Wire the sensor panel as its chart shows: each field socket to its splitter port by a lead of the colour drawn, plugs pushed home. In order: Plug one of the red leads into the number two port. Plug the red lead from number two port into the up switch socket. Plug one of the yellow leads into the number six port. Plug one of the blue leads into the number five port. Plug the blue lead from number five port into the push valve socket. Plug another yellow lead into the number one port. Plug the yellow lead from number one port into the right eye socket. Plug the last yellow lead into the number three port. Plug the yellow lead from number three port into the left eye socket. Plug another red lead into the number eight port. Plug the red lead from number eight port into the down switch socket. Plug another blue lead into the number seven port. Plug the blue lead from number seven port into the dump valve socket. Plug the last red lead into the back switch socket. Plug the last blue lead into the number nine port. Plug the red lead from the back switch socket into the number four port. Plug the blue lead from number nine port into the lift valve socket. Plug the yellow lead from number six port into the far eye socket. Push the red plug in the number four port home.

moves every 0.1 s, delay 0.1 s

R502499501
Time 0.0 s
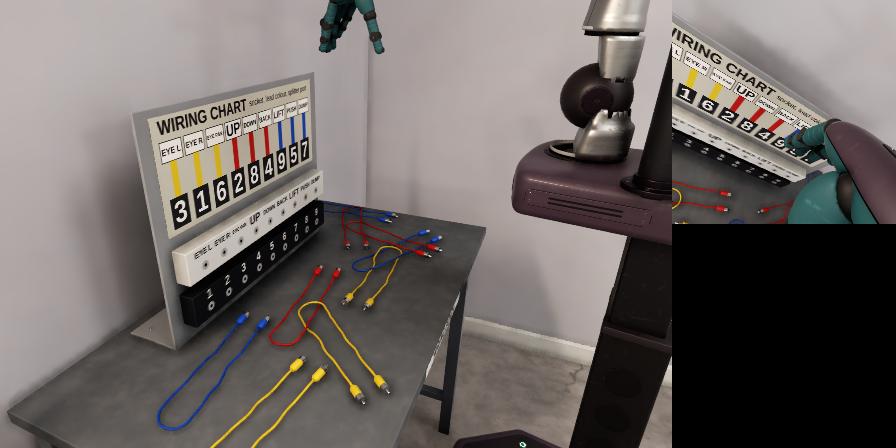C524 R507513477500600500418500557096t515488623i521606624m504606625r487607622l472604602e619447464

B500503501
B501510503
B503520506
B504531509
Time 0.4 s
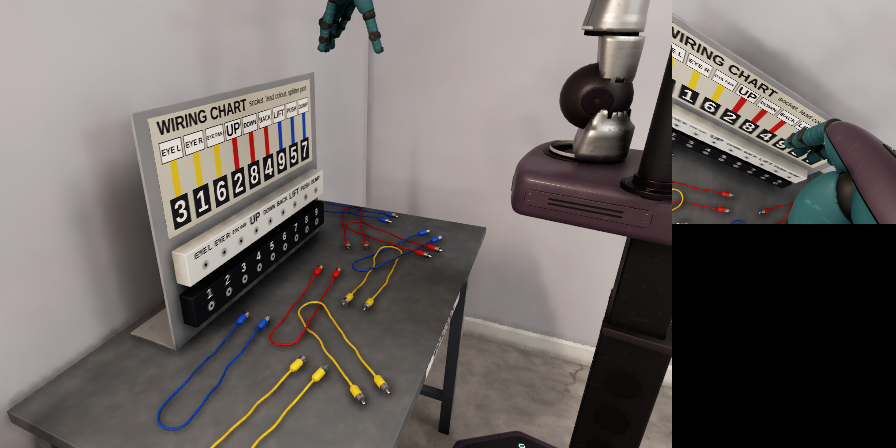C524 R507513476500600500417500556096t515488623i521606624m504606625r487607622l472604602e618447462

R498501497 B505540512
B505548514
B506553516
B506558517
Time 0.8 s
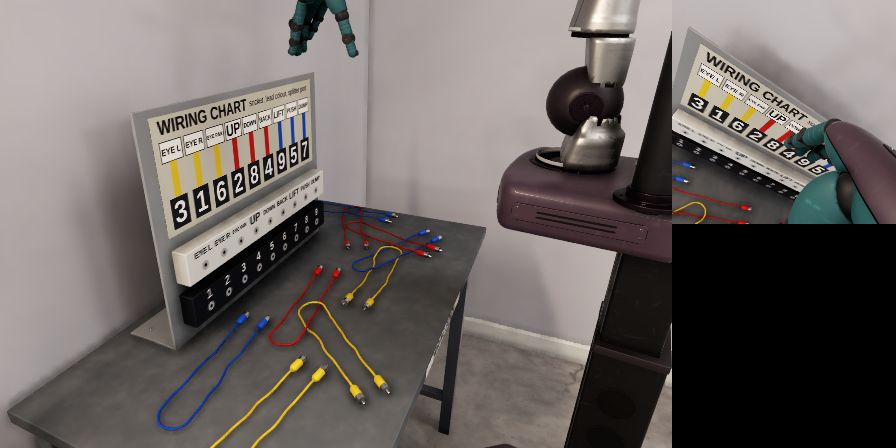C524 R493513455500600500415500553096t515488623i521606624m504606625r487607622l472604602e607447449

B506560518
B506561518
B507561518
B507559518
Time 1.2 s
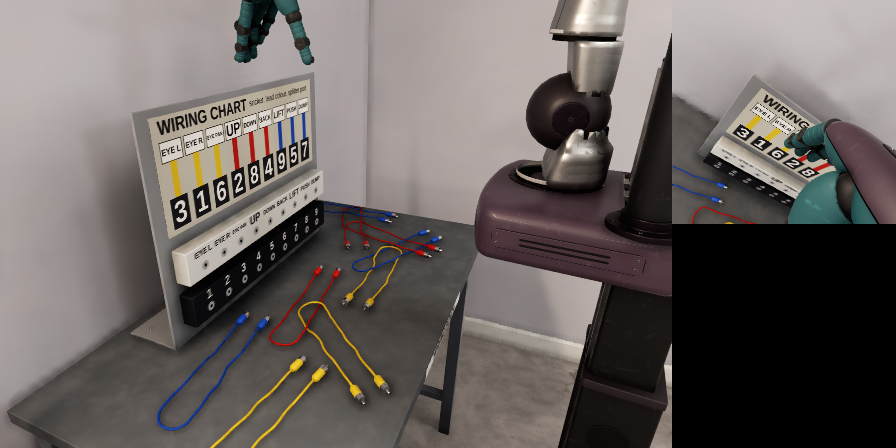C524 R476513427500600500412500548096t515488623i521606624m504606625r487607622l472604602e591447428

B506554517
B505548514
B504541512
B504533510
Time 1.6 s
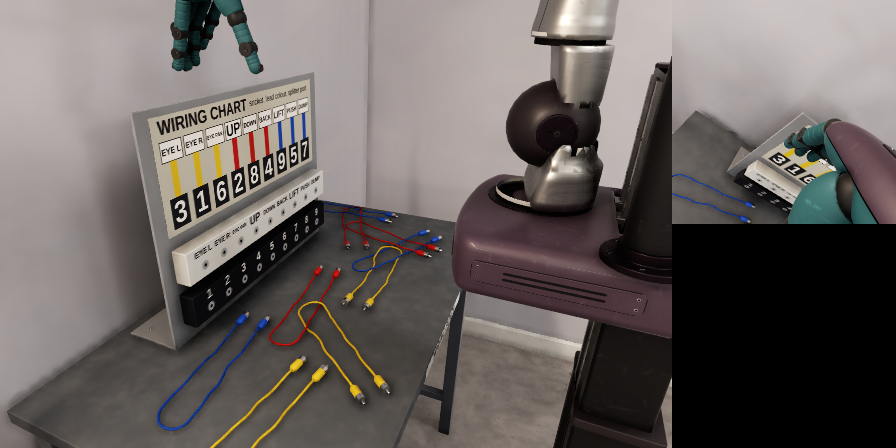C524 R463514404500600500410500544096t515488623i521606624m504606625r487607622l472604602e577447408

B503524507
B502514504
R502499502
hold
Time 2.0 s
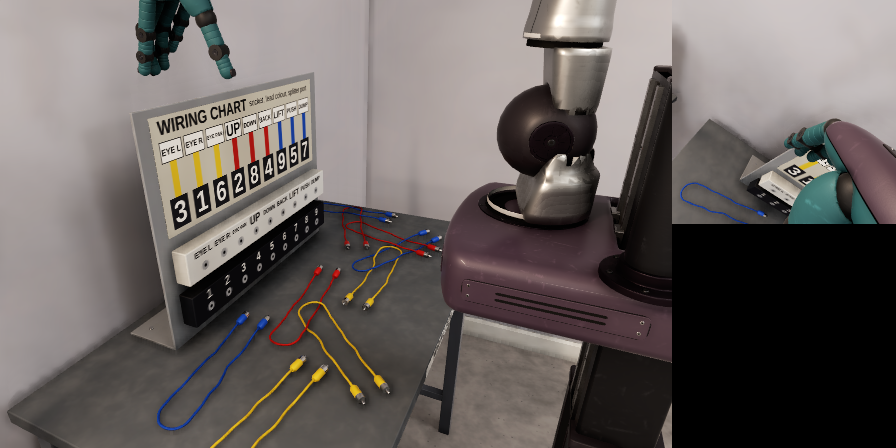C524 R457513392500600500409500542096t515488623i521606624m504606625r487607622l472604602e571447398

hold
hold
hold
hold
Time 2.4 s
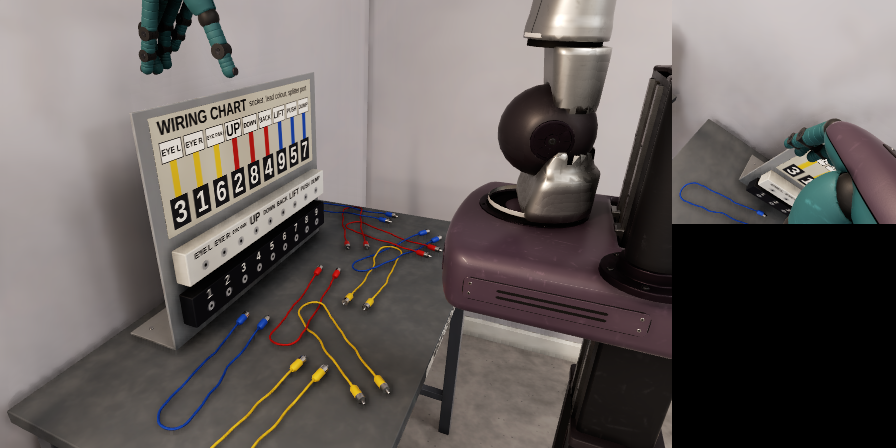C524 R457513392500600500409500542096t515488623i521606624m504606625r487607622l472604602e570447398

hold
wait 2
Ri498500500m500487500r500495501
Ri496500500m500461491r500472499l501485506
Ri495500500m501443468r501440477l505454502
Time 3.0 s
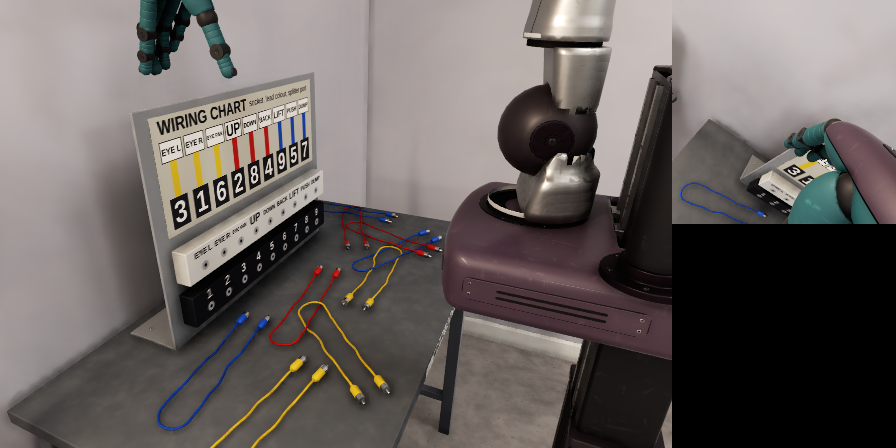C524 R457513392500600500409500542096t515488623i521606624m504604625r487606622l472604602e570447398

Rm502452453r502440452l507436478
Ri498500500m502475459r504464447l506451454
Rl504479458
Rm501499492r500500487l501499476
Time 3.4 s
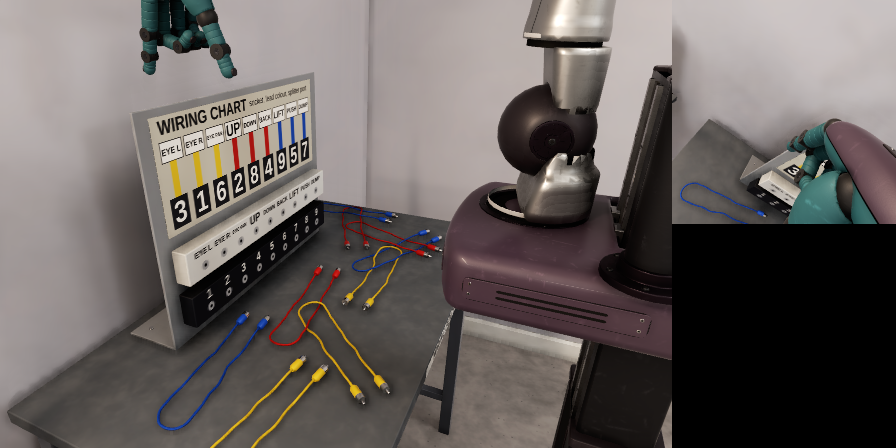C524 R457513392500600500409500542071t515488623i516604624m506544582r490540580l478540585e570447398

Rm500500498
R500506502t500509501i499491501r500500499l501501497
R497522506t500512501i499489501
R494540511500499500500t500514501i500487501
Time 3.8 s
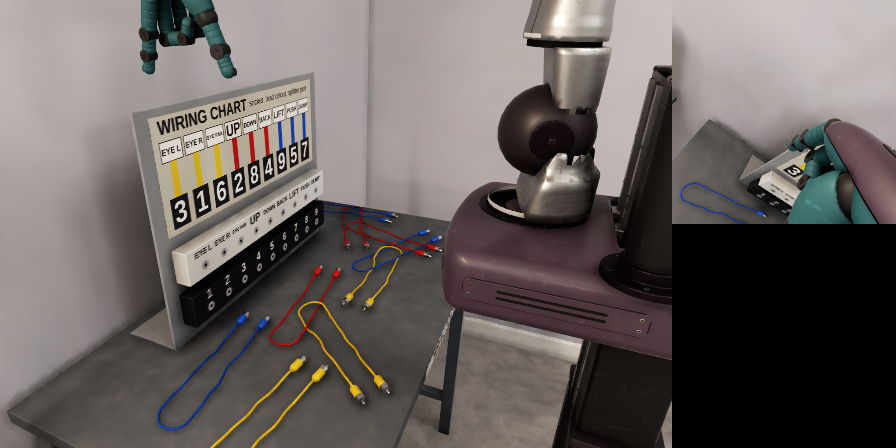C524 R457514392500600500409500542069t515489623i515603624m506543574r490540567l479539561e570447398

R492554515t500510497i500487491l500500499
R490563518500498500500t500511491i500487486
R490567519t501513483i501488483
R490570519500498501500i501490489
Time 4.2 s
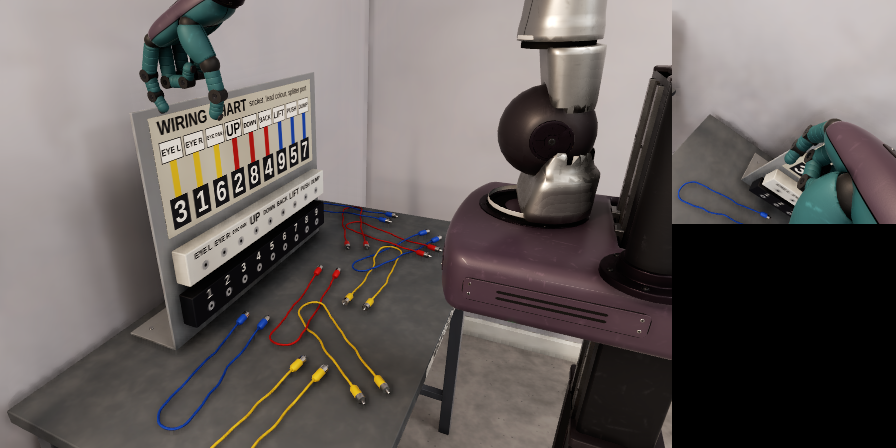C524 R454528396501600500409500541042t515506622i515583618m506543574r490540566l479539560e564447400

R490571518500498501500t501511490i502489496
R490571517t500511496i501490499
R490571518499498500500t501511499i501495500
R489571518499498500500t501509500i501495500
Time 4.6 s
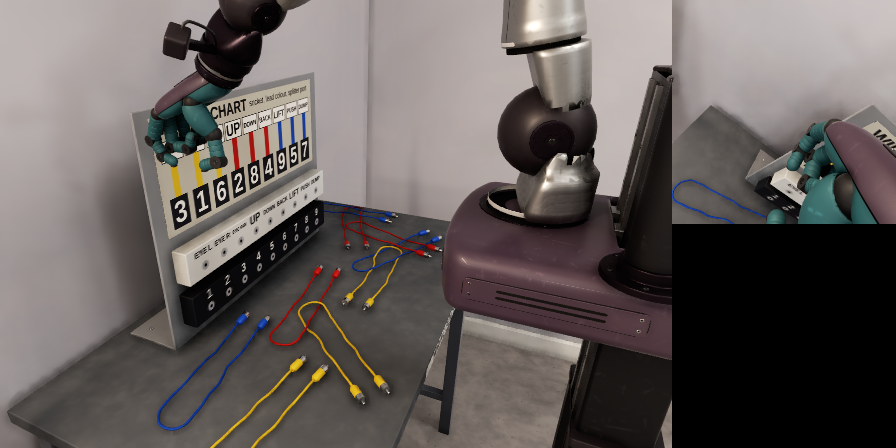C524 R450551402500600500408500540022t517520607i517570608m506543574r490540566l479539560e550449403

R490571519500498500500t500499500i500498500
R490568517500498501500t500500498i501493497m500500498r500500498l500500498
R492561515500498501500t500499500i500498500m500500499r500500499l501500500e446525478
R494554513500498500500t500503500m500500501r500501500e453526491
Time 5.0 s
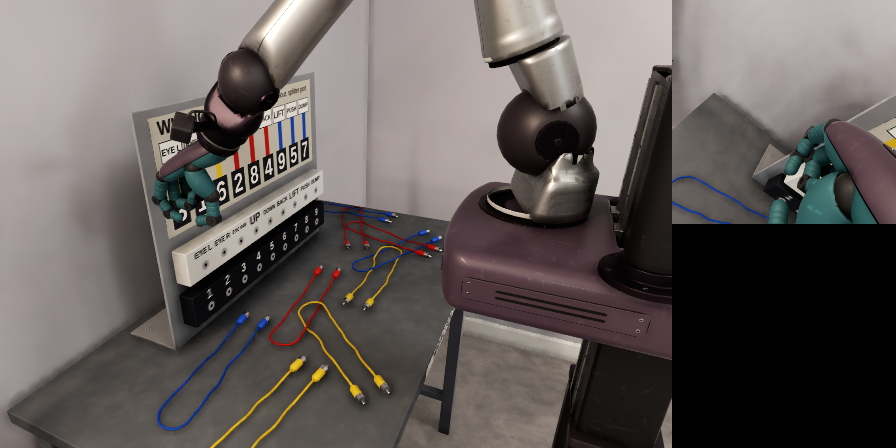C524 R447571407501600500408501538014t517526607i517567608m506543574r490540566l479539560e531455402

R494552514t500504501m500500501r500500501l500500501e456528518
R492557516500498500500t500507498i501493498m500500499r500500499l500500499e455535542
R490562517t500501500i500499500m500501500r500500501l500500501e454544556
R488566517499498502500i500501500l500500501e455552559
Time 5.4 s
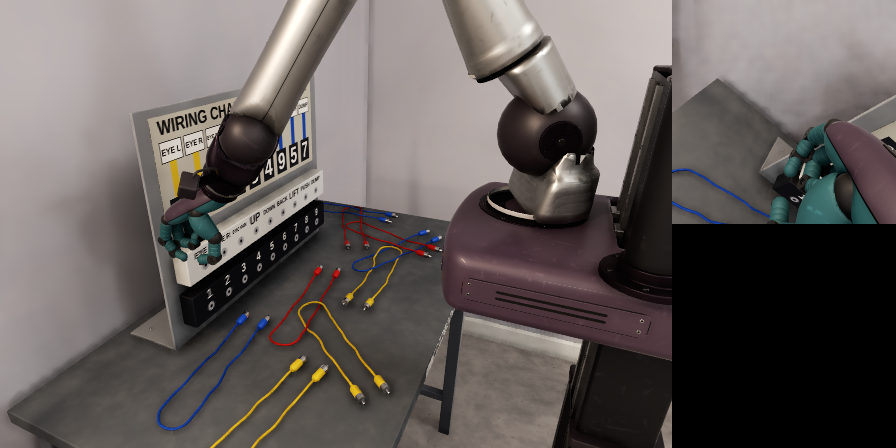C524 R444592412501600500407501536009t517529606i518564607m506543574r490540566l479539559e516464404

R488568517499498502500t500498501m500500501r500500501l500500501
R488569517
R488569517500498501500
R489568516500498501500
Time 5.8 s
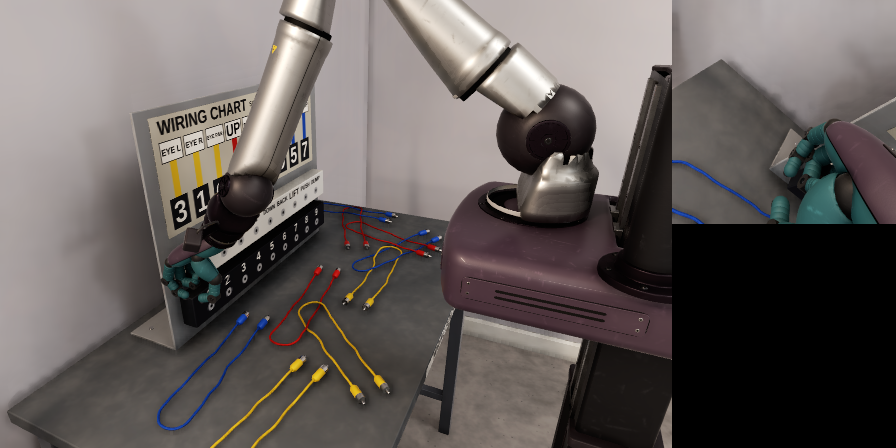C524 R440613417501600500406501534010t517529606i518565607m506544574r490540566l478539560e502481421

R491565514e480567540
R495560511
R497549508
R499531504
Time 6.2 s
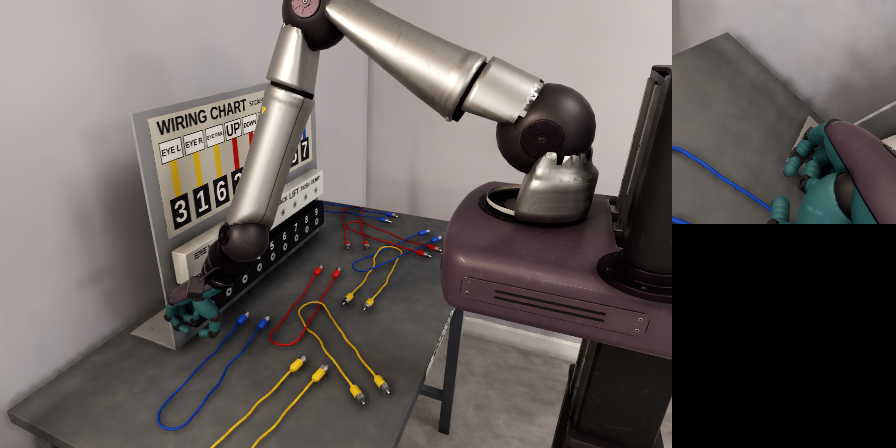C524 R436635422501600500405501533010t517529606i518565608m506543574r490540566l478539560e494502433

hold
R501505501
hold
hold
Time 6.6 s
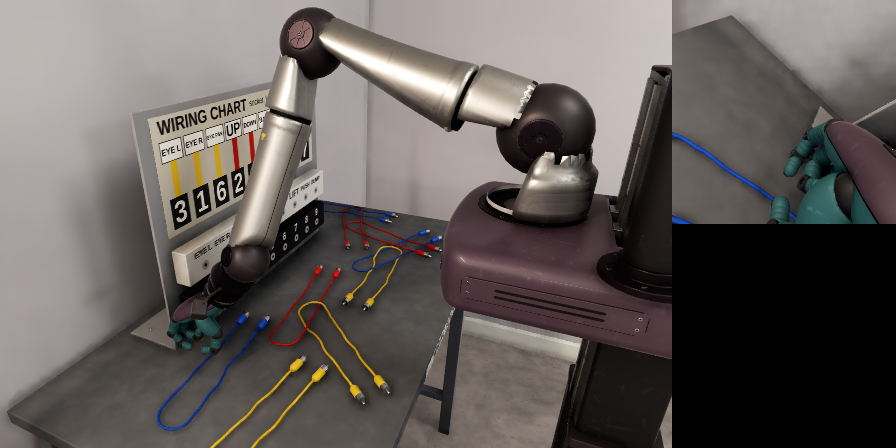C524 R436643423500600500405501532010t517529606i518565608m506543574r490540566l478539560e493510437

hold
hold
hold
R502498500
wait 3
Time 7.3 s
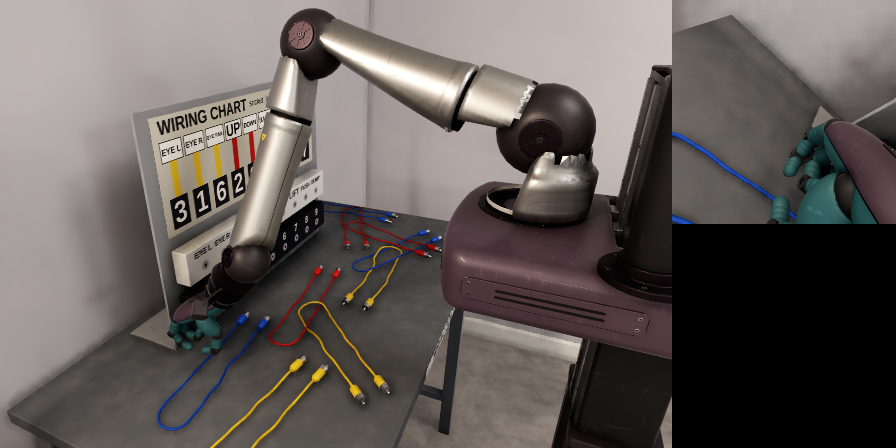C524 R436643423500600500405500533010t517529606i518565608m506543574r490540566l478539560e493510437

R499505498
R496512495
R493518492
R492520491
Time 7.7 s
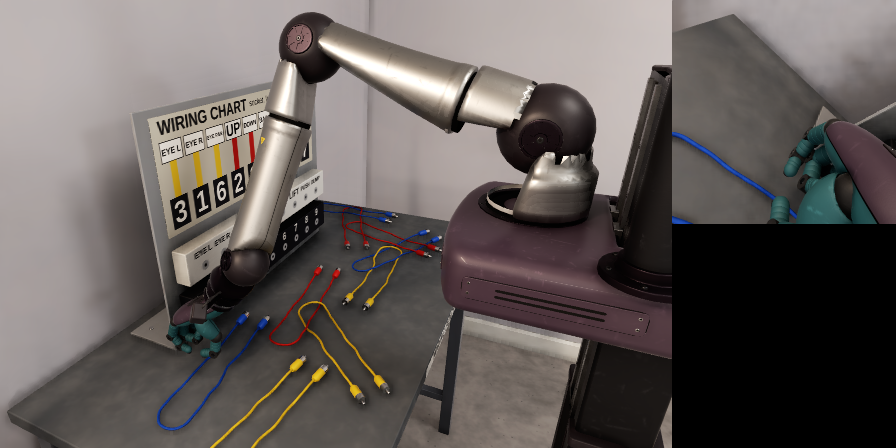C524 R435644422500600500405500533010t517529606i518565608m506543574r490540566l478539560e492512436

R494519493e492519493
R497516496e494517495
R499511498500499501500e496512497
Re498507499
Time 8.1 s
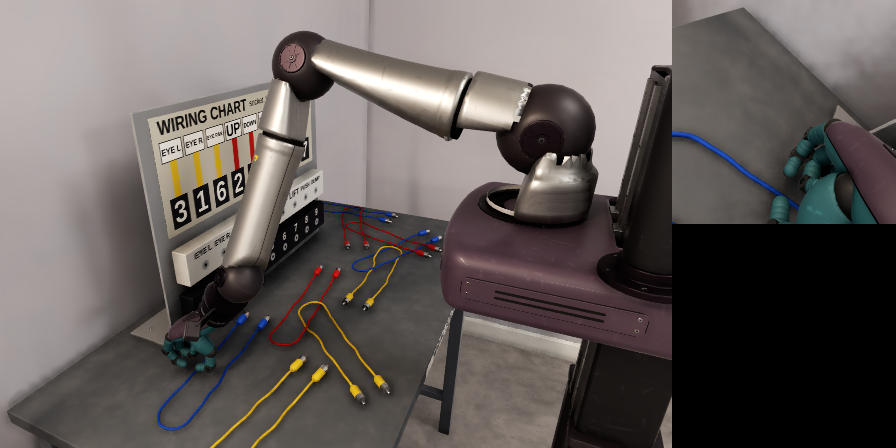C524 R433651420500600500405501532010t517529606i518565608m506543574r490540566l478539560e490518434

hold
hold
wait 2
R502501500
R502503500
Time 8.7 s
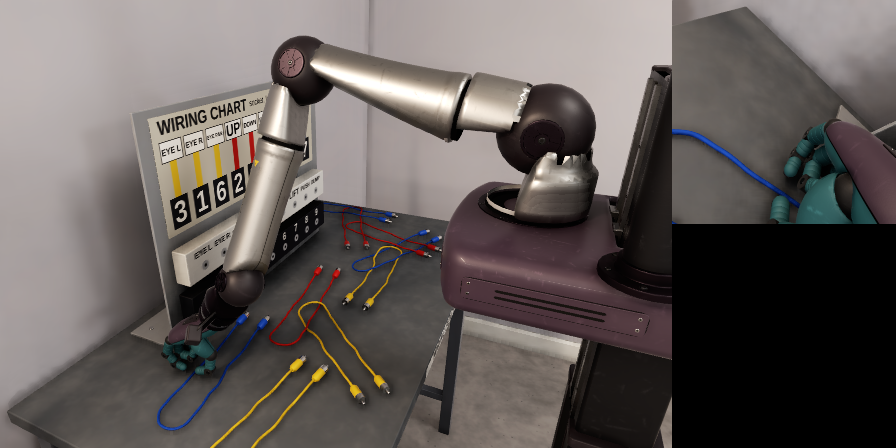C524 R433652420500600500405500532010t517529606i518565608m506543574r490540566l478539560e489519434

R501504500
R501504501
R501504501
R501504501
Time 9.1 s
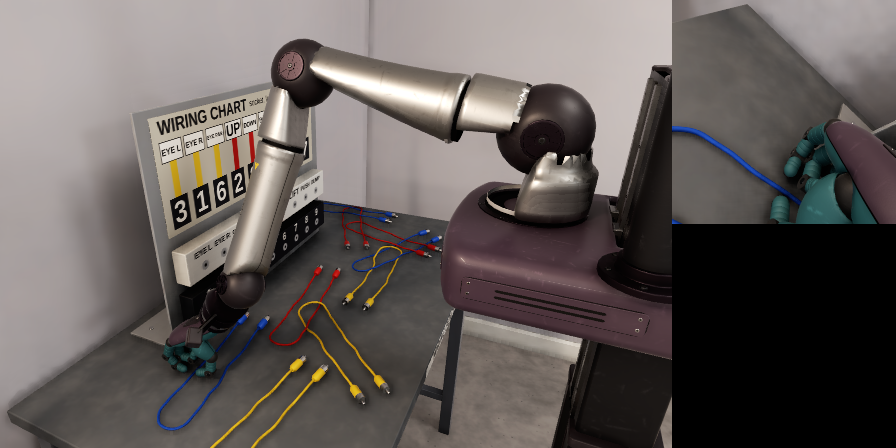C524 R433653420500600500405500532010t517529606i518565608m506543574r490540566l478539560e489521434

R501504500
R501499500
hold
Ri499500501
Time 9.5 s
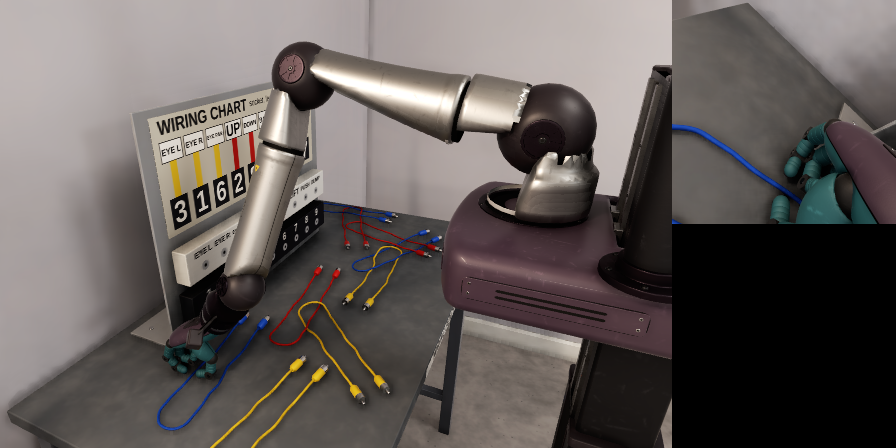C524 R433654420500600500405500532009t517529606i518564607m506543574r490540566l478539560e489521435

hold
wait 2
R502500500500501500500
Rt500505500i500495501
hold
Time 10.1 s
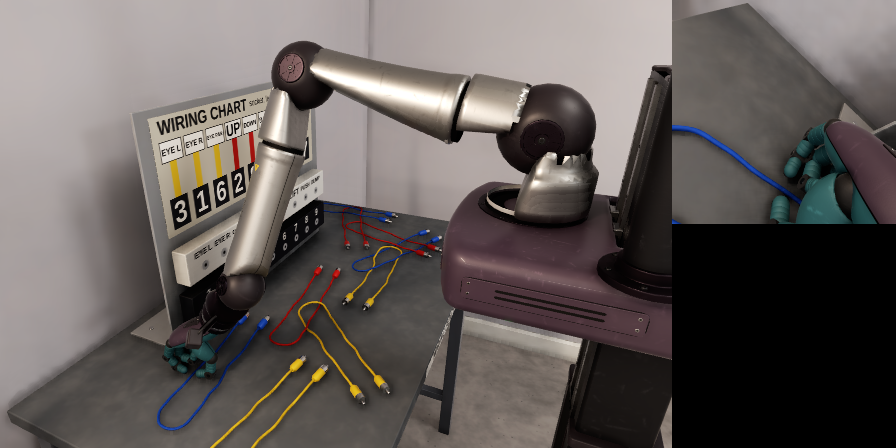C524 R433653420500600500405500532009t517529606i518564608m506543574r490540566l478539560e489521435

hold
Rt500502500i500495500
Rt500501500i500495500
Rt500501500i500495500
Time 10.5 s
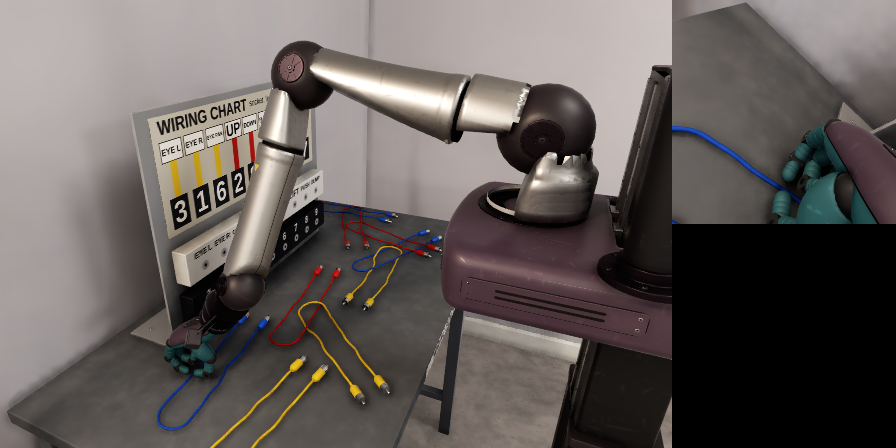C524 R433653420500600500405500533002t517534606i518559608m506543574r490540566l478539560e489521434

Rt500502500i500495500
Rt500503500i500495500
Rt500504500
Ri500496500
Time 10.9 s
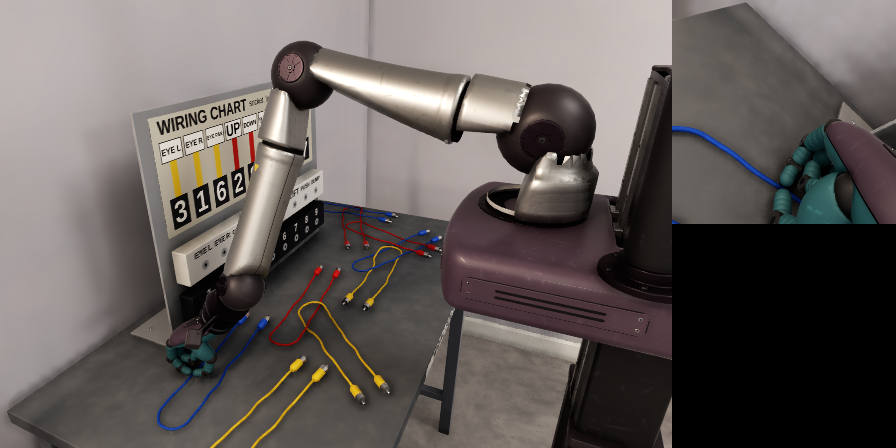C524 R433653420500600500405500533000t517536607i519554608m506543574r490540566l478539560e489521434

Rt500504500i501496499
Rt500505500i501495499
hold
Rt501508495i501492495m500500499r500500499l501500499
Rt502516489i503485489m500500497r500500497l501500497
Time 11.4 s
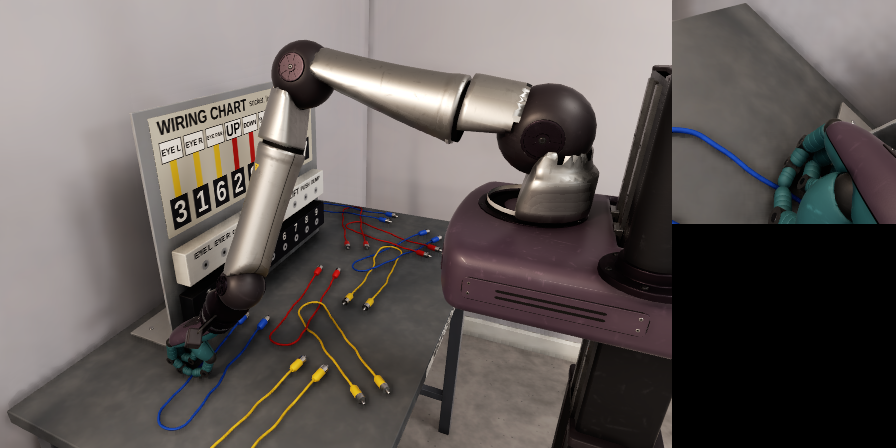C524 R433653420500600500405500533000t517538608i519552609m506543574r490540566l478539560e489521434

Rt504522483i505480483
Rt504522484m500500497r500500497
R501501500m500500497r500500497l501500497
R499498496m500500497
R497495491m500500497r500500497
R493494482m500500497r500500497l500500498
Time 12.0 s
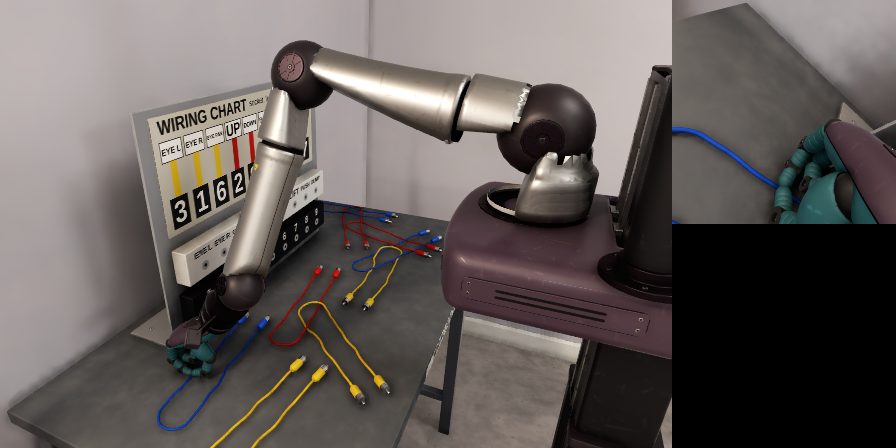C524 R433653419500600500405500533000t517539607i519551608m506543569r490540561l479539555e489521434

R490495476i505481484m500500497l500500498
R487497470m500500497r500501497l500500498
R486499467m500500497l500501498e488501467
R485500465m500501498
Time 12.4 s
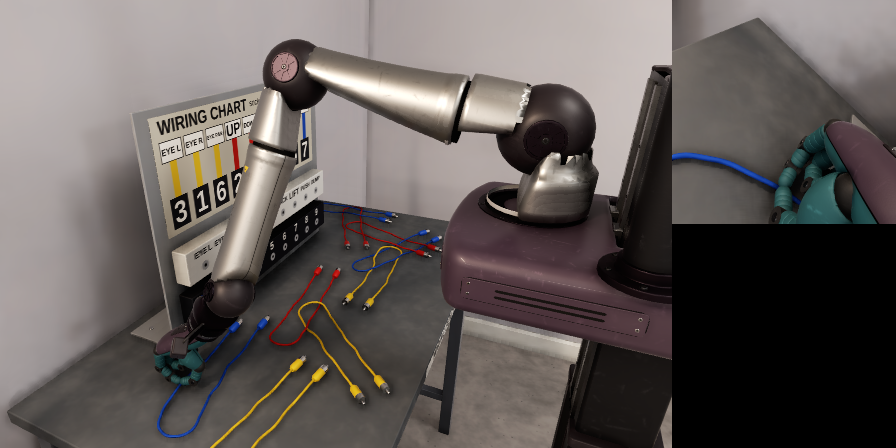C524 R429652411500600500405500533000t517539607i519551608m507544565r490540558l479539553e487520429

R485500465m500501498r499501499
R485500465l500501499
R485500465m500501499r500501499
R485500465r500501499l500501499
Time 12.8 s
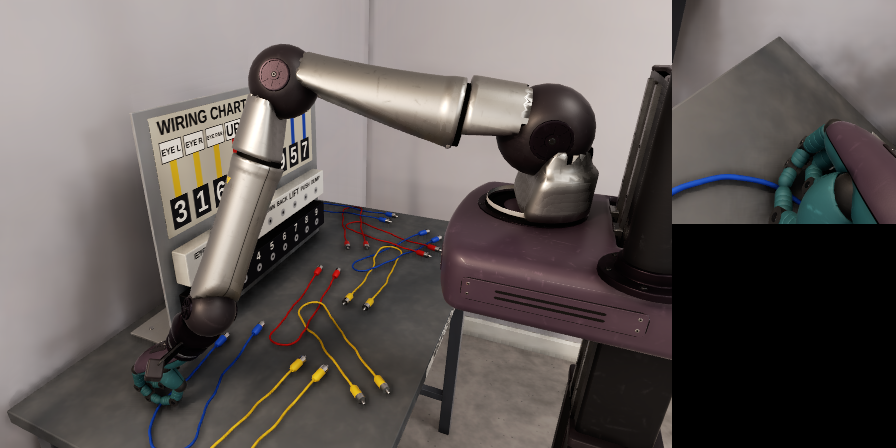C524 R424652400500600500405500533000t517539607i519551608m507545563r490541557l478541551e483521418

R486500466r500502499
R487500469
R489499473
R493499482
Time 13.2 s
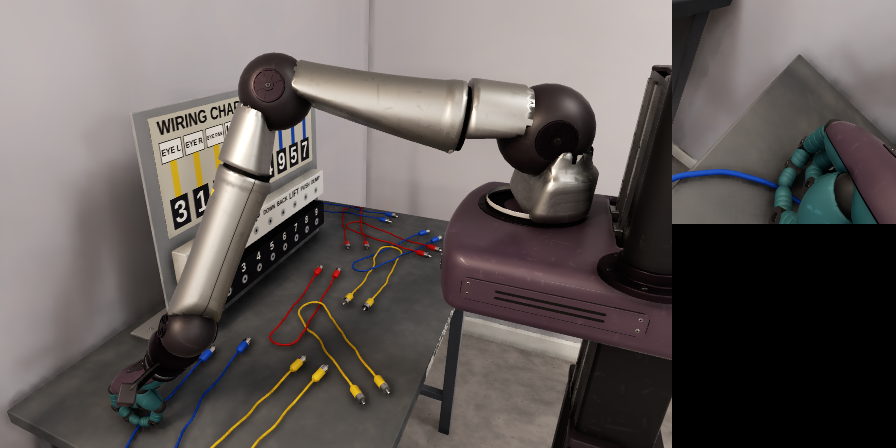C524 R419653389500600500405500533000t517539607i519551608m507545562r490543556l478542551e482523409

hold
hold
hold
R501499500
hold
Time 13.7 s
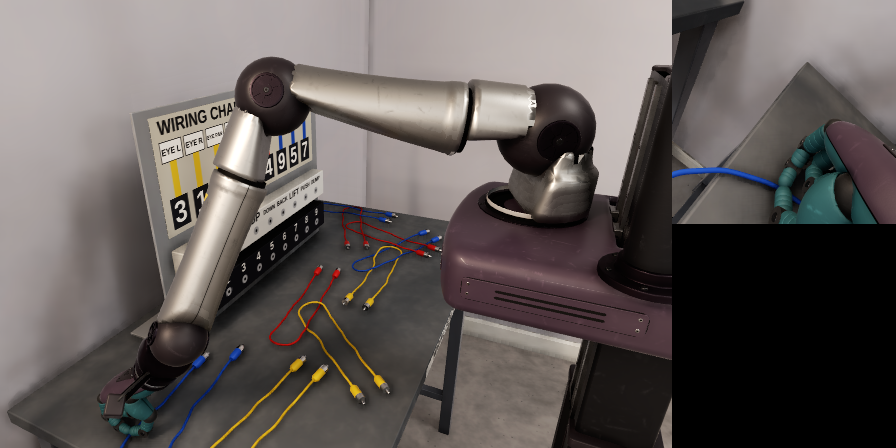C524 R418653386500600500405500532000t517539607i519551608m507545562r490543556l478542551e481524406

Ri505481485
Rt502514490i503488490m500500502r500499502l500499501
Rt501501497i500504497m500499507r500499504l501498506
R501498501t500489500i498515499m500499507r500497507l501498505
Rt500486501i498516500m500499509r500498508l500499504
Rt500486502i498514501r500499505l500500502
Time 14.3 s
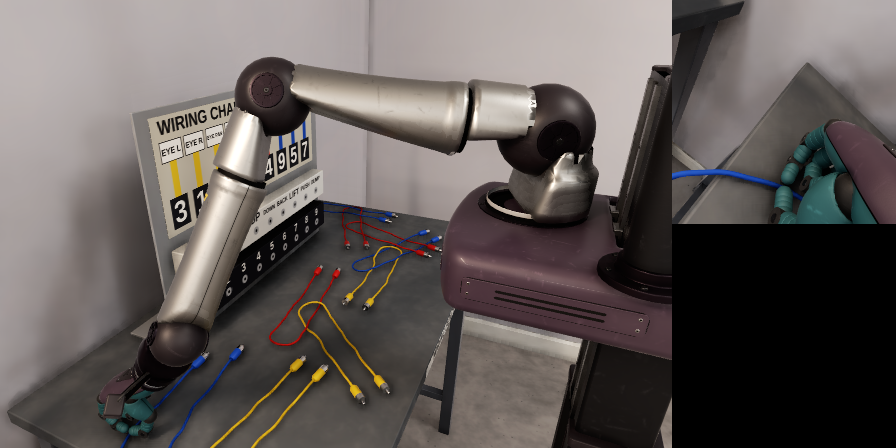C524 R418653386500600500405500532000t518538605i519556606m507544568r490541560l479540555e481524406

Rt500495500i499505501m500500504r500501503l500500502
Rr500500502
Rt500501499i500499500r500500501l500500502
hold
R502498500
Rl501500501
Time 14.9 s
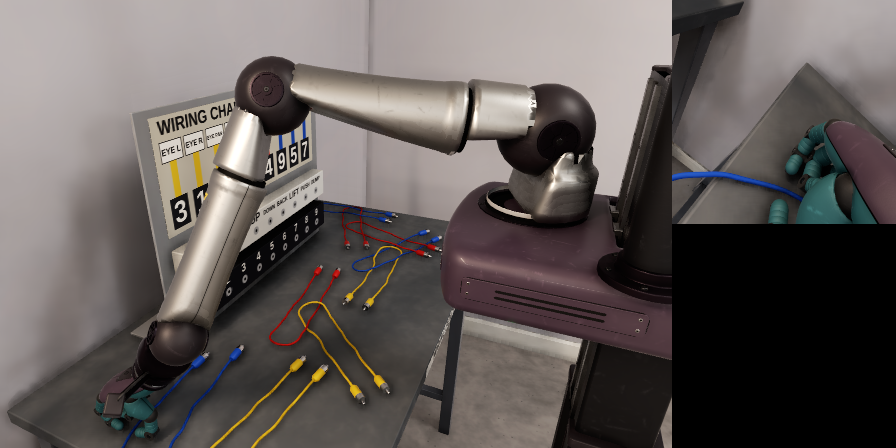C524 R418652386500600500405500533015t517526606i517568608m507544574r490540566l478539559e481524406

R502497500
hold
R501497501
R501496501
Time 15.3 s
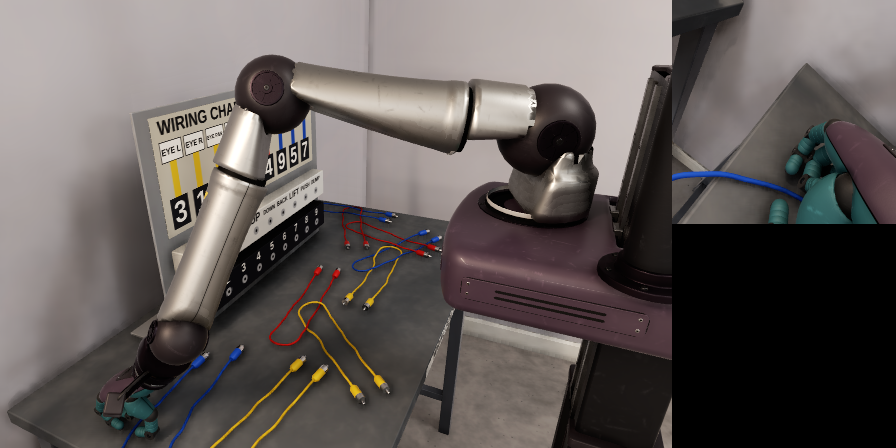C524 R418652386500600500405500532014t517526606i517568608m507544574r490540566l479539559e481524406

R501493501
R501485500
R501475500e503479496
R502465500
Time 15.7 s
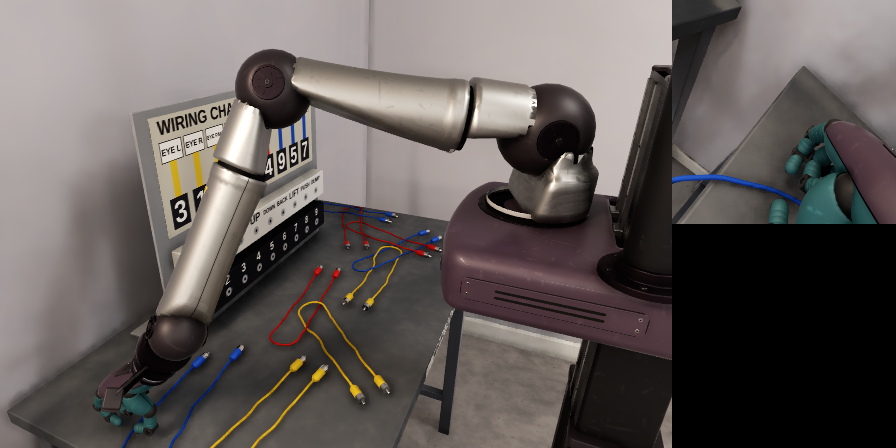C524 R418649386500600500405500533014t517526606i517568608m507544574r490540566l479539559e481522406

R502460500
R502469500
hold
R501492501
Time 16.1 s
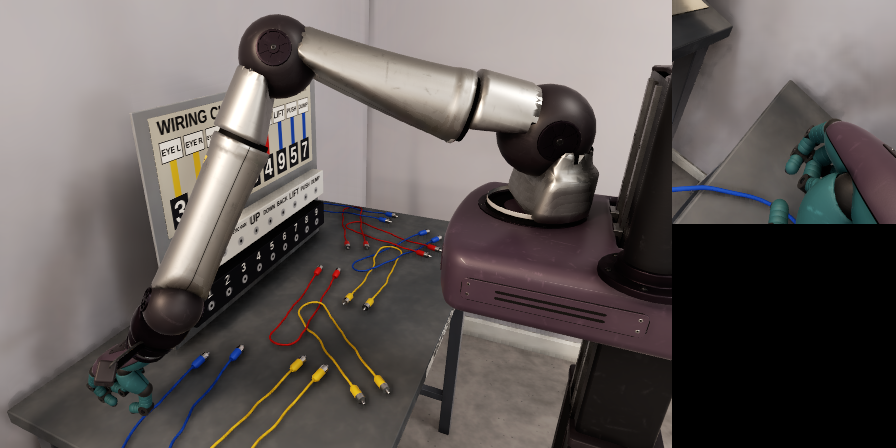C524 R418639386499600500405500533014t517526606i517568608m507544574r490540566l479539559e483512405

hold
hold
hold
R504484499
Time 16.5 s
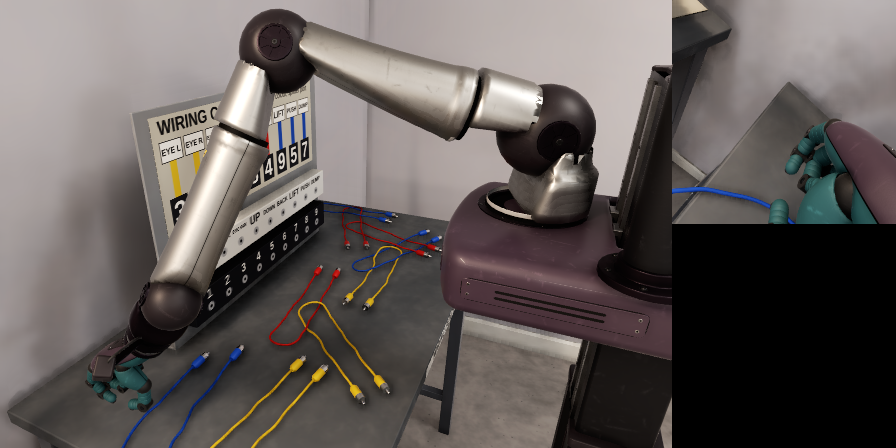C524 R418638386500600500405500533014t517526606i517568608m507544574r490540566l479539559e484511405

R506468498
R507451497
R509444497
R509442497
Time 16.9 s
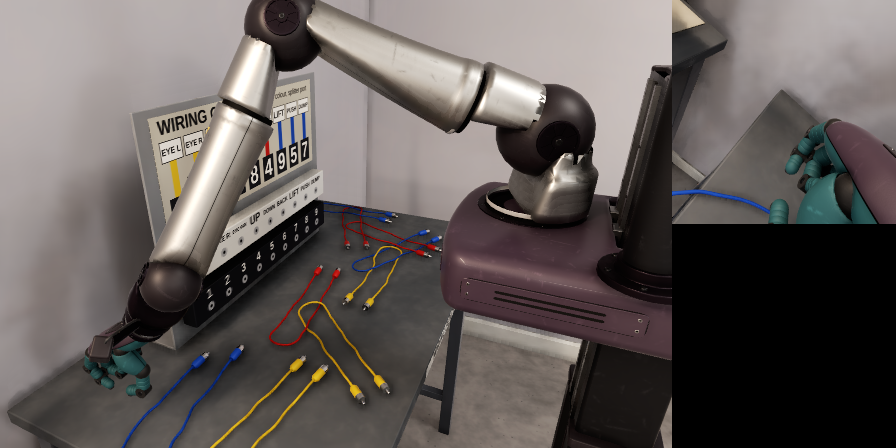C524 R419628385500600500405500533014t517526606i517568608m507544574r490540566l479539559e486504406

R509444497
R508450497
R507458497
R506471498
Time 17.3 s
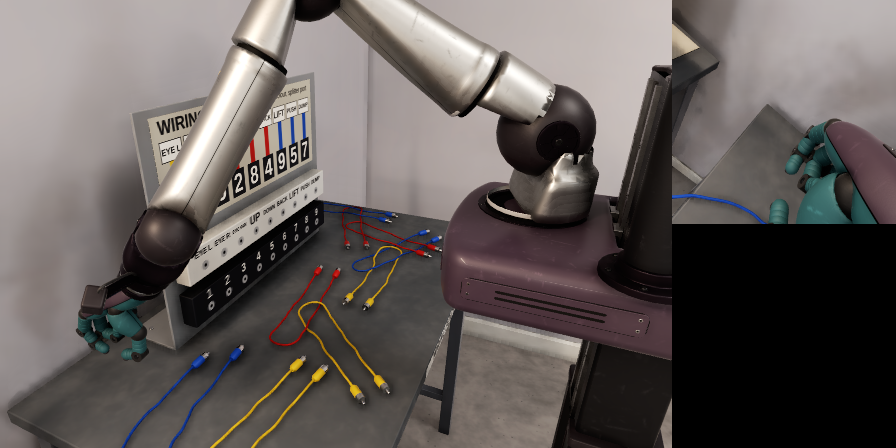C524 R421611384499600500405500533014t517526606i517568608m507544574r490540566l479539559e493490406

hold
hold
hold
hold
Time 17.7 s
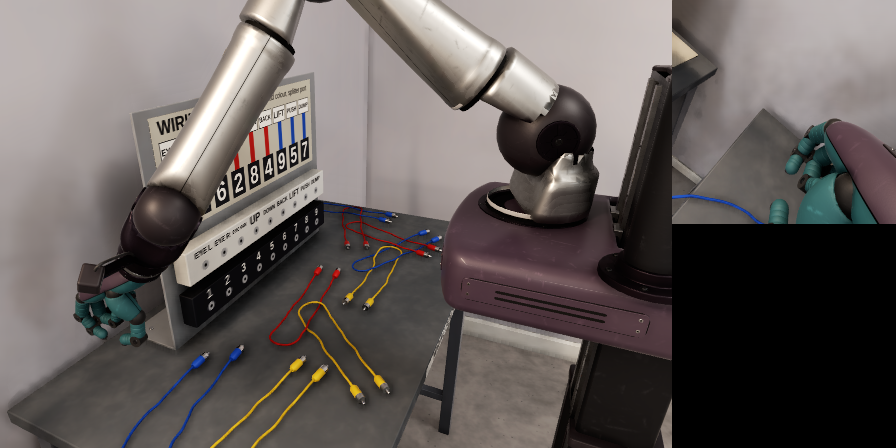C524 R422606384500600500405500533014t517526606i517568608m507544574r490540566l479539559e497484406

B500499500
B500492500
B500479500
R502498503500500500500 B500465500
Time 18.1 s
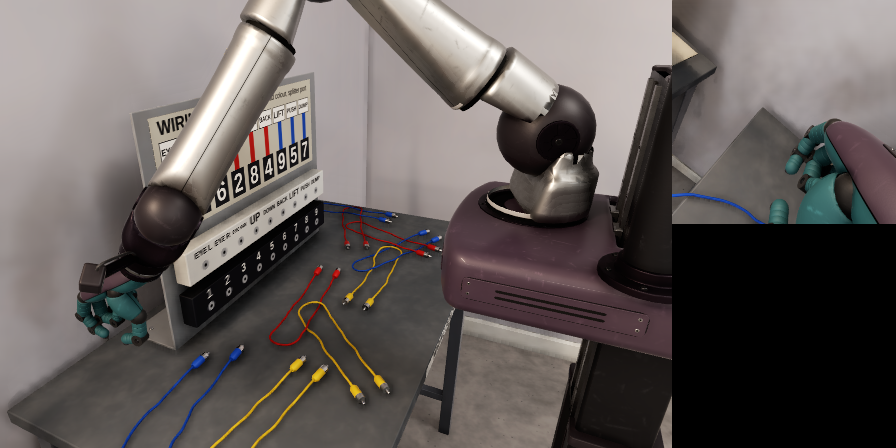C524 R423606385500600500405500532014t517526606i517568608m507544574r490540566l479539559e497484407

B500453500
B499445500
B499441500
B500442500
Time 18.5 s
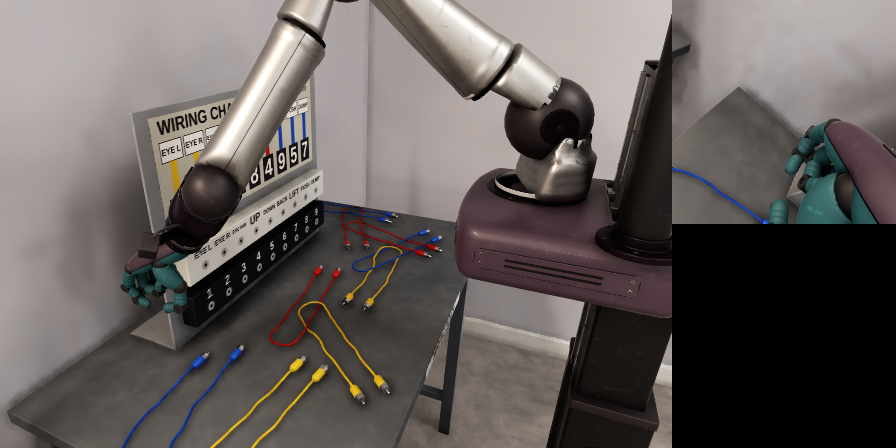C524 R432605406500600500405500533014t517526606i517568608m507544574r490540566l479539559e506484425

R501500498 B500448500
B500457500
B499468499
B499482500
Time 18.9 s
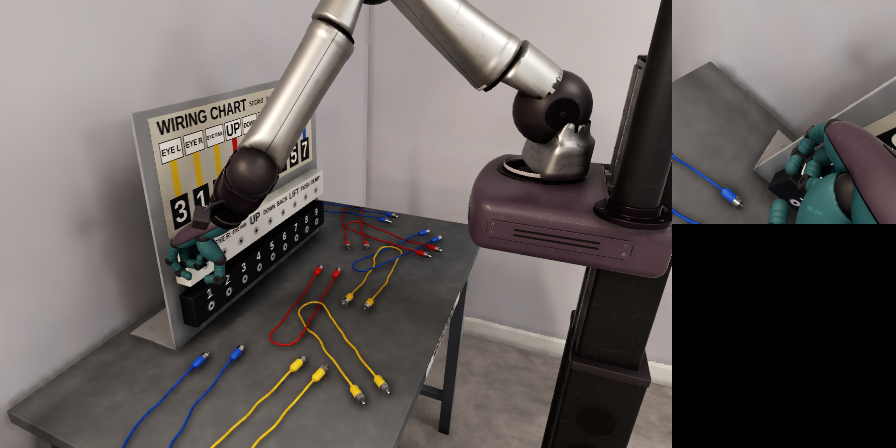C524 R442605425500600500405500533014t517526606i517568608m507544574r490540566l479539559e515484445

hold
hold
hold
hold
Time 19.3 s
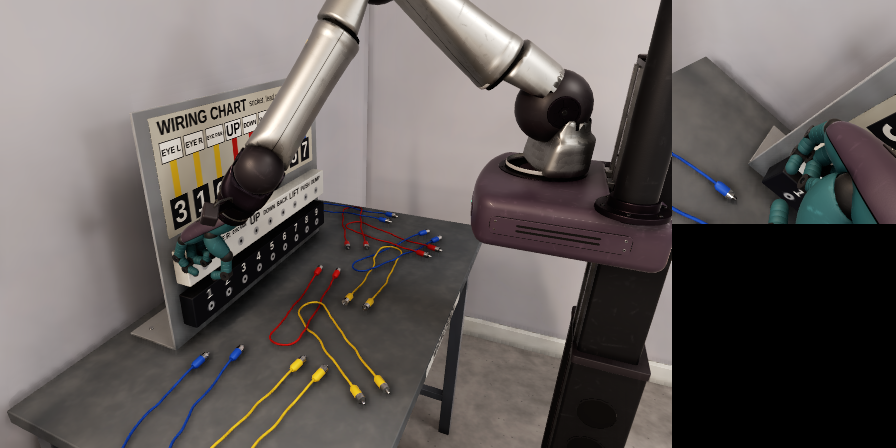C524 R443606426500600500405500532014t517526606i517568608m507544574r490540566l479539559e517484449

hold
R510504513498511501500t500498500i500502500
R516509524496522501500
R523514534494531502500
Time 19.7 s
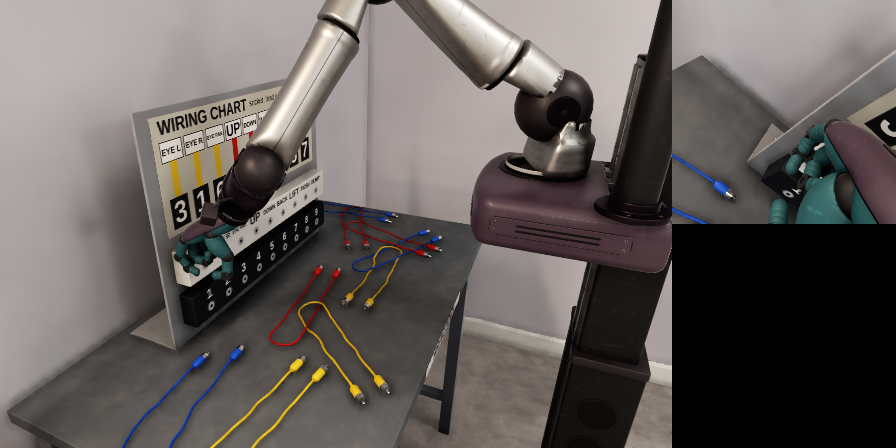C524 R444606428500600499407500538016t517526606i517569608m507544574r490540566l479539559e517484449

R525516538493536502500
R527517540493538503500
R527517540494538503500
R527516540494538504500
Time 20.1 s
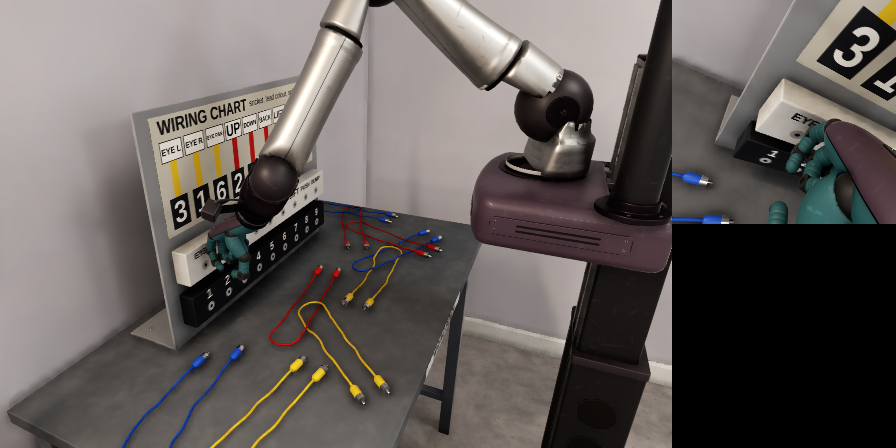C524 R451611440496600492428502570017t517525606i517570608m507544574r490540566l479539559e517485451

R527516540495538505500
R527516540495538506500e495510511
R527517541496538506500e495512513
R527517541497539506500
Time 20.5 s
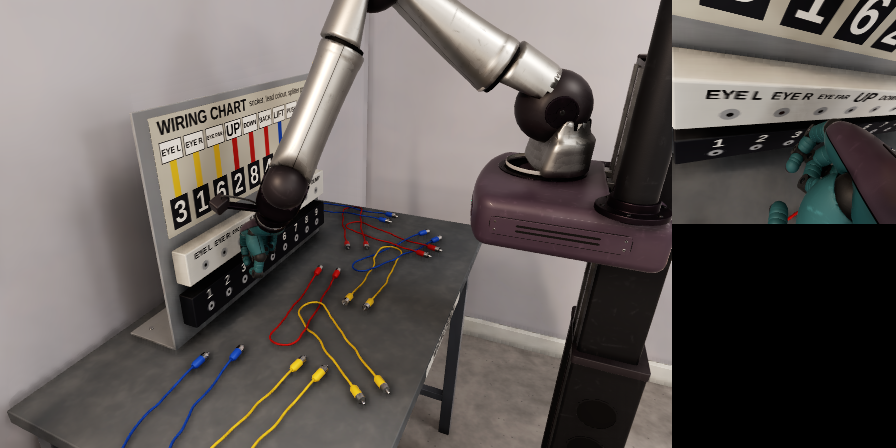C524 R457616451488599490458504591017t517524606i517570608m507544574r490540566l479539559e516487453

R525516539497537506500
R522514532498531505500
R517510525499524504500
R516510519500519502500e494505488
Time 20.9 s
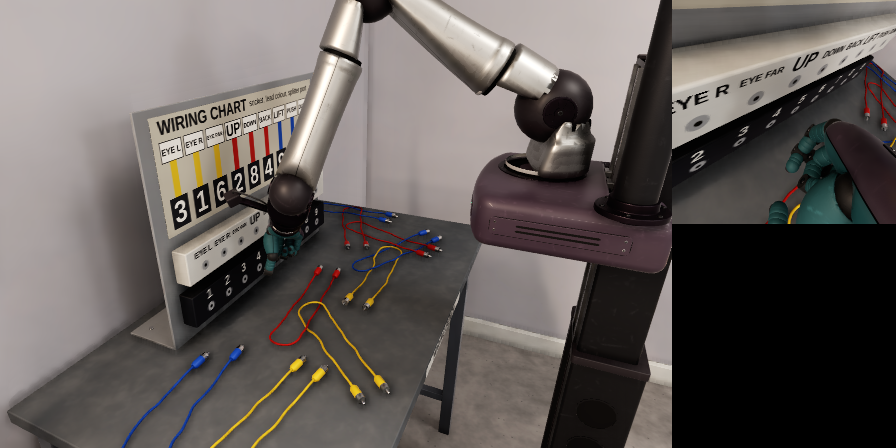C524 R465622464477597494500507600017t517524606i517570608m507544574r490540566l479539559e514491457

R513508517500516502500e493500457
R511506515500515503500e493500445
R513507521500521505500e493506440
R517509529500528506500e492514447
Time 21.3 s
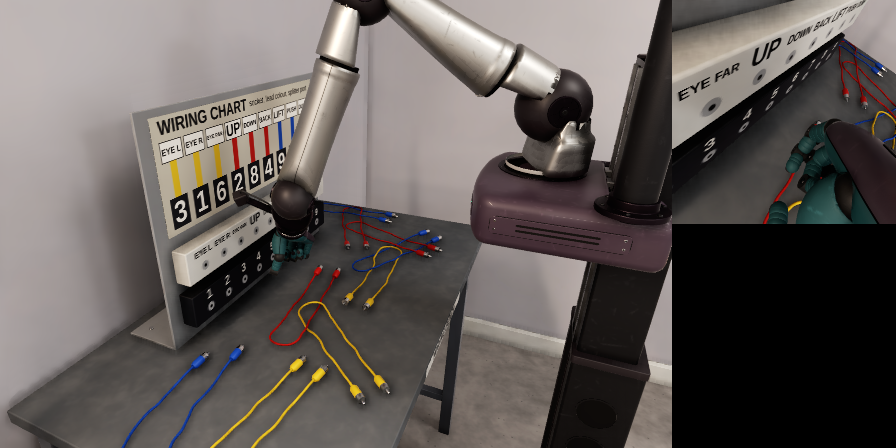C524 R469625470474596498518507598017t517524606i517570608m507544574r490540566l479539559e512492448

R521513536501534507500e490523457
R522514539502536508500e490525469
R524515539503538508500e489529482
R525516539503538507500e488530491
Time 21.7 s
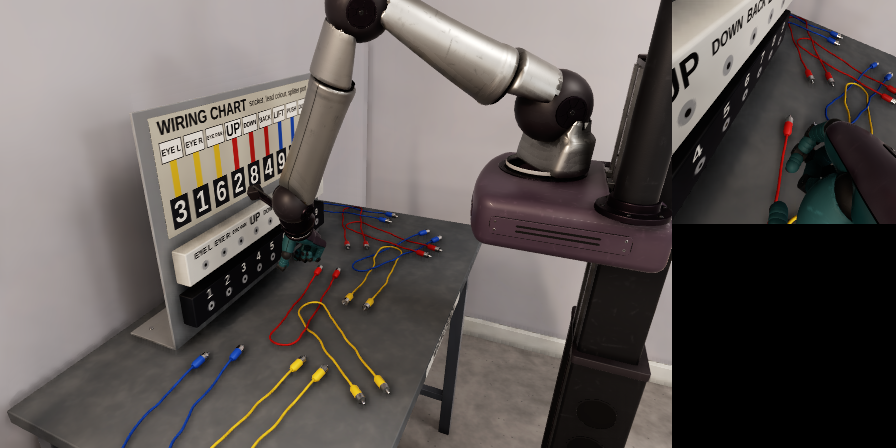C524 R474629479468595507547509588017t517524606i517570608m507544574r490540566l479539559e510497433

R525516539504538506500e488532497
R525517539504538506500e488534501
R524519537504537505500e488538502
R522522534504535505500e488542503
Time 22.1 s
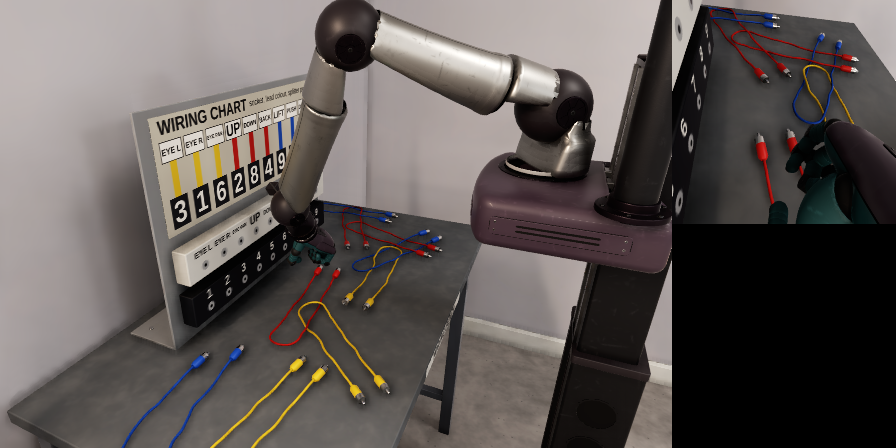C524 R481634493468591525578511562017t517524606i517570608m507544574r490540566l479539559e506507431

R517527527504527504500e489547500
R513532519503519502500e492546496
R508526511e495536496
R505516505e497523498
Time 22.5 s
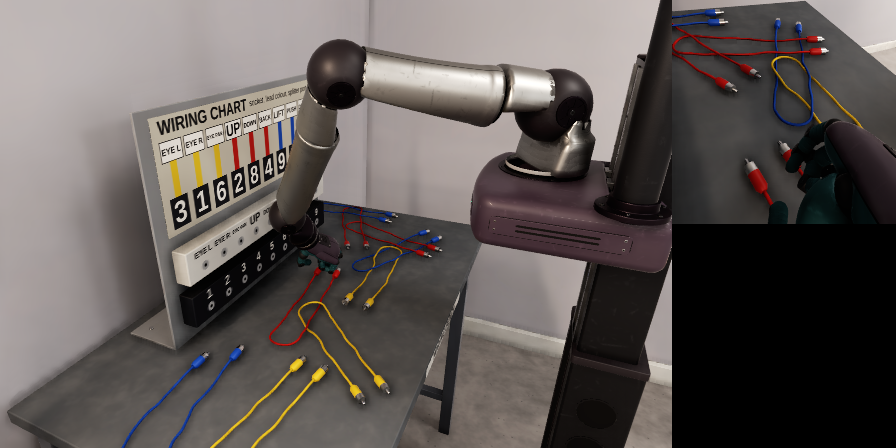C524 R487643503475589539594512533017t517524606i517570608m507544574r490540566l479539559e503520431

Re499510499
hold
hold
hold
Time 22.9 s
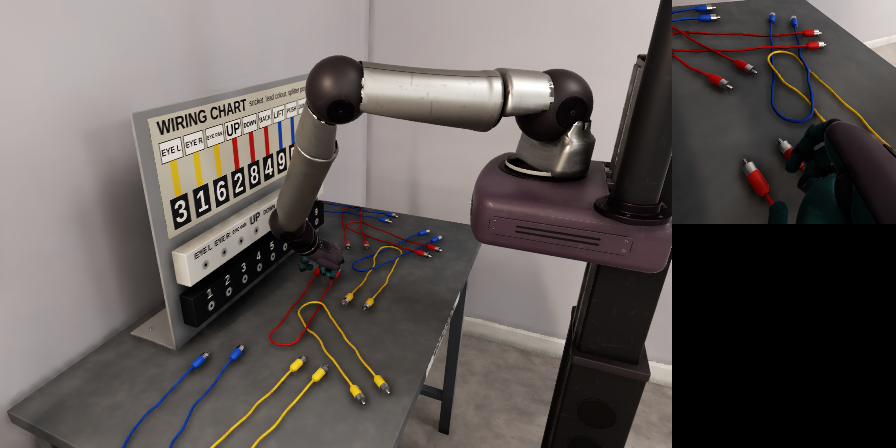C524 R488646504476588540594512531017t517524606i517570608m507544574r490540566l479539559e502526430

R500504518500507501500t500501500i500498500e498512511
R499509532500512501500t500503499i500497499e496526522
R499515532500512501500t499500500i500499500e496532519
R499517520t500504499i501497499m500500499r500500499l500500499e499529512
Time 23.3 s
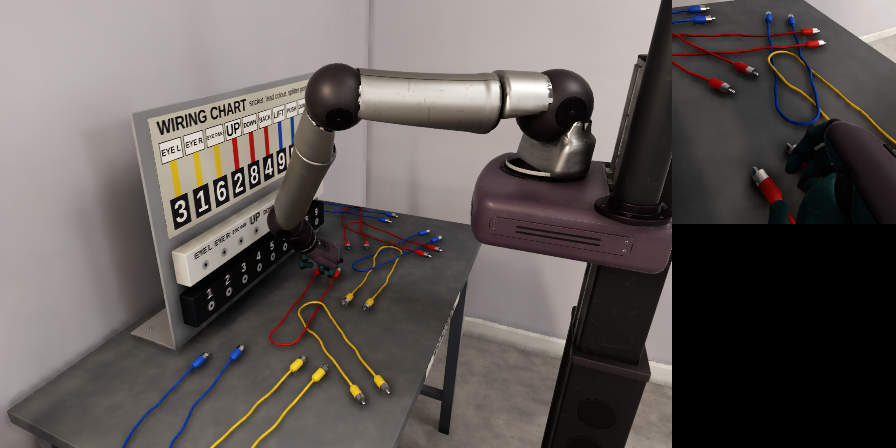C524 R488647508478588541596512525016t517525606i517568607m507544574r490540566l479539559e502529433

R500516507t500500501i500500501m500500501r499500500l500499500
R501513502r499500500e500520499
R501509501r500500501l500500501e501513496
Rt500499500
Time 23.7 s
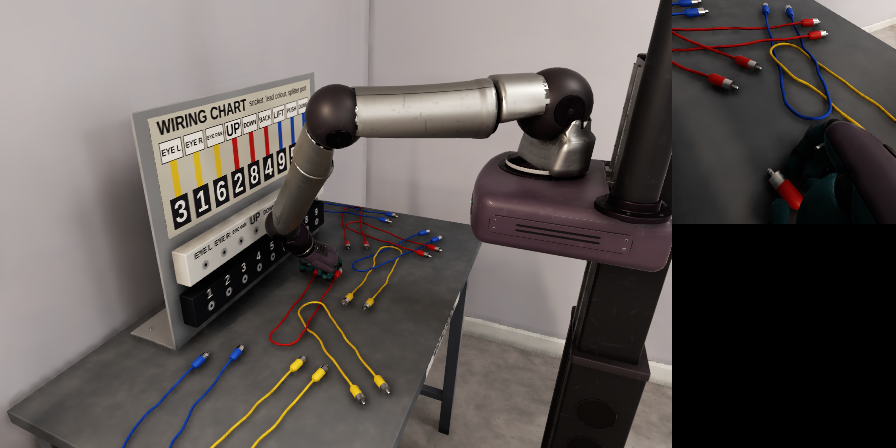C524 R487653513480588543597513519014t517527607i517567608m507544574r489540566l479539559e501537435

hold
Rt500505500i500496501
hold
Ri500496501
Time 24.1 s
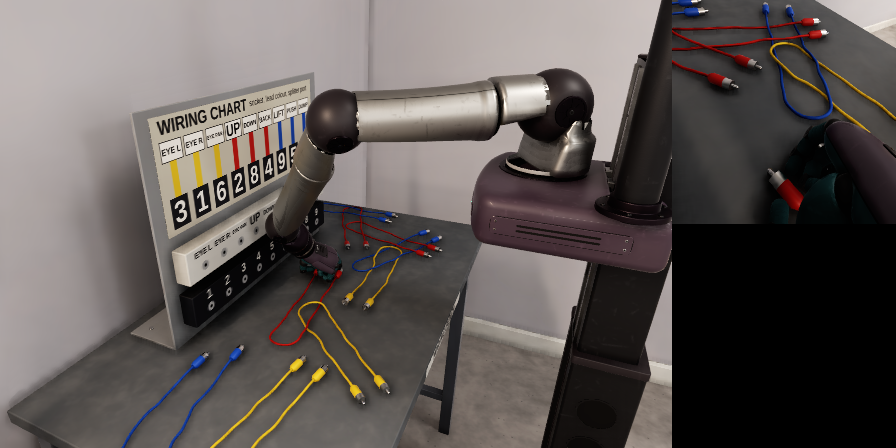C524 R487653513480588543597512519011t517528607i518565607m507544575r490540567l479539560e501539434

Ri500496501
Rt500502500i500496501
Ri500496501
Rt500501498i500498499m500500499r500500499
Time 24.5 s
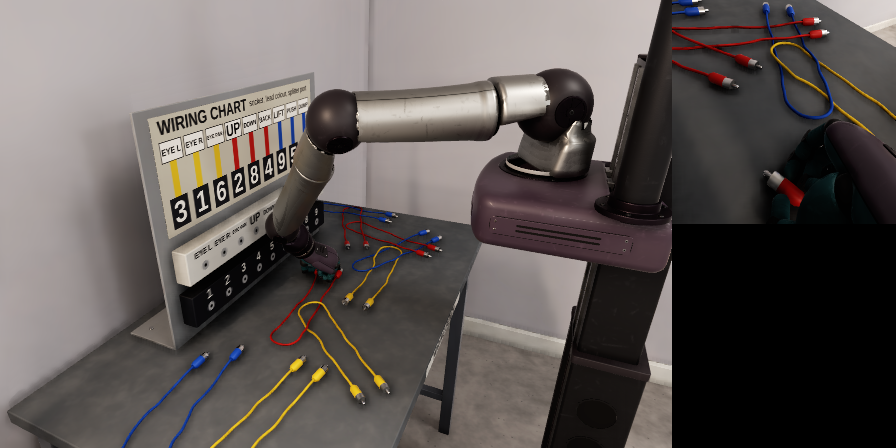C524 R487653513480588543597513519006t517531607i518560607m507544575r490540567l479539560e501539434

Rt501509495i501492496m500500497r500500497l500500498
Rt502517490i503486491l501500497
Rt503518490i504484490m500500497r500500497
Rt503519491i504483490m500500497r500500497l501501497
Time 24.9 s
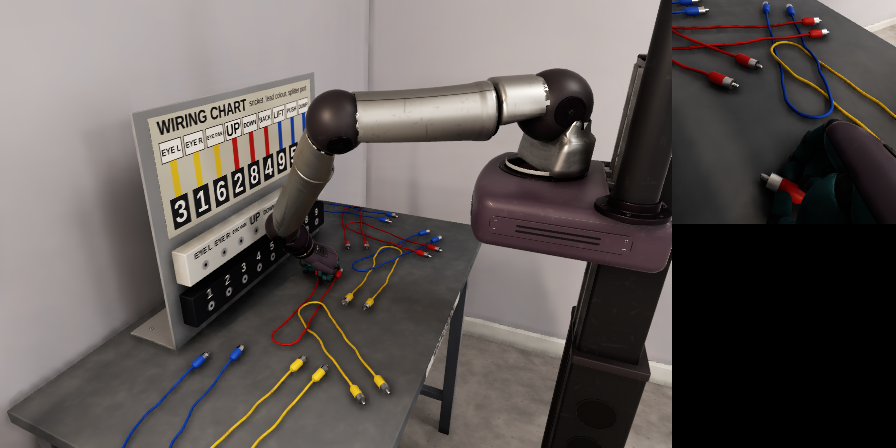C524 R487653513480588543597513519002t517534605i519558606m507544572r490540564l479539558e501539434

Rm500500497r500500497
Ri504482489m500500497r500500497l500500498
R501499500m500500497r500500497l500500498
R501489499e500496493
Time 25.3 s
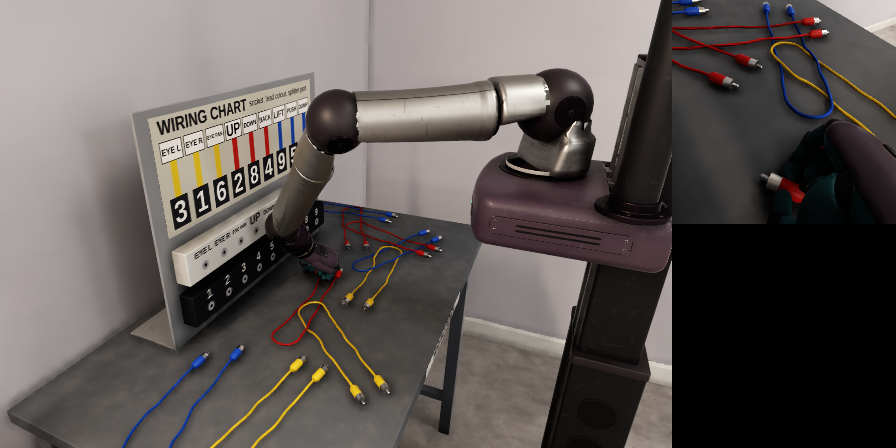C524 R487653513480588543597513519002t517535606i518558607m507544569r490540561l479540555e501539434

R499475497500499500500i504482488m500500497r500501497l500501498e501485485
R497462490500496500500t502516491i504483489m500500497l500501498
R493456480500491499500t502512494i503487492r500501497l500501498
R488458467499486498500t501507497i502491495m500500497l500501498
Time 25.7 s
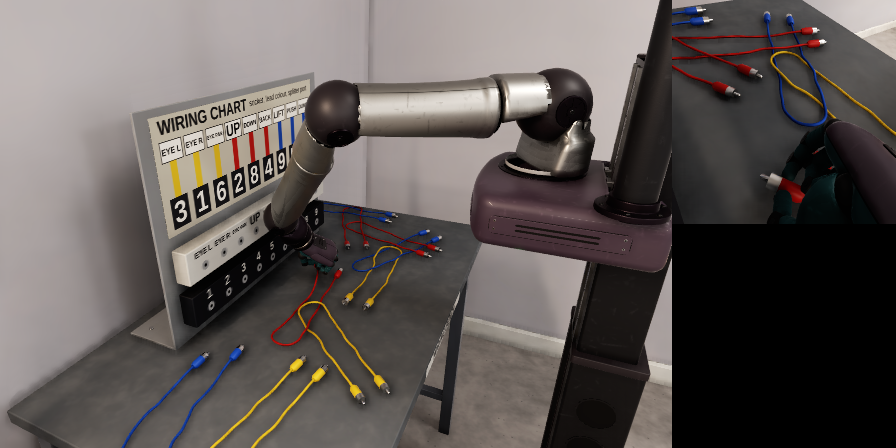C524 R486645511479588542597513521002t517535606i518558608m507544565r490541558l478541552e502535431

R483463456500481497500m500501498r500501498
R480471446500477496500i502490494
R478480440500474496500t501507497i502491494r499502500
R476487436500473496500r499502500
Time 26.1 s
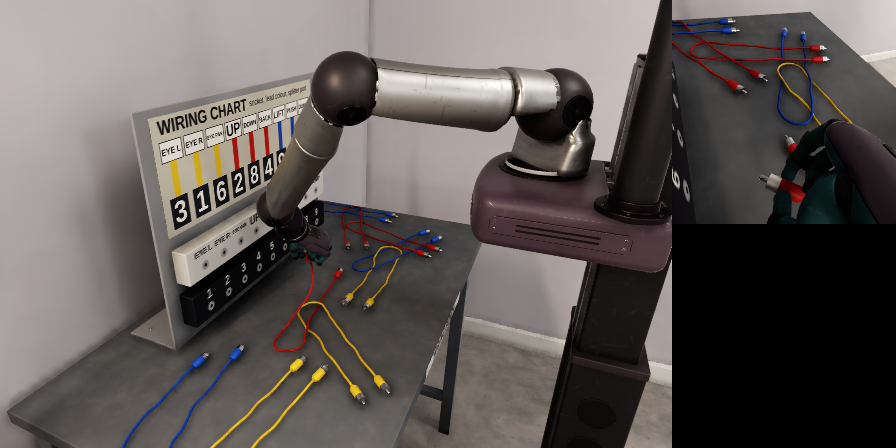C524 R481634497474589537591510541002t517534606i518558608m507545562r490542556l478542551e505524417

R475492434500472495500
R474494433501472495500
R474495434501472496500
R473497437502472496500
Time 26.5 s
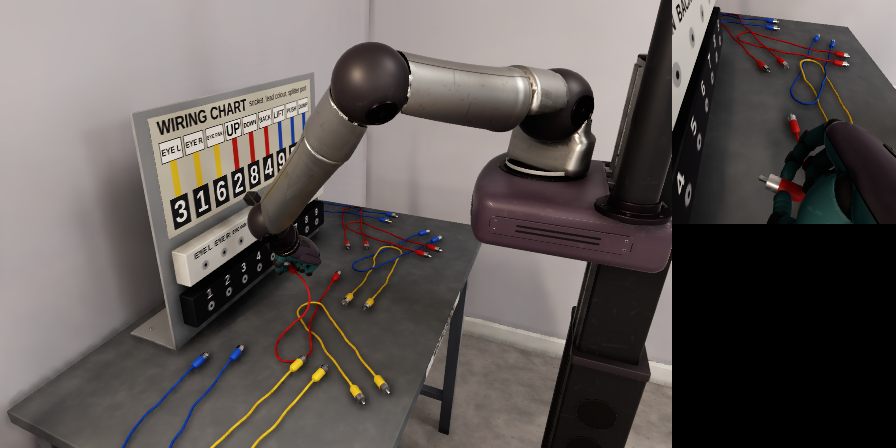C524 R472632476469591528574505567002t517534606i519558608m507545562r490543556l478542551e512520401

R472500443502473496500
R470506457502478497500
R468512472501484498500
R467516489
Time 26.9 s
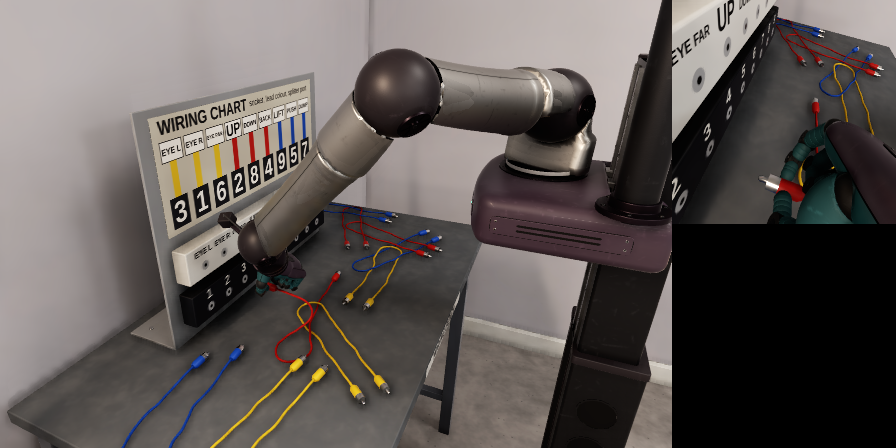C524 R463632458466591521553501585002t517534606i519558608m507545562r490543556l478542551e519521390

R470517501
R479512506
hold
hold
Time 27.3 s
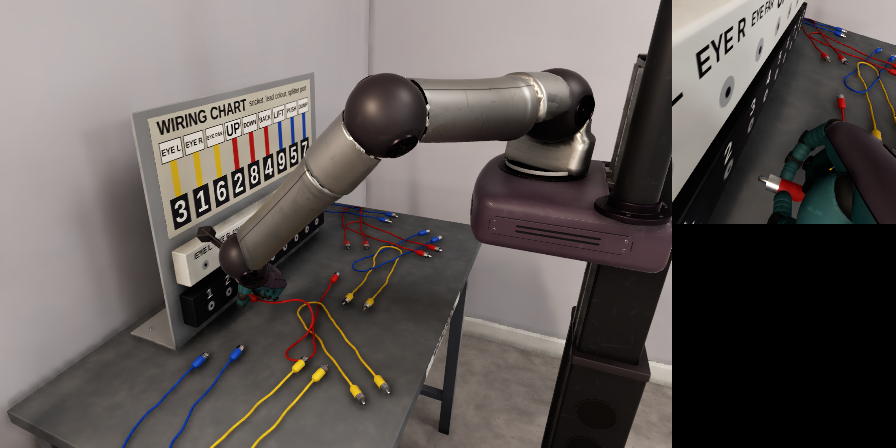C524 R454637457465592519549500587002t517534606i519558608m507545562r490543556l478542551e516528393

hold
hold
Rt502507498
hold
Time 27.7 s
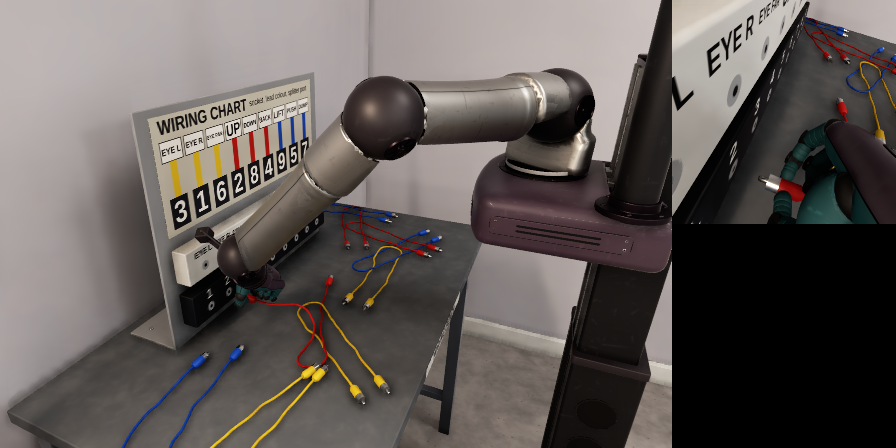C524 R453638457465592519549500587002t517534606i519558608m507545562r490543556l478542551e516529393

hold
hold
hold
hold
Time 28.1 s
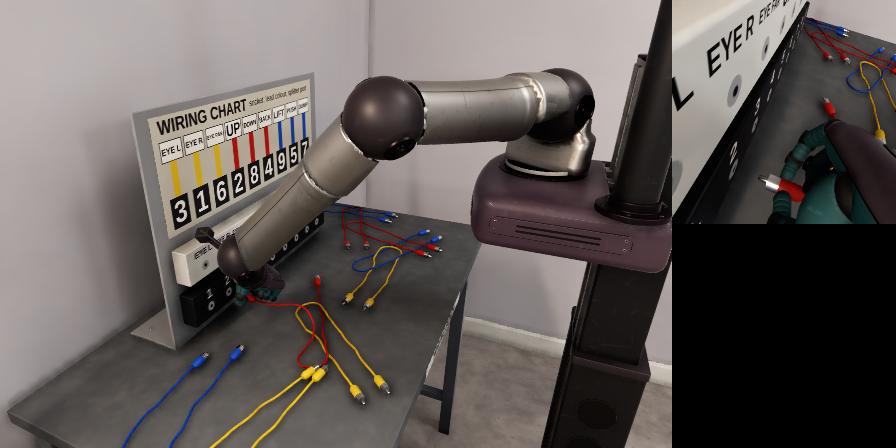C524 R453638458465592519549500587002t517534606i519558608m507545562r490543556l478542551e516529393

hold
hold
hold
hold
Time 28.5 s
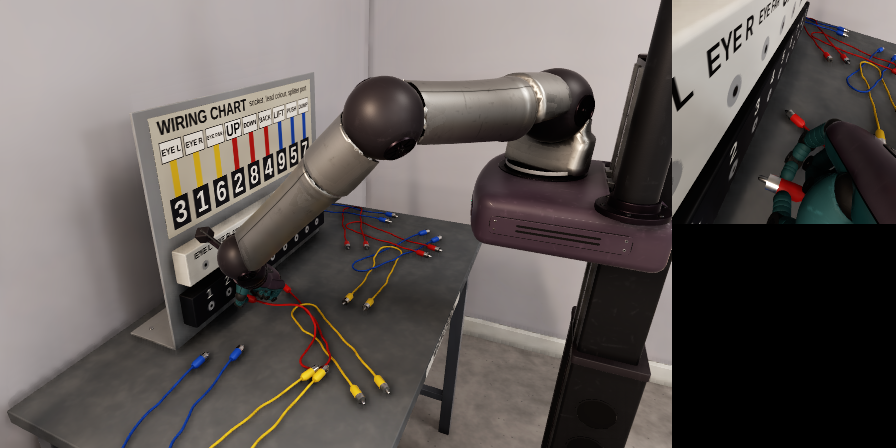C524 R453638458465592519549500587002t517534606i519558608m507545562r490543556l478542551e516529393

hold
hold
hold
hold
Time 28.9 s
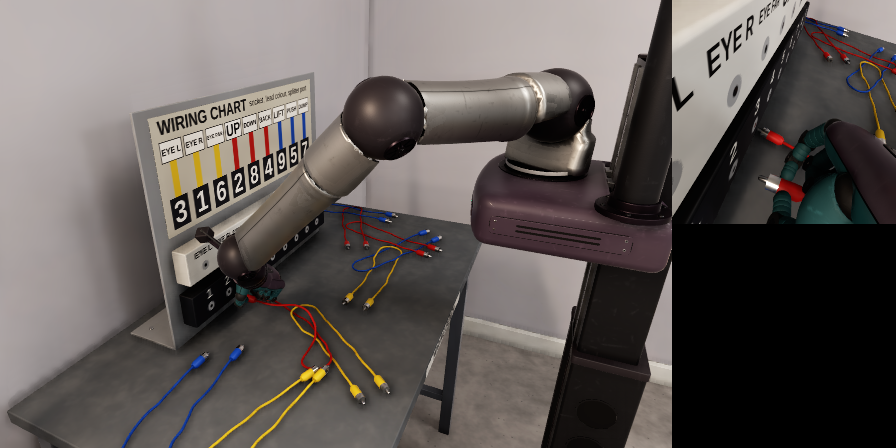C524 R453638457465592519549500587002t517534606i519558608m507545562r490543556l478542551e516529393

hold
Rt503506498i501490493
hold
hold
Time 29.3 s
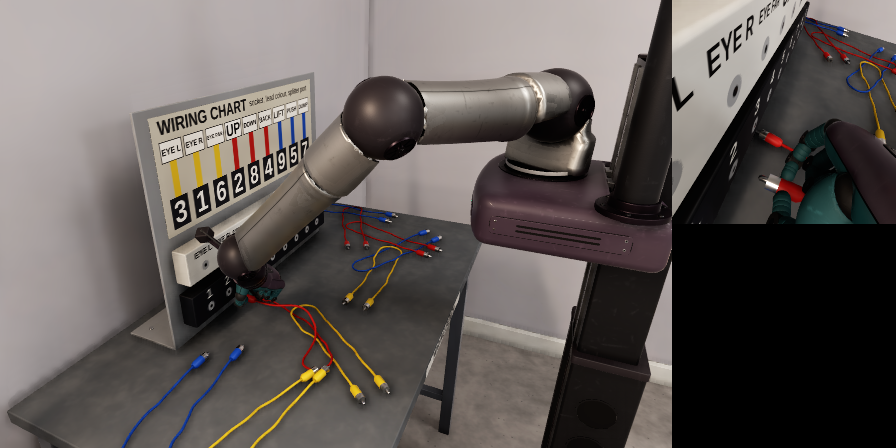C524 R453638457465592519549500587003t518534606i518558607m507545562r490543556l478542551e516529393

hold
hold
hold
hold
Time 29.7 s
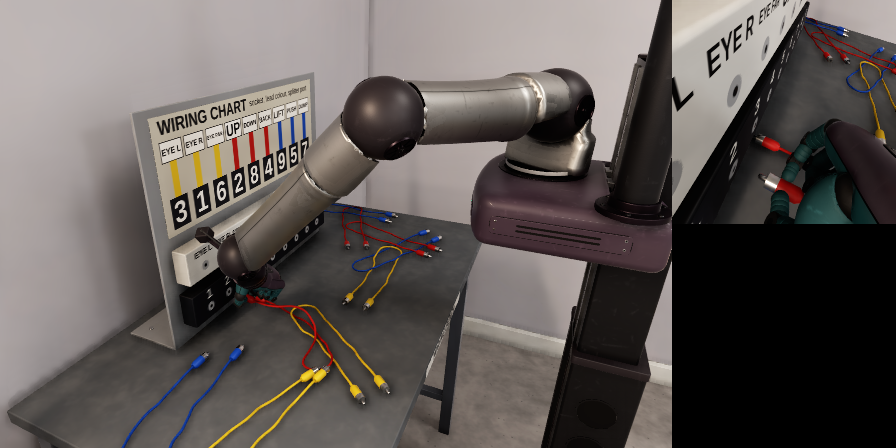C524 R453638458465592519549500587003t519533606i518557607m507545562r490543556l478542551e516529393

hold
hold
hold
hold
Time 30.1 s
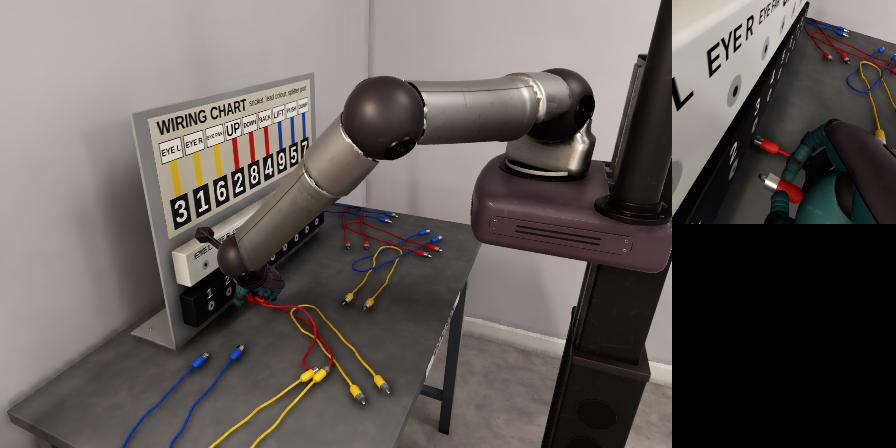C524 R453638457465592519549500587003t519533606i518557607m507545562r490543556l478542551e516529393

hold
hold
hold
hold
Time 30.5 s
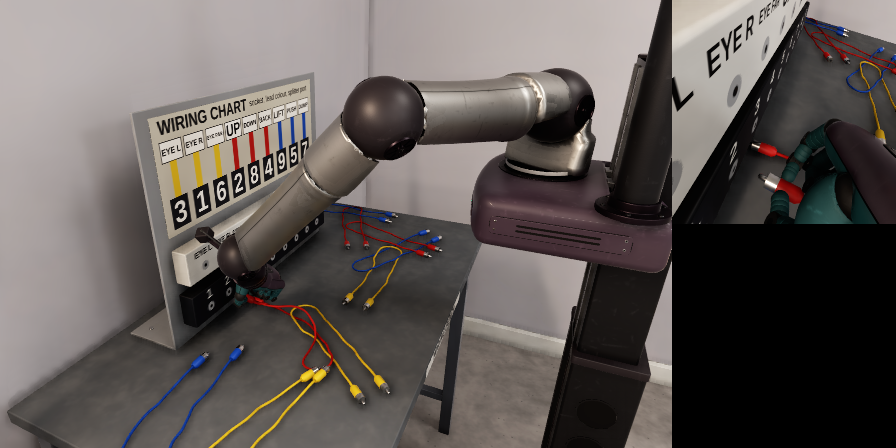C524 R453638458465592519549500587003t519533606i518557607m507545562r490543556l478542551e516529393

Rt500507498i502491494
hold
hold
hold
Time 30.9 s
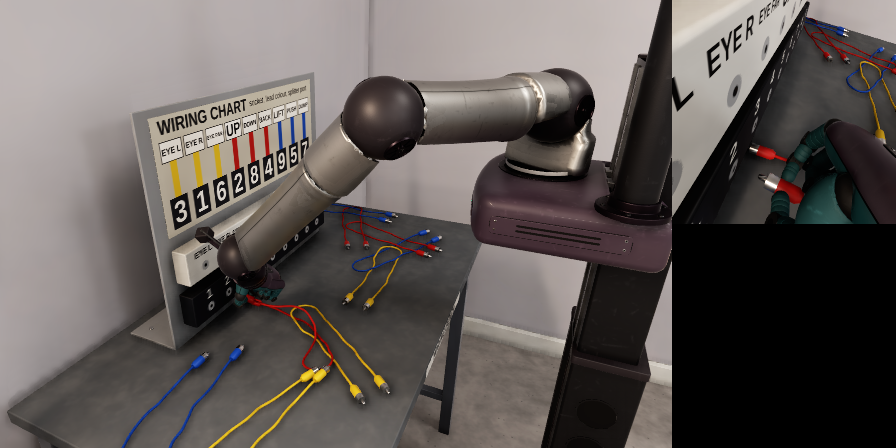C524 R453638457465592519549500587003t519533607i519558607m507545562r490543556l478542551e516529393

hold
hold
hold
hold
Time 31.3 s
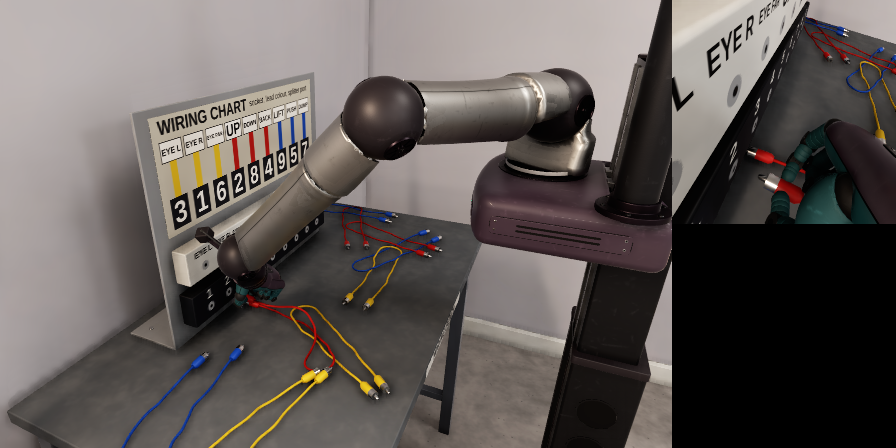C524 R453638457465592519549500587003t519533607i519558607m507545562r490543556l478542551e516529393

hold
hold
hold
hold
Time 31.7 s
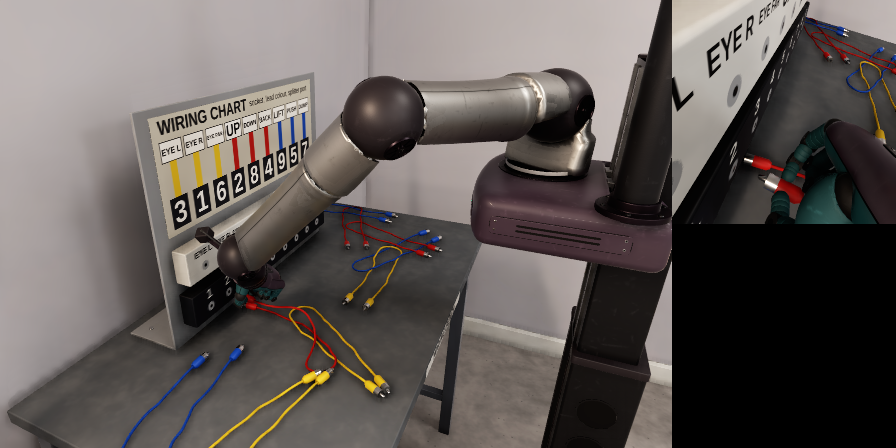C524 R453638457465592519549500587003t519533607i519558607m507545562r490543556l478542551e516529393

hold
hold
hold
hold
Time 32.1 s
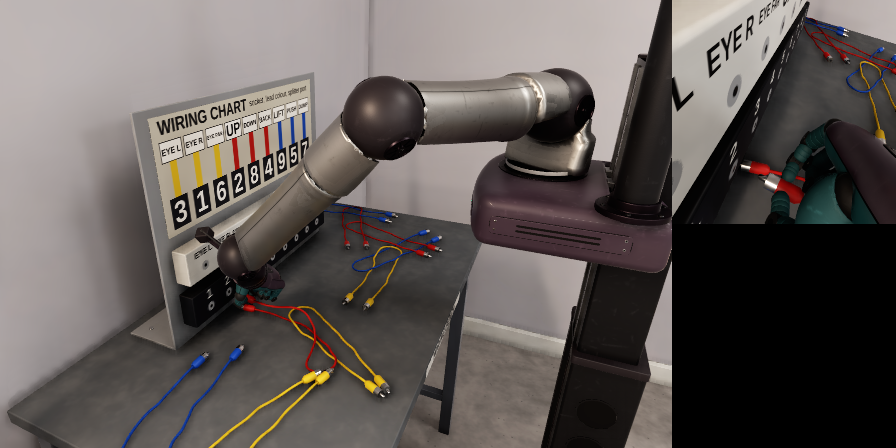C524 R453638458465592519549500587003t519533607i519558607m507545562r490543556l478542551e516529393

R494497503500495500500
R488496506500490500500
R486495507500490500500
R488497507
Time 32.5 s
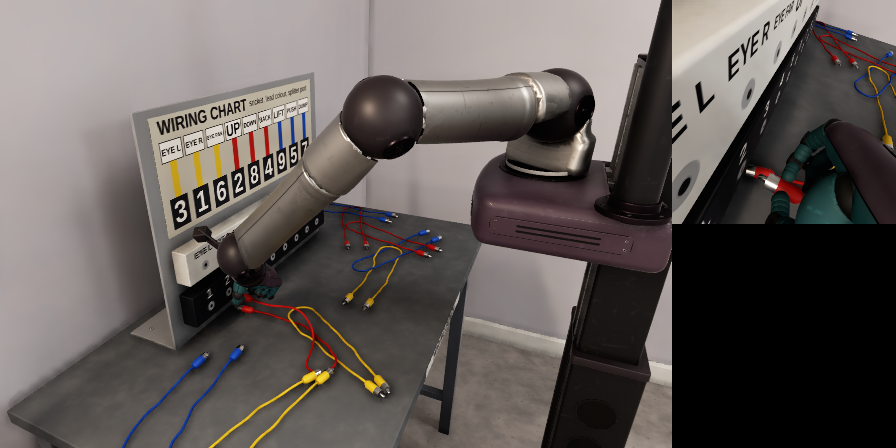C524 R451637458464592517544500590003t519533607i519558607m507545562r490543556l478542551e515529394

R491498506
R493498505
R493499505
R492499505500500501500
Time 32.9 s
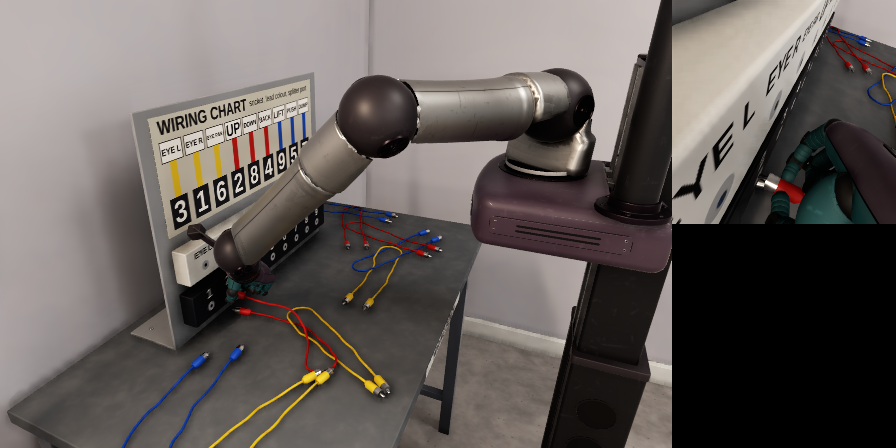C524 R447637460464592516540500592003t519533607i519557607m507545562r490543556l478542551e514529396

R491499505t500508496i502490493
R490498505t501511495i503488492
R490499504t502513494i503487491
Rt504515493i504485490
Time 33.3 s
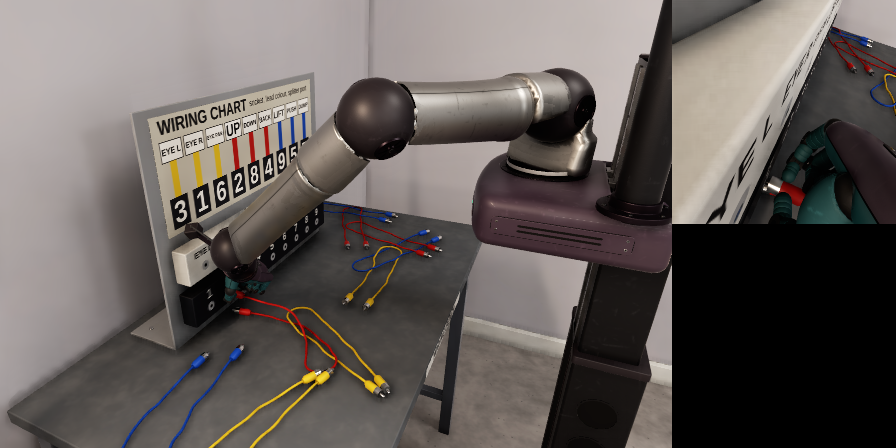C524 R446636461463592516540500591003t516533607i518558607m507545562r490543556l478542551e513530397

Rt505517491i504483488
R495499502t505519490i504482487
hold
hold
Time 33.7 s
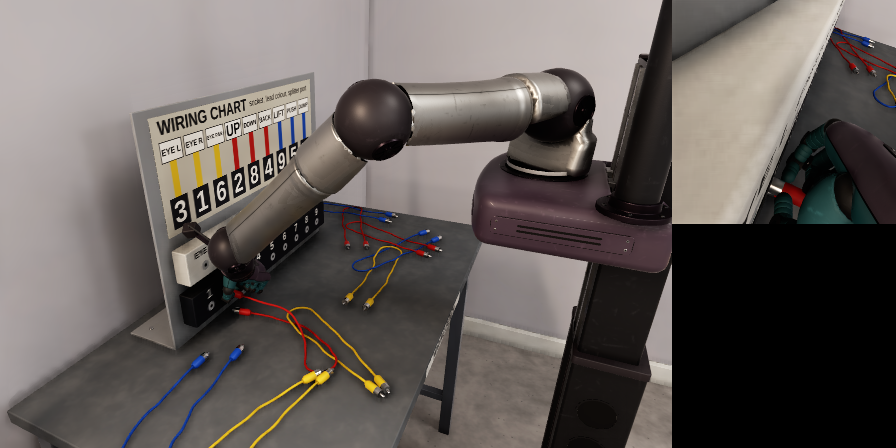C524 R445637462463592516540500591003t515533607i519558607m507545562r490543556l478542551e513531398

hold
R496499501
R495499501
hold
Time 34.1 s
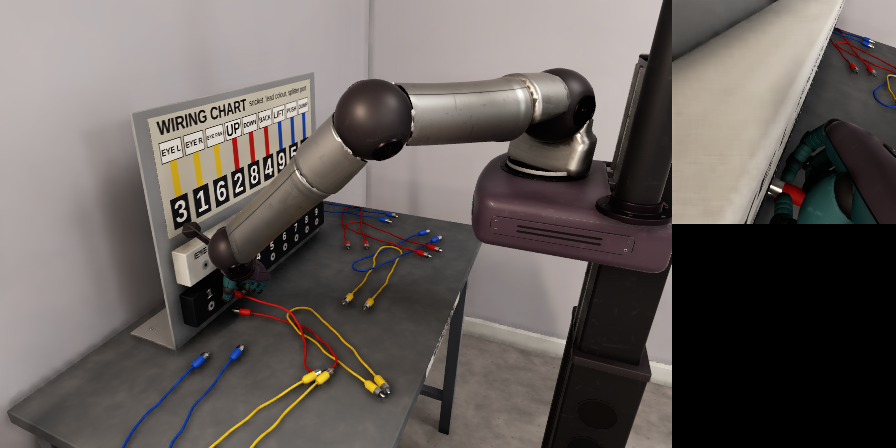C524 R445637462463592516540500591003t515533607i519558607m507545562r490543556l478542551e513531398

R494499502
hold
hold
hold
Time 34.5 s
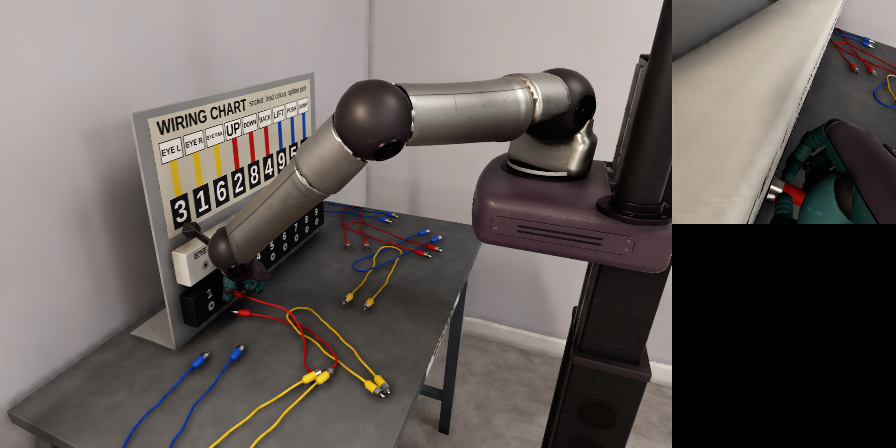C524 R444637462463592516540500591003t515534607i519558607m507545562r490543556l478542551e513531398

R495499501
R499498499
R502498498t505515493i503486491
R503499497t502505498i501495497
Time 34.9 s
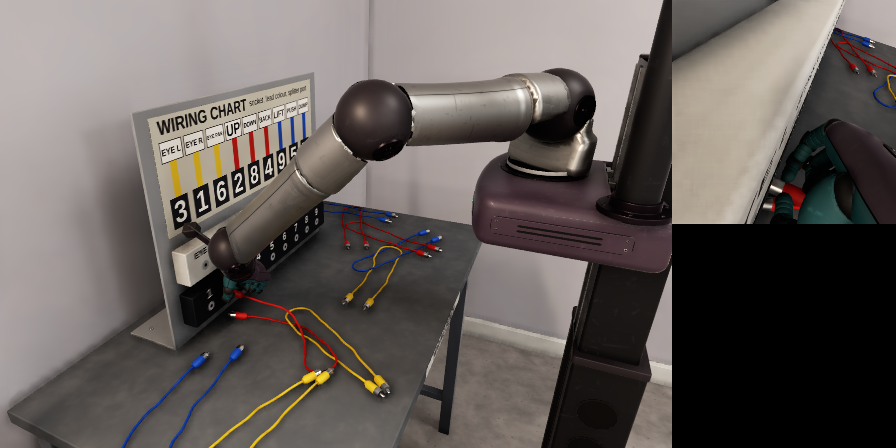C524 R444637462463591516540500592003t515534607i519558607m507545562r490543556l478542551e513531398

Rt500499500i500501500
Rt500496501i500503500
Rt499494502i499505500
Rt501492500i499509500m500499505r500498503l500499504
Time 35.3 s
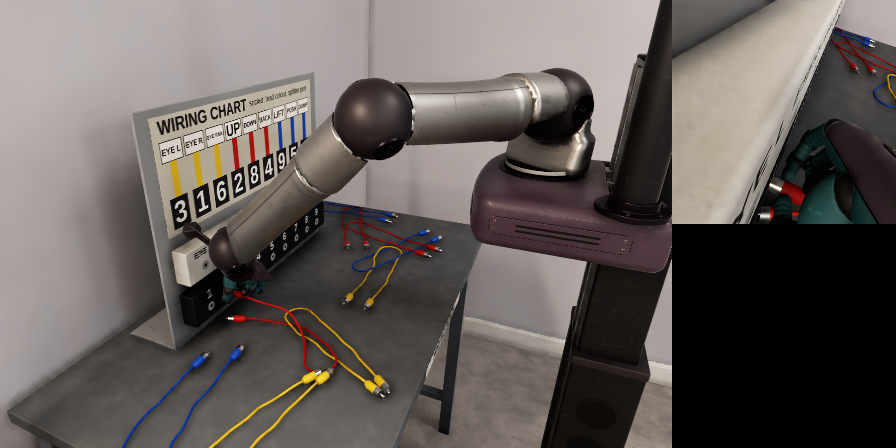C524 R445636461463591516540500592005t515532607i519559607m507545562r490543556l478542551e513530397

Rt501496500m500498507r500499503l500499503
Rt502498499i499504501m500499508r500498507l501498506
Rm499500507r500499503l500499503
Rt501500499r500500502l500500503
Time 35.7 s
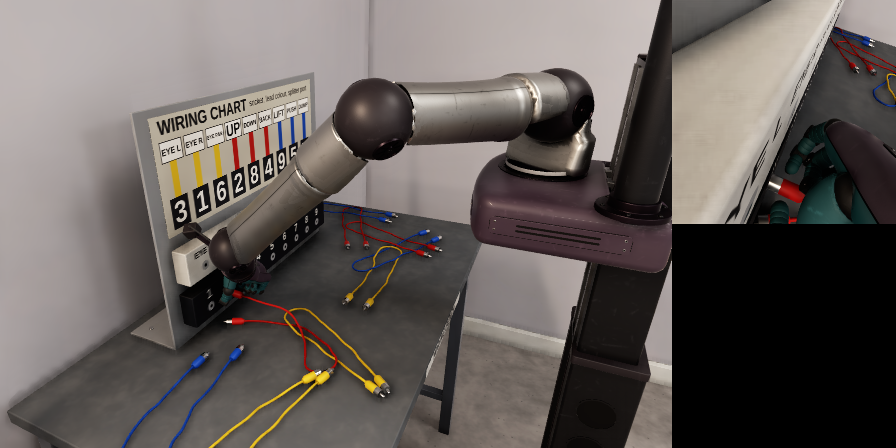C524 R445637461463591516540500592015t516526607i517568607m507544570r490541561l478540555e513530397

Rm500500503r500500502l500500502
hold
Rm500500501
Rr500500502l501500501
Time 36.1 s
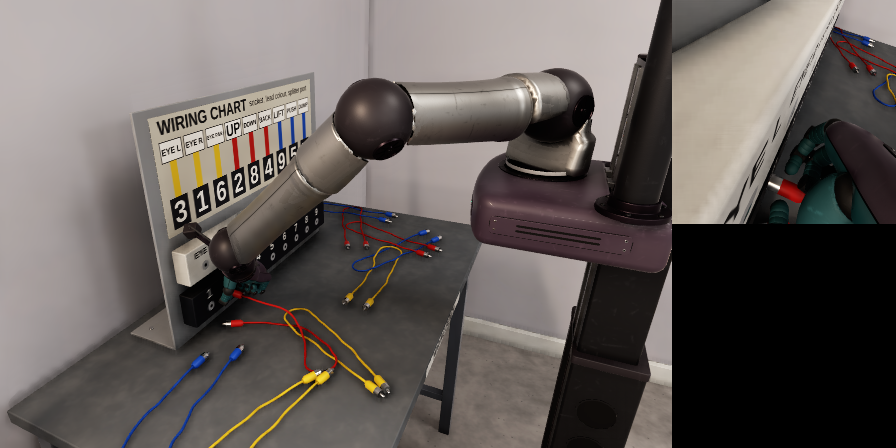C524 R445637461463591516540500592014t517526606i517567608m506544574r490541564l478540558e513530397

Rl501500501
hold
R503497500r500499501
R509491497
R517483493r500499501e508480490
R526473488
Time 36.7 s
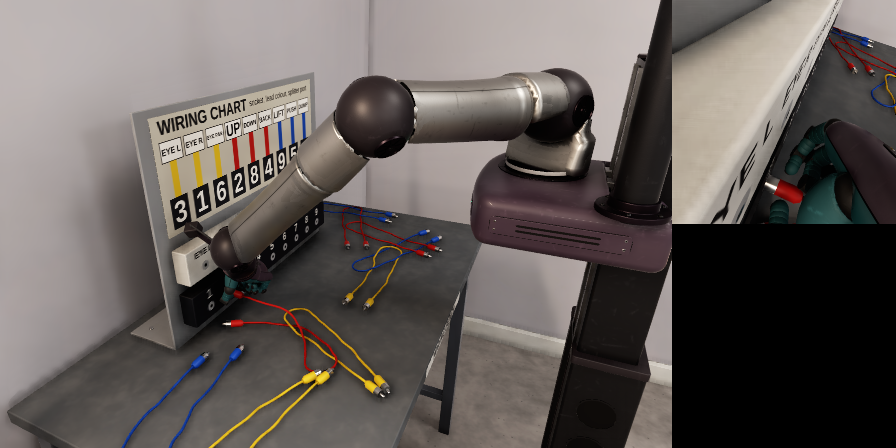C524 R446636461463592516540500592014t517526606i517567608m506544574r490540565l479540559e514529397

R534466484
R540459481
R544455480t501505500i501495500
R544455482
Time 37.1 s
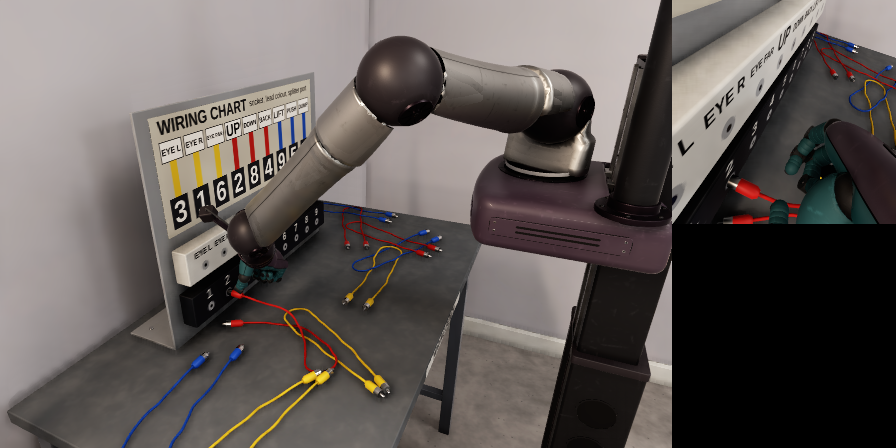C524 R456625456463591516540501592014t517526606i517567608m506544574r490540566l479540559e520518390

R540458486500499500500i500495500
R533470496500491500500t500502500i500495500
R526485505501481500500t500501500i501495500
R519502515501472501500t500502500i501495500
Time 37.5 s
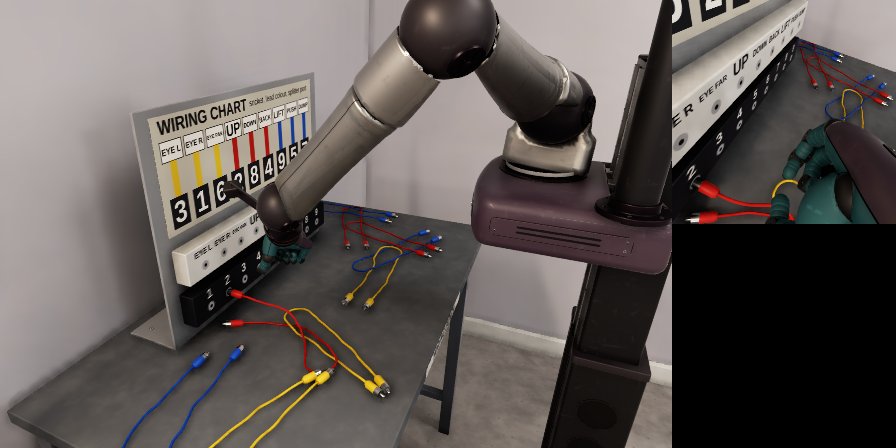C524 R468613452462591514535501594006t518531607i518561608m506544574r490540566l479540559e531504384

R515514521501467502500t500503500
R512522524500464502500t500504500
R512525526500463502500t500504500
R511526527500463502500t500503500e483557496
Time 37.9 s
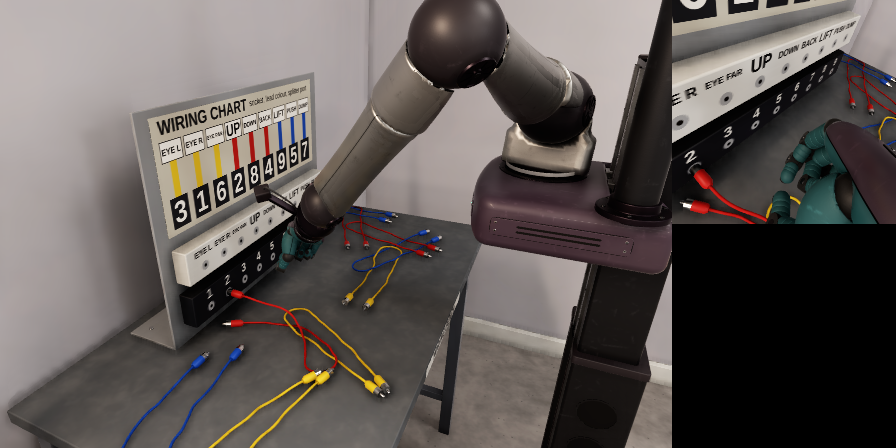C524 R472617458458591500500500600001t518534607i519557608m506544574r490540566l479540559e533506381

R511528527500463502500t500500499i500497499e481571499
R508529525499463502500t500504497i501494497m500500498r500501498l500500499e478579508
R505532523499465502500t500500499i500498499m500500501r500501500l500499500e478581516
R496537516499473502500t500505498i500497498m500500498r500500498l500500499e482572520
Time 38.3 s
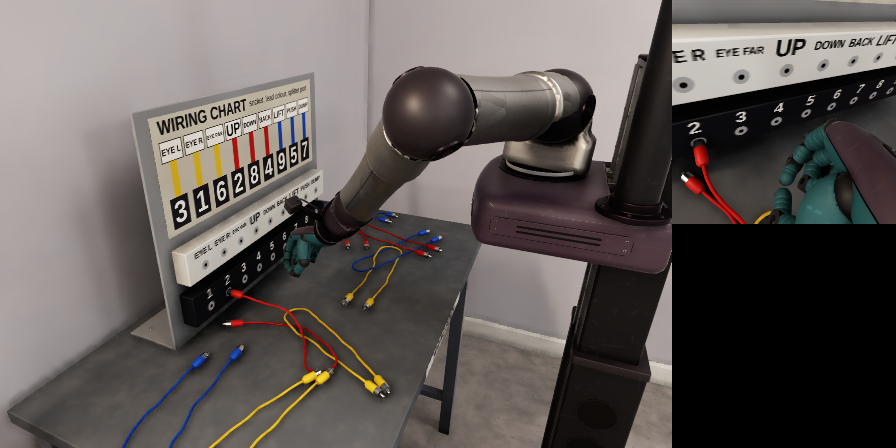C524 R474625464459590485466500594000t518536606i519555607m506544573r490540566l479540559e526525381

R487542509499482501500t500500502i499503502m500500502r500500501l500500501e487559520
R478542497499490501500m500500501e495543512
R472538486
R471530478
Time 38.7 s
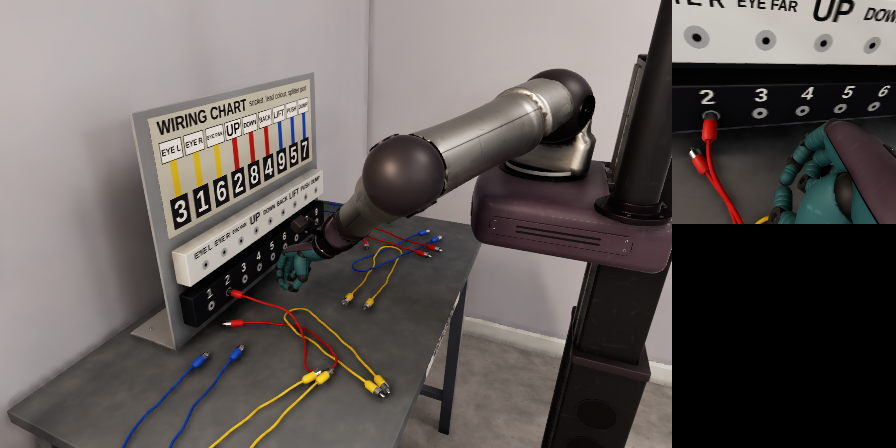C524 R470639467463589474443500582000t518538606i519556608m506543574r490540566l478539559e521545386

R474522476t500495500i500505500
R482513482
hold
R497502496
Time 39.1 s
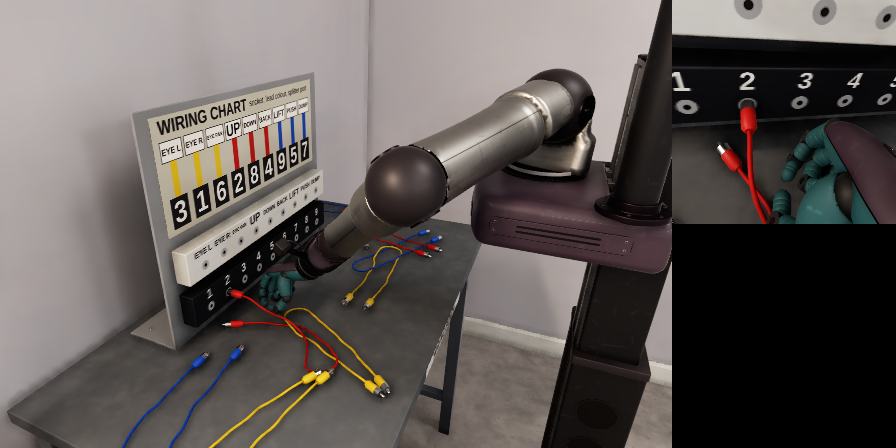C524 R462646460463589474443500582002t518534606i519560608m506544574r490541566l478539559e522549386

Ri499501500
hold
hold
hold
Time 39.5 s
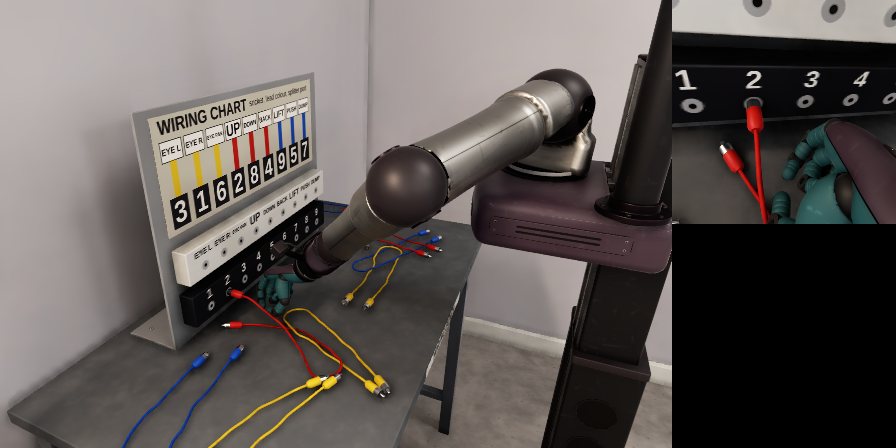C524 R461646459463589474443500582004t518533606i518561608m506544574r490541566l478539559e522549386

hold
hold
hold
hold
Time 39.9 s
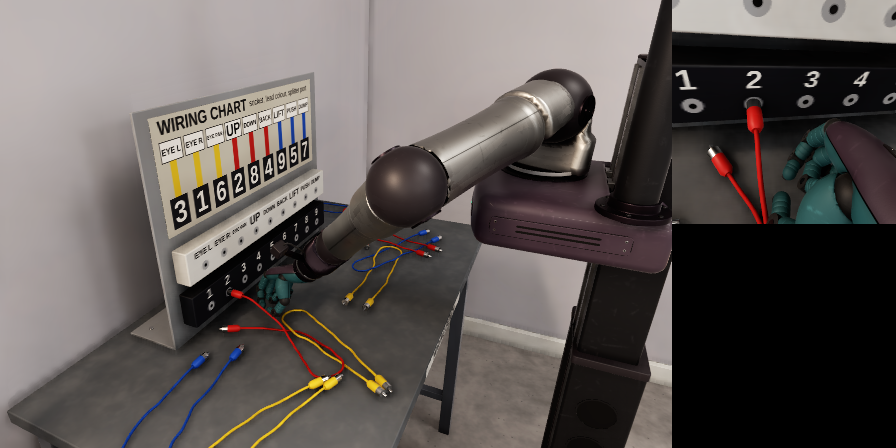C524 R461646459463589474443500582004t518533606i518561608m506544574r490541566l478539559e522549386

hold
hold
hold
hold
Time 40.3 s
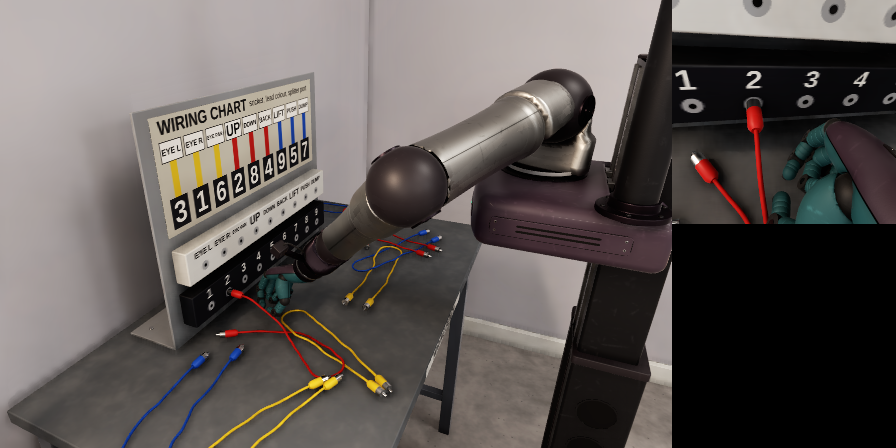C524 R461646459463589474443500582004t518533606i518561608m506544574r490541566l478539559e522549386

hold
hold
hold
hold
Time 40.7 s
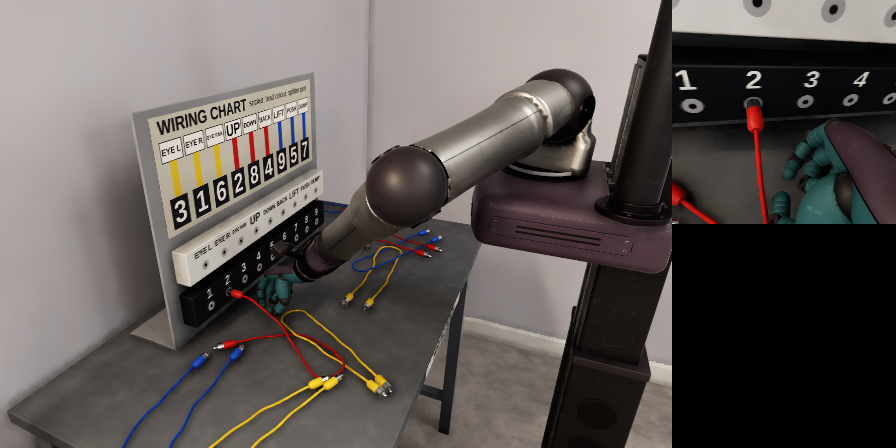C524 R461646459463589474443500582004t518533606i518561608m506544574r490541566l478539559e522549386

hold
hold
hold
hold
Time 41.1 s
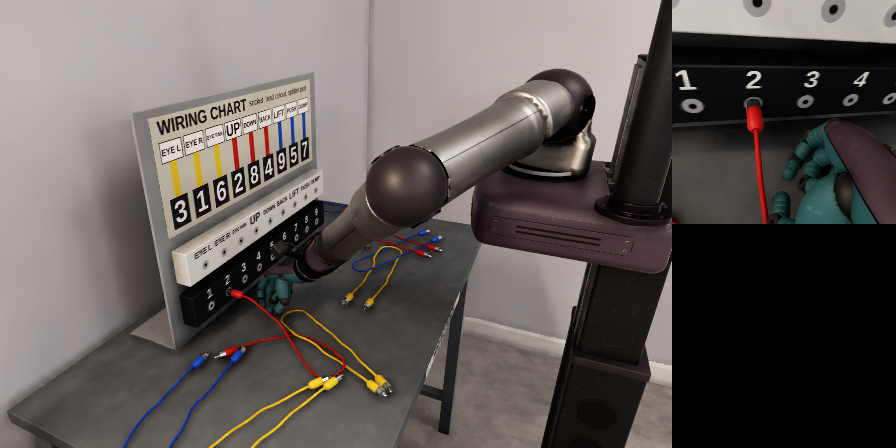C524 R461646459463589474443500582004t518533606i518561608m506544574r490541566l478539559e522549386

hold
hold
hold
hold
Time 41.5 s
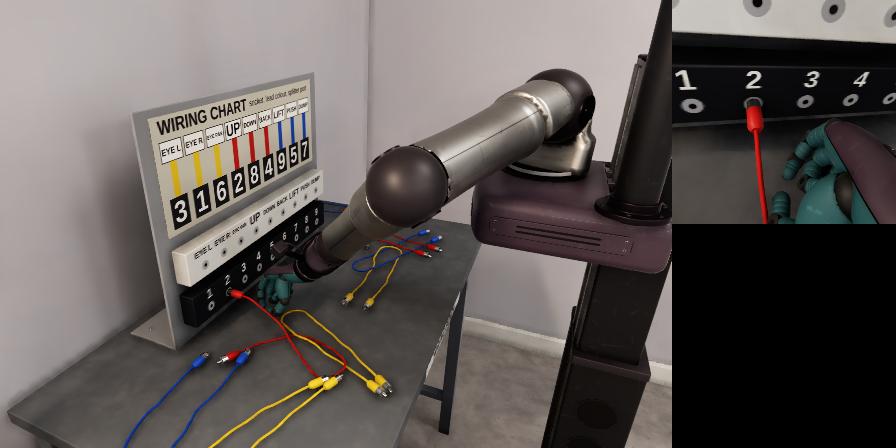C524 R461646459463589474443500582004t518533606i518561608m506544574r490541566l478539559e522549386

hold
hold
hold
hold
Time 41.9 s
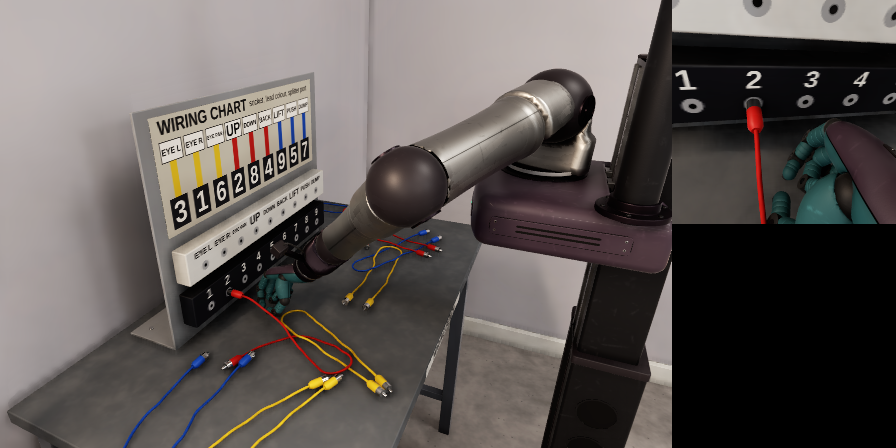C524 R461646459463589474443500582004t518533606i518561608m506544574r490541566l478539559e522549386

hold
hold
hold
hold
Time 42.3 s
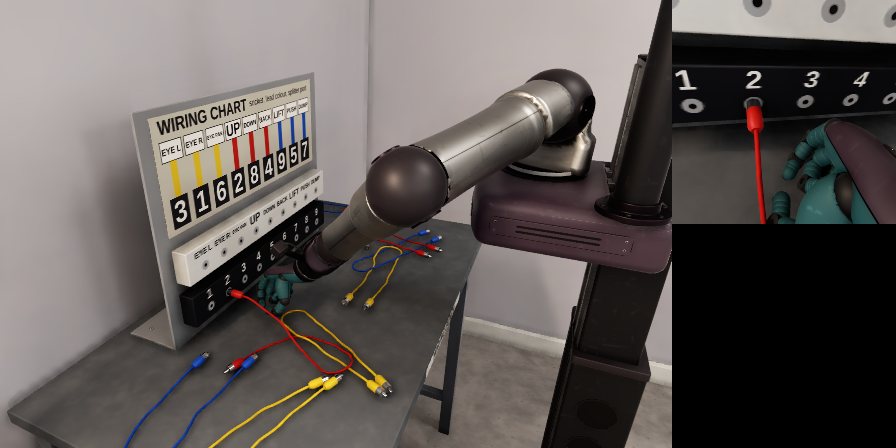C524 R461646459463589474443500582004t518533606i518561608m506544574r490541566l478539559e522549386

hold
R501482500t500496500i500504500e501487496
R502465498e501472494
R503453491500499500500e504459490
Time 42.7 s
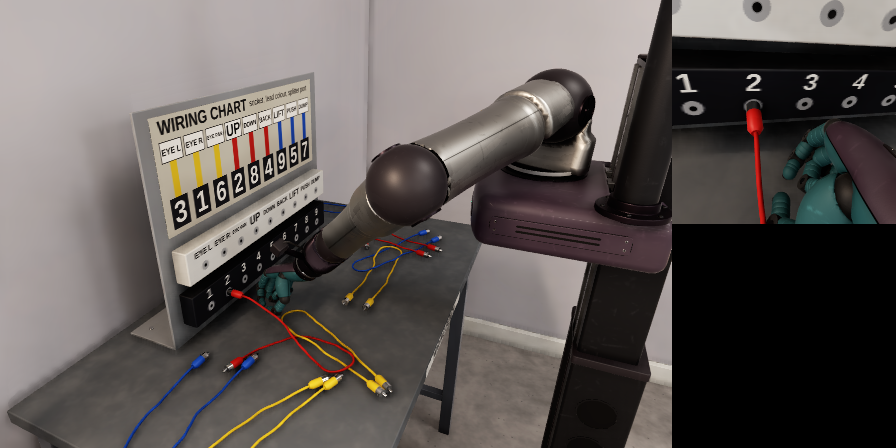C524 R461644459463589474443500582007t518531606i518563608m506544574r490541566l478539559e523548386

R505454482500497500500
R504464467500492500500
R501478454500487500500e521478478
R495493444500483500500e523491477
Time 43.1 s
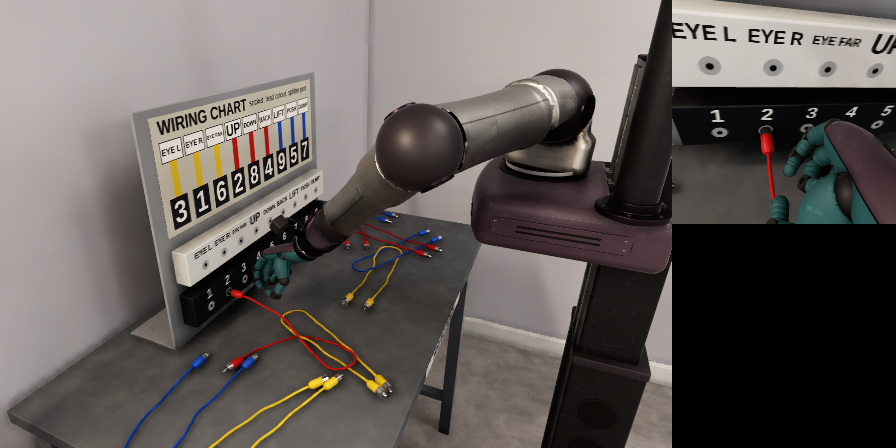C524 R462631454464589473440500580010t518529606i518565608m506544574r490541566l478539559e525535382

R490504442500482500500e521505480
R489519450500484500500
R491531462500488500500
R494540476e507535496
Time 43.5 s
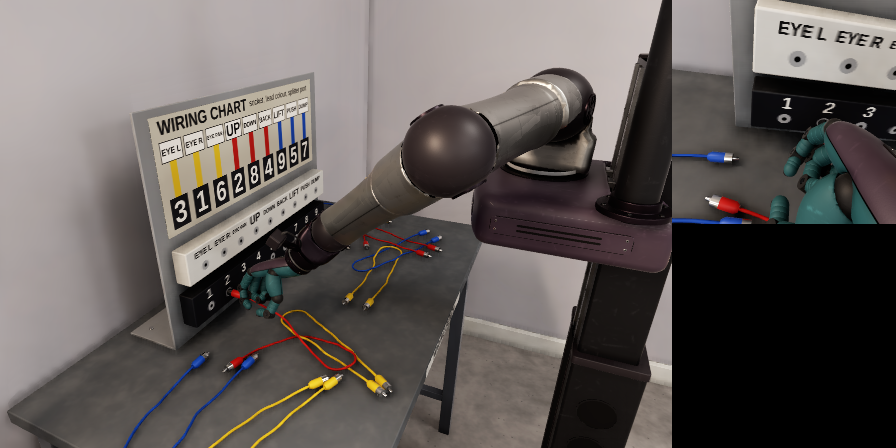C524 R459633435470589467426500567010t518529606i518565608m506544574r490541566l478539559e532535375

R497543487e505540500
R500533495
R501519498
hold
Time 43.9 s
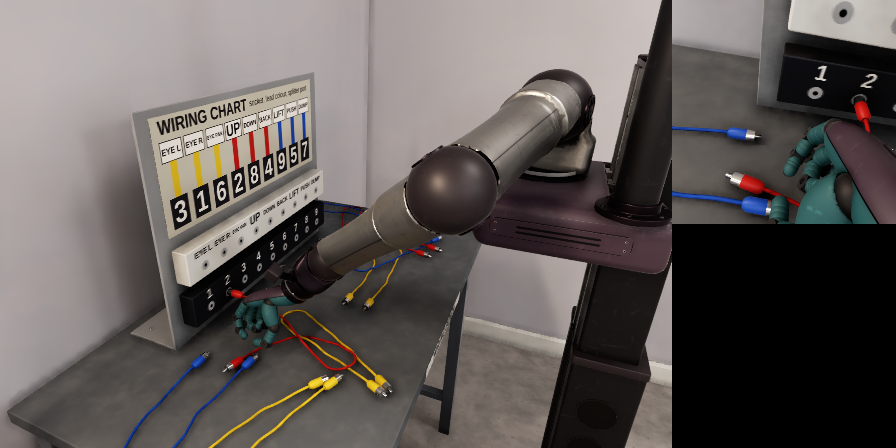C524 R458645431472589465423500563010t518529606i518565608m506544574r490541566l478539559e533546374

hold
hold
hold
R487503491499518501500t499498500i499501500
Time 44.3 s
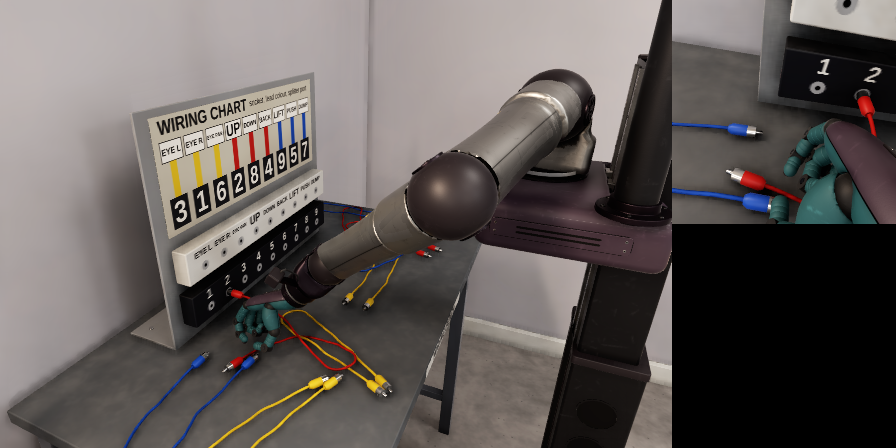C524 R458646430471589465423500563010t518529606i518565608m506544574r490541566l478539559e534547375

R473507480499536501500
R470511475499540501500t500498500
R481516480500529500500
R495517491
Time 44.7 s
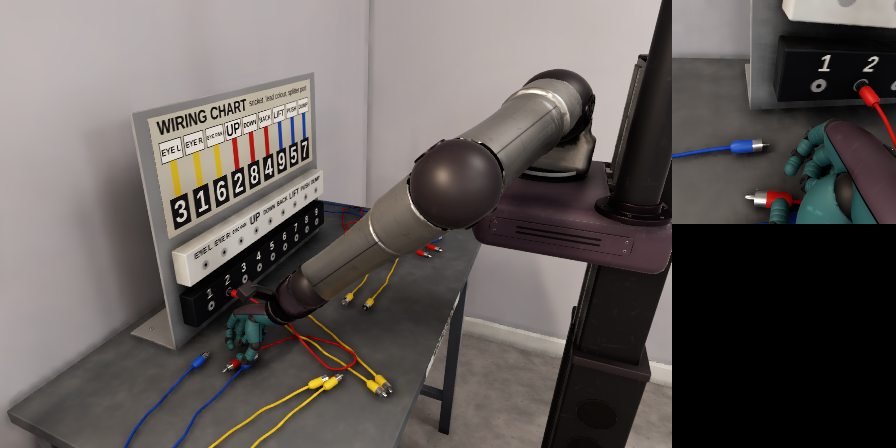C524 R450649425461589475446500584012t517527606i517566608m506544574r490541566l478539559e534543374

R504514499
R507508503t500505500i501494500
R506504502500501500500
hold
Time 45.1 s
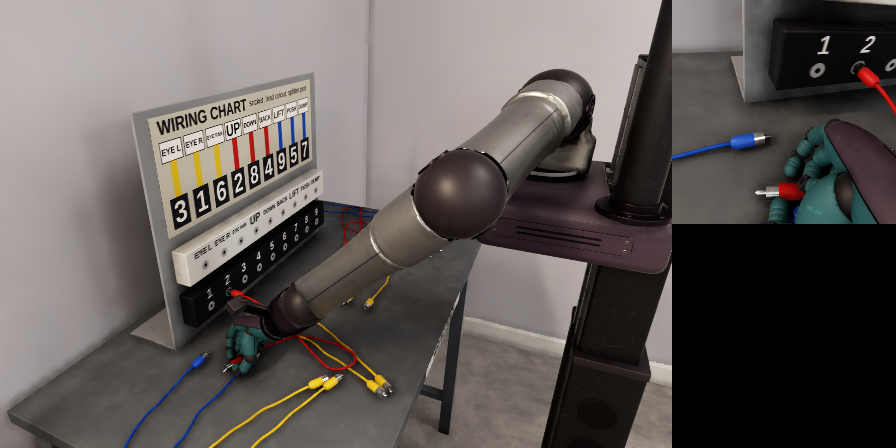C524 R450652425459589479453500588010t518529607i518564608m506543574r490541565l478539559e535546373

Rt499503500i501494500
Ri501494500
Rt499499499
Rt499507496i501492495m500500499r500500501l501500499
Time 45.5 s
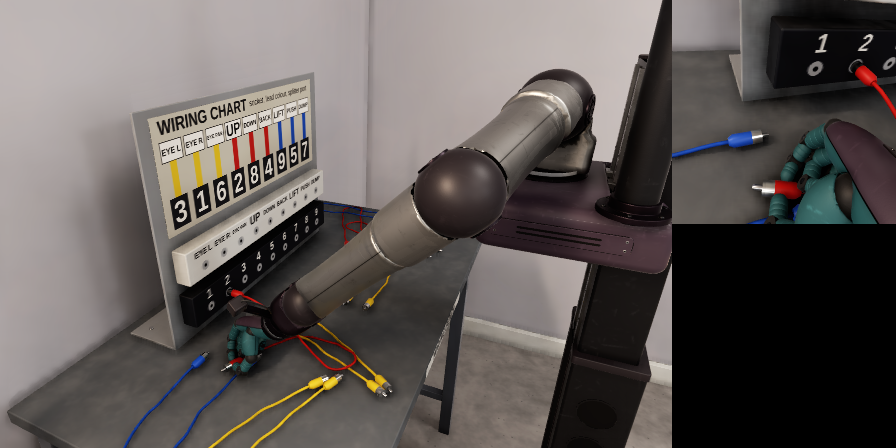C524 R450653425460589479454500589005t519531607i519558609m506543574r490541565l478539559e535546373

Rt500517491i502486490m500500497r500500498l501500497
Rt501523488i504482486r500500497
Ri504481487m500500497
Rt501521488m500500497r500500497l501500498
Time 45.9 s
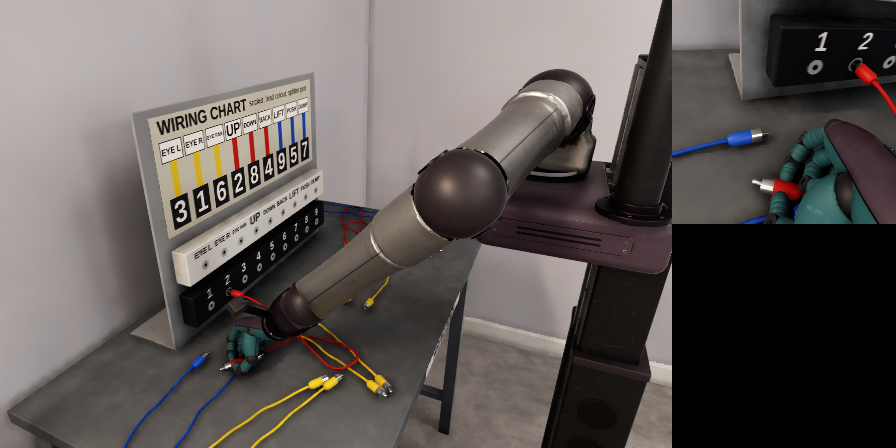C524 R451653425460589479454500589002t519533606i519556608m506544572r490541562l479539557e535546373

Rt501521488m500500497l501501498
Rm500500497r500500497l501501498
Ri505480486m500500497r500501497l500500498
hold
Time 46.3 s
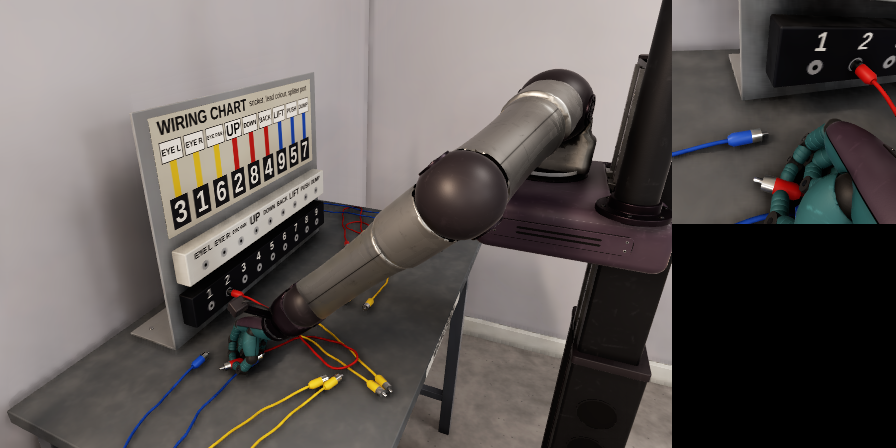C524 R451653425459589479454500589001t519534606i518557608m506544568r490541559l479540554e536546373

R501501501t501521487m500500497r500501498l500500498
hold
R501498501
R501487501m500501498r499501499l500501499
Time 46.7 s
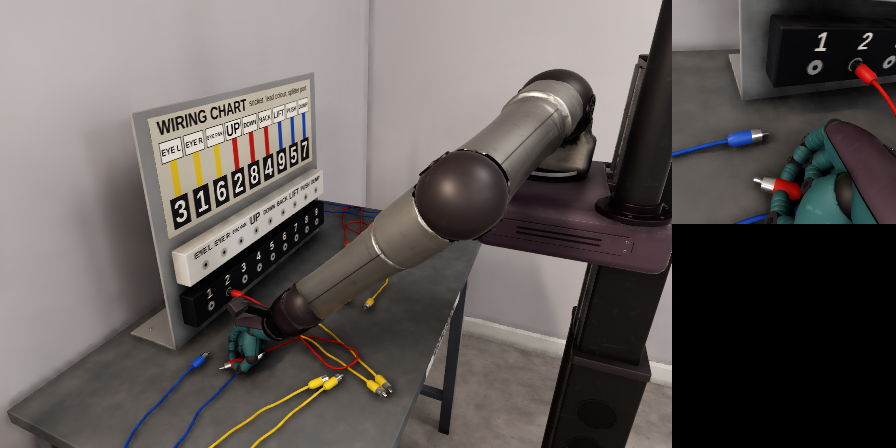C524 R451653425459589479454500589001t519534606i518557608m506544565r490542557l479540553e536547373

R501473501
R502458502t501519489i504481487m500501498l500501499
R504449505499501500500t500515492i503484491m500501498r500501499l500501499
R508447513499506500500t500510495i503488494r500501498l500501498
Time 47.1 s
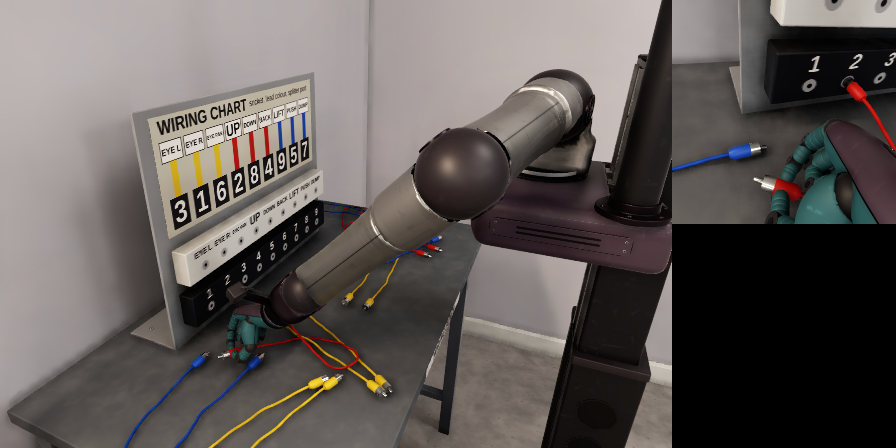C524 R451644425459589479454500589002t519534607i518557609m506545563r490542556l478541552e535540372

R513449522500512500500r500501499l500501499
R520456534500519499500i500488493
R525463544501524498500t502513492i494489492m500500501
R529469552500528498500t504513492
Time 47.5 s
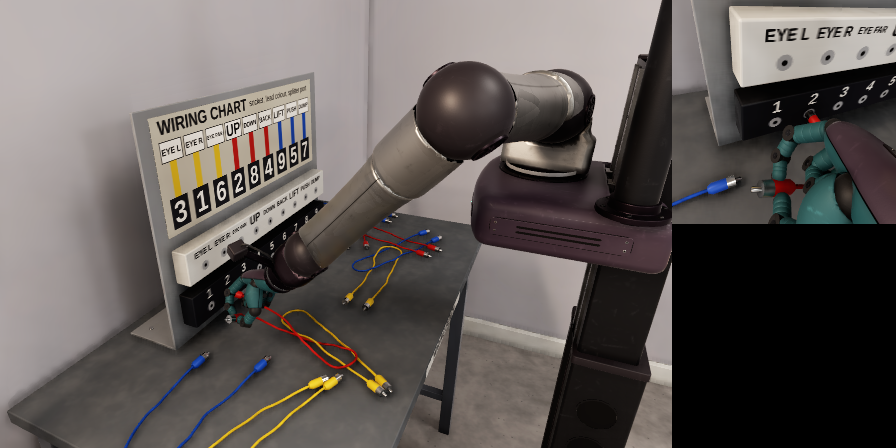C524 R454629433457589485466500594002t516533608i527554609m506545562r490543555l478542550e535523374

R531472556500531498500i495489492e491470516
R532474557500532498500t504514492i498486491e488471520
R532475558500532498500t504516490i501484489e486473523
R532476558500532497500t502515492i502485491
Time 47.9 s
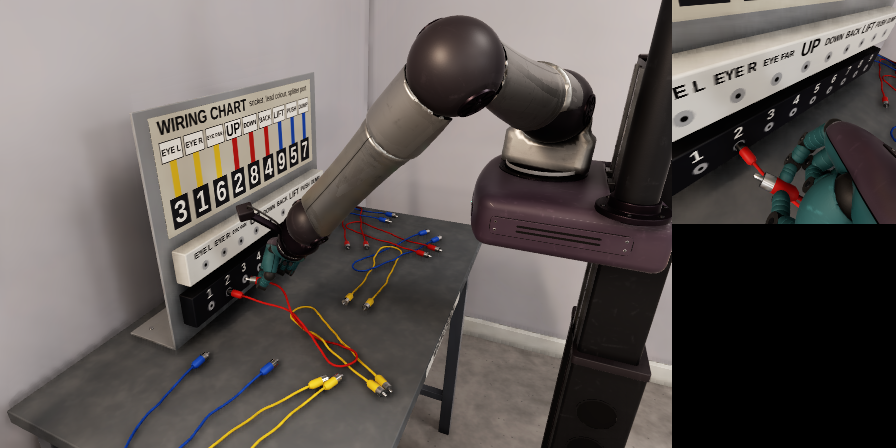C524 R463620451456590499499501600002t518534607i519556609m506545563r490543555l478542550e532513378

R530476558500531497500t503516491i503484489
R527479556500531497500t502514492i503486491
R521483553500528498500t502511494i502489493
R508492546499522499500i503488493
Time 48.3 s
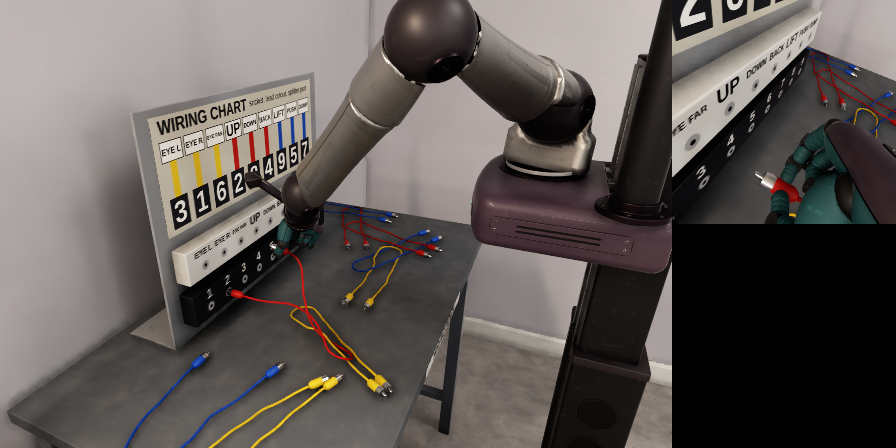C524 R471614467460591511529501596002t519534607i518556609m506545563r490543555l478542550e527505387

R494499539499515499500i502489493
R482505531
R477506523500504500500
R483505514
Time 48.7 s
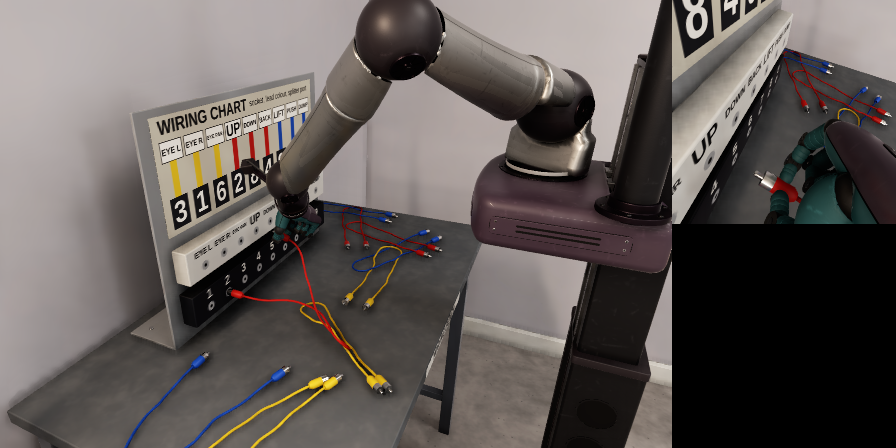C524 R470613482465592518548501588002t519533607i519556609m506545563r490543555l478542550e520506396

hold
hold
hold
hold
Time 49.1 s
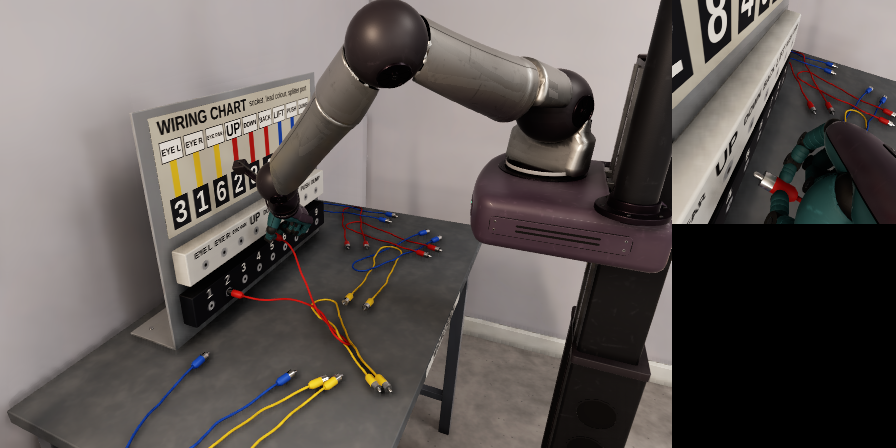C524 R466614484465592519549501587002t519533607i519556609m506545563r490543555l478542550e516508399

hold
hold
hold
R501499500
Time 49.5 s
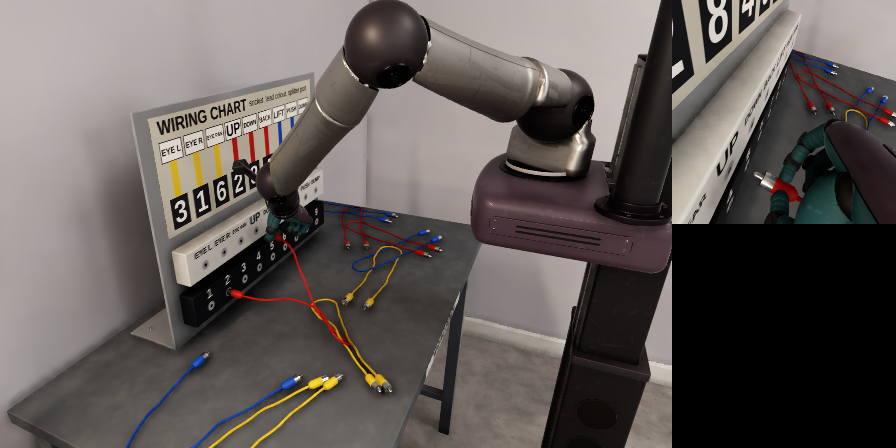C524 R466614484465592519549501587002t519533607i519556609m506545563r490543555l478542550e516509399

hold
hold
hold
hold
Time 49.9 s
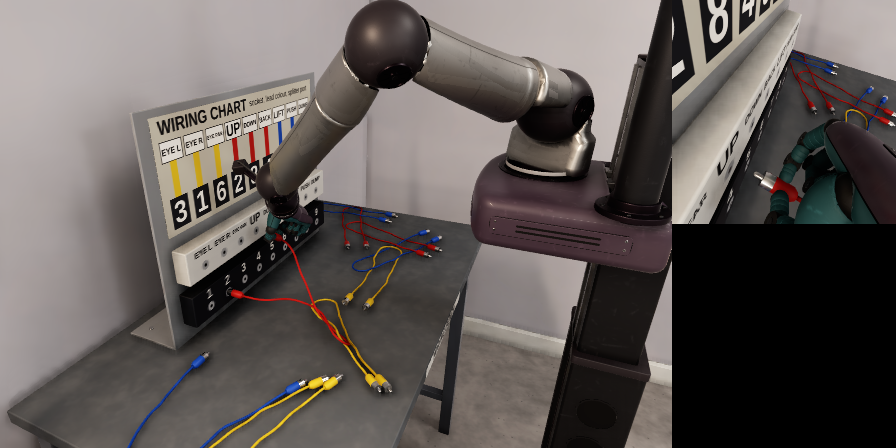C524 R466614484465592519549501587002t519533607i519556609m506545563r490543555l478542550e516509399

hold
hold
hold
R495500503498497496500
R489500506497494492500
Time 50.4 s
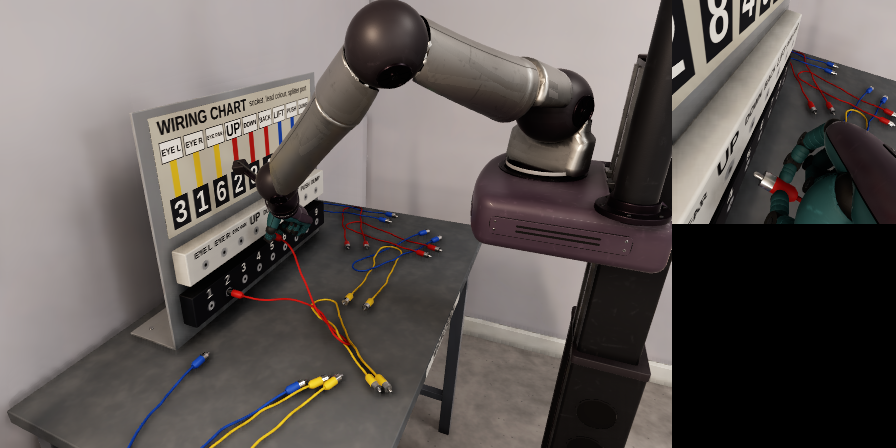C524 R466614484465592519549501587002t519533607i519556609m506545563r490543555l478542550e516508399

R487499507497494492500
R489499507
R491499505
R494499504
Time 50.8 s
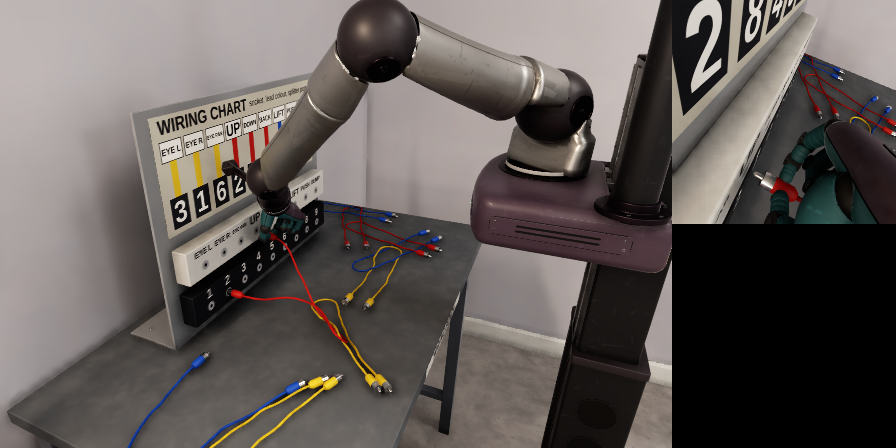C524 R463614486471594515544500590002t519533607i519556609m506545563r490543555l478542550e514507405

R496499503
hold
Rt501512494i501488492
Rt502514493i502486491
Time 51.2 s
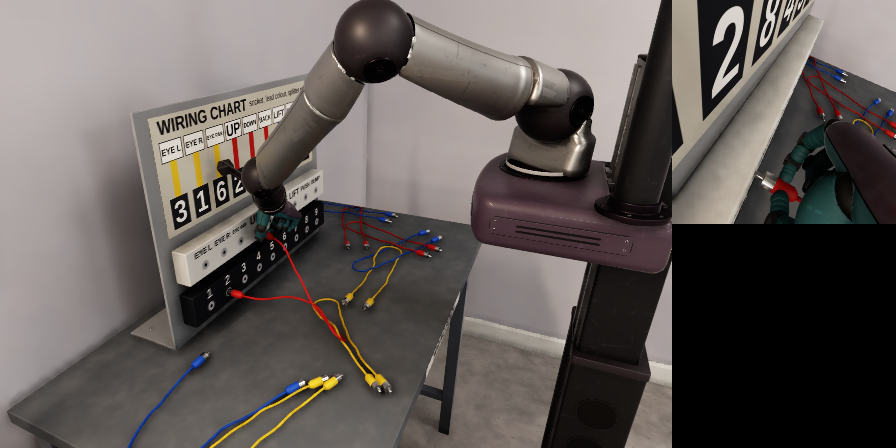C524 R461614486471595514543499590002t519533607i519556609m506545563r490543555l478542550e513508406

Rt501516491i501484488
Rt502518490i499481486
Rt503516491i502483488
Rt503512494i502487492m500500499
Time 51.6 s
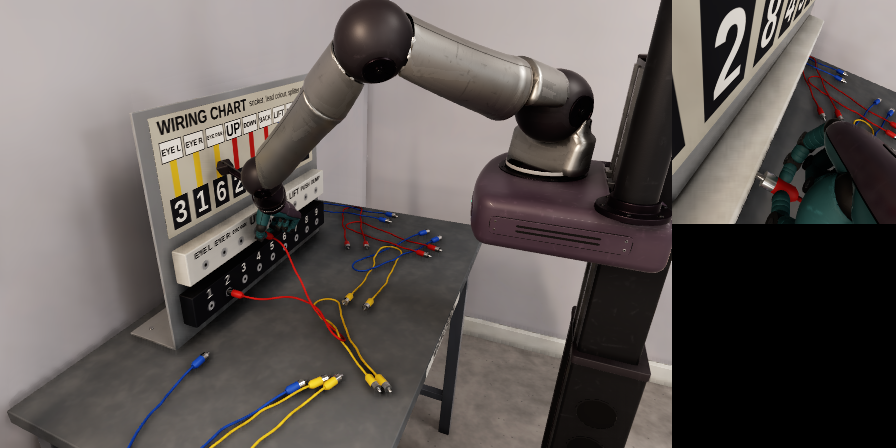C524 R461614486471595514543500590002t518534607i519556609m506545563r490543555l478542550e513508406

R502498501t502508496i501491495
R502496501t502507497i501493496
R501495501
R501494501t501505498i501494497m500500501
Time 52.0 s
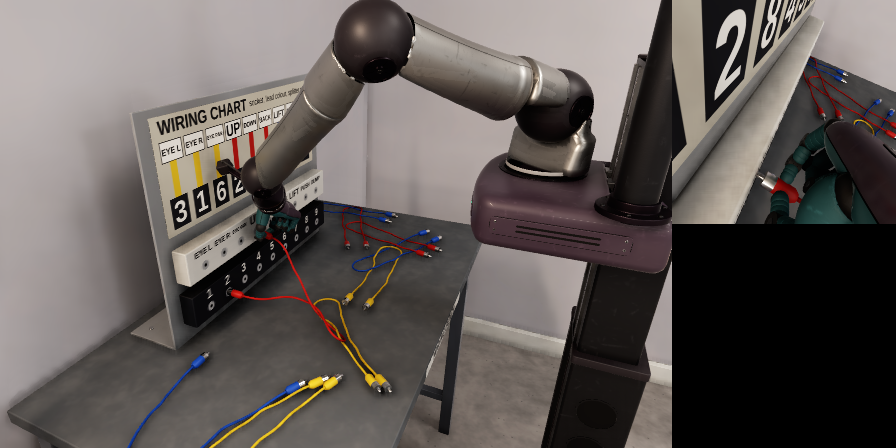C524 R461614486471595514543499590002t519533607i518556609m506545562r490543555l478542550e513508406

Rt500506497r500500501
Ri501494496
hold
Rt501506497
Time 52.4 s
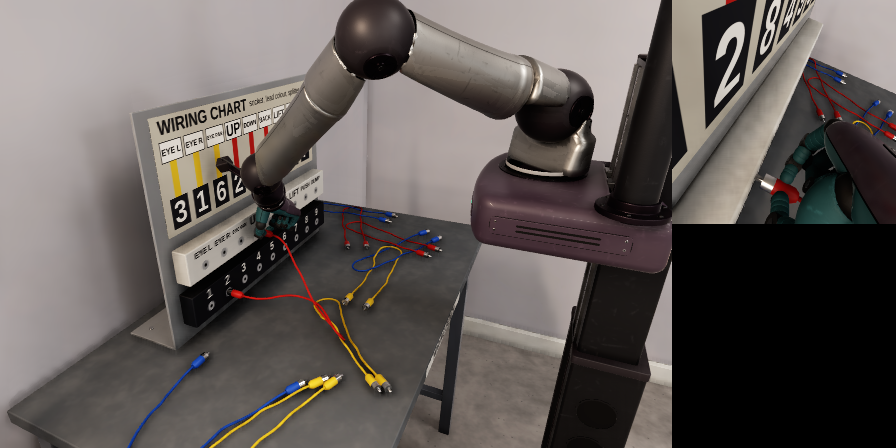C524 R461613486471595514543499590003t519533607i518556609m506545563r490543556l478542550e514507406

Rt501505498i501495497m500499501r500499501l501499501
Ri501494497
Rt501506497
Ri501493496
Rt501509495i502491494
Rt502516491i503485490m500500501l500500501
R501500501t503522487i505480485
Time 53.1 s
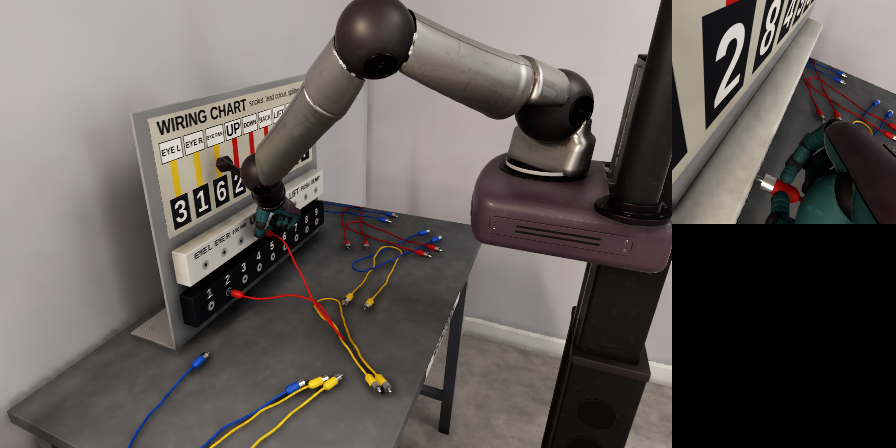C524 R461613486471595514543499590002t519533607i518556609m506544563r490542557l478541551e514507406

R499500501t503522486l500501500
R498499502i505479484m500501499r500501499l500500499
R496499503
R494499504
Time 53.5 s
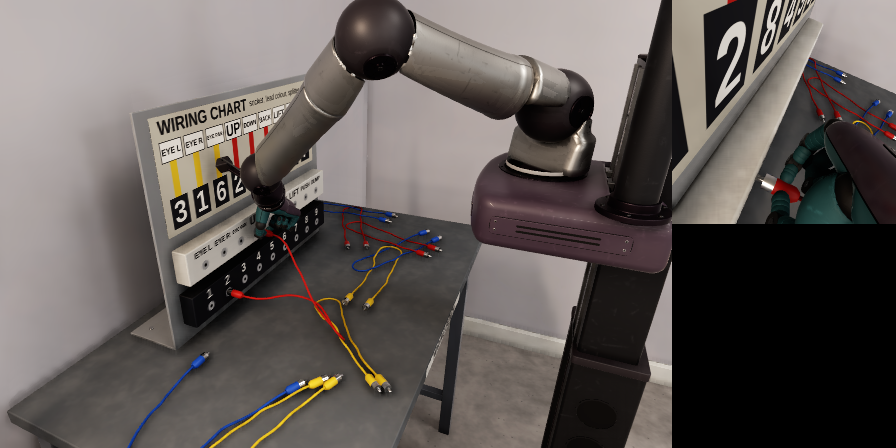C524 R460613486471595514543499590002t518534607i518556609m506544564r490542557l478542552e513507406

R492499505
R491499505
R492498505
hold
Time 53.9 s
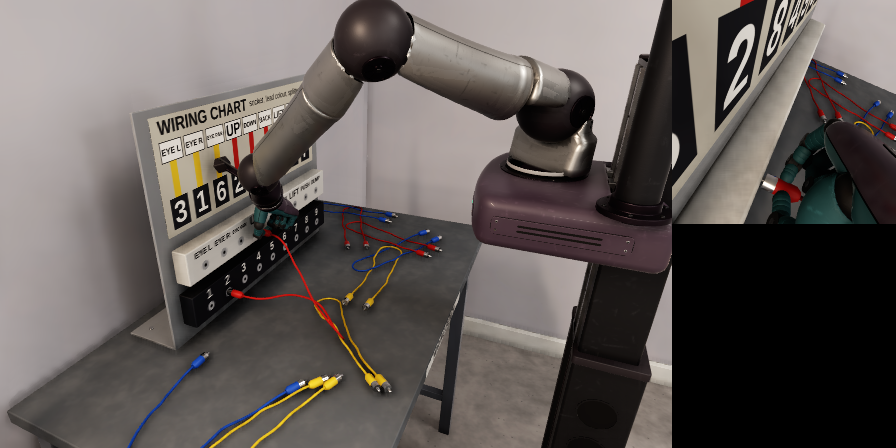C524 R459613487471595515543499590002t518534607i518556609m506545563r490543556l478541551e513508407

R495498503
hold
hold
hold
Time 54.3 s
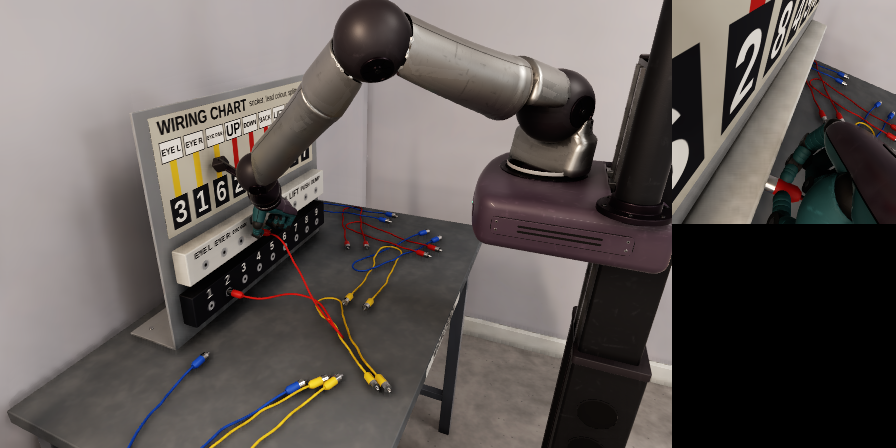C524 R459613487472595515544499590002t518534607i518556609m506545563r490543556l478541551e512508408

R500499501
R503499499t503517491i504483489
R504499499t501506497i501494497
Rt500499500i500501500
Rt500497500i500503500
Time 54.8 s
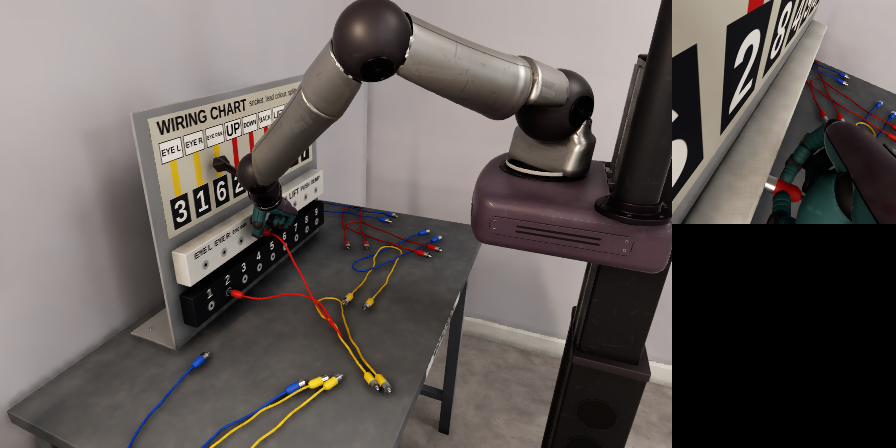C524 R459613487471595515543499590002t518534607i518556609m506545563r490543556l478541551e513508407

Rt499495500i499505500
Rt499491498i499513498m500499505r500498503l501499504
Rt500492499i499510498m500500506r500499503l500499503
Rt500497500i499506499m500500506r500498507l501498506
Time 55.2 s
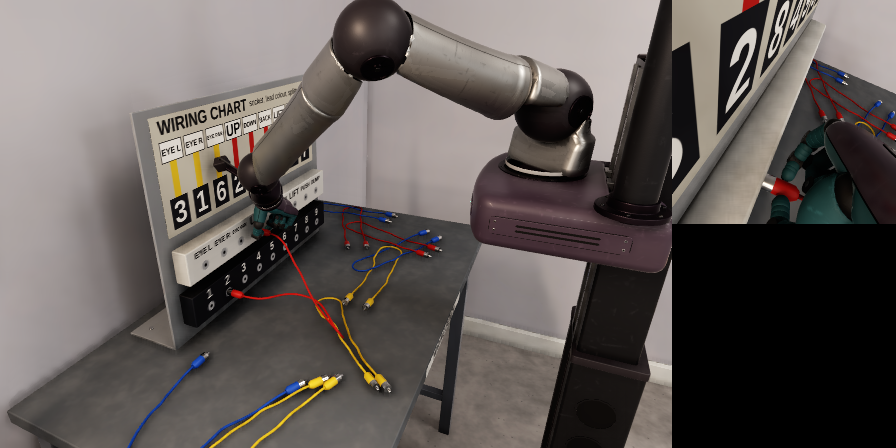C524 R459613487471595514543500590010t517529606i518562609m506545564r490543557l478541552e513507407

Rm500500506r500500504l500500503
Rt500502501i500499500r500500504l500500503
Rm500499504r500500502l500500502
Rr500500502
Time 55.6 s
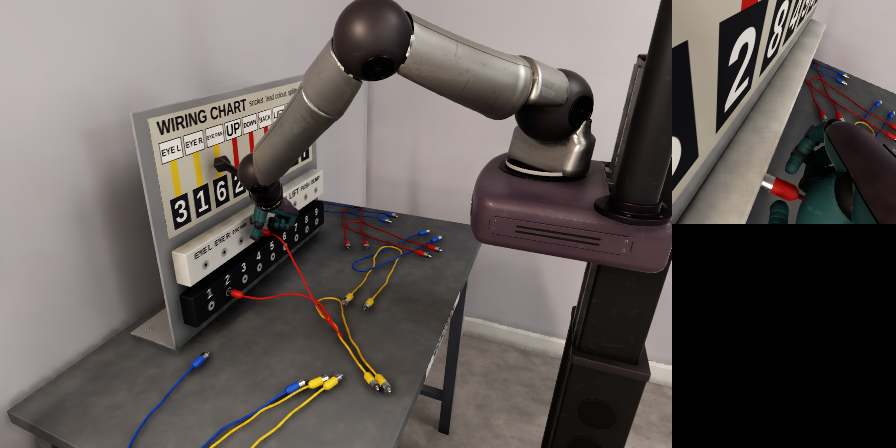C524 R459613487471595514543499590016t517526606i517568608m506544572r490541563l478540557e513507407

hold
Rr500499501l501500501
Rr500499501
R502498500
R508491497r500500501
R515483493r500500501
R525475489e517473489
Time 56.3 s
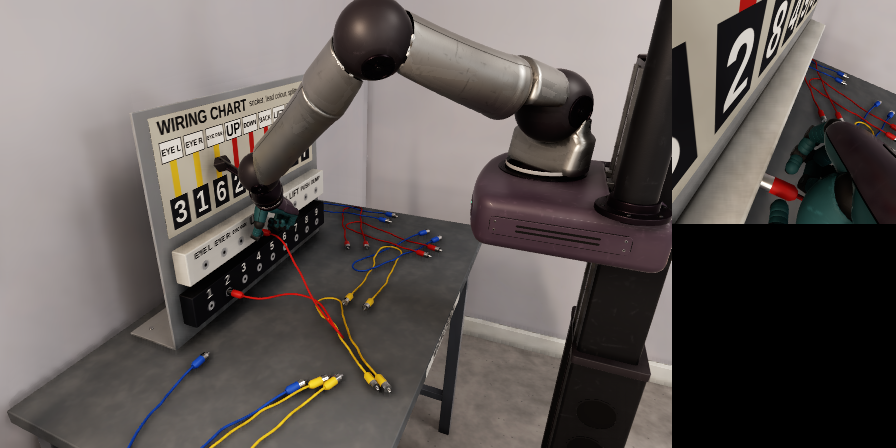C524 R460612487471595514543500590014t517526607i517568608m506544574r490540565l479540559e513507407

R532471487500499500500
R537474487500494500500
R538481489501488501500t500505500i500495500
R538494493501479501500
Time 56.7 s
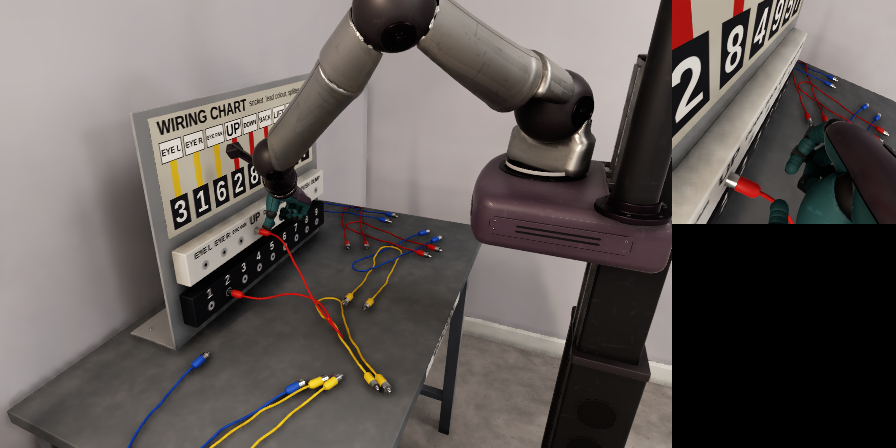C524 R468604483471595514542500591014t517526607i517568608m506544574r490540566l479540559e520497402

R535505498501472502500
R533513501500467503500i501495500
R532517503500465503500i500495500
R532519503500464503500t500501500i500495500
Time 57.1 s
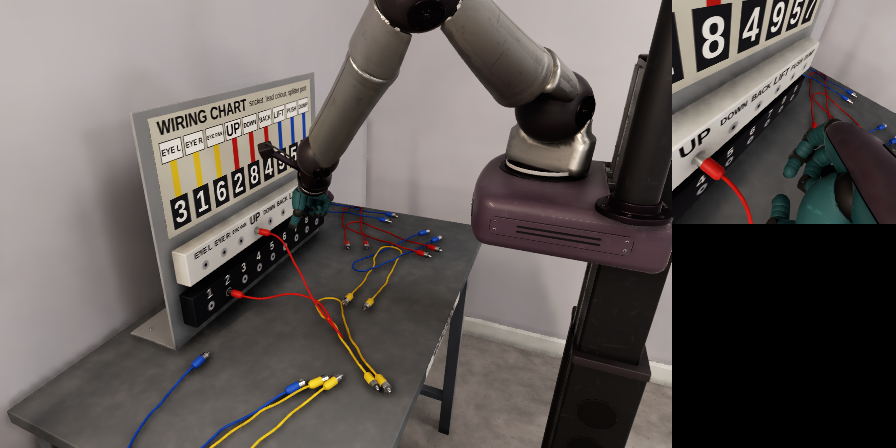C524 R478604482467594508521499598008t517531607i518564608m506544574r490540566l479540559e525493398

R532519503499463504500t500503500i500496500e480533503
R531520502499463504500t500504500
R531520502498463504500i500498500
R531520502498463503500t500503500
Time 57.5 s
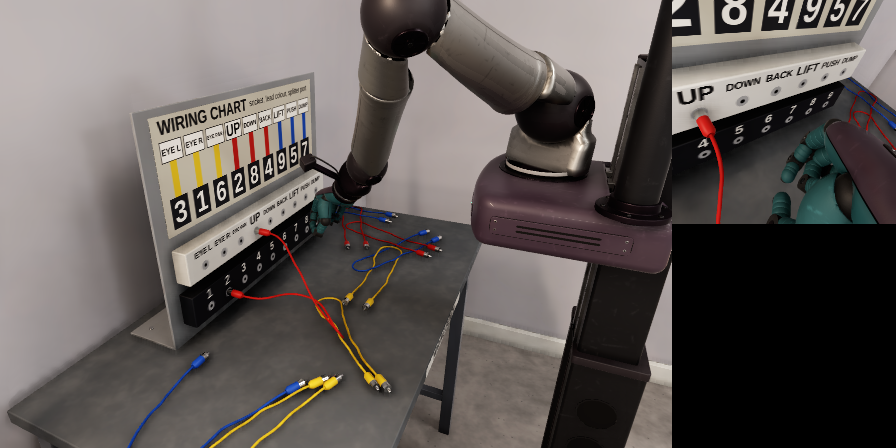C524 R488611482463593492477499597002t517534607i518558608m506544574r490540566l479540559e520502399

R531520503498463503500t500500499i500498499e465560538
R531520503497463503500t501504497i501494497m500500498r500500498l500500499e467564546
R530521503497463503500t500500499i500498499m499500500r499500500l500499500e472567553
R529522503496464503500t501504498i501496498m500500498r500500498l500500499
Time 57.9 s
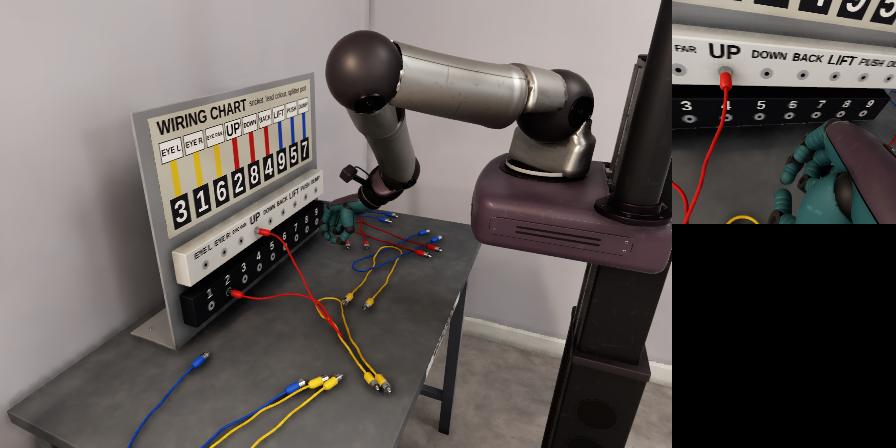C524 R497617483468592476440499580000t517536606i519555607m506544574r490540566l479540559e509520408

R527526504496465503500t500500502i499503502m500500502r500500501l500500501e484566553
R523534503496472502500t500500501e492562546
R518544502497480502500m500500502e498557536
R512551501498488501500e502547528
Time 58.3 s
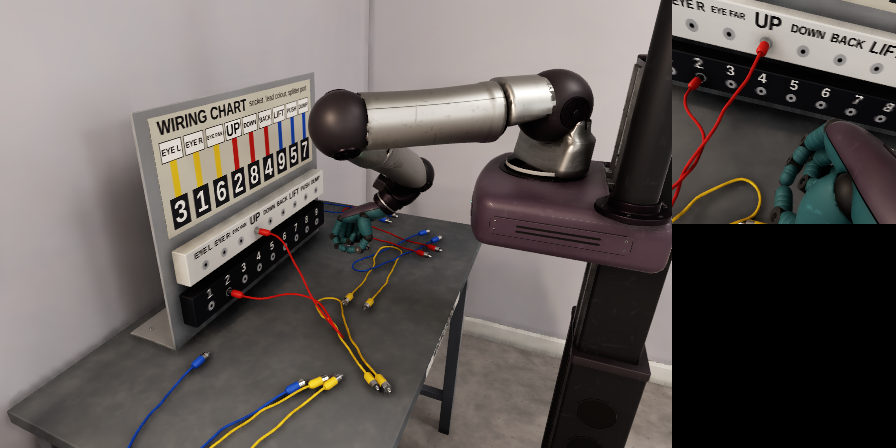C524 R506625483477590463415500553000t518538606i519555608m506544574r490540566l479539559e503540424

R507555501e505542520
R504553501e506536514
R503546501t500494500i499506499
R502531500t500489501i499511500
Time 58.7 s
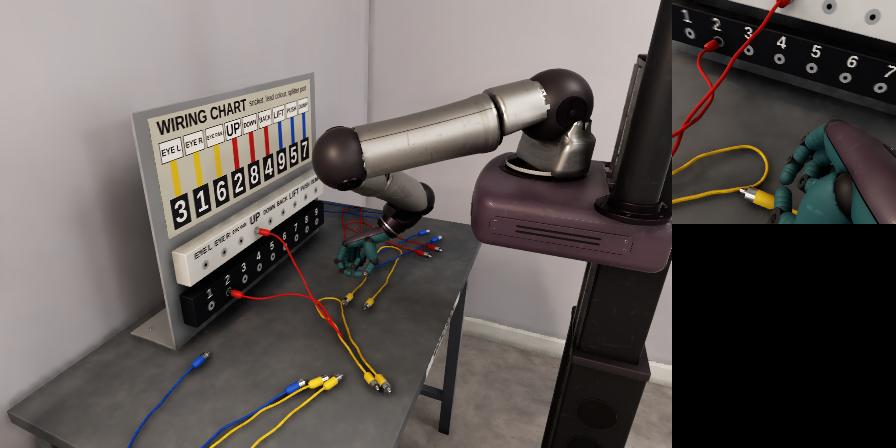C524 R509642483481589459410501543000t518537606i518556608m506544574r490540566l478539560e504554432

hold
hold
Rt500498500
hold
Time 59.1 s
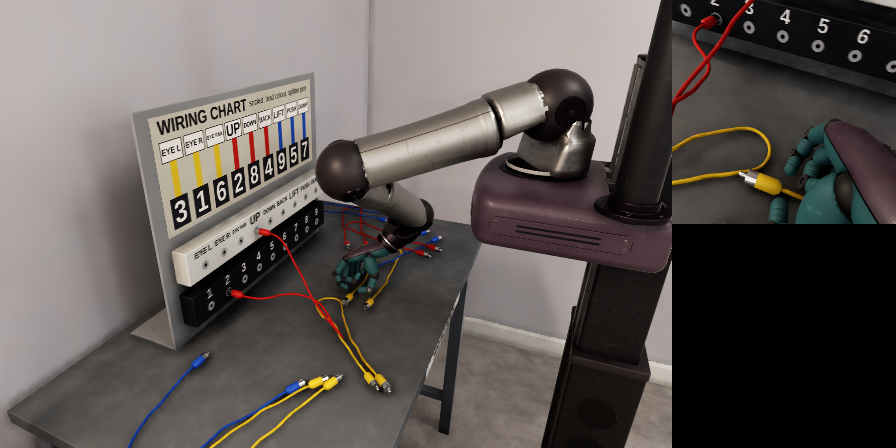C524 R509650483481589459410500543013t518527607i518567608m506544574r490540566l478539560e505559433

R501500501
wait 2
R497502494
R493504488500500501500
R493508488
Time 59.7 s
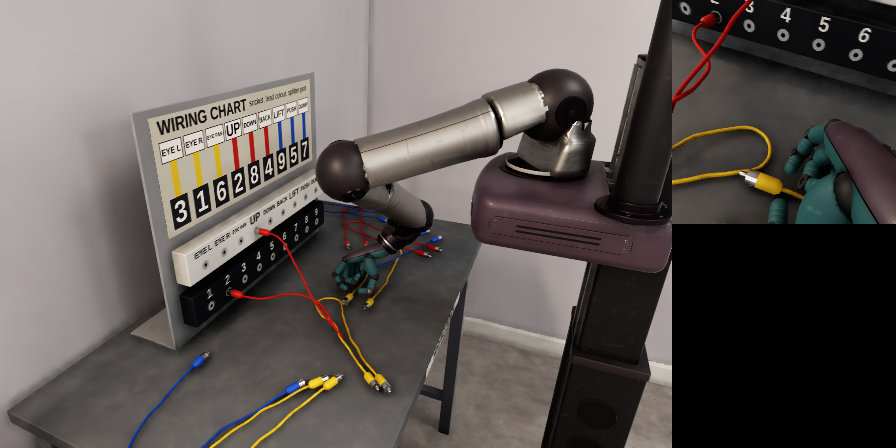C524 R508650483481589459410500543013t518527607i517567608m506544574r490540566l478539560e505559433

R496511493
R499509498
hold
R501502500
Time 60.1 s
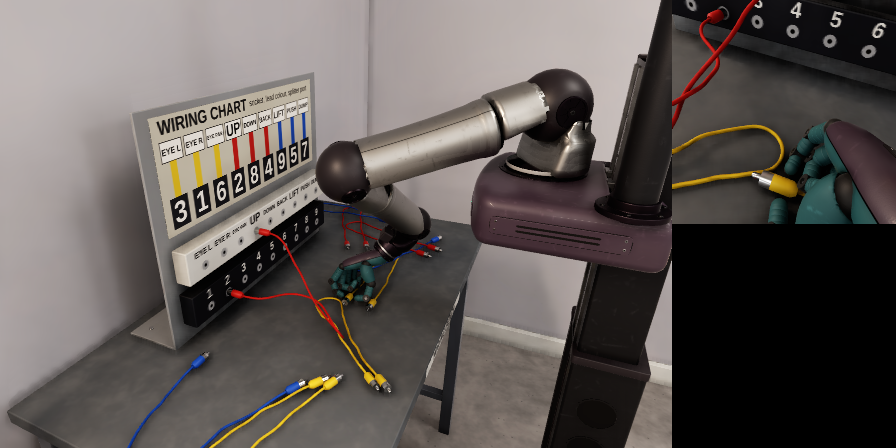C524 R506653480480589459410500543013t518527607i517567608m506544574r490540566l478539560e505558432

hold
Rt499499500i499501500
hold
Rt499505500i500495500
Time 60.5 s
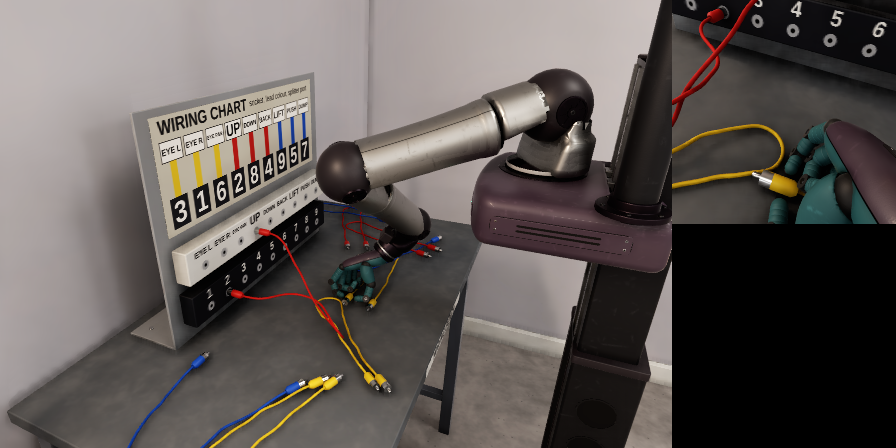C524 R506653480480589459410500543014t518527606i517567608m506544574r490540566l478539560e505559432

R501501500t500505500
R501501500500501500500
Ri501495500
Ri501495500
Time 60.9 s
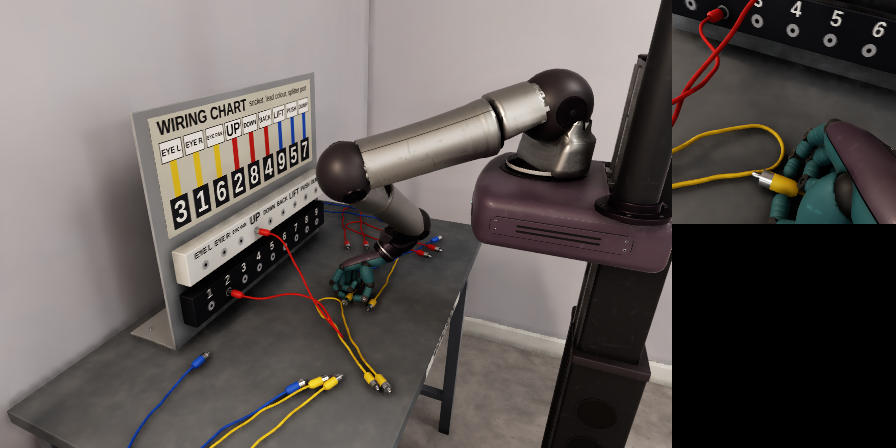C524 R506653480480589459410500544007t518531606i518563608m506544574r490540566l478539560e505559432

Rt500501500i501495500
R501501500t499503500i500495500
Rt500499500i500499500
Rt500507497i501493496m500500498r500500498l500500499
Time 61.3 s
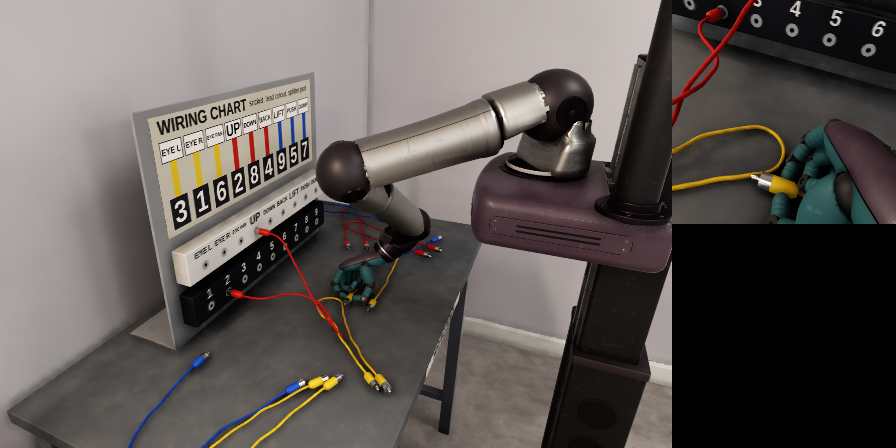C524 R506653480480589459410500544004t518532606i519558608m506544574r490540566l478539560e505558432

R502499500t502514492i503487491m500500497r500500497l501500497e501502497
R501487500t502520489i504483488m500500497e499494495
R501471501t502516492i503485491m500500497r500500497e497485491
R500454501t501513494i503487493m500500497r500500497l501500498e495473490
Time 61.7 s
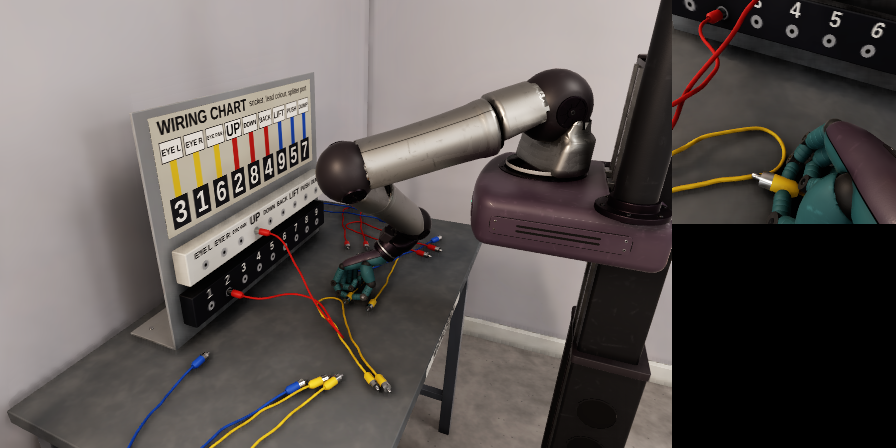C524 R506652480480589460410500544001t518534605i519557607m506544572r490540563l479539557e505558431

R501444501t501508497i502491496m500500497l500500498e494465489
R500439502500502500500m500500497r500500497l500500498e495459490
R499440504499505500500m500500497l500500498e496458488
R496448508500514500500t501510495i502489494m500500497r500501497l500501498e499456485
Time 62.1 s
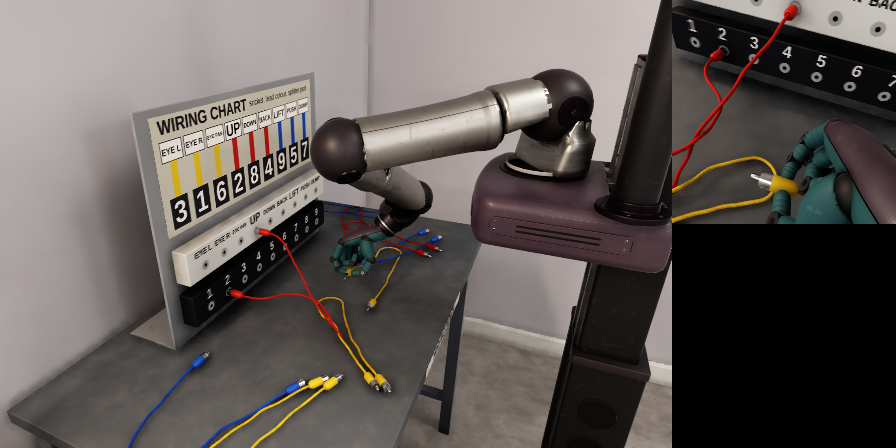C524 R506635480480589460411500545001t518534606i519558608m506544568r490540560l479539555e503548428

R494459512500524500500t501512493i502487492m500500497l500501498
R491469515501532500500t501511494i501488493m500500497r500501498l500501498
R490476518501537499500t501509495i500490494r500501498l500501498e508447473
R489480519501538499500t501511495i502488494m500501498e512450472
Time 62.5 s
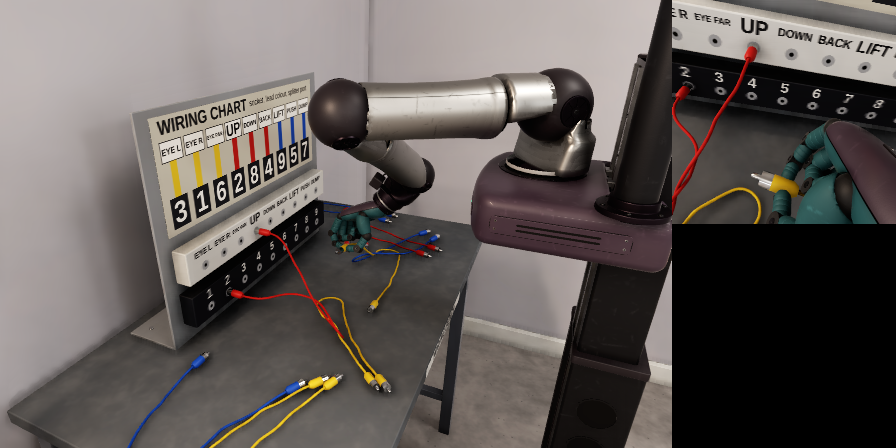C524 R504623484472589465422500562001t518534606i518557607m507544565r490541558l479541552e503533423

R489482519500539499500t501513493i502486492r499501499l500501499e515451471
R489482519500539499500t502515492i504485491r499501499e518450472
R488482519501540498500t502517490i504483489e521450475
R488483519501540498500t502519489i504482488r500501499e522453478
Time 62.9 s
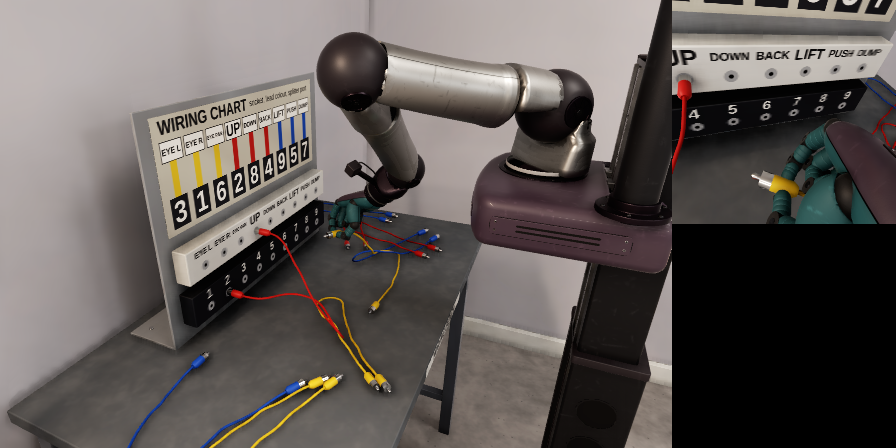C524 R499616491460590482459500591001t518534606i518557608m506545563r490542556l478542551e507518414

R487484519501540498500r500501500e521459484
R487486519500539498500e517466489
R487488519500539498500
R487491518500539498500
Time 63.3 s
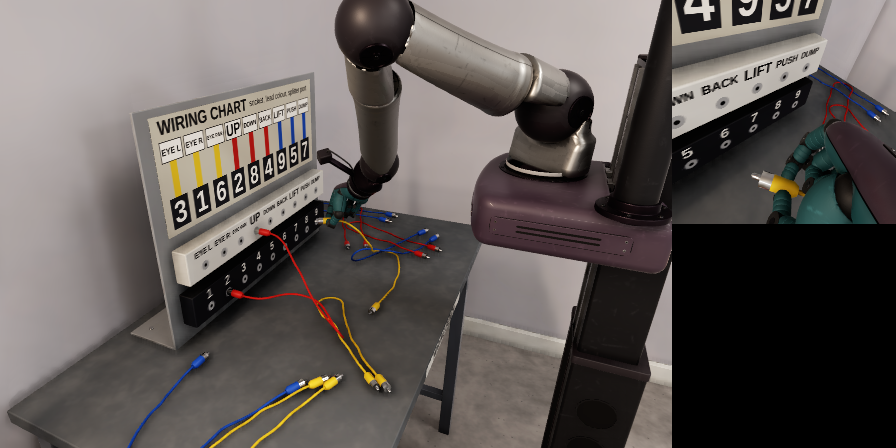C524 R494611498458591500500500600001t518534606i519557608m506545563r490543556l478542551e513504409

R487496517500538498500
R489508514499533498500
R491523512499527499500
R493540509500517499500t502517490i503483489
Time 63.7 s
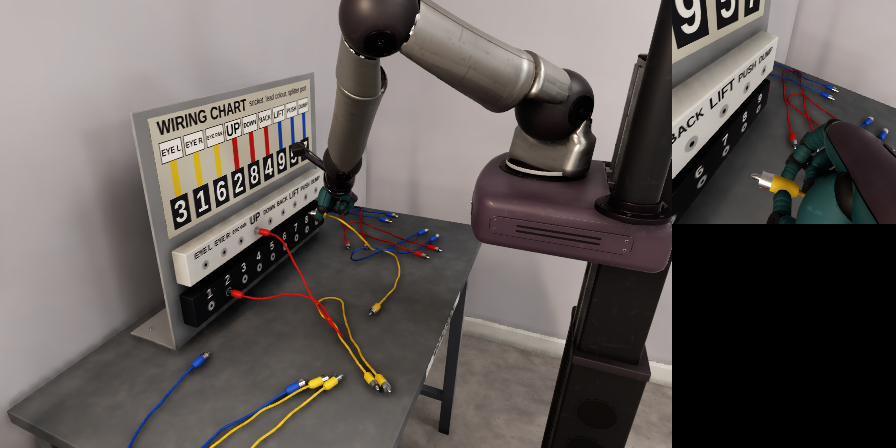C524 R490611504463592515539500592001t518535606i519557608m506545563r490543556l478542551e515500409

R493553507t502513493i503487492r500501499
R489558507t501508496i501491495m500501499l500500499
R483555510
R478545513t501510495i502489494
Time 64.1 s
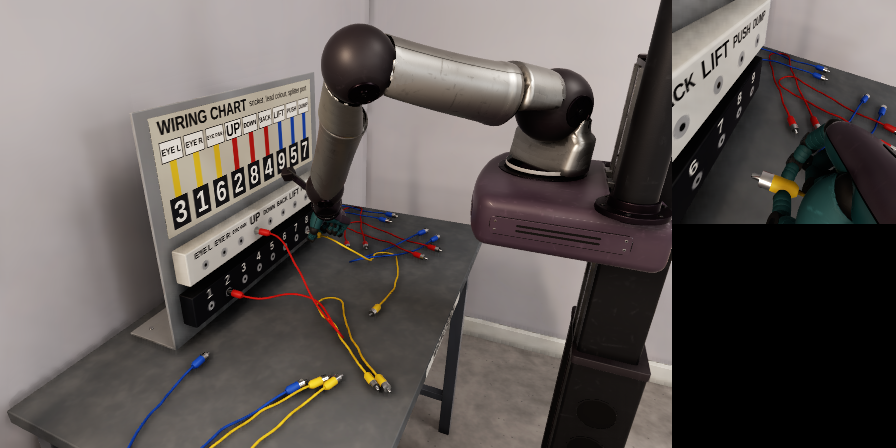C524 R486627506465592520549500587002t518534606i518557608m506545562r490544555l478542550e509515411

R476534514t502512494i503487493m500500501l500500501
R481520510t502514492i503486491
Rt502516491i504484490r500499500
Rt501512494i503488493l501500500
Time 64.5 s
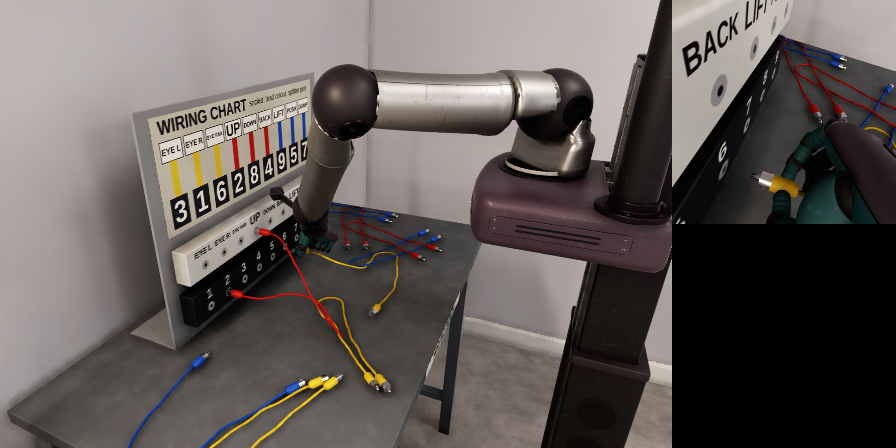C524 R479638510466592520549500587002t518534606i518557608m506546563r490544555l477542551e505528415

Rt501508496i502491495m500500499
R501500501
hold
hold
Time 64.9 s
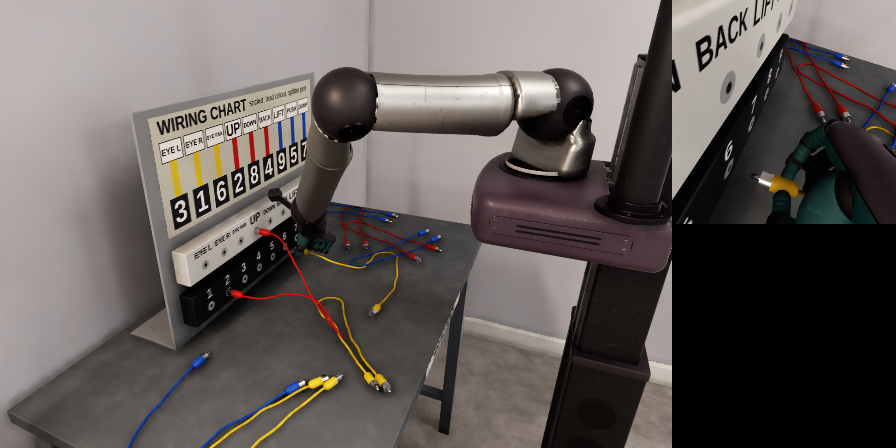C524 R479638510465592520549500587002t518534606i519557608m506546562r490543555l478542551e505529416

hold
hold
hold
hold
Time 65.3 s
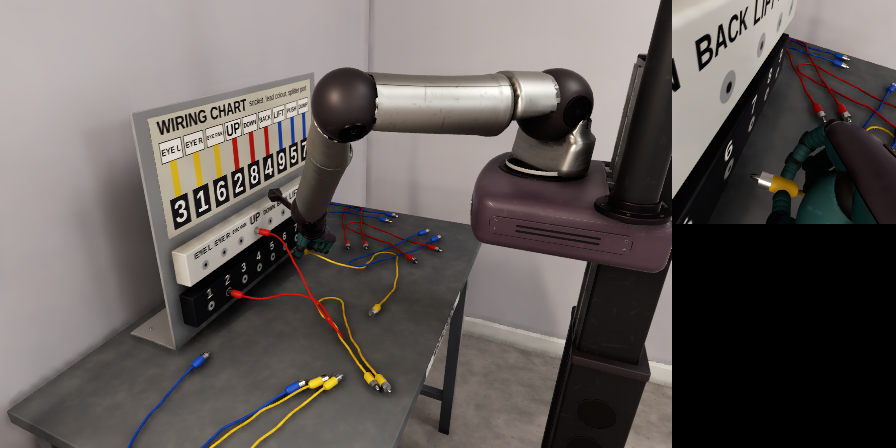C524 R479638510465592520549500587002t518534606i519557608m506546562r490543555l478542551e505529416

hold
R500499501
R495498503500500501500
R490497504500500502500
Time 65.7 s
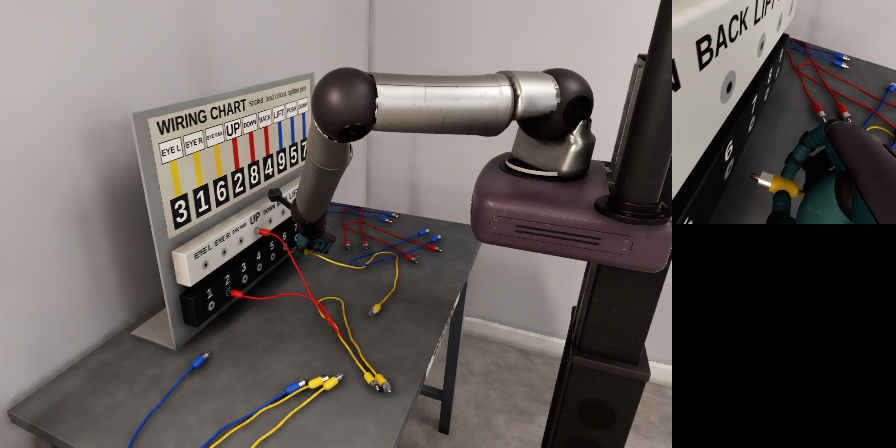C524 R478638510465592520549500587002t518534606i519557608m506546562r490543555l478542551e505529416

R488498505
R489498505
R492499505500500501500
R493499505
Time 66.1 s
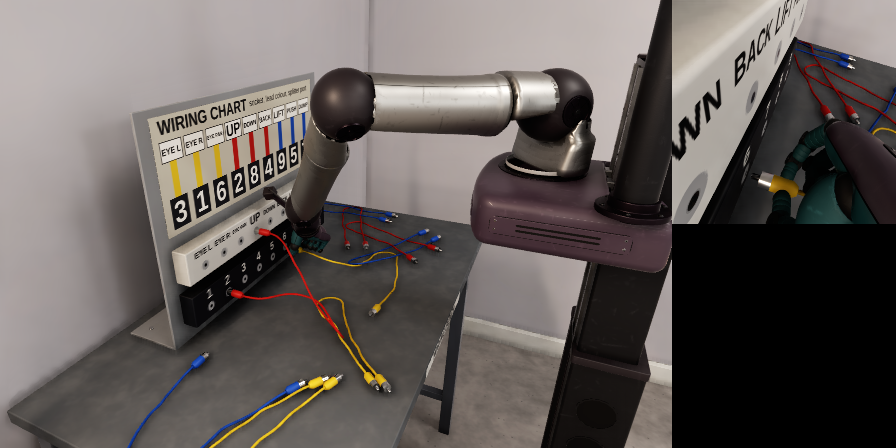C524 R475638512464591520549500587002t518534606i519557608m506546562r490543555l478542551e504529418

R492499505
R492499505
R490499505t502510495i502489494m500500501
R489499505t502512494i502487492
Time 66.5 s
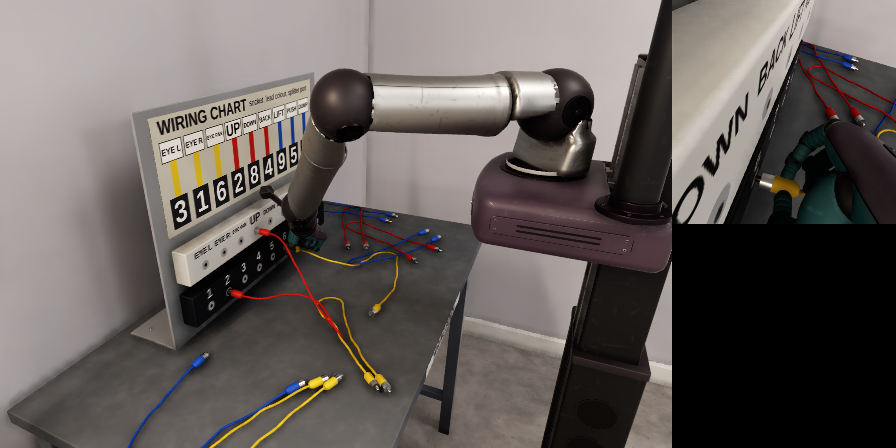C524 R473638513464591520549500587002t517534606i519557608m506546562r490543555l478542551e504529419

R490499505t503514493i502485491e498501508
R491499503t504516491i501483489e499499505
Rt505518490i503482488e499500504
R495499502t506518489
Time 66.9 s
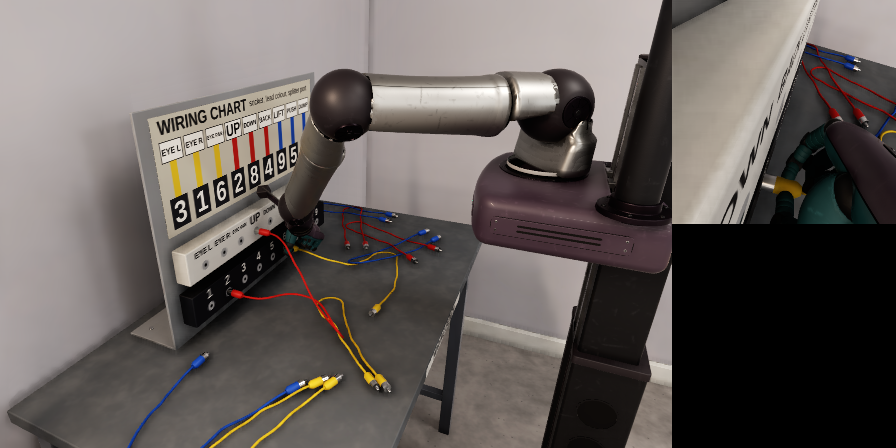C524 R471638514464591520549500587002t515535605i519557607m506546563r490543555l478542551e504530420

hold
hold
R499499500
R502499499t505514493i503486492
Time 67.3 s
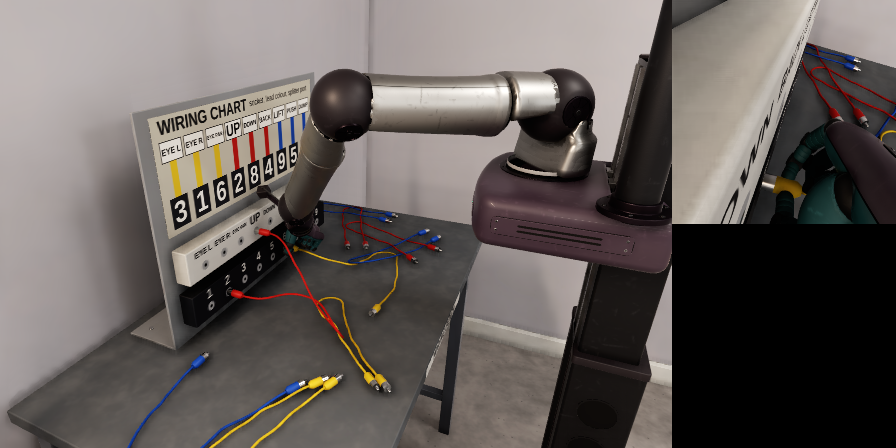C524 R471638514464591520549500587001t515535605i519557607m506546563r490543555l478542551e504530421

R502499499t501505498i501495498
Rt499499500i500501500
Rt499497500i500503500
Rt499495500i499504500
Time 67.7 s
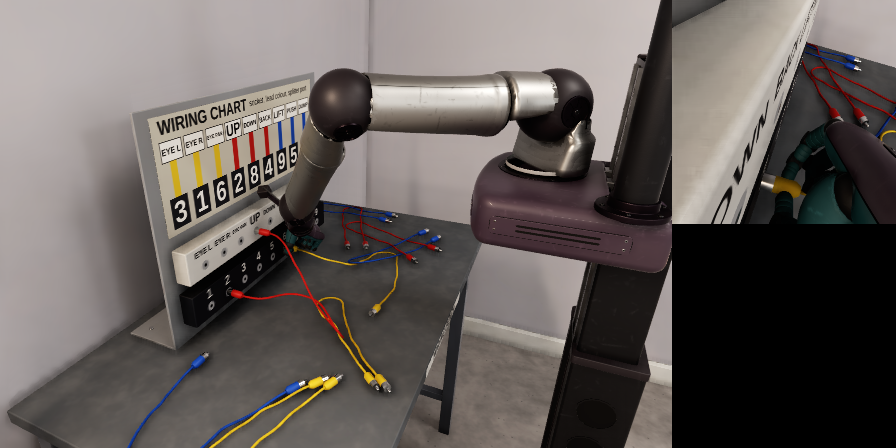C524 R471637513463591520549501587003t515534606i518559608m506546563r490543555l478542551e504529420

Rt501492499i499509499m500499505r500498504l500498504
Rt502493502i499509500m500498507r500499504l500499503
Rt502497501i499505500m500498507r500498507l501498506
Rm500499507r500499504l501499503
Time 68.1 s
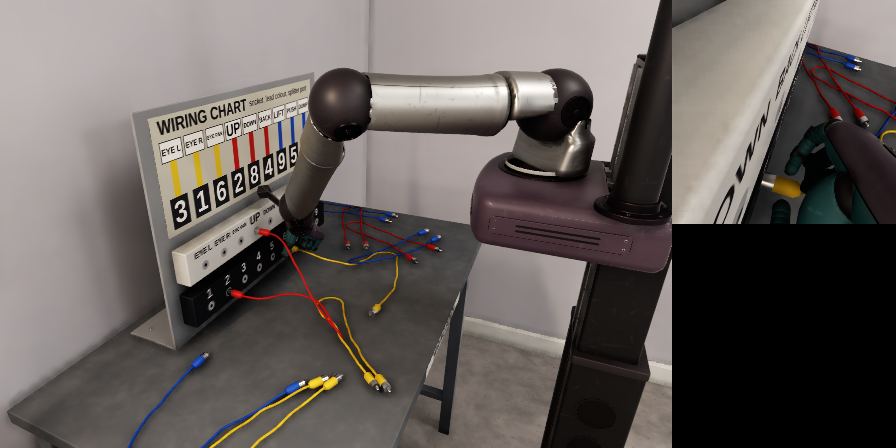C524 R471638513463591520549501587015t516526606i517568607m506544568r490541559l478540554e504529420

Rr500500502l500500502
R501499501r500500502l500500502
R500499501r500499503
Rm500500501
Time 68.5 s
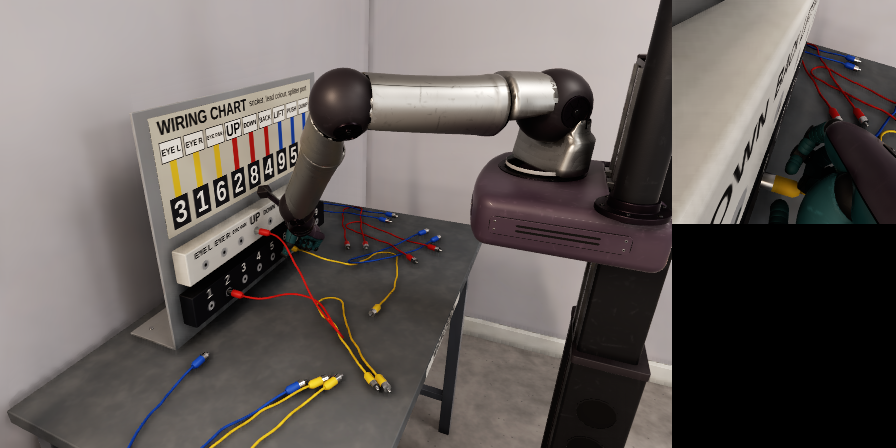C524 R471637513464591520549501587014t517526607i517568608m506543574r490541563l478540557e504529420

Rr500500502l500500502
R502499500
R507494498r500500501l501500501
R513488494r500500501
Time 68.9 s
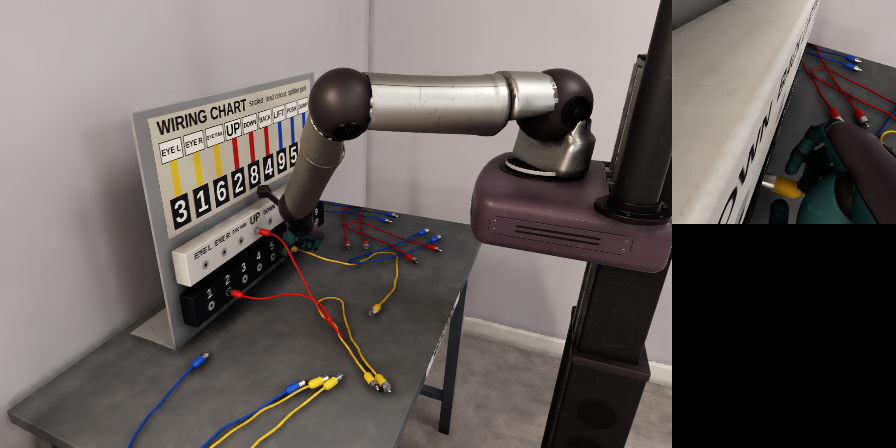C524 R471637513464591520549501587014t517526607i517568608m506543574r490540565l478539559e504529420

R521480491
R528473487
R534467485
R539463482
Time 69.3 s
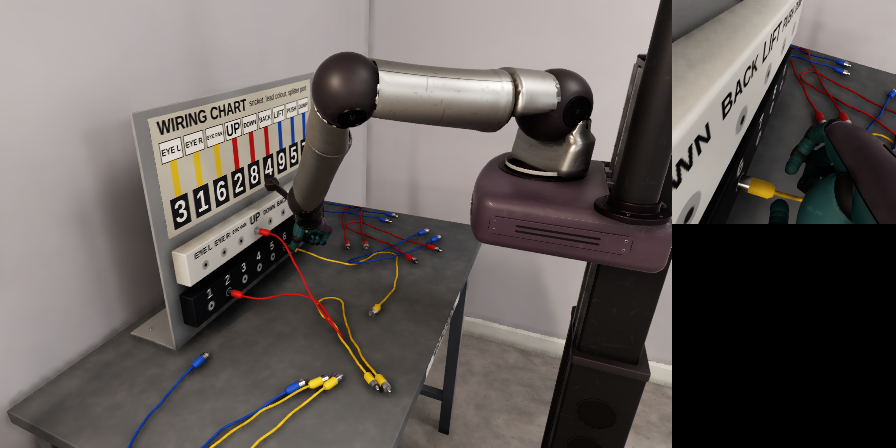C524 R477631510463591520549501587014t517527607i517568608m506543574r490540566l479539559e505524417

R541460481
R540457482
R537456484
R531458486
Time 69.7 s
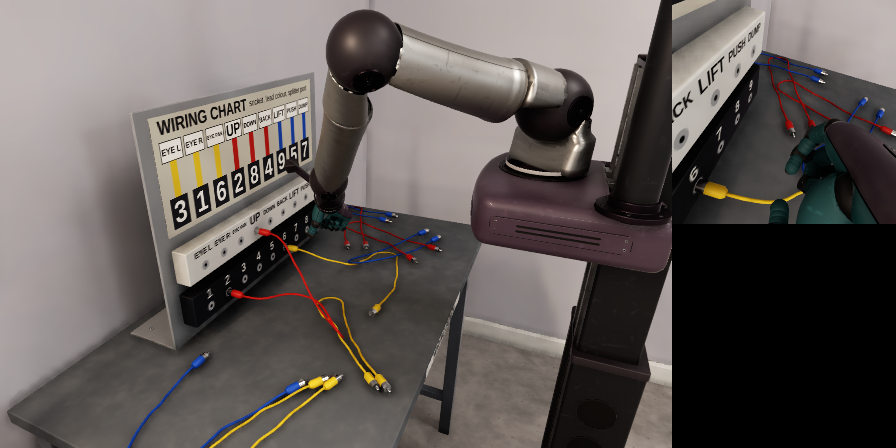C524 R489618505463591520549501587014t517527607i517568608m506543574r490540566l479539559e511511410

R522470491
R512482495
hold
hold
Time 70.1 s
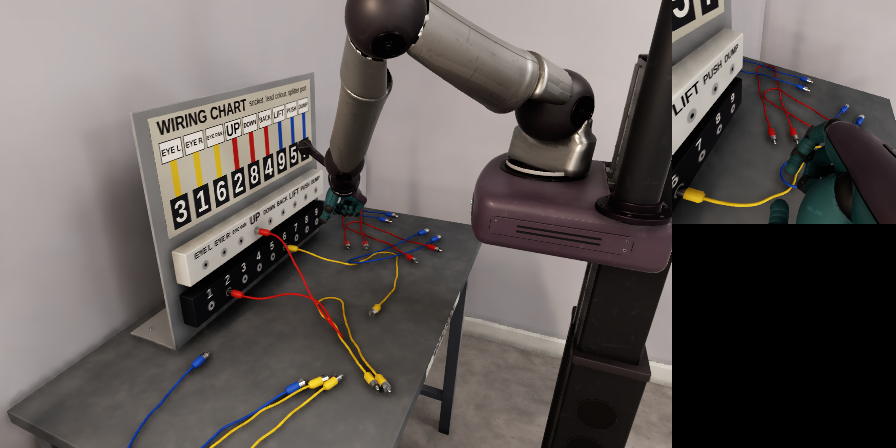C524 R496609502463591520549501587014t517527607i517568608m506543574r490540566l479539559e516501406

hold
hold
R502490501
R502481501
R502476501
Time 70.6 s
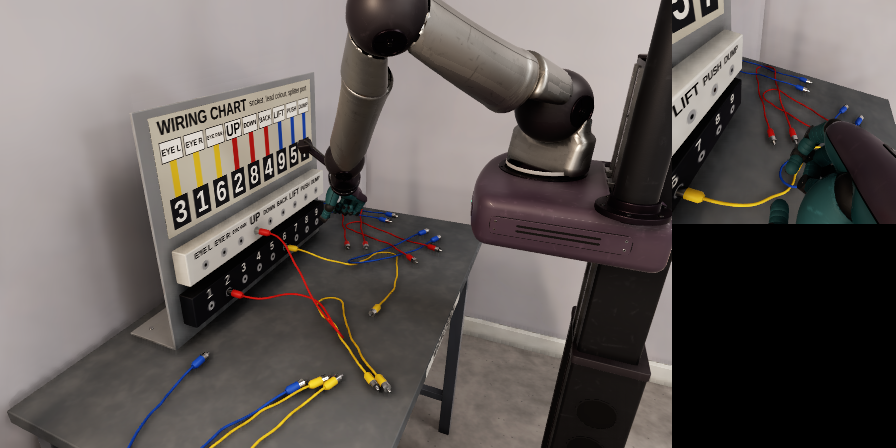C524 R496609501464591520549501587014t517527607i517568608m506543574r490540566l479539559e517499405

R502477500
R501484500e508485501
Re505491501
hold
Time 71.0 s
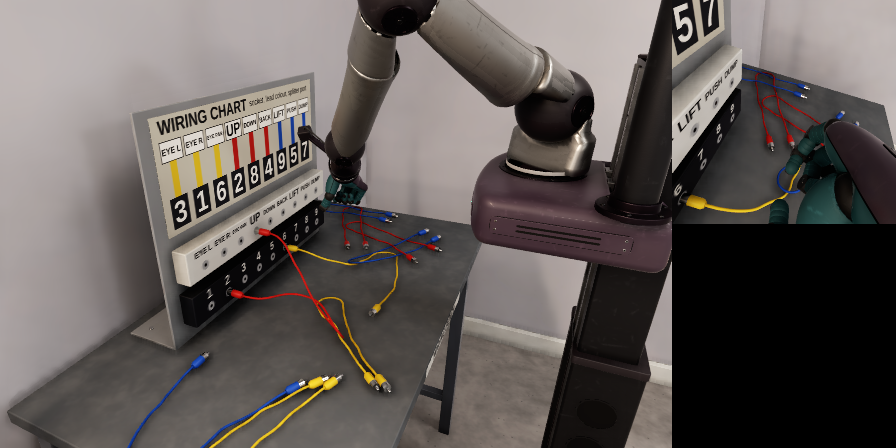C524 R496602501463591520549501587014t517527607i517568608m506543574r490540566l479539559e520493405

hold
hold
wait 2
R502500501
R503503500498500499500
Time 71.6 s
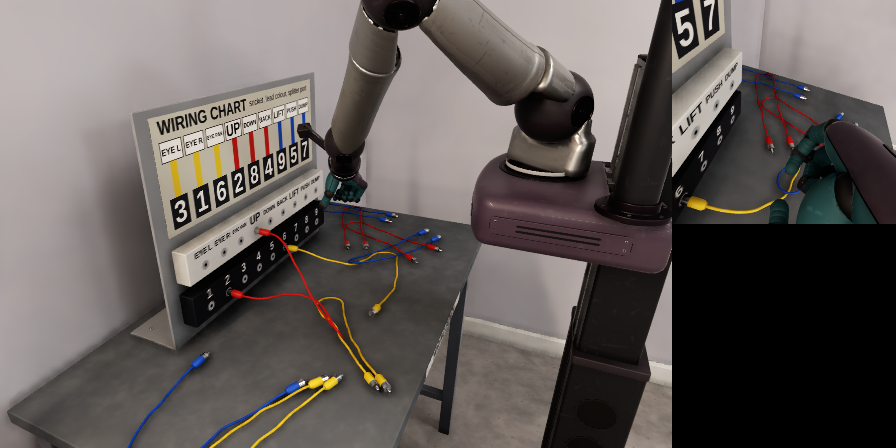C524 R496601501464591520549501587014t517527607i517568608m506543574r490540566l479539559e521492406

R504506499496499499500
R505511498494497498500
R506514497492496497500
R507517495490495497500e495489528
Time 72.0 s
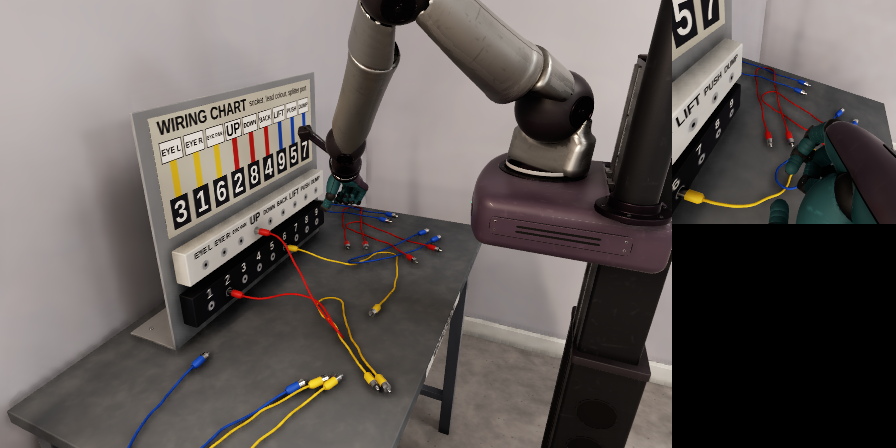C524 R497603501465592515548504588014t517527607i517568608m506543574r490540566l479539559e520491409

R506518493488493497500e496487534
R505519491487492498500e497484540
R503517491486490499500e500481547
R501514490486489500500
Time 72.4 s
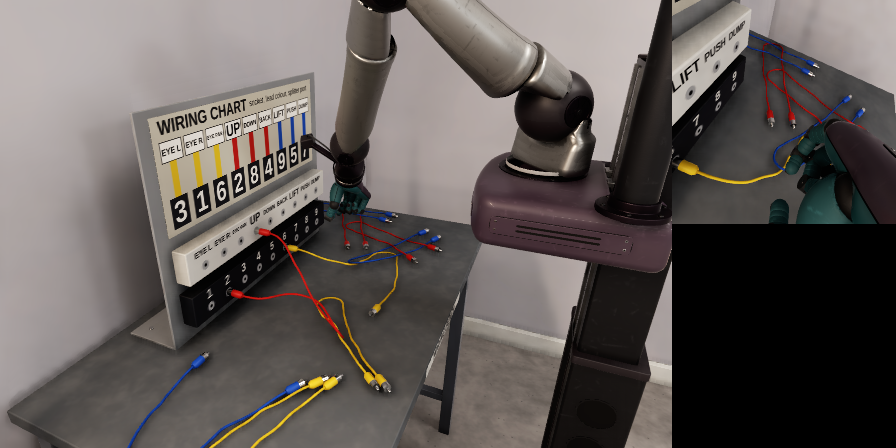C524 R499608498467594503542512590014t517527607i517568608m506543574r490540566l479539559e519487419

R498510491486488502500
R494505491488487504500
R492502489490488508500
R492501483492492513500e519480558
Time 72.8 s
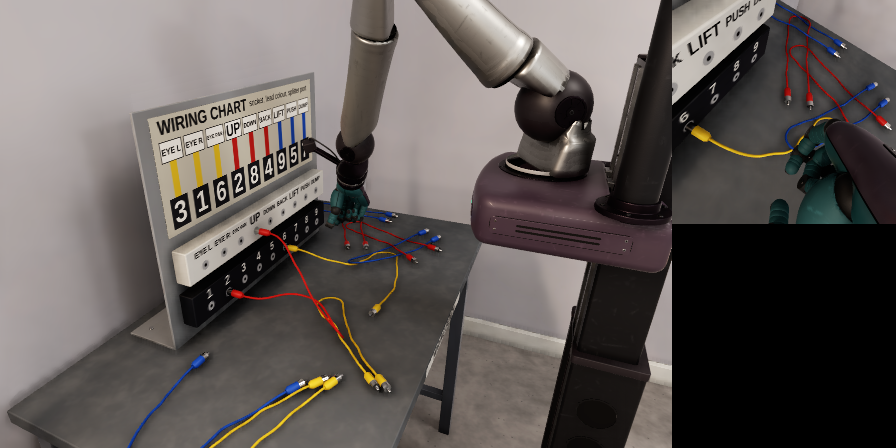C524 R497613494467593483529527592014t517527607i517568608m506543574r490540566l479539559e520480436

R494500479495498516500e521483558
R498496480499503517500e523486557
R503490484503506515500e526487553
R508484488505507512500e528488550
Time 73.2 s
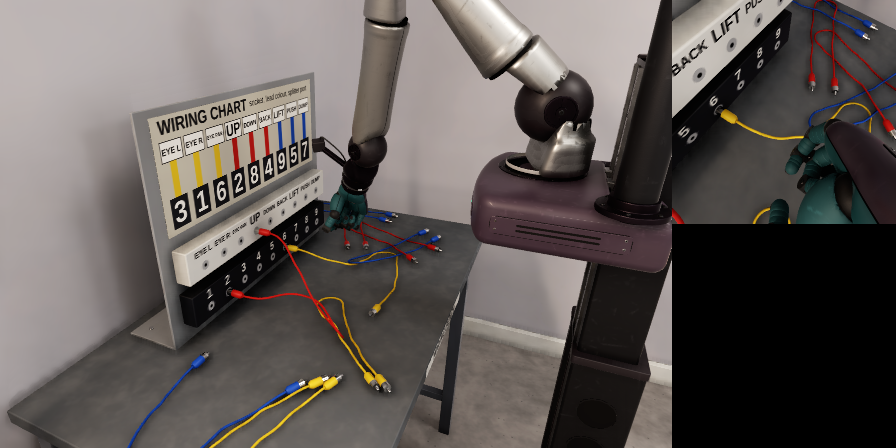C524 R495613487453585477521536591014t517527607i517568608m506543574r490540566l479539559e526475453

R513479492507508509500e530489546
R518475496509508506500e532489542
R524474499511509502500e533490538
R528472502511509499500e533491533
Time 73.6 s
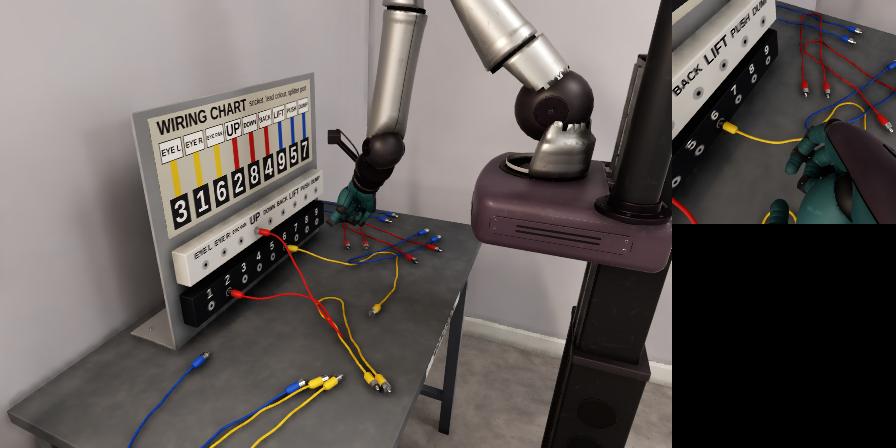C524 R498606485443581489526531592014t517527607i517568608m506543574r490540566l479539559e535471468

R532472503511508496500e533492529
R534473504511507494500e531492525
R534474504511506493500e529494521
R534476504510505492500e527494517
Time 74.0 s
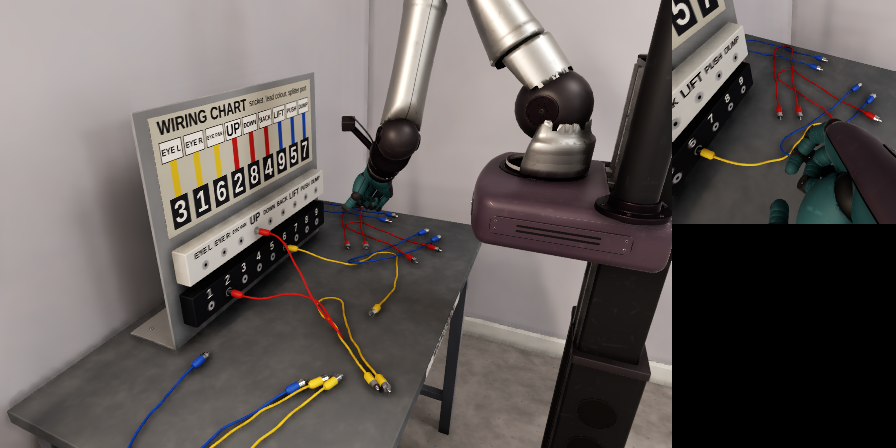C524 R508597487446584504535518592014t517527607i517568608m506543574r490540566l479539559e545468478

R532478504509505492500e524495514
R529481503507504492500e521496511
R525484502506503492500e517497509
R521487502505502494500e514498506
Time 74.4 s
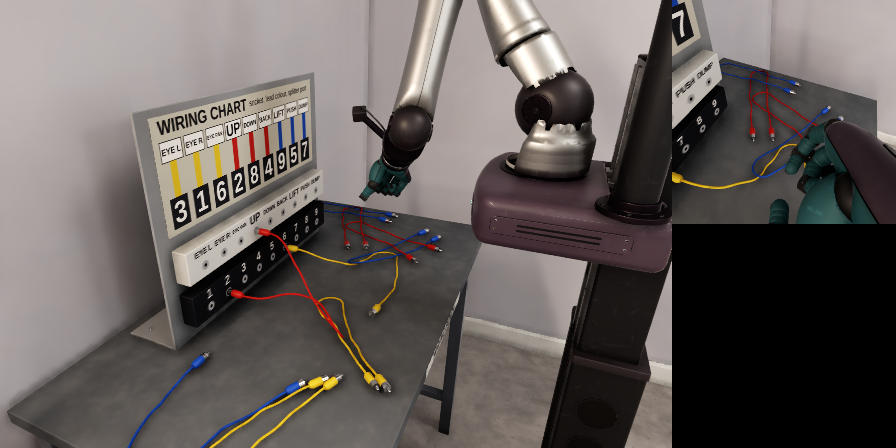C524 R518591489454587515541506591014t517527607i517568608m506543574r490540566l479539559e553466483

R515491501504502495500e509499505
R510495501
hold
hold
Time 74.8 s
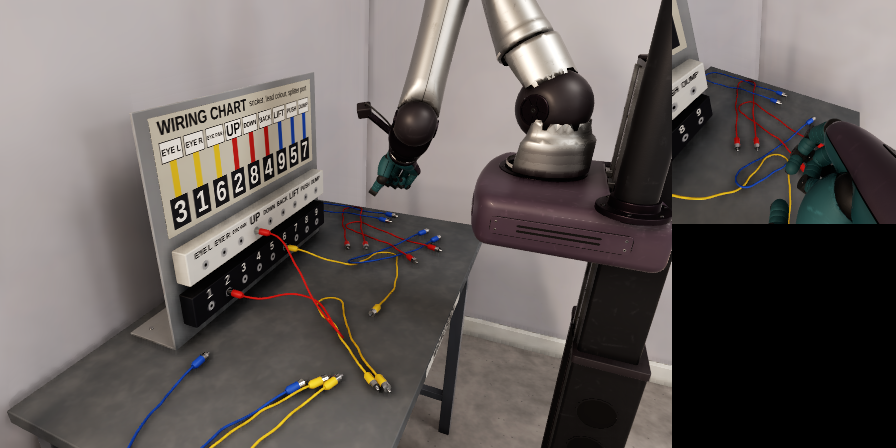C524 R522588489459589519543500591014t517527607i517568608m506543574r490540566l479539559e557465484

R502499500
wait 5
R501500499
hold
hold
hold
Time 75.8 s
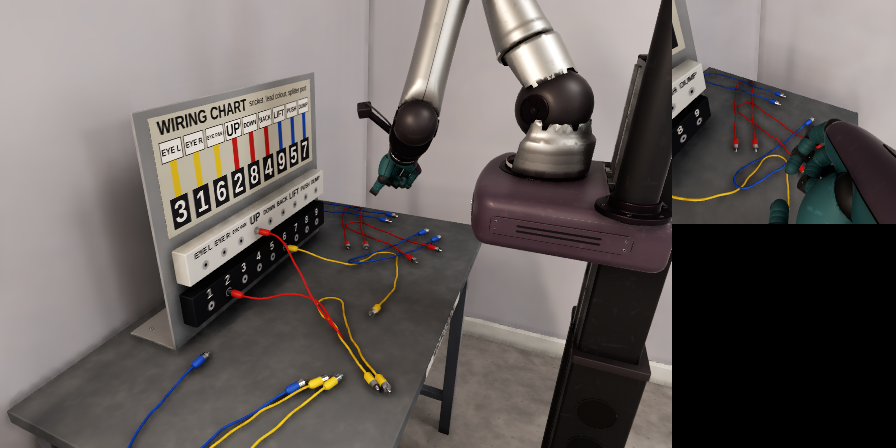C524 R523588489459589520543500590014t517527607i517568608m506543574r490540566l479539559e557465484

B500501500
B506506500
B516515500
B527526500
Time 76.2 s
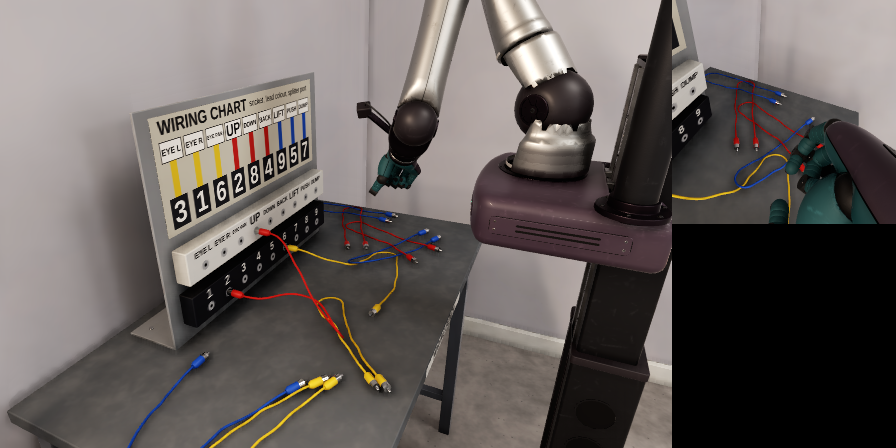C524 R521588489459589519543500590014t517527607i517568608m506543574r490540566l479539559e556465484

R495501498 B535534500
B539536500
B537534500
B529528500
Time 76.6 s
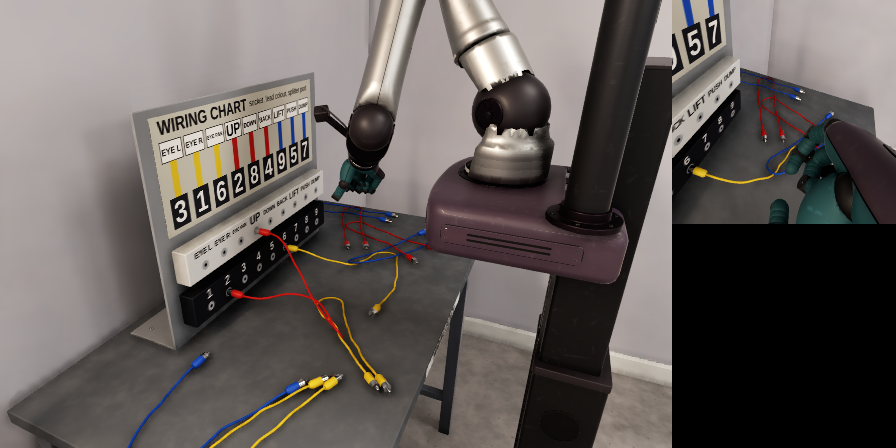C524 R500588481459589520543500590014t517527607i517568608m506543574r490540566l479539559e537465478

B518518500
B507506500
hold
hold
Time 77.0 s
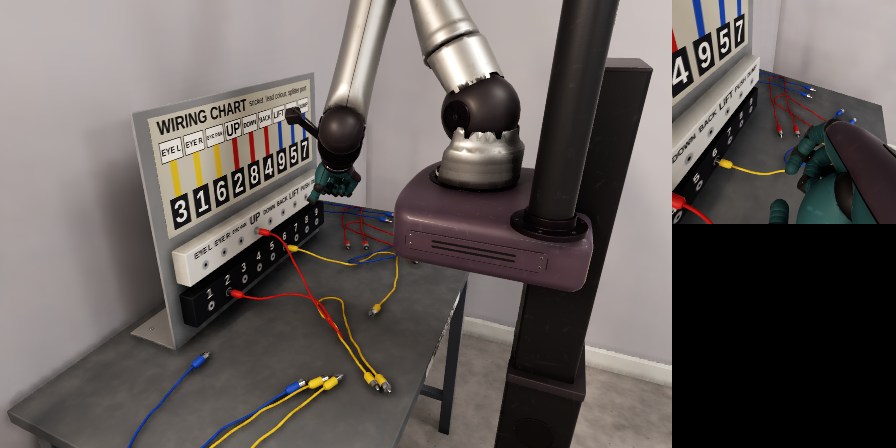C524 R491588478459589520543500590014t517527607i517568608m506543574r490540566l479539559e526465474

hold
hold
hold
hold
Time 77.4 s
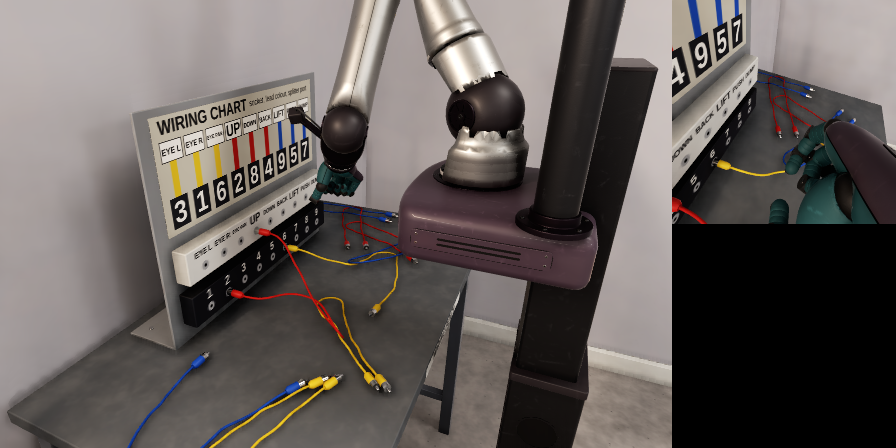C524 R492588479459589519543500590014t517527607i517568608m506543574r490540566l479539559e526466474

hold
R490508488500505500500t500498500i500502500
R478517476500511500500
R466525464500516500500
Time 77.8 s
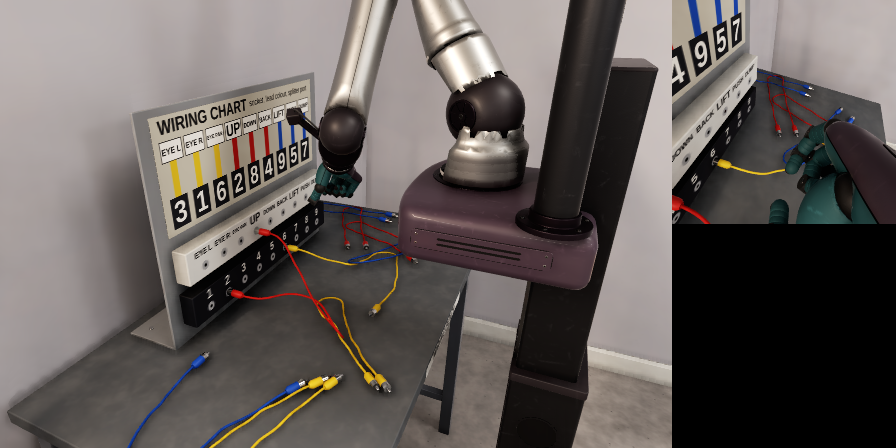C524 R491588478459589520544500590014t517526607i517568608m506543574r490540566l479539559e525466474

R461530458500519500500
R460532455500520500500
R460533454500520500500e437555484
R460533454500520500500
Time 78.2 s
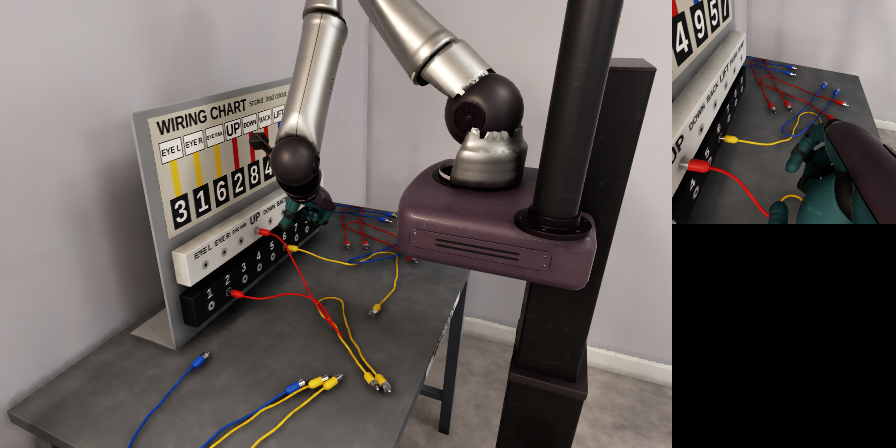C524 R478598465464589528562500578017t517525607i517570608m506543574r490540566l479539559e503480473

R460534454500520500500
R460535455500520500500
R460536456500520500500
R460537457500520500500
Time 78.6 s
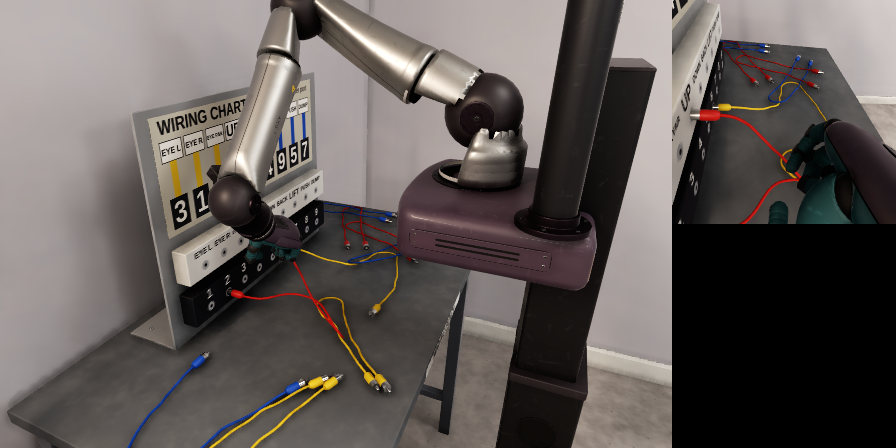C524 R465609450472589536578499563017t517525607i517570608m506543574r490540566l479539559e486498466

R460538458499519501500
R459538458499519501500
R459538459500519501500
R458538460500519501500
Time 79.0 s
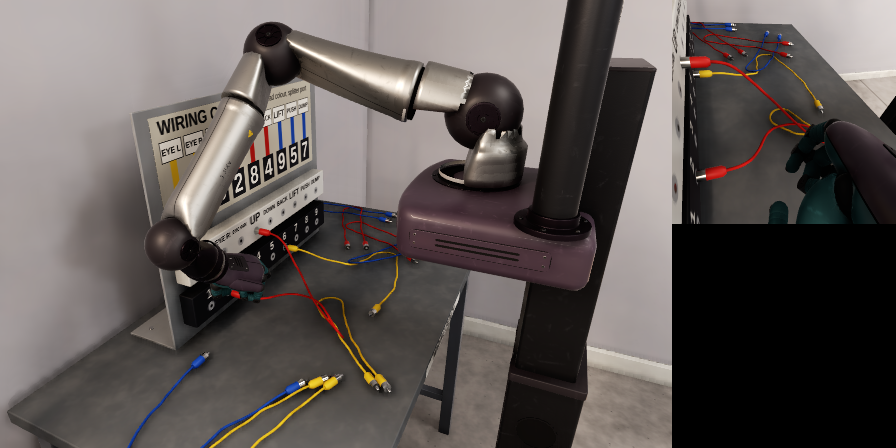C524 R452622437480589541590500544017t517525607i517570608m506543574r490540566l479539559e476515454

R459538461500519501500
R462538464499518501500
R466539469499516501500
R475540477499511501500
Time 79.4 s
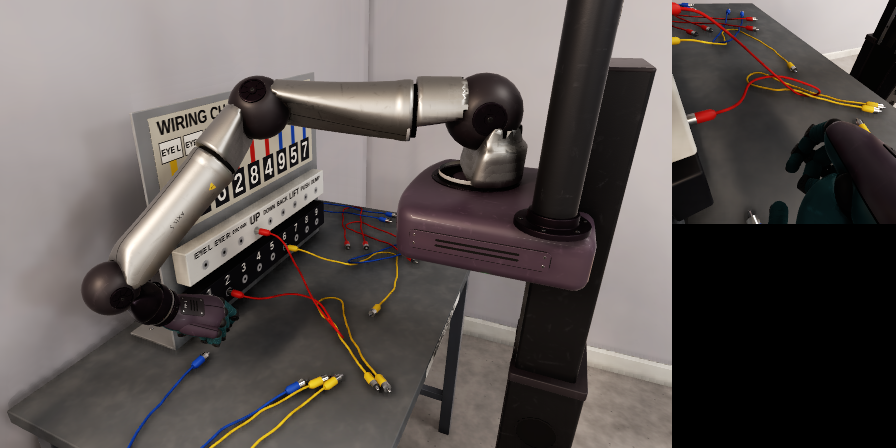C524 R439634424489589544597499524017t517525607i517570608m506543574r490540566l479539559e470534440

R484538485500507501500
R492527492
R496515497
R499505500
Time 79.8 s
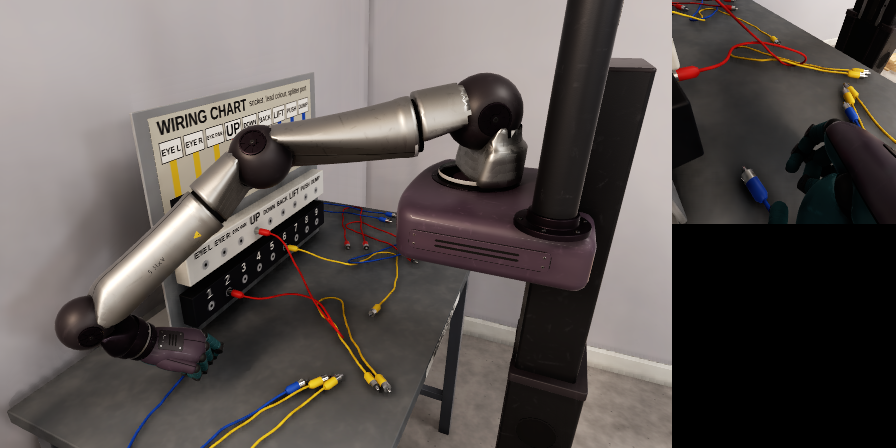C524 R434645419493589545599500516017t517525607i517570608m506543574r490540566l479539559e472550428

R500501501
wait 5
R502499501
hold
hold
hold
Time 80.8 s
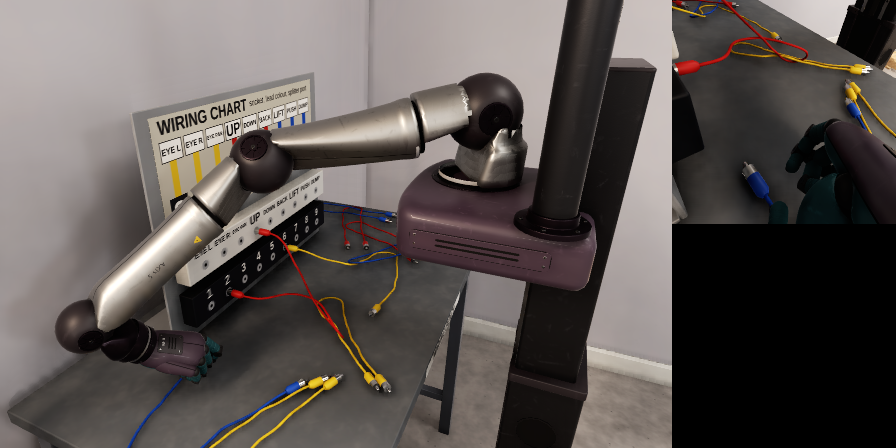C524 R433646419492589545599500516017t517525607i517570608m506543574r490540566l479539559e472552426

R502503509
R503508518
R503512524
R503514524499500500500
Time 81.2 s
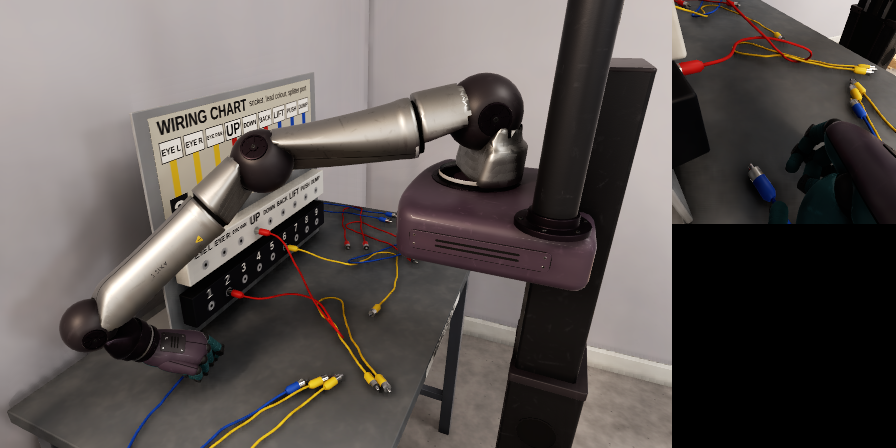C524 R434647422492589545599500516017t517525607i517570608m506543574r490540566l479539559e472552428

R503515517
R502514510
R502510505
hold
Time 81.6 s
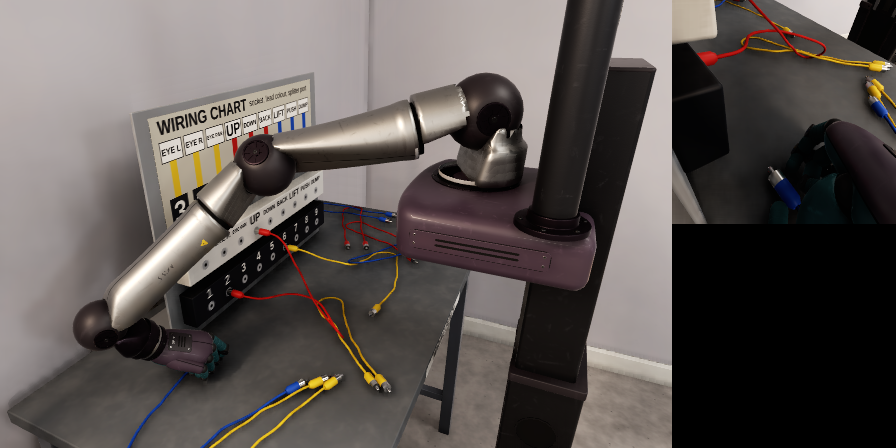C524 R434652427493589544599500516017t517525607i517570608m506543574r490540566l479539559e472555431

hold
Rt500505500i500495500
hold
hold
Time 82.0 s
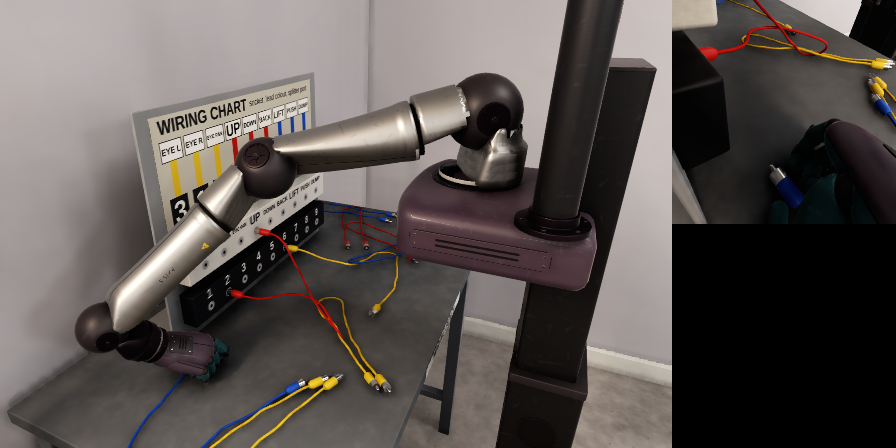C524 R434653427492589544599500516016t517525606i517569608m506543574r490540566l479539559e473556431

Rt500502500i500495500
Ri501495500
Rt500501500i501495500
Rt500503500i501495500
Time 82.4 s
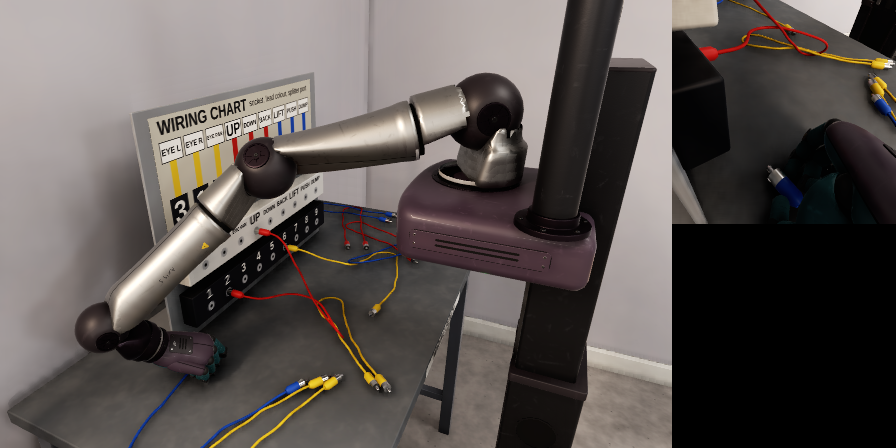C524 R434653427492589544599500516008t518530607i518562608m506543574r490540566l479539559e473556431

Rt500504500i500495500
Rt500502499i500497499
Rt501508496i502492495m500500497r500500498l500500498
Rt502515492i503487491r500500497
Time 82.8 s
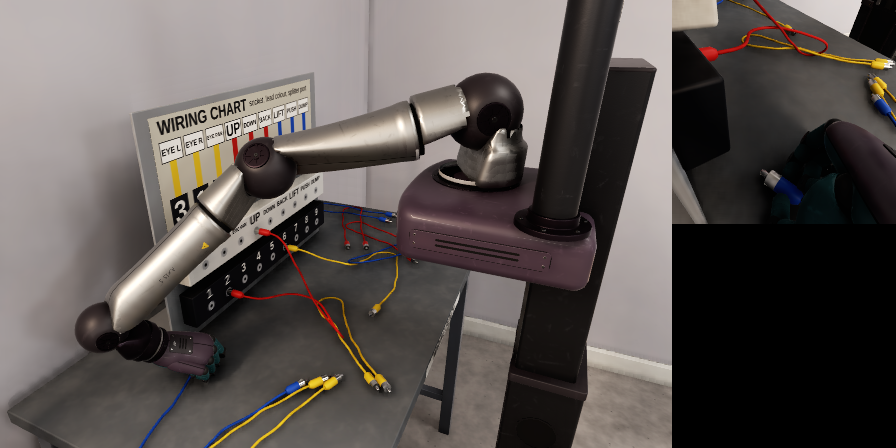C524 R434653428492589544599500516004t517531607i518559608m507543574r490540566l479539559e473556431

R501499500t501512494i502489493m500500497l500500497
Rt501509496i501490495m500500497r500500497
R501497500t502512495i503487493m500500497r500500497l501501498
R503487501t502510496i503488494m500500497l501501498
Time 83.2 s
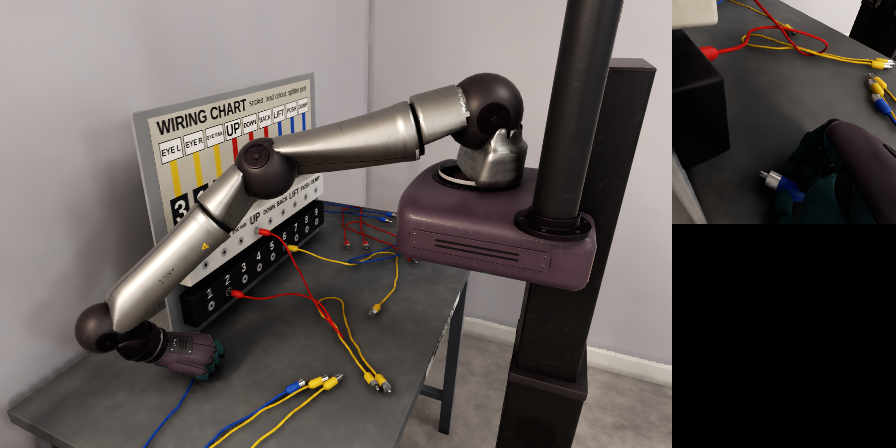C524 R434653427493589544599500516001t517534605i518558607m507543570r490540563l479540556e473556430

R505474503t501507497i502491495m500500497r500500497l501501498
R511461506500498500500m500500497l500500498
R518453509499496500500t502507497m500500497r500500497l500500498
R528449513499493500500m500500497l500500498
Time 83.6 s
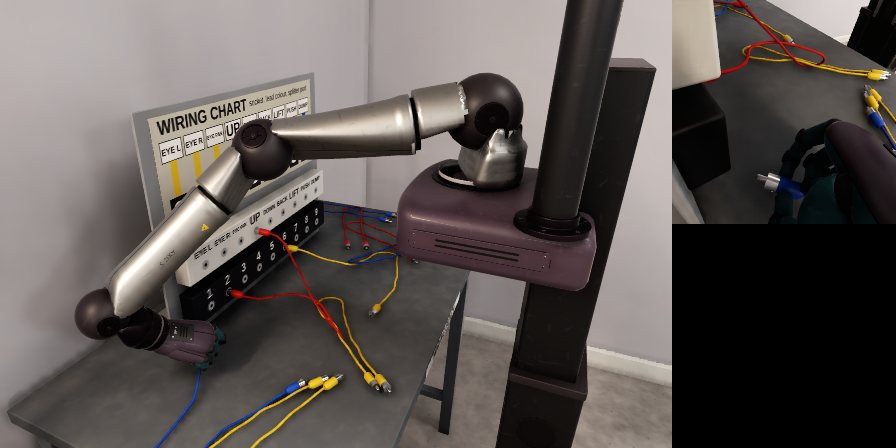C524 R436645428492589544598500517001t516535605i520558608m507543566r490540560l479541554e471550435

R537447517499491499500t503509496i501489493r500501498l500500498
R544449522500488499500t503511494i502487492m500501498l500501498
R548451526500487499500t502513493i503485491
R548453532499486499500t502515492i503484490r499501499
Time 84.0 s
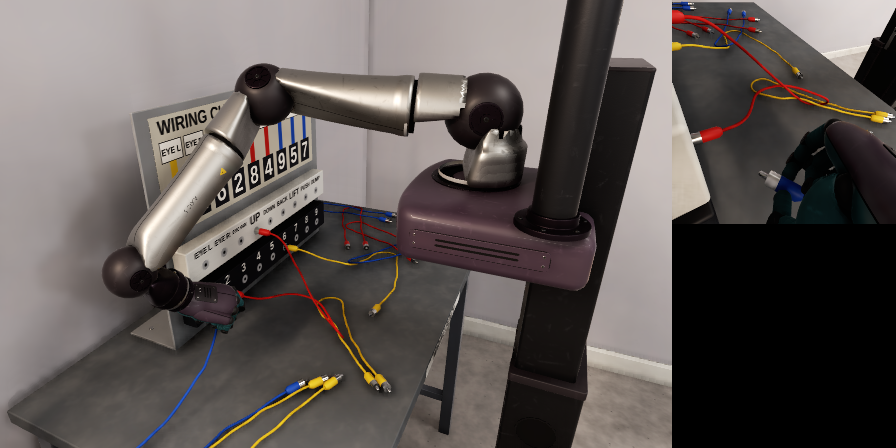C524 R446629434487590542596501528001t518535605i519558608m507544563r491541557l479541551e472530448

R545454537499485499500t503517491i503482488m500501499
R540456543499484499500i503482487r499501499
R536459548499483499500r500502499
R533465553499482499500
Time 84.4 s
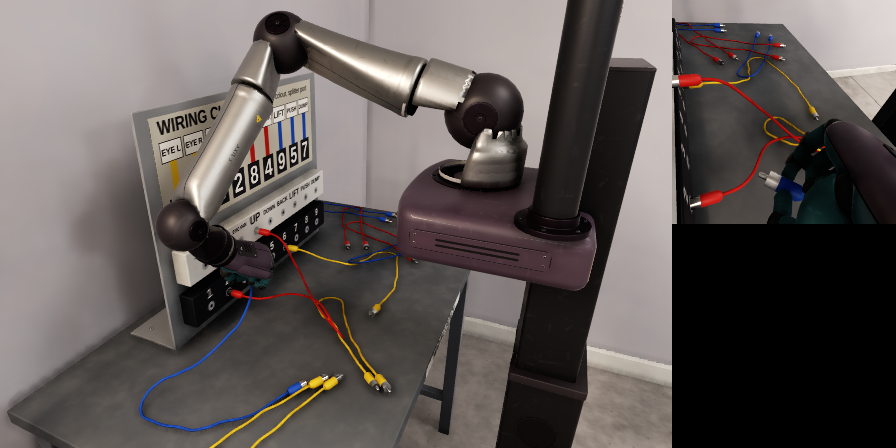C524 R458617443481590539591501542001t517535605i519557607m507545563r490541557l478542551e479511461

R532473557500481499500t502514494i503485491e539459536
R533482561500479499500t502510496i502489494r500501499l500501499
R534490563499478498500t502506497i502491495
R535495564499478498500
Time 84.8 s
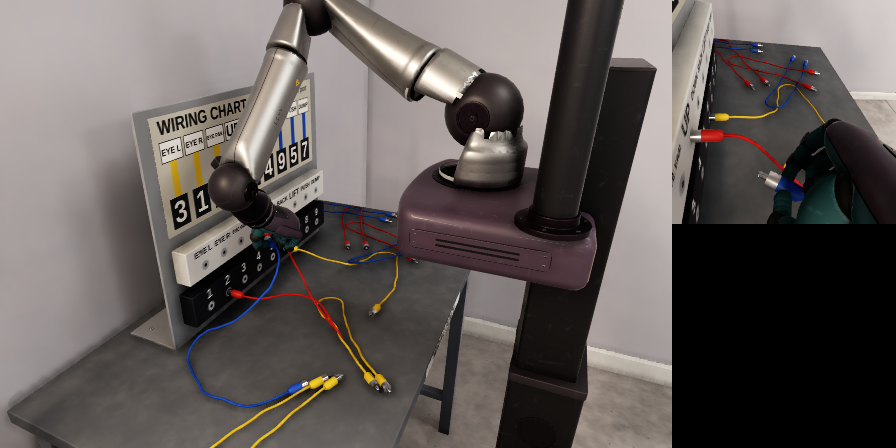C524 R468607463473591533578501562002t518534606i518557608m507545562r490543556l478542550e491496473

R535499564499478499500t501508496i502490494l500500501
R534502563499478499500t501510495i502488492
R532507558499479499500t501512494i502486491e541485526
R526518547500483499500t502514493i503485490e527502525
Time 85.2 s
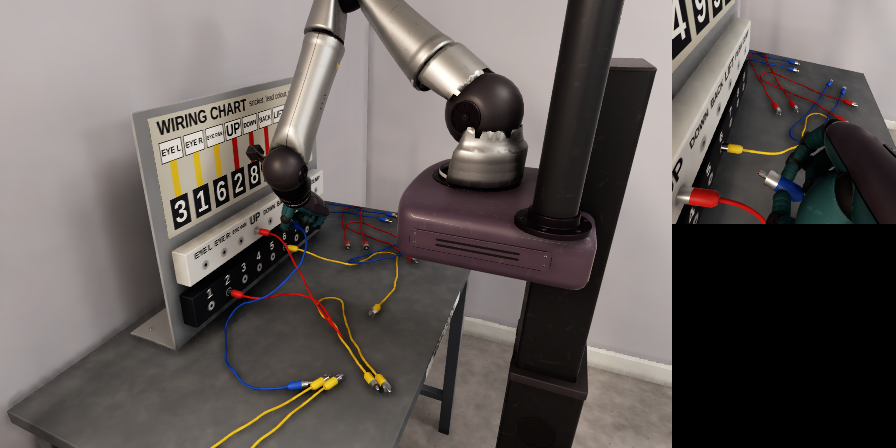C524 R478607484468591524561501579002t518534606i519557608m507545562r490544555l478542551e505487482

R519532535500487499500t502516492i502483488e510520525
R509547522t503518490i502481486e491540523
R500556512i503482487e479553519
R490558506e474557514
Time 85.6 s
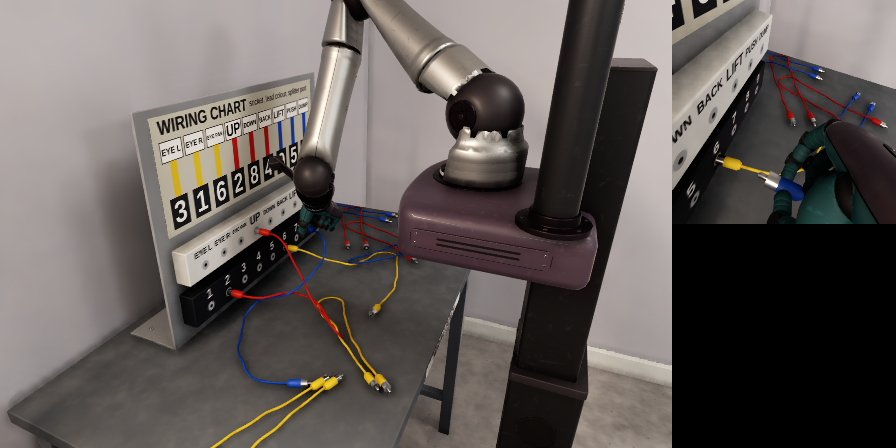C524 R483615494466592519550500587001t518535605i519557608m507545562r490544555l478542551e510491490

R482554504
R475543504
R474531505
R480518504
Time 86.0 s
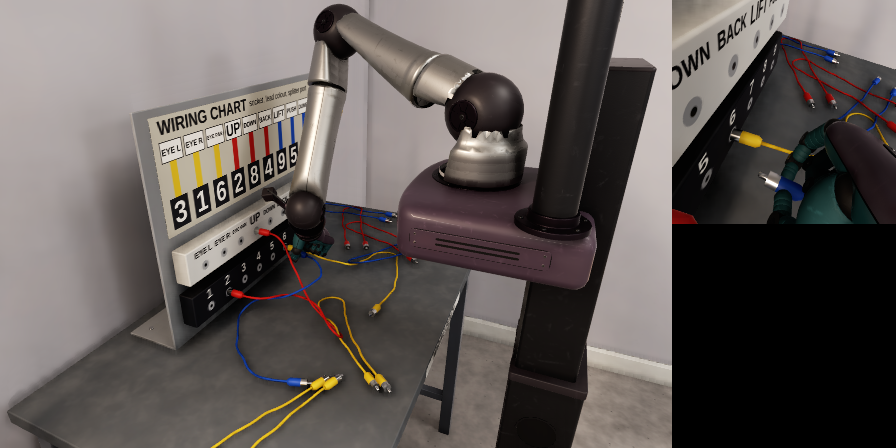C524 R477634496465592519549500587001t518535605i519557607m507545562r490544555l478542551e502508494

R489509503t503516492i503483488
R496503501t502511495i502487491l500500499
Rt502506498i501491495m500500499
hold
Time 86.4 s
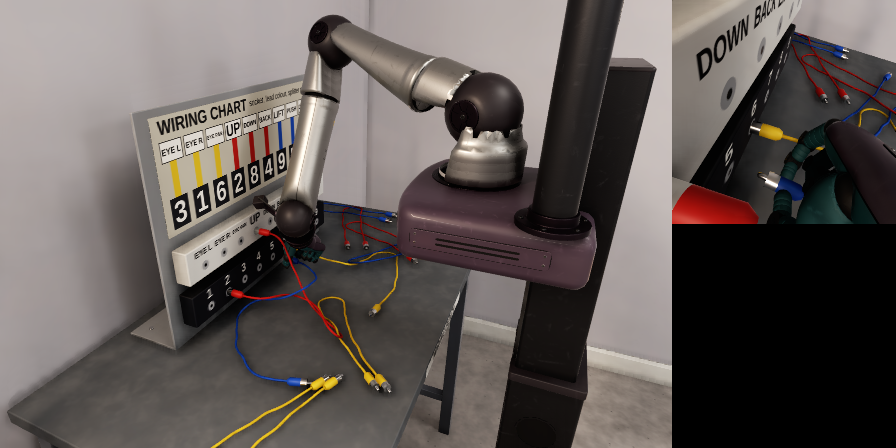C524 R472638497466592519549500587001t518535605i520557608m507545562r490544555l478542550e500512493

Ri500491494l501500500
Rm500500501
hold
R500500500500499500500
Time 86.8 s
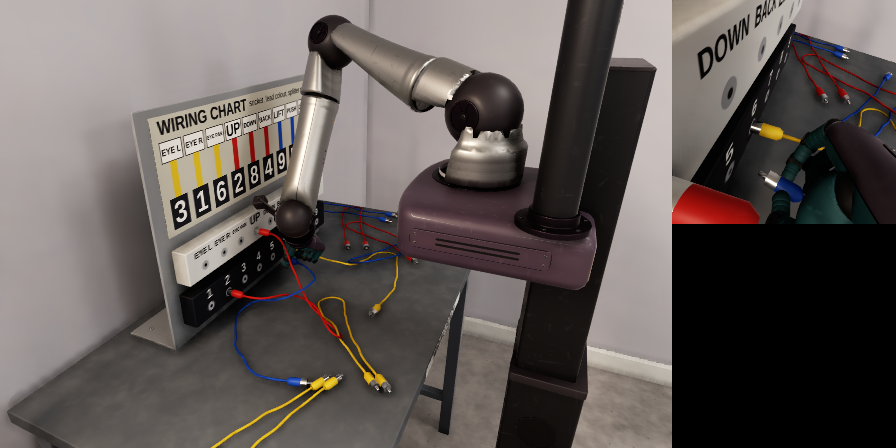C524 R472638497465592519549500587002t518534606i518557608m507545562r490544555l478542550e500513493

R493500502500495500500
R486500503500490499500
R484500504
R486499504500494500500
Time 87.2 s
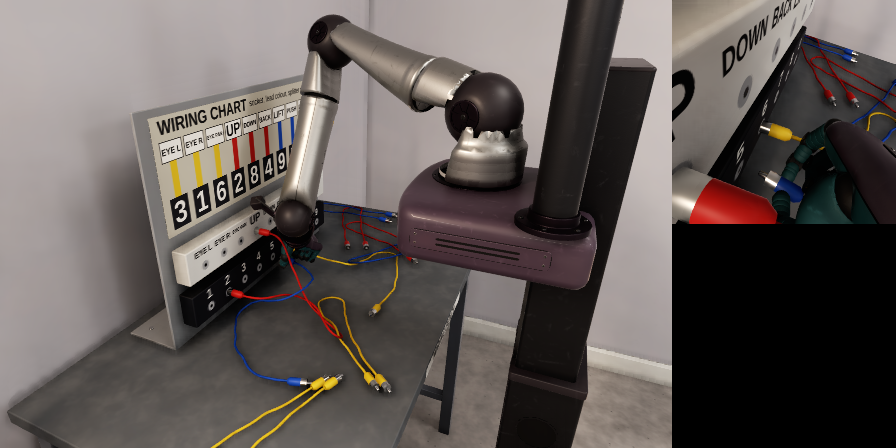C524 R470638498465592517544500590002t518534606i518557608m507545563r490544555l478542550e499512493

R490499505
R492499505
R493499506
R492499506
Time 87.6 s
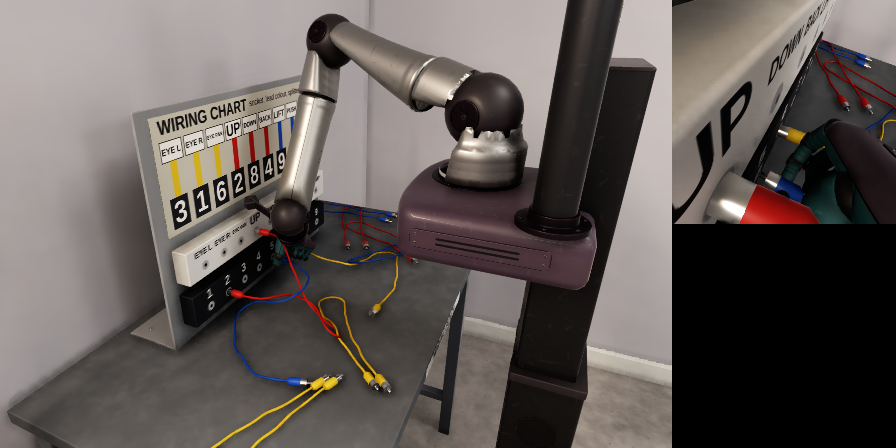C524 R466638499464592516540500592002t518534606i518557607m507545563r490544555l478542550e499512492

R491498506t502509496i502490494r500500501
R490498506t502511495i502489493l500499501
R491499505t503513494i503487492
R492499504t504514493i503485490
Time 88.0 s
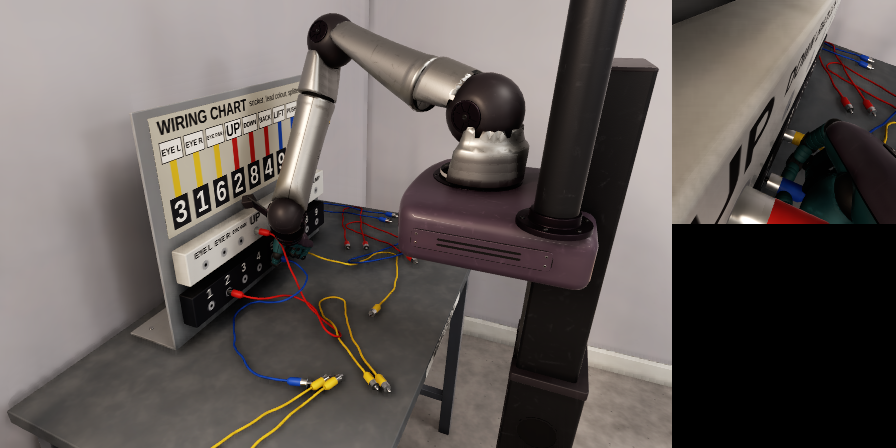C524 R465638500464592516540500592002t516534606i518557607m507545563r490544556l478542551e499512492

Rt505516492i504483489
R495499502t505518490i504482487
hold
Rt505518491
Ri504482488
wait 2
R499499500
R502499499t504513493i503486491
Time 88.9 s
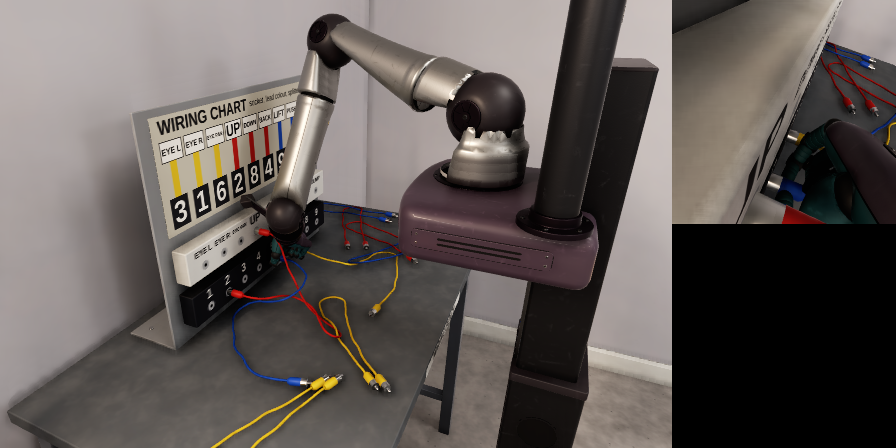C524 R464638501464592516540500591001t516535605i519557607m507545563r490544556l478541551e499512492

Rt501505498i501495497
R502499499t500499500i500501500
Rt499497500i499503500
Rt500495501i500504500
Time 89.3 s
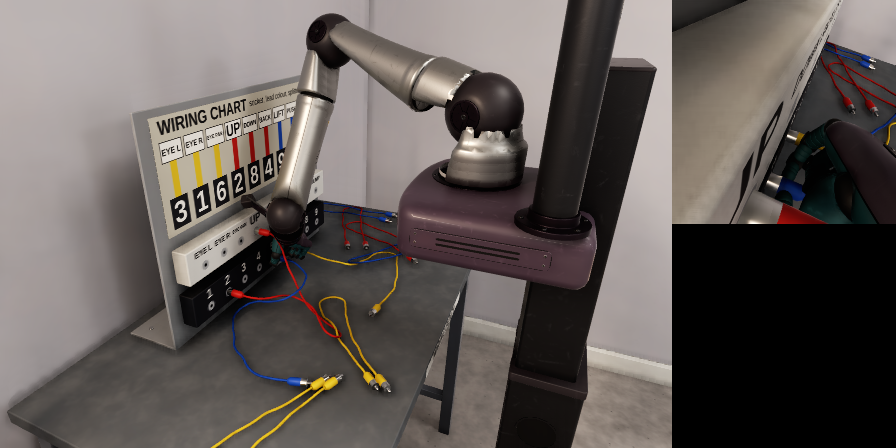C524 R464638501464592516540500592002t516534606i518558607m507545563r490544556l478541551e499512492

Rt500492501i499509500m500499505r500498503l501499504
Rt501492501i499509500m500498507r500499503l500499503
Rt501497500i499505500m500499508r500499505l501498506
Rm500500506r500499503l500500503
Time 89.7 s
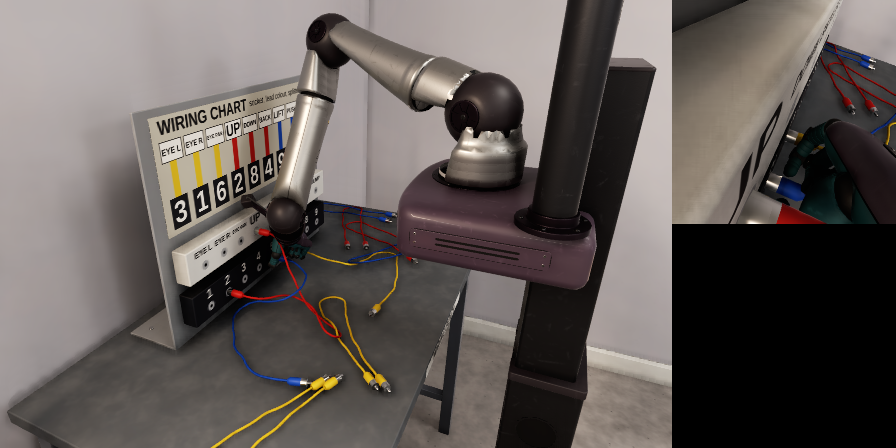C524 R464638501464592516540500592012t516528606i518565608m507544565r490542558l478541553e499512492

Rm500500505r500497504l500500503
R500499500r500498504l500500502
hold
hold
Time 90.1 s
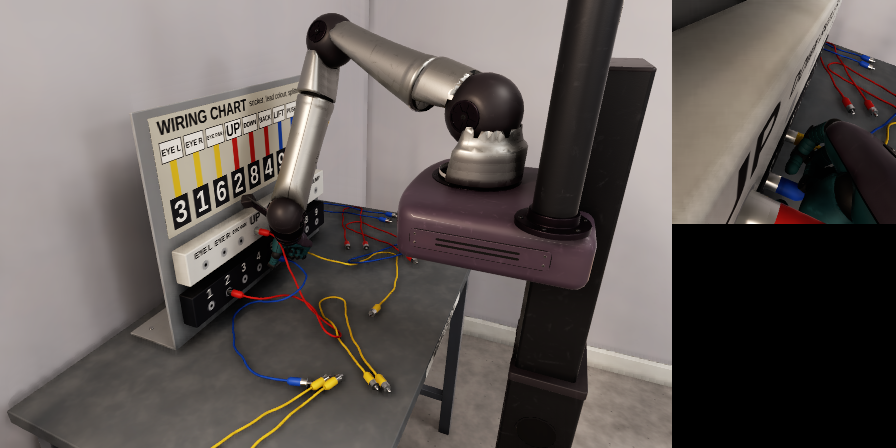C524 R464638501464592516540500592014t517526606i517568607m507543573r490540562l478540557e499512492

Rm499500502r500500502l501500501
R501499499
R506494497
R512488494l500499501
R521480491e510482502
R527473487m500501500e513476501
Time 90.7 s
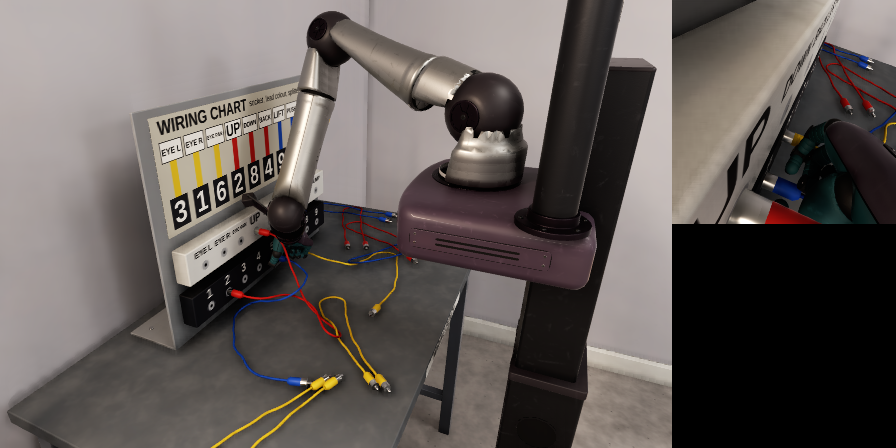C524 R465636500464592516540500592014t517526606i517568607m506543575r490540566l479539559e499510492

R534468484e516470500
R538463482e518465497
R541459481e521461495
R540457481
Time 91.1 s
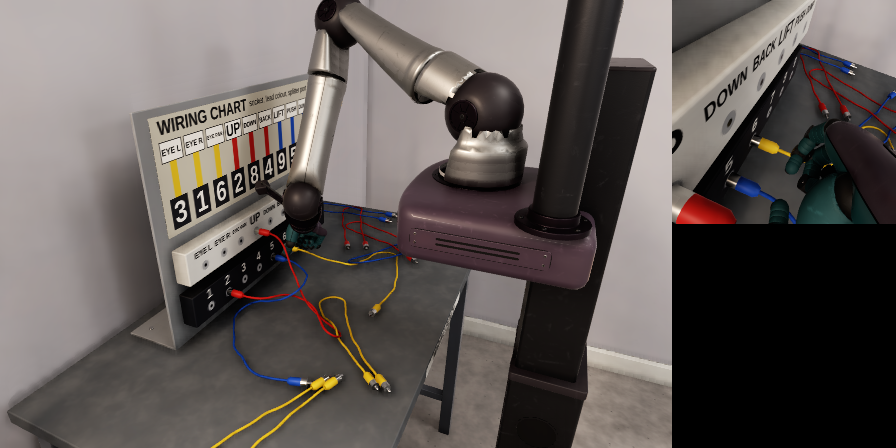C524 R473628496464592516540500592014t517526606i517568608m506544575r490540566l479539560e504501492

R536456483
R531458486
R521469490
hold
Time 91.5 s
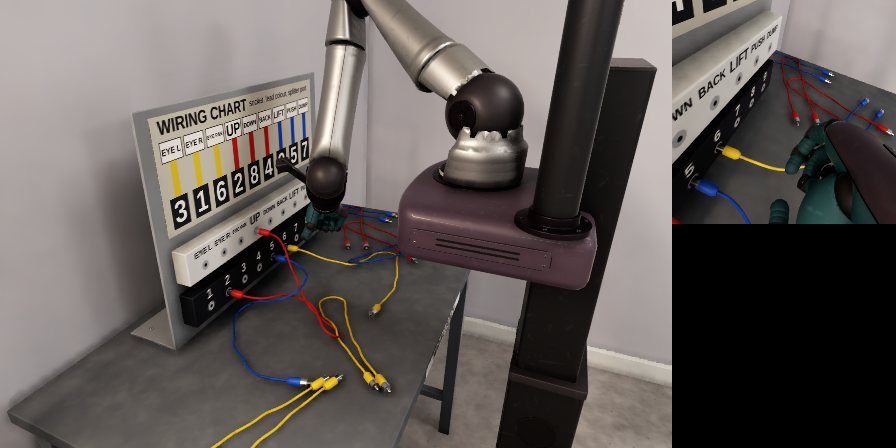C524 R486613490464592516540500592014t517526606i517568608m506544575r490540566l479539560e511488489

hold
hold
hold
hold
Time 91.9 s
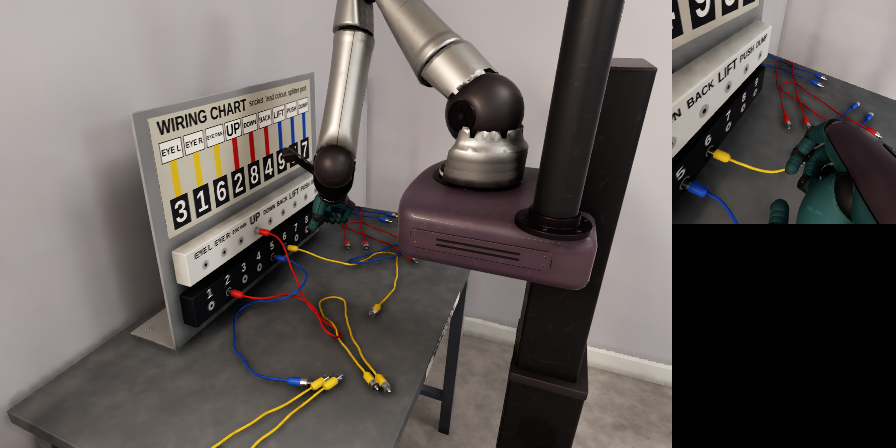C524 R489609489464592516540500591014t517526606i517568608m506544575r490540566l479539560e514484487

R502502489500511500500
R503506478500522501500
R504509468500531501500e469525495
R505510463500535500500e468529495
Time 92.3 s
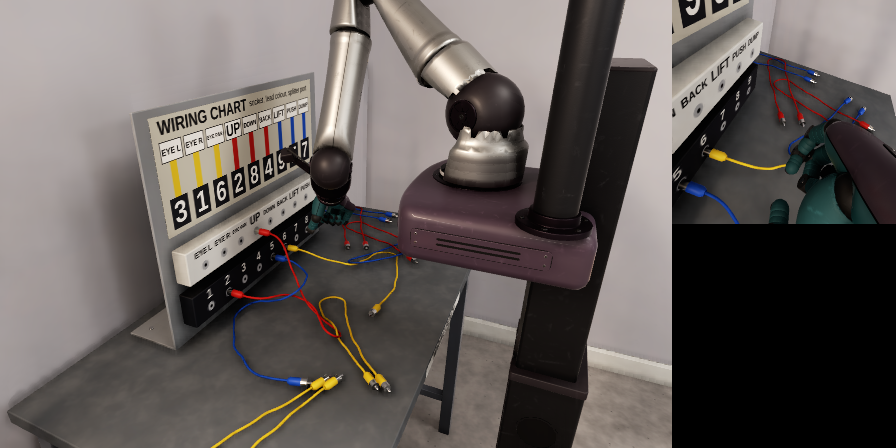C524 R489610487465592519549500587014t517526606i517568608m506544575r490540566l479539560e511485487

R506510462500536500500e470530495
R506510461501537500500e471528494
R506510461501537500500e475528496
R505510461501538500500
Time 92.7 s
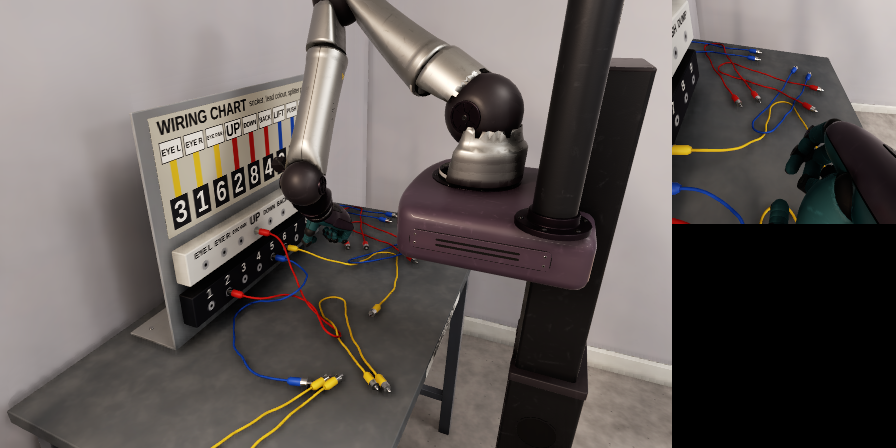C524 R491613476474592531578500563014t517526606i517568608m506544575r490540566l479539560e501494485

R505510461500538500500
R505510462500538500500
R505509462500538500500
R505509463501537500500
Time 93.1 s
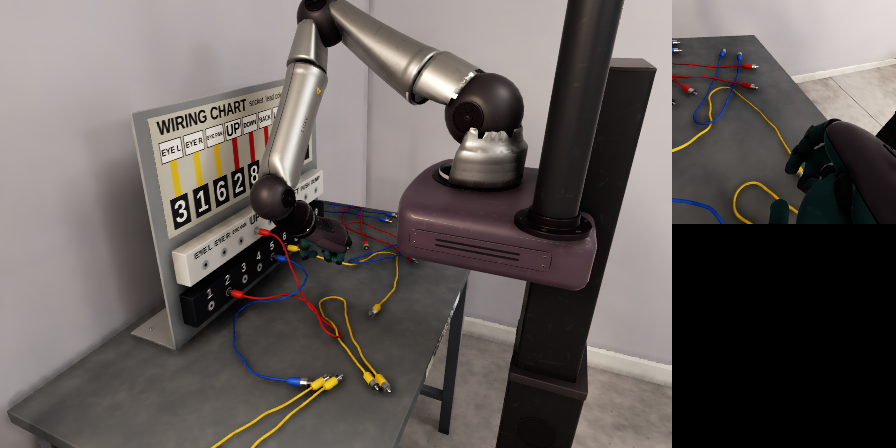C524 R493616464489591540597500525014t517526606i517568608m506544575r490540566l479539560e495503483

R505510463501537500500
R505510463501537500500
R505510464500538500500e500522510
R505510464500538500500
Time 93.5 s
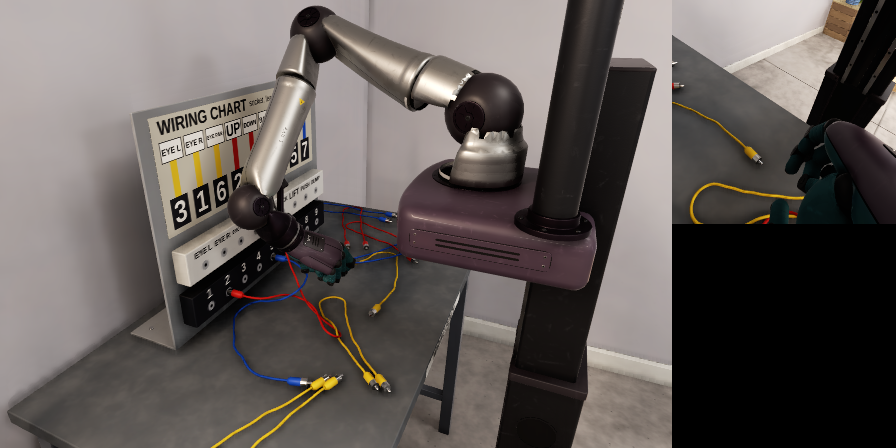C524 R495619453504591542599500490014t517526606i517568608m506544575r490540566l479539560e492509483

R505510464500538500500
R504510464500538500500
R504509464500538499500
R502509466500538499500
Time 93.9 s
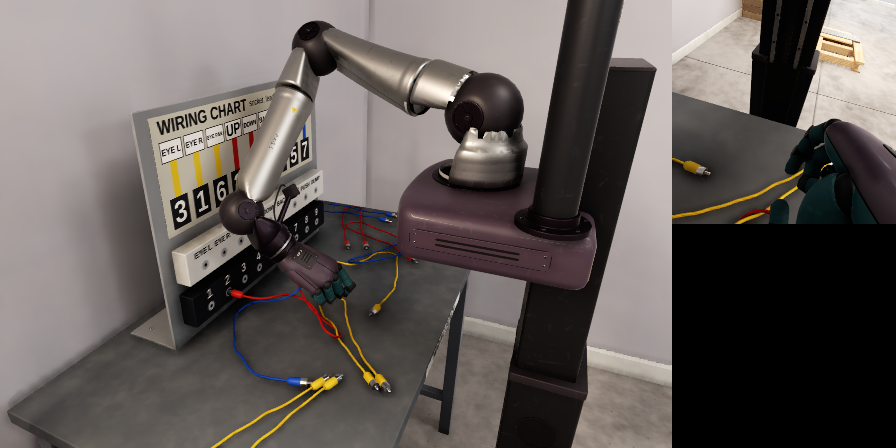C524 R497622440523590536584500446014t517526606i517568608m506544575r490540566l479539560e492515487

R499510468500538500500
R495510470500538500500
R487510473500538500500
R479511477500537499500e516522520
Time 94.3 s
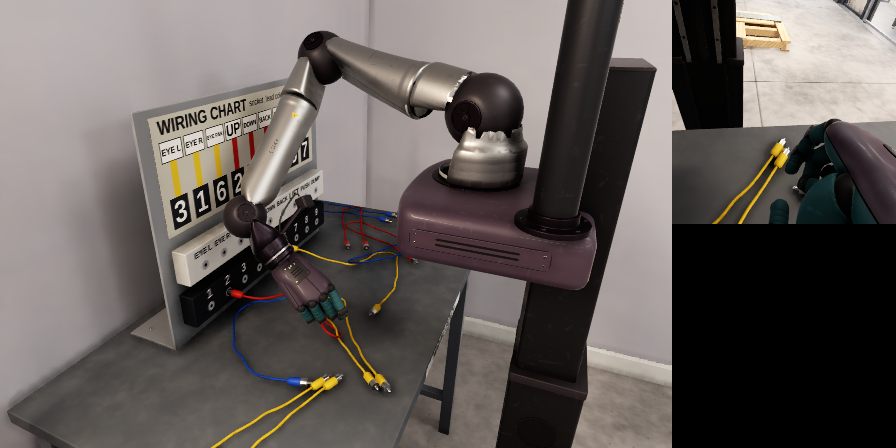C524 R498626429537590524555500416014t517526606i517568608m506544575r490540566l479539560e495520491

R470511482500537500500e519529522
R463512486500537500500e521533523
R459512488500537500500e521534520
R458515490499537500500
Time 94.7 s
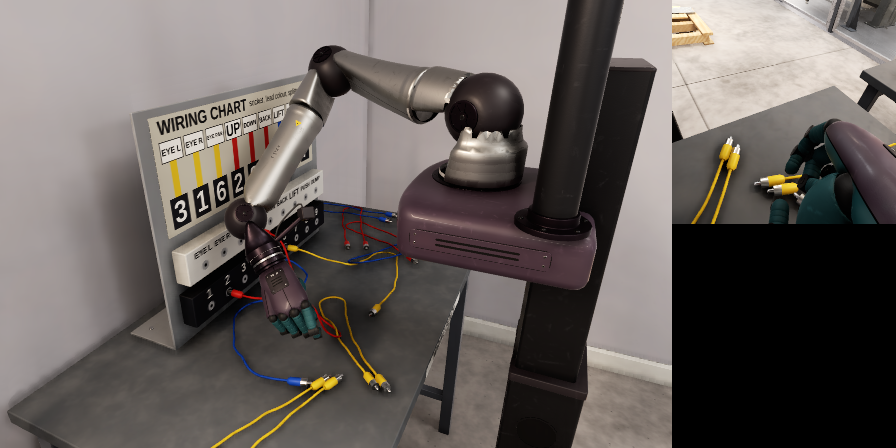C524 R490629421544589508517501401014t517526606i517568608m506544575r490540566l479539560e500528497

R463521491499532500500
R470527493499526500500e509532506
R480535495500517500500e506538502
R489539497e503540498
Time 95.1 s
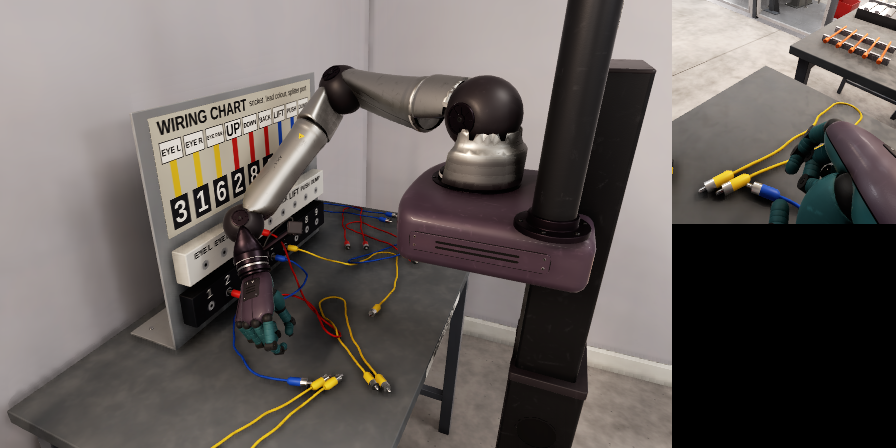C524 R478634418545589493484500401014t517526606i517568608m506544575r490540566l479539560e504537501

R496530499
hold
R501507500
hold
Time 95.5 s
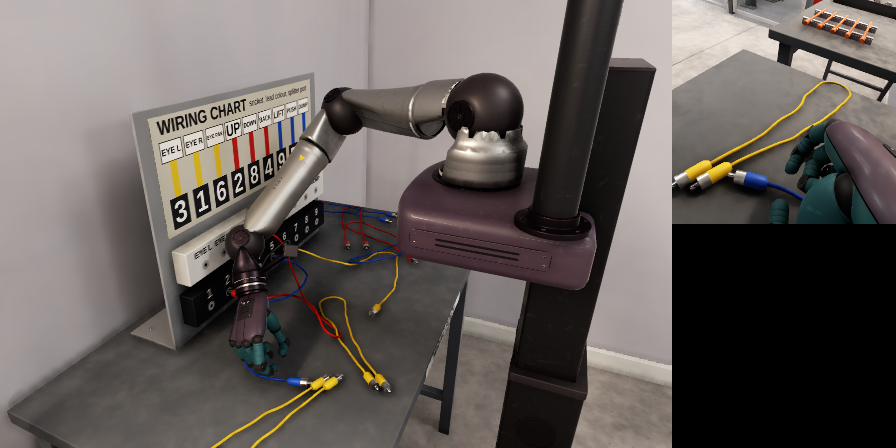C524 R474645417544589488473500404014t517526606i517568608m506544575r490540566l479539560e505547500

hold
hold
R508503496
R516508491
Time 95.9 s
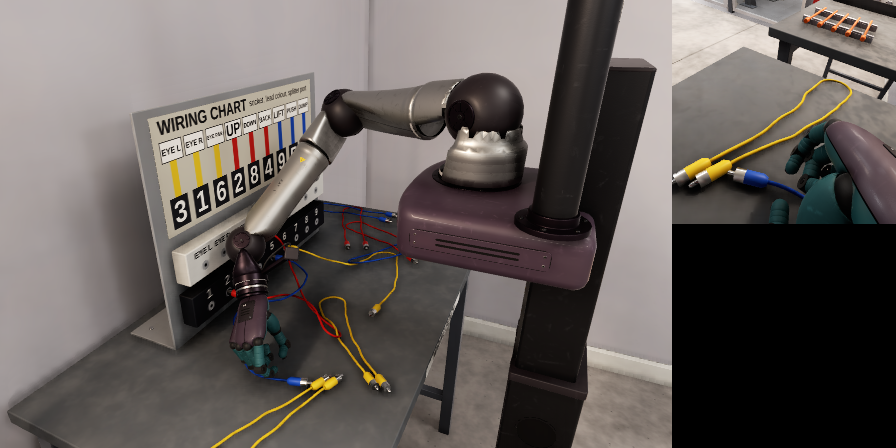C524 R474646417544589488473500404014t517526606i517568608m506544575r490540566l479539560e505548500

R522512488
R522514488
R517515492
R510515495
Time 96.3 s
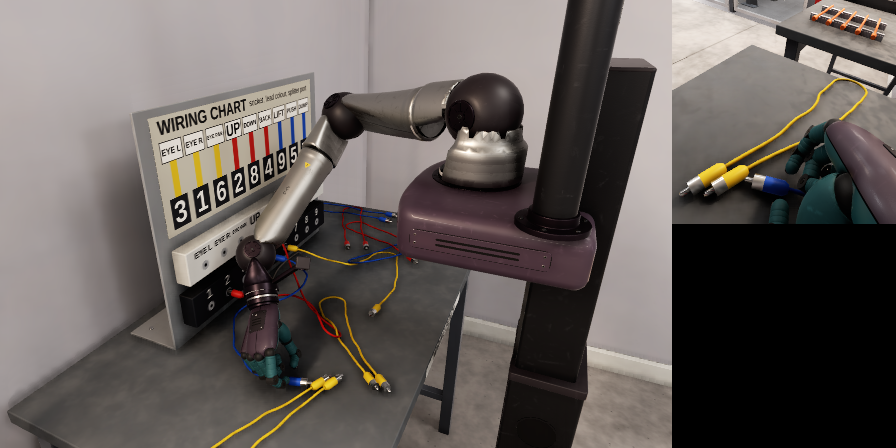C524 R480650413544589488473500404014t517526606i517568608m506544575r490540566l479539560e505549500

hold
R502506499
hold
Rt500505500i500495500
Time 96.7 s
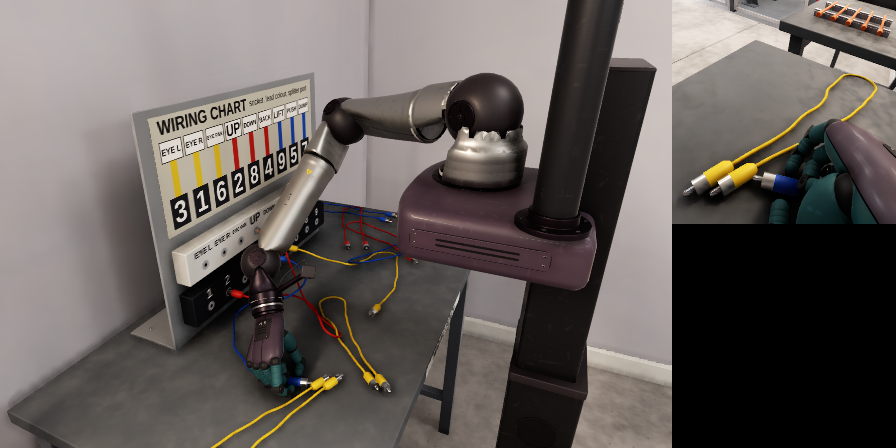C524 R482653412544589488473500404014t517526606i517568608m506544575r490540566l479539560e505552499

hold
hold
Rt500502500i501495500
Ri501495500
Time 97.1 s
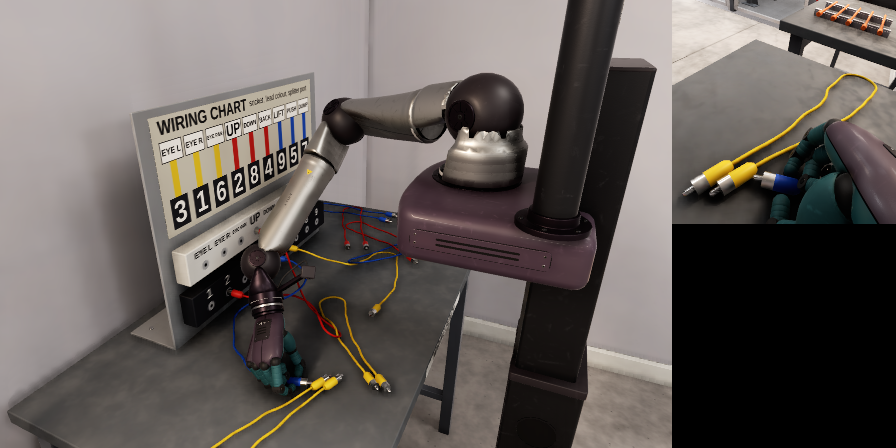C524 R482653412544589488473500404008t517531606i518564608m506544575r490540566l479539560e505552499

Rt500501500i501495500
Rt500502500i500495500
Rt500503500i500495500
Rt500501500i500499500
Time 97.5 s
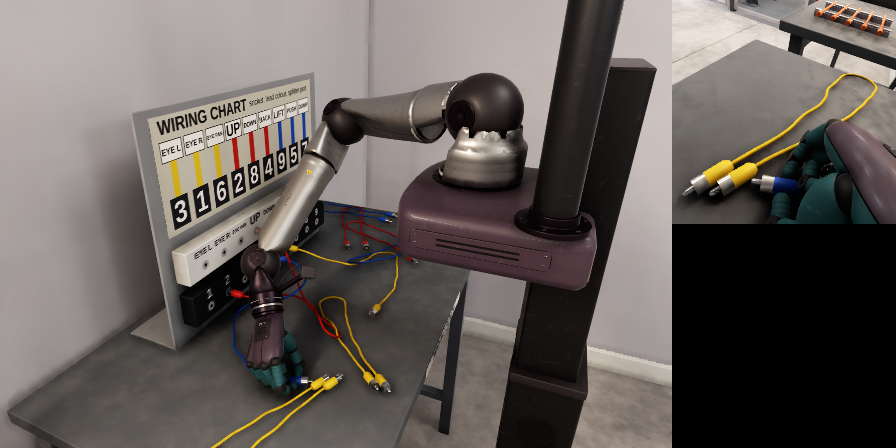C524 R482653412544589488473500404004t518532606i518559608m506544575r490540566l479539560e505552499

Rt501508497i502492496m500500498r500501498l500501499
Rt502515492i503485491m500500497r500500497l501500497
R502498500t502517491i503484490
R501487500t501511494i502489493m501500497r500500497l501501497
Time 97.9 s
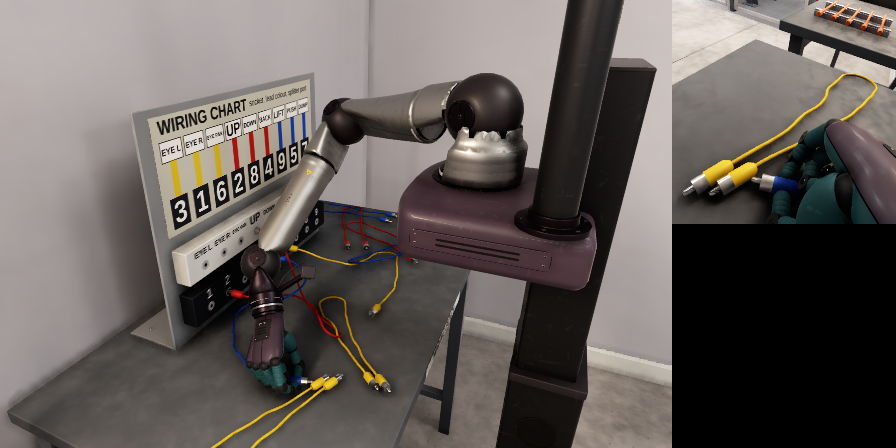C524 R482653412544589488473500404002t518534606i519557608m506544572r490540564l479539558e505552499

R502474500t500509495i501491495m501500497r500500497l501500497
R503461502500499500500m500500497r500500497
R507455505500497500500m500500497r500500497l500500498
R514456512500489500500
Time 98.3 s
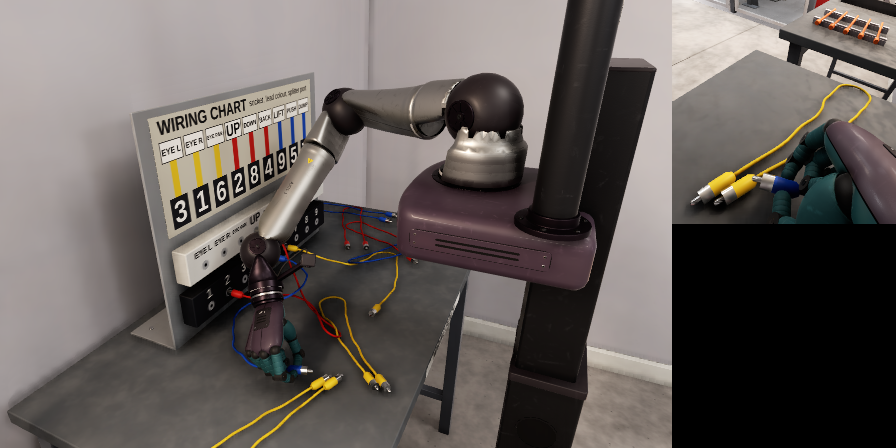C524 R482645413544589488474500404001t518534606i518557608m506544569r491540561l480539555e505547501

R521462519500480501500t501511495i502489494m500500497r500500497l500500498
R529471527500471501500t501513493i503487492m500500497r500501498l500501498
R534478532500467500500t501515492i503485491m500500497
R537483536500464500500t502517490i504484489m500500497r499501499l500501499
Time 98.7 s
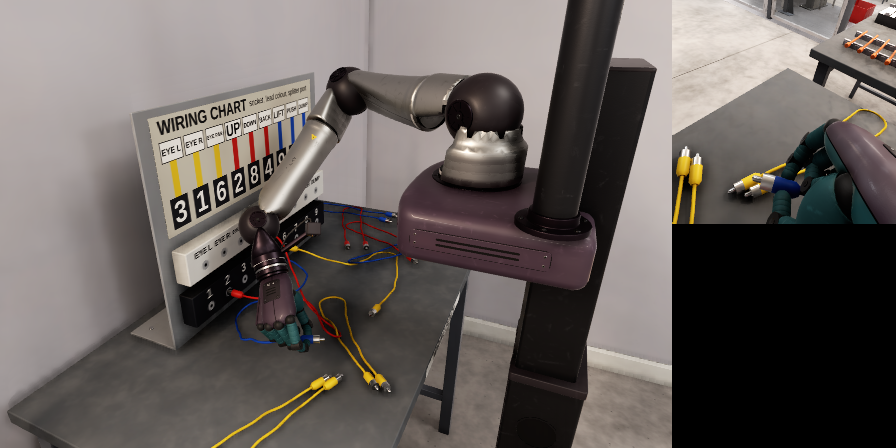C524 R488634419544590498495500400001t518534606i518557607m506544565r491540558l479540553e508537503

R538486537500463500500t502519489i504482488m500501498r499501499l500501499
R535487540500462500500t502520488
R531487542500462500500m500501499r500501499l500501499
R525487545500462500500r500501499
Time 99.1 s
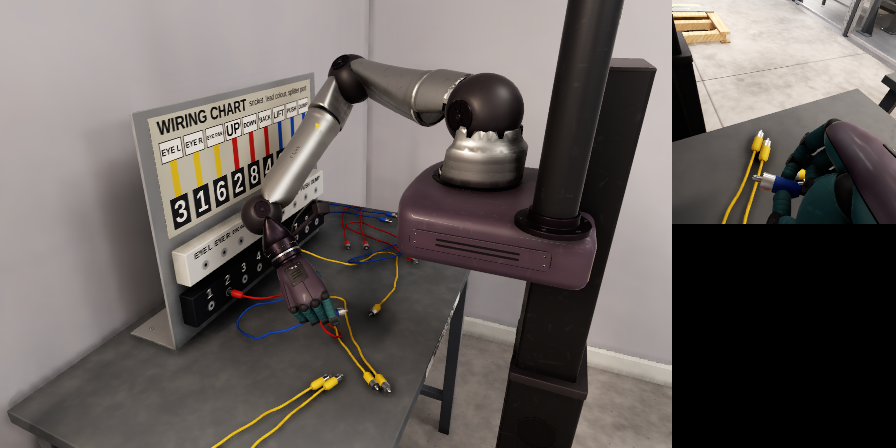C524 R499629432541590515534500406001t518534606i519557607m506545563r490541557l478541552e509531504

R519487548500462500500
R514487551500462500500e500481497
R509487553500462500500
R506487555500462500500
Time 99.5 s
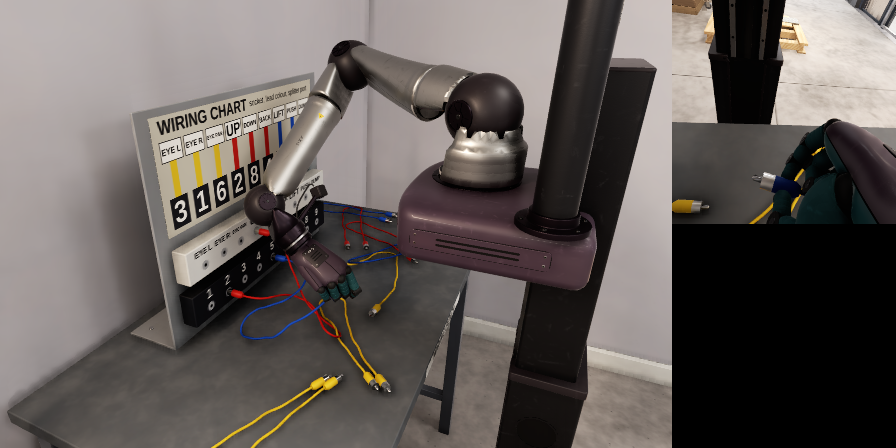C524 R504626446532590528565500424001t518534606i519557607m506545563r490542556l478542551e509524503

R504487556500462500500
R502487557500462500500
R501487558500462500500
R501487558500462500500e512474500
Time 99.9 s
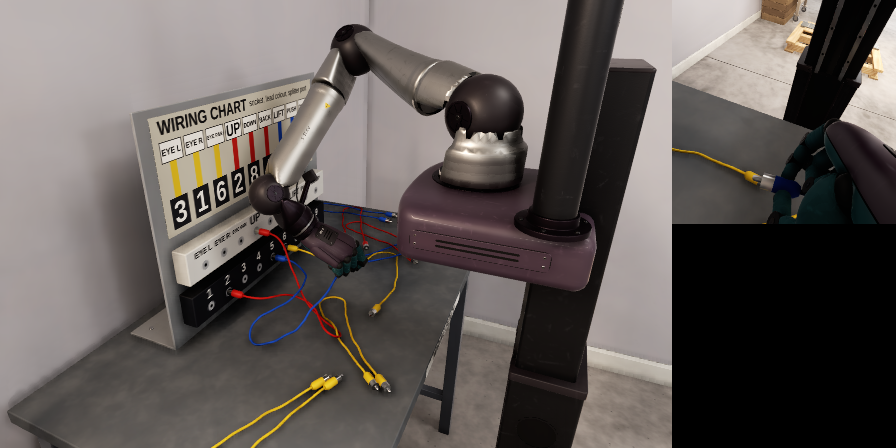C524 R505622464518591538590500457001t518534606i519557607m506545562r490542556l478542551e510517503

R501487558500463500500e516473501
R501487558500463500500e520472502
R501487558501462499500e521471501
R501487558501462499500t501519488i504481487r500501499e526470502
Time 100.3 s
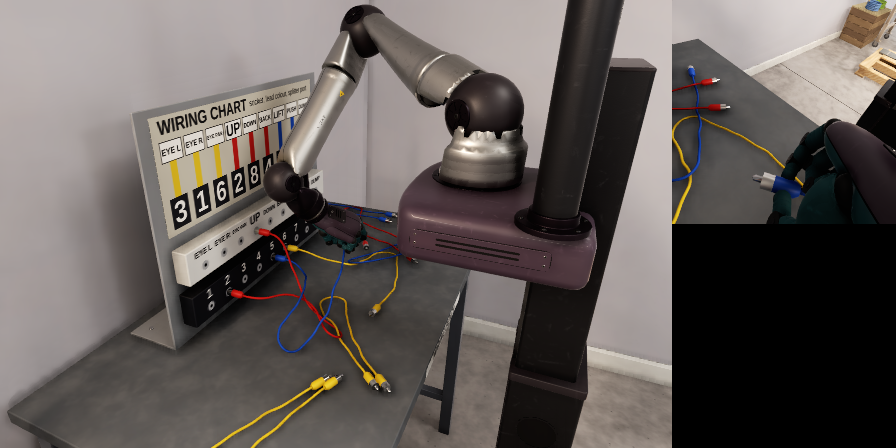C524 R504618485499591541600501501001t518534606i519557607m506545562r490542556l478542551e515508503

R501487558500462500500
R501487558500462500500
R501487559500462500500
R500489559500462500500
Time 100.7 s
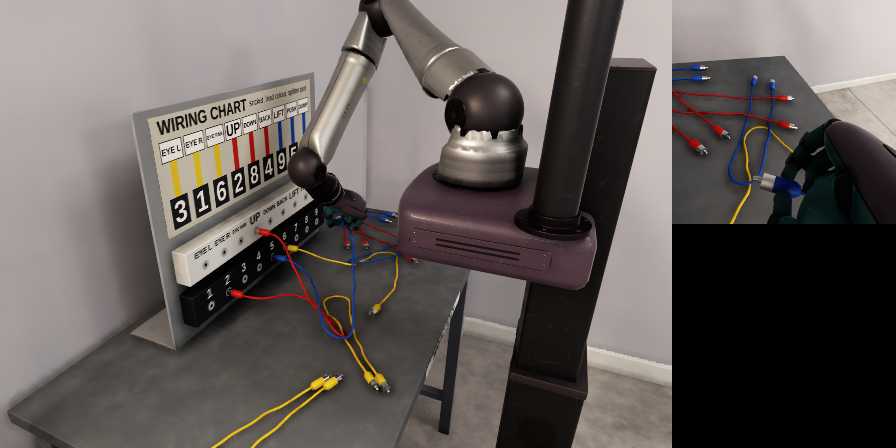C524 R503614503483591537591501541001t517534606i519557607m506545562r490543556l478542551e524498504

R500490558500462499500
R499493556500463499500e542478499
R496495554500465499500
R489501549500471499500
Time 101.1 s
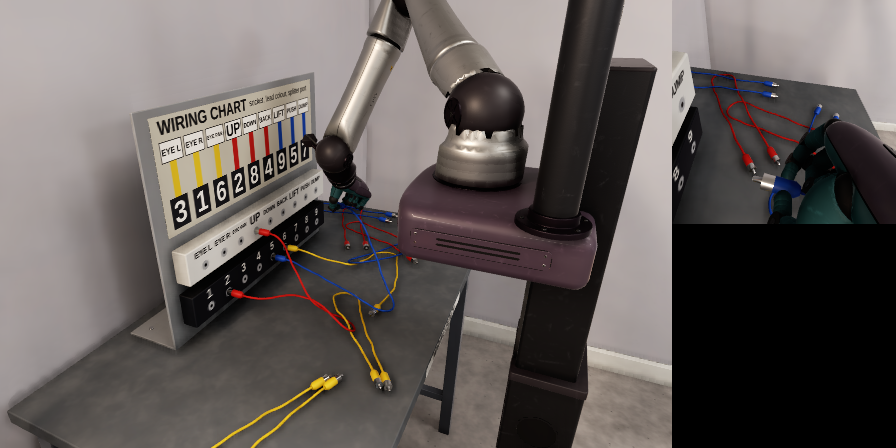C524 R502611519471592528571500570001t517534606i519557607m506545562r490543556l478542551e537489503

R481506542500479500500
R474509532500487500500
R472510524
R478507514
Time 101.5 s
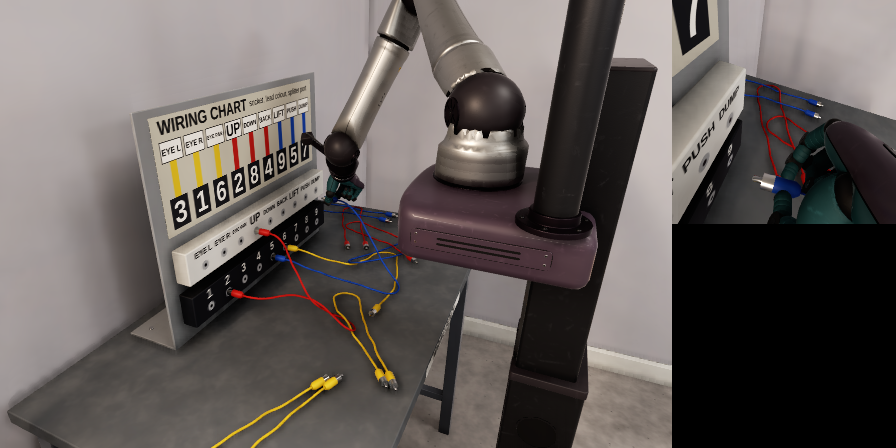C524 R495613534466592519550500587001t517534606i519557607m506545562r490543556l478542551e542489504

Rt500515491i503484490
R495500502t499511494i502488493m500500499r499501499l500501499
Rt499508496i502491495
Rr500501500
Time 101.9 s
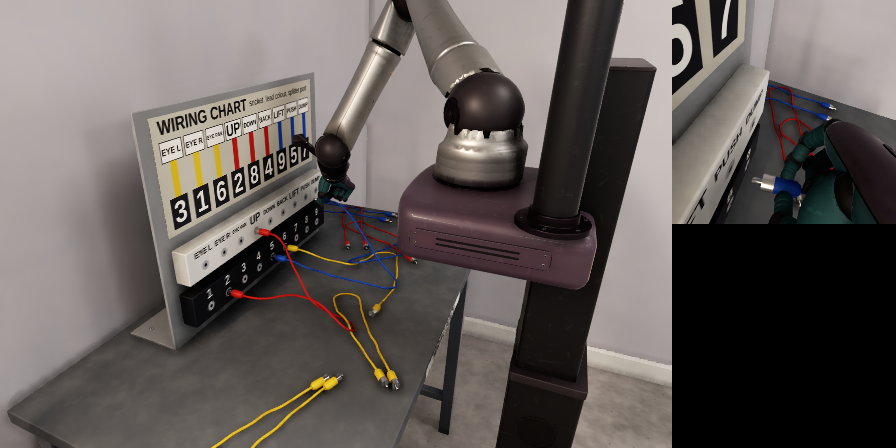C524 R491614536465592519548500587002t516534606i519557607m506545562r490543555l478542551e539491505

Rl500499500
hold
hold
hold
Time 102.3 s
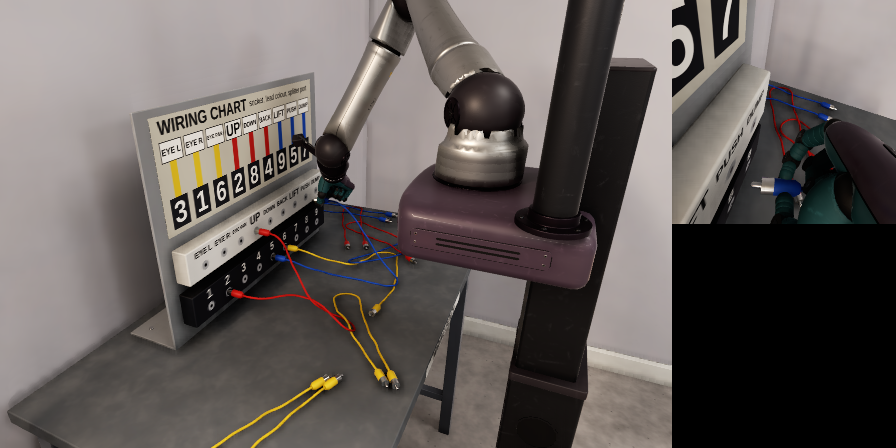C524 R491614537465592519548500587002t515534607i521557608m507545562r490544555l478542550e539491505

hold
hold
hold
hold
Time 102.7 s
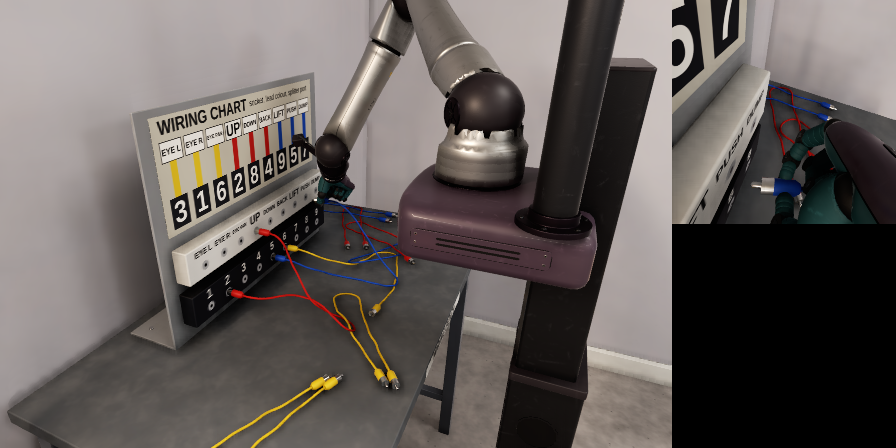C524 R491614537465592519548500587002t515534607i521557608m507545562r490544555l478542550e539491505

Rt502507496i499493497m500500501
Rt502505497i499495498
Rt502504497i499496498
Rt501503498l501500501
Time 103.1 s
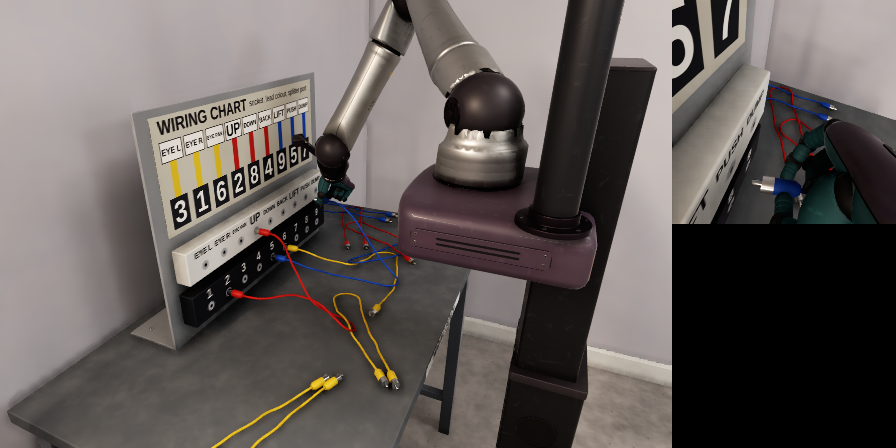C524 R491614537465592519548500587002t515534607i519557608m506545562r490544555l478542550e539491505

Rm500500501r500499501
Rt500502499i500496498m500499502r500499502l501500502
Rm500499503r500499502l501499502
Ri501496498r500499502
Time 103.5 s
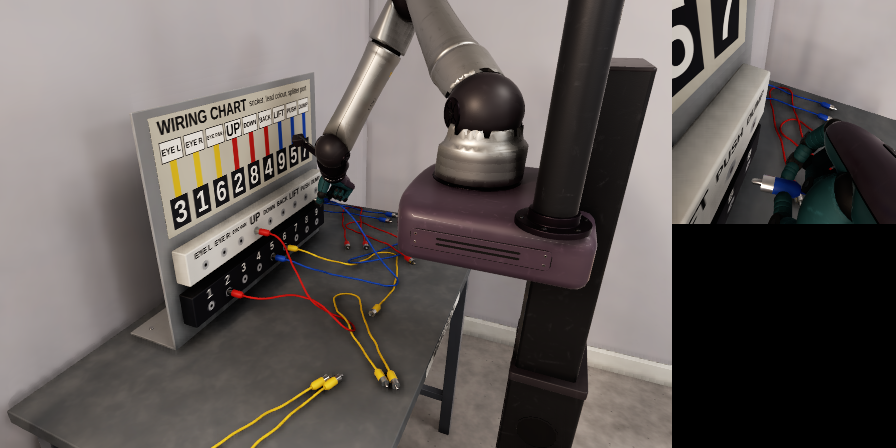C524 R491614537465592519548500587003t516534606i518558608m506545563r490543556l478542551e539491505

Rt501502499m500500502r500499502l500499502
Rm500500502
R499500499500501500500r500500502
R494499501501504502500t500502499i500497498m500500502l501500501
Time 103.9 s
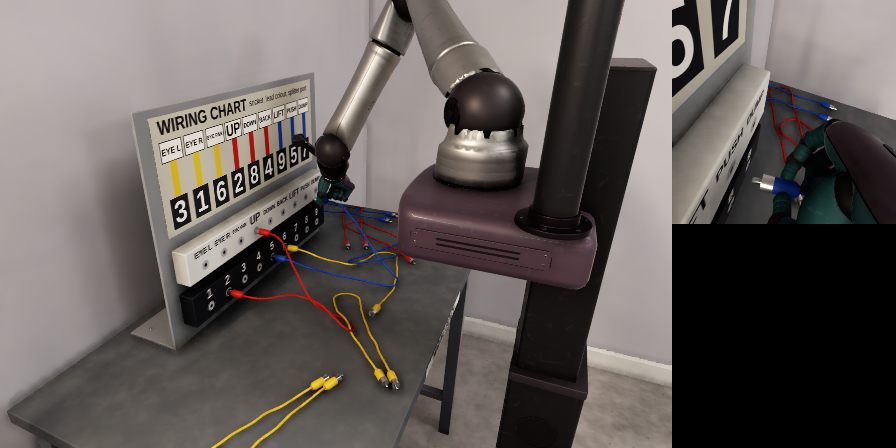C524 R491614537465592519549500587003t517533607i519558608m506544566r490542559l478540554e539491505

R489498503502507503500r500500501
R488498504502507503500
R489498504
R492498504
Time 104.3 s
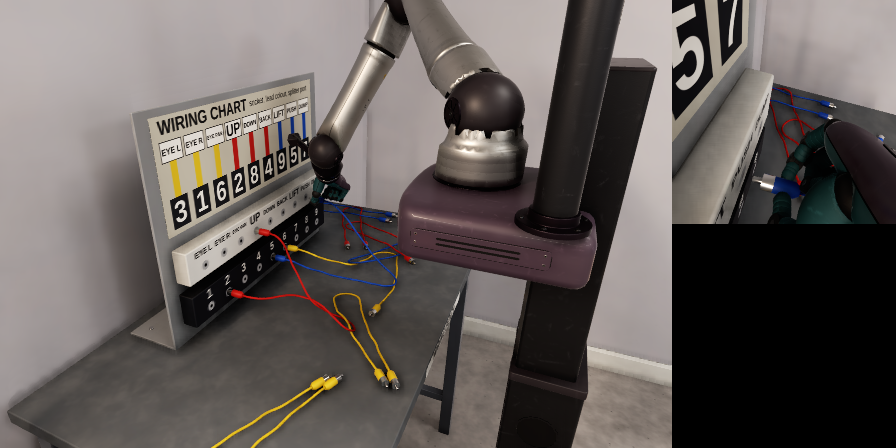C524 R488614537464591522553500585003t517533607i518558608m506544568r490542560l479540554e537492505

R493498503e497504501
Re498504501
hold
hold
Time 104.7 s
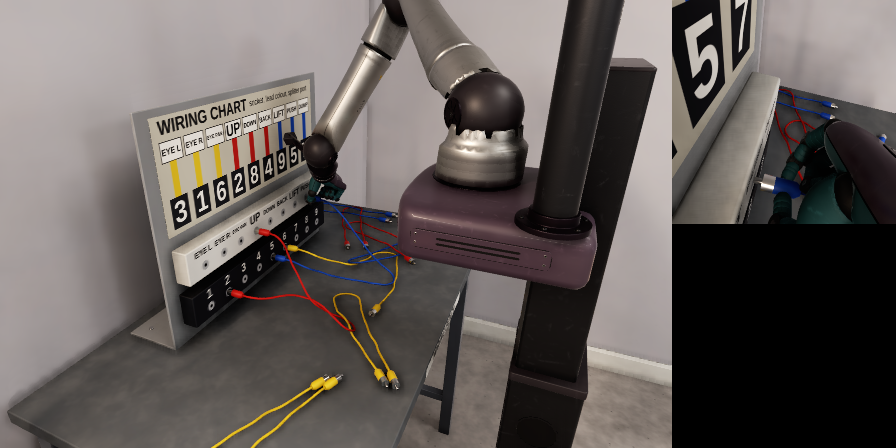C524 R485614539464590523555500584003t516533607i518558608m506544568r490542560l479540554e536493505

R499500500
Ri501496498
Ri501495498m500500499r500500499
Rt501504498i501493497l500500499
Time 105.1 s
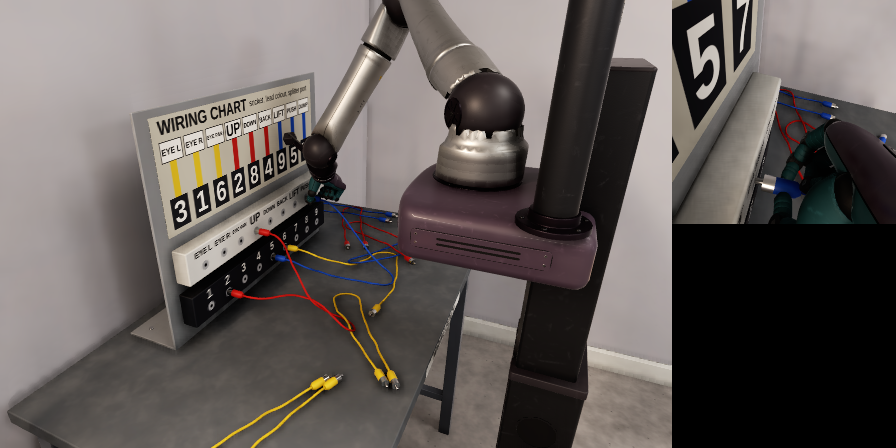C524 R485614539464590523555500584003t516533606i518558608m506544568r490542560l479540554e536494505

R498499499t502509495i502490494
R496499500t502514492i503485491m500500498r499500498
R494499501t502515492m500500497r499501498l500501498
R493499502i503485491r500501497
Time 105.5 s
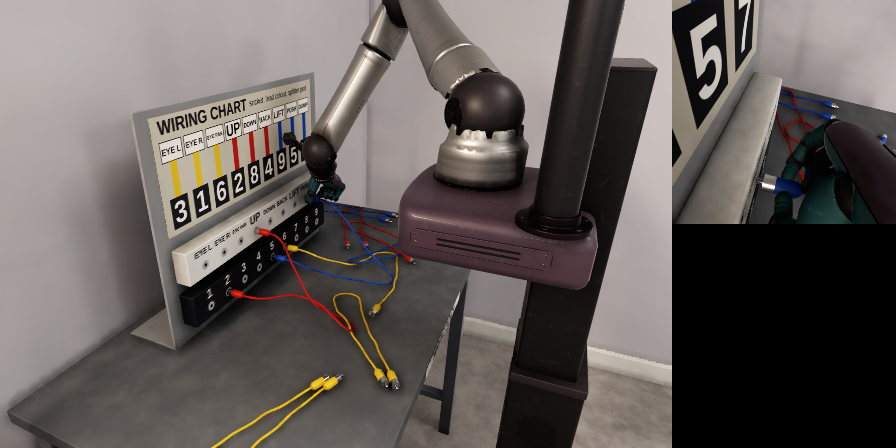C524 R485614539464590523555500584001t516534606i519557607m507544566r490542559l479540554e536494505

R491499502m500501498r500501498l500501498
R490499503
R490499503m500501499
hold
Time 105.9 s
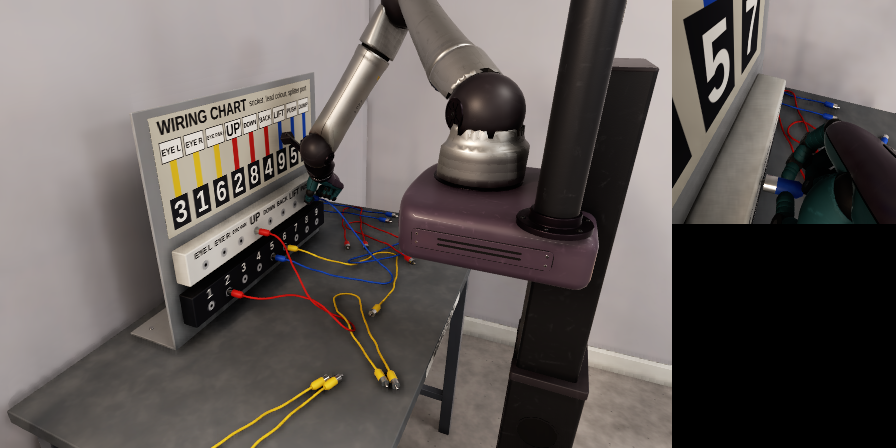C524 R483614540464590524555500583001t515535606i519557607m507545564r490543557l478542551e535494505

hold
hold
R498499499t505517491i504483490r500500499
R501499497t504514493i503486492
R502499497t501505498i501495498r500500499
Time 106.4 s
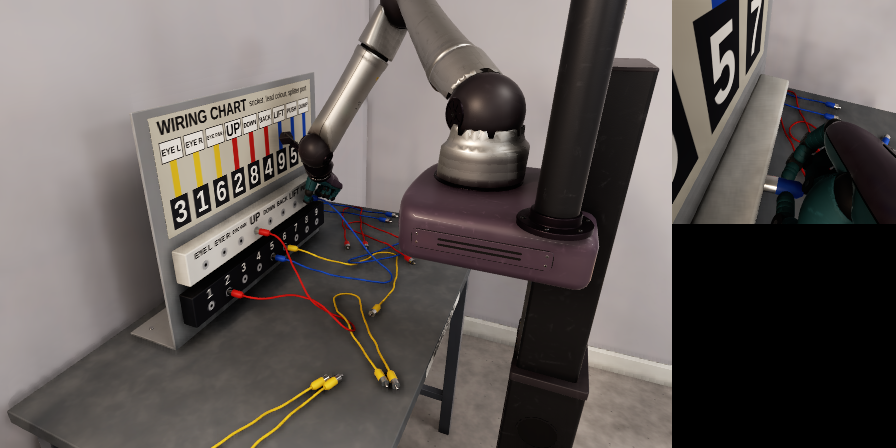C524 R483614540464590524555500583001t514535606i519557607m507545563r490543557l478542551e535494505

Rt499499500i500501500r500500501
Rt499497500i500503500
Rt499495500i499504499
Rt501491500i499509499m500499505r500499502l500499504
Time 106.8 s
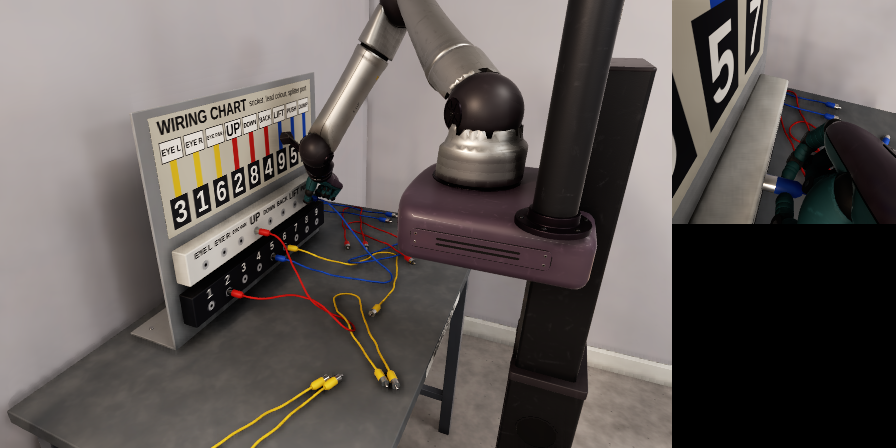C524 R483614540464590523555500584003t515534606i518559608m507545563r490543556l478542551e535494505

Rt502494500i499509500m500500506r500497504l500499503
Ri499506500m500500506r500498506l501498506
Rt502500500i500501500m500500506r500499505
Ri500499500r500500504l500500503
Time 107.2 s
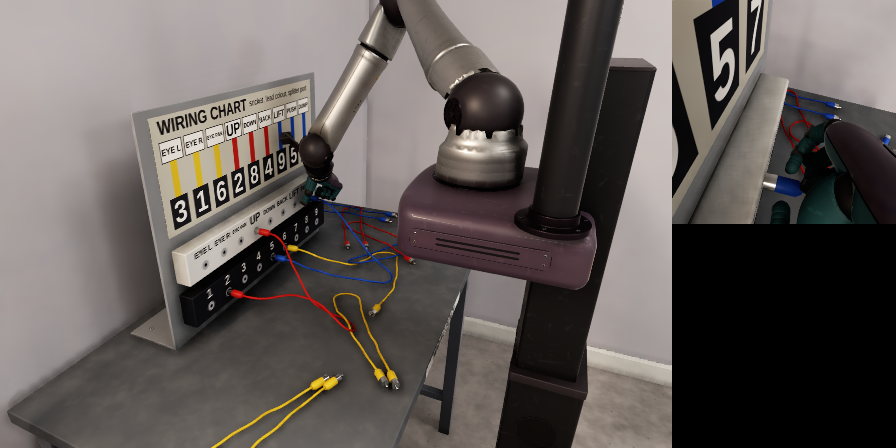C524 R483614539464590523555500584016t516526606i517569607m507545569r490540561l478540555e535494505

Rm500499504l500500502
Rr500500502
hold
Rl501500501
Rr500500501
R502498499
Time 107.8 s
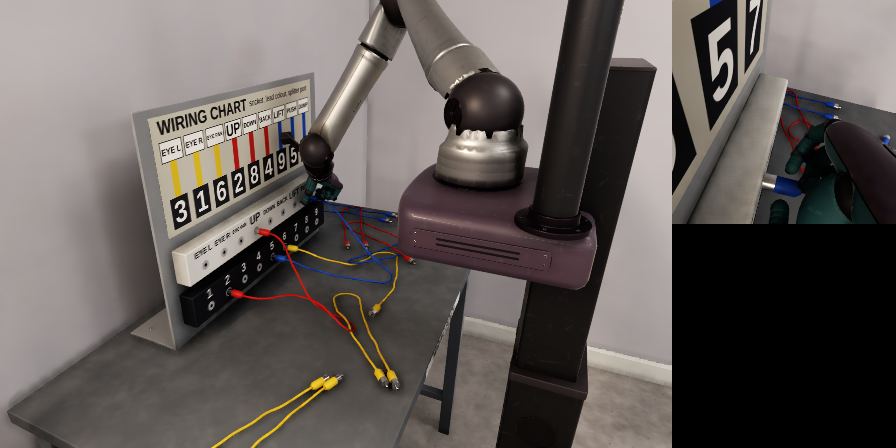C524 R483614539464590523555500584014t517526606i517568607m507544574r490540565l479539559e535494505

R508491495
R516483491
R524475485e519474489
R529471479500501500500e522470485
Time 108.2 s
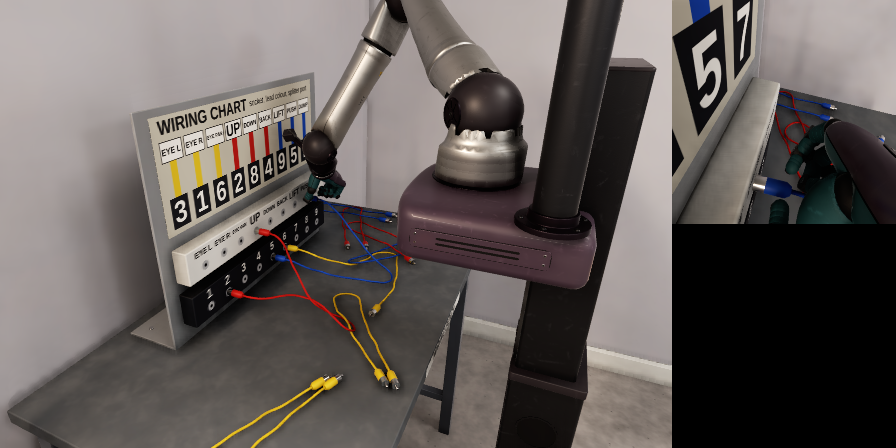C524 R485612538464590523555500584014t517526606i517568607m507544574r490540566l479539559e536491504

R529474469500505500500e514473484
R524481459500511500500t500505500i500496500e501481486
R514493448500518500500e482496492
R505504439501524500500i500496500e465512499
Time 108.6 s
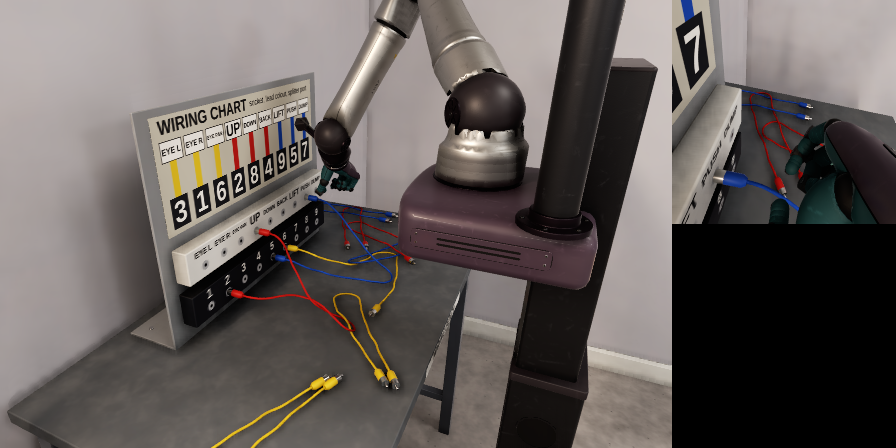C524 R494603528465590526560500580012t517528606i517566607m507544574r490540566l479539559e541483500

R499513432501527500500i500496500
R496517428501529500500i500496500
R494519427500529500500t500501500i500496500
R494519426500530499500t500502500
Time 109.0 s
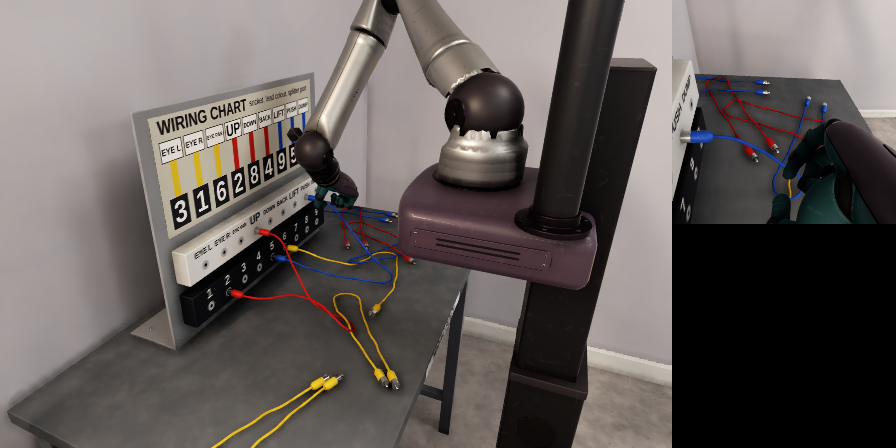C524 R495607508474590535581500559006t517531606i518561607m507544574r490540566l479539559e529488499

R494519426500530499500t500501499e446542494
R494519426500530499500t501506497i501494497m500500498r500500498l500500498e449544491
R494520426500530500500t501501499i501498499m499500500r500500499l500499500e452543487
R493520426500530500500t501505498i501494497m500500498r500500498l500500498e455542484
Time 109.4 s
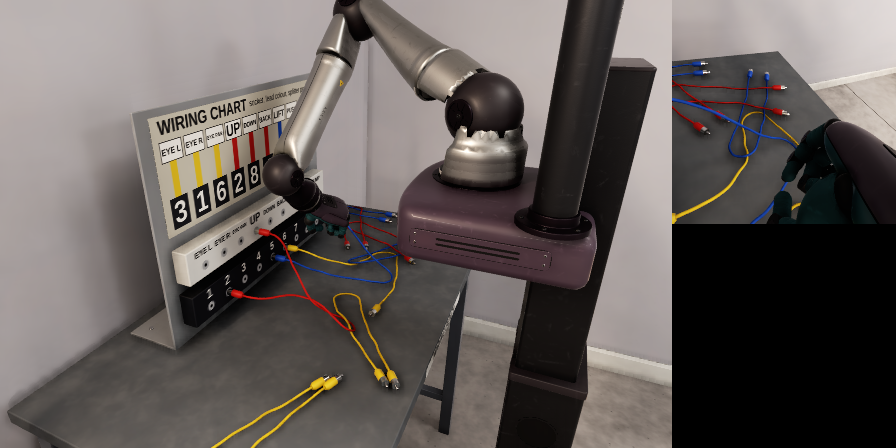C524 R493613486486590542595500530001t517535605i519557606m507544573r490540565l479539559e512500497

R493520426500530500500t500499502i499503502m500500502r500500501l500500501e459542483
R493519427500529500500m500500501e463542482
R494519427500529500500
R494519428500530500500
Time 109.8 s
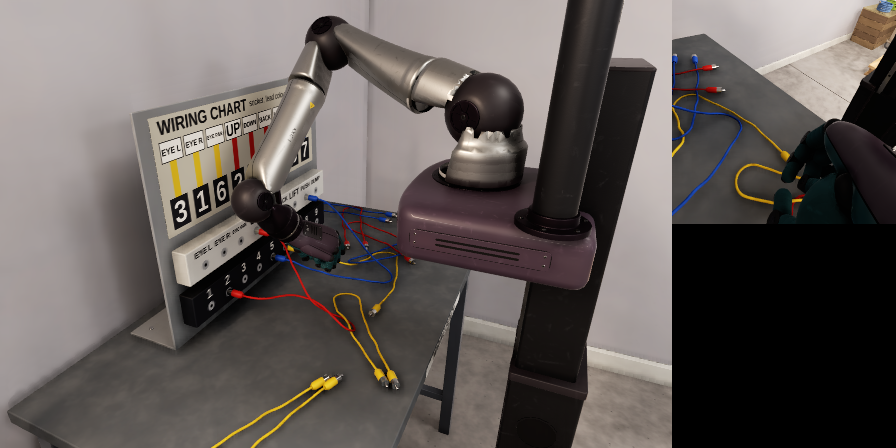C524 R492619463500589545600500498001t518535606i518559607m506544574r490540566l479539559e498513492

R493520428500530500500
R492520428500530500500
R490521429499530500500
R487522431499530500500
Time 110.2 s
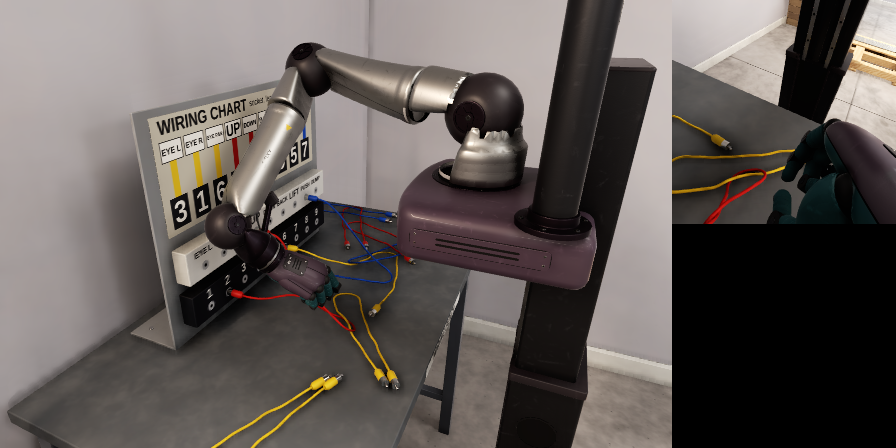C524 R490625440515589543594500467002t518535606i518559608m506544574r490540566l479539559e489524485

R483525433499530500500
R480528435500530500500e485541477
R479531440500529500500
R481533448500527500500
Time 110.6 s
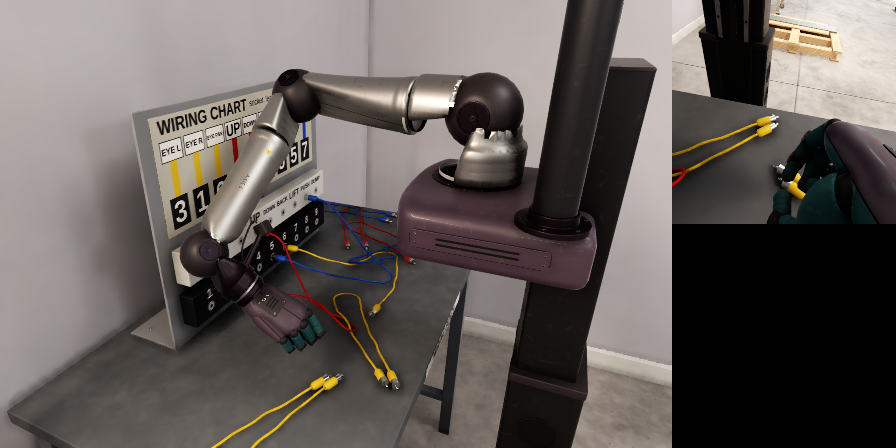C524 R485633419528589536579500438002t518535606i518559608m506544574r490540566l479539559e483535477

R485536460499520501500
R490537473499513501500
R495528485
R498517493
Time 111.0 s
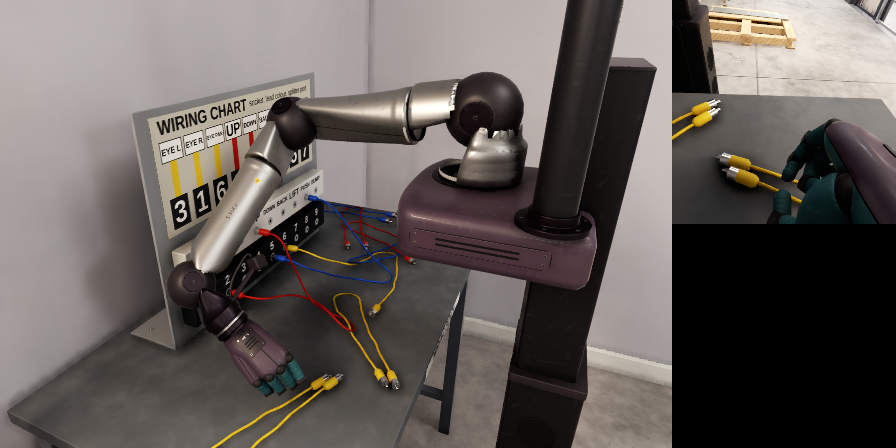C524 R481644406535589529564500423002t518535606i518559608m506544574r490540566l479539559e480547471

hold
hold
R501500500
hold
hold
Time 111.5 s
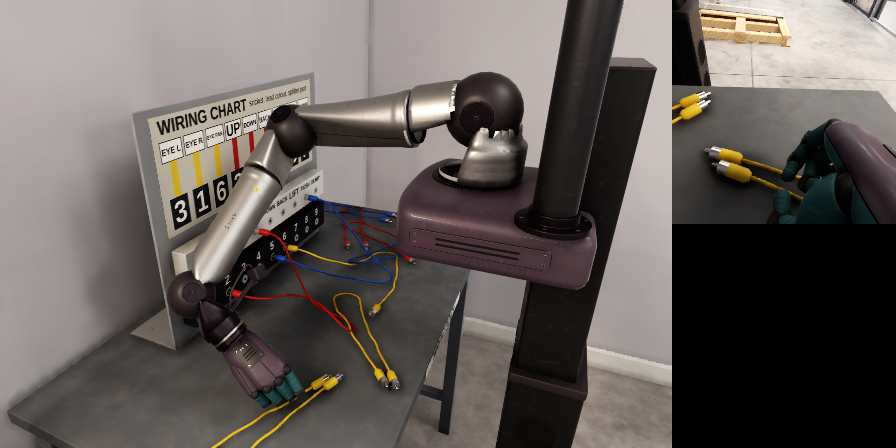C524 R480647405535589529563500422002t518535606i518559608m506544574r490540566l479539559e480550469

hold
hold
R501499501
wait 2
R509503504
R515508507
R519512509500499500500
R518513508
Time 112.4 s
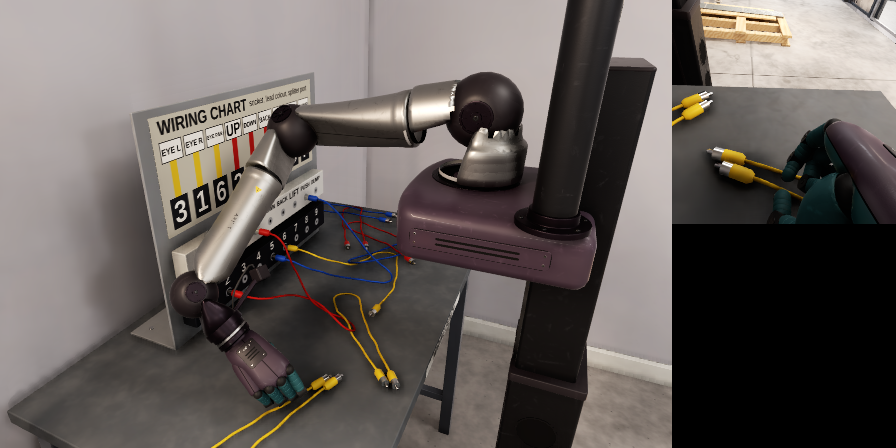C524 R482648405535589529563500422002t518535606i518559608m506544574r490540566l479539559e481550470

R513514506
R508513503
hold
R503505501
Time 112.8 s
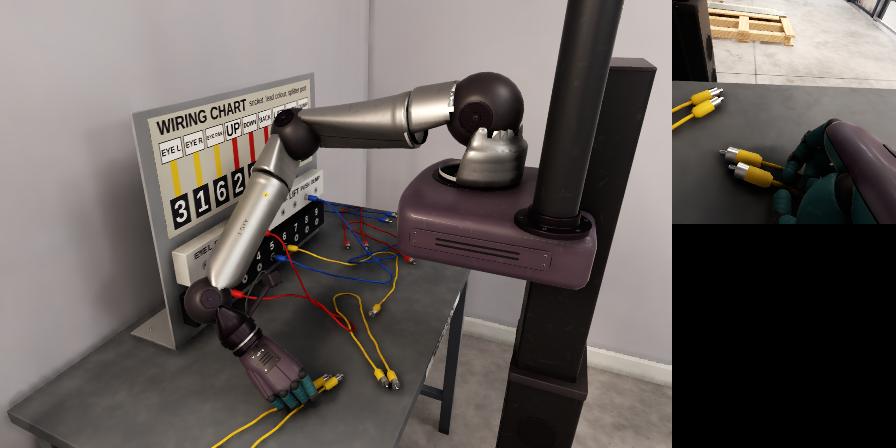C524 R486652407535589529564500423002t518535606i518559608m506544574r490540566l479539559e482552471

hold
hold
hold
R501482501
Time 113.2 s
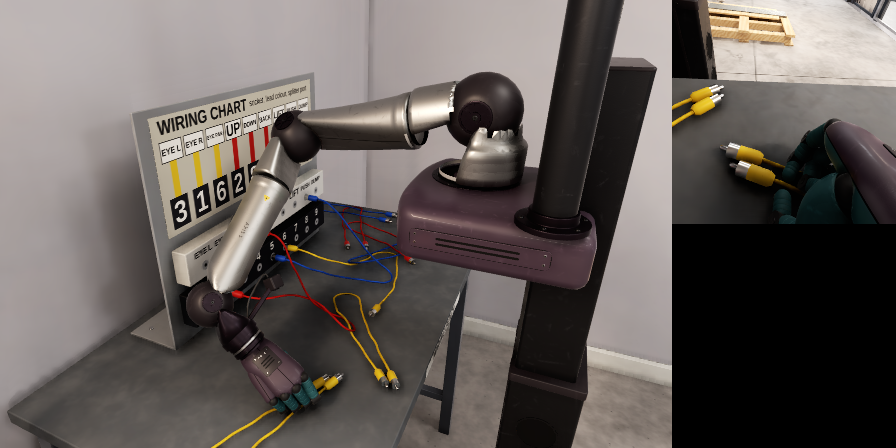C524 R486653407535589529564500423001t518535606i518559607m506544574r490540566l479539559e482553471

R502464501i500501501
R501446501
R502437501
R501432500
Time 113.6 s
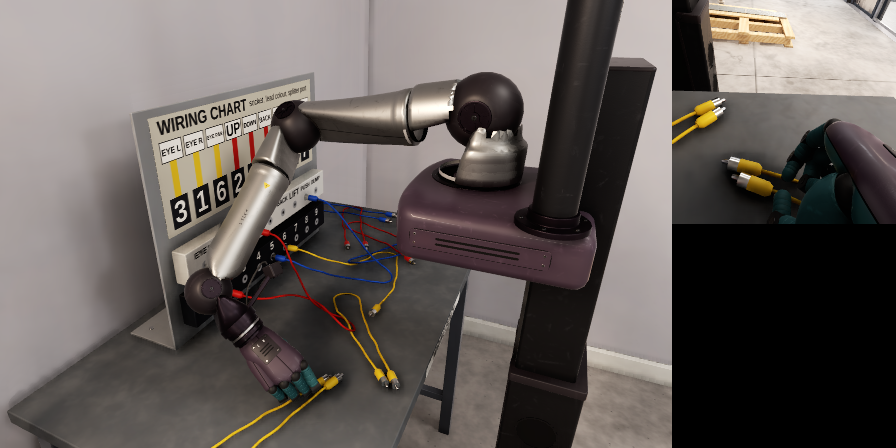C524 R487645408535589529564500423002t518535606i518560608m506544574r490540566l479539559e482547474

R502430500
R502431500
R502435501
R502442501e509468509
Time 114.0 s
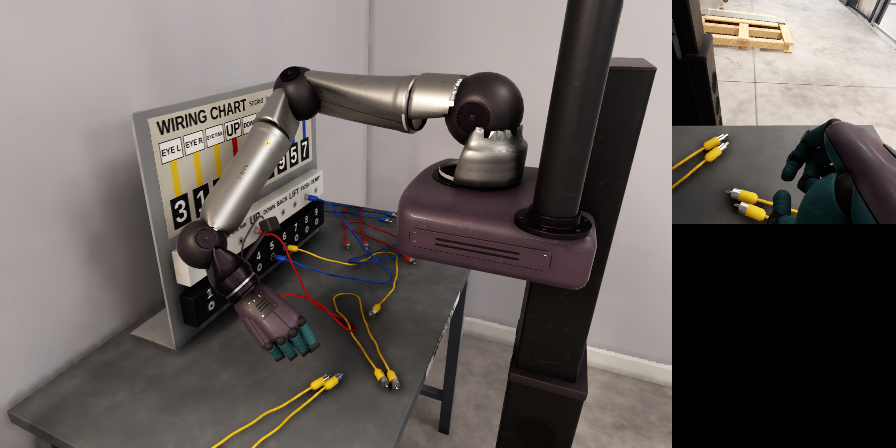C524 R486623408534589529564500423002t518535606i518560608m506544574r490540566l479539559e484532478

R502452501
R502468501
hold
R501493500
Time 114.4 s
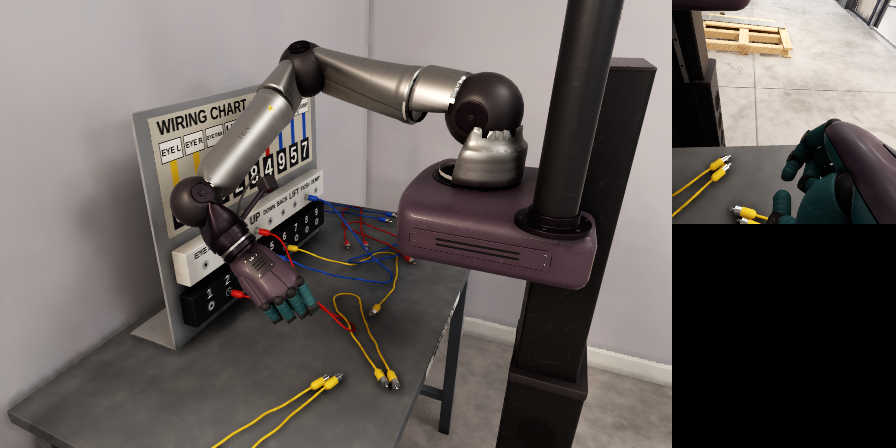C524 R487608408535589529564500423002t518535606i518560608m506544574r490540566l479539559e486523481

hold
hold
hold
B497497500
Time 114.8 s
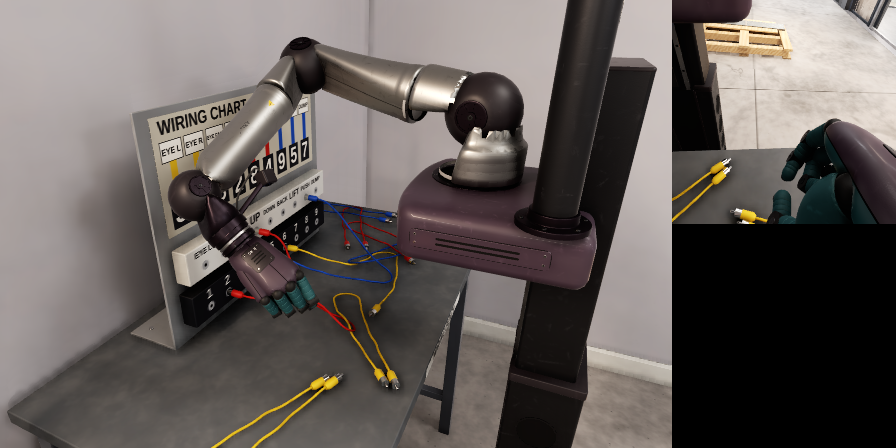C524 R487605408535589529564500423002t518535606i518560608m506544574r490540566l479539559e487522481

B491488500
B481476500
B473466500
B467459500
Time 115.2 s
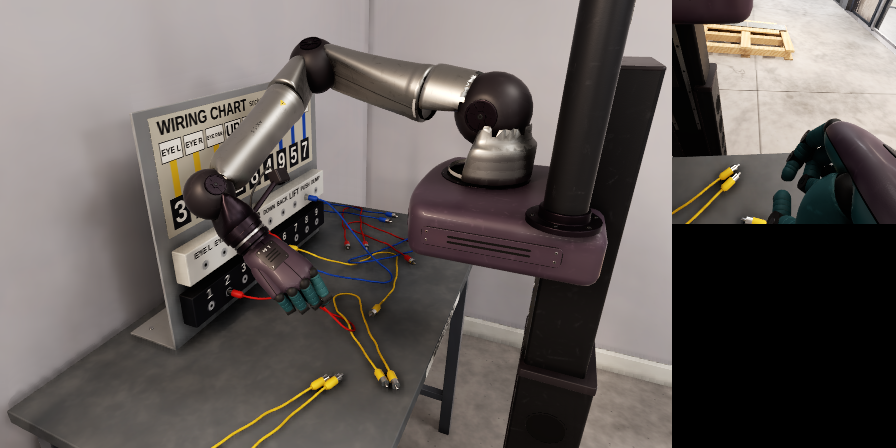C524 R494606411535589529564500423002t518535606i518560608m506544574r490540566l479539559e492522484

B465457500
B466459500
B471464500
B478473500
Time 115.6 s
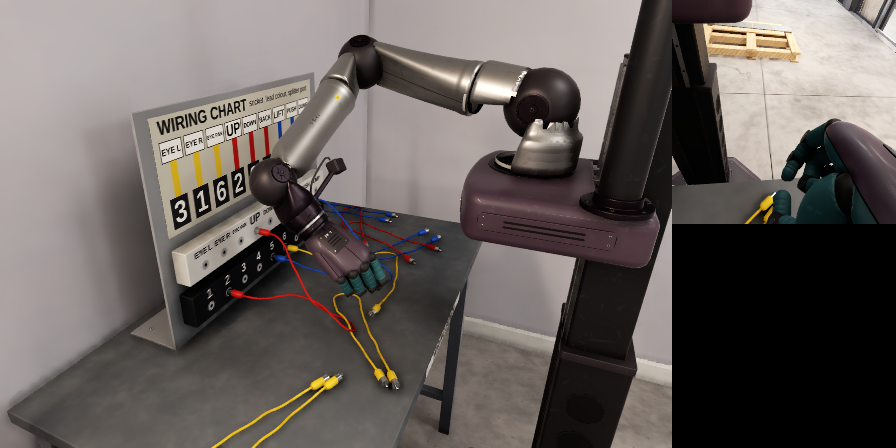C524 R516605422535589529564500423002t518535606i518560608m506544574r490540566l479539559e513522494

B488485500
hold
hold
hold
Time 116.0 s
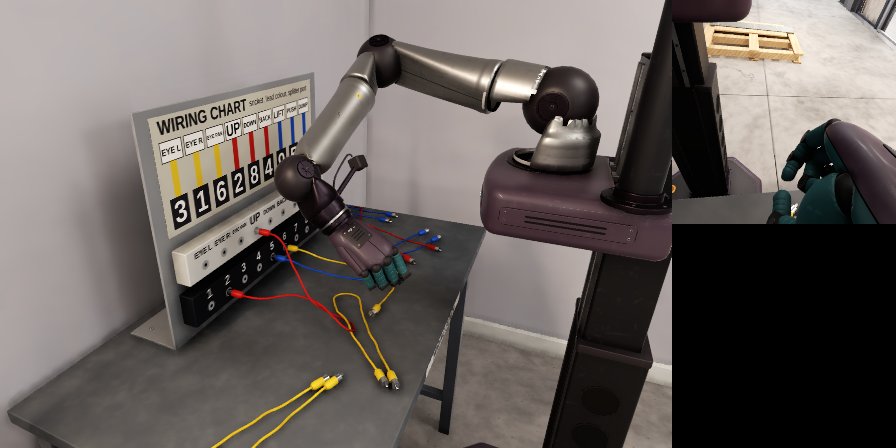C524 R523605425535589529564500423002t518535606i518560608m506544574r490540566l479539559e522522499

hold
hold
hold
hold
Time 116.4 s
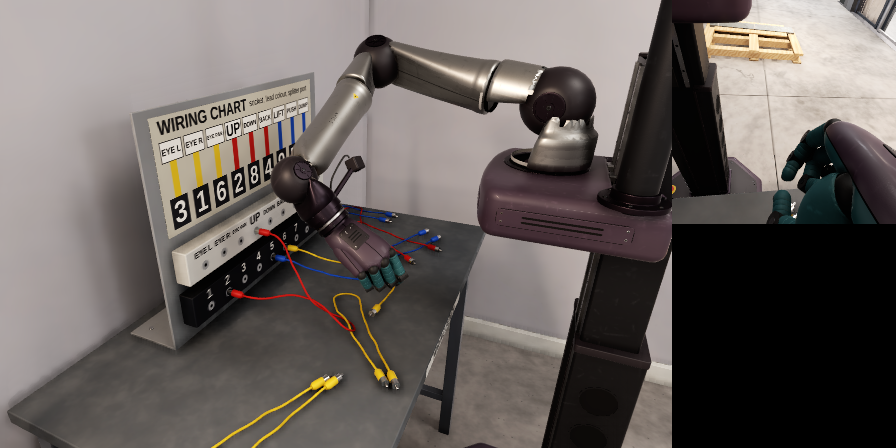C524 R522605425535589529564500423002t518535606i518560608m506544574r490540566l479539559e522522498

hold
R499503499500489500500t500492500i499508499
R497507498500478500500
R494511496500468500500
R493513496500464500500
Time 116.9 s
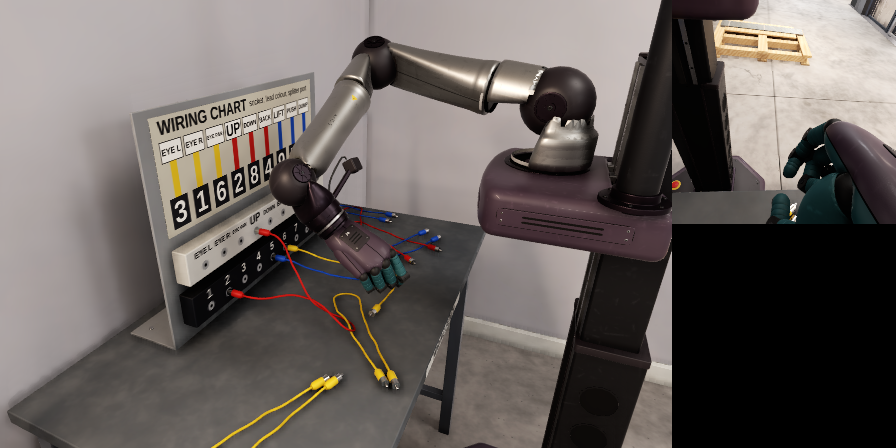C524 R521606425532589532570500429010t518529606i518566608m506544574r490540566l479539559e520523495

R493513496500462500500
R493513496500462500500
R493513496500462500500
R493513496500462501500e485509460
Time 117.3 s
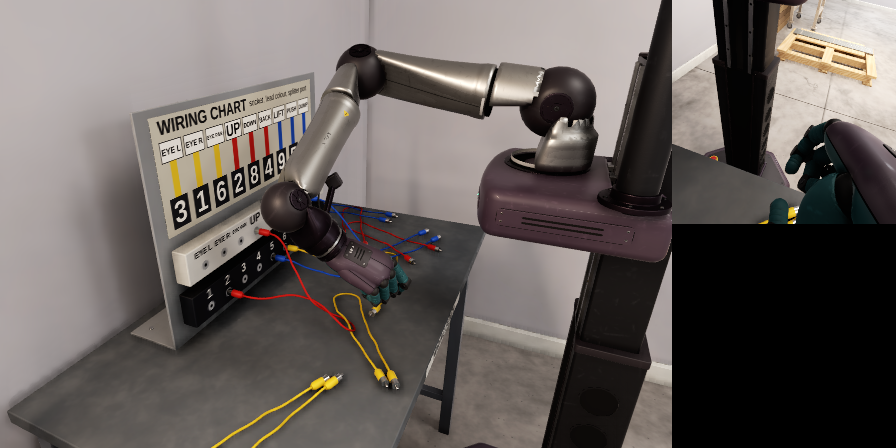C524 R518611424517589542593499462014t518527606i517568607m506544574r490540566l479539559e512526482

R493512496500461501500
R493512497500461501500
R493513497501461500500
R493513497501461500500
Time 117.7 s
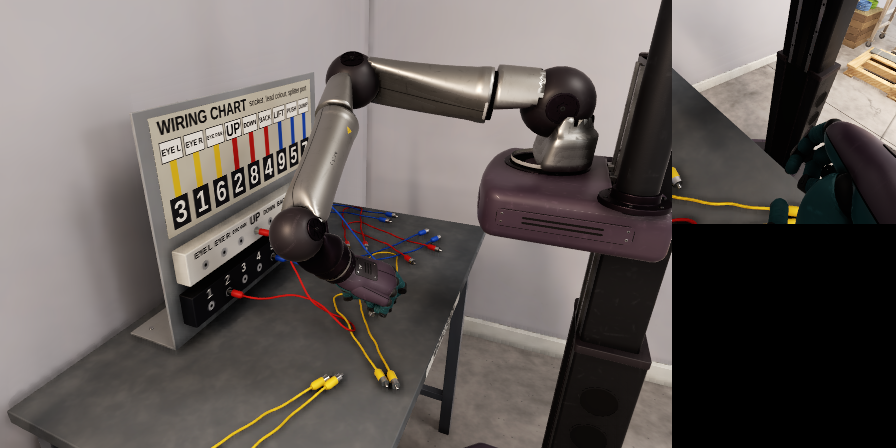C524 R515615423498589545600500504014t518527606i517568607m506544574r490540566l479539559e508528469

R493513497500462500500
R493513497500462501500
R493513497500462501500
R493513497500461501500
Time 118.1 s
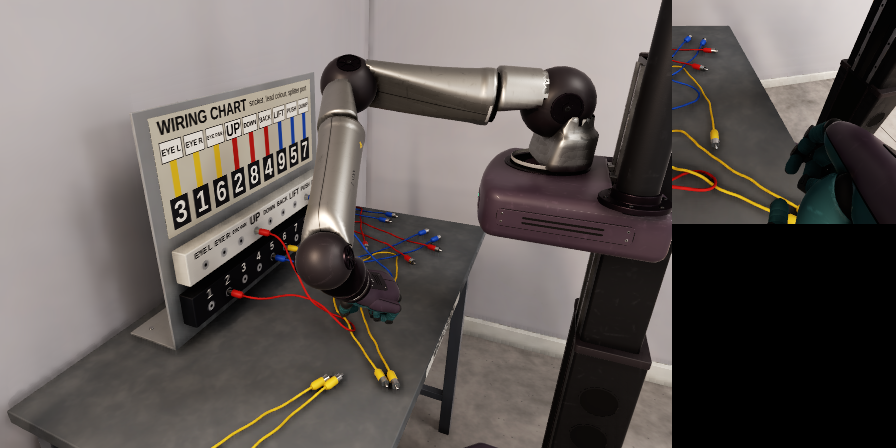C524 R511620422480589540590500544014t518527606i517568607m506544574r490540566l479539559e506528459

R493512497500461500500e499498478
R493512497500461500500e499499484
R493513498500461500500
R493513498500462500500
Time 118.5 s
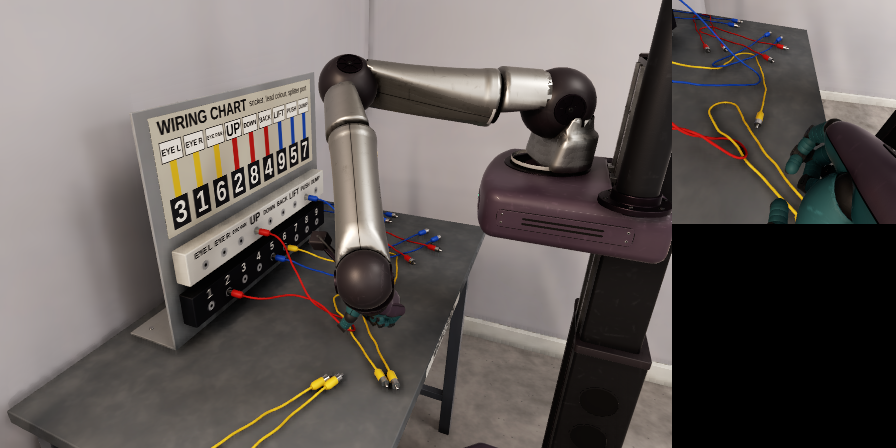C524 R508624420465589528563500578014t518527606i517568607m506544574r490540566l479539559e506527452

R493513498500462500500
R492513498500462500500
R492512498500461501500
R492512498500461501500
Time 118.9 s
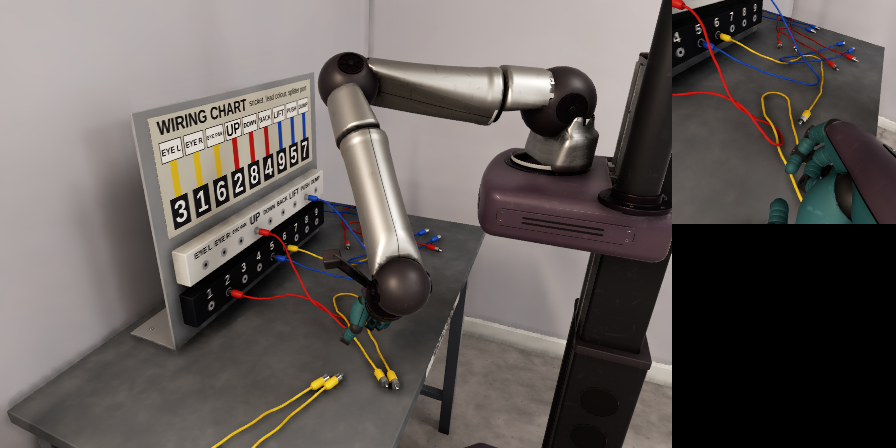C524 R505628419457589511526500597014t518527606i517568607m506544574r490540566l479539559e506526448

R493513498500461500500
R493513497500462500500
R492513497500462500500
R492513498500462500500e501494503
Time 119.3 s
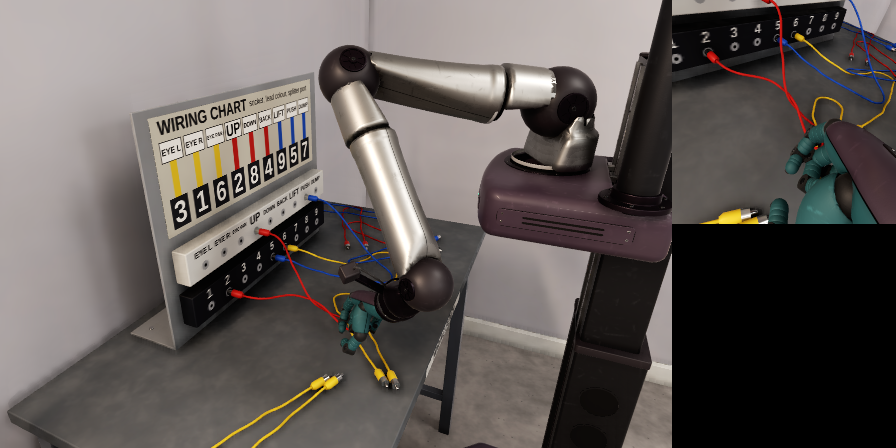C524 R502633417455589492483500599014t518527606i517568607m506544574r490540566l479539559e506523446

R493516499500463500500
R494519499500465500500
R496525499500474500500
R498528499500483500500
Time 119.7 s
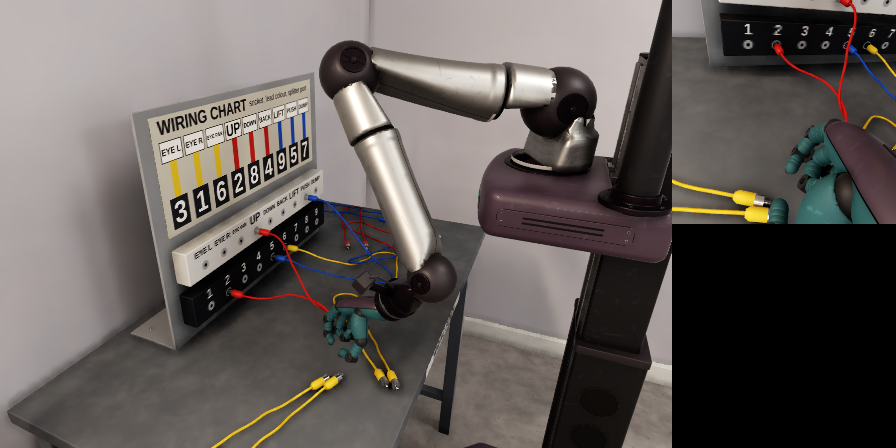C524 R499638416462589475446500584014t518527606i517568607m506544574r490540566l479539559e507522447

R500523500
R500513500
hold
hold
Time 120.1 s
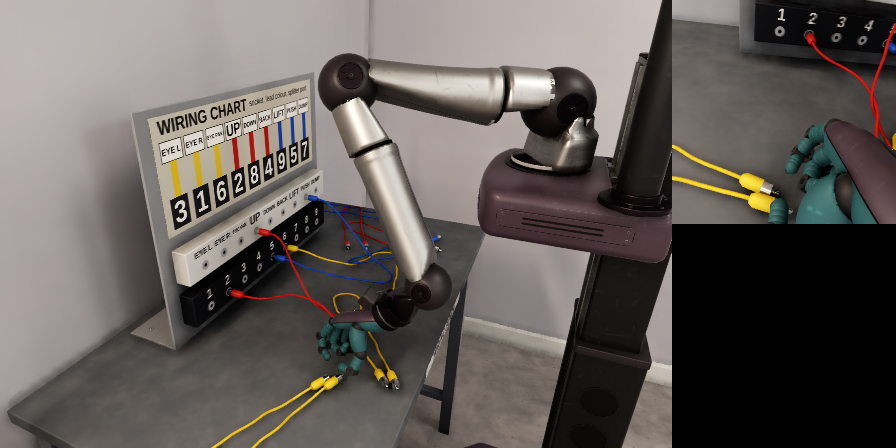C524 R498645415466589470434500575014t518527606i517568607m506544574r490540566l479539559e506527446

hold
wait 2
R501489500500503500500
R500480500500507500500
R498477499500516500500
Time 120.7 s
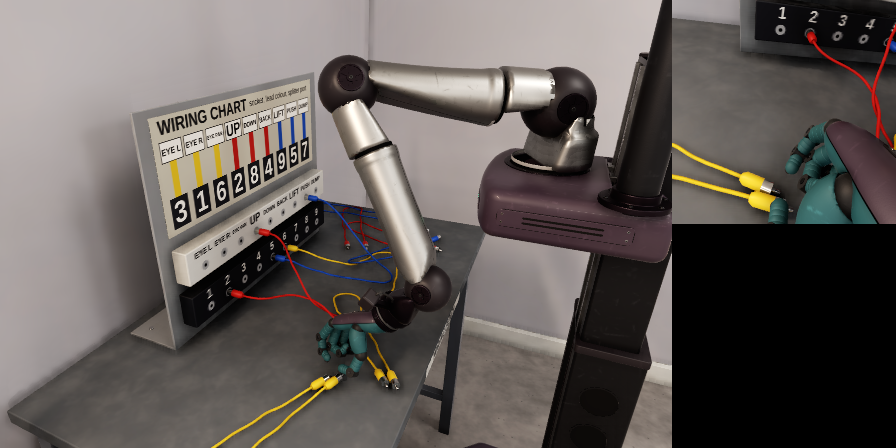C524 R498646415466589470434500575014t518527606i517568607m506544574r490540566l479539559e506527446

R497482497500525500500
R496488496500532500500
R496493495500536500500
R497496496500537500500
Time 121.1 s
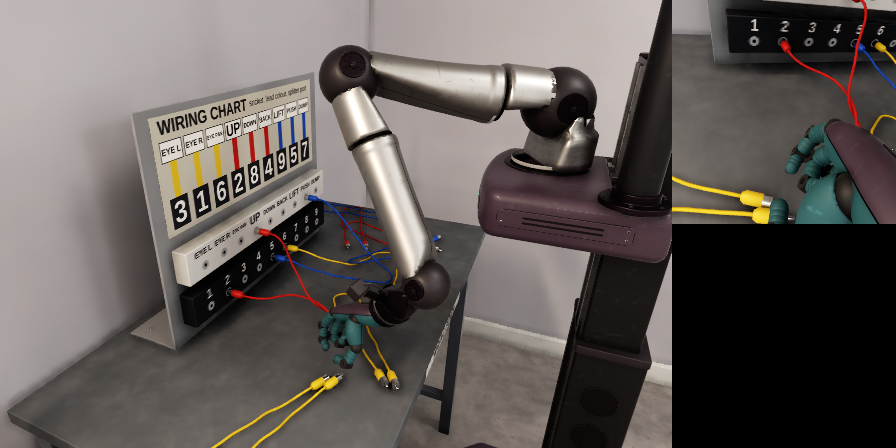C524 R497640415461589477449500586014t518527606i517568607m506544574r490540566l479539559e506524445

R497497496500538500500
R497498496500538500500e499522496
R496498495500538500500
R496499495500538500500
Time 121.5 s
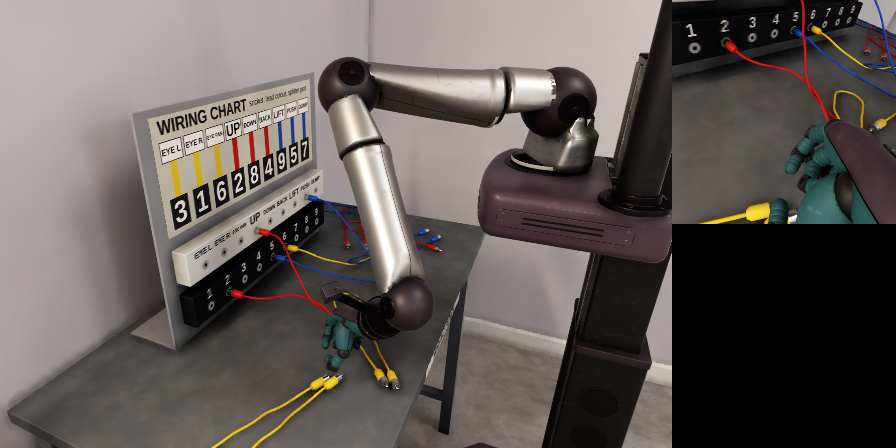C524 R495638414454589496492500600014t518527606i517568607m506544574r490540566l479539559e506528443

R495498495500538500500
R495499495500537500500
R495499496499537500500
R495499496499537500500
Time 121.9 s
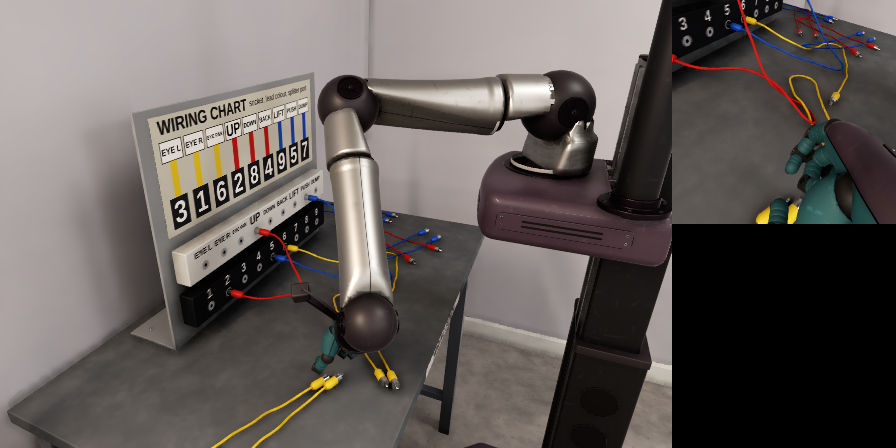C524 R493638413457589515533500594014t518527606i517568607m506544574r490540566l479539559e506535442

R494498496499538500500
R494498496500538500500
R494498496500538500500
R494499496500538500500
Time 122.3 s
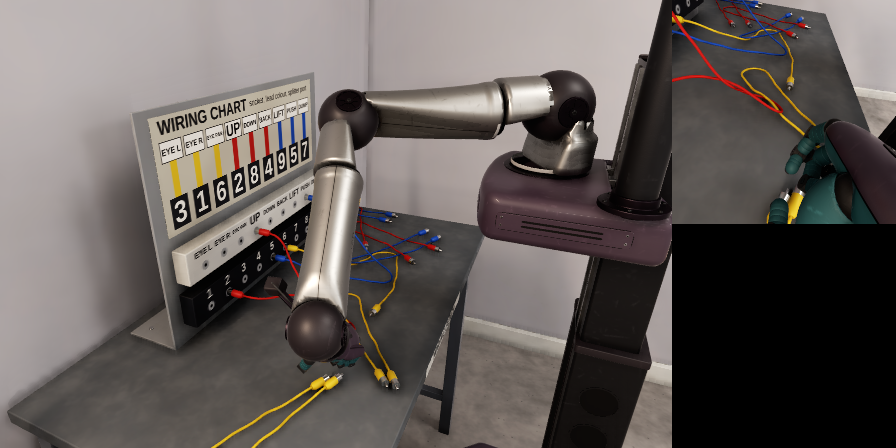C524 R491638412467589531569501573014t518527606i517568607m506544574r490540566l479539559e506540442

R493498497500538500500
R493499497500538500500
R493498497500537500500
R494499497499537500500
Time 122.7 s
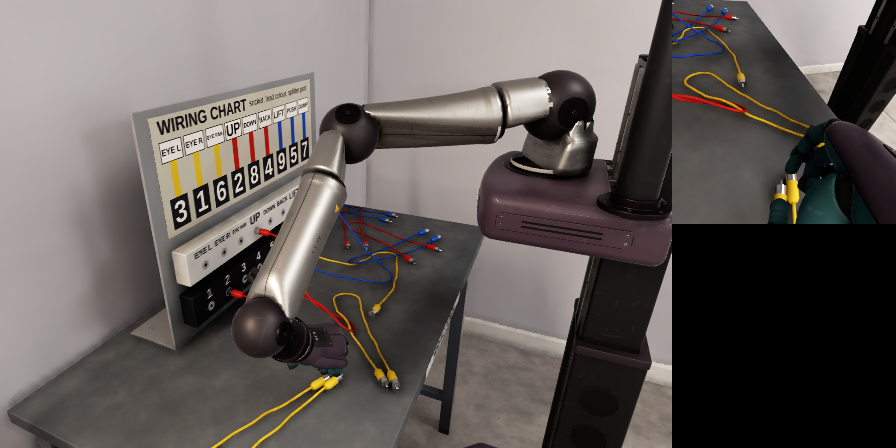C524 R489638411482589542592500538014t518527606i517568607m506544574r490540566l479539559e506546442

R494498497499537500500
R494498497499538500500
R494498497500538500500
R493498498500538500500
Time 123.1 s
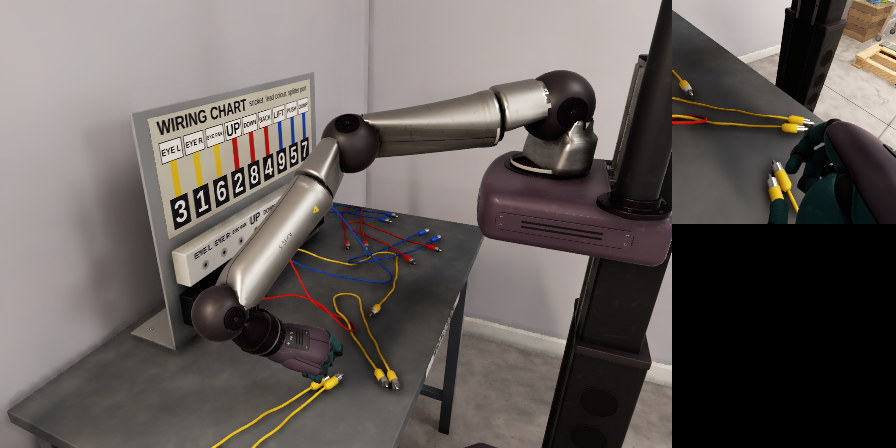C524 R488637410501589545600500498014t518527606i517568607m506544574r490540566l479539559e507550445

R494499498500538500500
R494500498500538500500
R494501498500537500500
R494506498499537500500
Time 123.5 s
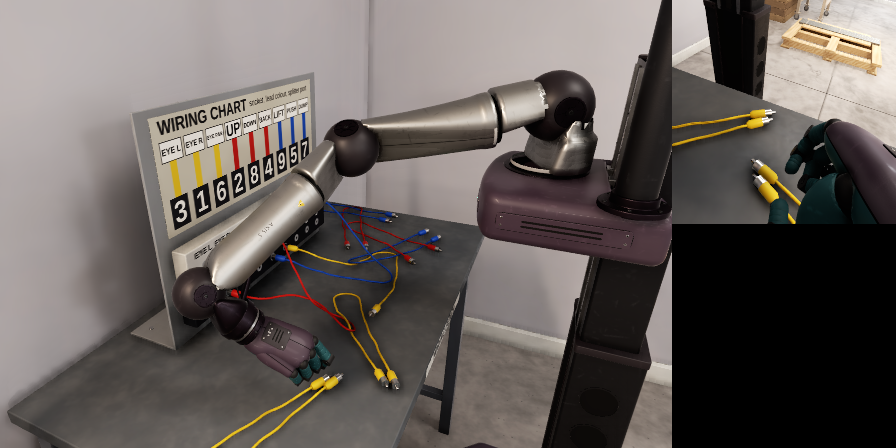C524 R486637409519589541590500457014t518527606i517568607m506544574r490540566l479539559e507554450

R495511498499534500500
R496519499499526500500
R498525500500516500500
R500521500
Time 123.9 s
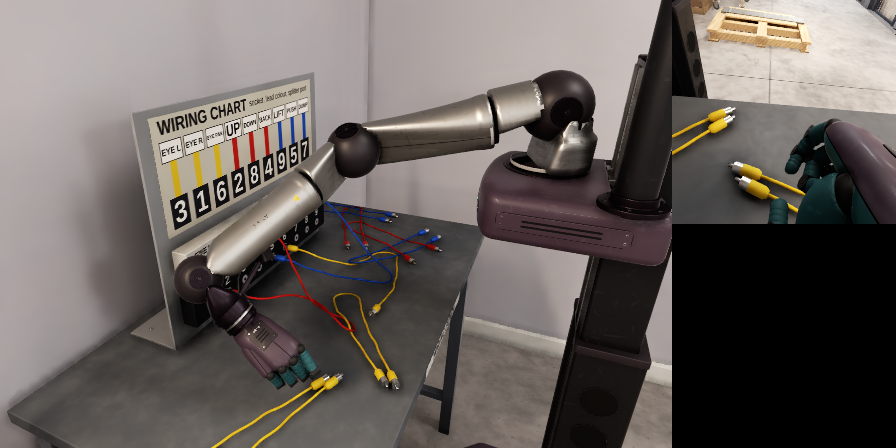C524 R485640408533589531569500427014t518527606i517568607m506544574r490540566l479539559e509557458

R501513500
hold
hold
hold
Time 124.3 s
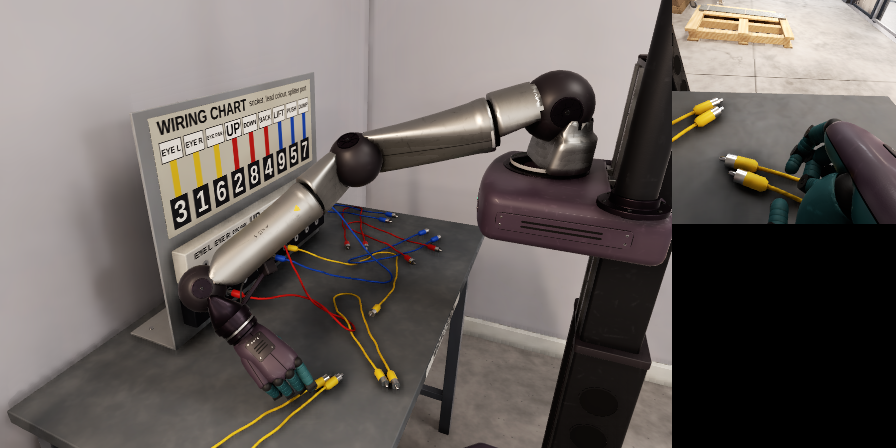C524 R484646408535589529564500423014t518527606i517568607m506544574r490540566l479539559e510561457

hold
R506502503
R512505506
R516508508
R518509509
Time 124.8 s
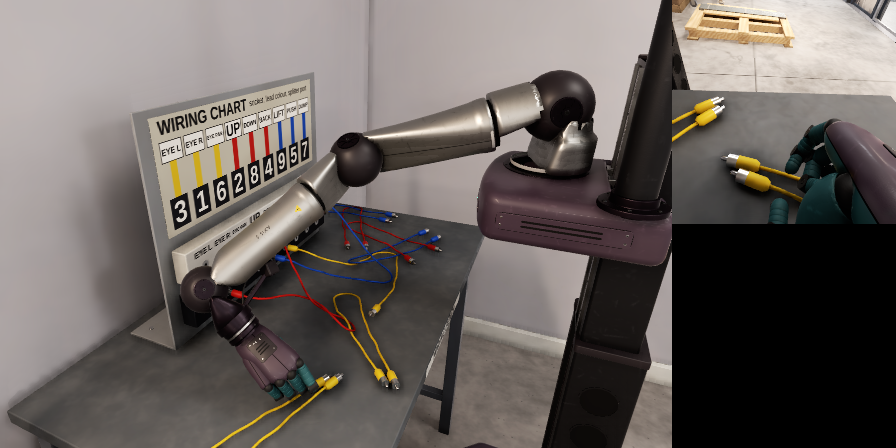C524 R485647408535589529564500423014t518527606i517568607m506544574r490540566l479539559e510561459

R517510508
R515511508
R511512505500499501500
R507512504
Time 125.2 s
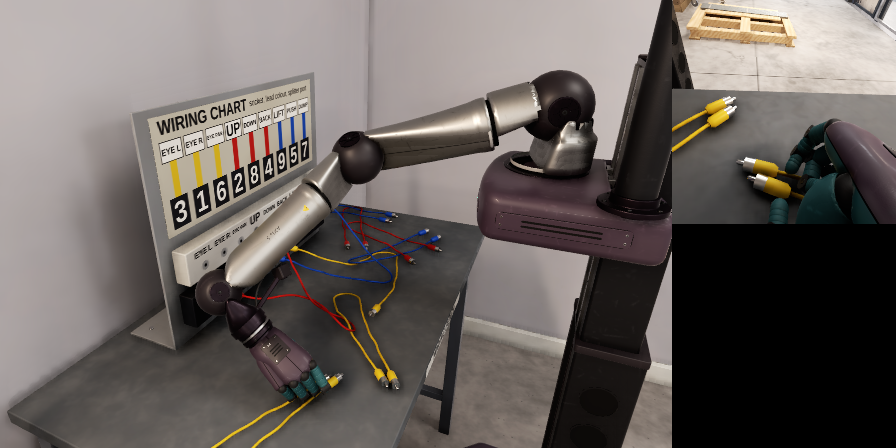C524 R490650411535589529564500423014t518527606i517568607m506544574r490540566l479539559e511562464

hold
R502505502500500500500i500500501
hold
Rt500505500i500497502
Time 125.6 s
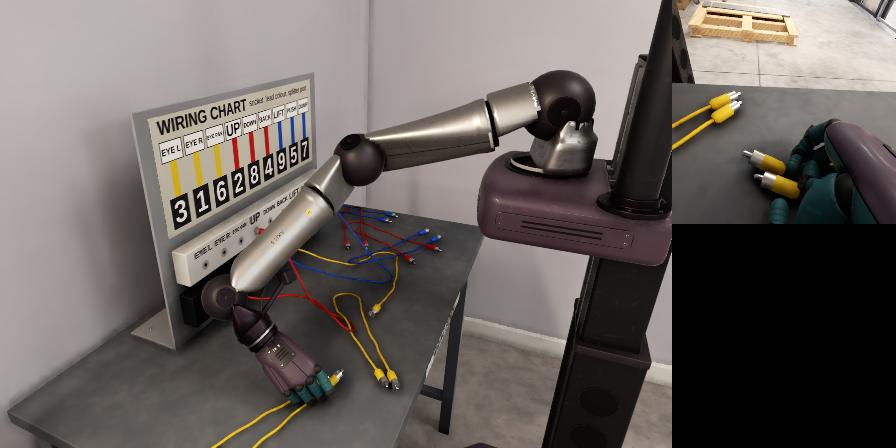C524 R492653412534589529564500423014t518527606i518567606m506544574r490540566l479539559e511563464

hold
Ri500497502
Ri500496501
Rt500501500
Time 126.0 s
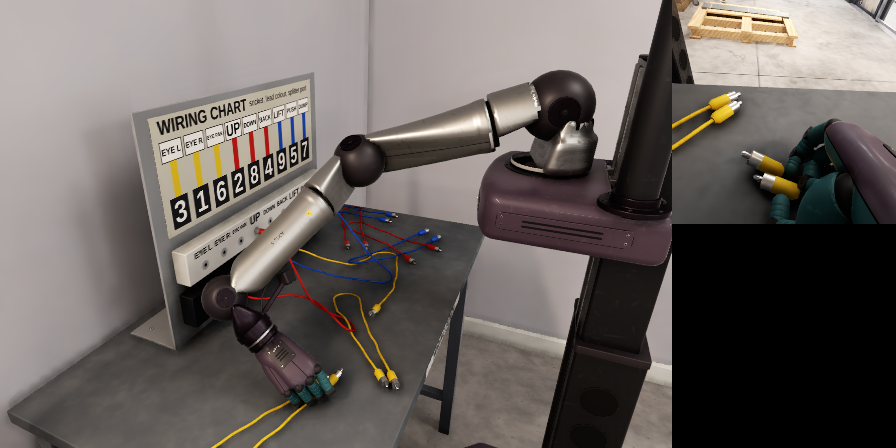C524 R492653411535589529564500423008t518531606i518564607m506544574r490540566l479539559e511563464

Rt500501500i500496501
Ri500497501
Rt500498500i500497502
Ri500497502
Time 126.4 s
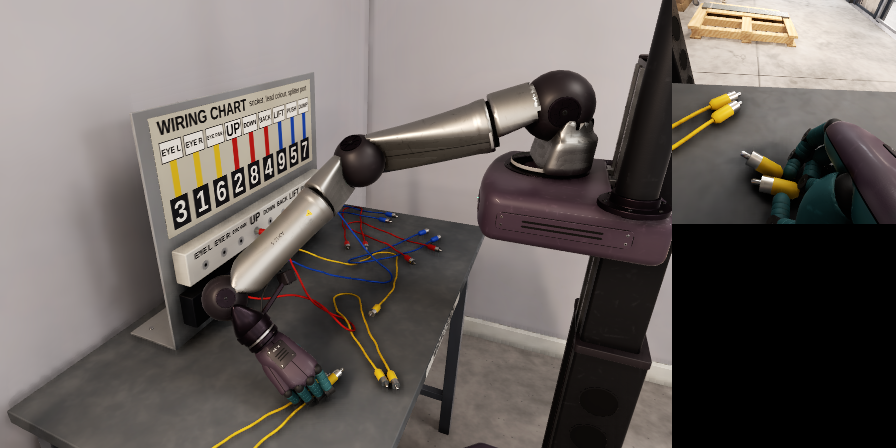C524 R492653412535589529564500423005t518532606i518561606m506544574r490540566l479539559e511563464

Rt500498500i500497501
Ri500496501
Ri500496501
hold
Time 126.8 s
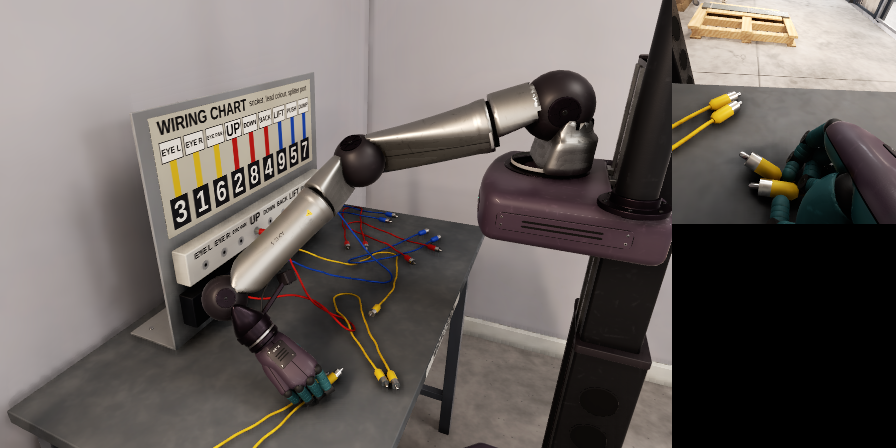C524 R492653411535589529564500423006t518530606i519558607m506544574r490540566l479539559e511563464

Rt500504499i500499500
Rt501512495i502492496m500500498r500500498l500500498
Rt502520490i503485491m500500497r500500497
Rt502521488i503482489m500500497l501500497
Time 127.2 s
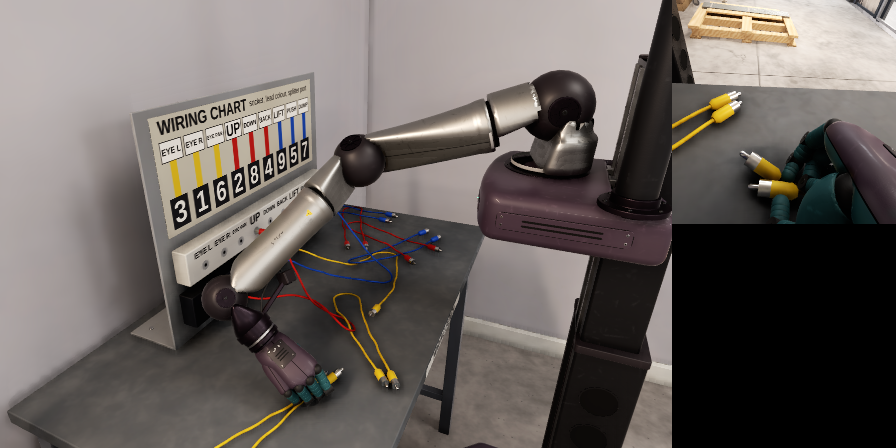C524 R492653412535589529564500423005t518530607i519557607m506544574r490540566l479539559e511563464

Rm500500497r500500497
Rt502520488i503481488m500500497r500500497l501501498
Rt502520488m500500497l500500498
Rm500500497r500500497l500500498
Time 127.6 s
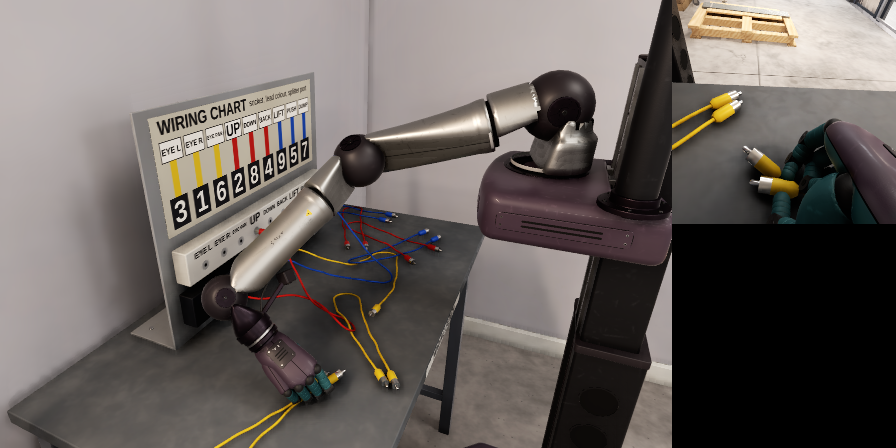C524 R492653412535589529564500423002t518533607i519557607m506544570r490540562l479540556e511563464

Rt503521487m500500497l500500498
hold
R502499500m500500497r500501498l500501498
R501488500
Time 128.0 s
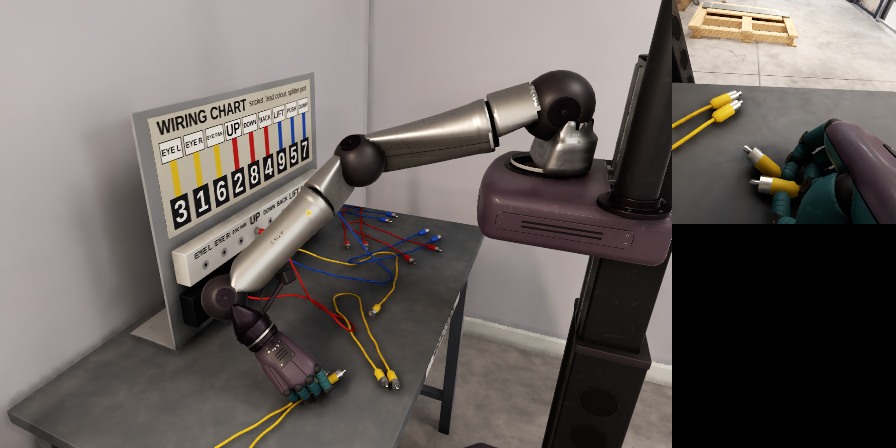C524 R492653412535589529564500423002t518533607i519557607m506544566r490540559l479540554e511563464

R500474501
R498462503500498501500t502519488i504481488m500501498r499501498l500501498
R497456505499494500500t501515492i503485491
R493459508499485500500t500510495i502489495m500501498
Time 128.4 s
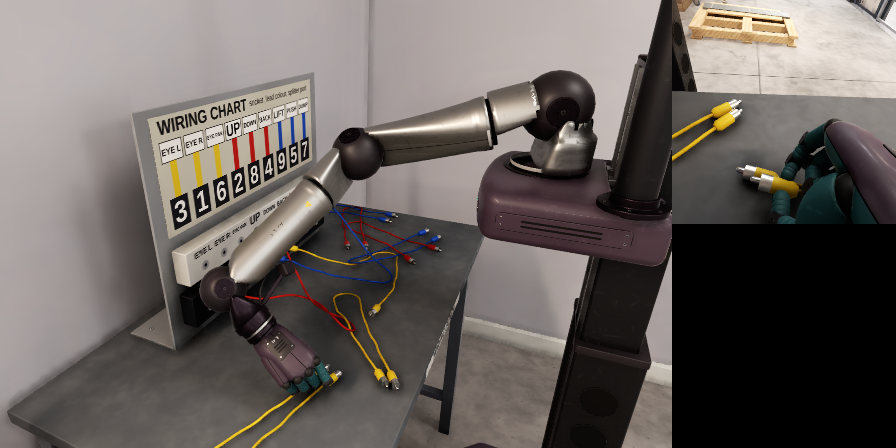C524 R491649412534589529564500423001t518534606i519557608m506544564r491541558l479541552e511560467

R489466511499476500500r500501499l500501499
R485475514500469501500t501512493i503488493r500502499
R483481516500465501500t501514492i502485491
R482486518500463501500t502516491i503484490m500500501r500501500
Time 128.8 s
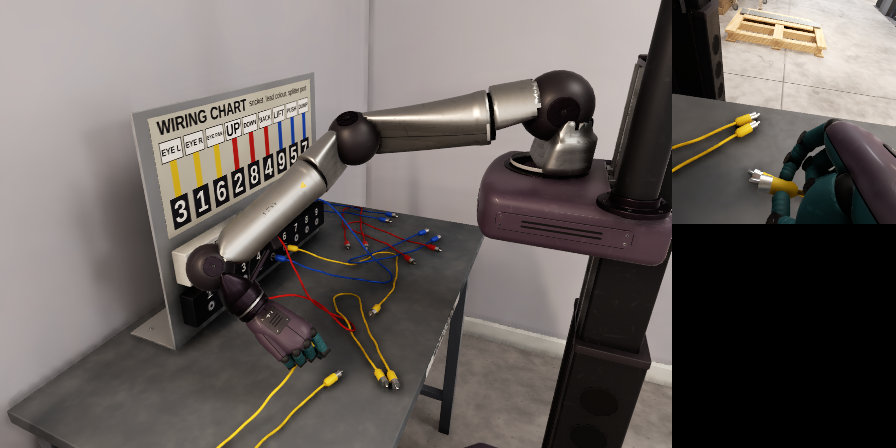C524 R488636415527590535579500439002t518533607i519557608m506545562r490542556l478542550e509552464

R481489519500463500500t502518489i504482488l500500501
R481492519500463500500t502520488i504481487
R481493519500463500500t502521487i505480486
R481494519499462500500
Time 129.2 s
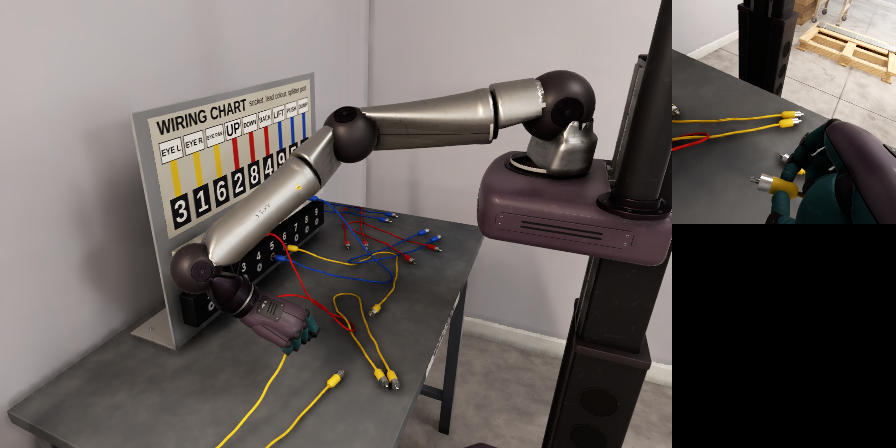C524 R480632421510590542597500475002t518534607i519557608m506545563r490543556l478542551e507549456

R481494519499462500500
R481494520499462500500t501519488i504482487
R481495520500463500500t502520488i505481487
R481495519500463500500t501516491i503484490m500500499l501500499
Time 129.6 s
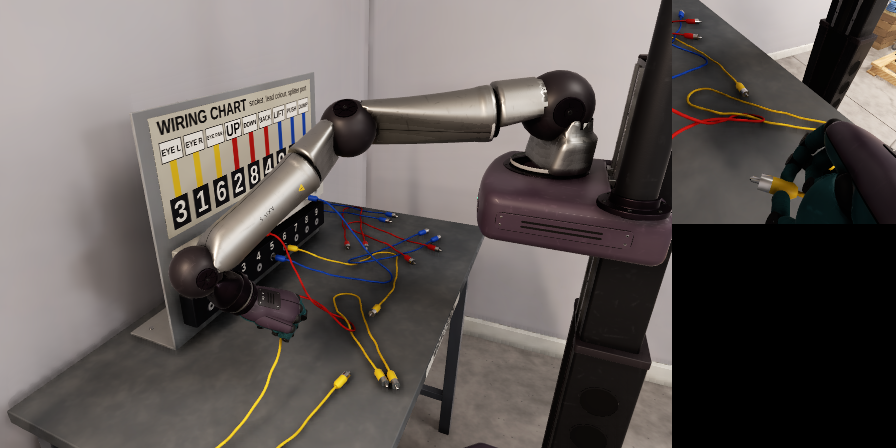C524 R473631427493591541599500516002t518534607i518556608m506545563r490543556l478542551e506544452

R481496519500463500500t501513493i503487492
R481497520499463500500t501514492i503486491
R481498520499463500500t500510495i502490494
R480500521499463500500
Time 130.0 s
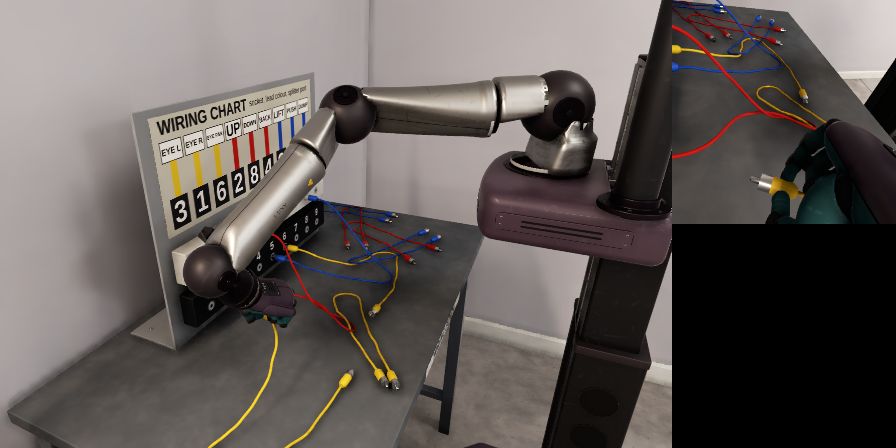C524 R466630433477591534584500554002t518534607i518556608m506545562r490543556l478542550e506539453

R478503520500464499500t500511494i502489493m500500501l500500501
R475510521500471499500t501510495i502489494
R472516520500480500500t501511494i502489493
R470519519500488500500t501513493i503487492
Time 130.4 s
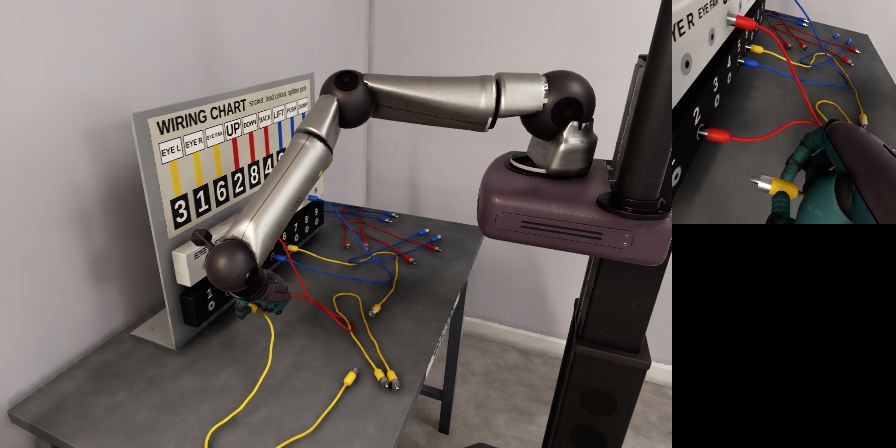C524 R458631439467592523557500582002t518533607i519557608m506545562r490543556l478542551e506534458

R471518517t501516491i501485490
R480512512t502517490i504483489
Rt502519488i504482487
Rt502521487i504480486
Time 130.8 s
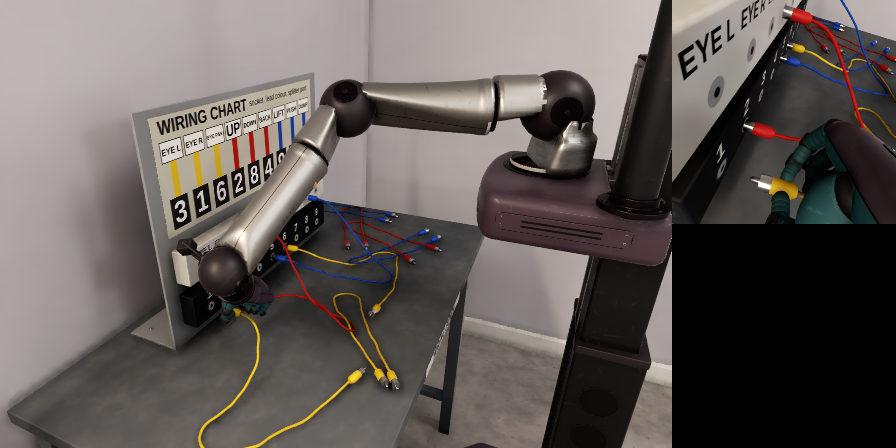C524 R449637444465592519549500587002t518533607i519556608m506545563r490543556l478542551e506538457

R500500501t501517490i503483489
Rt501513493i503487492m500501499r500501499l500500499
Rt500510495i502490494
hold
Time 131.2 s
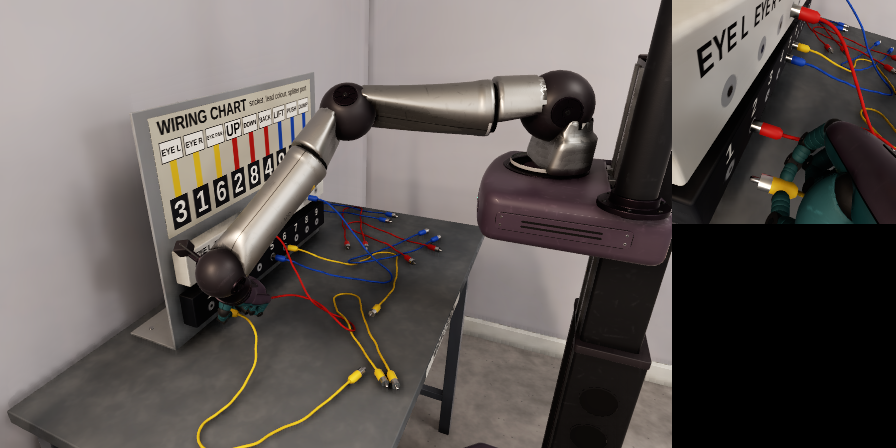C524 R448638444465592519548500587002t519534607i519556608m506545563r490543556l478542551e506539457

Rl501500500
hold
hold
hold
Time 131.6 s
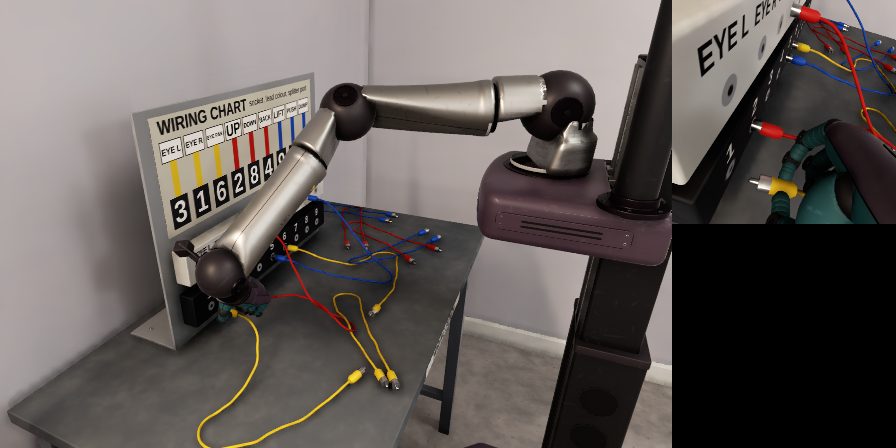C524 R448638444465592519549500587003t518533607i521557609m506546562r490544555l478542550e506539457

R497498504498503497500
R492498507497505495500
R490498508497505495500
R491499507
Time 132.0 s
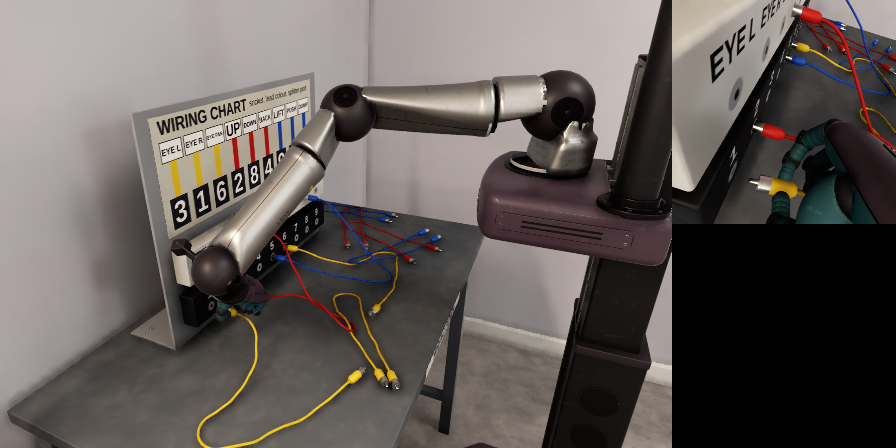C524 R446638445467593519551500586003t518533607i521557609m506546562r490544555l478542550e506540457

R493499505
R494498504
R496498503
hold
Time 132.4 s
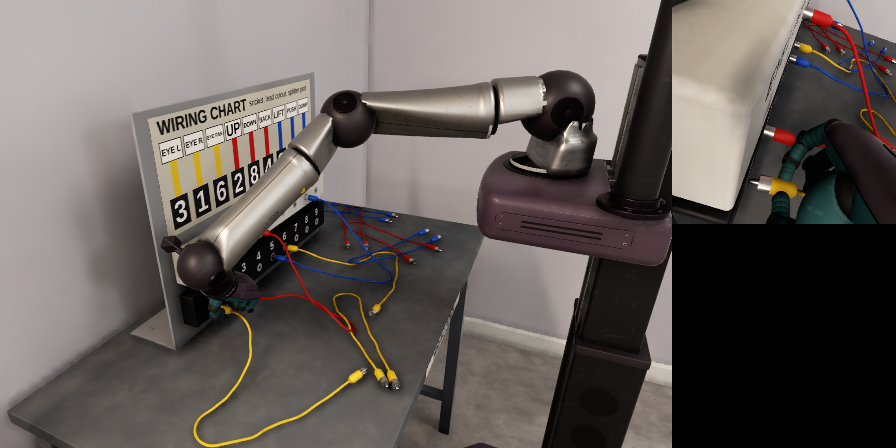C524 R444638447471594518553500585003t518533607i521557609m506546562r490544555l478542550e506542456

Rt502512493i500487492m500499501r500499501
Rt503514492i501486491l500499501
Rt503516491i501484489
Rt503518489i501482487
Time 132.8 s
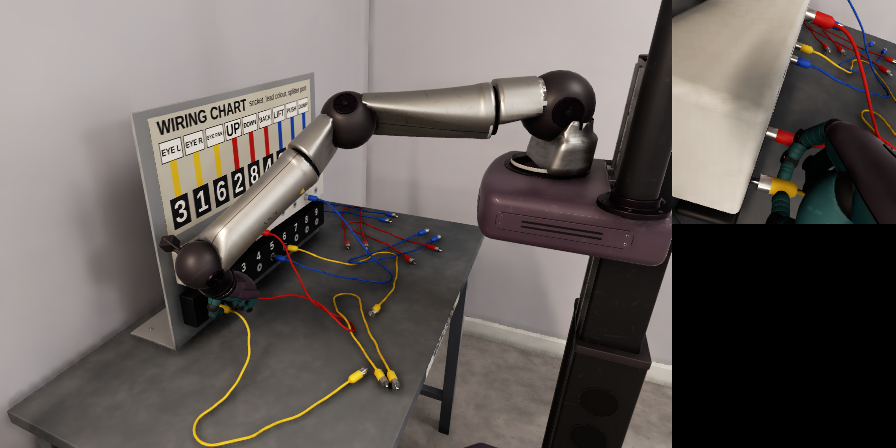C524 R443637447471594518553500585002t518533607i521557609m506545562r490543556l478542550e506542455

Rt504520488i504481487
Rt503519489i504482488
R501499501t502516492i503485491
Rt502513493i503488492
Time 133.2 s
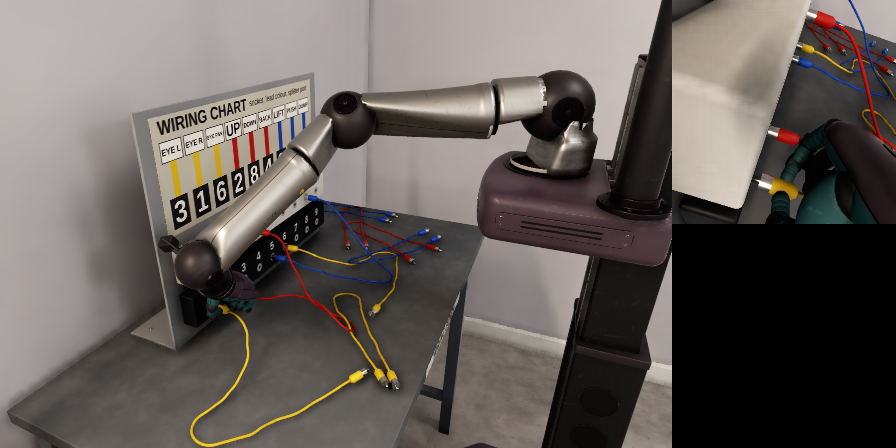C524 R443637447471594518552500585002t519533607i518556608m506545563r490543556l478541551e506542455

R500498500t502511495i502489494
R500498499t502510495i502491494
Rt502509496i502492495
R500499500t501508496
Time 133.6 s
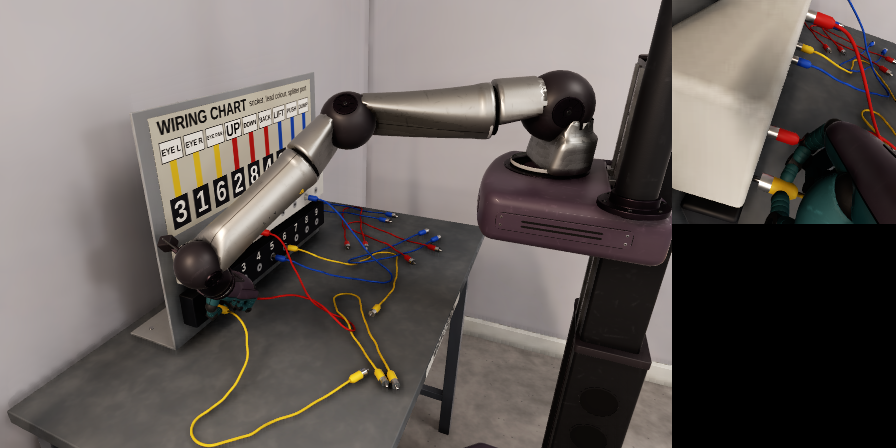C524 R443637446471594518553500585002t519533607i518556608m506545563r490543556l478541551e506542455

R500499501i502492496
Rt501507497i501492496
hold
Rt501506497
Ri501493496
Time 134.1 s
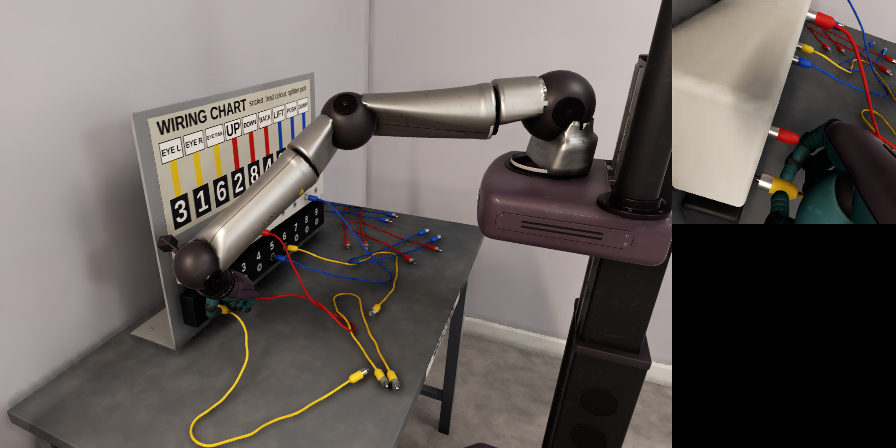C524 R442637446471594518553500585002t519533607i519557608m506545563r490543556l478541551e506543455

hold
Rt501509496i502491495m500500501
Rt501515492i503485491m500500502r500500501l501500501
Rt502521487i504480486m500500501
R499499502i504480486r499500500
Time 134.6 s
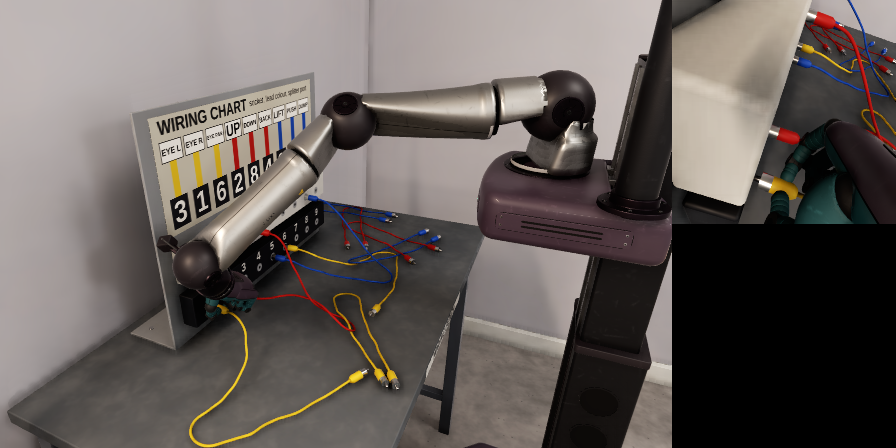C524 R442637446471594518553500585002t519533607i519557608m506545563r490543556l478541551e506543455

R498499502m500500499
R496499503l500500499
R494499504
R492498505
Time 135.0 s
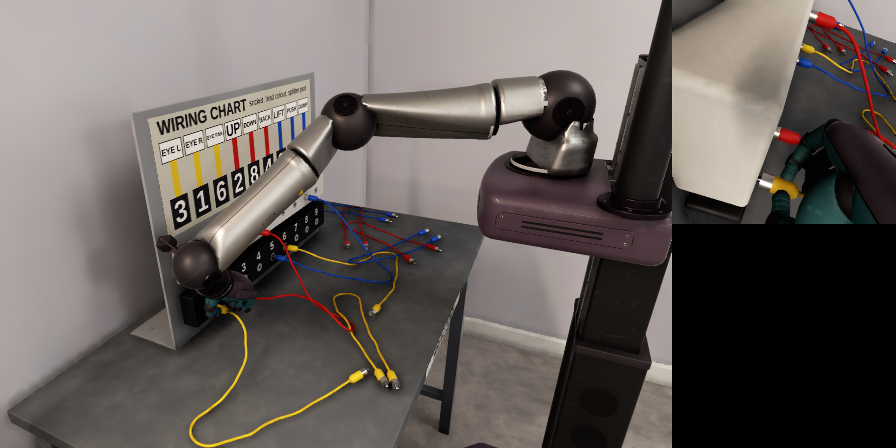C524 R442637447471594518553500585002t518534606i519557608m506545563r490543557l478541552e506543454

R492498506
R492498506
hold
R495498504
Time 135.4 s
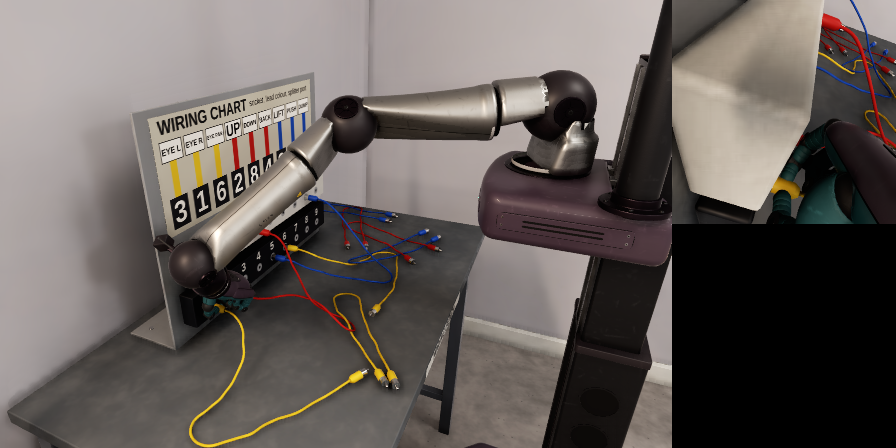C524 R441637447471594518553500585001t518535606i518557608m506545563r489543556l478541551e506544453

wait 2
R496498503
R500498502
R504498500t503515492i503483489
Rt501505498i501494497
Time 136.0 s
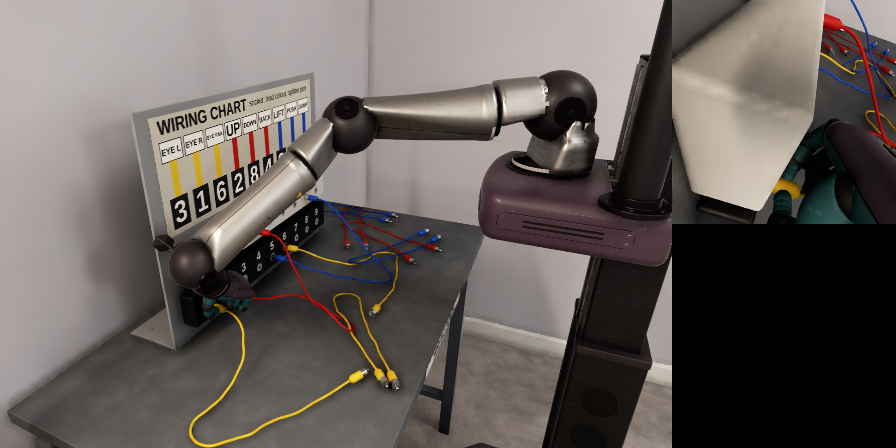C524 R441637447471594518553500585001t517535606i518557608m506545563r489543556l478541551e506544453

R504498500t500499500i500501500
Rt499497501i499503500
Rt499495501i499505500
Rt499492499i499511499m500499505r500500502l500500503
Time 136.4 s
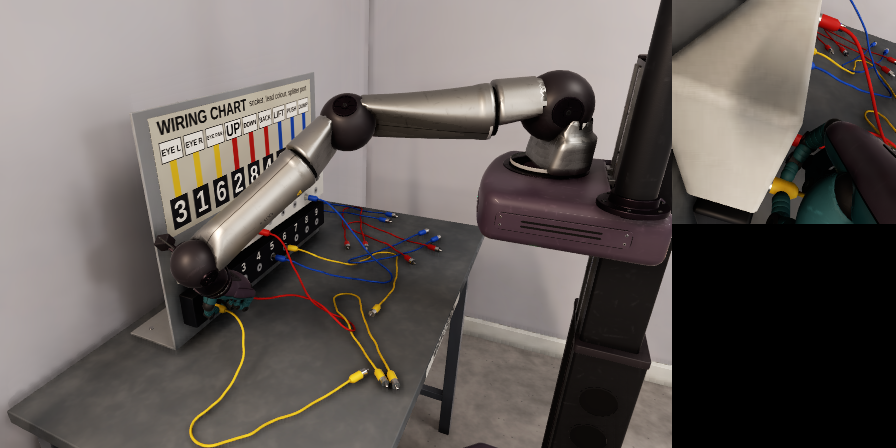C524 R441637447470594518553500585003t518533607i519558609m506545563r489543556l478541551e506543454

Rt499492499i499509499m500498507r500498506l500499503
Rt500497499i499505499m500498508r500499504l501498506
Rm500500506l501499504
Rm500501504r501498504l500500503
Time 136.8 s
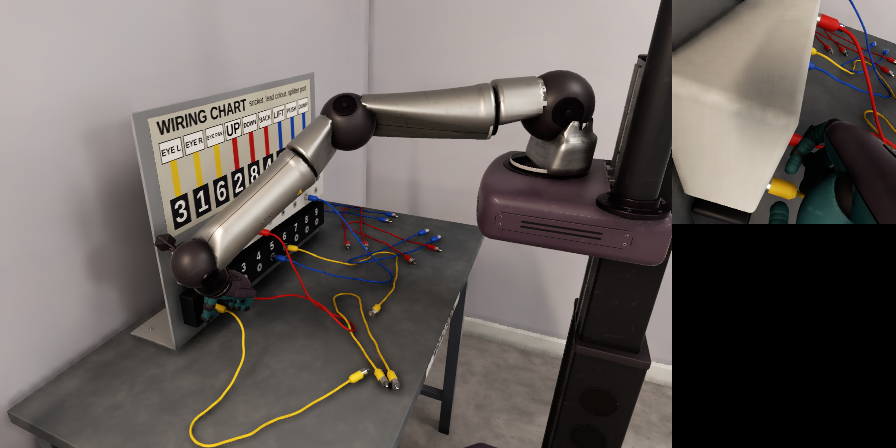C524 R441637447471594518553500585016t517524606i517568608m506543570r490541561l478540554e506543454

Rt500501500l500500502
hold
Rm500500501r500501502l501499502
hold
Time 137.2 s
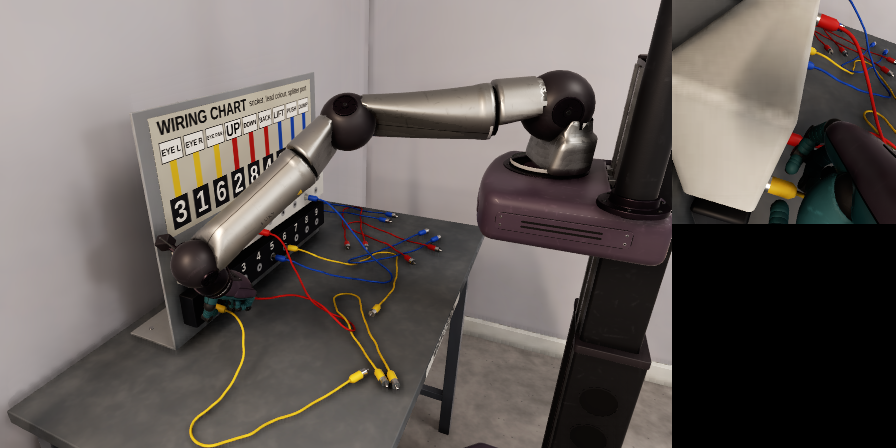C524 R441637447471594518553500585015t517526606i517568608m506544574r490540565l479539559e506543454

hold
R509491496
R517482492
R528471487
R536464484
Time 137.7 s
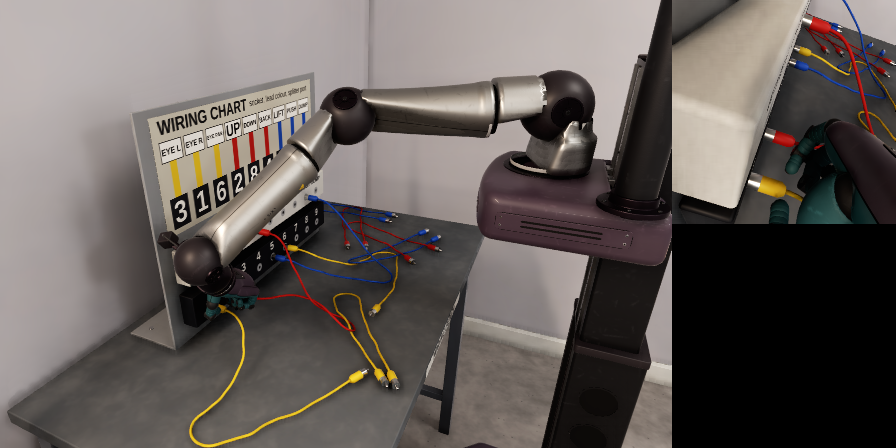C524 R444634445470594518553500585014t517526606i517568608m506544574r490540566l479539559e506541456

R542457481500501500500
R545453479
R545453480
R543457480500504500500
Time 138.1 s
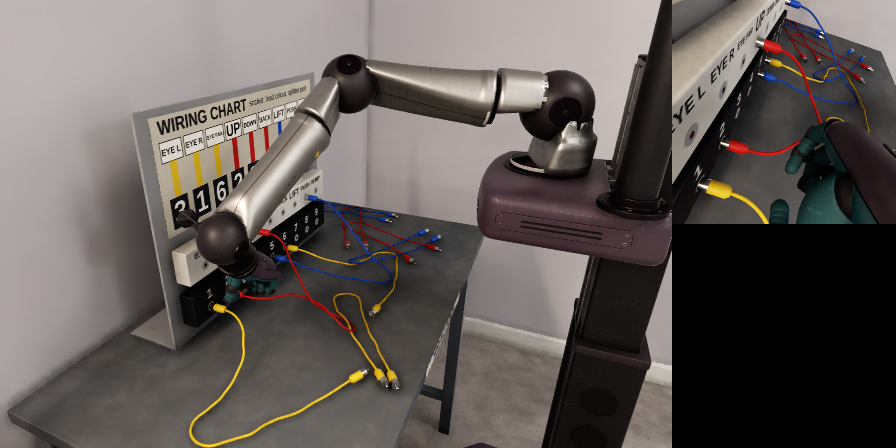C524 R455623440470594518553501585014t517526606i517568608m506544574r490540566l479539559e507528461

R537469481501513500500
R532484482501523501500
R528500482501531501500
R526510482502536501500e495515481
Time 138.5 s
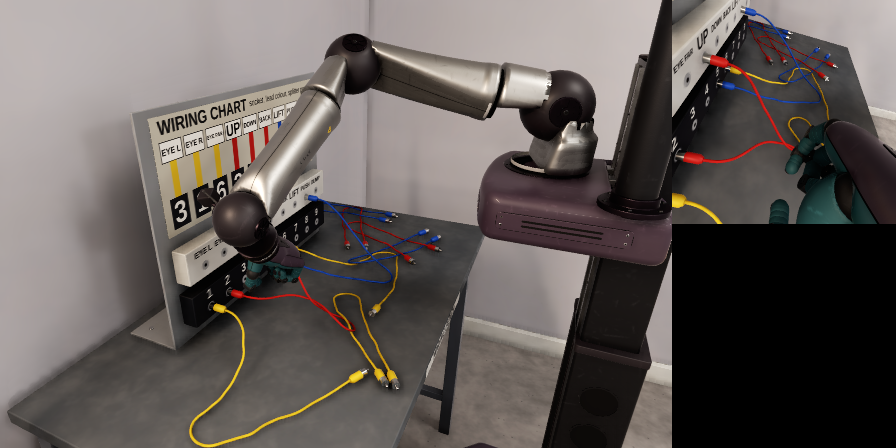C524 R467612434472593522562501579014t517526606i517568608m506544574r490540566l479539559e508520462

R525516482502538501500
R524519482502538501500
R524520483502538501500
R524520483502538501500
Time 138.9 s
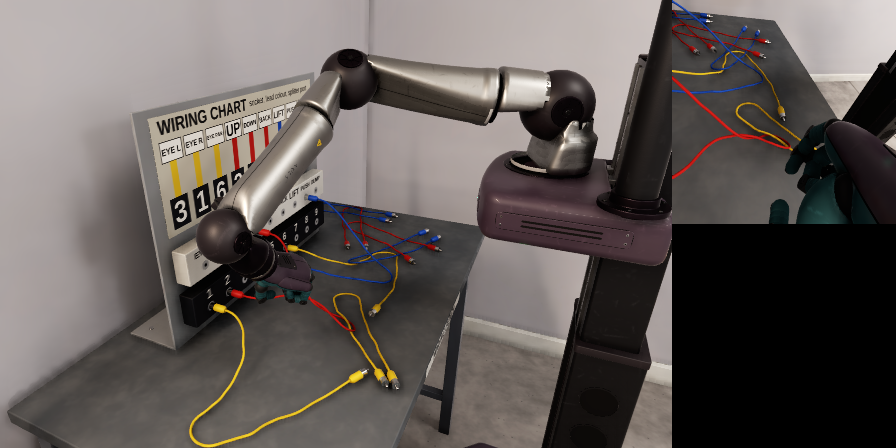C524 R476617429483592534590500544014t517526606i517568608m506544574r490540566l479539559e507525457

R524520483502539500500
R524521483502539500500
R523521484502539500500
R523521484501538500500
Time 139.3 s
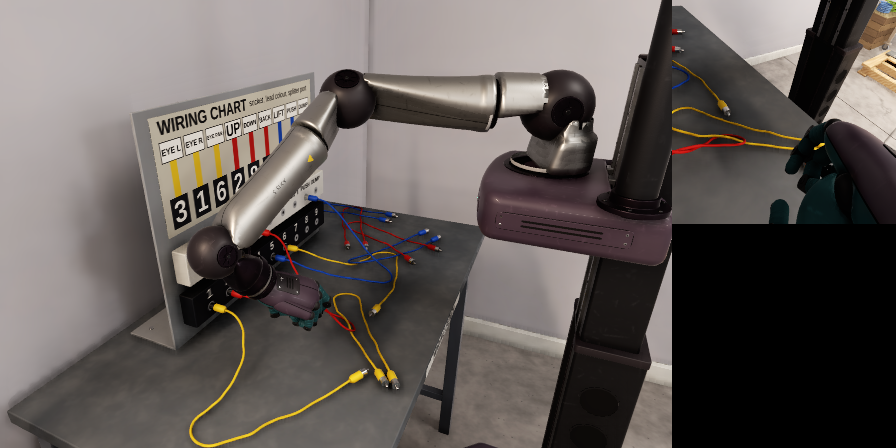C524 R484624423499591541600500502014t517526606i517568608m506544574r490540566l479539559e506533456

R523520484501538500500
R523520484501538499500e505524524
R524520484502539499500
R523521484501539499500
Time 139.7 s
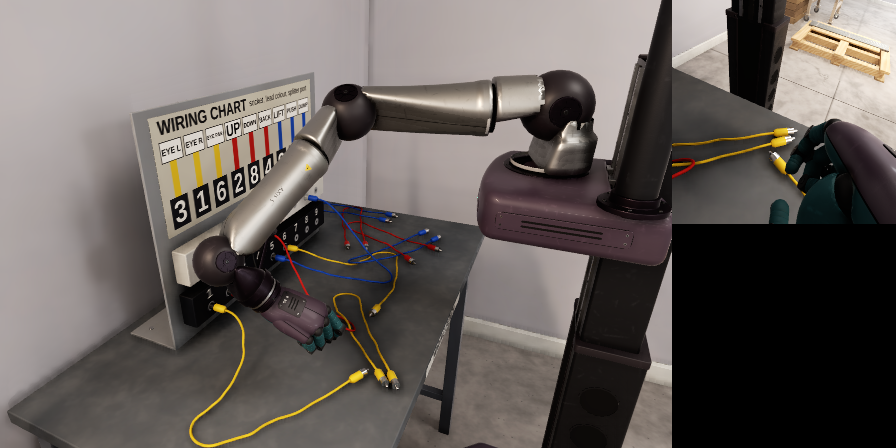C524 R492631418516591539592501462014t517526606i517568608m506544574r490540566l479539559e507540461

R522523485501537499500
R520525487501534498500
R515529490501526499500
R511532493500517499500
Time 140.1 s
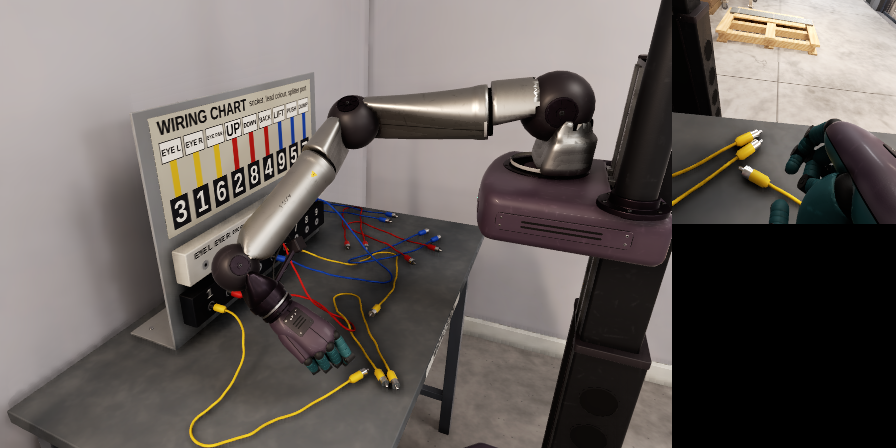C524 R499638413532589532570501429014t517526606i517568608m506544574r490540566l479539559e509546470

R507525496
hold
hold
hold
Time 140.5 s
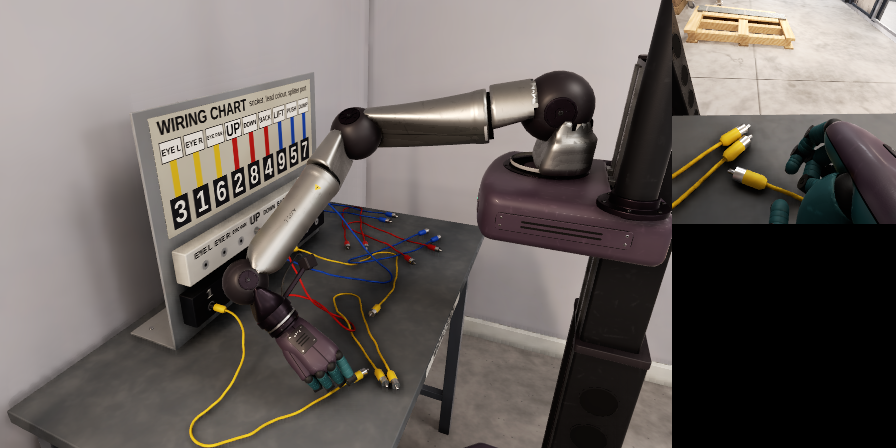C524 R501646412536589528562500422014t517526606i517568608m506544574r490540566l479539559e510552472

hold
hold
R510504504
R518508508500499500500
R523512511
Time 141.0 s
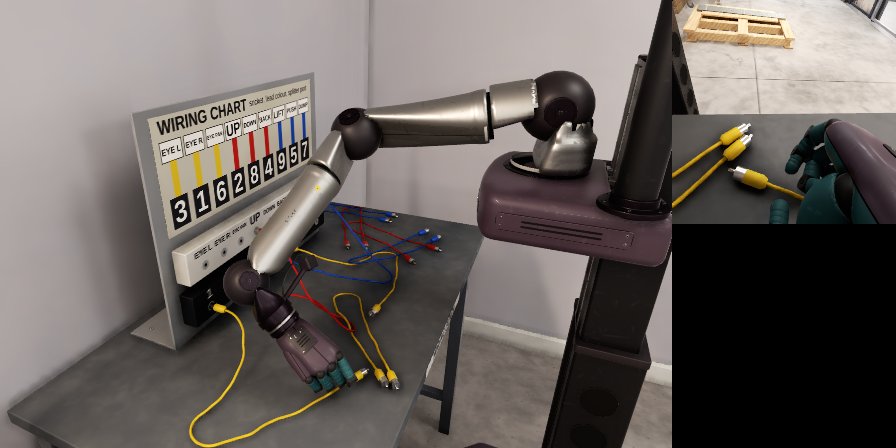C524 R501646412535589528562500422014t517526606i517568608m506544574r490540566l479539559e510553473

R523514511
R518515509500499500500
R511515506
R506510503
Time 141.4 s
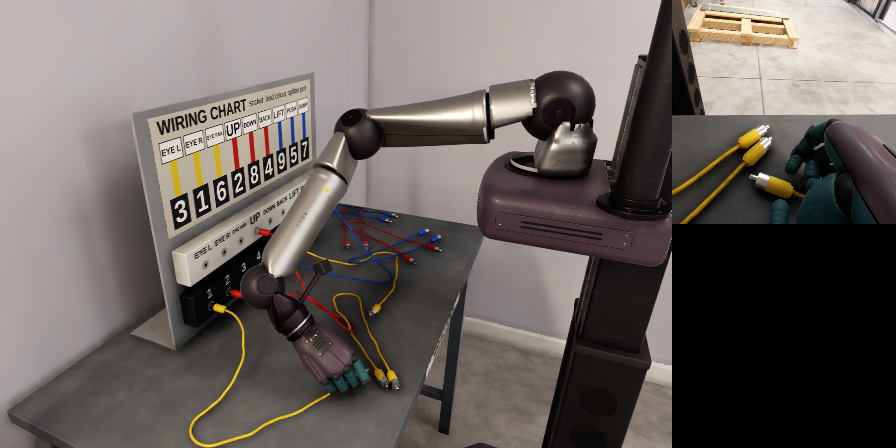C524 R507650415535589528563500422014t517526606i517568608m506544574r490540566l479539559e512554477

hold
hold
R501500500500500501500t501505500i501495500
hold
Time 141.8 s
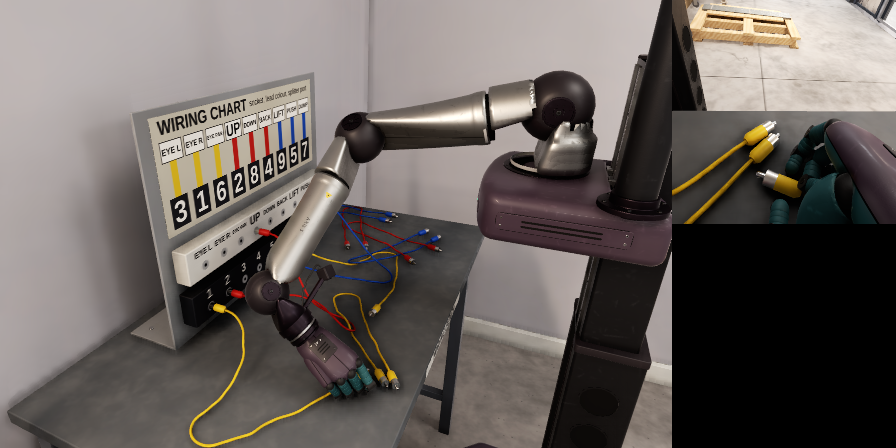C524 R509653416535589529563500423014t517526606i517568608m506544574r490540566l479539559e512555477

Rt500504500
R502500501t500502500i500495500
Ri500495500
Rt500501500i500495500
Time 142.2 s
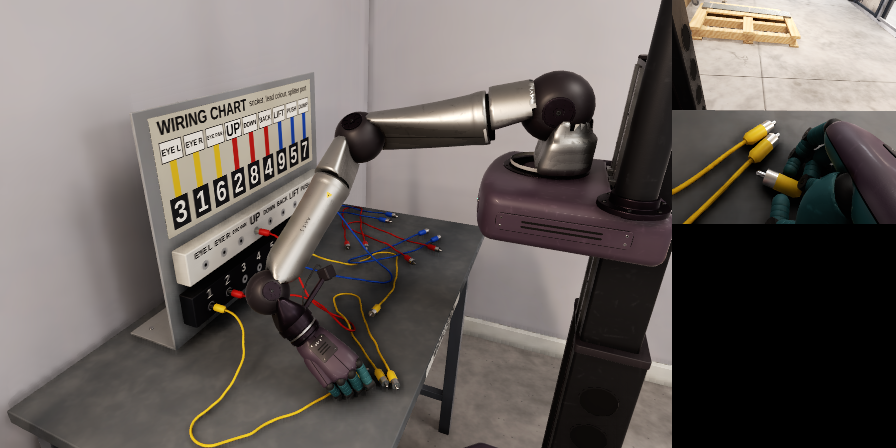C524 R509653416535589529563500422007t518531606i518563608m506544574r490540566l479539559e512555477

Rt500503500i501495500
Rt500504500i501495500
Rt500499500i500499500
Rt500507496i501493495m500500499r500500499l500500499
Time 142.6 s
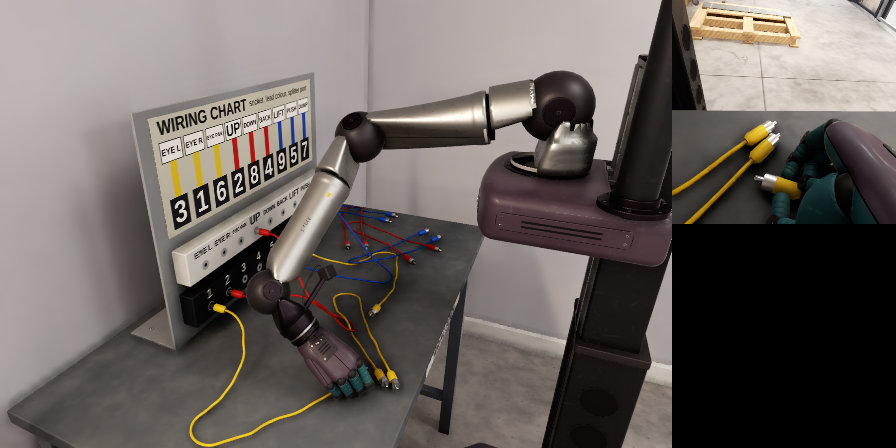C524 R509653416535589529563500422003t518532607i519558608m506544574r490540566l479539559e512555477

Rt502514492i503487491m500500497r500500497l500500497
R501500500t502520489i504483488l501500497
R501497500t502514493i503487493m500500497r500500497
R501487501t501510495i502490495m500500497r500500497l501501498
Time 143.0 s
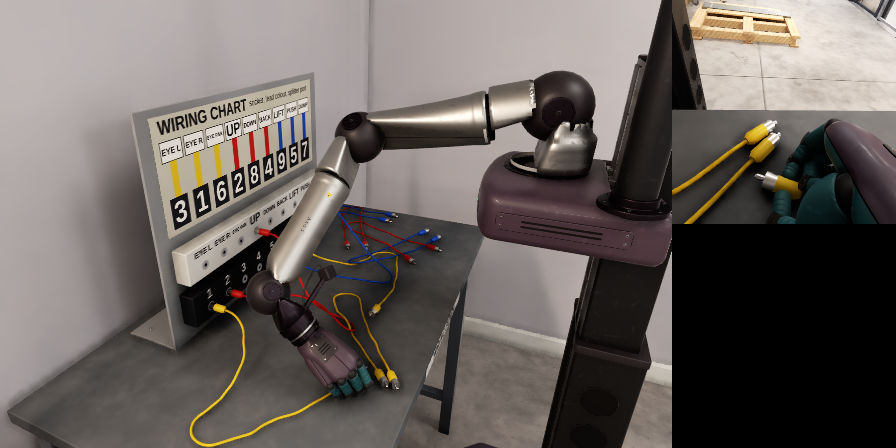C524 R509654416535589529563500422001t518534605i519557607m506544572r490540563l479539557e512555477

R500475502500499501500t500508497i501492497m500500497l500500498
R496464505500494501500m500500497r500500497l500500498
R492459508500487501500i502491496m500500497r500500497l500500498
R486459513499479500500
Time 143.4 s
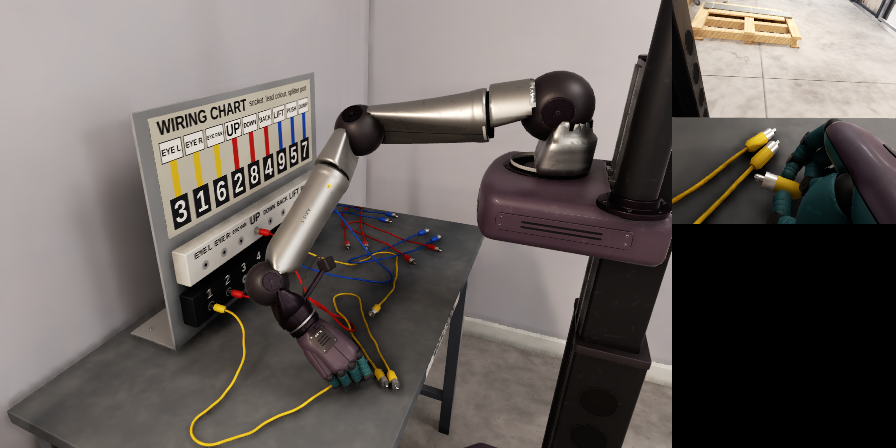C524 R509649416534589529564501423001t518534606i518557608m506544569r491540561l479540555e512551478

R482462517499472500500t501509495i502490494m500500497r499501497l500501498
R478467521500467500500t502511494i502488493m500500497
R476471523500465500500t502514492i502486491
R475474523500464500500t502515491i503485490m500501498r500501499l500501499
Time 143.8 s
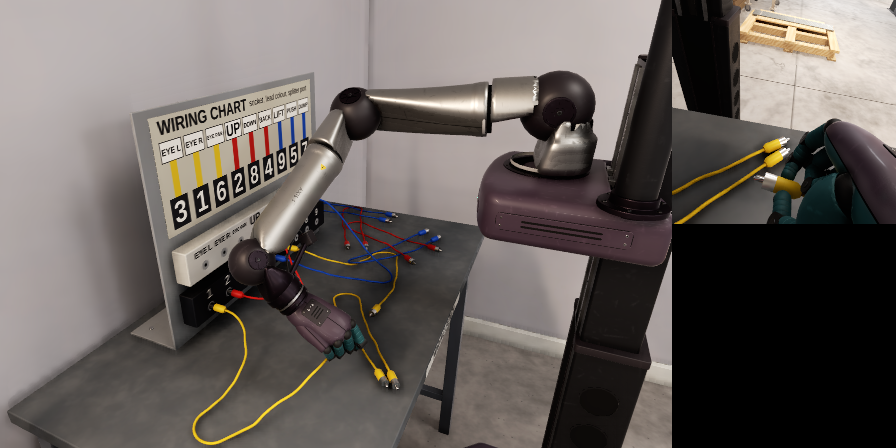C524 R503636421524590536582501443001t518534606i519557608m506544565r490541557l479540552e510543475

R475476524500464500500t502517490i502483489
R475477524500464500500t503519489i503482488r500502499l500501499
R475477524500463500500t502519489
R475477524500463500500
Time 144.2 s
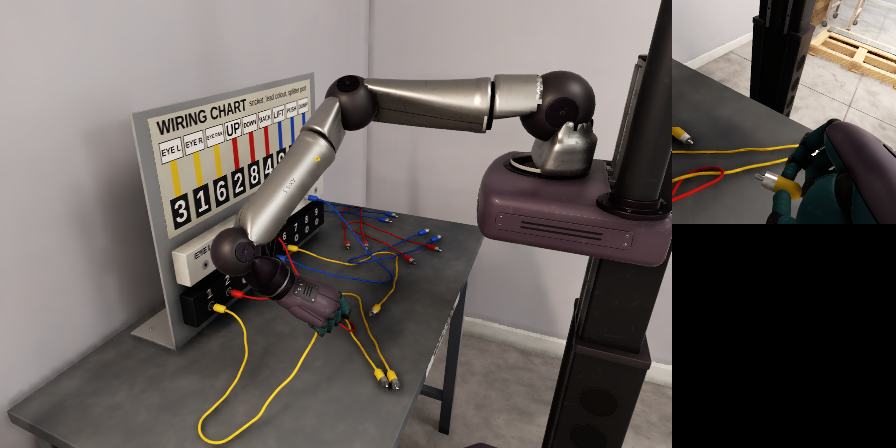C524 R495629428510590542597501475001t518534606i519557607m506545563r490542556l478541551e508537468

R475477524499463500500
R475477525499464500500
R475477525500464500500
R476477525500464500500t501515491i503486491
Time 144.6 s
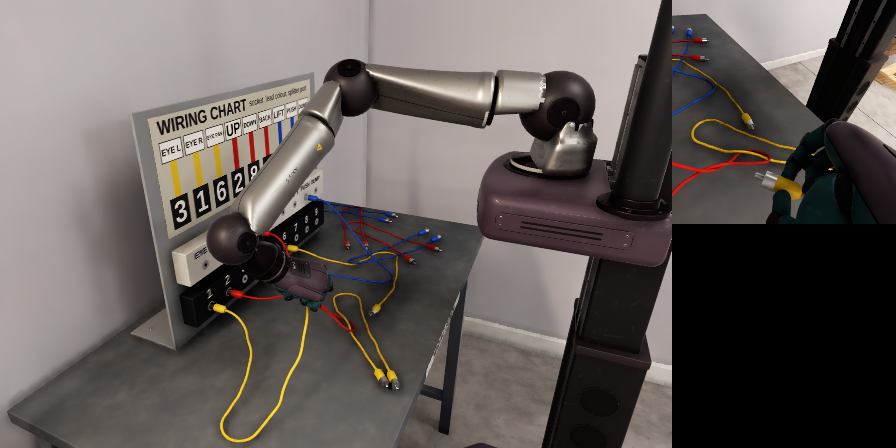C524 R484621436491591541598501520001t518534606i519557607m506545563r490543556l478542551e508529466

R476478525500464500500t501512493i502488493m500501499r500501499
R475478525500464500500t501509495i502491495
R475480525500464499500t501508496i500491495
R474484525500464499500e509478515
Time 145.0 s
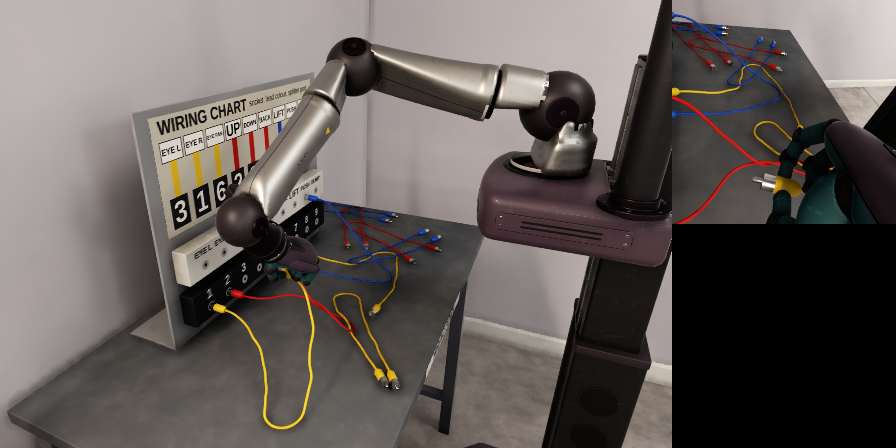C524 R477615443478591535585501552002t518534606i523557608m506545562r490543556l478542551e509520468

R472489525500466499500
R469497525500473500500m500499501
R466504524500481500500t501509496i502490495
R466508521t501511494i502488493
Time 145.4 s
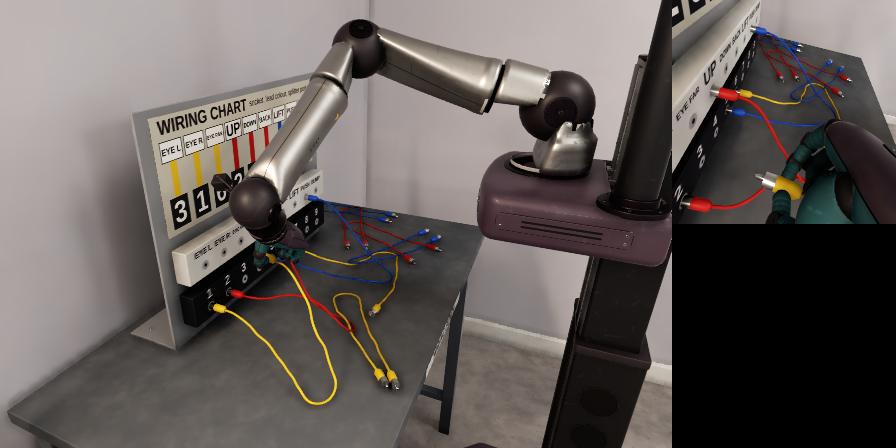C524 R467611450468592524560500580002t518534606i518557608m506546562r490544555l478542551e512514472

R468509518t501513493i503487492
R478506513t502515491i503485490
R489503507500499501500t502515492i502485491
Rt501510495i502490494m500501499l500501499
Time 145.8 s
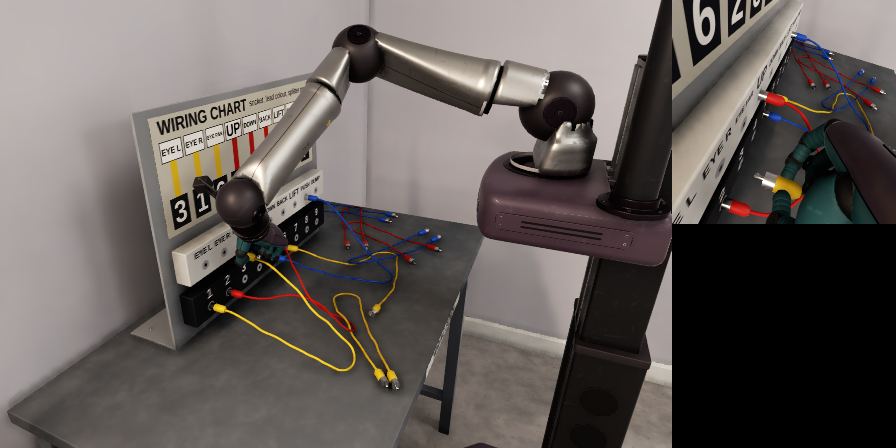C524 R455614457466592520549500587001t518534606i518557607m506545563r490544555l478542551e511517473

Rt501508497i502492496
R501499501
Rl500500501
hold
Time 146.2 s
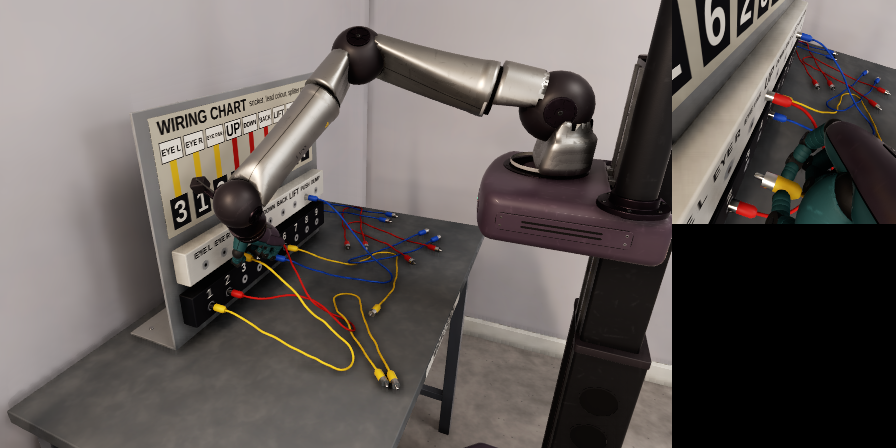C524 R454614458465592519549500587002t519534606i519557608m506546562r490544555l478543550e511517473

hold
hold
hold
R494499503498500497500
R488500505496500494500
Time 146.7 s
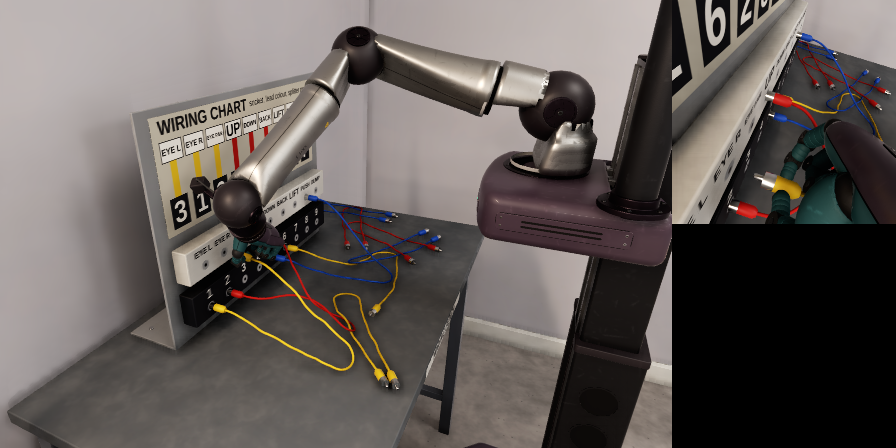C524 R454614458465592519549500587002t519534606i520557608m506546562r490544555l477542551e511517473

R486500506496500494500
R488500506
R491499505499500498500
R492498505
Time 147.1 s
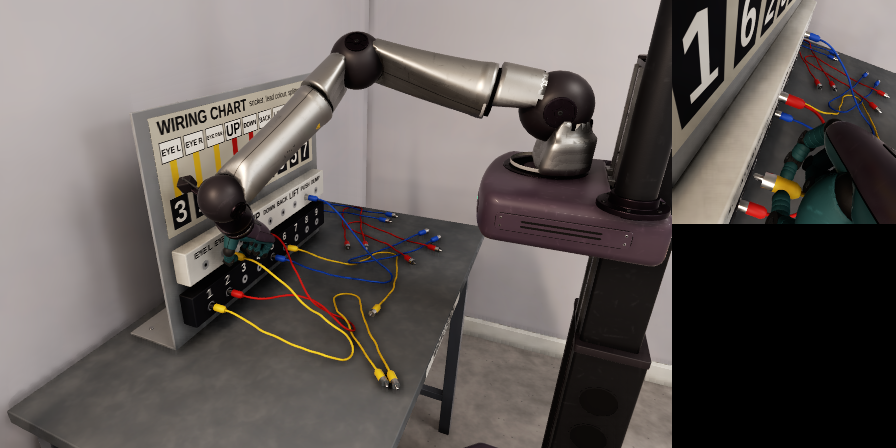C524 R450614459470594516549500587002t519534606i520557608m506546562r490544555l477542551e511519473

R493498505
R492499505
R491499506t501511495i501489494m500499501r500500501
R490499506t502513493i502487492
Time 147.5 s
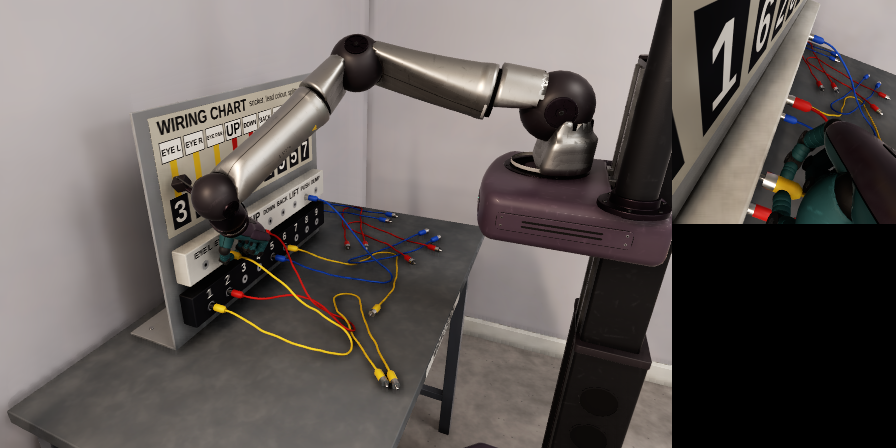C524 R447614460471594516549500587002t518534606i520557608m506546562r490544555l477542551e510520472

R491499506t503514492i502485491
Rt504516491i504484490
R495499504t504518490i504482488
hold
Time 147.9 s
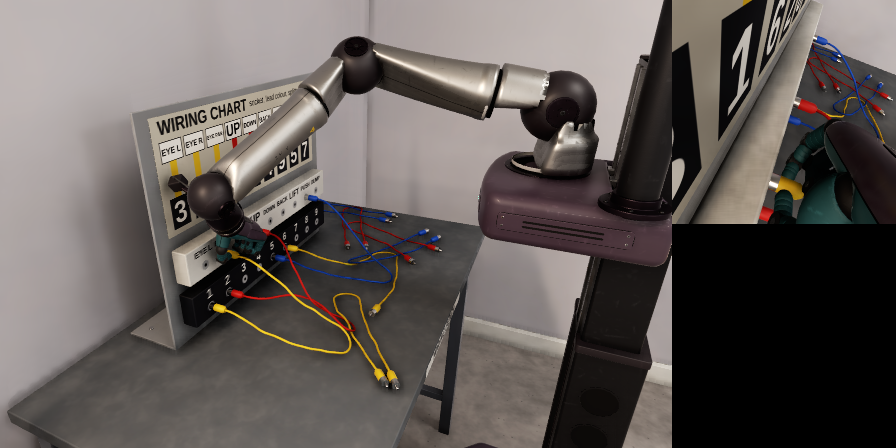C524 R446614461471594516549500587001t517535605i518557607m506545563r490544556l477542551e510521472

hold
hold
R500499501
R504499500t503514493i503485491
R504499499t501505498i501494498
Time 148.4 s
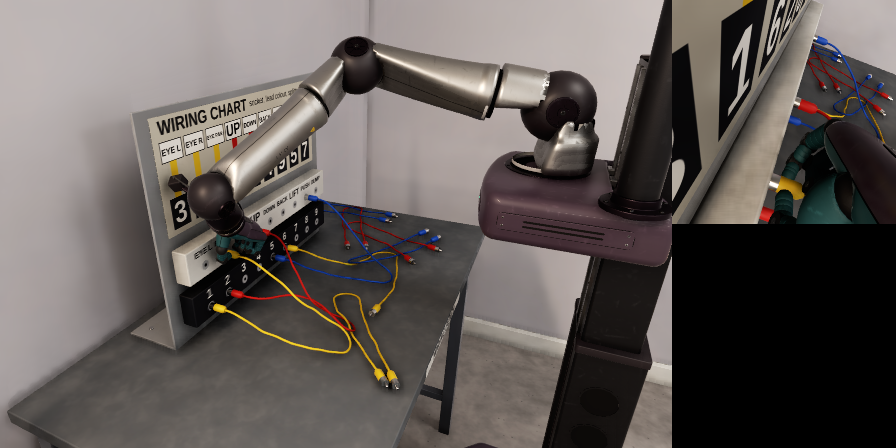C524 R446614461471594516549500587001t517535605i518557607m506545563r490544556l477542551e510521471

Rt500499500i500501500
Rt499497500i499503500
Rt499495500i499504499
Rt500491501i499509499m500499505r500498503l501498503
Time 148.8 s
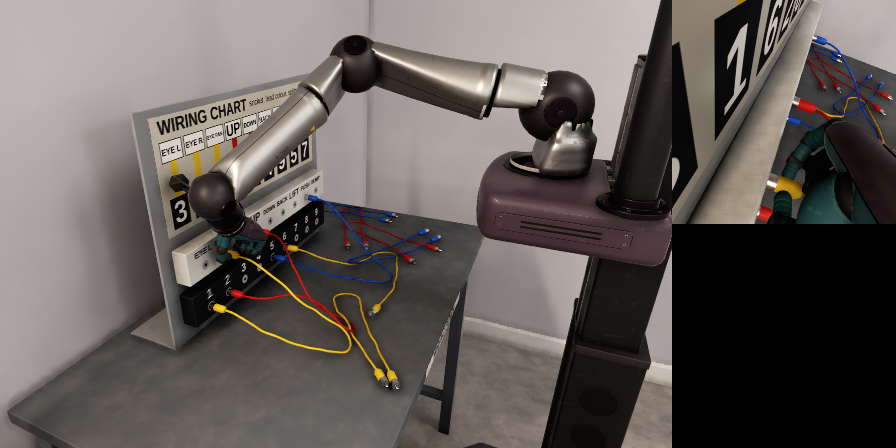C524 R446614461471594516549500587003t517534606i518560608m506545563r490544556l477542551e510521472

Rt500494501i499509500m500498507r500499503l501497505
Ri499505500m500499509r500499505l501498504
Rr500499503l501498503
Ri500499500m500501504r500497504l501499503
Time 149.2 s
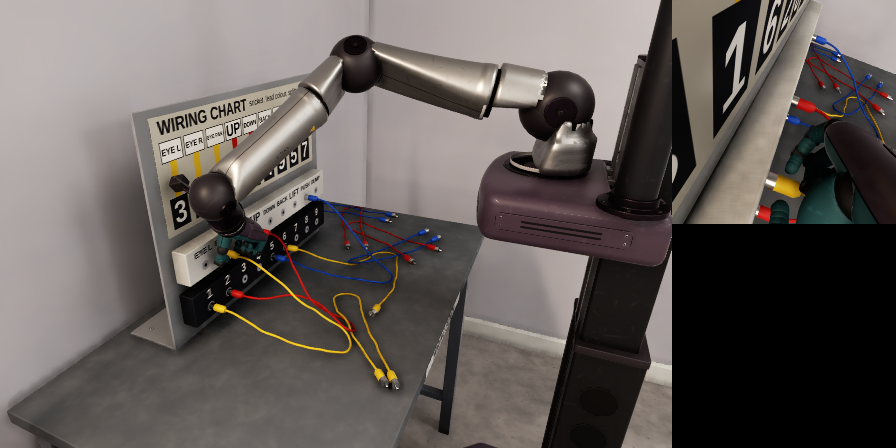C524 R446614460471594516549500587014t517526606i517568607m506543568r490542559l478540555e510521472

Rt501500500r500498505
Rm500500502
Rr500500502l500500502
Rr500500501
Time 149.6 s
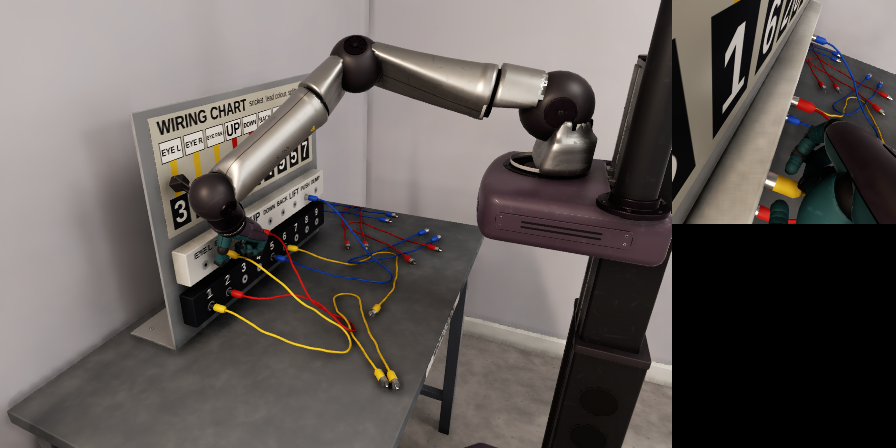C524 R447614460471594516549500587015t517526606i517568607m506544574r490540565l479539558e510521472

hold
R503498500
R507493498
R512486496
R520478492
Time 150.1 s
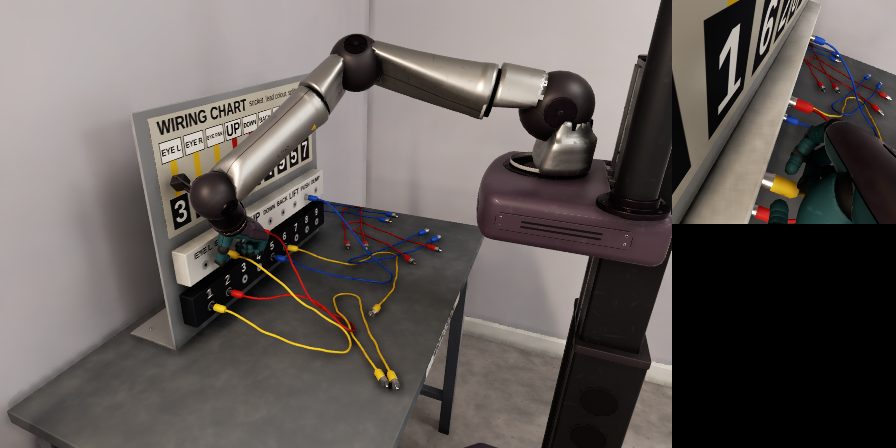C524 R447613460471594516549500587014t517526606i517568607m506543574r490540566l479539560e510520472

R526472488
R532469485
R534468485
R526476489
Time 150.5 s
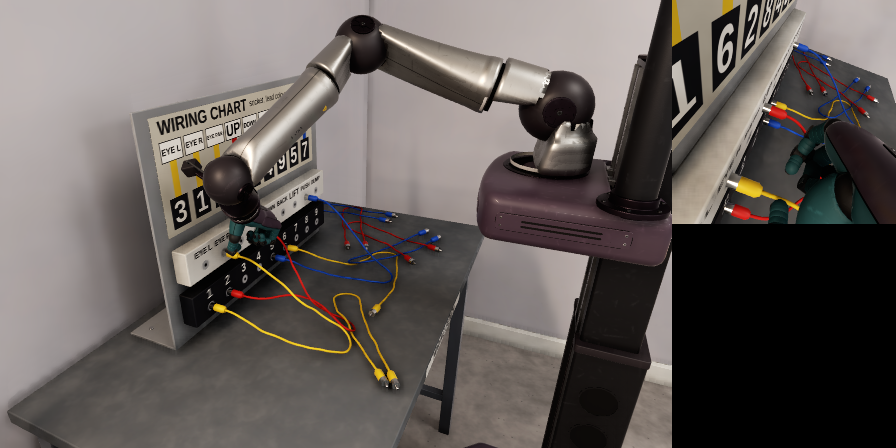C524 R454606457470594516549500587014t517526606i517568607m506543574r490540566l479539560e513513474

R516486494
hold
hold
hold
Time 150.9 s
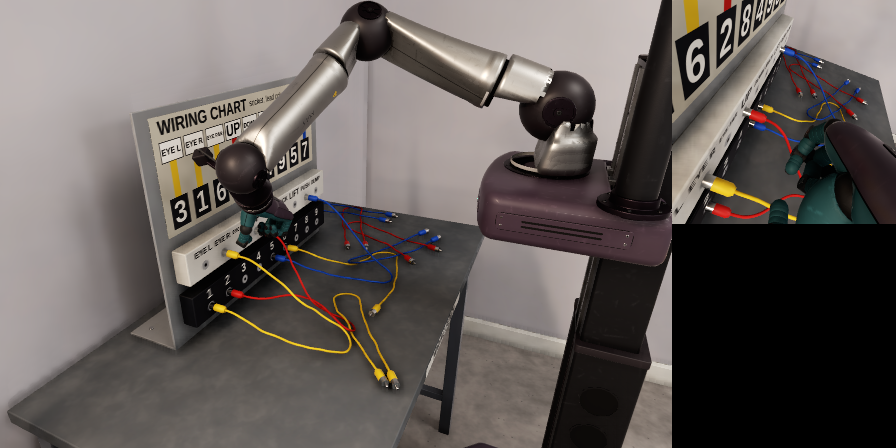C524 R460600454471594516549500587014t517526606i517568607m506543574r490540566l479539560e515507475

hold
B498497500
R501499500 B490487500
B480475500
B473465500
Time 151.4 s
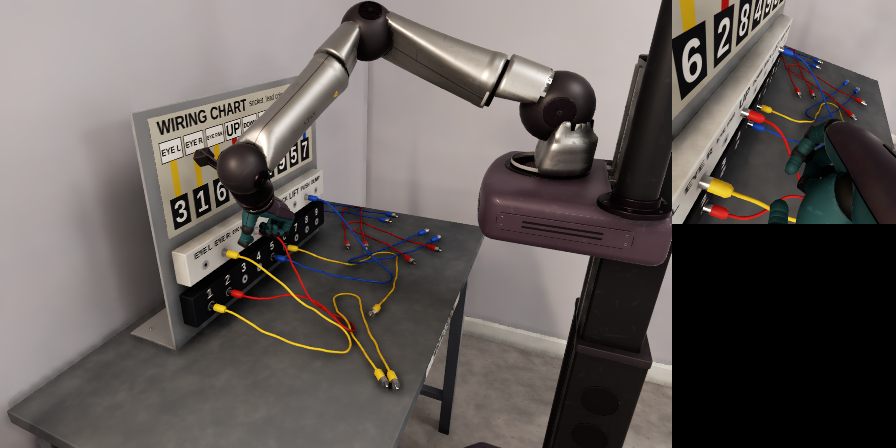C524 R462601455471594516549500587014t517526606i517568607m506543574r490540566l479539560e517507476

B470460500
B471463500
B478472499
B488484499
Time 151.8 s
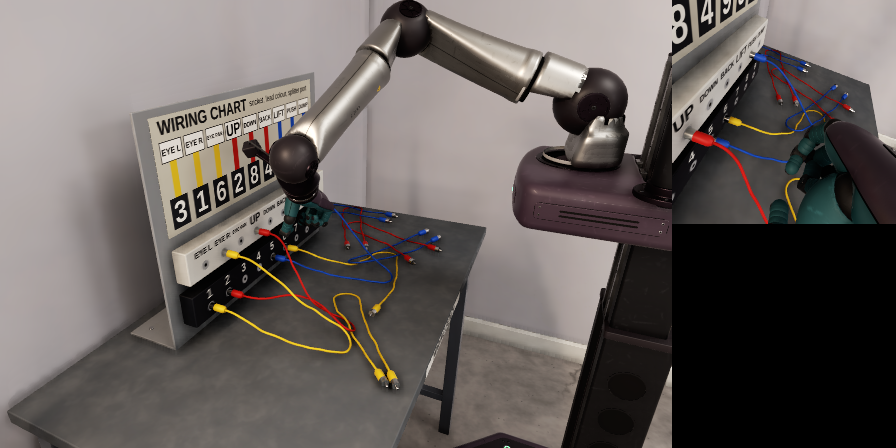C524 R481600465471594516549500587014t517526606i517568607m506543574r490540566l479539560e535507486

hold
hold
hold
hold
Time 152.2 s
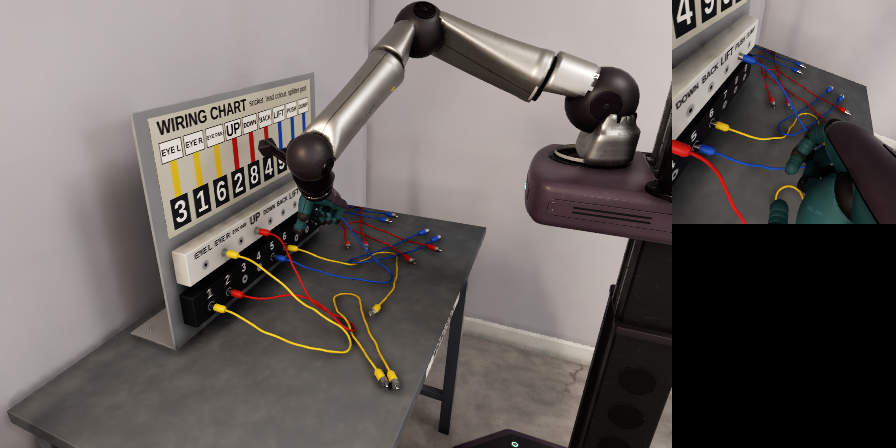C524 R485600467471594516549500587014t517526606i517568607m506543574r490540566l479539560e540507488

hold
hold
hold
hold
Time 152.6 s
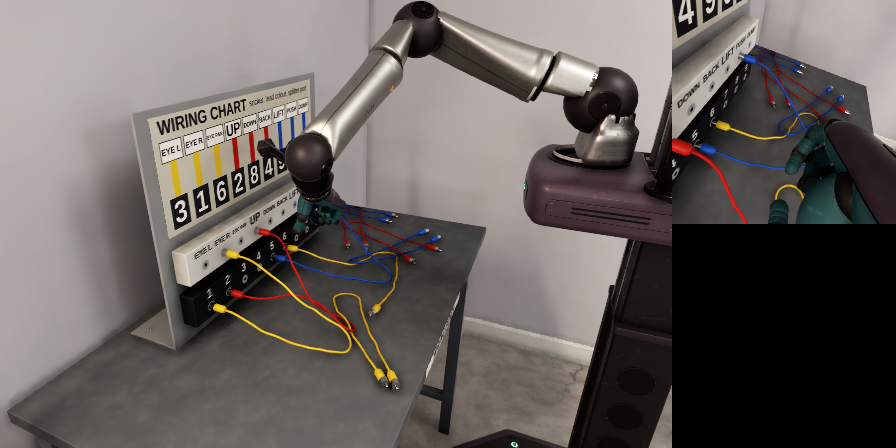C524 R485600467471594516549500587014t517526606i517568607m506543574r490540566l479539560e540507488

R508506494500489501500t500505500i501495500
R515512489500478501500
R520517484501469502500
R522519482501465502500i500495500
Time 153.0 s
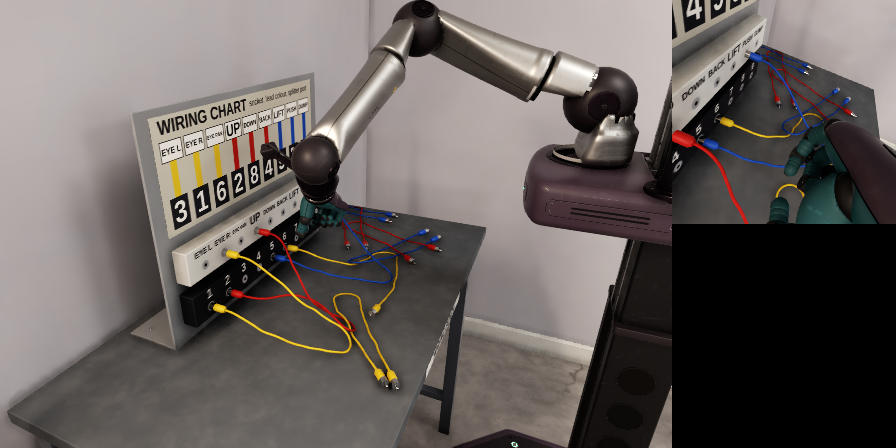C524 R486602466469594514541500591010t518529606i518564608m506543574r490540566l479539560e540506489

R523521480500463502500t500501500
R524521479500462502500t500498500i499500500
R524521479500461502500t501504498i501495498m500500499r500501499l500501499e504497507
R524522479499461502500t500503500i500499500m499500500r500501500l500501500
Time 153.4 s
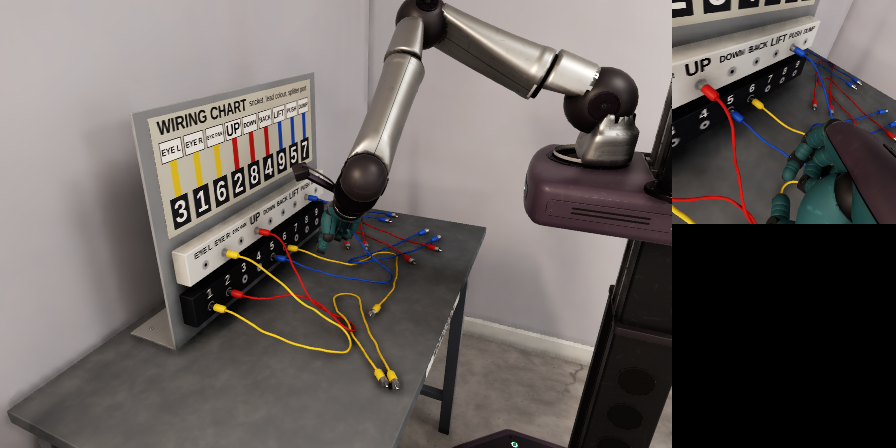C524 R492609459464593501503500600006t518531606i518560608m506543574r490540566l479539560e542503490

R524522480499462502500t500505498i501495498m500500499r500500499l500500499
R524522480499462502500t500501501i500501501m500500501r500500501l500500501
R524521479499462502500t500503499i500497499m500500499r500500499l501500499
R523521479498462502500t500499501i500502501m500500501r500500501l501500501
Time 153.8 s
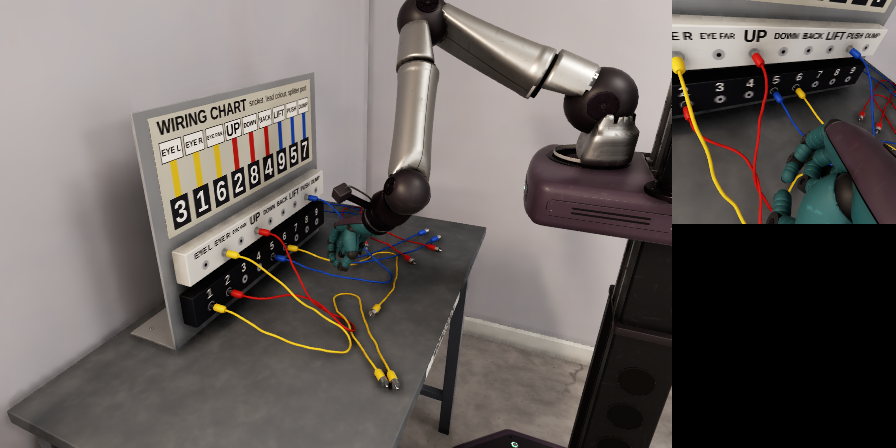C524 R499616452465592485461500592000t518535605i519557606m506543574r490540565l478539559e543503492

R523521479498462502500i500502501e502512516
R523521479498462501500l500500501
R523521479498462501500
R523521479498461501500
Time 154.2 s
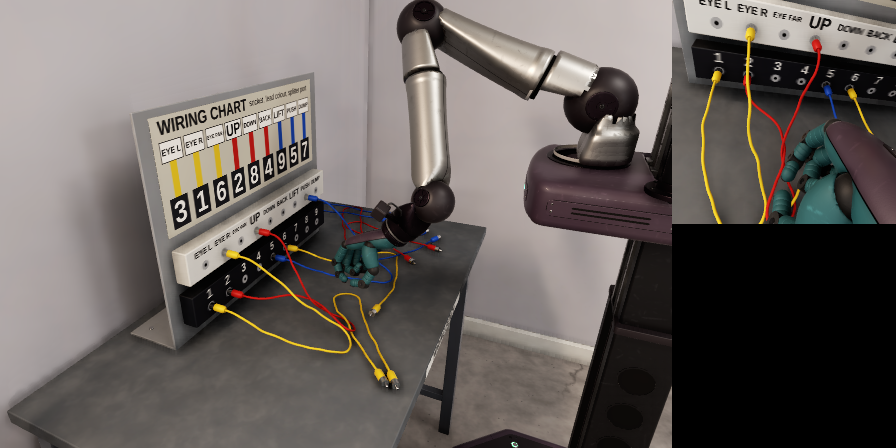C524 R506623445472592471427500569002t518534606i519559608m506543575r490540566l479539560e543506495

R522521480498461502500
R523522479497461501500
R522522480497462501500
R521522480497462501500
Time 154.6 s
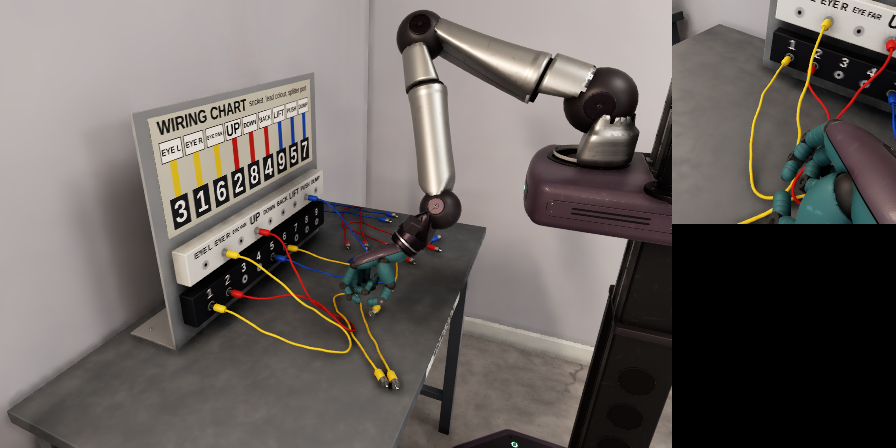C524 R514630438486591460405500532002t518534606i519560608m506543575r490540566l479539560e544511501

R520524482498464501500
R518526484498466501500
R514531488499474500500
R509533492499483500500
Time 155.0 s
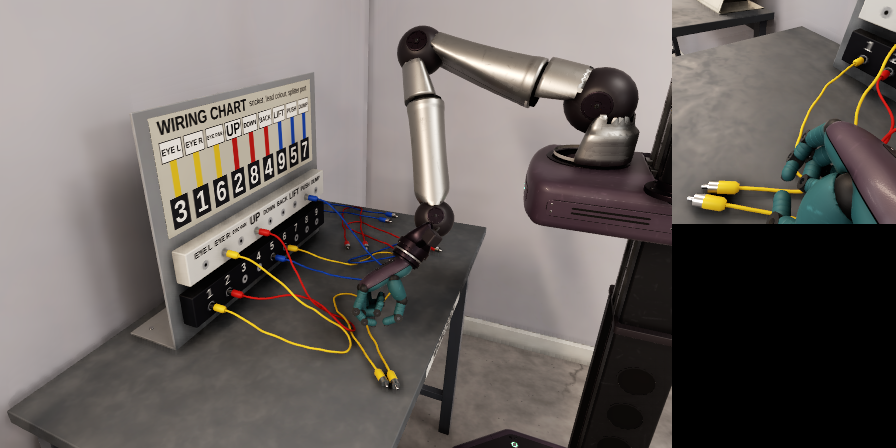C524 R521637431503589455400500493002t518534606i519560608m506543575r490540566l479539560e545519507

R505526496
R503515498
hold
hold
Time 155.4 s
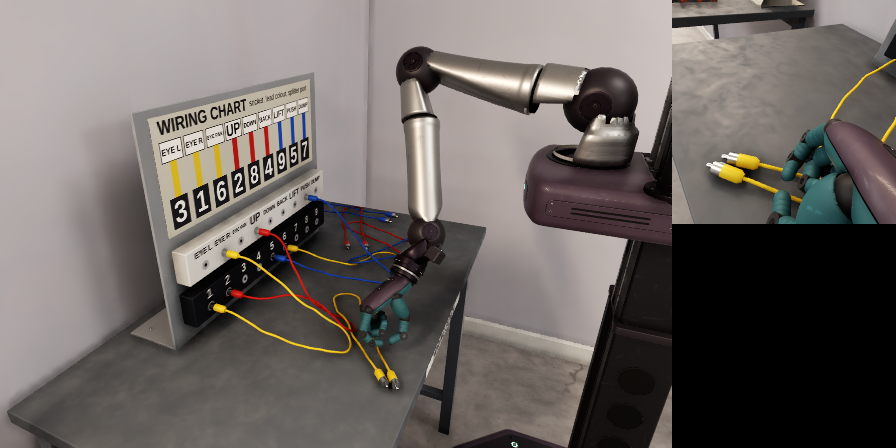C524 R523646429510589456402500478002t518534606i519560608m506543575r490540566l479539560e545528510

hold
hold
hold
R501504494
R501508487
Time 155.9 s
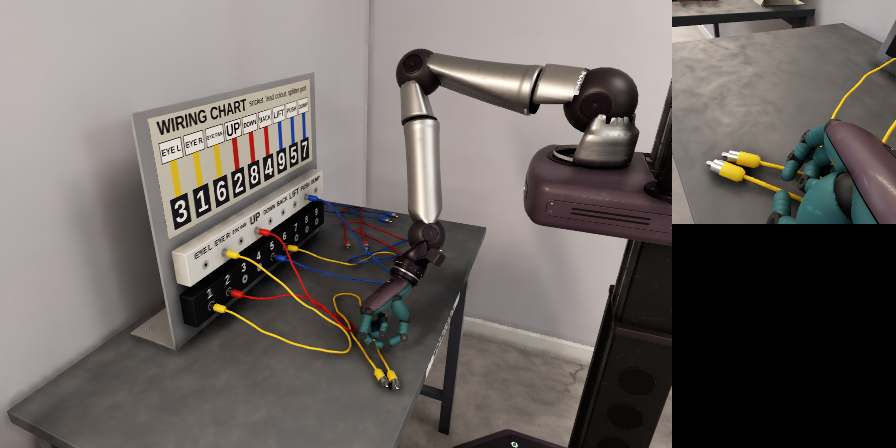C524 R523646429510589456402500478002t518534606i519560608m506543575r490540566l479539560e545529510

R502513483
R502514483
R501514488
R501513493
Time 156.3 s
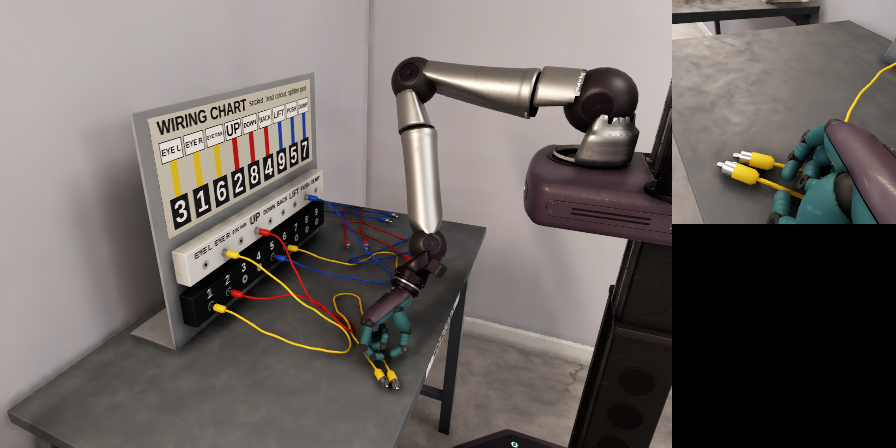C524 R523650424510589455402500478002t518534606i519560608m506543575r490540566l479539560e542533506

R501509498
hold
hold
Ri499500500
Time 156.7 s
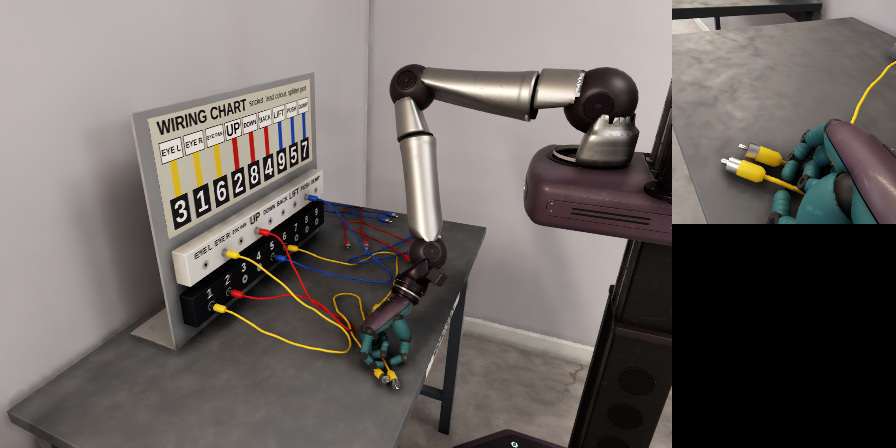C524 R523653423510589455402500478002t518534606i519560608m506543575r490540566l479539560e541536504

hold
hold
hold
hold
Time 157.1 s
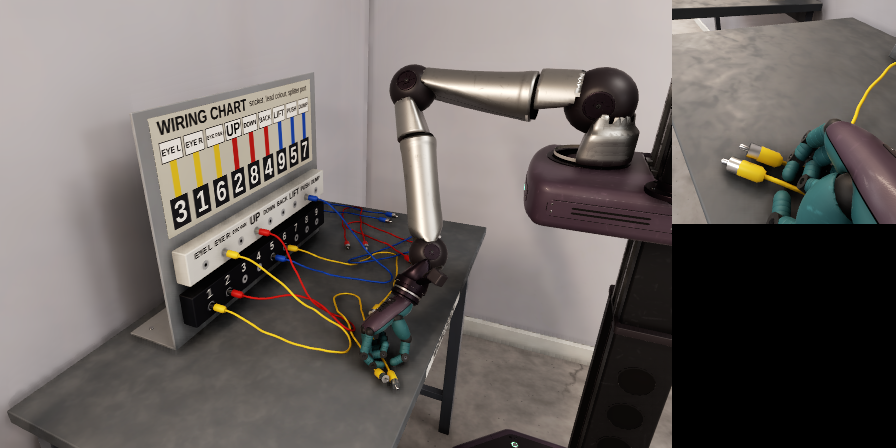C524 R523653423510589455402500478002t518534606i518559608m506543575r490540566l479539560e541536504

R502500499t499492501i498509500
R502500497i498510500
R502500496501501500500t500493501i498511500
R502500495t500497500i498507500
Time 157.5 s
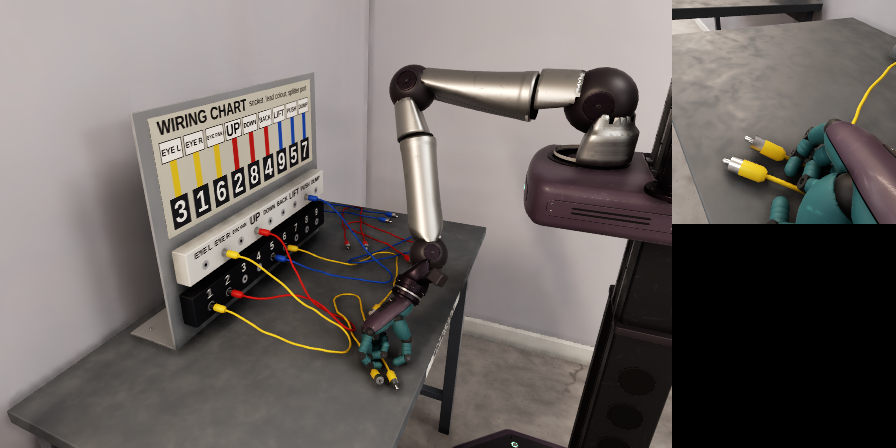C524 R524653422510589456402500478012t517528607i517567607m506543575r490540566l479539560e541536504

R502501495t500498500
R503501494
R504501489i499500500
R505501484t500504499i500497499m500500499r500500499l500500499
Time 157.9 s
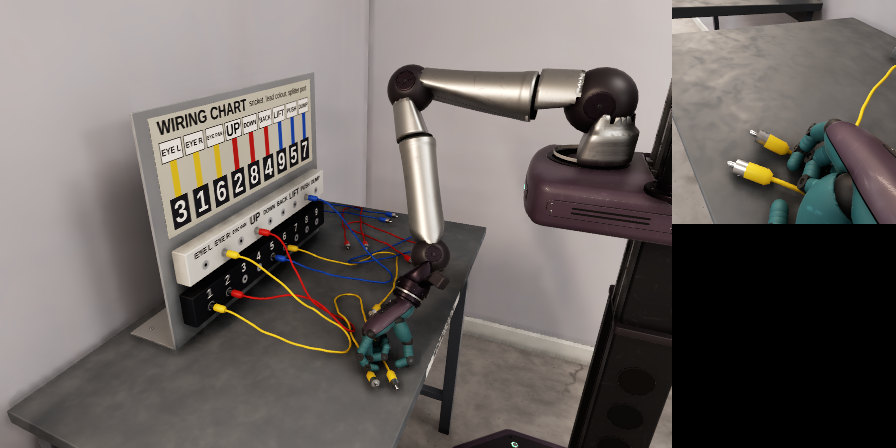C524 R524653421509589456402500479016t517526606i517572607m506543575r490540566l479539560e540536502

R505501481t501510497i502491497m500500497r500500497l500500497
R505501483t501516494i502486494
R504500488t501514495i502487495m500500497r500500497l501500497
Rt501508498i501493499m500500497r500500497l501501497
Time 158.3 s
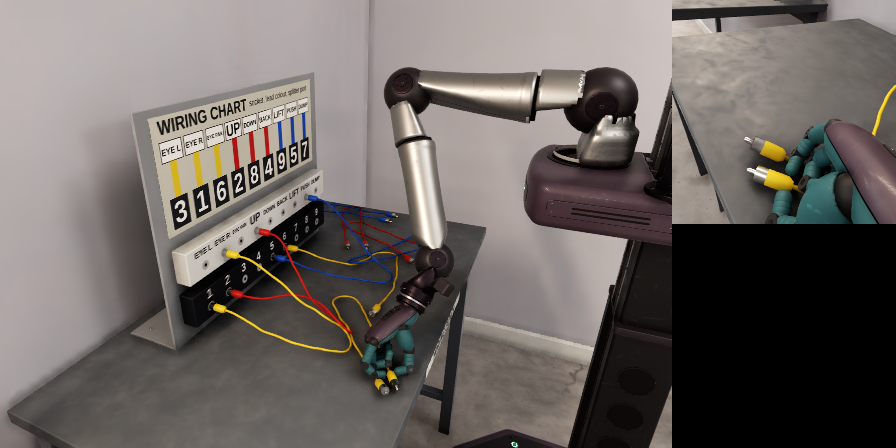C524 R525654416509589456402500479002t518536603i518563604m506543572r490540564l479539557e538537497

Rt500502500i500497501m500500497
Rm500500497r500500497l500501498
Rt501509496i502490497m500500497r500500497l500500498
Rt502516492i503485493m500500497l500500498
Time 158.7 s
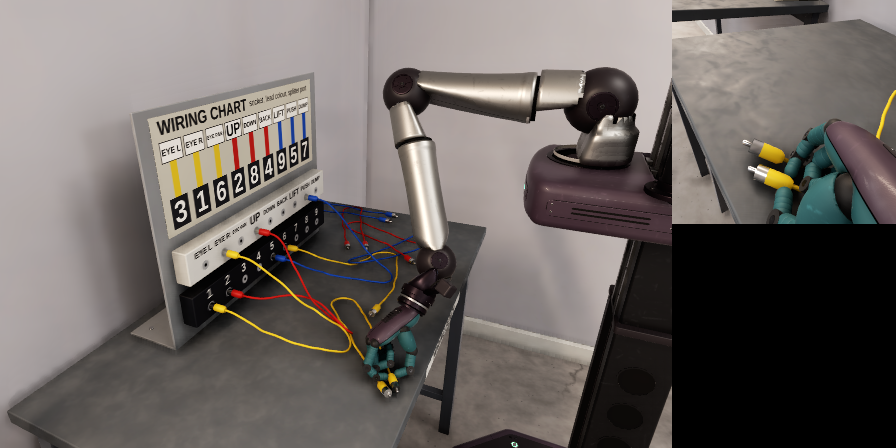C524 R525653415509589456402500479001t518537604i518562605m506543569r491540561l479540555e537537496

Rt502517491i503484492m500500497r500501497l500501498
Ri502484492m500500497l500501498
Rt502517490i501483491
R501501500m500501498r499501499l500501499
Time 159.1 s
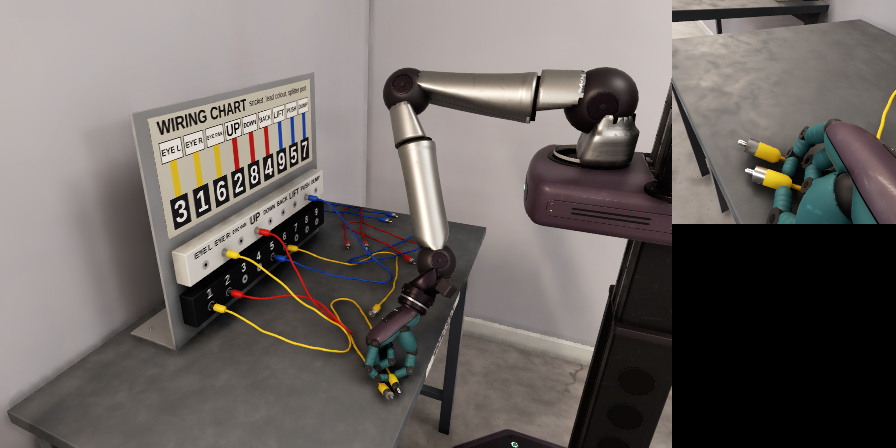C524 R525653414509589456402500479000t518537605i520562606m506543565r491541557l479541552e537537495

Rt502518489
hold
Rm500501499r500502499
hold
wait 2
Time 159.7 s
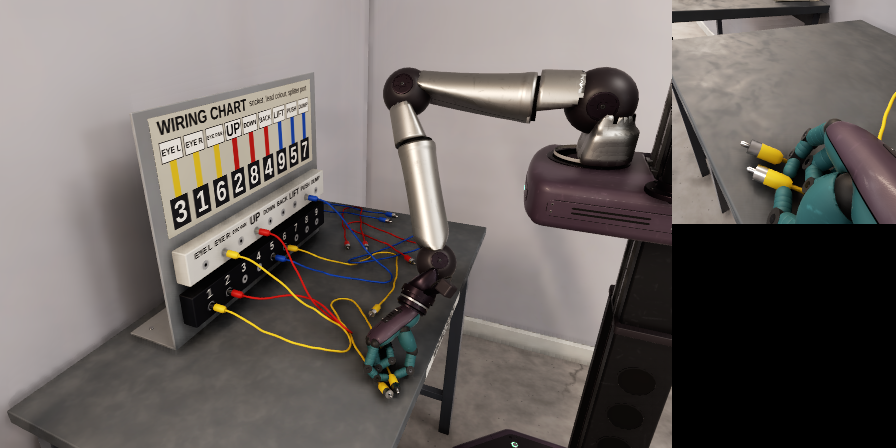C524 R525653414509589456402500479001t518537605i519562606m506545563r490543556l478542551e537537495

hold
R501499500500500500500
hold
hold
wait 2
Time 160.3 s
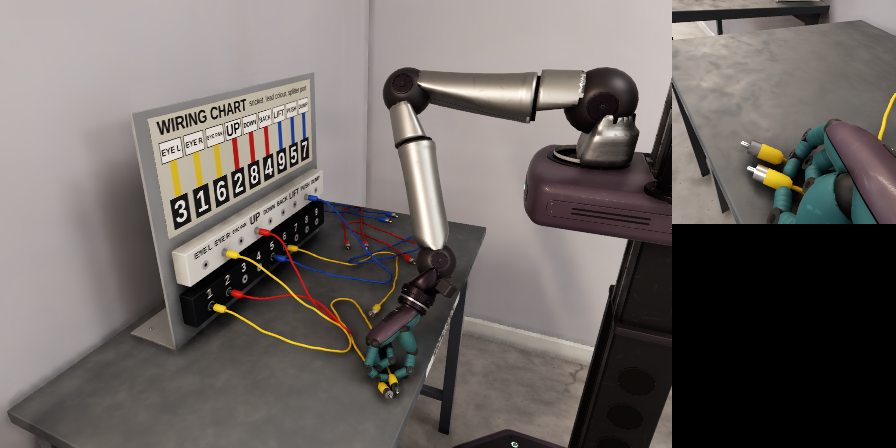C524 R525653414509589456402500479001t518538605i518562607m506545562r490543556l478542551e537537495

hold
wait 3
Rt501510494i502488494m500499503r500499502l500499501
Rt500498500i500498499m500499506r500498506l501498505
Rt499490502i499505501m500498509r500499506l501497506
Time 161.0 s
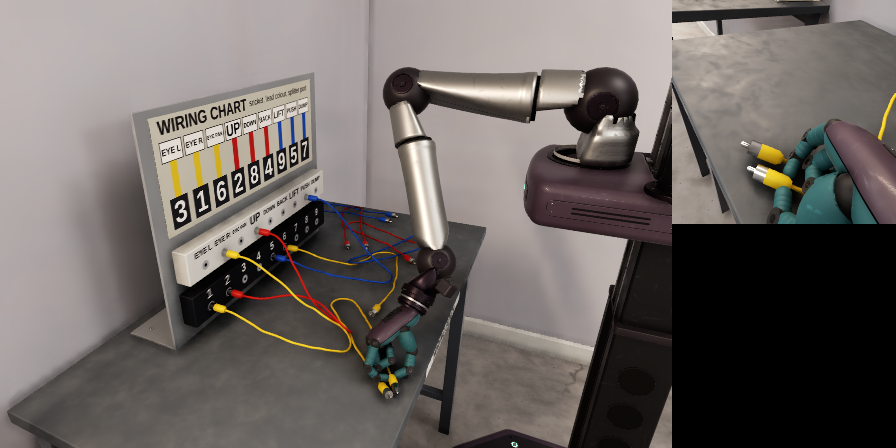C524 R525653414509589456402500479001t518538605i518562607m506545563r490543556l478542551e537537495

Rt499489502i499507501m500500506r500499504l501498507
Rt499489502i499508501m500500506r500500502
Rt499495500i499505501r500500502l500500502
Rt500499499i499503500r500500502l500500501
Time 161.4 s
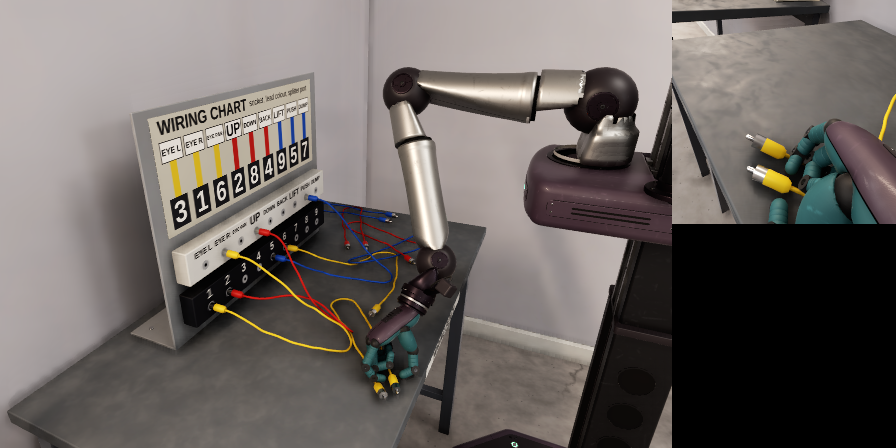C524 R525653414509589456402500479015t517526607i517568608m506544572r490541562l479539559e537537495

R501498500r500500502
R501494501
R501490503i500500501r500499501
R501488512i500499500r500499501
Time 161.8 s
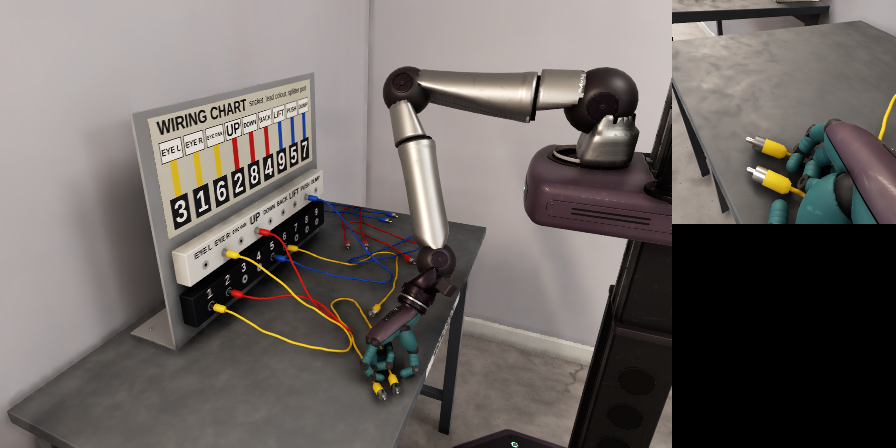C524 R525652414509589456402500479016t517526606i517570608m506544574r490541565l479539559e537536495

R501489519i500498500
R502493517r500500501
R501496511i500498500r500500501
hold
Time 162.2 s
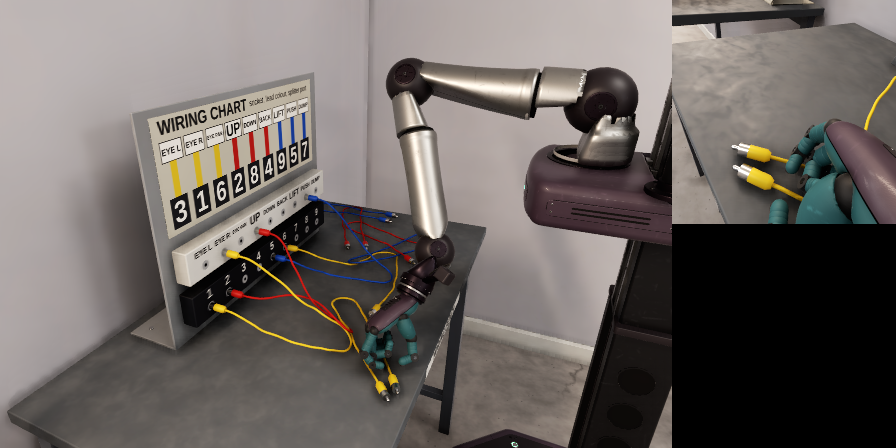C524 R525649419509589456402500479015t517526606i517569608m506544574r490541566l479539559e539533499

hold
hold
R502500493500502500500
R502502486500504500500
R503504480499505500500
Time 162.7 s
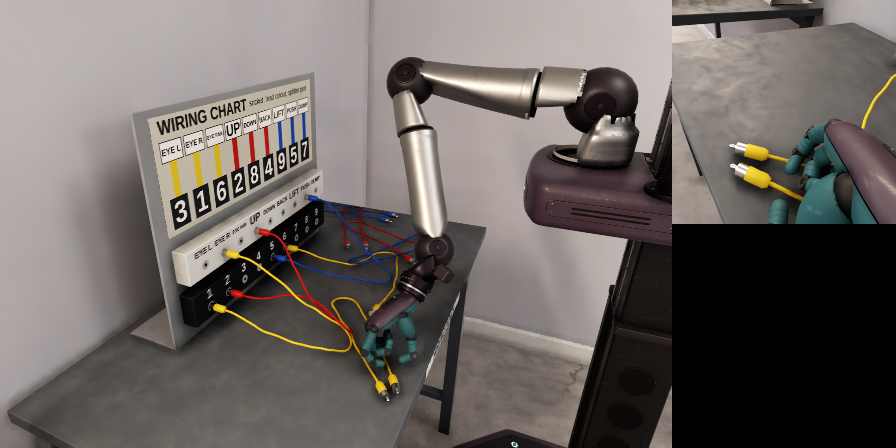C524 R525649419509589456402500479014t517526606i517568608m506544574r490540566l479539559e539532500

R503506481499505500500
R502509486500504500500
R502510492
R501508496500501500500
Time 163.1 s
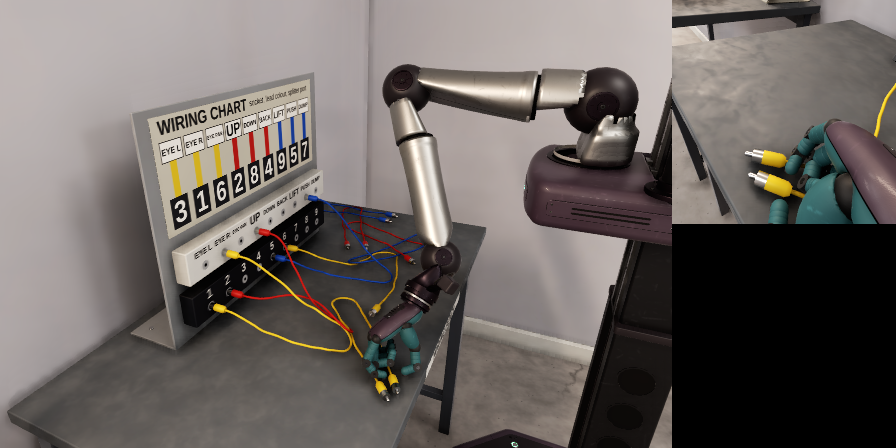C524 R526651413507589455401500484014t517526606i517567608m506544574r490540566l479539559e537536494

hold
hold
Rt500504500i501495500
R502501500
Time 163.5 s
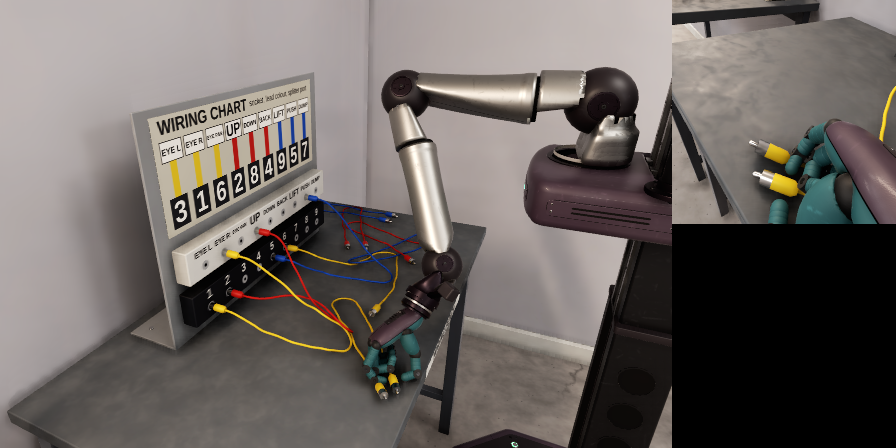C524 R525653412507589455401500485014t517526606i517567607m506544574r490540566l479539559e536538493

Rt500504500
Rt500503500i500495500
hold
Rt500502500i500496500
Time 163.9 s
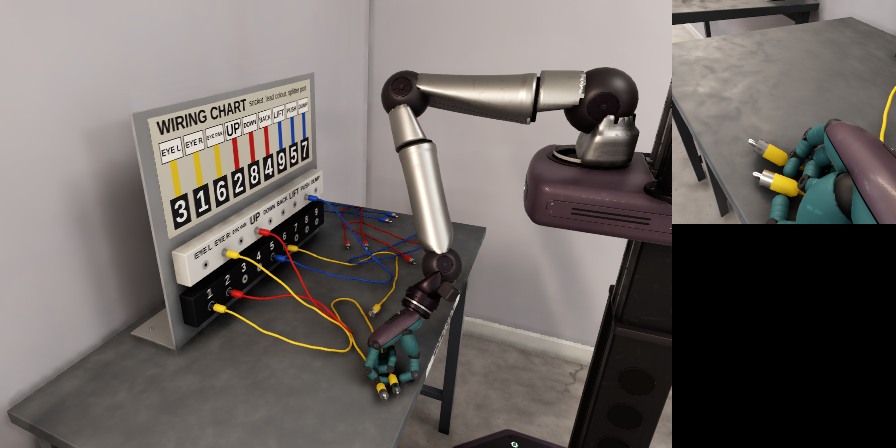C524 R525653412507589455401500485008t518530606i518563607m506544574r490540566l479539559e536538493

Rt500502500i500495500
Rt500503500
Rt500501500i500500501
Rt501507496i502493496m500500499r500500499l500500499
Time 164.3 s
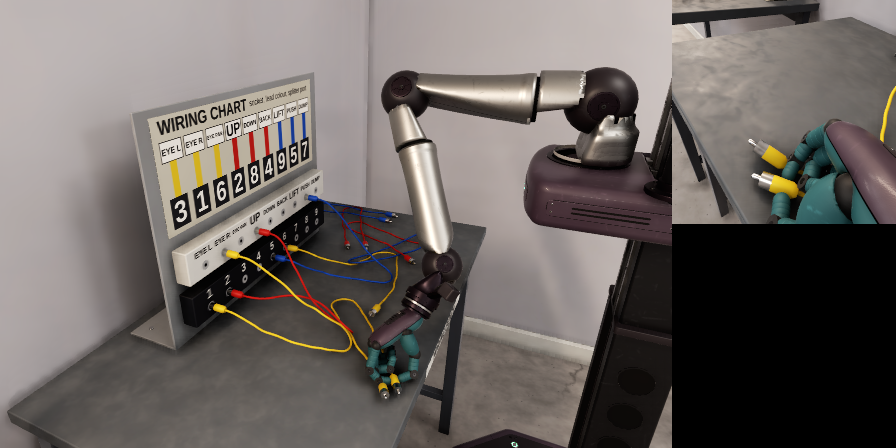C524 R525653412507589455401500485004t517532607i518559608m506544574r490540566l479539559e536538493

Rt502515491i503486491m500500497r500500497l501500497
Rt503520488i504480487
Rm500500497r500500497
Rm500500497r500500497l501500497
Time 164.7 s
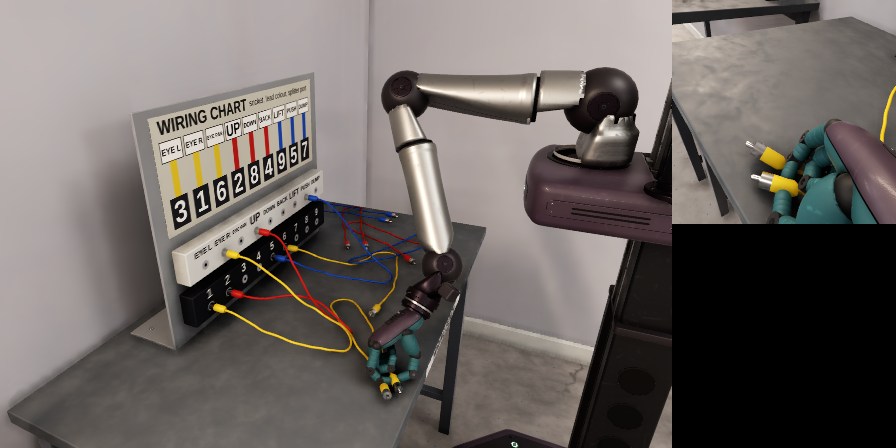C524 R526653412507589455401500485001t518535605i519558607m506544572r490540564l479539558e536538493

Rt503519489m500500497
R501498501m500500497r500500497
R501488501t503520488m500500497r500500497l500500498
R499475503500501500500
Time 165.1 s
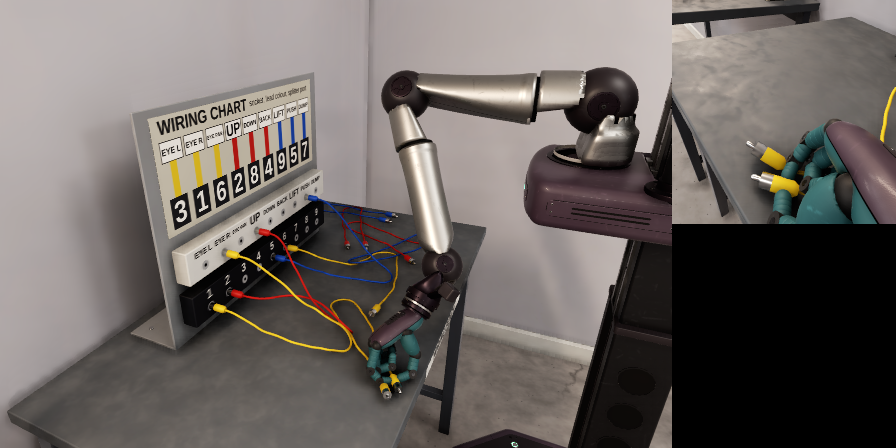C524 R526653412507589455401500485001t517535606i519558608m507544568r491540561l480539554e536538493

R495464507500507500500t503518489i504482488m500500497r499501497l500501498
R489459512500514500500t502514493i503486492m500500497l500501498
R483460518500523500500t501509496i502490495r499501498
R478464524501529500500m500501498r500501498l500501499
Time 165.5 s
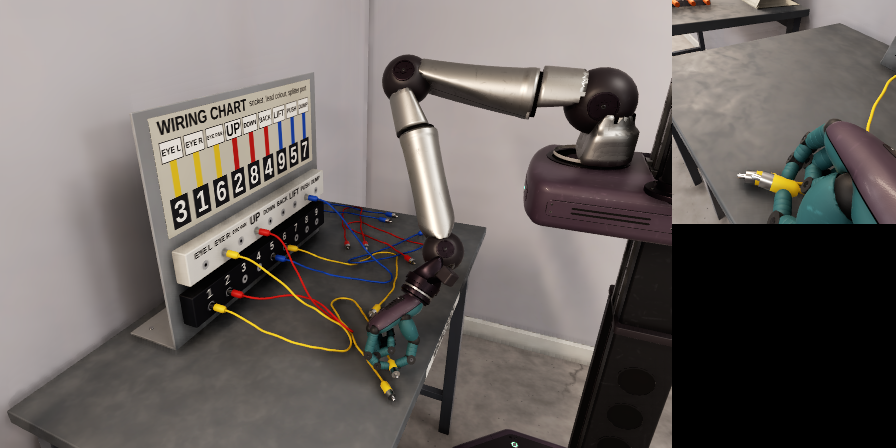C524 R524644414504589455400500491001t517535606i518558608m507544564r490541558l479540552e537529493

R475470528501534500500t501511494i502488493
R473474530501536500500t502513493i503486492r500502499l500501500
R472477531502537500500t502515491i503484490l500501500
R471479531502537499500t503517490i504483489e501485494
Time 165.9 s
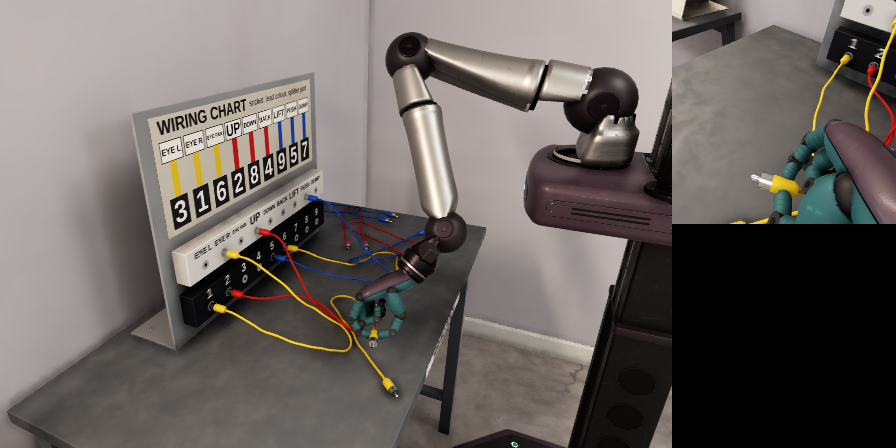C524 R515634422489589456403500525001t517535606i518558608m507545563r490542556l478541551e538520493

R471480531501538499500t503519489i504481488e501489495
R471480531501538499500t503520488i504480487e501491496
R471480531501538500500
R471480530501537499500
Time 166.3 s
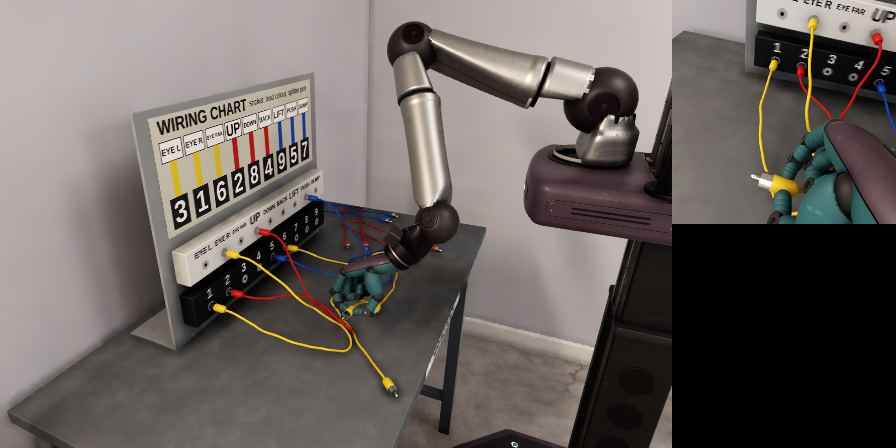C524 R505627432474590465421501562001t517535606i518558608m507545563r490543556l478542551e538515491

R471480530501537499500
R471480530501537499500
R471481530501538499500t503518489i504482488
R471481530501538499500t502515491i503485490e497504495
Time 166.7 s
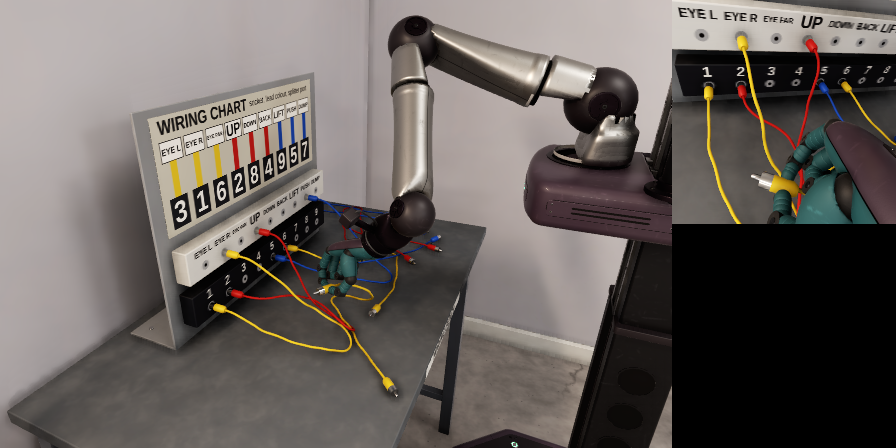C524 R494621442463590479453501588001t517535606i518557608m507545563r490543556l478542551e538513490

R471480530501538499500t501511494i502488493m500501499r500501499l500501499e497507497
R471480530500537499500t501509495i502490494e496509495
R471480530500537499500
R471481529500537499500
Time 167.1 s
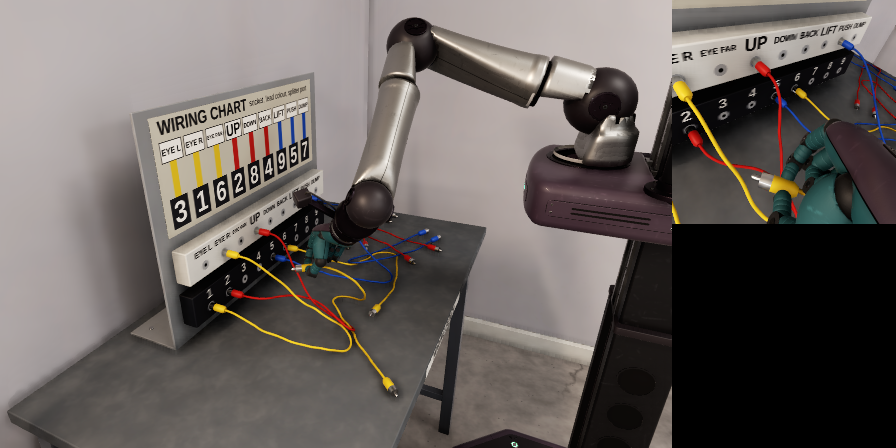C524 R484615452459591497492500600002t517534606i518557608m507546562r490543555l478542550e537514488

R472484528500537498500
R474490526500535499500
R479506522500528499500
R484523517500520500500t502512494i502489493m500499501r500500501l501499501
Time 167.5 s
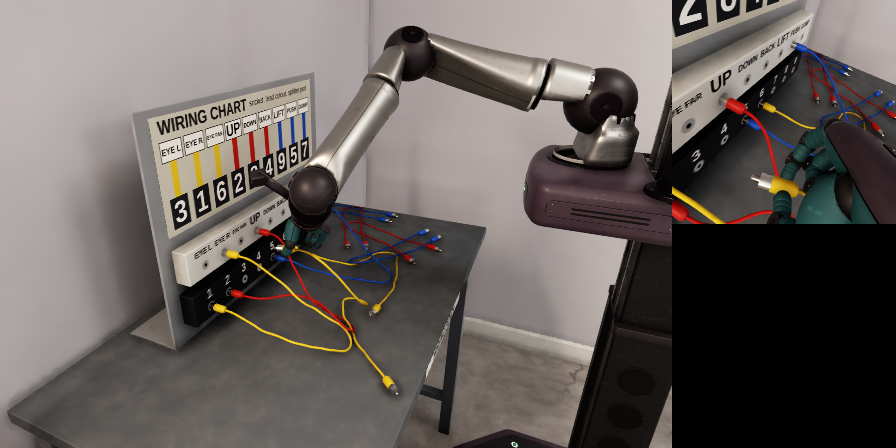C524 R475611460461592511528500596002t517534606i519557608m507546562r490544555l478543550e535518485

R490541512t502514493i502487492
R491553508t502516491i502485490
R488555508500502500500t502515492i500486491
R483552510t503516491i502485490
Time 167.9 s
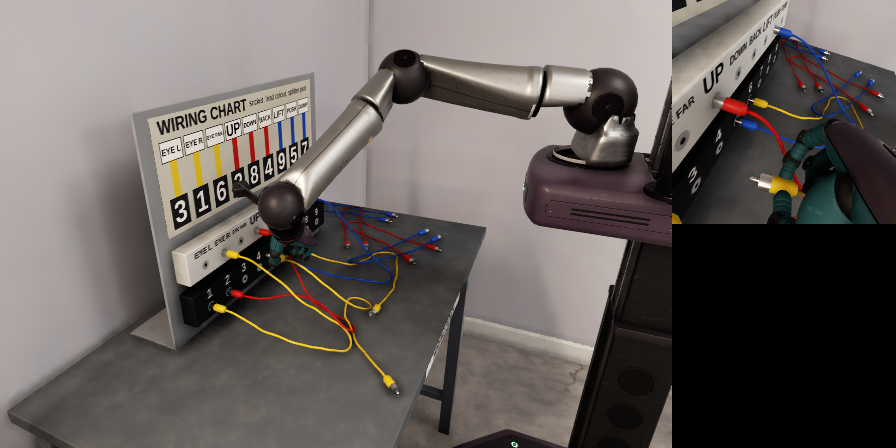C524 R470619466465592519548500588002t517534606i521557608m507545562r490543556l478542551e533529480

R477541513t503518490i503483489
R476531514t503520488i503481487
R481518511t503521488
hold
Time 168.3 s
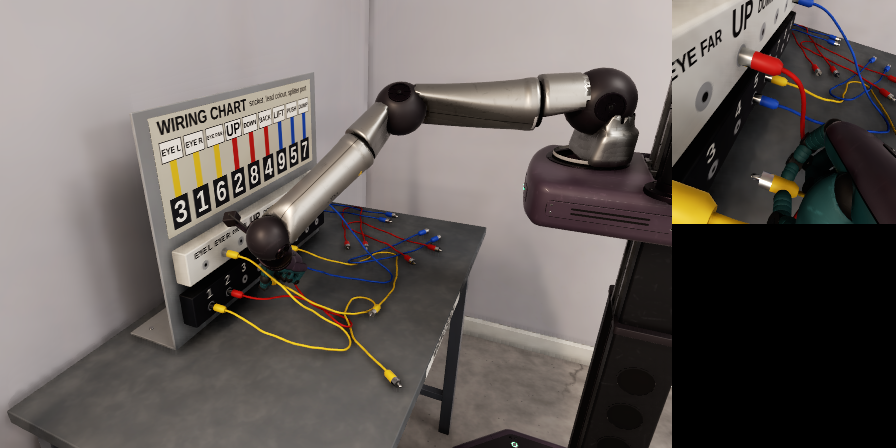C524 R463636469466592520549499587001t517535606i518557608m507545563r490544556l478542551e531542474

Rt503519489i504482488
Rt502515492i503486491m500501499r499500499l500501499
Rt501510495i502490494
Ri502490495
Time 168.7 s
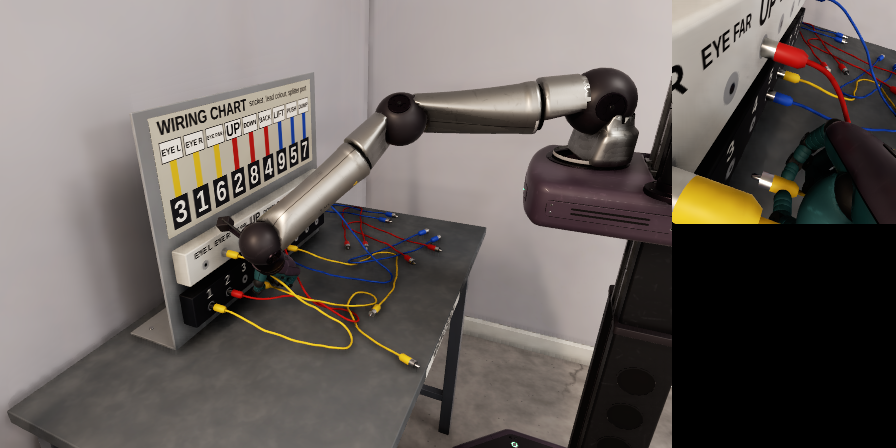C524 R460638471466592519549500587001t517535606i518557608m507545562r490543556l478542551e531546472

hold
R500499501m500499501l500499501
R495498503
R491497504500501500500
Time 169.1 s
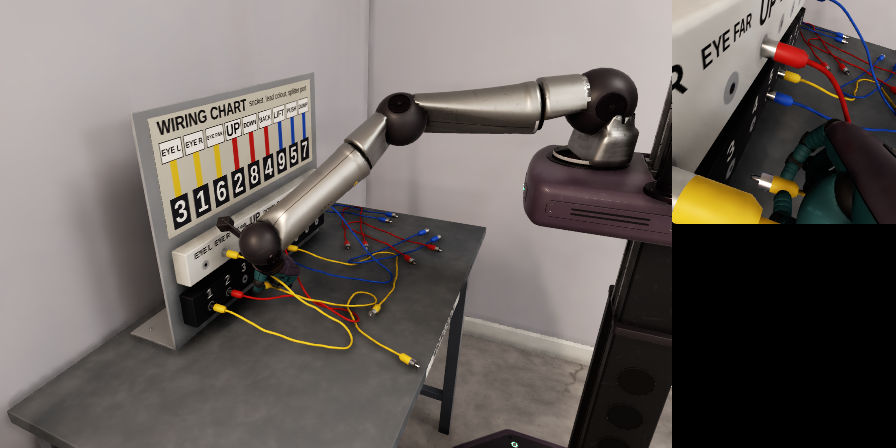C524 R460638471466592519549500587002t517534606i519558608m507546562r489543555l478542550e531546472

R490497505
R491498505
R492498505
R492498505
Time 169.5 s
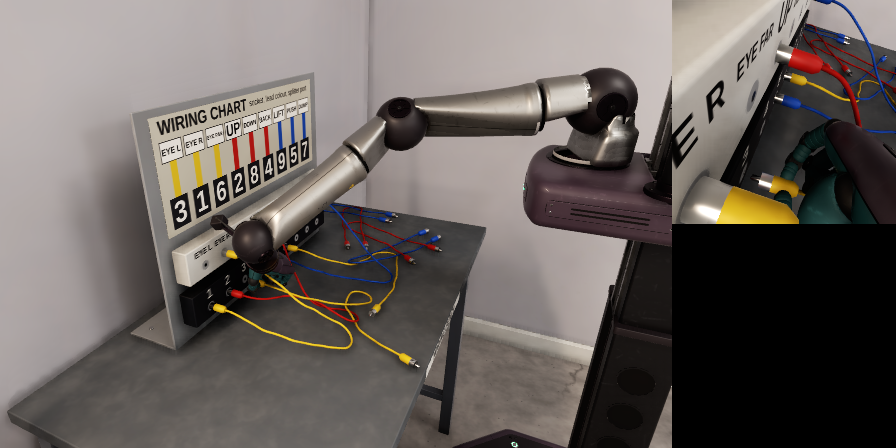C524 R457638472466592520550500587002t517534606i519558608m507545563r489543555l477542551e531548470

R492498505
R492499505
R491499505t502512494i502488493
R490499506500500501500t503514493i503486491
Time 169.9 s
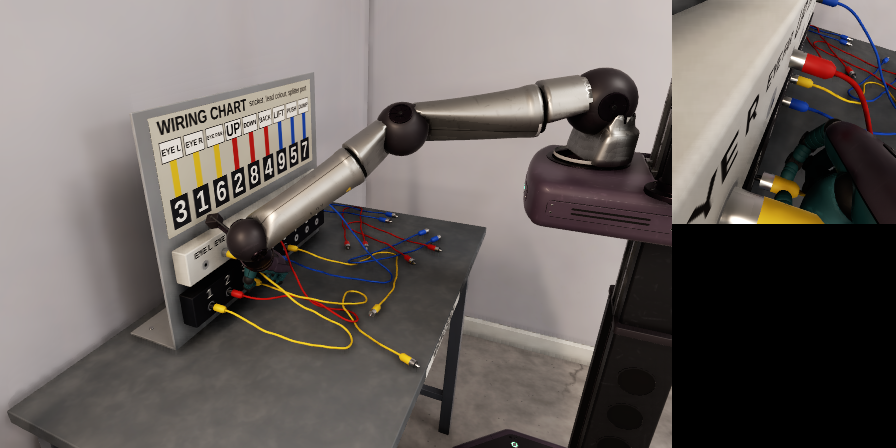C524 R454637473466592520550500587001t517535606i519558608m507545563r489543555l477542551e531550468

Rt503516492i503484490
R493498505t504517491i504482489
Rt504519489i504481487
Rt505520489i505480487
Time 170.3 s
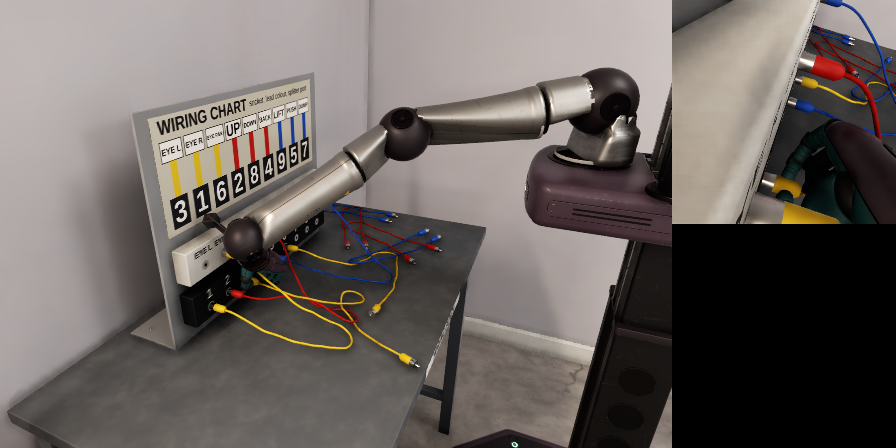C524 R453638474466592520550500587001t516535605i518558608m507545563r489543555l477542551e532551466

Rt504520488
hold
hold
R500499501
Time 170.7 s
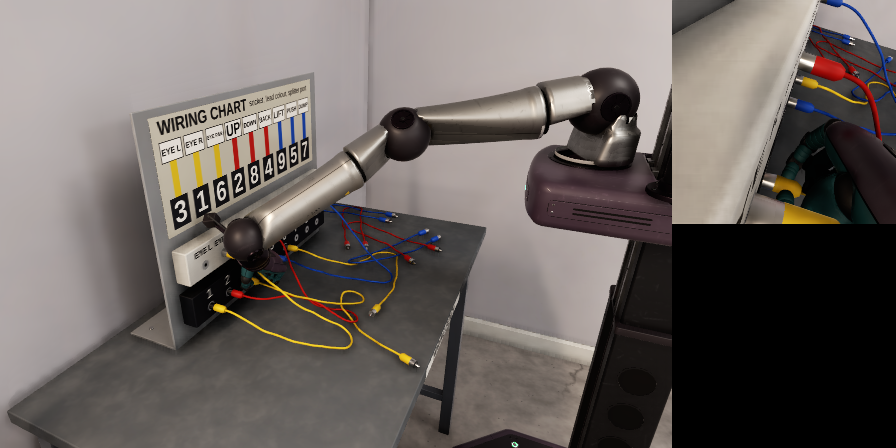C524 R452637474466592520550500587001t515536605i518558608m507545563r489543555l477542551e532551466

R504499499t504515492i504484491
R505499499t501505497i501494497
Rt500499500i500501500
R503499500t499497500i500503500
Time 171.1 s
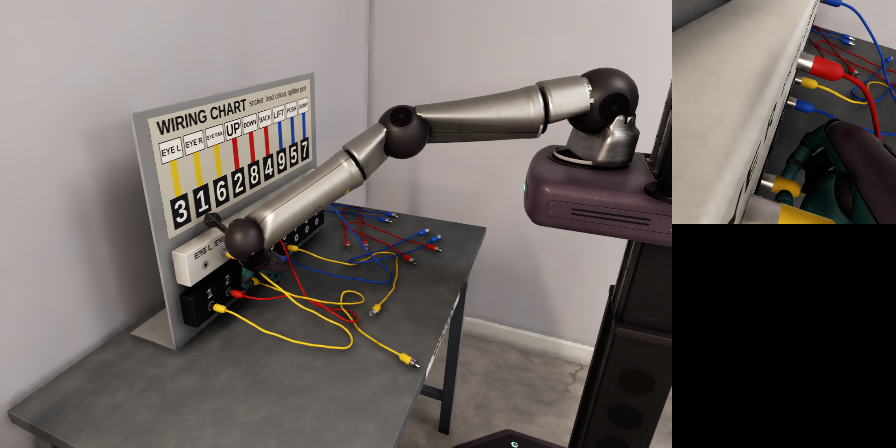C524 R453637474465592520550500587001t516535606i518558608m507545563r489543555l477542551e531550467

Rt499495500i499505500
Rt500491501i499509499m500499505r500498504l501499504
Ri499509499m500499506l501499503
Rt502497500i500505499m500500506r501498507l501498506
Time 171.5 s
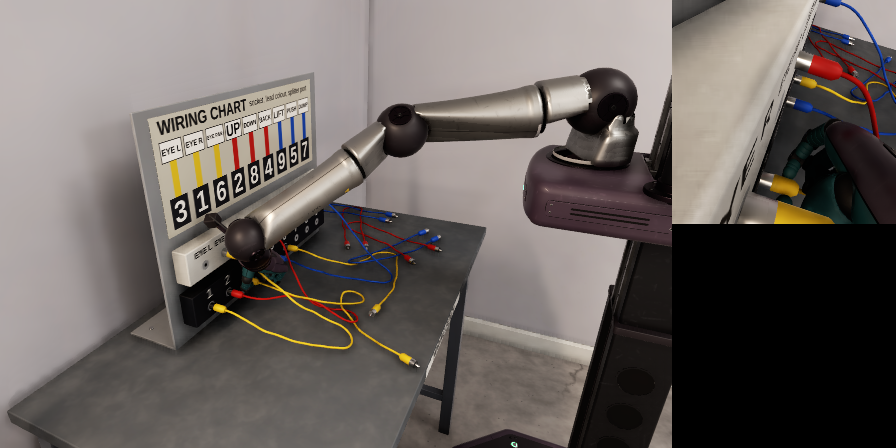C524 R453637473466592520550500587009t515530606i518564608m507544563r489543556l478541551e531550468

Ri500501500m500500506l500500503
R501499500t502500500m500500506r500500502l500500503
Ri500499500r500500502l500500502
R501499501i500499500r500500502
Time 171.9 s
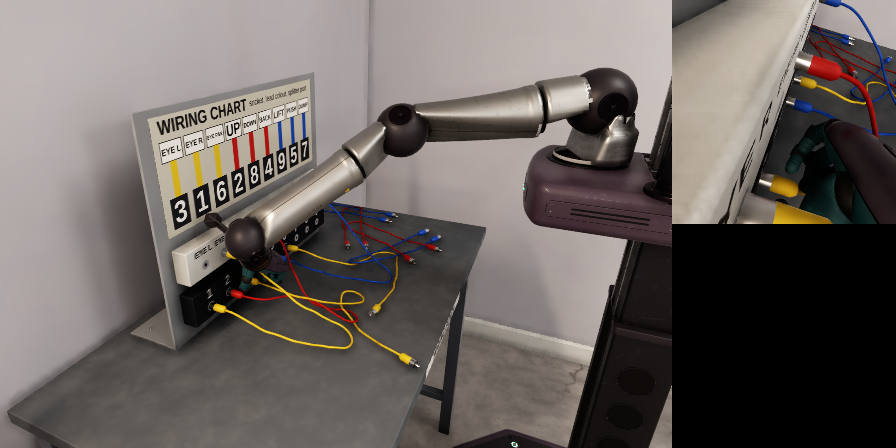C524 R453637473466592520550500587014t517527606i517568607m507544572r490541563l478540557e531550468

hold
Rr500500502l501500501
R502498500
R507493498
R513487495r500499501l500499501
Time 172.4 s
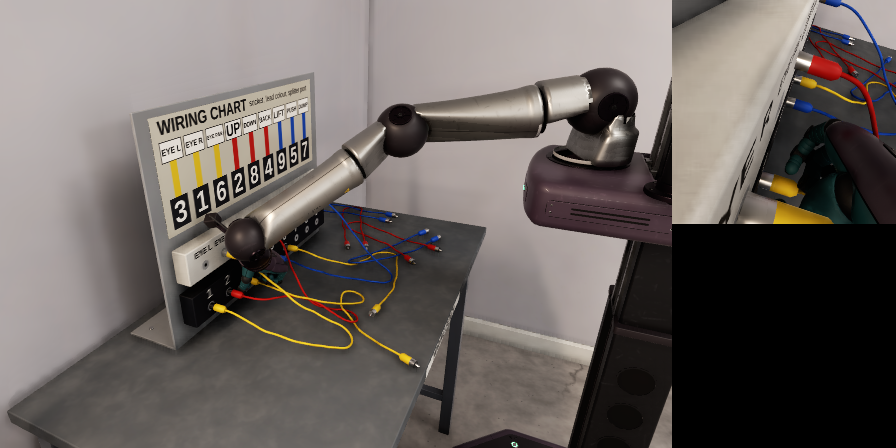C524 R453637473466592520550500587014t518526606i517568607m507544574r490541565l479540559e532550467

R521479491
R528473488
R535467485t499500500
R540463483
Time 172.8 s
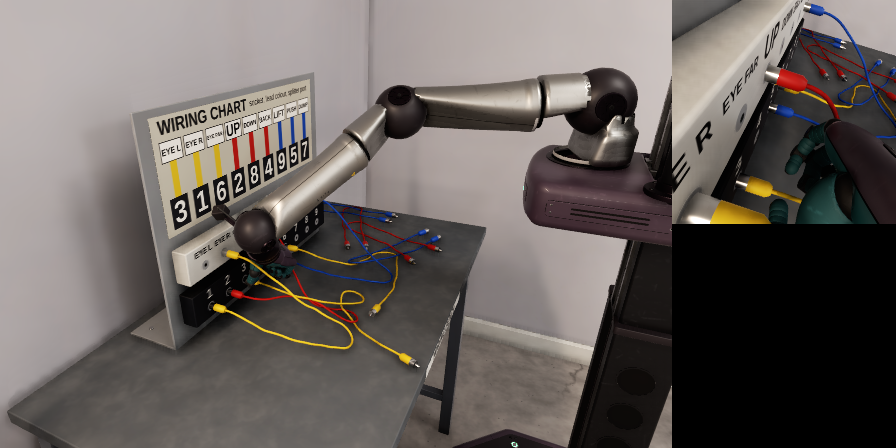C524 R459631470465592520550500587014t518526607i517568607m507544574r490540566l478539560e531542473

R542459482
R541456481
R537455483
R532456487e508468514
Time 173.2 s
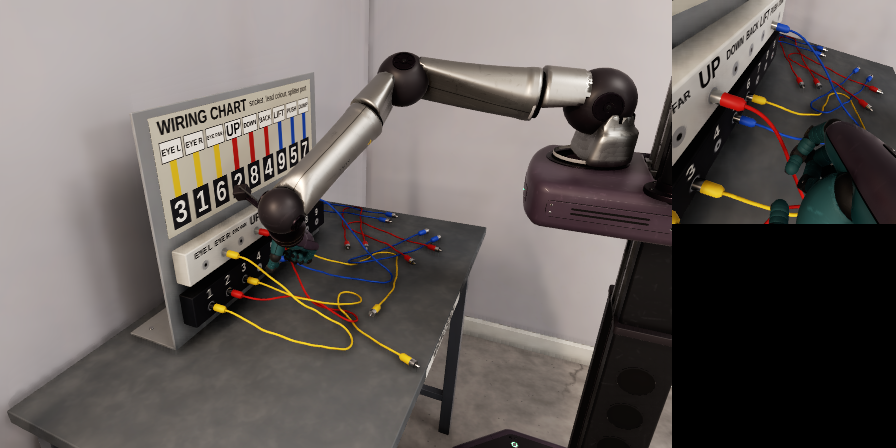C524 R472618465465592520549500587014t517526606i517567607m507544574r490540566l478539560e533528480

R522468492
hold
hold
R502497499
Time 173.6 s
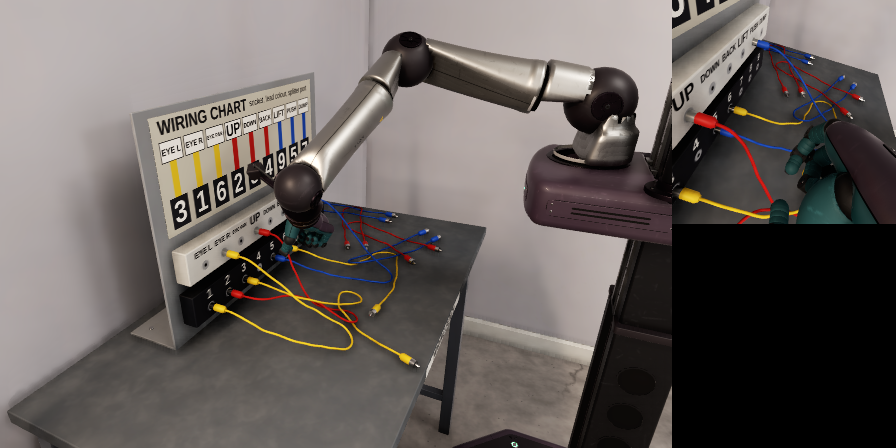C524 R478609462465592520550500587014t517526606i517567607m507544574r490540566l478539560e535520484

hold
hold
R512496495
R523494490
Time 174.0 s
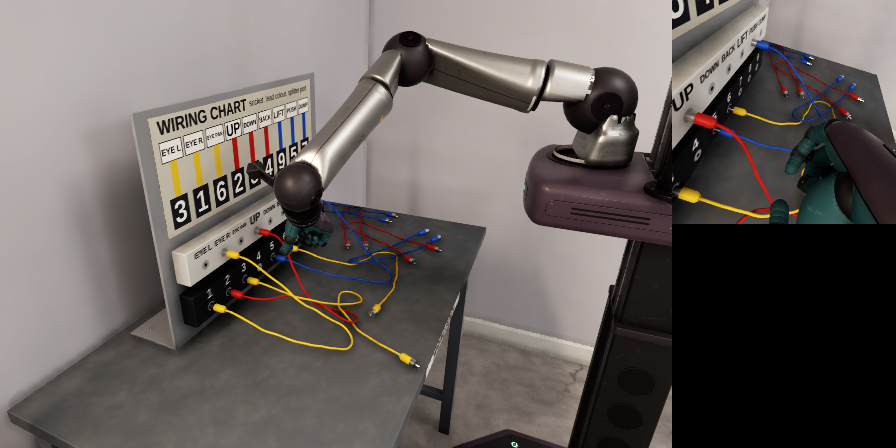C524 R478609462466592520550500587014t517526606i517567607m507544574r490540566l478539560e535520484

R532492486
R536492485
R534493485
R529493487
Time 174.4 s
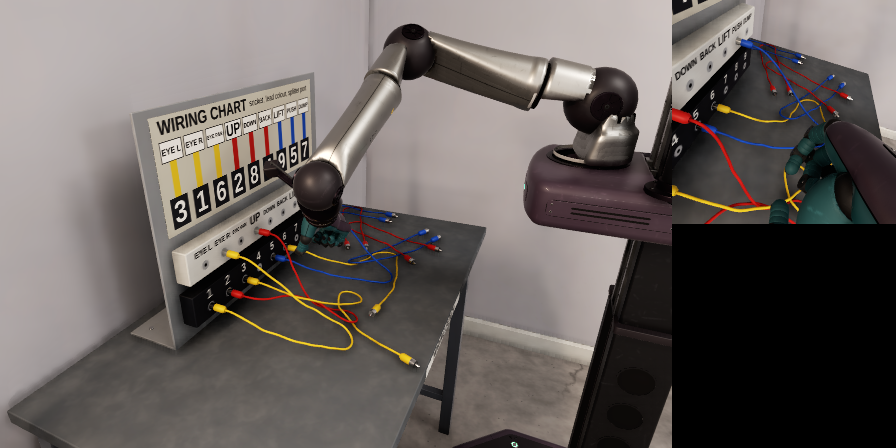C524 R486607458465592520550500587014t517526606i517567607m507544574r490540566l478539560e536517484

R521496491
hold
hold
hold
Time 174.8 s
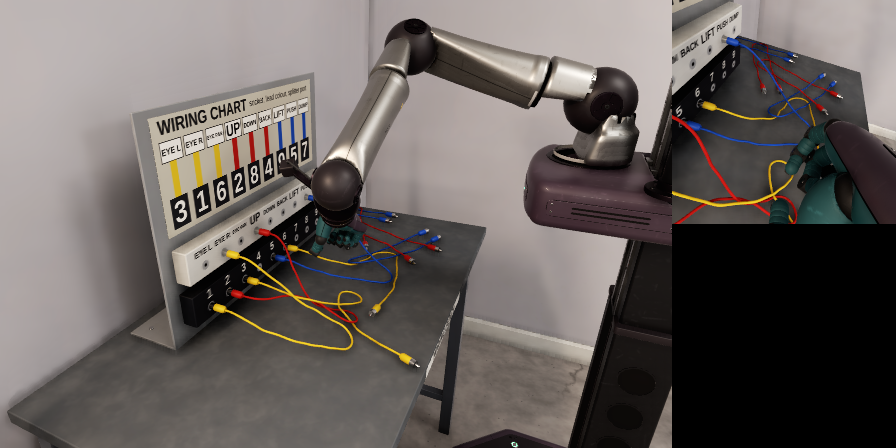C524 R494606454465592520550500587014t517526606i517567607m507544574r490540566l478539560e536515485

hold
B501501500
B507506500
B518516500
R499500500 B529526500
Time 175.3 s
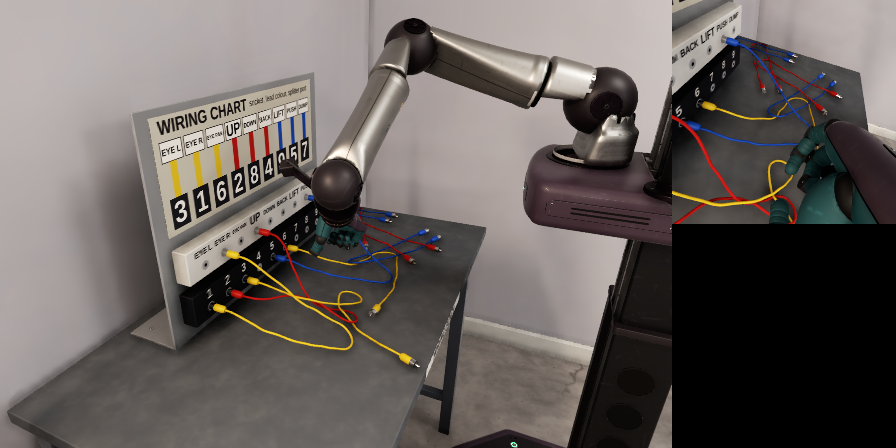C524 R493605454465592520550500587014t517526606i517567607m507544574r490540566l478539560e535515484

B534531500
B531528500
B522520500
B510509500
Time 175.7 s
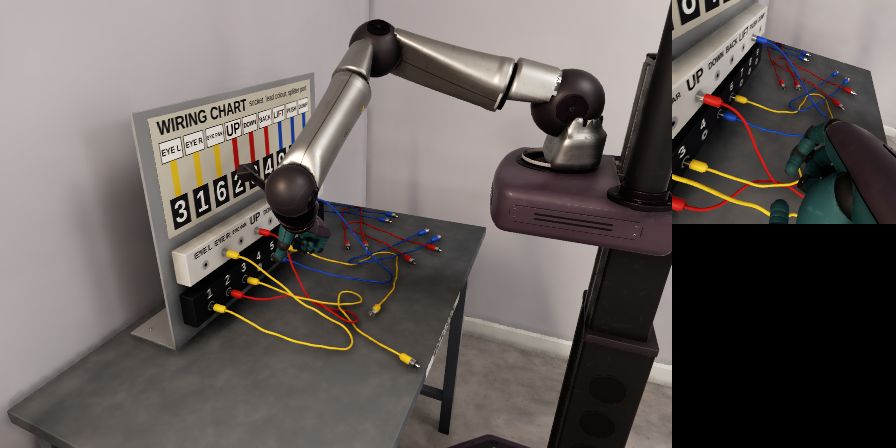C524 R474606449466592520550500587014t517526606i517567607m507544574r490540566l478539560e518515479

hold
hold
hold
hold
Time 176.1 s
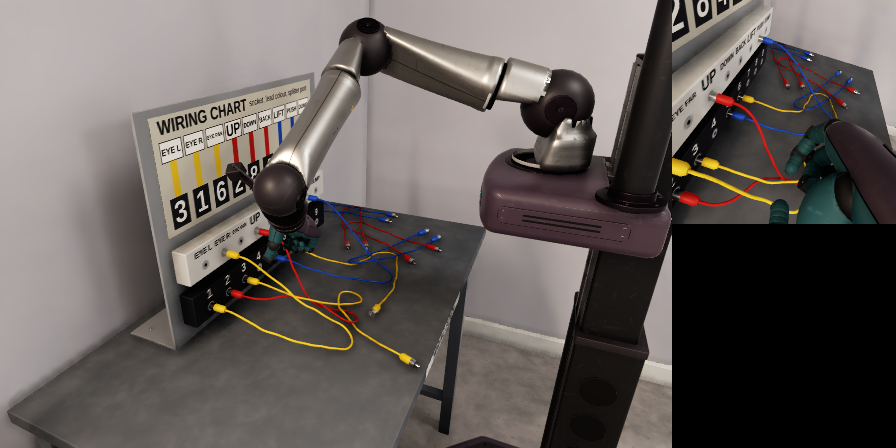C524 R473605448465592520550500587014t517526606i517567607m507544574r490540566l478539560e515514478

hold
hold
hold
R508503500500489500500
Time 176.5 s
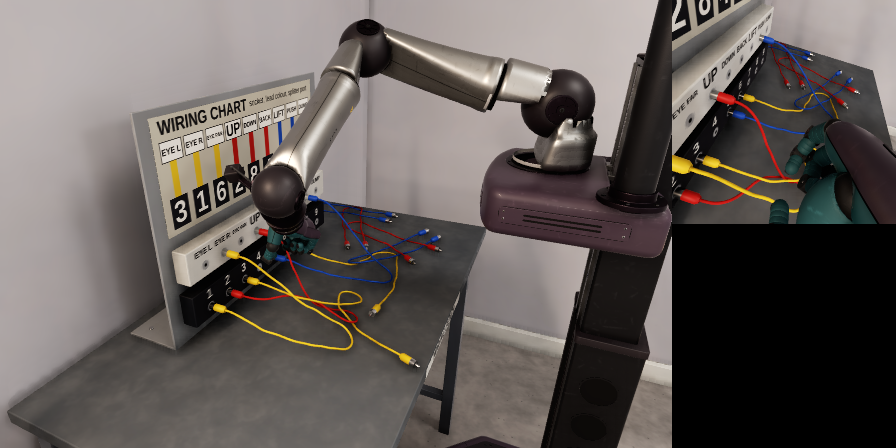C524 R472605448466592520550500587014t517526606i517567607m507544574r490540566l478539560e515514478

R513508499500479501500
R519512498500470501500
R521513498500466501500
R522514498500464501500
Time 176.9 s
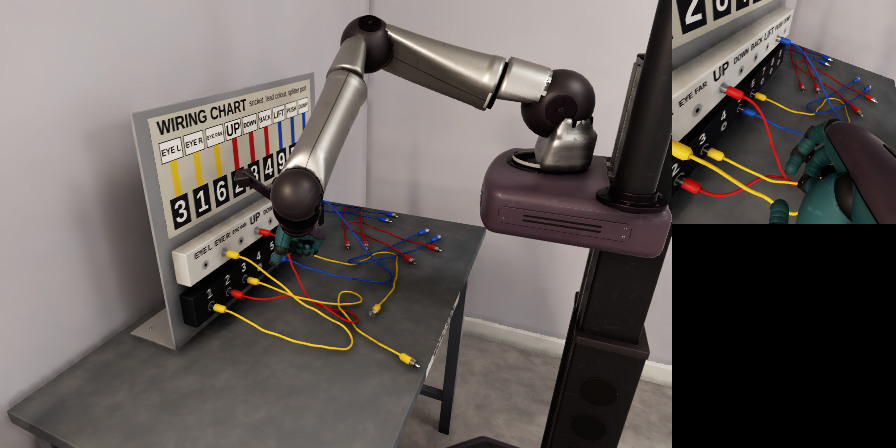C524 R474607448463592515538500592014t517526606i517567607m507544574r490540566l478539560e516512480

R522514498500463501500e509490515
R523514497500462501500e509492515
R523514497500462501500e509492516
R523514497500463501500e509492516
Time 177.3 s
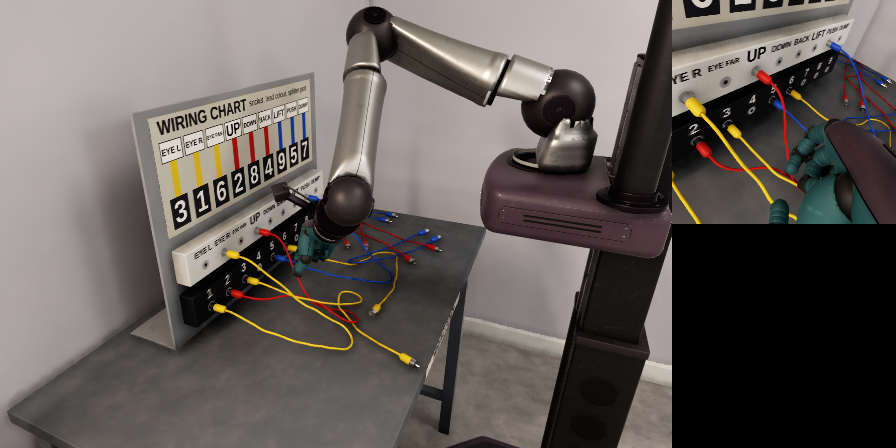C524 R481612446459591498494500600014t517526606i517567607m507544574r490540566l478539560e518509484

R523514497500463500500e510494517
R522514497500463500500
R522514497499463500500
R522514497499463501500
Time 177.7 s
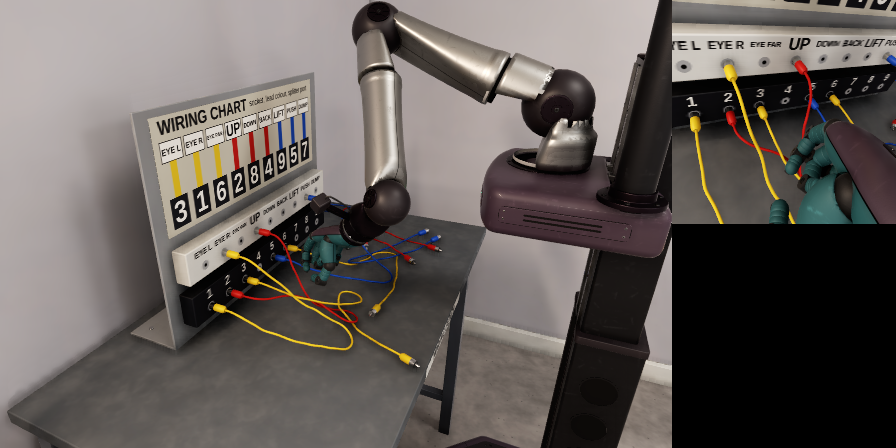C524 R487617445463591482455499589014t517526606i517567607m507544574r490540566l478539560e521507489

R522514497499463501500
R522514497499462501500
R522514497499462500500
R523514497499462500500
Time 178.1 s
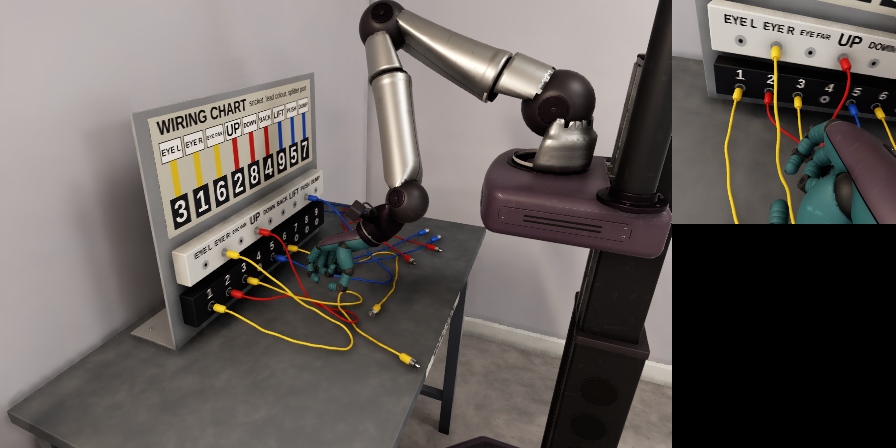C524 R494622443472590468423499564014t517526606i517567607m507544574r490540566l478539560e525506496

R524514496499462500500
R526514495499463500500
R528514494499463501500
R530514493499463501500
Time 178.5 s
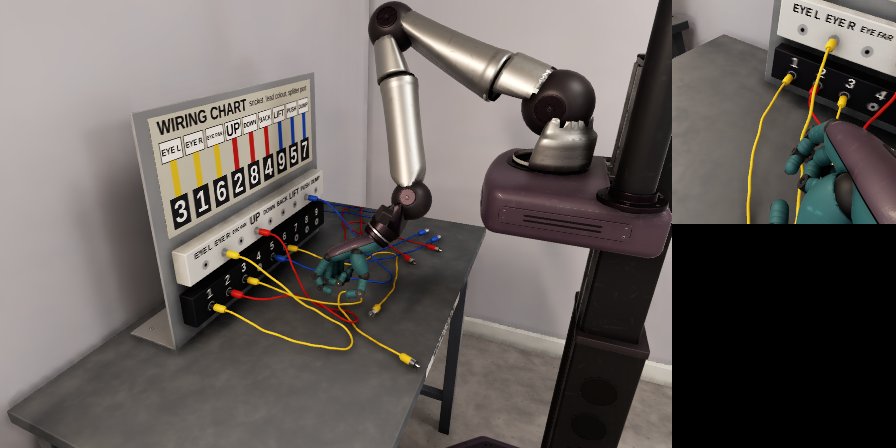C524 R502626441488590458404500528014t517526606i517567607m507544574r490540566l478539560e530507504

R532515492499463500500e522516533
R533515491499462500500e523520532
R534514491499462500500
R533514491499462500500
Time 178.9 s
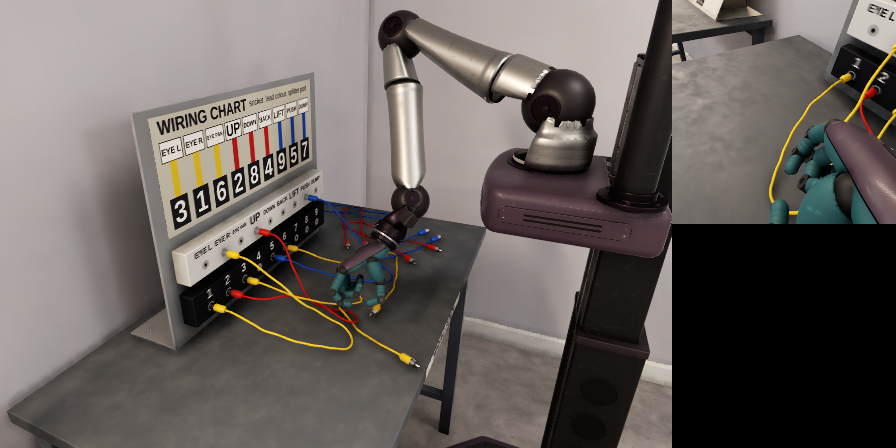C524 R512631438506590456401500487014t517526606i517567607m507544574r490540566l478539560e536511514

R533515490499463500500
R530518491499465500500
R526522493500468500500
R519527496500476500500
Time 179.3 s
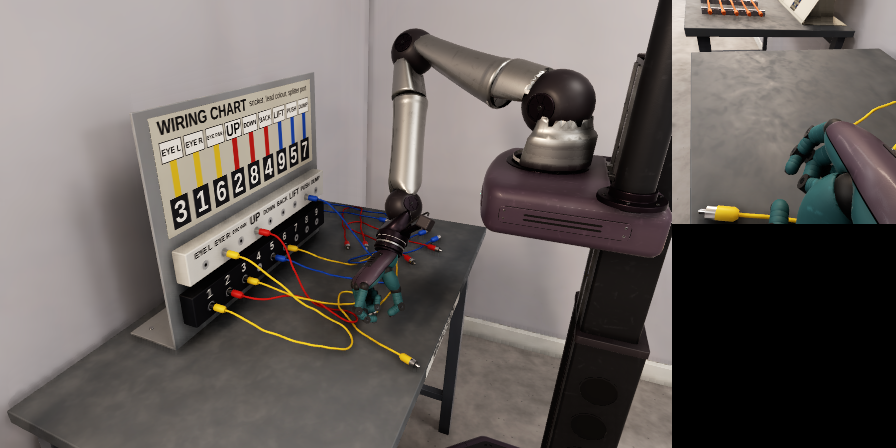C524 R522635436522589460412500452014t517526606i517567607m507544574r490540566l478539560e545522525

R512529498500485501500
R506522499
R503513498
hold
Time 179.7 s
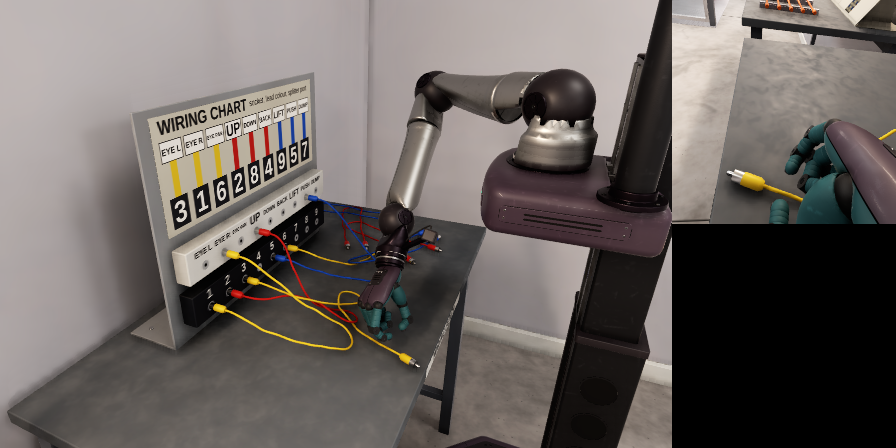C524 R529644435531589467427500431014t517526606i517567607m507544574r490540566l478539560e560544534

hold
hold
hold
R505504492
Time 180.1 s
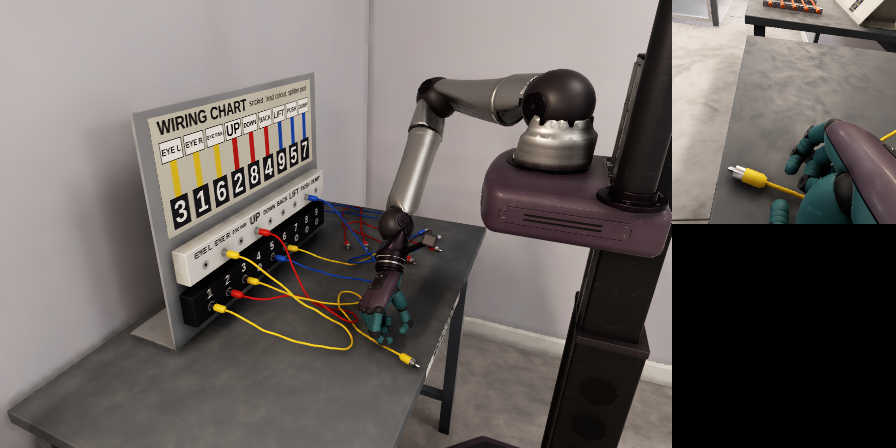C524 R529646434531589467428499431014t517526606i517567607m507544574r490540566l478539560e561546535

R509509485
R513513479501500499500
R513515479
R510515484
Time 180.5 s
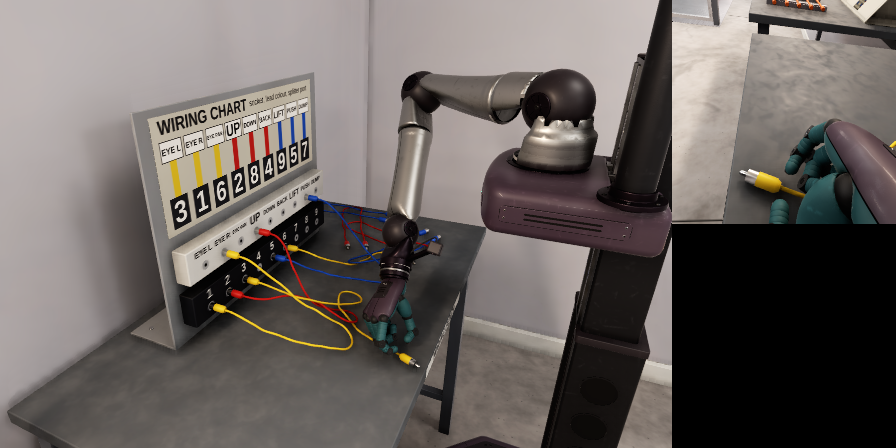C524 R531648431532589467428500431014t517526606i517567607m507544574r490540566l478539560e551542530

R506514491
R503510497
hold
hold
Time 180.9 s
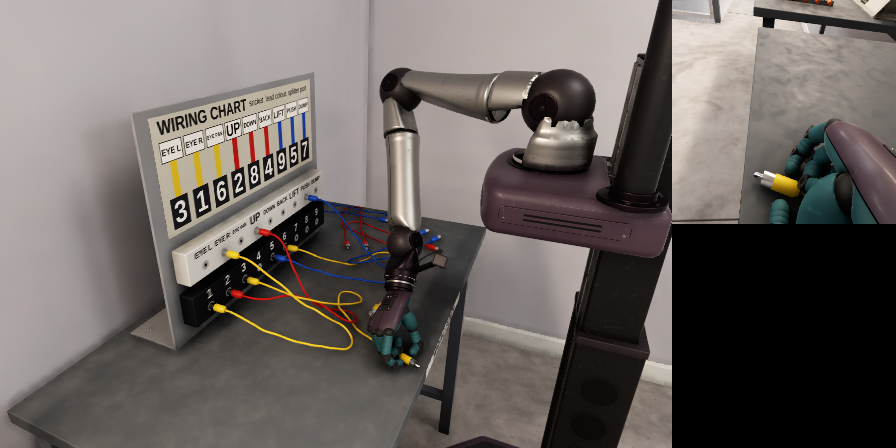C524 R534653427532589468428501431014t517526606i517567607m507544574r490540566l478539560e537539520

Rt500505500i500495500
hold
hold
Rt500502500i500495500
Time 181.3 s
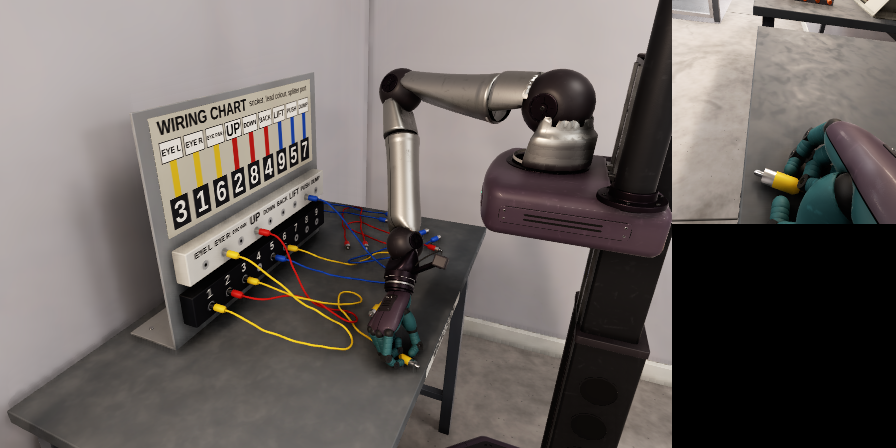C524 R533653427532589468428501431009t517530606i518564608m507544574r490540566l478539560e537540520

Rt500501500i500495500
Rt500502500
Rt500503500i501495500
Rt500504500i500499500
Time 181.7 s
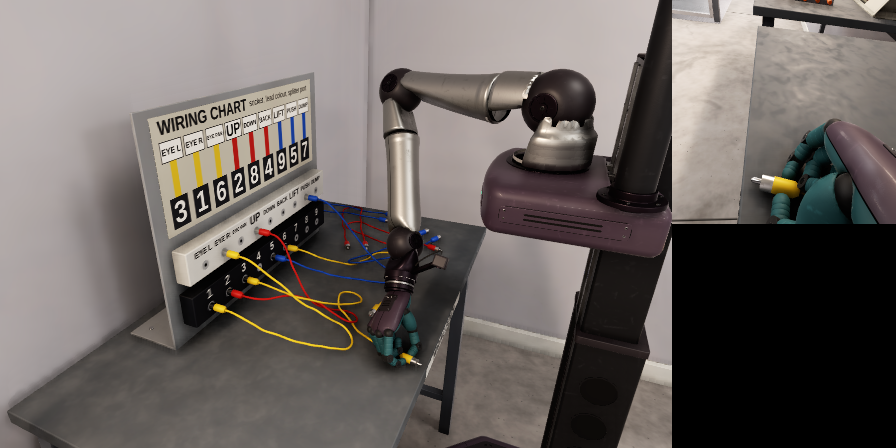C524 R533653427532589468428501431005t518532606i518559608m507544574r490540566l478539560e537540520

Rt500506497i501493497m500500499r500500499l501500499
Rt502514492i503486491m500500497r500500497l501500497
Rt502517490i504483489
Rt502513494i503487493m500500497r500500497
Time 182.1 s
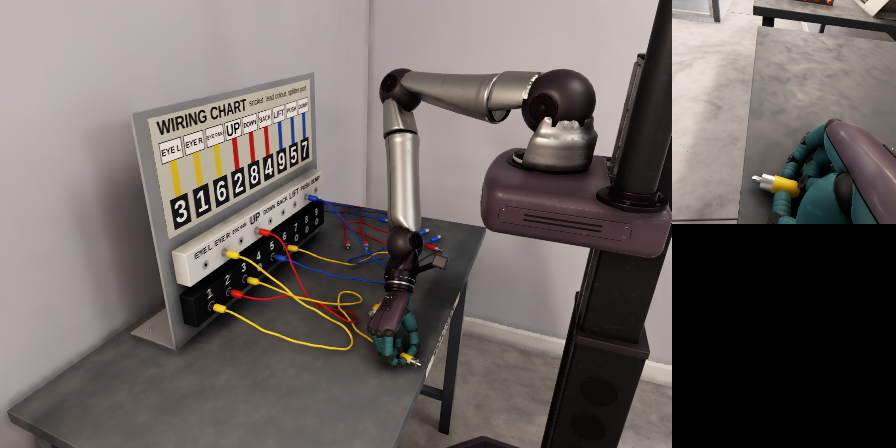C524 R533653427532589468428501431001t518534606i518557607m507544572r490540564l479539558e537540520

Rt501508496i502491496m500500497r500500497l501501497
R501498500m500500497r500500497
R500488500m500500497r500500497
R498476501500501500500m500500497r500500497l500500498
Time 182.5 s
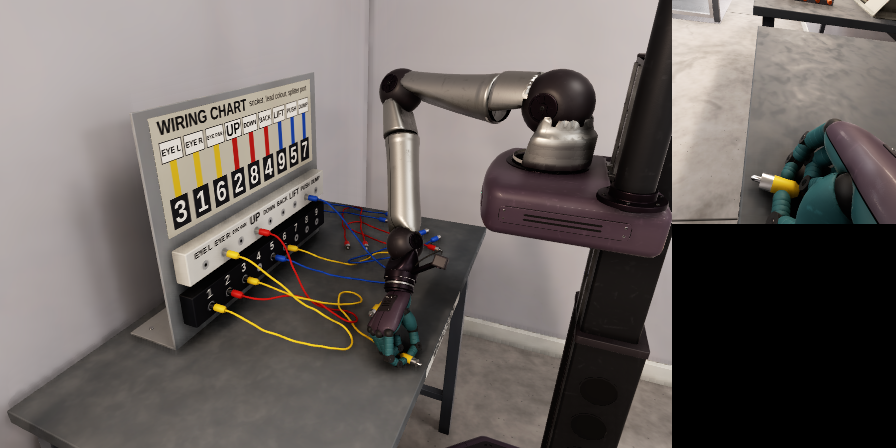C524 R533653427532589468428501431002t518534606i519557608m507544569r490540561l479540555e537540520

R492466502500507501500
R486462504500514501500m500500497r500501497l500500498
R477464506500523501500
R469468509500530500500
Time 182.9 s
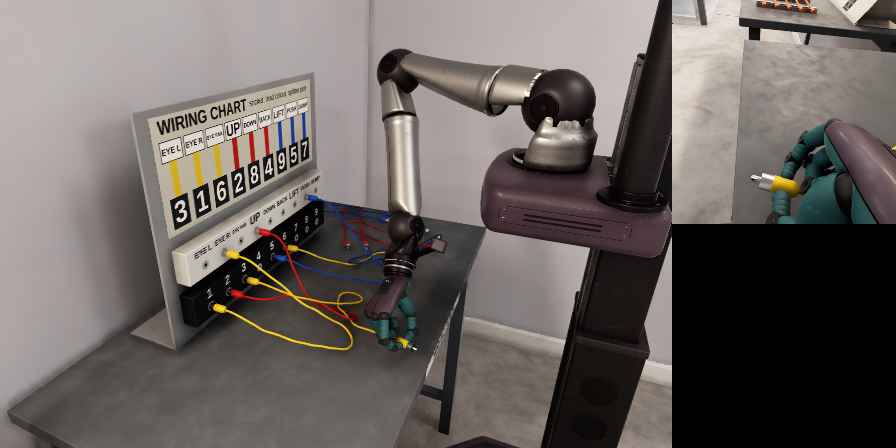C524 R531645427530589466424500435002t518534606i520557608m507544566r491540558l479540553e535529518

R463473510500534500500m500501498r499501499l500501499
R460477511501536500500t500511495i501489494
R460481511501537501500t501513493i502487492r499501499
R462483511501537501500t501515492i502485491r500502499l500501499
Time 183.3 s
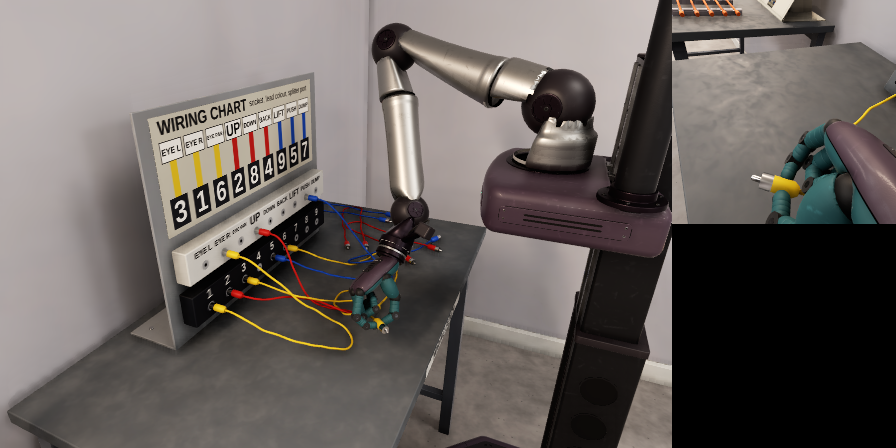C524 R518634430514589457405501470002t518534606i519557608m507545563r490541557l479541552e532517511

R464484510501537501500t502517491i504484490
R467485508501537500500t502519489i504483488
R469485506502538500500i504482487
R471485505502538500500t502520488
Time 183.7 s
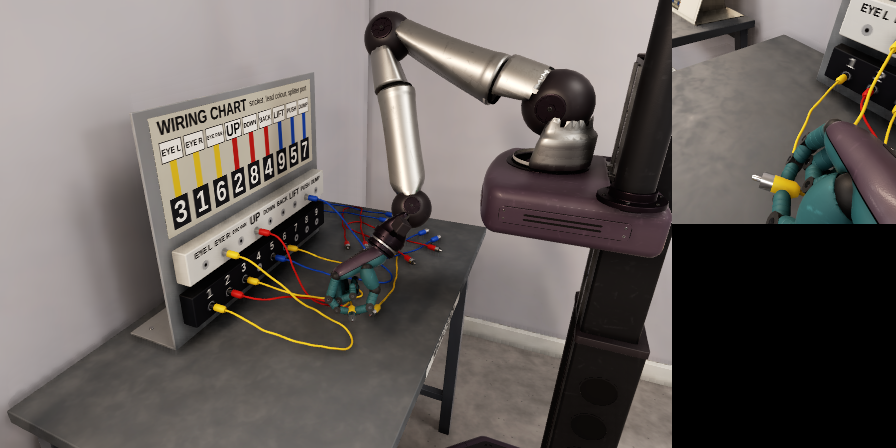C524 R505629433496589455400500510002t518534606i519557607m507545563r490543556l478541551e527511503

R473485504501538500500i504482488
R473485504501537500500
R473485503501537500500
R473484503501537500500
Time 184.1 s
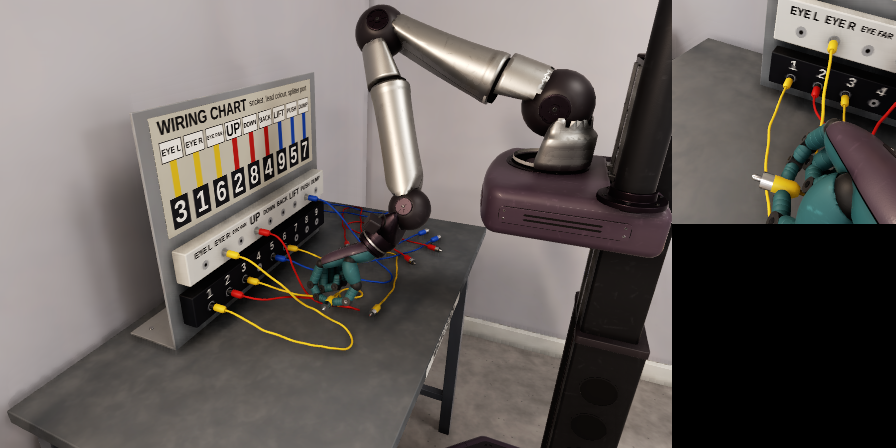C524 R495625434479590462413500549001t518534606i519557607m507545563r490543556l478541551e523508493

R473484502501538499500
R473484502501538499500e490500476
R473484502500538499500
R474485502500538499500
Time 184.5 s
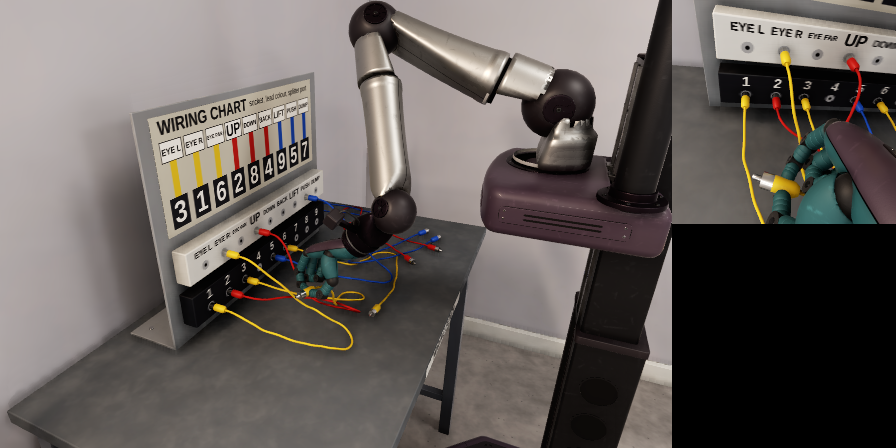C524 R486621436467590472436500577001t518534606i519557607m507545563r490543556l478541551e519507484

R474485502500537499500
R474485502500537499500
R473484502500537499500
R473484502500537499500t502515491i503485490m500500499
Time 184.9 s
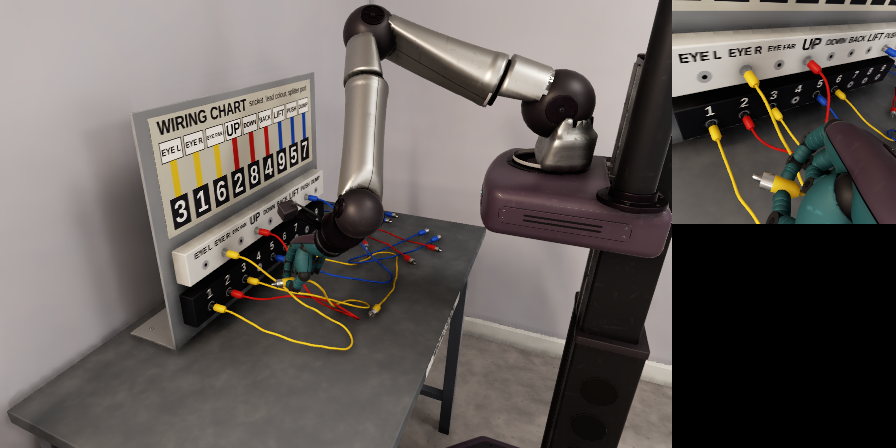C524 R476616437459591490477501597001t518534606i519557607m507545563r490543556l478541551e517508478

R472485503500537499500t501511494i502488493r500501499l500501500e490517482
R472486502500537499500t501508496i502491495
R471490504500537499500
R470494505500535499500
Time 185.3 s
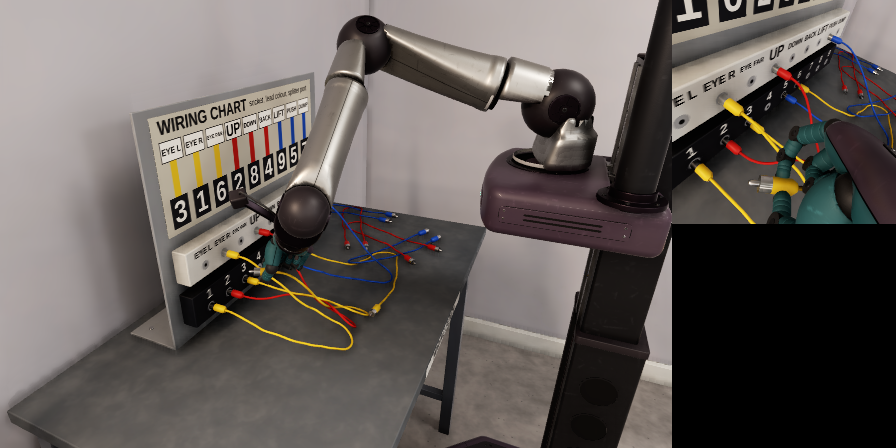C524 R466611438459591507518500598002t517534606i523557608m507545562r490544555l478542551e514513473

R468500508500529499500t502511494i499489493
R465506512500520499500t503513493i501487492
R465509515500512500500t502515491i502486491m500500501
R467509516t502517490i503484490
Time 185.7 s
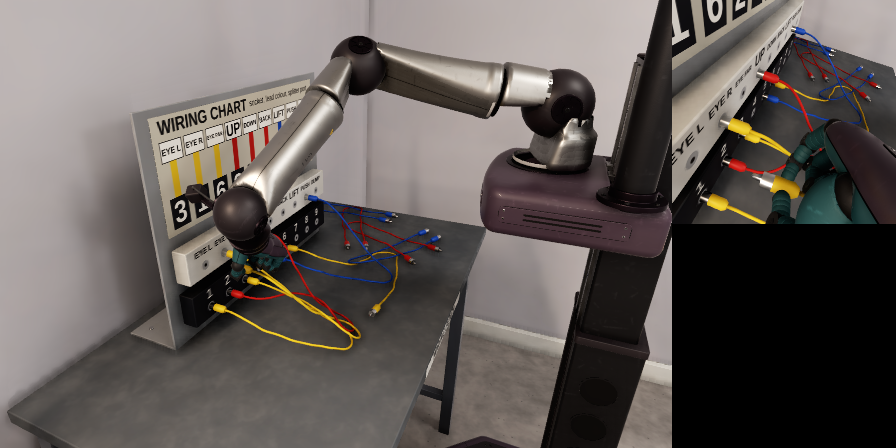C524 R455612441465592519546500589002t519534606i519557607m507545562r490544555l478542551e511521466

R477506512t502519489i504483489
Rt502518490
Rt501513493i502487492m500500499
R500499502t501509496i502491496l500500499
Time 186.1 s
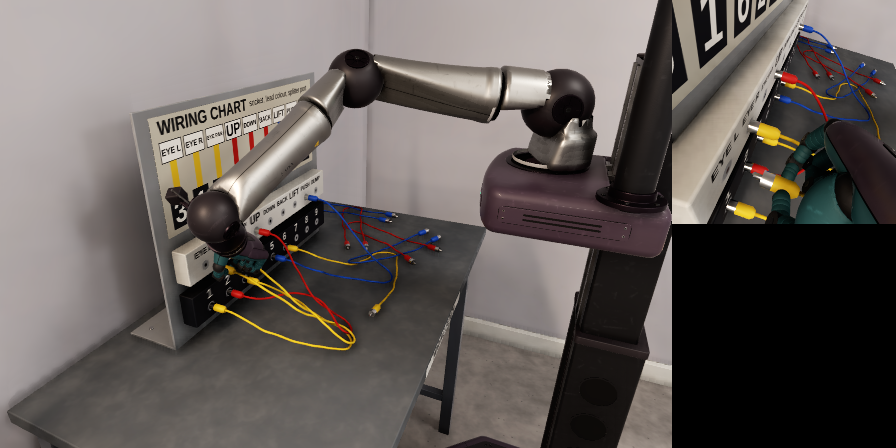C524 R448614444465592520549500587001t519534606i519557607m507545563r490544555l478542551e510526463

Ri502492496
Rt501509496l500499500
Ri501491495
R500499501499500500500
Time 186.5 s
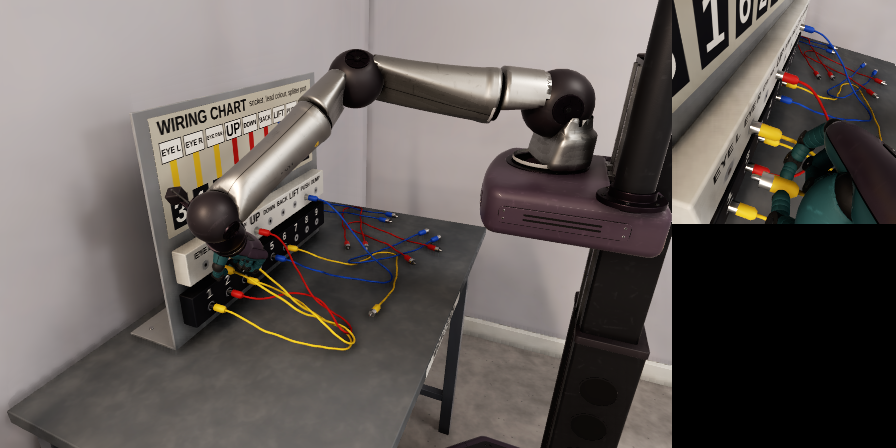C524 R448614445465592520549500587002t519534606i520557608m507545562r490544555l478542550e510526463

R495499502498501497500
R489500504496502494500
R488500504
R490500505
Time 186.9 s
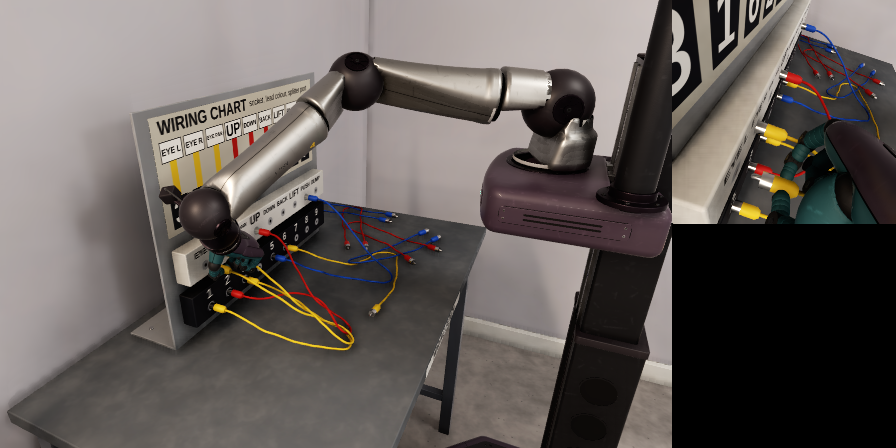C524 R446614445469593518550500586002t519534606i519557608m507545562r490544555l478542550e510527463

R492499505499501499500
R493498505
R493498505
R492499505
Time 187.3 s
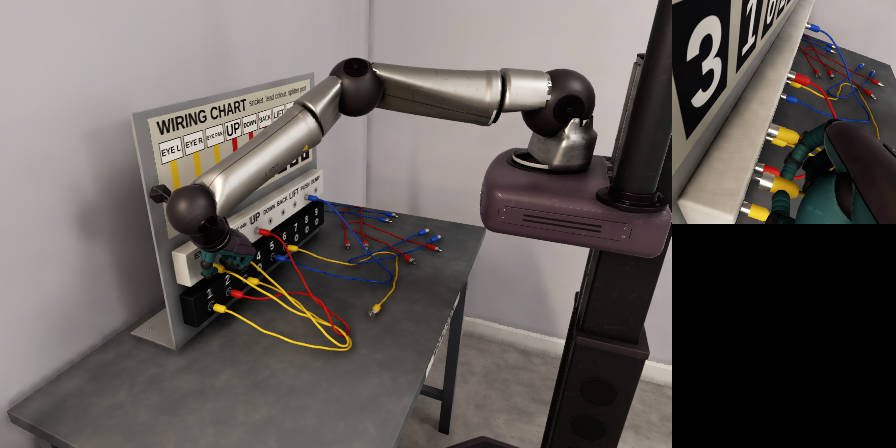C524 R443614446471594517551500586002t519534606i519557608m507545562r490544555l478542550e509529461

R491499505i501490493m500500501r500500501
R490499506t502512494i502488492
R491499506t503514493i503486491
Rt503515492i503485491
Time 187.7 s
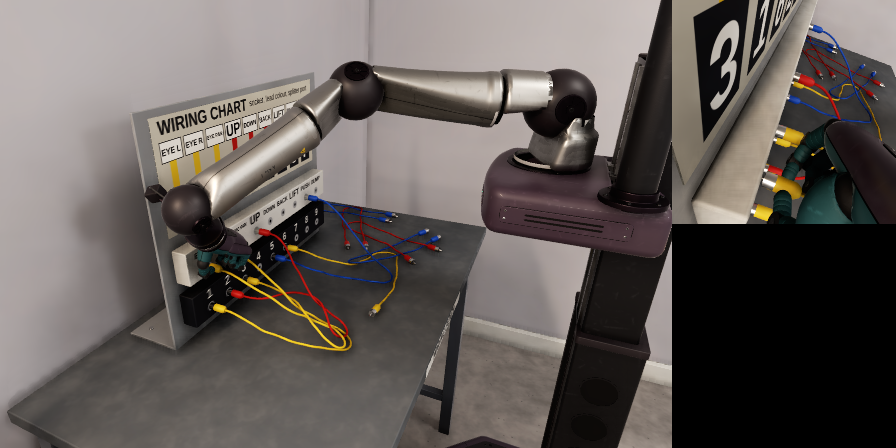C524 R441614447471594517551500586001t517534605i518557607m507545563r490544556l478542550e509531460

Rt504517491i504483489
R496498504t504518490i504481488
hold
hold
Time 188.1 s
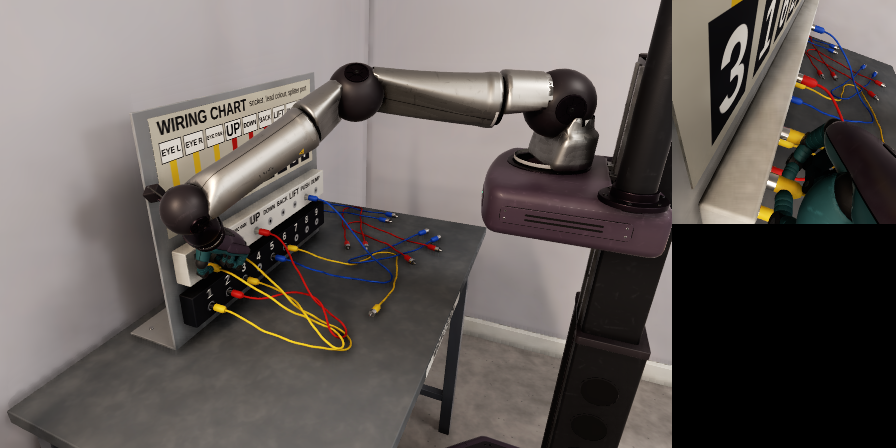C524 R440614447471594517551500586001t517535605i519557607m507545563r490544556l478541550e509531459

Rt505518490
hold
R497498503
R500498502
R504498500t504514493i503485491
R504498500t501505498i501495498
Rt499499500i500501500
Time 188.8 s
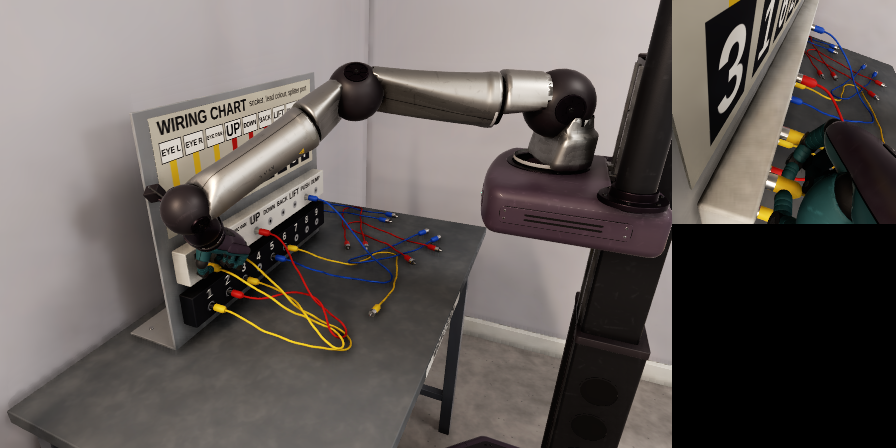C524 R440614447471594517551500586001t517535605i519557607m507545563r490544556l478541550e509531460

Rt499497500i499503500
Rt499495500i499504499
Rt500492501i499509500m500499505r500498503l501498502
Rt500492501m500499506r500499503l501498505
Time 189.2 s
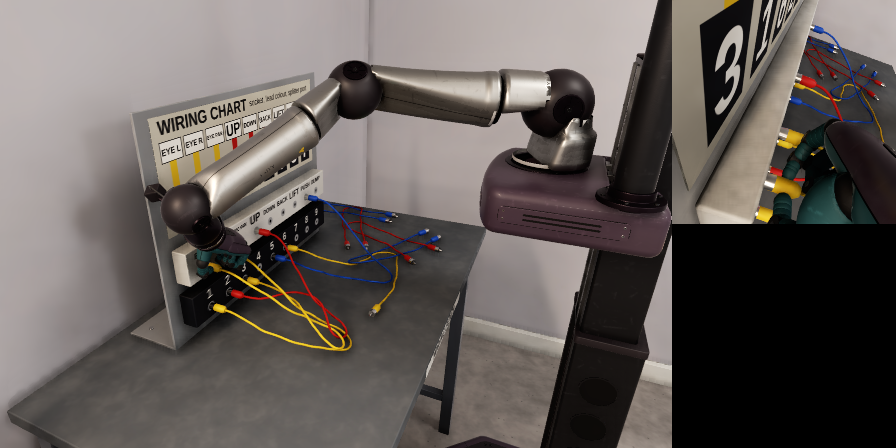C524 R440614447470594517551500586005t517533606i518560607m507545563r490544556l478541550e509530460

Rt500497500m500500506r500499505l501499504
Rt501500500i500501500m500500506r500499503l501499506
Rm500500505r500497504
Rr500498505l500500504
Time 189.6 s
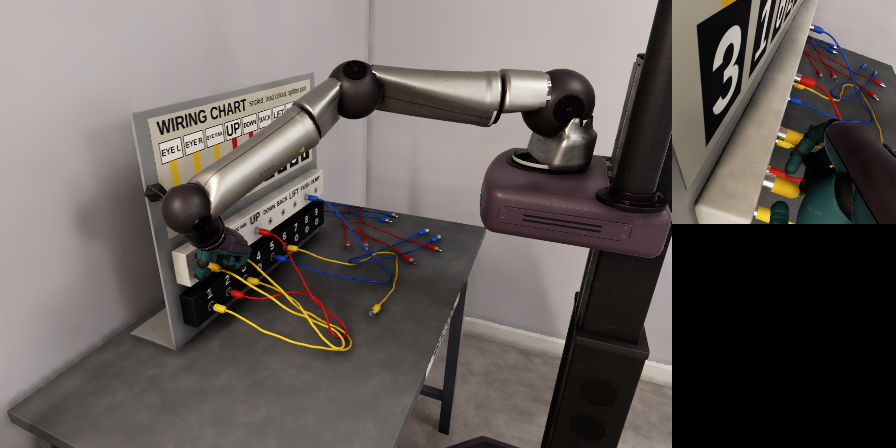C524 R441614447471594517551500586015t516526606i517568608m507544570r490542561l479540555e509530460

Rm499500502l500500502
hold
hold
R509491497
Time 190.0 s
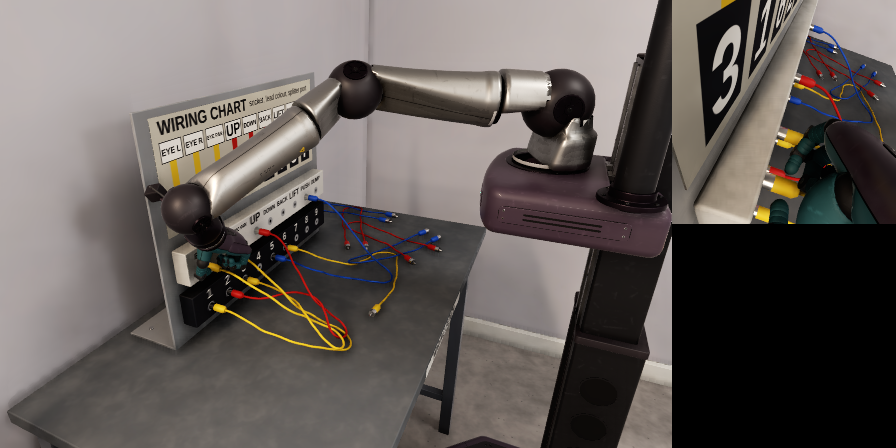C524 R441614447471594517551500586014t517526606i518568608m506544574r490540565l479539559e509530460

R518482494
R528472491
R536468492500499500500
R540470502500492500500
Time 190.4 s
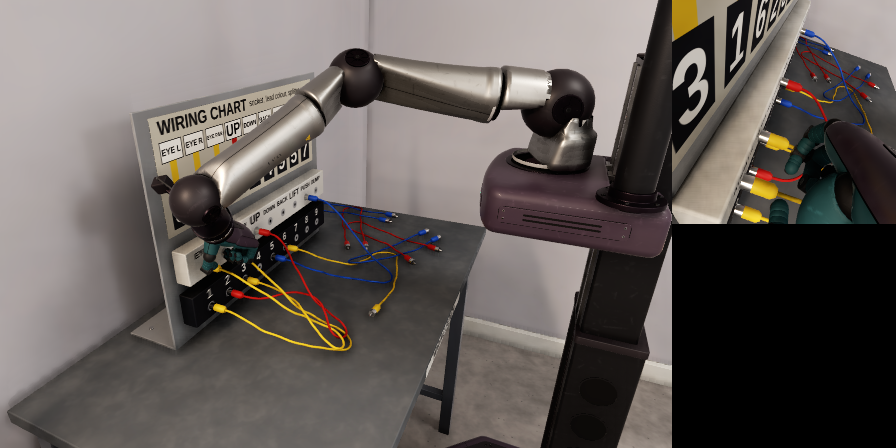C524 R445610446470594517551501586014t517526606i518568608m506544574r490540566l479539559e510526463

R543475516500484501500t500505500i500495500
R543484535500475501500e526456557
R543491550501468502500i500495500e535457566
R543498560501464502500i500495500
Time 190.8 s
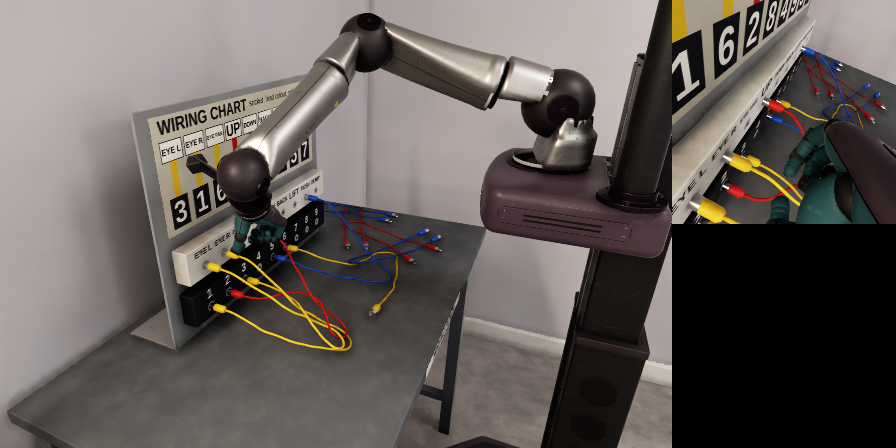C524 R458601451466593511535501594008t517530607i518564608m506544574r490540566l479539559e515512475

R543501564501462502500t500501500i501495500
R543502566500462501500t500501500i501495500
R543502566500462501500t500503500i500496500
R544503566500462501500t500503500i500497500e574468559
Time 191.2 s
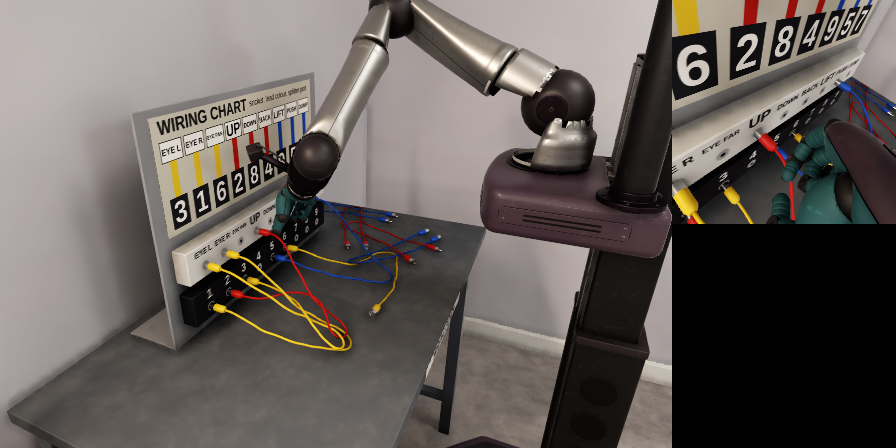C524 R468601468462592499499500600005t517532607i518559608m506544574r490540566l479539559e529499497

R544503566500461501500t500504500e581474556
R543503565499461502500t500503500e588480552
R542502566499461502500t500500499i500497499e593486546
R542503566499461502500t501504497i501494497m500500498r500501498l500501498e597496541
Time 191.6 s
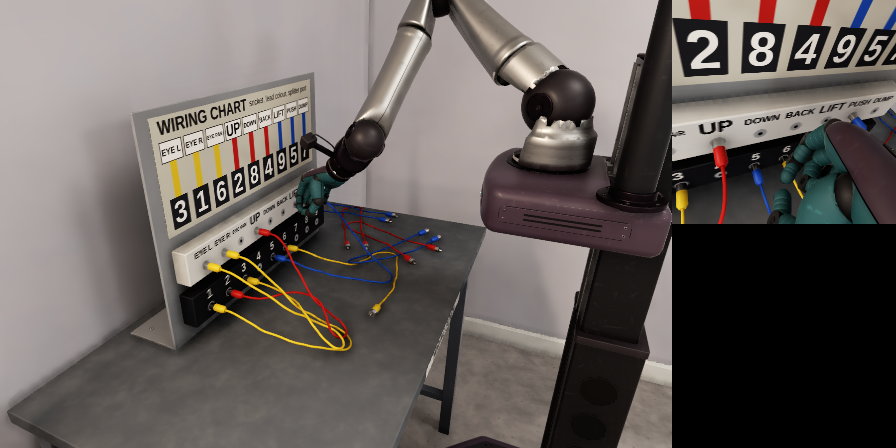C524 R480602489464592483458500591000t517536607i518557608m506544574r490540566l479539559e553490515

R542503566499461502500t500500499i500498499m500500501r500500501l501500500e598506537
R542503567499461501500t501504498i501496498m500500499r500500499l500500499e596518532
R540503569499461501500t500500501i500503501m500500502r500500502l500500501
R535502571498461502500l500500501
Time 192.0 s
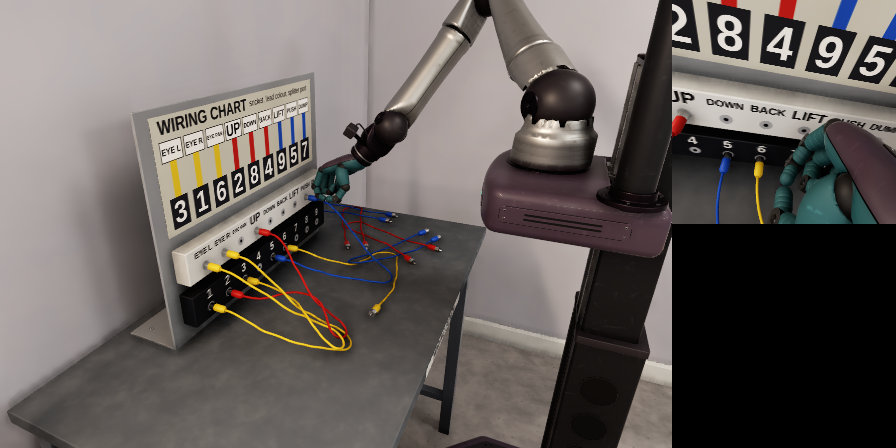C524 R494603512475591466421501561000t518538605i519553606m506543573r490540565l479539559e583490528

R530502574498462502500
R524503576498463501500i499502501
R520505575498464501500
R515512566498466501500
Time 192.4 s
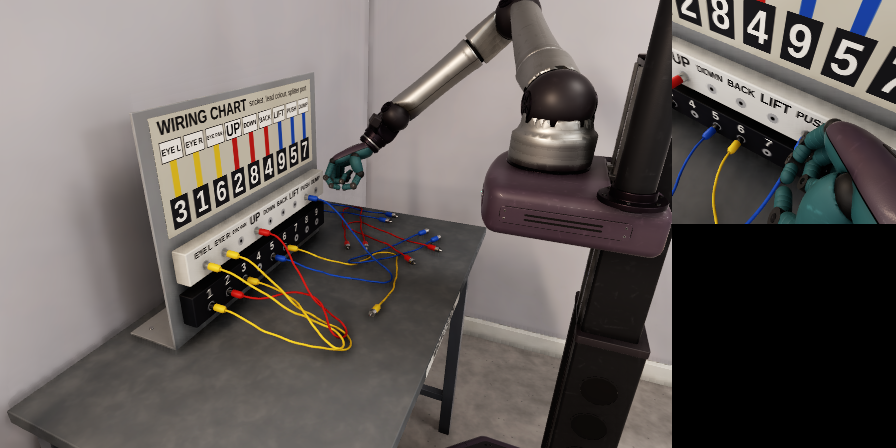C524 R503604534490590457403500523000t518538606i519556608m506543574r490540566l479539560e602502535

R513522555498470500500e481559518
R509537538499479500500
R507552523
R504563510
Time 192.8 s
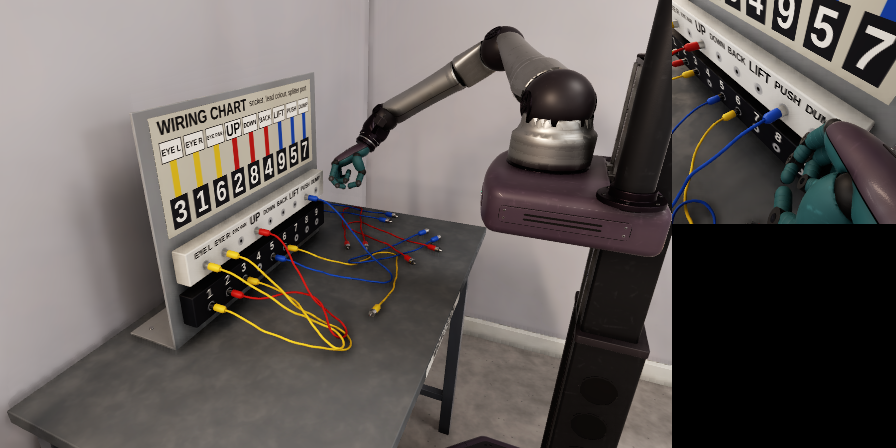C524 R507612552503589454400500493000t518538606i518557608m506543574r490540566l479539560e598519541

R502570503
R501571500
R501568499
R500560498
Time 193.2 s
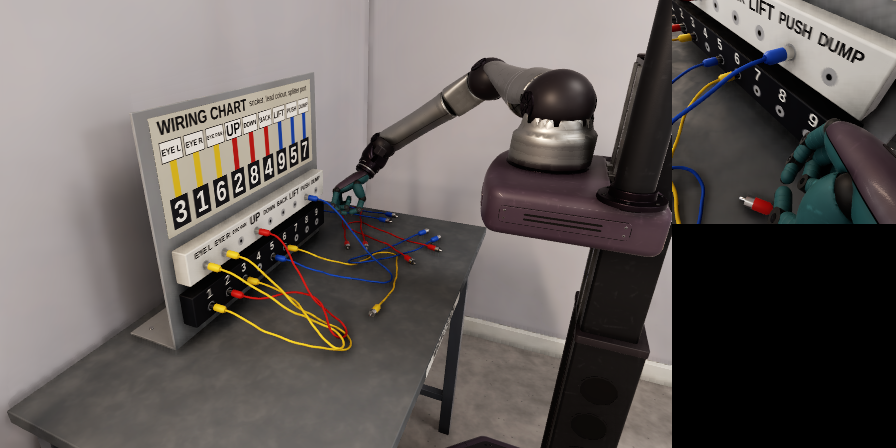C524 R508634554504589454400500491000t518538606i518557608m506543574r490540566l479539560e593536543

R501551498t499493501i499506500
R501534498t499489501i499511500
R501518498
Rt500494500
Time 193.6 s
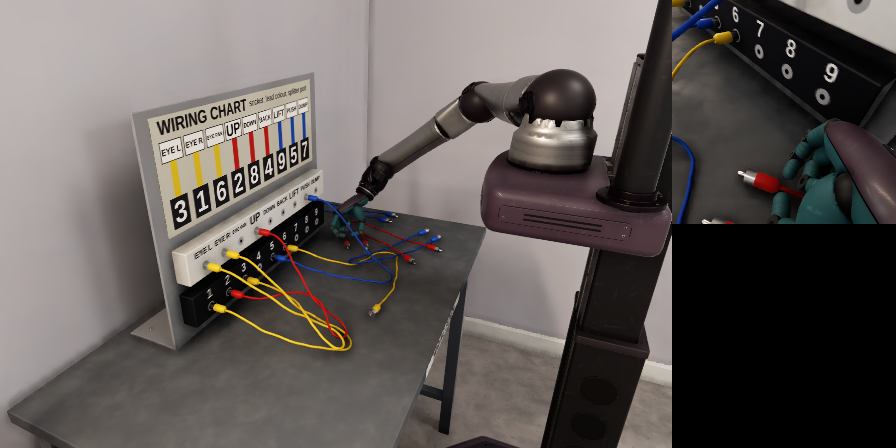C524 R508649554504589454400500491008t517530607i518564608m506543574r490540566l479539560e589550541

hold
R500500499500500500500
hold
hold
hold
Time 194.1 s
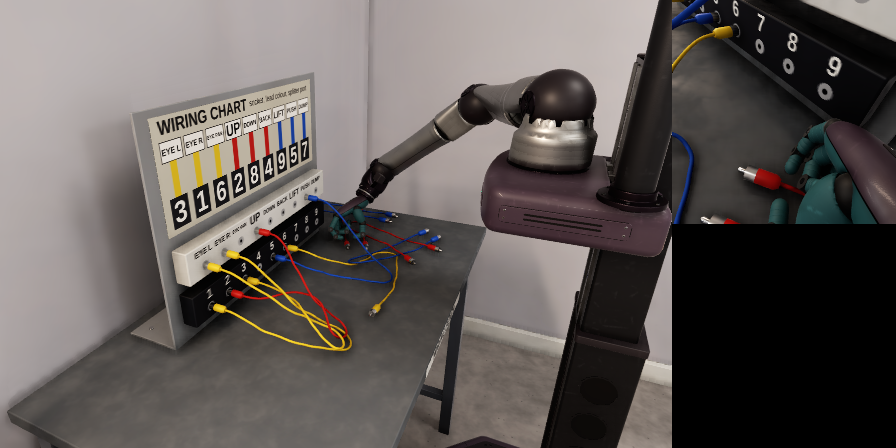C524 R508650554504589454400500491014t517527606i517568608m506543574r490540566l479539560e588551541

hold
hold
R500499498
R500499497
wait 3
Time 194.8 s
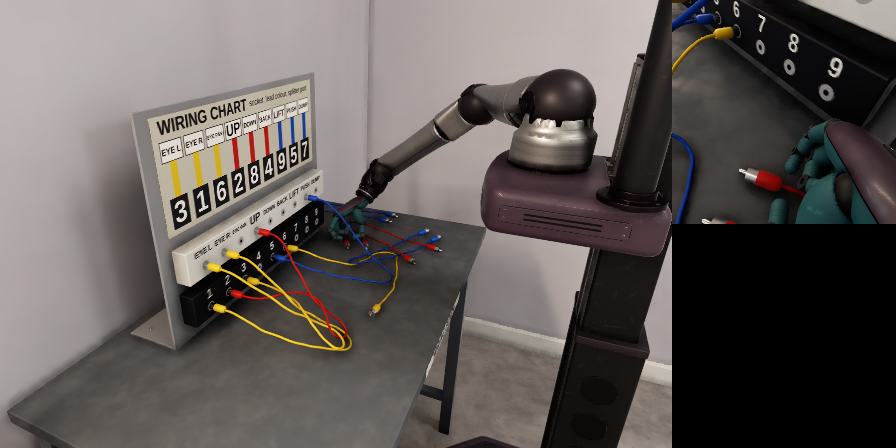C524 R508650553504589454400500491014t517527606i517568608m506543574r490540566l479539560e588551541

R499500491500499500500
R498501484501498500500
R499506484
R500509489
R500509495
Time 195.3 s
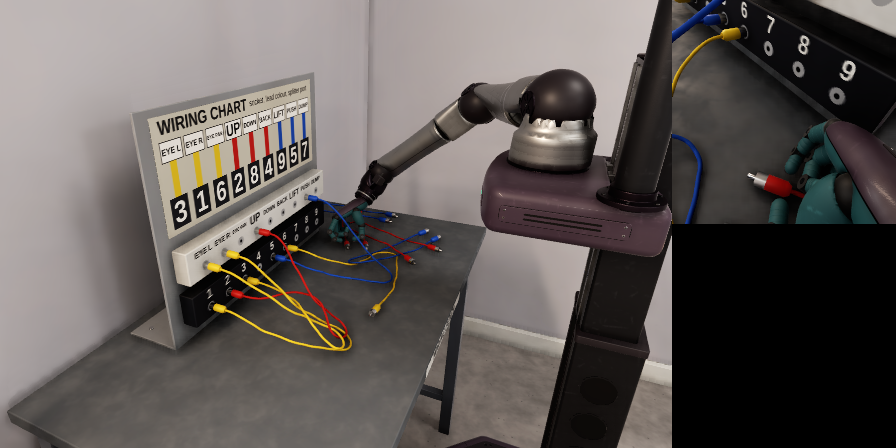C524 R507651550505589455401500490014t517527606i517568608m506543574r490540566l479539560e588551541

hold
hold
hold
hold
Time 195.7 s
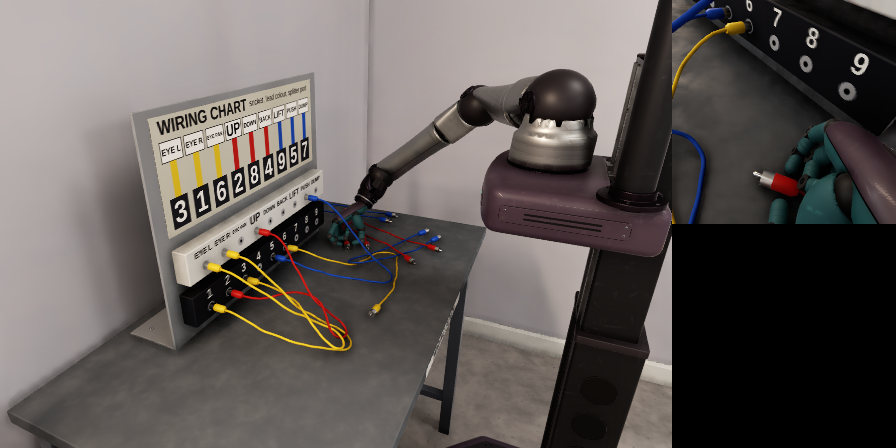C524 R507653549505589455401500489014t517527606i518568608m506543574r490540566l479539560e588552541

hold
Rt500505500i500495500
hold
R501501499i500495500
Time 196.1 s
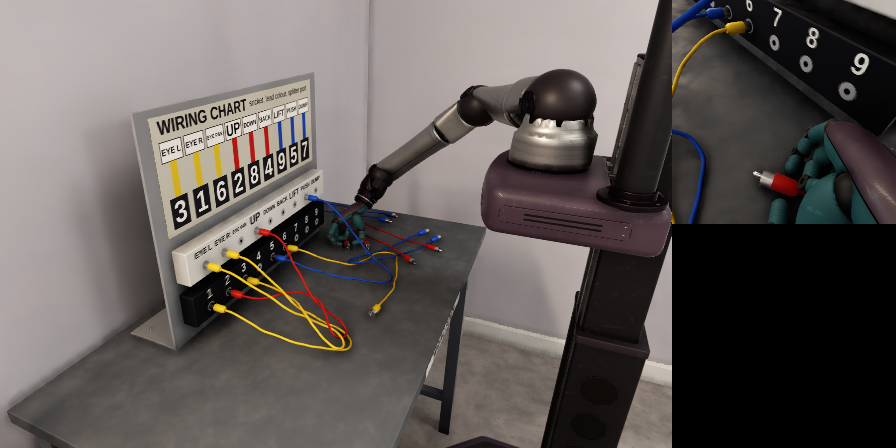C524 R507653549505589455401500489013t518527606i518567608m506543574r490540566l479539560e588552541

Ri501495500
Ri501495500
Rt500501500i501495500
Rt499502500i500495500
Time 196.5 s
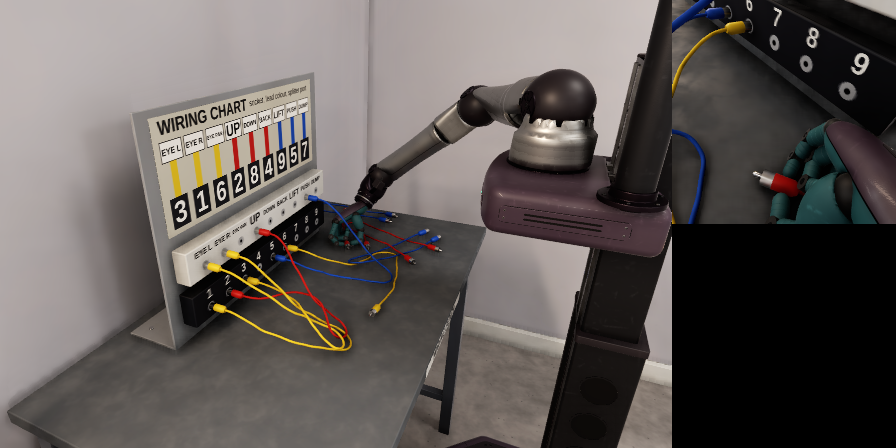C524 R507653549505589455401500489005t518532606i518561608m506543574r490540566l479539560e588552541

Rt499503500i499500500
Rt500506498i501494497m500500499r500500498l500500499
Rt501513493i502488492m500500497r500500497l500500497
Rt502519489i504482488l501500497
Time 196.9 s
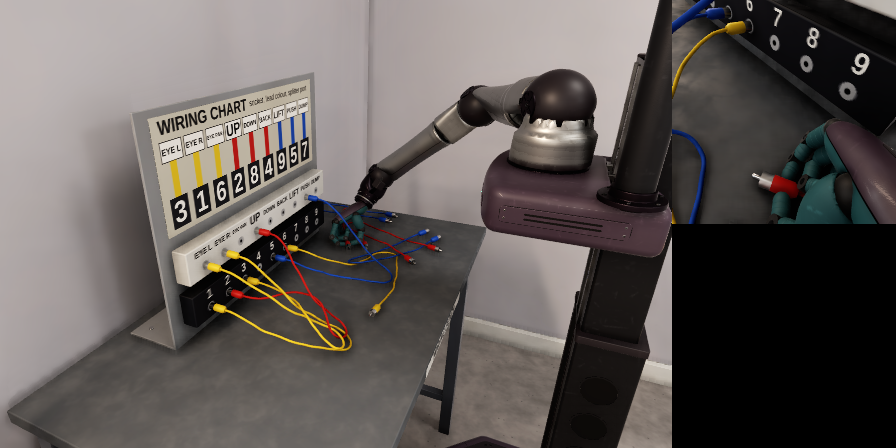C524 R507653549505589455401500489003t518533606i518559608m506543574r490540566l479539560e588552541

Rm500500497r500500497
Rt502518490i504482489m500500497r500500497l501501497
Rm500500497
Rm500500497r500500497
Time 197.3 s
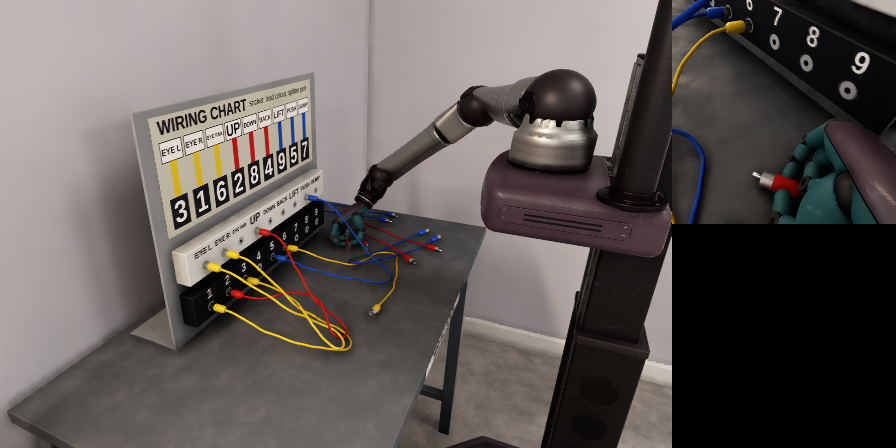C524 R507654549505589455401500489001t518535605i519558607m506543570r490540562l479539556e588552541

Rm500500497r500500497l500500498
hold
Rm500500497r499501497l500500498
hold
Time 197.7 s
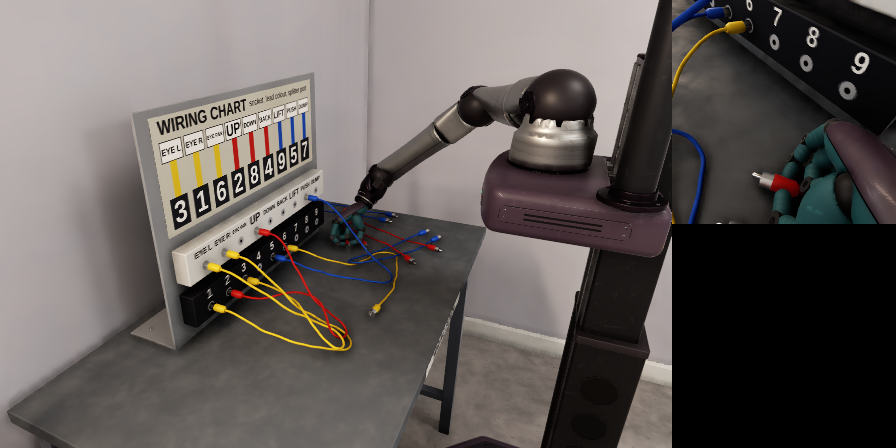C524 R507654549505589455401500489001t518535605i518558607m506543567r491540559l479540553e588552541

hold
Rm500501498r500501499l500501499
hold
hold
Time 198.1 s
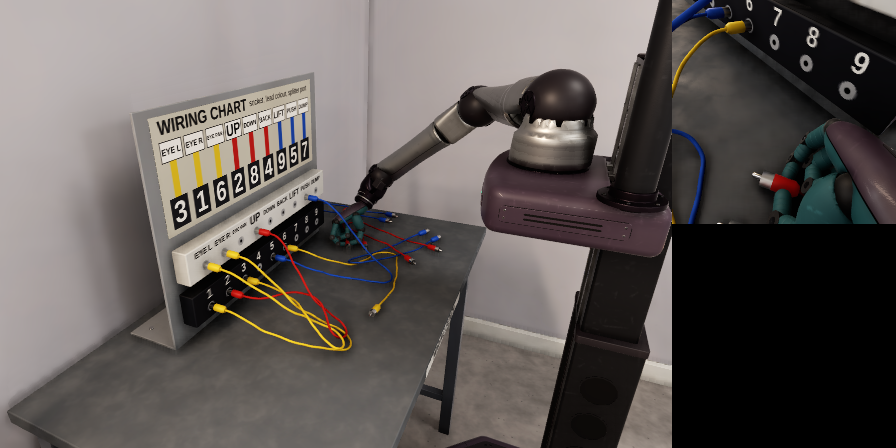C524 R507654549505589455401500489001t518535605i518558607m506544564r490541557l479540552e588552541

Rm500501499r500501499l500501499
hold
hold
R501487498
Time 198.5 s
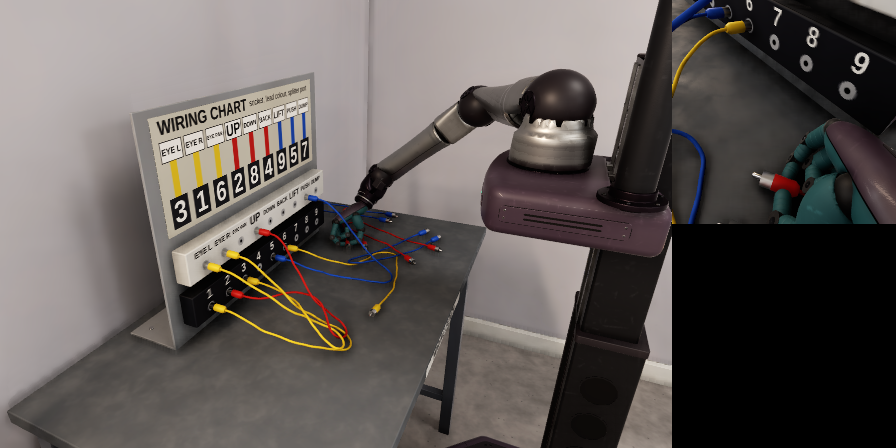C524 R507654549505589455401500489001t518535605i518558607m506545563r490542556l478542551e588552541

R502475498500501500500
R504464496500507500500t502516491i504483490r500501499
R507461494500515500500t501512494i503487493m500500499
R510463491500524500500t501507496i502491495l500500499
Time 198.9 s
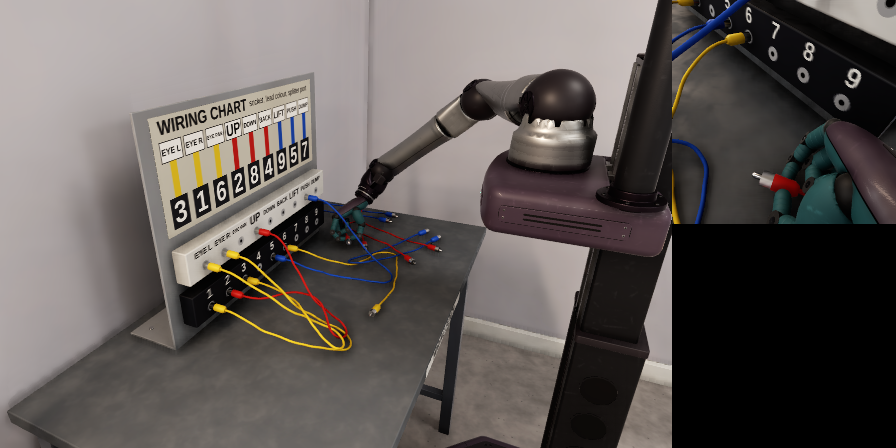C524 R507649549504589455401500490001t518535605i518558607m506545563r490542556l478542551e590547542

R513468488500531500500
R513474487501536500500
R511479487501538500500m500500501l500500501
R507483489501539500500t501510495i502489494
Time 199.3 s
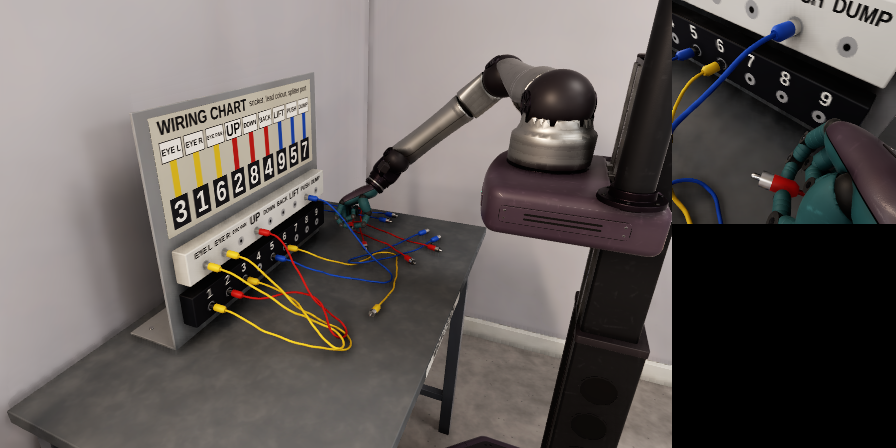C524 R510638546491589456402500521002t518534606i519558608m506545562r490543555l478542550e603533542

R503486490501539499500t501512494i502487493
R500488492501539499500t501514492i502485491l501500500
R498489493501539499500t502516491i502484489
R497490494501539499500t502518490i503482488
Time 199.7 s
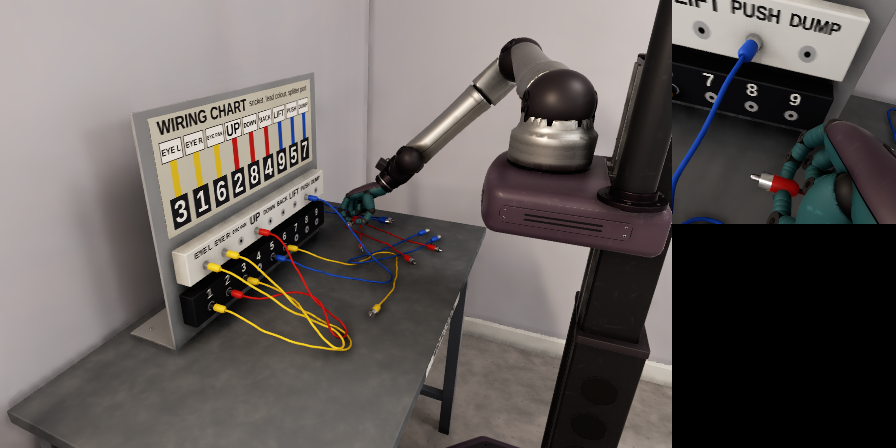C524 R510633543474590465420500560002t518535606i519557608m506545563r490543555l478542551e609525541

R497490493501539499500t503519489
R497490493501539499500
R497490493501539498500
R496491493501539498500
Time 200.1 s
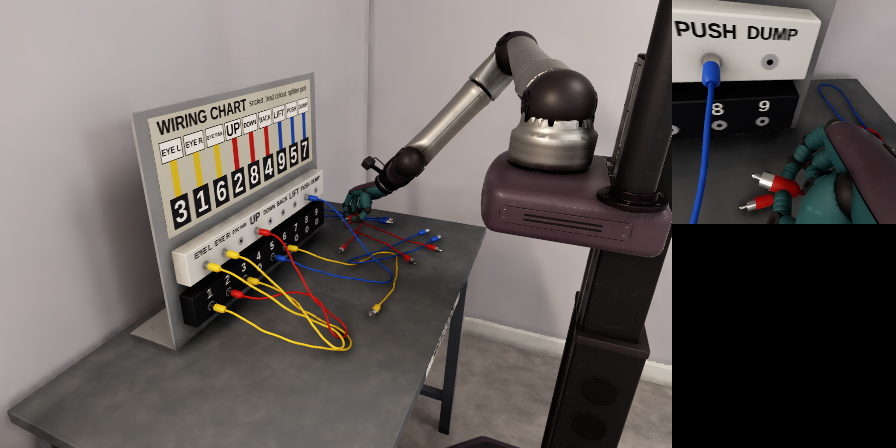C524 R509630542463590477447500585001t518535606i518557607m506545563r490543555l478542550e605522541

R495490493501539498500
R495491493501539498500e460513502
R495490493500539498500e458516500
R495492493500539498500e457519499
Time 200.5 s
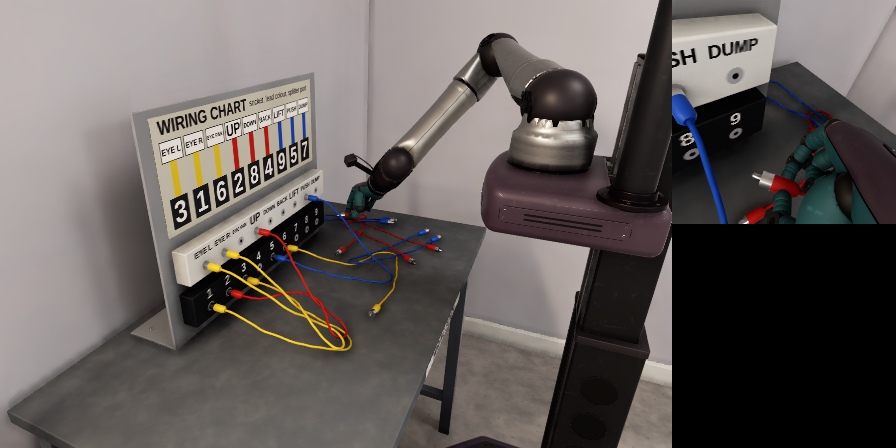C524 R507627541458591497493501600001t518535606i518557607m506545563r490543555l478542550e594523542

R493495493500538499500e455523497
R489503492500534499500e456527496
R484514491500528499500e456533494
R477525489500519499500
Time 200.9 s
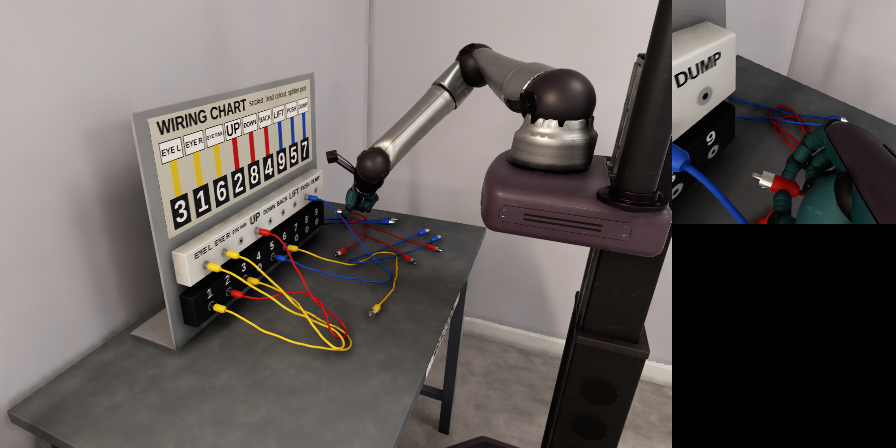C524 R505625540462591513534501594001t518535606i518557607m506545563r490543555l478542550e582530541

R471532488t502518490i504482489
R467530490t502514493i503486492m500500499
R468525493t501509496i502490495
R477515496
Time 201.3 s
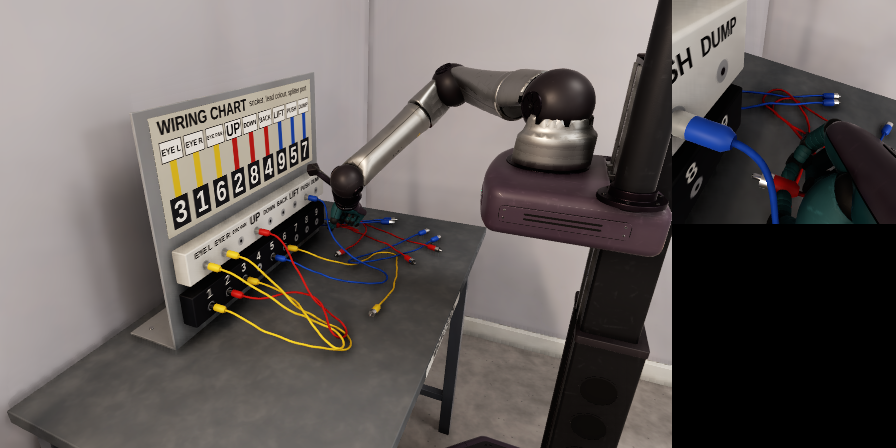C524 R498633538465592519548501588001t518535606i518557608m506545563r490543555l478542550e568540538

hold
Rm500500501
R499500499
hold
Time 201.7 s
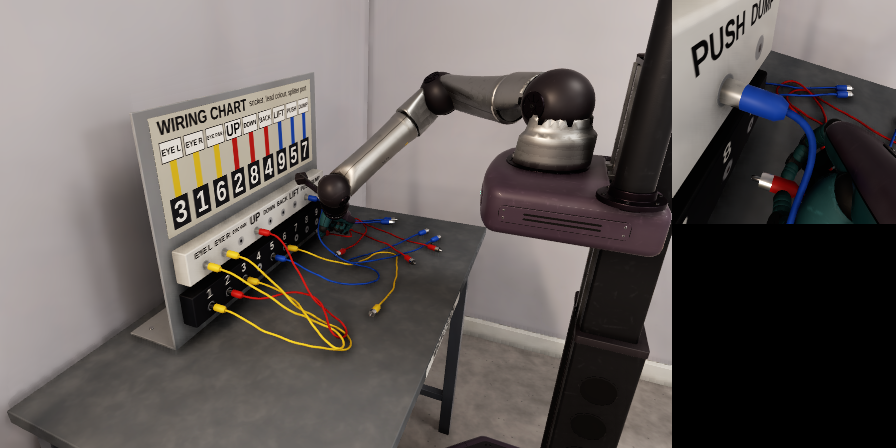C524 R491638536465592519549500587002t517534606i519557608m506545562r490543555l478542550e563544536

hold
hold
hold
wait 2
R494500502501501501500
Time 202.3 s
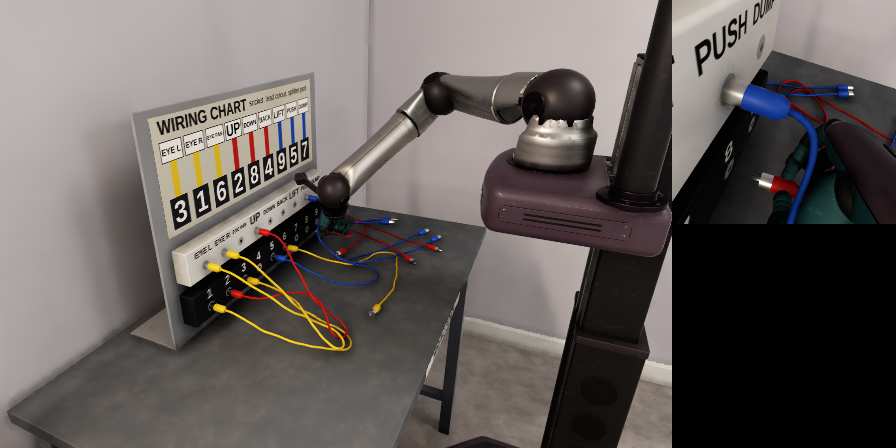C524 R491638536465592519549500587002t517534606i519557608m506545563r490543555l478542550e562544536

R489500504502502503500
R487500505
R488499504502501502500e494505497
R491499504
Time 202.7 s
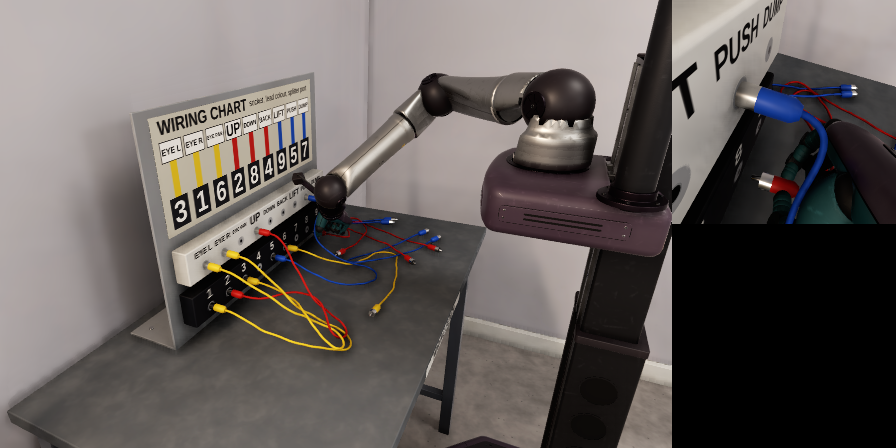C524 R488638537464591521550500587002t517534606i519557608m506545563r490543555l478542550e561545535

R492499504
R492499504
R491499504
R490499504t502512494i502488493
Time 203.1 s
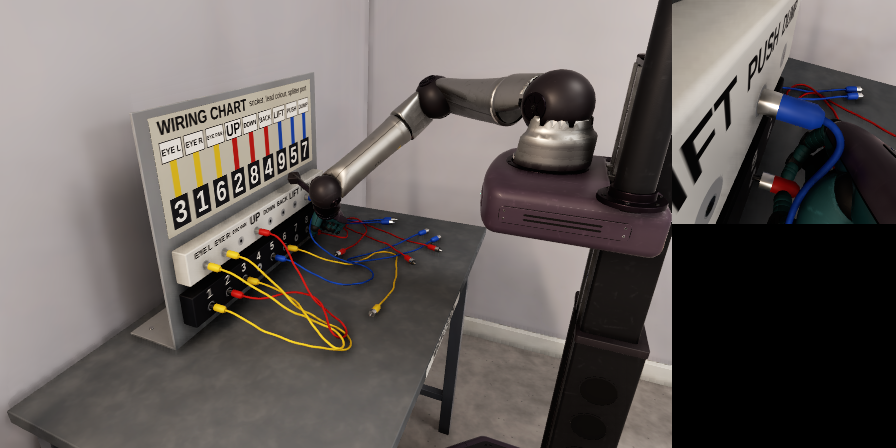C524 R485638539463590522550500587002t517534606i519557608m506545563r490543555l478542550e559546534

R489499505t503514493i503486492
R490499504t503516492i503484491
Rt504517490i504483489
R494499503t504519489i504481488
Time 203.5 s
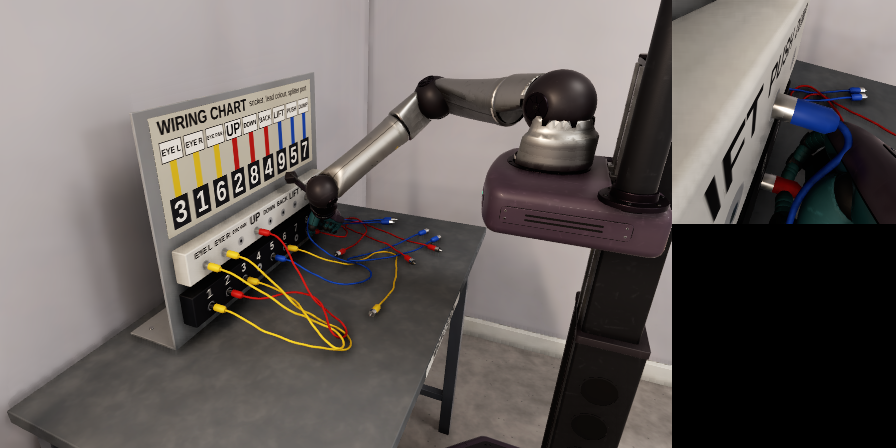C524 R483638539463590522550500586002t516535606i518557608m506545563r490543555l478542550e558546533

Rt504520488i504480487
hold
hold
R499499500
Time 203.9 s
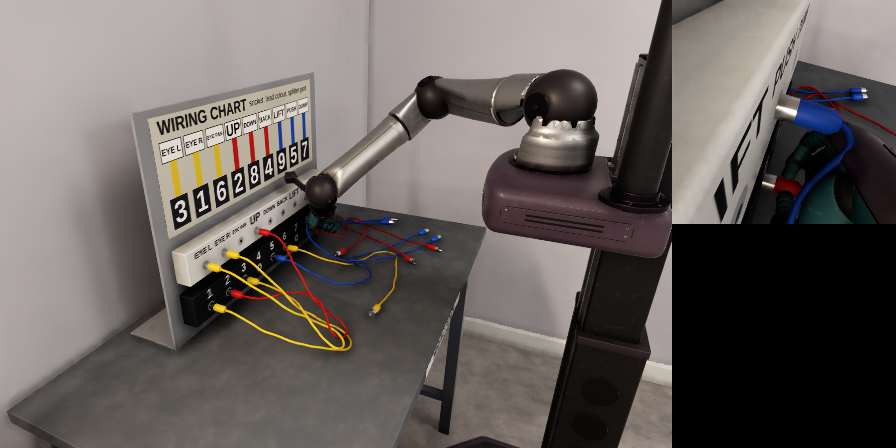C524 R483638540462590522550500586001t515535605i519557608m506545563r490543555l478542550e558546533

R503499498t505519489r499500501
R504499498t504513493i503487492m500499503r500499502l500499501
Rt502502498i500500497m500498507r500499504l501499503
Rt501493501i499509500m500499507r500498508l501498507
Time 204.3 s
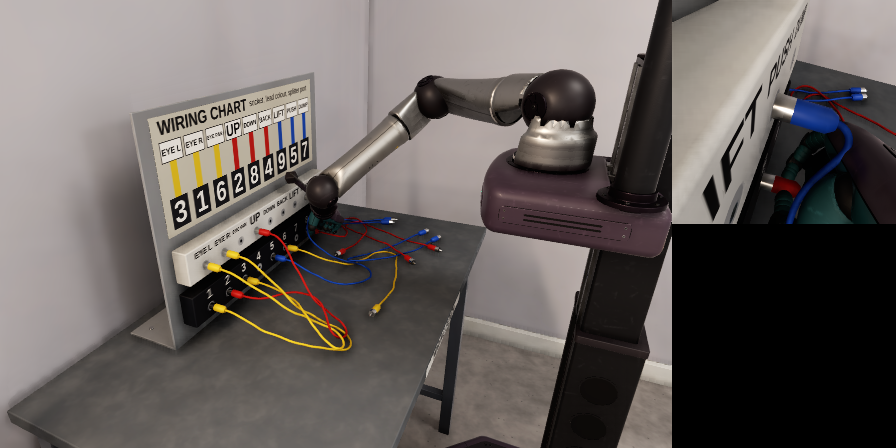C524 R484638539462590522550500587001t516535606i518557608m506545564r490543557l478541551e558545534

Rt501491501i499511500r500498505l500498505
Rt501491502i499510501m500500502r500499503l500499503
Rt500493500i499504500m500500505r500500502l500500502
R500500500t500496500r500500502
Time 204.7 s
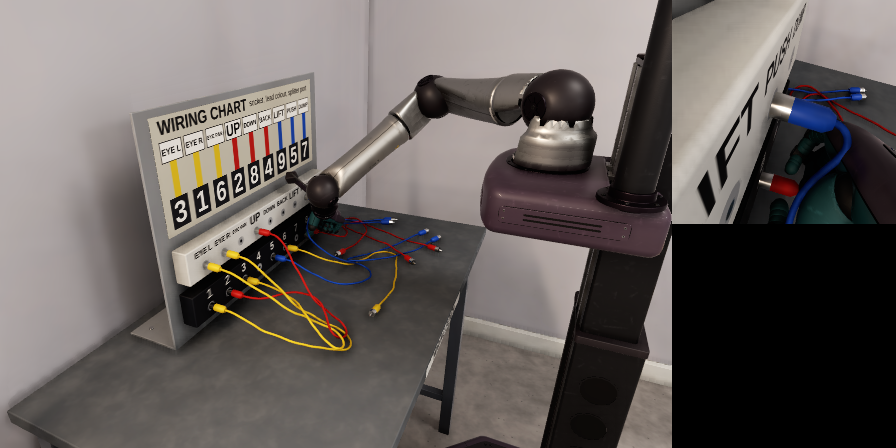C524 R484638539463590522550500587015t518526607i517569608m506544570r490541562l478539557e558545534

Ri500499500r500500502
Ri500499500r500500502l500500502
hold
R500499500t500501500r500499501
Rt500502500
hold
R501498499t500502500
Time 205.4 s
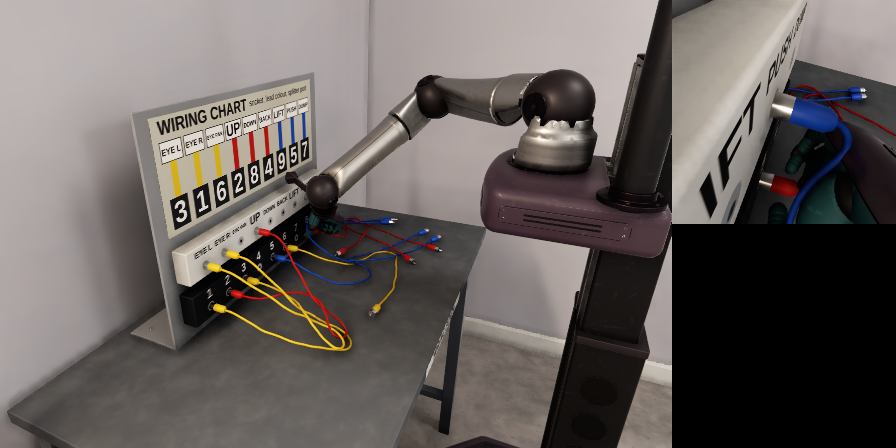C524 R484638539463590522550500587017t517524607i517568608m506544574r490540566l478539560e558545534

R506494497t500502500
R512488494
R520480490e516488508
R527473487t500501499
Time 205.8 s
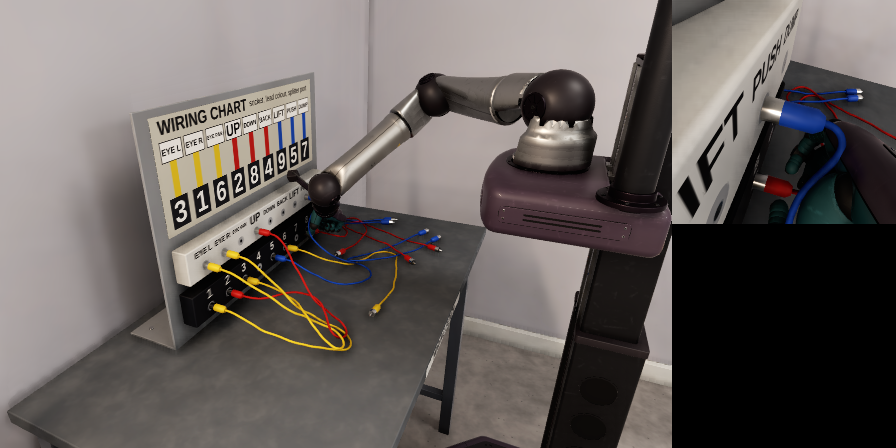C524 R486636538463590522550500587015t517526607i517568608m506544574r490540566l478539560e559544534

R535467483
R539463481
R541459480t500499500
R540457481e529471508
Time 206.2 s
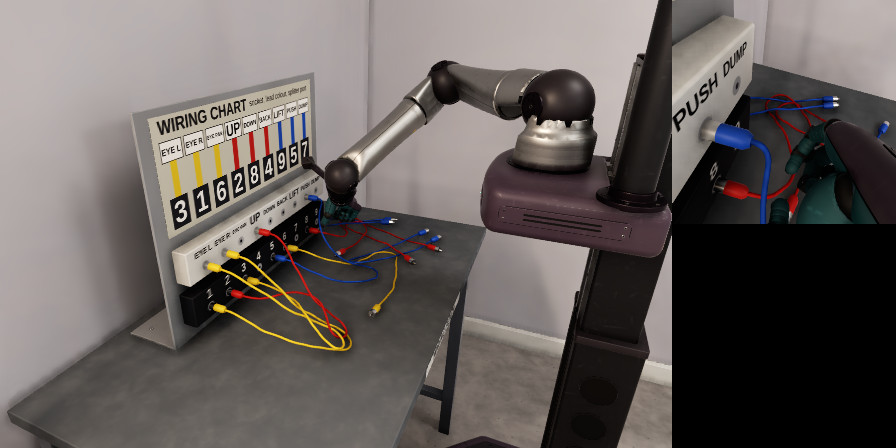C524 R496625533463590522550500587014t517527606i517568608m506544574r490540566l478539560e566538537

R536456483e528473506
R530458485
R521469490
hold
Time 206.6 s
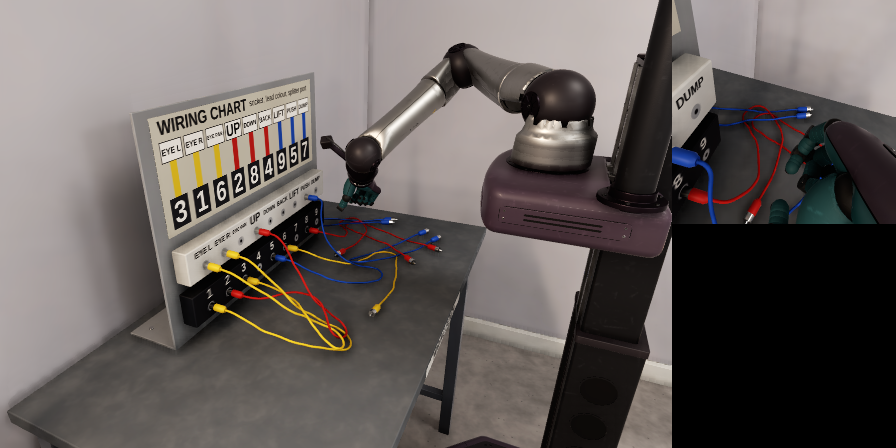C524 R506613529463590522550500587015t517526606i517568608m506544574r490540566l478539560e575529540

hold
hold
hold
R501499499
R501499500500498500500t500505500i500495500
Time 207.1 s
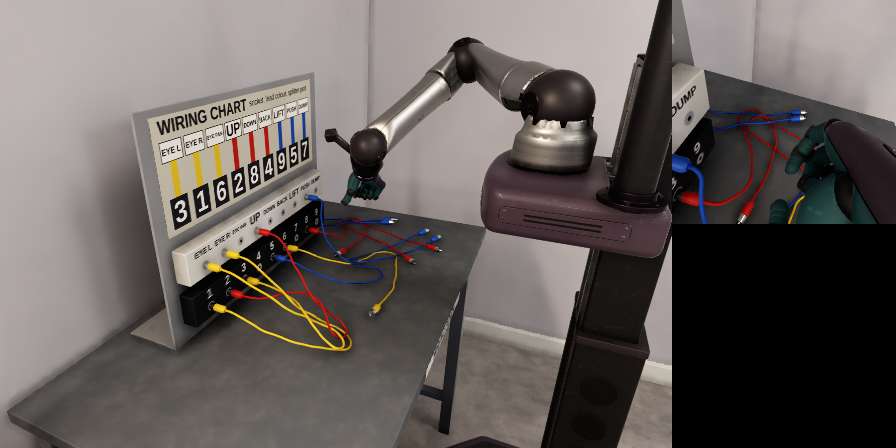C524 R509609528463590522550500587015t517526606i517568608m506544574r490540566l478539560e578526540

R502500503500489500500
R504502508500478501500
R507502511500470501500i500495500
R509502512500465501500i500495500e551477500
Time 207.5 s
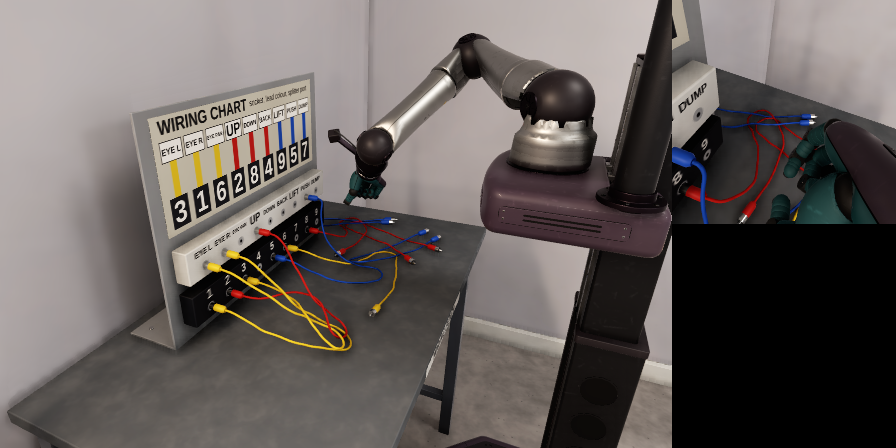C524 R509609528461590518542500591008t517530606i518564608m506544574r490540566l478539560e581523540

R509501512500463501500t500501500i500495500e557477498
R509501512500461501500t500503500i500496500e558477494
R509502512500461501500t500503500i500497500e556477491
R509501512500461501500t500504500e552478488
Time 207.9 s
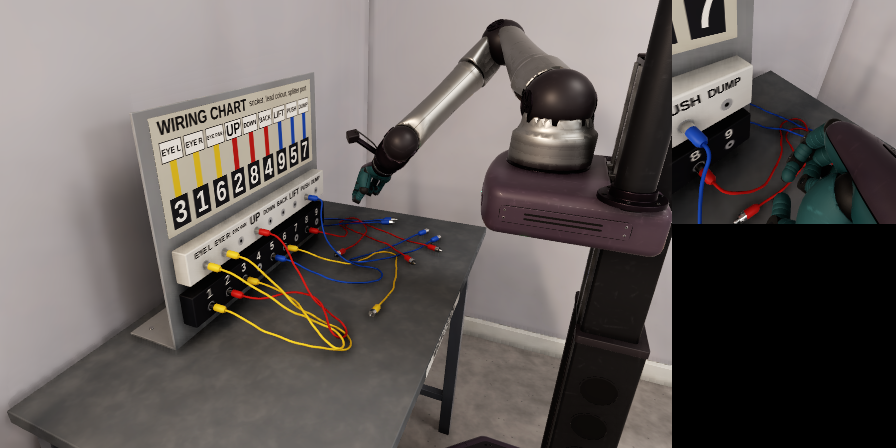C524 R511610532456590502504500600004t517532606i518559608m506544574r490540566l478539560e597516540

R509501512500461501500t500503500
R510501513500461501500t500499500
R509502513500461501500t501502499i501495498m500500499r500500499l501500499
R509504513500461501500t500502500i500499500m500499500r500501500l501500500
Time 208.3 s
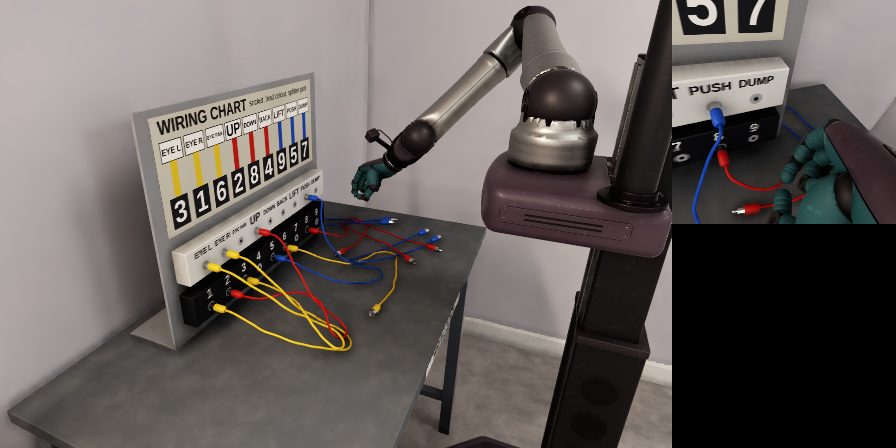C524 R513611536460590481458500591000t517535606i518557608m506544574r490540566l478539560e612509537

R508510512500463501500t501503499i501496498m500500499r500500499l501500499
R507518510500467501500t500501501i500502501m500500501r500500501l500500501
R506533507500477500500
R503548504
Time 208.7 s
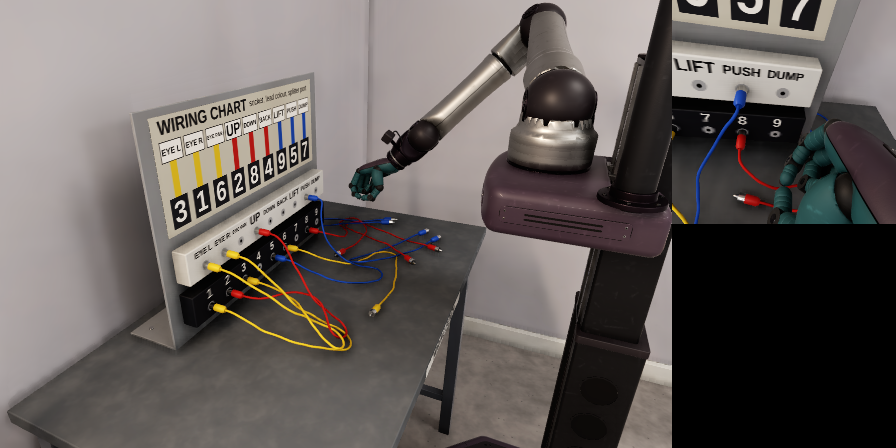C524 R516615539469589467427500568000t518537606i519555607m506543574r490540566l479539559e616508535

R499560502
R494566500
R487564499
R481558498500500500500
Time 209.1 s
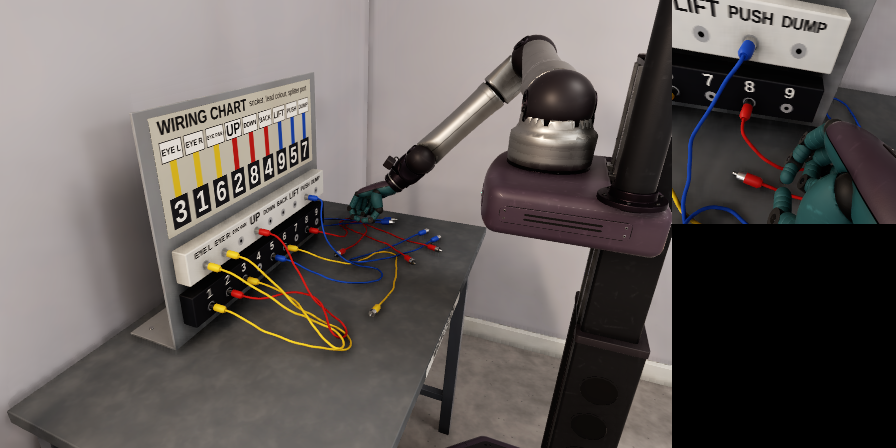C524 R515633540472589465422500562000t518537607i519556608m506543575r490540566l479539560e616524540

R475547498
R473535498t500494500i499506500
R479521498t499489500i498511500
hold
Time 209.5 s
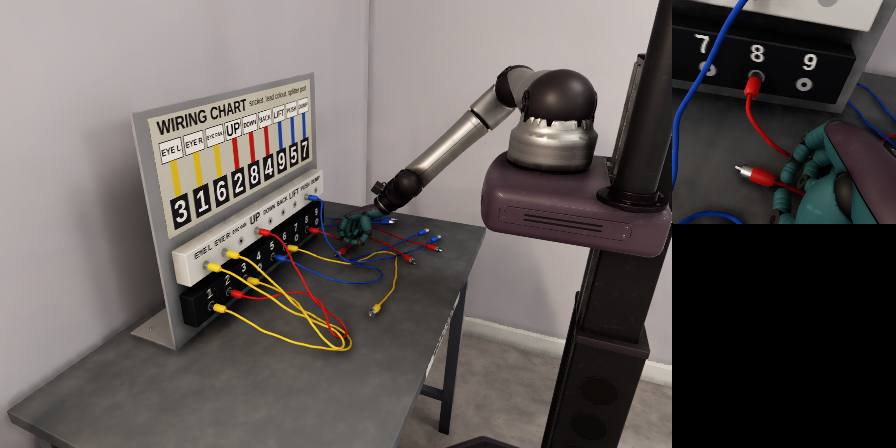C524 R508648540472589464422500562001t518535607i519559608m506543575r490540566l479539560e609541542

R495503499
Rt500498500
hold
hold
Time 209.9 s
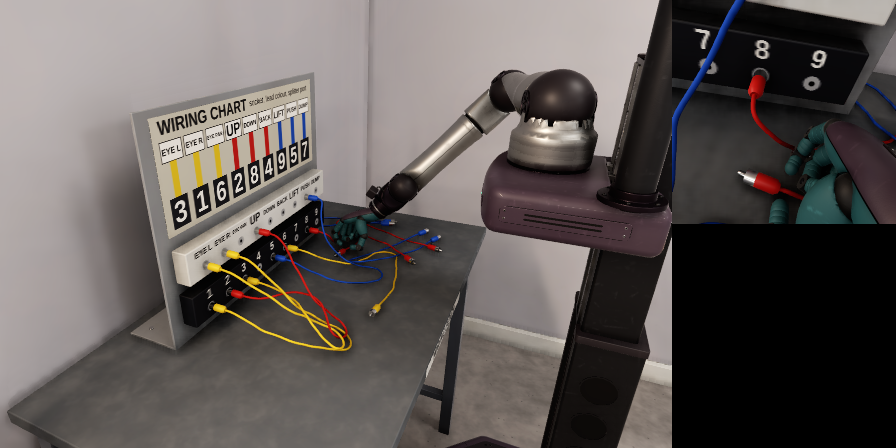C524 R505650540472589464422500562014t517527607i517567608m506543575r490540566l479539560e606544542

hold
hold
hold
hold
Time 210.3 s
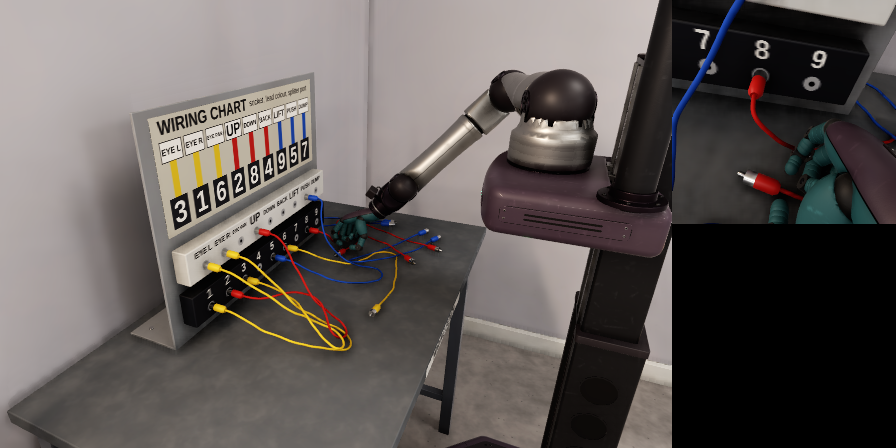C524 R505650540472589464422500562014t517526607i517567608m506543575r490540566l479539560e606544542

hold
hold
R495501493
R491503489500501500500
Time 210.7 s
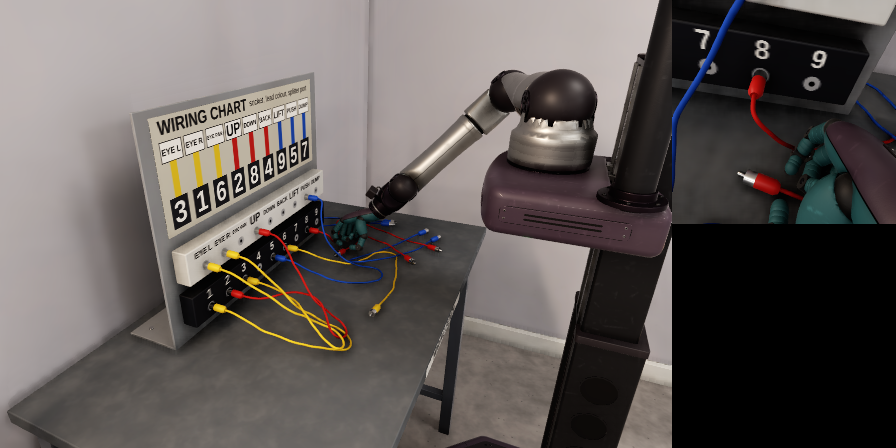C524 R505650540472589465422500562014t517526607i517567608m506543575r490540566l479539560e606544542

R490507488
R494510492
R498509496
Ri500500499
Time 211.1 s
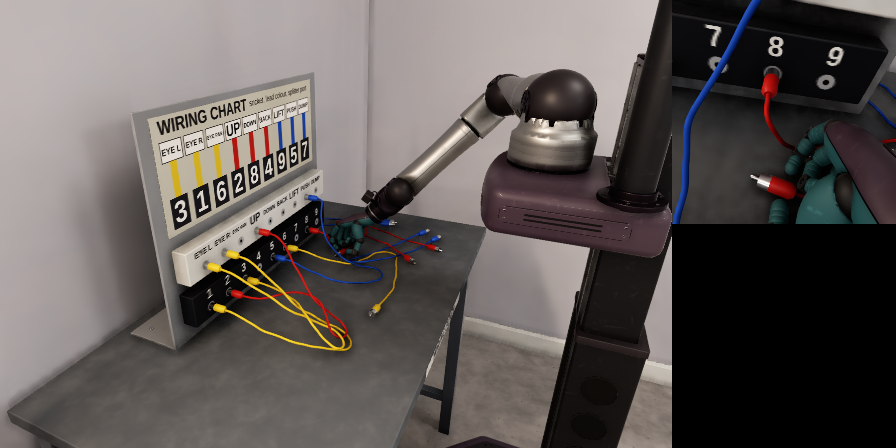C524 R503652537472589465422500563014t517526607i517567608m506543575r490540566l479539560e604546542

hold
hold
R500500499
hold
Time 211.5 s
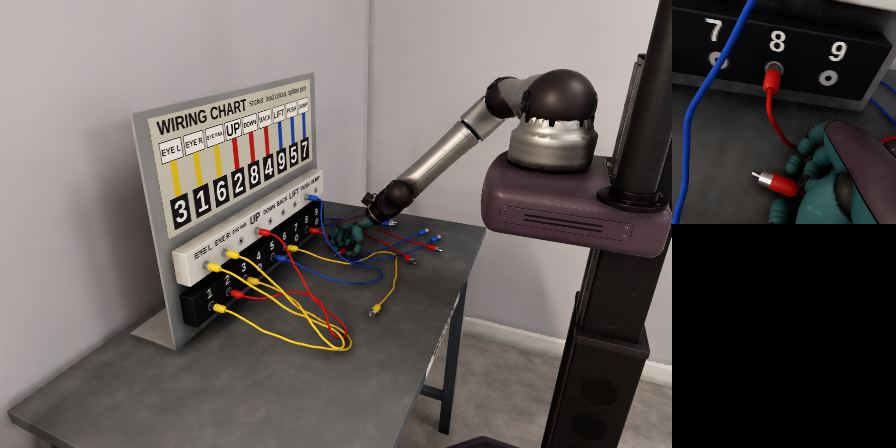C524 R503653537472589465422500563014t517527606i517567607m506543575r490540566l479539560e604547542

hold
hold
R500500499t500505500i500496501
R499501499501500501500
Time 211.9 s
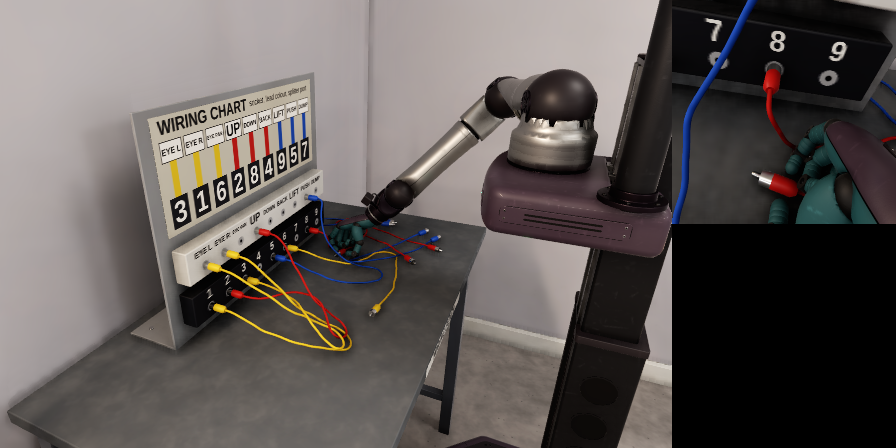C524 R503653537472589465422500563014t517526606i517567607m506543575r490540566l479539560e604547542

Ri501495500
Ri501495500
Ri501495500
Rt499501500i500495500
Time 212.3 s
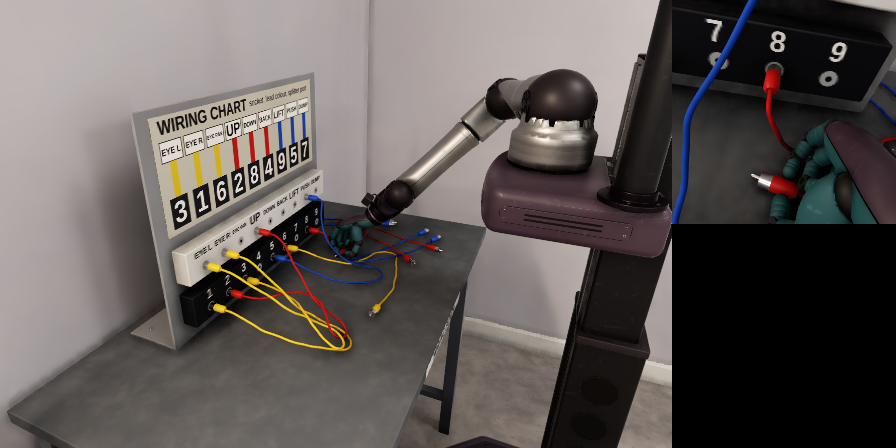C524 R502653537471589465422499563006t518531606i518562608m506543575r490540566l479539560e604548542

Rt499503500i500495500
Rt499504500i500495500
Rt500503499i501496498m500500499l500500499
Rt501512494i502489493m500500497r500500497l500500498
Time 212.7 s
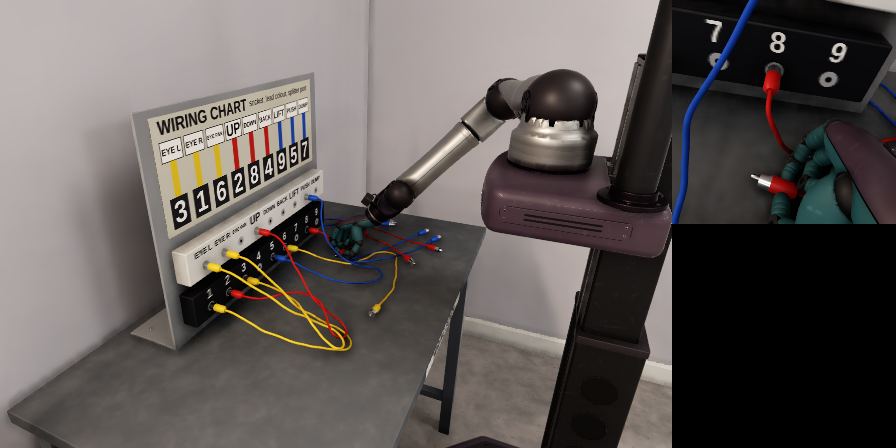C524 R502653537471589465422499563003t518532607i518558608m506543575r490540566l479539560e604548542

Rt502519489i504482488l501500497
Rt502520488i504481487m500500497r500500497
Rt502520489i504481488m500500497r500500497l501501497
Rm500500497r500500497
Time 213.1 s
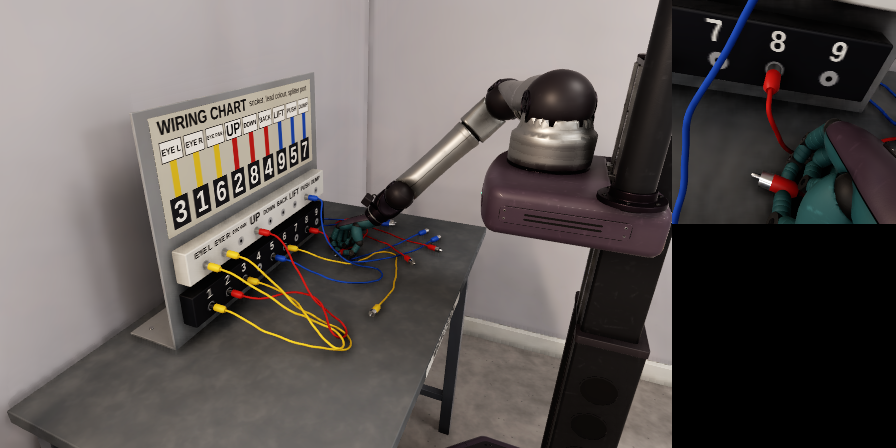C524 R502654537471589465422499563001t518534605i519557607m506543571r490540563l479540557e604548542

Rm500500497r500500497l500500498
Rm500500497r500500497l500500498
hold
R501498499t502520488m500500497r500501497l500501498
R505489498
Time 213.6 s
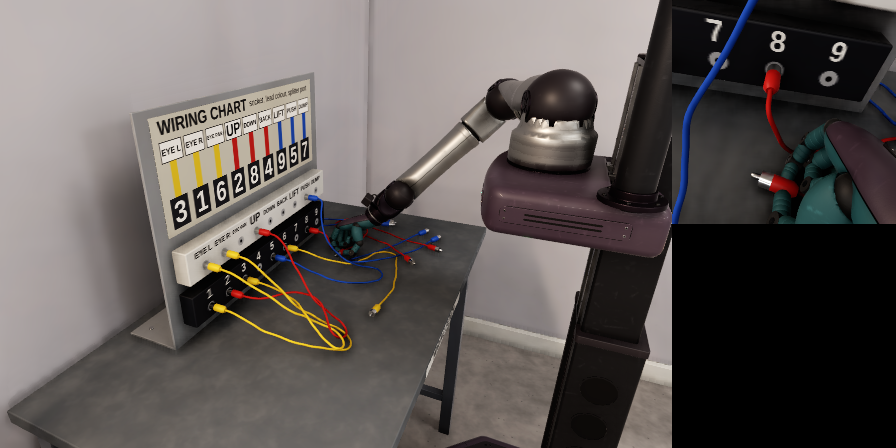C524 R502653537471589465422499563001t518534606i519557608m506544567r490540559l479540554e604548542

R509477497t502518490i504482489m500500497l500501498
R515463495t502514493i503485492m500500497r499501498l500501498
R518453494t501510496i502489495
R517443495m500501498
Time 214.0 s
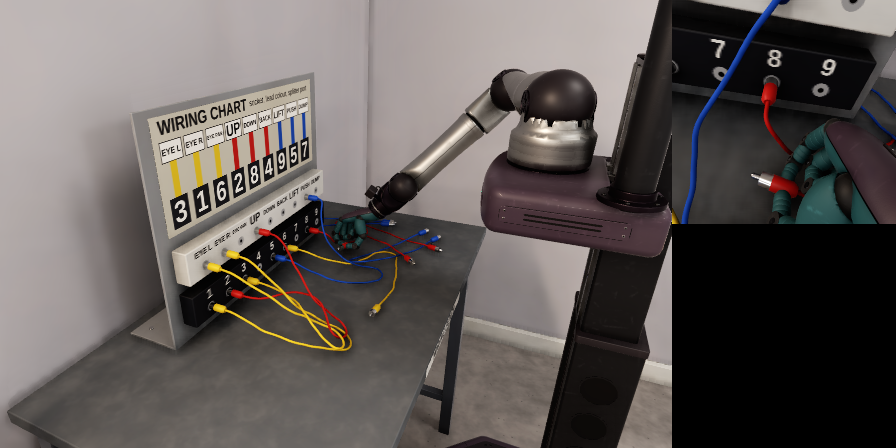C524 R504648537471589465422499563001t518534606i518557608m507544564r490541557l478541552e607543542

R512436495t501511495i502488494m500502499r500502499
R507431496t502513493i503486492
R502431495500501500500t502516491i504485490
R498439490500506500500t502517490i504483489m500500501e500442486
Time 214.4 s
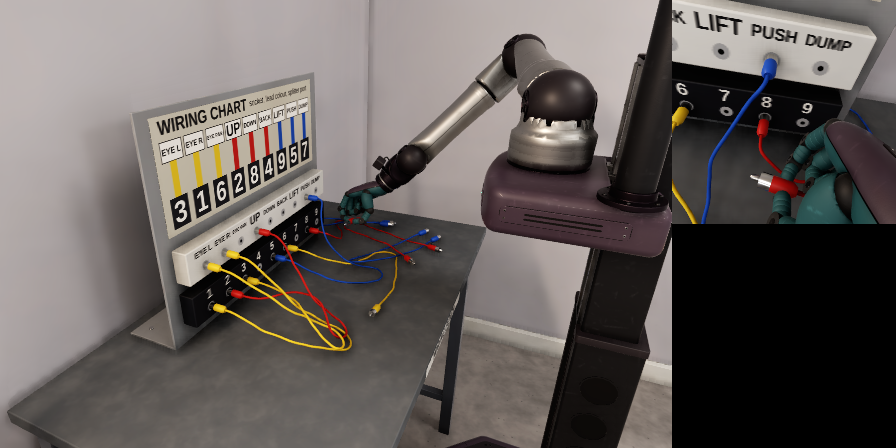C524 R509626536471589466423499563002t518534606i518557609m507545562r490543555l478542551e610524541

R493449484500512500500t502519489i504482487e497456488
R488465475500520500500t501515492i503485491e489474494
R483478467500528499500t501511495i502489494m500500499l500500499e475491501
R480489461500533499500t501512494i502488493
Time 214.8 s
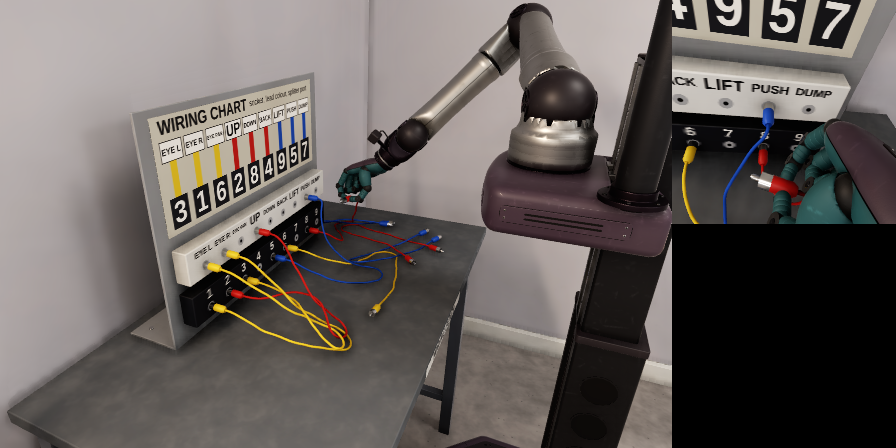C524 R506611531466589470433499574002t517534606i519557608m506545563r490543555l478542551e609508537

R478494458501536498500t502514492i503486491
R478496456501537498500t502517491i503484490m500500501
R478497455501538498500t503519489i501482488m500500501l500500501e420529504
R478498455501538498500t504520488i504481487
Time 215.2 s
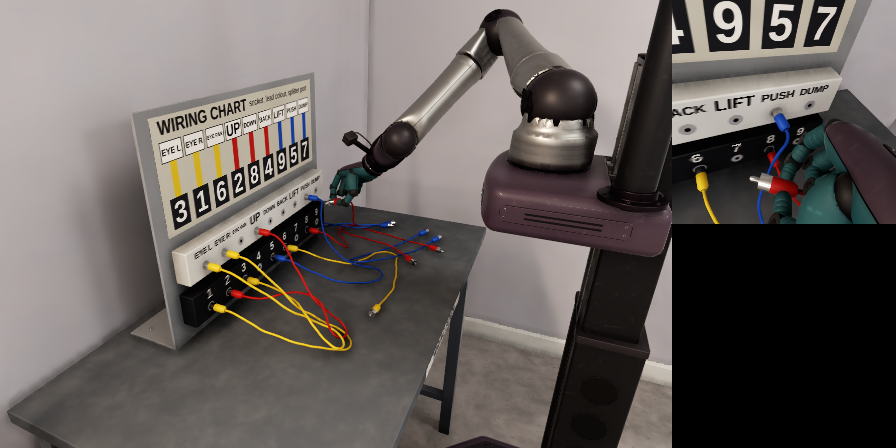C524 R499609520459590483461500592002t517534606i519557608m507545562r490543555l478542550e595511539

R478498455500538498500t504521487i504480486
R477498455500538498500
R477499455500538498500l501500500e413539472
R476502457500538498500e417534465
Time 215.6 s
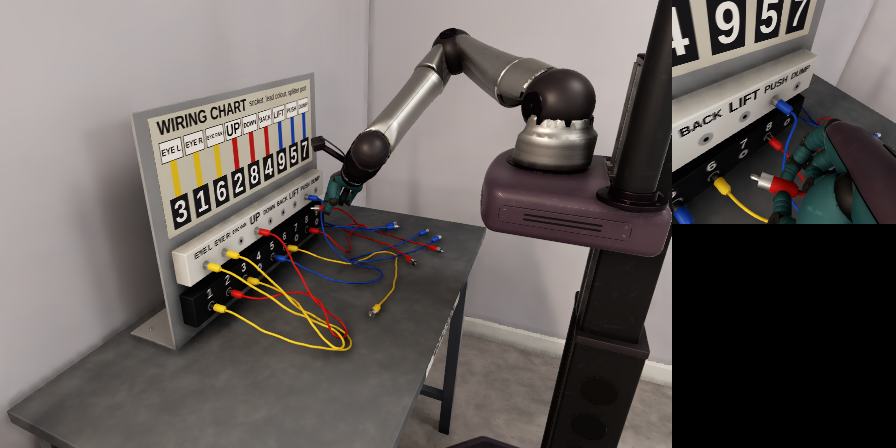C524 R491608506458590502506500600002t517534606i518556608m507545563r490543555l478542551e568520536

R474505461500536498500e423522458
R470510472500529498500e433505455
R467514484500521499500t503520488i504482488e448502460
R465514497500513500500
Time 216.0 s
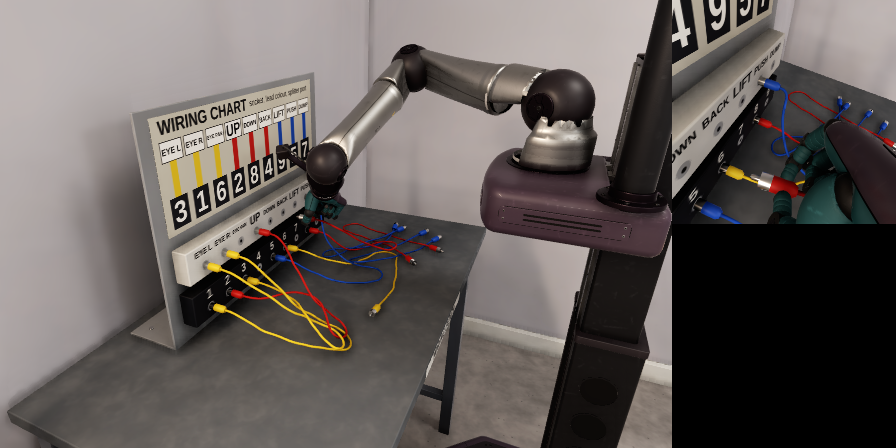C524 R483610495463591517542500591002t517534606i518556608m507545563r490543555l478542551e544528525

R467512506
R477508508t503515491i503486491m500500499l500500499
Rt502511494i502489494
R496501502t502511495i502490495
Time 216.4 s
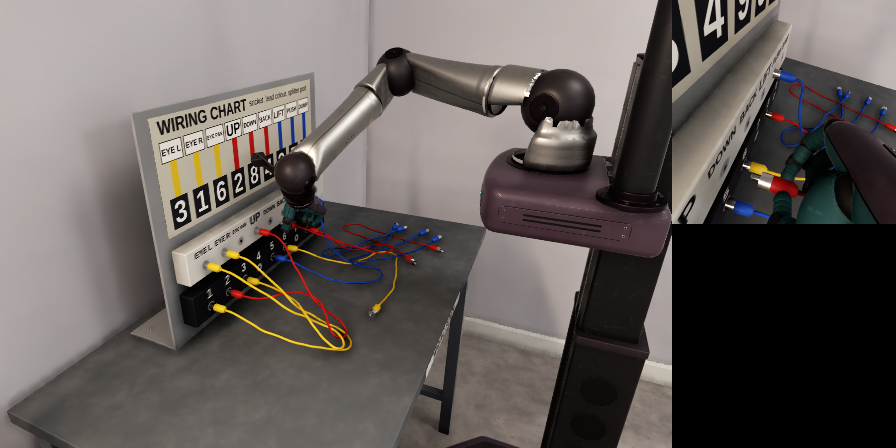C524 R473614496465591520549500587002t517534606i519556608m507545562r490543555l478542551e535529517

hold
Rm500500501l500500501
hold
hold
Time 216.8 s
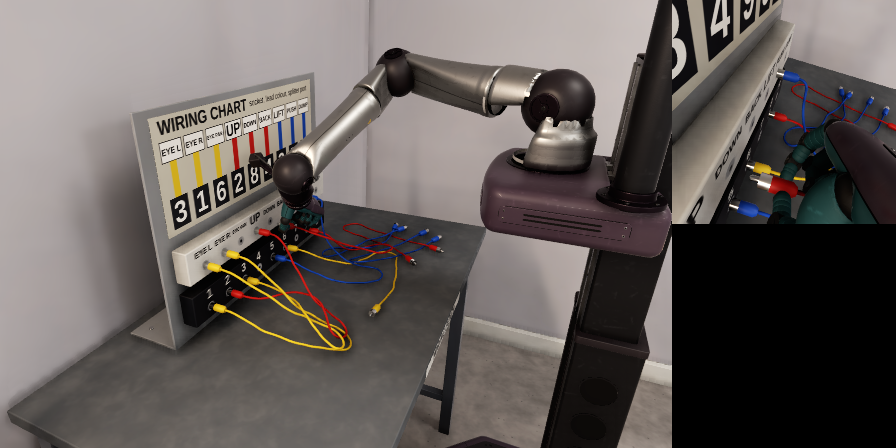C524 R472614497465591520549500587002t517534607i519557609m507545562r490543555l478542550e534529516

hold
R502499501
hold
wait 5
R496499502500502500500
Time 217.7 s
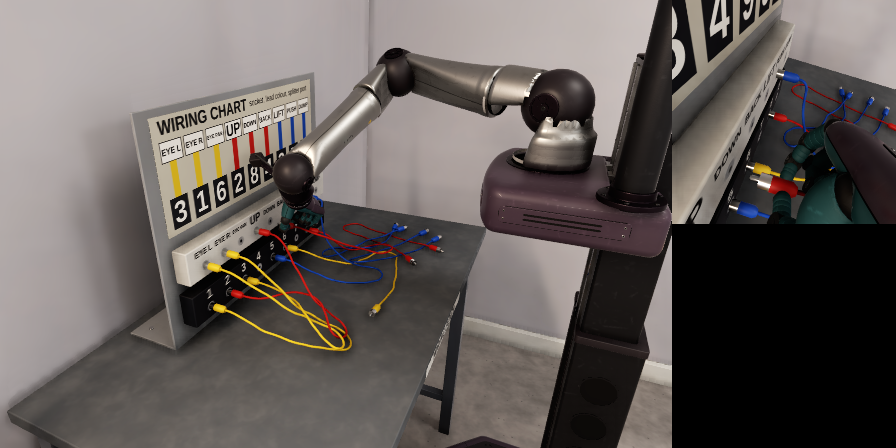C524 R472614497465591520549500587002t517534607i519557609m507545563r490543555l477542551e534529517

R491498504500503500500
R489498505
R490498505
R491499505
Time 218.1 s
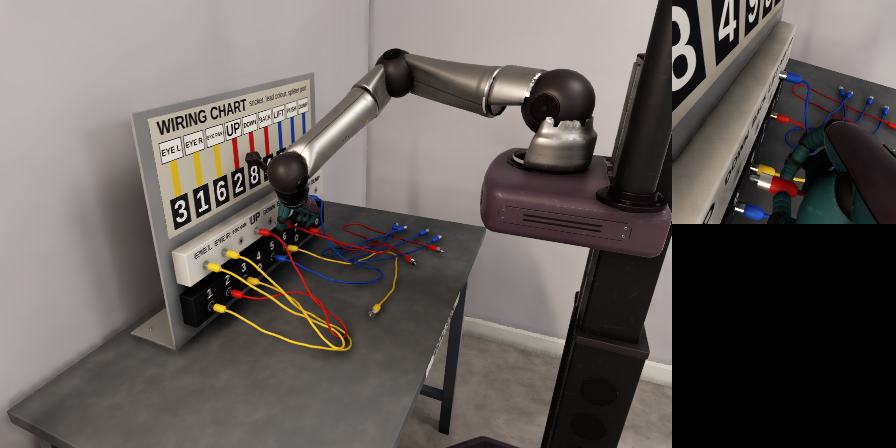C524 R470614498465591521551500586002t517534607i519557609m507545563r490543555l477542551e533530516

R492499505
R492499505
R492499505
R491499505t503513493i502488492l501500500
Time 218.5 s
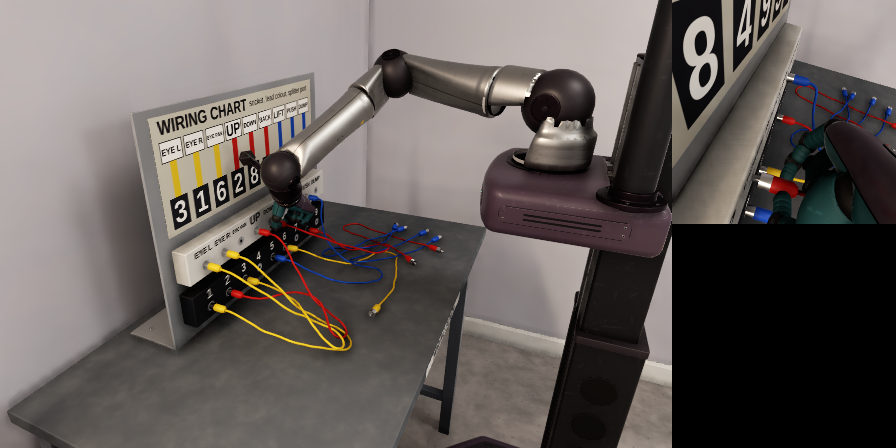C524 R467614499465591521551500586002t517534606i519557609m507545563r490543555l477542551e532530515

R490499505t504515492i502486491
R491499505t505517491i503484490
Rt505518490i504482489
R495499503t505520489i503480487
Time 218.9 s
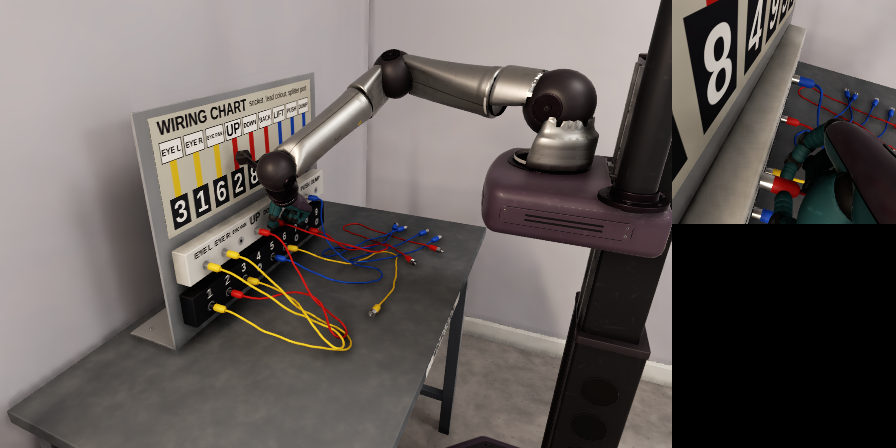C524 R465614500466592521551500586002t516535606i519557608m507545563r490543555l478542551e532530514

R495499503t506521488
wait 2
R500499501
R503499499t505516492i503484491
R504499499t502506497i501494497
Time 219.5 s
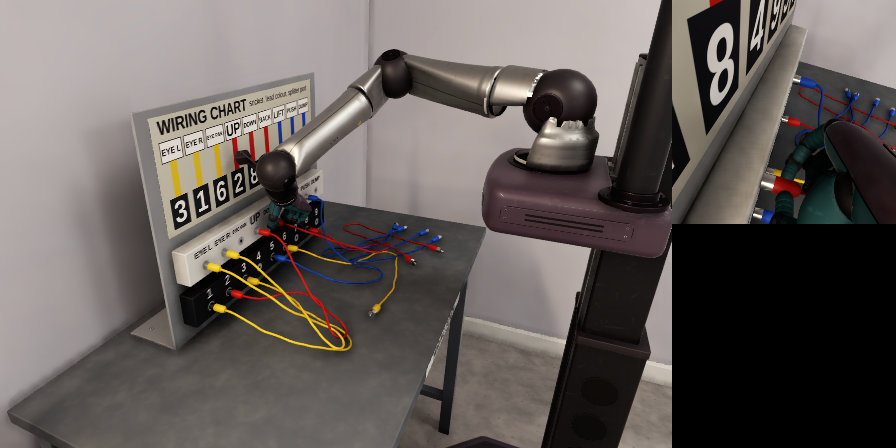C524 R465614500465591521551500586001t516535606i519557608m507545563r490543555l478542551e532530514

Rt499499500i500501500
Rt499497500i500503500
Rt499495500i499504499
Rt500492499i499510499m500499505r500498504l500498504
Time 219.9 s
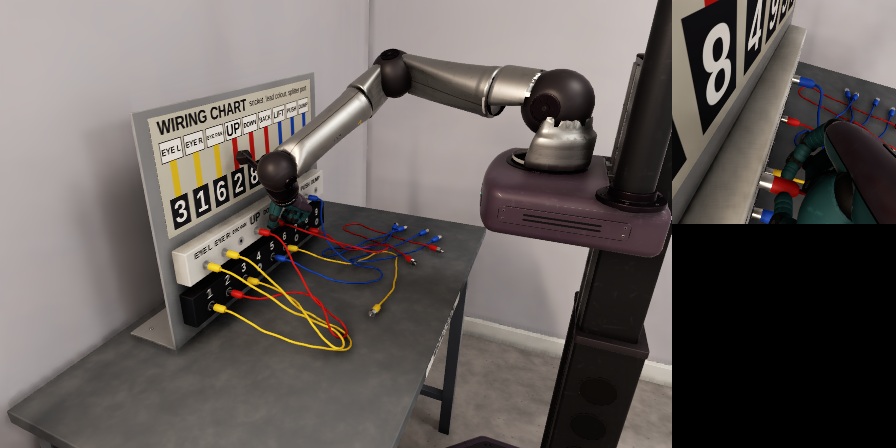C524 R465614500465591521551500586004t516533606i519559609m507545563r490543555l478542551e532530514

Rt501493500i499510499m500498507r500499503l500499503
Rt501497501i499506500m500498507r500498507l501498506
Rt501500501m500500506r500499504
Ri500499500m500500505l500500503
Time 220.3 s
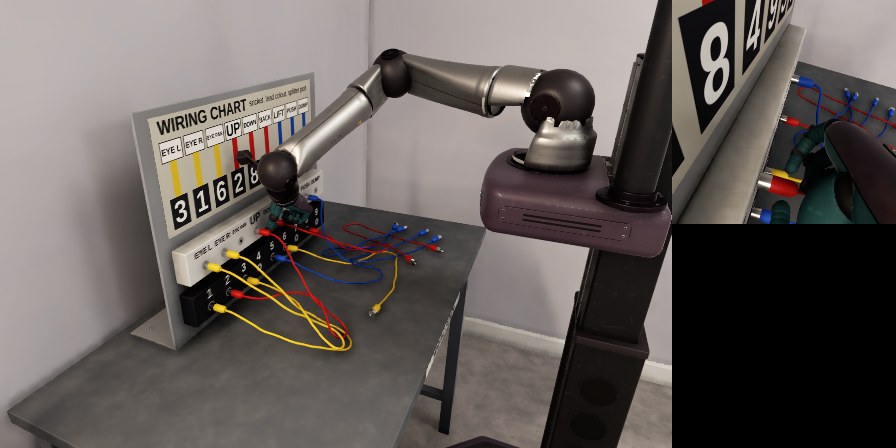C524 R466614500465591521551500586015t516526606i517569608m507543569r490542559l478540554e532530514

Rt501500500i500499500r500500502l500500502
Rr500500502l500500502
Rr500500502l501499502
Rr500500502
Rr500500502
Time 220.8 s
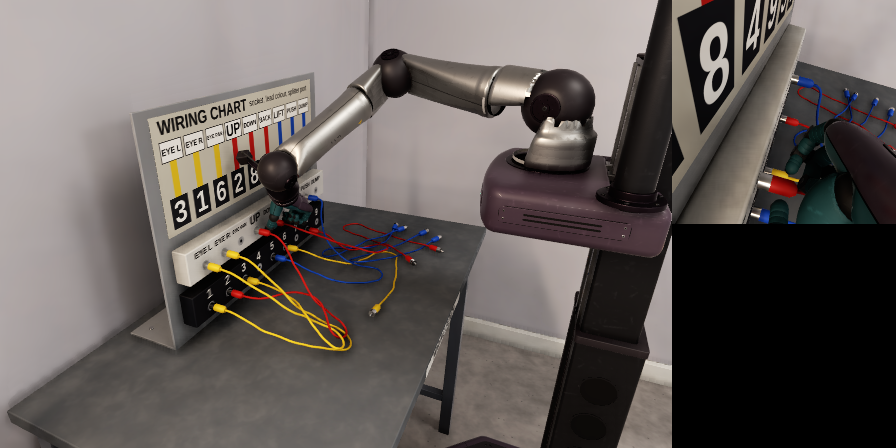C524 R466614500465591521551500586014t517526607i517568608m506543574r490541564l479539559e532530514

R502498500
R506493498
R512487495e506494505
R520479491e509490508
R527473488e510477506
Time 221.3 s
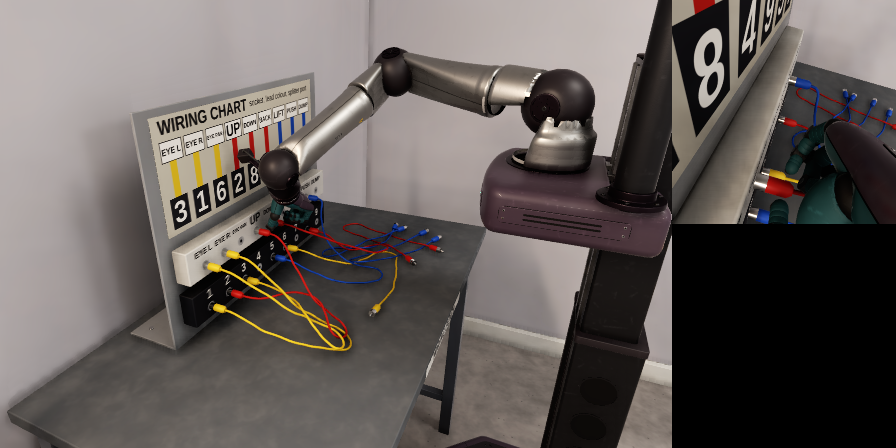C524 R466613499465591521551500586014t517526607i517568608m506543574r490541566l479539559e533529515

R532468485e510466503
R533468484e509460499
R526476488e507466497
Re504481498
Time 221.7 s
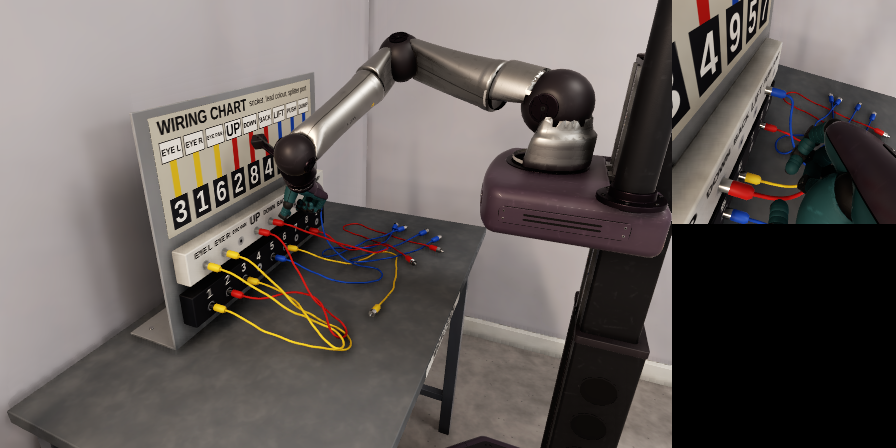C524 R476603495465591521551500586014t517526607i517568608m507543574r490541566l479539559e536520516

hold
hold
hold
hold
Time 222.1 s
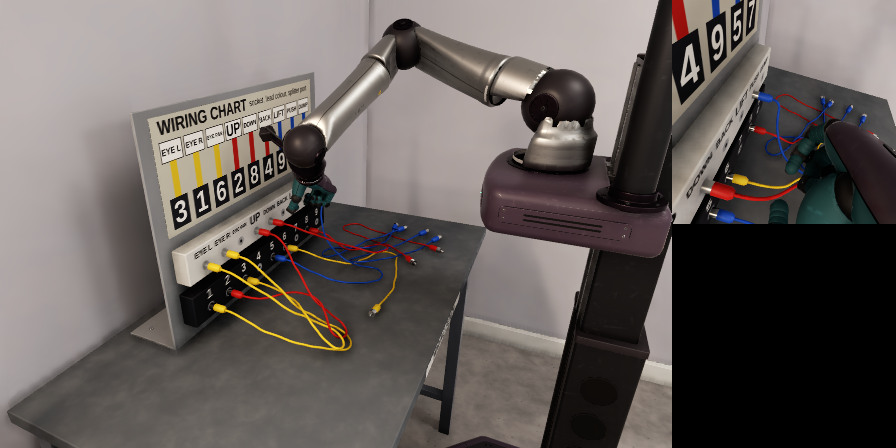C524 R479600493465591521551500586014t517526607i517568608m507543574r490541566l479539559e537515516

R518499491e501489497
R535499483e502480494
R552499475e503478494
R561500472e502473490
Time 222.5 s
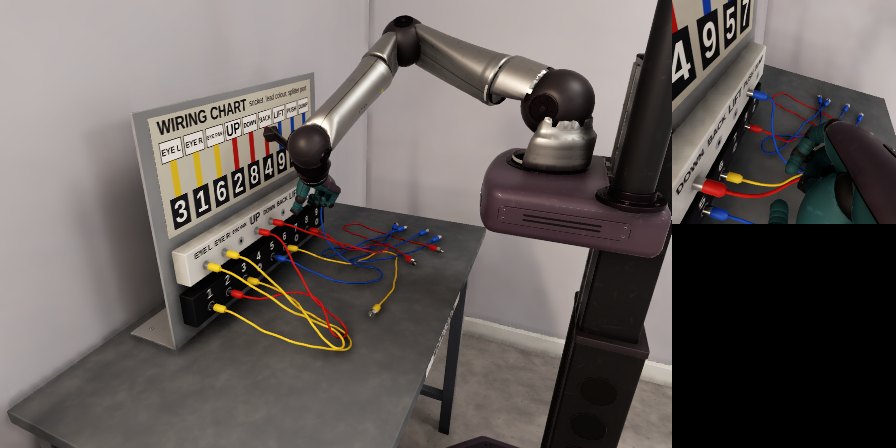C524 R483600491465591521551500586014t517526607i517568608m507543574r490541566l479539559e537512515

R563500470e499479489
R562500471
R557500474
R548500478e494493490
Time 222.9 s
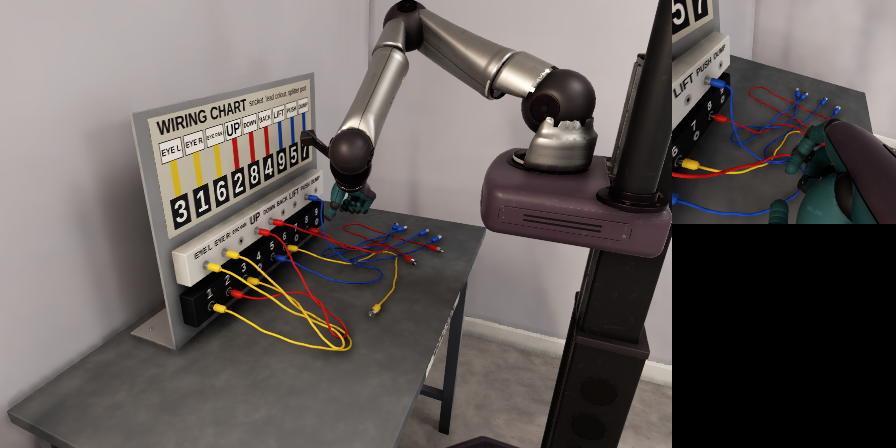C524 R502600482465591521551500586014t517526607i517568608m507543574r490541566l479539559e537505512

R533499485e495492490
hold
hold
hold
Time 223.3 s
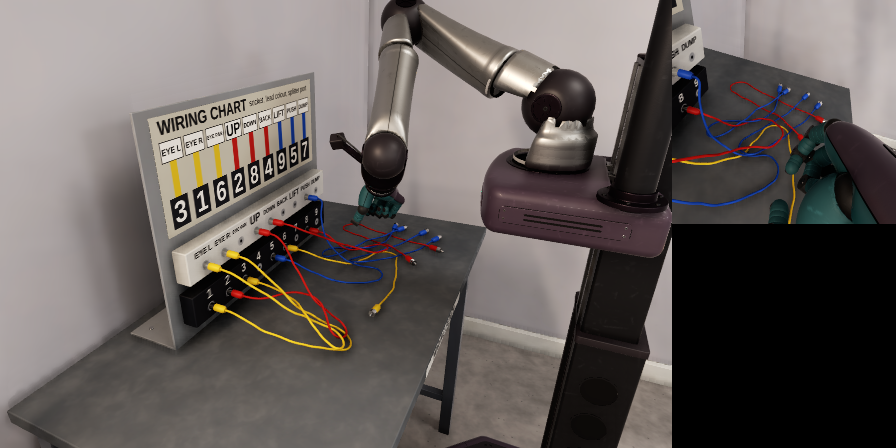C524 R514600477465591521551500586014t517526607i517568608m507543574r490541566l479539559e536503509

hold
R502500500
B501500500
B508500500
B522499500
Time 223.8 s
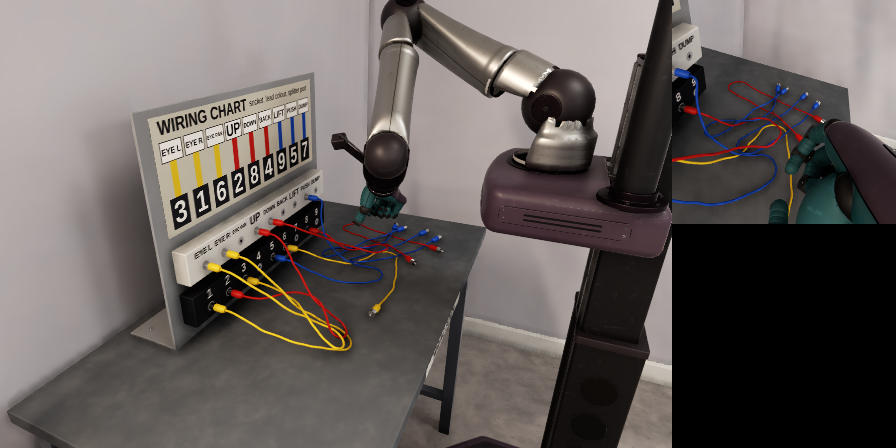C524 R515600477465591521551500586014t517526607i517568608m507543574r490541566l479539559e536503509

B536499500
B545499500
B546499500
B539499501
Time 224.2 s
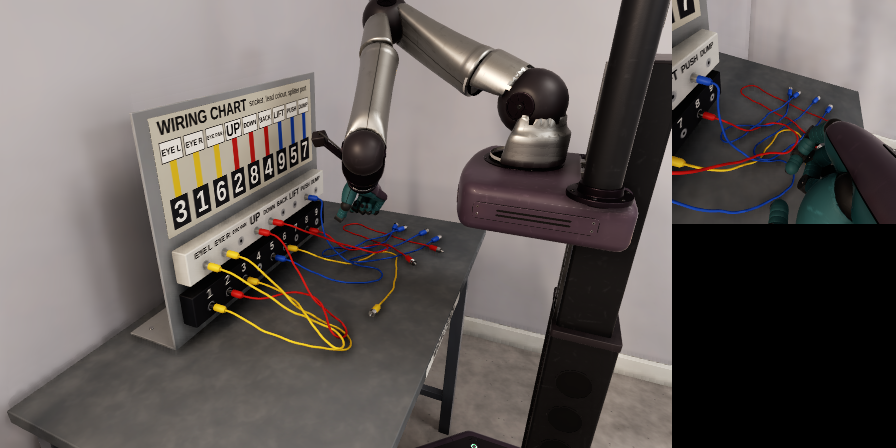C524 R503600483465591521551500586014t517526607i517568608m507543574r490541566l479539559e524503515

B526499501
B511500500
hold
hold
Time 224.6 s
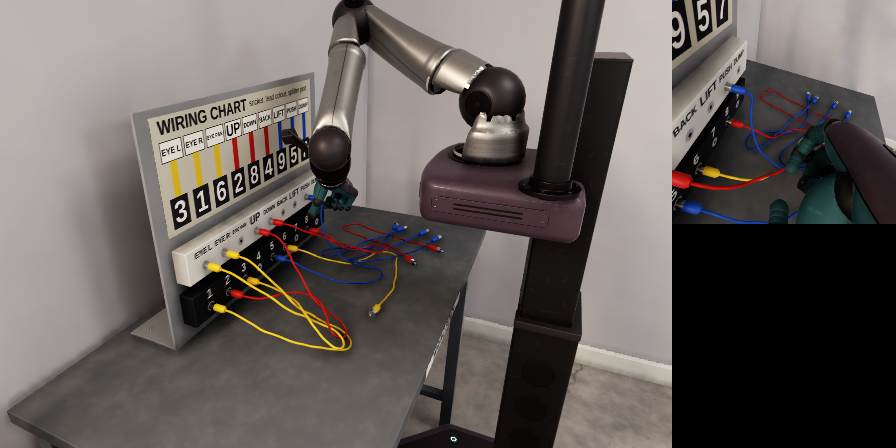C524 R491600489465591521551500586014t517526607i517568608m507543574r490541566l479539559e512503521

hold
hold
hold
hold
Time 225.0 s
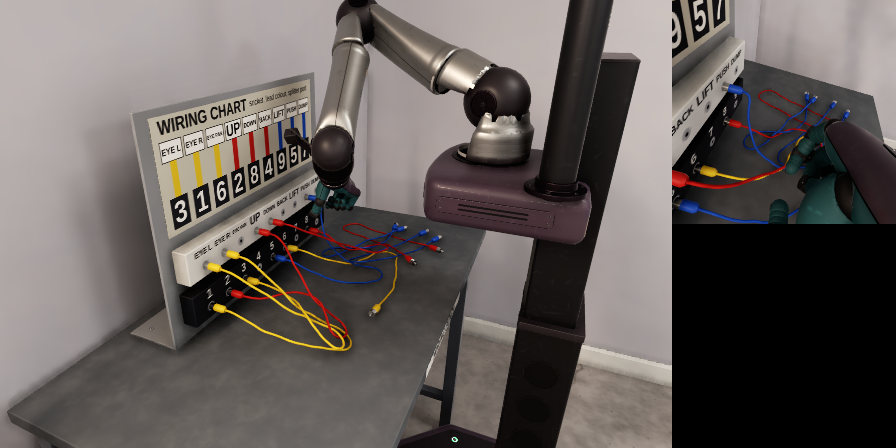C524 R492600488465591521551500586014t517526607i517568608m507543574r490541566l479539559e513503520

hold
R510503512500511500500t500501500i500499500
R519507525499522499500t500503499i500497499m500500499r500500499
R527510537499531499500t500501500i500499500m500500501r500499500
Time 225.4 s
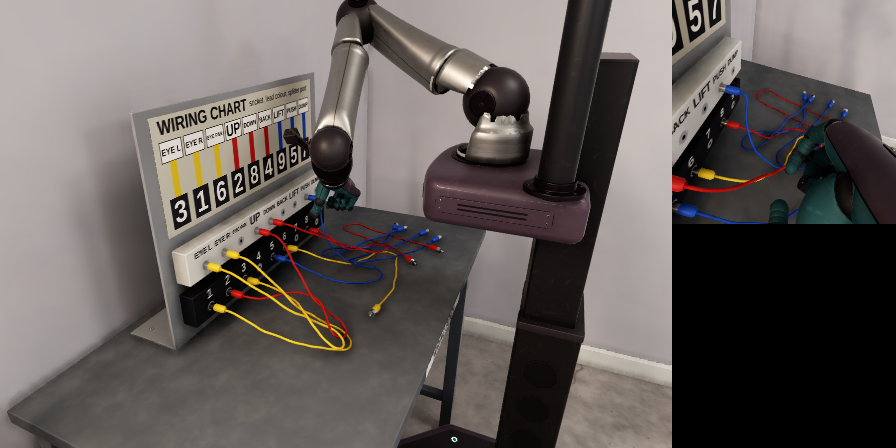C524 R493601490467591523556500583014t517526607i517567608m507543574r490541566l479539559e513503521

R531512542499535499500e528508530
R532512543499536499500m500500501r500500501e533509532
R532512543499537499500e536509532
R532512543498537499500
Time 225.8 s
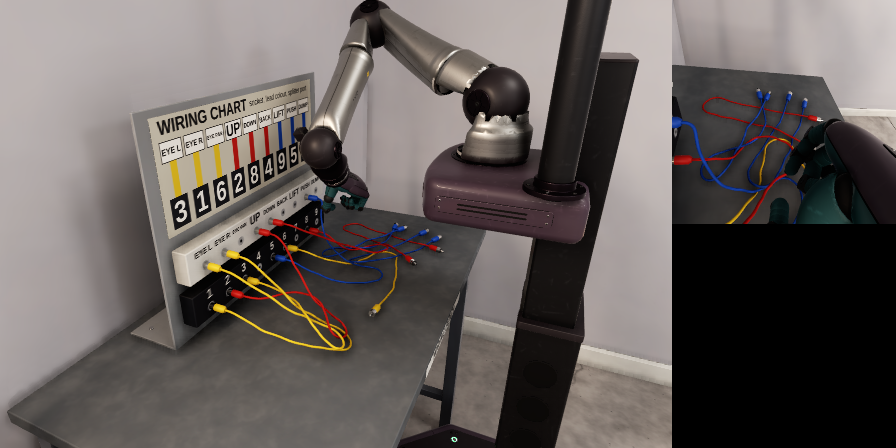C524 R502604503478592532582500557012t517527607i517567608m507543575r490540566l479539559e521505529

R532512543498537500500
R532512544499537500500
R532513544499537500500e545507525
R532513544498537500500e547508523
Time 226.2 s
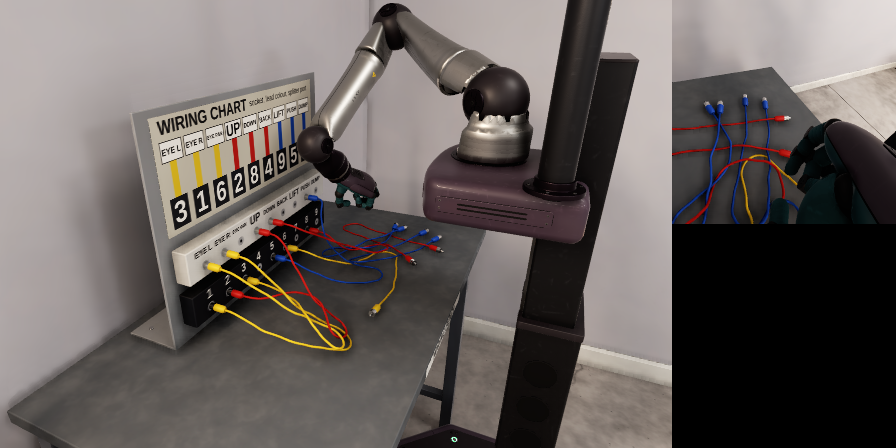C524 R512608517493593537598500519013t517527607i517567608m507543574r490540566l479539559e534507539

R532513544498538500500e548509521
R532512544498538500500e548508518
R532512544499537500500e547509516
R532512544499537501500
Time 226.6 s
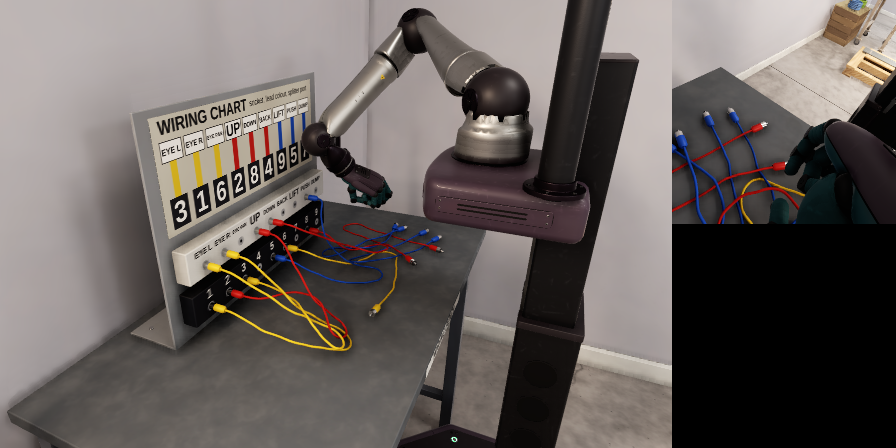C524 R522613531508594534598500478013t517527607i517567608m507543574r490540566l479539559e548509546

R532512544499537501500
R530513545499537501500
R529513546499537501500
R525515548499537501500
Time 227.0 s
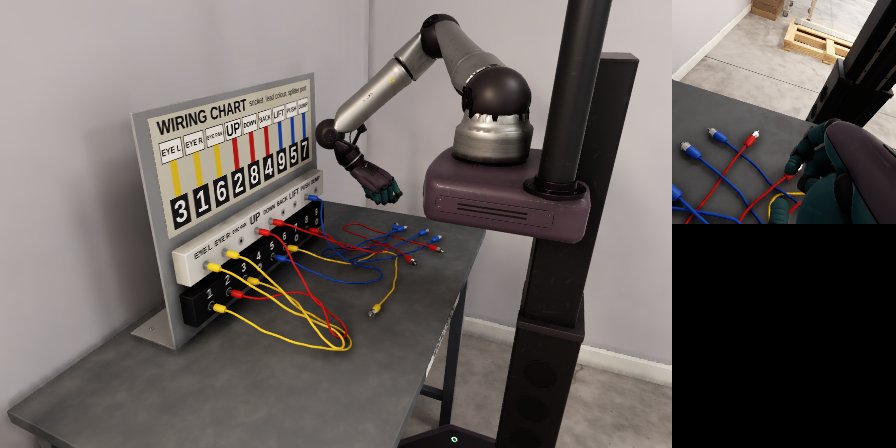C524 R532617546520594527581500441013t517527607i517567608m507543574r490540566l479539559e562513550

R521518549499537502500e529526507
R517525549499535502500e521534507
R513533547499533502500e513543507
R511542543500530501500
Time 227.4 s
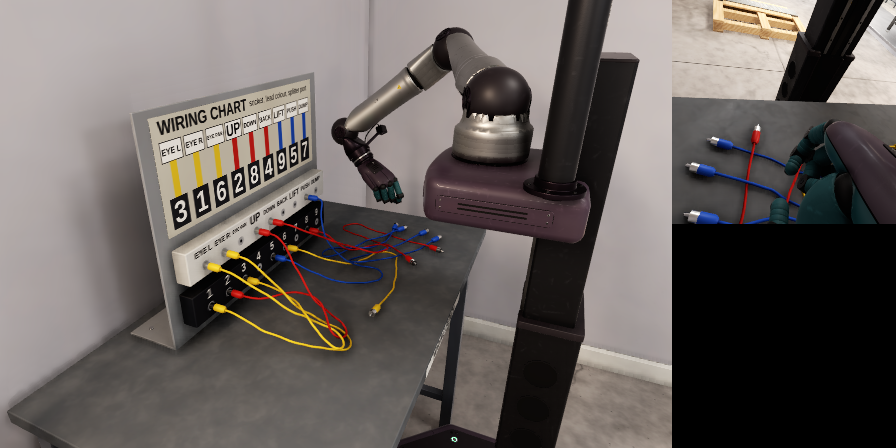C524 R539623561528595516551500414013t517527607i517567608m507543574r490540566l479539559e572520553

R509548537500527501500
R507550527501520501500
R505546518501512501500
R503533509501506501500
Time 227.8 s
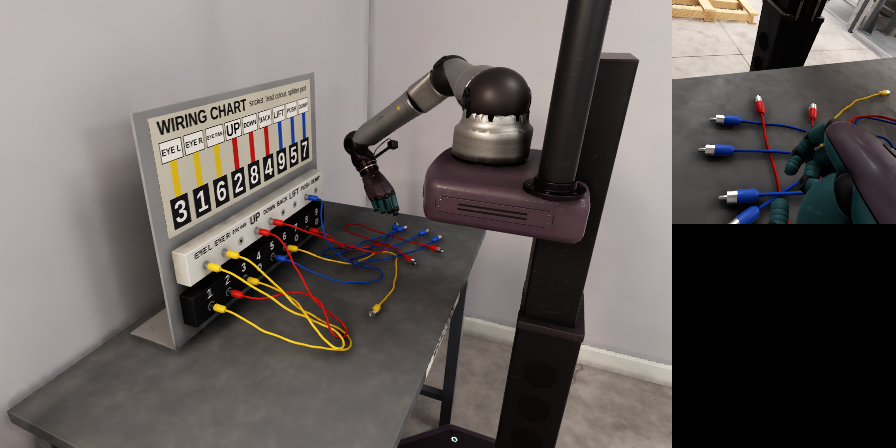C524 R541636572530595507527499404013t517527607i517567608m507543574r490540566l479539559e572536554

hold
hold
hold
hold
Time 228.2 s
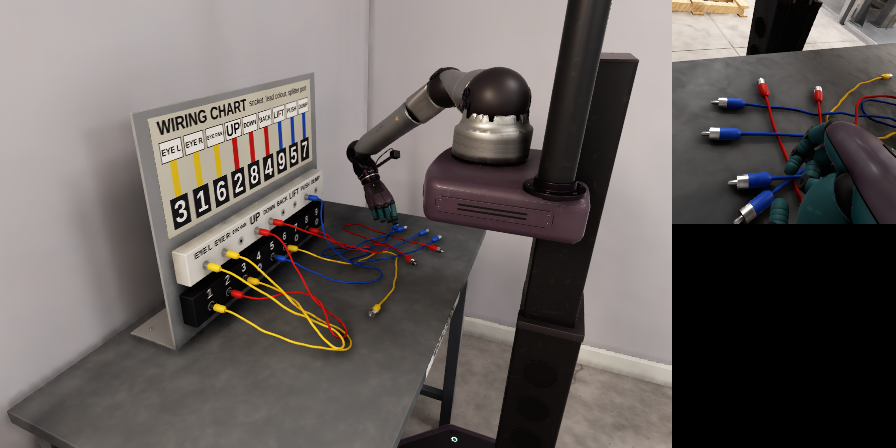C524 R542645574530595506521500402013t517527607i517567608m507543574r490540566l479539559e571543554

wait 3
R500499498
hold
R499499498
hold
hold
R508502501500499499500
R517506503
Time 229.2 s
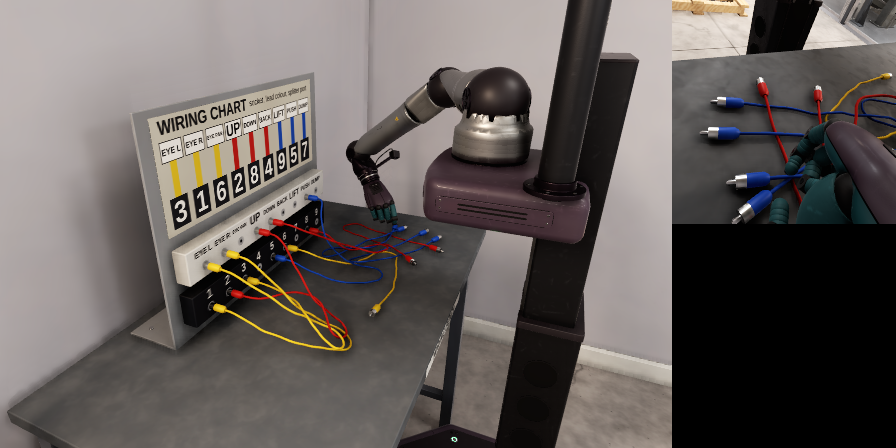C524 R541645574530595507522500402013t517527607i517567608m507543574r490540566l479539559e570543554

R524509505500498499500
R526510505500498500500
R524512505500498500500
R520514504501498500500
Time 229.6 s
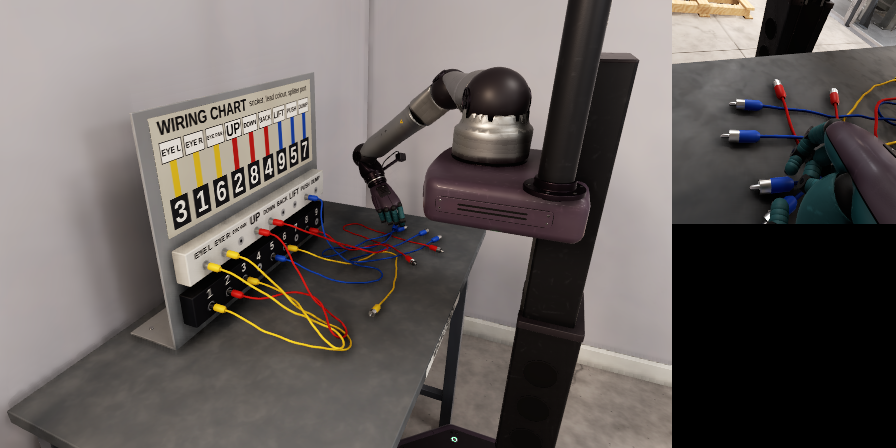C524 R548648576530595507523500403013t517527607i517567608m507543574r490540566l479539559e573544554

R510515500
R500514495
R493509491
R491505489
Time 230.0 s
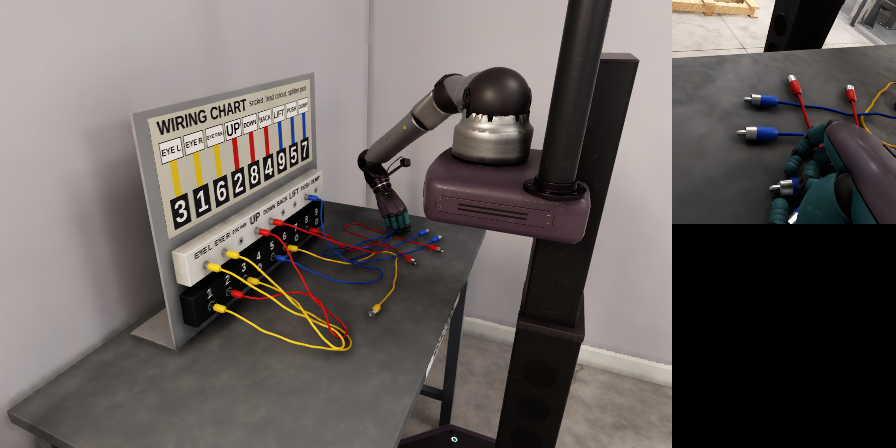C524 R551652576530595508525500403013t517527607i517567608m507543574r490540566l479539559e574547554

R493501491
R495501494
hold
Rt500505500i501495500
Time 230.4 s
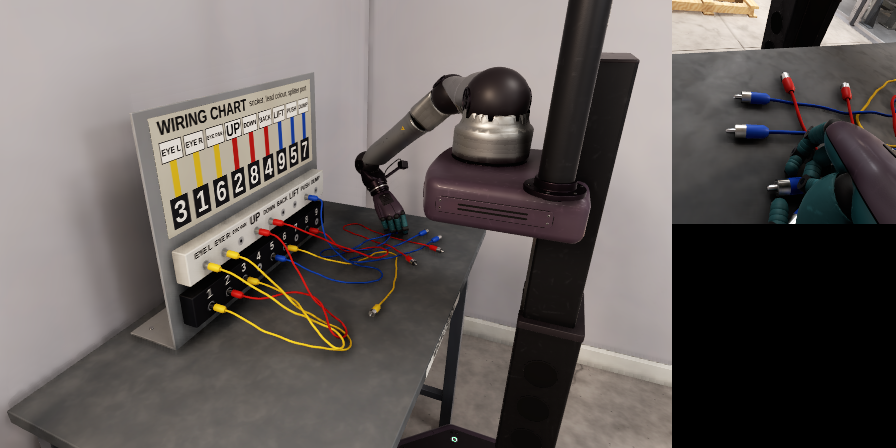C524 R549653574530595508525500403013t518527607i517567608m507543574r490540566l479539559e573547554

hold
Ri501495500
Ri500495500
Ri499500500
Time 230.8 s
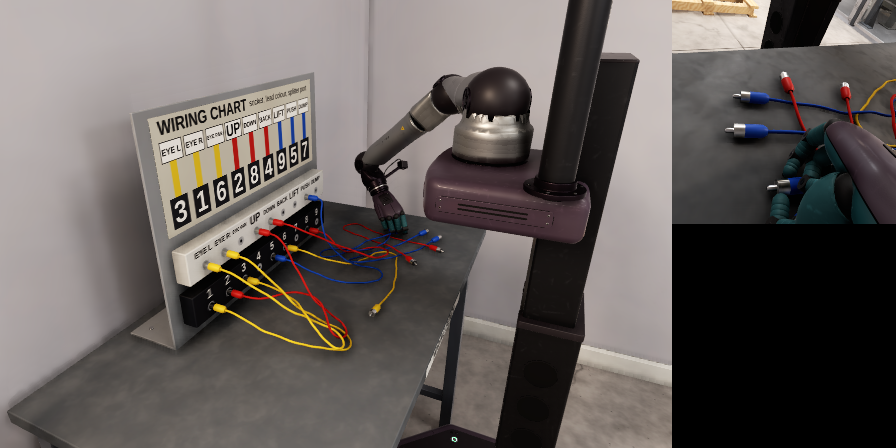C524 R549653574530595508525500403006t518531607i518562608m507543573r490540566l479539559e573547554

Rt500505497i501493497m500501500r500500499l500500499
Rt501514493i503485492m500500497r500500497l500500498
Rt502520488i504480487l501500497
Ri504481488m500500497r500500497
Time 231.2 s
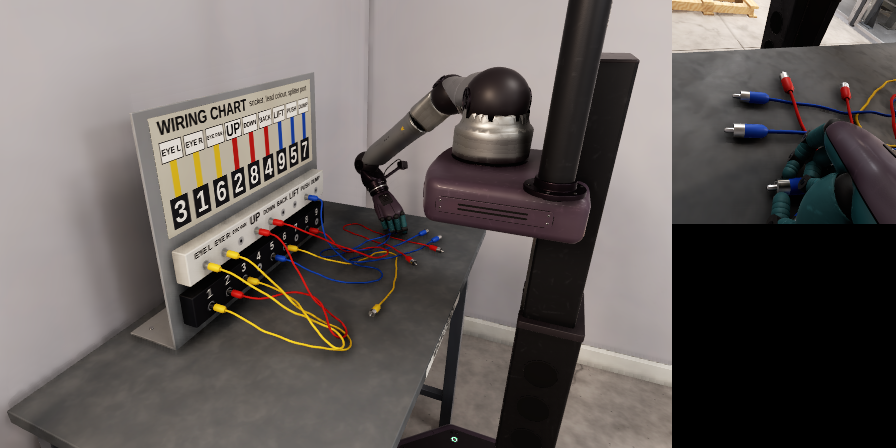C524 R549653574530595508525500403003t518533606i518559607m507543571r490540565l479539558e573547554

Rt502517490i503484490m500500497r500500497l501501497
Rt501513494i502487494m500500497r500500497
Rt501513493m500500497r500500497l500500498
Rt500508496i501491496m500500497r500500497l500500498
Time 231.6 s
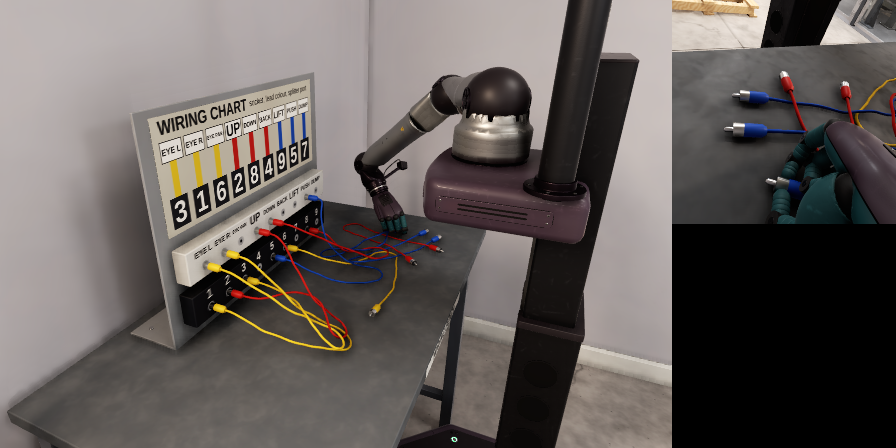C524 R549653574530595508525500403001t519535606i519558607m507543568r490540561l479540555e573547553

Rm500500497l500500498
Rm500500497r500501497l500501498
Rt500509495m500501498l500501498
Rt500508496i502492496
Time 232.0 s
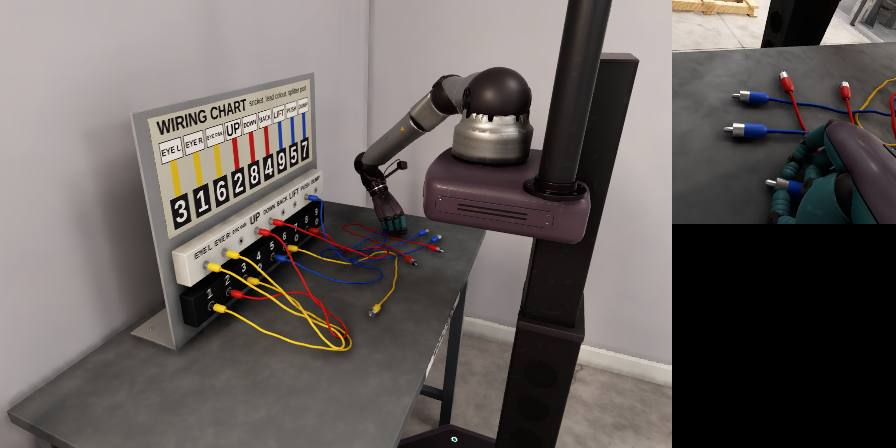C524 R549653574530595508525500403001t518534606i518558607m507543564r490540558l479540553e573547554

Rm500502499r499501499l500501499
hold
hold
Rr500501499
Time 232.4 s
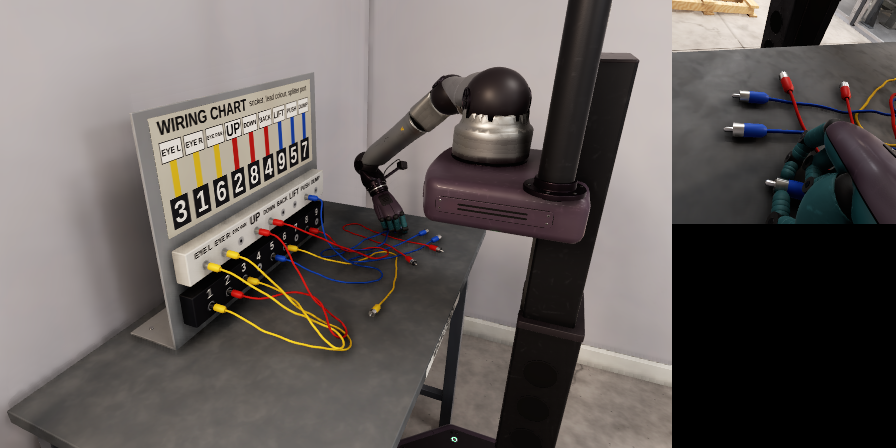C524 R549653574530595508525500403003t518534606i520558607m507545563r490542557l478541551e573547554

R503498501
R506495506
R509494511
R511495514
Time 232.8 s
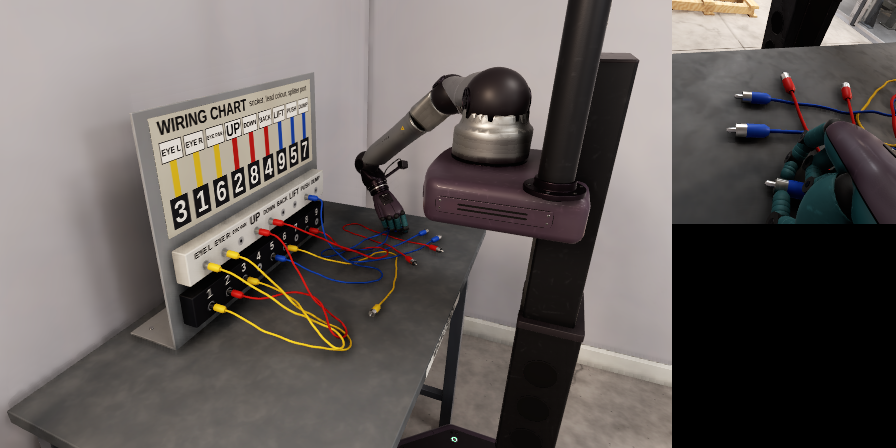C524 R549653575530595508525500403003t518534606i520558607m507545563r490542556l478541551e573547554

R512499515
R511503513
R509504510t500504498i500496498
Rt501500500i500499500
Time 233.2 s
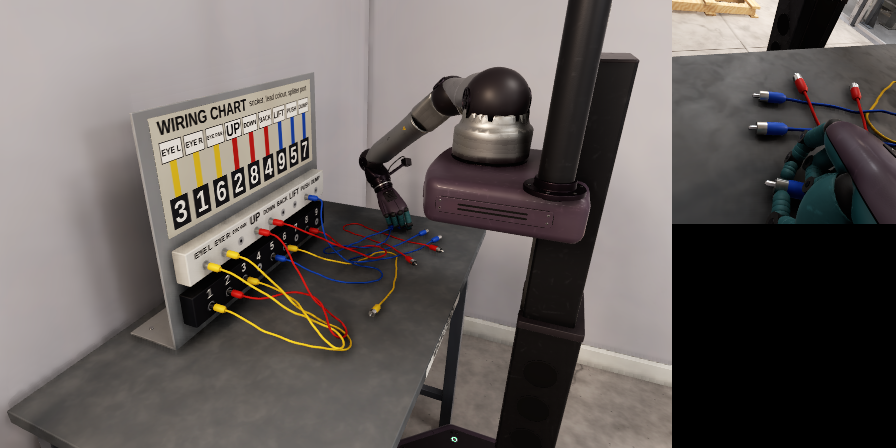C524 R553653580530595508525500403003t518534606i520558607m507545563r490542556l478541551e573548553

Rt500498500i500502500
Rt500495502i500504500
Rt499493501i499507500m500499503r500499502l500499501
Ri498507500m500499506r500497503l501497503
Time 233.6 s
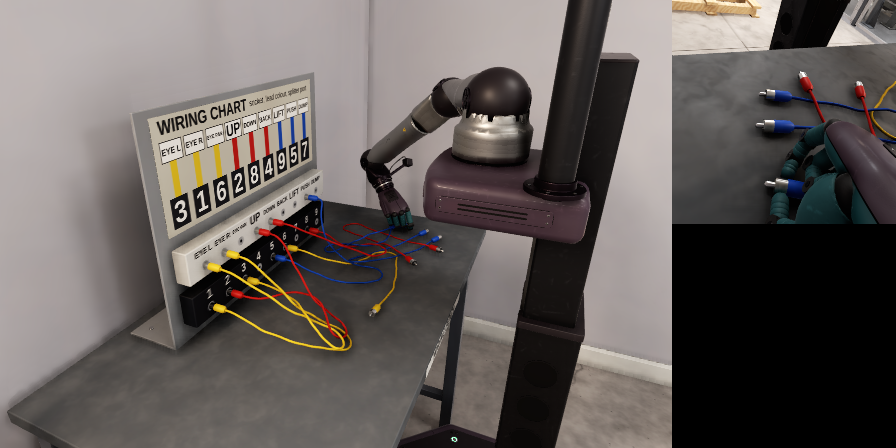C524 R554653581530595508525500403008t518530607i519561608m507545563r490542556l478541551e573549553

Rt499498499i499504500r500499506l500498505
Ri499501500m500500506r500499504
Rm500500502r500500503l500500502
Rm499500503r500500502l500501503
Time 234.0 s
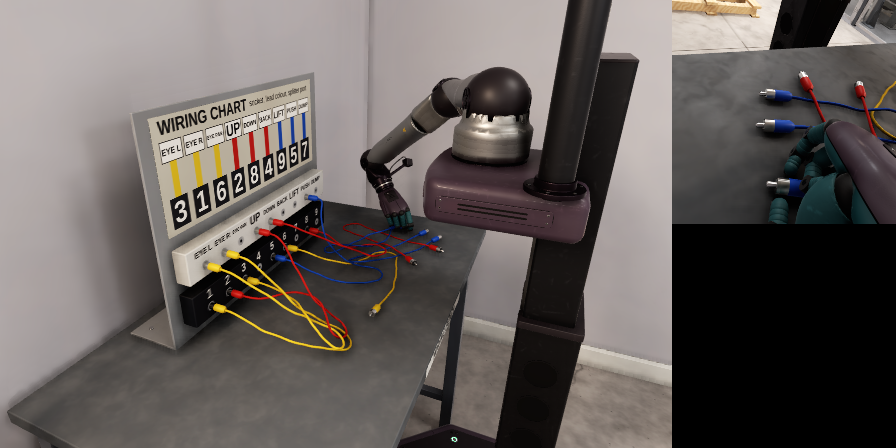C524 R554653581530595508525500403013t517527607i518566608m507544570r490540562l478539556e573549553

R499499498t500501500m499500504r500500502
R496500498r500500502
R493500497m500500505r500500502l501500501
R492500496m500500505r500500502
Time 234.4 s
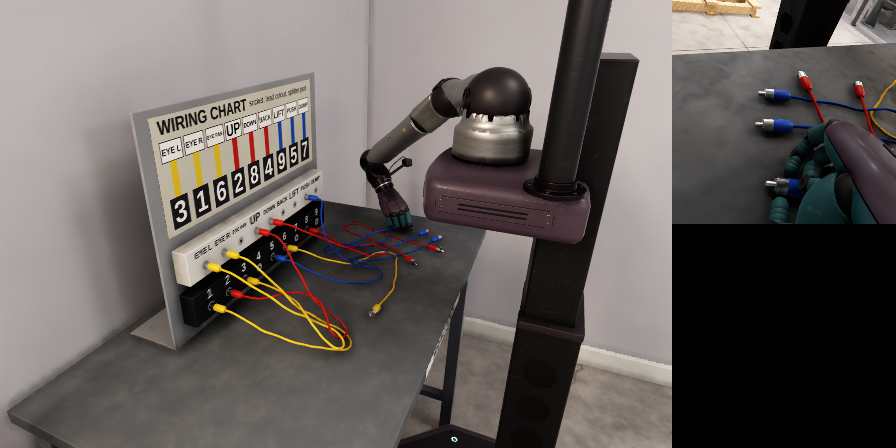C524 R553653581530595508525500403012t518528607i518566608m506544573r490540564l478540558e573549553

R493500496r500500502
Rm500500504l500499501
R498500498
Rm500500501
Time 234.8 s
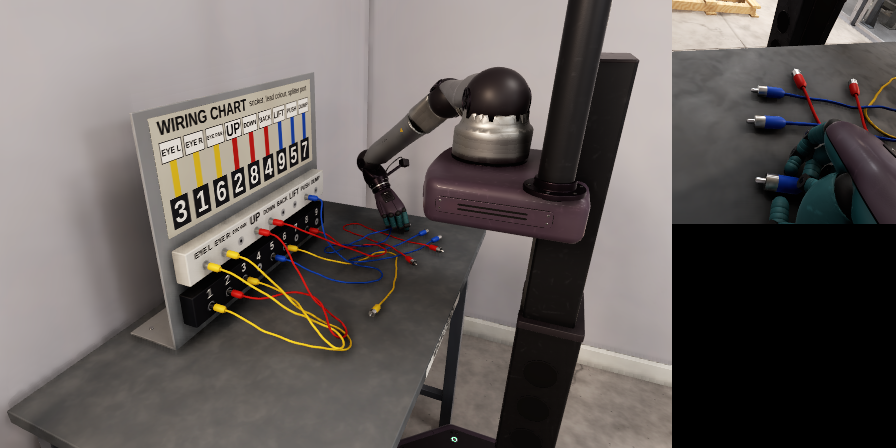C524 R551653580530595508525500403011t518529607i518566608m506543576r490540566l479539559e571549553

Rt500505500i500495500m500500498
hold
Ri501495500
Ri501495500
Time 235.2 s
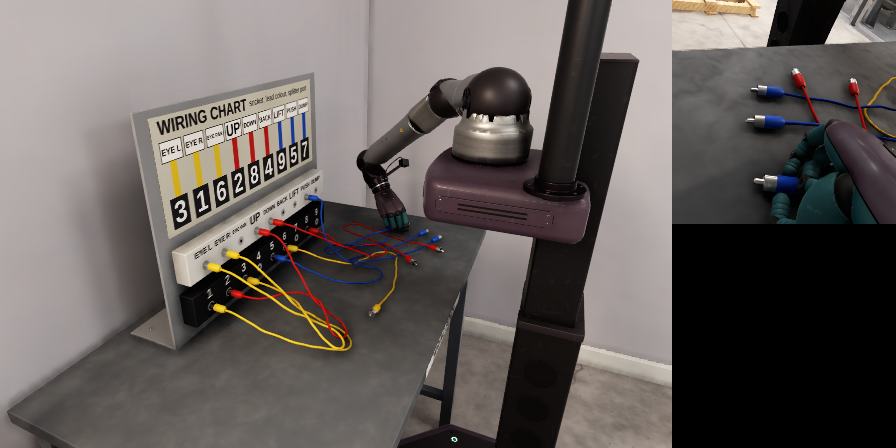C524 R551653580530595508525500403005t518532607i518562608m506543575r490540566l478539559e571549553

Ri500497500
Rt500500498i500496498m500500499
Rt501510494i502488493m500500497r500501498l501501498
Rt502517490i504482489r500500497
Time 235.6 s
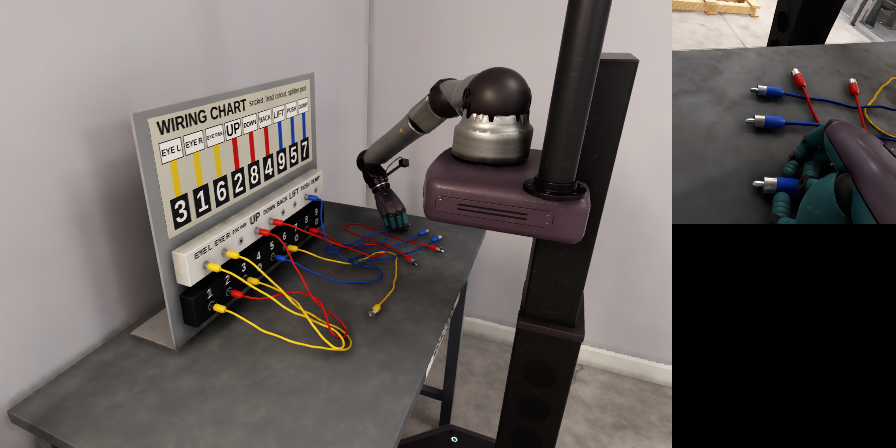C524 R551653580530595508525500403004t517533606i518560608m506543574r490540566l478539559e571549553

Rt502520489i504481488m500500497r500500497l501500497
Rm500500497r500500497l500500498
Rm500500497r500500497l500500498
Rt503519489m500500497r500500497l500500498
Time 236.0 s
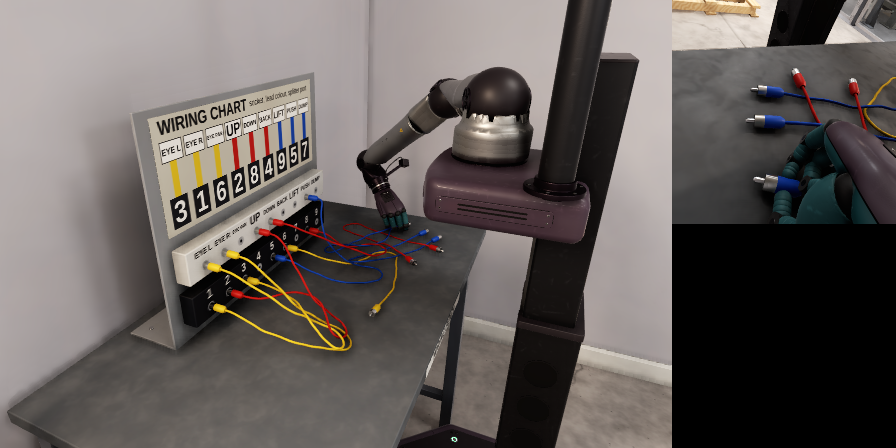C524 R551653580530595508525500403001t517534605i519557606m506543570r490540562l479540556e571549553

Rm500500497r500500497l501501498
hold
Rm500500497r500501497l500501498
hold
hold
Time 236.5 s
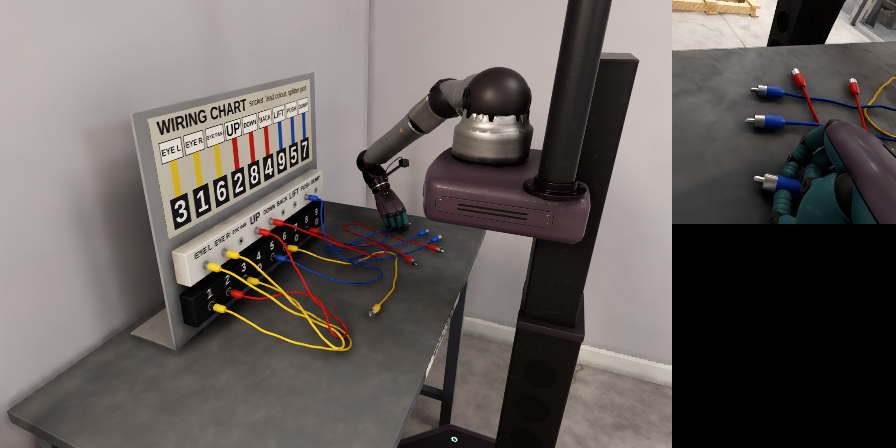C524 R551653580530595508525500403000t518535606i519557607m506543566r490540559l479541554e571549553

Rm500501498r499501498l500501498
hold
hold
Ri504482489m500501499r500502499
hold
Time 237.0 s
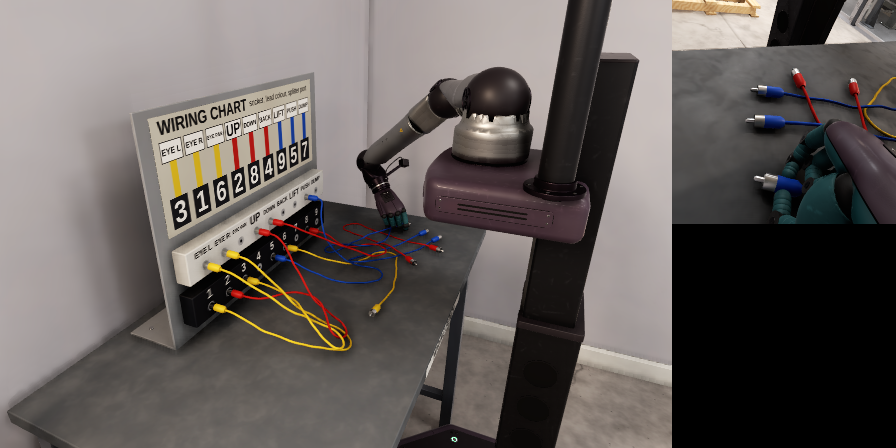C524 R551653580530595508525500403001t518535606i519557607m506544563r490542556l478542551e571549553

hold
hold
R500487498
R499474495500499499500
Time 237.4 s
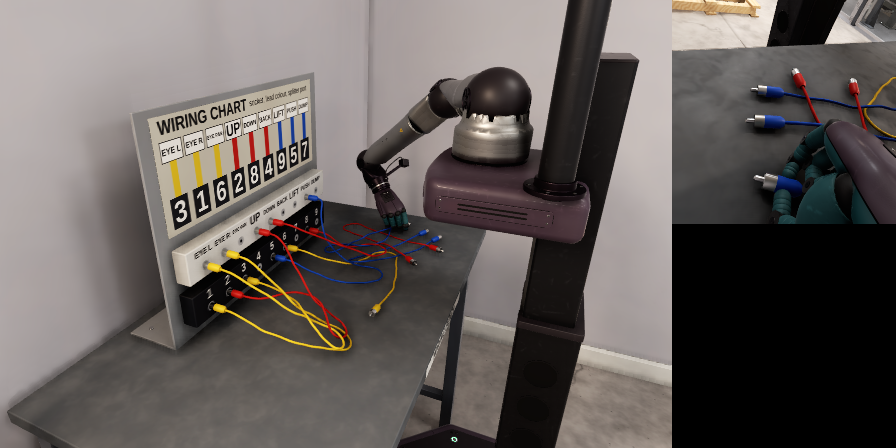C524 R551653580530595508525500403001t518535606i519557607m506545563r490543556l478542551e571549553

R498462489500494499500
R496457481500487499500
R494454471500478499500
R491454462500471499500
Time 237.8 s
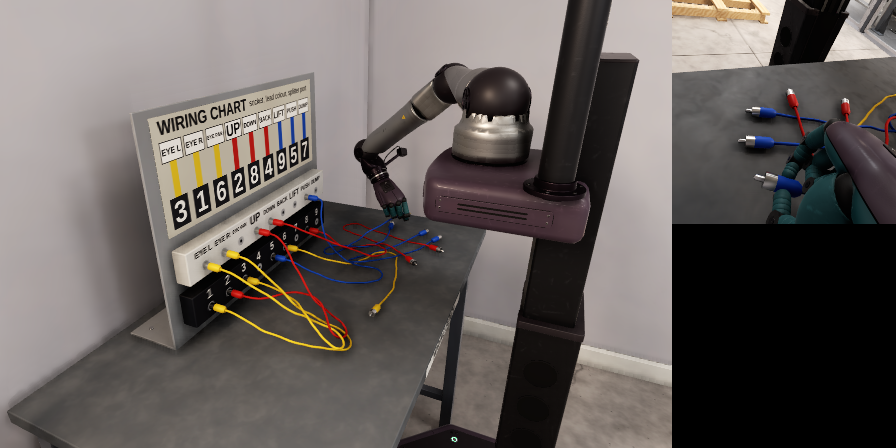C524 R550642577530595511533500406001t518535606i519557607m506545563r490543556l478542551e574540554

R488455457500467499500
R485456456501465499500
R479460457501464498500e484457493
R474465459501463498500e479466493
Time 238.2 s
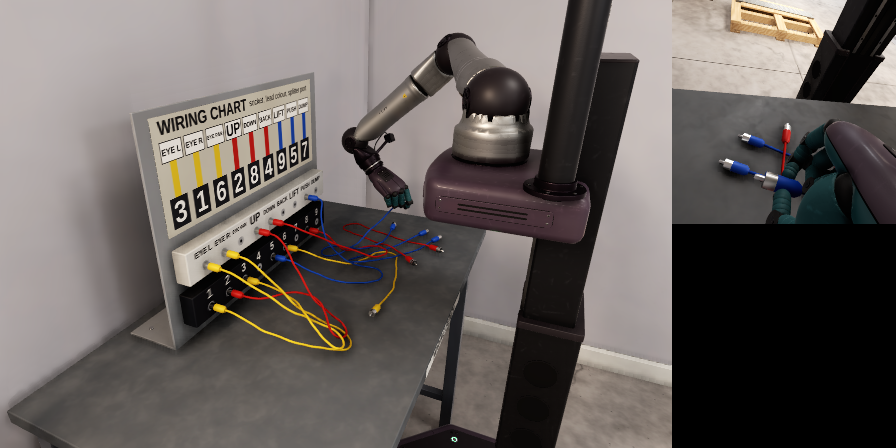C524 R546630566526594520560501420001t518535606i519557607m506545563r490543556l478542551e574523553

R469472461501463498500e472474493
R467478463501463499500e467478492
R466482464501463499500
R465485464500463499500t501518489i504482488
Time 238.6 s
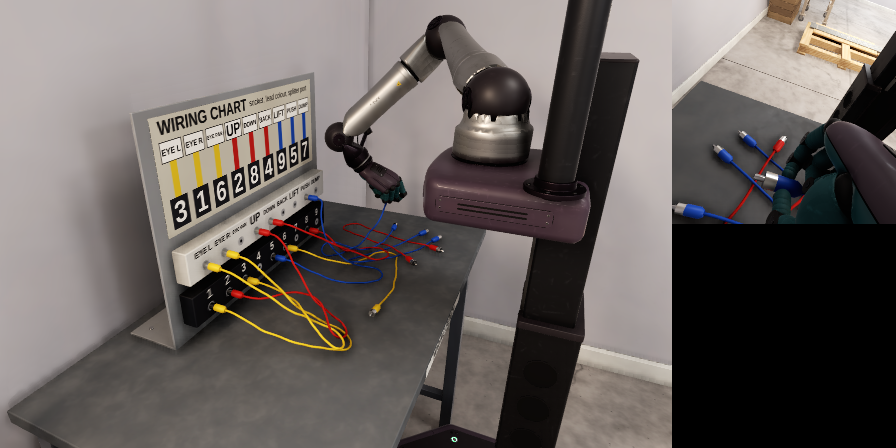C524 R537620554517594531587500451001t518535606i519557607m506545563r490543556l478542551e566513551

R465486464501463499500
R465487464501464499500
R465487465501464500500e463490487
R465488465501464500500e465492487
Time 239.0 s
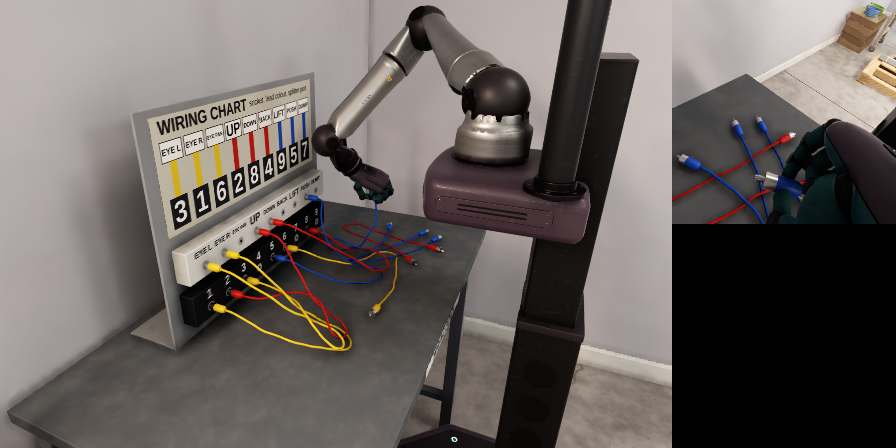C524 R524615542503593536600499494001t518535606i519557607m506545563r490543556l478542551e554508547

R466488465501463500500e466492486
R466489465501463500500e465492484
R465490465501463501500e466493483
R465491465501463501500e468493483
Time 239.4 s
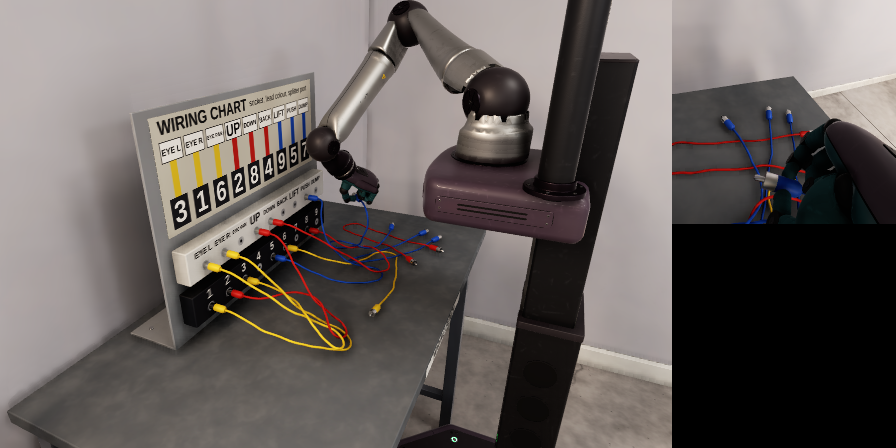C524 R512611531488593535594499534001t518535606i519557607m506545563r490543556l478542551e542505542

R465492466501463501500e470494482
R466493467501463501500e472494482
R468496468501464501500e475496483
R471502471501466501500e477501486
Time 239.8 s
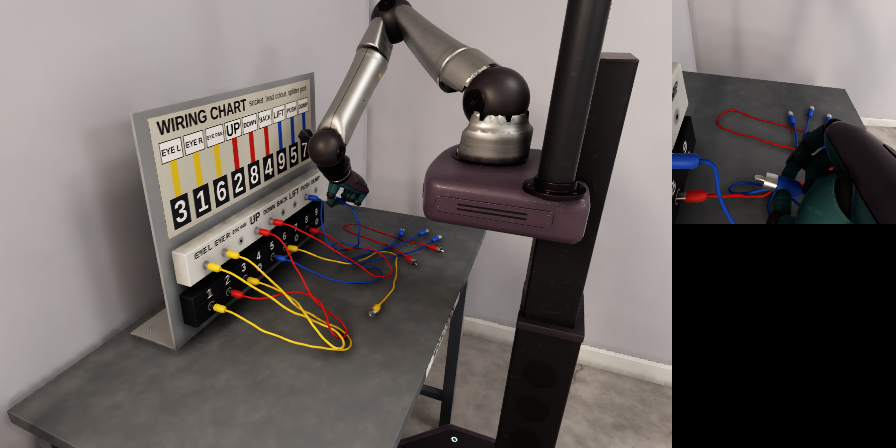C524 R500609520474592528573499569001t518535606i519557607m506545563r490543556l478542551e533503537

R477517477501474501500
R483532485500482501500
R488547495
R491556504
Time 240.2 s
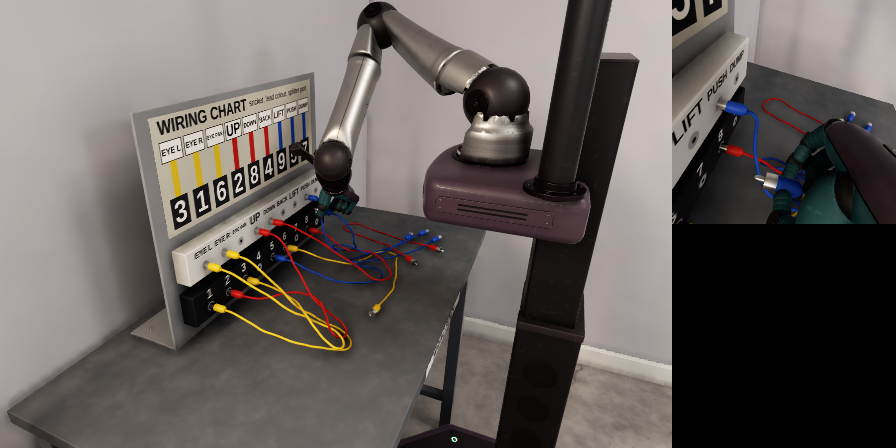C524 R492615513467592521551499586001t518535606i519557607m506545563r490543556l478542551e525506533

R491556514e485544503
R489550522e492539504
R486539526e498530505
R485528525
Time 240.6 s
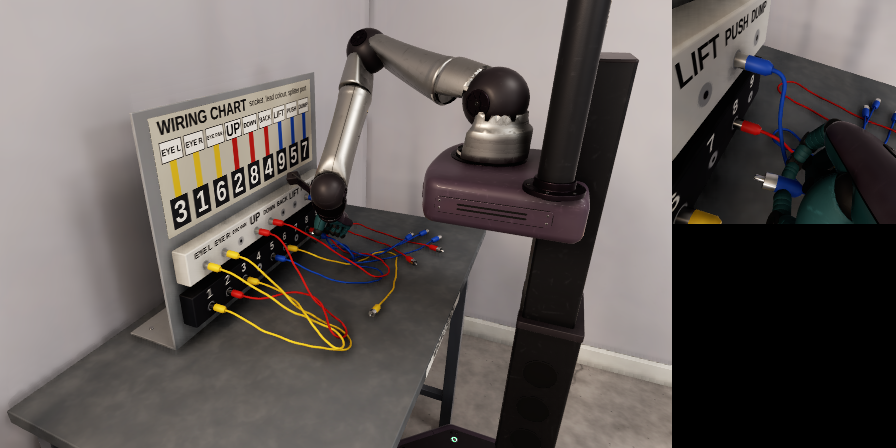C524 R488632517466592520549500587001t518535606i519557607m506545563r490543556l478542551e519519533

R488516519t502519488i504481488
hold
hold
hold
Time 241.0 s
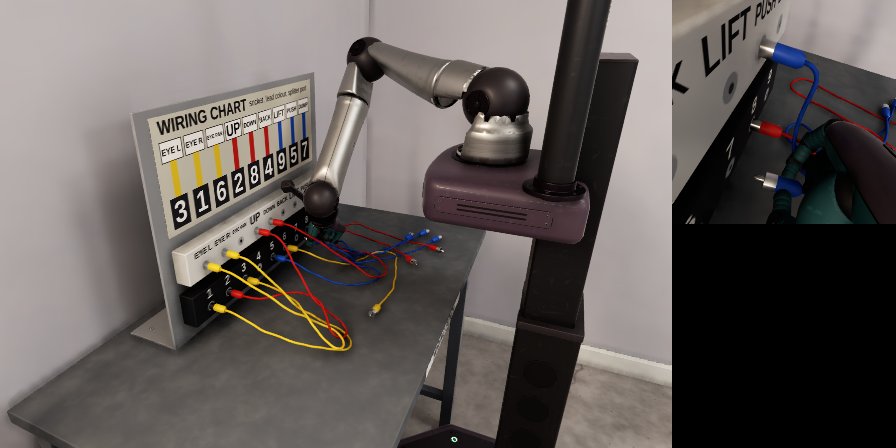C524 R484638523466592520549500587001t518535606i519557607m506545563r490543556l478542551e519524534

R501500500
hold
hold
hold
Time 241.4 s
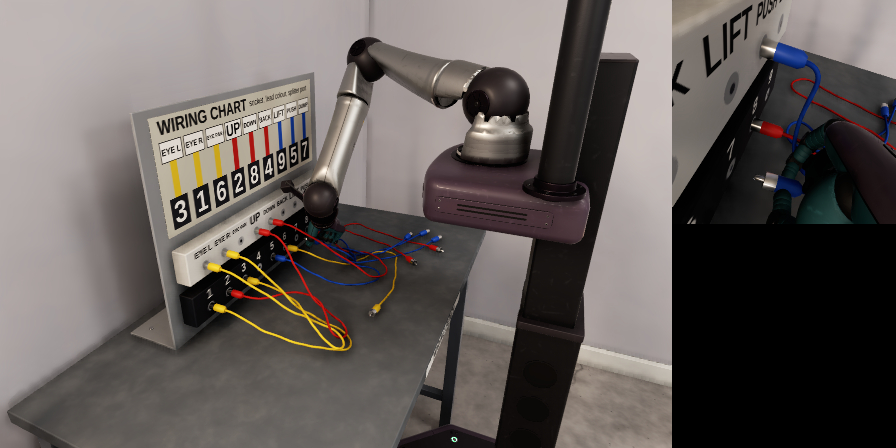C524 R484638523466592520549500587001t518535606i519557607m506545563r490543556l478542551e519524534

R501500500
R502501500
hold
hold
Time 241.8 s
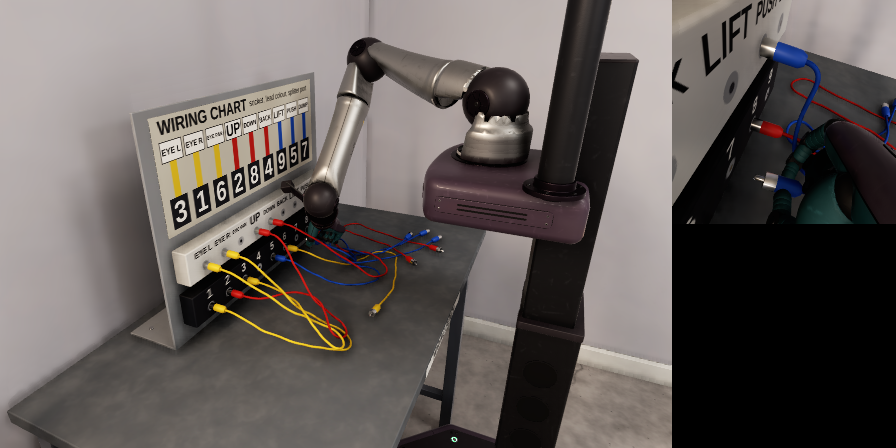C524 R485638523466592520549500587001t518535606i519557607m506545563r490543556l478542551e519524534

hold
hold
hold
hold
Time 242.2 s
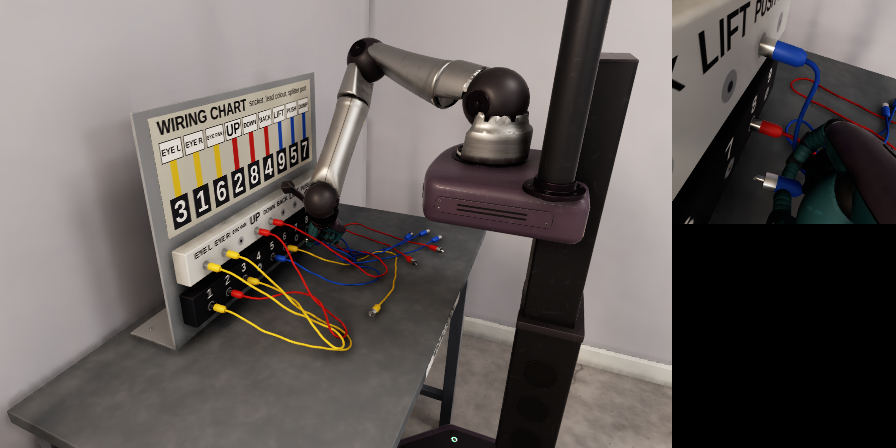C524 R485638523466592520549500587001t518535606i519557607m506545563r490543556l478542551e519524534

R493500503499501498500
R487500507497503497500
R485500508
R488500507
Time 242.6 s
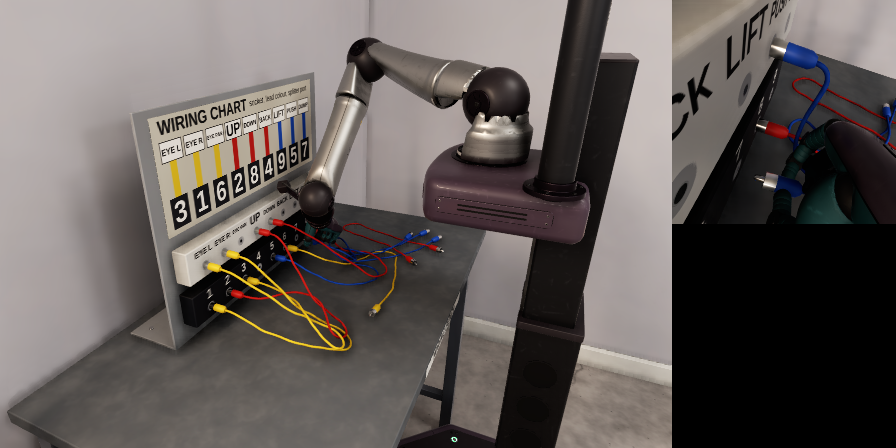C524 R482638524468593519551500586001t518535606i519557607m506545563r490543556l478542551e519524534

R491500505
R493499503
R495499502
R497499501500500500500
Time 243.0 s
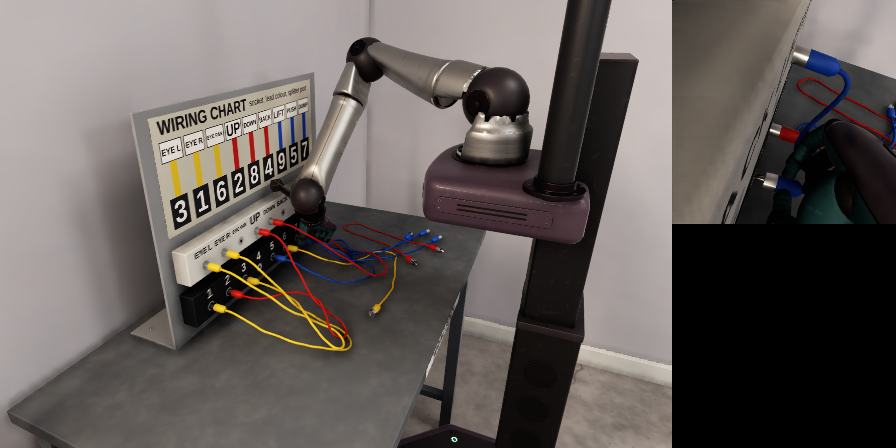C524 R479639526469593518552500586001t518535606i519557607m506545563r490543556l478542551e519524534

hold
R499500500
hold
hold
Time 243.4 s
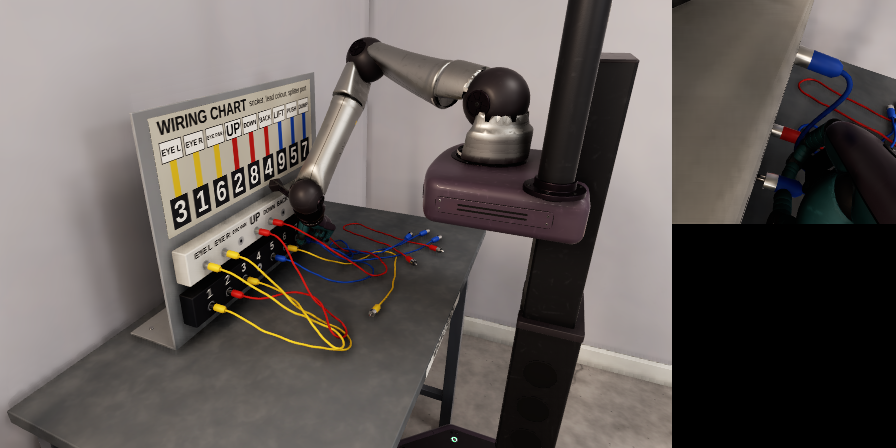C524 R479639526469593518552500586001t518535605i519558607m506545563r490543556l478542551e519524534

R499499500t501516492i503484491
R499498499t501512494i502486493
R499497499t501510495i502488494
R498497498t501509496i501489495
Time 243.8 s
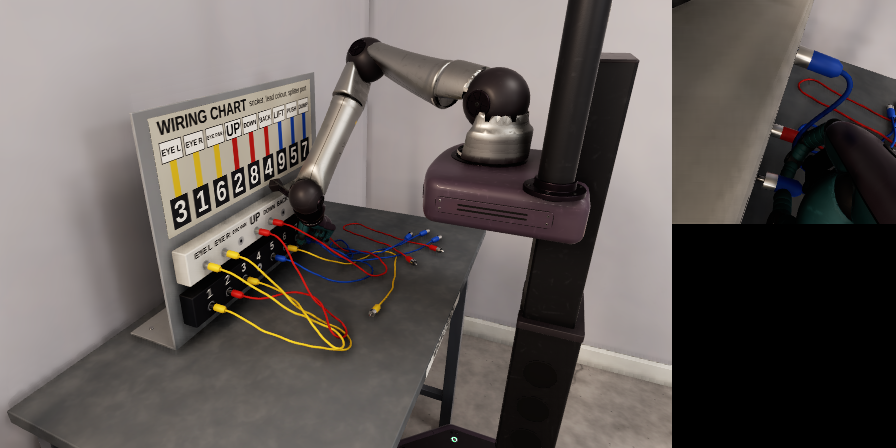C524 R479638526469593518552500585001t518535606i521558608m506545563r490543556l478542551e519524534

Rt500508496i499490495
Rt500508496i501491495
Rt500507497i501491496
R499499500i502492496
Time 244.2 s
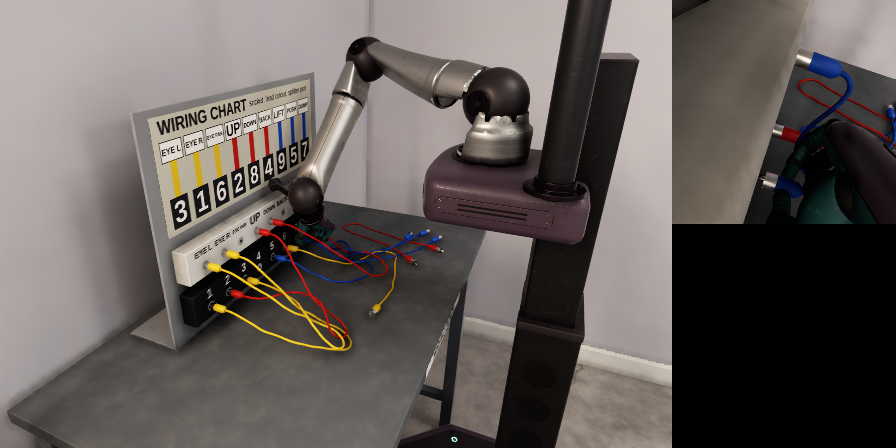C524 R479638525469593518552500585002t518535606i518558608m506545563r490543556l478542551e518524534

Rt500506497
hold
Ri501492496
hold
Rt500508496i501491495r500500501
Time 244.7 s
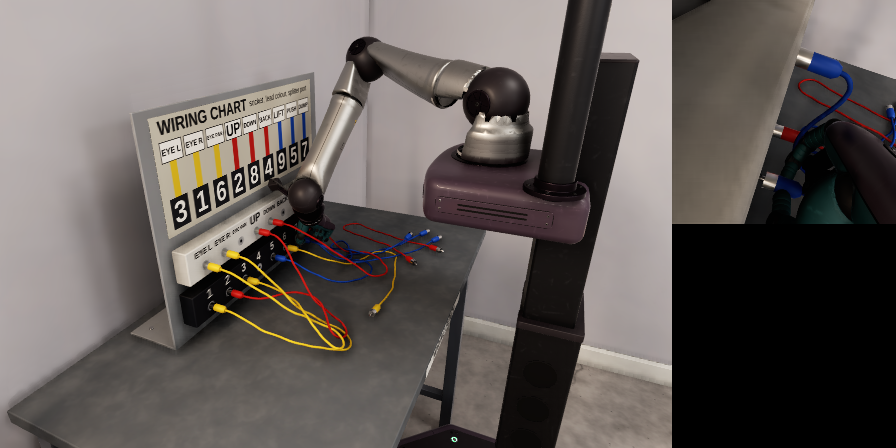C524 R479638525469593518552500585002t518535606i519558609m506545563r490543556l478542551e518524534

Rt501514493i503485491m500500502l500500501
Rt502520488i505480486m500500501
R498499501t502520488
R497499501i504480486m500500499
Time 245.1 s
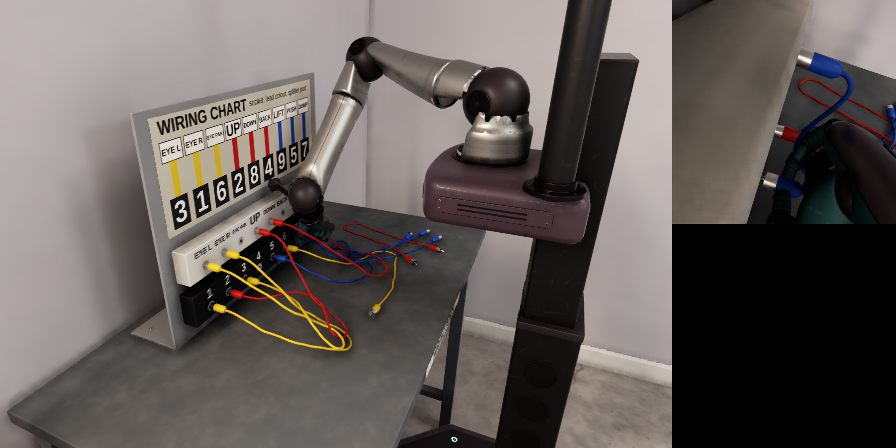C524 R479638525469593518552500586001t518535606i519558608m506545564r490543557l478542552e518524534

R495499502r500500499l500500499
R493499503
R491499504
R490499504
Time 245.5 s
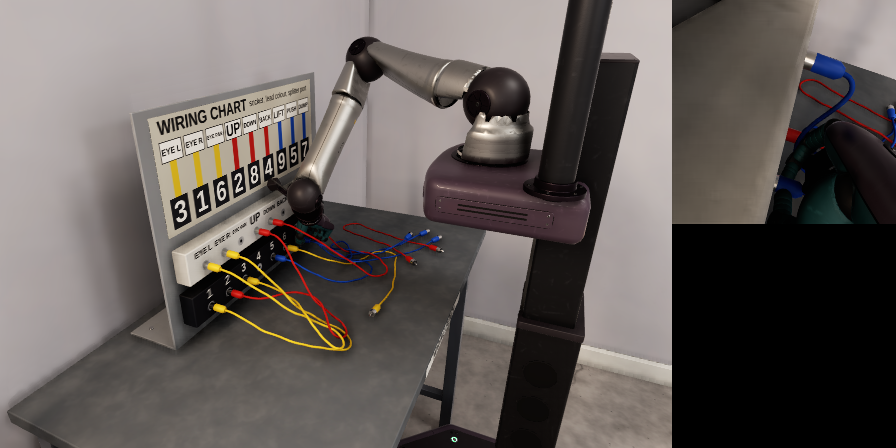C524 R478638526469593518552500585001t517536606i518558608m506545563r490543556l478542551e518524534

R490499504
hold
hold
hold
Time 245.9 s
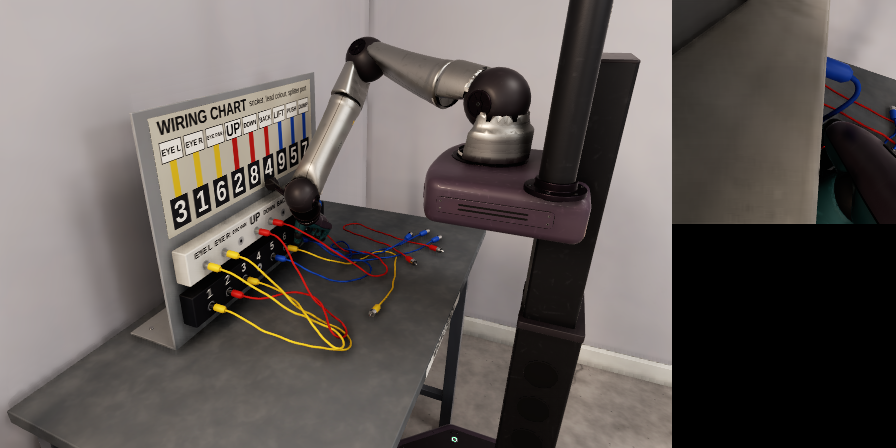C524 R477638526469593518552500585000t516536605i518558608m506545563r490543556l478542551e518524533

hold
R498499500
R502499498
Rt503513493i503486491m500500502r500499502l501500501
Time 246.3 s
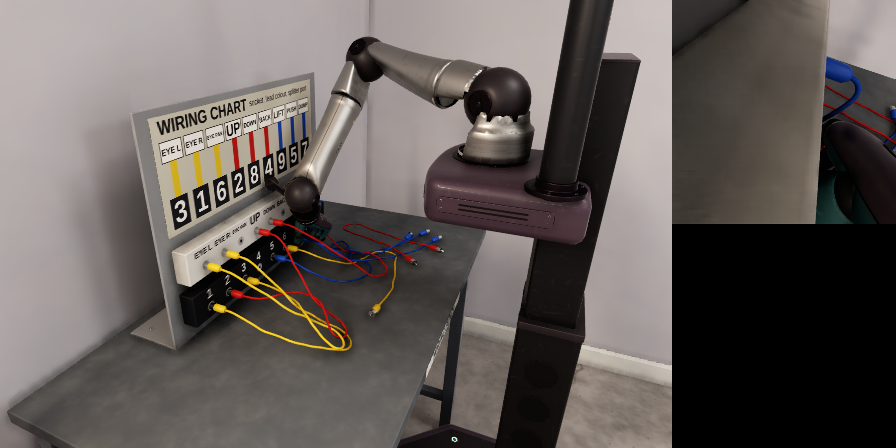C524 R477638526469593518552500585000t516536605i518558608m506545563r490543556l478542551e518524533

Rt501501499i500499497m500499507r500498506l501499503
Rt500493501i499509499m500500508l501497506
Rt500491502i499510500m500499508r500498508l501498507
R500500500t500490502i499509500m500500505r500499505
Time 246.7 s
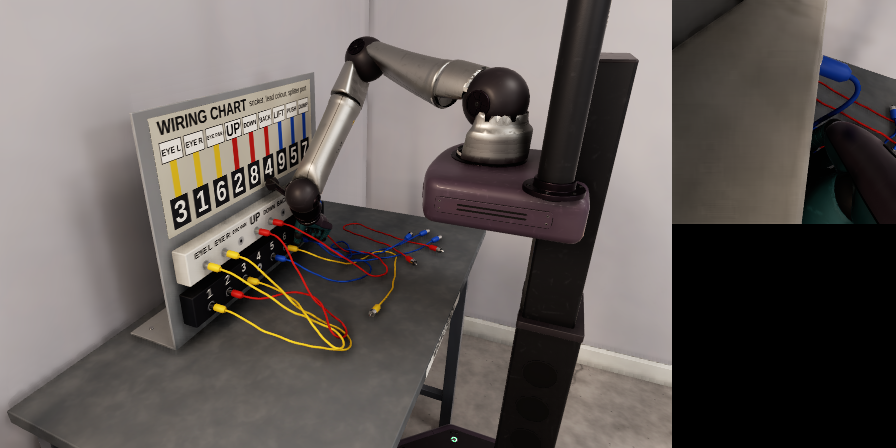C524 R477638526469593518552500586003t517534606i518561607m506544569r490541560l478540554e518524533

Rt500495500i499506500m500499503r500500504l500500503
Rm500500502
R502499499i500502500
R506494497t500498500i500500501m500500502
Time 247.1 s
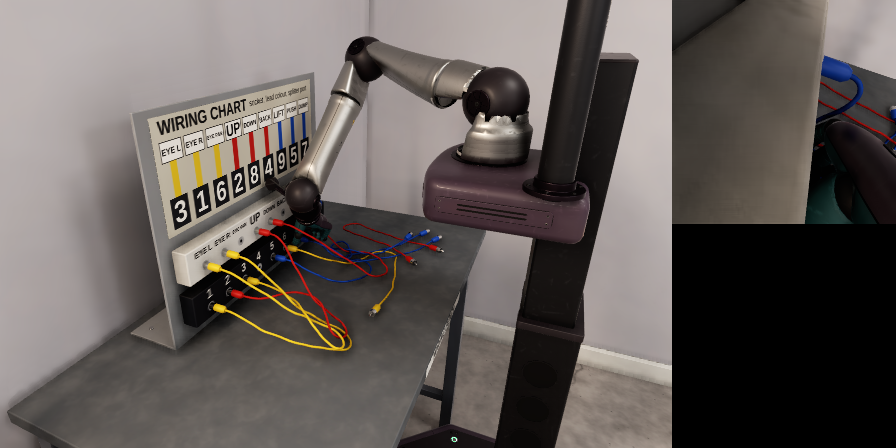C524 R477638526469593518552500586014t517527606i517570607m506543573r490540566l479539559e518524533

R512487494e506492503
R520479490t499498500i500499500
R528473487i500498500
R535468484t500501500m500500499
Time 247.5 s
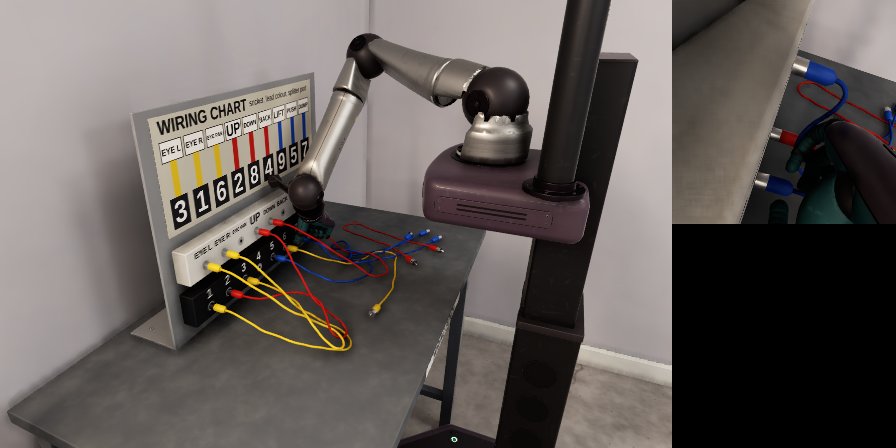C524 R479635525469593518552501586016t517525606i517570608m506543575r490541566l479539559e519521534

R539463482i500498500
R540459481e519467502
R540457482e521466501
R536456483e522465499
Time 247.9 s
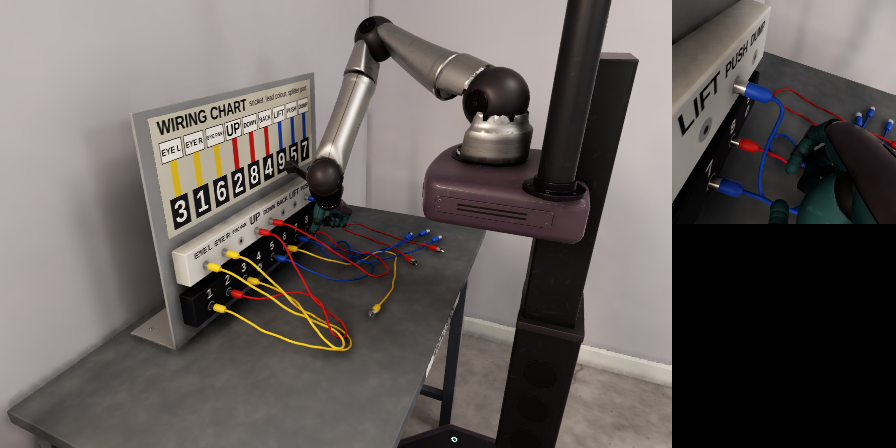C524 R489626520469593518552501586014t517526606i517568608m506543574r490541566l479539559e524512535

R531458486e521465497
R521469490
hold
R505493498
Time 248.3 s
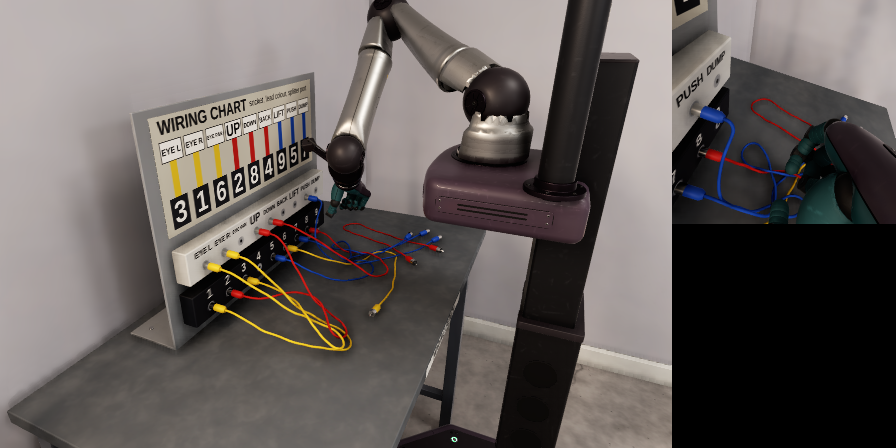C524 R501611515469593518552501586014t517526606i517568608m506543574r490541566l479539559e531501535

hold
hold
hold
R513504511500511500500t500504500i500495500
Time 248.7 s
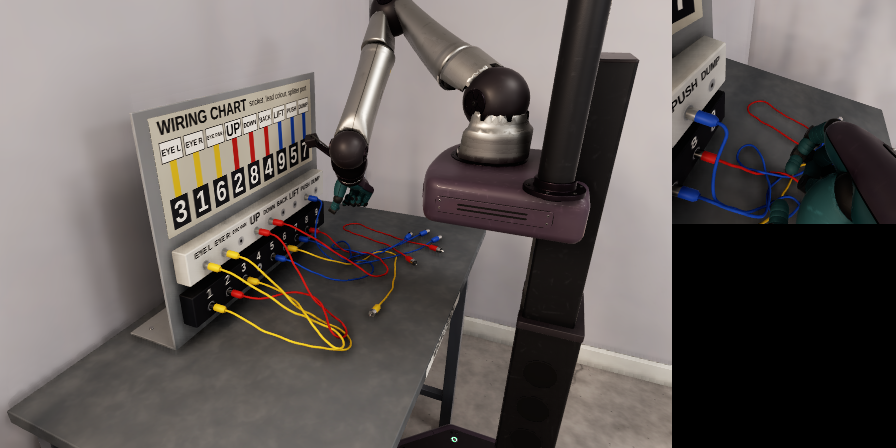C524 R502609514469593518552500586014t517526606i517568608m506543574r490541566l479539559e532500534

R525510522500522499500
R536514532500531499500i500495500
R541516536499535499500t500502500i501495500e529513520
R543517538499538500500t500502500i501495500e534514521
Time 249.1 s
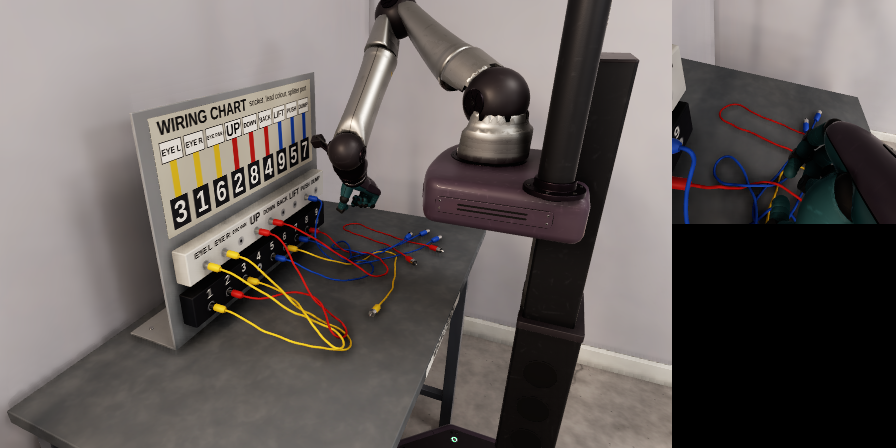C524 R509612522475594525570500572008t517530606i518563608m506543574r490541566l479539559e535501537

R544517538499539500500t500498500i501495500e537513521
R544517538499539500500t500501499i500497498e539512519
R544517538499539499500t501508496i501492495m500500498r500500498l500500498e539512517
R544517538499539499500t500504500i500499500m500501500r500499500l501500500e540512515
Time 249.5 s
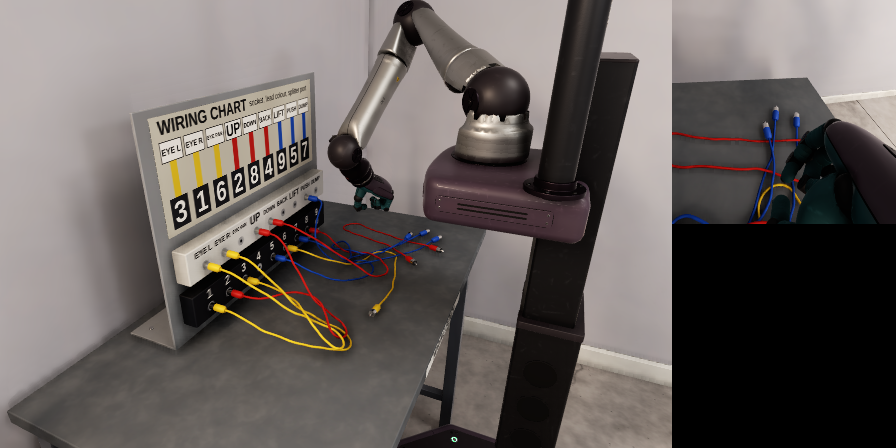C524 R521617533485594531591501542005t517530606i519558608m506543574r490541566l479539559e546505544

R543517538499539500500t500503501l500500501e541513513
R543518539500539500500t500501502m500500502r500500501e541514512
R543520538499538500500t501503498i501496498m499500500r500501499l500500499e541518511
R540526536499537500500t501510494i502489494m500500497r500500497l501500497
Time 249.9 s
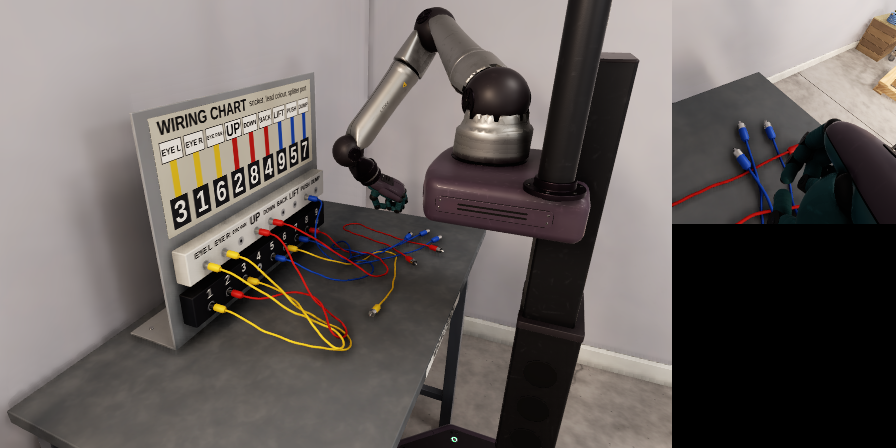C524 R535623545500594533600500500000t518535606i519557608m506544574r490540566l479539560e559509549

R536533532499534500500t500501499i500498499m500500499r499500500l501500500
R527543524500525500500t499499503i499504503m500500501r500500501l500500501
R519550516500515500500
R511551508500507500500r500500501
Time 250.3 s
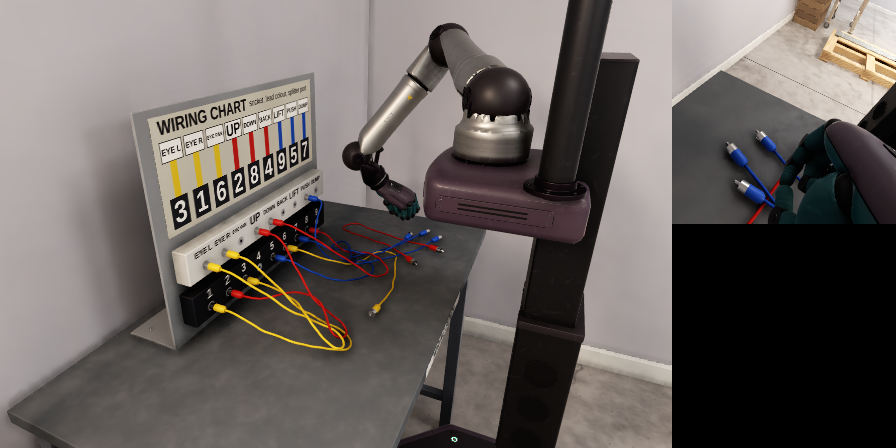C524 R547633556512595530593500463000t518539604i519553606m506543573r490540565l479539559e569518552

R506546503t500494500i499507500
R502531500t500492500i499508500
R501517499
hold
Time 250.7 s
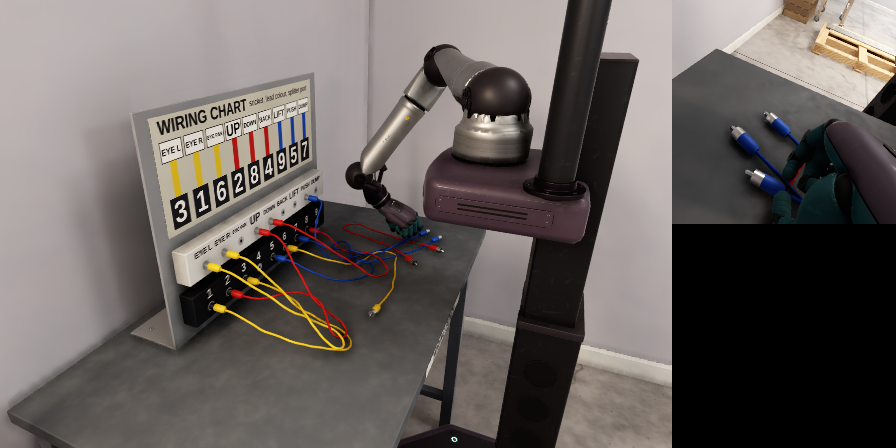C524 R549648559514595529590500457006t517532606i518562608m506544574r490540566l478539559e567529554

Rt500498500
hold
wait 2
R506499505499503501500
R510499512499505501500
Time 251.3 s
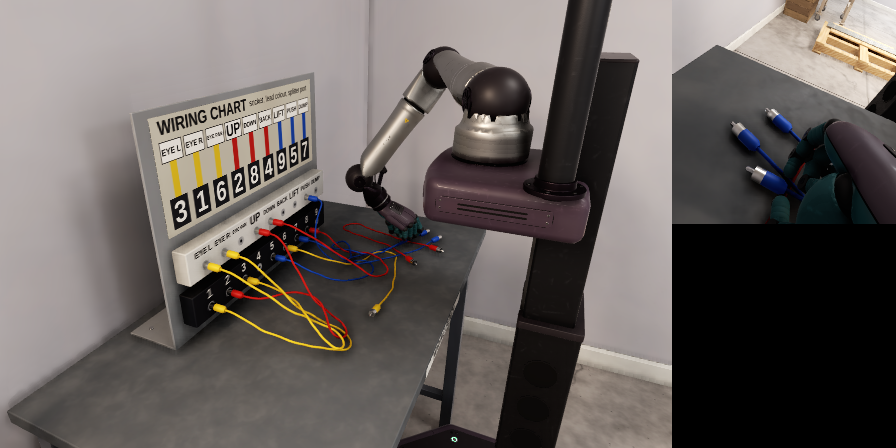C524 R549650559514595529590500457009t517529606i518564608m506544574r490540566l478539559e566531554

R513502516498506501500e517505501
R512505515498506501500
R508509508
R503512501499502501500
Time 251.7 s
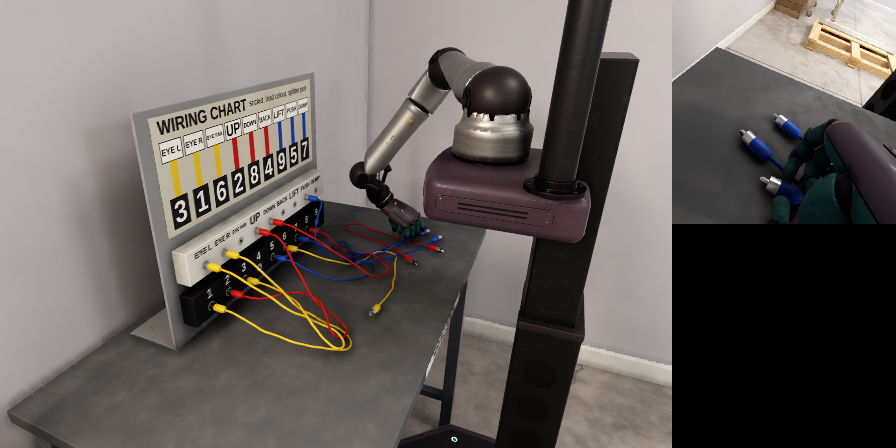C524 R553650563515595527588500452009t517529606i518564608m506544574r490540566l478539559e571532554

R498509494
R496505491i500501500
R496503491
hold
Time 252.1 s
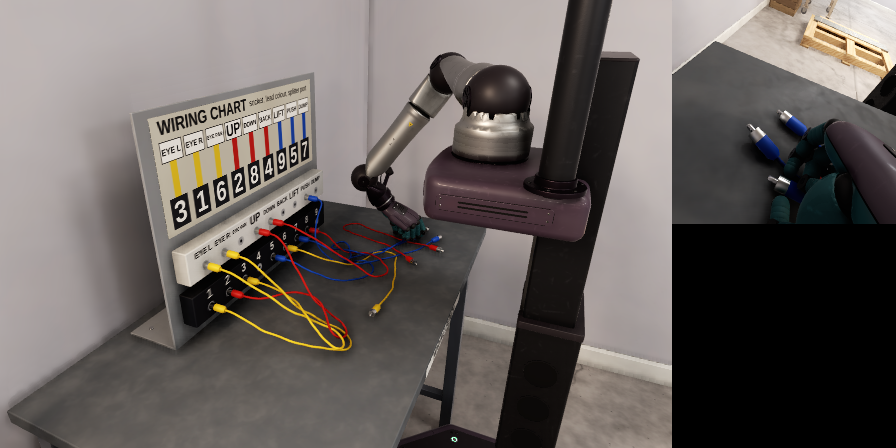C524 R553653563515596525587500451009t517529606i518563607m506544574r490540566l478539559e571534554

Ri499502501
Rt500505500i499497501
hold
Ri500497501
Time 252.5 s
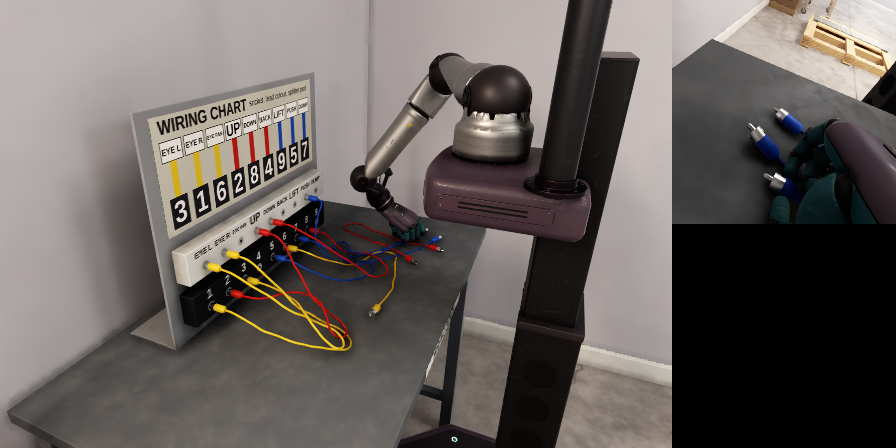C524 R553653562515596525587500451008t517530606i518563607m506544574r490540566l478539559e570534554

Rt500503500i500496501
Rt500499500i500501501
Rt501505497i501494498m500500499r500500499l500500499
Rt502513492i503487493m500500497r500500497l501500497
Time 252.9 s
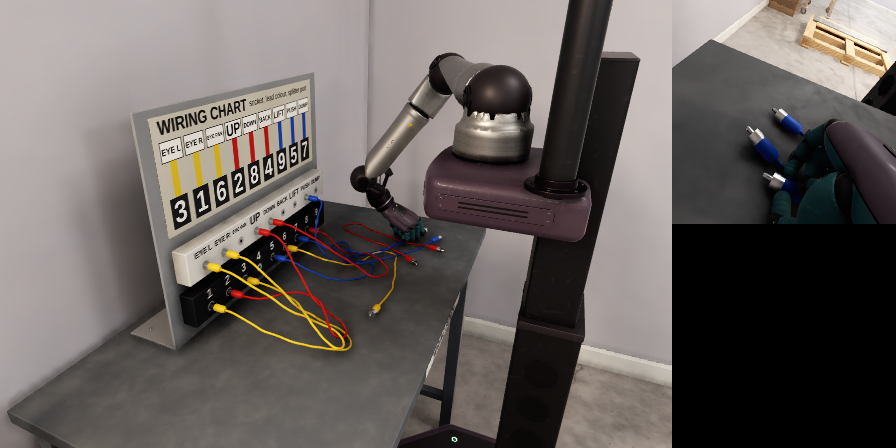C524 R553653561515596525587499451003t517534607i518561607m506543574r490540566l478539559e570534554

Rt503519488i504482490
Rm500500497r500500497
Ri501483490m500500497r500500497l501501498
Rm500500497l501500498
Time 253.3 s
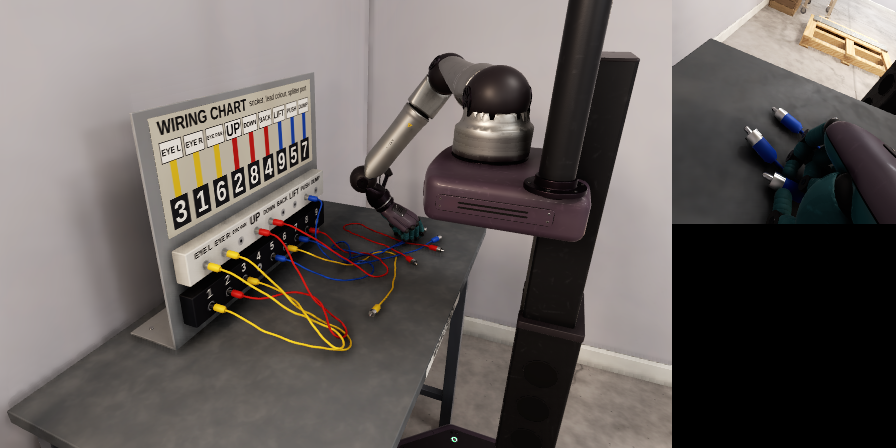C524 R552653561515596525587500451001t518536605i518559606m506543571r490540563l479539557e570534554

Rt502518490i504482490m500500497r500500497l500500498
R500501499m500500497r500500497l500500498
hold
Rt502518489m500500497r500501497l500501498
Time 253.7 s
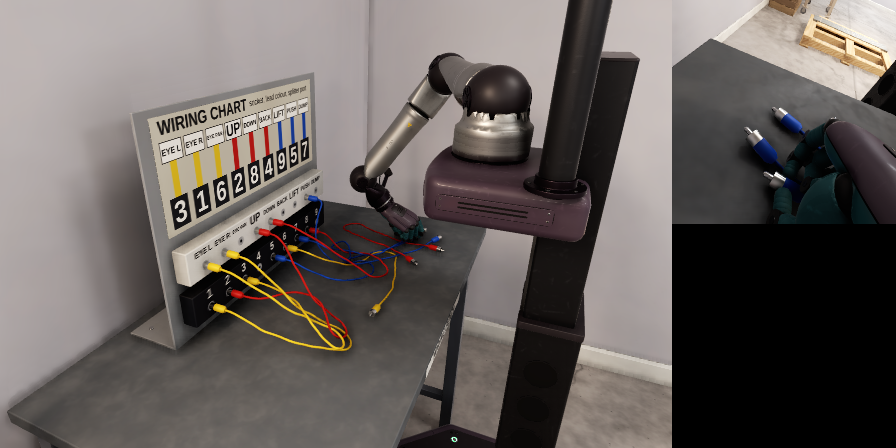C524 R552653561515596525587500451000t518536605i518559607m506544567r490540560l479540554e570534554

hold
R499500502
R499497507m500501498r500501499l500501499
R498496513
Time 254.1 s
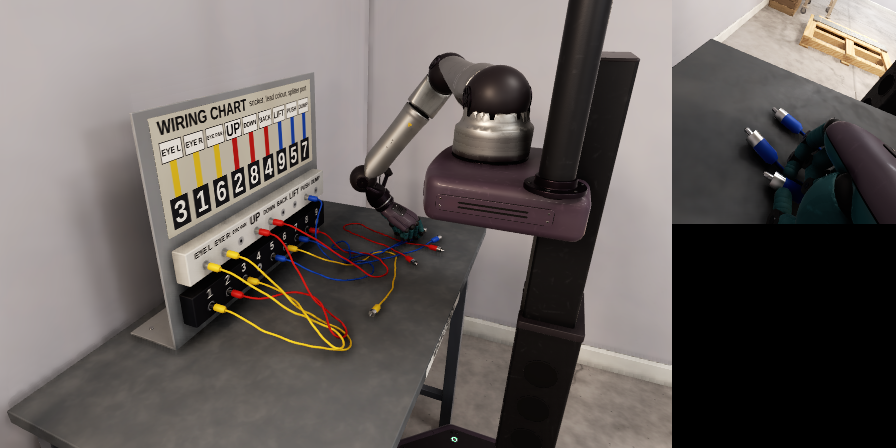C524 R552653562515596525587500451000t518536605i518559607m506544564r490541557l479541552e570534554

R498497517
R498499518i504481488r499501499l500501499
R499503516
R499504512t502517490i504483490m500500501r500501500l501500500
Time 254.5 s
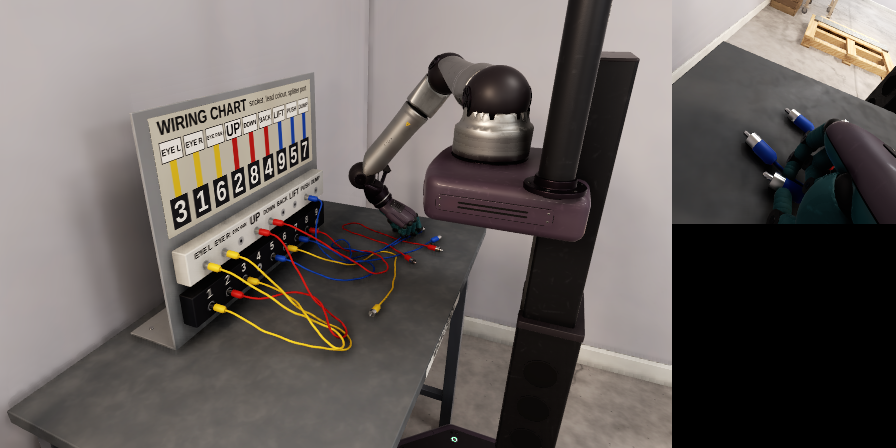C524 R551652567514596525587500451001t518536605i518559607m506545563r490542556l478542551e570534554

Rt501508497i502492495m500499505r500499504l500500502
Rt500497501i500503500m500500506r500498508l501497505
Rt499492501i499507501m500498508r500499506l501498507
Rt499491501i498507501m500499507l501498506
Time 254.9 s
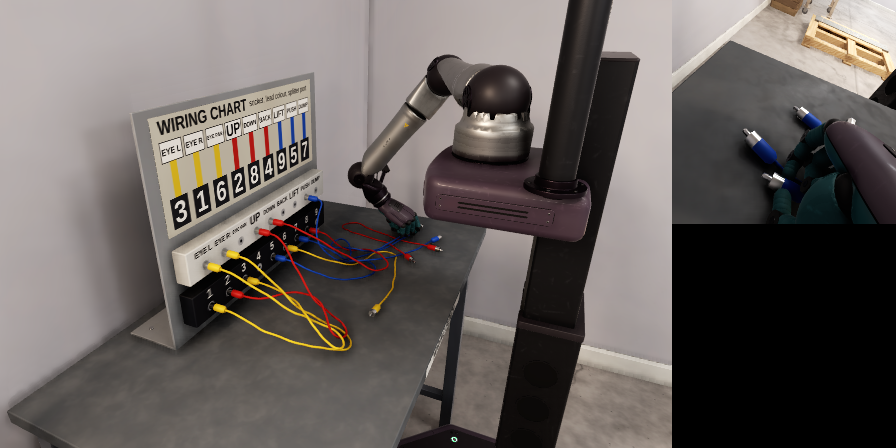C524 R551653569515596525587500451002t518535606i519560607m506544568r490540561l478540554e569535554

Rt499492500i498507501m500500502r500500502
Rt500498500i499507502m500500502r500500502l500500502
Rm500501502r500500502l500500501
Rt500502500r500500502
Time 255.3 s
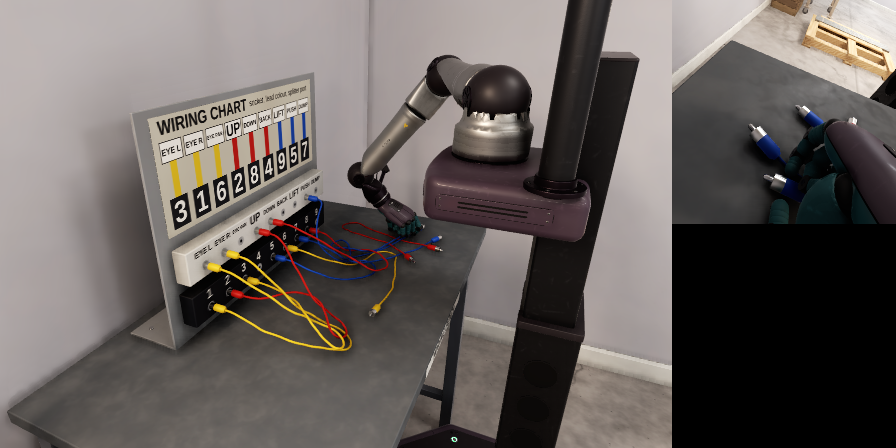C524 R551653570515596525587500451012t517527607i518565606m506543572r490540564l479539559e569536554

Ri499504503
R501501498
R500501496
R500502495
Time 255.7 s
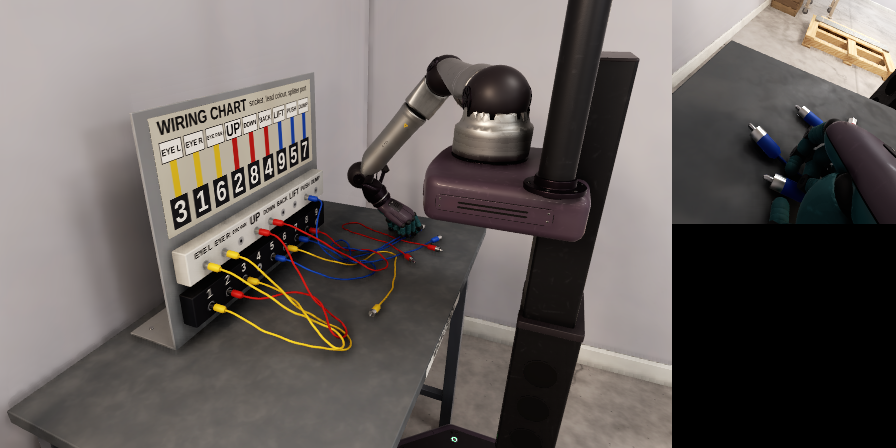C524 R551653570515596525587500451012t517528607i518566607m506544574r490540566l479539559e569536554

R499502494i498504503
R499502494
Rt500505500i499498502
Ri500496501
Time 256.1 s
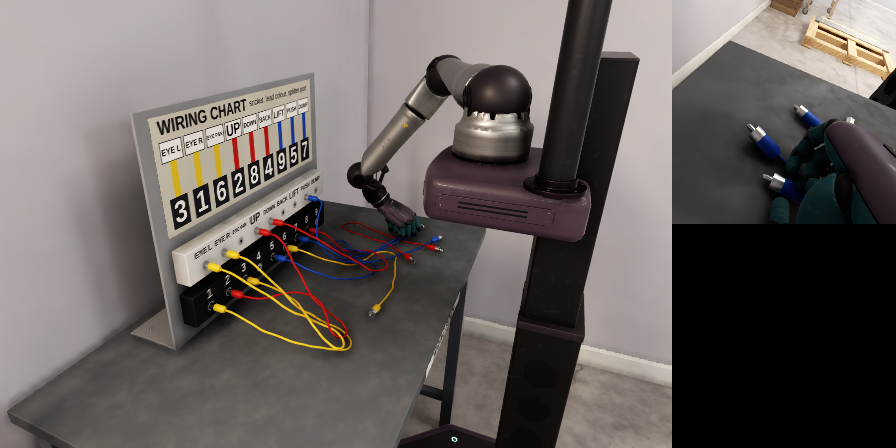C524 R550653569515596525587500451012t517528607i517566607m506544574r490540566l479539559e569535554

Ri500495500
R499502497i500495500
R499502498i500501500
Rt501501500
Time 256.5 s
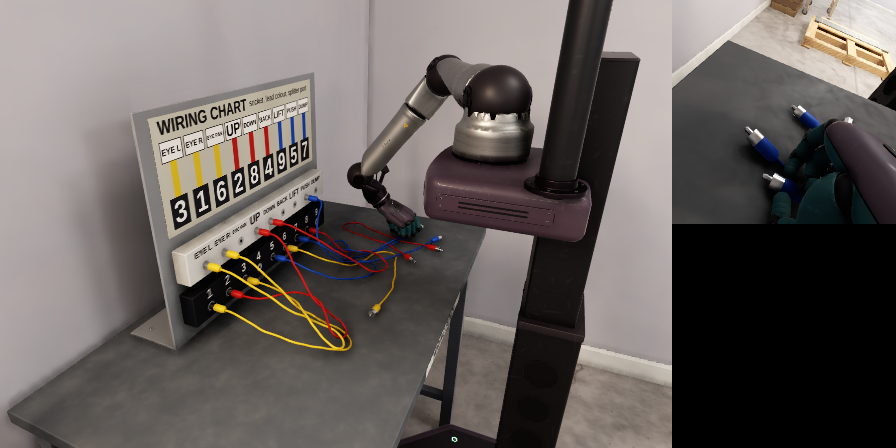C524 R551653568515596525587499451005t517533607i518562607m506544574r490540566l479539559e569535554

Rt500502500
Rt500503500
Rt500503500
hold
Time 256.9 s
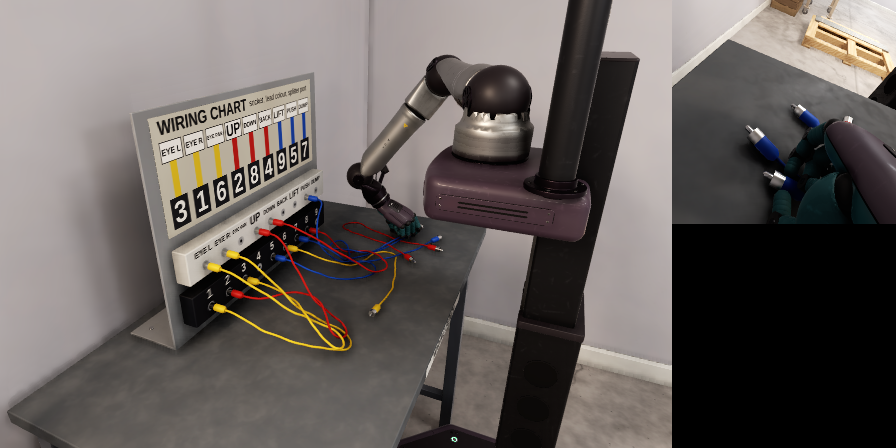C524 R550653568515596525587500451003t517535607i518563606m506544574r490540566l479539559e569536554

Rt500499500
Rt501504496i501494498m500500499r500500499l500500499
Rt502512492i502488495m500500497r500500497l500500497
Rt502518488i503483491l501500497
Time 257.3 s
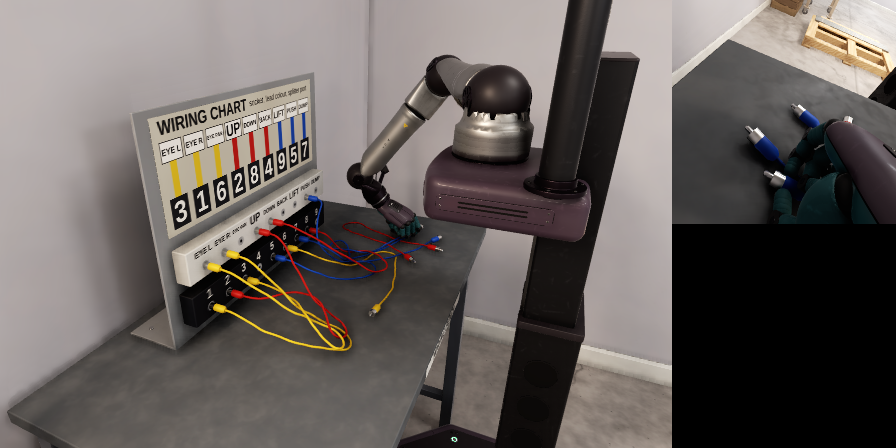C524 R550653568515596525587500451001t518537605i518562606m506544574r490540566l479539559e569536554

Rt502517490i503484492m500500497r500500497
Rm500500497r500500497l501501498
Rm500500497l500500498
Ri503483492m500500497r500500497l500500498
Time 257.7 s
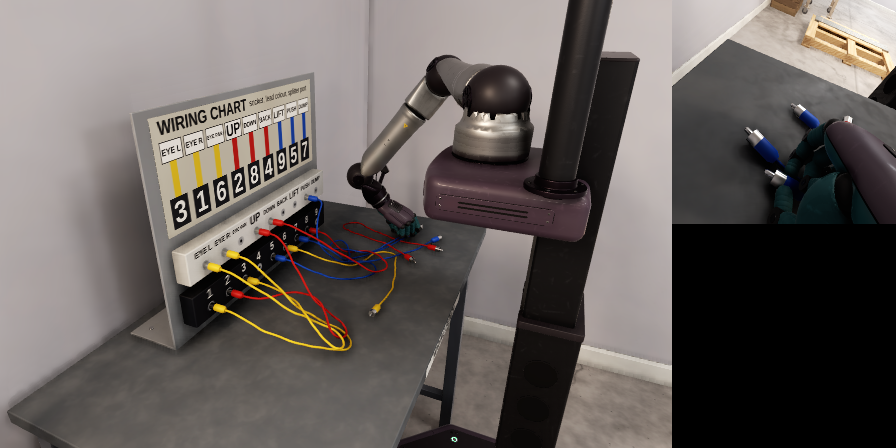C524 R550653568515596525587500451000t518538605i518561606m506544570r490540562l479540556e569536554

R500499499m500500497r500500497l500500498
hold
R501500500t502517489i502483490m500500497r500501497l500501498
hold
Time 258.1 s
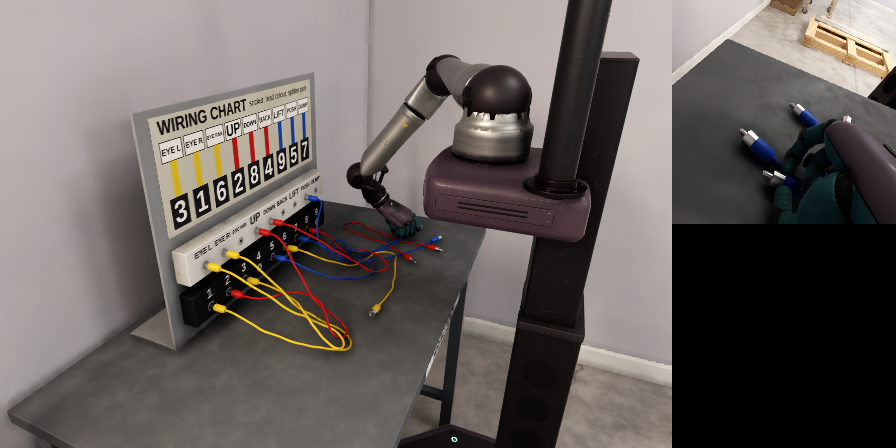C524 R550653568514596525587500451000t518538605i520561607m506544566r490540559l479540553e569535554

R501499499t502518489i502482490m500500497l500501498
hold
Rm500501498r499501499l500501499
R500500498
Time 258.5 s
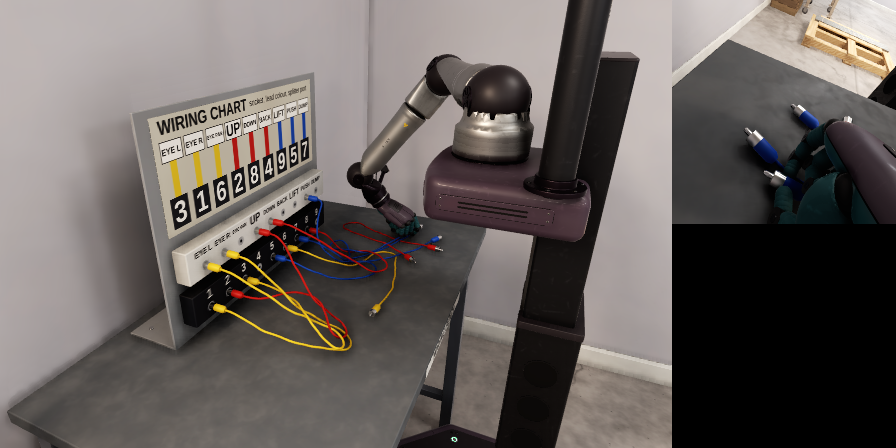C524 R550653568514596525587500451000t518538606i518561607m506544563r490541557l478541551e569535554

R501499499
Rt503518488i504482489r500502499
hold
hold
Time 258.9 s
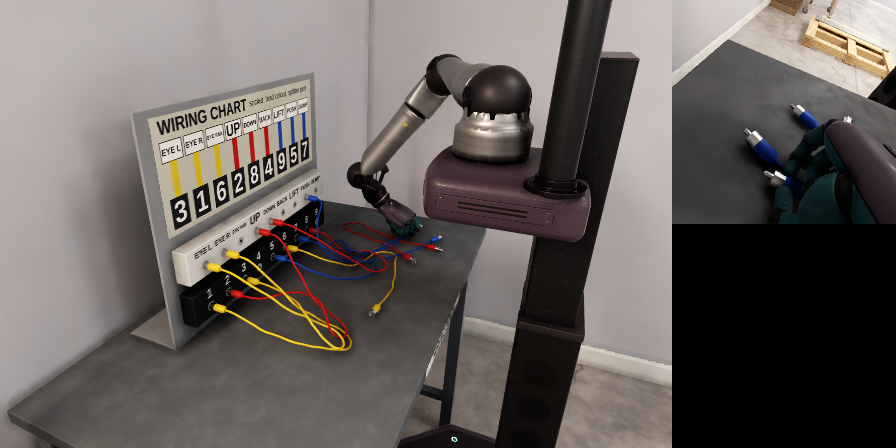C524 R550653568514596525587500451000t518538606i518561607m506545563r490543556l478542551e569535554

hold
Rt502517489i503484490m500500501r500500501
Rt501507495i502491495m500499505r500498503l500500502
Rt500495500i500502499m500501507r500497507l501498504
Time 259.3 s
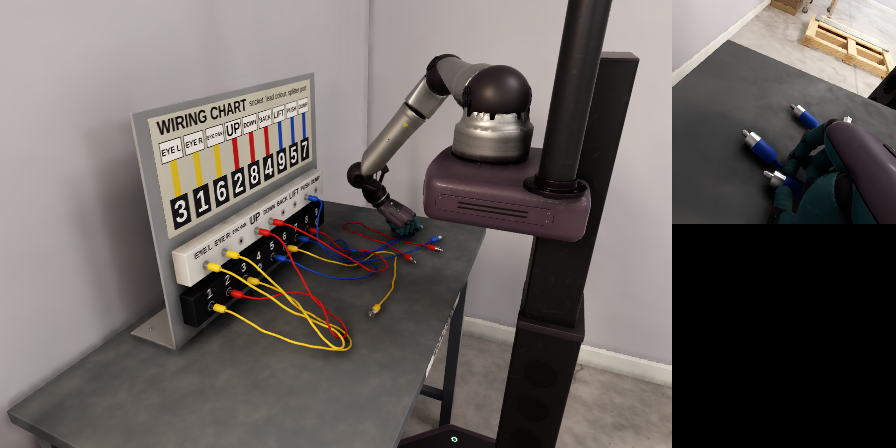C524 R550653568514596525587500451000t518538606i520561607m506545563r490543556l478542551e569535554

Rt499490500i498507500m500499510r500498509l501498505
R500500499t499489501i498508501r500499507
Rt500491502i498508502r500500504l500499502
Rt500496501i498505501m500500502l500500502
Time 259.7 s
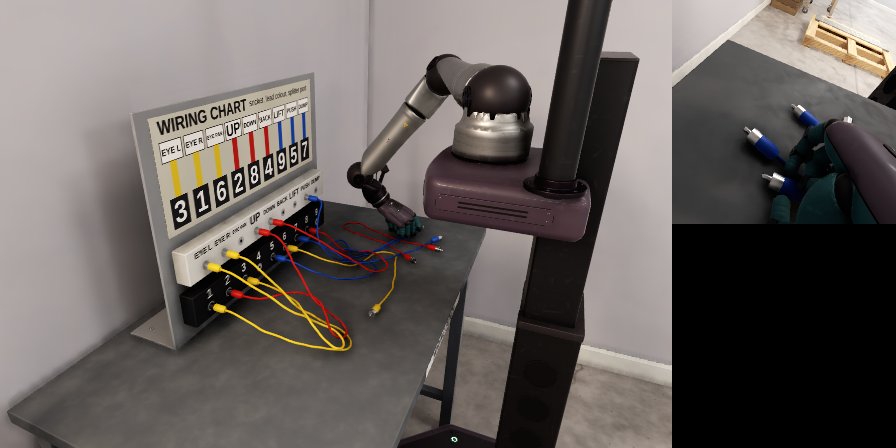C524 R550653568514596525587500451012t517528606i518567607m506544573r490540565l479540556e569535554

Rt500499500
R501498499l500500502
R501494498i499500501
R498488495
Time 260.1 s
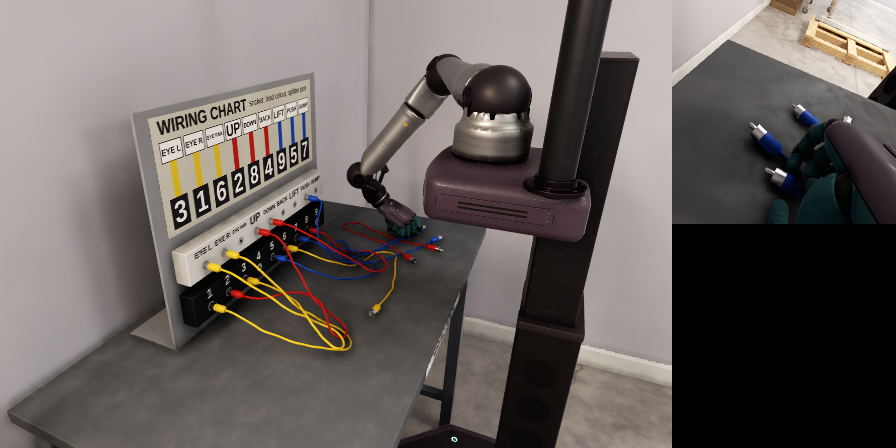C524 R550652568514596525587500451016t517526606i517570608m506544574r490540566l478539558e569535554

R491482489i499499500l501500501
R488481486i500498499
R490486489
hold
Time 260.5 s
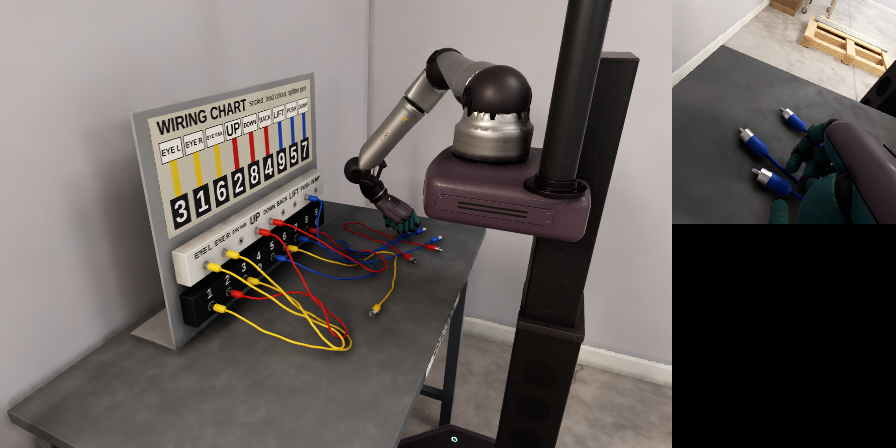C524 R548648565514596526587500451015t517526606i517569608m506544574r490540566l479539559e569532554

Ri500499500
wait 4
R500499499
hold
hold
R503501501502497499500t500501499i500498499
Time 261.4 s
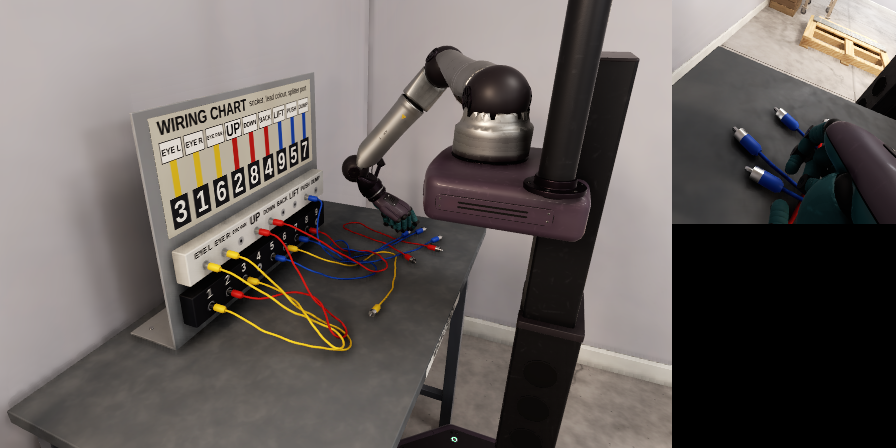C524 R547646564514596525587500451015t517526606i517568608m506544574r490540566l479539559e568530554

R507503503503495499500t500508498i501492497m500500498r500500498l500500499
R510505505504492498500t500503499i500497499m500500499r500500499l500499500
R511506506504492498500t501510497i502491496m500500498r500500498l500500498
R509510504t500499501i500499501m500500501r500500501l500500501
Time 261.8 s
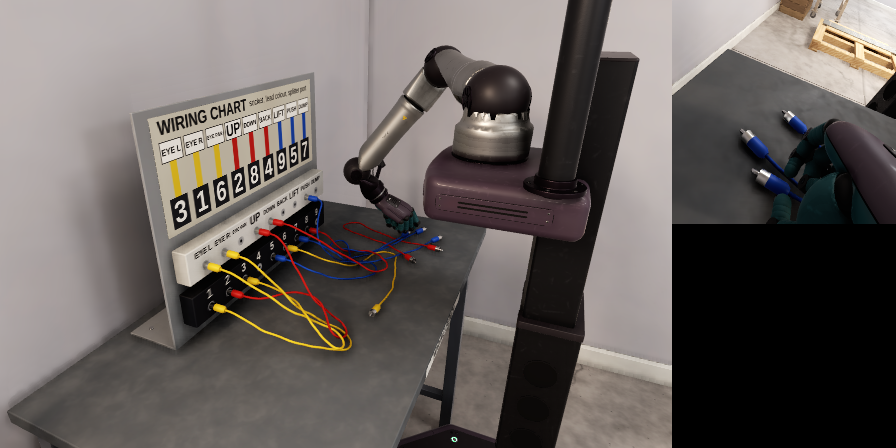C524 R549648566514595529590500456008t517531605i518563606m506544573r490540565l479539559e567530554

R505513502t501506498i501493498m500500498r500500499l500501499
R503515500501498500500t500496502i499504503m500500502r500500502l500500501
R501513499r500500501l500500501
R501509499i499506503m500500502
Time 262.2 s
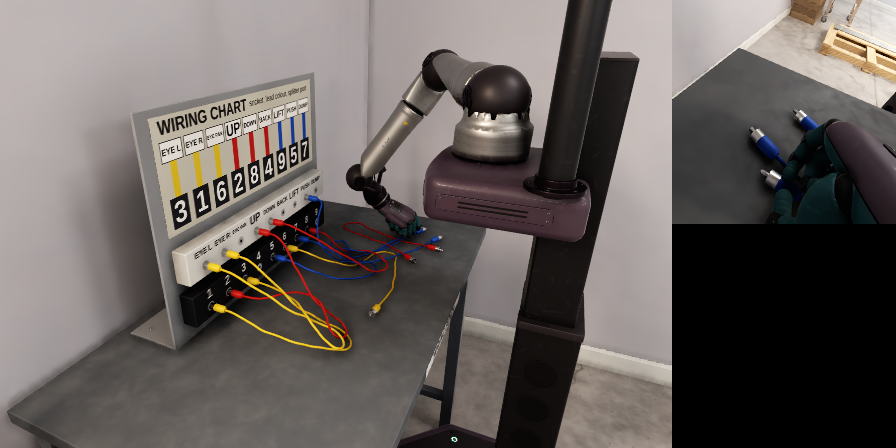C524 R550651567514594531591500459002t518533605i519558604m506543573r490540565l479539559e566532554

Rt500503501i499500505
Ri499501506
Ri499501506
Rt500504500i499501506
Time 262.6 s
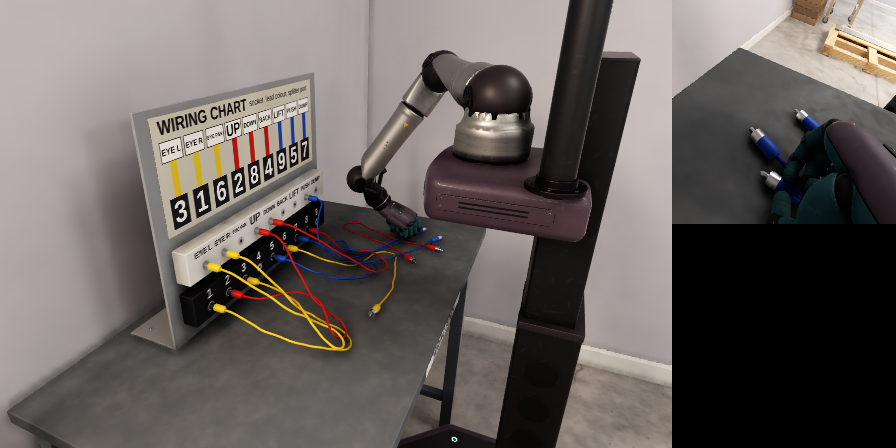C524 R551652567514594532592500460001t518533606i519556602m506543574r490540566l479539560e566533554

Ri499501506
Rt500498500
Ri499501506
Ri499501506
Ri499501506
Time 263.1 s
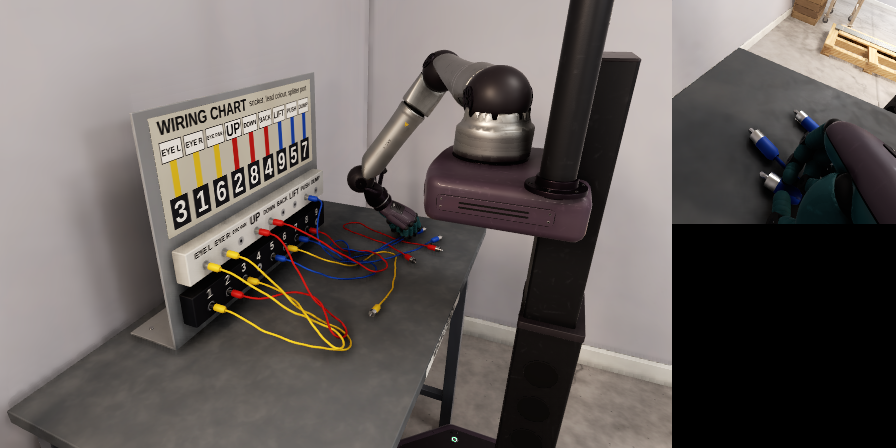C524 R551652567514594532592500460000t518534606i520554602m506543574r490540566l479539560e566533554

Rt500501500i499505506
Rt501509496i500500503m500500498r500500499l500500499
Rt502516492i501494500m500500497r500500497l501500497
Rt503521487i502489497m500500497
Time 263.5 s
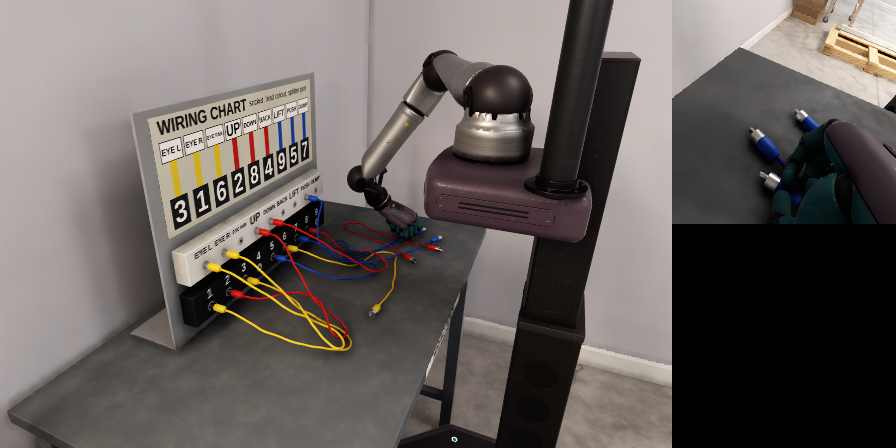C524 R551652567514594532592500460000t518535606i520553601m506544573r490540566l478539559e566533554

R499505499m500500497r500500497
R499503499r500500498l500500498
R501498498t501513493i499501505m500500499r500500499l501500500
R501492498t500500499i497512509m500500502r500500502l500500502
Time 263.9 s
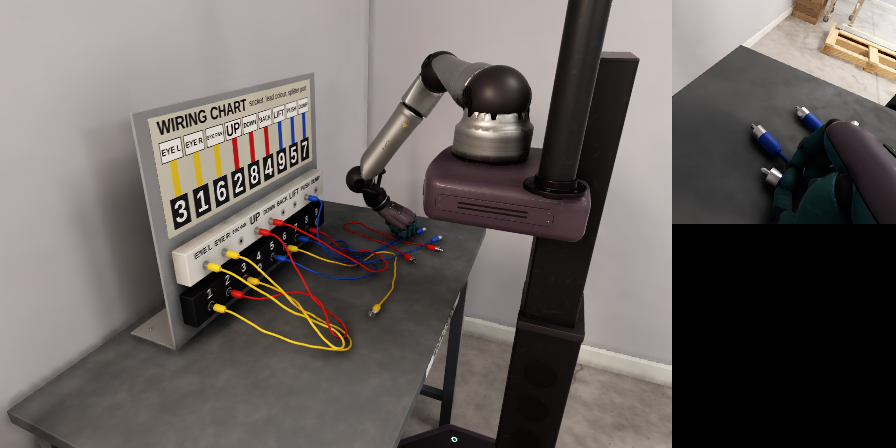C524 R550652567514594532592500460000t518538606i521546597m506543570r490540562l479539556e566533554

R500490496t499491500i496518510l500500502
R498490493m500500502l500500502
R498494490t499491501i498512505m500500502r500500502l500500502
R499498488t500496500i500504501m500500502
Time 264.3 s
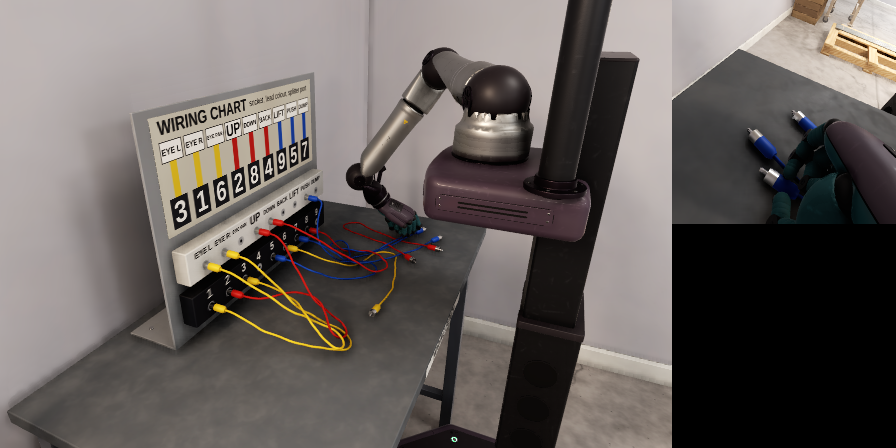C524 R550650566513594532592500460007t518531606i518563607m507543572r490540564l479539558e566531554

R500500491i500501500
R500500494
hold
hold
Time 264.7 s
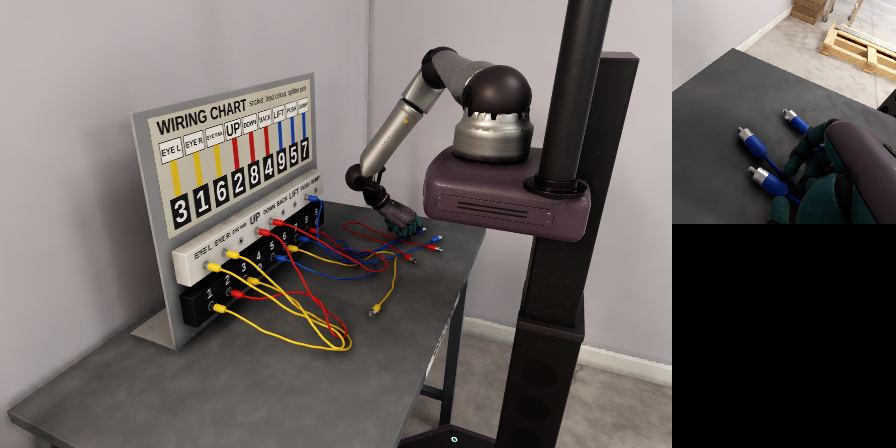C524 R549650564514594532592500460011t518529606i518565608m507543574r490540566l479539560e566531554

hold
R501500500
R504502505500502500500
R507505509500503500500
R507509509
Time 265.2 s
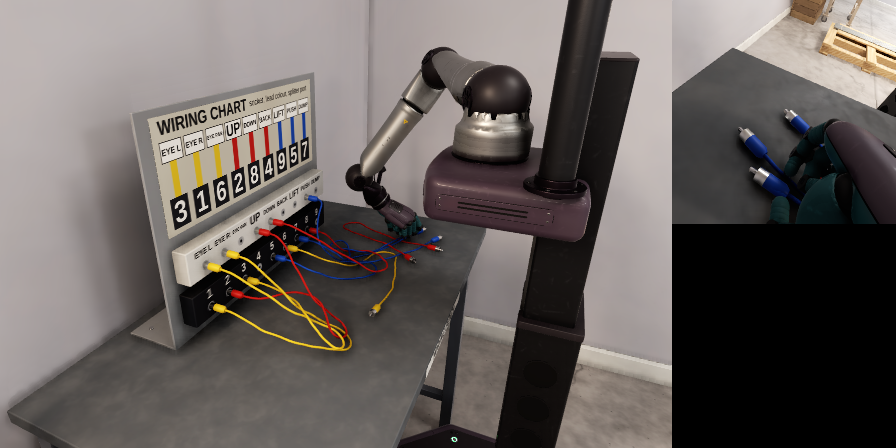C524 R550650564514594532591500459011t518529606i518565608m507543574r490540566l479539560e566531554

R504511505
R502509501500501500500
hold
hold
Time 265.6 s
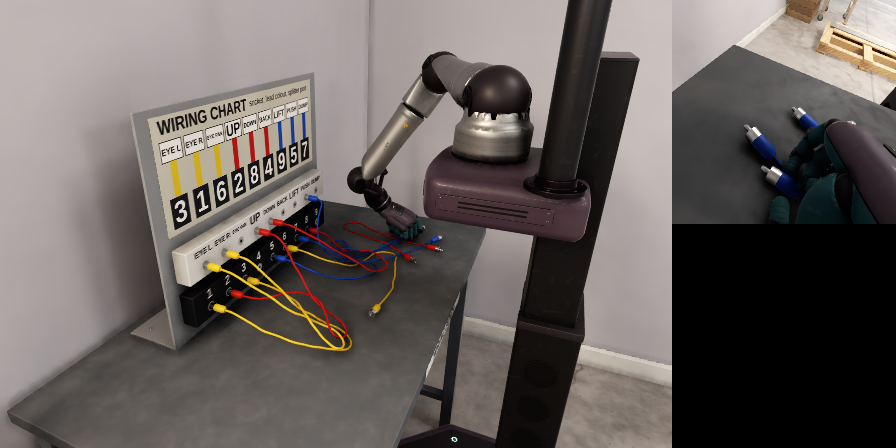C524 R551653566515594531590500457010t518529606i518565607m507543574r490540566l479539560e566534554

R500502500500500500500t500505500i500496501
hold
hold
Ri500497501
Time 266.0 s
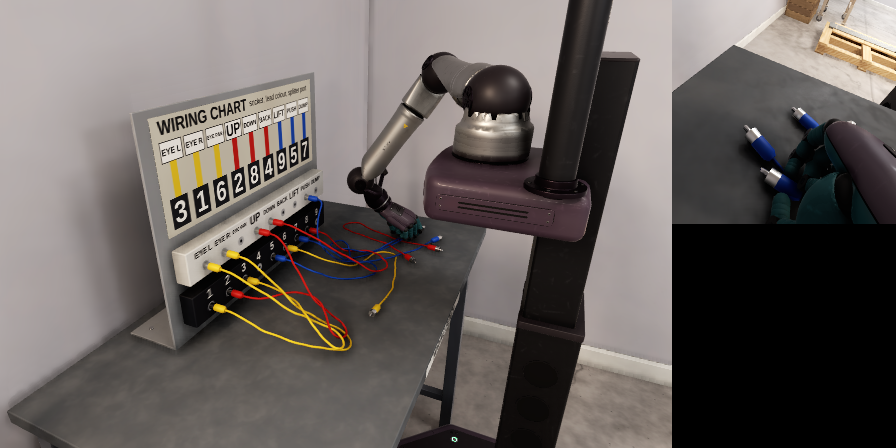C524 R551653566515594531590500457006t518532606i518562606m507543574r490540566l479539560e566534554

Rt500501500i500497501
Rt500498500i500501501
Rt501506497i501494498m500500499r500500499l500500499
Rt502514492i503487494m500500497r500500497l500500497
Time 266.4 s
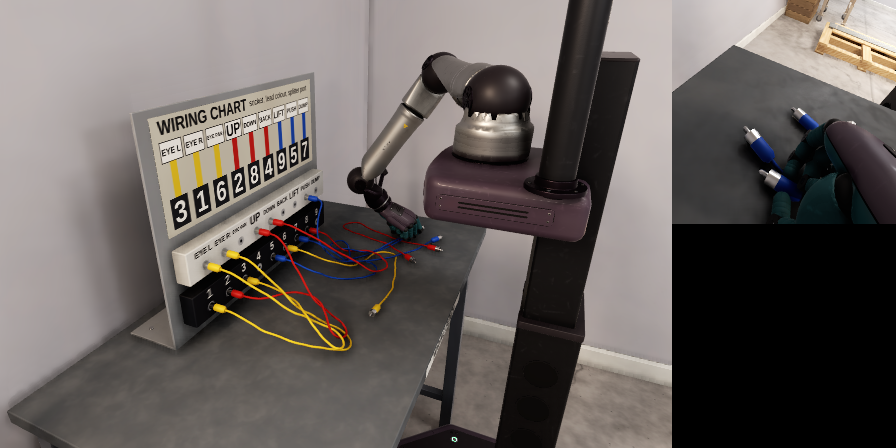C524 R551653566515594531590499457004t518532606i518560606m507543574r490540566l479539560e566534554

Rt502520489i503482490l501500497
Rm500500497r500500497
Rm500500497r500500497l501501498
Ri501482490m500500497l500500498
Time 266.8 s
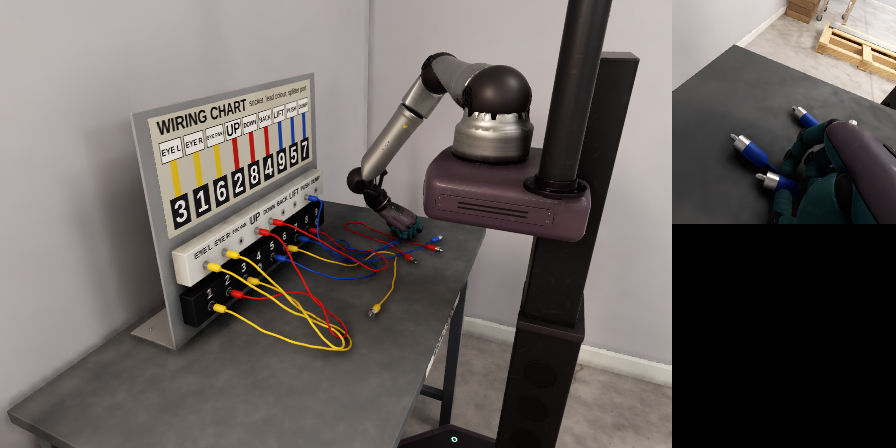C524 R551653567515594531590500457001t518535605i520559606m507543570r490540563l479539557e566534554

Rt503519489m500500497r500500497l500500498
Rm500500497r500500497l500500498
hold
Ri503481488m500500497r500501498l500501498
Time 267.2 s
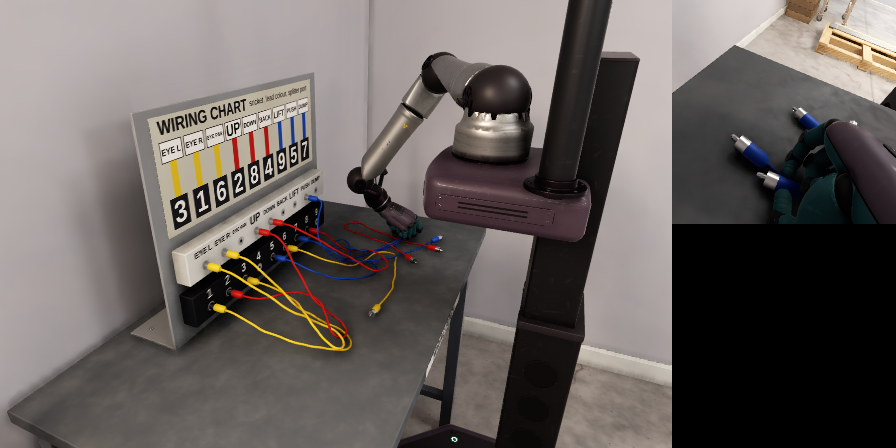C524 R551653567515594531590500457001t518535606i520559607m507544566r491540559l479540554e566534554

R500501498
R500496498
R500491498m500501498r499501498l500501498e505493500
R500483498e507489500
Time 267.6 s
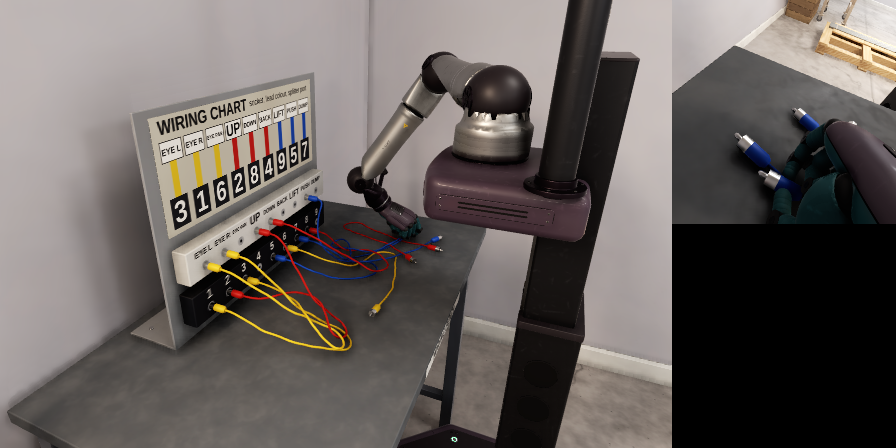C524 R551653566515594531590500457001t518536606i518559607m507544564r491541558l479541552e566534554

R501476499
R501473499t502519488m500501500r500502499
R501475499
R500482499
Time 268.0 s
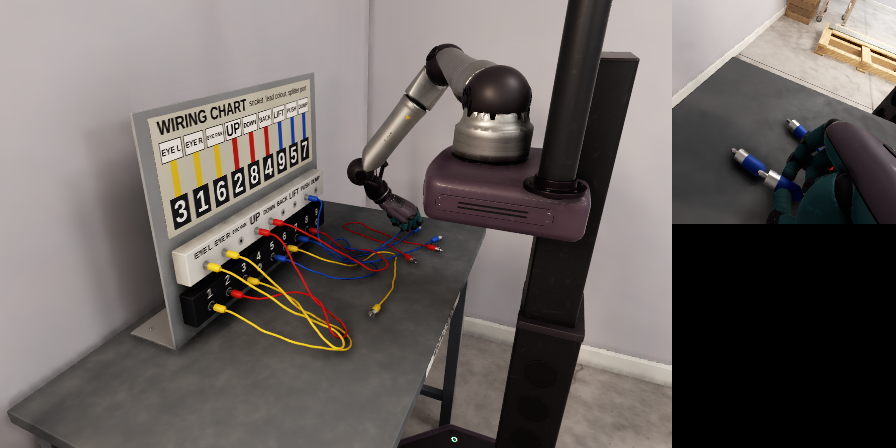C524 R551646566515594531590500457001t518536606i518559607m507545563r490542556l478541551e568529554

R500489499
hold
R501498499
hold
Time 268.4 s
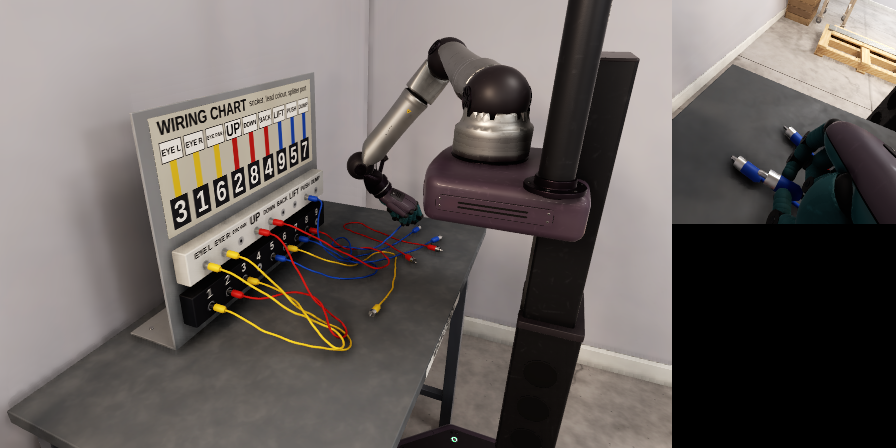C524 R551642566515594531590500457001t518536606i518559608m507545563r490543556l478541551e569525553

hold
R495488497
R489476495500499500500
R480463492500492500500
R474456489501484500500
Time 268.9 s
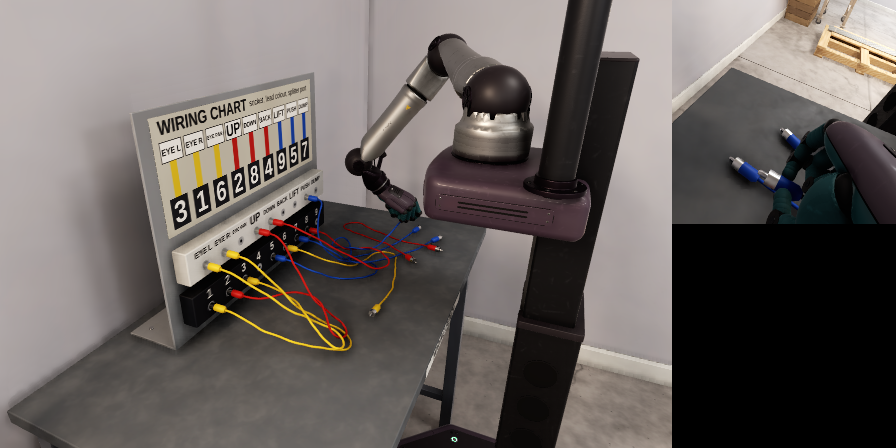C524 R549638566515594531591500458001t518536606i518559608m507545563r490543556l478541551e569523553

R470452485501475500500
R469452482501469500500e484459487
R468459481501464500500e485463487
R468466480502462500500e483469487
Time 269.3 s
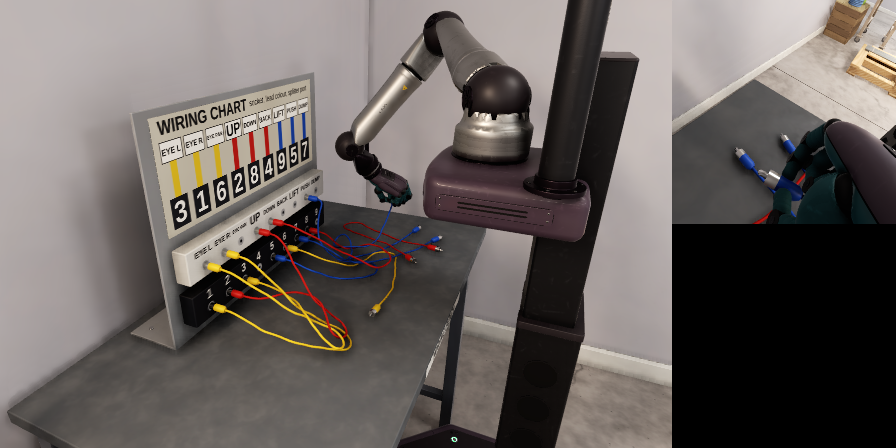C524 R539624562506594534599500483001t518536606i518559608m507545563r490543556l478541551e565511550

R468474480502461500500e482472487
R467478480502461500500e481476487
R468481480502461500500e485479488
R468483480502461500500
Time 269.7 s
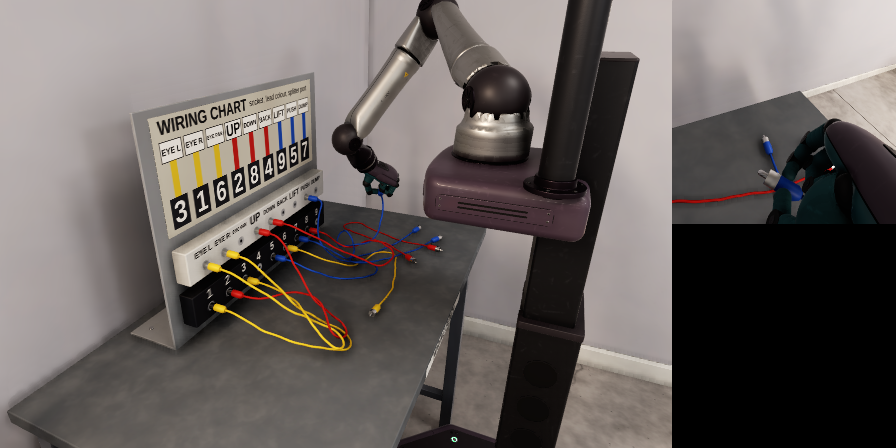C524 R528615556491593535597500526001t518536606i518559608m507545563r490543556l478541551e559501546

R468485481501461501500
R468487481501461501500
R467491482501461501500
R466495485501463501500e494492495
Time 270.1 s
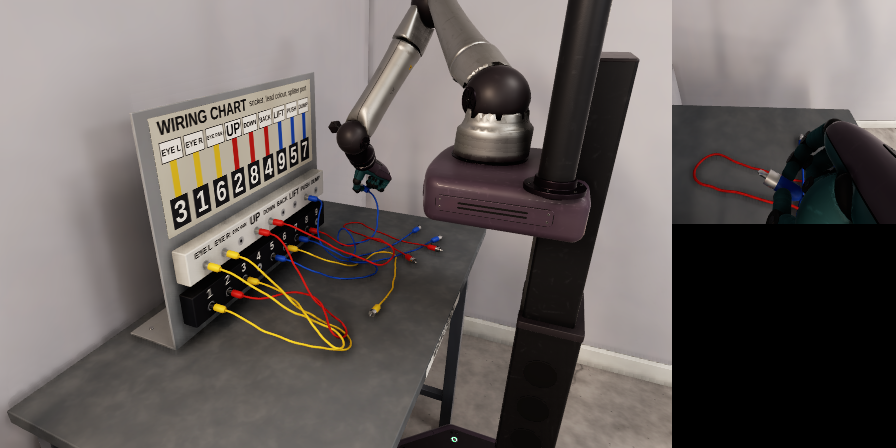C524 R517611550476592529577500564001t518536606i518559608m507545563r490543556l478541551e556495542

R464502492501469501500
R462508499501477501500
R462511506500486501500
R464511510500493501500
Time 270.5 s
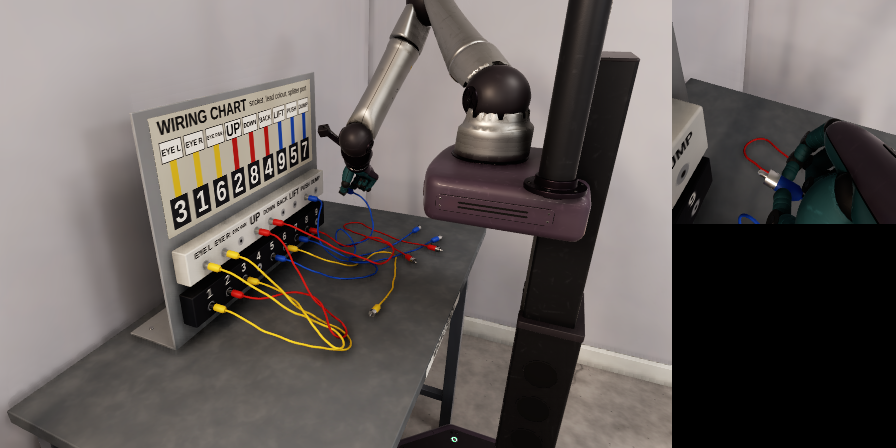C524 R505612547467592521553500585001t518536606i518559608m507545563r490543556l478541551e552494541

R474507508
hold
R496501502
hold
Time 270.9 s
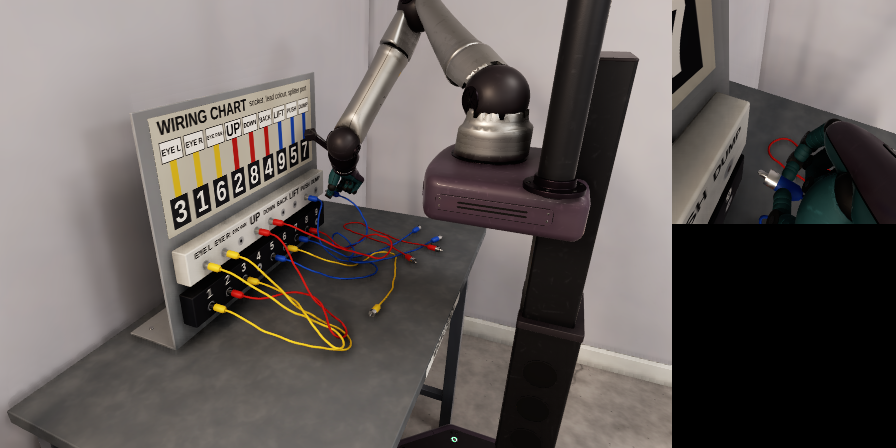C524 R497614549466592519549500587001t518536606i518559608m507545563r490543556l478541551e548498541

hold
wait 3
R499499499500499500500
R492499501498494497500
R485498503497490494500e499497498
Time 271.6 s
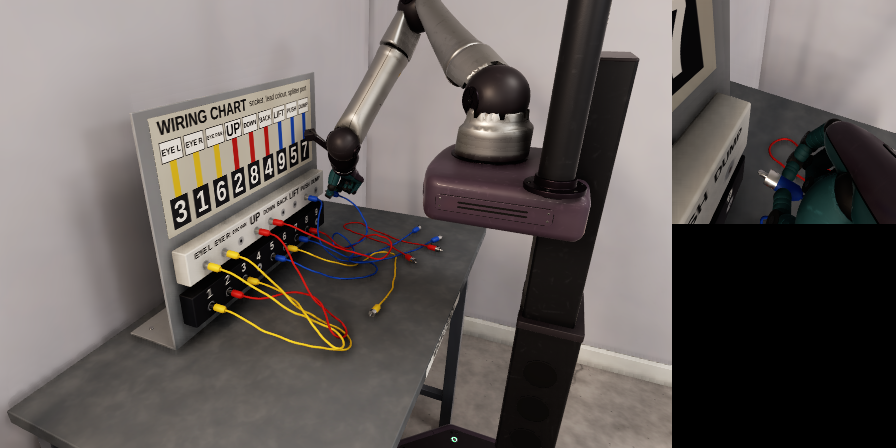C524 R497614549466592519549500587001t518536606i518559608m507545563r490543556l478541551e548498541

R486498503497491494500
hold
R497499500
R500499500500499499500
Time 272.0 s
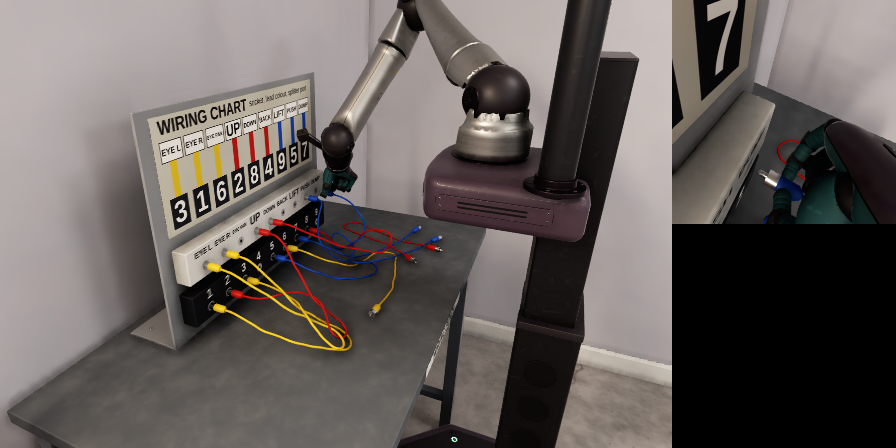C524 R493614550469594514541500591001t518536606i518559608m507545563r490543556l478541551e548497541

hold
hold
hold
hold
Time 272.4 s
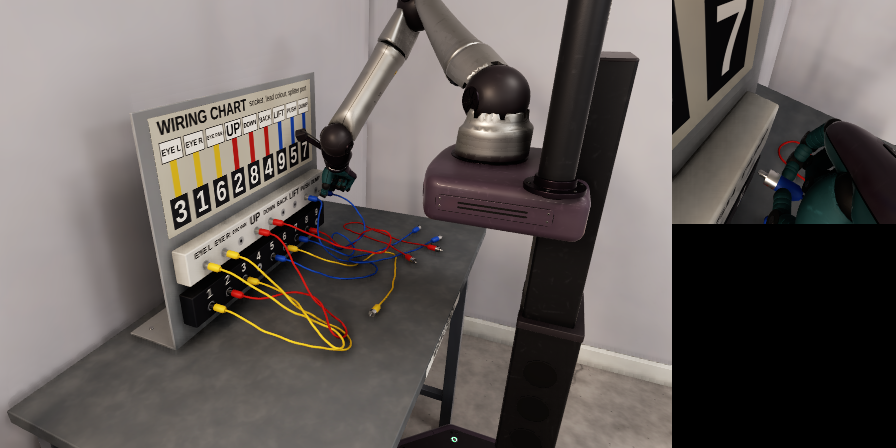C524 R493614550470594513540500591001t518536606i518559608m507545563r490543556l478541551e547497541

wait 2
R500500499
R498500501
R496500502
R494499503
R493498504
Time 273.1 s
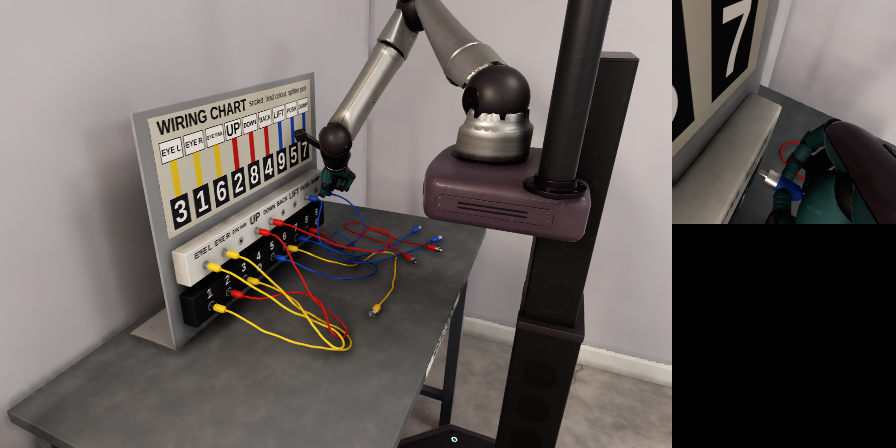C524 R492614551470594513540500591001t518536606i518559608m507545563r490543556l478541551e547497541

R492498504
R492498505
R491498505
R490498505
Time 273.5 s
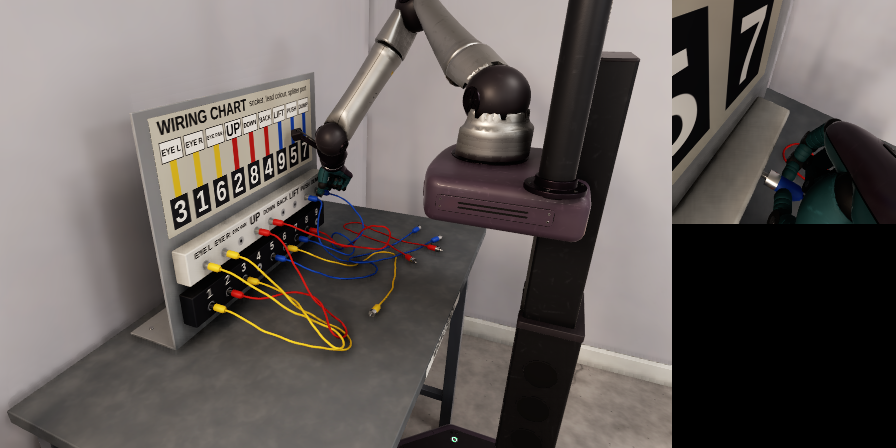C524 R490614552470595513541500591001t517536606i518559608m507545563r490543556l478541551e546497541

R490499505
R491499504
hold
hold
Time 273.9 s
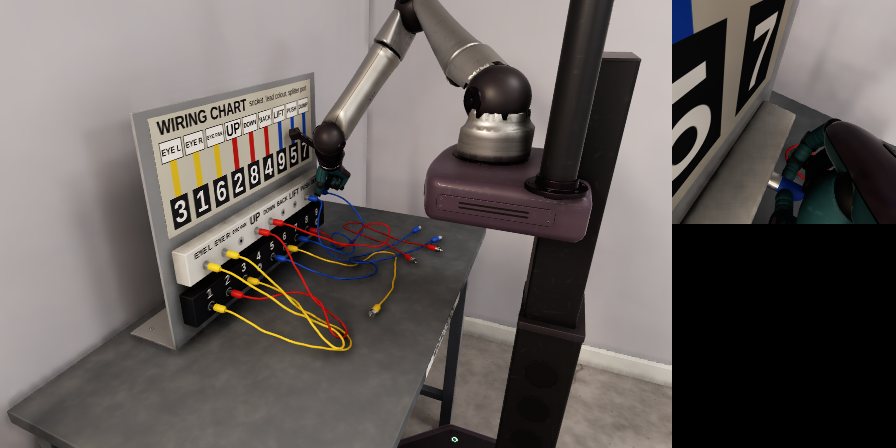C524 R489614553470595513541500591001t516536605i518559608m507545563r490543556l478541551e545498540

R498499500
R501499499t503515492i503485491
R502499498t501505498i501494498
Rt500499500i500501500
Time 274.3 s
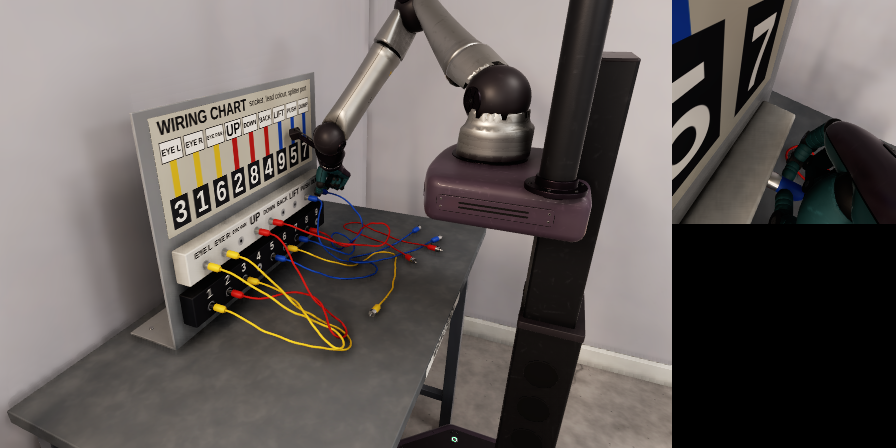C524 R489614553470594514541500591001t517536606i519559608m507545563r490543556l478541551e545498540

Rt499496501i499503500
Rt499494501i499505499
Rt500491501i499508499m500499505r500498504l500500503
Rt501493501i499507499m500499506l500499503
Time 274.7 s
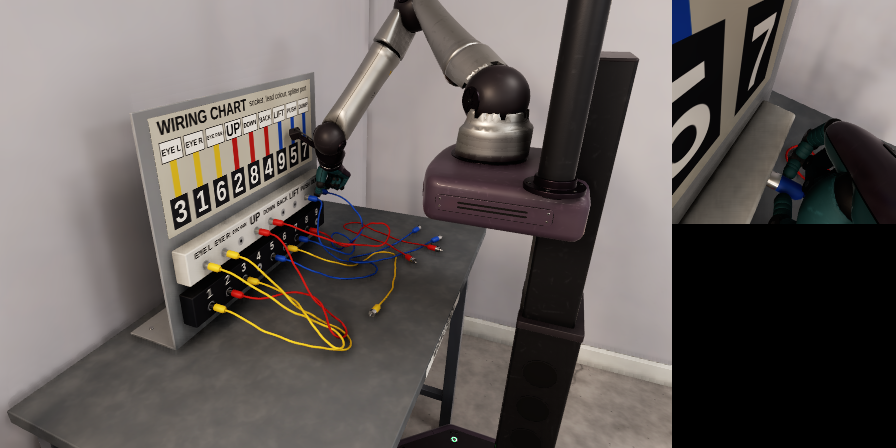C524 R489614552470594513540500591008t516531606i518563608m507545563r490543556l478541551e546497540

Rt501496500i500504500m500500506r500498507l501498506
Ri500500501m500500506l500499504
Rm500499505r500500504l500500503
Ri500499500m500499504r500500502l500500502
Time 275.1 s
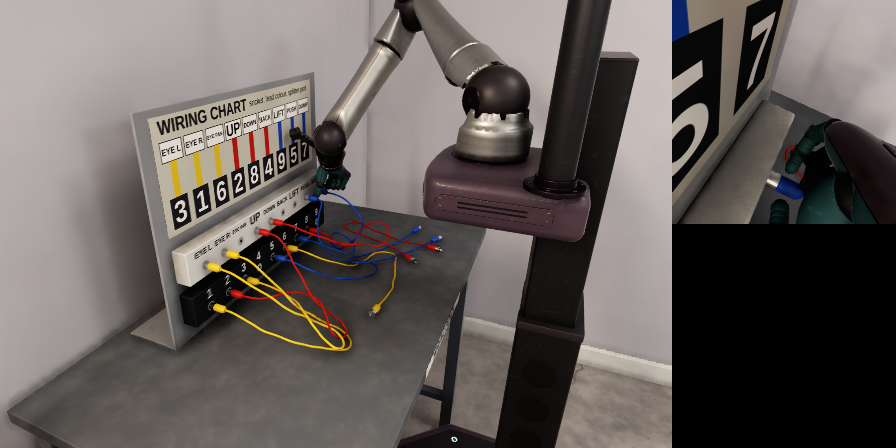C524 R489614552470594513540500591015t517527606i517568608m507544571r490541563l478540557e546497540

Rr500500502
Rt501499500r500500502
Rl500500501
hold
R502498499
R508492496l501500501
R516483492
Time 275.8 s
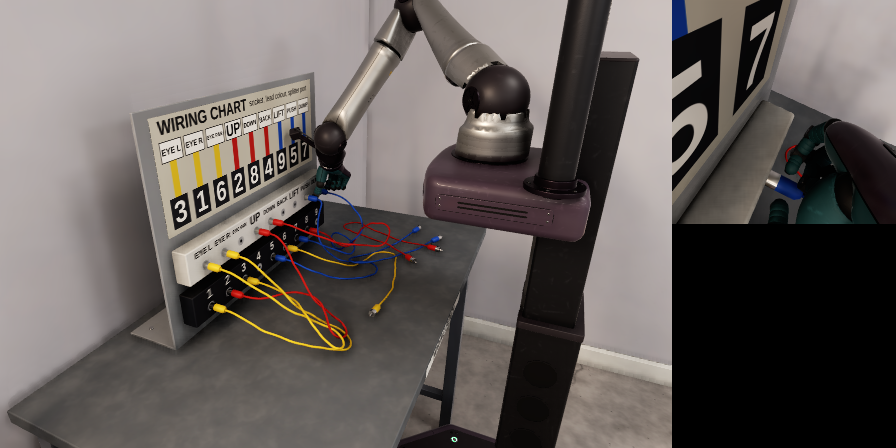C524 R489614552470595513540500591014t518526606i517567608m507544574r490541566l478540559e546497540

R525475488e521475492
R532470485500499500500t499500500e527469489
R536473485500493500500e533468488
R536480485500486500500e536471488
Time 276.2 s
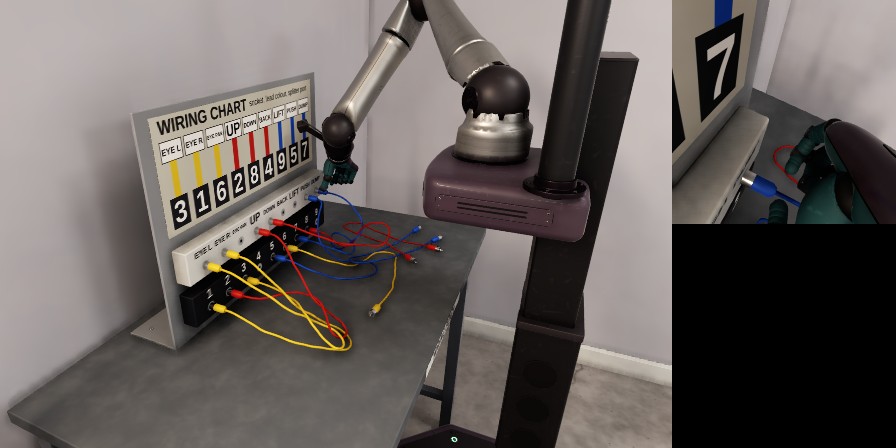C524 R495607549470594513540500592015t518526606i517567608m507544574r490541566l479540559e551490538

R533492488500477500500e539479492
R530502491500470500500e542489497
R527510493500466500500e545497502
R525514493500464500500e549504505
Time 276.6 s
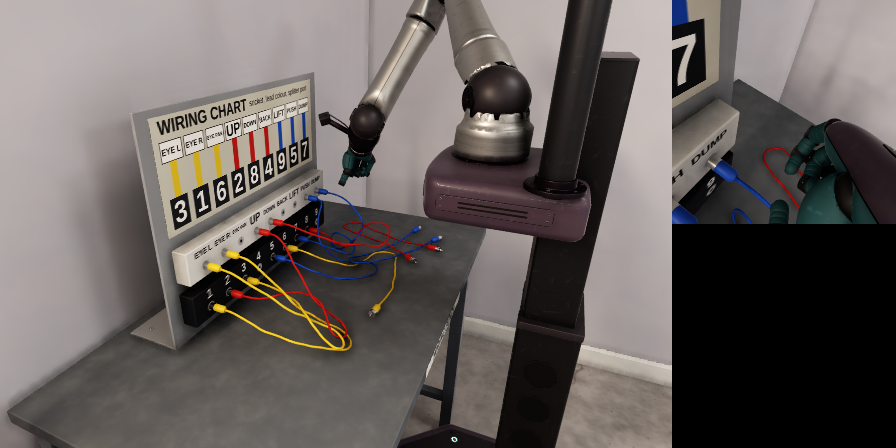C524 R506603546468594507521500598014t517526606i517568608m507544574r490541566l479540559e563483536

R524515493500463500500e554508506
R524516493499462500500
R524516493499462501500
R524516494500462501500
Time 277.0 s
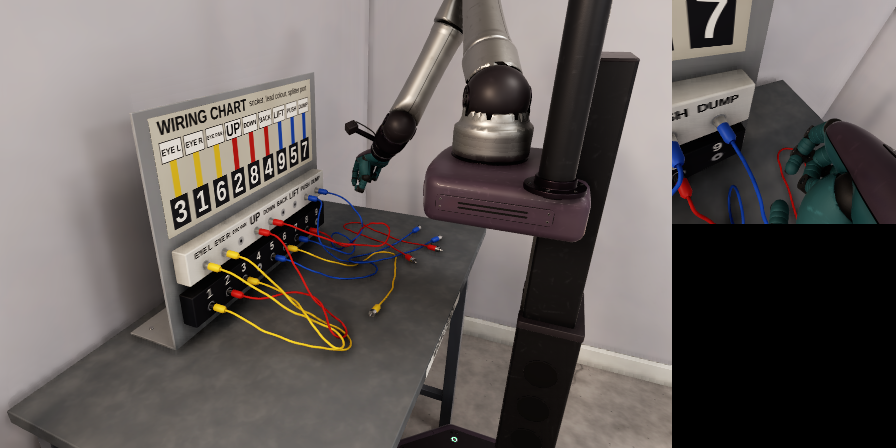C524 R513608544468595494481500598014t517526606i517568608m507544574r490541566l479540559e579484537

R524516494500462501500
R524516494500462500500
R524516495500462500500
R524517495500463500500
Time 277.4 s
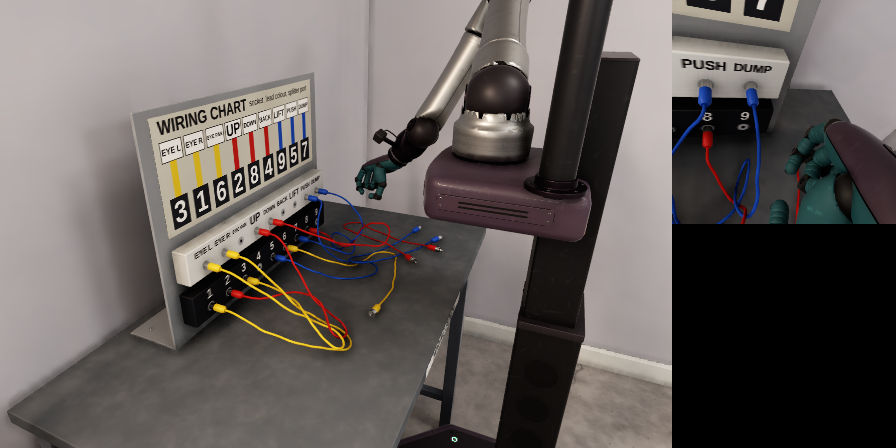C524 R520613541473594481443500582014t517526606i517568608m507544574r490541566l479540559e598491537

R524517496500463500500
R524517496500463500500
R524516497500463500500
R524516497500463501500
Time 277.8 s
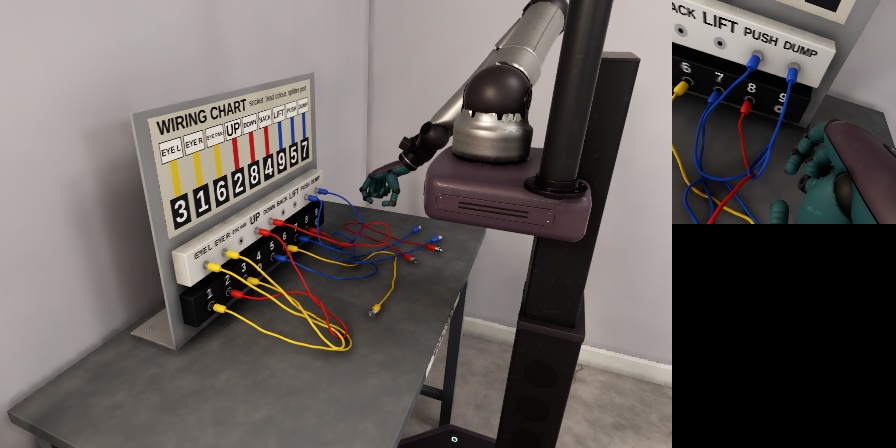C524 R528618539483594471414501552014t517526606i517568608m507544574r490541566l479540559e620505534

R523516496500463501500e530554490
R523516495500462500500e515545497
R522515494500462500500e502535504
R521516494499462500500e496531508
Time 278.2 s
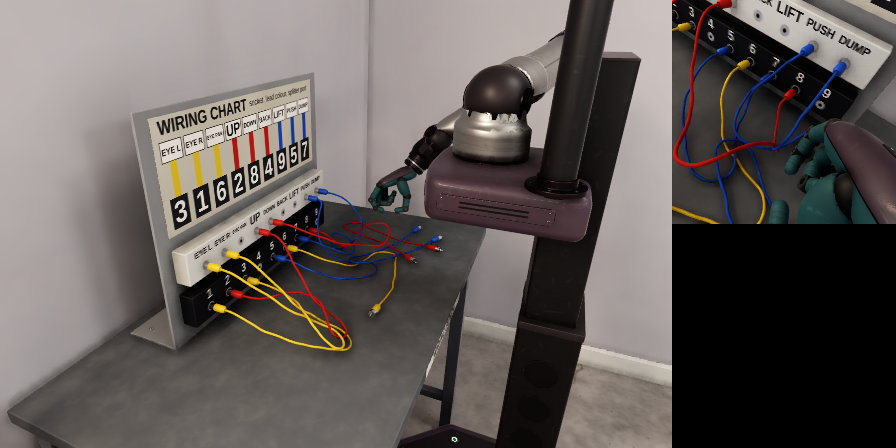C524 R536624538495594467401500513015t517526606i517568608m507544574r490541566l479540559e632523531

R520517494499463500500
R519519494499464500500
R517525494500469500500
R514533495500475499500
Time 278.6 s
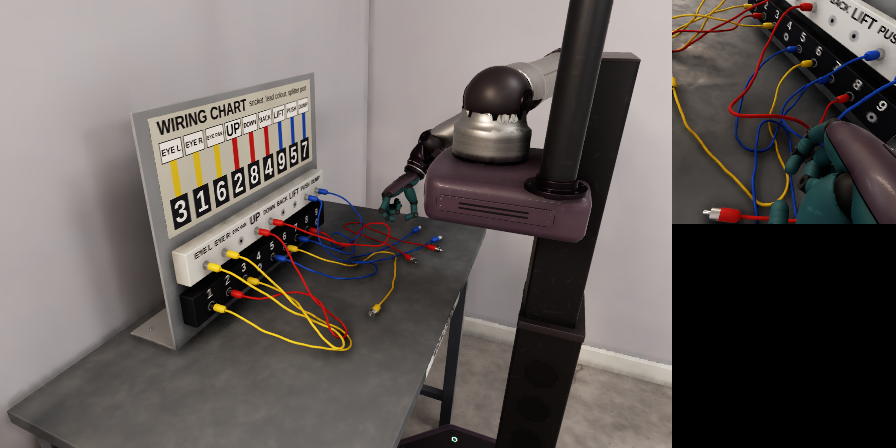C524 R543629537509594467404500473015t517526606i517568608m507544574r490541566l479540559e630532533

R509539496500484499500
R505541497e489530507
R502531498e492525504
R501518499e497514501
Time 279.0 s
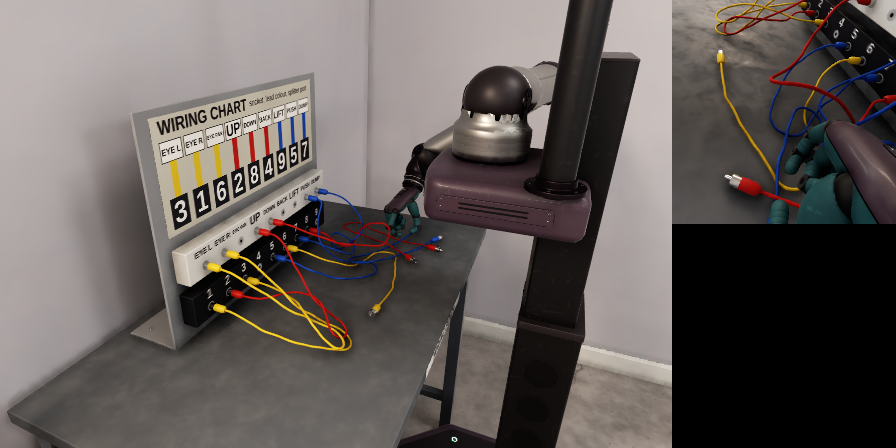C524 R547640536516594470412500453014t517526606i517568608m507544574r490541566l479540559e624540537

hold
R500502499
hold
hold
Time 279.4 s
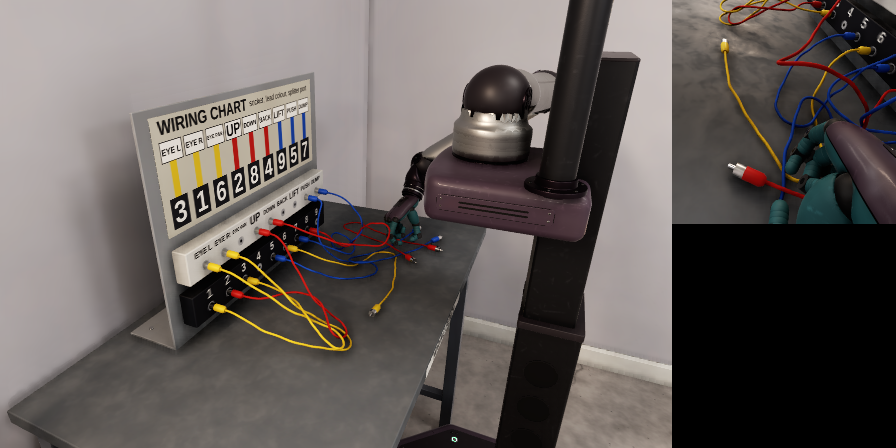C524 R547645536517594470412500452014t517526606i517568608m507544574r490541566l479540559e624544538

R501505491
R503511484
R504516478
R504517477
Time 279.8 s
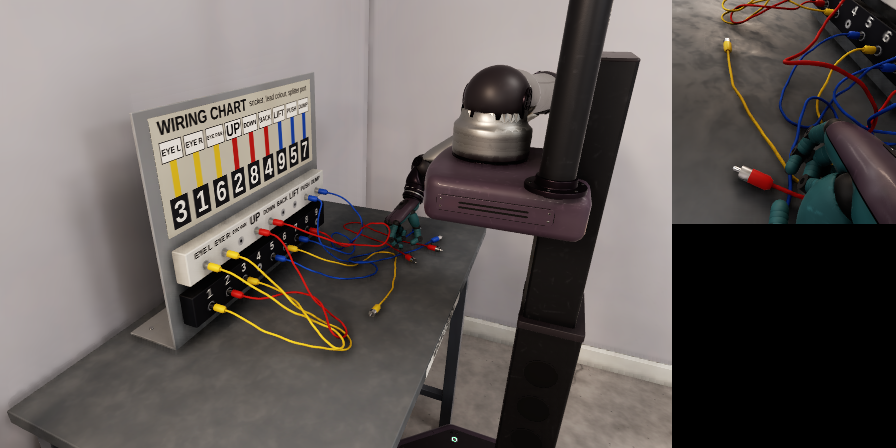C524 R548647533517594470412500452014t517526606i517568608m507544574r490541566l479540559e624544537

R503517482
R502516489
R501511495
hold
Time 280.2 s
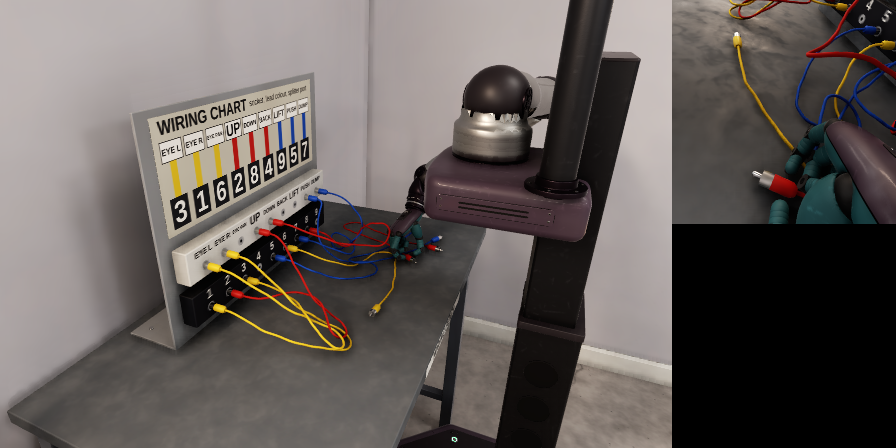C524 R549652528517594470412500452014t517526606i517568608m507544574r490541566l479540559e625547537

hold
Rt500505500i500495500
hold
hold
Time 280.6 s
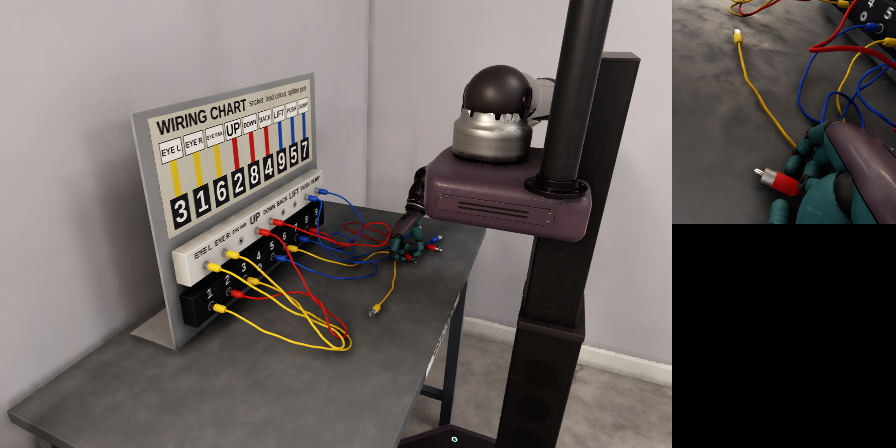C524 R549653528517594470412500452012t517528606i517565608m507544574r490541566l479540559e624548537

Ri500495500
Rt500501500i500495500
Rt500502500
Rt500503500i500495500
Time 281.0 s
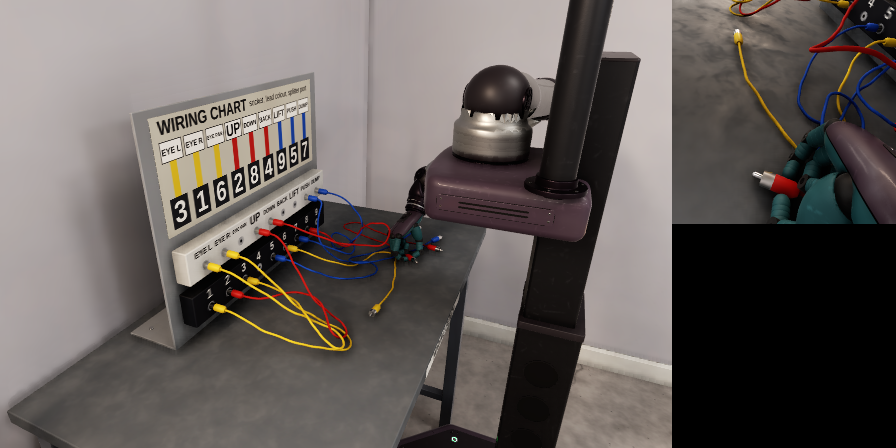C524 R549653528517594470412500452006t517531606i518560608m507544574r490541566l479540559e624548537

Rt500504500i500495500
Rt501502499i501497498
Rt501510494i502490493m500500498r500500498l500500498
Rt503517489i504484488m500500497r500500497
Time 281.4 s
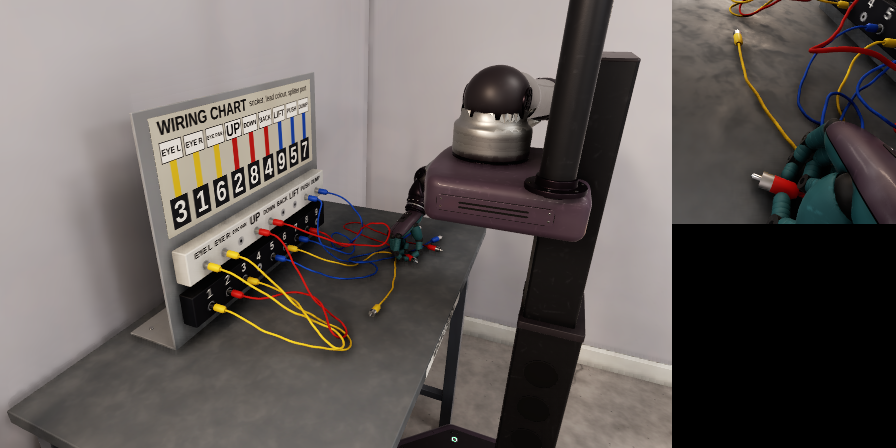C524 R549653528517594470412500452003t517532607i518558608m507544574r490541566l479540559e624548537

Rt502514492i503487492m500500497l500500497
Rt501508496i502491495m500500497r500500497
Rt500506498i501493497m500500497r500500497l501501498
Rm500500497l501501498
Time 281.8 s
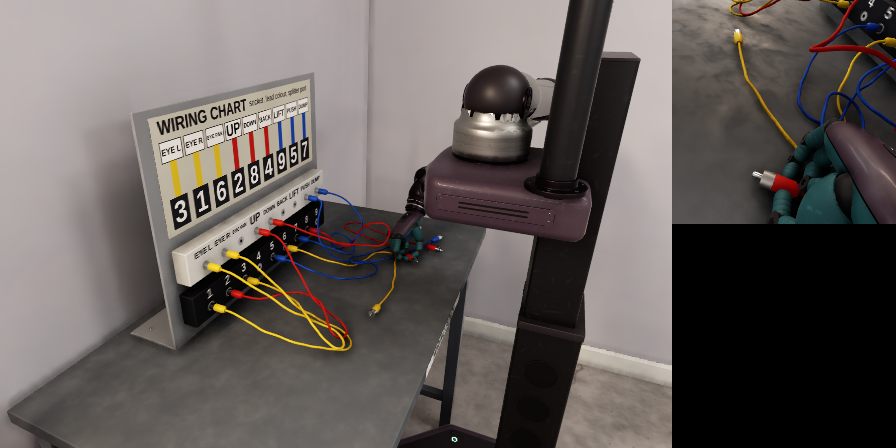C524 R549653528517594470412500452001t518534605i519557607m507544570r490541562l479540556e624548537

Rm500500497r500500497l501501498
hold
Ri502492495m500500497r500501497l500500498
hold
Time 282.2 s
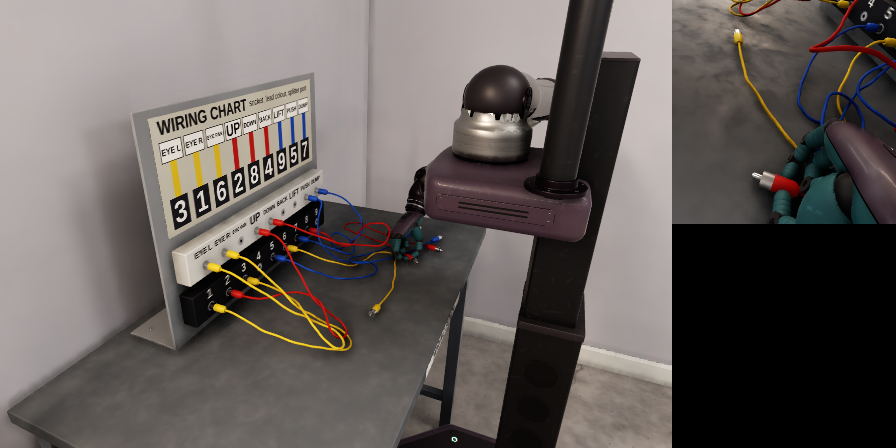C524 R549653528517594470412500452001t518534606i518558608m507544567r490541559l479541554e624548537

Rm500500497r500501498l499500498
hold
Rm500501498r499501498l500501498
hold
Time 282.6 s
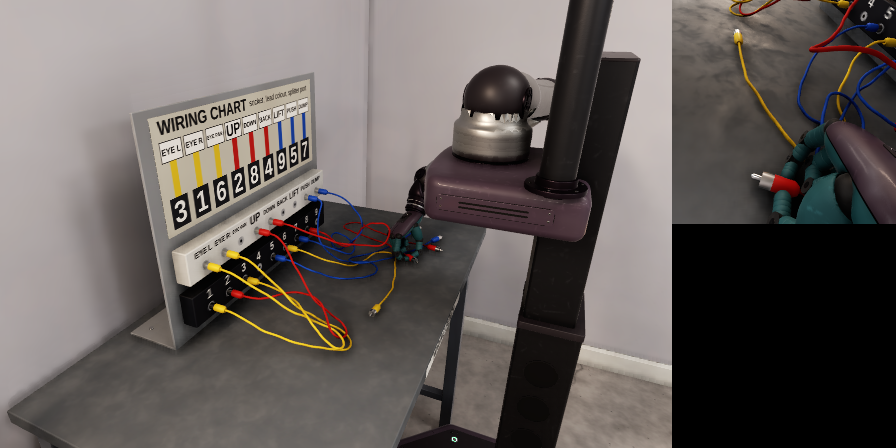C524 R549653528517594470412500452001t518534606i519557607m507544563r490542557l478541552e624548537

hold
R500498499
R500486499
R499472499
R497458499e501461503
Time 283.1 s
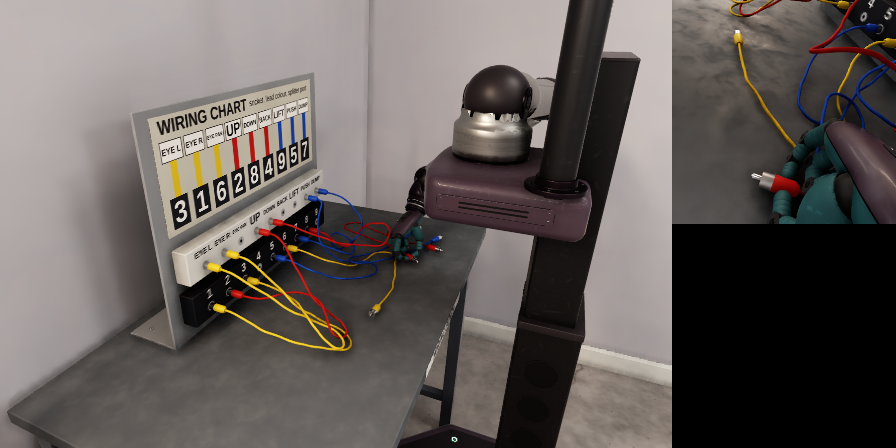C524 R549653528517594470412500452002t518534606i519557607m507545563r490542556l478542551e625547537

R494451498500502500500
R486450498500510500500
R478455496499520500500
R470462495499529500500
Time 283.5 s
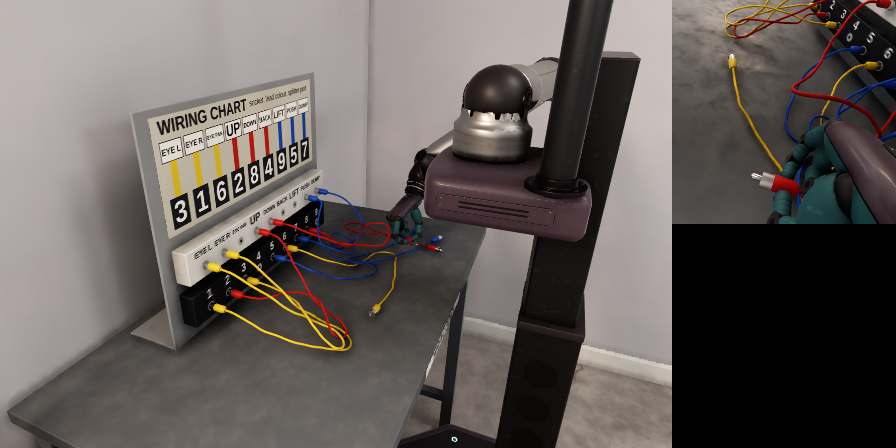C524 R547639528516594470411501454002t518534606i519557607m507545563r490542556l478542551e625535537

R464468495499535500500t501507496i501491495r500501500
R460471495499537500500t501509495i501489494
R458473494499538500500t501514493i502485492
R457474494499539501500t502516492i504484491
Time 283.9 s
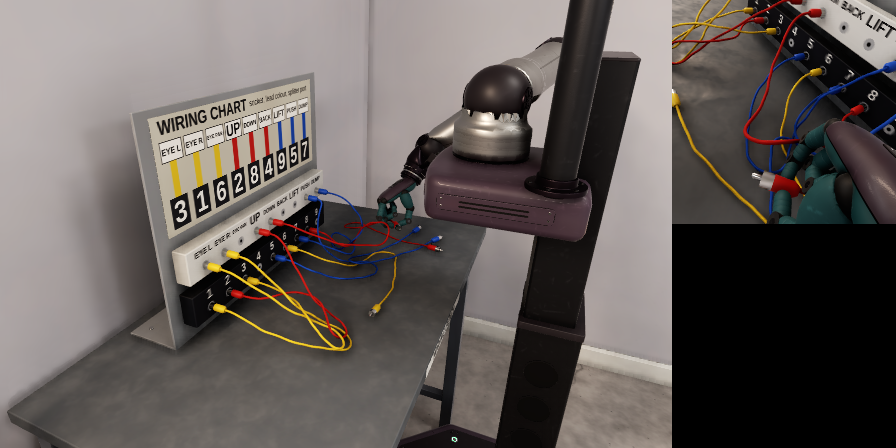C524 R536627526505594466401501487002t518534606i518557607m507545563r490543556l478542551e626524535

R457475493499539501500t502518490i504482489
R457475493499539501500t503520488i504481487
R456475493499539501500
R456475494499539501500
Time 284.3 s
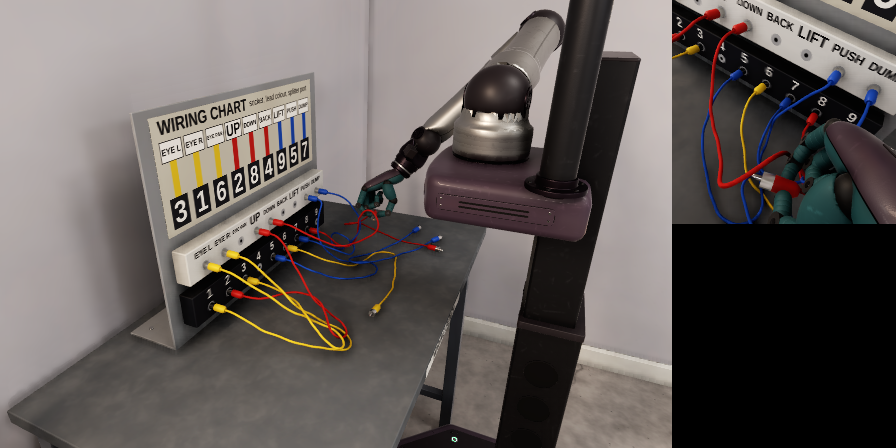C524 R524620524492593465403501523001t517534606i519557608m507545563r490543556l478542551e615509539

R457475494500539501500
R459477494501539501500
R460480493501539501500
R464483491501538500500
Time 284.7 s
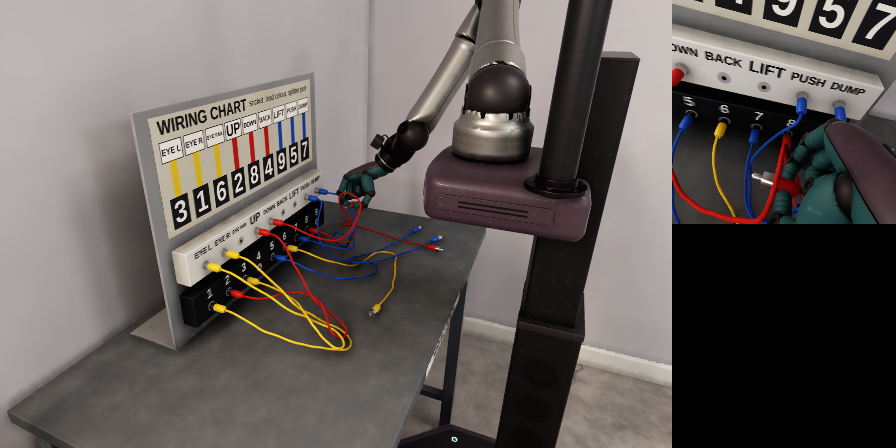C524 R507612522476592471425501566001t517535606i519557608m507545563r490543556l478542551e588492541

R468486489500538500500
R475490485500539500500
R481494481500539500500
R487498478501539500500
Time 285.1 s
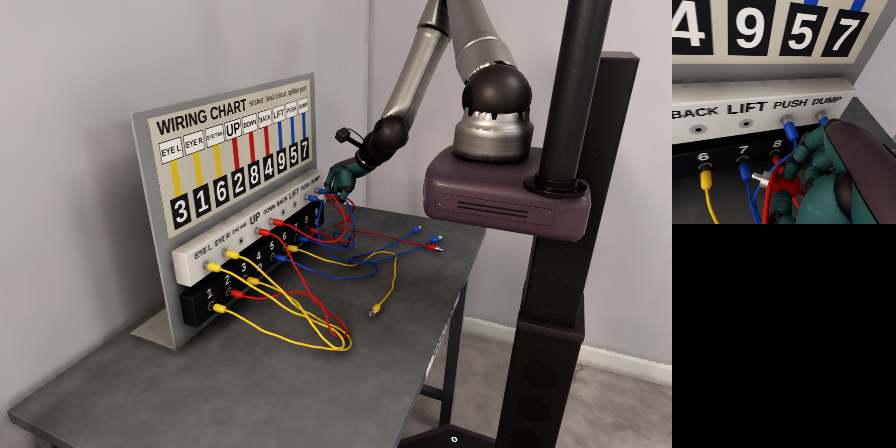C524 R497607521466592482454501589001t517535606i519557608m507545563r490543556l478542551e563488539

R490500476501539500500e434528496
R493502474501539500500
R494504473500538500500
R493506474500538500500
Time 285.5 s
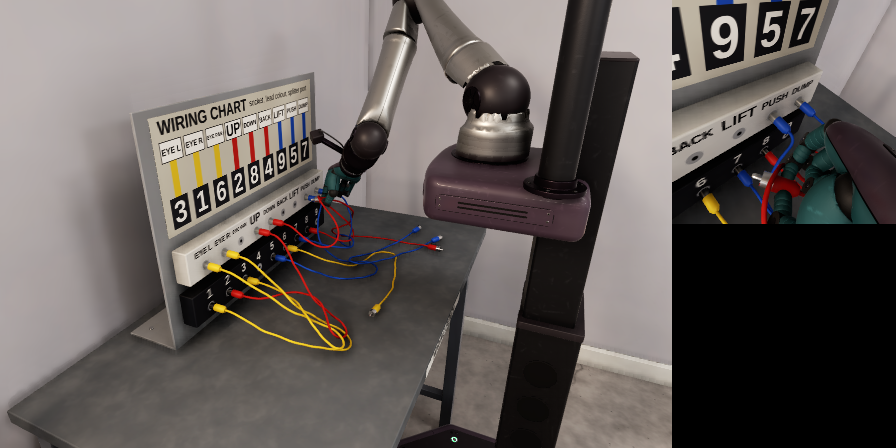C524 R491606514461592500500500600001t517535606i519557608m507545563r490543556l478542551e542495537

R490510477500536500500
R483514484500530500500e458537490
R477517493500522500500e468533492
R472516503500513500500t502516491i503484490e479525495
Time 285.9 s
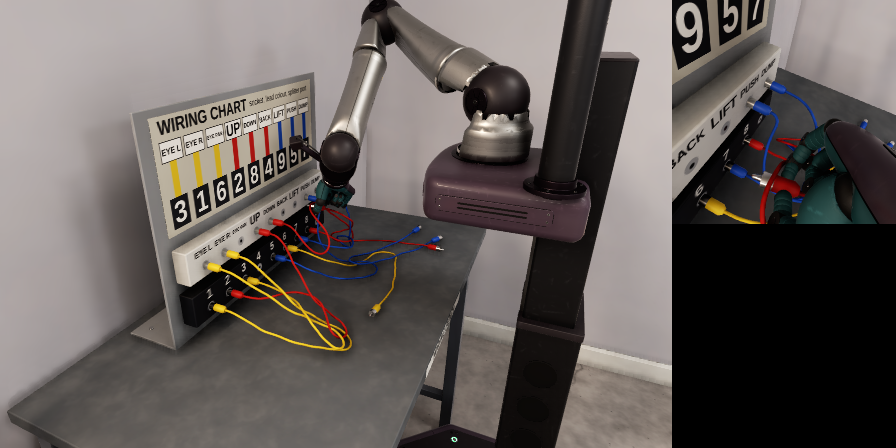C524 R488609508463592515539500592001t517535606i519557608m507545563r490543556l478542551e526506534

R471514509t502512494i502488493m500501499r500501499l500501499e487517497
R478509509t502509496i502490495
hold
Rl500500501
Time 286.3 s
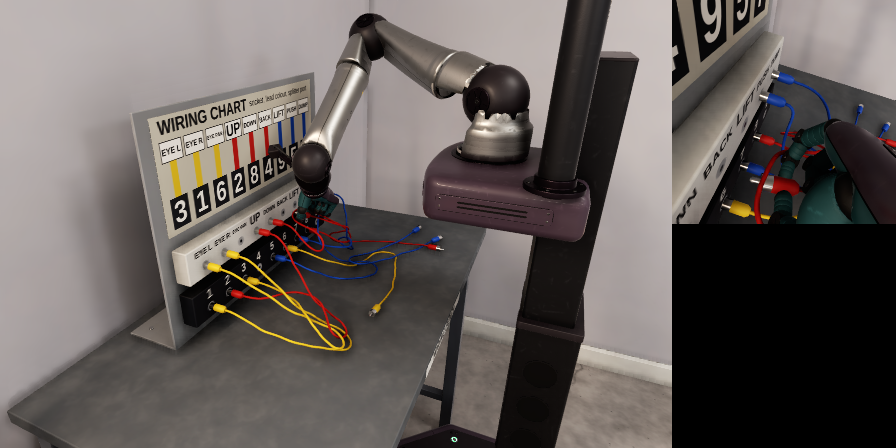C524 R480613510465592520549500587001t517535606i522557608m507545562r490544555l478542550e520512532

R499500500
hold
hold
R500500500500501500500
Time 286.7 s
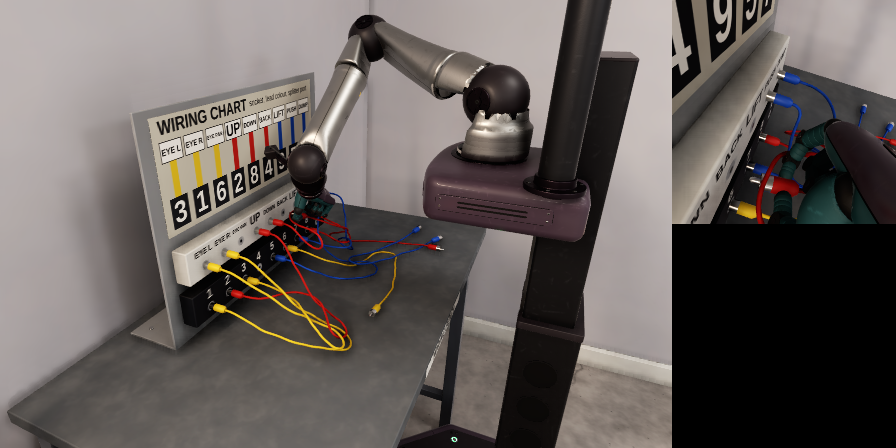C524 R478614510465592520549500587002t517534606i521557608m507546562r490544555l478543551e520513532

R496501502499507500500
R491503504498512500500
R489503505498511500500
R490502505499507500500
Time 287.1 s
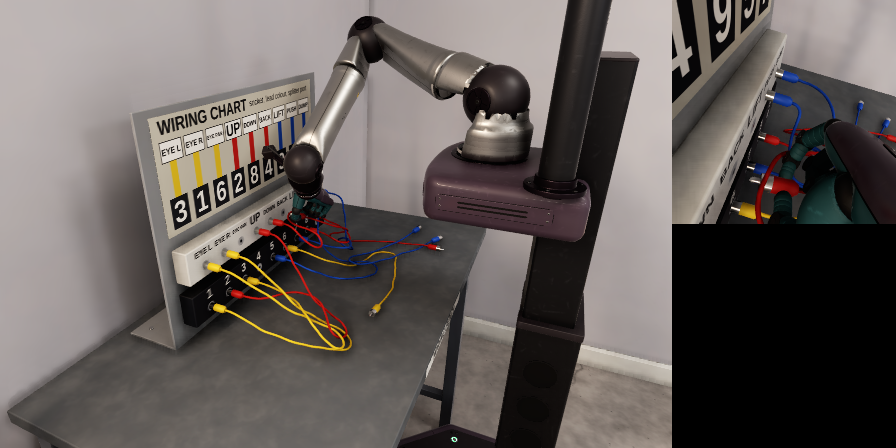C524 R477614511466592521554501584002t517534606i521557608m507546562r490544555l478543551e519514532

R492500505
R494499504
R496499503
hold
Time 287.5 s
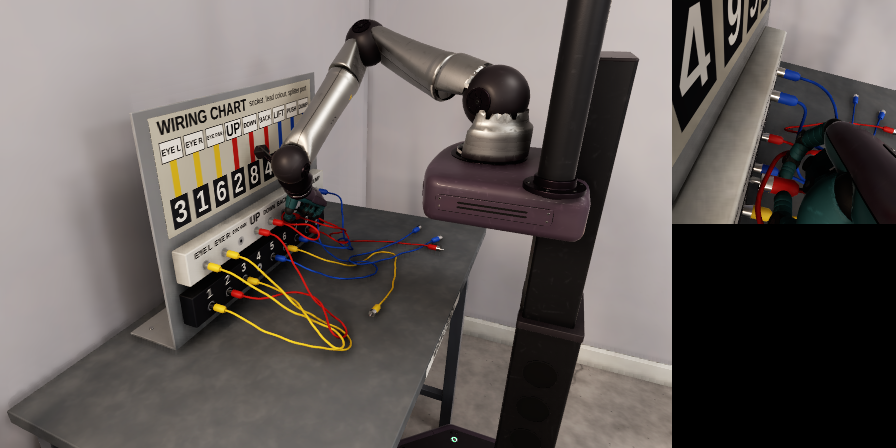C524 R474615512468592522559501581002t517534606i521557608m507546562r490544555l478543551e518515532

Rt502511495i500488494m500499501r500499501l501499500
Rt502513494i500486492
Rt503515492i502485490
Rt504517491i503483489
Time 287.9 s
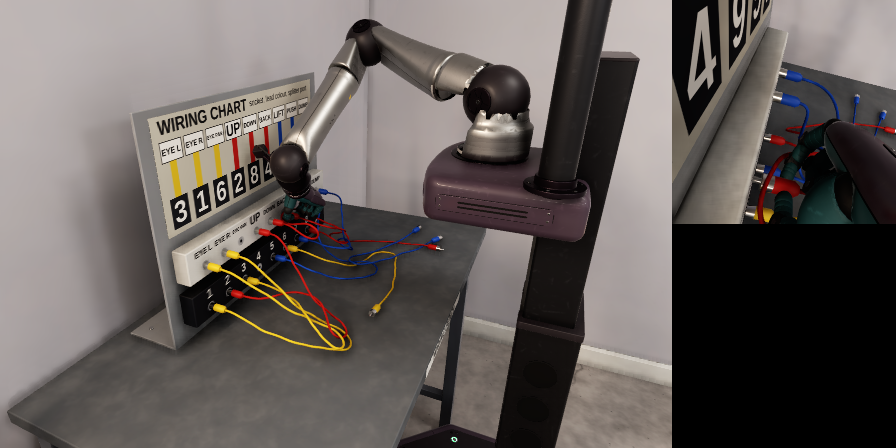C524 R473615512468592522559501581001t516535606i519557609m507545562r490543556l478542551e518515531

Rt504519489i502481487
Rt504517490i504482488r500501499
R501499499t503513493i503486492m500501499l500501499
R500498499t503508496i502491495m500501498r500501498l500501498
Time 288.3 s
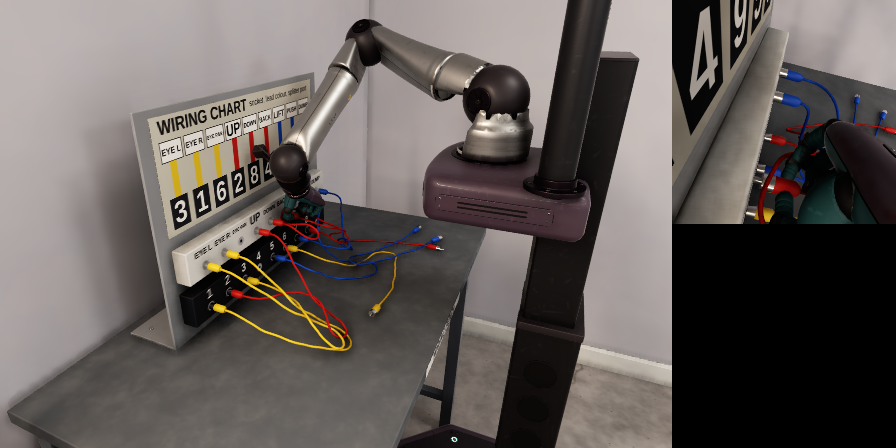C524 R473615512468592522559501581001t516535606i519557608m507545563r490543556l478542551e518515531

R500497499t502505498i501494497l500501499
R500496499t502504499m499500500r499500500
Rm500499502r499499501l501499501
R500498500t502505498r500499502
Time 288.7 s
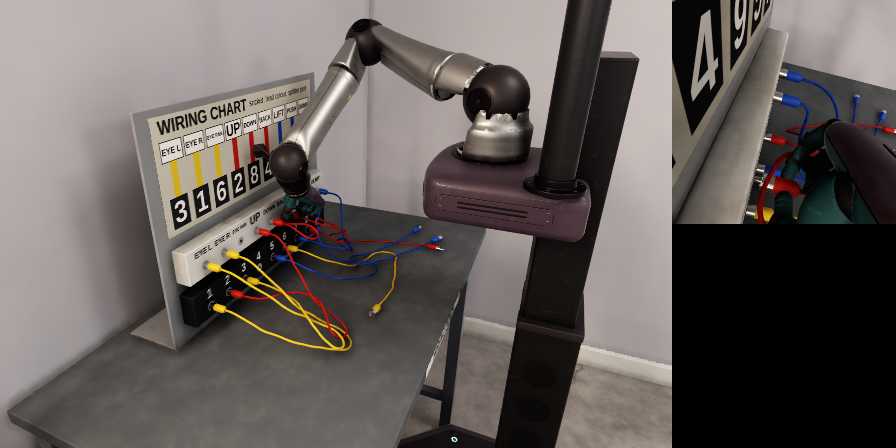C524 R473614512468592522559501581002t516534606i518558609m507546561r490544554l478543550e518515531

hold
Rt502506497
Ri502492496
Rt502507497
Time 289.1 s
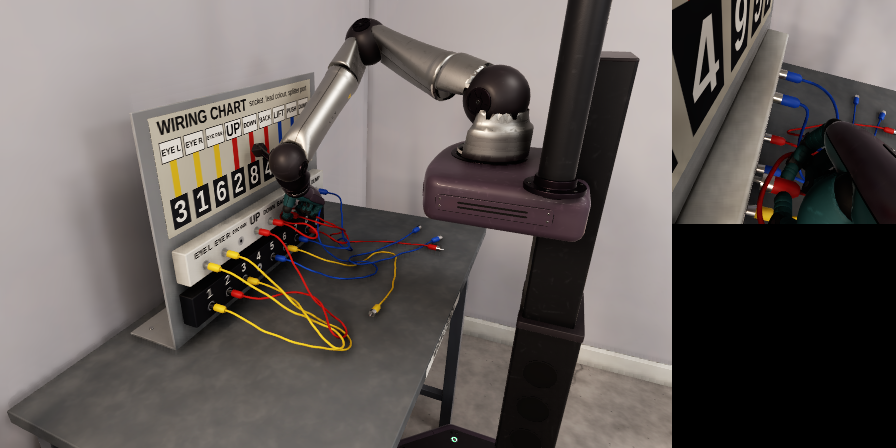C524 R473614512468592522559501581002t516534606i518557609m507545563r490543556l478542550e518514531

hold
Ri501492496
Rt502509496i501490494l500500501
Rt503515492i503484490m500500501r500500501
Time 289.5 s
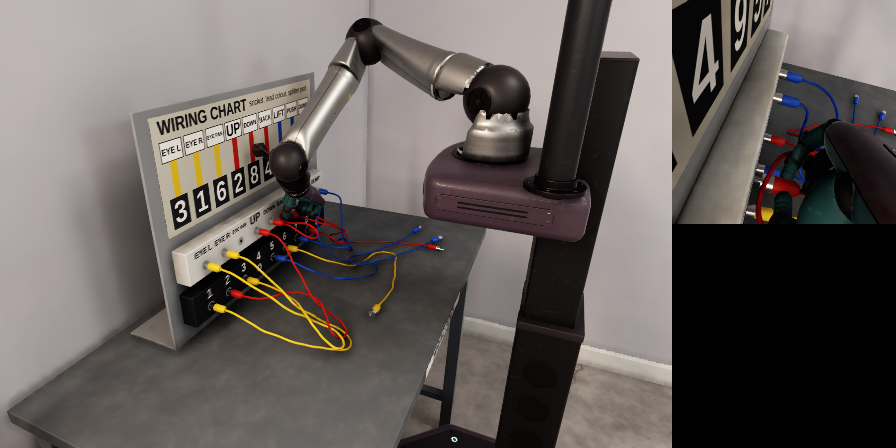C524 R473614512468592522559501581002t516534606i519557609m507545563r490543556l478542550e518514531

Rt504521488i504479486
R499500501
R497500502m500500499r500500499
R495499503
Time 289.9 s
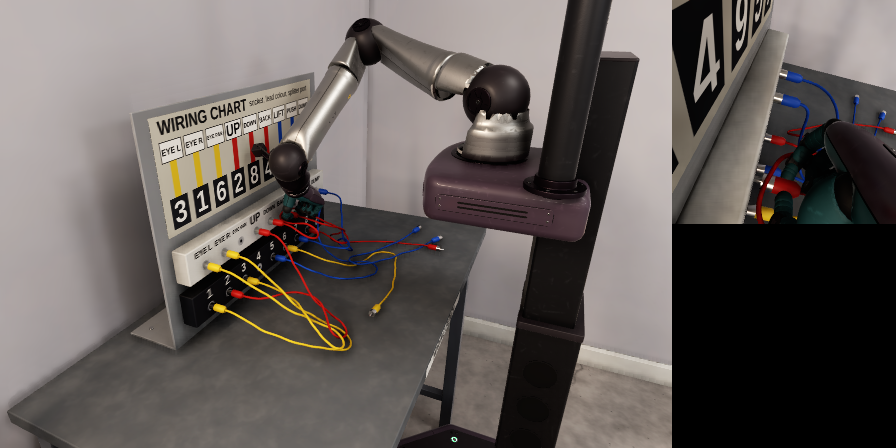C524 R473614512468592522559501581001t516535606i519556608m507545564r490543557l478542551e518514531

R494499503
R492499504
R491499505
R491499504
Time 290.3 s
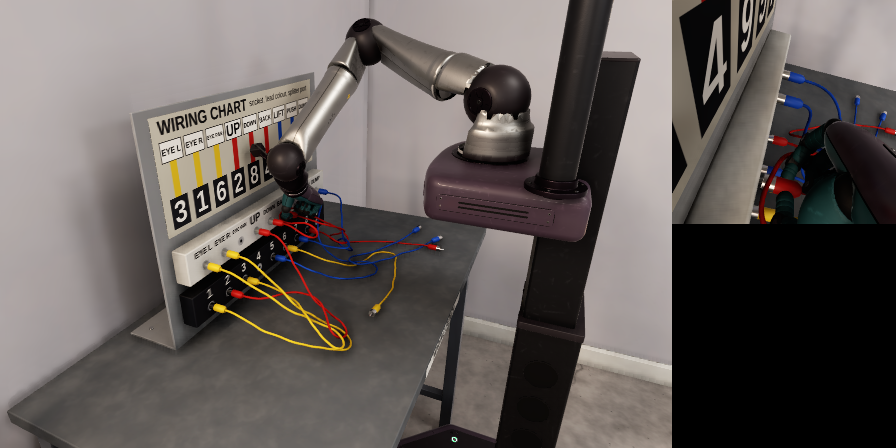C524 R472614513468592522559501581001t515535606i519557608m507545563r490543556l478542551e518515531

hold
hold
hold
R499500500
R502500498i504480486
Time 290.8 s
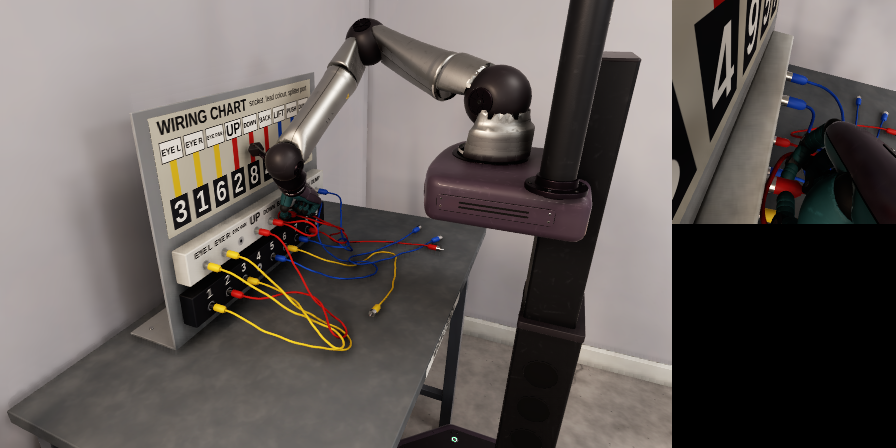C524 R471614513468592522559501581001t515535606i519557608m507545563r490543556l478542551e518515531

Rt505514493i503487491m500500503r500500502l501499501
R502500498t503502499i500500497m500498507r500498506l501499504
Rt502493501i499510499m499500508r500498505l500499505
Rt502491502i499511500m499500506r500498507l500499504
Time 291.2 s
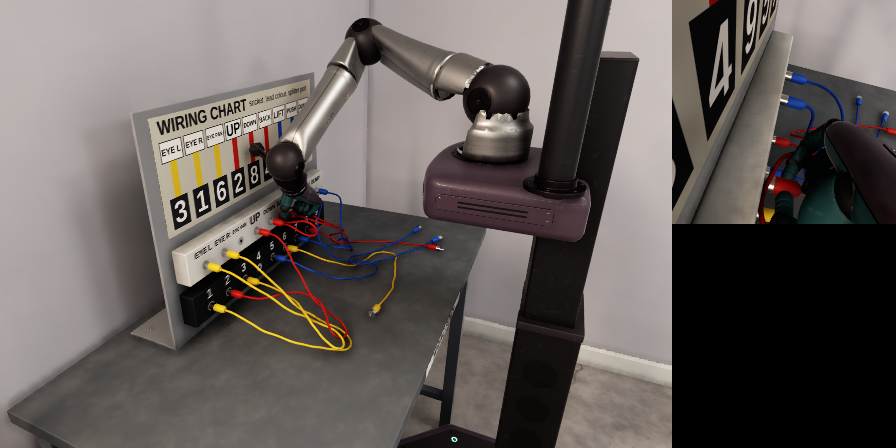C524 R471614513468592522559501581001t516535606i518558608m507544565r490542558l479541553e518514531

Rt502490502i499510500m500500502
Rt501492500i499507500m500500502r500500504l500500502
Rt500493500i499503500m500500503l500500502
Ri500500501
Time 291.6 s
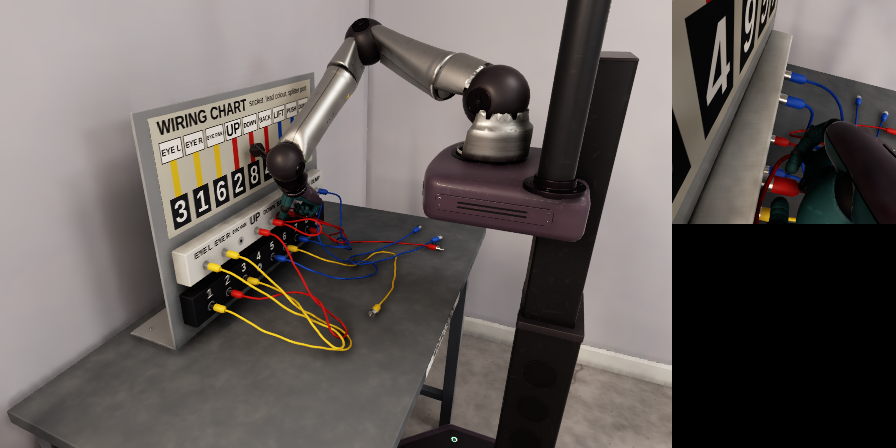C524 R472614513468592522559501581013t517528607i517569607m506544571r490540565l478540557e518514531

Rt500500499i500498500l501499502
Rt501507498i501493497m500500498r500500498l501500499
Rt502512496i502488495m500500497r500500497l501500497
Rt502511497m500500497l501500497
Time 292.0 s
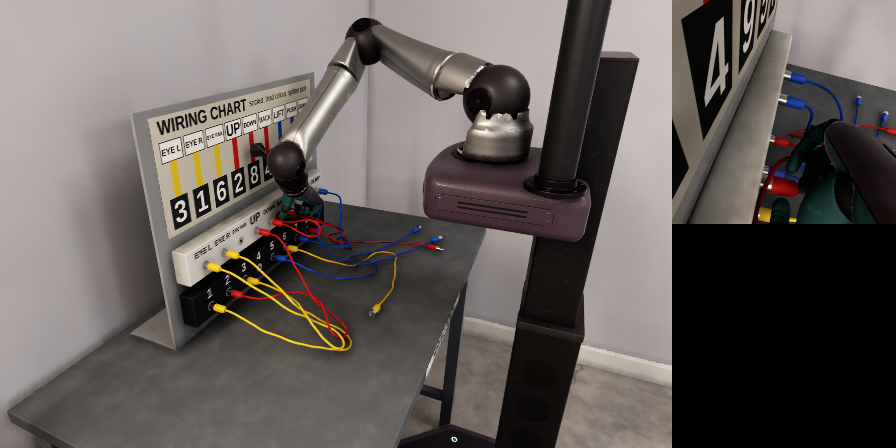C524 R472614513468592522558501581012t517529605i517568607m506544573r490540566l479539559e518514531

R501499500t501506499i501494499m500500497r500500497l501500498
Rt500501501i500499501m500500497r500500497l500500498
Rt500499501i500501501
R501498501t500496501i500502501m500499500r499500500l500500499
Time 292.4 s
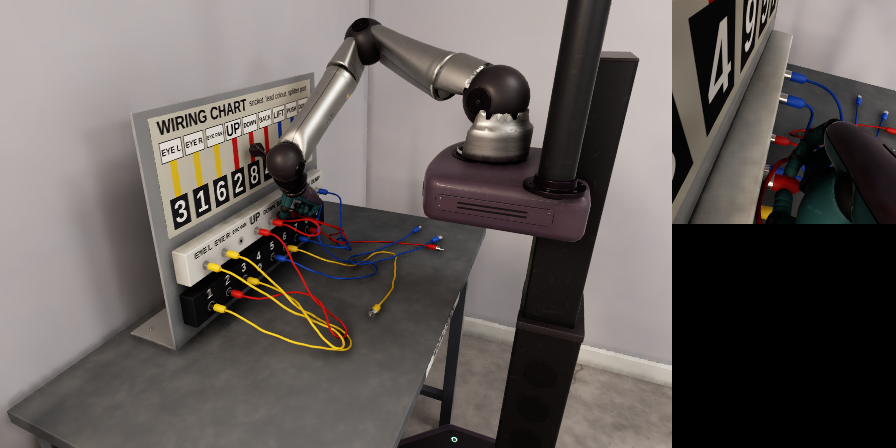C524 R471614512468592522558501581002t518535604i518562605m506544570r490540562l479540556e518514531

R500496501t500493502i499505502m500499503r500500502l500500502
Rt500491503i499507502m500500506r500500504l500498503
Rt499491503
Rt499493500i499504500l500499502
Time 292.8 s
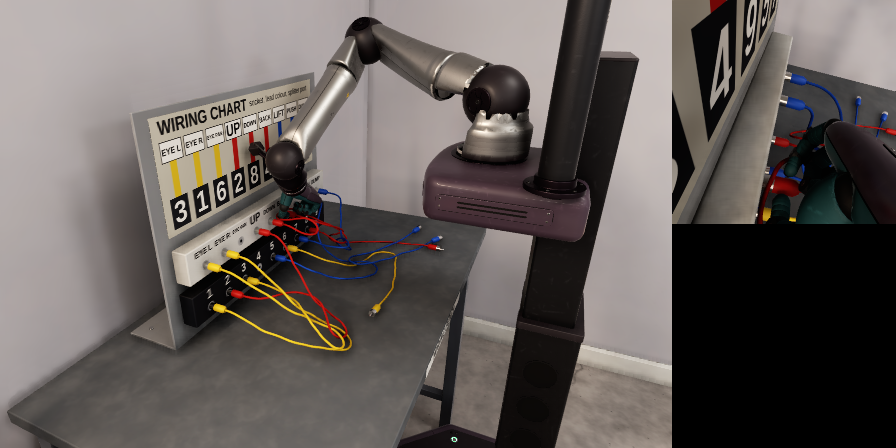C524 R471613513468592522559501581010t518529606i518566607m506543571r490540563l479539556e518514531

Rt499495499i499503500r500500502
Rt499496499
Rl501501501
Ri500499500
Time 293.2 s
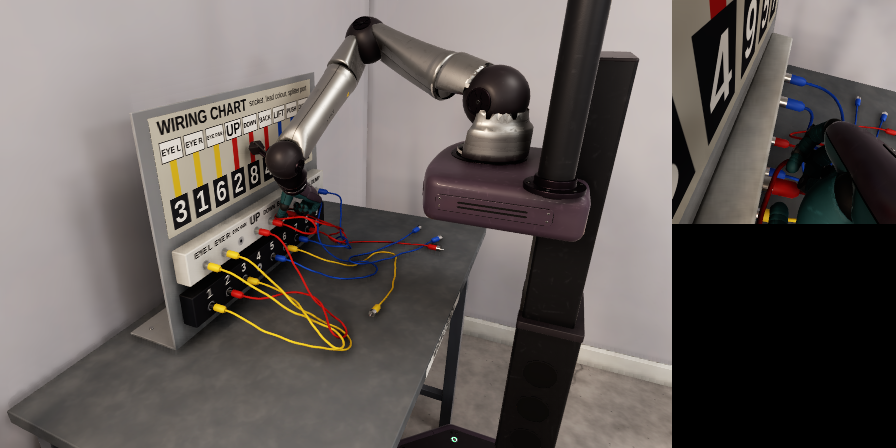C524 R471613513468592522559501581018t517524606i517570607m506544574r490540566l478538558e518513531

Rt500503500i501496499m500500499r500500499
Rt500507499i501493498m500500497r500500497l500501498
R502498499t500509498i501492497
R507492497t500504499i500496499m500500497r500500497l501500497e504498502
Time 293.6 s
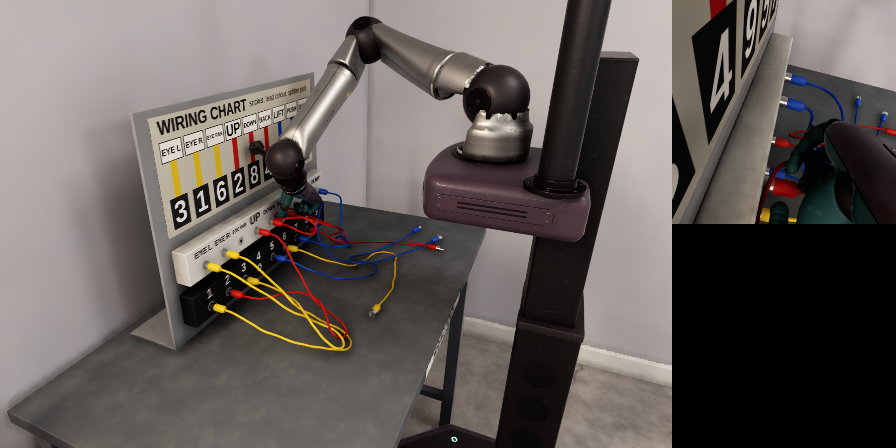C524 R471613513468592522559502581014t517526606i518567607m506544573r490540565l479539558e518513531

R513485494t501500500m500500497r500500497l501500498
R522477490t500494502i499506503m500500499r500500499l501500500
R528472487t500494502i499507502m500500502r499501503l500500502
R530471486m500500505l500499503
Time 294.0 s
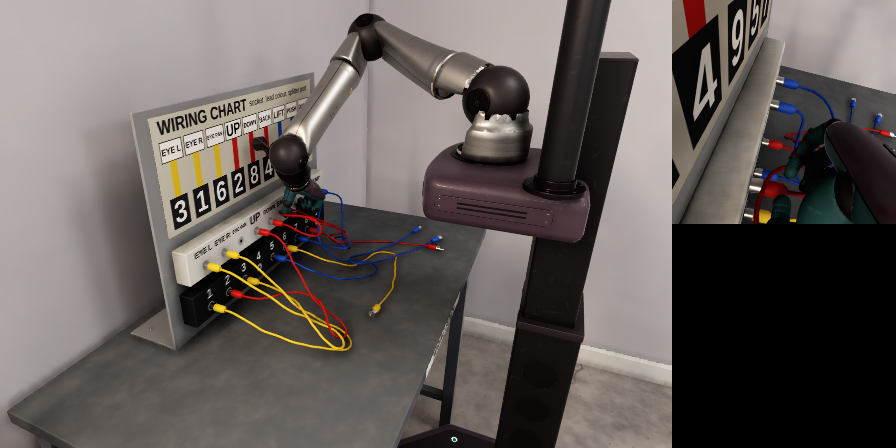C524 R473611512468592522559501581008t517530605i518563606m506544570r491540562l479539556e520511532

R523479490l500500502
Rr500500502l500500502
hold
R502498499
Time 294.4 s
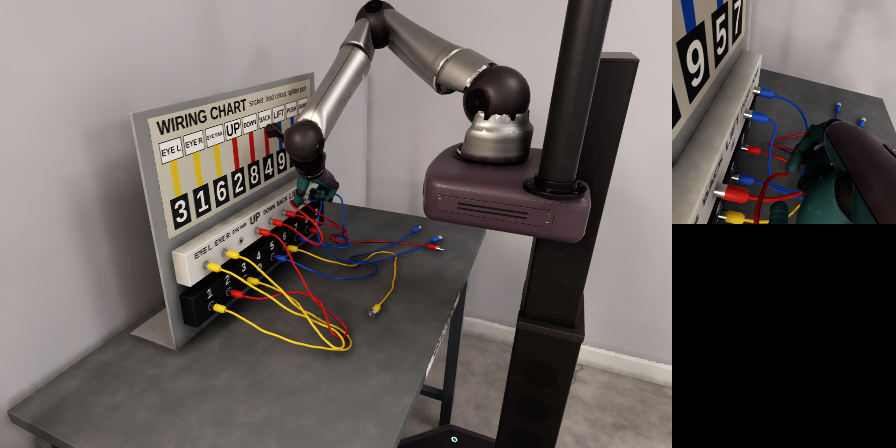C524 R481603508468592522559501581016t517525607i517569608m506543574r490541565l479539558e524505532

hold
hold
R505484498t500501500i500499500
R509469496t500504499i500496499m500500498r500500498l500500499
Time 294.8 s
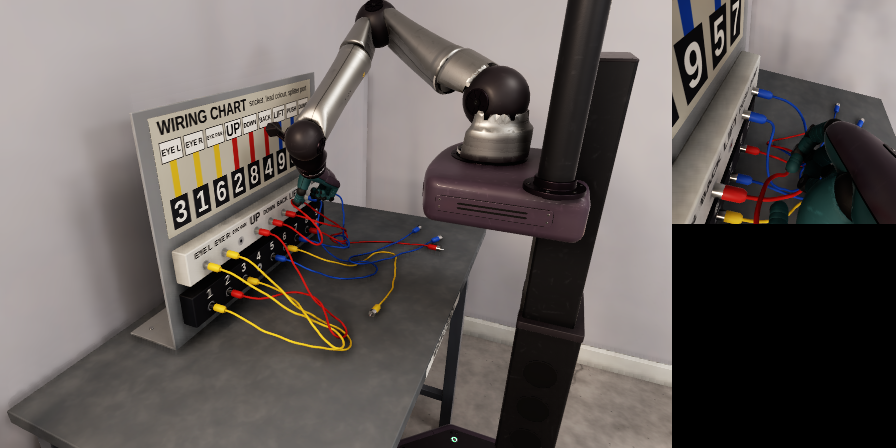C524 R482602508468592522559501581016t517525607i517570608m506544574r490541566l479539559e524505532

R519458492t500502499i500498499m500500499r500500499l500499500
R527457488t501505498i501495498m500500498r500500498l500500498e523470498
R524469489t500499501i500501501m500500501r500500501l500500501
Rt500498501i500501501
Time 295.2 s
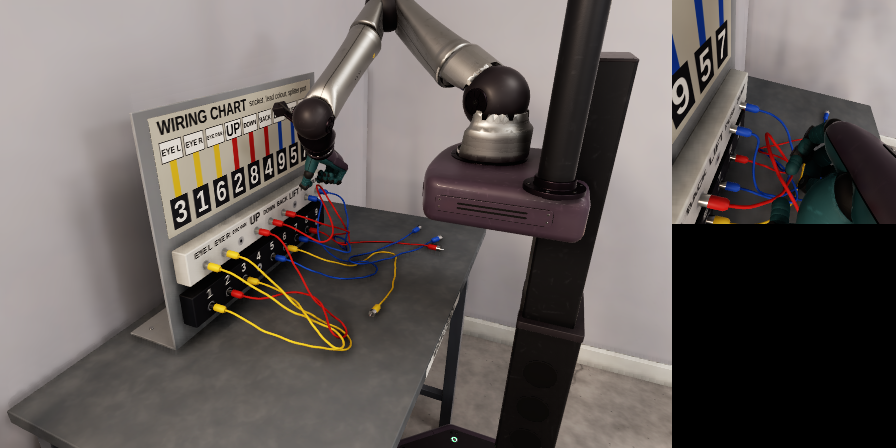C524 R486591506468592522559501581012t517528606i517567607m506544573r490540565l479539559e529497531

hold
Rm500500501
hold
hold
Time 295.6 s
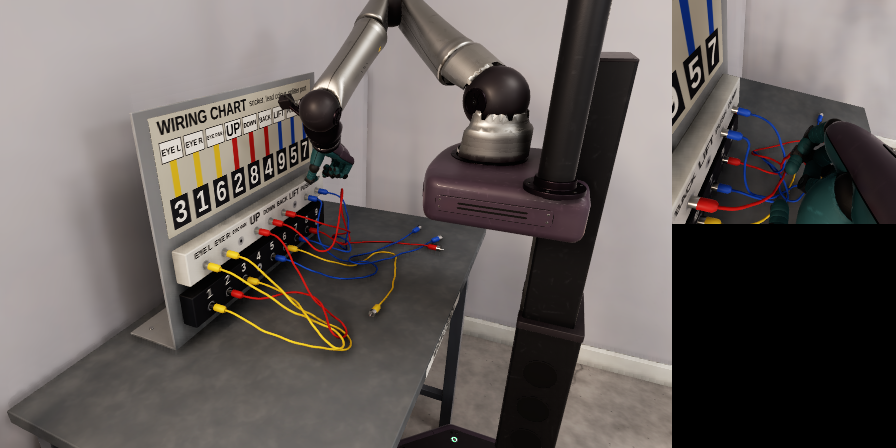C524 R490587504468592522559501581014t517526606i517568608m506543574r490540566l478539560e531494531

hold
hold
R502499500
hold
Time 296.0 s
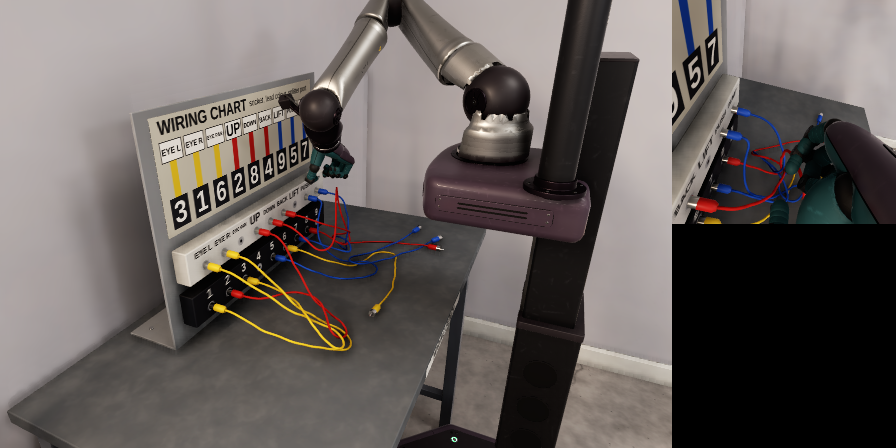C524 R490587504468592522559501581014t517526606i517568608m506543574r490541566l478539560e531494531

hold
hold
hold
hold
hold
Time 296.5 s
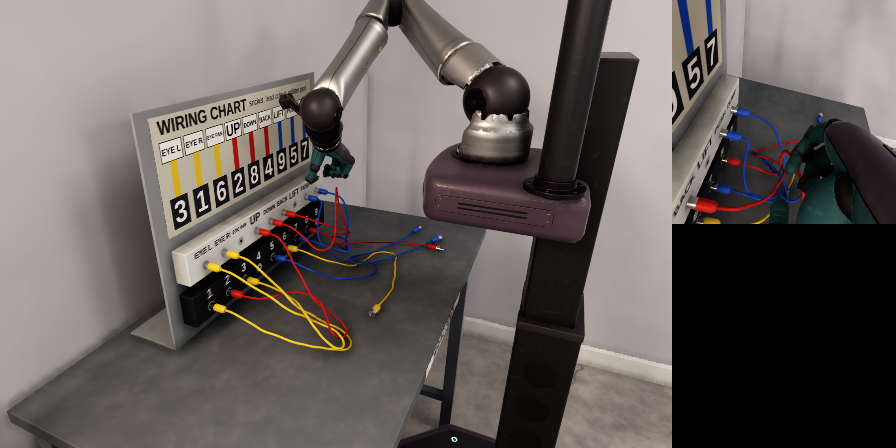C524 R490587504468592522559501581014t517526606i517568608m506543574r490541566l478539560e532494531

R514504513500510501500t500505500i500495500
R528509526501521501500
R540514537501531501500
R545516541501535501500i501495500e528509520
R547517543502537500500i501495500e532511522
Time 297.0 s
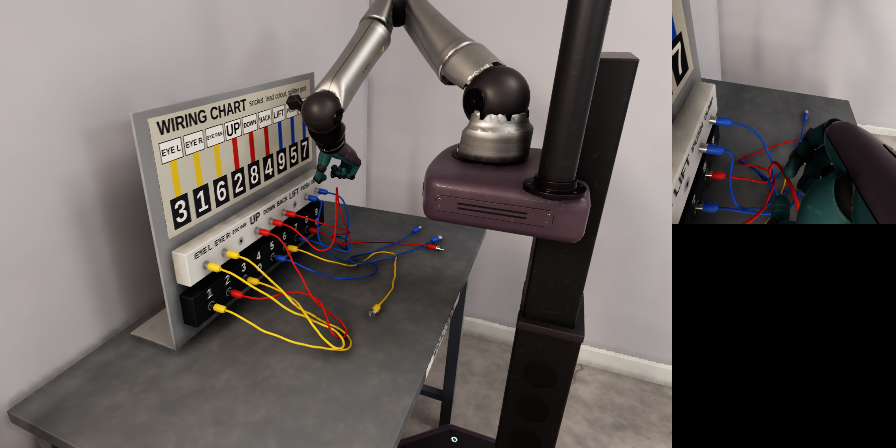C524 R496589511471592528572501570008t517531607i518563608m506543574r490541566l478539560e535494534

R548517544502538500500t501501500i501495500e535511521
R548517545502538500500t500503500i500496500e538510519
R547517545502538500500t500504500e540509518
R547517545502538500500t500504500e541509516
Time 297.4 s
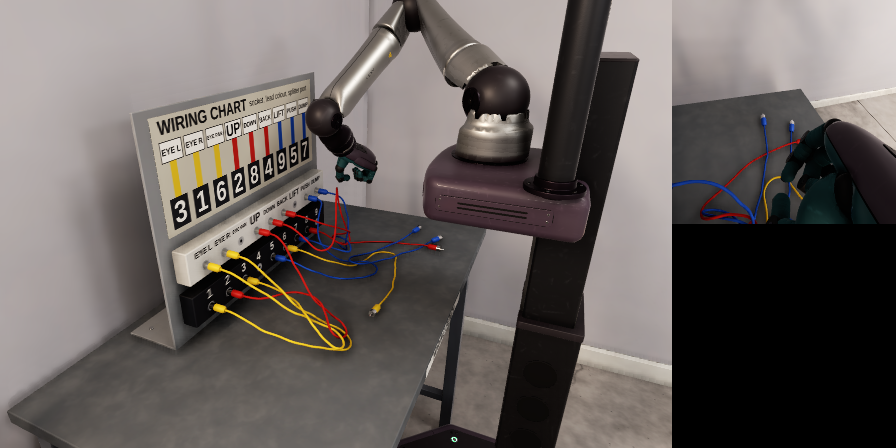C524 R511595525484591538594501535003t518532607i519558608m506543574r490541566l478539560e546498540

R547516545502538500500t500503500e541510514
R547517544502538500500t500500499i500498499l501500499e541510512
R547517544501538499500t501504497i501494497m500500498r500500498l501500498e541512511
R547517544501537499500t500500499i500498499m500500499r500500499l501500500e539513509
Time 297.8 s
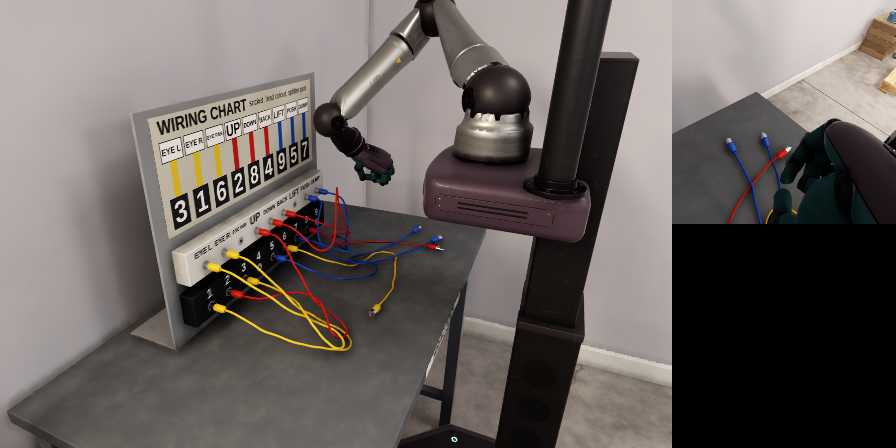C524 R526600540502590543600501494000t517536607i518557608m506543574r490541566l479539560e559501546

R546518544501537499500t501504498i501496498m500500498r500500498l500500499e537514508
R544524542502534499500t500500502i500503502m500500501r500500501l500500501e533521509
R539531538502530499500
R533543531501521499500i499504502m500500502
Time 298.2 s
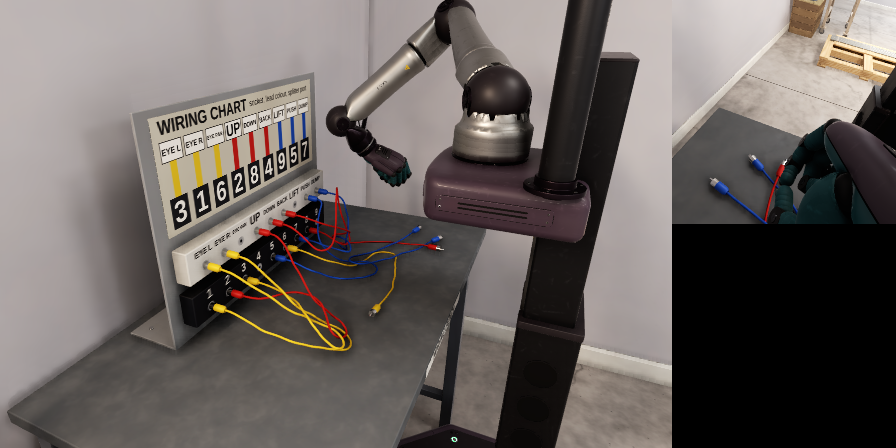C524 R541606555520590540589500455000t518539605i519553606m506543572r490540565l479539559e571505549

R527553525
R522561520
R519565516
R517565514e499546507
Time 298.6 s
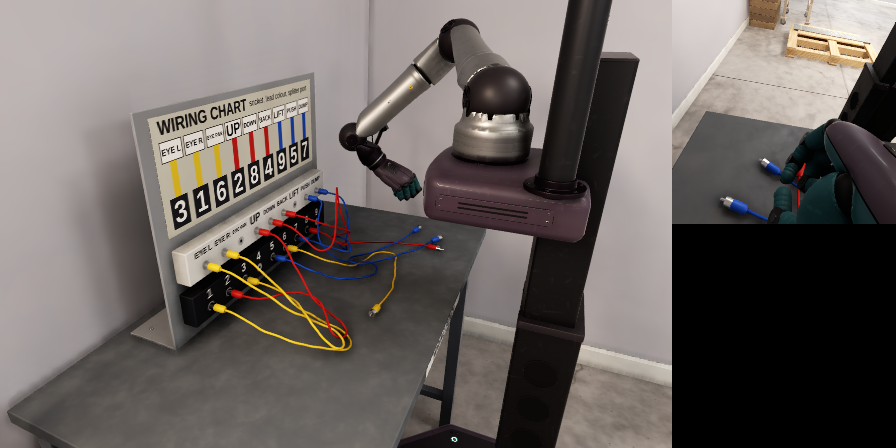C524 R551622564528589536580499439000t518538607i519557608m506543574r490540566l479539559e574517552

R516562513e499546505
R514555511
R512546509t499494500i499505500
R508530506t499488500i498511499
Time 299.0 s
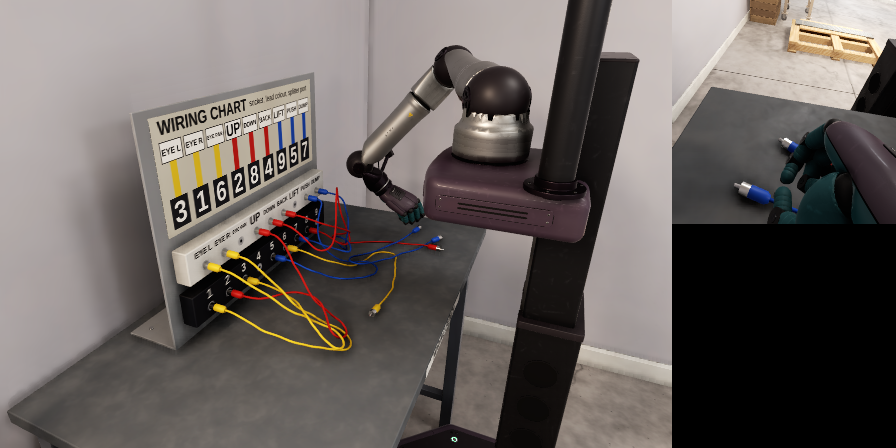C524 R556642569528589536579499439000t518538607i519557608m506543574r490540566l479539559e573532554

R504516503
Rt500493500i499506500
hold
hold
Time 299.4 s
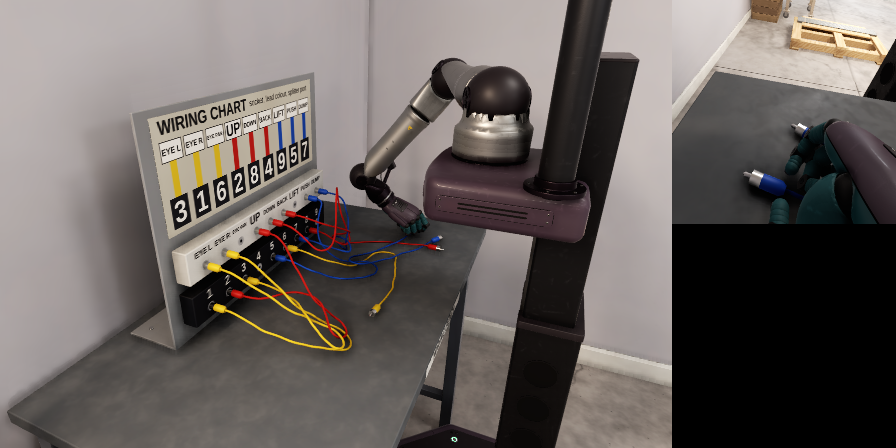C524 R557650571528589536580500439013t517527607i517567607m506543574r490540566l479539559e572537554

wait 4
R500499498
hold
hold
hold
R506501504500501501500
R511504508500503501500
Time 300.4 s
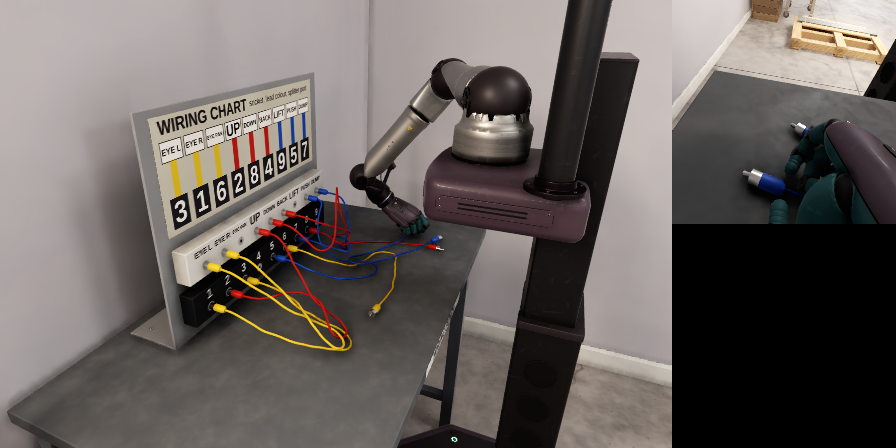C524 R557650570528589536580500440014t517526607i517567608m506543574r490540566l479539559e572538554

R511508508
R507510505
R503509501
hold
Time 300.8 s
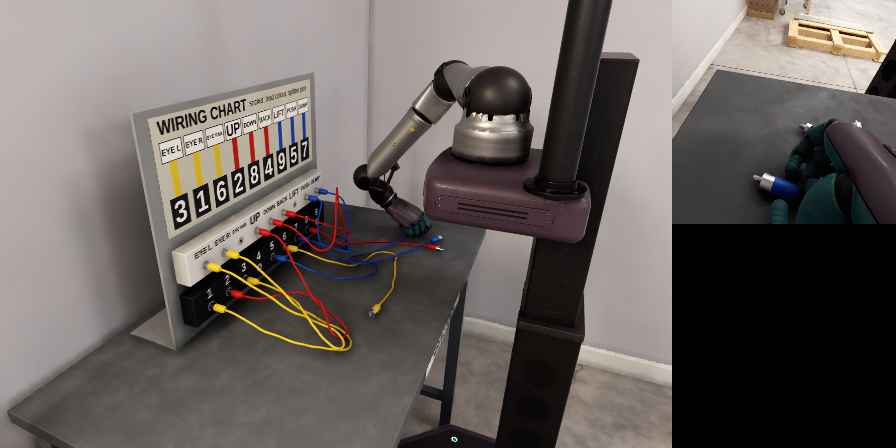C524 R560652573528589535578500438014t517526607i517567608m506543574r490540566l479539559e574539554

hold
Rt500505500i501495500
hold
Ri501495500
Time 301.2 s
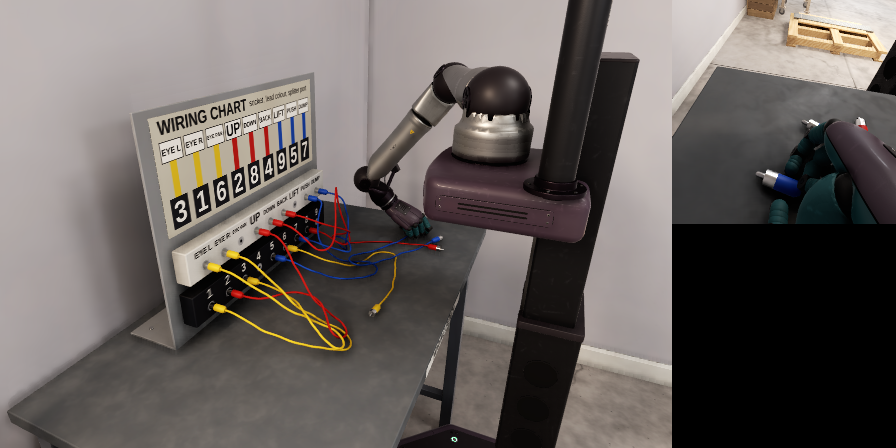C524 R560653573528589535578500437013t517526607i517567608m506543574r490540566l479539559e574540554

Ri501495500
Ri500495500
Rt500502500i500495500
Rt500503500i500495500
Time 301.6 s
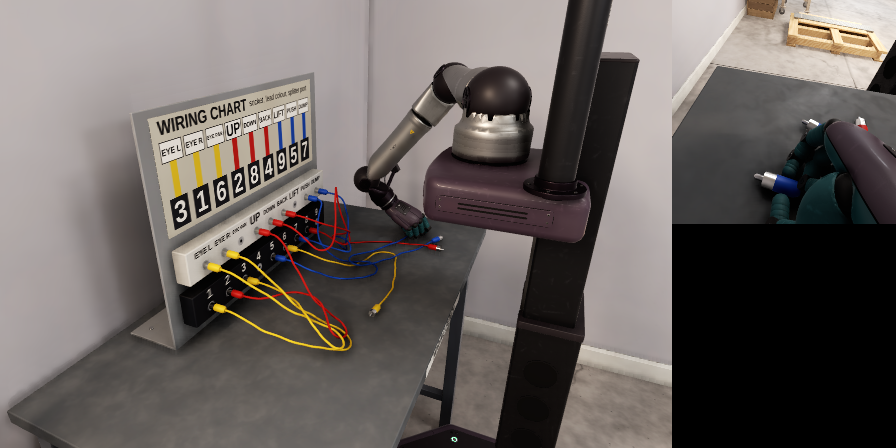C524 R560653573528589535578500437006t518531606i519560608m506543574r490540566l479539559e574540554

Ri500499500
Rt500506497i501493496m500500499r500500499l500500499
R500498499t501514492i503487491m500500497r500500497l500500497
R500487498t502519488i504482487l501500497
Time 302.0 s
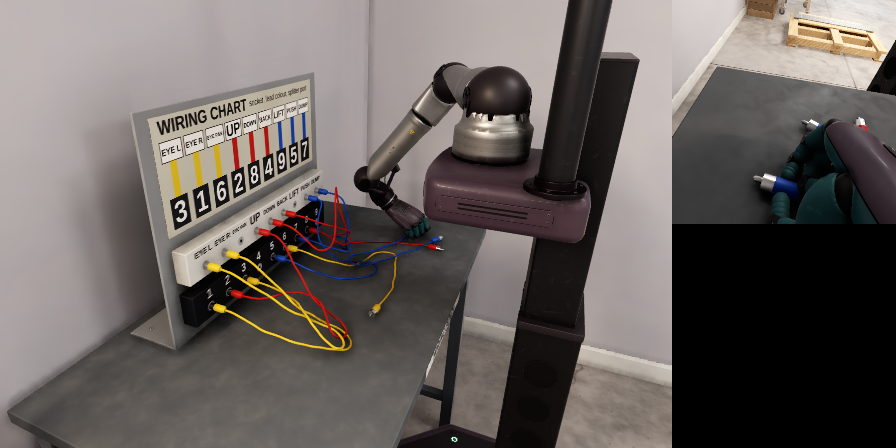C524 R560653573528589535578500437003t518533607i518558608m506543574r490540566l479539559e574540554

R498473497500499500500t502514492i503486491m500500497r500500497
R493461495500493501500t501511495i502488494m500500497r500500497l501501497
R486457492500485501500t500508497i501491496m500500497e500463499
R479458489500476501500m500500497r500500497e495461497
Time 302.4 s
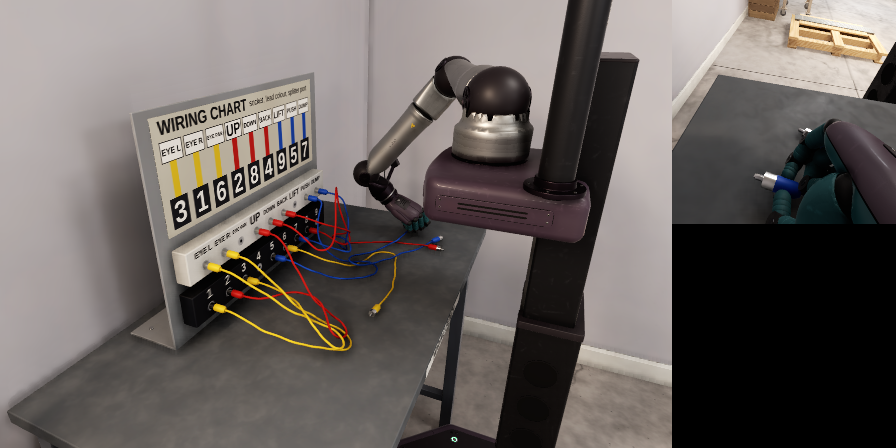C524 R559647572527589536579500439001t518534606i520557607m507543570r490540562l479539556e574535554

R473463486499469500500t501508496i498490495m500500497r500500497l500500498e487463496
R468470485499465500500e483470496
R466476484499462500500t501509495i502489494m500500497r500501497l500500498
R465483483499462500500t501508496i502490495m500500497l500501498
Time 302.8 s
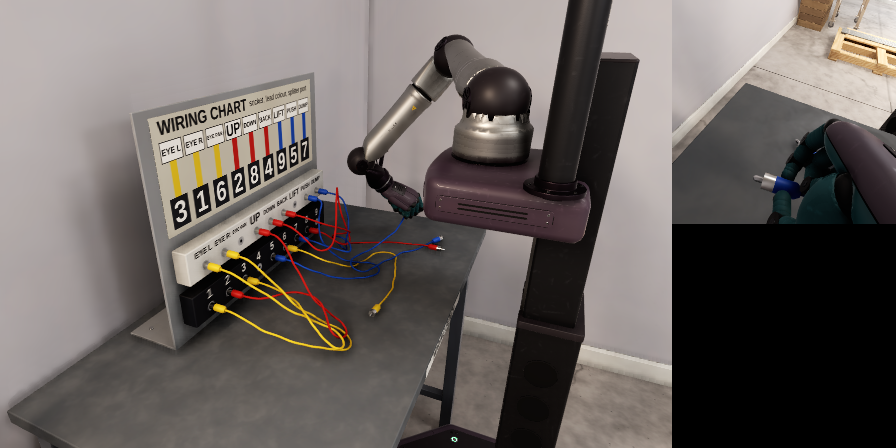C524 R551635569515590541594501465001t518534606i518557608m507543567r490540559l479540553e572523553

R465486483499461500500
R465488484499461500500m500501498r499501499
R464488484499461500500
R464489484499461500500e480484493
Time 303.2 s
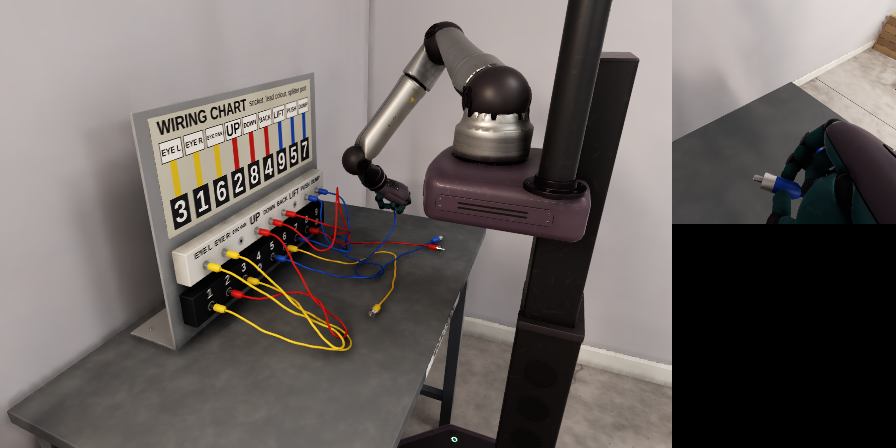C524 R539630564496590542600501507001t518534606i518557608m507544564r490541557l479541551e565516551

R465489484499462499500m500501499r500501499l500501500e484485494
R465489484500462499500e486485494
R465489484500462500500e487485493
R464490484500462500500e489484493
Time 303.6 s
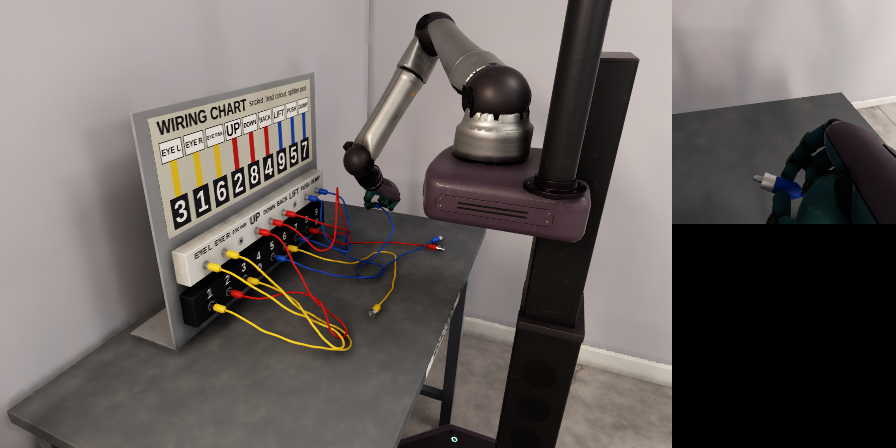C524 R527627559480591536588500548002t518534606i518557608m507545562r490542556l478542551e559511549

R465493484499463499500e491487494
R465502486499467499500e487497496
R466513486500473499500
R464525486500482500500
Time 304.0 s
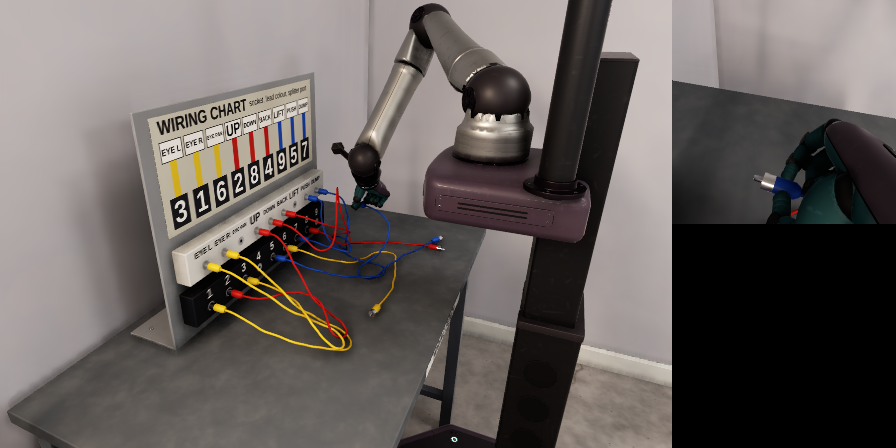C524 R515625554469592525562500578002t518534606i518557608m507545562r490542556l478542551e555507547

R464531486
R463530489
R466524493t501510495r500501500
R476515496
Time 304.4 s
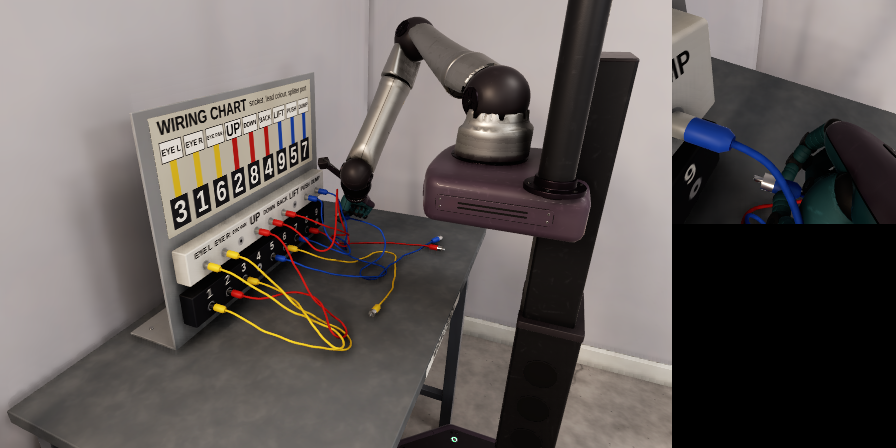C524 R503634550465592520549500587002t518534606i518557608m507545562r490542556l478542551e546515547

hold
hold
hold
hold
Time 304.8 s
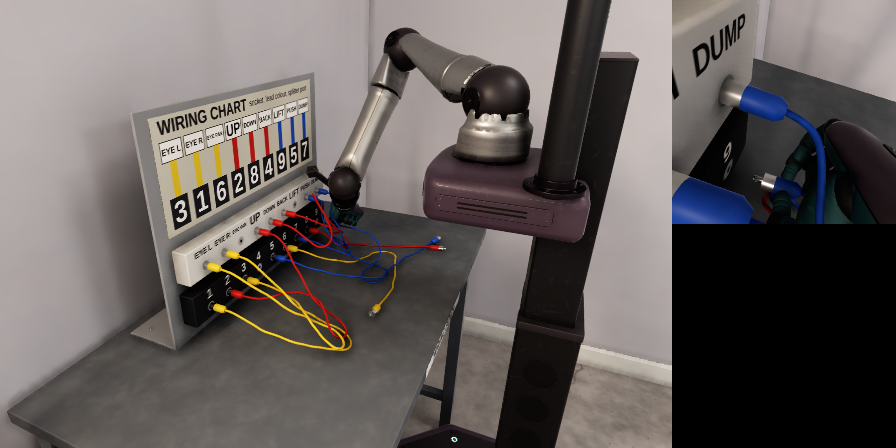C524 R497637549465592520549500587002t518534606i518557608m507545562r490543556l478542551e541520547

hold
hold
hold
hold
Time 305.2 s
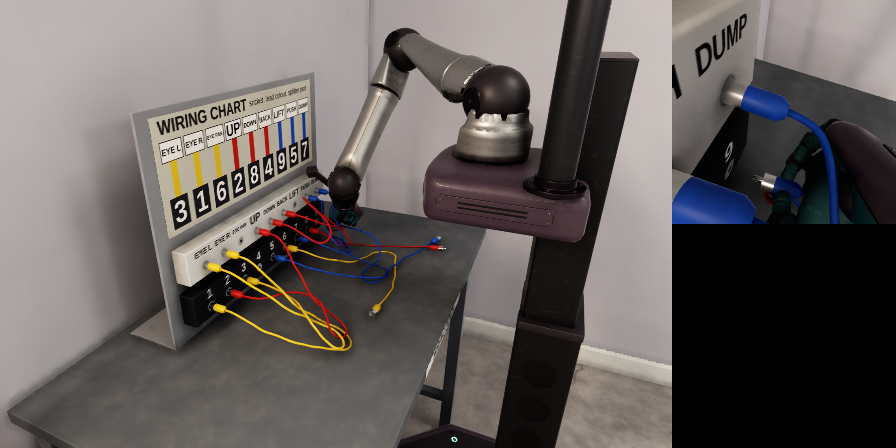C524 R497638549465592520549500587002t518534606i518557608m507545562r490543556l478542551e541520546

hold
hold
hold
R494500502500500501500
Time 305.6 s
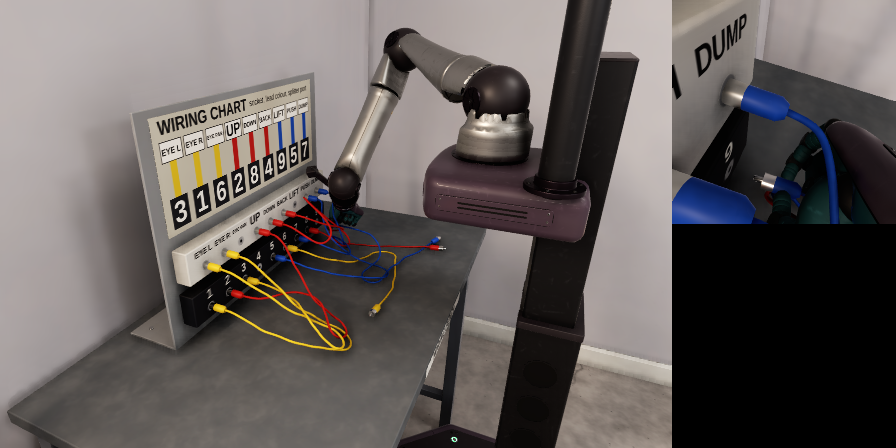C524 R497638549465592520549500587002t518534606i518557608m507545562r490543556l478542551e541520546

R487500505501501502500e497505500
R485500506e497506500
R487500505
R490500505
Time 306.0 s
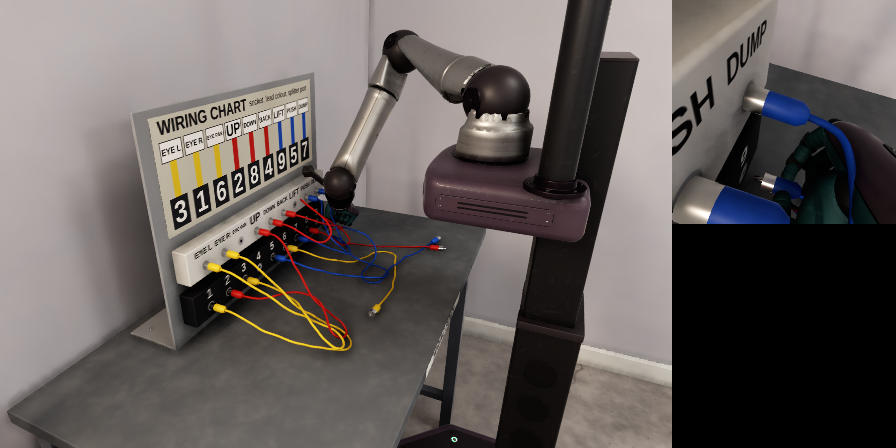C524 R493638551464591521550500587002t518534606i518557608m507545562r490543556l478542551e540521546

R492499504
R492499504
R491499504t501511495i502488494
R490499505t502513494i503487493
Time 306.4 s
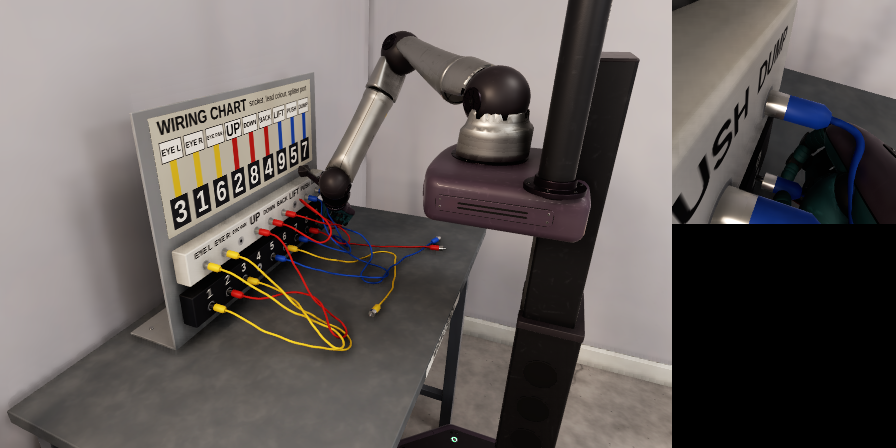C524 R491638552464591521550500587002t517534606i518557608m507545562r490543556l478542551e540522546

R489499505t502515492i503485491
R490499505t503516491i504483490
R491499504t504518489i504481488
Rt504520488i504480487
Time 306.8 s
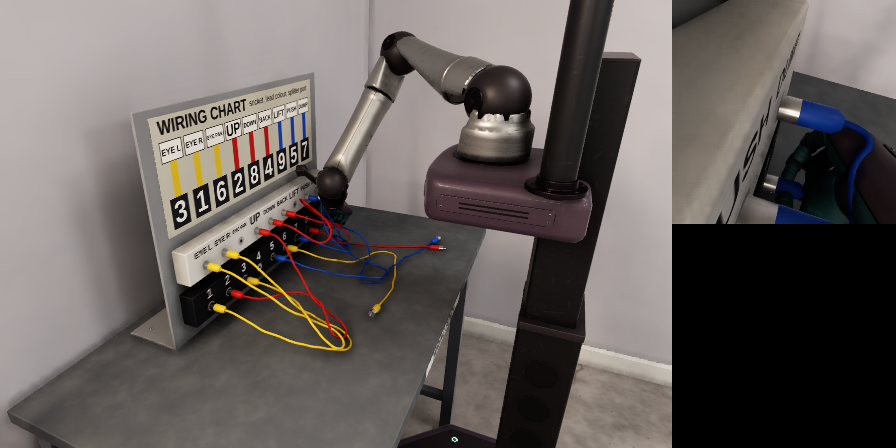C524 R489638553463591522550500587001t516534606i518557608m507545562r490543556l478542551e539522546

R494499502
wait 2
R498499500
R502499498i504480487
Rt503513492i502486491m500499503r500499501l500499501
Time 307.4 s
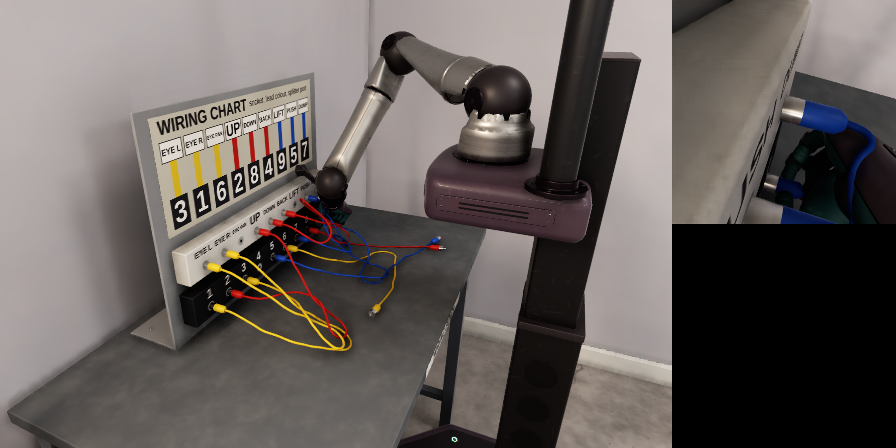C524 R489638553463590521550500587001t516535606i519557608m507545562r490543556l478542551e539522546

Rt502502498i500500497m500498507r500496504l501499502
R500499499t501493500i499509499m500500508r500498508l501498507
Ri498511500m500500509r500499507
Rt500491501i498510500r500500505l500499505
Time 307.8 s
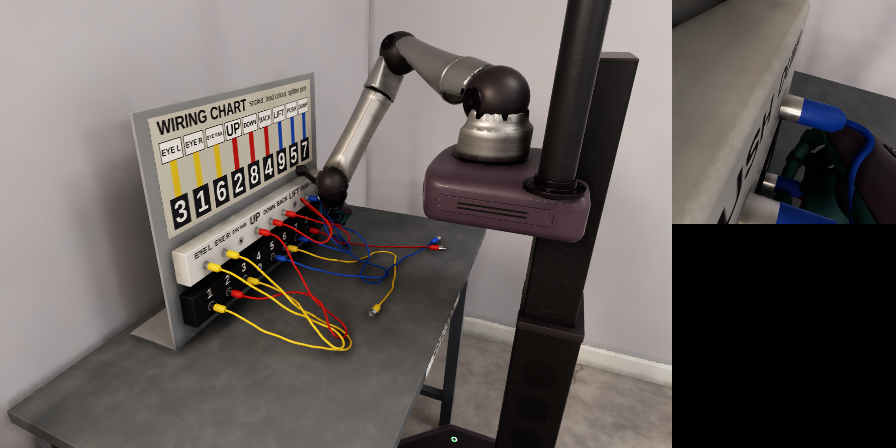C524 R489638553463591521550500587006t517532605i519562607m507544569r490540562l479540555e539522546

Rt500493501i499504500l500499502
Rt500497501i499500500r500500502l500500501
Rl500500501
Rr500500501
Rt499500500
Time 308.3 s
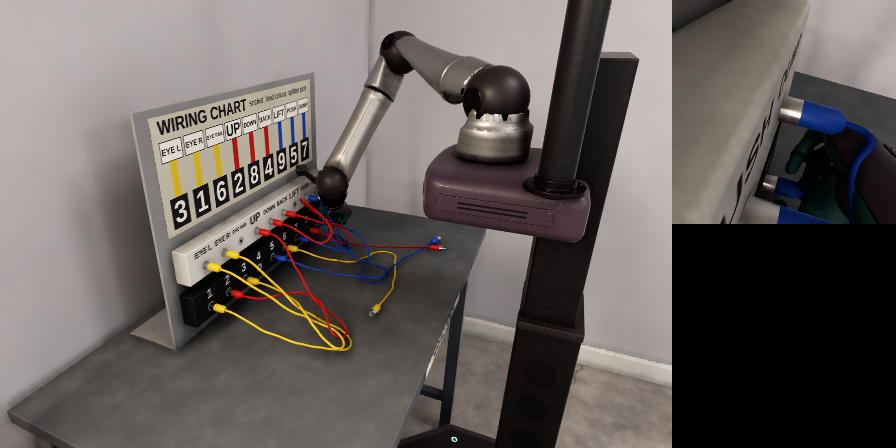C524 R489638553463591521550500587015t518525606i517568607m507544574r490540566l479539559e539521546

hold
R500500500
hold
R501499499
R506494497
R512488494
R520479490
R527473486
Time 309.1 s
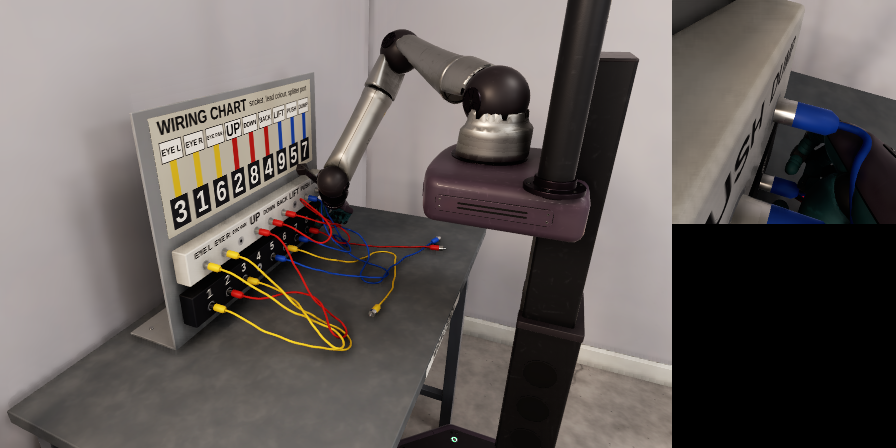C524 R490637552463591521550500587015t517526607i517568607m507544574r490540566l478539559e540520546

R534467483e523470500
R539463481t500501500e527466499
R541459480
R540457481
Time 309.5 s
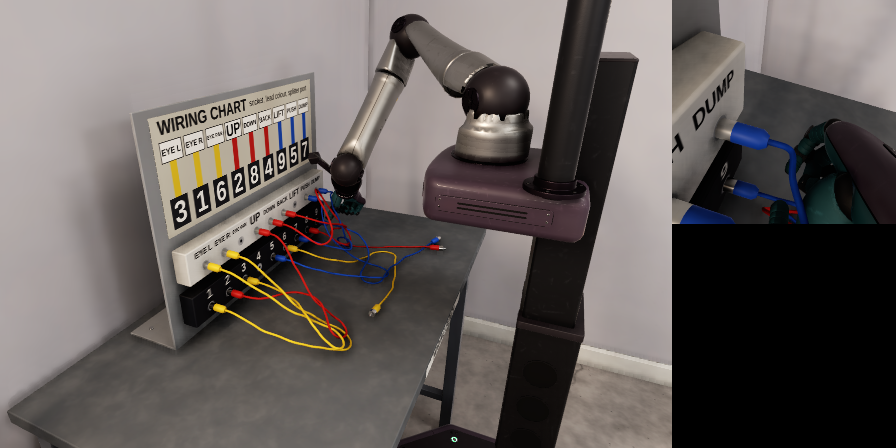C524 R500627548463591521550500587015t517526607i517568607m507544574r490540566l478539559e546511546

R536456483
R530458485
R521469489
hold
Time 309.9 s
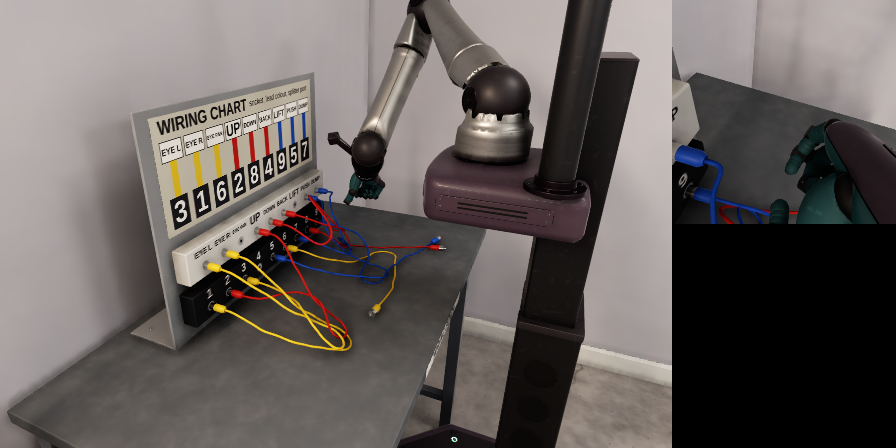C524 R511613542463591521550500587014t517527607i517568607m507544574r490540566l478539559e555497543

hold
hold
hold
hold
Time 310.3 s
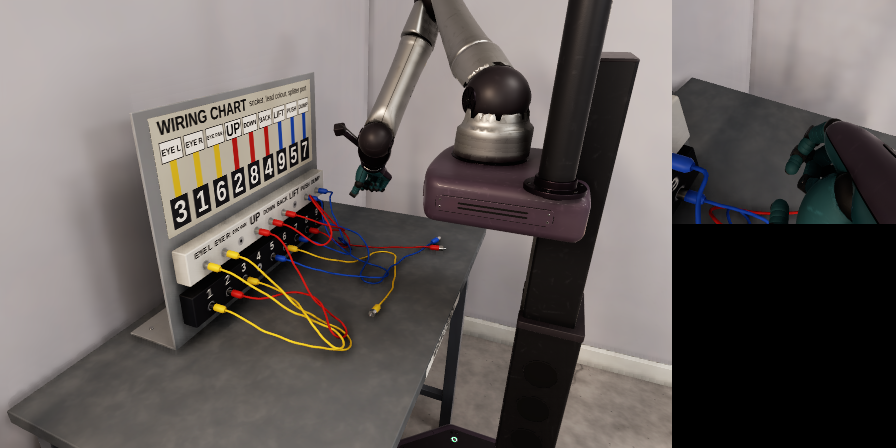C524 R514609541464591521550500587014t517527607i517568607m507544574r490540566l478539559e557492541

hold
R501499500500498500500t500499500
R503501504500489500500e514497501
R505502507500479500500e526493500
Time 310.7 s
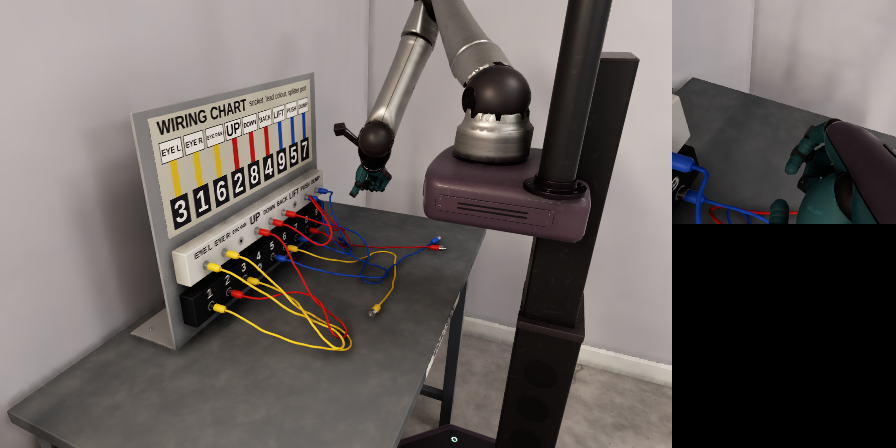C524 R514609541463591520549500587014t517526607i517568607m507544574r490540566l478539559e557492541

R507503510500470500500e536490498
R508503510500465499500e542487496
R509504510500462499500
R511504509500461499500
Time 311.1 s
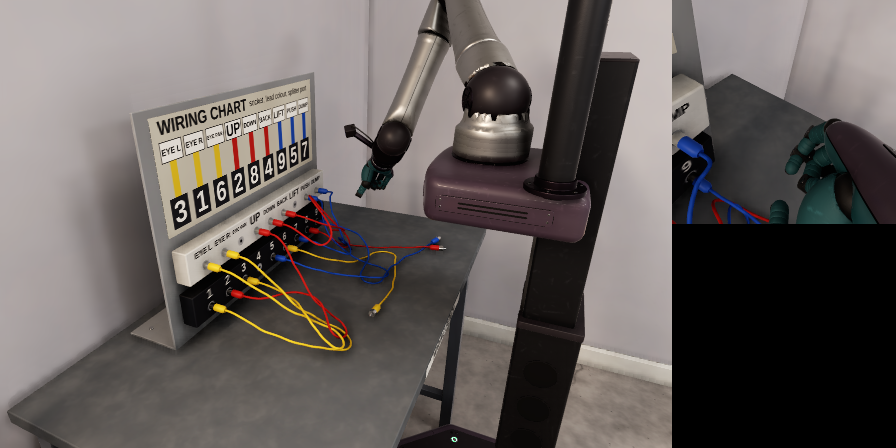C524 R515610544459591508519500598015t517526607i517568607m507544574r490540566l478539559e566490541

R515506508500461499500
R519508507500461499500
R523511505500462499500
R526513503501462499500
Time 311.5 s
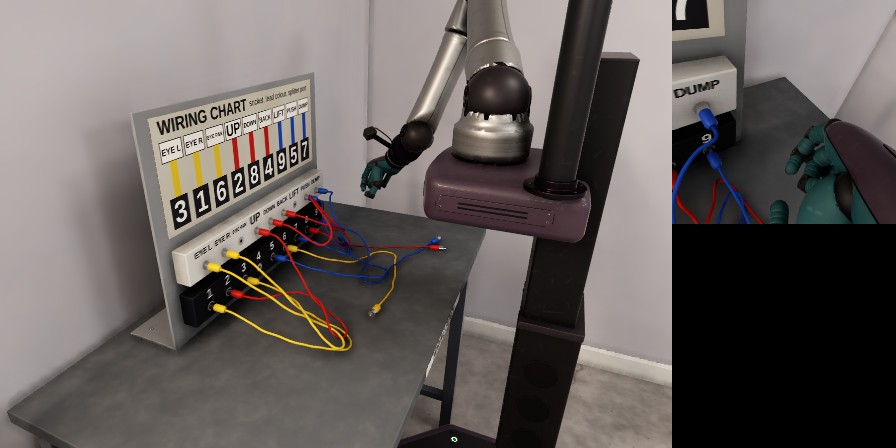C524 R518612546460591493482500598015t517526607i517568607m507544574r490540566l478539559e582487539

R528515502501462499500
R529515501501461499500
R529516501501461499500
R530516503502462498500e610588463
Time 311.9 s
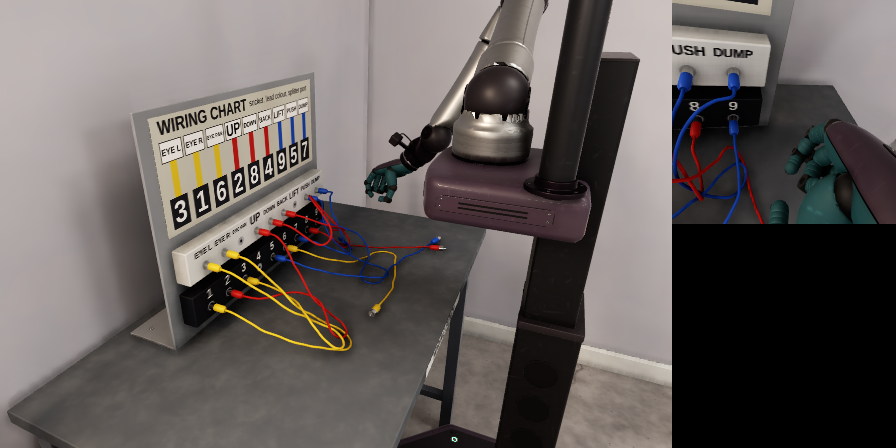C524 R526616546467592477444500583015t517526607i517568607m507544574r490540566l478539559e605494537

R530515506502465498500e591589462
R529513508502467499500e559570471
R525511506502467500500e530548484
R523511503501465501500e511533496
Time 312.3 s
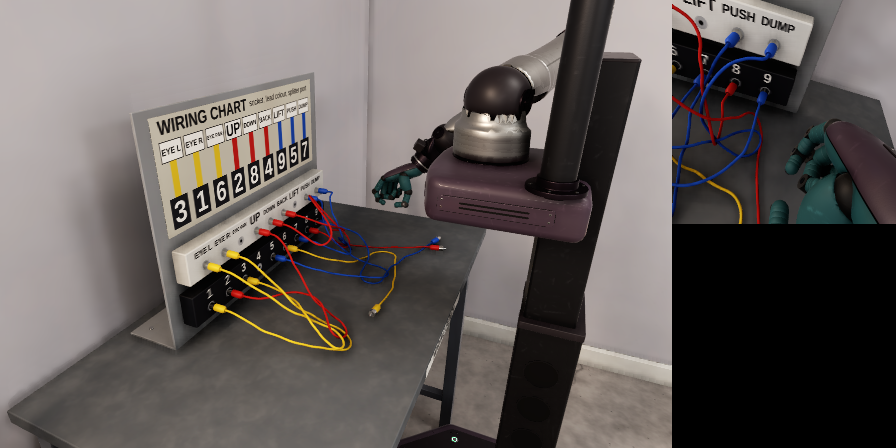C524 R536622547481593468416501554015t517526607i517568607m507544574r490540566l478539559e634518527

R523513501501463501500e497520507
R524514501501462501500e486508516
R524514500501462501500e475499524
R524514501501462501500e473497525
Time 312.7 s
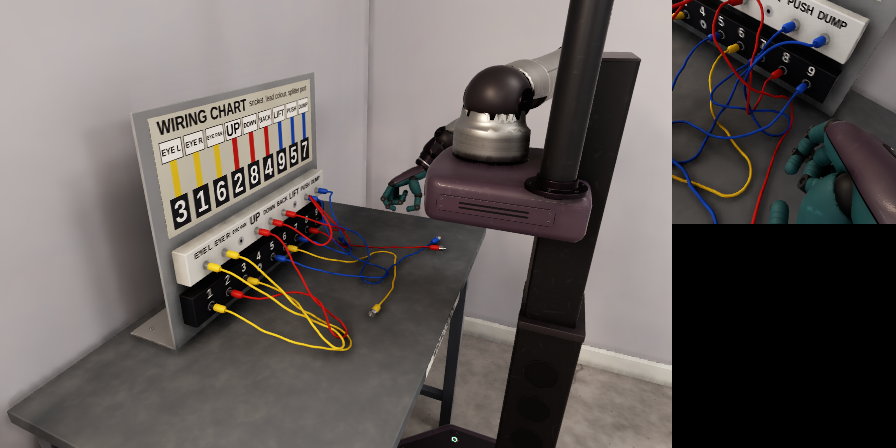C524 R545626548496593464401500513015t517526607i517568607m507544574r490540566l478539559e635527528

R524514501501461500500
R525514501501461500500
R525515501501461500500
R525515501501462500500
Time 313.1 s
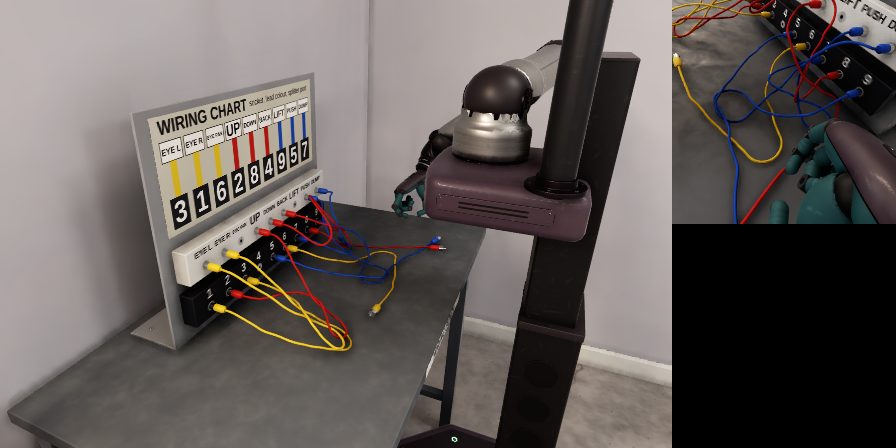C524 R553631548510594466404500471015t517526607i517568607m507544574r490540566l478539559e627527535

R524517501501463500500
R522519500501464500500
R519524500500470500500
R515529499500479500500e484522511
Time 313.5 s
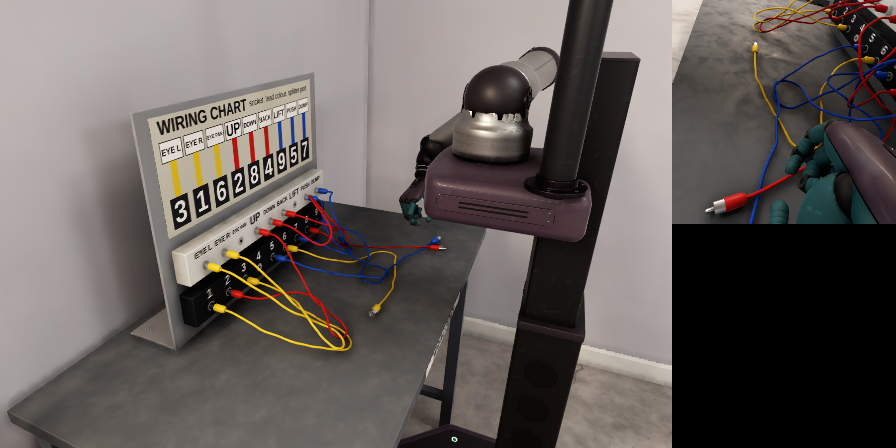C524 R561637549522594474424500435015t517526607i517568607m507544574r490540566l478539559e620531540

R509527499500488500500
R505518499
R502509499
hold
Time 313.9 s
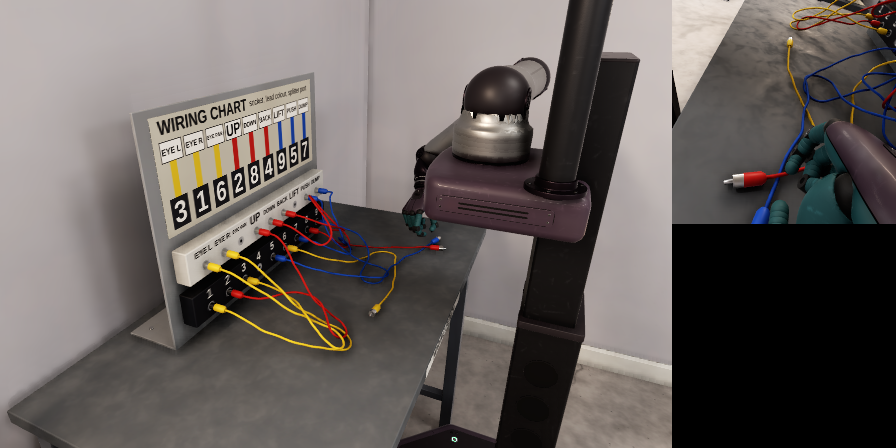C524 R565645549525594477433499425015t517526607i517568607m507544574r490540566l478539559e616537543

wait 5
R499500499
hold
hold
R505505492500497500500
R510510485500495500500
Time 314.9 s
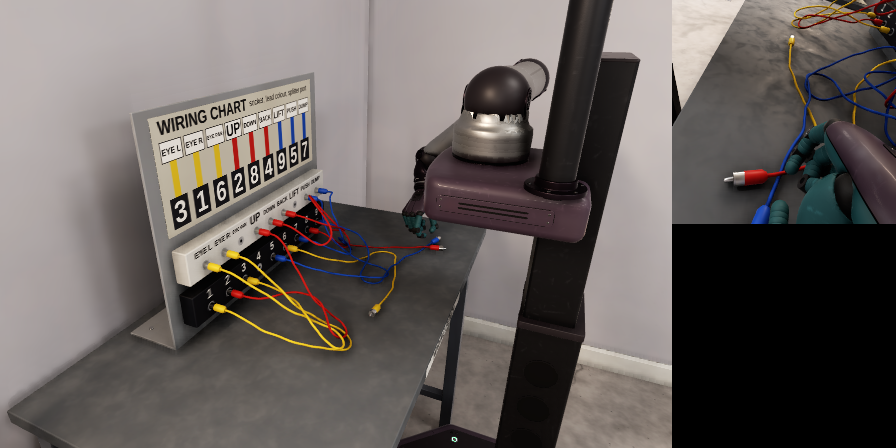C524 R565645549525594477434500425015t517526607i517568607m507544574r490540566l478539559e615537543

R514515479500493499500
R514517479500494499500
R510517485
R506515491500497500500
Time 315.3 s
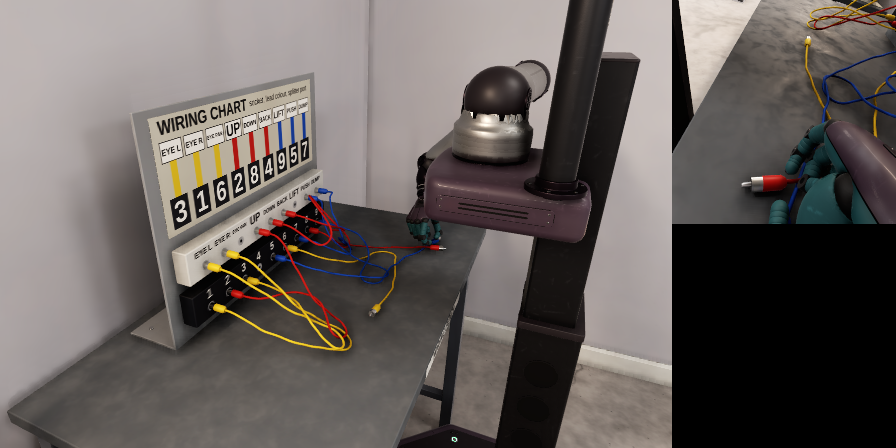C524 R568649545527594479438500421015t517526607i517568607m507544574r490540566l478539559e616538543

R503511496
hold
hold
Rt501505500i501495500
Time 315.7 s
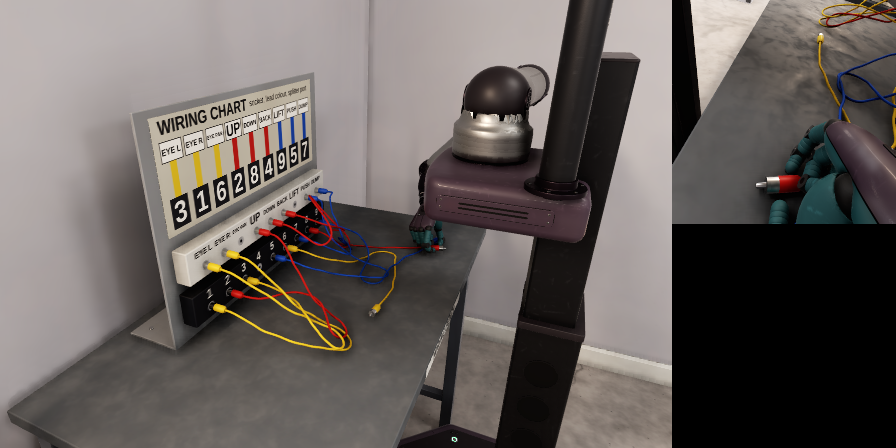C524 R570653543528594479440500420015t517526606i517568607m507544574r490540566l478539559e616541543

hold
hold
Ri500495500
Ri500501500
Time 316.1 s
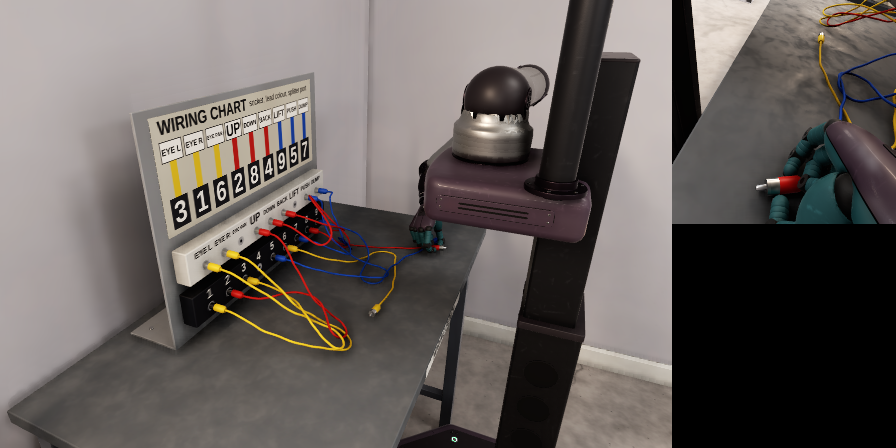C524 R570653543528594479440500420009t518530606i518564608m507544574r490540566l478539559e616541543

Rt499502500
Rt500502498i501496498
Rt500510495i502487494m500500497r500500497l501500498
Rt501515492i503482490
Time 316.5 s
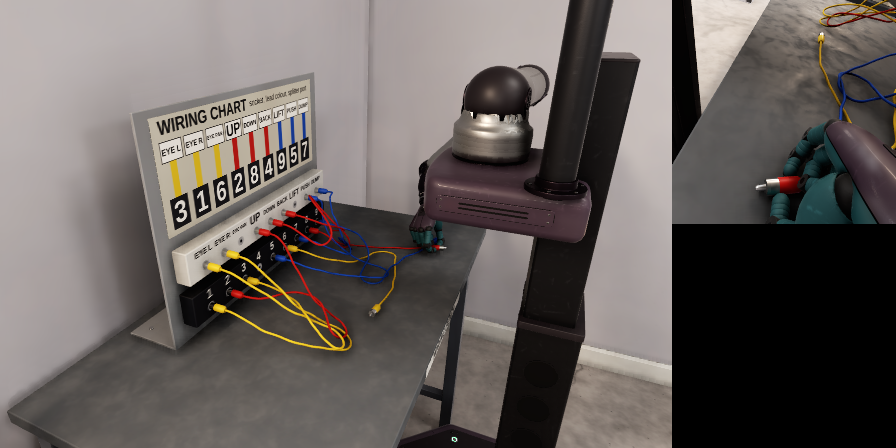C524 R570653543528594479440500420008t518531606i518564608m507544574r490540566l478539559e616541543

Rt501511495i502487494m500500497r500500497l501501497
Rt501508497i501492497m500500497r500500497l501500497
Rt501506498i500494499m500500497r500500497
Rm500500497r500500497l500500498
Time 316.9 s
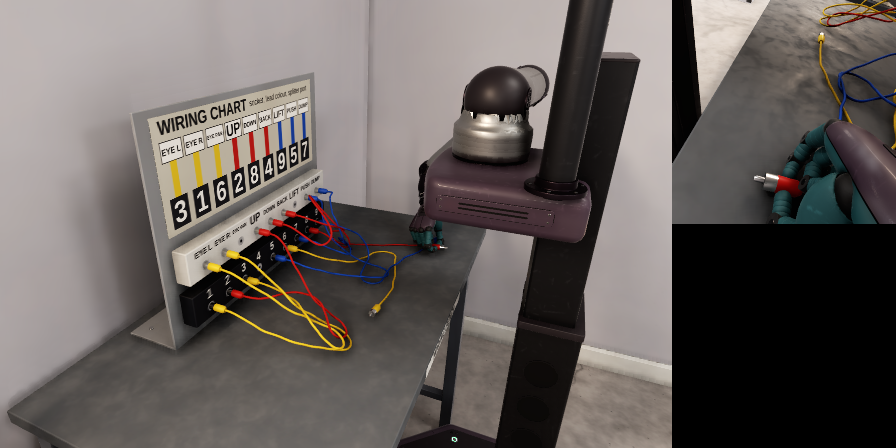C524 R570654543528594479440500420002t518534605i519557605m507544571r490540563l479540557e616541543

Ri501493496m500500497r500500497l500500498
hold
Rt500506497m500500497r500501497l500501498
hold
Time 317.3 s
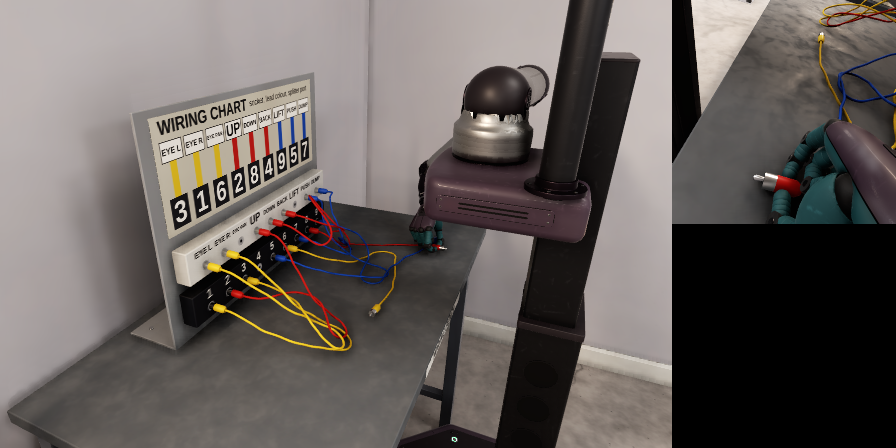C524 R570654543528594479440500420002t518534605i518558607m507544566r490540559l479540554e616541543

Rm500500497l500501498
hold
Rm500501498r499501499l500501499
R499493499e505497497
R497481499
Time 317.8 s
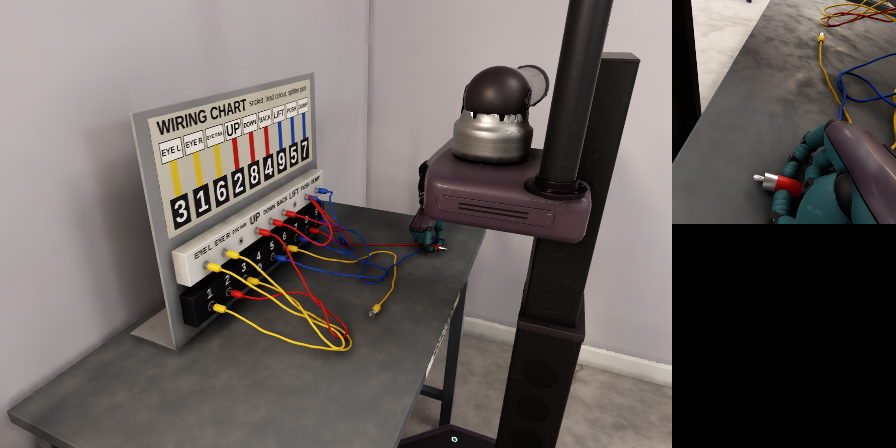C524 R570654543528594479440500420002t518534605i518558607m507544563r490541557l479541552e616541543

R491469497500504500500r500502499
R483462493500512500500
R473461489500521499500
R463463485499529499500
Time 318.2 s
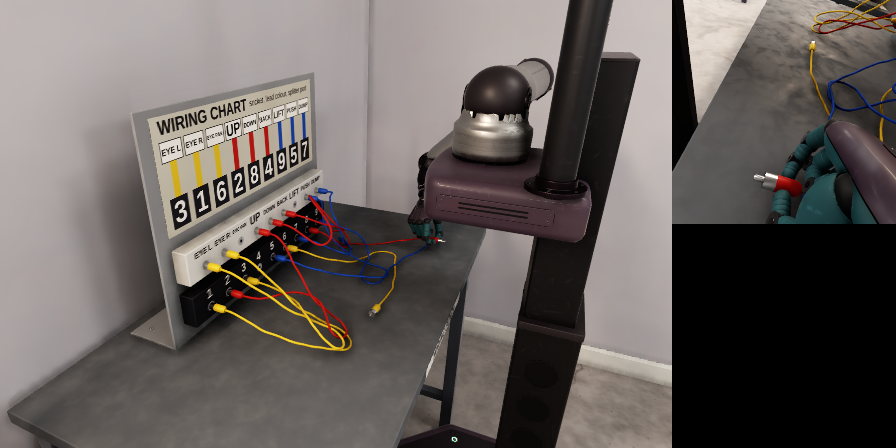C524 R568646542527594478437500422002t518534605i518558607m507545562r490543556l478542551e618536542

R455467483499534500500t500507496i502491495
R450469481499537500500e516482487
R448471480499538500500t500509496i502489494e514481488
R448472479499539500500t500511495i502488493
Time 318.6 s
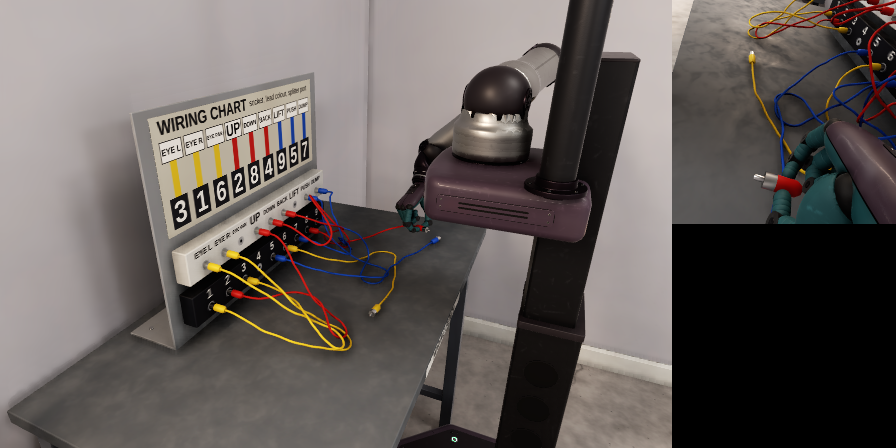C524 R554635537519594470415501447002t518534605i519558607m507545562r490543556l478542551e622528539

R447473479500539501500t501513493i503486491
R447474479500540501500t501515492i503485490
R447474479499540501500t502516491i504483489
R447474479499540501500
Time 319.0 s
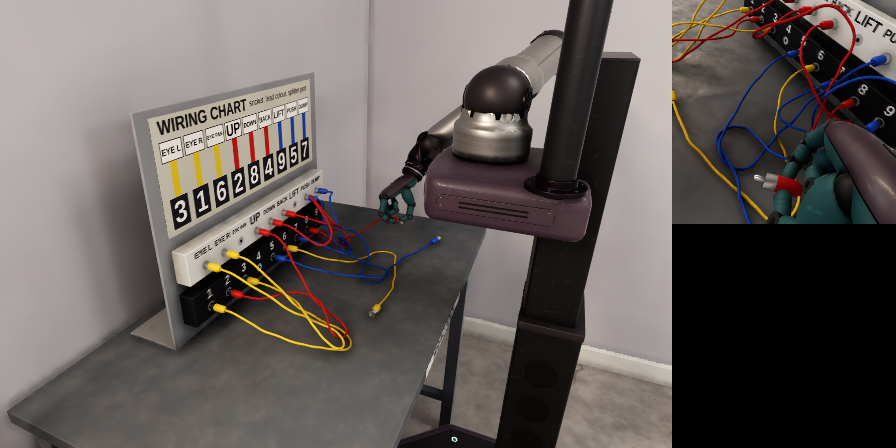C524 R537627530505593465401501487001t518535605i519558607m507545562r490543556l478542551e624520536

R447474479499540501500t502518490i504481488
R447473478500540501500
R447474478500539501500
R448475478500539501500
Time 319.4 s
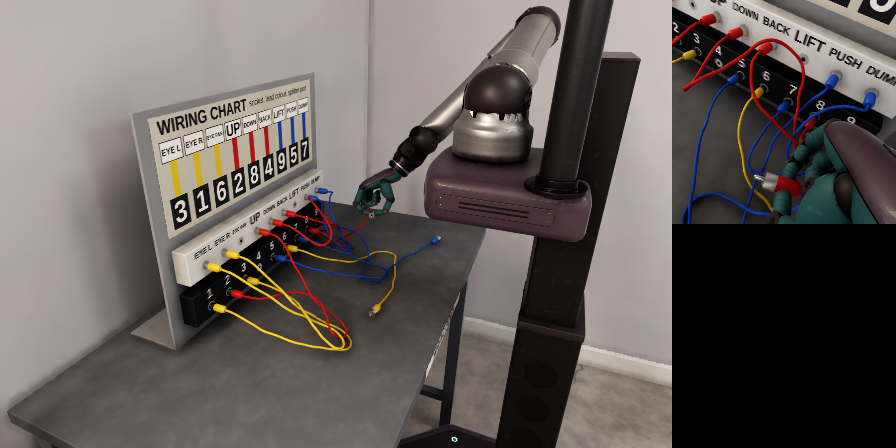C524 R520618524489593464405501530001t518535605i519557607m507545562r490543556l478542551e612507540

R449477478500539501500
R451479478500539500500e408480509
R455482476501539500500
R460486473501539500500
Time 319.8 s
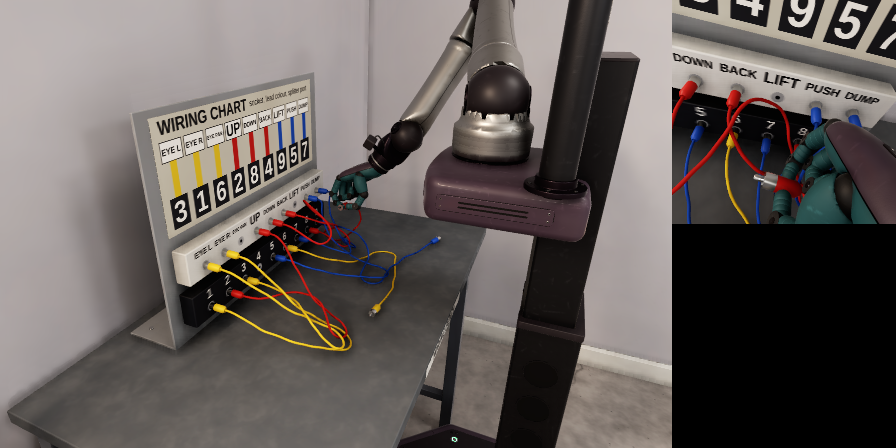C524 R502611517474592471426500567001t518535605i519557607m507545562r490543556l478542551e586496544

R467490469501539500500
R473494465500539500500
R479497462500539500500
R482499460500539500500e408546485
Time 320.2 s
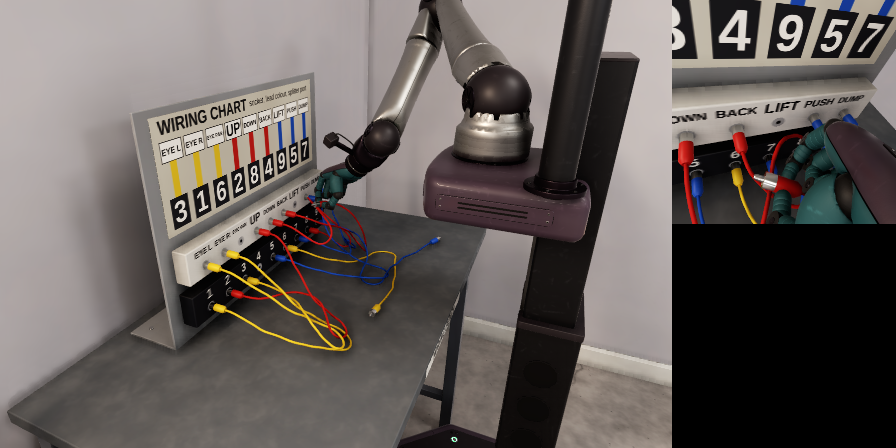C524 R490607509464592484461500592001t518535605i519557607m507545562r490543556l478542551e557499545

R484500459501539500500t502520489e412549479
R485501458501539500500e417547471
R485502459500539500500e422533458
R485505460500539500500e429518451
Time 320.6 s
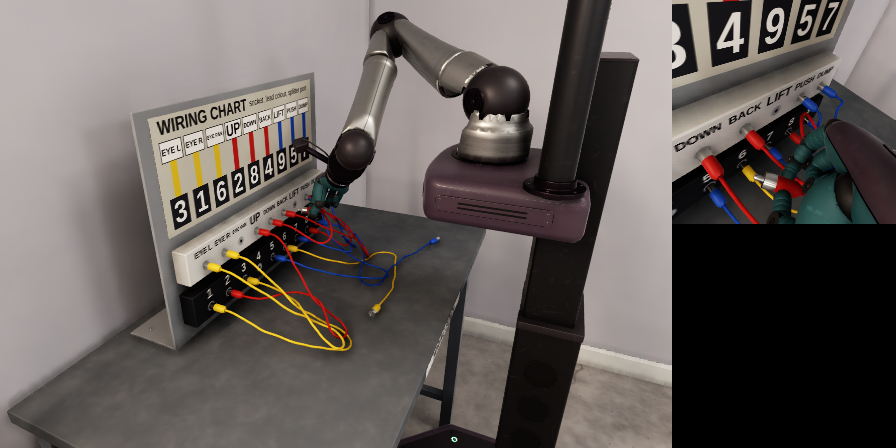C524 R484607499460592499497500600001t518535605i519557607m507545562r490543556l478542551e529513539

R486512464500535500500e438507446
R488523470500528500500e449507450
R490538479500519500500e461518461
R490552487500511500500t502518490i504483490e470533471
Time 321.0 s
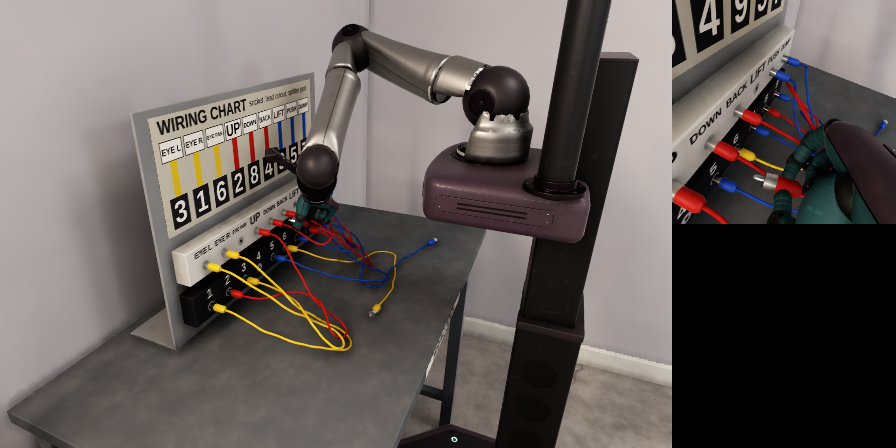C524 R480609488463592515537500593001t518535605i519557607m507545562r490543556l478542551e509518523

R487559493t502516491i503484491e477542478
R481558496t502517491e482541482
R475550499t502519489i504481488e486536484
R471539501t503520488i504480487e489529486
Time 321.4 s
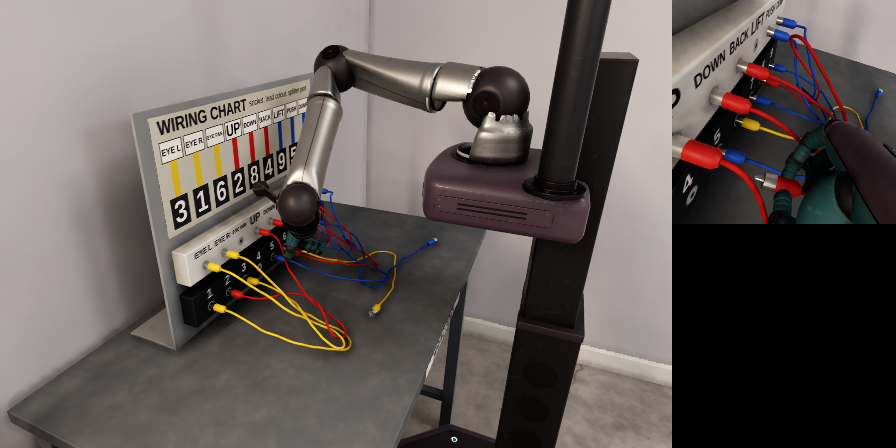C524 R475627483466592520549500587001t518535606i519557608m507545562r490543556l478542551e500529514

R474526502
R483515502
Rt502516491i504484490l500500499
Rt501512494i503487493m500501499r500501499l500501499
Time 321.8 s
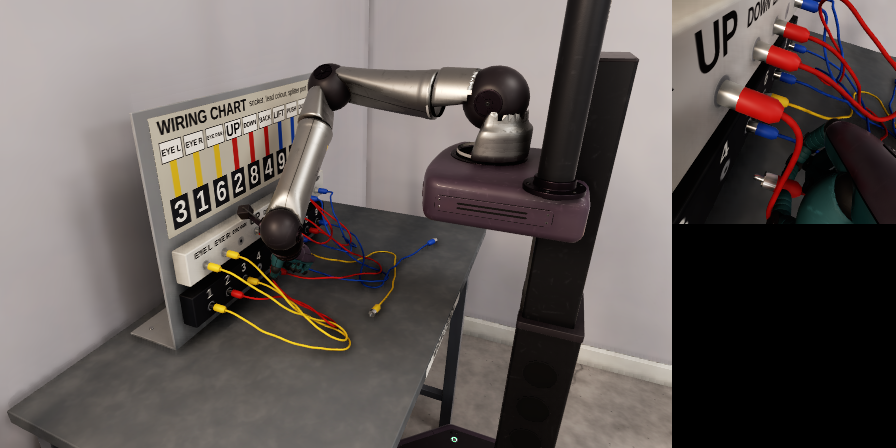C524 R467638483466592520549500587001t518535606i518557608m507545562r490543556l478542551e497536511

Rt501509496i502490495
hold
Rm500499501l500499500
hold
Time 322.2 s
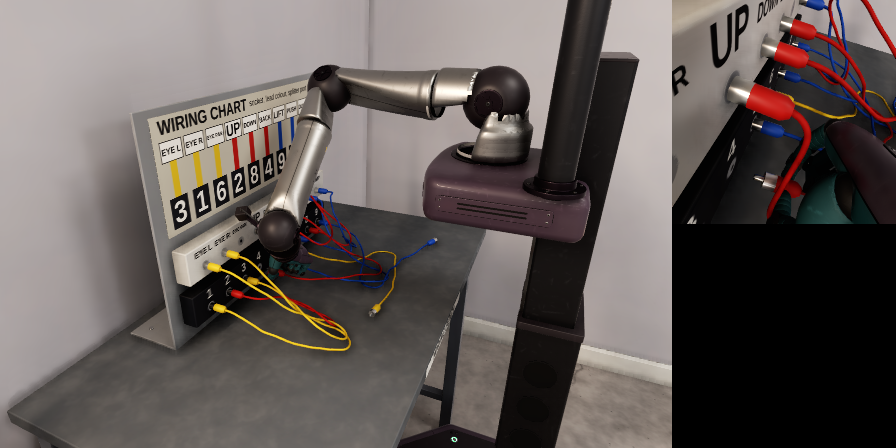C524 R466638484465592519549500587002t518534606i518557609m507546561r490544555l478543550e497537510

hold
R502499501
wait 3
R495502504499504499500
R490503507498507498500
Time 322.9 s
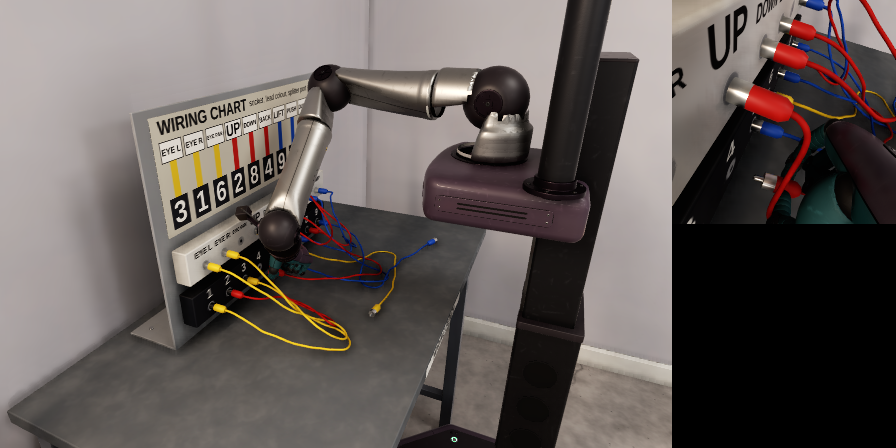C524 R466638484465592519549500587002t518534606i518557609m507545563r490544555l478542550e498536511

R487503507
R489502506
R492501505
R493500504
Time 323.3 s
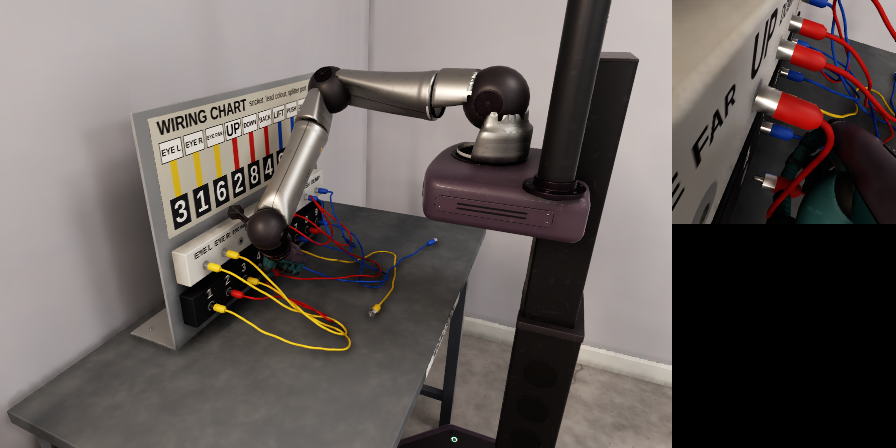C524 R463639486468593520554501584002t518534606i518557609m507545563r490544555l478542550e498537511

hold
Rt501512494i503487492r500499501
Rt501514493i503486491l501500501
Rt502516492i504484490
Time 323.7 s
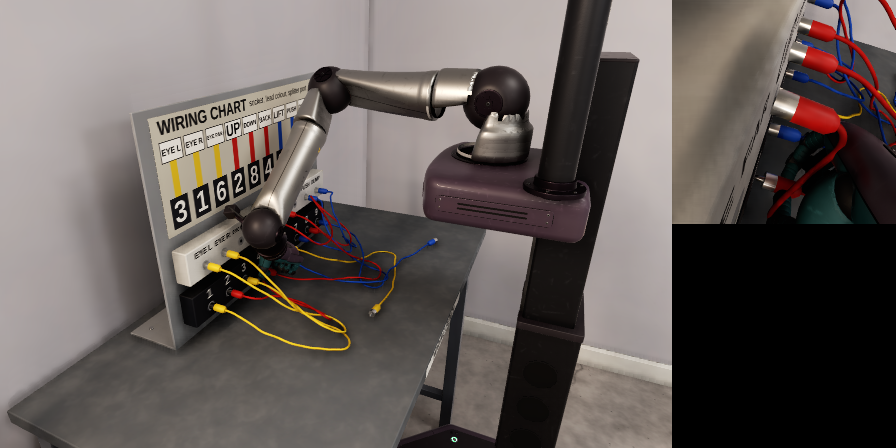C524 R461639486468593520554501584001t518534606i518557609m507545563r490544555l478542550e498537511

Rt502518490i504482488
Rt502520489i504481487
Rt502519490
R500498501t502515493i503485491
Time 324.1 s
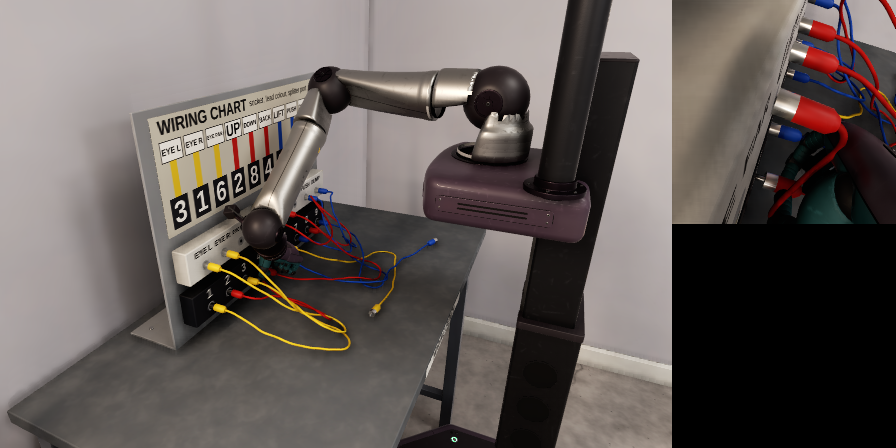C524 R461639486468593520554501584001t517535606i519557608m507545563r490543556l478542551e497537511

R500497501t502512494i503487492
R500496500t501510495i502488493
R499496500t501509496i502490494
R499496500t501508497i502490495
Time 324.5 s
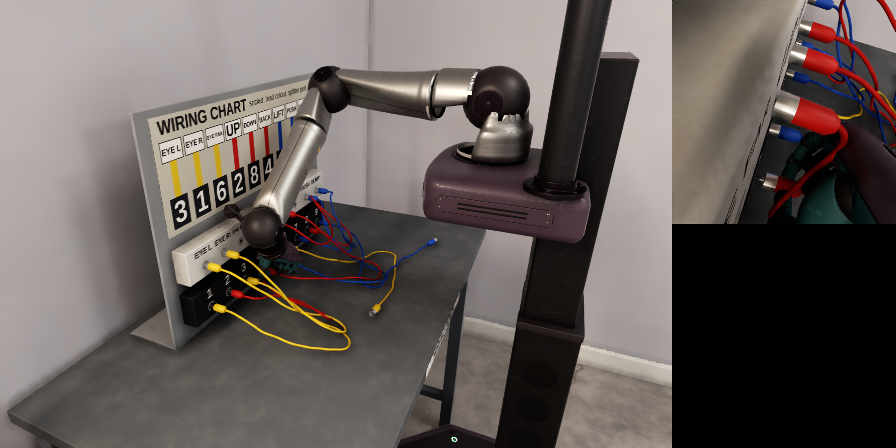C524 R461639486468593520554501584001t517535606i518558609m507545563r490543556l478542551e498537511

Rt501507497i502491495
hold
Ri502492495
Rt501506497
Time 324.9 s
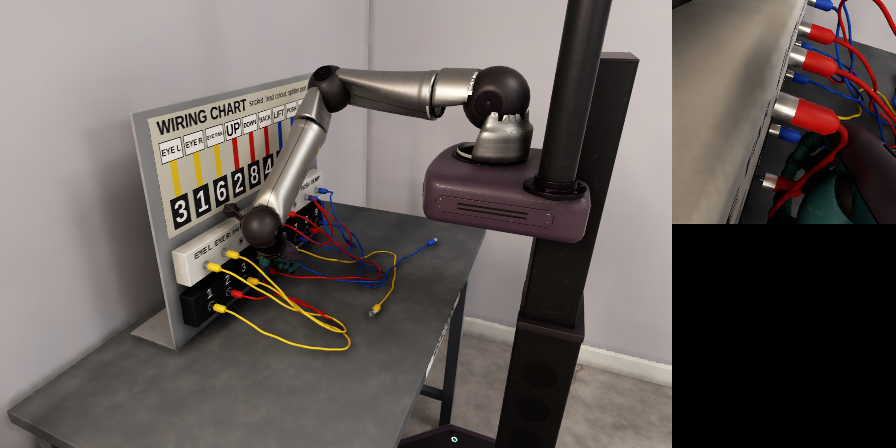C524 R461638486468593520554501584002t518535606i519558609m507545563r490543556l478542551e497537510

Ri501492496
hold
hold
Rt501511495i503487493m500500501r500500501
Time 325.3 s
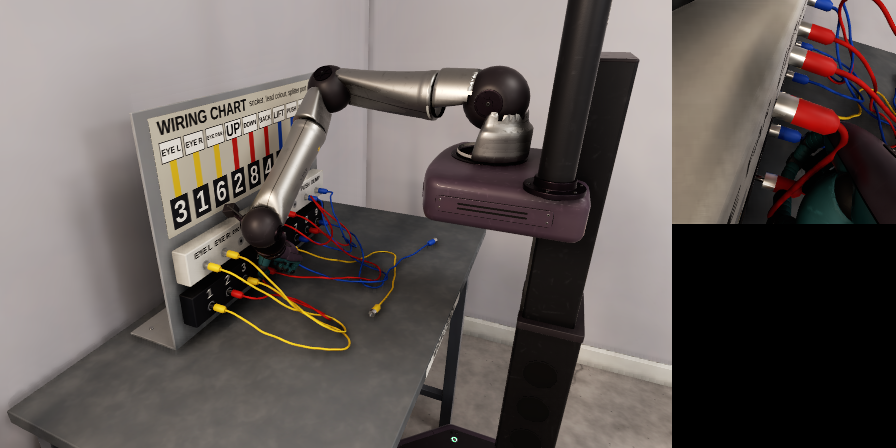C524 R460638486468593520554501584002t518535606i518558609m507545563r490543556l478542551e497537510

Rt502517490i504481488m500500502l501500501
R498499502t502520488i503479485m500500501
R497499503r500500499
R496498503m500500499l500500499
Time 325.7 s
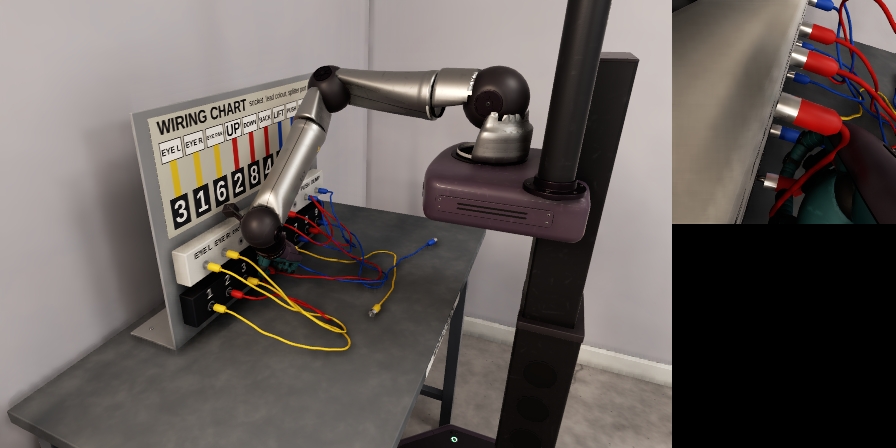C524 R460638486468593520554501584000t516536605i520556608m507545564r490543557l479542552e497537510

R495498504
R493498505
R491498506
hold
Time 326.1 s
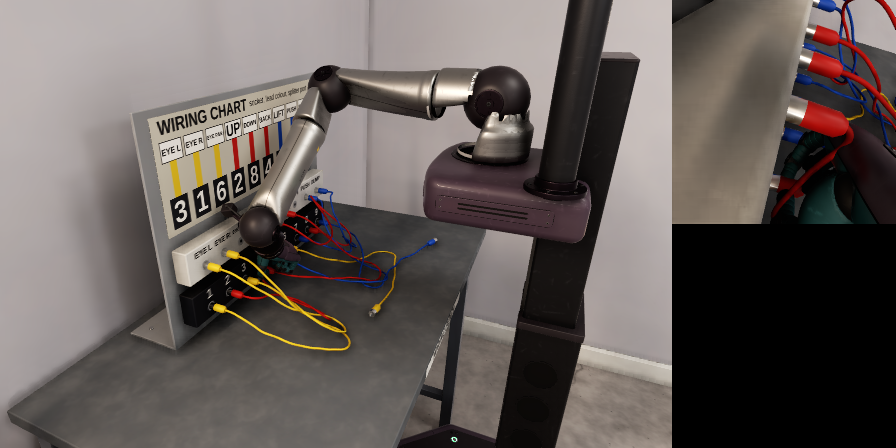C524 R459638487468593520554500584000t515536605i519557608m507545563r490543556l478542551e497537510

R492498505
hold
hold
hold
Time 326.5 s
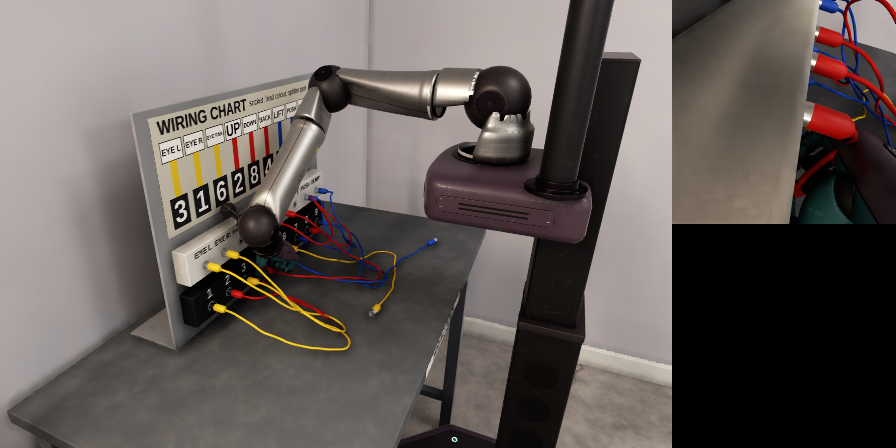C524 R458638487468592520554500584000t515536605i519558608m507545563r490543556l478542551e497537510

hold
hold
R500498501
R503498499i504480486
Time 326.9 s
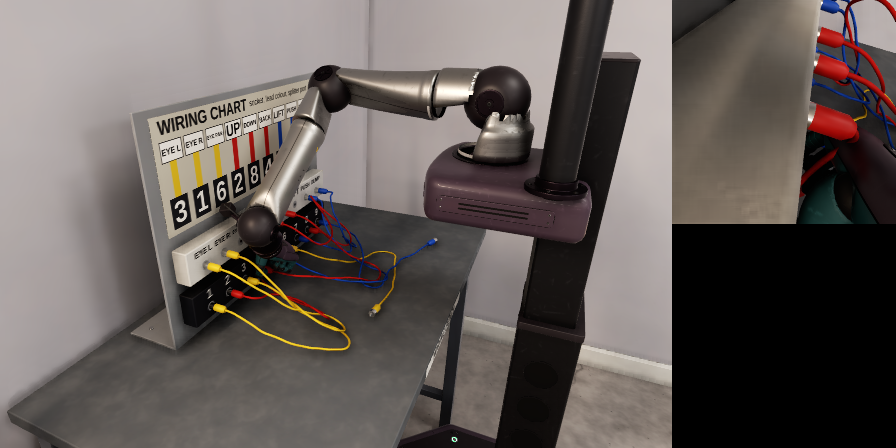C524 R458638487467592520554501584000t515536605i519558608m507545563r490543556l478541551e497537510

Rt504513494i502486491m500500502r500499502l500499501
Rt503501499i500499497m500499507r499499504l501498505
Rt502492501i499509499m500500508r500497507
Rt501491502i498510500r500498508l500499504
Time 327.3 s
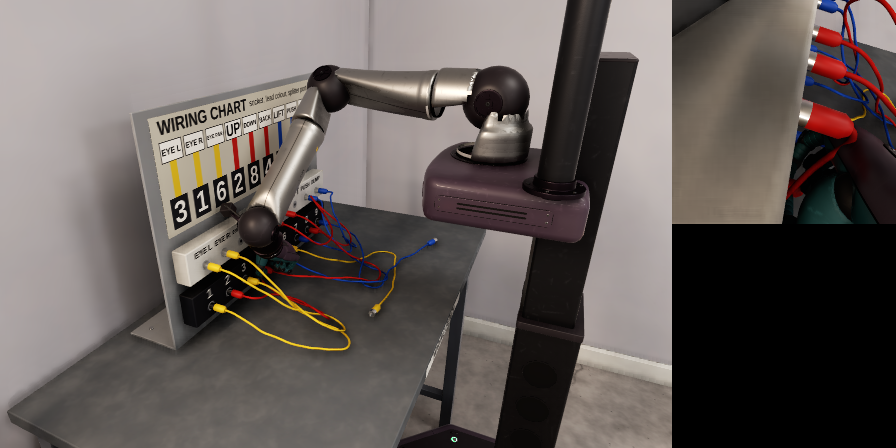C524 R459638487467592520554501584001t517535605i519559608m507544567r490542559l479540554e497537510

R501499501t501490503i498510500m499500505r500499505
R500499502t500492501i499504500r500500502l500500502
Rt500494500r500500501
R501498501i500499500r500500501
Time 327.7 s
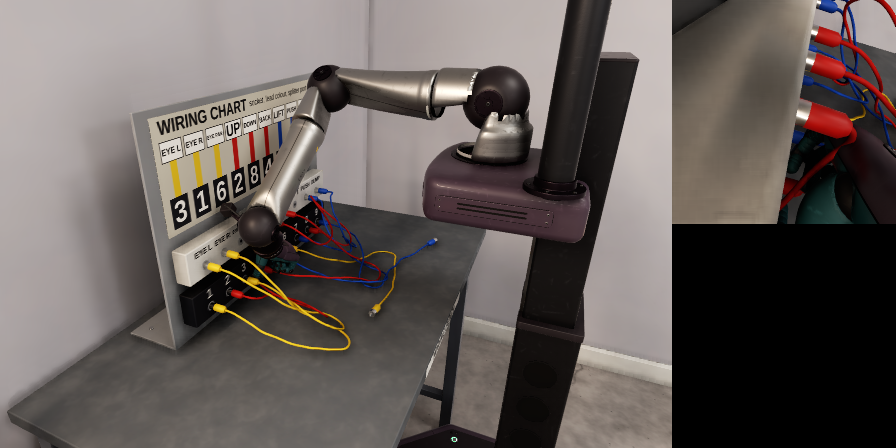C524 R459638487468592520554501584015t518526607i517569607m506544573r490540565l478539557e497537510

R506493498l500500502
R512487495t499497500
R520478491t499497501
R527472488e505486507
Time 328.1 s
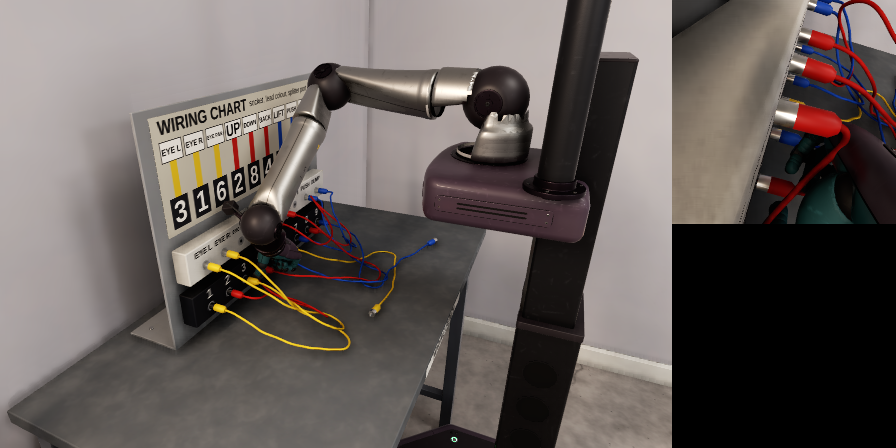C524 R461636486468592520554501584017t517524606i517568608m506544574r490540566l478539559e497536511

R534467484t500501500
R539463482t500503500
R541459482e504468501
R540456482t500503500e503460496
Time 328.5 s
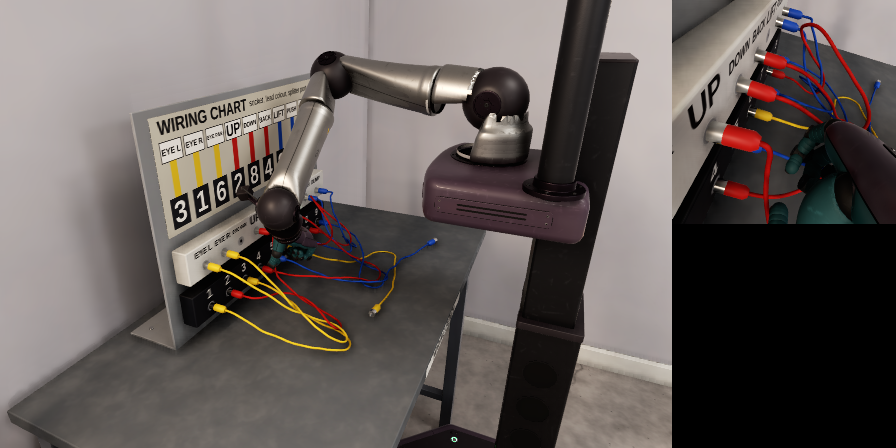C524 R471626481468593520554501584017t517524607i517568608m506544574r490540566l478539559e499530513

R536455484e503459493
R531457486t500501500e504460491
R521469491e504469493
hold
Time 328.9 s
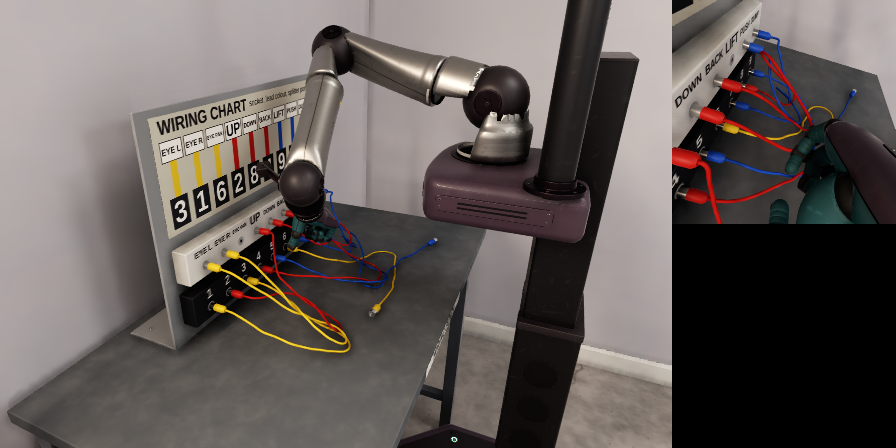C524 R482612476468593520554501584014t517526607i517568608m506544574r490540566l478539559e500518511

R506493499
R503497500
hold
hold
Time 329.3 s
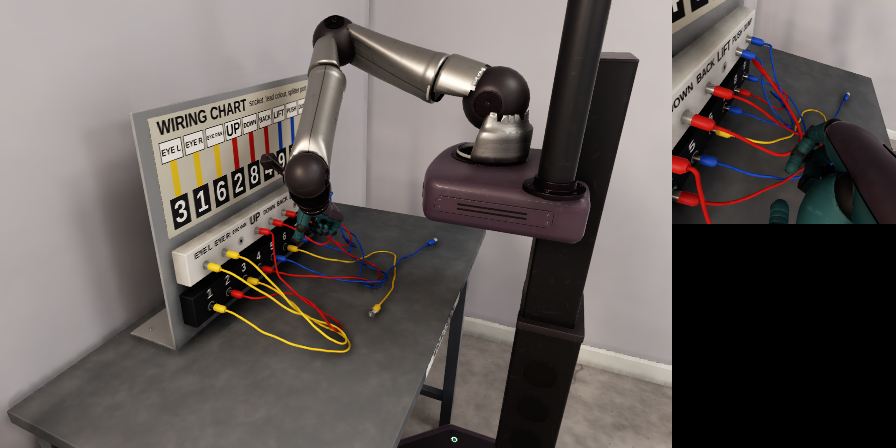C524 R483609475468593520554500584014t517526607i517568608m506544574r490540566l478539559e501513510

R516503513500510500500
R531507526501521501500
R544510538501530501500
R550510542501534501500e526507536
R553510544501536501500e533507541
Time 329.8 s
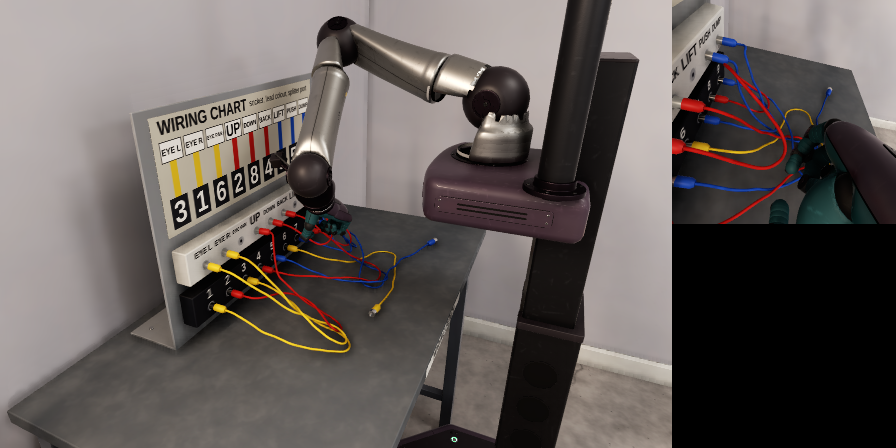C524 R491611482472592526568500574014t517526607i517568608m506544574r490540566l478539559e504514515

R555511545502537501500e538506543
R555511545502538501500e544504543
R556511546502538500500e550502543
R555511545502538500500e555500541
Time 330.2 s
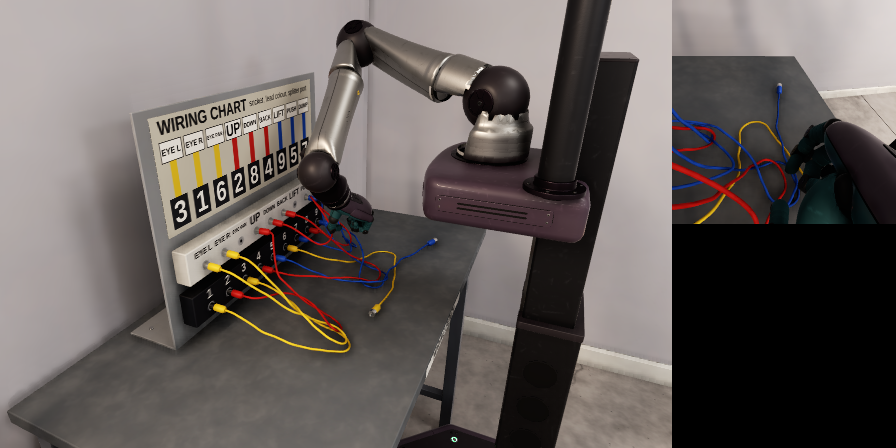C524 R507614497483592536591501542014t517526607i517568608m506544574r490540566l478539559e515515529

R555511545502537500500e559499538
R555512545502537500500
R555511546502538499500
R555511546501538499500
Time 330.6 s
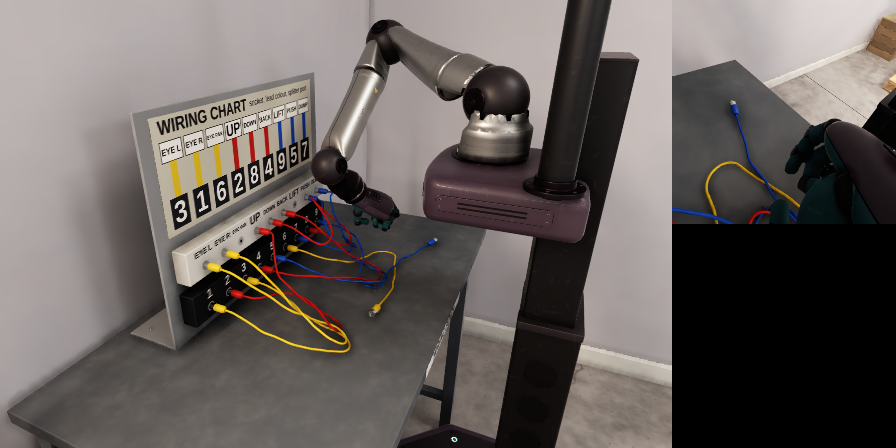C524 R525618512499591542600501502014t517526607i517568608m506544574r490540566l478539559e533515541

R554511546502538499500e570496521
R554512546502537499500e571498517
R553513545502537499500
R549518543501535499500
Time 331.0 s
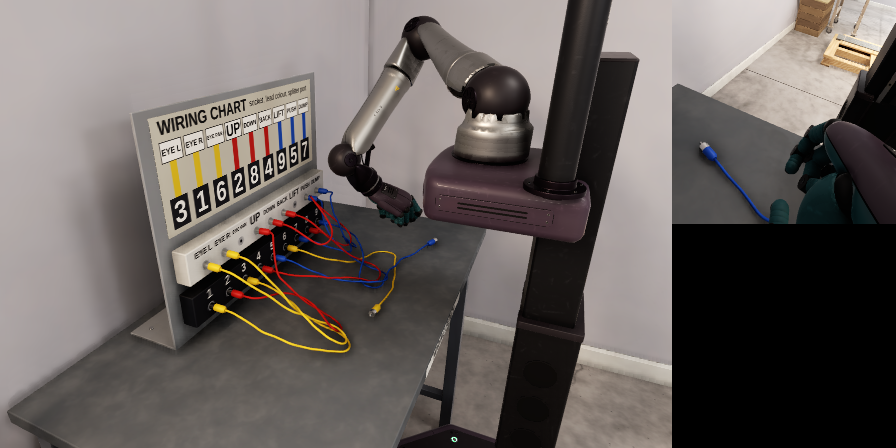C524 R540621525515590541594500466014t517526607i517568608m506544574r490540566l478539559e555514549

R543525540501531499500
R534536535501521500500
R525545529e518534507
R516549523
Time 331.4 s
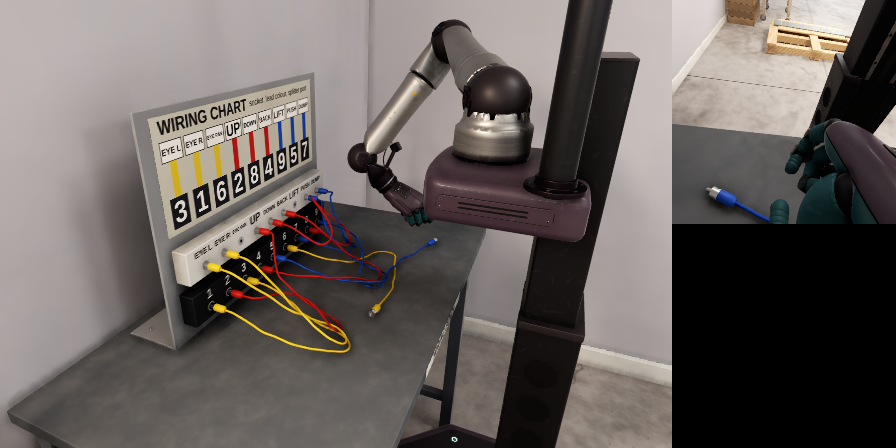C524 R557629540531589533573499432014t517526607i517568608m506544574r490540566l478539559e571517552

R510547517
R506533511
R503518505
hold
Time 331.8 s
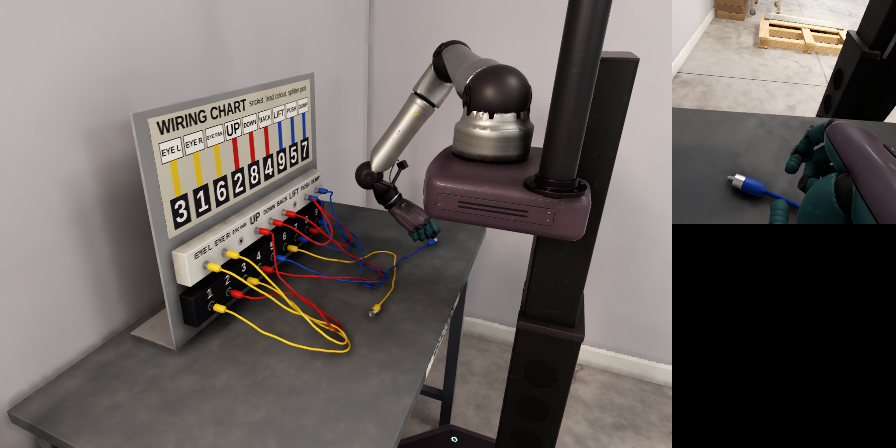C524 R561644547532589532570500429014t517526607i517568608m506544574r490540566l478539559e572528554

hold
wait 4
R500499498
hold
hold
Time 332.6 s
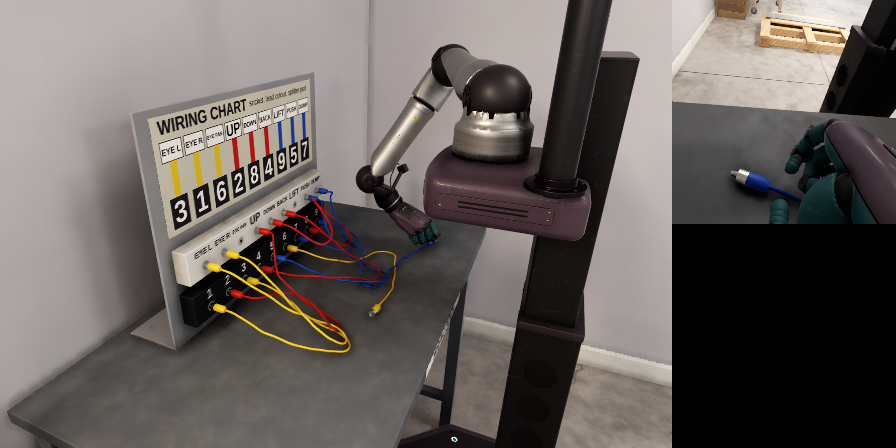C524 R561646547532589532571500429014t517526607i517568608m506544574r490540566l478539559e572529554

hold
R507505504
R514510508
R519514511
R520515511
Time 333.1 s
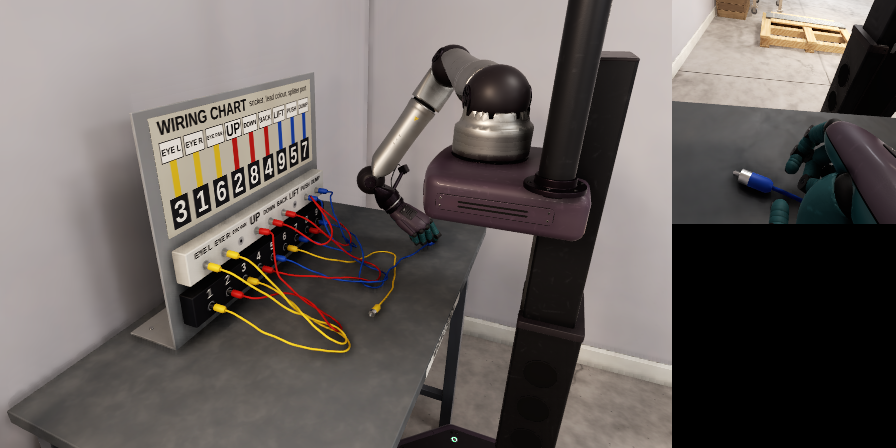C524 R562647548532589532571500429014t517526607i517568608m506544574r490540566l478539559e572530554

R515515508
R509515504
hold
R502506500
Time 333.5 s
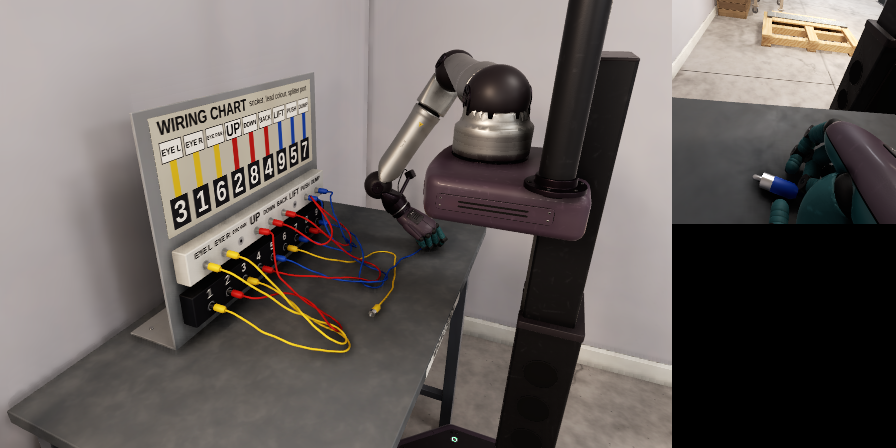C524 R567652551532589532570500429014t517526607i517568608m506544574r490540566l478539559e574533554

hold
Rt500504500i500495500
Rt500504500
hold
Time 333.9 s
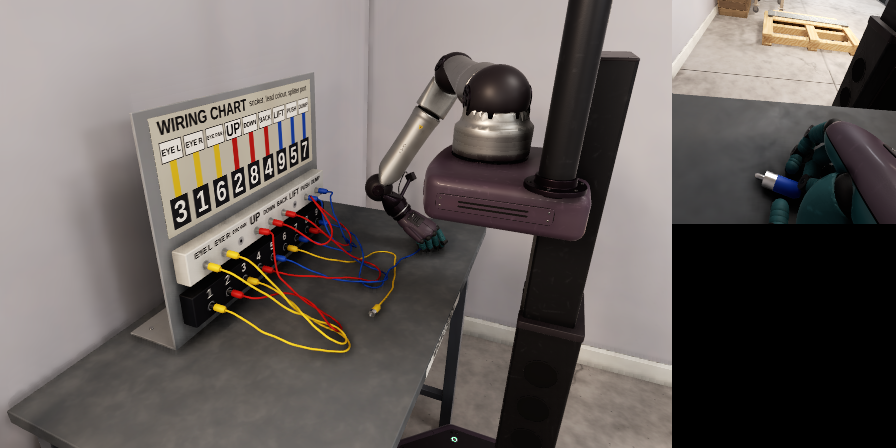C524 R568653551532589532571500429014t517527606i517568608m506544574r490540566l478539559e574534554

Ri501495500
Rt500502500
Ri501495500
Rt500503500i500495500
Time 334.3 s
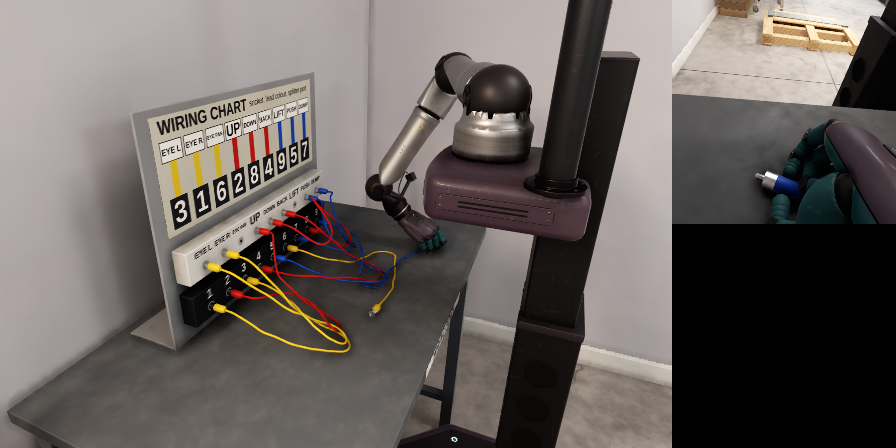C524 R568653552532589532571500429007t518531606i518562608m506544573r490540566l478539559e574534554

Rt500503500i500495500
Rt500503500i499500500
Rt500505497i501494496m500500499r500500499
Rt501513493i503487492m500500497r500500497l501500498
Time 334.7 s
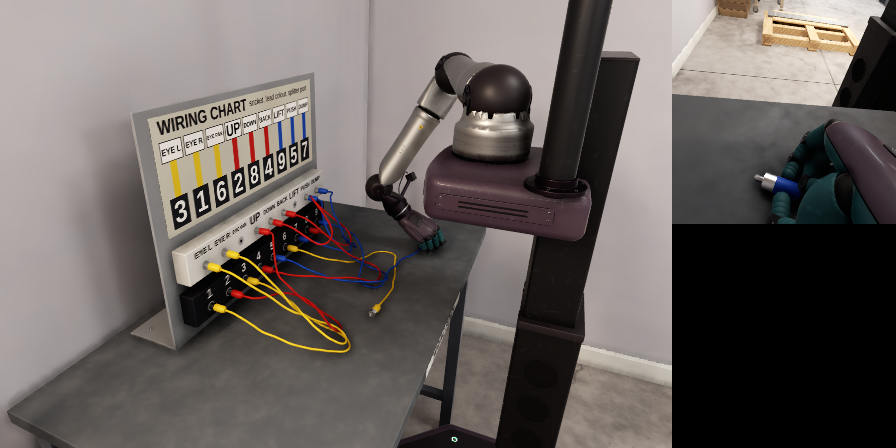C524 R568653551532589532571500429003t518533606i518559608m506544573r490540566l478539559e574534554

Rt502518489i504482488
Rt502514493i503486492m500500497r500500497l501501497
Rt501510495i502489495m500500497r500500497
Rt501507497i502492497l501500498
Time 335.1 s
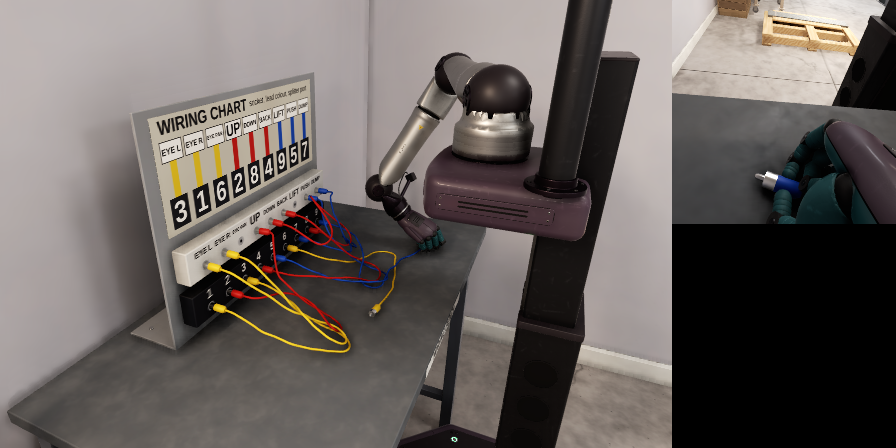C524 R568654551532589532571500429001t518534605i519557607m506544570r490540563l479540557e574534554

Rm500500497r500500497l500500498
Rt501509496i502490495m500500497l500500498
Rt500508496i500491495r500501497l500500498
R500497499i500491495m501500497r500501497l500501498
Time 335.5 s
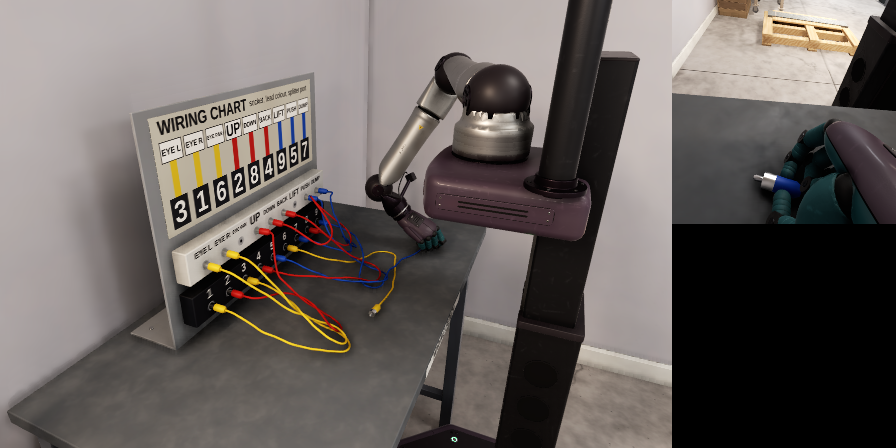C524 R568653551532589532571500429001t518534606i520558608m506544567r490540560l479540555e574534554

R500487499t501509496i502490495l500501498
R499474499t501508496i502491495m500501498l500501498
R498459498m500501498r499501499e509467497
R495448497500498500500i501491495l500501499e509458495
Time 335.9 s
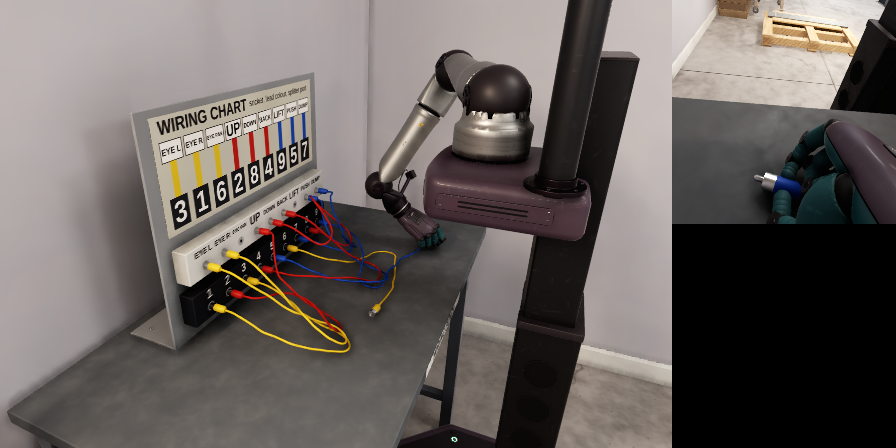C524 R567650551532589532571500429001t518534606i520558608m507544564r490541557l478541552e575532554

R490440494500493500500e504451492
R484436491500487500500t501510495i502489494r500502499e499449490
R478435488500483500500t501512494i502487493
R474435486500480500500t502514492i502486491
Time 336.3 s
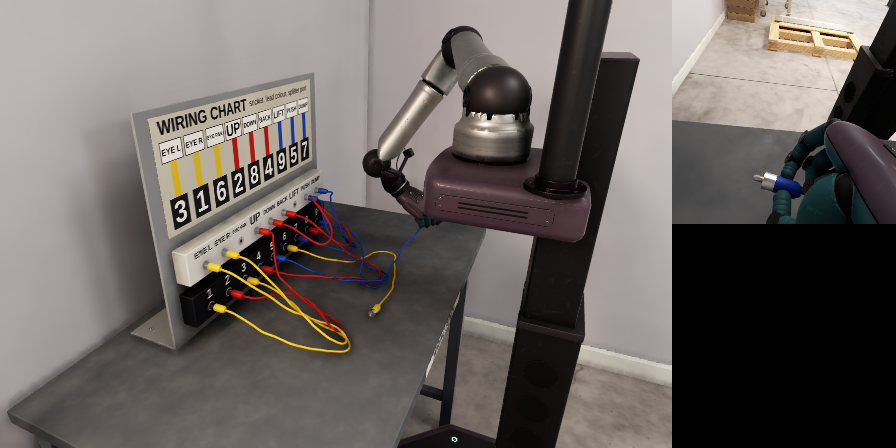C524 R565633550530589534575500434002t518534606i520558608m507545562r490542556l478542551e577517552

R470438485499477500500t502516491i502484490
R466444483499474500500t503518490i504483489
R462454481499471500500t502519489i504482488
R458464479499468500500e471475486
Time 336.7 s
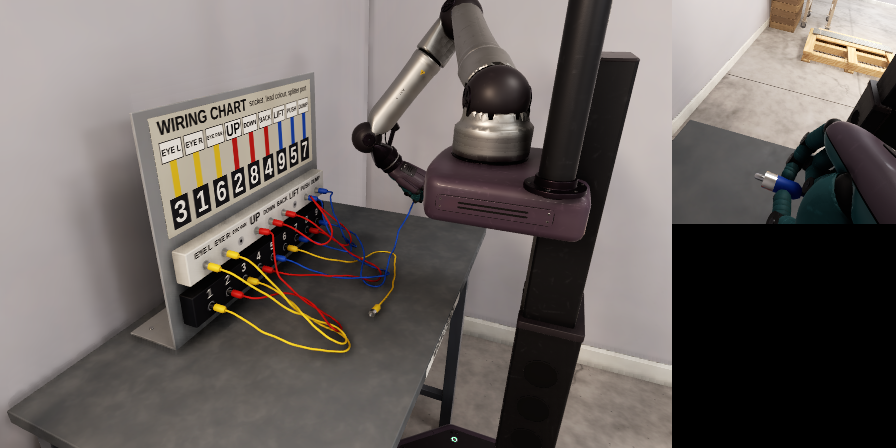C524 R555613546520590539588500453001t518534606i518557607m507545562r490543556l478542551e573501547

R455474479499465500500e467485489
R453481478499464500500t502515492i503485491e464491490
R452486478499463500500t501510495i502489494m500501499r500501499l500500499e462493490
R451487477499463500500t501508496i502492496e463494489
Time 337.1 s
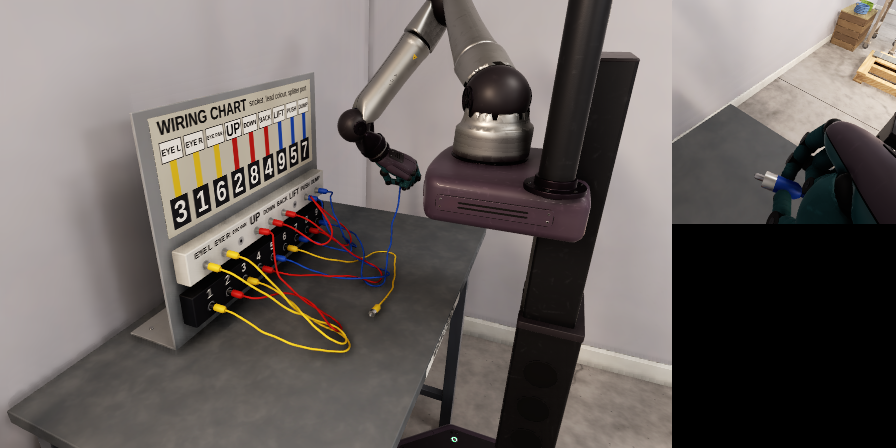C524 R542604541507590542599500483001t518535606i519557607m507545562r490543556l478542551e563494543

R451488477499463500500e465494489
R451488477499463500500m500500501e468494488
R451488478499463500500e471494487
R451488478499463500500e475493487
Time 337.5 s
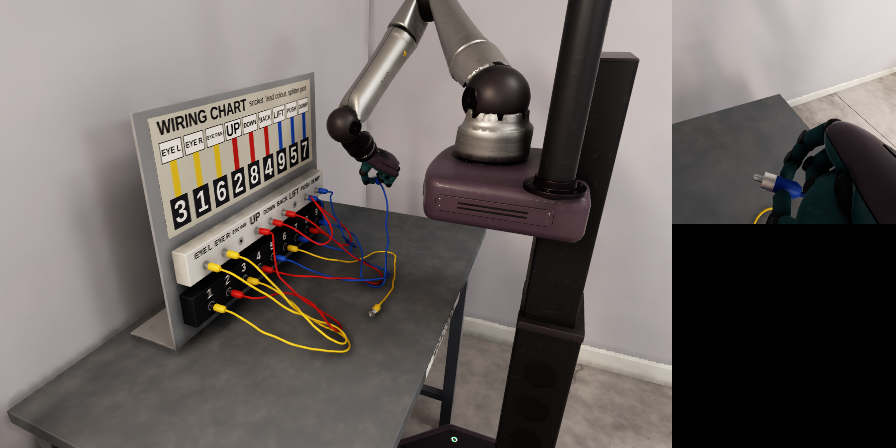C524 R524600533488591540596500529002t518534606i520557608m507546562r490544555l478542550e552492539

R451488478499463500500e478492487
R451488478499463500500i500491495r500499501l501500501e481492487
R451491481500463499500e483494489
R451495485500466499500
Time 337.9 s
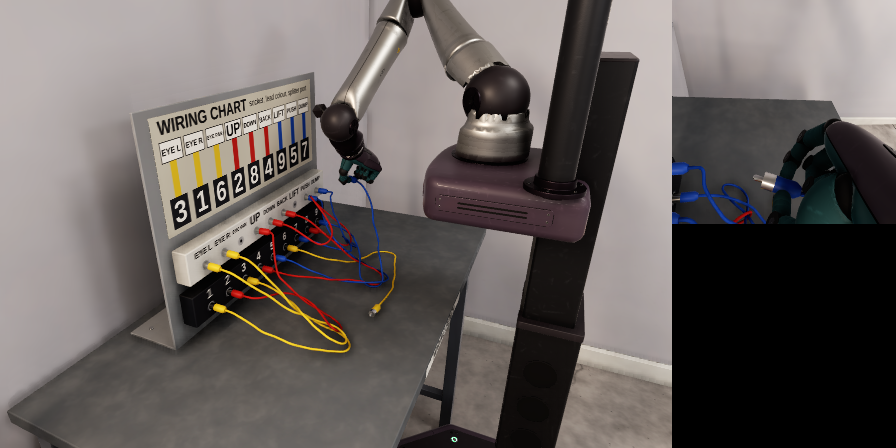C524 R507596525474591531577500564002t518534606i520557608m507546563r490544555l478542550e544489535

R452506493500474500500
R455517500500482500500t501509496i502490495
R463531506t501511494i502489493
R472540507t502513493i503487492e473537508
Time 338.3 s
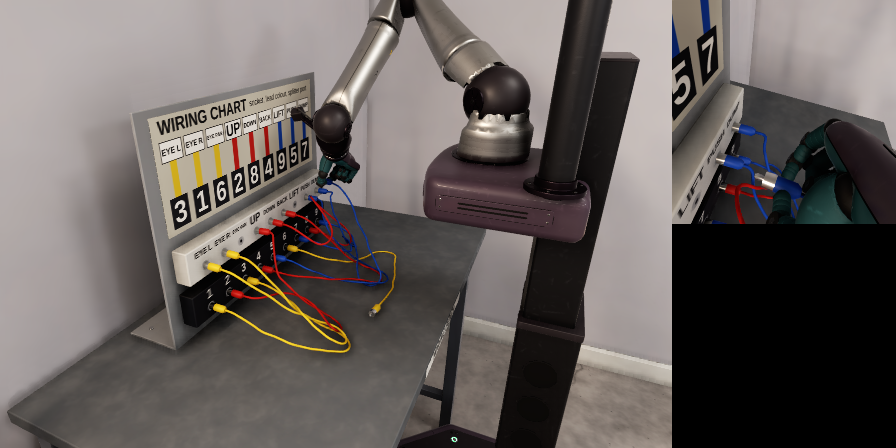C524 R492597522467592521553500585002t518534606i519557608m507546563r490543556l478542551e538491533

R483544506t502515492i503485491
R492541503t502517490i504484489
R498529502t502520488i504481487
R500516500
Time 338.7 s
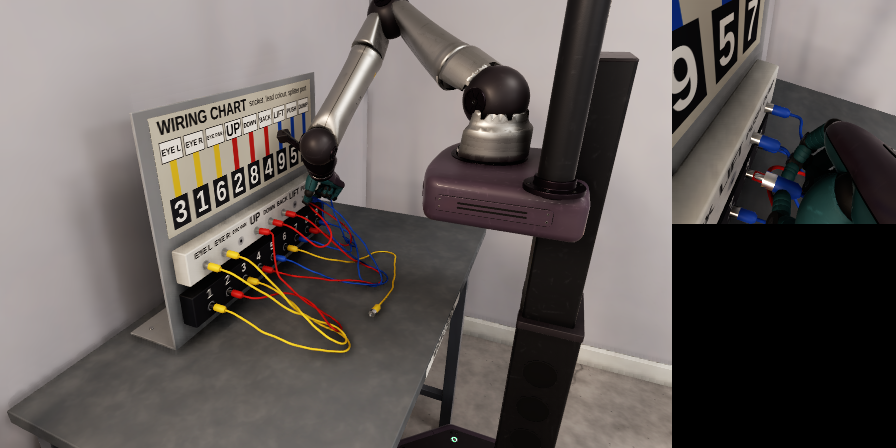C524 R484610524466592520549500587002t518534606i519557607m507546563r490543556l478542551e530502535

Rt501516492i503484491
Rt501512495i502488494m500500499r499501499l500500499
Rt500509496i501490495
Rr500500499
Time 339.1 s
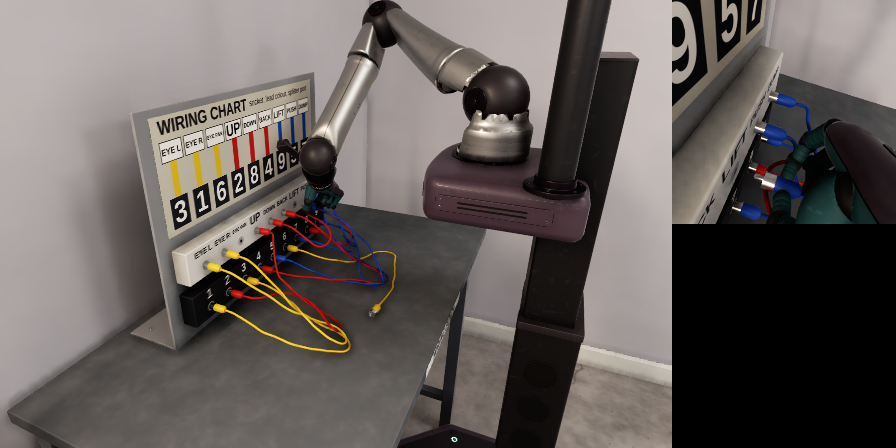C524 R483614524466592520549500587002t518534606i519557608m507546563r490543556l478542551e528505535

Rt501510495
hold
R502500500
hold
R502500501
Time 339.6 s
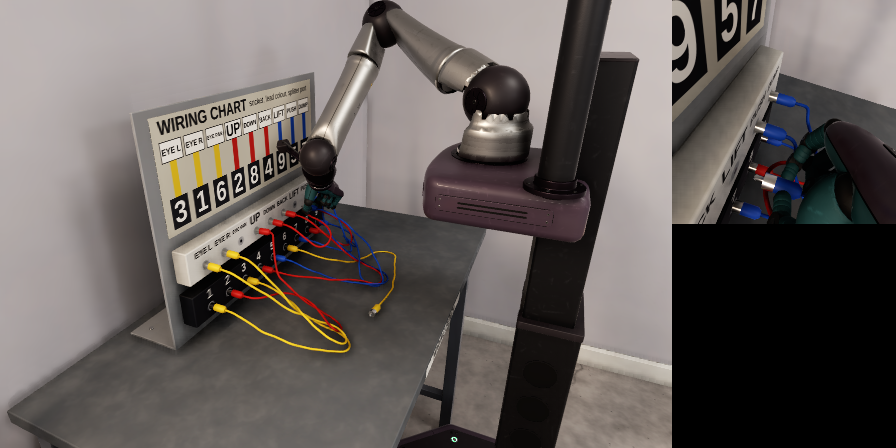C524 R484614524466592520549500587002t517534606i518557608m507546562r490543555l478542550e528505535

hold
R501499500
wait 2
R496498501500500501500
R491498503500499501500
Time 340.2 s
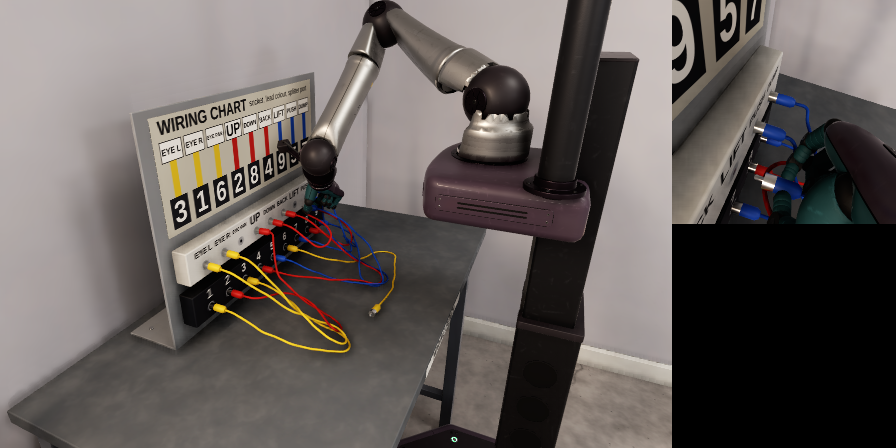C524 R484614524466592520549500587002t517534606i518557608m507546562r490543555l478542550e528505535

R489498504
R490499504
R491499504
R492499503
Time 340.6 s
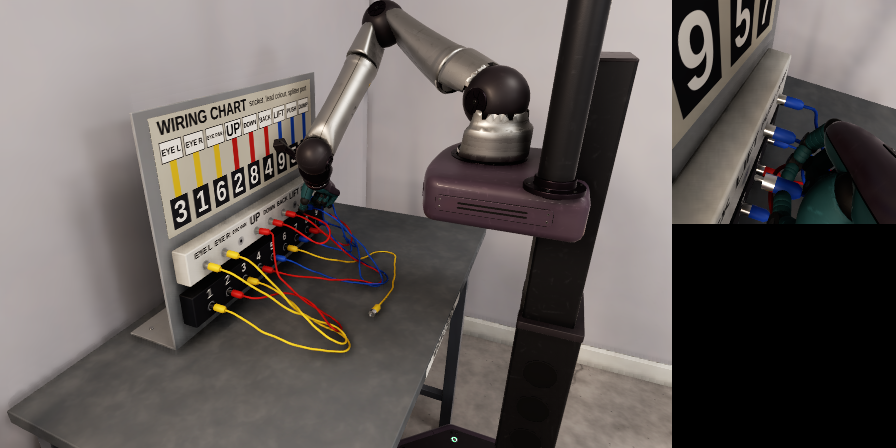C524 R481614525465592520549500587002t517534606i518557608m507546562r490543555l478542550e528505535

R492499504
R491499504
R490499505t501511495i502489494m500500501r500500501l500500501
R490499505t502513494i503487493
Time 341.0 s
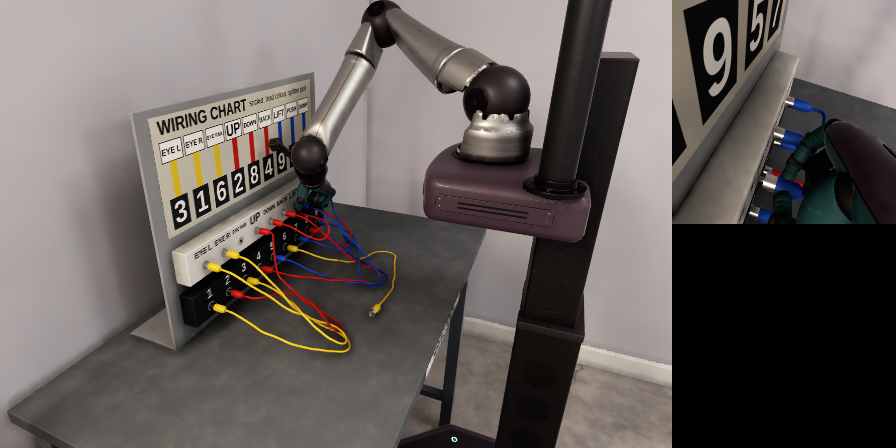C524 R478614526465592520549500587002t517534606i518557608m507546562r490543555l478542550e527505534

R491499504t503515492i503485491
R492500503t504517491i504483490
R494500502t504519489i504482488
Rt504520488i504480487l501500500
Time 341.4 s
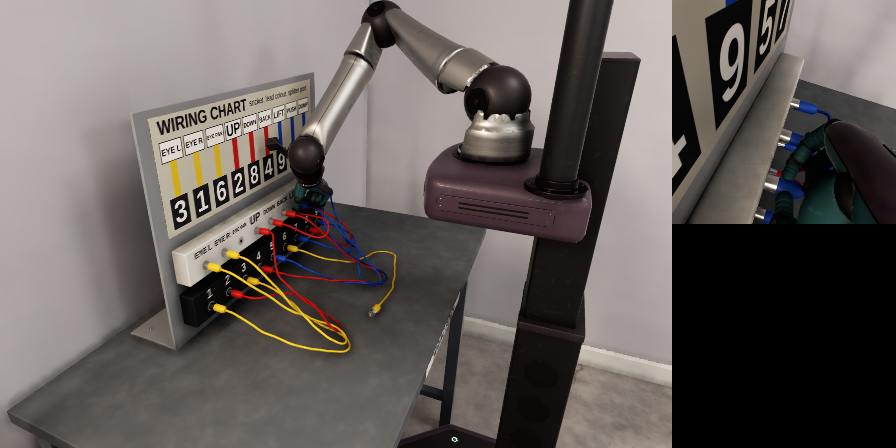C524 R477614527465592520549500587002t516535606i518557608m507546563r490543556l478542551e527506534

hold
hold
R499499500
R502499499i504480487e504501503
R503499498t504514492i503486491m500499503r500499502l500499501
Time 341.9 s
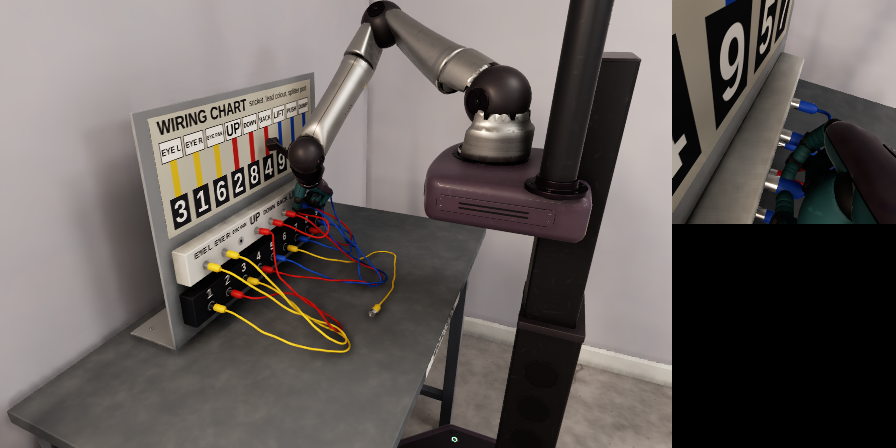C524 R477614527465591520549500587001t516535606i519557608m507546563r490543556l478542551e526506534

Rt502502498i500500497m500499506r500499503l501499503
Rt501493501i499509500m500499509r500498508l501498507
Rt501492500i499511500m500499509r500498507l500498505
Rt501491501i499510500l500499502
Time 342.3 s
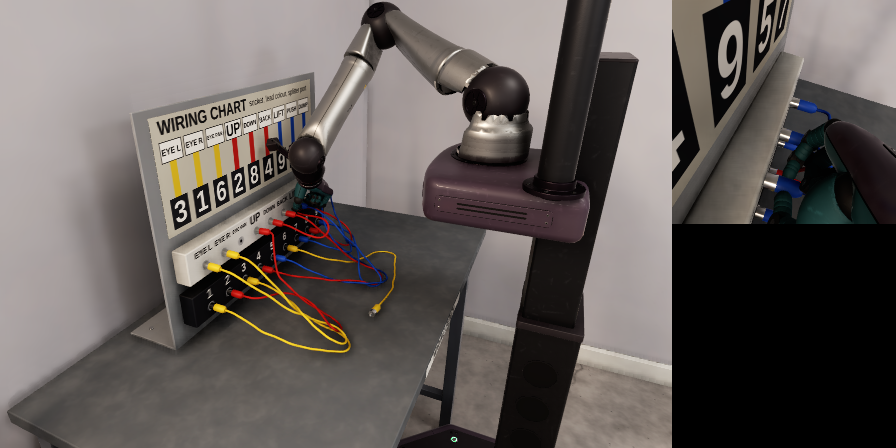C524 R477614526465591520549500587006t517532606i518562607m507544570r490541561l479540555e527506535

R502499500i499504500r500499503l500500502
Rt500499500
Ri500499500l501499502
Rt499500500i500499500l500500501
Rl500500501
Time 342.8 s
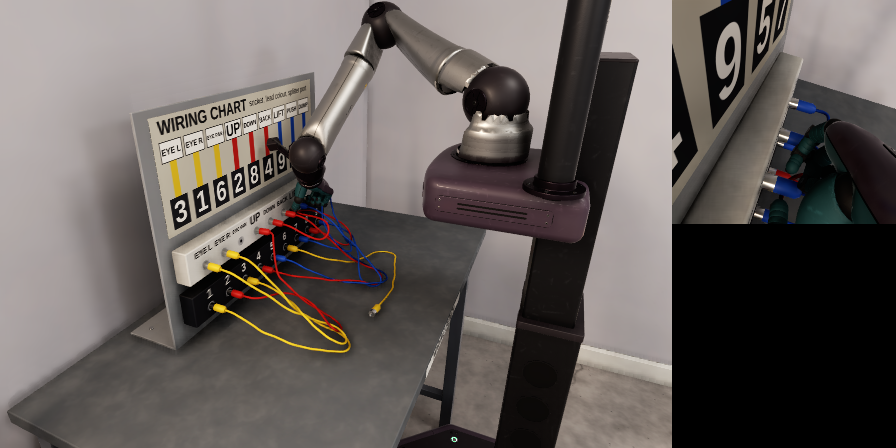C524 R477614526465591520549500587014t517526606i517568607m507544574r490540566l479539559e527506535

Rl500500501
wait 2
R506493497
R512487495
R520478491
R527473487
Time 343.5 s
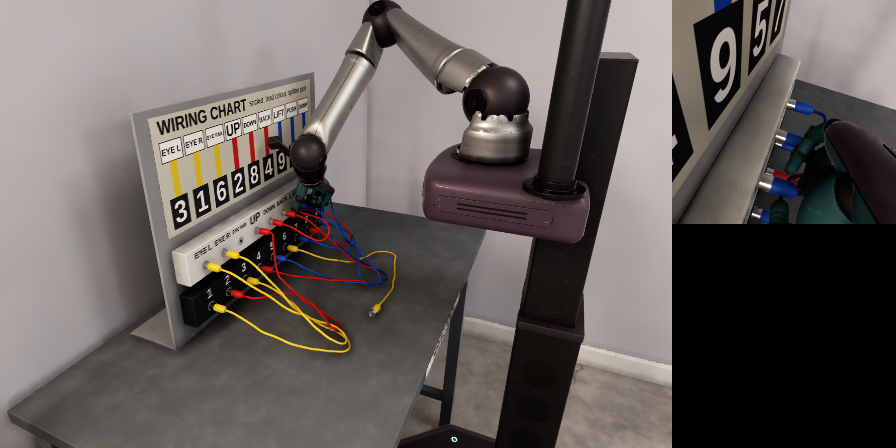C524 R478612526465591520549500587014t517526606i517568607m507544574r490540566l479539559e528504535

R532469485
R533469484
R525477488
R515486493
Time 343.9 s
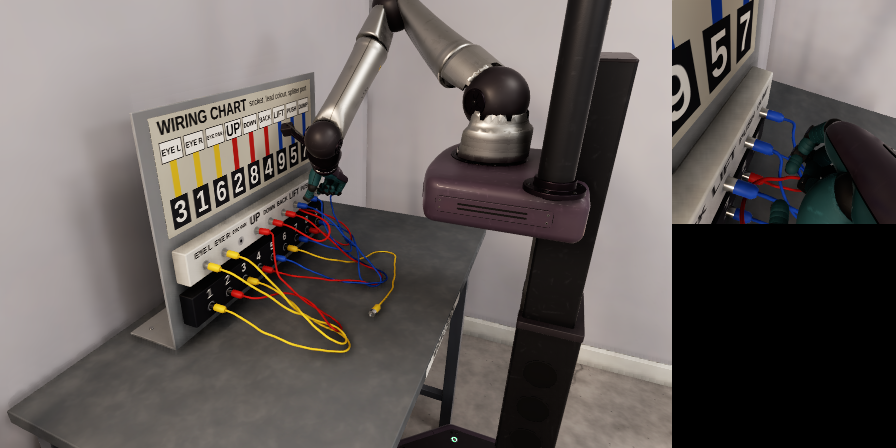C524 R487603522465591520549500587014t517526606i517568607m507544574r490540566l479539559e534496533

hold
R503498499
hold
hold
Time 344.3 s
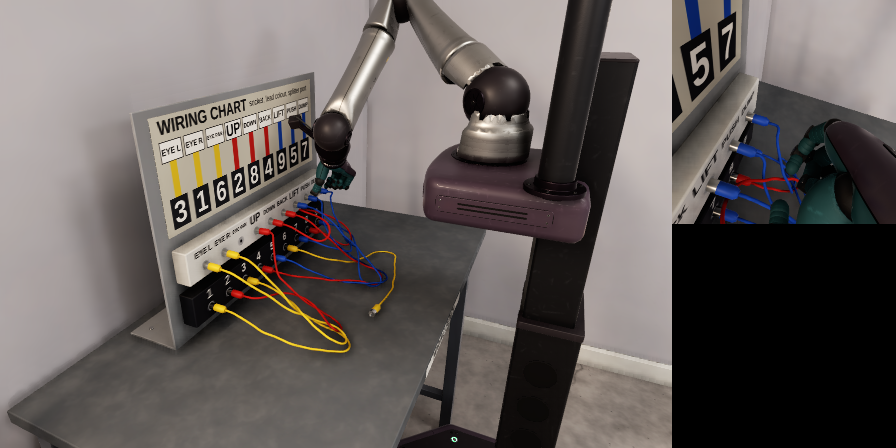C524 R491600520465591520549500587014t517526606i517568607m507544574r490540566l479539559e536492533

B499500500
B493504500
B482510500
B469517500
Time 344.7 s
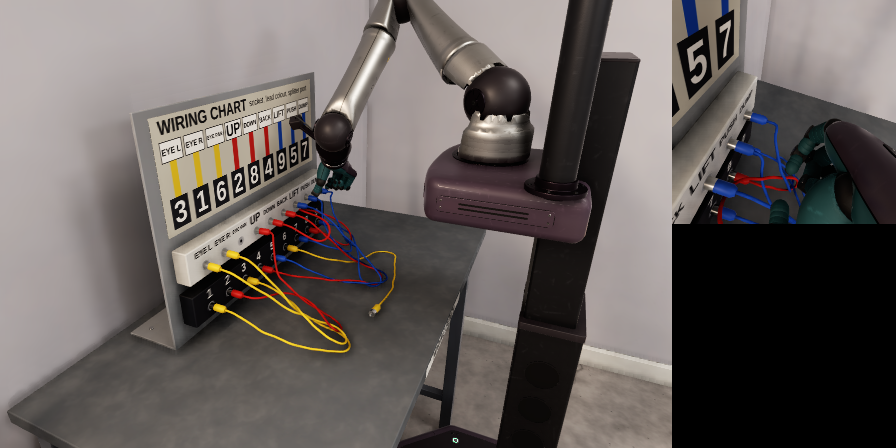C524 R492600519465592519549500587014t517526606i517568607m507544574r490540566l479539559e537492532

B459523500
B452527500
B449528500
B449527500
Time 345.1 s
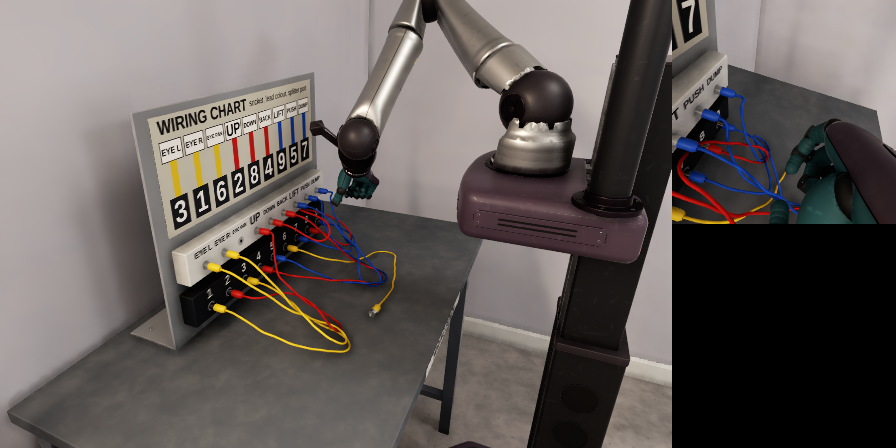C524 R505600501465591520549500587014t517526606i517568607m507544574r490540566l479539559e548492516

B453525500
B461522500
B471516500
B483509500
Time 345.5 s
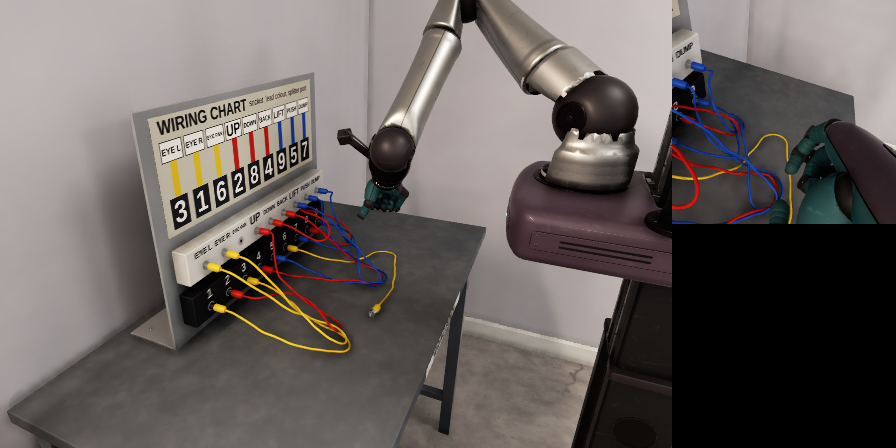C524 R517600484465591520549500587014t517526606i517568607m507544574r490540566l479539559e562492498

hold
hold
hold
hold
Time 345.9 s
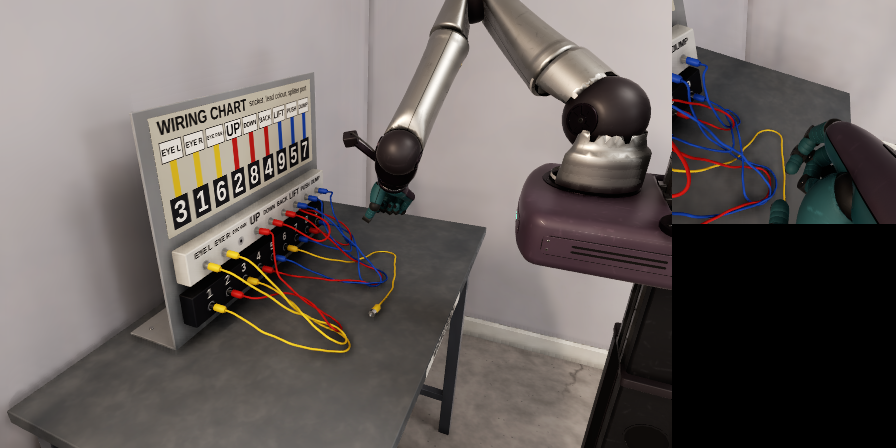C524 R519600481465592520549500587014t517526606i517568607m507544574r490540566l479539559e565492494

hold
hold
hold
hold
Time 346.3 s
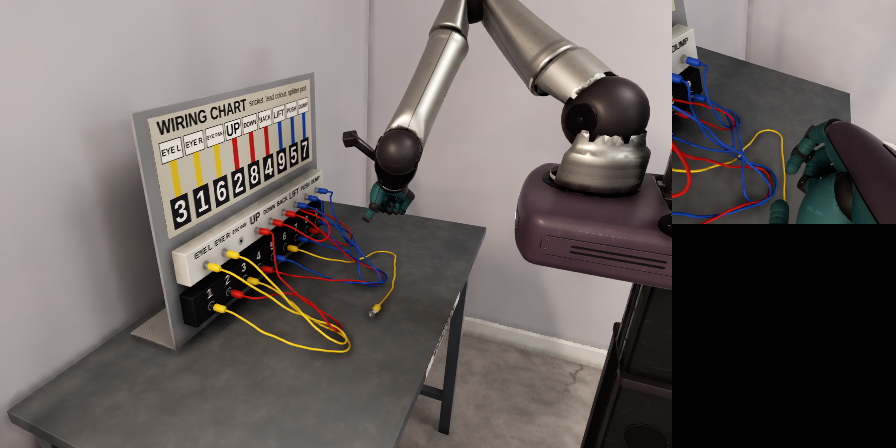C524 R519600481465591520549500587014t517526606i517568607m507544574r490540566l479539559e565492494

R501508500500490500500
R501517500500479501500
R501525500501471501500
R501528500500467502500e509512511
R500529499500465501500e512514514
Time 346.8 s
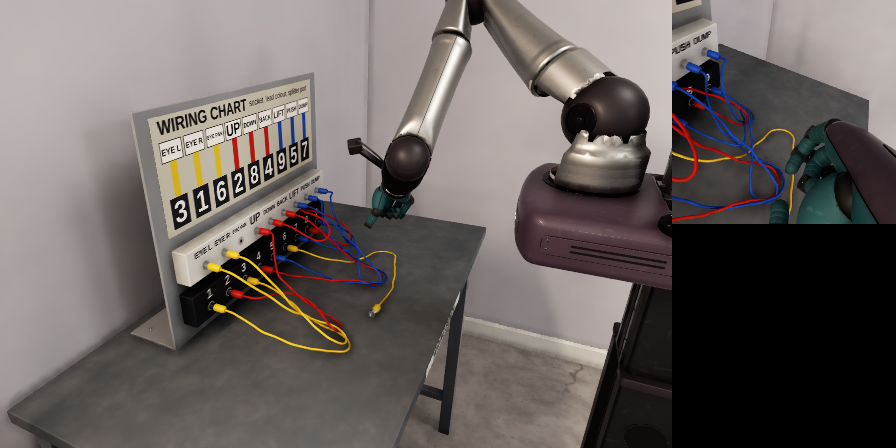C524 R519604481462591514533500594014t517526606i517568607m507544574r490540566l479539559e565494495

R500529499500464501500e517515517
R501529499500463501500
R501529499500464502500
R503529498500464502500
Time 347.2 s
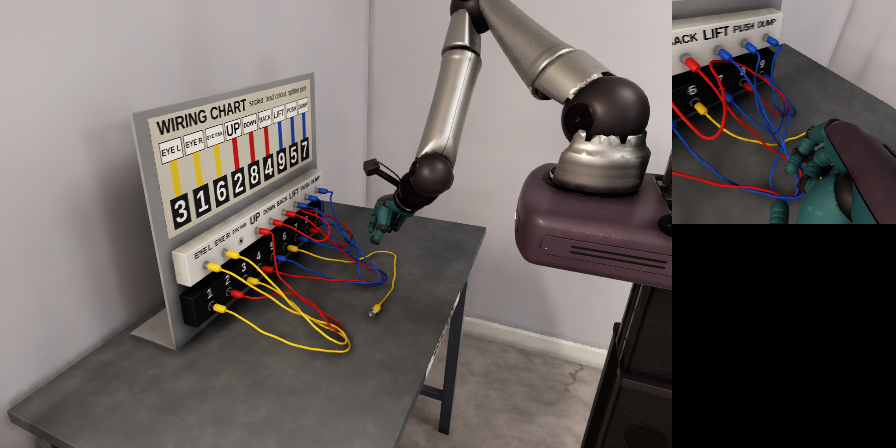C524 R518614481458591498495500600014t517526606i517568607m507544574r490540566l479539559e570498500

R505529497500464502500
R509530495499463501500
R512530494499463501500
R515530493499464501500
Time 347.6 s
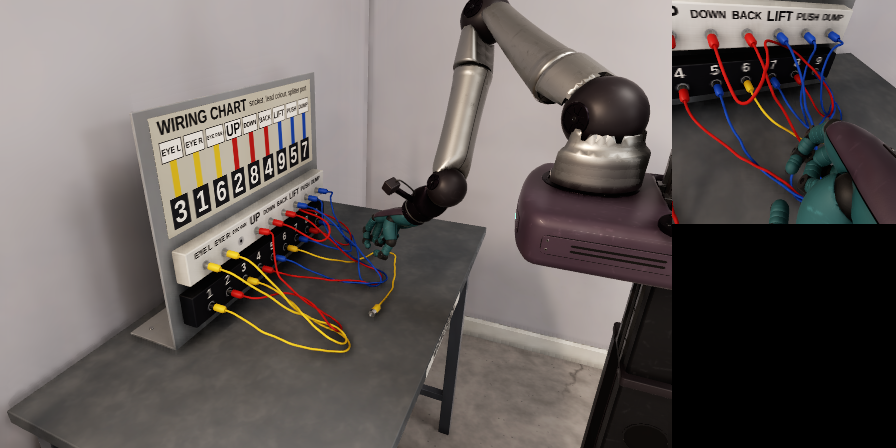C524 R519623479461590482457500590014t517526606i517568607m507544574r490540566l479539560e577504505

R516531492499464501500e542528518
R516533493499465501500e543532517
R515535494500468501500
R512538496500477501500
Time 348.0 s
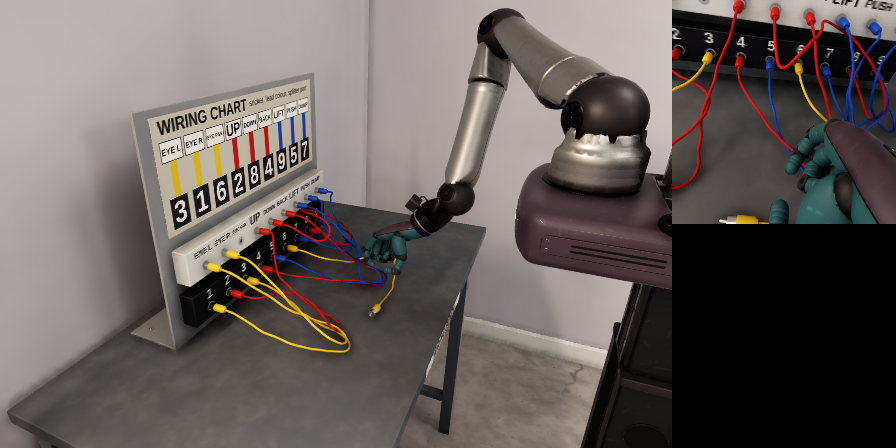C524 R523632476469589468429500571014t517526606i517568607m507544574r490540566l479539560e588512511

R509538497500486500500
R506528498
R503516498
hold
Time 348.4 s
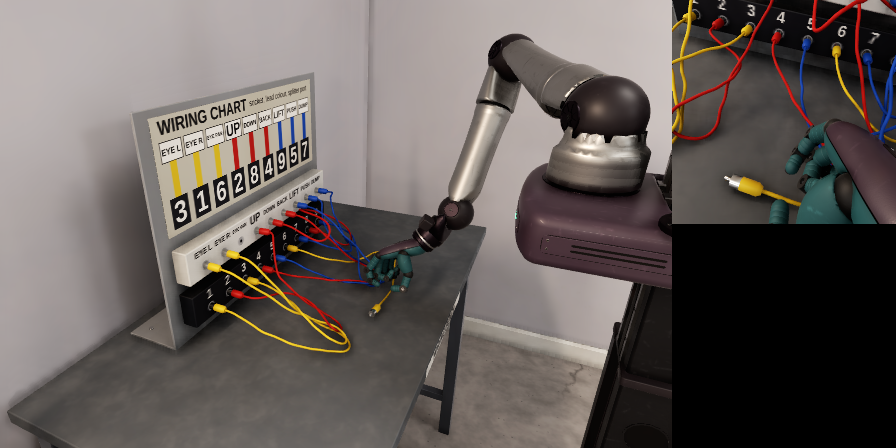C524 R527644475477589461414500550014t517526606i517568607m507544574r490540566l479539560e595523514

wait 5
R500499500
hold
hold
R494504492
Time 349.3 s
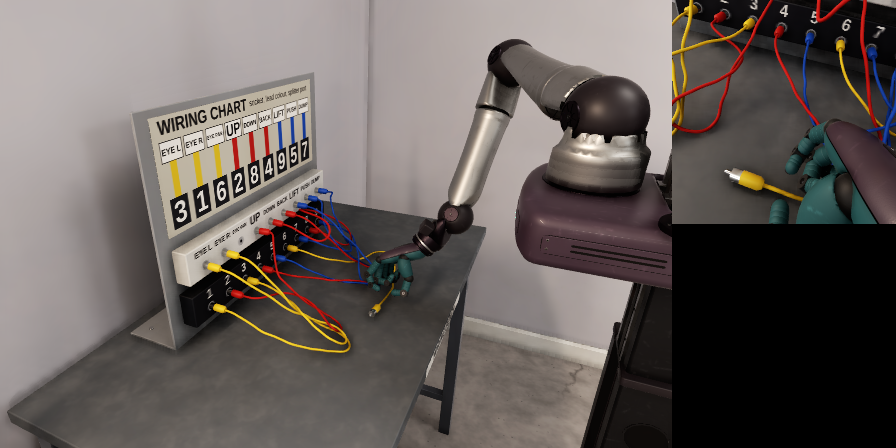C524 R527646475478589461413500550014t517526606i517568607m507544574r490540566l479539559e595525514

R489509485500499501500
R485513480
R485515481
R489515486500499500500
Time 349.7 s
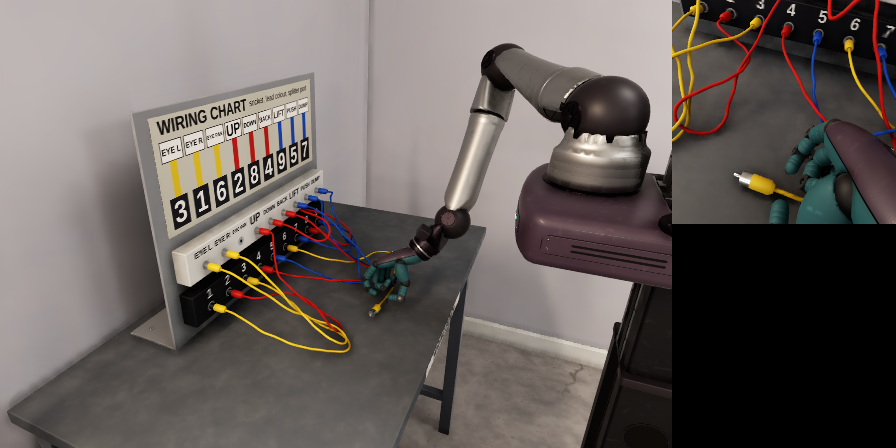C524 R524648472477589460413500549014t517526606i517568607m507544574r490540566l479539560e591528514

R494514491
R498510495
hold
R500502499
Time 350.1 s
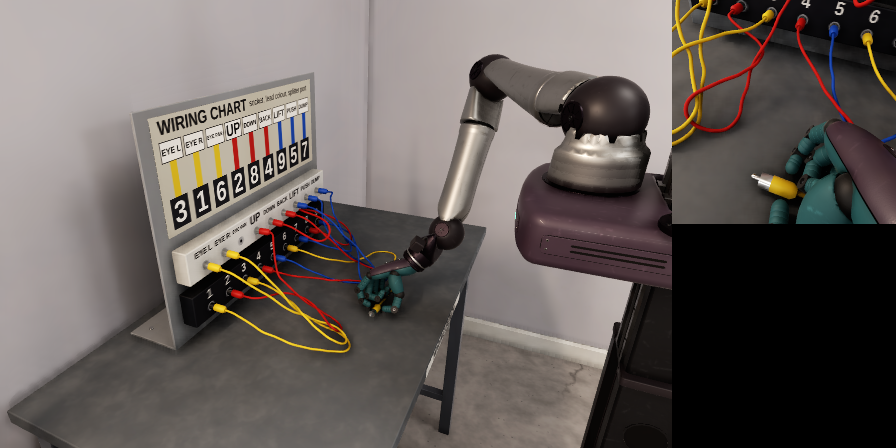C524 R521653468478589460413500549014t517526606i517568607m507544574r490540566l479539560e586533514

Rt501505500i501495500
hold
hold
Rt500502500i500495500
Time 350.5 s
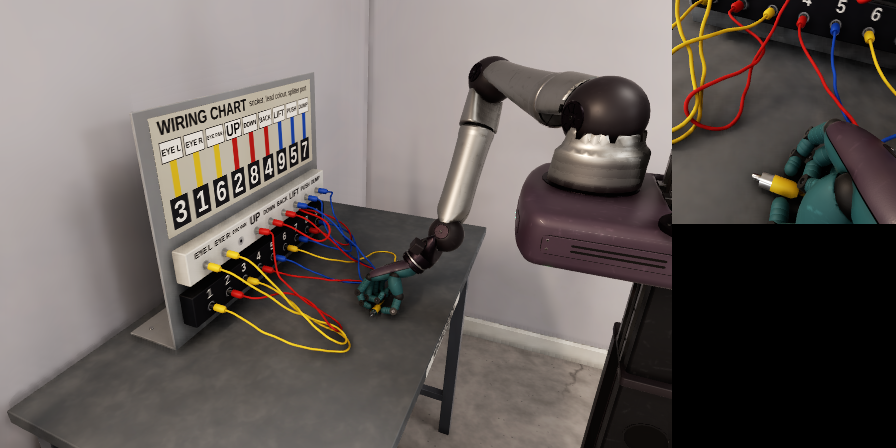C524 R521653468478589460413500549012t517528606i518566608m507544574r490540566l479539560e585533514

hold
Rt499501500i500495500
Rt500503500i501495500
Ri501495500
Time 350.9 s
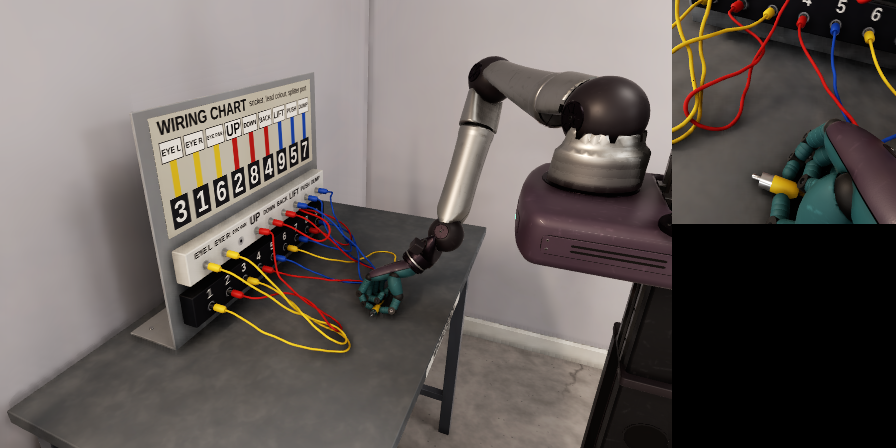C524 R521653468478589460413500549005t518531606i518560608m507544574r490540566l479539560e585534514

Rt500502499i500497499
Rt501510495i502491494m500500497r500501498l500500498
Rt501514492i502488491r500500497l501500497
Rt501509496i502492495m500500497
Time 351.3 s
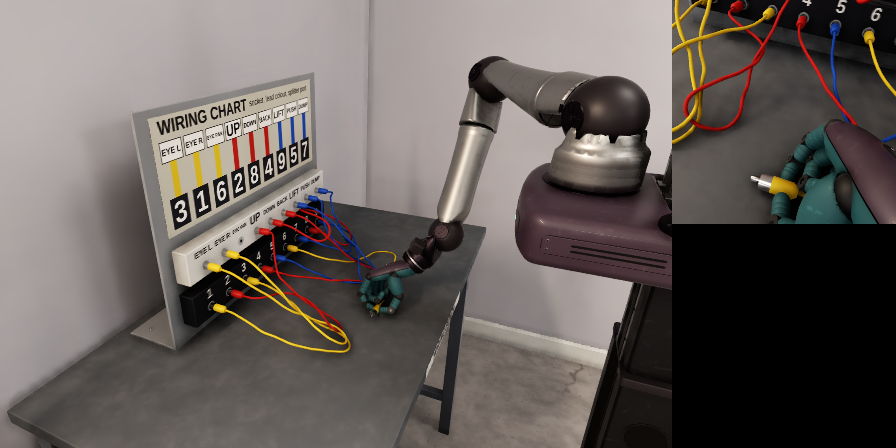C524 R521653468478589460413500549003t518532606i518558608m507544574r490540566l479539559e585533514

Rt501509496i499491495m500500497r500500497l501501497
Rm500500497r500500497
Rm500500497l500500498
Ri502491496m500500497r500500497l500500498
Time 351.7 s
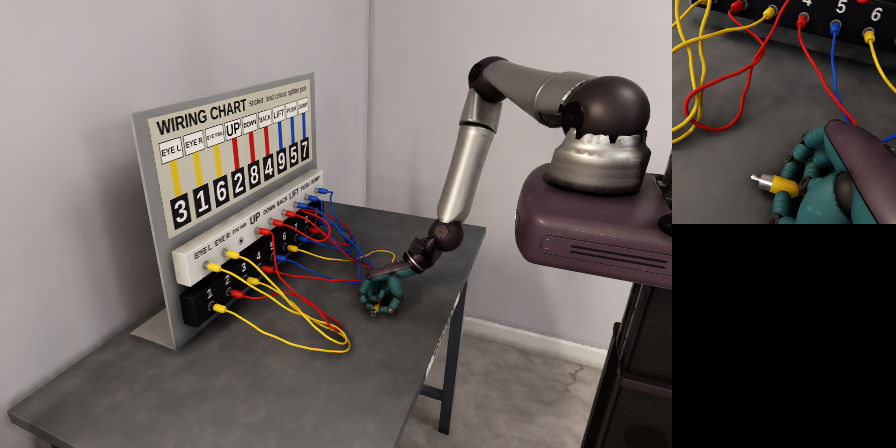C524 R521653468478589460413500549001t517534606i518557607m507544569r490540562l479540555e585534514

R501497499
R501486499m500500497r500501497l500501498
R500473499
R499460499m500500497l500501498
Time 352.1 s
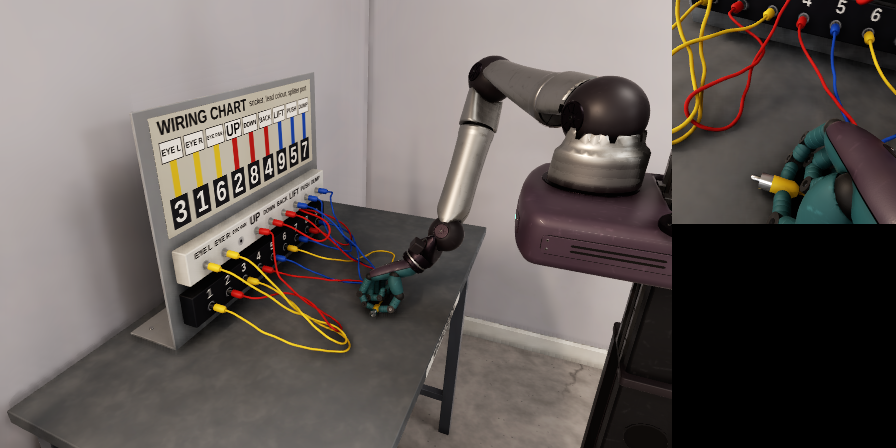C524 R521652468478589460413500549001t518534606i519557608m507544566r491540559l479540553e585533514

R496453499500502500500m500501498r499501498
R490453498501509500500
R482457497501517500500
R474463496501526500500
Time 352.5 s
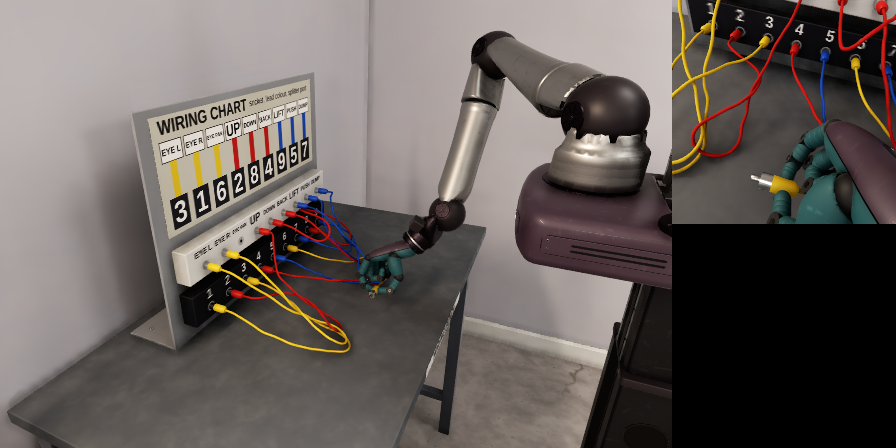C524 R520639468477589461414500551002t518534606i519557608m507544563r490541557l478541551e584519512

R469469496501531499500t502511495i502489494r500502499l500501500
R466474496501534499500t502513493i502487492e447482474
R464476496501535499500t503515492i502485491e447486472
R464477496501536499500t503517490i501483489e450490471
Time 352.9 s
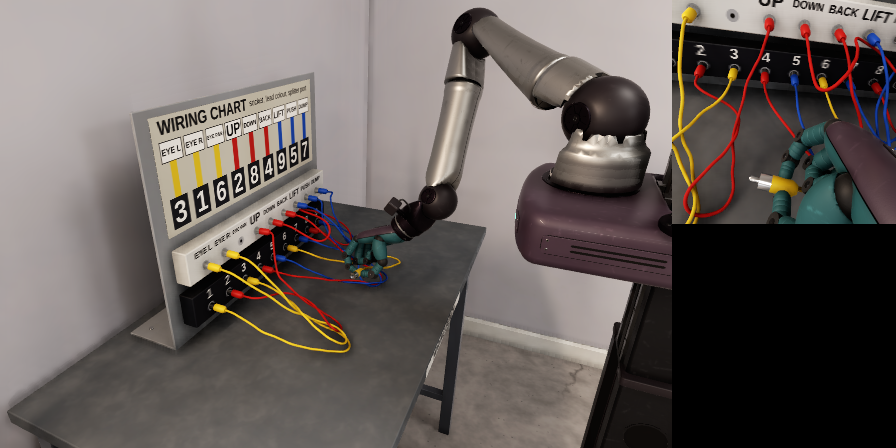C524 R510628468466589470433500575002t518534606i522557608m507545563r490543556l478542551e570509505

R463477495501537498500t503519489i503482488e452491469
R463477495501537498500i504482488
R462477494501537498500
R462476494500536498500
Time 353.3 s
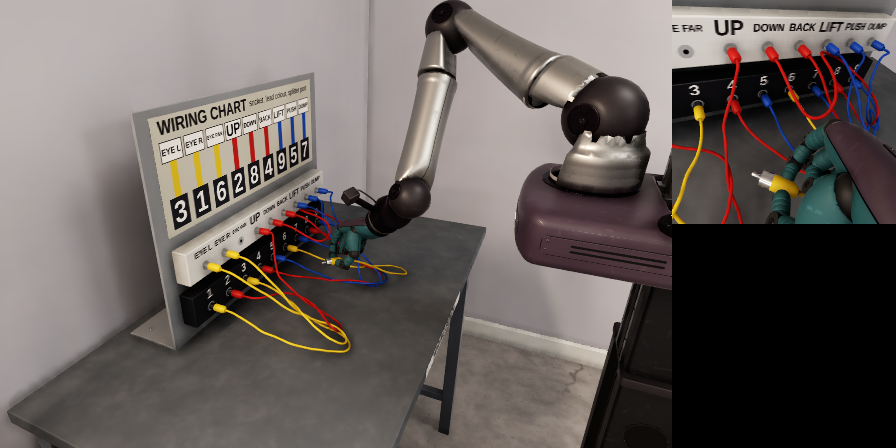C524 R497621467459590486467500595001t518534606i519557608m507545563r490543556l478542551e555506495

R462477494500536498500
R462478494500536499500e467508474
R462480495500536499500e468514475
R462485496499536498500
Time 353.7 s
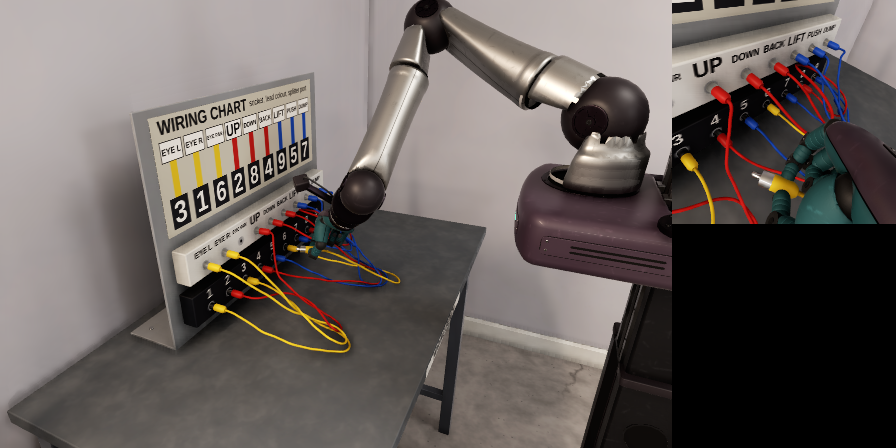C524 R485614467458591503506499600001t518534606i519557607m507545563r490543556l478542551e544506486

R461491498499533498500
R461499503499526499500
R461506508499517499500
R463509512500509500500
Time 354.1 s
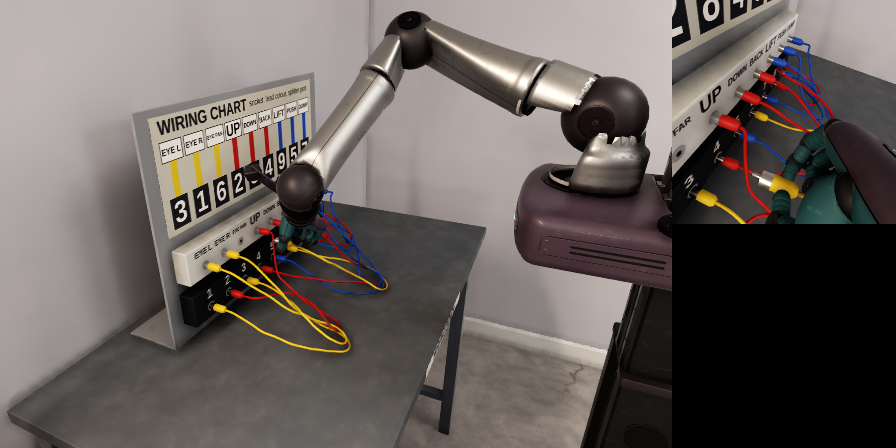C524 R472611466463591517542500591001t518534606i519557607m507545563r490543556l478542551e534512478

R468509514500504500500
R478506510t502517490i504484489m500501499
R489502507t502519489i504482488
Rt502515492i503486491l500500499
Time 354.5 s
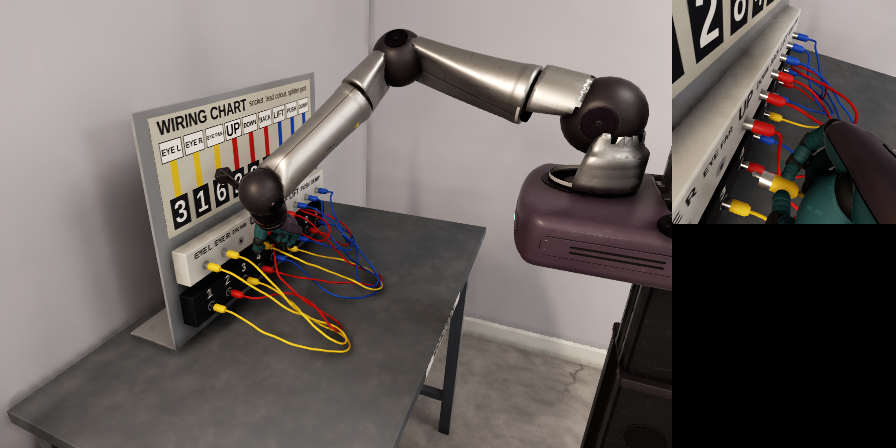C524 R461614470465592520549500587001t518534606i519557607m507545563r490543556l478542551e529519474

Rt501511495i502489494m500500499r500501499
Rt501508496i502491495r500500499
hold
hold
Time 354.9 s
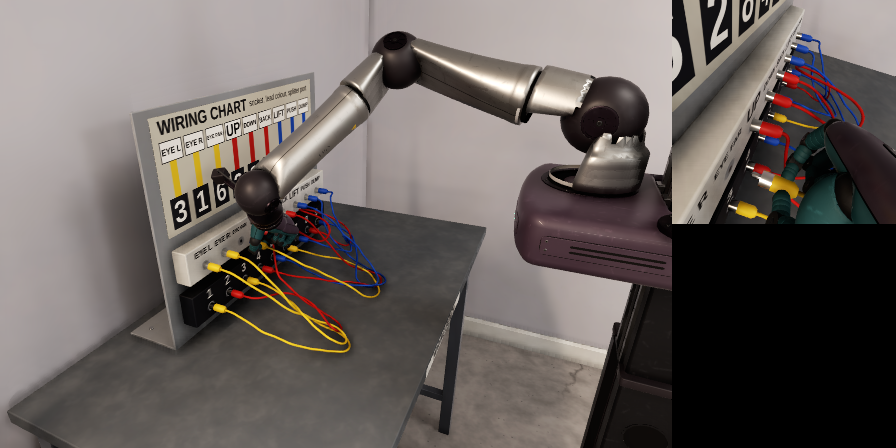C524 R460614470465592520549500587002t518534606i518557608m507545562r490544555l478542550e529519473

hold
hold
R502499501
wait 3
R500499500
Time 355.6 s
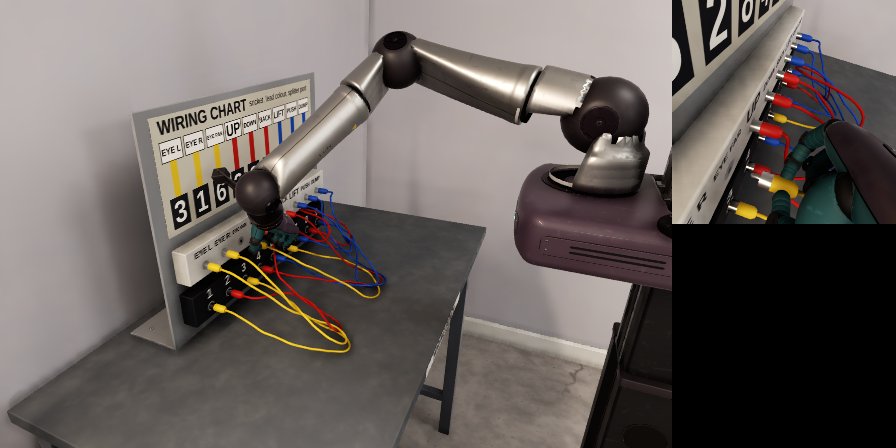C524 R460614471465592520549500587002t518534606i519557608m507545562r490543555l478542550e529519473

R496500502499500499500
R491500504498499497500
R489500505
R489499505
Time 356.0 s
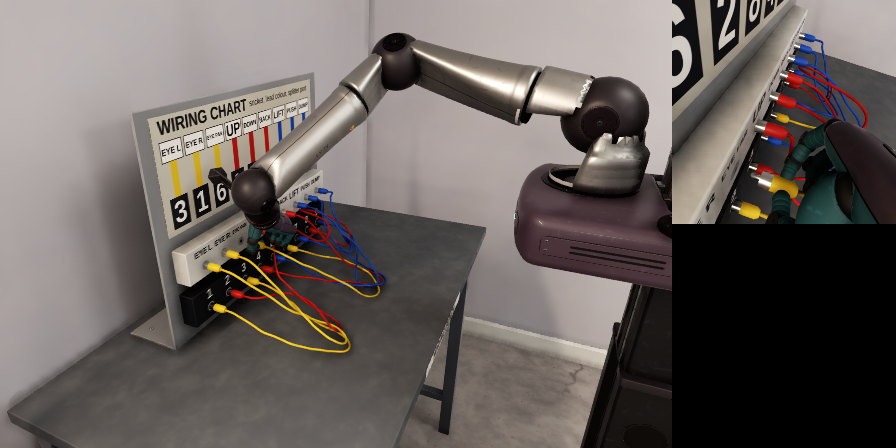C524 R458614471467592519548500587002t518534606i519557608m507545562r490543555l478542550e529520473

R491499505
R492499505
R492499505
R492499505
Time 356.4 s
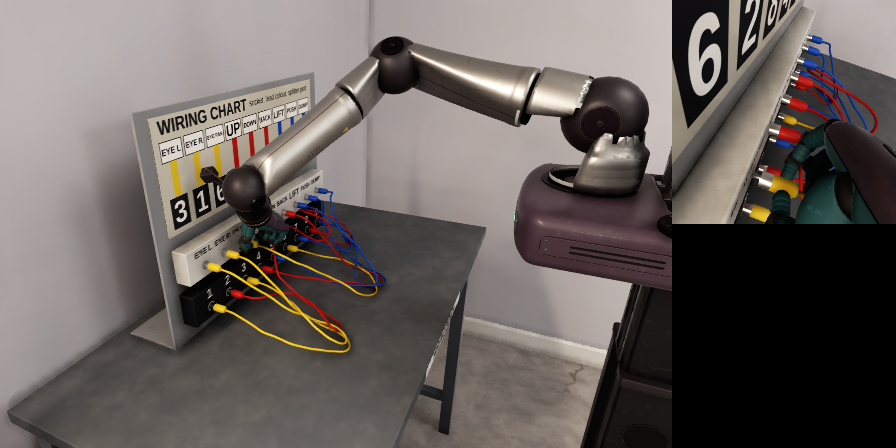C524 R455614473468593518548500588002t518534606i519557608m507545562r490543555l478542550e528521472

R491498505t501509496i501490494m500500501r500500501l501500501
R491498506t502511495i502488493
R491498505t503513493i503486491
R493499505t504515492i504484490
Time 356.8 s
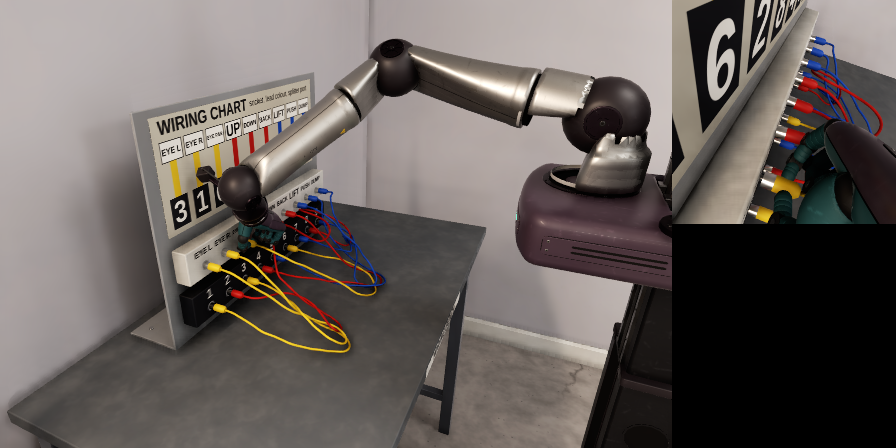C524 R453614474468593518548500588002t517534606i518557608m507545562r490543556l478542551e527522471

Rt504517491i504483489
Rt504519490i504481488
hold
hold
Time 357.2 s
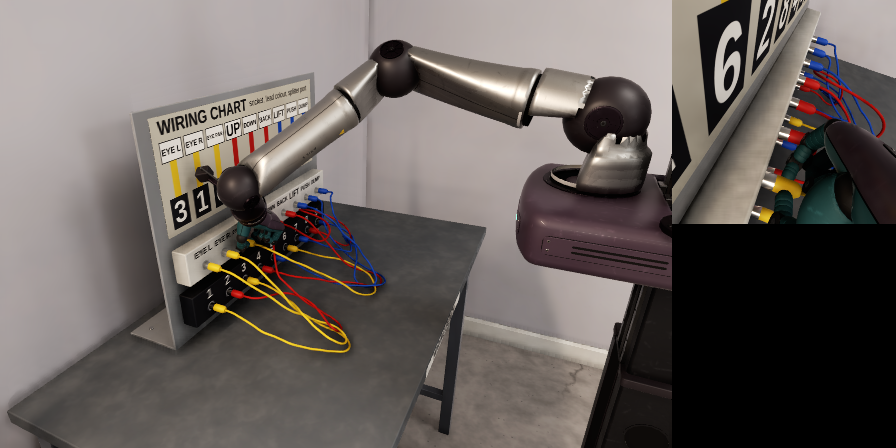C524 R453614474467593518548500588001t516535605i518557607m507545563r490543556l478542551e527523471

R500499501
R503499499t504514493i503485491
R504499499t501505498i501494498
Rt500499500i500501500
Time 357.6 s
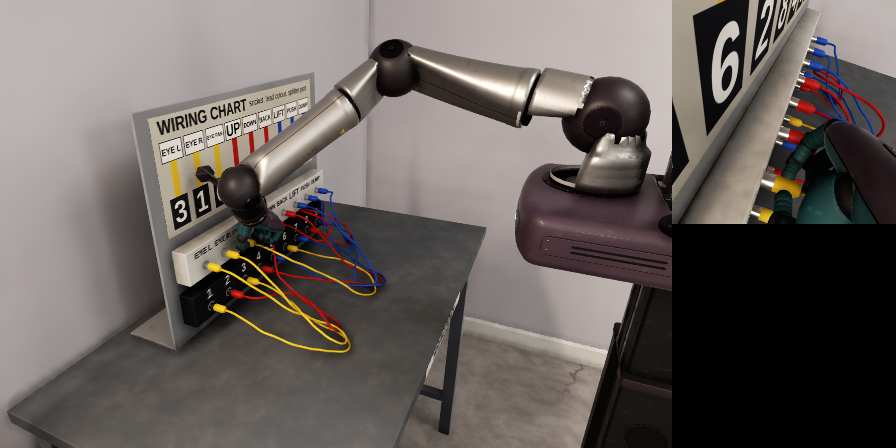C524 R453614474467593518548500588002t517535606i519557607m507545563r490543556l478542551e527523471

R502499500t499497500i499503500
Rt499495500i499504499
Rt500491501i499509500m500499505r500498503l501498502
Ri499509500m500498507r500499503l500499503
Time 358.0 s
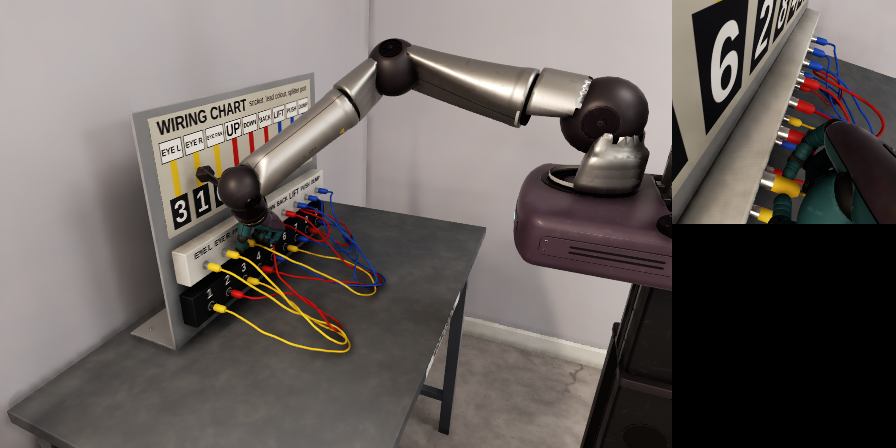C524 R453614474467593518548500588007t516531606i518561607m507545563r490543556l478542551e527522471

Rt501497500i499506500m500499508r500498507l501498506
Ri500501500m499499507r500499504l500499505
Rl500499502
R500499500r500500502l500500502
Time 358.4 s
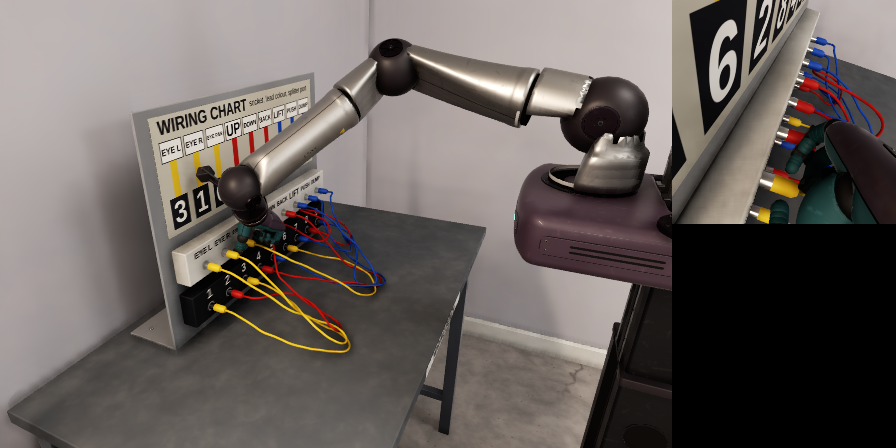C524 R453614474467593518548500588015t517526606i517568608m506543572r490541562l479539557e527522471

Rm500500501
Rr500500502
Rt500500501r500500502l500500502
R503498500
R507492498
R514485495r500499501
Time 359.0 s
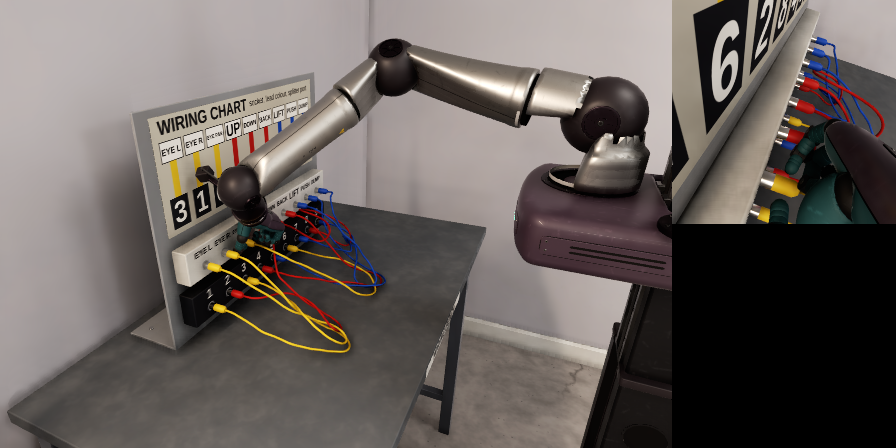C524 R453614473467593518548500588014t517526607i517568608m506543574r490541565l478539560e527522471

R523476490
R531470486e515473512
R539464486e520468515
R545461487
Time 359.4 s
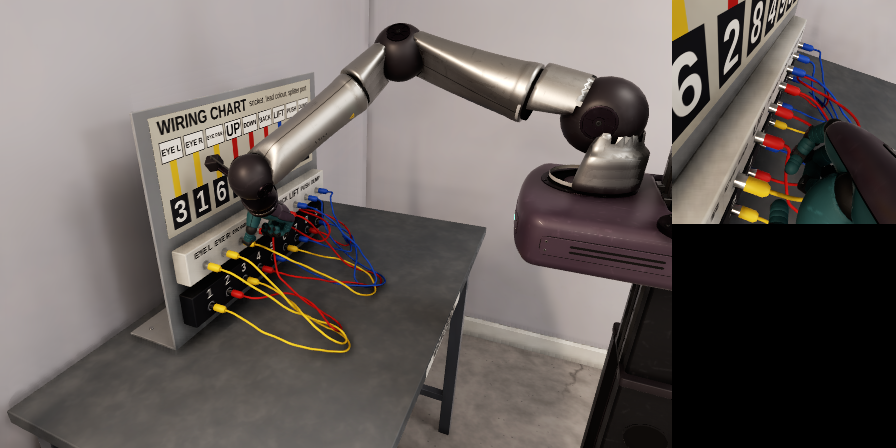C524 R460607470467593518548500588014t517526607i517568608m506543574r490540566l478539560e530516473

R550459492
R553458496
R555459501
R556459503
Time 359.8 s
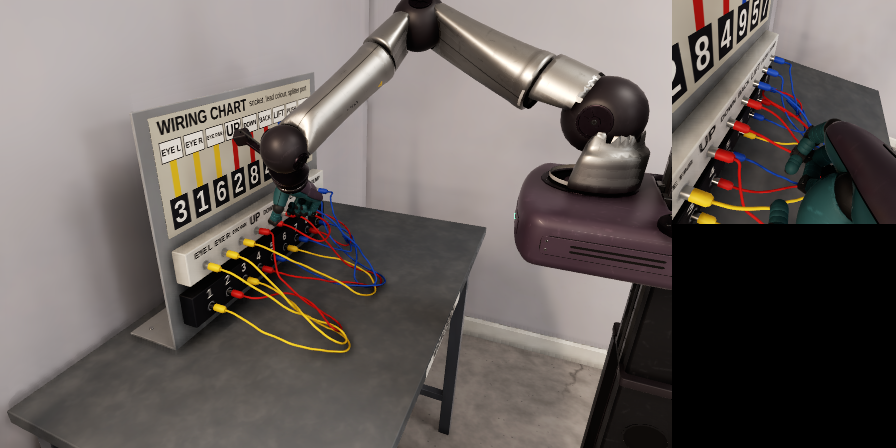C524 R475594468467593518548500588014t517526607i517568608m506543574r490540566l478539560e539504479

R556459503
R555459503e546461510
R553461503
R549465503
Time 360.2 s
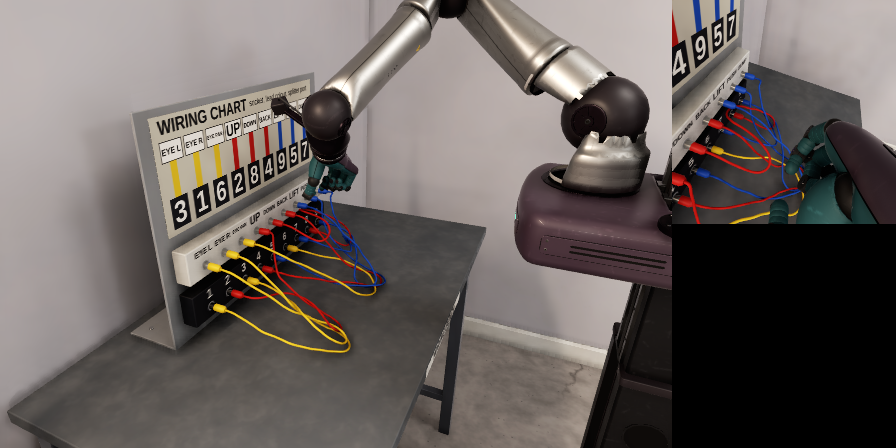C524 R492581469467593518548500588014t517526607i517568608m506543574r490540566l478539560e552490483

R535475502
R520486501
hold
hold
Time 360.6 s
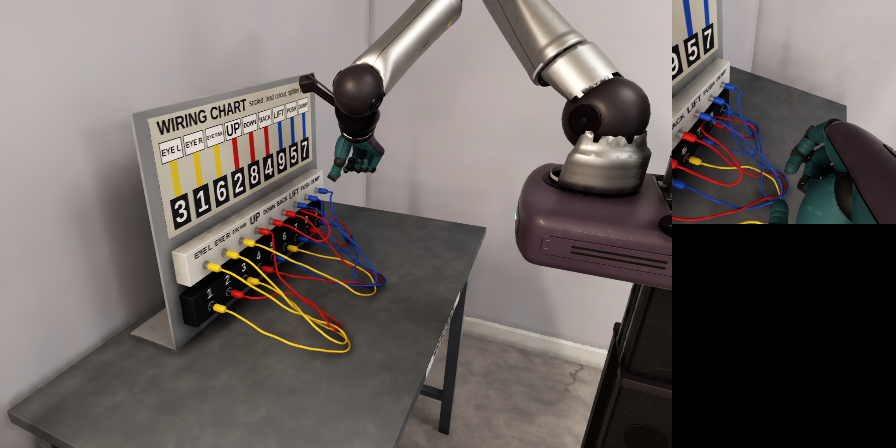C524 R502573470467593518548500588014t517526607i517568608m506543574r490540566l478539560e564481484

hold
hold
R502499500
R501502501t500505499i500495500
R494516505
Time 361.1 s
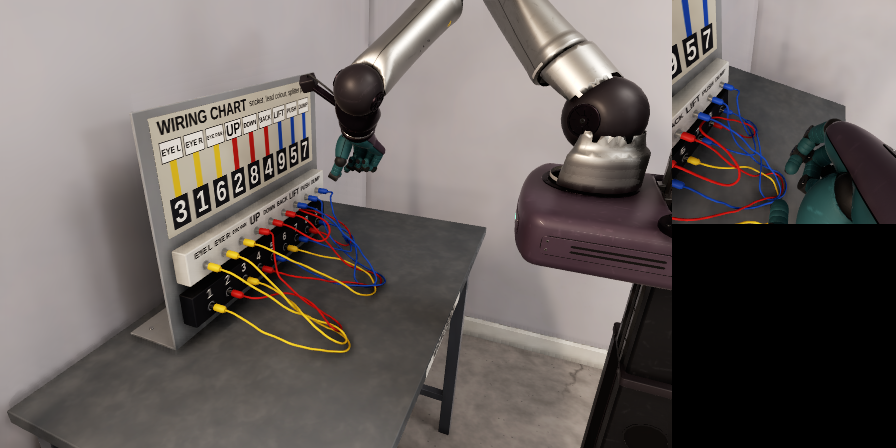C524 R503573470467593518548500588014t517526607i517568608m506543574r490540566l478539560e564481484

R486533509500501501500i500495500
R479549514t500502500i500495500e469537510
R475558517501501502500i500495500e466544510
R474563518t500501501i500495500e465548509
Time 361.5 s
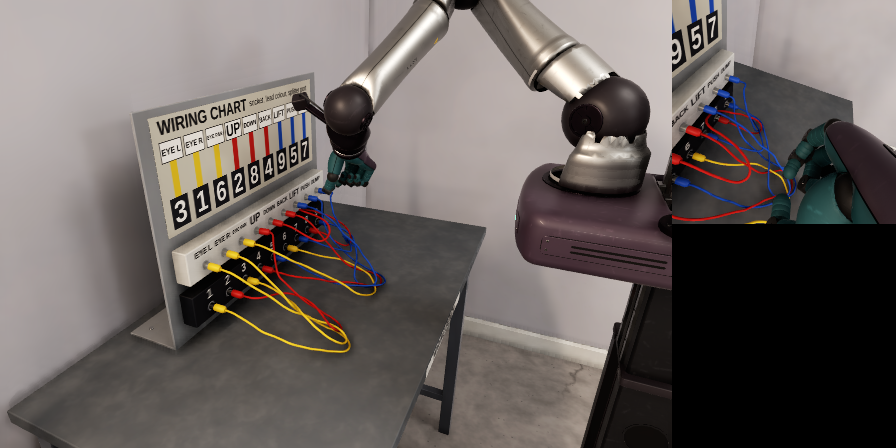C524 R498584473467593518549500587006t517532606i518562608m506543574r490540566l478539560e559486485

R472565518501500502500t500502500i500496500e466550506
R471566519t500503500i500497500e467552503
R468566519t500504500e469553500
R464563518501500501500t500504500e469553495
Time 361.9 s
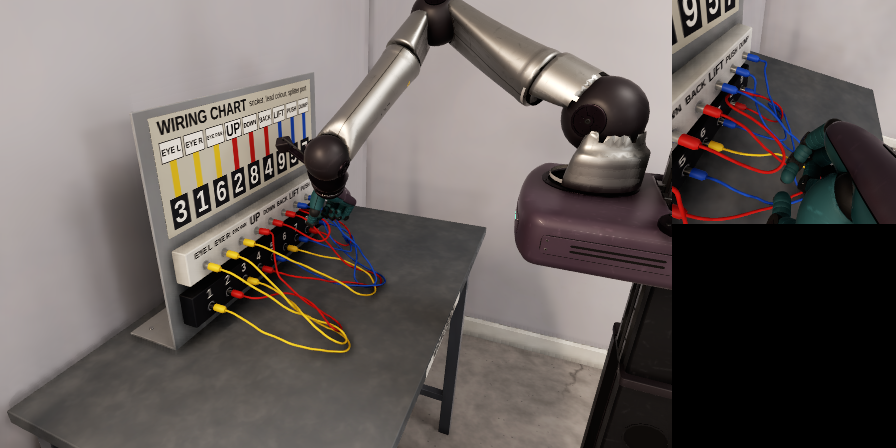C524 R488604478466592519549500587001t517534606i518557608m506543574r490540566l478539560e548502488

R460559516t500500499i500498499e470553491
R456553513t501503497i501494497m500500498r500501498l501500498e471552487
R455548511t500500499i500498499m500500501r500501500l501500500
R458540509t501504499i501496498m500500499r500500498l501500498
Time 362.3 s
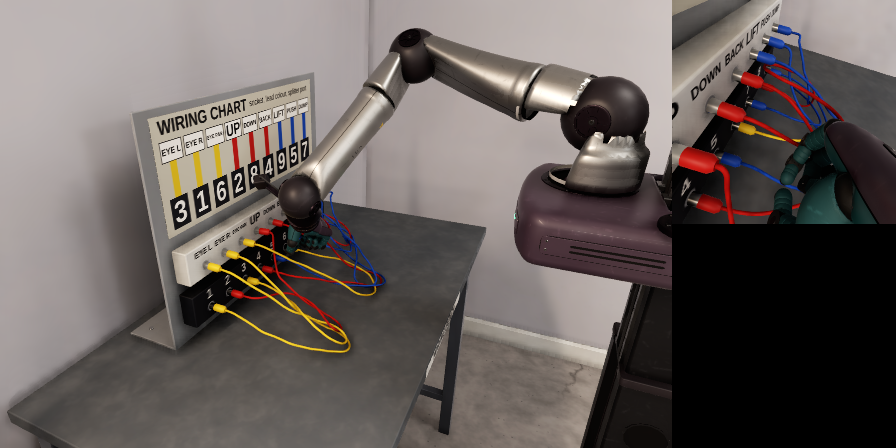C524 R475623483466592520549500587000t518537605i519554607m506543573r490540565l479539559e538519485

R464533508t500500502i500503502m500501502r500500501l500500501
R475521505t500497502i499505501
Rt499492502i498511501
Rt499489502i498512500
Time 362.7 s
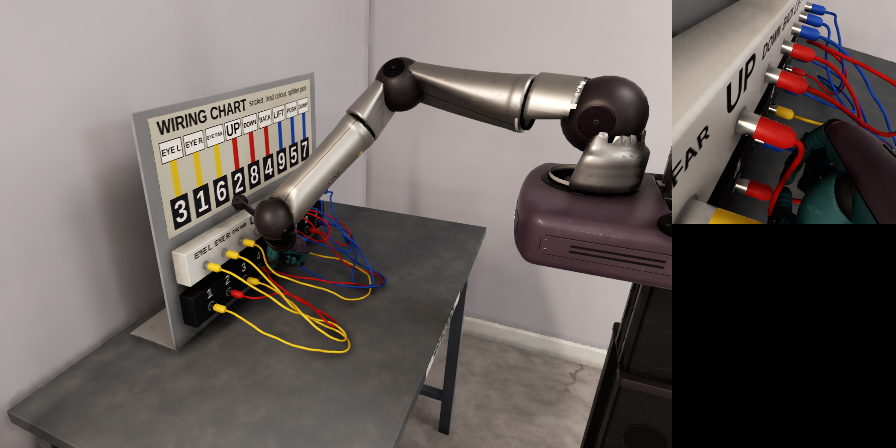C524 R464633485466592520549500587000t518537606i519557608m506544574r490540566l479539559e532531480

Rt500490500
Rt500492500
Rt500495499
hold
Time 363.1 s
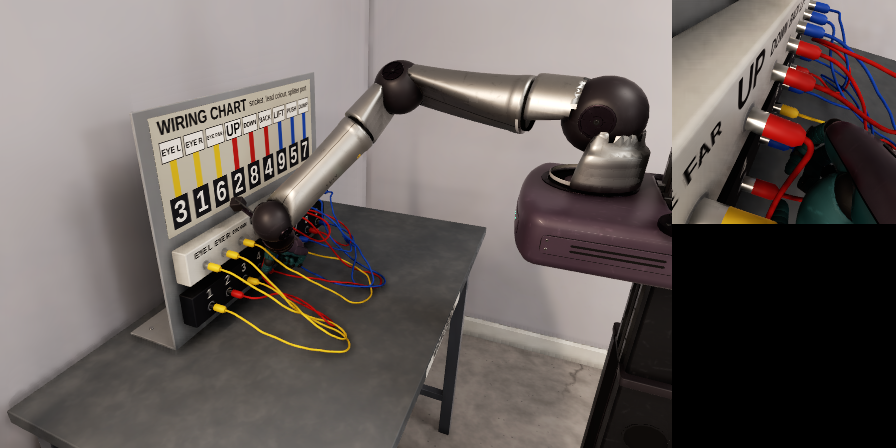C524 R463634485465592520549500587015t517526607i517567608m506544574r490541566l479539560e531532479

hold
hold
hold
R497503502t501500500
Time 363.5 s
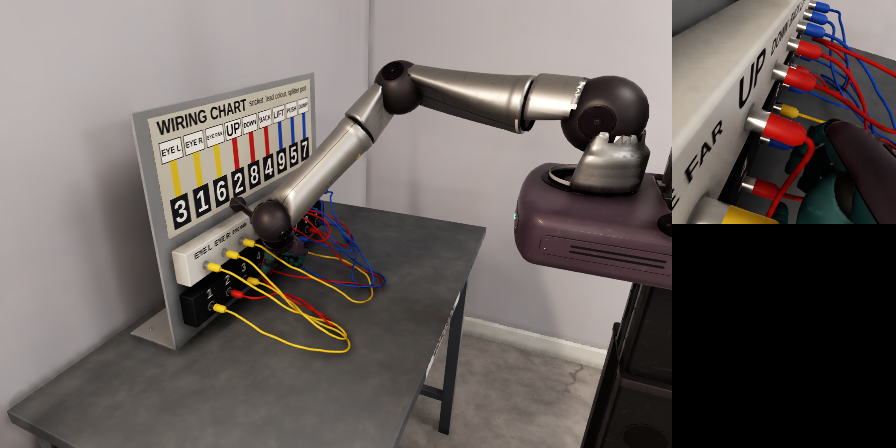C524 R463634485465592520549500587017t517524606i517568608m506544574r490541566l479539560e531532479

R494507504t500501500
R491511505
R490511505
R493508504t500501501
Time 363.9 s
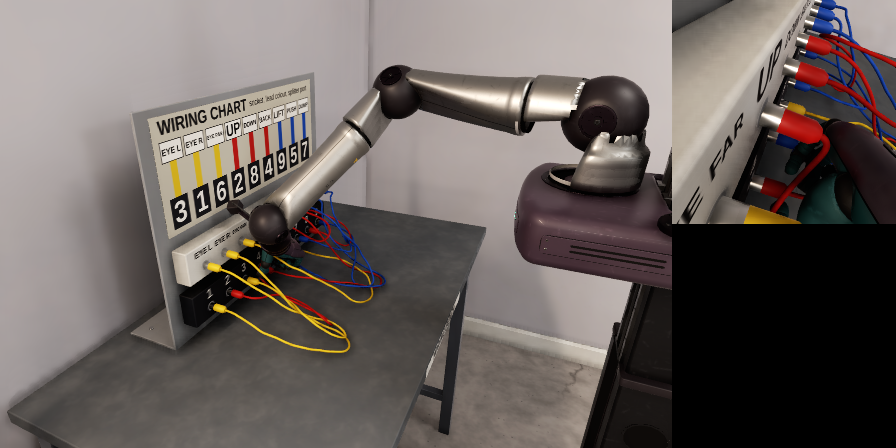C524 R461636486465592520549500587015t517525606i517568608m506544574r490541566l479539560e530534478

hold
hold
Rt501504500i501495500
hold
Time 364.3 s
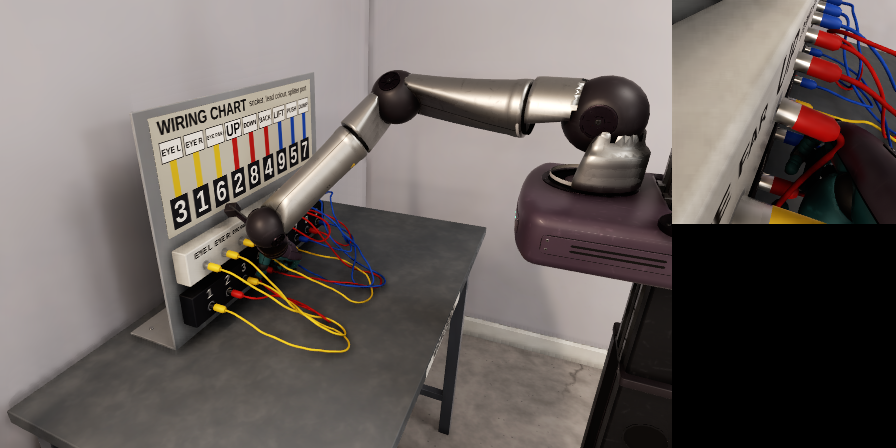C524 R460638487465592520549500587014t517527607i517568608m506544574r490541566l479539560e530536477

Rt500504500i500495500
Ri500495500
Rt500502500i501495500
Rt500502500i501495500
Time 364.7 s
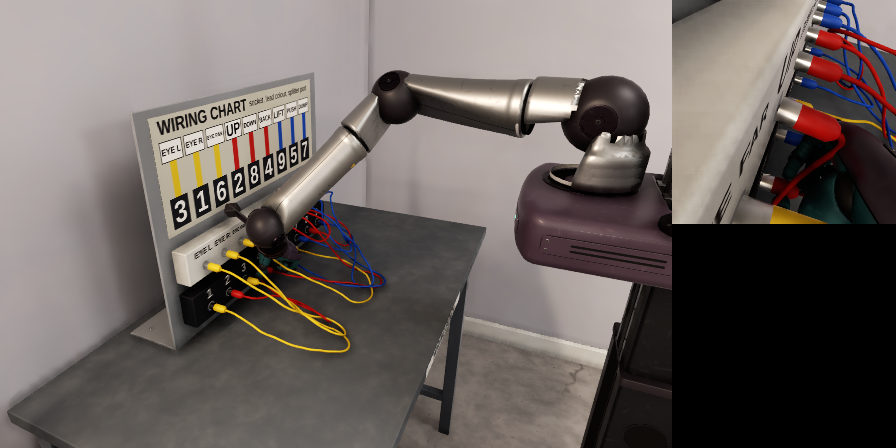C524 R459638487465591520549500587006t517531607i518561608m506544574r490541566l479539560e530536477

Rt500503500i500495500
Rt500499500i500499500
Rt501507496i501492495m500500498r500500499l500500499
Rt502515491i503485490m500500497r500500497l500500497
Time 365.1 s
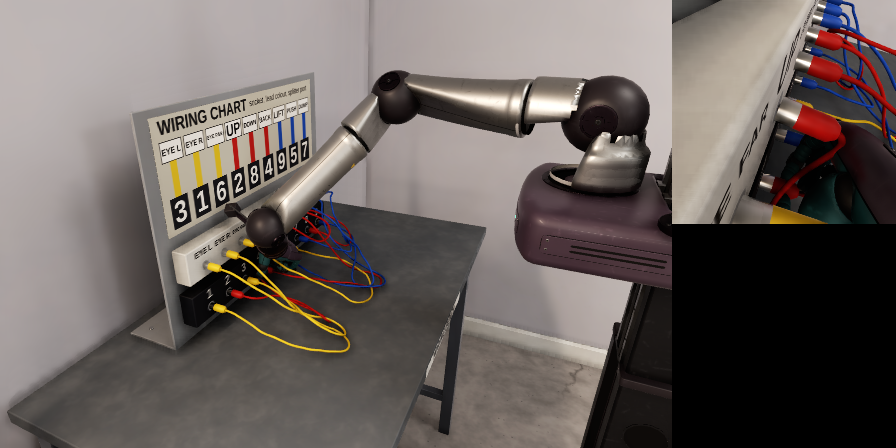C524 R459638487465591520549500587004t517532607i518558609m506544574r490541566l479539560e530536477

Rt503521488i505480486m500500497
Ri504481488m500500497r500500497l501500497
Rm500500497r500500497l501501498
Rm500500497l501501498
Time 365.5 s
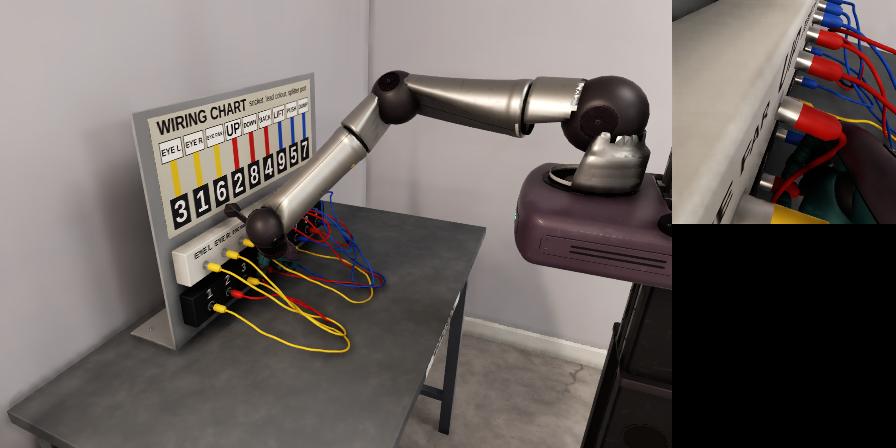C524 R459638487465592520549500587001t517534606i519557608m506544570r490540562l479540556e530536477

Rt502520488i504481487m500500497r500500497l500500498
Rm500500497r500500497l500500498
hold
Rt503520488i504480487m500500497r499501497l500501498
hold
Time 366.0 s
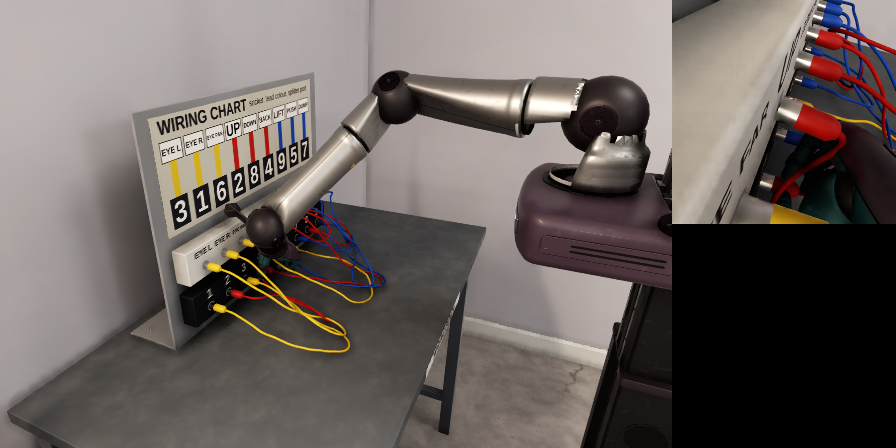C524 R459638487465591520549500587001t517534606i519557608m506544566r491540559l479540553e530536477

R499500502
R497500502t503521487i504480486m500501498r500501499l500501499
R495500503
R493499504
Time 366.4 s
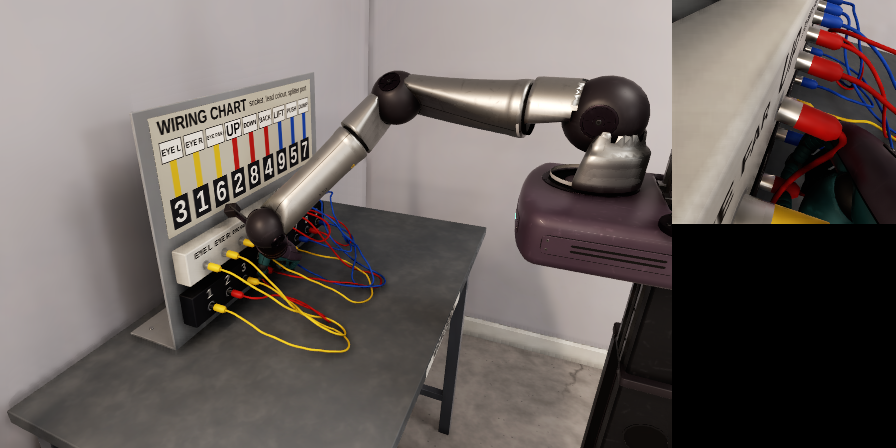C524 R459638487465592520549500587001t517534606i519557608m506544564r490541557l478541552e529536477

R493499504r500501499l500500499
R493499504
hold
hold
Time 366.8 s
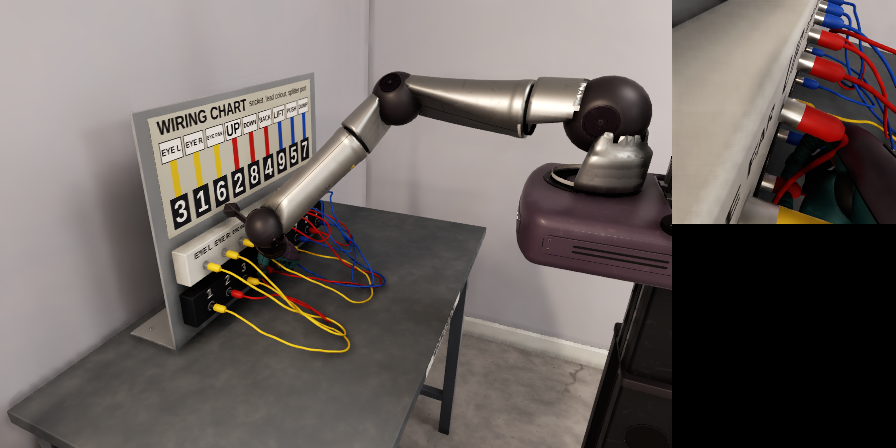C524 R459638487464591520549500587001t516535606i519557608m506545563r490542556l478542551e529537476

hold
R499500501
R504500499t504520488
R504500499t504514493i503486491m500499502r500499502l500499501
Rt501502498i500500497m500499506r500498506l501498505
Rt501494501i499510500m500499510r500497507l500499506
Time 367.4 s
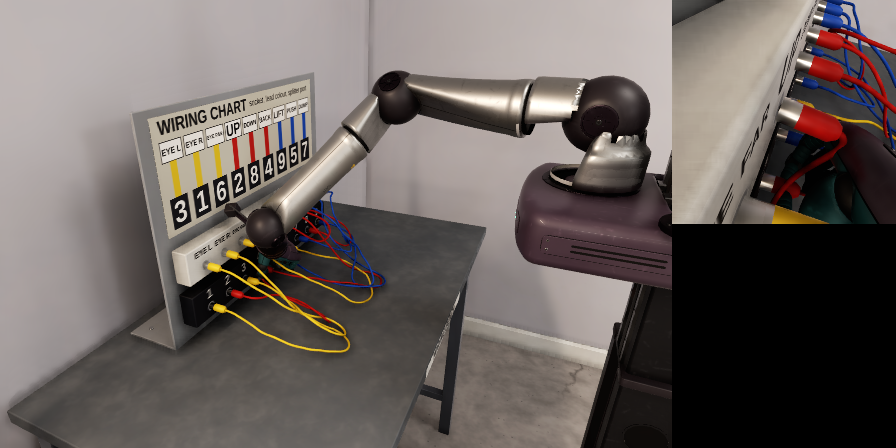C524 R459638487464591520549500587001t517534606i519557608m506545563r490542556l478542551e529536477

Rt500493499i498511500r500499508l501498507
Rt500491500i499511500m500500505
Rt500492500i499504500m500500502
Rt500494501m500500502
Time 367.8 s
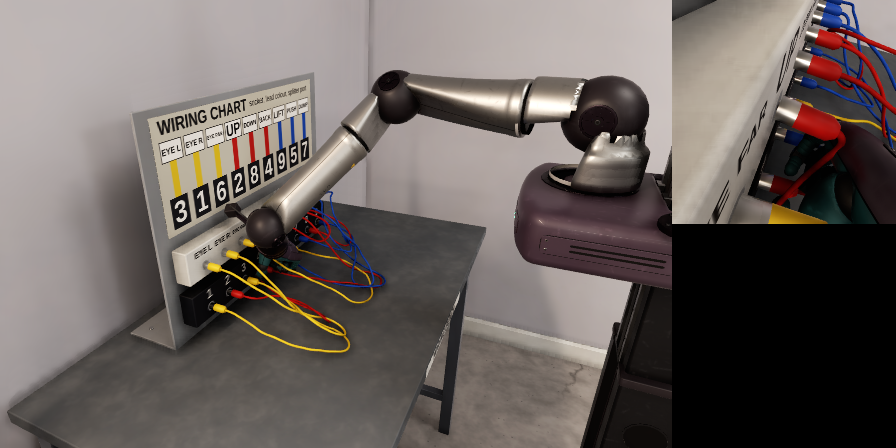C524 R460638487465591520549500587011t517529606i517566608m506544572r490540564l478539558e529536477

Ri500498500m500500501l500500501
Rt500498501
Ri500499500
R500499500t500499501
Rt500500501
hold
R501499500
R507493497t499500500
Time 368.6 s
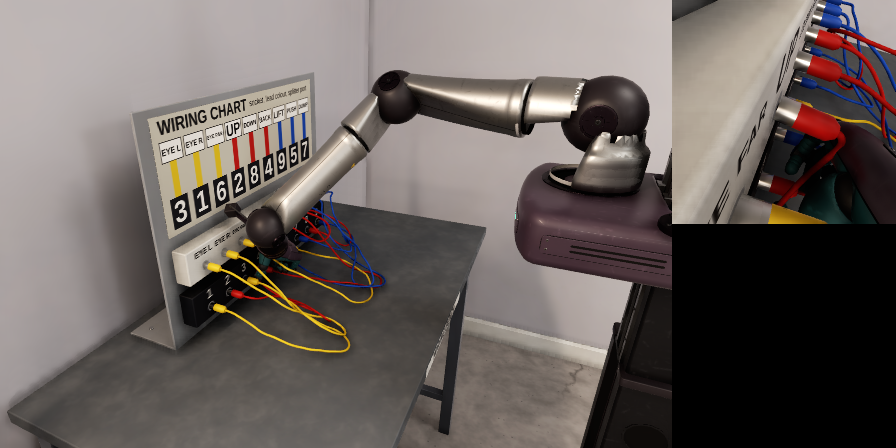C524 R460638487465592520549500587016t517525607i517568608m506544574r490540566l478539560e530536477

R515486494t500500499
R525475489
R534468485t501501500
R541461482
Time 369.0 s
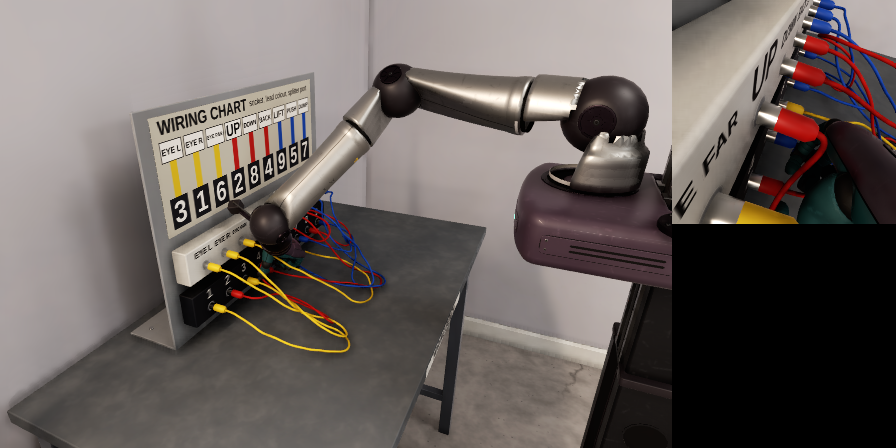C524 R462635486465592520549500587015t517525606i517568608m506544574r490540566l478539560e531532479

R545456479e520459515
R545451479t500501500
R543447480
R539443483
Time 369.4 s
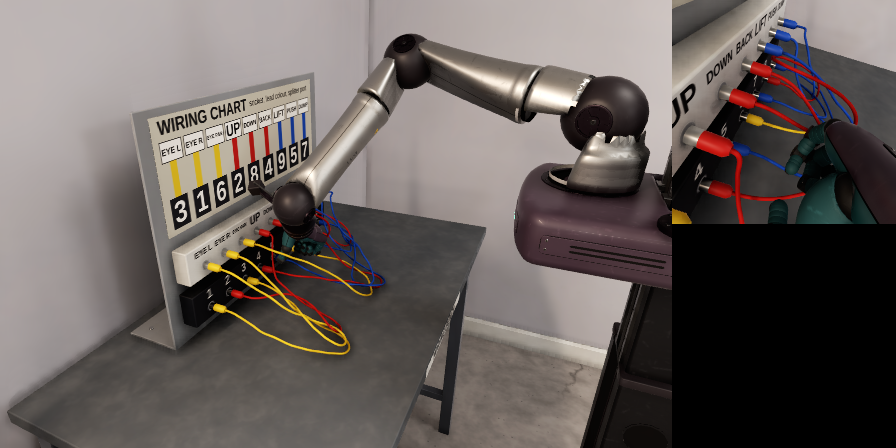C524 R476621479465592520549500587014t518526607i517568608m506544574r490540566l478539560e537519484

R535440484
R533438485e529453504
R532437485
R531437486
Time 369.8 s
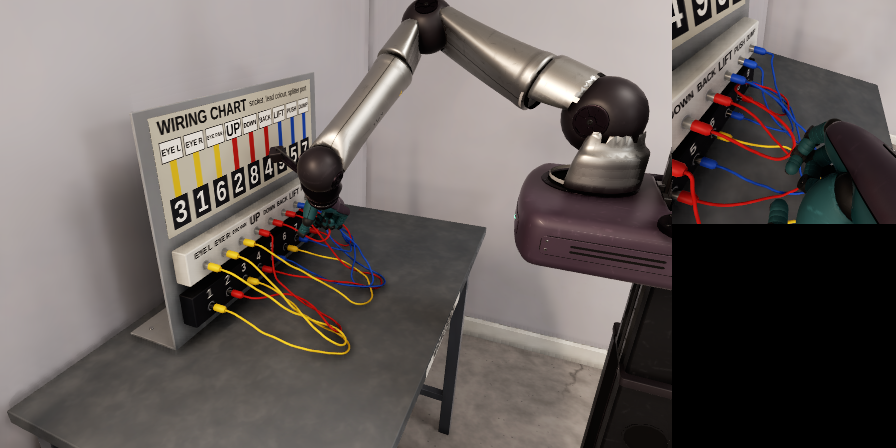C524 R487603474465591520549500587014t518526607i517568608m506544574r490540566l478539560e545503485

R530437486
R529439487
R527445487e534461493
R519461491
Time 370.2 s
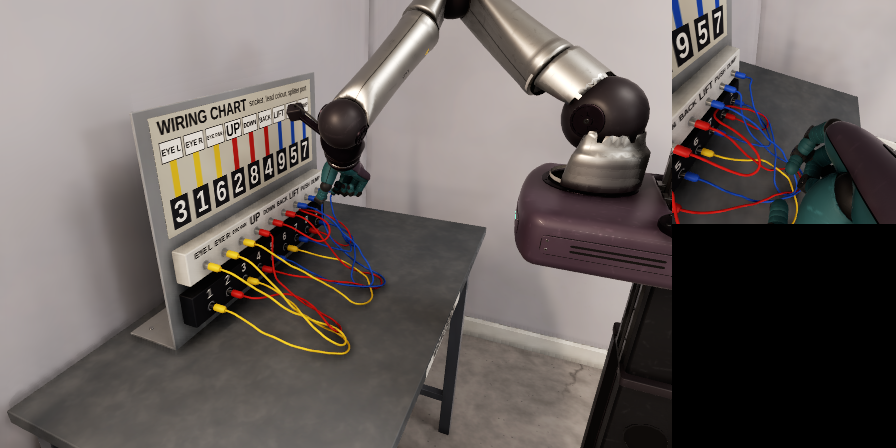C524 R497583470465592520549500587014t518526607i517568608m506544574r490540566l478539560e556488484

R511478495
hold
hold
hold
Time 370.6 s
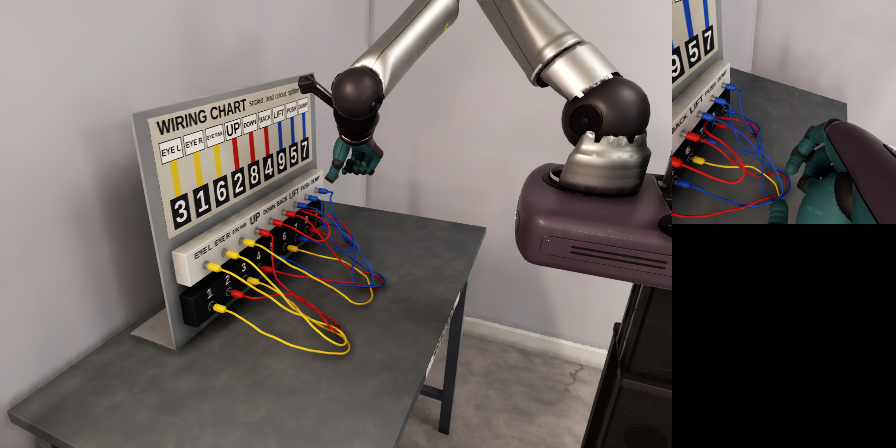C524 R501573467465592520549500587014t518526607i517568608m506544574r490540566l478539560e562482483

hold
hold
hold
hold
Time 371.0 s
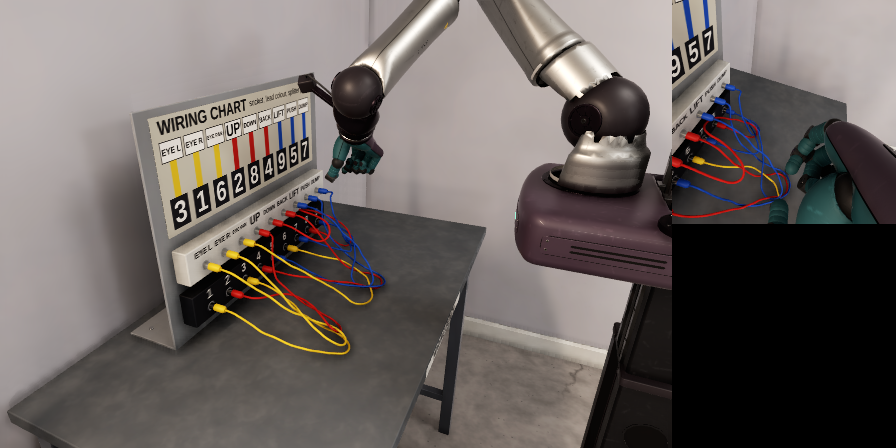C524 R501573467465592520549500587014t518526607i517568608m506544574r490540566l478539560e562482483

hold
hold
hold
hold
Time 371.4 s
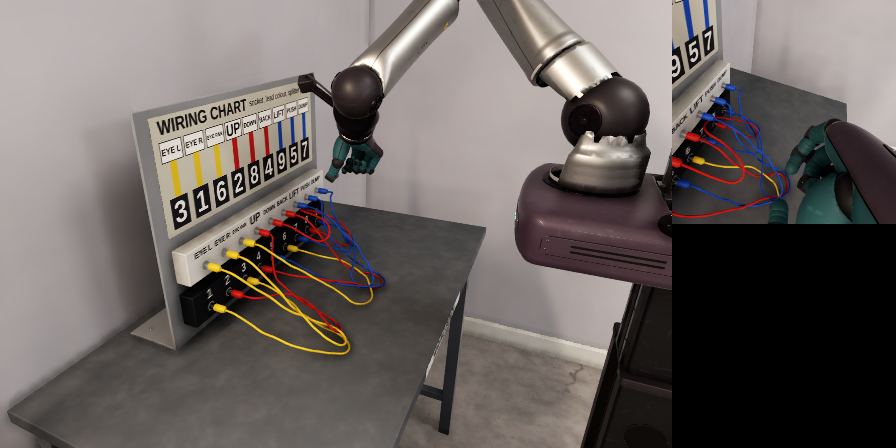C524 R501573467465592520549500587014t518526607i517568608m506544574r490540566l478539560e562482483

done
